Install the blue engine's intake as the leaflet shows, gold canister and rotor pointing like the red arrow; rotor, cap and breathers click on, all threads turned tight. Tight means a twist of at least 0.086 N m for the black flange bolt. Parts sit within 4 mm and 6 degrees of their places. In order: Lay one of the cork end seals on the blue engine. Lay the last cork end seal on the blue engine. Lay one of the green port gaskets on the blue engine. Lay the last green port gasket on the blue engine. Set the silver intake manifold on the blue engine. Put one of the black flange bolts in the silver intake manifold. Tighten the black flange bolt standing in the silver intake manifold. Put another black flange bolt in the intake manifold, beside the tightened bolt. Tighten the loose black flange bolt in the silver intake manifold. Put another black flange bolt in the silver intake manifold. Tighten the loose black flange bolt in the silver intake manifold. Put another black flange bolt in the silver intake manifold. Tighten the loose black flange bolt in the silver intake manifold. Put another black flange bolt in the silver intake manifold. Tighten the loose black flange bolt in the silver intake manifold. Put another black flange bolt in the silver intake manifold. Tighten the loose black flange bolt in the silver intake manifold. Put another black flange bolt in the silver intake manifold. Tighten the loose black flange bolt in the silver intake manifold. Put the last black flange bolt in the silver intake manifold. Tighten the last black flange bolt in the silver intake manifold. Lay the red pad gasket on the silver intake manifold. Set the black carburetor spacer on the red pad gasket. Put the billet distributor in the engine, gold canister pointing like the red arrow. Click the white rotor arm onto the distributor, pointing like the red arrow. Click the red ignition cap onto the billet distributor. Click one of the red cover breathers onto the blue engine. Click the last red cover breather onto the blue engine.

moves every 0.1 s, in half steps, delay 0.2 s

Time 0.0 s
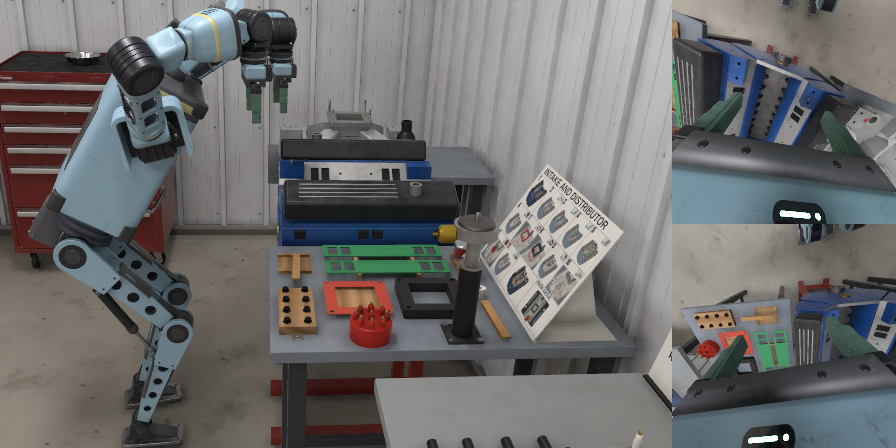C524 R456616679501600501477500597110e399578629 L466630757500600501477499597110e431592823

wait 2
R500500496500502500500
R500502489502504499500
R497502484504506498500
R496504477504510498500
R497506473504512498500
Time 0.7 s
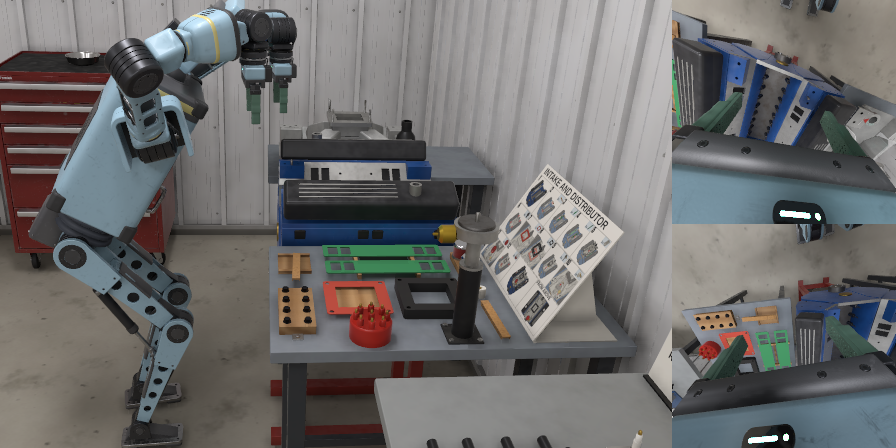C524 R455616678501600502479499598110e399579628 L466631757500600501477499597110e431592823

R497508469505514498500
R495510465508516499500
R496514462508518499500
R495520460509518500500
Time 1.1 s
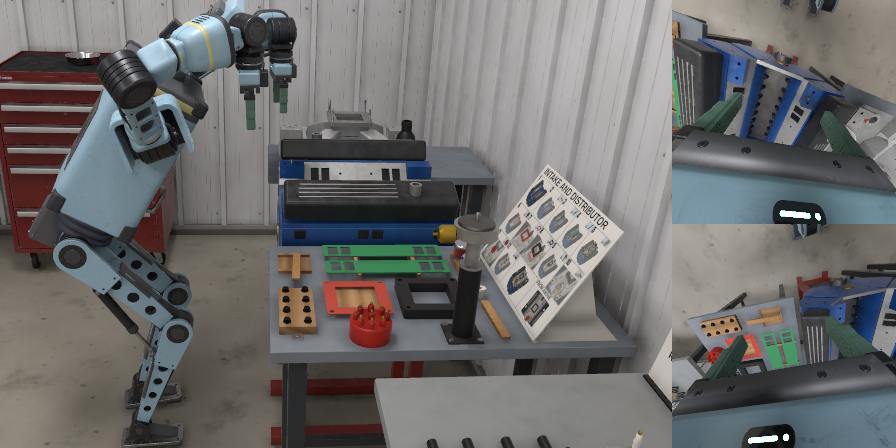C524 R455617671503600506488495599110e396584623 L466630757500600501477499597110e431592823

R494524463511518500500
R496528467511518500500
R499530470510518502500e499560468
R501534473510516502500e508566468
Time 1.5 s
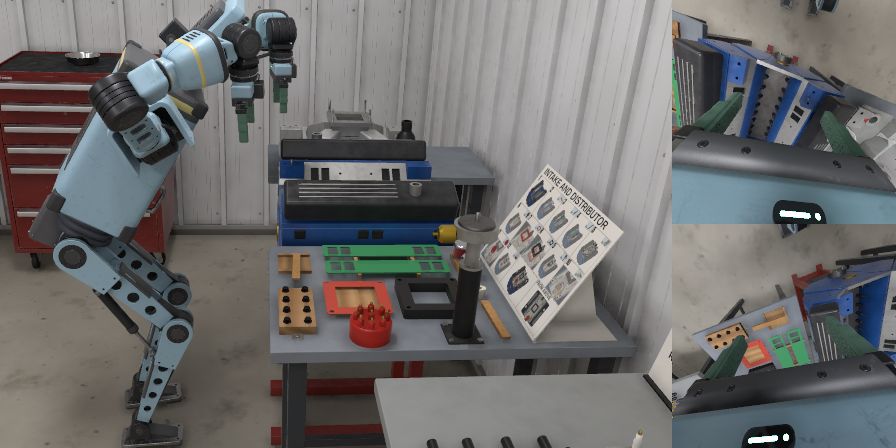C524 R453622663505599513502487599110e393594615 L466630757500600501477499597110e431592823

R504538480510514502500e513568470
R506540489511514504500e520568476
R509540496509512505500e529568481
R511538506508508503500e533566485
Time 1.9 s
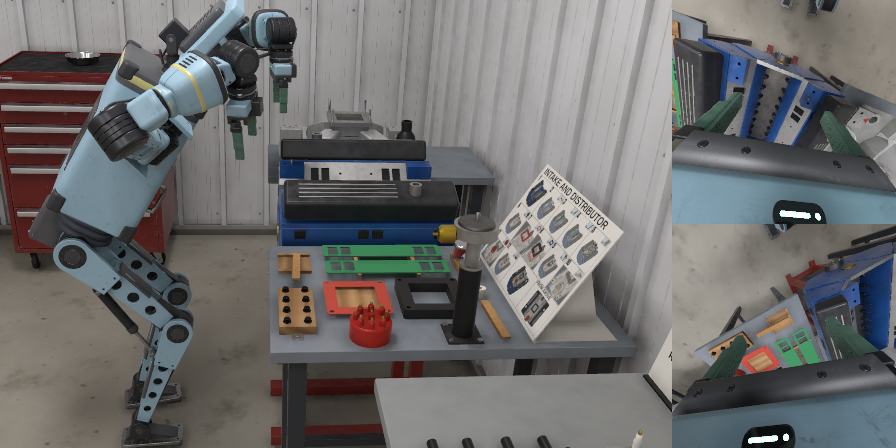C524 R454630658505598521514479597110e394608608 L466630757500600501477499597110e431591823

R515536513505506502500e542564490
R518534520503504503500e551556497
R520530526502504504500e555548501
R521526532498502501500e561538508
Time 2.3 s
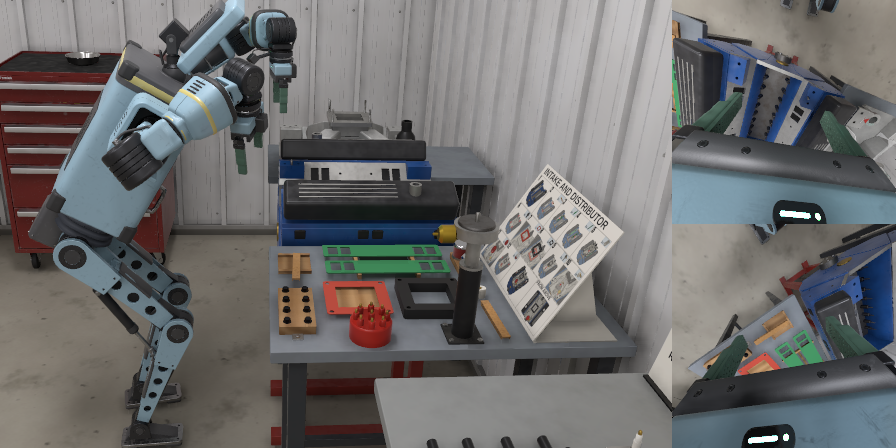C524 R456637659505596526520474594110e401623605 L466630757500600501477499597110e431592823

R522520538496500500500e565532512
R521514541493500499500e565526517
R519508542491498495500e564514519 Le500500500
R519504542490498493500e562506525
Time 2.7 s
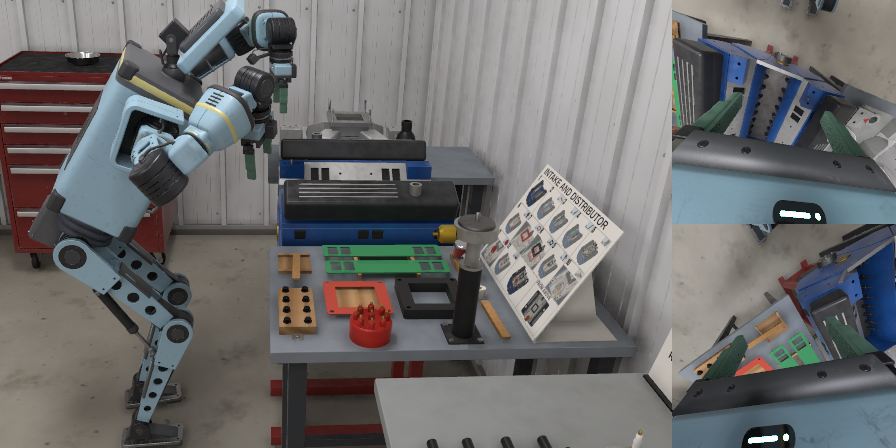C524 R461643665503597525522475594110e414632606 L466631757500600501477499597110e431592823

R518498545488498492500e563496527 Le498500501
R517496543488500492500e555488530
R515494537487500491500e548484529
R511492534487500491500e544480529
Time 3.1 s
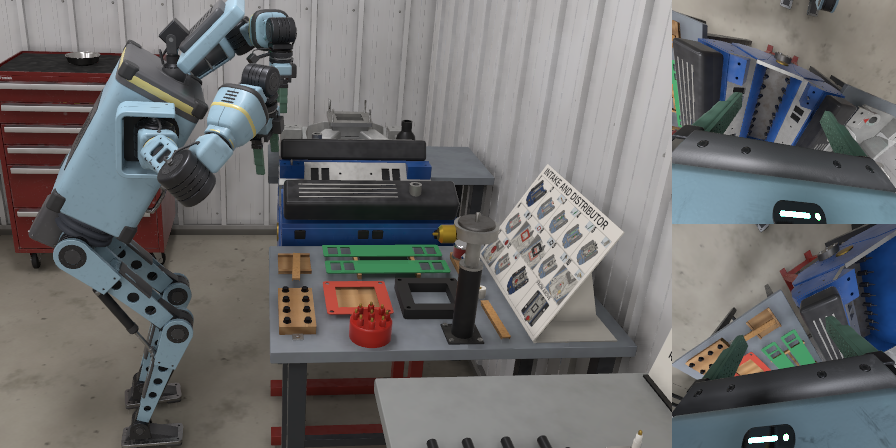C524 R465644676508598517520482596110e427633611 L466631757500600501477499597110e431591823

R510490531486500489500e539476528
R511488528486500489500e533474525
R509488525489500490500e529474526
R507488521489502490500e522474521
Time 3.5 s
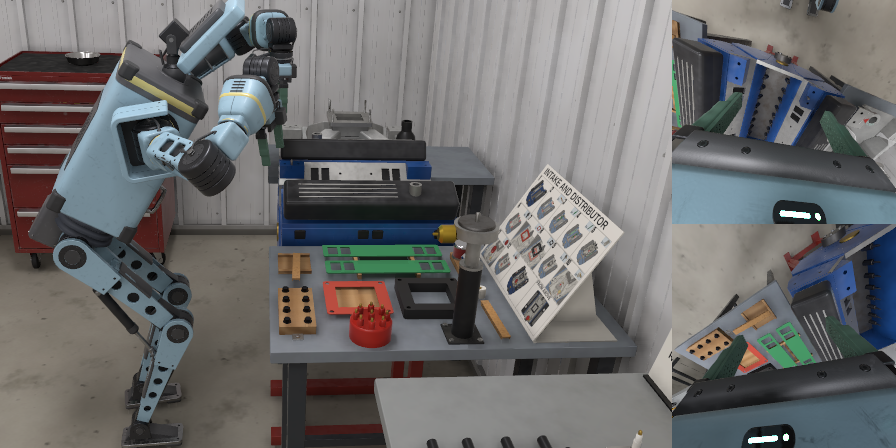C524 R468642683515599506519491598110e437629617 L466631757500600501477499597110e431592823

R506490517491502491500e517476519
R504490514491502491500e515478518
R502492510492500493500e510482513
R501494508496500495500
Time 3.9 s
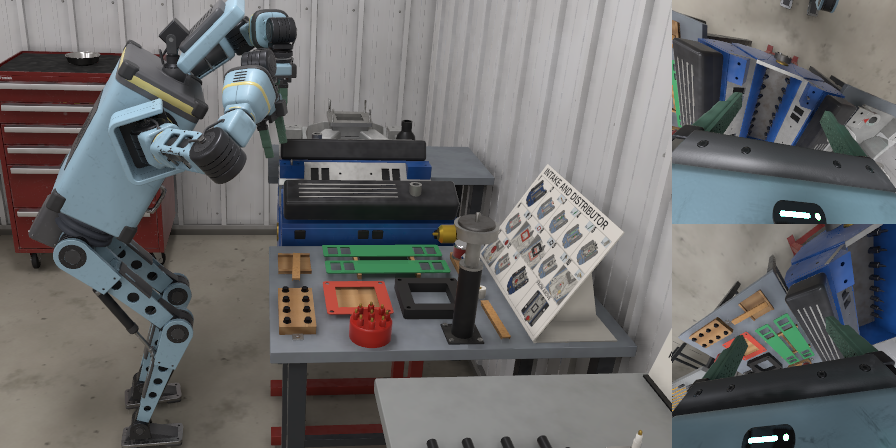C524 R469640687521598499520497598110e443624622 L466630757500600501477499597110e431591823

hold
R501500502499500498500
R500500500
hold
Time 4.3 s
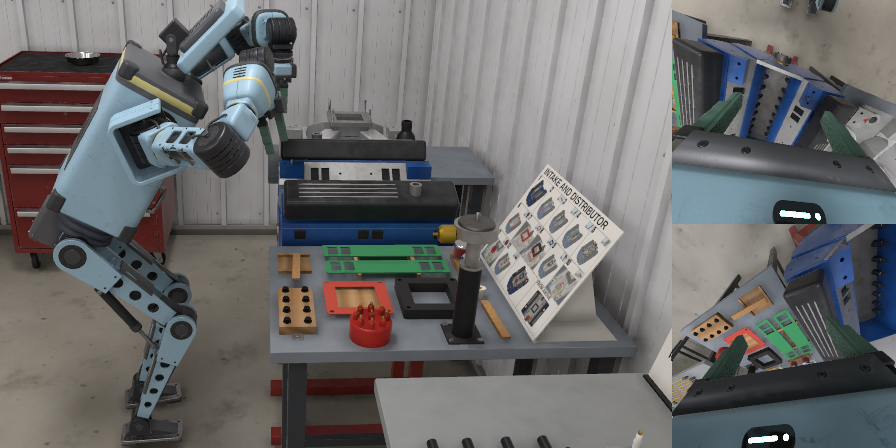C524 R470639689525597495521500598110e445621624 L466630757500600501477499597110e431591823

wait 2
B501497496
B503492490
B506486483
B508481477
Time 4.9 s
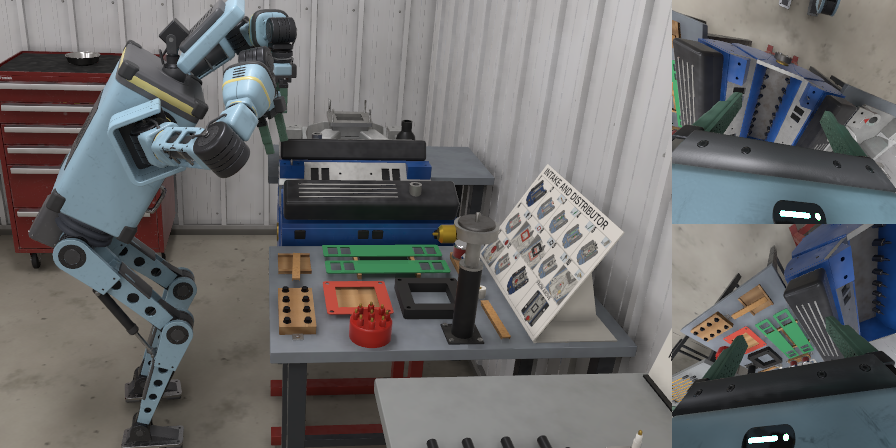C524 R470638688526597495521500598110e444621624 L466630756500600501477500597110e431591822

B509477471
B510473466
B511470461
B512467458
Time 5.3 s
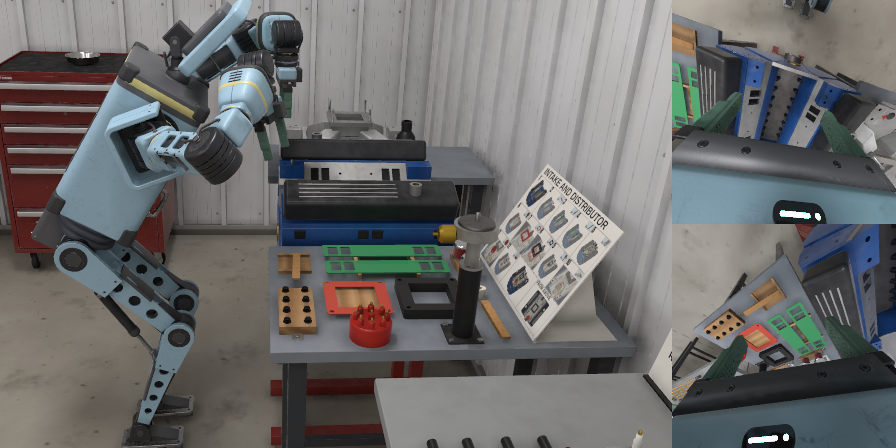C524 R471639676525597493526500597110e441621612 L471631745500600501483499598110e441591811

B513465455
B513463454
B513463453
B513463454
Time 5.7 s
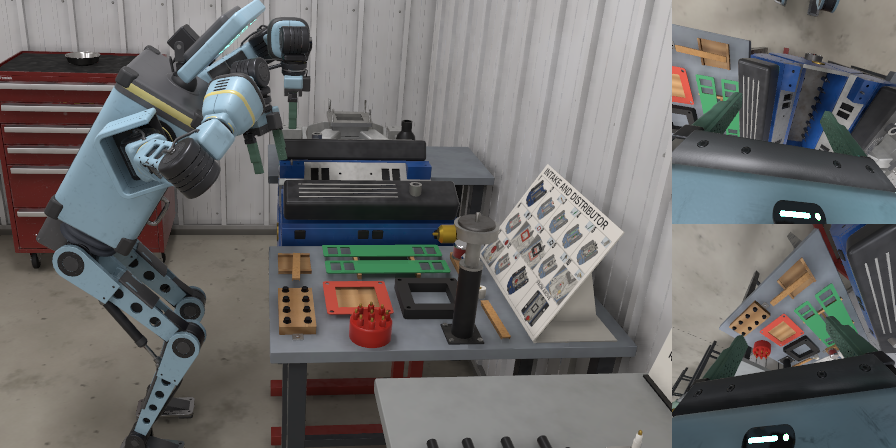C524 R469639648524597490539500592110e432621589 L479631715500600501497499600110e457591787

B513465455
B513467458
B512469461
B510472465
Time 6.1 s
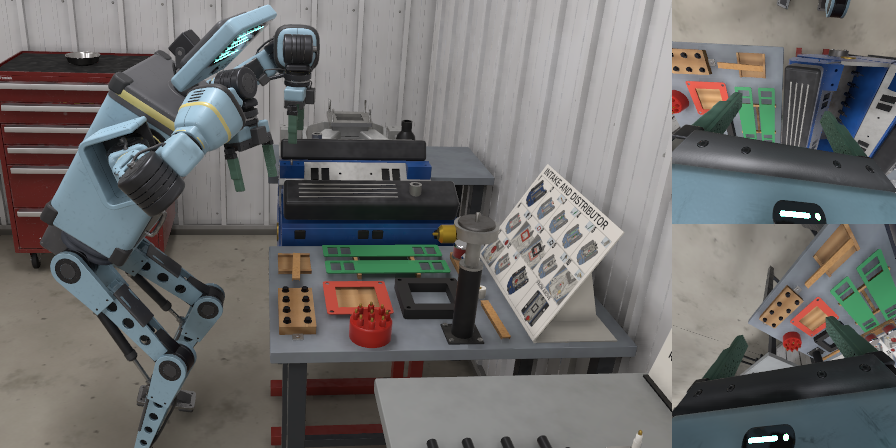C524 R463639618522597487552500586110e418621566 L482631684500600501511499599110e471591758

B509477470
B507481476
B505486482
B504491489
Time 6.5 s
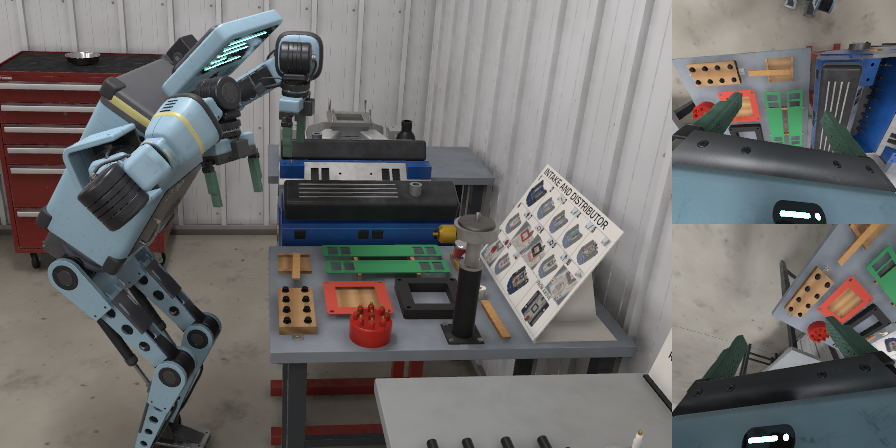C524 R457639598521597485560500580110e406621550 L483631662500600501520499598110e479591735

B502496495
B504496494
B510492484
B519485471
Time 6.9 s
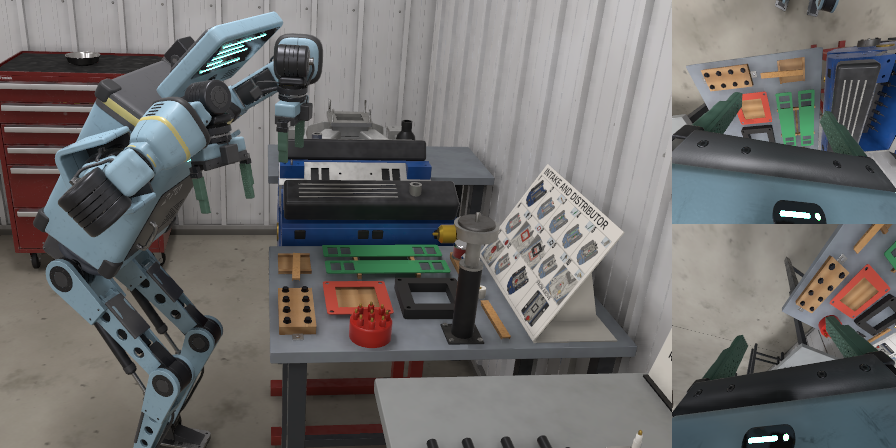C524 R453639589520597484564500577110e401621544 L482630651501600501525499597110e481591726

B526477460
B532471451
B537467444
B540465439
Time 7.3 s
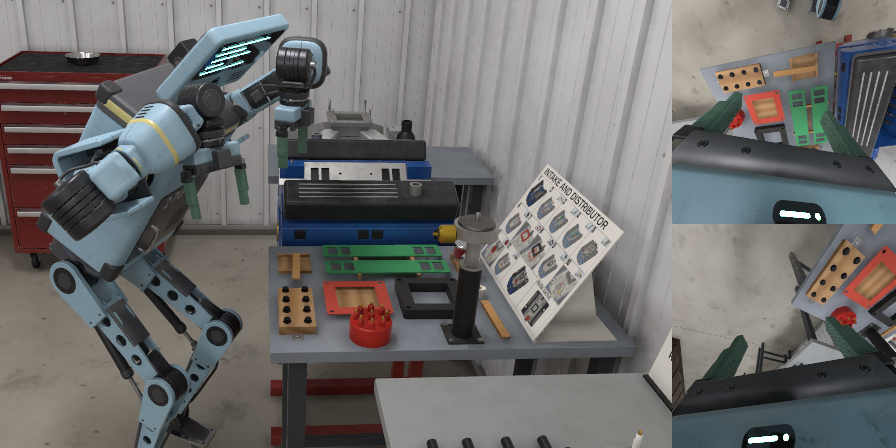C524 R451638580519596482568500573110e395621535 L483630640501600500531500595110e489591711

B540464437
B539464437
B538465440
B534469446
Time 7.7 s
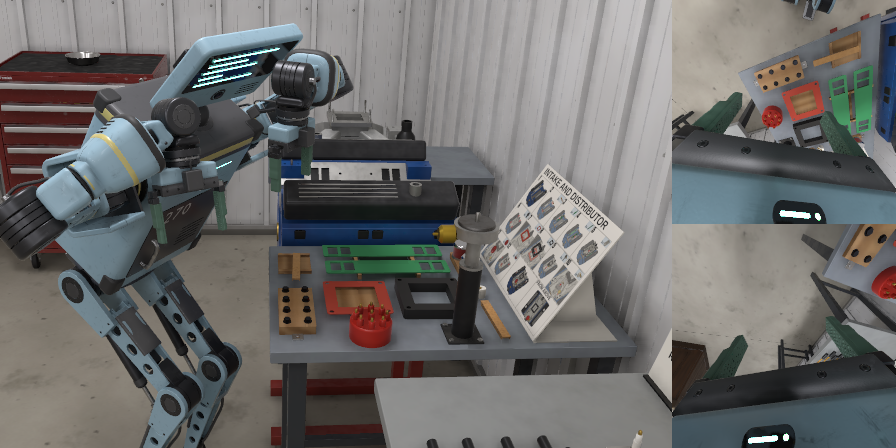C524 R441639546515597479581500558110e378621516 L484631599501600500549499587110e503591671

B529474454
B523480464
B516486475
B508493487
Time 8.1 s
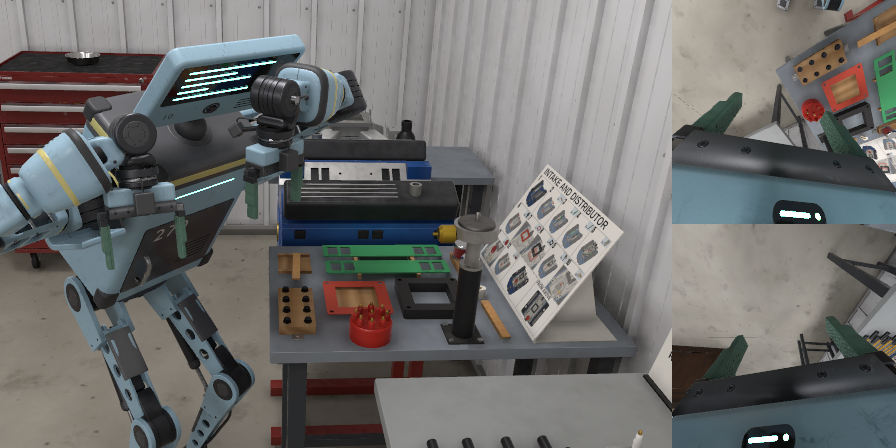C524 R426639520512597477590500544110e360621501 L478631565501600501563499578110e509591634

hold
hold
hold
hold
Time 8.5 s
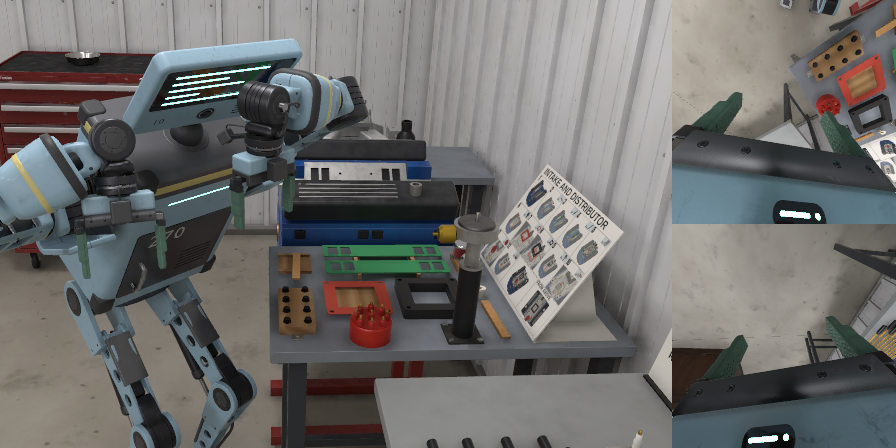C524 R421639513510597476592500539110e354621498 L475631555501600501567499574110e509591622

hold
hold
hold
L523496512500502500500
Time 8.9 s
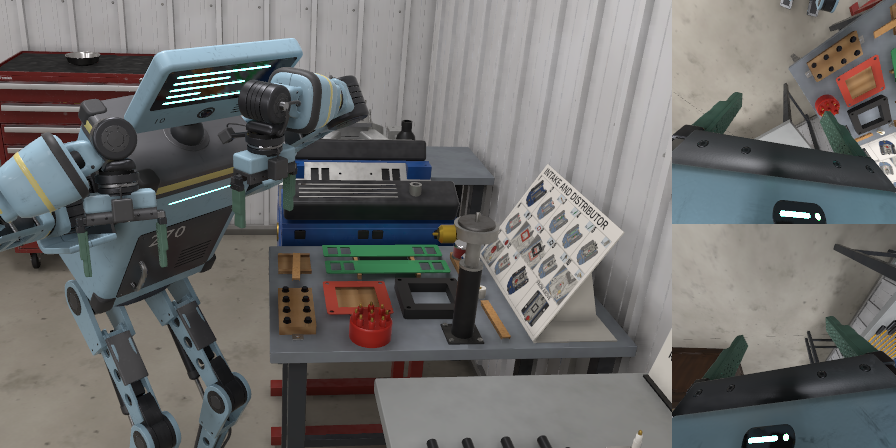C524 R421639514510597476592500539110e355621498 L475631556501600500567499575110e509591623

L549494522500504500500
L577492535500506500500
L596492547500510500494e551510558
L606492551500512500500e552512566
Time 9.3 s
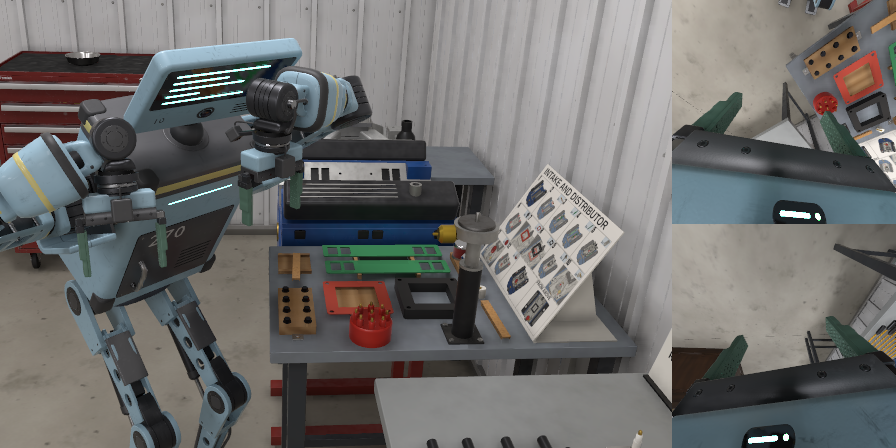C524 R421639514510597476592500539110e354621498 L480630558501600500568499574110e513592626

L612494553500512500490e549518564
L616498553500514500500e545522565
L617502555502514499488e540524563
L614506554502516499500e533524559
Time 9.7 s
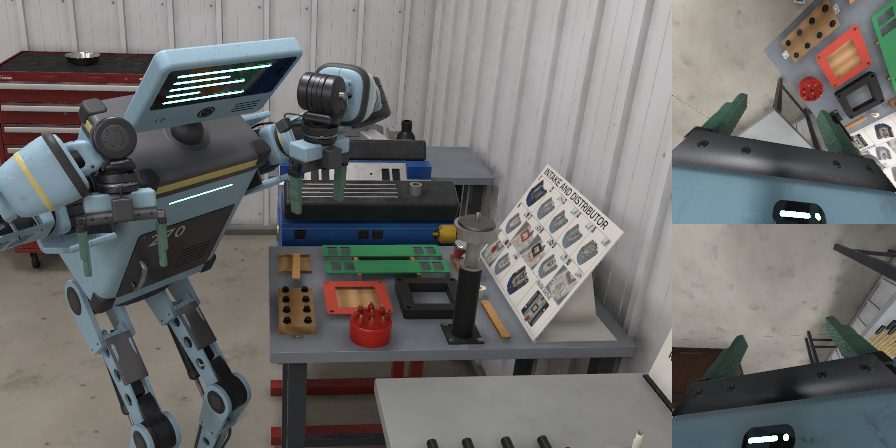C524 R421638514511597476592500539110e354621498 L500628567500600500573500569097e524595640

L612510553500516500488e529526555
L614512554500516500500e526528552
L614516554499518498488e523526547
L612524553499518498500e520526544
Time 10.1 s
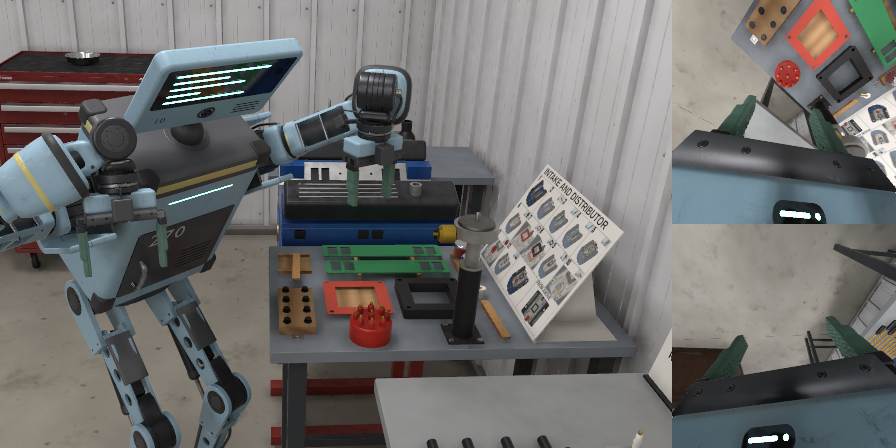C524 R421639514510597476592500539110e355621498 L525629579500600500580500560075e532601653

L611530551502518499488e516528535
L609538552502518499500e515530528
L606542551499518498489e513526525
L603552548499518498500
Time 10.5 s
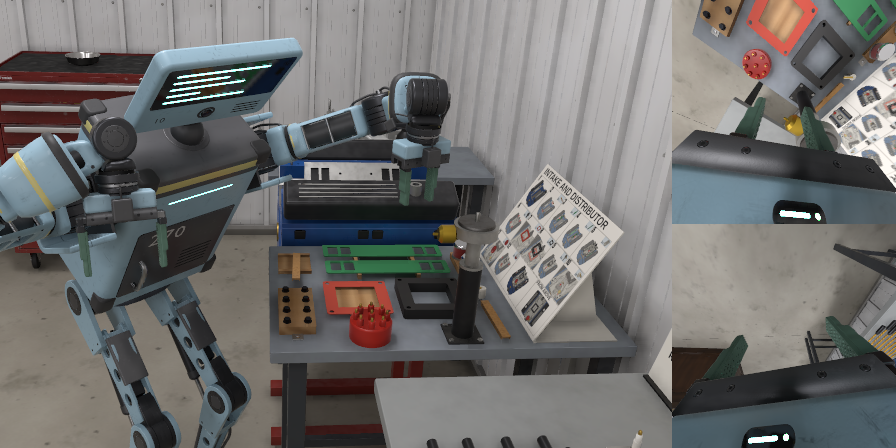C524 R421638514510597476592500539110e354621498 L550633591500600500587500549051e536607662

L600560547499518498500
L594570543500518500500
L588580539500518500500
L577592533499516498500
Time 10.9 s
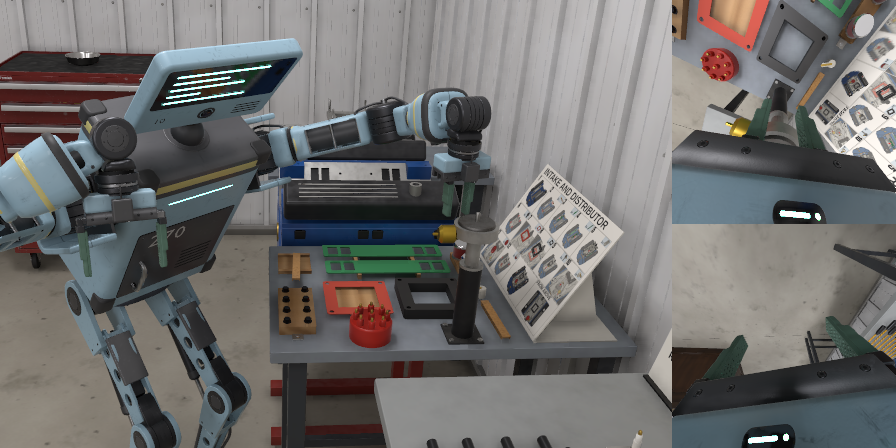C524 R421639514510597476592500539110e355621498 L576645603500600500594500535034e539614666

L566600529499514498500e507538501
L555610524501514497500
L541614519501514497500
L527610512499510498500
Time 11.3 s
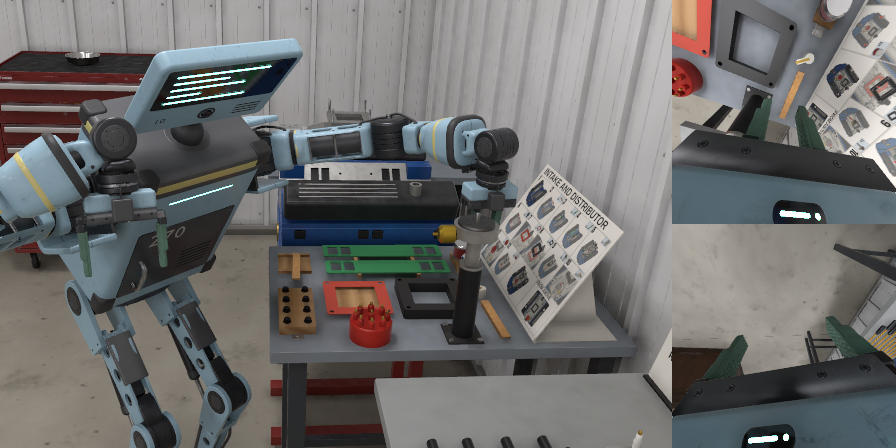C524 R422639514510597476592500539110e355621498 L593665611499600500597501523034e541623666

L517596508500508500500
L509576505500506500500
L504556500499504498500
L502530499499502498500
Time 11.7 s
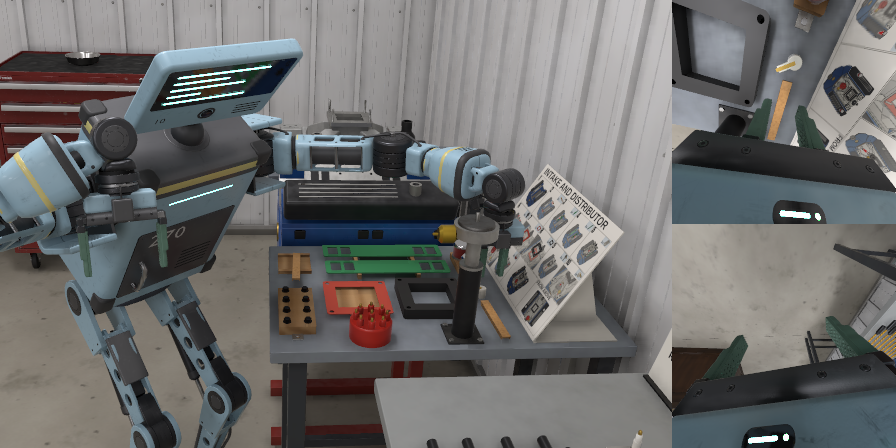C524 R422638514510597476592500539110e355621498 L600688614500600500599500515034e542634665

L500510500
hold
hold
hold
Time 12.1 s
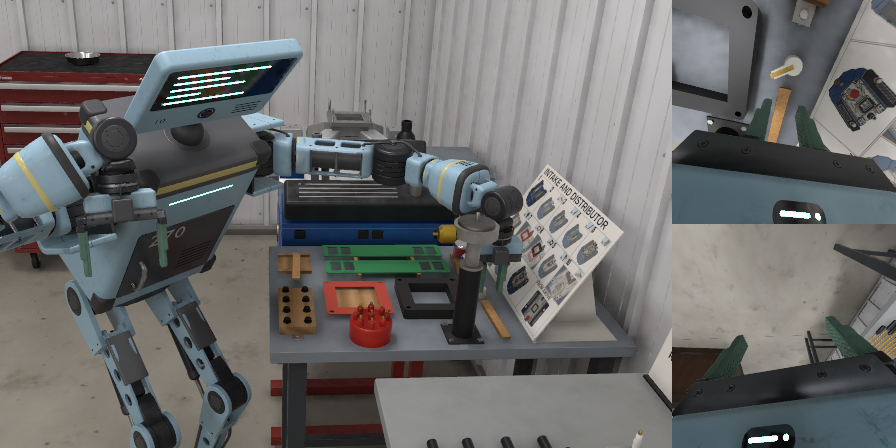C524 R422638514510597476592500539110e355621498 L600696614500600500599500513034e542638665

L498514496
L498530495500502500500
L498538496e499510494
L500536500
L500530500
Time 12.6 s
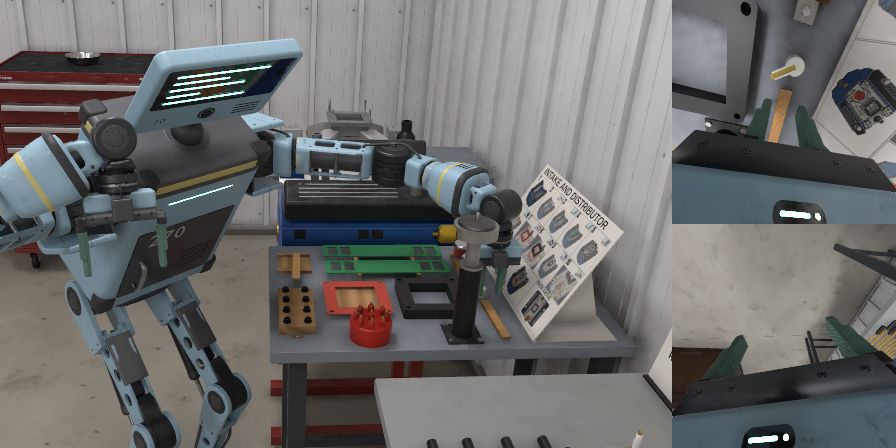C524 R421639514510597476592500539110e355621498 L600698614500600500599500512034e542639665

L498528501
L500516500
hold
hold
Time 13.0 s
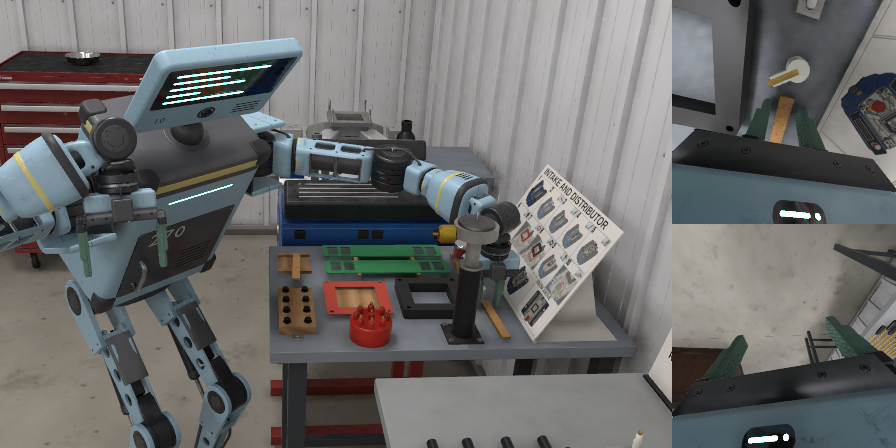C524 R421639514510597476592500539110e355621498 L600706614500600500599500512034e542642664

hold
hold
L500500500500500500466
hold
hold
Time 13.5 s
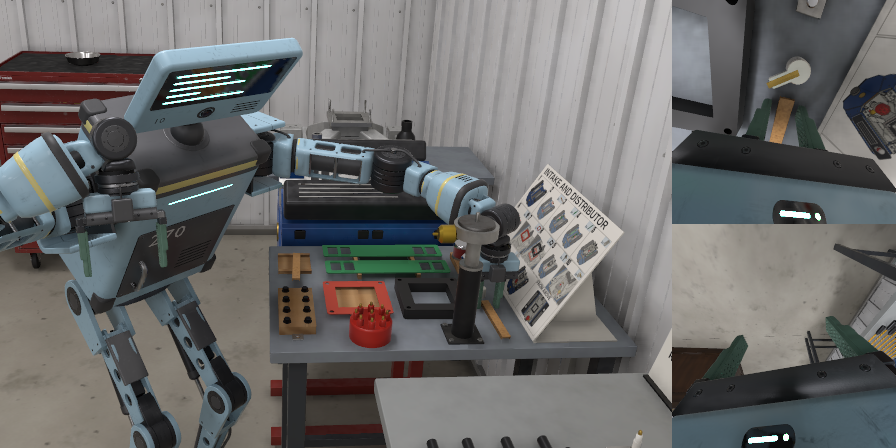C524 R421639514510597476592500539110e354621498 L600707614500600500599500512034e542642664

hold
hold
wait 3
L500480500500498500500
L501460506499494498500
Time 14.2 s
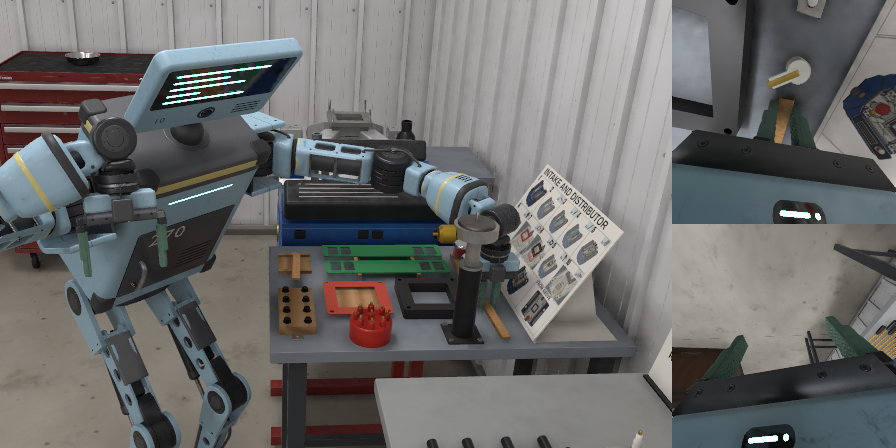C524 R421639514510597476592500539110e354621498 L600707614500600500599500512018e542642664

L499440527498484495500
L499430551496472491500
L498422573495462489500
L498422589492454488500e484464610
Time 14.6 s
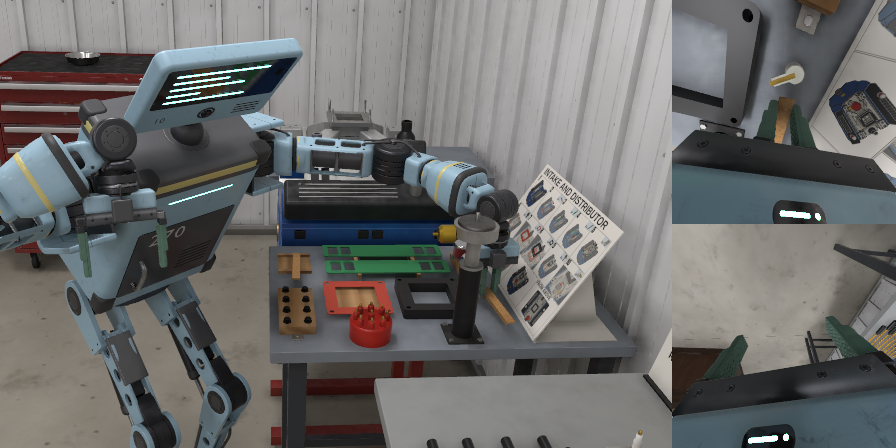C524 R422639514510597476592500539110e354621498 L600697618504600499598497521018e543638669

L498424597491446484500
L496428603491442484500
L498434606489438485500
L497438611489434485500
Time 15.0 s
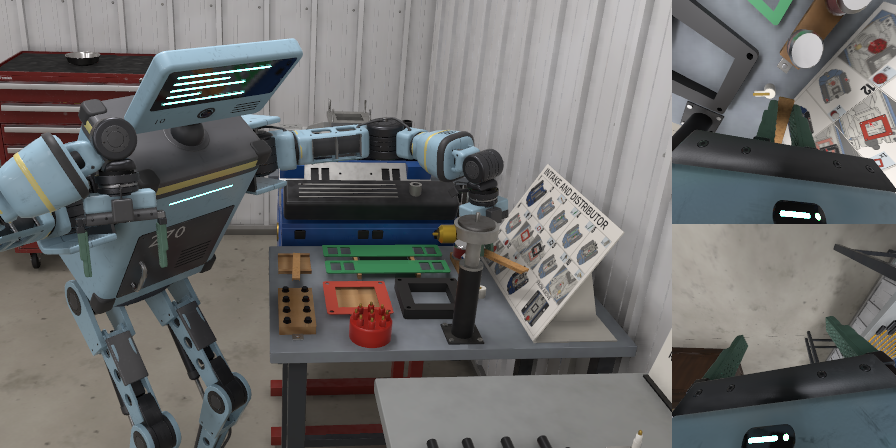C524 R421639514510597476592500539110e355621498 L599680637516599496583489555018e540631693

L496442614487432486500
L496444614485430487500
L495448616486428489500
L494452617485428491500
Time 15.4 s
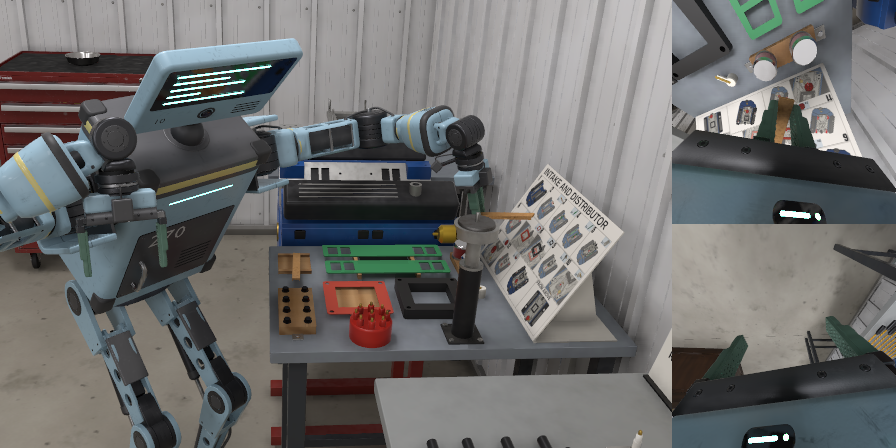C524 R421639514510597476592500539110e355621498 L598667662528596498545489589018e531631713

L493458620484428494500
L492464622483426497500
L490472623485426500500
L490478623484428503500
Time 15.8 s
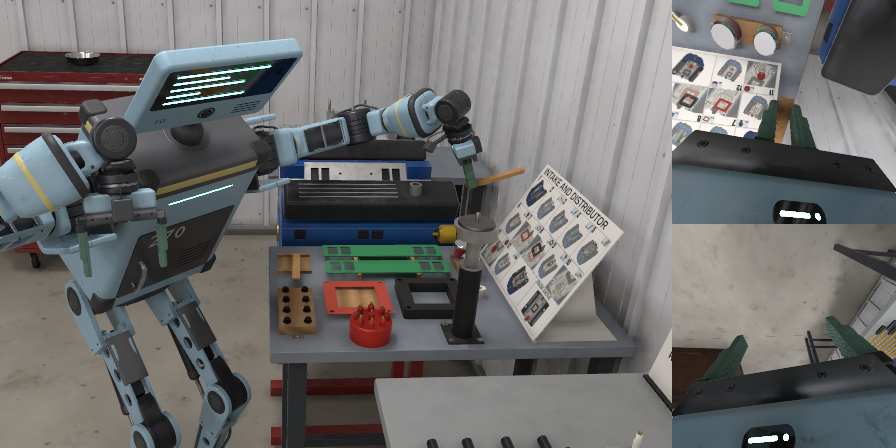C524 R421639514510597476592500539110e355621498 L597658684534594503498498600018e522634726

L488488624483428506500
L488498624484430507500
L487514622484432509500
L486530620485432511500
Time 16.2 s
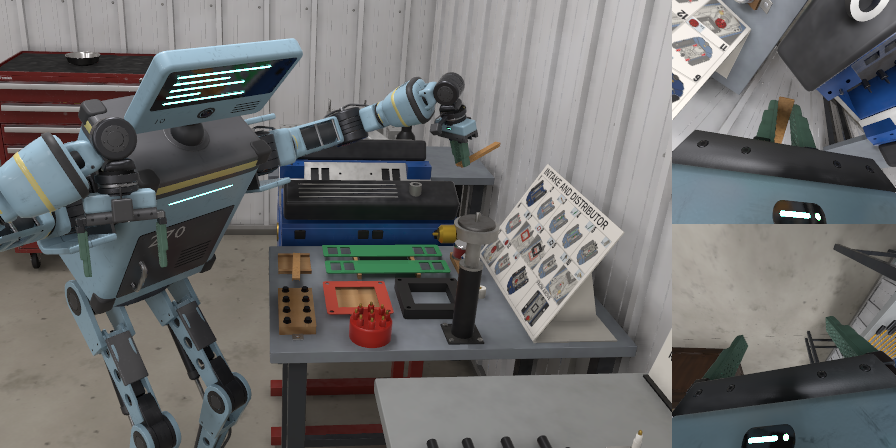C524 R421639514510597476592500539110e355621498 L595653715527596508440511579018e516636732

Re499500498 L486552610486436513500e494512505
L488570595486438513500
L491590577486442513500
L491604559489448514500
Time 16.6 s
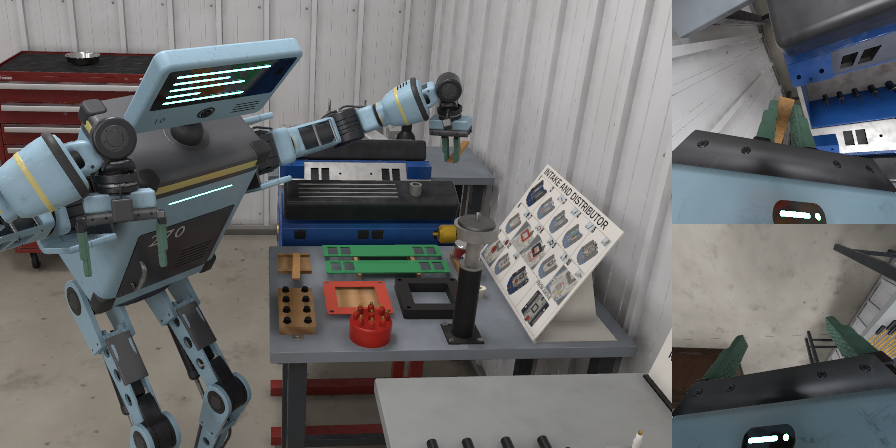C524 R421638514511597476592500539110e355621498 L592661740514599507408511539018e513637735

L495604537492456510500
L497594519493464508500
L498574510496474506500
L499554503497484503500
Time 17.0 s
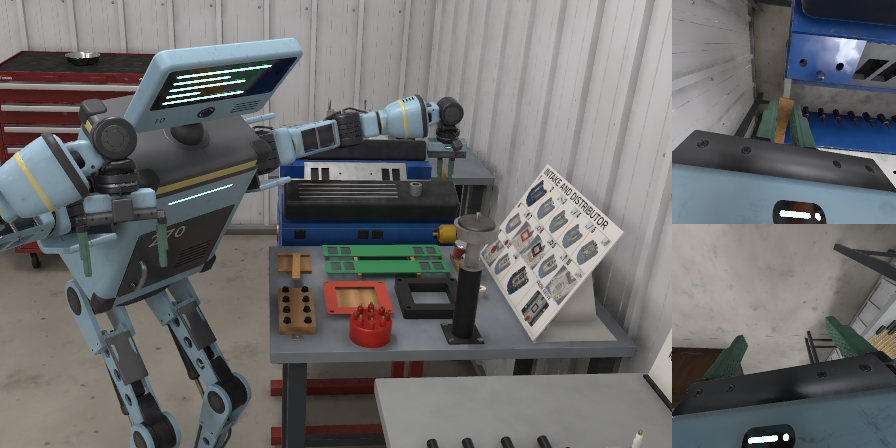C524 R421639514510597476592500539110e355621498 L590681751504600503400504505018e514639734

L500530500498492501500
hold
hold
hold
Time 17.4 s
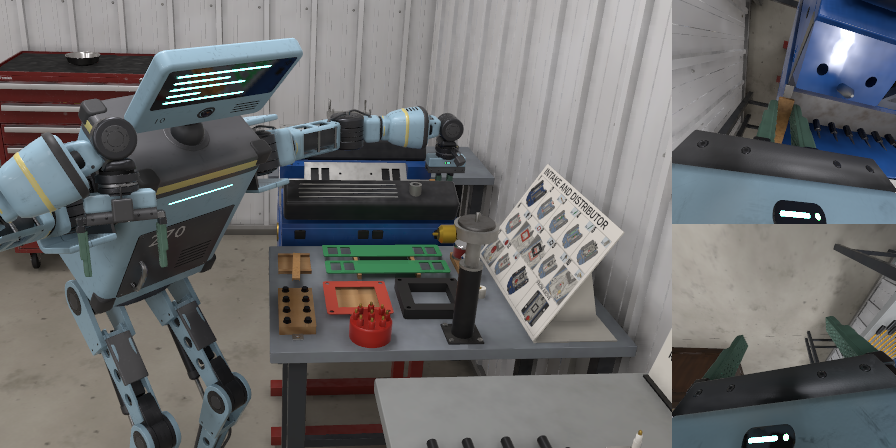C524 R422639514510597476592500539110e355621498 L590694752500600500400500490018e515639733

hold
L498502496
L497506493498500501500
L498512495
L499518498
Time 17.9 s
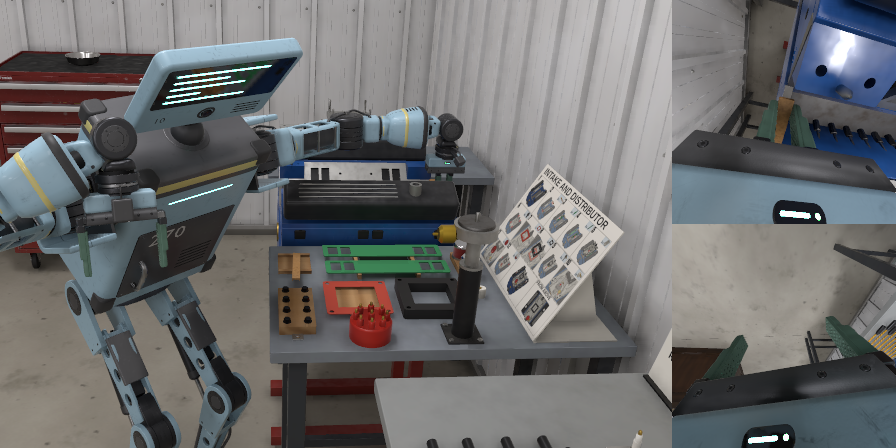C524 R421639514510597476592500539110e355621498 L590694752500600500400500490018e515639733

L500520500
L500520500
L500512500
hold
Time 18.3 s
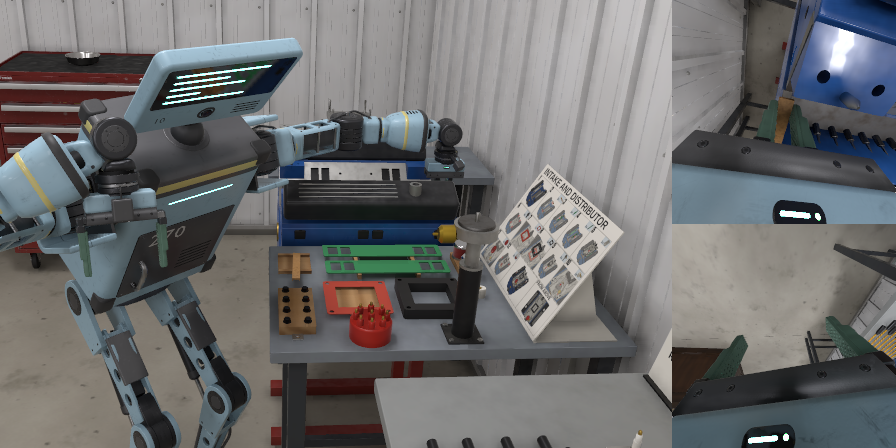C524 R421639514510597476592500539110e355621498 L589698751500600500400500490018e515640734

L500500500500500500500
hold
hold
L500500500500500500515
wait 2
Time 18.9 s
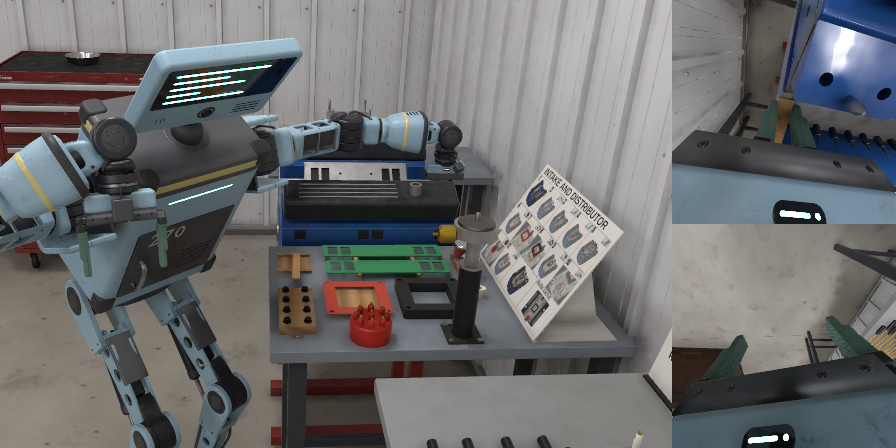C524 R421639514510597476592500539110e355621498 L589699751500600500400500490018e515640734

hold
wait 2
L500476500
L500450500
L500428500
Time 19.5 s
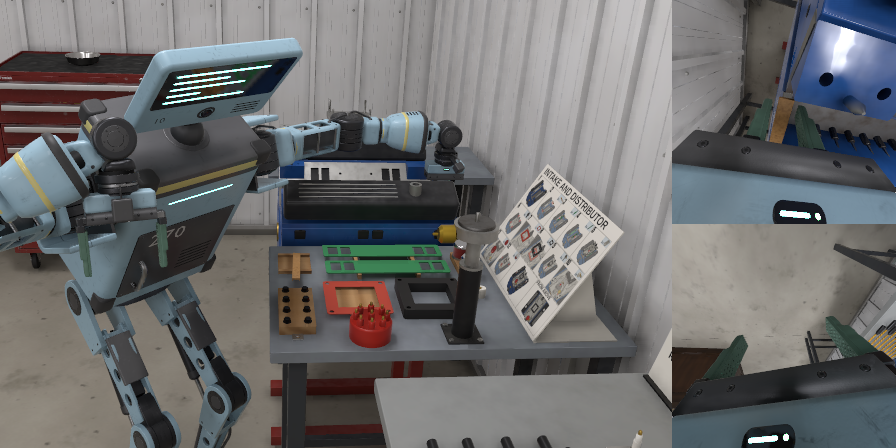C524 R421639514510597476592500539110e355621498 L589699751500600500400500490033e515640734

L500418500
L499430498
L499452498
L500476500
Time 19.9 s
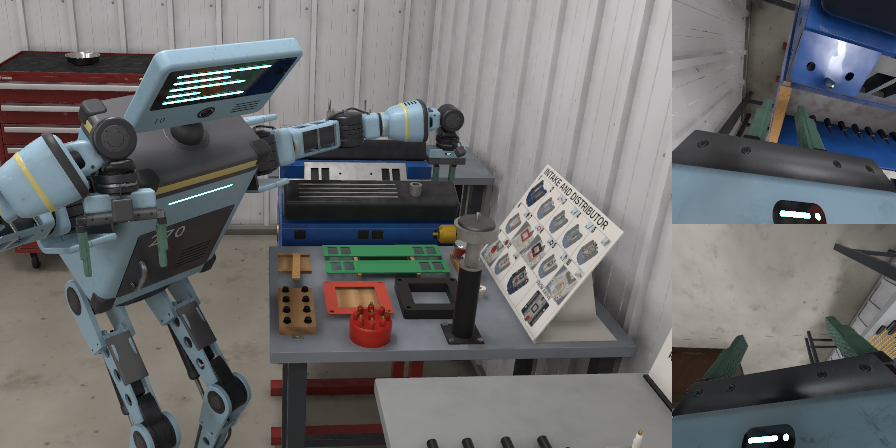C524 R421639514510597476592500539110e355621498 L590684751500600500400500490033e515638733

L500492500
hold
hold
hold
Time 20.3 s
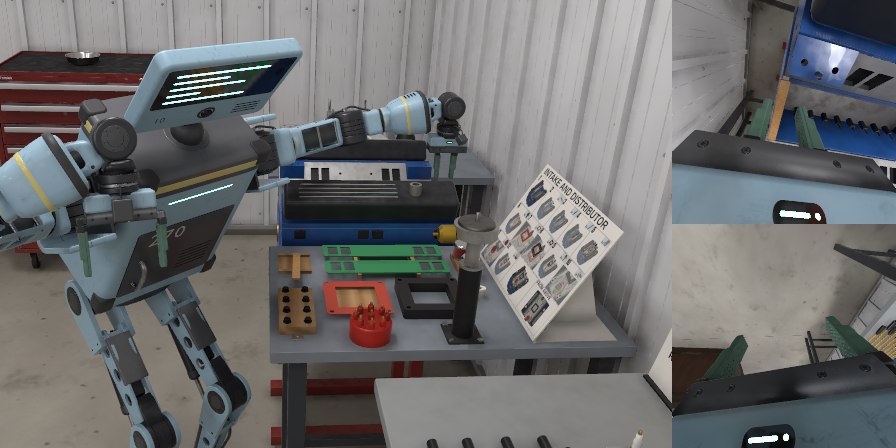C524 R421639514510597476592500539110e355621498 L589677751500600500400500490033e516637732

R500490500e498490501 L502492499e503490497
R498474501e497476503 L502476499e502472499
R498458501499500498500e497460503 L500460500e498454501
R498448501e498452505 L498450501497500499500e498446501
R500442500e499446507 L500444500e500446500
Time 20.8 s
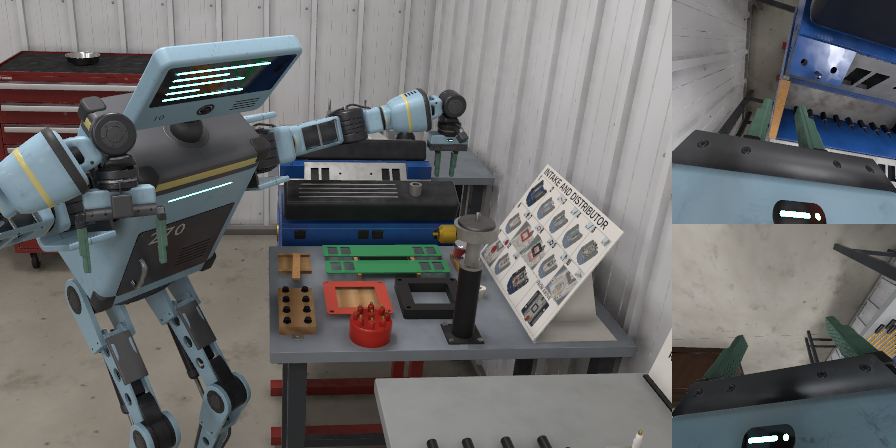C524 R421637514510597476592500539110e354618498 L590676751500600500400500490033e516634732

R501444502e499446507 L500446500e502448499
R501450502e498450505 L500452500e500450500
R500458500e498456505 L500456500e500452500
R499462498e498462505 L500462500e500454500
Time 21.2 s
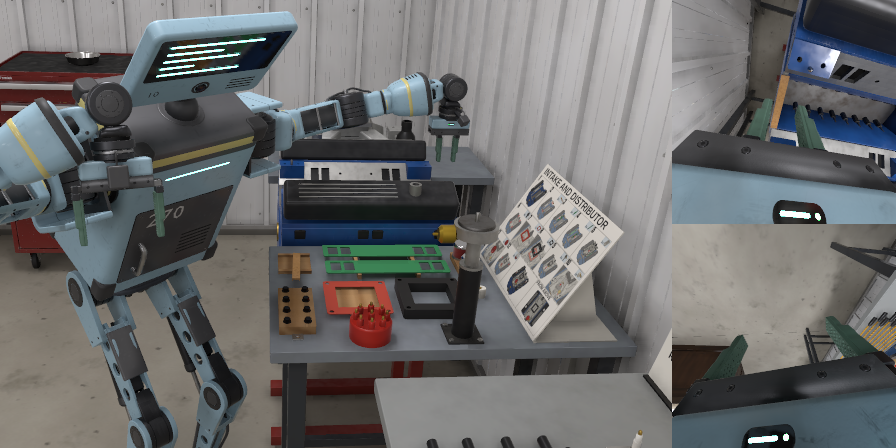C524 R421623514511596476592499539110e354607499 L589663751501600499400501490033e516622732

R501474497e497470503 L500472500501500502500e498456501
R502492499501500502500e499484503 L500490500e500472500
R502502499 L500502500503500501500
R502504499
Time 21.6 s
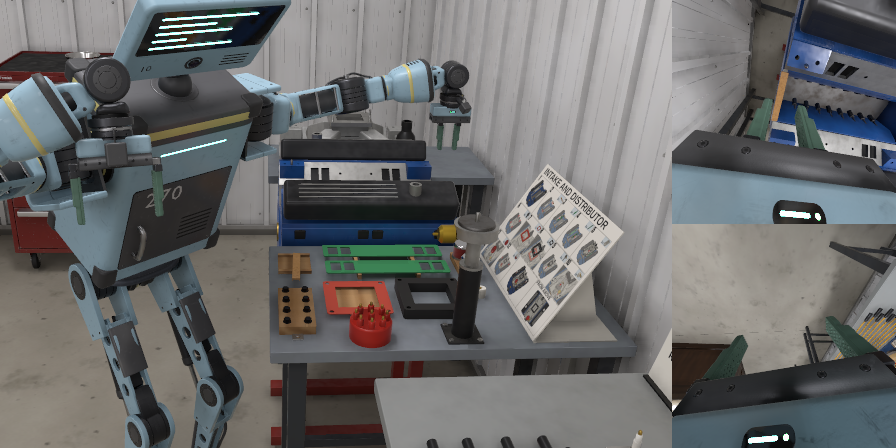C524 R421615514511596476592499539110e354598500 L589655751501600499400500490033e516612732

hold
L500496500
Re497492503
B500500503
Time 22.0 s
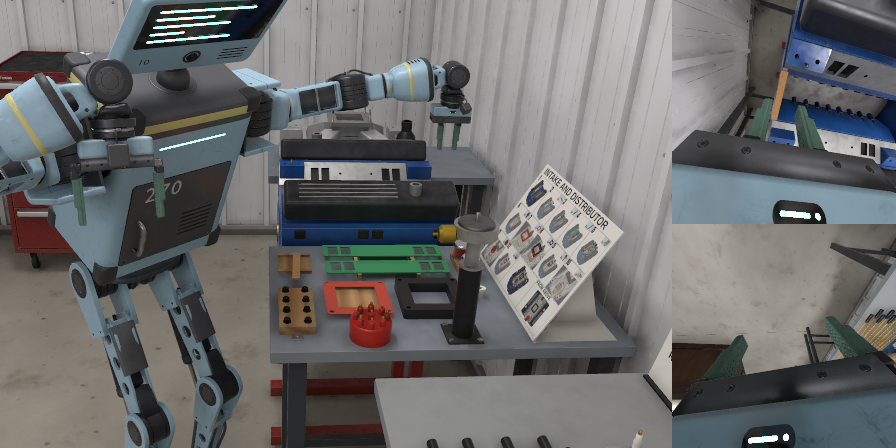C524 R422616514510597476592500539110e354598500 L589655751500600500400500490033e516611732

B500499511
B501498522
B502497532
B502496542
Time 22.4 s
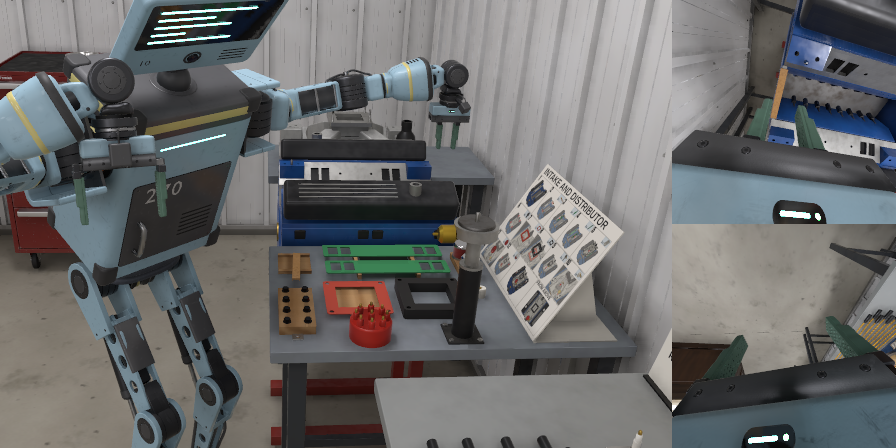C524 R423615514511597476591500541110e355597500 L588655753500600500401500489033e515611733

B502495550
B503494558
B503494564
B504494570
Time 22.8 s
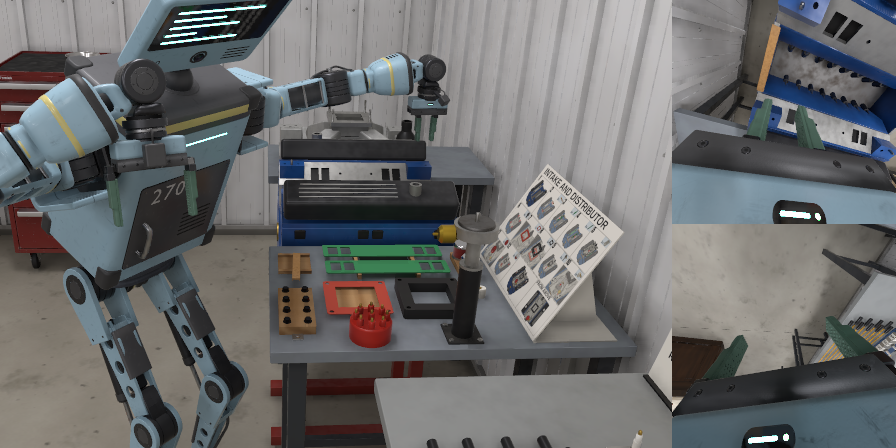C524 R437615516513597478586500551110e371597493 L572655773500600500403500477033e501611744

B504493575
B504493578
B504493579
B504492579
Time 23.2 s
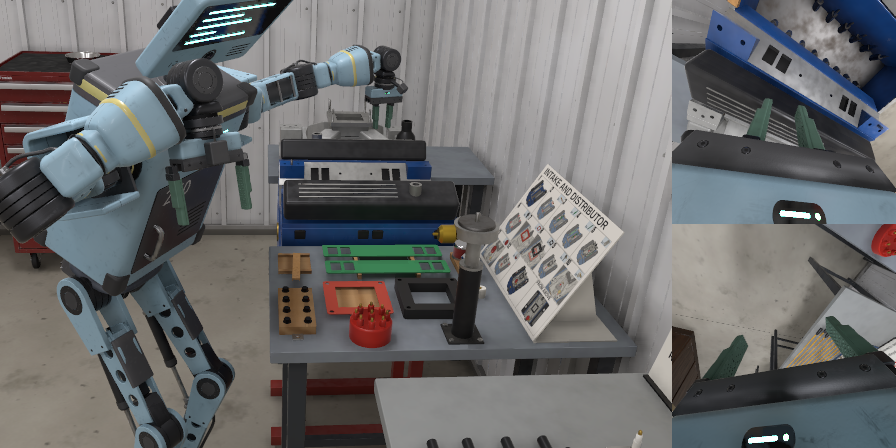C524 R461615523518597481573500568110e402597487 L539655802500600500410500457033e476611759

B504492578
B504493576
B504494573
B503494568
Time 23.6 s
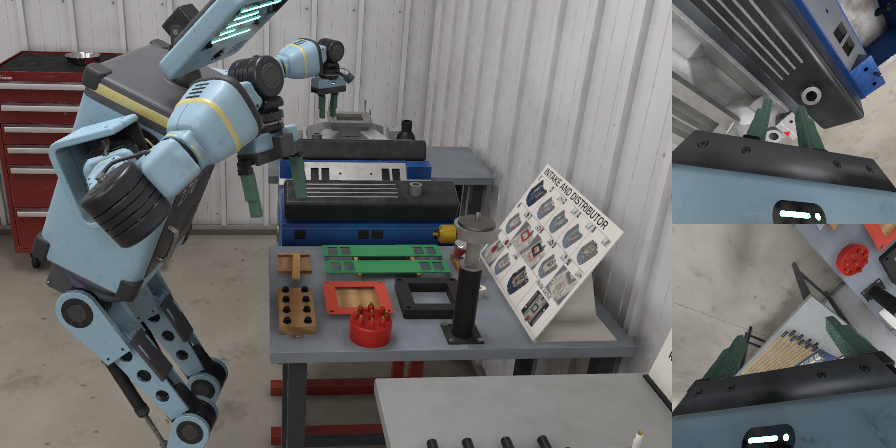C524 R483615534521597485557500582110e437597487 L500655824500600500421500439033e444611769

B503494561
B503495553
B502496545
B501496536
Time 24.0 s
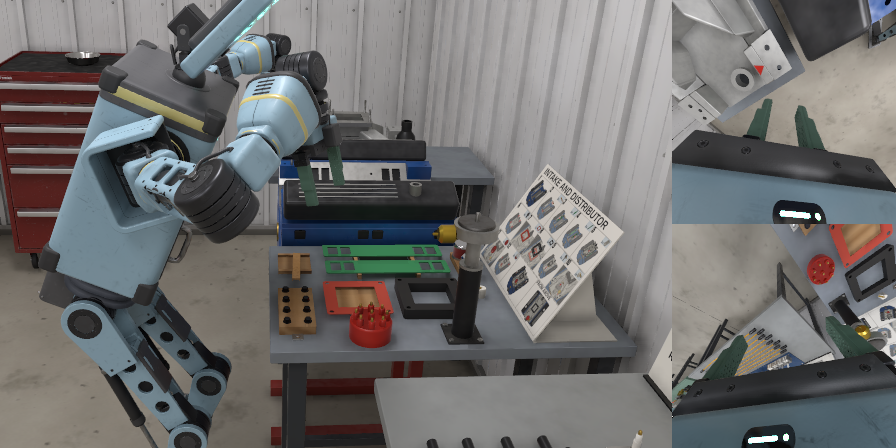C524 R505615553524597491536500593110e467597494 L453655838500600500437500422033e415611772

B501497527
B501498517
hold
hold
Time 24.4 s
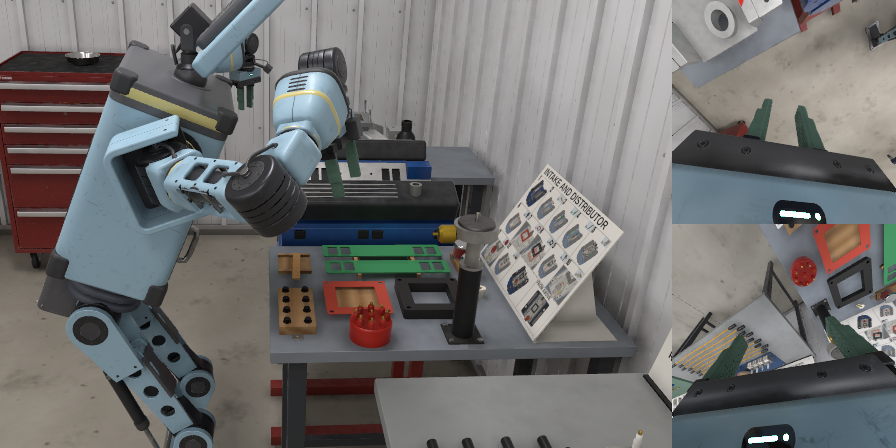C524 R513615563525597494525500597110e482597501 L428654840500600500447500415033e399611771

hold
hold
hold
hold
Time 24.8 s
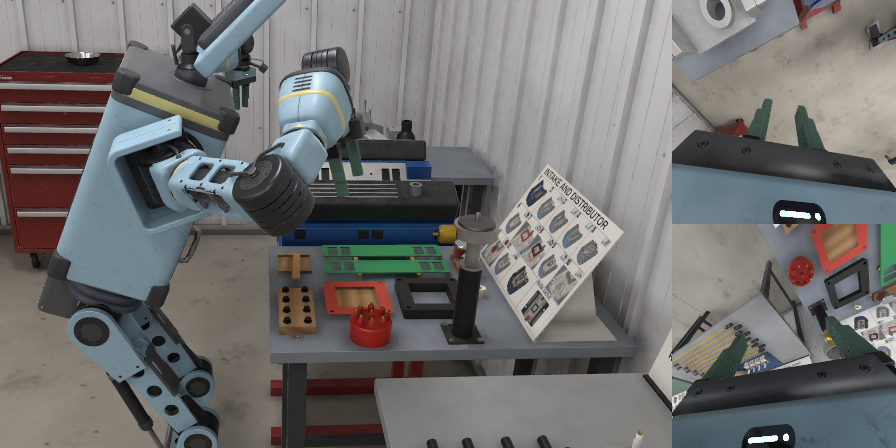C524 R514615564525597494524500597110e484597501 L426654840500600500448500415033e397611770

L515482493500508500500
L530466484502518499500
L544462461504528498500
L548466437504534500500
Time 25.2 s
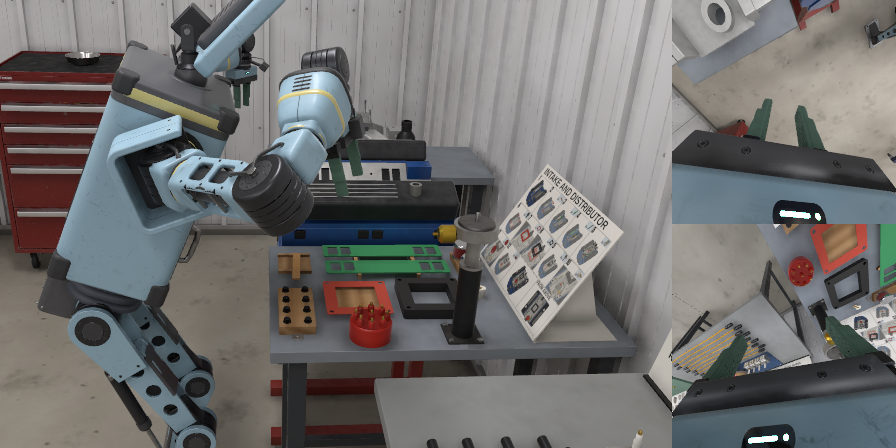C524 R514615564525597494524500597110e484597501 L427653840500600500446500416033e397611770

L551474418504542500500
L550482407504548500500
L550490398506554499500
L552494391506562499500
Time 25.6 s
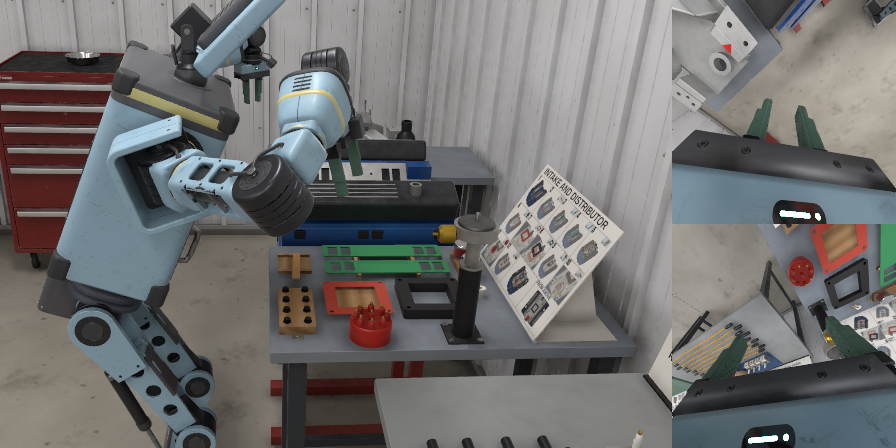C524 R514615564525597494524500597110e484597501 L439645825501600504423503436033e389610769

L552498387504568500500e472504491
L549502386504572500500e485508496
L549506386507574501500
L548508384507576501500
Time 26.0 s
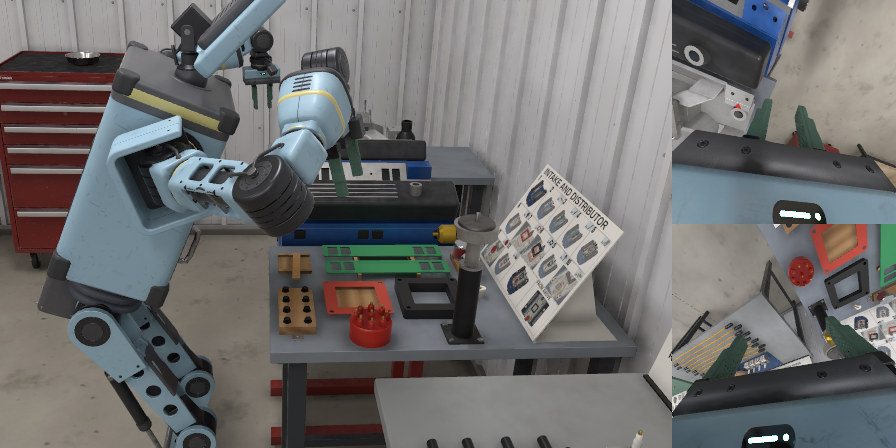C524 R514615564525597494524500597110e484597501 L450644801503600509402505478033e381610767

L546512383505580502500
L546512383505582502500
L545516381505584502500
L543518382505584502500
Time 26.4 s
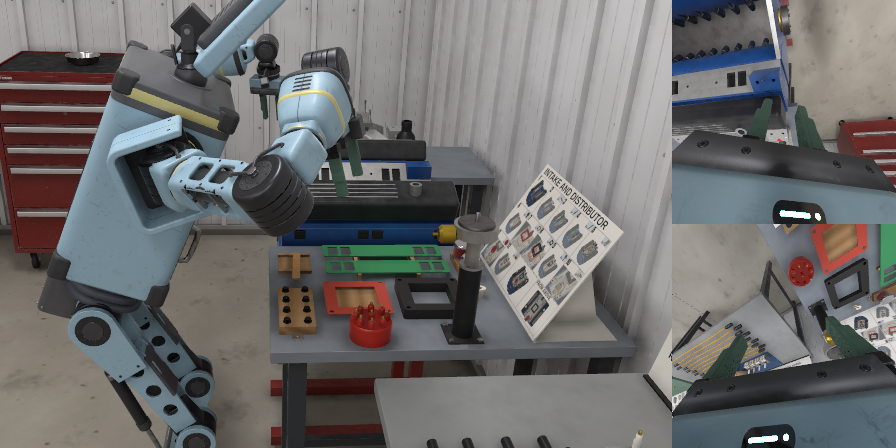C524 R514615564525597494524500597110e484597501 L460646776508599512407503536033e380610767

L543520382504586505500
L542522380504586505500
L540522381503584503500
L536524381502584504500
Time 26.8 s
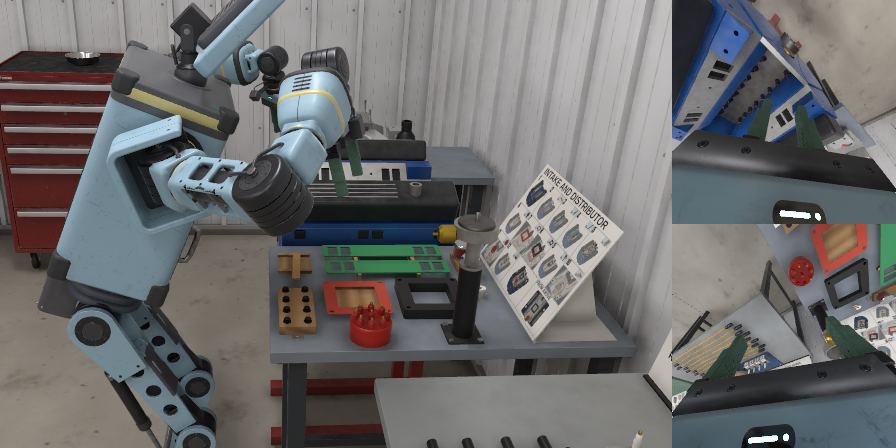C524 R514615564525597494524500597110e484597501 L469650750512599510447498585033e389611769

L536528381502584504500e595510505
L534530381502582504500
L532532382500580504500
L531536380498578505500
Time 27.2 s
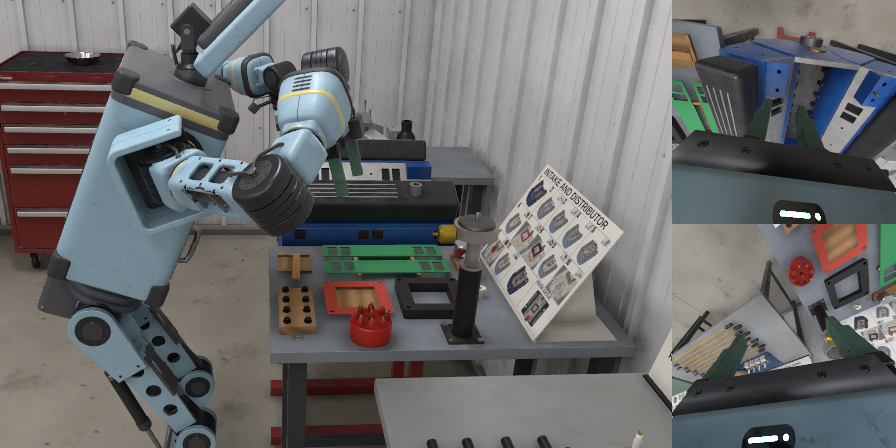C524 R514615564525597494524500597110e484597501 L477656724514599504509495599033e408613771

L530538381499576503500
L527540385499574503500e616524456
L523546386500570504500
L521550387502566504500
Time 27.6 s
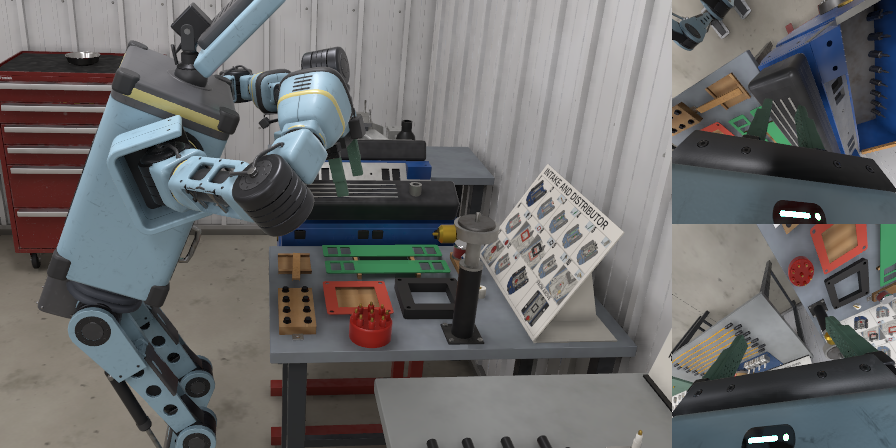C524 R514615564525597494524500597110e484597501 L483664698510599497563496578033e434618766

L517558391502564504500
L512566396500560504500
L504574408499552503500e565540431
L497578427501544502500
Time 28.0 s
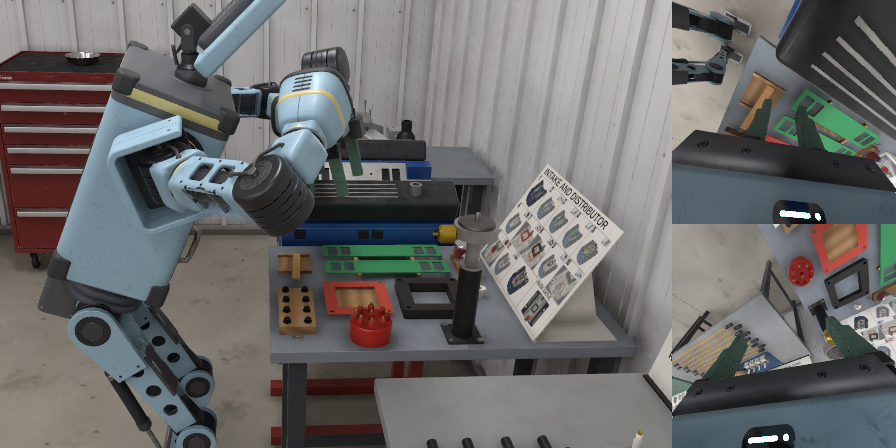C524 R514615564525597494524500597110e484597501 L487676674504600494593498537033e458625752

L490570449500534500500
L488554473500522500500
L491534491500512500500
L497516497
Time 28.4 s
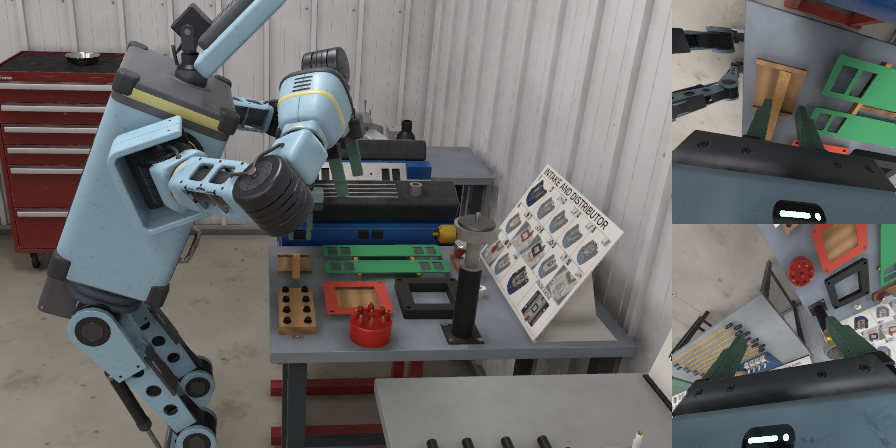C524 R514615564525597494524500597110e484597501 L486691660501600494600500507033e469634739

hold
hold
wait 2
L498514501
L498530501
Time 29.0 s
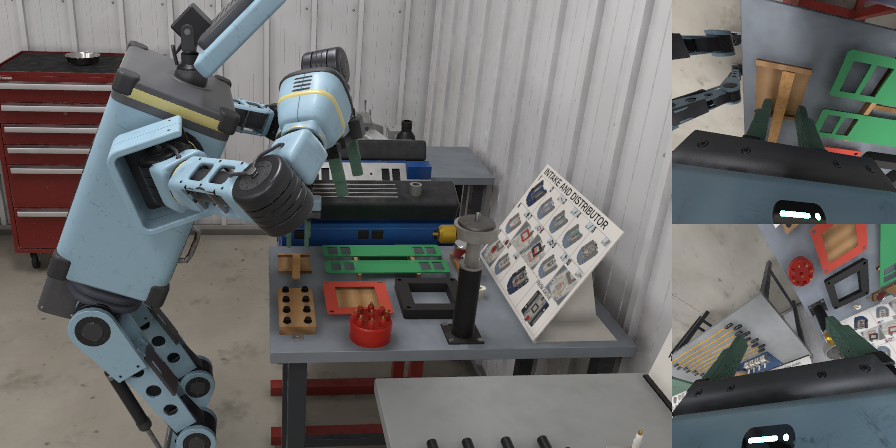C524 R514615564525597494524500597110e484597501 L486695659500600494600500504033e469637737

L498538501
L498538501
L498534501
L500528500
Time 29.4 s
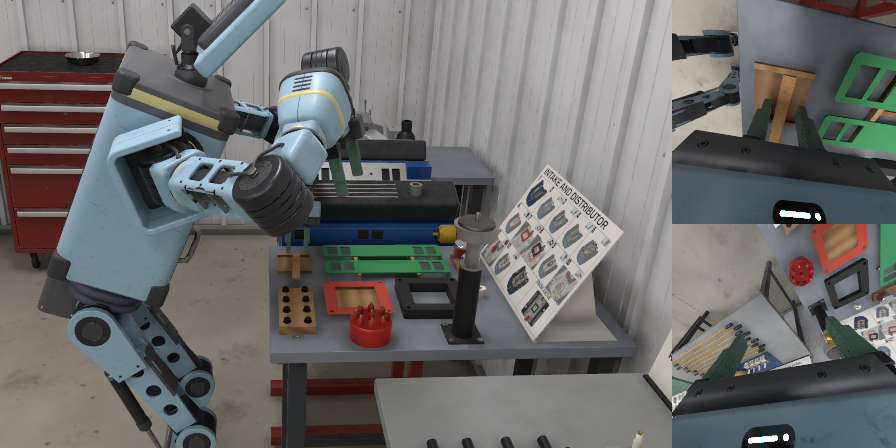C524 R514615564525597494524500597110e484597501 L485700659500600494600500504033e468640737

L500516500
hold
L500500500
hold
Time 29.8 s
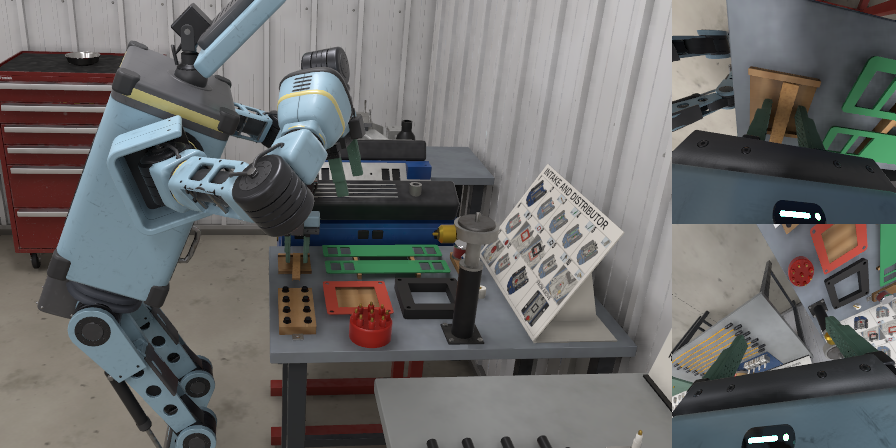C524 R514615564525597494524500597110e484597501 L485706659500600494600500504033e467643737

hold
L500500500500500500467
hold
hold
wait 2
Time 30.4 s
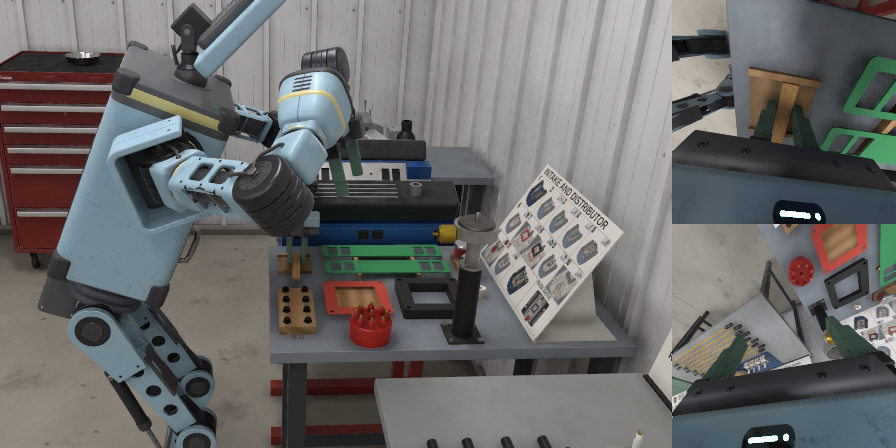C524 R514615564525597494524500597110e484597501 L485706659500600494600500504019e467643737

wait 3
L500480500
L501458502
L499436512
L495420524e498450525
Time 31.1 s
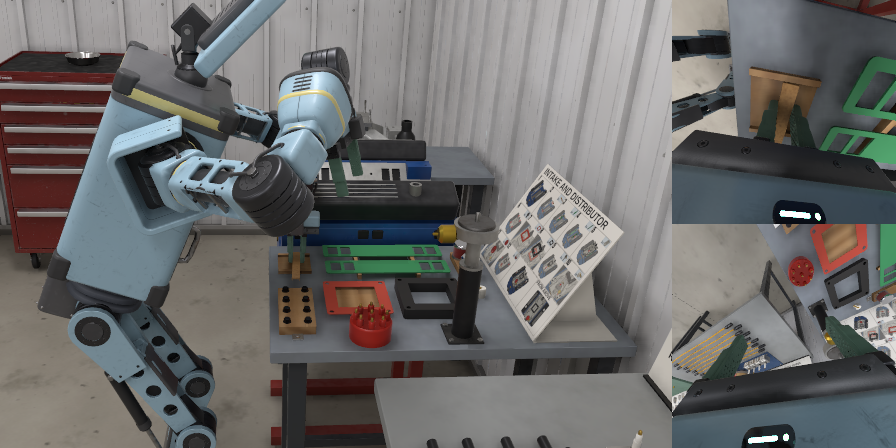C524 R514615564525597494524500597110e484597501 L485704659500600494600500504018e467642737

L492408541500498500500
L489402558
L487404574503500501500
L487410583
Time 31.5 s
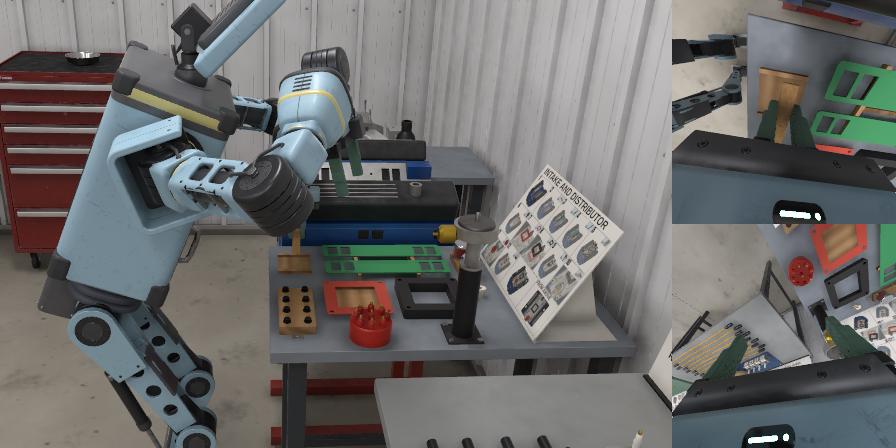C524 R514615564525597494524500597110e484597501 L484687664501600494600499505018e466632743

L484418591501498502500
L482426596501498502500
L482432600503498501500e407456555
L482438605
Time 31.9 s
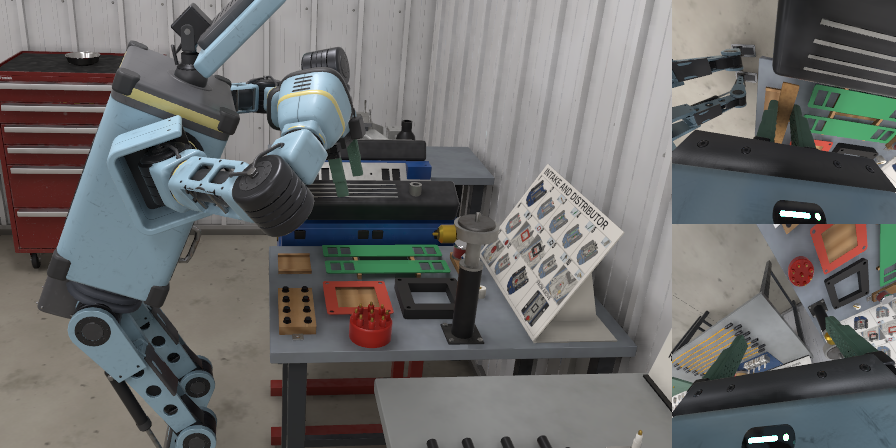C524 R514615564525597494524500597110e484597501 L481668682501600495600500505018e453620756

L481446609503500501500
L480456612503498501500
L479466615
L480474616503498501500
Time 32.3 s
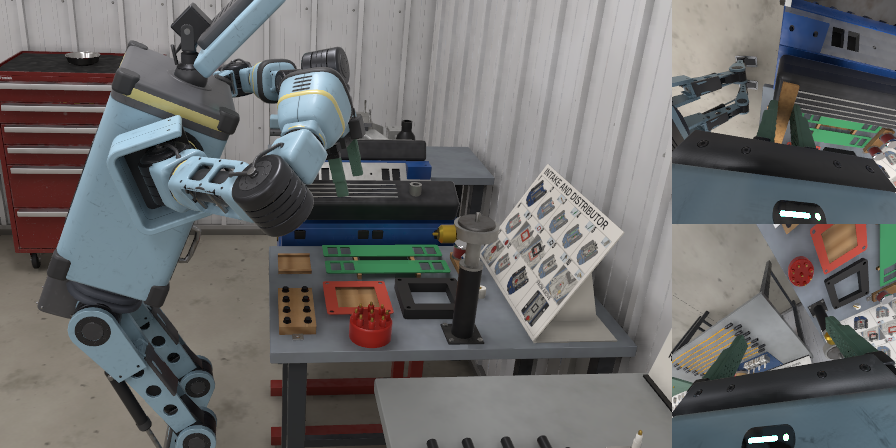C524 R514615564525597494524500597110e484597501 L478655701500600495600500506018e431613767

L479490619
L480506621504500500500
L480526616
L481546608503498501500
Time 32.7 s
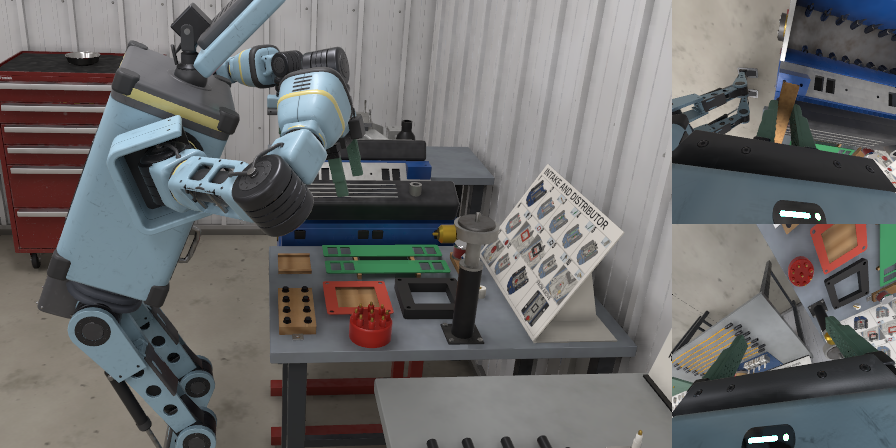C524 R514615564525597494524500597110e484597501 L473648730500600496600500508018e409612771

L484572595502498499500
L488590580504498498500
L490604560
L493612543
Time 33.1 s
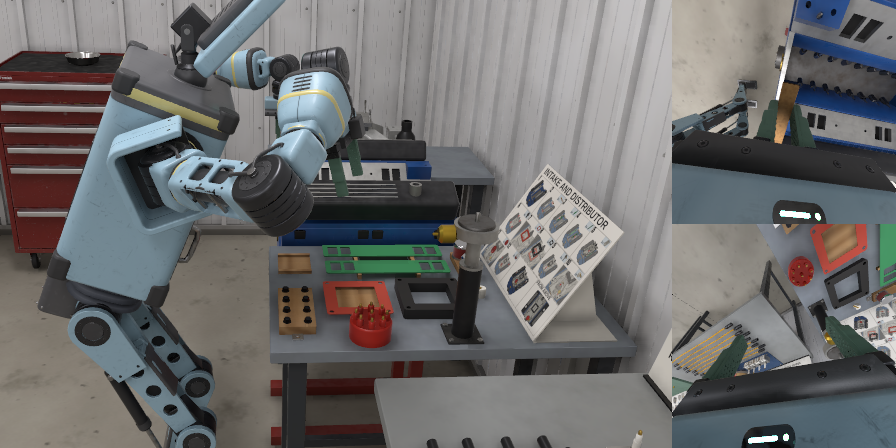C524 R514615564525597494524500597110e484597501 L469658753500600498600501509018e394612770

L496608526502500499500
L499596513
L500576504502500499500
L500554500
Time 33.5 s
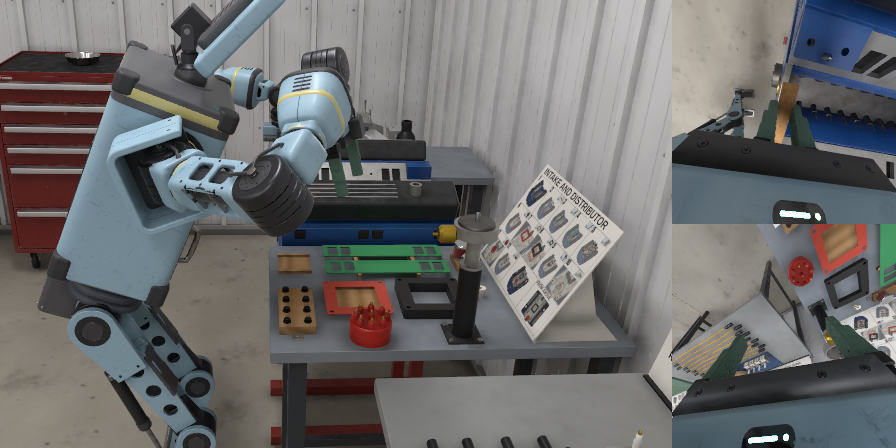C524 R514615564525597494524500597110e484597501 L467678763500600499600500509018e391613770

L500528500
L500510500
hold
hold
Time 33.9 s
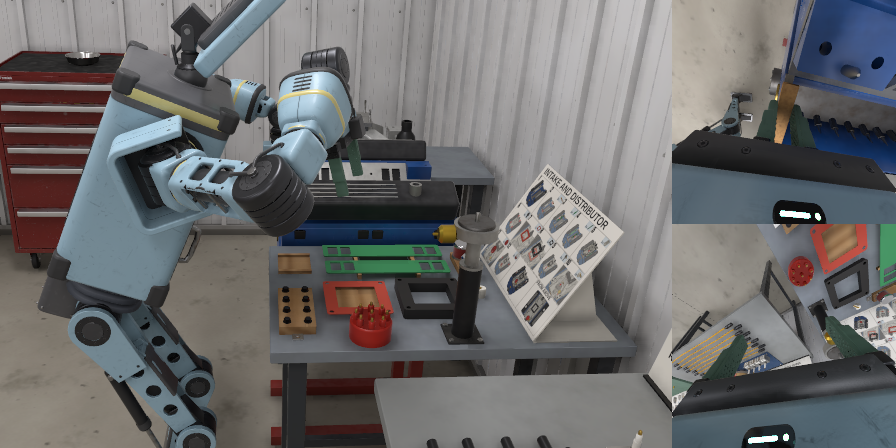C524 R514615564525597494524500597110e484597501 L467693765500600500600500509018e394614770

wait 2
L501502497
L500506496
L498512496
L499518498
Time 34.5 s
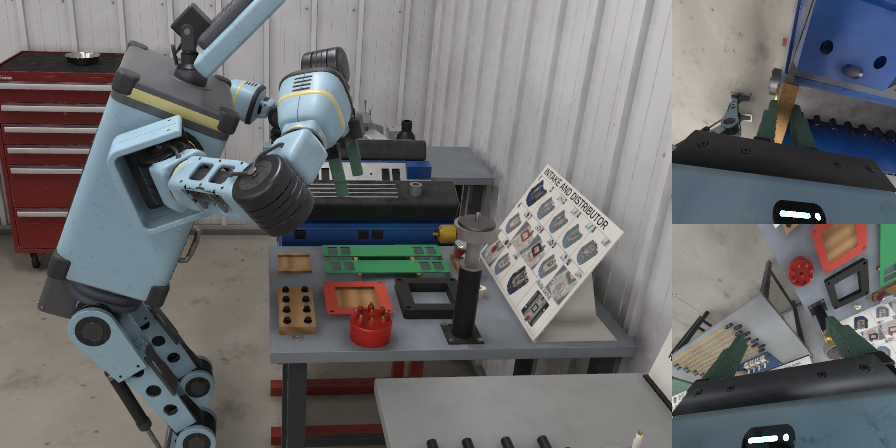C524 R514615564525597494524500597110e484597501 L467694764500600500600500509018e394614770

L499522498
L500522500
L500512500
hold
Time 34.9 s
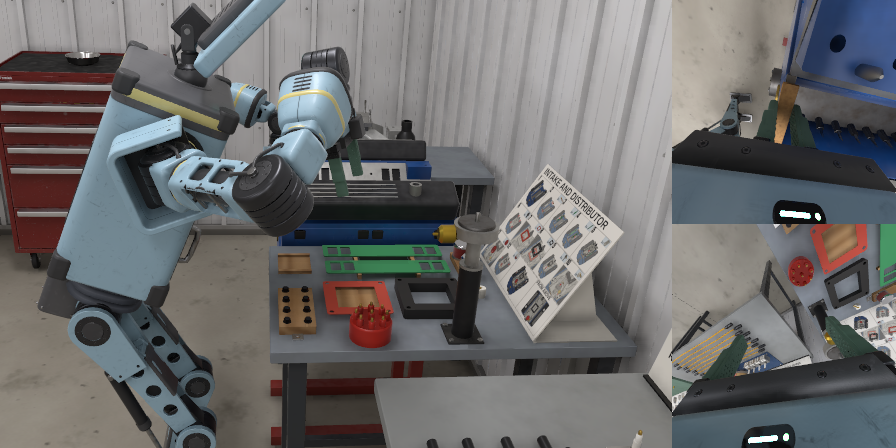C524 R514615564525597494524500597110e484597501 L467698764500600500600500509018e395615770

hold
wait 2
L500500500500498500515
hold
L500500500500500500500
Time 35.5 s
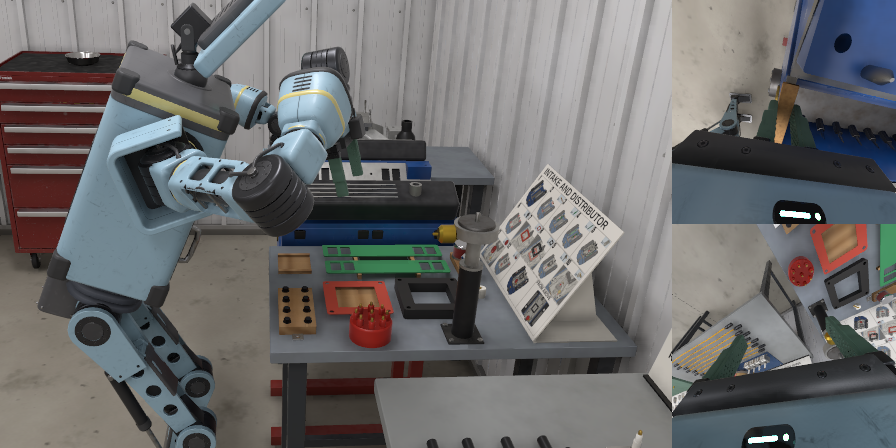C524 R514615564525597494524500597110e484597501 L467699764500600500600500509018e395616770

hold
hold
hold
L500478500
L502452499
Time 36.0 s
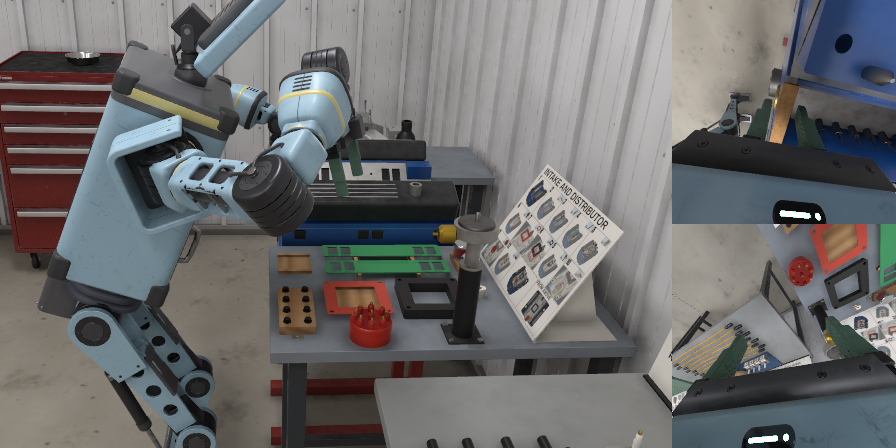C524 R514615564525597494524500597110e484597501 L467699764500600500600500510033e395616770

L512432483500492500500
L526422464500484500500
L543418445500478500500
L554420430498472501508
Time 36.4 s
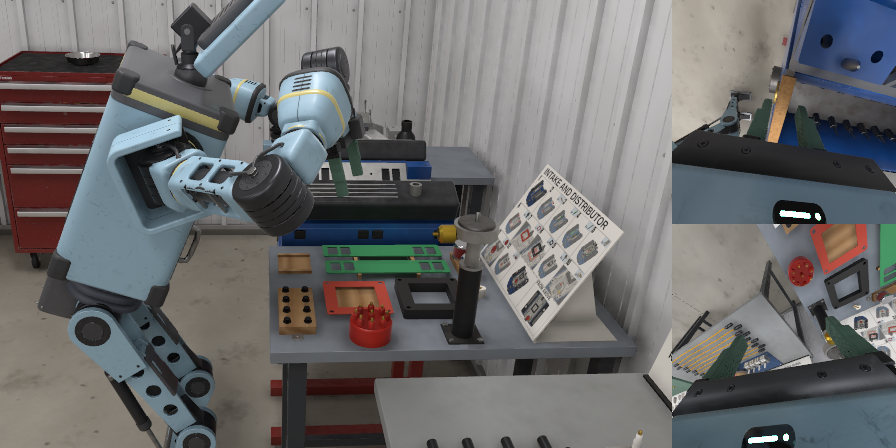C524 R514615564525597494524500597110e484597501 L468690762500600500599500512033e394614770

L560424420498466501500
L562428415500464500515
L566434413500460500500e599506495
L567438410498458501508
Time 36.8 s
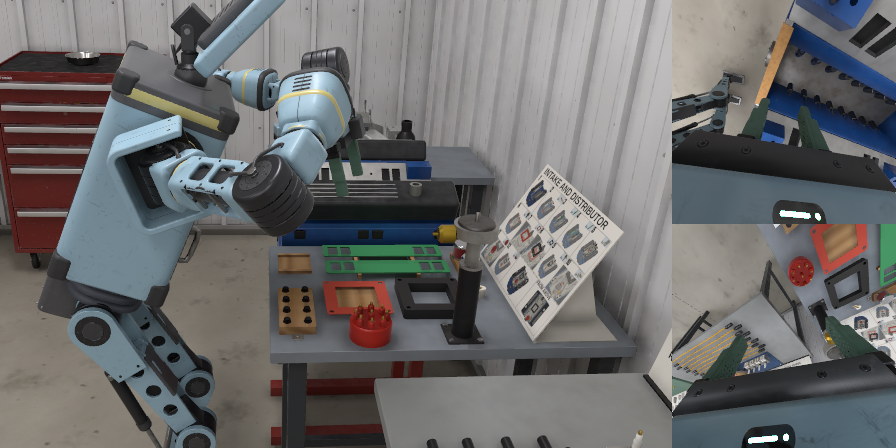C524 R514615564525597494524500597110e484597501 L478672748500600500595500532041e405616771

L569444410499456503500
L571452404499456503509
L573458403500454500500
L572468402500454500508e609488451
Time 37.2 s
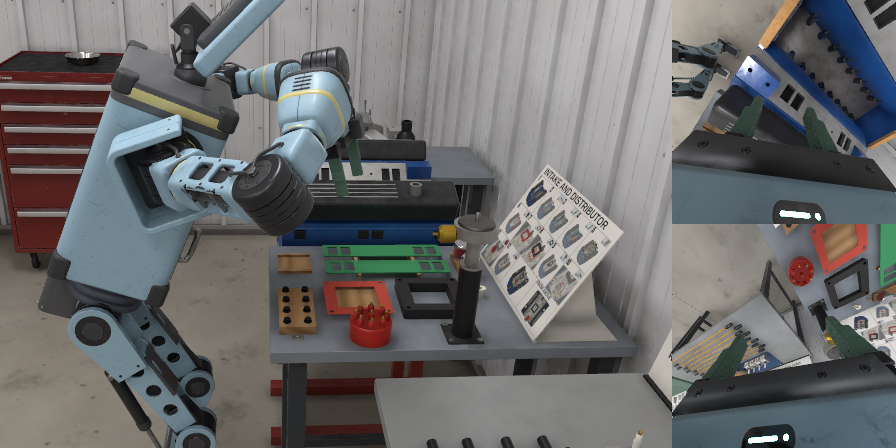C524 R514615564525597494524500597110e484597501 L493658729500600500580500560057e428617768

L574480401500454500500e605486441
L576490397500454500505e599476433
L575510400499454498500e589480429
L573530403499456498500e580498424
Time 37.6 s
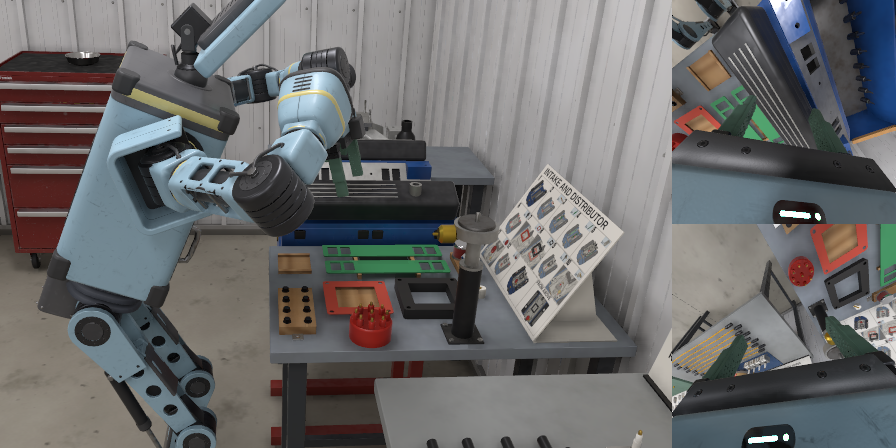C524 R514615564525597494524500597110e484597501 L509651707499600500555500583074e453615756

L564558414500458500500e568522427
L557580426500460500500e554536434
L544604443499462498500e536548449
L532612459499466498500
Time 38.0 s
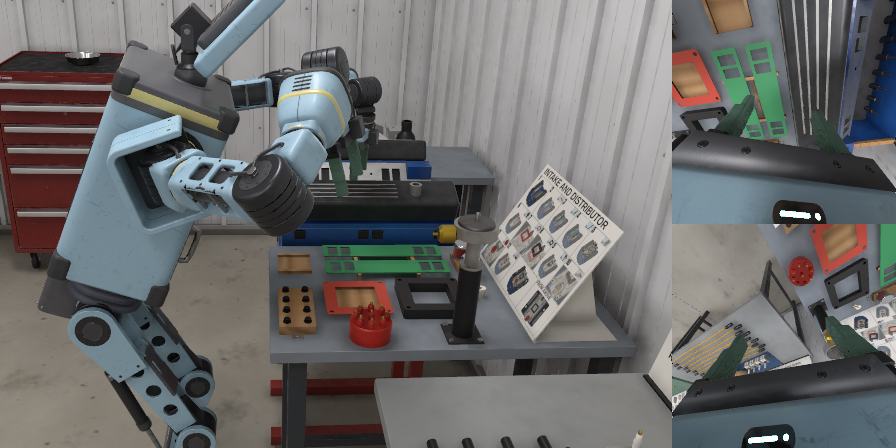C524 R514615564525597494524500597110e484597501 L523655688500600500529500596079e471614740

L518614477499472498500
L510604489499478498500
L505584496499484498500
L502560499500488500500
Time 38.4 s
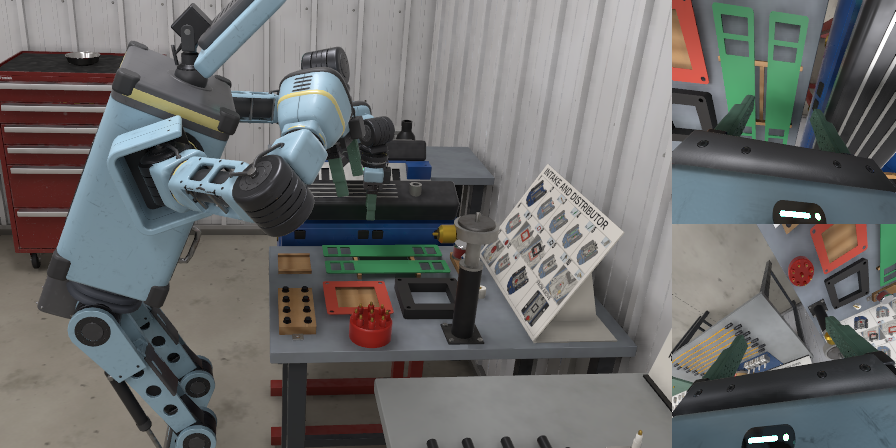C524 R514615564525597494524500597110e484597501 L532680676500600500500500600079e477625730

L500532500
hold
hold
hold
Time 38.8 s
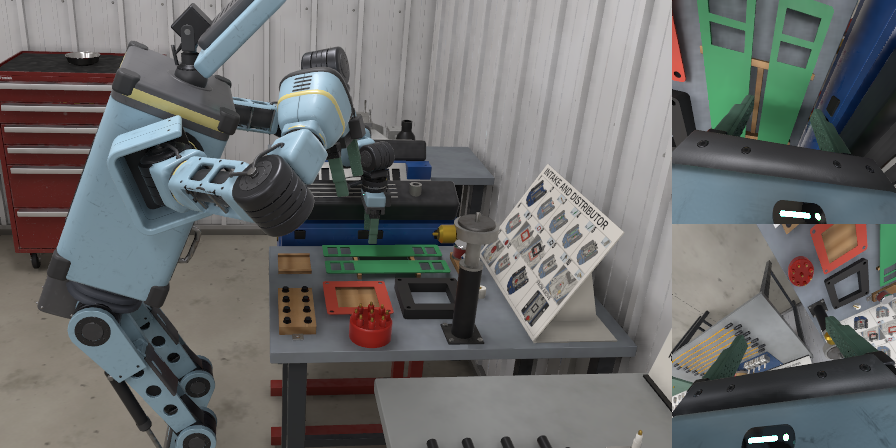C524 R514615564525597494524500597110e484597501 L532693676499600500490500600079e477633728

hold
L500516500499500498500
L500532500
L501540502e498512496
L501538502
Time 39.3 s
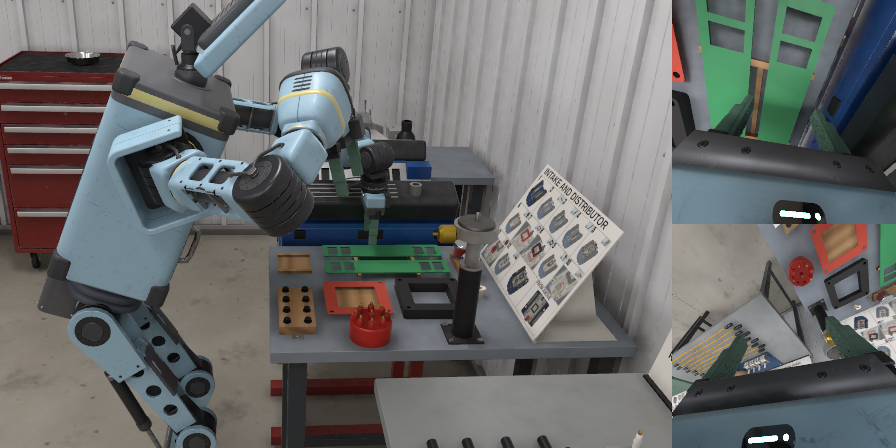C524 R514615564525597494524500597110e484597501 L532694676500600500491500600079e476633728

L500534500
L499528498
L500516500
hold
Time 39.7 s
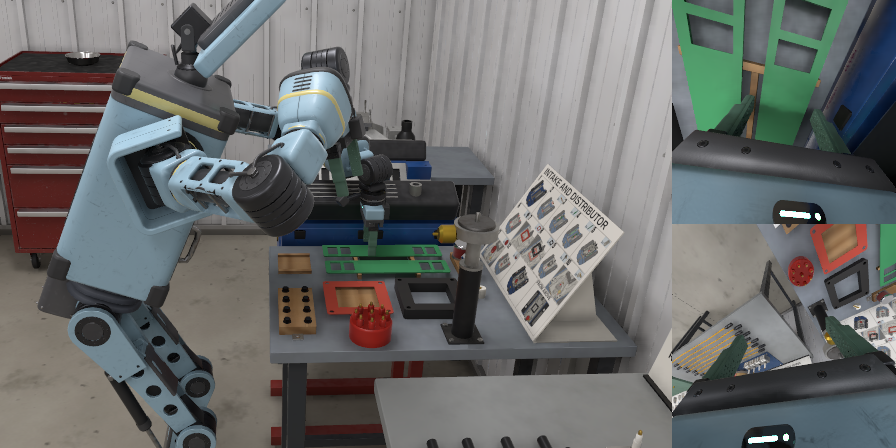C524 R514615564525597494524500597110e484597501 L533703676500600500491500600079e476637727

hold
hold
hold
L500500500500500500497
hold
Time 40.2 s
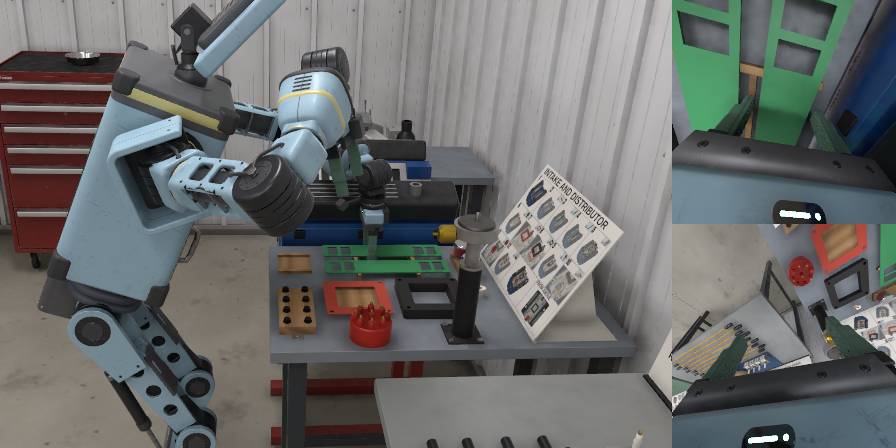C524 R514615564525597494524500597110e484597501 L532705676500600500491500600079e476638727

L500500500500500500497
hold
L500500500500500500497
hold
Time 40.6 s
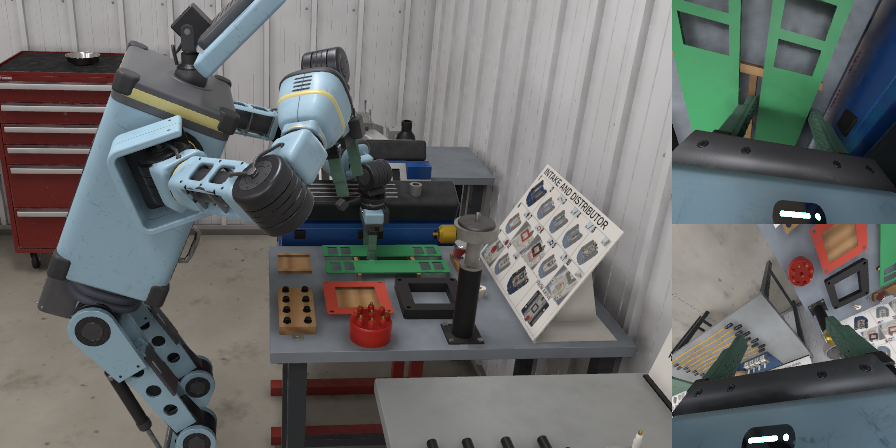C524 R514615564525597494524500597110e484597501 L533705676500600500491500600073e476638727

L500500500500500500497
hold
L500500500500500500497
hold
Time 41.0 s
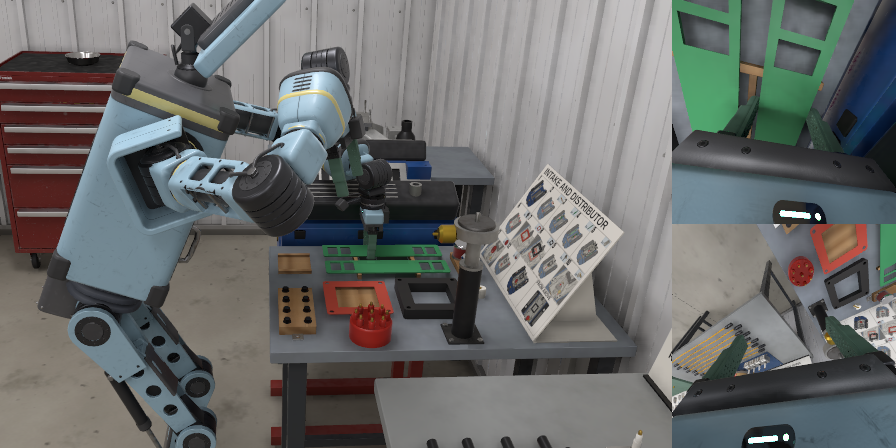C524 R514615564525597494524500597110e484597501 L532705676500600500491500600067e476638727

L500500500500500500497
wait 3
L500482500
L500462500502500499500
L501442502504500500500
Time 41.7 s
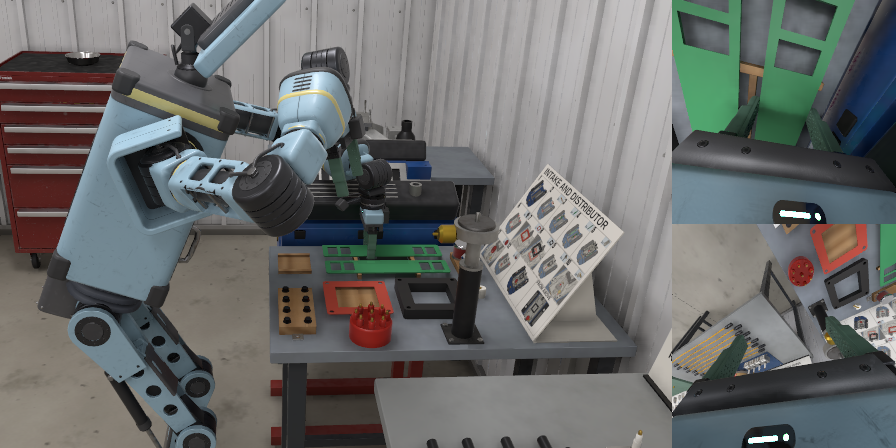C524 R514615564525597494524500597110e484597501 L532705676500600500491500600065e476638727

L498428505507500501500
L499408512510500502500e510446507
L497396519512500501500e510438507
L495390533516500502500e504436509
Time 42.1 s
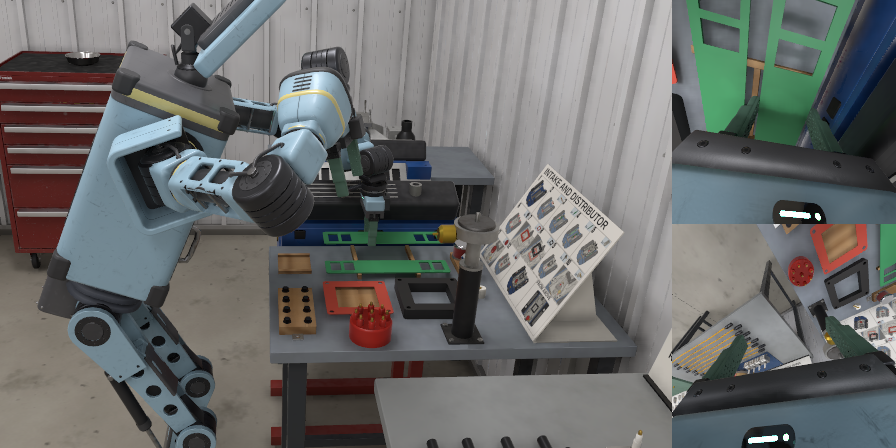C524 R514615564525597494524500597110e484597501 L532693676500600503491497600065e477632728

L492392545517500503500e500438511
L491400563519500503500e490440522
L488414580519500503500e481430531
L485432597521500502500e471418537
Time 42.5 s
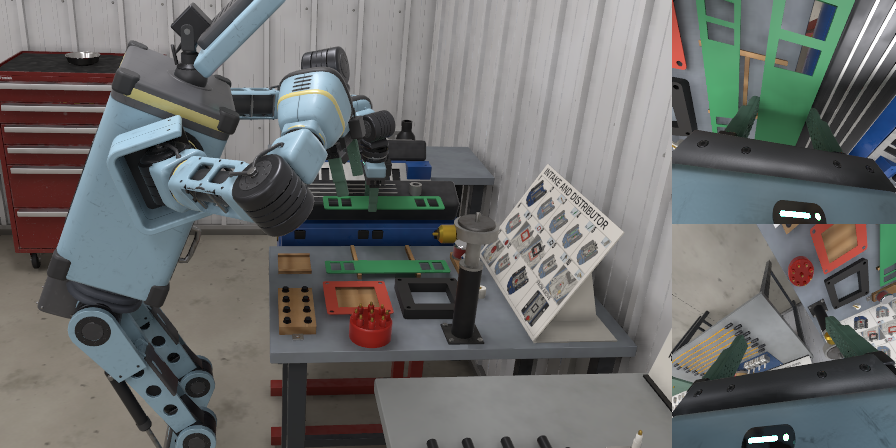C524 R514615564525597494524500597110e484597501 L531670683499599514491486599065e478618730

L484452610521500502500e463436543
L483478617521500504500e457462546
L482494620523500503500e459468540
L482508620523500503500e457484541
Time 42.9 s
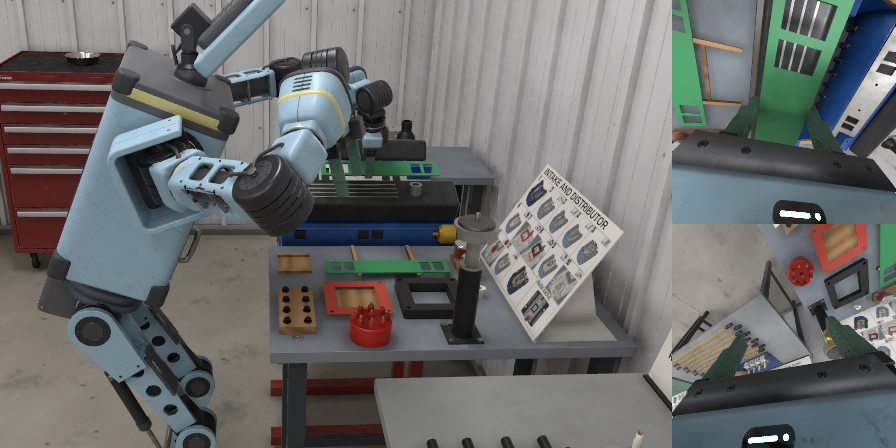C524 R514615564525597494524500597110e484597501 L529655700498596527491473596065e472604739

L481522618521500504500e461504540
L483530617521500502500e462510537
L483536613521500502500
L482542611521500502500
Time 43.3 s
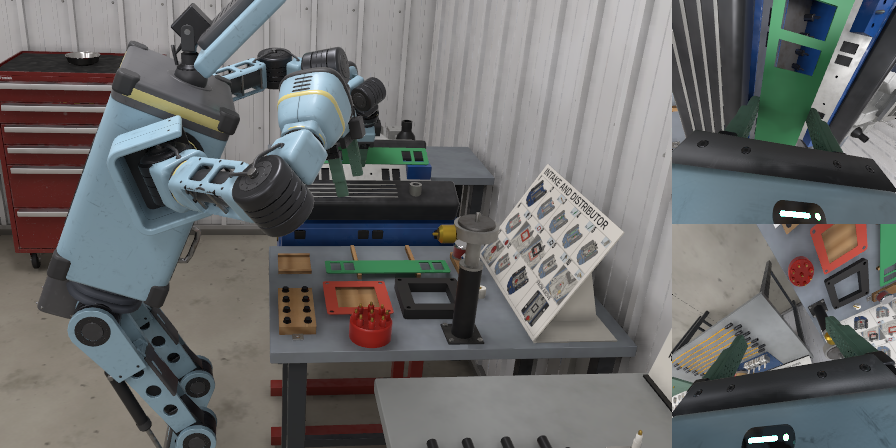C524 R514615564525597494524500597110e484597501 L524656730496590544492456590065e462600748

L483550609521500502500
L484552606518500501500
L484556601516500502500
L487556592514500502500
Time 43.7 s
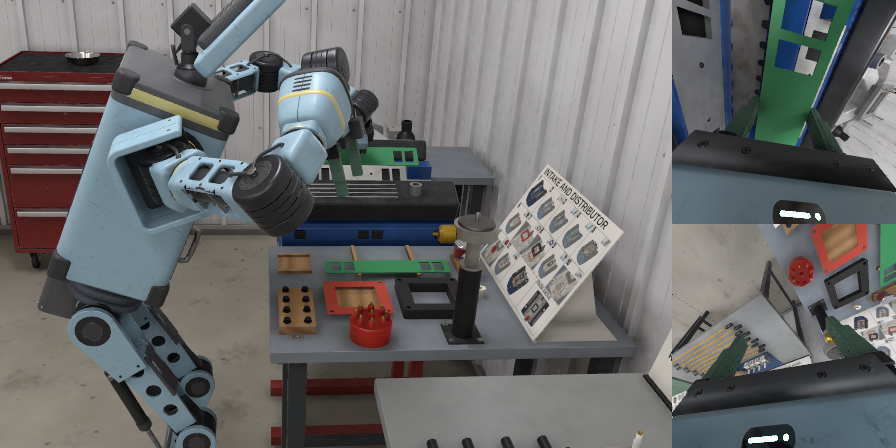C524 R514615564525597494524500597110e484597501 L521664752495583555492445583065e455605755

L489552577512500501500
L492542556508500499500
L496530535506500499500
L498514516
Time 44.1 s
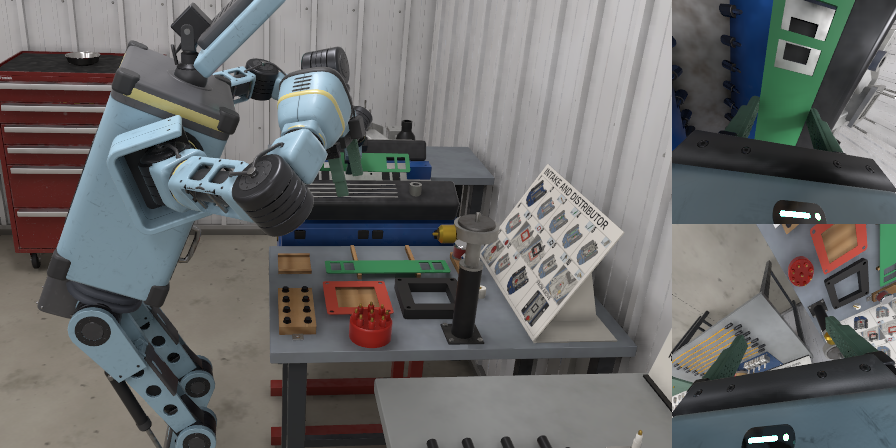C524 R514615564525597494524500597110e484597501 L518677775493576565493435576065e451612758

hold
L500500500
hold
hold
hold
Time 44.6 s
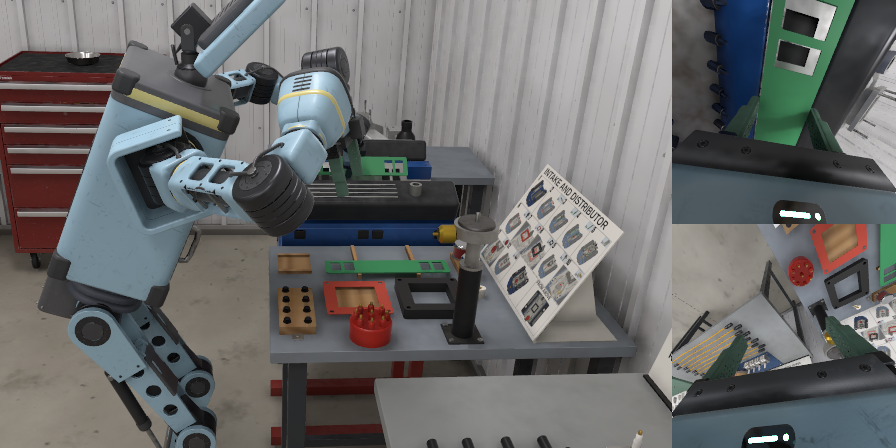C524 R514615564525597494524500597110e484597501 L517681780493574567493433574065e451614758

L499512512499500498500
L497524523
L496528526497500499500
L496526521
L497522517
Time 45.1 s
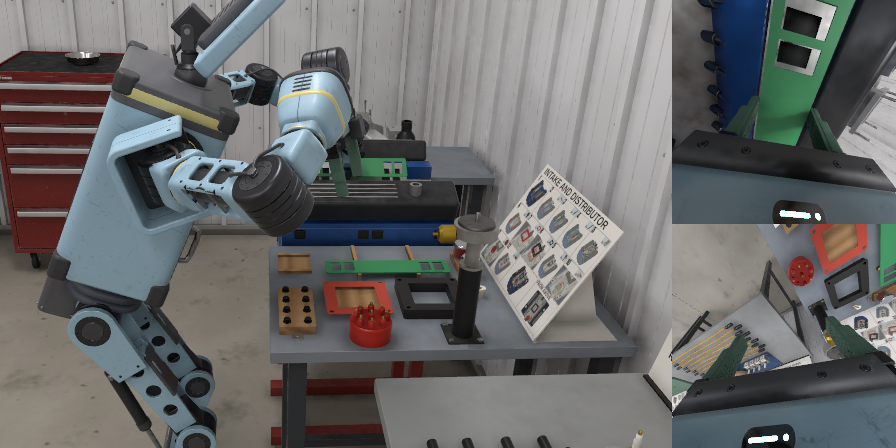C524 R514615564525597494524500597110e484597501 L517684782494574566493433574065e450615758

L500516515
L499514513e504500498
L499514512
L499508507
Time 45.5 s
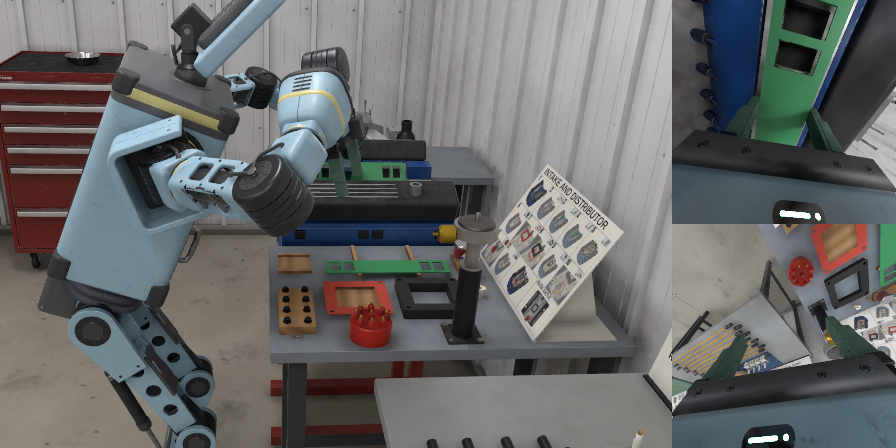C524 R514615564525597494524500597110e484597501 L516689786494575566492434575065e450617759

hold
hold
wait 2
L499502503498500501514
hold
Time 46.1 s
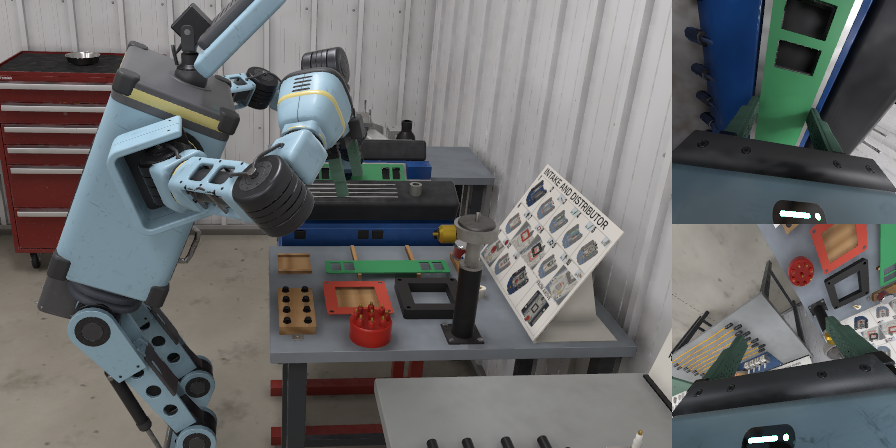C524 R514615564525597494524500597110e484597501 L516691788494575566493434575065e450617758

hold
hold
hold
hold
L500482496502500499500
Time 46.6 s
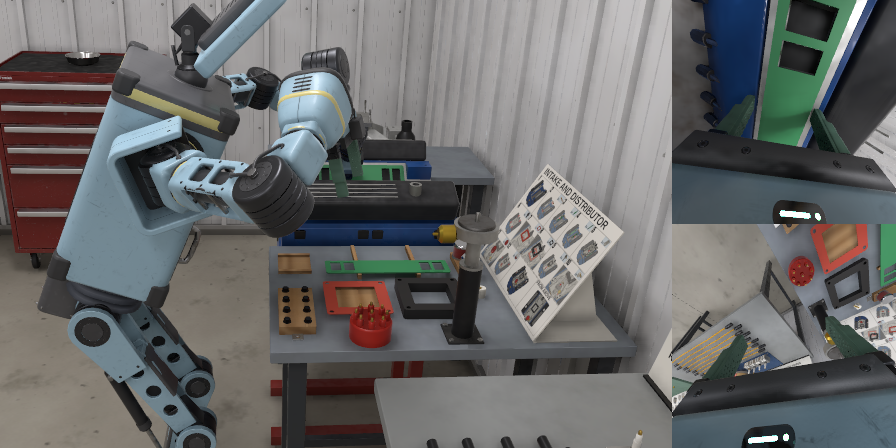C524 R514615564525597494524500597110e484597501 L516691787494576565493435575078e450617758

L503462481
L505442472497500499500
L505424467493500499500
L508416446491500500500
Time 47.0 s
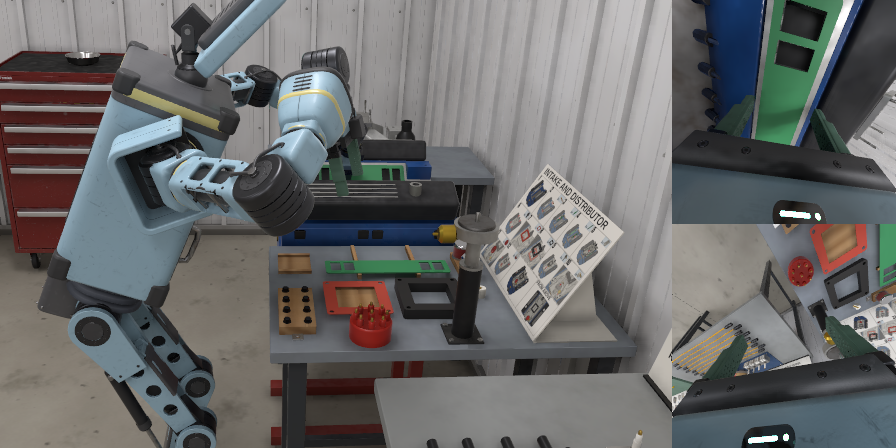C524 R514615564525597494524500597110e484597501 L516686784494575565493434575079e450616759

L511420423489500500500e506458493
L514432404487500499500
L516442394484500498500
L516460385482500499500
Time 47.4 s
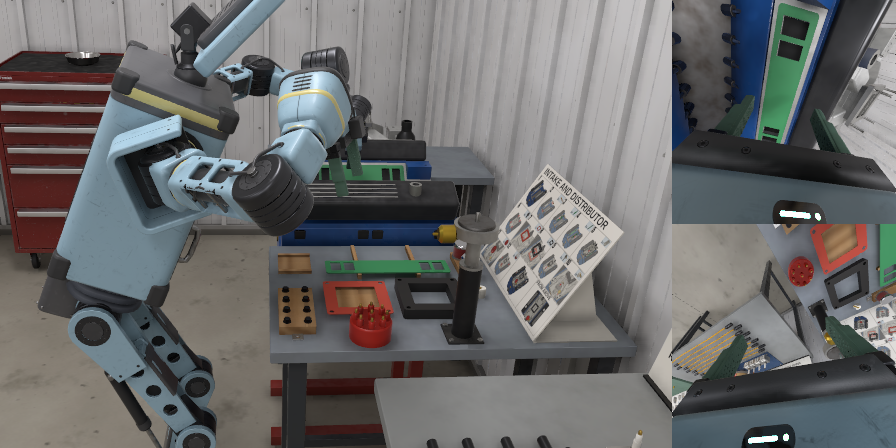C524 R514615564525597494524500597110e484597501 L518668771495580560492440580079e449608759

L517466383482500499500e538480472
L518474380482500499500e541484468
L517480378482498499500e542490466
L518488375482498499500e545494460
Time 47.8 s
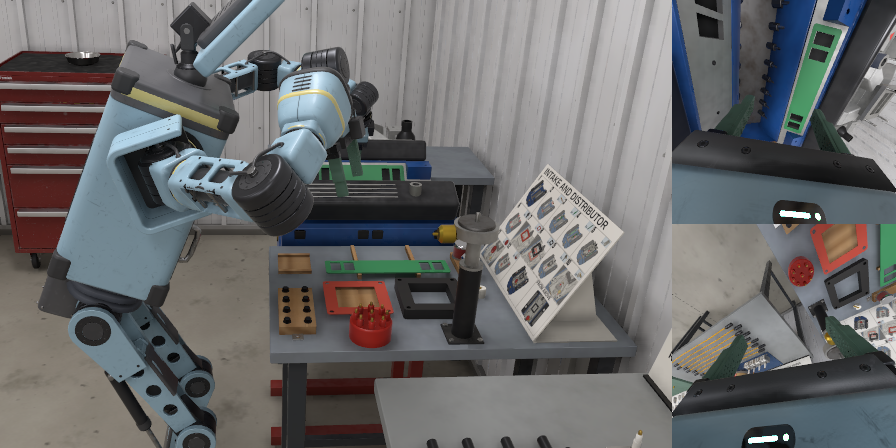C524 R514615564525597494524500597110e483597501 L521660749496586550492450586079e455603754

L518494375481500497500e545496458
L518500375479500498500e544502456
L516508376479500498500e545508453
L519512377479500498500e543510450
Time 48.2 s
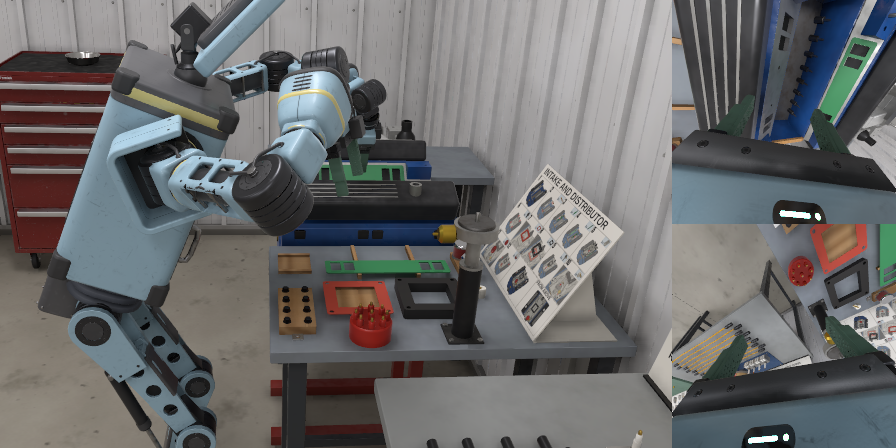C524 R514615564525597494524500597110e484597501 L526657718497593537491463593079e465602746

L517518378479500498500e545516444
L517524378481500497500e541518444
L516536381481500497500e541524440
L518542384481500497500
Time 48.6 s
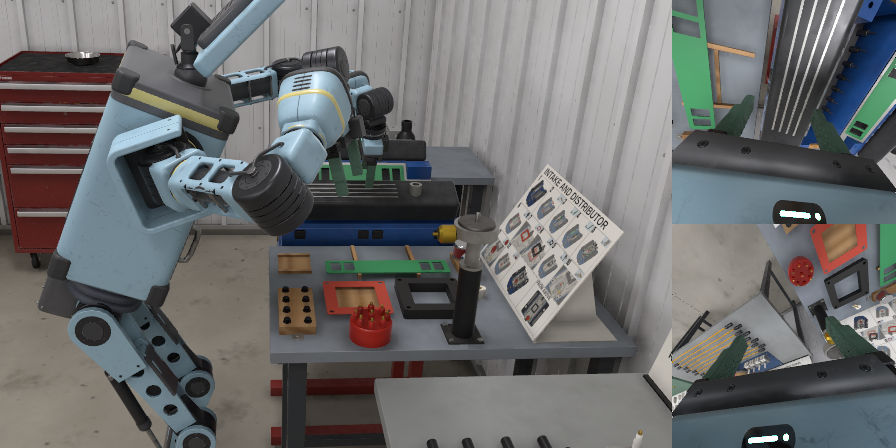C524 R514615564525597494524500597110e484597501 L529660691498597522490478597079e475604734

L516554390484500498500
L514570399484500498500
L512580411486502498500
L510586434488500499500e512548459
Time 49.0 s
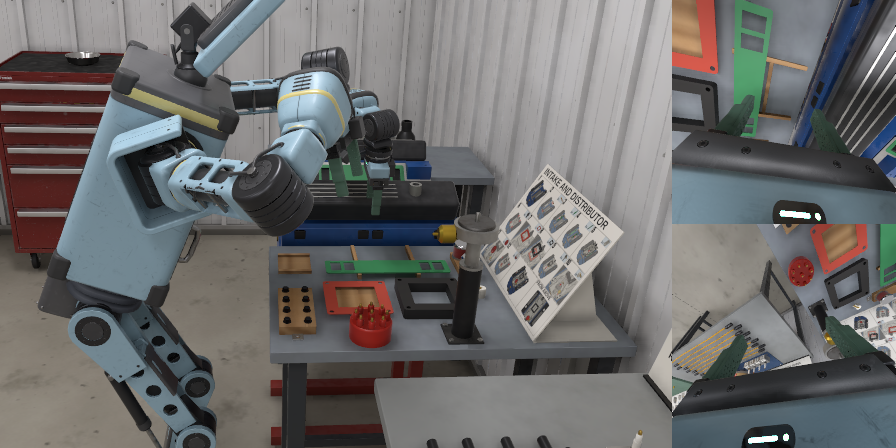C524 R514615564525597494524500597110e484597501 L533671666499599510490490599079e483611721

L506586455490500498500e506544473
L504568479492500497500
L500548491
L502524499497500499500
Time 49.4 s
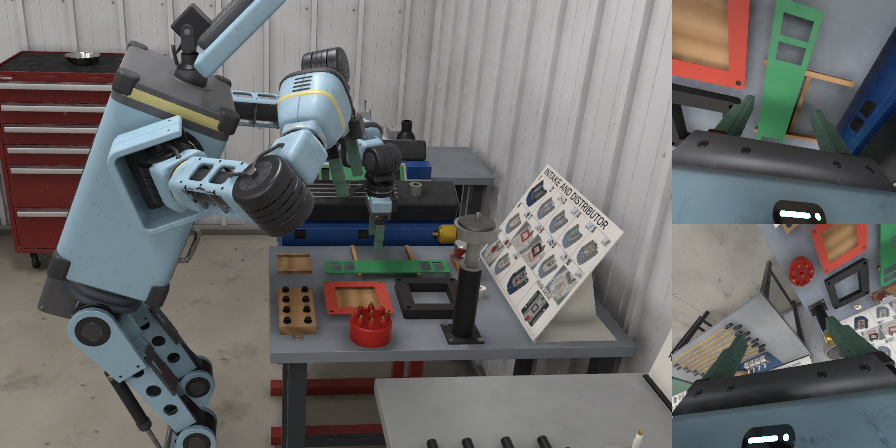C524 R514615564525597494524500597110e484597501 L534689653499600501491499600079e486622711

L500508500
hold
hold
hold
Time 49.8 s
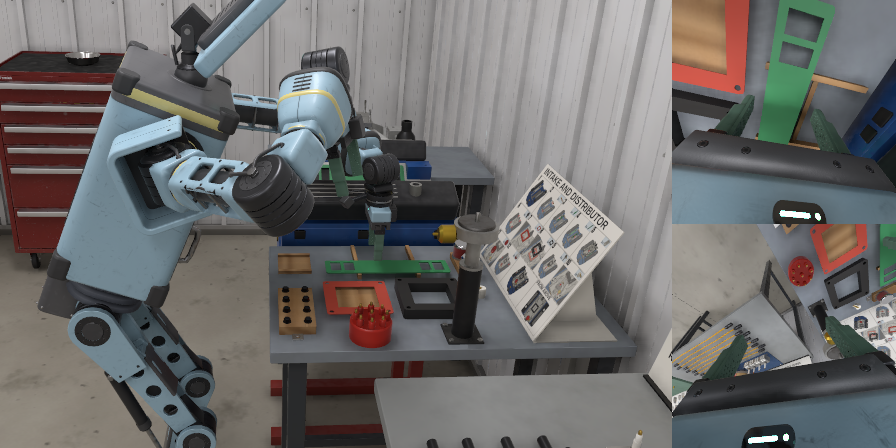C524 R514615564525597494524500597110e484597501 L535693653500600500491500600079e486626711

L501516502
L501532502
L501540502
L503536501
L500532500
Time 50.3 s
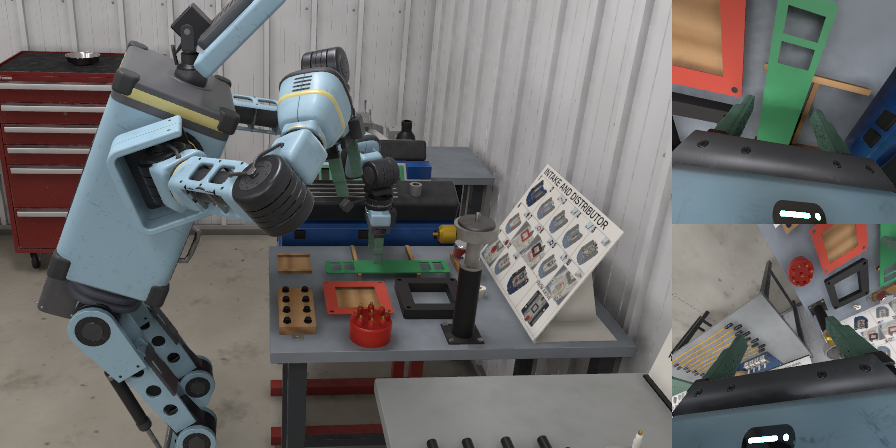C524 R514615564525597494524500597110e484597501 L535697653500600500491500600079e485628710

L500526500
L499516498
L499506498
hold
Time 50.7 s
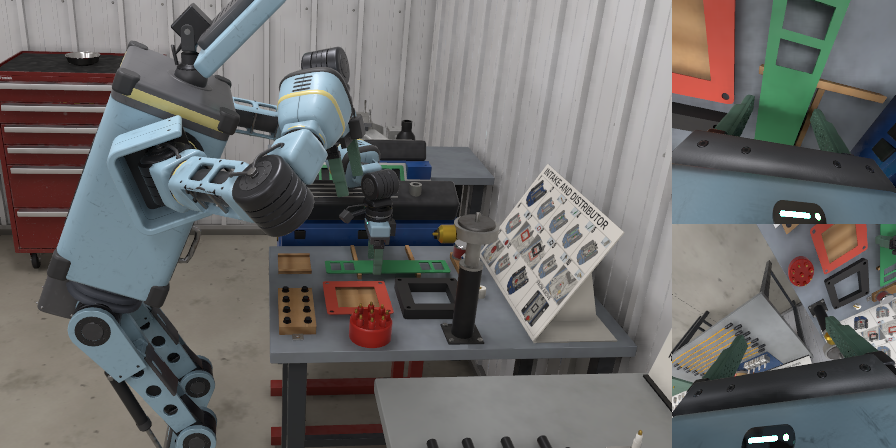C524 R514615564525597494524500597110e484597501 L535704653500600500490500600079e485632709

hold
hold
L500500500500500500497
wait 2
L500500500500500500497
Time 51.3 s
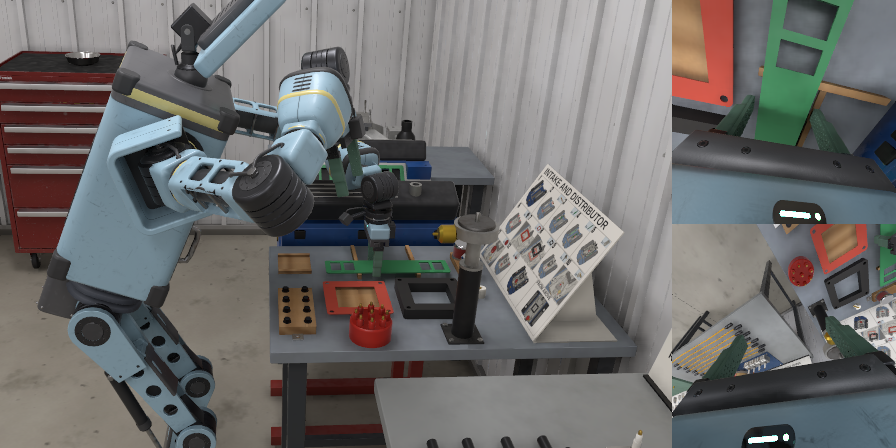C524 R514615564525597494524500597110e484597501 L535705653500600500491500600076e485632709

hold
L500500500500500500497
hold
L500500500500500500497
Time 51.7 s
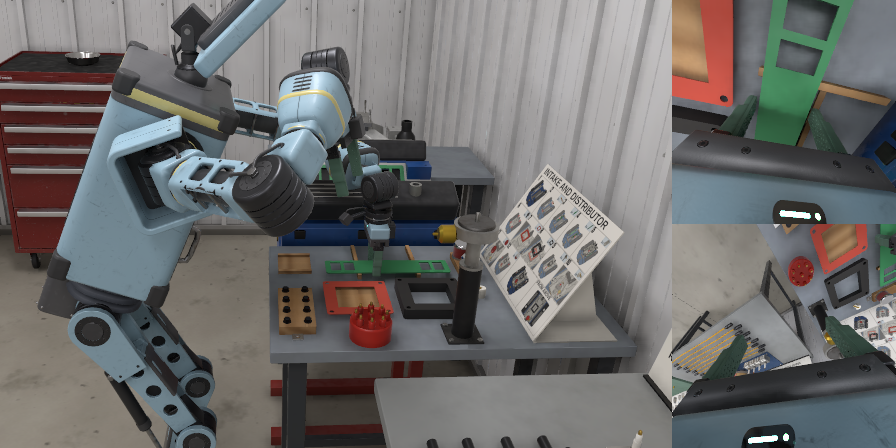C524 R514615564525597494524500597110e484597501 L535705653500600500491500600070e485632709

hold
L500500500500500500497
hold
L500500500500500500497
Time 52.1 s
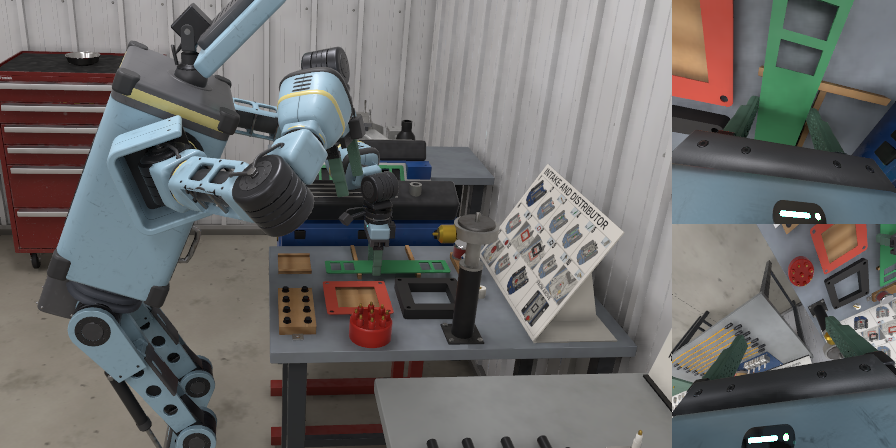C524 R514615564525597494524500597110e484597501 L535705653500600500491500600065e485632709

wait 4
L500480500
L500458500
L501434502496500500500e502462519
L500420504493500499500e498456529
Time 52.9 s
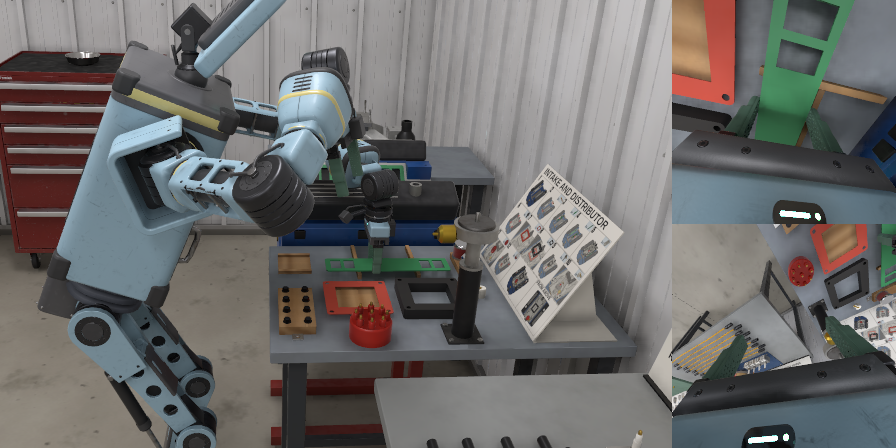C524 R514615564525597494524500597110e484597501 L535703653500600500491500600065e485631709

L499400512488500499500e492452541
L496388520484500498500e486452550
L497384537482500499500e477452561
L493390552482500499500
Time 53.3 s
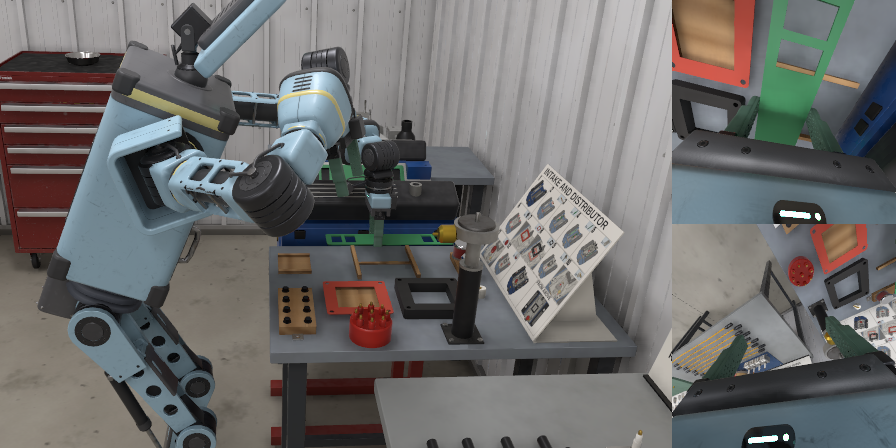C524 R514615564525597494524500597110e484597501 L535683655501600493491507599065e484623715

L490404570479500498500
L489420588478500499500
L487444602477500497500
L485466612477500497500e430504584
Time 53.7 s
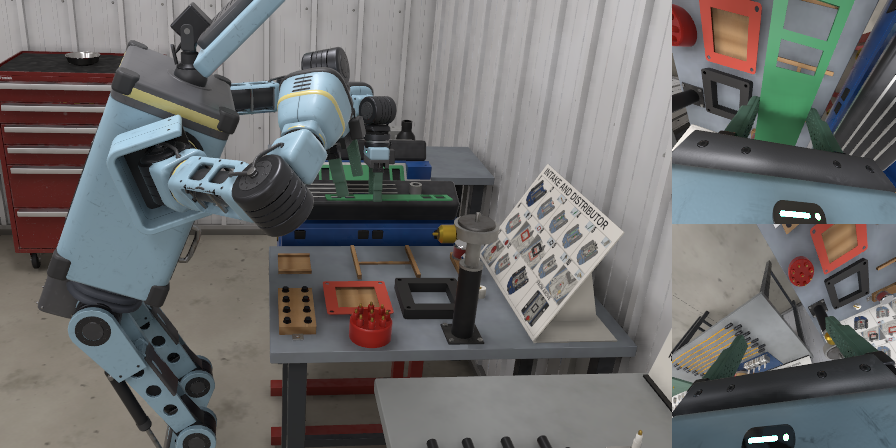C524 R514615564525597494524500597110e484597501 L533662665502598480491520598065e478614730

L483488617478500499500e427512577
L485502617477500497500e429520565
L484522615477500497500e431526555
L486532614478500499500
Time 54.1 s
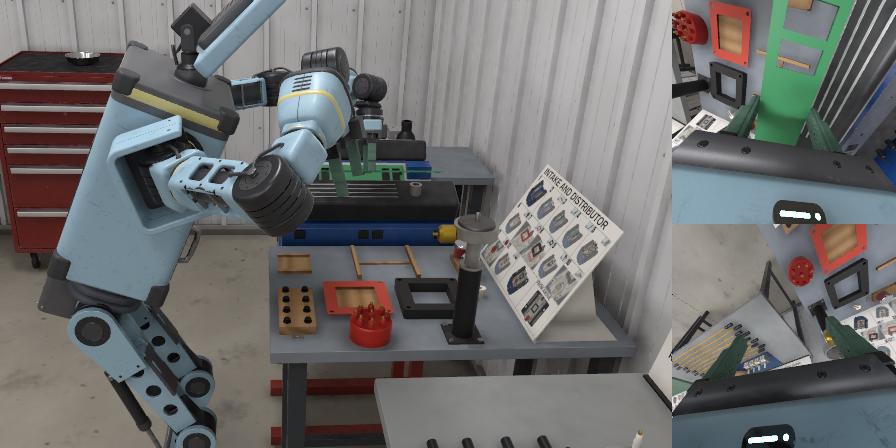C524 R514615564525597494524500597110e484597501 L529654692504592461491539592065e463615749

L484546610479500498500
L484554606479500498500
L485566599481500497500
L488574591484500498500
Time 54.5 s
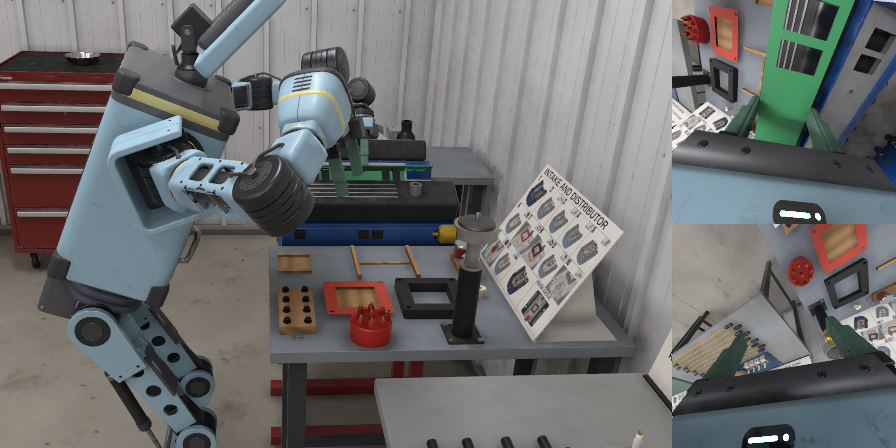C524 R514615564525597494524500597110e484597501 L527660714505585448492552585065e449621759

L488582571486500498500e493530499
L491584548488500499500
L497570517493500499500
L499548494496500500500
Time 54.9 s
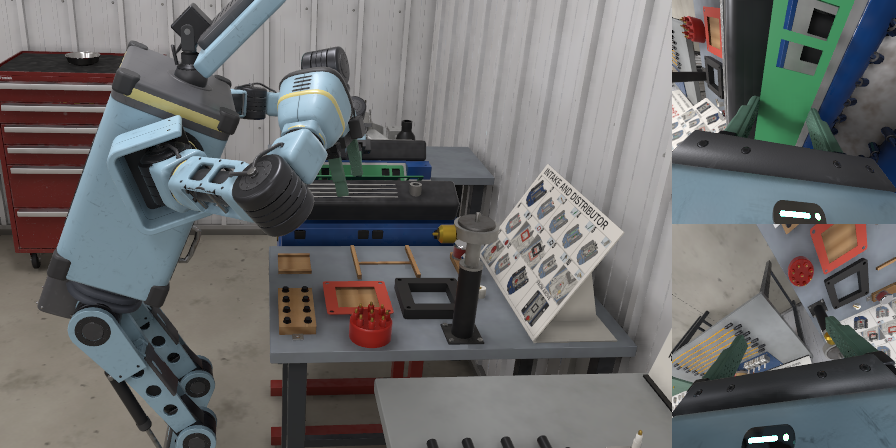C524 R514615564525597494524500597110e484597501 L524678734506576436493565576065e444629760

L500522491
L501506497
hold
hold
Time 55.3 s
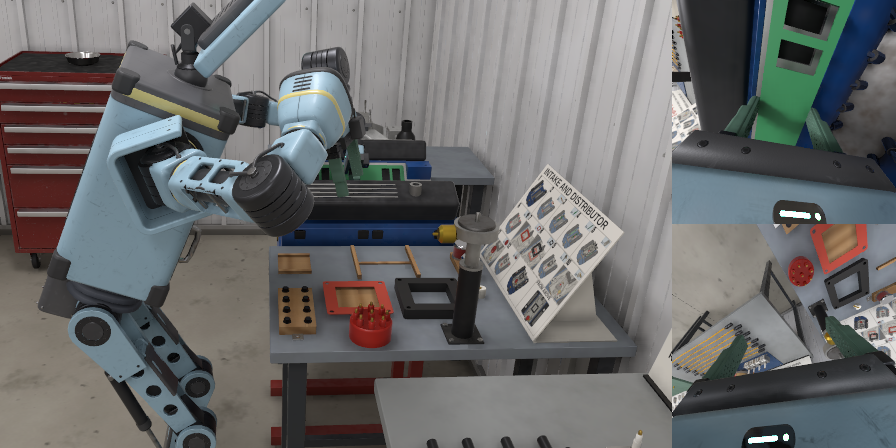C524 R514615564525597494524500597110e484597501 L523687734506574433493567574065e445634758

hold
L494502496
L488504492500498500500
L491510491
L499512487
L502514486
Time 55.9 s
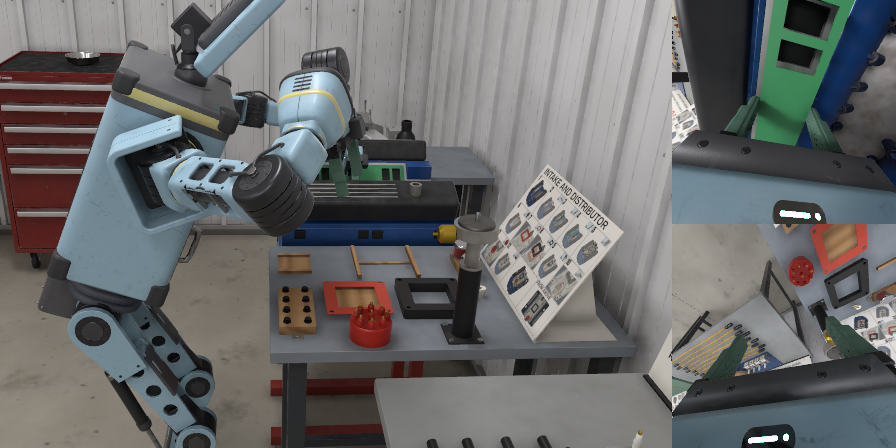C524 R514615564525597494524500597110e484597501 L522688734507575434493567574065e443634759

L502514486
L500510491
hold
hold
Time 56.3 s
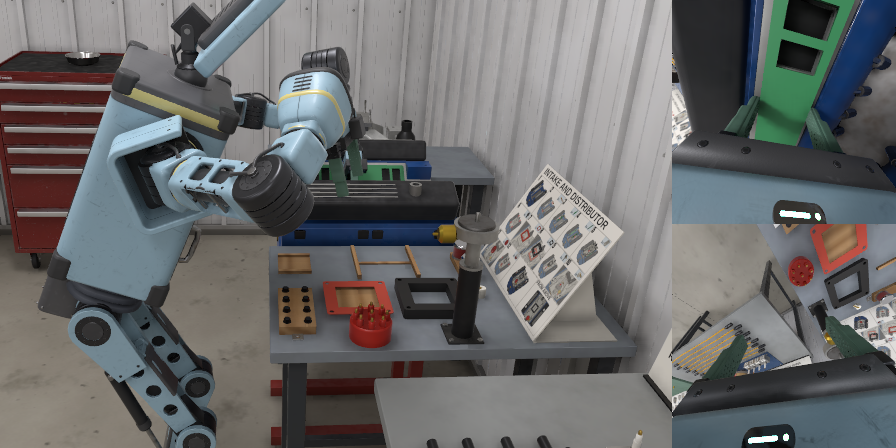C524 R514615564525597494524500597110e484597501 L522690731507574434492567574065e443635759

hold
hold
L499502498500500500514
hold
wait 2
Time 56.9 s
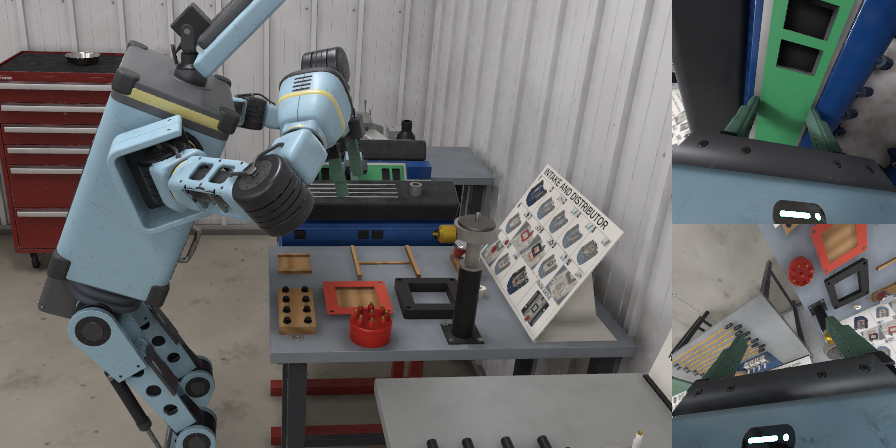C524 R514615564525597494524500597110e484597501 L522691731507574434492567574068e443636759

hold
hold
hold
L501476502
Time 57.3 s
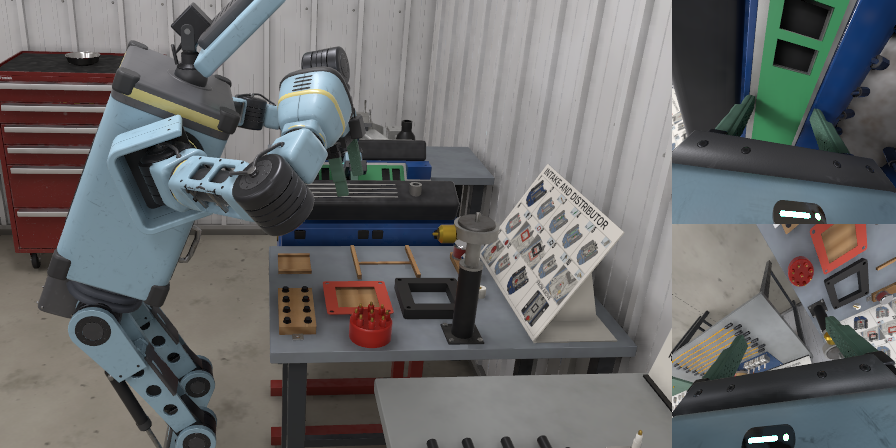C524 R514615564525597494524500597110e484597501 L522691732507575434492567574078e443636759

L499454513
L497428519
L499410513e493458514
L501396508
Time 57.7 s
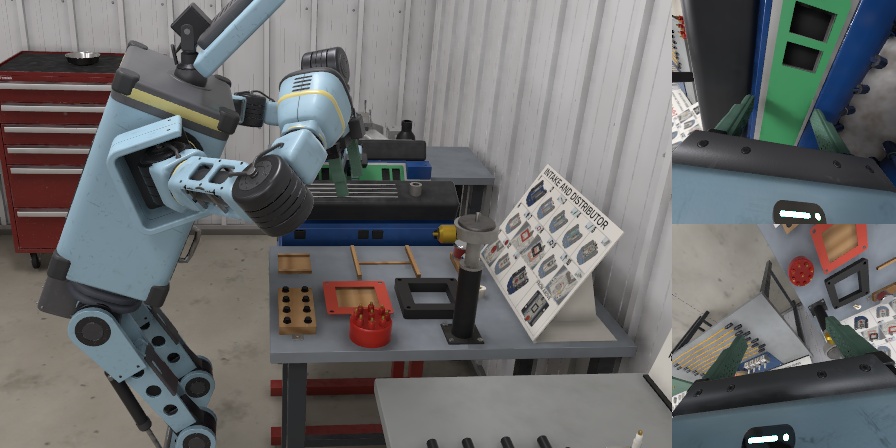C524 R514615564525597494524500597110e484597501 L522685733507574433492567574079e443634760

L499394503
L500392500
L499394498
L500398500
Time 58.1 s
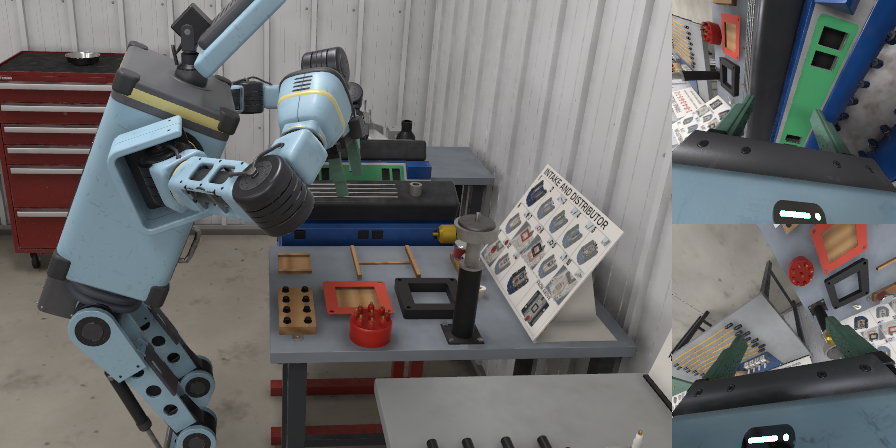C524 R514615564525597494524500597110e484597501 L522662735507574434492567574079e442625762

L500406500e510464498
L502428499e512466497
L501452497
L500476500
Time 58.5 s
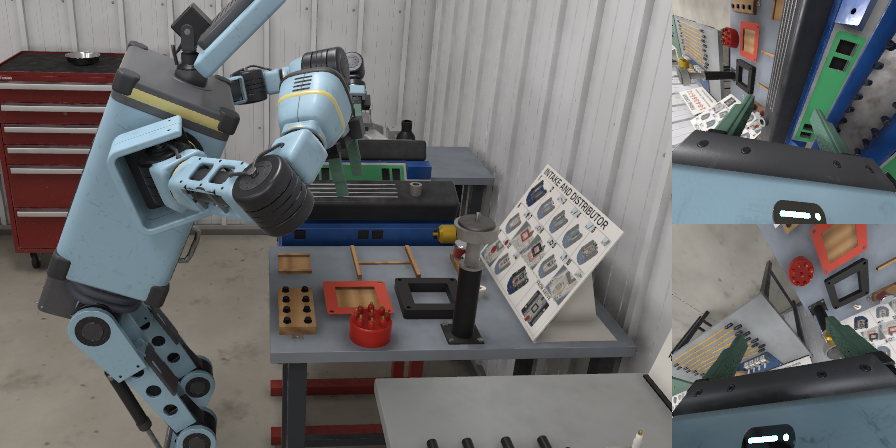C524 R514615564525597494524500597110e484597501 L522641735507574434492567574079e443618762

hold
hold
hold
hold
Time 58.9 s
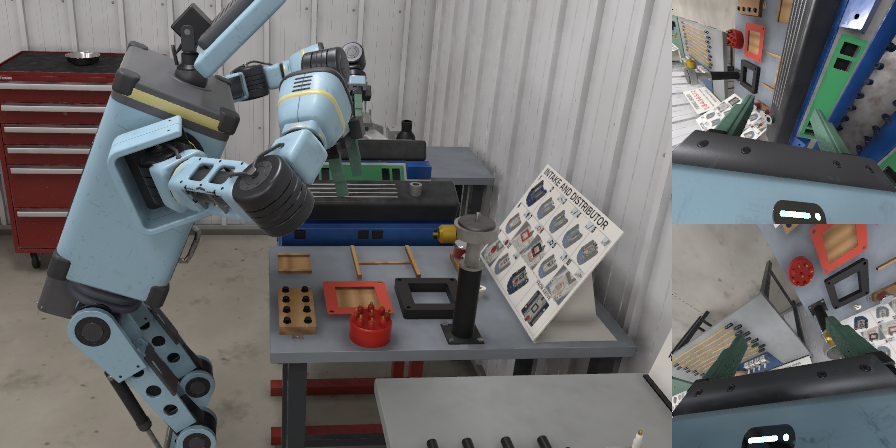C524 R514615564525597494524500597110e484597501 L522636735507574433492567574079e444615762

B500501500
B500503500
B500505499
B500506499
B500507499
B500508499
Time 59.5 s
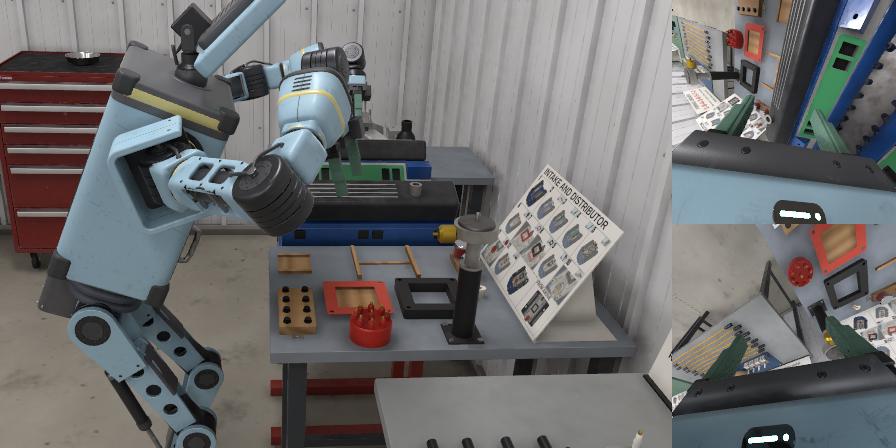C524 R514615565525597494524500597110e483597502 L522636736507574433492567574079e444615763

B500510499
B500512499
B500513499
B500514498
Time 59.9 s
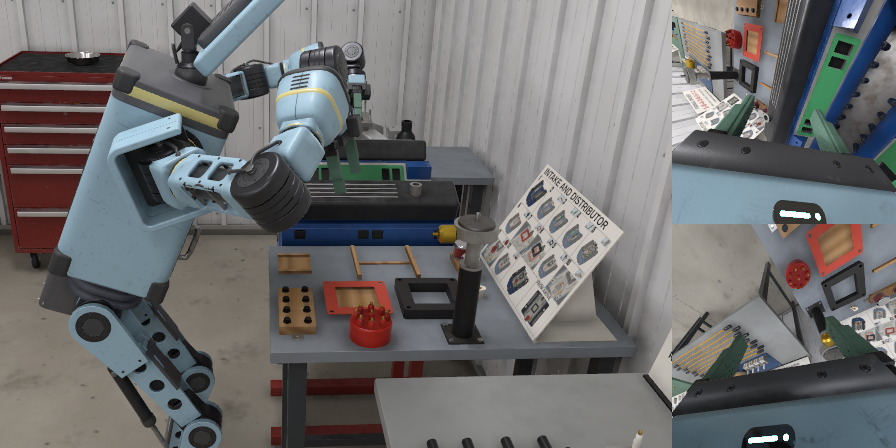C524 R513615568525597494524500597110e482597505 L521636739507574433493567574079e444615766

B500515498
B499517498
B499518498
L498500501 B500519498
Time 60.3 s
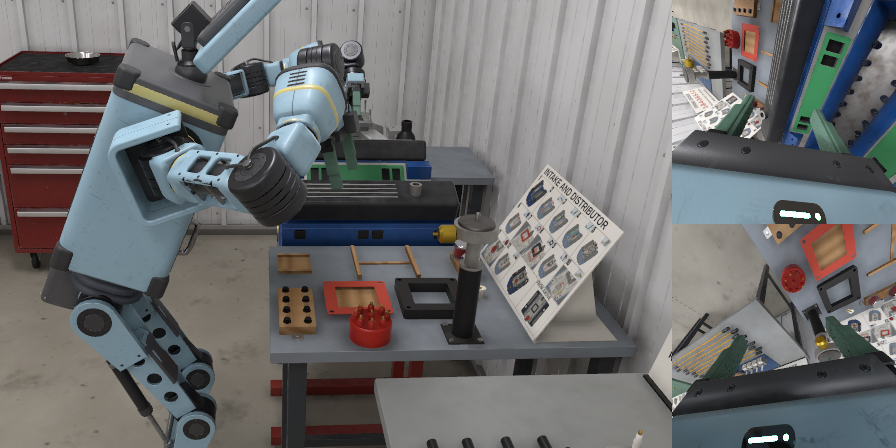C524 R512615573525597494525500597110e480597511 L521636744506574433493567574079e443615772

B500521498
B500522498
B500523497
B500524497
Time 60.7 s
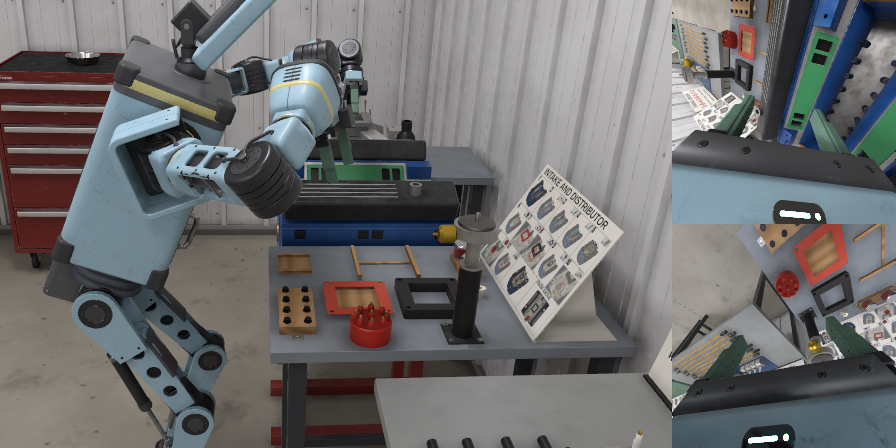C524 R510615580525597494525500597110e478597519 L520636751506574433493567574079e442615780

B500526497
B500527498
B500528497
B499529497
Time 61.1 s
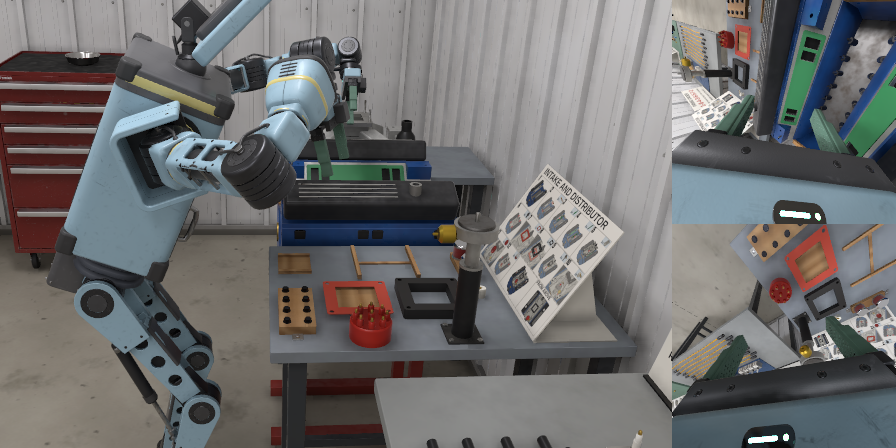C524 R507615590525597493526500597110e475597529 L519636761505574433494567574079e441615790

B499530497
B500531497
B500531496
B500532496
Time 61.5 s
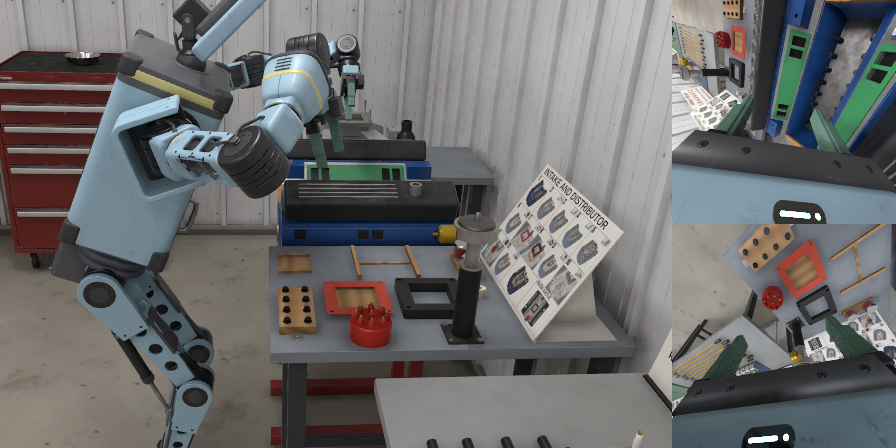C524 R504615602525597493527500596110e472597541 L517636773505574433495567574079e440615802

B500534496
B500535496
B499535496
B499536497
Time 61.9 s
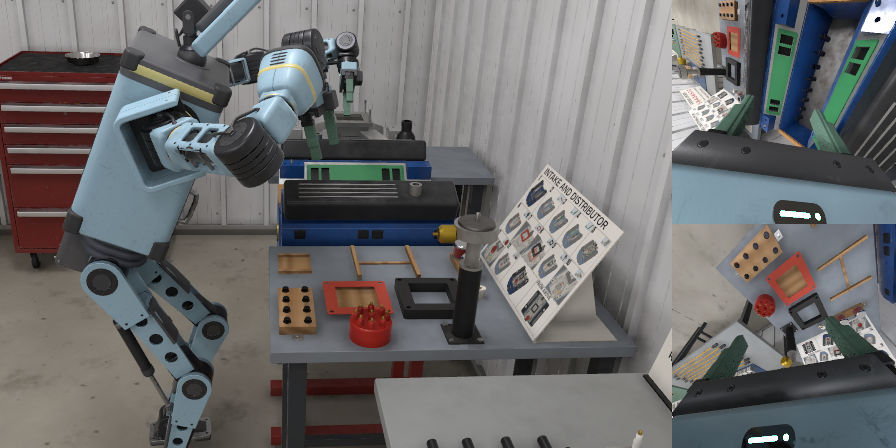C524 R501615615525597493528500596110e468597554 L516636785504574433495567574079e440615816

B500536496
B500537496
B500538496
B500539496
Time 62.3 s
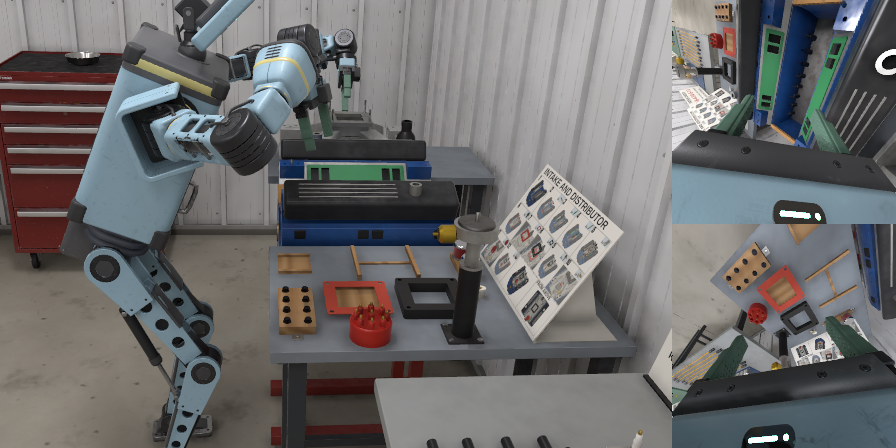C524 R498615629525597493529500596110e464597568 L515636799503574433496567574079e439615831

B500539496
B499539496
B499539495
B500540495
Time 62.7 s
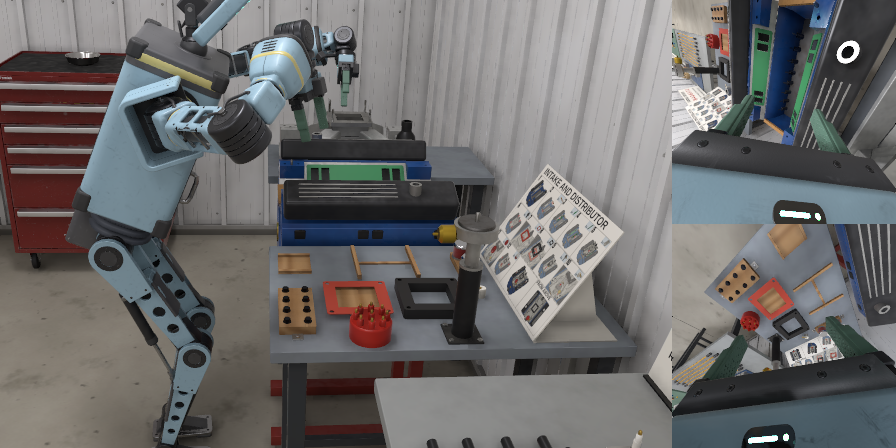C524 R495615645525597492530500595110e460597584 L514636815502574433497567574079e438615847

B500540496
B500540496
B500541495
B500541495
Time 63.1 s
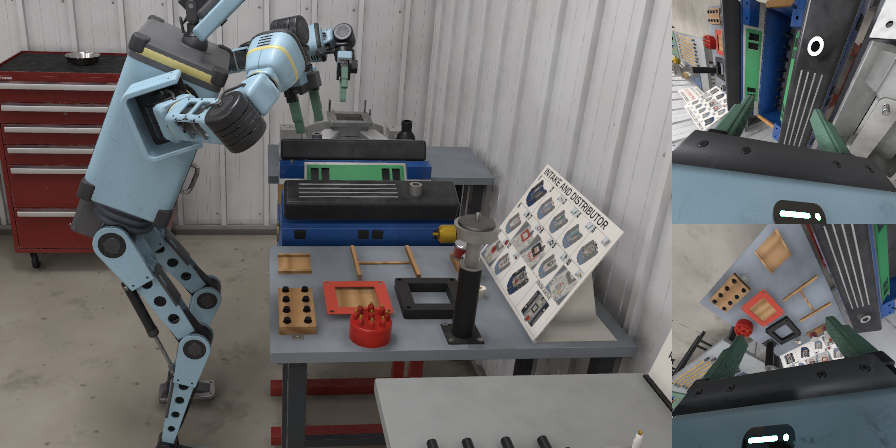C524 R492615658525597492532500595110e456597601 L513636828502574433498567574079e437615864

B499541496
B499541496
B500541496
B500541495
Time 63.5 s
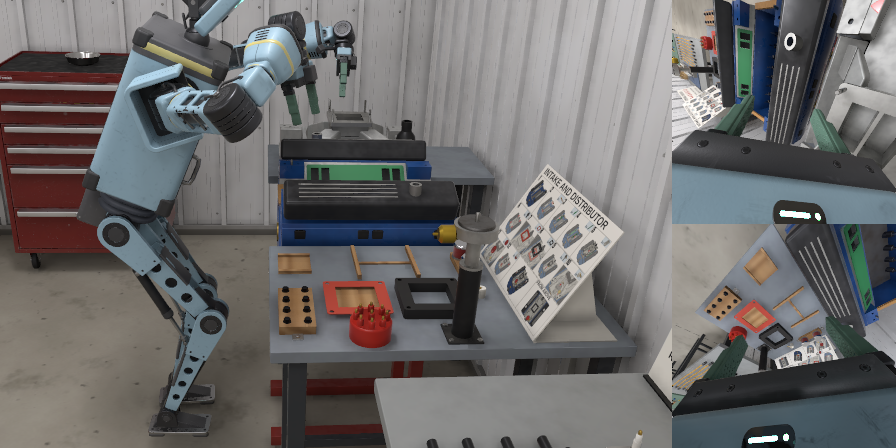C524 R488615677525597492533500594110e452597618 L512636846501574433499567574079e437615881

B500541495
B500541496
B500540496
B500540496
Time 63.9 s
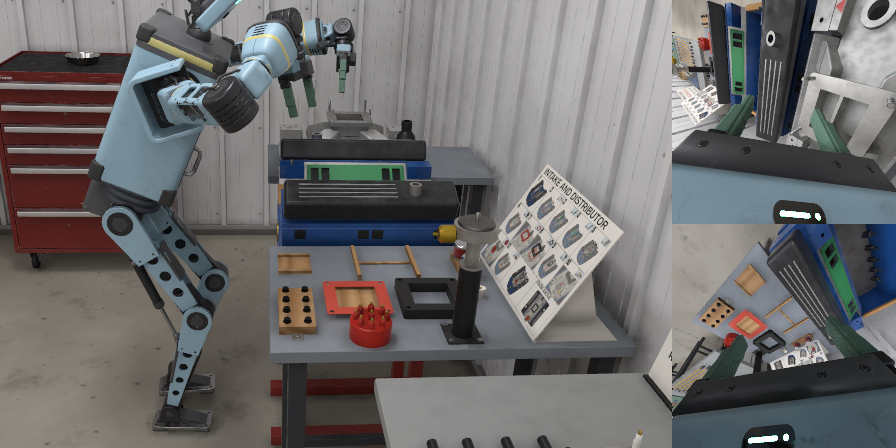C524 R485615694524597491534500594110e448597635 L512636863500574433500567574079e437615898

B499540495
B499540495
B500539496
B500539496
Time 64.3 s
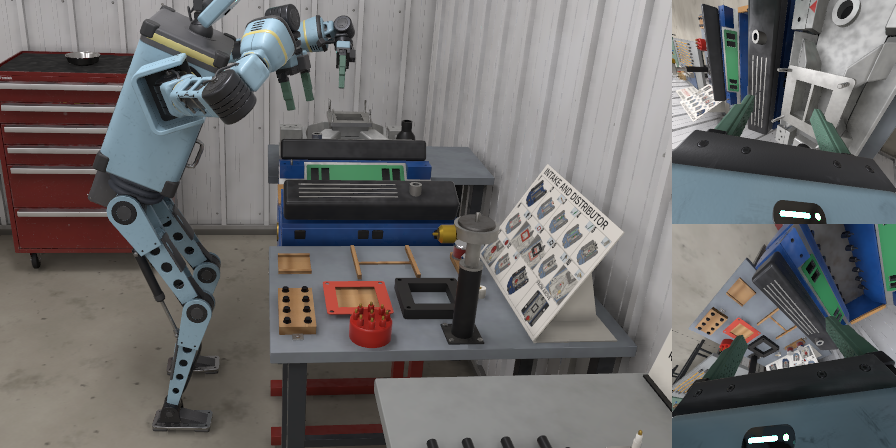C524 R483615710524597491536500593110e445597651 L511636878499574433501567574079e437615915

B500538496
B500537496
B500537496
B499537496
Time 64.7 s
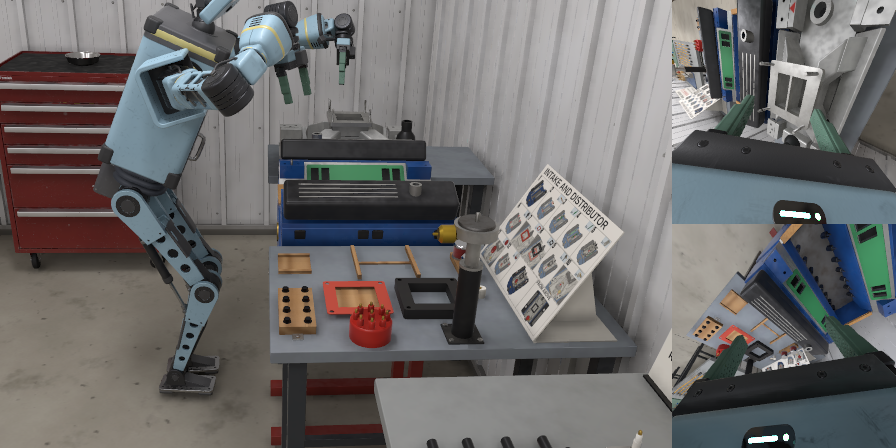C524 R481615724524597491537500593110e442597668 L511636892498574433502567574079e438615931

B499536496
B500535496
B500534496
B500533496
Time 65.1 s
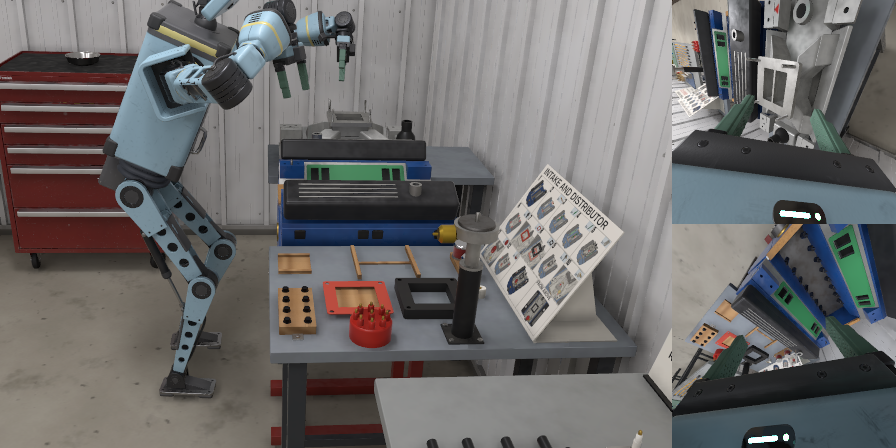C524 R479615739524597490538500593110e439597683 L511636907497574433503567574079e438615947

B500532497
B500531497
B499531497
B499530497
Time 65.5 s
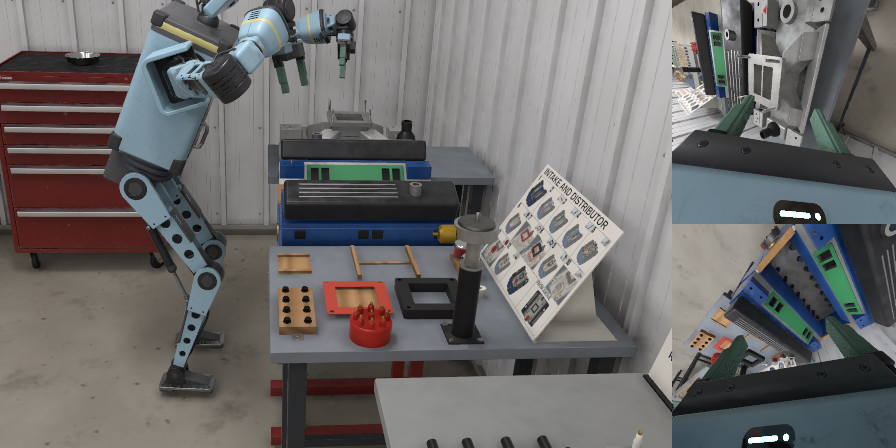C524 R477615752524597490539500592110e437597697 L512636920496574433504567574079e439615961

B500528497
B500527497
B500526497
B500525497
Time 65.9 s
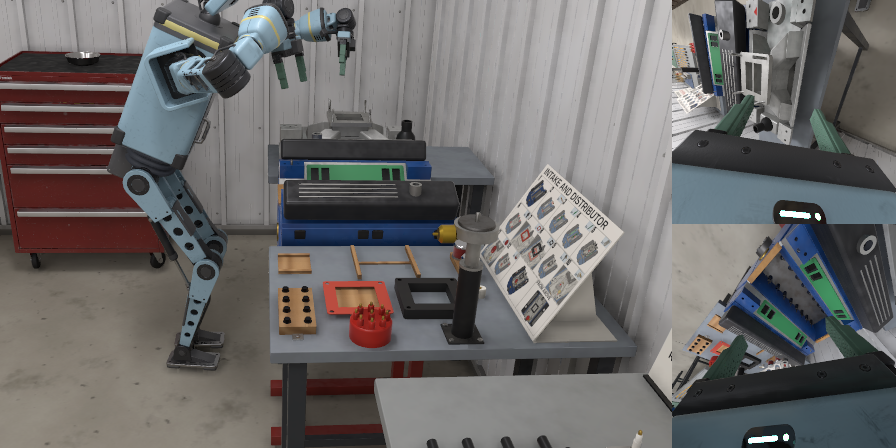C524 R476615765524597490540500592110e435597709 L512636932496574433505567574079e440615973

B500524497
B500523497
B500522498
B500521498
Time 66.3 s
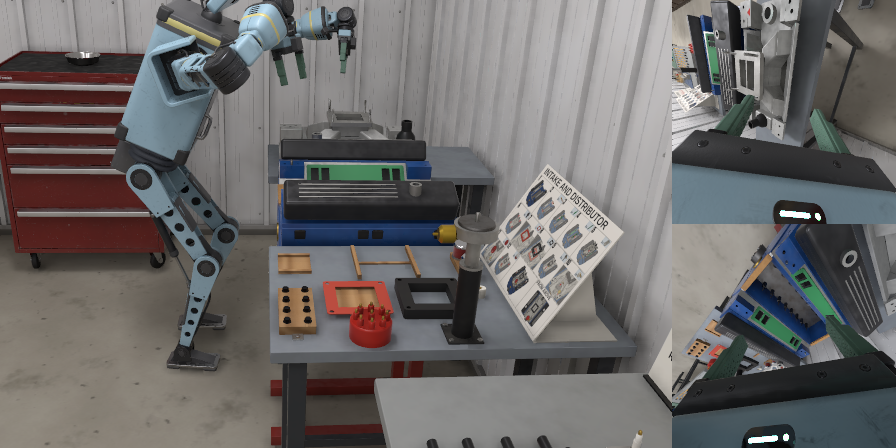C524 R475615776524597490541500591110e434597720 L512636943495574433505567574079e441615984

B500519498
B499517498
B499516498
B500515498
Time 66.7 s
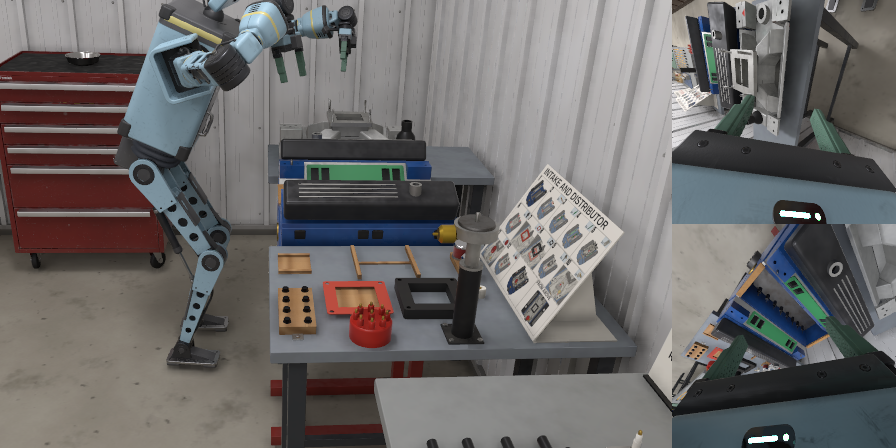C524 R474615785524597489541500591110e433597729 L513636952495574433506567574079e441615992

B500514499
B500512499
B500511499
B500510499
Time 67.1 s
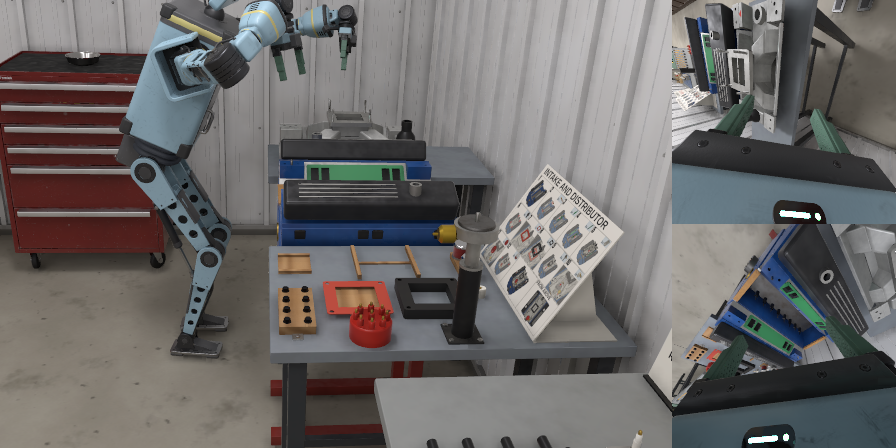C524 R473615791524597489542500591110e432597735 L513636957494574433506567574079e442615999

B500508499
B500506499
B500505499
B500504500
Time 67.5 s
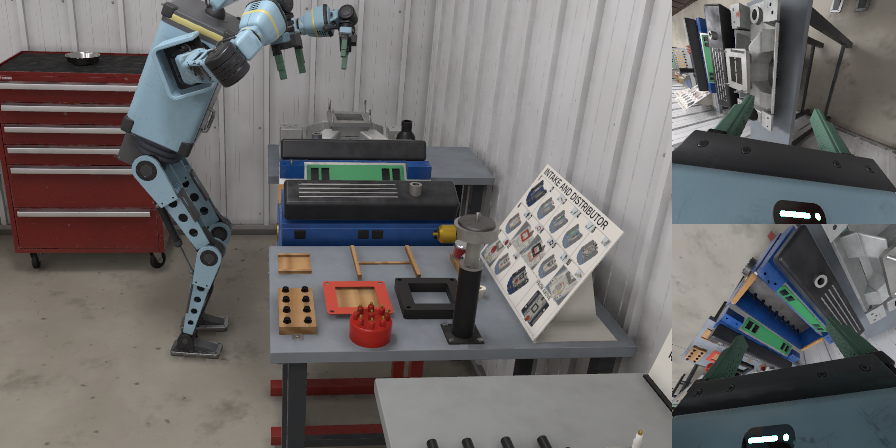C524 R473615795524597489542500591110e431597739 L513636961494574433506567574079e442615999

B500503500
hold
hold
hold
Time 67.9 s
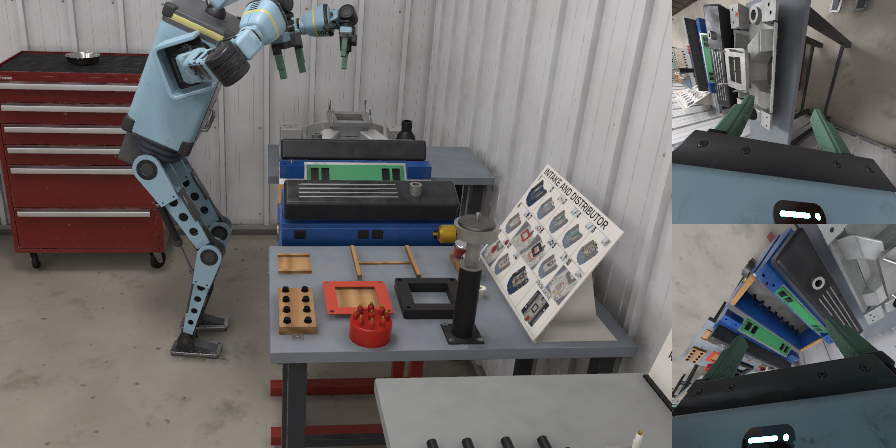C524 R473615797524597489542500591110e431597741 L513636963494574433507567574079e442615999

R514510511506510499500e504494505 L502504475
R532522527513524501496e511488510 L506512449502498499494
R550534543522542501500e521484517 L511520423504496500500
R561540553529558502483e535494524 L515524401505492502489
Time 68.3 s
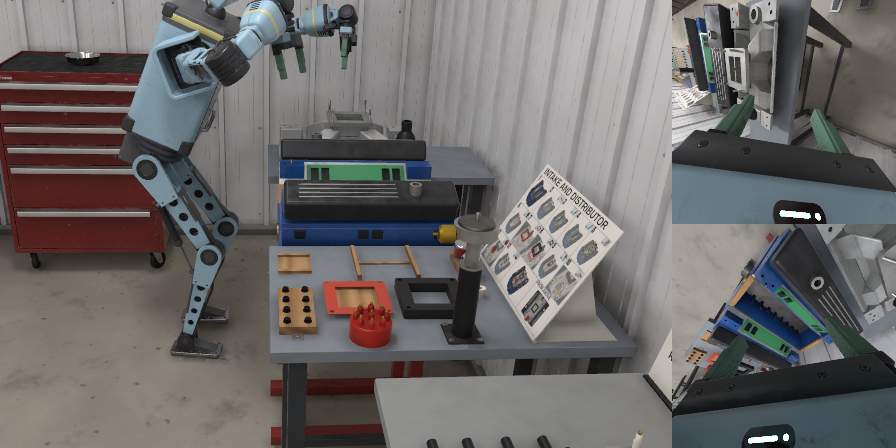C524 R474616798524597490545498589110e431597741 L513636961494574433507567574079e442615999

R566542558536572506500e541502528 L516524385504492500500
R564548559538578511470e543514527 L514532382506490499489
R561544558537580514500e541518528 L516530381506490499500
R556542556536582517481e536516526 L514530382506490499496
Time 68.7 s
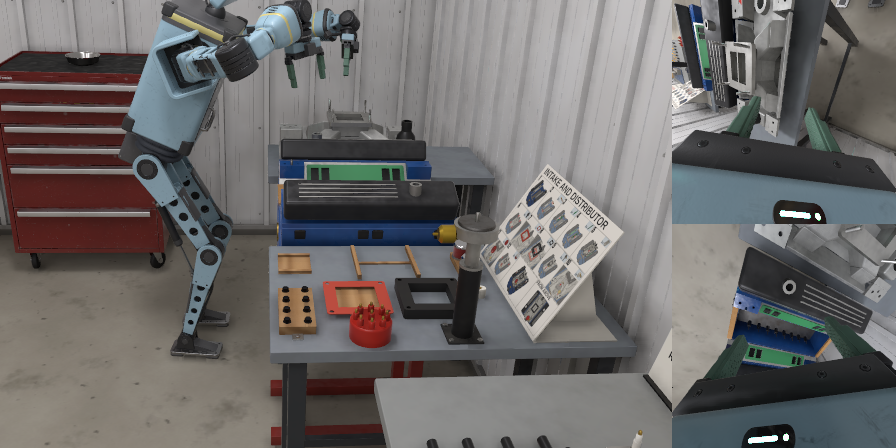C524 R486624808518598502577484562100e438595746 L516642941497577436503564577063e447616999

R553542555534582522500e533516525 L514536382506490499500
R553540555533582525488 L514540386506490499500
R553542553531582530500 L514542395504490500500
R551540554530580532493 L511540407502492499500
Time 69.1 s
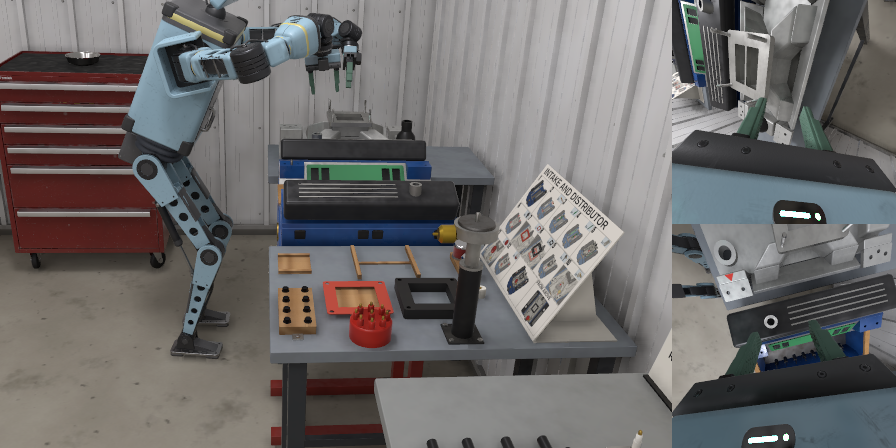C524 R499633820511597519599489501067e447599752 L519649915502580440497560580048e456618991

R550542557527578536500 L507538433502496499500
R551544558526576539500 L505530458502498499500
R551546560523574542500e536524545 L503514481e508498488
R552550562521572546500e536524552
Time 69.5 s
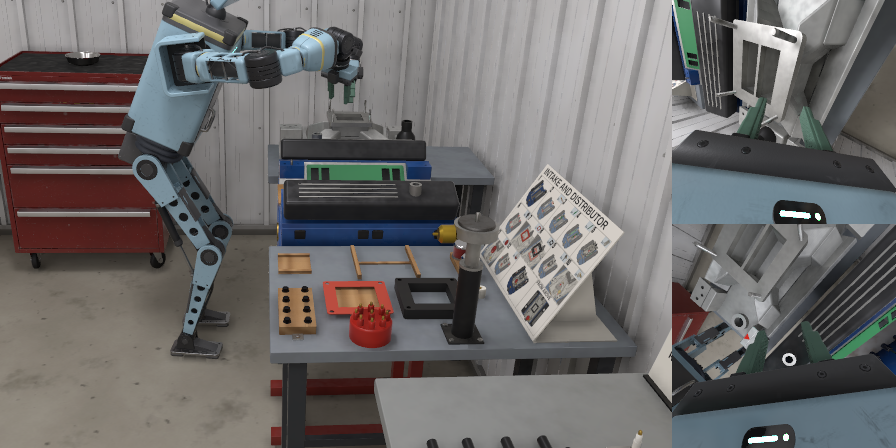C524 R509641830504594535586514450047e455604760 L521657896505582442493558581048e464622979

R548552562517564543500 L501500502
R539552557515552537500
R526544543510536526500 L500500500
R513530529506522517500
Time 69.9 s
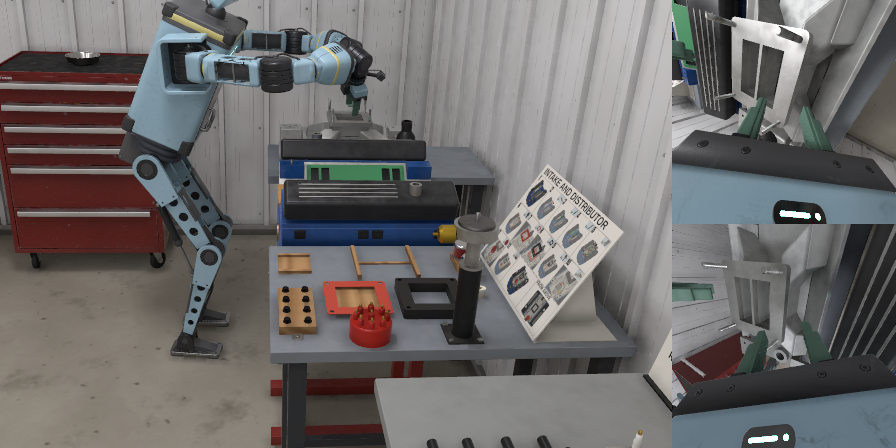C524 R522652845496586552532550419047e463610771 L522660892505582443493557582048e464621978

R505514515503510507500
hold
hold
hold
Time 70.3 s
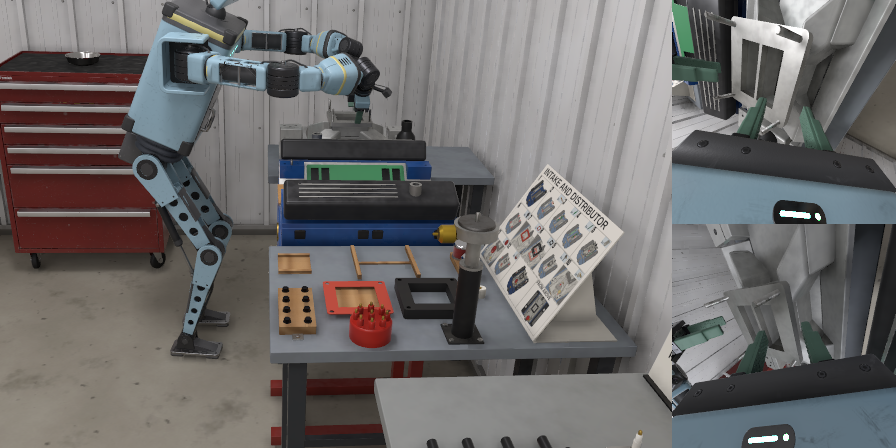C524 R526659852494582557508557418047e467615777 L522660892505582443493557582048e464621978

hold
R499518507502502499500 L501514493
R498534516503502497500 L502526484
R499540522 L504534479
R498536525 L504532480
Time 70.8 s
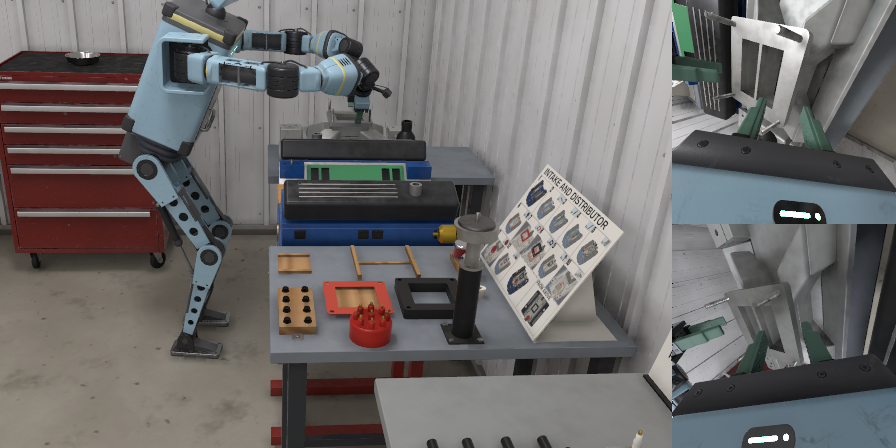C524 R526660853495581558508558419047e467616777 L522661892506582443493558581048e465622977

R498534525 L503530481
R498528521 L502528479
R499516512 L501528482
R499506503 L500524485
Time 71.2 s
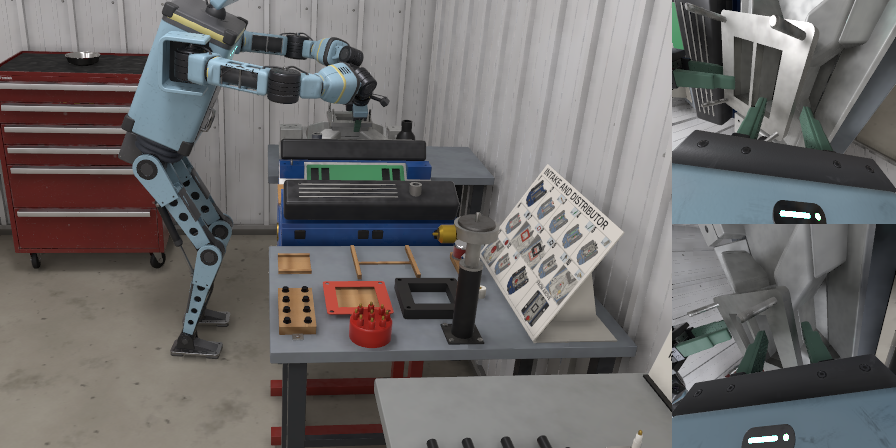C524 R526669858496581558508558419047e468620780 L523668887505582443493558581048e466625974

L500512491
L501504497
hold
hold
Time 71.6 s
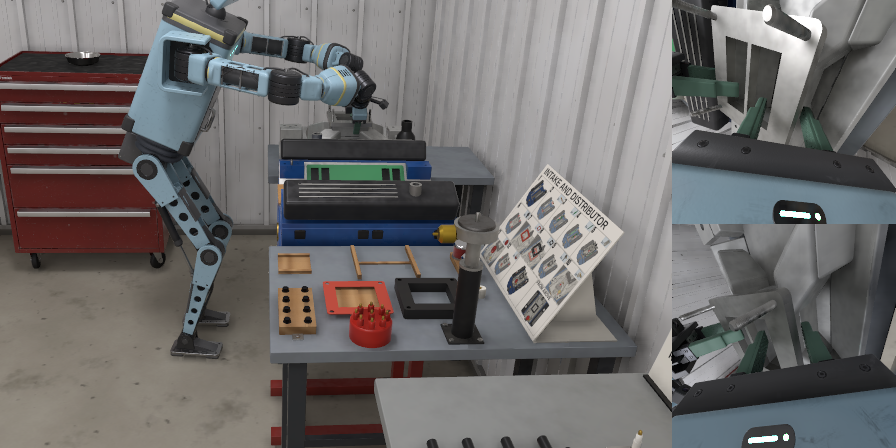C524 R526671859496581558508558419047e468621781 L523672884505582443493557582048e467628971

R502500499500500500460 L500500500500498500460
R502500499500500500460 L500500500500498500460
R500500500500500500460 L500500500502500499460
R499498503500500500467 L500500500502500499467
hold
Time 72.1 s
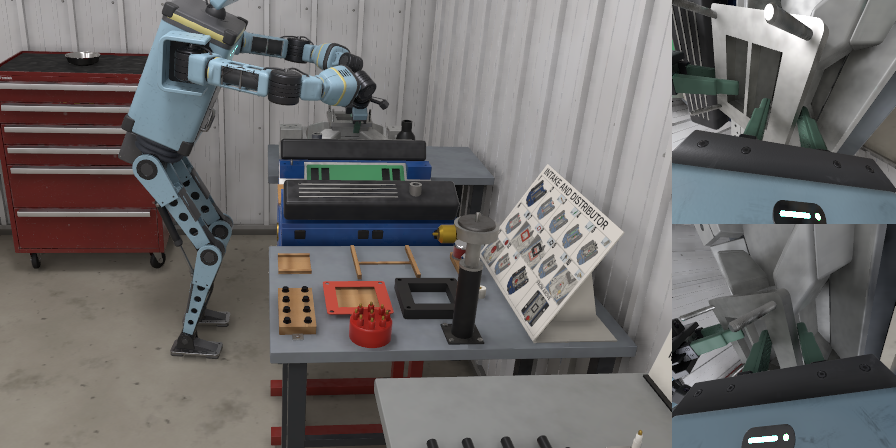C524 R526671859496581558508558419033e468621781 L523672884506582443492558581033e467628971

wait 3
R499482503 L500484500
R499466503 L500466500
R500440504 L500442500
R500414504 L499416498500500500500e507454497
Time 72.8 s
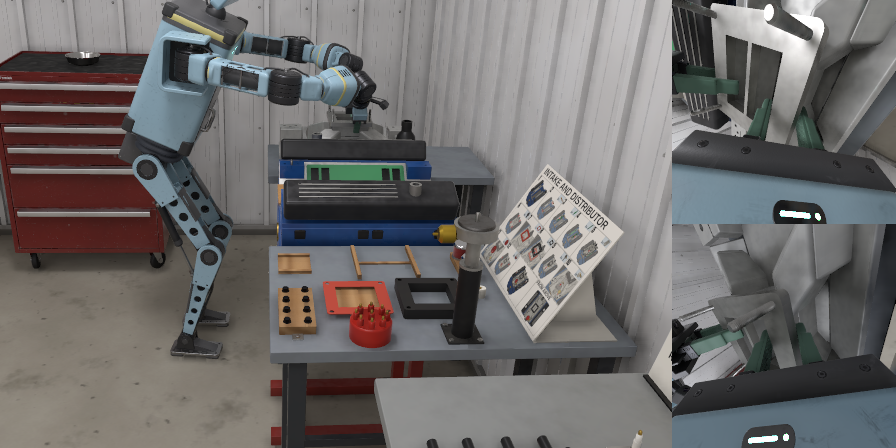C524 R526671859496581558508558419033e468621780 L523672884506582443492557582033e467628971

R495400504 L496402495e507446497
R494390501503500497500 L493392499
R496394500 L495396498
R498398501 L497400499
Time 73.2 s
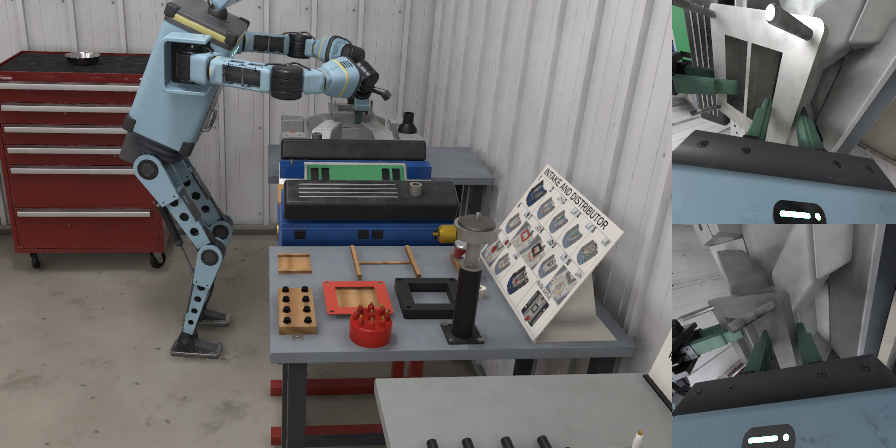C524 R527661859495582557507558419033e468616780 L524663884505582443492557582033e467622972

R498410501 L495412498
R496410502e498460505 L495410498
R496412500e498460505 L495412498
R494420501e499464507 L493420499
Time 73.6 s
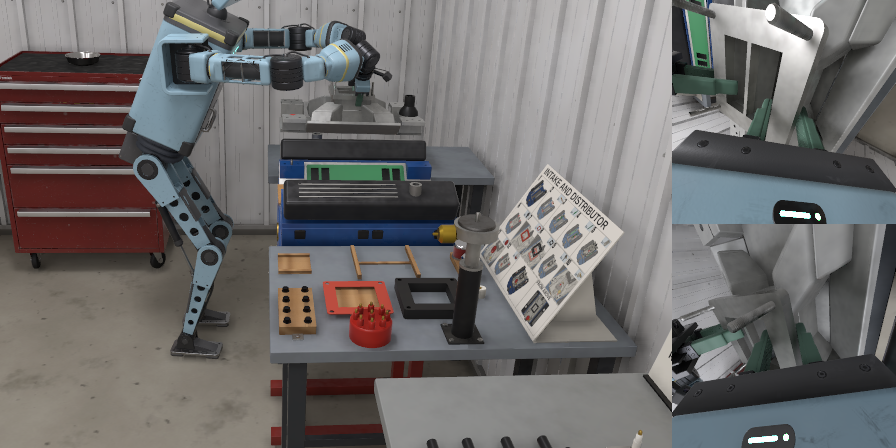C524 R527645859494581558507558419033e468609781 L523647884505582444491557582033e468615971

R494434501e498472505 L493434499
R496444502e498478505 L493444499
R496458502e497482503 L493460499
Re499490503 L493468499
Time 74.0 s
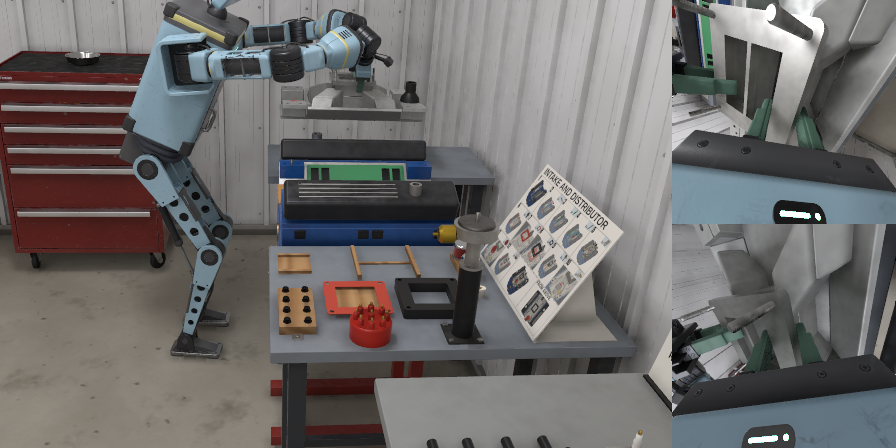C524 R527635859495581558508558419033e468603782 L524636884505583444491556582033e469609969

R494472501e497492499
Re497492499
hold
hold
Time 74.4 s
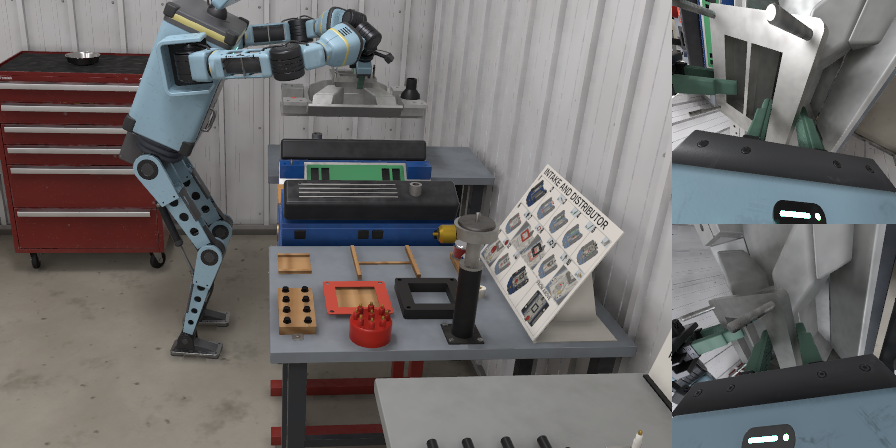C524 R527632859495581558508558419033e468602783 L524634884506582444492557582033e469608969

hold
B500499500
B500496500
B501492500
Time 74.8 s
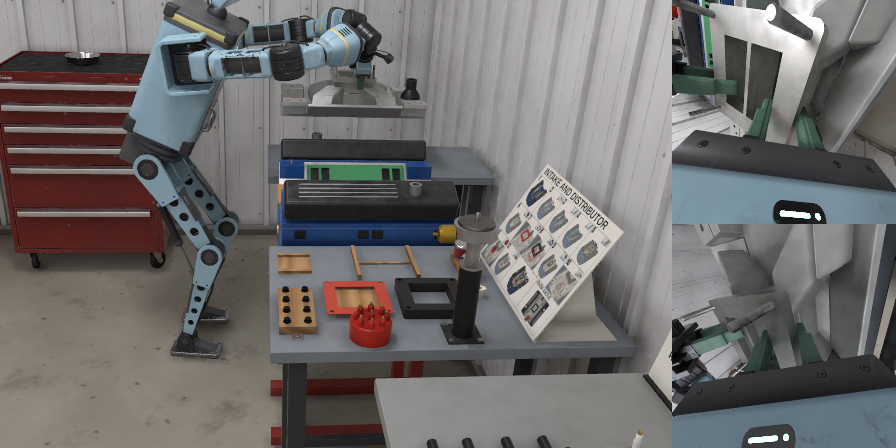C524 R527632859495581558508558419033e468602783 L524634884505582444492557582033e469608969

B501489500
B501487500
B501484500
B501481499
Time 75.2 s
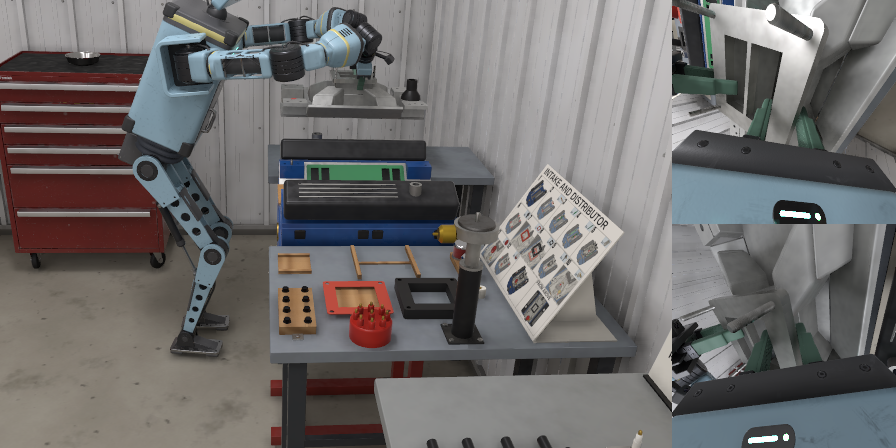C524 R527632856495581558508558419033e469602780 L524634881505582444492557582033e469608966

B501478499
B502476500
B502474500
B502472500
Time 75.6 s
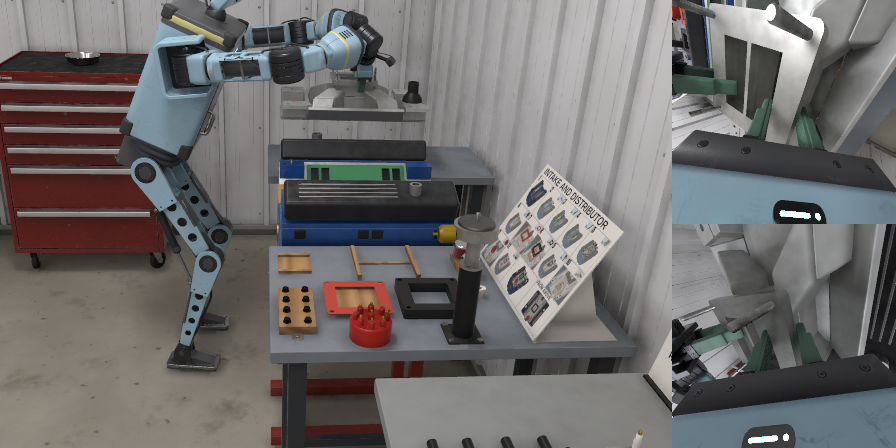C524 R527632847495581558508558419033e469602771 L524634872505582444492557582033e469608958

B502469500
B502467499
B502466499
B502465499
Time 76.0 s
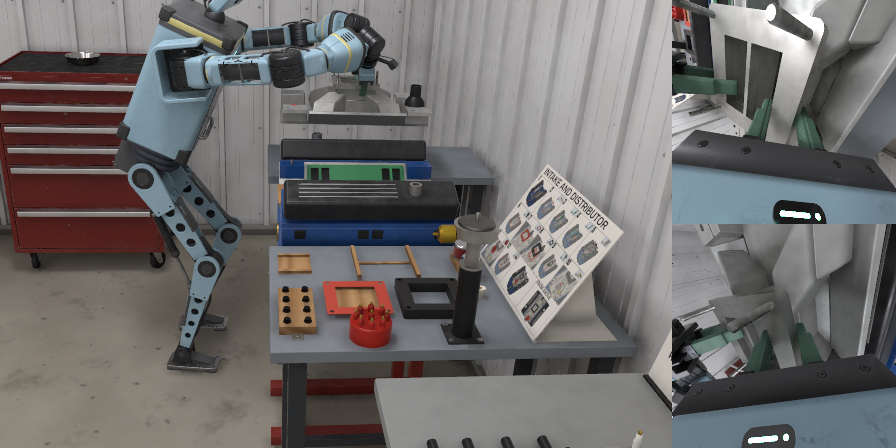C524 R528632834495581558508558419033e470602759 L525634859505582444492557582033e470608946

B502464500
B503463500
B503462500
B503461499
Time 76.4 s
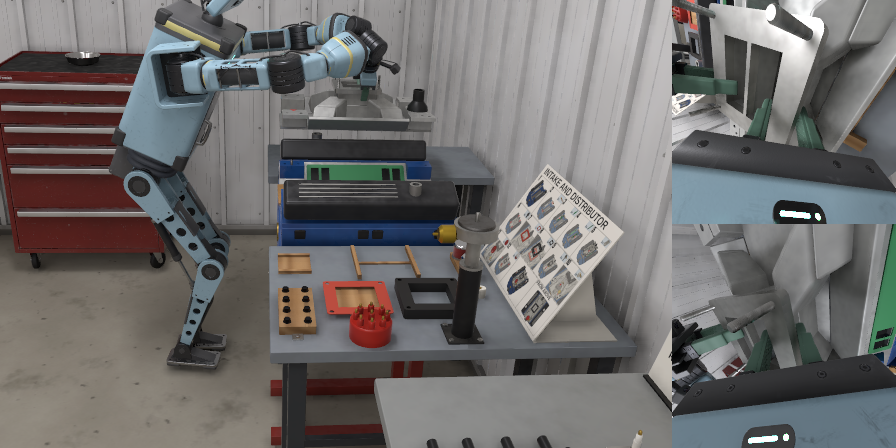C524 R529632818495581558507558419033e470602743 L526634843505582444492557582033e471608930

B502460499
B502460499
B503461500
B503462500
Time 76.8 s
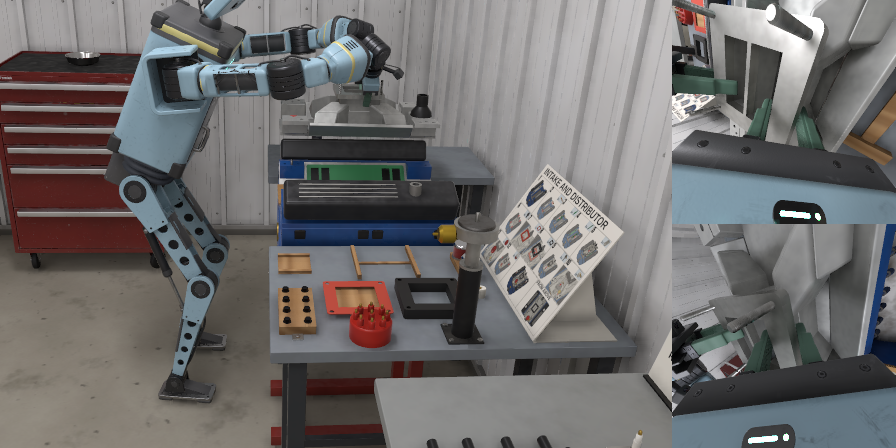C524 R531633800495581558507558419033e471602726 L528634825505582444492557582033e473608913

B503462500
B502463499
B502464499
B502465499
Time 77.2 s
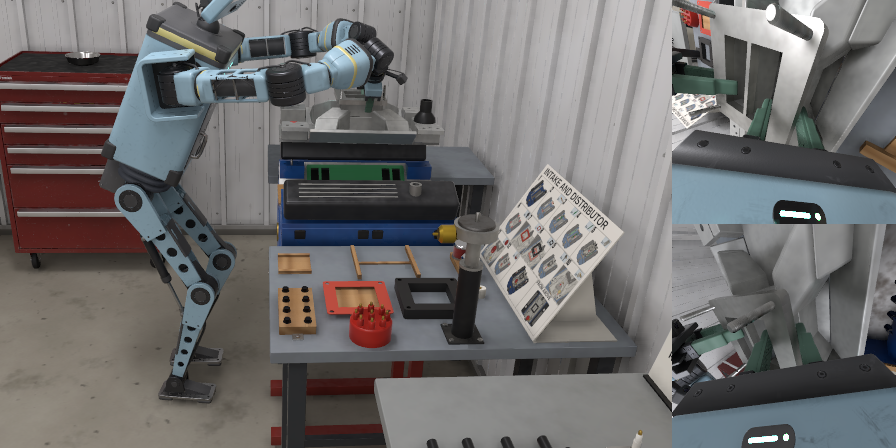C524 R532633783495581558507558419033e472602709 L529634808505582443492557582033e474608896

B502467500
B502469500
B502470500
B502472500
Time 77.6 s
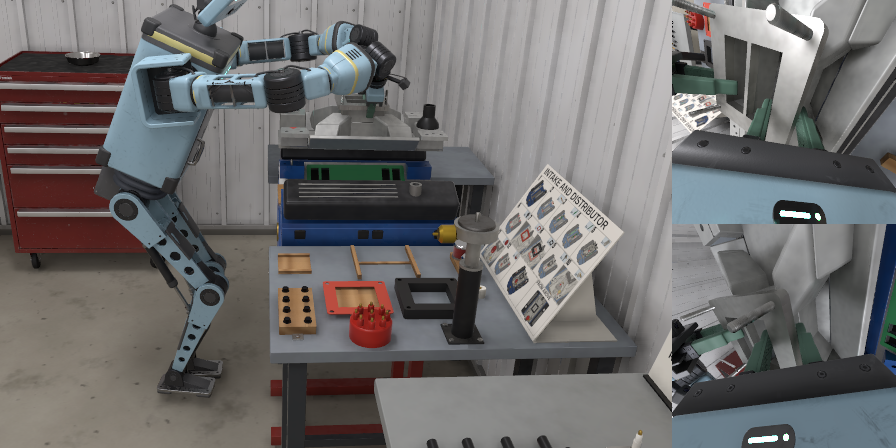C524 R532633768495581558507558419033e473602694 L529634793505582444492557582033e475608880

B502475500
B502478499
B501480499
B501483500
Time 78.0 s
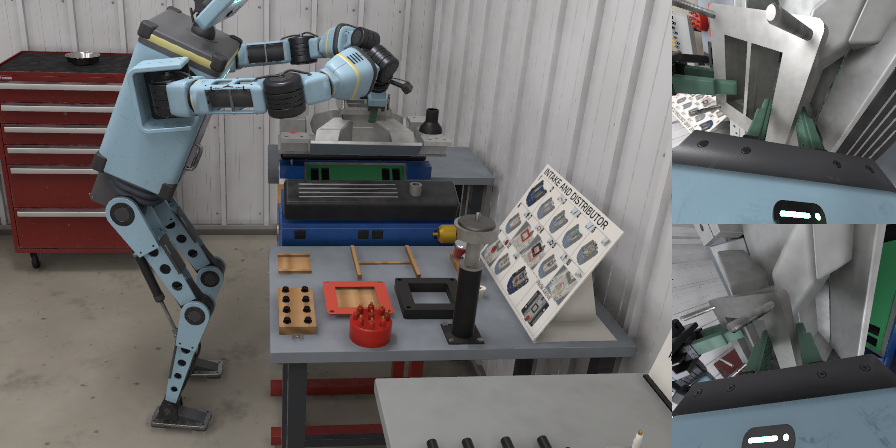C524 R533633756495581558507558419033e474602681 L530634781505582444492557582033e476608868

B501486500
B501488500
B501491500
B500494500
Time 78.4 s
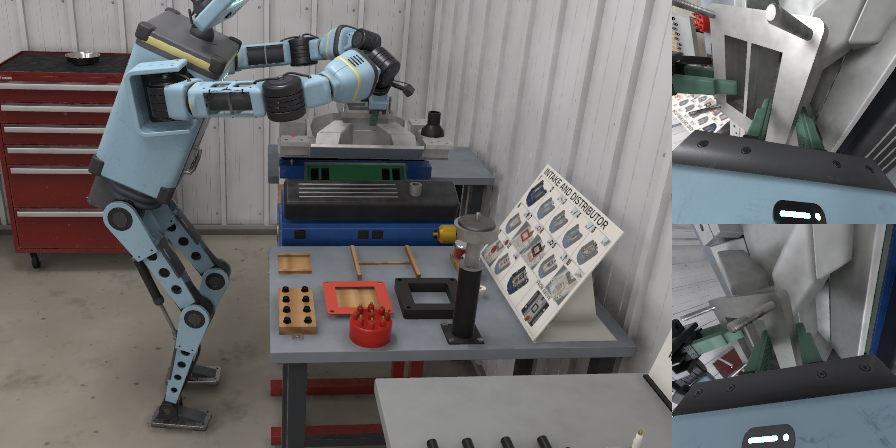C524 R533633749495581558507558419033e474602674 L531634774505582444492557582033e476608860

hold
hold
hold
hold
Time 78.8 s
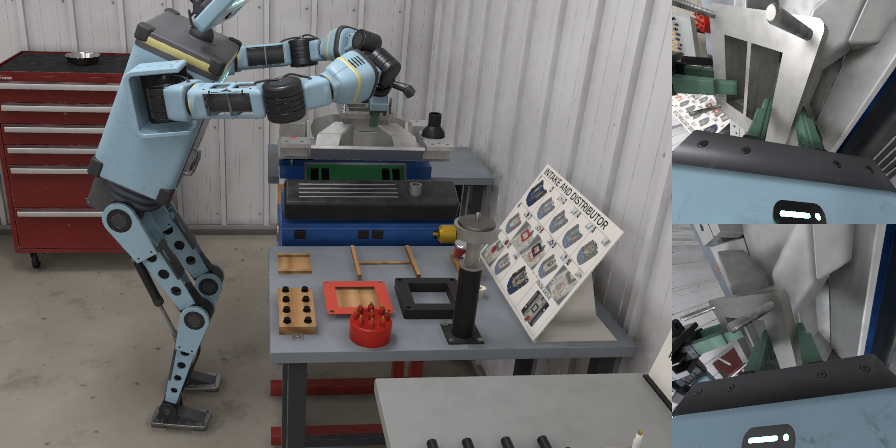C524 R534633746495581558507558419033e474602671 L531634771505582444492557582033e476608857

hold
hold
hold
hold
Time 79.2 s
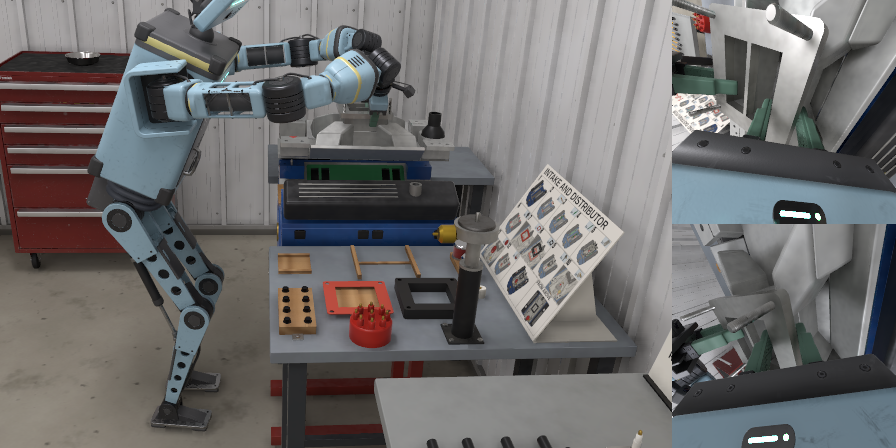C524 R534633747495581558507558419033e474602671 L531634772505582444492557582033e476608857

R495494502 L493496510502500499500
R496512506502498499500 L495512513502498499500
R497522503502498499500 L494522511502498499500
R496516500 L496518506
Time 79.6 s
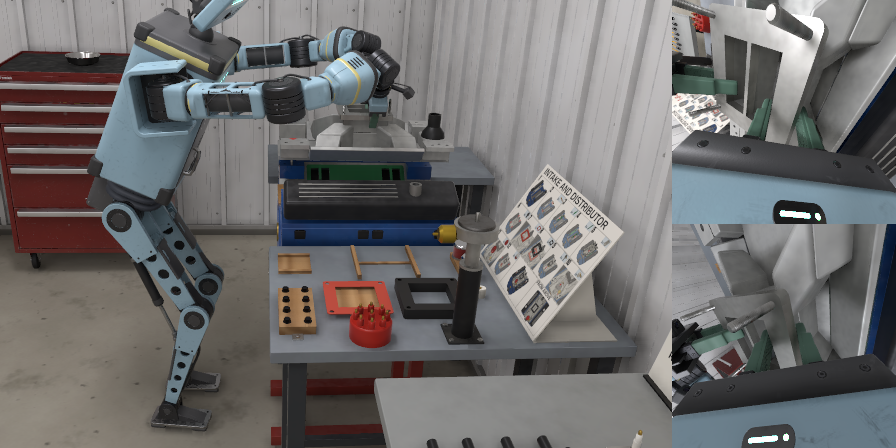C524 R533635747496581558507559419033e474603671 L531637772505583444493556582033e476609858

R494518496 L493518503
R491522495 L491524504
R491524495 L493524503
R494524496 L495524504e499514503
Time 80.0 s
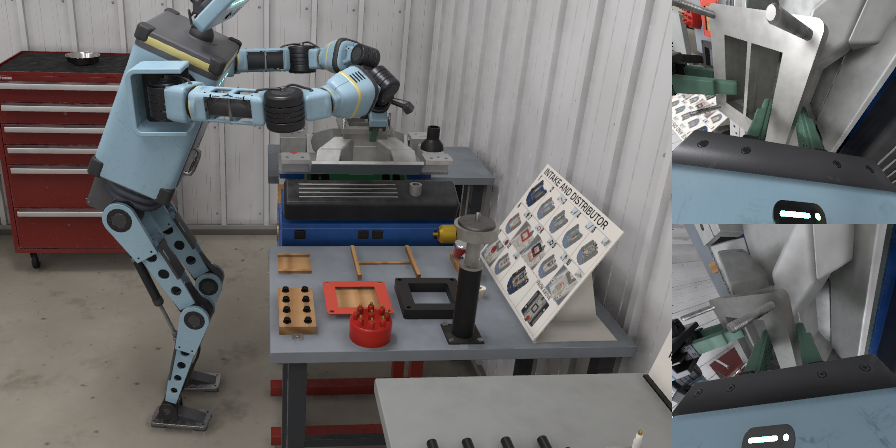C524 R534645748495581559508559420033e475608670 L531647773506583444492556582033e476615860

R494524496 L494524505e499512503
R492522497 L494522505e498512501
R492512497 L494512505e498508501
R492502497 L493504503e500502500
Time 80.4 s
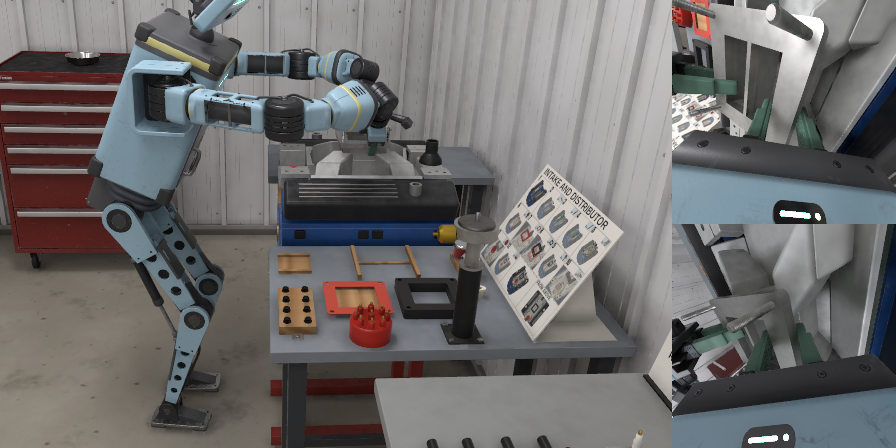C524 R534656748495581559507559420033e475614670 L531657773505583444492556582033e475620860

R492490497 L493492503e502498499
Le502492499
R494474496
hold
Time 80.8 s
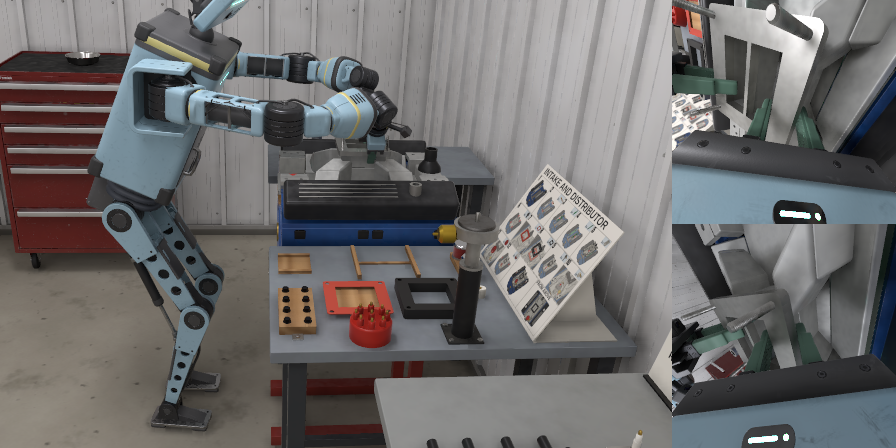C524 R534661748495581559507559420033e474617669 L531662773505583444492556582033e475623860

hold
R497484497 L497484503
R497490497501498497500 L498490505504498498500
R497494497 L498494505
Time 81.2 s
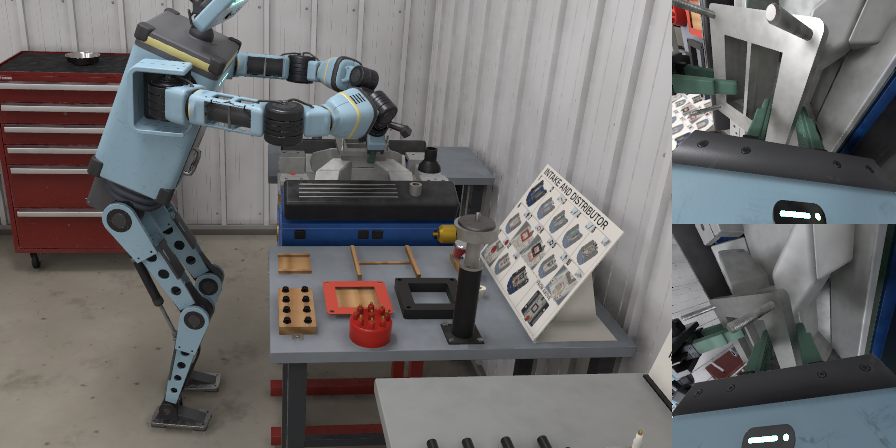C524 R534661748495581559507559420033e474617670 L531662773505583444492556582033e475623860

R495492498 L495492504e502496499
R494490496 L495492504e500496500
R492492497 L494492505e500496500
R494492496 L495492504e500496500
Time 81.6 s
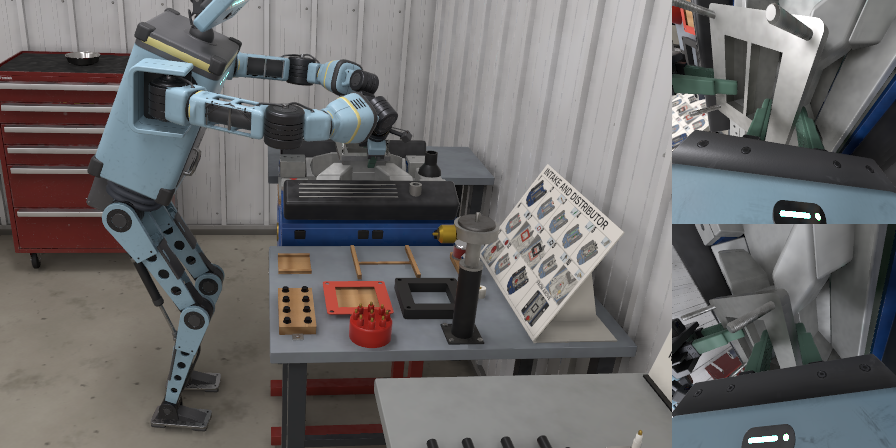C524 R534664748495580560508560420033e474619670 L531666773506583445492556583033e475624860

R494492496 L495492504e502496499
L495486504e502494499
Le502492499
Le503492501
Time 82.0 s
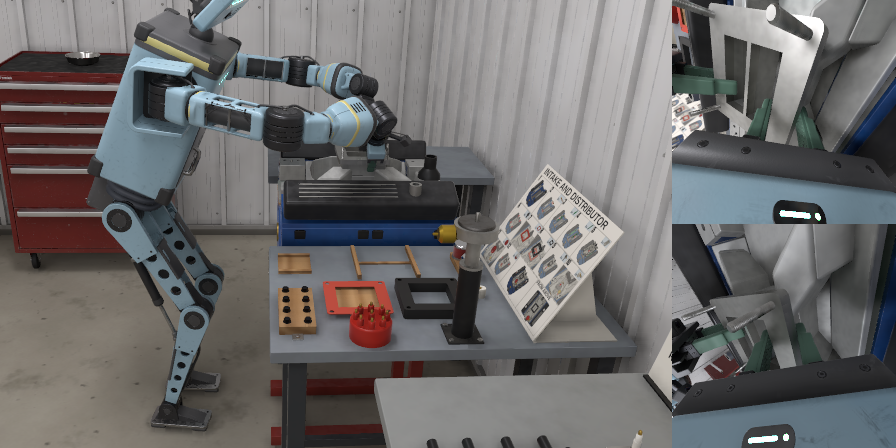C524 R534667748495580560508560420033e474620670 L531668773505583445492556583033e475626860

Le503492501
Le501492502
Le501488502
hold
hold
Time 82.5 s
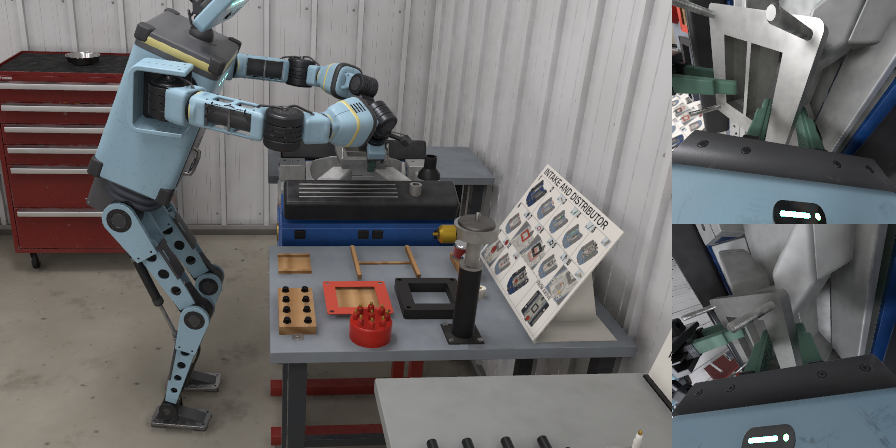C524 R534667748495580560508560420033e474620670 L531668773506583445492556583033e475626860

R494496501499498498513 L496496500502498499513
hold
L496494502
L497508503503500501500
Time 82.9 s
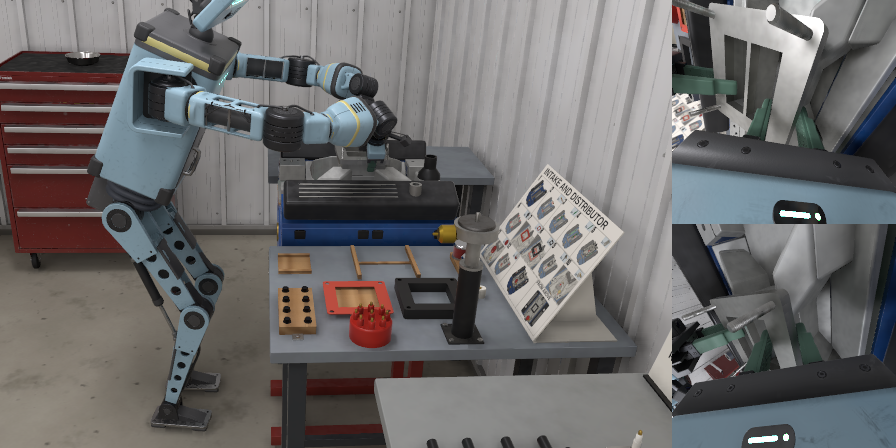C524 R534666748496580560508561421040e474620670 L531668773506583445492556583033e475626860

L501506502
hold
R499496498
R499496498
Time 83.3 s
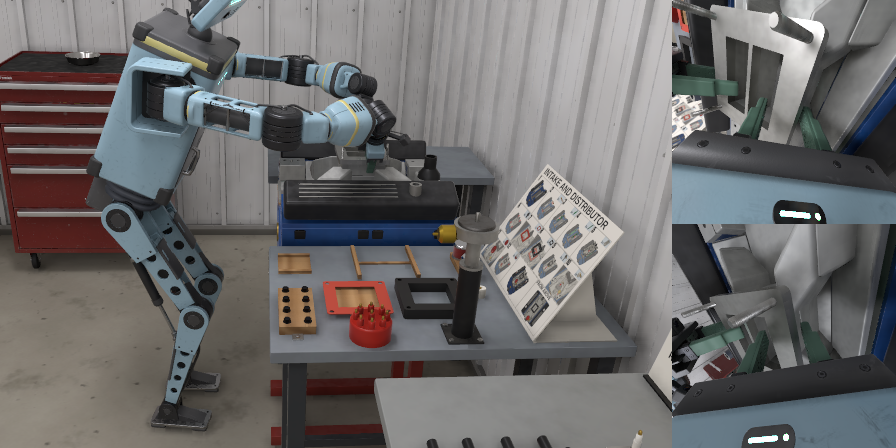C524 R534667748495580560509560420046e474620670 L531668773506583445492555583046e475626860

hold
hold
hold
hold
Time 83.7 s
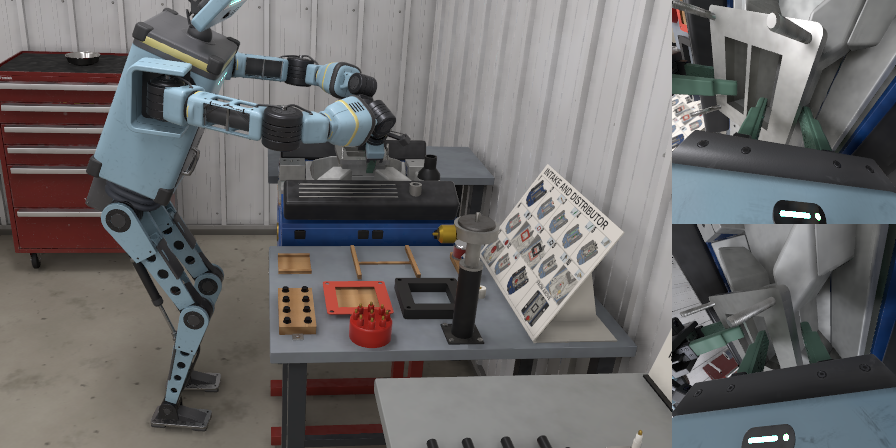C524 R533667748495580560509560420046e474620670 L531668773506583445492555583046e475626860

hold
R500494500 L500494500
hold
hold
hold
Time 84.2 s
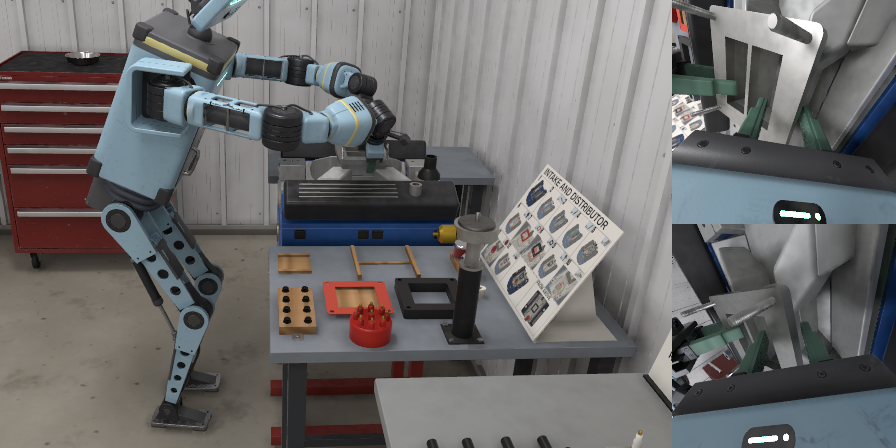C524 R533666748495580559509560420046e474620670 L531668773506583445492555583046e475625860

R502478486 L499478513
R503460472 L497458528e493474523
R503448463 L496444535
R500448461 L492444536
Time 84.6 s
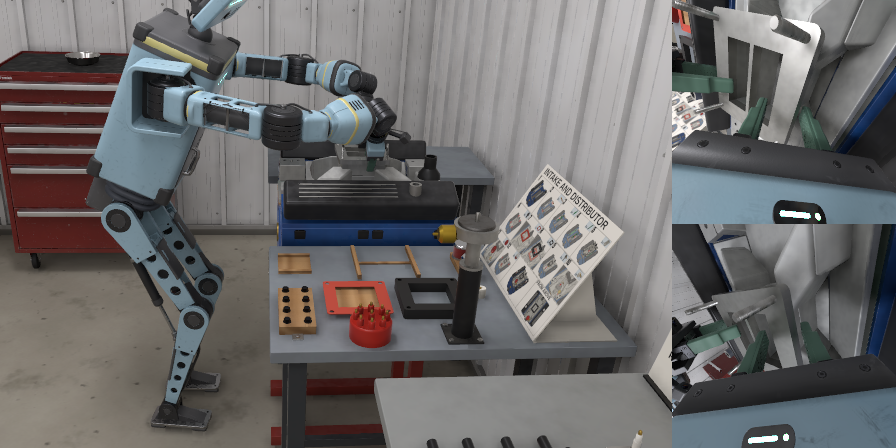C524 R534663746495580559509560420046e474620669 L531665775506583445492555583046e475625861

R497444455497500499500 L483440541504498500500
R490446443496500500500 L471436548511494500500
R478458418494500501500 L450440564520490500500
R467476394491500500497 L430450582526486499500e458448563
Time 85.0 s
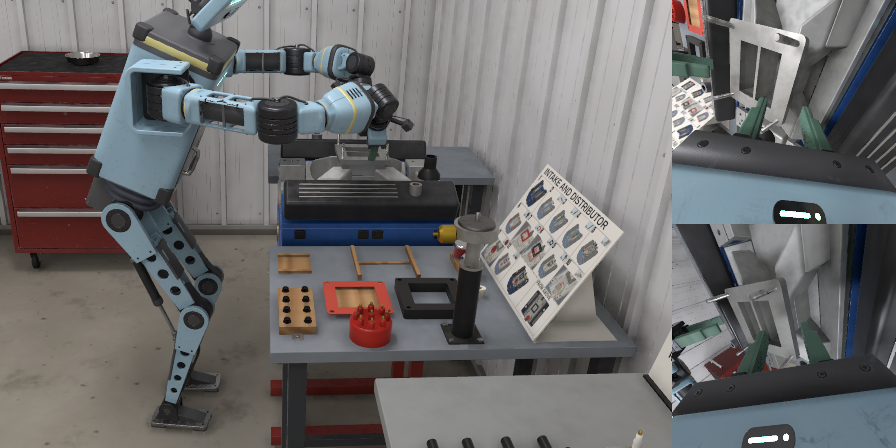C524 R533652737496581559509559420046e472614664 L528652784507585447491553584046e472618867

R463492380488500499500 L421458593530482499500e447446568
R463504379487500499500 L419464598534480498500
R463510379487498499500 L420470600536480497500
R463514379487498499495e443494442 L418474601536480497500
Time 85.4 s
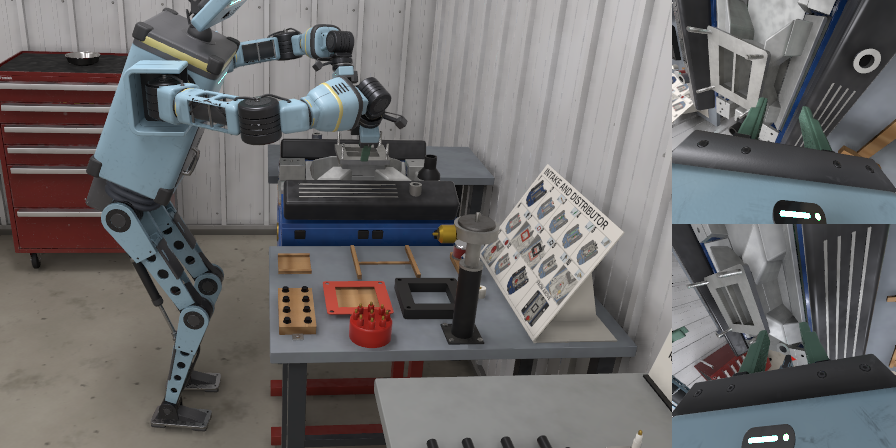C524 R526648713497585553509553416043e463611650 L513642802514593466481536591046e463608880

R463516379487498499500e440494446 L416474601534480498500
R463518379485500500497e444500453 L418476601531480497500
R463522380485500500500e444502459 L422478595529482496500
R463522380484498498497 L429480585524486496500
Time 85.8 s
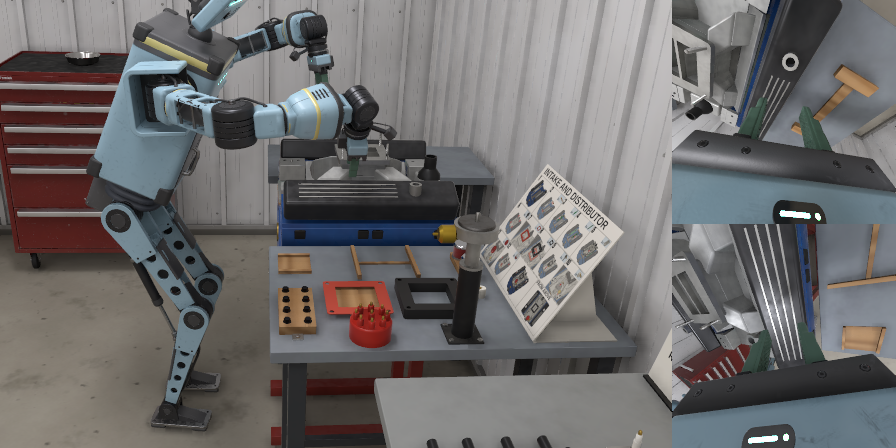C524 R518652687497590544510544411035e450610637 L495636824520598493468513594046e450601892

R463528380482498499500 L446488564516490497500
R465530380483498501496 L464492542509494500500
R465528380484498498500 L483496521
R466530381484500498497
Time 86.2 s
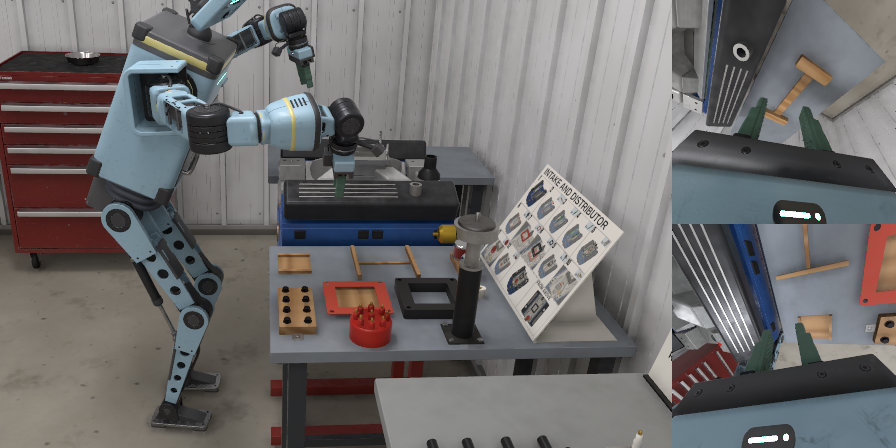C524 R509657661497595532511533406028e438611629 L481632840524597510459501591046e437600901

R464532382484500498500 L500500500
R464534382484500498500
R464536382485500500500
R464538382485498500500
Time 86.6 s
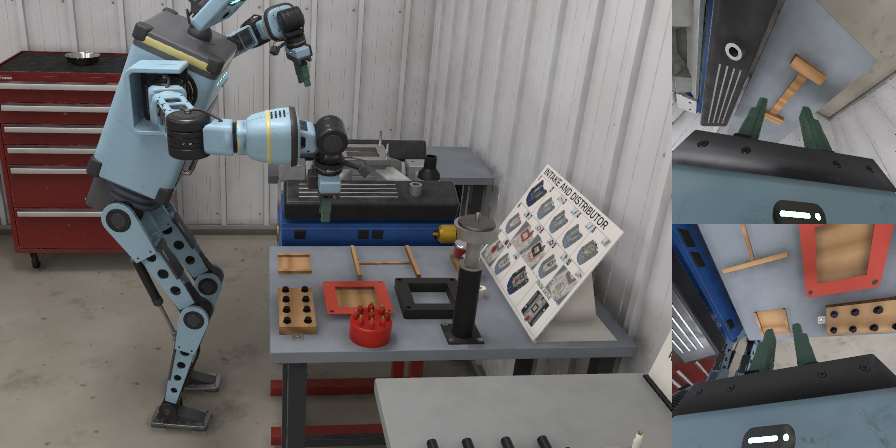C524 R502664635498598521512521403025e427613624 L480632842523597511459500591046e434600902

R466540386485498500500
R464544387487500499500
R465548389488500499500
R467552392488498499500
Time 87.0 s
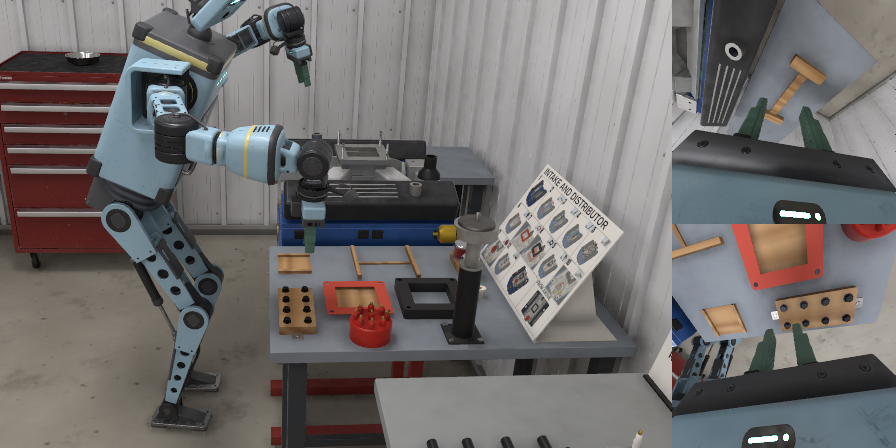C524 R495672612498599511513512401025e421614622 L480632842523597511459500591046e434600902

R471556406488498499500e507506501
R475560421491500500500
R487550447493500499500
R492542473
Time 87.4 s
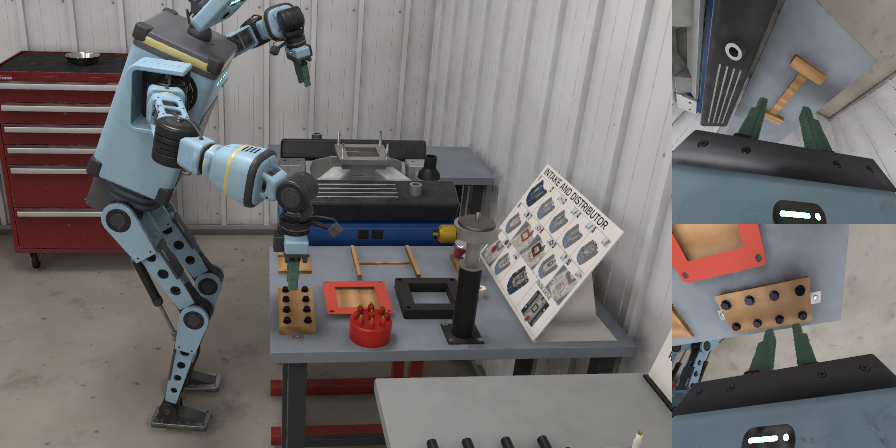C524 R486685587499600502513502401025e420617621 L480632842523597511459500591046e434600902

R498522490
R499506498
hold
hold
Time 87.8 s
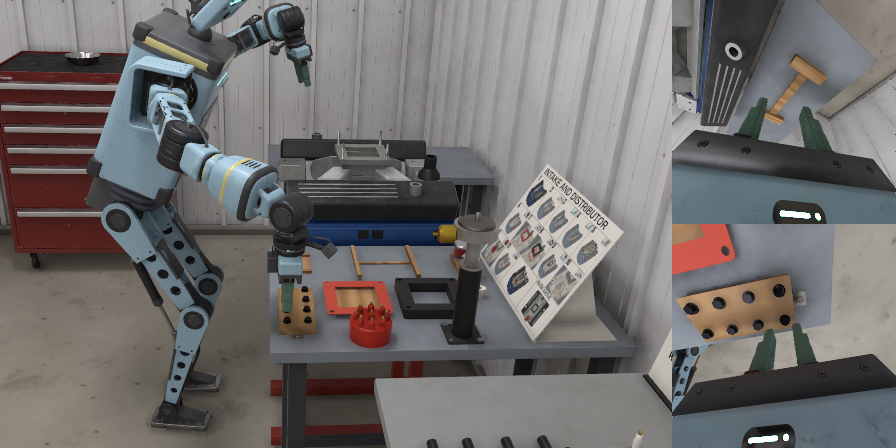C524 R485692581499600500513500401025e423619623 L480632842523597511458500591046e434600902

hold
hold
R500500500
R500504500 L500502500
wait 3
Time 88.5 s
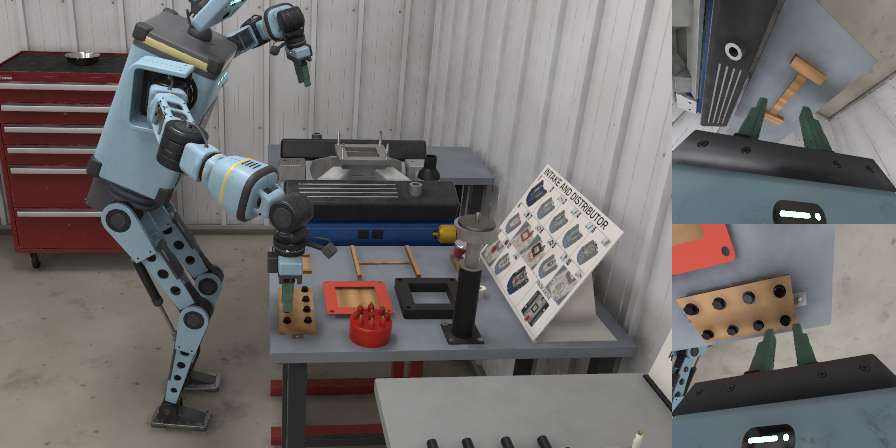C524 R485693581499600500513500401025e423619623 L480632842523597511459500591046e434601902

R504518498501504497500
R505534496500506496500
R503540497500504496500
R502534499 L500500500
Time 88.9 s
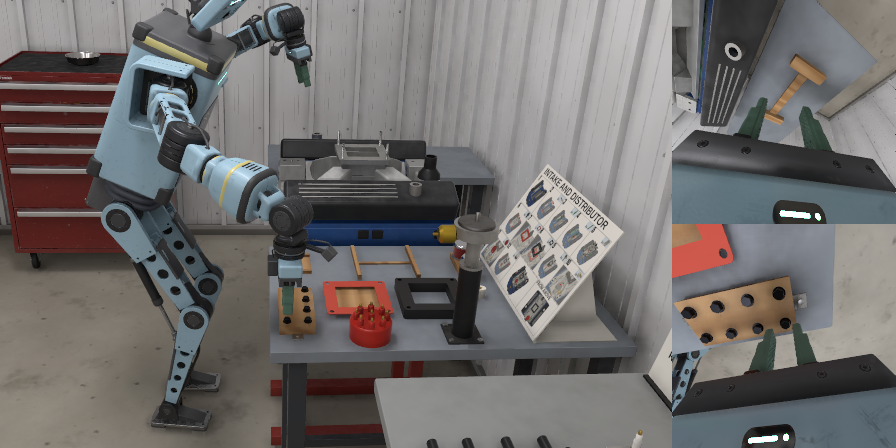C524 R485695581500600500511500401025e424620623 L480632842523597511458500591046e434601902

R500520500
hold
hold
hold
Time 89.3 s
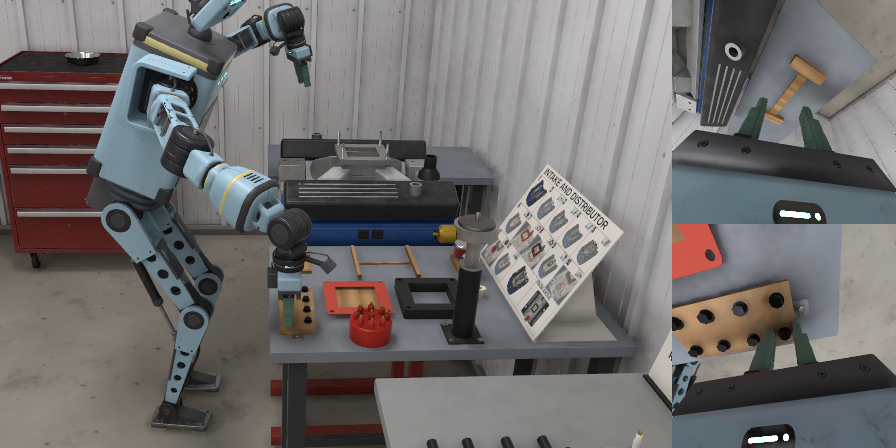C524 R486701580502600500510500401025e426623624 L480632842523597511458500591046e434601902

hold
R500500500500500500475
hold
hold
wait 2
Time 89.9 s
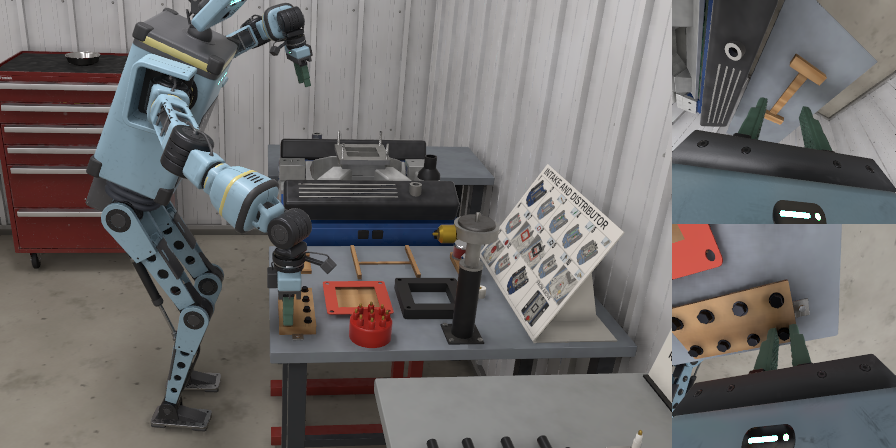C524 R486701580502600500510500401017e426623624 L480632842523597511458500591046e434601902

hold
R500484500
R500464500
R500450504500494500500
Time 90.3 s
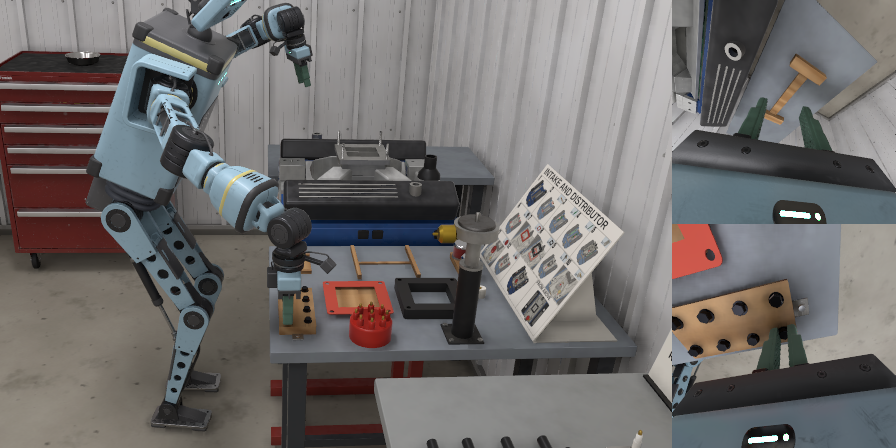C524 R485701580502600500510500401011e426623624 L480632842523597511458500591046e434601902

R498446514500486500500
R497440543500468500500
R496434570500450500500
R494436593498434501500
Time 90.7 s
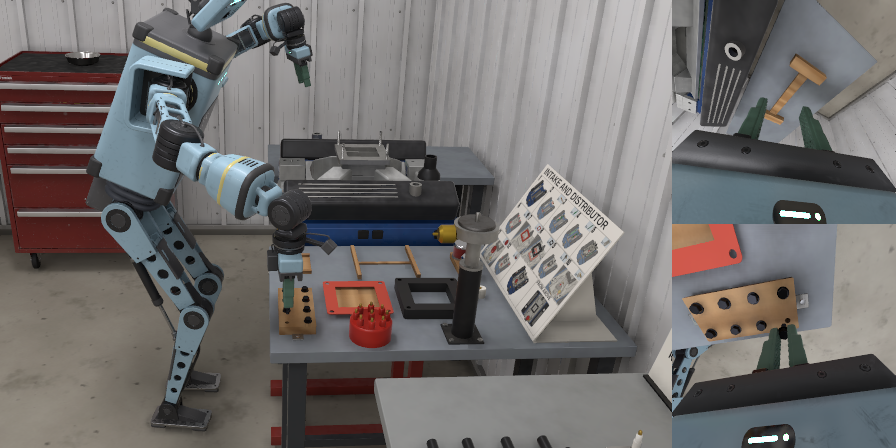C524 R485691582502600500515500401011e421619622 L480632842523597511458500591046e434601902

R491440605499424503500
R492446613501414502500
R493452615501408502500
R491456616501404502500
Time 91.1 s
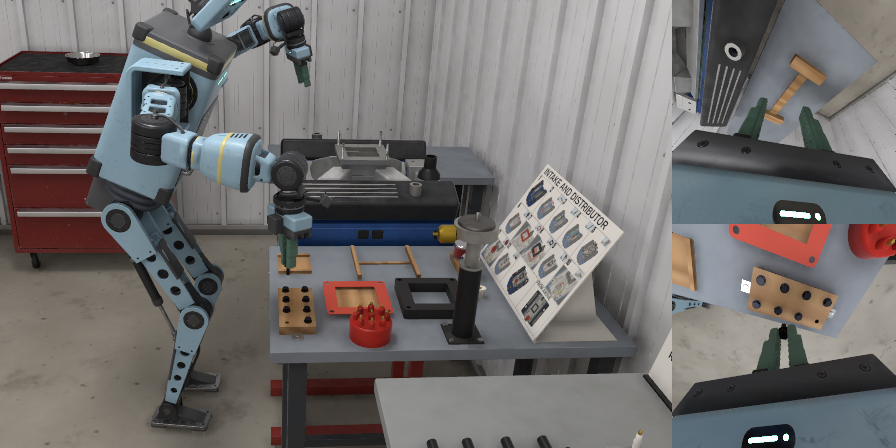C524 R484676604502600499565498424011e409615619 L480632842523597511458500591046e434601902

R490460614502402504500
R491464612502400504500
R493468611501400502500
R493472611501400502500
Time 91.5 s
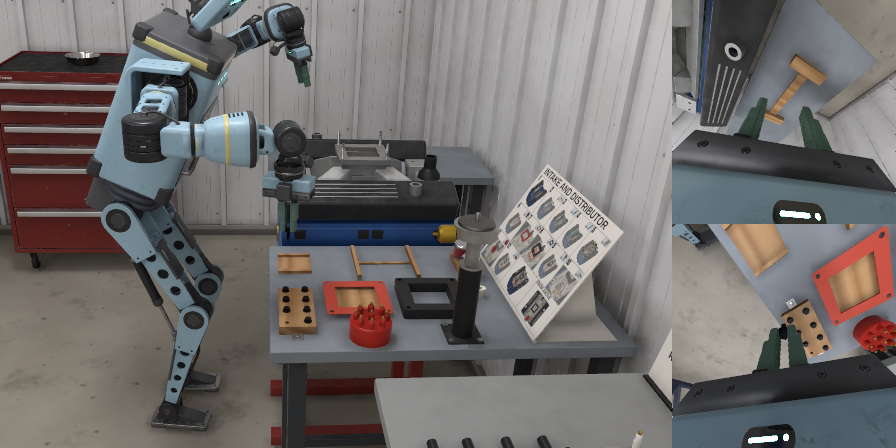C524 R482667629502600499599498486011e405614619 L480632842523597511458500591046e434601902

R493474611502400504500
R493476611502400504500e546490504
R495478610501400502500e551486510
R493478611501400502500
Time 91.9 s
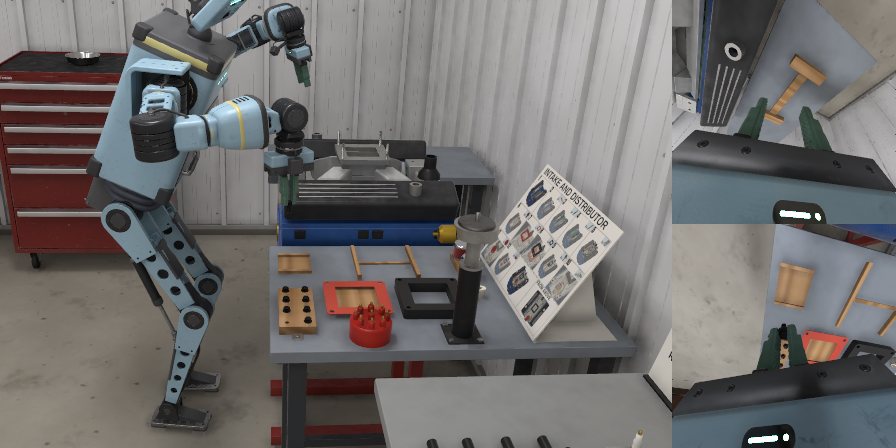C524 R480661653502600500581498558011e410613619 L480632842523597511458500591046e434601902

R491482612499400503500
R491486616501402502500
R493490620501402502500e586486534
R492496622501404502500e593484546
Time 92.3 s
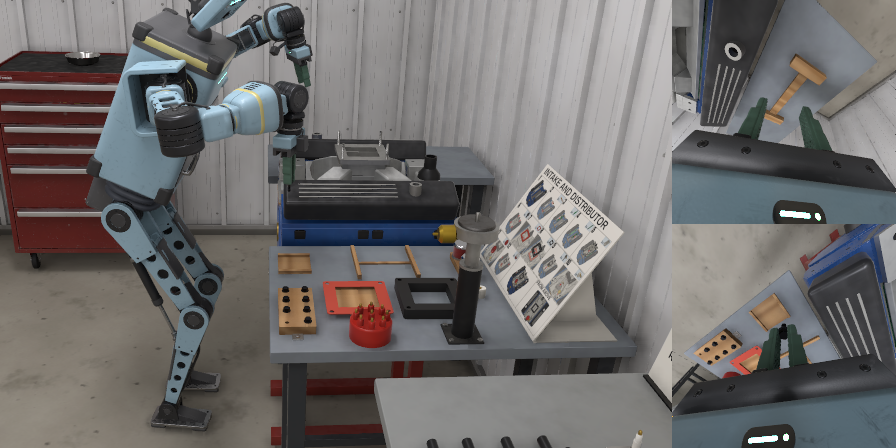C524 R478656677502600500518500598011e423611622 L480632842523597511458500591046e434601902

R491502625501406502500e597486555
R491514625501412502500
R491528620501418502500
R492546603503430501500
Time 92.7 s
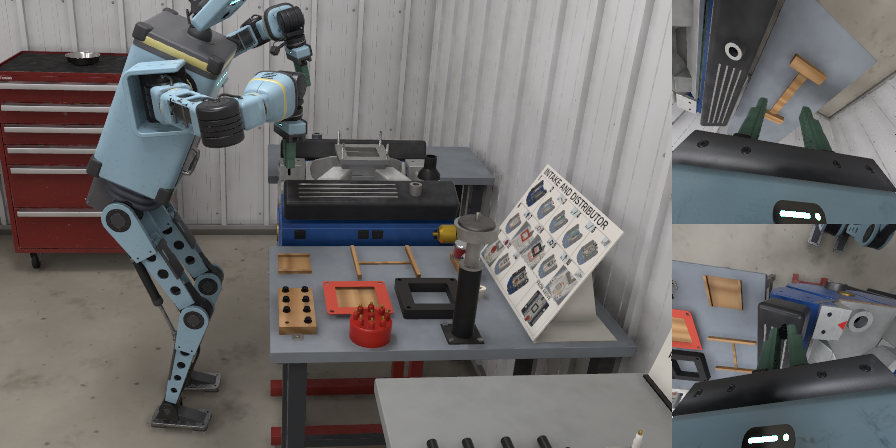C524 R476656704501600500449500586011e443607632 L480632842523597511458500591046e434600902

R493562578502444499500
R496560546502460499500
R497548519500474500500
R500526504
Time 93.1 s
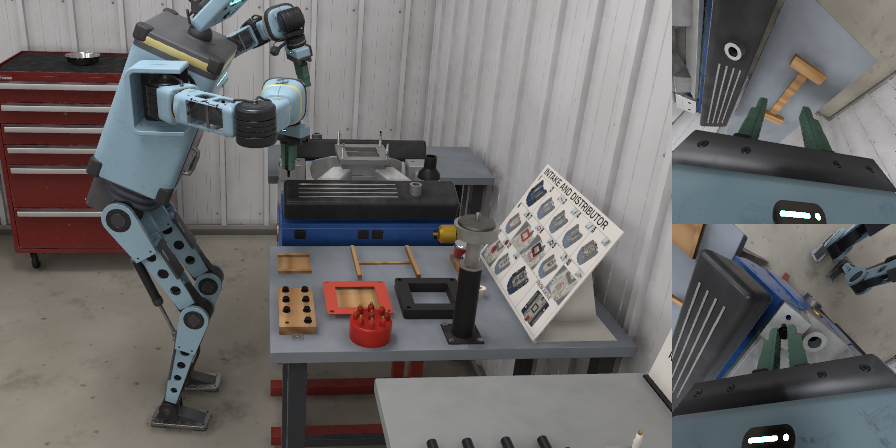C524 R475665723500600501416500554011e461612647 L480632842523597511458500591046e434601902

R500508500500498500500
hold
hold
hold
R496502495501500502500
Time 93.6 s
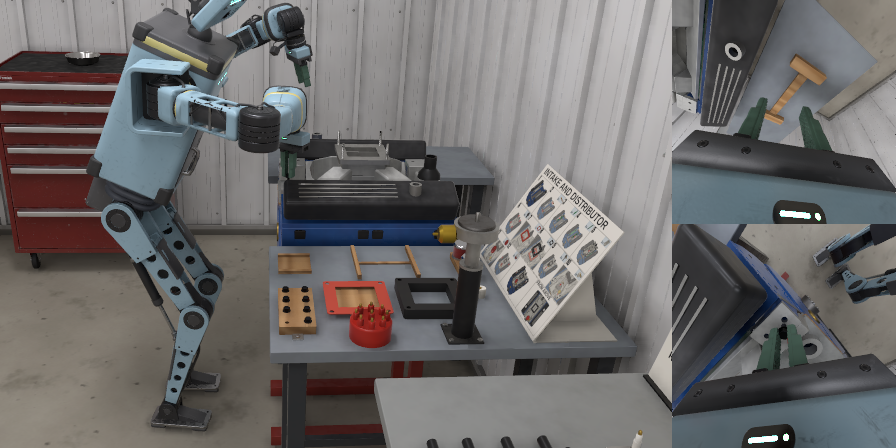C524 R475671726500600501410500544011e463616650 L480632842523597511459500591046e434601902

R494504492502500504500
R495504494502502504500
R498504496
R500512500
R498522501e502504504
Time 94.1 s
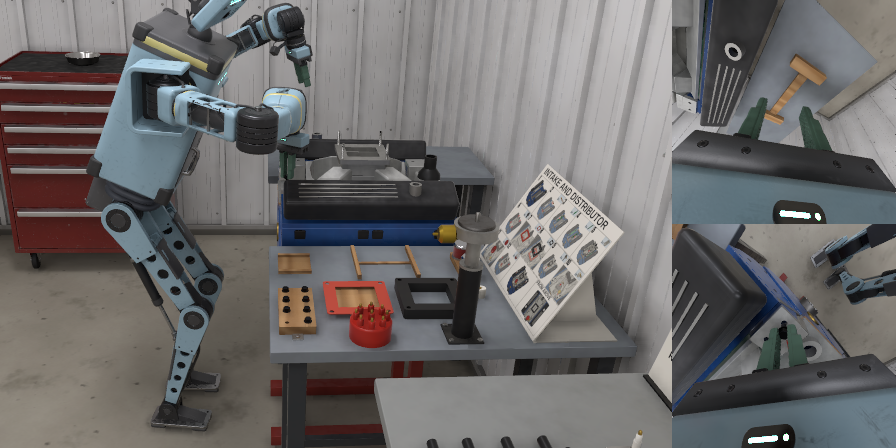C524 R474672724498600502411498545011e461616648 L480632842523597511459500591046e434601902

R498528501
R500526500
hold
R500506500
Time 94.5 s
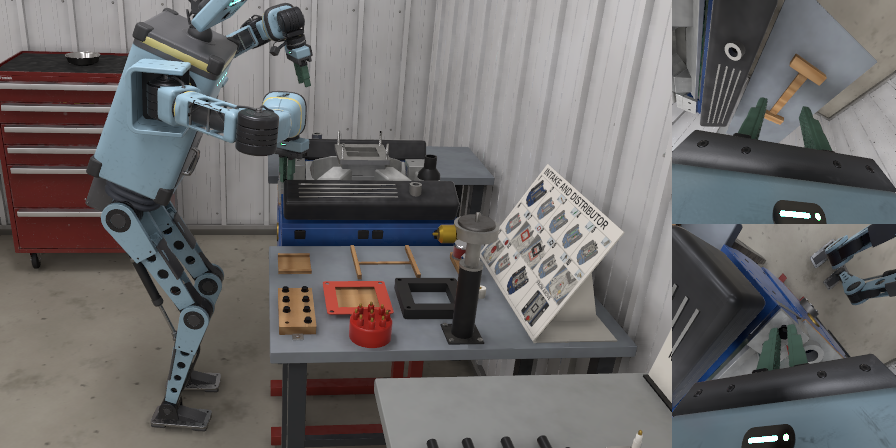C524 R474675724498600502411497545011e461617648 L480633842523597511458500591046e434601902

hold
hold
R500500500500512500500
R500500500500532500500
R500500500500564500500
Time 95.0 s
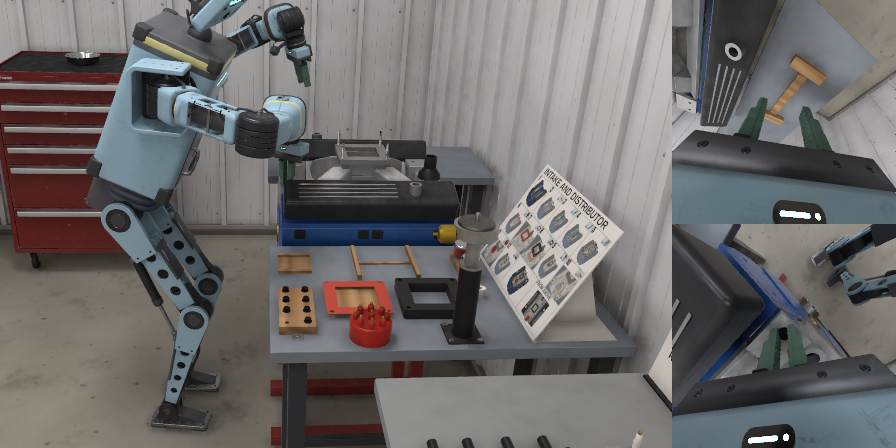C524 R474678724498600502411497545011e461619648 L480632842523597511458500591046e434601902

R501500502500594500500
R501500502500608500500e499502498
R501500502499610498500
R501500502499610498500
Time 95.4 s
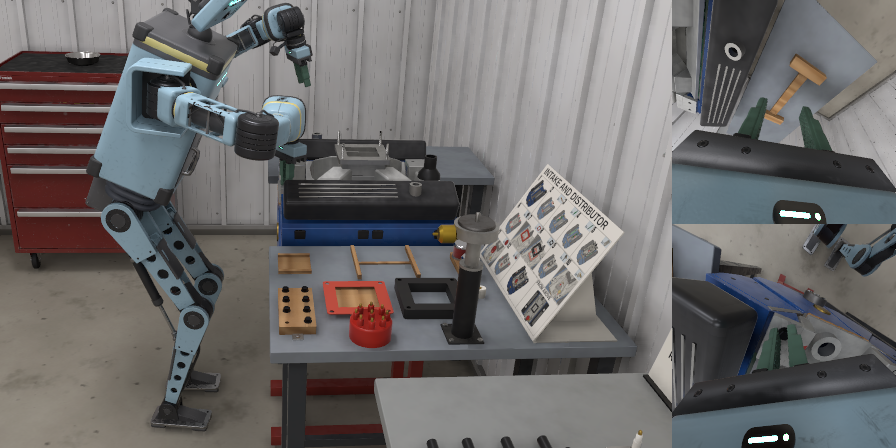C524 R474678724498600502432497573011e461620648 L480632842523597511458500591046e434601902

R501500502502610499500
R503500501502612499500e497502499
R503500501499610498500
R503500501499610498500
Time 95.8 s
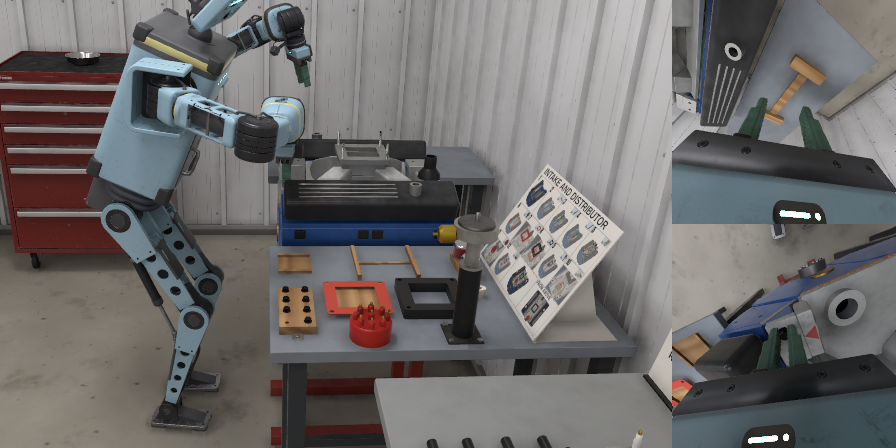C524 R473678725499600502508498600011e461621648 L480632842523597511458500591046e434601902

R502500499501610497500
R502498499501612497500e501502502
R502498499499612498500
R502498499499610498500
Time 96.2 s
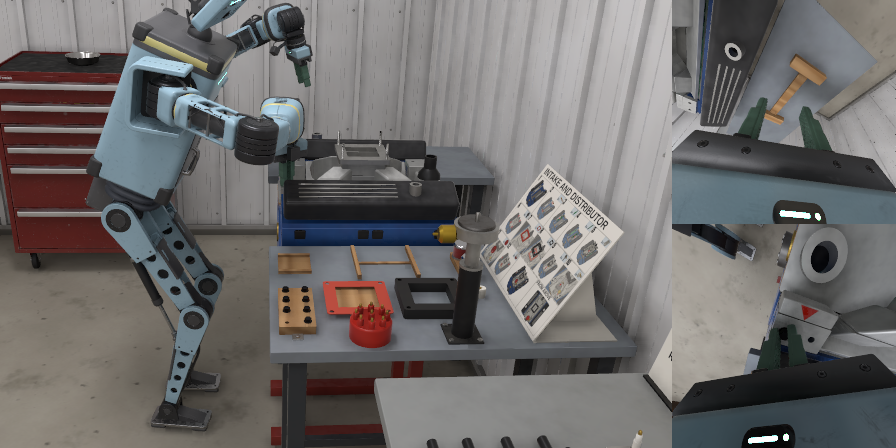C524 R474678725501600502585498553011e461623648 L480632842523597511459500591046e434601902

R502498499499610498500
R501498497499610498500e502502504
R501498497499610498500
R501498497499612498500
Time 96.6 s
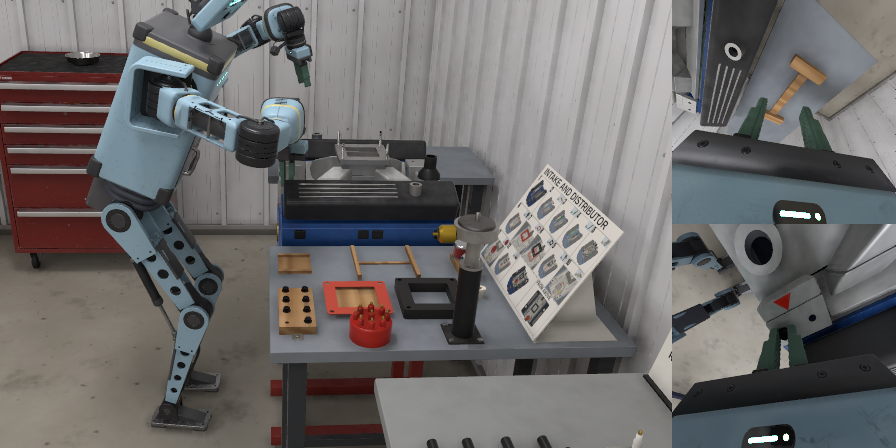C524 R474678725501600500596499473011e462624649 L480632842523597511458500591046e434601902

R501498497499612498500
R499498498497610499500e503502503
R499498498497610499500
R499498498497610499500
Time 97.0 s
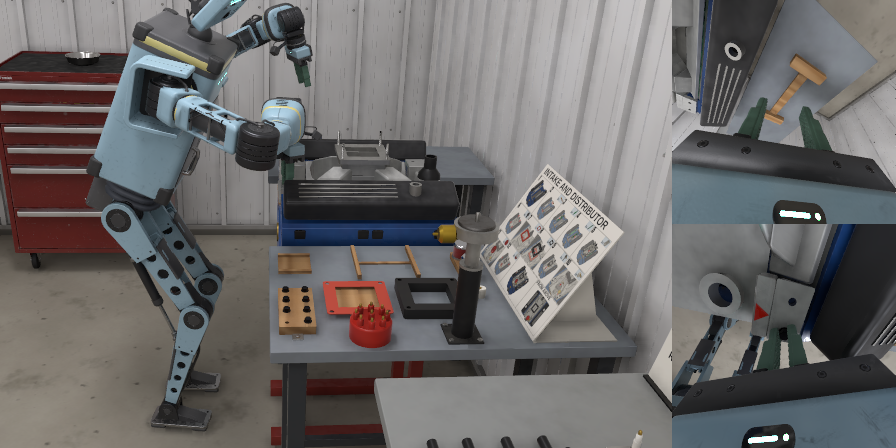C524 R474678725500600500553499415011e461626650 L480632842523597511458500591046e434601902

R499498498499610498500
R497498499499610498500e500502500
R497498499498610501500
R497498499498610501500
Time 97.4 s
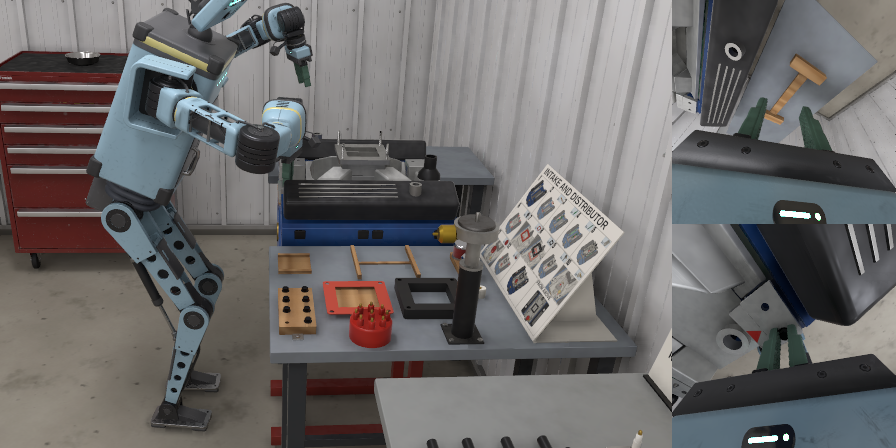C524 R474678724499600499464499407011e461628650 L480632842523597511459500591046e434601902

R497498499500602500500
R497498499500564500500
R498498501498524501500
hold
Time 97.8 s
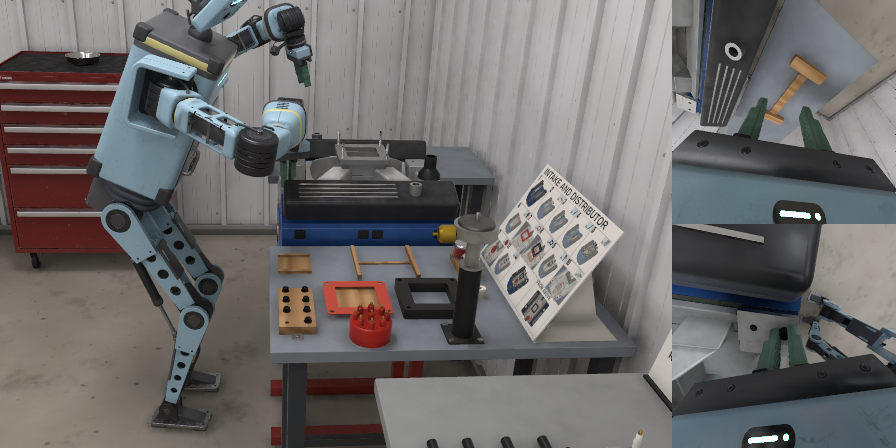C524 R474678724498600500408498462011e461630649 L480632842523597511458500591046e434601902

hold
R498494501502486499512
R499492503504466498500e498488496
R501494502502434499500e501486497
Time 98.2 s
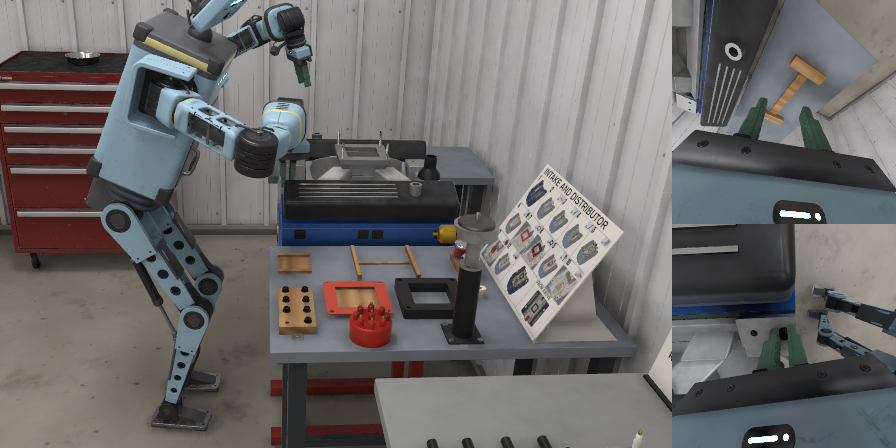C524 R474678724498600500404498472011e461630650 L480632842523597511458500591046e434601902

R500500500500404500500
R500502500500390500500
R500500500500388500500
R501500497500386500500e503488501
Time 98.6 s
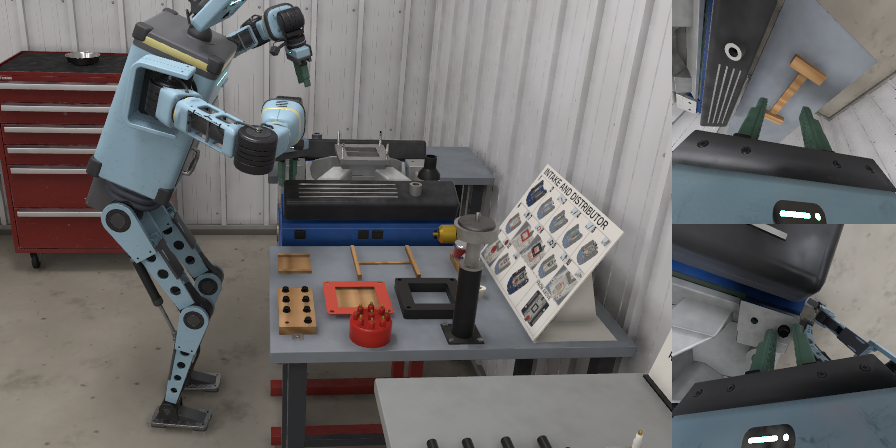C524 R474677725499600501427500431023e461628649 L480632842523597511459500591046e434601902

R499500498498386501500
R500500500500388500500
R501500502501386502500
R502500499501388502500e500490500
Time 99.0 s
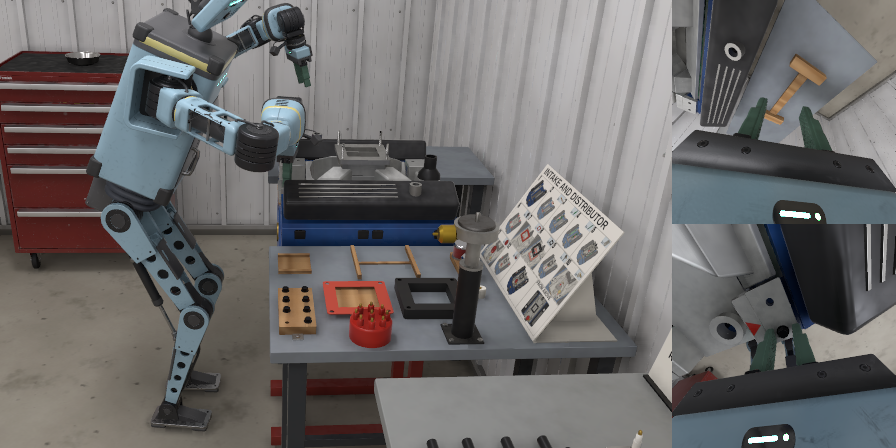C524 R474678724499600500503500400023e461626649 L480633842523597511458500591046e434601902

R502500499500388500500
R500498500500386500500
R500500500500386500500
R500500500500388500500e502488499
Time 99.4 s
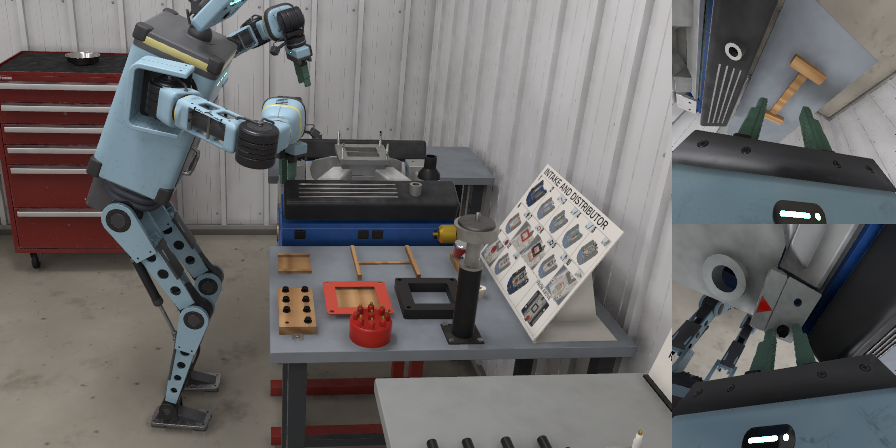C524 R474677724500600500577500436023e461625649 L480632842523597511458500591046e434601902

R500500500498388501500
R500500500498386501500
R500500500501386502500
R500500500501388502500
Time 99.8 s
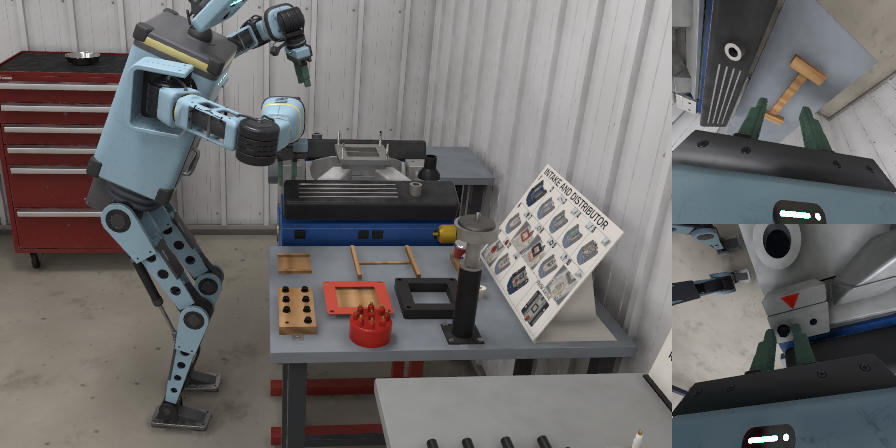C524 R474677724501600500599499517023e462623649 L480633842523597511458500591046e434601902

R502500499500388500500e499488498
R500500500500386500500
R500498500498386501500
R500500500499388503500
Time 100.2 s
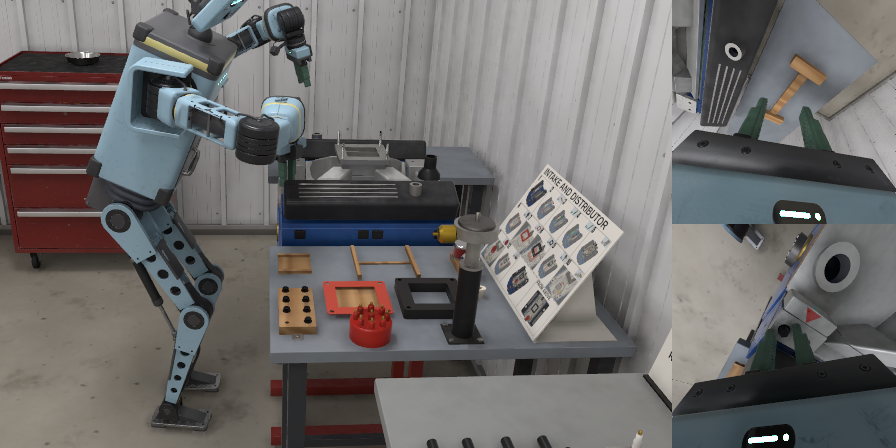C524 R474678724501600501561499579023e462622649 L480632842523597511458500591046e434601902

R500500500501388502500
R500500500500386500500e499490498
R500500500500394500500
R500502500500434500500
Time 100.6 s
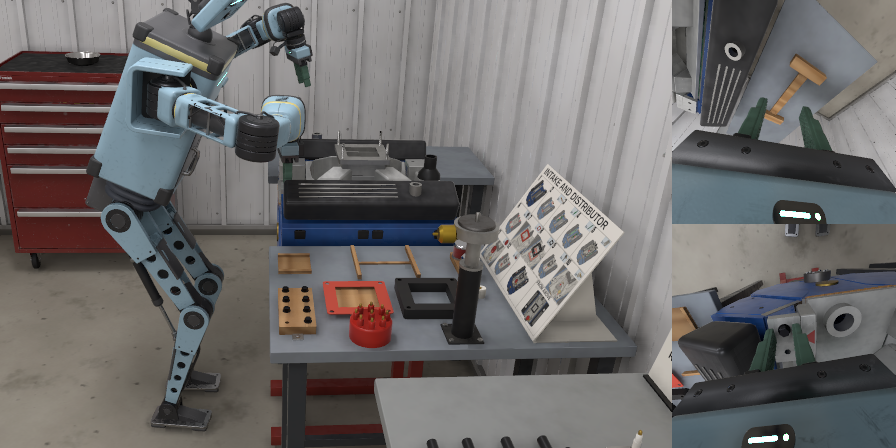C524 R474677724500600501481499598023e461621648 L480632842523597511459500591046e434601902

R500506500498480501476
R500504500500510500500
R500502500500530500500
R501500497500566500500
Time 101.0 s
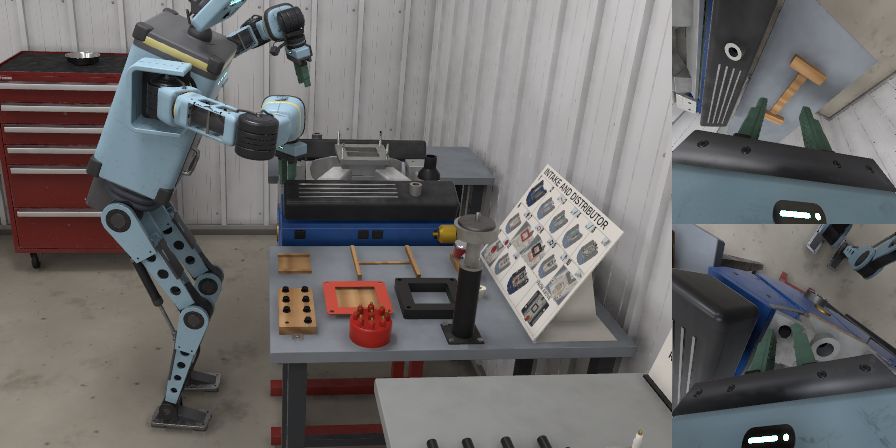C524 R474678724500600501428499570023e461620648 L480632842523597511459500591046e434601902

R501500497500600500500e500502500
R501500497499612498500
R501500497499616498500
R501500497499616498500
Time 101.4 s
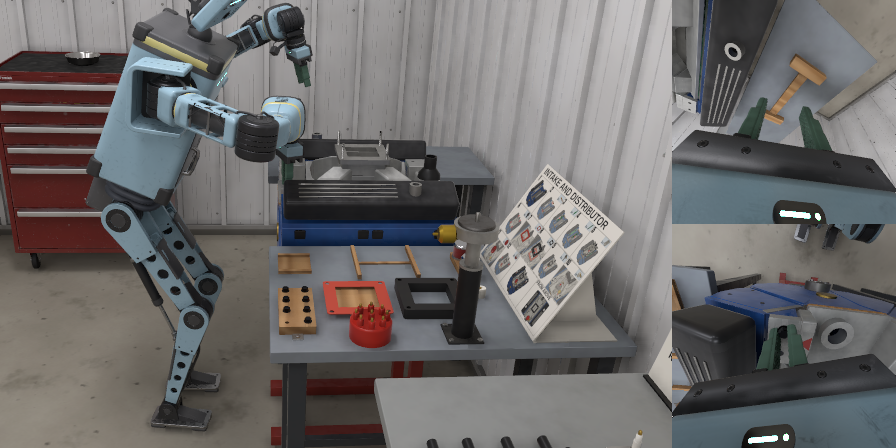C524 R474678725500600502467499594011e461621648 L480632842523597511458500591046e434601902

R502500499499616498500e501502502
R502500499499616498500
R502500499499616498500
R502500499499614498500
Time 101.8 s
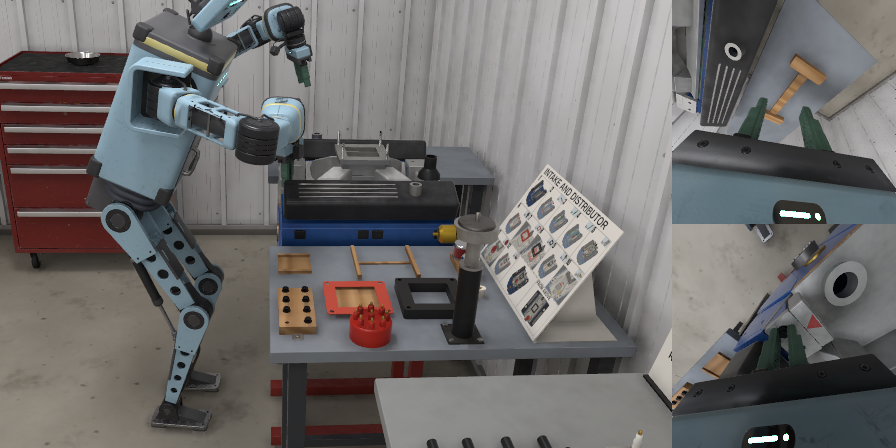C524 R474678725500600501540499591011e461622649 L480632842523597511458500591046e434601902

R502500499499614498500e501506502
R502500499501616497500
R502500499499616498500e500504500
R502500499499614498500
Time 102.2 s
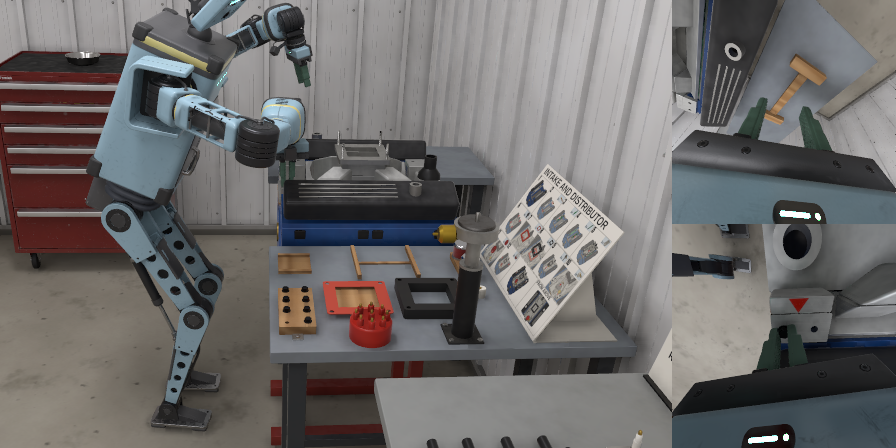C524 R474678724500600500598500518011e461624649 L480632842523597511459500591046e434601902

R502500499499614498500
R502500499499616498500e500506500
R502500499499616498500
R502500499499614498500
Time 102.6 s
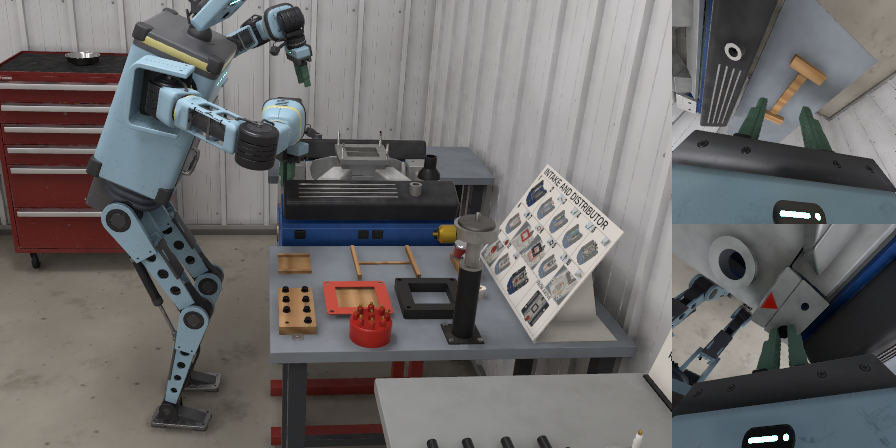C524 R474678725499600500577501437011e461626649 L480632842523597511458500591046e434601902

R502500499499614498500e498506501
R502500499499616498500
R502500499497616499500
R502500499497616499500e500504500
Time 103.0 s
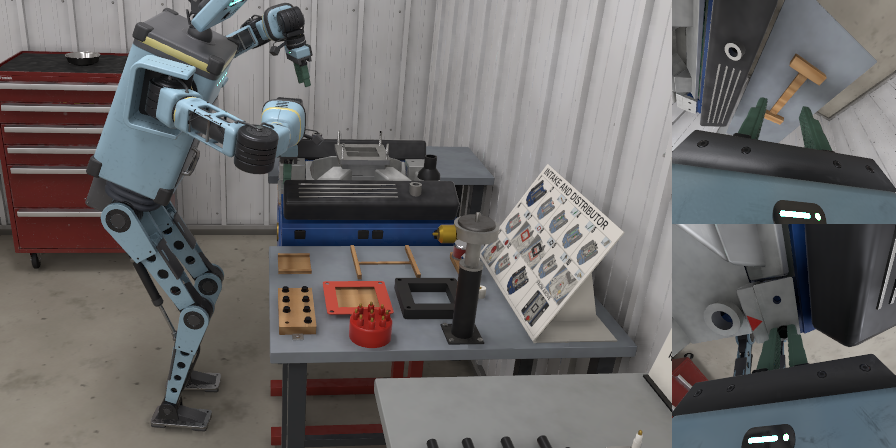C524 R474678725498600501502501400011e461628649 L480632842523597511458500591046e434601902

R502500499497616499500
R502500499499614498500
R501500497499606498500
R501500497499568498500
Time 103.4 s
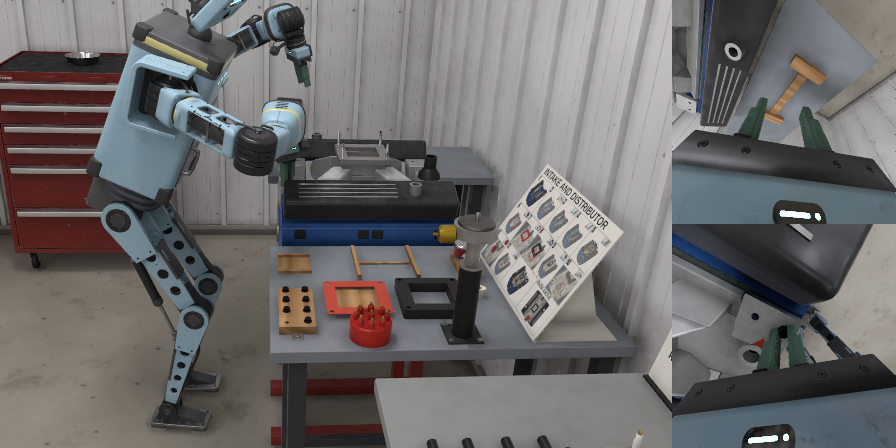C524 R474678725498600501432500427011e460629649 L480632842523597511458500591046e434601902

hold
hold
hold
R501498497500486500512
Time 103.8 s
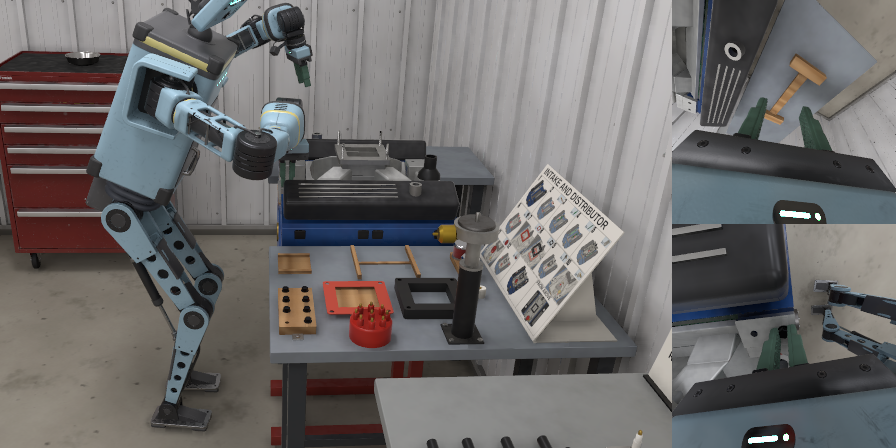C524 R474678725499600502402499480011e460631649 L480632842523597511458500591046e434601902

R501496497500466500500
R501494497500434500500e503488501
R498498501498404501500
R499500503500390500500
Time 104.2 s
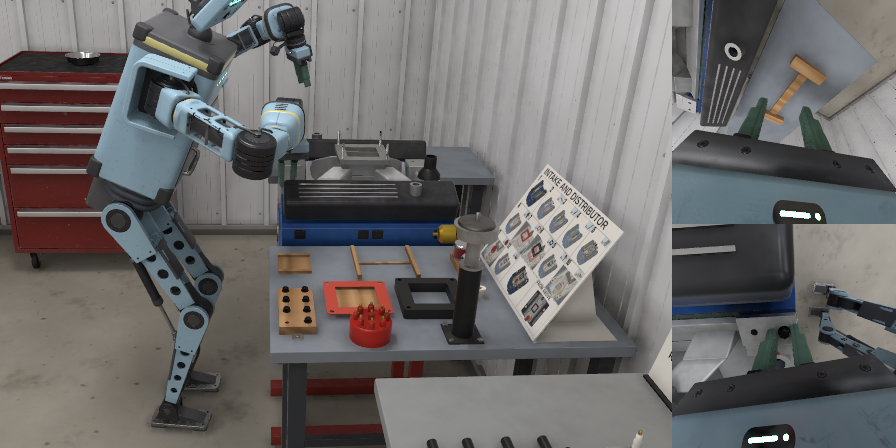C524 R474678724499600502404499473020e460631649 L480632842523597511459500591046e434601902

R498500501500386500500e503488501
R499500498500386500500
R502500499500386500500
R500500500500386500500
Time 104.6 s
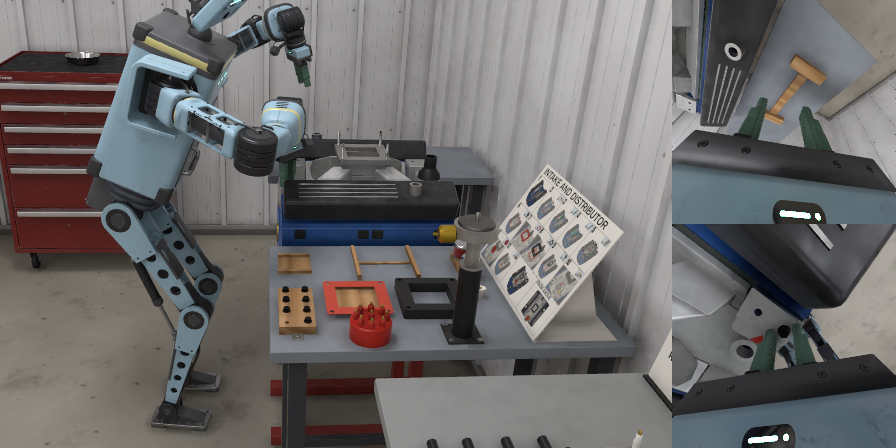C524 R474678725499600501454500411023e461628649 L480632842523597511458500591046e434601902

R500500500500388500500e503490501
R500500500499388503500
R500500500501386502500
R500500500500386500500
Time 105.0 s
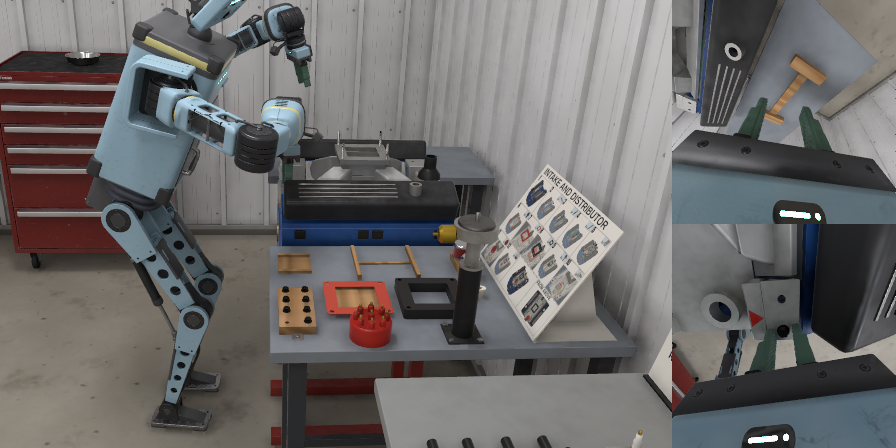C524 R474678724499600500527500404023e461627649 L480632842523597511459500591046e434601902

R500500500500388500500e502486499
R500500500500388500500
R502500499500386500500
R500500500501386502500
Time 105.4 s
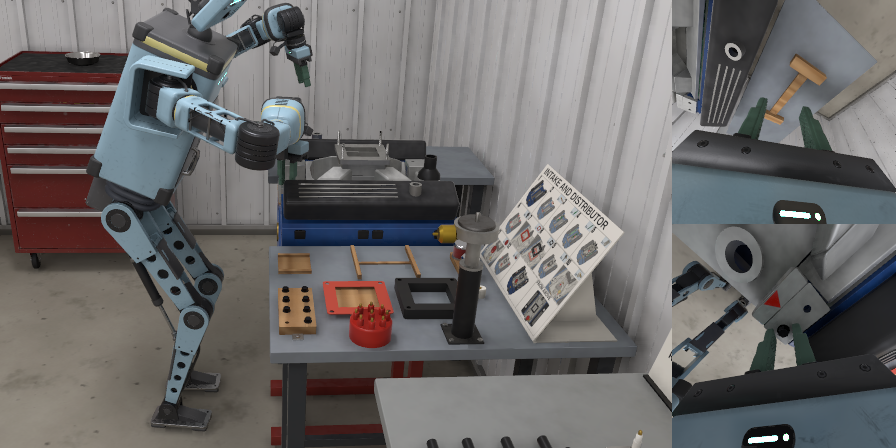C524 R474678724500600499590500457023e461625649 L480632842523597511458500591046e434601902

R500500500499388503500
R502500499498388501500e502488499
R502500499500386500500
R500498500501386502500
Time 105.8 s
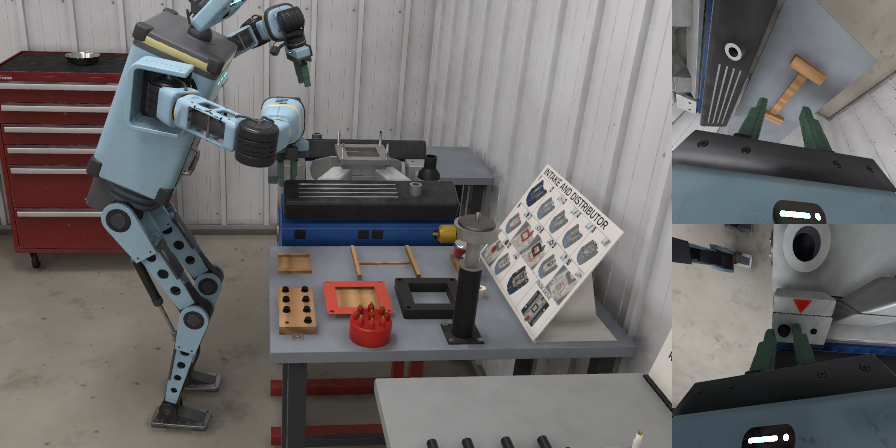C524 R474678724500600500592500539023e461624649 L480632842523597511458500591046e434601902

R498500501501388502500
R500500500500388500500
R500500500500386500500e501486497
R500500500500386500500
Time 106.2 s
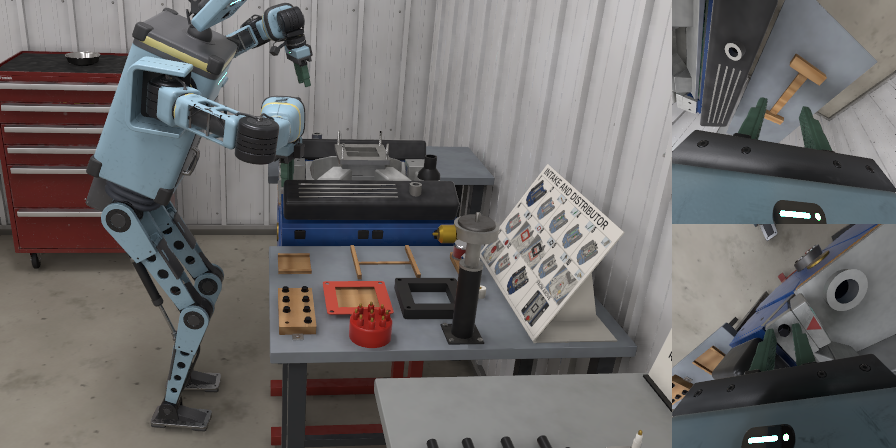C524 R474678724500600501521499598023e461622649 L480632842523597511459500591046e434601902

R500500500500396500500
R500502500498434501500
R500504500498478501476
R500504500500510500500
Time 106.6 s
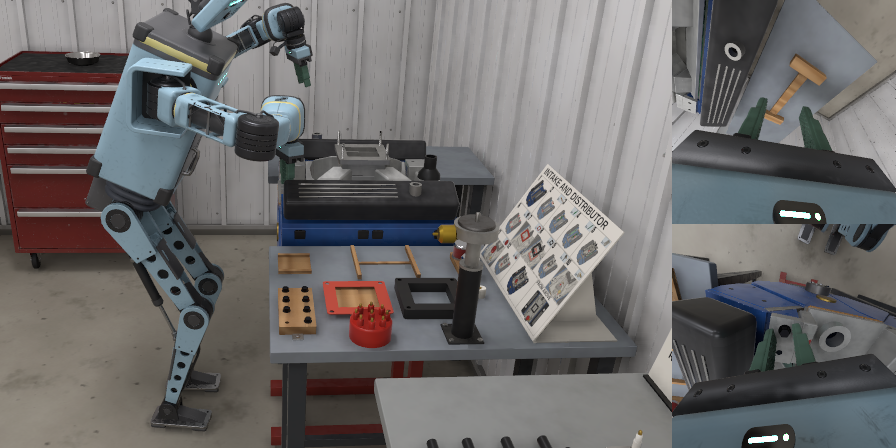C524 R474678724500600502442499581023e461620648 L480632842523597511458500591046e434601902

R500502500500532500500
R502502499500566500500
R502502499500598500500
R502502499499612498500e500504500
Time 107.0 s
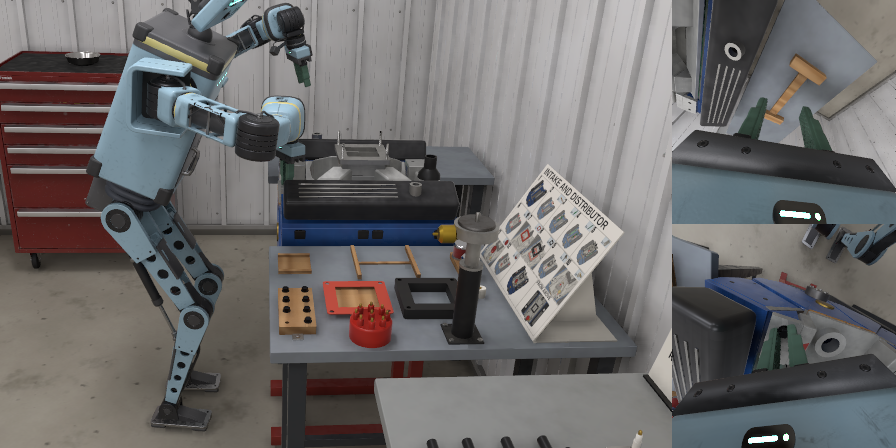C524 R474678725500600501439499579012e461621649 L480632842523597511458500591046e434601902

R502502499499614498500
R502502499499614498500
R502502499501612497500e500506500
R502502499501612497500
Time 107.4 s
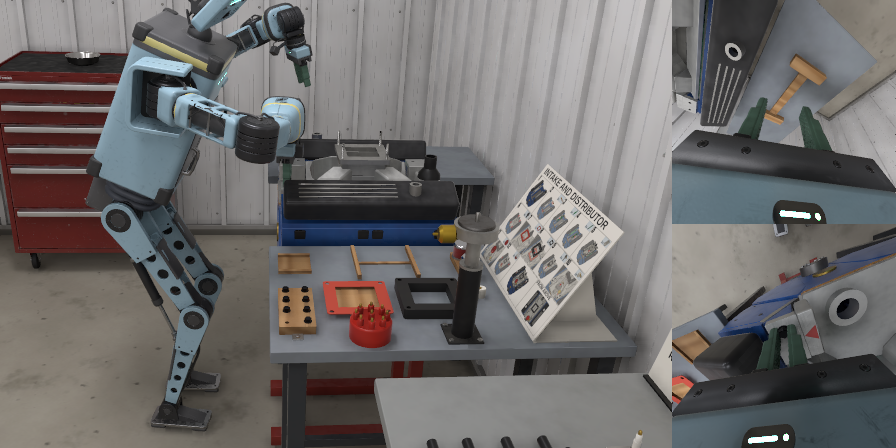C524 R474678725500600501517499599011e461622649 L480632842523597511459500591046e434601902

R502502499499614498500
R502502499499614498500
R502502499499612498500e500504500
R501502497499614498500
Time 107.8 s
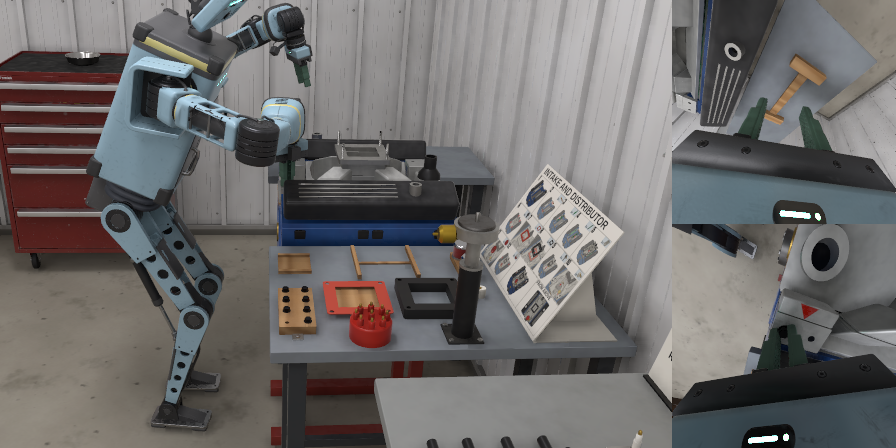C524 R474678725500600500579500561011e462624649 L480632842523597511458500591046e434601902

R501502497499606498500
R502502499499566498500
R502502499499524498500
hold
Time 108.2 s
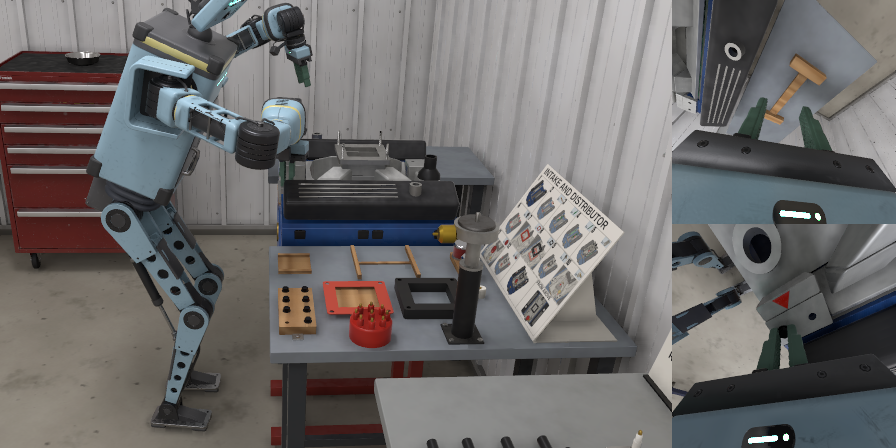C524 R474678725499600500598501481011e461626649 L480632842523597511458500591046e434601902

hold
R501502497499546498500
R501502497499594498500e497504499
R501502497499610498500
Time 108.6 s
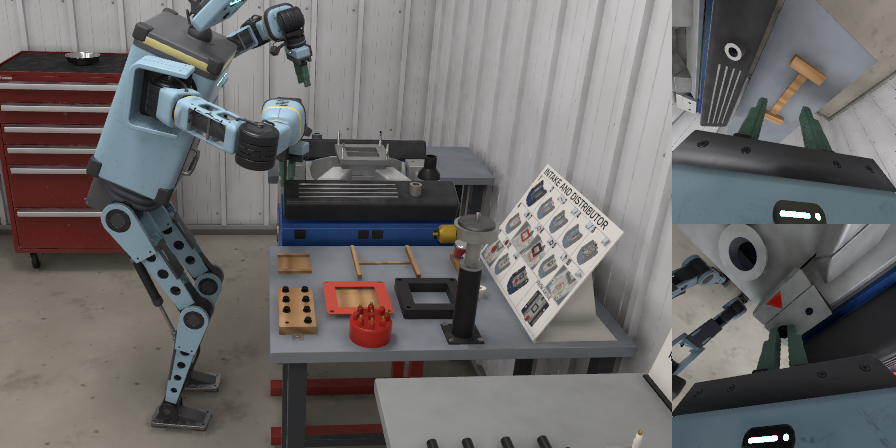C524 R474678725499600500593501462011e461626649 L480632842523597511459500591046e434601902

R501502497499612498500
R502502499499614498500e500508500
R500502500499612498500
R500502500499612498500
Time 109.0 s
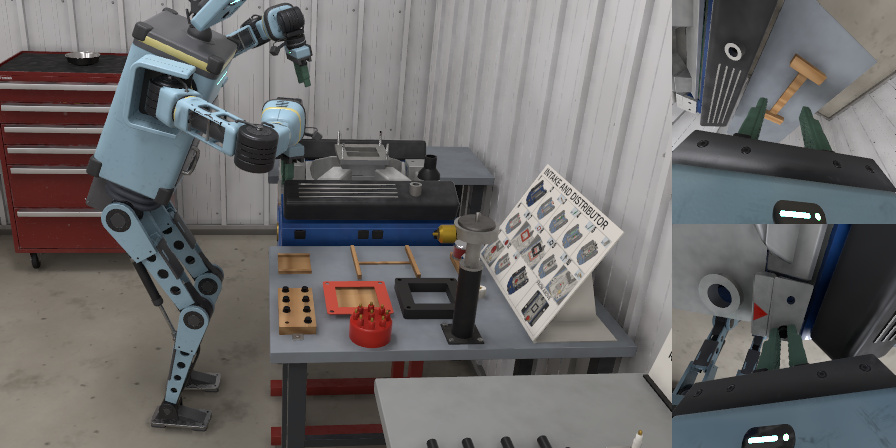C524 R474678725499600500550501413011e461628649 L480632842523597511458500591046e434600902

R499502498499614498500e497508499
R499502498499614498500
R500502500500612500500
R500502500500612500500e498508501
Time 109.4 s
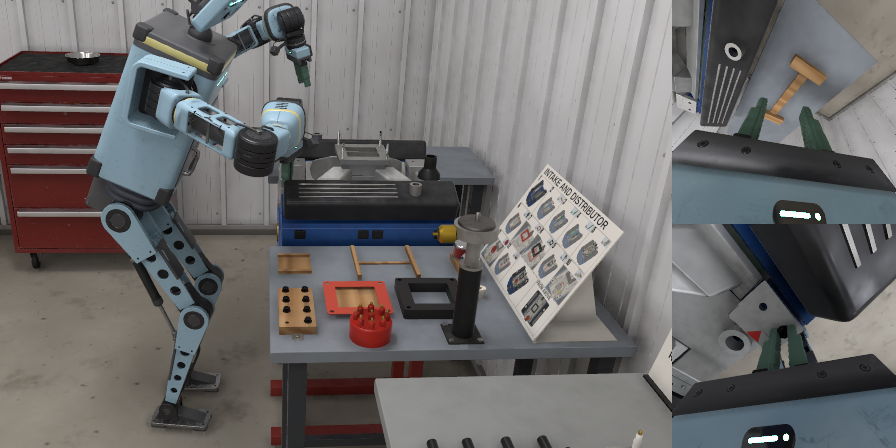C524 R474678725499600501468500405011e460629649 L480632842523597511458500591046e434601902

R500502500500606500500
R500502500500568500500
R500502500500522500512
R500500500500490500500
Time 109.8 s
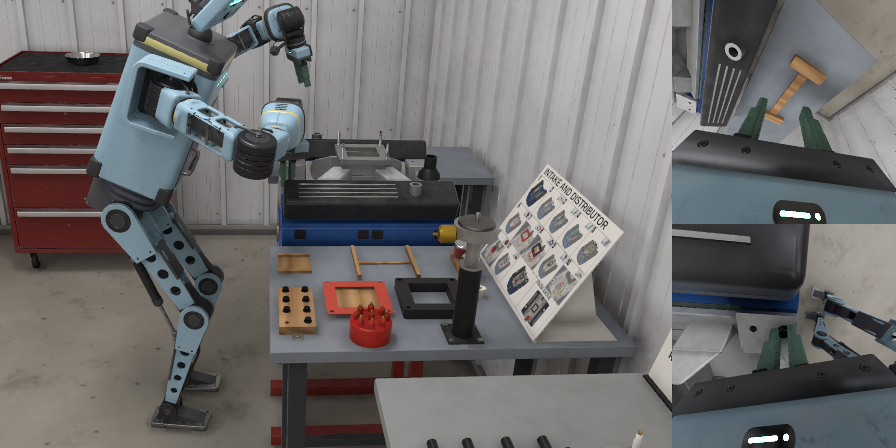C524 R474679725499600501408500461011e460631649 L480632842523597511458500591046e434601902

R500496500500468500500
R500496500500436500500
R500498500500406500500
R500500500500394500500e503486501
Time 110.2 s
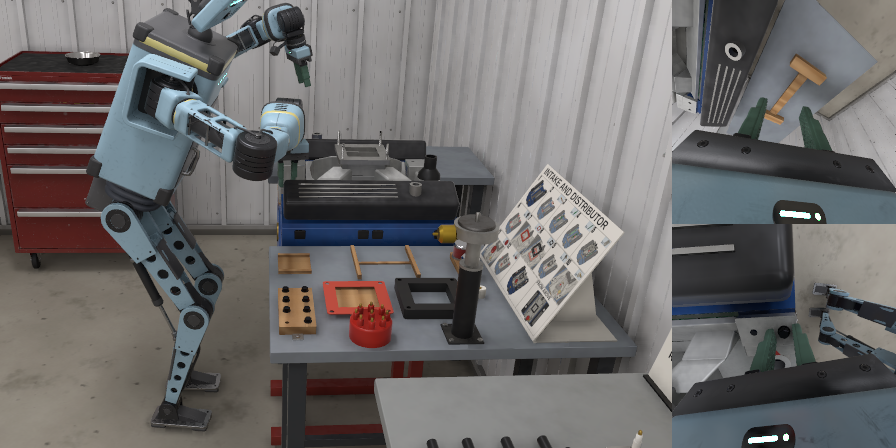C524 R474678725499600501405499469023e460631649 L480632842523597511458500591046e434601902

R500500500500392500500
R500500500500392500500
R499500498498392501500
R502498499500392500500
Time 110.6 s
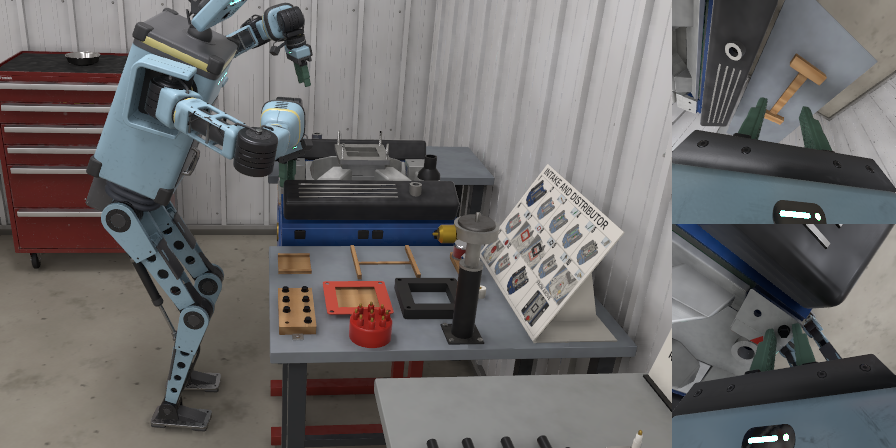C524 R474678725499600501443500418023e460629649 L480632842523597511458500591046e434601902

R500500500501392502500
R500500500501392502500e502486499
R500500500500392500500
R500500500500392500500
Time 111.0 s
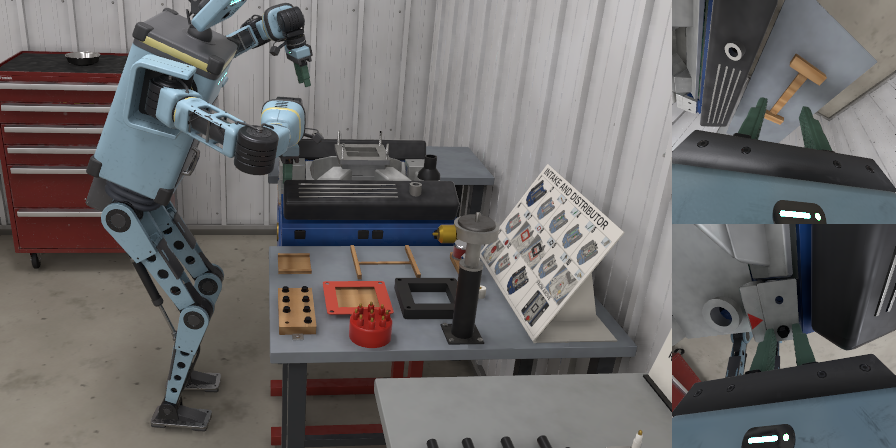C524 R474678724499600500520500402023e461628649 L480632842523597511459500591046e434601902

R500500500500392500500
R500500500500392500500
R500500500498392501500
R500500500498392501500e503486497
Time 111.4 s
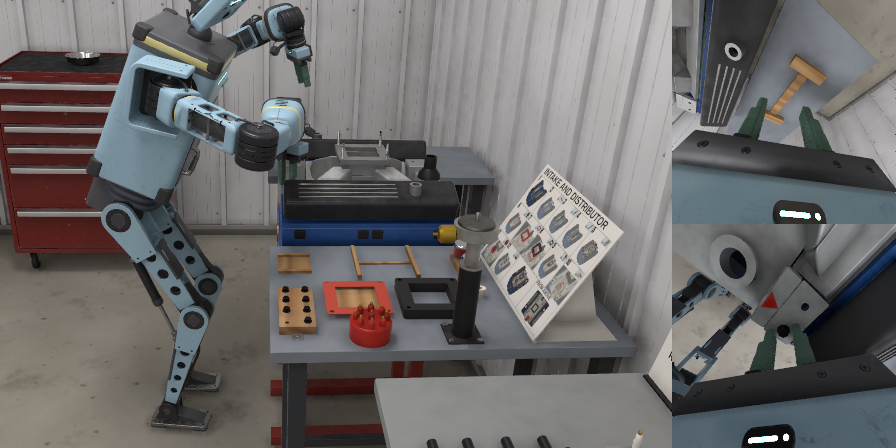C524 R474678724500600500585500447023e461626649 L480632842523597511458500591046e434601902

R502500499501392502500
R500500500501392502500
R500500500500394500500
R500500500500392500500
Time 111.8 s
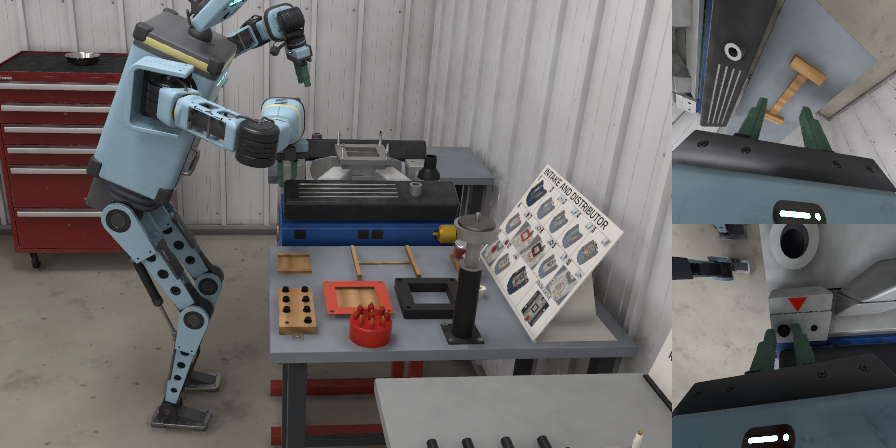C524 R474678724500600500593500535023e461624649 L480633842523597511458500591046e434601902

R502500499500400500500
R500502500500438500500e500490500
R500504500498478501476
hold
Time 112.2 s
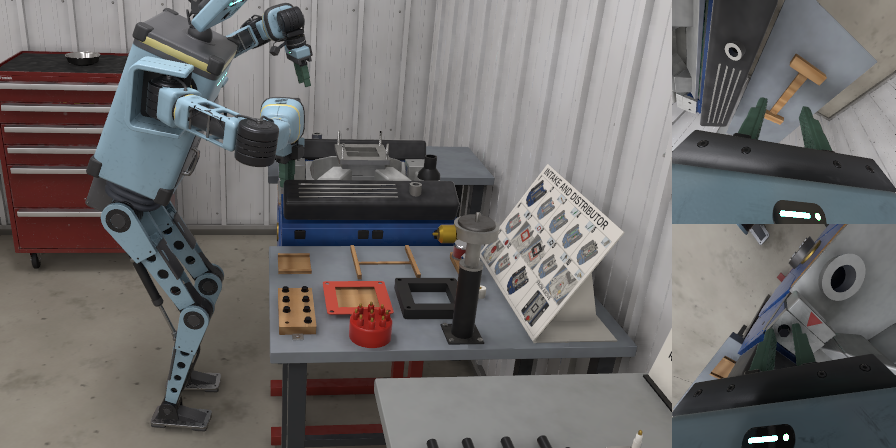C524 R474678724501600501541499591023e461623648 L480632842523597511458500591046e434601902

R500502500500502500500
hold
hold
hold
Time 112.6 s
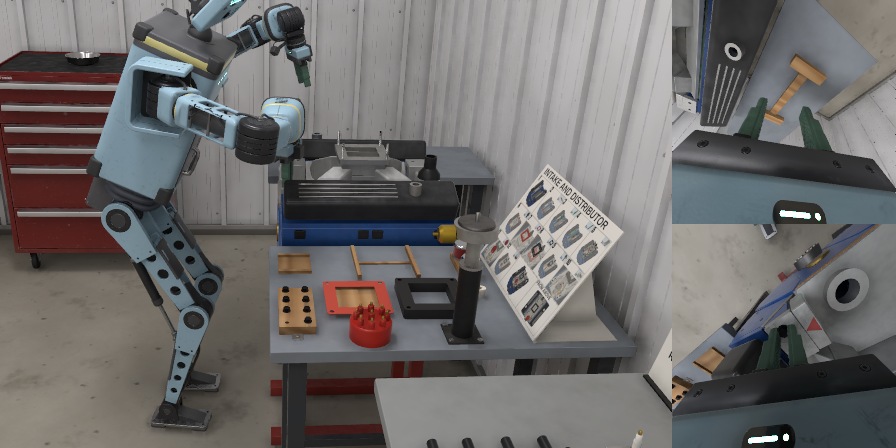C524 R474678725501600501532499595011e461622649 L480632842523597511459500591046e434601902

R500502500500514500500
R500502500500530500500
R500502500500562500500
R500502500500592500500
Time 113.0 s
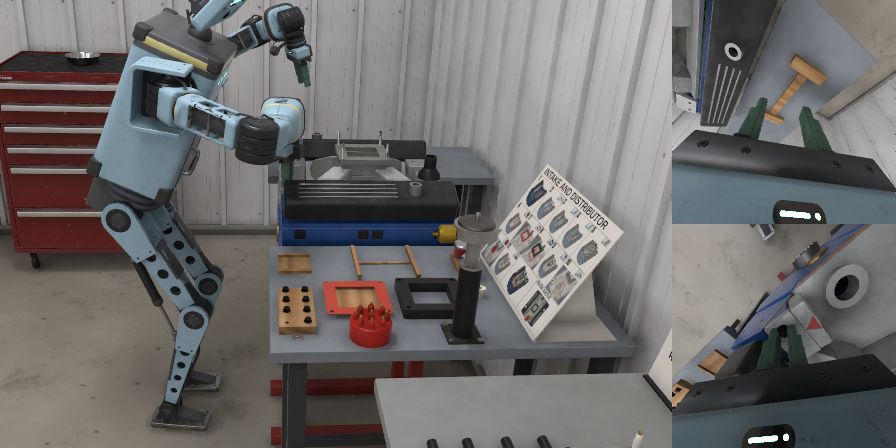C524 R474678725501600500539499592011e461622649 L480632842523597511459500591046e434601902

R500502500500604500500
R500502500502608499500e498508501
R500502500502608499500
R500502500499608498500
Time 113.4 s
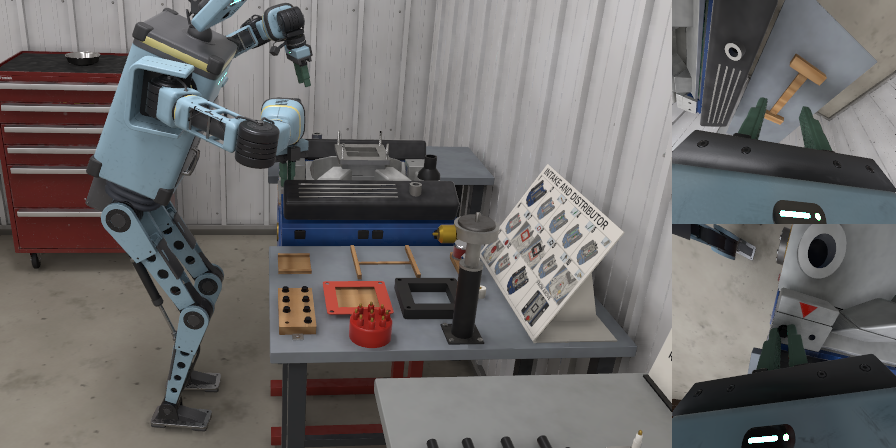C524 R474678724500600500587500549011e461624649 L480632842523597511459500591046e434601902

R500502500499608498500e501506502
R500502500499608498500
R500502500501608497500
R502504499501608497500e498508501
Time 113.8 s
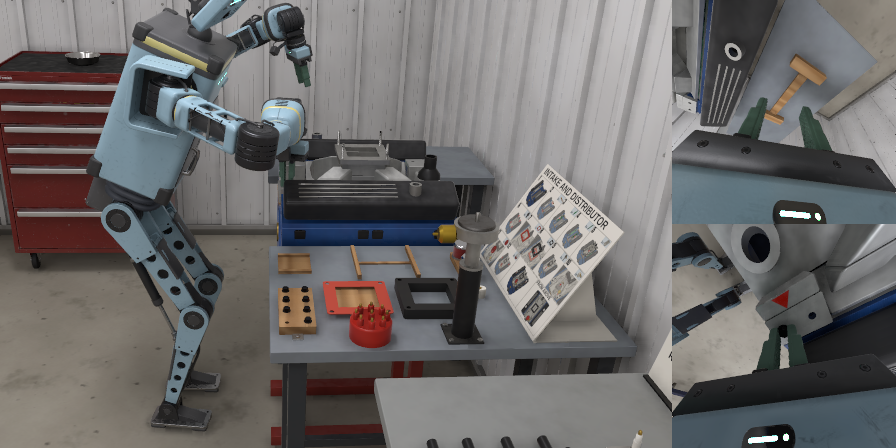C524 R474679724500600499598500480011e461626649 L480632842523597511458500591046e434601902

R502504499499606498500
R502502499500606500500
R502502499499608498500
R502502499499608498500e498506501
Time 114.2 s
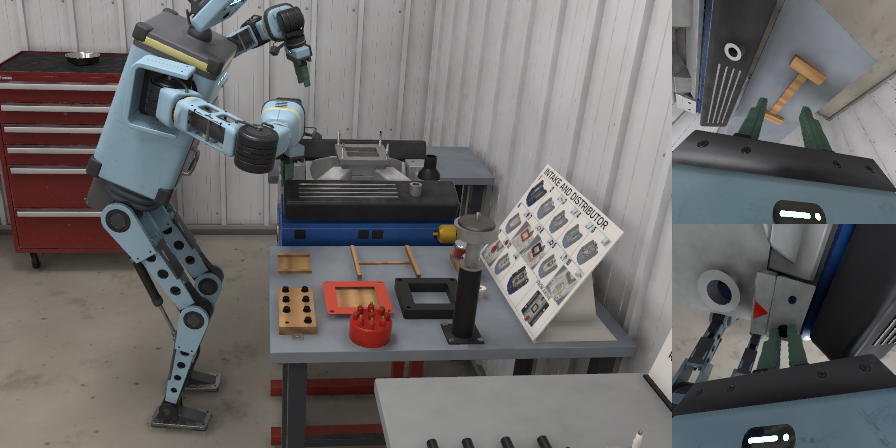C524 R474679724499600500545500411011e461628649 L480632842523597511458500591046e434601902

R502502499499608498500
R502502499499602498500
R502502499500566500500
hold
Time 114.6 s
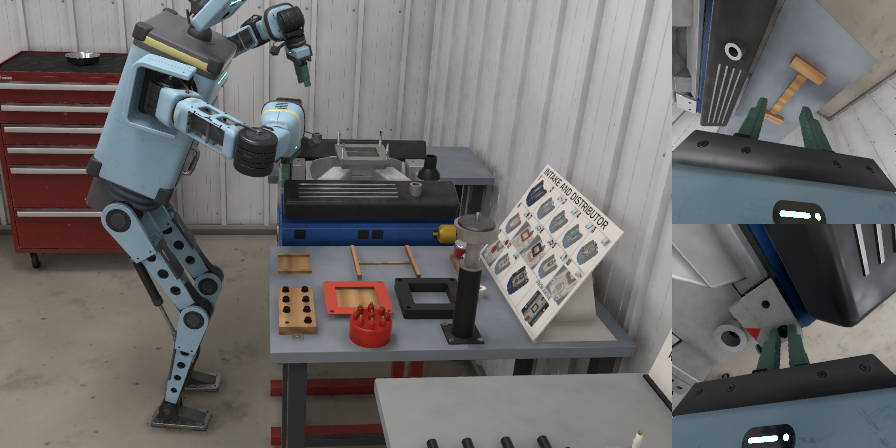C524 R474679725499600500478500402012e460630649 L480632842523597511458500591046e434601902

hold
hold
R499502498500502500512
hold
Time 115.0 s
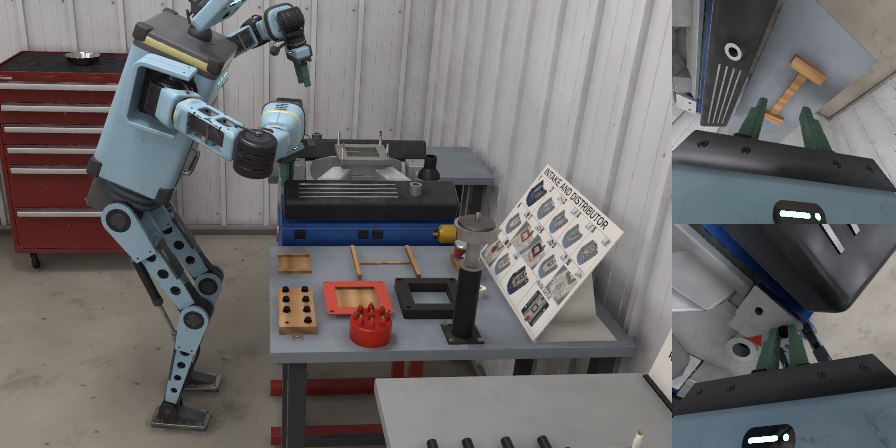C524 R474679725499600501452500413013e460631649 L480632842523597511459500591046e434601902

R500502500
hold
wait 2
R500478500
R501454497
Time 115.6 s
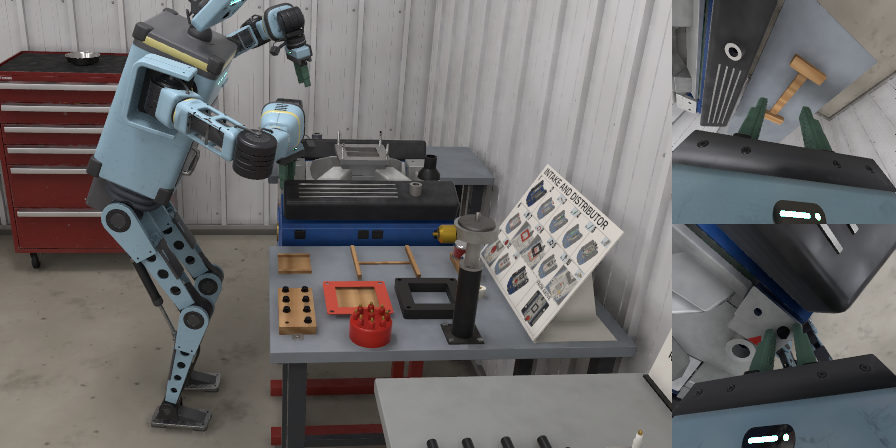C524 R474679724499600501451500413025e460631649 L480632842523597511458500591046e434601902

R505436482500498500500e499458487
R507434462498496501500
R511442427498492501500
R516458399500490500500
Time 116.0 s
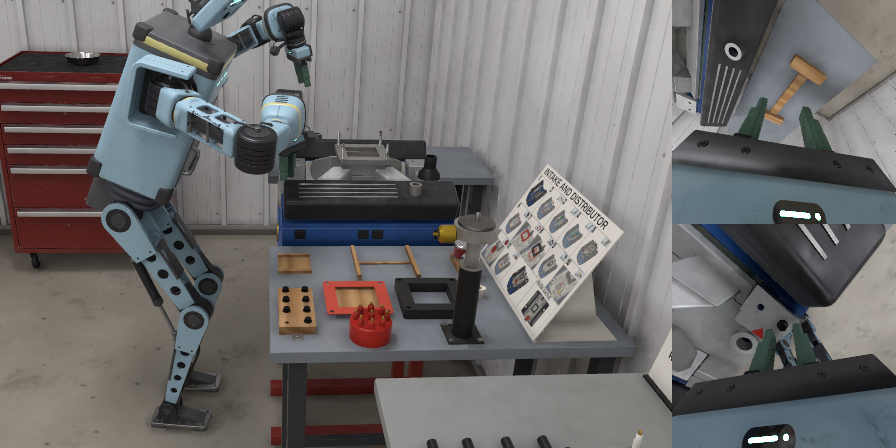C524 R474671723499600501451500413025e460626648 L480633842523597511458500591046e434601902

R520476384500488500500 L499500498502500499500
R520488379498486501500
R518498380499486503500
R518504380499486503500
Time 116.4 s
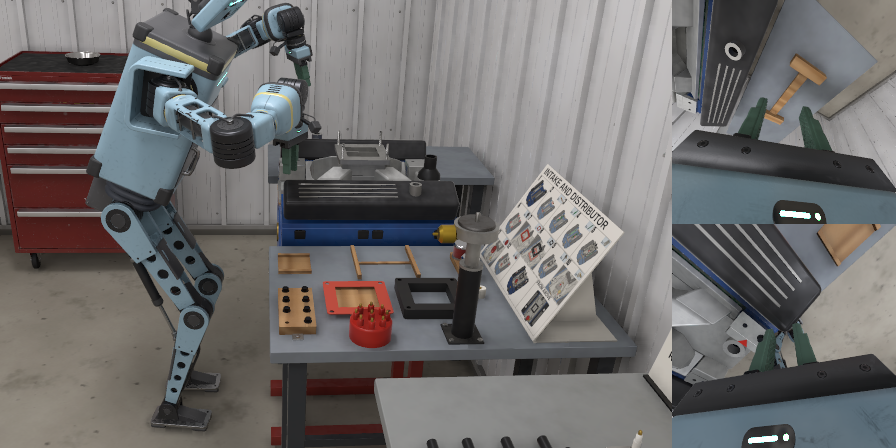C524 R477661703499600501458500409025e447620634 L480632842523597511459500591046e434601902

R518508380500484500500
R518510380500484500500
R519514382498484501500
R519516382498482501500
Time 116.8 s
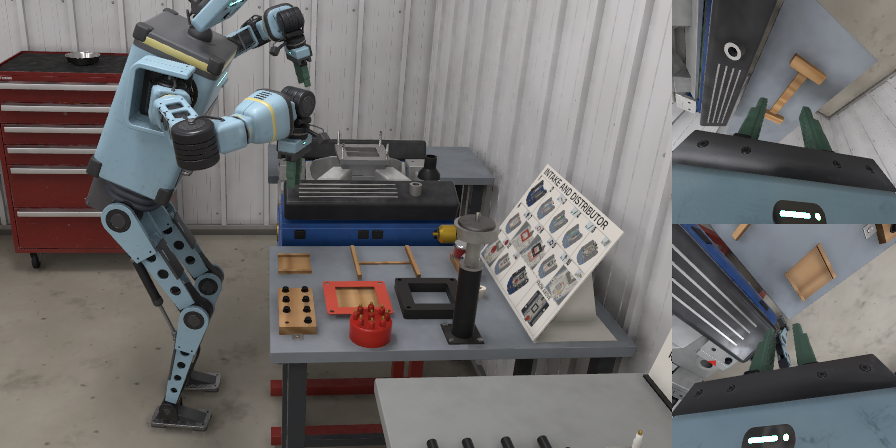C524 R481661677499600501468500405025e428618624 L480632842523597511459499591046e435601902

R519520382500482500500
R520522384500482500500
R518524384500482500500
R518526384499484498500
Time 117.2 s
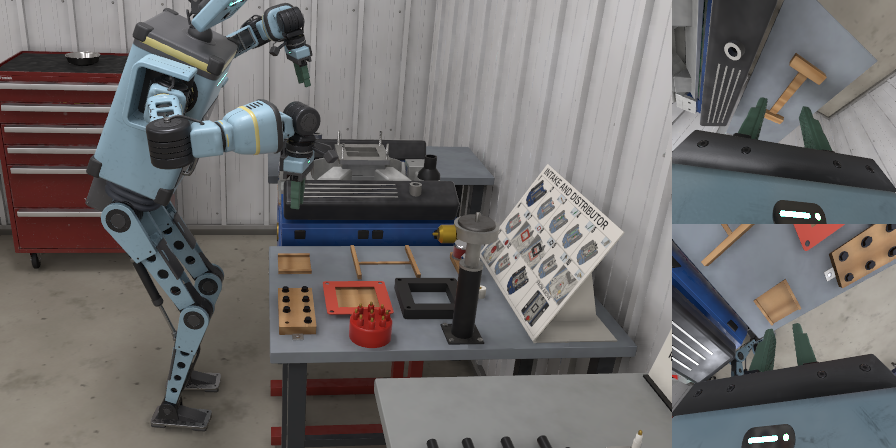C524 R486665651498600500480500402025e417617620 L480632842523597511459499591046e435601902

R519530386499484498500e502496499
R519532386500484500500
R520534388500484500500
R519540391498484501500
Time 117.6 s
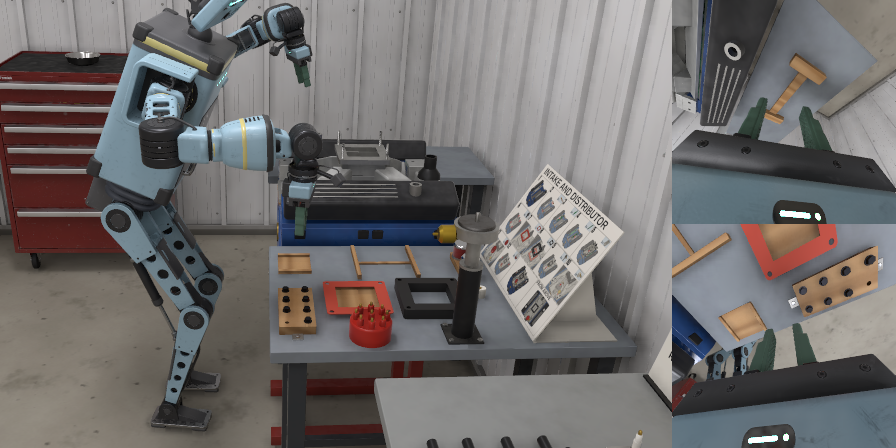C524 R489670625499600500492500400025e414616620 L480632842524597511459499591046e435601902

R520542394498486501500
R520546399500488500500
R517548416499490498500
R514548430499492498500
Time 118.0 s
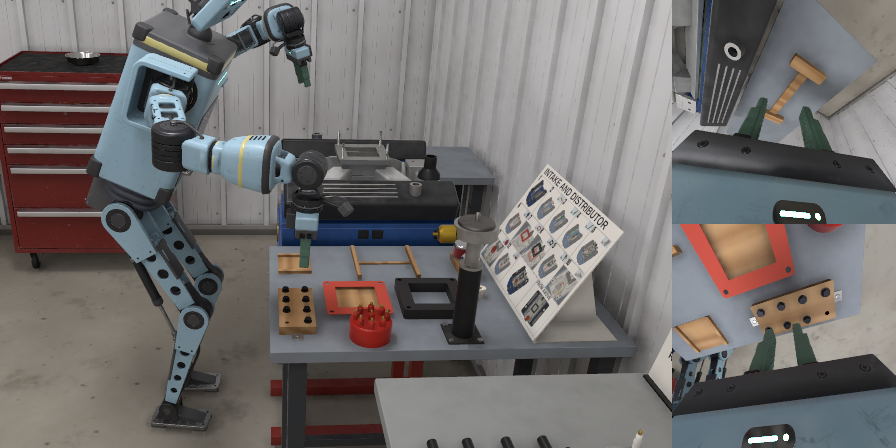C524 R493678600498600500503500400025e421619622 L480632842523597511459499591046e434600902

R512546449500494500500
R509542472500494500500
R508530488
R505514496
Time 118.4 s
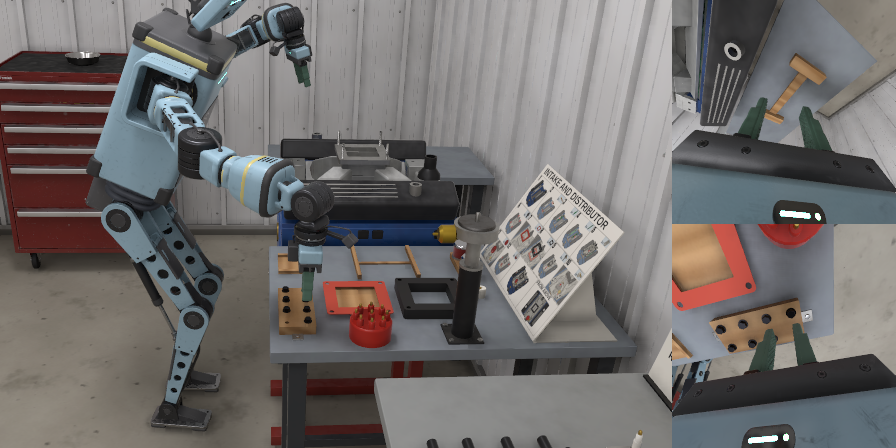C524 R495687585499600500508500400025e434624627 L480632842524597511459499591046e434600902

hold
hold
hold
hold
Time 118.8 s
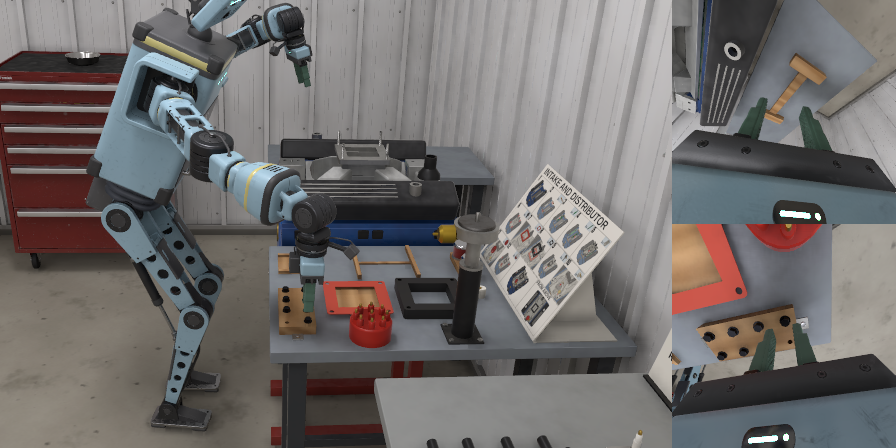C524 R496692582499600500511500401025e438626630 L480632842523597511459499591046e434600902

R502518499499502498500
R503534497500502496500
R503540497500500496500
R502532499
R501520502
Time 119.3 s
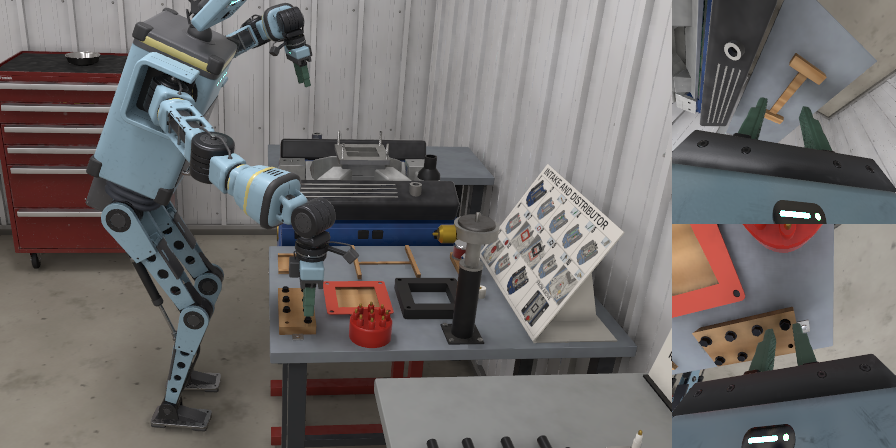C524 R497695581500600499510499400025e438628630 L480632842523597511459499591046e434600902

hold
hold
hold
hold
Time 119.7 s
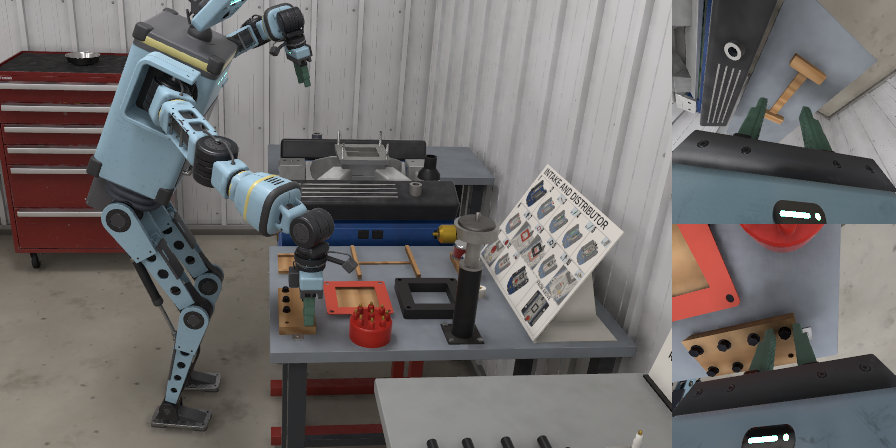C524 R497700581502600499510499400025e440630632 L480632842523597511459499591046e435600902

R500500500500500500475
hold
hold
hold
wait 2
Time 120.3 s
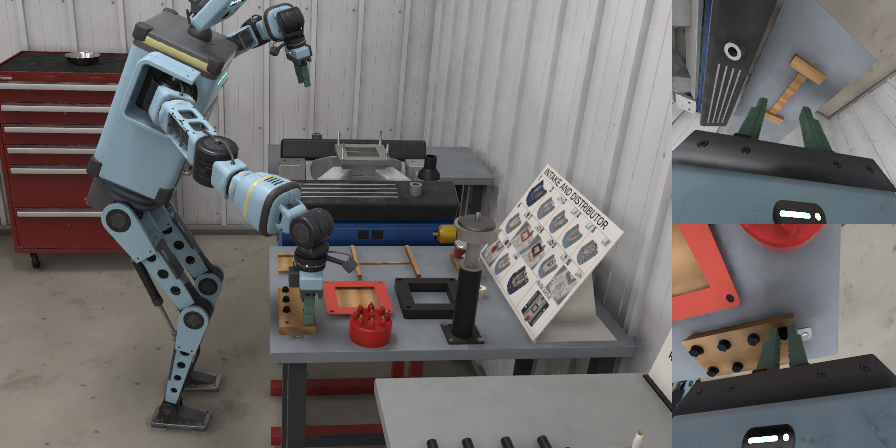C524 R497700581502600499510499400012e440630632 L480632842523597511459499591046e434600902

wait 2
R500482500
R500464500
R499452503500494500500
R499448513500486500500
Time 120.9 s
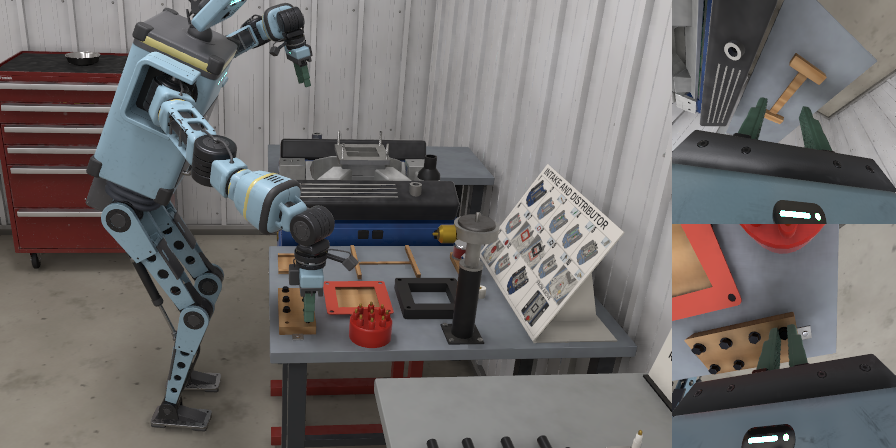C524 R497698581502600499510499400011e439630631 L480633842523597511459499591046e434600902

R497446532500474500500
R497446552500464500500
R495446571500452500500
R493444591500438500500
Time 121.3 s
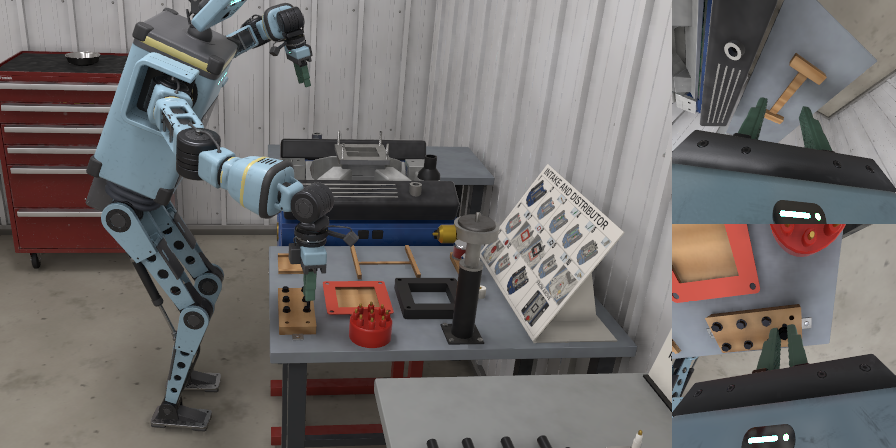C524 R497687586502600499524498403011e431624626 L480632842523597511459499591046e435600902

R492446604501426502500
R491448612501416502500
R492452613501410502500
R492456613501406502500
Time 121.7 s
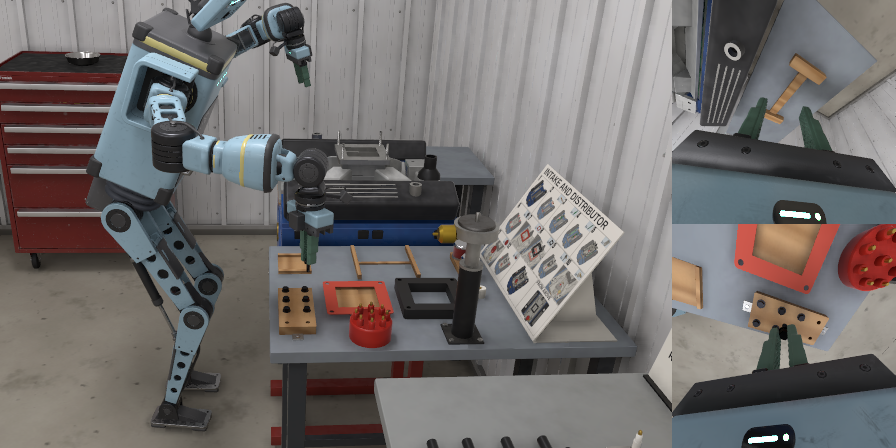C524 R495676604502600498561497421011e419619621 L480632842523597511458499591046e435600902

R492462613501402502500
R492464613501400502500e512488501
R492466613502402504500
R493468611502402504500
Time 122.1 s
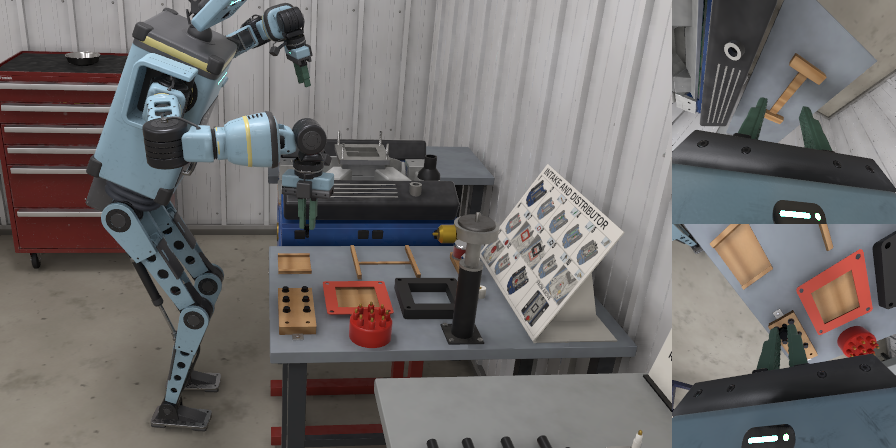C524 R493666632503600498599497489011e416617620 L480632842523597511458499591046e435600902

R493474611501400502500
R494476613501400502500
R492478613501402502500
R492480613501402502500
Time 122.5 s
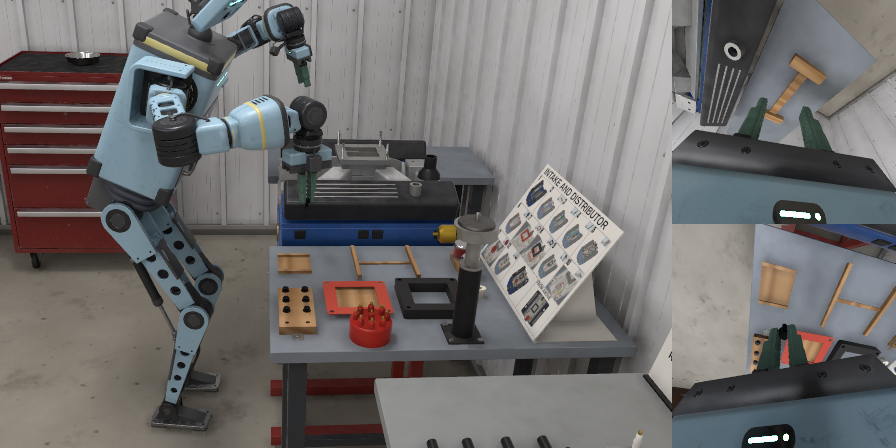C524 R491659656502600499580499560011e421616622 L480632842523597511458499591046e435601902

R490482614501402502500
R491486616501404502500e571500536
R491492620501406502500e577500544
R491498625501406502500e585504556
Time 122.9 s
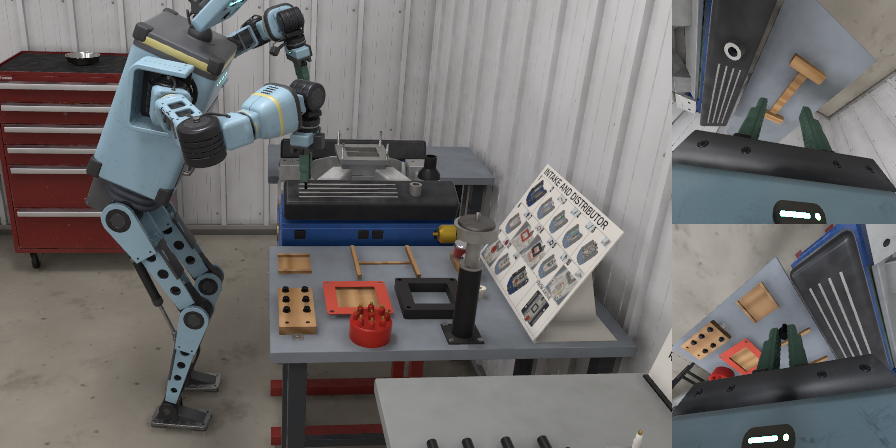C524 R489655681502600500518499598011e433617626 L480632842523597511458499591046e435601902

R491508625501410502500e587510566
R490520623501418502500e581514573
R489536611500426500500
R490554590500438500500
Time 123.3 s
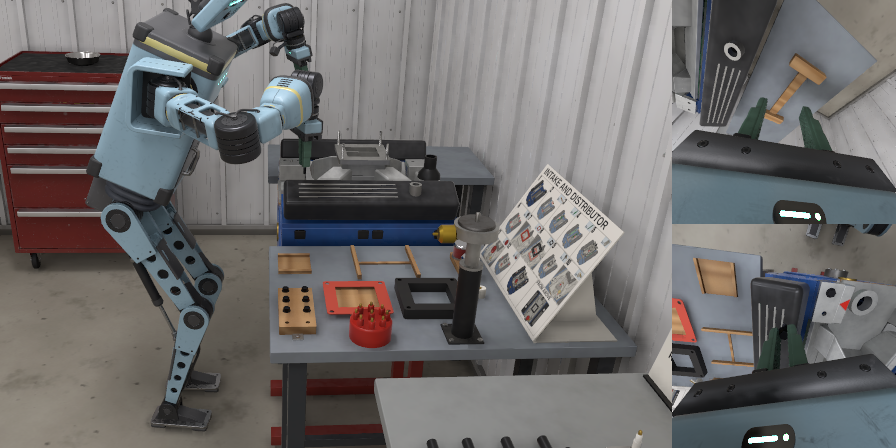C524 R487656708500600501451500587011e452618638 L480633842523597511459499591046e435601902

R493564562501452502500
R498554534502468499500
R499538512502482499500
hold
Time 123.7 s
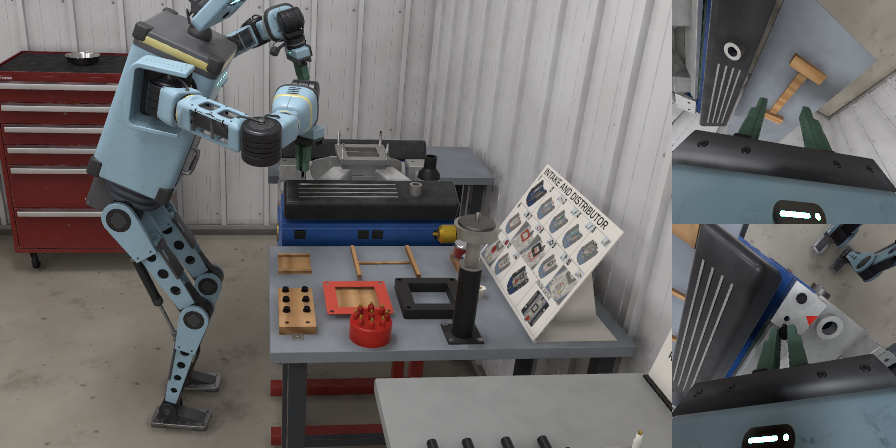C524 R485667725500600500419499559011e464624652 L480633842523597511458499591046e435600902

R501504497
R502500499
hold
hold
Re502488499
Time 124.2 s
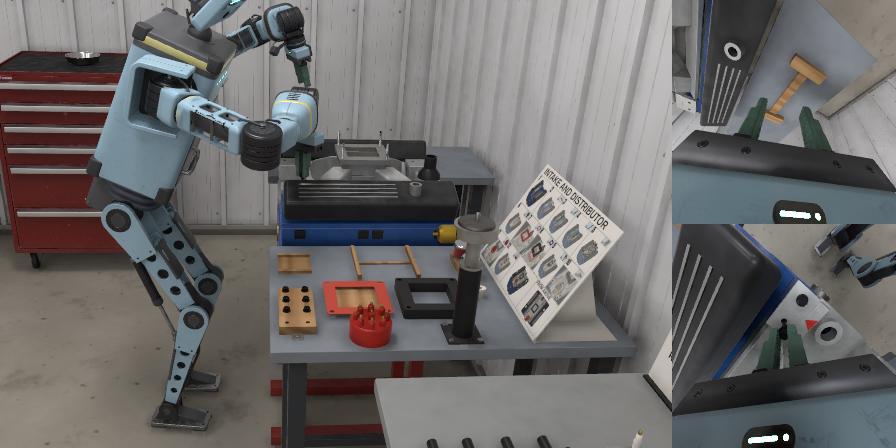C524 R485671726500600501416499554011e464627653 L480632842523597511459499591046e434600902

Re504472498
Re503460497
Re503454497
R500500500500498500500e502454499
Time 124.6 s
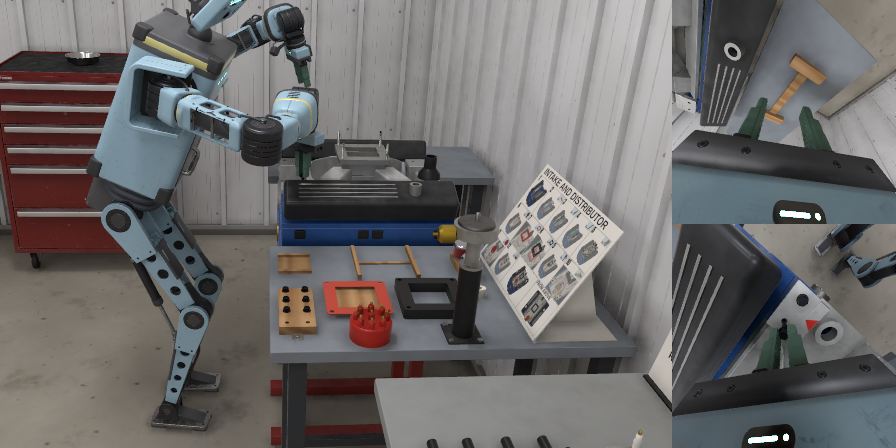C524 R485671726500600501416499555011e464624652 L480633842523597511458499591046e434601902

R500500500e502466499
R500498500500500500500e501482502
hold
hold
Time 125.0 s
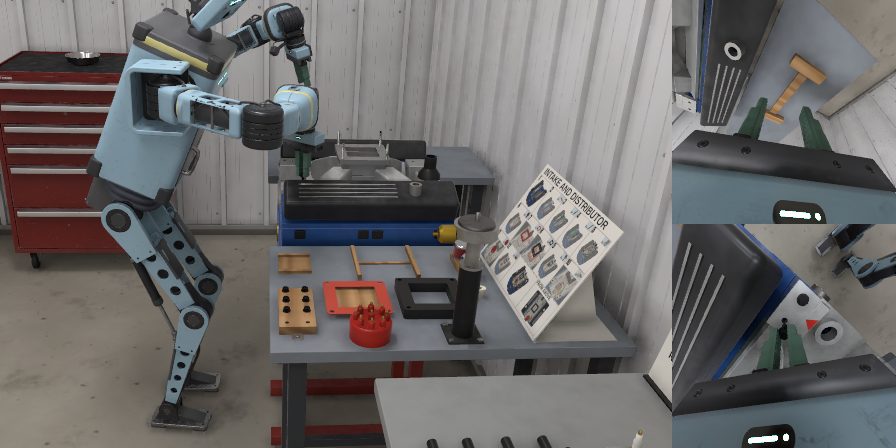C524 R485671726500600501416499554011e464615652 L480633842523597511459499591046e435600902

hold
hold
R499504498499500498500
R498510496
R498508496499500498500
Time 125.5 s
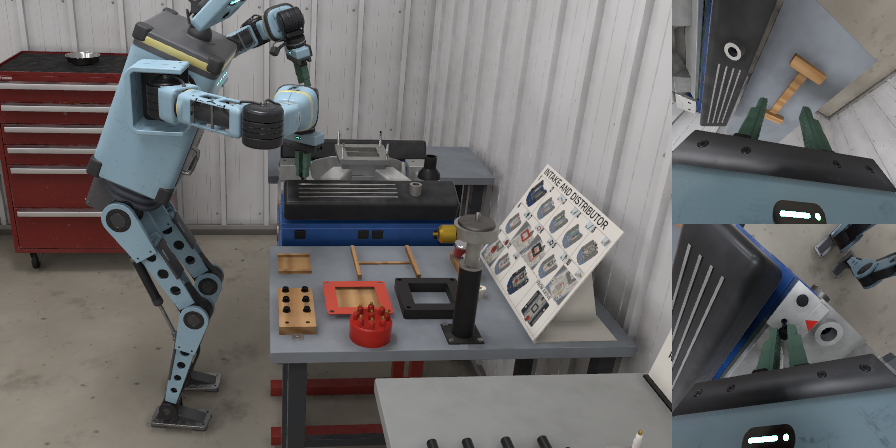C524 R485671726500600501416499554011e464614652 L480633842523597511459499591046e435600902

R499504498
R500512500
R498522501
R498526501
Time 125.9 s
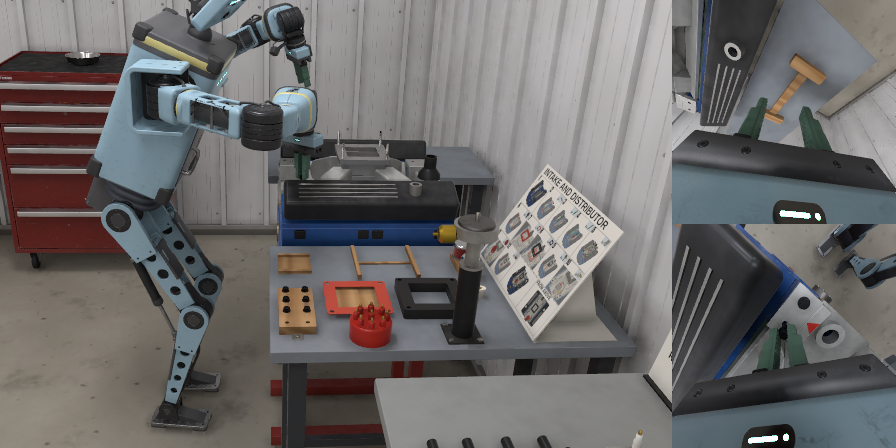C524 R485672725501600500416501554011e464615651 L480632842523597511459499591046e434600902

R500524500
R500516500
hold
hold
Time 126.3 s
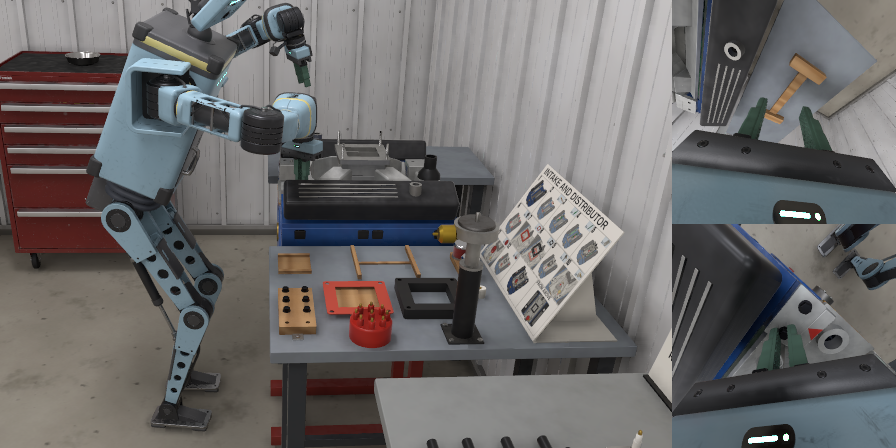C524 R484677725501600500416501554011e464618652 L480632842523597511458499591046e434600902

R500500500500514500500
R500500500500532500500
R501500502500564500500
R499500503500594500500e503502503
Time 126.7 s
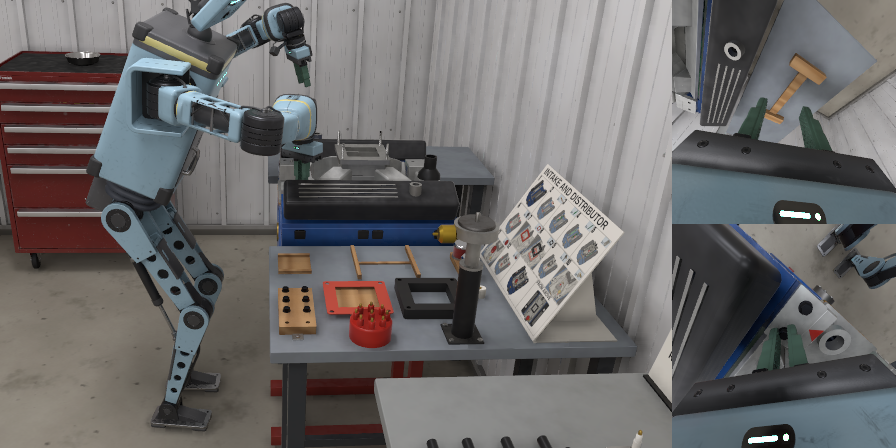C524 R484678725501600500418501558011e464618652 L480632842523597511458499591046e434600902

R499500503501608497500
R499500503501610497500
R501500502502610499500e500502500
R501500502500610500500
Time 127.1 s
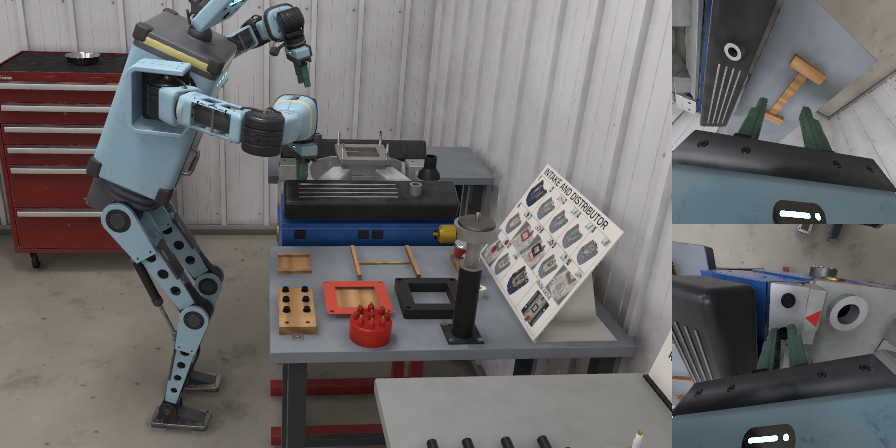C524 R484678726500600499468501595011e465619652 L480633842523597511459499591046e435601902

R501500502500610500500
R501500502501610497500
R501500502501610497500
R501500502502610499500e498504501
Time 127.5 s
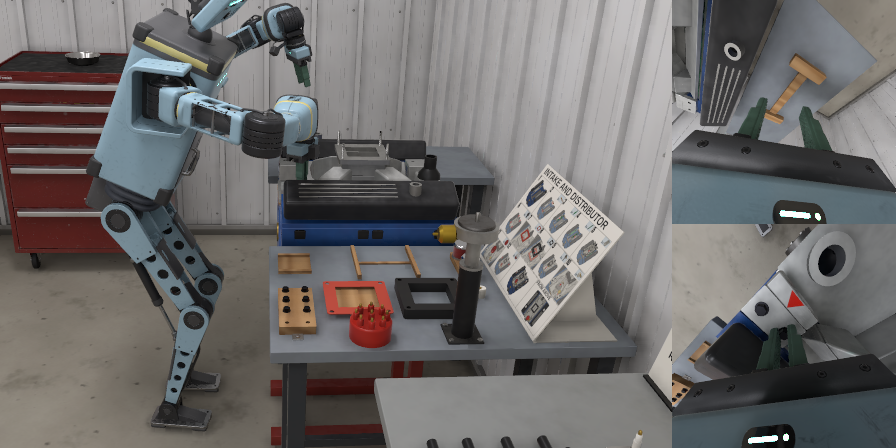C524 R484678726499600500548501588011e465620653 L480632842523597511459499591046e435601902

R503500501500610500500
R503500501500610500500
R503500501501610497500e498504496
R502500499501610497500
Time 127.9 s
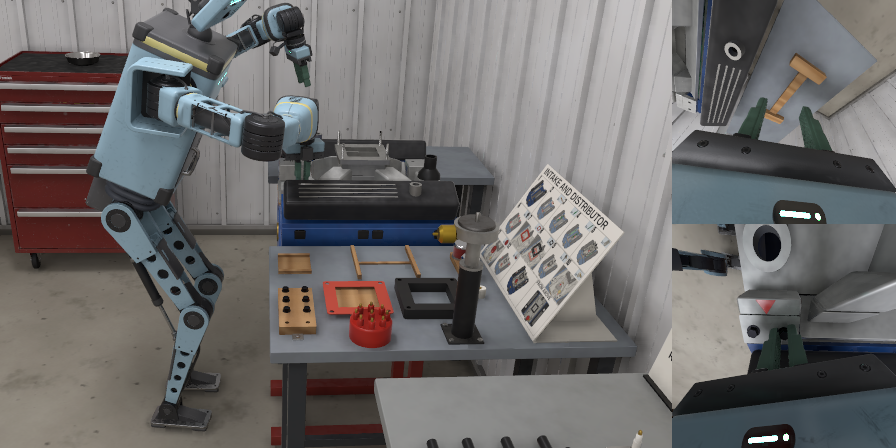C524 R485678726499600500597501524011e464622653 L480632842524597511459499591046e435600902

R502500499502610499500
R502500499500610500500e497504499
R502500499499610498500
R502500499501610497500
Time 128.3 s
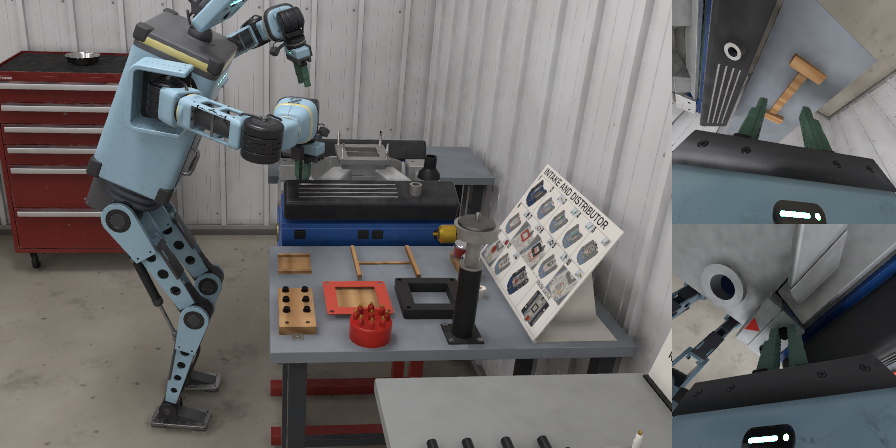C524 R485678726499600501583502445011e464623652 L480633842523597511458499591046e435601902

R502500499501610497500
R500500500500610500500e499502498
R499500498500610500500
R499500498501610497500
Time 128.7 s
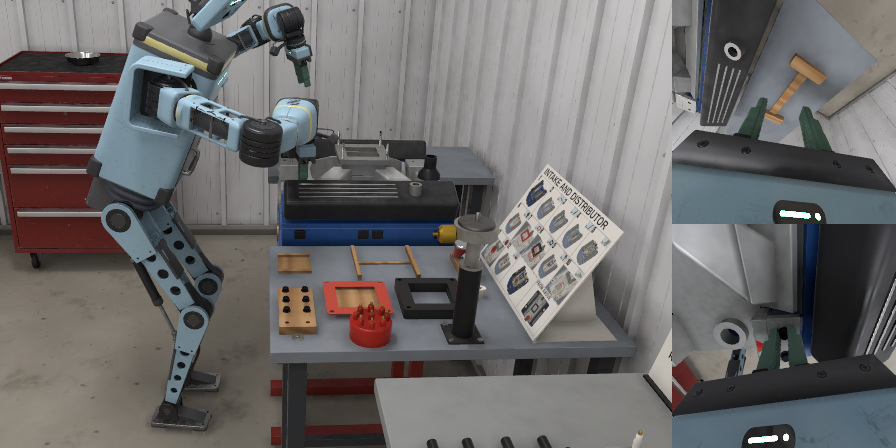C524 R485678726500600502515502401011e463625652 L480633842523597511459499591046e435600902

R499498498502610499500
R500498500500610500500e500504500
R500498500500610500500
R498498501502602499500
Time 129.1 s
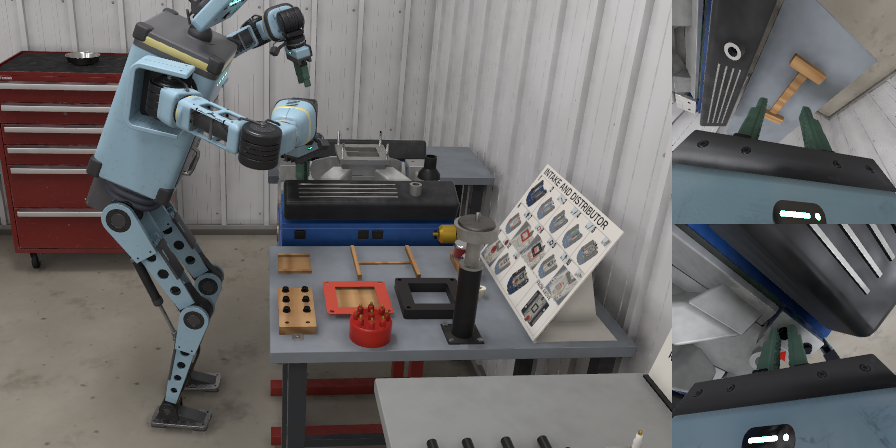C524 R485678725501600502438502422011e463626651 L480633842523597511458499591046e435601902

R498498501500564500500
R500498500500524500500
hold
hold
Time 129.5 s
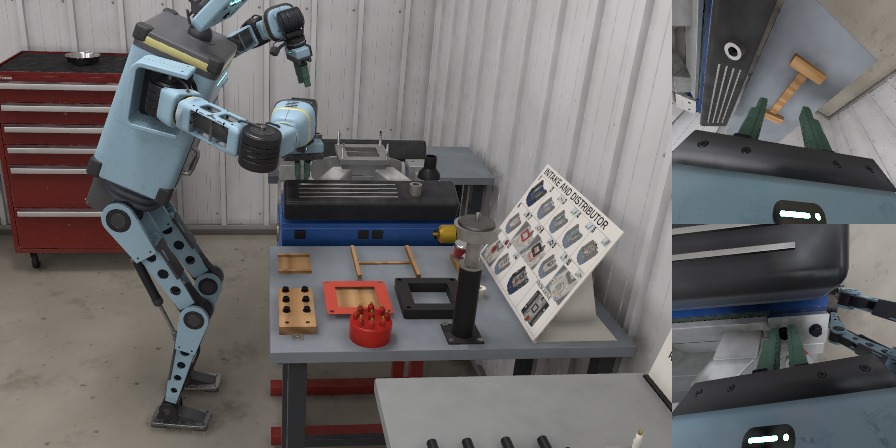C524 R485678725501600501402501478011e463628652 L480632842523597511459499591046e435601902

R499496503501486502512
R500494504500466504500
R499494503499434503500e505486502
R500498500500404500500
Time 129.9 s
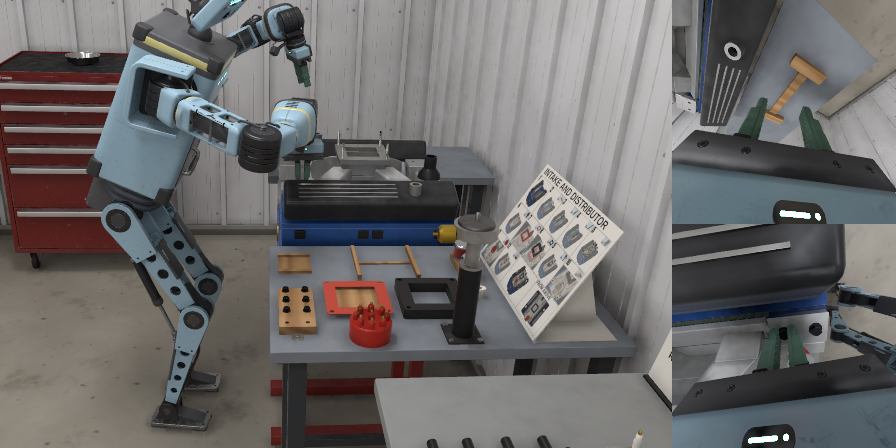C524 R485678725500600501403501477014e463628652 L480632842523597511459499591046e435601902

R499500498500390500500
R500500500499386503500
R500500500499388503500
R500500500500388500500e502488499
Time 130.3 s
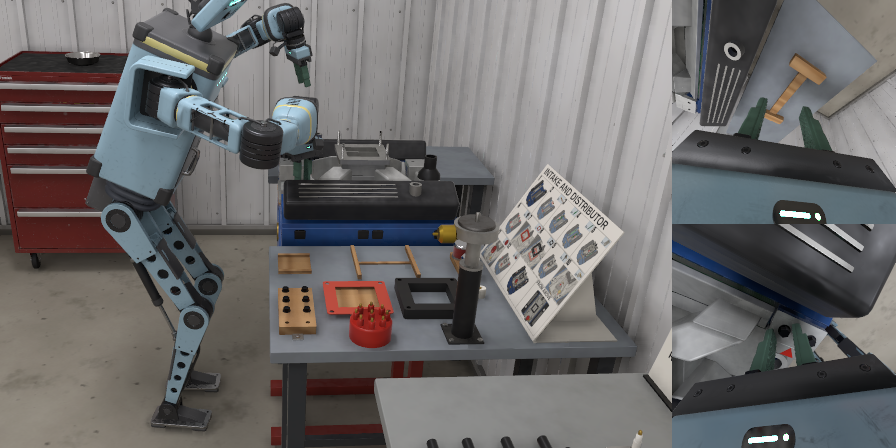C524 R485677726500600501428500430023e463626652 L480633842523597511458499591046e435601902

R499500498500386500500
R500500500500386500500
R500500500500386500500
R500500500500386500500
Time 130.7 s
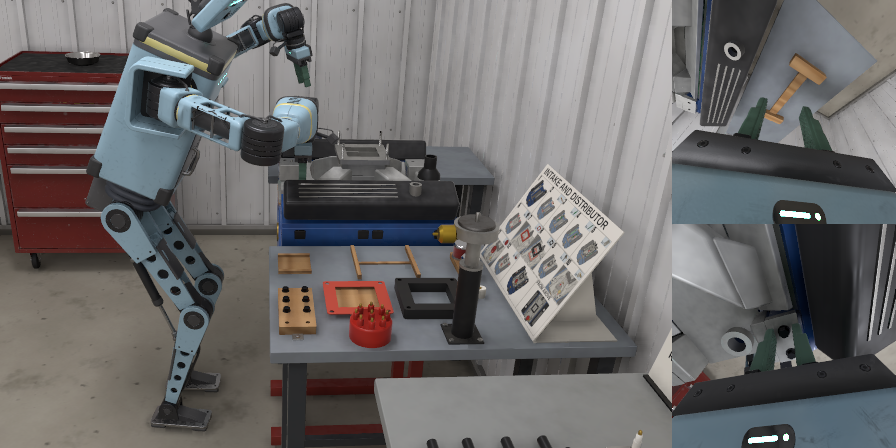C524 R485677726500600500516500401023e464624652 L480633842523597511459499591046e435601902

R502500499499388503500e500490500
R500500500499388503500
R500500500500386500500
R500502500500386500500
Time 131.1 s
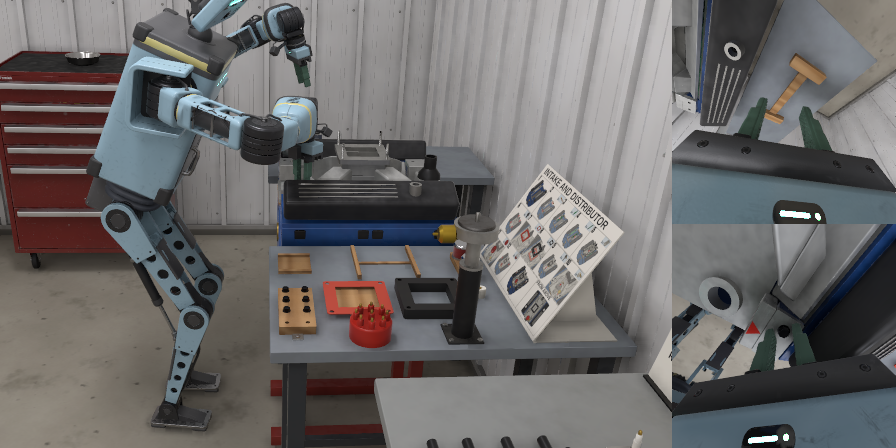C524 R485677726500600500585500447023e464623652 L480632842523597511459499591046e435601902

R500500500500388500500e502490499
R500500500498388501500
R500498500498386501500
R501498502501386502500
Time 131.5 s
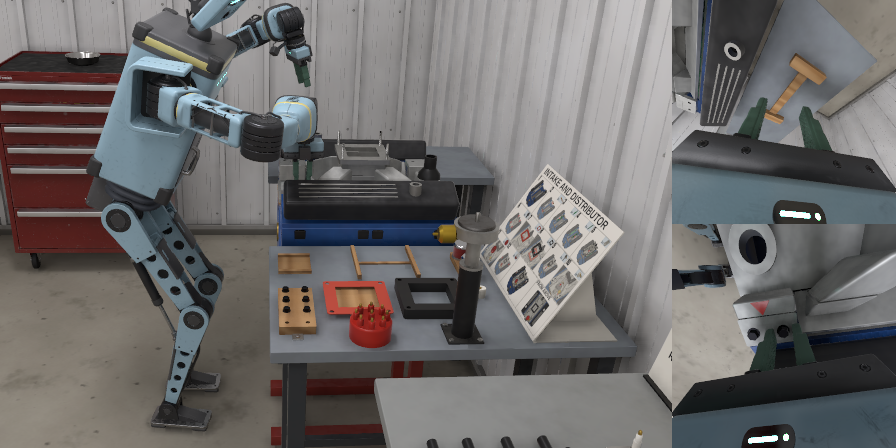C524 R485678726501600500596499529023e464621652 L480633842523597511459499591046e435601902

R500500500501386502500
R500502500498386501500e500490500
R500500500498388501500
R501498502500388500500
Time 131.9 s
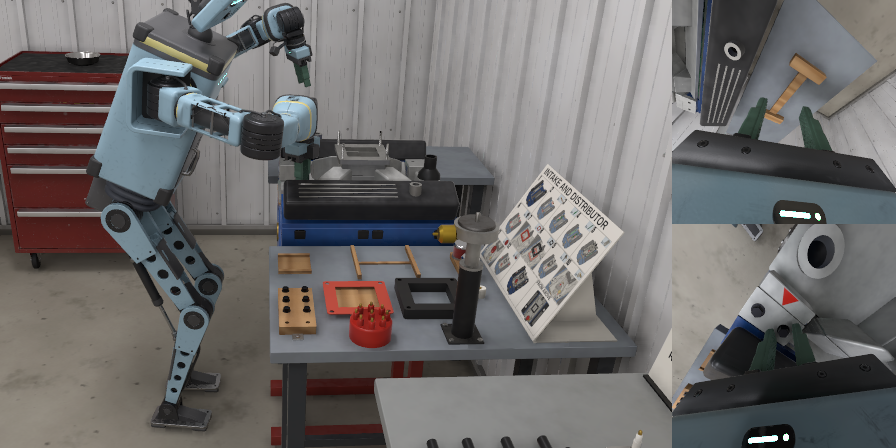C524 R485677726501600501541499591023e464620652 L480632842523597511458499591046e435601902

R500502500501386502500
R500502500498394501500
R500502500498434501500
R500504500500480500476
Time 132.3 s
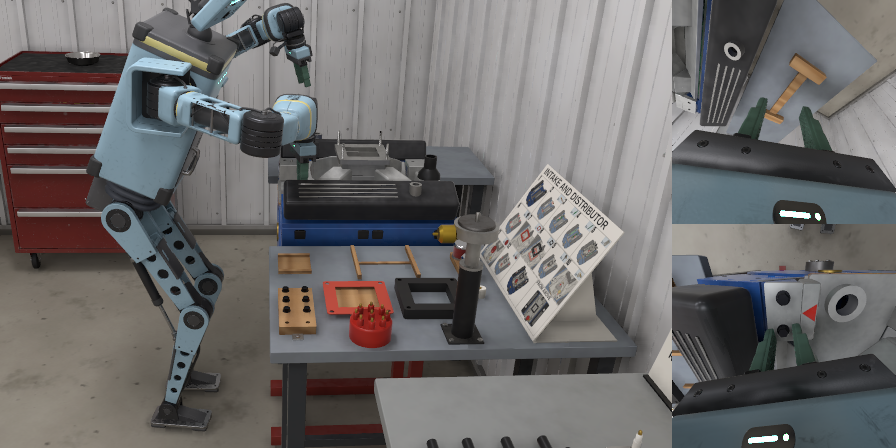C524 R485677726501600502458499591023e464619651 L480633842523597511459499591046e435600902

R500504500500510500500
R499502498500532500500e500496500
R500500500500566500500
R500500500500598500500
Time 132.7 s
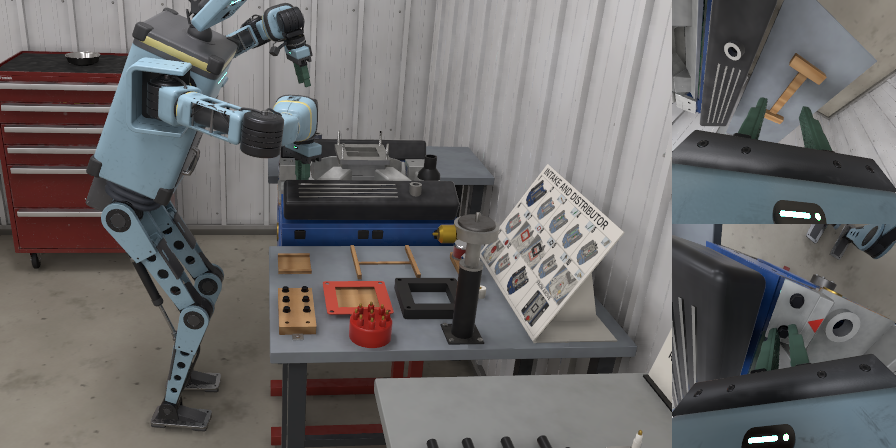C524 R485678726500600501435499576014e464619652 L480633842523597511459499591046e434600902

R500500500501612497500
R500500500501616497500e500502500
R500500500502616499500
R500500500502614499500
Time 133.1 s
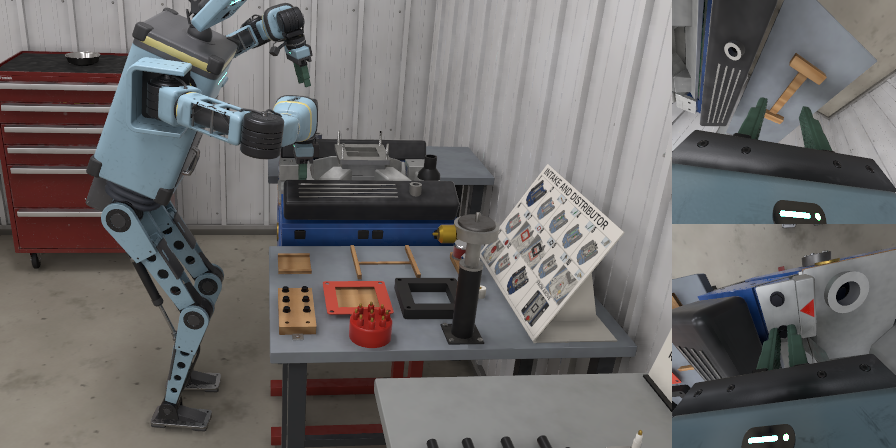C524 R485678726501600501497499600011e464620652 L480632842523597511459499591046e435600902

R500500500502614499500
R501500502501616497500e501502502
R501500502501616497500
R501500502502614499500
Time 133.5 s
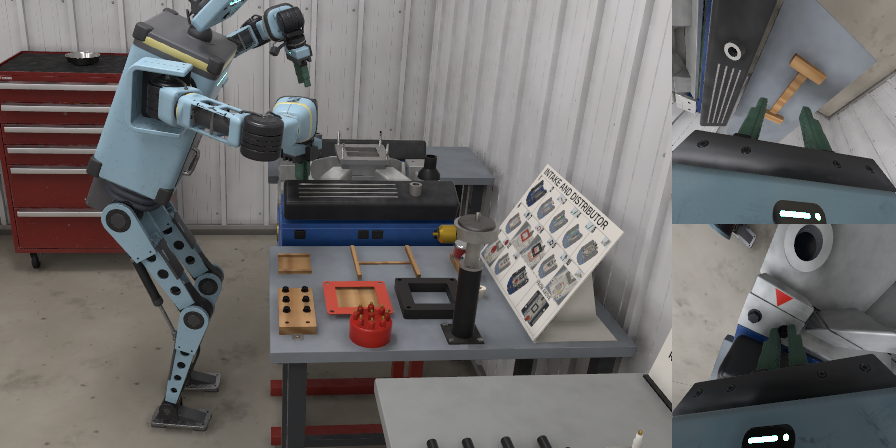C524 R485678726501600500574499567011e464622652 L480632842523597511458499591046e435601902

R501500502502614499500
R501500502501616497500e500504500
R501500502501616497500
R501500502501616497500
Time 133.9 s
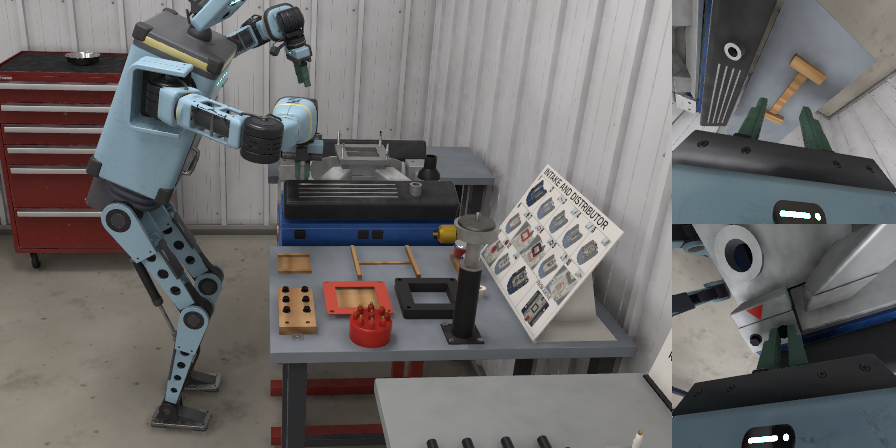C524 R485678725500600500600500498011e464623652 L480632842523597511459499591046e435600902

R503500501501614497500e500504500
R503500501499616498500
R503500501499616498500
R503500501501614497500
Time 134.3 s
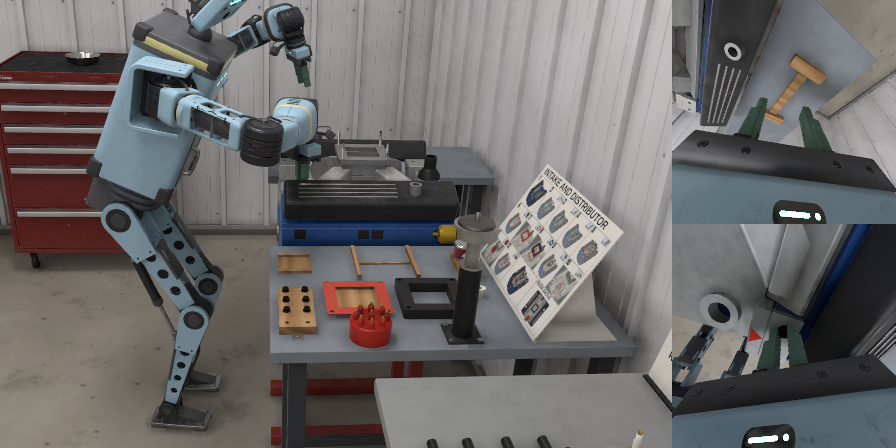C524 R485678726499600500563500422011e464624652 L480632842523597511459499591046e435601902

R503500501501616497500e497506499
R503500501499616498500
R502500499499616498500
R502500499499616498500e497506499
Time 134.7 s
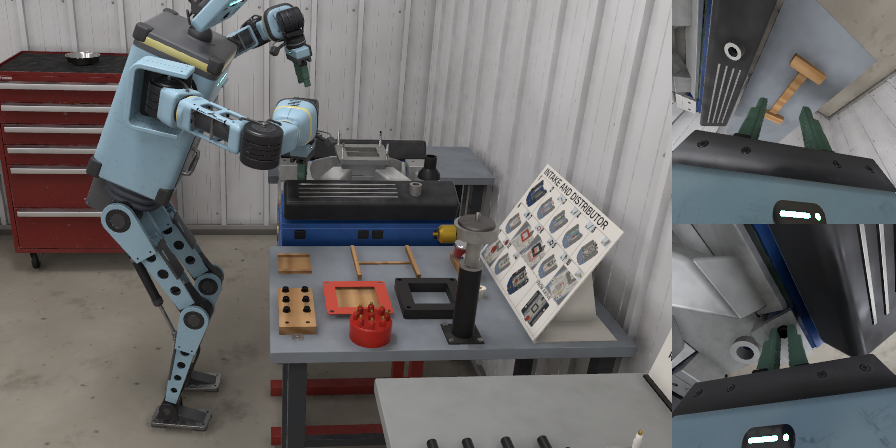C524 R484678726499600501471500404011e464626652 L480632842524597511458499591046e435601902

R502500499499616498500
R502500499499606498500
R502500499499566498500
R502500499500524500500
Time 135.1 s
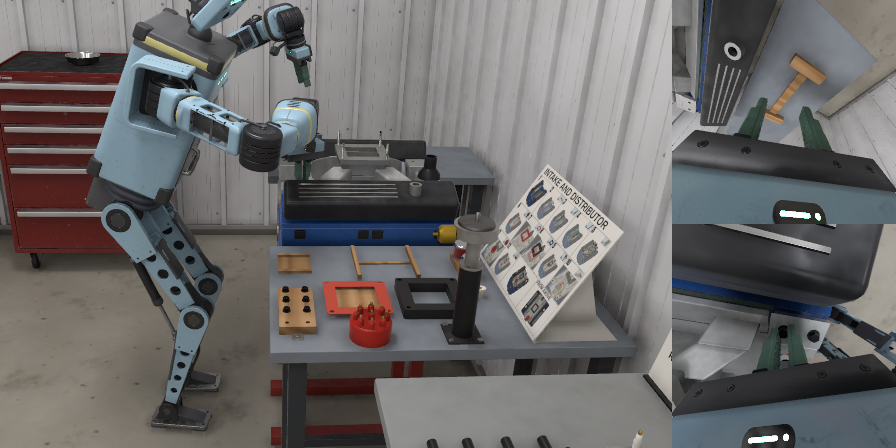C524 R485678726499600501408500461011e463628652 L480632842524597511458499591046e435600902

hold
hold
R500498500500486500512
R500496500500468500500
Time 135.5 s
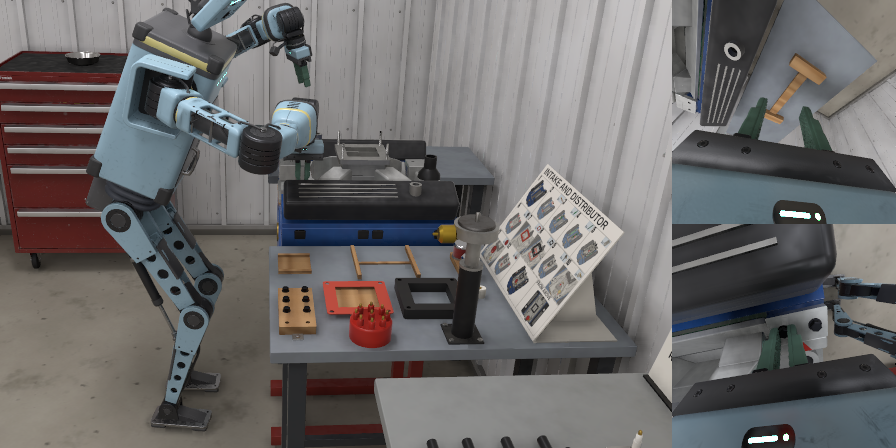C524 R485678726499600501401499489011e463629652 L480632842523597511459499591046e435600902

R500496500500434500500e502486499
R500498500500402500500
R500500500500390500500
R499500498498388501500
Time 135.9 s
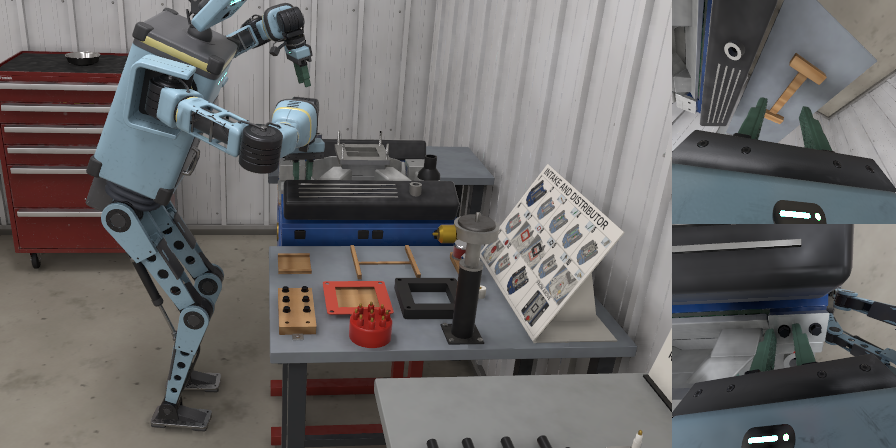C524 R485678726499600501407500464023e463628652 L480632842523597511458499591046e435600902

R500500500498386501500
R500500500501386502500
R500500500501386502500e501488497
R501500497500388500500
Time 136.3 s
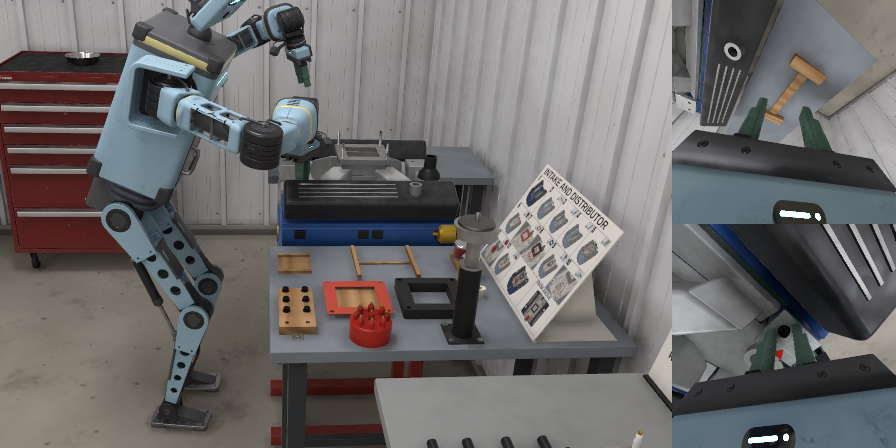C524 R485678726499600500465500406023e464626653 L480632842523597511459499591046e434600902

R500500500500386500500
R500500500500386500500
R500500500500388500500
R500500500498388501500e502488499
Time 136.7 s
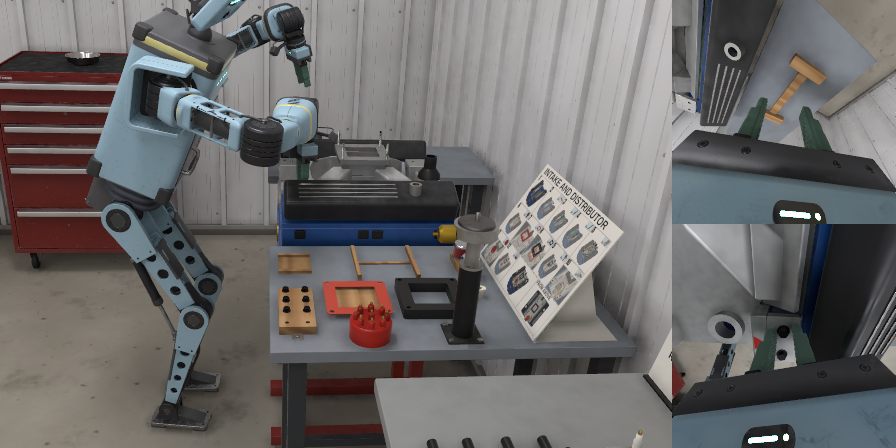C524 R485678726500600500538500407023e464624652 L480633842523597511458499591046e434600902

R500500500498386501500
R501498502501386502500
R500500500501388502500
R502500499500388500500
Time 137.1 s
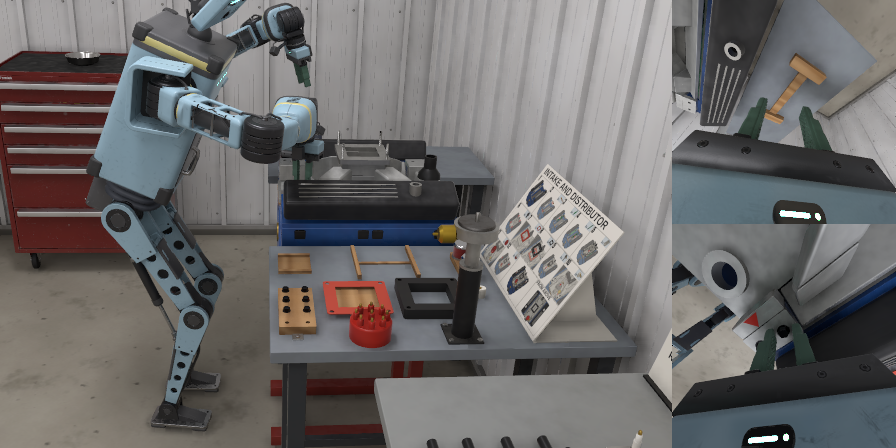C524 R485678726501600499598499478023e464622652 L480632842523597511458499591046e434600902

R500500500498386501500e502490499
R500500500498386501500
R500500500500386500500
R500500500501388502500
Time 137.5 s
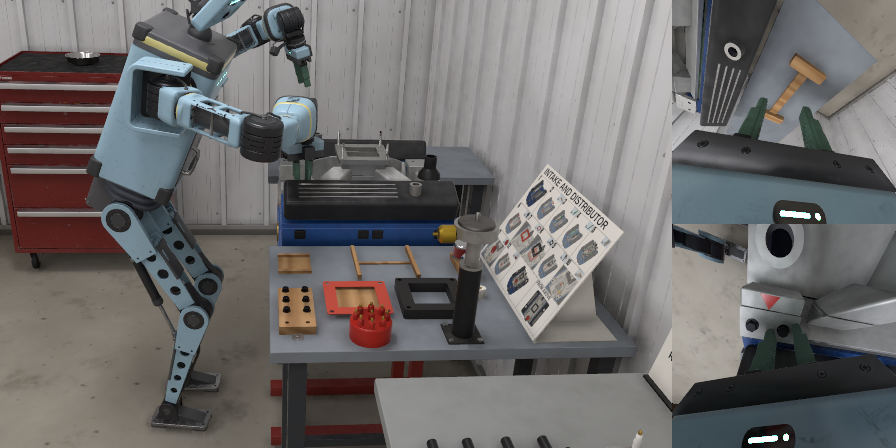C524 R485678726501600500581499559023e464621652 L480633842523597511459499591046e434600902

R500500500499388503500e502488499
R500500500498388501500
R501500502500386500500
R500500500500394500500
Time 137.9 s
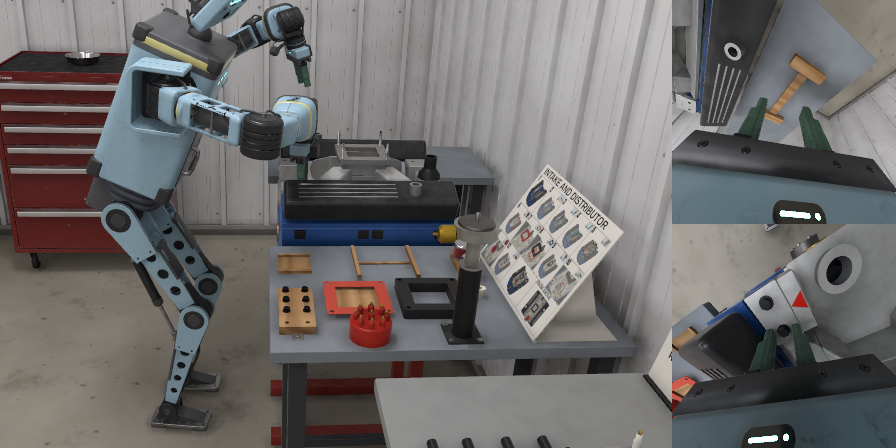C524 R485678726500600501509499600023e464620652 L480632842523597511459499591046e435601902

R500502500500434500500
R500504500500480500476
R500506500500510500500
R500504500500530500500
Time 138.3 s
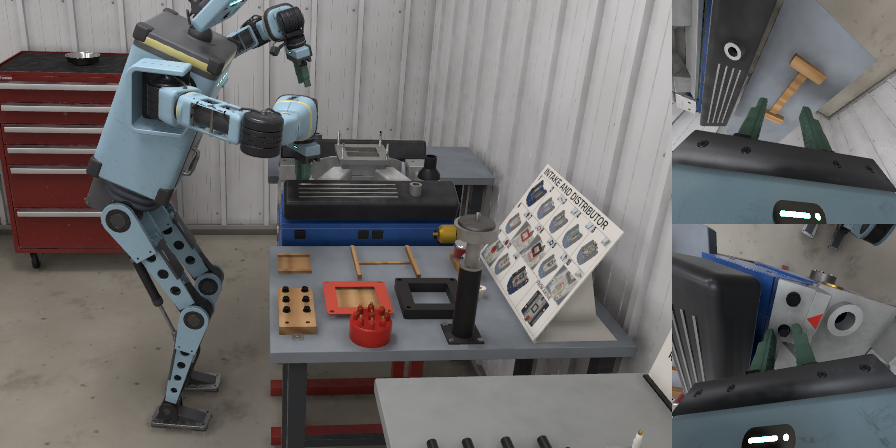C524 R485678726501600502442499582023e464619651 L480632842523597511459499591046e435601902

R500502500500566500500
R500502500500598500500e501500502
R500502500500612500500
R500502500500614500500
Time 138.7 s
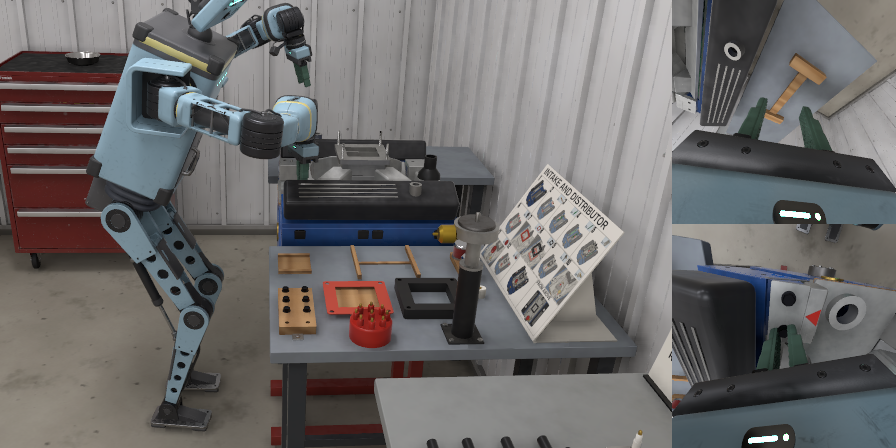C524 R485678726501600502464499593011e464620651 L480632842523597511459499591046e435601902

R500502500500614500500
R500502500501614497500e501506502
R500502500501614497500
R501502502502614499500
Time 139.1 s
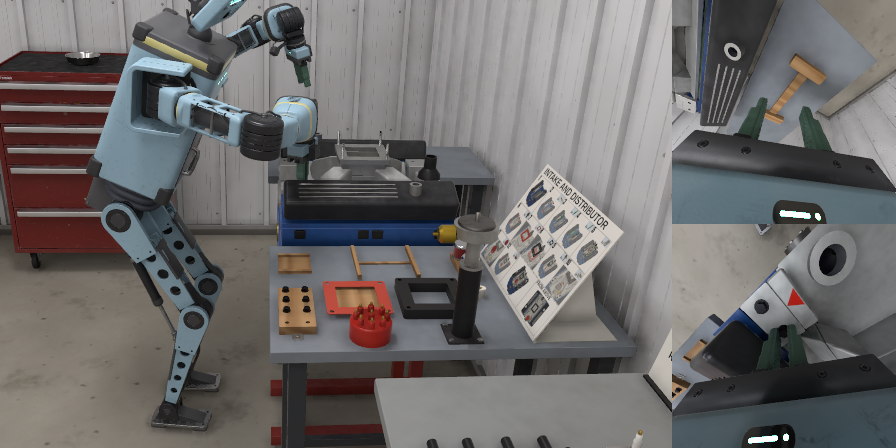C524 R485678726501600501545499589011e464621652 L480633842523597511459499591046e435601902

R501502502502614499500e499508503
R501502502502614499500
R501502502501614497500
R501502502501606497500e501504502
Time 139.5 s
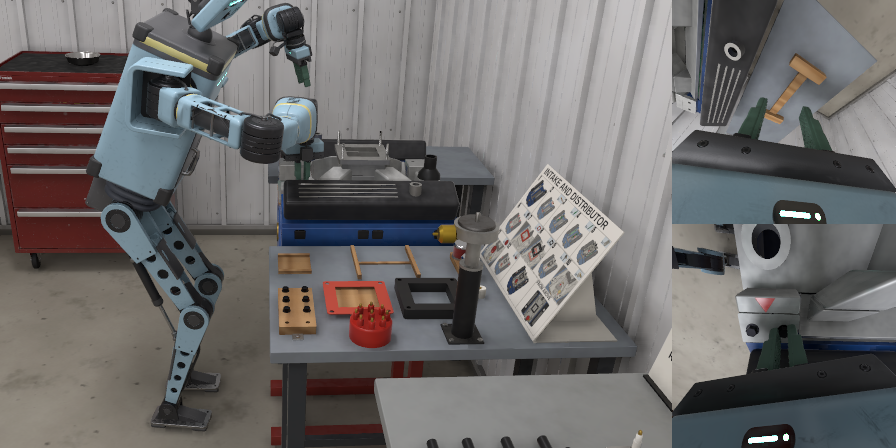C524 R485678725500600500597500524011e464622652 L480632842524597511458499591046e435601902

R501502502500566500500
R503502501500524500500
hold
hold
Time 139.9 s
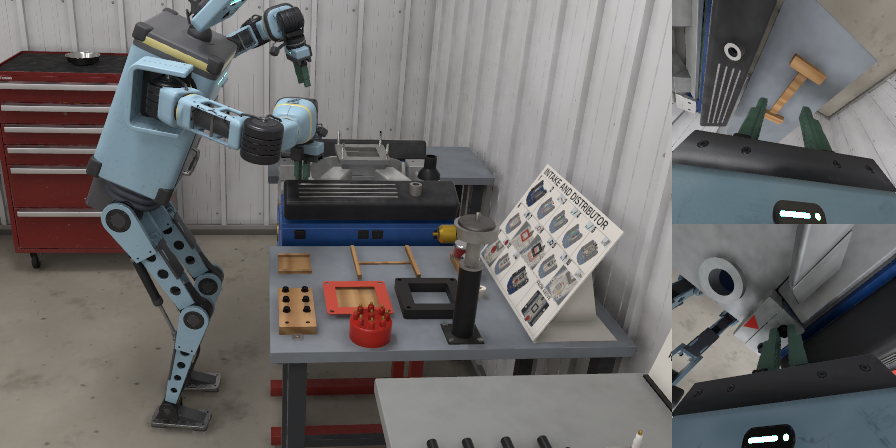C524 R485678725500600500590500456011e464623652 L480633842523597511459499591046e435601902

R503502501501546497500
R501502502501594497500
R503502501501612497500
R503502501499612498500e500506500
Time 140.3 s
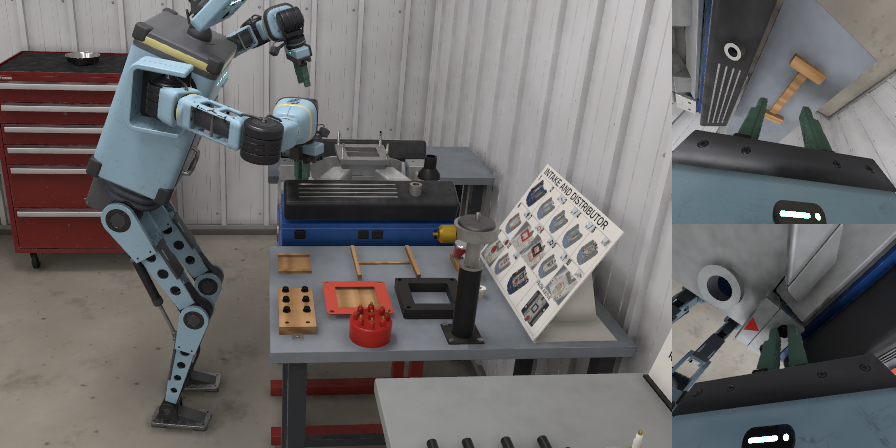C524 R485678725500600500587500450011e464624652 L480632842524597511459499591046e435601902

R503502501499612498500
R503502501501614497500
R503502501501614497500e497506499
R503502501499614498500
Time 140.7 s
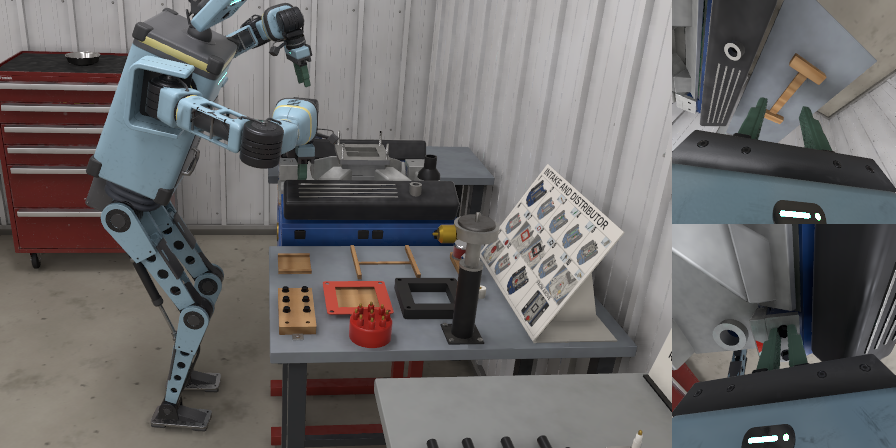C524 R484678726499600500512500401011e464626652 L480632842523597511458499591046e435601902

R502502499499614498500
R502502499499614498500
R502502499500614500500e497506499
R502502499500606500500
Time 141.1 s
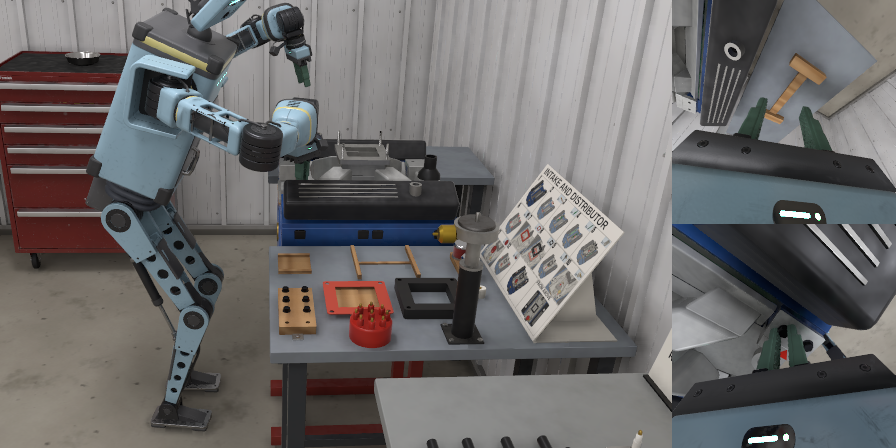C524 R485678726499600501432500426011e463628652 L480632842524597511459499591046e434600902

R502502499499566498500
R502502499499522498512
R502500499500490500500
R500498500500468500500
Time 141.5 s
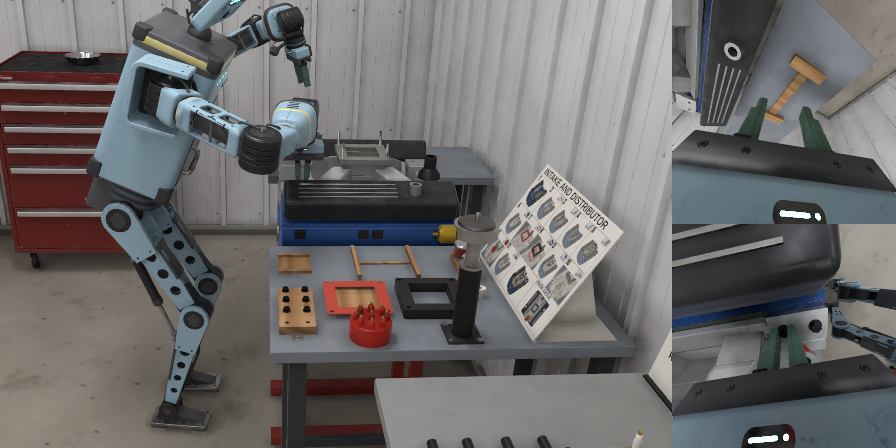C524 R485678726499600501401499485011e463629652 L480632842524597511458499591046e434600902

R500496500500436500500
R499498498500408500500
R500498500500394500500
R500500500500392500500e504486498
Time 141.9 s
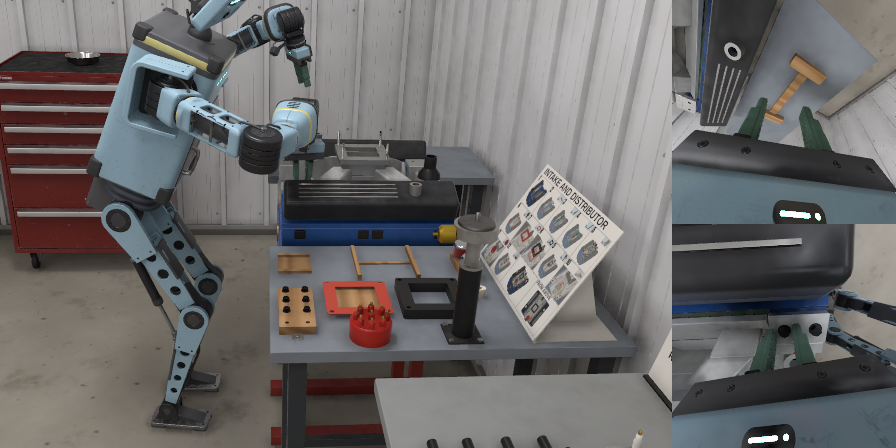C524 R485678726499600501404499472023e463629652 L480632842523597511459499591046e434600902

R500500500500392500500
R500500500500392500500
R500498500500392500500
R500500500498392501500
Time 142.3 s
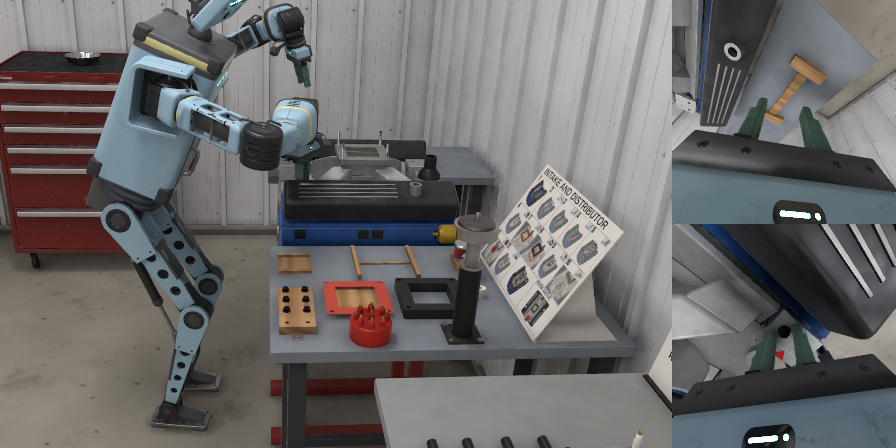C524 R485678726499600500461500408023e464626652 L480633842523597511459499591046e435601902

R500500500498392501500
R502500499500392500500e500490500
R502500499501392502500
R500500500501392502500
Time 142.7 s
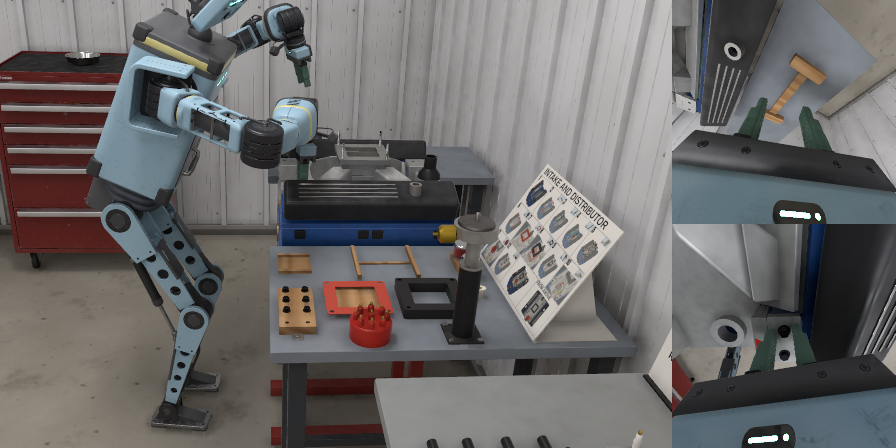C524 R485678726500600500540500408023e464625653 L480632842523597511458499591046e435601902

R498502501498392501500
R500500500500392500500e502488499
R500500500500392500500
R502500499500392500500
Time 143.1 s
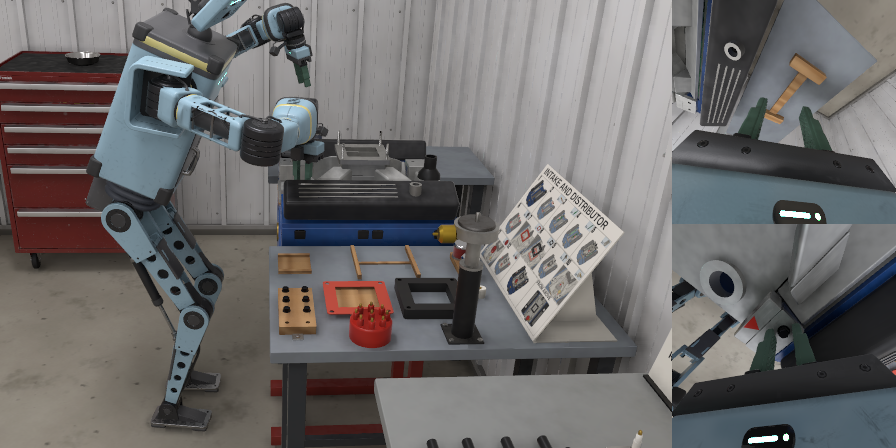C524 R485678726500600500594500466023e464624652 L480633842523597511459499591046e435600902

R500500500498392501500
R500500500498392501500
R500500500501392502500
R500500500501400502500e499488498
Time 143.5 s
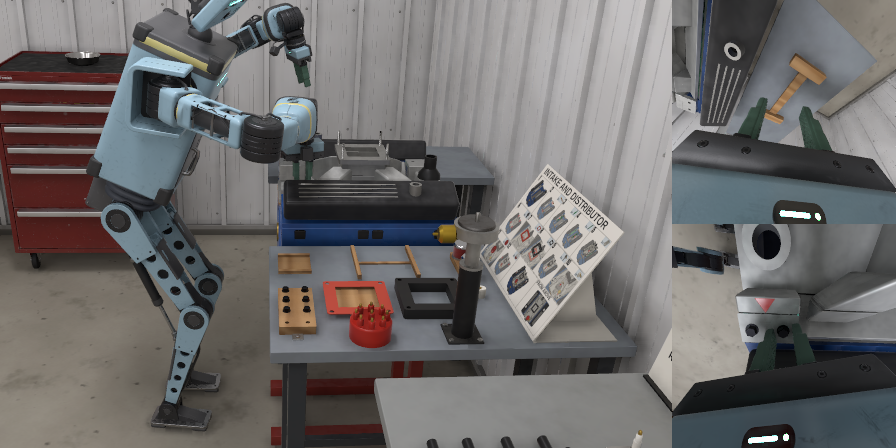C524 R485678726501600500589499545023e464622652 L480632842523597511458499591046e435601902

R500502500500438500500
R500504500500478500476
hold
R500500500500502500500
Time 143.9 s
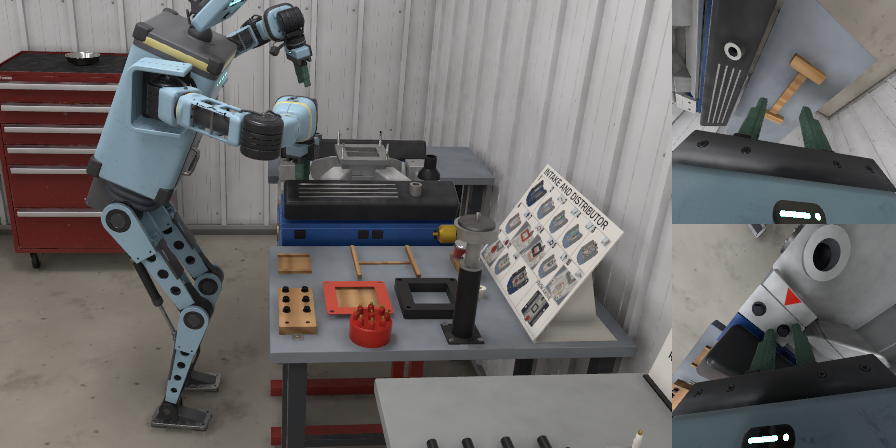C524 R485678726501600501542498591023e464620652 L480632842524597511458499591046e435601902

hold
R501500502500502500500
hold
hold
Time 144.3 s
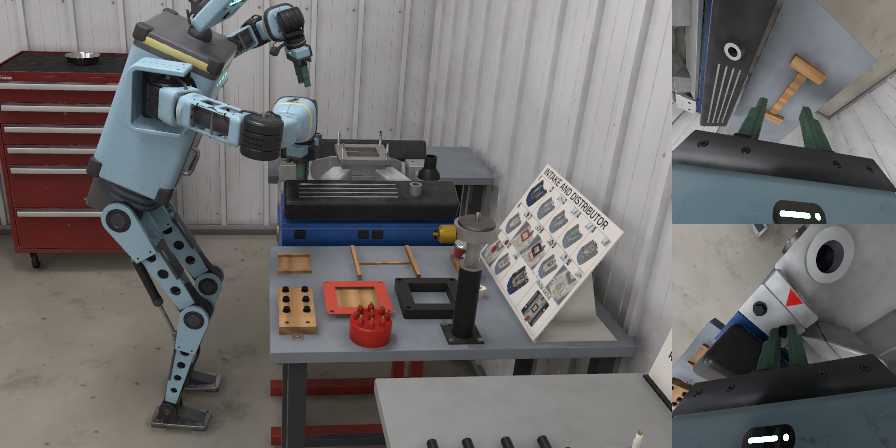C524 R485679726501600501541499591011e464621652 L480632842523597511459499591046e435601902

R500500500500512500500
R500500500500530500500
R500502500500562500500
R501502502500592500500
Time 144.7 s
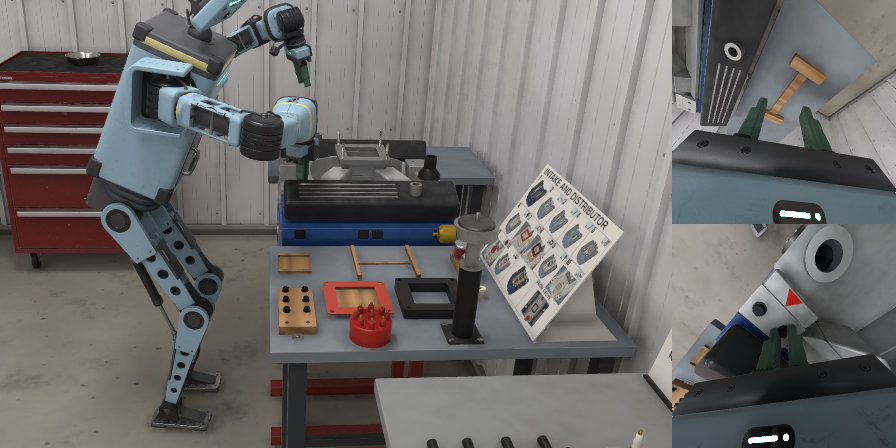C524 R485679726501600501545499590011e464621652 L480632842523597511459499591046e435601902

R501502502499604498500
R501502502499606498500e501504502
R501502502501608497500
R501502502501608497500
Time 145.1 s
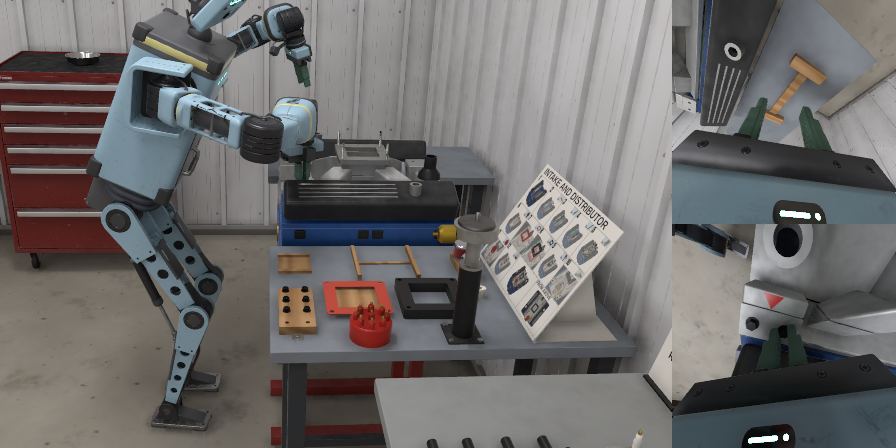C524 R485679726501600500588499548011e464623652 L480632842524597511459499591046e435601902

R501502502501608497500e500506500
R501502502501608497500
R501502502501608497500
R501502502501606497500
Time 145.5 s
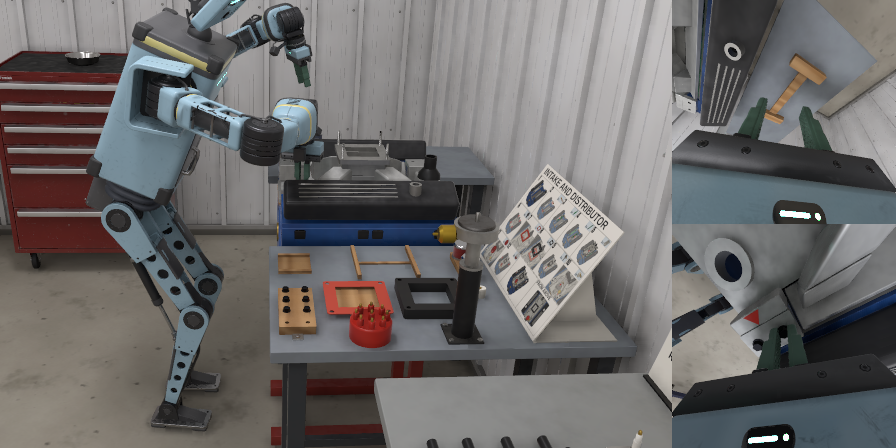C524 R485679725500600499595500470011e464624652 L480633842523597511459499591046e434600902

R503502501501606497500e500504500
R503502501501608497500
R503502501499608498500
R503502501499608498500
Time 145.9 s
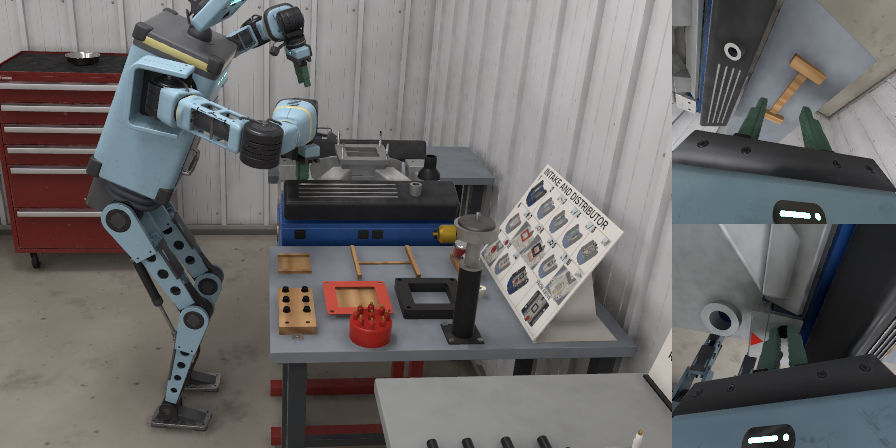C524 R485679726499600500545500410011e464625652 L480632842523597511459499591046e435601902

R503500501501608497500e497506499
R502500499501600497500
R500500500500564500500
R500502500498526501500
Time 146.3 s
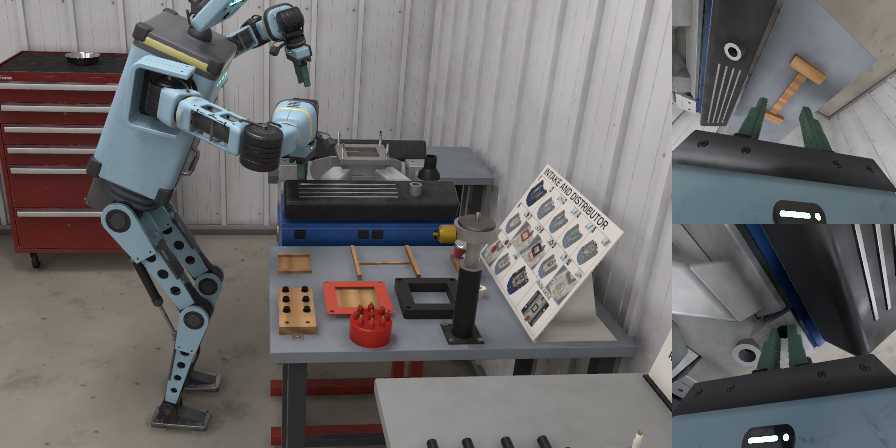C524 R485679726499600500467500406012e463627652 L480632842524597511458499591046e435601902

hold
R500502500500502500500
R500502500500502500512
hold
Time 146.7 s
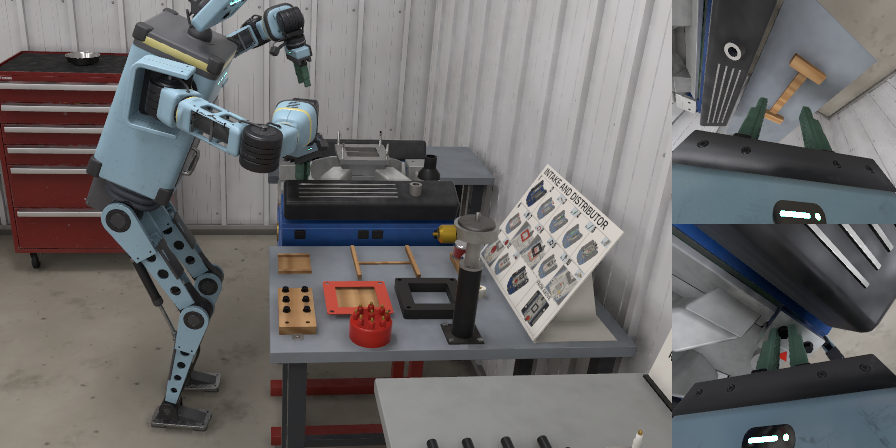C524 R485679726499600500442500419013e463628652 L480632842523597511459499591046e435601902

hold
hold
hold
hold
R500476500
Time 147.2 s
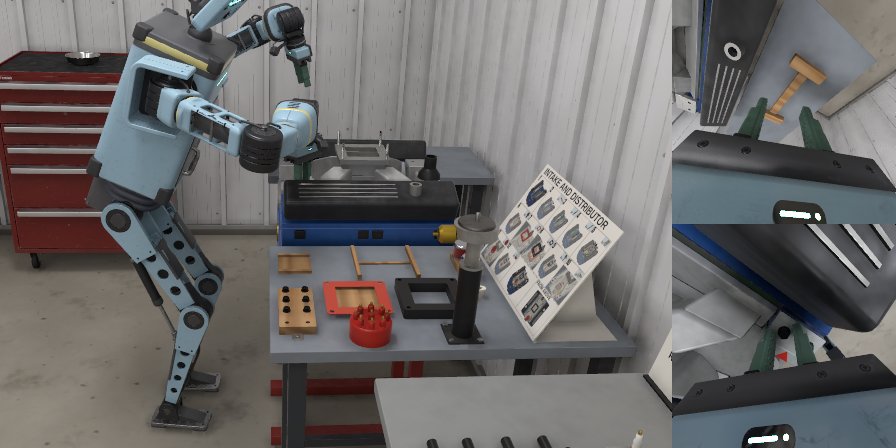C524 R485679726499600500441500419025e463628652 L480632842523597511459499591046e435601902

R501452497500498500500
R501436482500496500500
R501434458501494502500
R500444423500490500500
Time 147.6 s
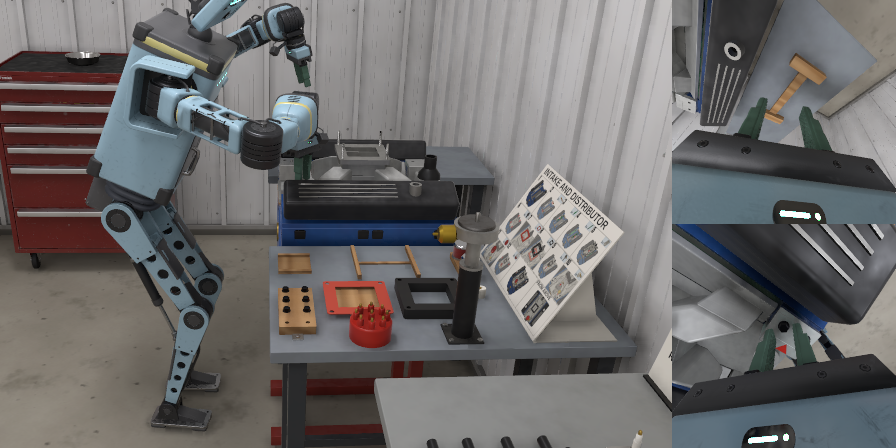C524 R485674725500600500441500419025e464626652 L480632842523597511458499591046e435601902

R501462394500486500500e430470424
R500478379499484503500
R499490377499482503500
R499500376498480501500
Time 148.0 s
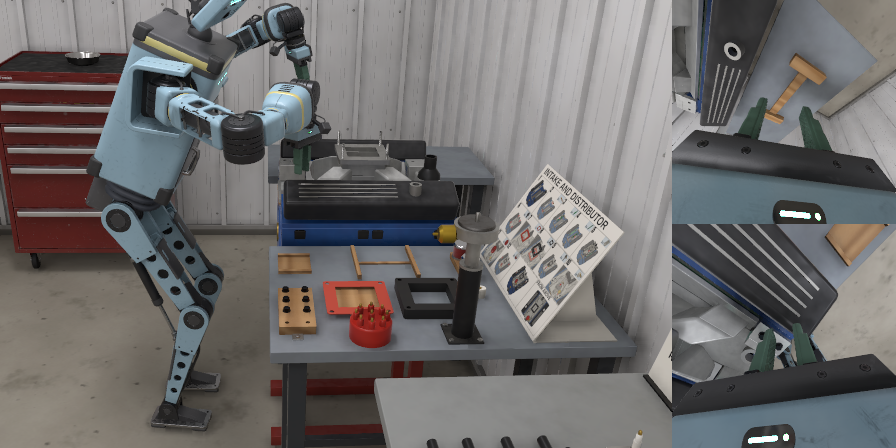C524 R485661707500600501449500414025e454619641 L480632842524597511459500591046e434600902

R499506377500480500500
R499512377500480500500
R501514377498478501500
R501518377498478501500
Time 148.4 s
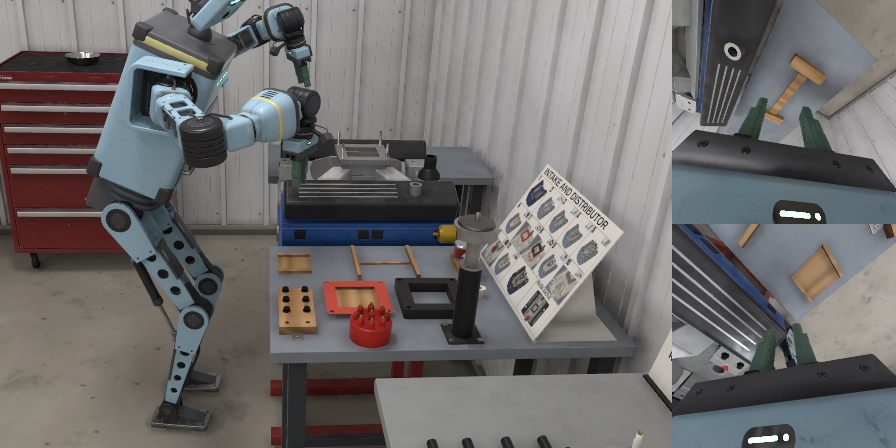C524 R485661683499600501460500408025e434617627 L480633842523597511459499591046e434600902

R500520379500478500500
R498524380500478500500
R498526380498478501500
R499528382498478501500
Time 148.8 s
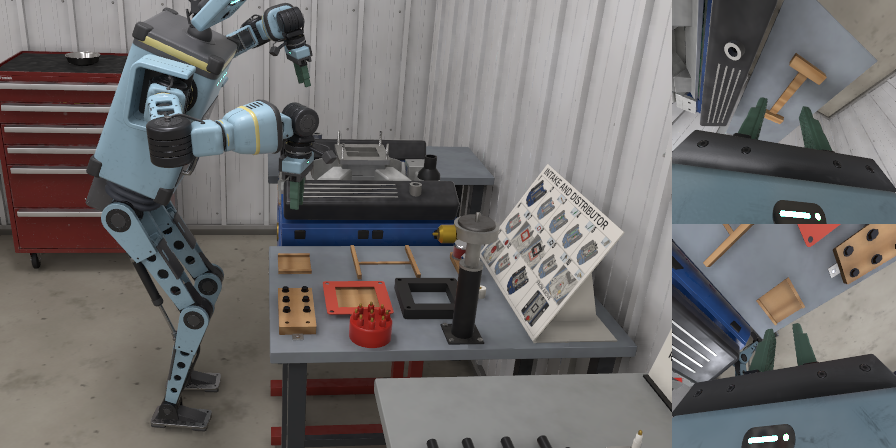C524 R485665656499600500475500403025e418616621 L480632842523597511459499591046e434600902

R499532382501478502500
R499536382501478502500
R500538384500480500500
R499544386500482500500
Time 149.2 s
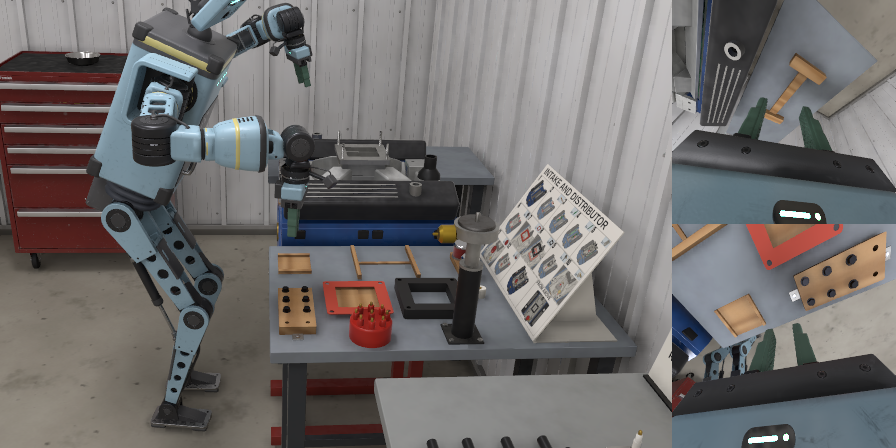C524 R484672627499600500493500400025e409615619 L480632842523597511459499591046e434600902

R500548393500482500500
R501554405500484500500
R500556419499488498500
R502550446497492499500e524510505
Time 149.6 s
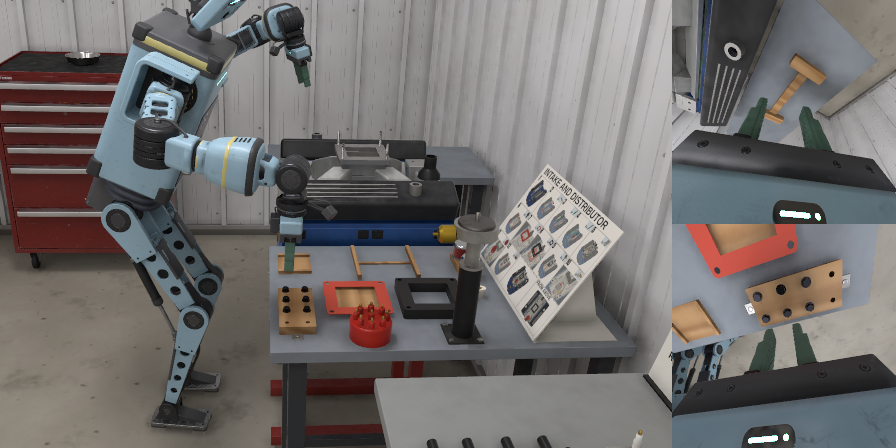C524 R484682602499600500507500400025e410617619 L480632842524597511459499591046e434600902

R503540472
R505520491500498500500
R502506499500498500500
R501502502
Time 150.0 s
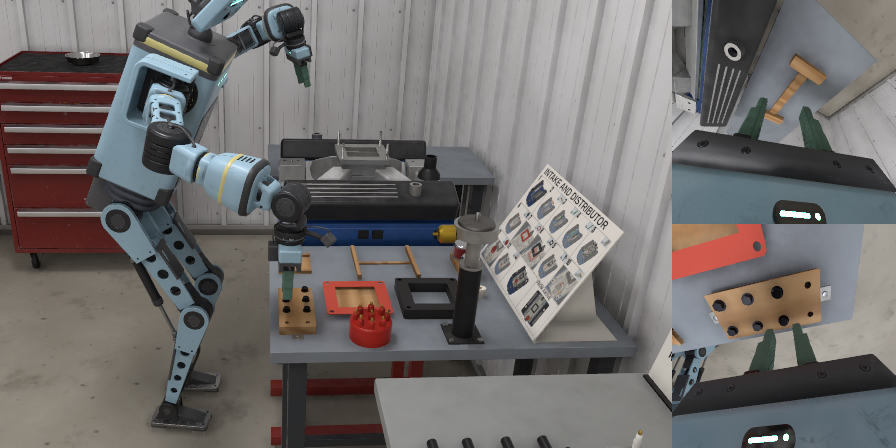C524 R484692591499600499511499401025e415620620 L480633842523597511459499591046e435601902

hold
hold
hold
R501518502501502497500
R502534504502504495500
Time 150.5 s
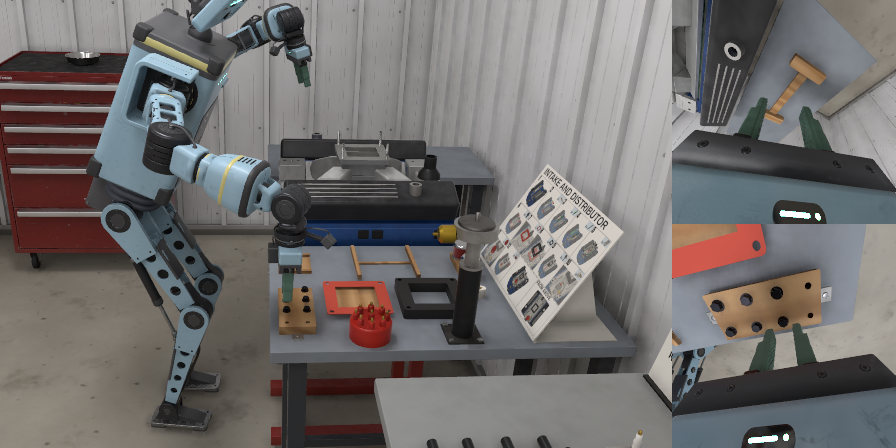C524 R484692591499600499512499401025e416620620 L480632842523597511458499591046e435601902

R501540502
R501534502
R499522503
hold
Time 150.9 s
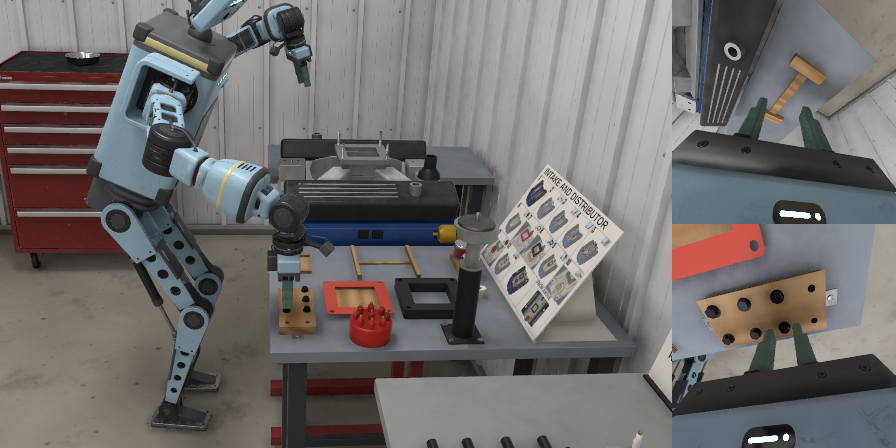C524 R484698592502600500510500401025e416621621 L480632842523597511459499591046e435601902

hold
hold
hold
R502500499500500500475
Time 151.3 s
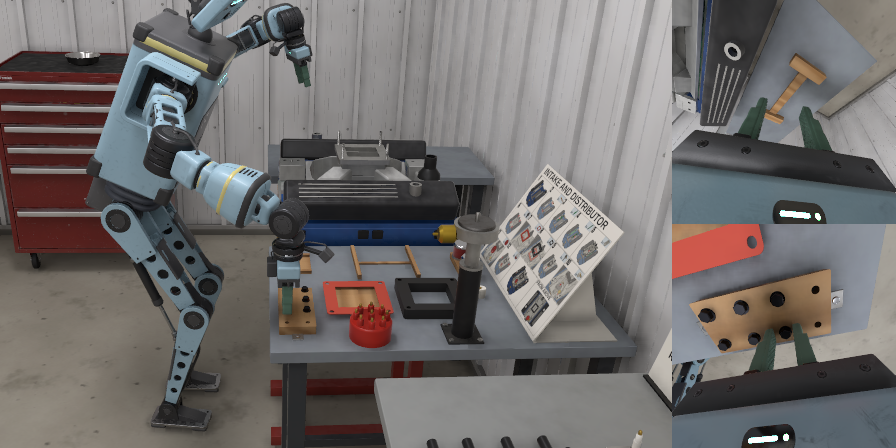C524 R484701592502600500510500401025e417622621 L480632842523597511459499591046e435601902

hold
hold
hold
hold
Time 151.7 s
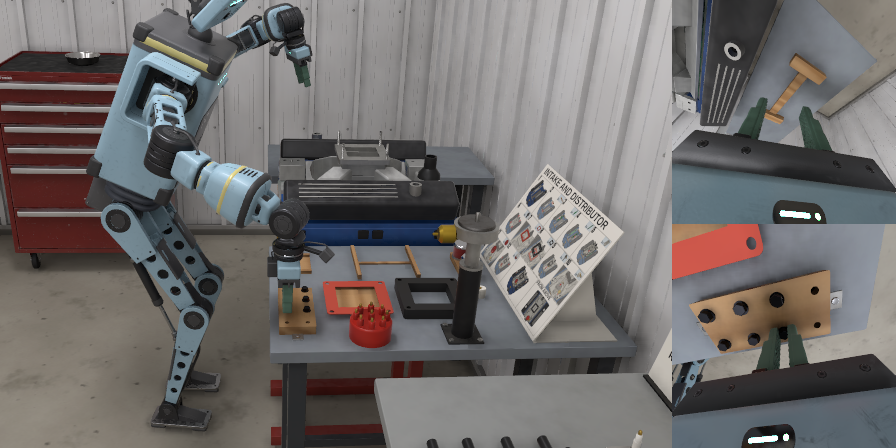C524 R485701592502600500510500401012e417622621 L480632842523597511459499591046e435601902

hold
R500482500
R500462500
R499450503500496500500
R500446509500488500500
R499432527500476500500
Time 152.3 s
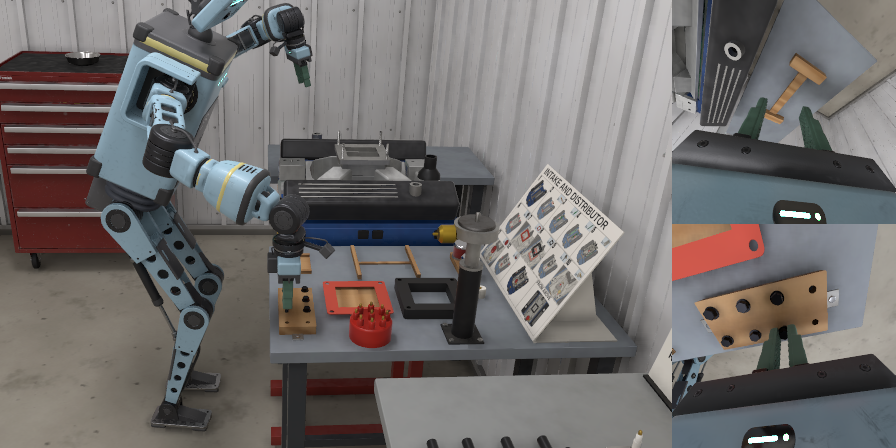C524 R485697592502600500510500401011e416621621 L480632842523597511458499591046e435601902

R496422550500462500500
R493422578500450500500
R492432598500442500500
R491442607501434502500
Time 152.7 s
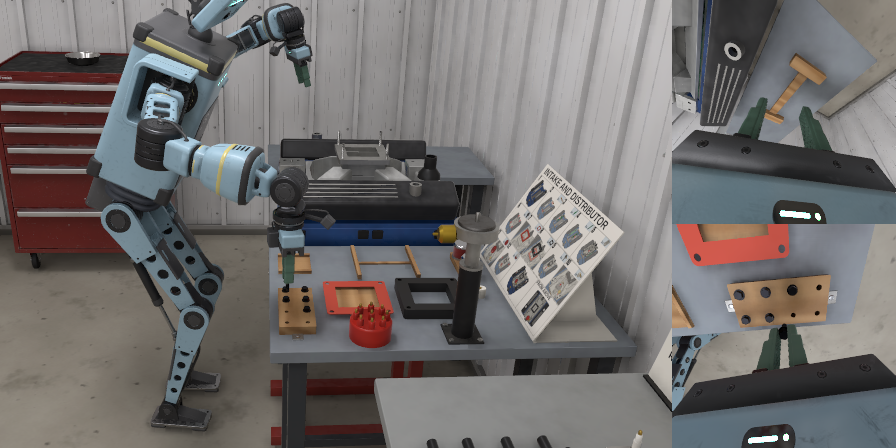C524 R484682598502600500528499404011e410617619 L480632842523597511458499591046e435601902

R492452613501430502500
R492460618501426502500
R491466620501422502500
R490470623501418502500
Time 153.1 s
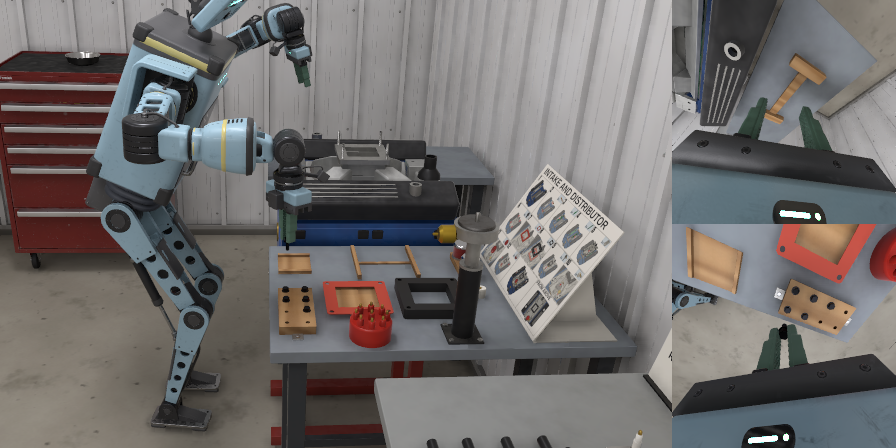C524 R482669621502600499569498428011e405614619 L480632842523597511458499591046e435601902

R491474625500414500500
R493478624501412502500
R493482624501410502500e554502508
R492484627501408502500e566500514
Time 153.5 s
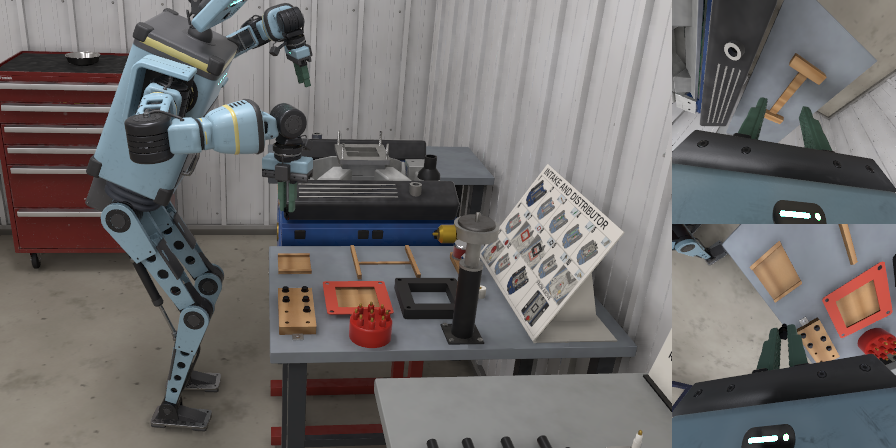C524 R480662647503600499598497481011e408614619 L480632842523597511458499591046e435601902

R492484627501408502500e577502520
R489488626501406502500
R491490625501406502500
R491492625501408502500
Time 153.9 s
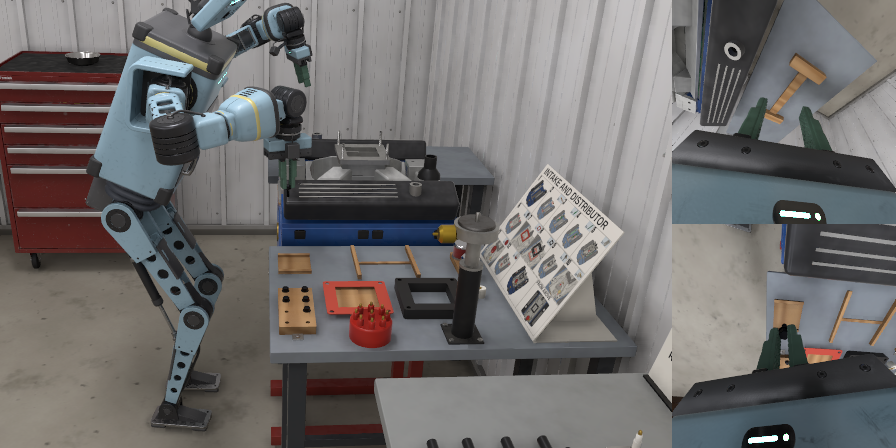C524 R478659671503600500591498541011e422615622 L480632842523597511458499591046e435601902

R490492628501408502500
R490494628500408500500e607502577
R489498626500410500500e601500588
R489500626500414500500e595502599
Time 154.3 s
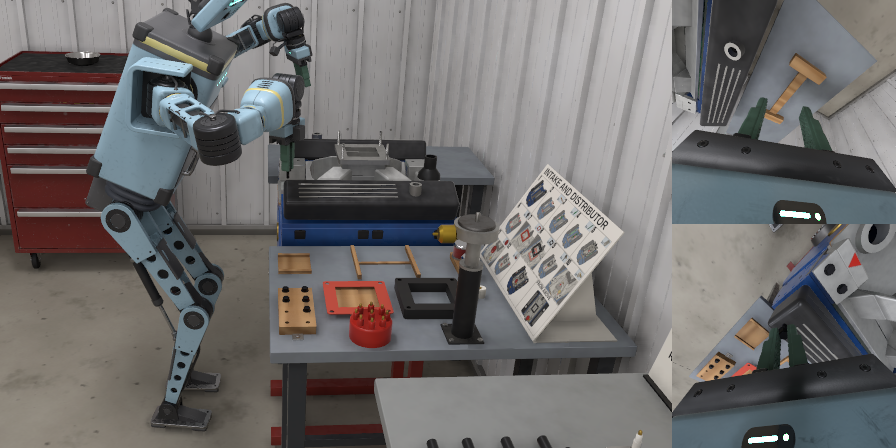C524 R475656702502600501534499594011e445617633 L480632842523597511458499591046e435601902

R489502626501416502500e588498607
R489504626501416502500e576480610
R489506626500420500500e564480618
R488508624500424500500e553494623
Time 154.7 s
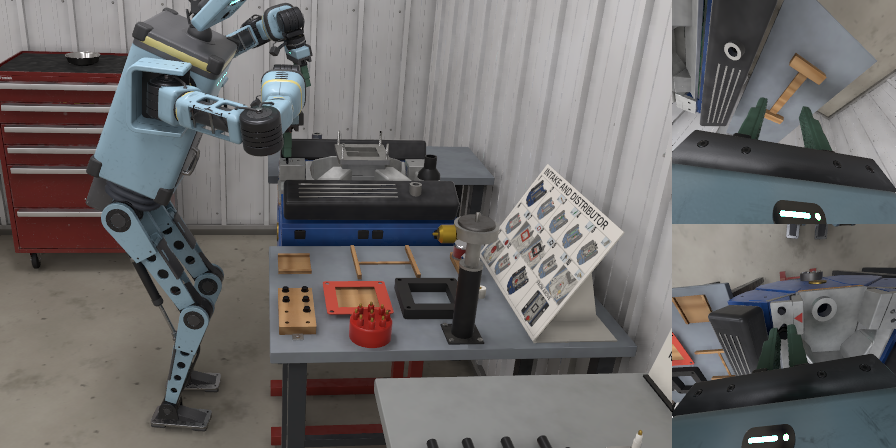C524 R473656726501600501476500597011e466617654 L480632842523597511458499591046e435601902

R488514624500428500500e542506626
R488520624501432502500e529510623
R488526619501438502500
R490534608502446499500
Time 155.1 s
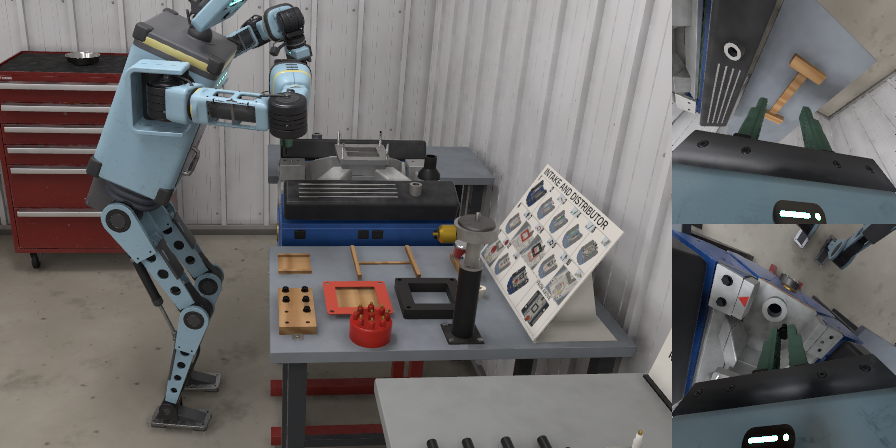C524 R471658756500600500421500562011e478615681 L480633842523597511458499591046e435601902

R491540592502456499500
R495542562502468499500
R497538532502480499500
R500522511
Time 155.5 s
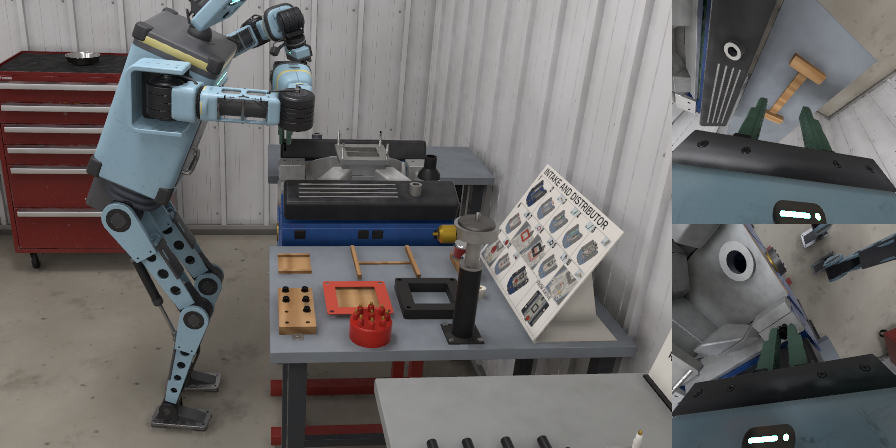C524 R469665780499600500403499524011e481618705 L480633842523597511458499591046e435600902

R501508502500498500500
hold
hold
hold
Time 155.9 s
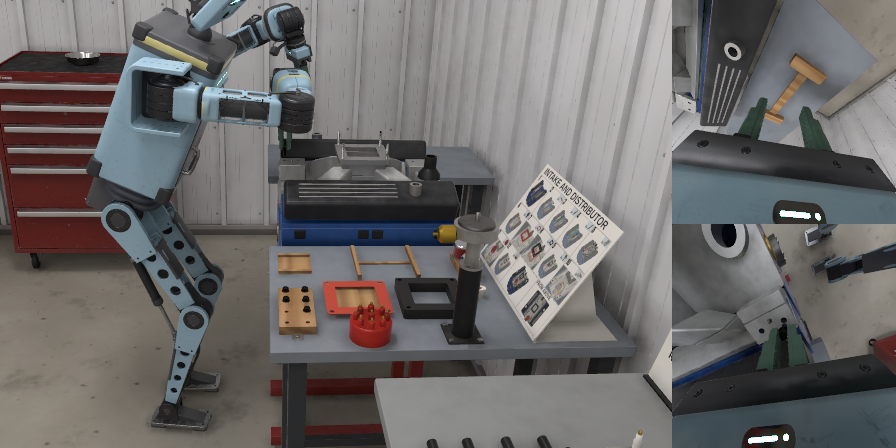C524 R468671785500600501401500515011e480620709 L480632842523597511459499591046e434600902

hold
hold
Re503478497
hold
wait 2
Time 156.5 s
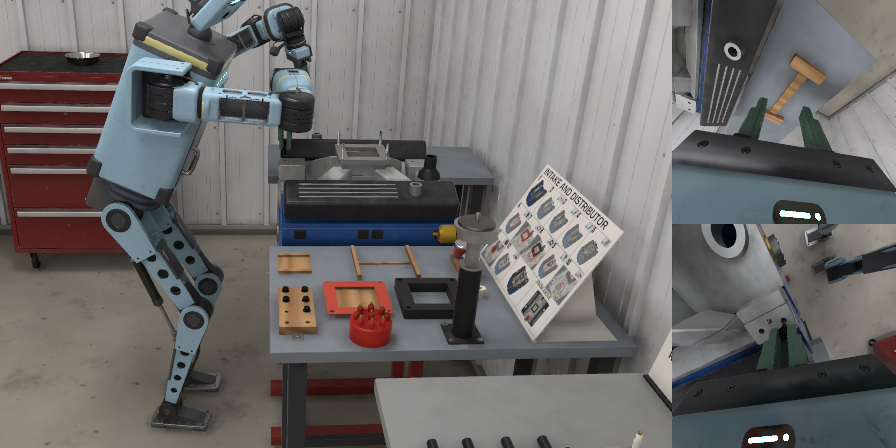C524 R468671785500600501401500515011e480619709 L480632842523597511459499591046e434600902

R500506496
R499512494498500501500
hold
R499504498
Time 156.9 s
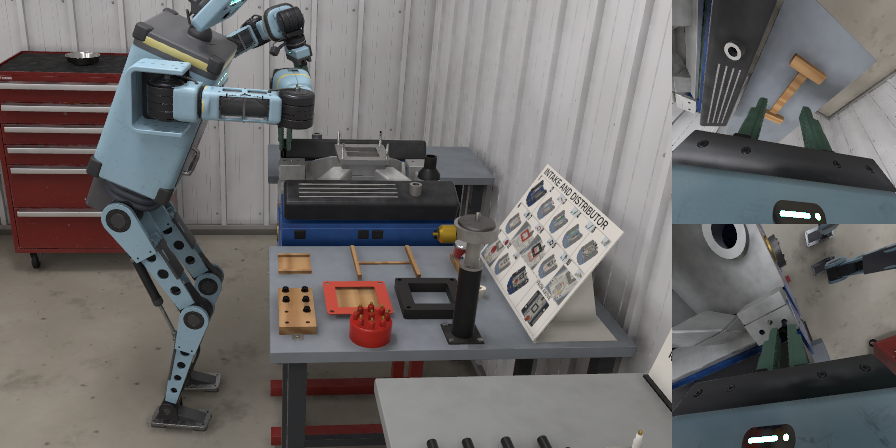C524 R468672784500600500401500515011e481618708 L480632842523597511458499591046e435601902

R500512500
R500524500
R500528500
R500524500
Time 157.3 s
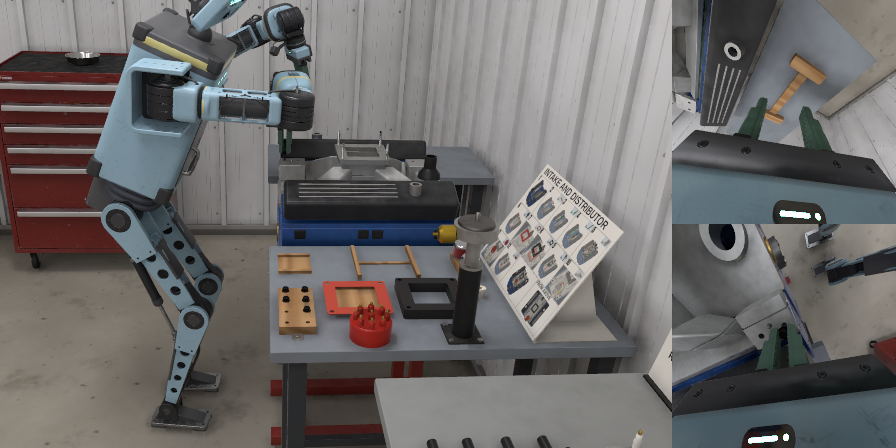C524 R468674784499600500401499515011e481619708 L480632842523597511459499591046e435601902

R500514500
hold
hold
R499502498500514500500
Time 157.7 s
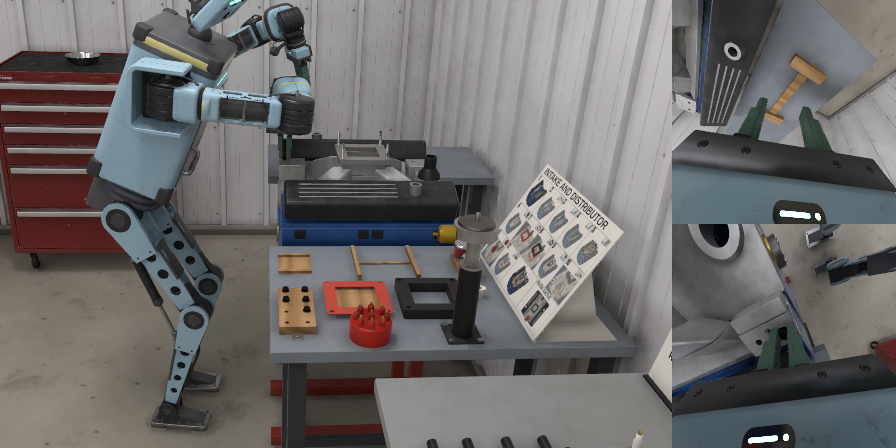C524 R468678784500600500401500515011e480622708 L480632842523597511459499591046e435601902

R497502499500532500500
R498502501500564500500e499498503
R498502501500594500500
R498502501499608498500
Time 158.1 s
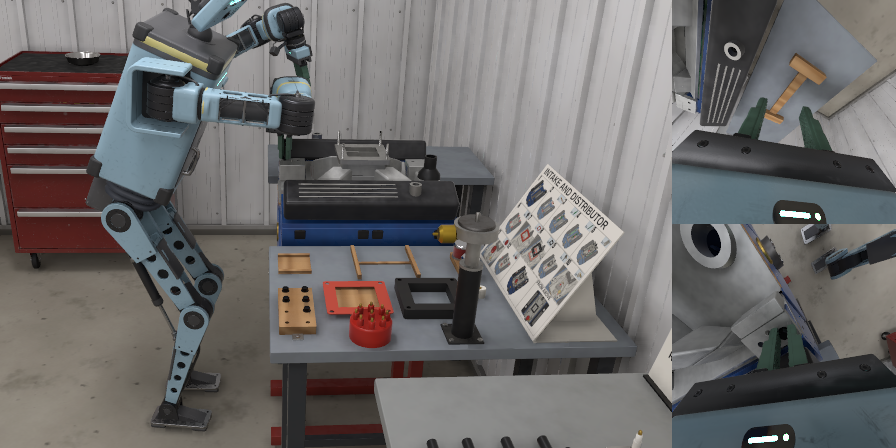C524 R468678784500600500404500526011e480622708 L480632842523597511459499591046e435601902

R498502501499610498500
R498502501500610500500
R498500501500610500500
R500500500500610500500
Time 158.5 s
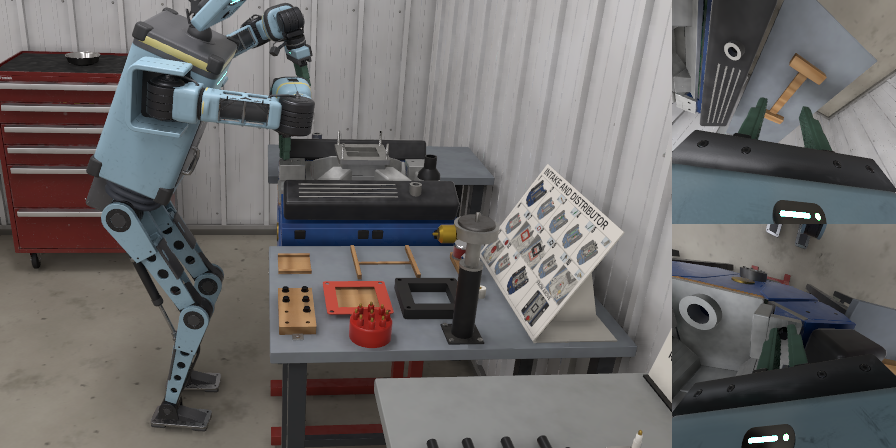C524 R468678784499600500448500585011e480623709 L480633842523597511459499591046e434600902

R500500500500610500500
R500500500499610498500
R500500500499610498500
R500500500500610500500
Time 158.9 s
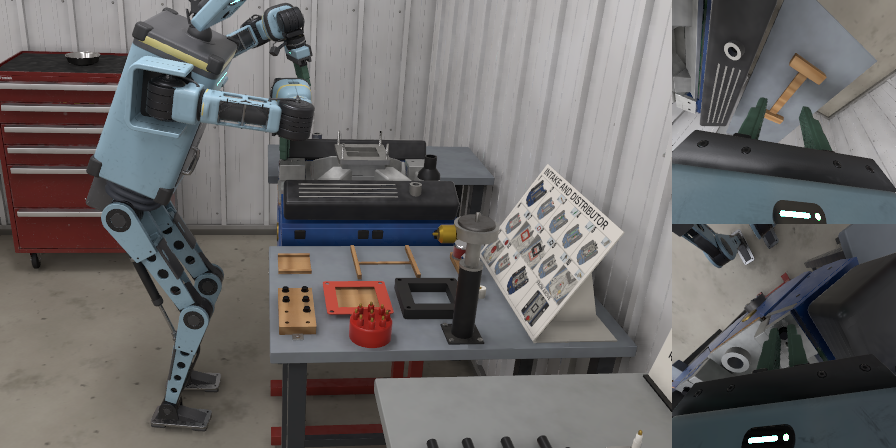C524 R468678784499600500538501593011e480625709 L480632842523597511458499591046e434600902

R500500500500610500500
R502500499499610498500
R502500499499610498500
R501500497499610498500
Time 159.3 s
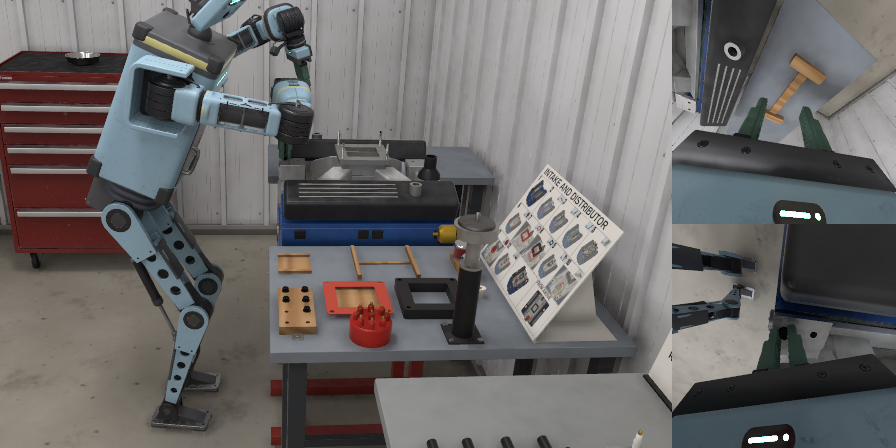C524 R468678784498600500590501545011e479628708 L480632842523597511458499591046e434600902

R501500497499612498500
R501500497499610498500
R501500497499610498500
R501500497500610500500
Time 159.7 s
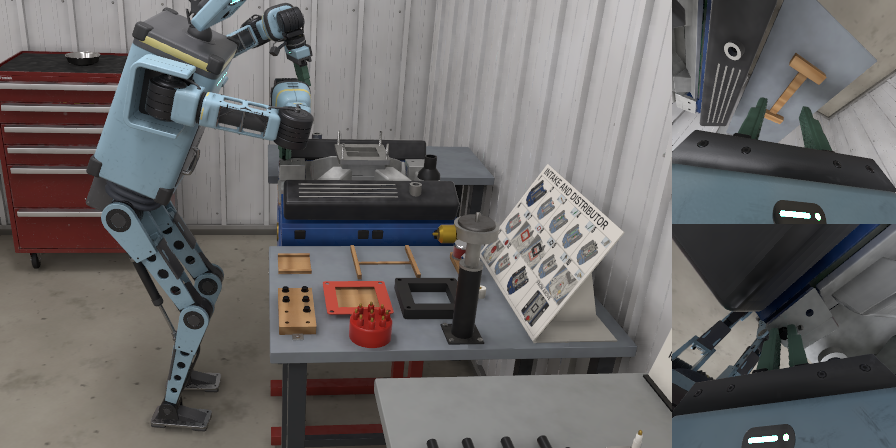C524 R469678784499600501593501464011e479631708 L480633842523597511458499591046e434600902

R499500498500610500500e498510501
R498500496499610498500
R498498496499610498500
R498498496500610500500
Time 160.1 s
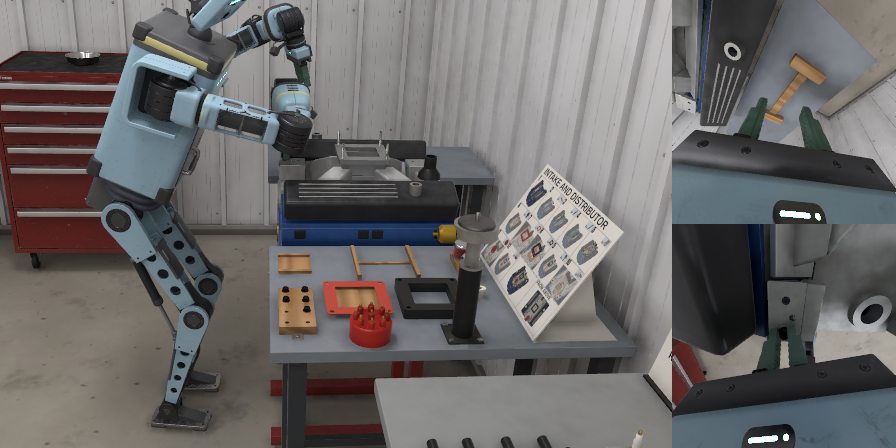C524 R469678784499600501527501404011e478635708 L480633842523597511459499591046e434600902

R498498496500610500500
R498498496500610500500
R497498497500604500500
R497498499498564501500
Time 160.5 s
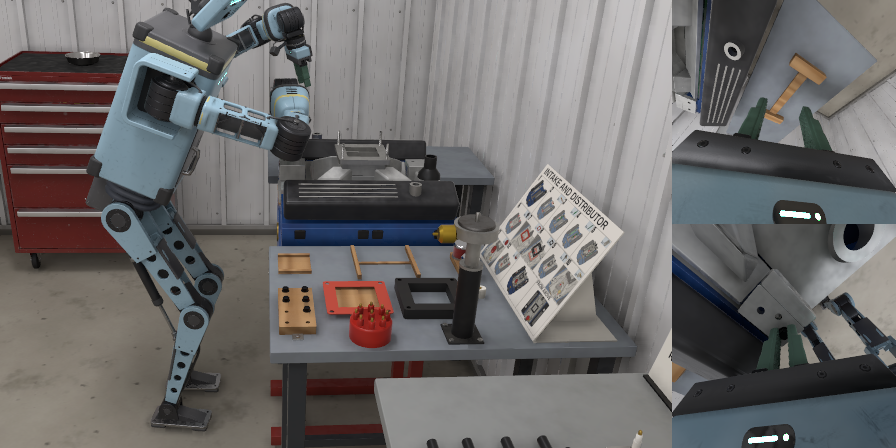C524 R469678784500600501447501415011e477639709 L480633842523597511458499591046e434600902

R497498499498522501500
hold
hold
R498496501501486502512e507482497
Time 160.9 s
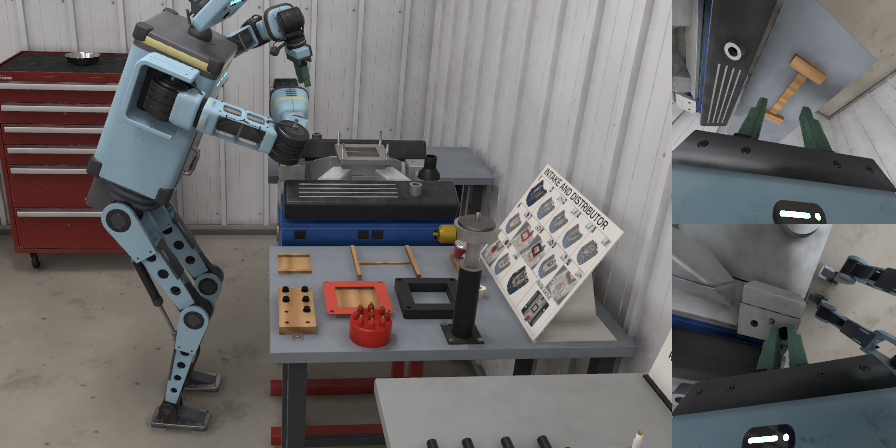C524 R469678784500600500418500442011e475642710 L480632842523597511459499591046e435600902

R498494501499466503500e515456495
R498494501499432503500e519438494
R500498500501404502500
R502500499501390502500
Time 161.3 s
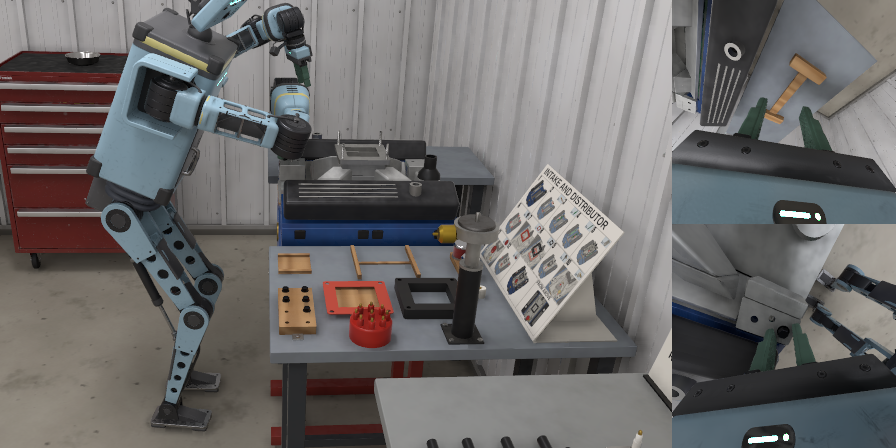C524 R468678784499600500426499433023e477638709 L480633842523597511459499591046e435601902

R500500500500386500500
R500500500500386500500
R500500500500388500500
R500500500500388500500
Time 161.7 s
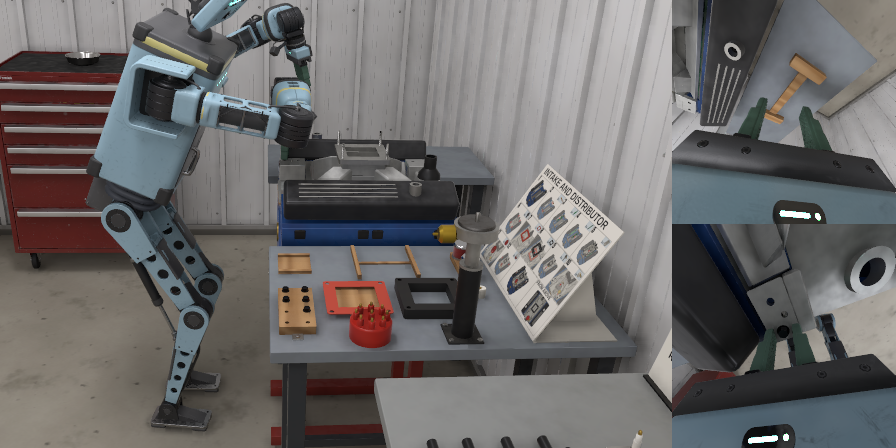C524 R468678784499600500494500400023e479630708 L480633842523597511459499591046e435601902

R500500500500386500500
R500500500498386501500
R500500500498386501500
R501498502501386502500
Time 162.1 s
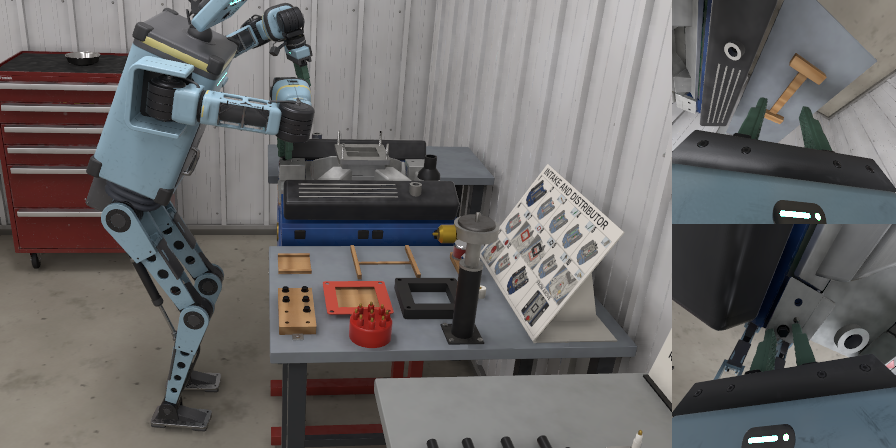C524 R468678784500600500571500430023e480627709 L480632842523597511459499591046e435601902

R501500502501386502500
R502500499500388500500
R500500500500388500500
R500500500500388500500
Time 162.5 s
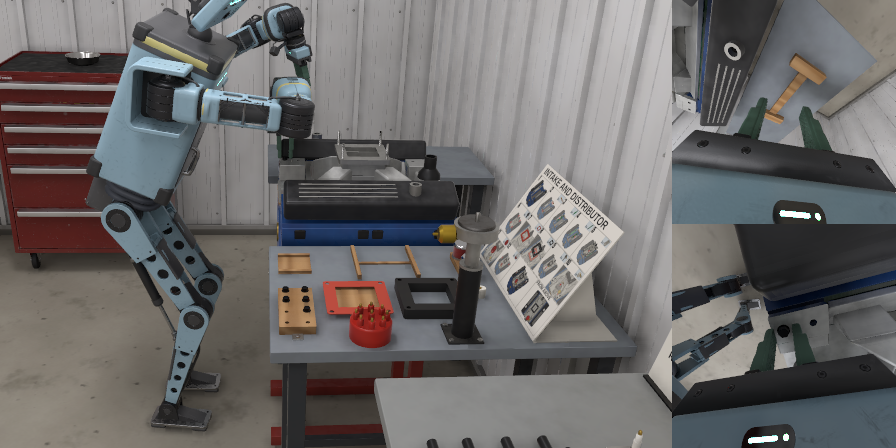C524 R469678784500600500598500518023e480624709 L480632842523597511459499591046e435601902

R500500500501386502500
R500500500499386503500
R500500500498388501500
R500500500500388500500
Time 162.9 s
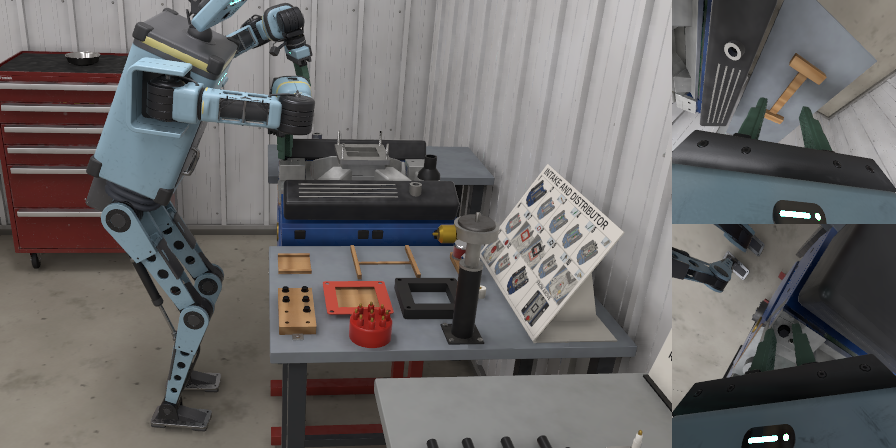C524 R468678784500600501551499586023e480622708 L480632842523597511459499591046e435601902

R500500500500386500500
R500500500500386500500
R500500500500388500500
R500500500498388501500
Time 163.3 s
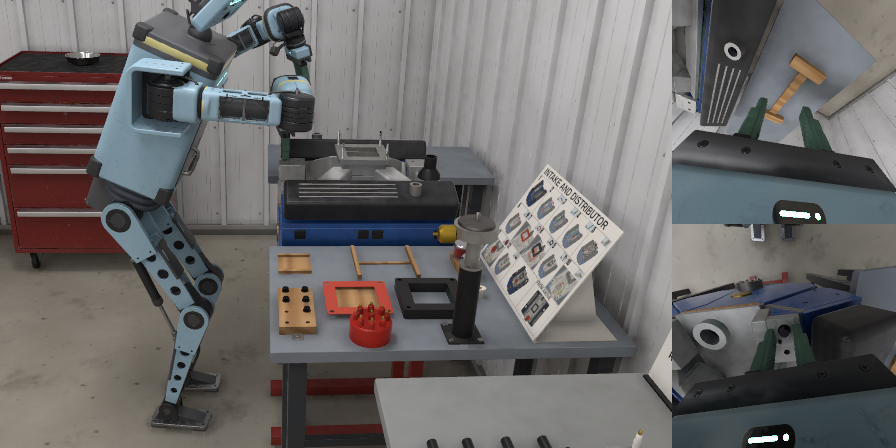C524 R469678784500600501469499595023e480620708 L480632842523597511459499591046e435601902

R500500500498394501500
R500502500500434500500
R500504500500480500476
R500504500500510500500
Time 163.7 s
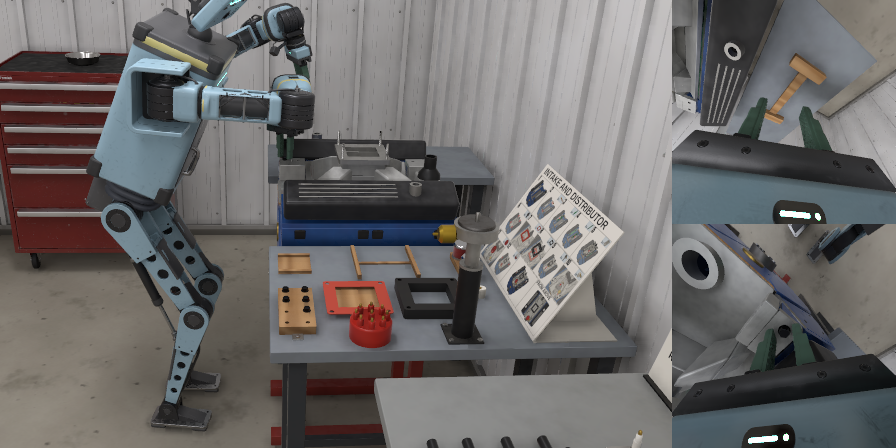C524 R468678784499600501411499545023e481619708 L480632842523597511458499591046e435601902

R500502500500532500500
R502502499500566500500
R502502499500598500500
R502502499500614500500
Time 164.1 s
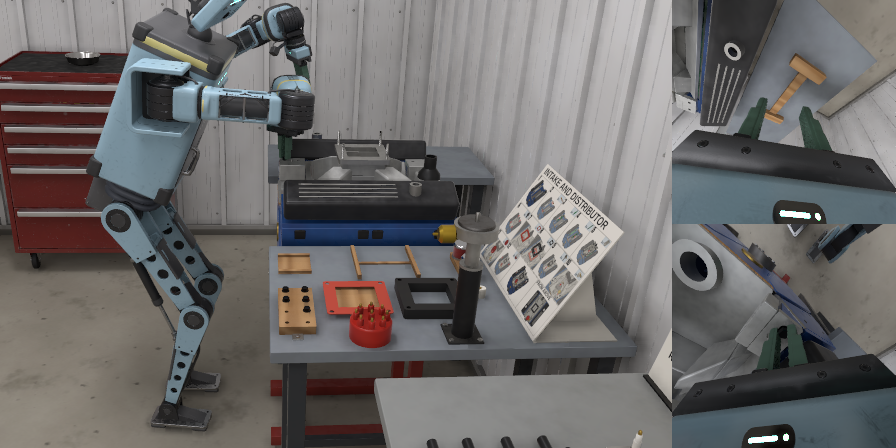C524 R468678784499600501414499552011e481619708 L480632842523597511459499591046e435601902

R502502499502618499500
R502502499501618497500
R502502499499618498500
R502502499500616500500
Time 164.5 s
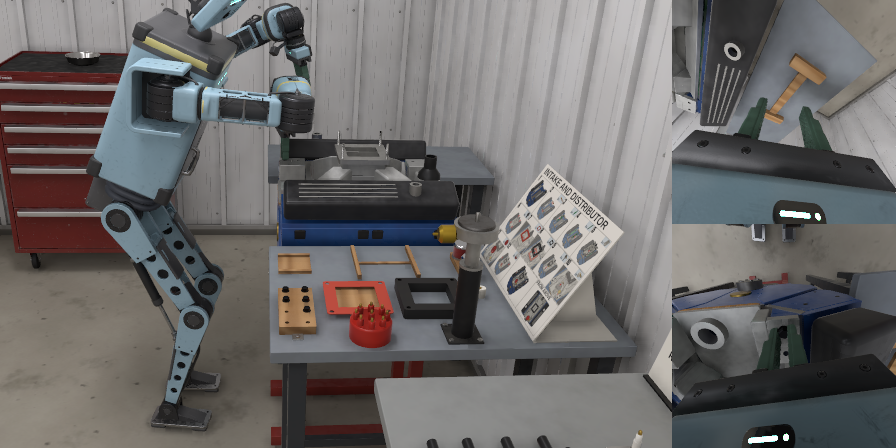C524 R468678784500600501487499599011e480621708 L480632842523597511459499591046e435601902

R502502499500616500500
R502502499499618498500
R502502499499618498500
R502502499499616498500
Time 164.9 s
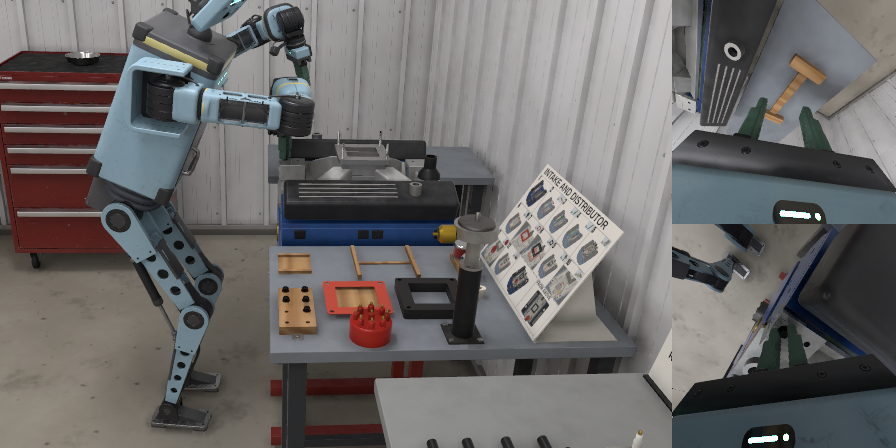C524 R468678784500600500559500580011e480623708 L480632842523597511458499591046e435601902

R501502497499616498500
R501502497499616498500
R501502497499616498500
R501502497499616498500e498508501
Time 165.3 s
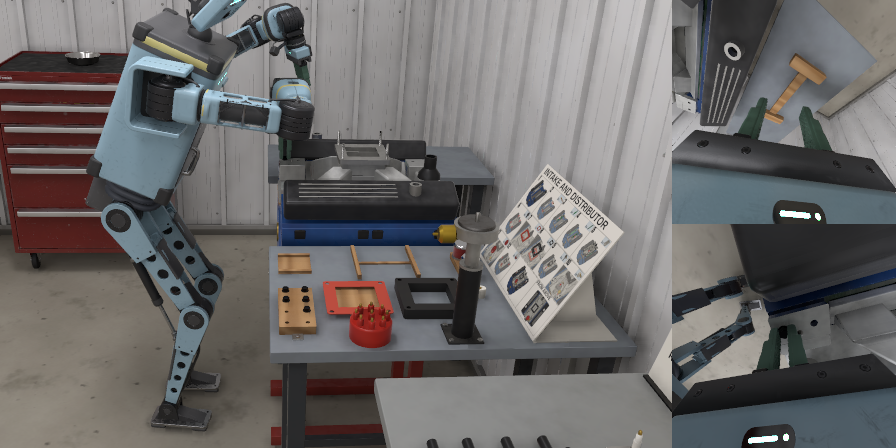C524 R468678784500600500600500495011e480626709 L480632842523597511458499591046e435601902

R501502497499616498500
R499502498499616498500
R499502498499616498500
R499502498499616498500
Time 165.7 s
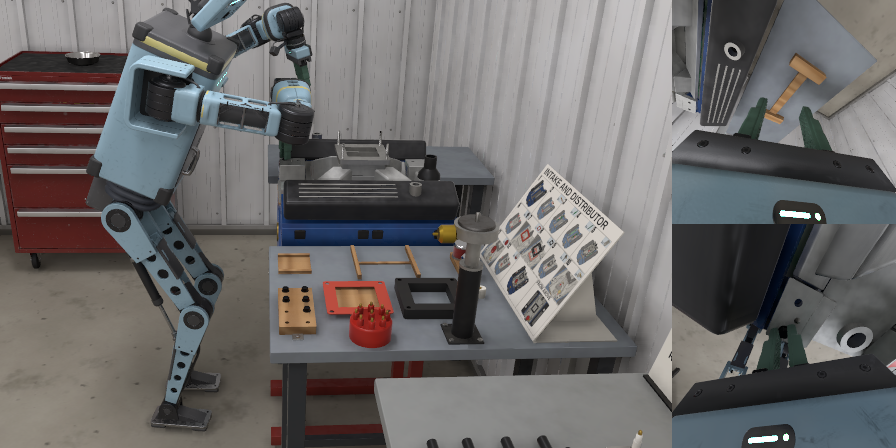C524 R468678784499600500560500420011e479628709 L480632842524597511459499591046e435600902

R499502498500616500500
R499502498500616500500
R499502498500616500500
R500502500500616500500
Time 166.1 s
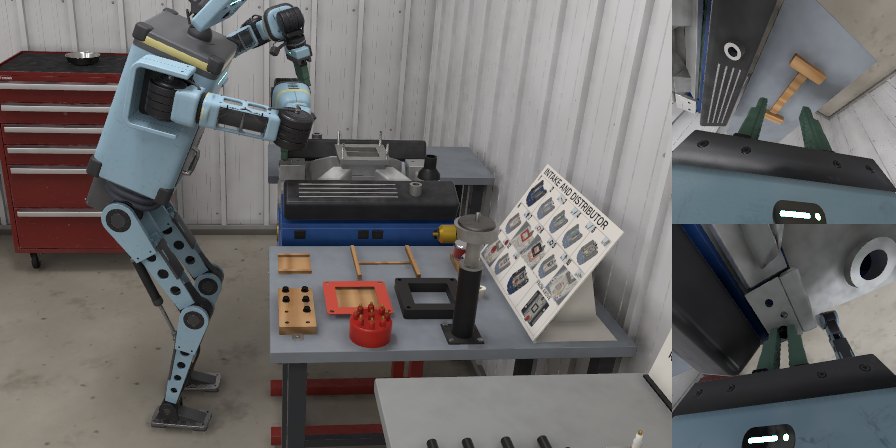C524 R469678784499600500477500403011e479632709 L480633842523597511459499591046e435600902

R500502500500608500500e496514502
R500502500500568500500
R500502500500524500500
hold
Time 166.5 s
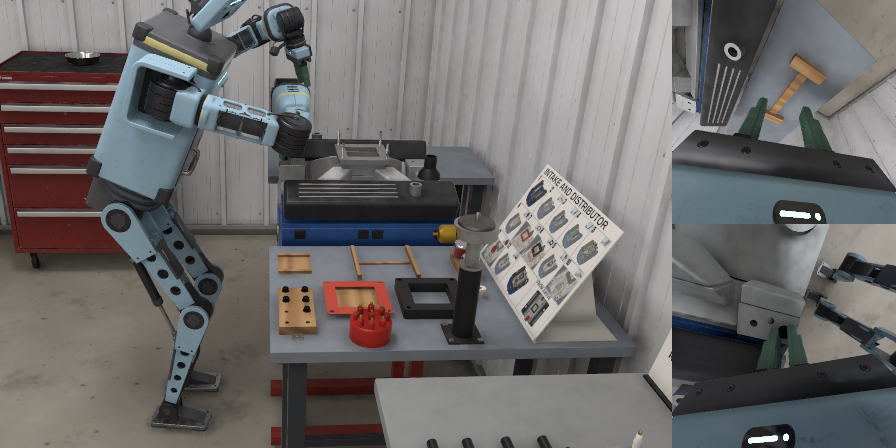C524 R468678784498600501417499444011e478636709 L480632842523597511459499591046e435601902

hold
R500500500500486500512
R500496500500466500500
R500496500500432500500
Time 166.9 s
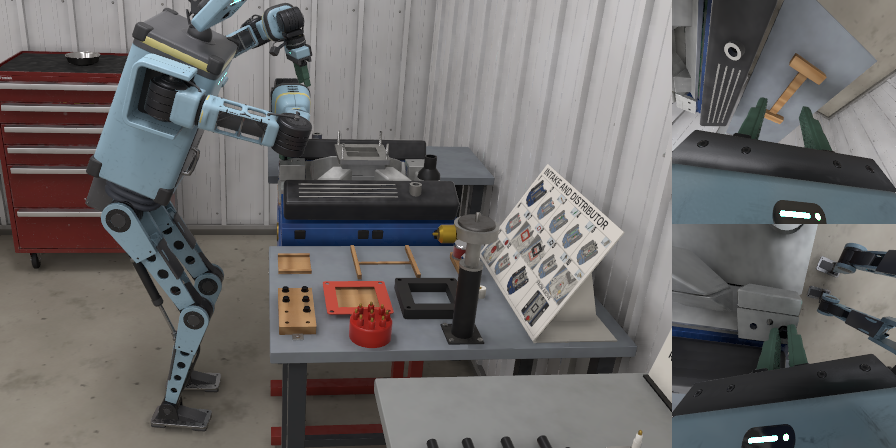C524 R468678784498600501412499452012e477636709 L480632842523597511458499591046e435601902

R500498500500402500500
R500500500500390500500
R500500500500388500500
R500500500500388500500
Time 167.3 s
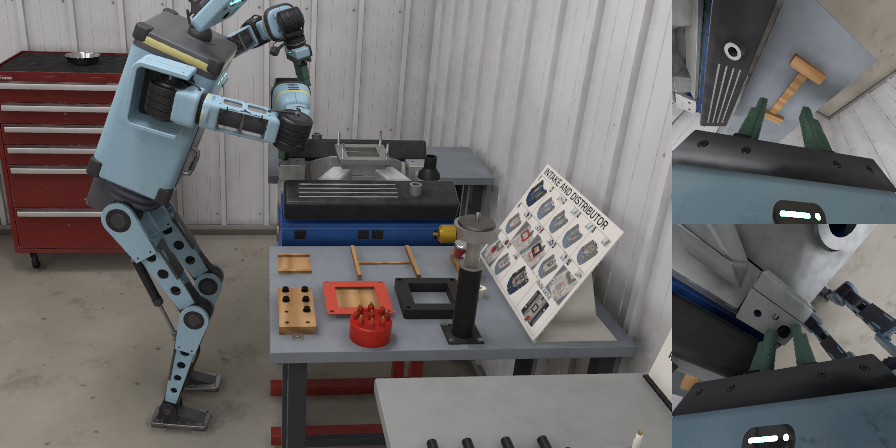C524 R469678784498600500452499412023e478634709 L480632842523597511459499591046e435601902

R500500500500386500500
R500500500498386501500
R500500500498386501500
R500498500501388502500
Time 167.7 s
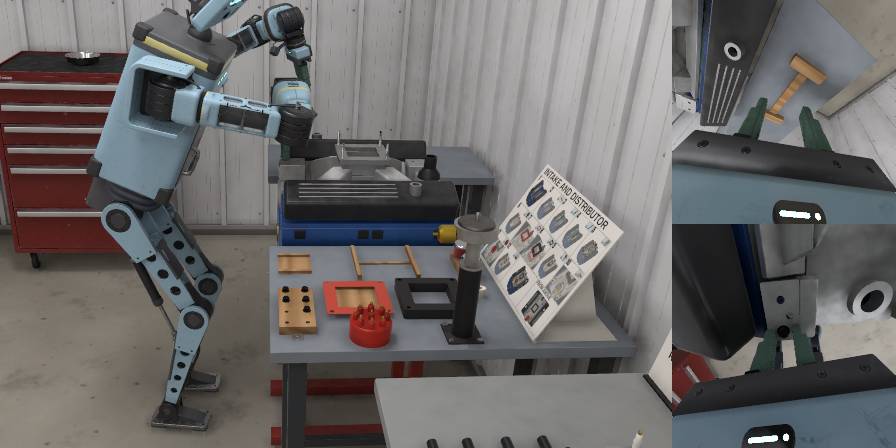C524 R469678784499600499534500406023e479629709 L480632842523597511459499591046e435601902

R500500500501388502500
R500500500500386500500
R500500500500386500500
R500500500500388500500
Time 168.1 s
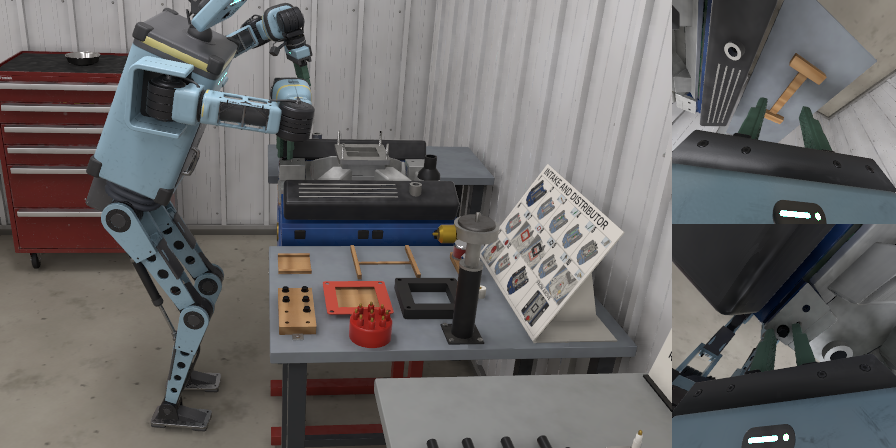C524 R469678784500600499589500454023e480626709 L480632842523597511459499591046e435601902

R500500500501388502500
R500500500499388503500
R500500500498386501500
R501500502500386500500
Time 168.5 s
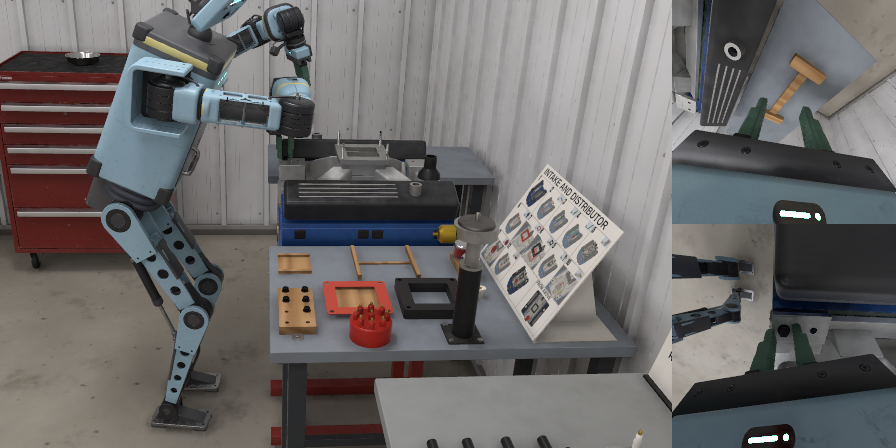C524 R468678784500600500589500546023e480624708 L480632842523597511459499591046e435601902

R500500500500386500500
R500500500500388500500
R500500500501388502500
R500500500499386503500
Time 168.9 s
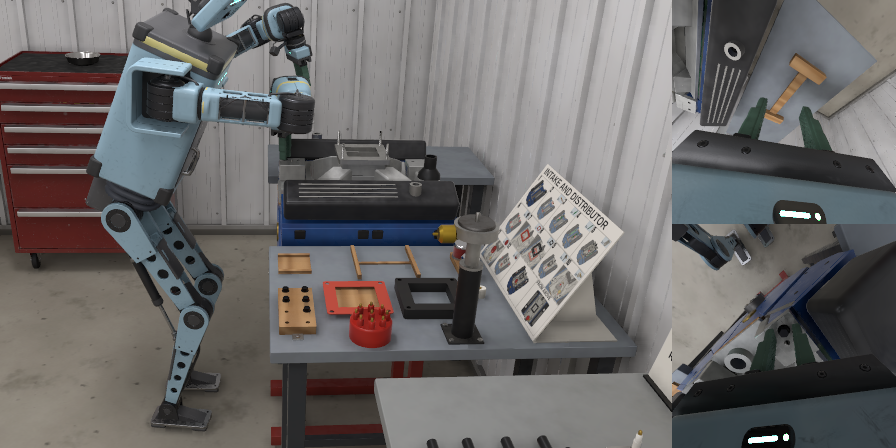C524 R469678784501600500534499594023e480621708 L480632842523597511459499591046e435601902

R500500500498386501500
R500500500500388500500
R500500500500396500500
R500502500500434500500
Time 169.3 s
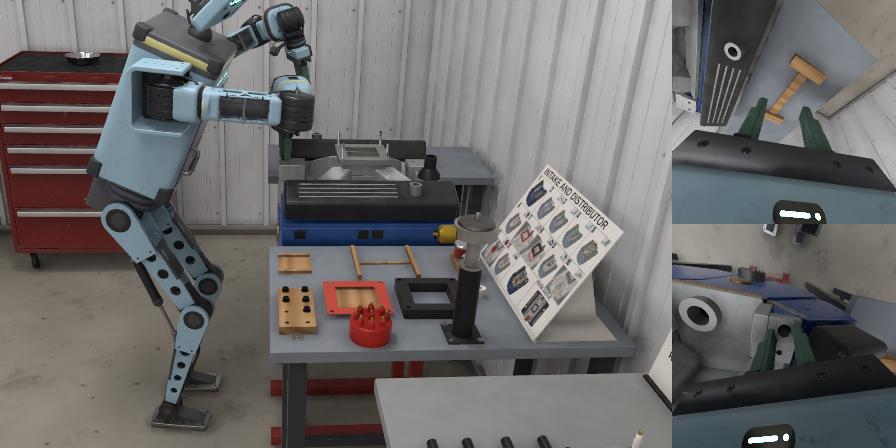C524 R468678784500600501442499582023e480620708 L480632842523597511458499591046e435601902

R500504500500478500476
R500504500500510500500
R500504500500532500500
R502502499500566500500
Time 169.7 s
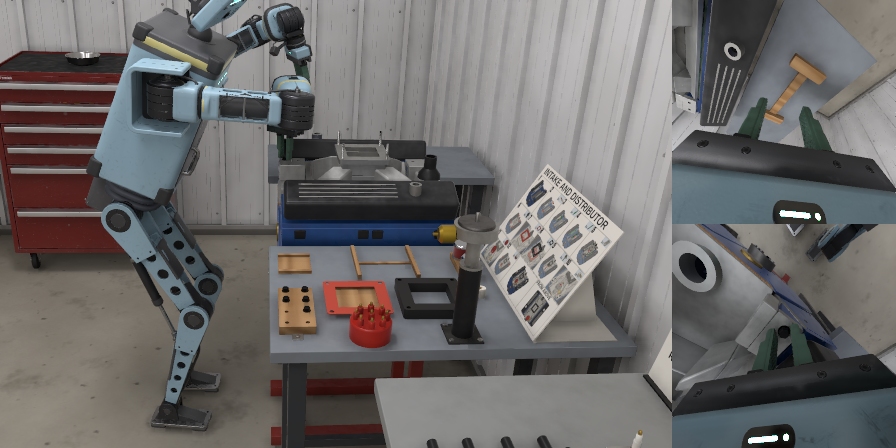C524 R468678784499600501415499553019e481619708 L480632842523597511458499591046e435601902

R502502499500598500500
R502502499500612500500
R502502499500614500500
R502502499499612498500
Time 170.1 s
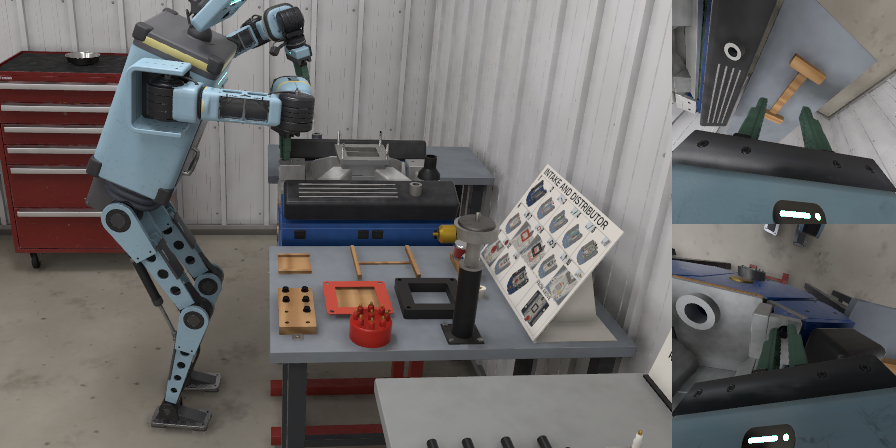C524 R468678784500600501448499585011e480620708 L480632842523597511458499591046e435601902

R502502499499612498500
R502502499499614498500
R502502499501614497500
R502502499501614497500
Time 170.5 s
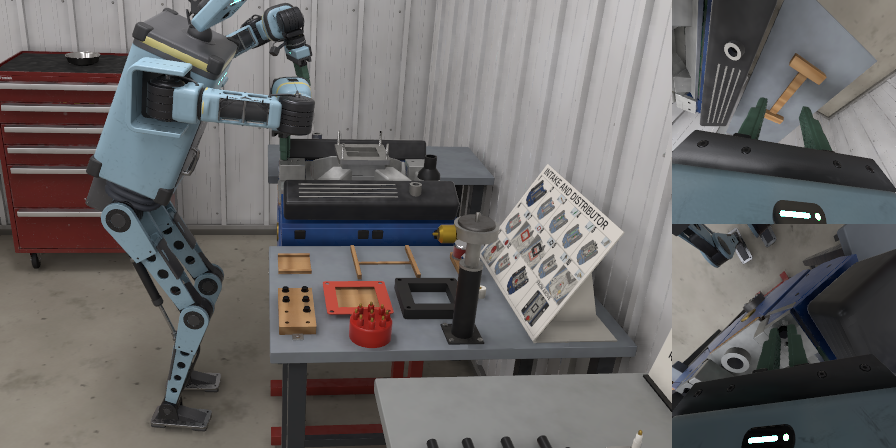C524 R468678784500600501529500596011e480622708 L480632842523597511459499591046e435601902

R502502499500614500500
R502502499500614500500
R502502499499606498500
R502502499499566498500
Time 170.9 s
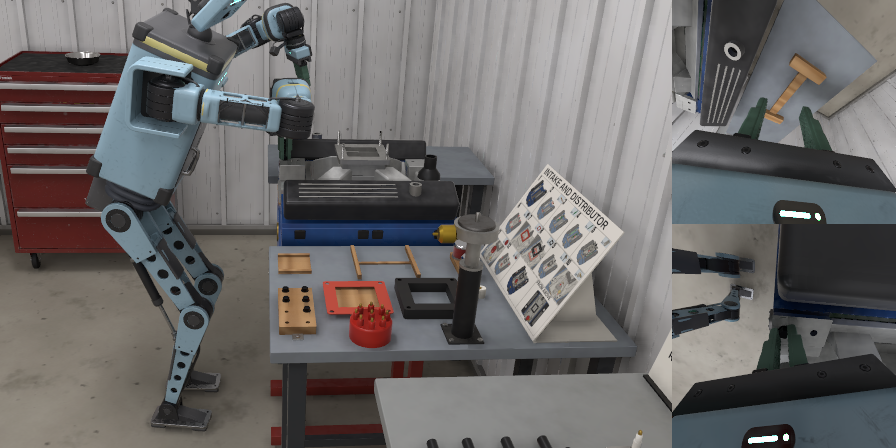C524 R468679784500600500595500530011e480625709 L480632842523597511459499591046e435601902

hold
hold
hold
R501502497499548498500
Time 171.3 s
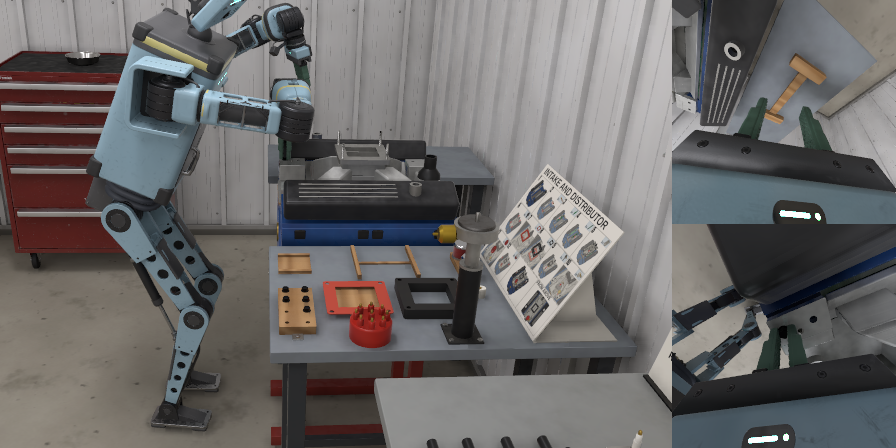C524 R468679784500600499600500491011e480627709 L480632842523597511459499591046e435601902

R501502497499594498500
R501502497499610498500
R501502497499612498500
R499502498499614498500
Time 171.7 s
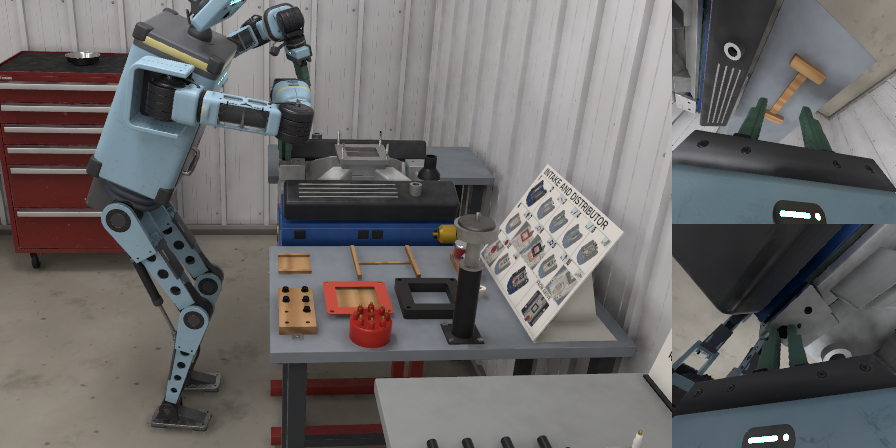C524 R468679784499600499586500448011e479628709 L480633842523597511459499591046e435601902

R499502498499614498500
R499502498499612498500e497510499
R499502498500614500500
R499502498500614500500
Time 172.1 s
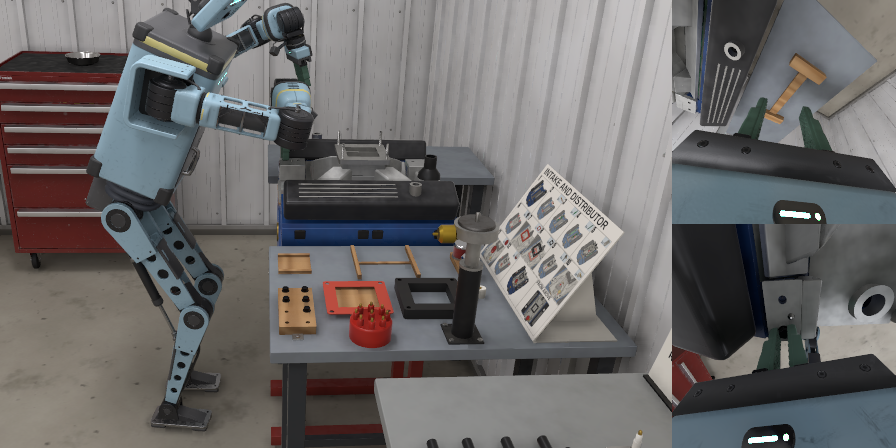C524 R468679784499600500528500404011e479632709 L480632842523597511459499591046e435601902

R499502498500614500500
R500502500499612498500
R500502500499604498500
R500502500500566500500
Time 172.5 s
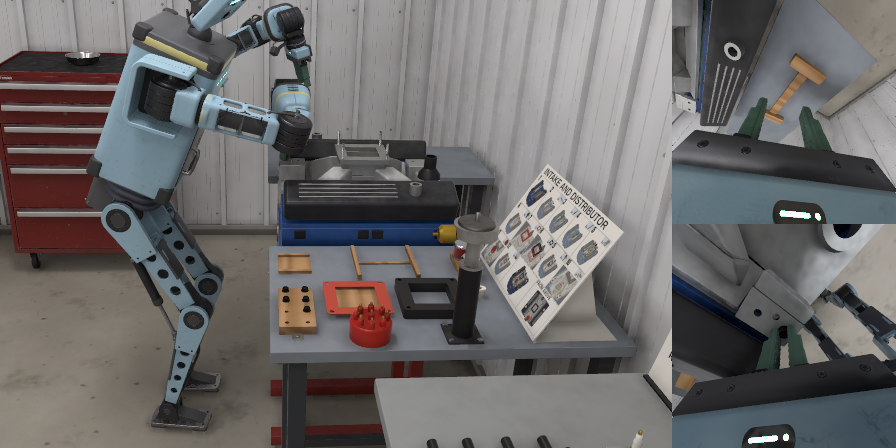C524 R468679784498600501437499422011e478635709 L480633842523597511459499591046e434600902

R500502500500522500512
R500498500500490500500
R500496500500468500500
R500496500501436502500
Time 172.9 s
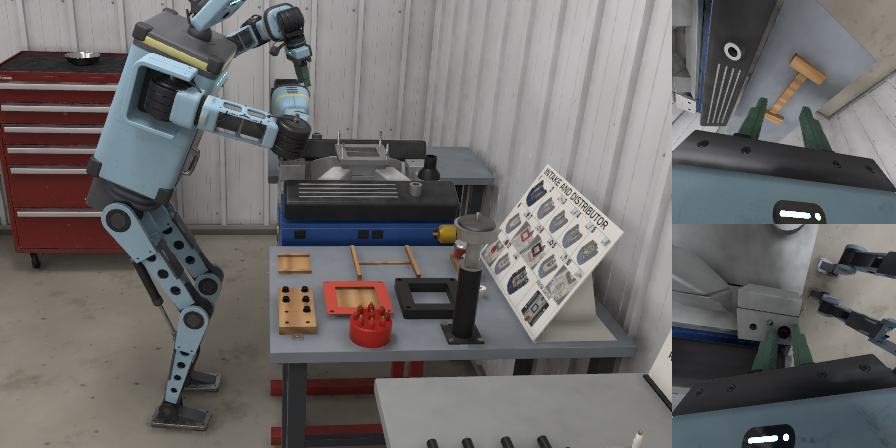C524 R469679784499600500412499452020e477638709 L480632842523597511459499591046e435600902

R498498501501408502500
R500500500500394500500
R500500500500392500500
R500500500500392500500
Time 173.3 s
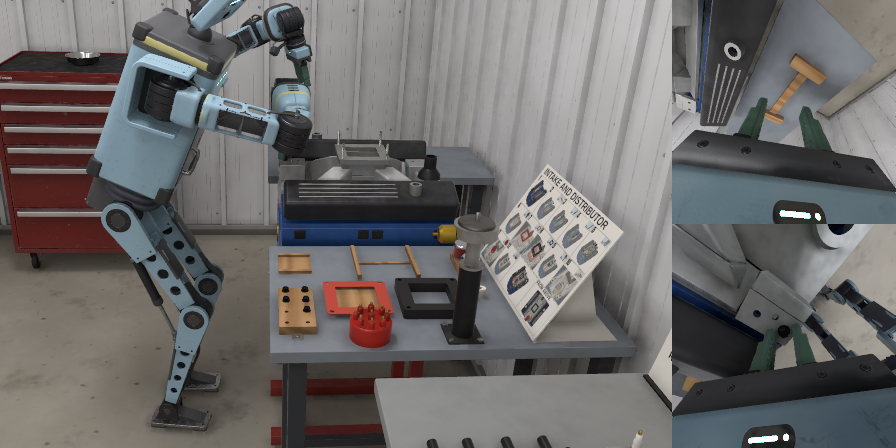C524 R468678784498600500450499414023e478635709 L480632842523597511458499591046e434600902

R500500500500392500500
R500500500500392500500
R500500500498392501500
R499500498498392501500
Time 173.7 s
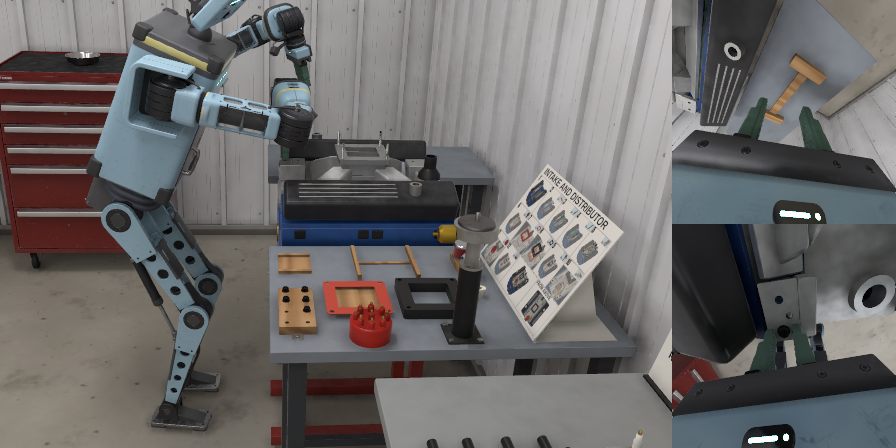C524 R468678784499600500528500404023e479631709 L480632842523597511458499591046e434600902

R500498500501392502500
R502500499501392502500
R500500500500394500500
R500500500500392500500
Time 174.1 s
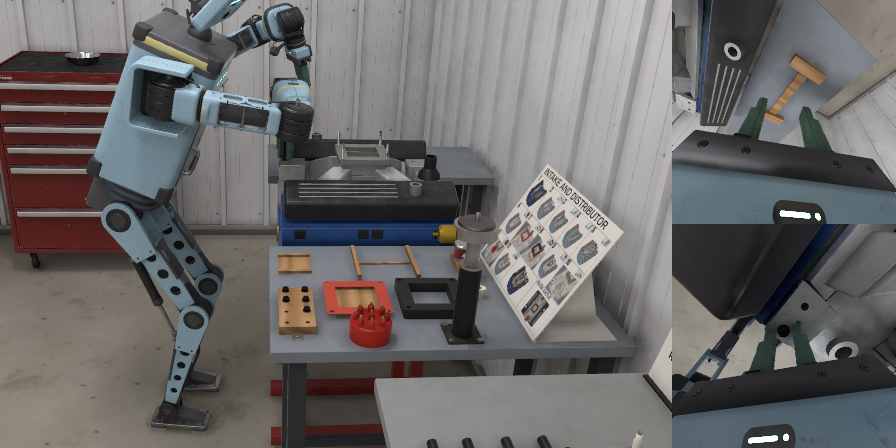C524 R468678784500600499584500446023e479627709 L480632842523597511459499591046e434600902

R500500500500392500500
R500500500501392502500
R500500500499392503500
R503500501498392501500
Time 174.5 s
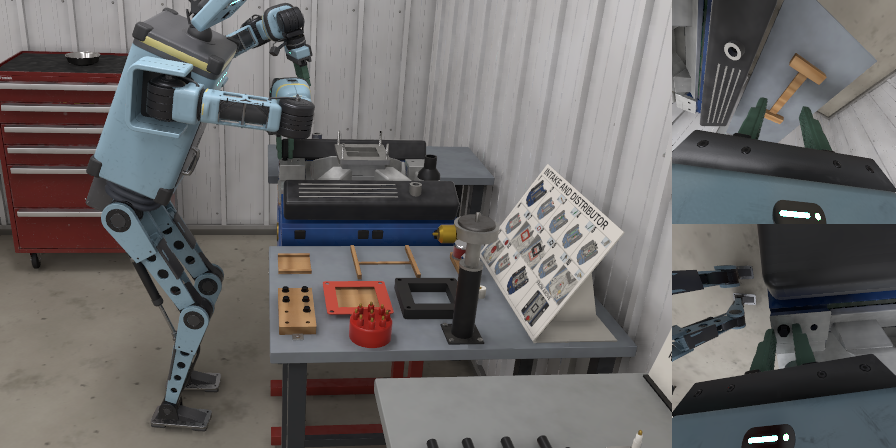C524 R468678784501600500594499534023e480624708 L480632842523597511459499591046e434600902

R501500502500392500500
R498500501500392500500
R499500498500400500500
R500502500500438500500
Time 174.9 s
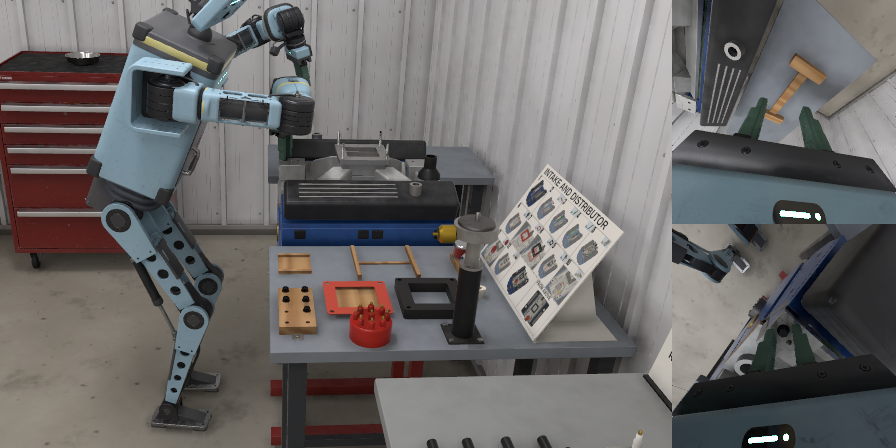C524 R469678784500600500549499587023e480622708 L480632842523597511459499591046e435600902

R500504500500478500476
R501504502
R500502500500502500500
hold
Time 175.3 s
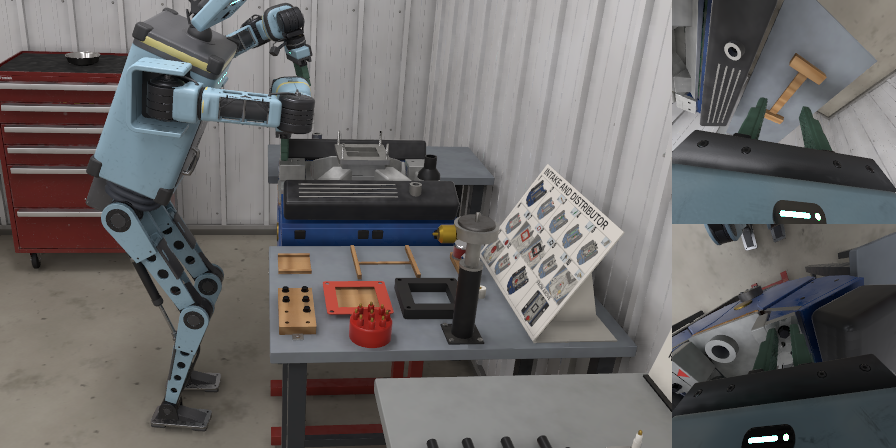C524 R468679784501600501503499600013e480621708 L480632842523597511459499591046e435600902

hold
hold
R502502499500514500500
R500502500500532500500
R500502500500562500500
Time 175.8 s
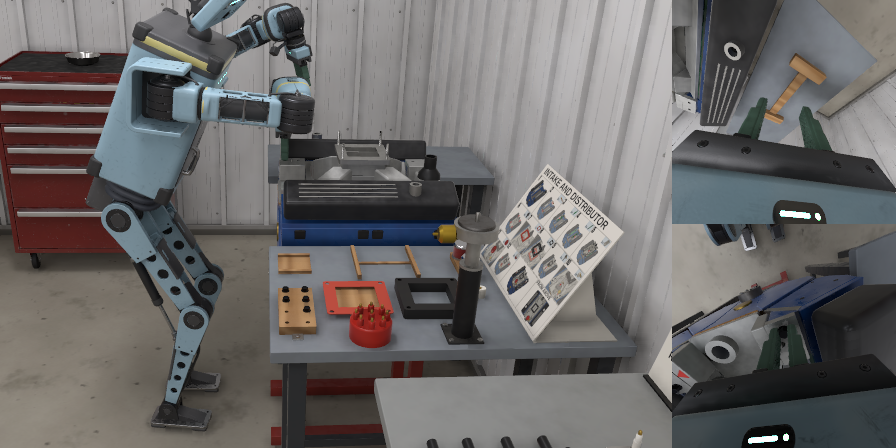C524 R468679784501600501504499600011e480621708 L480632842523597511458499591046e434600902

R500502500500590500500
R499502498500604500500
R499502498500606500500
R499502498500606500500
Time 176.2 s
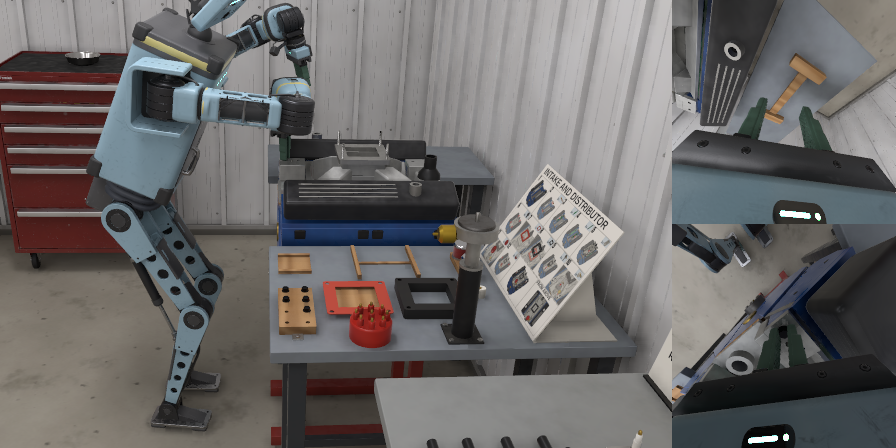C524 R468679784501600501537499593011e480623708 L480632842523597511459499591046e435600902

R499502498500606500500
R499502498500606500500
R499502498499606498500
R499502498499606498500
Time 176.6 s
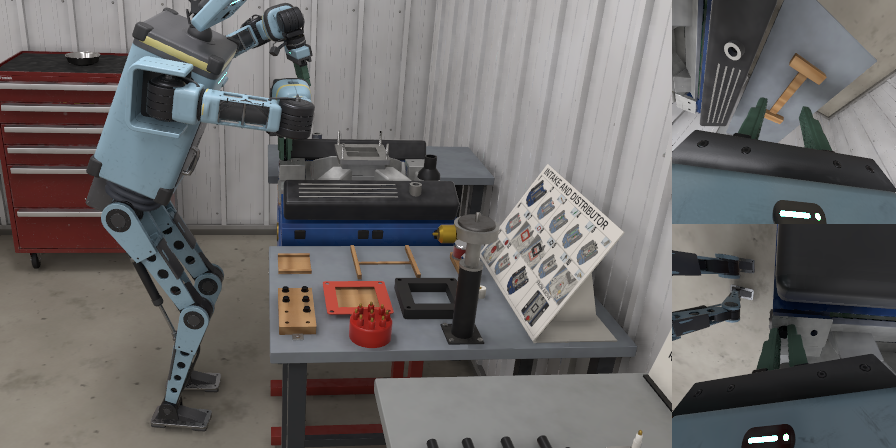C524 R468679784500600500596500530011e480625709 L480633842523597511458499591046e434600902

R499502498499606498500
R499502498499606498500
R499502498499606498500
R499502498499606498500
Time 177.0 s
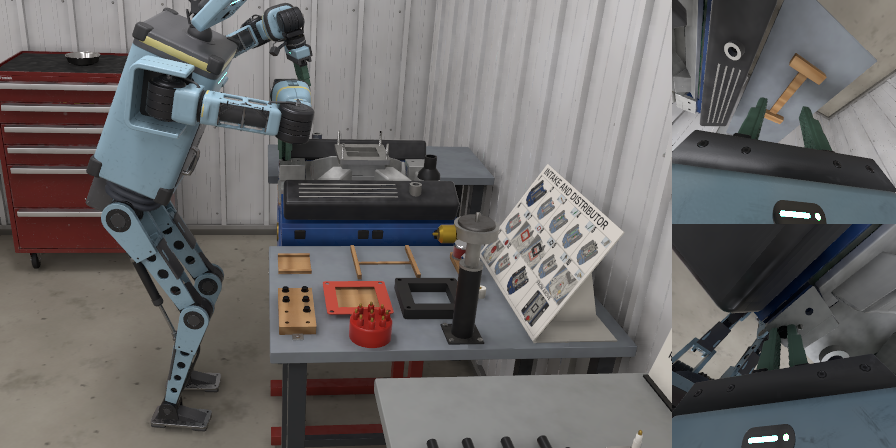C524 R468679784499600499592500461011e479628709 L480633842523597511459499591046e434600902

R499502498499606498500
R499502498500606500500
R499502498500600500500
R499502498500566500500
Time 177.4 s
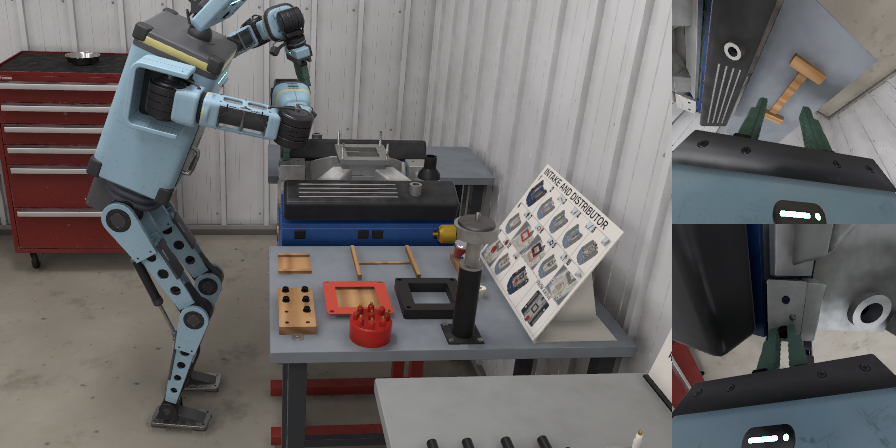C524 R468679784499600499527500404011e479632709 L480632842523597511459499591046e434600902

hold
hold
hold
R501502497497502499512
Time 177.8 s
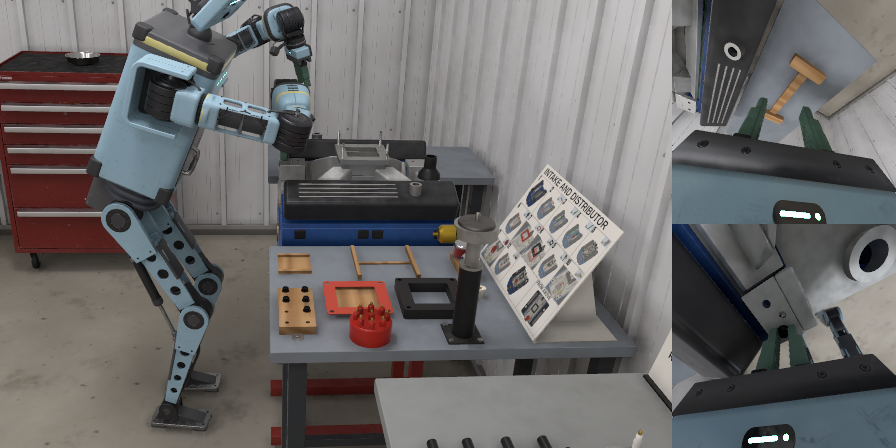C524 R468679784498600501481500402013e478634708 L480632842523597511459499591046e434600902

hold
R500500500500500500500
hold
hold
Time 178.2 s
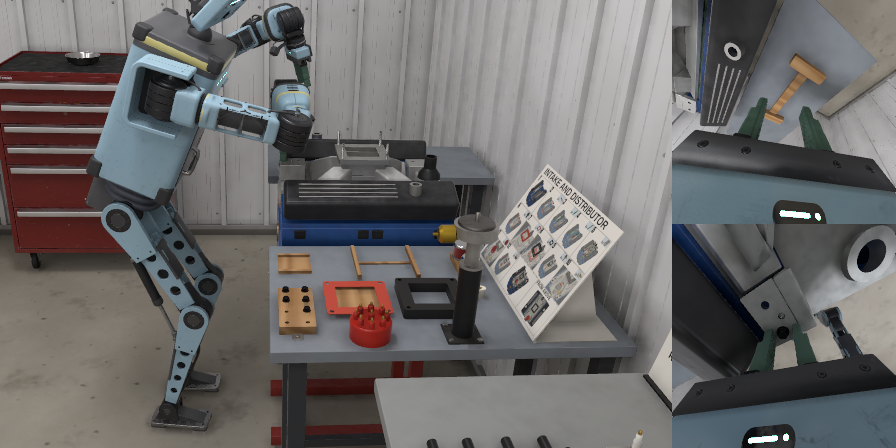C524 R468679784499600499480499402025e478634709 L480632842523597511459499591046e435600902

hold
R500478500e507468501
R500454496e514444496
R505440476e512446477
R509442448500498500500e510446449
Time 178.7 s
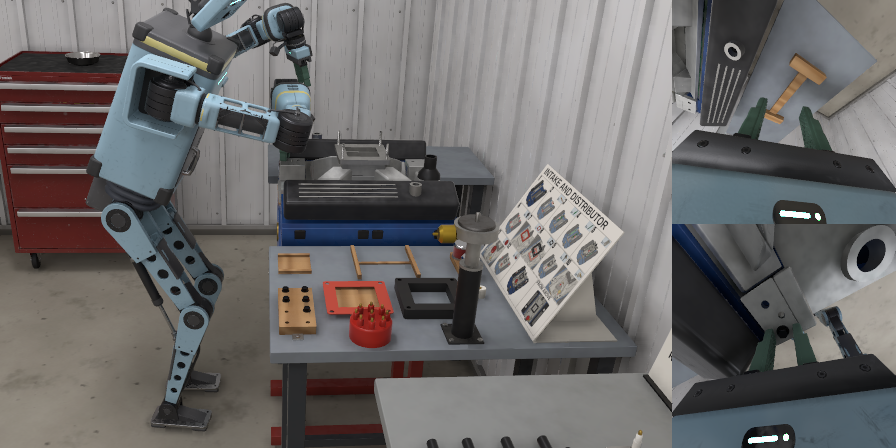C524 R468679784499600500480499402025e479632709 L480632842523597511459499591046e435600902

R516450414500496500500e505444414
R518466389501496502500e495464388
R518478380501496502500
R519488377498494501500
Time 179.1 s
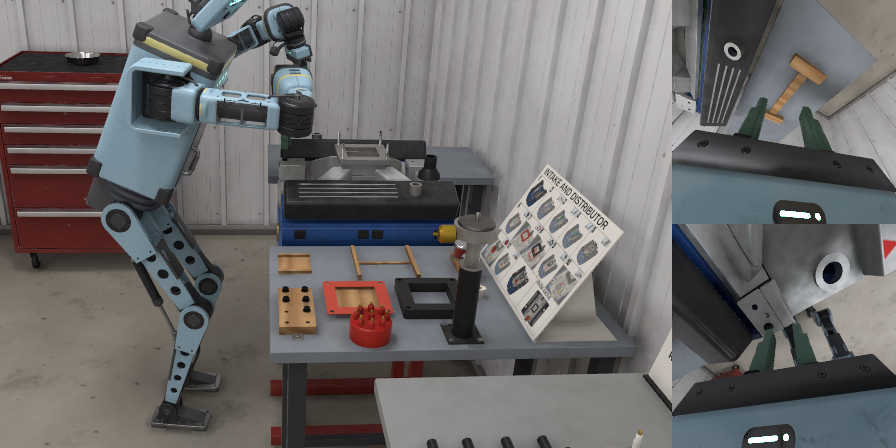C524 R470665773499600500481500402025e481619698 L480633842523597511459499591046e435601902

R520492375498494501500
R518496375498494501500
R518500375498494501500
R518502375498494501500
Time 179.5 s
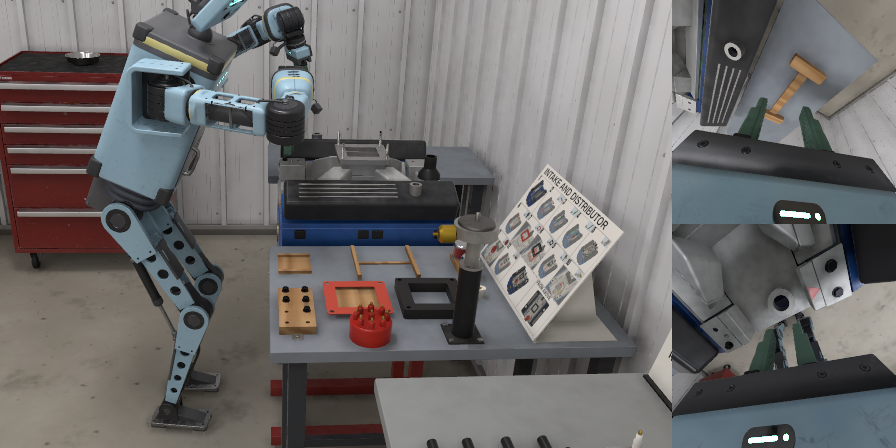C524 R473662750499600500485500401025e475617670 L480632842523597511459499591046e435601902

R518504375498494501500
R518506375498492501500e414494407
R517508378498492501500e413492419
R517508378498494501500e411496429
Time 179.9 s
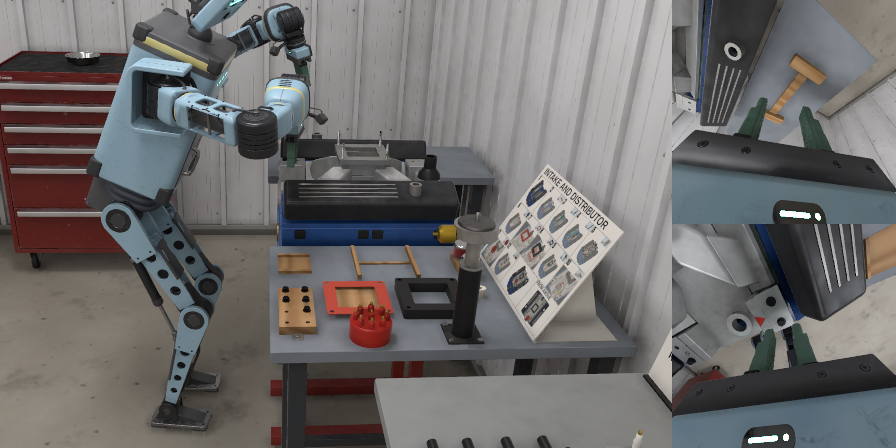C524 R478662719499600500490500401025e459618646 L480632842524597511459500591046e435601902

R517510378500494500500e408498438
R518510375500492500500e411494448
R518514375498492501500
R517516378498492501500
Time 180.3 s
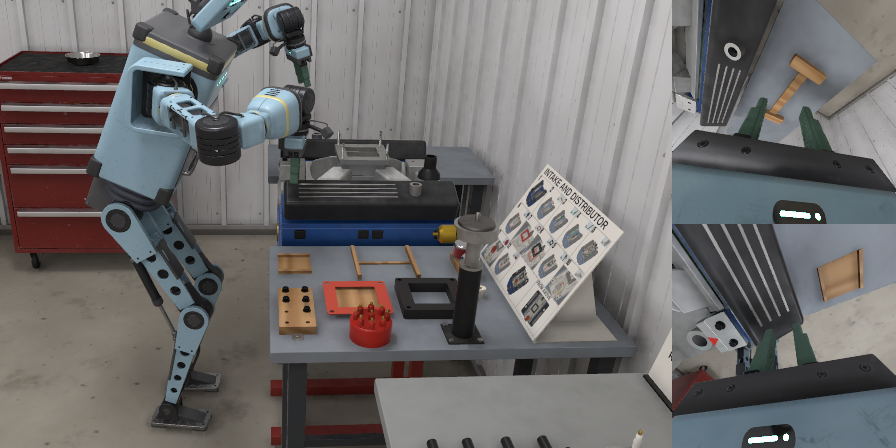C524 R481664692499600500495500400025e439617629 L480632842524597511459500591046e434600902

R518516380500492500500
R517518378500494500500
R517520378498494501500
R517522378498492501500
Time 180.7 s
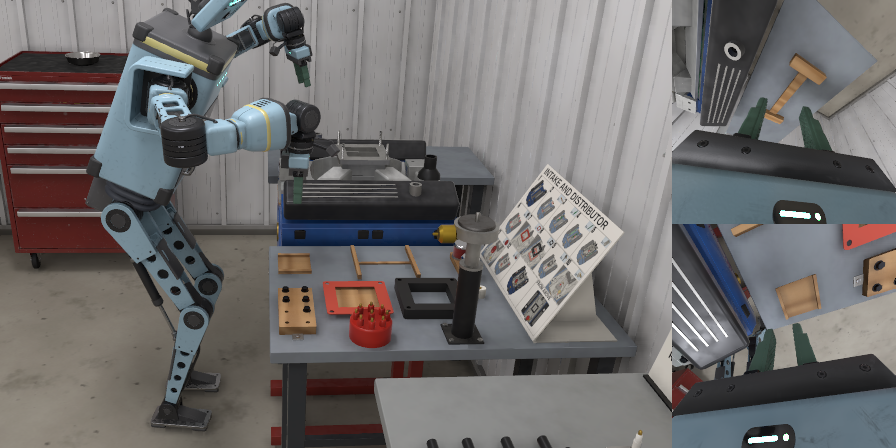C524 R485667665499600500501500400025e423616622 L480632842523597511459499591046e435601902

R516524381500492500500
R517526383500494500500
R517528383500494500500
R517532383499494498500
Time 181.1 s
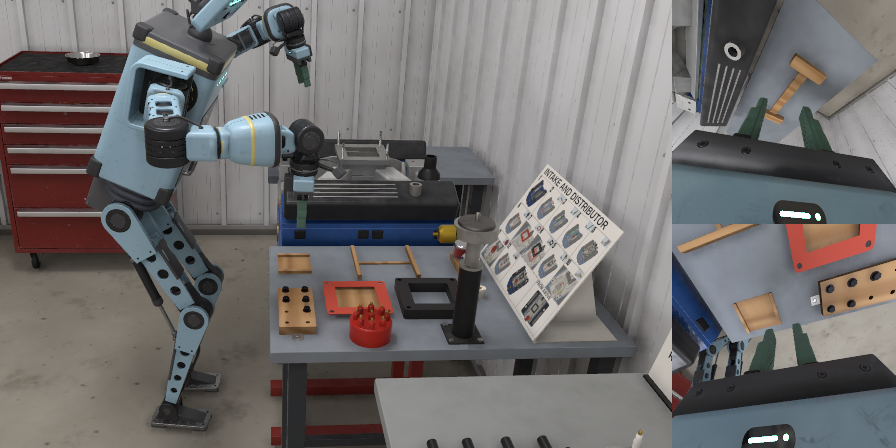C524 R489672639499600500506500400025e416616620 L480632842523597511459499591046e435601902

R518538384499494498500
R518542389500494500500
R516548400
R515552416498496501500
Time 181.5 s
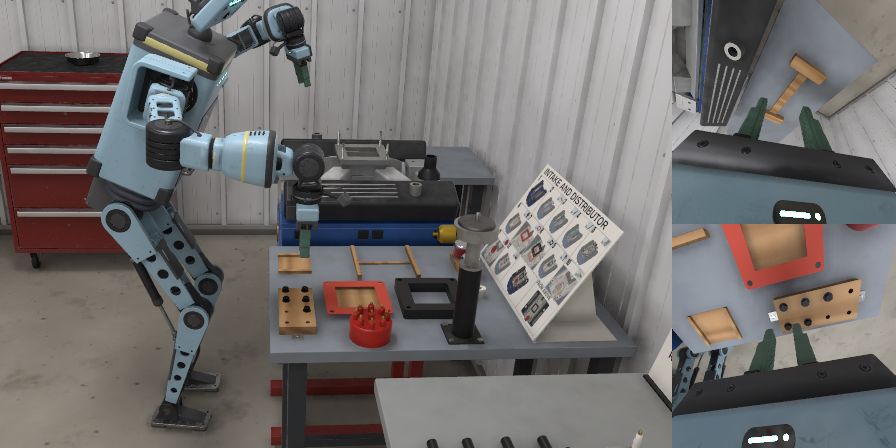C524 R492677616499600500509500400025e417618621 L480632842524597511459499591046e435601902

R511550447
R506540475499498498500e524508509
R505524491
hold
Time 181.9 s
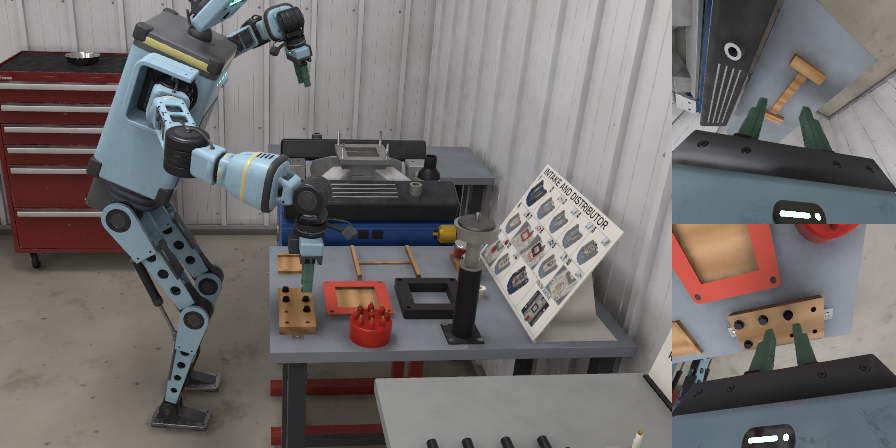C524 R495689594499600500512500401025e426623624 L480632842523597511459499591046e435601902

hold
hold
hold
R501518502501502497500
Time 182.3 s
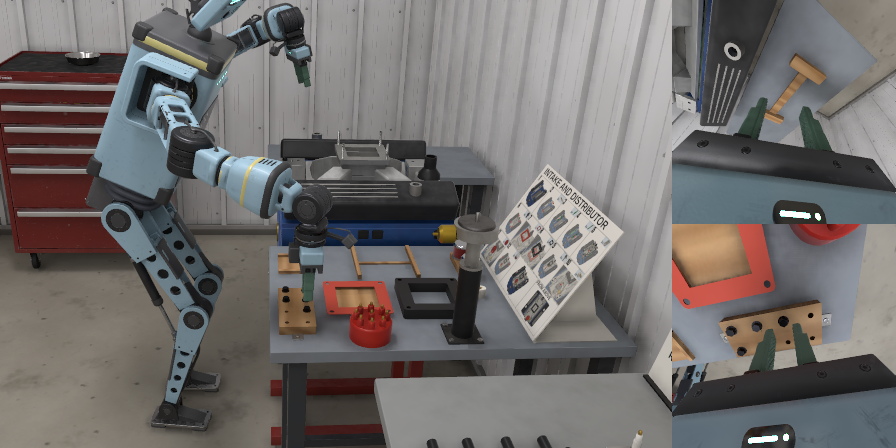C524 R495692592500600500513500401025e427623624 L480633842523597511459499591046e434600902

R502538504501506497500
R501544502501504497500
R501536502
R500520500
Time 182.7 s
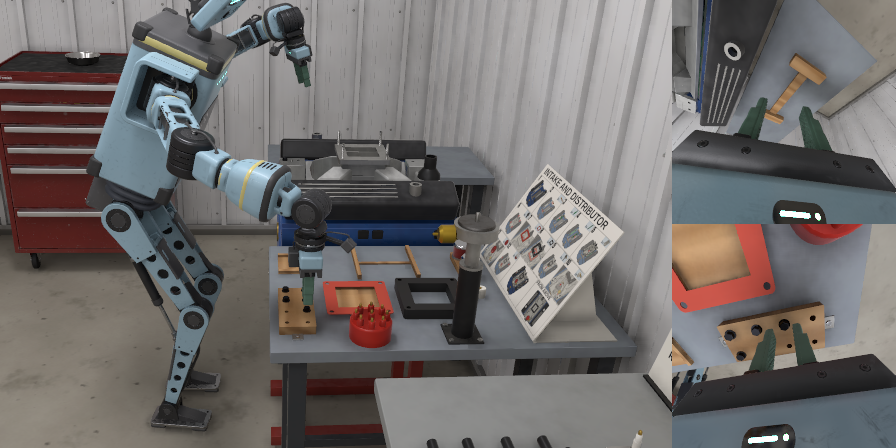C524 R496695593501600500512500401025e428624625 L480632842523597511459499591046e434600902

R500506500
hold
hold
hold
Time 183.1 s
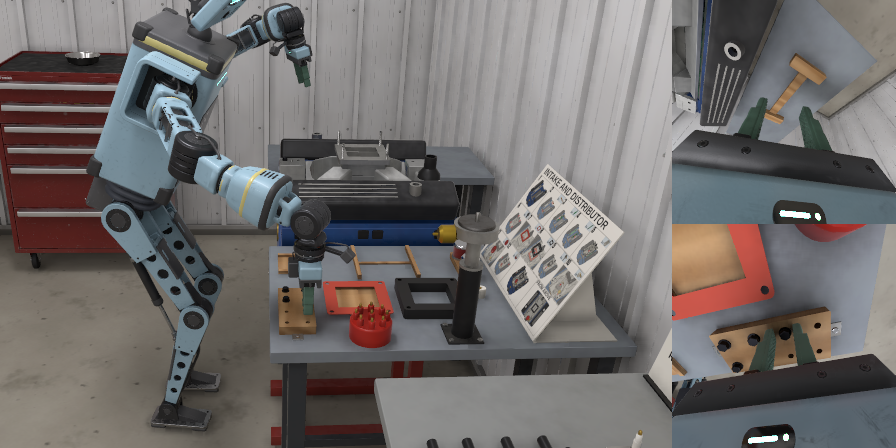C524 R496701593502600500510500401025e428626625 L480632842523597511458499591046e434600902

R500500500500500500475
hold
hold
hold
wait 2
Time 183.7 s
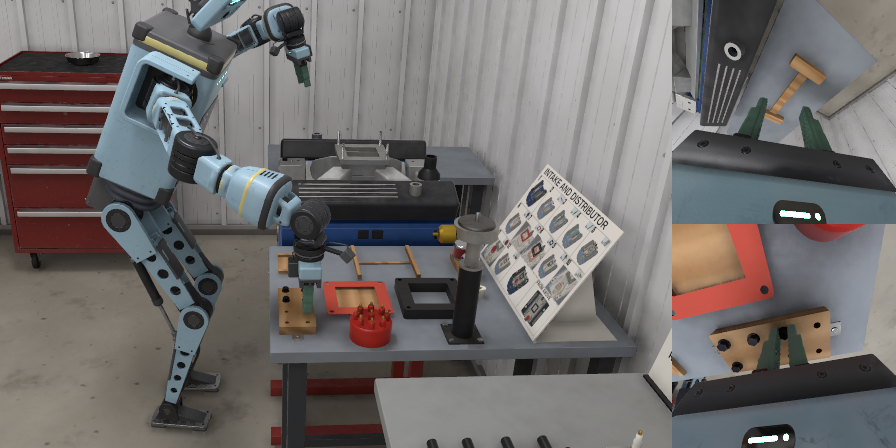C524 R496701593502600500510500401012e428626625 L480632842523597511459499591046e434600902

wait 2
R500484500
R501464502
R499450503500496500500
R499444507500488500500
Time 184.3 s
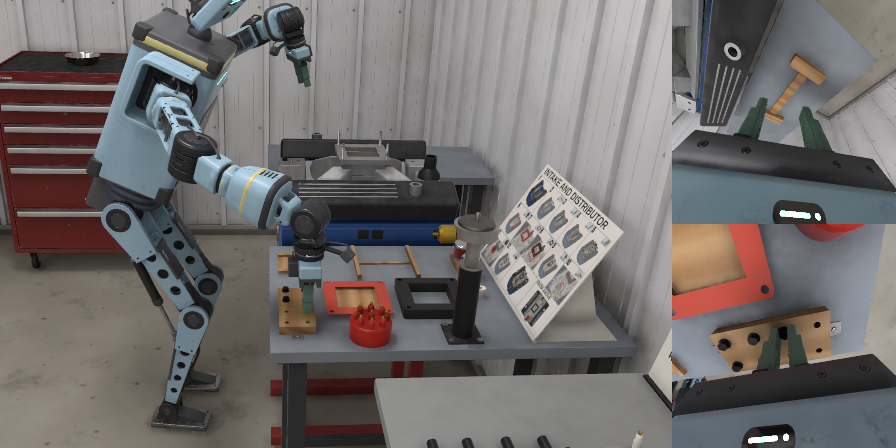C524 R496700593502600500511500401011e428626625 L480633842523597511459499591046e434600902

R499432527500476500500
R497422552500464500500
R493422576498452501500
R493430595501444502500
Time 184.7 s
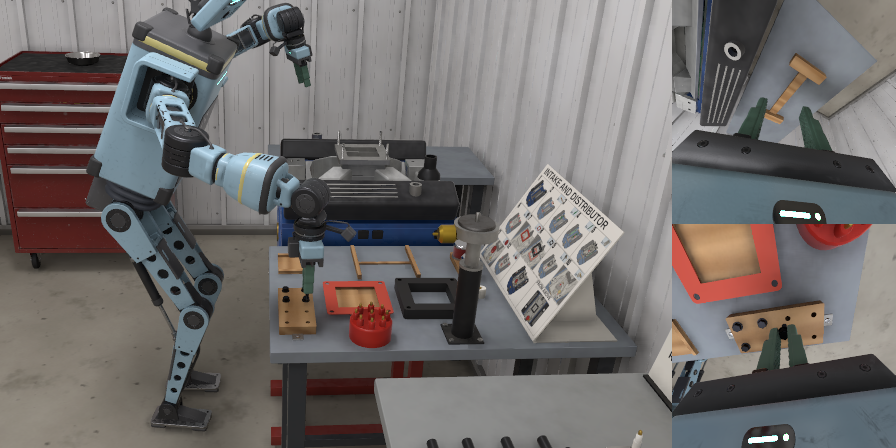C524 R496687596502600500520500402011e424621623 L480632842523597511458499591046e434600902

R491442607501436502500
R492452613501432502500
R490460619501428502500
R491464620500424500500
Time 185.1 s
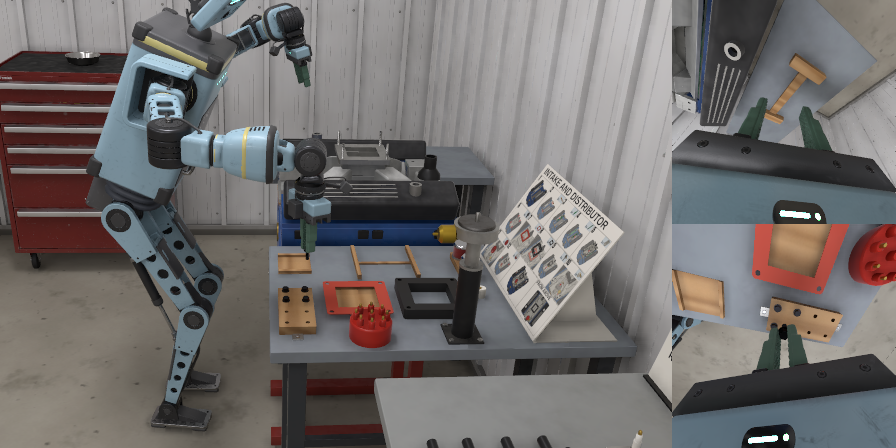C524 R494672616502600499558498419011e417617621 L480632842523597511458499591046e434600902

R491470620500420500500
R490474623501418502500
R491478625502414504500e540496510
R491480625501412502500
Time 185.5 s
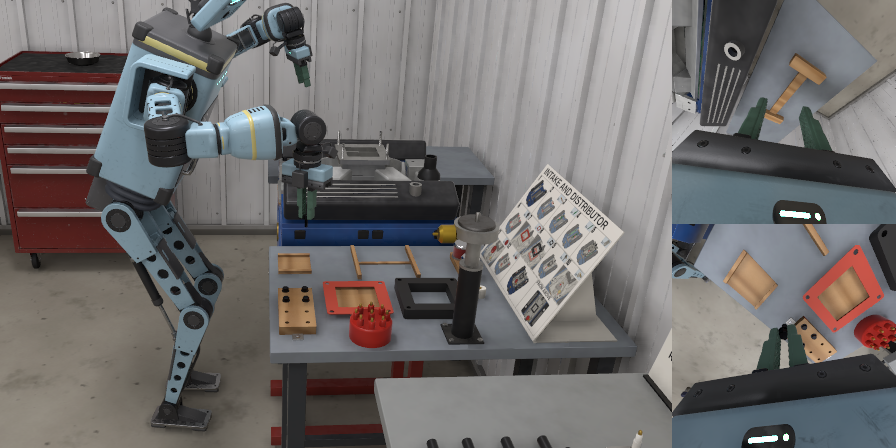C524 R492664641503600498593497463011e417616621 L480632842523597511458499591046e435600902

R491482625501412502500
R491486625501412502500
R491488625501410502500
R491488625501410502500e582500544
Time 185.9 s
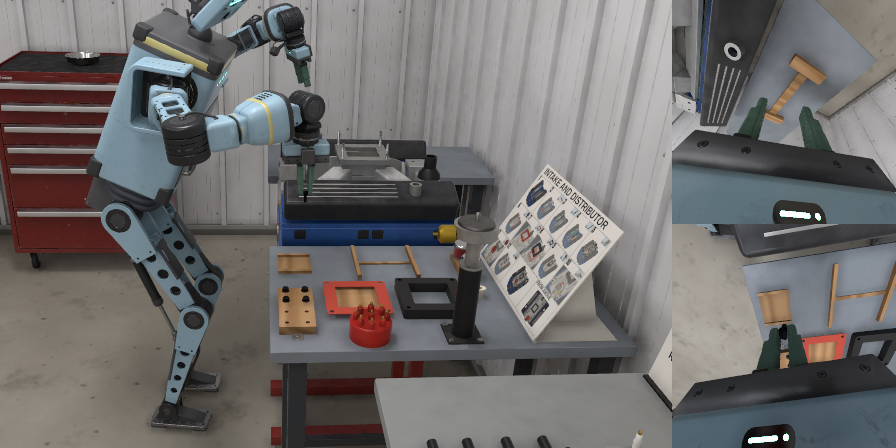C524 R489660665502600499598498519011e427616624 L480633842523597511459499591046e435601902

R491490625501412502500e586498553
R489494626501410502500e584500561
R489496626500412500500e585502571
R489496626500414500500e585502582
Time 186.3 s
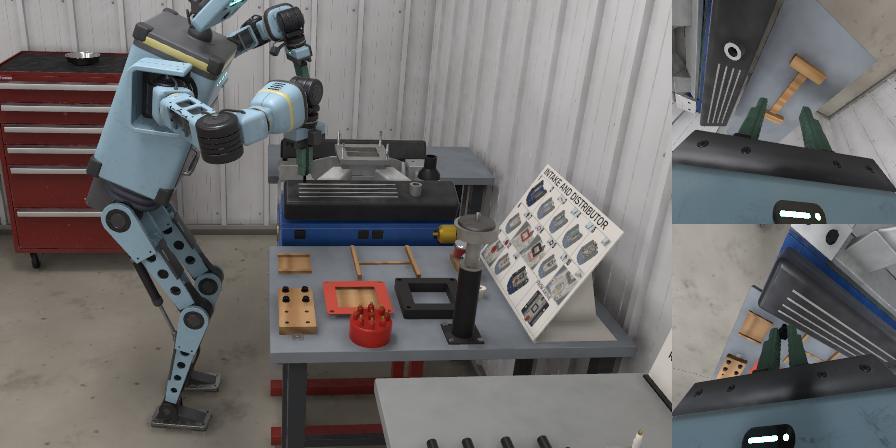C524 R487657696502600500557499582011e445616633 L480632842523597511458499591046e435601902

R489500626501414502500e581504591
R489502626501416502500e573502599
R488504624500420500500
R488506624500424500500
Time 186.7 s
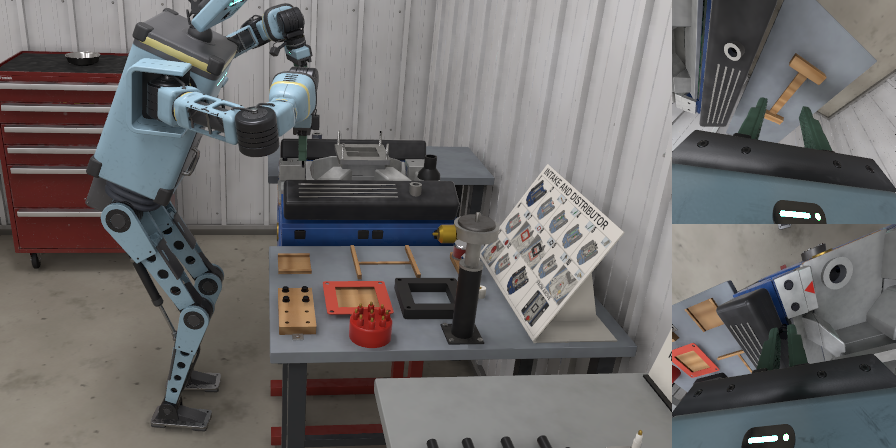C524 R485656723501600500494500600011e464617651 L480633842523597511459499591046e435601902

R487508627501426502500e548478610
R488514624501430502500e537476611
R487518622502434499500
R488526619502440499500
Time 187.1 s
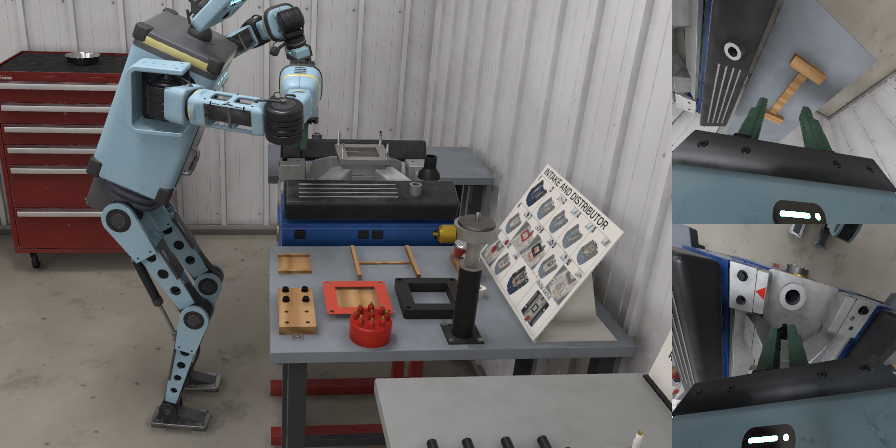C524 R482657747500600500445500583011e477615675 L480632842523597511458499591046e435601902

R490536608500448500500
R491540592500458500500
R495540562502470499500
R496538530503480501500
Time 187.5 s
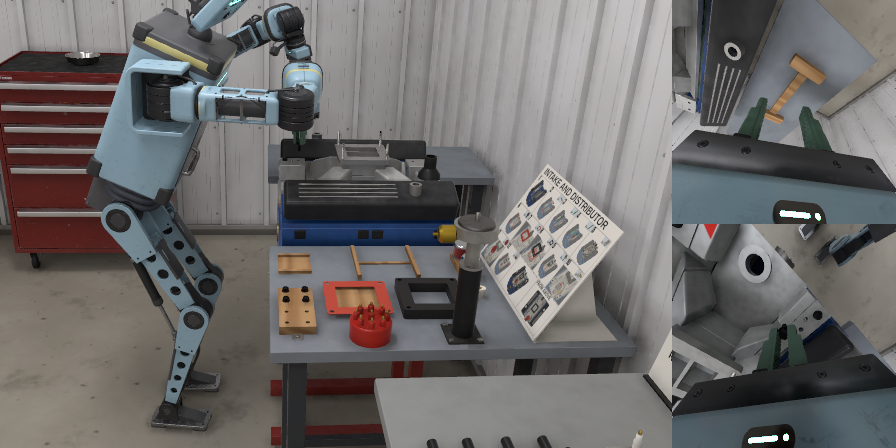C524 R480662774500600500412500548011e481616700 L480632842523597511458499591046e435601902

R500524509
R503508501500498500500
hold
hold
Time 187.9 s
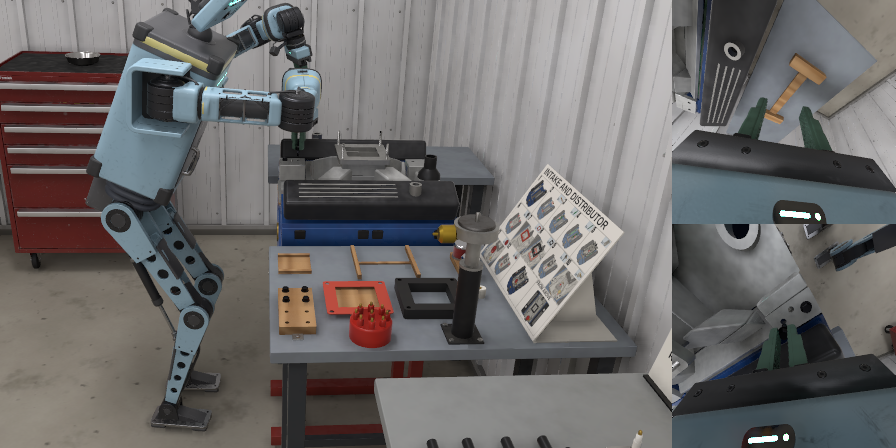C524 R479671785499600501404499529011e480620708 L480632842523597511459499591046e435601902

hold
hold
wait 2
Re500484500
Re502472499
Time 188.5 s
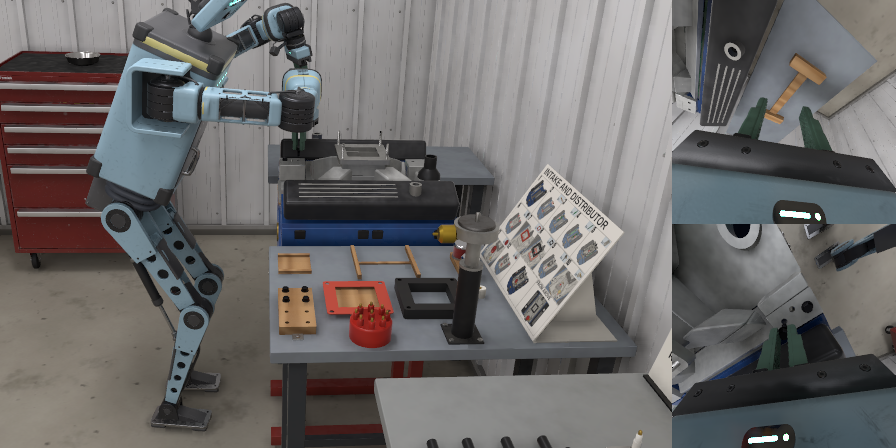C524 R479671785500600501404499529011e480620708 L480632842523597511459499591046e435601902

hold
hold
hold
hold
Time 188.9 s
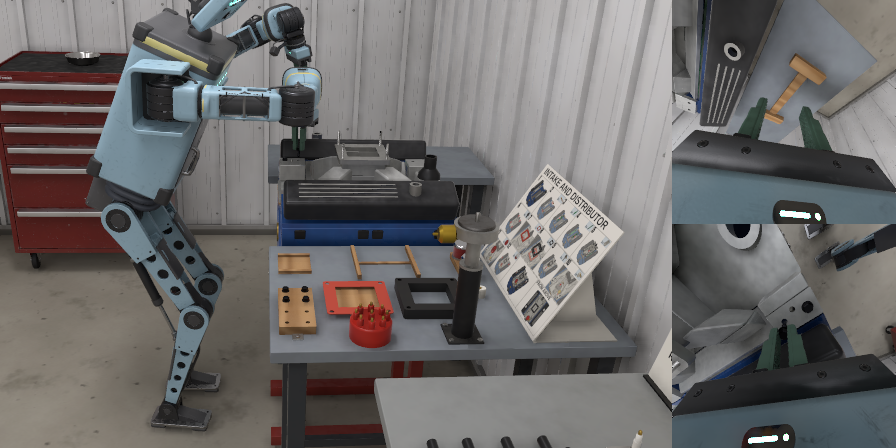C524 R479671785500600501404499529011e481616708 L480633842523597511459499591046e435601902

R497506499498500501500
R497512497
R499510498498502501500
R500506500
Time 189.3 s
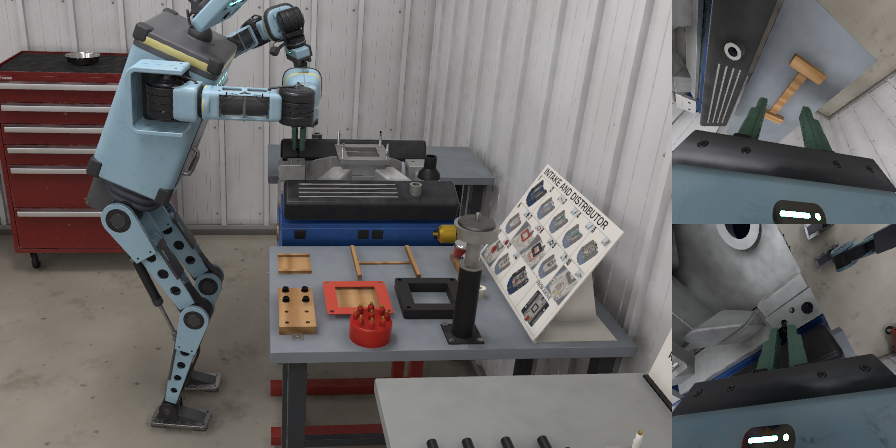C524 R479671785499600500404499529011e481616708 L480632842523597511458499591046e435601902

R500512500
R500522500
R500526500
R500524500
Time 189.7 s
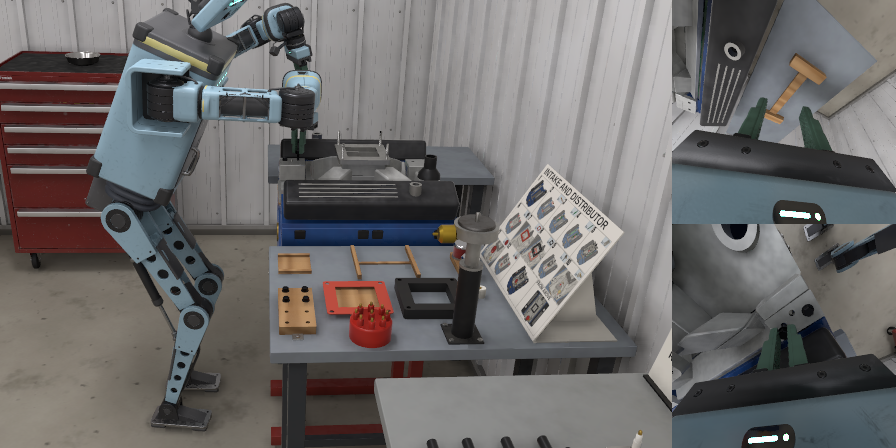C524 R479674785499600500404499530011e481617709 L480632842523597511459499591046e435601902

R500516500
hold
hold
R498500501500512500500
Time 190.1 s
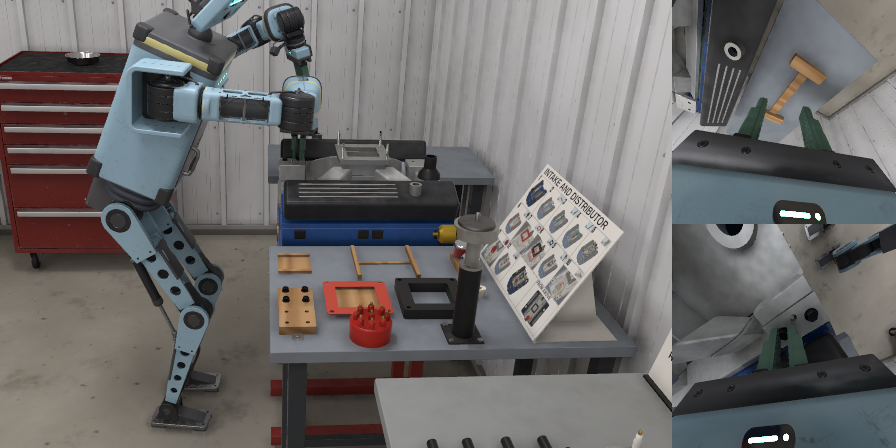C524 R479678785499600499405499530011e480620709 L480632842523597511459499591046e435601902

R498500501500532500500
R498500501500564500500
R496500502502594499500
R496500502502608499500
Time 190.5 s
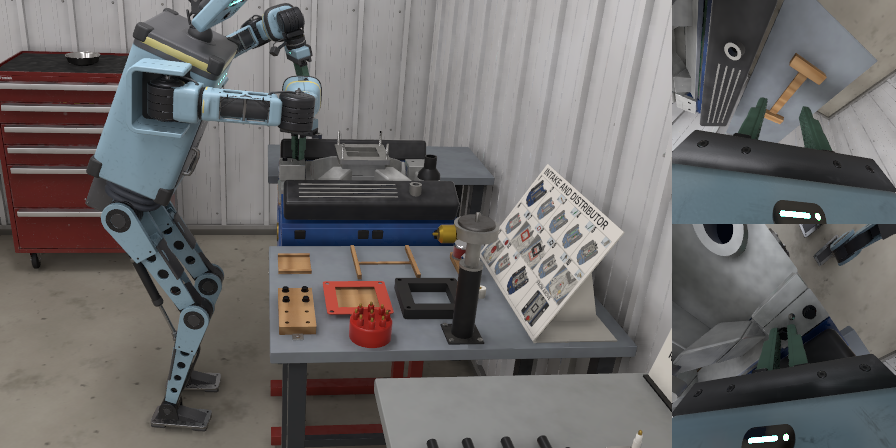C524 R479678785499600499411499546011e480620709 L480633842523597511459499591046e435601902

R499500503500610500500
R499500503500610500500
R499500503502610499500
R499500503502610499500
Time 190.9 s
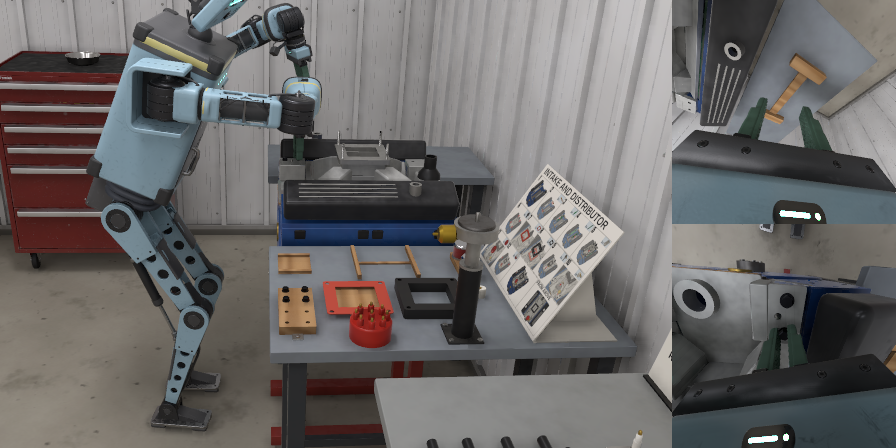C524 R479678785499600500461499592011e480622709 L480632842523597511459499591046e435601902

R499500503502610499500
R499500503500610500500
R501500502500608500500
R501500502501608497500e500502500
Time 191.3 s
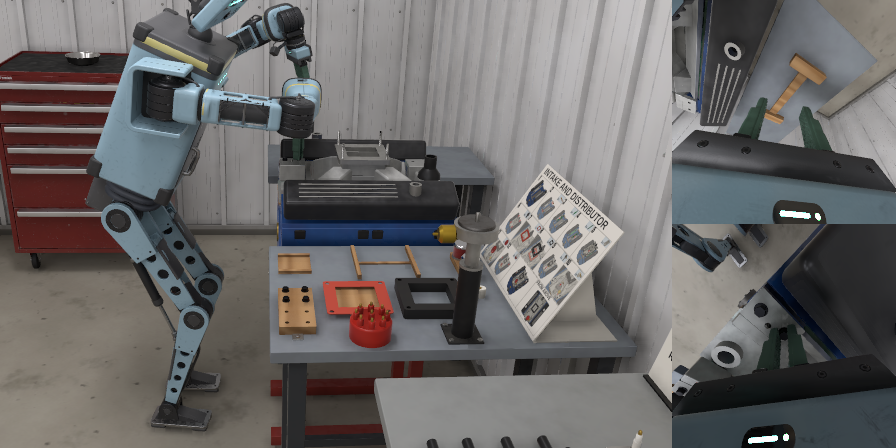C524 R479678785499600501551500586011e480624708 L480632842523597511459499591046e435601902

R500500500501610497500
R500500500500610500500
R500500500500610500500
R500500500499610498500
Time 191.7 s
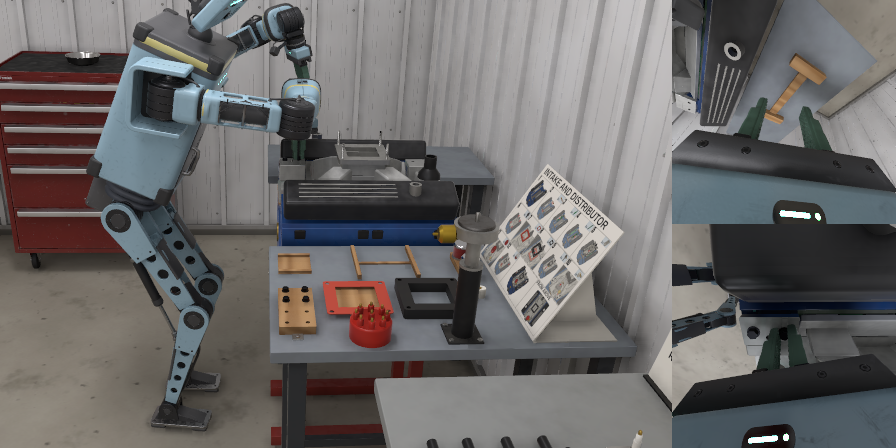C524 R479678786500600501598500522011e480625708 L480633842523597511458499591046e435601902

R500500500500610500500
R499498498502610499500
R499498498501610497500
R499498498500610500500
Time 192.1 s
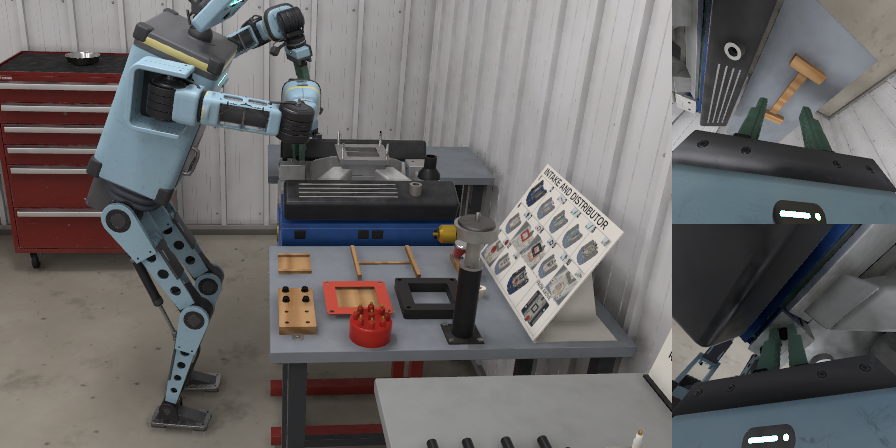C524 R479678785500600501582500442011e480627709 L480632842523597511459499591046e435601902

R499498498500610500500
R497498499500610500500
R497498499500610500500
R497498499500610500500
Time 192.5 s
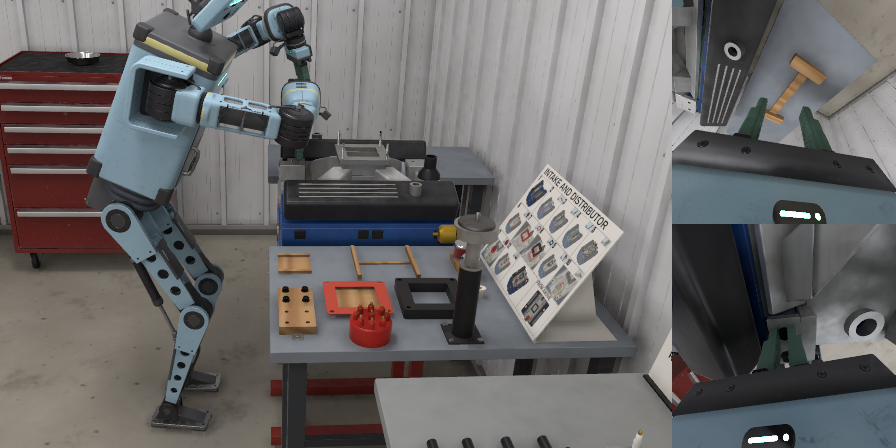C524 R480678785501600500523500403011e479631709 L480632842523597511459499591046e435601902

R497498499500610500500
R496498500500610500500
R496498500500602500500e496510502
R496498500500564500500
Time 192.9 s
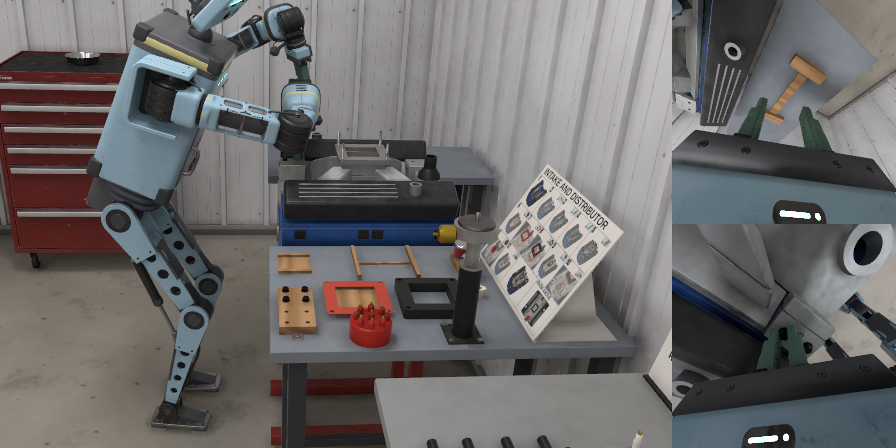C524 R480679785500600500436500423011e478634709 L480632842523597511459499591046e435601902

hold
R496498502500504500500
R496498502500500500500
hold
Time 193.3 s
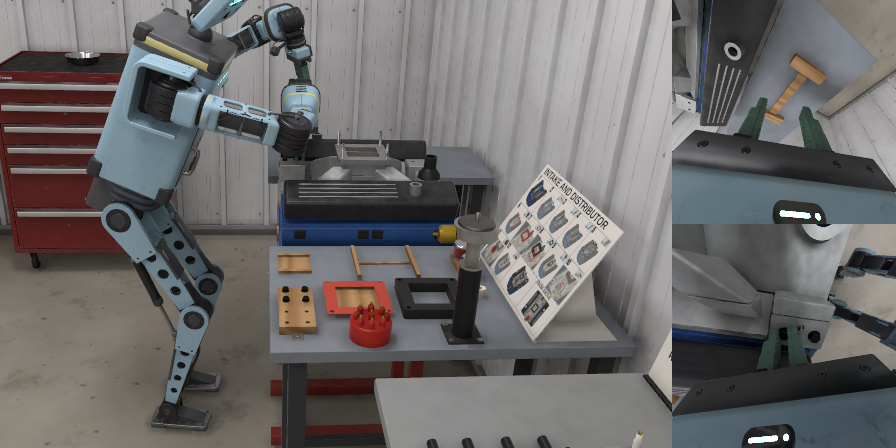C524 R479679785500600499411500454011e478636710 L480633842523597511459499591046e435601902

R496498502500496500512
R496496502501484502500
R499494503503466503500
R500496500502434504500
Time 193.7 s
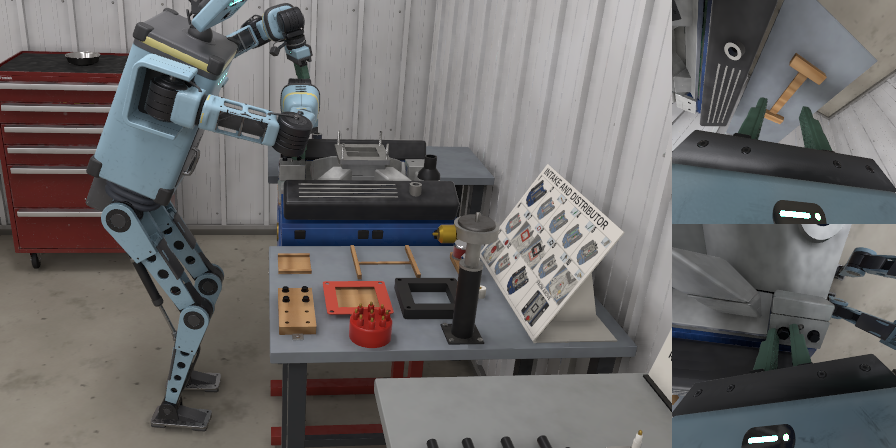C524 R479678785500600500412500452023e478636710 L480633842523597511458499591046e435601902

R502498499501404502500
R502500499500390500500
R500500500500388500500
R500500500500388500500
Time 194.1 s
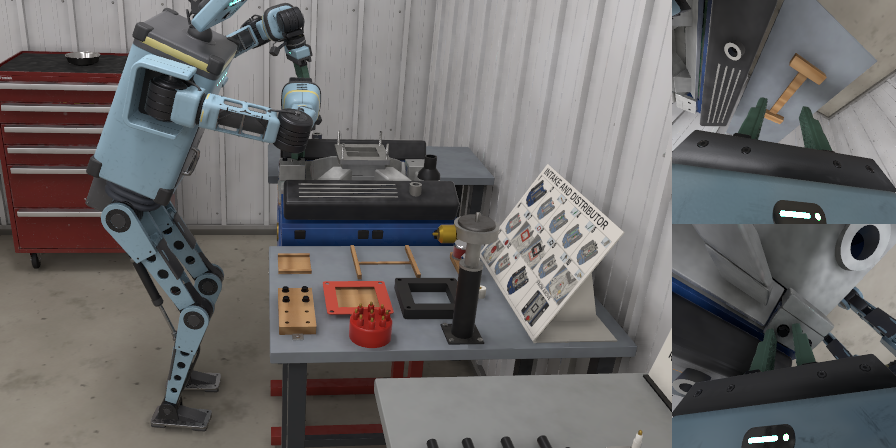C524 R479678785498600500451500413023e478633709 L480632842523597511458499591046e435601902

R500500500500386500500
R502500499500386500500
R500500500500386500500
R500500500500388500500
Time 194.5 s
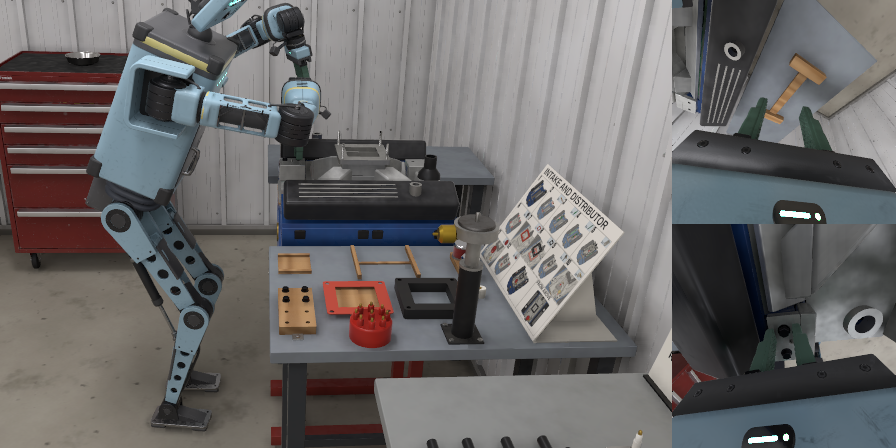C524 R479678785499600500533500406023e479630709 L480632842523597511458499591046e435601902

R500500500498388501500
R500500500499388503500
R501498502501386502500
R502500499500386500500
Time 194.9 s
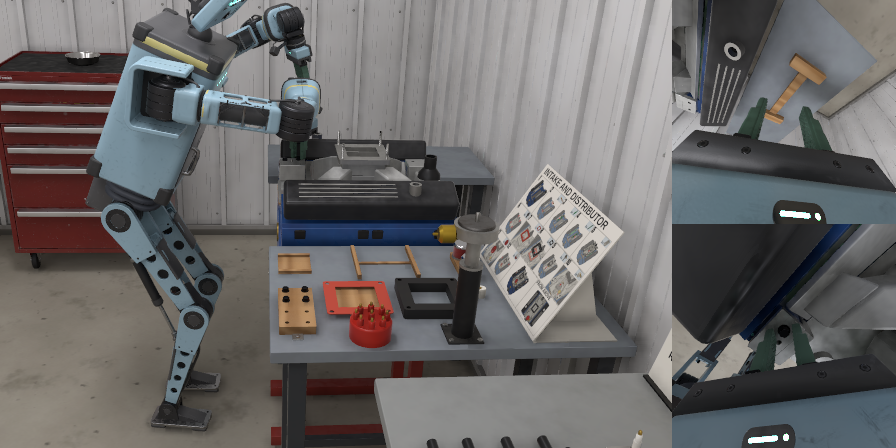C524 R479678785500600499593499462023e480626709 L480632842523597511459499591046e435601902

R500500500500386500500
R500500500500386500500
R500500500500388500500
R500500500498388501500
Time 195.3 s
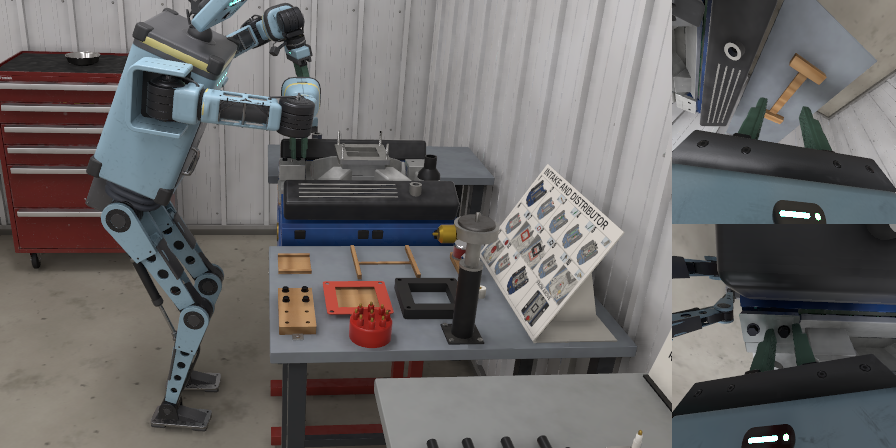C524 R479678785501600500589499546023e480624709 L480632842523597511459499591046e435601902

R500500500499386503500
R498500501499386503500
R500500500500386500500
R500500500500386500500
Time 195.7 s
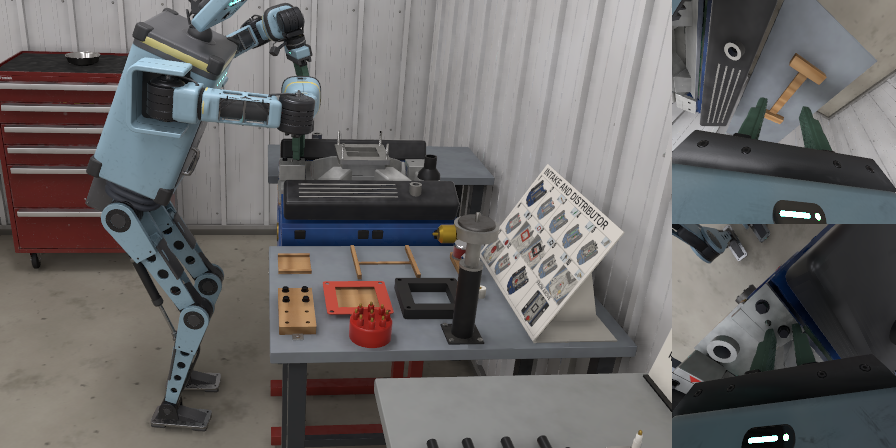C524 R479678785500600501524499597023e480622708 L480632842523597511459499591046e435601902

R500500500500388500500
R500500500500388500500
R500500500498394501500
R500502500498434501500
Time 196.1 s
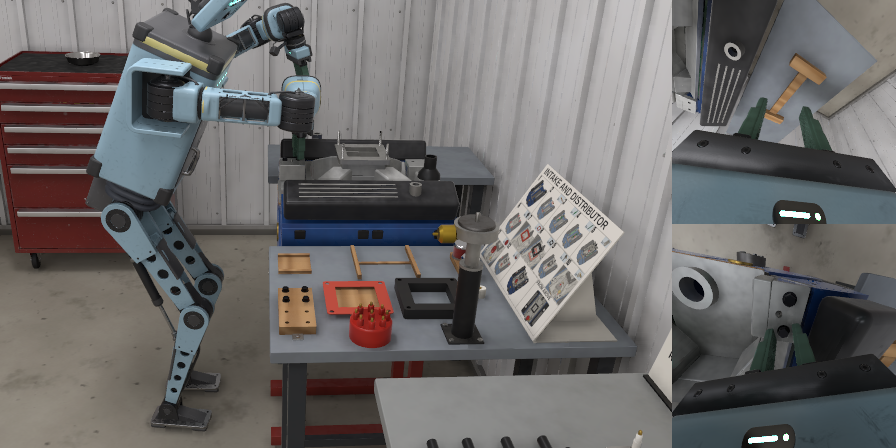C524 R479678785500600502443499582023e480620708 L480632842523597511459499591046e435601902

R500504500500480500476
R500504500500510500500
R500502500500532500500
R498502501500566500500
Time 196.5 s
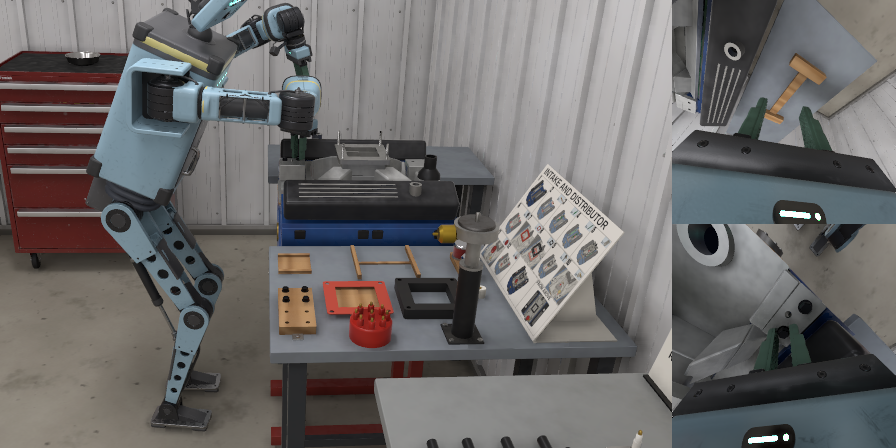C524 R479678785500600501416499554017e481620708 L480632842523597511459499591046e435601902

R500502500500598500500
R500502500502612499500
R500502500502616499500
R500502500500616500500
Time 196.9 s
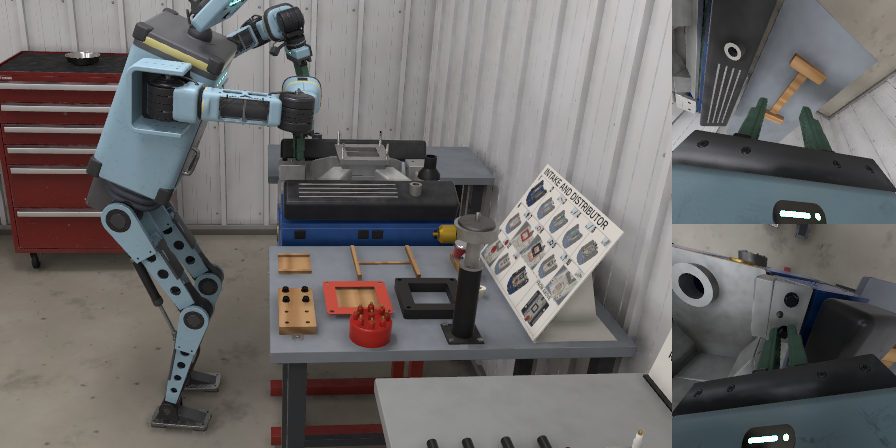C524 R479678785500600501459499591011e480620708 L480632842523597511459499591046e435601902

R500502500500616500500
R500502500502614499500
R500502500499616498500
R500502500499616498500
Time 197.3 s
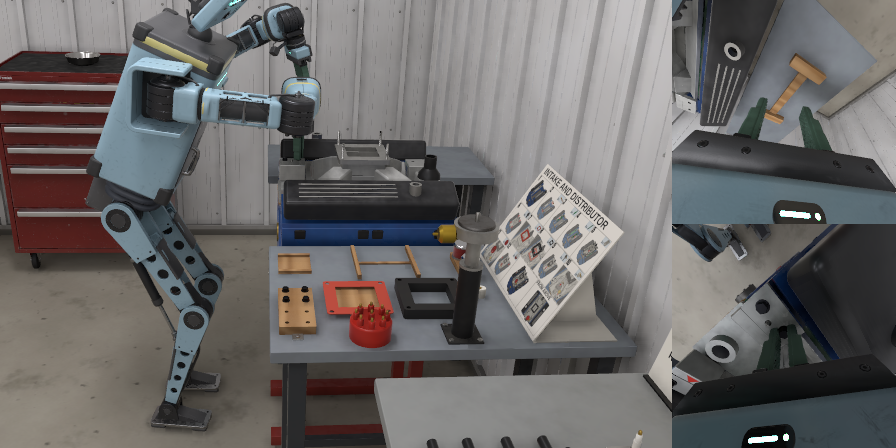C524 R479678785500600501533499594011e480622708 L480632842523597511459499591046e435601902

R500502500502616499500
R500502500502616499500
R500502500499616498500
R500502500499614498500
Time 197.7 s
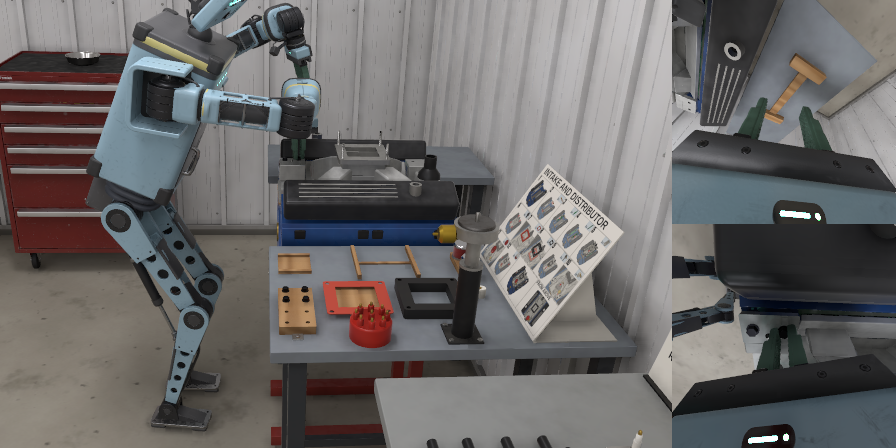C524 R479678785500600500597500525011e480624709 L480632842523597511459499591046e435601902

R500502500501616497500
R500502500501616497500
R498502501500616500500
R498502501500616500500
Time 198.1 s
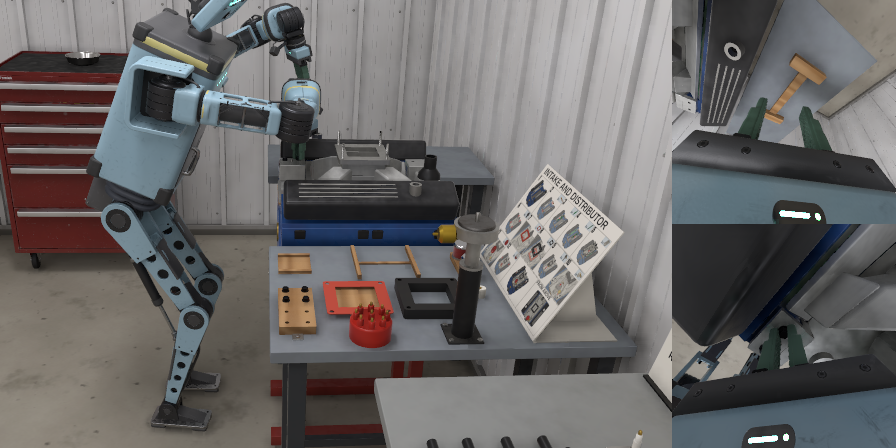C524 R479678785500600500582500442011e480627709 L480632842523597511459499591046e435601902

R498502501500614500500
R498502501500616500500
R498502501500616500500
R498502501499616498500
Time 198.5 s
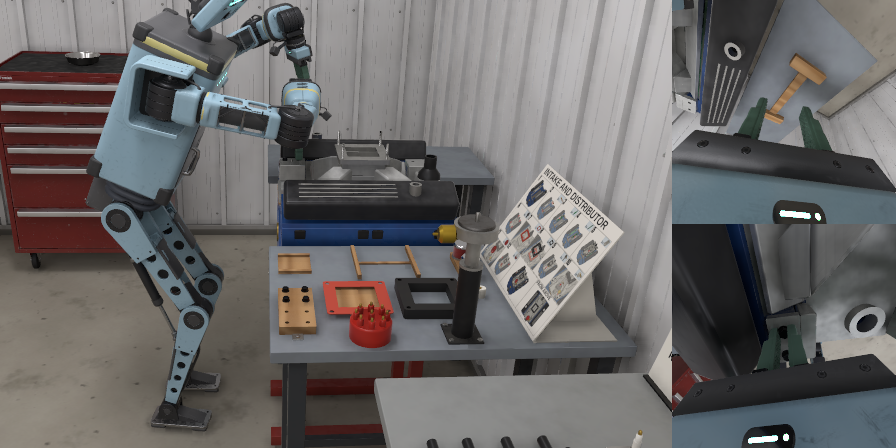C524 R479678785499600500509500400011e479631709 L480632842523597511459499591046e435601902

R498502501499614498500
R498502501500616500500
R498502501502608499500
R498502501502566499500
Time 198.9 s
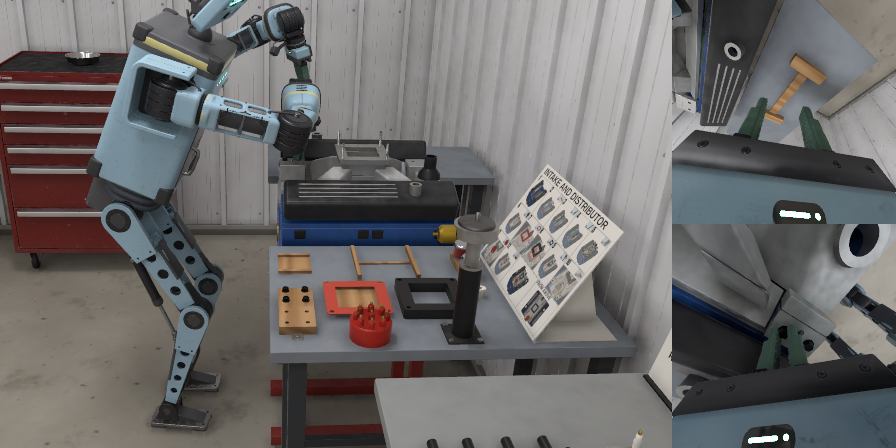C524 R479678785499600500430499429011e478634710 L480632842523597511459499591046e435601902

R498500501500524500500
hold
hold
R498498501501484502512
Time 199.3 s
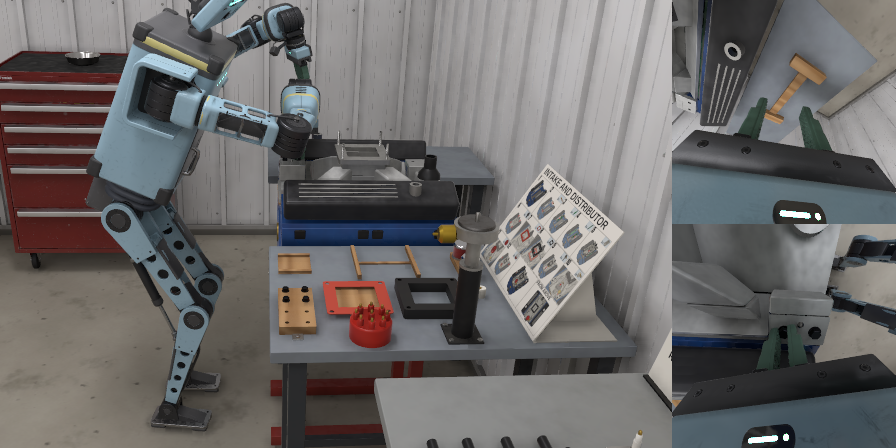C524 R479679785499600501407500463011e477637710 L480632842523597511459499591046e435601902

R498496501501466502500
R498496501500434500500
R500498500500404500500
R502500499500388500500
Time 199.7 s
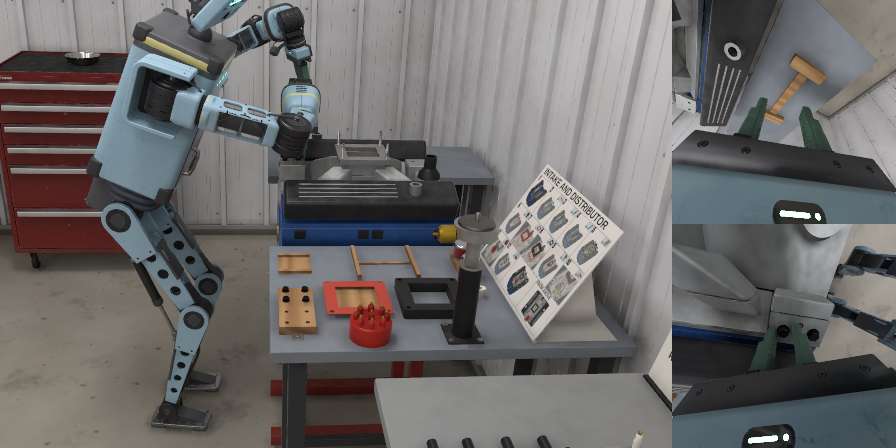C524 R479678785499600501415499447023e477637710 L480632842523597511458499591046e435601902

R502500499498386501500
R500500500498388501500
R500500500501388502500
R500500500501386502500
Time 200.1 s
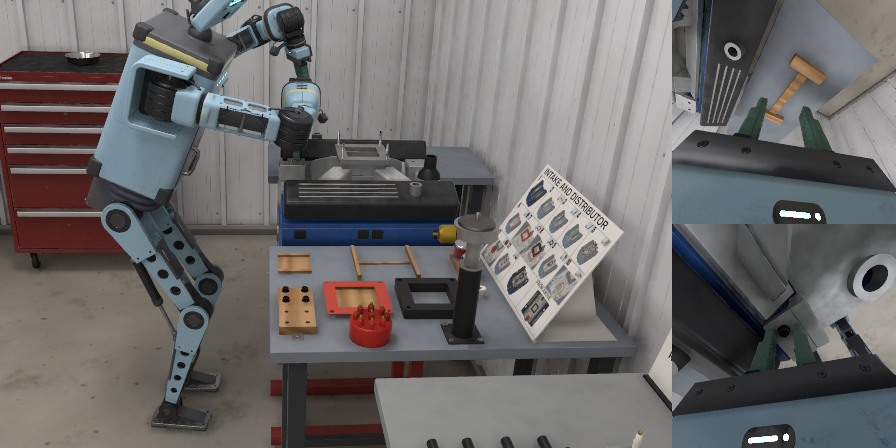C524 R479678785499600499481499402023e479632709 L480632842523597511458499591046e435601902

R501500497500386500500
R500500500500386500500
R500498500500388500500
R500500500500388500500
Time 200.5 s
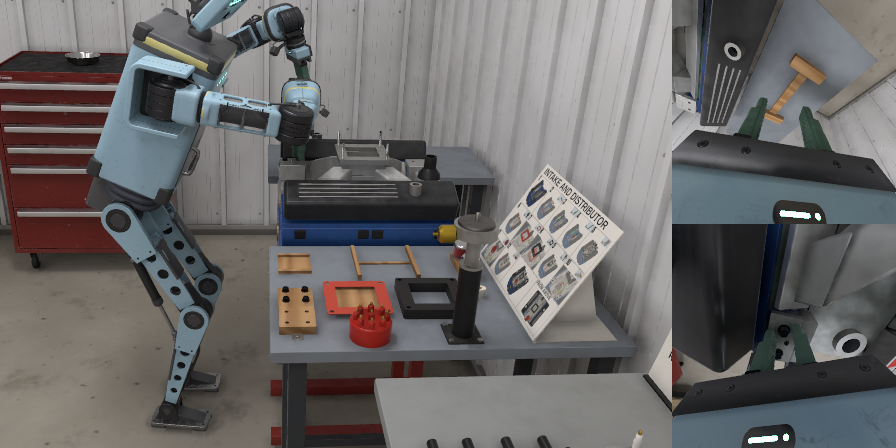C524 R479678785500600499562500421023e479629709 L480632842523597511459499591046e435601902

R500500500501388502500
R500500500499386503500
R500500500498386501500
R501500502500386500500
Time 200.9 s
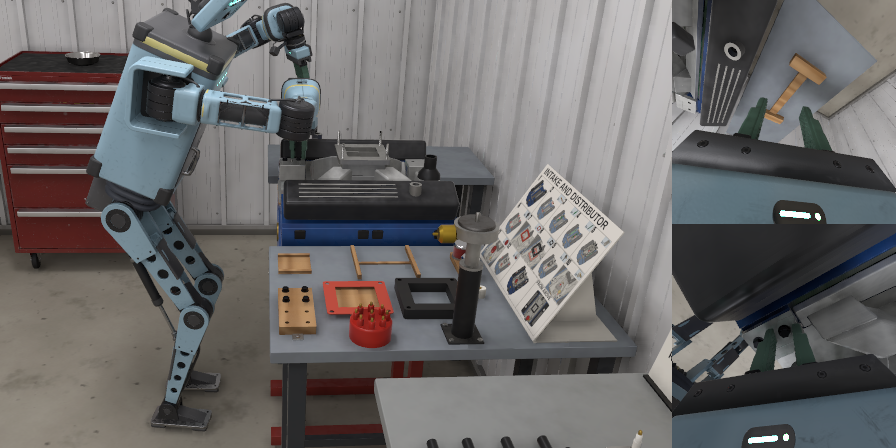C524 R479678785500600500600500494023e480626709 L480632842523597511459499591046e435601902

R501500502500386500500
R500500500500388500500
R500500500501386502500
R500500500499386503500
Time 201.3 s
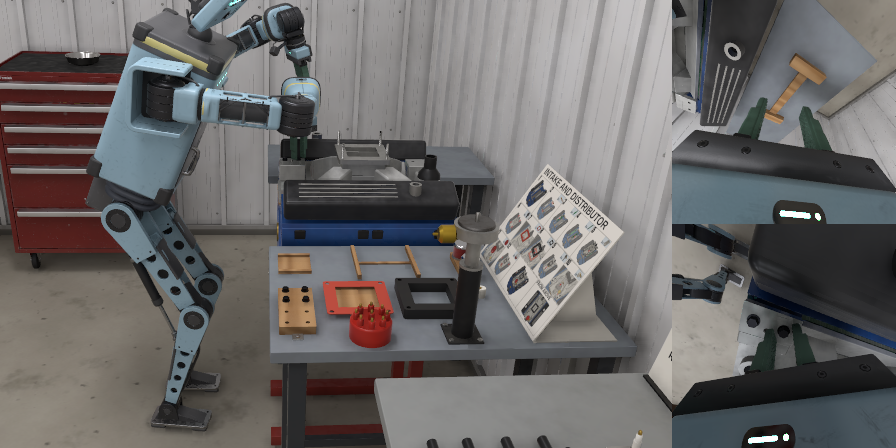C524 R479678785501600500570499571023e480623709 L480632842523597511459499591046e435601902

R500500500498388501500
R500500500500388500500
R500500500500386500500
R500500500500386500500
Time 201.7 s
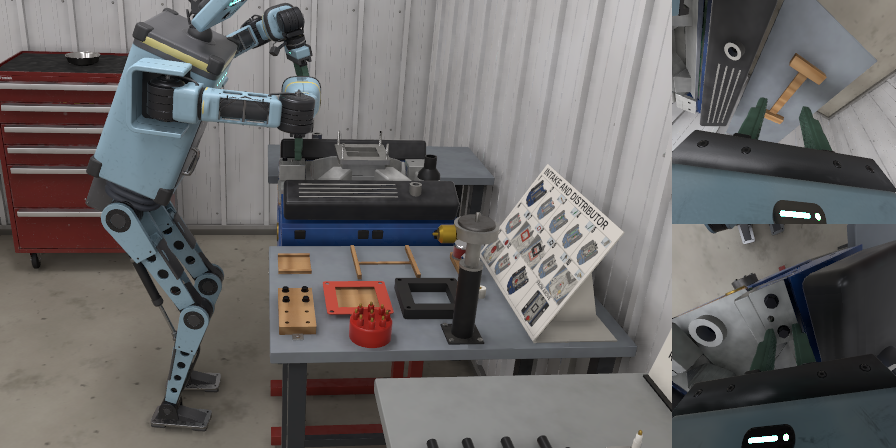C524 R479678785500600501492499600023e480621709 L480632842523597511459499591046e435601902

R498500501498394501500
R500502500498436501500
R500504500500480500476
R500504500500510500500
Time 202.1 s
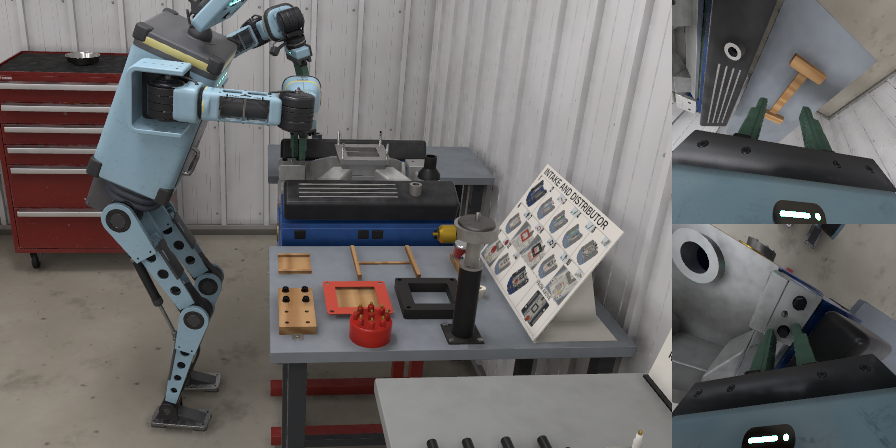C524 R479678785500600501428499569023e480620708 L480632842523597511459499591046e435601902

R500502500500530500500
R498502501500566500500
R500502500502598499500
R500502500502610499500
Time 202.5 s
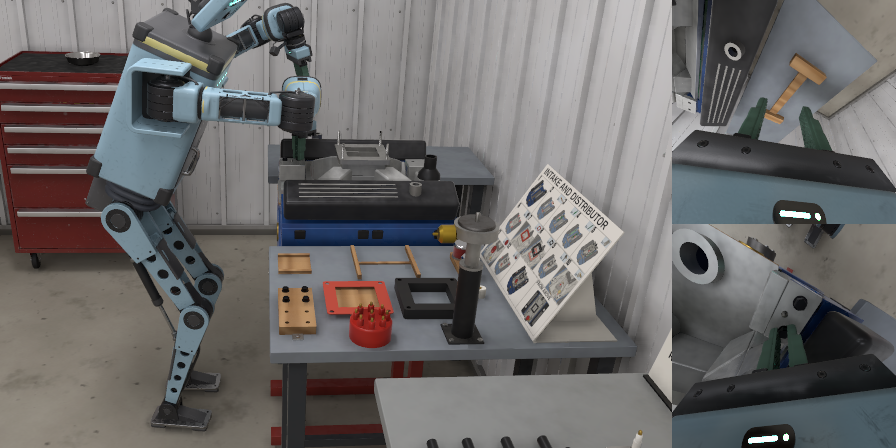C524 R479678785500600501433499575011e480620708 L480632842523597511459499591046e435601902

R500502500502614499500
R500502500500612500500
R500502500500612500500
R500502500502614499500
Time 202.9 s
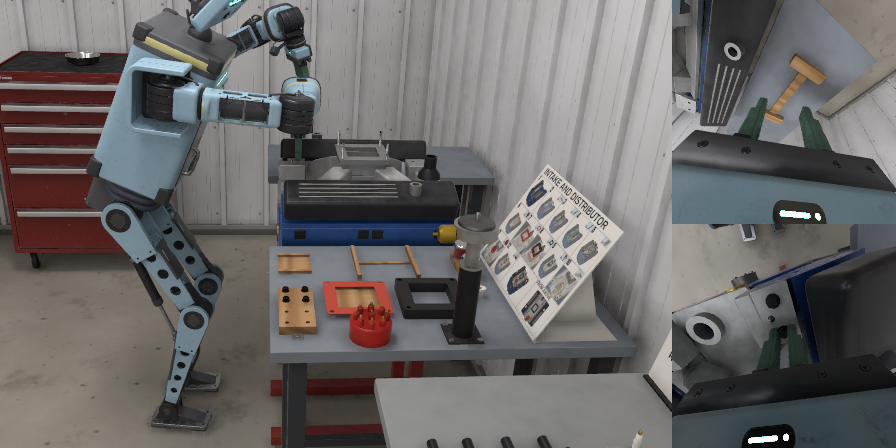C524 R479678785501600501499499600011e480622708 L480632842523597511459499591046e435601902

R500502500502614499500
R500502500500614500500
R500502500499612498500
R500502500499614498500
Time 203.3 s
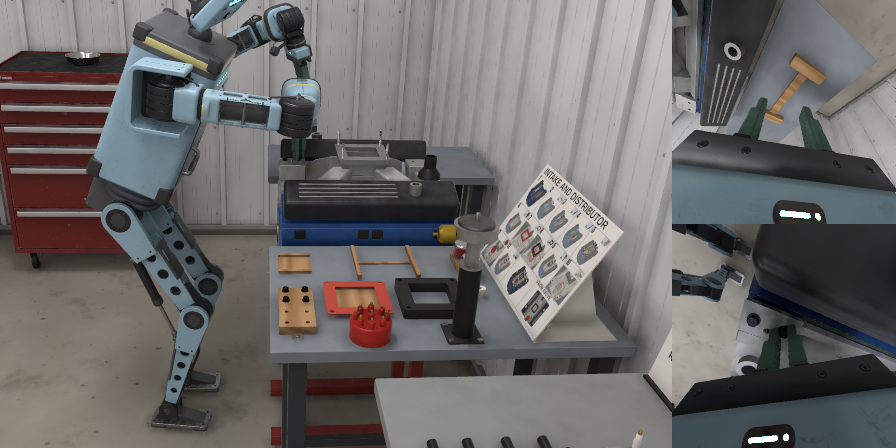C524 R479679785500600500581500558011e480624709 L480632842523597511459499591046e435601902

R500502500502606499500
R500502500502566499500
R500502500500524500500
hold
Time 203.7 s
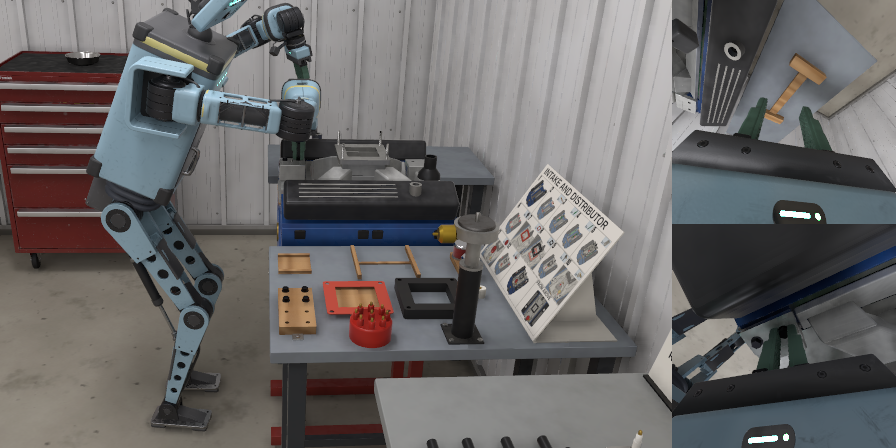C524 R479679785500600500599500484011e480626709 L480632842523597511459499591046e435601902

hold
R500502500500546500500
R500502500499594498500
R498502501499612498500
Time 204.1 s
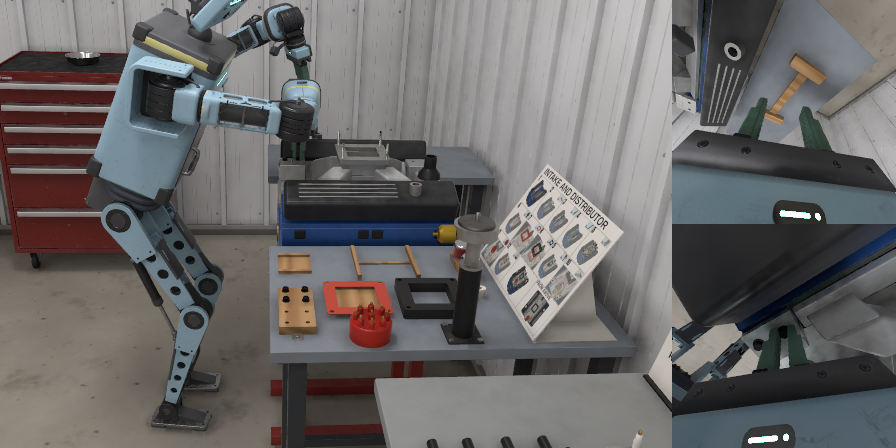C524 R479679785500600500598500480011e480627709 L480632842523597511459499591046e435601902

R498502501500614500500
R498502501500614500500
R498502501500612500500
R498502501500614500500
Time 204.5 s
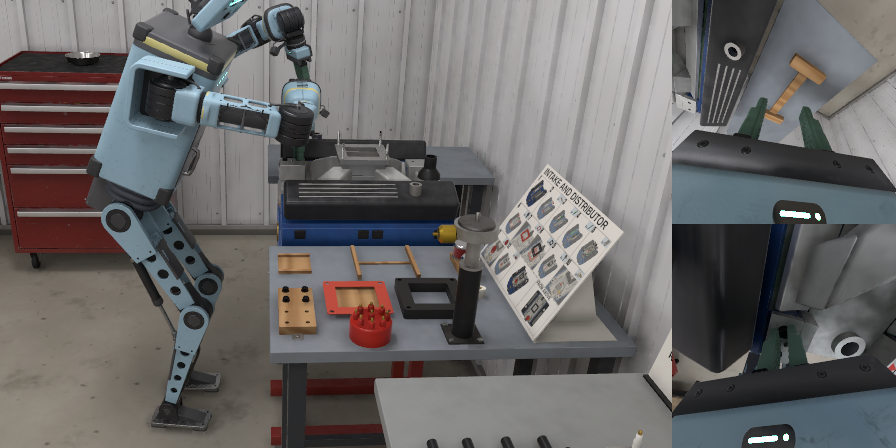C524 R479679785499600499547500412011e479629709 L480632842523597511459499591046e435601902

R498502501499614498500
R498502501499614498500
R498502501500612500500
R498502501502612499500
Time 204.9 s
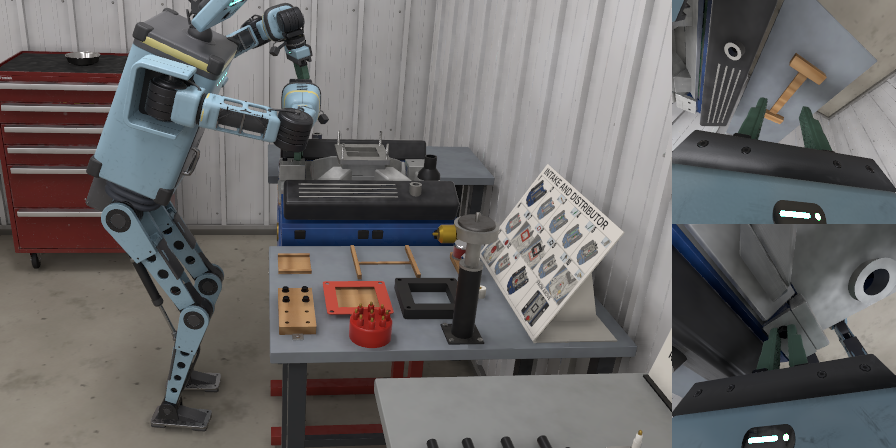C524 R479679785499600500464499407011e478633709 L480632842523597511459499591046e435601902

R498502501502606499500
R498502501500568500500
R498500501500522500512
R498498501500490500500
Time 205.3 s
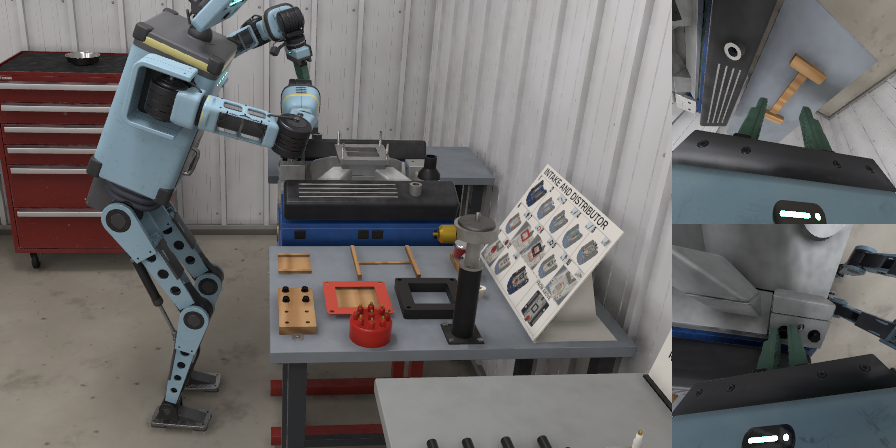C524 R479679785499600501409500459011e477637710 L480632842523597511459499591046e435601902

R500496500500468500500
R497496499499436503500e507476497
R499498498499408503500e511462495
R501500497500394500500
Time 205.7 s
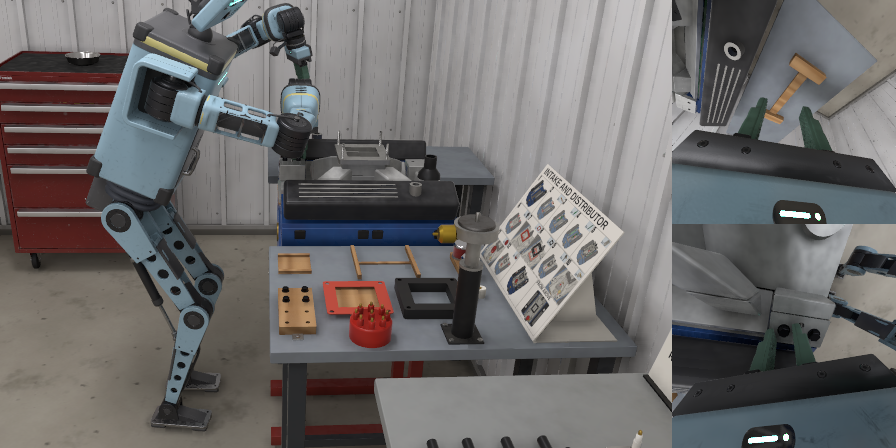C524 R479678785499600501415500447023e477637710 L480633842523597511458499591046e435601902

R502500499500392500500
R500500500500392500500
R500500500500392500500
R500500500501392502500
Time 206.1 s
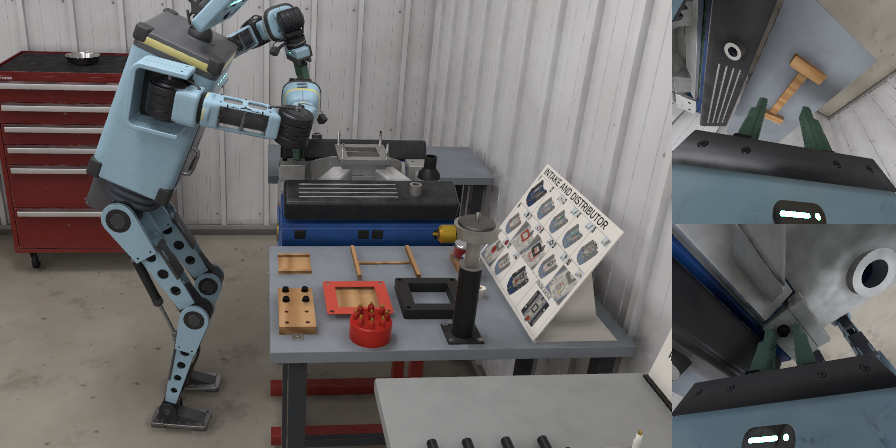C524 R479678785499600500477500403023e479631709 L480632842523597511458499591046e435601902

R502500499501392502500
R502500499500392500500
R500500500500392500500
R499498503500392500500
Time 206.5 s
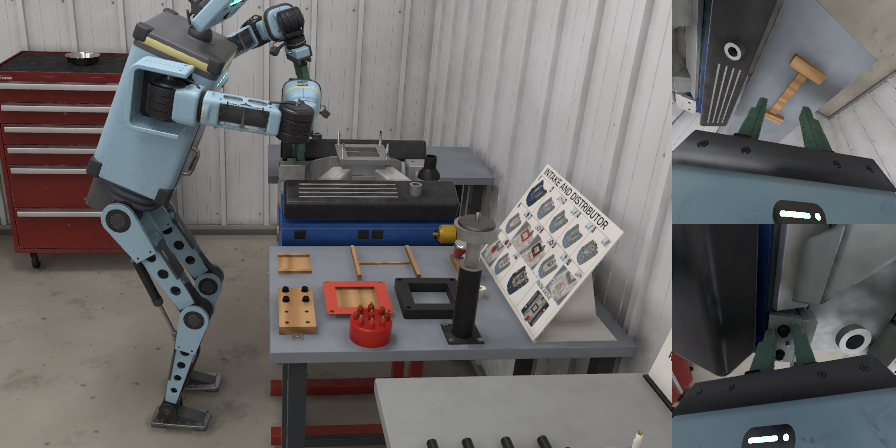C524 R479678785499600500555500416023e480628709 L480632842523597511459499591046e435601902

R500500500500392500500
R500500500498392501500
R500500500498392501500
R501500502500392500500
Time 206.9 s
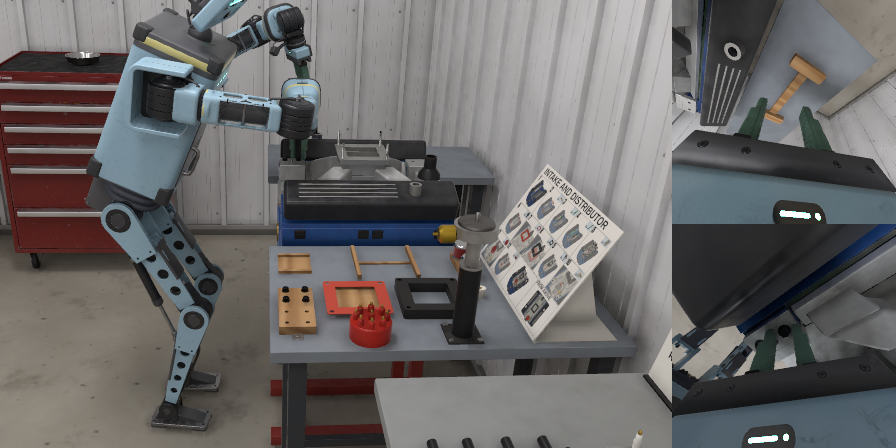C524 R479678785500600500598500483023e480625709 L480632842523597511459499591046e435601902

R500500500501392502500
R500500500501392502500
R500500500500392500500
R500500500500392500500
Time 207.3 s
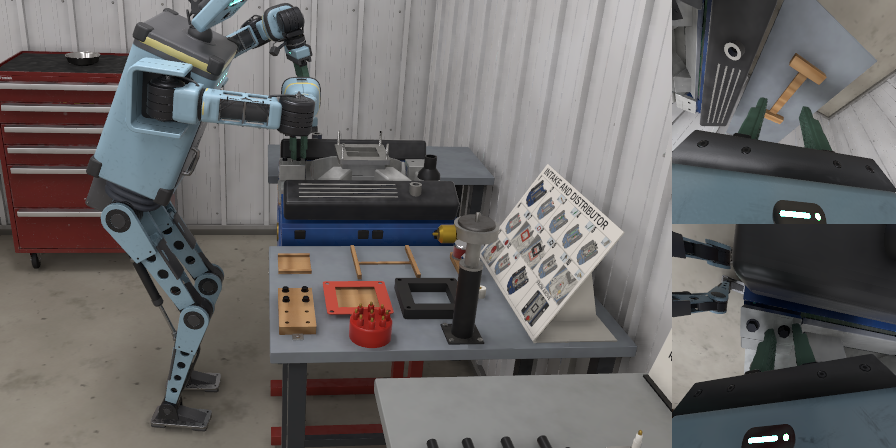C524 R479678785500600500580499560023e480623709 L480632842523597511459499591046e435601902

R500502500498400501500
R500502500498438501500
R500504500500478500476
hold
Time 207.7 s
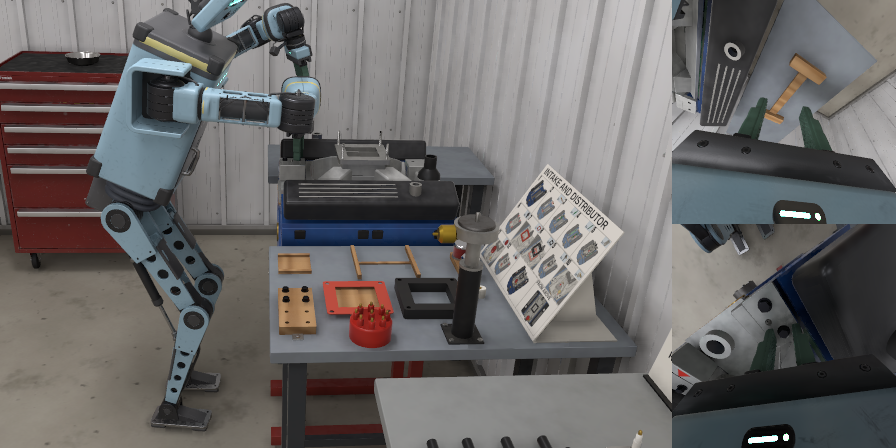C524 R479678785501600501524499597023e480621709 L480632842523597511459499591046e435601902

hold
R500500500500502500500
hold
hold
R500500500500514500500
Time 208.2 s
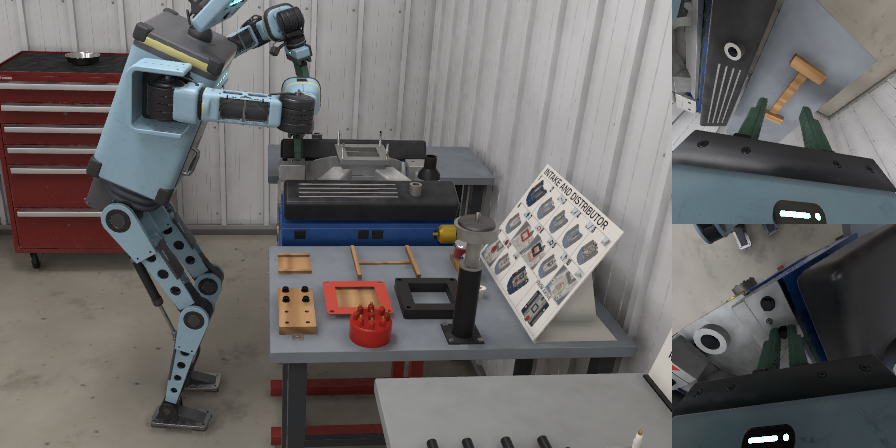C524 R479679785501600501515499599011e480621708 L480632842523597511459499591046e435601902

R500502500500530500500
R500502500500562500500
R500502500500590500500
R500502500500604500500
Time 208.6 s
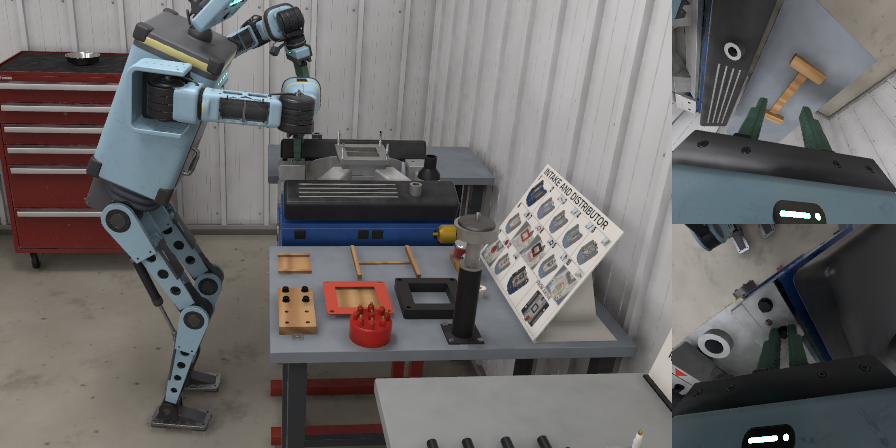C524 R479679785501600501526499597011e480621708 L480632842523597511458499591046e435601902

R500502500502608499500
R500502500501608497500
R500502500499608498500
R500502500500608500500
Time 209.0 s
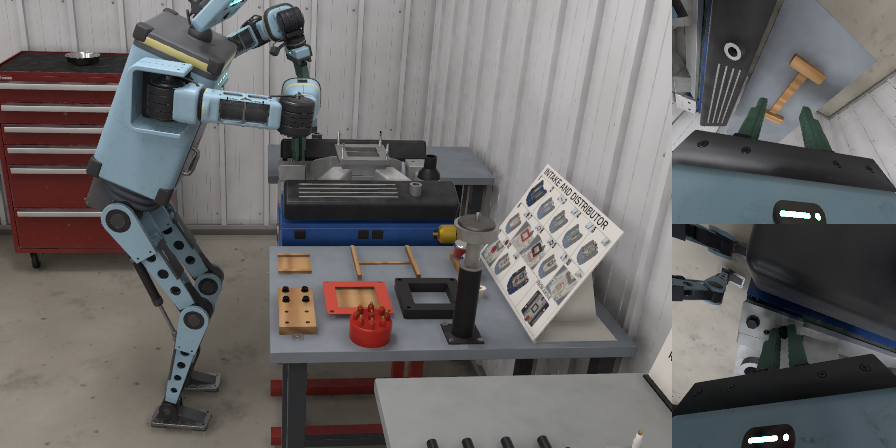C524 R479679785500600500584500555011e480623709 L480632842523597511459499591046e435601902

R500502500500606500500
R500502500500606500500
R500502500499608498500
R498502501499608498500
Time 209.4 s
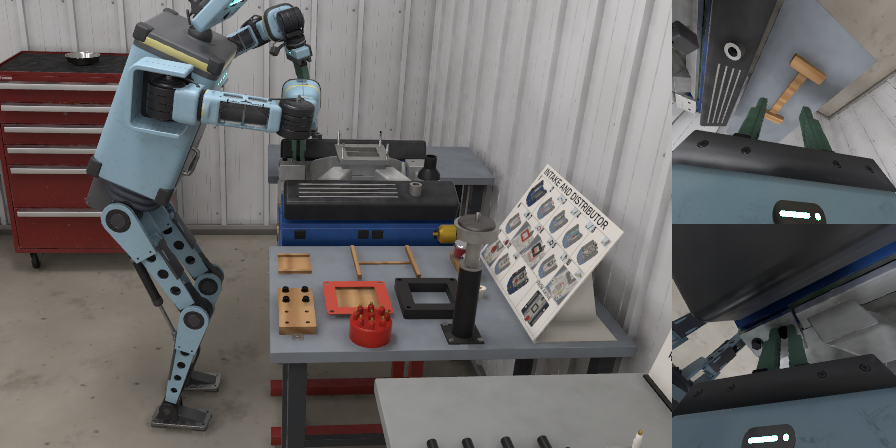C524 R479679785500600499597500477011e480625709 L480632842523597511459499591046e435601902

R498502501501606497500
R498502501502606499500
R498502501500606500500
R498502501500608500500
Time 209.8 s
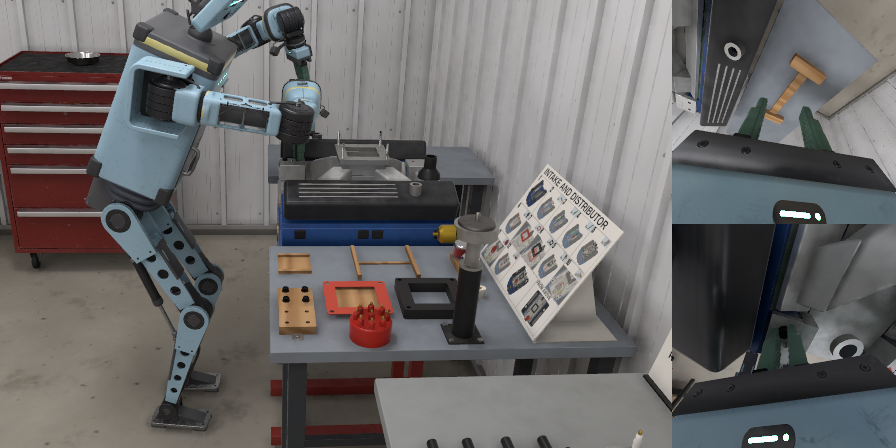C524 R479679785499600499559500419011e479628709 L480632842523597511459499591046e435601902

R498500501500602500500
R498500501500564500500
R500502500500524500500
hold
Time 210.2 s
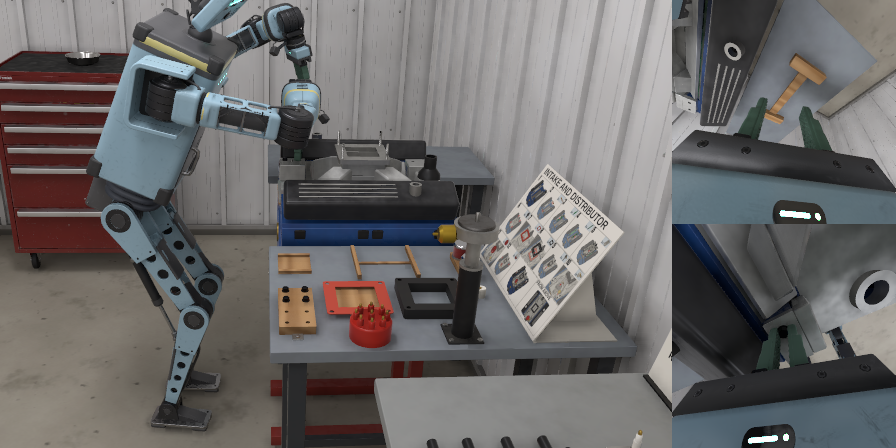C524 R479679785499600500476500403012e479631709 L480632842523597511459499591046e435601902

hold
R502502499500502500512
hold
hold
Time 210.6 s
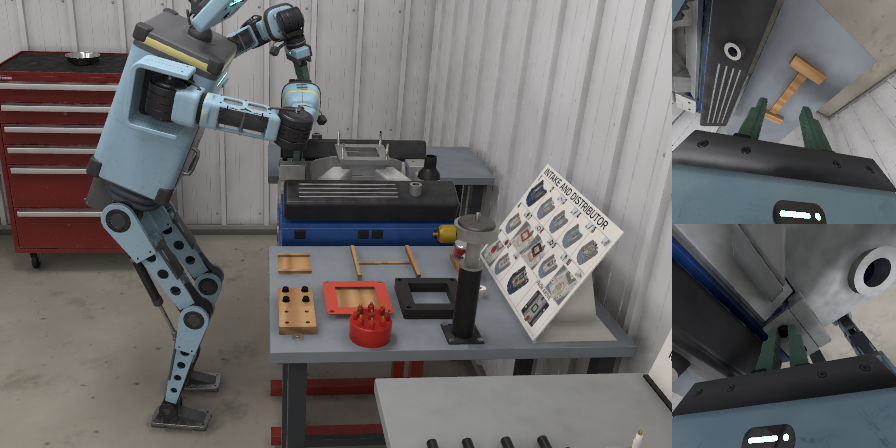C524 R479679785499600500467500406013e479632709 L480632842523597511458499591046e435601902

hold
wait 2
R500476500
R500452496500498500500
R501436478499480498500e510444482
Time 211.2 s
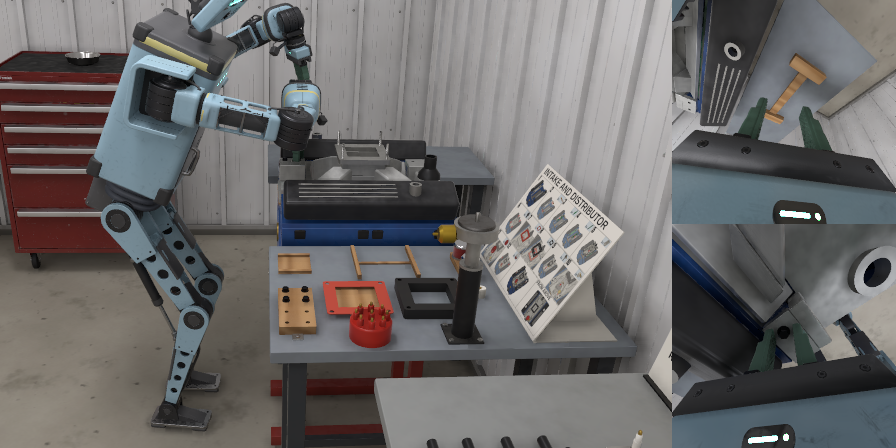C524 R479679785499600500466500406025e479632709 L480632842523597511459499591046e435601902

R500434452497458497500e511428457
R500434423496436495500e508426430
R501442401494420496500e500430408
R502448392492410497500e492444400
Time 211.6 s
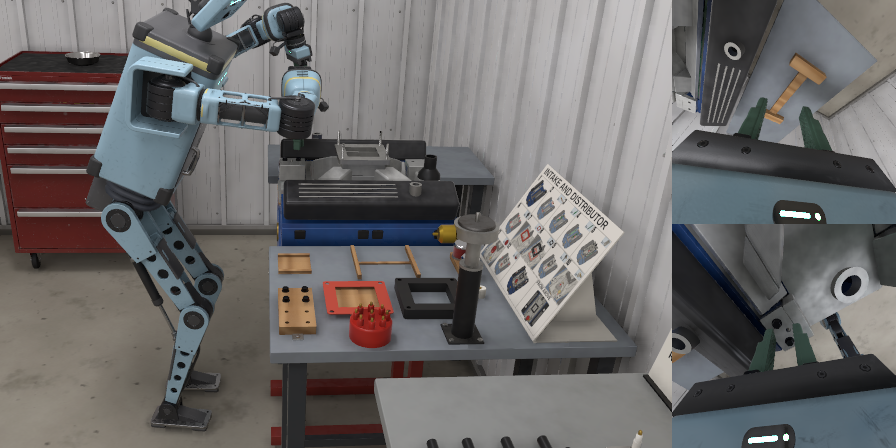C524 R479667780501600499481499402025e481621704 L480632842524597511458500591046e434600902

R501454394490404498500e484458402
R500460397489402496500e475452406
R501460401488404497500e469456407
R501466401486404498500e465478413
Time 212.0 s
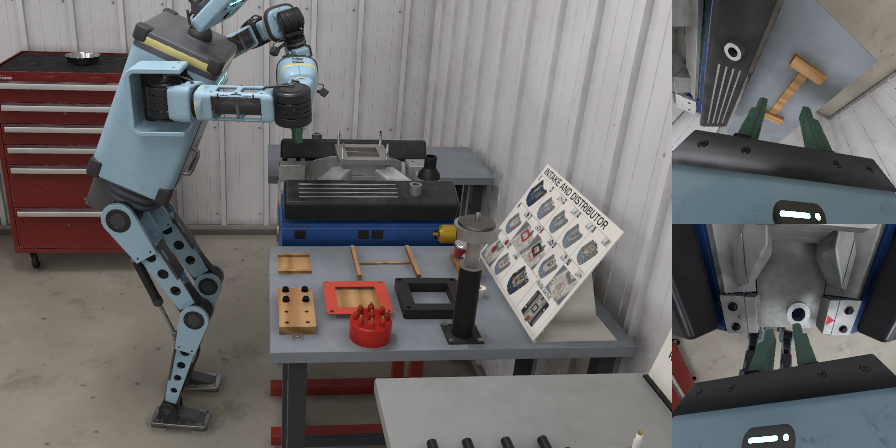C524 R479655758506600496545494411025e479609684 L480633842523597511459499591046e435601902

R502468403484402498500e461490414
R501470405483404501500e457494419
R502468407483408501500e450496419
R501472405481410502500e444498420
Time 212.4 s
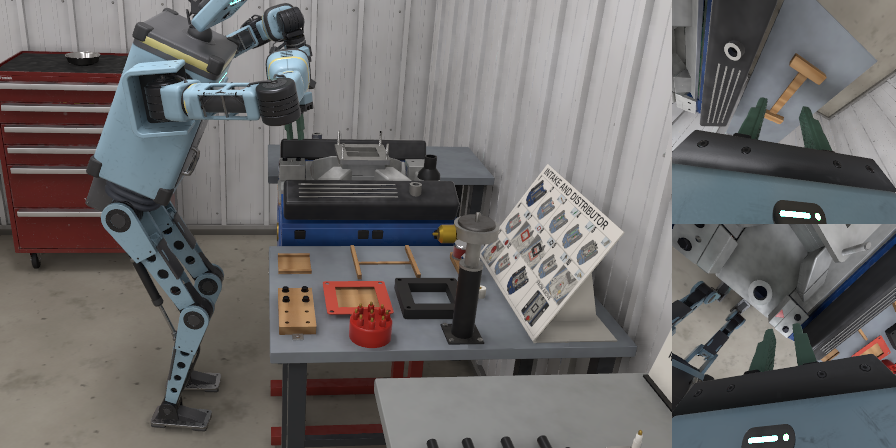C524 R479648739512599494589487456025e471603664 L480633842523597511459499591046e435601902

R498474404479412503500
R499472406481416502500
R501472405481420502500
R500474403481424502500
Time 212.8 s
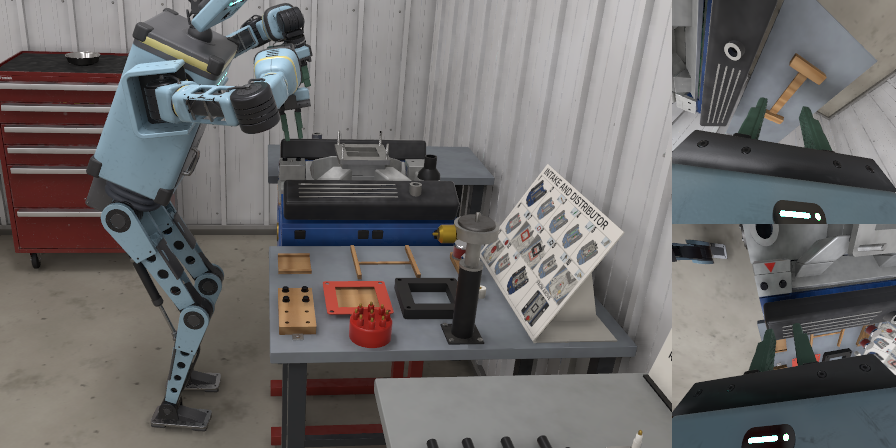C524 R479641716518598491593486533025e459603646 L480632842523597511459499591046e435601902

R499474400481430502500
R500476408484442503500
R499482430488460503500
R500490456492476501500
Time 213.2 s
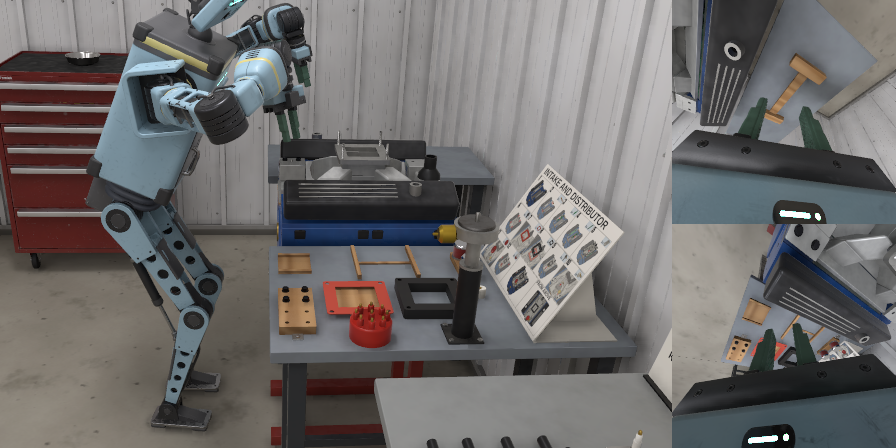C524 R478635694523597490561493579025e441605631 L480632842523597511459499591046e435601902

R501496482e481492493
R501498497498498501500e498494501
Re503498501
hold
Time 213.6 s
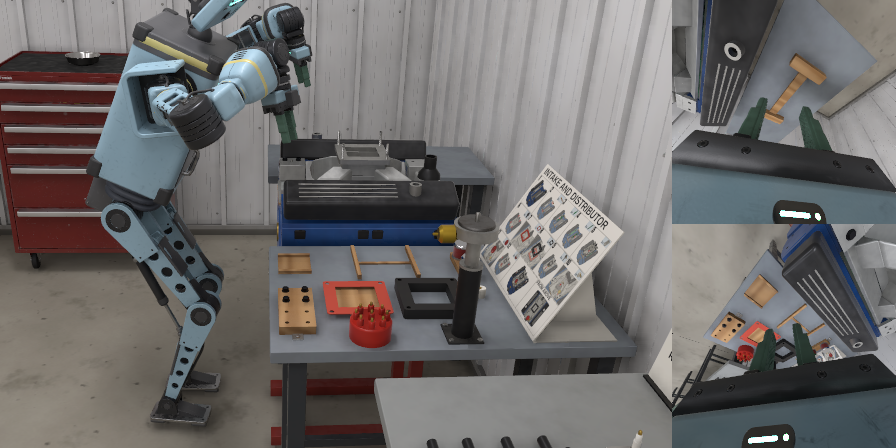C524 R478633684524596490543499590025e431605626 L480632842523597511458499591046e435601902

hold
hold
B502497497
B504493493
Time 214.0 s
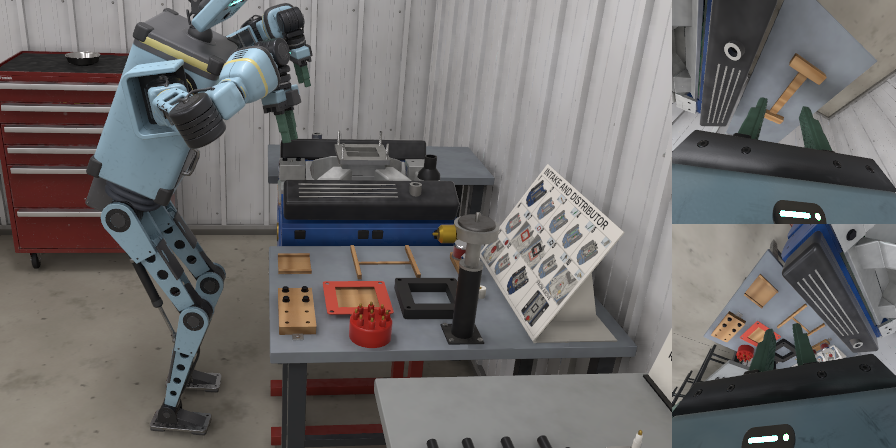C524 R478632684524596489543499590025e432605626 L480633842523597511459499591046e435601902

B506489488
B508485484
B509481480
B511477477
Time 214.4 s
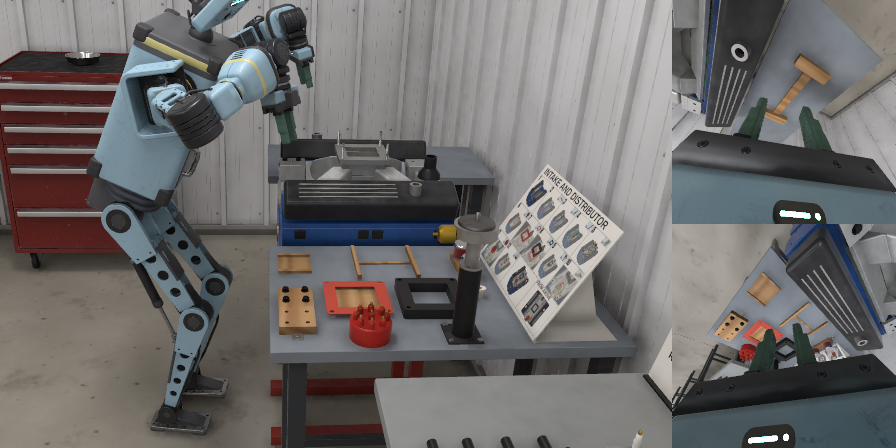C524 R478632681524596489544499590025e431605623 L482633839524597511460500592046e439601898

B513474474
B515471471
B516469467
B516467465
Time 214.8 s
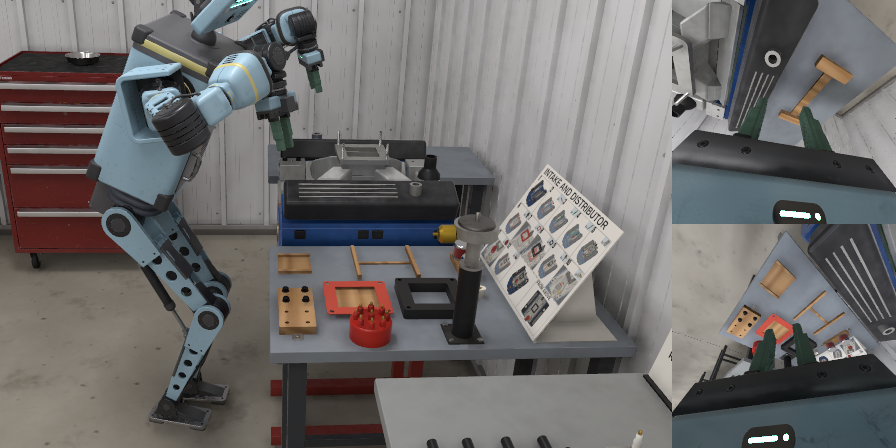C524 R476632664523596487551499586025e425605610 L492632821524597509467500594046e452601885

B517465463
B518463462
B519462461
B519461460
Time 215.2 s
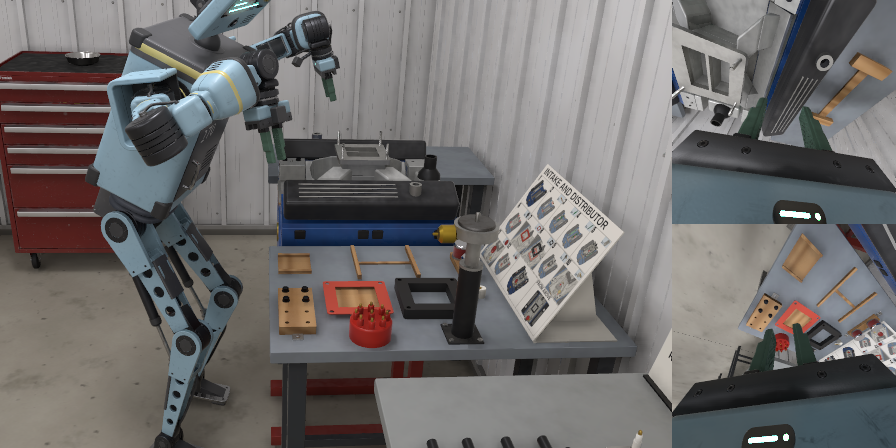C524 R472632640522596485560499580025e415605592 L504633795525597507477499597046e471601862

B519461460
B518461461
B518462462
B518464463
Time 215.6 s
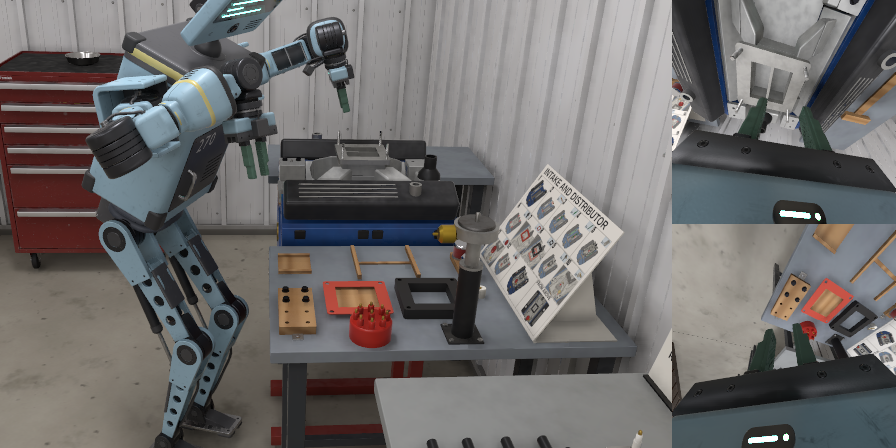C524 R464632613520596482569499572025e402605572 L515633762526597504489499599046e490601834

B517466464
B516468466
B515470469
B514472472
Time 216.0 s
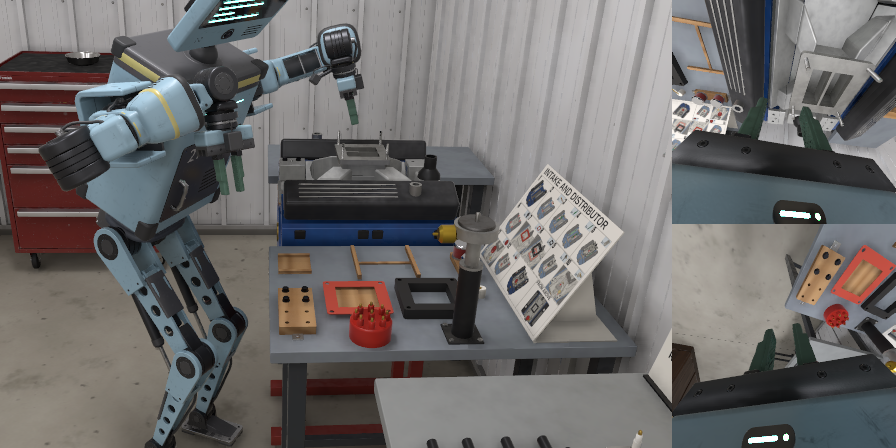C524 R455632591518596480576499565025e387605555 L520632735526597501499499600046e505601805

B512476475
B510479478
B509483482
B507487486
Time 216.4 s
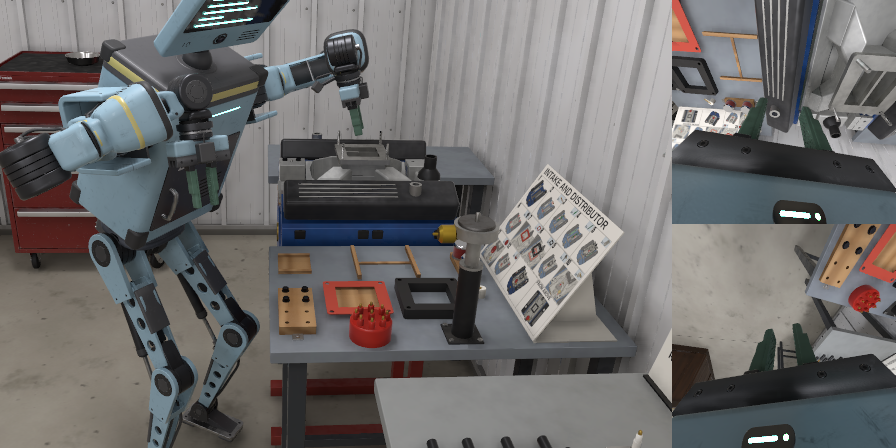C524 R444633571516596479582499557025e374605544 L523632707526597498509499600046e513601782

B505491490
B503495494
hold
hold
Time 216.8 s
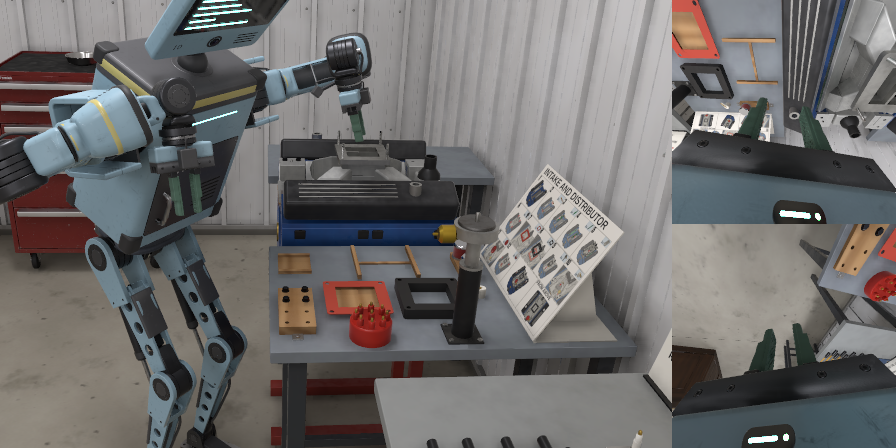C524 R438632562515596478585499553025e367605538 L524632694526597497513499599046e517601770

L492510482
L480522456499498503500
L470534428500496504500
L462544412501496506495
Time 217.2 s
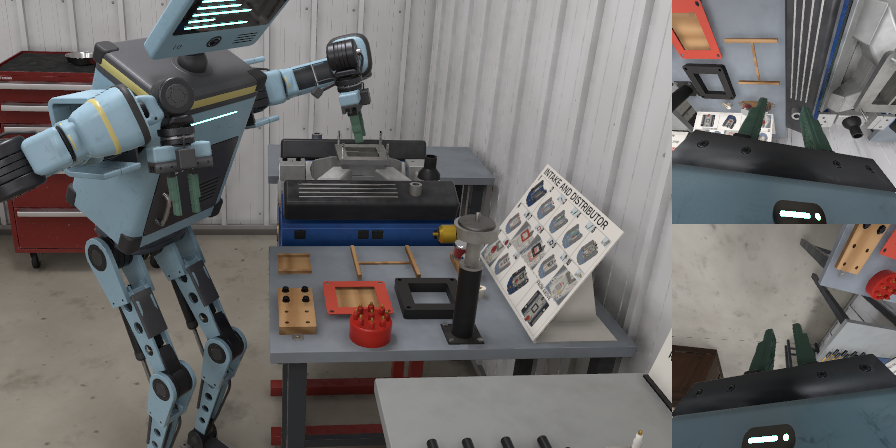C524 R437632562515596478585499553025e367605538 L523633693526597497514500599046e518600768

L455550402499494507500e538496390
L454554398499494507495e532500387
L451554397500494509500
L451556397498492510495
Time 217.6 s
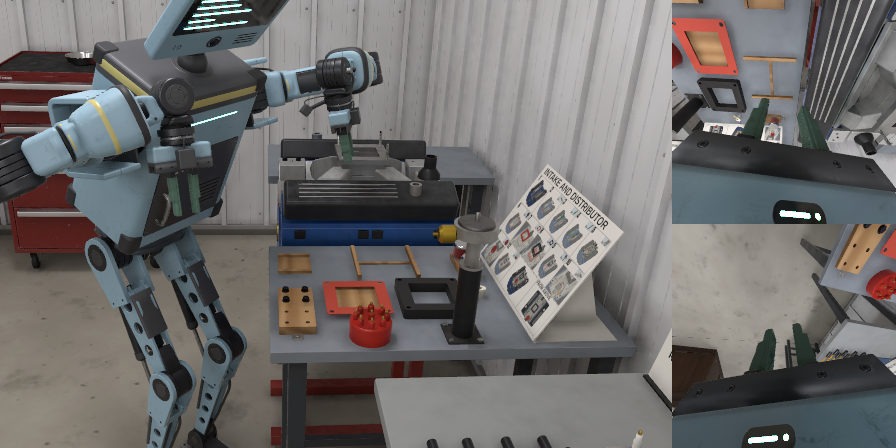C524 R437632562514596478585499553025e367605538 L515642675522598498510500599041e527600748

L454558398498492510500
L454558398498492510495
L454558398499492512500e490530390
L455560400499492512500e482530396
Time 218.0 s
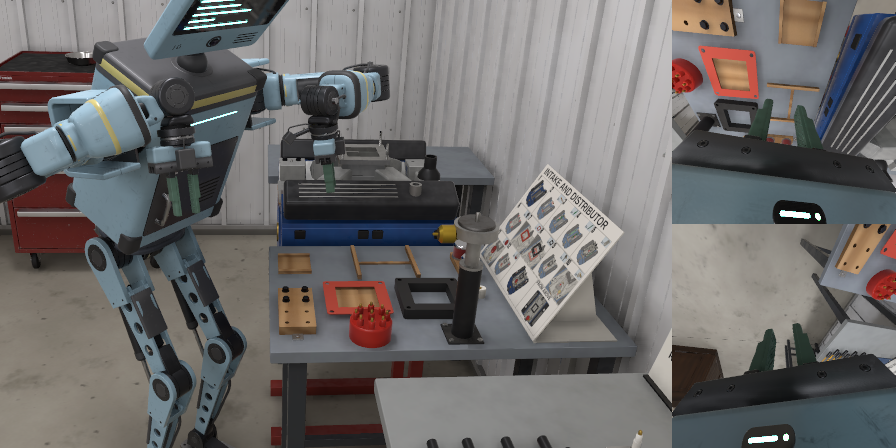C524 R437632562514596478585499553025e367605538 L505654652515599499505501600031e530604722

L455562400500492509500
L455564402499492507500
L457568405500492509500
L460568406498494510500
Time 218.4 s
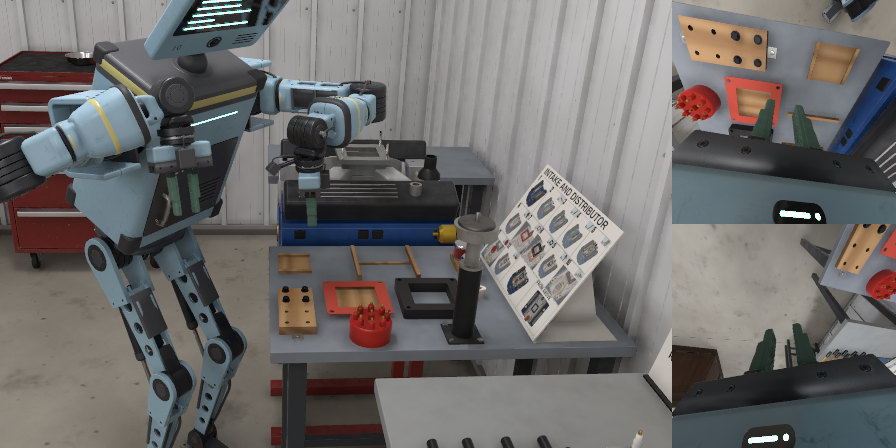C524 R437632562515596478585499553025e367605538 L494668630508600500498500600026e526611698

L464572415499494507500e454542428
L470570430500496504500
L481558454499498503500
L492544477498498501500
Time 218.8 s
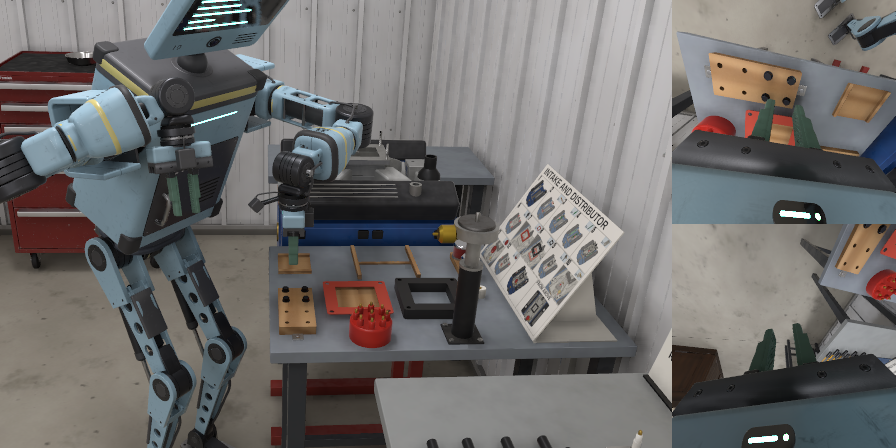C524 R437632562514596478585499553025e367605538 L485683610502600500493500600026e517621679

L500522491498498501500
hold
L502500499
hold
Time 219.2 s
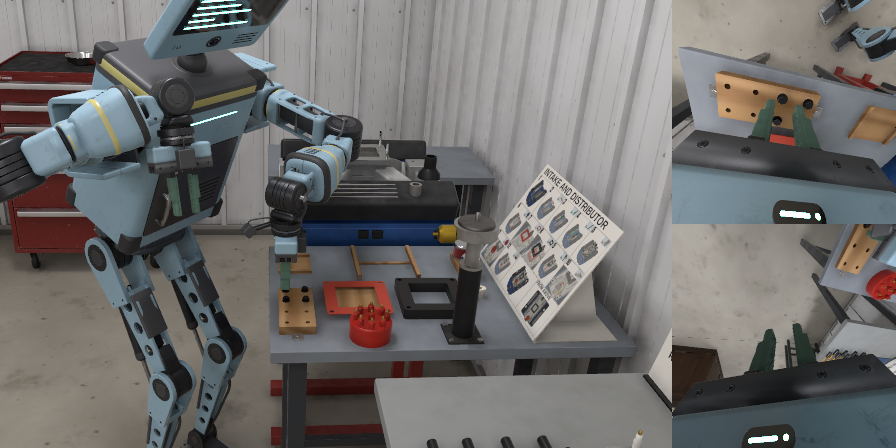C524 R437632562515596478585499553025e367605538 L482693604500600501491500600026e511627674

hold
hold
L504518500
L506536499
L504542500
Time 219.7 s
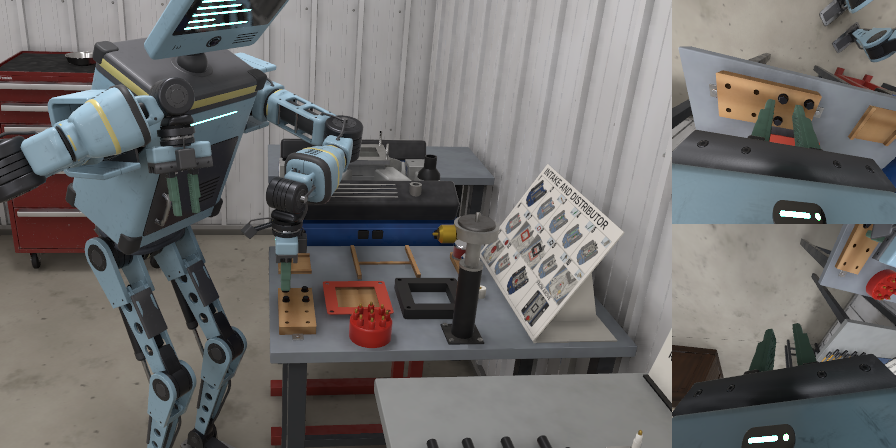C524 R437632562515596478585499553025e367605538 L482693604500600500491500600026e511627674

L500536500
L500522500
hold
hold
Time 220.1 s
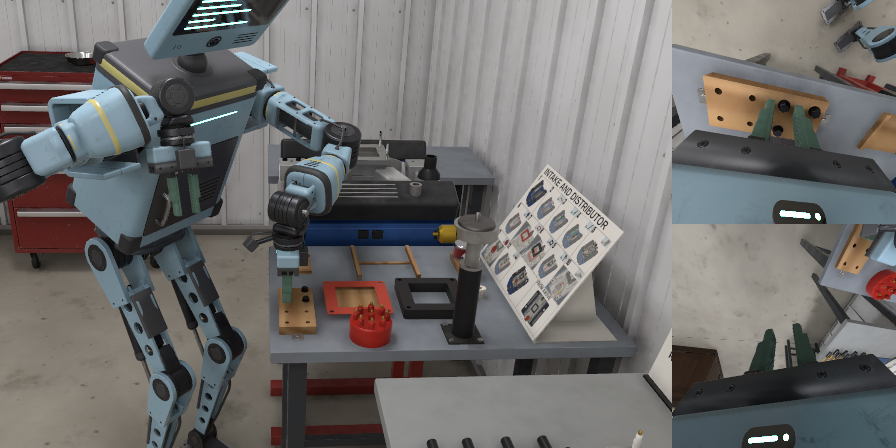C524 R437632562515596478585499553025e367605538 L483701603500600500491500600026e510631674

hold
hold
L500500500500500500474
hold
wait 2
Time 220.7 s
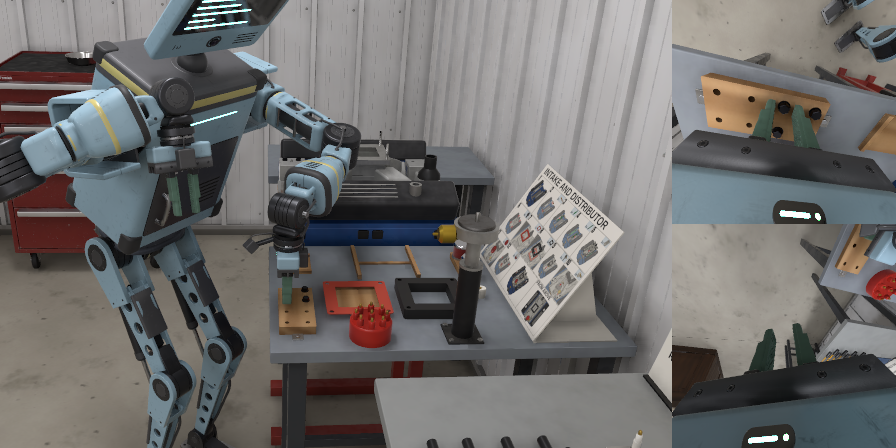C524 R437632562515596478585499553025e367605538 L483701603500600500491500600018e510632674

hold
hold
L500482500
L500462500e507474501
L503450503500496500500e511468506
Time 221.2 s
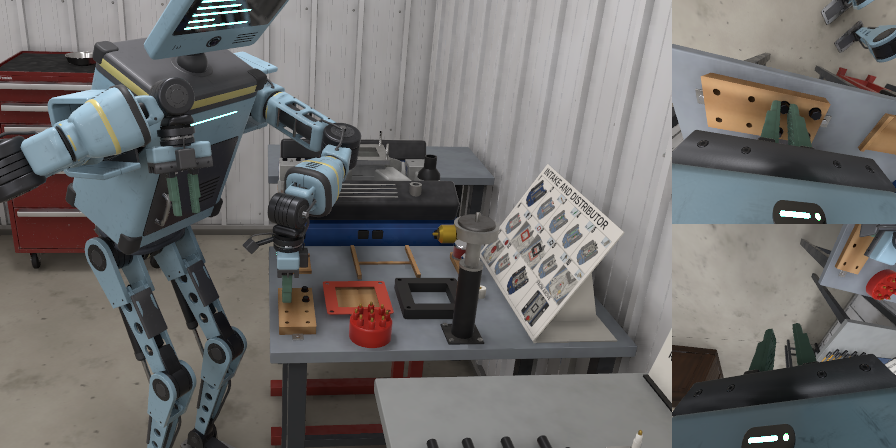C524 R437632562515596478585499553025e367605538 L483701604500600500491500600011e510632674

L508448514500492500500e517470514
L527442536500486500500e534468537
L546434558500480500500e547462560
L561436578501472502500e552464582
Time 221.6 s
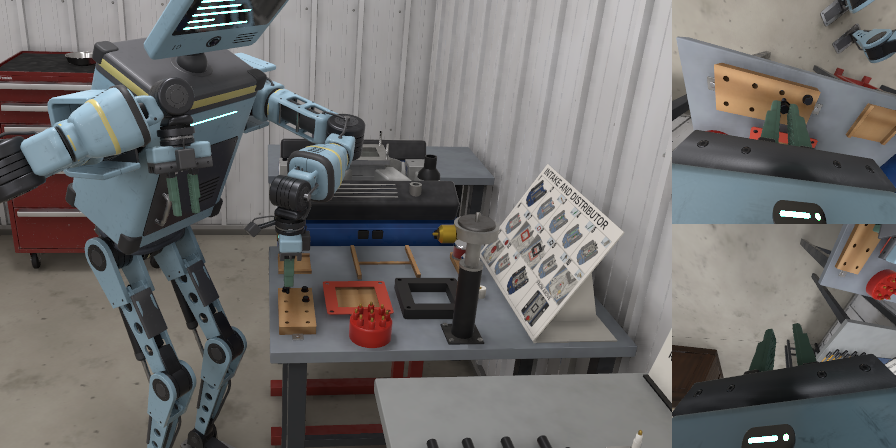C524 R437632562515596478585499553025e367605538 L485690606500600500487500599011e513626675

L568440588501466502500e549466594
L573450592502462499500e544472601
L573454592502460499500e536474604
L573458594503458501500e528478606
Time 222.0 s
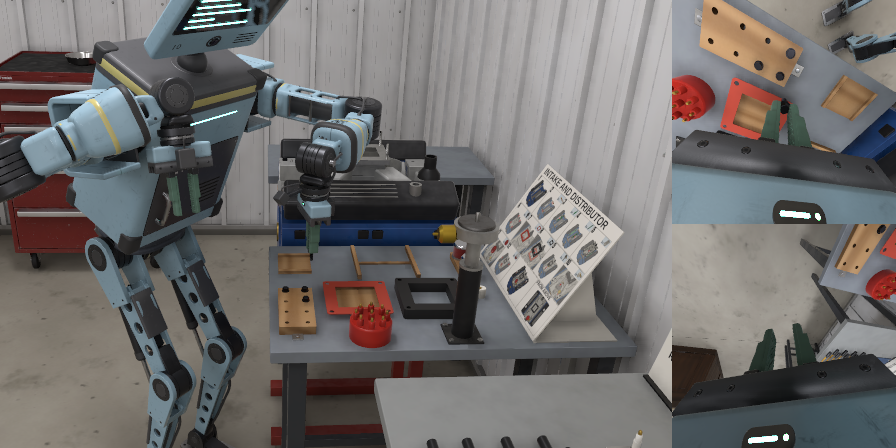C524 R437632562515596478585499553025e367605538 L496678620500600499468501595011e524618692

L576460595501456502500e520480607
L577464597500454500500e512482609
L575466598502452499500e503484604
L577468597502452499500e495484601
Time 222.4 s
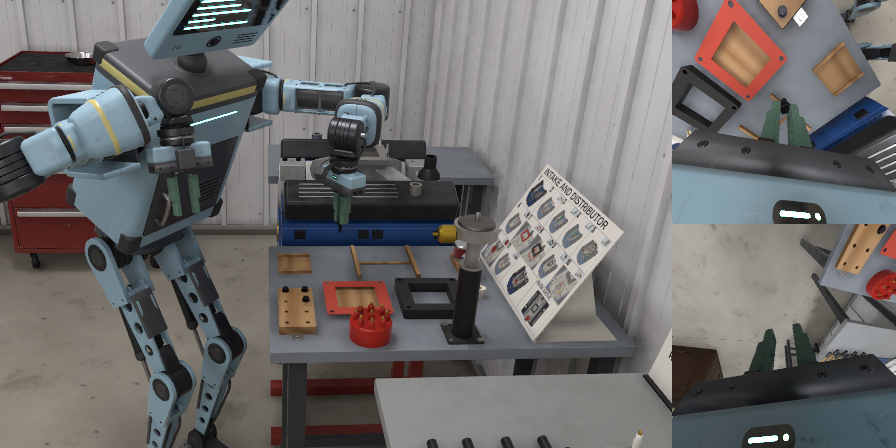C524 R437632562515596478585499553025e367605538 L515668643500600499437500577011e530613716

L578472599500450500500e488488600
L578474599500450500500e483492598
L578474599502450499500e480492586
L578478599503450501500e476494579
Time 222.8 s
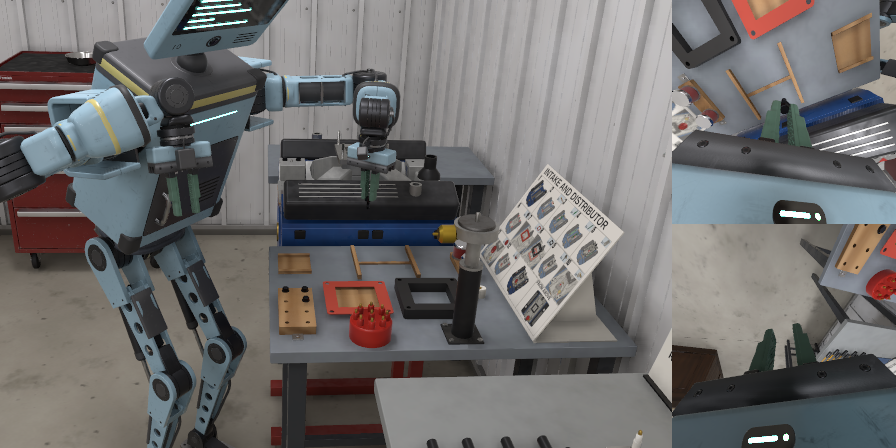C524 R437632562515596478585499553025e367605538 L531661665500600499413500548011e530610739

L578480599500450500500
L578484599502450499500
L578486599502452499500
L578490599500454500500
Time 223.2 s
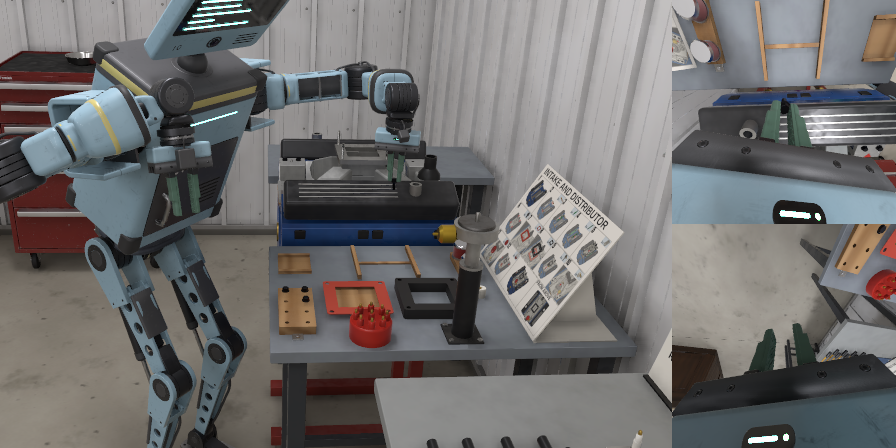C524 R437632562515596478585499553025e367605538 L546656684500600499401500517011e524609757

L578496601500456500500e477500541
L578502601502458499500e481498531
L578506601502458499500e486500522
L578518599502462499500e492504512
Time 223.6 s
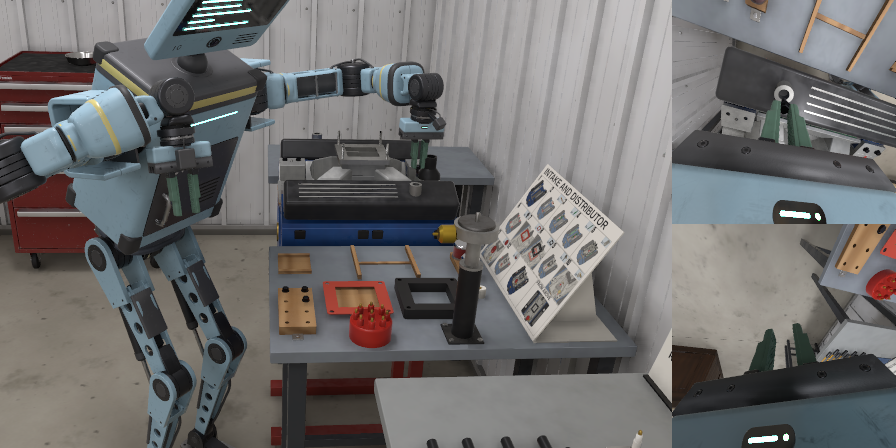C524 R437632562515596478585499553025e367605538 L563654706499600500402499481011e519610768

L573532594501466497500e498508505
L562548579501470497500
L550562561501474497500
L532562536502482499500
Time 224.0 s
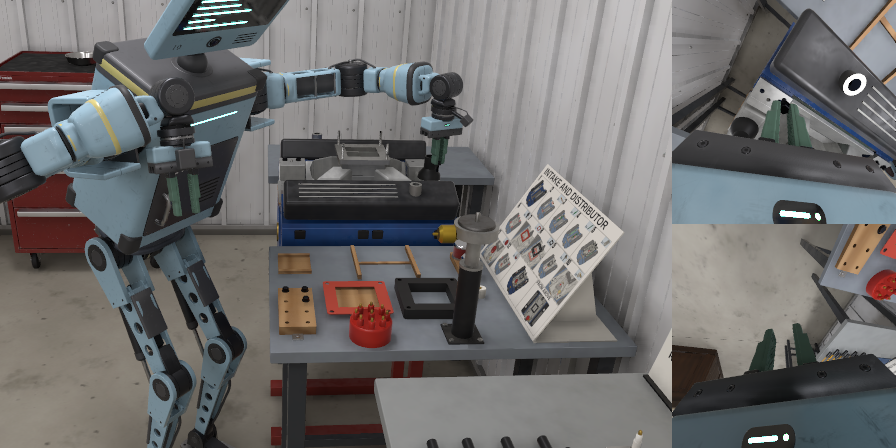C524 R437632562515596478585499553025e367605538 L582659730500600500413500451011e518611771

L515548513500490500500
L503528503
hold
hold
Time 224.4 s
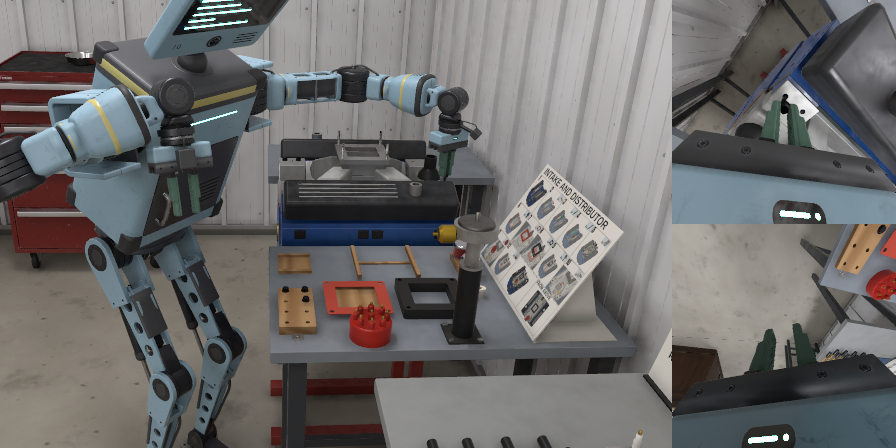C524 R437632562515596478585499553025e367605538 L588671737500600500419500441011e518614770

hold
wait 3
L500500496
hold
hold
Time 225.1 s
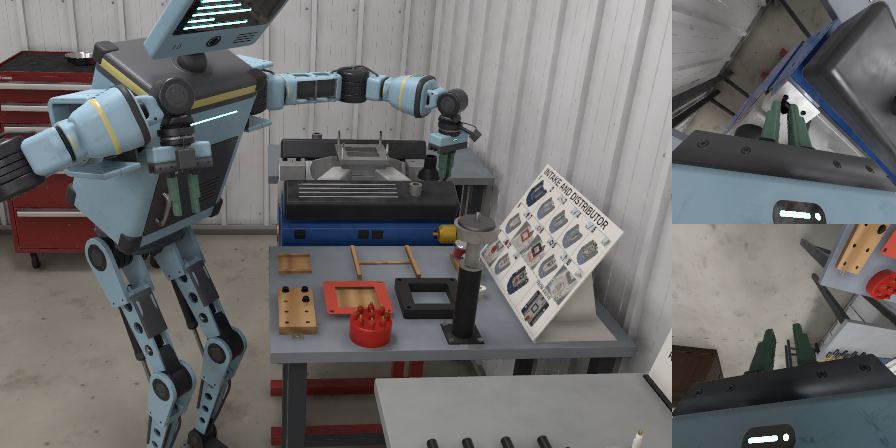C524 R437632562515596478585499553025e367605538 L588671737500600500419500441011e518614770

hold
L497504499
L497508497497500499500
L499508498
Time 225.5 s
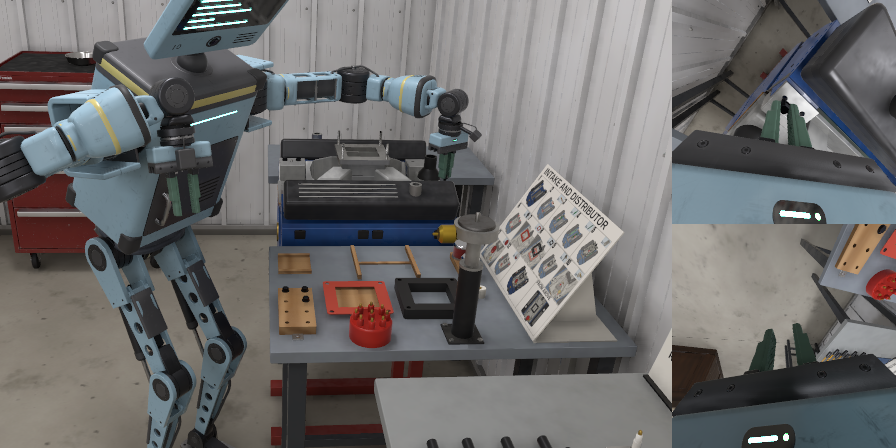C524 R437632562515596478585499553025e367605538 L588671736500600500419500441011e519614769

L500504500
L500512500
L500522500
L500528500
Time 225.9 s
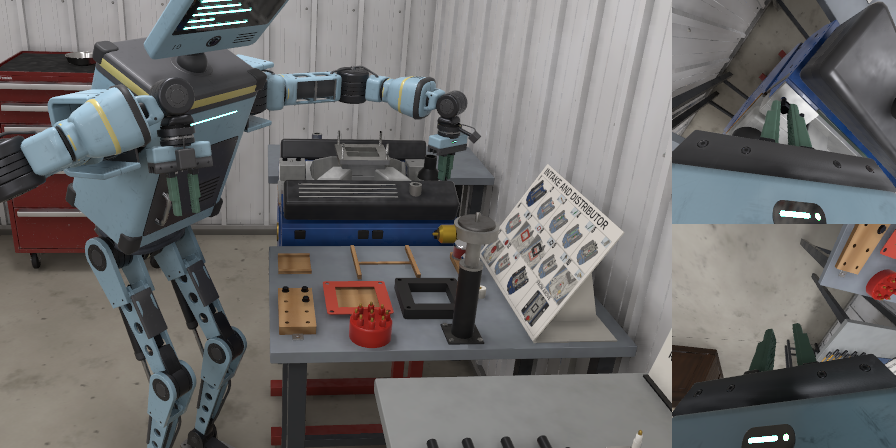C524 R437632562515596478585499553025e367605538 L587673736500600499419500441011e518615770

L500526500
L499516498
hold
hold
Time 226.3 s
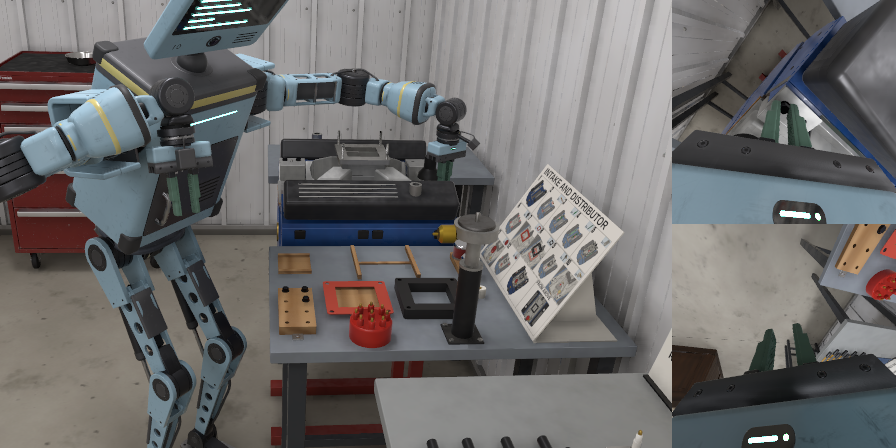C524 R437632562515596478585499553025e367605538 L587678736500600499419500441012e518616770

L499502498500514500500
L499502498500532500500
L499502498500564500500
L499502498500594500500e500496500
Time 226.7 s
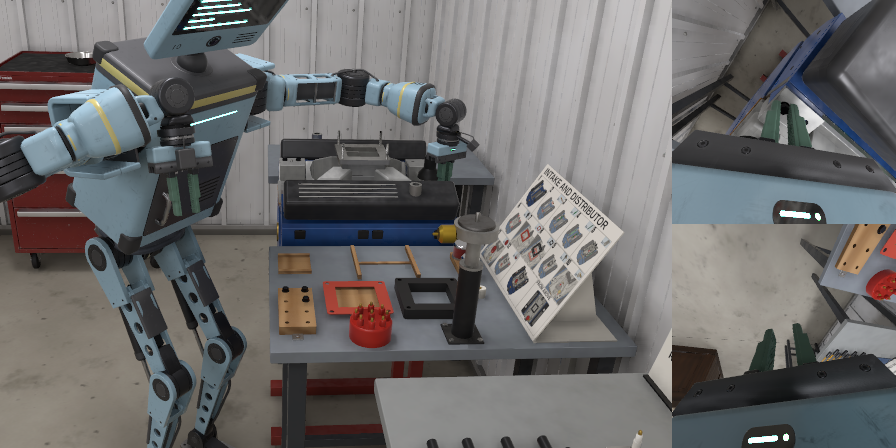C524 R437632562515596478585499553025e367605538 L587678736500600499415500447011e518617770

L499502498500608500500
L501502497500612500500
L501502497500612500500
L501502497500612500500
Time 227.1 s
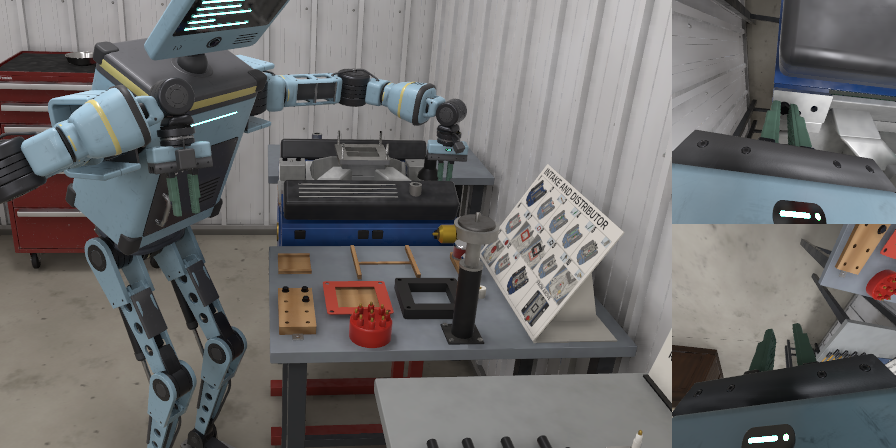C524 R437632562514596478585499553025e367605538 L587678736500600499400500502011e518616769

L501500497500612500500e501496497
L500500496500612500500
L500500496500612500500
L500500496500612500500
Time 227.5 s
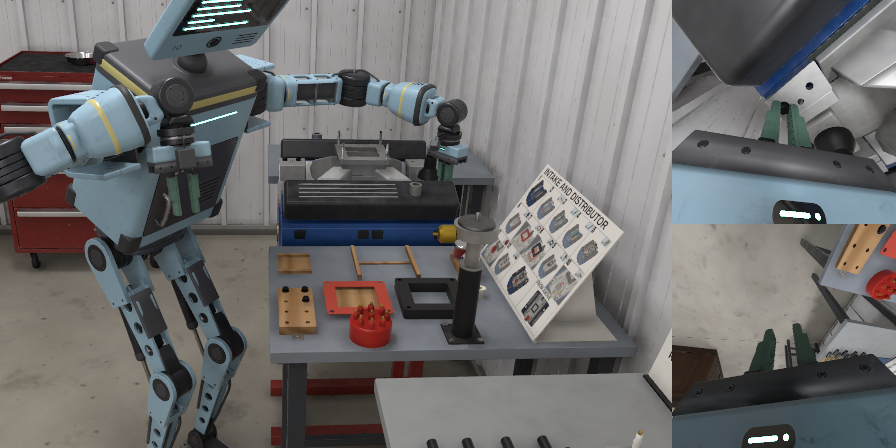C524 R437632562515596478585499553025e367605538 L588678736499600500443500582011e519617769

L500500496500612500500e501496497
L500500496500612500500
L500500496500612500500
L500500496500612500500
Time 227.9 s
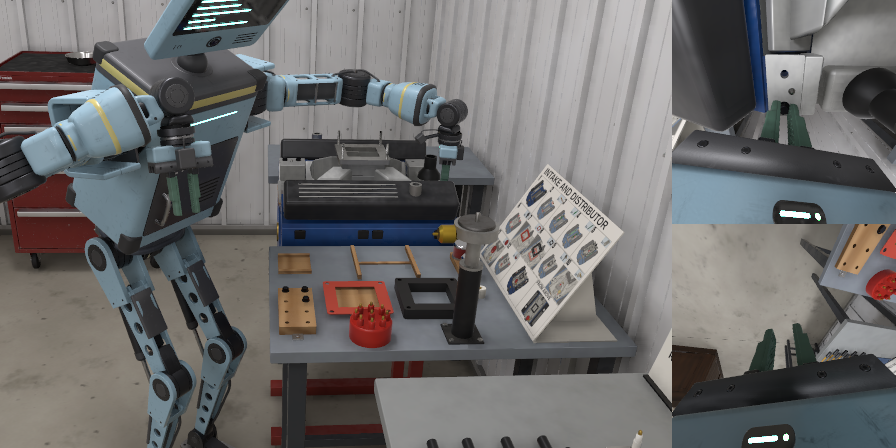C524 R437632562515596478585499553025e367605538 L588678736499600501522499597011e519617769

L500500496500610500500
L500500496500612500500e500494500
L498500496500612500500
L498500496500612500500
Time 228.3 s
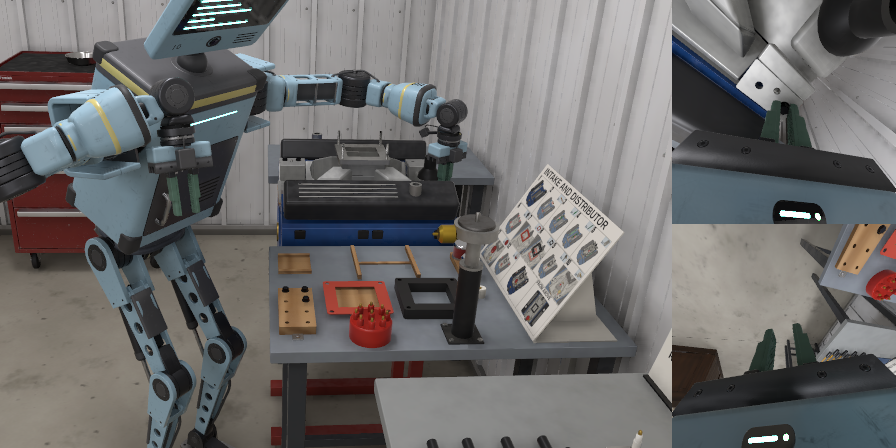C524 R437632562515596478585499553025e367605538 L588679736500600501581500558011e519617769

L498500496500612500500
L498500496500612500500
L498500496500610500500e499496503
L498500496500612500500
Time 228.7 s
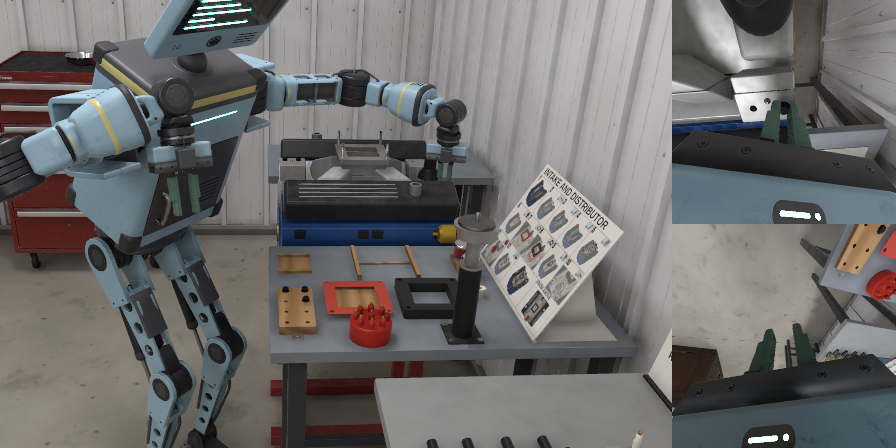C524 R437632562515596478585499553025e367605538 L587679736501600501595500469011e519617769

L498500496500612500500
L498500496498612501500
L498500496498612501500
L498500496500604500500e500496500
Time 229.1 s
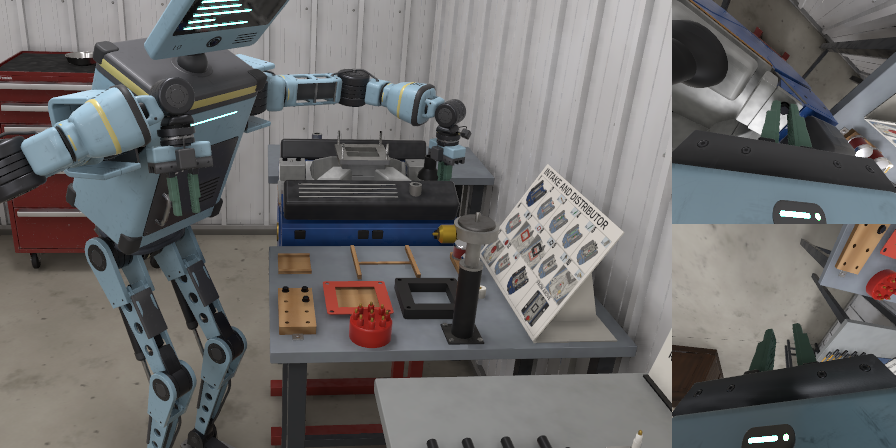C524 R437632562515596478585499553025e367605538 L587679736501600501541500409011e518617770

L498500496500566500500
hold
hold
hold
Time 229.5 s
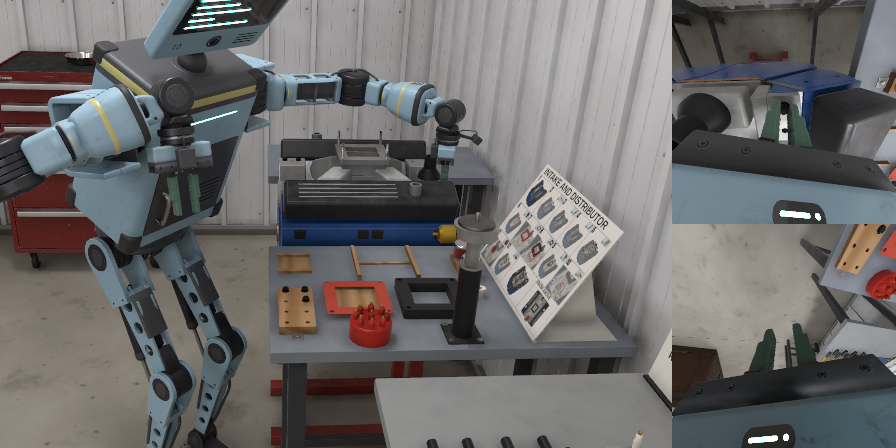C524 R437632562515596478585499553025e367605538 L587679736501600500482500402011e518616770

L499496498499488503512
L499494498499468503500
L500494500501434502500
L501498502501402502500
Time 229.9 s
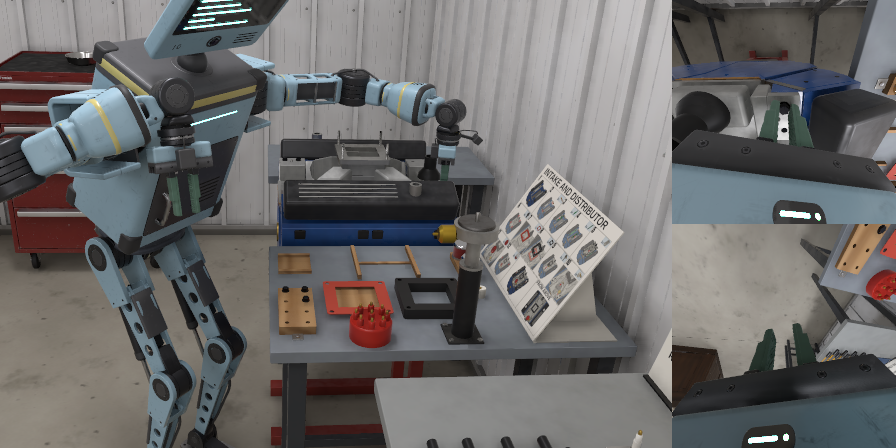C524 R437632562515596478585499553025e367605538 L587678736500600500488500401021e518616770

L500500500500388500500
L500500500500388500500e502494499
L501500502500388500500
L500498500500386500500
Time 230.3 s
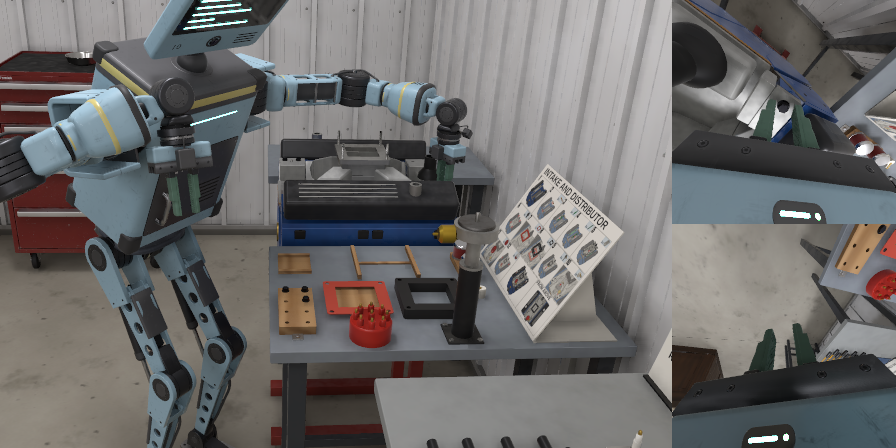C524 R437632562515596478585499553025e367605538 L587678736500600500557500418023e518617769

L500502500500386500500
L500500500500388500500
L500500500500388500500e502496499
L500500500501386502500
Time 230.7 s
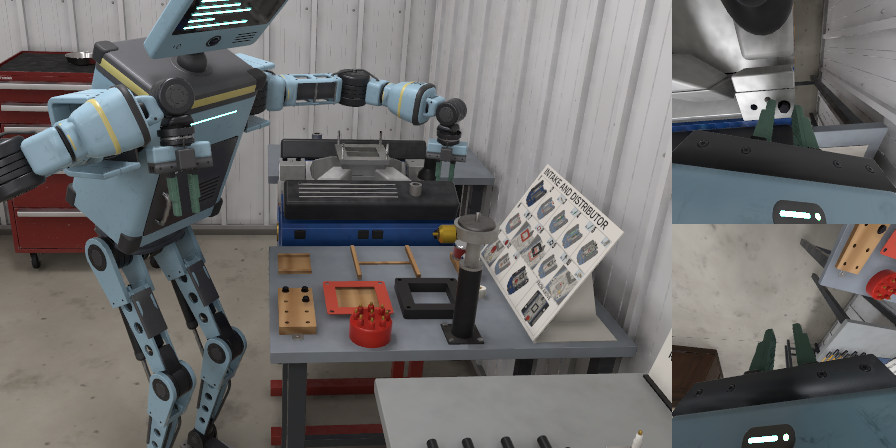C524 R437632562515596478585499553025e367605538 L587678736500600500598500478023e518617769

L500500500500386500500
L500500500500388500500
L500500500498388501500
L500500500498386501500e502494499
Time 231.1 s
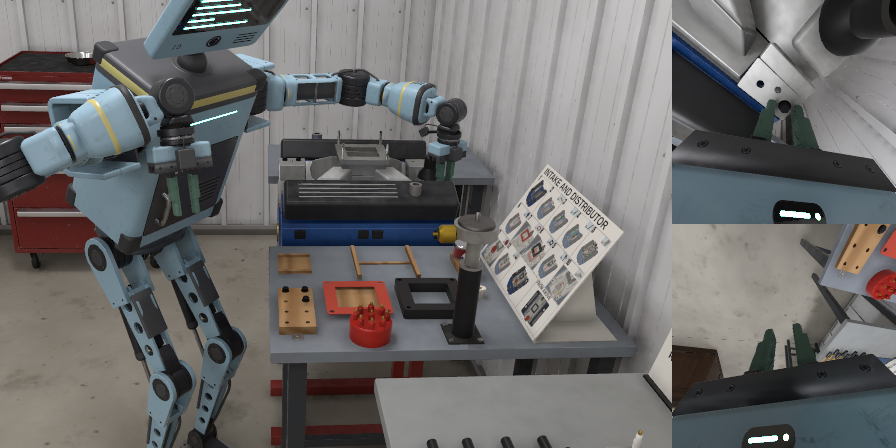C524 R437632562515596478585499553025e367605538 L587678736500600500574500567023e519617769

L498500501500386500500
L500498500500386500500
L500502500500388500500
L500502500500388500500
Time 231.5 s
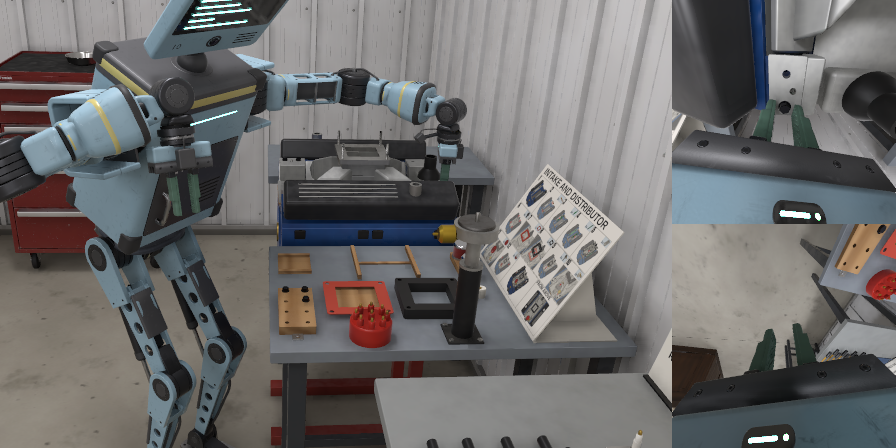C524 R437632562515596478585499553025e367605538 L587678736500600500498500600023e518616769

L500500500500386500500e502496499
L500498500500386500500
L502498499500386500500
L500502500500388500500
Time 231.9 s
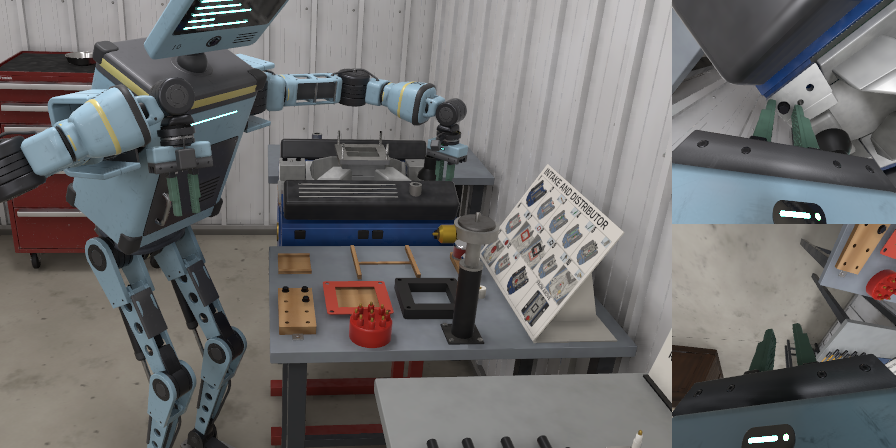C524 R437632562515596478585499553025e367605538 L587678736500600500431500572023e518616769

L500502500500388500500e500496500
L500500500500394500500
L500500500500434500500
L500504500500480500476
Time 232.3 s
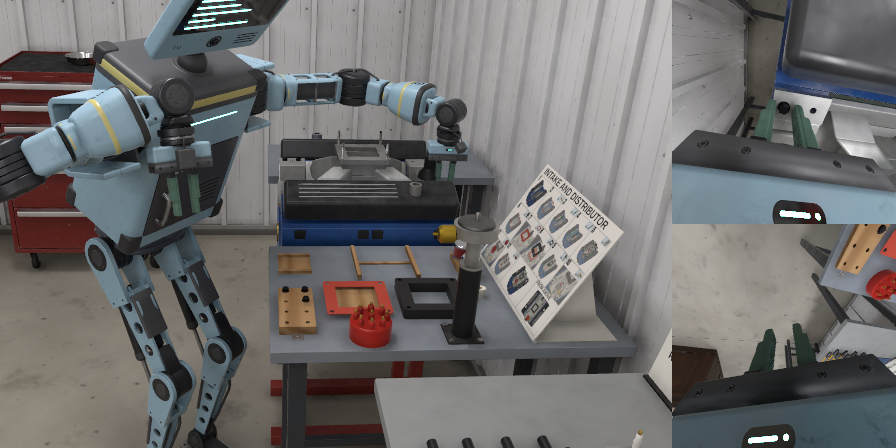C524 R437632562515596478585499553025e367605538 L587678736500600501400500496023e519616769

L500504500500510500500
L500502500500530500500
L500502500500566500500
L500502500500598500500
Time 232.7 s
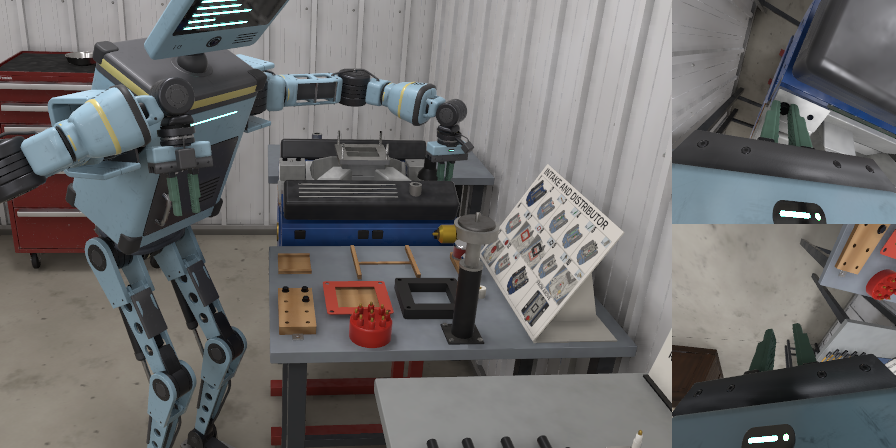C524 R437632562515596478585499553025e367605538 L588678736500600500404500474012e519616769

L500502500500612500500
L500502500500614500500e502496499
L500502500500616500500
L500502500500616500500
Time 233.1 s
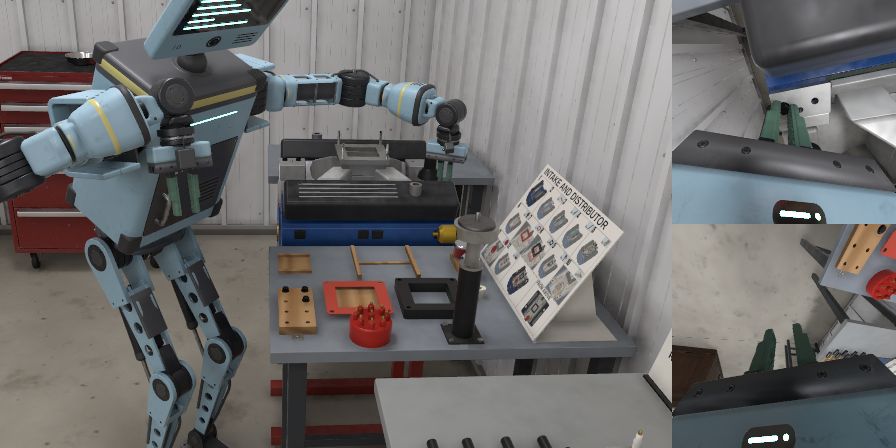C524 R437632562515596478585499553025e367605538 L587678736500600500410500544011e518617769

L500502500500616500500
L502502499500616500500
L502502499500614500500e503496497
L502502499500614500500
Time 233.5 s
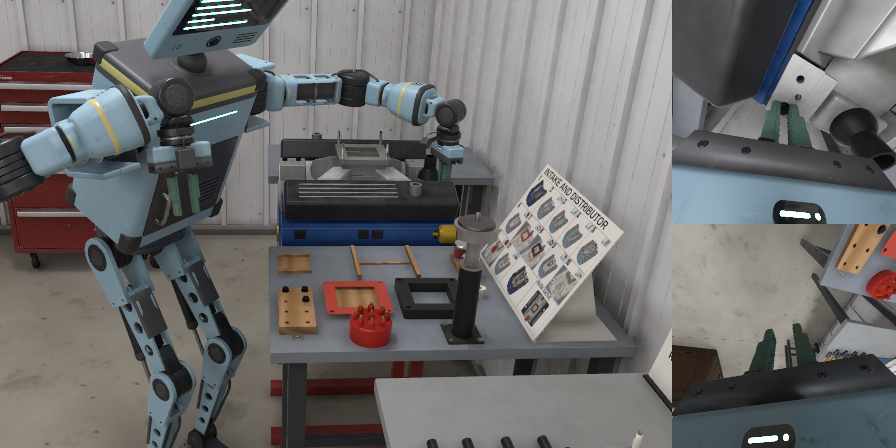C524 R437632562515596478585499553025e367605538 L587679736500600500476500597011e518617770

L502502499500616500500
L501502497500616500500
L501502497500614500500e500498500
L501502497500614500500
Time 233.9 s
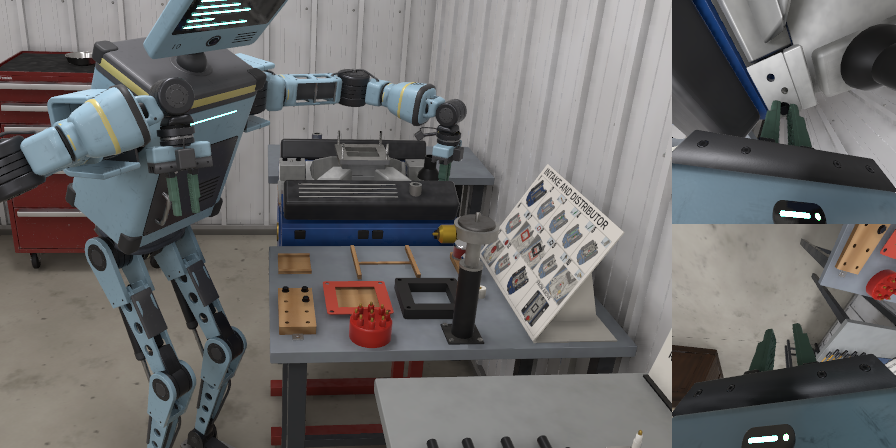C524 R437632562515596478585499553025e367605538 L587679736500600500558500581011e518617769

L501502497500616500500
L501502497500616500500
L501502497500616500500e501496497
L499502498500616500500
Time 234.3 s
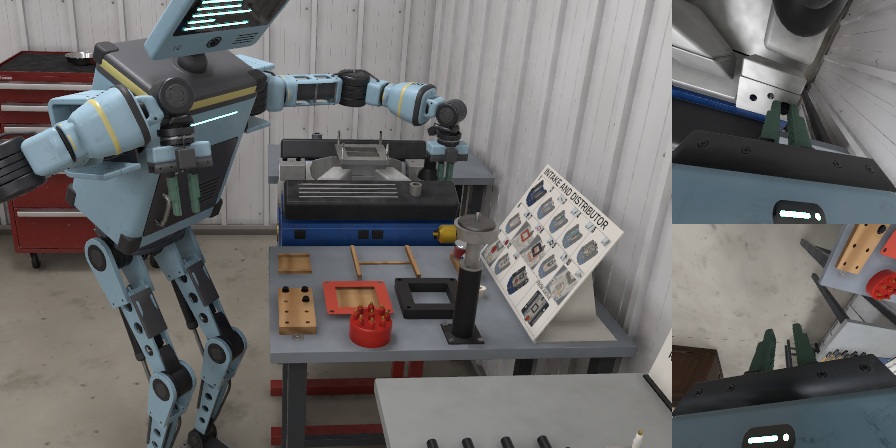C524 R437632562515596478585499553025e367605538 L587679736500600500600500509011e519617769

L498502496500614500500
L498502496500614500500
L498502496500616500500
L499502498500616500500e502496499
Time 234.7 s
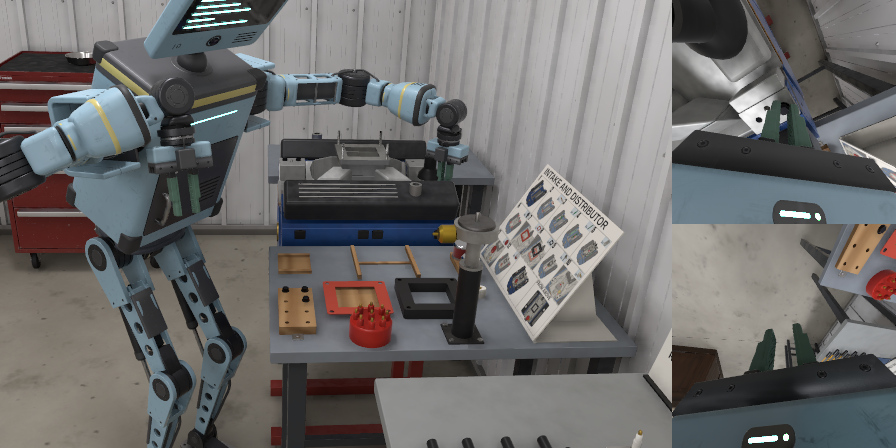C524 R437632562514596478585499553025e367605538 L588679736500600500572500430011e519617769

L499502498500616500500
L497502499500608500500
L497502499500568500500
hold
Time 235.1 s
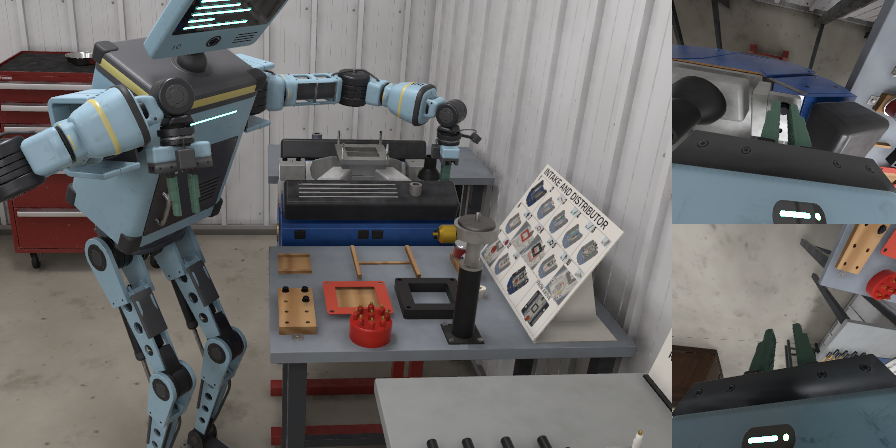C524 R437632562515596478585499553025e367605538 L588679736500600500493500400011e519617769

hold
hold
L497498499501486502512
L498496501501468502500
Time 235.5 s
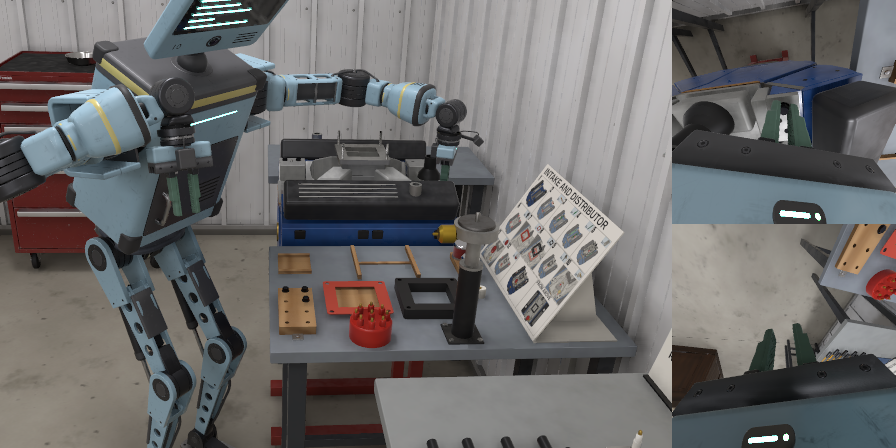C524 R437632562515596478585499553025e367605538 L588679736501600500474500404011e518617769

L500496500500434500500
L501498502500402500500e500496500
L500500500500388500500
L500500500500386500500
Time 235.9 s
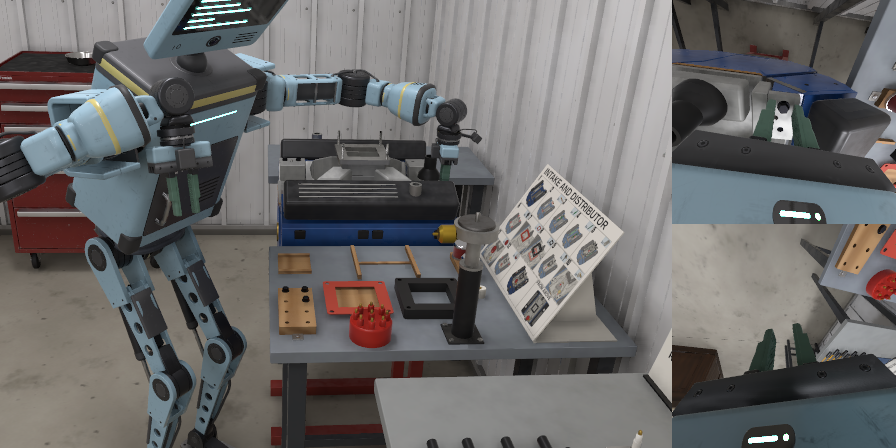C524 R437632562515596478585499553025e367605538 L588678736500600500509500400023e519617769

L500500500500388500500
L500500500500386500500e500496500
L500500500500386500500
L500500500500388500500
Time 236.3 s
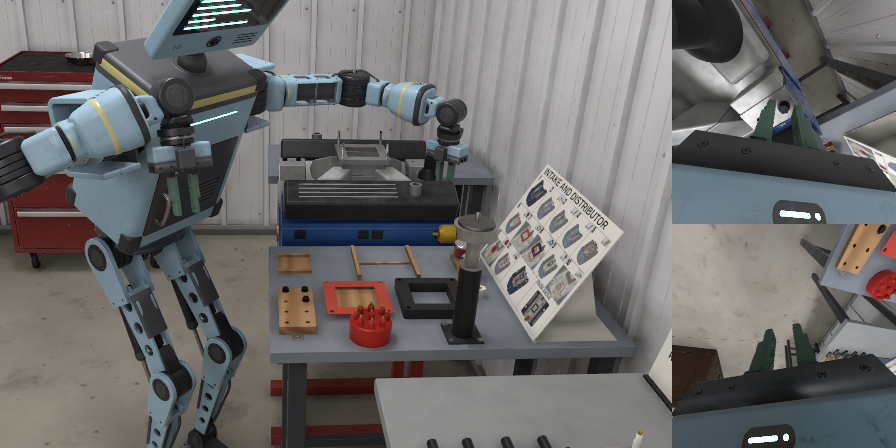C524 R437632562515596478585499553025e367605538 L588678736500600500581500441023e519617769

L500500500500388500500
L500500500500386500500
L500500500500386500500e500494500
L500500500500386500500
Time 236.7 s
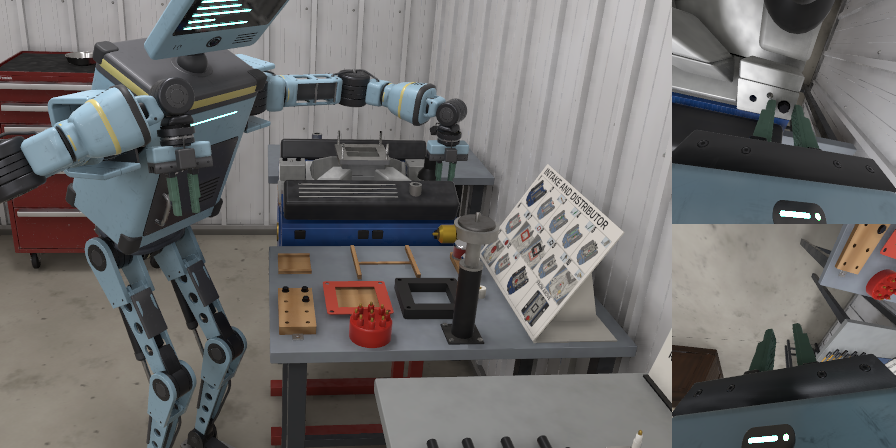C524 R437632562515596478585499553025e367605538 L588678736500600500599500512023e519617769

L500500500498388501500
L498500501498388501500
L500500500500386500500
L500500500500386500500e502496499
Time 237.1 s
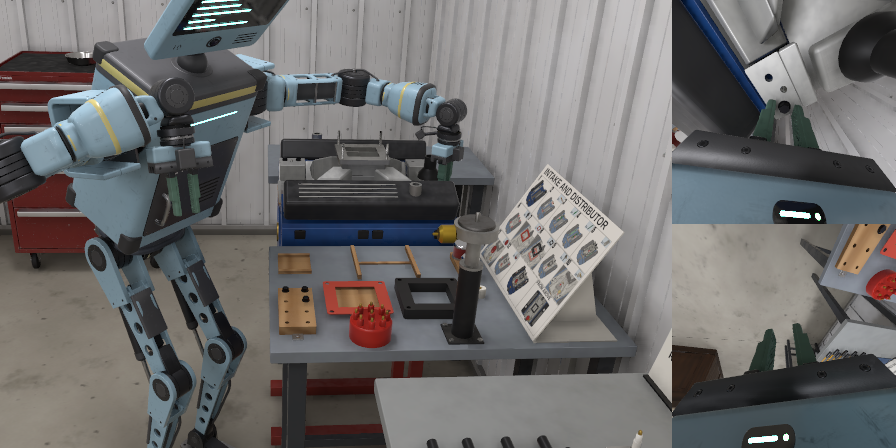C524 R437632562515596478585499553025e367605538 L588678736500600500547500588023e519617769

L500500500500388500500
L500500500500388500500
L500502500500386500500
L500500500500386500500e500496500
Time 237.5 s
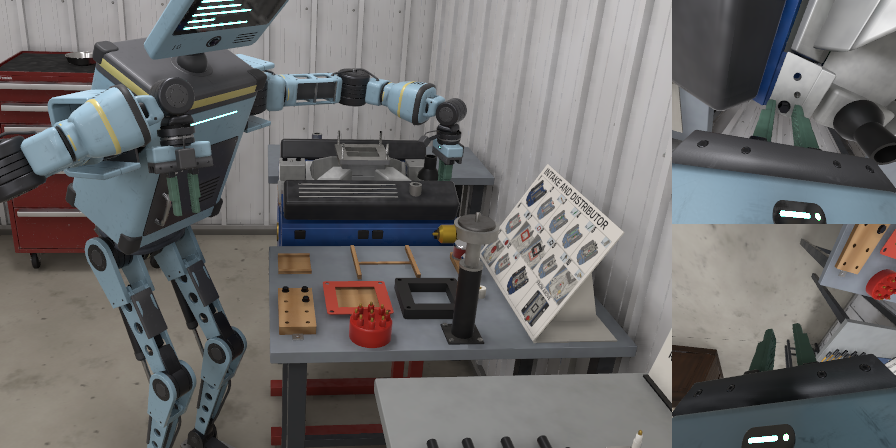C524 R437632562515596478585499553025e367605538 L587678736500600500465500594023e518616769

L500500500500386500500
L500498500500388500500
L500500500500388500500
L500500500500394500500
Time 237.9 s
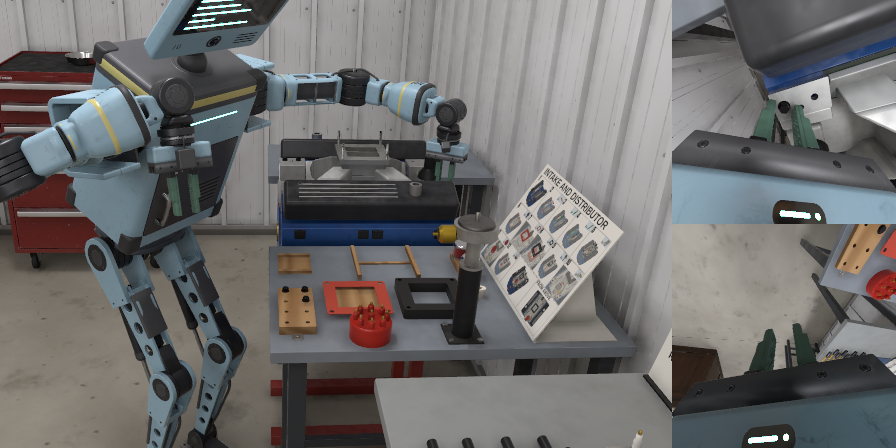C524 R437632562515596478585499553025e367605538 L587678736500600500406500535023e518616769

L500504500500434500500
L500504500500480500476
L500504500500510500500e500494500
L500502500500530500500e500492500
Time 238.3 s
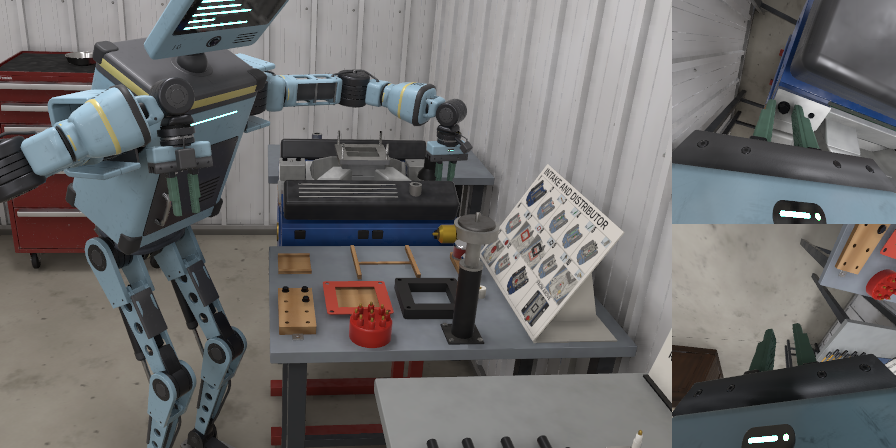C524 R437632562515596478585499553025e367605538 L588679736500600500403500475023e519617769

L500500500500566500500
L500500500500598500500
L500500500500610500500
L500500500500612500500
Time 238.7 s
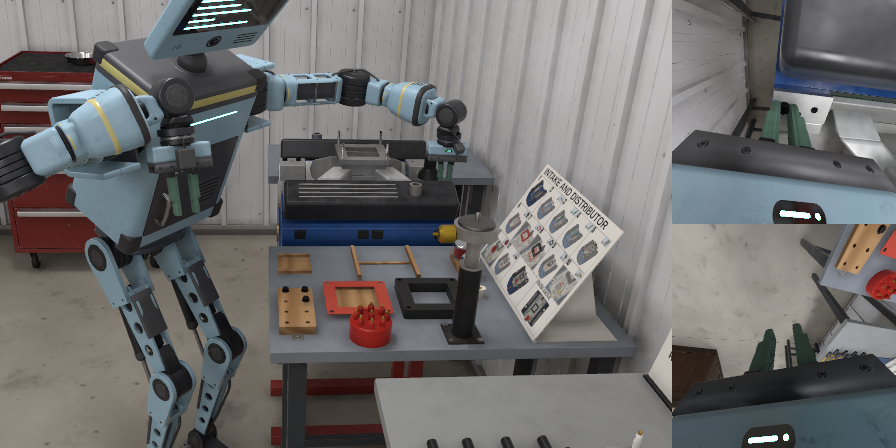C524 R437632562515596478585499553025e367605538 L587679736500600501400500501011e519616769

L500500500500612500500e502496499
L500500500500614500500
L500500500500614500500
L500500500500612500500
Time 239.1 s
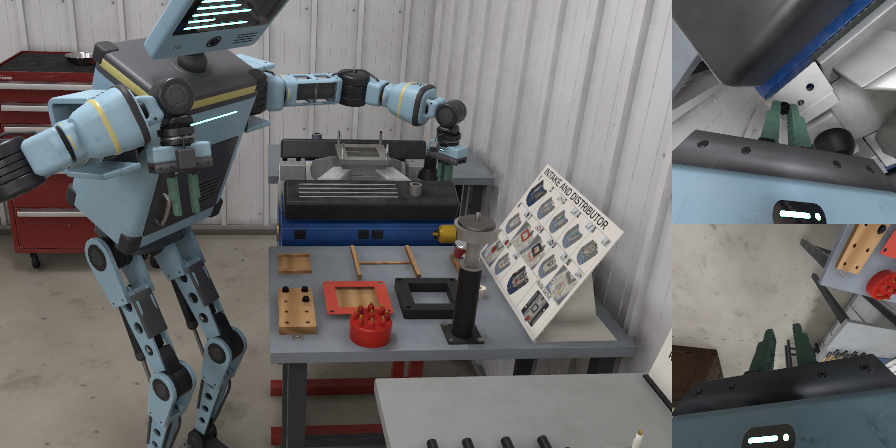C524 R437632562515596478585499553025e367605538 L587679736500600500442500582011e518617769

L500500500500612500500
L500500500500614500500e500496500
L500500500500614500500
L500500500500606500500
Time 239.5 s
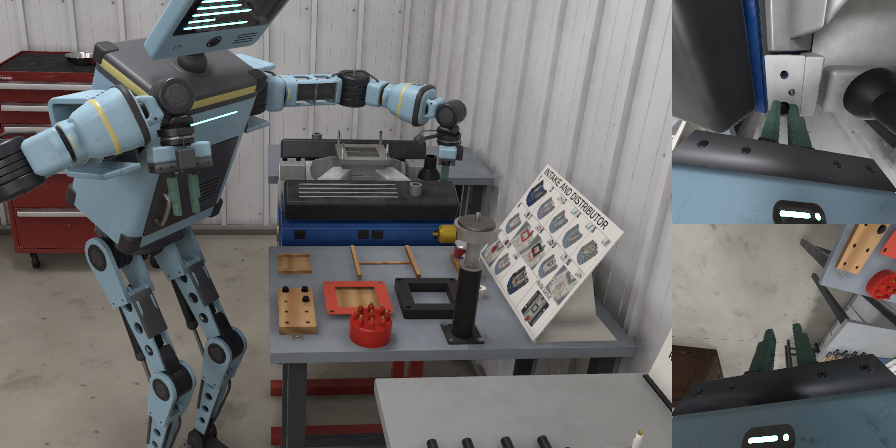C524 R437632562515596478585499553025e367605538 L587679736500600500513500599011e518617769

L500500500500566500500
L500500500500524500500
hold
hold
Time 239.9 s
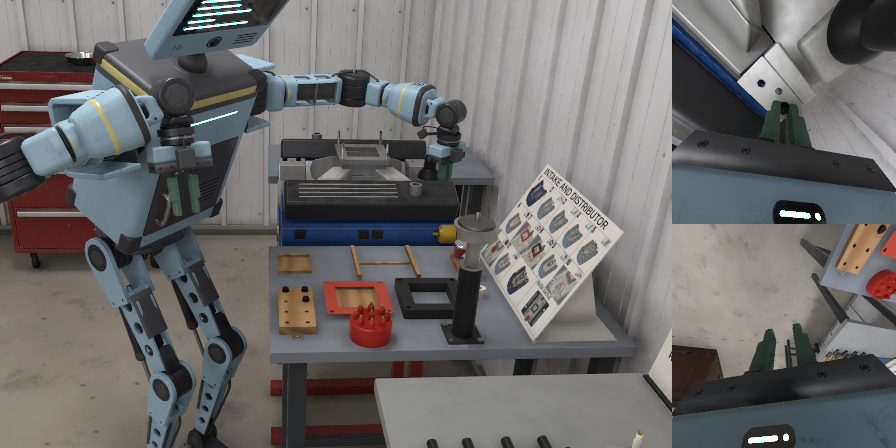C524 R437632562515596478585499553025e367605538 L587679736500600500574500567011e519617769

L500500500500546500500
L500500500500594500500e500496500
L500500500500612500500
L500500500500612500500
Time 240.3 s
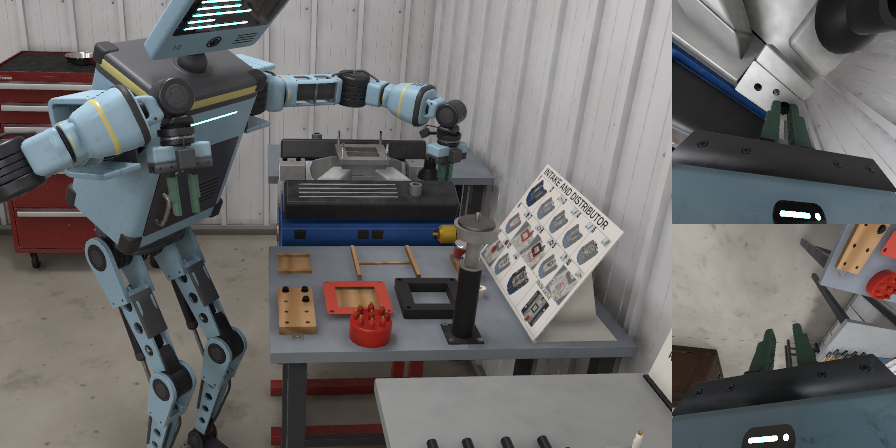C524 R437632562515596478585499553025e367605538 L587679736500600500584500555011e519617769

L500500500500614500500
L500500500500614500500e498496501
L500500500500612500500
L500500500500612500500
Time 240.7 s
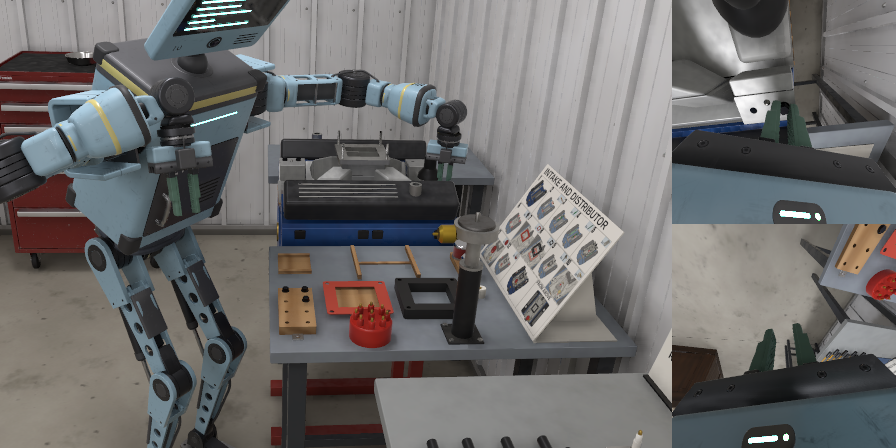C524 R437632562515596478585499553025e367605538 L588679736500600500593500463011e519617769

L500500500500614500500
L500500500500614500500
L500500500500614500500e498496501
L500500500500606500500
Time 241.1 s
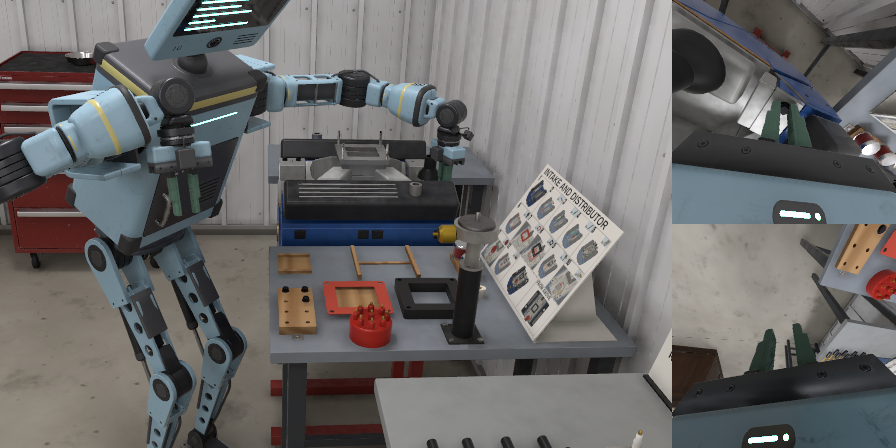C524 R437632562515596478585499553025e367605538 L588679736500600500534500406011e519617769

L500500500500566500500
L500500500500520500512
L500498500500490500500
L500496500500468500500
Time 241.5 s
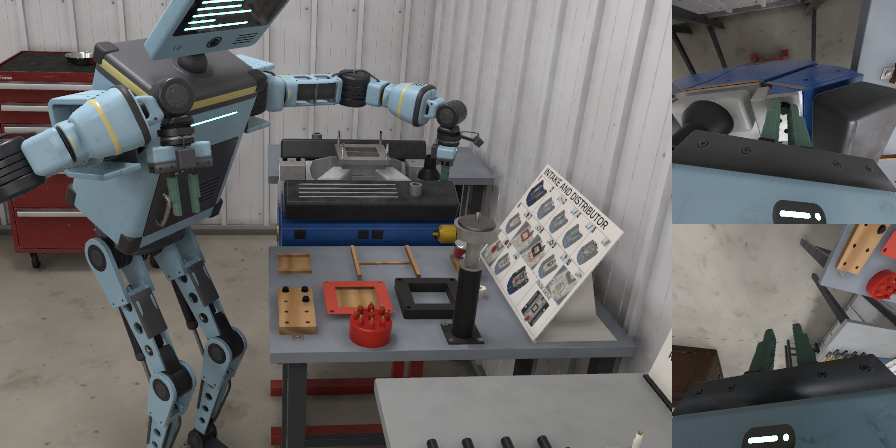C524 R437632562515596478585499553025e367605538 L588679736500600501474500403013e519617769

L500496500500436500500
L500498500500408500500
L500500500500394500500e498494501
L500500500500392500500
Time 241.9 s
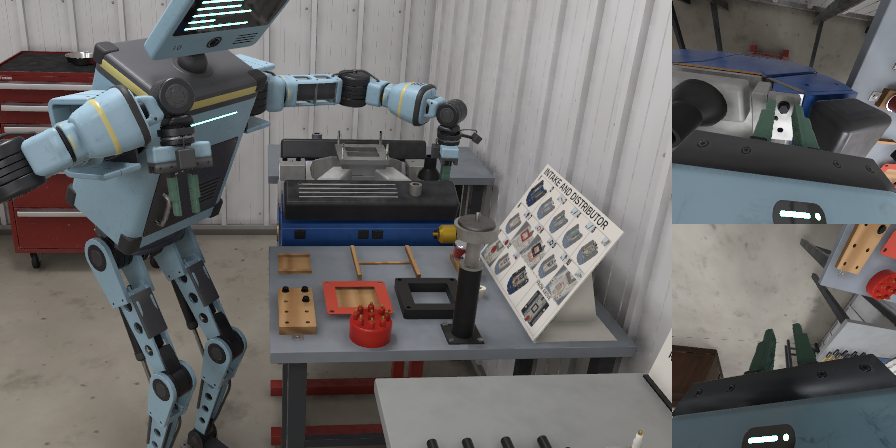C524 R437632562515596478585499553025e367605538 L588678736500600500509500400023e519617769

L500500500500392500500
L500502500500392500500
L500500500500392500500
L500500500500392500500e500494500
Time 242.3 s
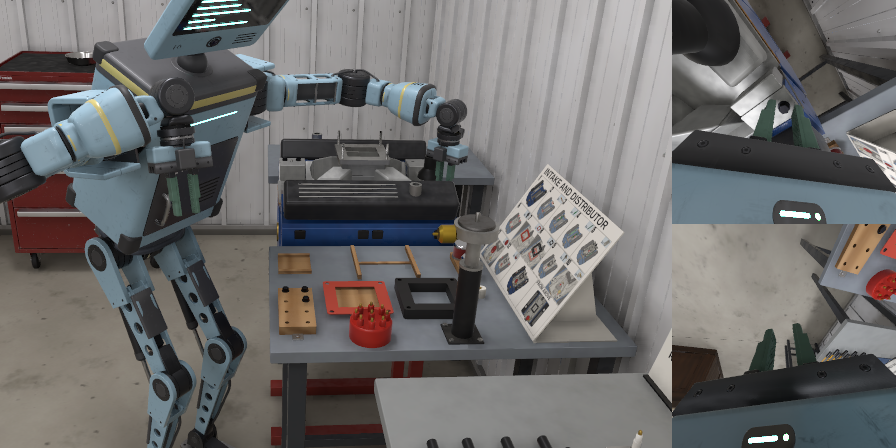C524 R437632562515596478585499553025e367605538 L588679736500600500578500438023e519617769

L500500500500392500500
L500498500500392500500
L498500501500392500500
L500500500500392500500
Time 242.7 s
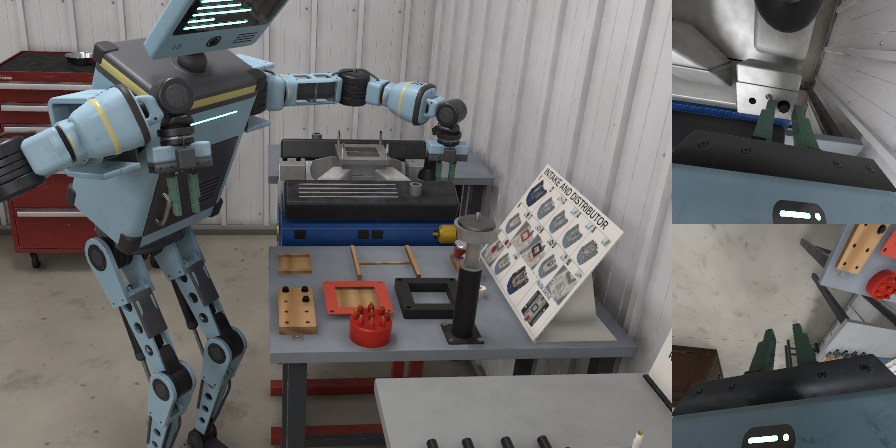C524 R437632562515596478585499553025e367605538 L588678736500600500599500514023e519616769

L500500500500392500500e502496499
L500500500498392501500
L500500500498392501500
L500500500500392500500
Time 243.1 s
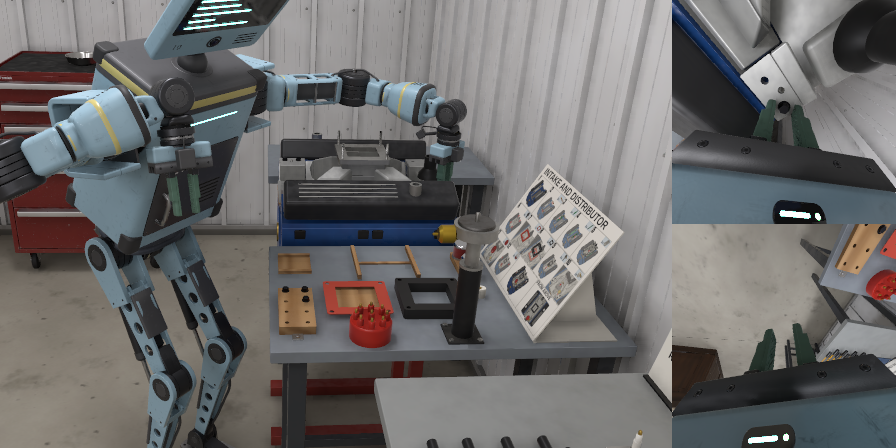C524 R437632562514596478585499553025e367605538 L587679736500600500558500581023e519617769

L500500500500392500500
L500500500500392500500e500496500
L500500500500392500500
L501500497500400500500
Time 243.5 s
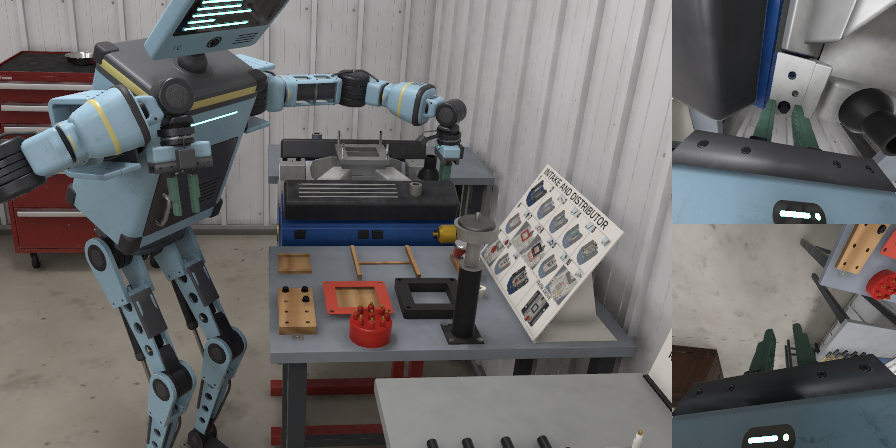C524 R437632562515596478585499553025e367605538 L587679736500600500480500598023e518617770

L500504500500438500500
L500504500500478500476
hold
hold
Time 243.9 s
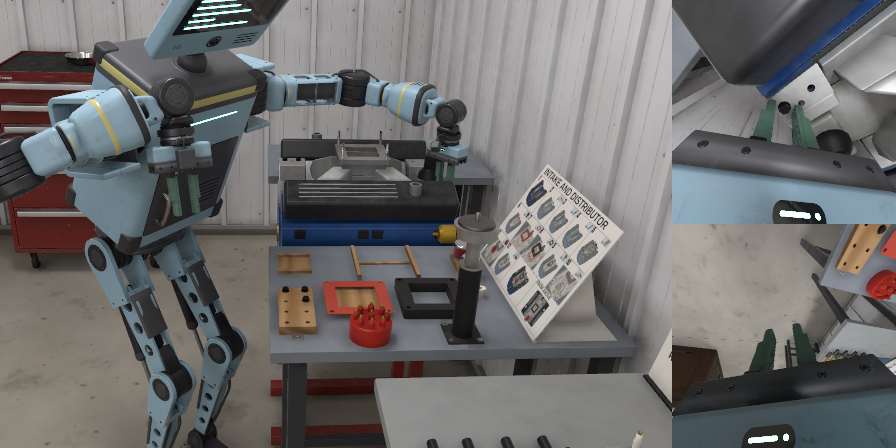C524 R437632562515596478585499553025e367605538 L588679736501600500431500572023e519617769

L500502500500502500500
hold
hold
L500502500500514500500
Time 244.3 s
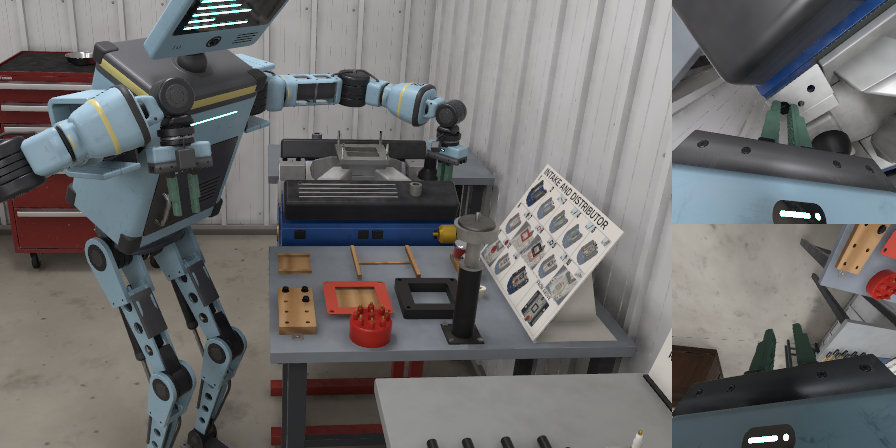C524 R437632562515596478585499553025e367605538 L587679736500600500430500571011e518617769

L500502500500532500500
L500502500500562500500
L500502500500590500500e500496500
L500502500500604500500
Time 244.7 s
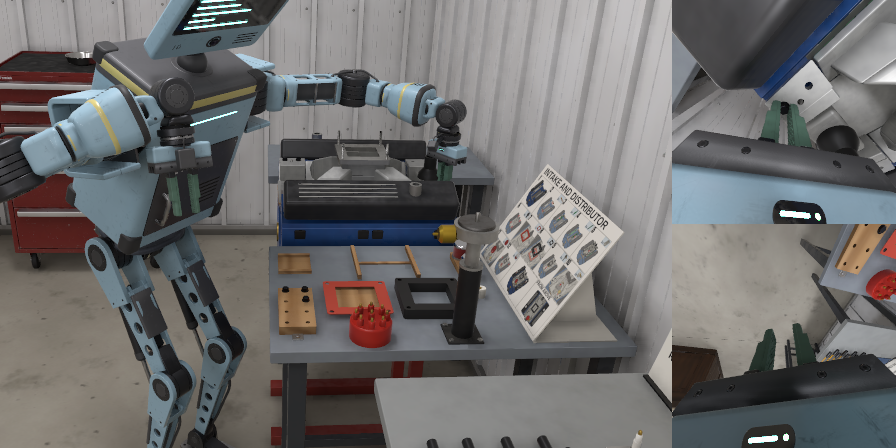C524 R437632562515596478585499553025e367605538 L587679736500600500443500582011e518617769

L500502500500608500500
L500502500500608500500
L500502500500608500500
L500502500500606500500e500496500
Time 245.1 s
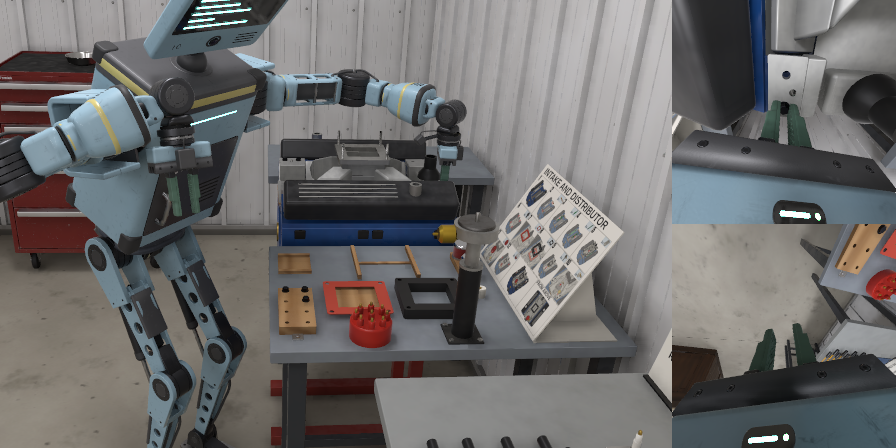C524 R437632562515596478585499553025e367605538 L587679736500600500517500599011e518617769

L500502500500606500500
L500502500500606500500
L500502500500608500500
L500502500500608500500
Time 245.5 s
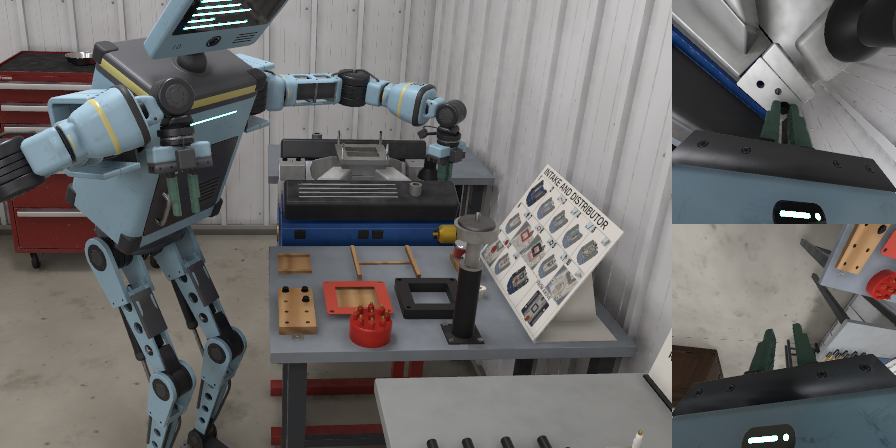C524 R437632562515596478585499553025e367605538 L587679736500600500583500556011e519617769

L500502500500606500500e500496500
L500502500500606500500
L498502501500608500500
L498502501500608500500
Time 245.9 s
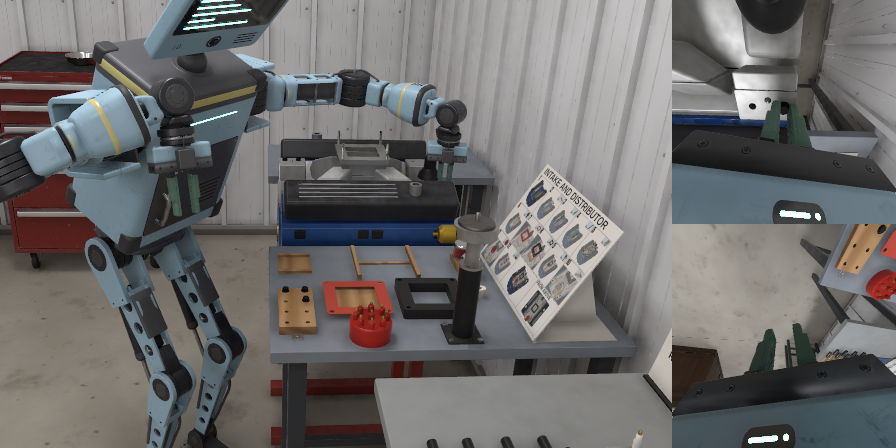C524 R437632562515596478585499553025e367605538 L588679736500600500598500480011e519617769

L498502501500600500500
L498502501500564500500
hold
L500502500500506500500
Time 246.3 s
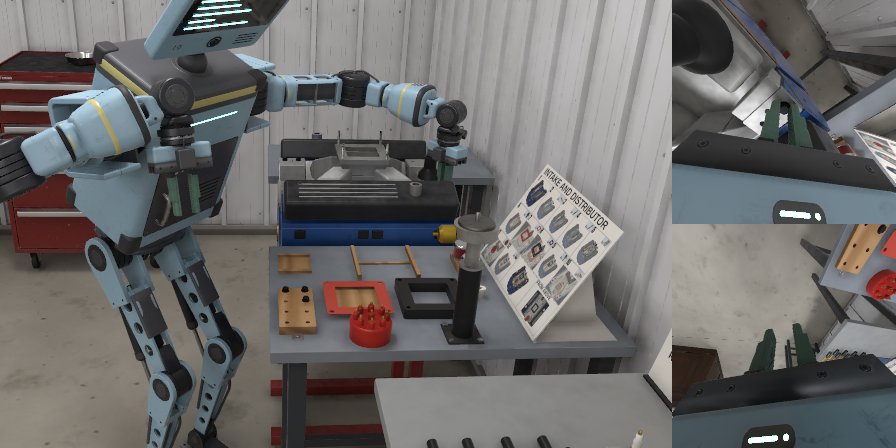C524 R437632562515596478585499553025e367605538 L587679736500600500559500420013e519617769

hold
hold
L500502500500502500512
hold
hold
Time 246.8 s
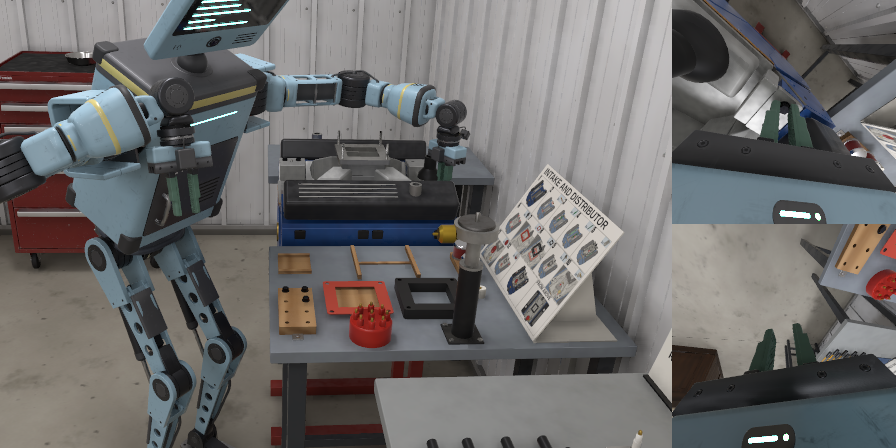C524 R437632562515596478585499553025e367605538 L587679736500600500556500417013e518618769

hold
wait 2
L500478500e499486503
L497454499
L489434485500498500500
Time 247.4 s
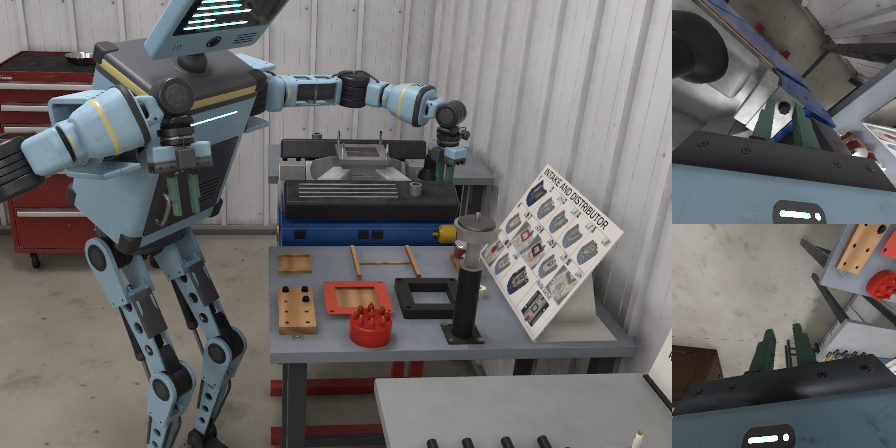C524 R437632562515596478585499553025e367605538 L587679736500600500555500416025e518618769

L475430465500496500500
L459440438500492500500
L442456414501490502500
L431472402501490502500
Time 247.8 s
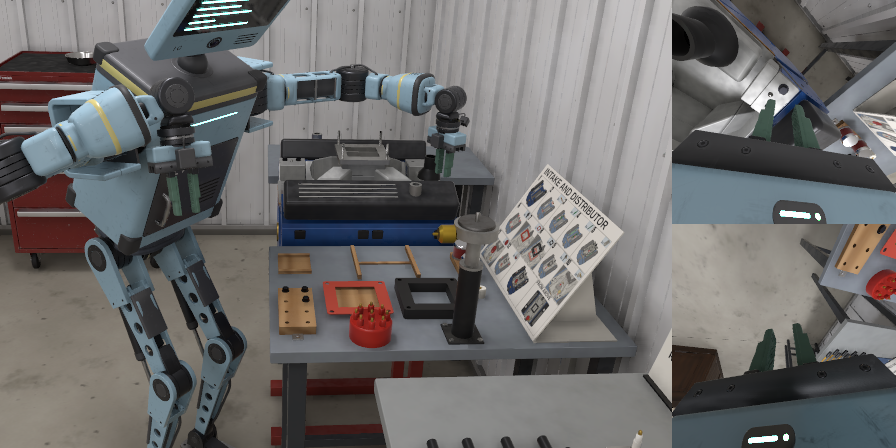C524 R437632562515596478585499553025e367605538 L585667732500600500556500417025e518613771

L430484398500490500500e511490482
L430494398500490500500e513490476
L428498399498488501500e518494468
L428504399499486503500e521498460
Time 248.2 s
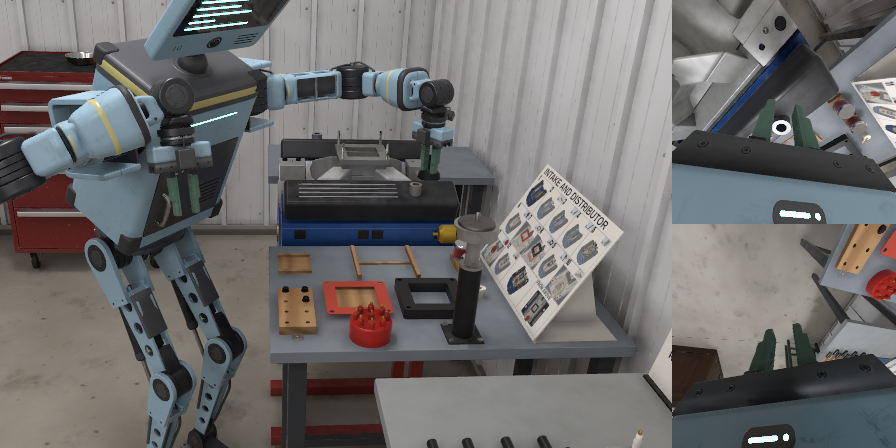C524 R437632562515596478585499553025e367605538 L571660712501600501562500422025e519612769

L430506398499486503500
L430510398500486500500
L428514399500486500500
L429516401498486501500e524500428
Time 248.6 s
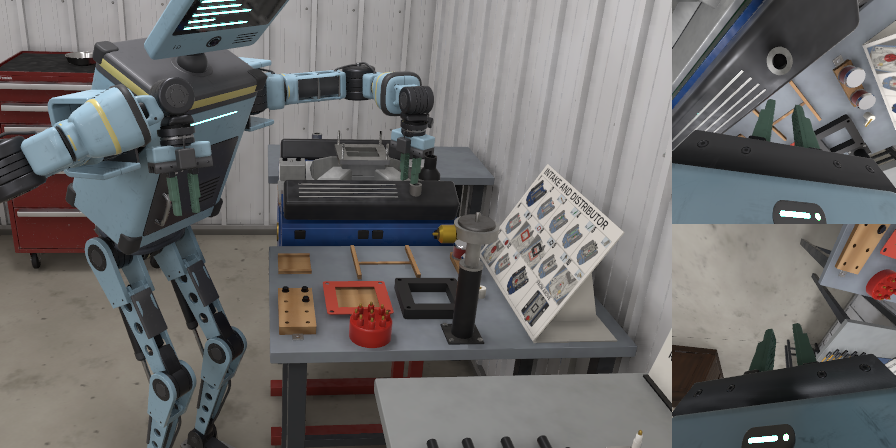C524 R437632562515596478585499553025e367605538 L555660690500600500570500428025e523611760

L430516400498486501500e522498422
L430518400501486502500e519504417
L430522400501486502500e515508408
L430524400498486501500e509510404
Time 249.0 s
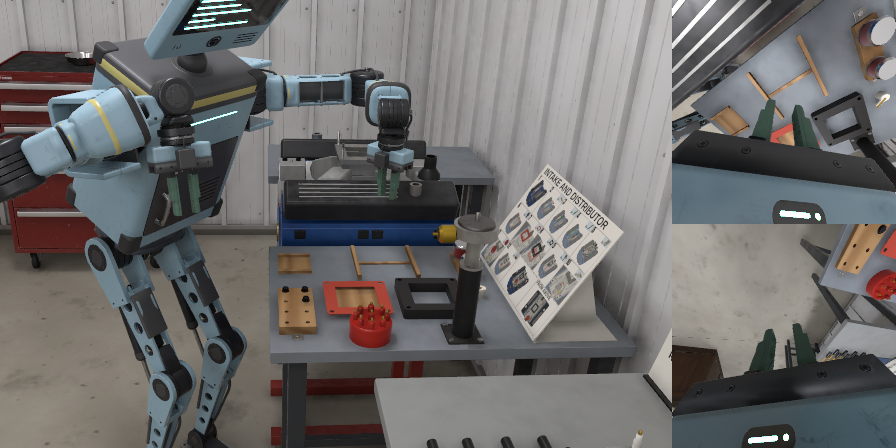C524 R437632562515596478585499553025e367605538 L539663668501600500577500436025e529611744

L429526402498486501500e503512400
L429530402500486500500e497514401
L431530402500486500500e489516398
L431532402500488500500e482518396
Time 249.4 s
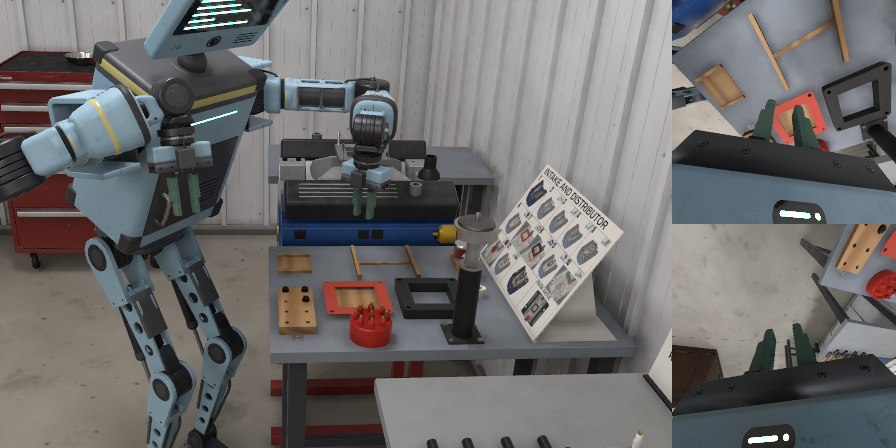C524 R437632562514596478585499553025e367605538 L524669647500600500583500444025e531613723

L432538403500490500500e474522398
L433542405498490501500e466524401
L435544409498490501500
L442554421500490500500
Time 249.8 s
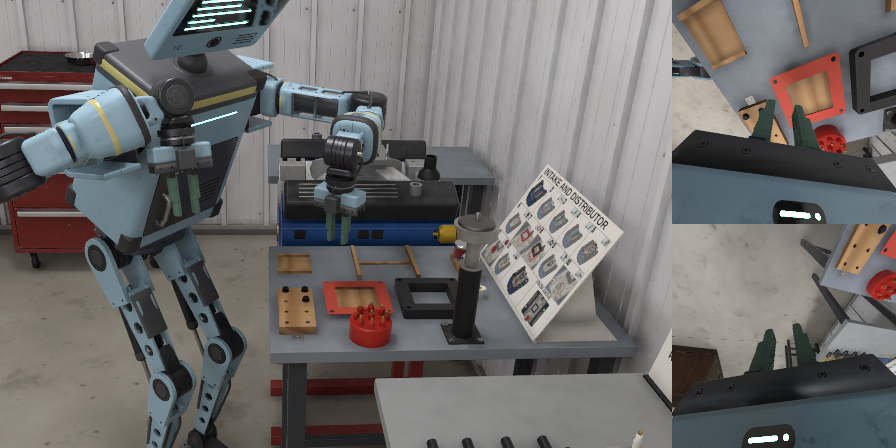C524 R437633562514596478585499553025e367605538 L509676625500600501588501453025e527617699

L452554432499492498500
L469550455
L483540477498498501500
L496522491
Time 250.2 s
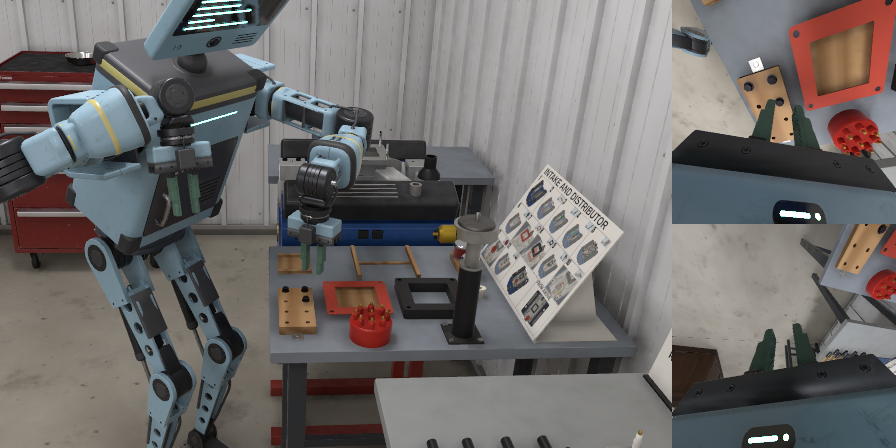C524 R437632562515596478585499553025e367605538 L496687607500600501591500459025e517624681

hold
hold
hold
hold
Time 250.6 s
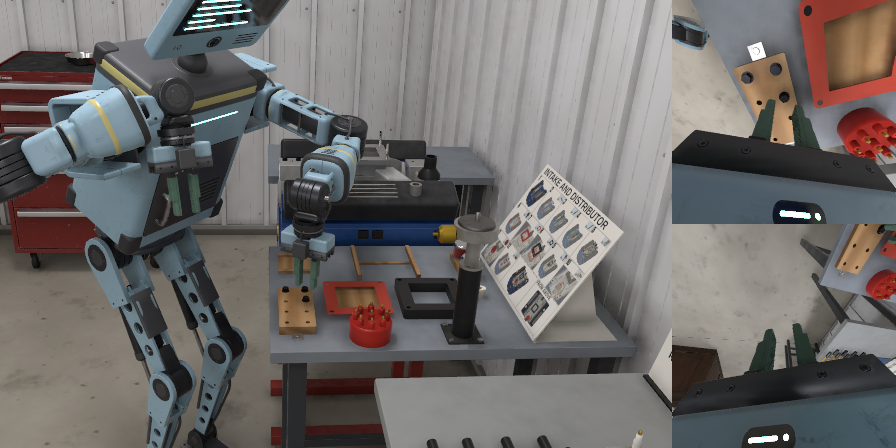C524 R437632562515596478585499553025e367605538 L494692604500600500592501460025e514627678

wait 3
L499500503
hold
L500500500
hold
L500504500
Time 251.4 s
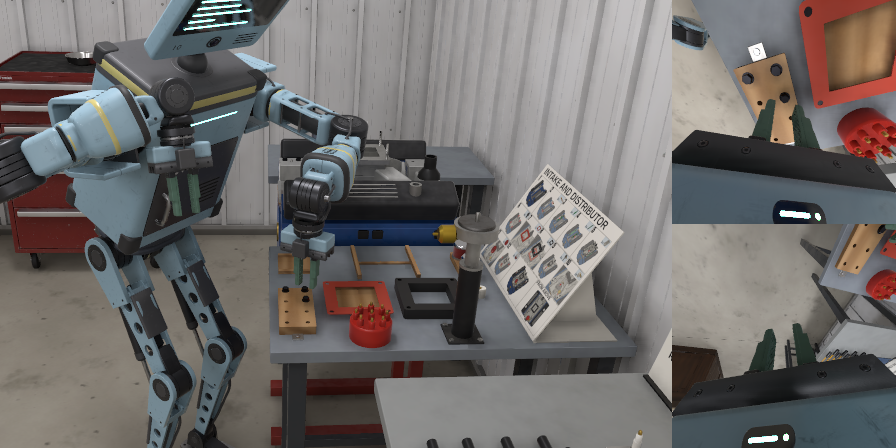C524 R437632562515596478585499553025e367605538 L494692605500600500592500460025e515627678

L500520500499500498500
L501536502499502498500
L500540500499502498500e495514498
L500536500
L500520500
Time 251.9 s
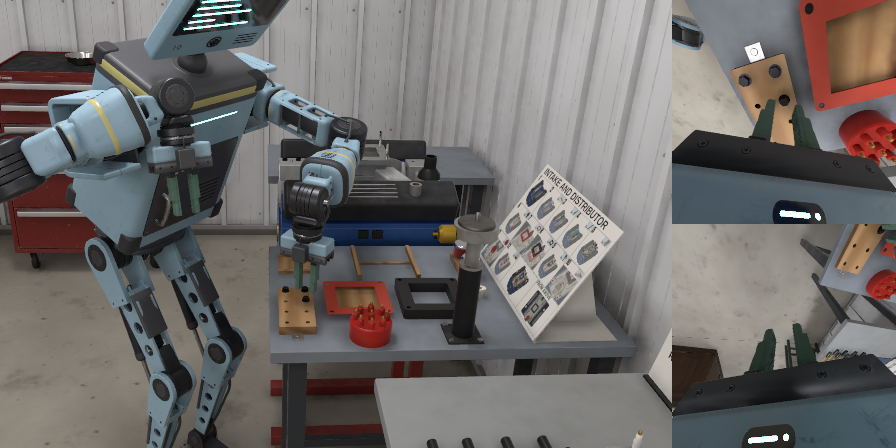C524 R437632562515596478585499553025e367605538 L494696605500600500591500459025e514630678

hold
L500500500
hold
hold
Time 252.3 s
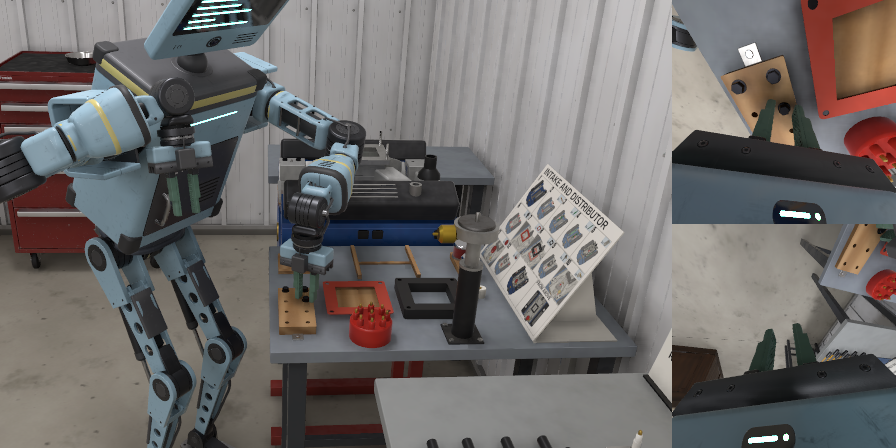C524 R437632562515596478585499553025e367605538 L494701605501600500591499459025e513631678

L500500500500500500475
hold
hold
hold
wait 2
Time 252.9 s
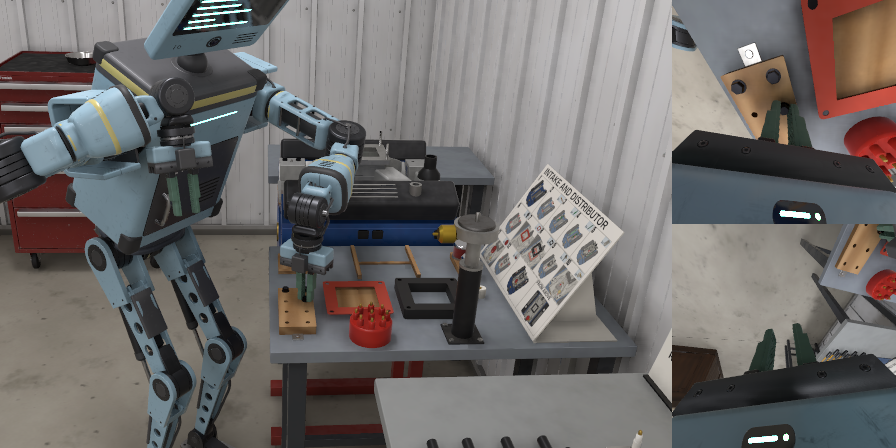C524 R437632562515596478585499553025e367605538 L494701605501600500591499459011e513631678

L500484500
L500466500
L503454503500496500500
L507450510500488500500
L520444530500474500500
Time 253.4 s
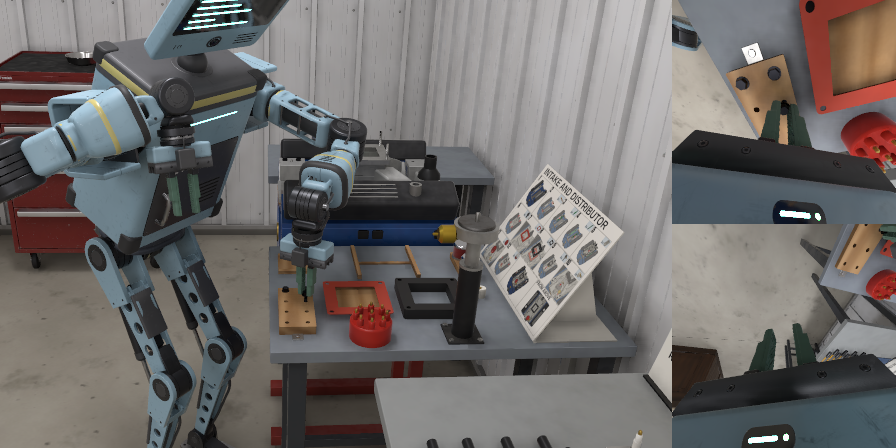C524 R437632562515596478585499553025e367605538 L494697605501600499591499459011e514630678

L535440552501460502500e537464553
L546438573501446502500e545462574
L554442585501436502500e544468588
L557448593501428502500e539476596
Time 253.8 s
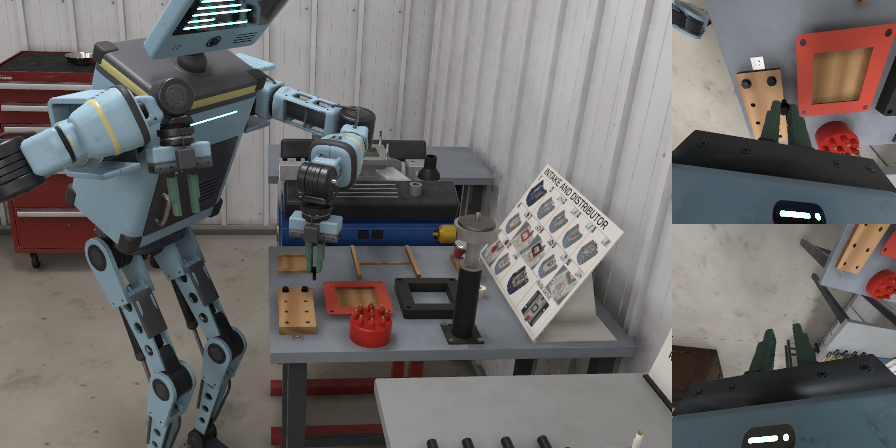C524 R437632562515596478585499553025e367605538 L500684613501600499598499482011e519623685

L560452594500422500500e533476602
L561456595501416502500e526478600
L561460595501412502500e518480602
L562462597501408502500e509482601
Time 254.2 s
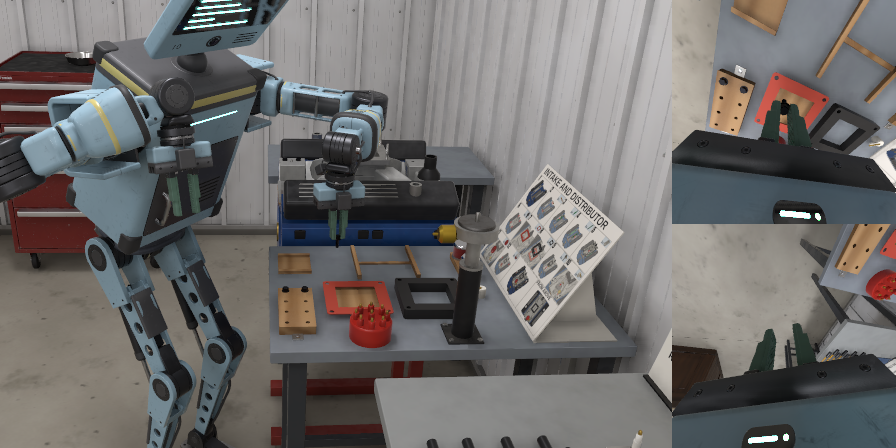C524 R437632562515596478585499553025e367605538 L512673633501600499593500537011e528617706

L561464595501408502500e501482600
L561470595503406501500
L560472594502406499500
L560472594500406500500
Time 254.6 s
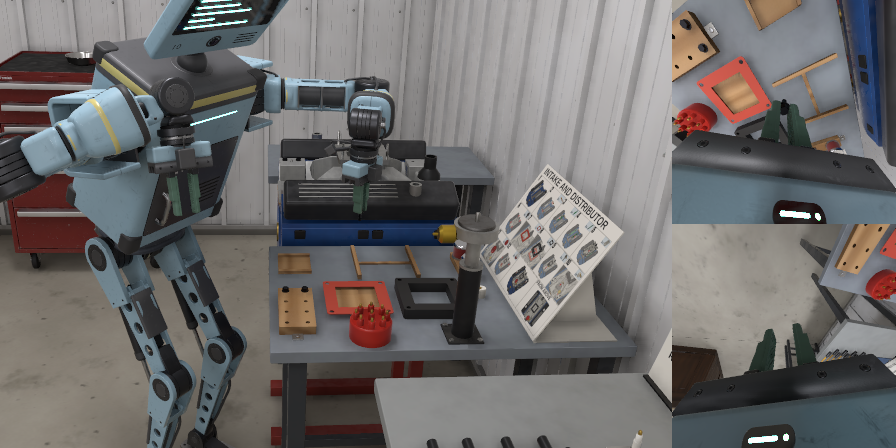C524 R437632562515596478585499553025e367605538 L525665654500600499548501588011e531613729

L561476595501404502500
L561478595501404502500e475488581
L561478595500406500500e473490576
L562482597500406500500e470494570
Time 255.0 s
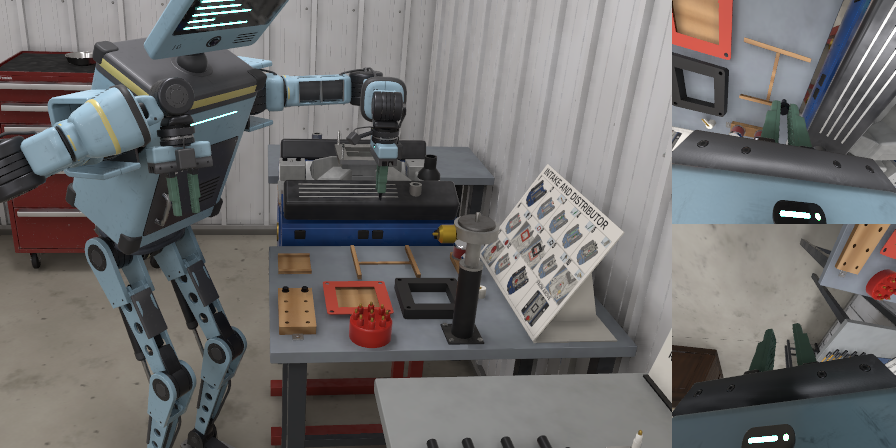C524 R437632562515596478585499553025e367605538 L539659675500600499477500597011e528612749

L562486599502406499500e471498562
L563488601502408499500e469498558
L563496601501410502500e470502551
L563500601500414500500
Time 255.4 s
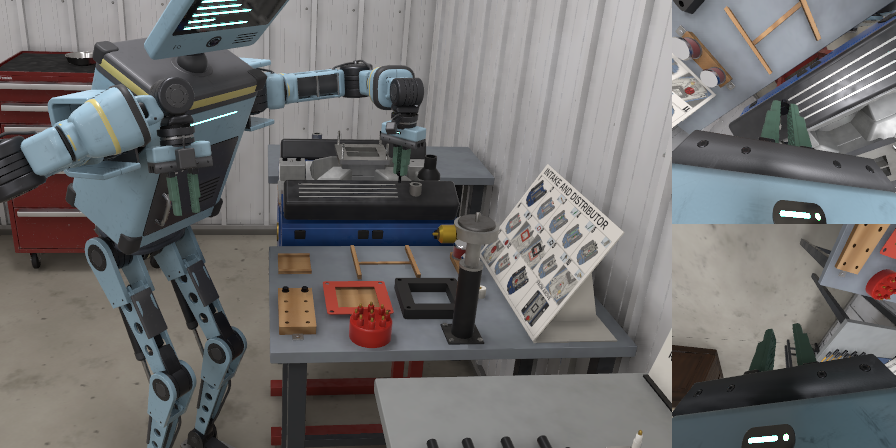C524 R437632562515596478585499553025e367605538 L552655696501600500419501559011e521610764

L563506601502420499500
L563520601502424499500
L561530595500430500500
L551548578500442500500
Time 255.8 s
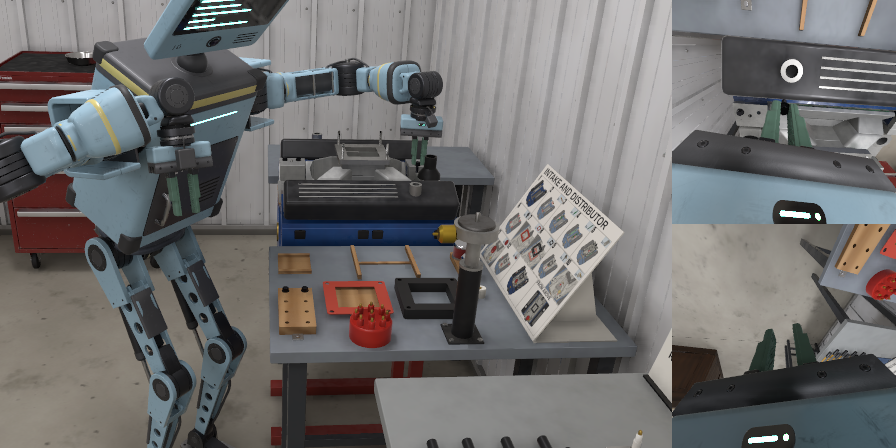C524 R437632562515596478585499553025e367605538 L566656719500600500400500498011e515611774

L537560558502454499500
L522556534502468499500
L509544516501480497500
L502524504501490497500
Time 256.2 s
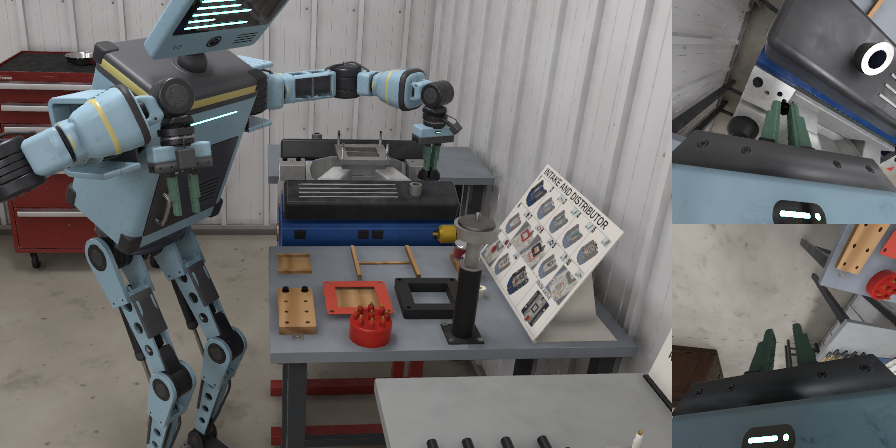C524 R437632562515596478585499553025e367605538 L576665733499600500408499461011e513614777

hold
hold
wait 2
L501506497
L500512496499500498500
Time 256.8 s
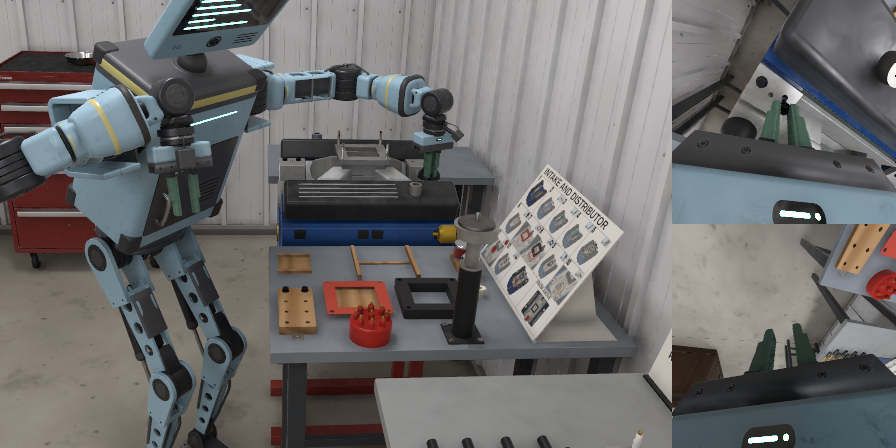C524 R437632562515596478585499553025e367605538 L577671735501600500412501452011e513615778

L498510496
L499506498
L500512500
L500522500
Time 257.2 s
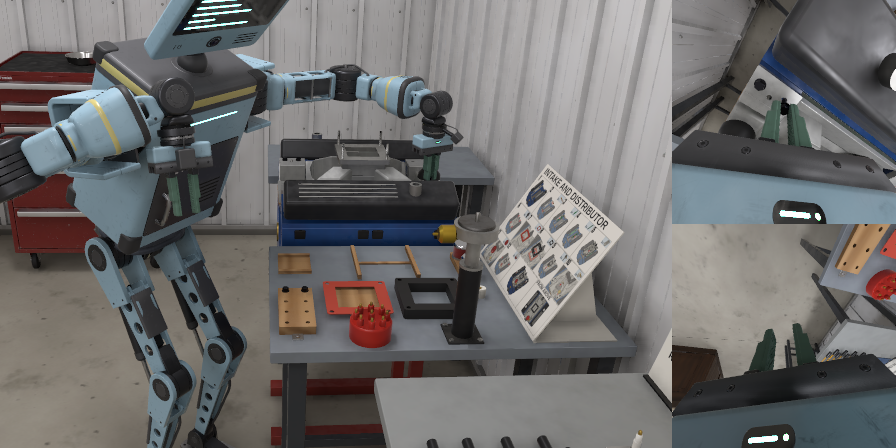C524 R437632562515596478585499553025e367605538 L577673734501600500412501452011e513615778

L500526500
L500524500e500498500
L500516500
hold
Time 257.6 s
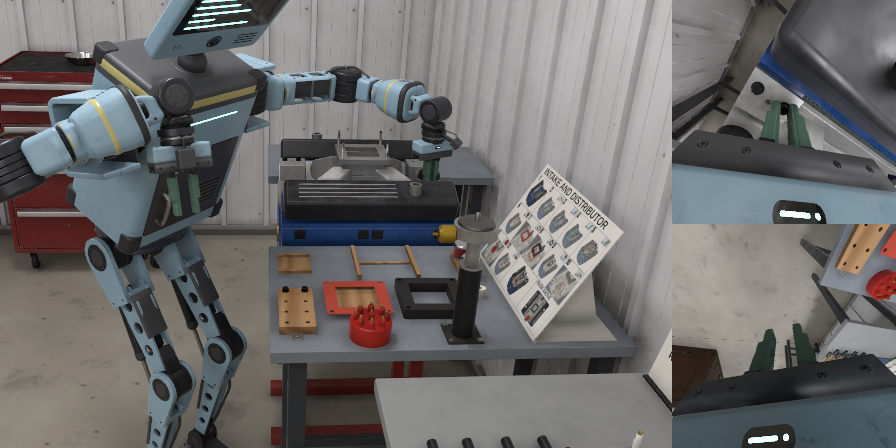C524 R437632562515596478585499553025e367605538 L577677735501600500412501452011e513616778

hold
hold
L499504498500514500500
L499504498500532500500
L499504498500566500500
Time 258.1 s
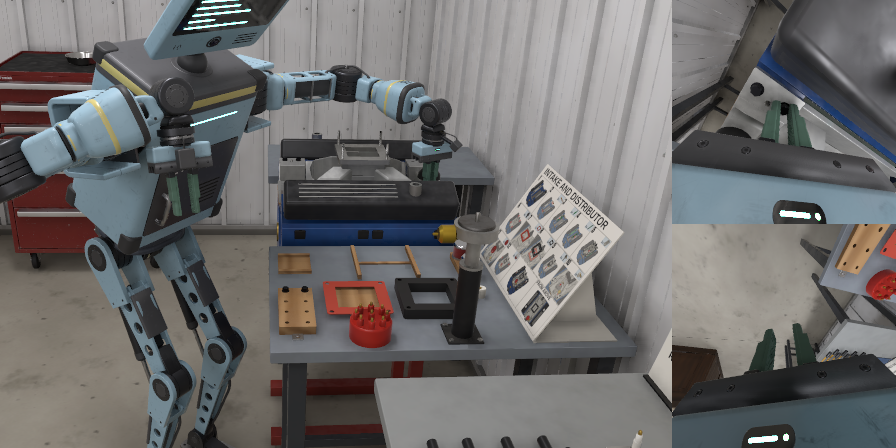C524 R437632562515596478585499553025e367605538 L577678735501600500412501452011e513616778

L499504498500596500500
L499504498500608500500
L499504498500610500500
L499504498500612500500e500496500
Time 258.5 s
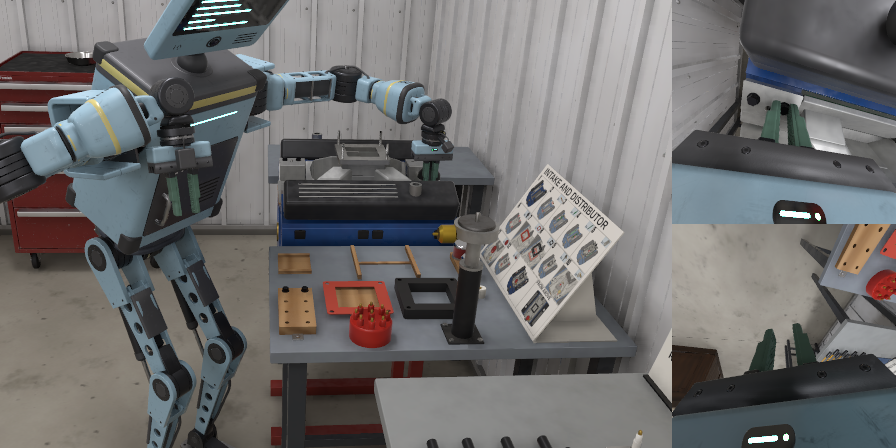C524 R437632562515596478585499553025e367605538 L577678735501600499400501496011e513616778

L499502498500612500500
L499502498500612500500
L499502498498612501500
L499502498498612501500
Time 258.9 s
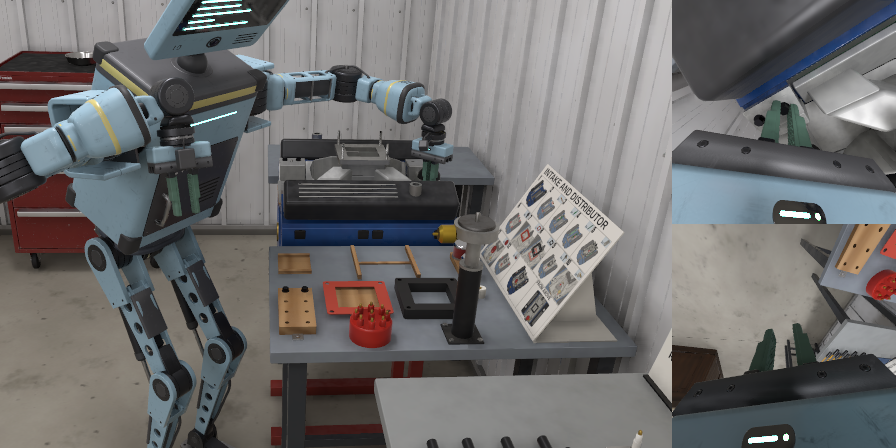C524 R437632562515596478585499553025e367605538 L577678735500600499422501563011e513616778

L499502498500612500500
L499502498500612500500e503496497
L499502498498612501500
L499502498498612501500
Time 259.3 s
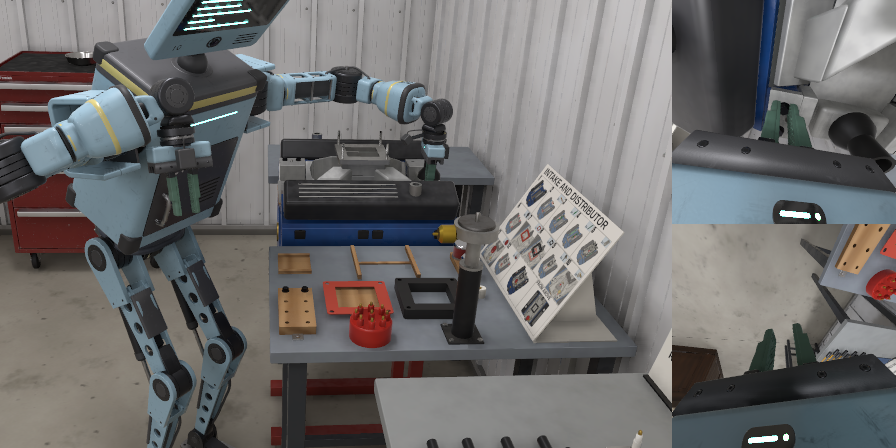C524 R437632562515596478585499553025e367605538 L577678735499600499494501600011e513617777

L499502498500612500500
L500502500500612500500
L500502500498612501500e500496500
L500502500498610501500
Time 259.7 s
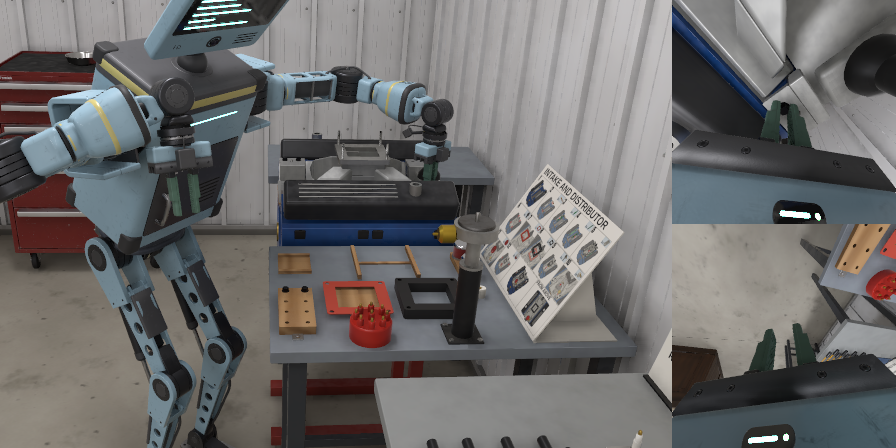C524 R437632562515596478585499553025e367605538 L577678735498600500577501563011e513616777

L500502500500610500500
L499502498500610500500
L499502498500612500500
L501502497500612500500e500496500
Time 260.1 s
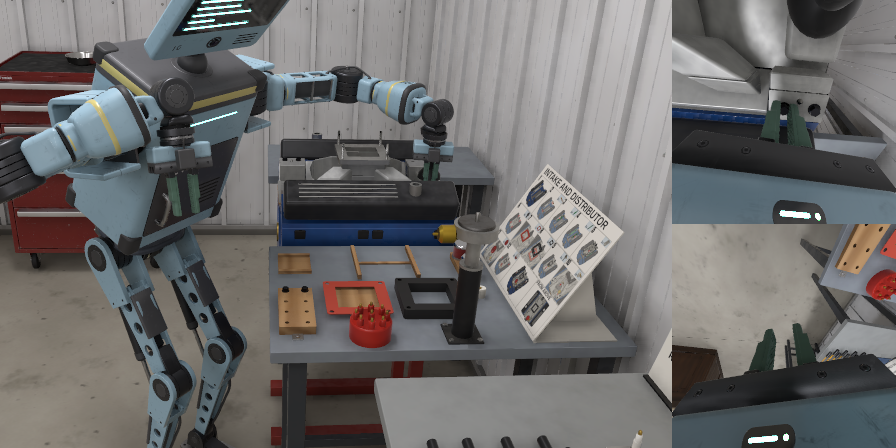C524 R437632562515596478585499553025e367605538 L577679735499600501599501485011e514616777

L501502497500610500500
L501502497500610500500
L501502497500610500500
L501502497500612500500
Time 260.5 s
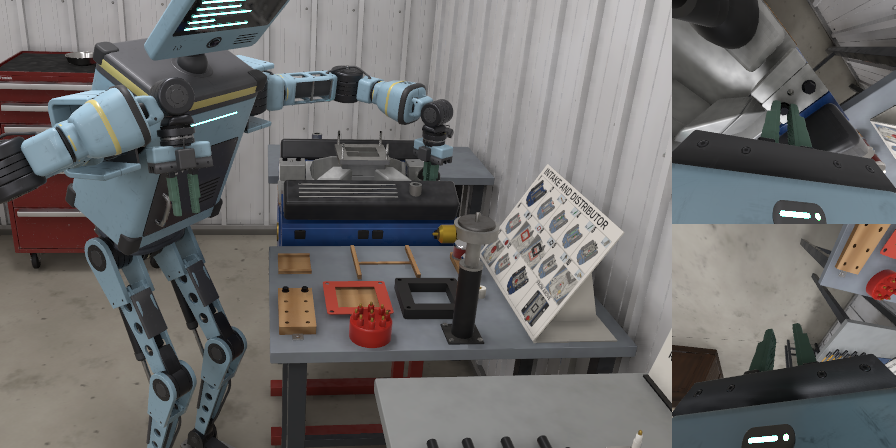C524 R437632562515596478585499553025e367606538 L577679735500600502564502423011e514616777

L501502497500604500500
L501502497500564500500
L501500497500522500500
hold
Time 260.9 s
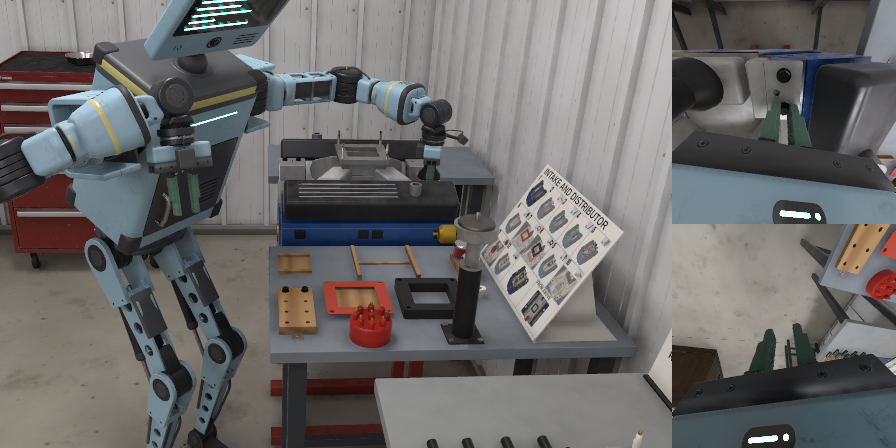C524 R437632562515596478585499553025e367605538 L577679735501600502477502403011e513617777

hold
L499498498498486501512e500492500
L499494498497466503500
L500494500499434503500
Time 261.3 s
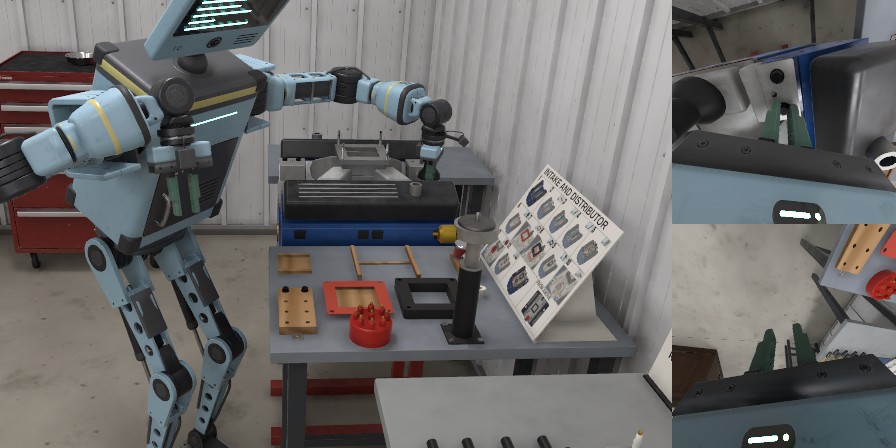C524 R437632562515596478585499553025e367605538 L577679735501600501468502405011e513617777

L501500502500404500500
L500500500500390500500
L500500500500386500500
L500500500500386500500e500496500
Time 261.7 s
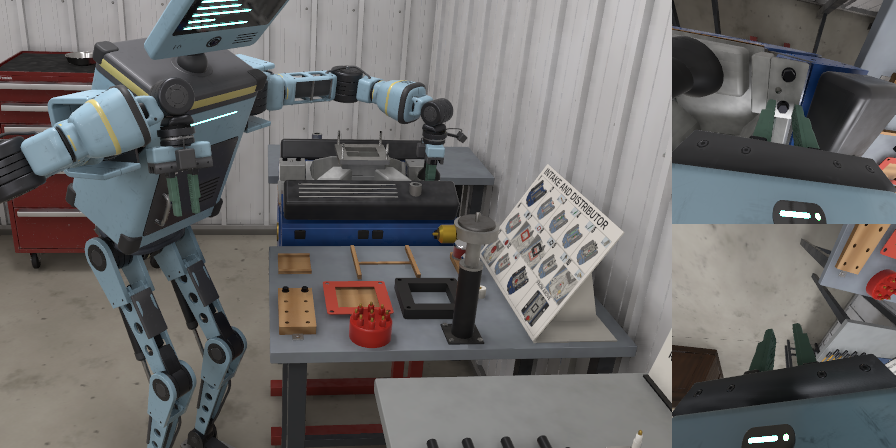C524 R437632562515596478585499553025e367605538 L577678735500600500503500400023e513616777

L500500500500386500500
L500500500500386500500
L500502500501388502500
L500500500501388502500
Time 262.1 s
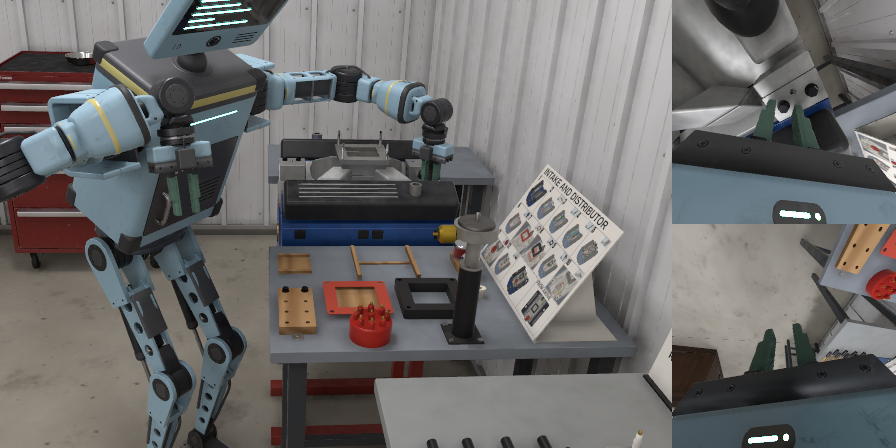C524 R437632562515596478585499553025e367605538 L577678735500600500584500445023e513616777

L500500500500386500500e502496499
L500500500500386500500
L500498500500386500500
L500500500501388502500
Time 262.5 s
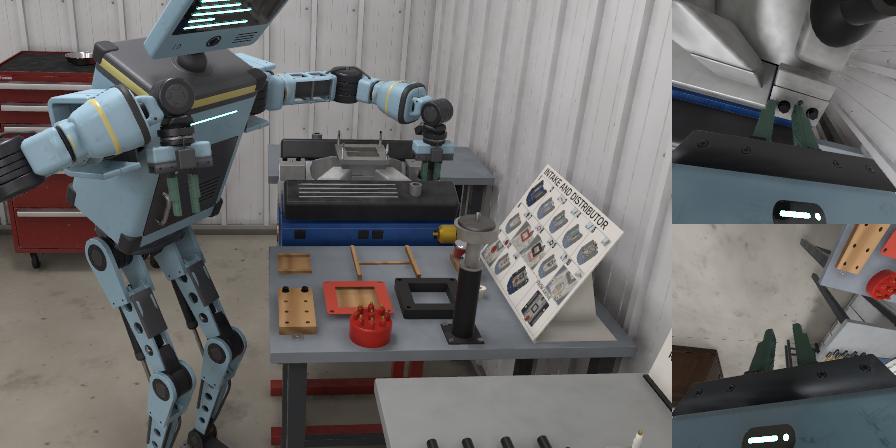C524 R437632562515596478585499553025e367605538 L577678735499600500596501527023e513616777

L500500500501388502500
L500500500500388500500e502496499
L500500500502386499500
L500500500500386500500
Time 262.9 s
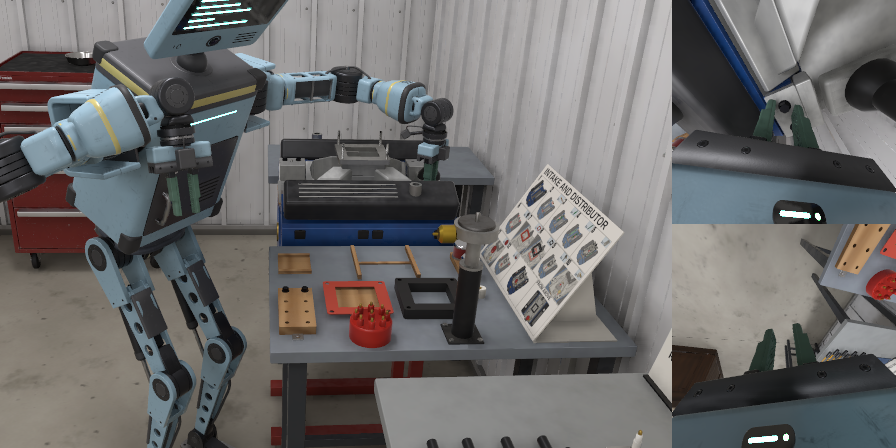C524 R437632562515596478585499553025e367605538 L577678735499600500553501585023e513616777

L500502500500386500500
L500500500500386500500
L500500500500388500500e502496499
L500500500500388500500
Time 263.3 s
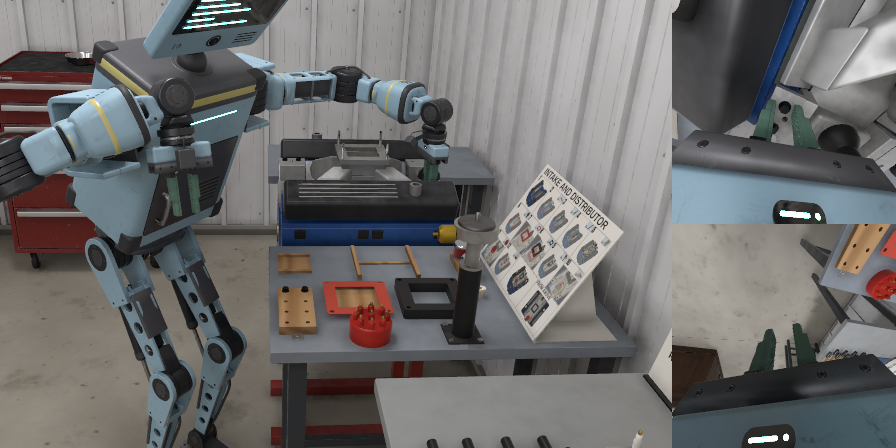C524 R437632562515596478585499553025e367605538 L577678735500600500470500595023e513616777

L500498500500386500500
L498500501500386500500
L500502500500396500500
L500502500500436500500
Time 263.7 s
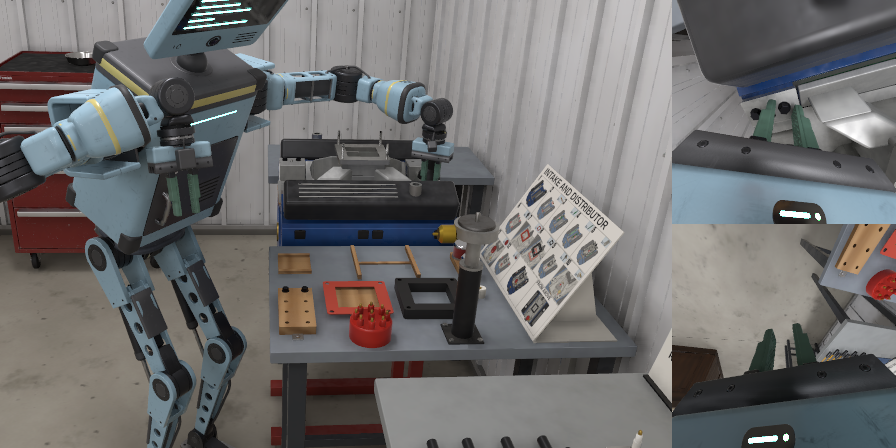C524 R437632562515596478585499553025e367605538 L577678735500600500409500540023e513616777

L500504500500478500476
L500504500500510500500
L500502500500532500500
L500500500500566500500e502494499
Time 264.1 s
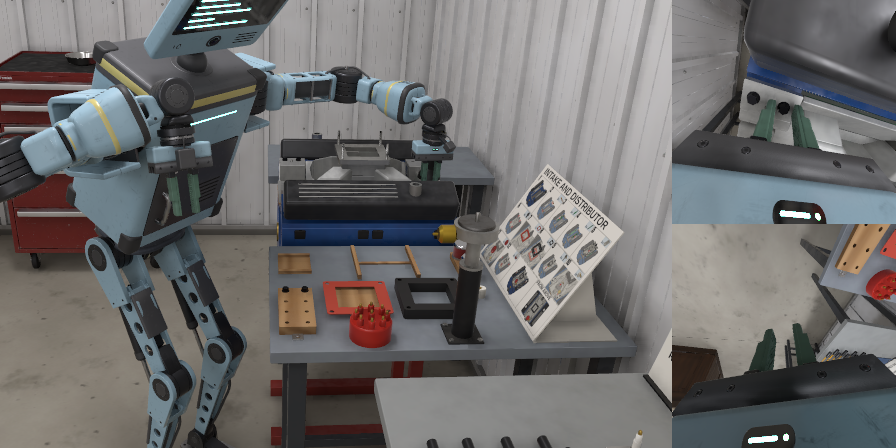C524 R437632562515596478585499553025e367605538 L577678735500600500402500481023e513617777

L500500500500598500500
L500500500500612500500
L500500500500614500500
L500500500500614500500
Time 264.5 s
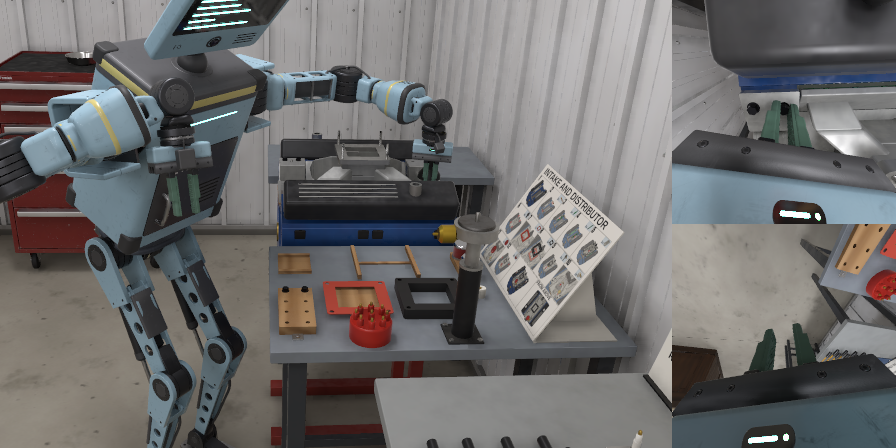C524 R437632562515596478585499553025e367605538 L577679735500600500404500527011e513616777

L502500499500616500500e503496497
L502500499500614500500
L502500499500614500500
L502500499498616501500
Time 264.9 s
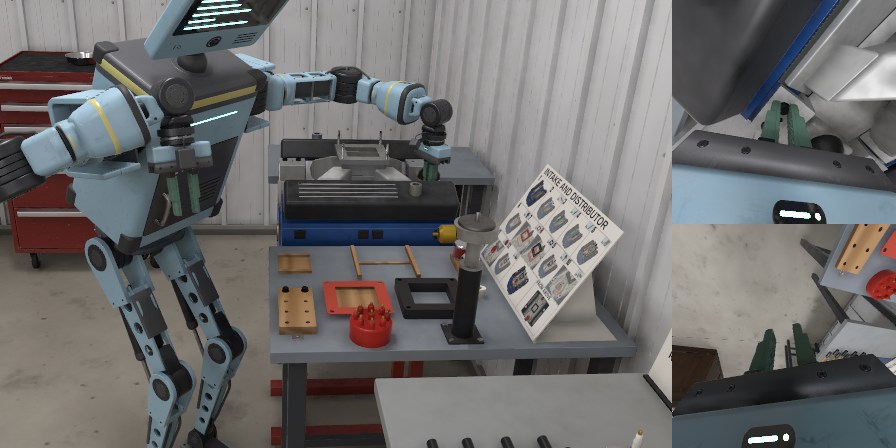C524 R437632562515596478585499553025e367605538 L577679735500600500458500591011e513616777

L502500499498616501500
L502500499499614498500e502496499
L501500497499614498500
L501500497497616499500
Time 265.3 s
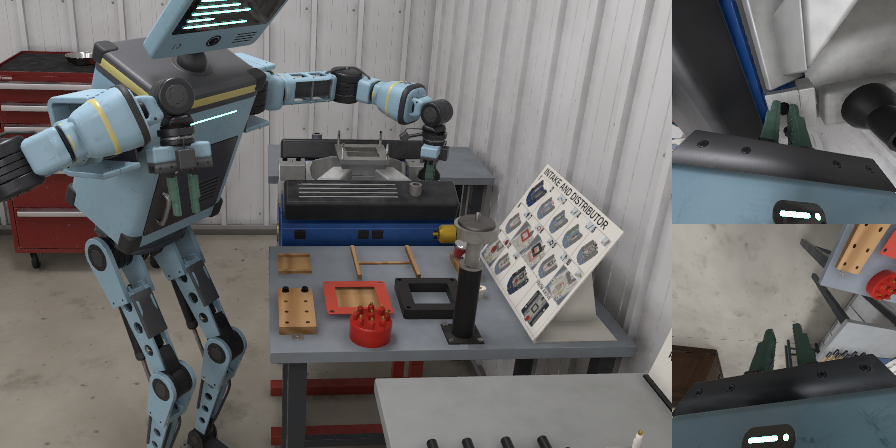C524 R437632562515596478585499553025e367605538 L577679735499600500542500591011e513617777

L501500497498616501500
L501500497500616500500
L501500497499614498500e502496499
L501500497498614501500
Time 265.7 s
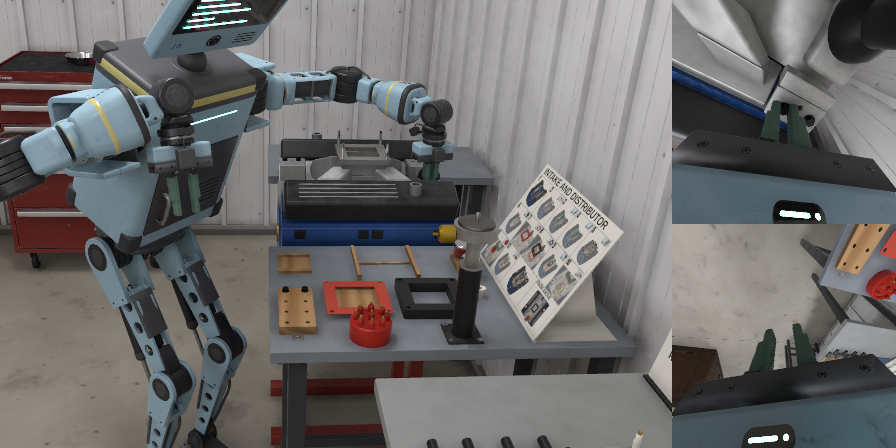C524 R437632562515596478585499553025e367605538 L577679735499600500596501527011e513616777

L501500497500616500500
L499500498499616498500
L499500498498614501500
L499500498498614501500e502496499
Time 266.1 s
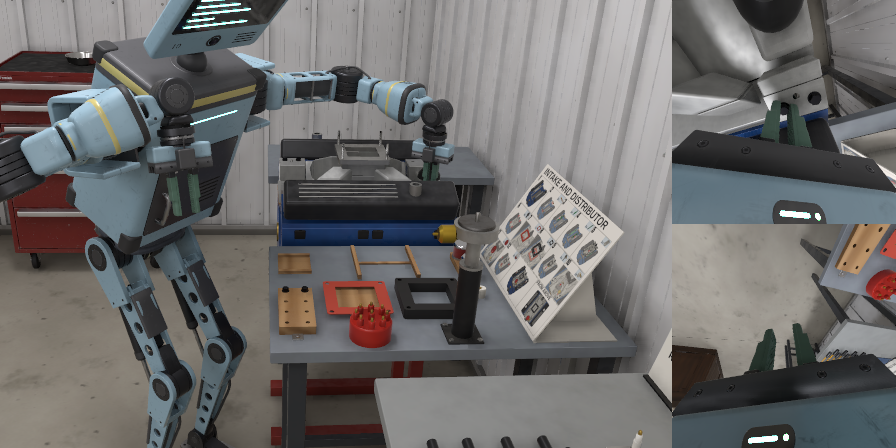C524 R437632562515596478585499553025e367605538 L577679735499600501583501444011e513616777

L499500498498616501500
L499500498500616500500
L499500498498606501500
L499500498498566501500
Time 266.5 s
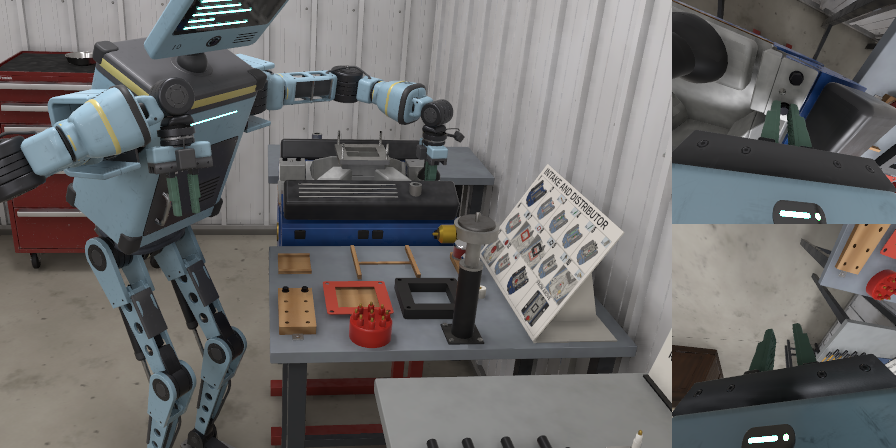C524 R437632562515596478585499553025e367605538 L577679735499600501522501402011e513616777

L499500498500524500500
hold
hold
L500498500500486500512
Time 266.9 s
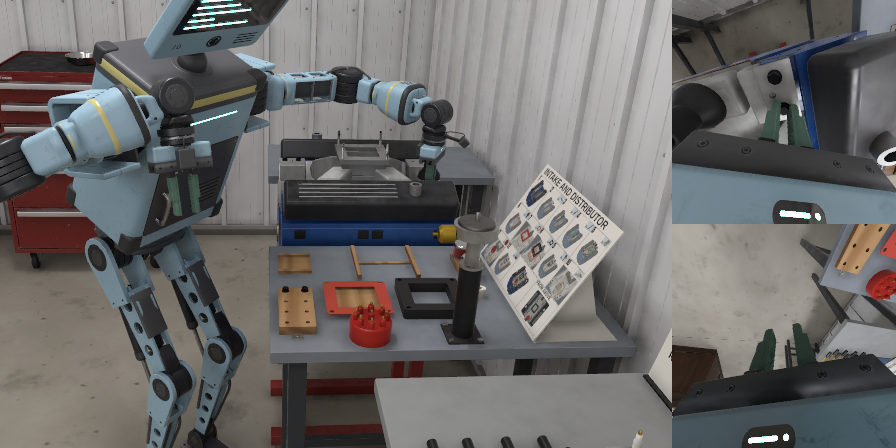C524 R437632562515596478585499553025e367605538 L577679735500600501461500408011e513616777

L500496500500466500500
L502494499500434500500
L500498500500404500500e502494499
L500500500500390500500
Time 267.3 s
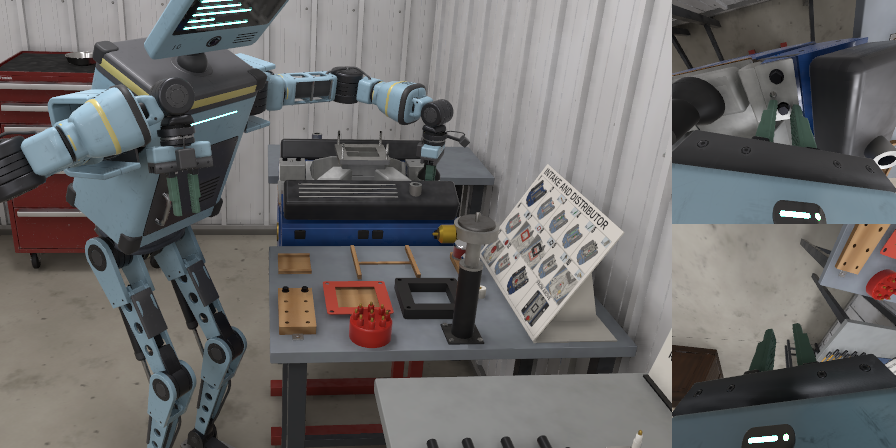C524 R437632562515596478585499553025e367605538 L577678735500600500472500404024e513616777

L500500500500386500500
L498500501500386500500
L501500502502386499500
L501500502500388500500
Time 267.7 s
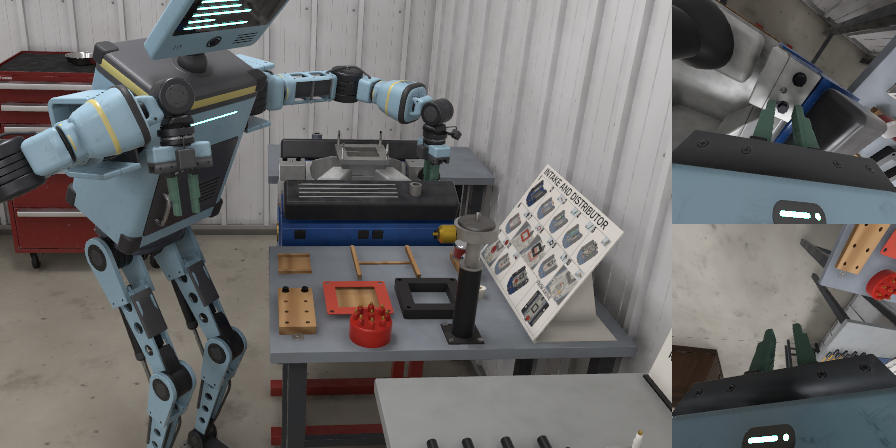C524 R437632562515596478585499553025e367605538 L577678734499600500547500412023e513616777

L500500500500388500500e502494499
L500500500501386502500
L501500497500386500500
L500502500500388500500
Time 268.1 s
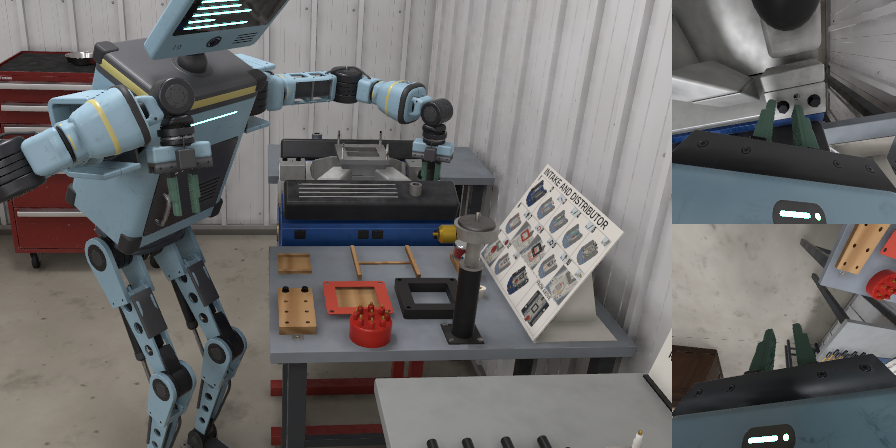C524 R437632562515596478585499553025e367605538 L577678735500600500597500477023e513616777

L500500500500386500500
L500500500500386500500
L500500500501386502500e498494501
L500500500501388502500
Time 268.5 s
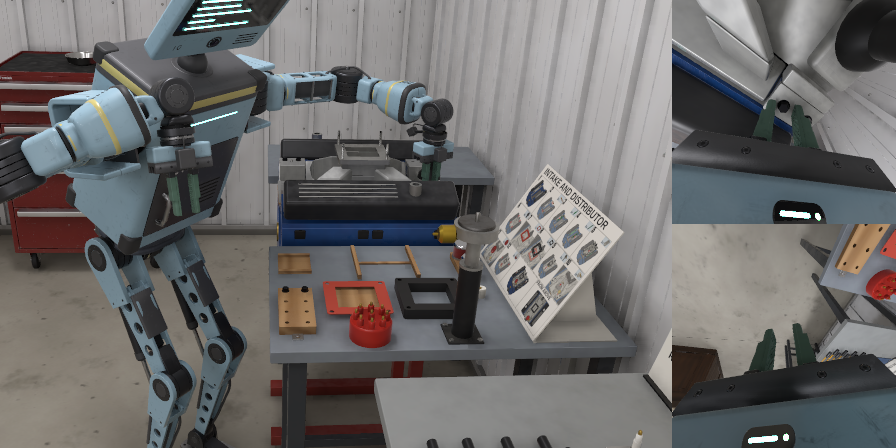C524 R437632562515596478585499553025e367605538 L577678735500600500581500559023e513616777

L500498500500388500500
L500500500500388500500
L500500500500386500500
L500500500500386500500
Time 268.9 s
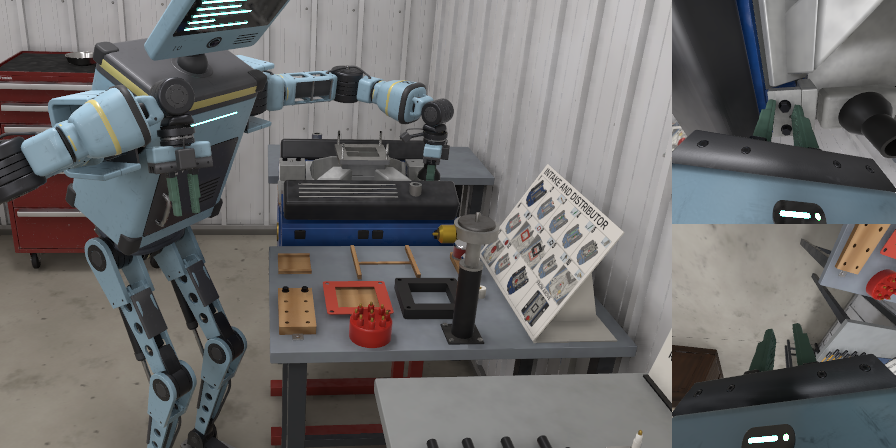C524 R437632562515596478585499553025e367605538 L577678735499600500509500600023e513616777

L500500500500388500500e500494500
L500500500500386500500
L500500500500386500500
L498502501501386502500
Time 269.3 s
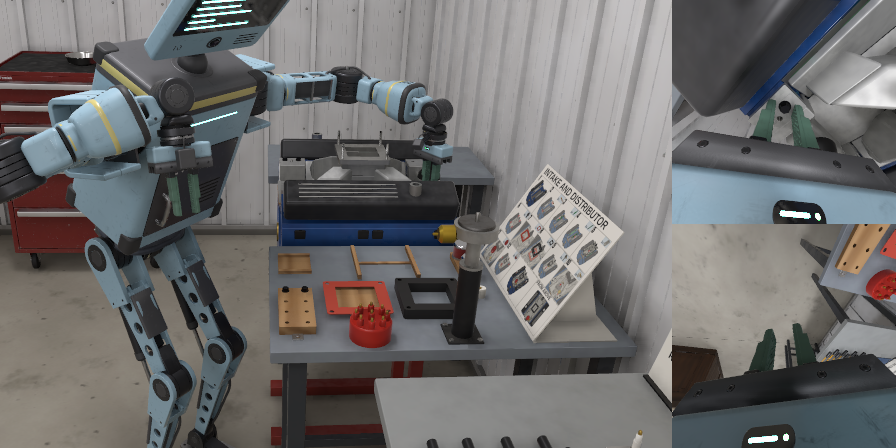C524 R437632562515596478585499553025e367605538 L577678735500600500431500573023e513616777

L500500500500396500500
L500502500500436500500
L500504500500478500476
L500504500500510500500
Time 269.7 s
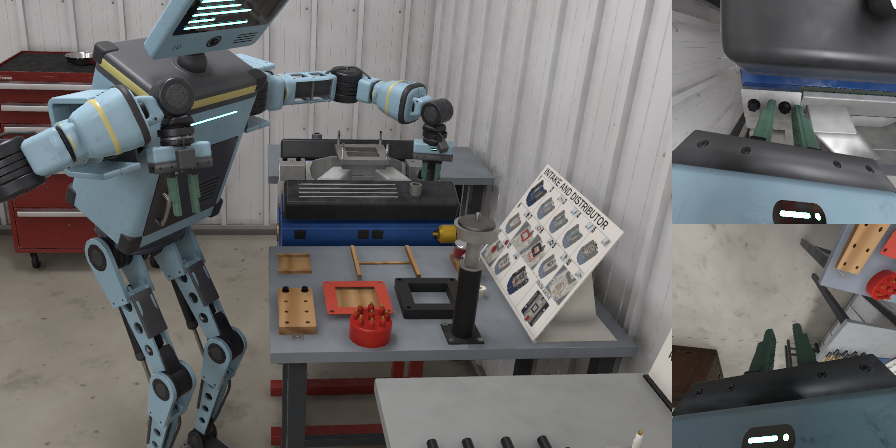C524 R437632562515596478585499553025e367605538 L577678735500600500400500498023e513616777

L500502500500532500500
L502502499500566500500e500494500
L502502499499596498500
L502502499499610498500
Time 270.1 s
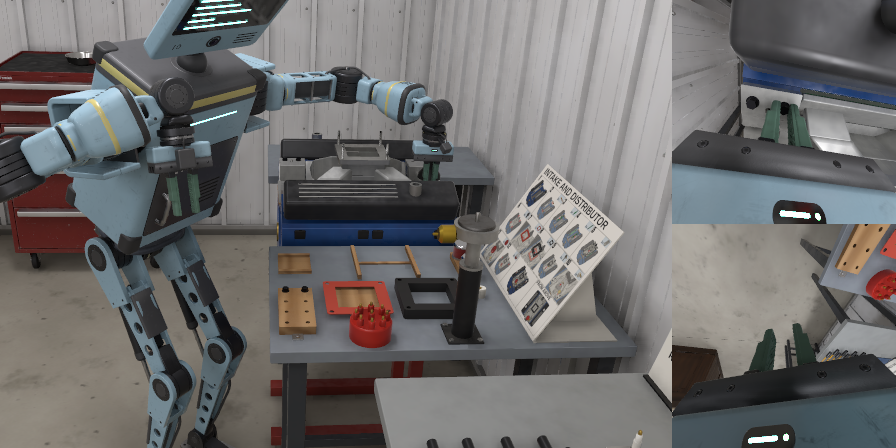C524 R437632562515596478585499553025e367605538 L577679735499600500400499499012e513617777

L502502499500614500500
L502502499500614500500
L502502499500614500500
L504502498500614500500e501494497
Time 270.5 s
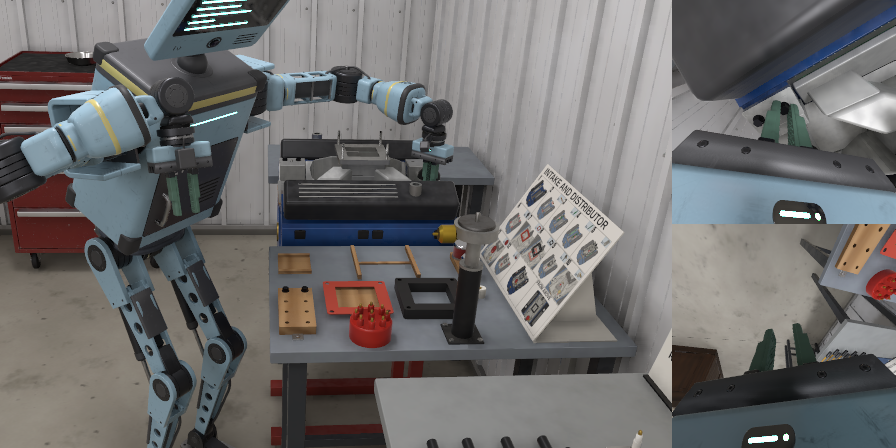C524 R437632562515596478585499553025e367605538 L577679735500600500428500569011e513616777

L504502498500614500500
L504502498497614499500
L504502498497614499500
L504502498500614500500
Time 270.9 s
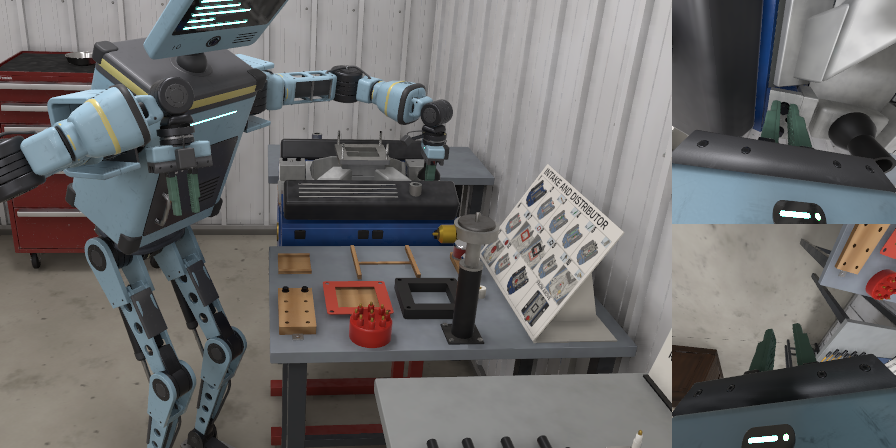C524 R437632562515596478585499553025e367605538 L577679735499600500494500600011e513616777

L504502498500606500500
L504502498499566498500
L504502498497524499500
hold
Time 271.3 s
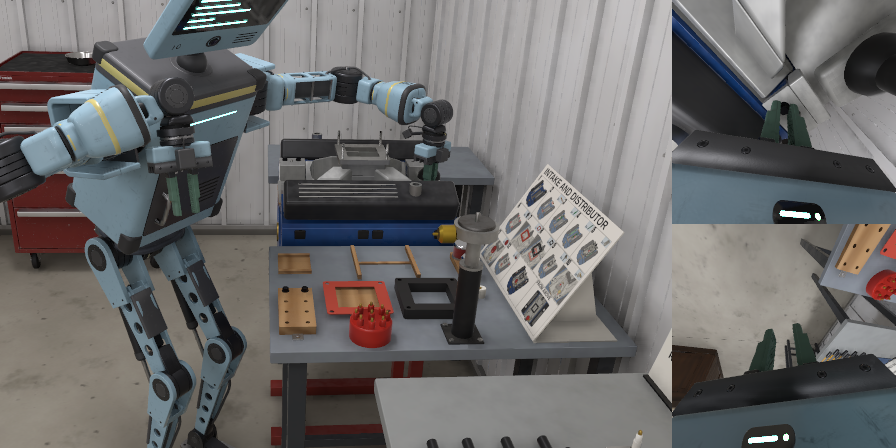C524 R437632562515596478585499553025e367605538 L577679735499600501577500564011e513617777

hold
L503502497500548500500e503492497
L503502497499594498500
L503502497499612498500
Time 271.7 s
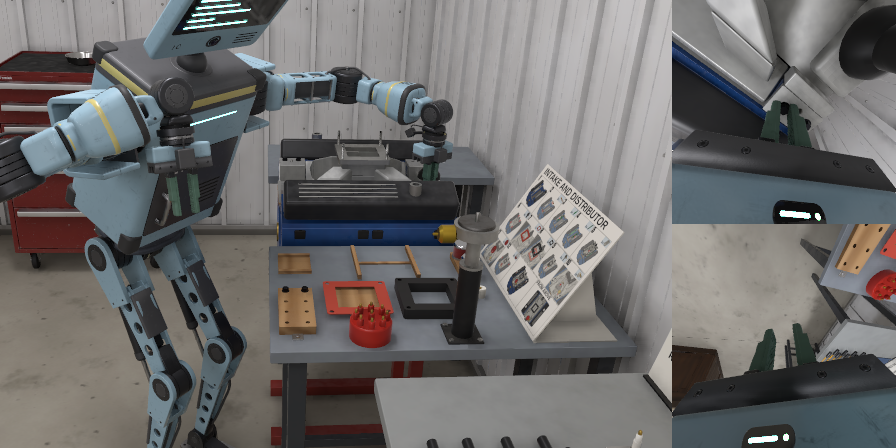C524 R437632562515596478585499553025e367605538 L577679735499600500583501555011e513617777

L503502497499614498500
L503502497498614501500
L501502497498614501500
L501502497497614499500
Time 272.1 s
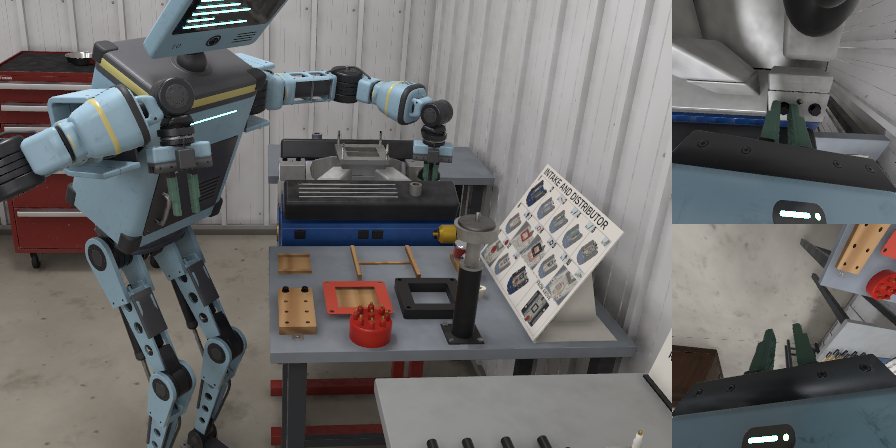C524 R437632562515596478585499553025e367605538 L577679735499600501598501482011e513616777

L501502497499614498500e499494503
L501502497499614498500
L501502497498614501500
L501502497498614501500
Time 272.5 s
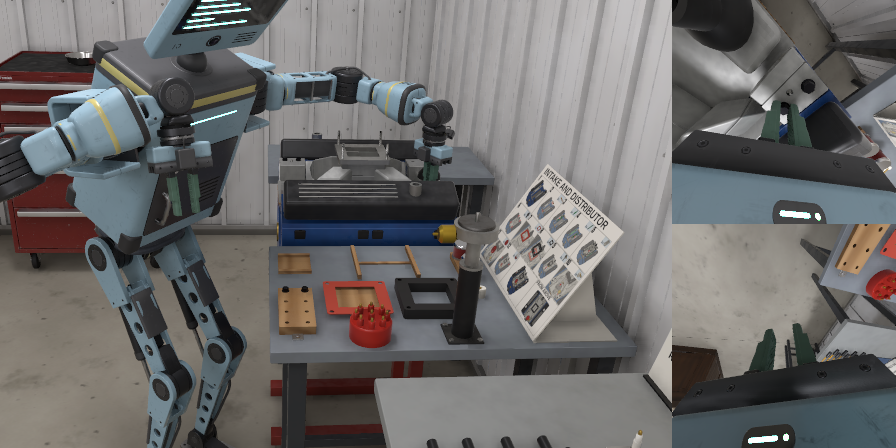C524 R437632562515596478585499553025e367605538 L577679735499600501551501414011e513616777

L501502497498604501500
L502502499499566498500
L502500499499522498512
L502498499500490500500
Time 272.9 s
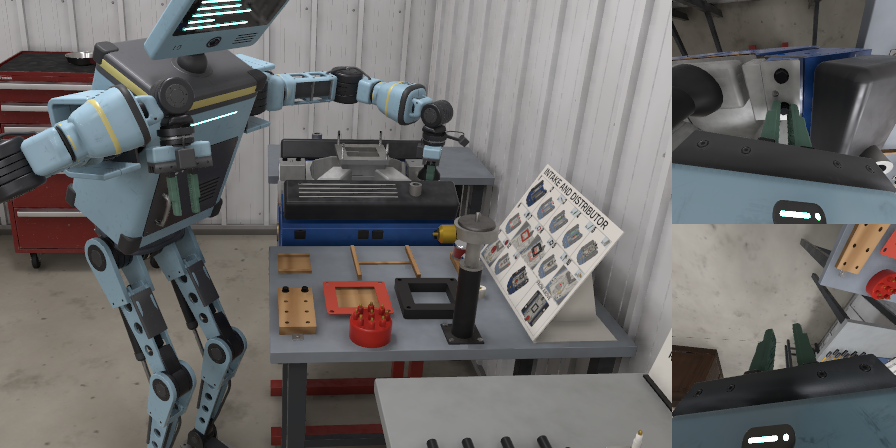C524 R437632562515596478585499553025e367605538 L577679735499600501480501402011e514617777

L500496500500468500500
L500496500500436500500e500492500
L500498500500408500500
L500500500500396500500
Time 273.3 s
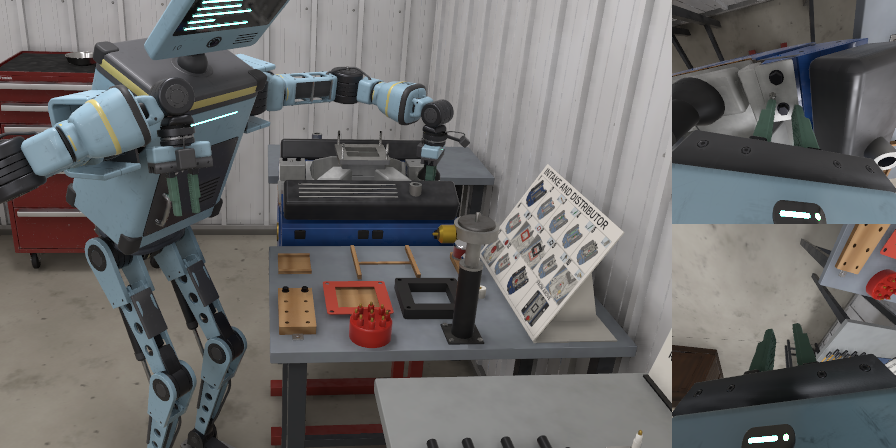C524 R437632562515596478585499553025e367605538 L577679735500600501472500404023e513617777

L498502501500392500500
L500500500500392500500
L500500500500392500500
L500500500500392500500e502496499
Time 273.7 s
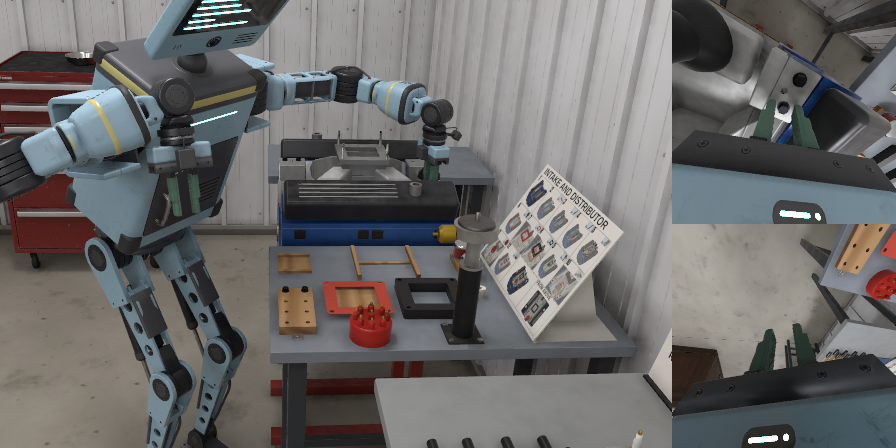C524 R437632562515596478585499553025e367605538 L577679735500600500544500410023e513616777

L500500500500392500500
L500498500500392500500
L500500500501394502500
L500500500501394502500
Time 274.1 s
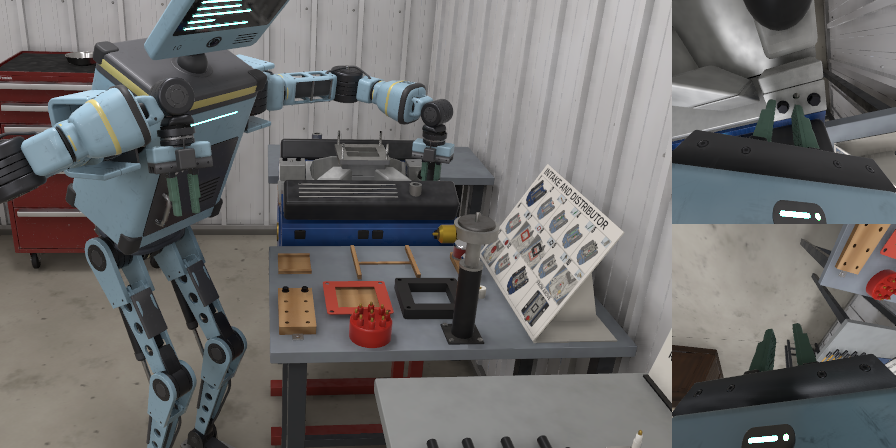C524 R437632562515596478585499553025e367605538 L577678735500600500596500471023e513616777

L500500500500392500500e500496500
L500500500500392500500
L500500500500392500500
L500502500501392502500
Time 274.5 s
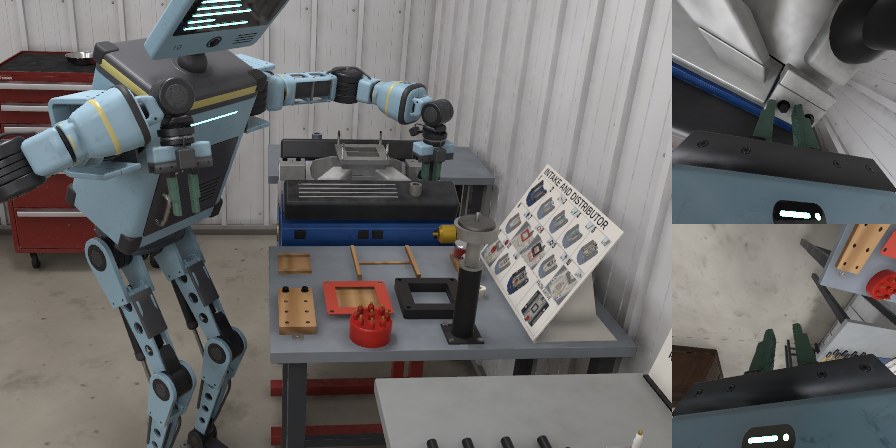C524 R437632562515596478585499553025e367605538 L577678735499600500592501540023e513616777

L500500500500392500500
L499500498500392500500e502496499
L500500500500392500500
L500500500500392500500
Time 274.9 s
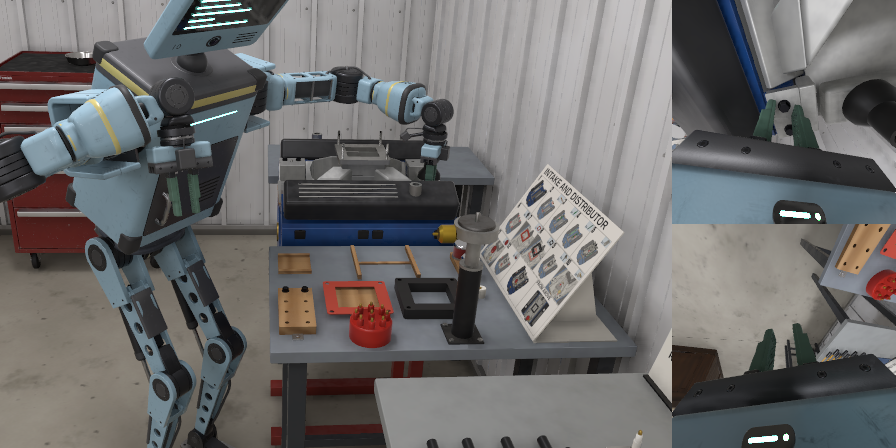C524 R437632562515596478585499553025e367605538 L577678735500600500524500597023e513617777

L500502500500400500500
L500502500500438500500
L500504500500478500476
hold
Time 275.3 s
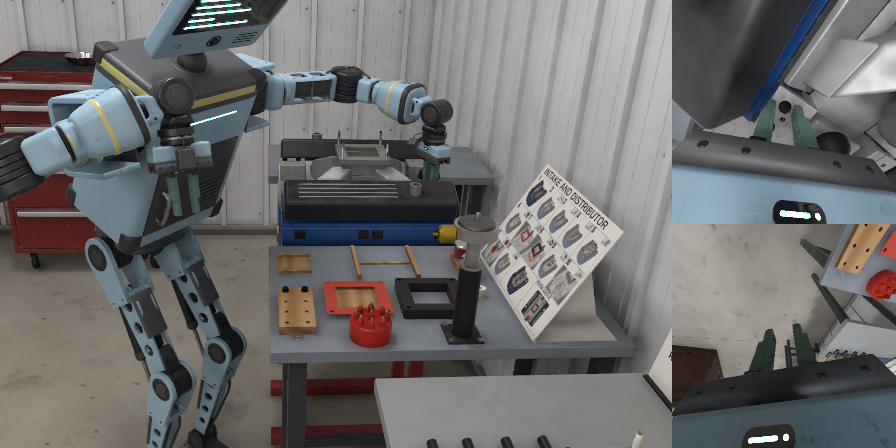C524 R437632562515596478585499553025e367605538 L577679735500600500455500590023e513616777

L500502500500502500500
hold
hold
hold
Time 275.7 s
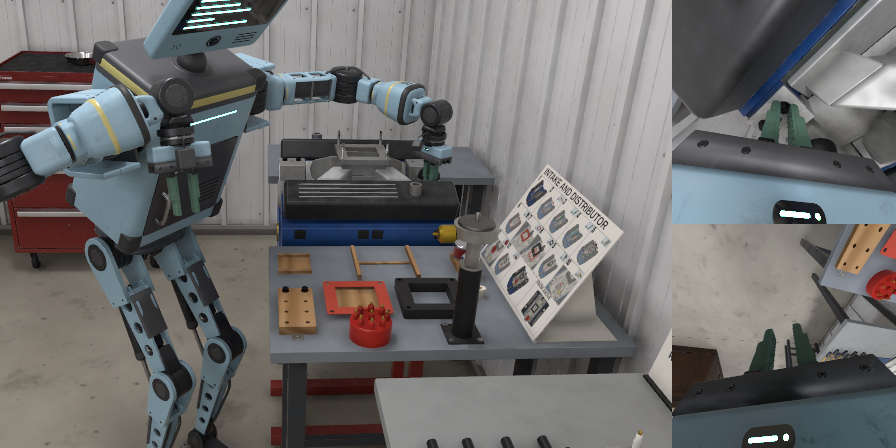C524 R437632562515596478585499553025e367605538 L577679735500600500440500580011e513616777

L502502499500514500500
L502502499500532500500
L502502499500562500500
L502502499500590500500e500494500
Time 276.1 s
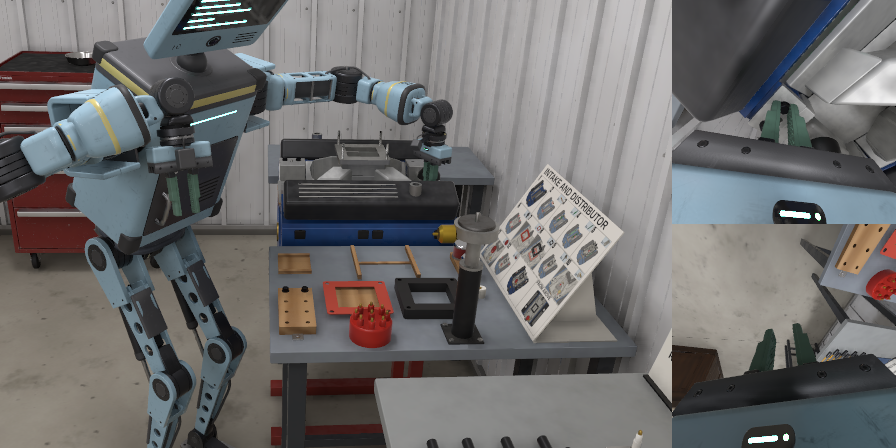C524 R437632562515596478585499553025e367605538 L577679735500600500446500584011e513617777

L502502499500604500500
L502502499500608500500
L502502499500608500500
L502502499498608501500
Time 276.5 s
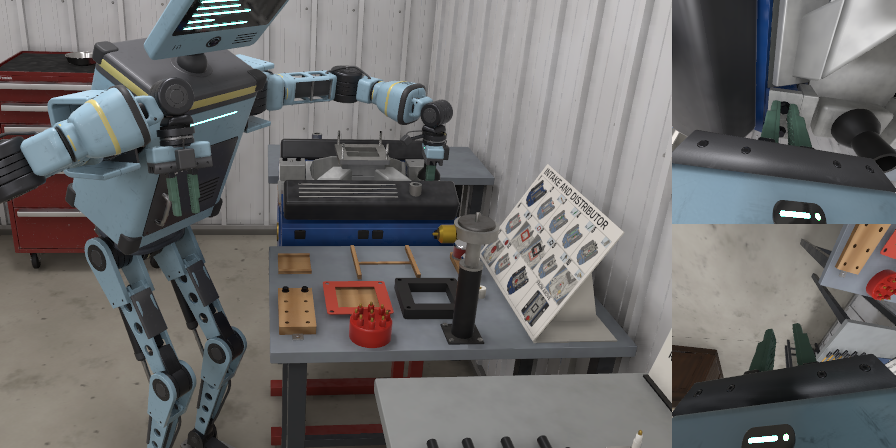C524 R437632562515596478585499553025e367605538 L577679735500600500499500600011e513616777

L502502499498608501500
L502502499500608500500e498496501
L502502499499608498500
L502502499499608498500
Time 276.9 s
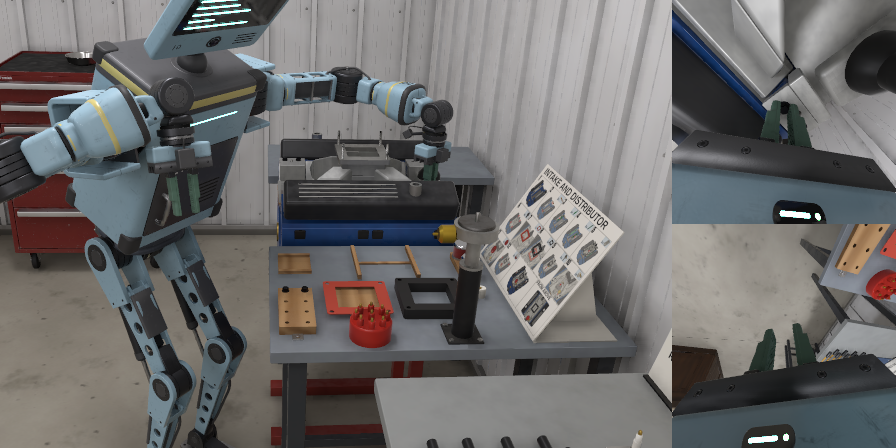C524 R437632562515596478585499553025e367605538 L577679735499600500578501562011e513617777

L502502499500608500500
L502502499500608500500
L502502499498606501500e498496501
L503502501498606501500
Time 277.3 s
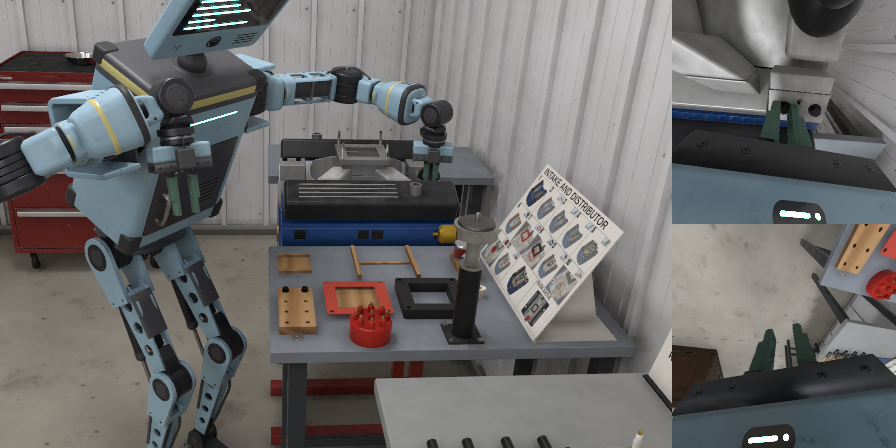C524 R437632562515596478585499553025e367605538 L577679735499600501600501496011e513617777

L503502501499606498500
L502502499499600498500
L502502499500566500500
L502502499500526500500
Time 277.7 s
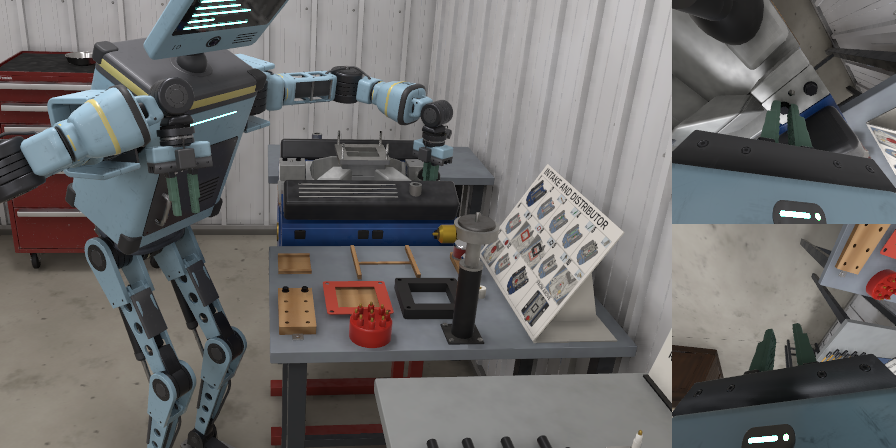C524 R437632562515596478585499553025e367605538 L577679735499600500568501426012e513616777

hold
hold
L500502500500502500512
hold
hold
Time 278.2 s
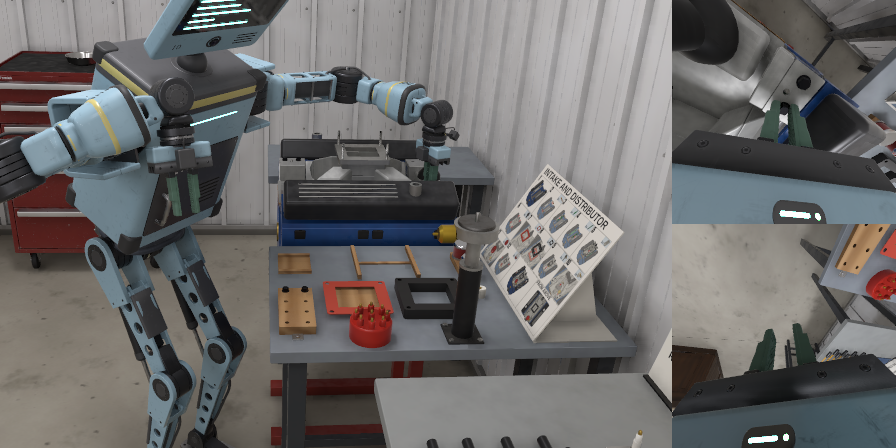C524 R437632562515596478585499553025e367605538 L577679735500600500544500410013e513617777

L500500500
hold
hold
L500476500
L498452496
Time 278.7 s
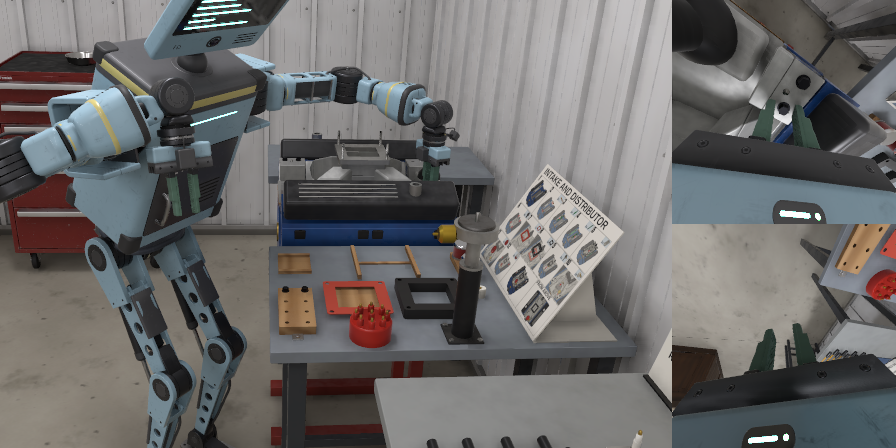C524 R437632562515596478585499553025e367605538 L577679735500600500543500410025e513617777

L487434482500496500500
L471430465500492500500
L450440437500490500500e500480500
L433458416500488500500
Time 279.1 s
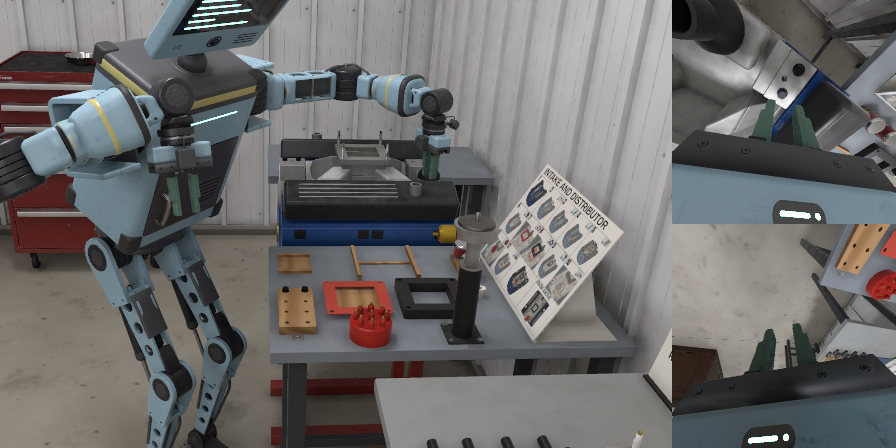C524 R437632562515596478585499553025e367605538 L575669732500600500545500411025e513615777

L425476402501488502500
L422490399501486502500
L422496399498484501500
L422502399498484501500e529494456
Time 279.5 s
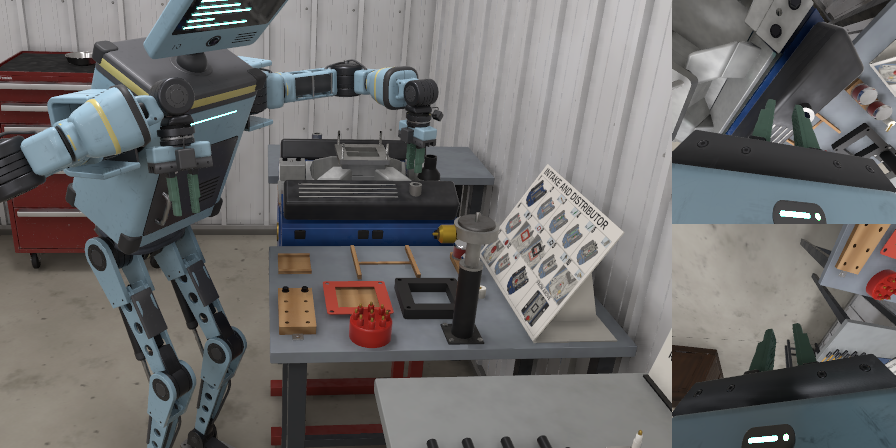C524 R437632562514596478585499553025e367605538 L560660714500600501553500415025e514612776

L422508399499484503500e532492448
L422510399501482502500
L422514399500482500500
L422518399498482501500
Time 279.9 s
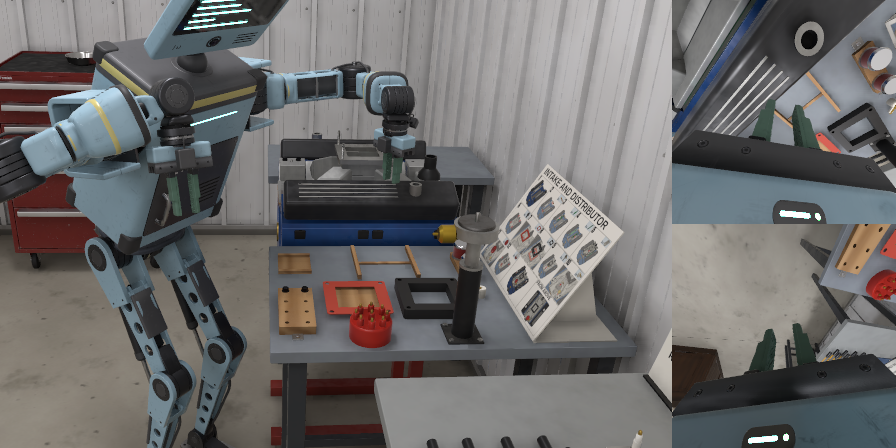C524 R437632562515596478585499553025e367605538 L543661692500600500563500422025e520611767

L422518401498480501500e531500413
L422520401500480500500e529500404
L422522399500480500500e524506397
L422526401499482503500e516512394
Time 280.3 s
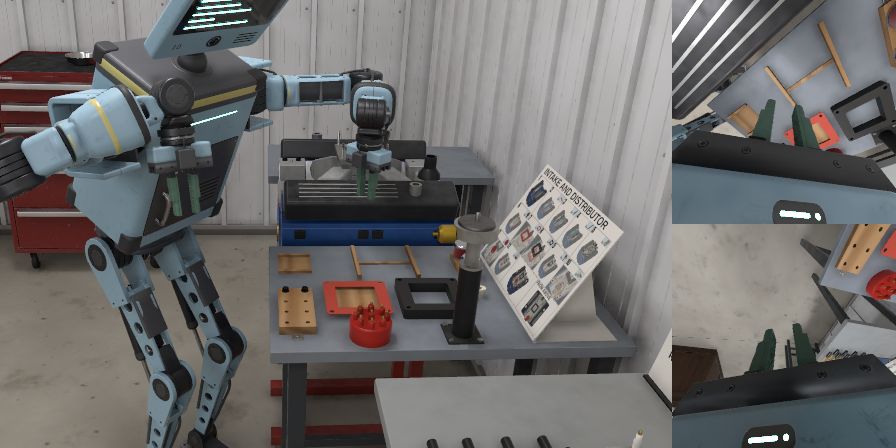C524 R437632562514596478585499553025e367605538 L526665670500600500573500432025e527612750

L423528403498482501500e507514389
L423532403500482500500e499516382
L423534403500484500500e490518381
L426538404498484501500e480524388
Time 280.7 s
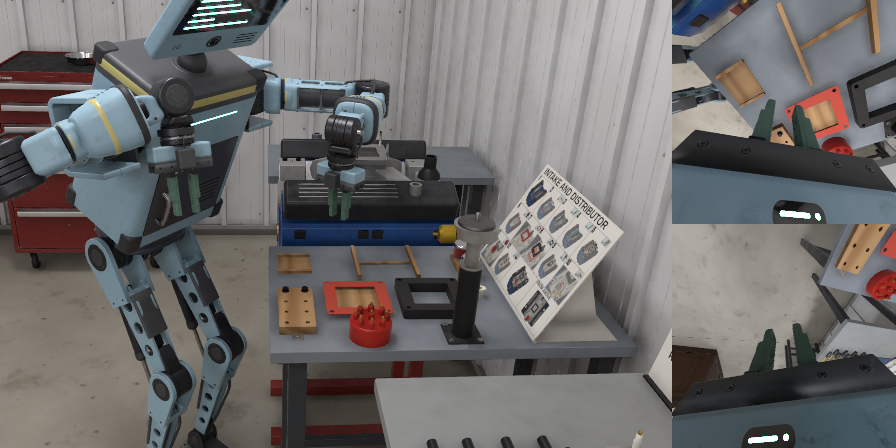C524 R437632562515596478585499553025e367605538 L509671649500600500582500443025e531614725

L427540406498486501500e471526392
L428548410500486500500e463530394
L435554420500488500500e460534406
L445554431498490501500
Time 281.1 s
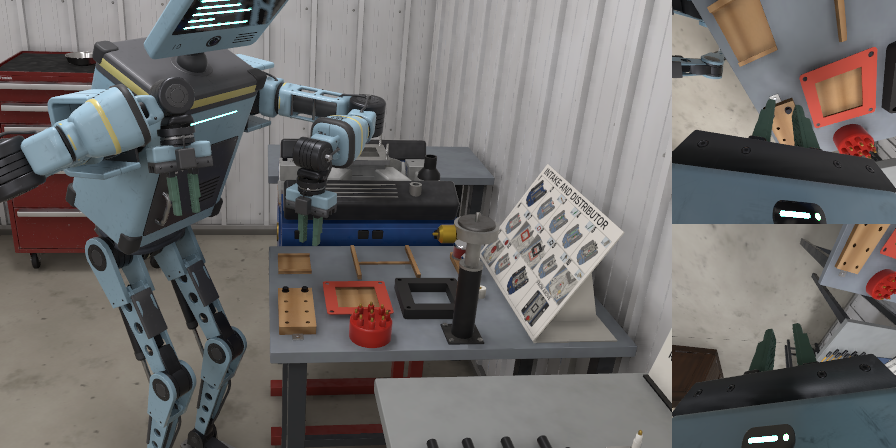C524 R437632562515596478585499553025e367605538 L494678630500600500587500451025e527619700

L464550455498494501500
L482542475
L494524492497498499500
hold
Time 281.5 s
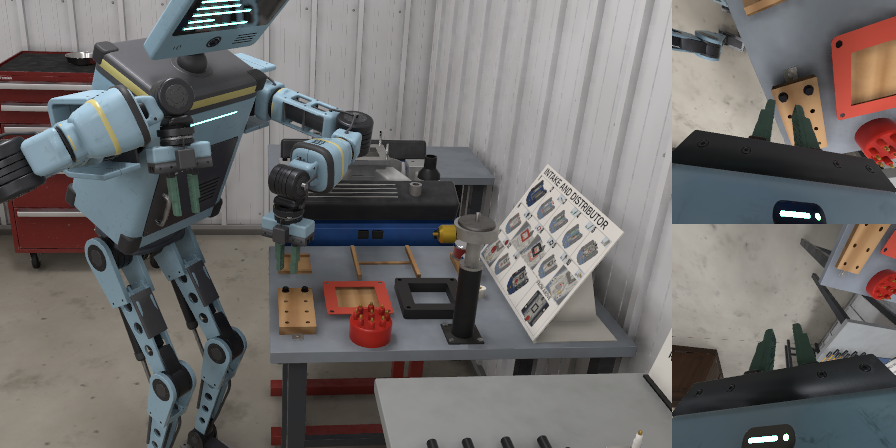C524 R437632562515596478585499553025e367605538 L482689616500600501591501458025e518626683

L502500499500500500500
L502500499
hold
hold
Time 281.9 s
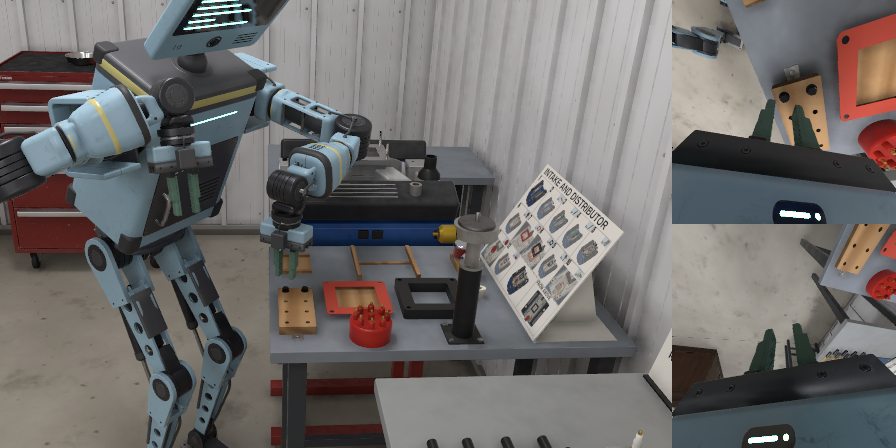C524 R437632562515596478585499553025e367605538 L482693614500600500591500459025e517628682

L500518500
L502536499
L502542499
L500536500499502498500
L500522500
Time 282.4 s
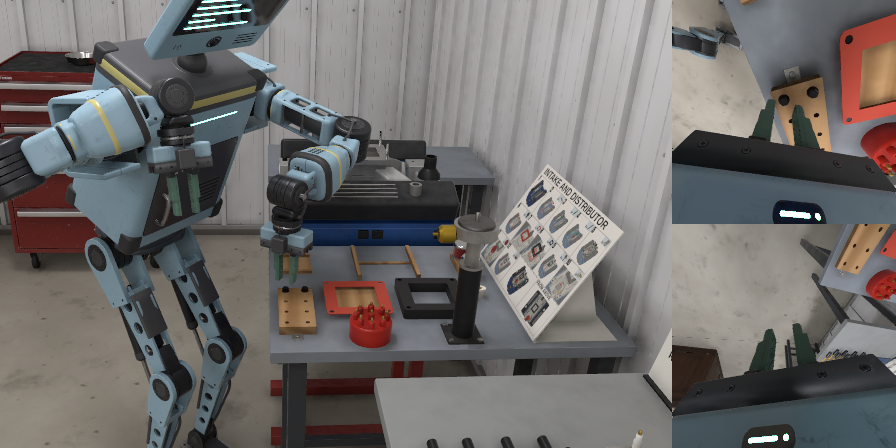C524 R437632562515596478585499553025e367605538 L482696614500600500591500459025e517630682

L500506500500500500500
L500500500
hold
hold
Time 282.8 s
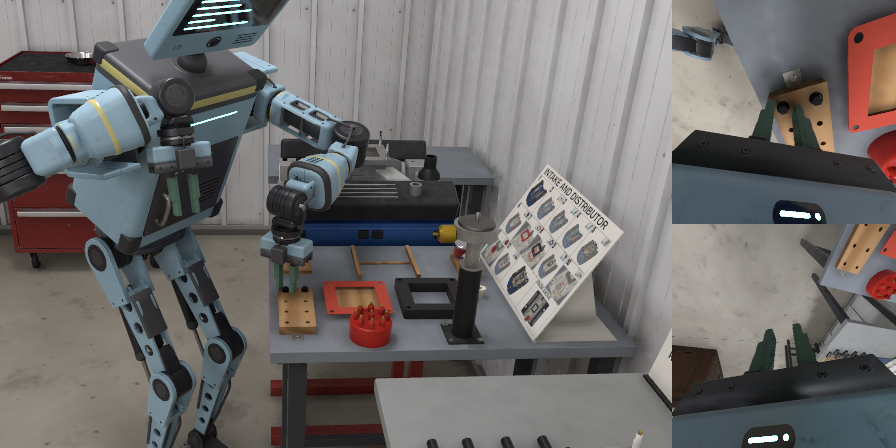C524 R437632562515596478585499553025e367605538 L482701614500600500591500458025e516633682

hold
L500500500500500500475
hold
hold
hold
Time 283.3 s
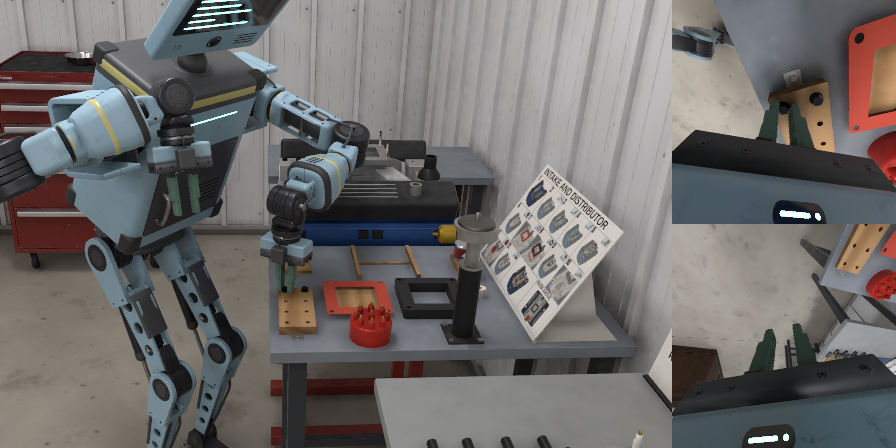C524 R437632562515596478585499553025e367605538 L482701614500600500591500458012e516633682

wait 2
L500482500
L500462500e506474499
L502450505500494500500
L507448515500488500500
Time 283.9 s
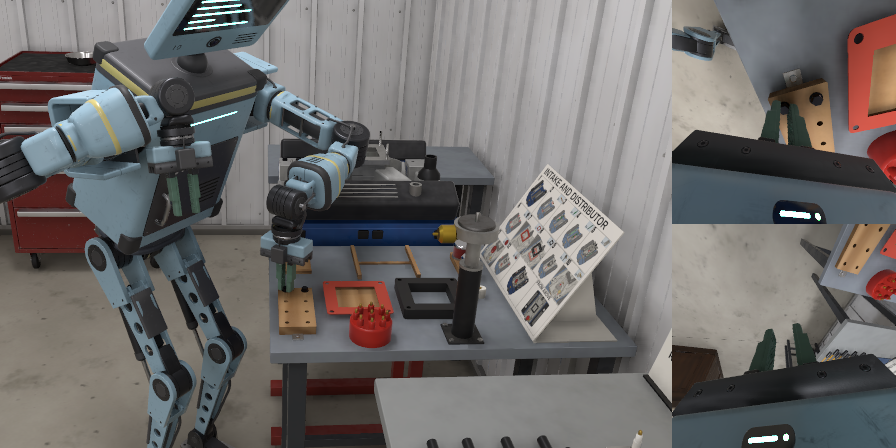C524 R437632562515596478585499553025e367605538 L482700614500600500591500458012e516632682

L521440537500474500500
L537434562500460500500
L547436584501450502500e543464586
L552442595501442502500e541464600
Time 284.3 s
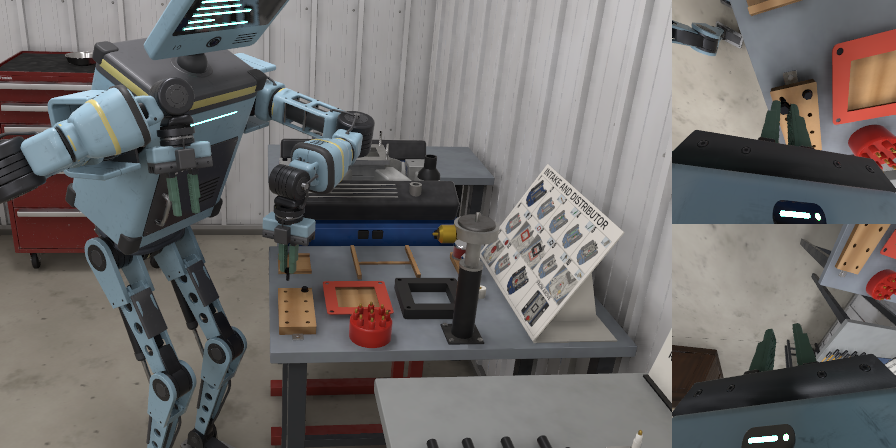C524 R437632562515596478585499553025e367605538 L484688618501600500595499468012e520626686

L555446602503434501500
L557452606503430501500
L559456605500426500500
L559460607500422500500
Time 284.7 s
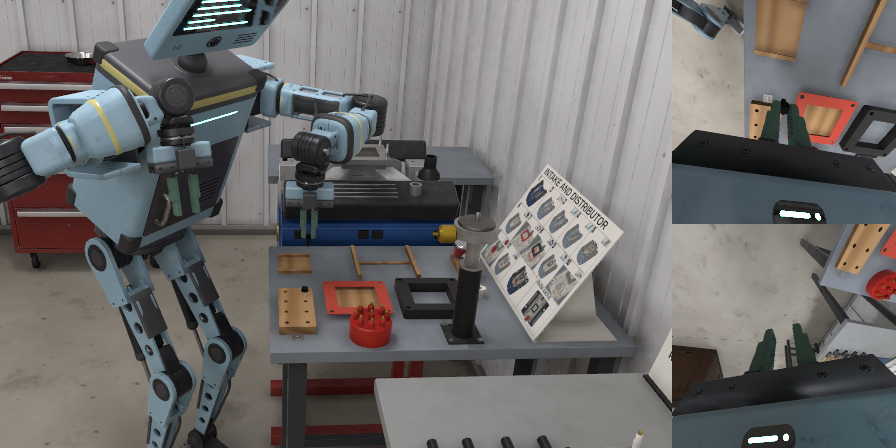C524 R437632562515596478585499553025e367605538 L495675638500600500599500511012e529619707

L559464607503418501500e495476625
L559466607503416501500e484476626
L559466607501412502500e474482626
L560468609500410500500e463488622
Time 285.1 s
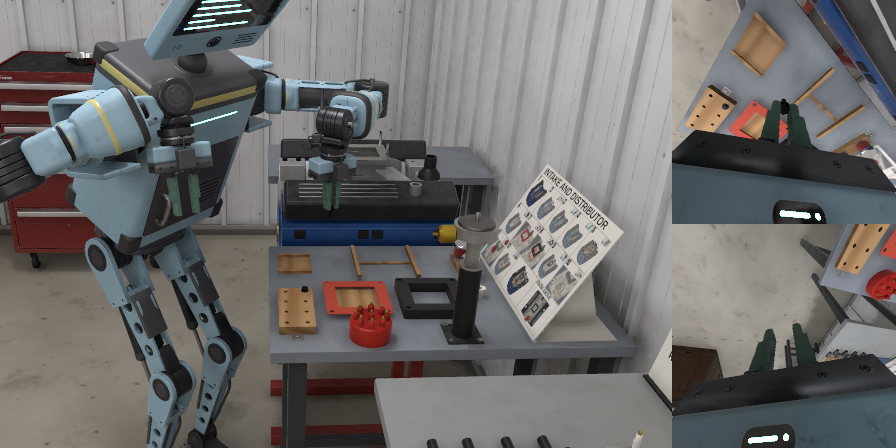C524 R437632562515596478585499553025e367605538 L508666661500600499577500564012e530614735

L560470609502410499500e455490615
L560472609502410499500
L560476609501408502500
L560476609500406500500
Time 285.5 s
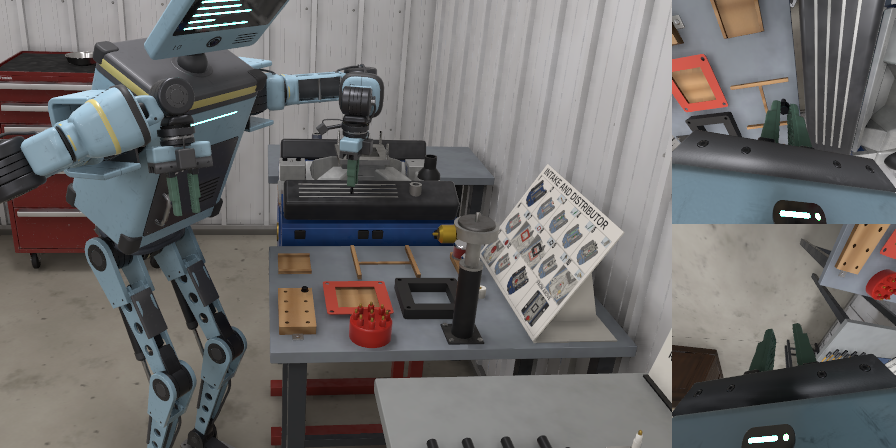C524 R437632562515596478585499553025e367605538 L519660682500600499528501596012e523611762

L559478611502406499500
L559480611502406499500
L560484609500406500500
L560486609500408500500
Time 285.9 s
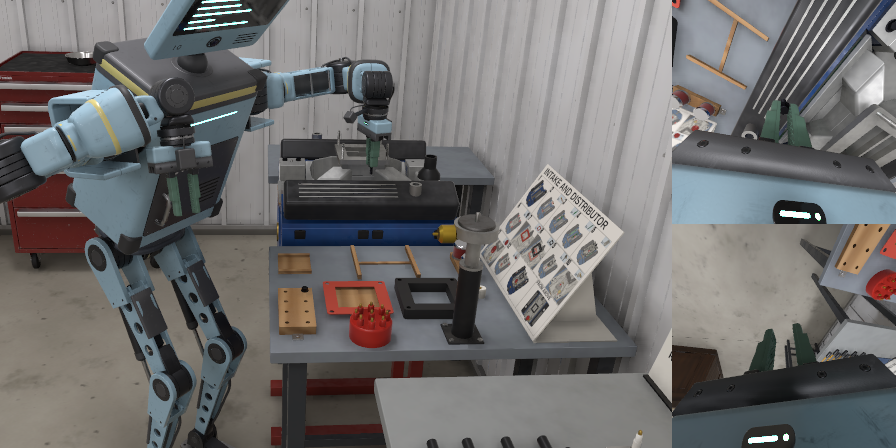C524 R437632562515596478585499553025e367605538 L532654706500600499459501591012e510611781

L561488611502410499500
L561490611502410499500
L561492611500412500500
L561496611500416500500
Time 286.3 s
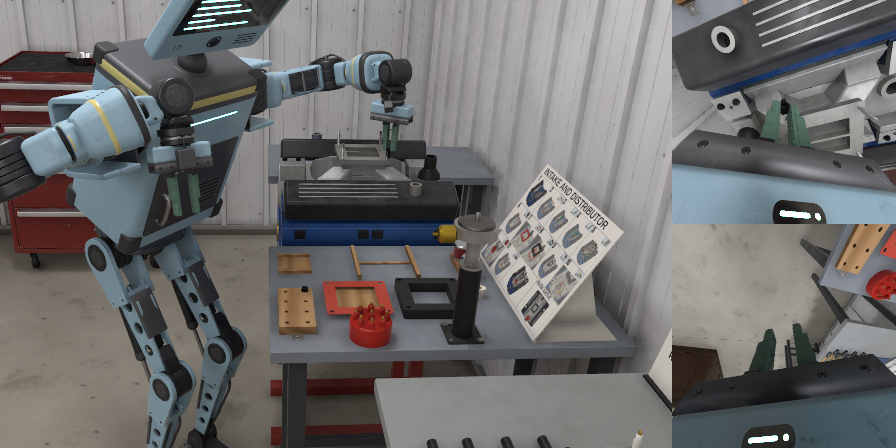C524 R437632562515596478585499553025e367605538 L545651730500600499410500543012e499612791

L561500611502418499500
L562506612502420499500
L561512611502426499500
L559520607502430499500
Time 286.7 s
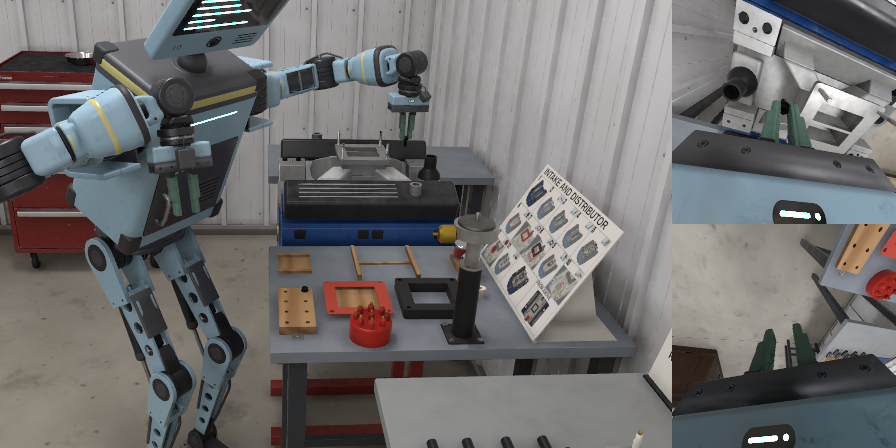C524 R437632562515596478585499553025e367605538 L559649754500600499402500478012e495612794

L560534604502434499500
L558548599502440499500
L548564582502448499500
L536574560502456499500e530506478
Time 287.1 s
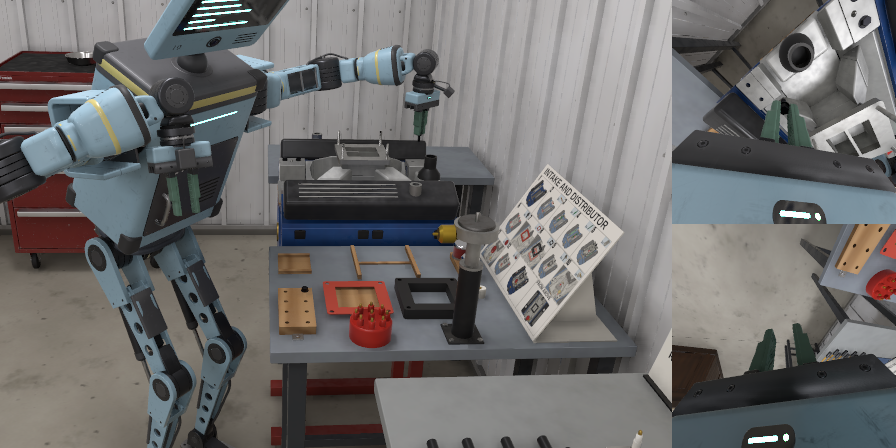C524 R437632562515596478585499553025e367605538 L573654781500600499434499425012e499612792

L522566534502468499500e519504483
L512548512501482497500
L505528502502492499500
hold
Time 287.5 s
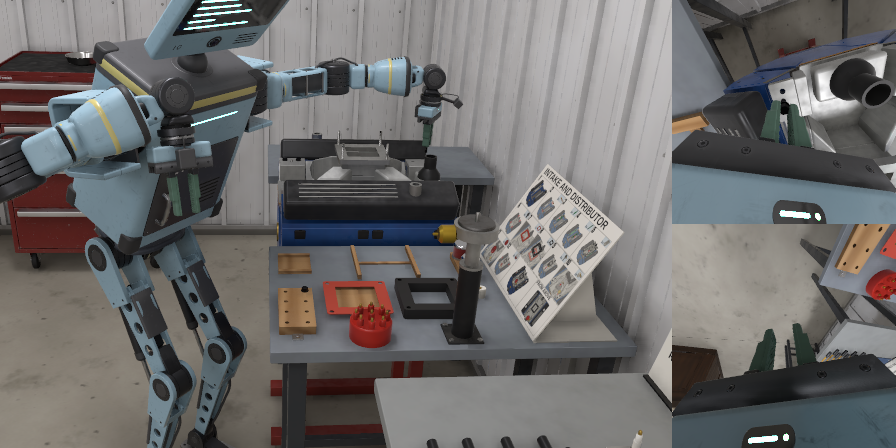C524 R437632562515596478585499553025e367605538 L581668796499600499464499407012e505614786

hold
hold
hold
hold
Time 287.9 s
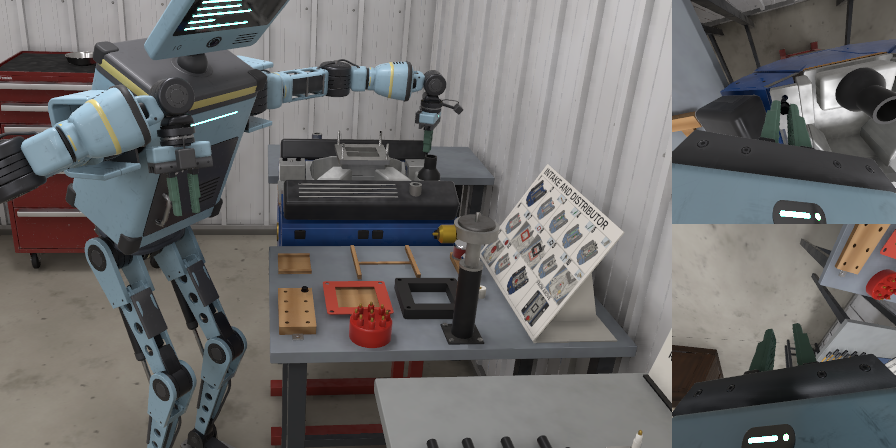C524 R437632562515596478585499553025e367605538 L581671796500600500467500406012e505614786

hold
L501500497
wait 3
L501506497497502499500
L501512497496502500500
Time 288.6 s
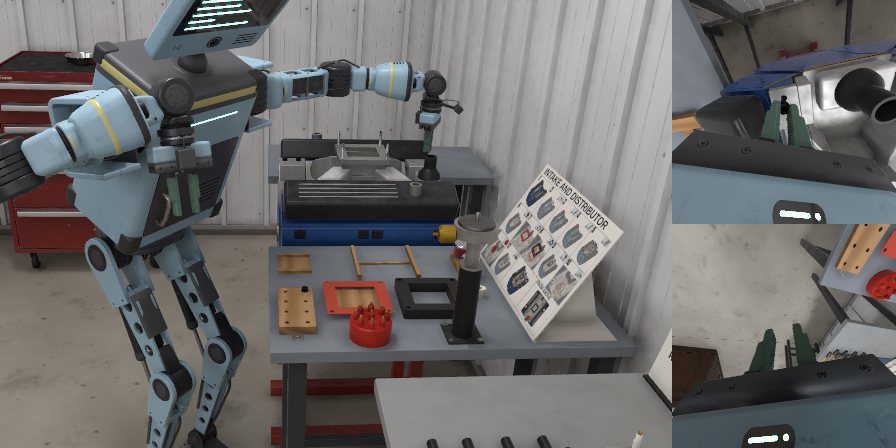C524 R437632562515596478585499553025e367605538 L582671796500600500467500406012e505614786

hold
L500504500498500501500
L500512500
L500524500
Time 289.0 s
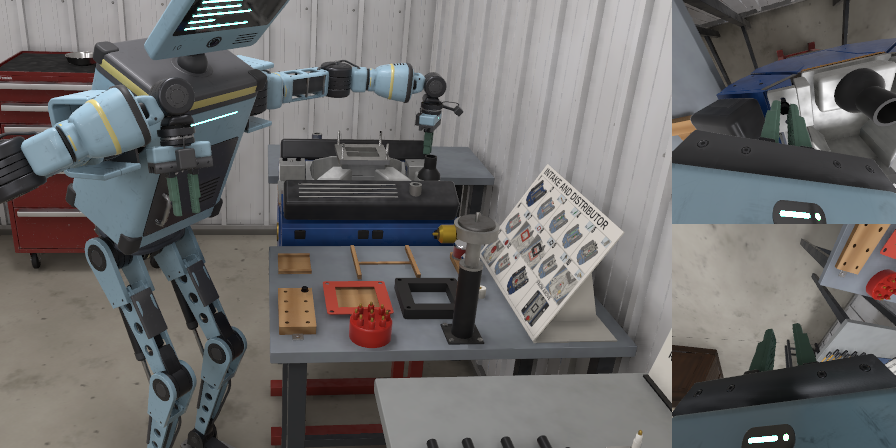C524 R437632562515596478585499553025e367605538 L582673795500600498466498406011e506615785

L500528500
L500524500
L499514498
L501506497
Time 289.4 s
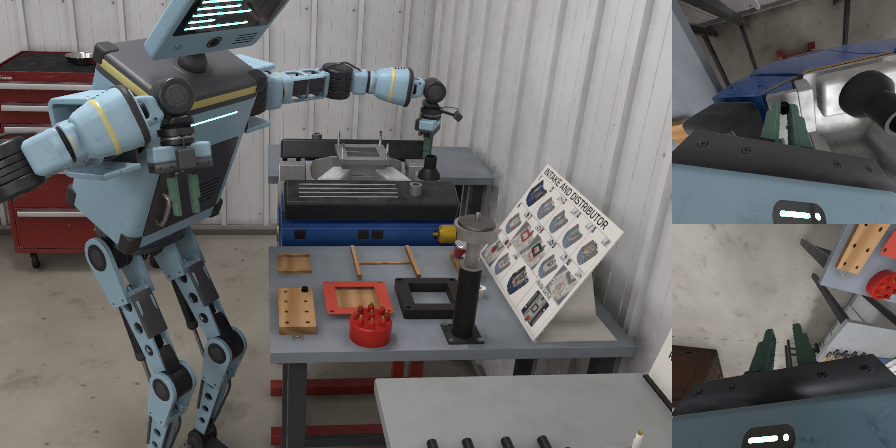C524 R437632562515596478585499553025e367605538 L582677795499600498466498406011e506616785

hold
hold
L501504497500514500500
L501504497500534500500
L501504497498566501500
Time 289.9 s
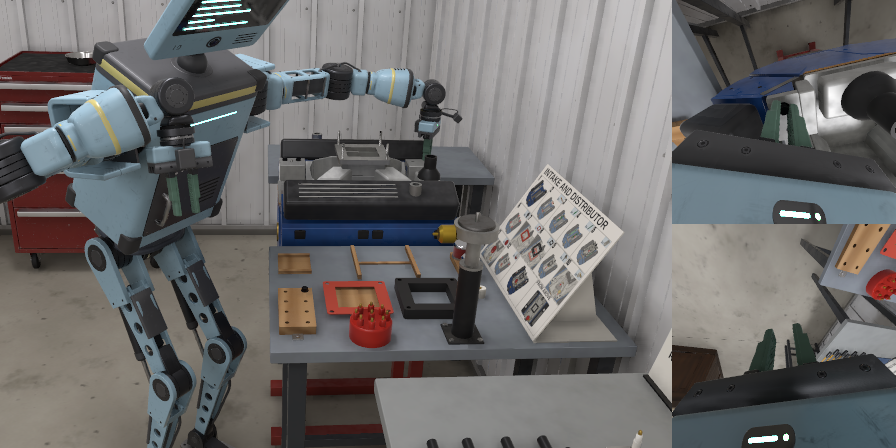C524 R437632562515596478585499553025e367605538 L582678795500600498466498406011e506616785

L501504497498594501500
L501504497500608500500
L501504497500612500500
L501502497498612501500
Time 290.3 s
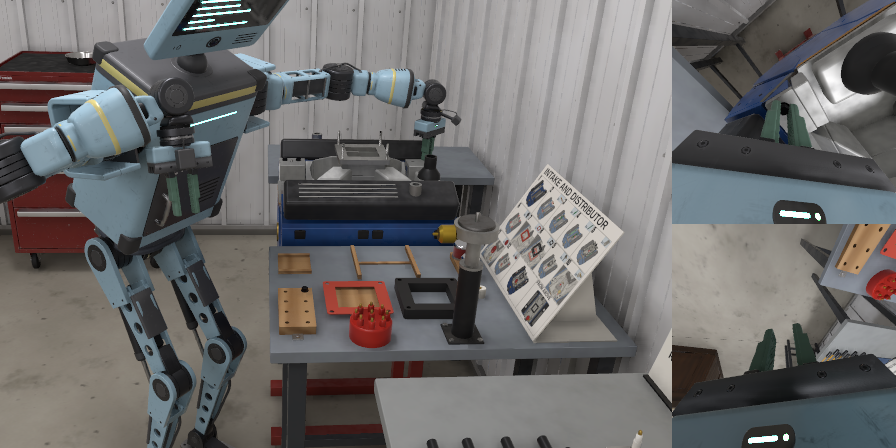C524 R437632562515596478585499553025e367605538 L582678795499600498435498424011e507616784

L501502497498612501500
L501502497498612501500
L501502497498612501500
L501502497500612500500e501496502
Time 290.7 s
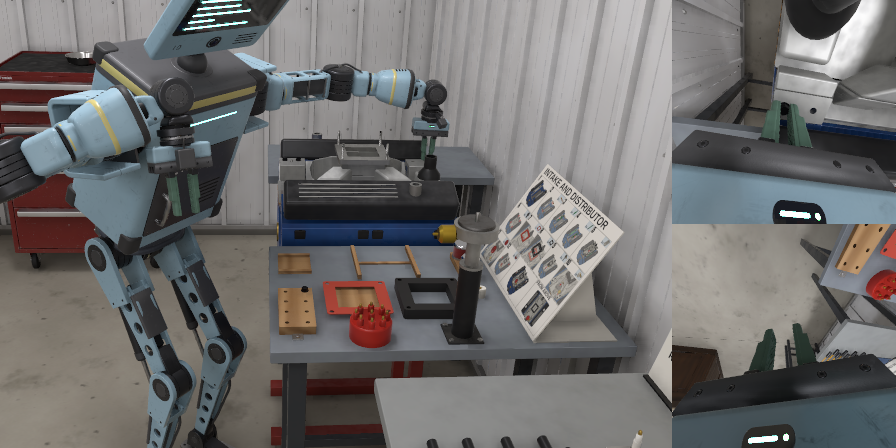C524 R437632562515596478585499553025e367605538 L582678795498600500400498506011e507617784

L501502497500612500500
L501502497498610501500
L501502497498610501500
L501502497500612500500
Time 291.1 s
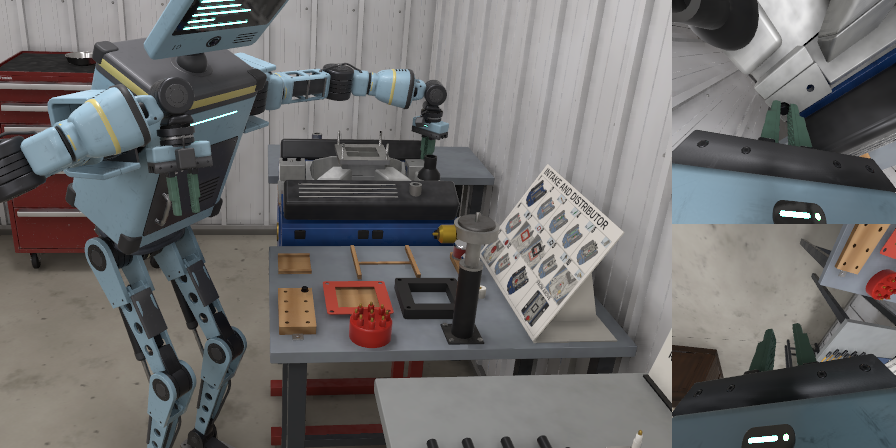C524 R437632562515596478585499553025e367605538 L582679795498600502437498578011e507616784

L501502497500612500500
L501502497500612500500
L501502497500612500500
L501502497500612500500
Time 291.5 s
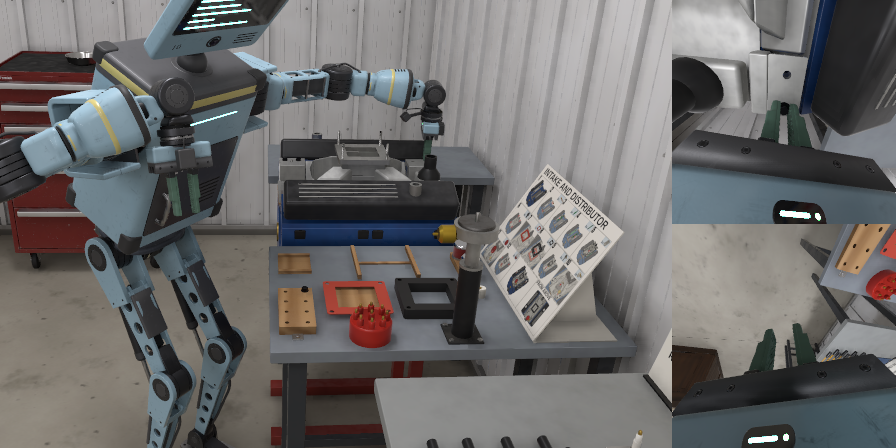C524 R437632562515596478585499553025e367605538 L582679796499600502515498599011e506616785

L501502497500612500500
L501502497500612500500
L501502497498612501500e501494502
L501502497498612501500
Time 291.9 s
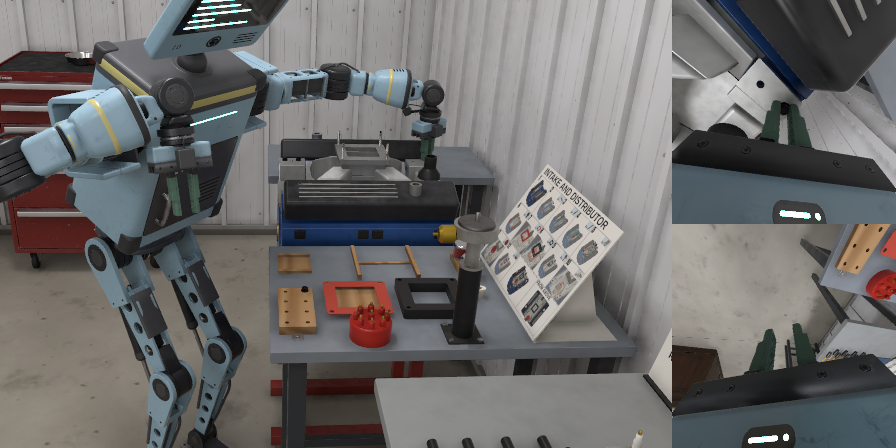C524 R437632562515596478585499553025e367605538 L582679796501600502577498564011e505616786

L501502497500612500500
L501502497500612500500
L501502497500612500500
L501500497500610500500
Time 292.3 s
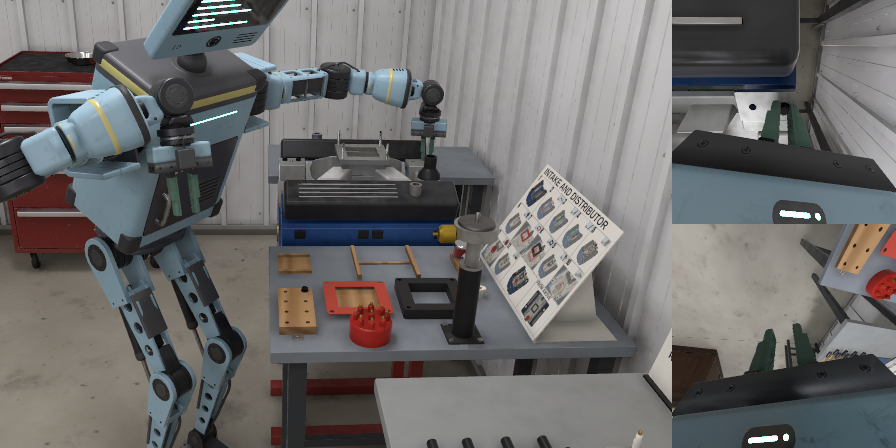C524 R437632562515596478585499553025e367605538 L582679796502600501597498476011e505616786

L501500497498602501500
L501500497498564501500
L501500497500524500500
hold
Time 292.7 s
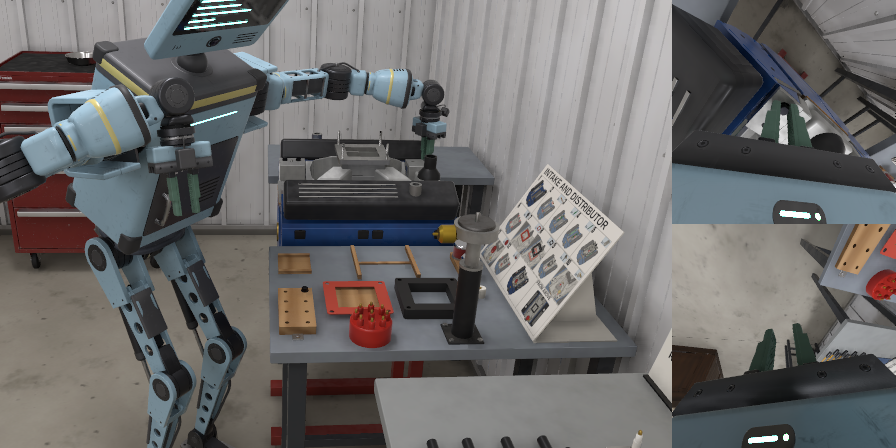C524 R437632562515596478585499553025e367605538 L582679796501600499550499413011e505616786

hold
L499498498501486502512
L499494498502466504500
L500494500502432504500
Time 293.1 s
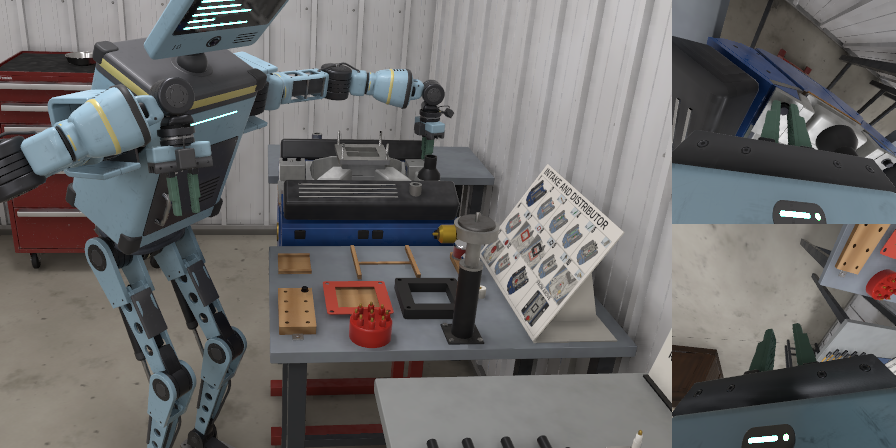C524 R437632562515596478585499553025e367605538 L582679796501600499540499408011e505616786

L501498502503404501500
L501500502502390499500
L500500500500386500500e503494501
L500500500500386500500
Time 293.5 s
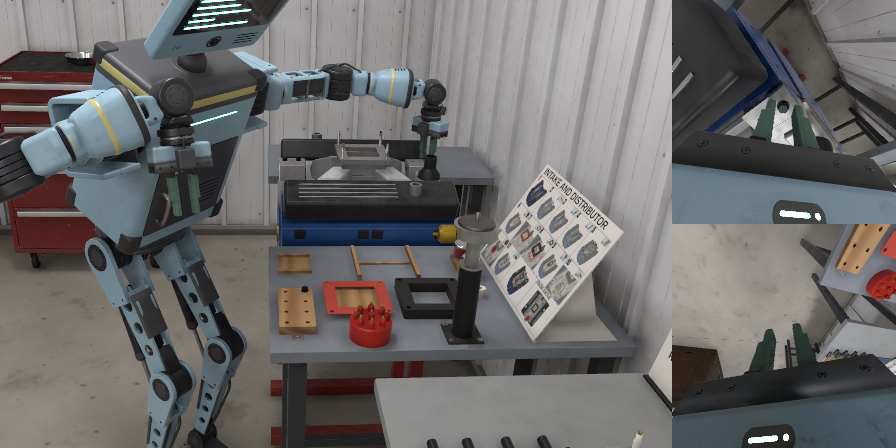C524 R437632562515596478585499553025e367605538 L582678795499600500577501437023e506617785

L500498500500388500500
L498500501500388500500
L500500500500386500500
L500502500501386502500
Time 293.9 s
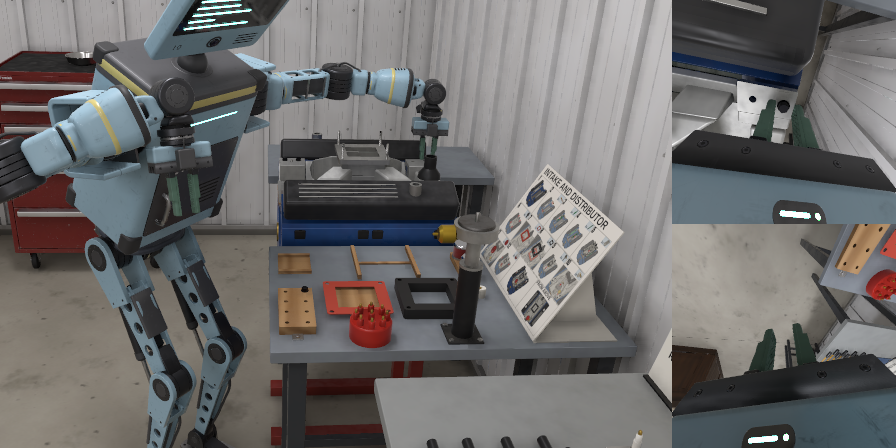C524 R437632562515596478585499553025e367605538 L582678795499600500599501516023e506616785

L500500500500386500500
L500500500500388500500
L500500500500388500500
L500500500500388500500
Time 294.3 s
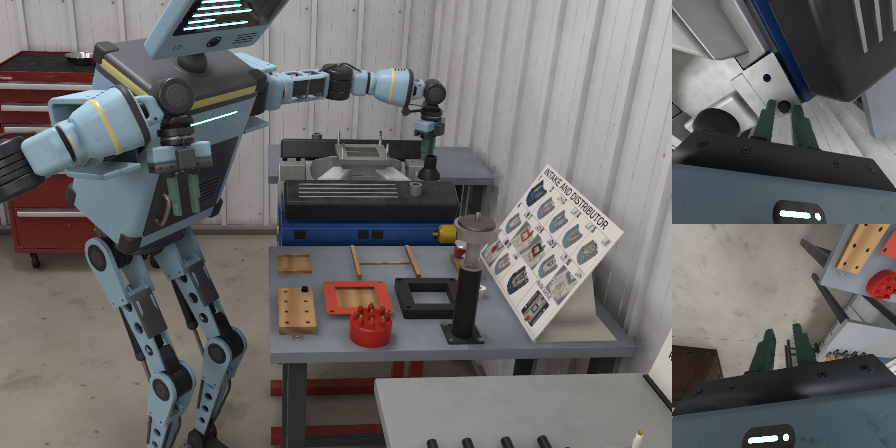C524 R437632562515596478585499553025e367605538 L582678795499600500561501579023e506616785

L500500500500386500500
L500500500500386500500e501494502
L500500500501386502500
L500498500500388500500
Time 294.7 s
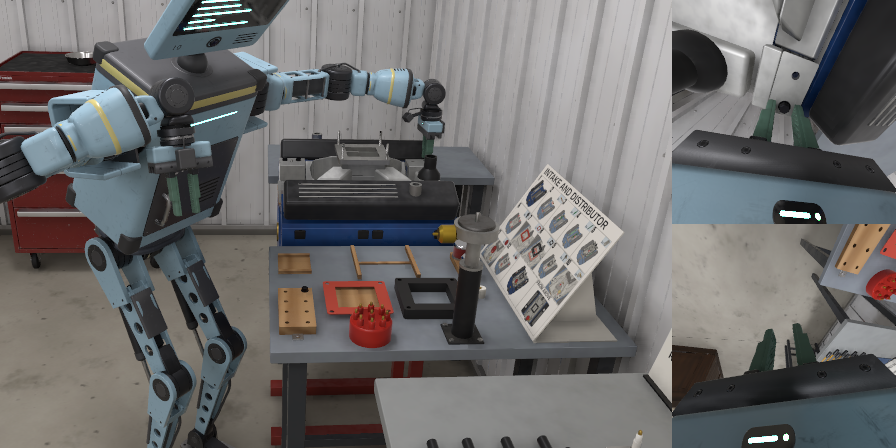C524 R437632562515596478585499553025e367605538 L582678795500600500471500596023e506617785

L500502500500388500500
L500500500500386500500
L500500500500386500500
L500500500500388500500
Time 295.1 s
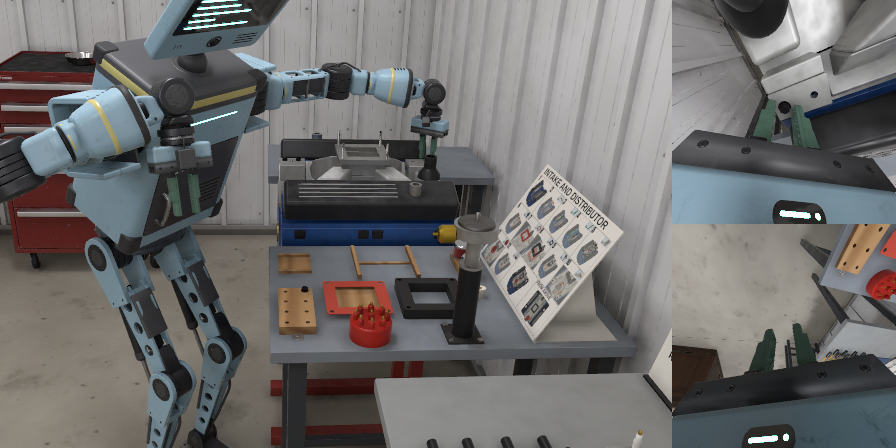C524 R437632562515596478585499553025e367605538 L582678795500600500409500541023e506616785

L500500500500388500500
L500500500500386500500
L500500500501394502500
L500502500500434500500
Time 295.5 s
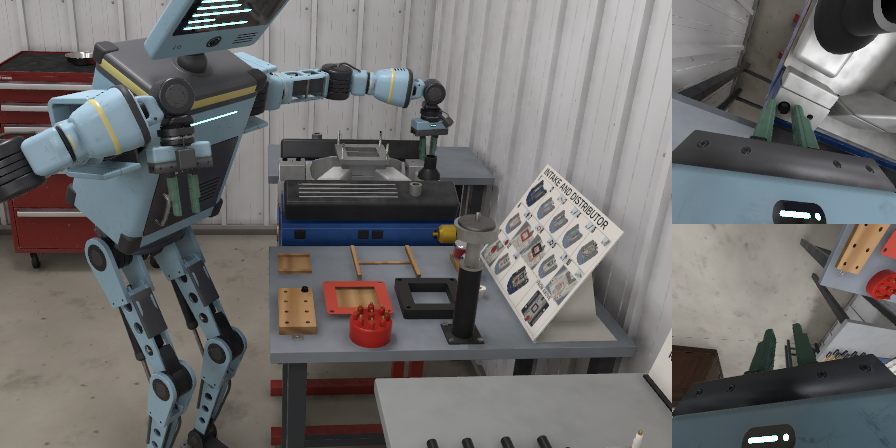C524 R437632562515596478585499553025e367605538 L582678795500600500409500458023e506616785

L500504500500480500476
L498504501500510500500
L500504500500532500500e500492500
L500502500500566500500
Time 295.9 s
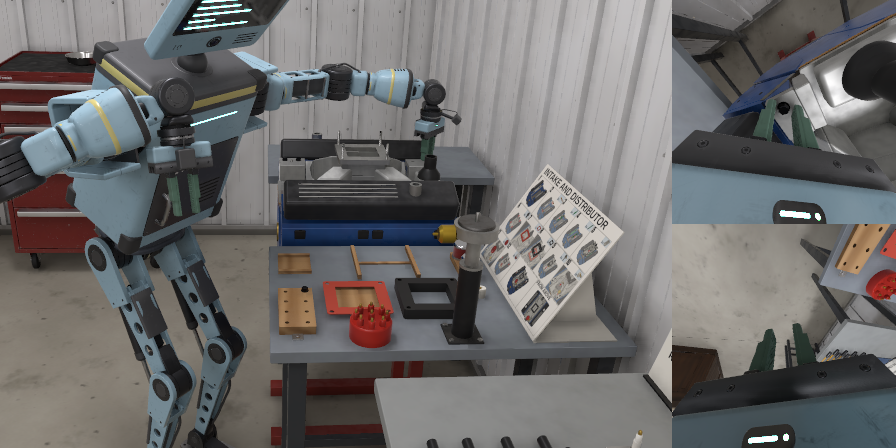C524 R437632562515596478585499553025e367605538 L582678795500600500441500419023e506617785

L502498499500598500500
L500500500500612500500
L500500500500614500500
L501500502500614500500
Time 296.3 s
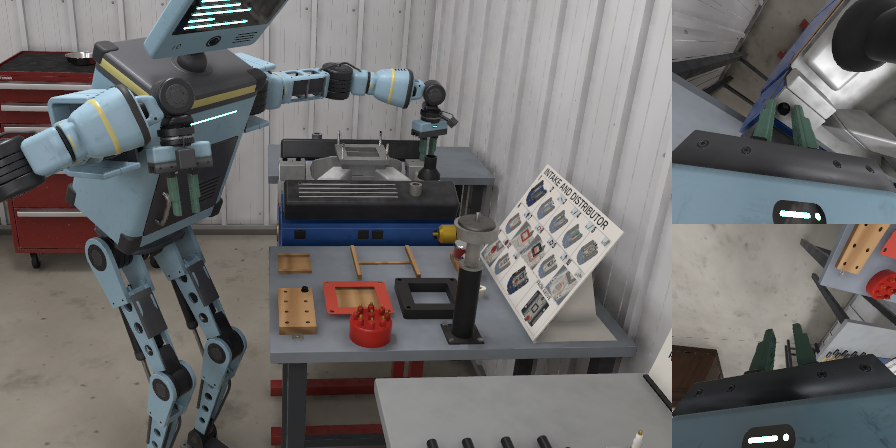C524 R437632562515596478585499553025e367605538 L582679795500600500411500455023e506616785

L501500502500616500500
L501500502499614498500
L503500501497614499500
L503500501500616500500
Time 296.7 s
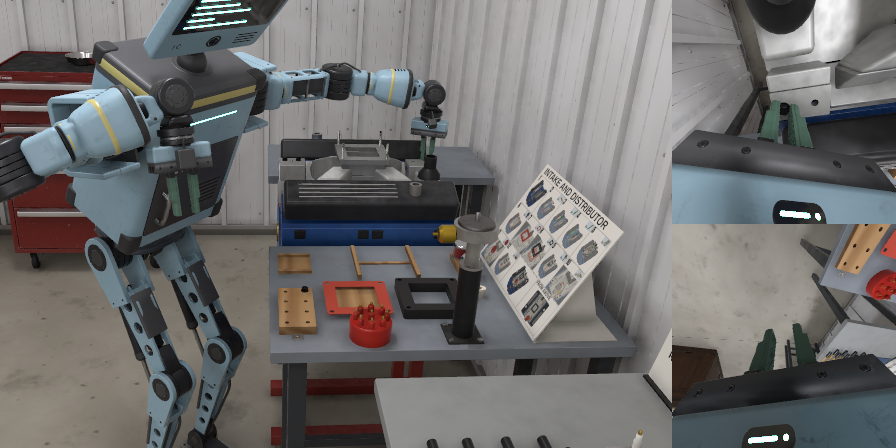C524 R437632562515596478585499553025e367605538 L582679795499600500408499539013e506616785

L503500501499616498500
L503500501499616498500
L502500499499614498500
L504500498499614498500e503492501
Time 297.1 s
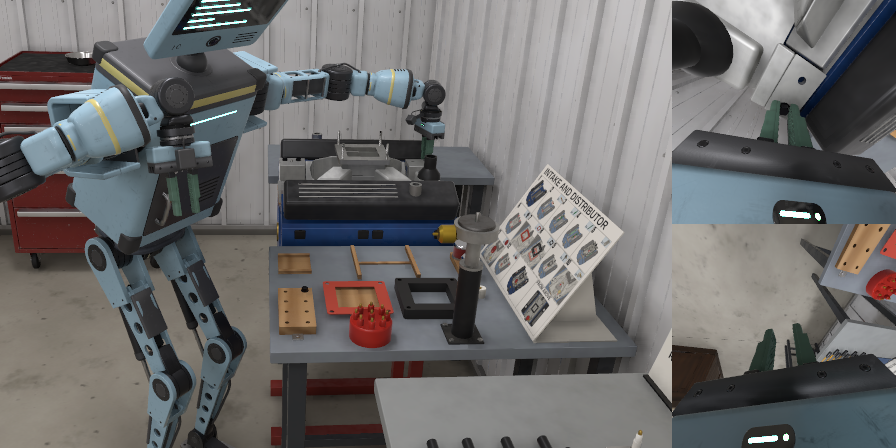C524 R437632562515596478585499553025e367605538 L581679795499600500470500595013e506617785

L504500498500616500500
L504500498500618500500
L502500499499616498500
L501500497497616499500
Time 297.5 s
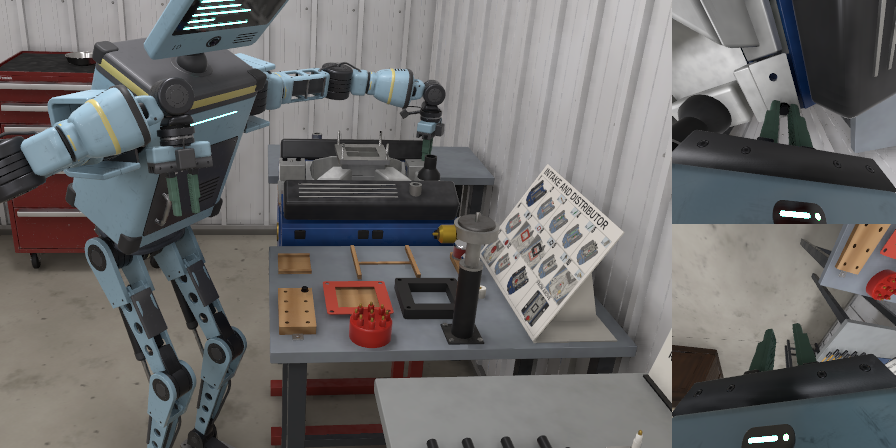C524 R437632562515596478585499553025e367605538 L581679796499600500553500585013e506616785

L501500497498616501500
L501500497500614500500
L501500497500616500500
L501500497498616501500
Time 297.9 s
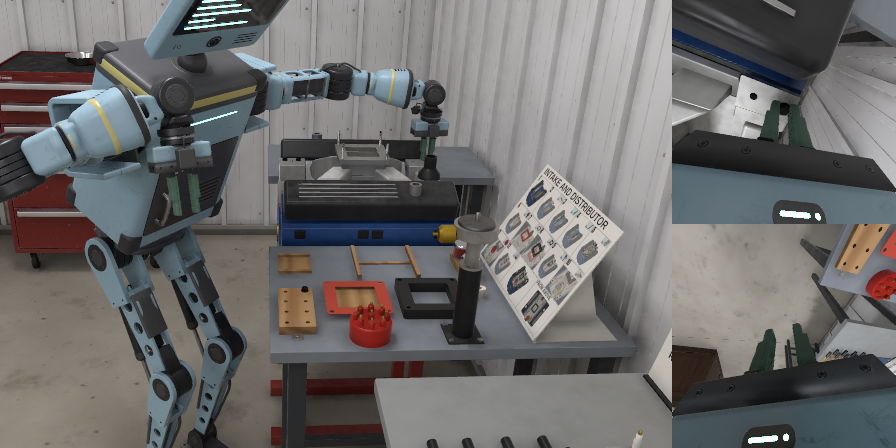C524 R437632562515596478585499553025e367605538 L582679796499600500599501514013e506616785

L501500497498616501500
L501500497498616501500
L499500498500608500500
L499500498500566500500
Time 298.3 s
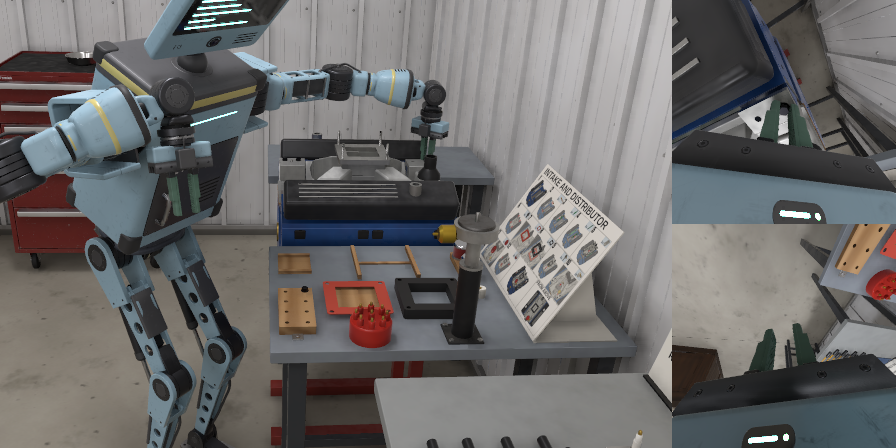C524 R437632562515596478585499553025e367605538 L582679796499600500575501434013e506617785

L499500498500524500500
hold
hold
L499498498498486501511
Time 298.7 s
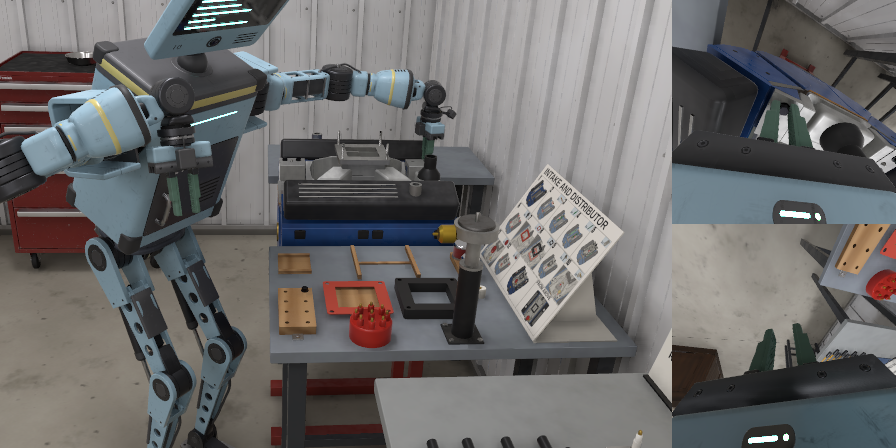C524 R437632562515596478585499553025e367605538 L582679796500600501532501405013e506617785

L500496500498466501500
L500496500500432500500
L500498500502402499500
L499500503500390500500
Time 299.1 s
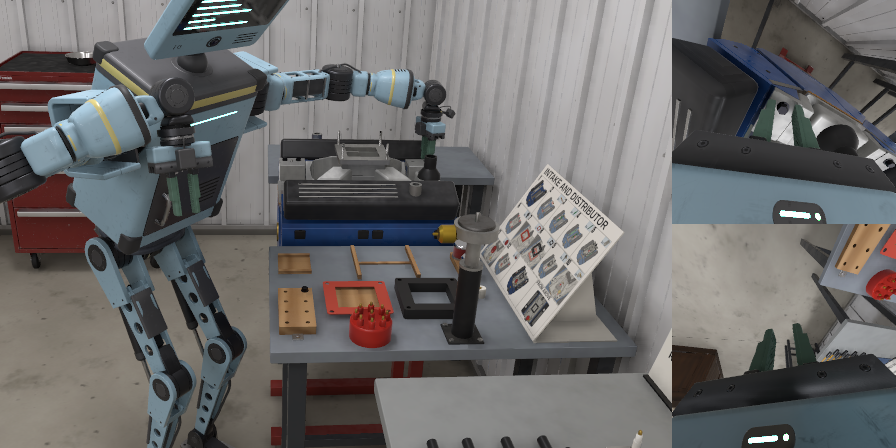C524 R437632562515596478585499553025e367605538 L582678795499600500543500410024e506617785

L499500503500388500500
L500500500501386502500
L499500498501386502500
L499500498500388500500
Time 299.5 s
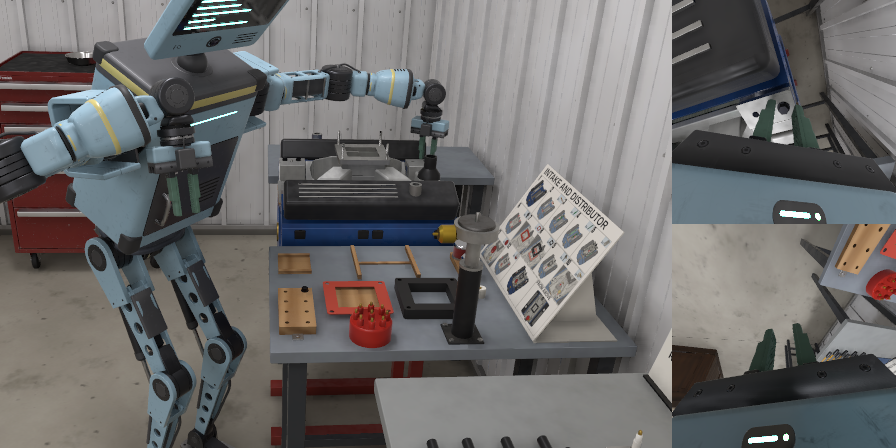C524 R437632562515596478585499553025e367605538 L582678796500600500590500456024e506617785

L500500500500388500500
L501500502500386500500
L500500500500386500500
L500500500501388502500
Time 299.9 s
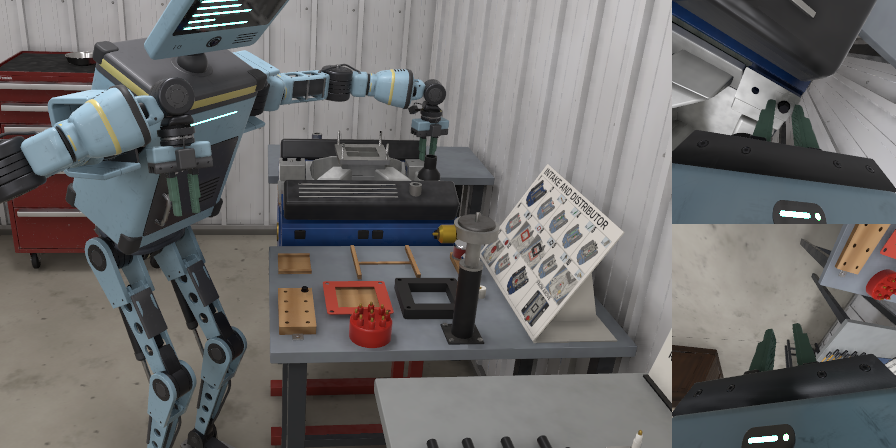C524 R437632562515596478585499553025e367605538 L582678795499600500592501539024e506617785

L500500500501388502500e499494498
L500500500500386500500
L500498500500386500500
L500500500500388500500
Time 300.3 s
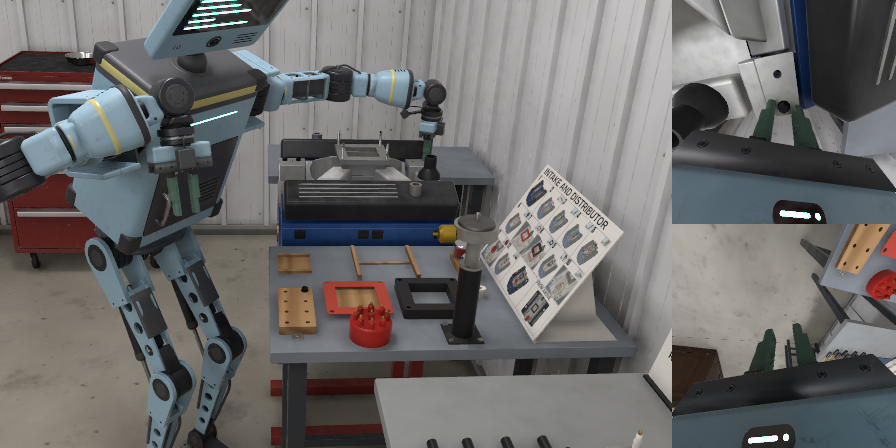C524 R437632562515596478585499553025e367605538 L582678796499600500521500598024e507617785

L500500500500388500500
L500500500500386500500
L500500500501386502500
L500502500501388502500
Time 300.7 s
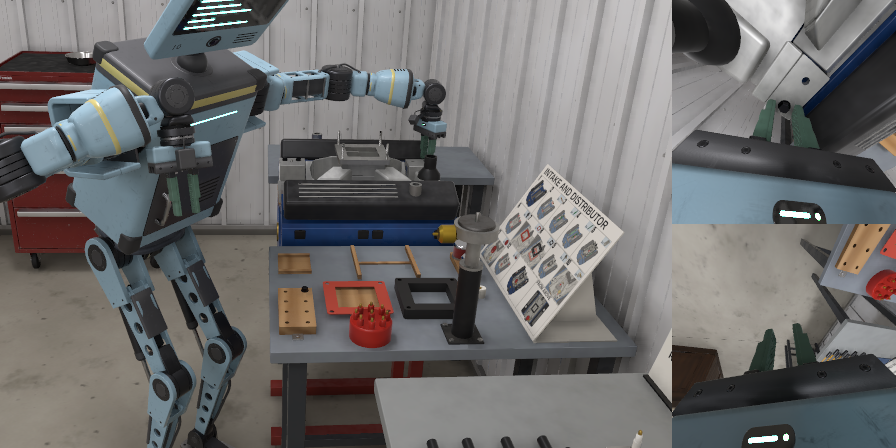C524 R437632562515596478585499553025e367605538 L582678796500600500449500586024e506617785

L500500500500388500500
L500500500502386499500
L500500500502386499500
L500500500500386500500e503494501
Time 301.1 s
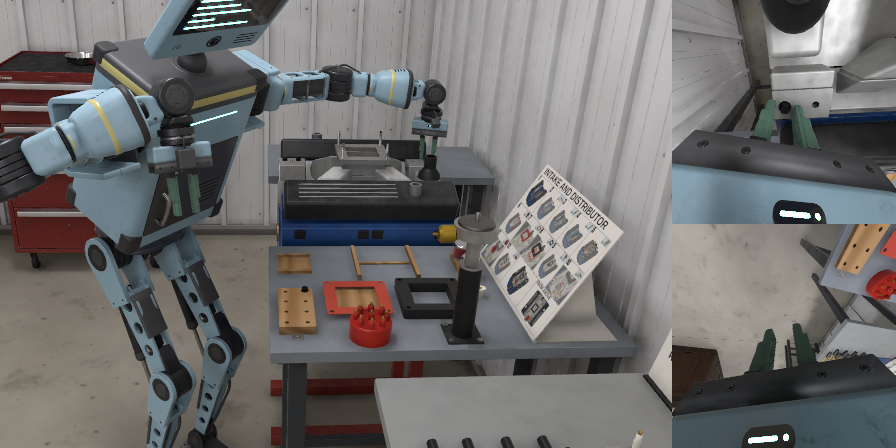C524 R437632562515596478585499553025e367605538 L582678796500600500400500508024e506617785

L500500500500394500500
L500502500500434500500
L500504500500480500476
L500504500500510500500
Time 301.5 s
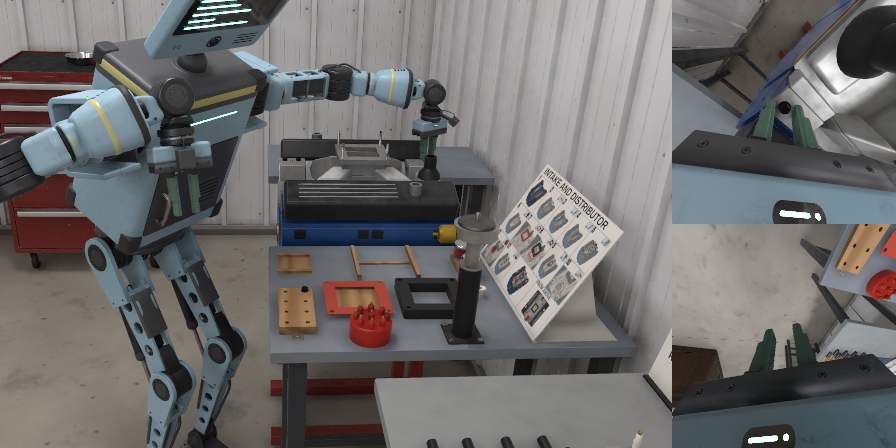C524 R437632562515596478585499553025e367605538 L582678796500600500427500431024e506617785

L500502500500532500500
L501502502500566500500
L501502502500596500500
L501502502500610500500
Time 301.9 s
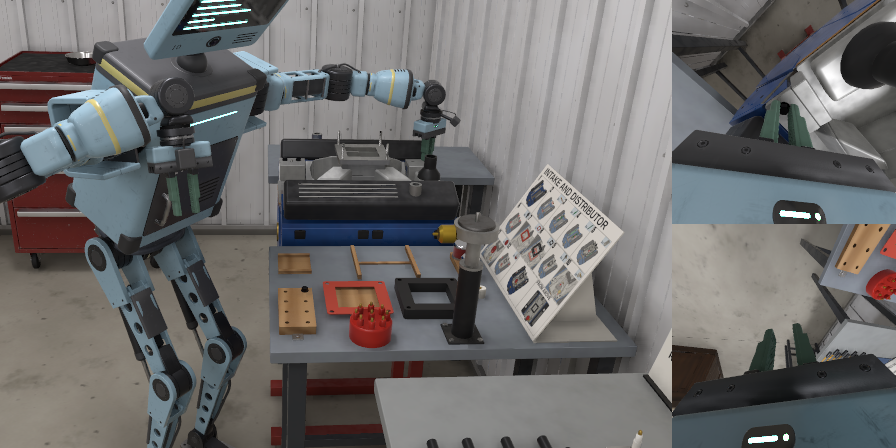C524 R437632562515596478585499553025e367605538 L582679795500600500429500429013e506617785

L503502501500614500500
L503502501500614500500
L503502501499614498500
L503502501497614499500
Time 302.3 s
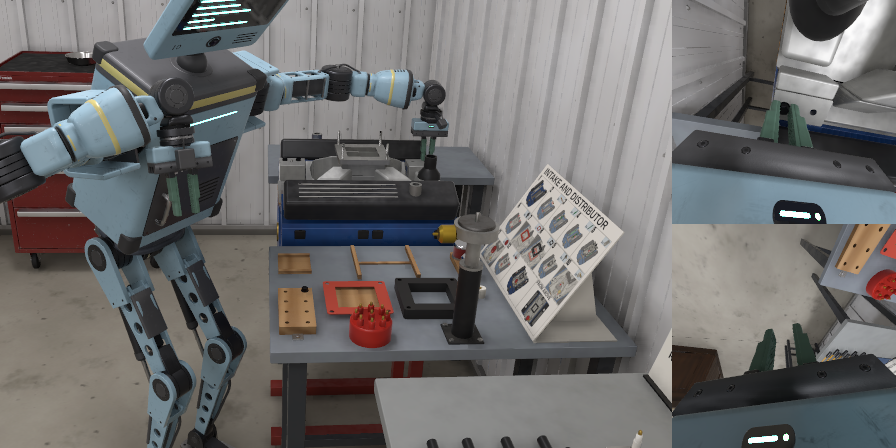C524 R437632562515596478585499553025e367605538 L582679795500600500400500492013e506617785

L503502501500614500500
L502502499500614500500
L502502499500614500500e502494499
L502502499500614500500
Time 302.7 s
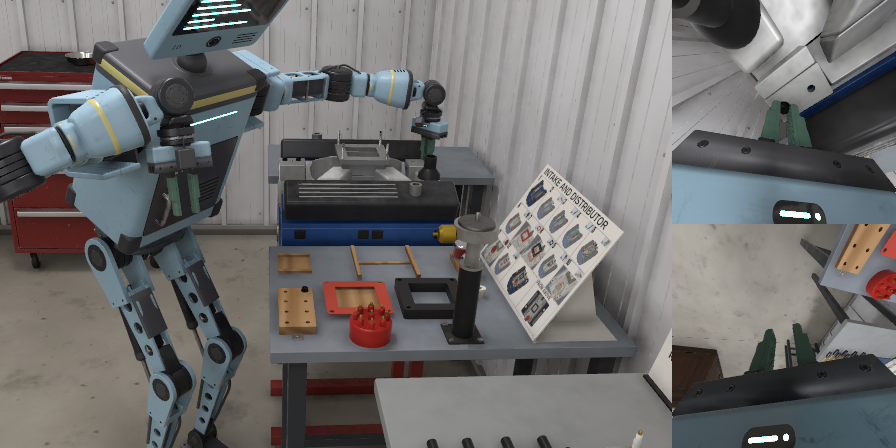C524 R437632562515596478585499553025e367605538 L582679796500600500429500570012e506618785

L502502499500606500500
L502502499500566500500
L502502499500524500500
hold
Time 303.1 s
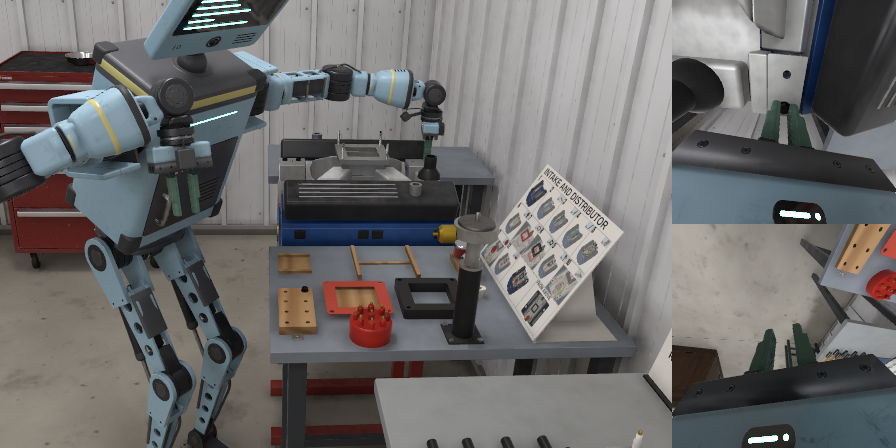C524 R437632562515596478585499553025e367605538 L582679796499600500515500599011e506617785

hold
L502502499498546501500
L502502499498594501500
L502502499499610498500
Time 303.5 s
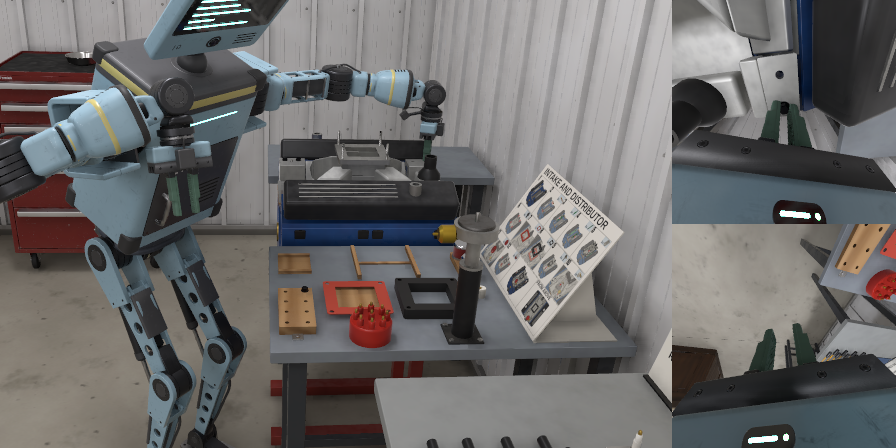C524 R437632562515596478585499553025e367605538 L582679796499600500525500597011e506617785

L502502499499612498500
L502502499497614499500
L503502501498614501500
L503502501500614500500
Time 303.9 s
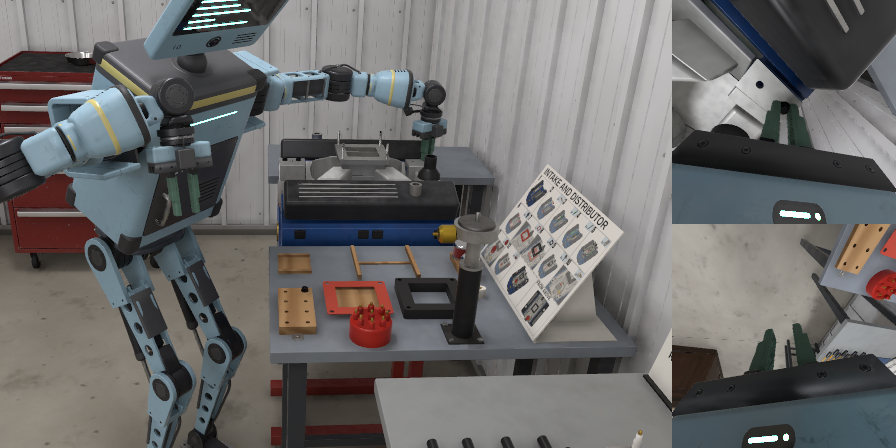C524 R437632562515596478585499553025e367605538 L582679796499600500585500552011e506617785

L503502501499614498500
L503502501499612498500
L503502501499612498500e499490503
L503502501499614498500
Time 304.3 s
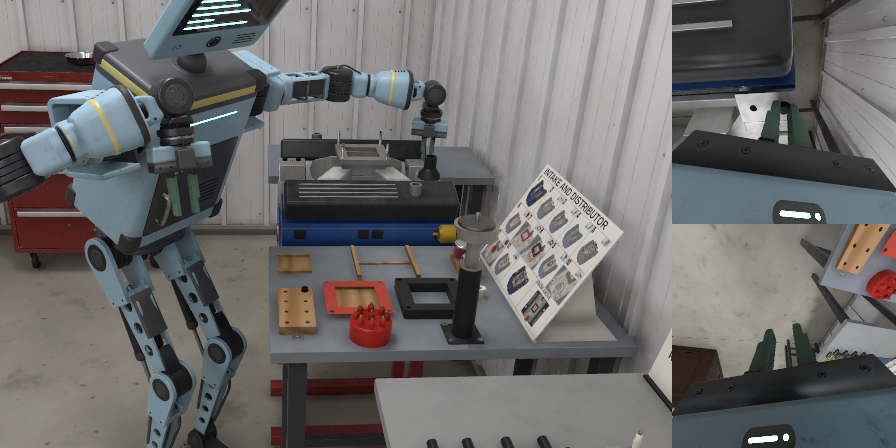C524 R437632562515596478585499553025e367605538 L582679796499600500595501470011e506618785

L503502501499608498500
L503502501499568498500
L503502501499522498512
L503500501500490500500
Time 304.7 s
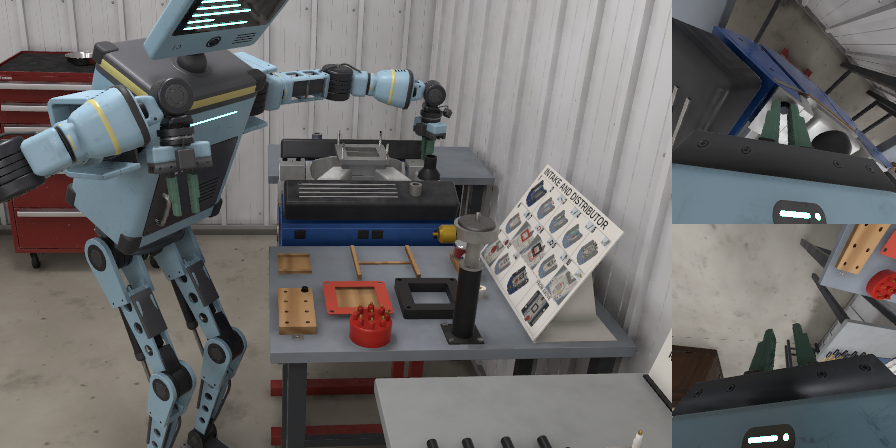C524 R437632562515596478585499553025e367605538 L582679796499600500550501414011e506617785

L503496501500468500500
L500496500500436500500
L498498501500408500500
L500500500500394500500
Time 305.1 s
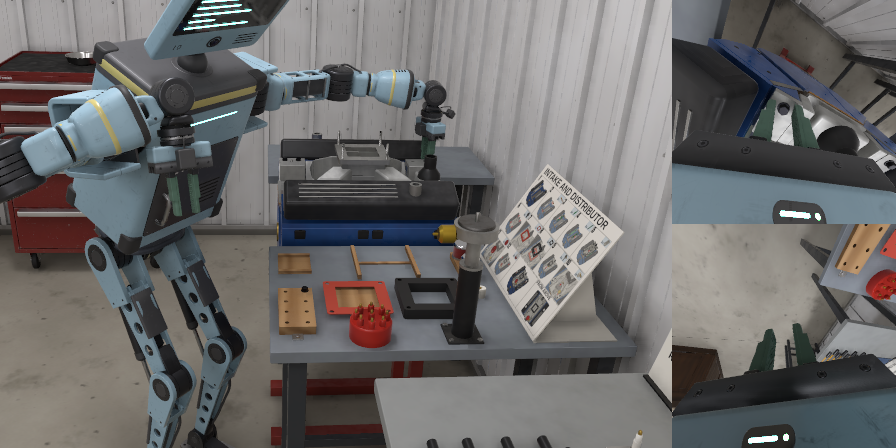C524 R437632562515596478585499553025e367605538 L582679796499600500543501410023e507617784

L500500500502392499500
L500500500502392499500
L500500500500392500500
L500500500500392500500
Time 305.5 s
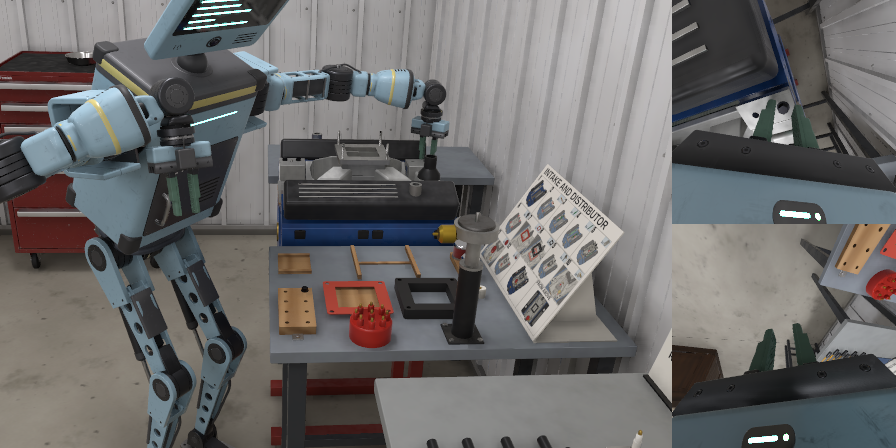C524 R437632562515596478585499553025e367605538 L582678796499600500593501463023e506617785

L499500498500392500500
L500500500500392500500
L500500500500392500500
L500502500501392502500
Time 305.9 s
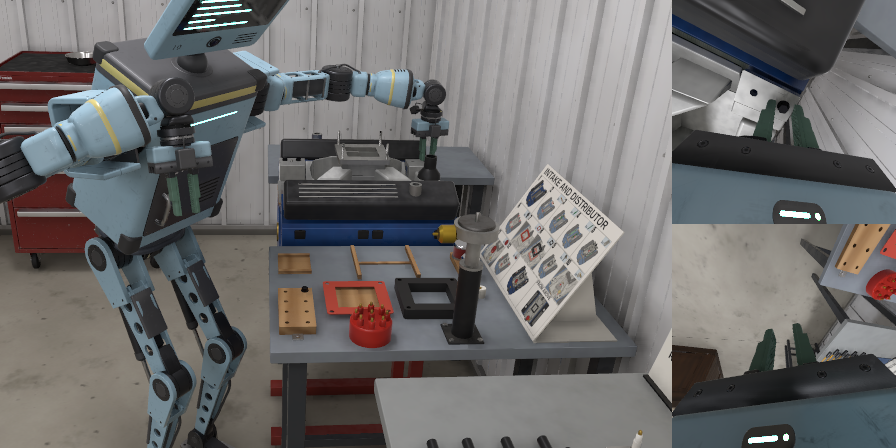C524 R437632562515596478585499553025e367605538 L582678795500600500591500542023e506617785

L500500500500392500500
L500500500500392500500
L498500501500392500500e499492503
L500500500500392500500
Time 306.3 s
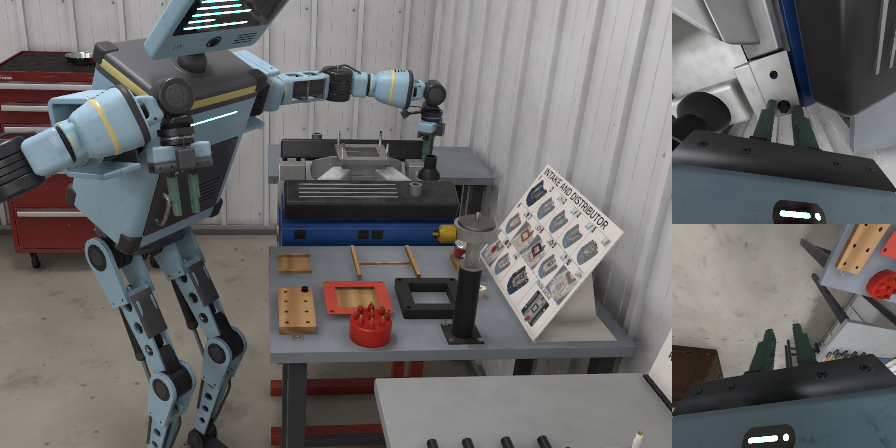C524 R437632562515596478585499553025e367605538 L582678795500600500532500595023e506618785

L500498500500392500500
L500502500500392500500
L500500500500392500500
L500500500500394500500
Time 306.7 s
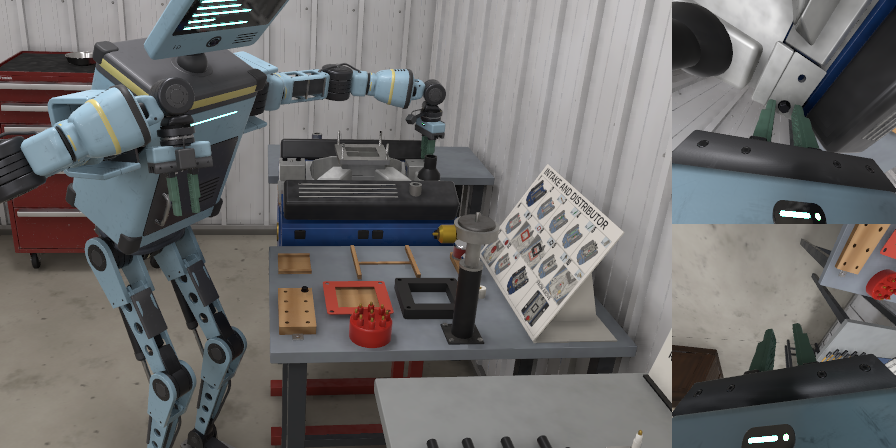C524 R437632562515596478585499553025e367605538 L582678796500600500453500588023e506617785

L500500500500400500500
L500502500500438500500
L500504500500478500476
hold
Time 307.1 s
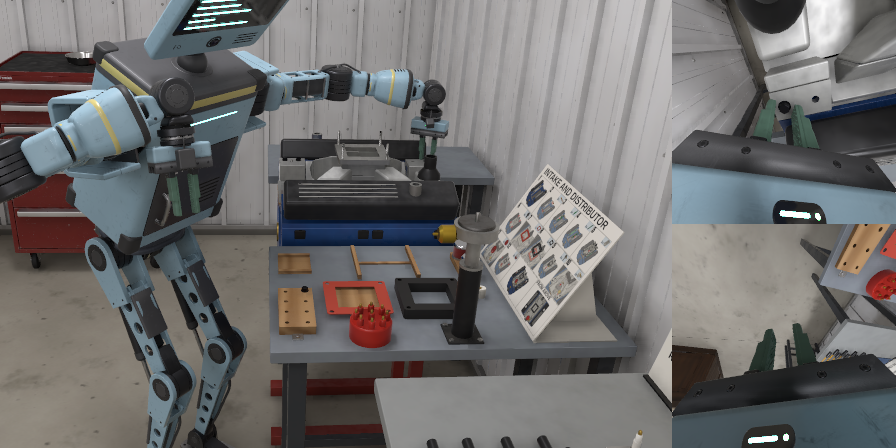C524 R437632562515596478585499553025e367605538 L582678796500600500404500529023e506617785

hold
L502500499500502500500
hold
hold
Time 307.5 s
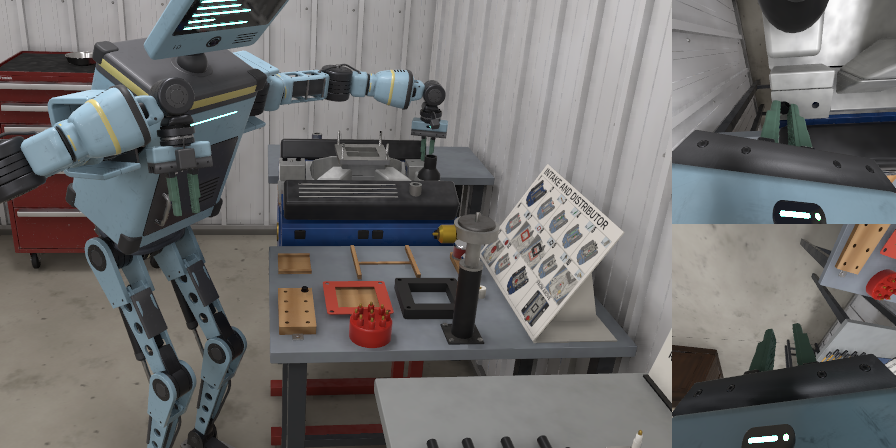C524 R437632562515596478585499553025e367605538 L582679796500600500402500519012e506617785

L502502499500514500500
L500502500500532500500
L500502500500562500500
L500502500500592500500
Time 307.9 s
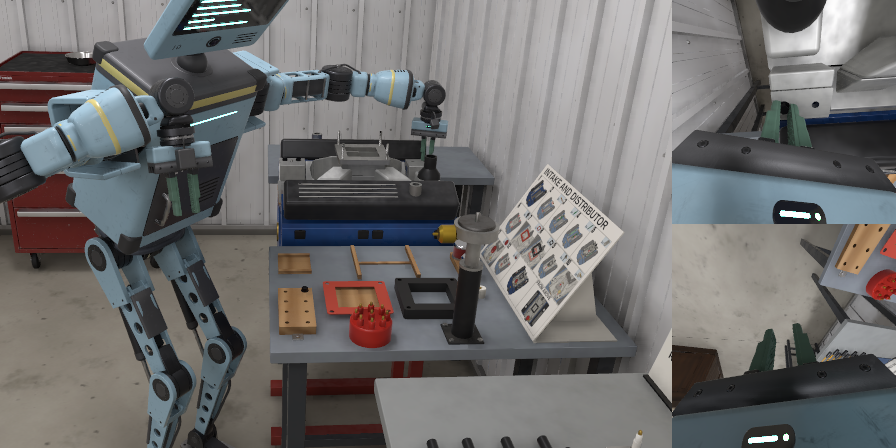C524 R437632562515596478585499553025e367605538 L582679796499600500403499523011e506617785

L500502500499604498500
L500502500498606501500
L500502500498608501500
L500502500500608500500
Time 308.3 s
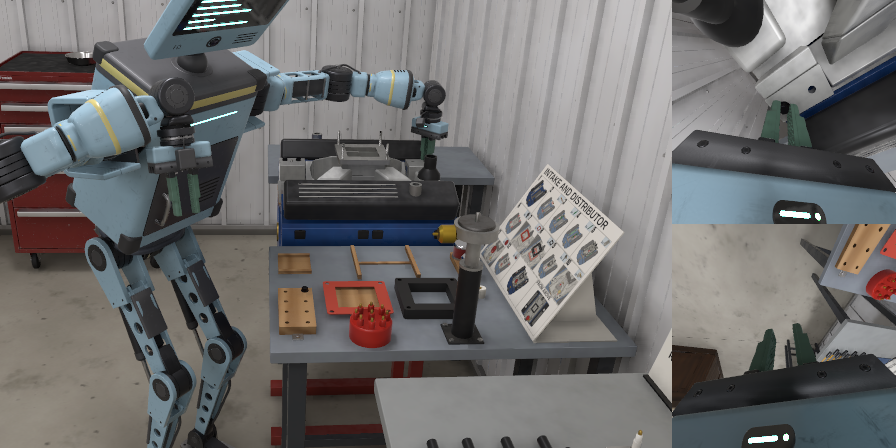C524 R437632562515596478585499553025e367605538 L582679796500600500426500568011e506617785

L500502500500606500500e500494500
L500502500500608500500
L501502502500608500500
L501502502498608501500
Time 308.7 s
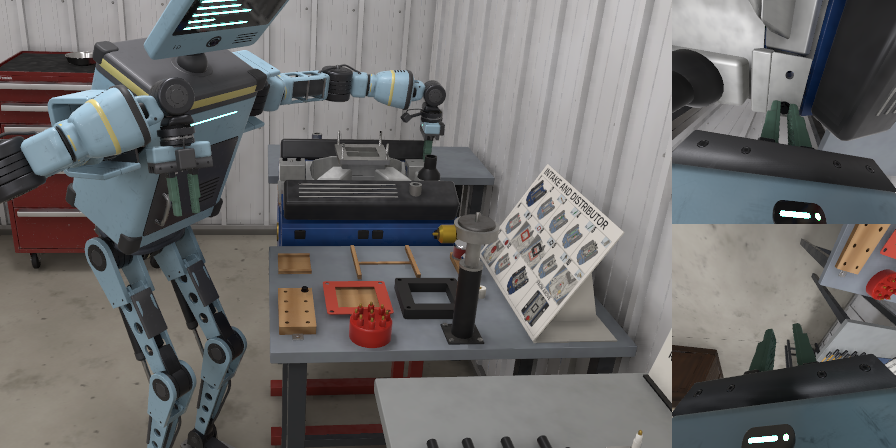C524 R437632562515596478585499553025e367605538 L582679796499600500508500600011e506617785

L501502502498606501500
L501502502499606498500
L501502502499608498500
L501502502500608500500
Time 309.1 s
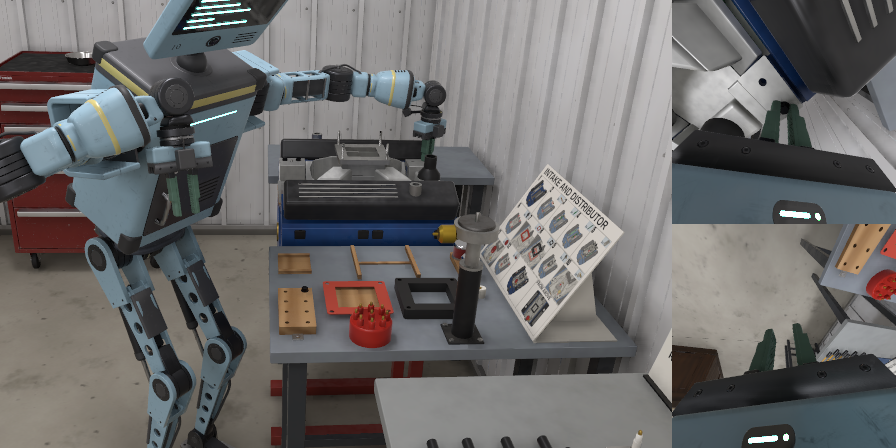C524 R437632562515596478585499553025e367605538 L582679795499600500571501570011e507617784

L501502502500606500500
L501502502500600500500
L501502502500562500500
L501502502500522500500
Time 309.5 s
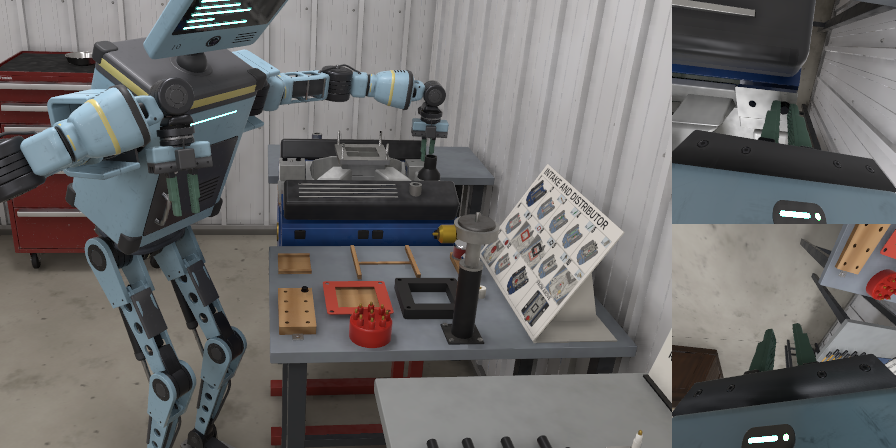C524 R437632562515596478585499553025e367605538 L582679795499600500599501488011e506618785

hold
hold
L501502502500512500500
L501502502500528500500
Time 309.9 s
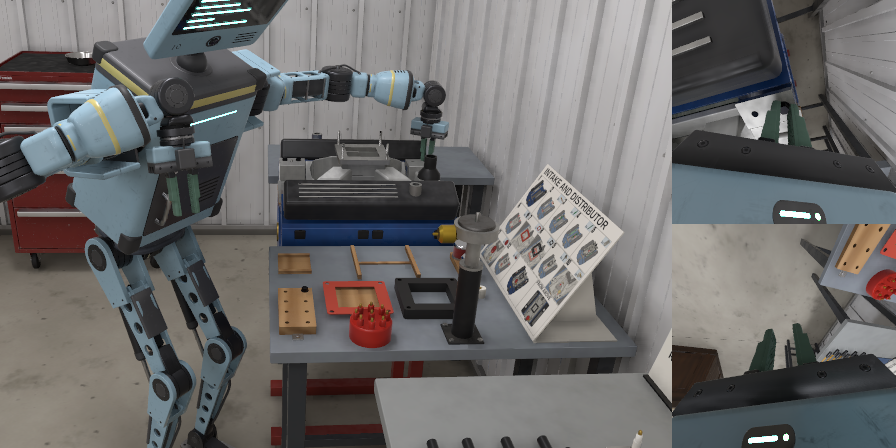C524 R437632562515596478585499553025e367605538 L582679795499600500592501460011e506618785

L501502502500546500500
L501502502500556500500
L501502502500540500500
hold
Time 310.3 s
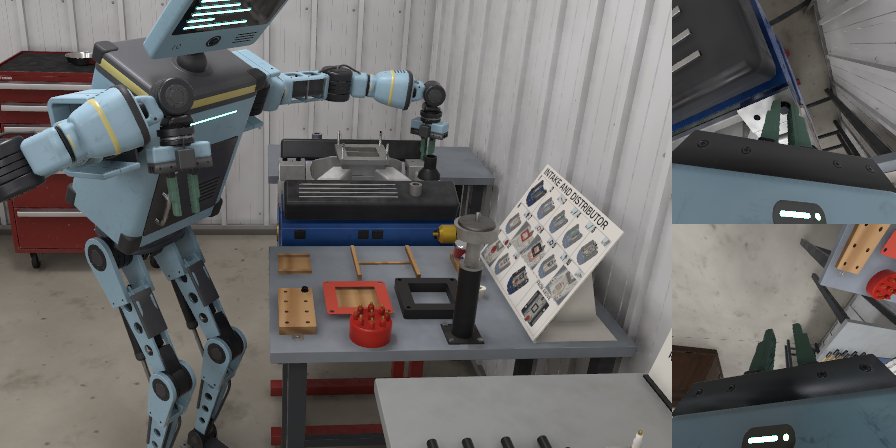C524 R437632562515596478585499553025e367605538 L582679795499600501582501443011e506618785

hold
hold
L501502502500512500500
L501502502500528500500
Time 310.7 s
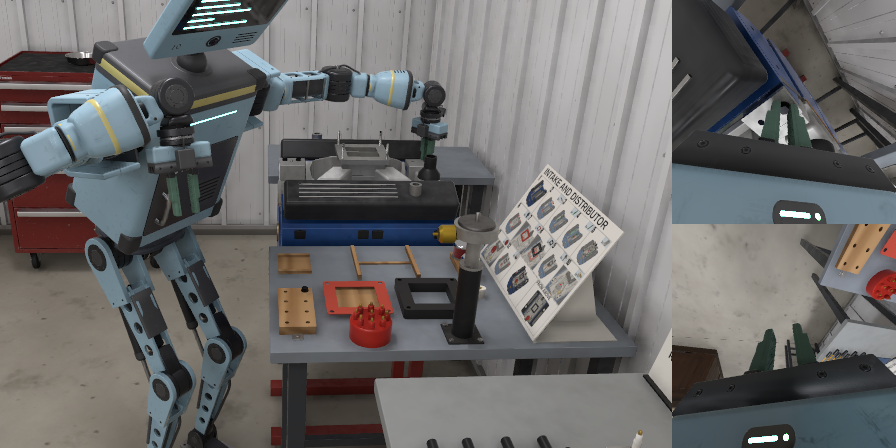C524 R437632562515596478585499553025e367605538 L582679795499600501570501429011e506618785

L501502502500546500500
L501502502500558500500
L501502502500540500500
L501502502500516500500
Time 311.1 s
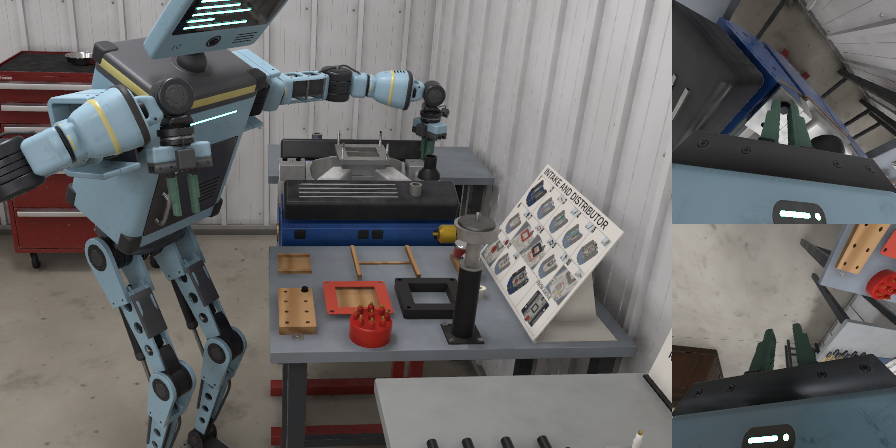C524 R437632562515596478585499553025e367605538 L582679796500600501555501416012e506618785

hold
hold
L501498502500488500512
L501496502500470500500
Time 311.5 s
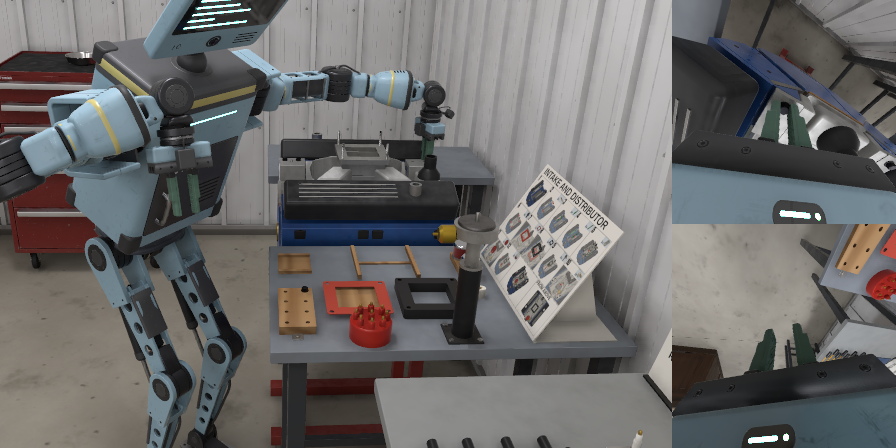C524 R437632562515596478585499553025e367605538 L582679796500600500540501408012e506618785

L500496500500440500500
L499498498500412500500
L499500498500398500500
L500500500500396500500
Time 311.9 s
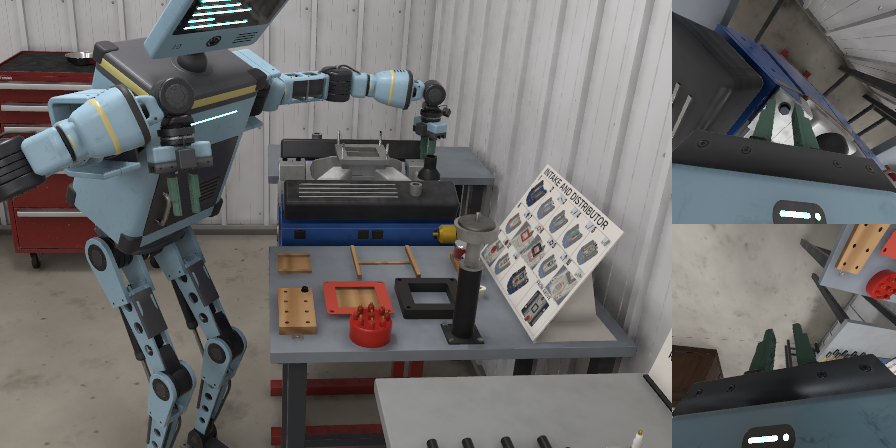C524 R437632562515596478585499553025e367605538 L582679796500600500561501421024e506618785

L500500500501396502500
L500500500501394502500
L502500499500396500500
L500500500500396500500
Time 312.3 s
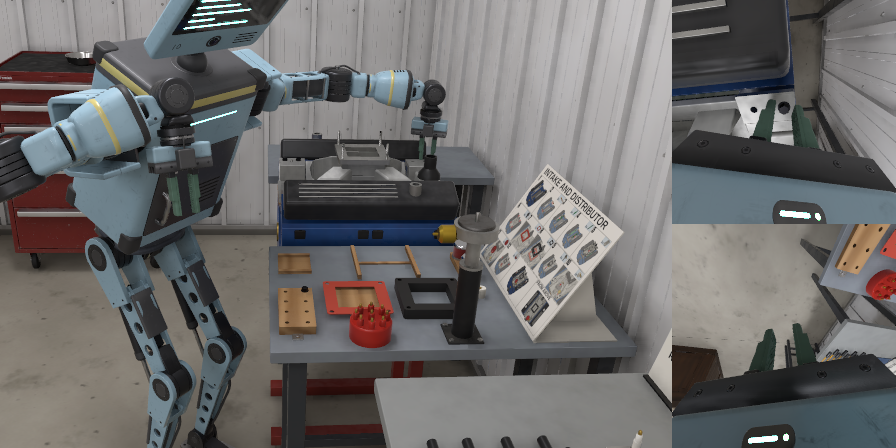C524 R437632562515596478585499553025e367605538 L582678796500600500597500476024e506618785

L500500500500396500500e503494501
L500500500502402499500
L500502500500440500500
L500506500501480502476
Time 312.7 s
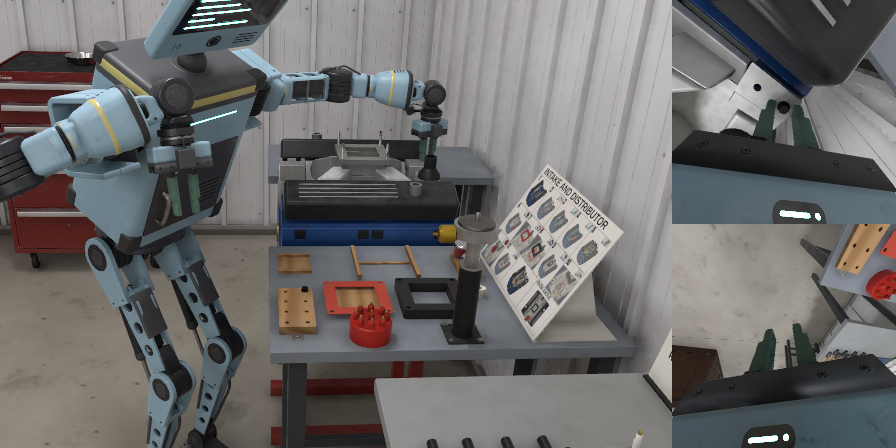C524 R437632562515596478585499553025e367605538 L582679796499600500580501560024e506618785

hold
hold
L501500502
L501500502499502498500
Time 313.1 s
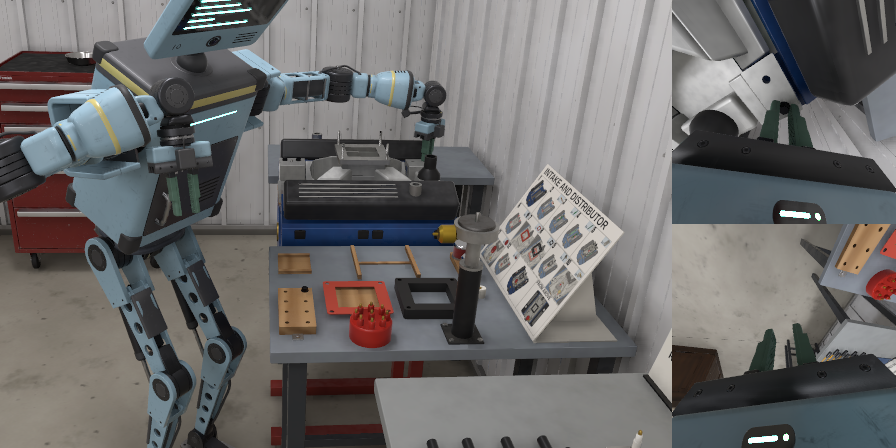C524 R437632562515596478585499553025e367605538 L582679795499600500560500580012e507618784

hold
hold
L501500502500516500500
L501500502500532500500
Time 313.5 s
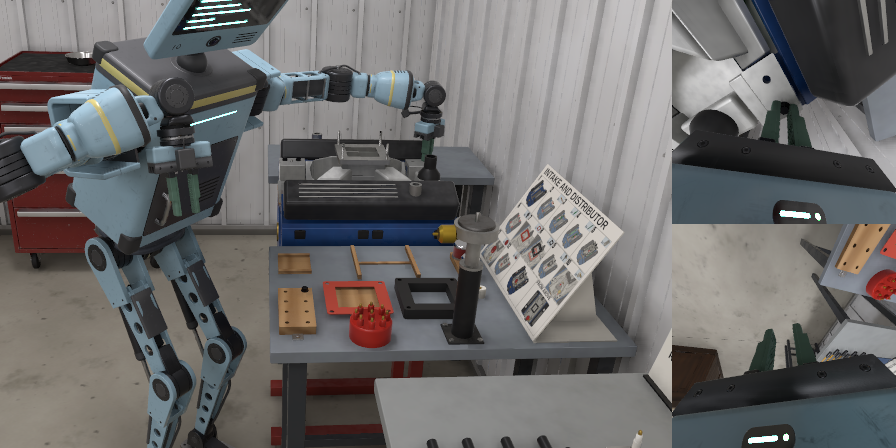C524 R437632562515596478585499553025e367605538 L582679795499600500560500580011e506618785

L501500502500556500500
L501500502500580500500
L499500503500590500500
L501500502500586500500
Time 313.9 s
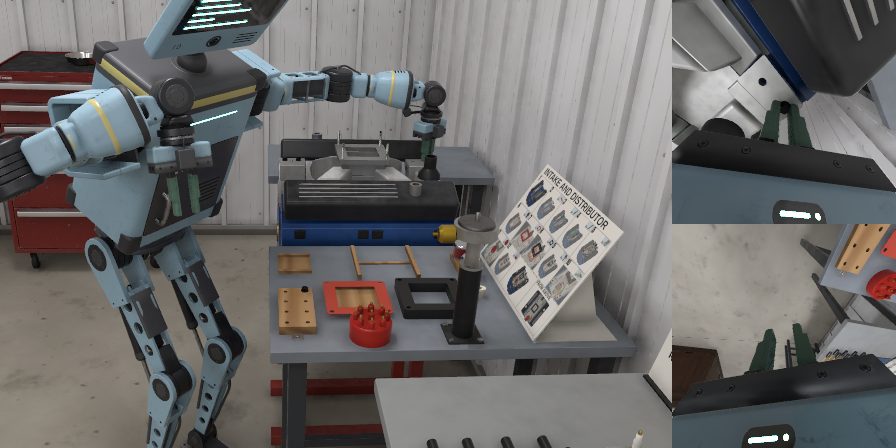C524 R437632562515596478585499553025e367605538 L582679795499600500576500565013e506618785

L501500502500554500500
hold
hold
L501500502500500500500
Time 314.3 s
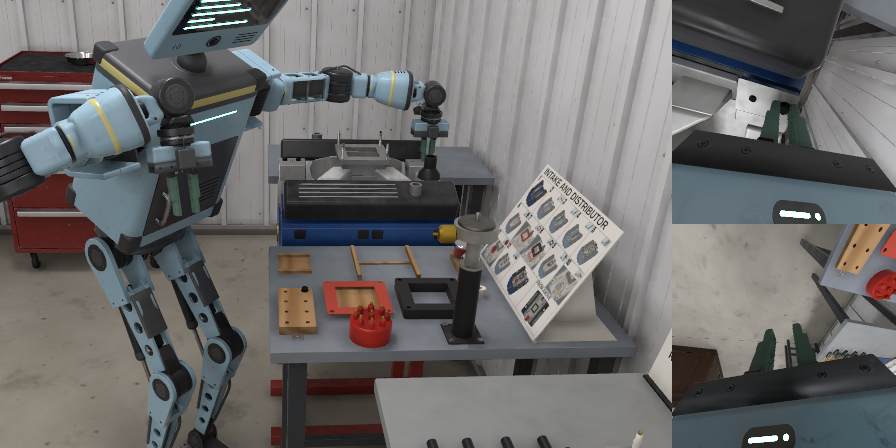C524 R437632562515596478585499553025e367605538 L582679796499600500599501517013e506618785

hold
hold
L503500501500512500500
L503500501500528500500
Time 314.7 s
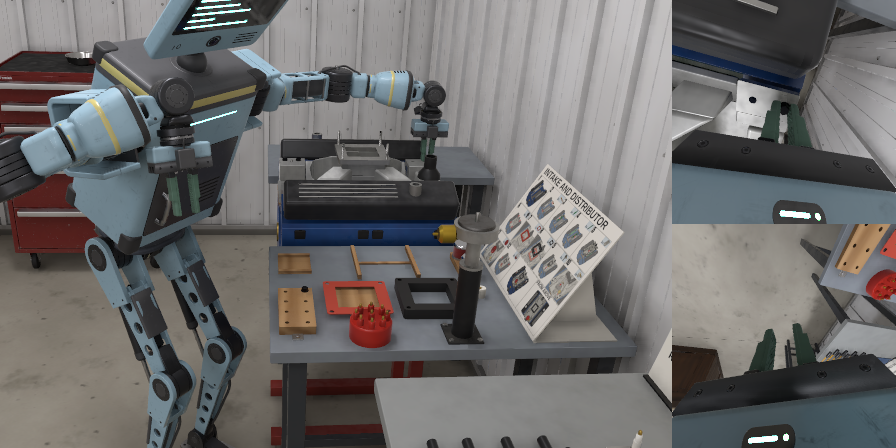C524 R437632562515596478585499553025e367605538 L582679796499600500599501513012e506618785

L503500501500554500500
L502500499500576500500
L502502499499588498500
L500502500497584499500
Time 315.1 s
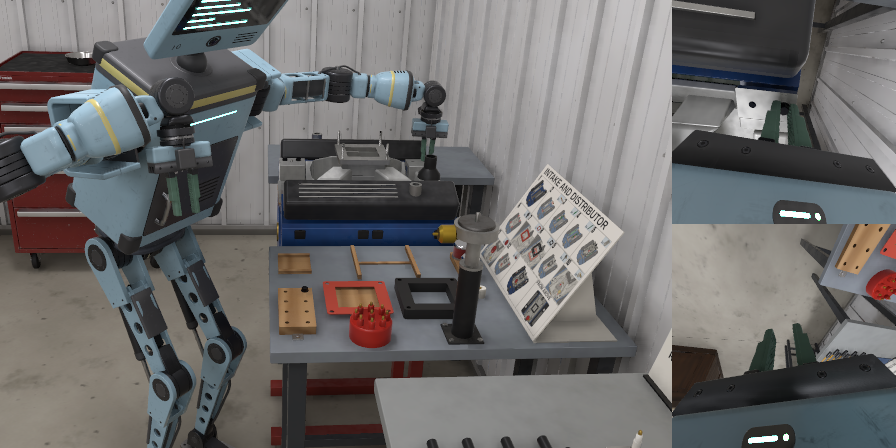C524 R437632562515596478585499553025e367605538 L582679796499600501600501491012e506618785

L500500500498554501500
hold
hold
hold
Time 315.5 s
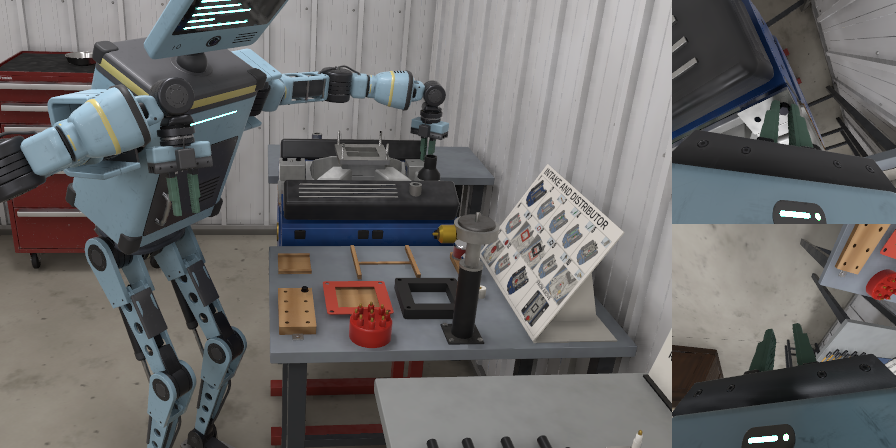C524 R437632562515596478585499553025e367605538 L582679796500600500582500443013e506619785

L500500500500500500512
hold
hold
hold
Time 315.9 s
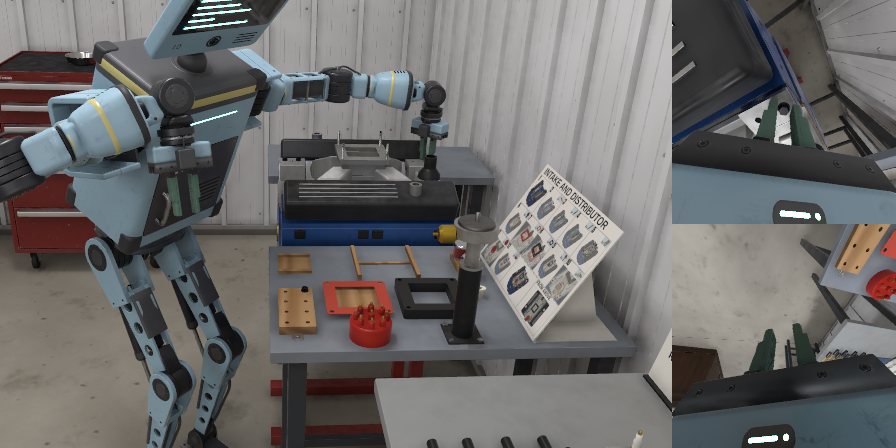C524 R437632562515596478585499553025e367605538 L582679796499600500580501440025e506619785

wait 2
L500478500
L499454498
L495434489
L488426473
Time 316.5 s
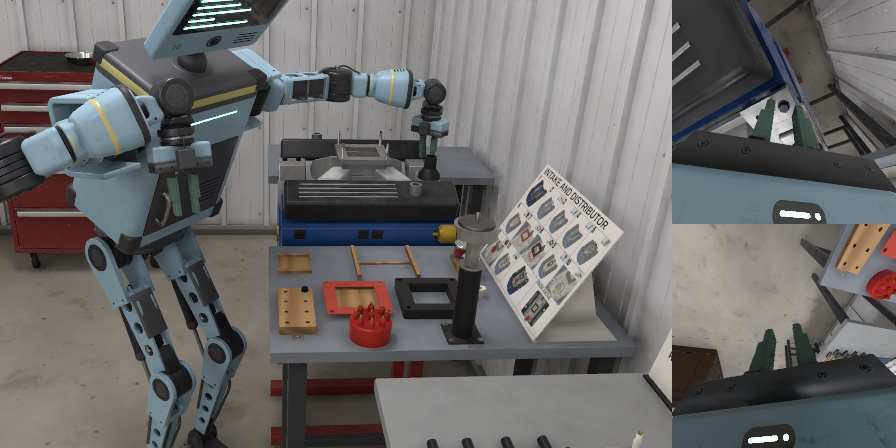C524 R437632562515596478585499553025e367605538 L582678796499600500580501440025e506618785

L474424448500498500500
L463430422
L455444406500498500500
L451458397500496500500
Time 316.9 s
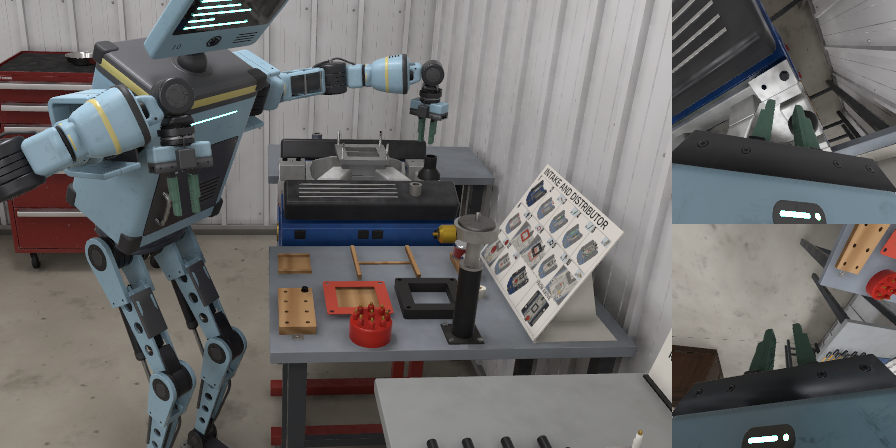C524 R437632562515596478585499553025e367605538 L579662789500600500580500440025e502614788

L448472394
L447478392499496503500
L448484390
L447490388498496501500
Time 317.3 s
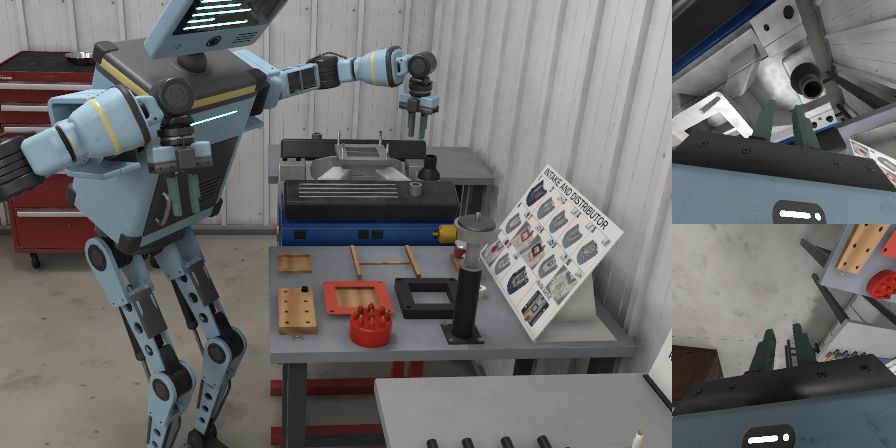C524 R437632562514596478585499553025e367605538 L567652765500600501582500442025e497611793

L447494388498496501500
L447498388498496501500
L446500386499496503500e534508474
L445502389499496503500e542504466
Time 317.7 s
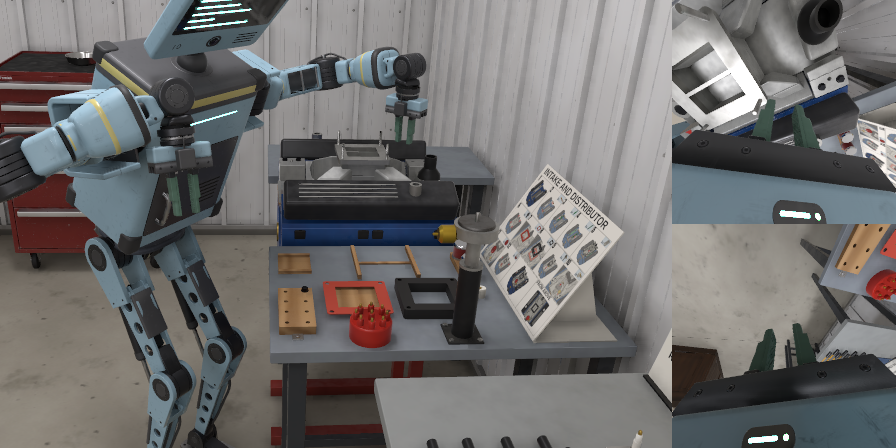C524 R437632562515596478585499553025e367605538 L555649742501600501583500445025e499612792

L447504388498496501500e545508458
L447510388498496501500e549512449
L446508390498496501500e551508442
L446510390498496501500
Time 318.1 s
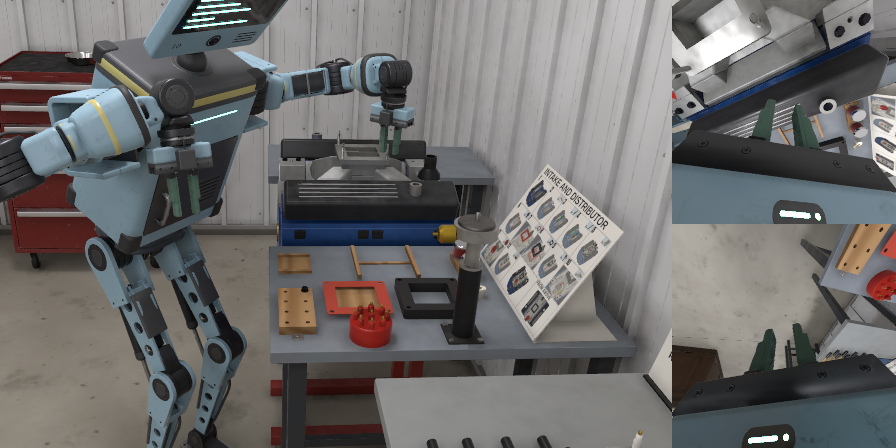C524 R437633562514596478585499553025e367605538 L543650717500600501585500447025e507614784

L447514392499496503500
L449516391501496502500
L449518391500496500500
L446520390498496501500
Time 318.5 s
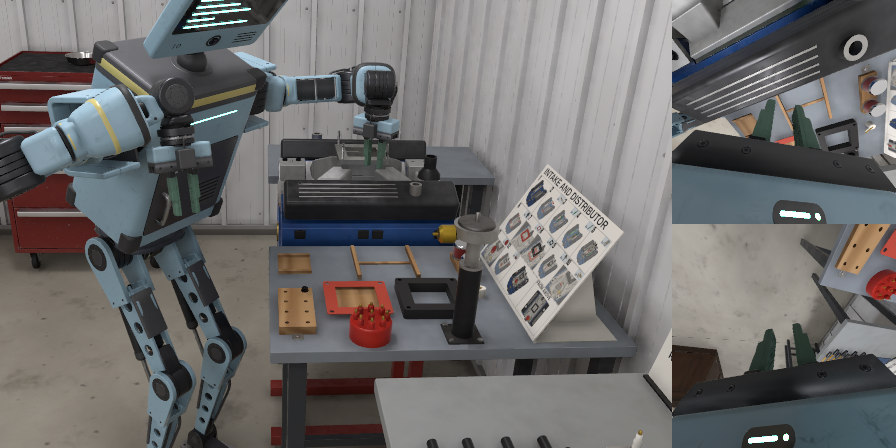C524 R437632562515596478585499553025e367605538 L533652697500600500586500450025e518616769

L447524392498496501500e534512397
L448526394500496500500e528510393
L448528394500496500500e520514388
L448530394498496501500
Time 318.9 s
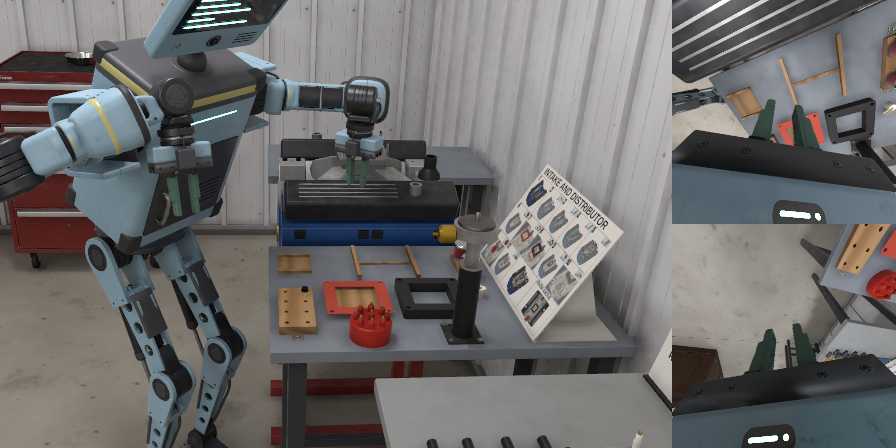C524 R437632562514596478585499553025e367605538 L520657670500600501588500453025e528620747

L449534396498496501500
L449540398500496500500
L450544400500496500500
L453550401
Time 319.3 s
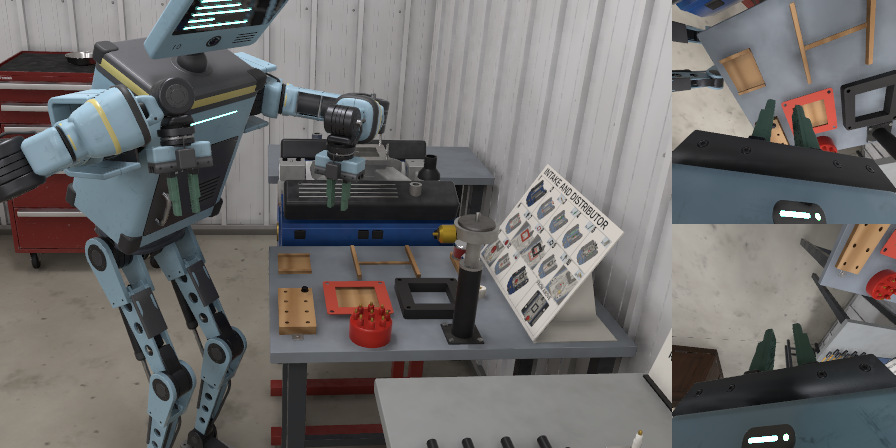C524 R437632562515596478585499553025e367605538 L509664647500600501590501455025e530624722

L454558404497496499500
L456566412e467526416
L465572428
L476574447500498500500
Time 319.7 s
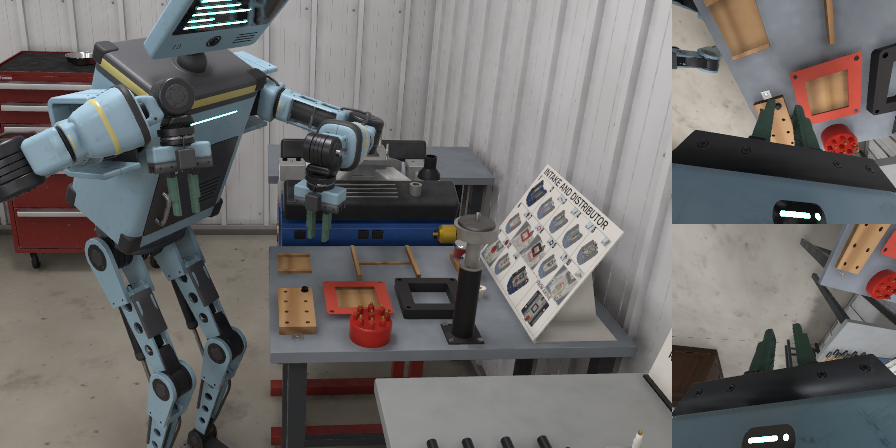C524 R437632562514596478585499553025e367605538 L498676626500600501591501458025e525630700

L486564469
L494548487
L499524498
L500508500
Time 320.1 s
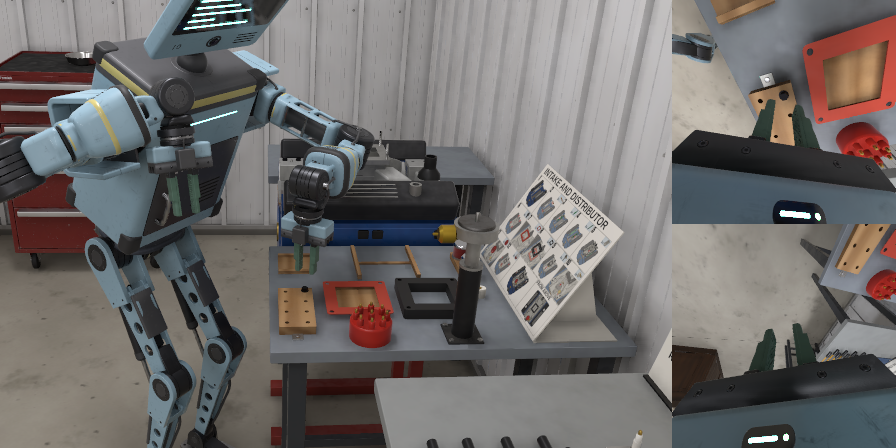C524 R437632562515596478585499553025e367605538 L493690616500600501591501459025e518636688

L502500499
hold
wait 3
L499500503
hold
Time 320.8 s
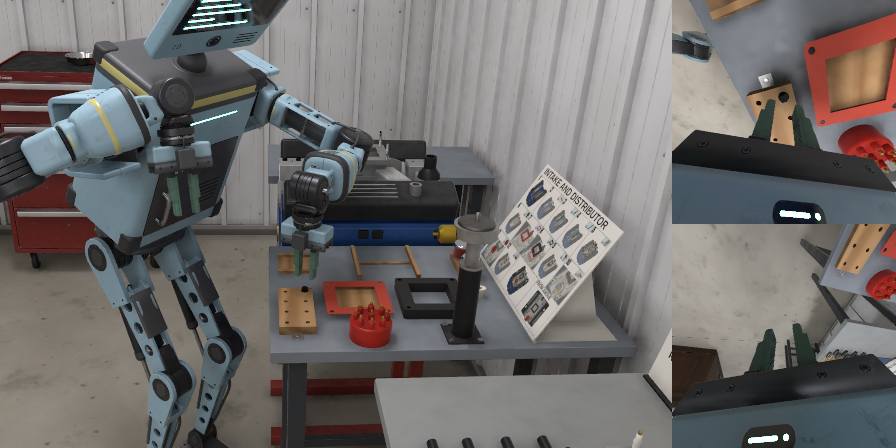C524 R437632562515596478585499553025e367605538 L493692615500600501591500459025e518638688

hold
hold
L500518500497500499500
L500538500
L498544501
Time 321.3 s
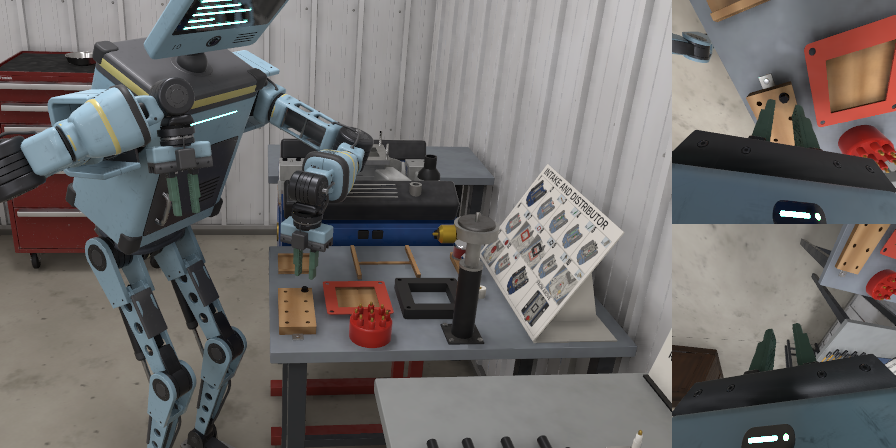C524 R437632562515596478585499553025e367605538 L493692616500600501591500459025e518638688

L500536500
L500520500
hold
hold
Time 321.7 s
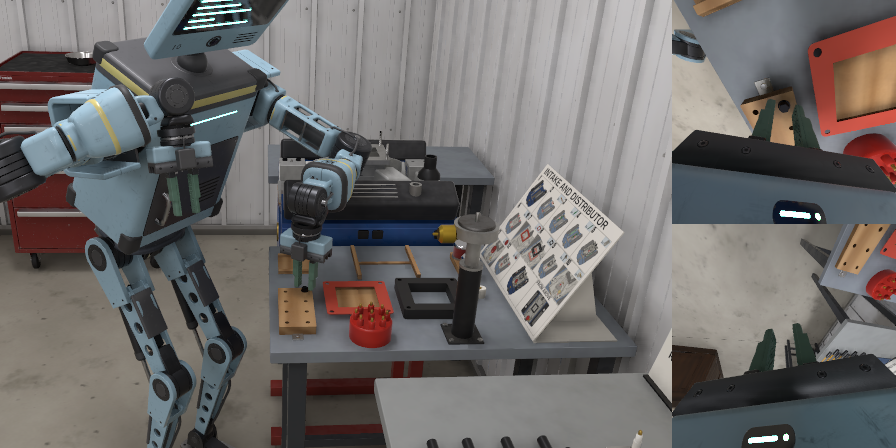C524 R437632562515596478585499553025e367605538 L493701616500600500591500459025e517642689

L500500500
hold
hold
L500500500499500498475
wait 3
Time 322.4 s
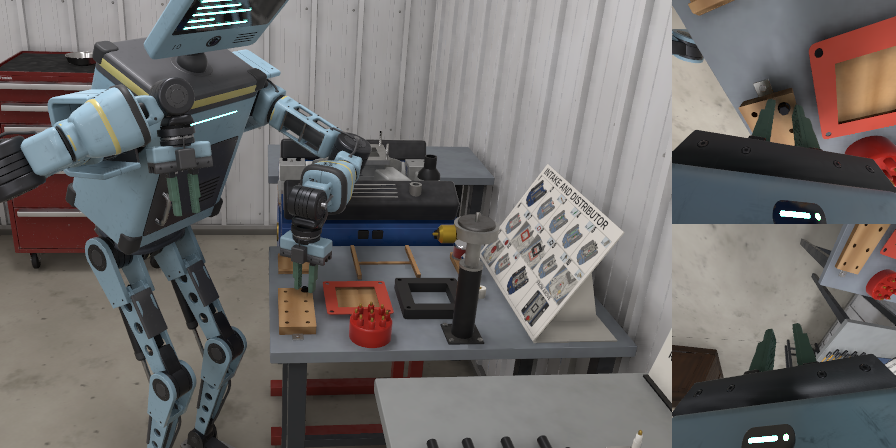C524 R437632562515596478585499553025e367605538 L493701616501600499591499459024e516643689

hold
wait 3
L500482500
L500464500
L501450502500496500500
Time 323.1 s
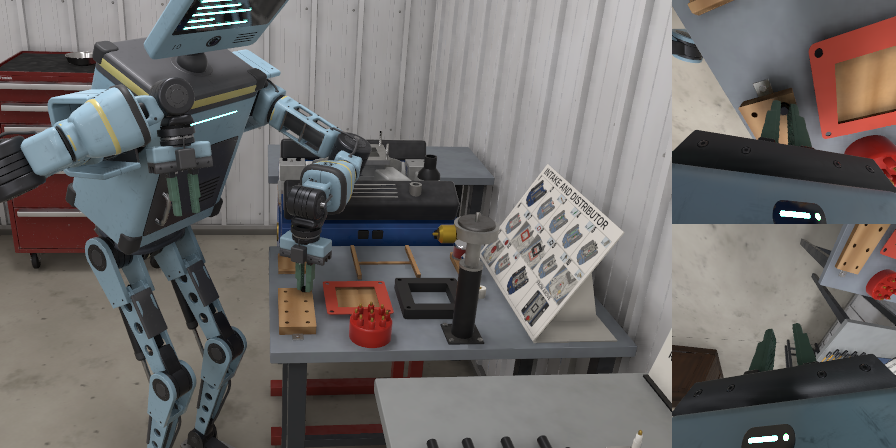C524 R437632562515596478585499553025e367605538 L493701616501600499591499459011e516643689

L504444509501488502500e513470505
L513432529501474502500e524464524
L524422553500462500500
L532420576500452500500
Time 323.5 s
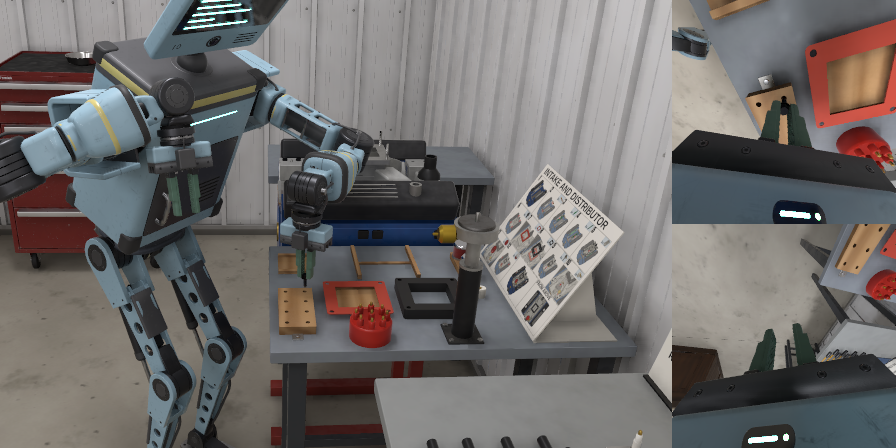C524 R437632562515596478585499553025e367605538 L493691617501600499593499463011e519638690

L539422590501444502500
L544432597501436502500e532464595
L545438600501432502500e529448603
L545442605501428502500e521452609
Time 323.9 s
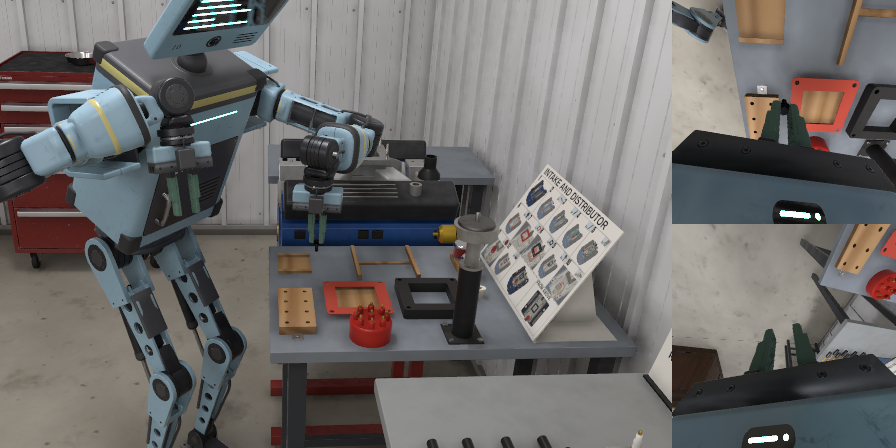C524 R437632562515596478585499553025e367605538 L499676629501600498600499491011e526631704

L547448608501424502500e509468612
L548450610501420502500e497474615
L548454610501418502500e488474615
L548458612501416502500e478474617
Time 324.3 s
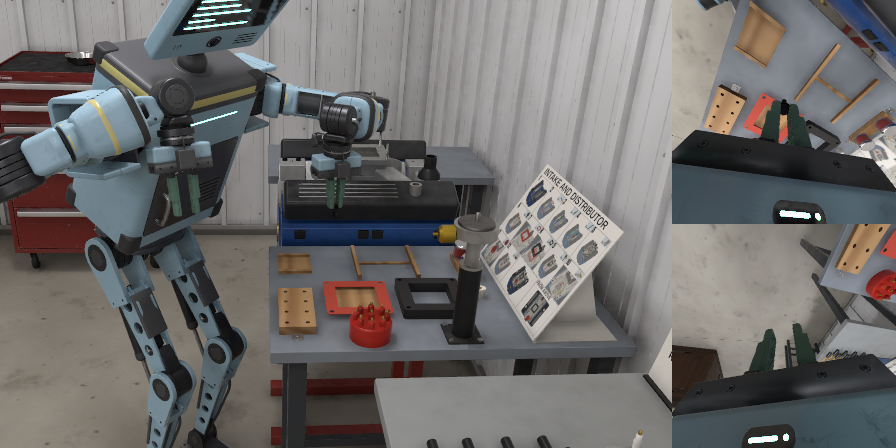C524 R437632562515596478585499553025e367605538 L510662654501600498587500549011e530622727

L548462612502414504500
L550462611501412502500
L551466613503410501500
L549468614503410501500
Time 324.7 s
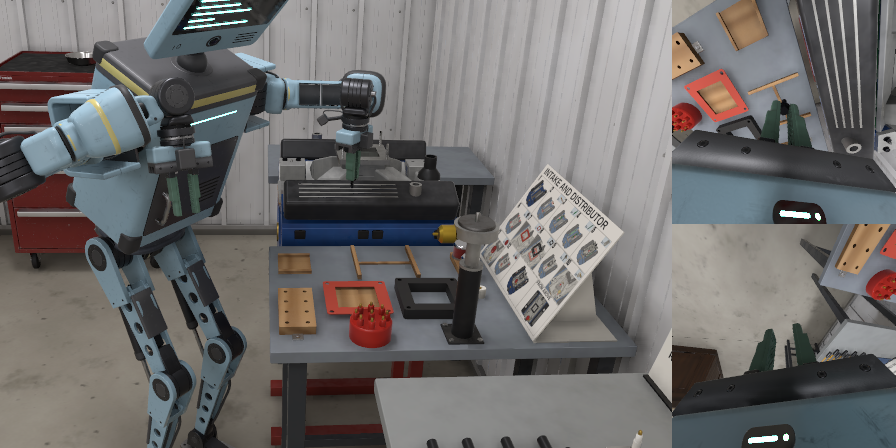C524 R437632562515596478585499553025e367605538 L519653675500600498549501587011e526617753

L549470614500410500500
L549474614500408500500
L549478614501408502500
L550482616501410502500
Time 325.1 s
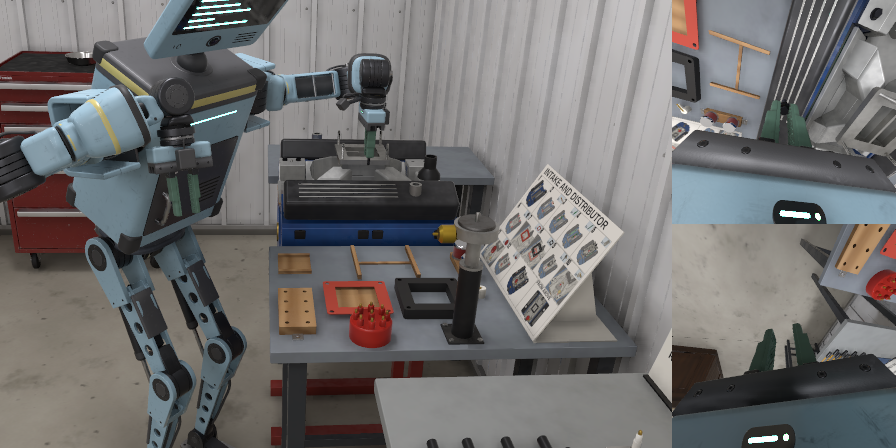C524 R437632562515596478585499553025e367605538 L531645703500600499474501597011e515613775

L551484617502412499500
L551488617502412499500
L550492616500412500500
L550498616502416499500
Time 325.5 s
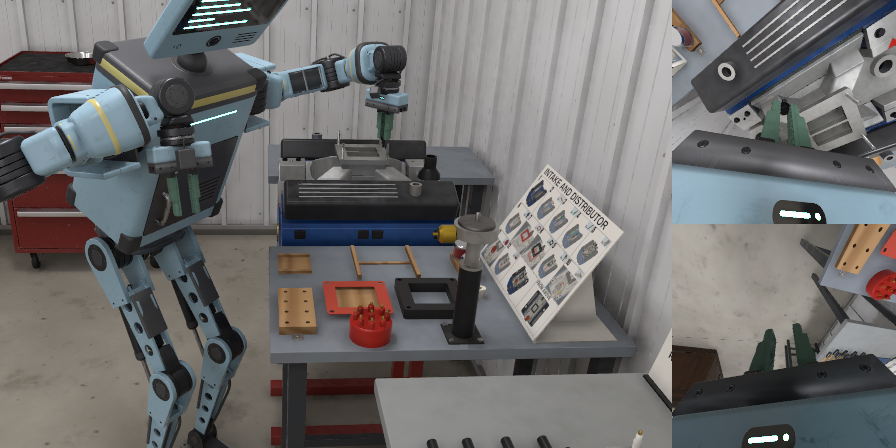C524 R437632562515596478585499553025e367605538 L542641728500600499419501558011e502611789

L550502616502418499500
L552510615502420499500
L552518615500424500500
L550528611500428500500
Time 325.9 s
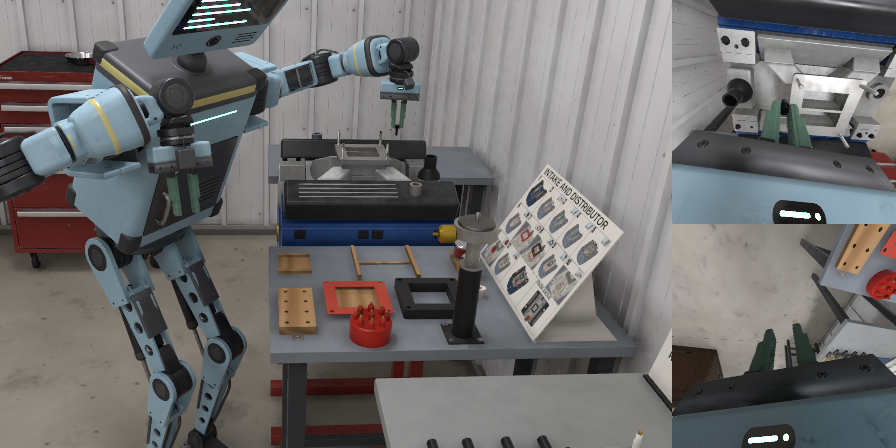C524 R437632562515596478585499553025e367605538 L552640751500600499400500505011e493610796

L548542610502432499500
L544560601503436501500
L540576587502440499500
L532590565502448499500
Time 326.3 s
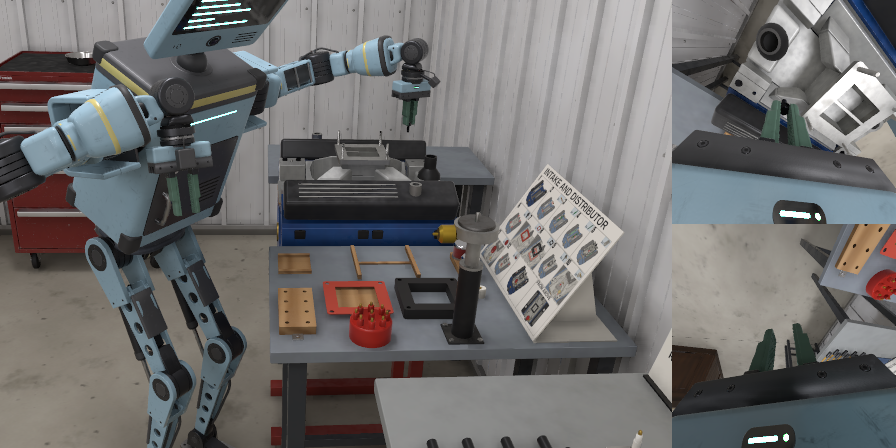C524 R437632562515596478585499553025e367605538 L564646779500600499417500444011e491609797

L521592541502458499500
L513576518502472499500
L507554506502482499500
L502530499
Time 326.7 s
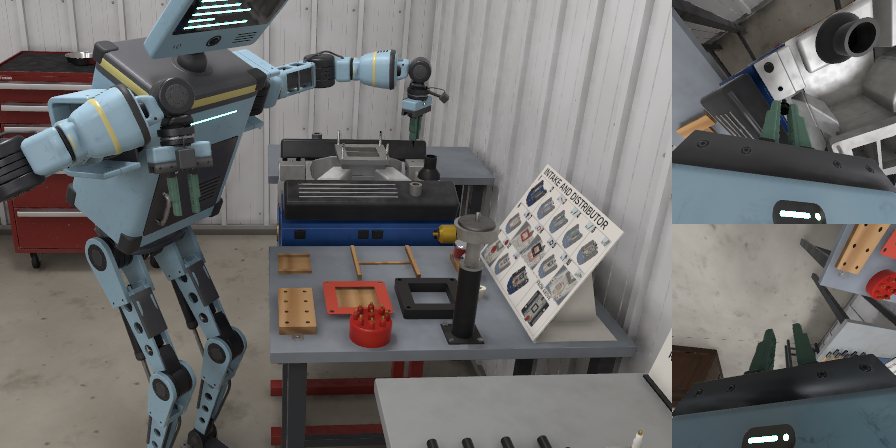C524 R437632562515596478585499553025e367605538 L570661793500600500443500418011e493611795

L499510498500498500500
hold
hold
hold
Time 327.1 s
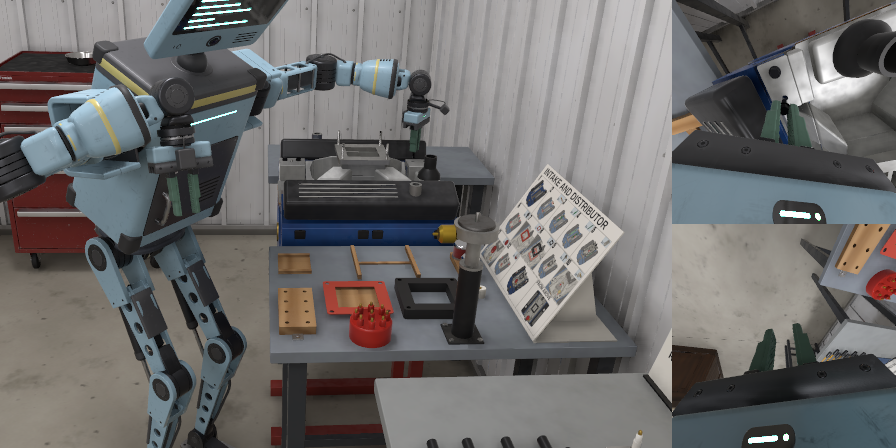C524 R437632562515596478585499553025e367605538 L571671795500600501454501411011e494611795

hold
hold
L502502499
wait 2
L499500498
hold
L500500500
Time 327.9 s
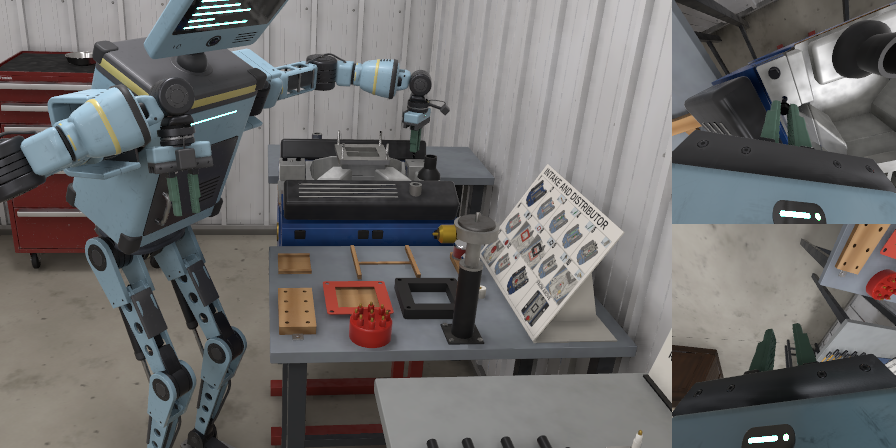C524 R437632562515596478585499553025e367605538 L571671795500600500454500411011e494612795

L500506500
L502512499502502499500
hold
L500504500
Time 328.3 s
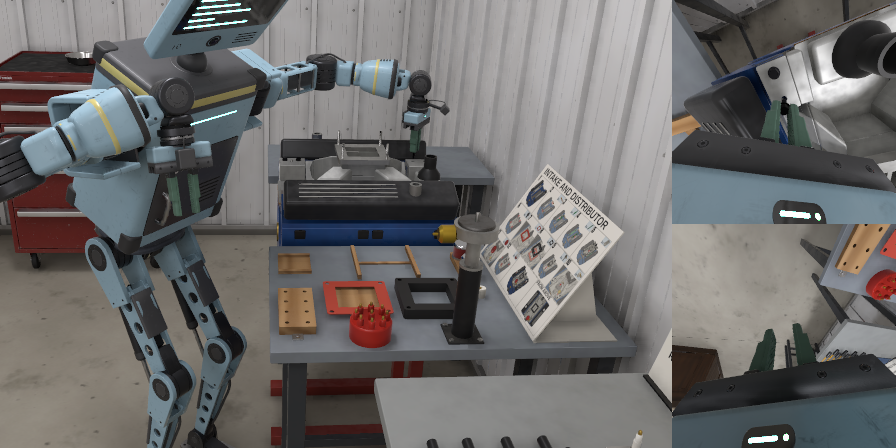C524 R437632562515596478585499553025e367605538 L571672794500600500454500411011e494612795

L500512500
L500522500
L500526500
L500526500
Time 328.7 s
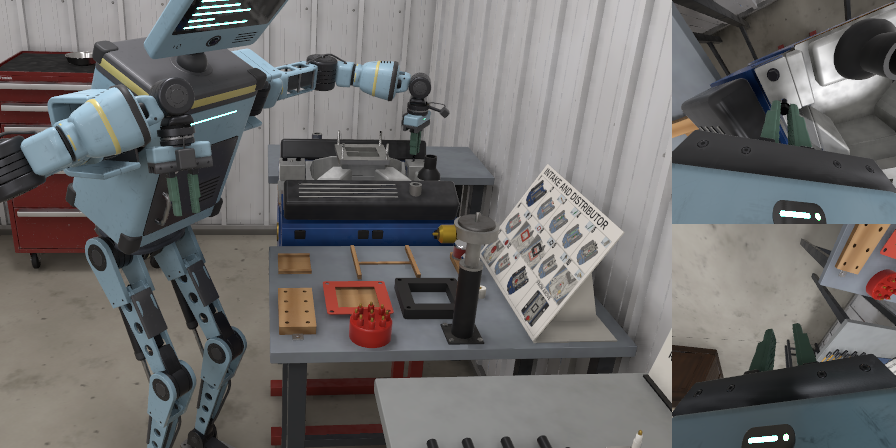C524 R437632562515596478585499553025e367605538 L571673794501600501453501412011e494612795

L500516500
hold
hold
hold
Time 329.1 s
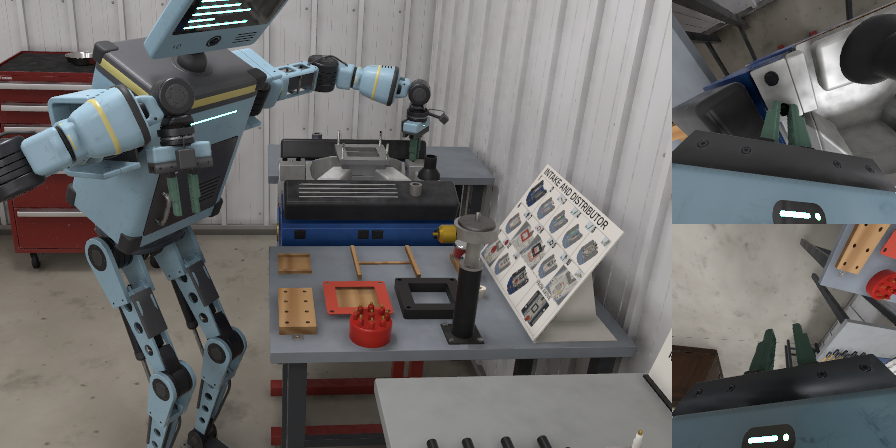C524 R437632562515596478585499553025e367605538 L571678794501600501453501412012e495612794

L500502500500514500500
L500502500500532500500
L500502500500564500500
L500502500500594500500
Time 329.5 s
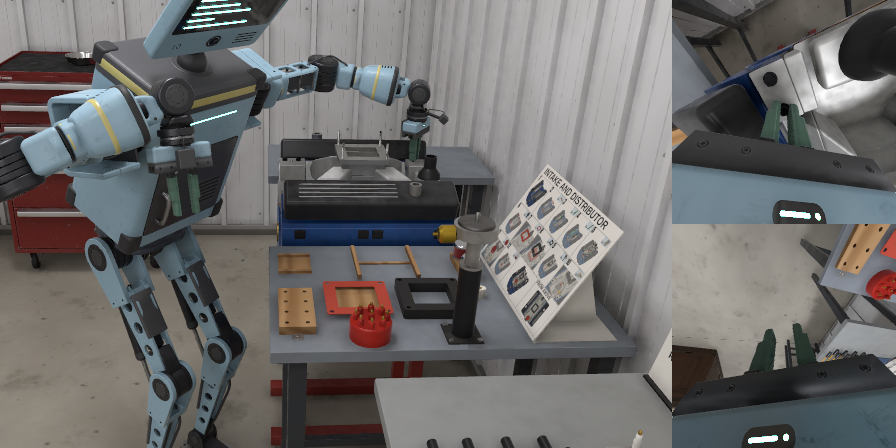C524 R437632562515596478585499553025e367605538 L571678794501600501447501416011e495612794

L500502500500608500500
L500502500498612501500
L500502500498612501500
L500502500499612498500
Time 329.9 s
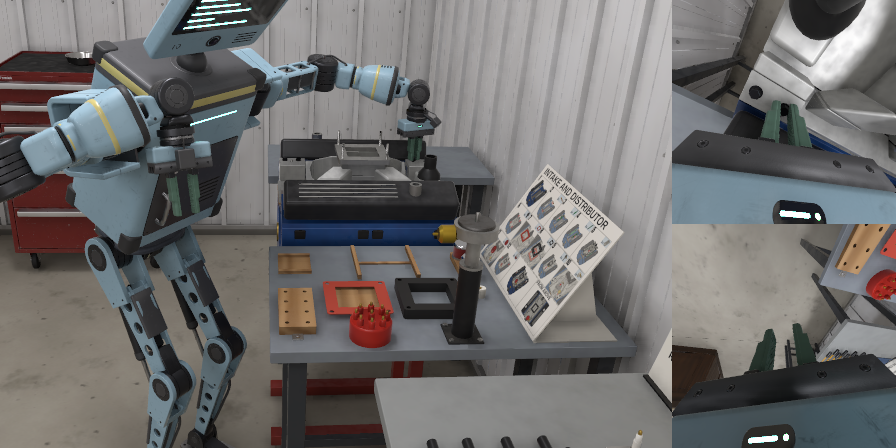C524 R437632562515596478585499553025e367605538 L571678794501600500405501469011e495612795

L500502500499612498500
L500502500498612501500
L500502500498612501500
L501502502497612499500
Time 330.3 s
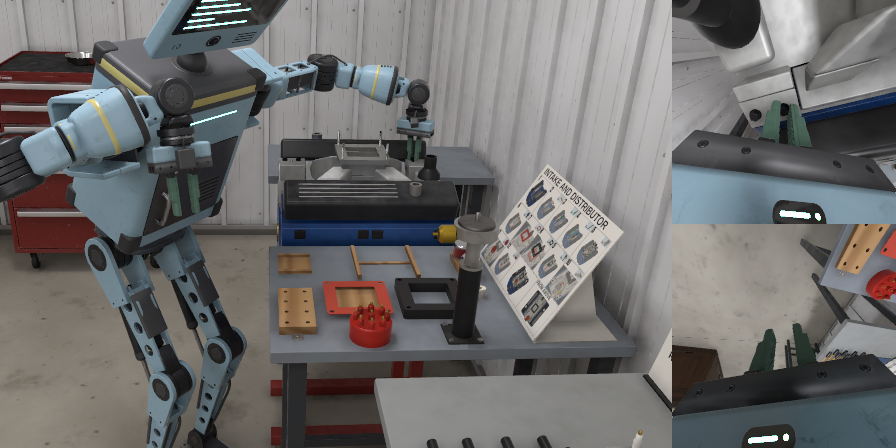C524 R437632562515596478585499553025e367605538 L571678794500600499413501549011e495612795

L503502501497612499500
L503502501500610500500
L503502501499610498500
L502502499497612499500
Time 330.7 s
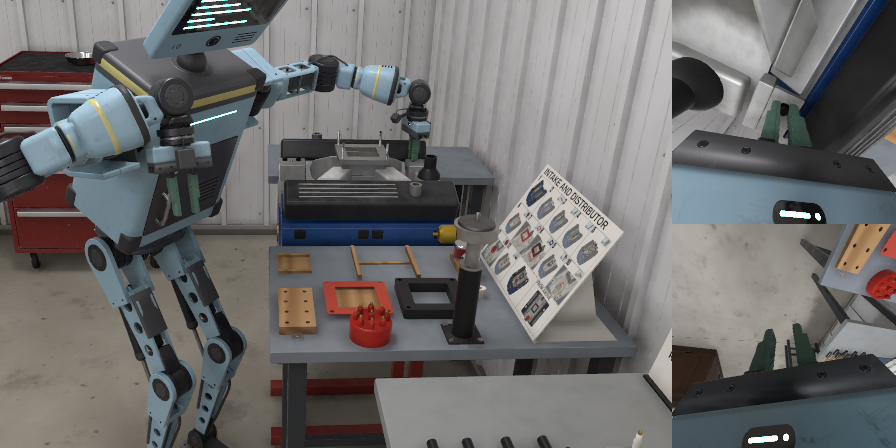C524 R437632562515596478585499553025e367605538 L570679794499600498478501598011e495612794

L502502499498612501500
L502502499498610501500
L502502499497610499500
L502502499497612499500
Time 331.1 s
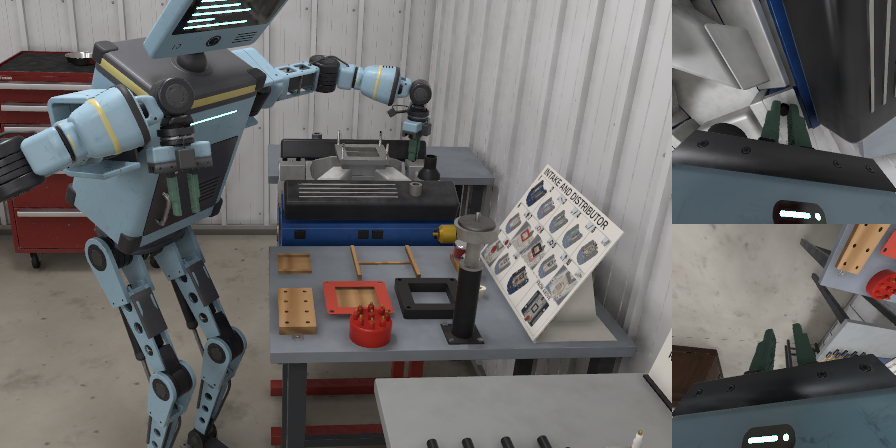C524 R437632562515596478585499553025e367605538 L571679795497600500558502581011e496612794

L502502499498612501500
L504500498498610501500
L503500497498610501500
L501500497498610501500
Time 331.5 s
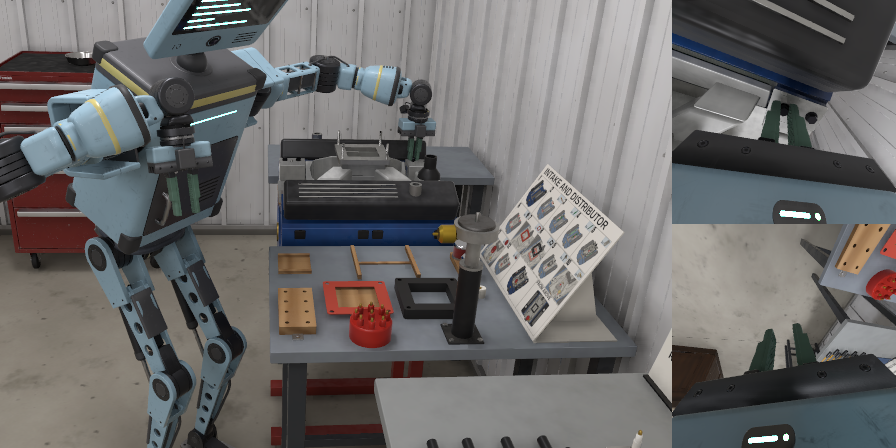C524 R437632562515596478585499553025e367605538 L571679795498600501599502512011e496613793

L501500497498610501500
L501500497498610501500
L501500497498610501500
L501500497498604501500
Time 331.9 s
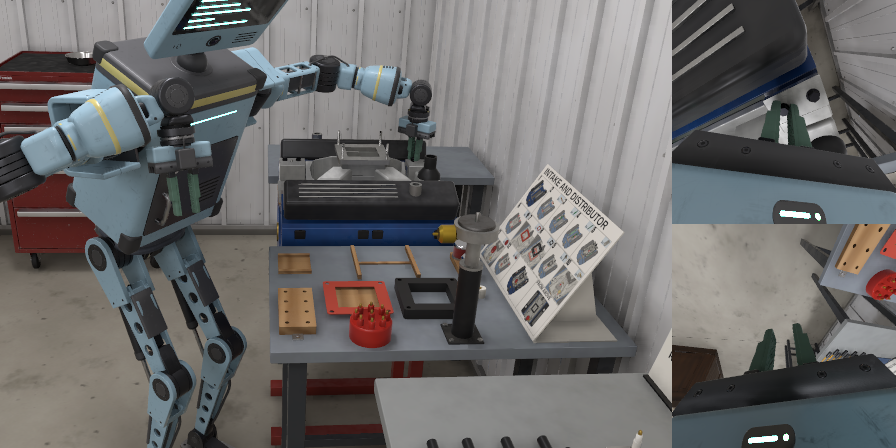C524 R437632562515596478585499553025e367605538 L571679795499600502576503435011e496612794

Re501500502 L501500497498566501500e498506501
hold
hold
hold
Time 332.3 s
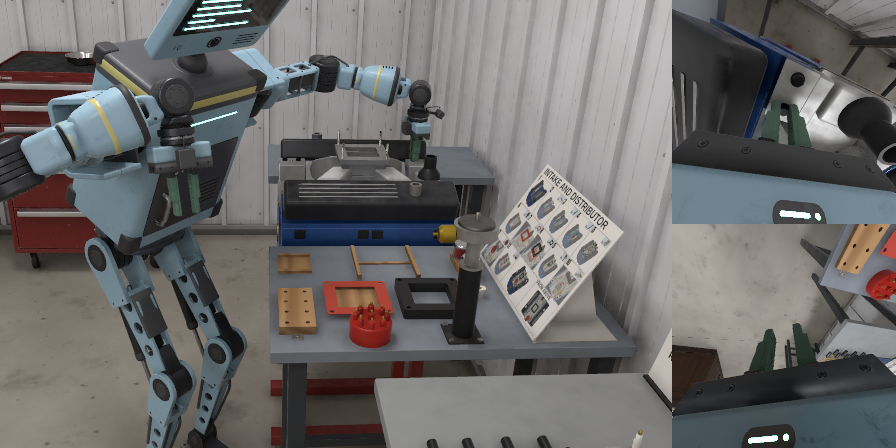C524 R437633562515596478585499553025e367605538 L571679795499600502526502403011e496612794

L499496498498486501512
L499494498497468499500
L499494498497434499500
L498498501500402500500
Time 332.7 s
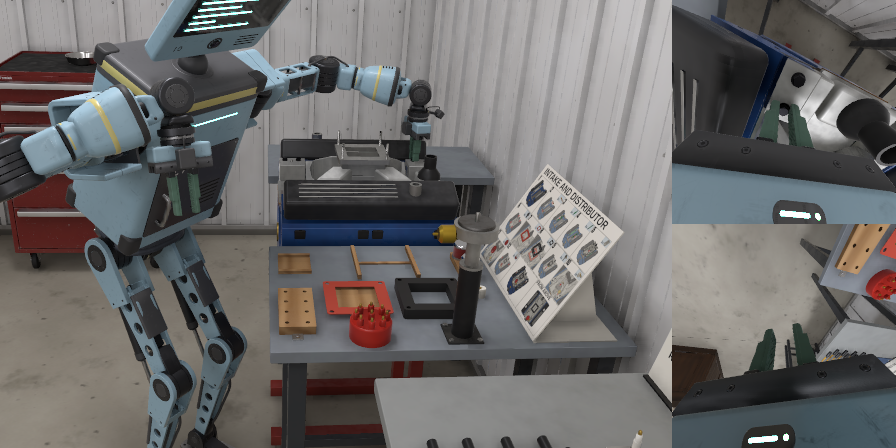C524 R437632562515596478585499553025e367605538 L571679794499600502529502404014e496613794

L498500501501390502500
L500500500500388500500
L500500500500386500500
L500500500501386502500
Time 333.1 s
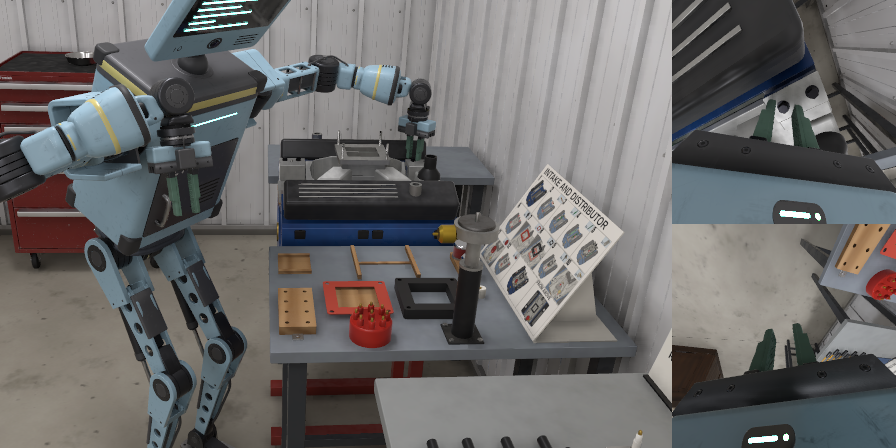C524 R437632562515596478585499553025e367605538 L571678794499600500586501449023e495612794

L500500500501386502500
L500500500502388499500
L500500500502388499500
L500500500500386500500
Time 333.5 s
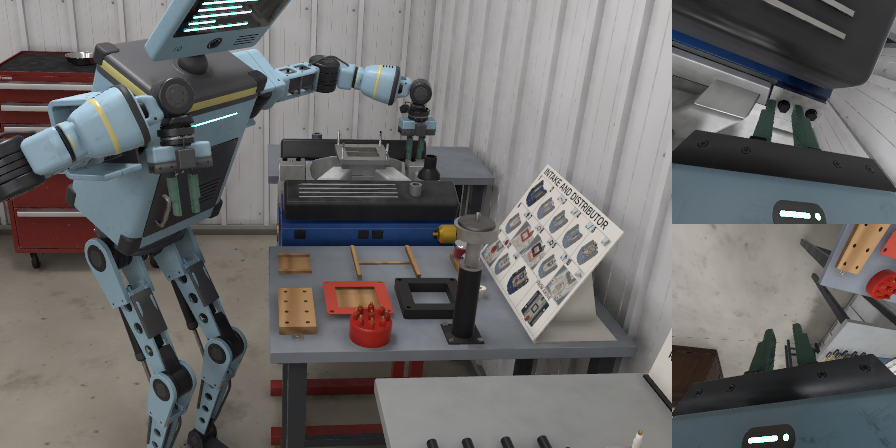C524 R437632562515596478585499553025e367605538 L571678794498600500598502522023e496612794

L500500500500386500500
L500500500501388502500
L500500500501388502500
L500500500500386500500
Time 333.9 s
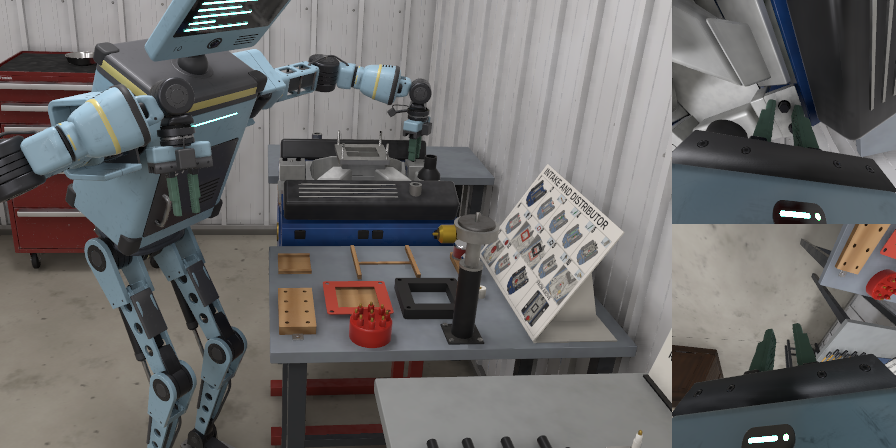C524 R437632562515596478585499553025e367605538 L571678794499600500538500592023e495612794

L500500500500386500500
L500500500500386500500
L500500500500386500500
L500500500503388501500
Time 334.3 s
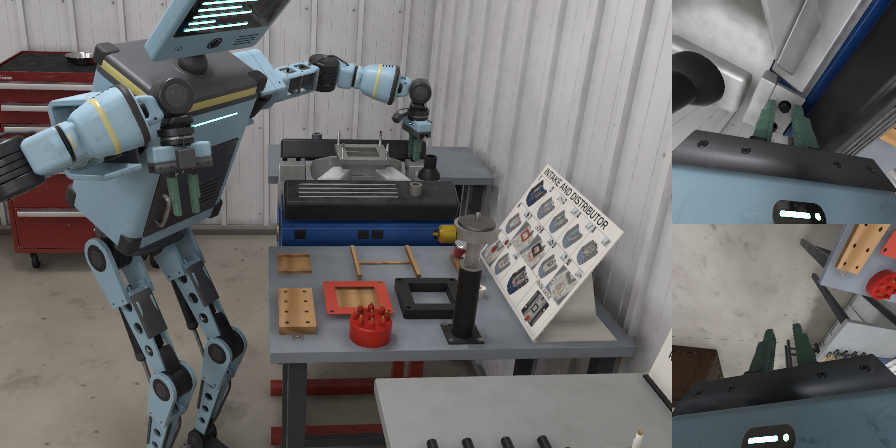C524 R437632562515596478585499553025e367605538 L571678794499600499456500590023e496612794

L500500500503388501500
L500500500500388500500
L500500500500386500500
L500500500502386499500
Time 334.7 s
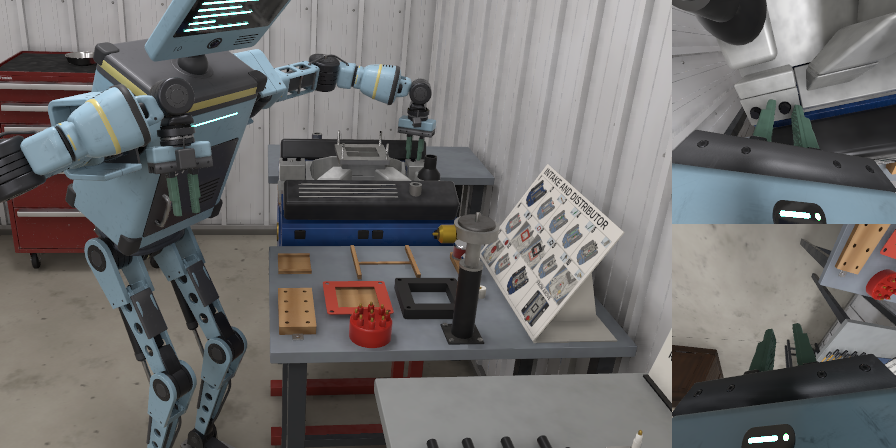C524 R437632562515596478585499553025e367605538 L571678794499600500407499536023e496612794

L500500500502388499500
L501500502500394500500e497506503
L500502500500434500500
L500504500500480500476
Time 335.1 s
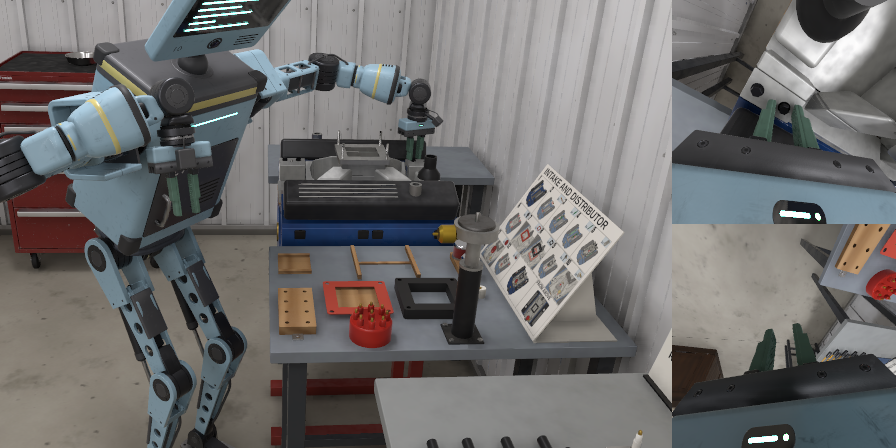C524 R437632562515596478585499553025e367605538 L571678794500600500417500445023e495611794

L500502500500510500500
L500502500500530500500
L502502499500566500500
L502502499500598500500
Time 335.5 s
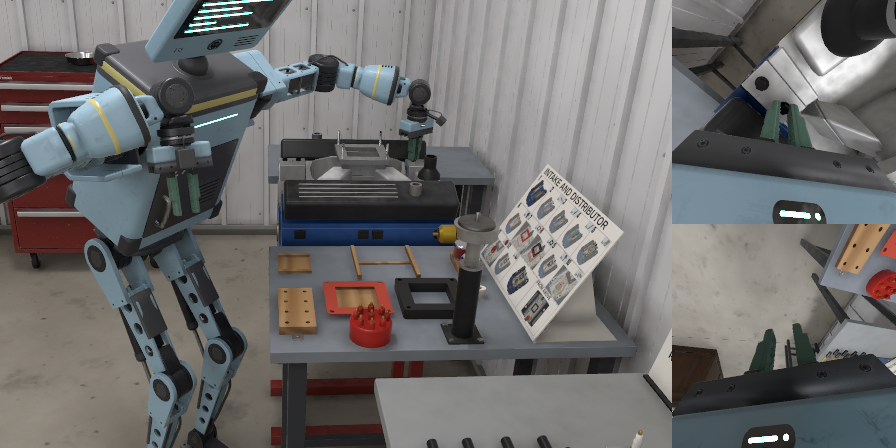C524 R437632562515596478585499553025e367605538 L571678794500600500426500432012e495612794

L502502499499612498500
L502502499497616499500
L502502499498616501500
L502502499500614500500
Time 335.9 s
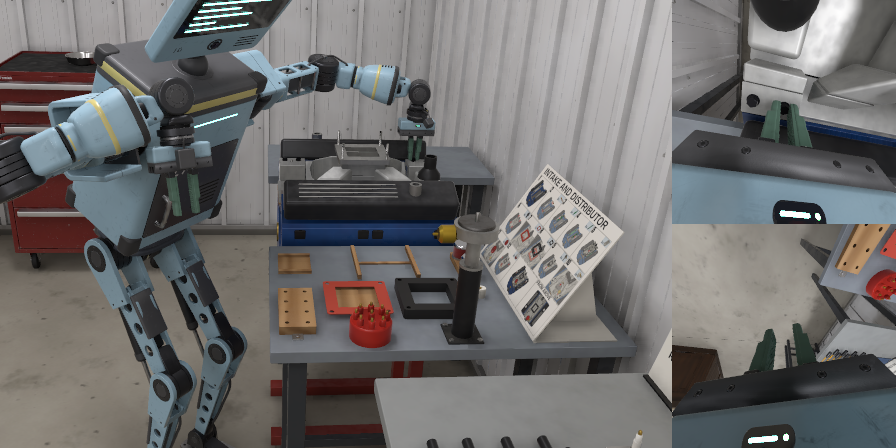C524 R437632562515596478585499553025e367605538 L571678794500600500400500501011e495612794

L502502499499614498500
L502502499497616499500
L502502499498616501500
L502502499499614498500
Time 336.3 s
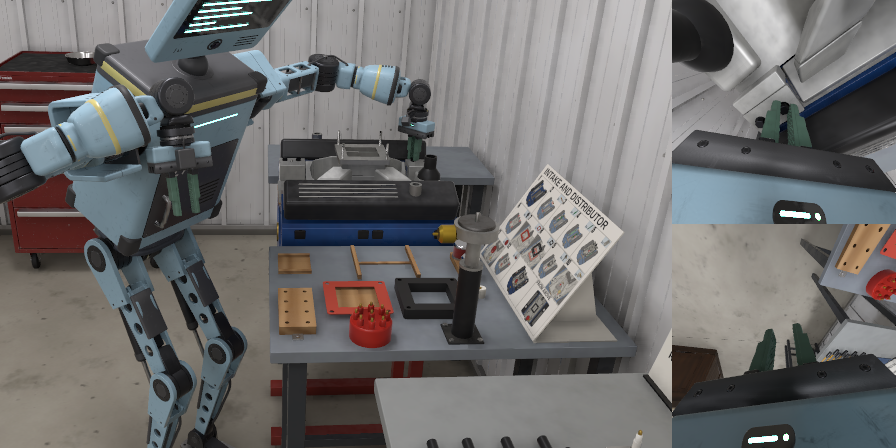C524 R437632562515596478585499553025e367605538 L571678794499600500436500577011e495612794

L502502499499614498500
L502502499498614501500
L504502498498616501500
L504502498497616499500
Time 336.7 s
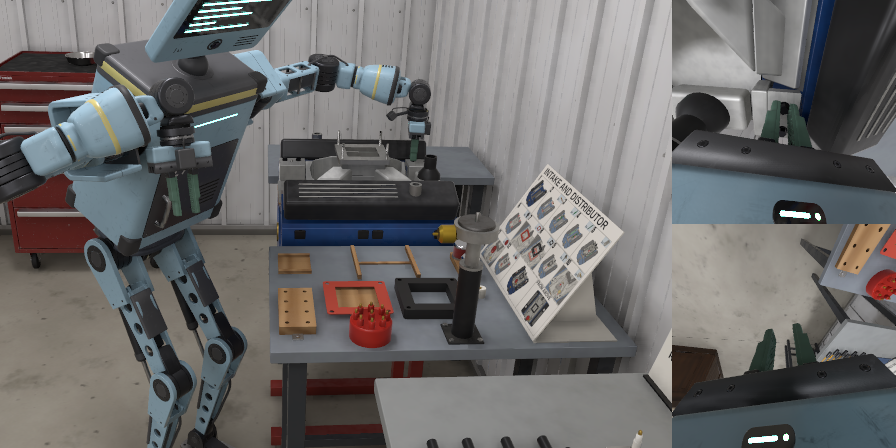C524 R437632562515596478585499553025e367605538 L571678794499600500506500600011e495612794

L504502498497614499500
L502502499497614499500
L501502497499616498500
L501502497499616498500
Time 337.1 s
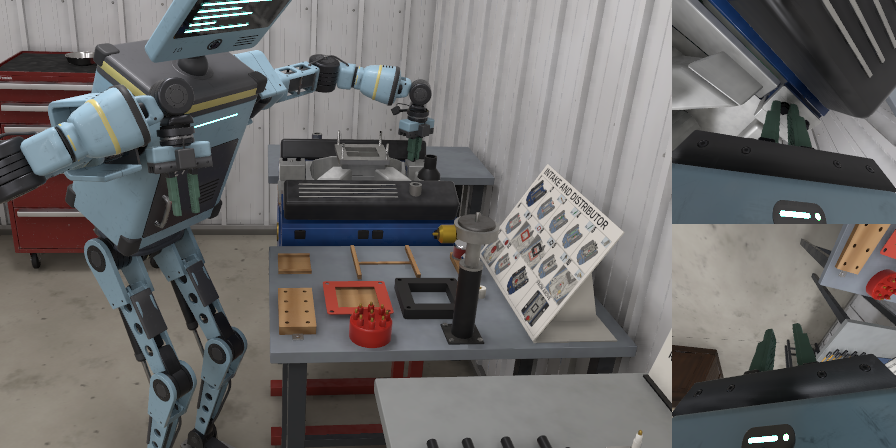C524 R437632562515596478585499553025e367605538 L571678795498600500586501551011e496612794

L501502497498614501500
L501502497498614501500
L501502497498616501500
L501502497498616501500
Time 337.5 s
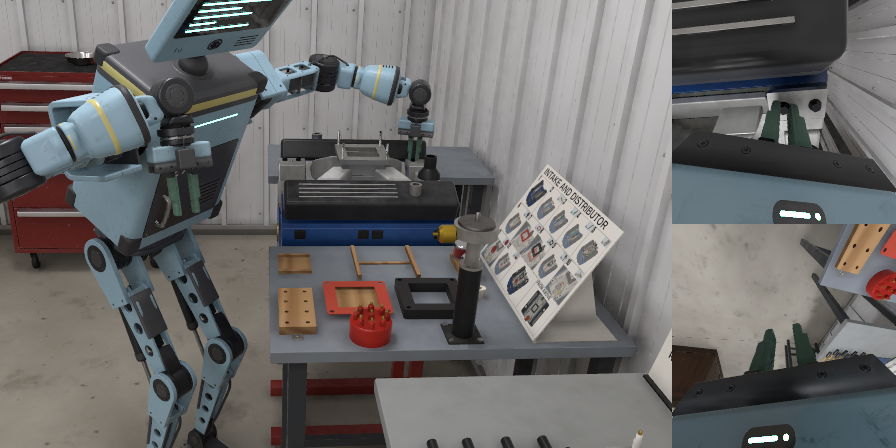C524 R437632562515596478585499553025e367605538 L571678795499600501598501478011e496612794

L501502497497614499500
L501502497497606499500
L501502497498568501500
Le498508501
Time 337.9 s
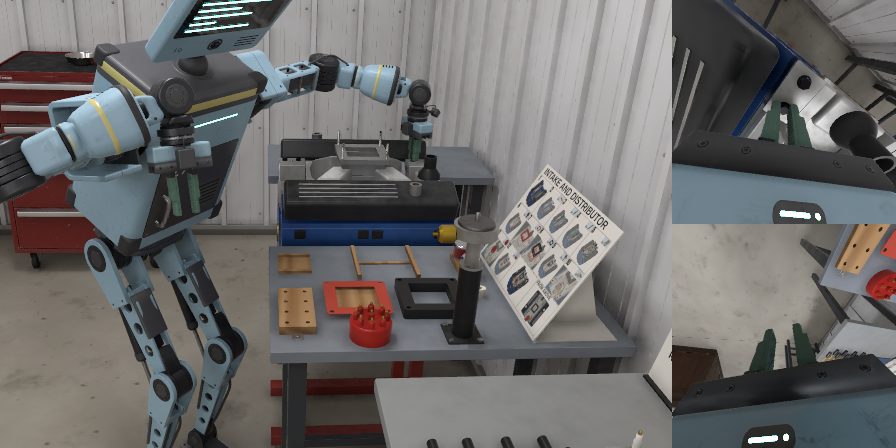C524 R437632562515596478585499553025e367605538 L571678794500600501538501407011e496612794

hold
hold
hold
L502500499500486500512
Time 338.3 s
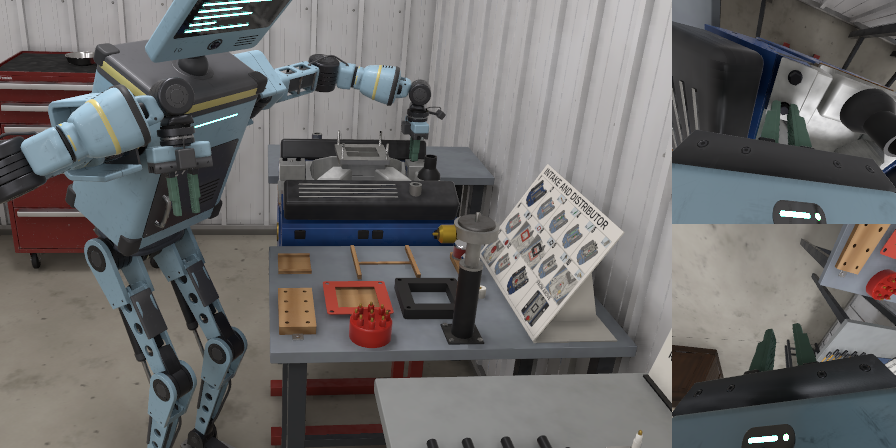C524 R437632562515596478585499553025e367605538 L571679794499600501519501402011e495612794

L502496499500468500500
L500496500500434500500
L498498501500402500500
L498500501500388500500
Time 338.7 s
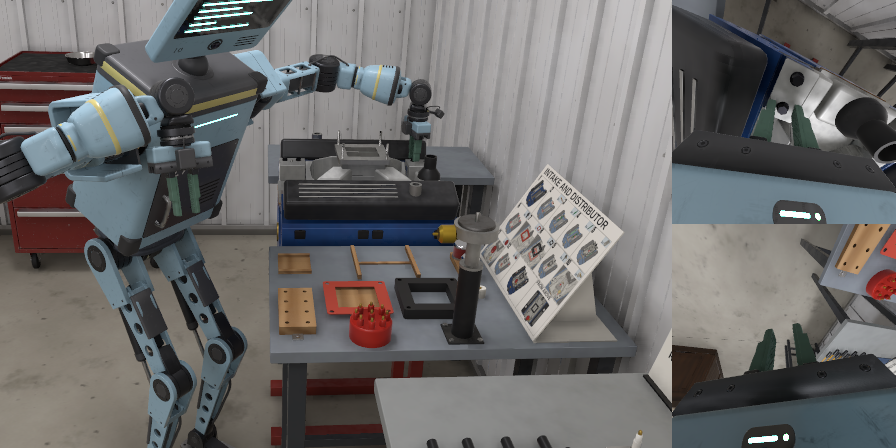C524 R437632562515596478585499553025e367605538 L571678794499600501529501404023e496612794

L500500500500386500500
L500500500501386502500
L500500500501388502500
L500500500503388501500
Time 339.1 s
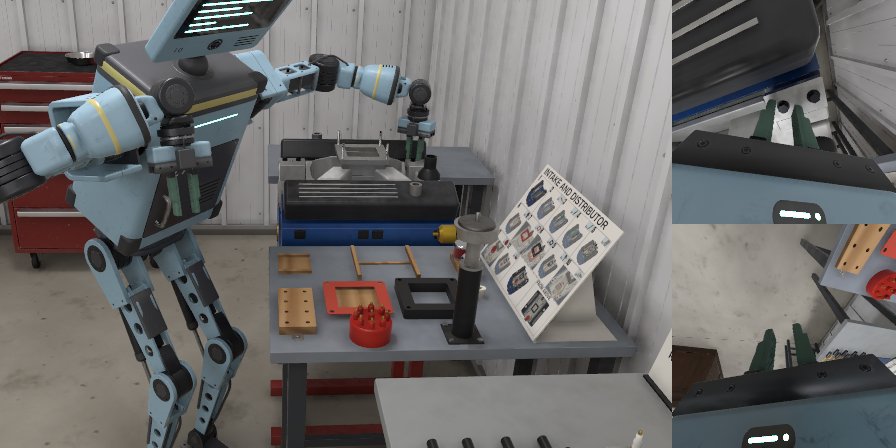C524 R437632562515596478585499553025e367605538 L571678794499600500593501463023e495612794

L500500500502388499500
L500500500500386500500
L500500500500386500500
L500500500501388502500
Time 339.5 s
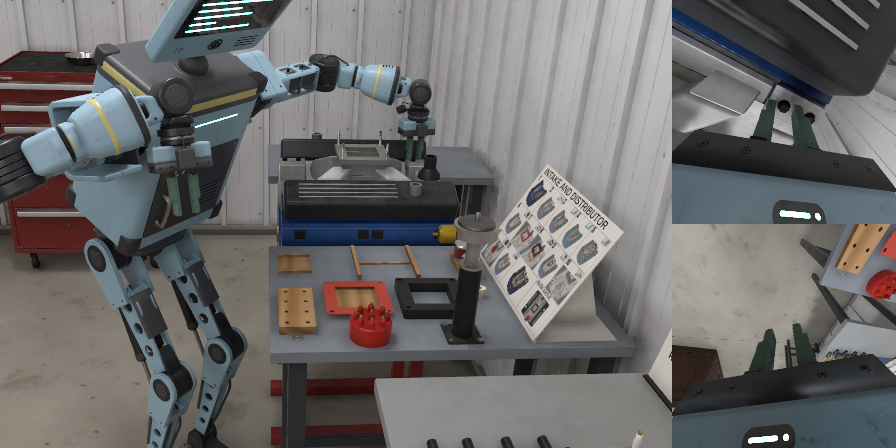C524 R437632562515596478585499553025e367605538 L571678794499600500589501545023e496612794

L500500500501388502500
L500500500500386500500
L500500500502386499500
L500500500502388499500
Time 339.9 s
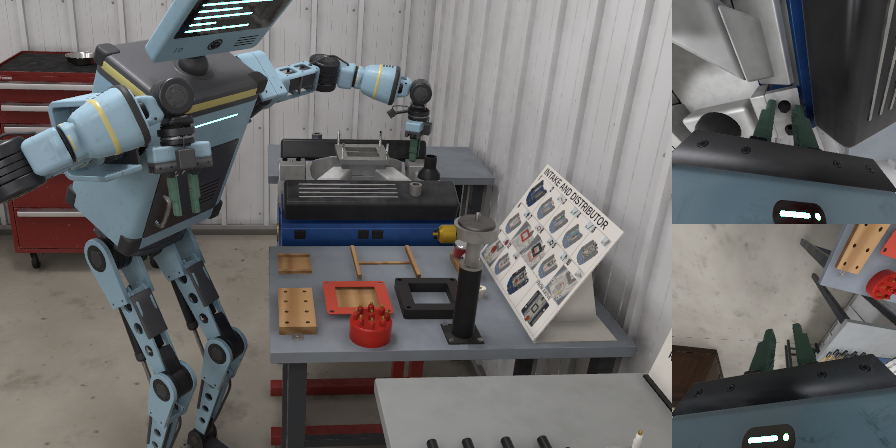C524 R437632562515596478585499553025e367605538 L571678794499600500525501597023e496612794

L500500500500388500500
L500500500500386500500
L500500500501386502500
L500500500501386502500
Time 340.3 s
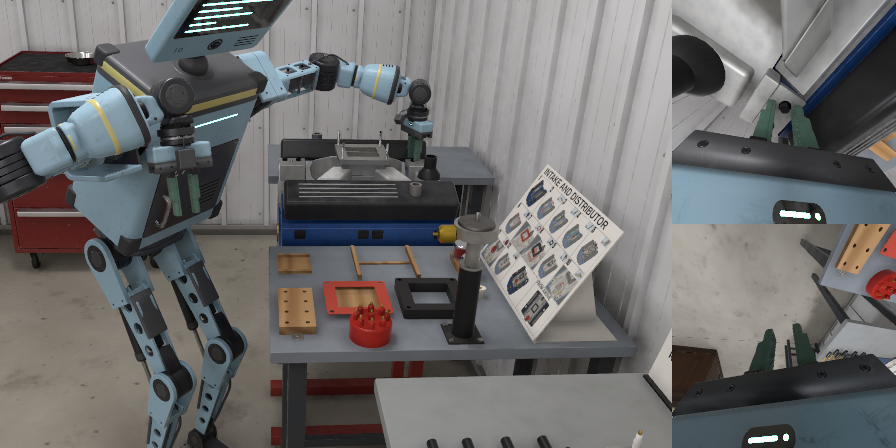C524 R437632562515596478585499553025e367605538 L571678794500600500444500583023e496611794

L500500500500388500500
L500500500500386500500
L500500500500386500500e495506504
L500500500502388499500
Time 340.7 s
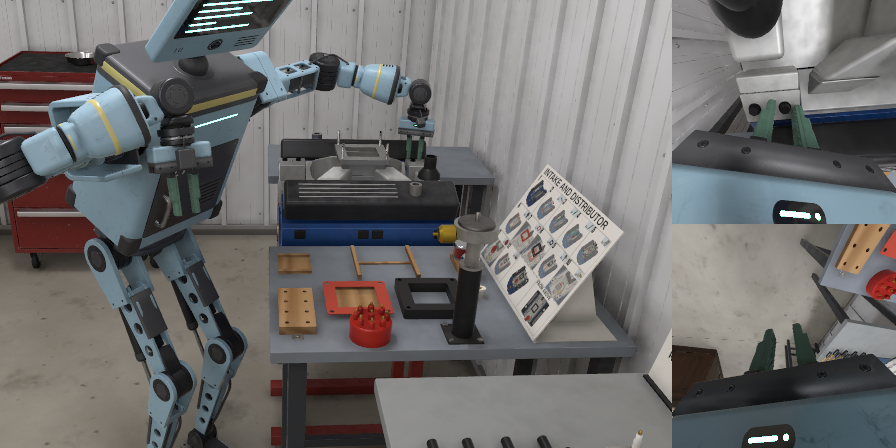C524 R437632562515596478585499553025e367605538 L571678794499600500402499522023e496611794

L502500499502396499500
L498504501501434502500
L500504500500478500476
L500502500500510500500
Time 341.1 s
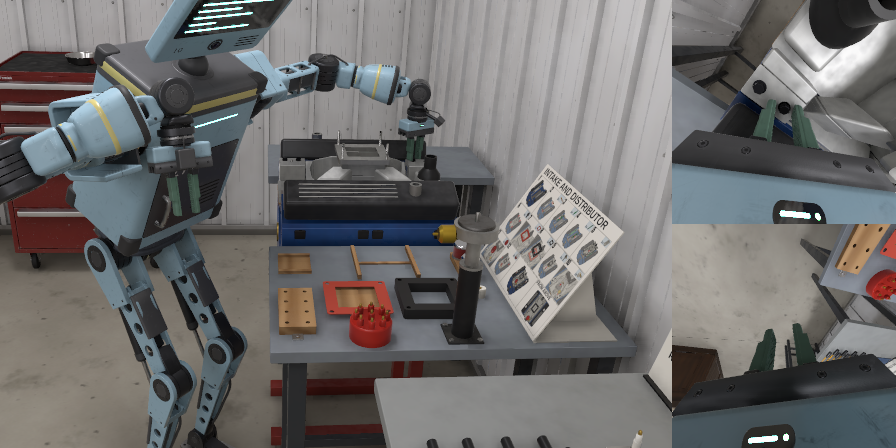C524 R437632562515596478585499553025e367605538 L571678794500600500421500438023e495611794

L500502500500532500500
L500502500500566500500
L500502500500596500500
L501502502498610501500
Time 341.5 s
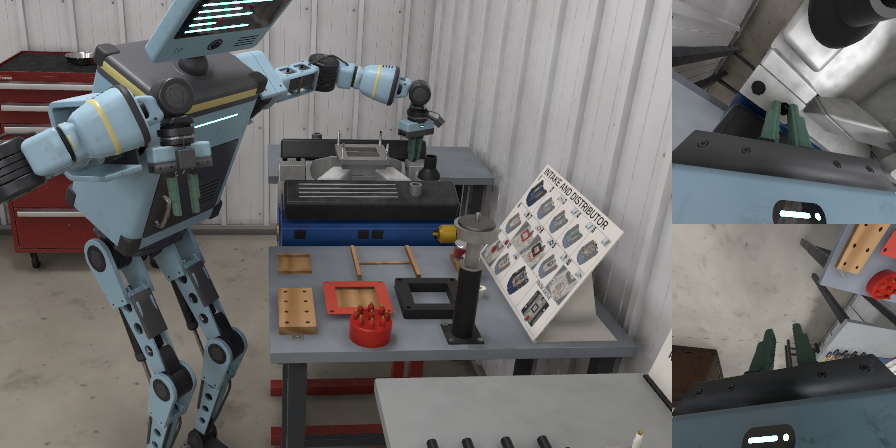C524 R437632562515596478585499553025e367605538 L571679794500600500417500444012e495612794

L501502502498614501500
L503502501499614498500
L503502501499612498500
L503502501499612498500
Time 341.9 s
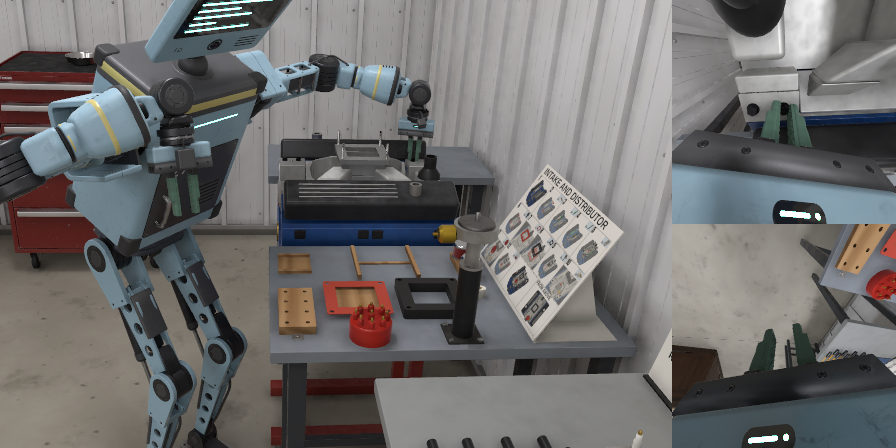C524 R437632562515596478585499553025e367605538 L571679794499600500404499529011e496612794

L503502501497614499500
L503502501497614499500
L504502500499612498500
L504502500499612498500
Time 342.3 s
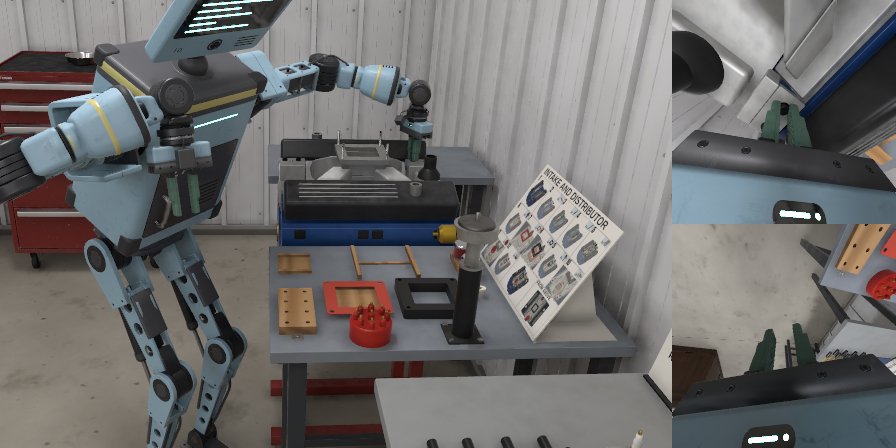C524 R437632562515596478585499553025e367605538 L571679794499600500449500586011e496612794

L504502498499606498500
L504502498497566499500
L504502498497524499500
hold
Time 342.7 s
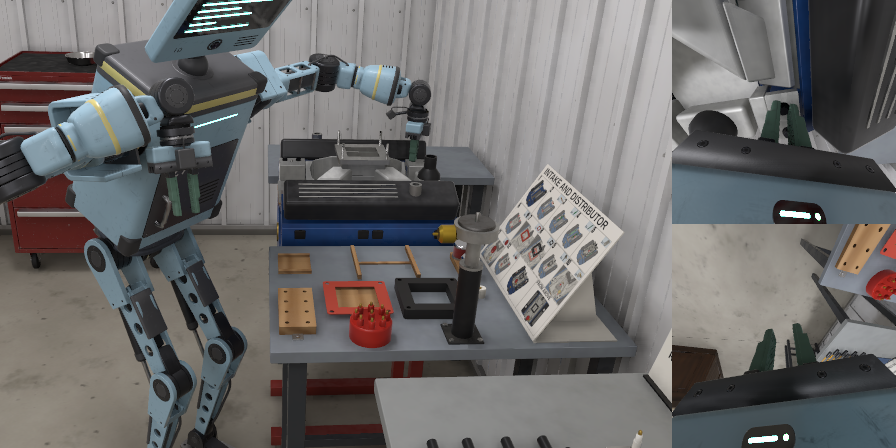C524 R437632562515596478585499553025e367605538 L571679795498600500535500594011e496612794

hold
L504502498499546498500
L504502498499594498500
L504502498497612499500
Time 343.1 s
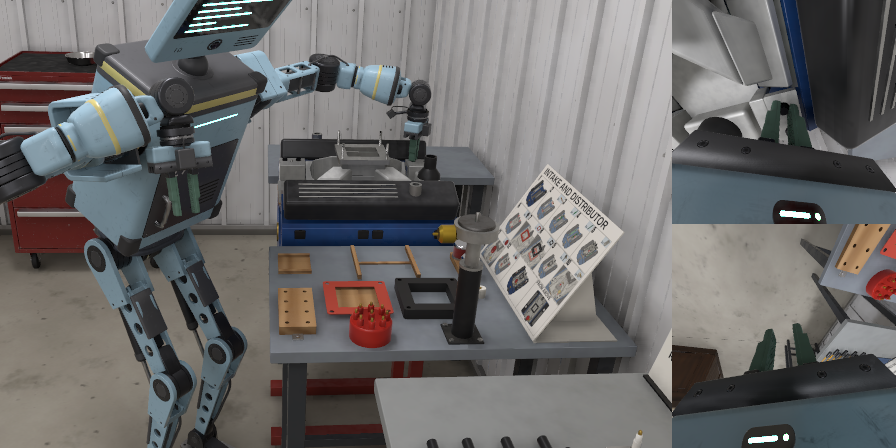C524 R437632562515596478585499553025e367605538 L571679795498600500543501590011e496612794

L503502497497612499500
L503502497497612499500
L503502497497614499500
L503502497497614499500
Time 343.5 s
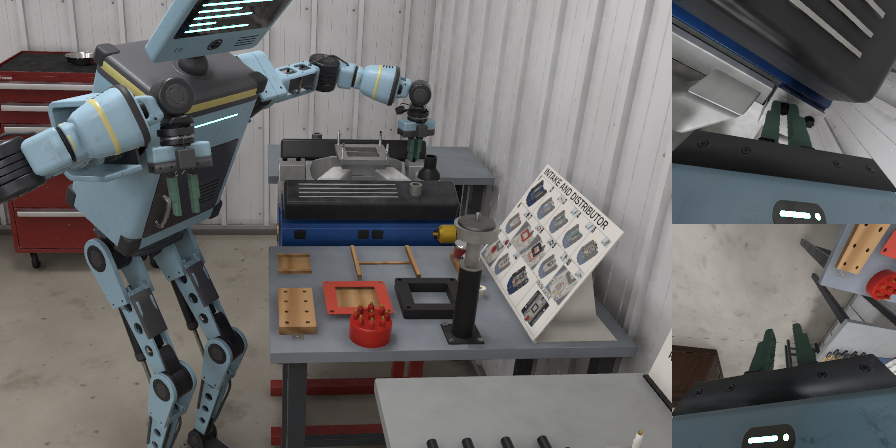C524 R437632562515596478585499553025e367605538 L571679795499600501596501529011e496612794

L503502497497612499500
L501502497497614499500
L501502497497614499500
L501502497498612501500
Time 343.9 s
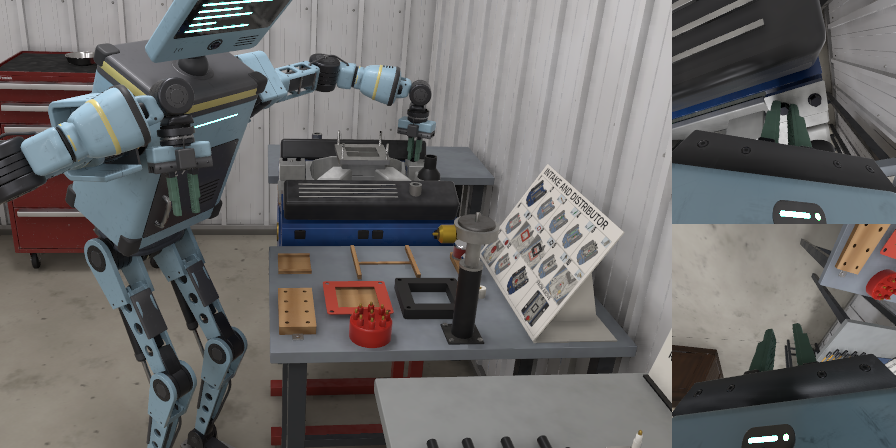C524 R437632562515596478585499553025e367605538 L571679795499600501585501447011e496612794

L501502497500606500500
L499502498500566500500
L499500498498522501512
L499498498498490501500
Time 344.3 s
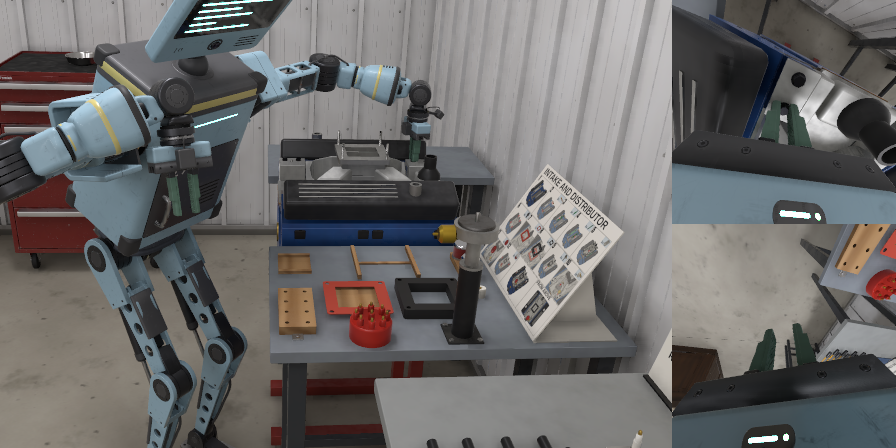C524 R437632562515596478585499553025e367605538 L571679794499600501523501403011e496611794

L499496498500468500500
L500496500502436499500
L501498502500408500500
L501500502500394500500
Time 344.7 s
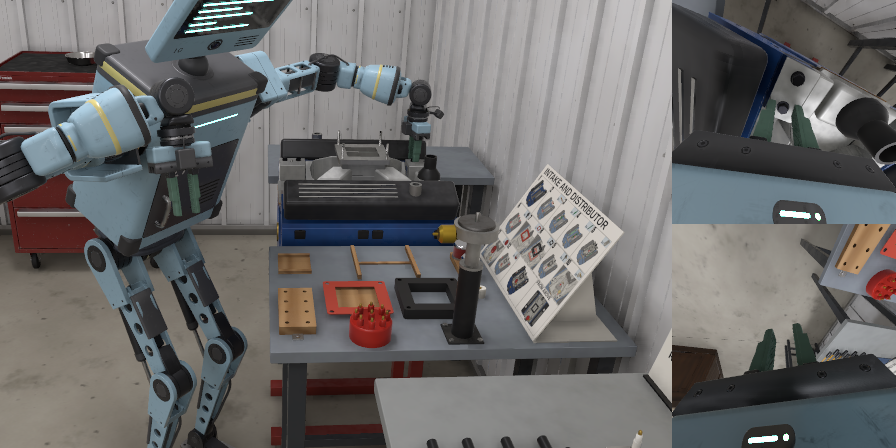C524 R437632562515596478585499553025e367605538 L571678794499600501535501406023e496611794

L500500500500392500500
L499500498500392500500e499506503
L500500500501392502500
L500500500501392502500
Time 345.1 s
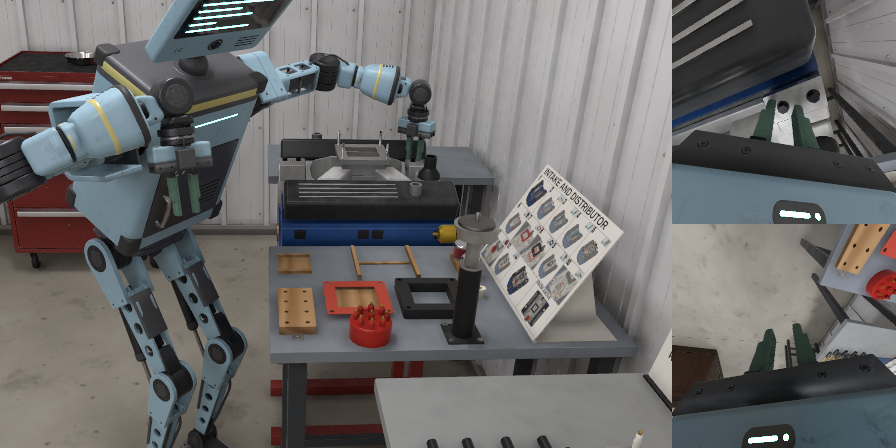C524 R437632562515596478585499553025e367605538 L571678794499600500587501450023e496611794

L500498500503392501500
L500500500502392499500
L500502500500392500500
L500500500500392500500
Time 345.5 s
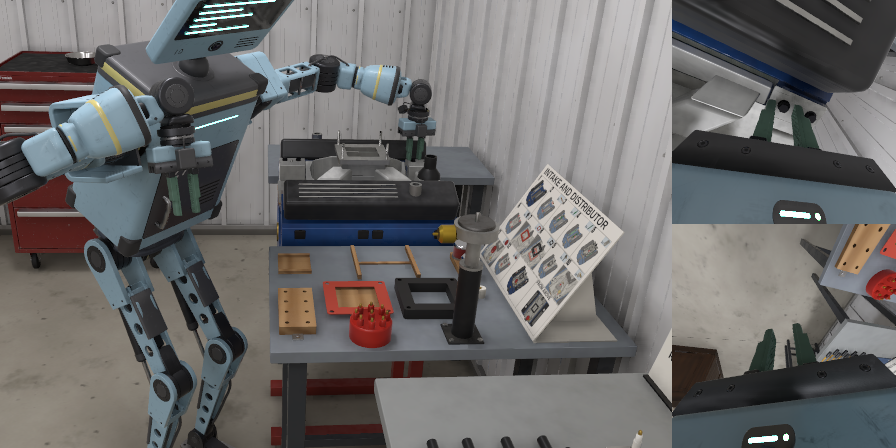C524 R437632562515596478585499553025e367606538 L571678794499600500592501538023e496612794

L500500500501392502500
L500500500501394502500
L500500500500392500500
L500500500502392499500
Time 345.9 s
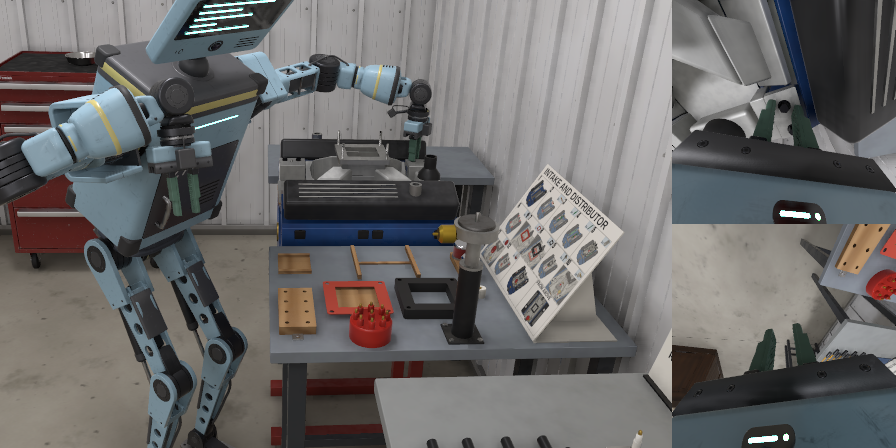C524 R437632562515596478585499553025e367606538 L571678794499600500536501593023e496612794

L500500500502392499500
L500500500500392500500
L500500500500392500500
L500500500500392500500
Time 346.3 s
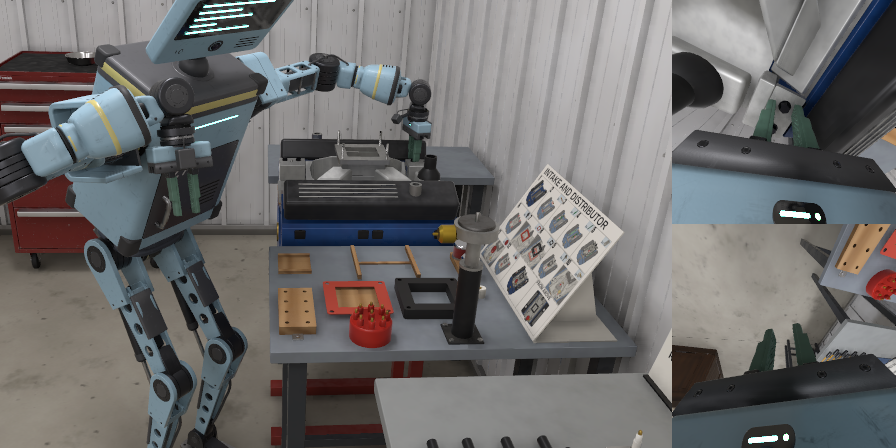C524 R437632562515596478585499553025e367606538 L571678794499600500457500590023e496611794

L500500500500400500500
L500502500500438500500
L500506500500478500476
hold
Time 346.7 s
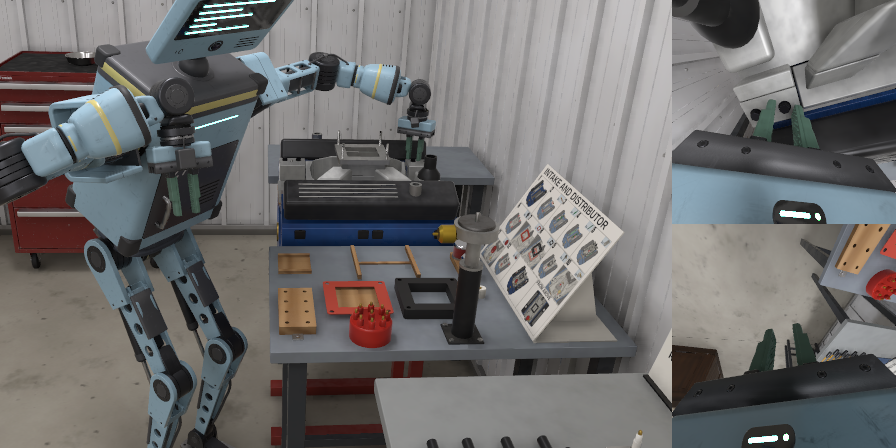C524 R437632562515596478585499553025e367606538 L571678794500600500409500542023e495611794

L500502500500502500500
hold
hold
hold
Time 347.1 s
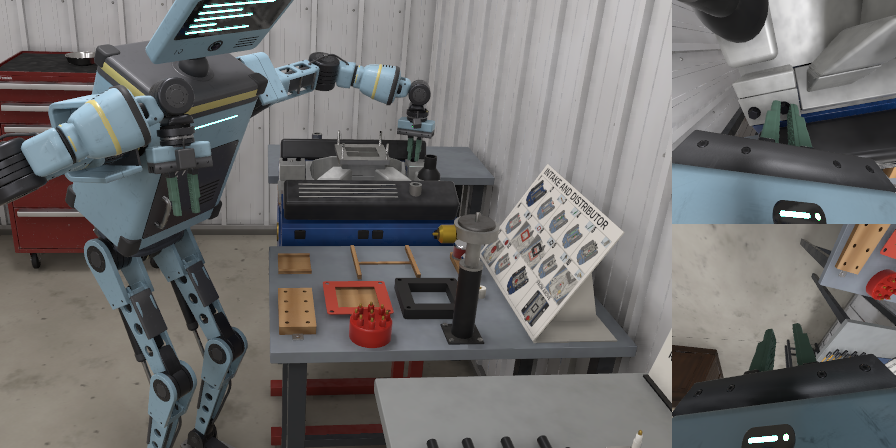C524 R437632562515596478585499553025e367606538 L571679794500600500406500533011e495611794

L502502499500514500500
L502502499500532500500
L502502499500562500500
L502502499500590500500
L502502499498604501500
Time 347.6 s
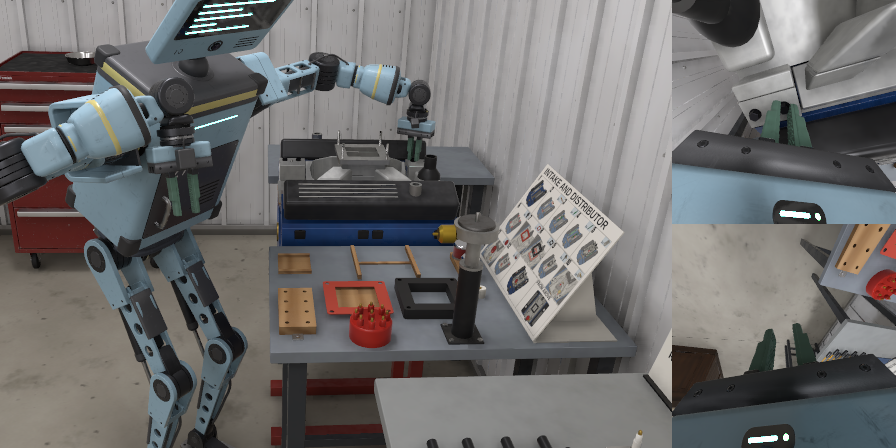C524 R437632562515596478585499553025e367606538 L571679794500600500408500540011e495611794

L502502499498608501500
L502502499499608498500
L502502499499608498500
L502502499498608501500
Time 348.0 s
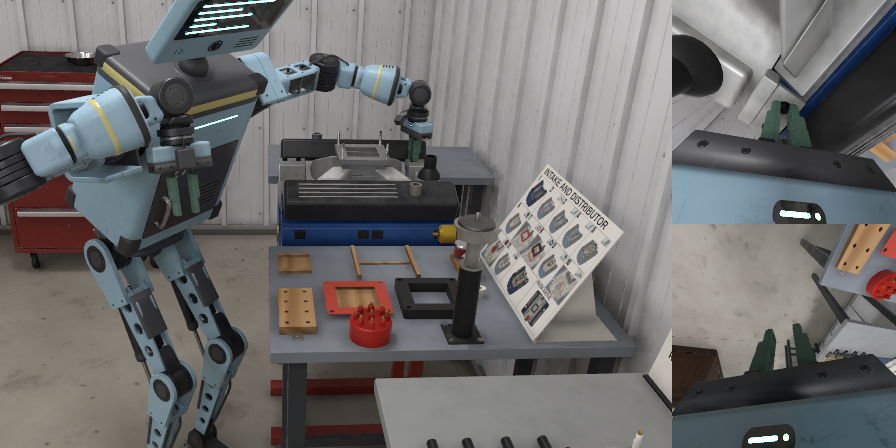C524 R437632562515596478585499553025e367606538 L571679794499600500453500588011e496611794

L502502499498608501500
L502502499497608499500
L502502499497608499500
L502502499499606498500
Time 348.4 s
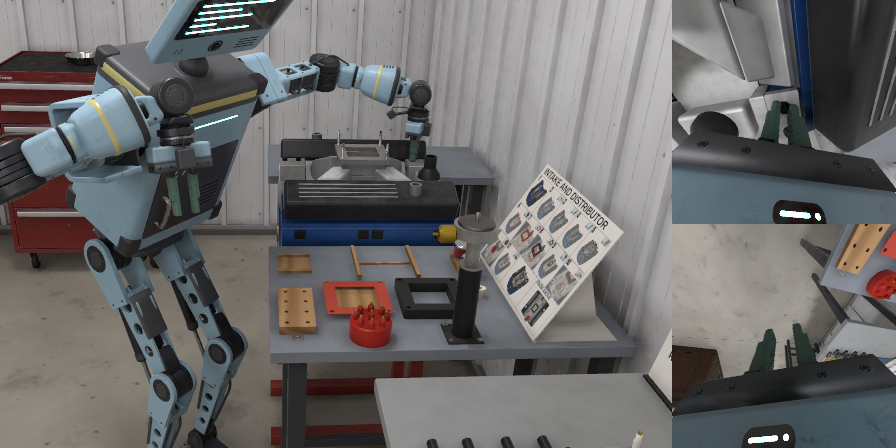C524 R437632562515596478585499553025e367606538 L571679794498600500541501591011e496612793

L502502499499608498500
L502502499498608501500
L502502499498606501500
L502502499497606499500
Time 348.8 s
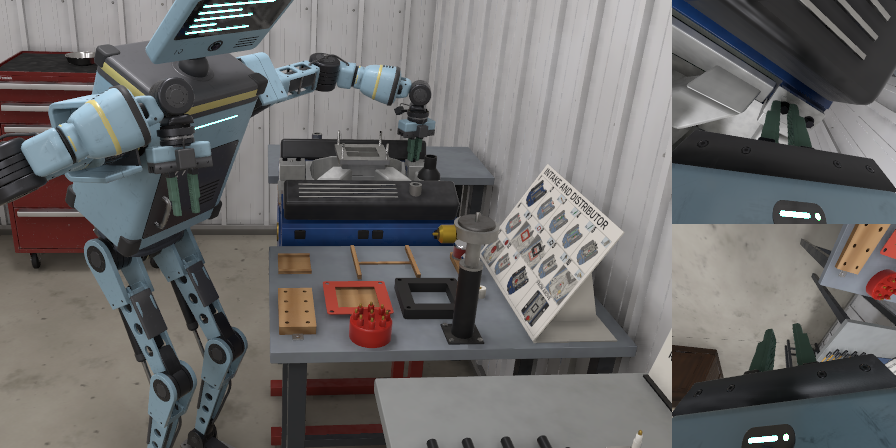C524 R437632562515596478585499553025e367606538 L571679794499600500594501533011e496611794

L502502499499600498500
L502502499499566498500
L502502499500526500500
hold
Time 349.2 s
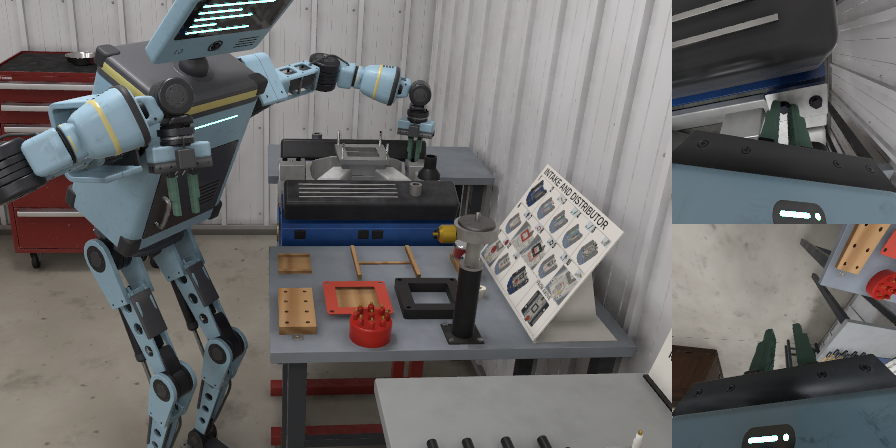C524 R437632562515596478585499553025e367606538 L571679794499600500594501467012e496611794

hold
L502502499500502500512
hold
hold
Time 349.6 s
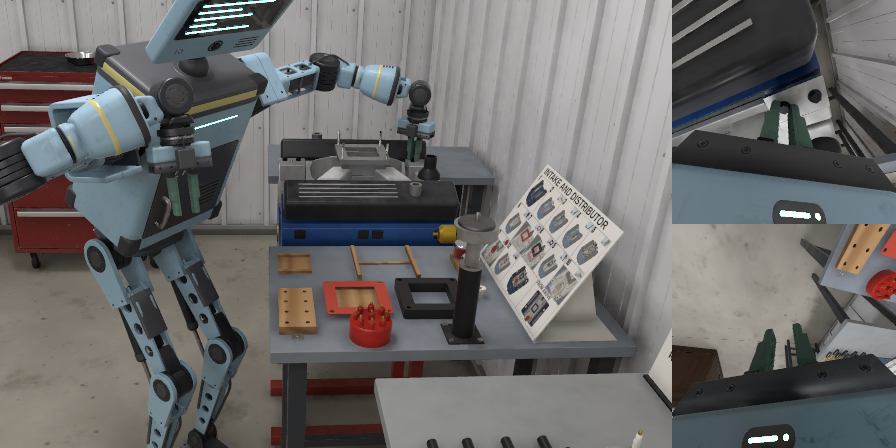C524 R437632562515596478585499553025e367606538 L571679794499600500586501449013e496611794

L501500502
hold
hold
hold
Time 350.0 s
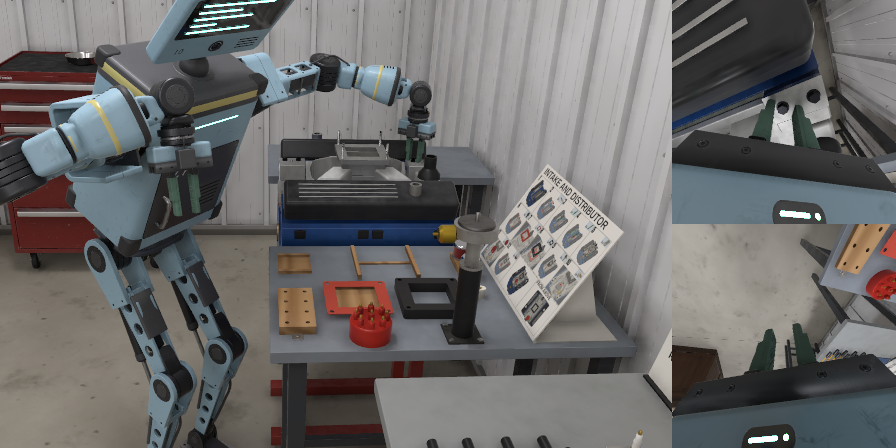C524 R437632562515596478585499553025e367606538 L571679794499600500586501448025e496611793

hold
hold
hold
L498500501
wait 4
Le499508503
hold
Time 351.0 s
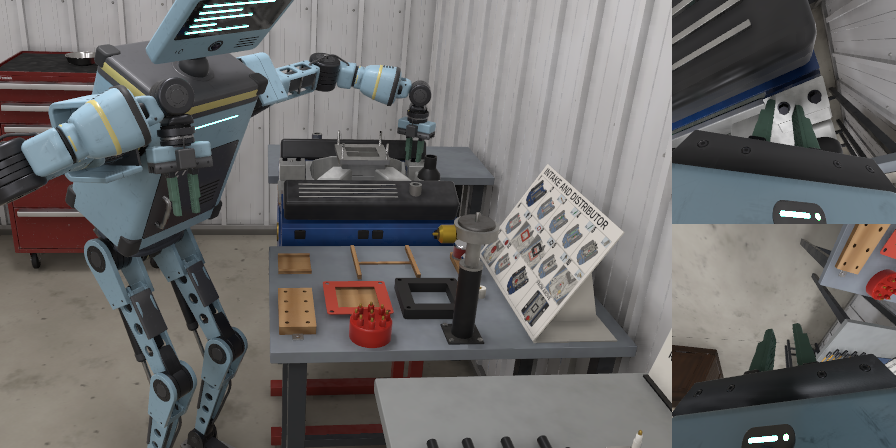C524 R437632562515596478585499553025e367606538 L571679794499600500586501448025e496611794

L502498499
Le496508502
Le497510503
hold
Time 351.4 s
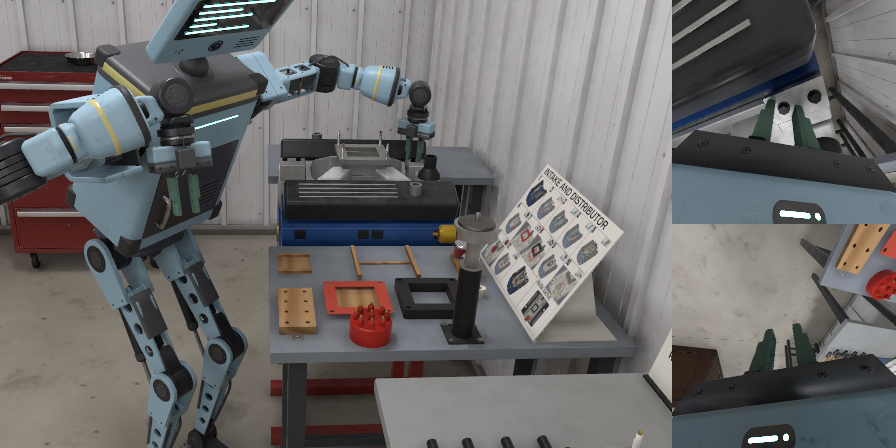C524 R437632562515596478585499553025e367606538 L571679794499600500586501448025e496612794

hold
hold
L500500500
hold
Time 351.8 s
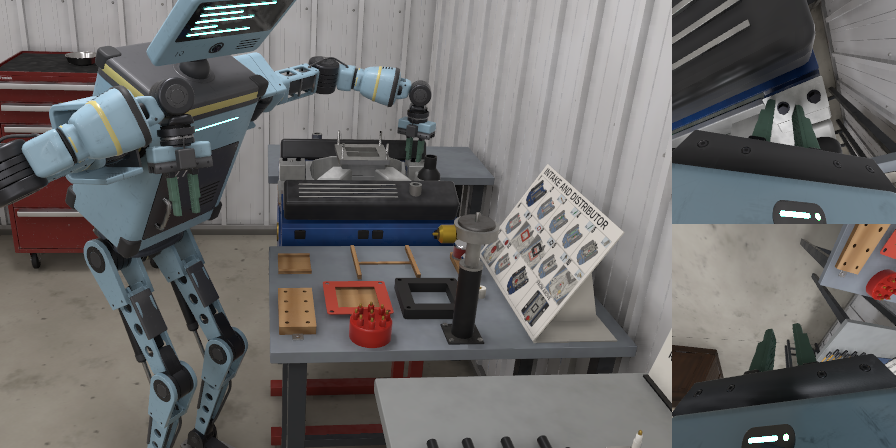C524 R437632562515596478585499553025e368606537 L571679794499600500586501448025e495613794

hold
Le496504502
Le497506503
Le496506502
hold
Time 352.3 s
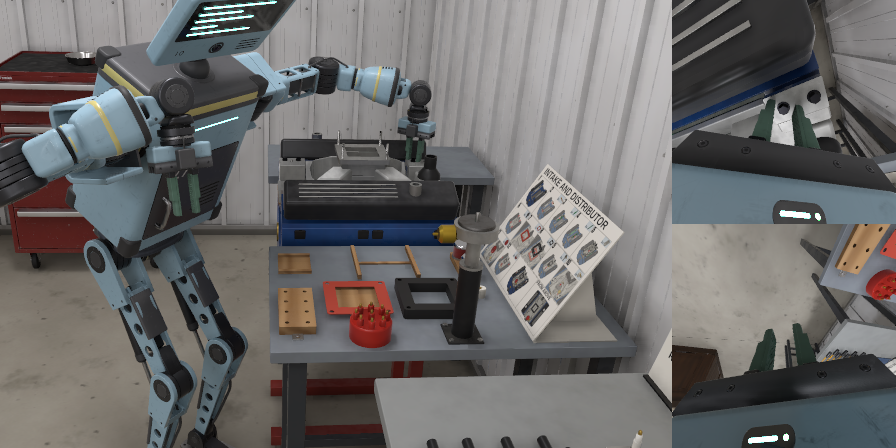C524 R437632562515596478585499553025e368606537 L571679794499600500586501448025e496614794

L500498500
hold
hold
L501500502
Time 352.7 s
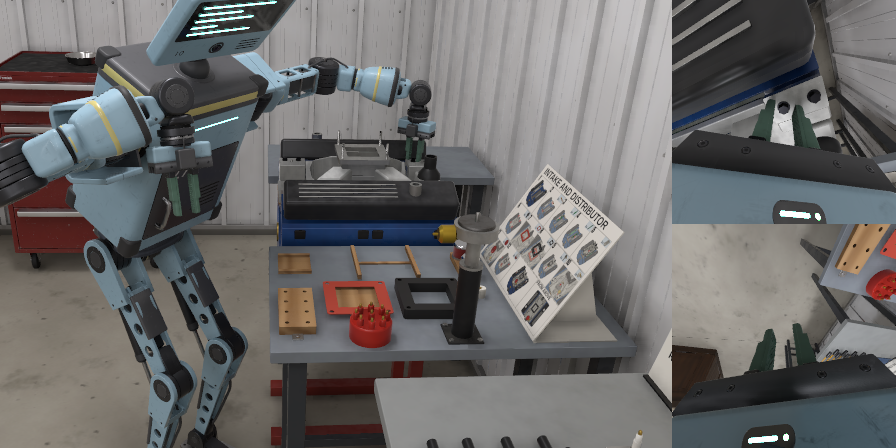C524 R437632562515596478585499553025e368606537 L571679794499600500586501448025e495614794

hold
Le496502502
Le496504502
Le496504502
Le496504502
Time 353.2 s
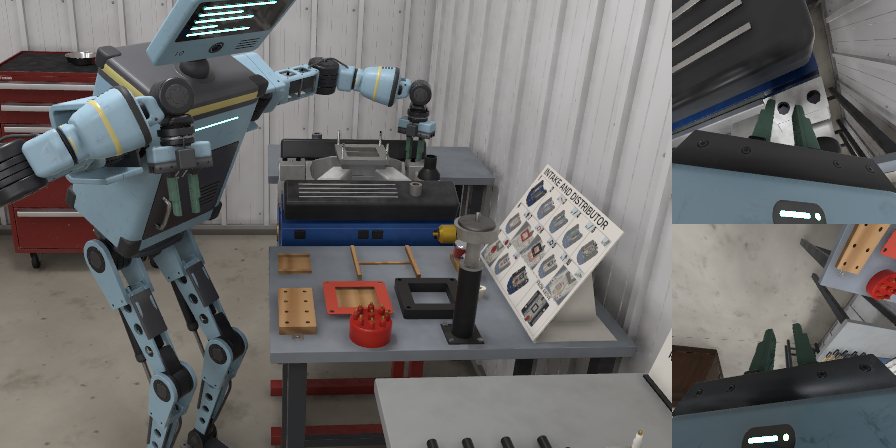C524 R437632562515596478585499553025e368606537 L571679795499600500586501448025e495614794

L500500500
hold
Le496502502
Le496504502
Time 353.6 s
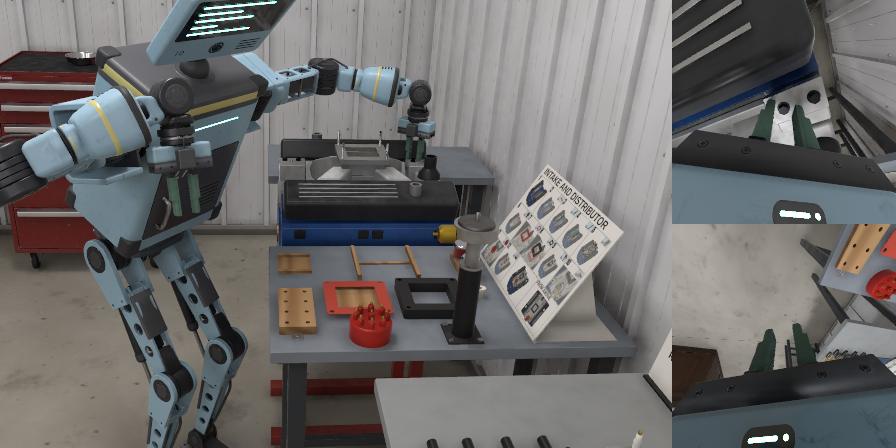C524 R437632562515596478585499553025e368606537 L571679795499600500586501448025e495615794

Le496504502
hold
hold
L499480498502500499500
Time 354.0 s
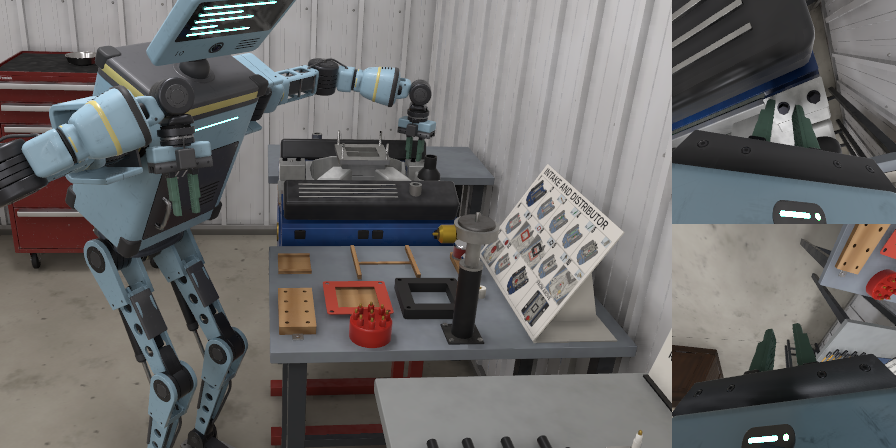C524 R437632562515596478585499553025e368606537 L571679795499600500586501448025e495615794

L500456496502498499500
L498434490500492500500
L493420479500486500500
L486416454500480500500
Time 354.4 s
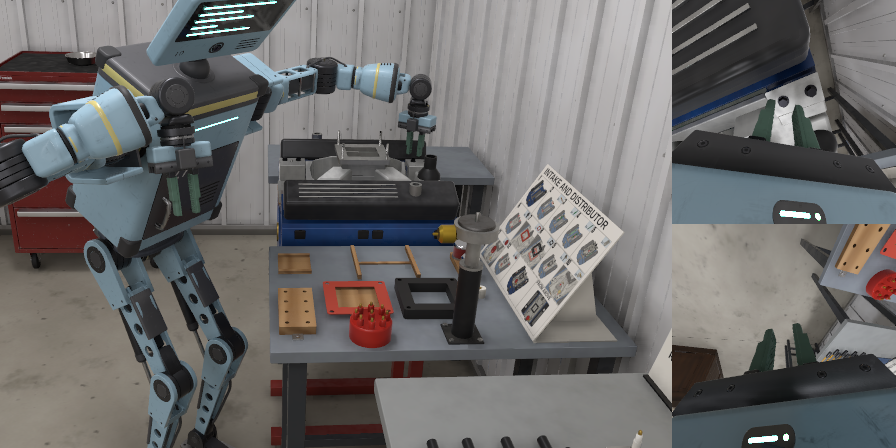C524 R437632562515596478585499553025e368606537 L571672794499600501586501450025e495614794

L480420428500474500500
L473434407501468502500
L469450393499466503503
L469466387498464501500
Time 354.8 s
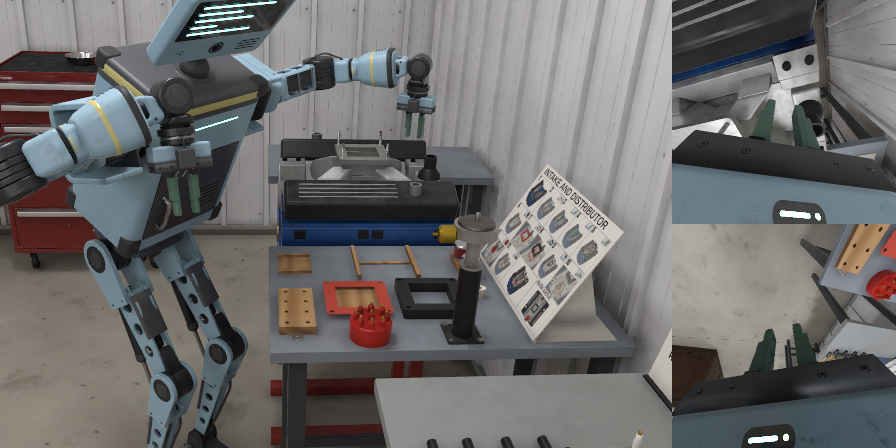C524 R437632562515596478585499553025e368606537 L567655782500600501594501465025e493612795

L468478385498462501500
L464486382499458503500
L465492380499456503504
L466498381500456500500
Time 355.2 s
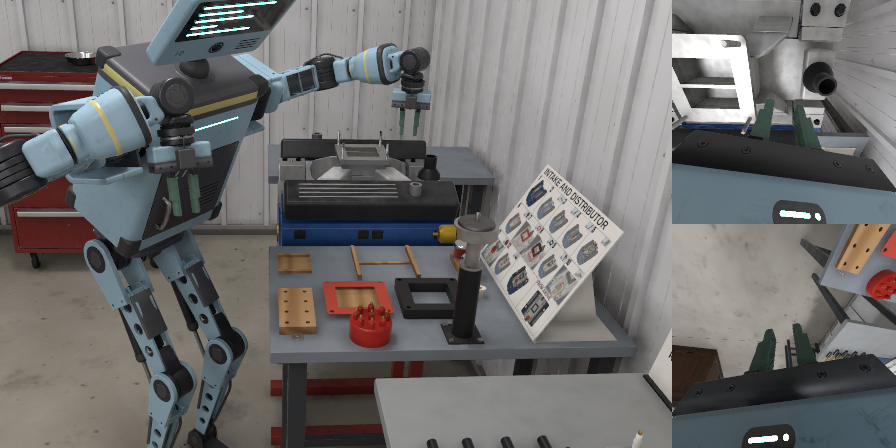C524 R437632562515596478585499553025e368606537 L560648758499600501600501493028e495613794

L466504381500456500503
L465508380498454501500e549516458
L466512381498452501500
L467514383498452501500
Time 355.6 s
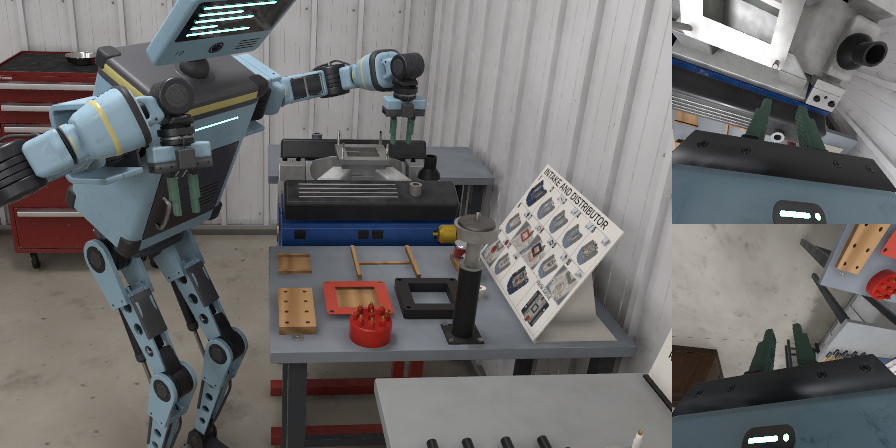C524 R437632562515596478585499553025e368606537 L553647735499600501598500521035e504616788

L464518382499450503504
L465520384501450502500
L466524386500452500500e550518420
L468528385500452500500e544504418
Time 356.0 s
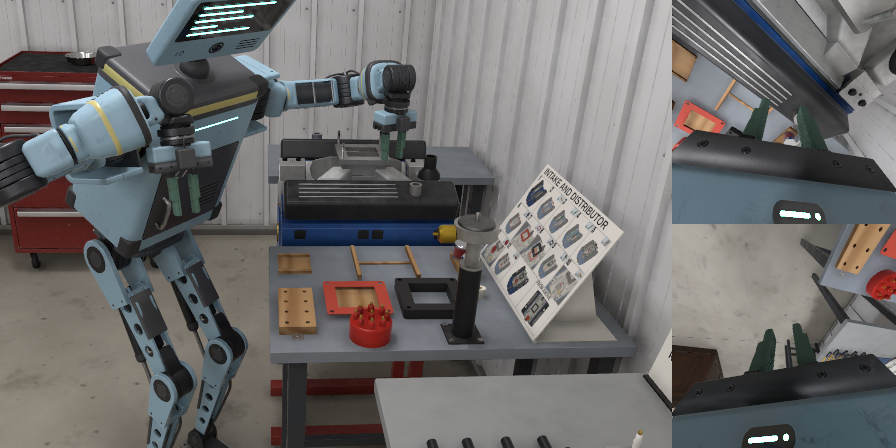C524 R437632562515596478585499553025e368606537 L545651706499600500581501559039e515621775

L468530385498452501500e539506416
L466534386498454501500e535502412
L467540388500456500503e530502407
L468540391499456498500e523510406
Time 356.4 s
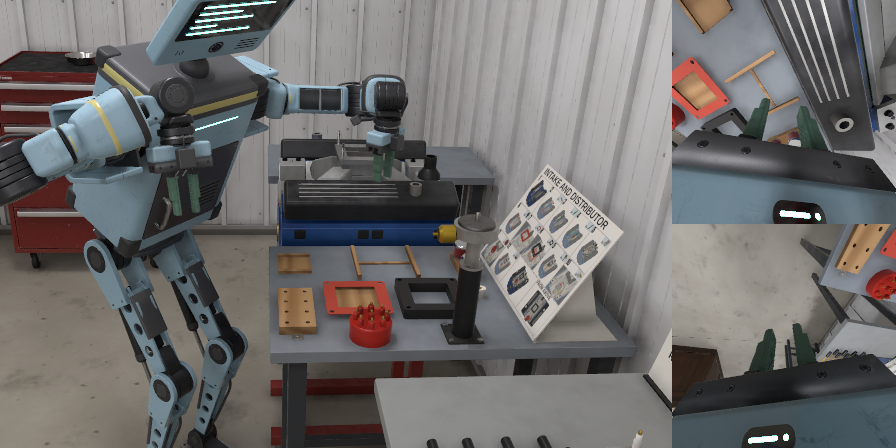C524 R437632562515596478585499553025e368606537 L537657681499600500555501583039e525623757

L467544394500458500500e516522405
L467552394498460501500e509528404
L471558397498462501500
L472566403500464500500
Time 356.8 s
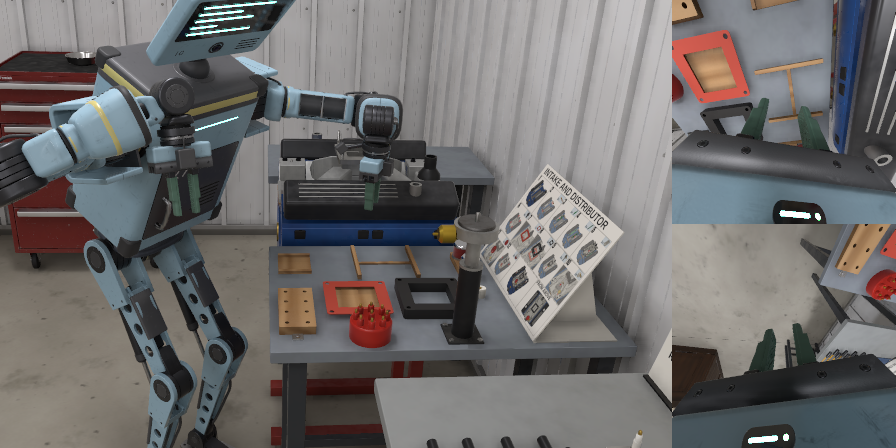C524 R437632562514596478585499553025e368606537 L530666657499600500526500596042e530625735

L473574411499468498500
L478580427499472498500
L484580446500478500500
L493568470498484501500
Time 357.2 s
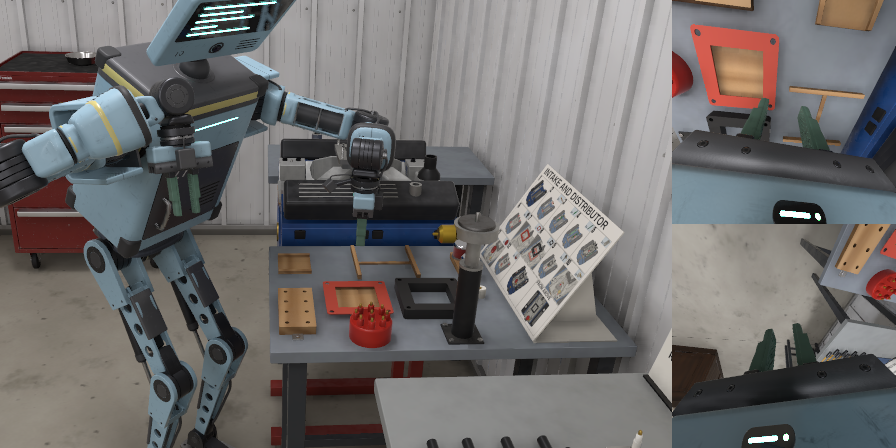C524 R437632562515596478585499553025e368606537 L525679639499600500504500600042e529633715

L499548487497490499500
L500524496
L500508500
hold
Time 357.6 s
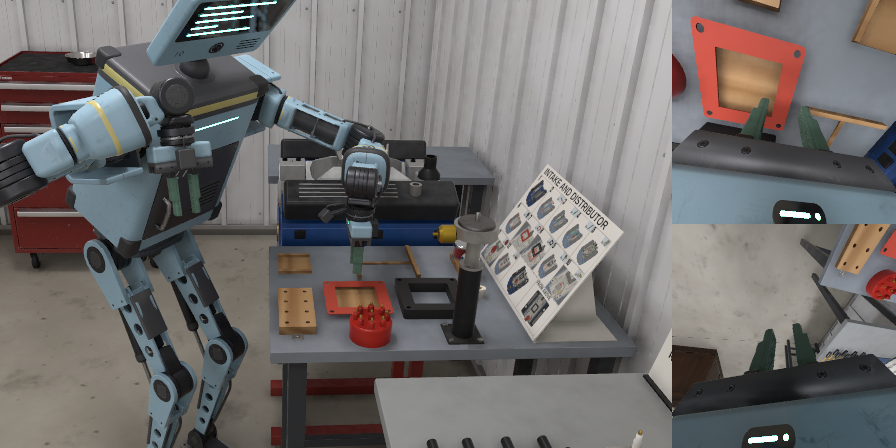C524 R437632562515596478585499553025e368607537 L522694631499600499490500600042e526641708

hold
hold
Le504484500
Le510464498
Le510458498
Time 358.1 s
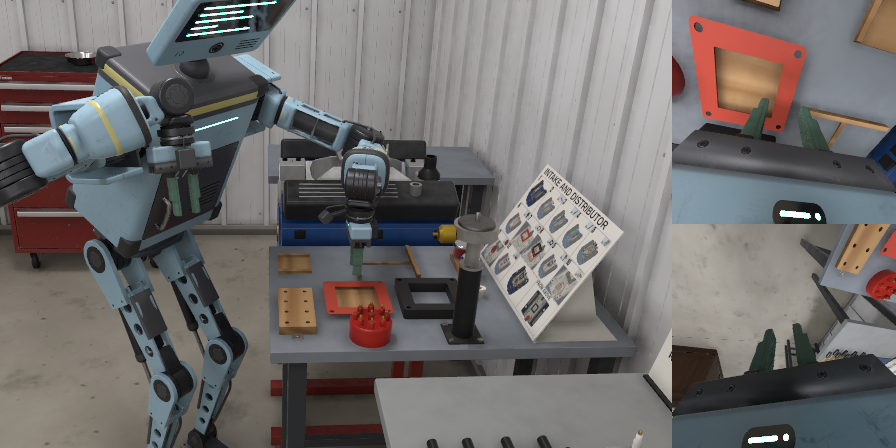C524 R437632562515596478585499553025e368607537 L522695631499600499490501600042e526641708

Le509460496
L499498498e508458494
Le505470496
hold
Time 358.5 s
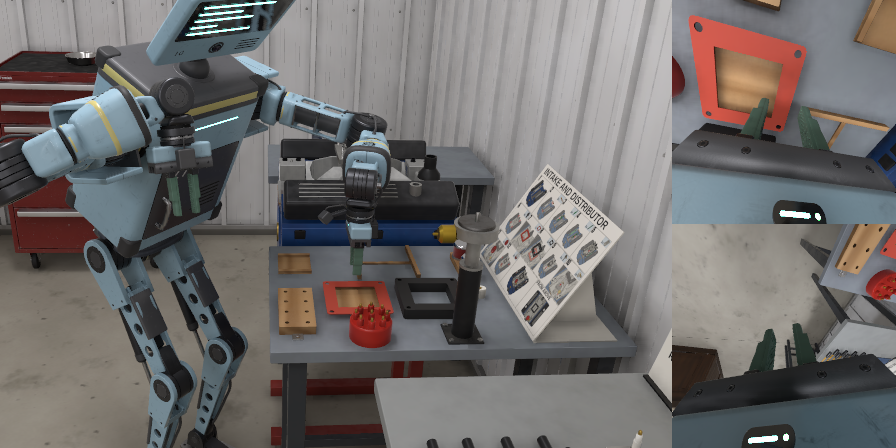C524 R437633562514596478585499553025e368606537 L522695631500600499490501600042e528633708

L500500500
hold
hold
Re493488503 L501516502e492496497
L499534503502500499500
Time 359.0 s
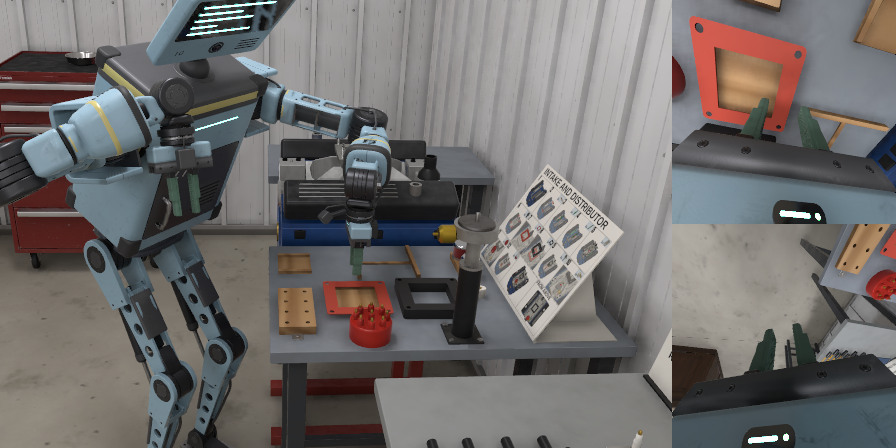C524 R437632562515596478585499553025e368606537 L522695631499600499490501600042e529629707

L499540503
L497546503502500499500
L502530499
L500526500
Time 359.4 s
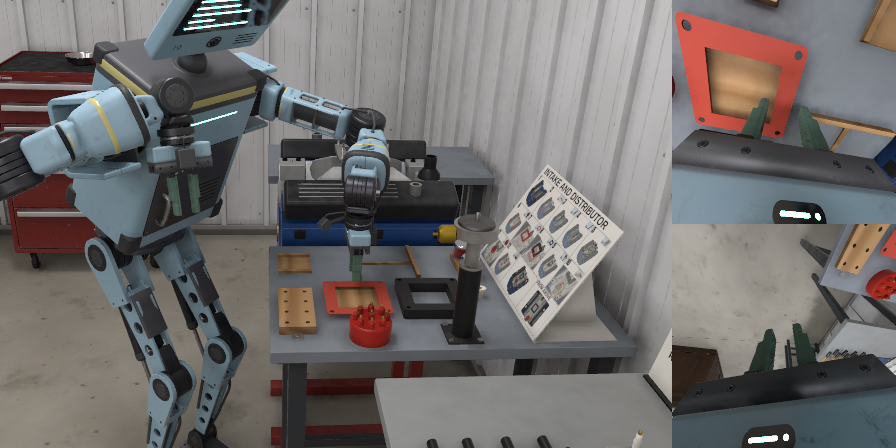C524 R437633562514596478585499553025e367605538 L522701631499600500490500600042e527631706

L500516500
hold
hold
hold
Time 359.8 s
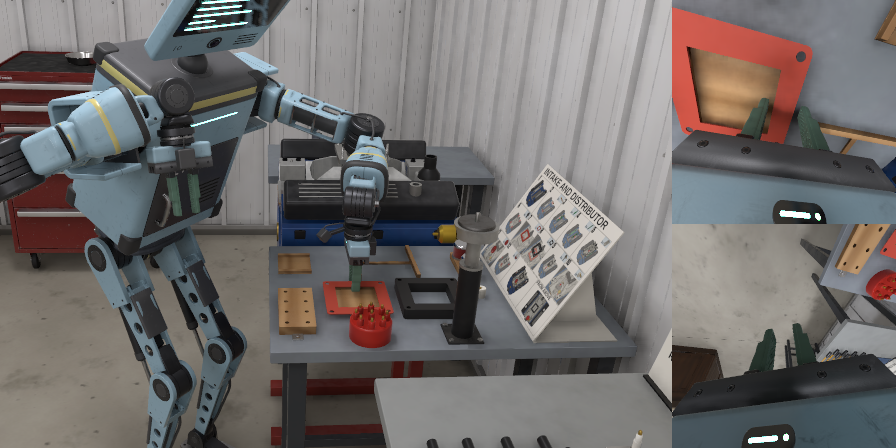C524 R437632562515596478585499553025e367605538 L522706631500600500490500600042e526634706

hold
L500500500500500500497
hold
L500500500500500500497
hold
L500500500500500500497
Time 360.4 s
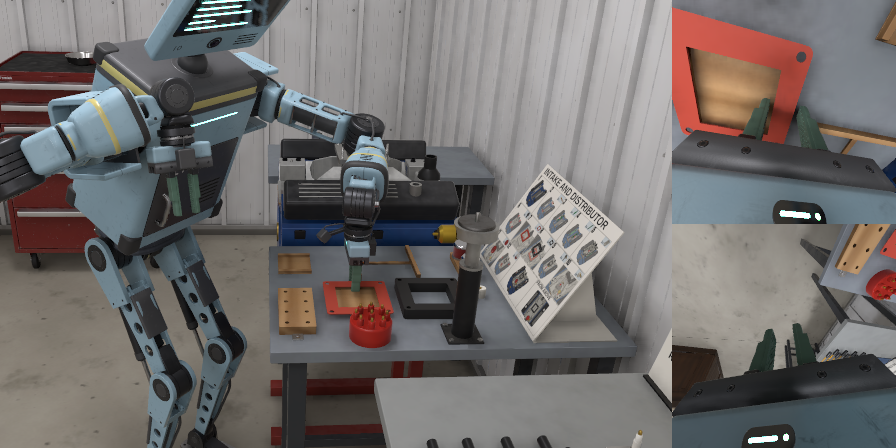C524 R437632562515596478585499553025e367605538 L522706631500600500490500600039e526634706

hold
L500500500500500500497
hold
L500500500500500500497
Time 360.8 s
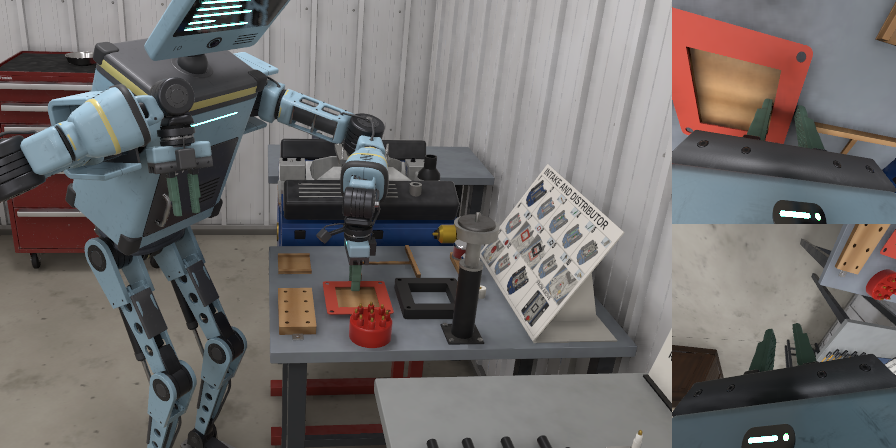C524 R437632562515596478585499553025e367605538 L522706631500600500490500600033e526634706

hold
L500500500500500500497
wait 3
L500478500
L500454500
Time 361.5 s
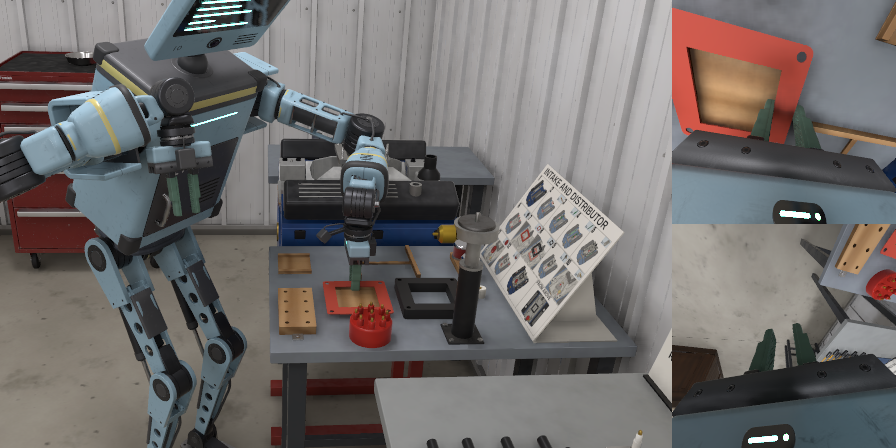C524 R437632562515596478585499553025e367605538 L522706631500600500490500600027e526634706

L500428500
L500412500e511452504
L502402499e509444505
L500400500e506448504
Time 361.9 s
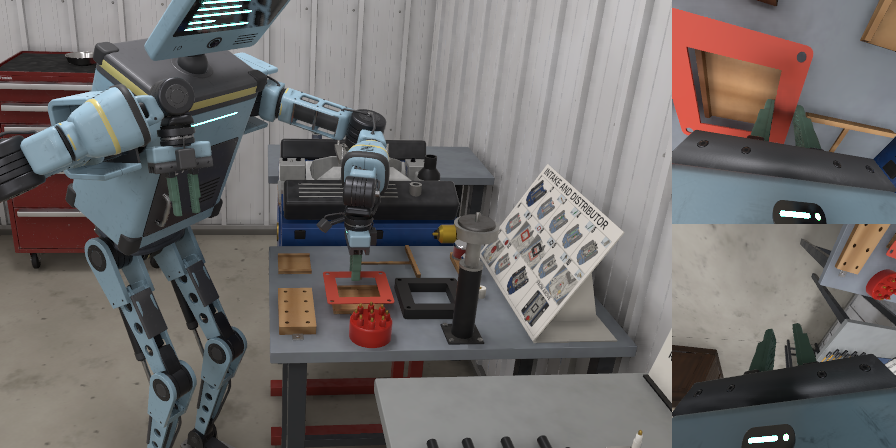C524 R437632562515596478585499553025e367605538 L522697631500600500490500600027e527630707

L500398500e505450502
L498402501e503452497
L500400500e500450496
L499400498e498450495
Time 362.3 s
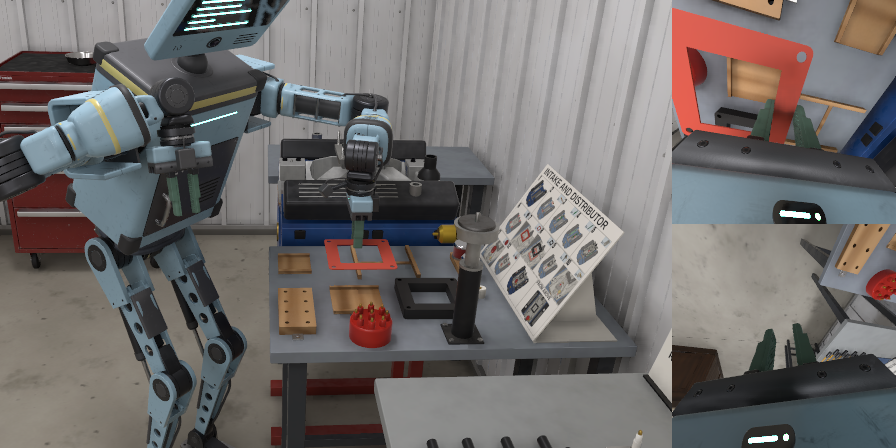C524 R437632562515596478585499553025e367605538 L522678631500600500490500600027e529618708

L500406500e497454497
L500414500e495456494
L500434500
L500456500
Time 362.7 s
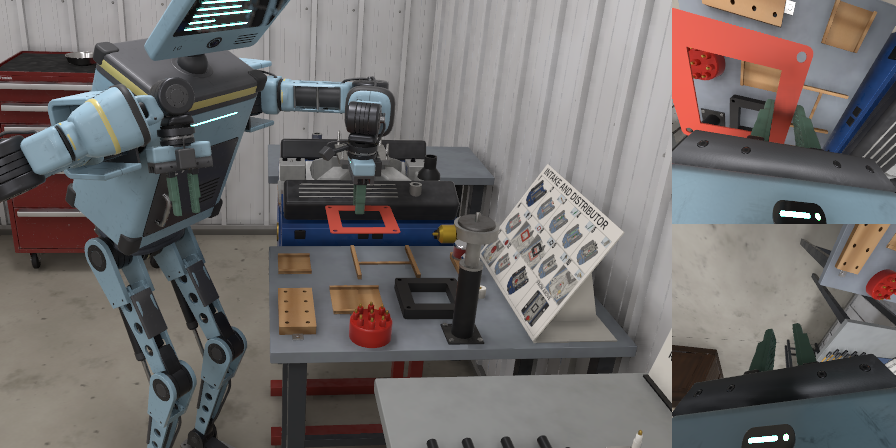C524 R437632562515596478585499553025e367605538 L522654631501600500490500600027e529608707

L500478500
hold
L500500500
hold
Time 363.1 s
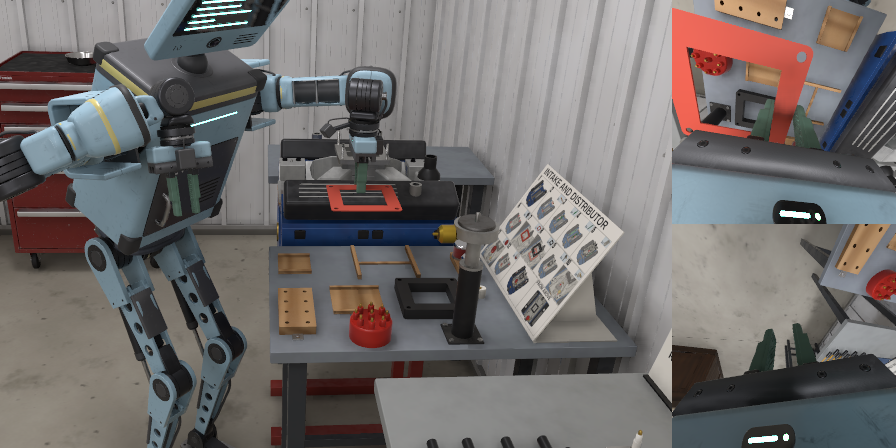C524 R437632562515596478585499553025e367605538 L522643631500600500490500600027e528602706

hold
B500500504
B500500512
B500501522
B500501531
B500502539
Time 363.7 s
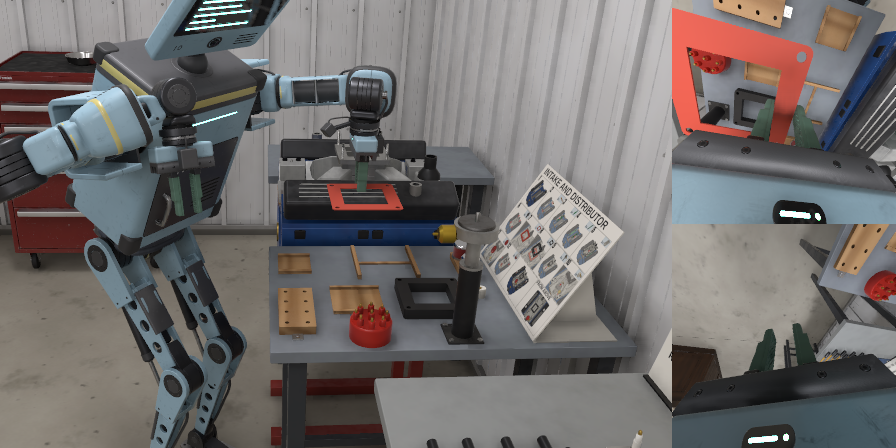C524 R439632562515596478584499554025e369605537 L523643633500600500489500599027e527602708

B500502547
B499502554
B499502560
B499503566
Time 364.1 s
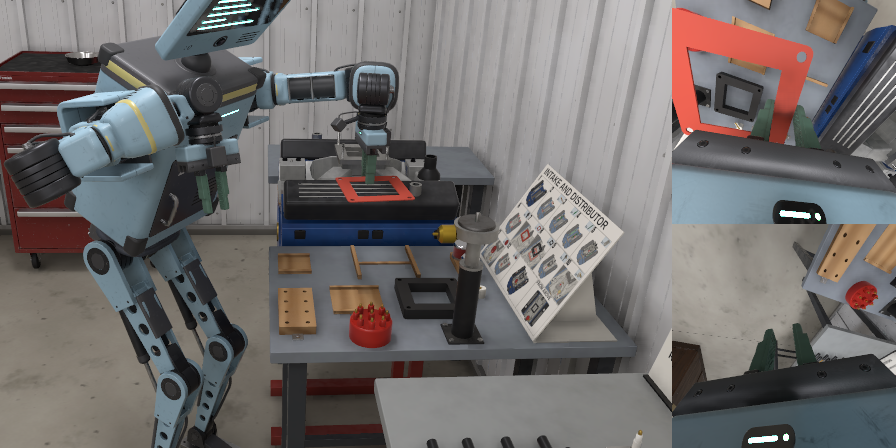C524 R453632568517596480577499564025e386605535 L528643648500600500477500597027e524602723

B500503571
B500503576
B499503578
B499504580
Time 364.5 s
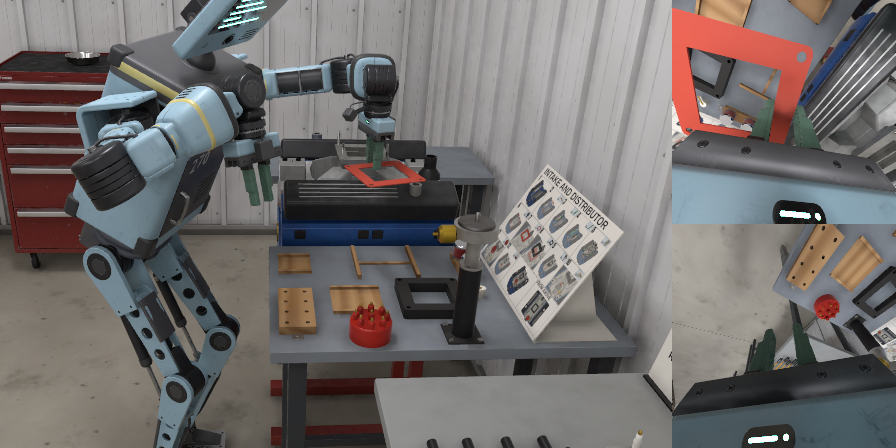C524 R471632579520596483565499576025e415605536 L532643671500600500461500592027e513602748

B499504580
B499503581
B499503580
B500503578
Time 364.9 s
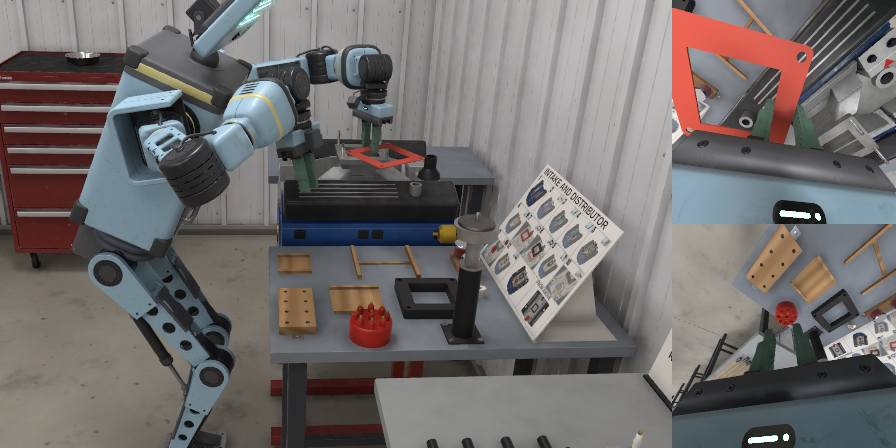C524 R496632603524596489543499590025e450605545 L530643708500600500438500578027e494602774

B500503574
B499503570
B499503565
B500503560
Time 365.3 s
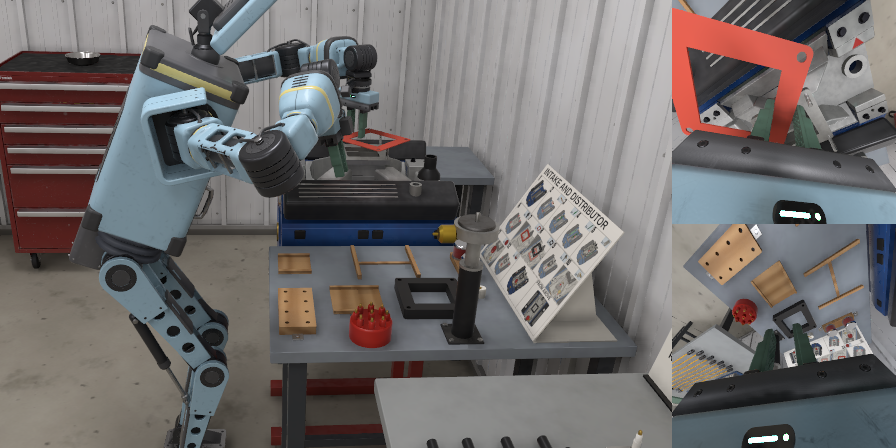C524 R512632629526596495520499598025e481605561 L520643738500600500421500561027e470602794

B500502553
B500502546
B499502538
B499501530
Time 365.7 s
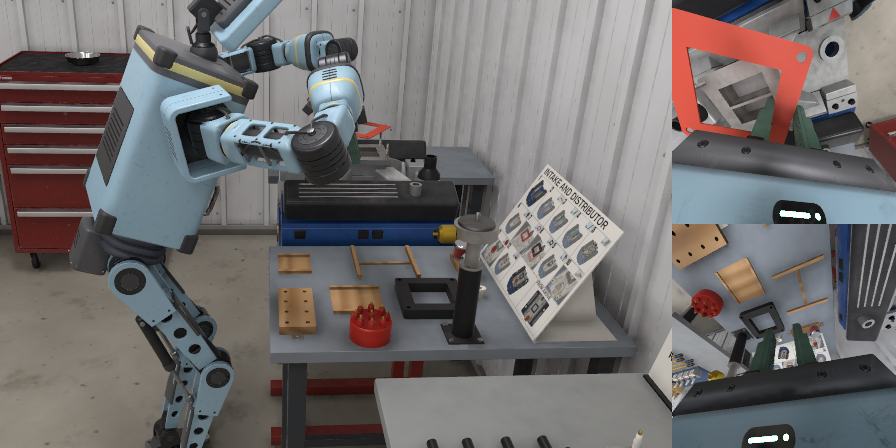C524 R520632652526596500502499600025e502605579 L508643761500600500411500546027e448602806

B500501521
B500500512
hold
hold
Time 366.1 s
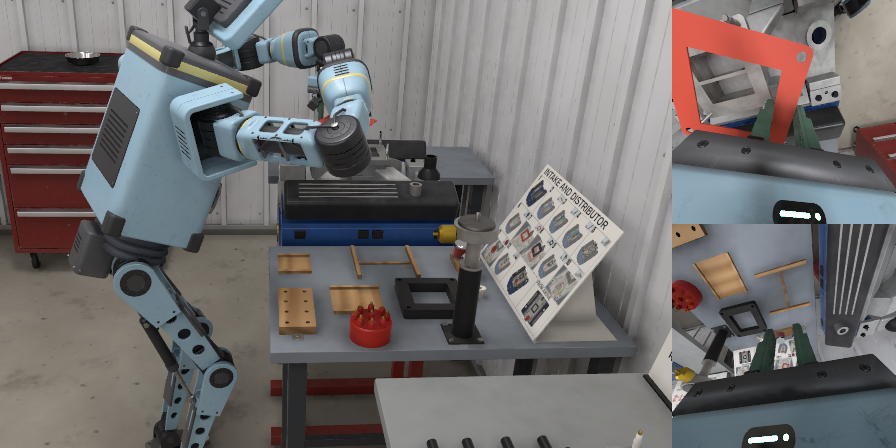C524 R522632663526596502493499600025e511605590 L500643770500600500407500537027e436602810

hold
hold
hold
L514488502500516500500
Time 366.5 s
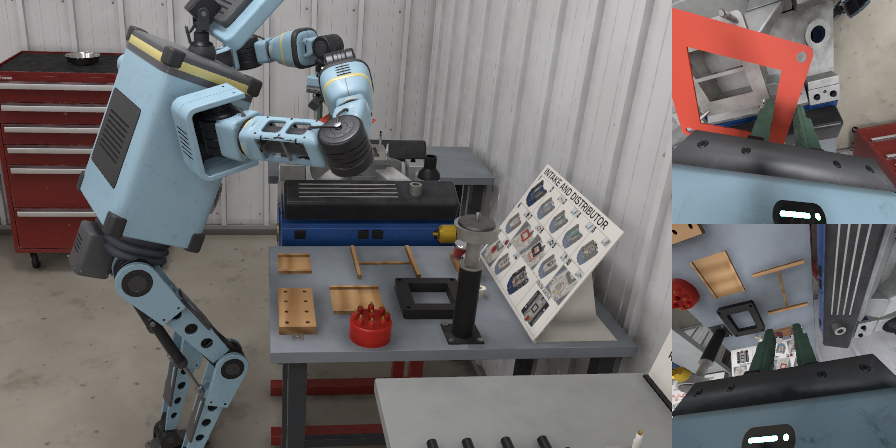C524 R523632664526596503491499600025e512605590 L499643771500600500407500536027e435602810

L530476504500532500500
L545480506500544500500
L550494508498552501500
L550504508498556501500
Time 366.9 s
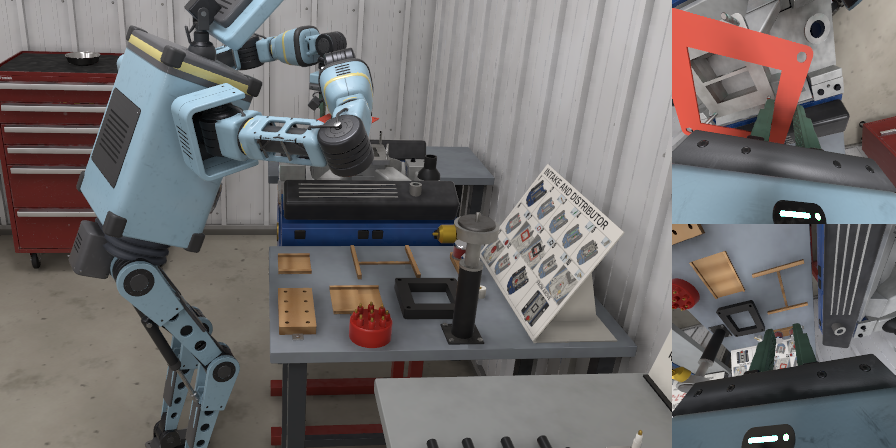C524 R523632664526596503491499600025e512605590 L502640772500600500412500547027e437601808

L548508509499558498500
L547512507499558498500
L545516508499556498500
L545522508499556498500e528502465
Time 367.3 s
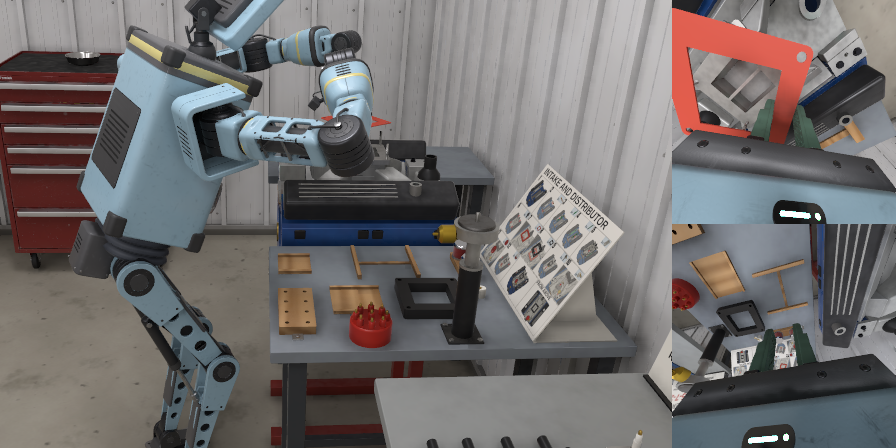C524 R523632664526596503491499600025e512605591 L513640774499600499438500578027e444602802

L545528508501554497500
L536530506501544497500
L523532503500532500500
L512520501500518500500
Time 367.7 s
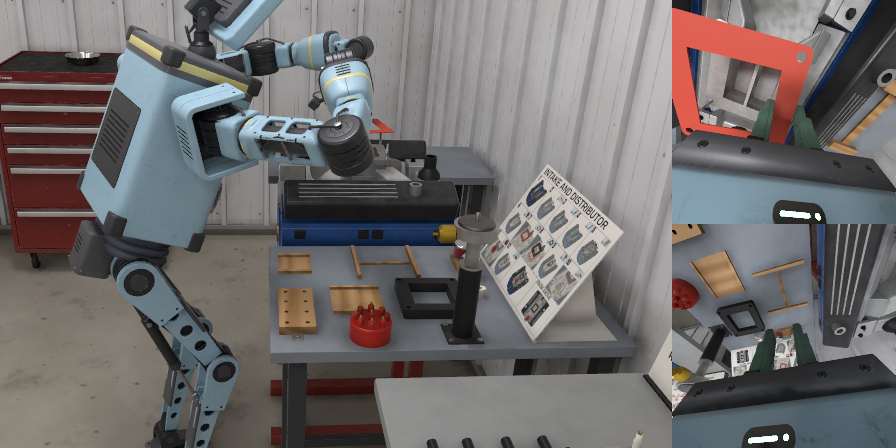C524 R523632664526596503491499600025e512605590 L522644775499600499470501596027e450603794

hold
hold
hold
hold
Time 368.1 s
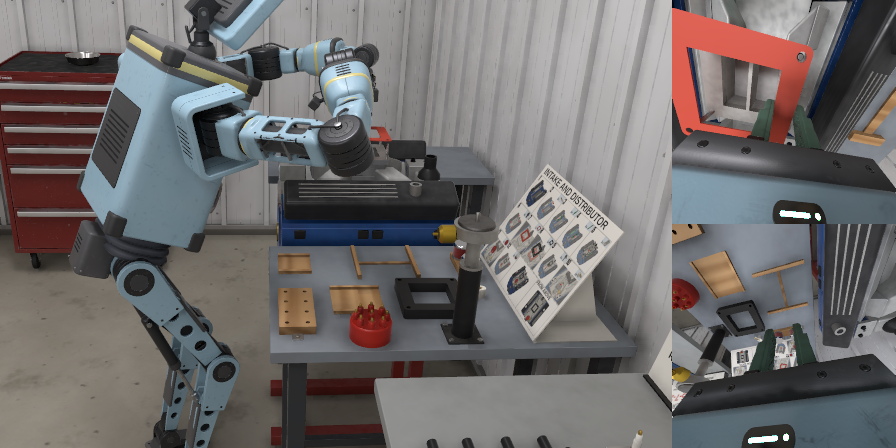C524 R523632664526596503491499600025e512605590 L526649776499600499491501600027e452606791

L501502502502500499500
L501506502
L501514502501498497500
L501524502
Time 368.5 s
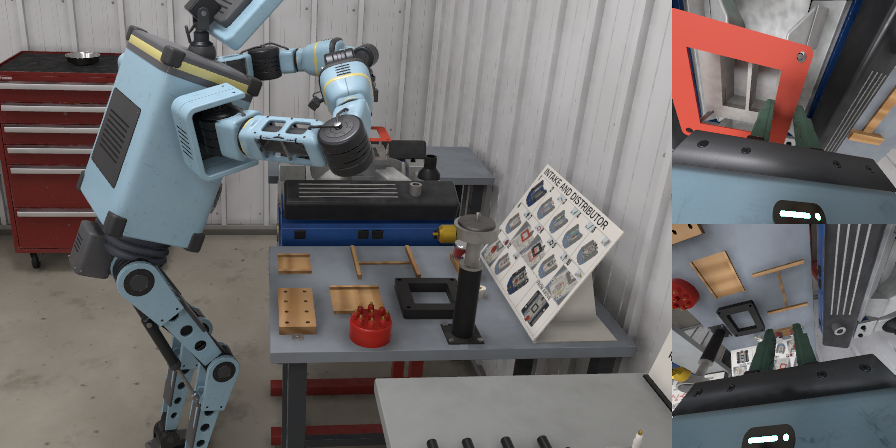C524 R523632664526596503491499600025e512605590 L526650776500600500491500600027e452606791

L500528500500500500500
L502530499
L500530500
L500530500
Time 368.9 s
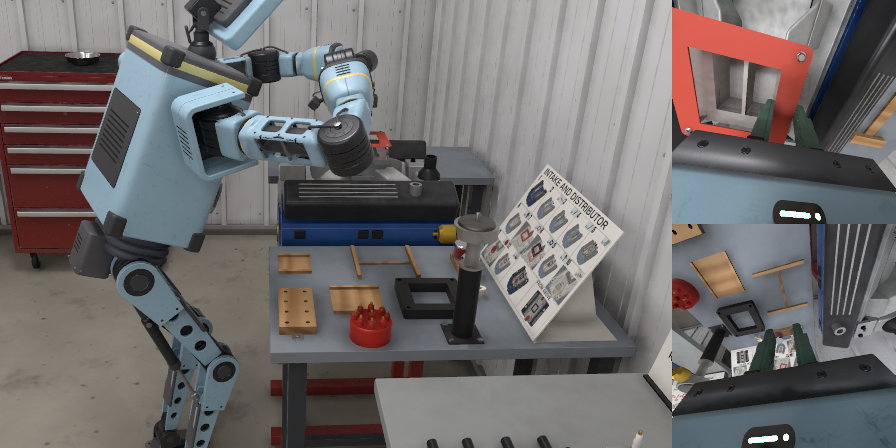C524 R523632664526596503491499600025e512605590 L527655776500600500490500599027e452608792

L500528500
L500524500
L500516500
hold
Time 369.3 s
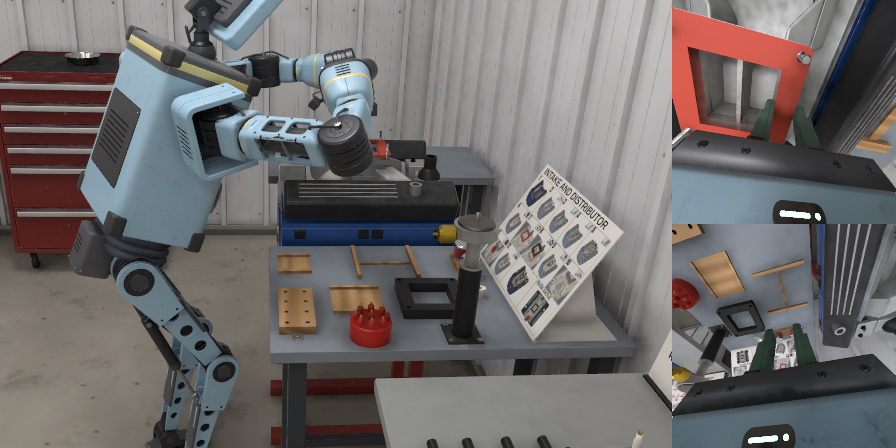C524 R523632664526596503491499600025e512605590 L527660776500600500490500600027e452612792

hold
hold
hold
L500500500500500500515
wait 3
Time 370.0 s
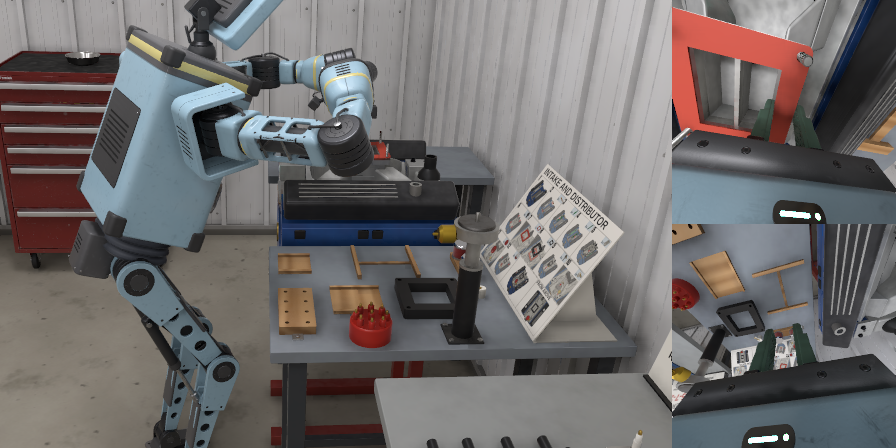C524 R523632664526596503491499600025e512605590 L527662776500600500490500599029e451613792

hold
hold
R509514485501508502500 L500478500
R521532469503516503503 L496454502e497470503
R531550451507530506500 L476438506502494499500
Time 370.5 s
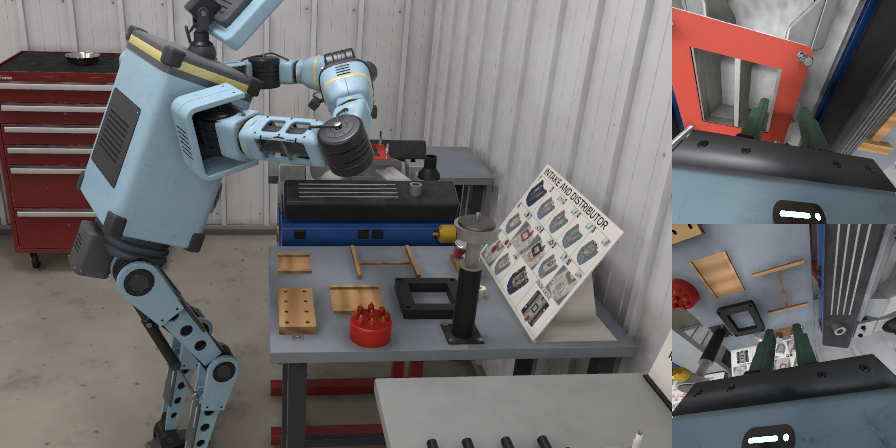C524 R523632664526596503491499600025e512605590 L527662776500600500490500600042e451613792

R538562439510544508505 L451438513504486498500
R542568433511554510500 L425442523505478496500
R543574430511562510506 L403454528505472496500
R543578430509568511500 L392460533506468493500
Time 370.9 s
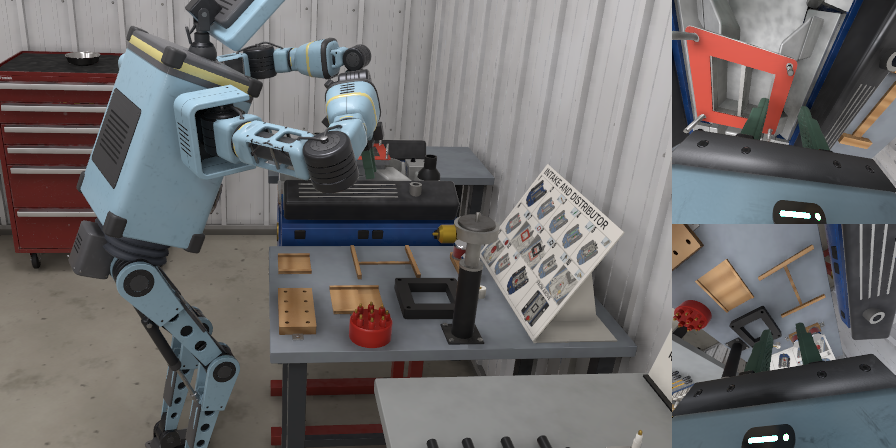C524 R530644653521598502519493598033e505610581 L519649778502600502483498599042e447606798

R542580428510574513507 L388466533506464493500e402484575
R542582428508576514500 L384470535506460493500e400482565
R543582430506576513500 L382472536505460491500e398484555
R542584433505572511500 L382476536505460491500
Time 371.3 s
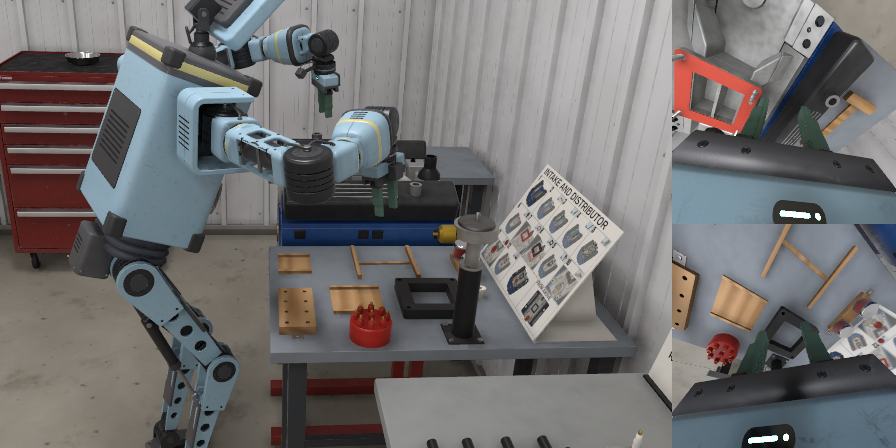C524 R540661637512599501567491574046e495613572 L496641785507599508459495591042e429603815

R539586436502568510500 L385476537505460491500
R534586443500558509500 L382480536505462491500
R530576456500544504500 L384480535504466489500
R520560471499530503500 L390482532502470490500
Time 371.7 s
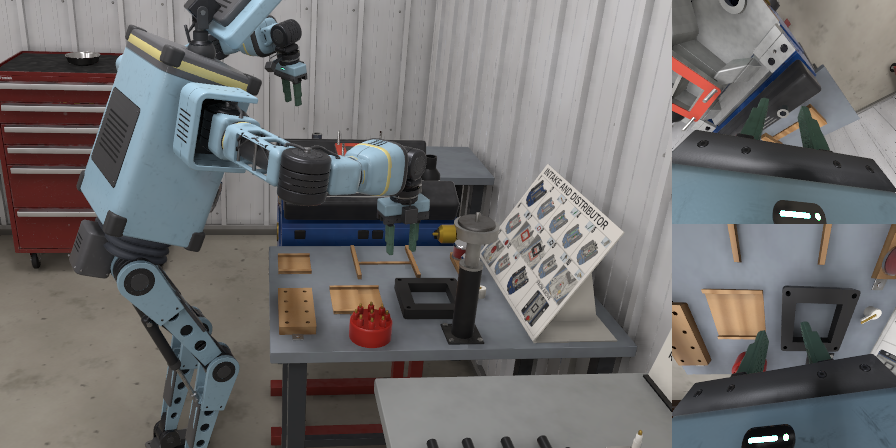C524 R548678624504600500594497534046e492614570 L474636792511598514436496577042e406601826

R509544485499518503500 L399484530501474493500
R502524495500508500500 L422490522503482497500
L448494515501490497500
L473496508
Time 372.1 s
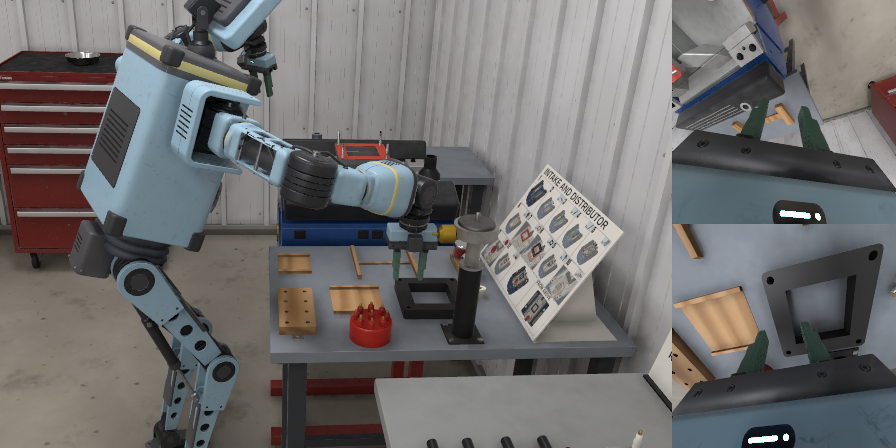C524 R552692617499600500600501508046e495616572 L448632800515597520419501559042e382602830

hold
hold
hold
hold
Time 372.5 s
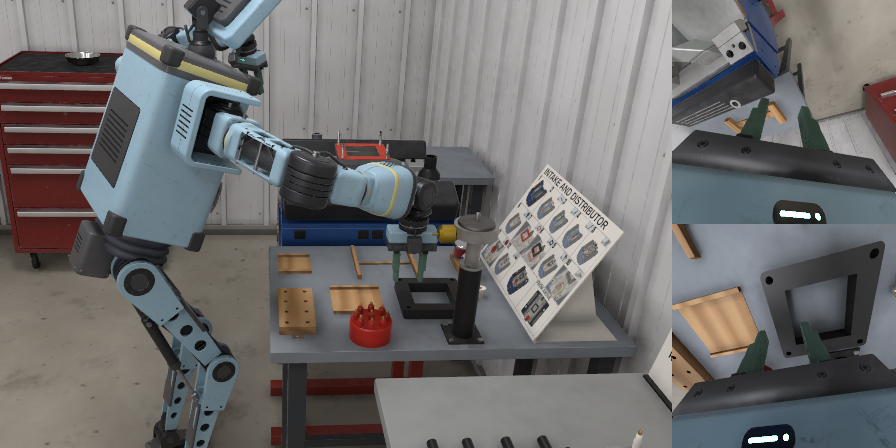C524 R552692617500600500600500508046e494616572 L443631801516597520418501557042e373603830

R500500500
R500502500
R498518501
R497536499502502499500
R497544497504502498500
R497544497
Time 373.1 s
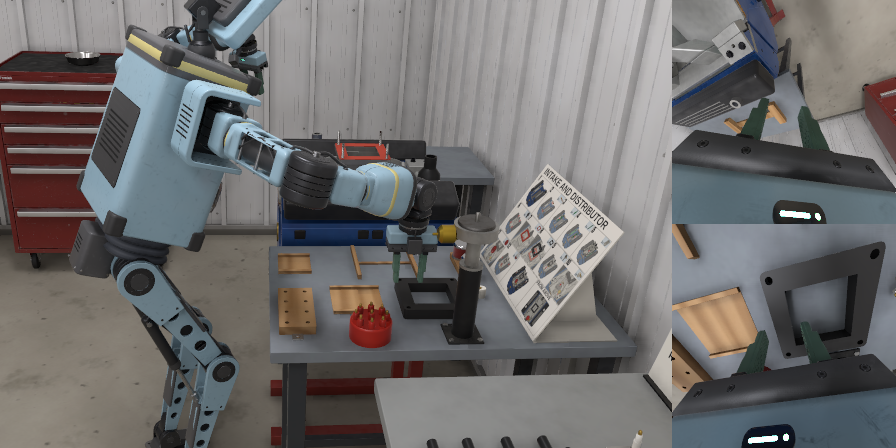C524 R552694617500600500600500508046e495617572 L443631801515597520418501557042e374603830

R498540501
R500534500
R500520500
hold
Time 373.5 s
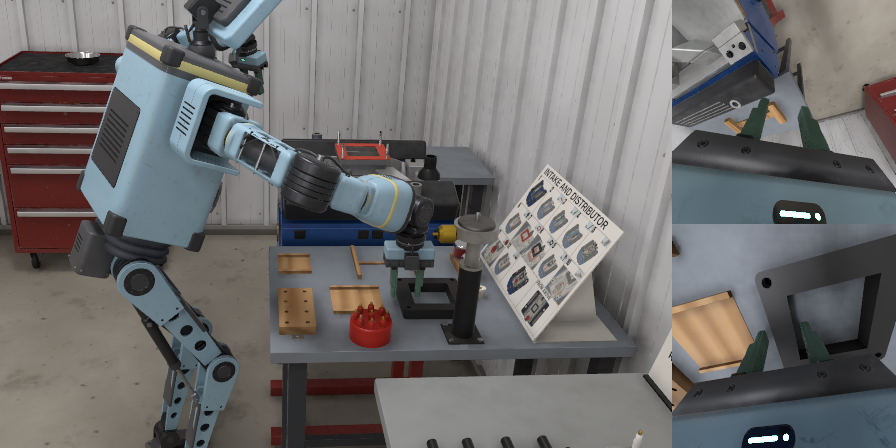C524 R552703617501600501600499507046e496618573 L443631801515597520418501557042e374603830

R500500500
hold
hold
R500500500500500500460
R500500500500500500460
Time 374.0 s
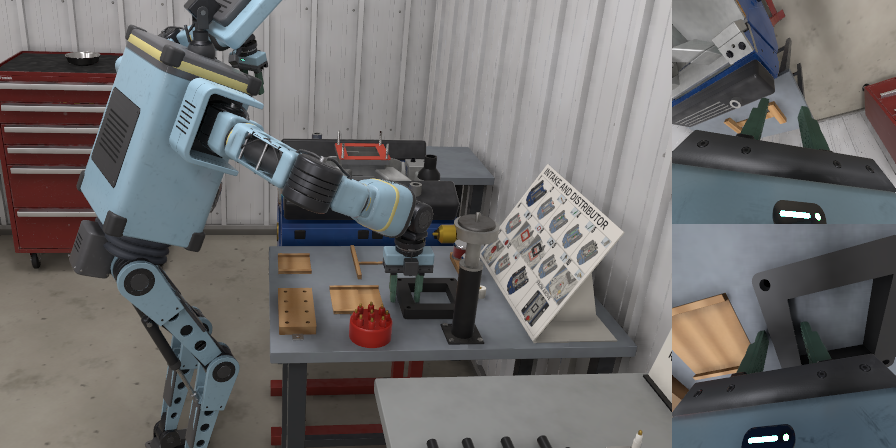C524 R552706617501600501600499507046e496619573 L443631801515597520418501557042e374603830

R500500500500500500460
R500500500500500500472
hold
hold
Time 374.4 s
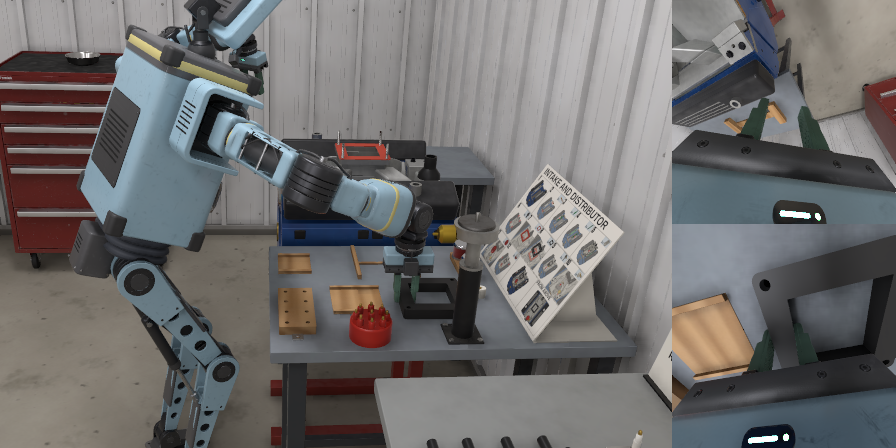C524 R552706617501600501600499507027e496619573 L443631801515597520418501557042e374603830

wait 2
R501480502
R500456504
R496432521
R489416543
R485410568
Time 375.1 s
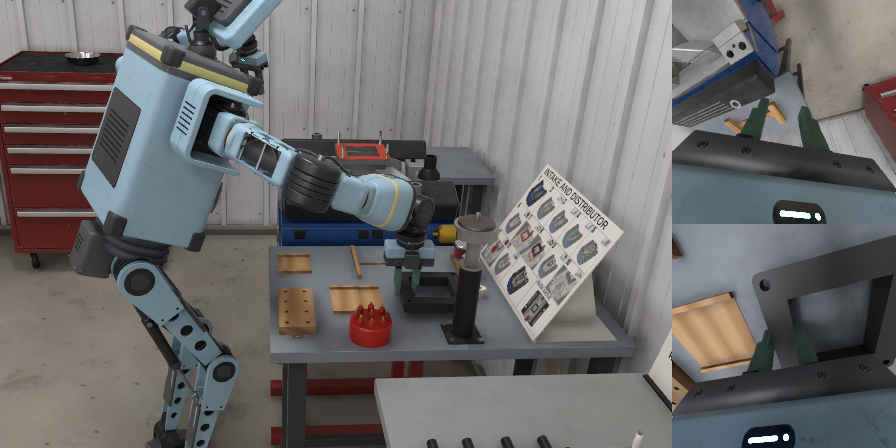C524 R552700617500600501600500507027e496618573 L443631801515597520418501557042e374603830

R478414587
R475422599
R473428605e543496537
R472434609e551492549 Le499496498
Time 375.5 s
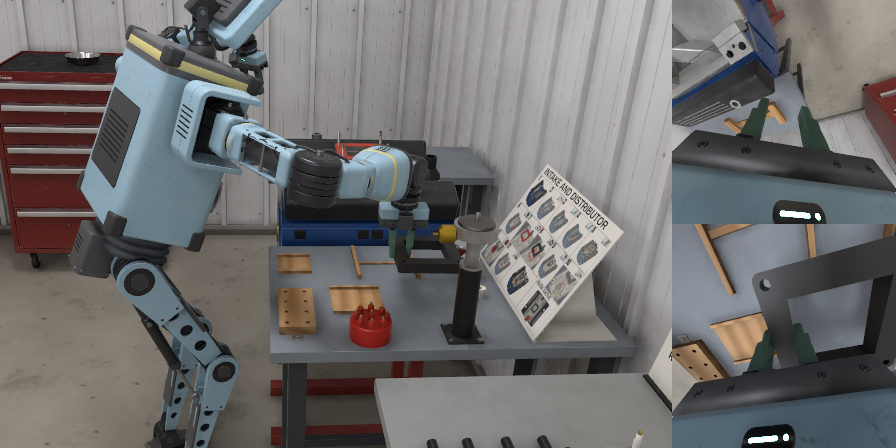C524 R547682633500600501600500507027e497617574 L443631801515597520418501557042e374603830

R472436612e555490559
R470442613
R470446613499498498500
R469446615
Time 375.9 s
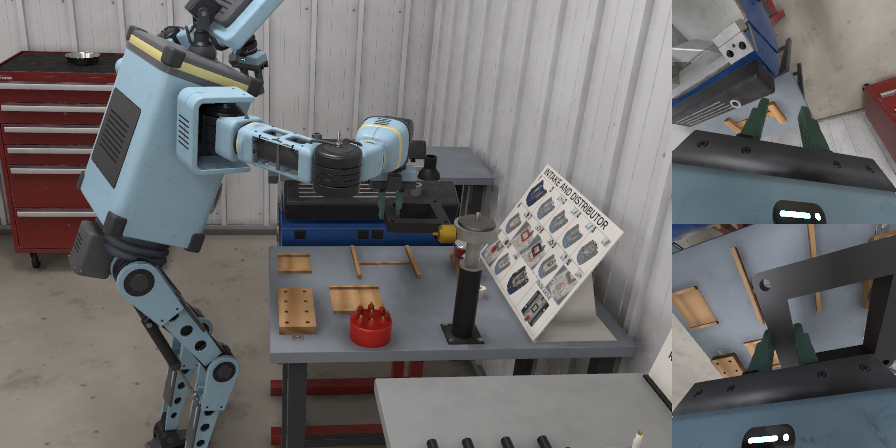C524 R541668657500600501600500507027e508615585 L443631801515597520418501557042e373602830

R469450615
R469454615e543478599
R469454615e536472609
R468456618e529476612
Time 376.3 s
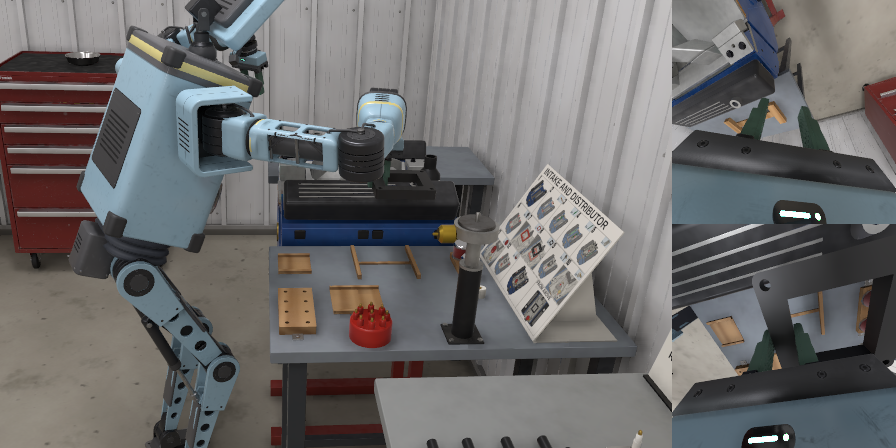C524 R534657681499600500600501508027e520613604 L443631801515597520418501557042e374603830

R468460618e520474612
R466462619
R466464619
R466468619501498497500
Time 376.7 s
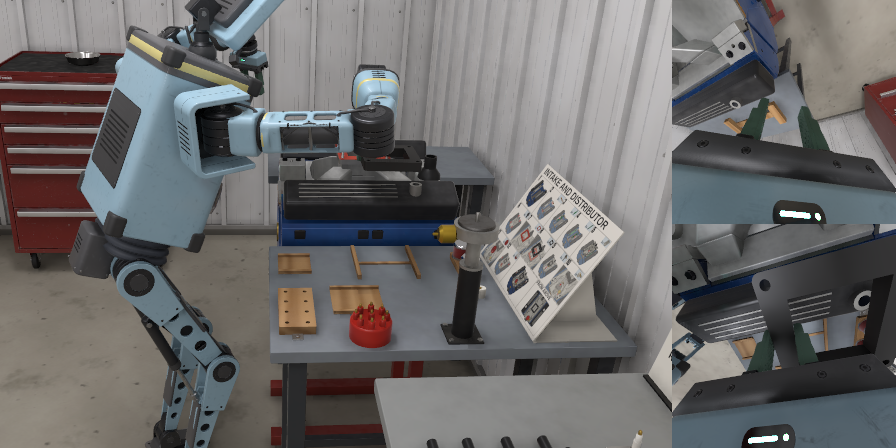C524 R527648707499600500600501508027e527608629 L443631801515597520418501557042e374603830

R466470619
R466476619
R466482619
R468494613
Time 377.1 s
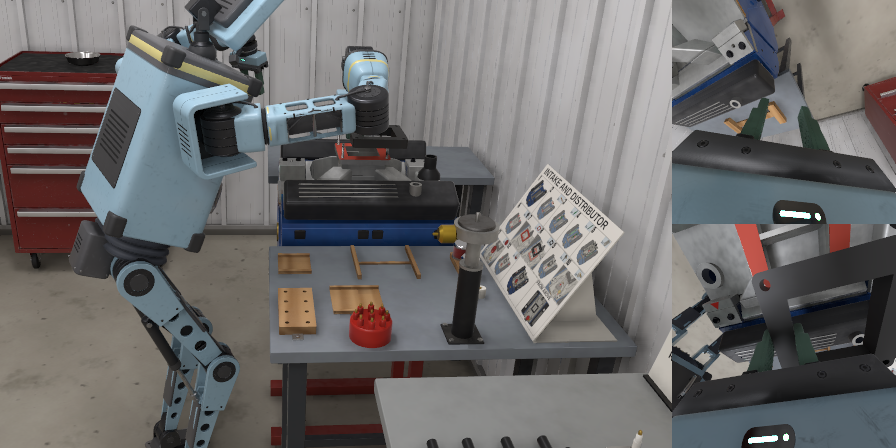C524 R521643730499600500600501509027e525603655 L443631801515597520418501557042e374603830

R471506601
R482520567501500497500
R492528536
R501520513
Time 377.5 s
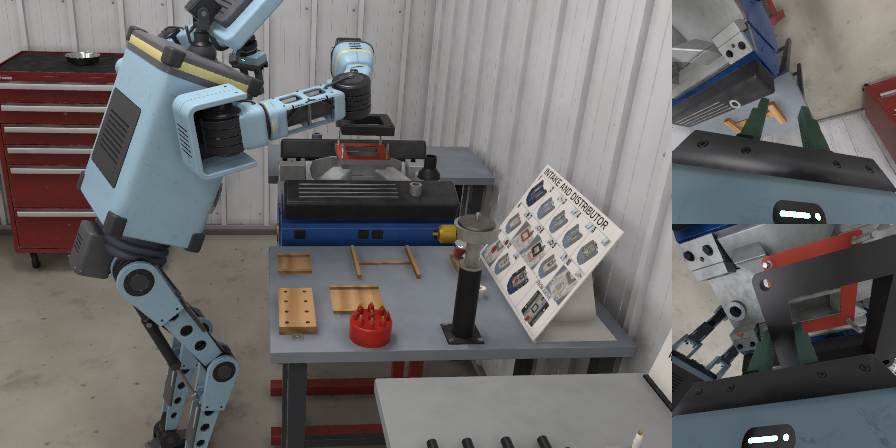C524 R513642757499600500600501509027e516601679 L443631801515597520418501557042e373603830

hold
hold
hold
hold
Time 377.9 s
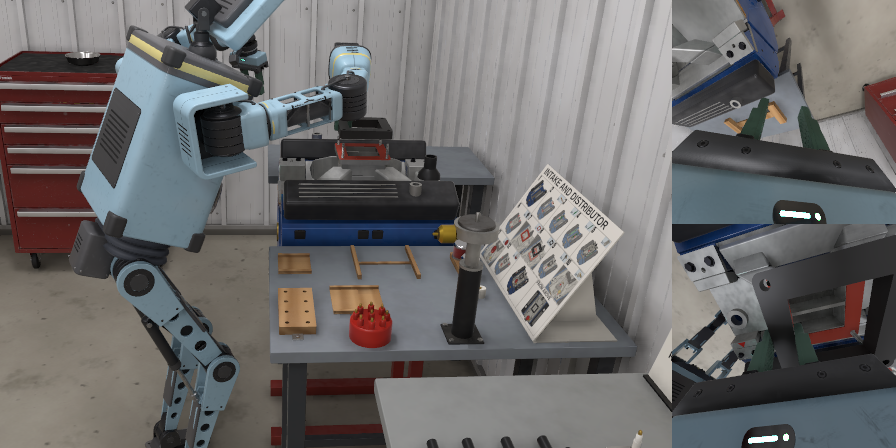C524 R513645759499600500600501509027e513603684 L443631801515597520418501557042e373603830

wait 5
R500502496501500497500
R499508494503500497500
R498514496
R500518500
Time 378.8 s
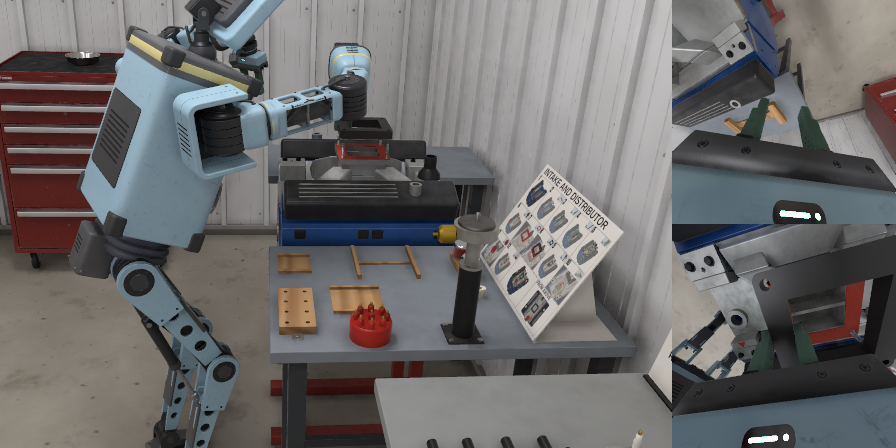C524 R513646759500600500600500509027e514603683 L443631801515597520418501557042e373603830

R500522500
R500524500
R500524500
R500522500
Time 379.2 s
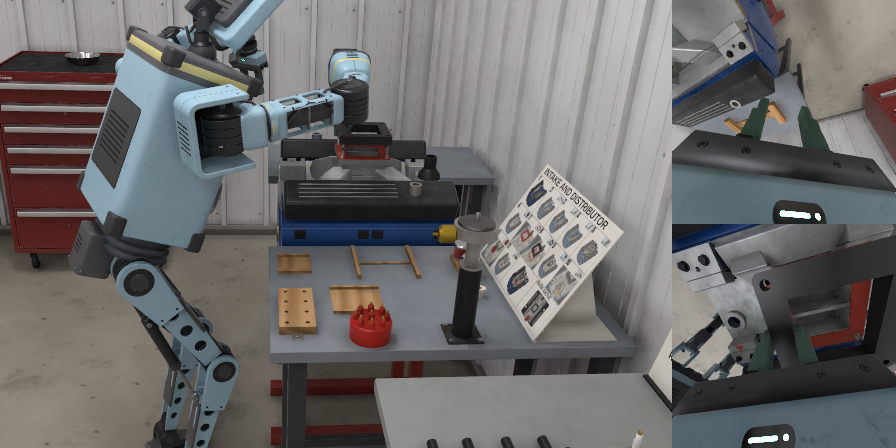C524 R513650759500600501600500509027e515606682 L443631801515597520418501557042e373603830

R500522500
R500522500
R500522500
R500520500
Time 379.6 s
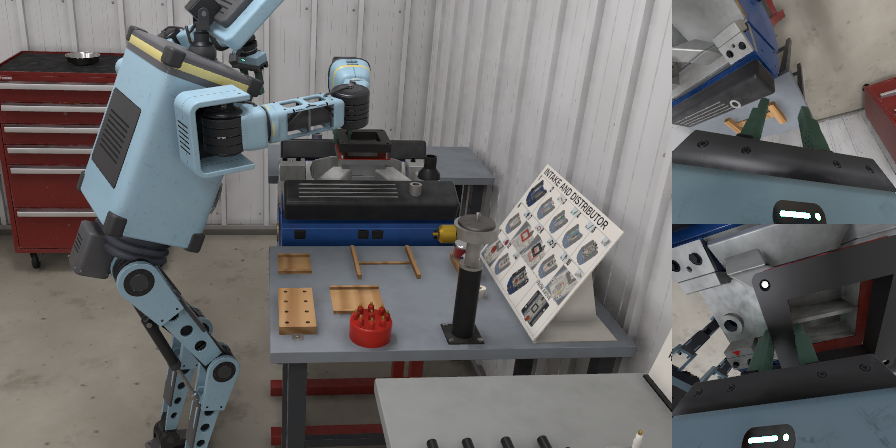C524 R513655759500600501600500509027e515609682 L443631801515597520418501557042e373603830

hold
R500500500
hold
hold
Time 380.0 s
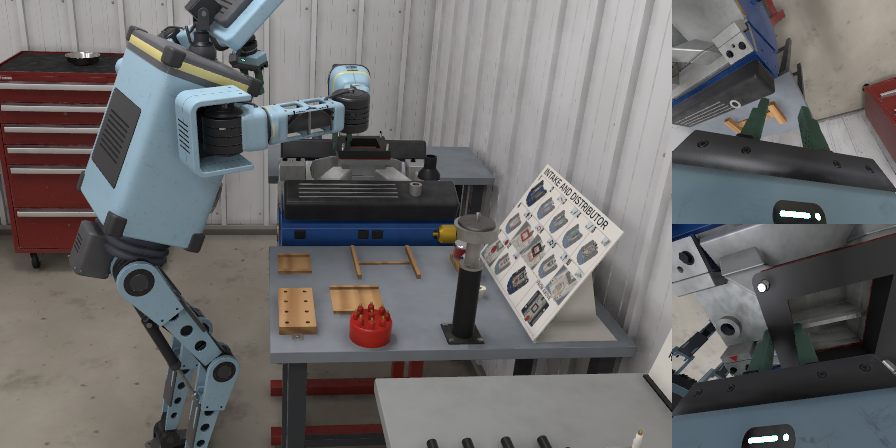C524 R513660759500600501600500509027e516611682 L443631801515597520418501557042e373603830

hold
R500500500499500498518
hold
hold
hold
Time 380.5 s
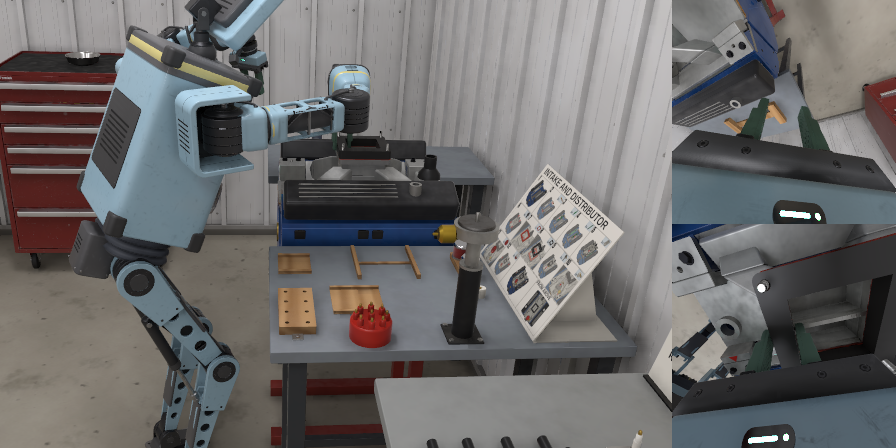C524 R513660759500600501600500509038e515611682 L443631801515597520418501557042e373603830

hold
hold
R500478500
R501454497
R509438481500504500500
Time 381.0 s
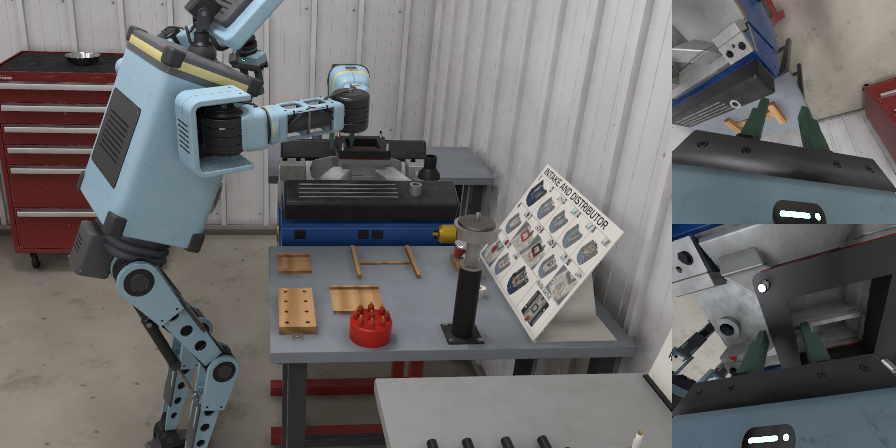C524 R513660759501600501600499509045e515611682 L443631801515597520418501557042e373603830

R519434459500510500500
R530438430501516497500
R538446408501520497505
R543452397501522497500e534474401
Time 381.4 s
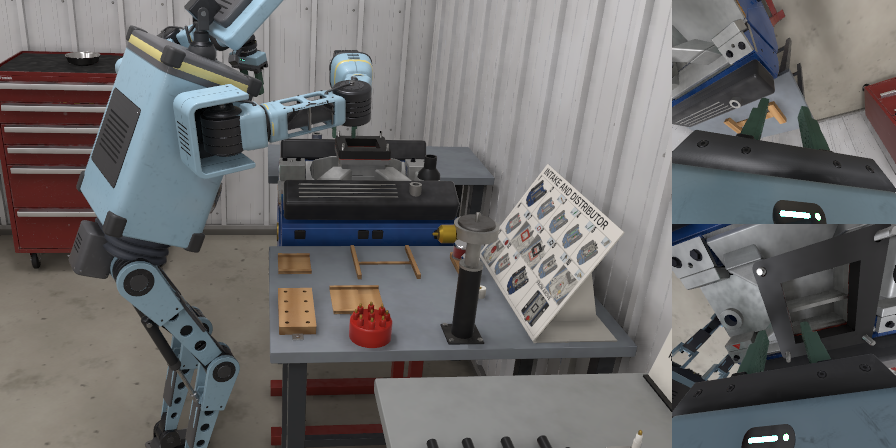C524 R515648754501600501600499506045e517605678 L443631801515597520418501557042e373603830

R544458394501524497512e527474395
R545464390499526498500e518464393
R545470390499528498520e510470392
R545472390500528496500e505484395
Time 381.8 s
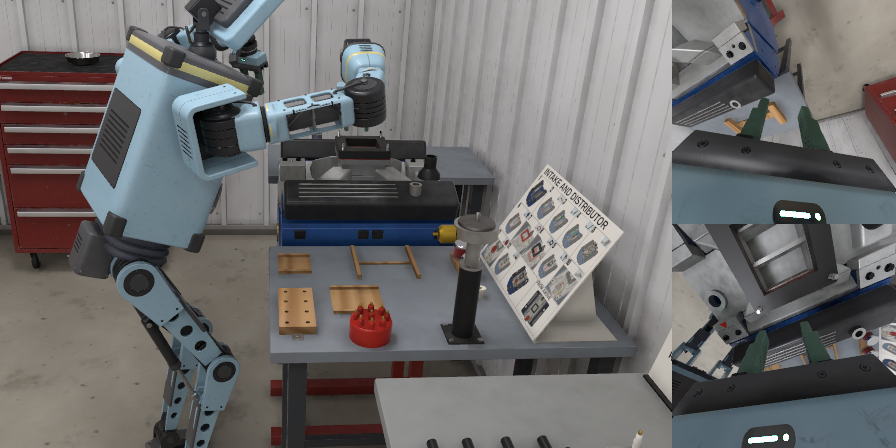C524 R522638736503600502600497492045e524599657 L443631801515597520418501557042e373603830

R546474389500530496510e499492395
R546474389503532497500
R545478390503532497508
R544480388500532496500
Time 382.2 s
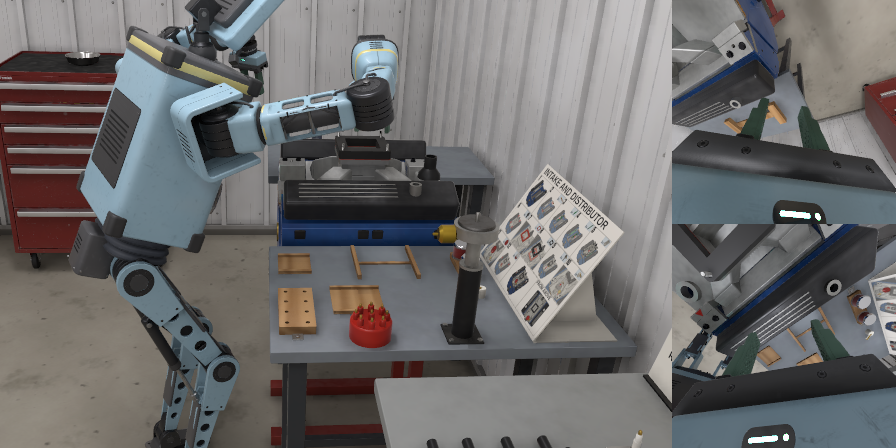C524 R533631708507600502595494468074e525594634 L443631801515597520418501557042e373603830

R546480389502532495509
R546482389503534497500
R546484387503534497509
R546484387503534497500e463506422
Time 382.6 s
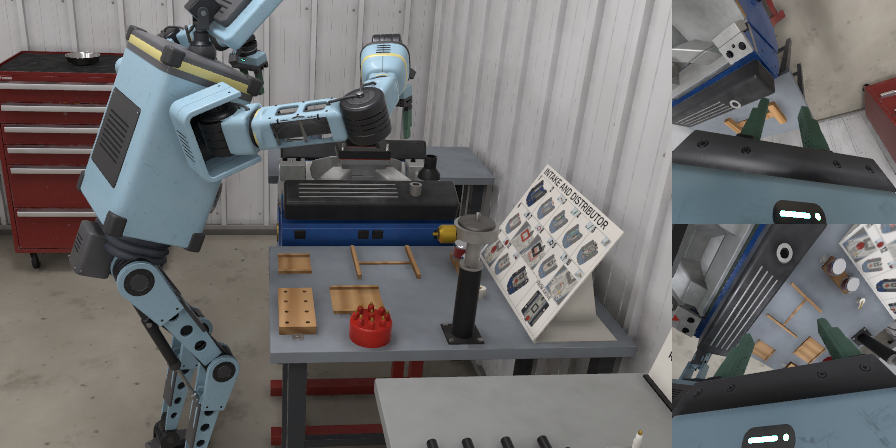C524 R541627687509600502585493448089e521596612 L443631801515597520418501557042e373602830

R546486387502532495508
R544488388504532494500
R546490387505532496500
R546492387505532496500
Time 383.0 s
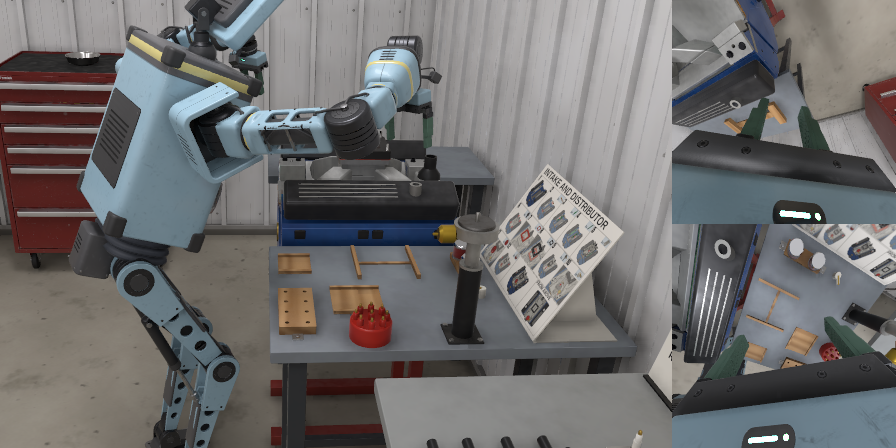C524 R552623659513599502567492426108e514598595 L443631801515597520418501557042e373603830

R546494387505532496500
R544494388505530496500
R543496386503528497500
R546502387504528498500
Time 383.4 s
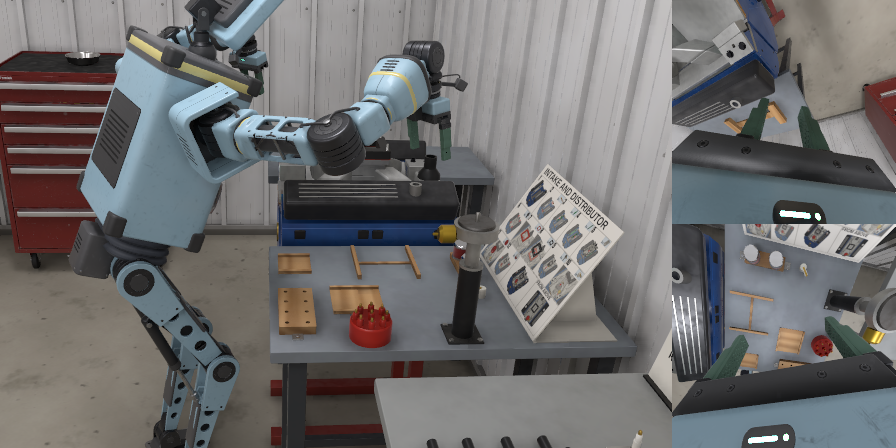C524 R562622634517599503547494412108e506603584 L443631801515597520418501557042e373603830

R546506387505526498500
R545510390505524496500
R543514391503522497500
R541524400503520497500
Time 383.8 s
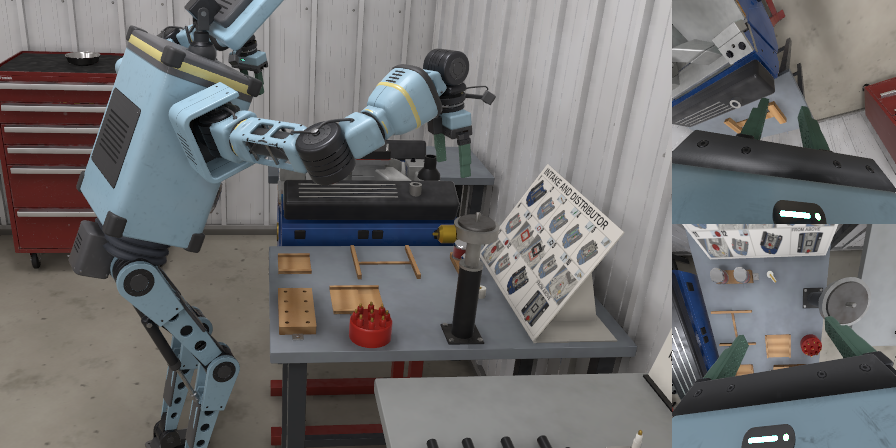C524 R571621612519598502529497404108e502605578 L443631801515597520418501557042e373603830

R535532416503516497500
R524536445501510497500
R514534472499506498500
R507520490
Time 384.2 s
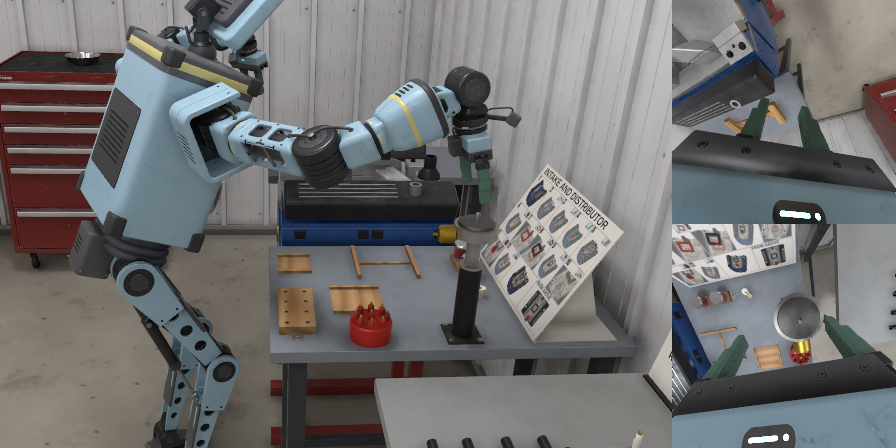C524 R579626589521598503514500401108e500607577 L443631801515597520418501557042e373603830

hold
hold
R498500501
hold
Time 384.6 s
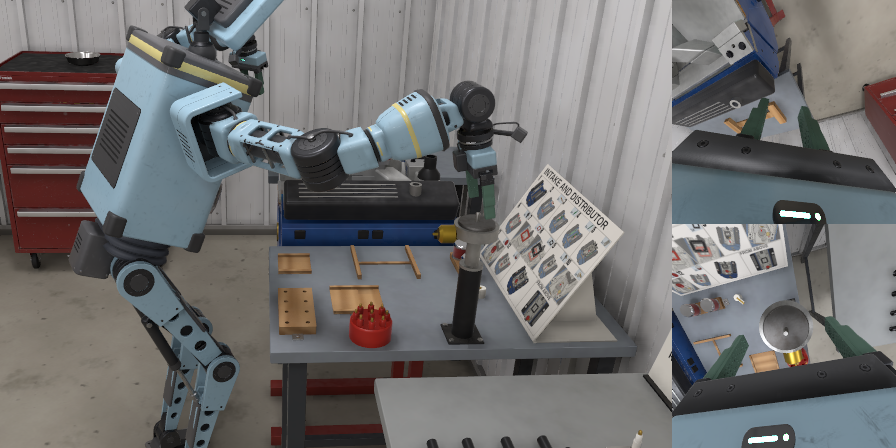C524 R582631583522597502510500400108e500608576 L443631801515597520418501557042e373603830

R500500500
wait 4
R501502502
hold
hold
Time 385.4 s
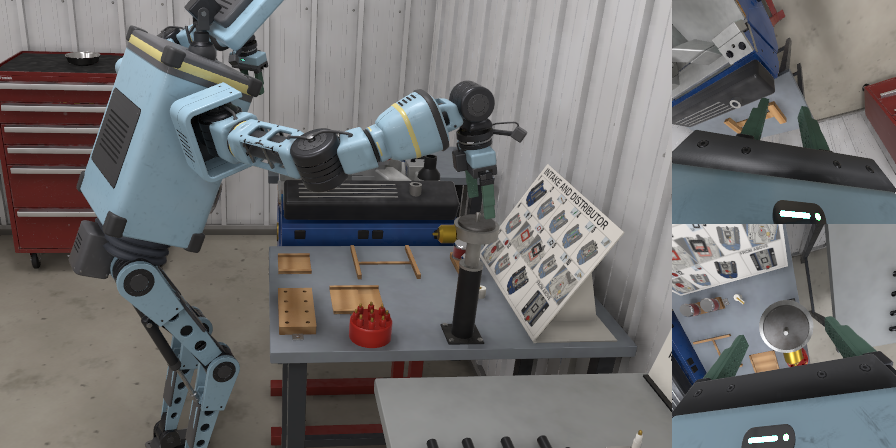C524 R582631583522597502510499400108e500608576 L443631801515597520418501557042e373603830

hold
R497516499502500499500
R497534499504500498500
R499542498
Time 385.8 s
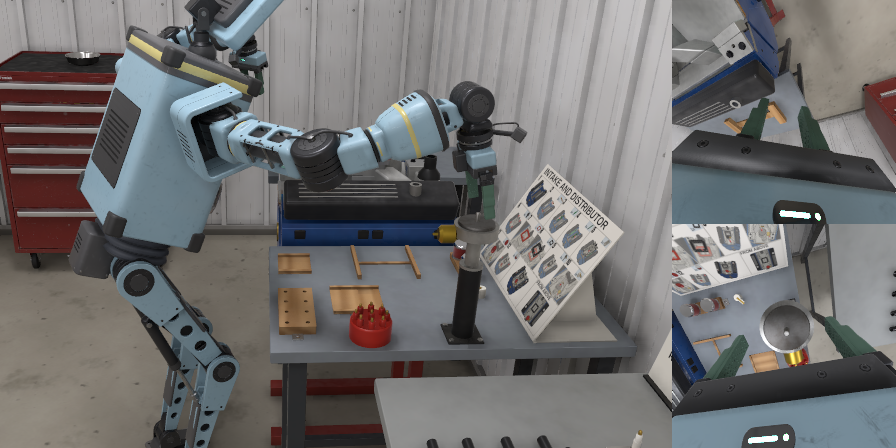C524 R582632584522597502510500400108e500608576 L443631801515597520418501557042e373603830

R499540498
R500538500
R500536500
R500534500
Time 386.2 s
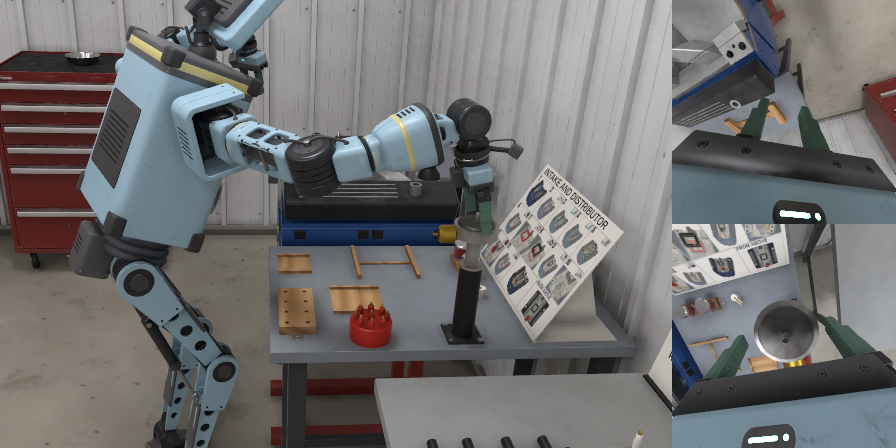C524 R582640584523597503510501400108e497610574 L443631801515597520418501557042e373603830

R500528500
R499516498
hold
hold
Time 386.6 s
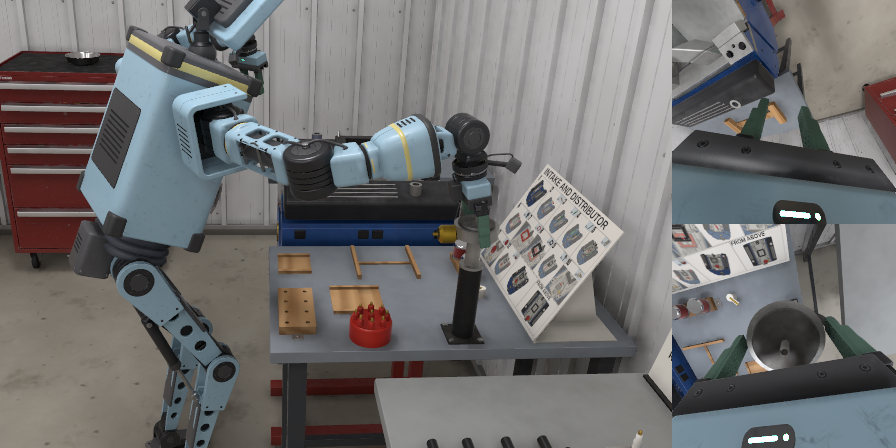C524 R582647584523597503510501400108e496612572 L443631801515597520418501557042e373603830

hold
R500500500
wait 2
R500500500500500500460
R500500500500500500460
R500500500500500500460
R501500502502500499460
R499500503500500500490
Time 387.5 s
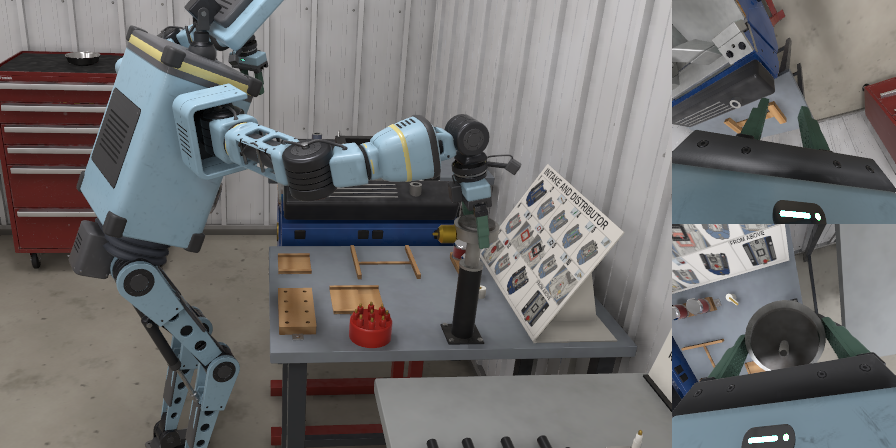C524 R582647584523597503510501400099e495612572 L443631801515597520418501557042e373603830

R499500503500500500490
R499500503502500499490
hold
hold
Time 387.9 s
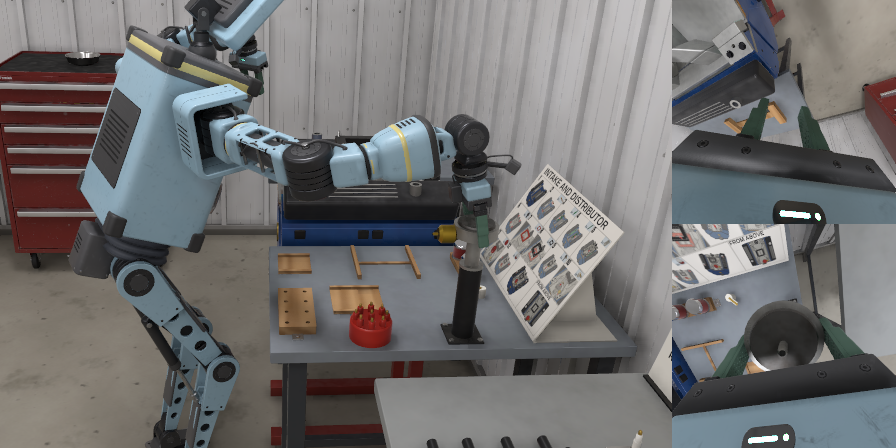C524 R582647583523597503509501400091e495612572 L443631801515597520418501557042e373603830

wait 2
R501478502
R501454502
R500428504
R495410504
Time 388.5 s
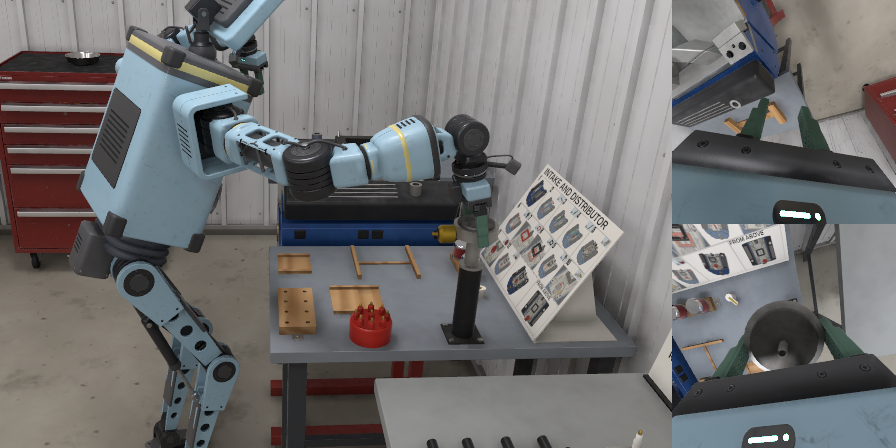C524 R582647583522597503509501400091e495612572 L443631801515597520418501557042e373603830

R495410504
R497418503
R499426503
R499424503
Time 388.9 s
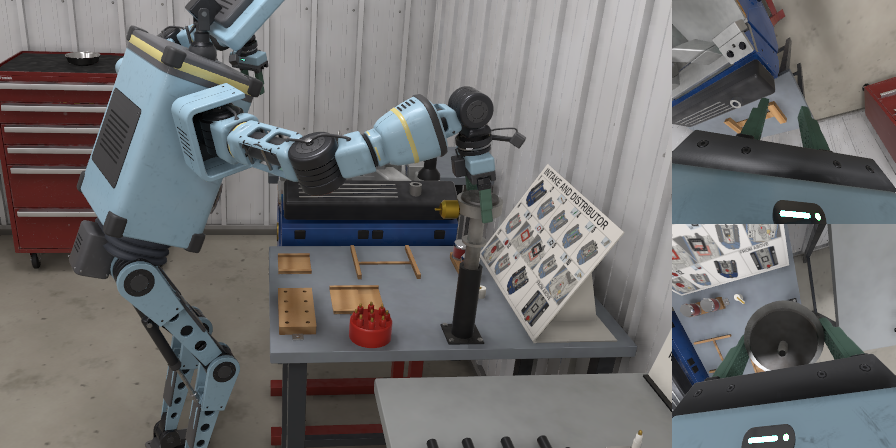C524 R582632583523597504509501400091e499609576 L443631801515597520418501557042e373603830

R497424503
R498424505
R498424505
R496424506e516452530
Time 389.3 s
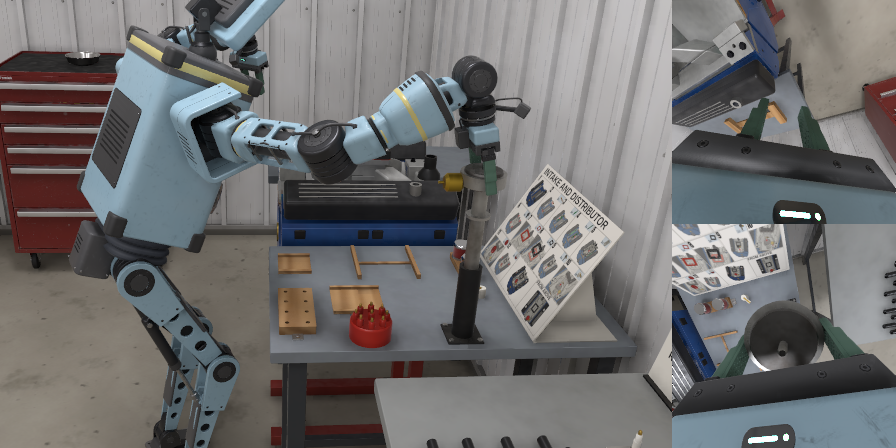C524 R582617583523597504510501400091e504604580 L443631801515597520418501557042e373603830

R488422521498496496500e501448517
R474420540497492493500e485456500
R458428567494486492500e473472484
R443440587493482490500e469480475
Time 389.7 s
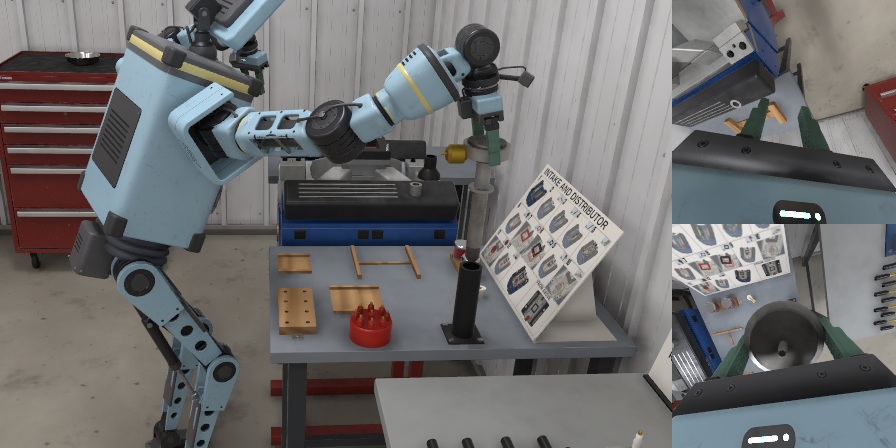C524 R582605584523597504510501401091e506595586 L443631801515597520418501557042e373602830

R437452599493480490500e472488477
R437460603494478487500e483492486
R436468606494476487500e490498492
R434472607494476487500
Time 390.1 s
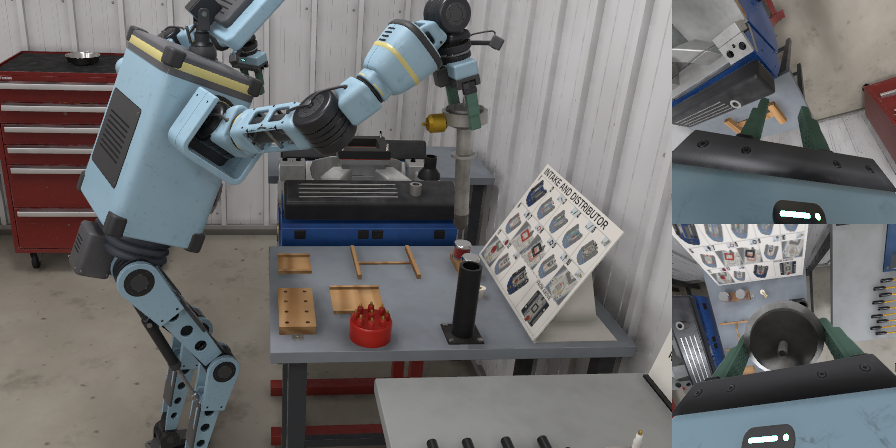C524 R571592602530595503523495403091e500590581 L443631801515597520418501557042e373603830

R435476608496474486500e509498509
R436476610498472486500e516500517
R436482610499470487500e521496523
R435482608499470487500e518486525
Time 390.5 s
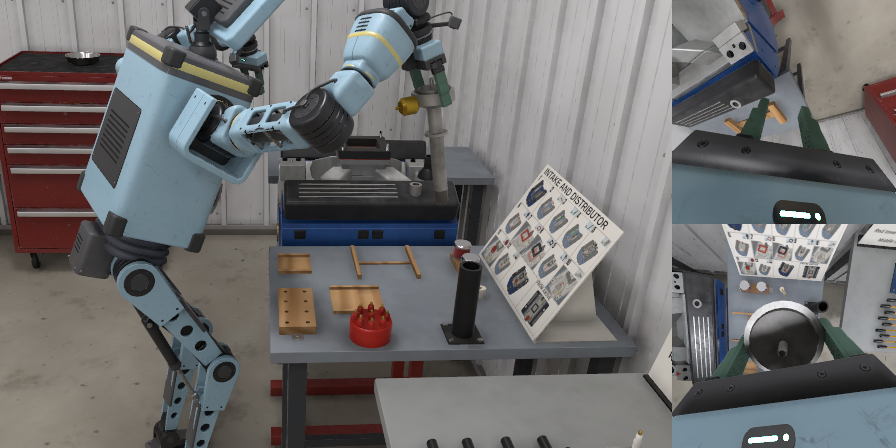C524 R557588625538592505540489409091e500590581 L443631801515597520418501557042e373603830

R433486609500470489500e515476528
R431488610500470491500e515470533
R432490612503468492500e516470535
R432492612505466496500e519470542
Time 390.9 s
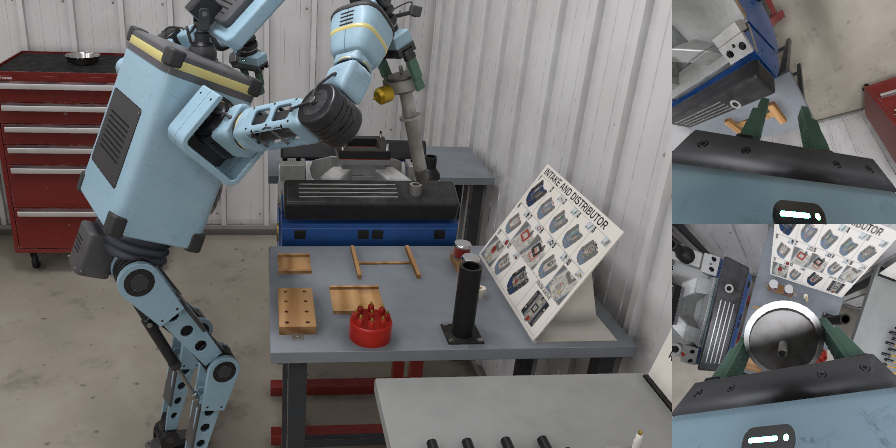C524 R543587649543589513558484420091e504588586 L443631801515597520418501557042e374603830

R432494612504466498500e518464549 L498500501
R431496610503468501500e518464555
R429500611503468503500e519466562
R429502611502468504500e521468572
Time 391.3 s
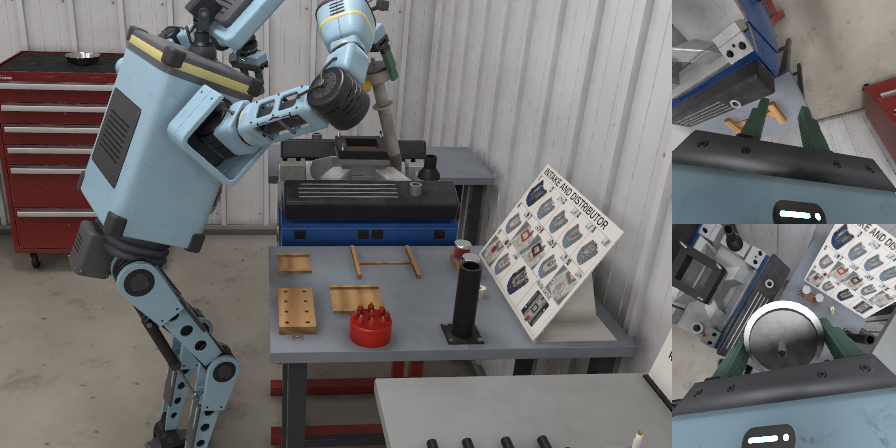C524 R528588673540588525575485436091e508581595 L443631801515597520418501557042e373603830

R429504609501468506500e518466578
R430508606500468509500e516472583
R430512606497468508500e515476592
R431516606497470508500e512480600
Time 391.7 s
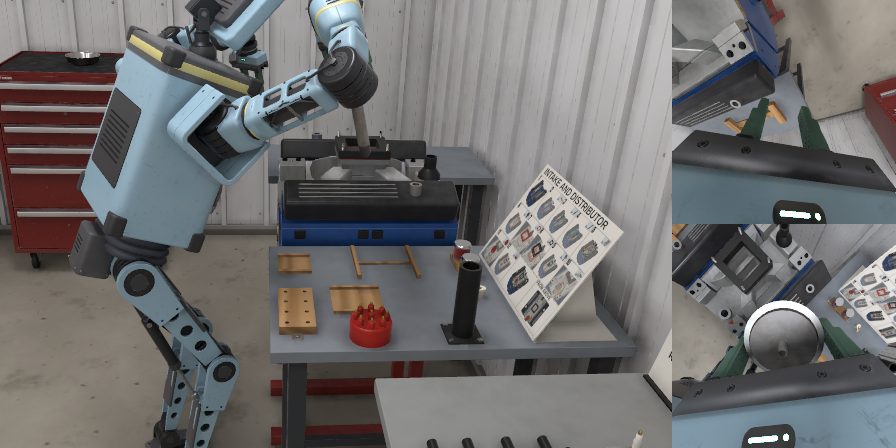C524 R513591697528590533589488456091e512574611 L443631801515597520418501557042e373603830

R431518604495472509500e505482603
R432524601493472508500e501490609
R433530599492474506500e496496612
R434538596492476506500e490502610
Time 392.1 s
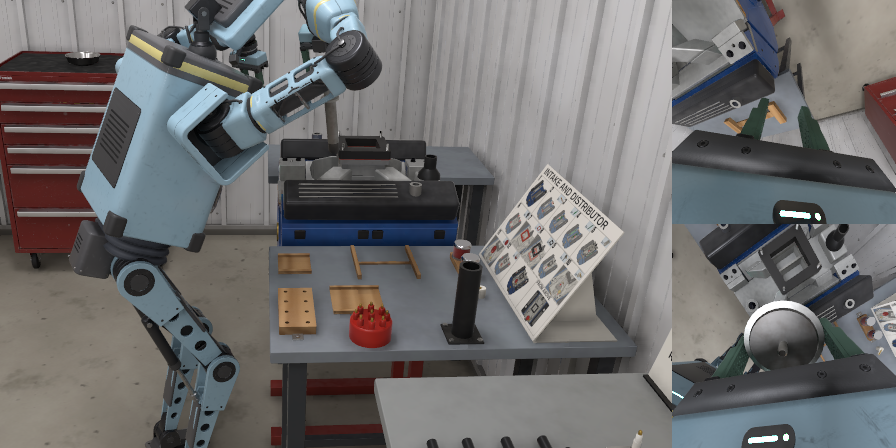C524 R498597719514593534597494478091e515569632 L443631801515597520418501557042e373603830

R438550592492478506500e489512606
R444558585492478506500e487520598
R455566566494482505500e491530581
R469570547495486502500e495534562
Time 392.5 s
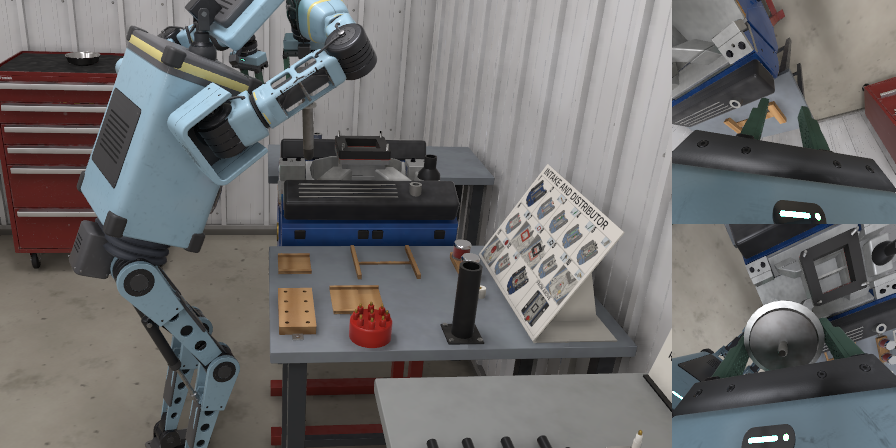C524 R484607740504596528600497496091e513570656 L443631801515597520418501557042e373603830

R484558527496490502500e499528538
R492536512499494503500e502520519
R499512503499496503500e502510505
Re500500500
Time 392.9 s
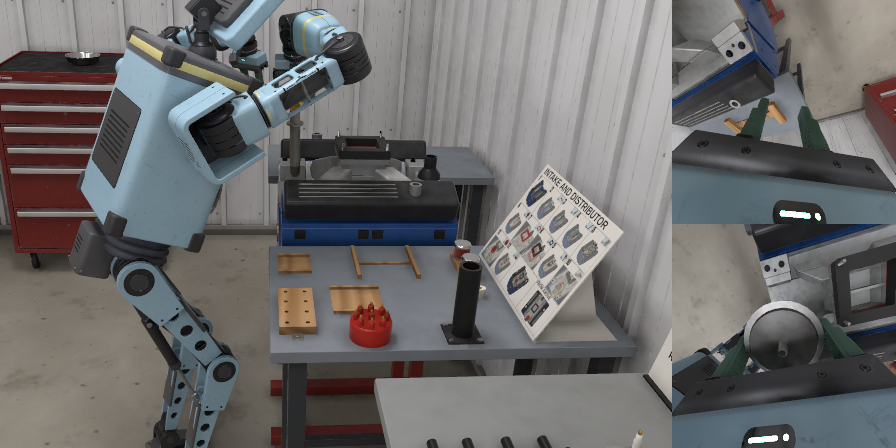C524 R477624751499597523600499508091e512577670 L443631801515597520418501557042e373603830

hold
R499490498
hold
hold
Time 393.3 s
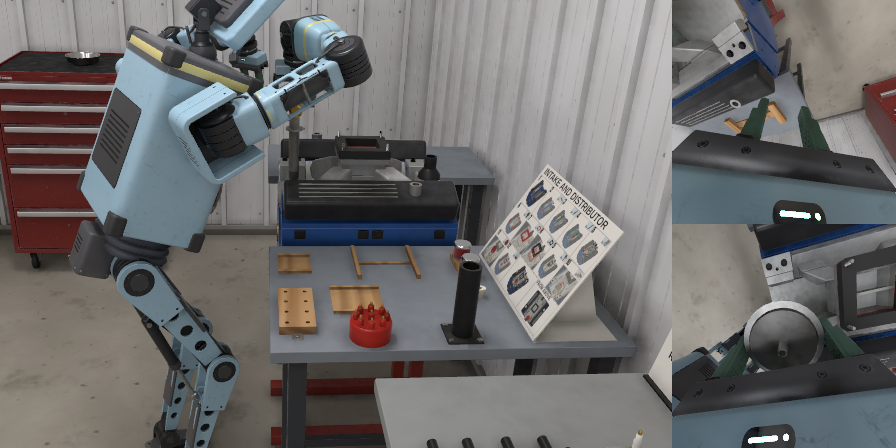C524 R477627751497597522599500510091e513578671 L443631801515597520418501557042e373603830

hold
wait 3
R499488498
hold
hold
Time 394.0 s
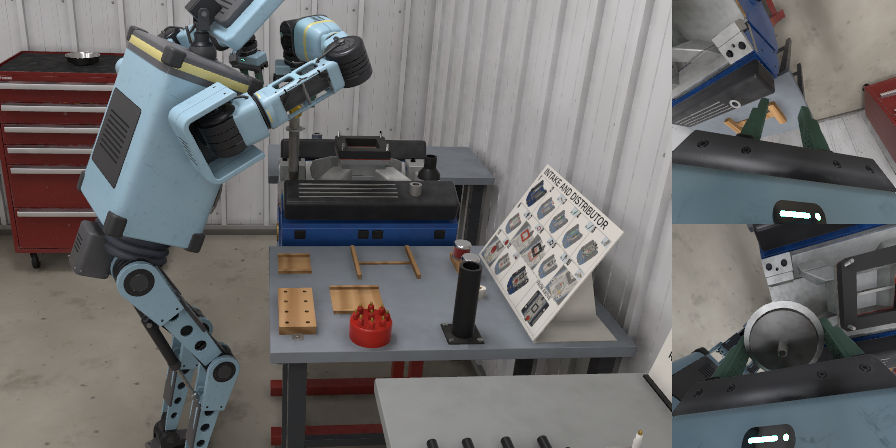C524 R477627751497597522600500510091e513579671 L443631801515597520418501557042e373603830

hold
R496506495
R495520494
R497526493
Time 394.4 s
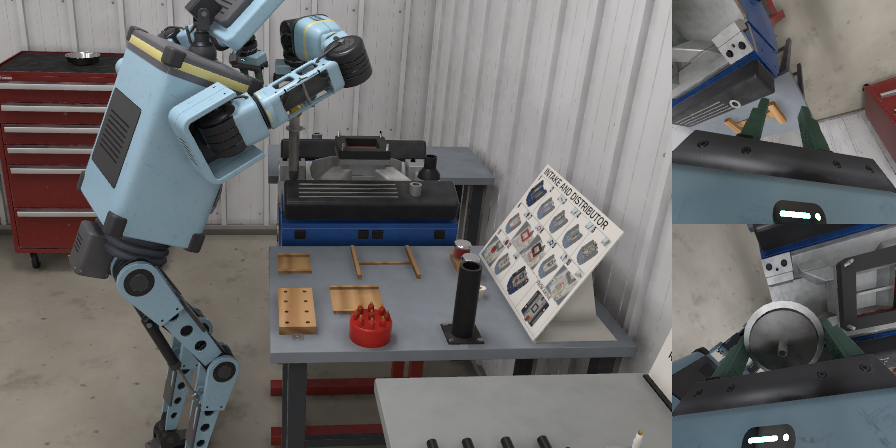C524 R477627751497597522600500510091e513579671 L443631801515597520418501557042e373603830

R498522496
R499520498
R497514499
R499504498
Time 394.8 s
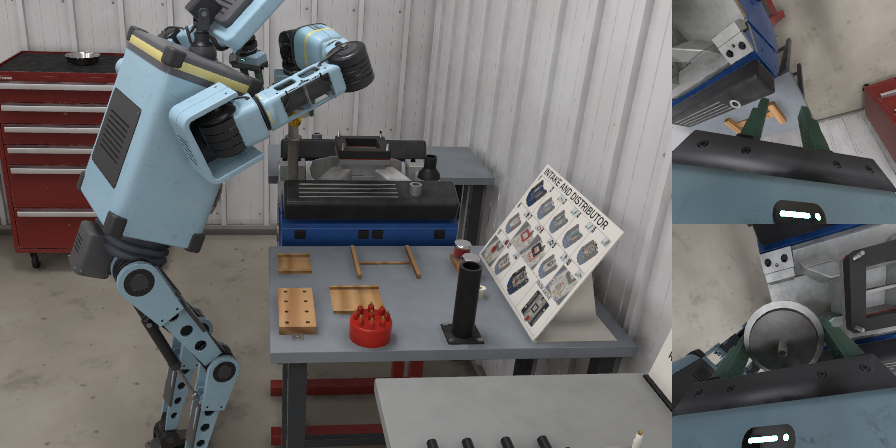C524 R476634750497597522600500510091e514581671 L443631801515597520418501557042e373603830

hold
R499490498
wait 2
R499500498
R501508497
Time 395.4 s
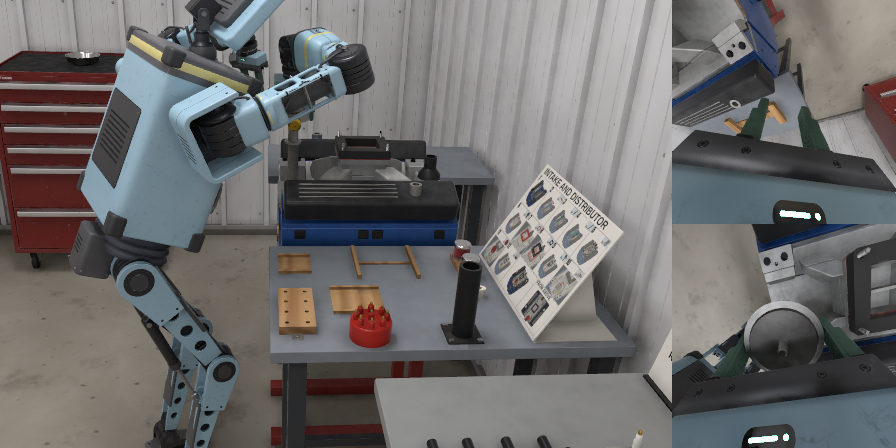C524 R476636750497597522600501510091e515583671 L443631801515597520418501557042e373603830

R501514497
R499510498
R499504498
hold
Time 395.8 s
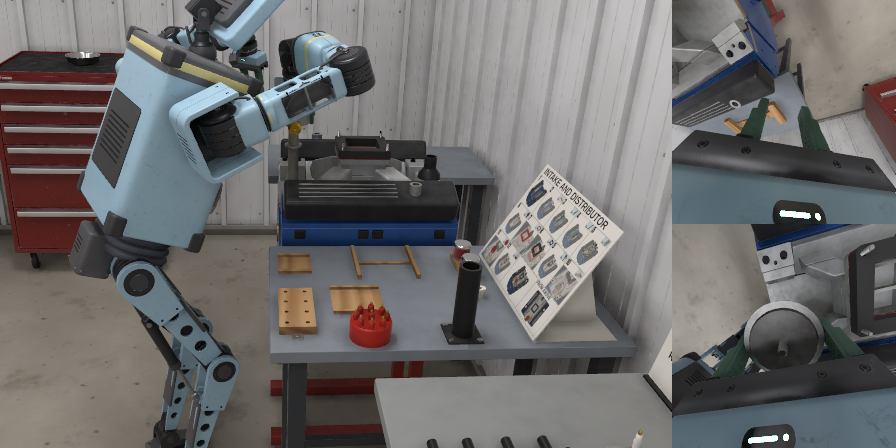C524 R477639750497597522600500510091e515584671 L443631801515597520418501557042e373603830

R499490498
hold
hold
hold
R499512498
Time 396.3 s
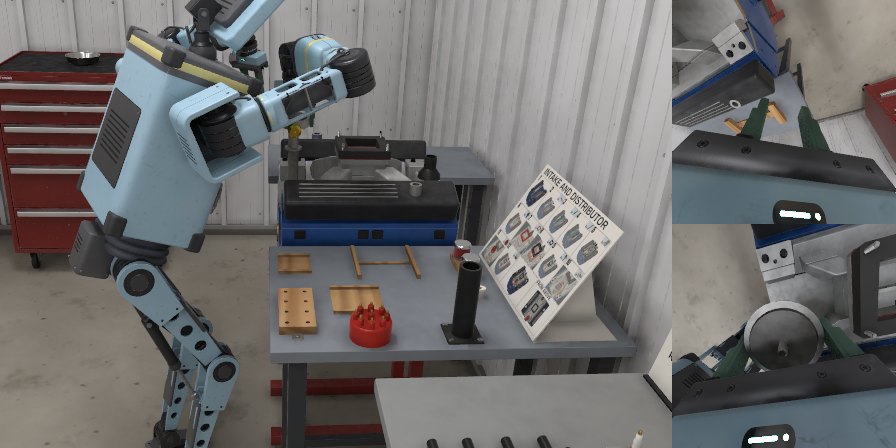C524 R477641750497597522600501510091e515585672 L443631801515597520418501557042e373603830

R499534498
R499548498e504520509
R498548501e500518511
R497550499e502524510
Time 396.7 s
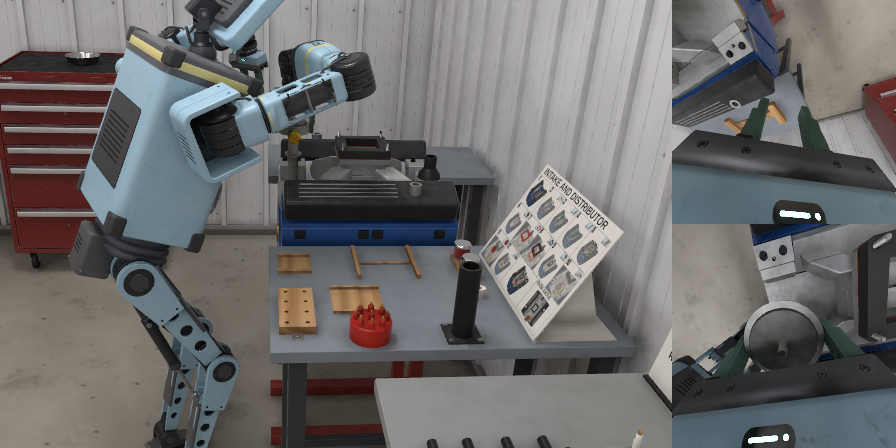C524 R477646750497597522600500510091e516588672 L443631801515597520418501557042e373603830

R497550499e502524510
R497546499e500522511
R499544498497500499500e502526510
R499528498e500518509
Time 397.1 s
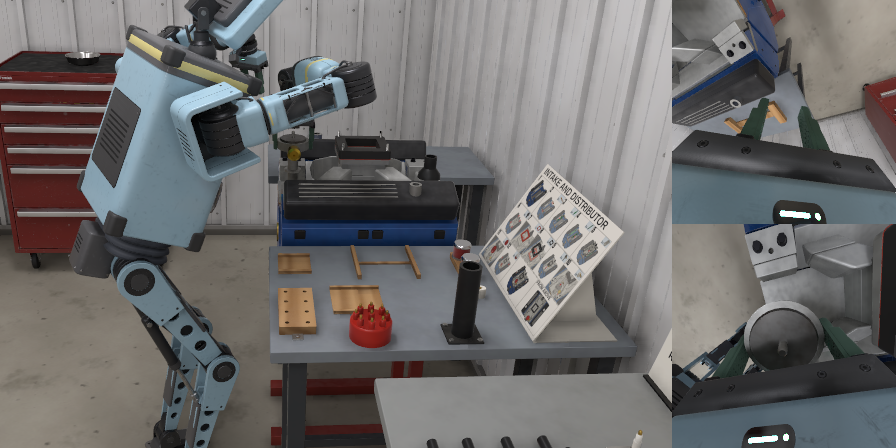C524 R477660751497597522600500509091e517593674 L443631801515597520418501557042e373602830

R499522498e500510504
R498516496e498506505
R499512498e498506505
R499504498e499502503
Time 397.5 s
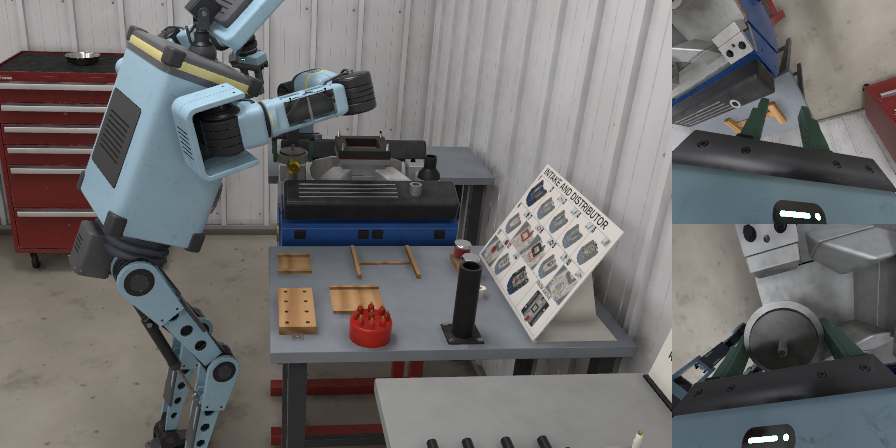C524 R477669751498598522600500509091e517598676 L443631801515597520418501557042e373603830

Re501498497
R499494498
hold
R499502498500500500518
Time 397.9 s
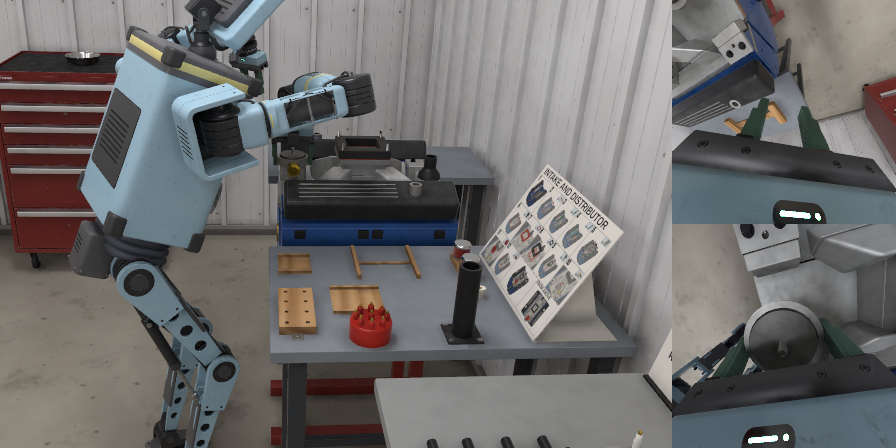C524 R476671751498598522600500509091e517600676 L443631801515597520418501557042e373603830

hold
R499504498
hold
hold
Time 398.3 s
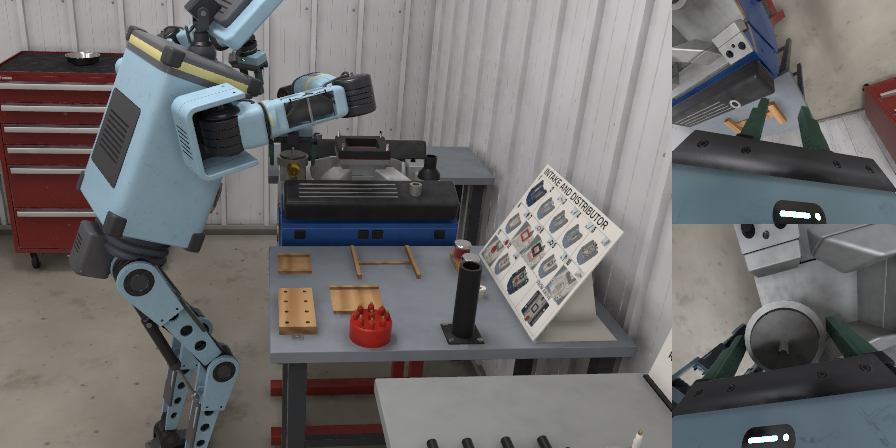C524 R476671751498598522600500509109e517600676 L443631801515597520418501557042e373603830

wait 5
R503500501
hold
R500500500
hold
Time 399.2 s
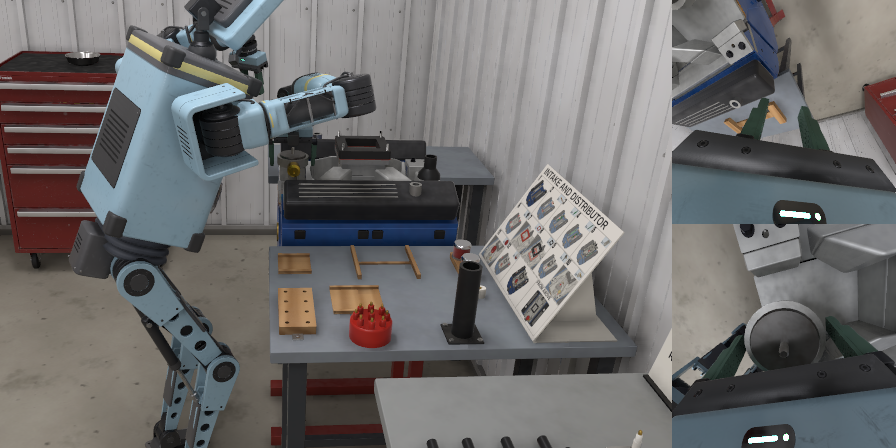C524 R476671751498598522600500509109e517600676 L443631801515597520418501557042e373603830

R500496500
R500478500
R502456499e496470495
R506440495
R515434484500502500500
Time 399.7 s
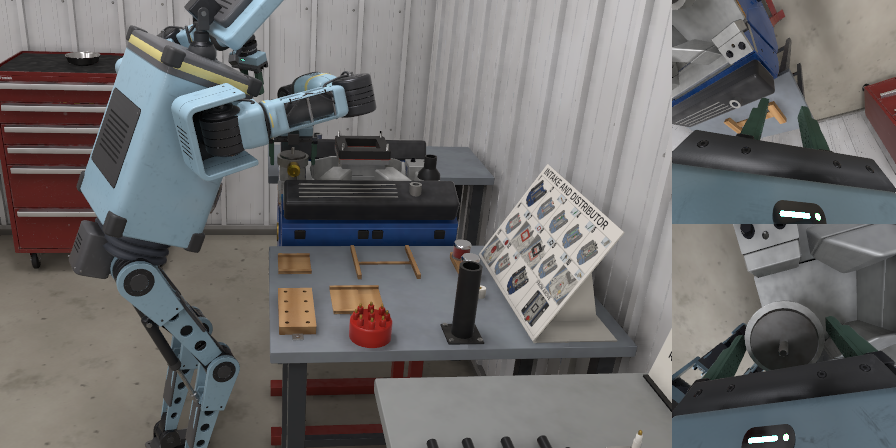C524 R476670751498598522600500509109e517599676 L443631801515597520418501557042e373603830

R541446460500508500500
R567462435500512500497
R583478416499512498500
R589492409499514498492e526498387
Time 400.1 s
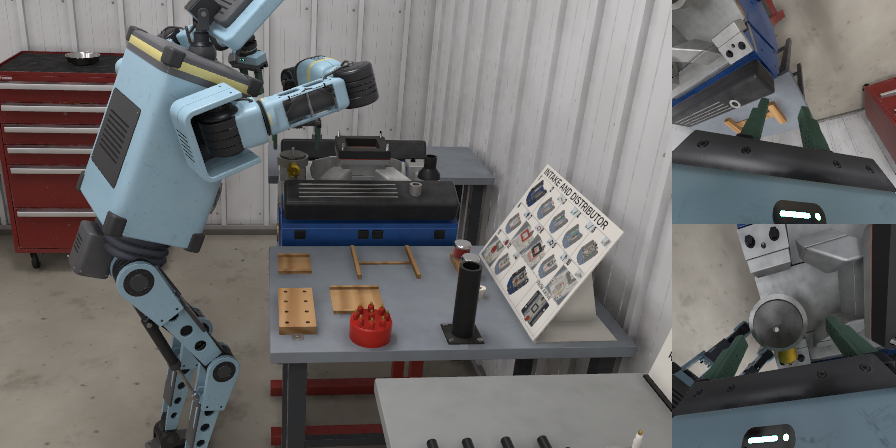C524 R481657747499598522600500507109e519592669 L443631801515597520418501557042e373603830

R591500410499516498500e518500384
R589504411499518498490
R589510411499520498500
R589514409499520498489
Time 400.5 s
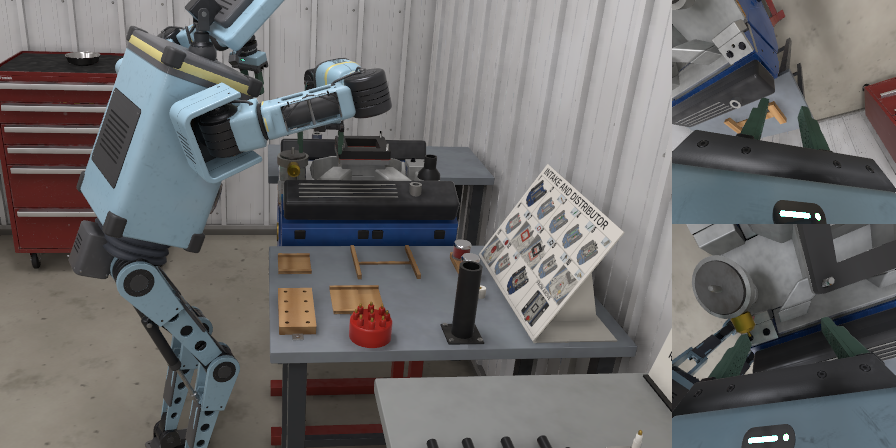C524 R500654728502597522600499496098e524591644 L443631801515597520418501557042e373603830

R589514409501520497500e488518396
R589516411501520497490
R589518411502522499500
R589522411502522499489
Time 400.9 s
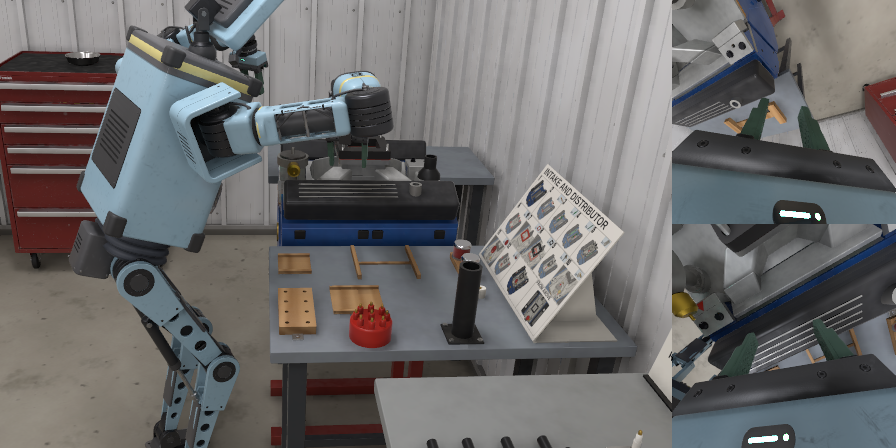C524 R519656708506597522598498481077e524596620 L443631801515597520418501557042e373603830

R589522411501522497500
R588522412501522497489e471518436
R586524413502522499500
R586526413504522498492
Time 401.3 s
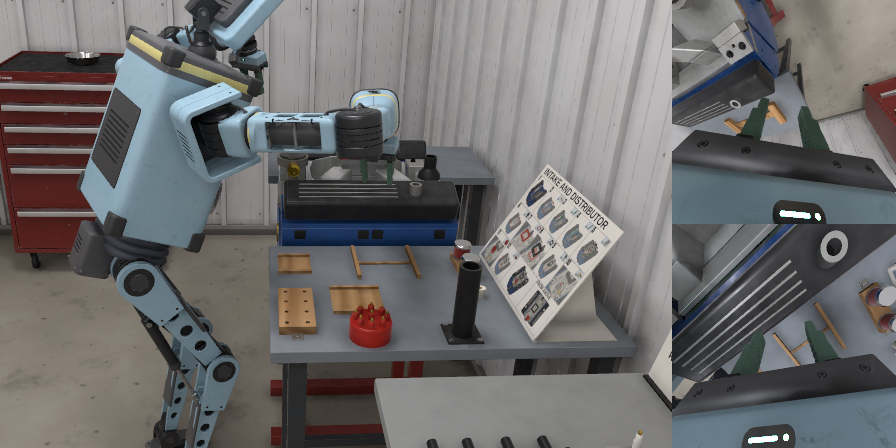C524 R538661689511597523594498465056e518603601 L443631801515597520418501557042e373603830

R586530413503522497500
R586530413503522497500
R587532415504520498500
R585534416504518498500e488510483
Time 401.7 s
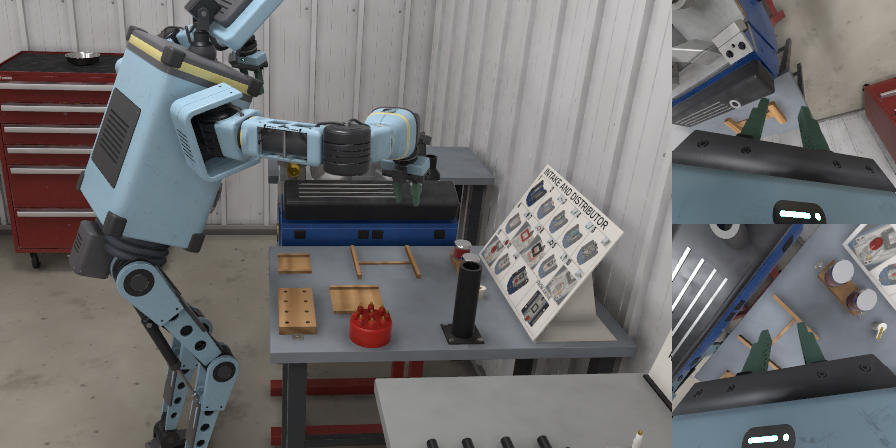C524 R557667669516596523587498450037e512607590 L443631801515597520418501557042e373603830

R583536416504518498500e495504494
R583540416504518498500
R581546417504516498500
R578550421504514498500
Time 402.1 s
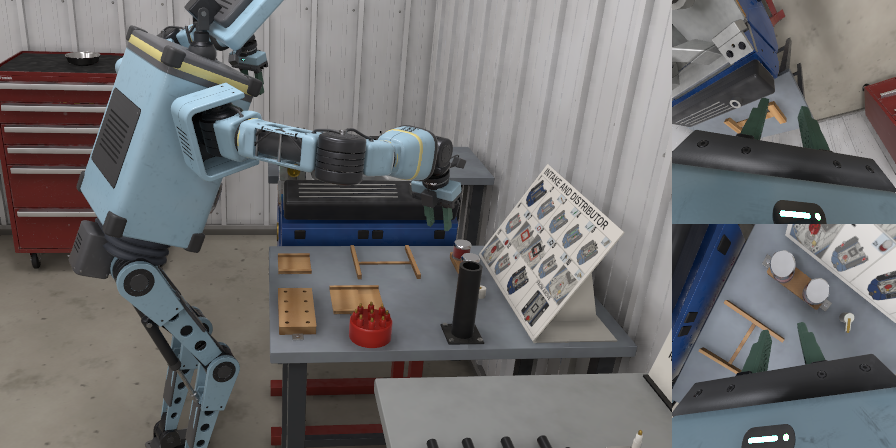C524 R576674650520595523578499438037e510610586 L443631801515597520418501557042e373603830

R572554430504514498500
R560558442502512499500
R538552463502508499500
R521540484
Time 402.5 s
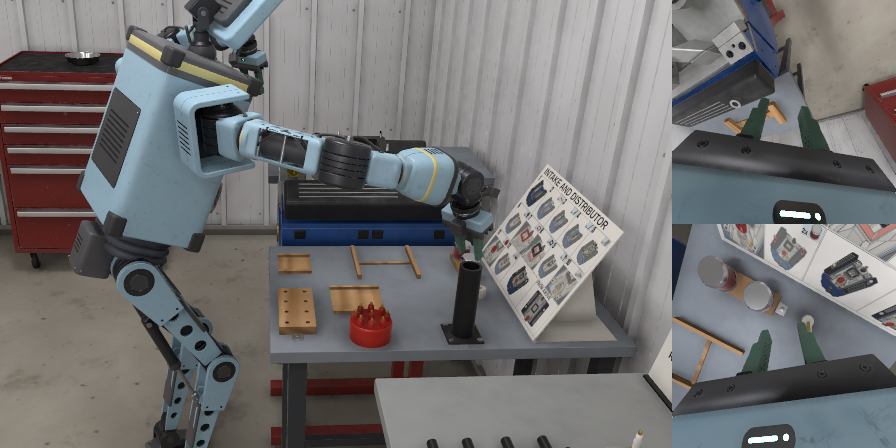C524 R593685633524594523571500429037e512614590 L443631801515597520418501557042e373602830

R507522497
R502508499
hold
hold
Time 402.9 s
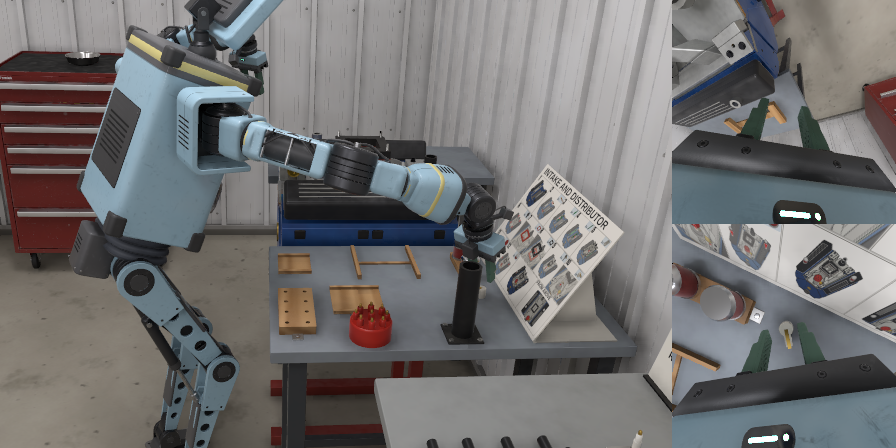C524 R599693627525594523568500427037e515619595 L443631801515597520418501557042e373602830

hold
hold
R499516503502502499500
R498532501
R500540500502502499500
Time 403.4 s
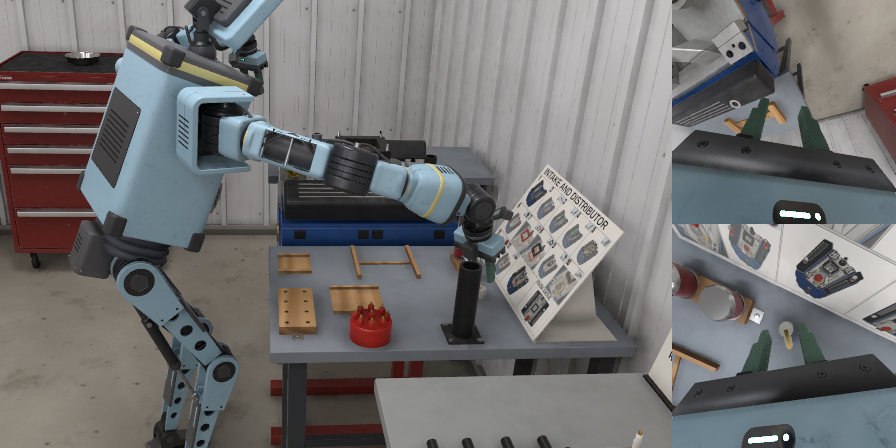C524 R599694627525594523568500426037e515619595 L443631801515597520418501557042e373602830

R500536500
R500532500
R500528500
R500518500
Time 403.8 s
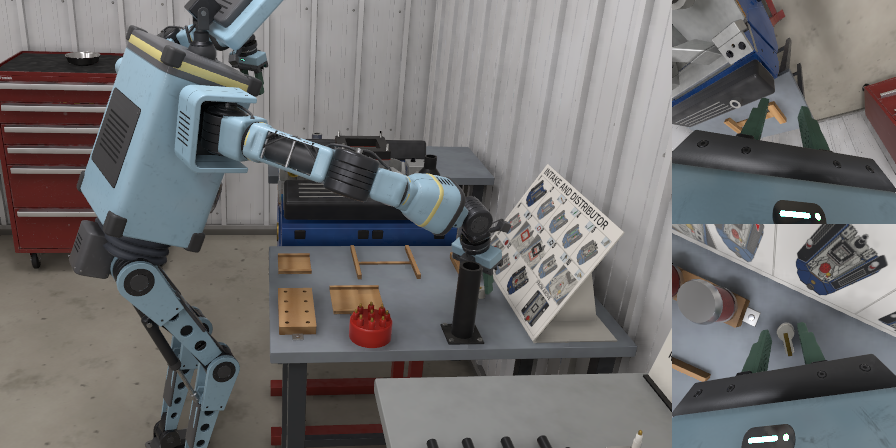C524 R599702627526594524567501426037e516622596 L443631801515597520418501557042e373602830

hold
hold
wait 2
R500500500500500500463
hold
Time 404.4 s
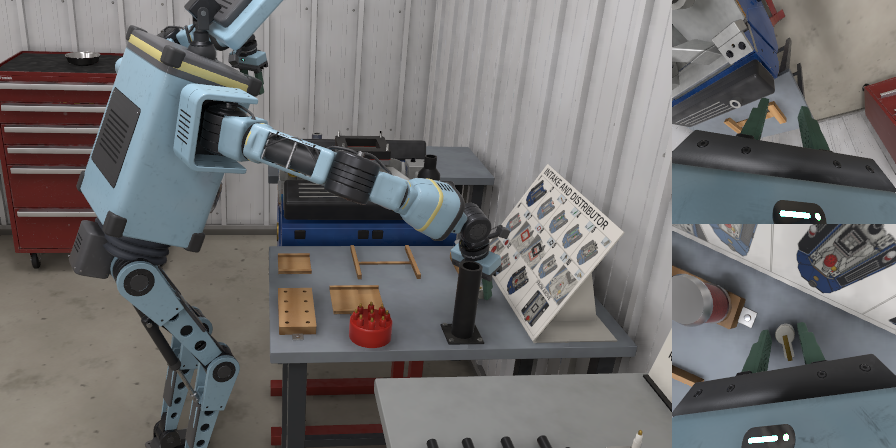C524 R599705627526594524567500426037e516624597 L443631801515597520418501557042e373602830

hold
hold
hold
hold
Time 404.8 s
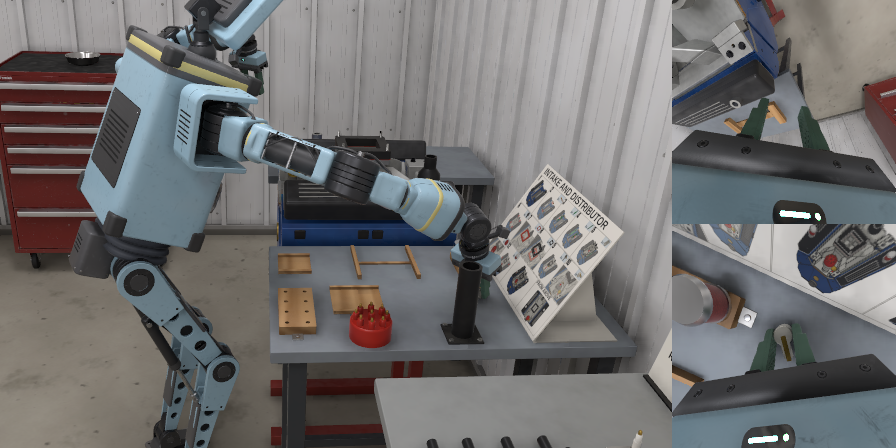C524 R599705627526594524567500426023e516624597 L443631801515597520418501557042e373602830

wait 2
R500480500
R495460504
R482444519500496500500
R466436535500492500500e483460468
R447434553498490501500
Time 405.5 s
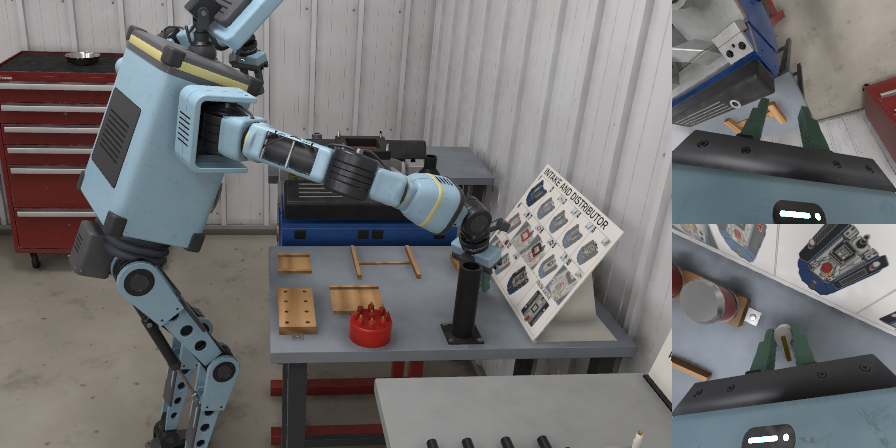C524 R598699628526594524567500426023e515622595 L443631801515597520418501557042e373602830

R434436567498488501500
R426440575498486501500
R423444577498484501500
R423450577497482503500
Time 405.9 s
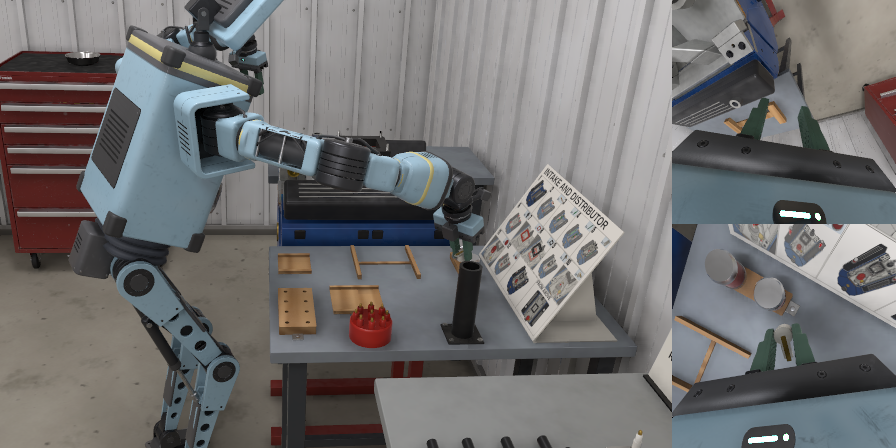C524 R588687639524594525572500431023e511614588 L443631801515597520418501557042e373603830

R423452581499482503500
R421456582499482503500
R419458583498480501500e511480515
R419458583498478501500e514476520
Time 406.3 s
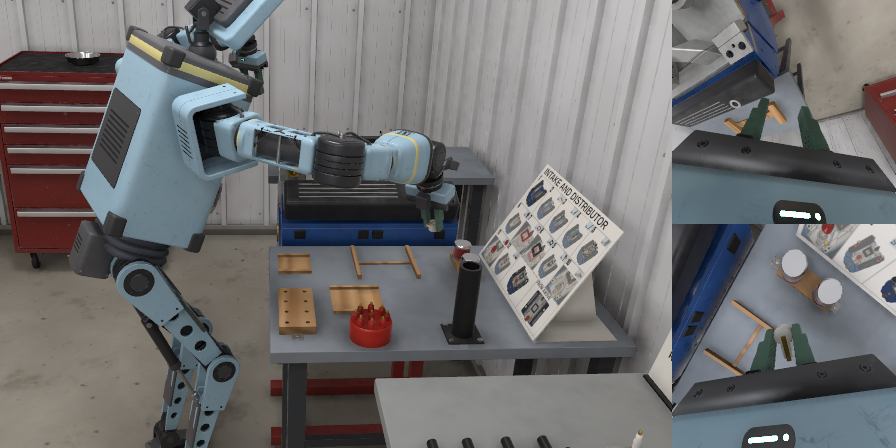C524 R569674658520594527581499442023e509611586 L443631801515597520418501557042e373603830

R419458583499478503500e519478527
R418462585501480502500e522478534
R417468584501480502500e524482539
R418460585501478502500e527474549
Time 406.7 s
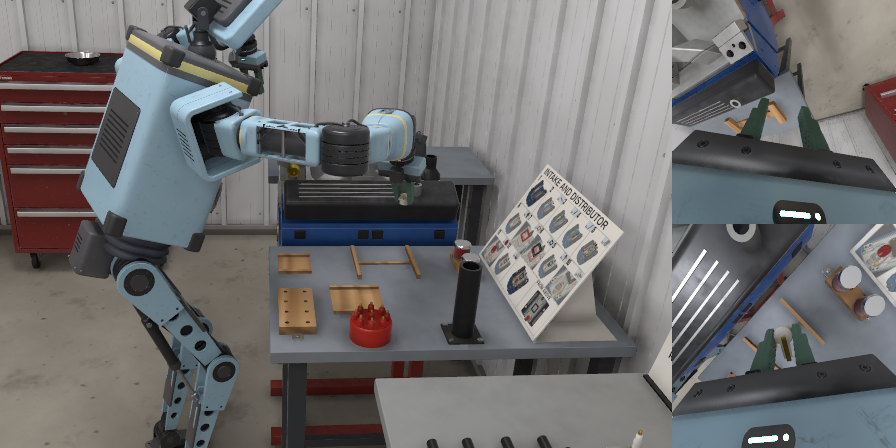C524 R551665676515595528590499456023e512607590 L443631801515597520418501557042e373602830

R416468582499478503500e528472557
R416466586500478500500e529470568
R416470586502478499500e527472574
R416470586503480501500e523470580
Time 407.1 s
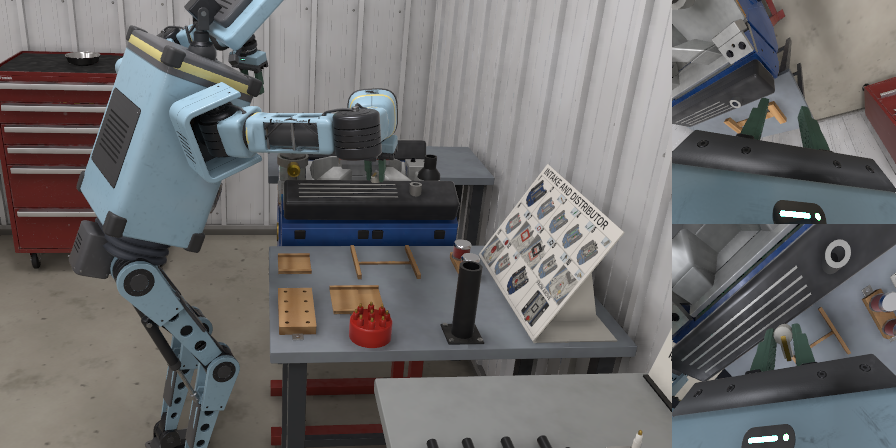C524 R532658695509595530596500471023e518601601 L443631801515597520418501557042e373602830

R415472584503480501500e519470586
R413474585503480501500e514470590
R414476587503482501500e510472599
R414478587503482501500e503476604
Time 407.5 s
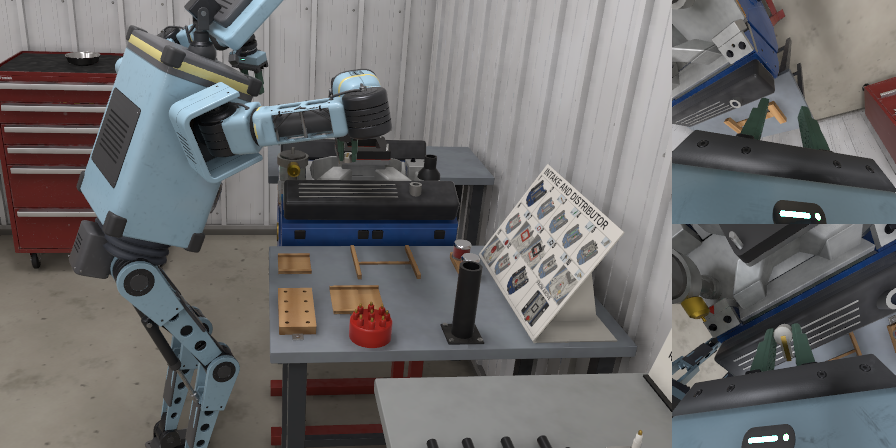C524 R514651713505595532599500486023e523595618 L443631801515597520418501557042e373602830

R414482587502482499500e497476605
R414488587502484499500e490480608
R413492585503486501500e481486609
R419506578503488501500e480494597
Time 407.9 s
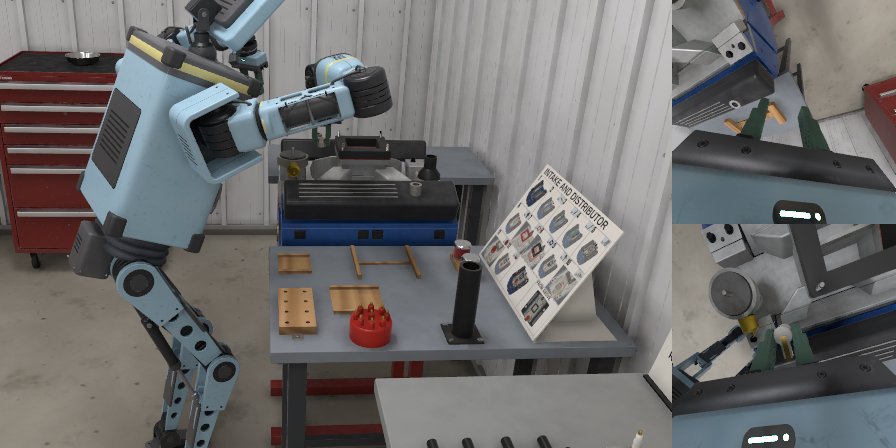C524 R495647732501594533600500499023e524589641 L443631801515597520418501557042e374603830

R432516568503490501500e479502584
R455522547502492499500
R476530524
R491518509502498499500
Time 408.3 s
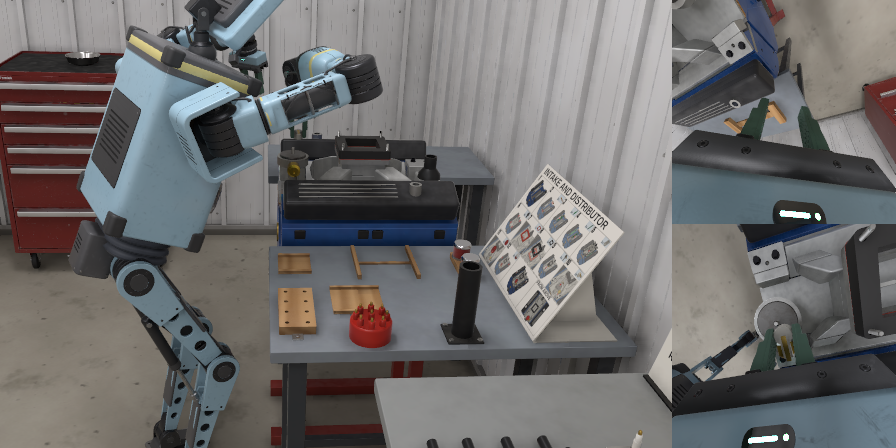C524 R479649748497594534600500508023e519587663 L443631801515597520418501557042e373603830

hold
hold
hold
hold
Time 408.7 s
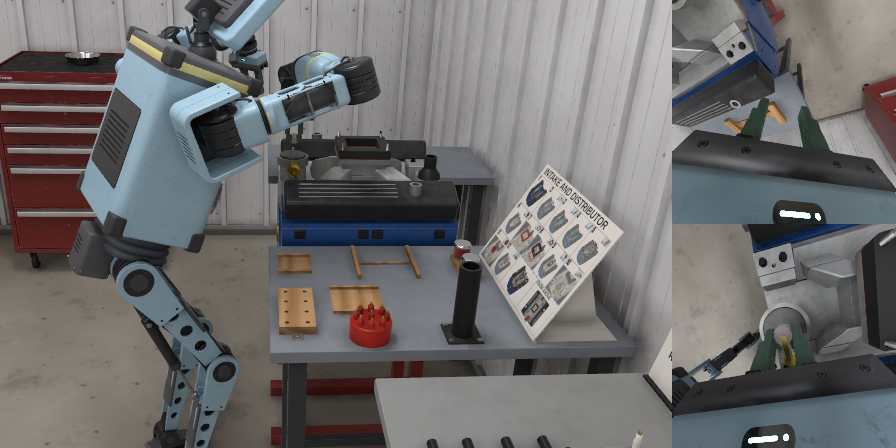C524 R477652750497594534600499509023e518589668 L443631801515597520418501557042e374603830

R499508498497504503500
R497514497494506505500
R497520497495504502500
R499522498
R500526500
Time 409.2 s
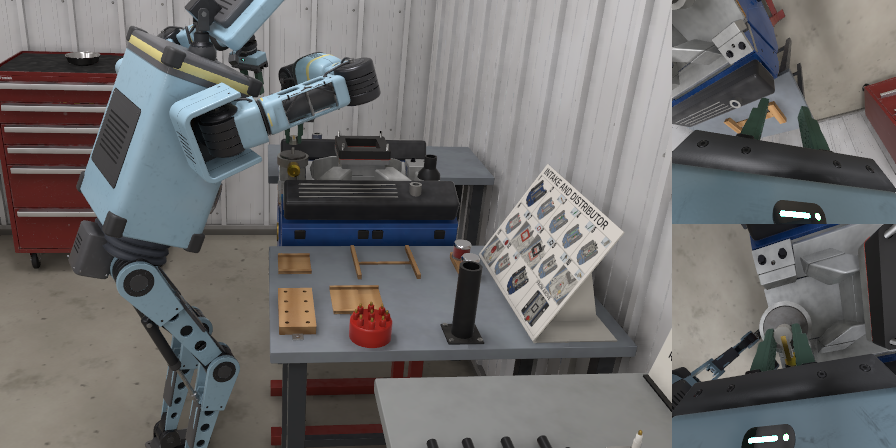C524 R477654750496595532600502507023e518590668 L443631801515597520418501557042e373603830

R501528502
R499528503
R499524503
R499526503
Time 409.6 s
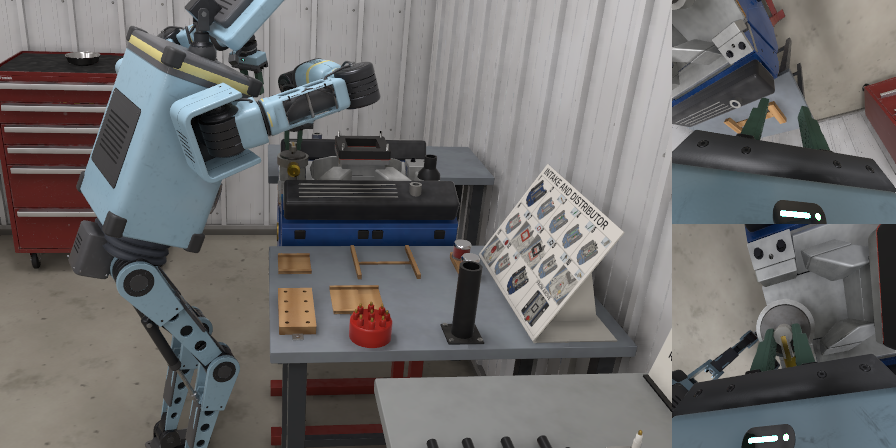C524 R477659750496595531600502506023e519593670 L443631801515597520418501557042e373603830

R499532503
R499532503
hold
hold
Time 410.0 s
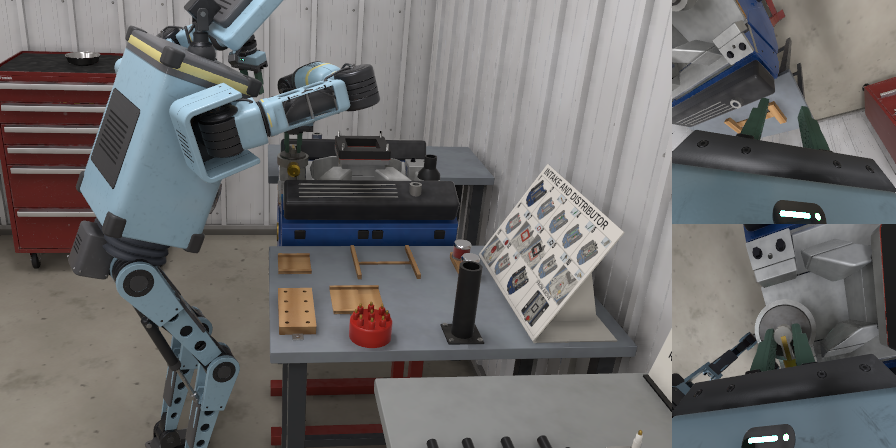C524 R477661750497594533600501506023e519594670 L443631800515597520418501557042e373603830

R499524503
R501516502
R500506500
R499496498
R499494498
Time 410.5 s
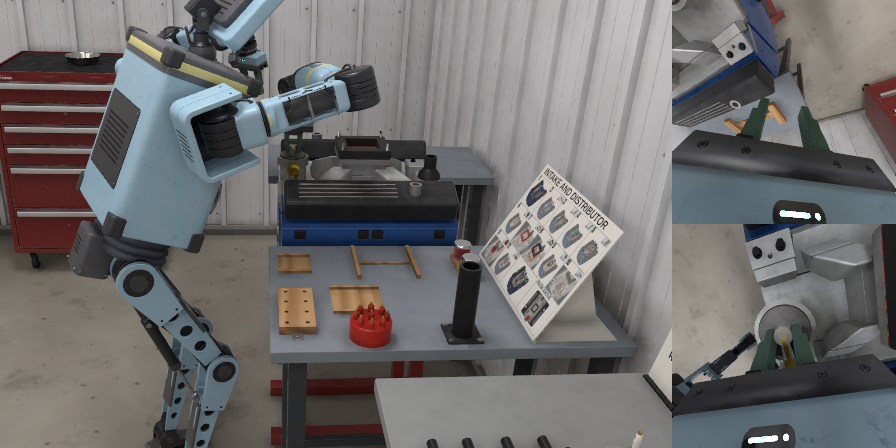C524 R477661750497594533600501506023e519594670 L443631801515597520418501557042e373603830

hold
hold
hold
hold
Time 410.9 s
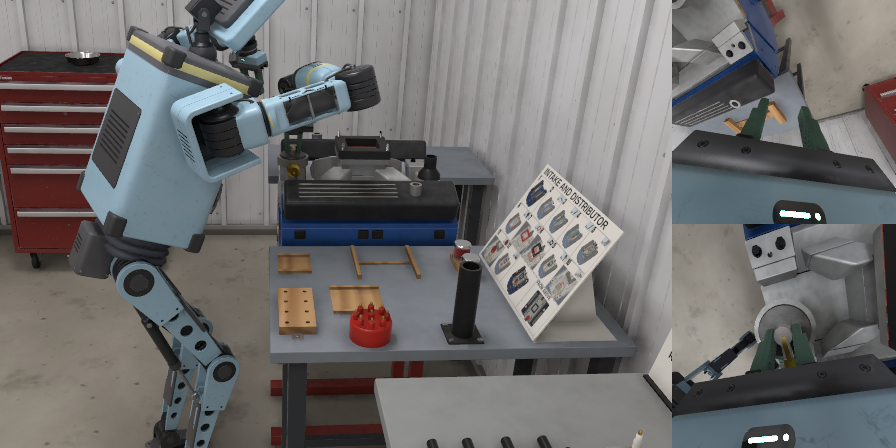C524 R477661750497595531600502506023e519594670 L443631801515597520418501557042e373603830

R499496498500500500515
R500500500
hold
hold
hold
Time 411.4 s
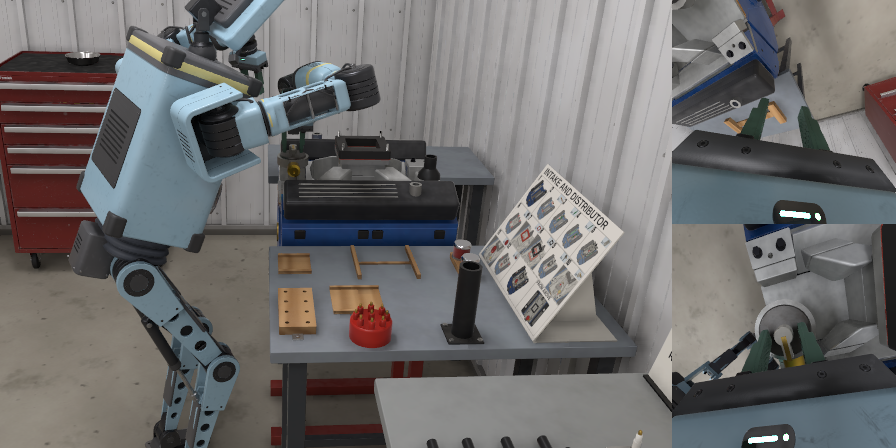C524 R477660750497595532600501506038e519593670 L443631801515597520418501557042e373603830

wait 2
R499484498e497484497
R500468500
R500452500
R500448500
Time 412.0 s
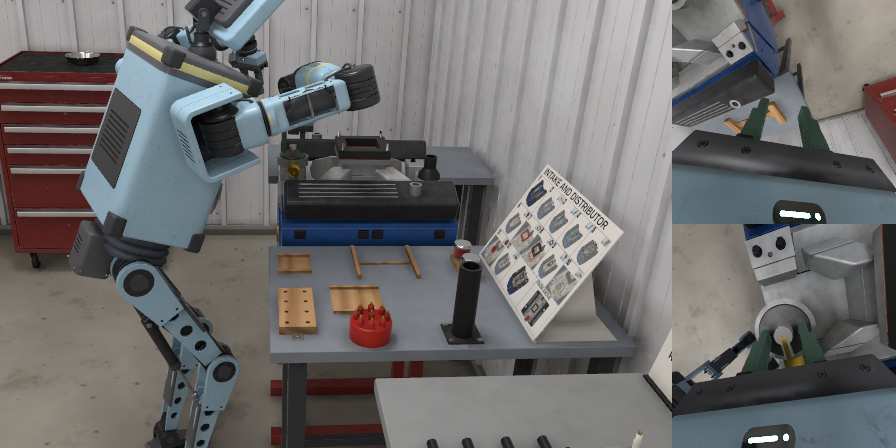C524 R477660750497595531600502506038e519592670 L443631801515597520418501557042e373603830

R500454500
R500468500
R500484500
hold
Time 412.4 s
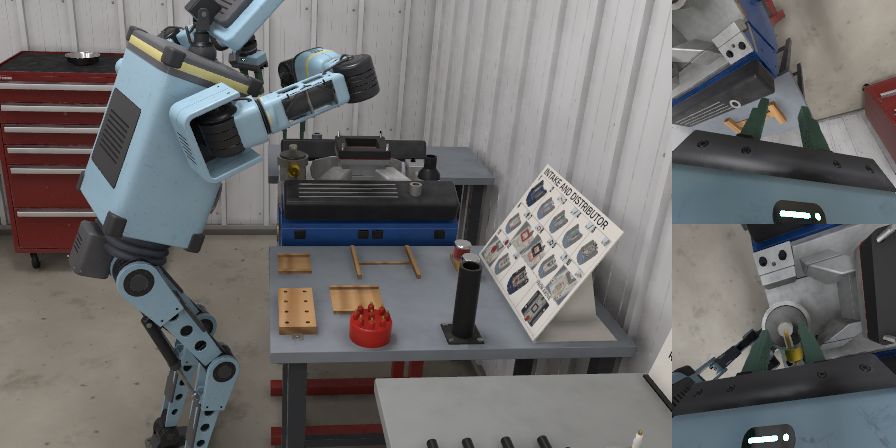C524 R477650750497595532600501506038e518587668 L443631801515597520418501557042e373603830

hold
hold
B500503498
B500509495
B500515492
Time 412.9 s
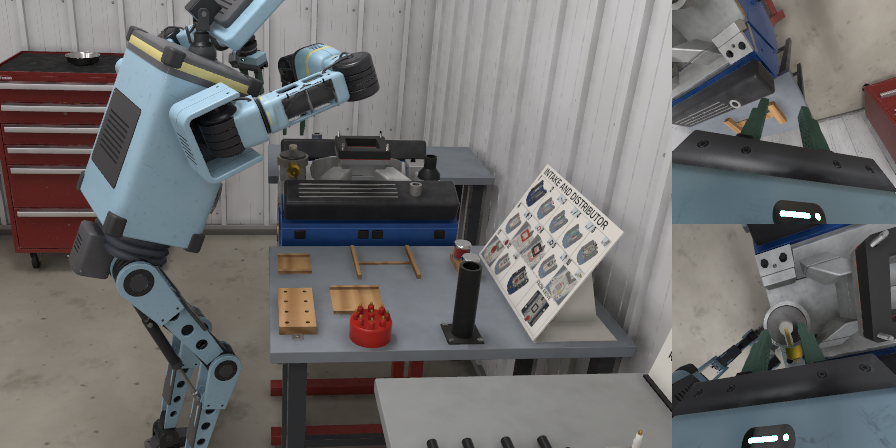C524 R476647750497595532600501506038e518587668 L443631801515597520418501557042e373603830

B499521490
R499500503 B499526487
B499530485
B500533484
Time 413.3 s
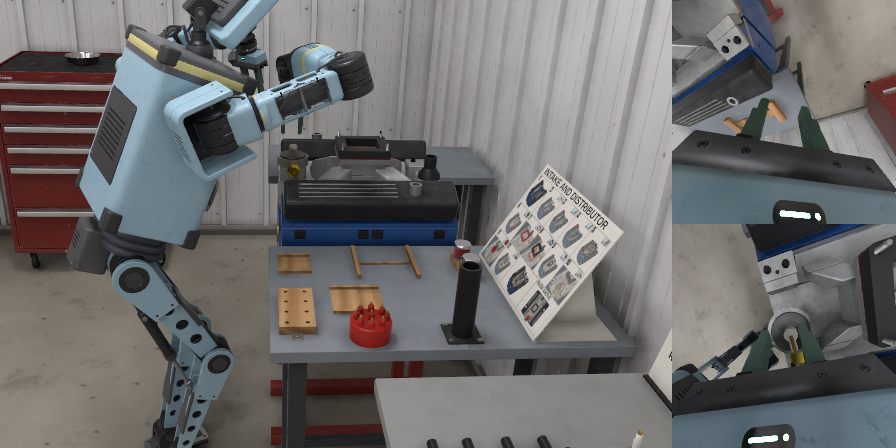C524 R474647754497595532600502504038e514587670 L442631806516597520419501559042e374603835

B500534483
B499534482
B499534483
B499532484
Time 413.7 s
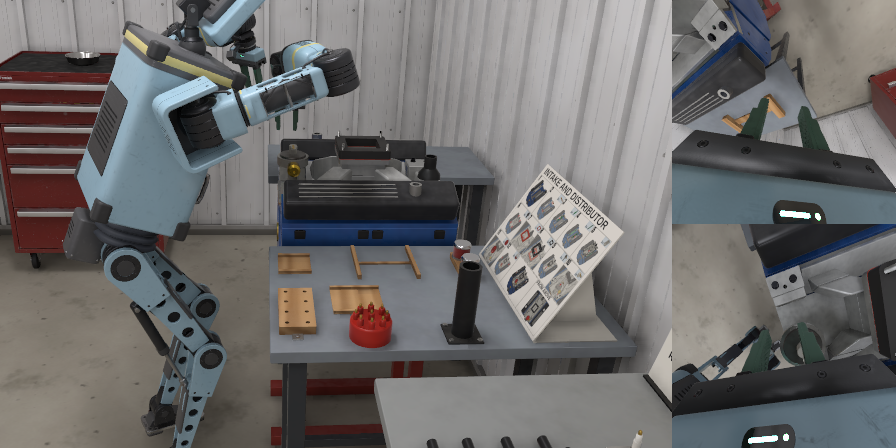C524 R471647762499595532600501499038e506587677 L441631815517597519422501563042e374603849

B500529485
B500525487
B500520490
B499514493
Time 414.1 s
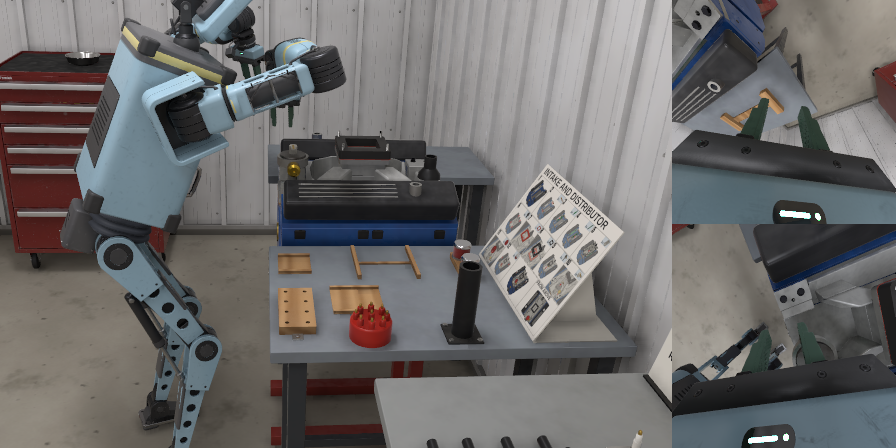C524 R467647771501595532600501494038e498587684 L440631826518597518426501567042e375603862

B499508496
hold
hold
hold
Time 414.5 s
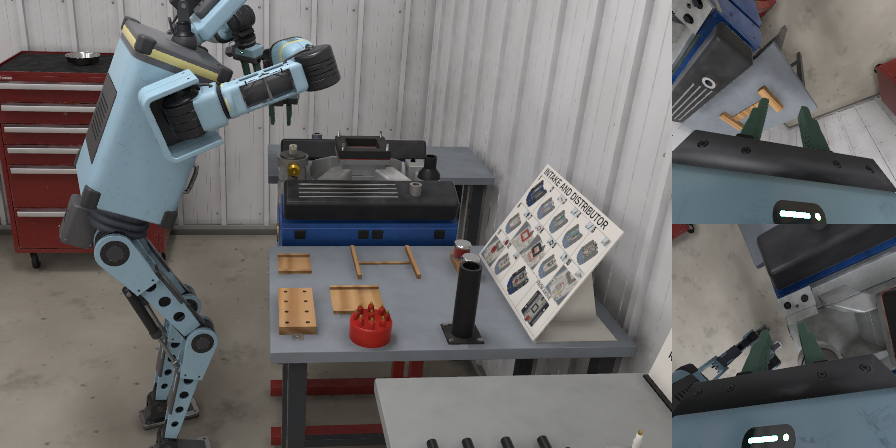C524 R465647775501595532600501492038e495587687 L439631830518597518427501568042e375603868

hold
hold
hold
hold
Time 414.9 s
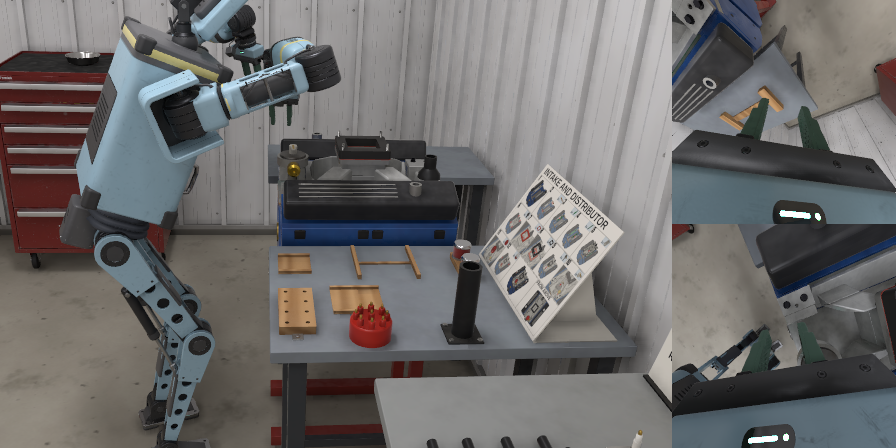C524 R466647774501595532600501492038e495587687 L440631830518597518427501568042e375603868

R509502476500498500500
R517504451499496498500
R528506421497494499500
R534506401497492497500
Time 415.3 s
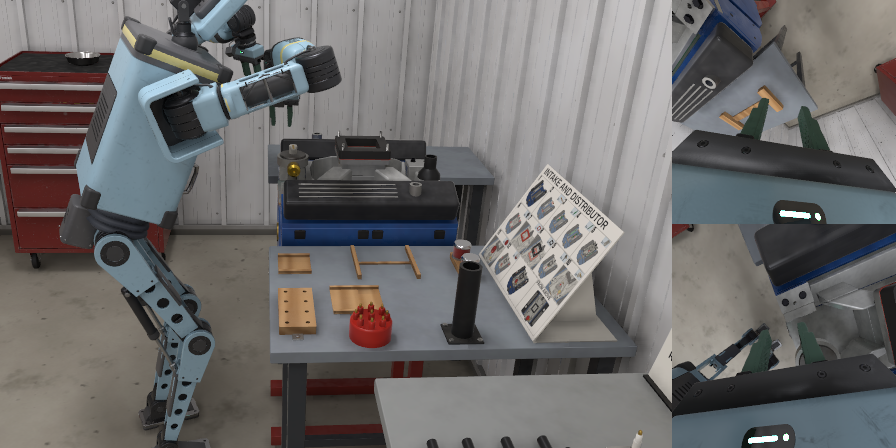C524 R467647771501595532600501493038e495587685 L440631830518597518427501568042e375603868

R537508389495490498500e505510386
R539510383494490496509e497512376
R541512383494488496500e487518374
R540512381492486497509
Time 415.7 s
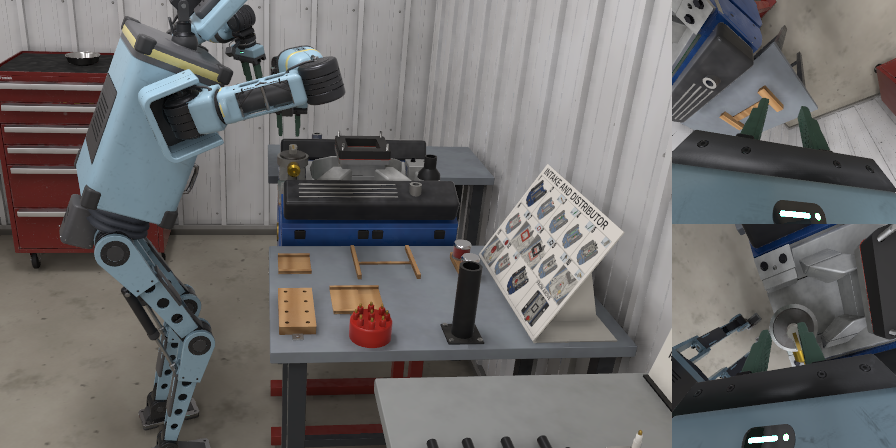C524 R473649752501595530600500498038e497589664 L440631830518597518427501568042e375603868

R540510381492486497500
R540512381492486497508
R540514381492486497500e444530387
R540514381492484497510
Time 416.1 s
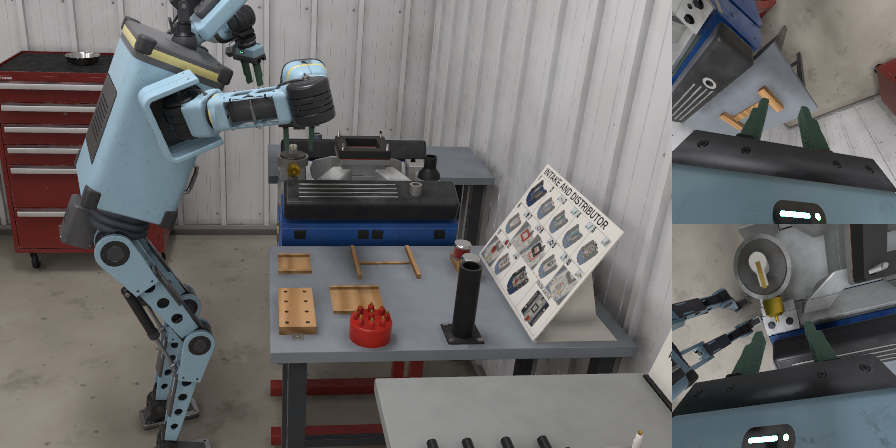C524 R482651726501597526600497508055e493594637 L440631830518597518427501568042e375603868

R540512381492484497500
R540514379490484498509
R540514381490484498500
R540514381492482497510
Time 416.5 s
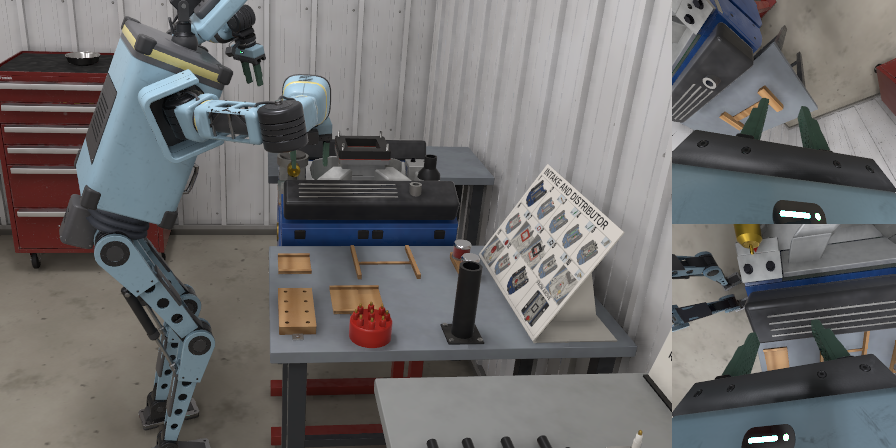C524 R491654697501598521598495521080e479603613 L440631830518597518427501568042e375603868

R540514381492482497500
R540516381490484498509
R540516381491484500500
R540518381493482499509
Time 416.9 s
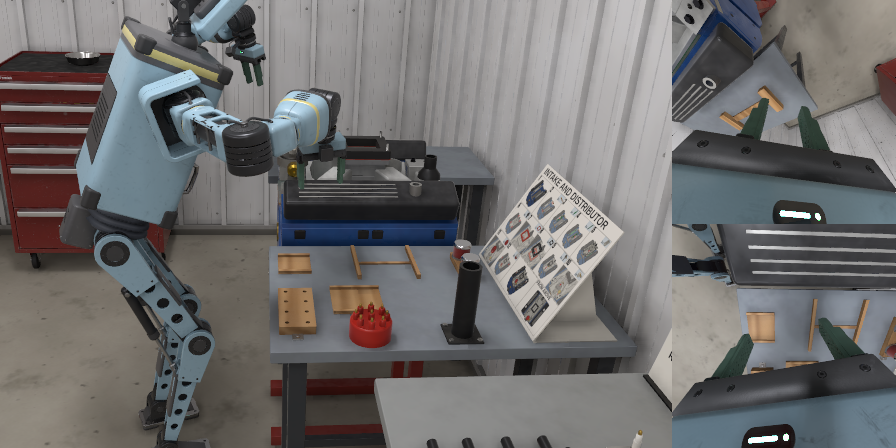C524 R499658671501599516594494534099e462611598 L440631830518597518427501568042e375603868

R540518381493482499500
R541518383493482499500e463516486
R539520383493484499500e472514491
R540520385493484499500e480510494
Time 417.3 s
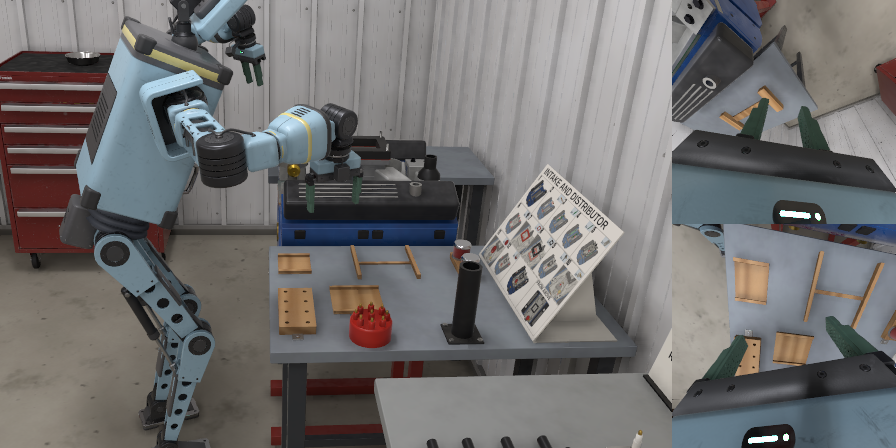C524 R508662645500599512588495547110e450615592 L440631830518597518427501568042e375603868

R541520383493484499500e488504497
R539526383493484499500e496502500
R540528385493486499500e506500504
R539532388493486499500e513496505
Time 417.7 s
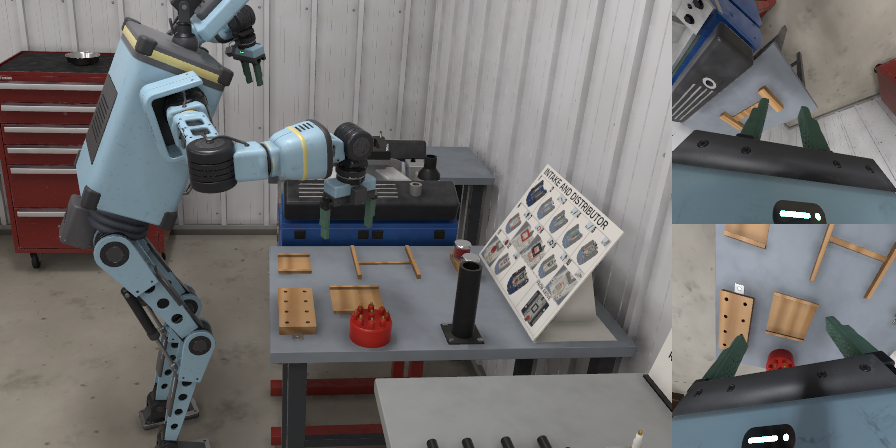C524 R517667619500600507582496557110e445617590 L440631830518597518427501568042e375603868

R540536390493486499500e524494509
R539540392496488500500e533494514
R537546402496490500500
R531550418496490500500
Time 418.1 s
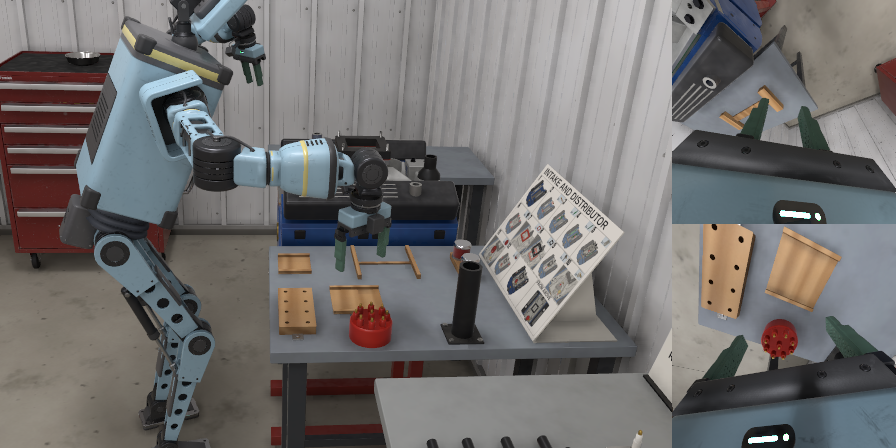C524 R525674595500600503576498565110e448617591 L440631830518597518427501568042e375603868

R522546446
R514538474497496497500
R507522492
hold
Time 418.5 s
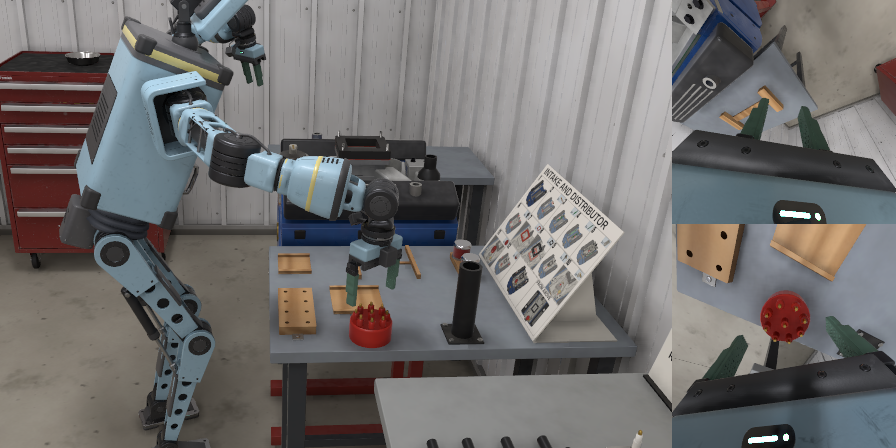C524 R530684579499600501572500569110e456616594 L440631830518597518427501568042e375603868

hold
hold
hold
hold
hold
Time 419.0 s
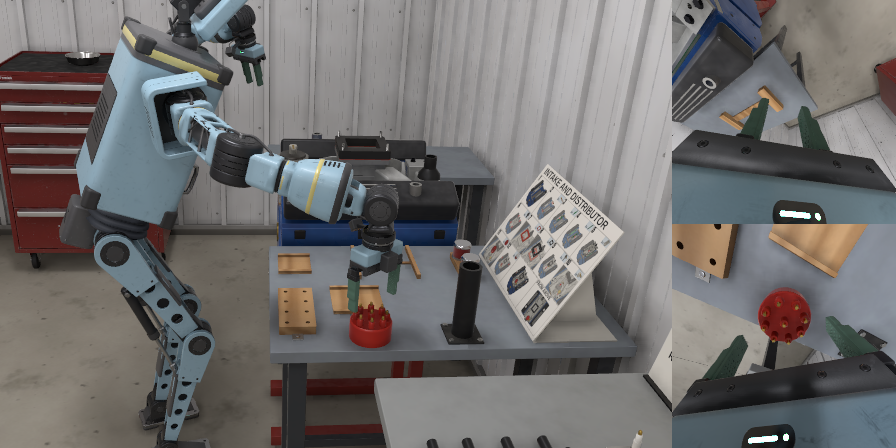C524 R530686578500600500572500570110e457616595 L440631830518597518427501568042e375603868

R501502502
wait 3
R502520499
R502540499502500499500
R500548500
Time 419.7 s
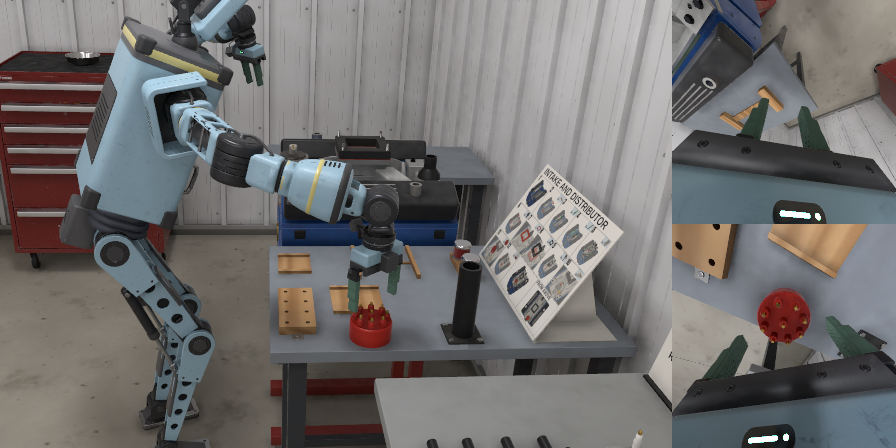C524 R530686579500600500572500570110e457616595 L440631830518597518427501568042e375603868

R500546500
R500544500
R500540500
R501536502
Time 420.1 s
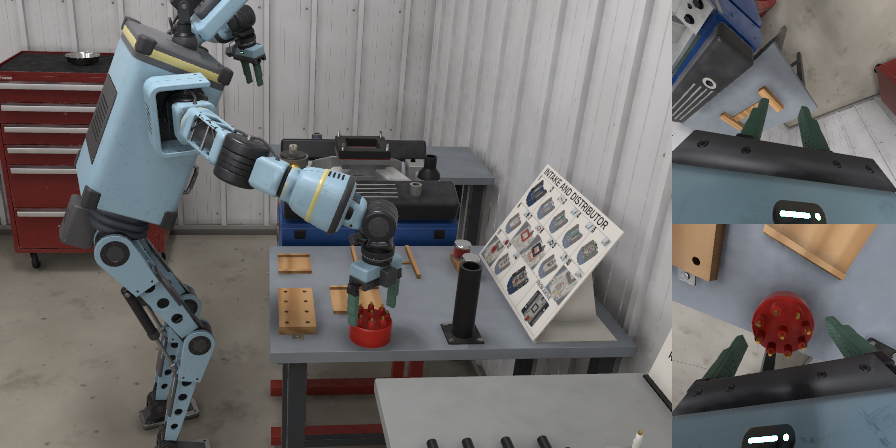C524 R531694579500600501572499570110e460617596 L440631830518597518427501568042e375603868

R500532500
R500518500
hold
hold
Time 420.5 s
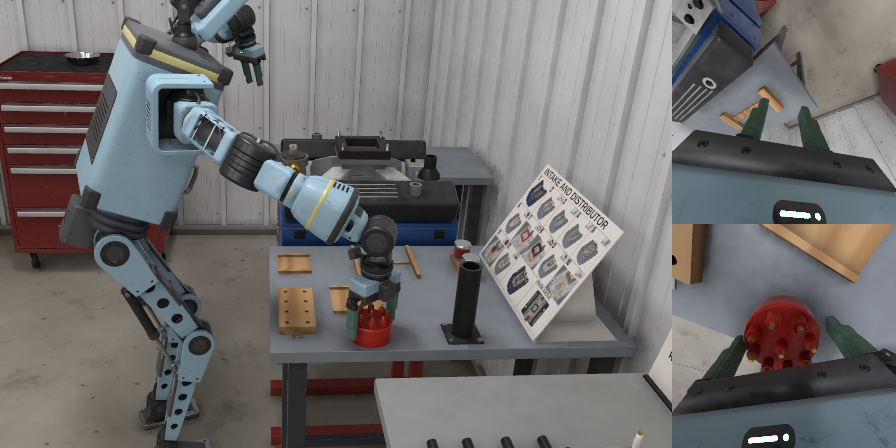C524 R531704579501600500572499570110e463619598 L440631830518597518427501568042e375603868

hold
hold
R500500500502500499460
R500500500502500499460
R500500500500500500460
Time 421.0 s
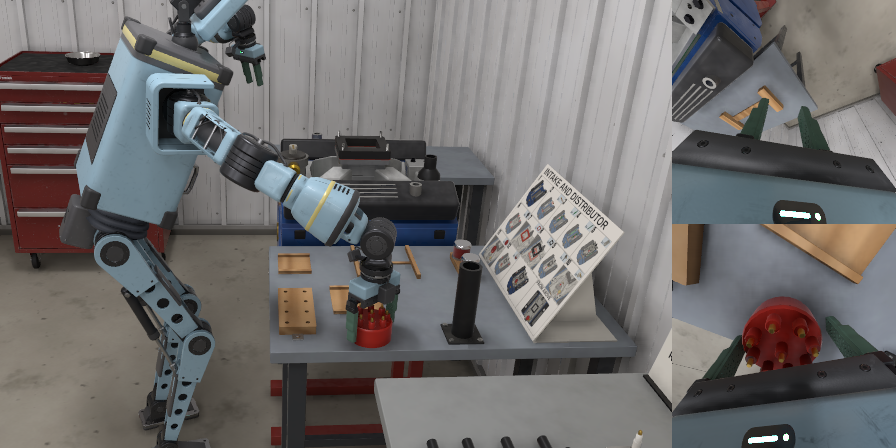C524 R531704579501600500572499570110e463619598 L440631830518597518427501568042e375603868

R500500500500500500490
R500500500500500500490
R500500500500500500490
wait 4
R500482500
R500460504
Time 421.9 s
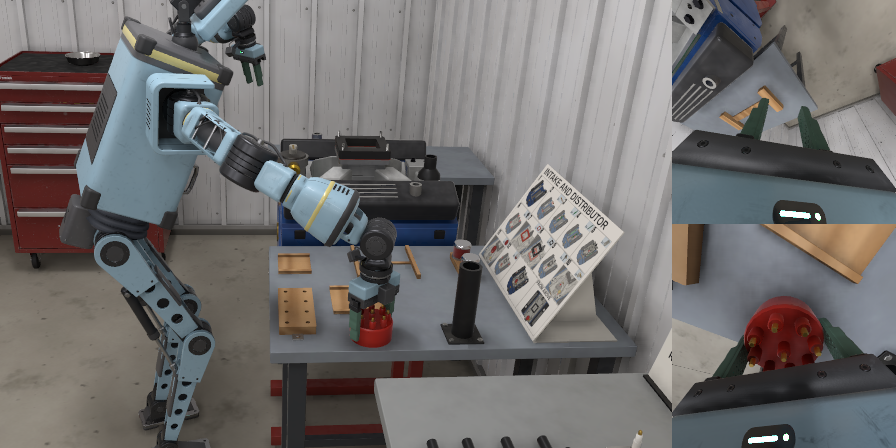C524 R531704579501600501572499570091e463619598 L440631830518597518427501568042e375603868

R495442522
R487434543
R477432570
R471432590498500501500
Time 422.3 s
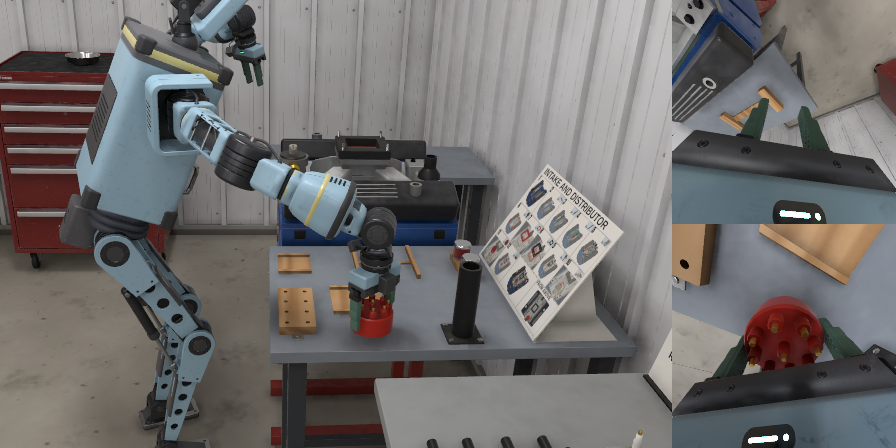C524 R530697581501600501572498570091e459617596 L440631830518597518427501568042e375603868

R469436602498498501500e462504484
R468442609e474506492
R467448612e486504498
R466448614502498499500e496498500
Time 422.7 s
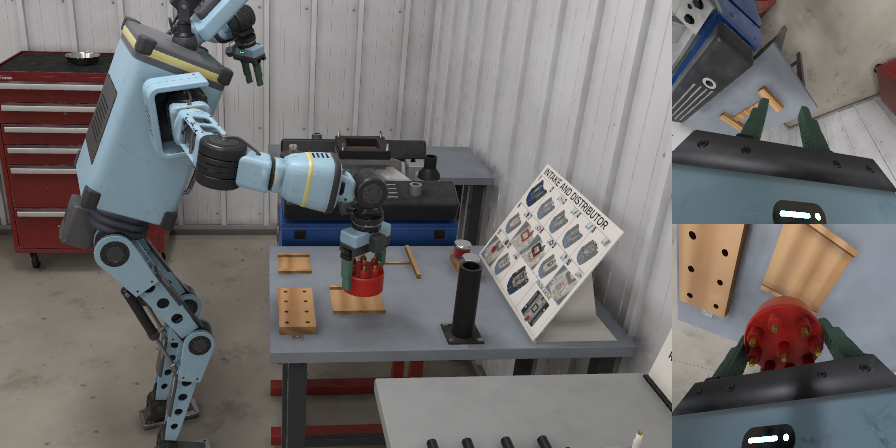C524 R524682599501600500571499570091e448617591 L440631830518597518427501568042e375603868

R464454615e508496503
R464456615501498502500e521494508
R465458617501496502500
R466460619
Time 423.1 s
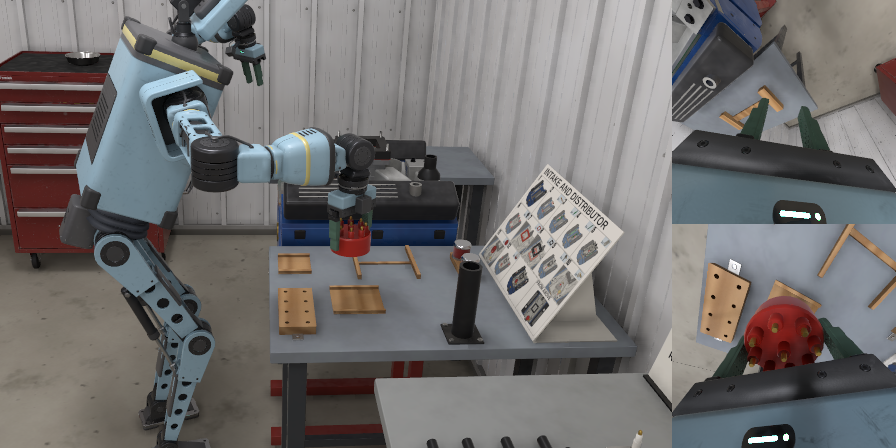C524 R517671623502600500570499571091e447617590 L440631830518597518427501568042e375603868

R464462619501498502500
R464462619501496502500
R464464619e568470539
R465466621503498501500e572464548
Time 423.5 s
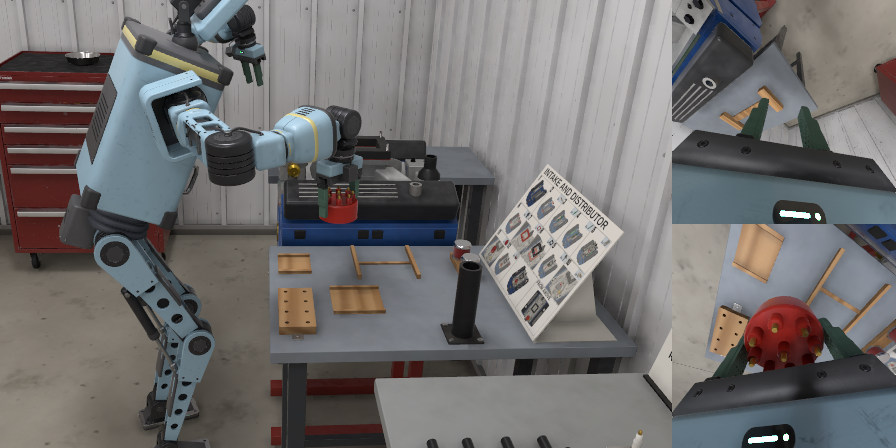C524 R509662649501600500569499572091e455614594 L440631830518597518427501568042e375603868

R465466621502498499500e577458558
R462470620501496502500e574458572
R463470622501496502500e576456582
R463472622e572452595
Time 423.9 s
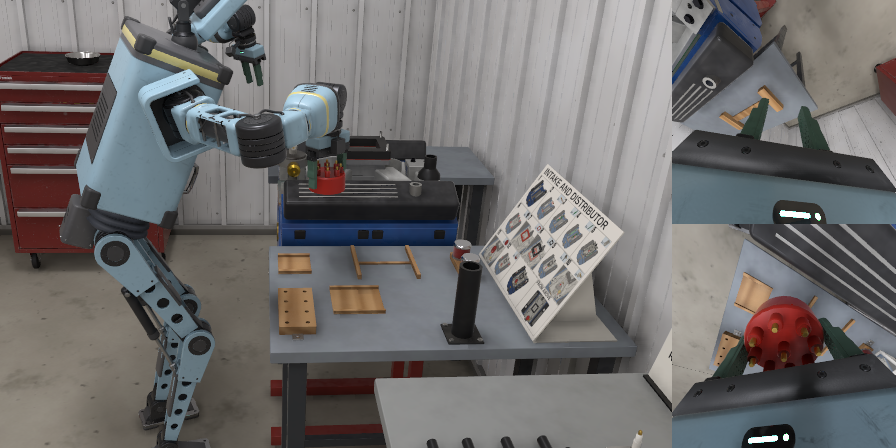C524 R502655671501600500568499574091e471606604 L440631830518597518427501568042e375603868

R461474623502498499500e566456602
R461476623503496501500e557456611
R463478622
R463482622
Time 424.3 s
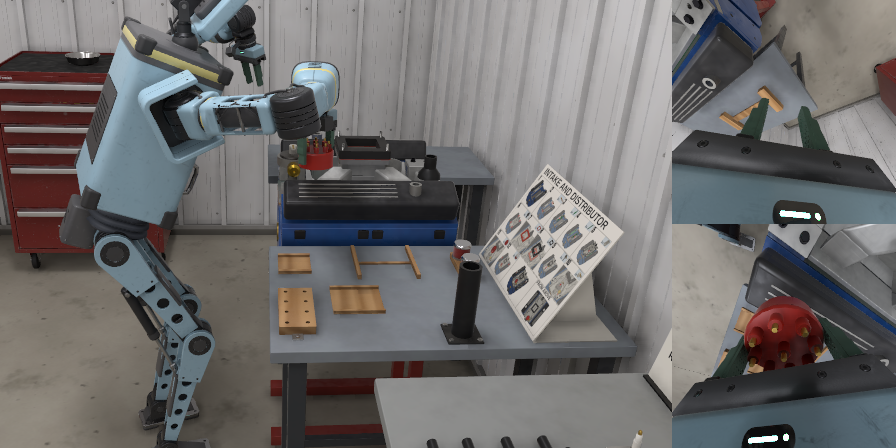C524 R494649697500600499566500575091e487597624 L440631830518597518427501568042e375603868

R461488623500498500500
R462492620e518474628
R463504613502498499500e508482619
R469516597e501494605
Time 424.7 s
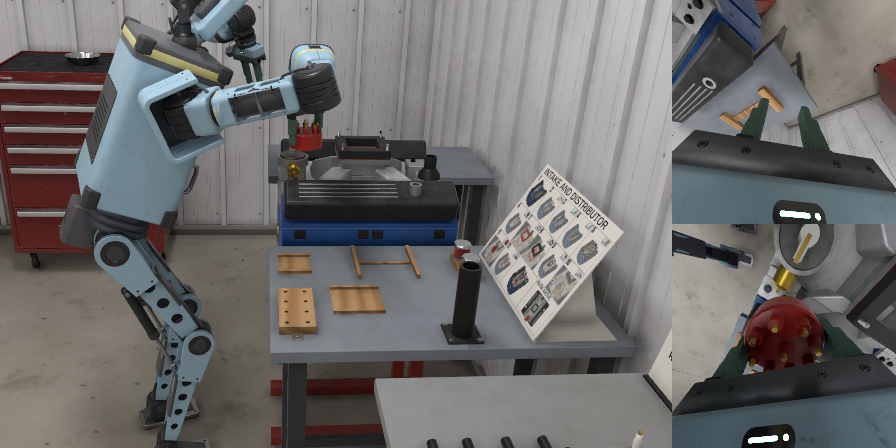C524 R485644727500600499565500576091e496589652 L440631830518597518427501568042e375603868

R480526566e502508572
R490528535503498501500e502514539
R498520514e502508510
hold
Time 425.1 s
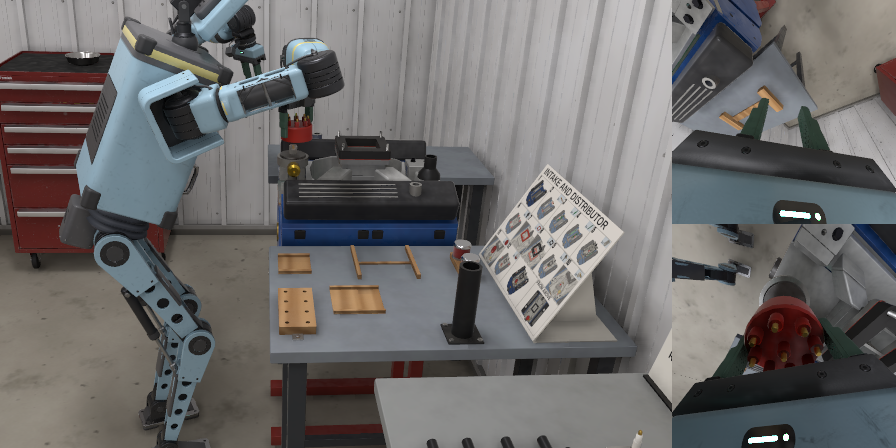C524 R478647747500600499564500577091e497588674 L440631830518597518427501568042e375603868

hold
hold
hold
R492506501498500501500
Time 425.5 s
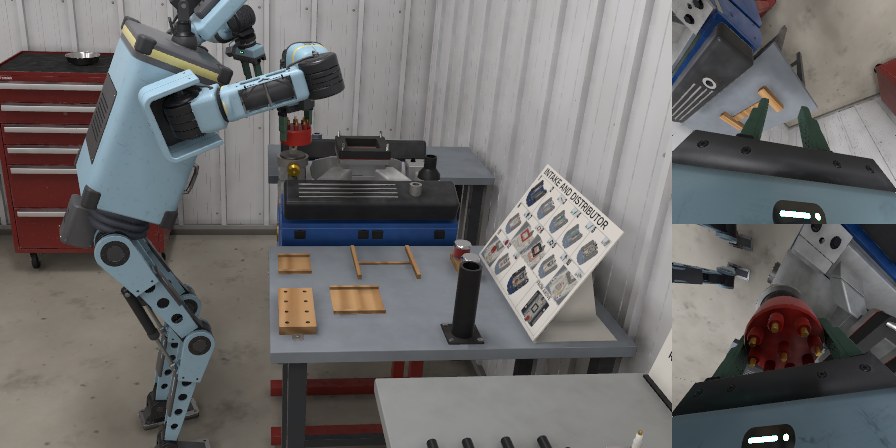C524 R478650749500600501564500577091e497589675 L440631830518597518427501568042e375603868

R486512504
R488518503499500503500
R496522502
R500524500
R500524500
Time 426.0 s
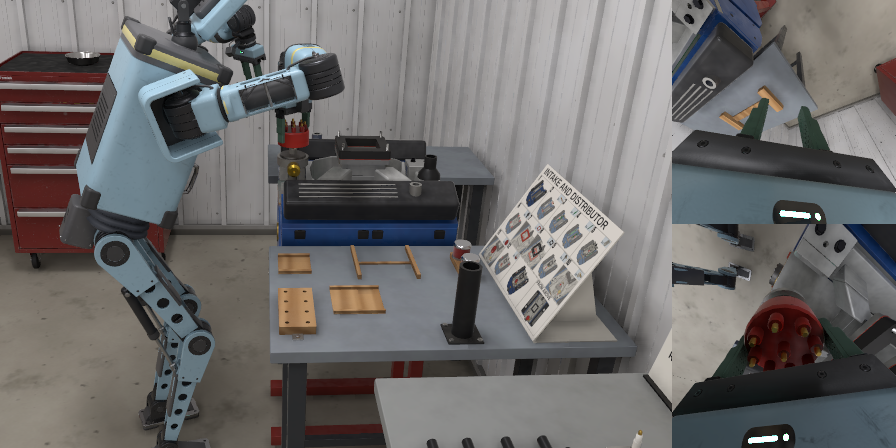C524 R476652750499600500564501577091e497590677 L440631830518597518427501568042e375603868

R500526500
R500526500
R500524500
R500522500
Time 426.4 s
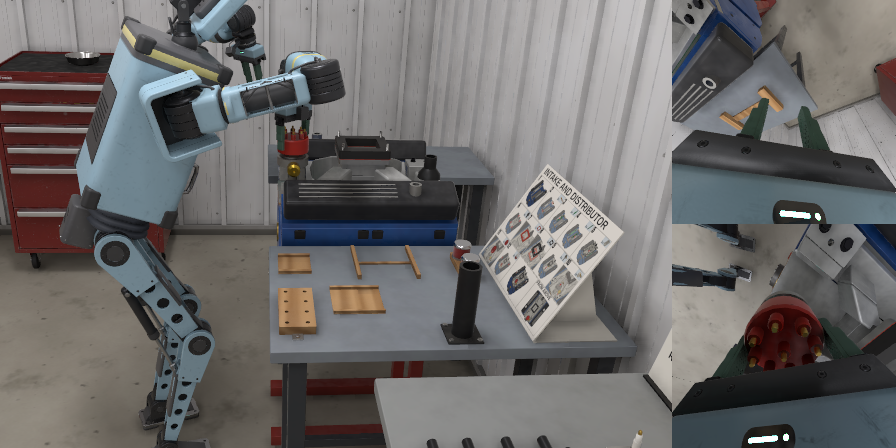C524 R476658750498600499564501577091e498593678 L440631830518597518427501568042e375603868

R500522500
R499530498
R497536499
R497542499
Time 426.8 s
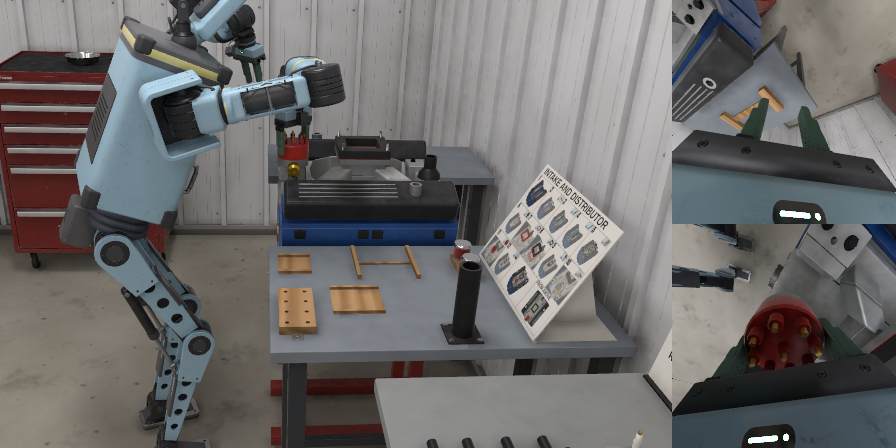C524 R476661750499600500564501577091e499595678 L439631830518597518427501568042e375603868

R497544499
hold
hold
hold
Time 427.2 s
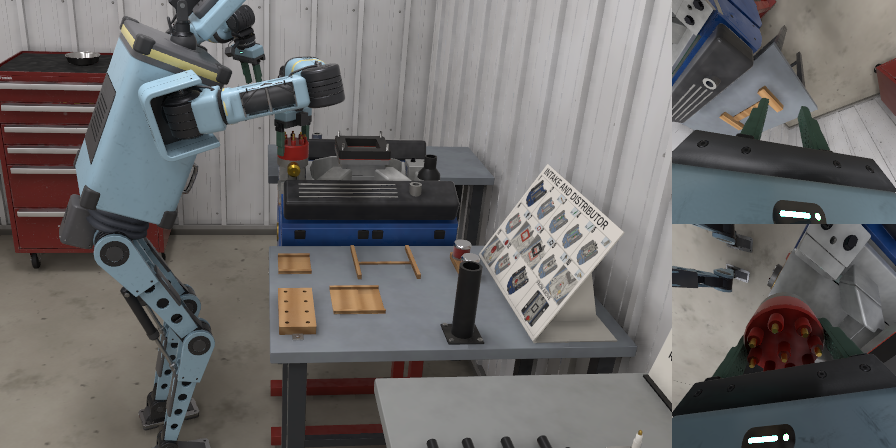C524 R476661750499600501564500577091e499595678 L439631829518597518427501568042e375603868

R499530498
R499518498
R499506498
R499496498
R499494498
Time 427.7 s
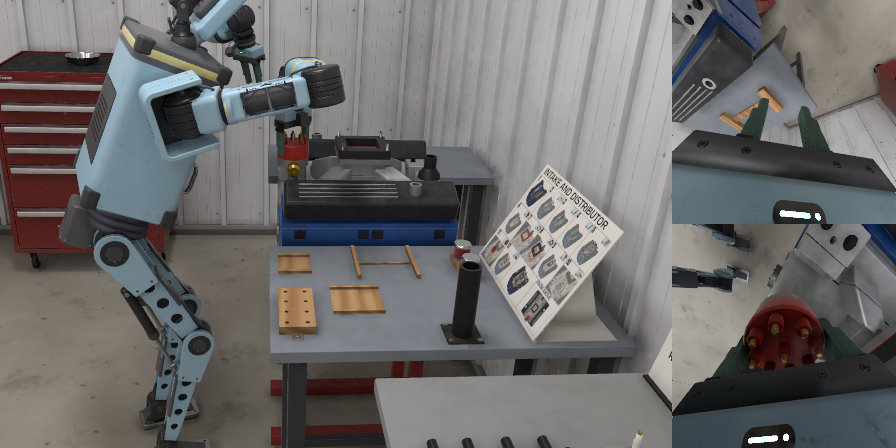C524 R476661750499600501564500577091e499595677 L439631830518597518427501568042e375603868

hold
hold
hold
hold
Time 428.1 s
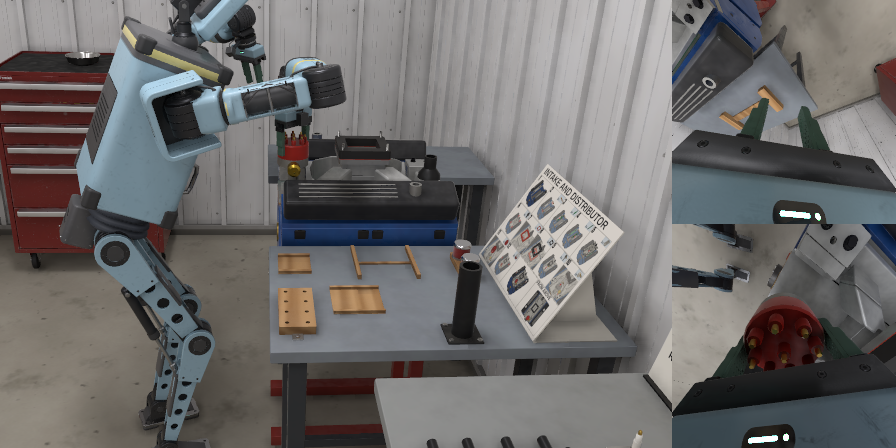C524 R476661750499600501564500577091e499595677 L440631830518597518427501568042e375603868

R499498498498500501519
R499500498
hold
R500504500
R500504500498500501500
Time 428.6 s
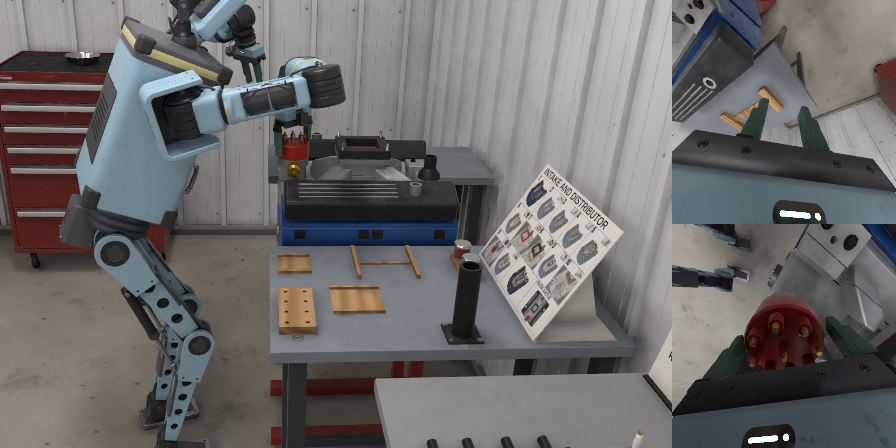C524 R476661750499600501564500577110e499595677 L440631830518597518427501568042e375603868

hold
hold
hold
hold
R500476500e496482500
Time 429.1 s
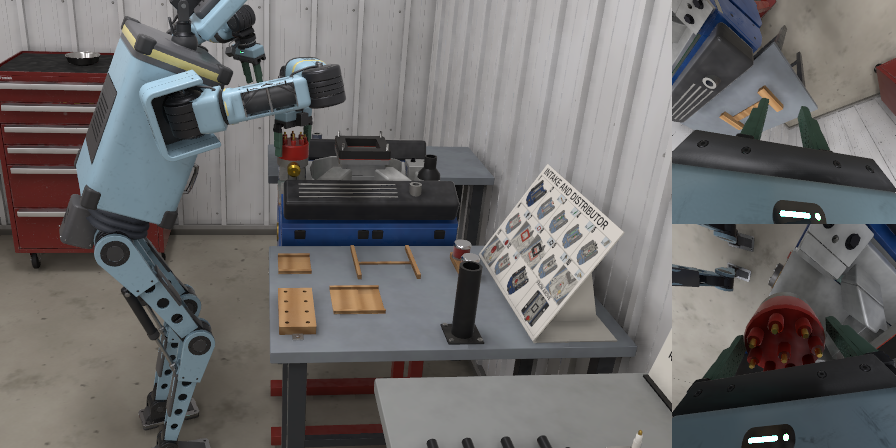C524 R476661750499600500564501577110e499595678 L440631830518597518427501568042e375603868

R500450500e491464495
R501426502e490460493
R501416502e488460492
R500432500
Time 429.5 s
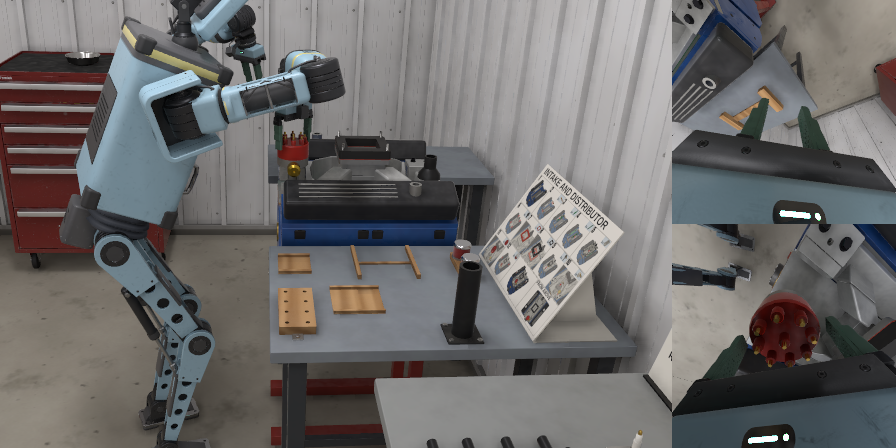C524 R476654750499600500563501577110e498592677 L440631830518597518427501568042e375603868

R500450500
R500474500
R500492500
hold
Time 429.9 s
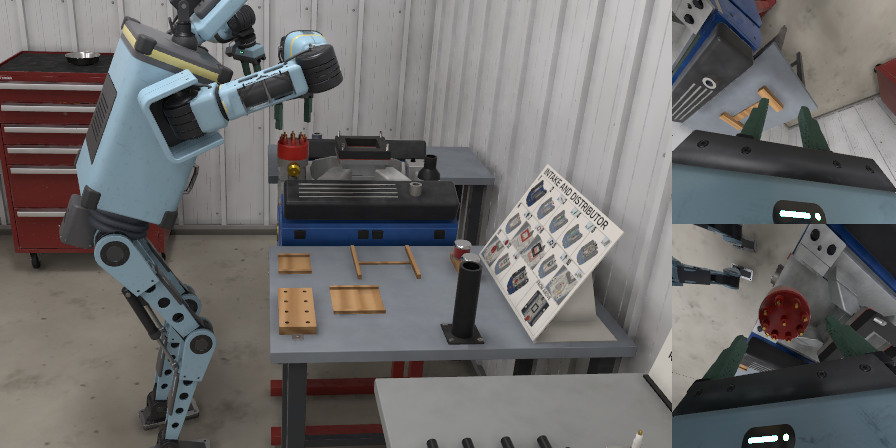C524 R476641750499600500563501577110e496585676 L440631830518597518427501568042e375603868

hold
B501499504
B504496515
B508492531
B512488546
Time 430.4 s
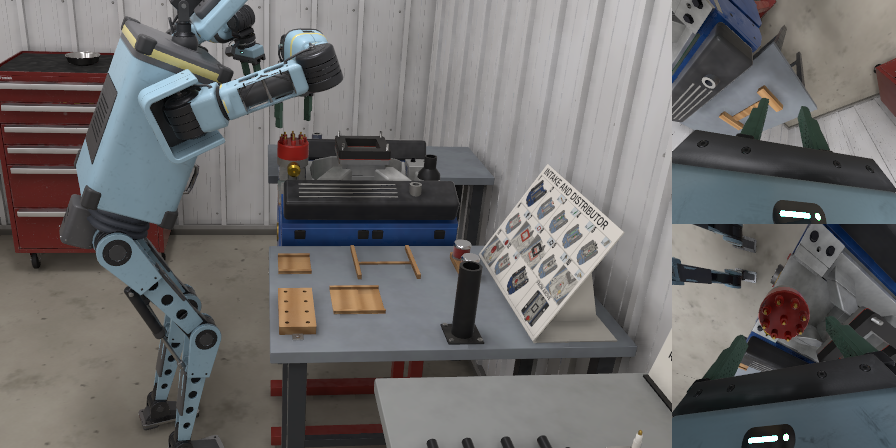C524 R476640751499600500563501578110e496584676 L439631830518597518426501568042e375603868

B515486558
B517484566
B518483569
B517484568
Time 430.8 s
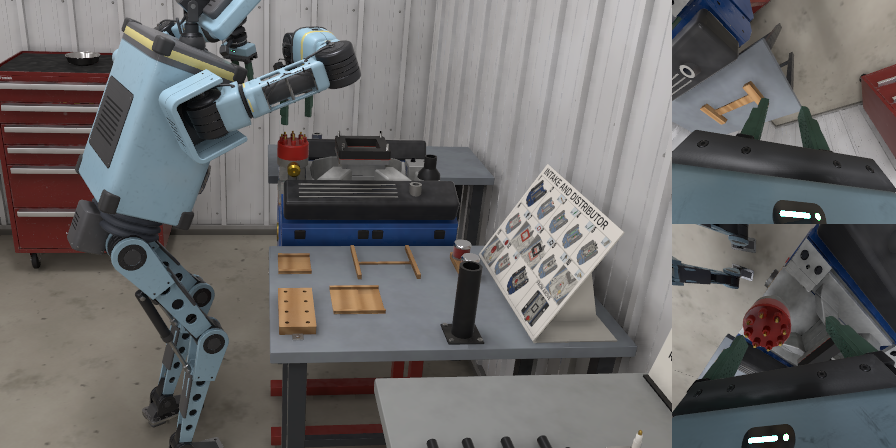C524 R478640761499600500551501586110e507584689 L430631835515597520417501556042e362603864

B516485563
B514487553
B510490541
B506494525
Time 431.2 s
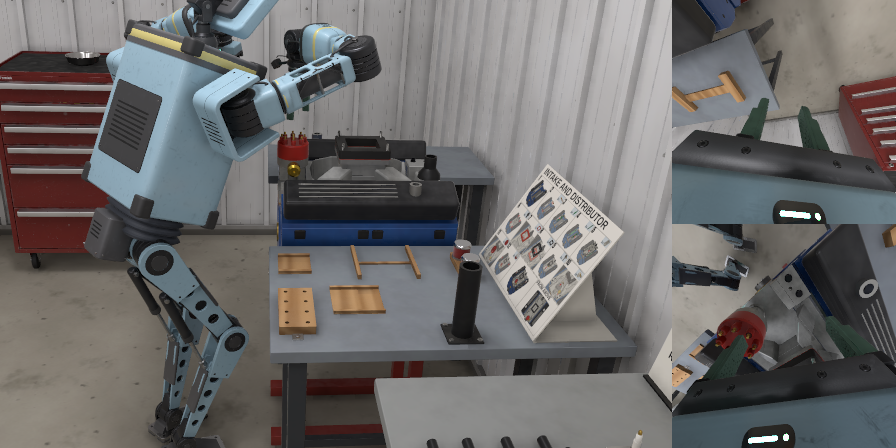C524 R478640775499600499534501594110e521584712 L417631838511597523409501540042e344603853

B502498510
hold
hold
hold
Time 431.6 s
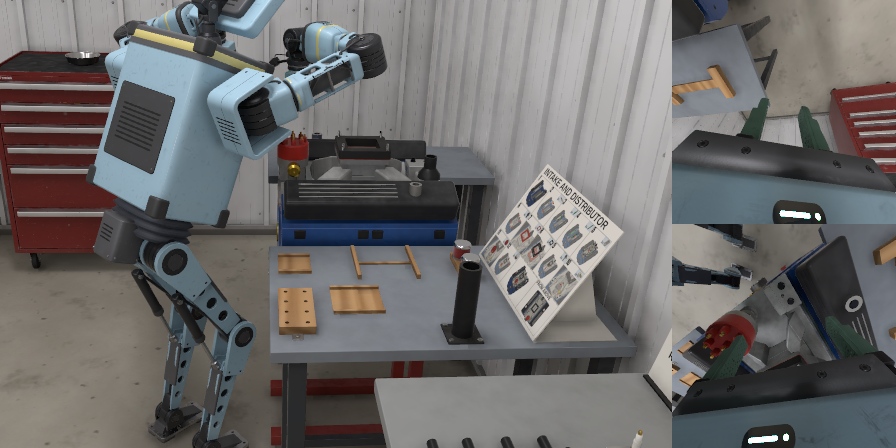C524 R477640781499600499526501597110e525584722 L411631839509597524405501532042e336603848

hold
R511484491500502500500
R522468477500506500500
R542468452500510500500
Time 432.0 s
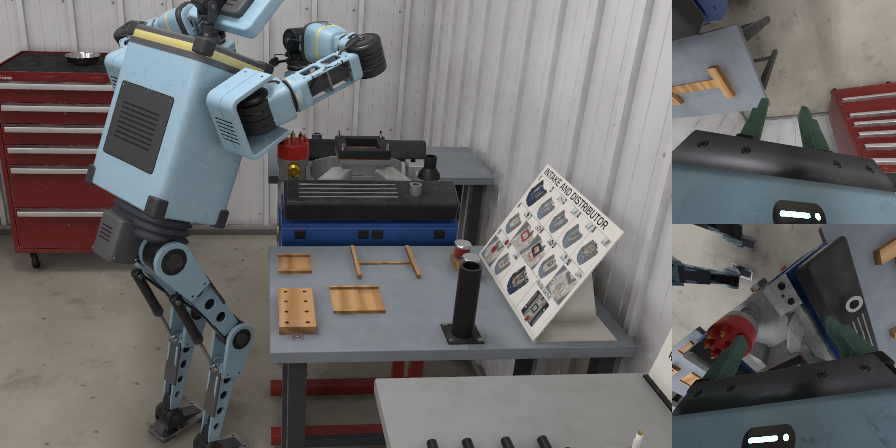C524 R477640781499600499526501596110e525584722 L411631839509597523405501533042e337603848

R564480432500512500500
R577492419500516500500e540508394
R581502413500518500494e535516388
R580510411497520499500e529522384
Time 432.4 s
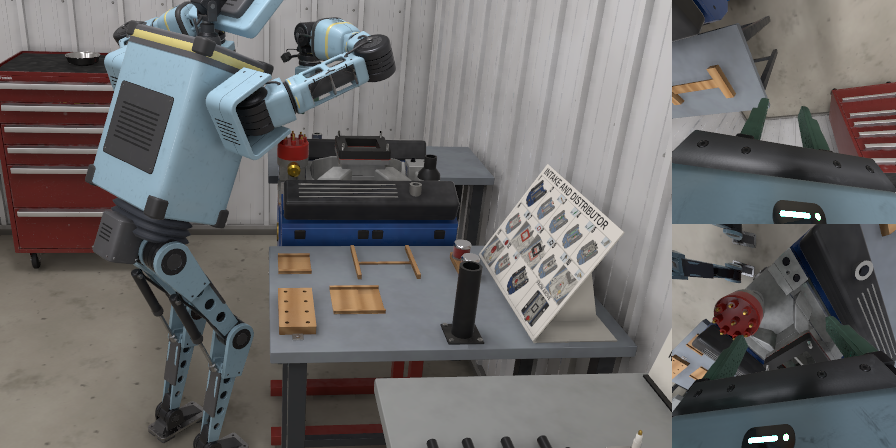C524 R486634772499600500533501595110e530583709 L411631839509597523405501532042e337603848

R580514411497520499491e520528384
R581518413499522498500e513536382
R581520413499524498494e504540386
R581524413498524501500e494544391
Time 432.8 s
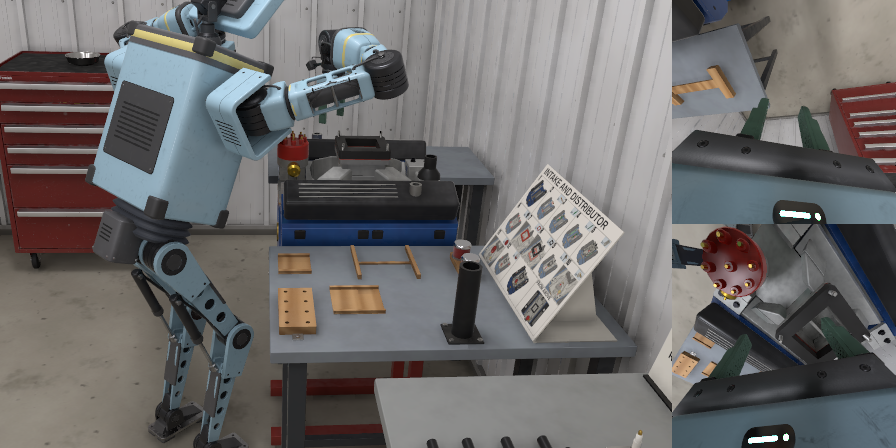C524 R504636752499600500546501589098e537588684 L411631839509597523405501533042e337603848

R581526413498524501494e486546397
R579526414499526498500e479546400
R579526412499526498494e471544408
R579530414499526498500e468544416
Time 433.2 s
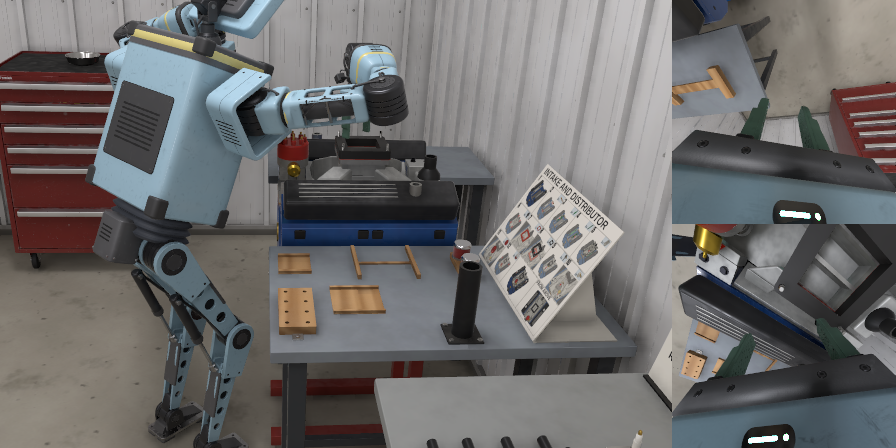C524 R523642731499600500563501578086e536598659 L411631839509597523405501533042e337603848

R579530414499528498494e466540425
R578532414497528499500
R578534414497526499493
R578534416499526498500
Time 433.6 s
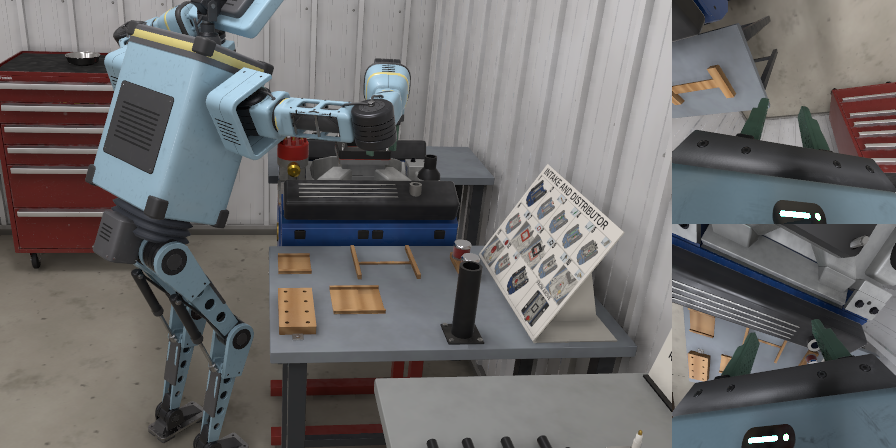C524 R538648714499600500576500565074e528607640 L411631839509597524405501532042e337603848

R577534417500526500500
R577538417500526500500
R577540417499524498500
R577542417499524498500
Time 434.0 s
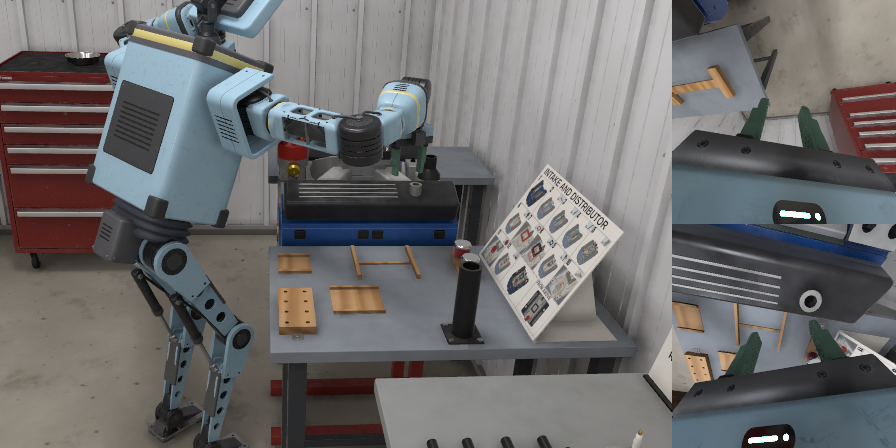C524 R557656693499600500589501546067e521613629 L411631839509597523405501532042e336603848

R576542420499522498500e489512490
R574546421499522498500e495510498
R575548422499520498500e502504504
R574552425501520497500
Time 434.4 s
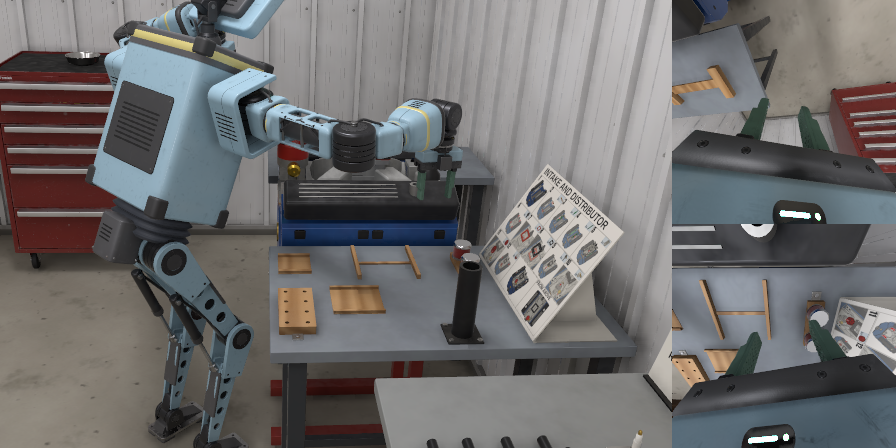C524 R574666675499600500596501530067e517616625 L411631839509597523405501533042e337603848

R570558427500518500500
R562560437500514500500
R552560450499512498500
R534552469499508498500
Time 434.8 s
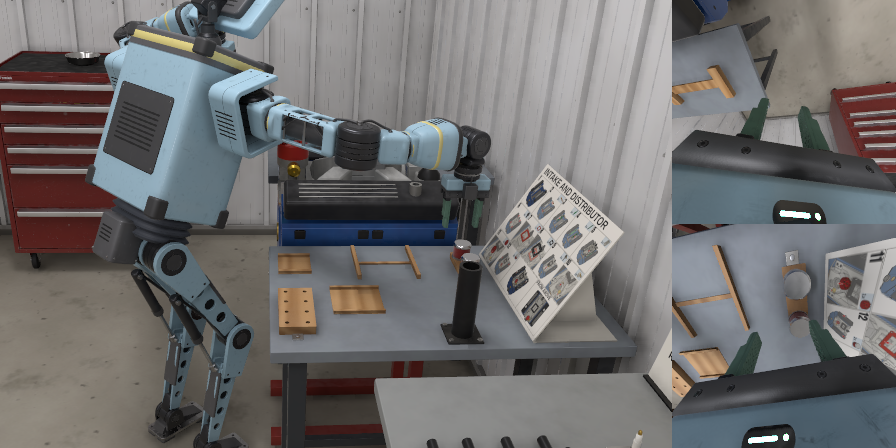C524 R589678658499600500599501515067e519616627 L411631839509597524405501532042e337603848

R520540486501504497500
R509522496501502497500
hold
hold
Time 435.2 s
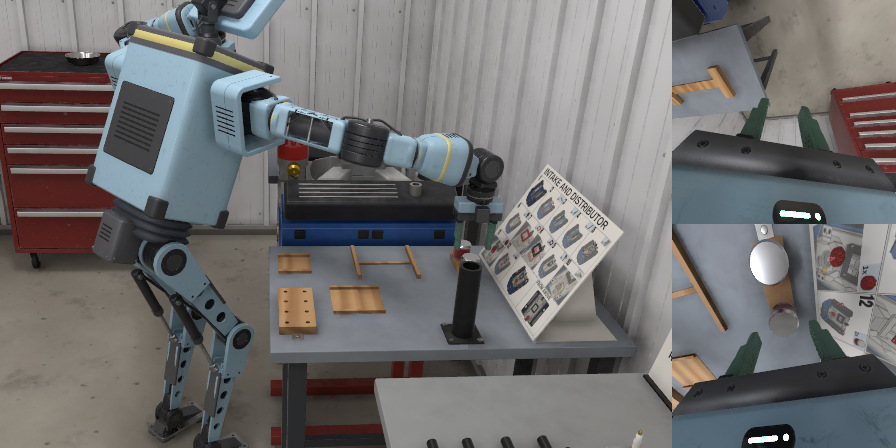C524 R596687651500600500600500510067e524616632 L411631839509597523405501532042e337603848

hold
hold
R499516503
R497532503502500499500
R497540503
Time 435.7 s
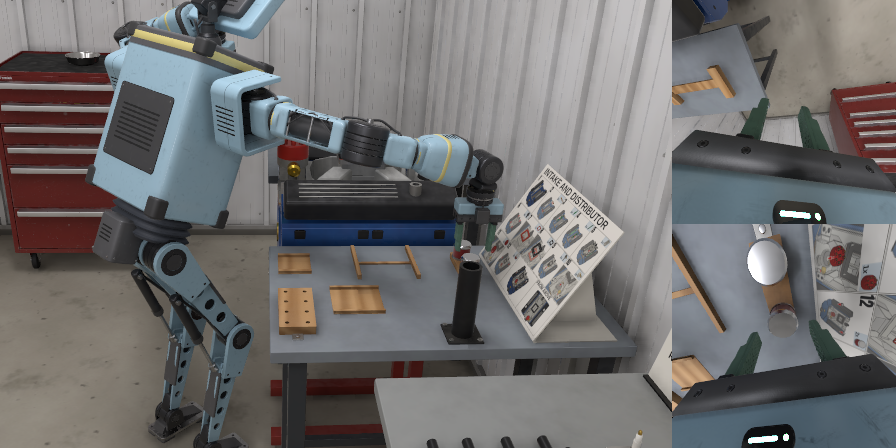C524 R596688651500600500600500509067e524616633 L411631839509597523405501532042e337603848

R499538503502500499500
R501536502
R500534500
R500532500
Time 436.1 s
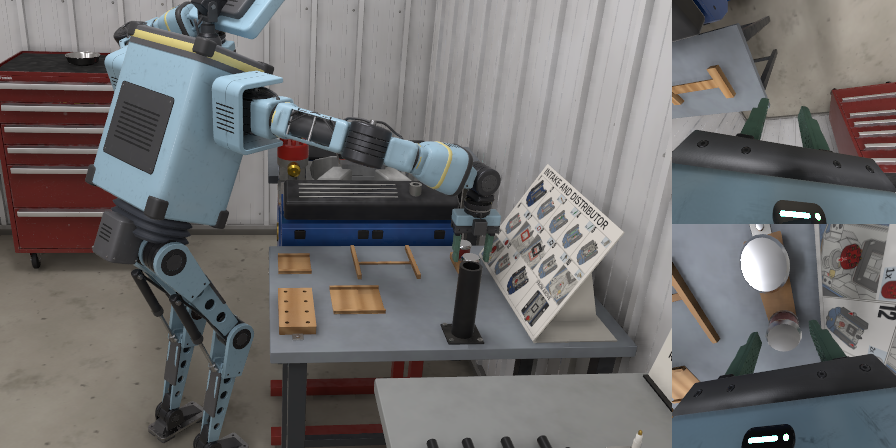C524 R596696652501600501600499509067e525617634 L411631839509597523405501532042e337603848

R500526500
R498514501
hold
hold
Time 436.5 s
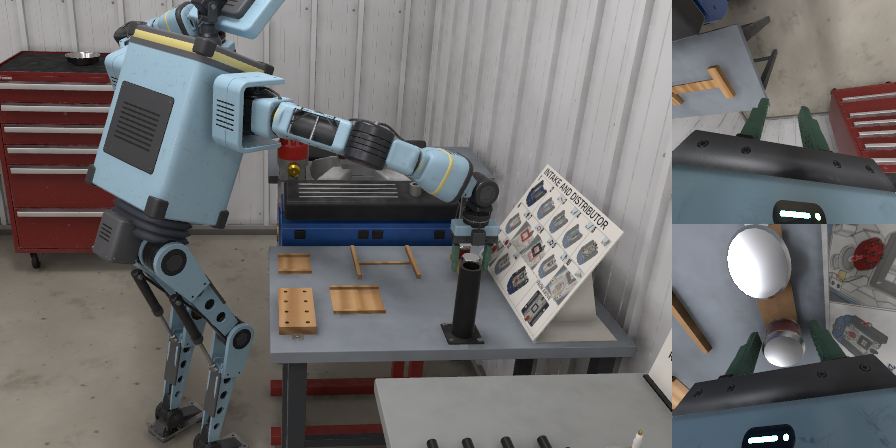C524 R596703652501600501600499509067e526618636 L411631839509597523405501532042e337603848

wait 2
R500500500500500500460
R500500500500500500460
R500500500500500500460
R500500500500500500460
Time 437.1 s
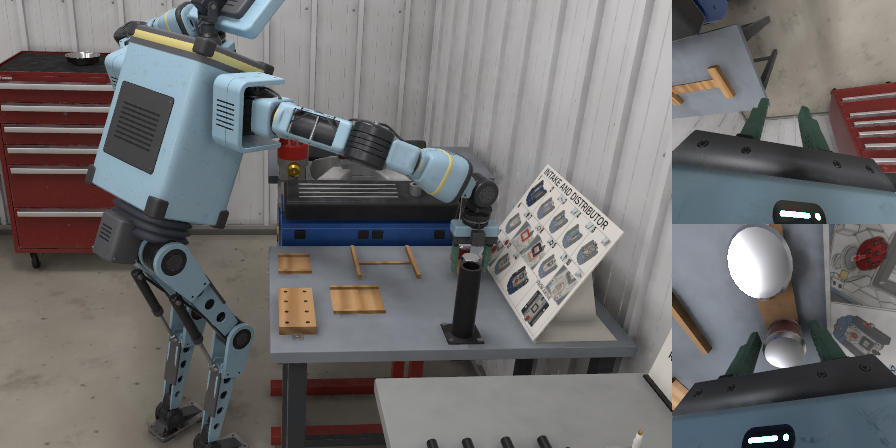C524 R596703652501600501600499509065e526619636 L411631839509597523405501532042e337603848

R500500500500500500490
R500500500500500500490
R500500500500500500490
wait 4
R502482499
R500464500
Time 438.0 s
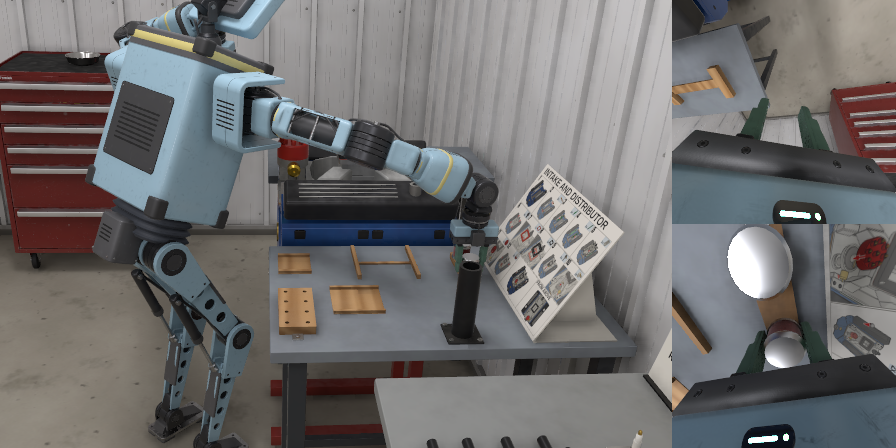C524 R596703652501600501600499509047e526619636 L411631839509597523405501532042e337603848

R493448510
R486440522
R475426542
R464418560
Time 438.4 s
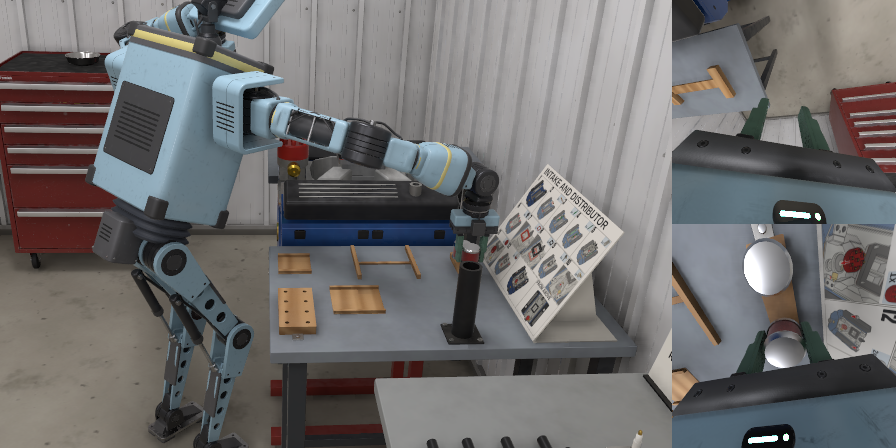C524 R595695653501600501600499509047e524617633 L411631839509597524405501532042e337603848

R454416573498500501500
R450420580
R450424584
R447428586
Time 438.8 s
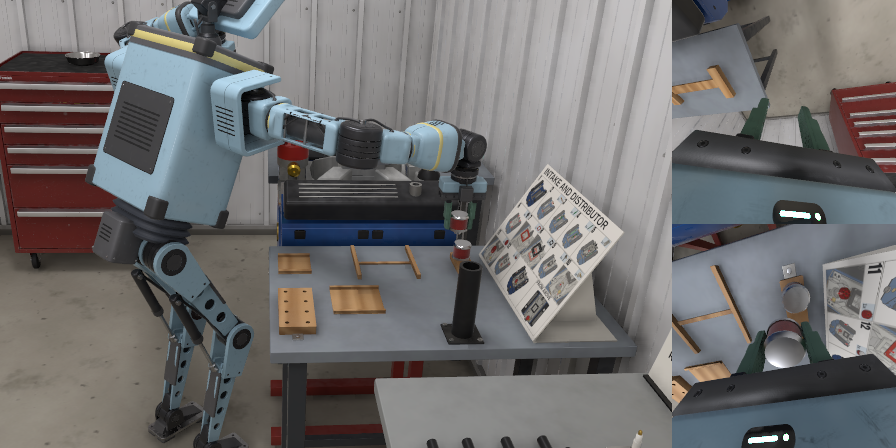C524 R586677667501600501600499510047e520616628 L411631839509597524405501532042e337603848

R444432589
R445436591500500500500
R446448588
R450462580
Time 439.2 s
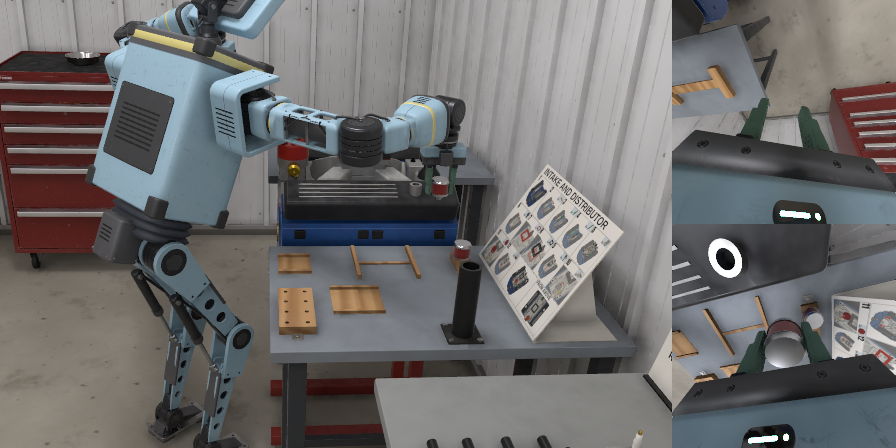C524 R574662686501600500600499510047e521614630 L411631839509597524405501532042e337603848

R463488559
R477508537
R490512518
hold
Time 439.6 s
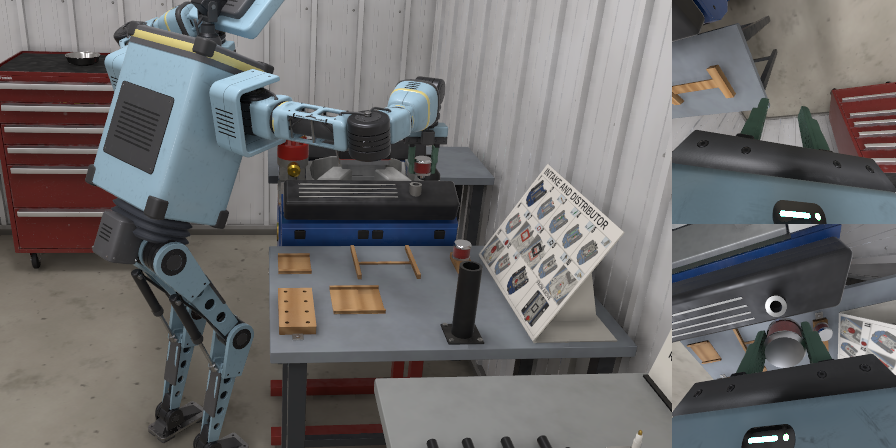C524 R565656701500600500600500510047e526613635 L411631839509597523405501532042e337603848

hold
hold
hold
R498510510
R495518518
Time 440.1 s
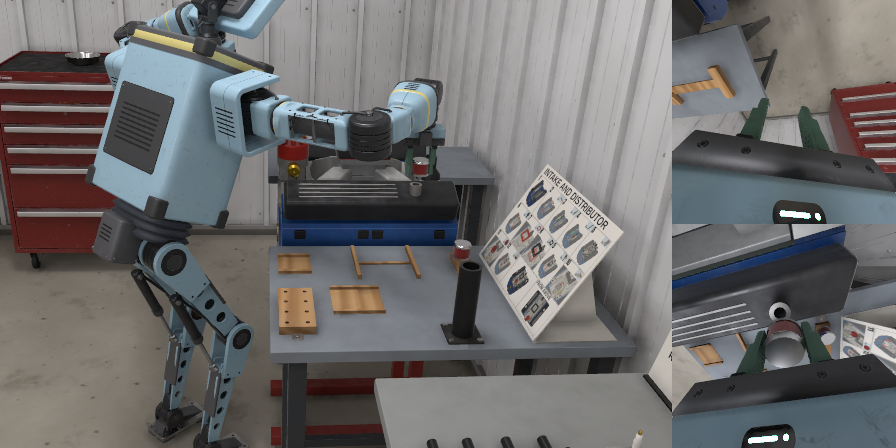C524 R564657702500600500600500510047e526613636 L411631839509597523405501532042e337603848

R494520520
R495520518501500502500
R496522511
R499524503
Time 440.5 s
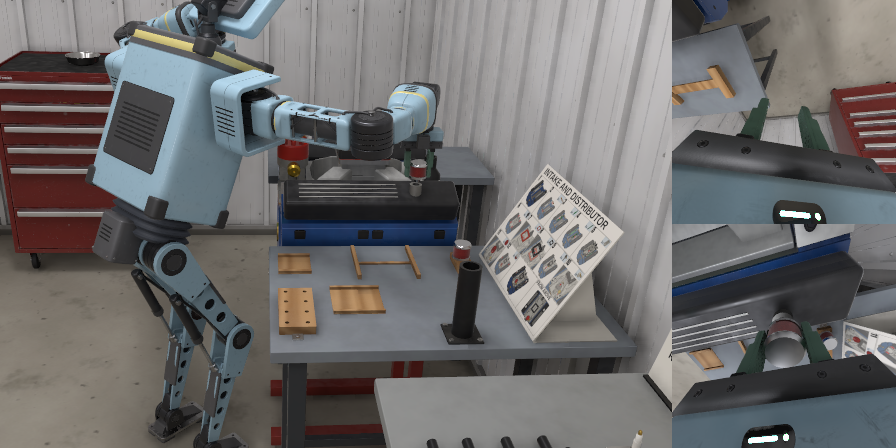C524 R563660705500600500600500510047e527613638 L411631839509597523405501532042e337603848

R500524500
R500524500
R500524500
R500532500
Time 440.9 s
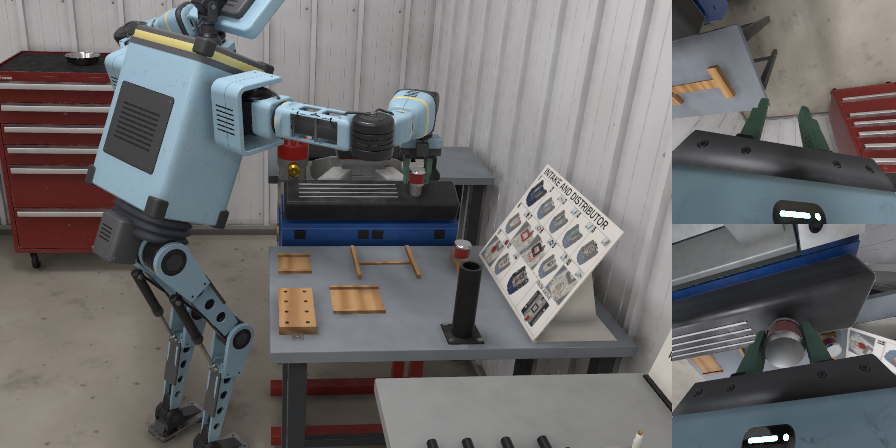C524 R563665706499600501600501510047e528614639 L411631839509597524405501532042e337603848

R500540500
R500546500
R500546500
hold
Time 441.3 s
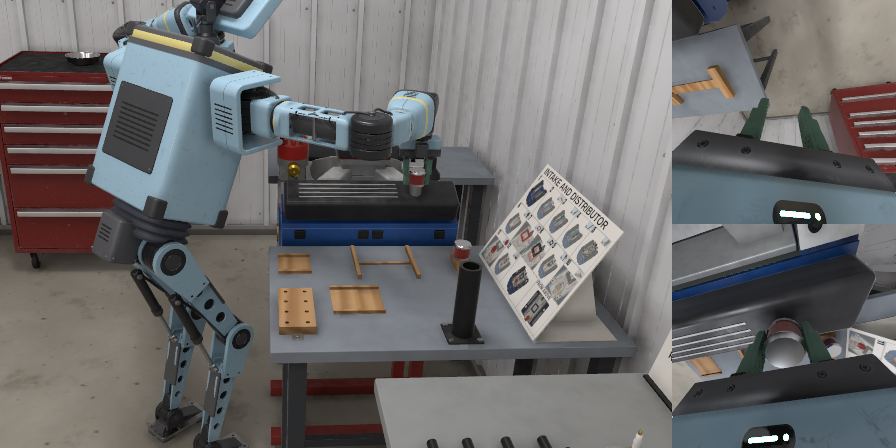C524 R563666706500600501600500509047e528614638 L411631839509597524405501533042e337603848

hold
R499526498
R499516498
R500504500
R500494500
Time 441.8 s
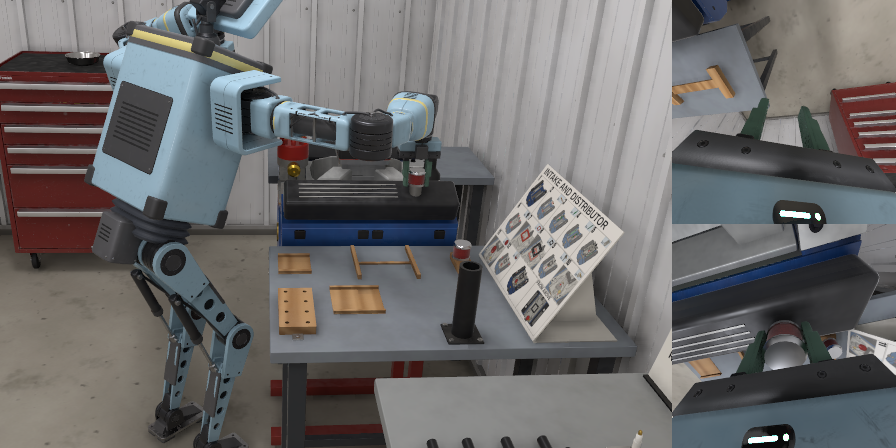C524 R563667706500600501600500509047e528614639 L411631839509597523405501532042e337603848

R500492500
hold
hold
hold
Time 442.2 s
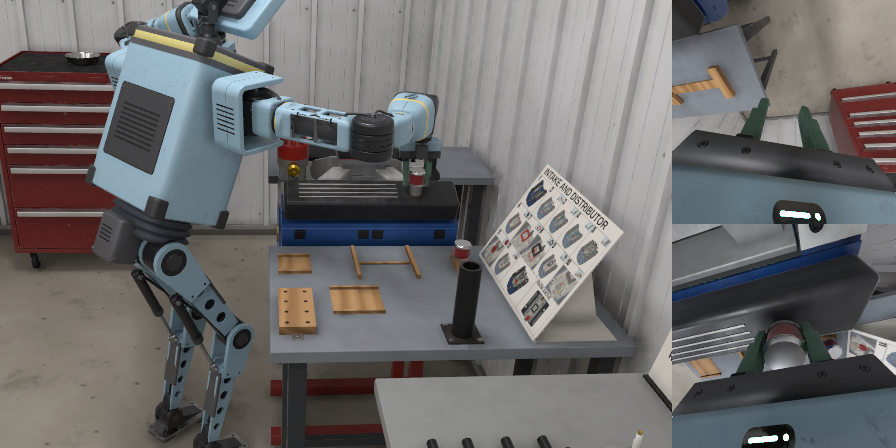C524 R563667706500600501600500509047e528614638 L411631839509597523405501532042e337603848

R500496500498500501519
R500498500
hold
hold
hold
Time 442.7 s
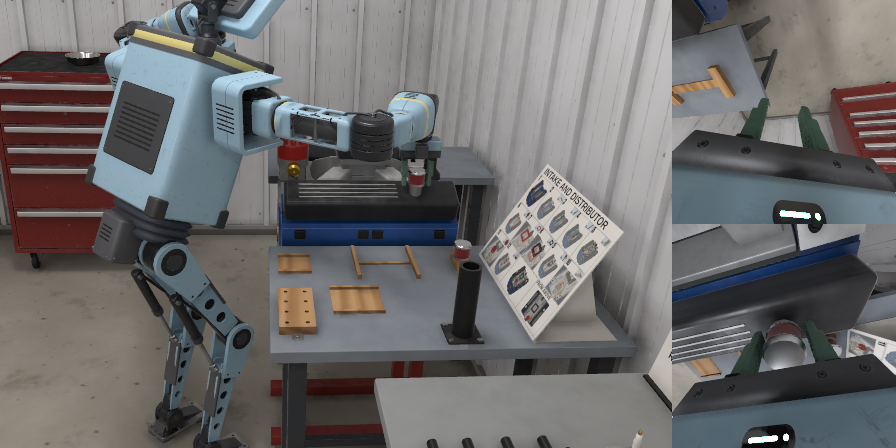C524 R563667706500600501600500509064e528614638 L411631839509597524405501532042e337603848

hold
R499502498
hold
R499502498
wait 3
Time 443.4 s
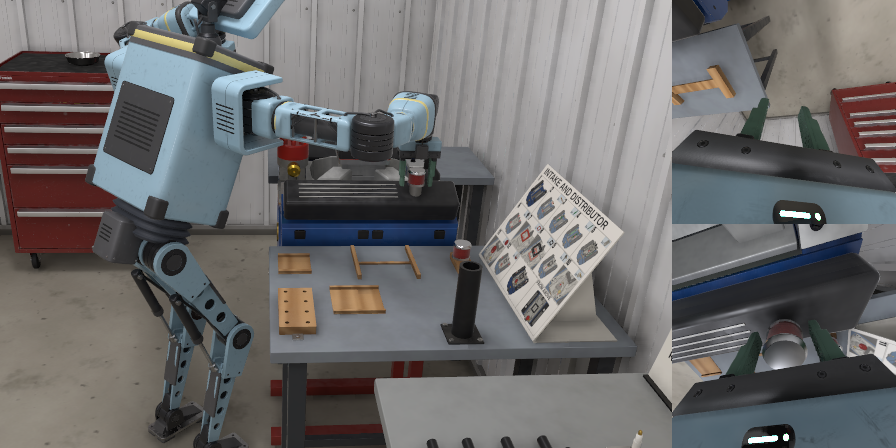C524 R563667706500600500600500509066e528614638 L411631839509597524405501532042e337603848

R500478500
R501454497
R513440485
R531442466
R552474439
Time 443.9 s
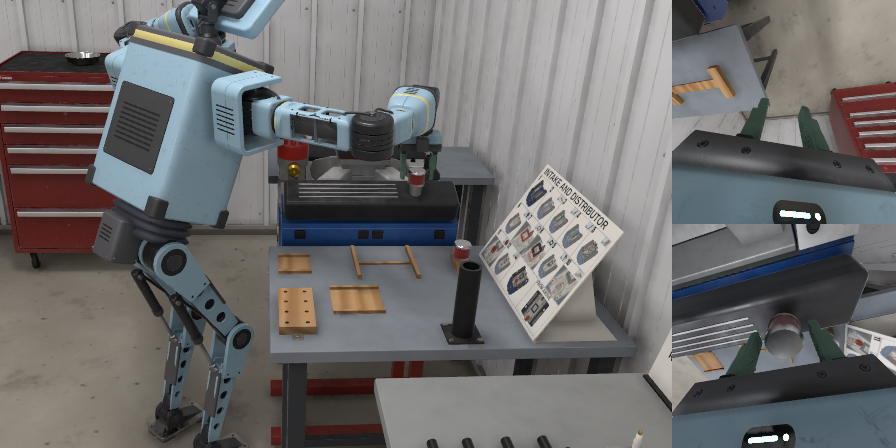C524 R563660705500600500600500509066e528613638 L411631839509597523405501532042e337603848

R569514420
R574544416
R571562420498500501500
R565576425
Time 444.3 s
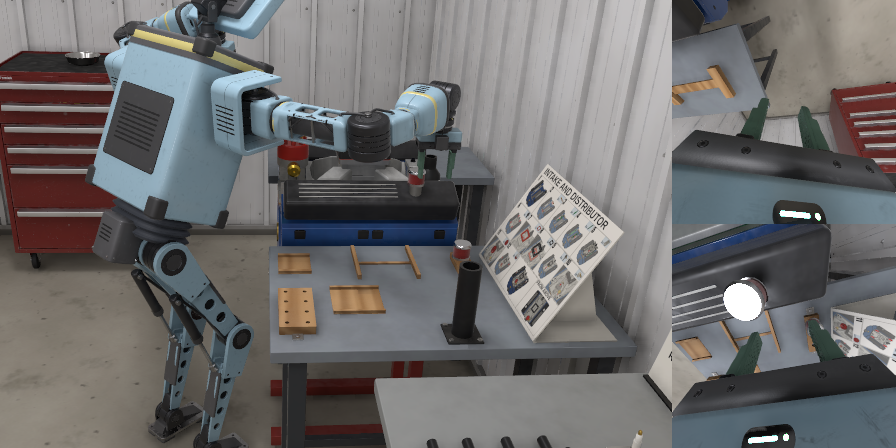C524 R576658692500600501600500509066e526613635 L411631839509597523405501532042e337603848

R559586432
R548590445
R535588460
R521574478
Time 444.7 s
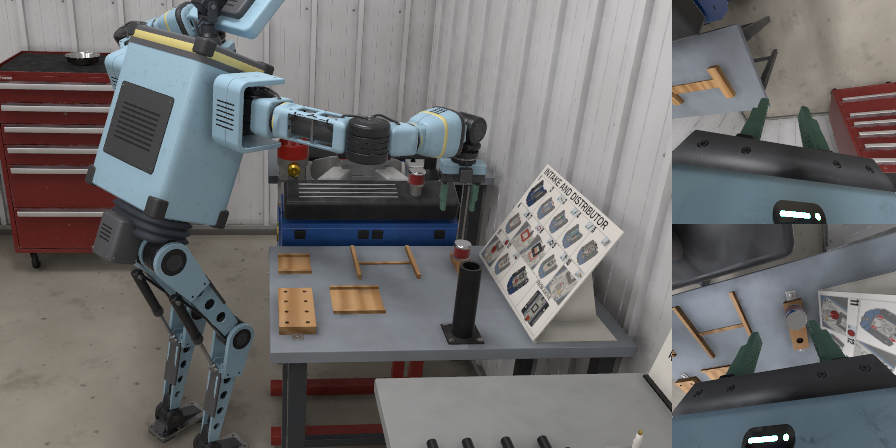C524 R590674676499600500600501509066e525615635 L411631839509597523405501532042e337603848

R510552489
R503526497
hold
hold
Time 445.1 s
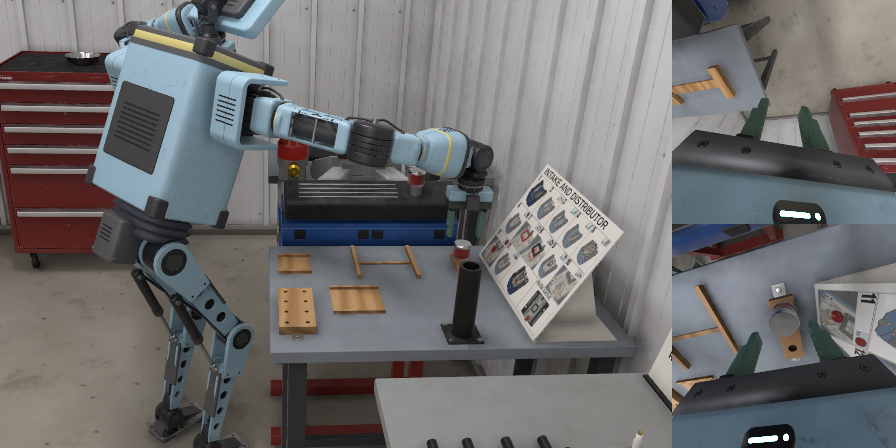C524 R594688671500600500600500509066e527618637 L411631839509597523405501532042e337603848

hold
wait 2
R501522502502500499500
R500542504
R499550503502498499500
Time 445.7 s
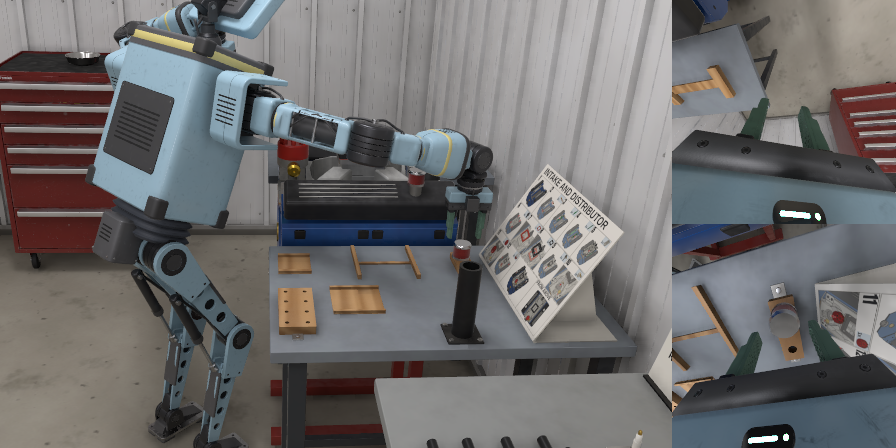C524 R594689671500600500600500509066e527618637 L411631839509597524405501532042e337603848

R501546502
R500542500
R500536500
R500520500
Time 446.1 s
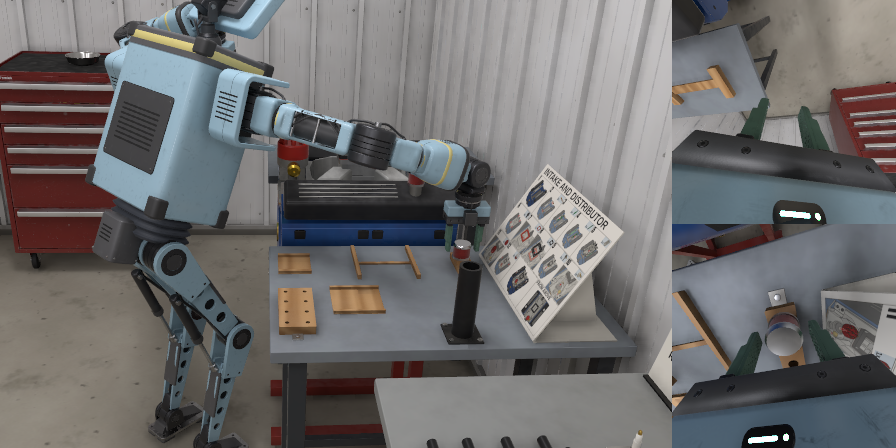C524 R594699672501600501600499510066e528620639 L411631839509597523405501532042e337603848

hold
hold
hold
hold
hold
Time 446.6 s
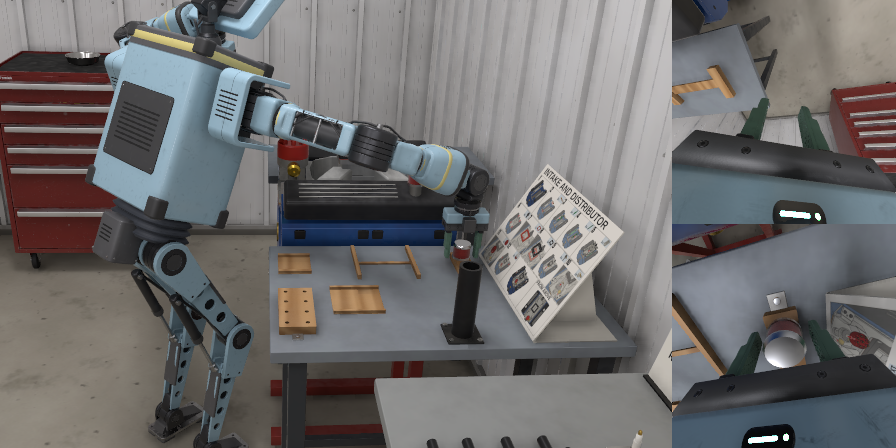C524 R594703672501600501600499510066e529621640 L411631839509597523405501532042e337603848

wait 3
R500498500500500500460
R500498500500500500460
R500500500500500500460
R500500500500500500460
R500500500500500500490
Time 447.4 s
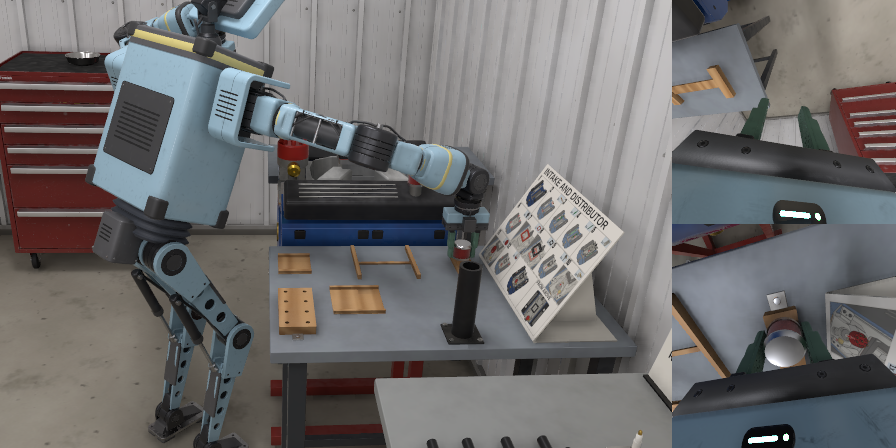C524 R594702672501600501600499510047e529621640 L411631839509597523405501532042e337603848

R500500500500500500490
R500500500500500500490
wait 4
R500484500
R500464500
R501444502
R500432504
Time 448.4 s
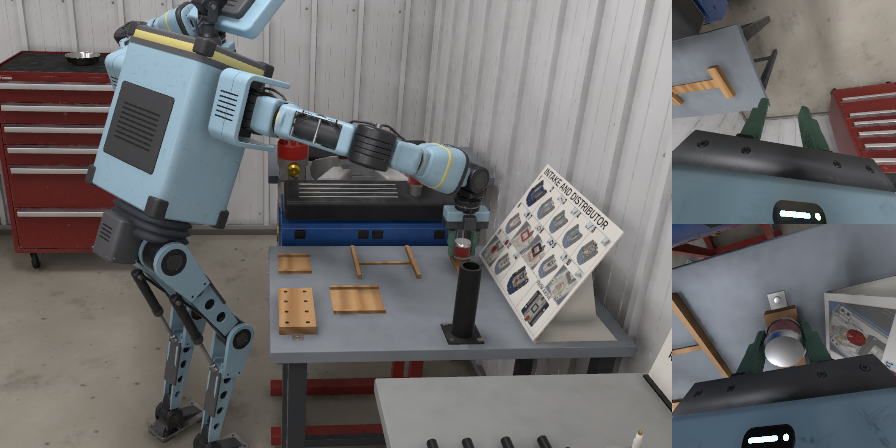C524 R594701672501600501600499510047e528621640 L411631839509597523405501532042e337603848

R492412512
R485396520500502500500
R477390532
R470392544
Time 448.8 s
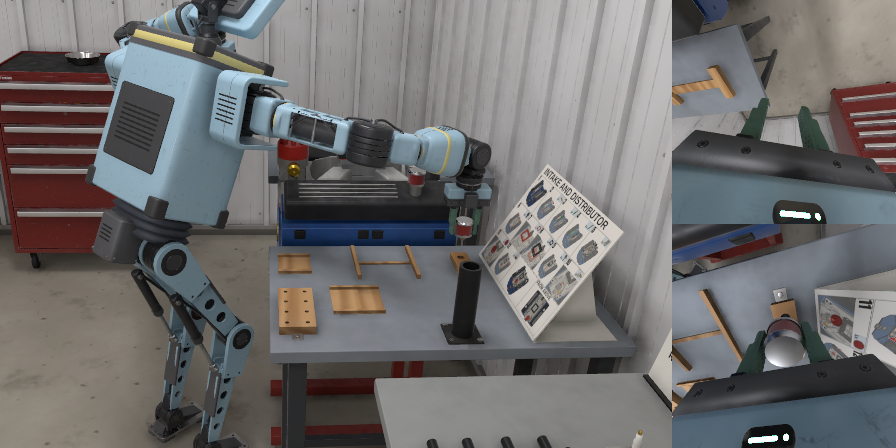C524 R593683674501600501600499510047e526618636 L411631839509597524405501532042e337603848

R460400558
R454410567
R447422577
R441432584
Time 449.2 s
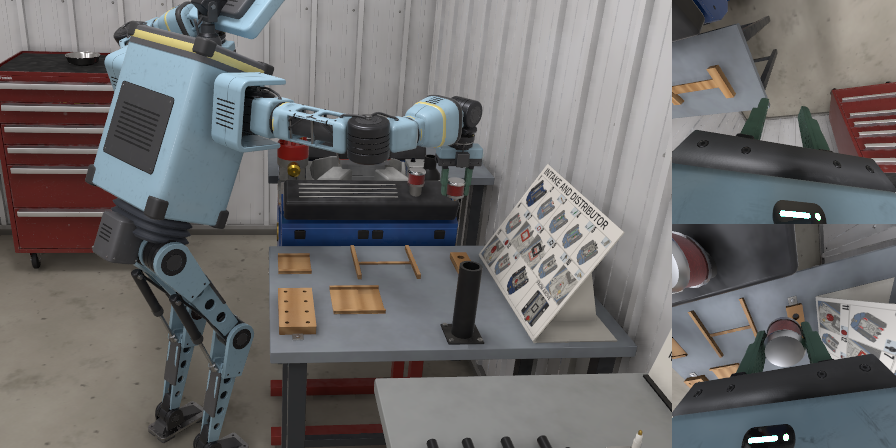C524 R586663682501600501600499509047e525614635 L411631839509597524405501532042e337603848

R437442590e522488534
R435450593500500500500e524482539
R433458594
R431466595
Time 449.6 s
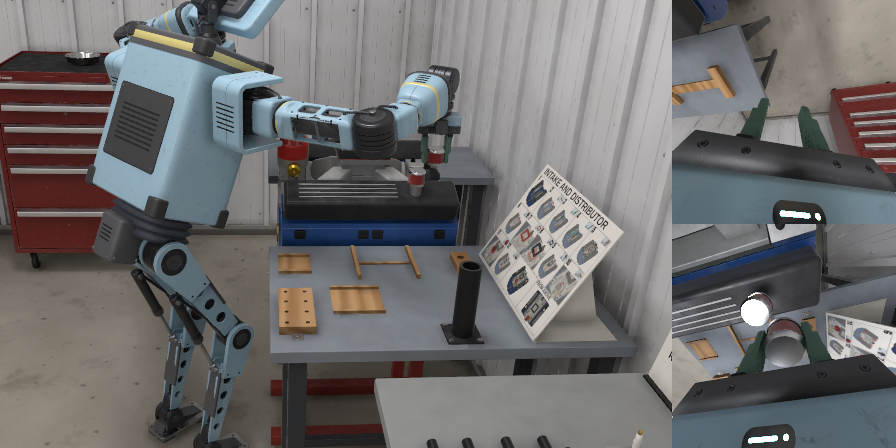C524 R572646703501600501600499509047e529613640 L411631839509597524405501532042e337603848

R430474598
R431480599
R429484600500500500500
R429488600
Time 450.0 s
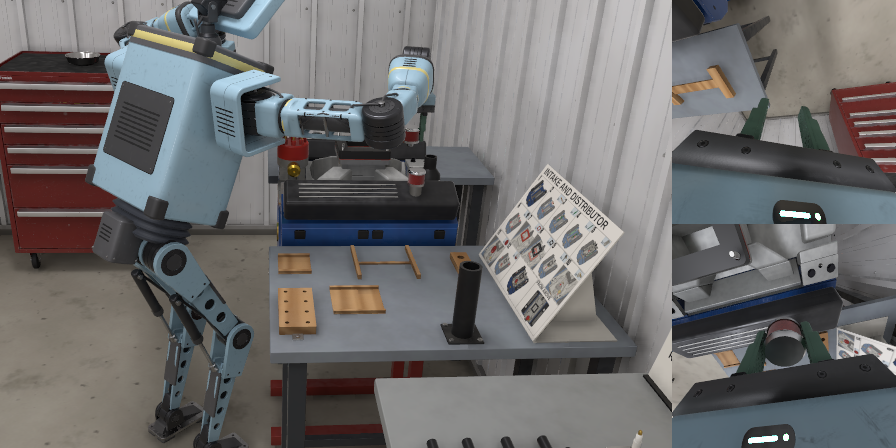C524 R559640721501600501600499509047e535610652 L411631839509597524405501532042e337603848

R427492601e516482585
R427496601e510470590
R429500600e504466591
R429504600
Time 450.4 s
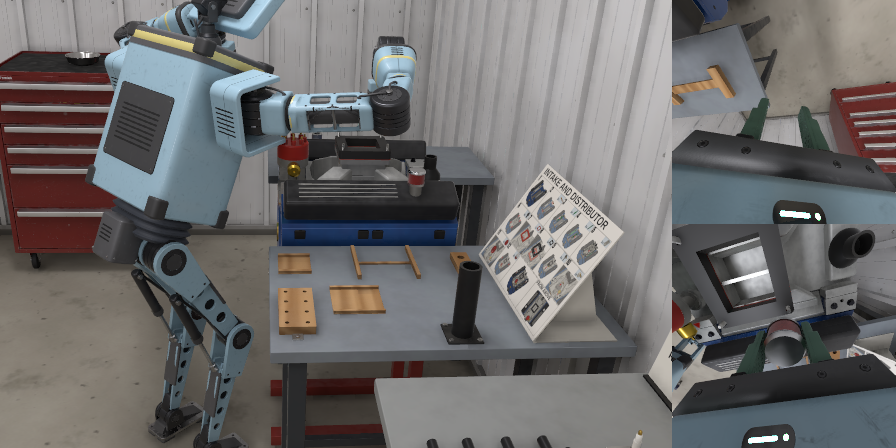C524 R541637746501600500600499509047e540607670 L411631839509597524405501532042e337603848

R428508598
R428512598
R428516598
R428520598
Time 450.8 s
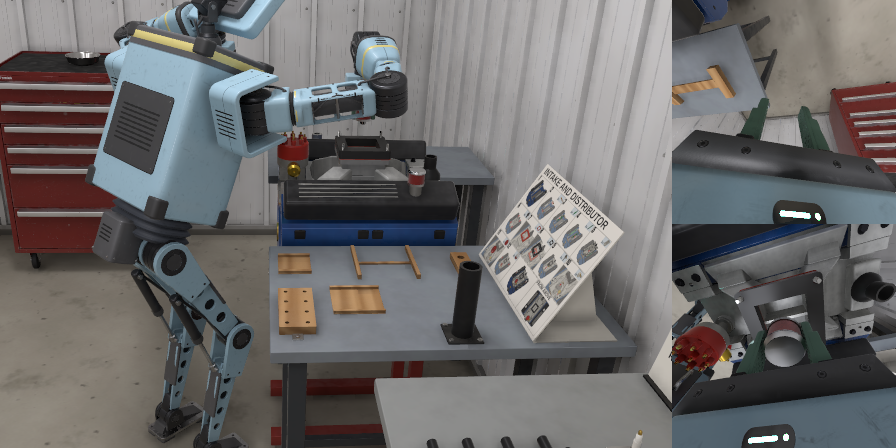C524 R525638767500600500600500509047e540602692 L411631839509597524405501532042e337603848

R430524598
R429528596e459502598
R431534595e452506594
R434540591e446510590
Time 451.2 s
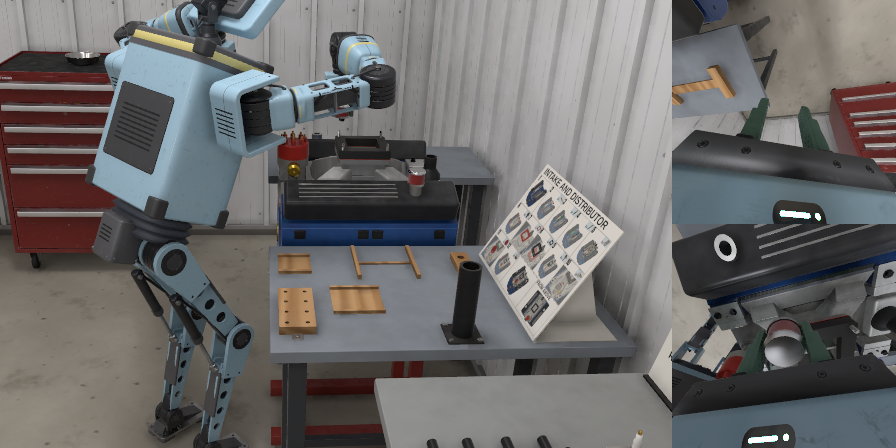C524 R510643789500600500600500509047e534602715 L411631839509597524405501532042e337603848

R440548582
R450552569
R467550543
R484538523
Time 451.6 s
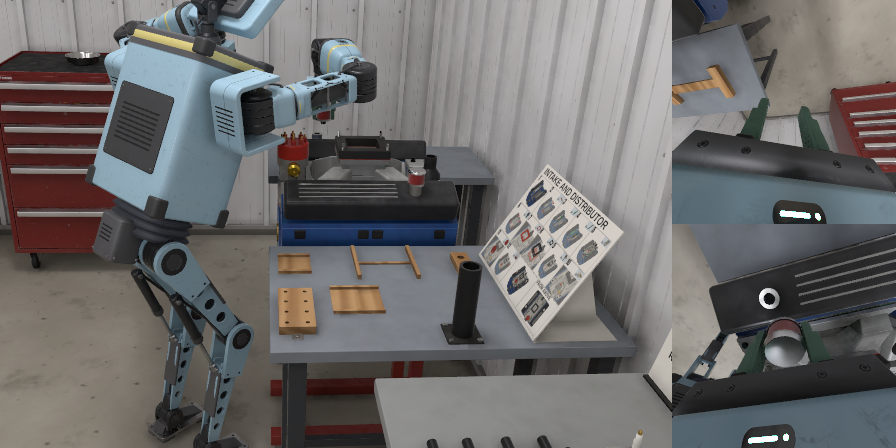C524 R498651807500600500600500509047e522604735 L411631839509597524405501532042e337603848

R497520508
R501508502
R502500499
hold
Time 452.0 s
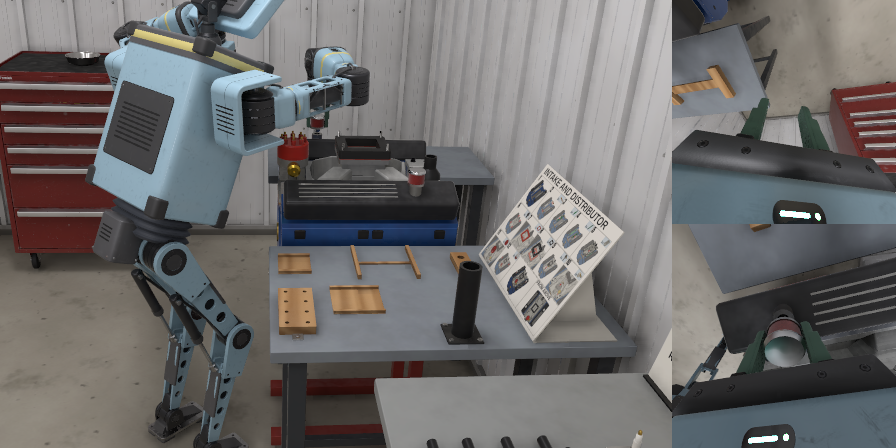C524 R493659813500600500600500509047e518609741 L411631839509597524405501532042e337603848

hold
R500504509498498501500
R498510516
R497518512
R500522504
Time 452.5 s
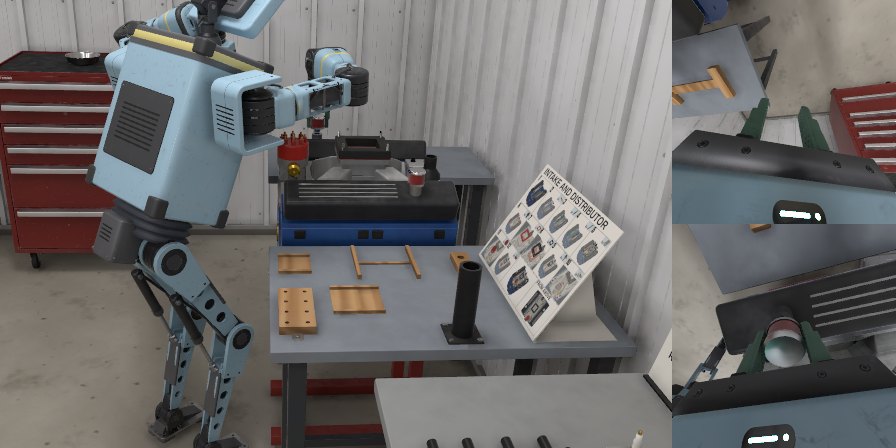C524 R493660814499600499600501510047e517609742 L411631839509597524405501532042e337603848

R500524500500500500500
R499524498
R500524500
R500530500
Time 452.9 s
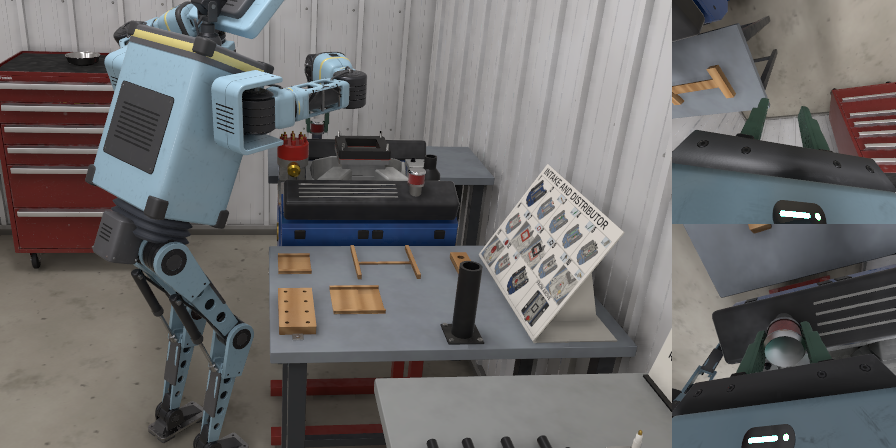C524 R493665815500600499600500510047e516612743 L411631839509597524405501532042e337603848

R500538500
R500544500
R499546498
hold
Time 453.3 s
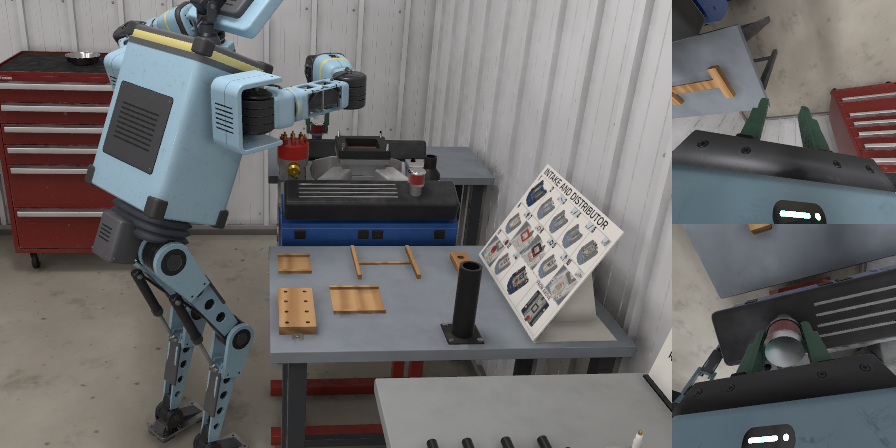C524 R493665815499600500600501510047e516612743 L411631839509597524405501532042e337603848

hold
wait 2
R500528500
R500518500
R500506500
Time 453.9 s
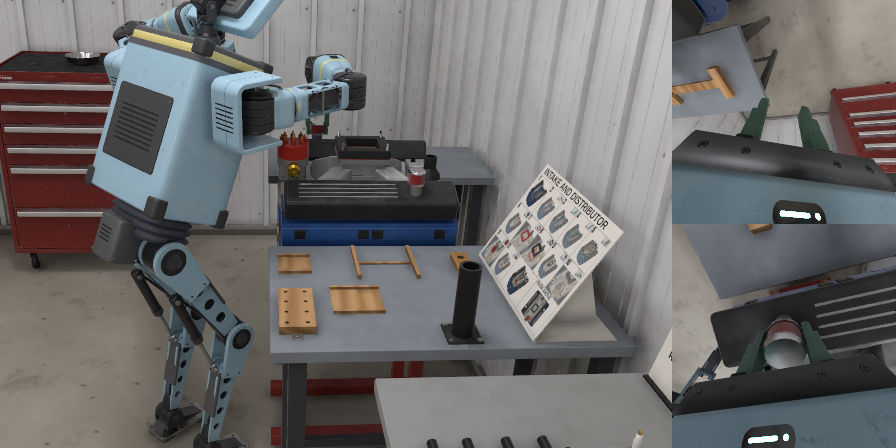C524 R493666816499600500600501510047e516613743 L411631839509597524405501532042e337603848

R500496500
R500494500
R500492500
hold
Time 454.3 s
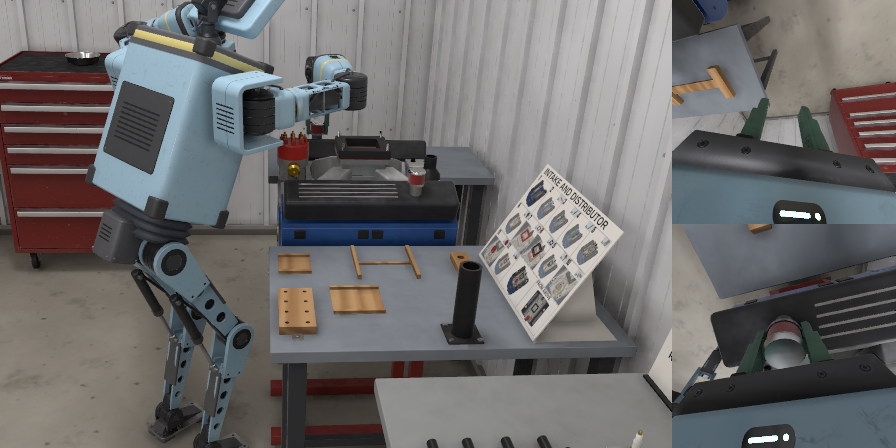C524 R493666816499600500600501510047e516613743 L411631839509597523405501532042e337603848

hold
R500496500497500499519
R500500500
hold
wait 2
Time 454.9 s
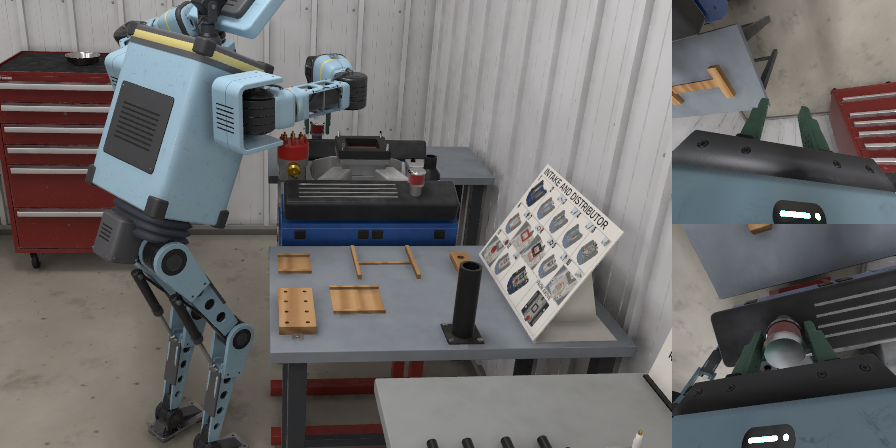C524 R493666816500600500600500510062e516612743 L411631839509597524405501532042e337603848

hold
hold
hold
R500480500
R501458497500498500500
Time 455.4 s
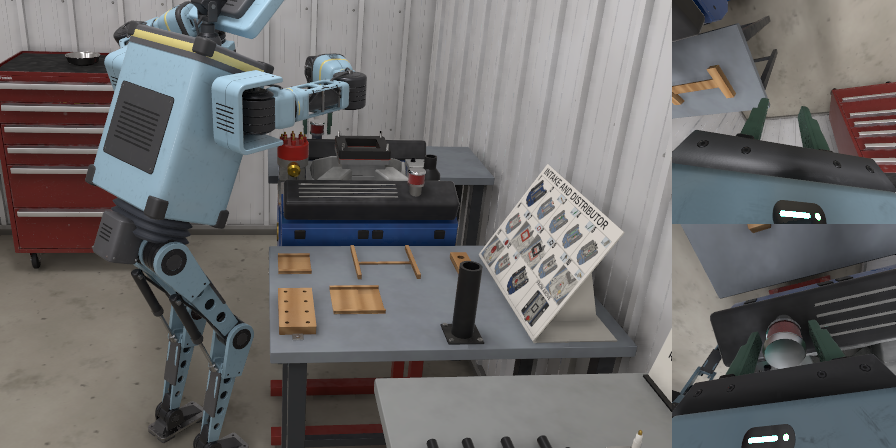C524 R493666816500600499600500510066e516612743 L411631839509597524405501532042e337603848

R507442481500490500500
R515438460501480497500
R525438434502468495500
R532446411500456496500
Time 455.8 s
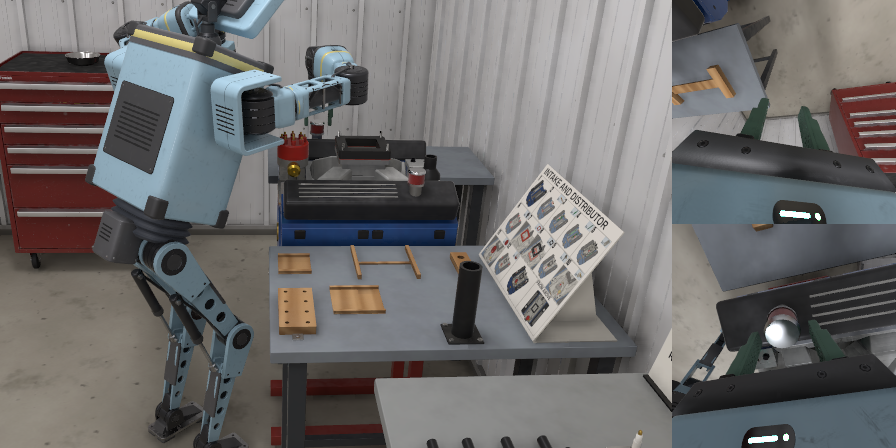C524 R494656813500600499599500515066e517609742 L411631839509597523405501532042e337603848

R536452400500448496500
R537458398499444494500
R537462393498440490500
R539464392496438491500e539482401
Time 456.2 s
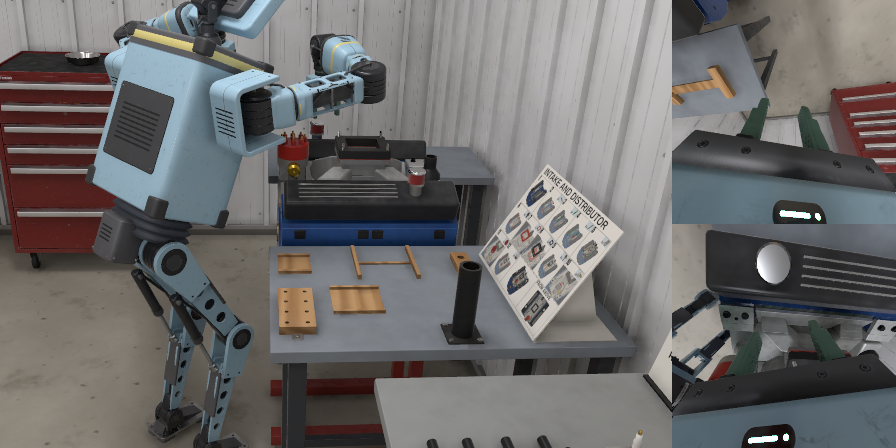C524 R500645793505600502588495547066e528602726 L411631839509597523405501532042e337603848

R539466392495436489500e531466389
R539468392495434489500e523470386
R538470390493432490500
R538472390491434489500
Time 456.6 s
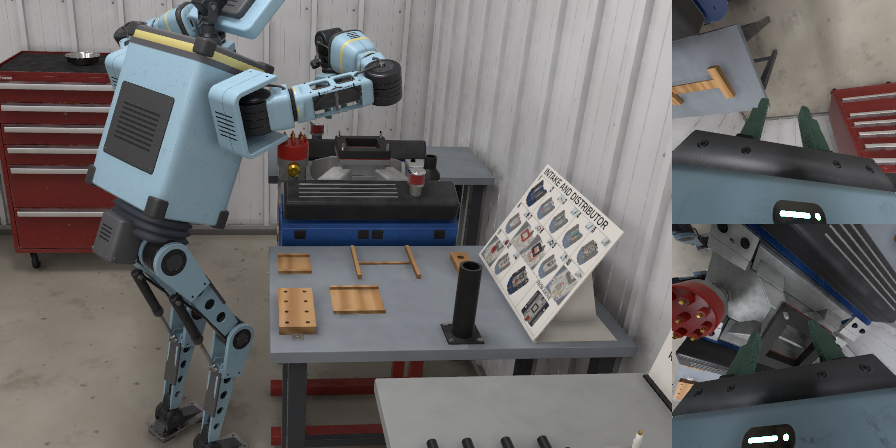C524 R508637770512599505556489582066e536597704 L411631839509597523405501533042e337603848

R540472390491436489500
R540472390491440489500
R537474389491444489500
R538476390489448490500
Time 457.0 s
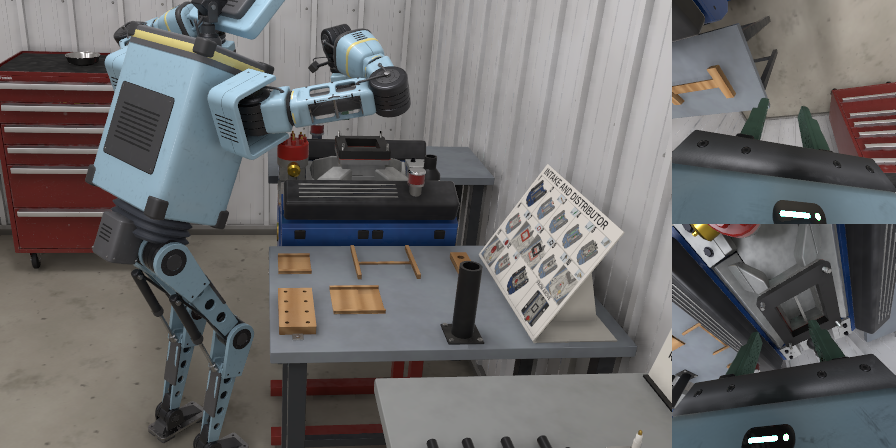C524 R517631746518598508509491599066e539597679 L411631839509597523405501532042e337603848

R535478398490456492500e469516393
R530480412492466493500
R524486432495476494500
R516492453497486497500
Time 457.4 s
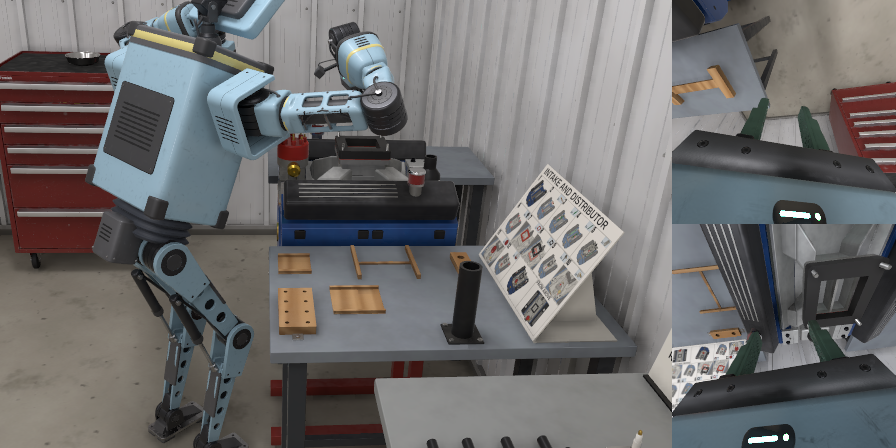C524 R524626723523597509473497596066e534601654 L411631839509597523405501532042e337603848

R507496477497494499500
R502498495
hold
hold
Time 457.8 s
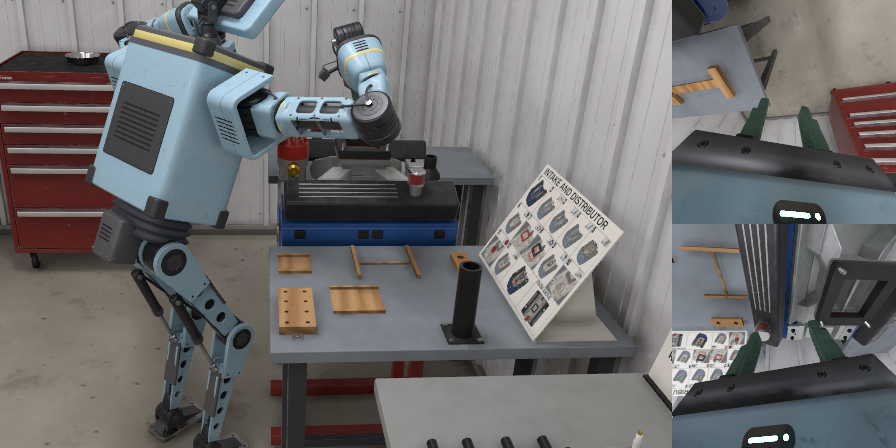C524 R527624715524596510464499593066e530605642 L411631839509597523405501532042e337603848

hold
hold
hold
hold
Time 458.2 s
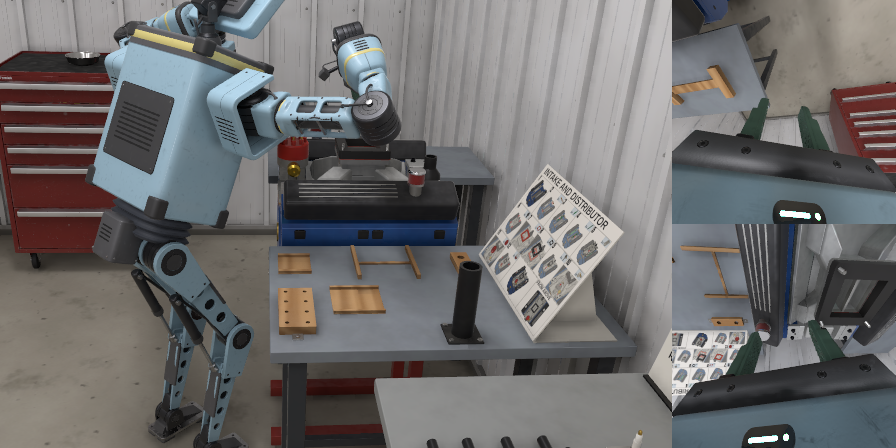C524 R527624715524596510464500593066e530604643 L411631839509597524405501532042e337603848

hold
hold
hold
hold
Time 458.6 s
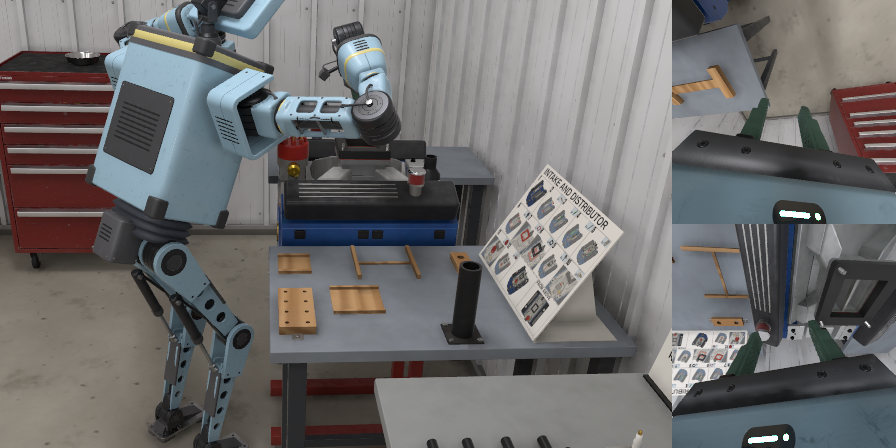C524 R527624715524596510464500593066e530604643 L411631839509597524405501532042e337603848

done
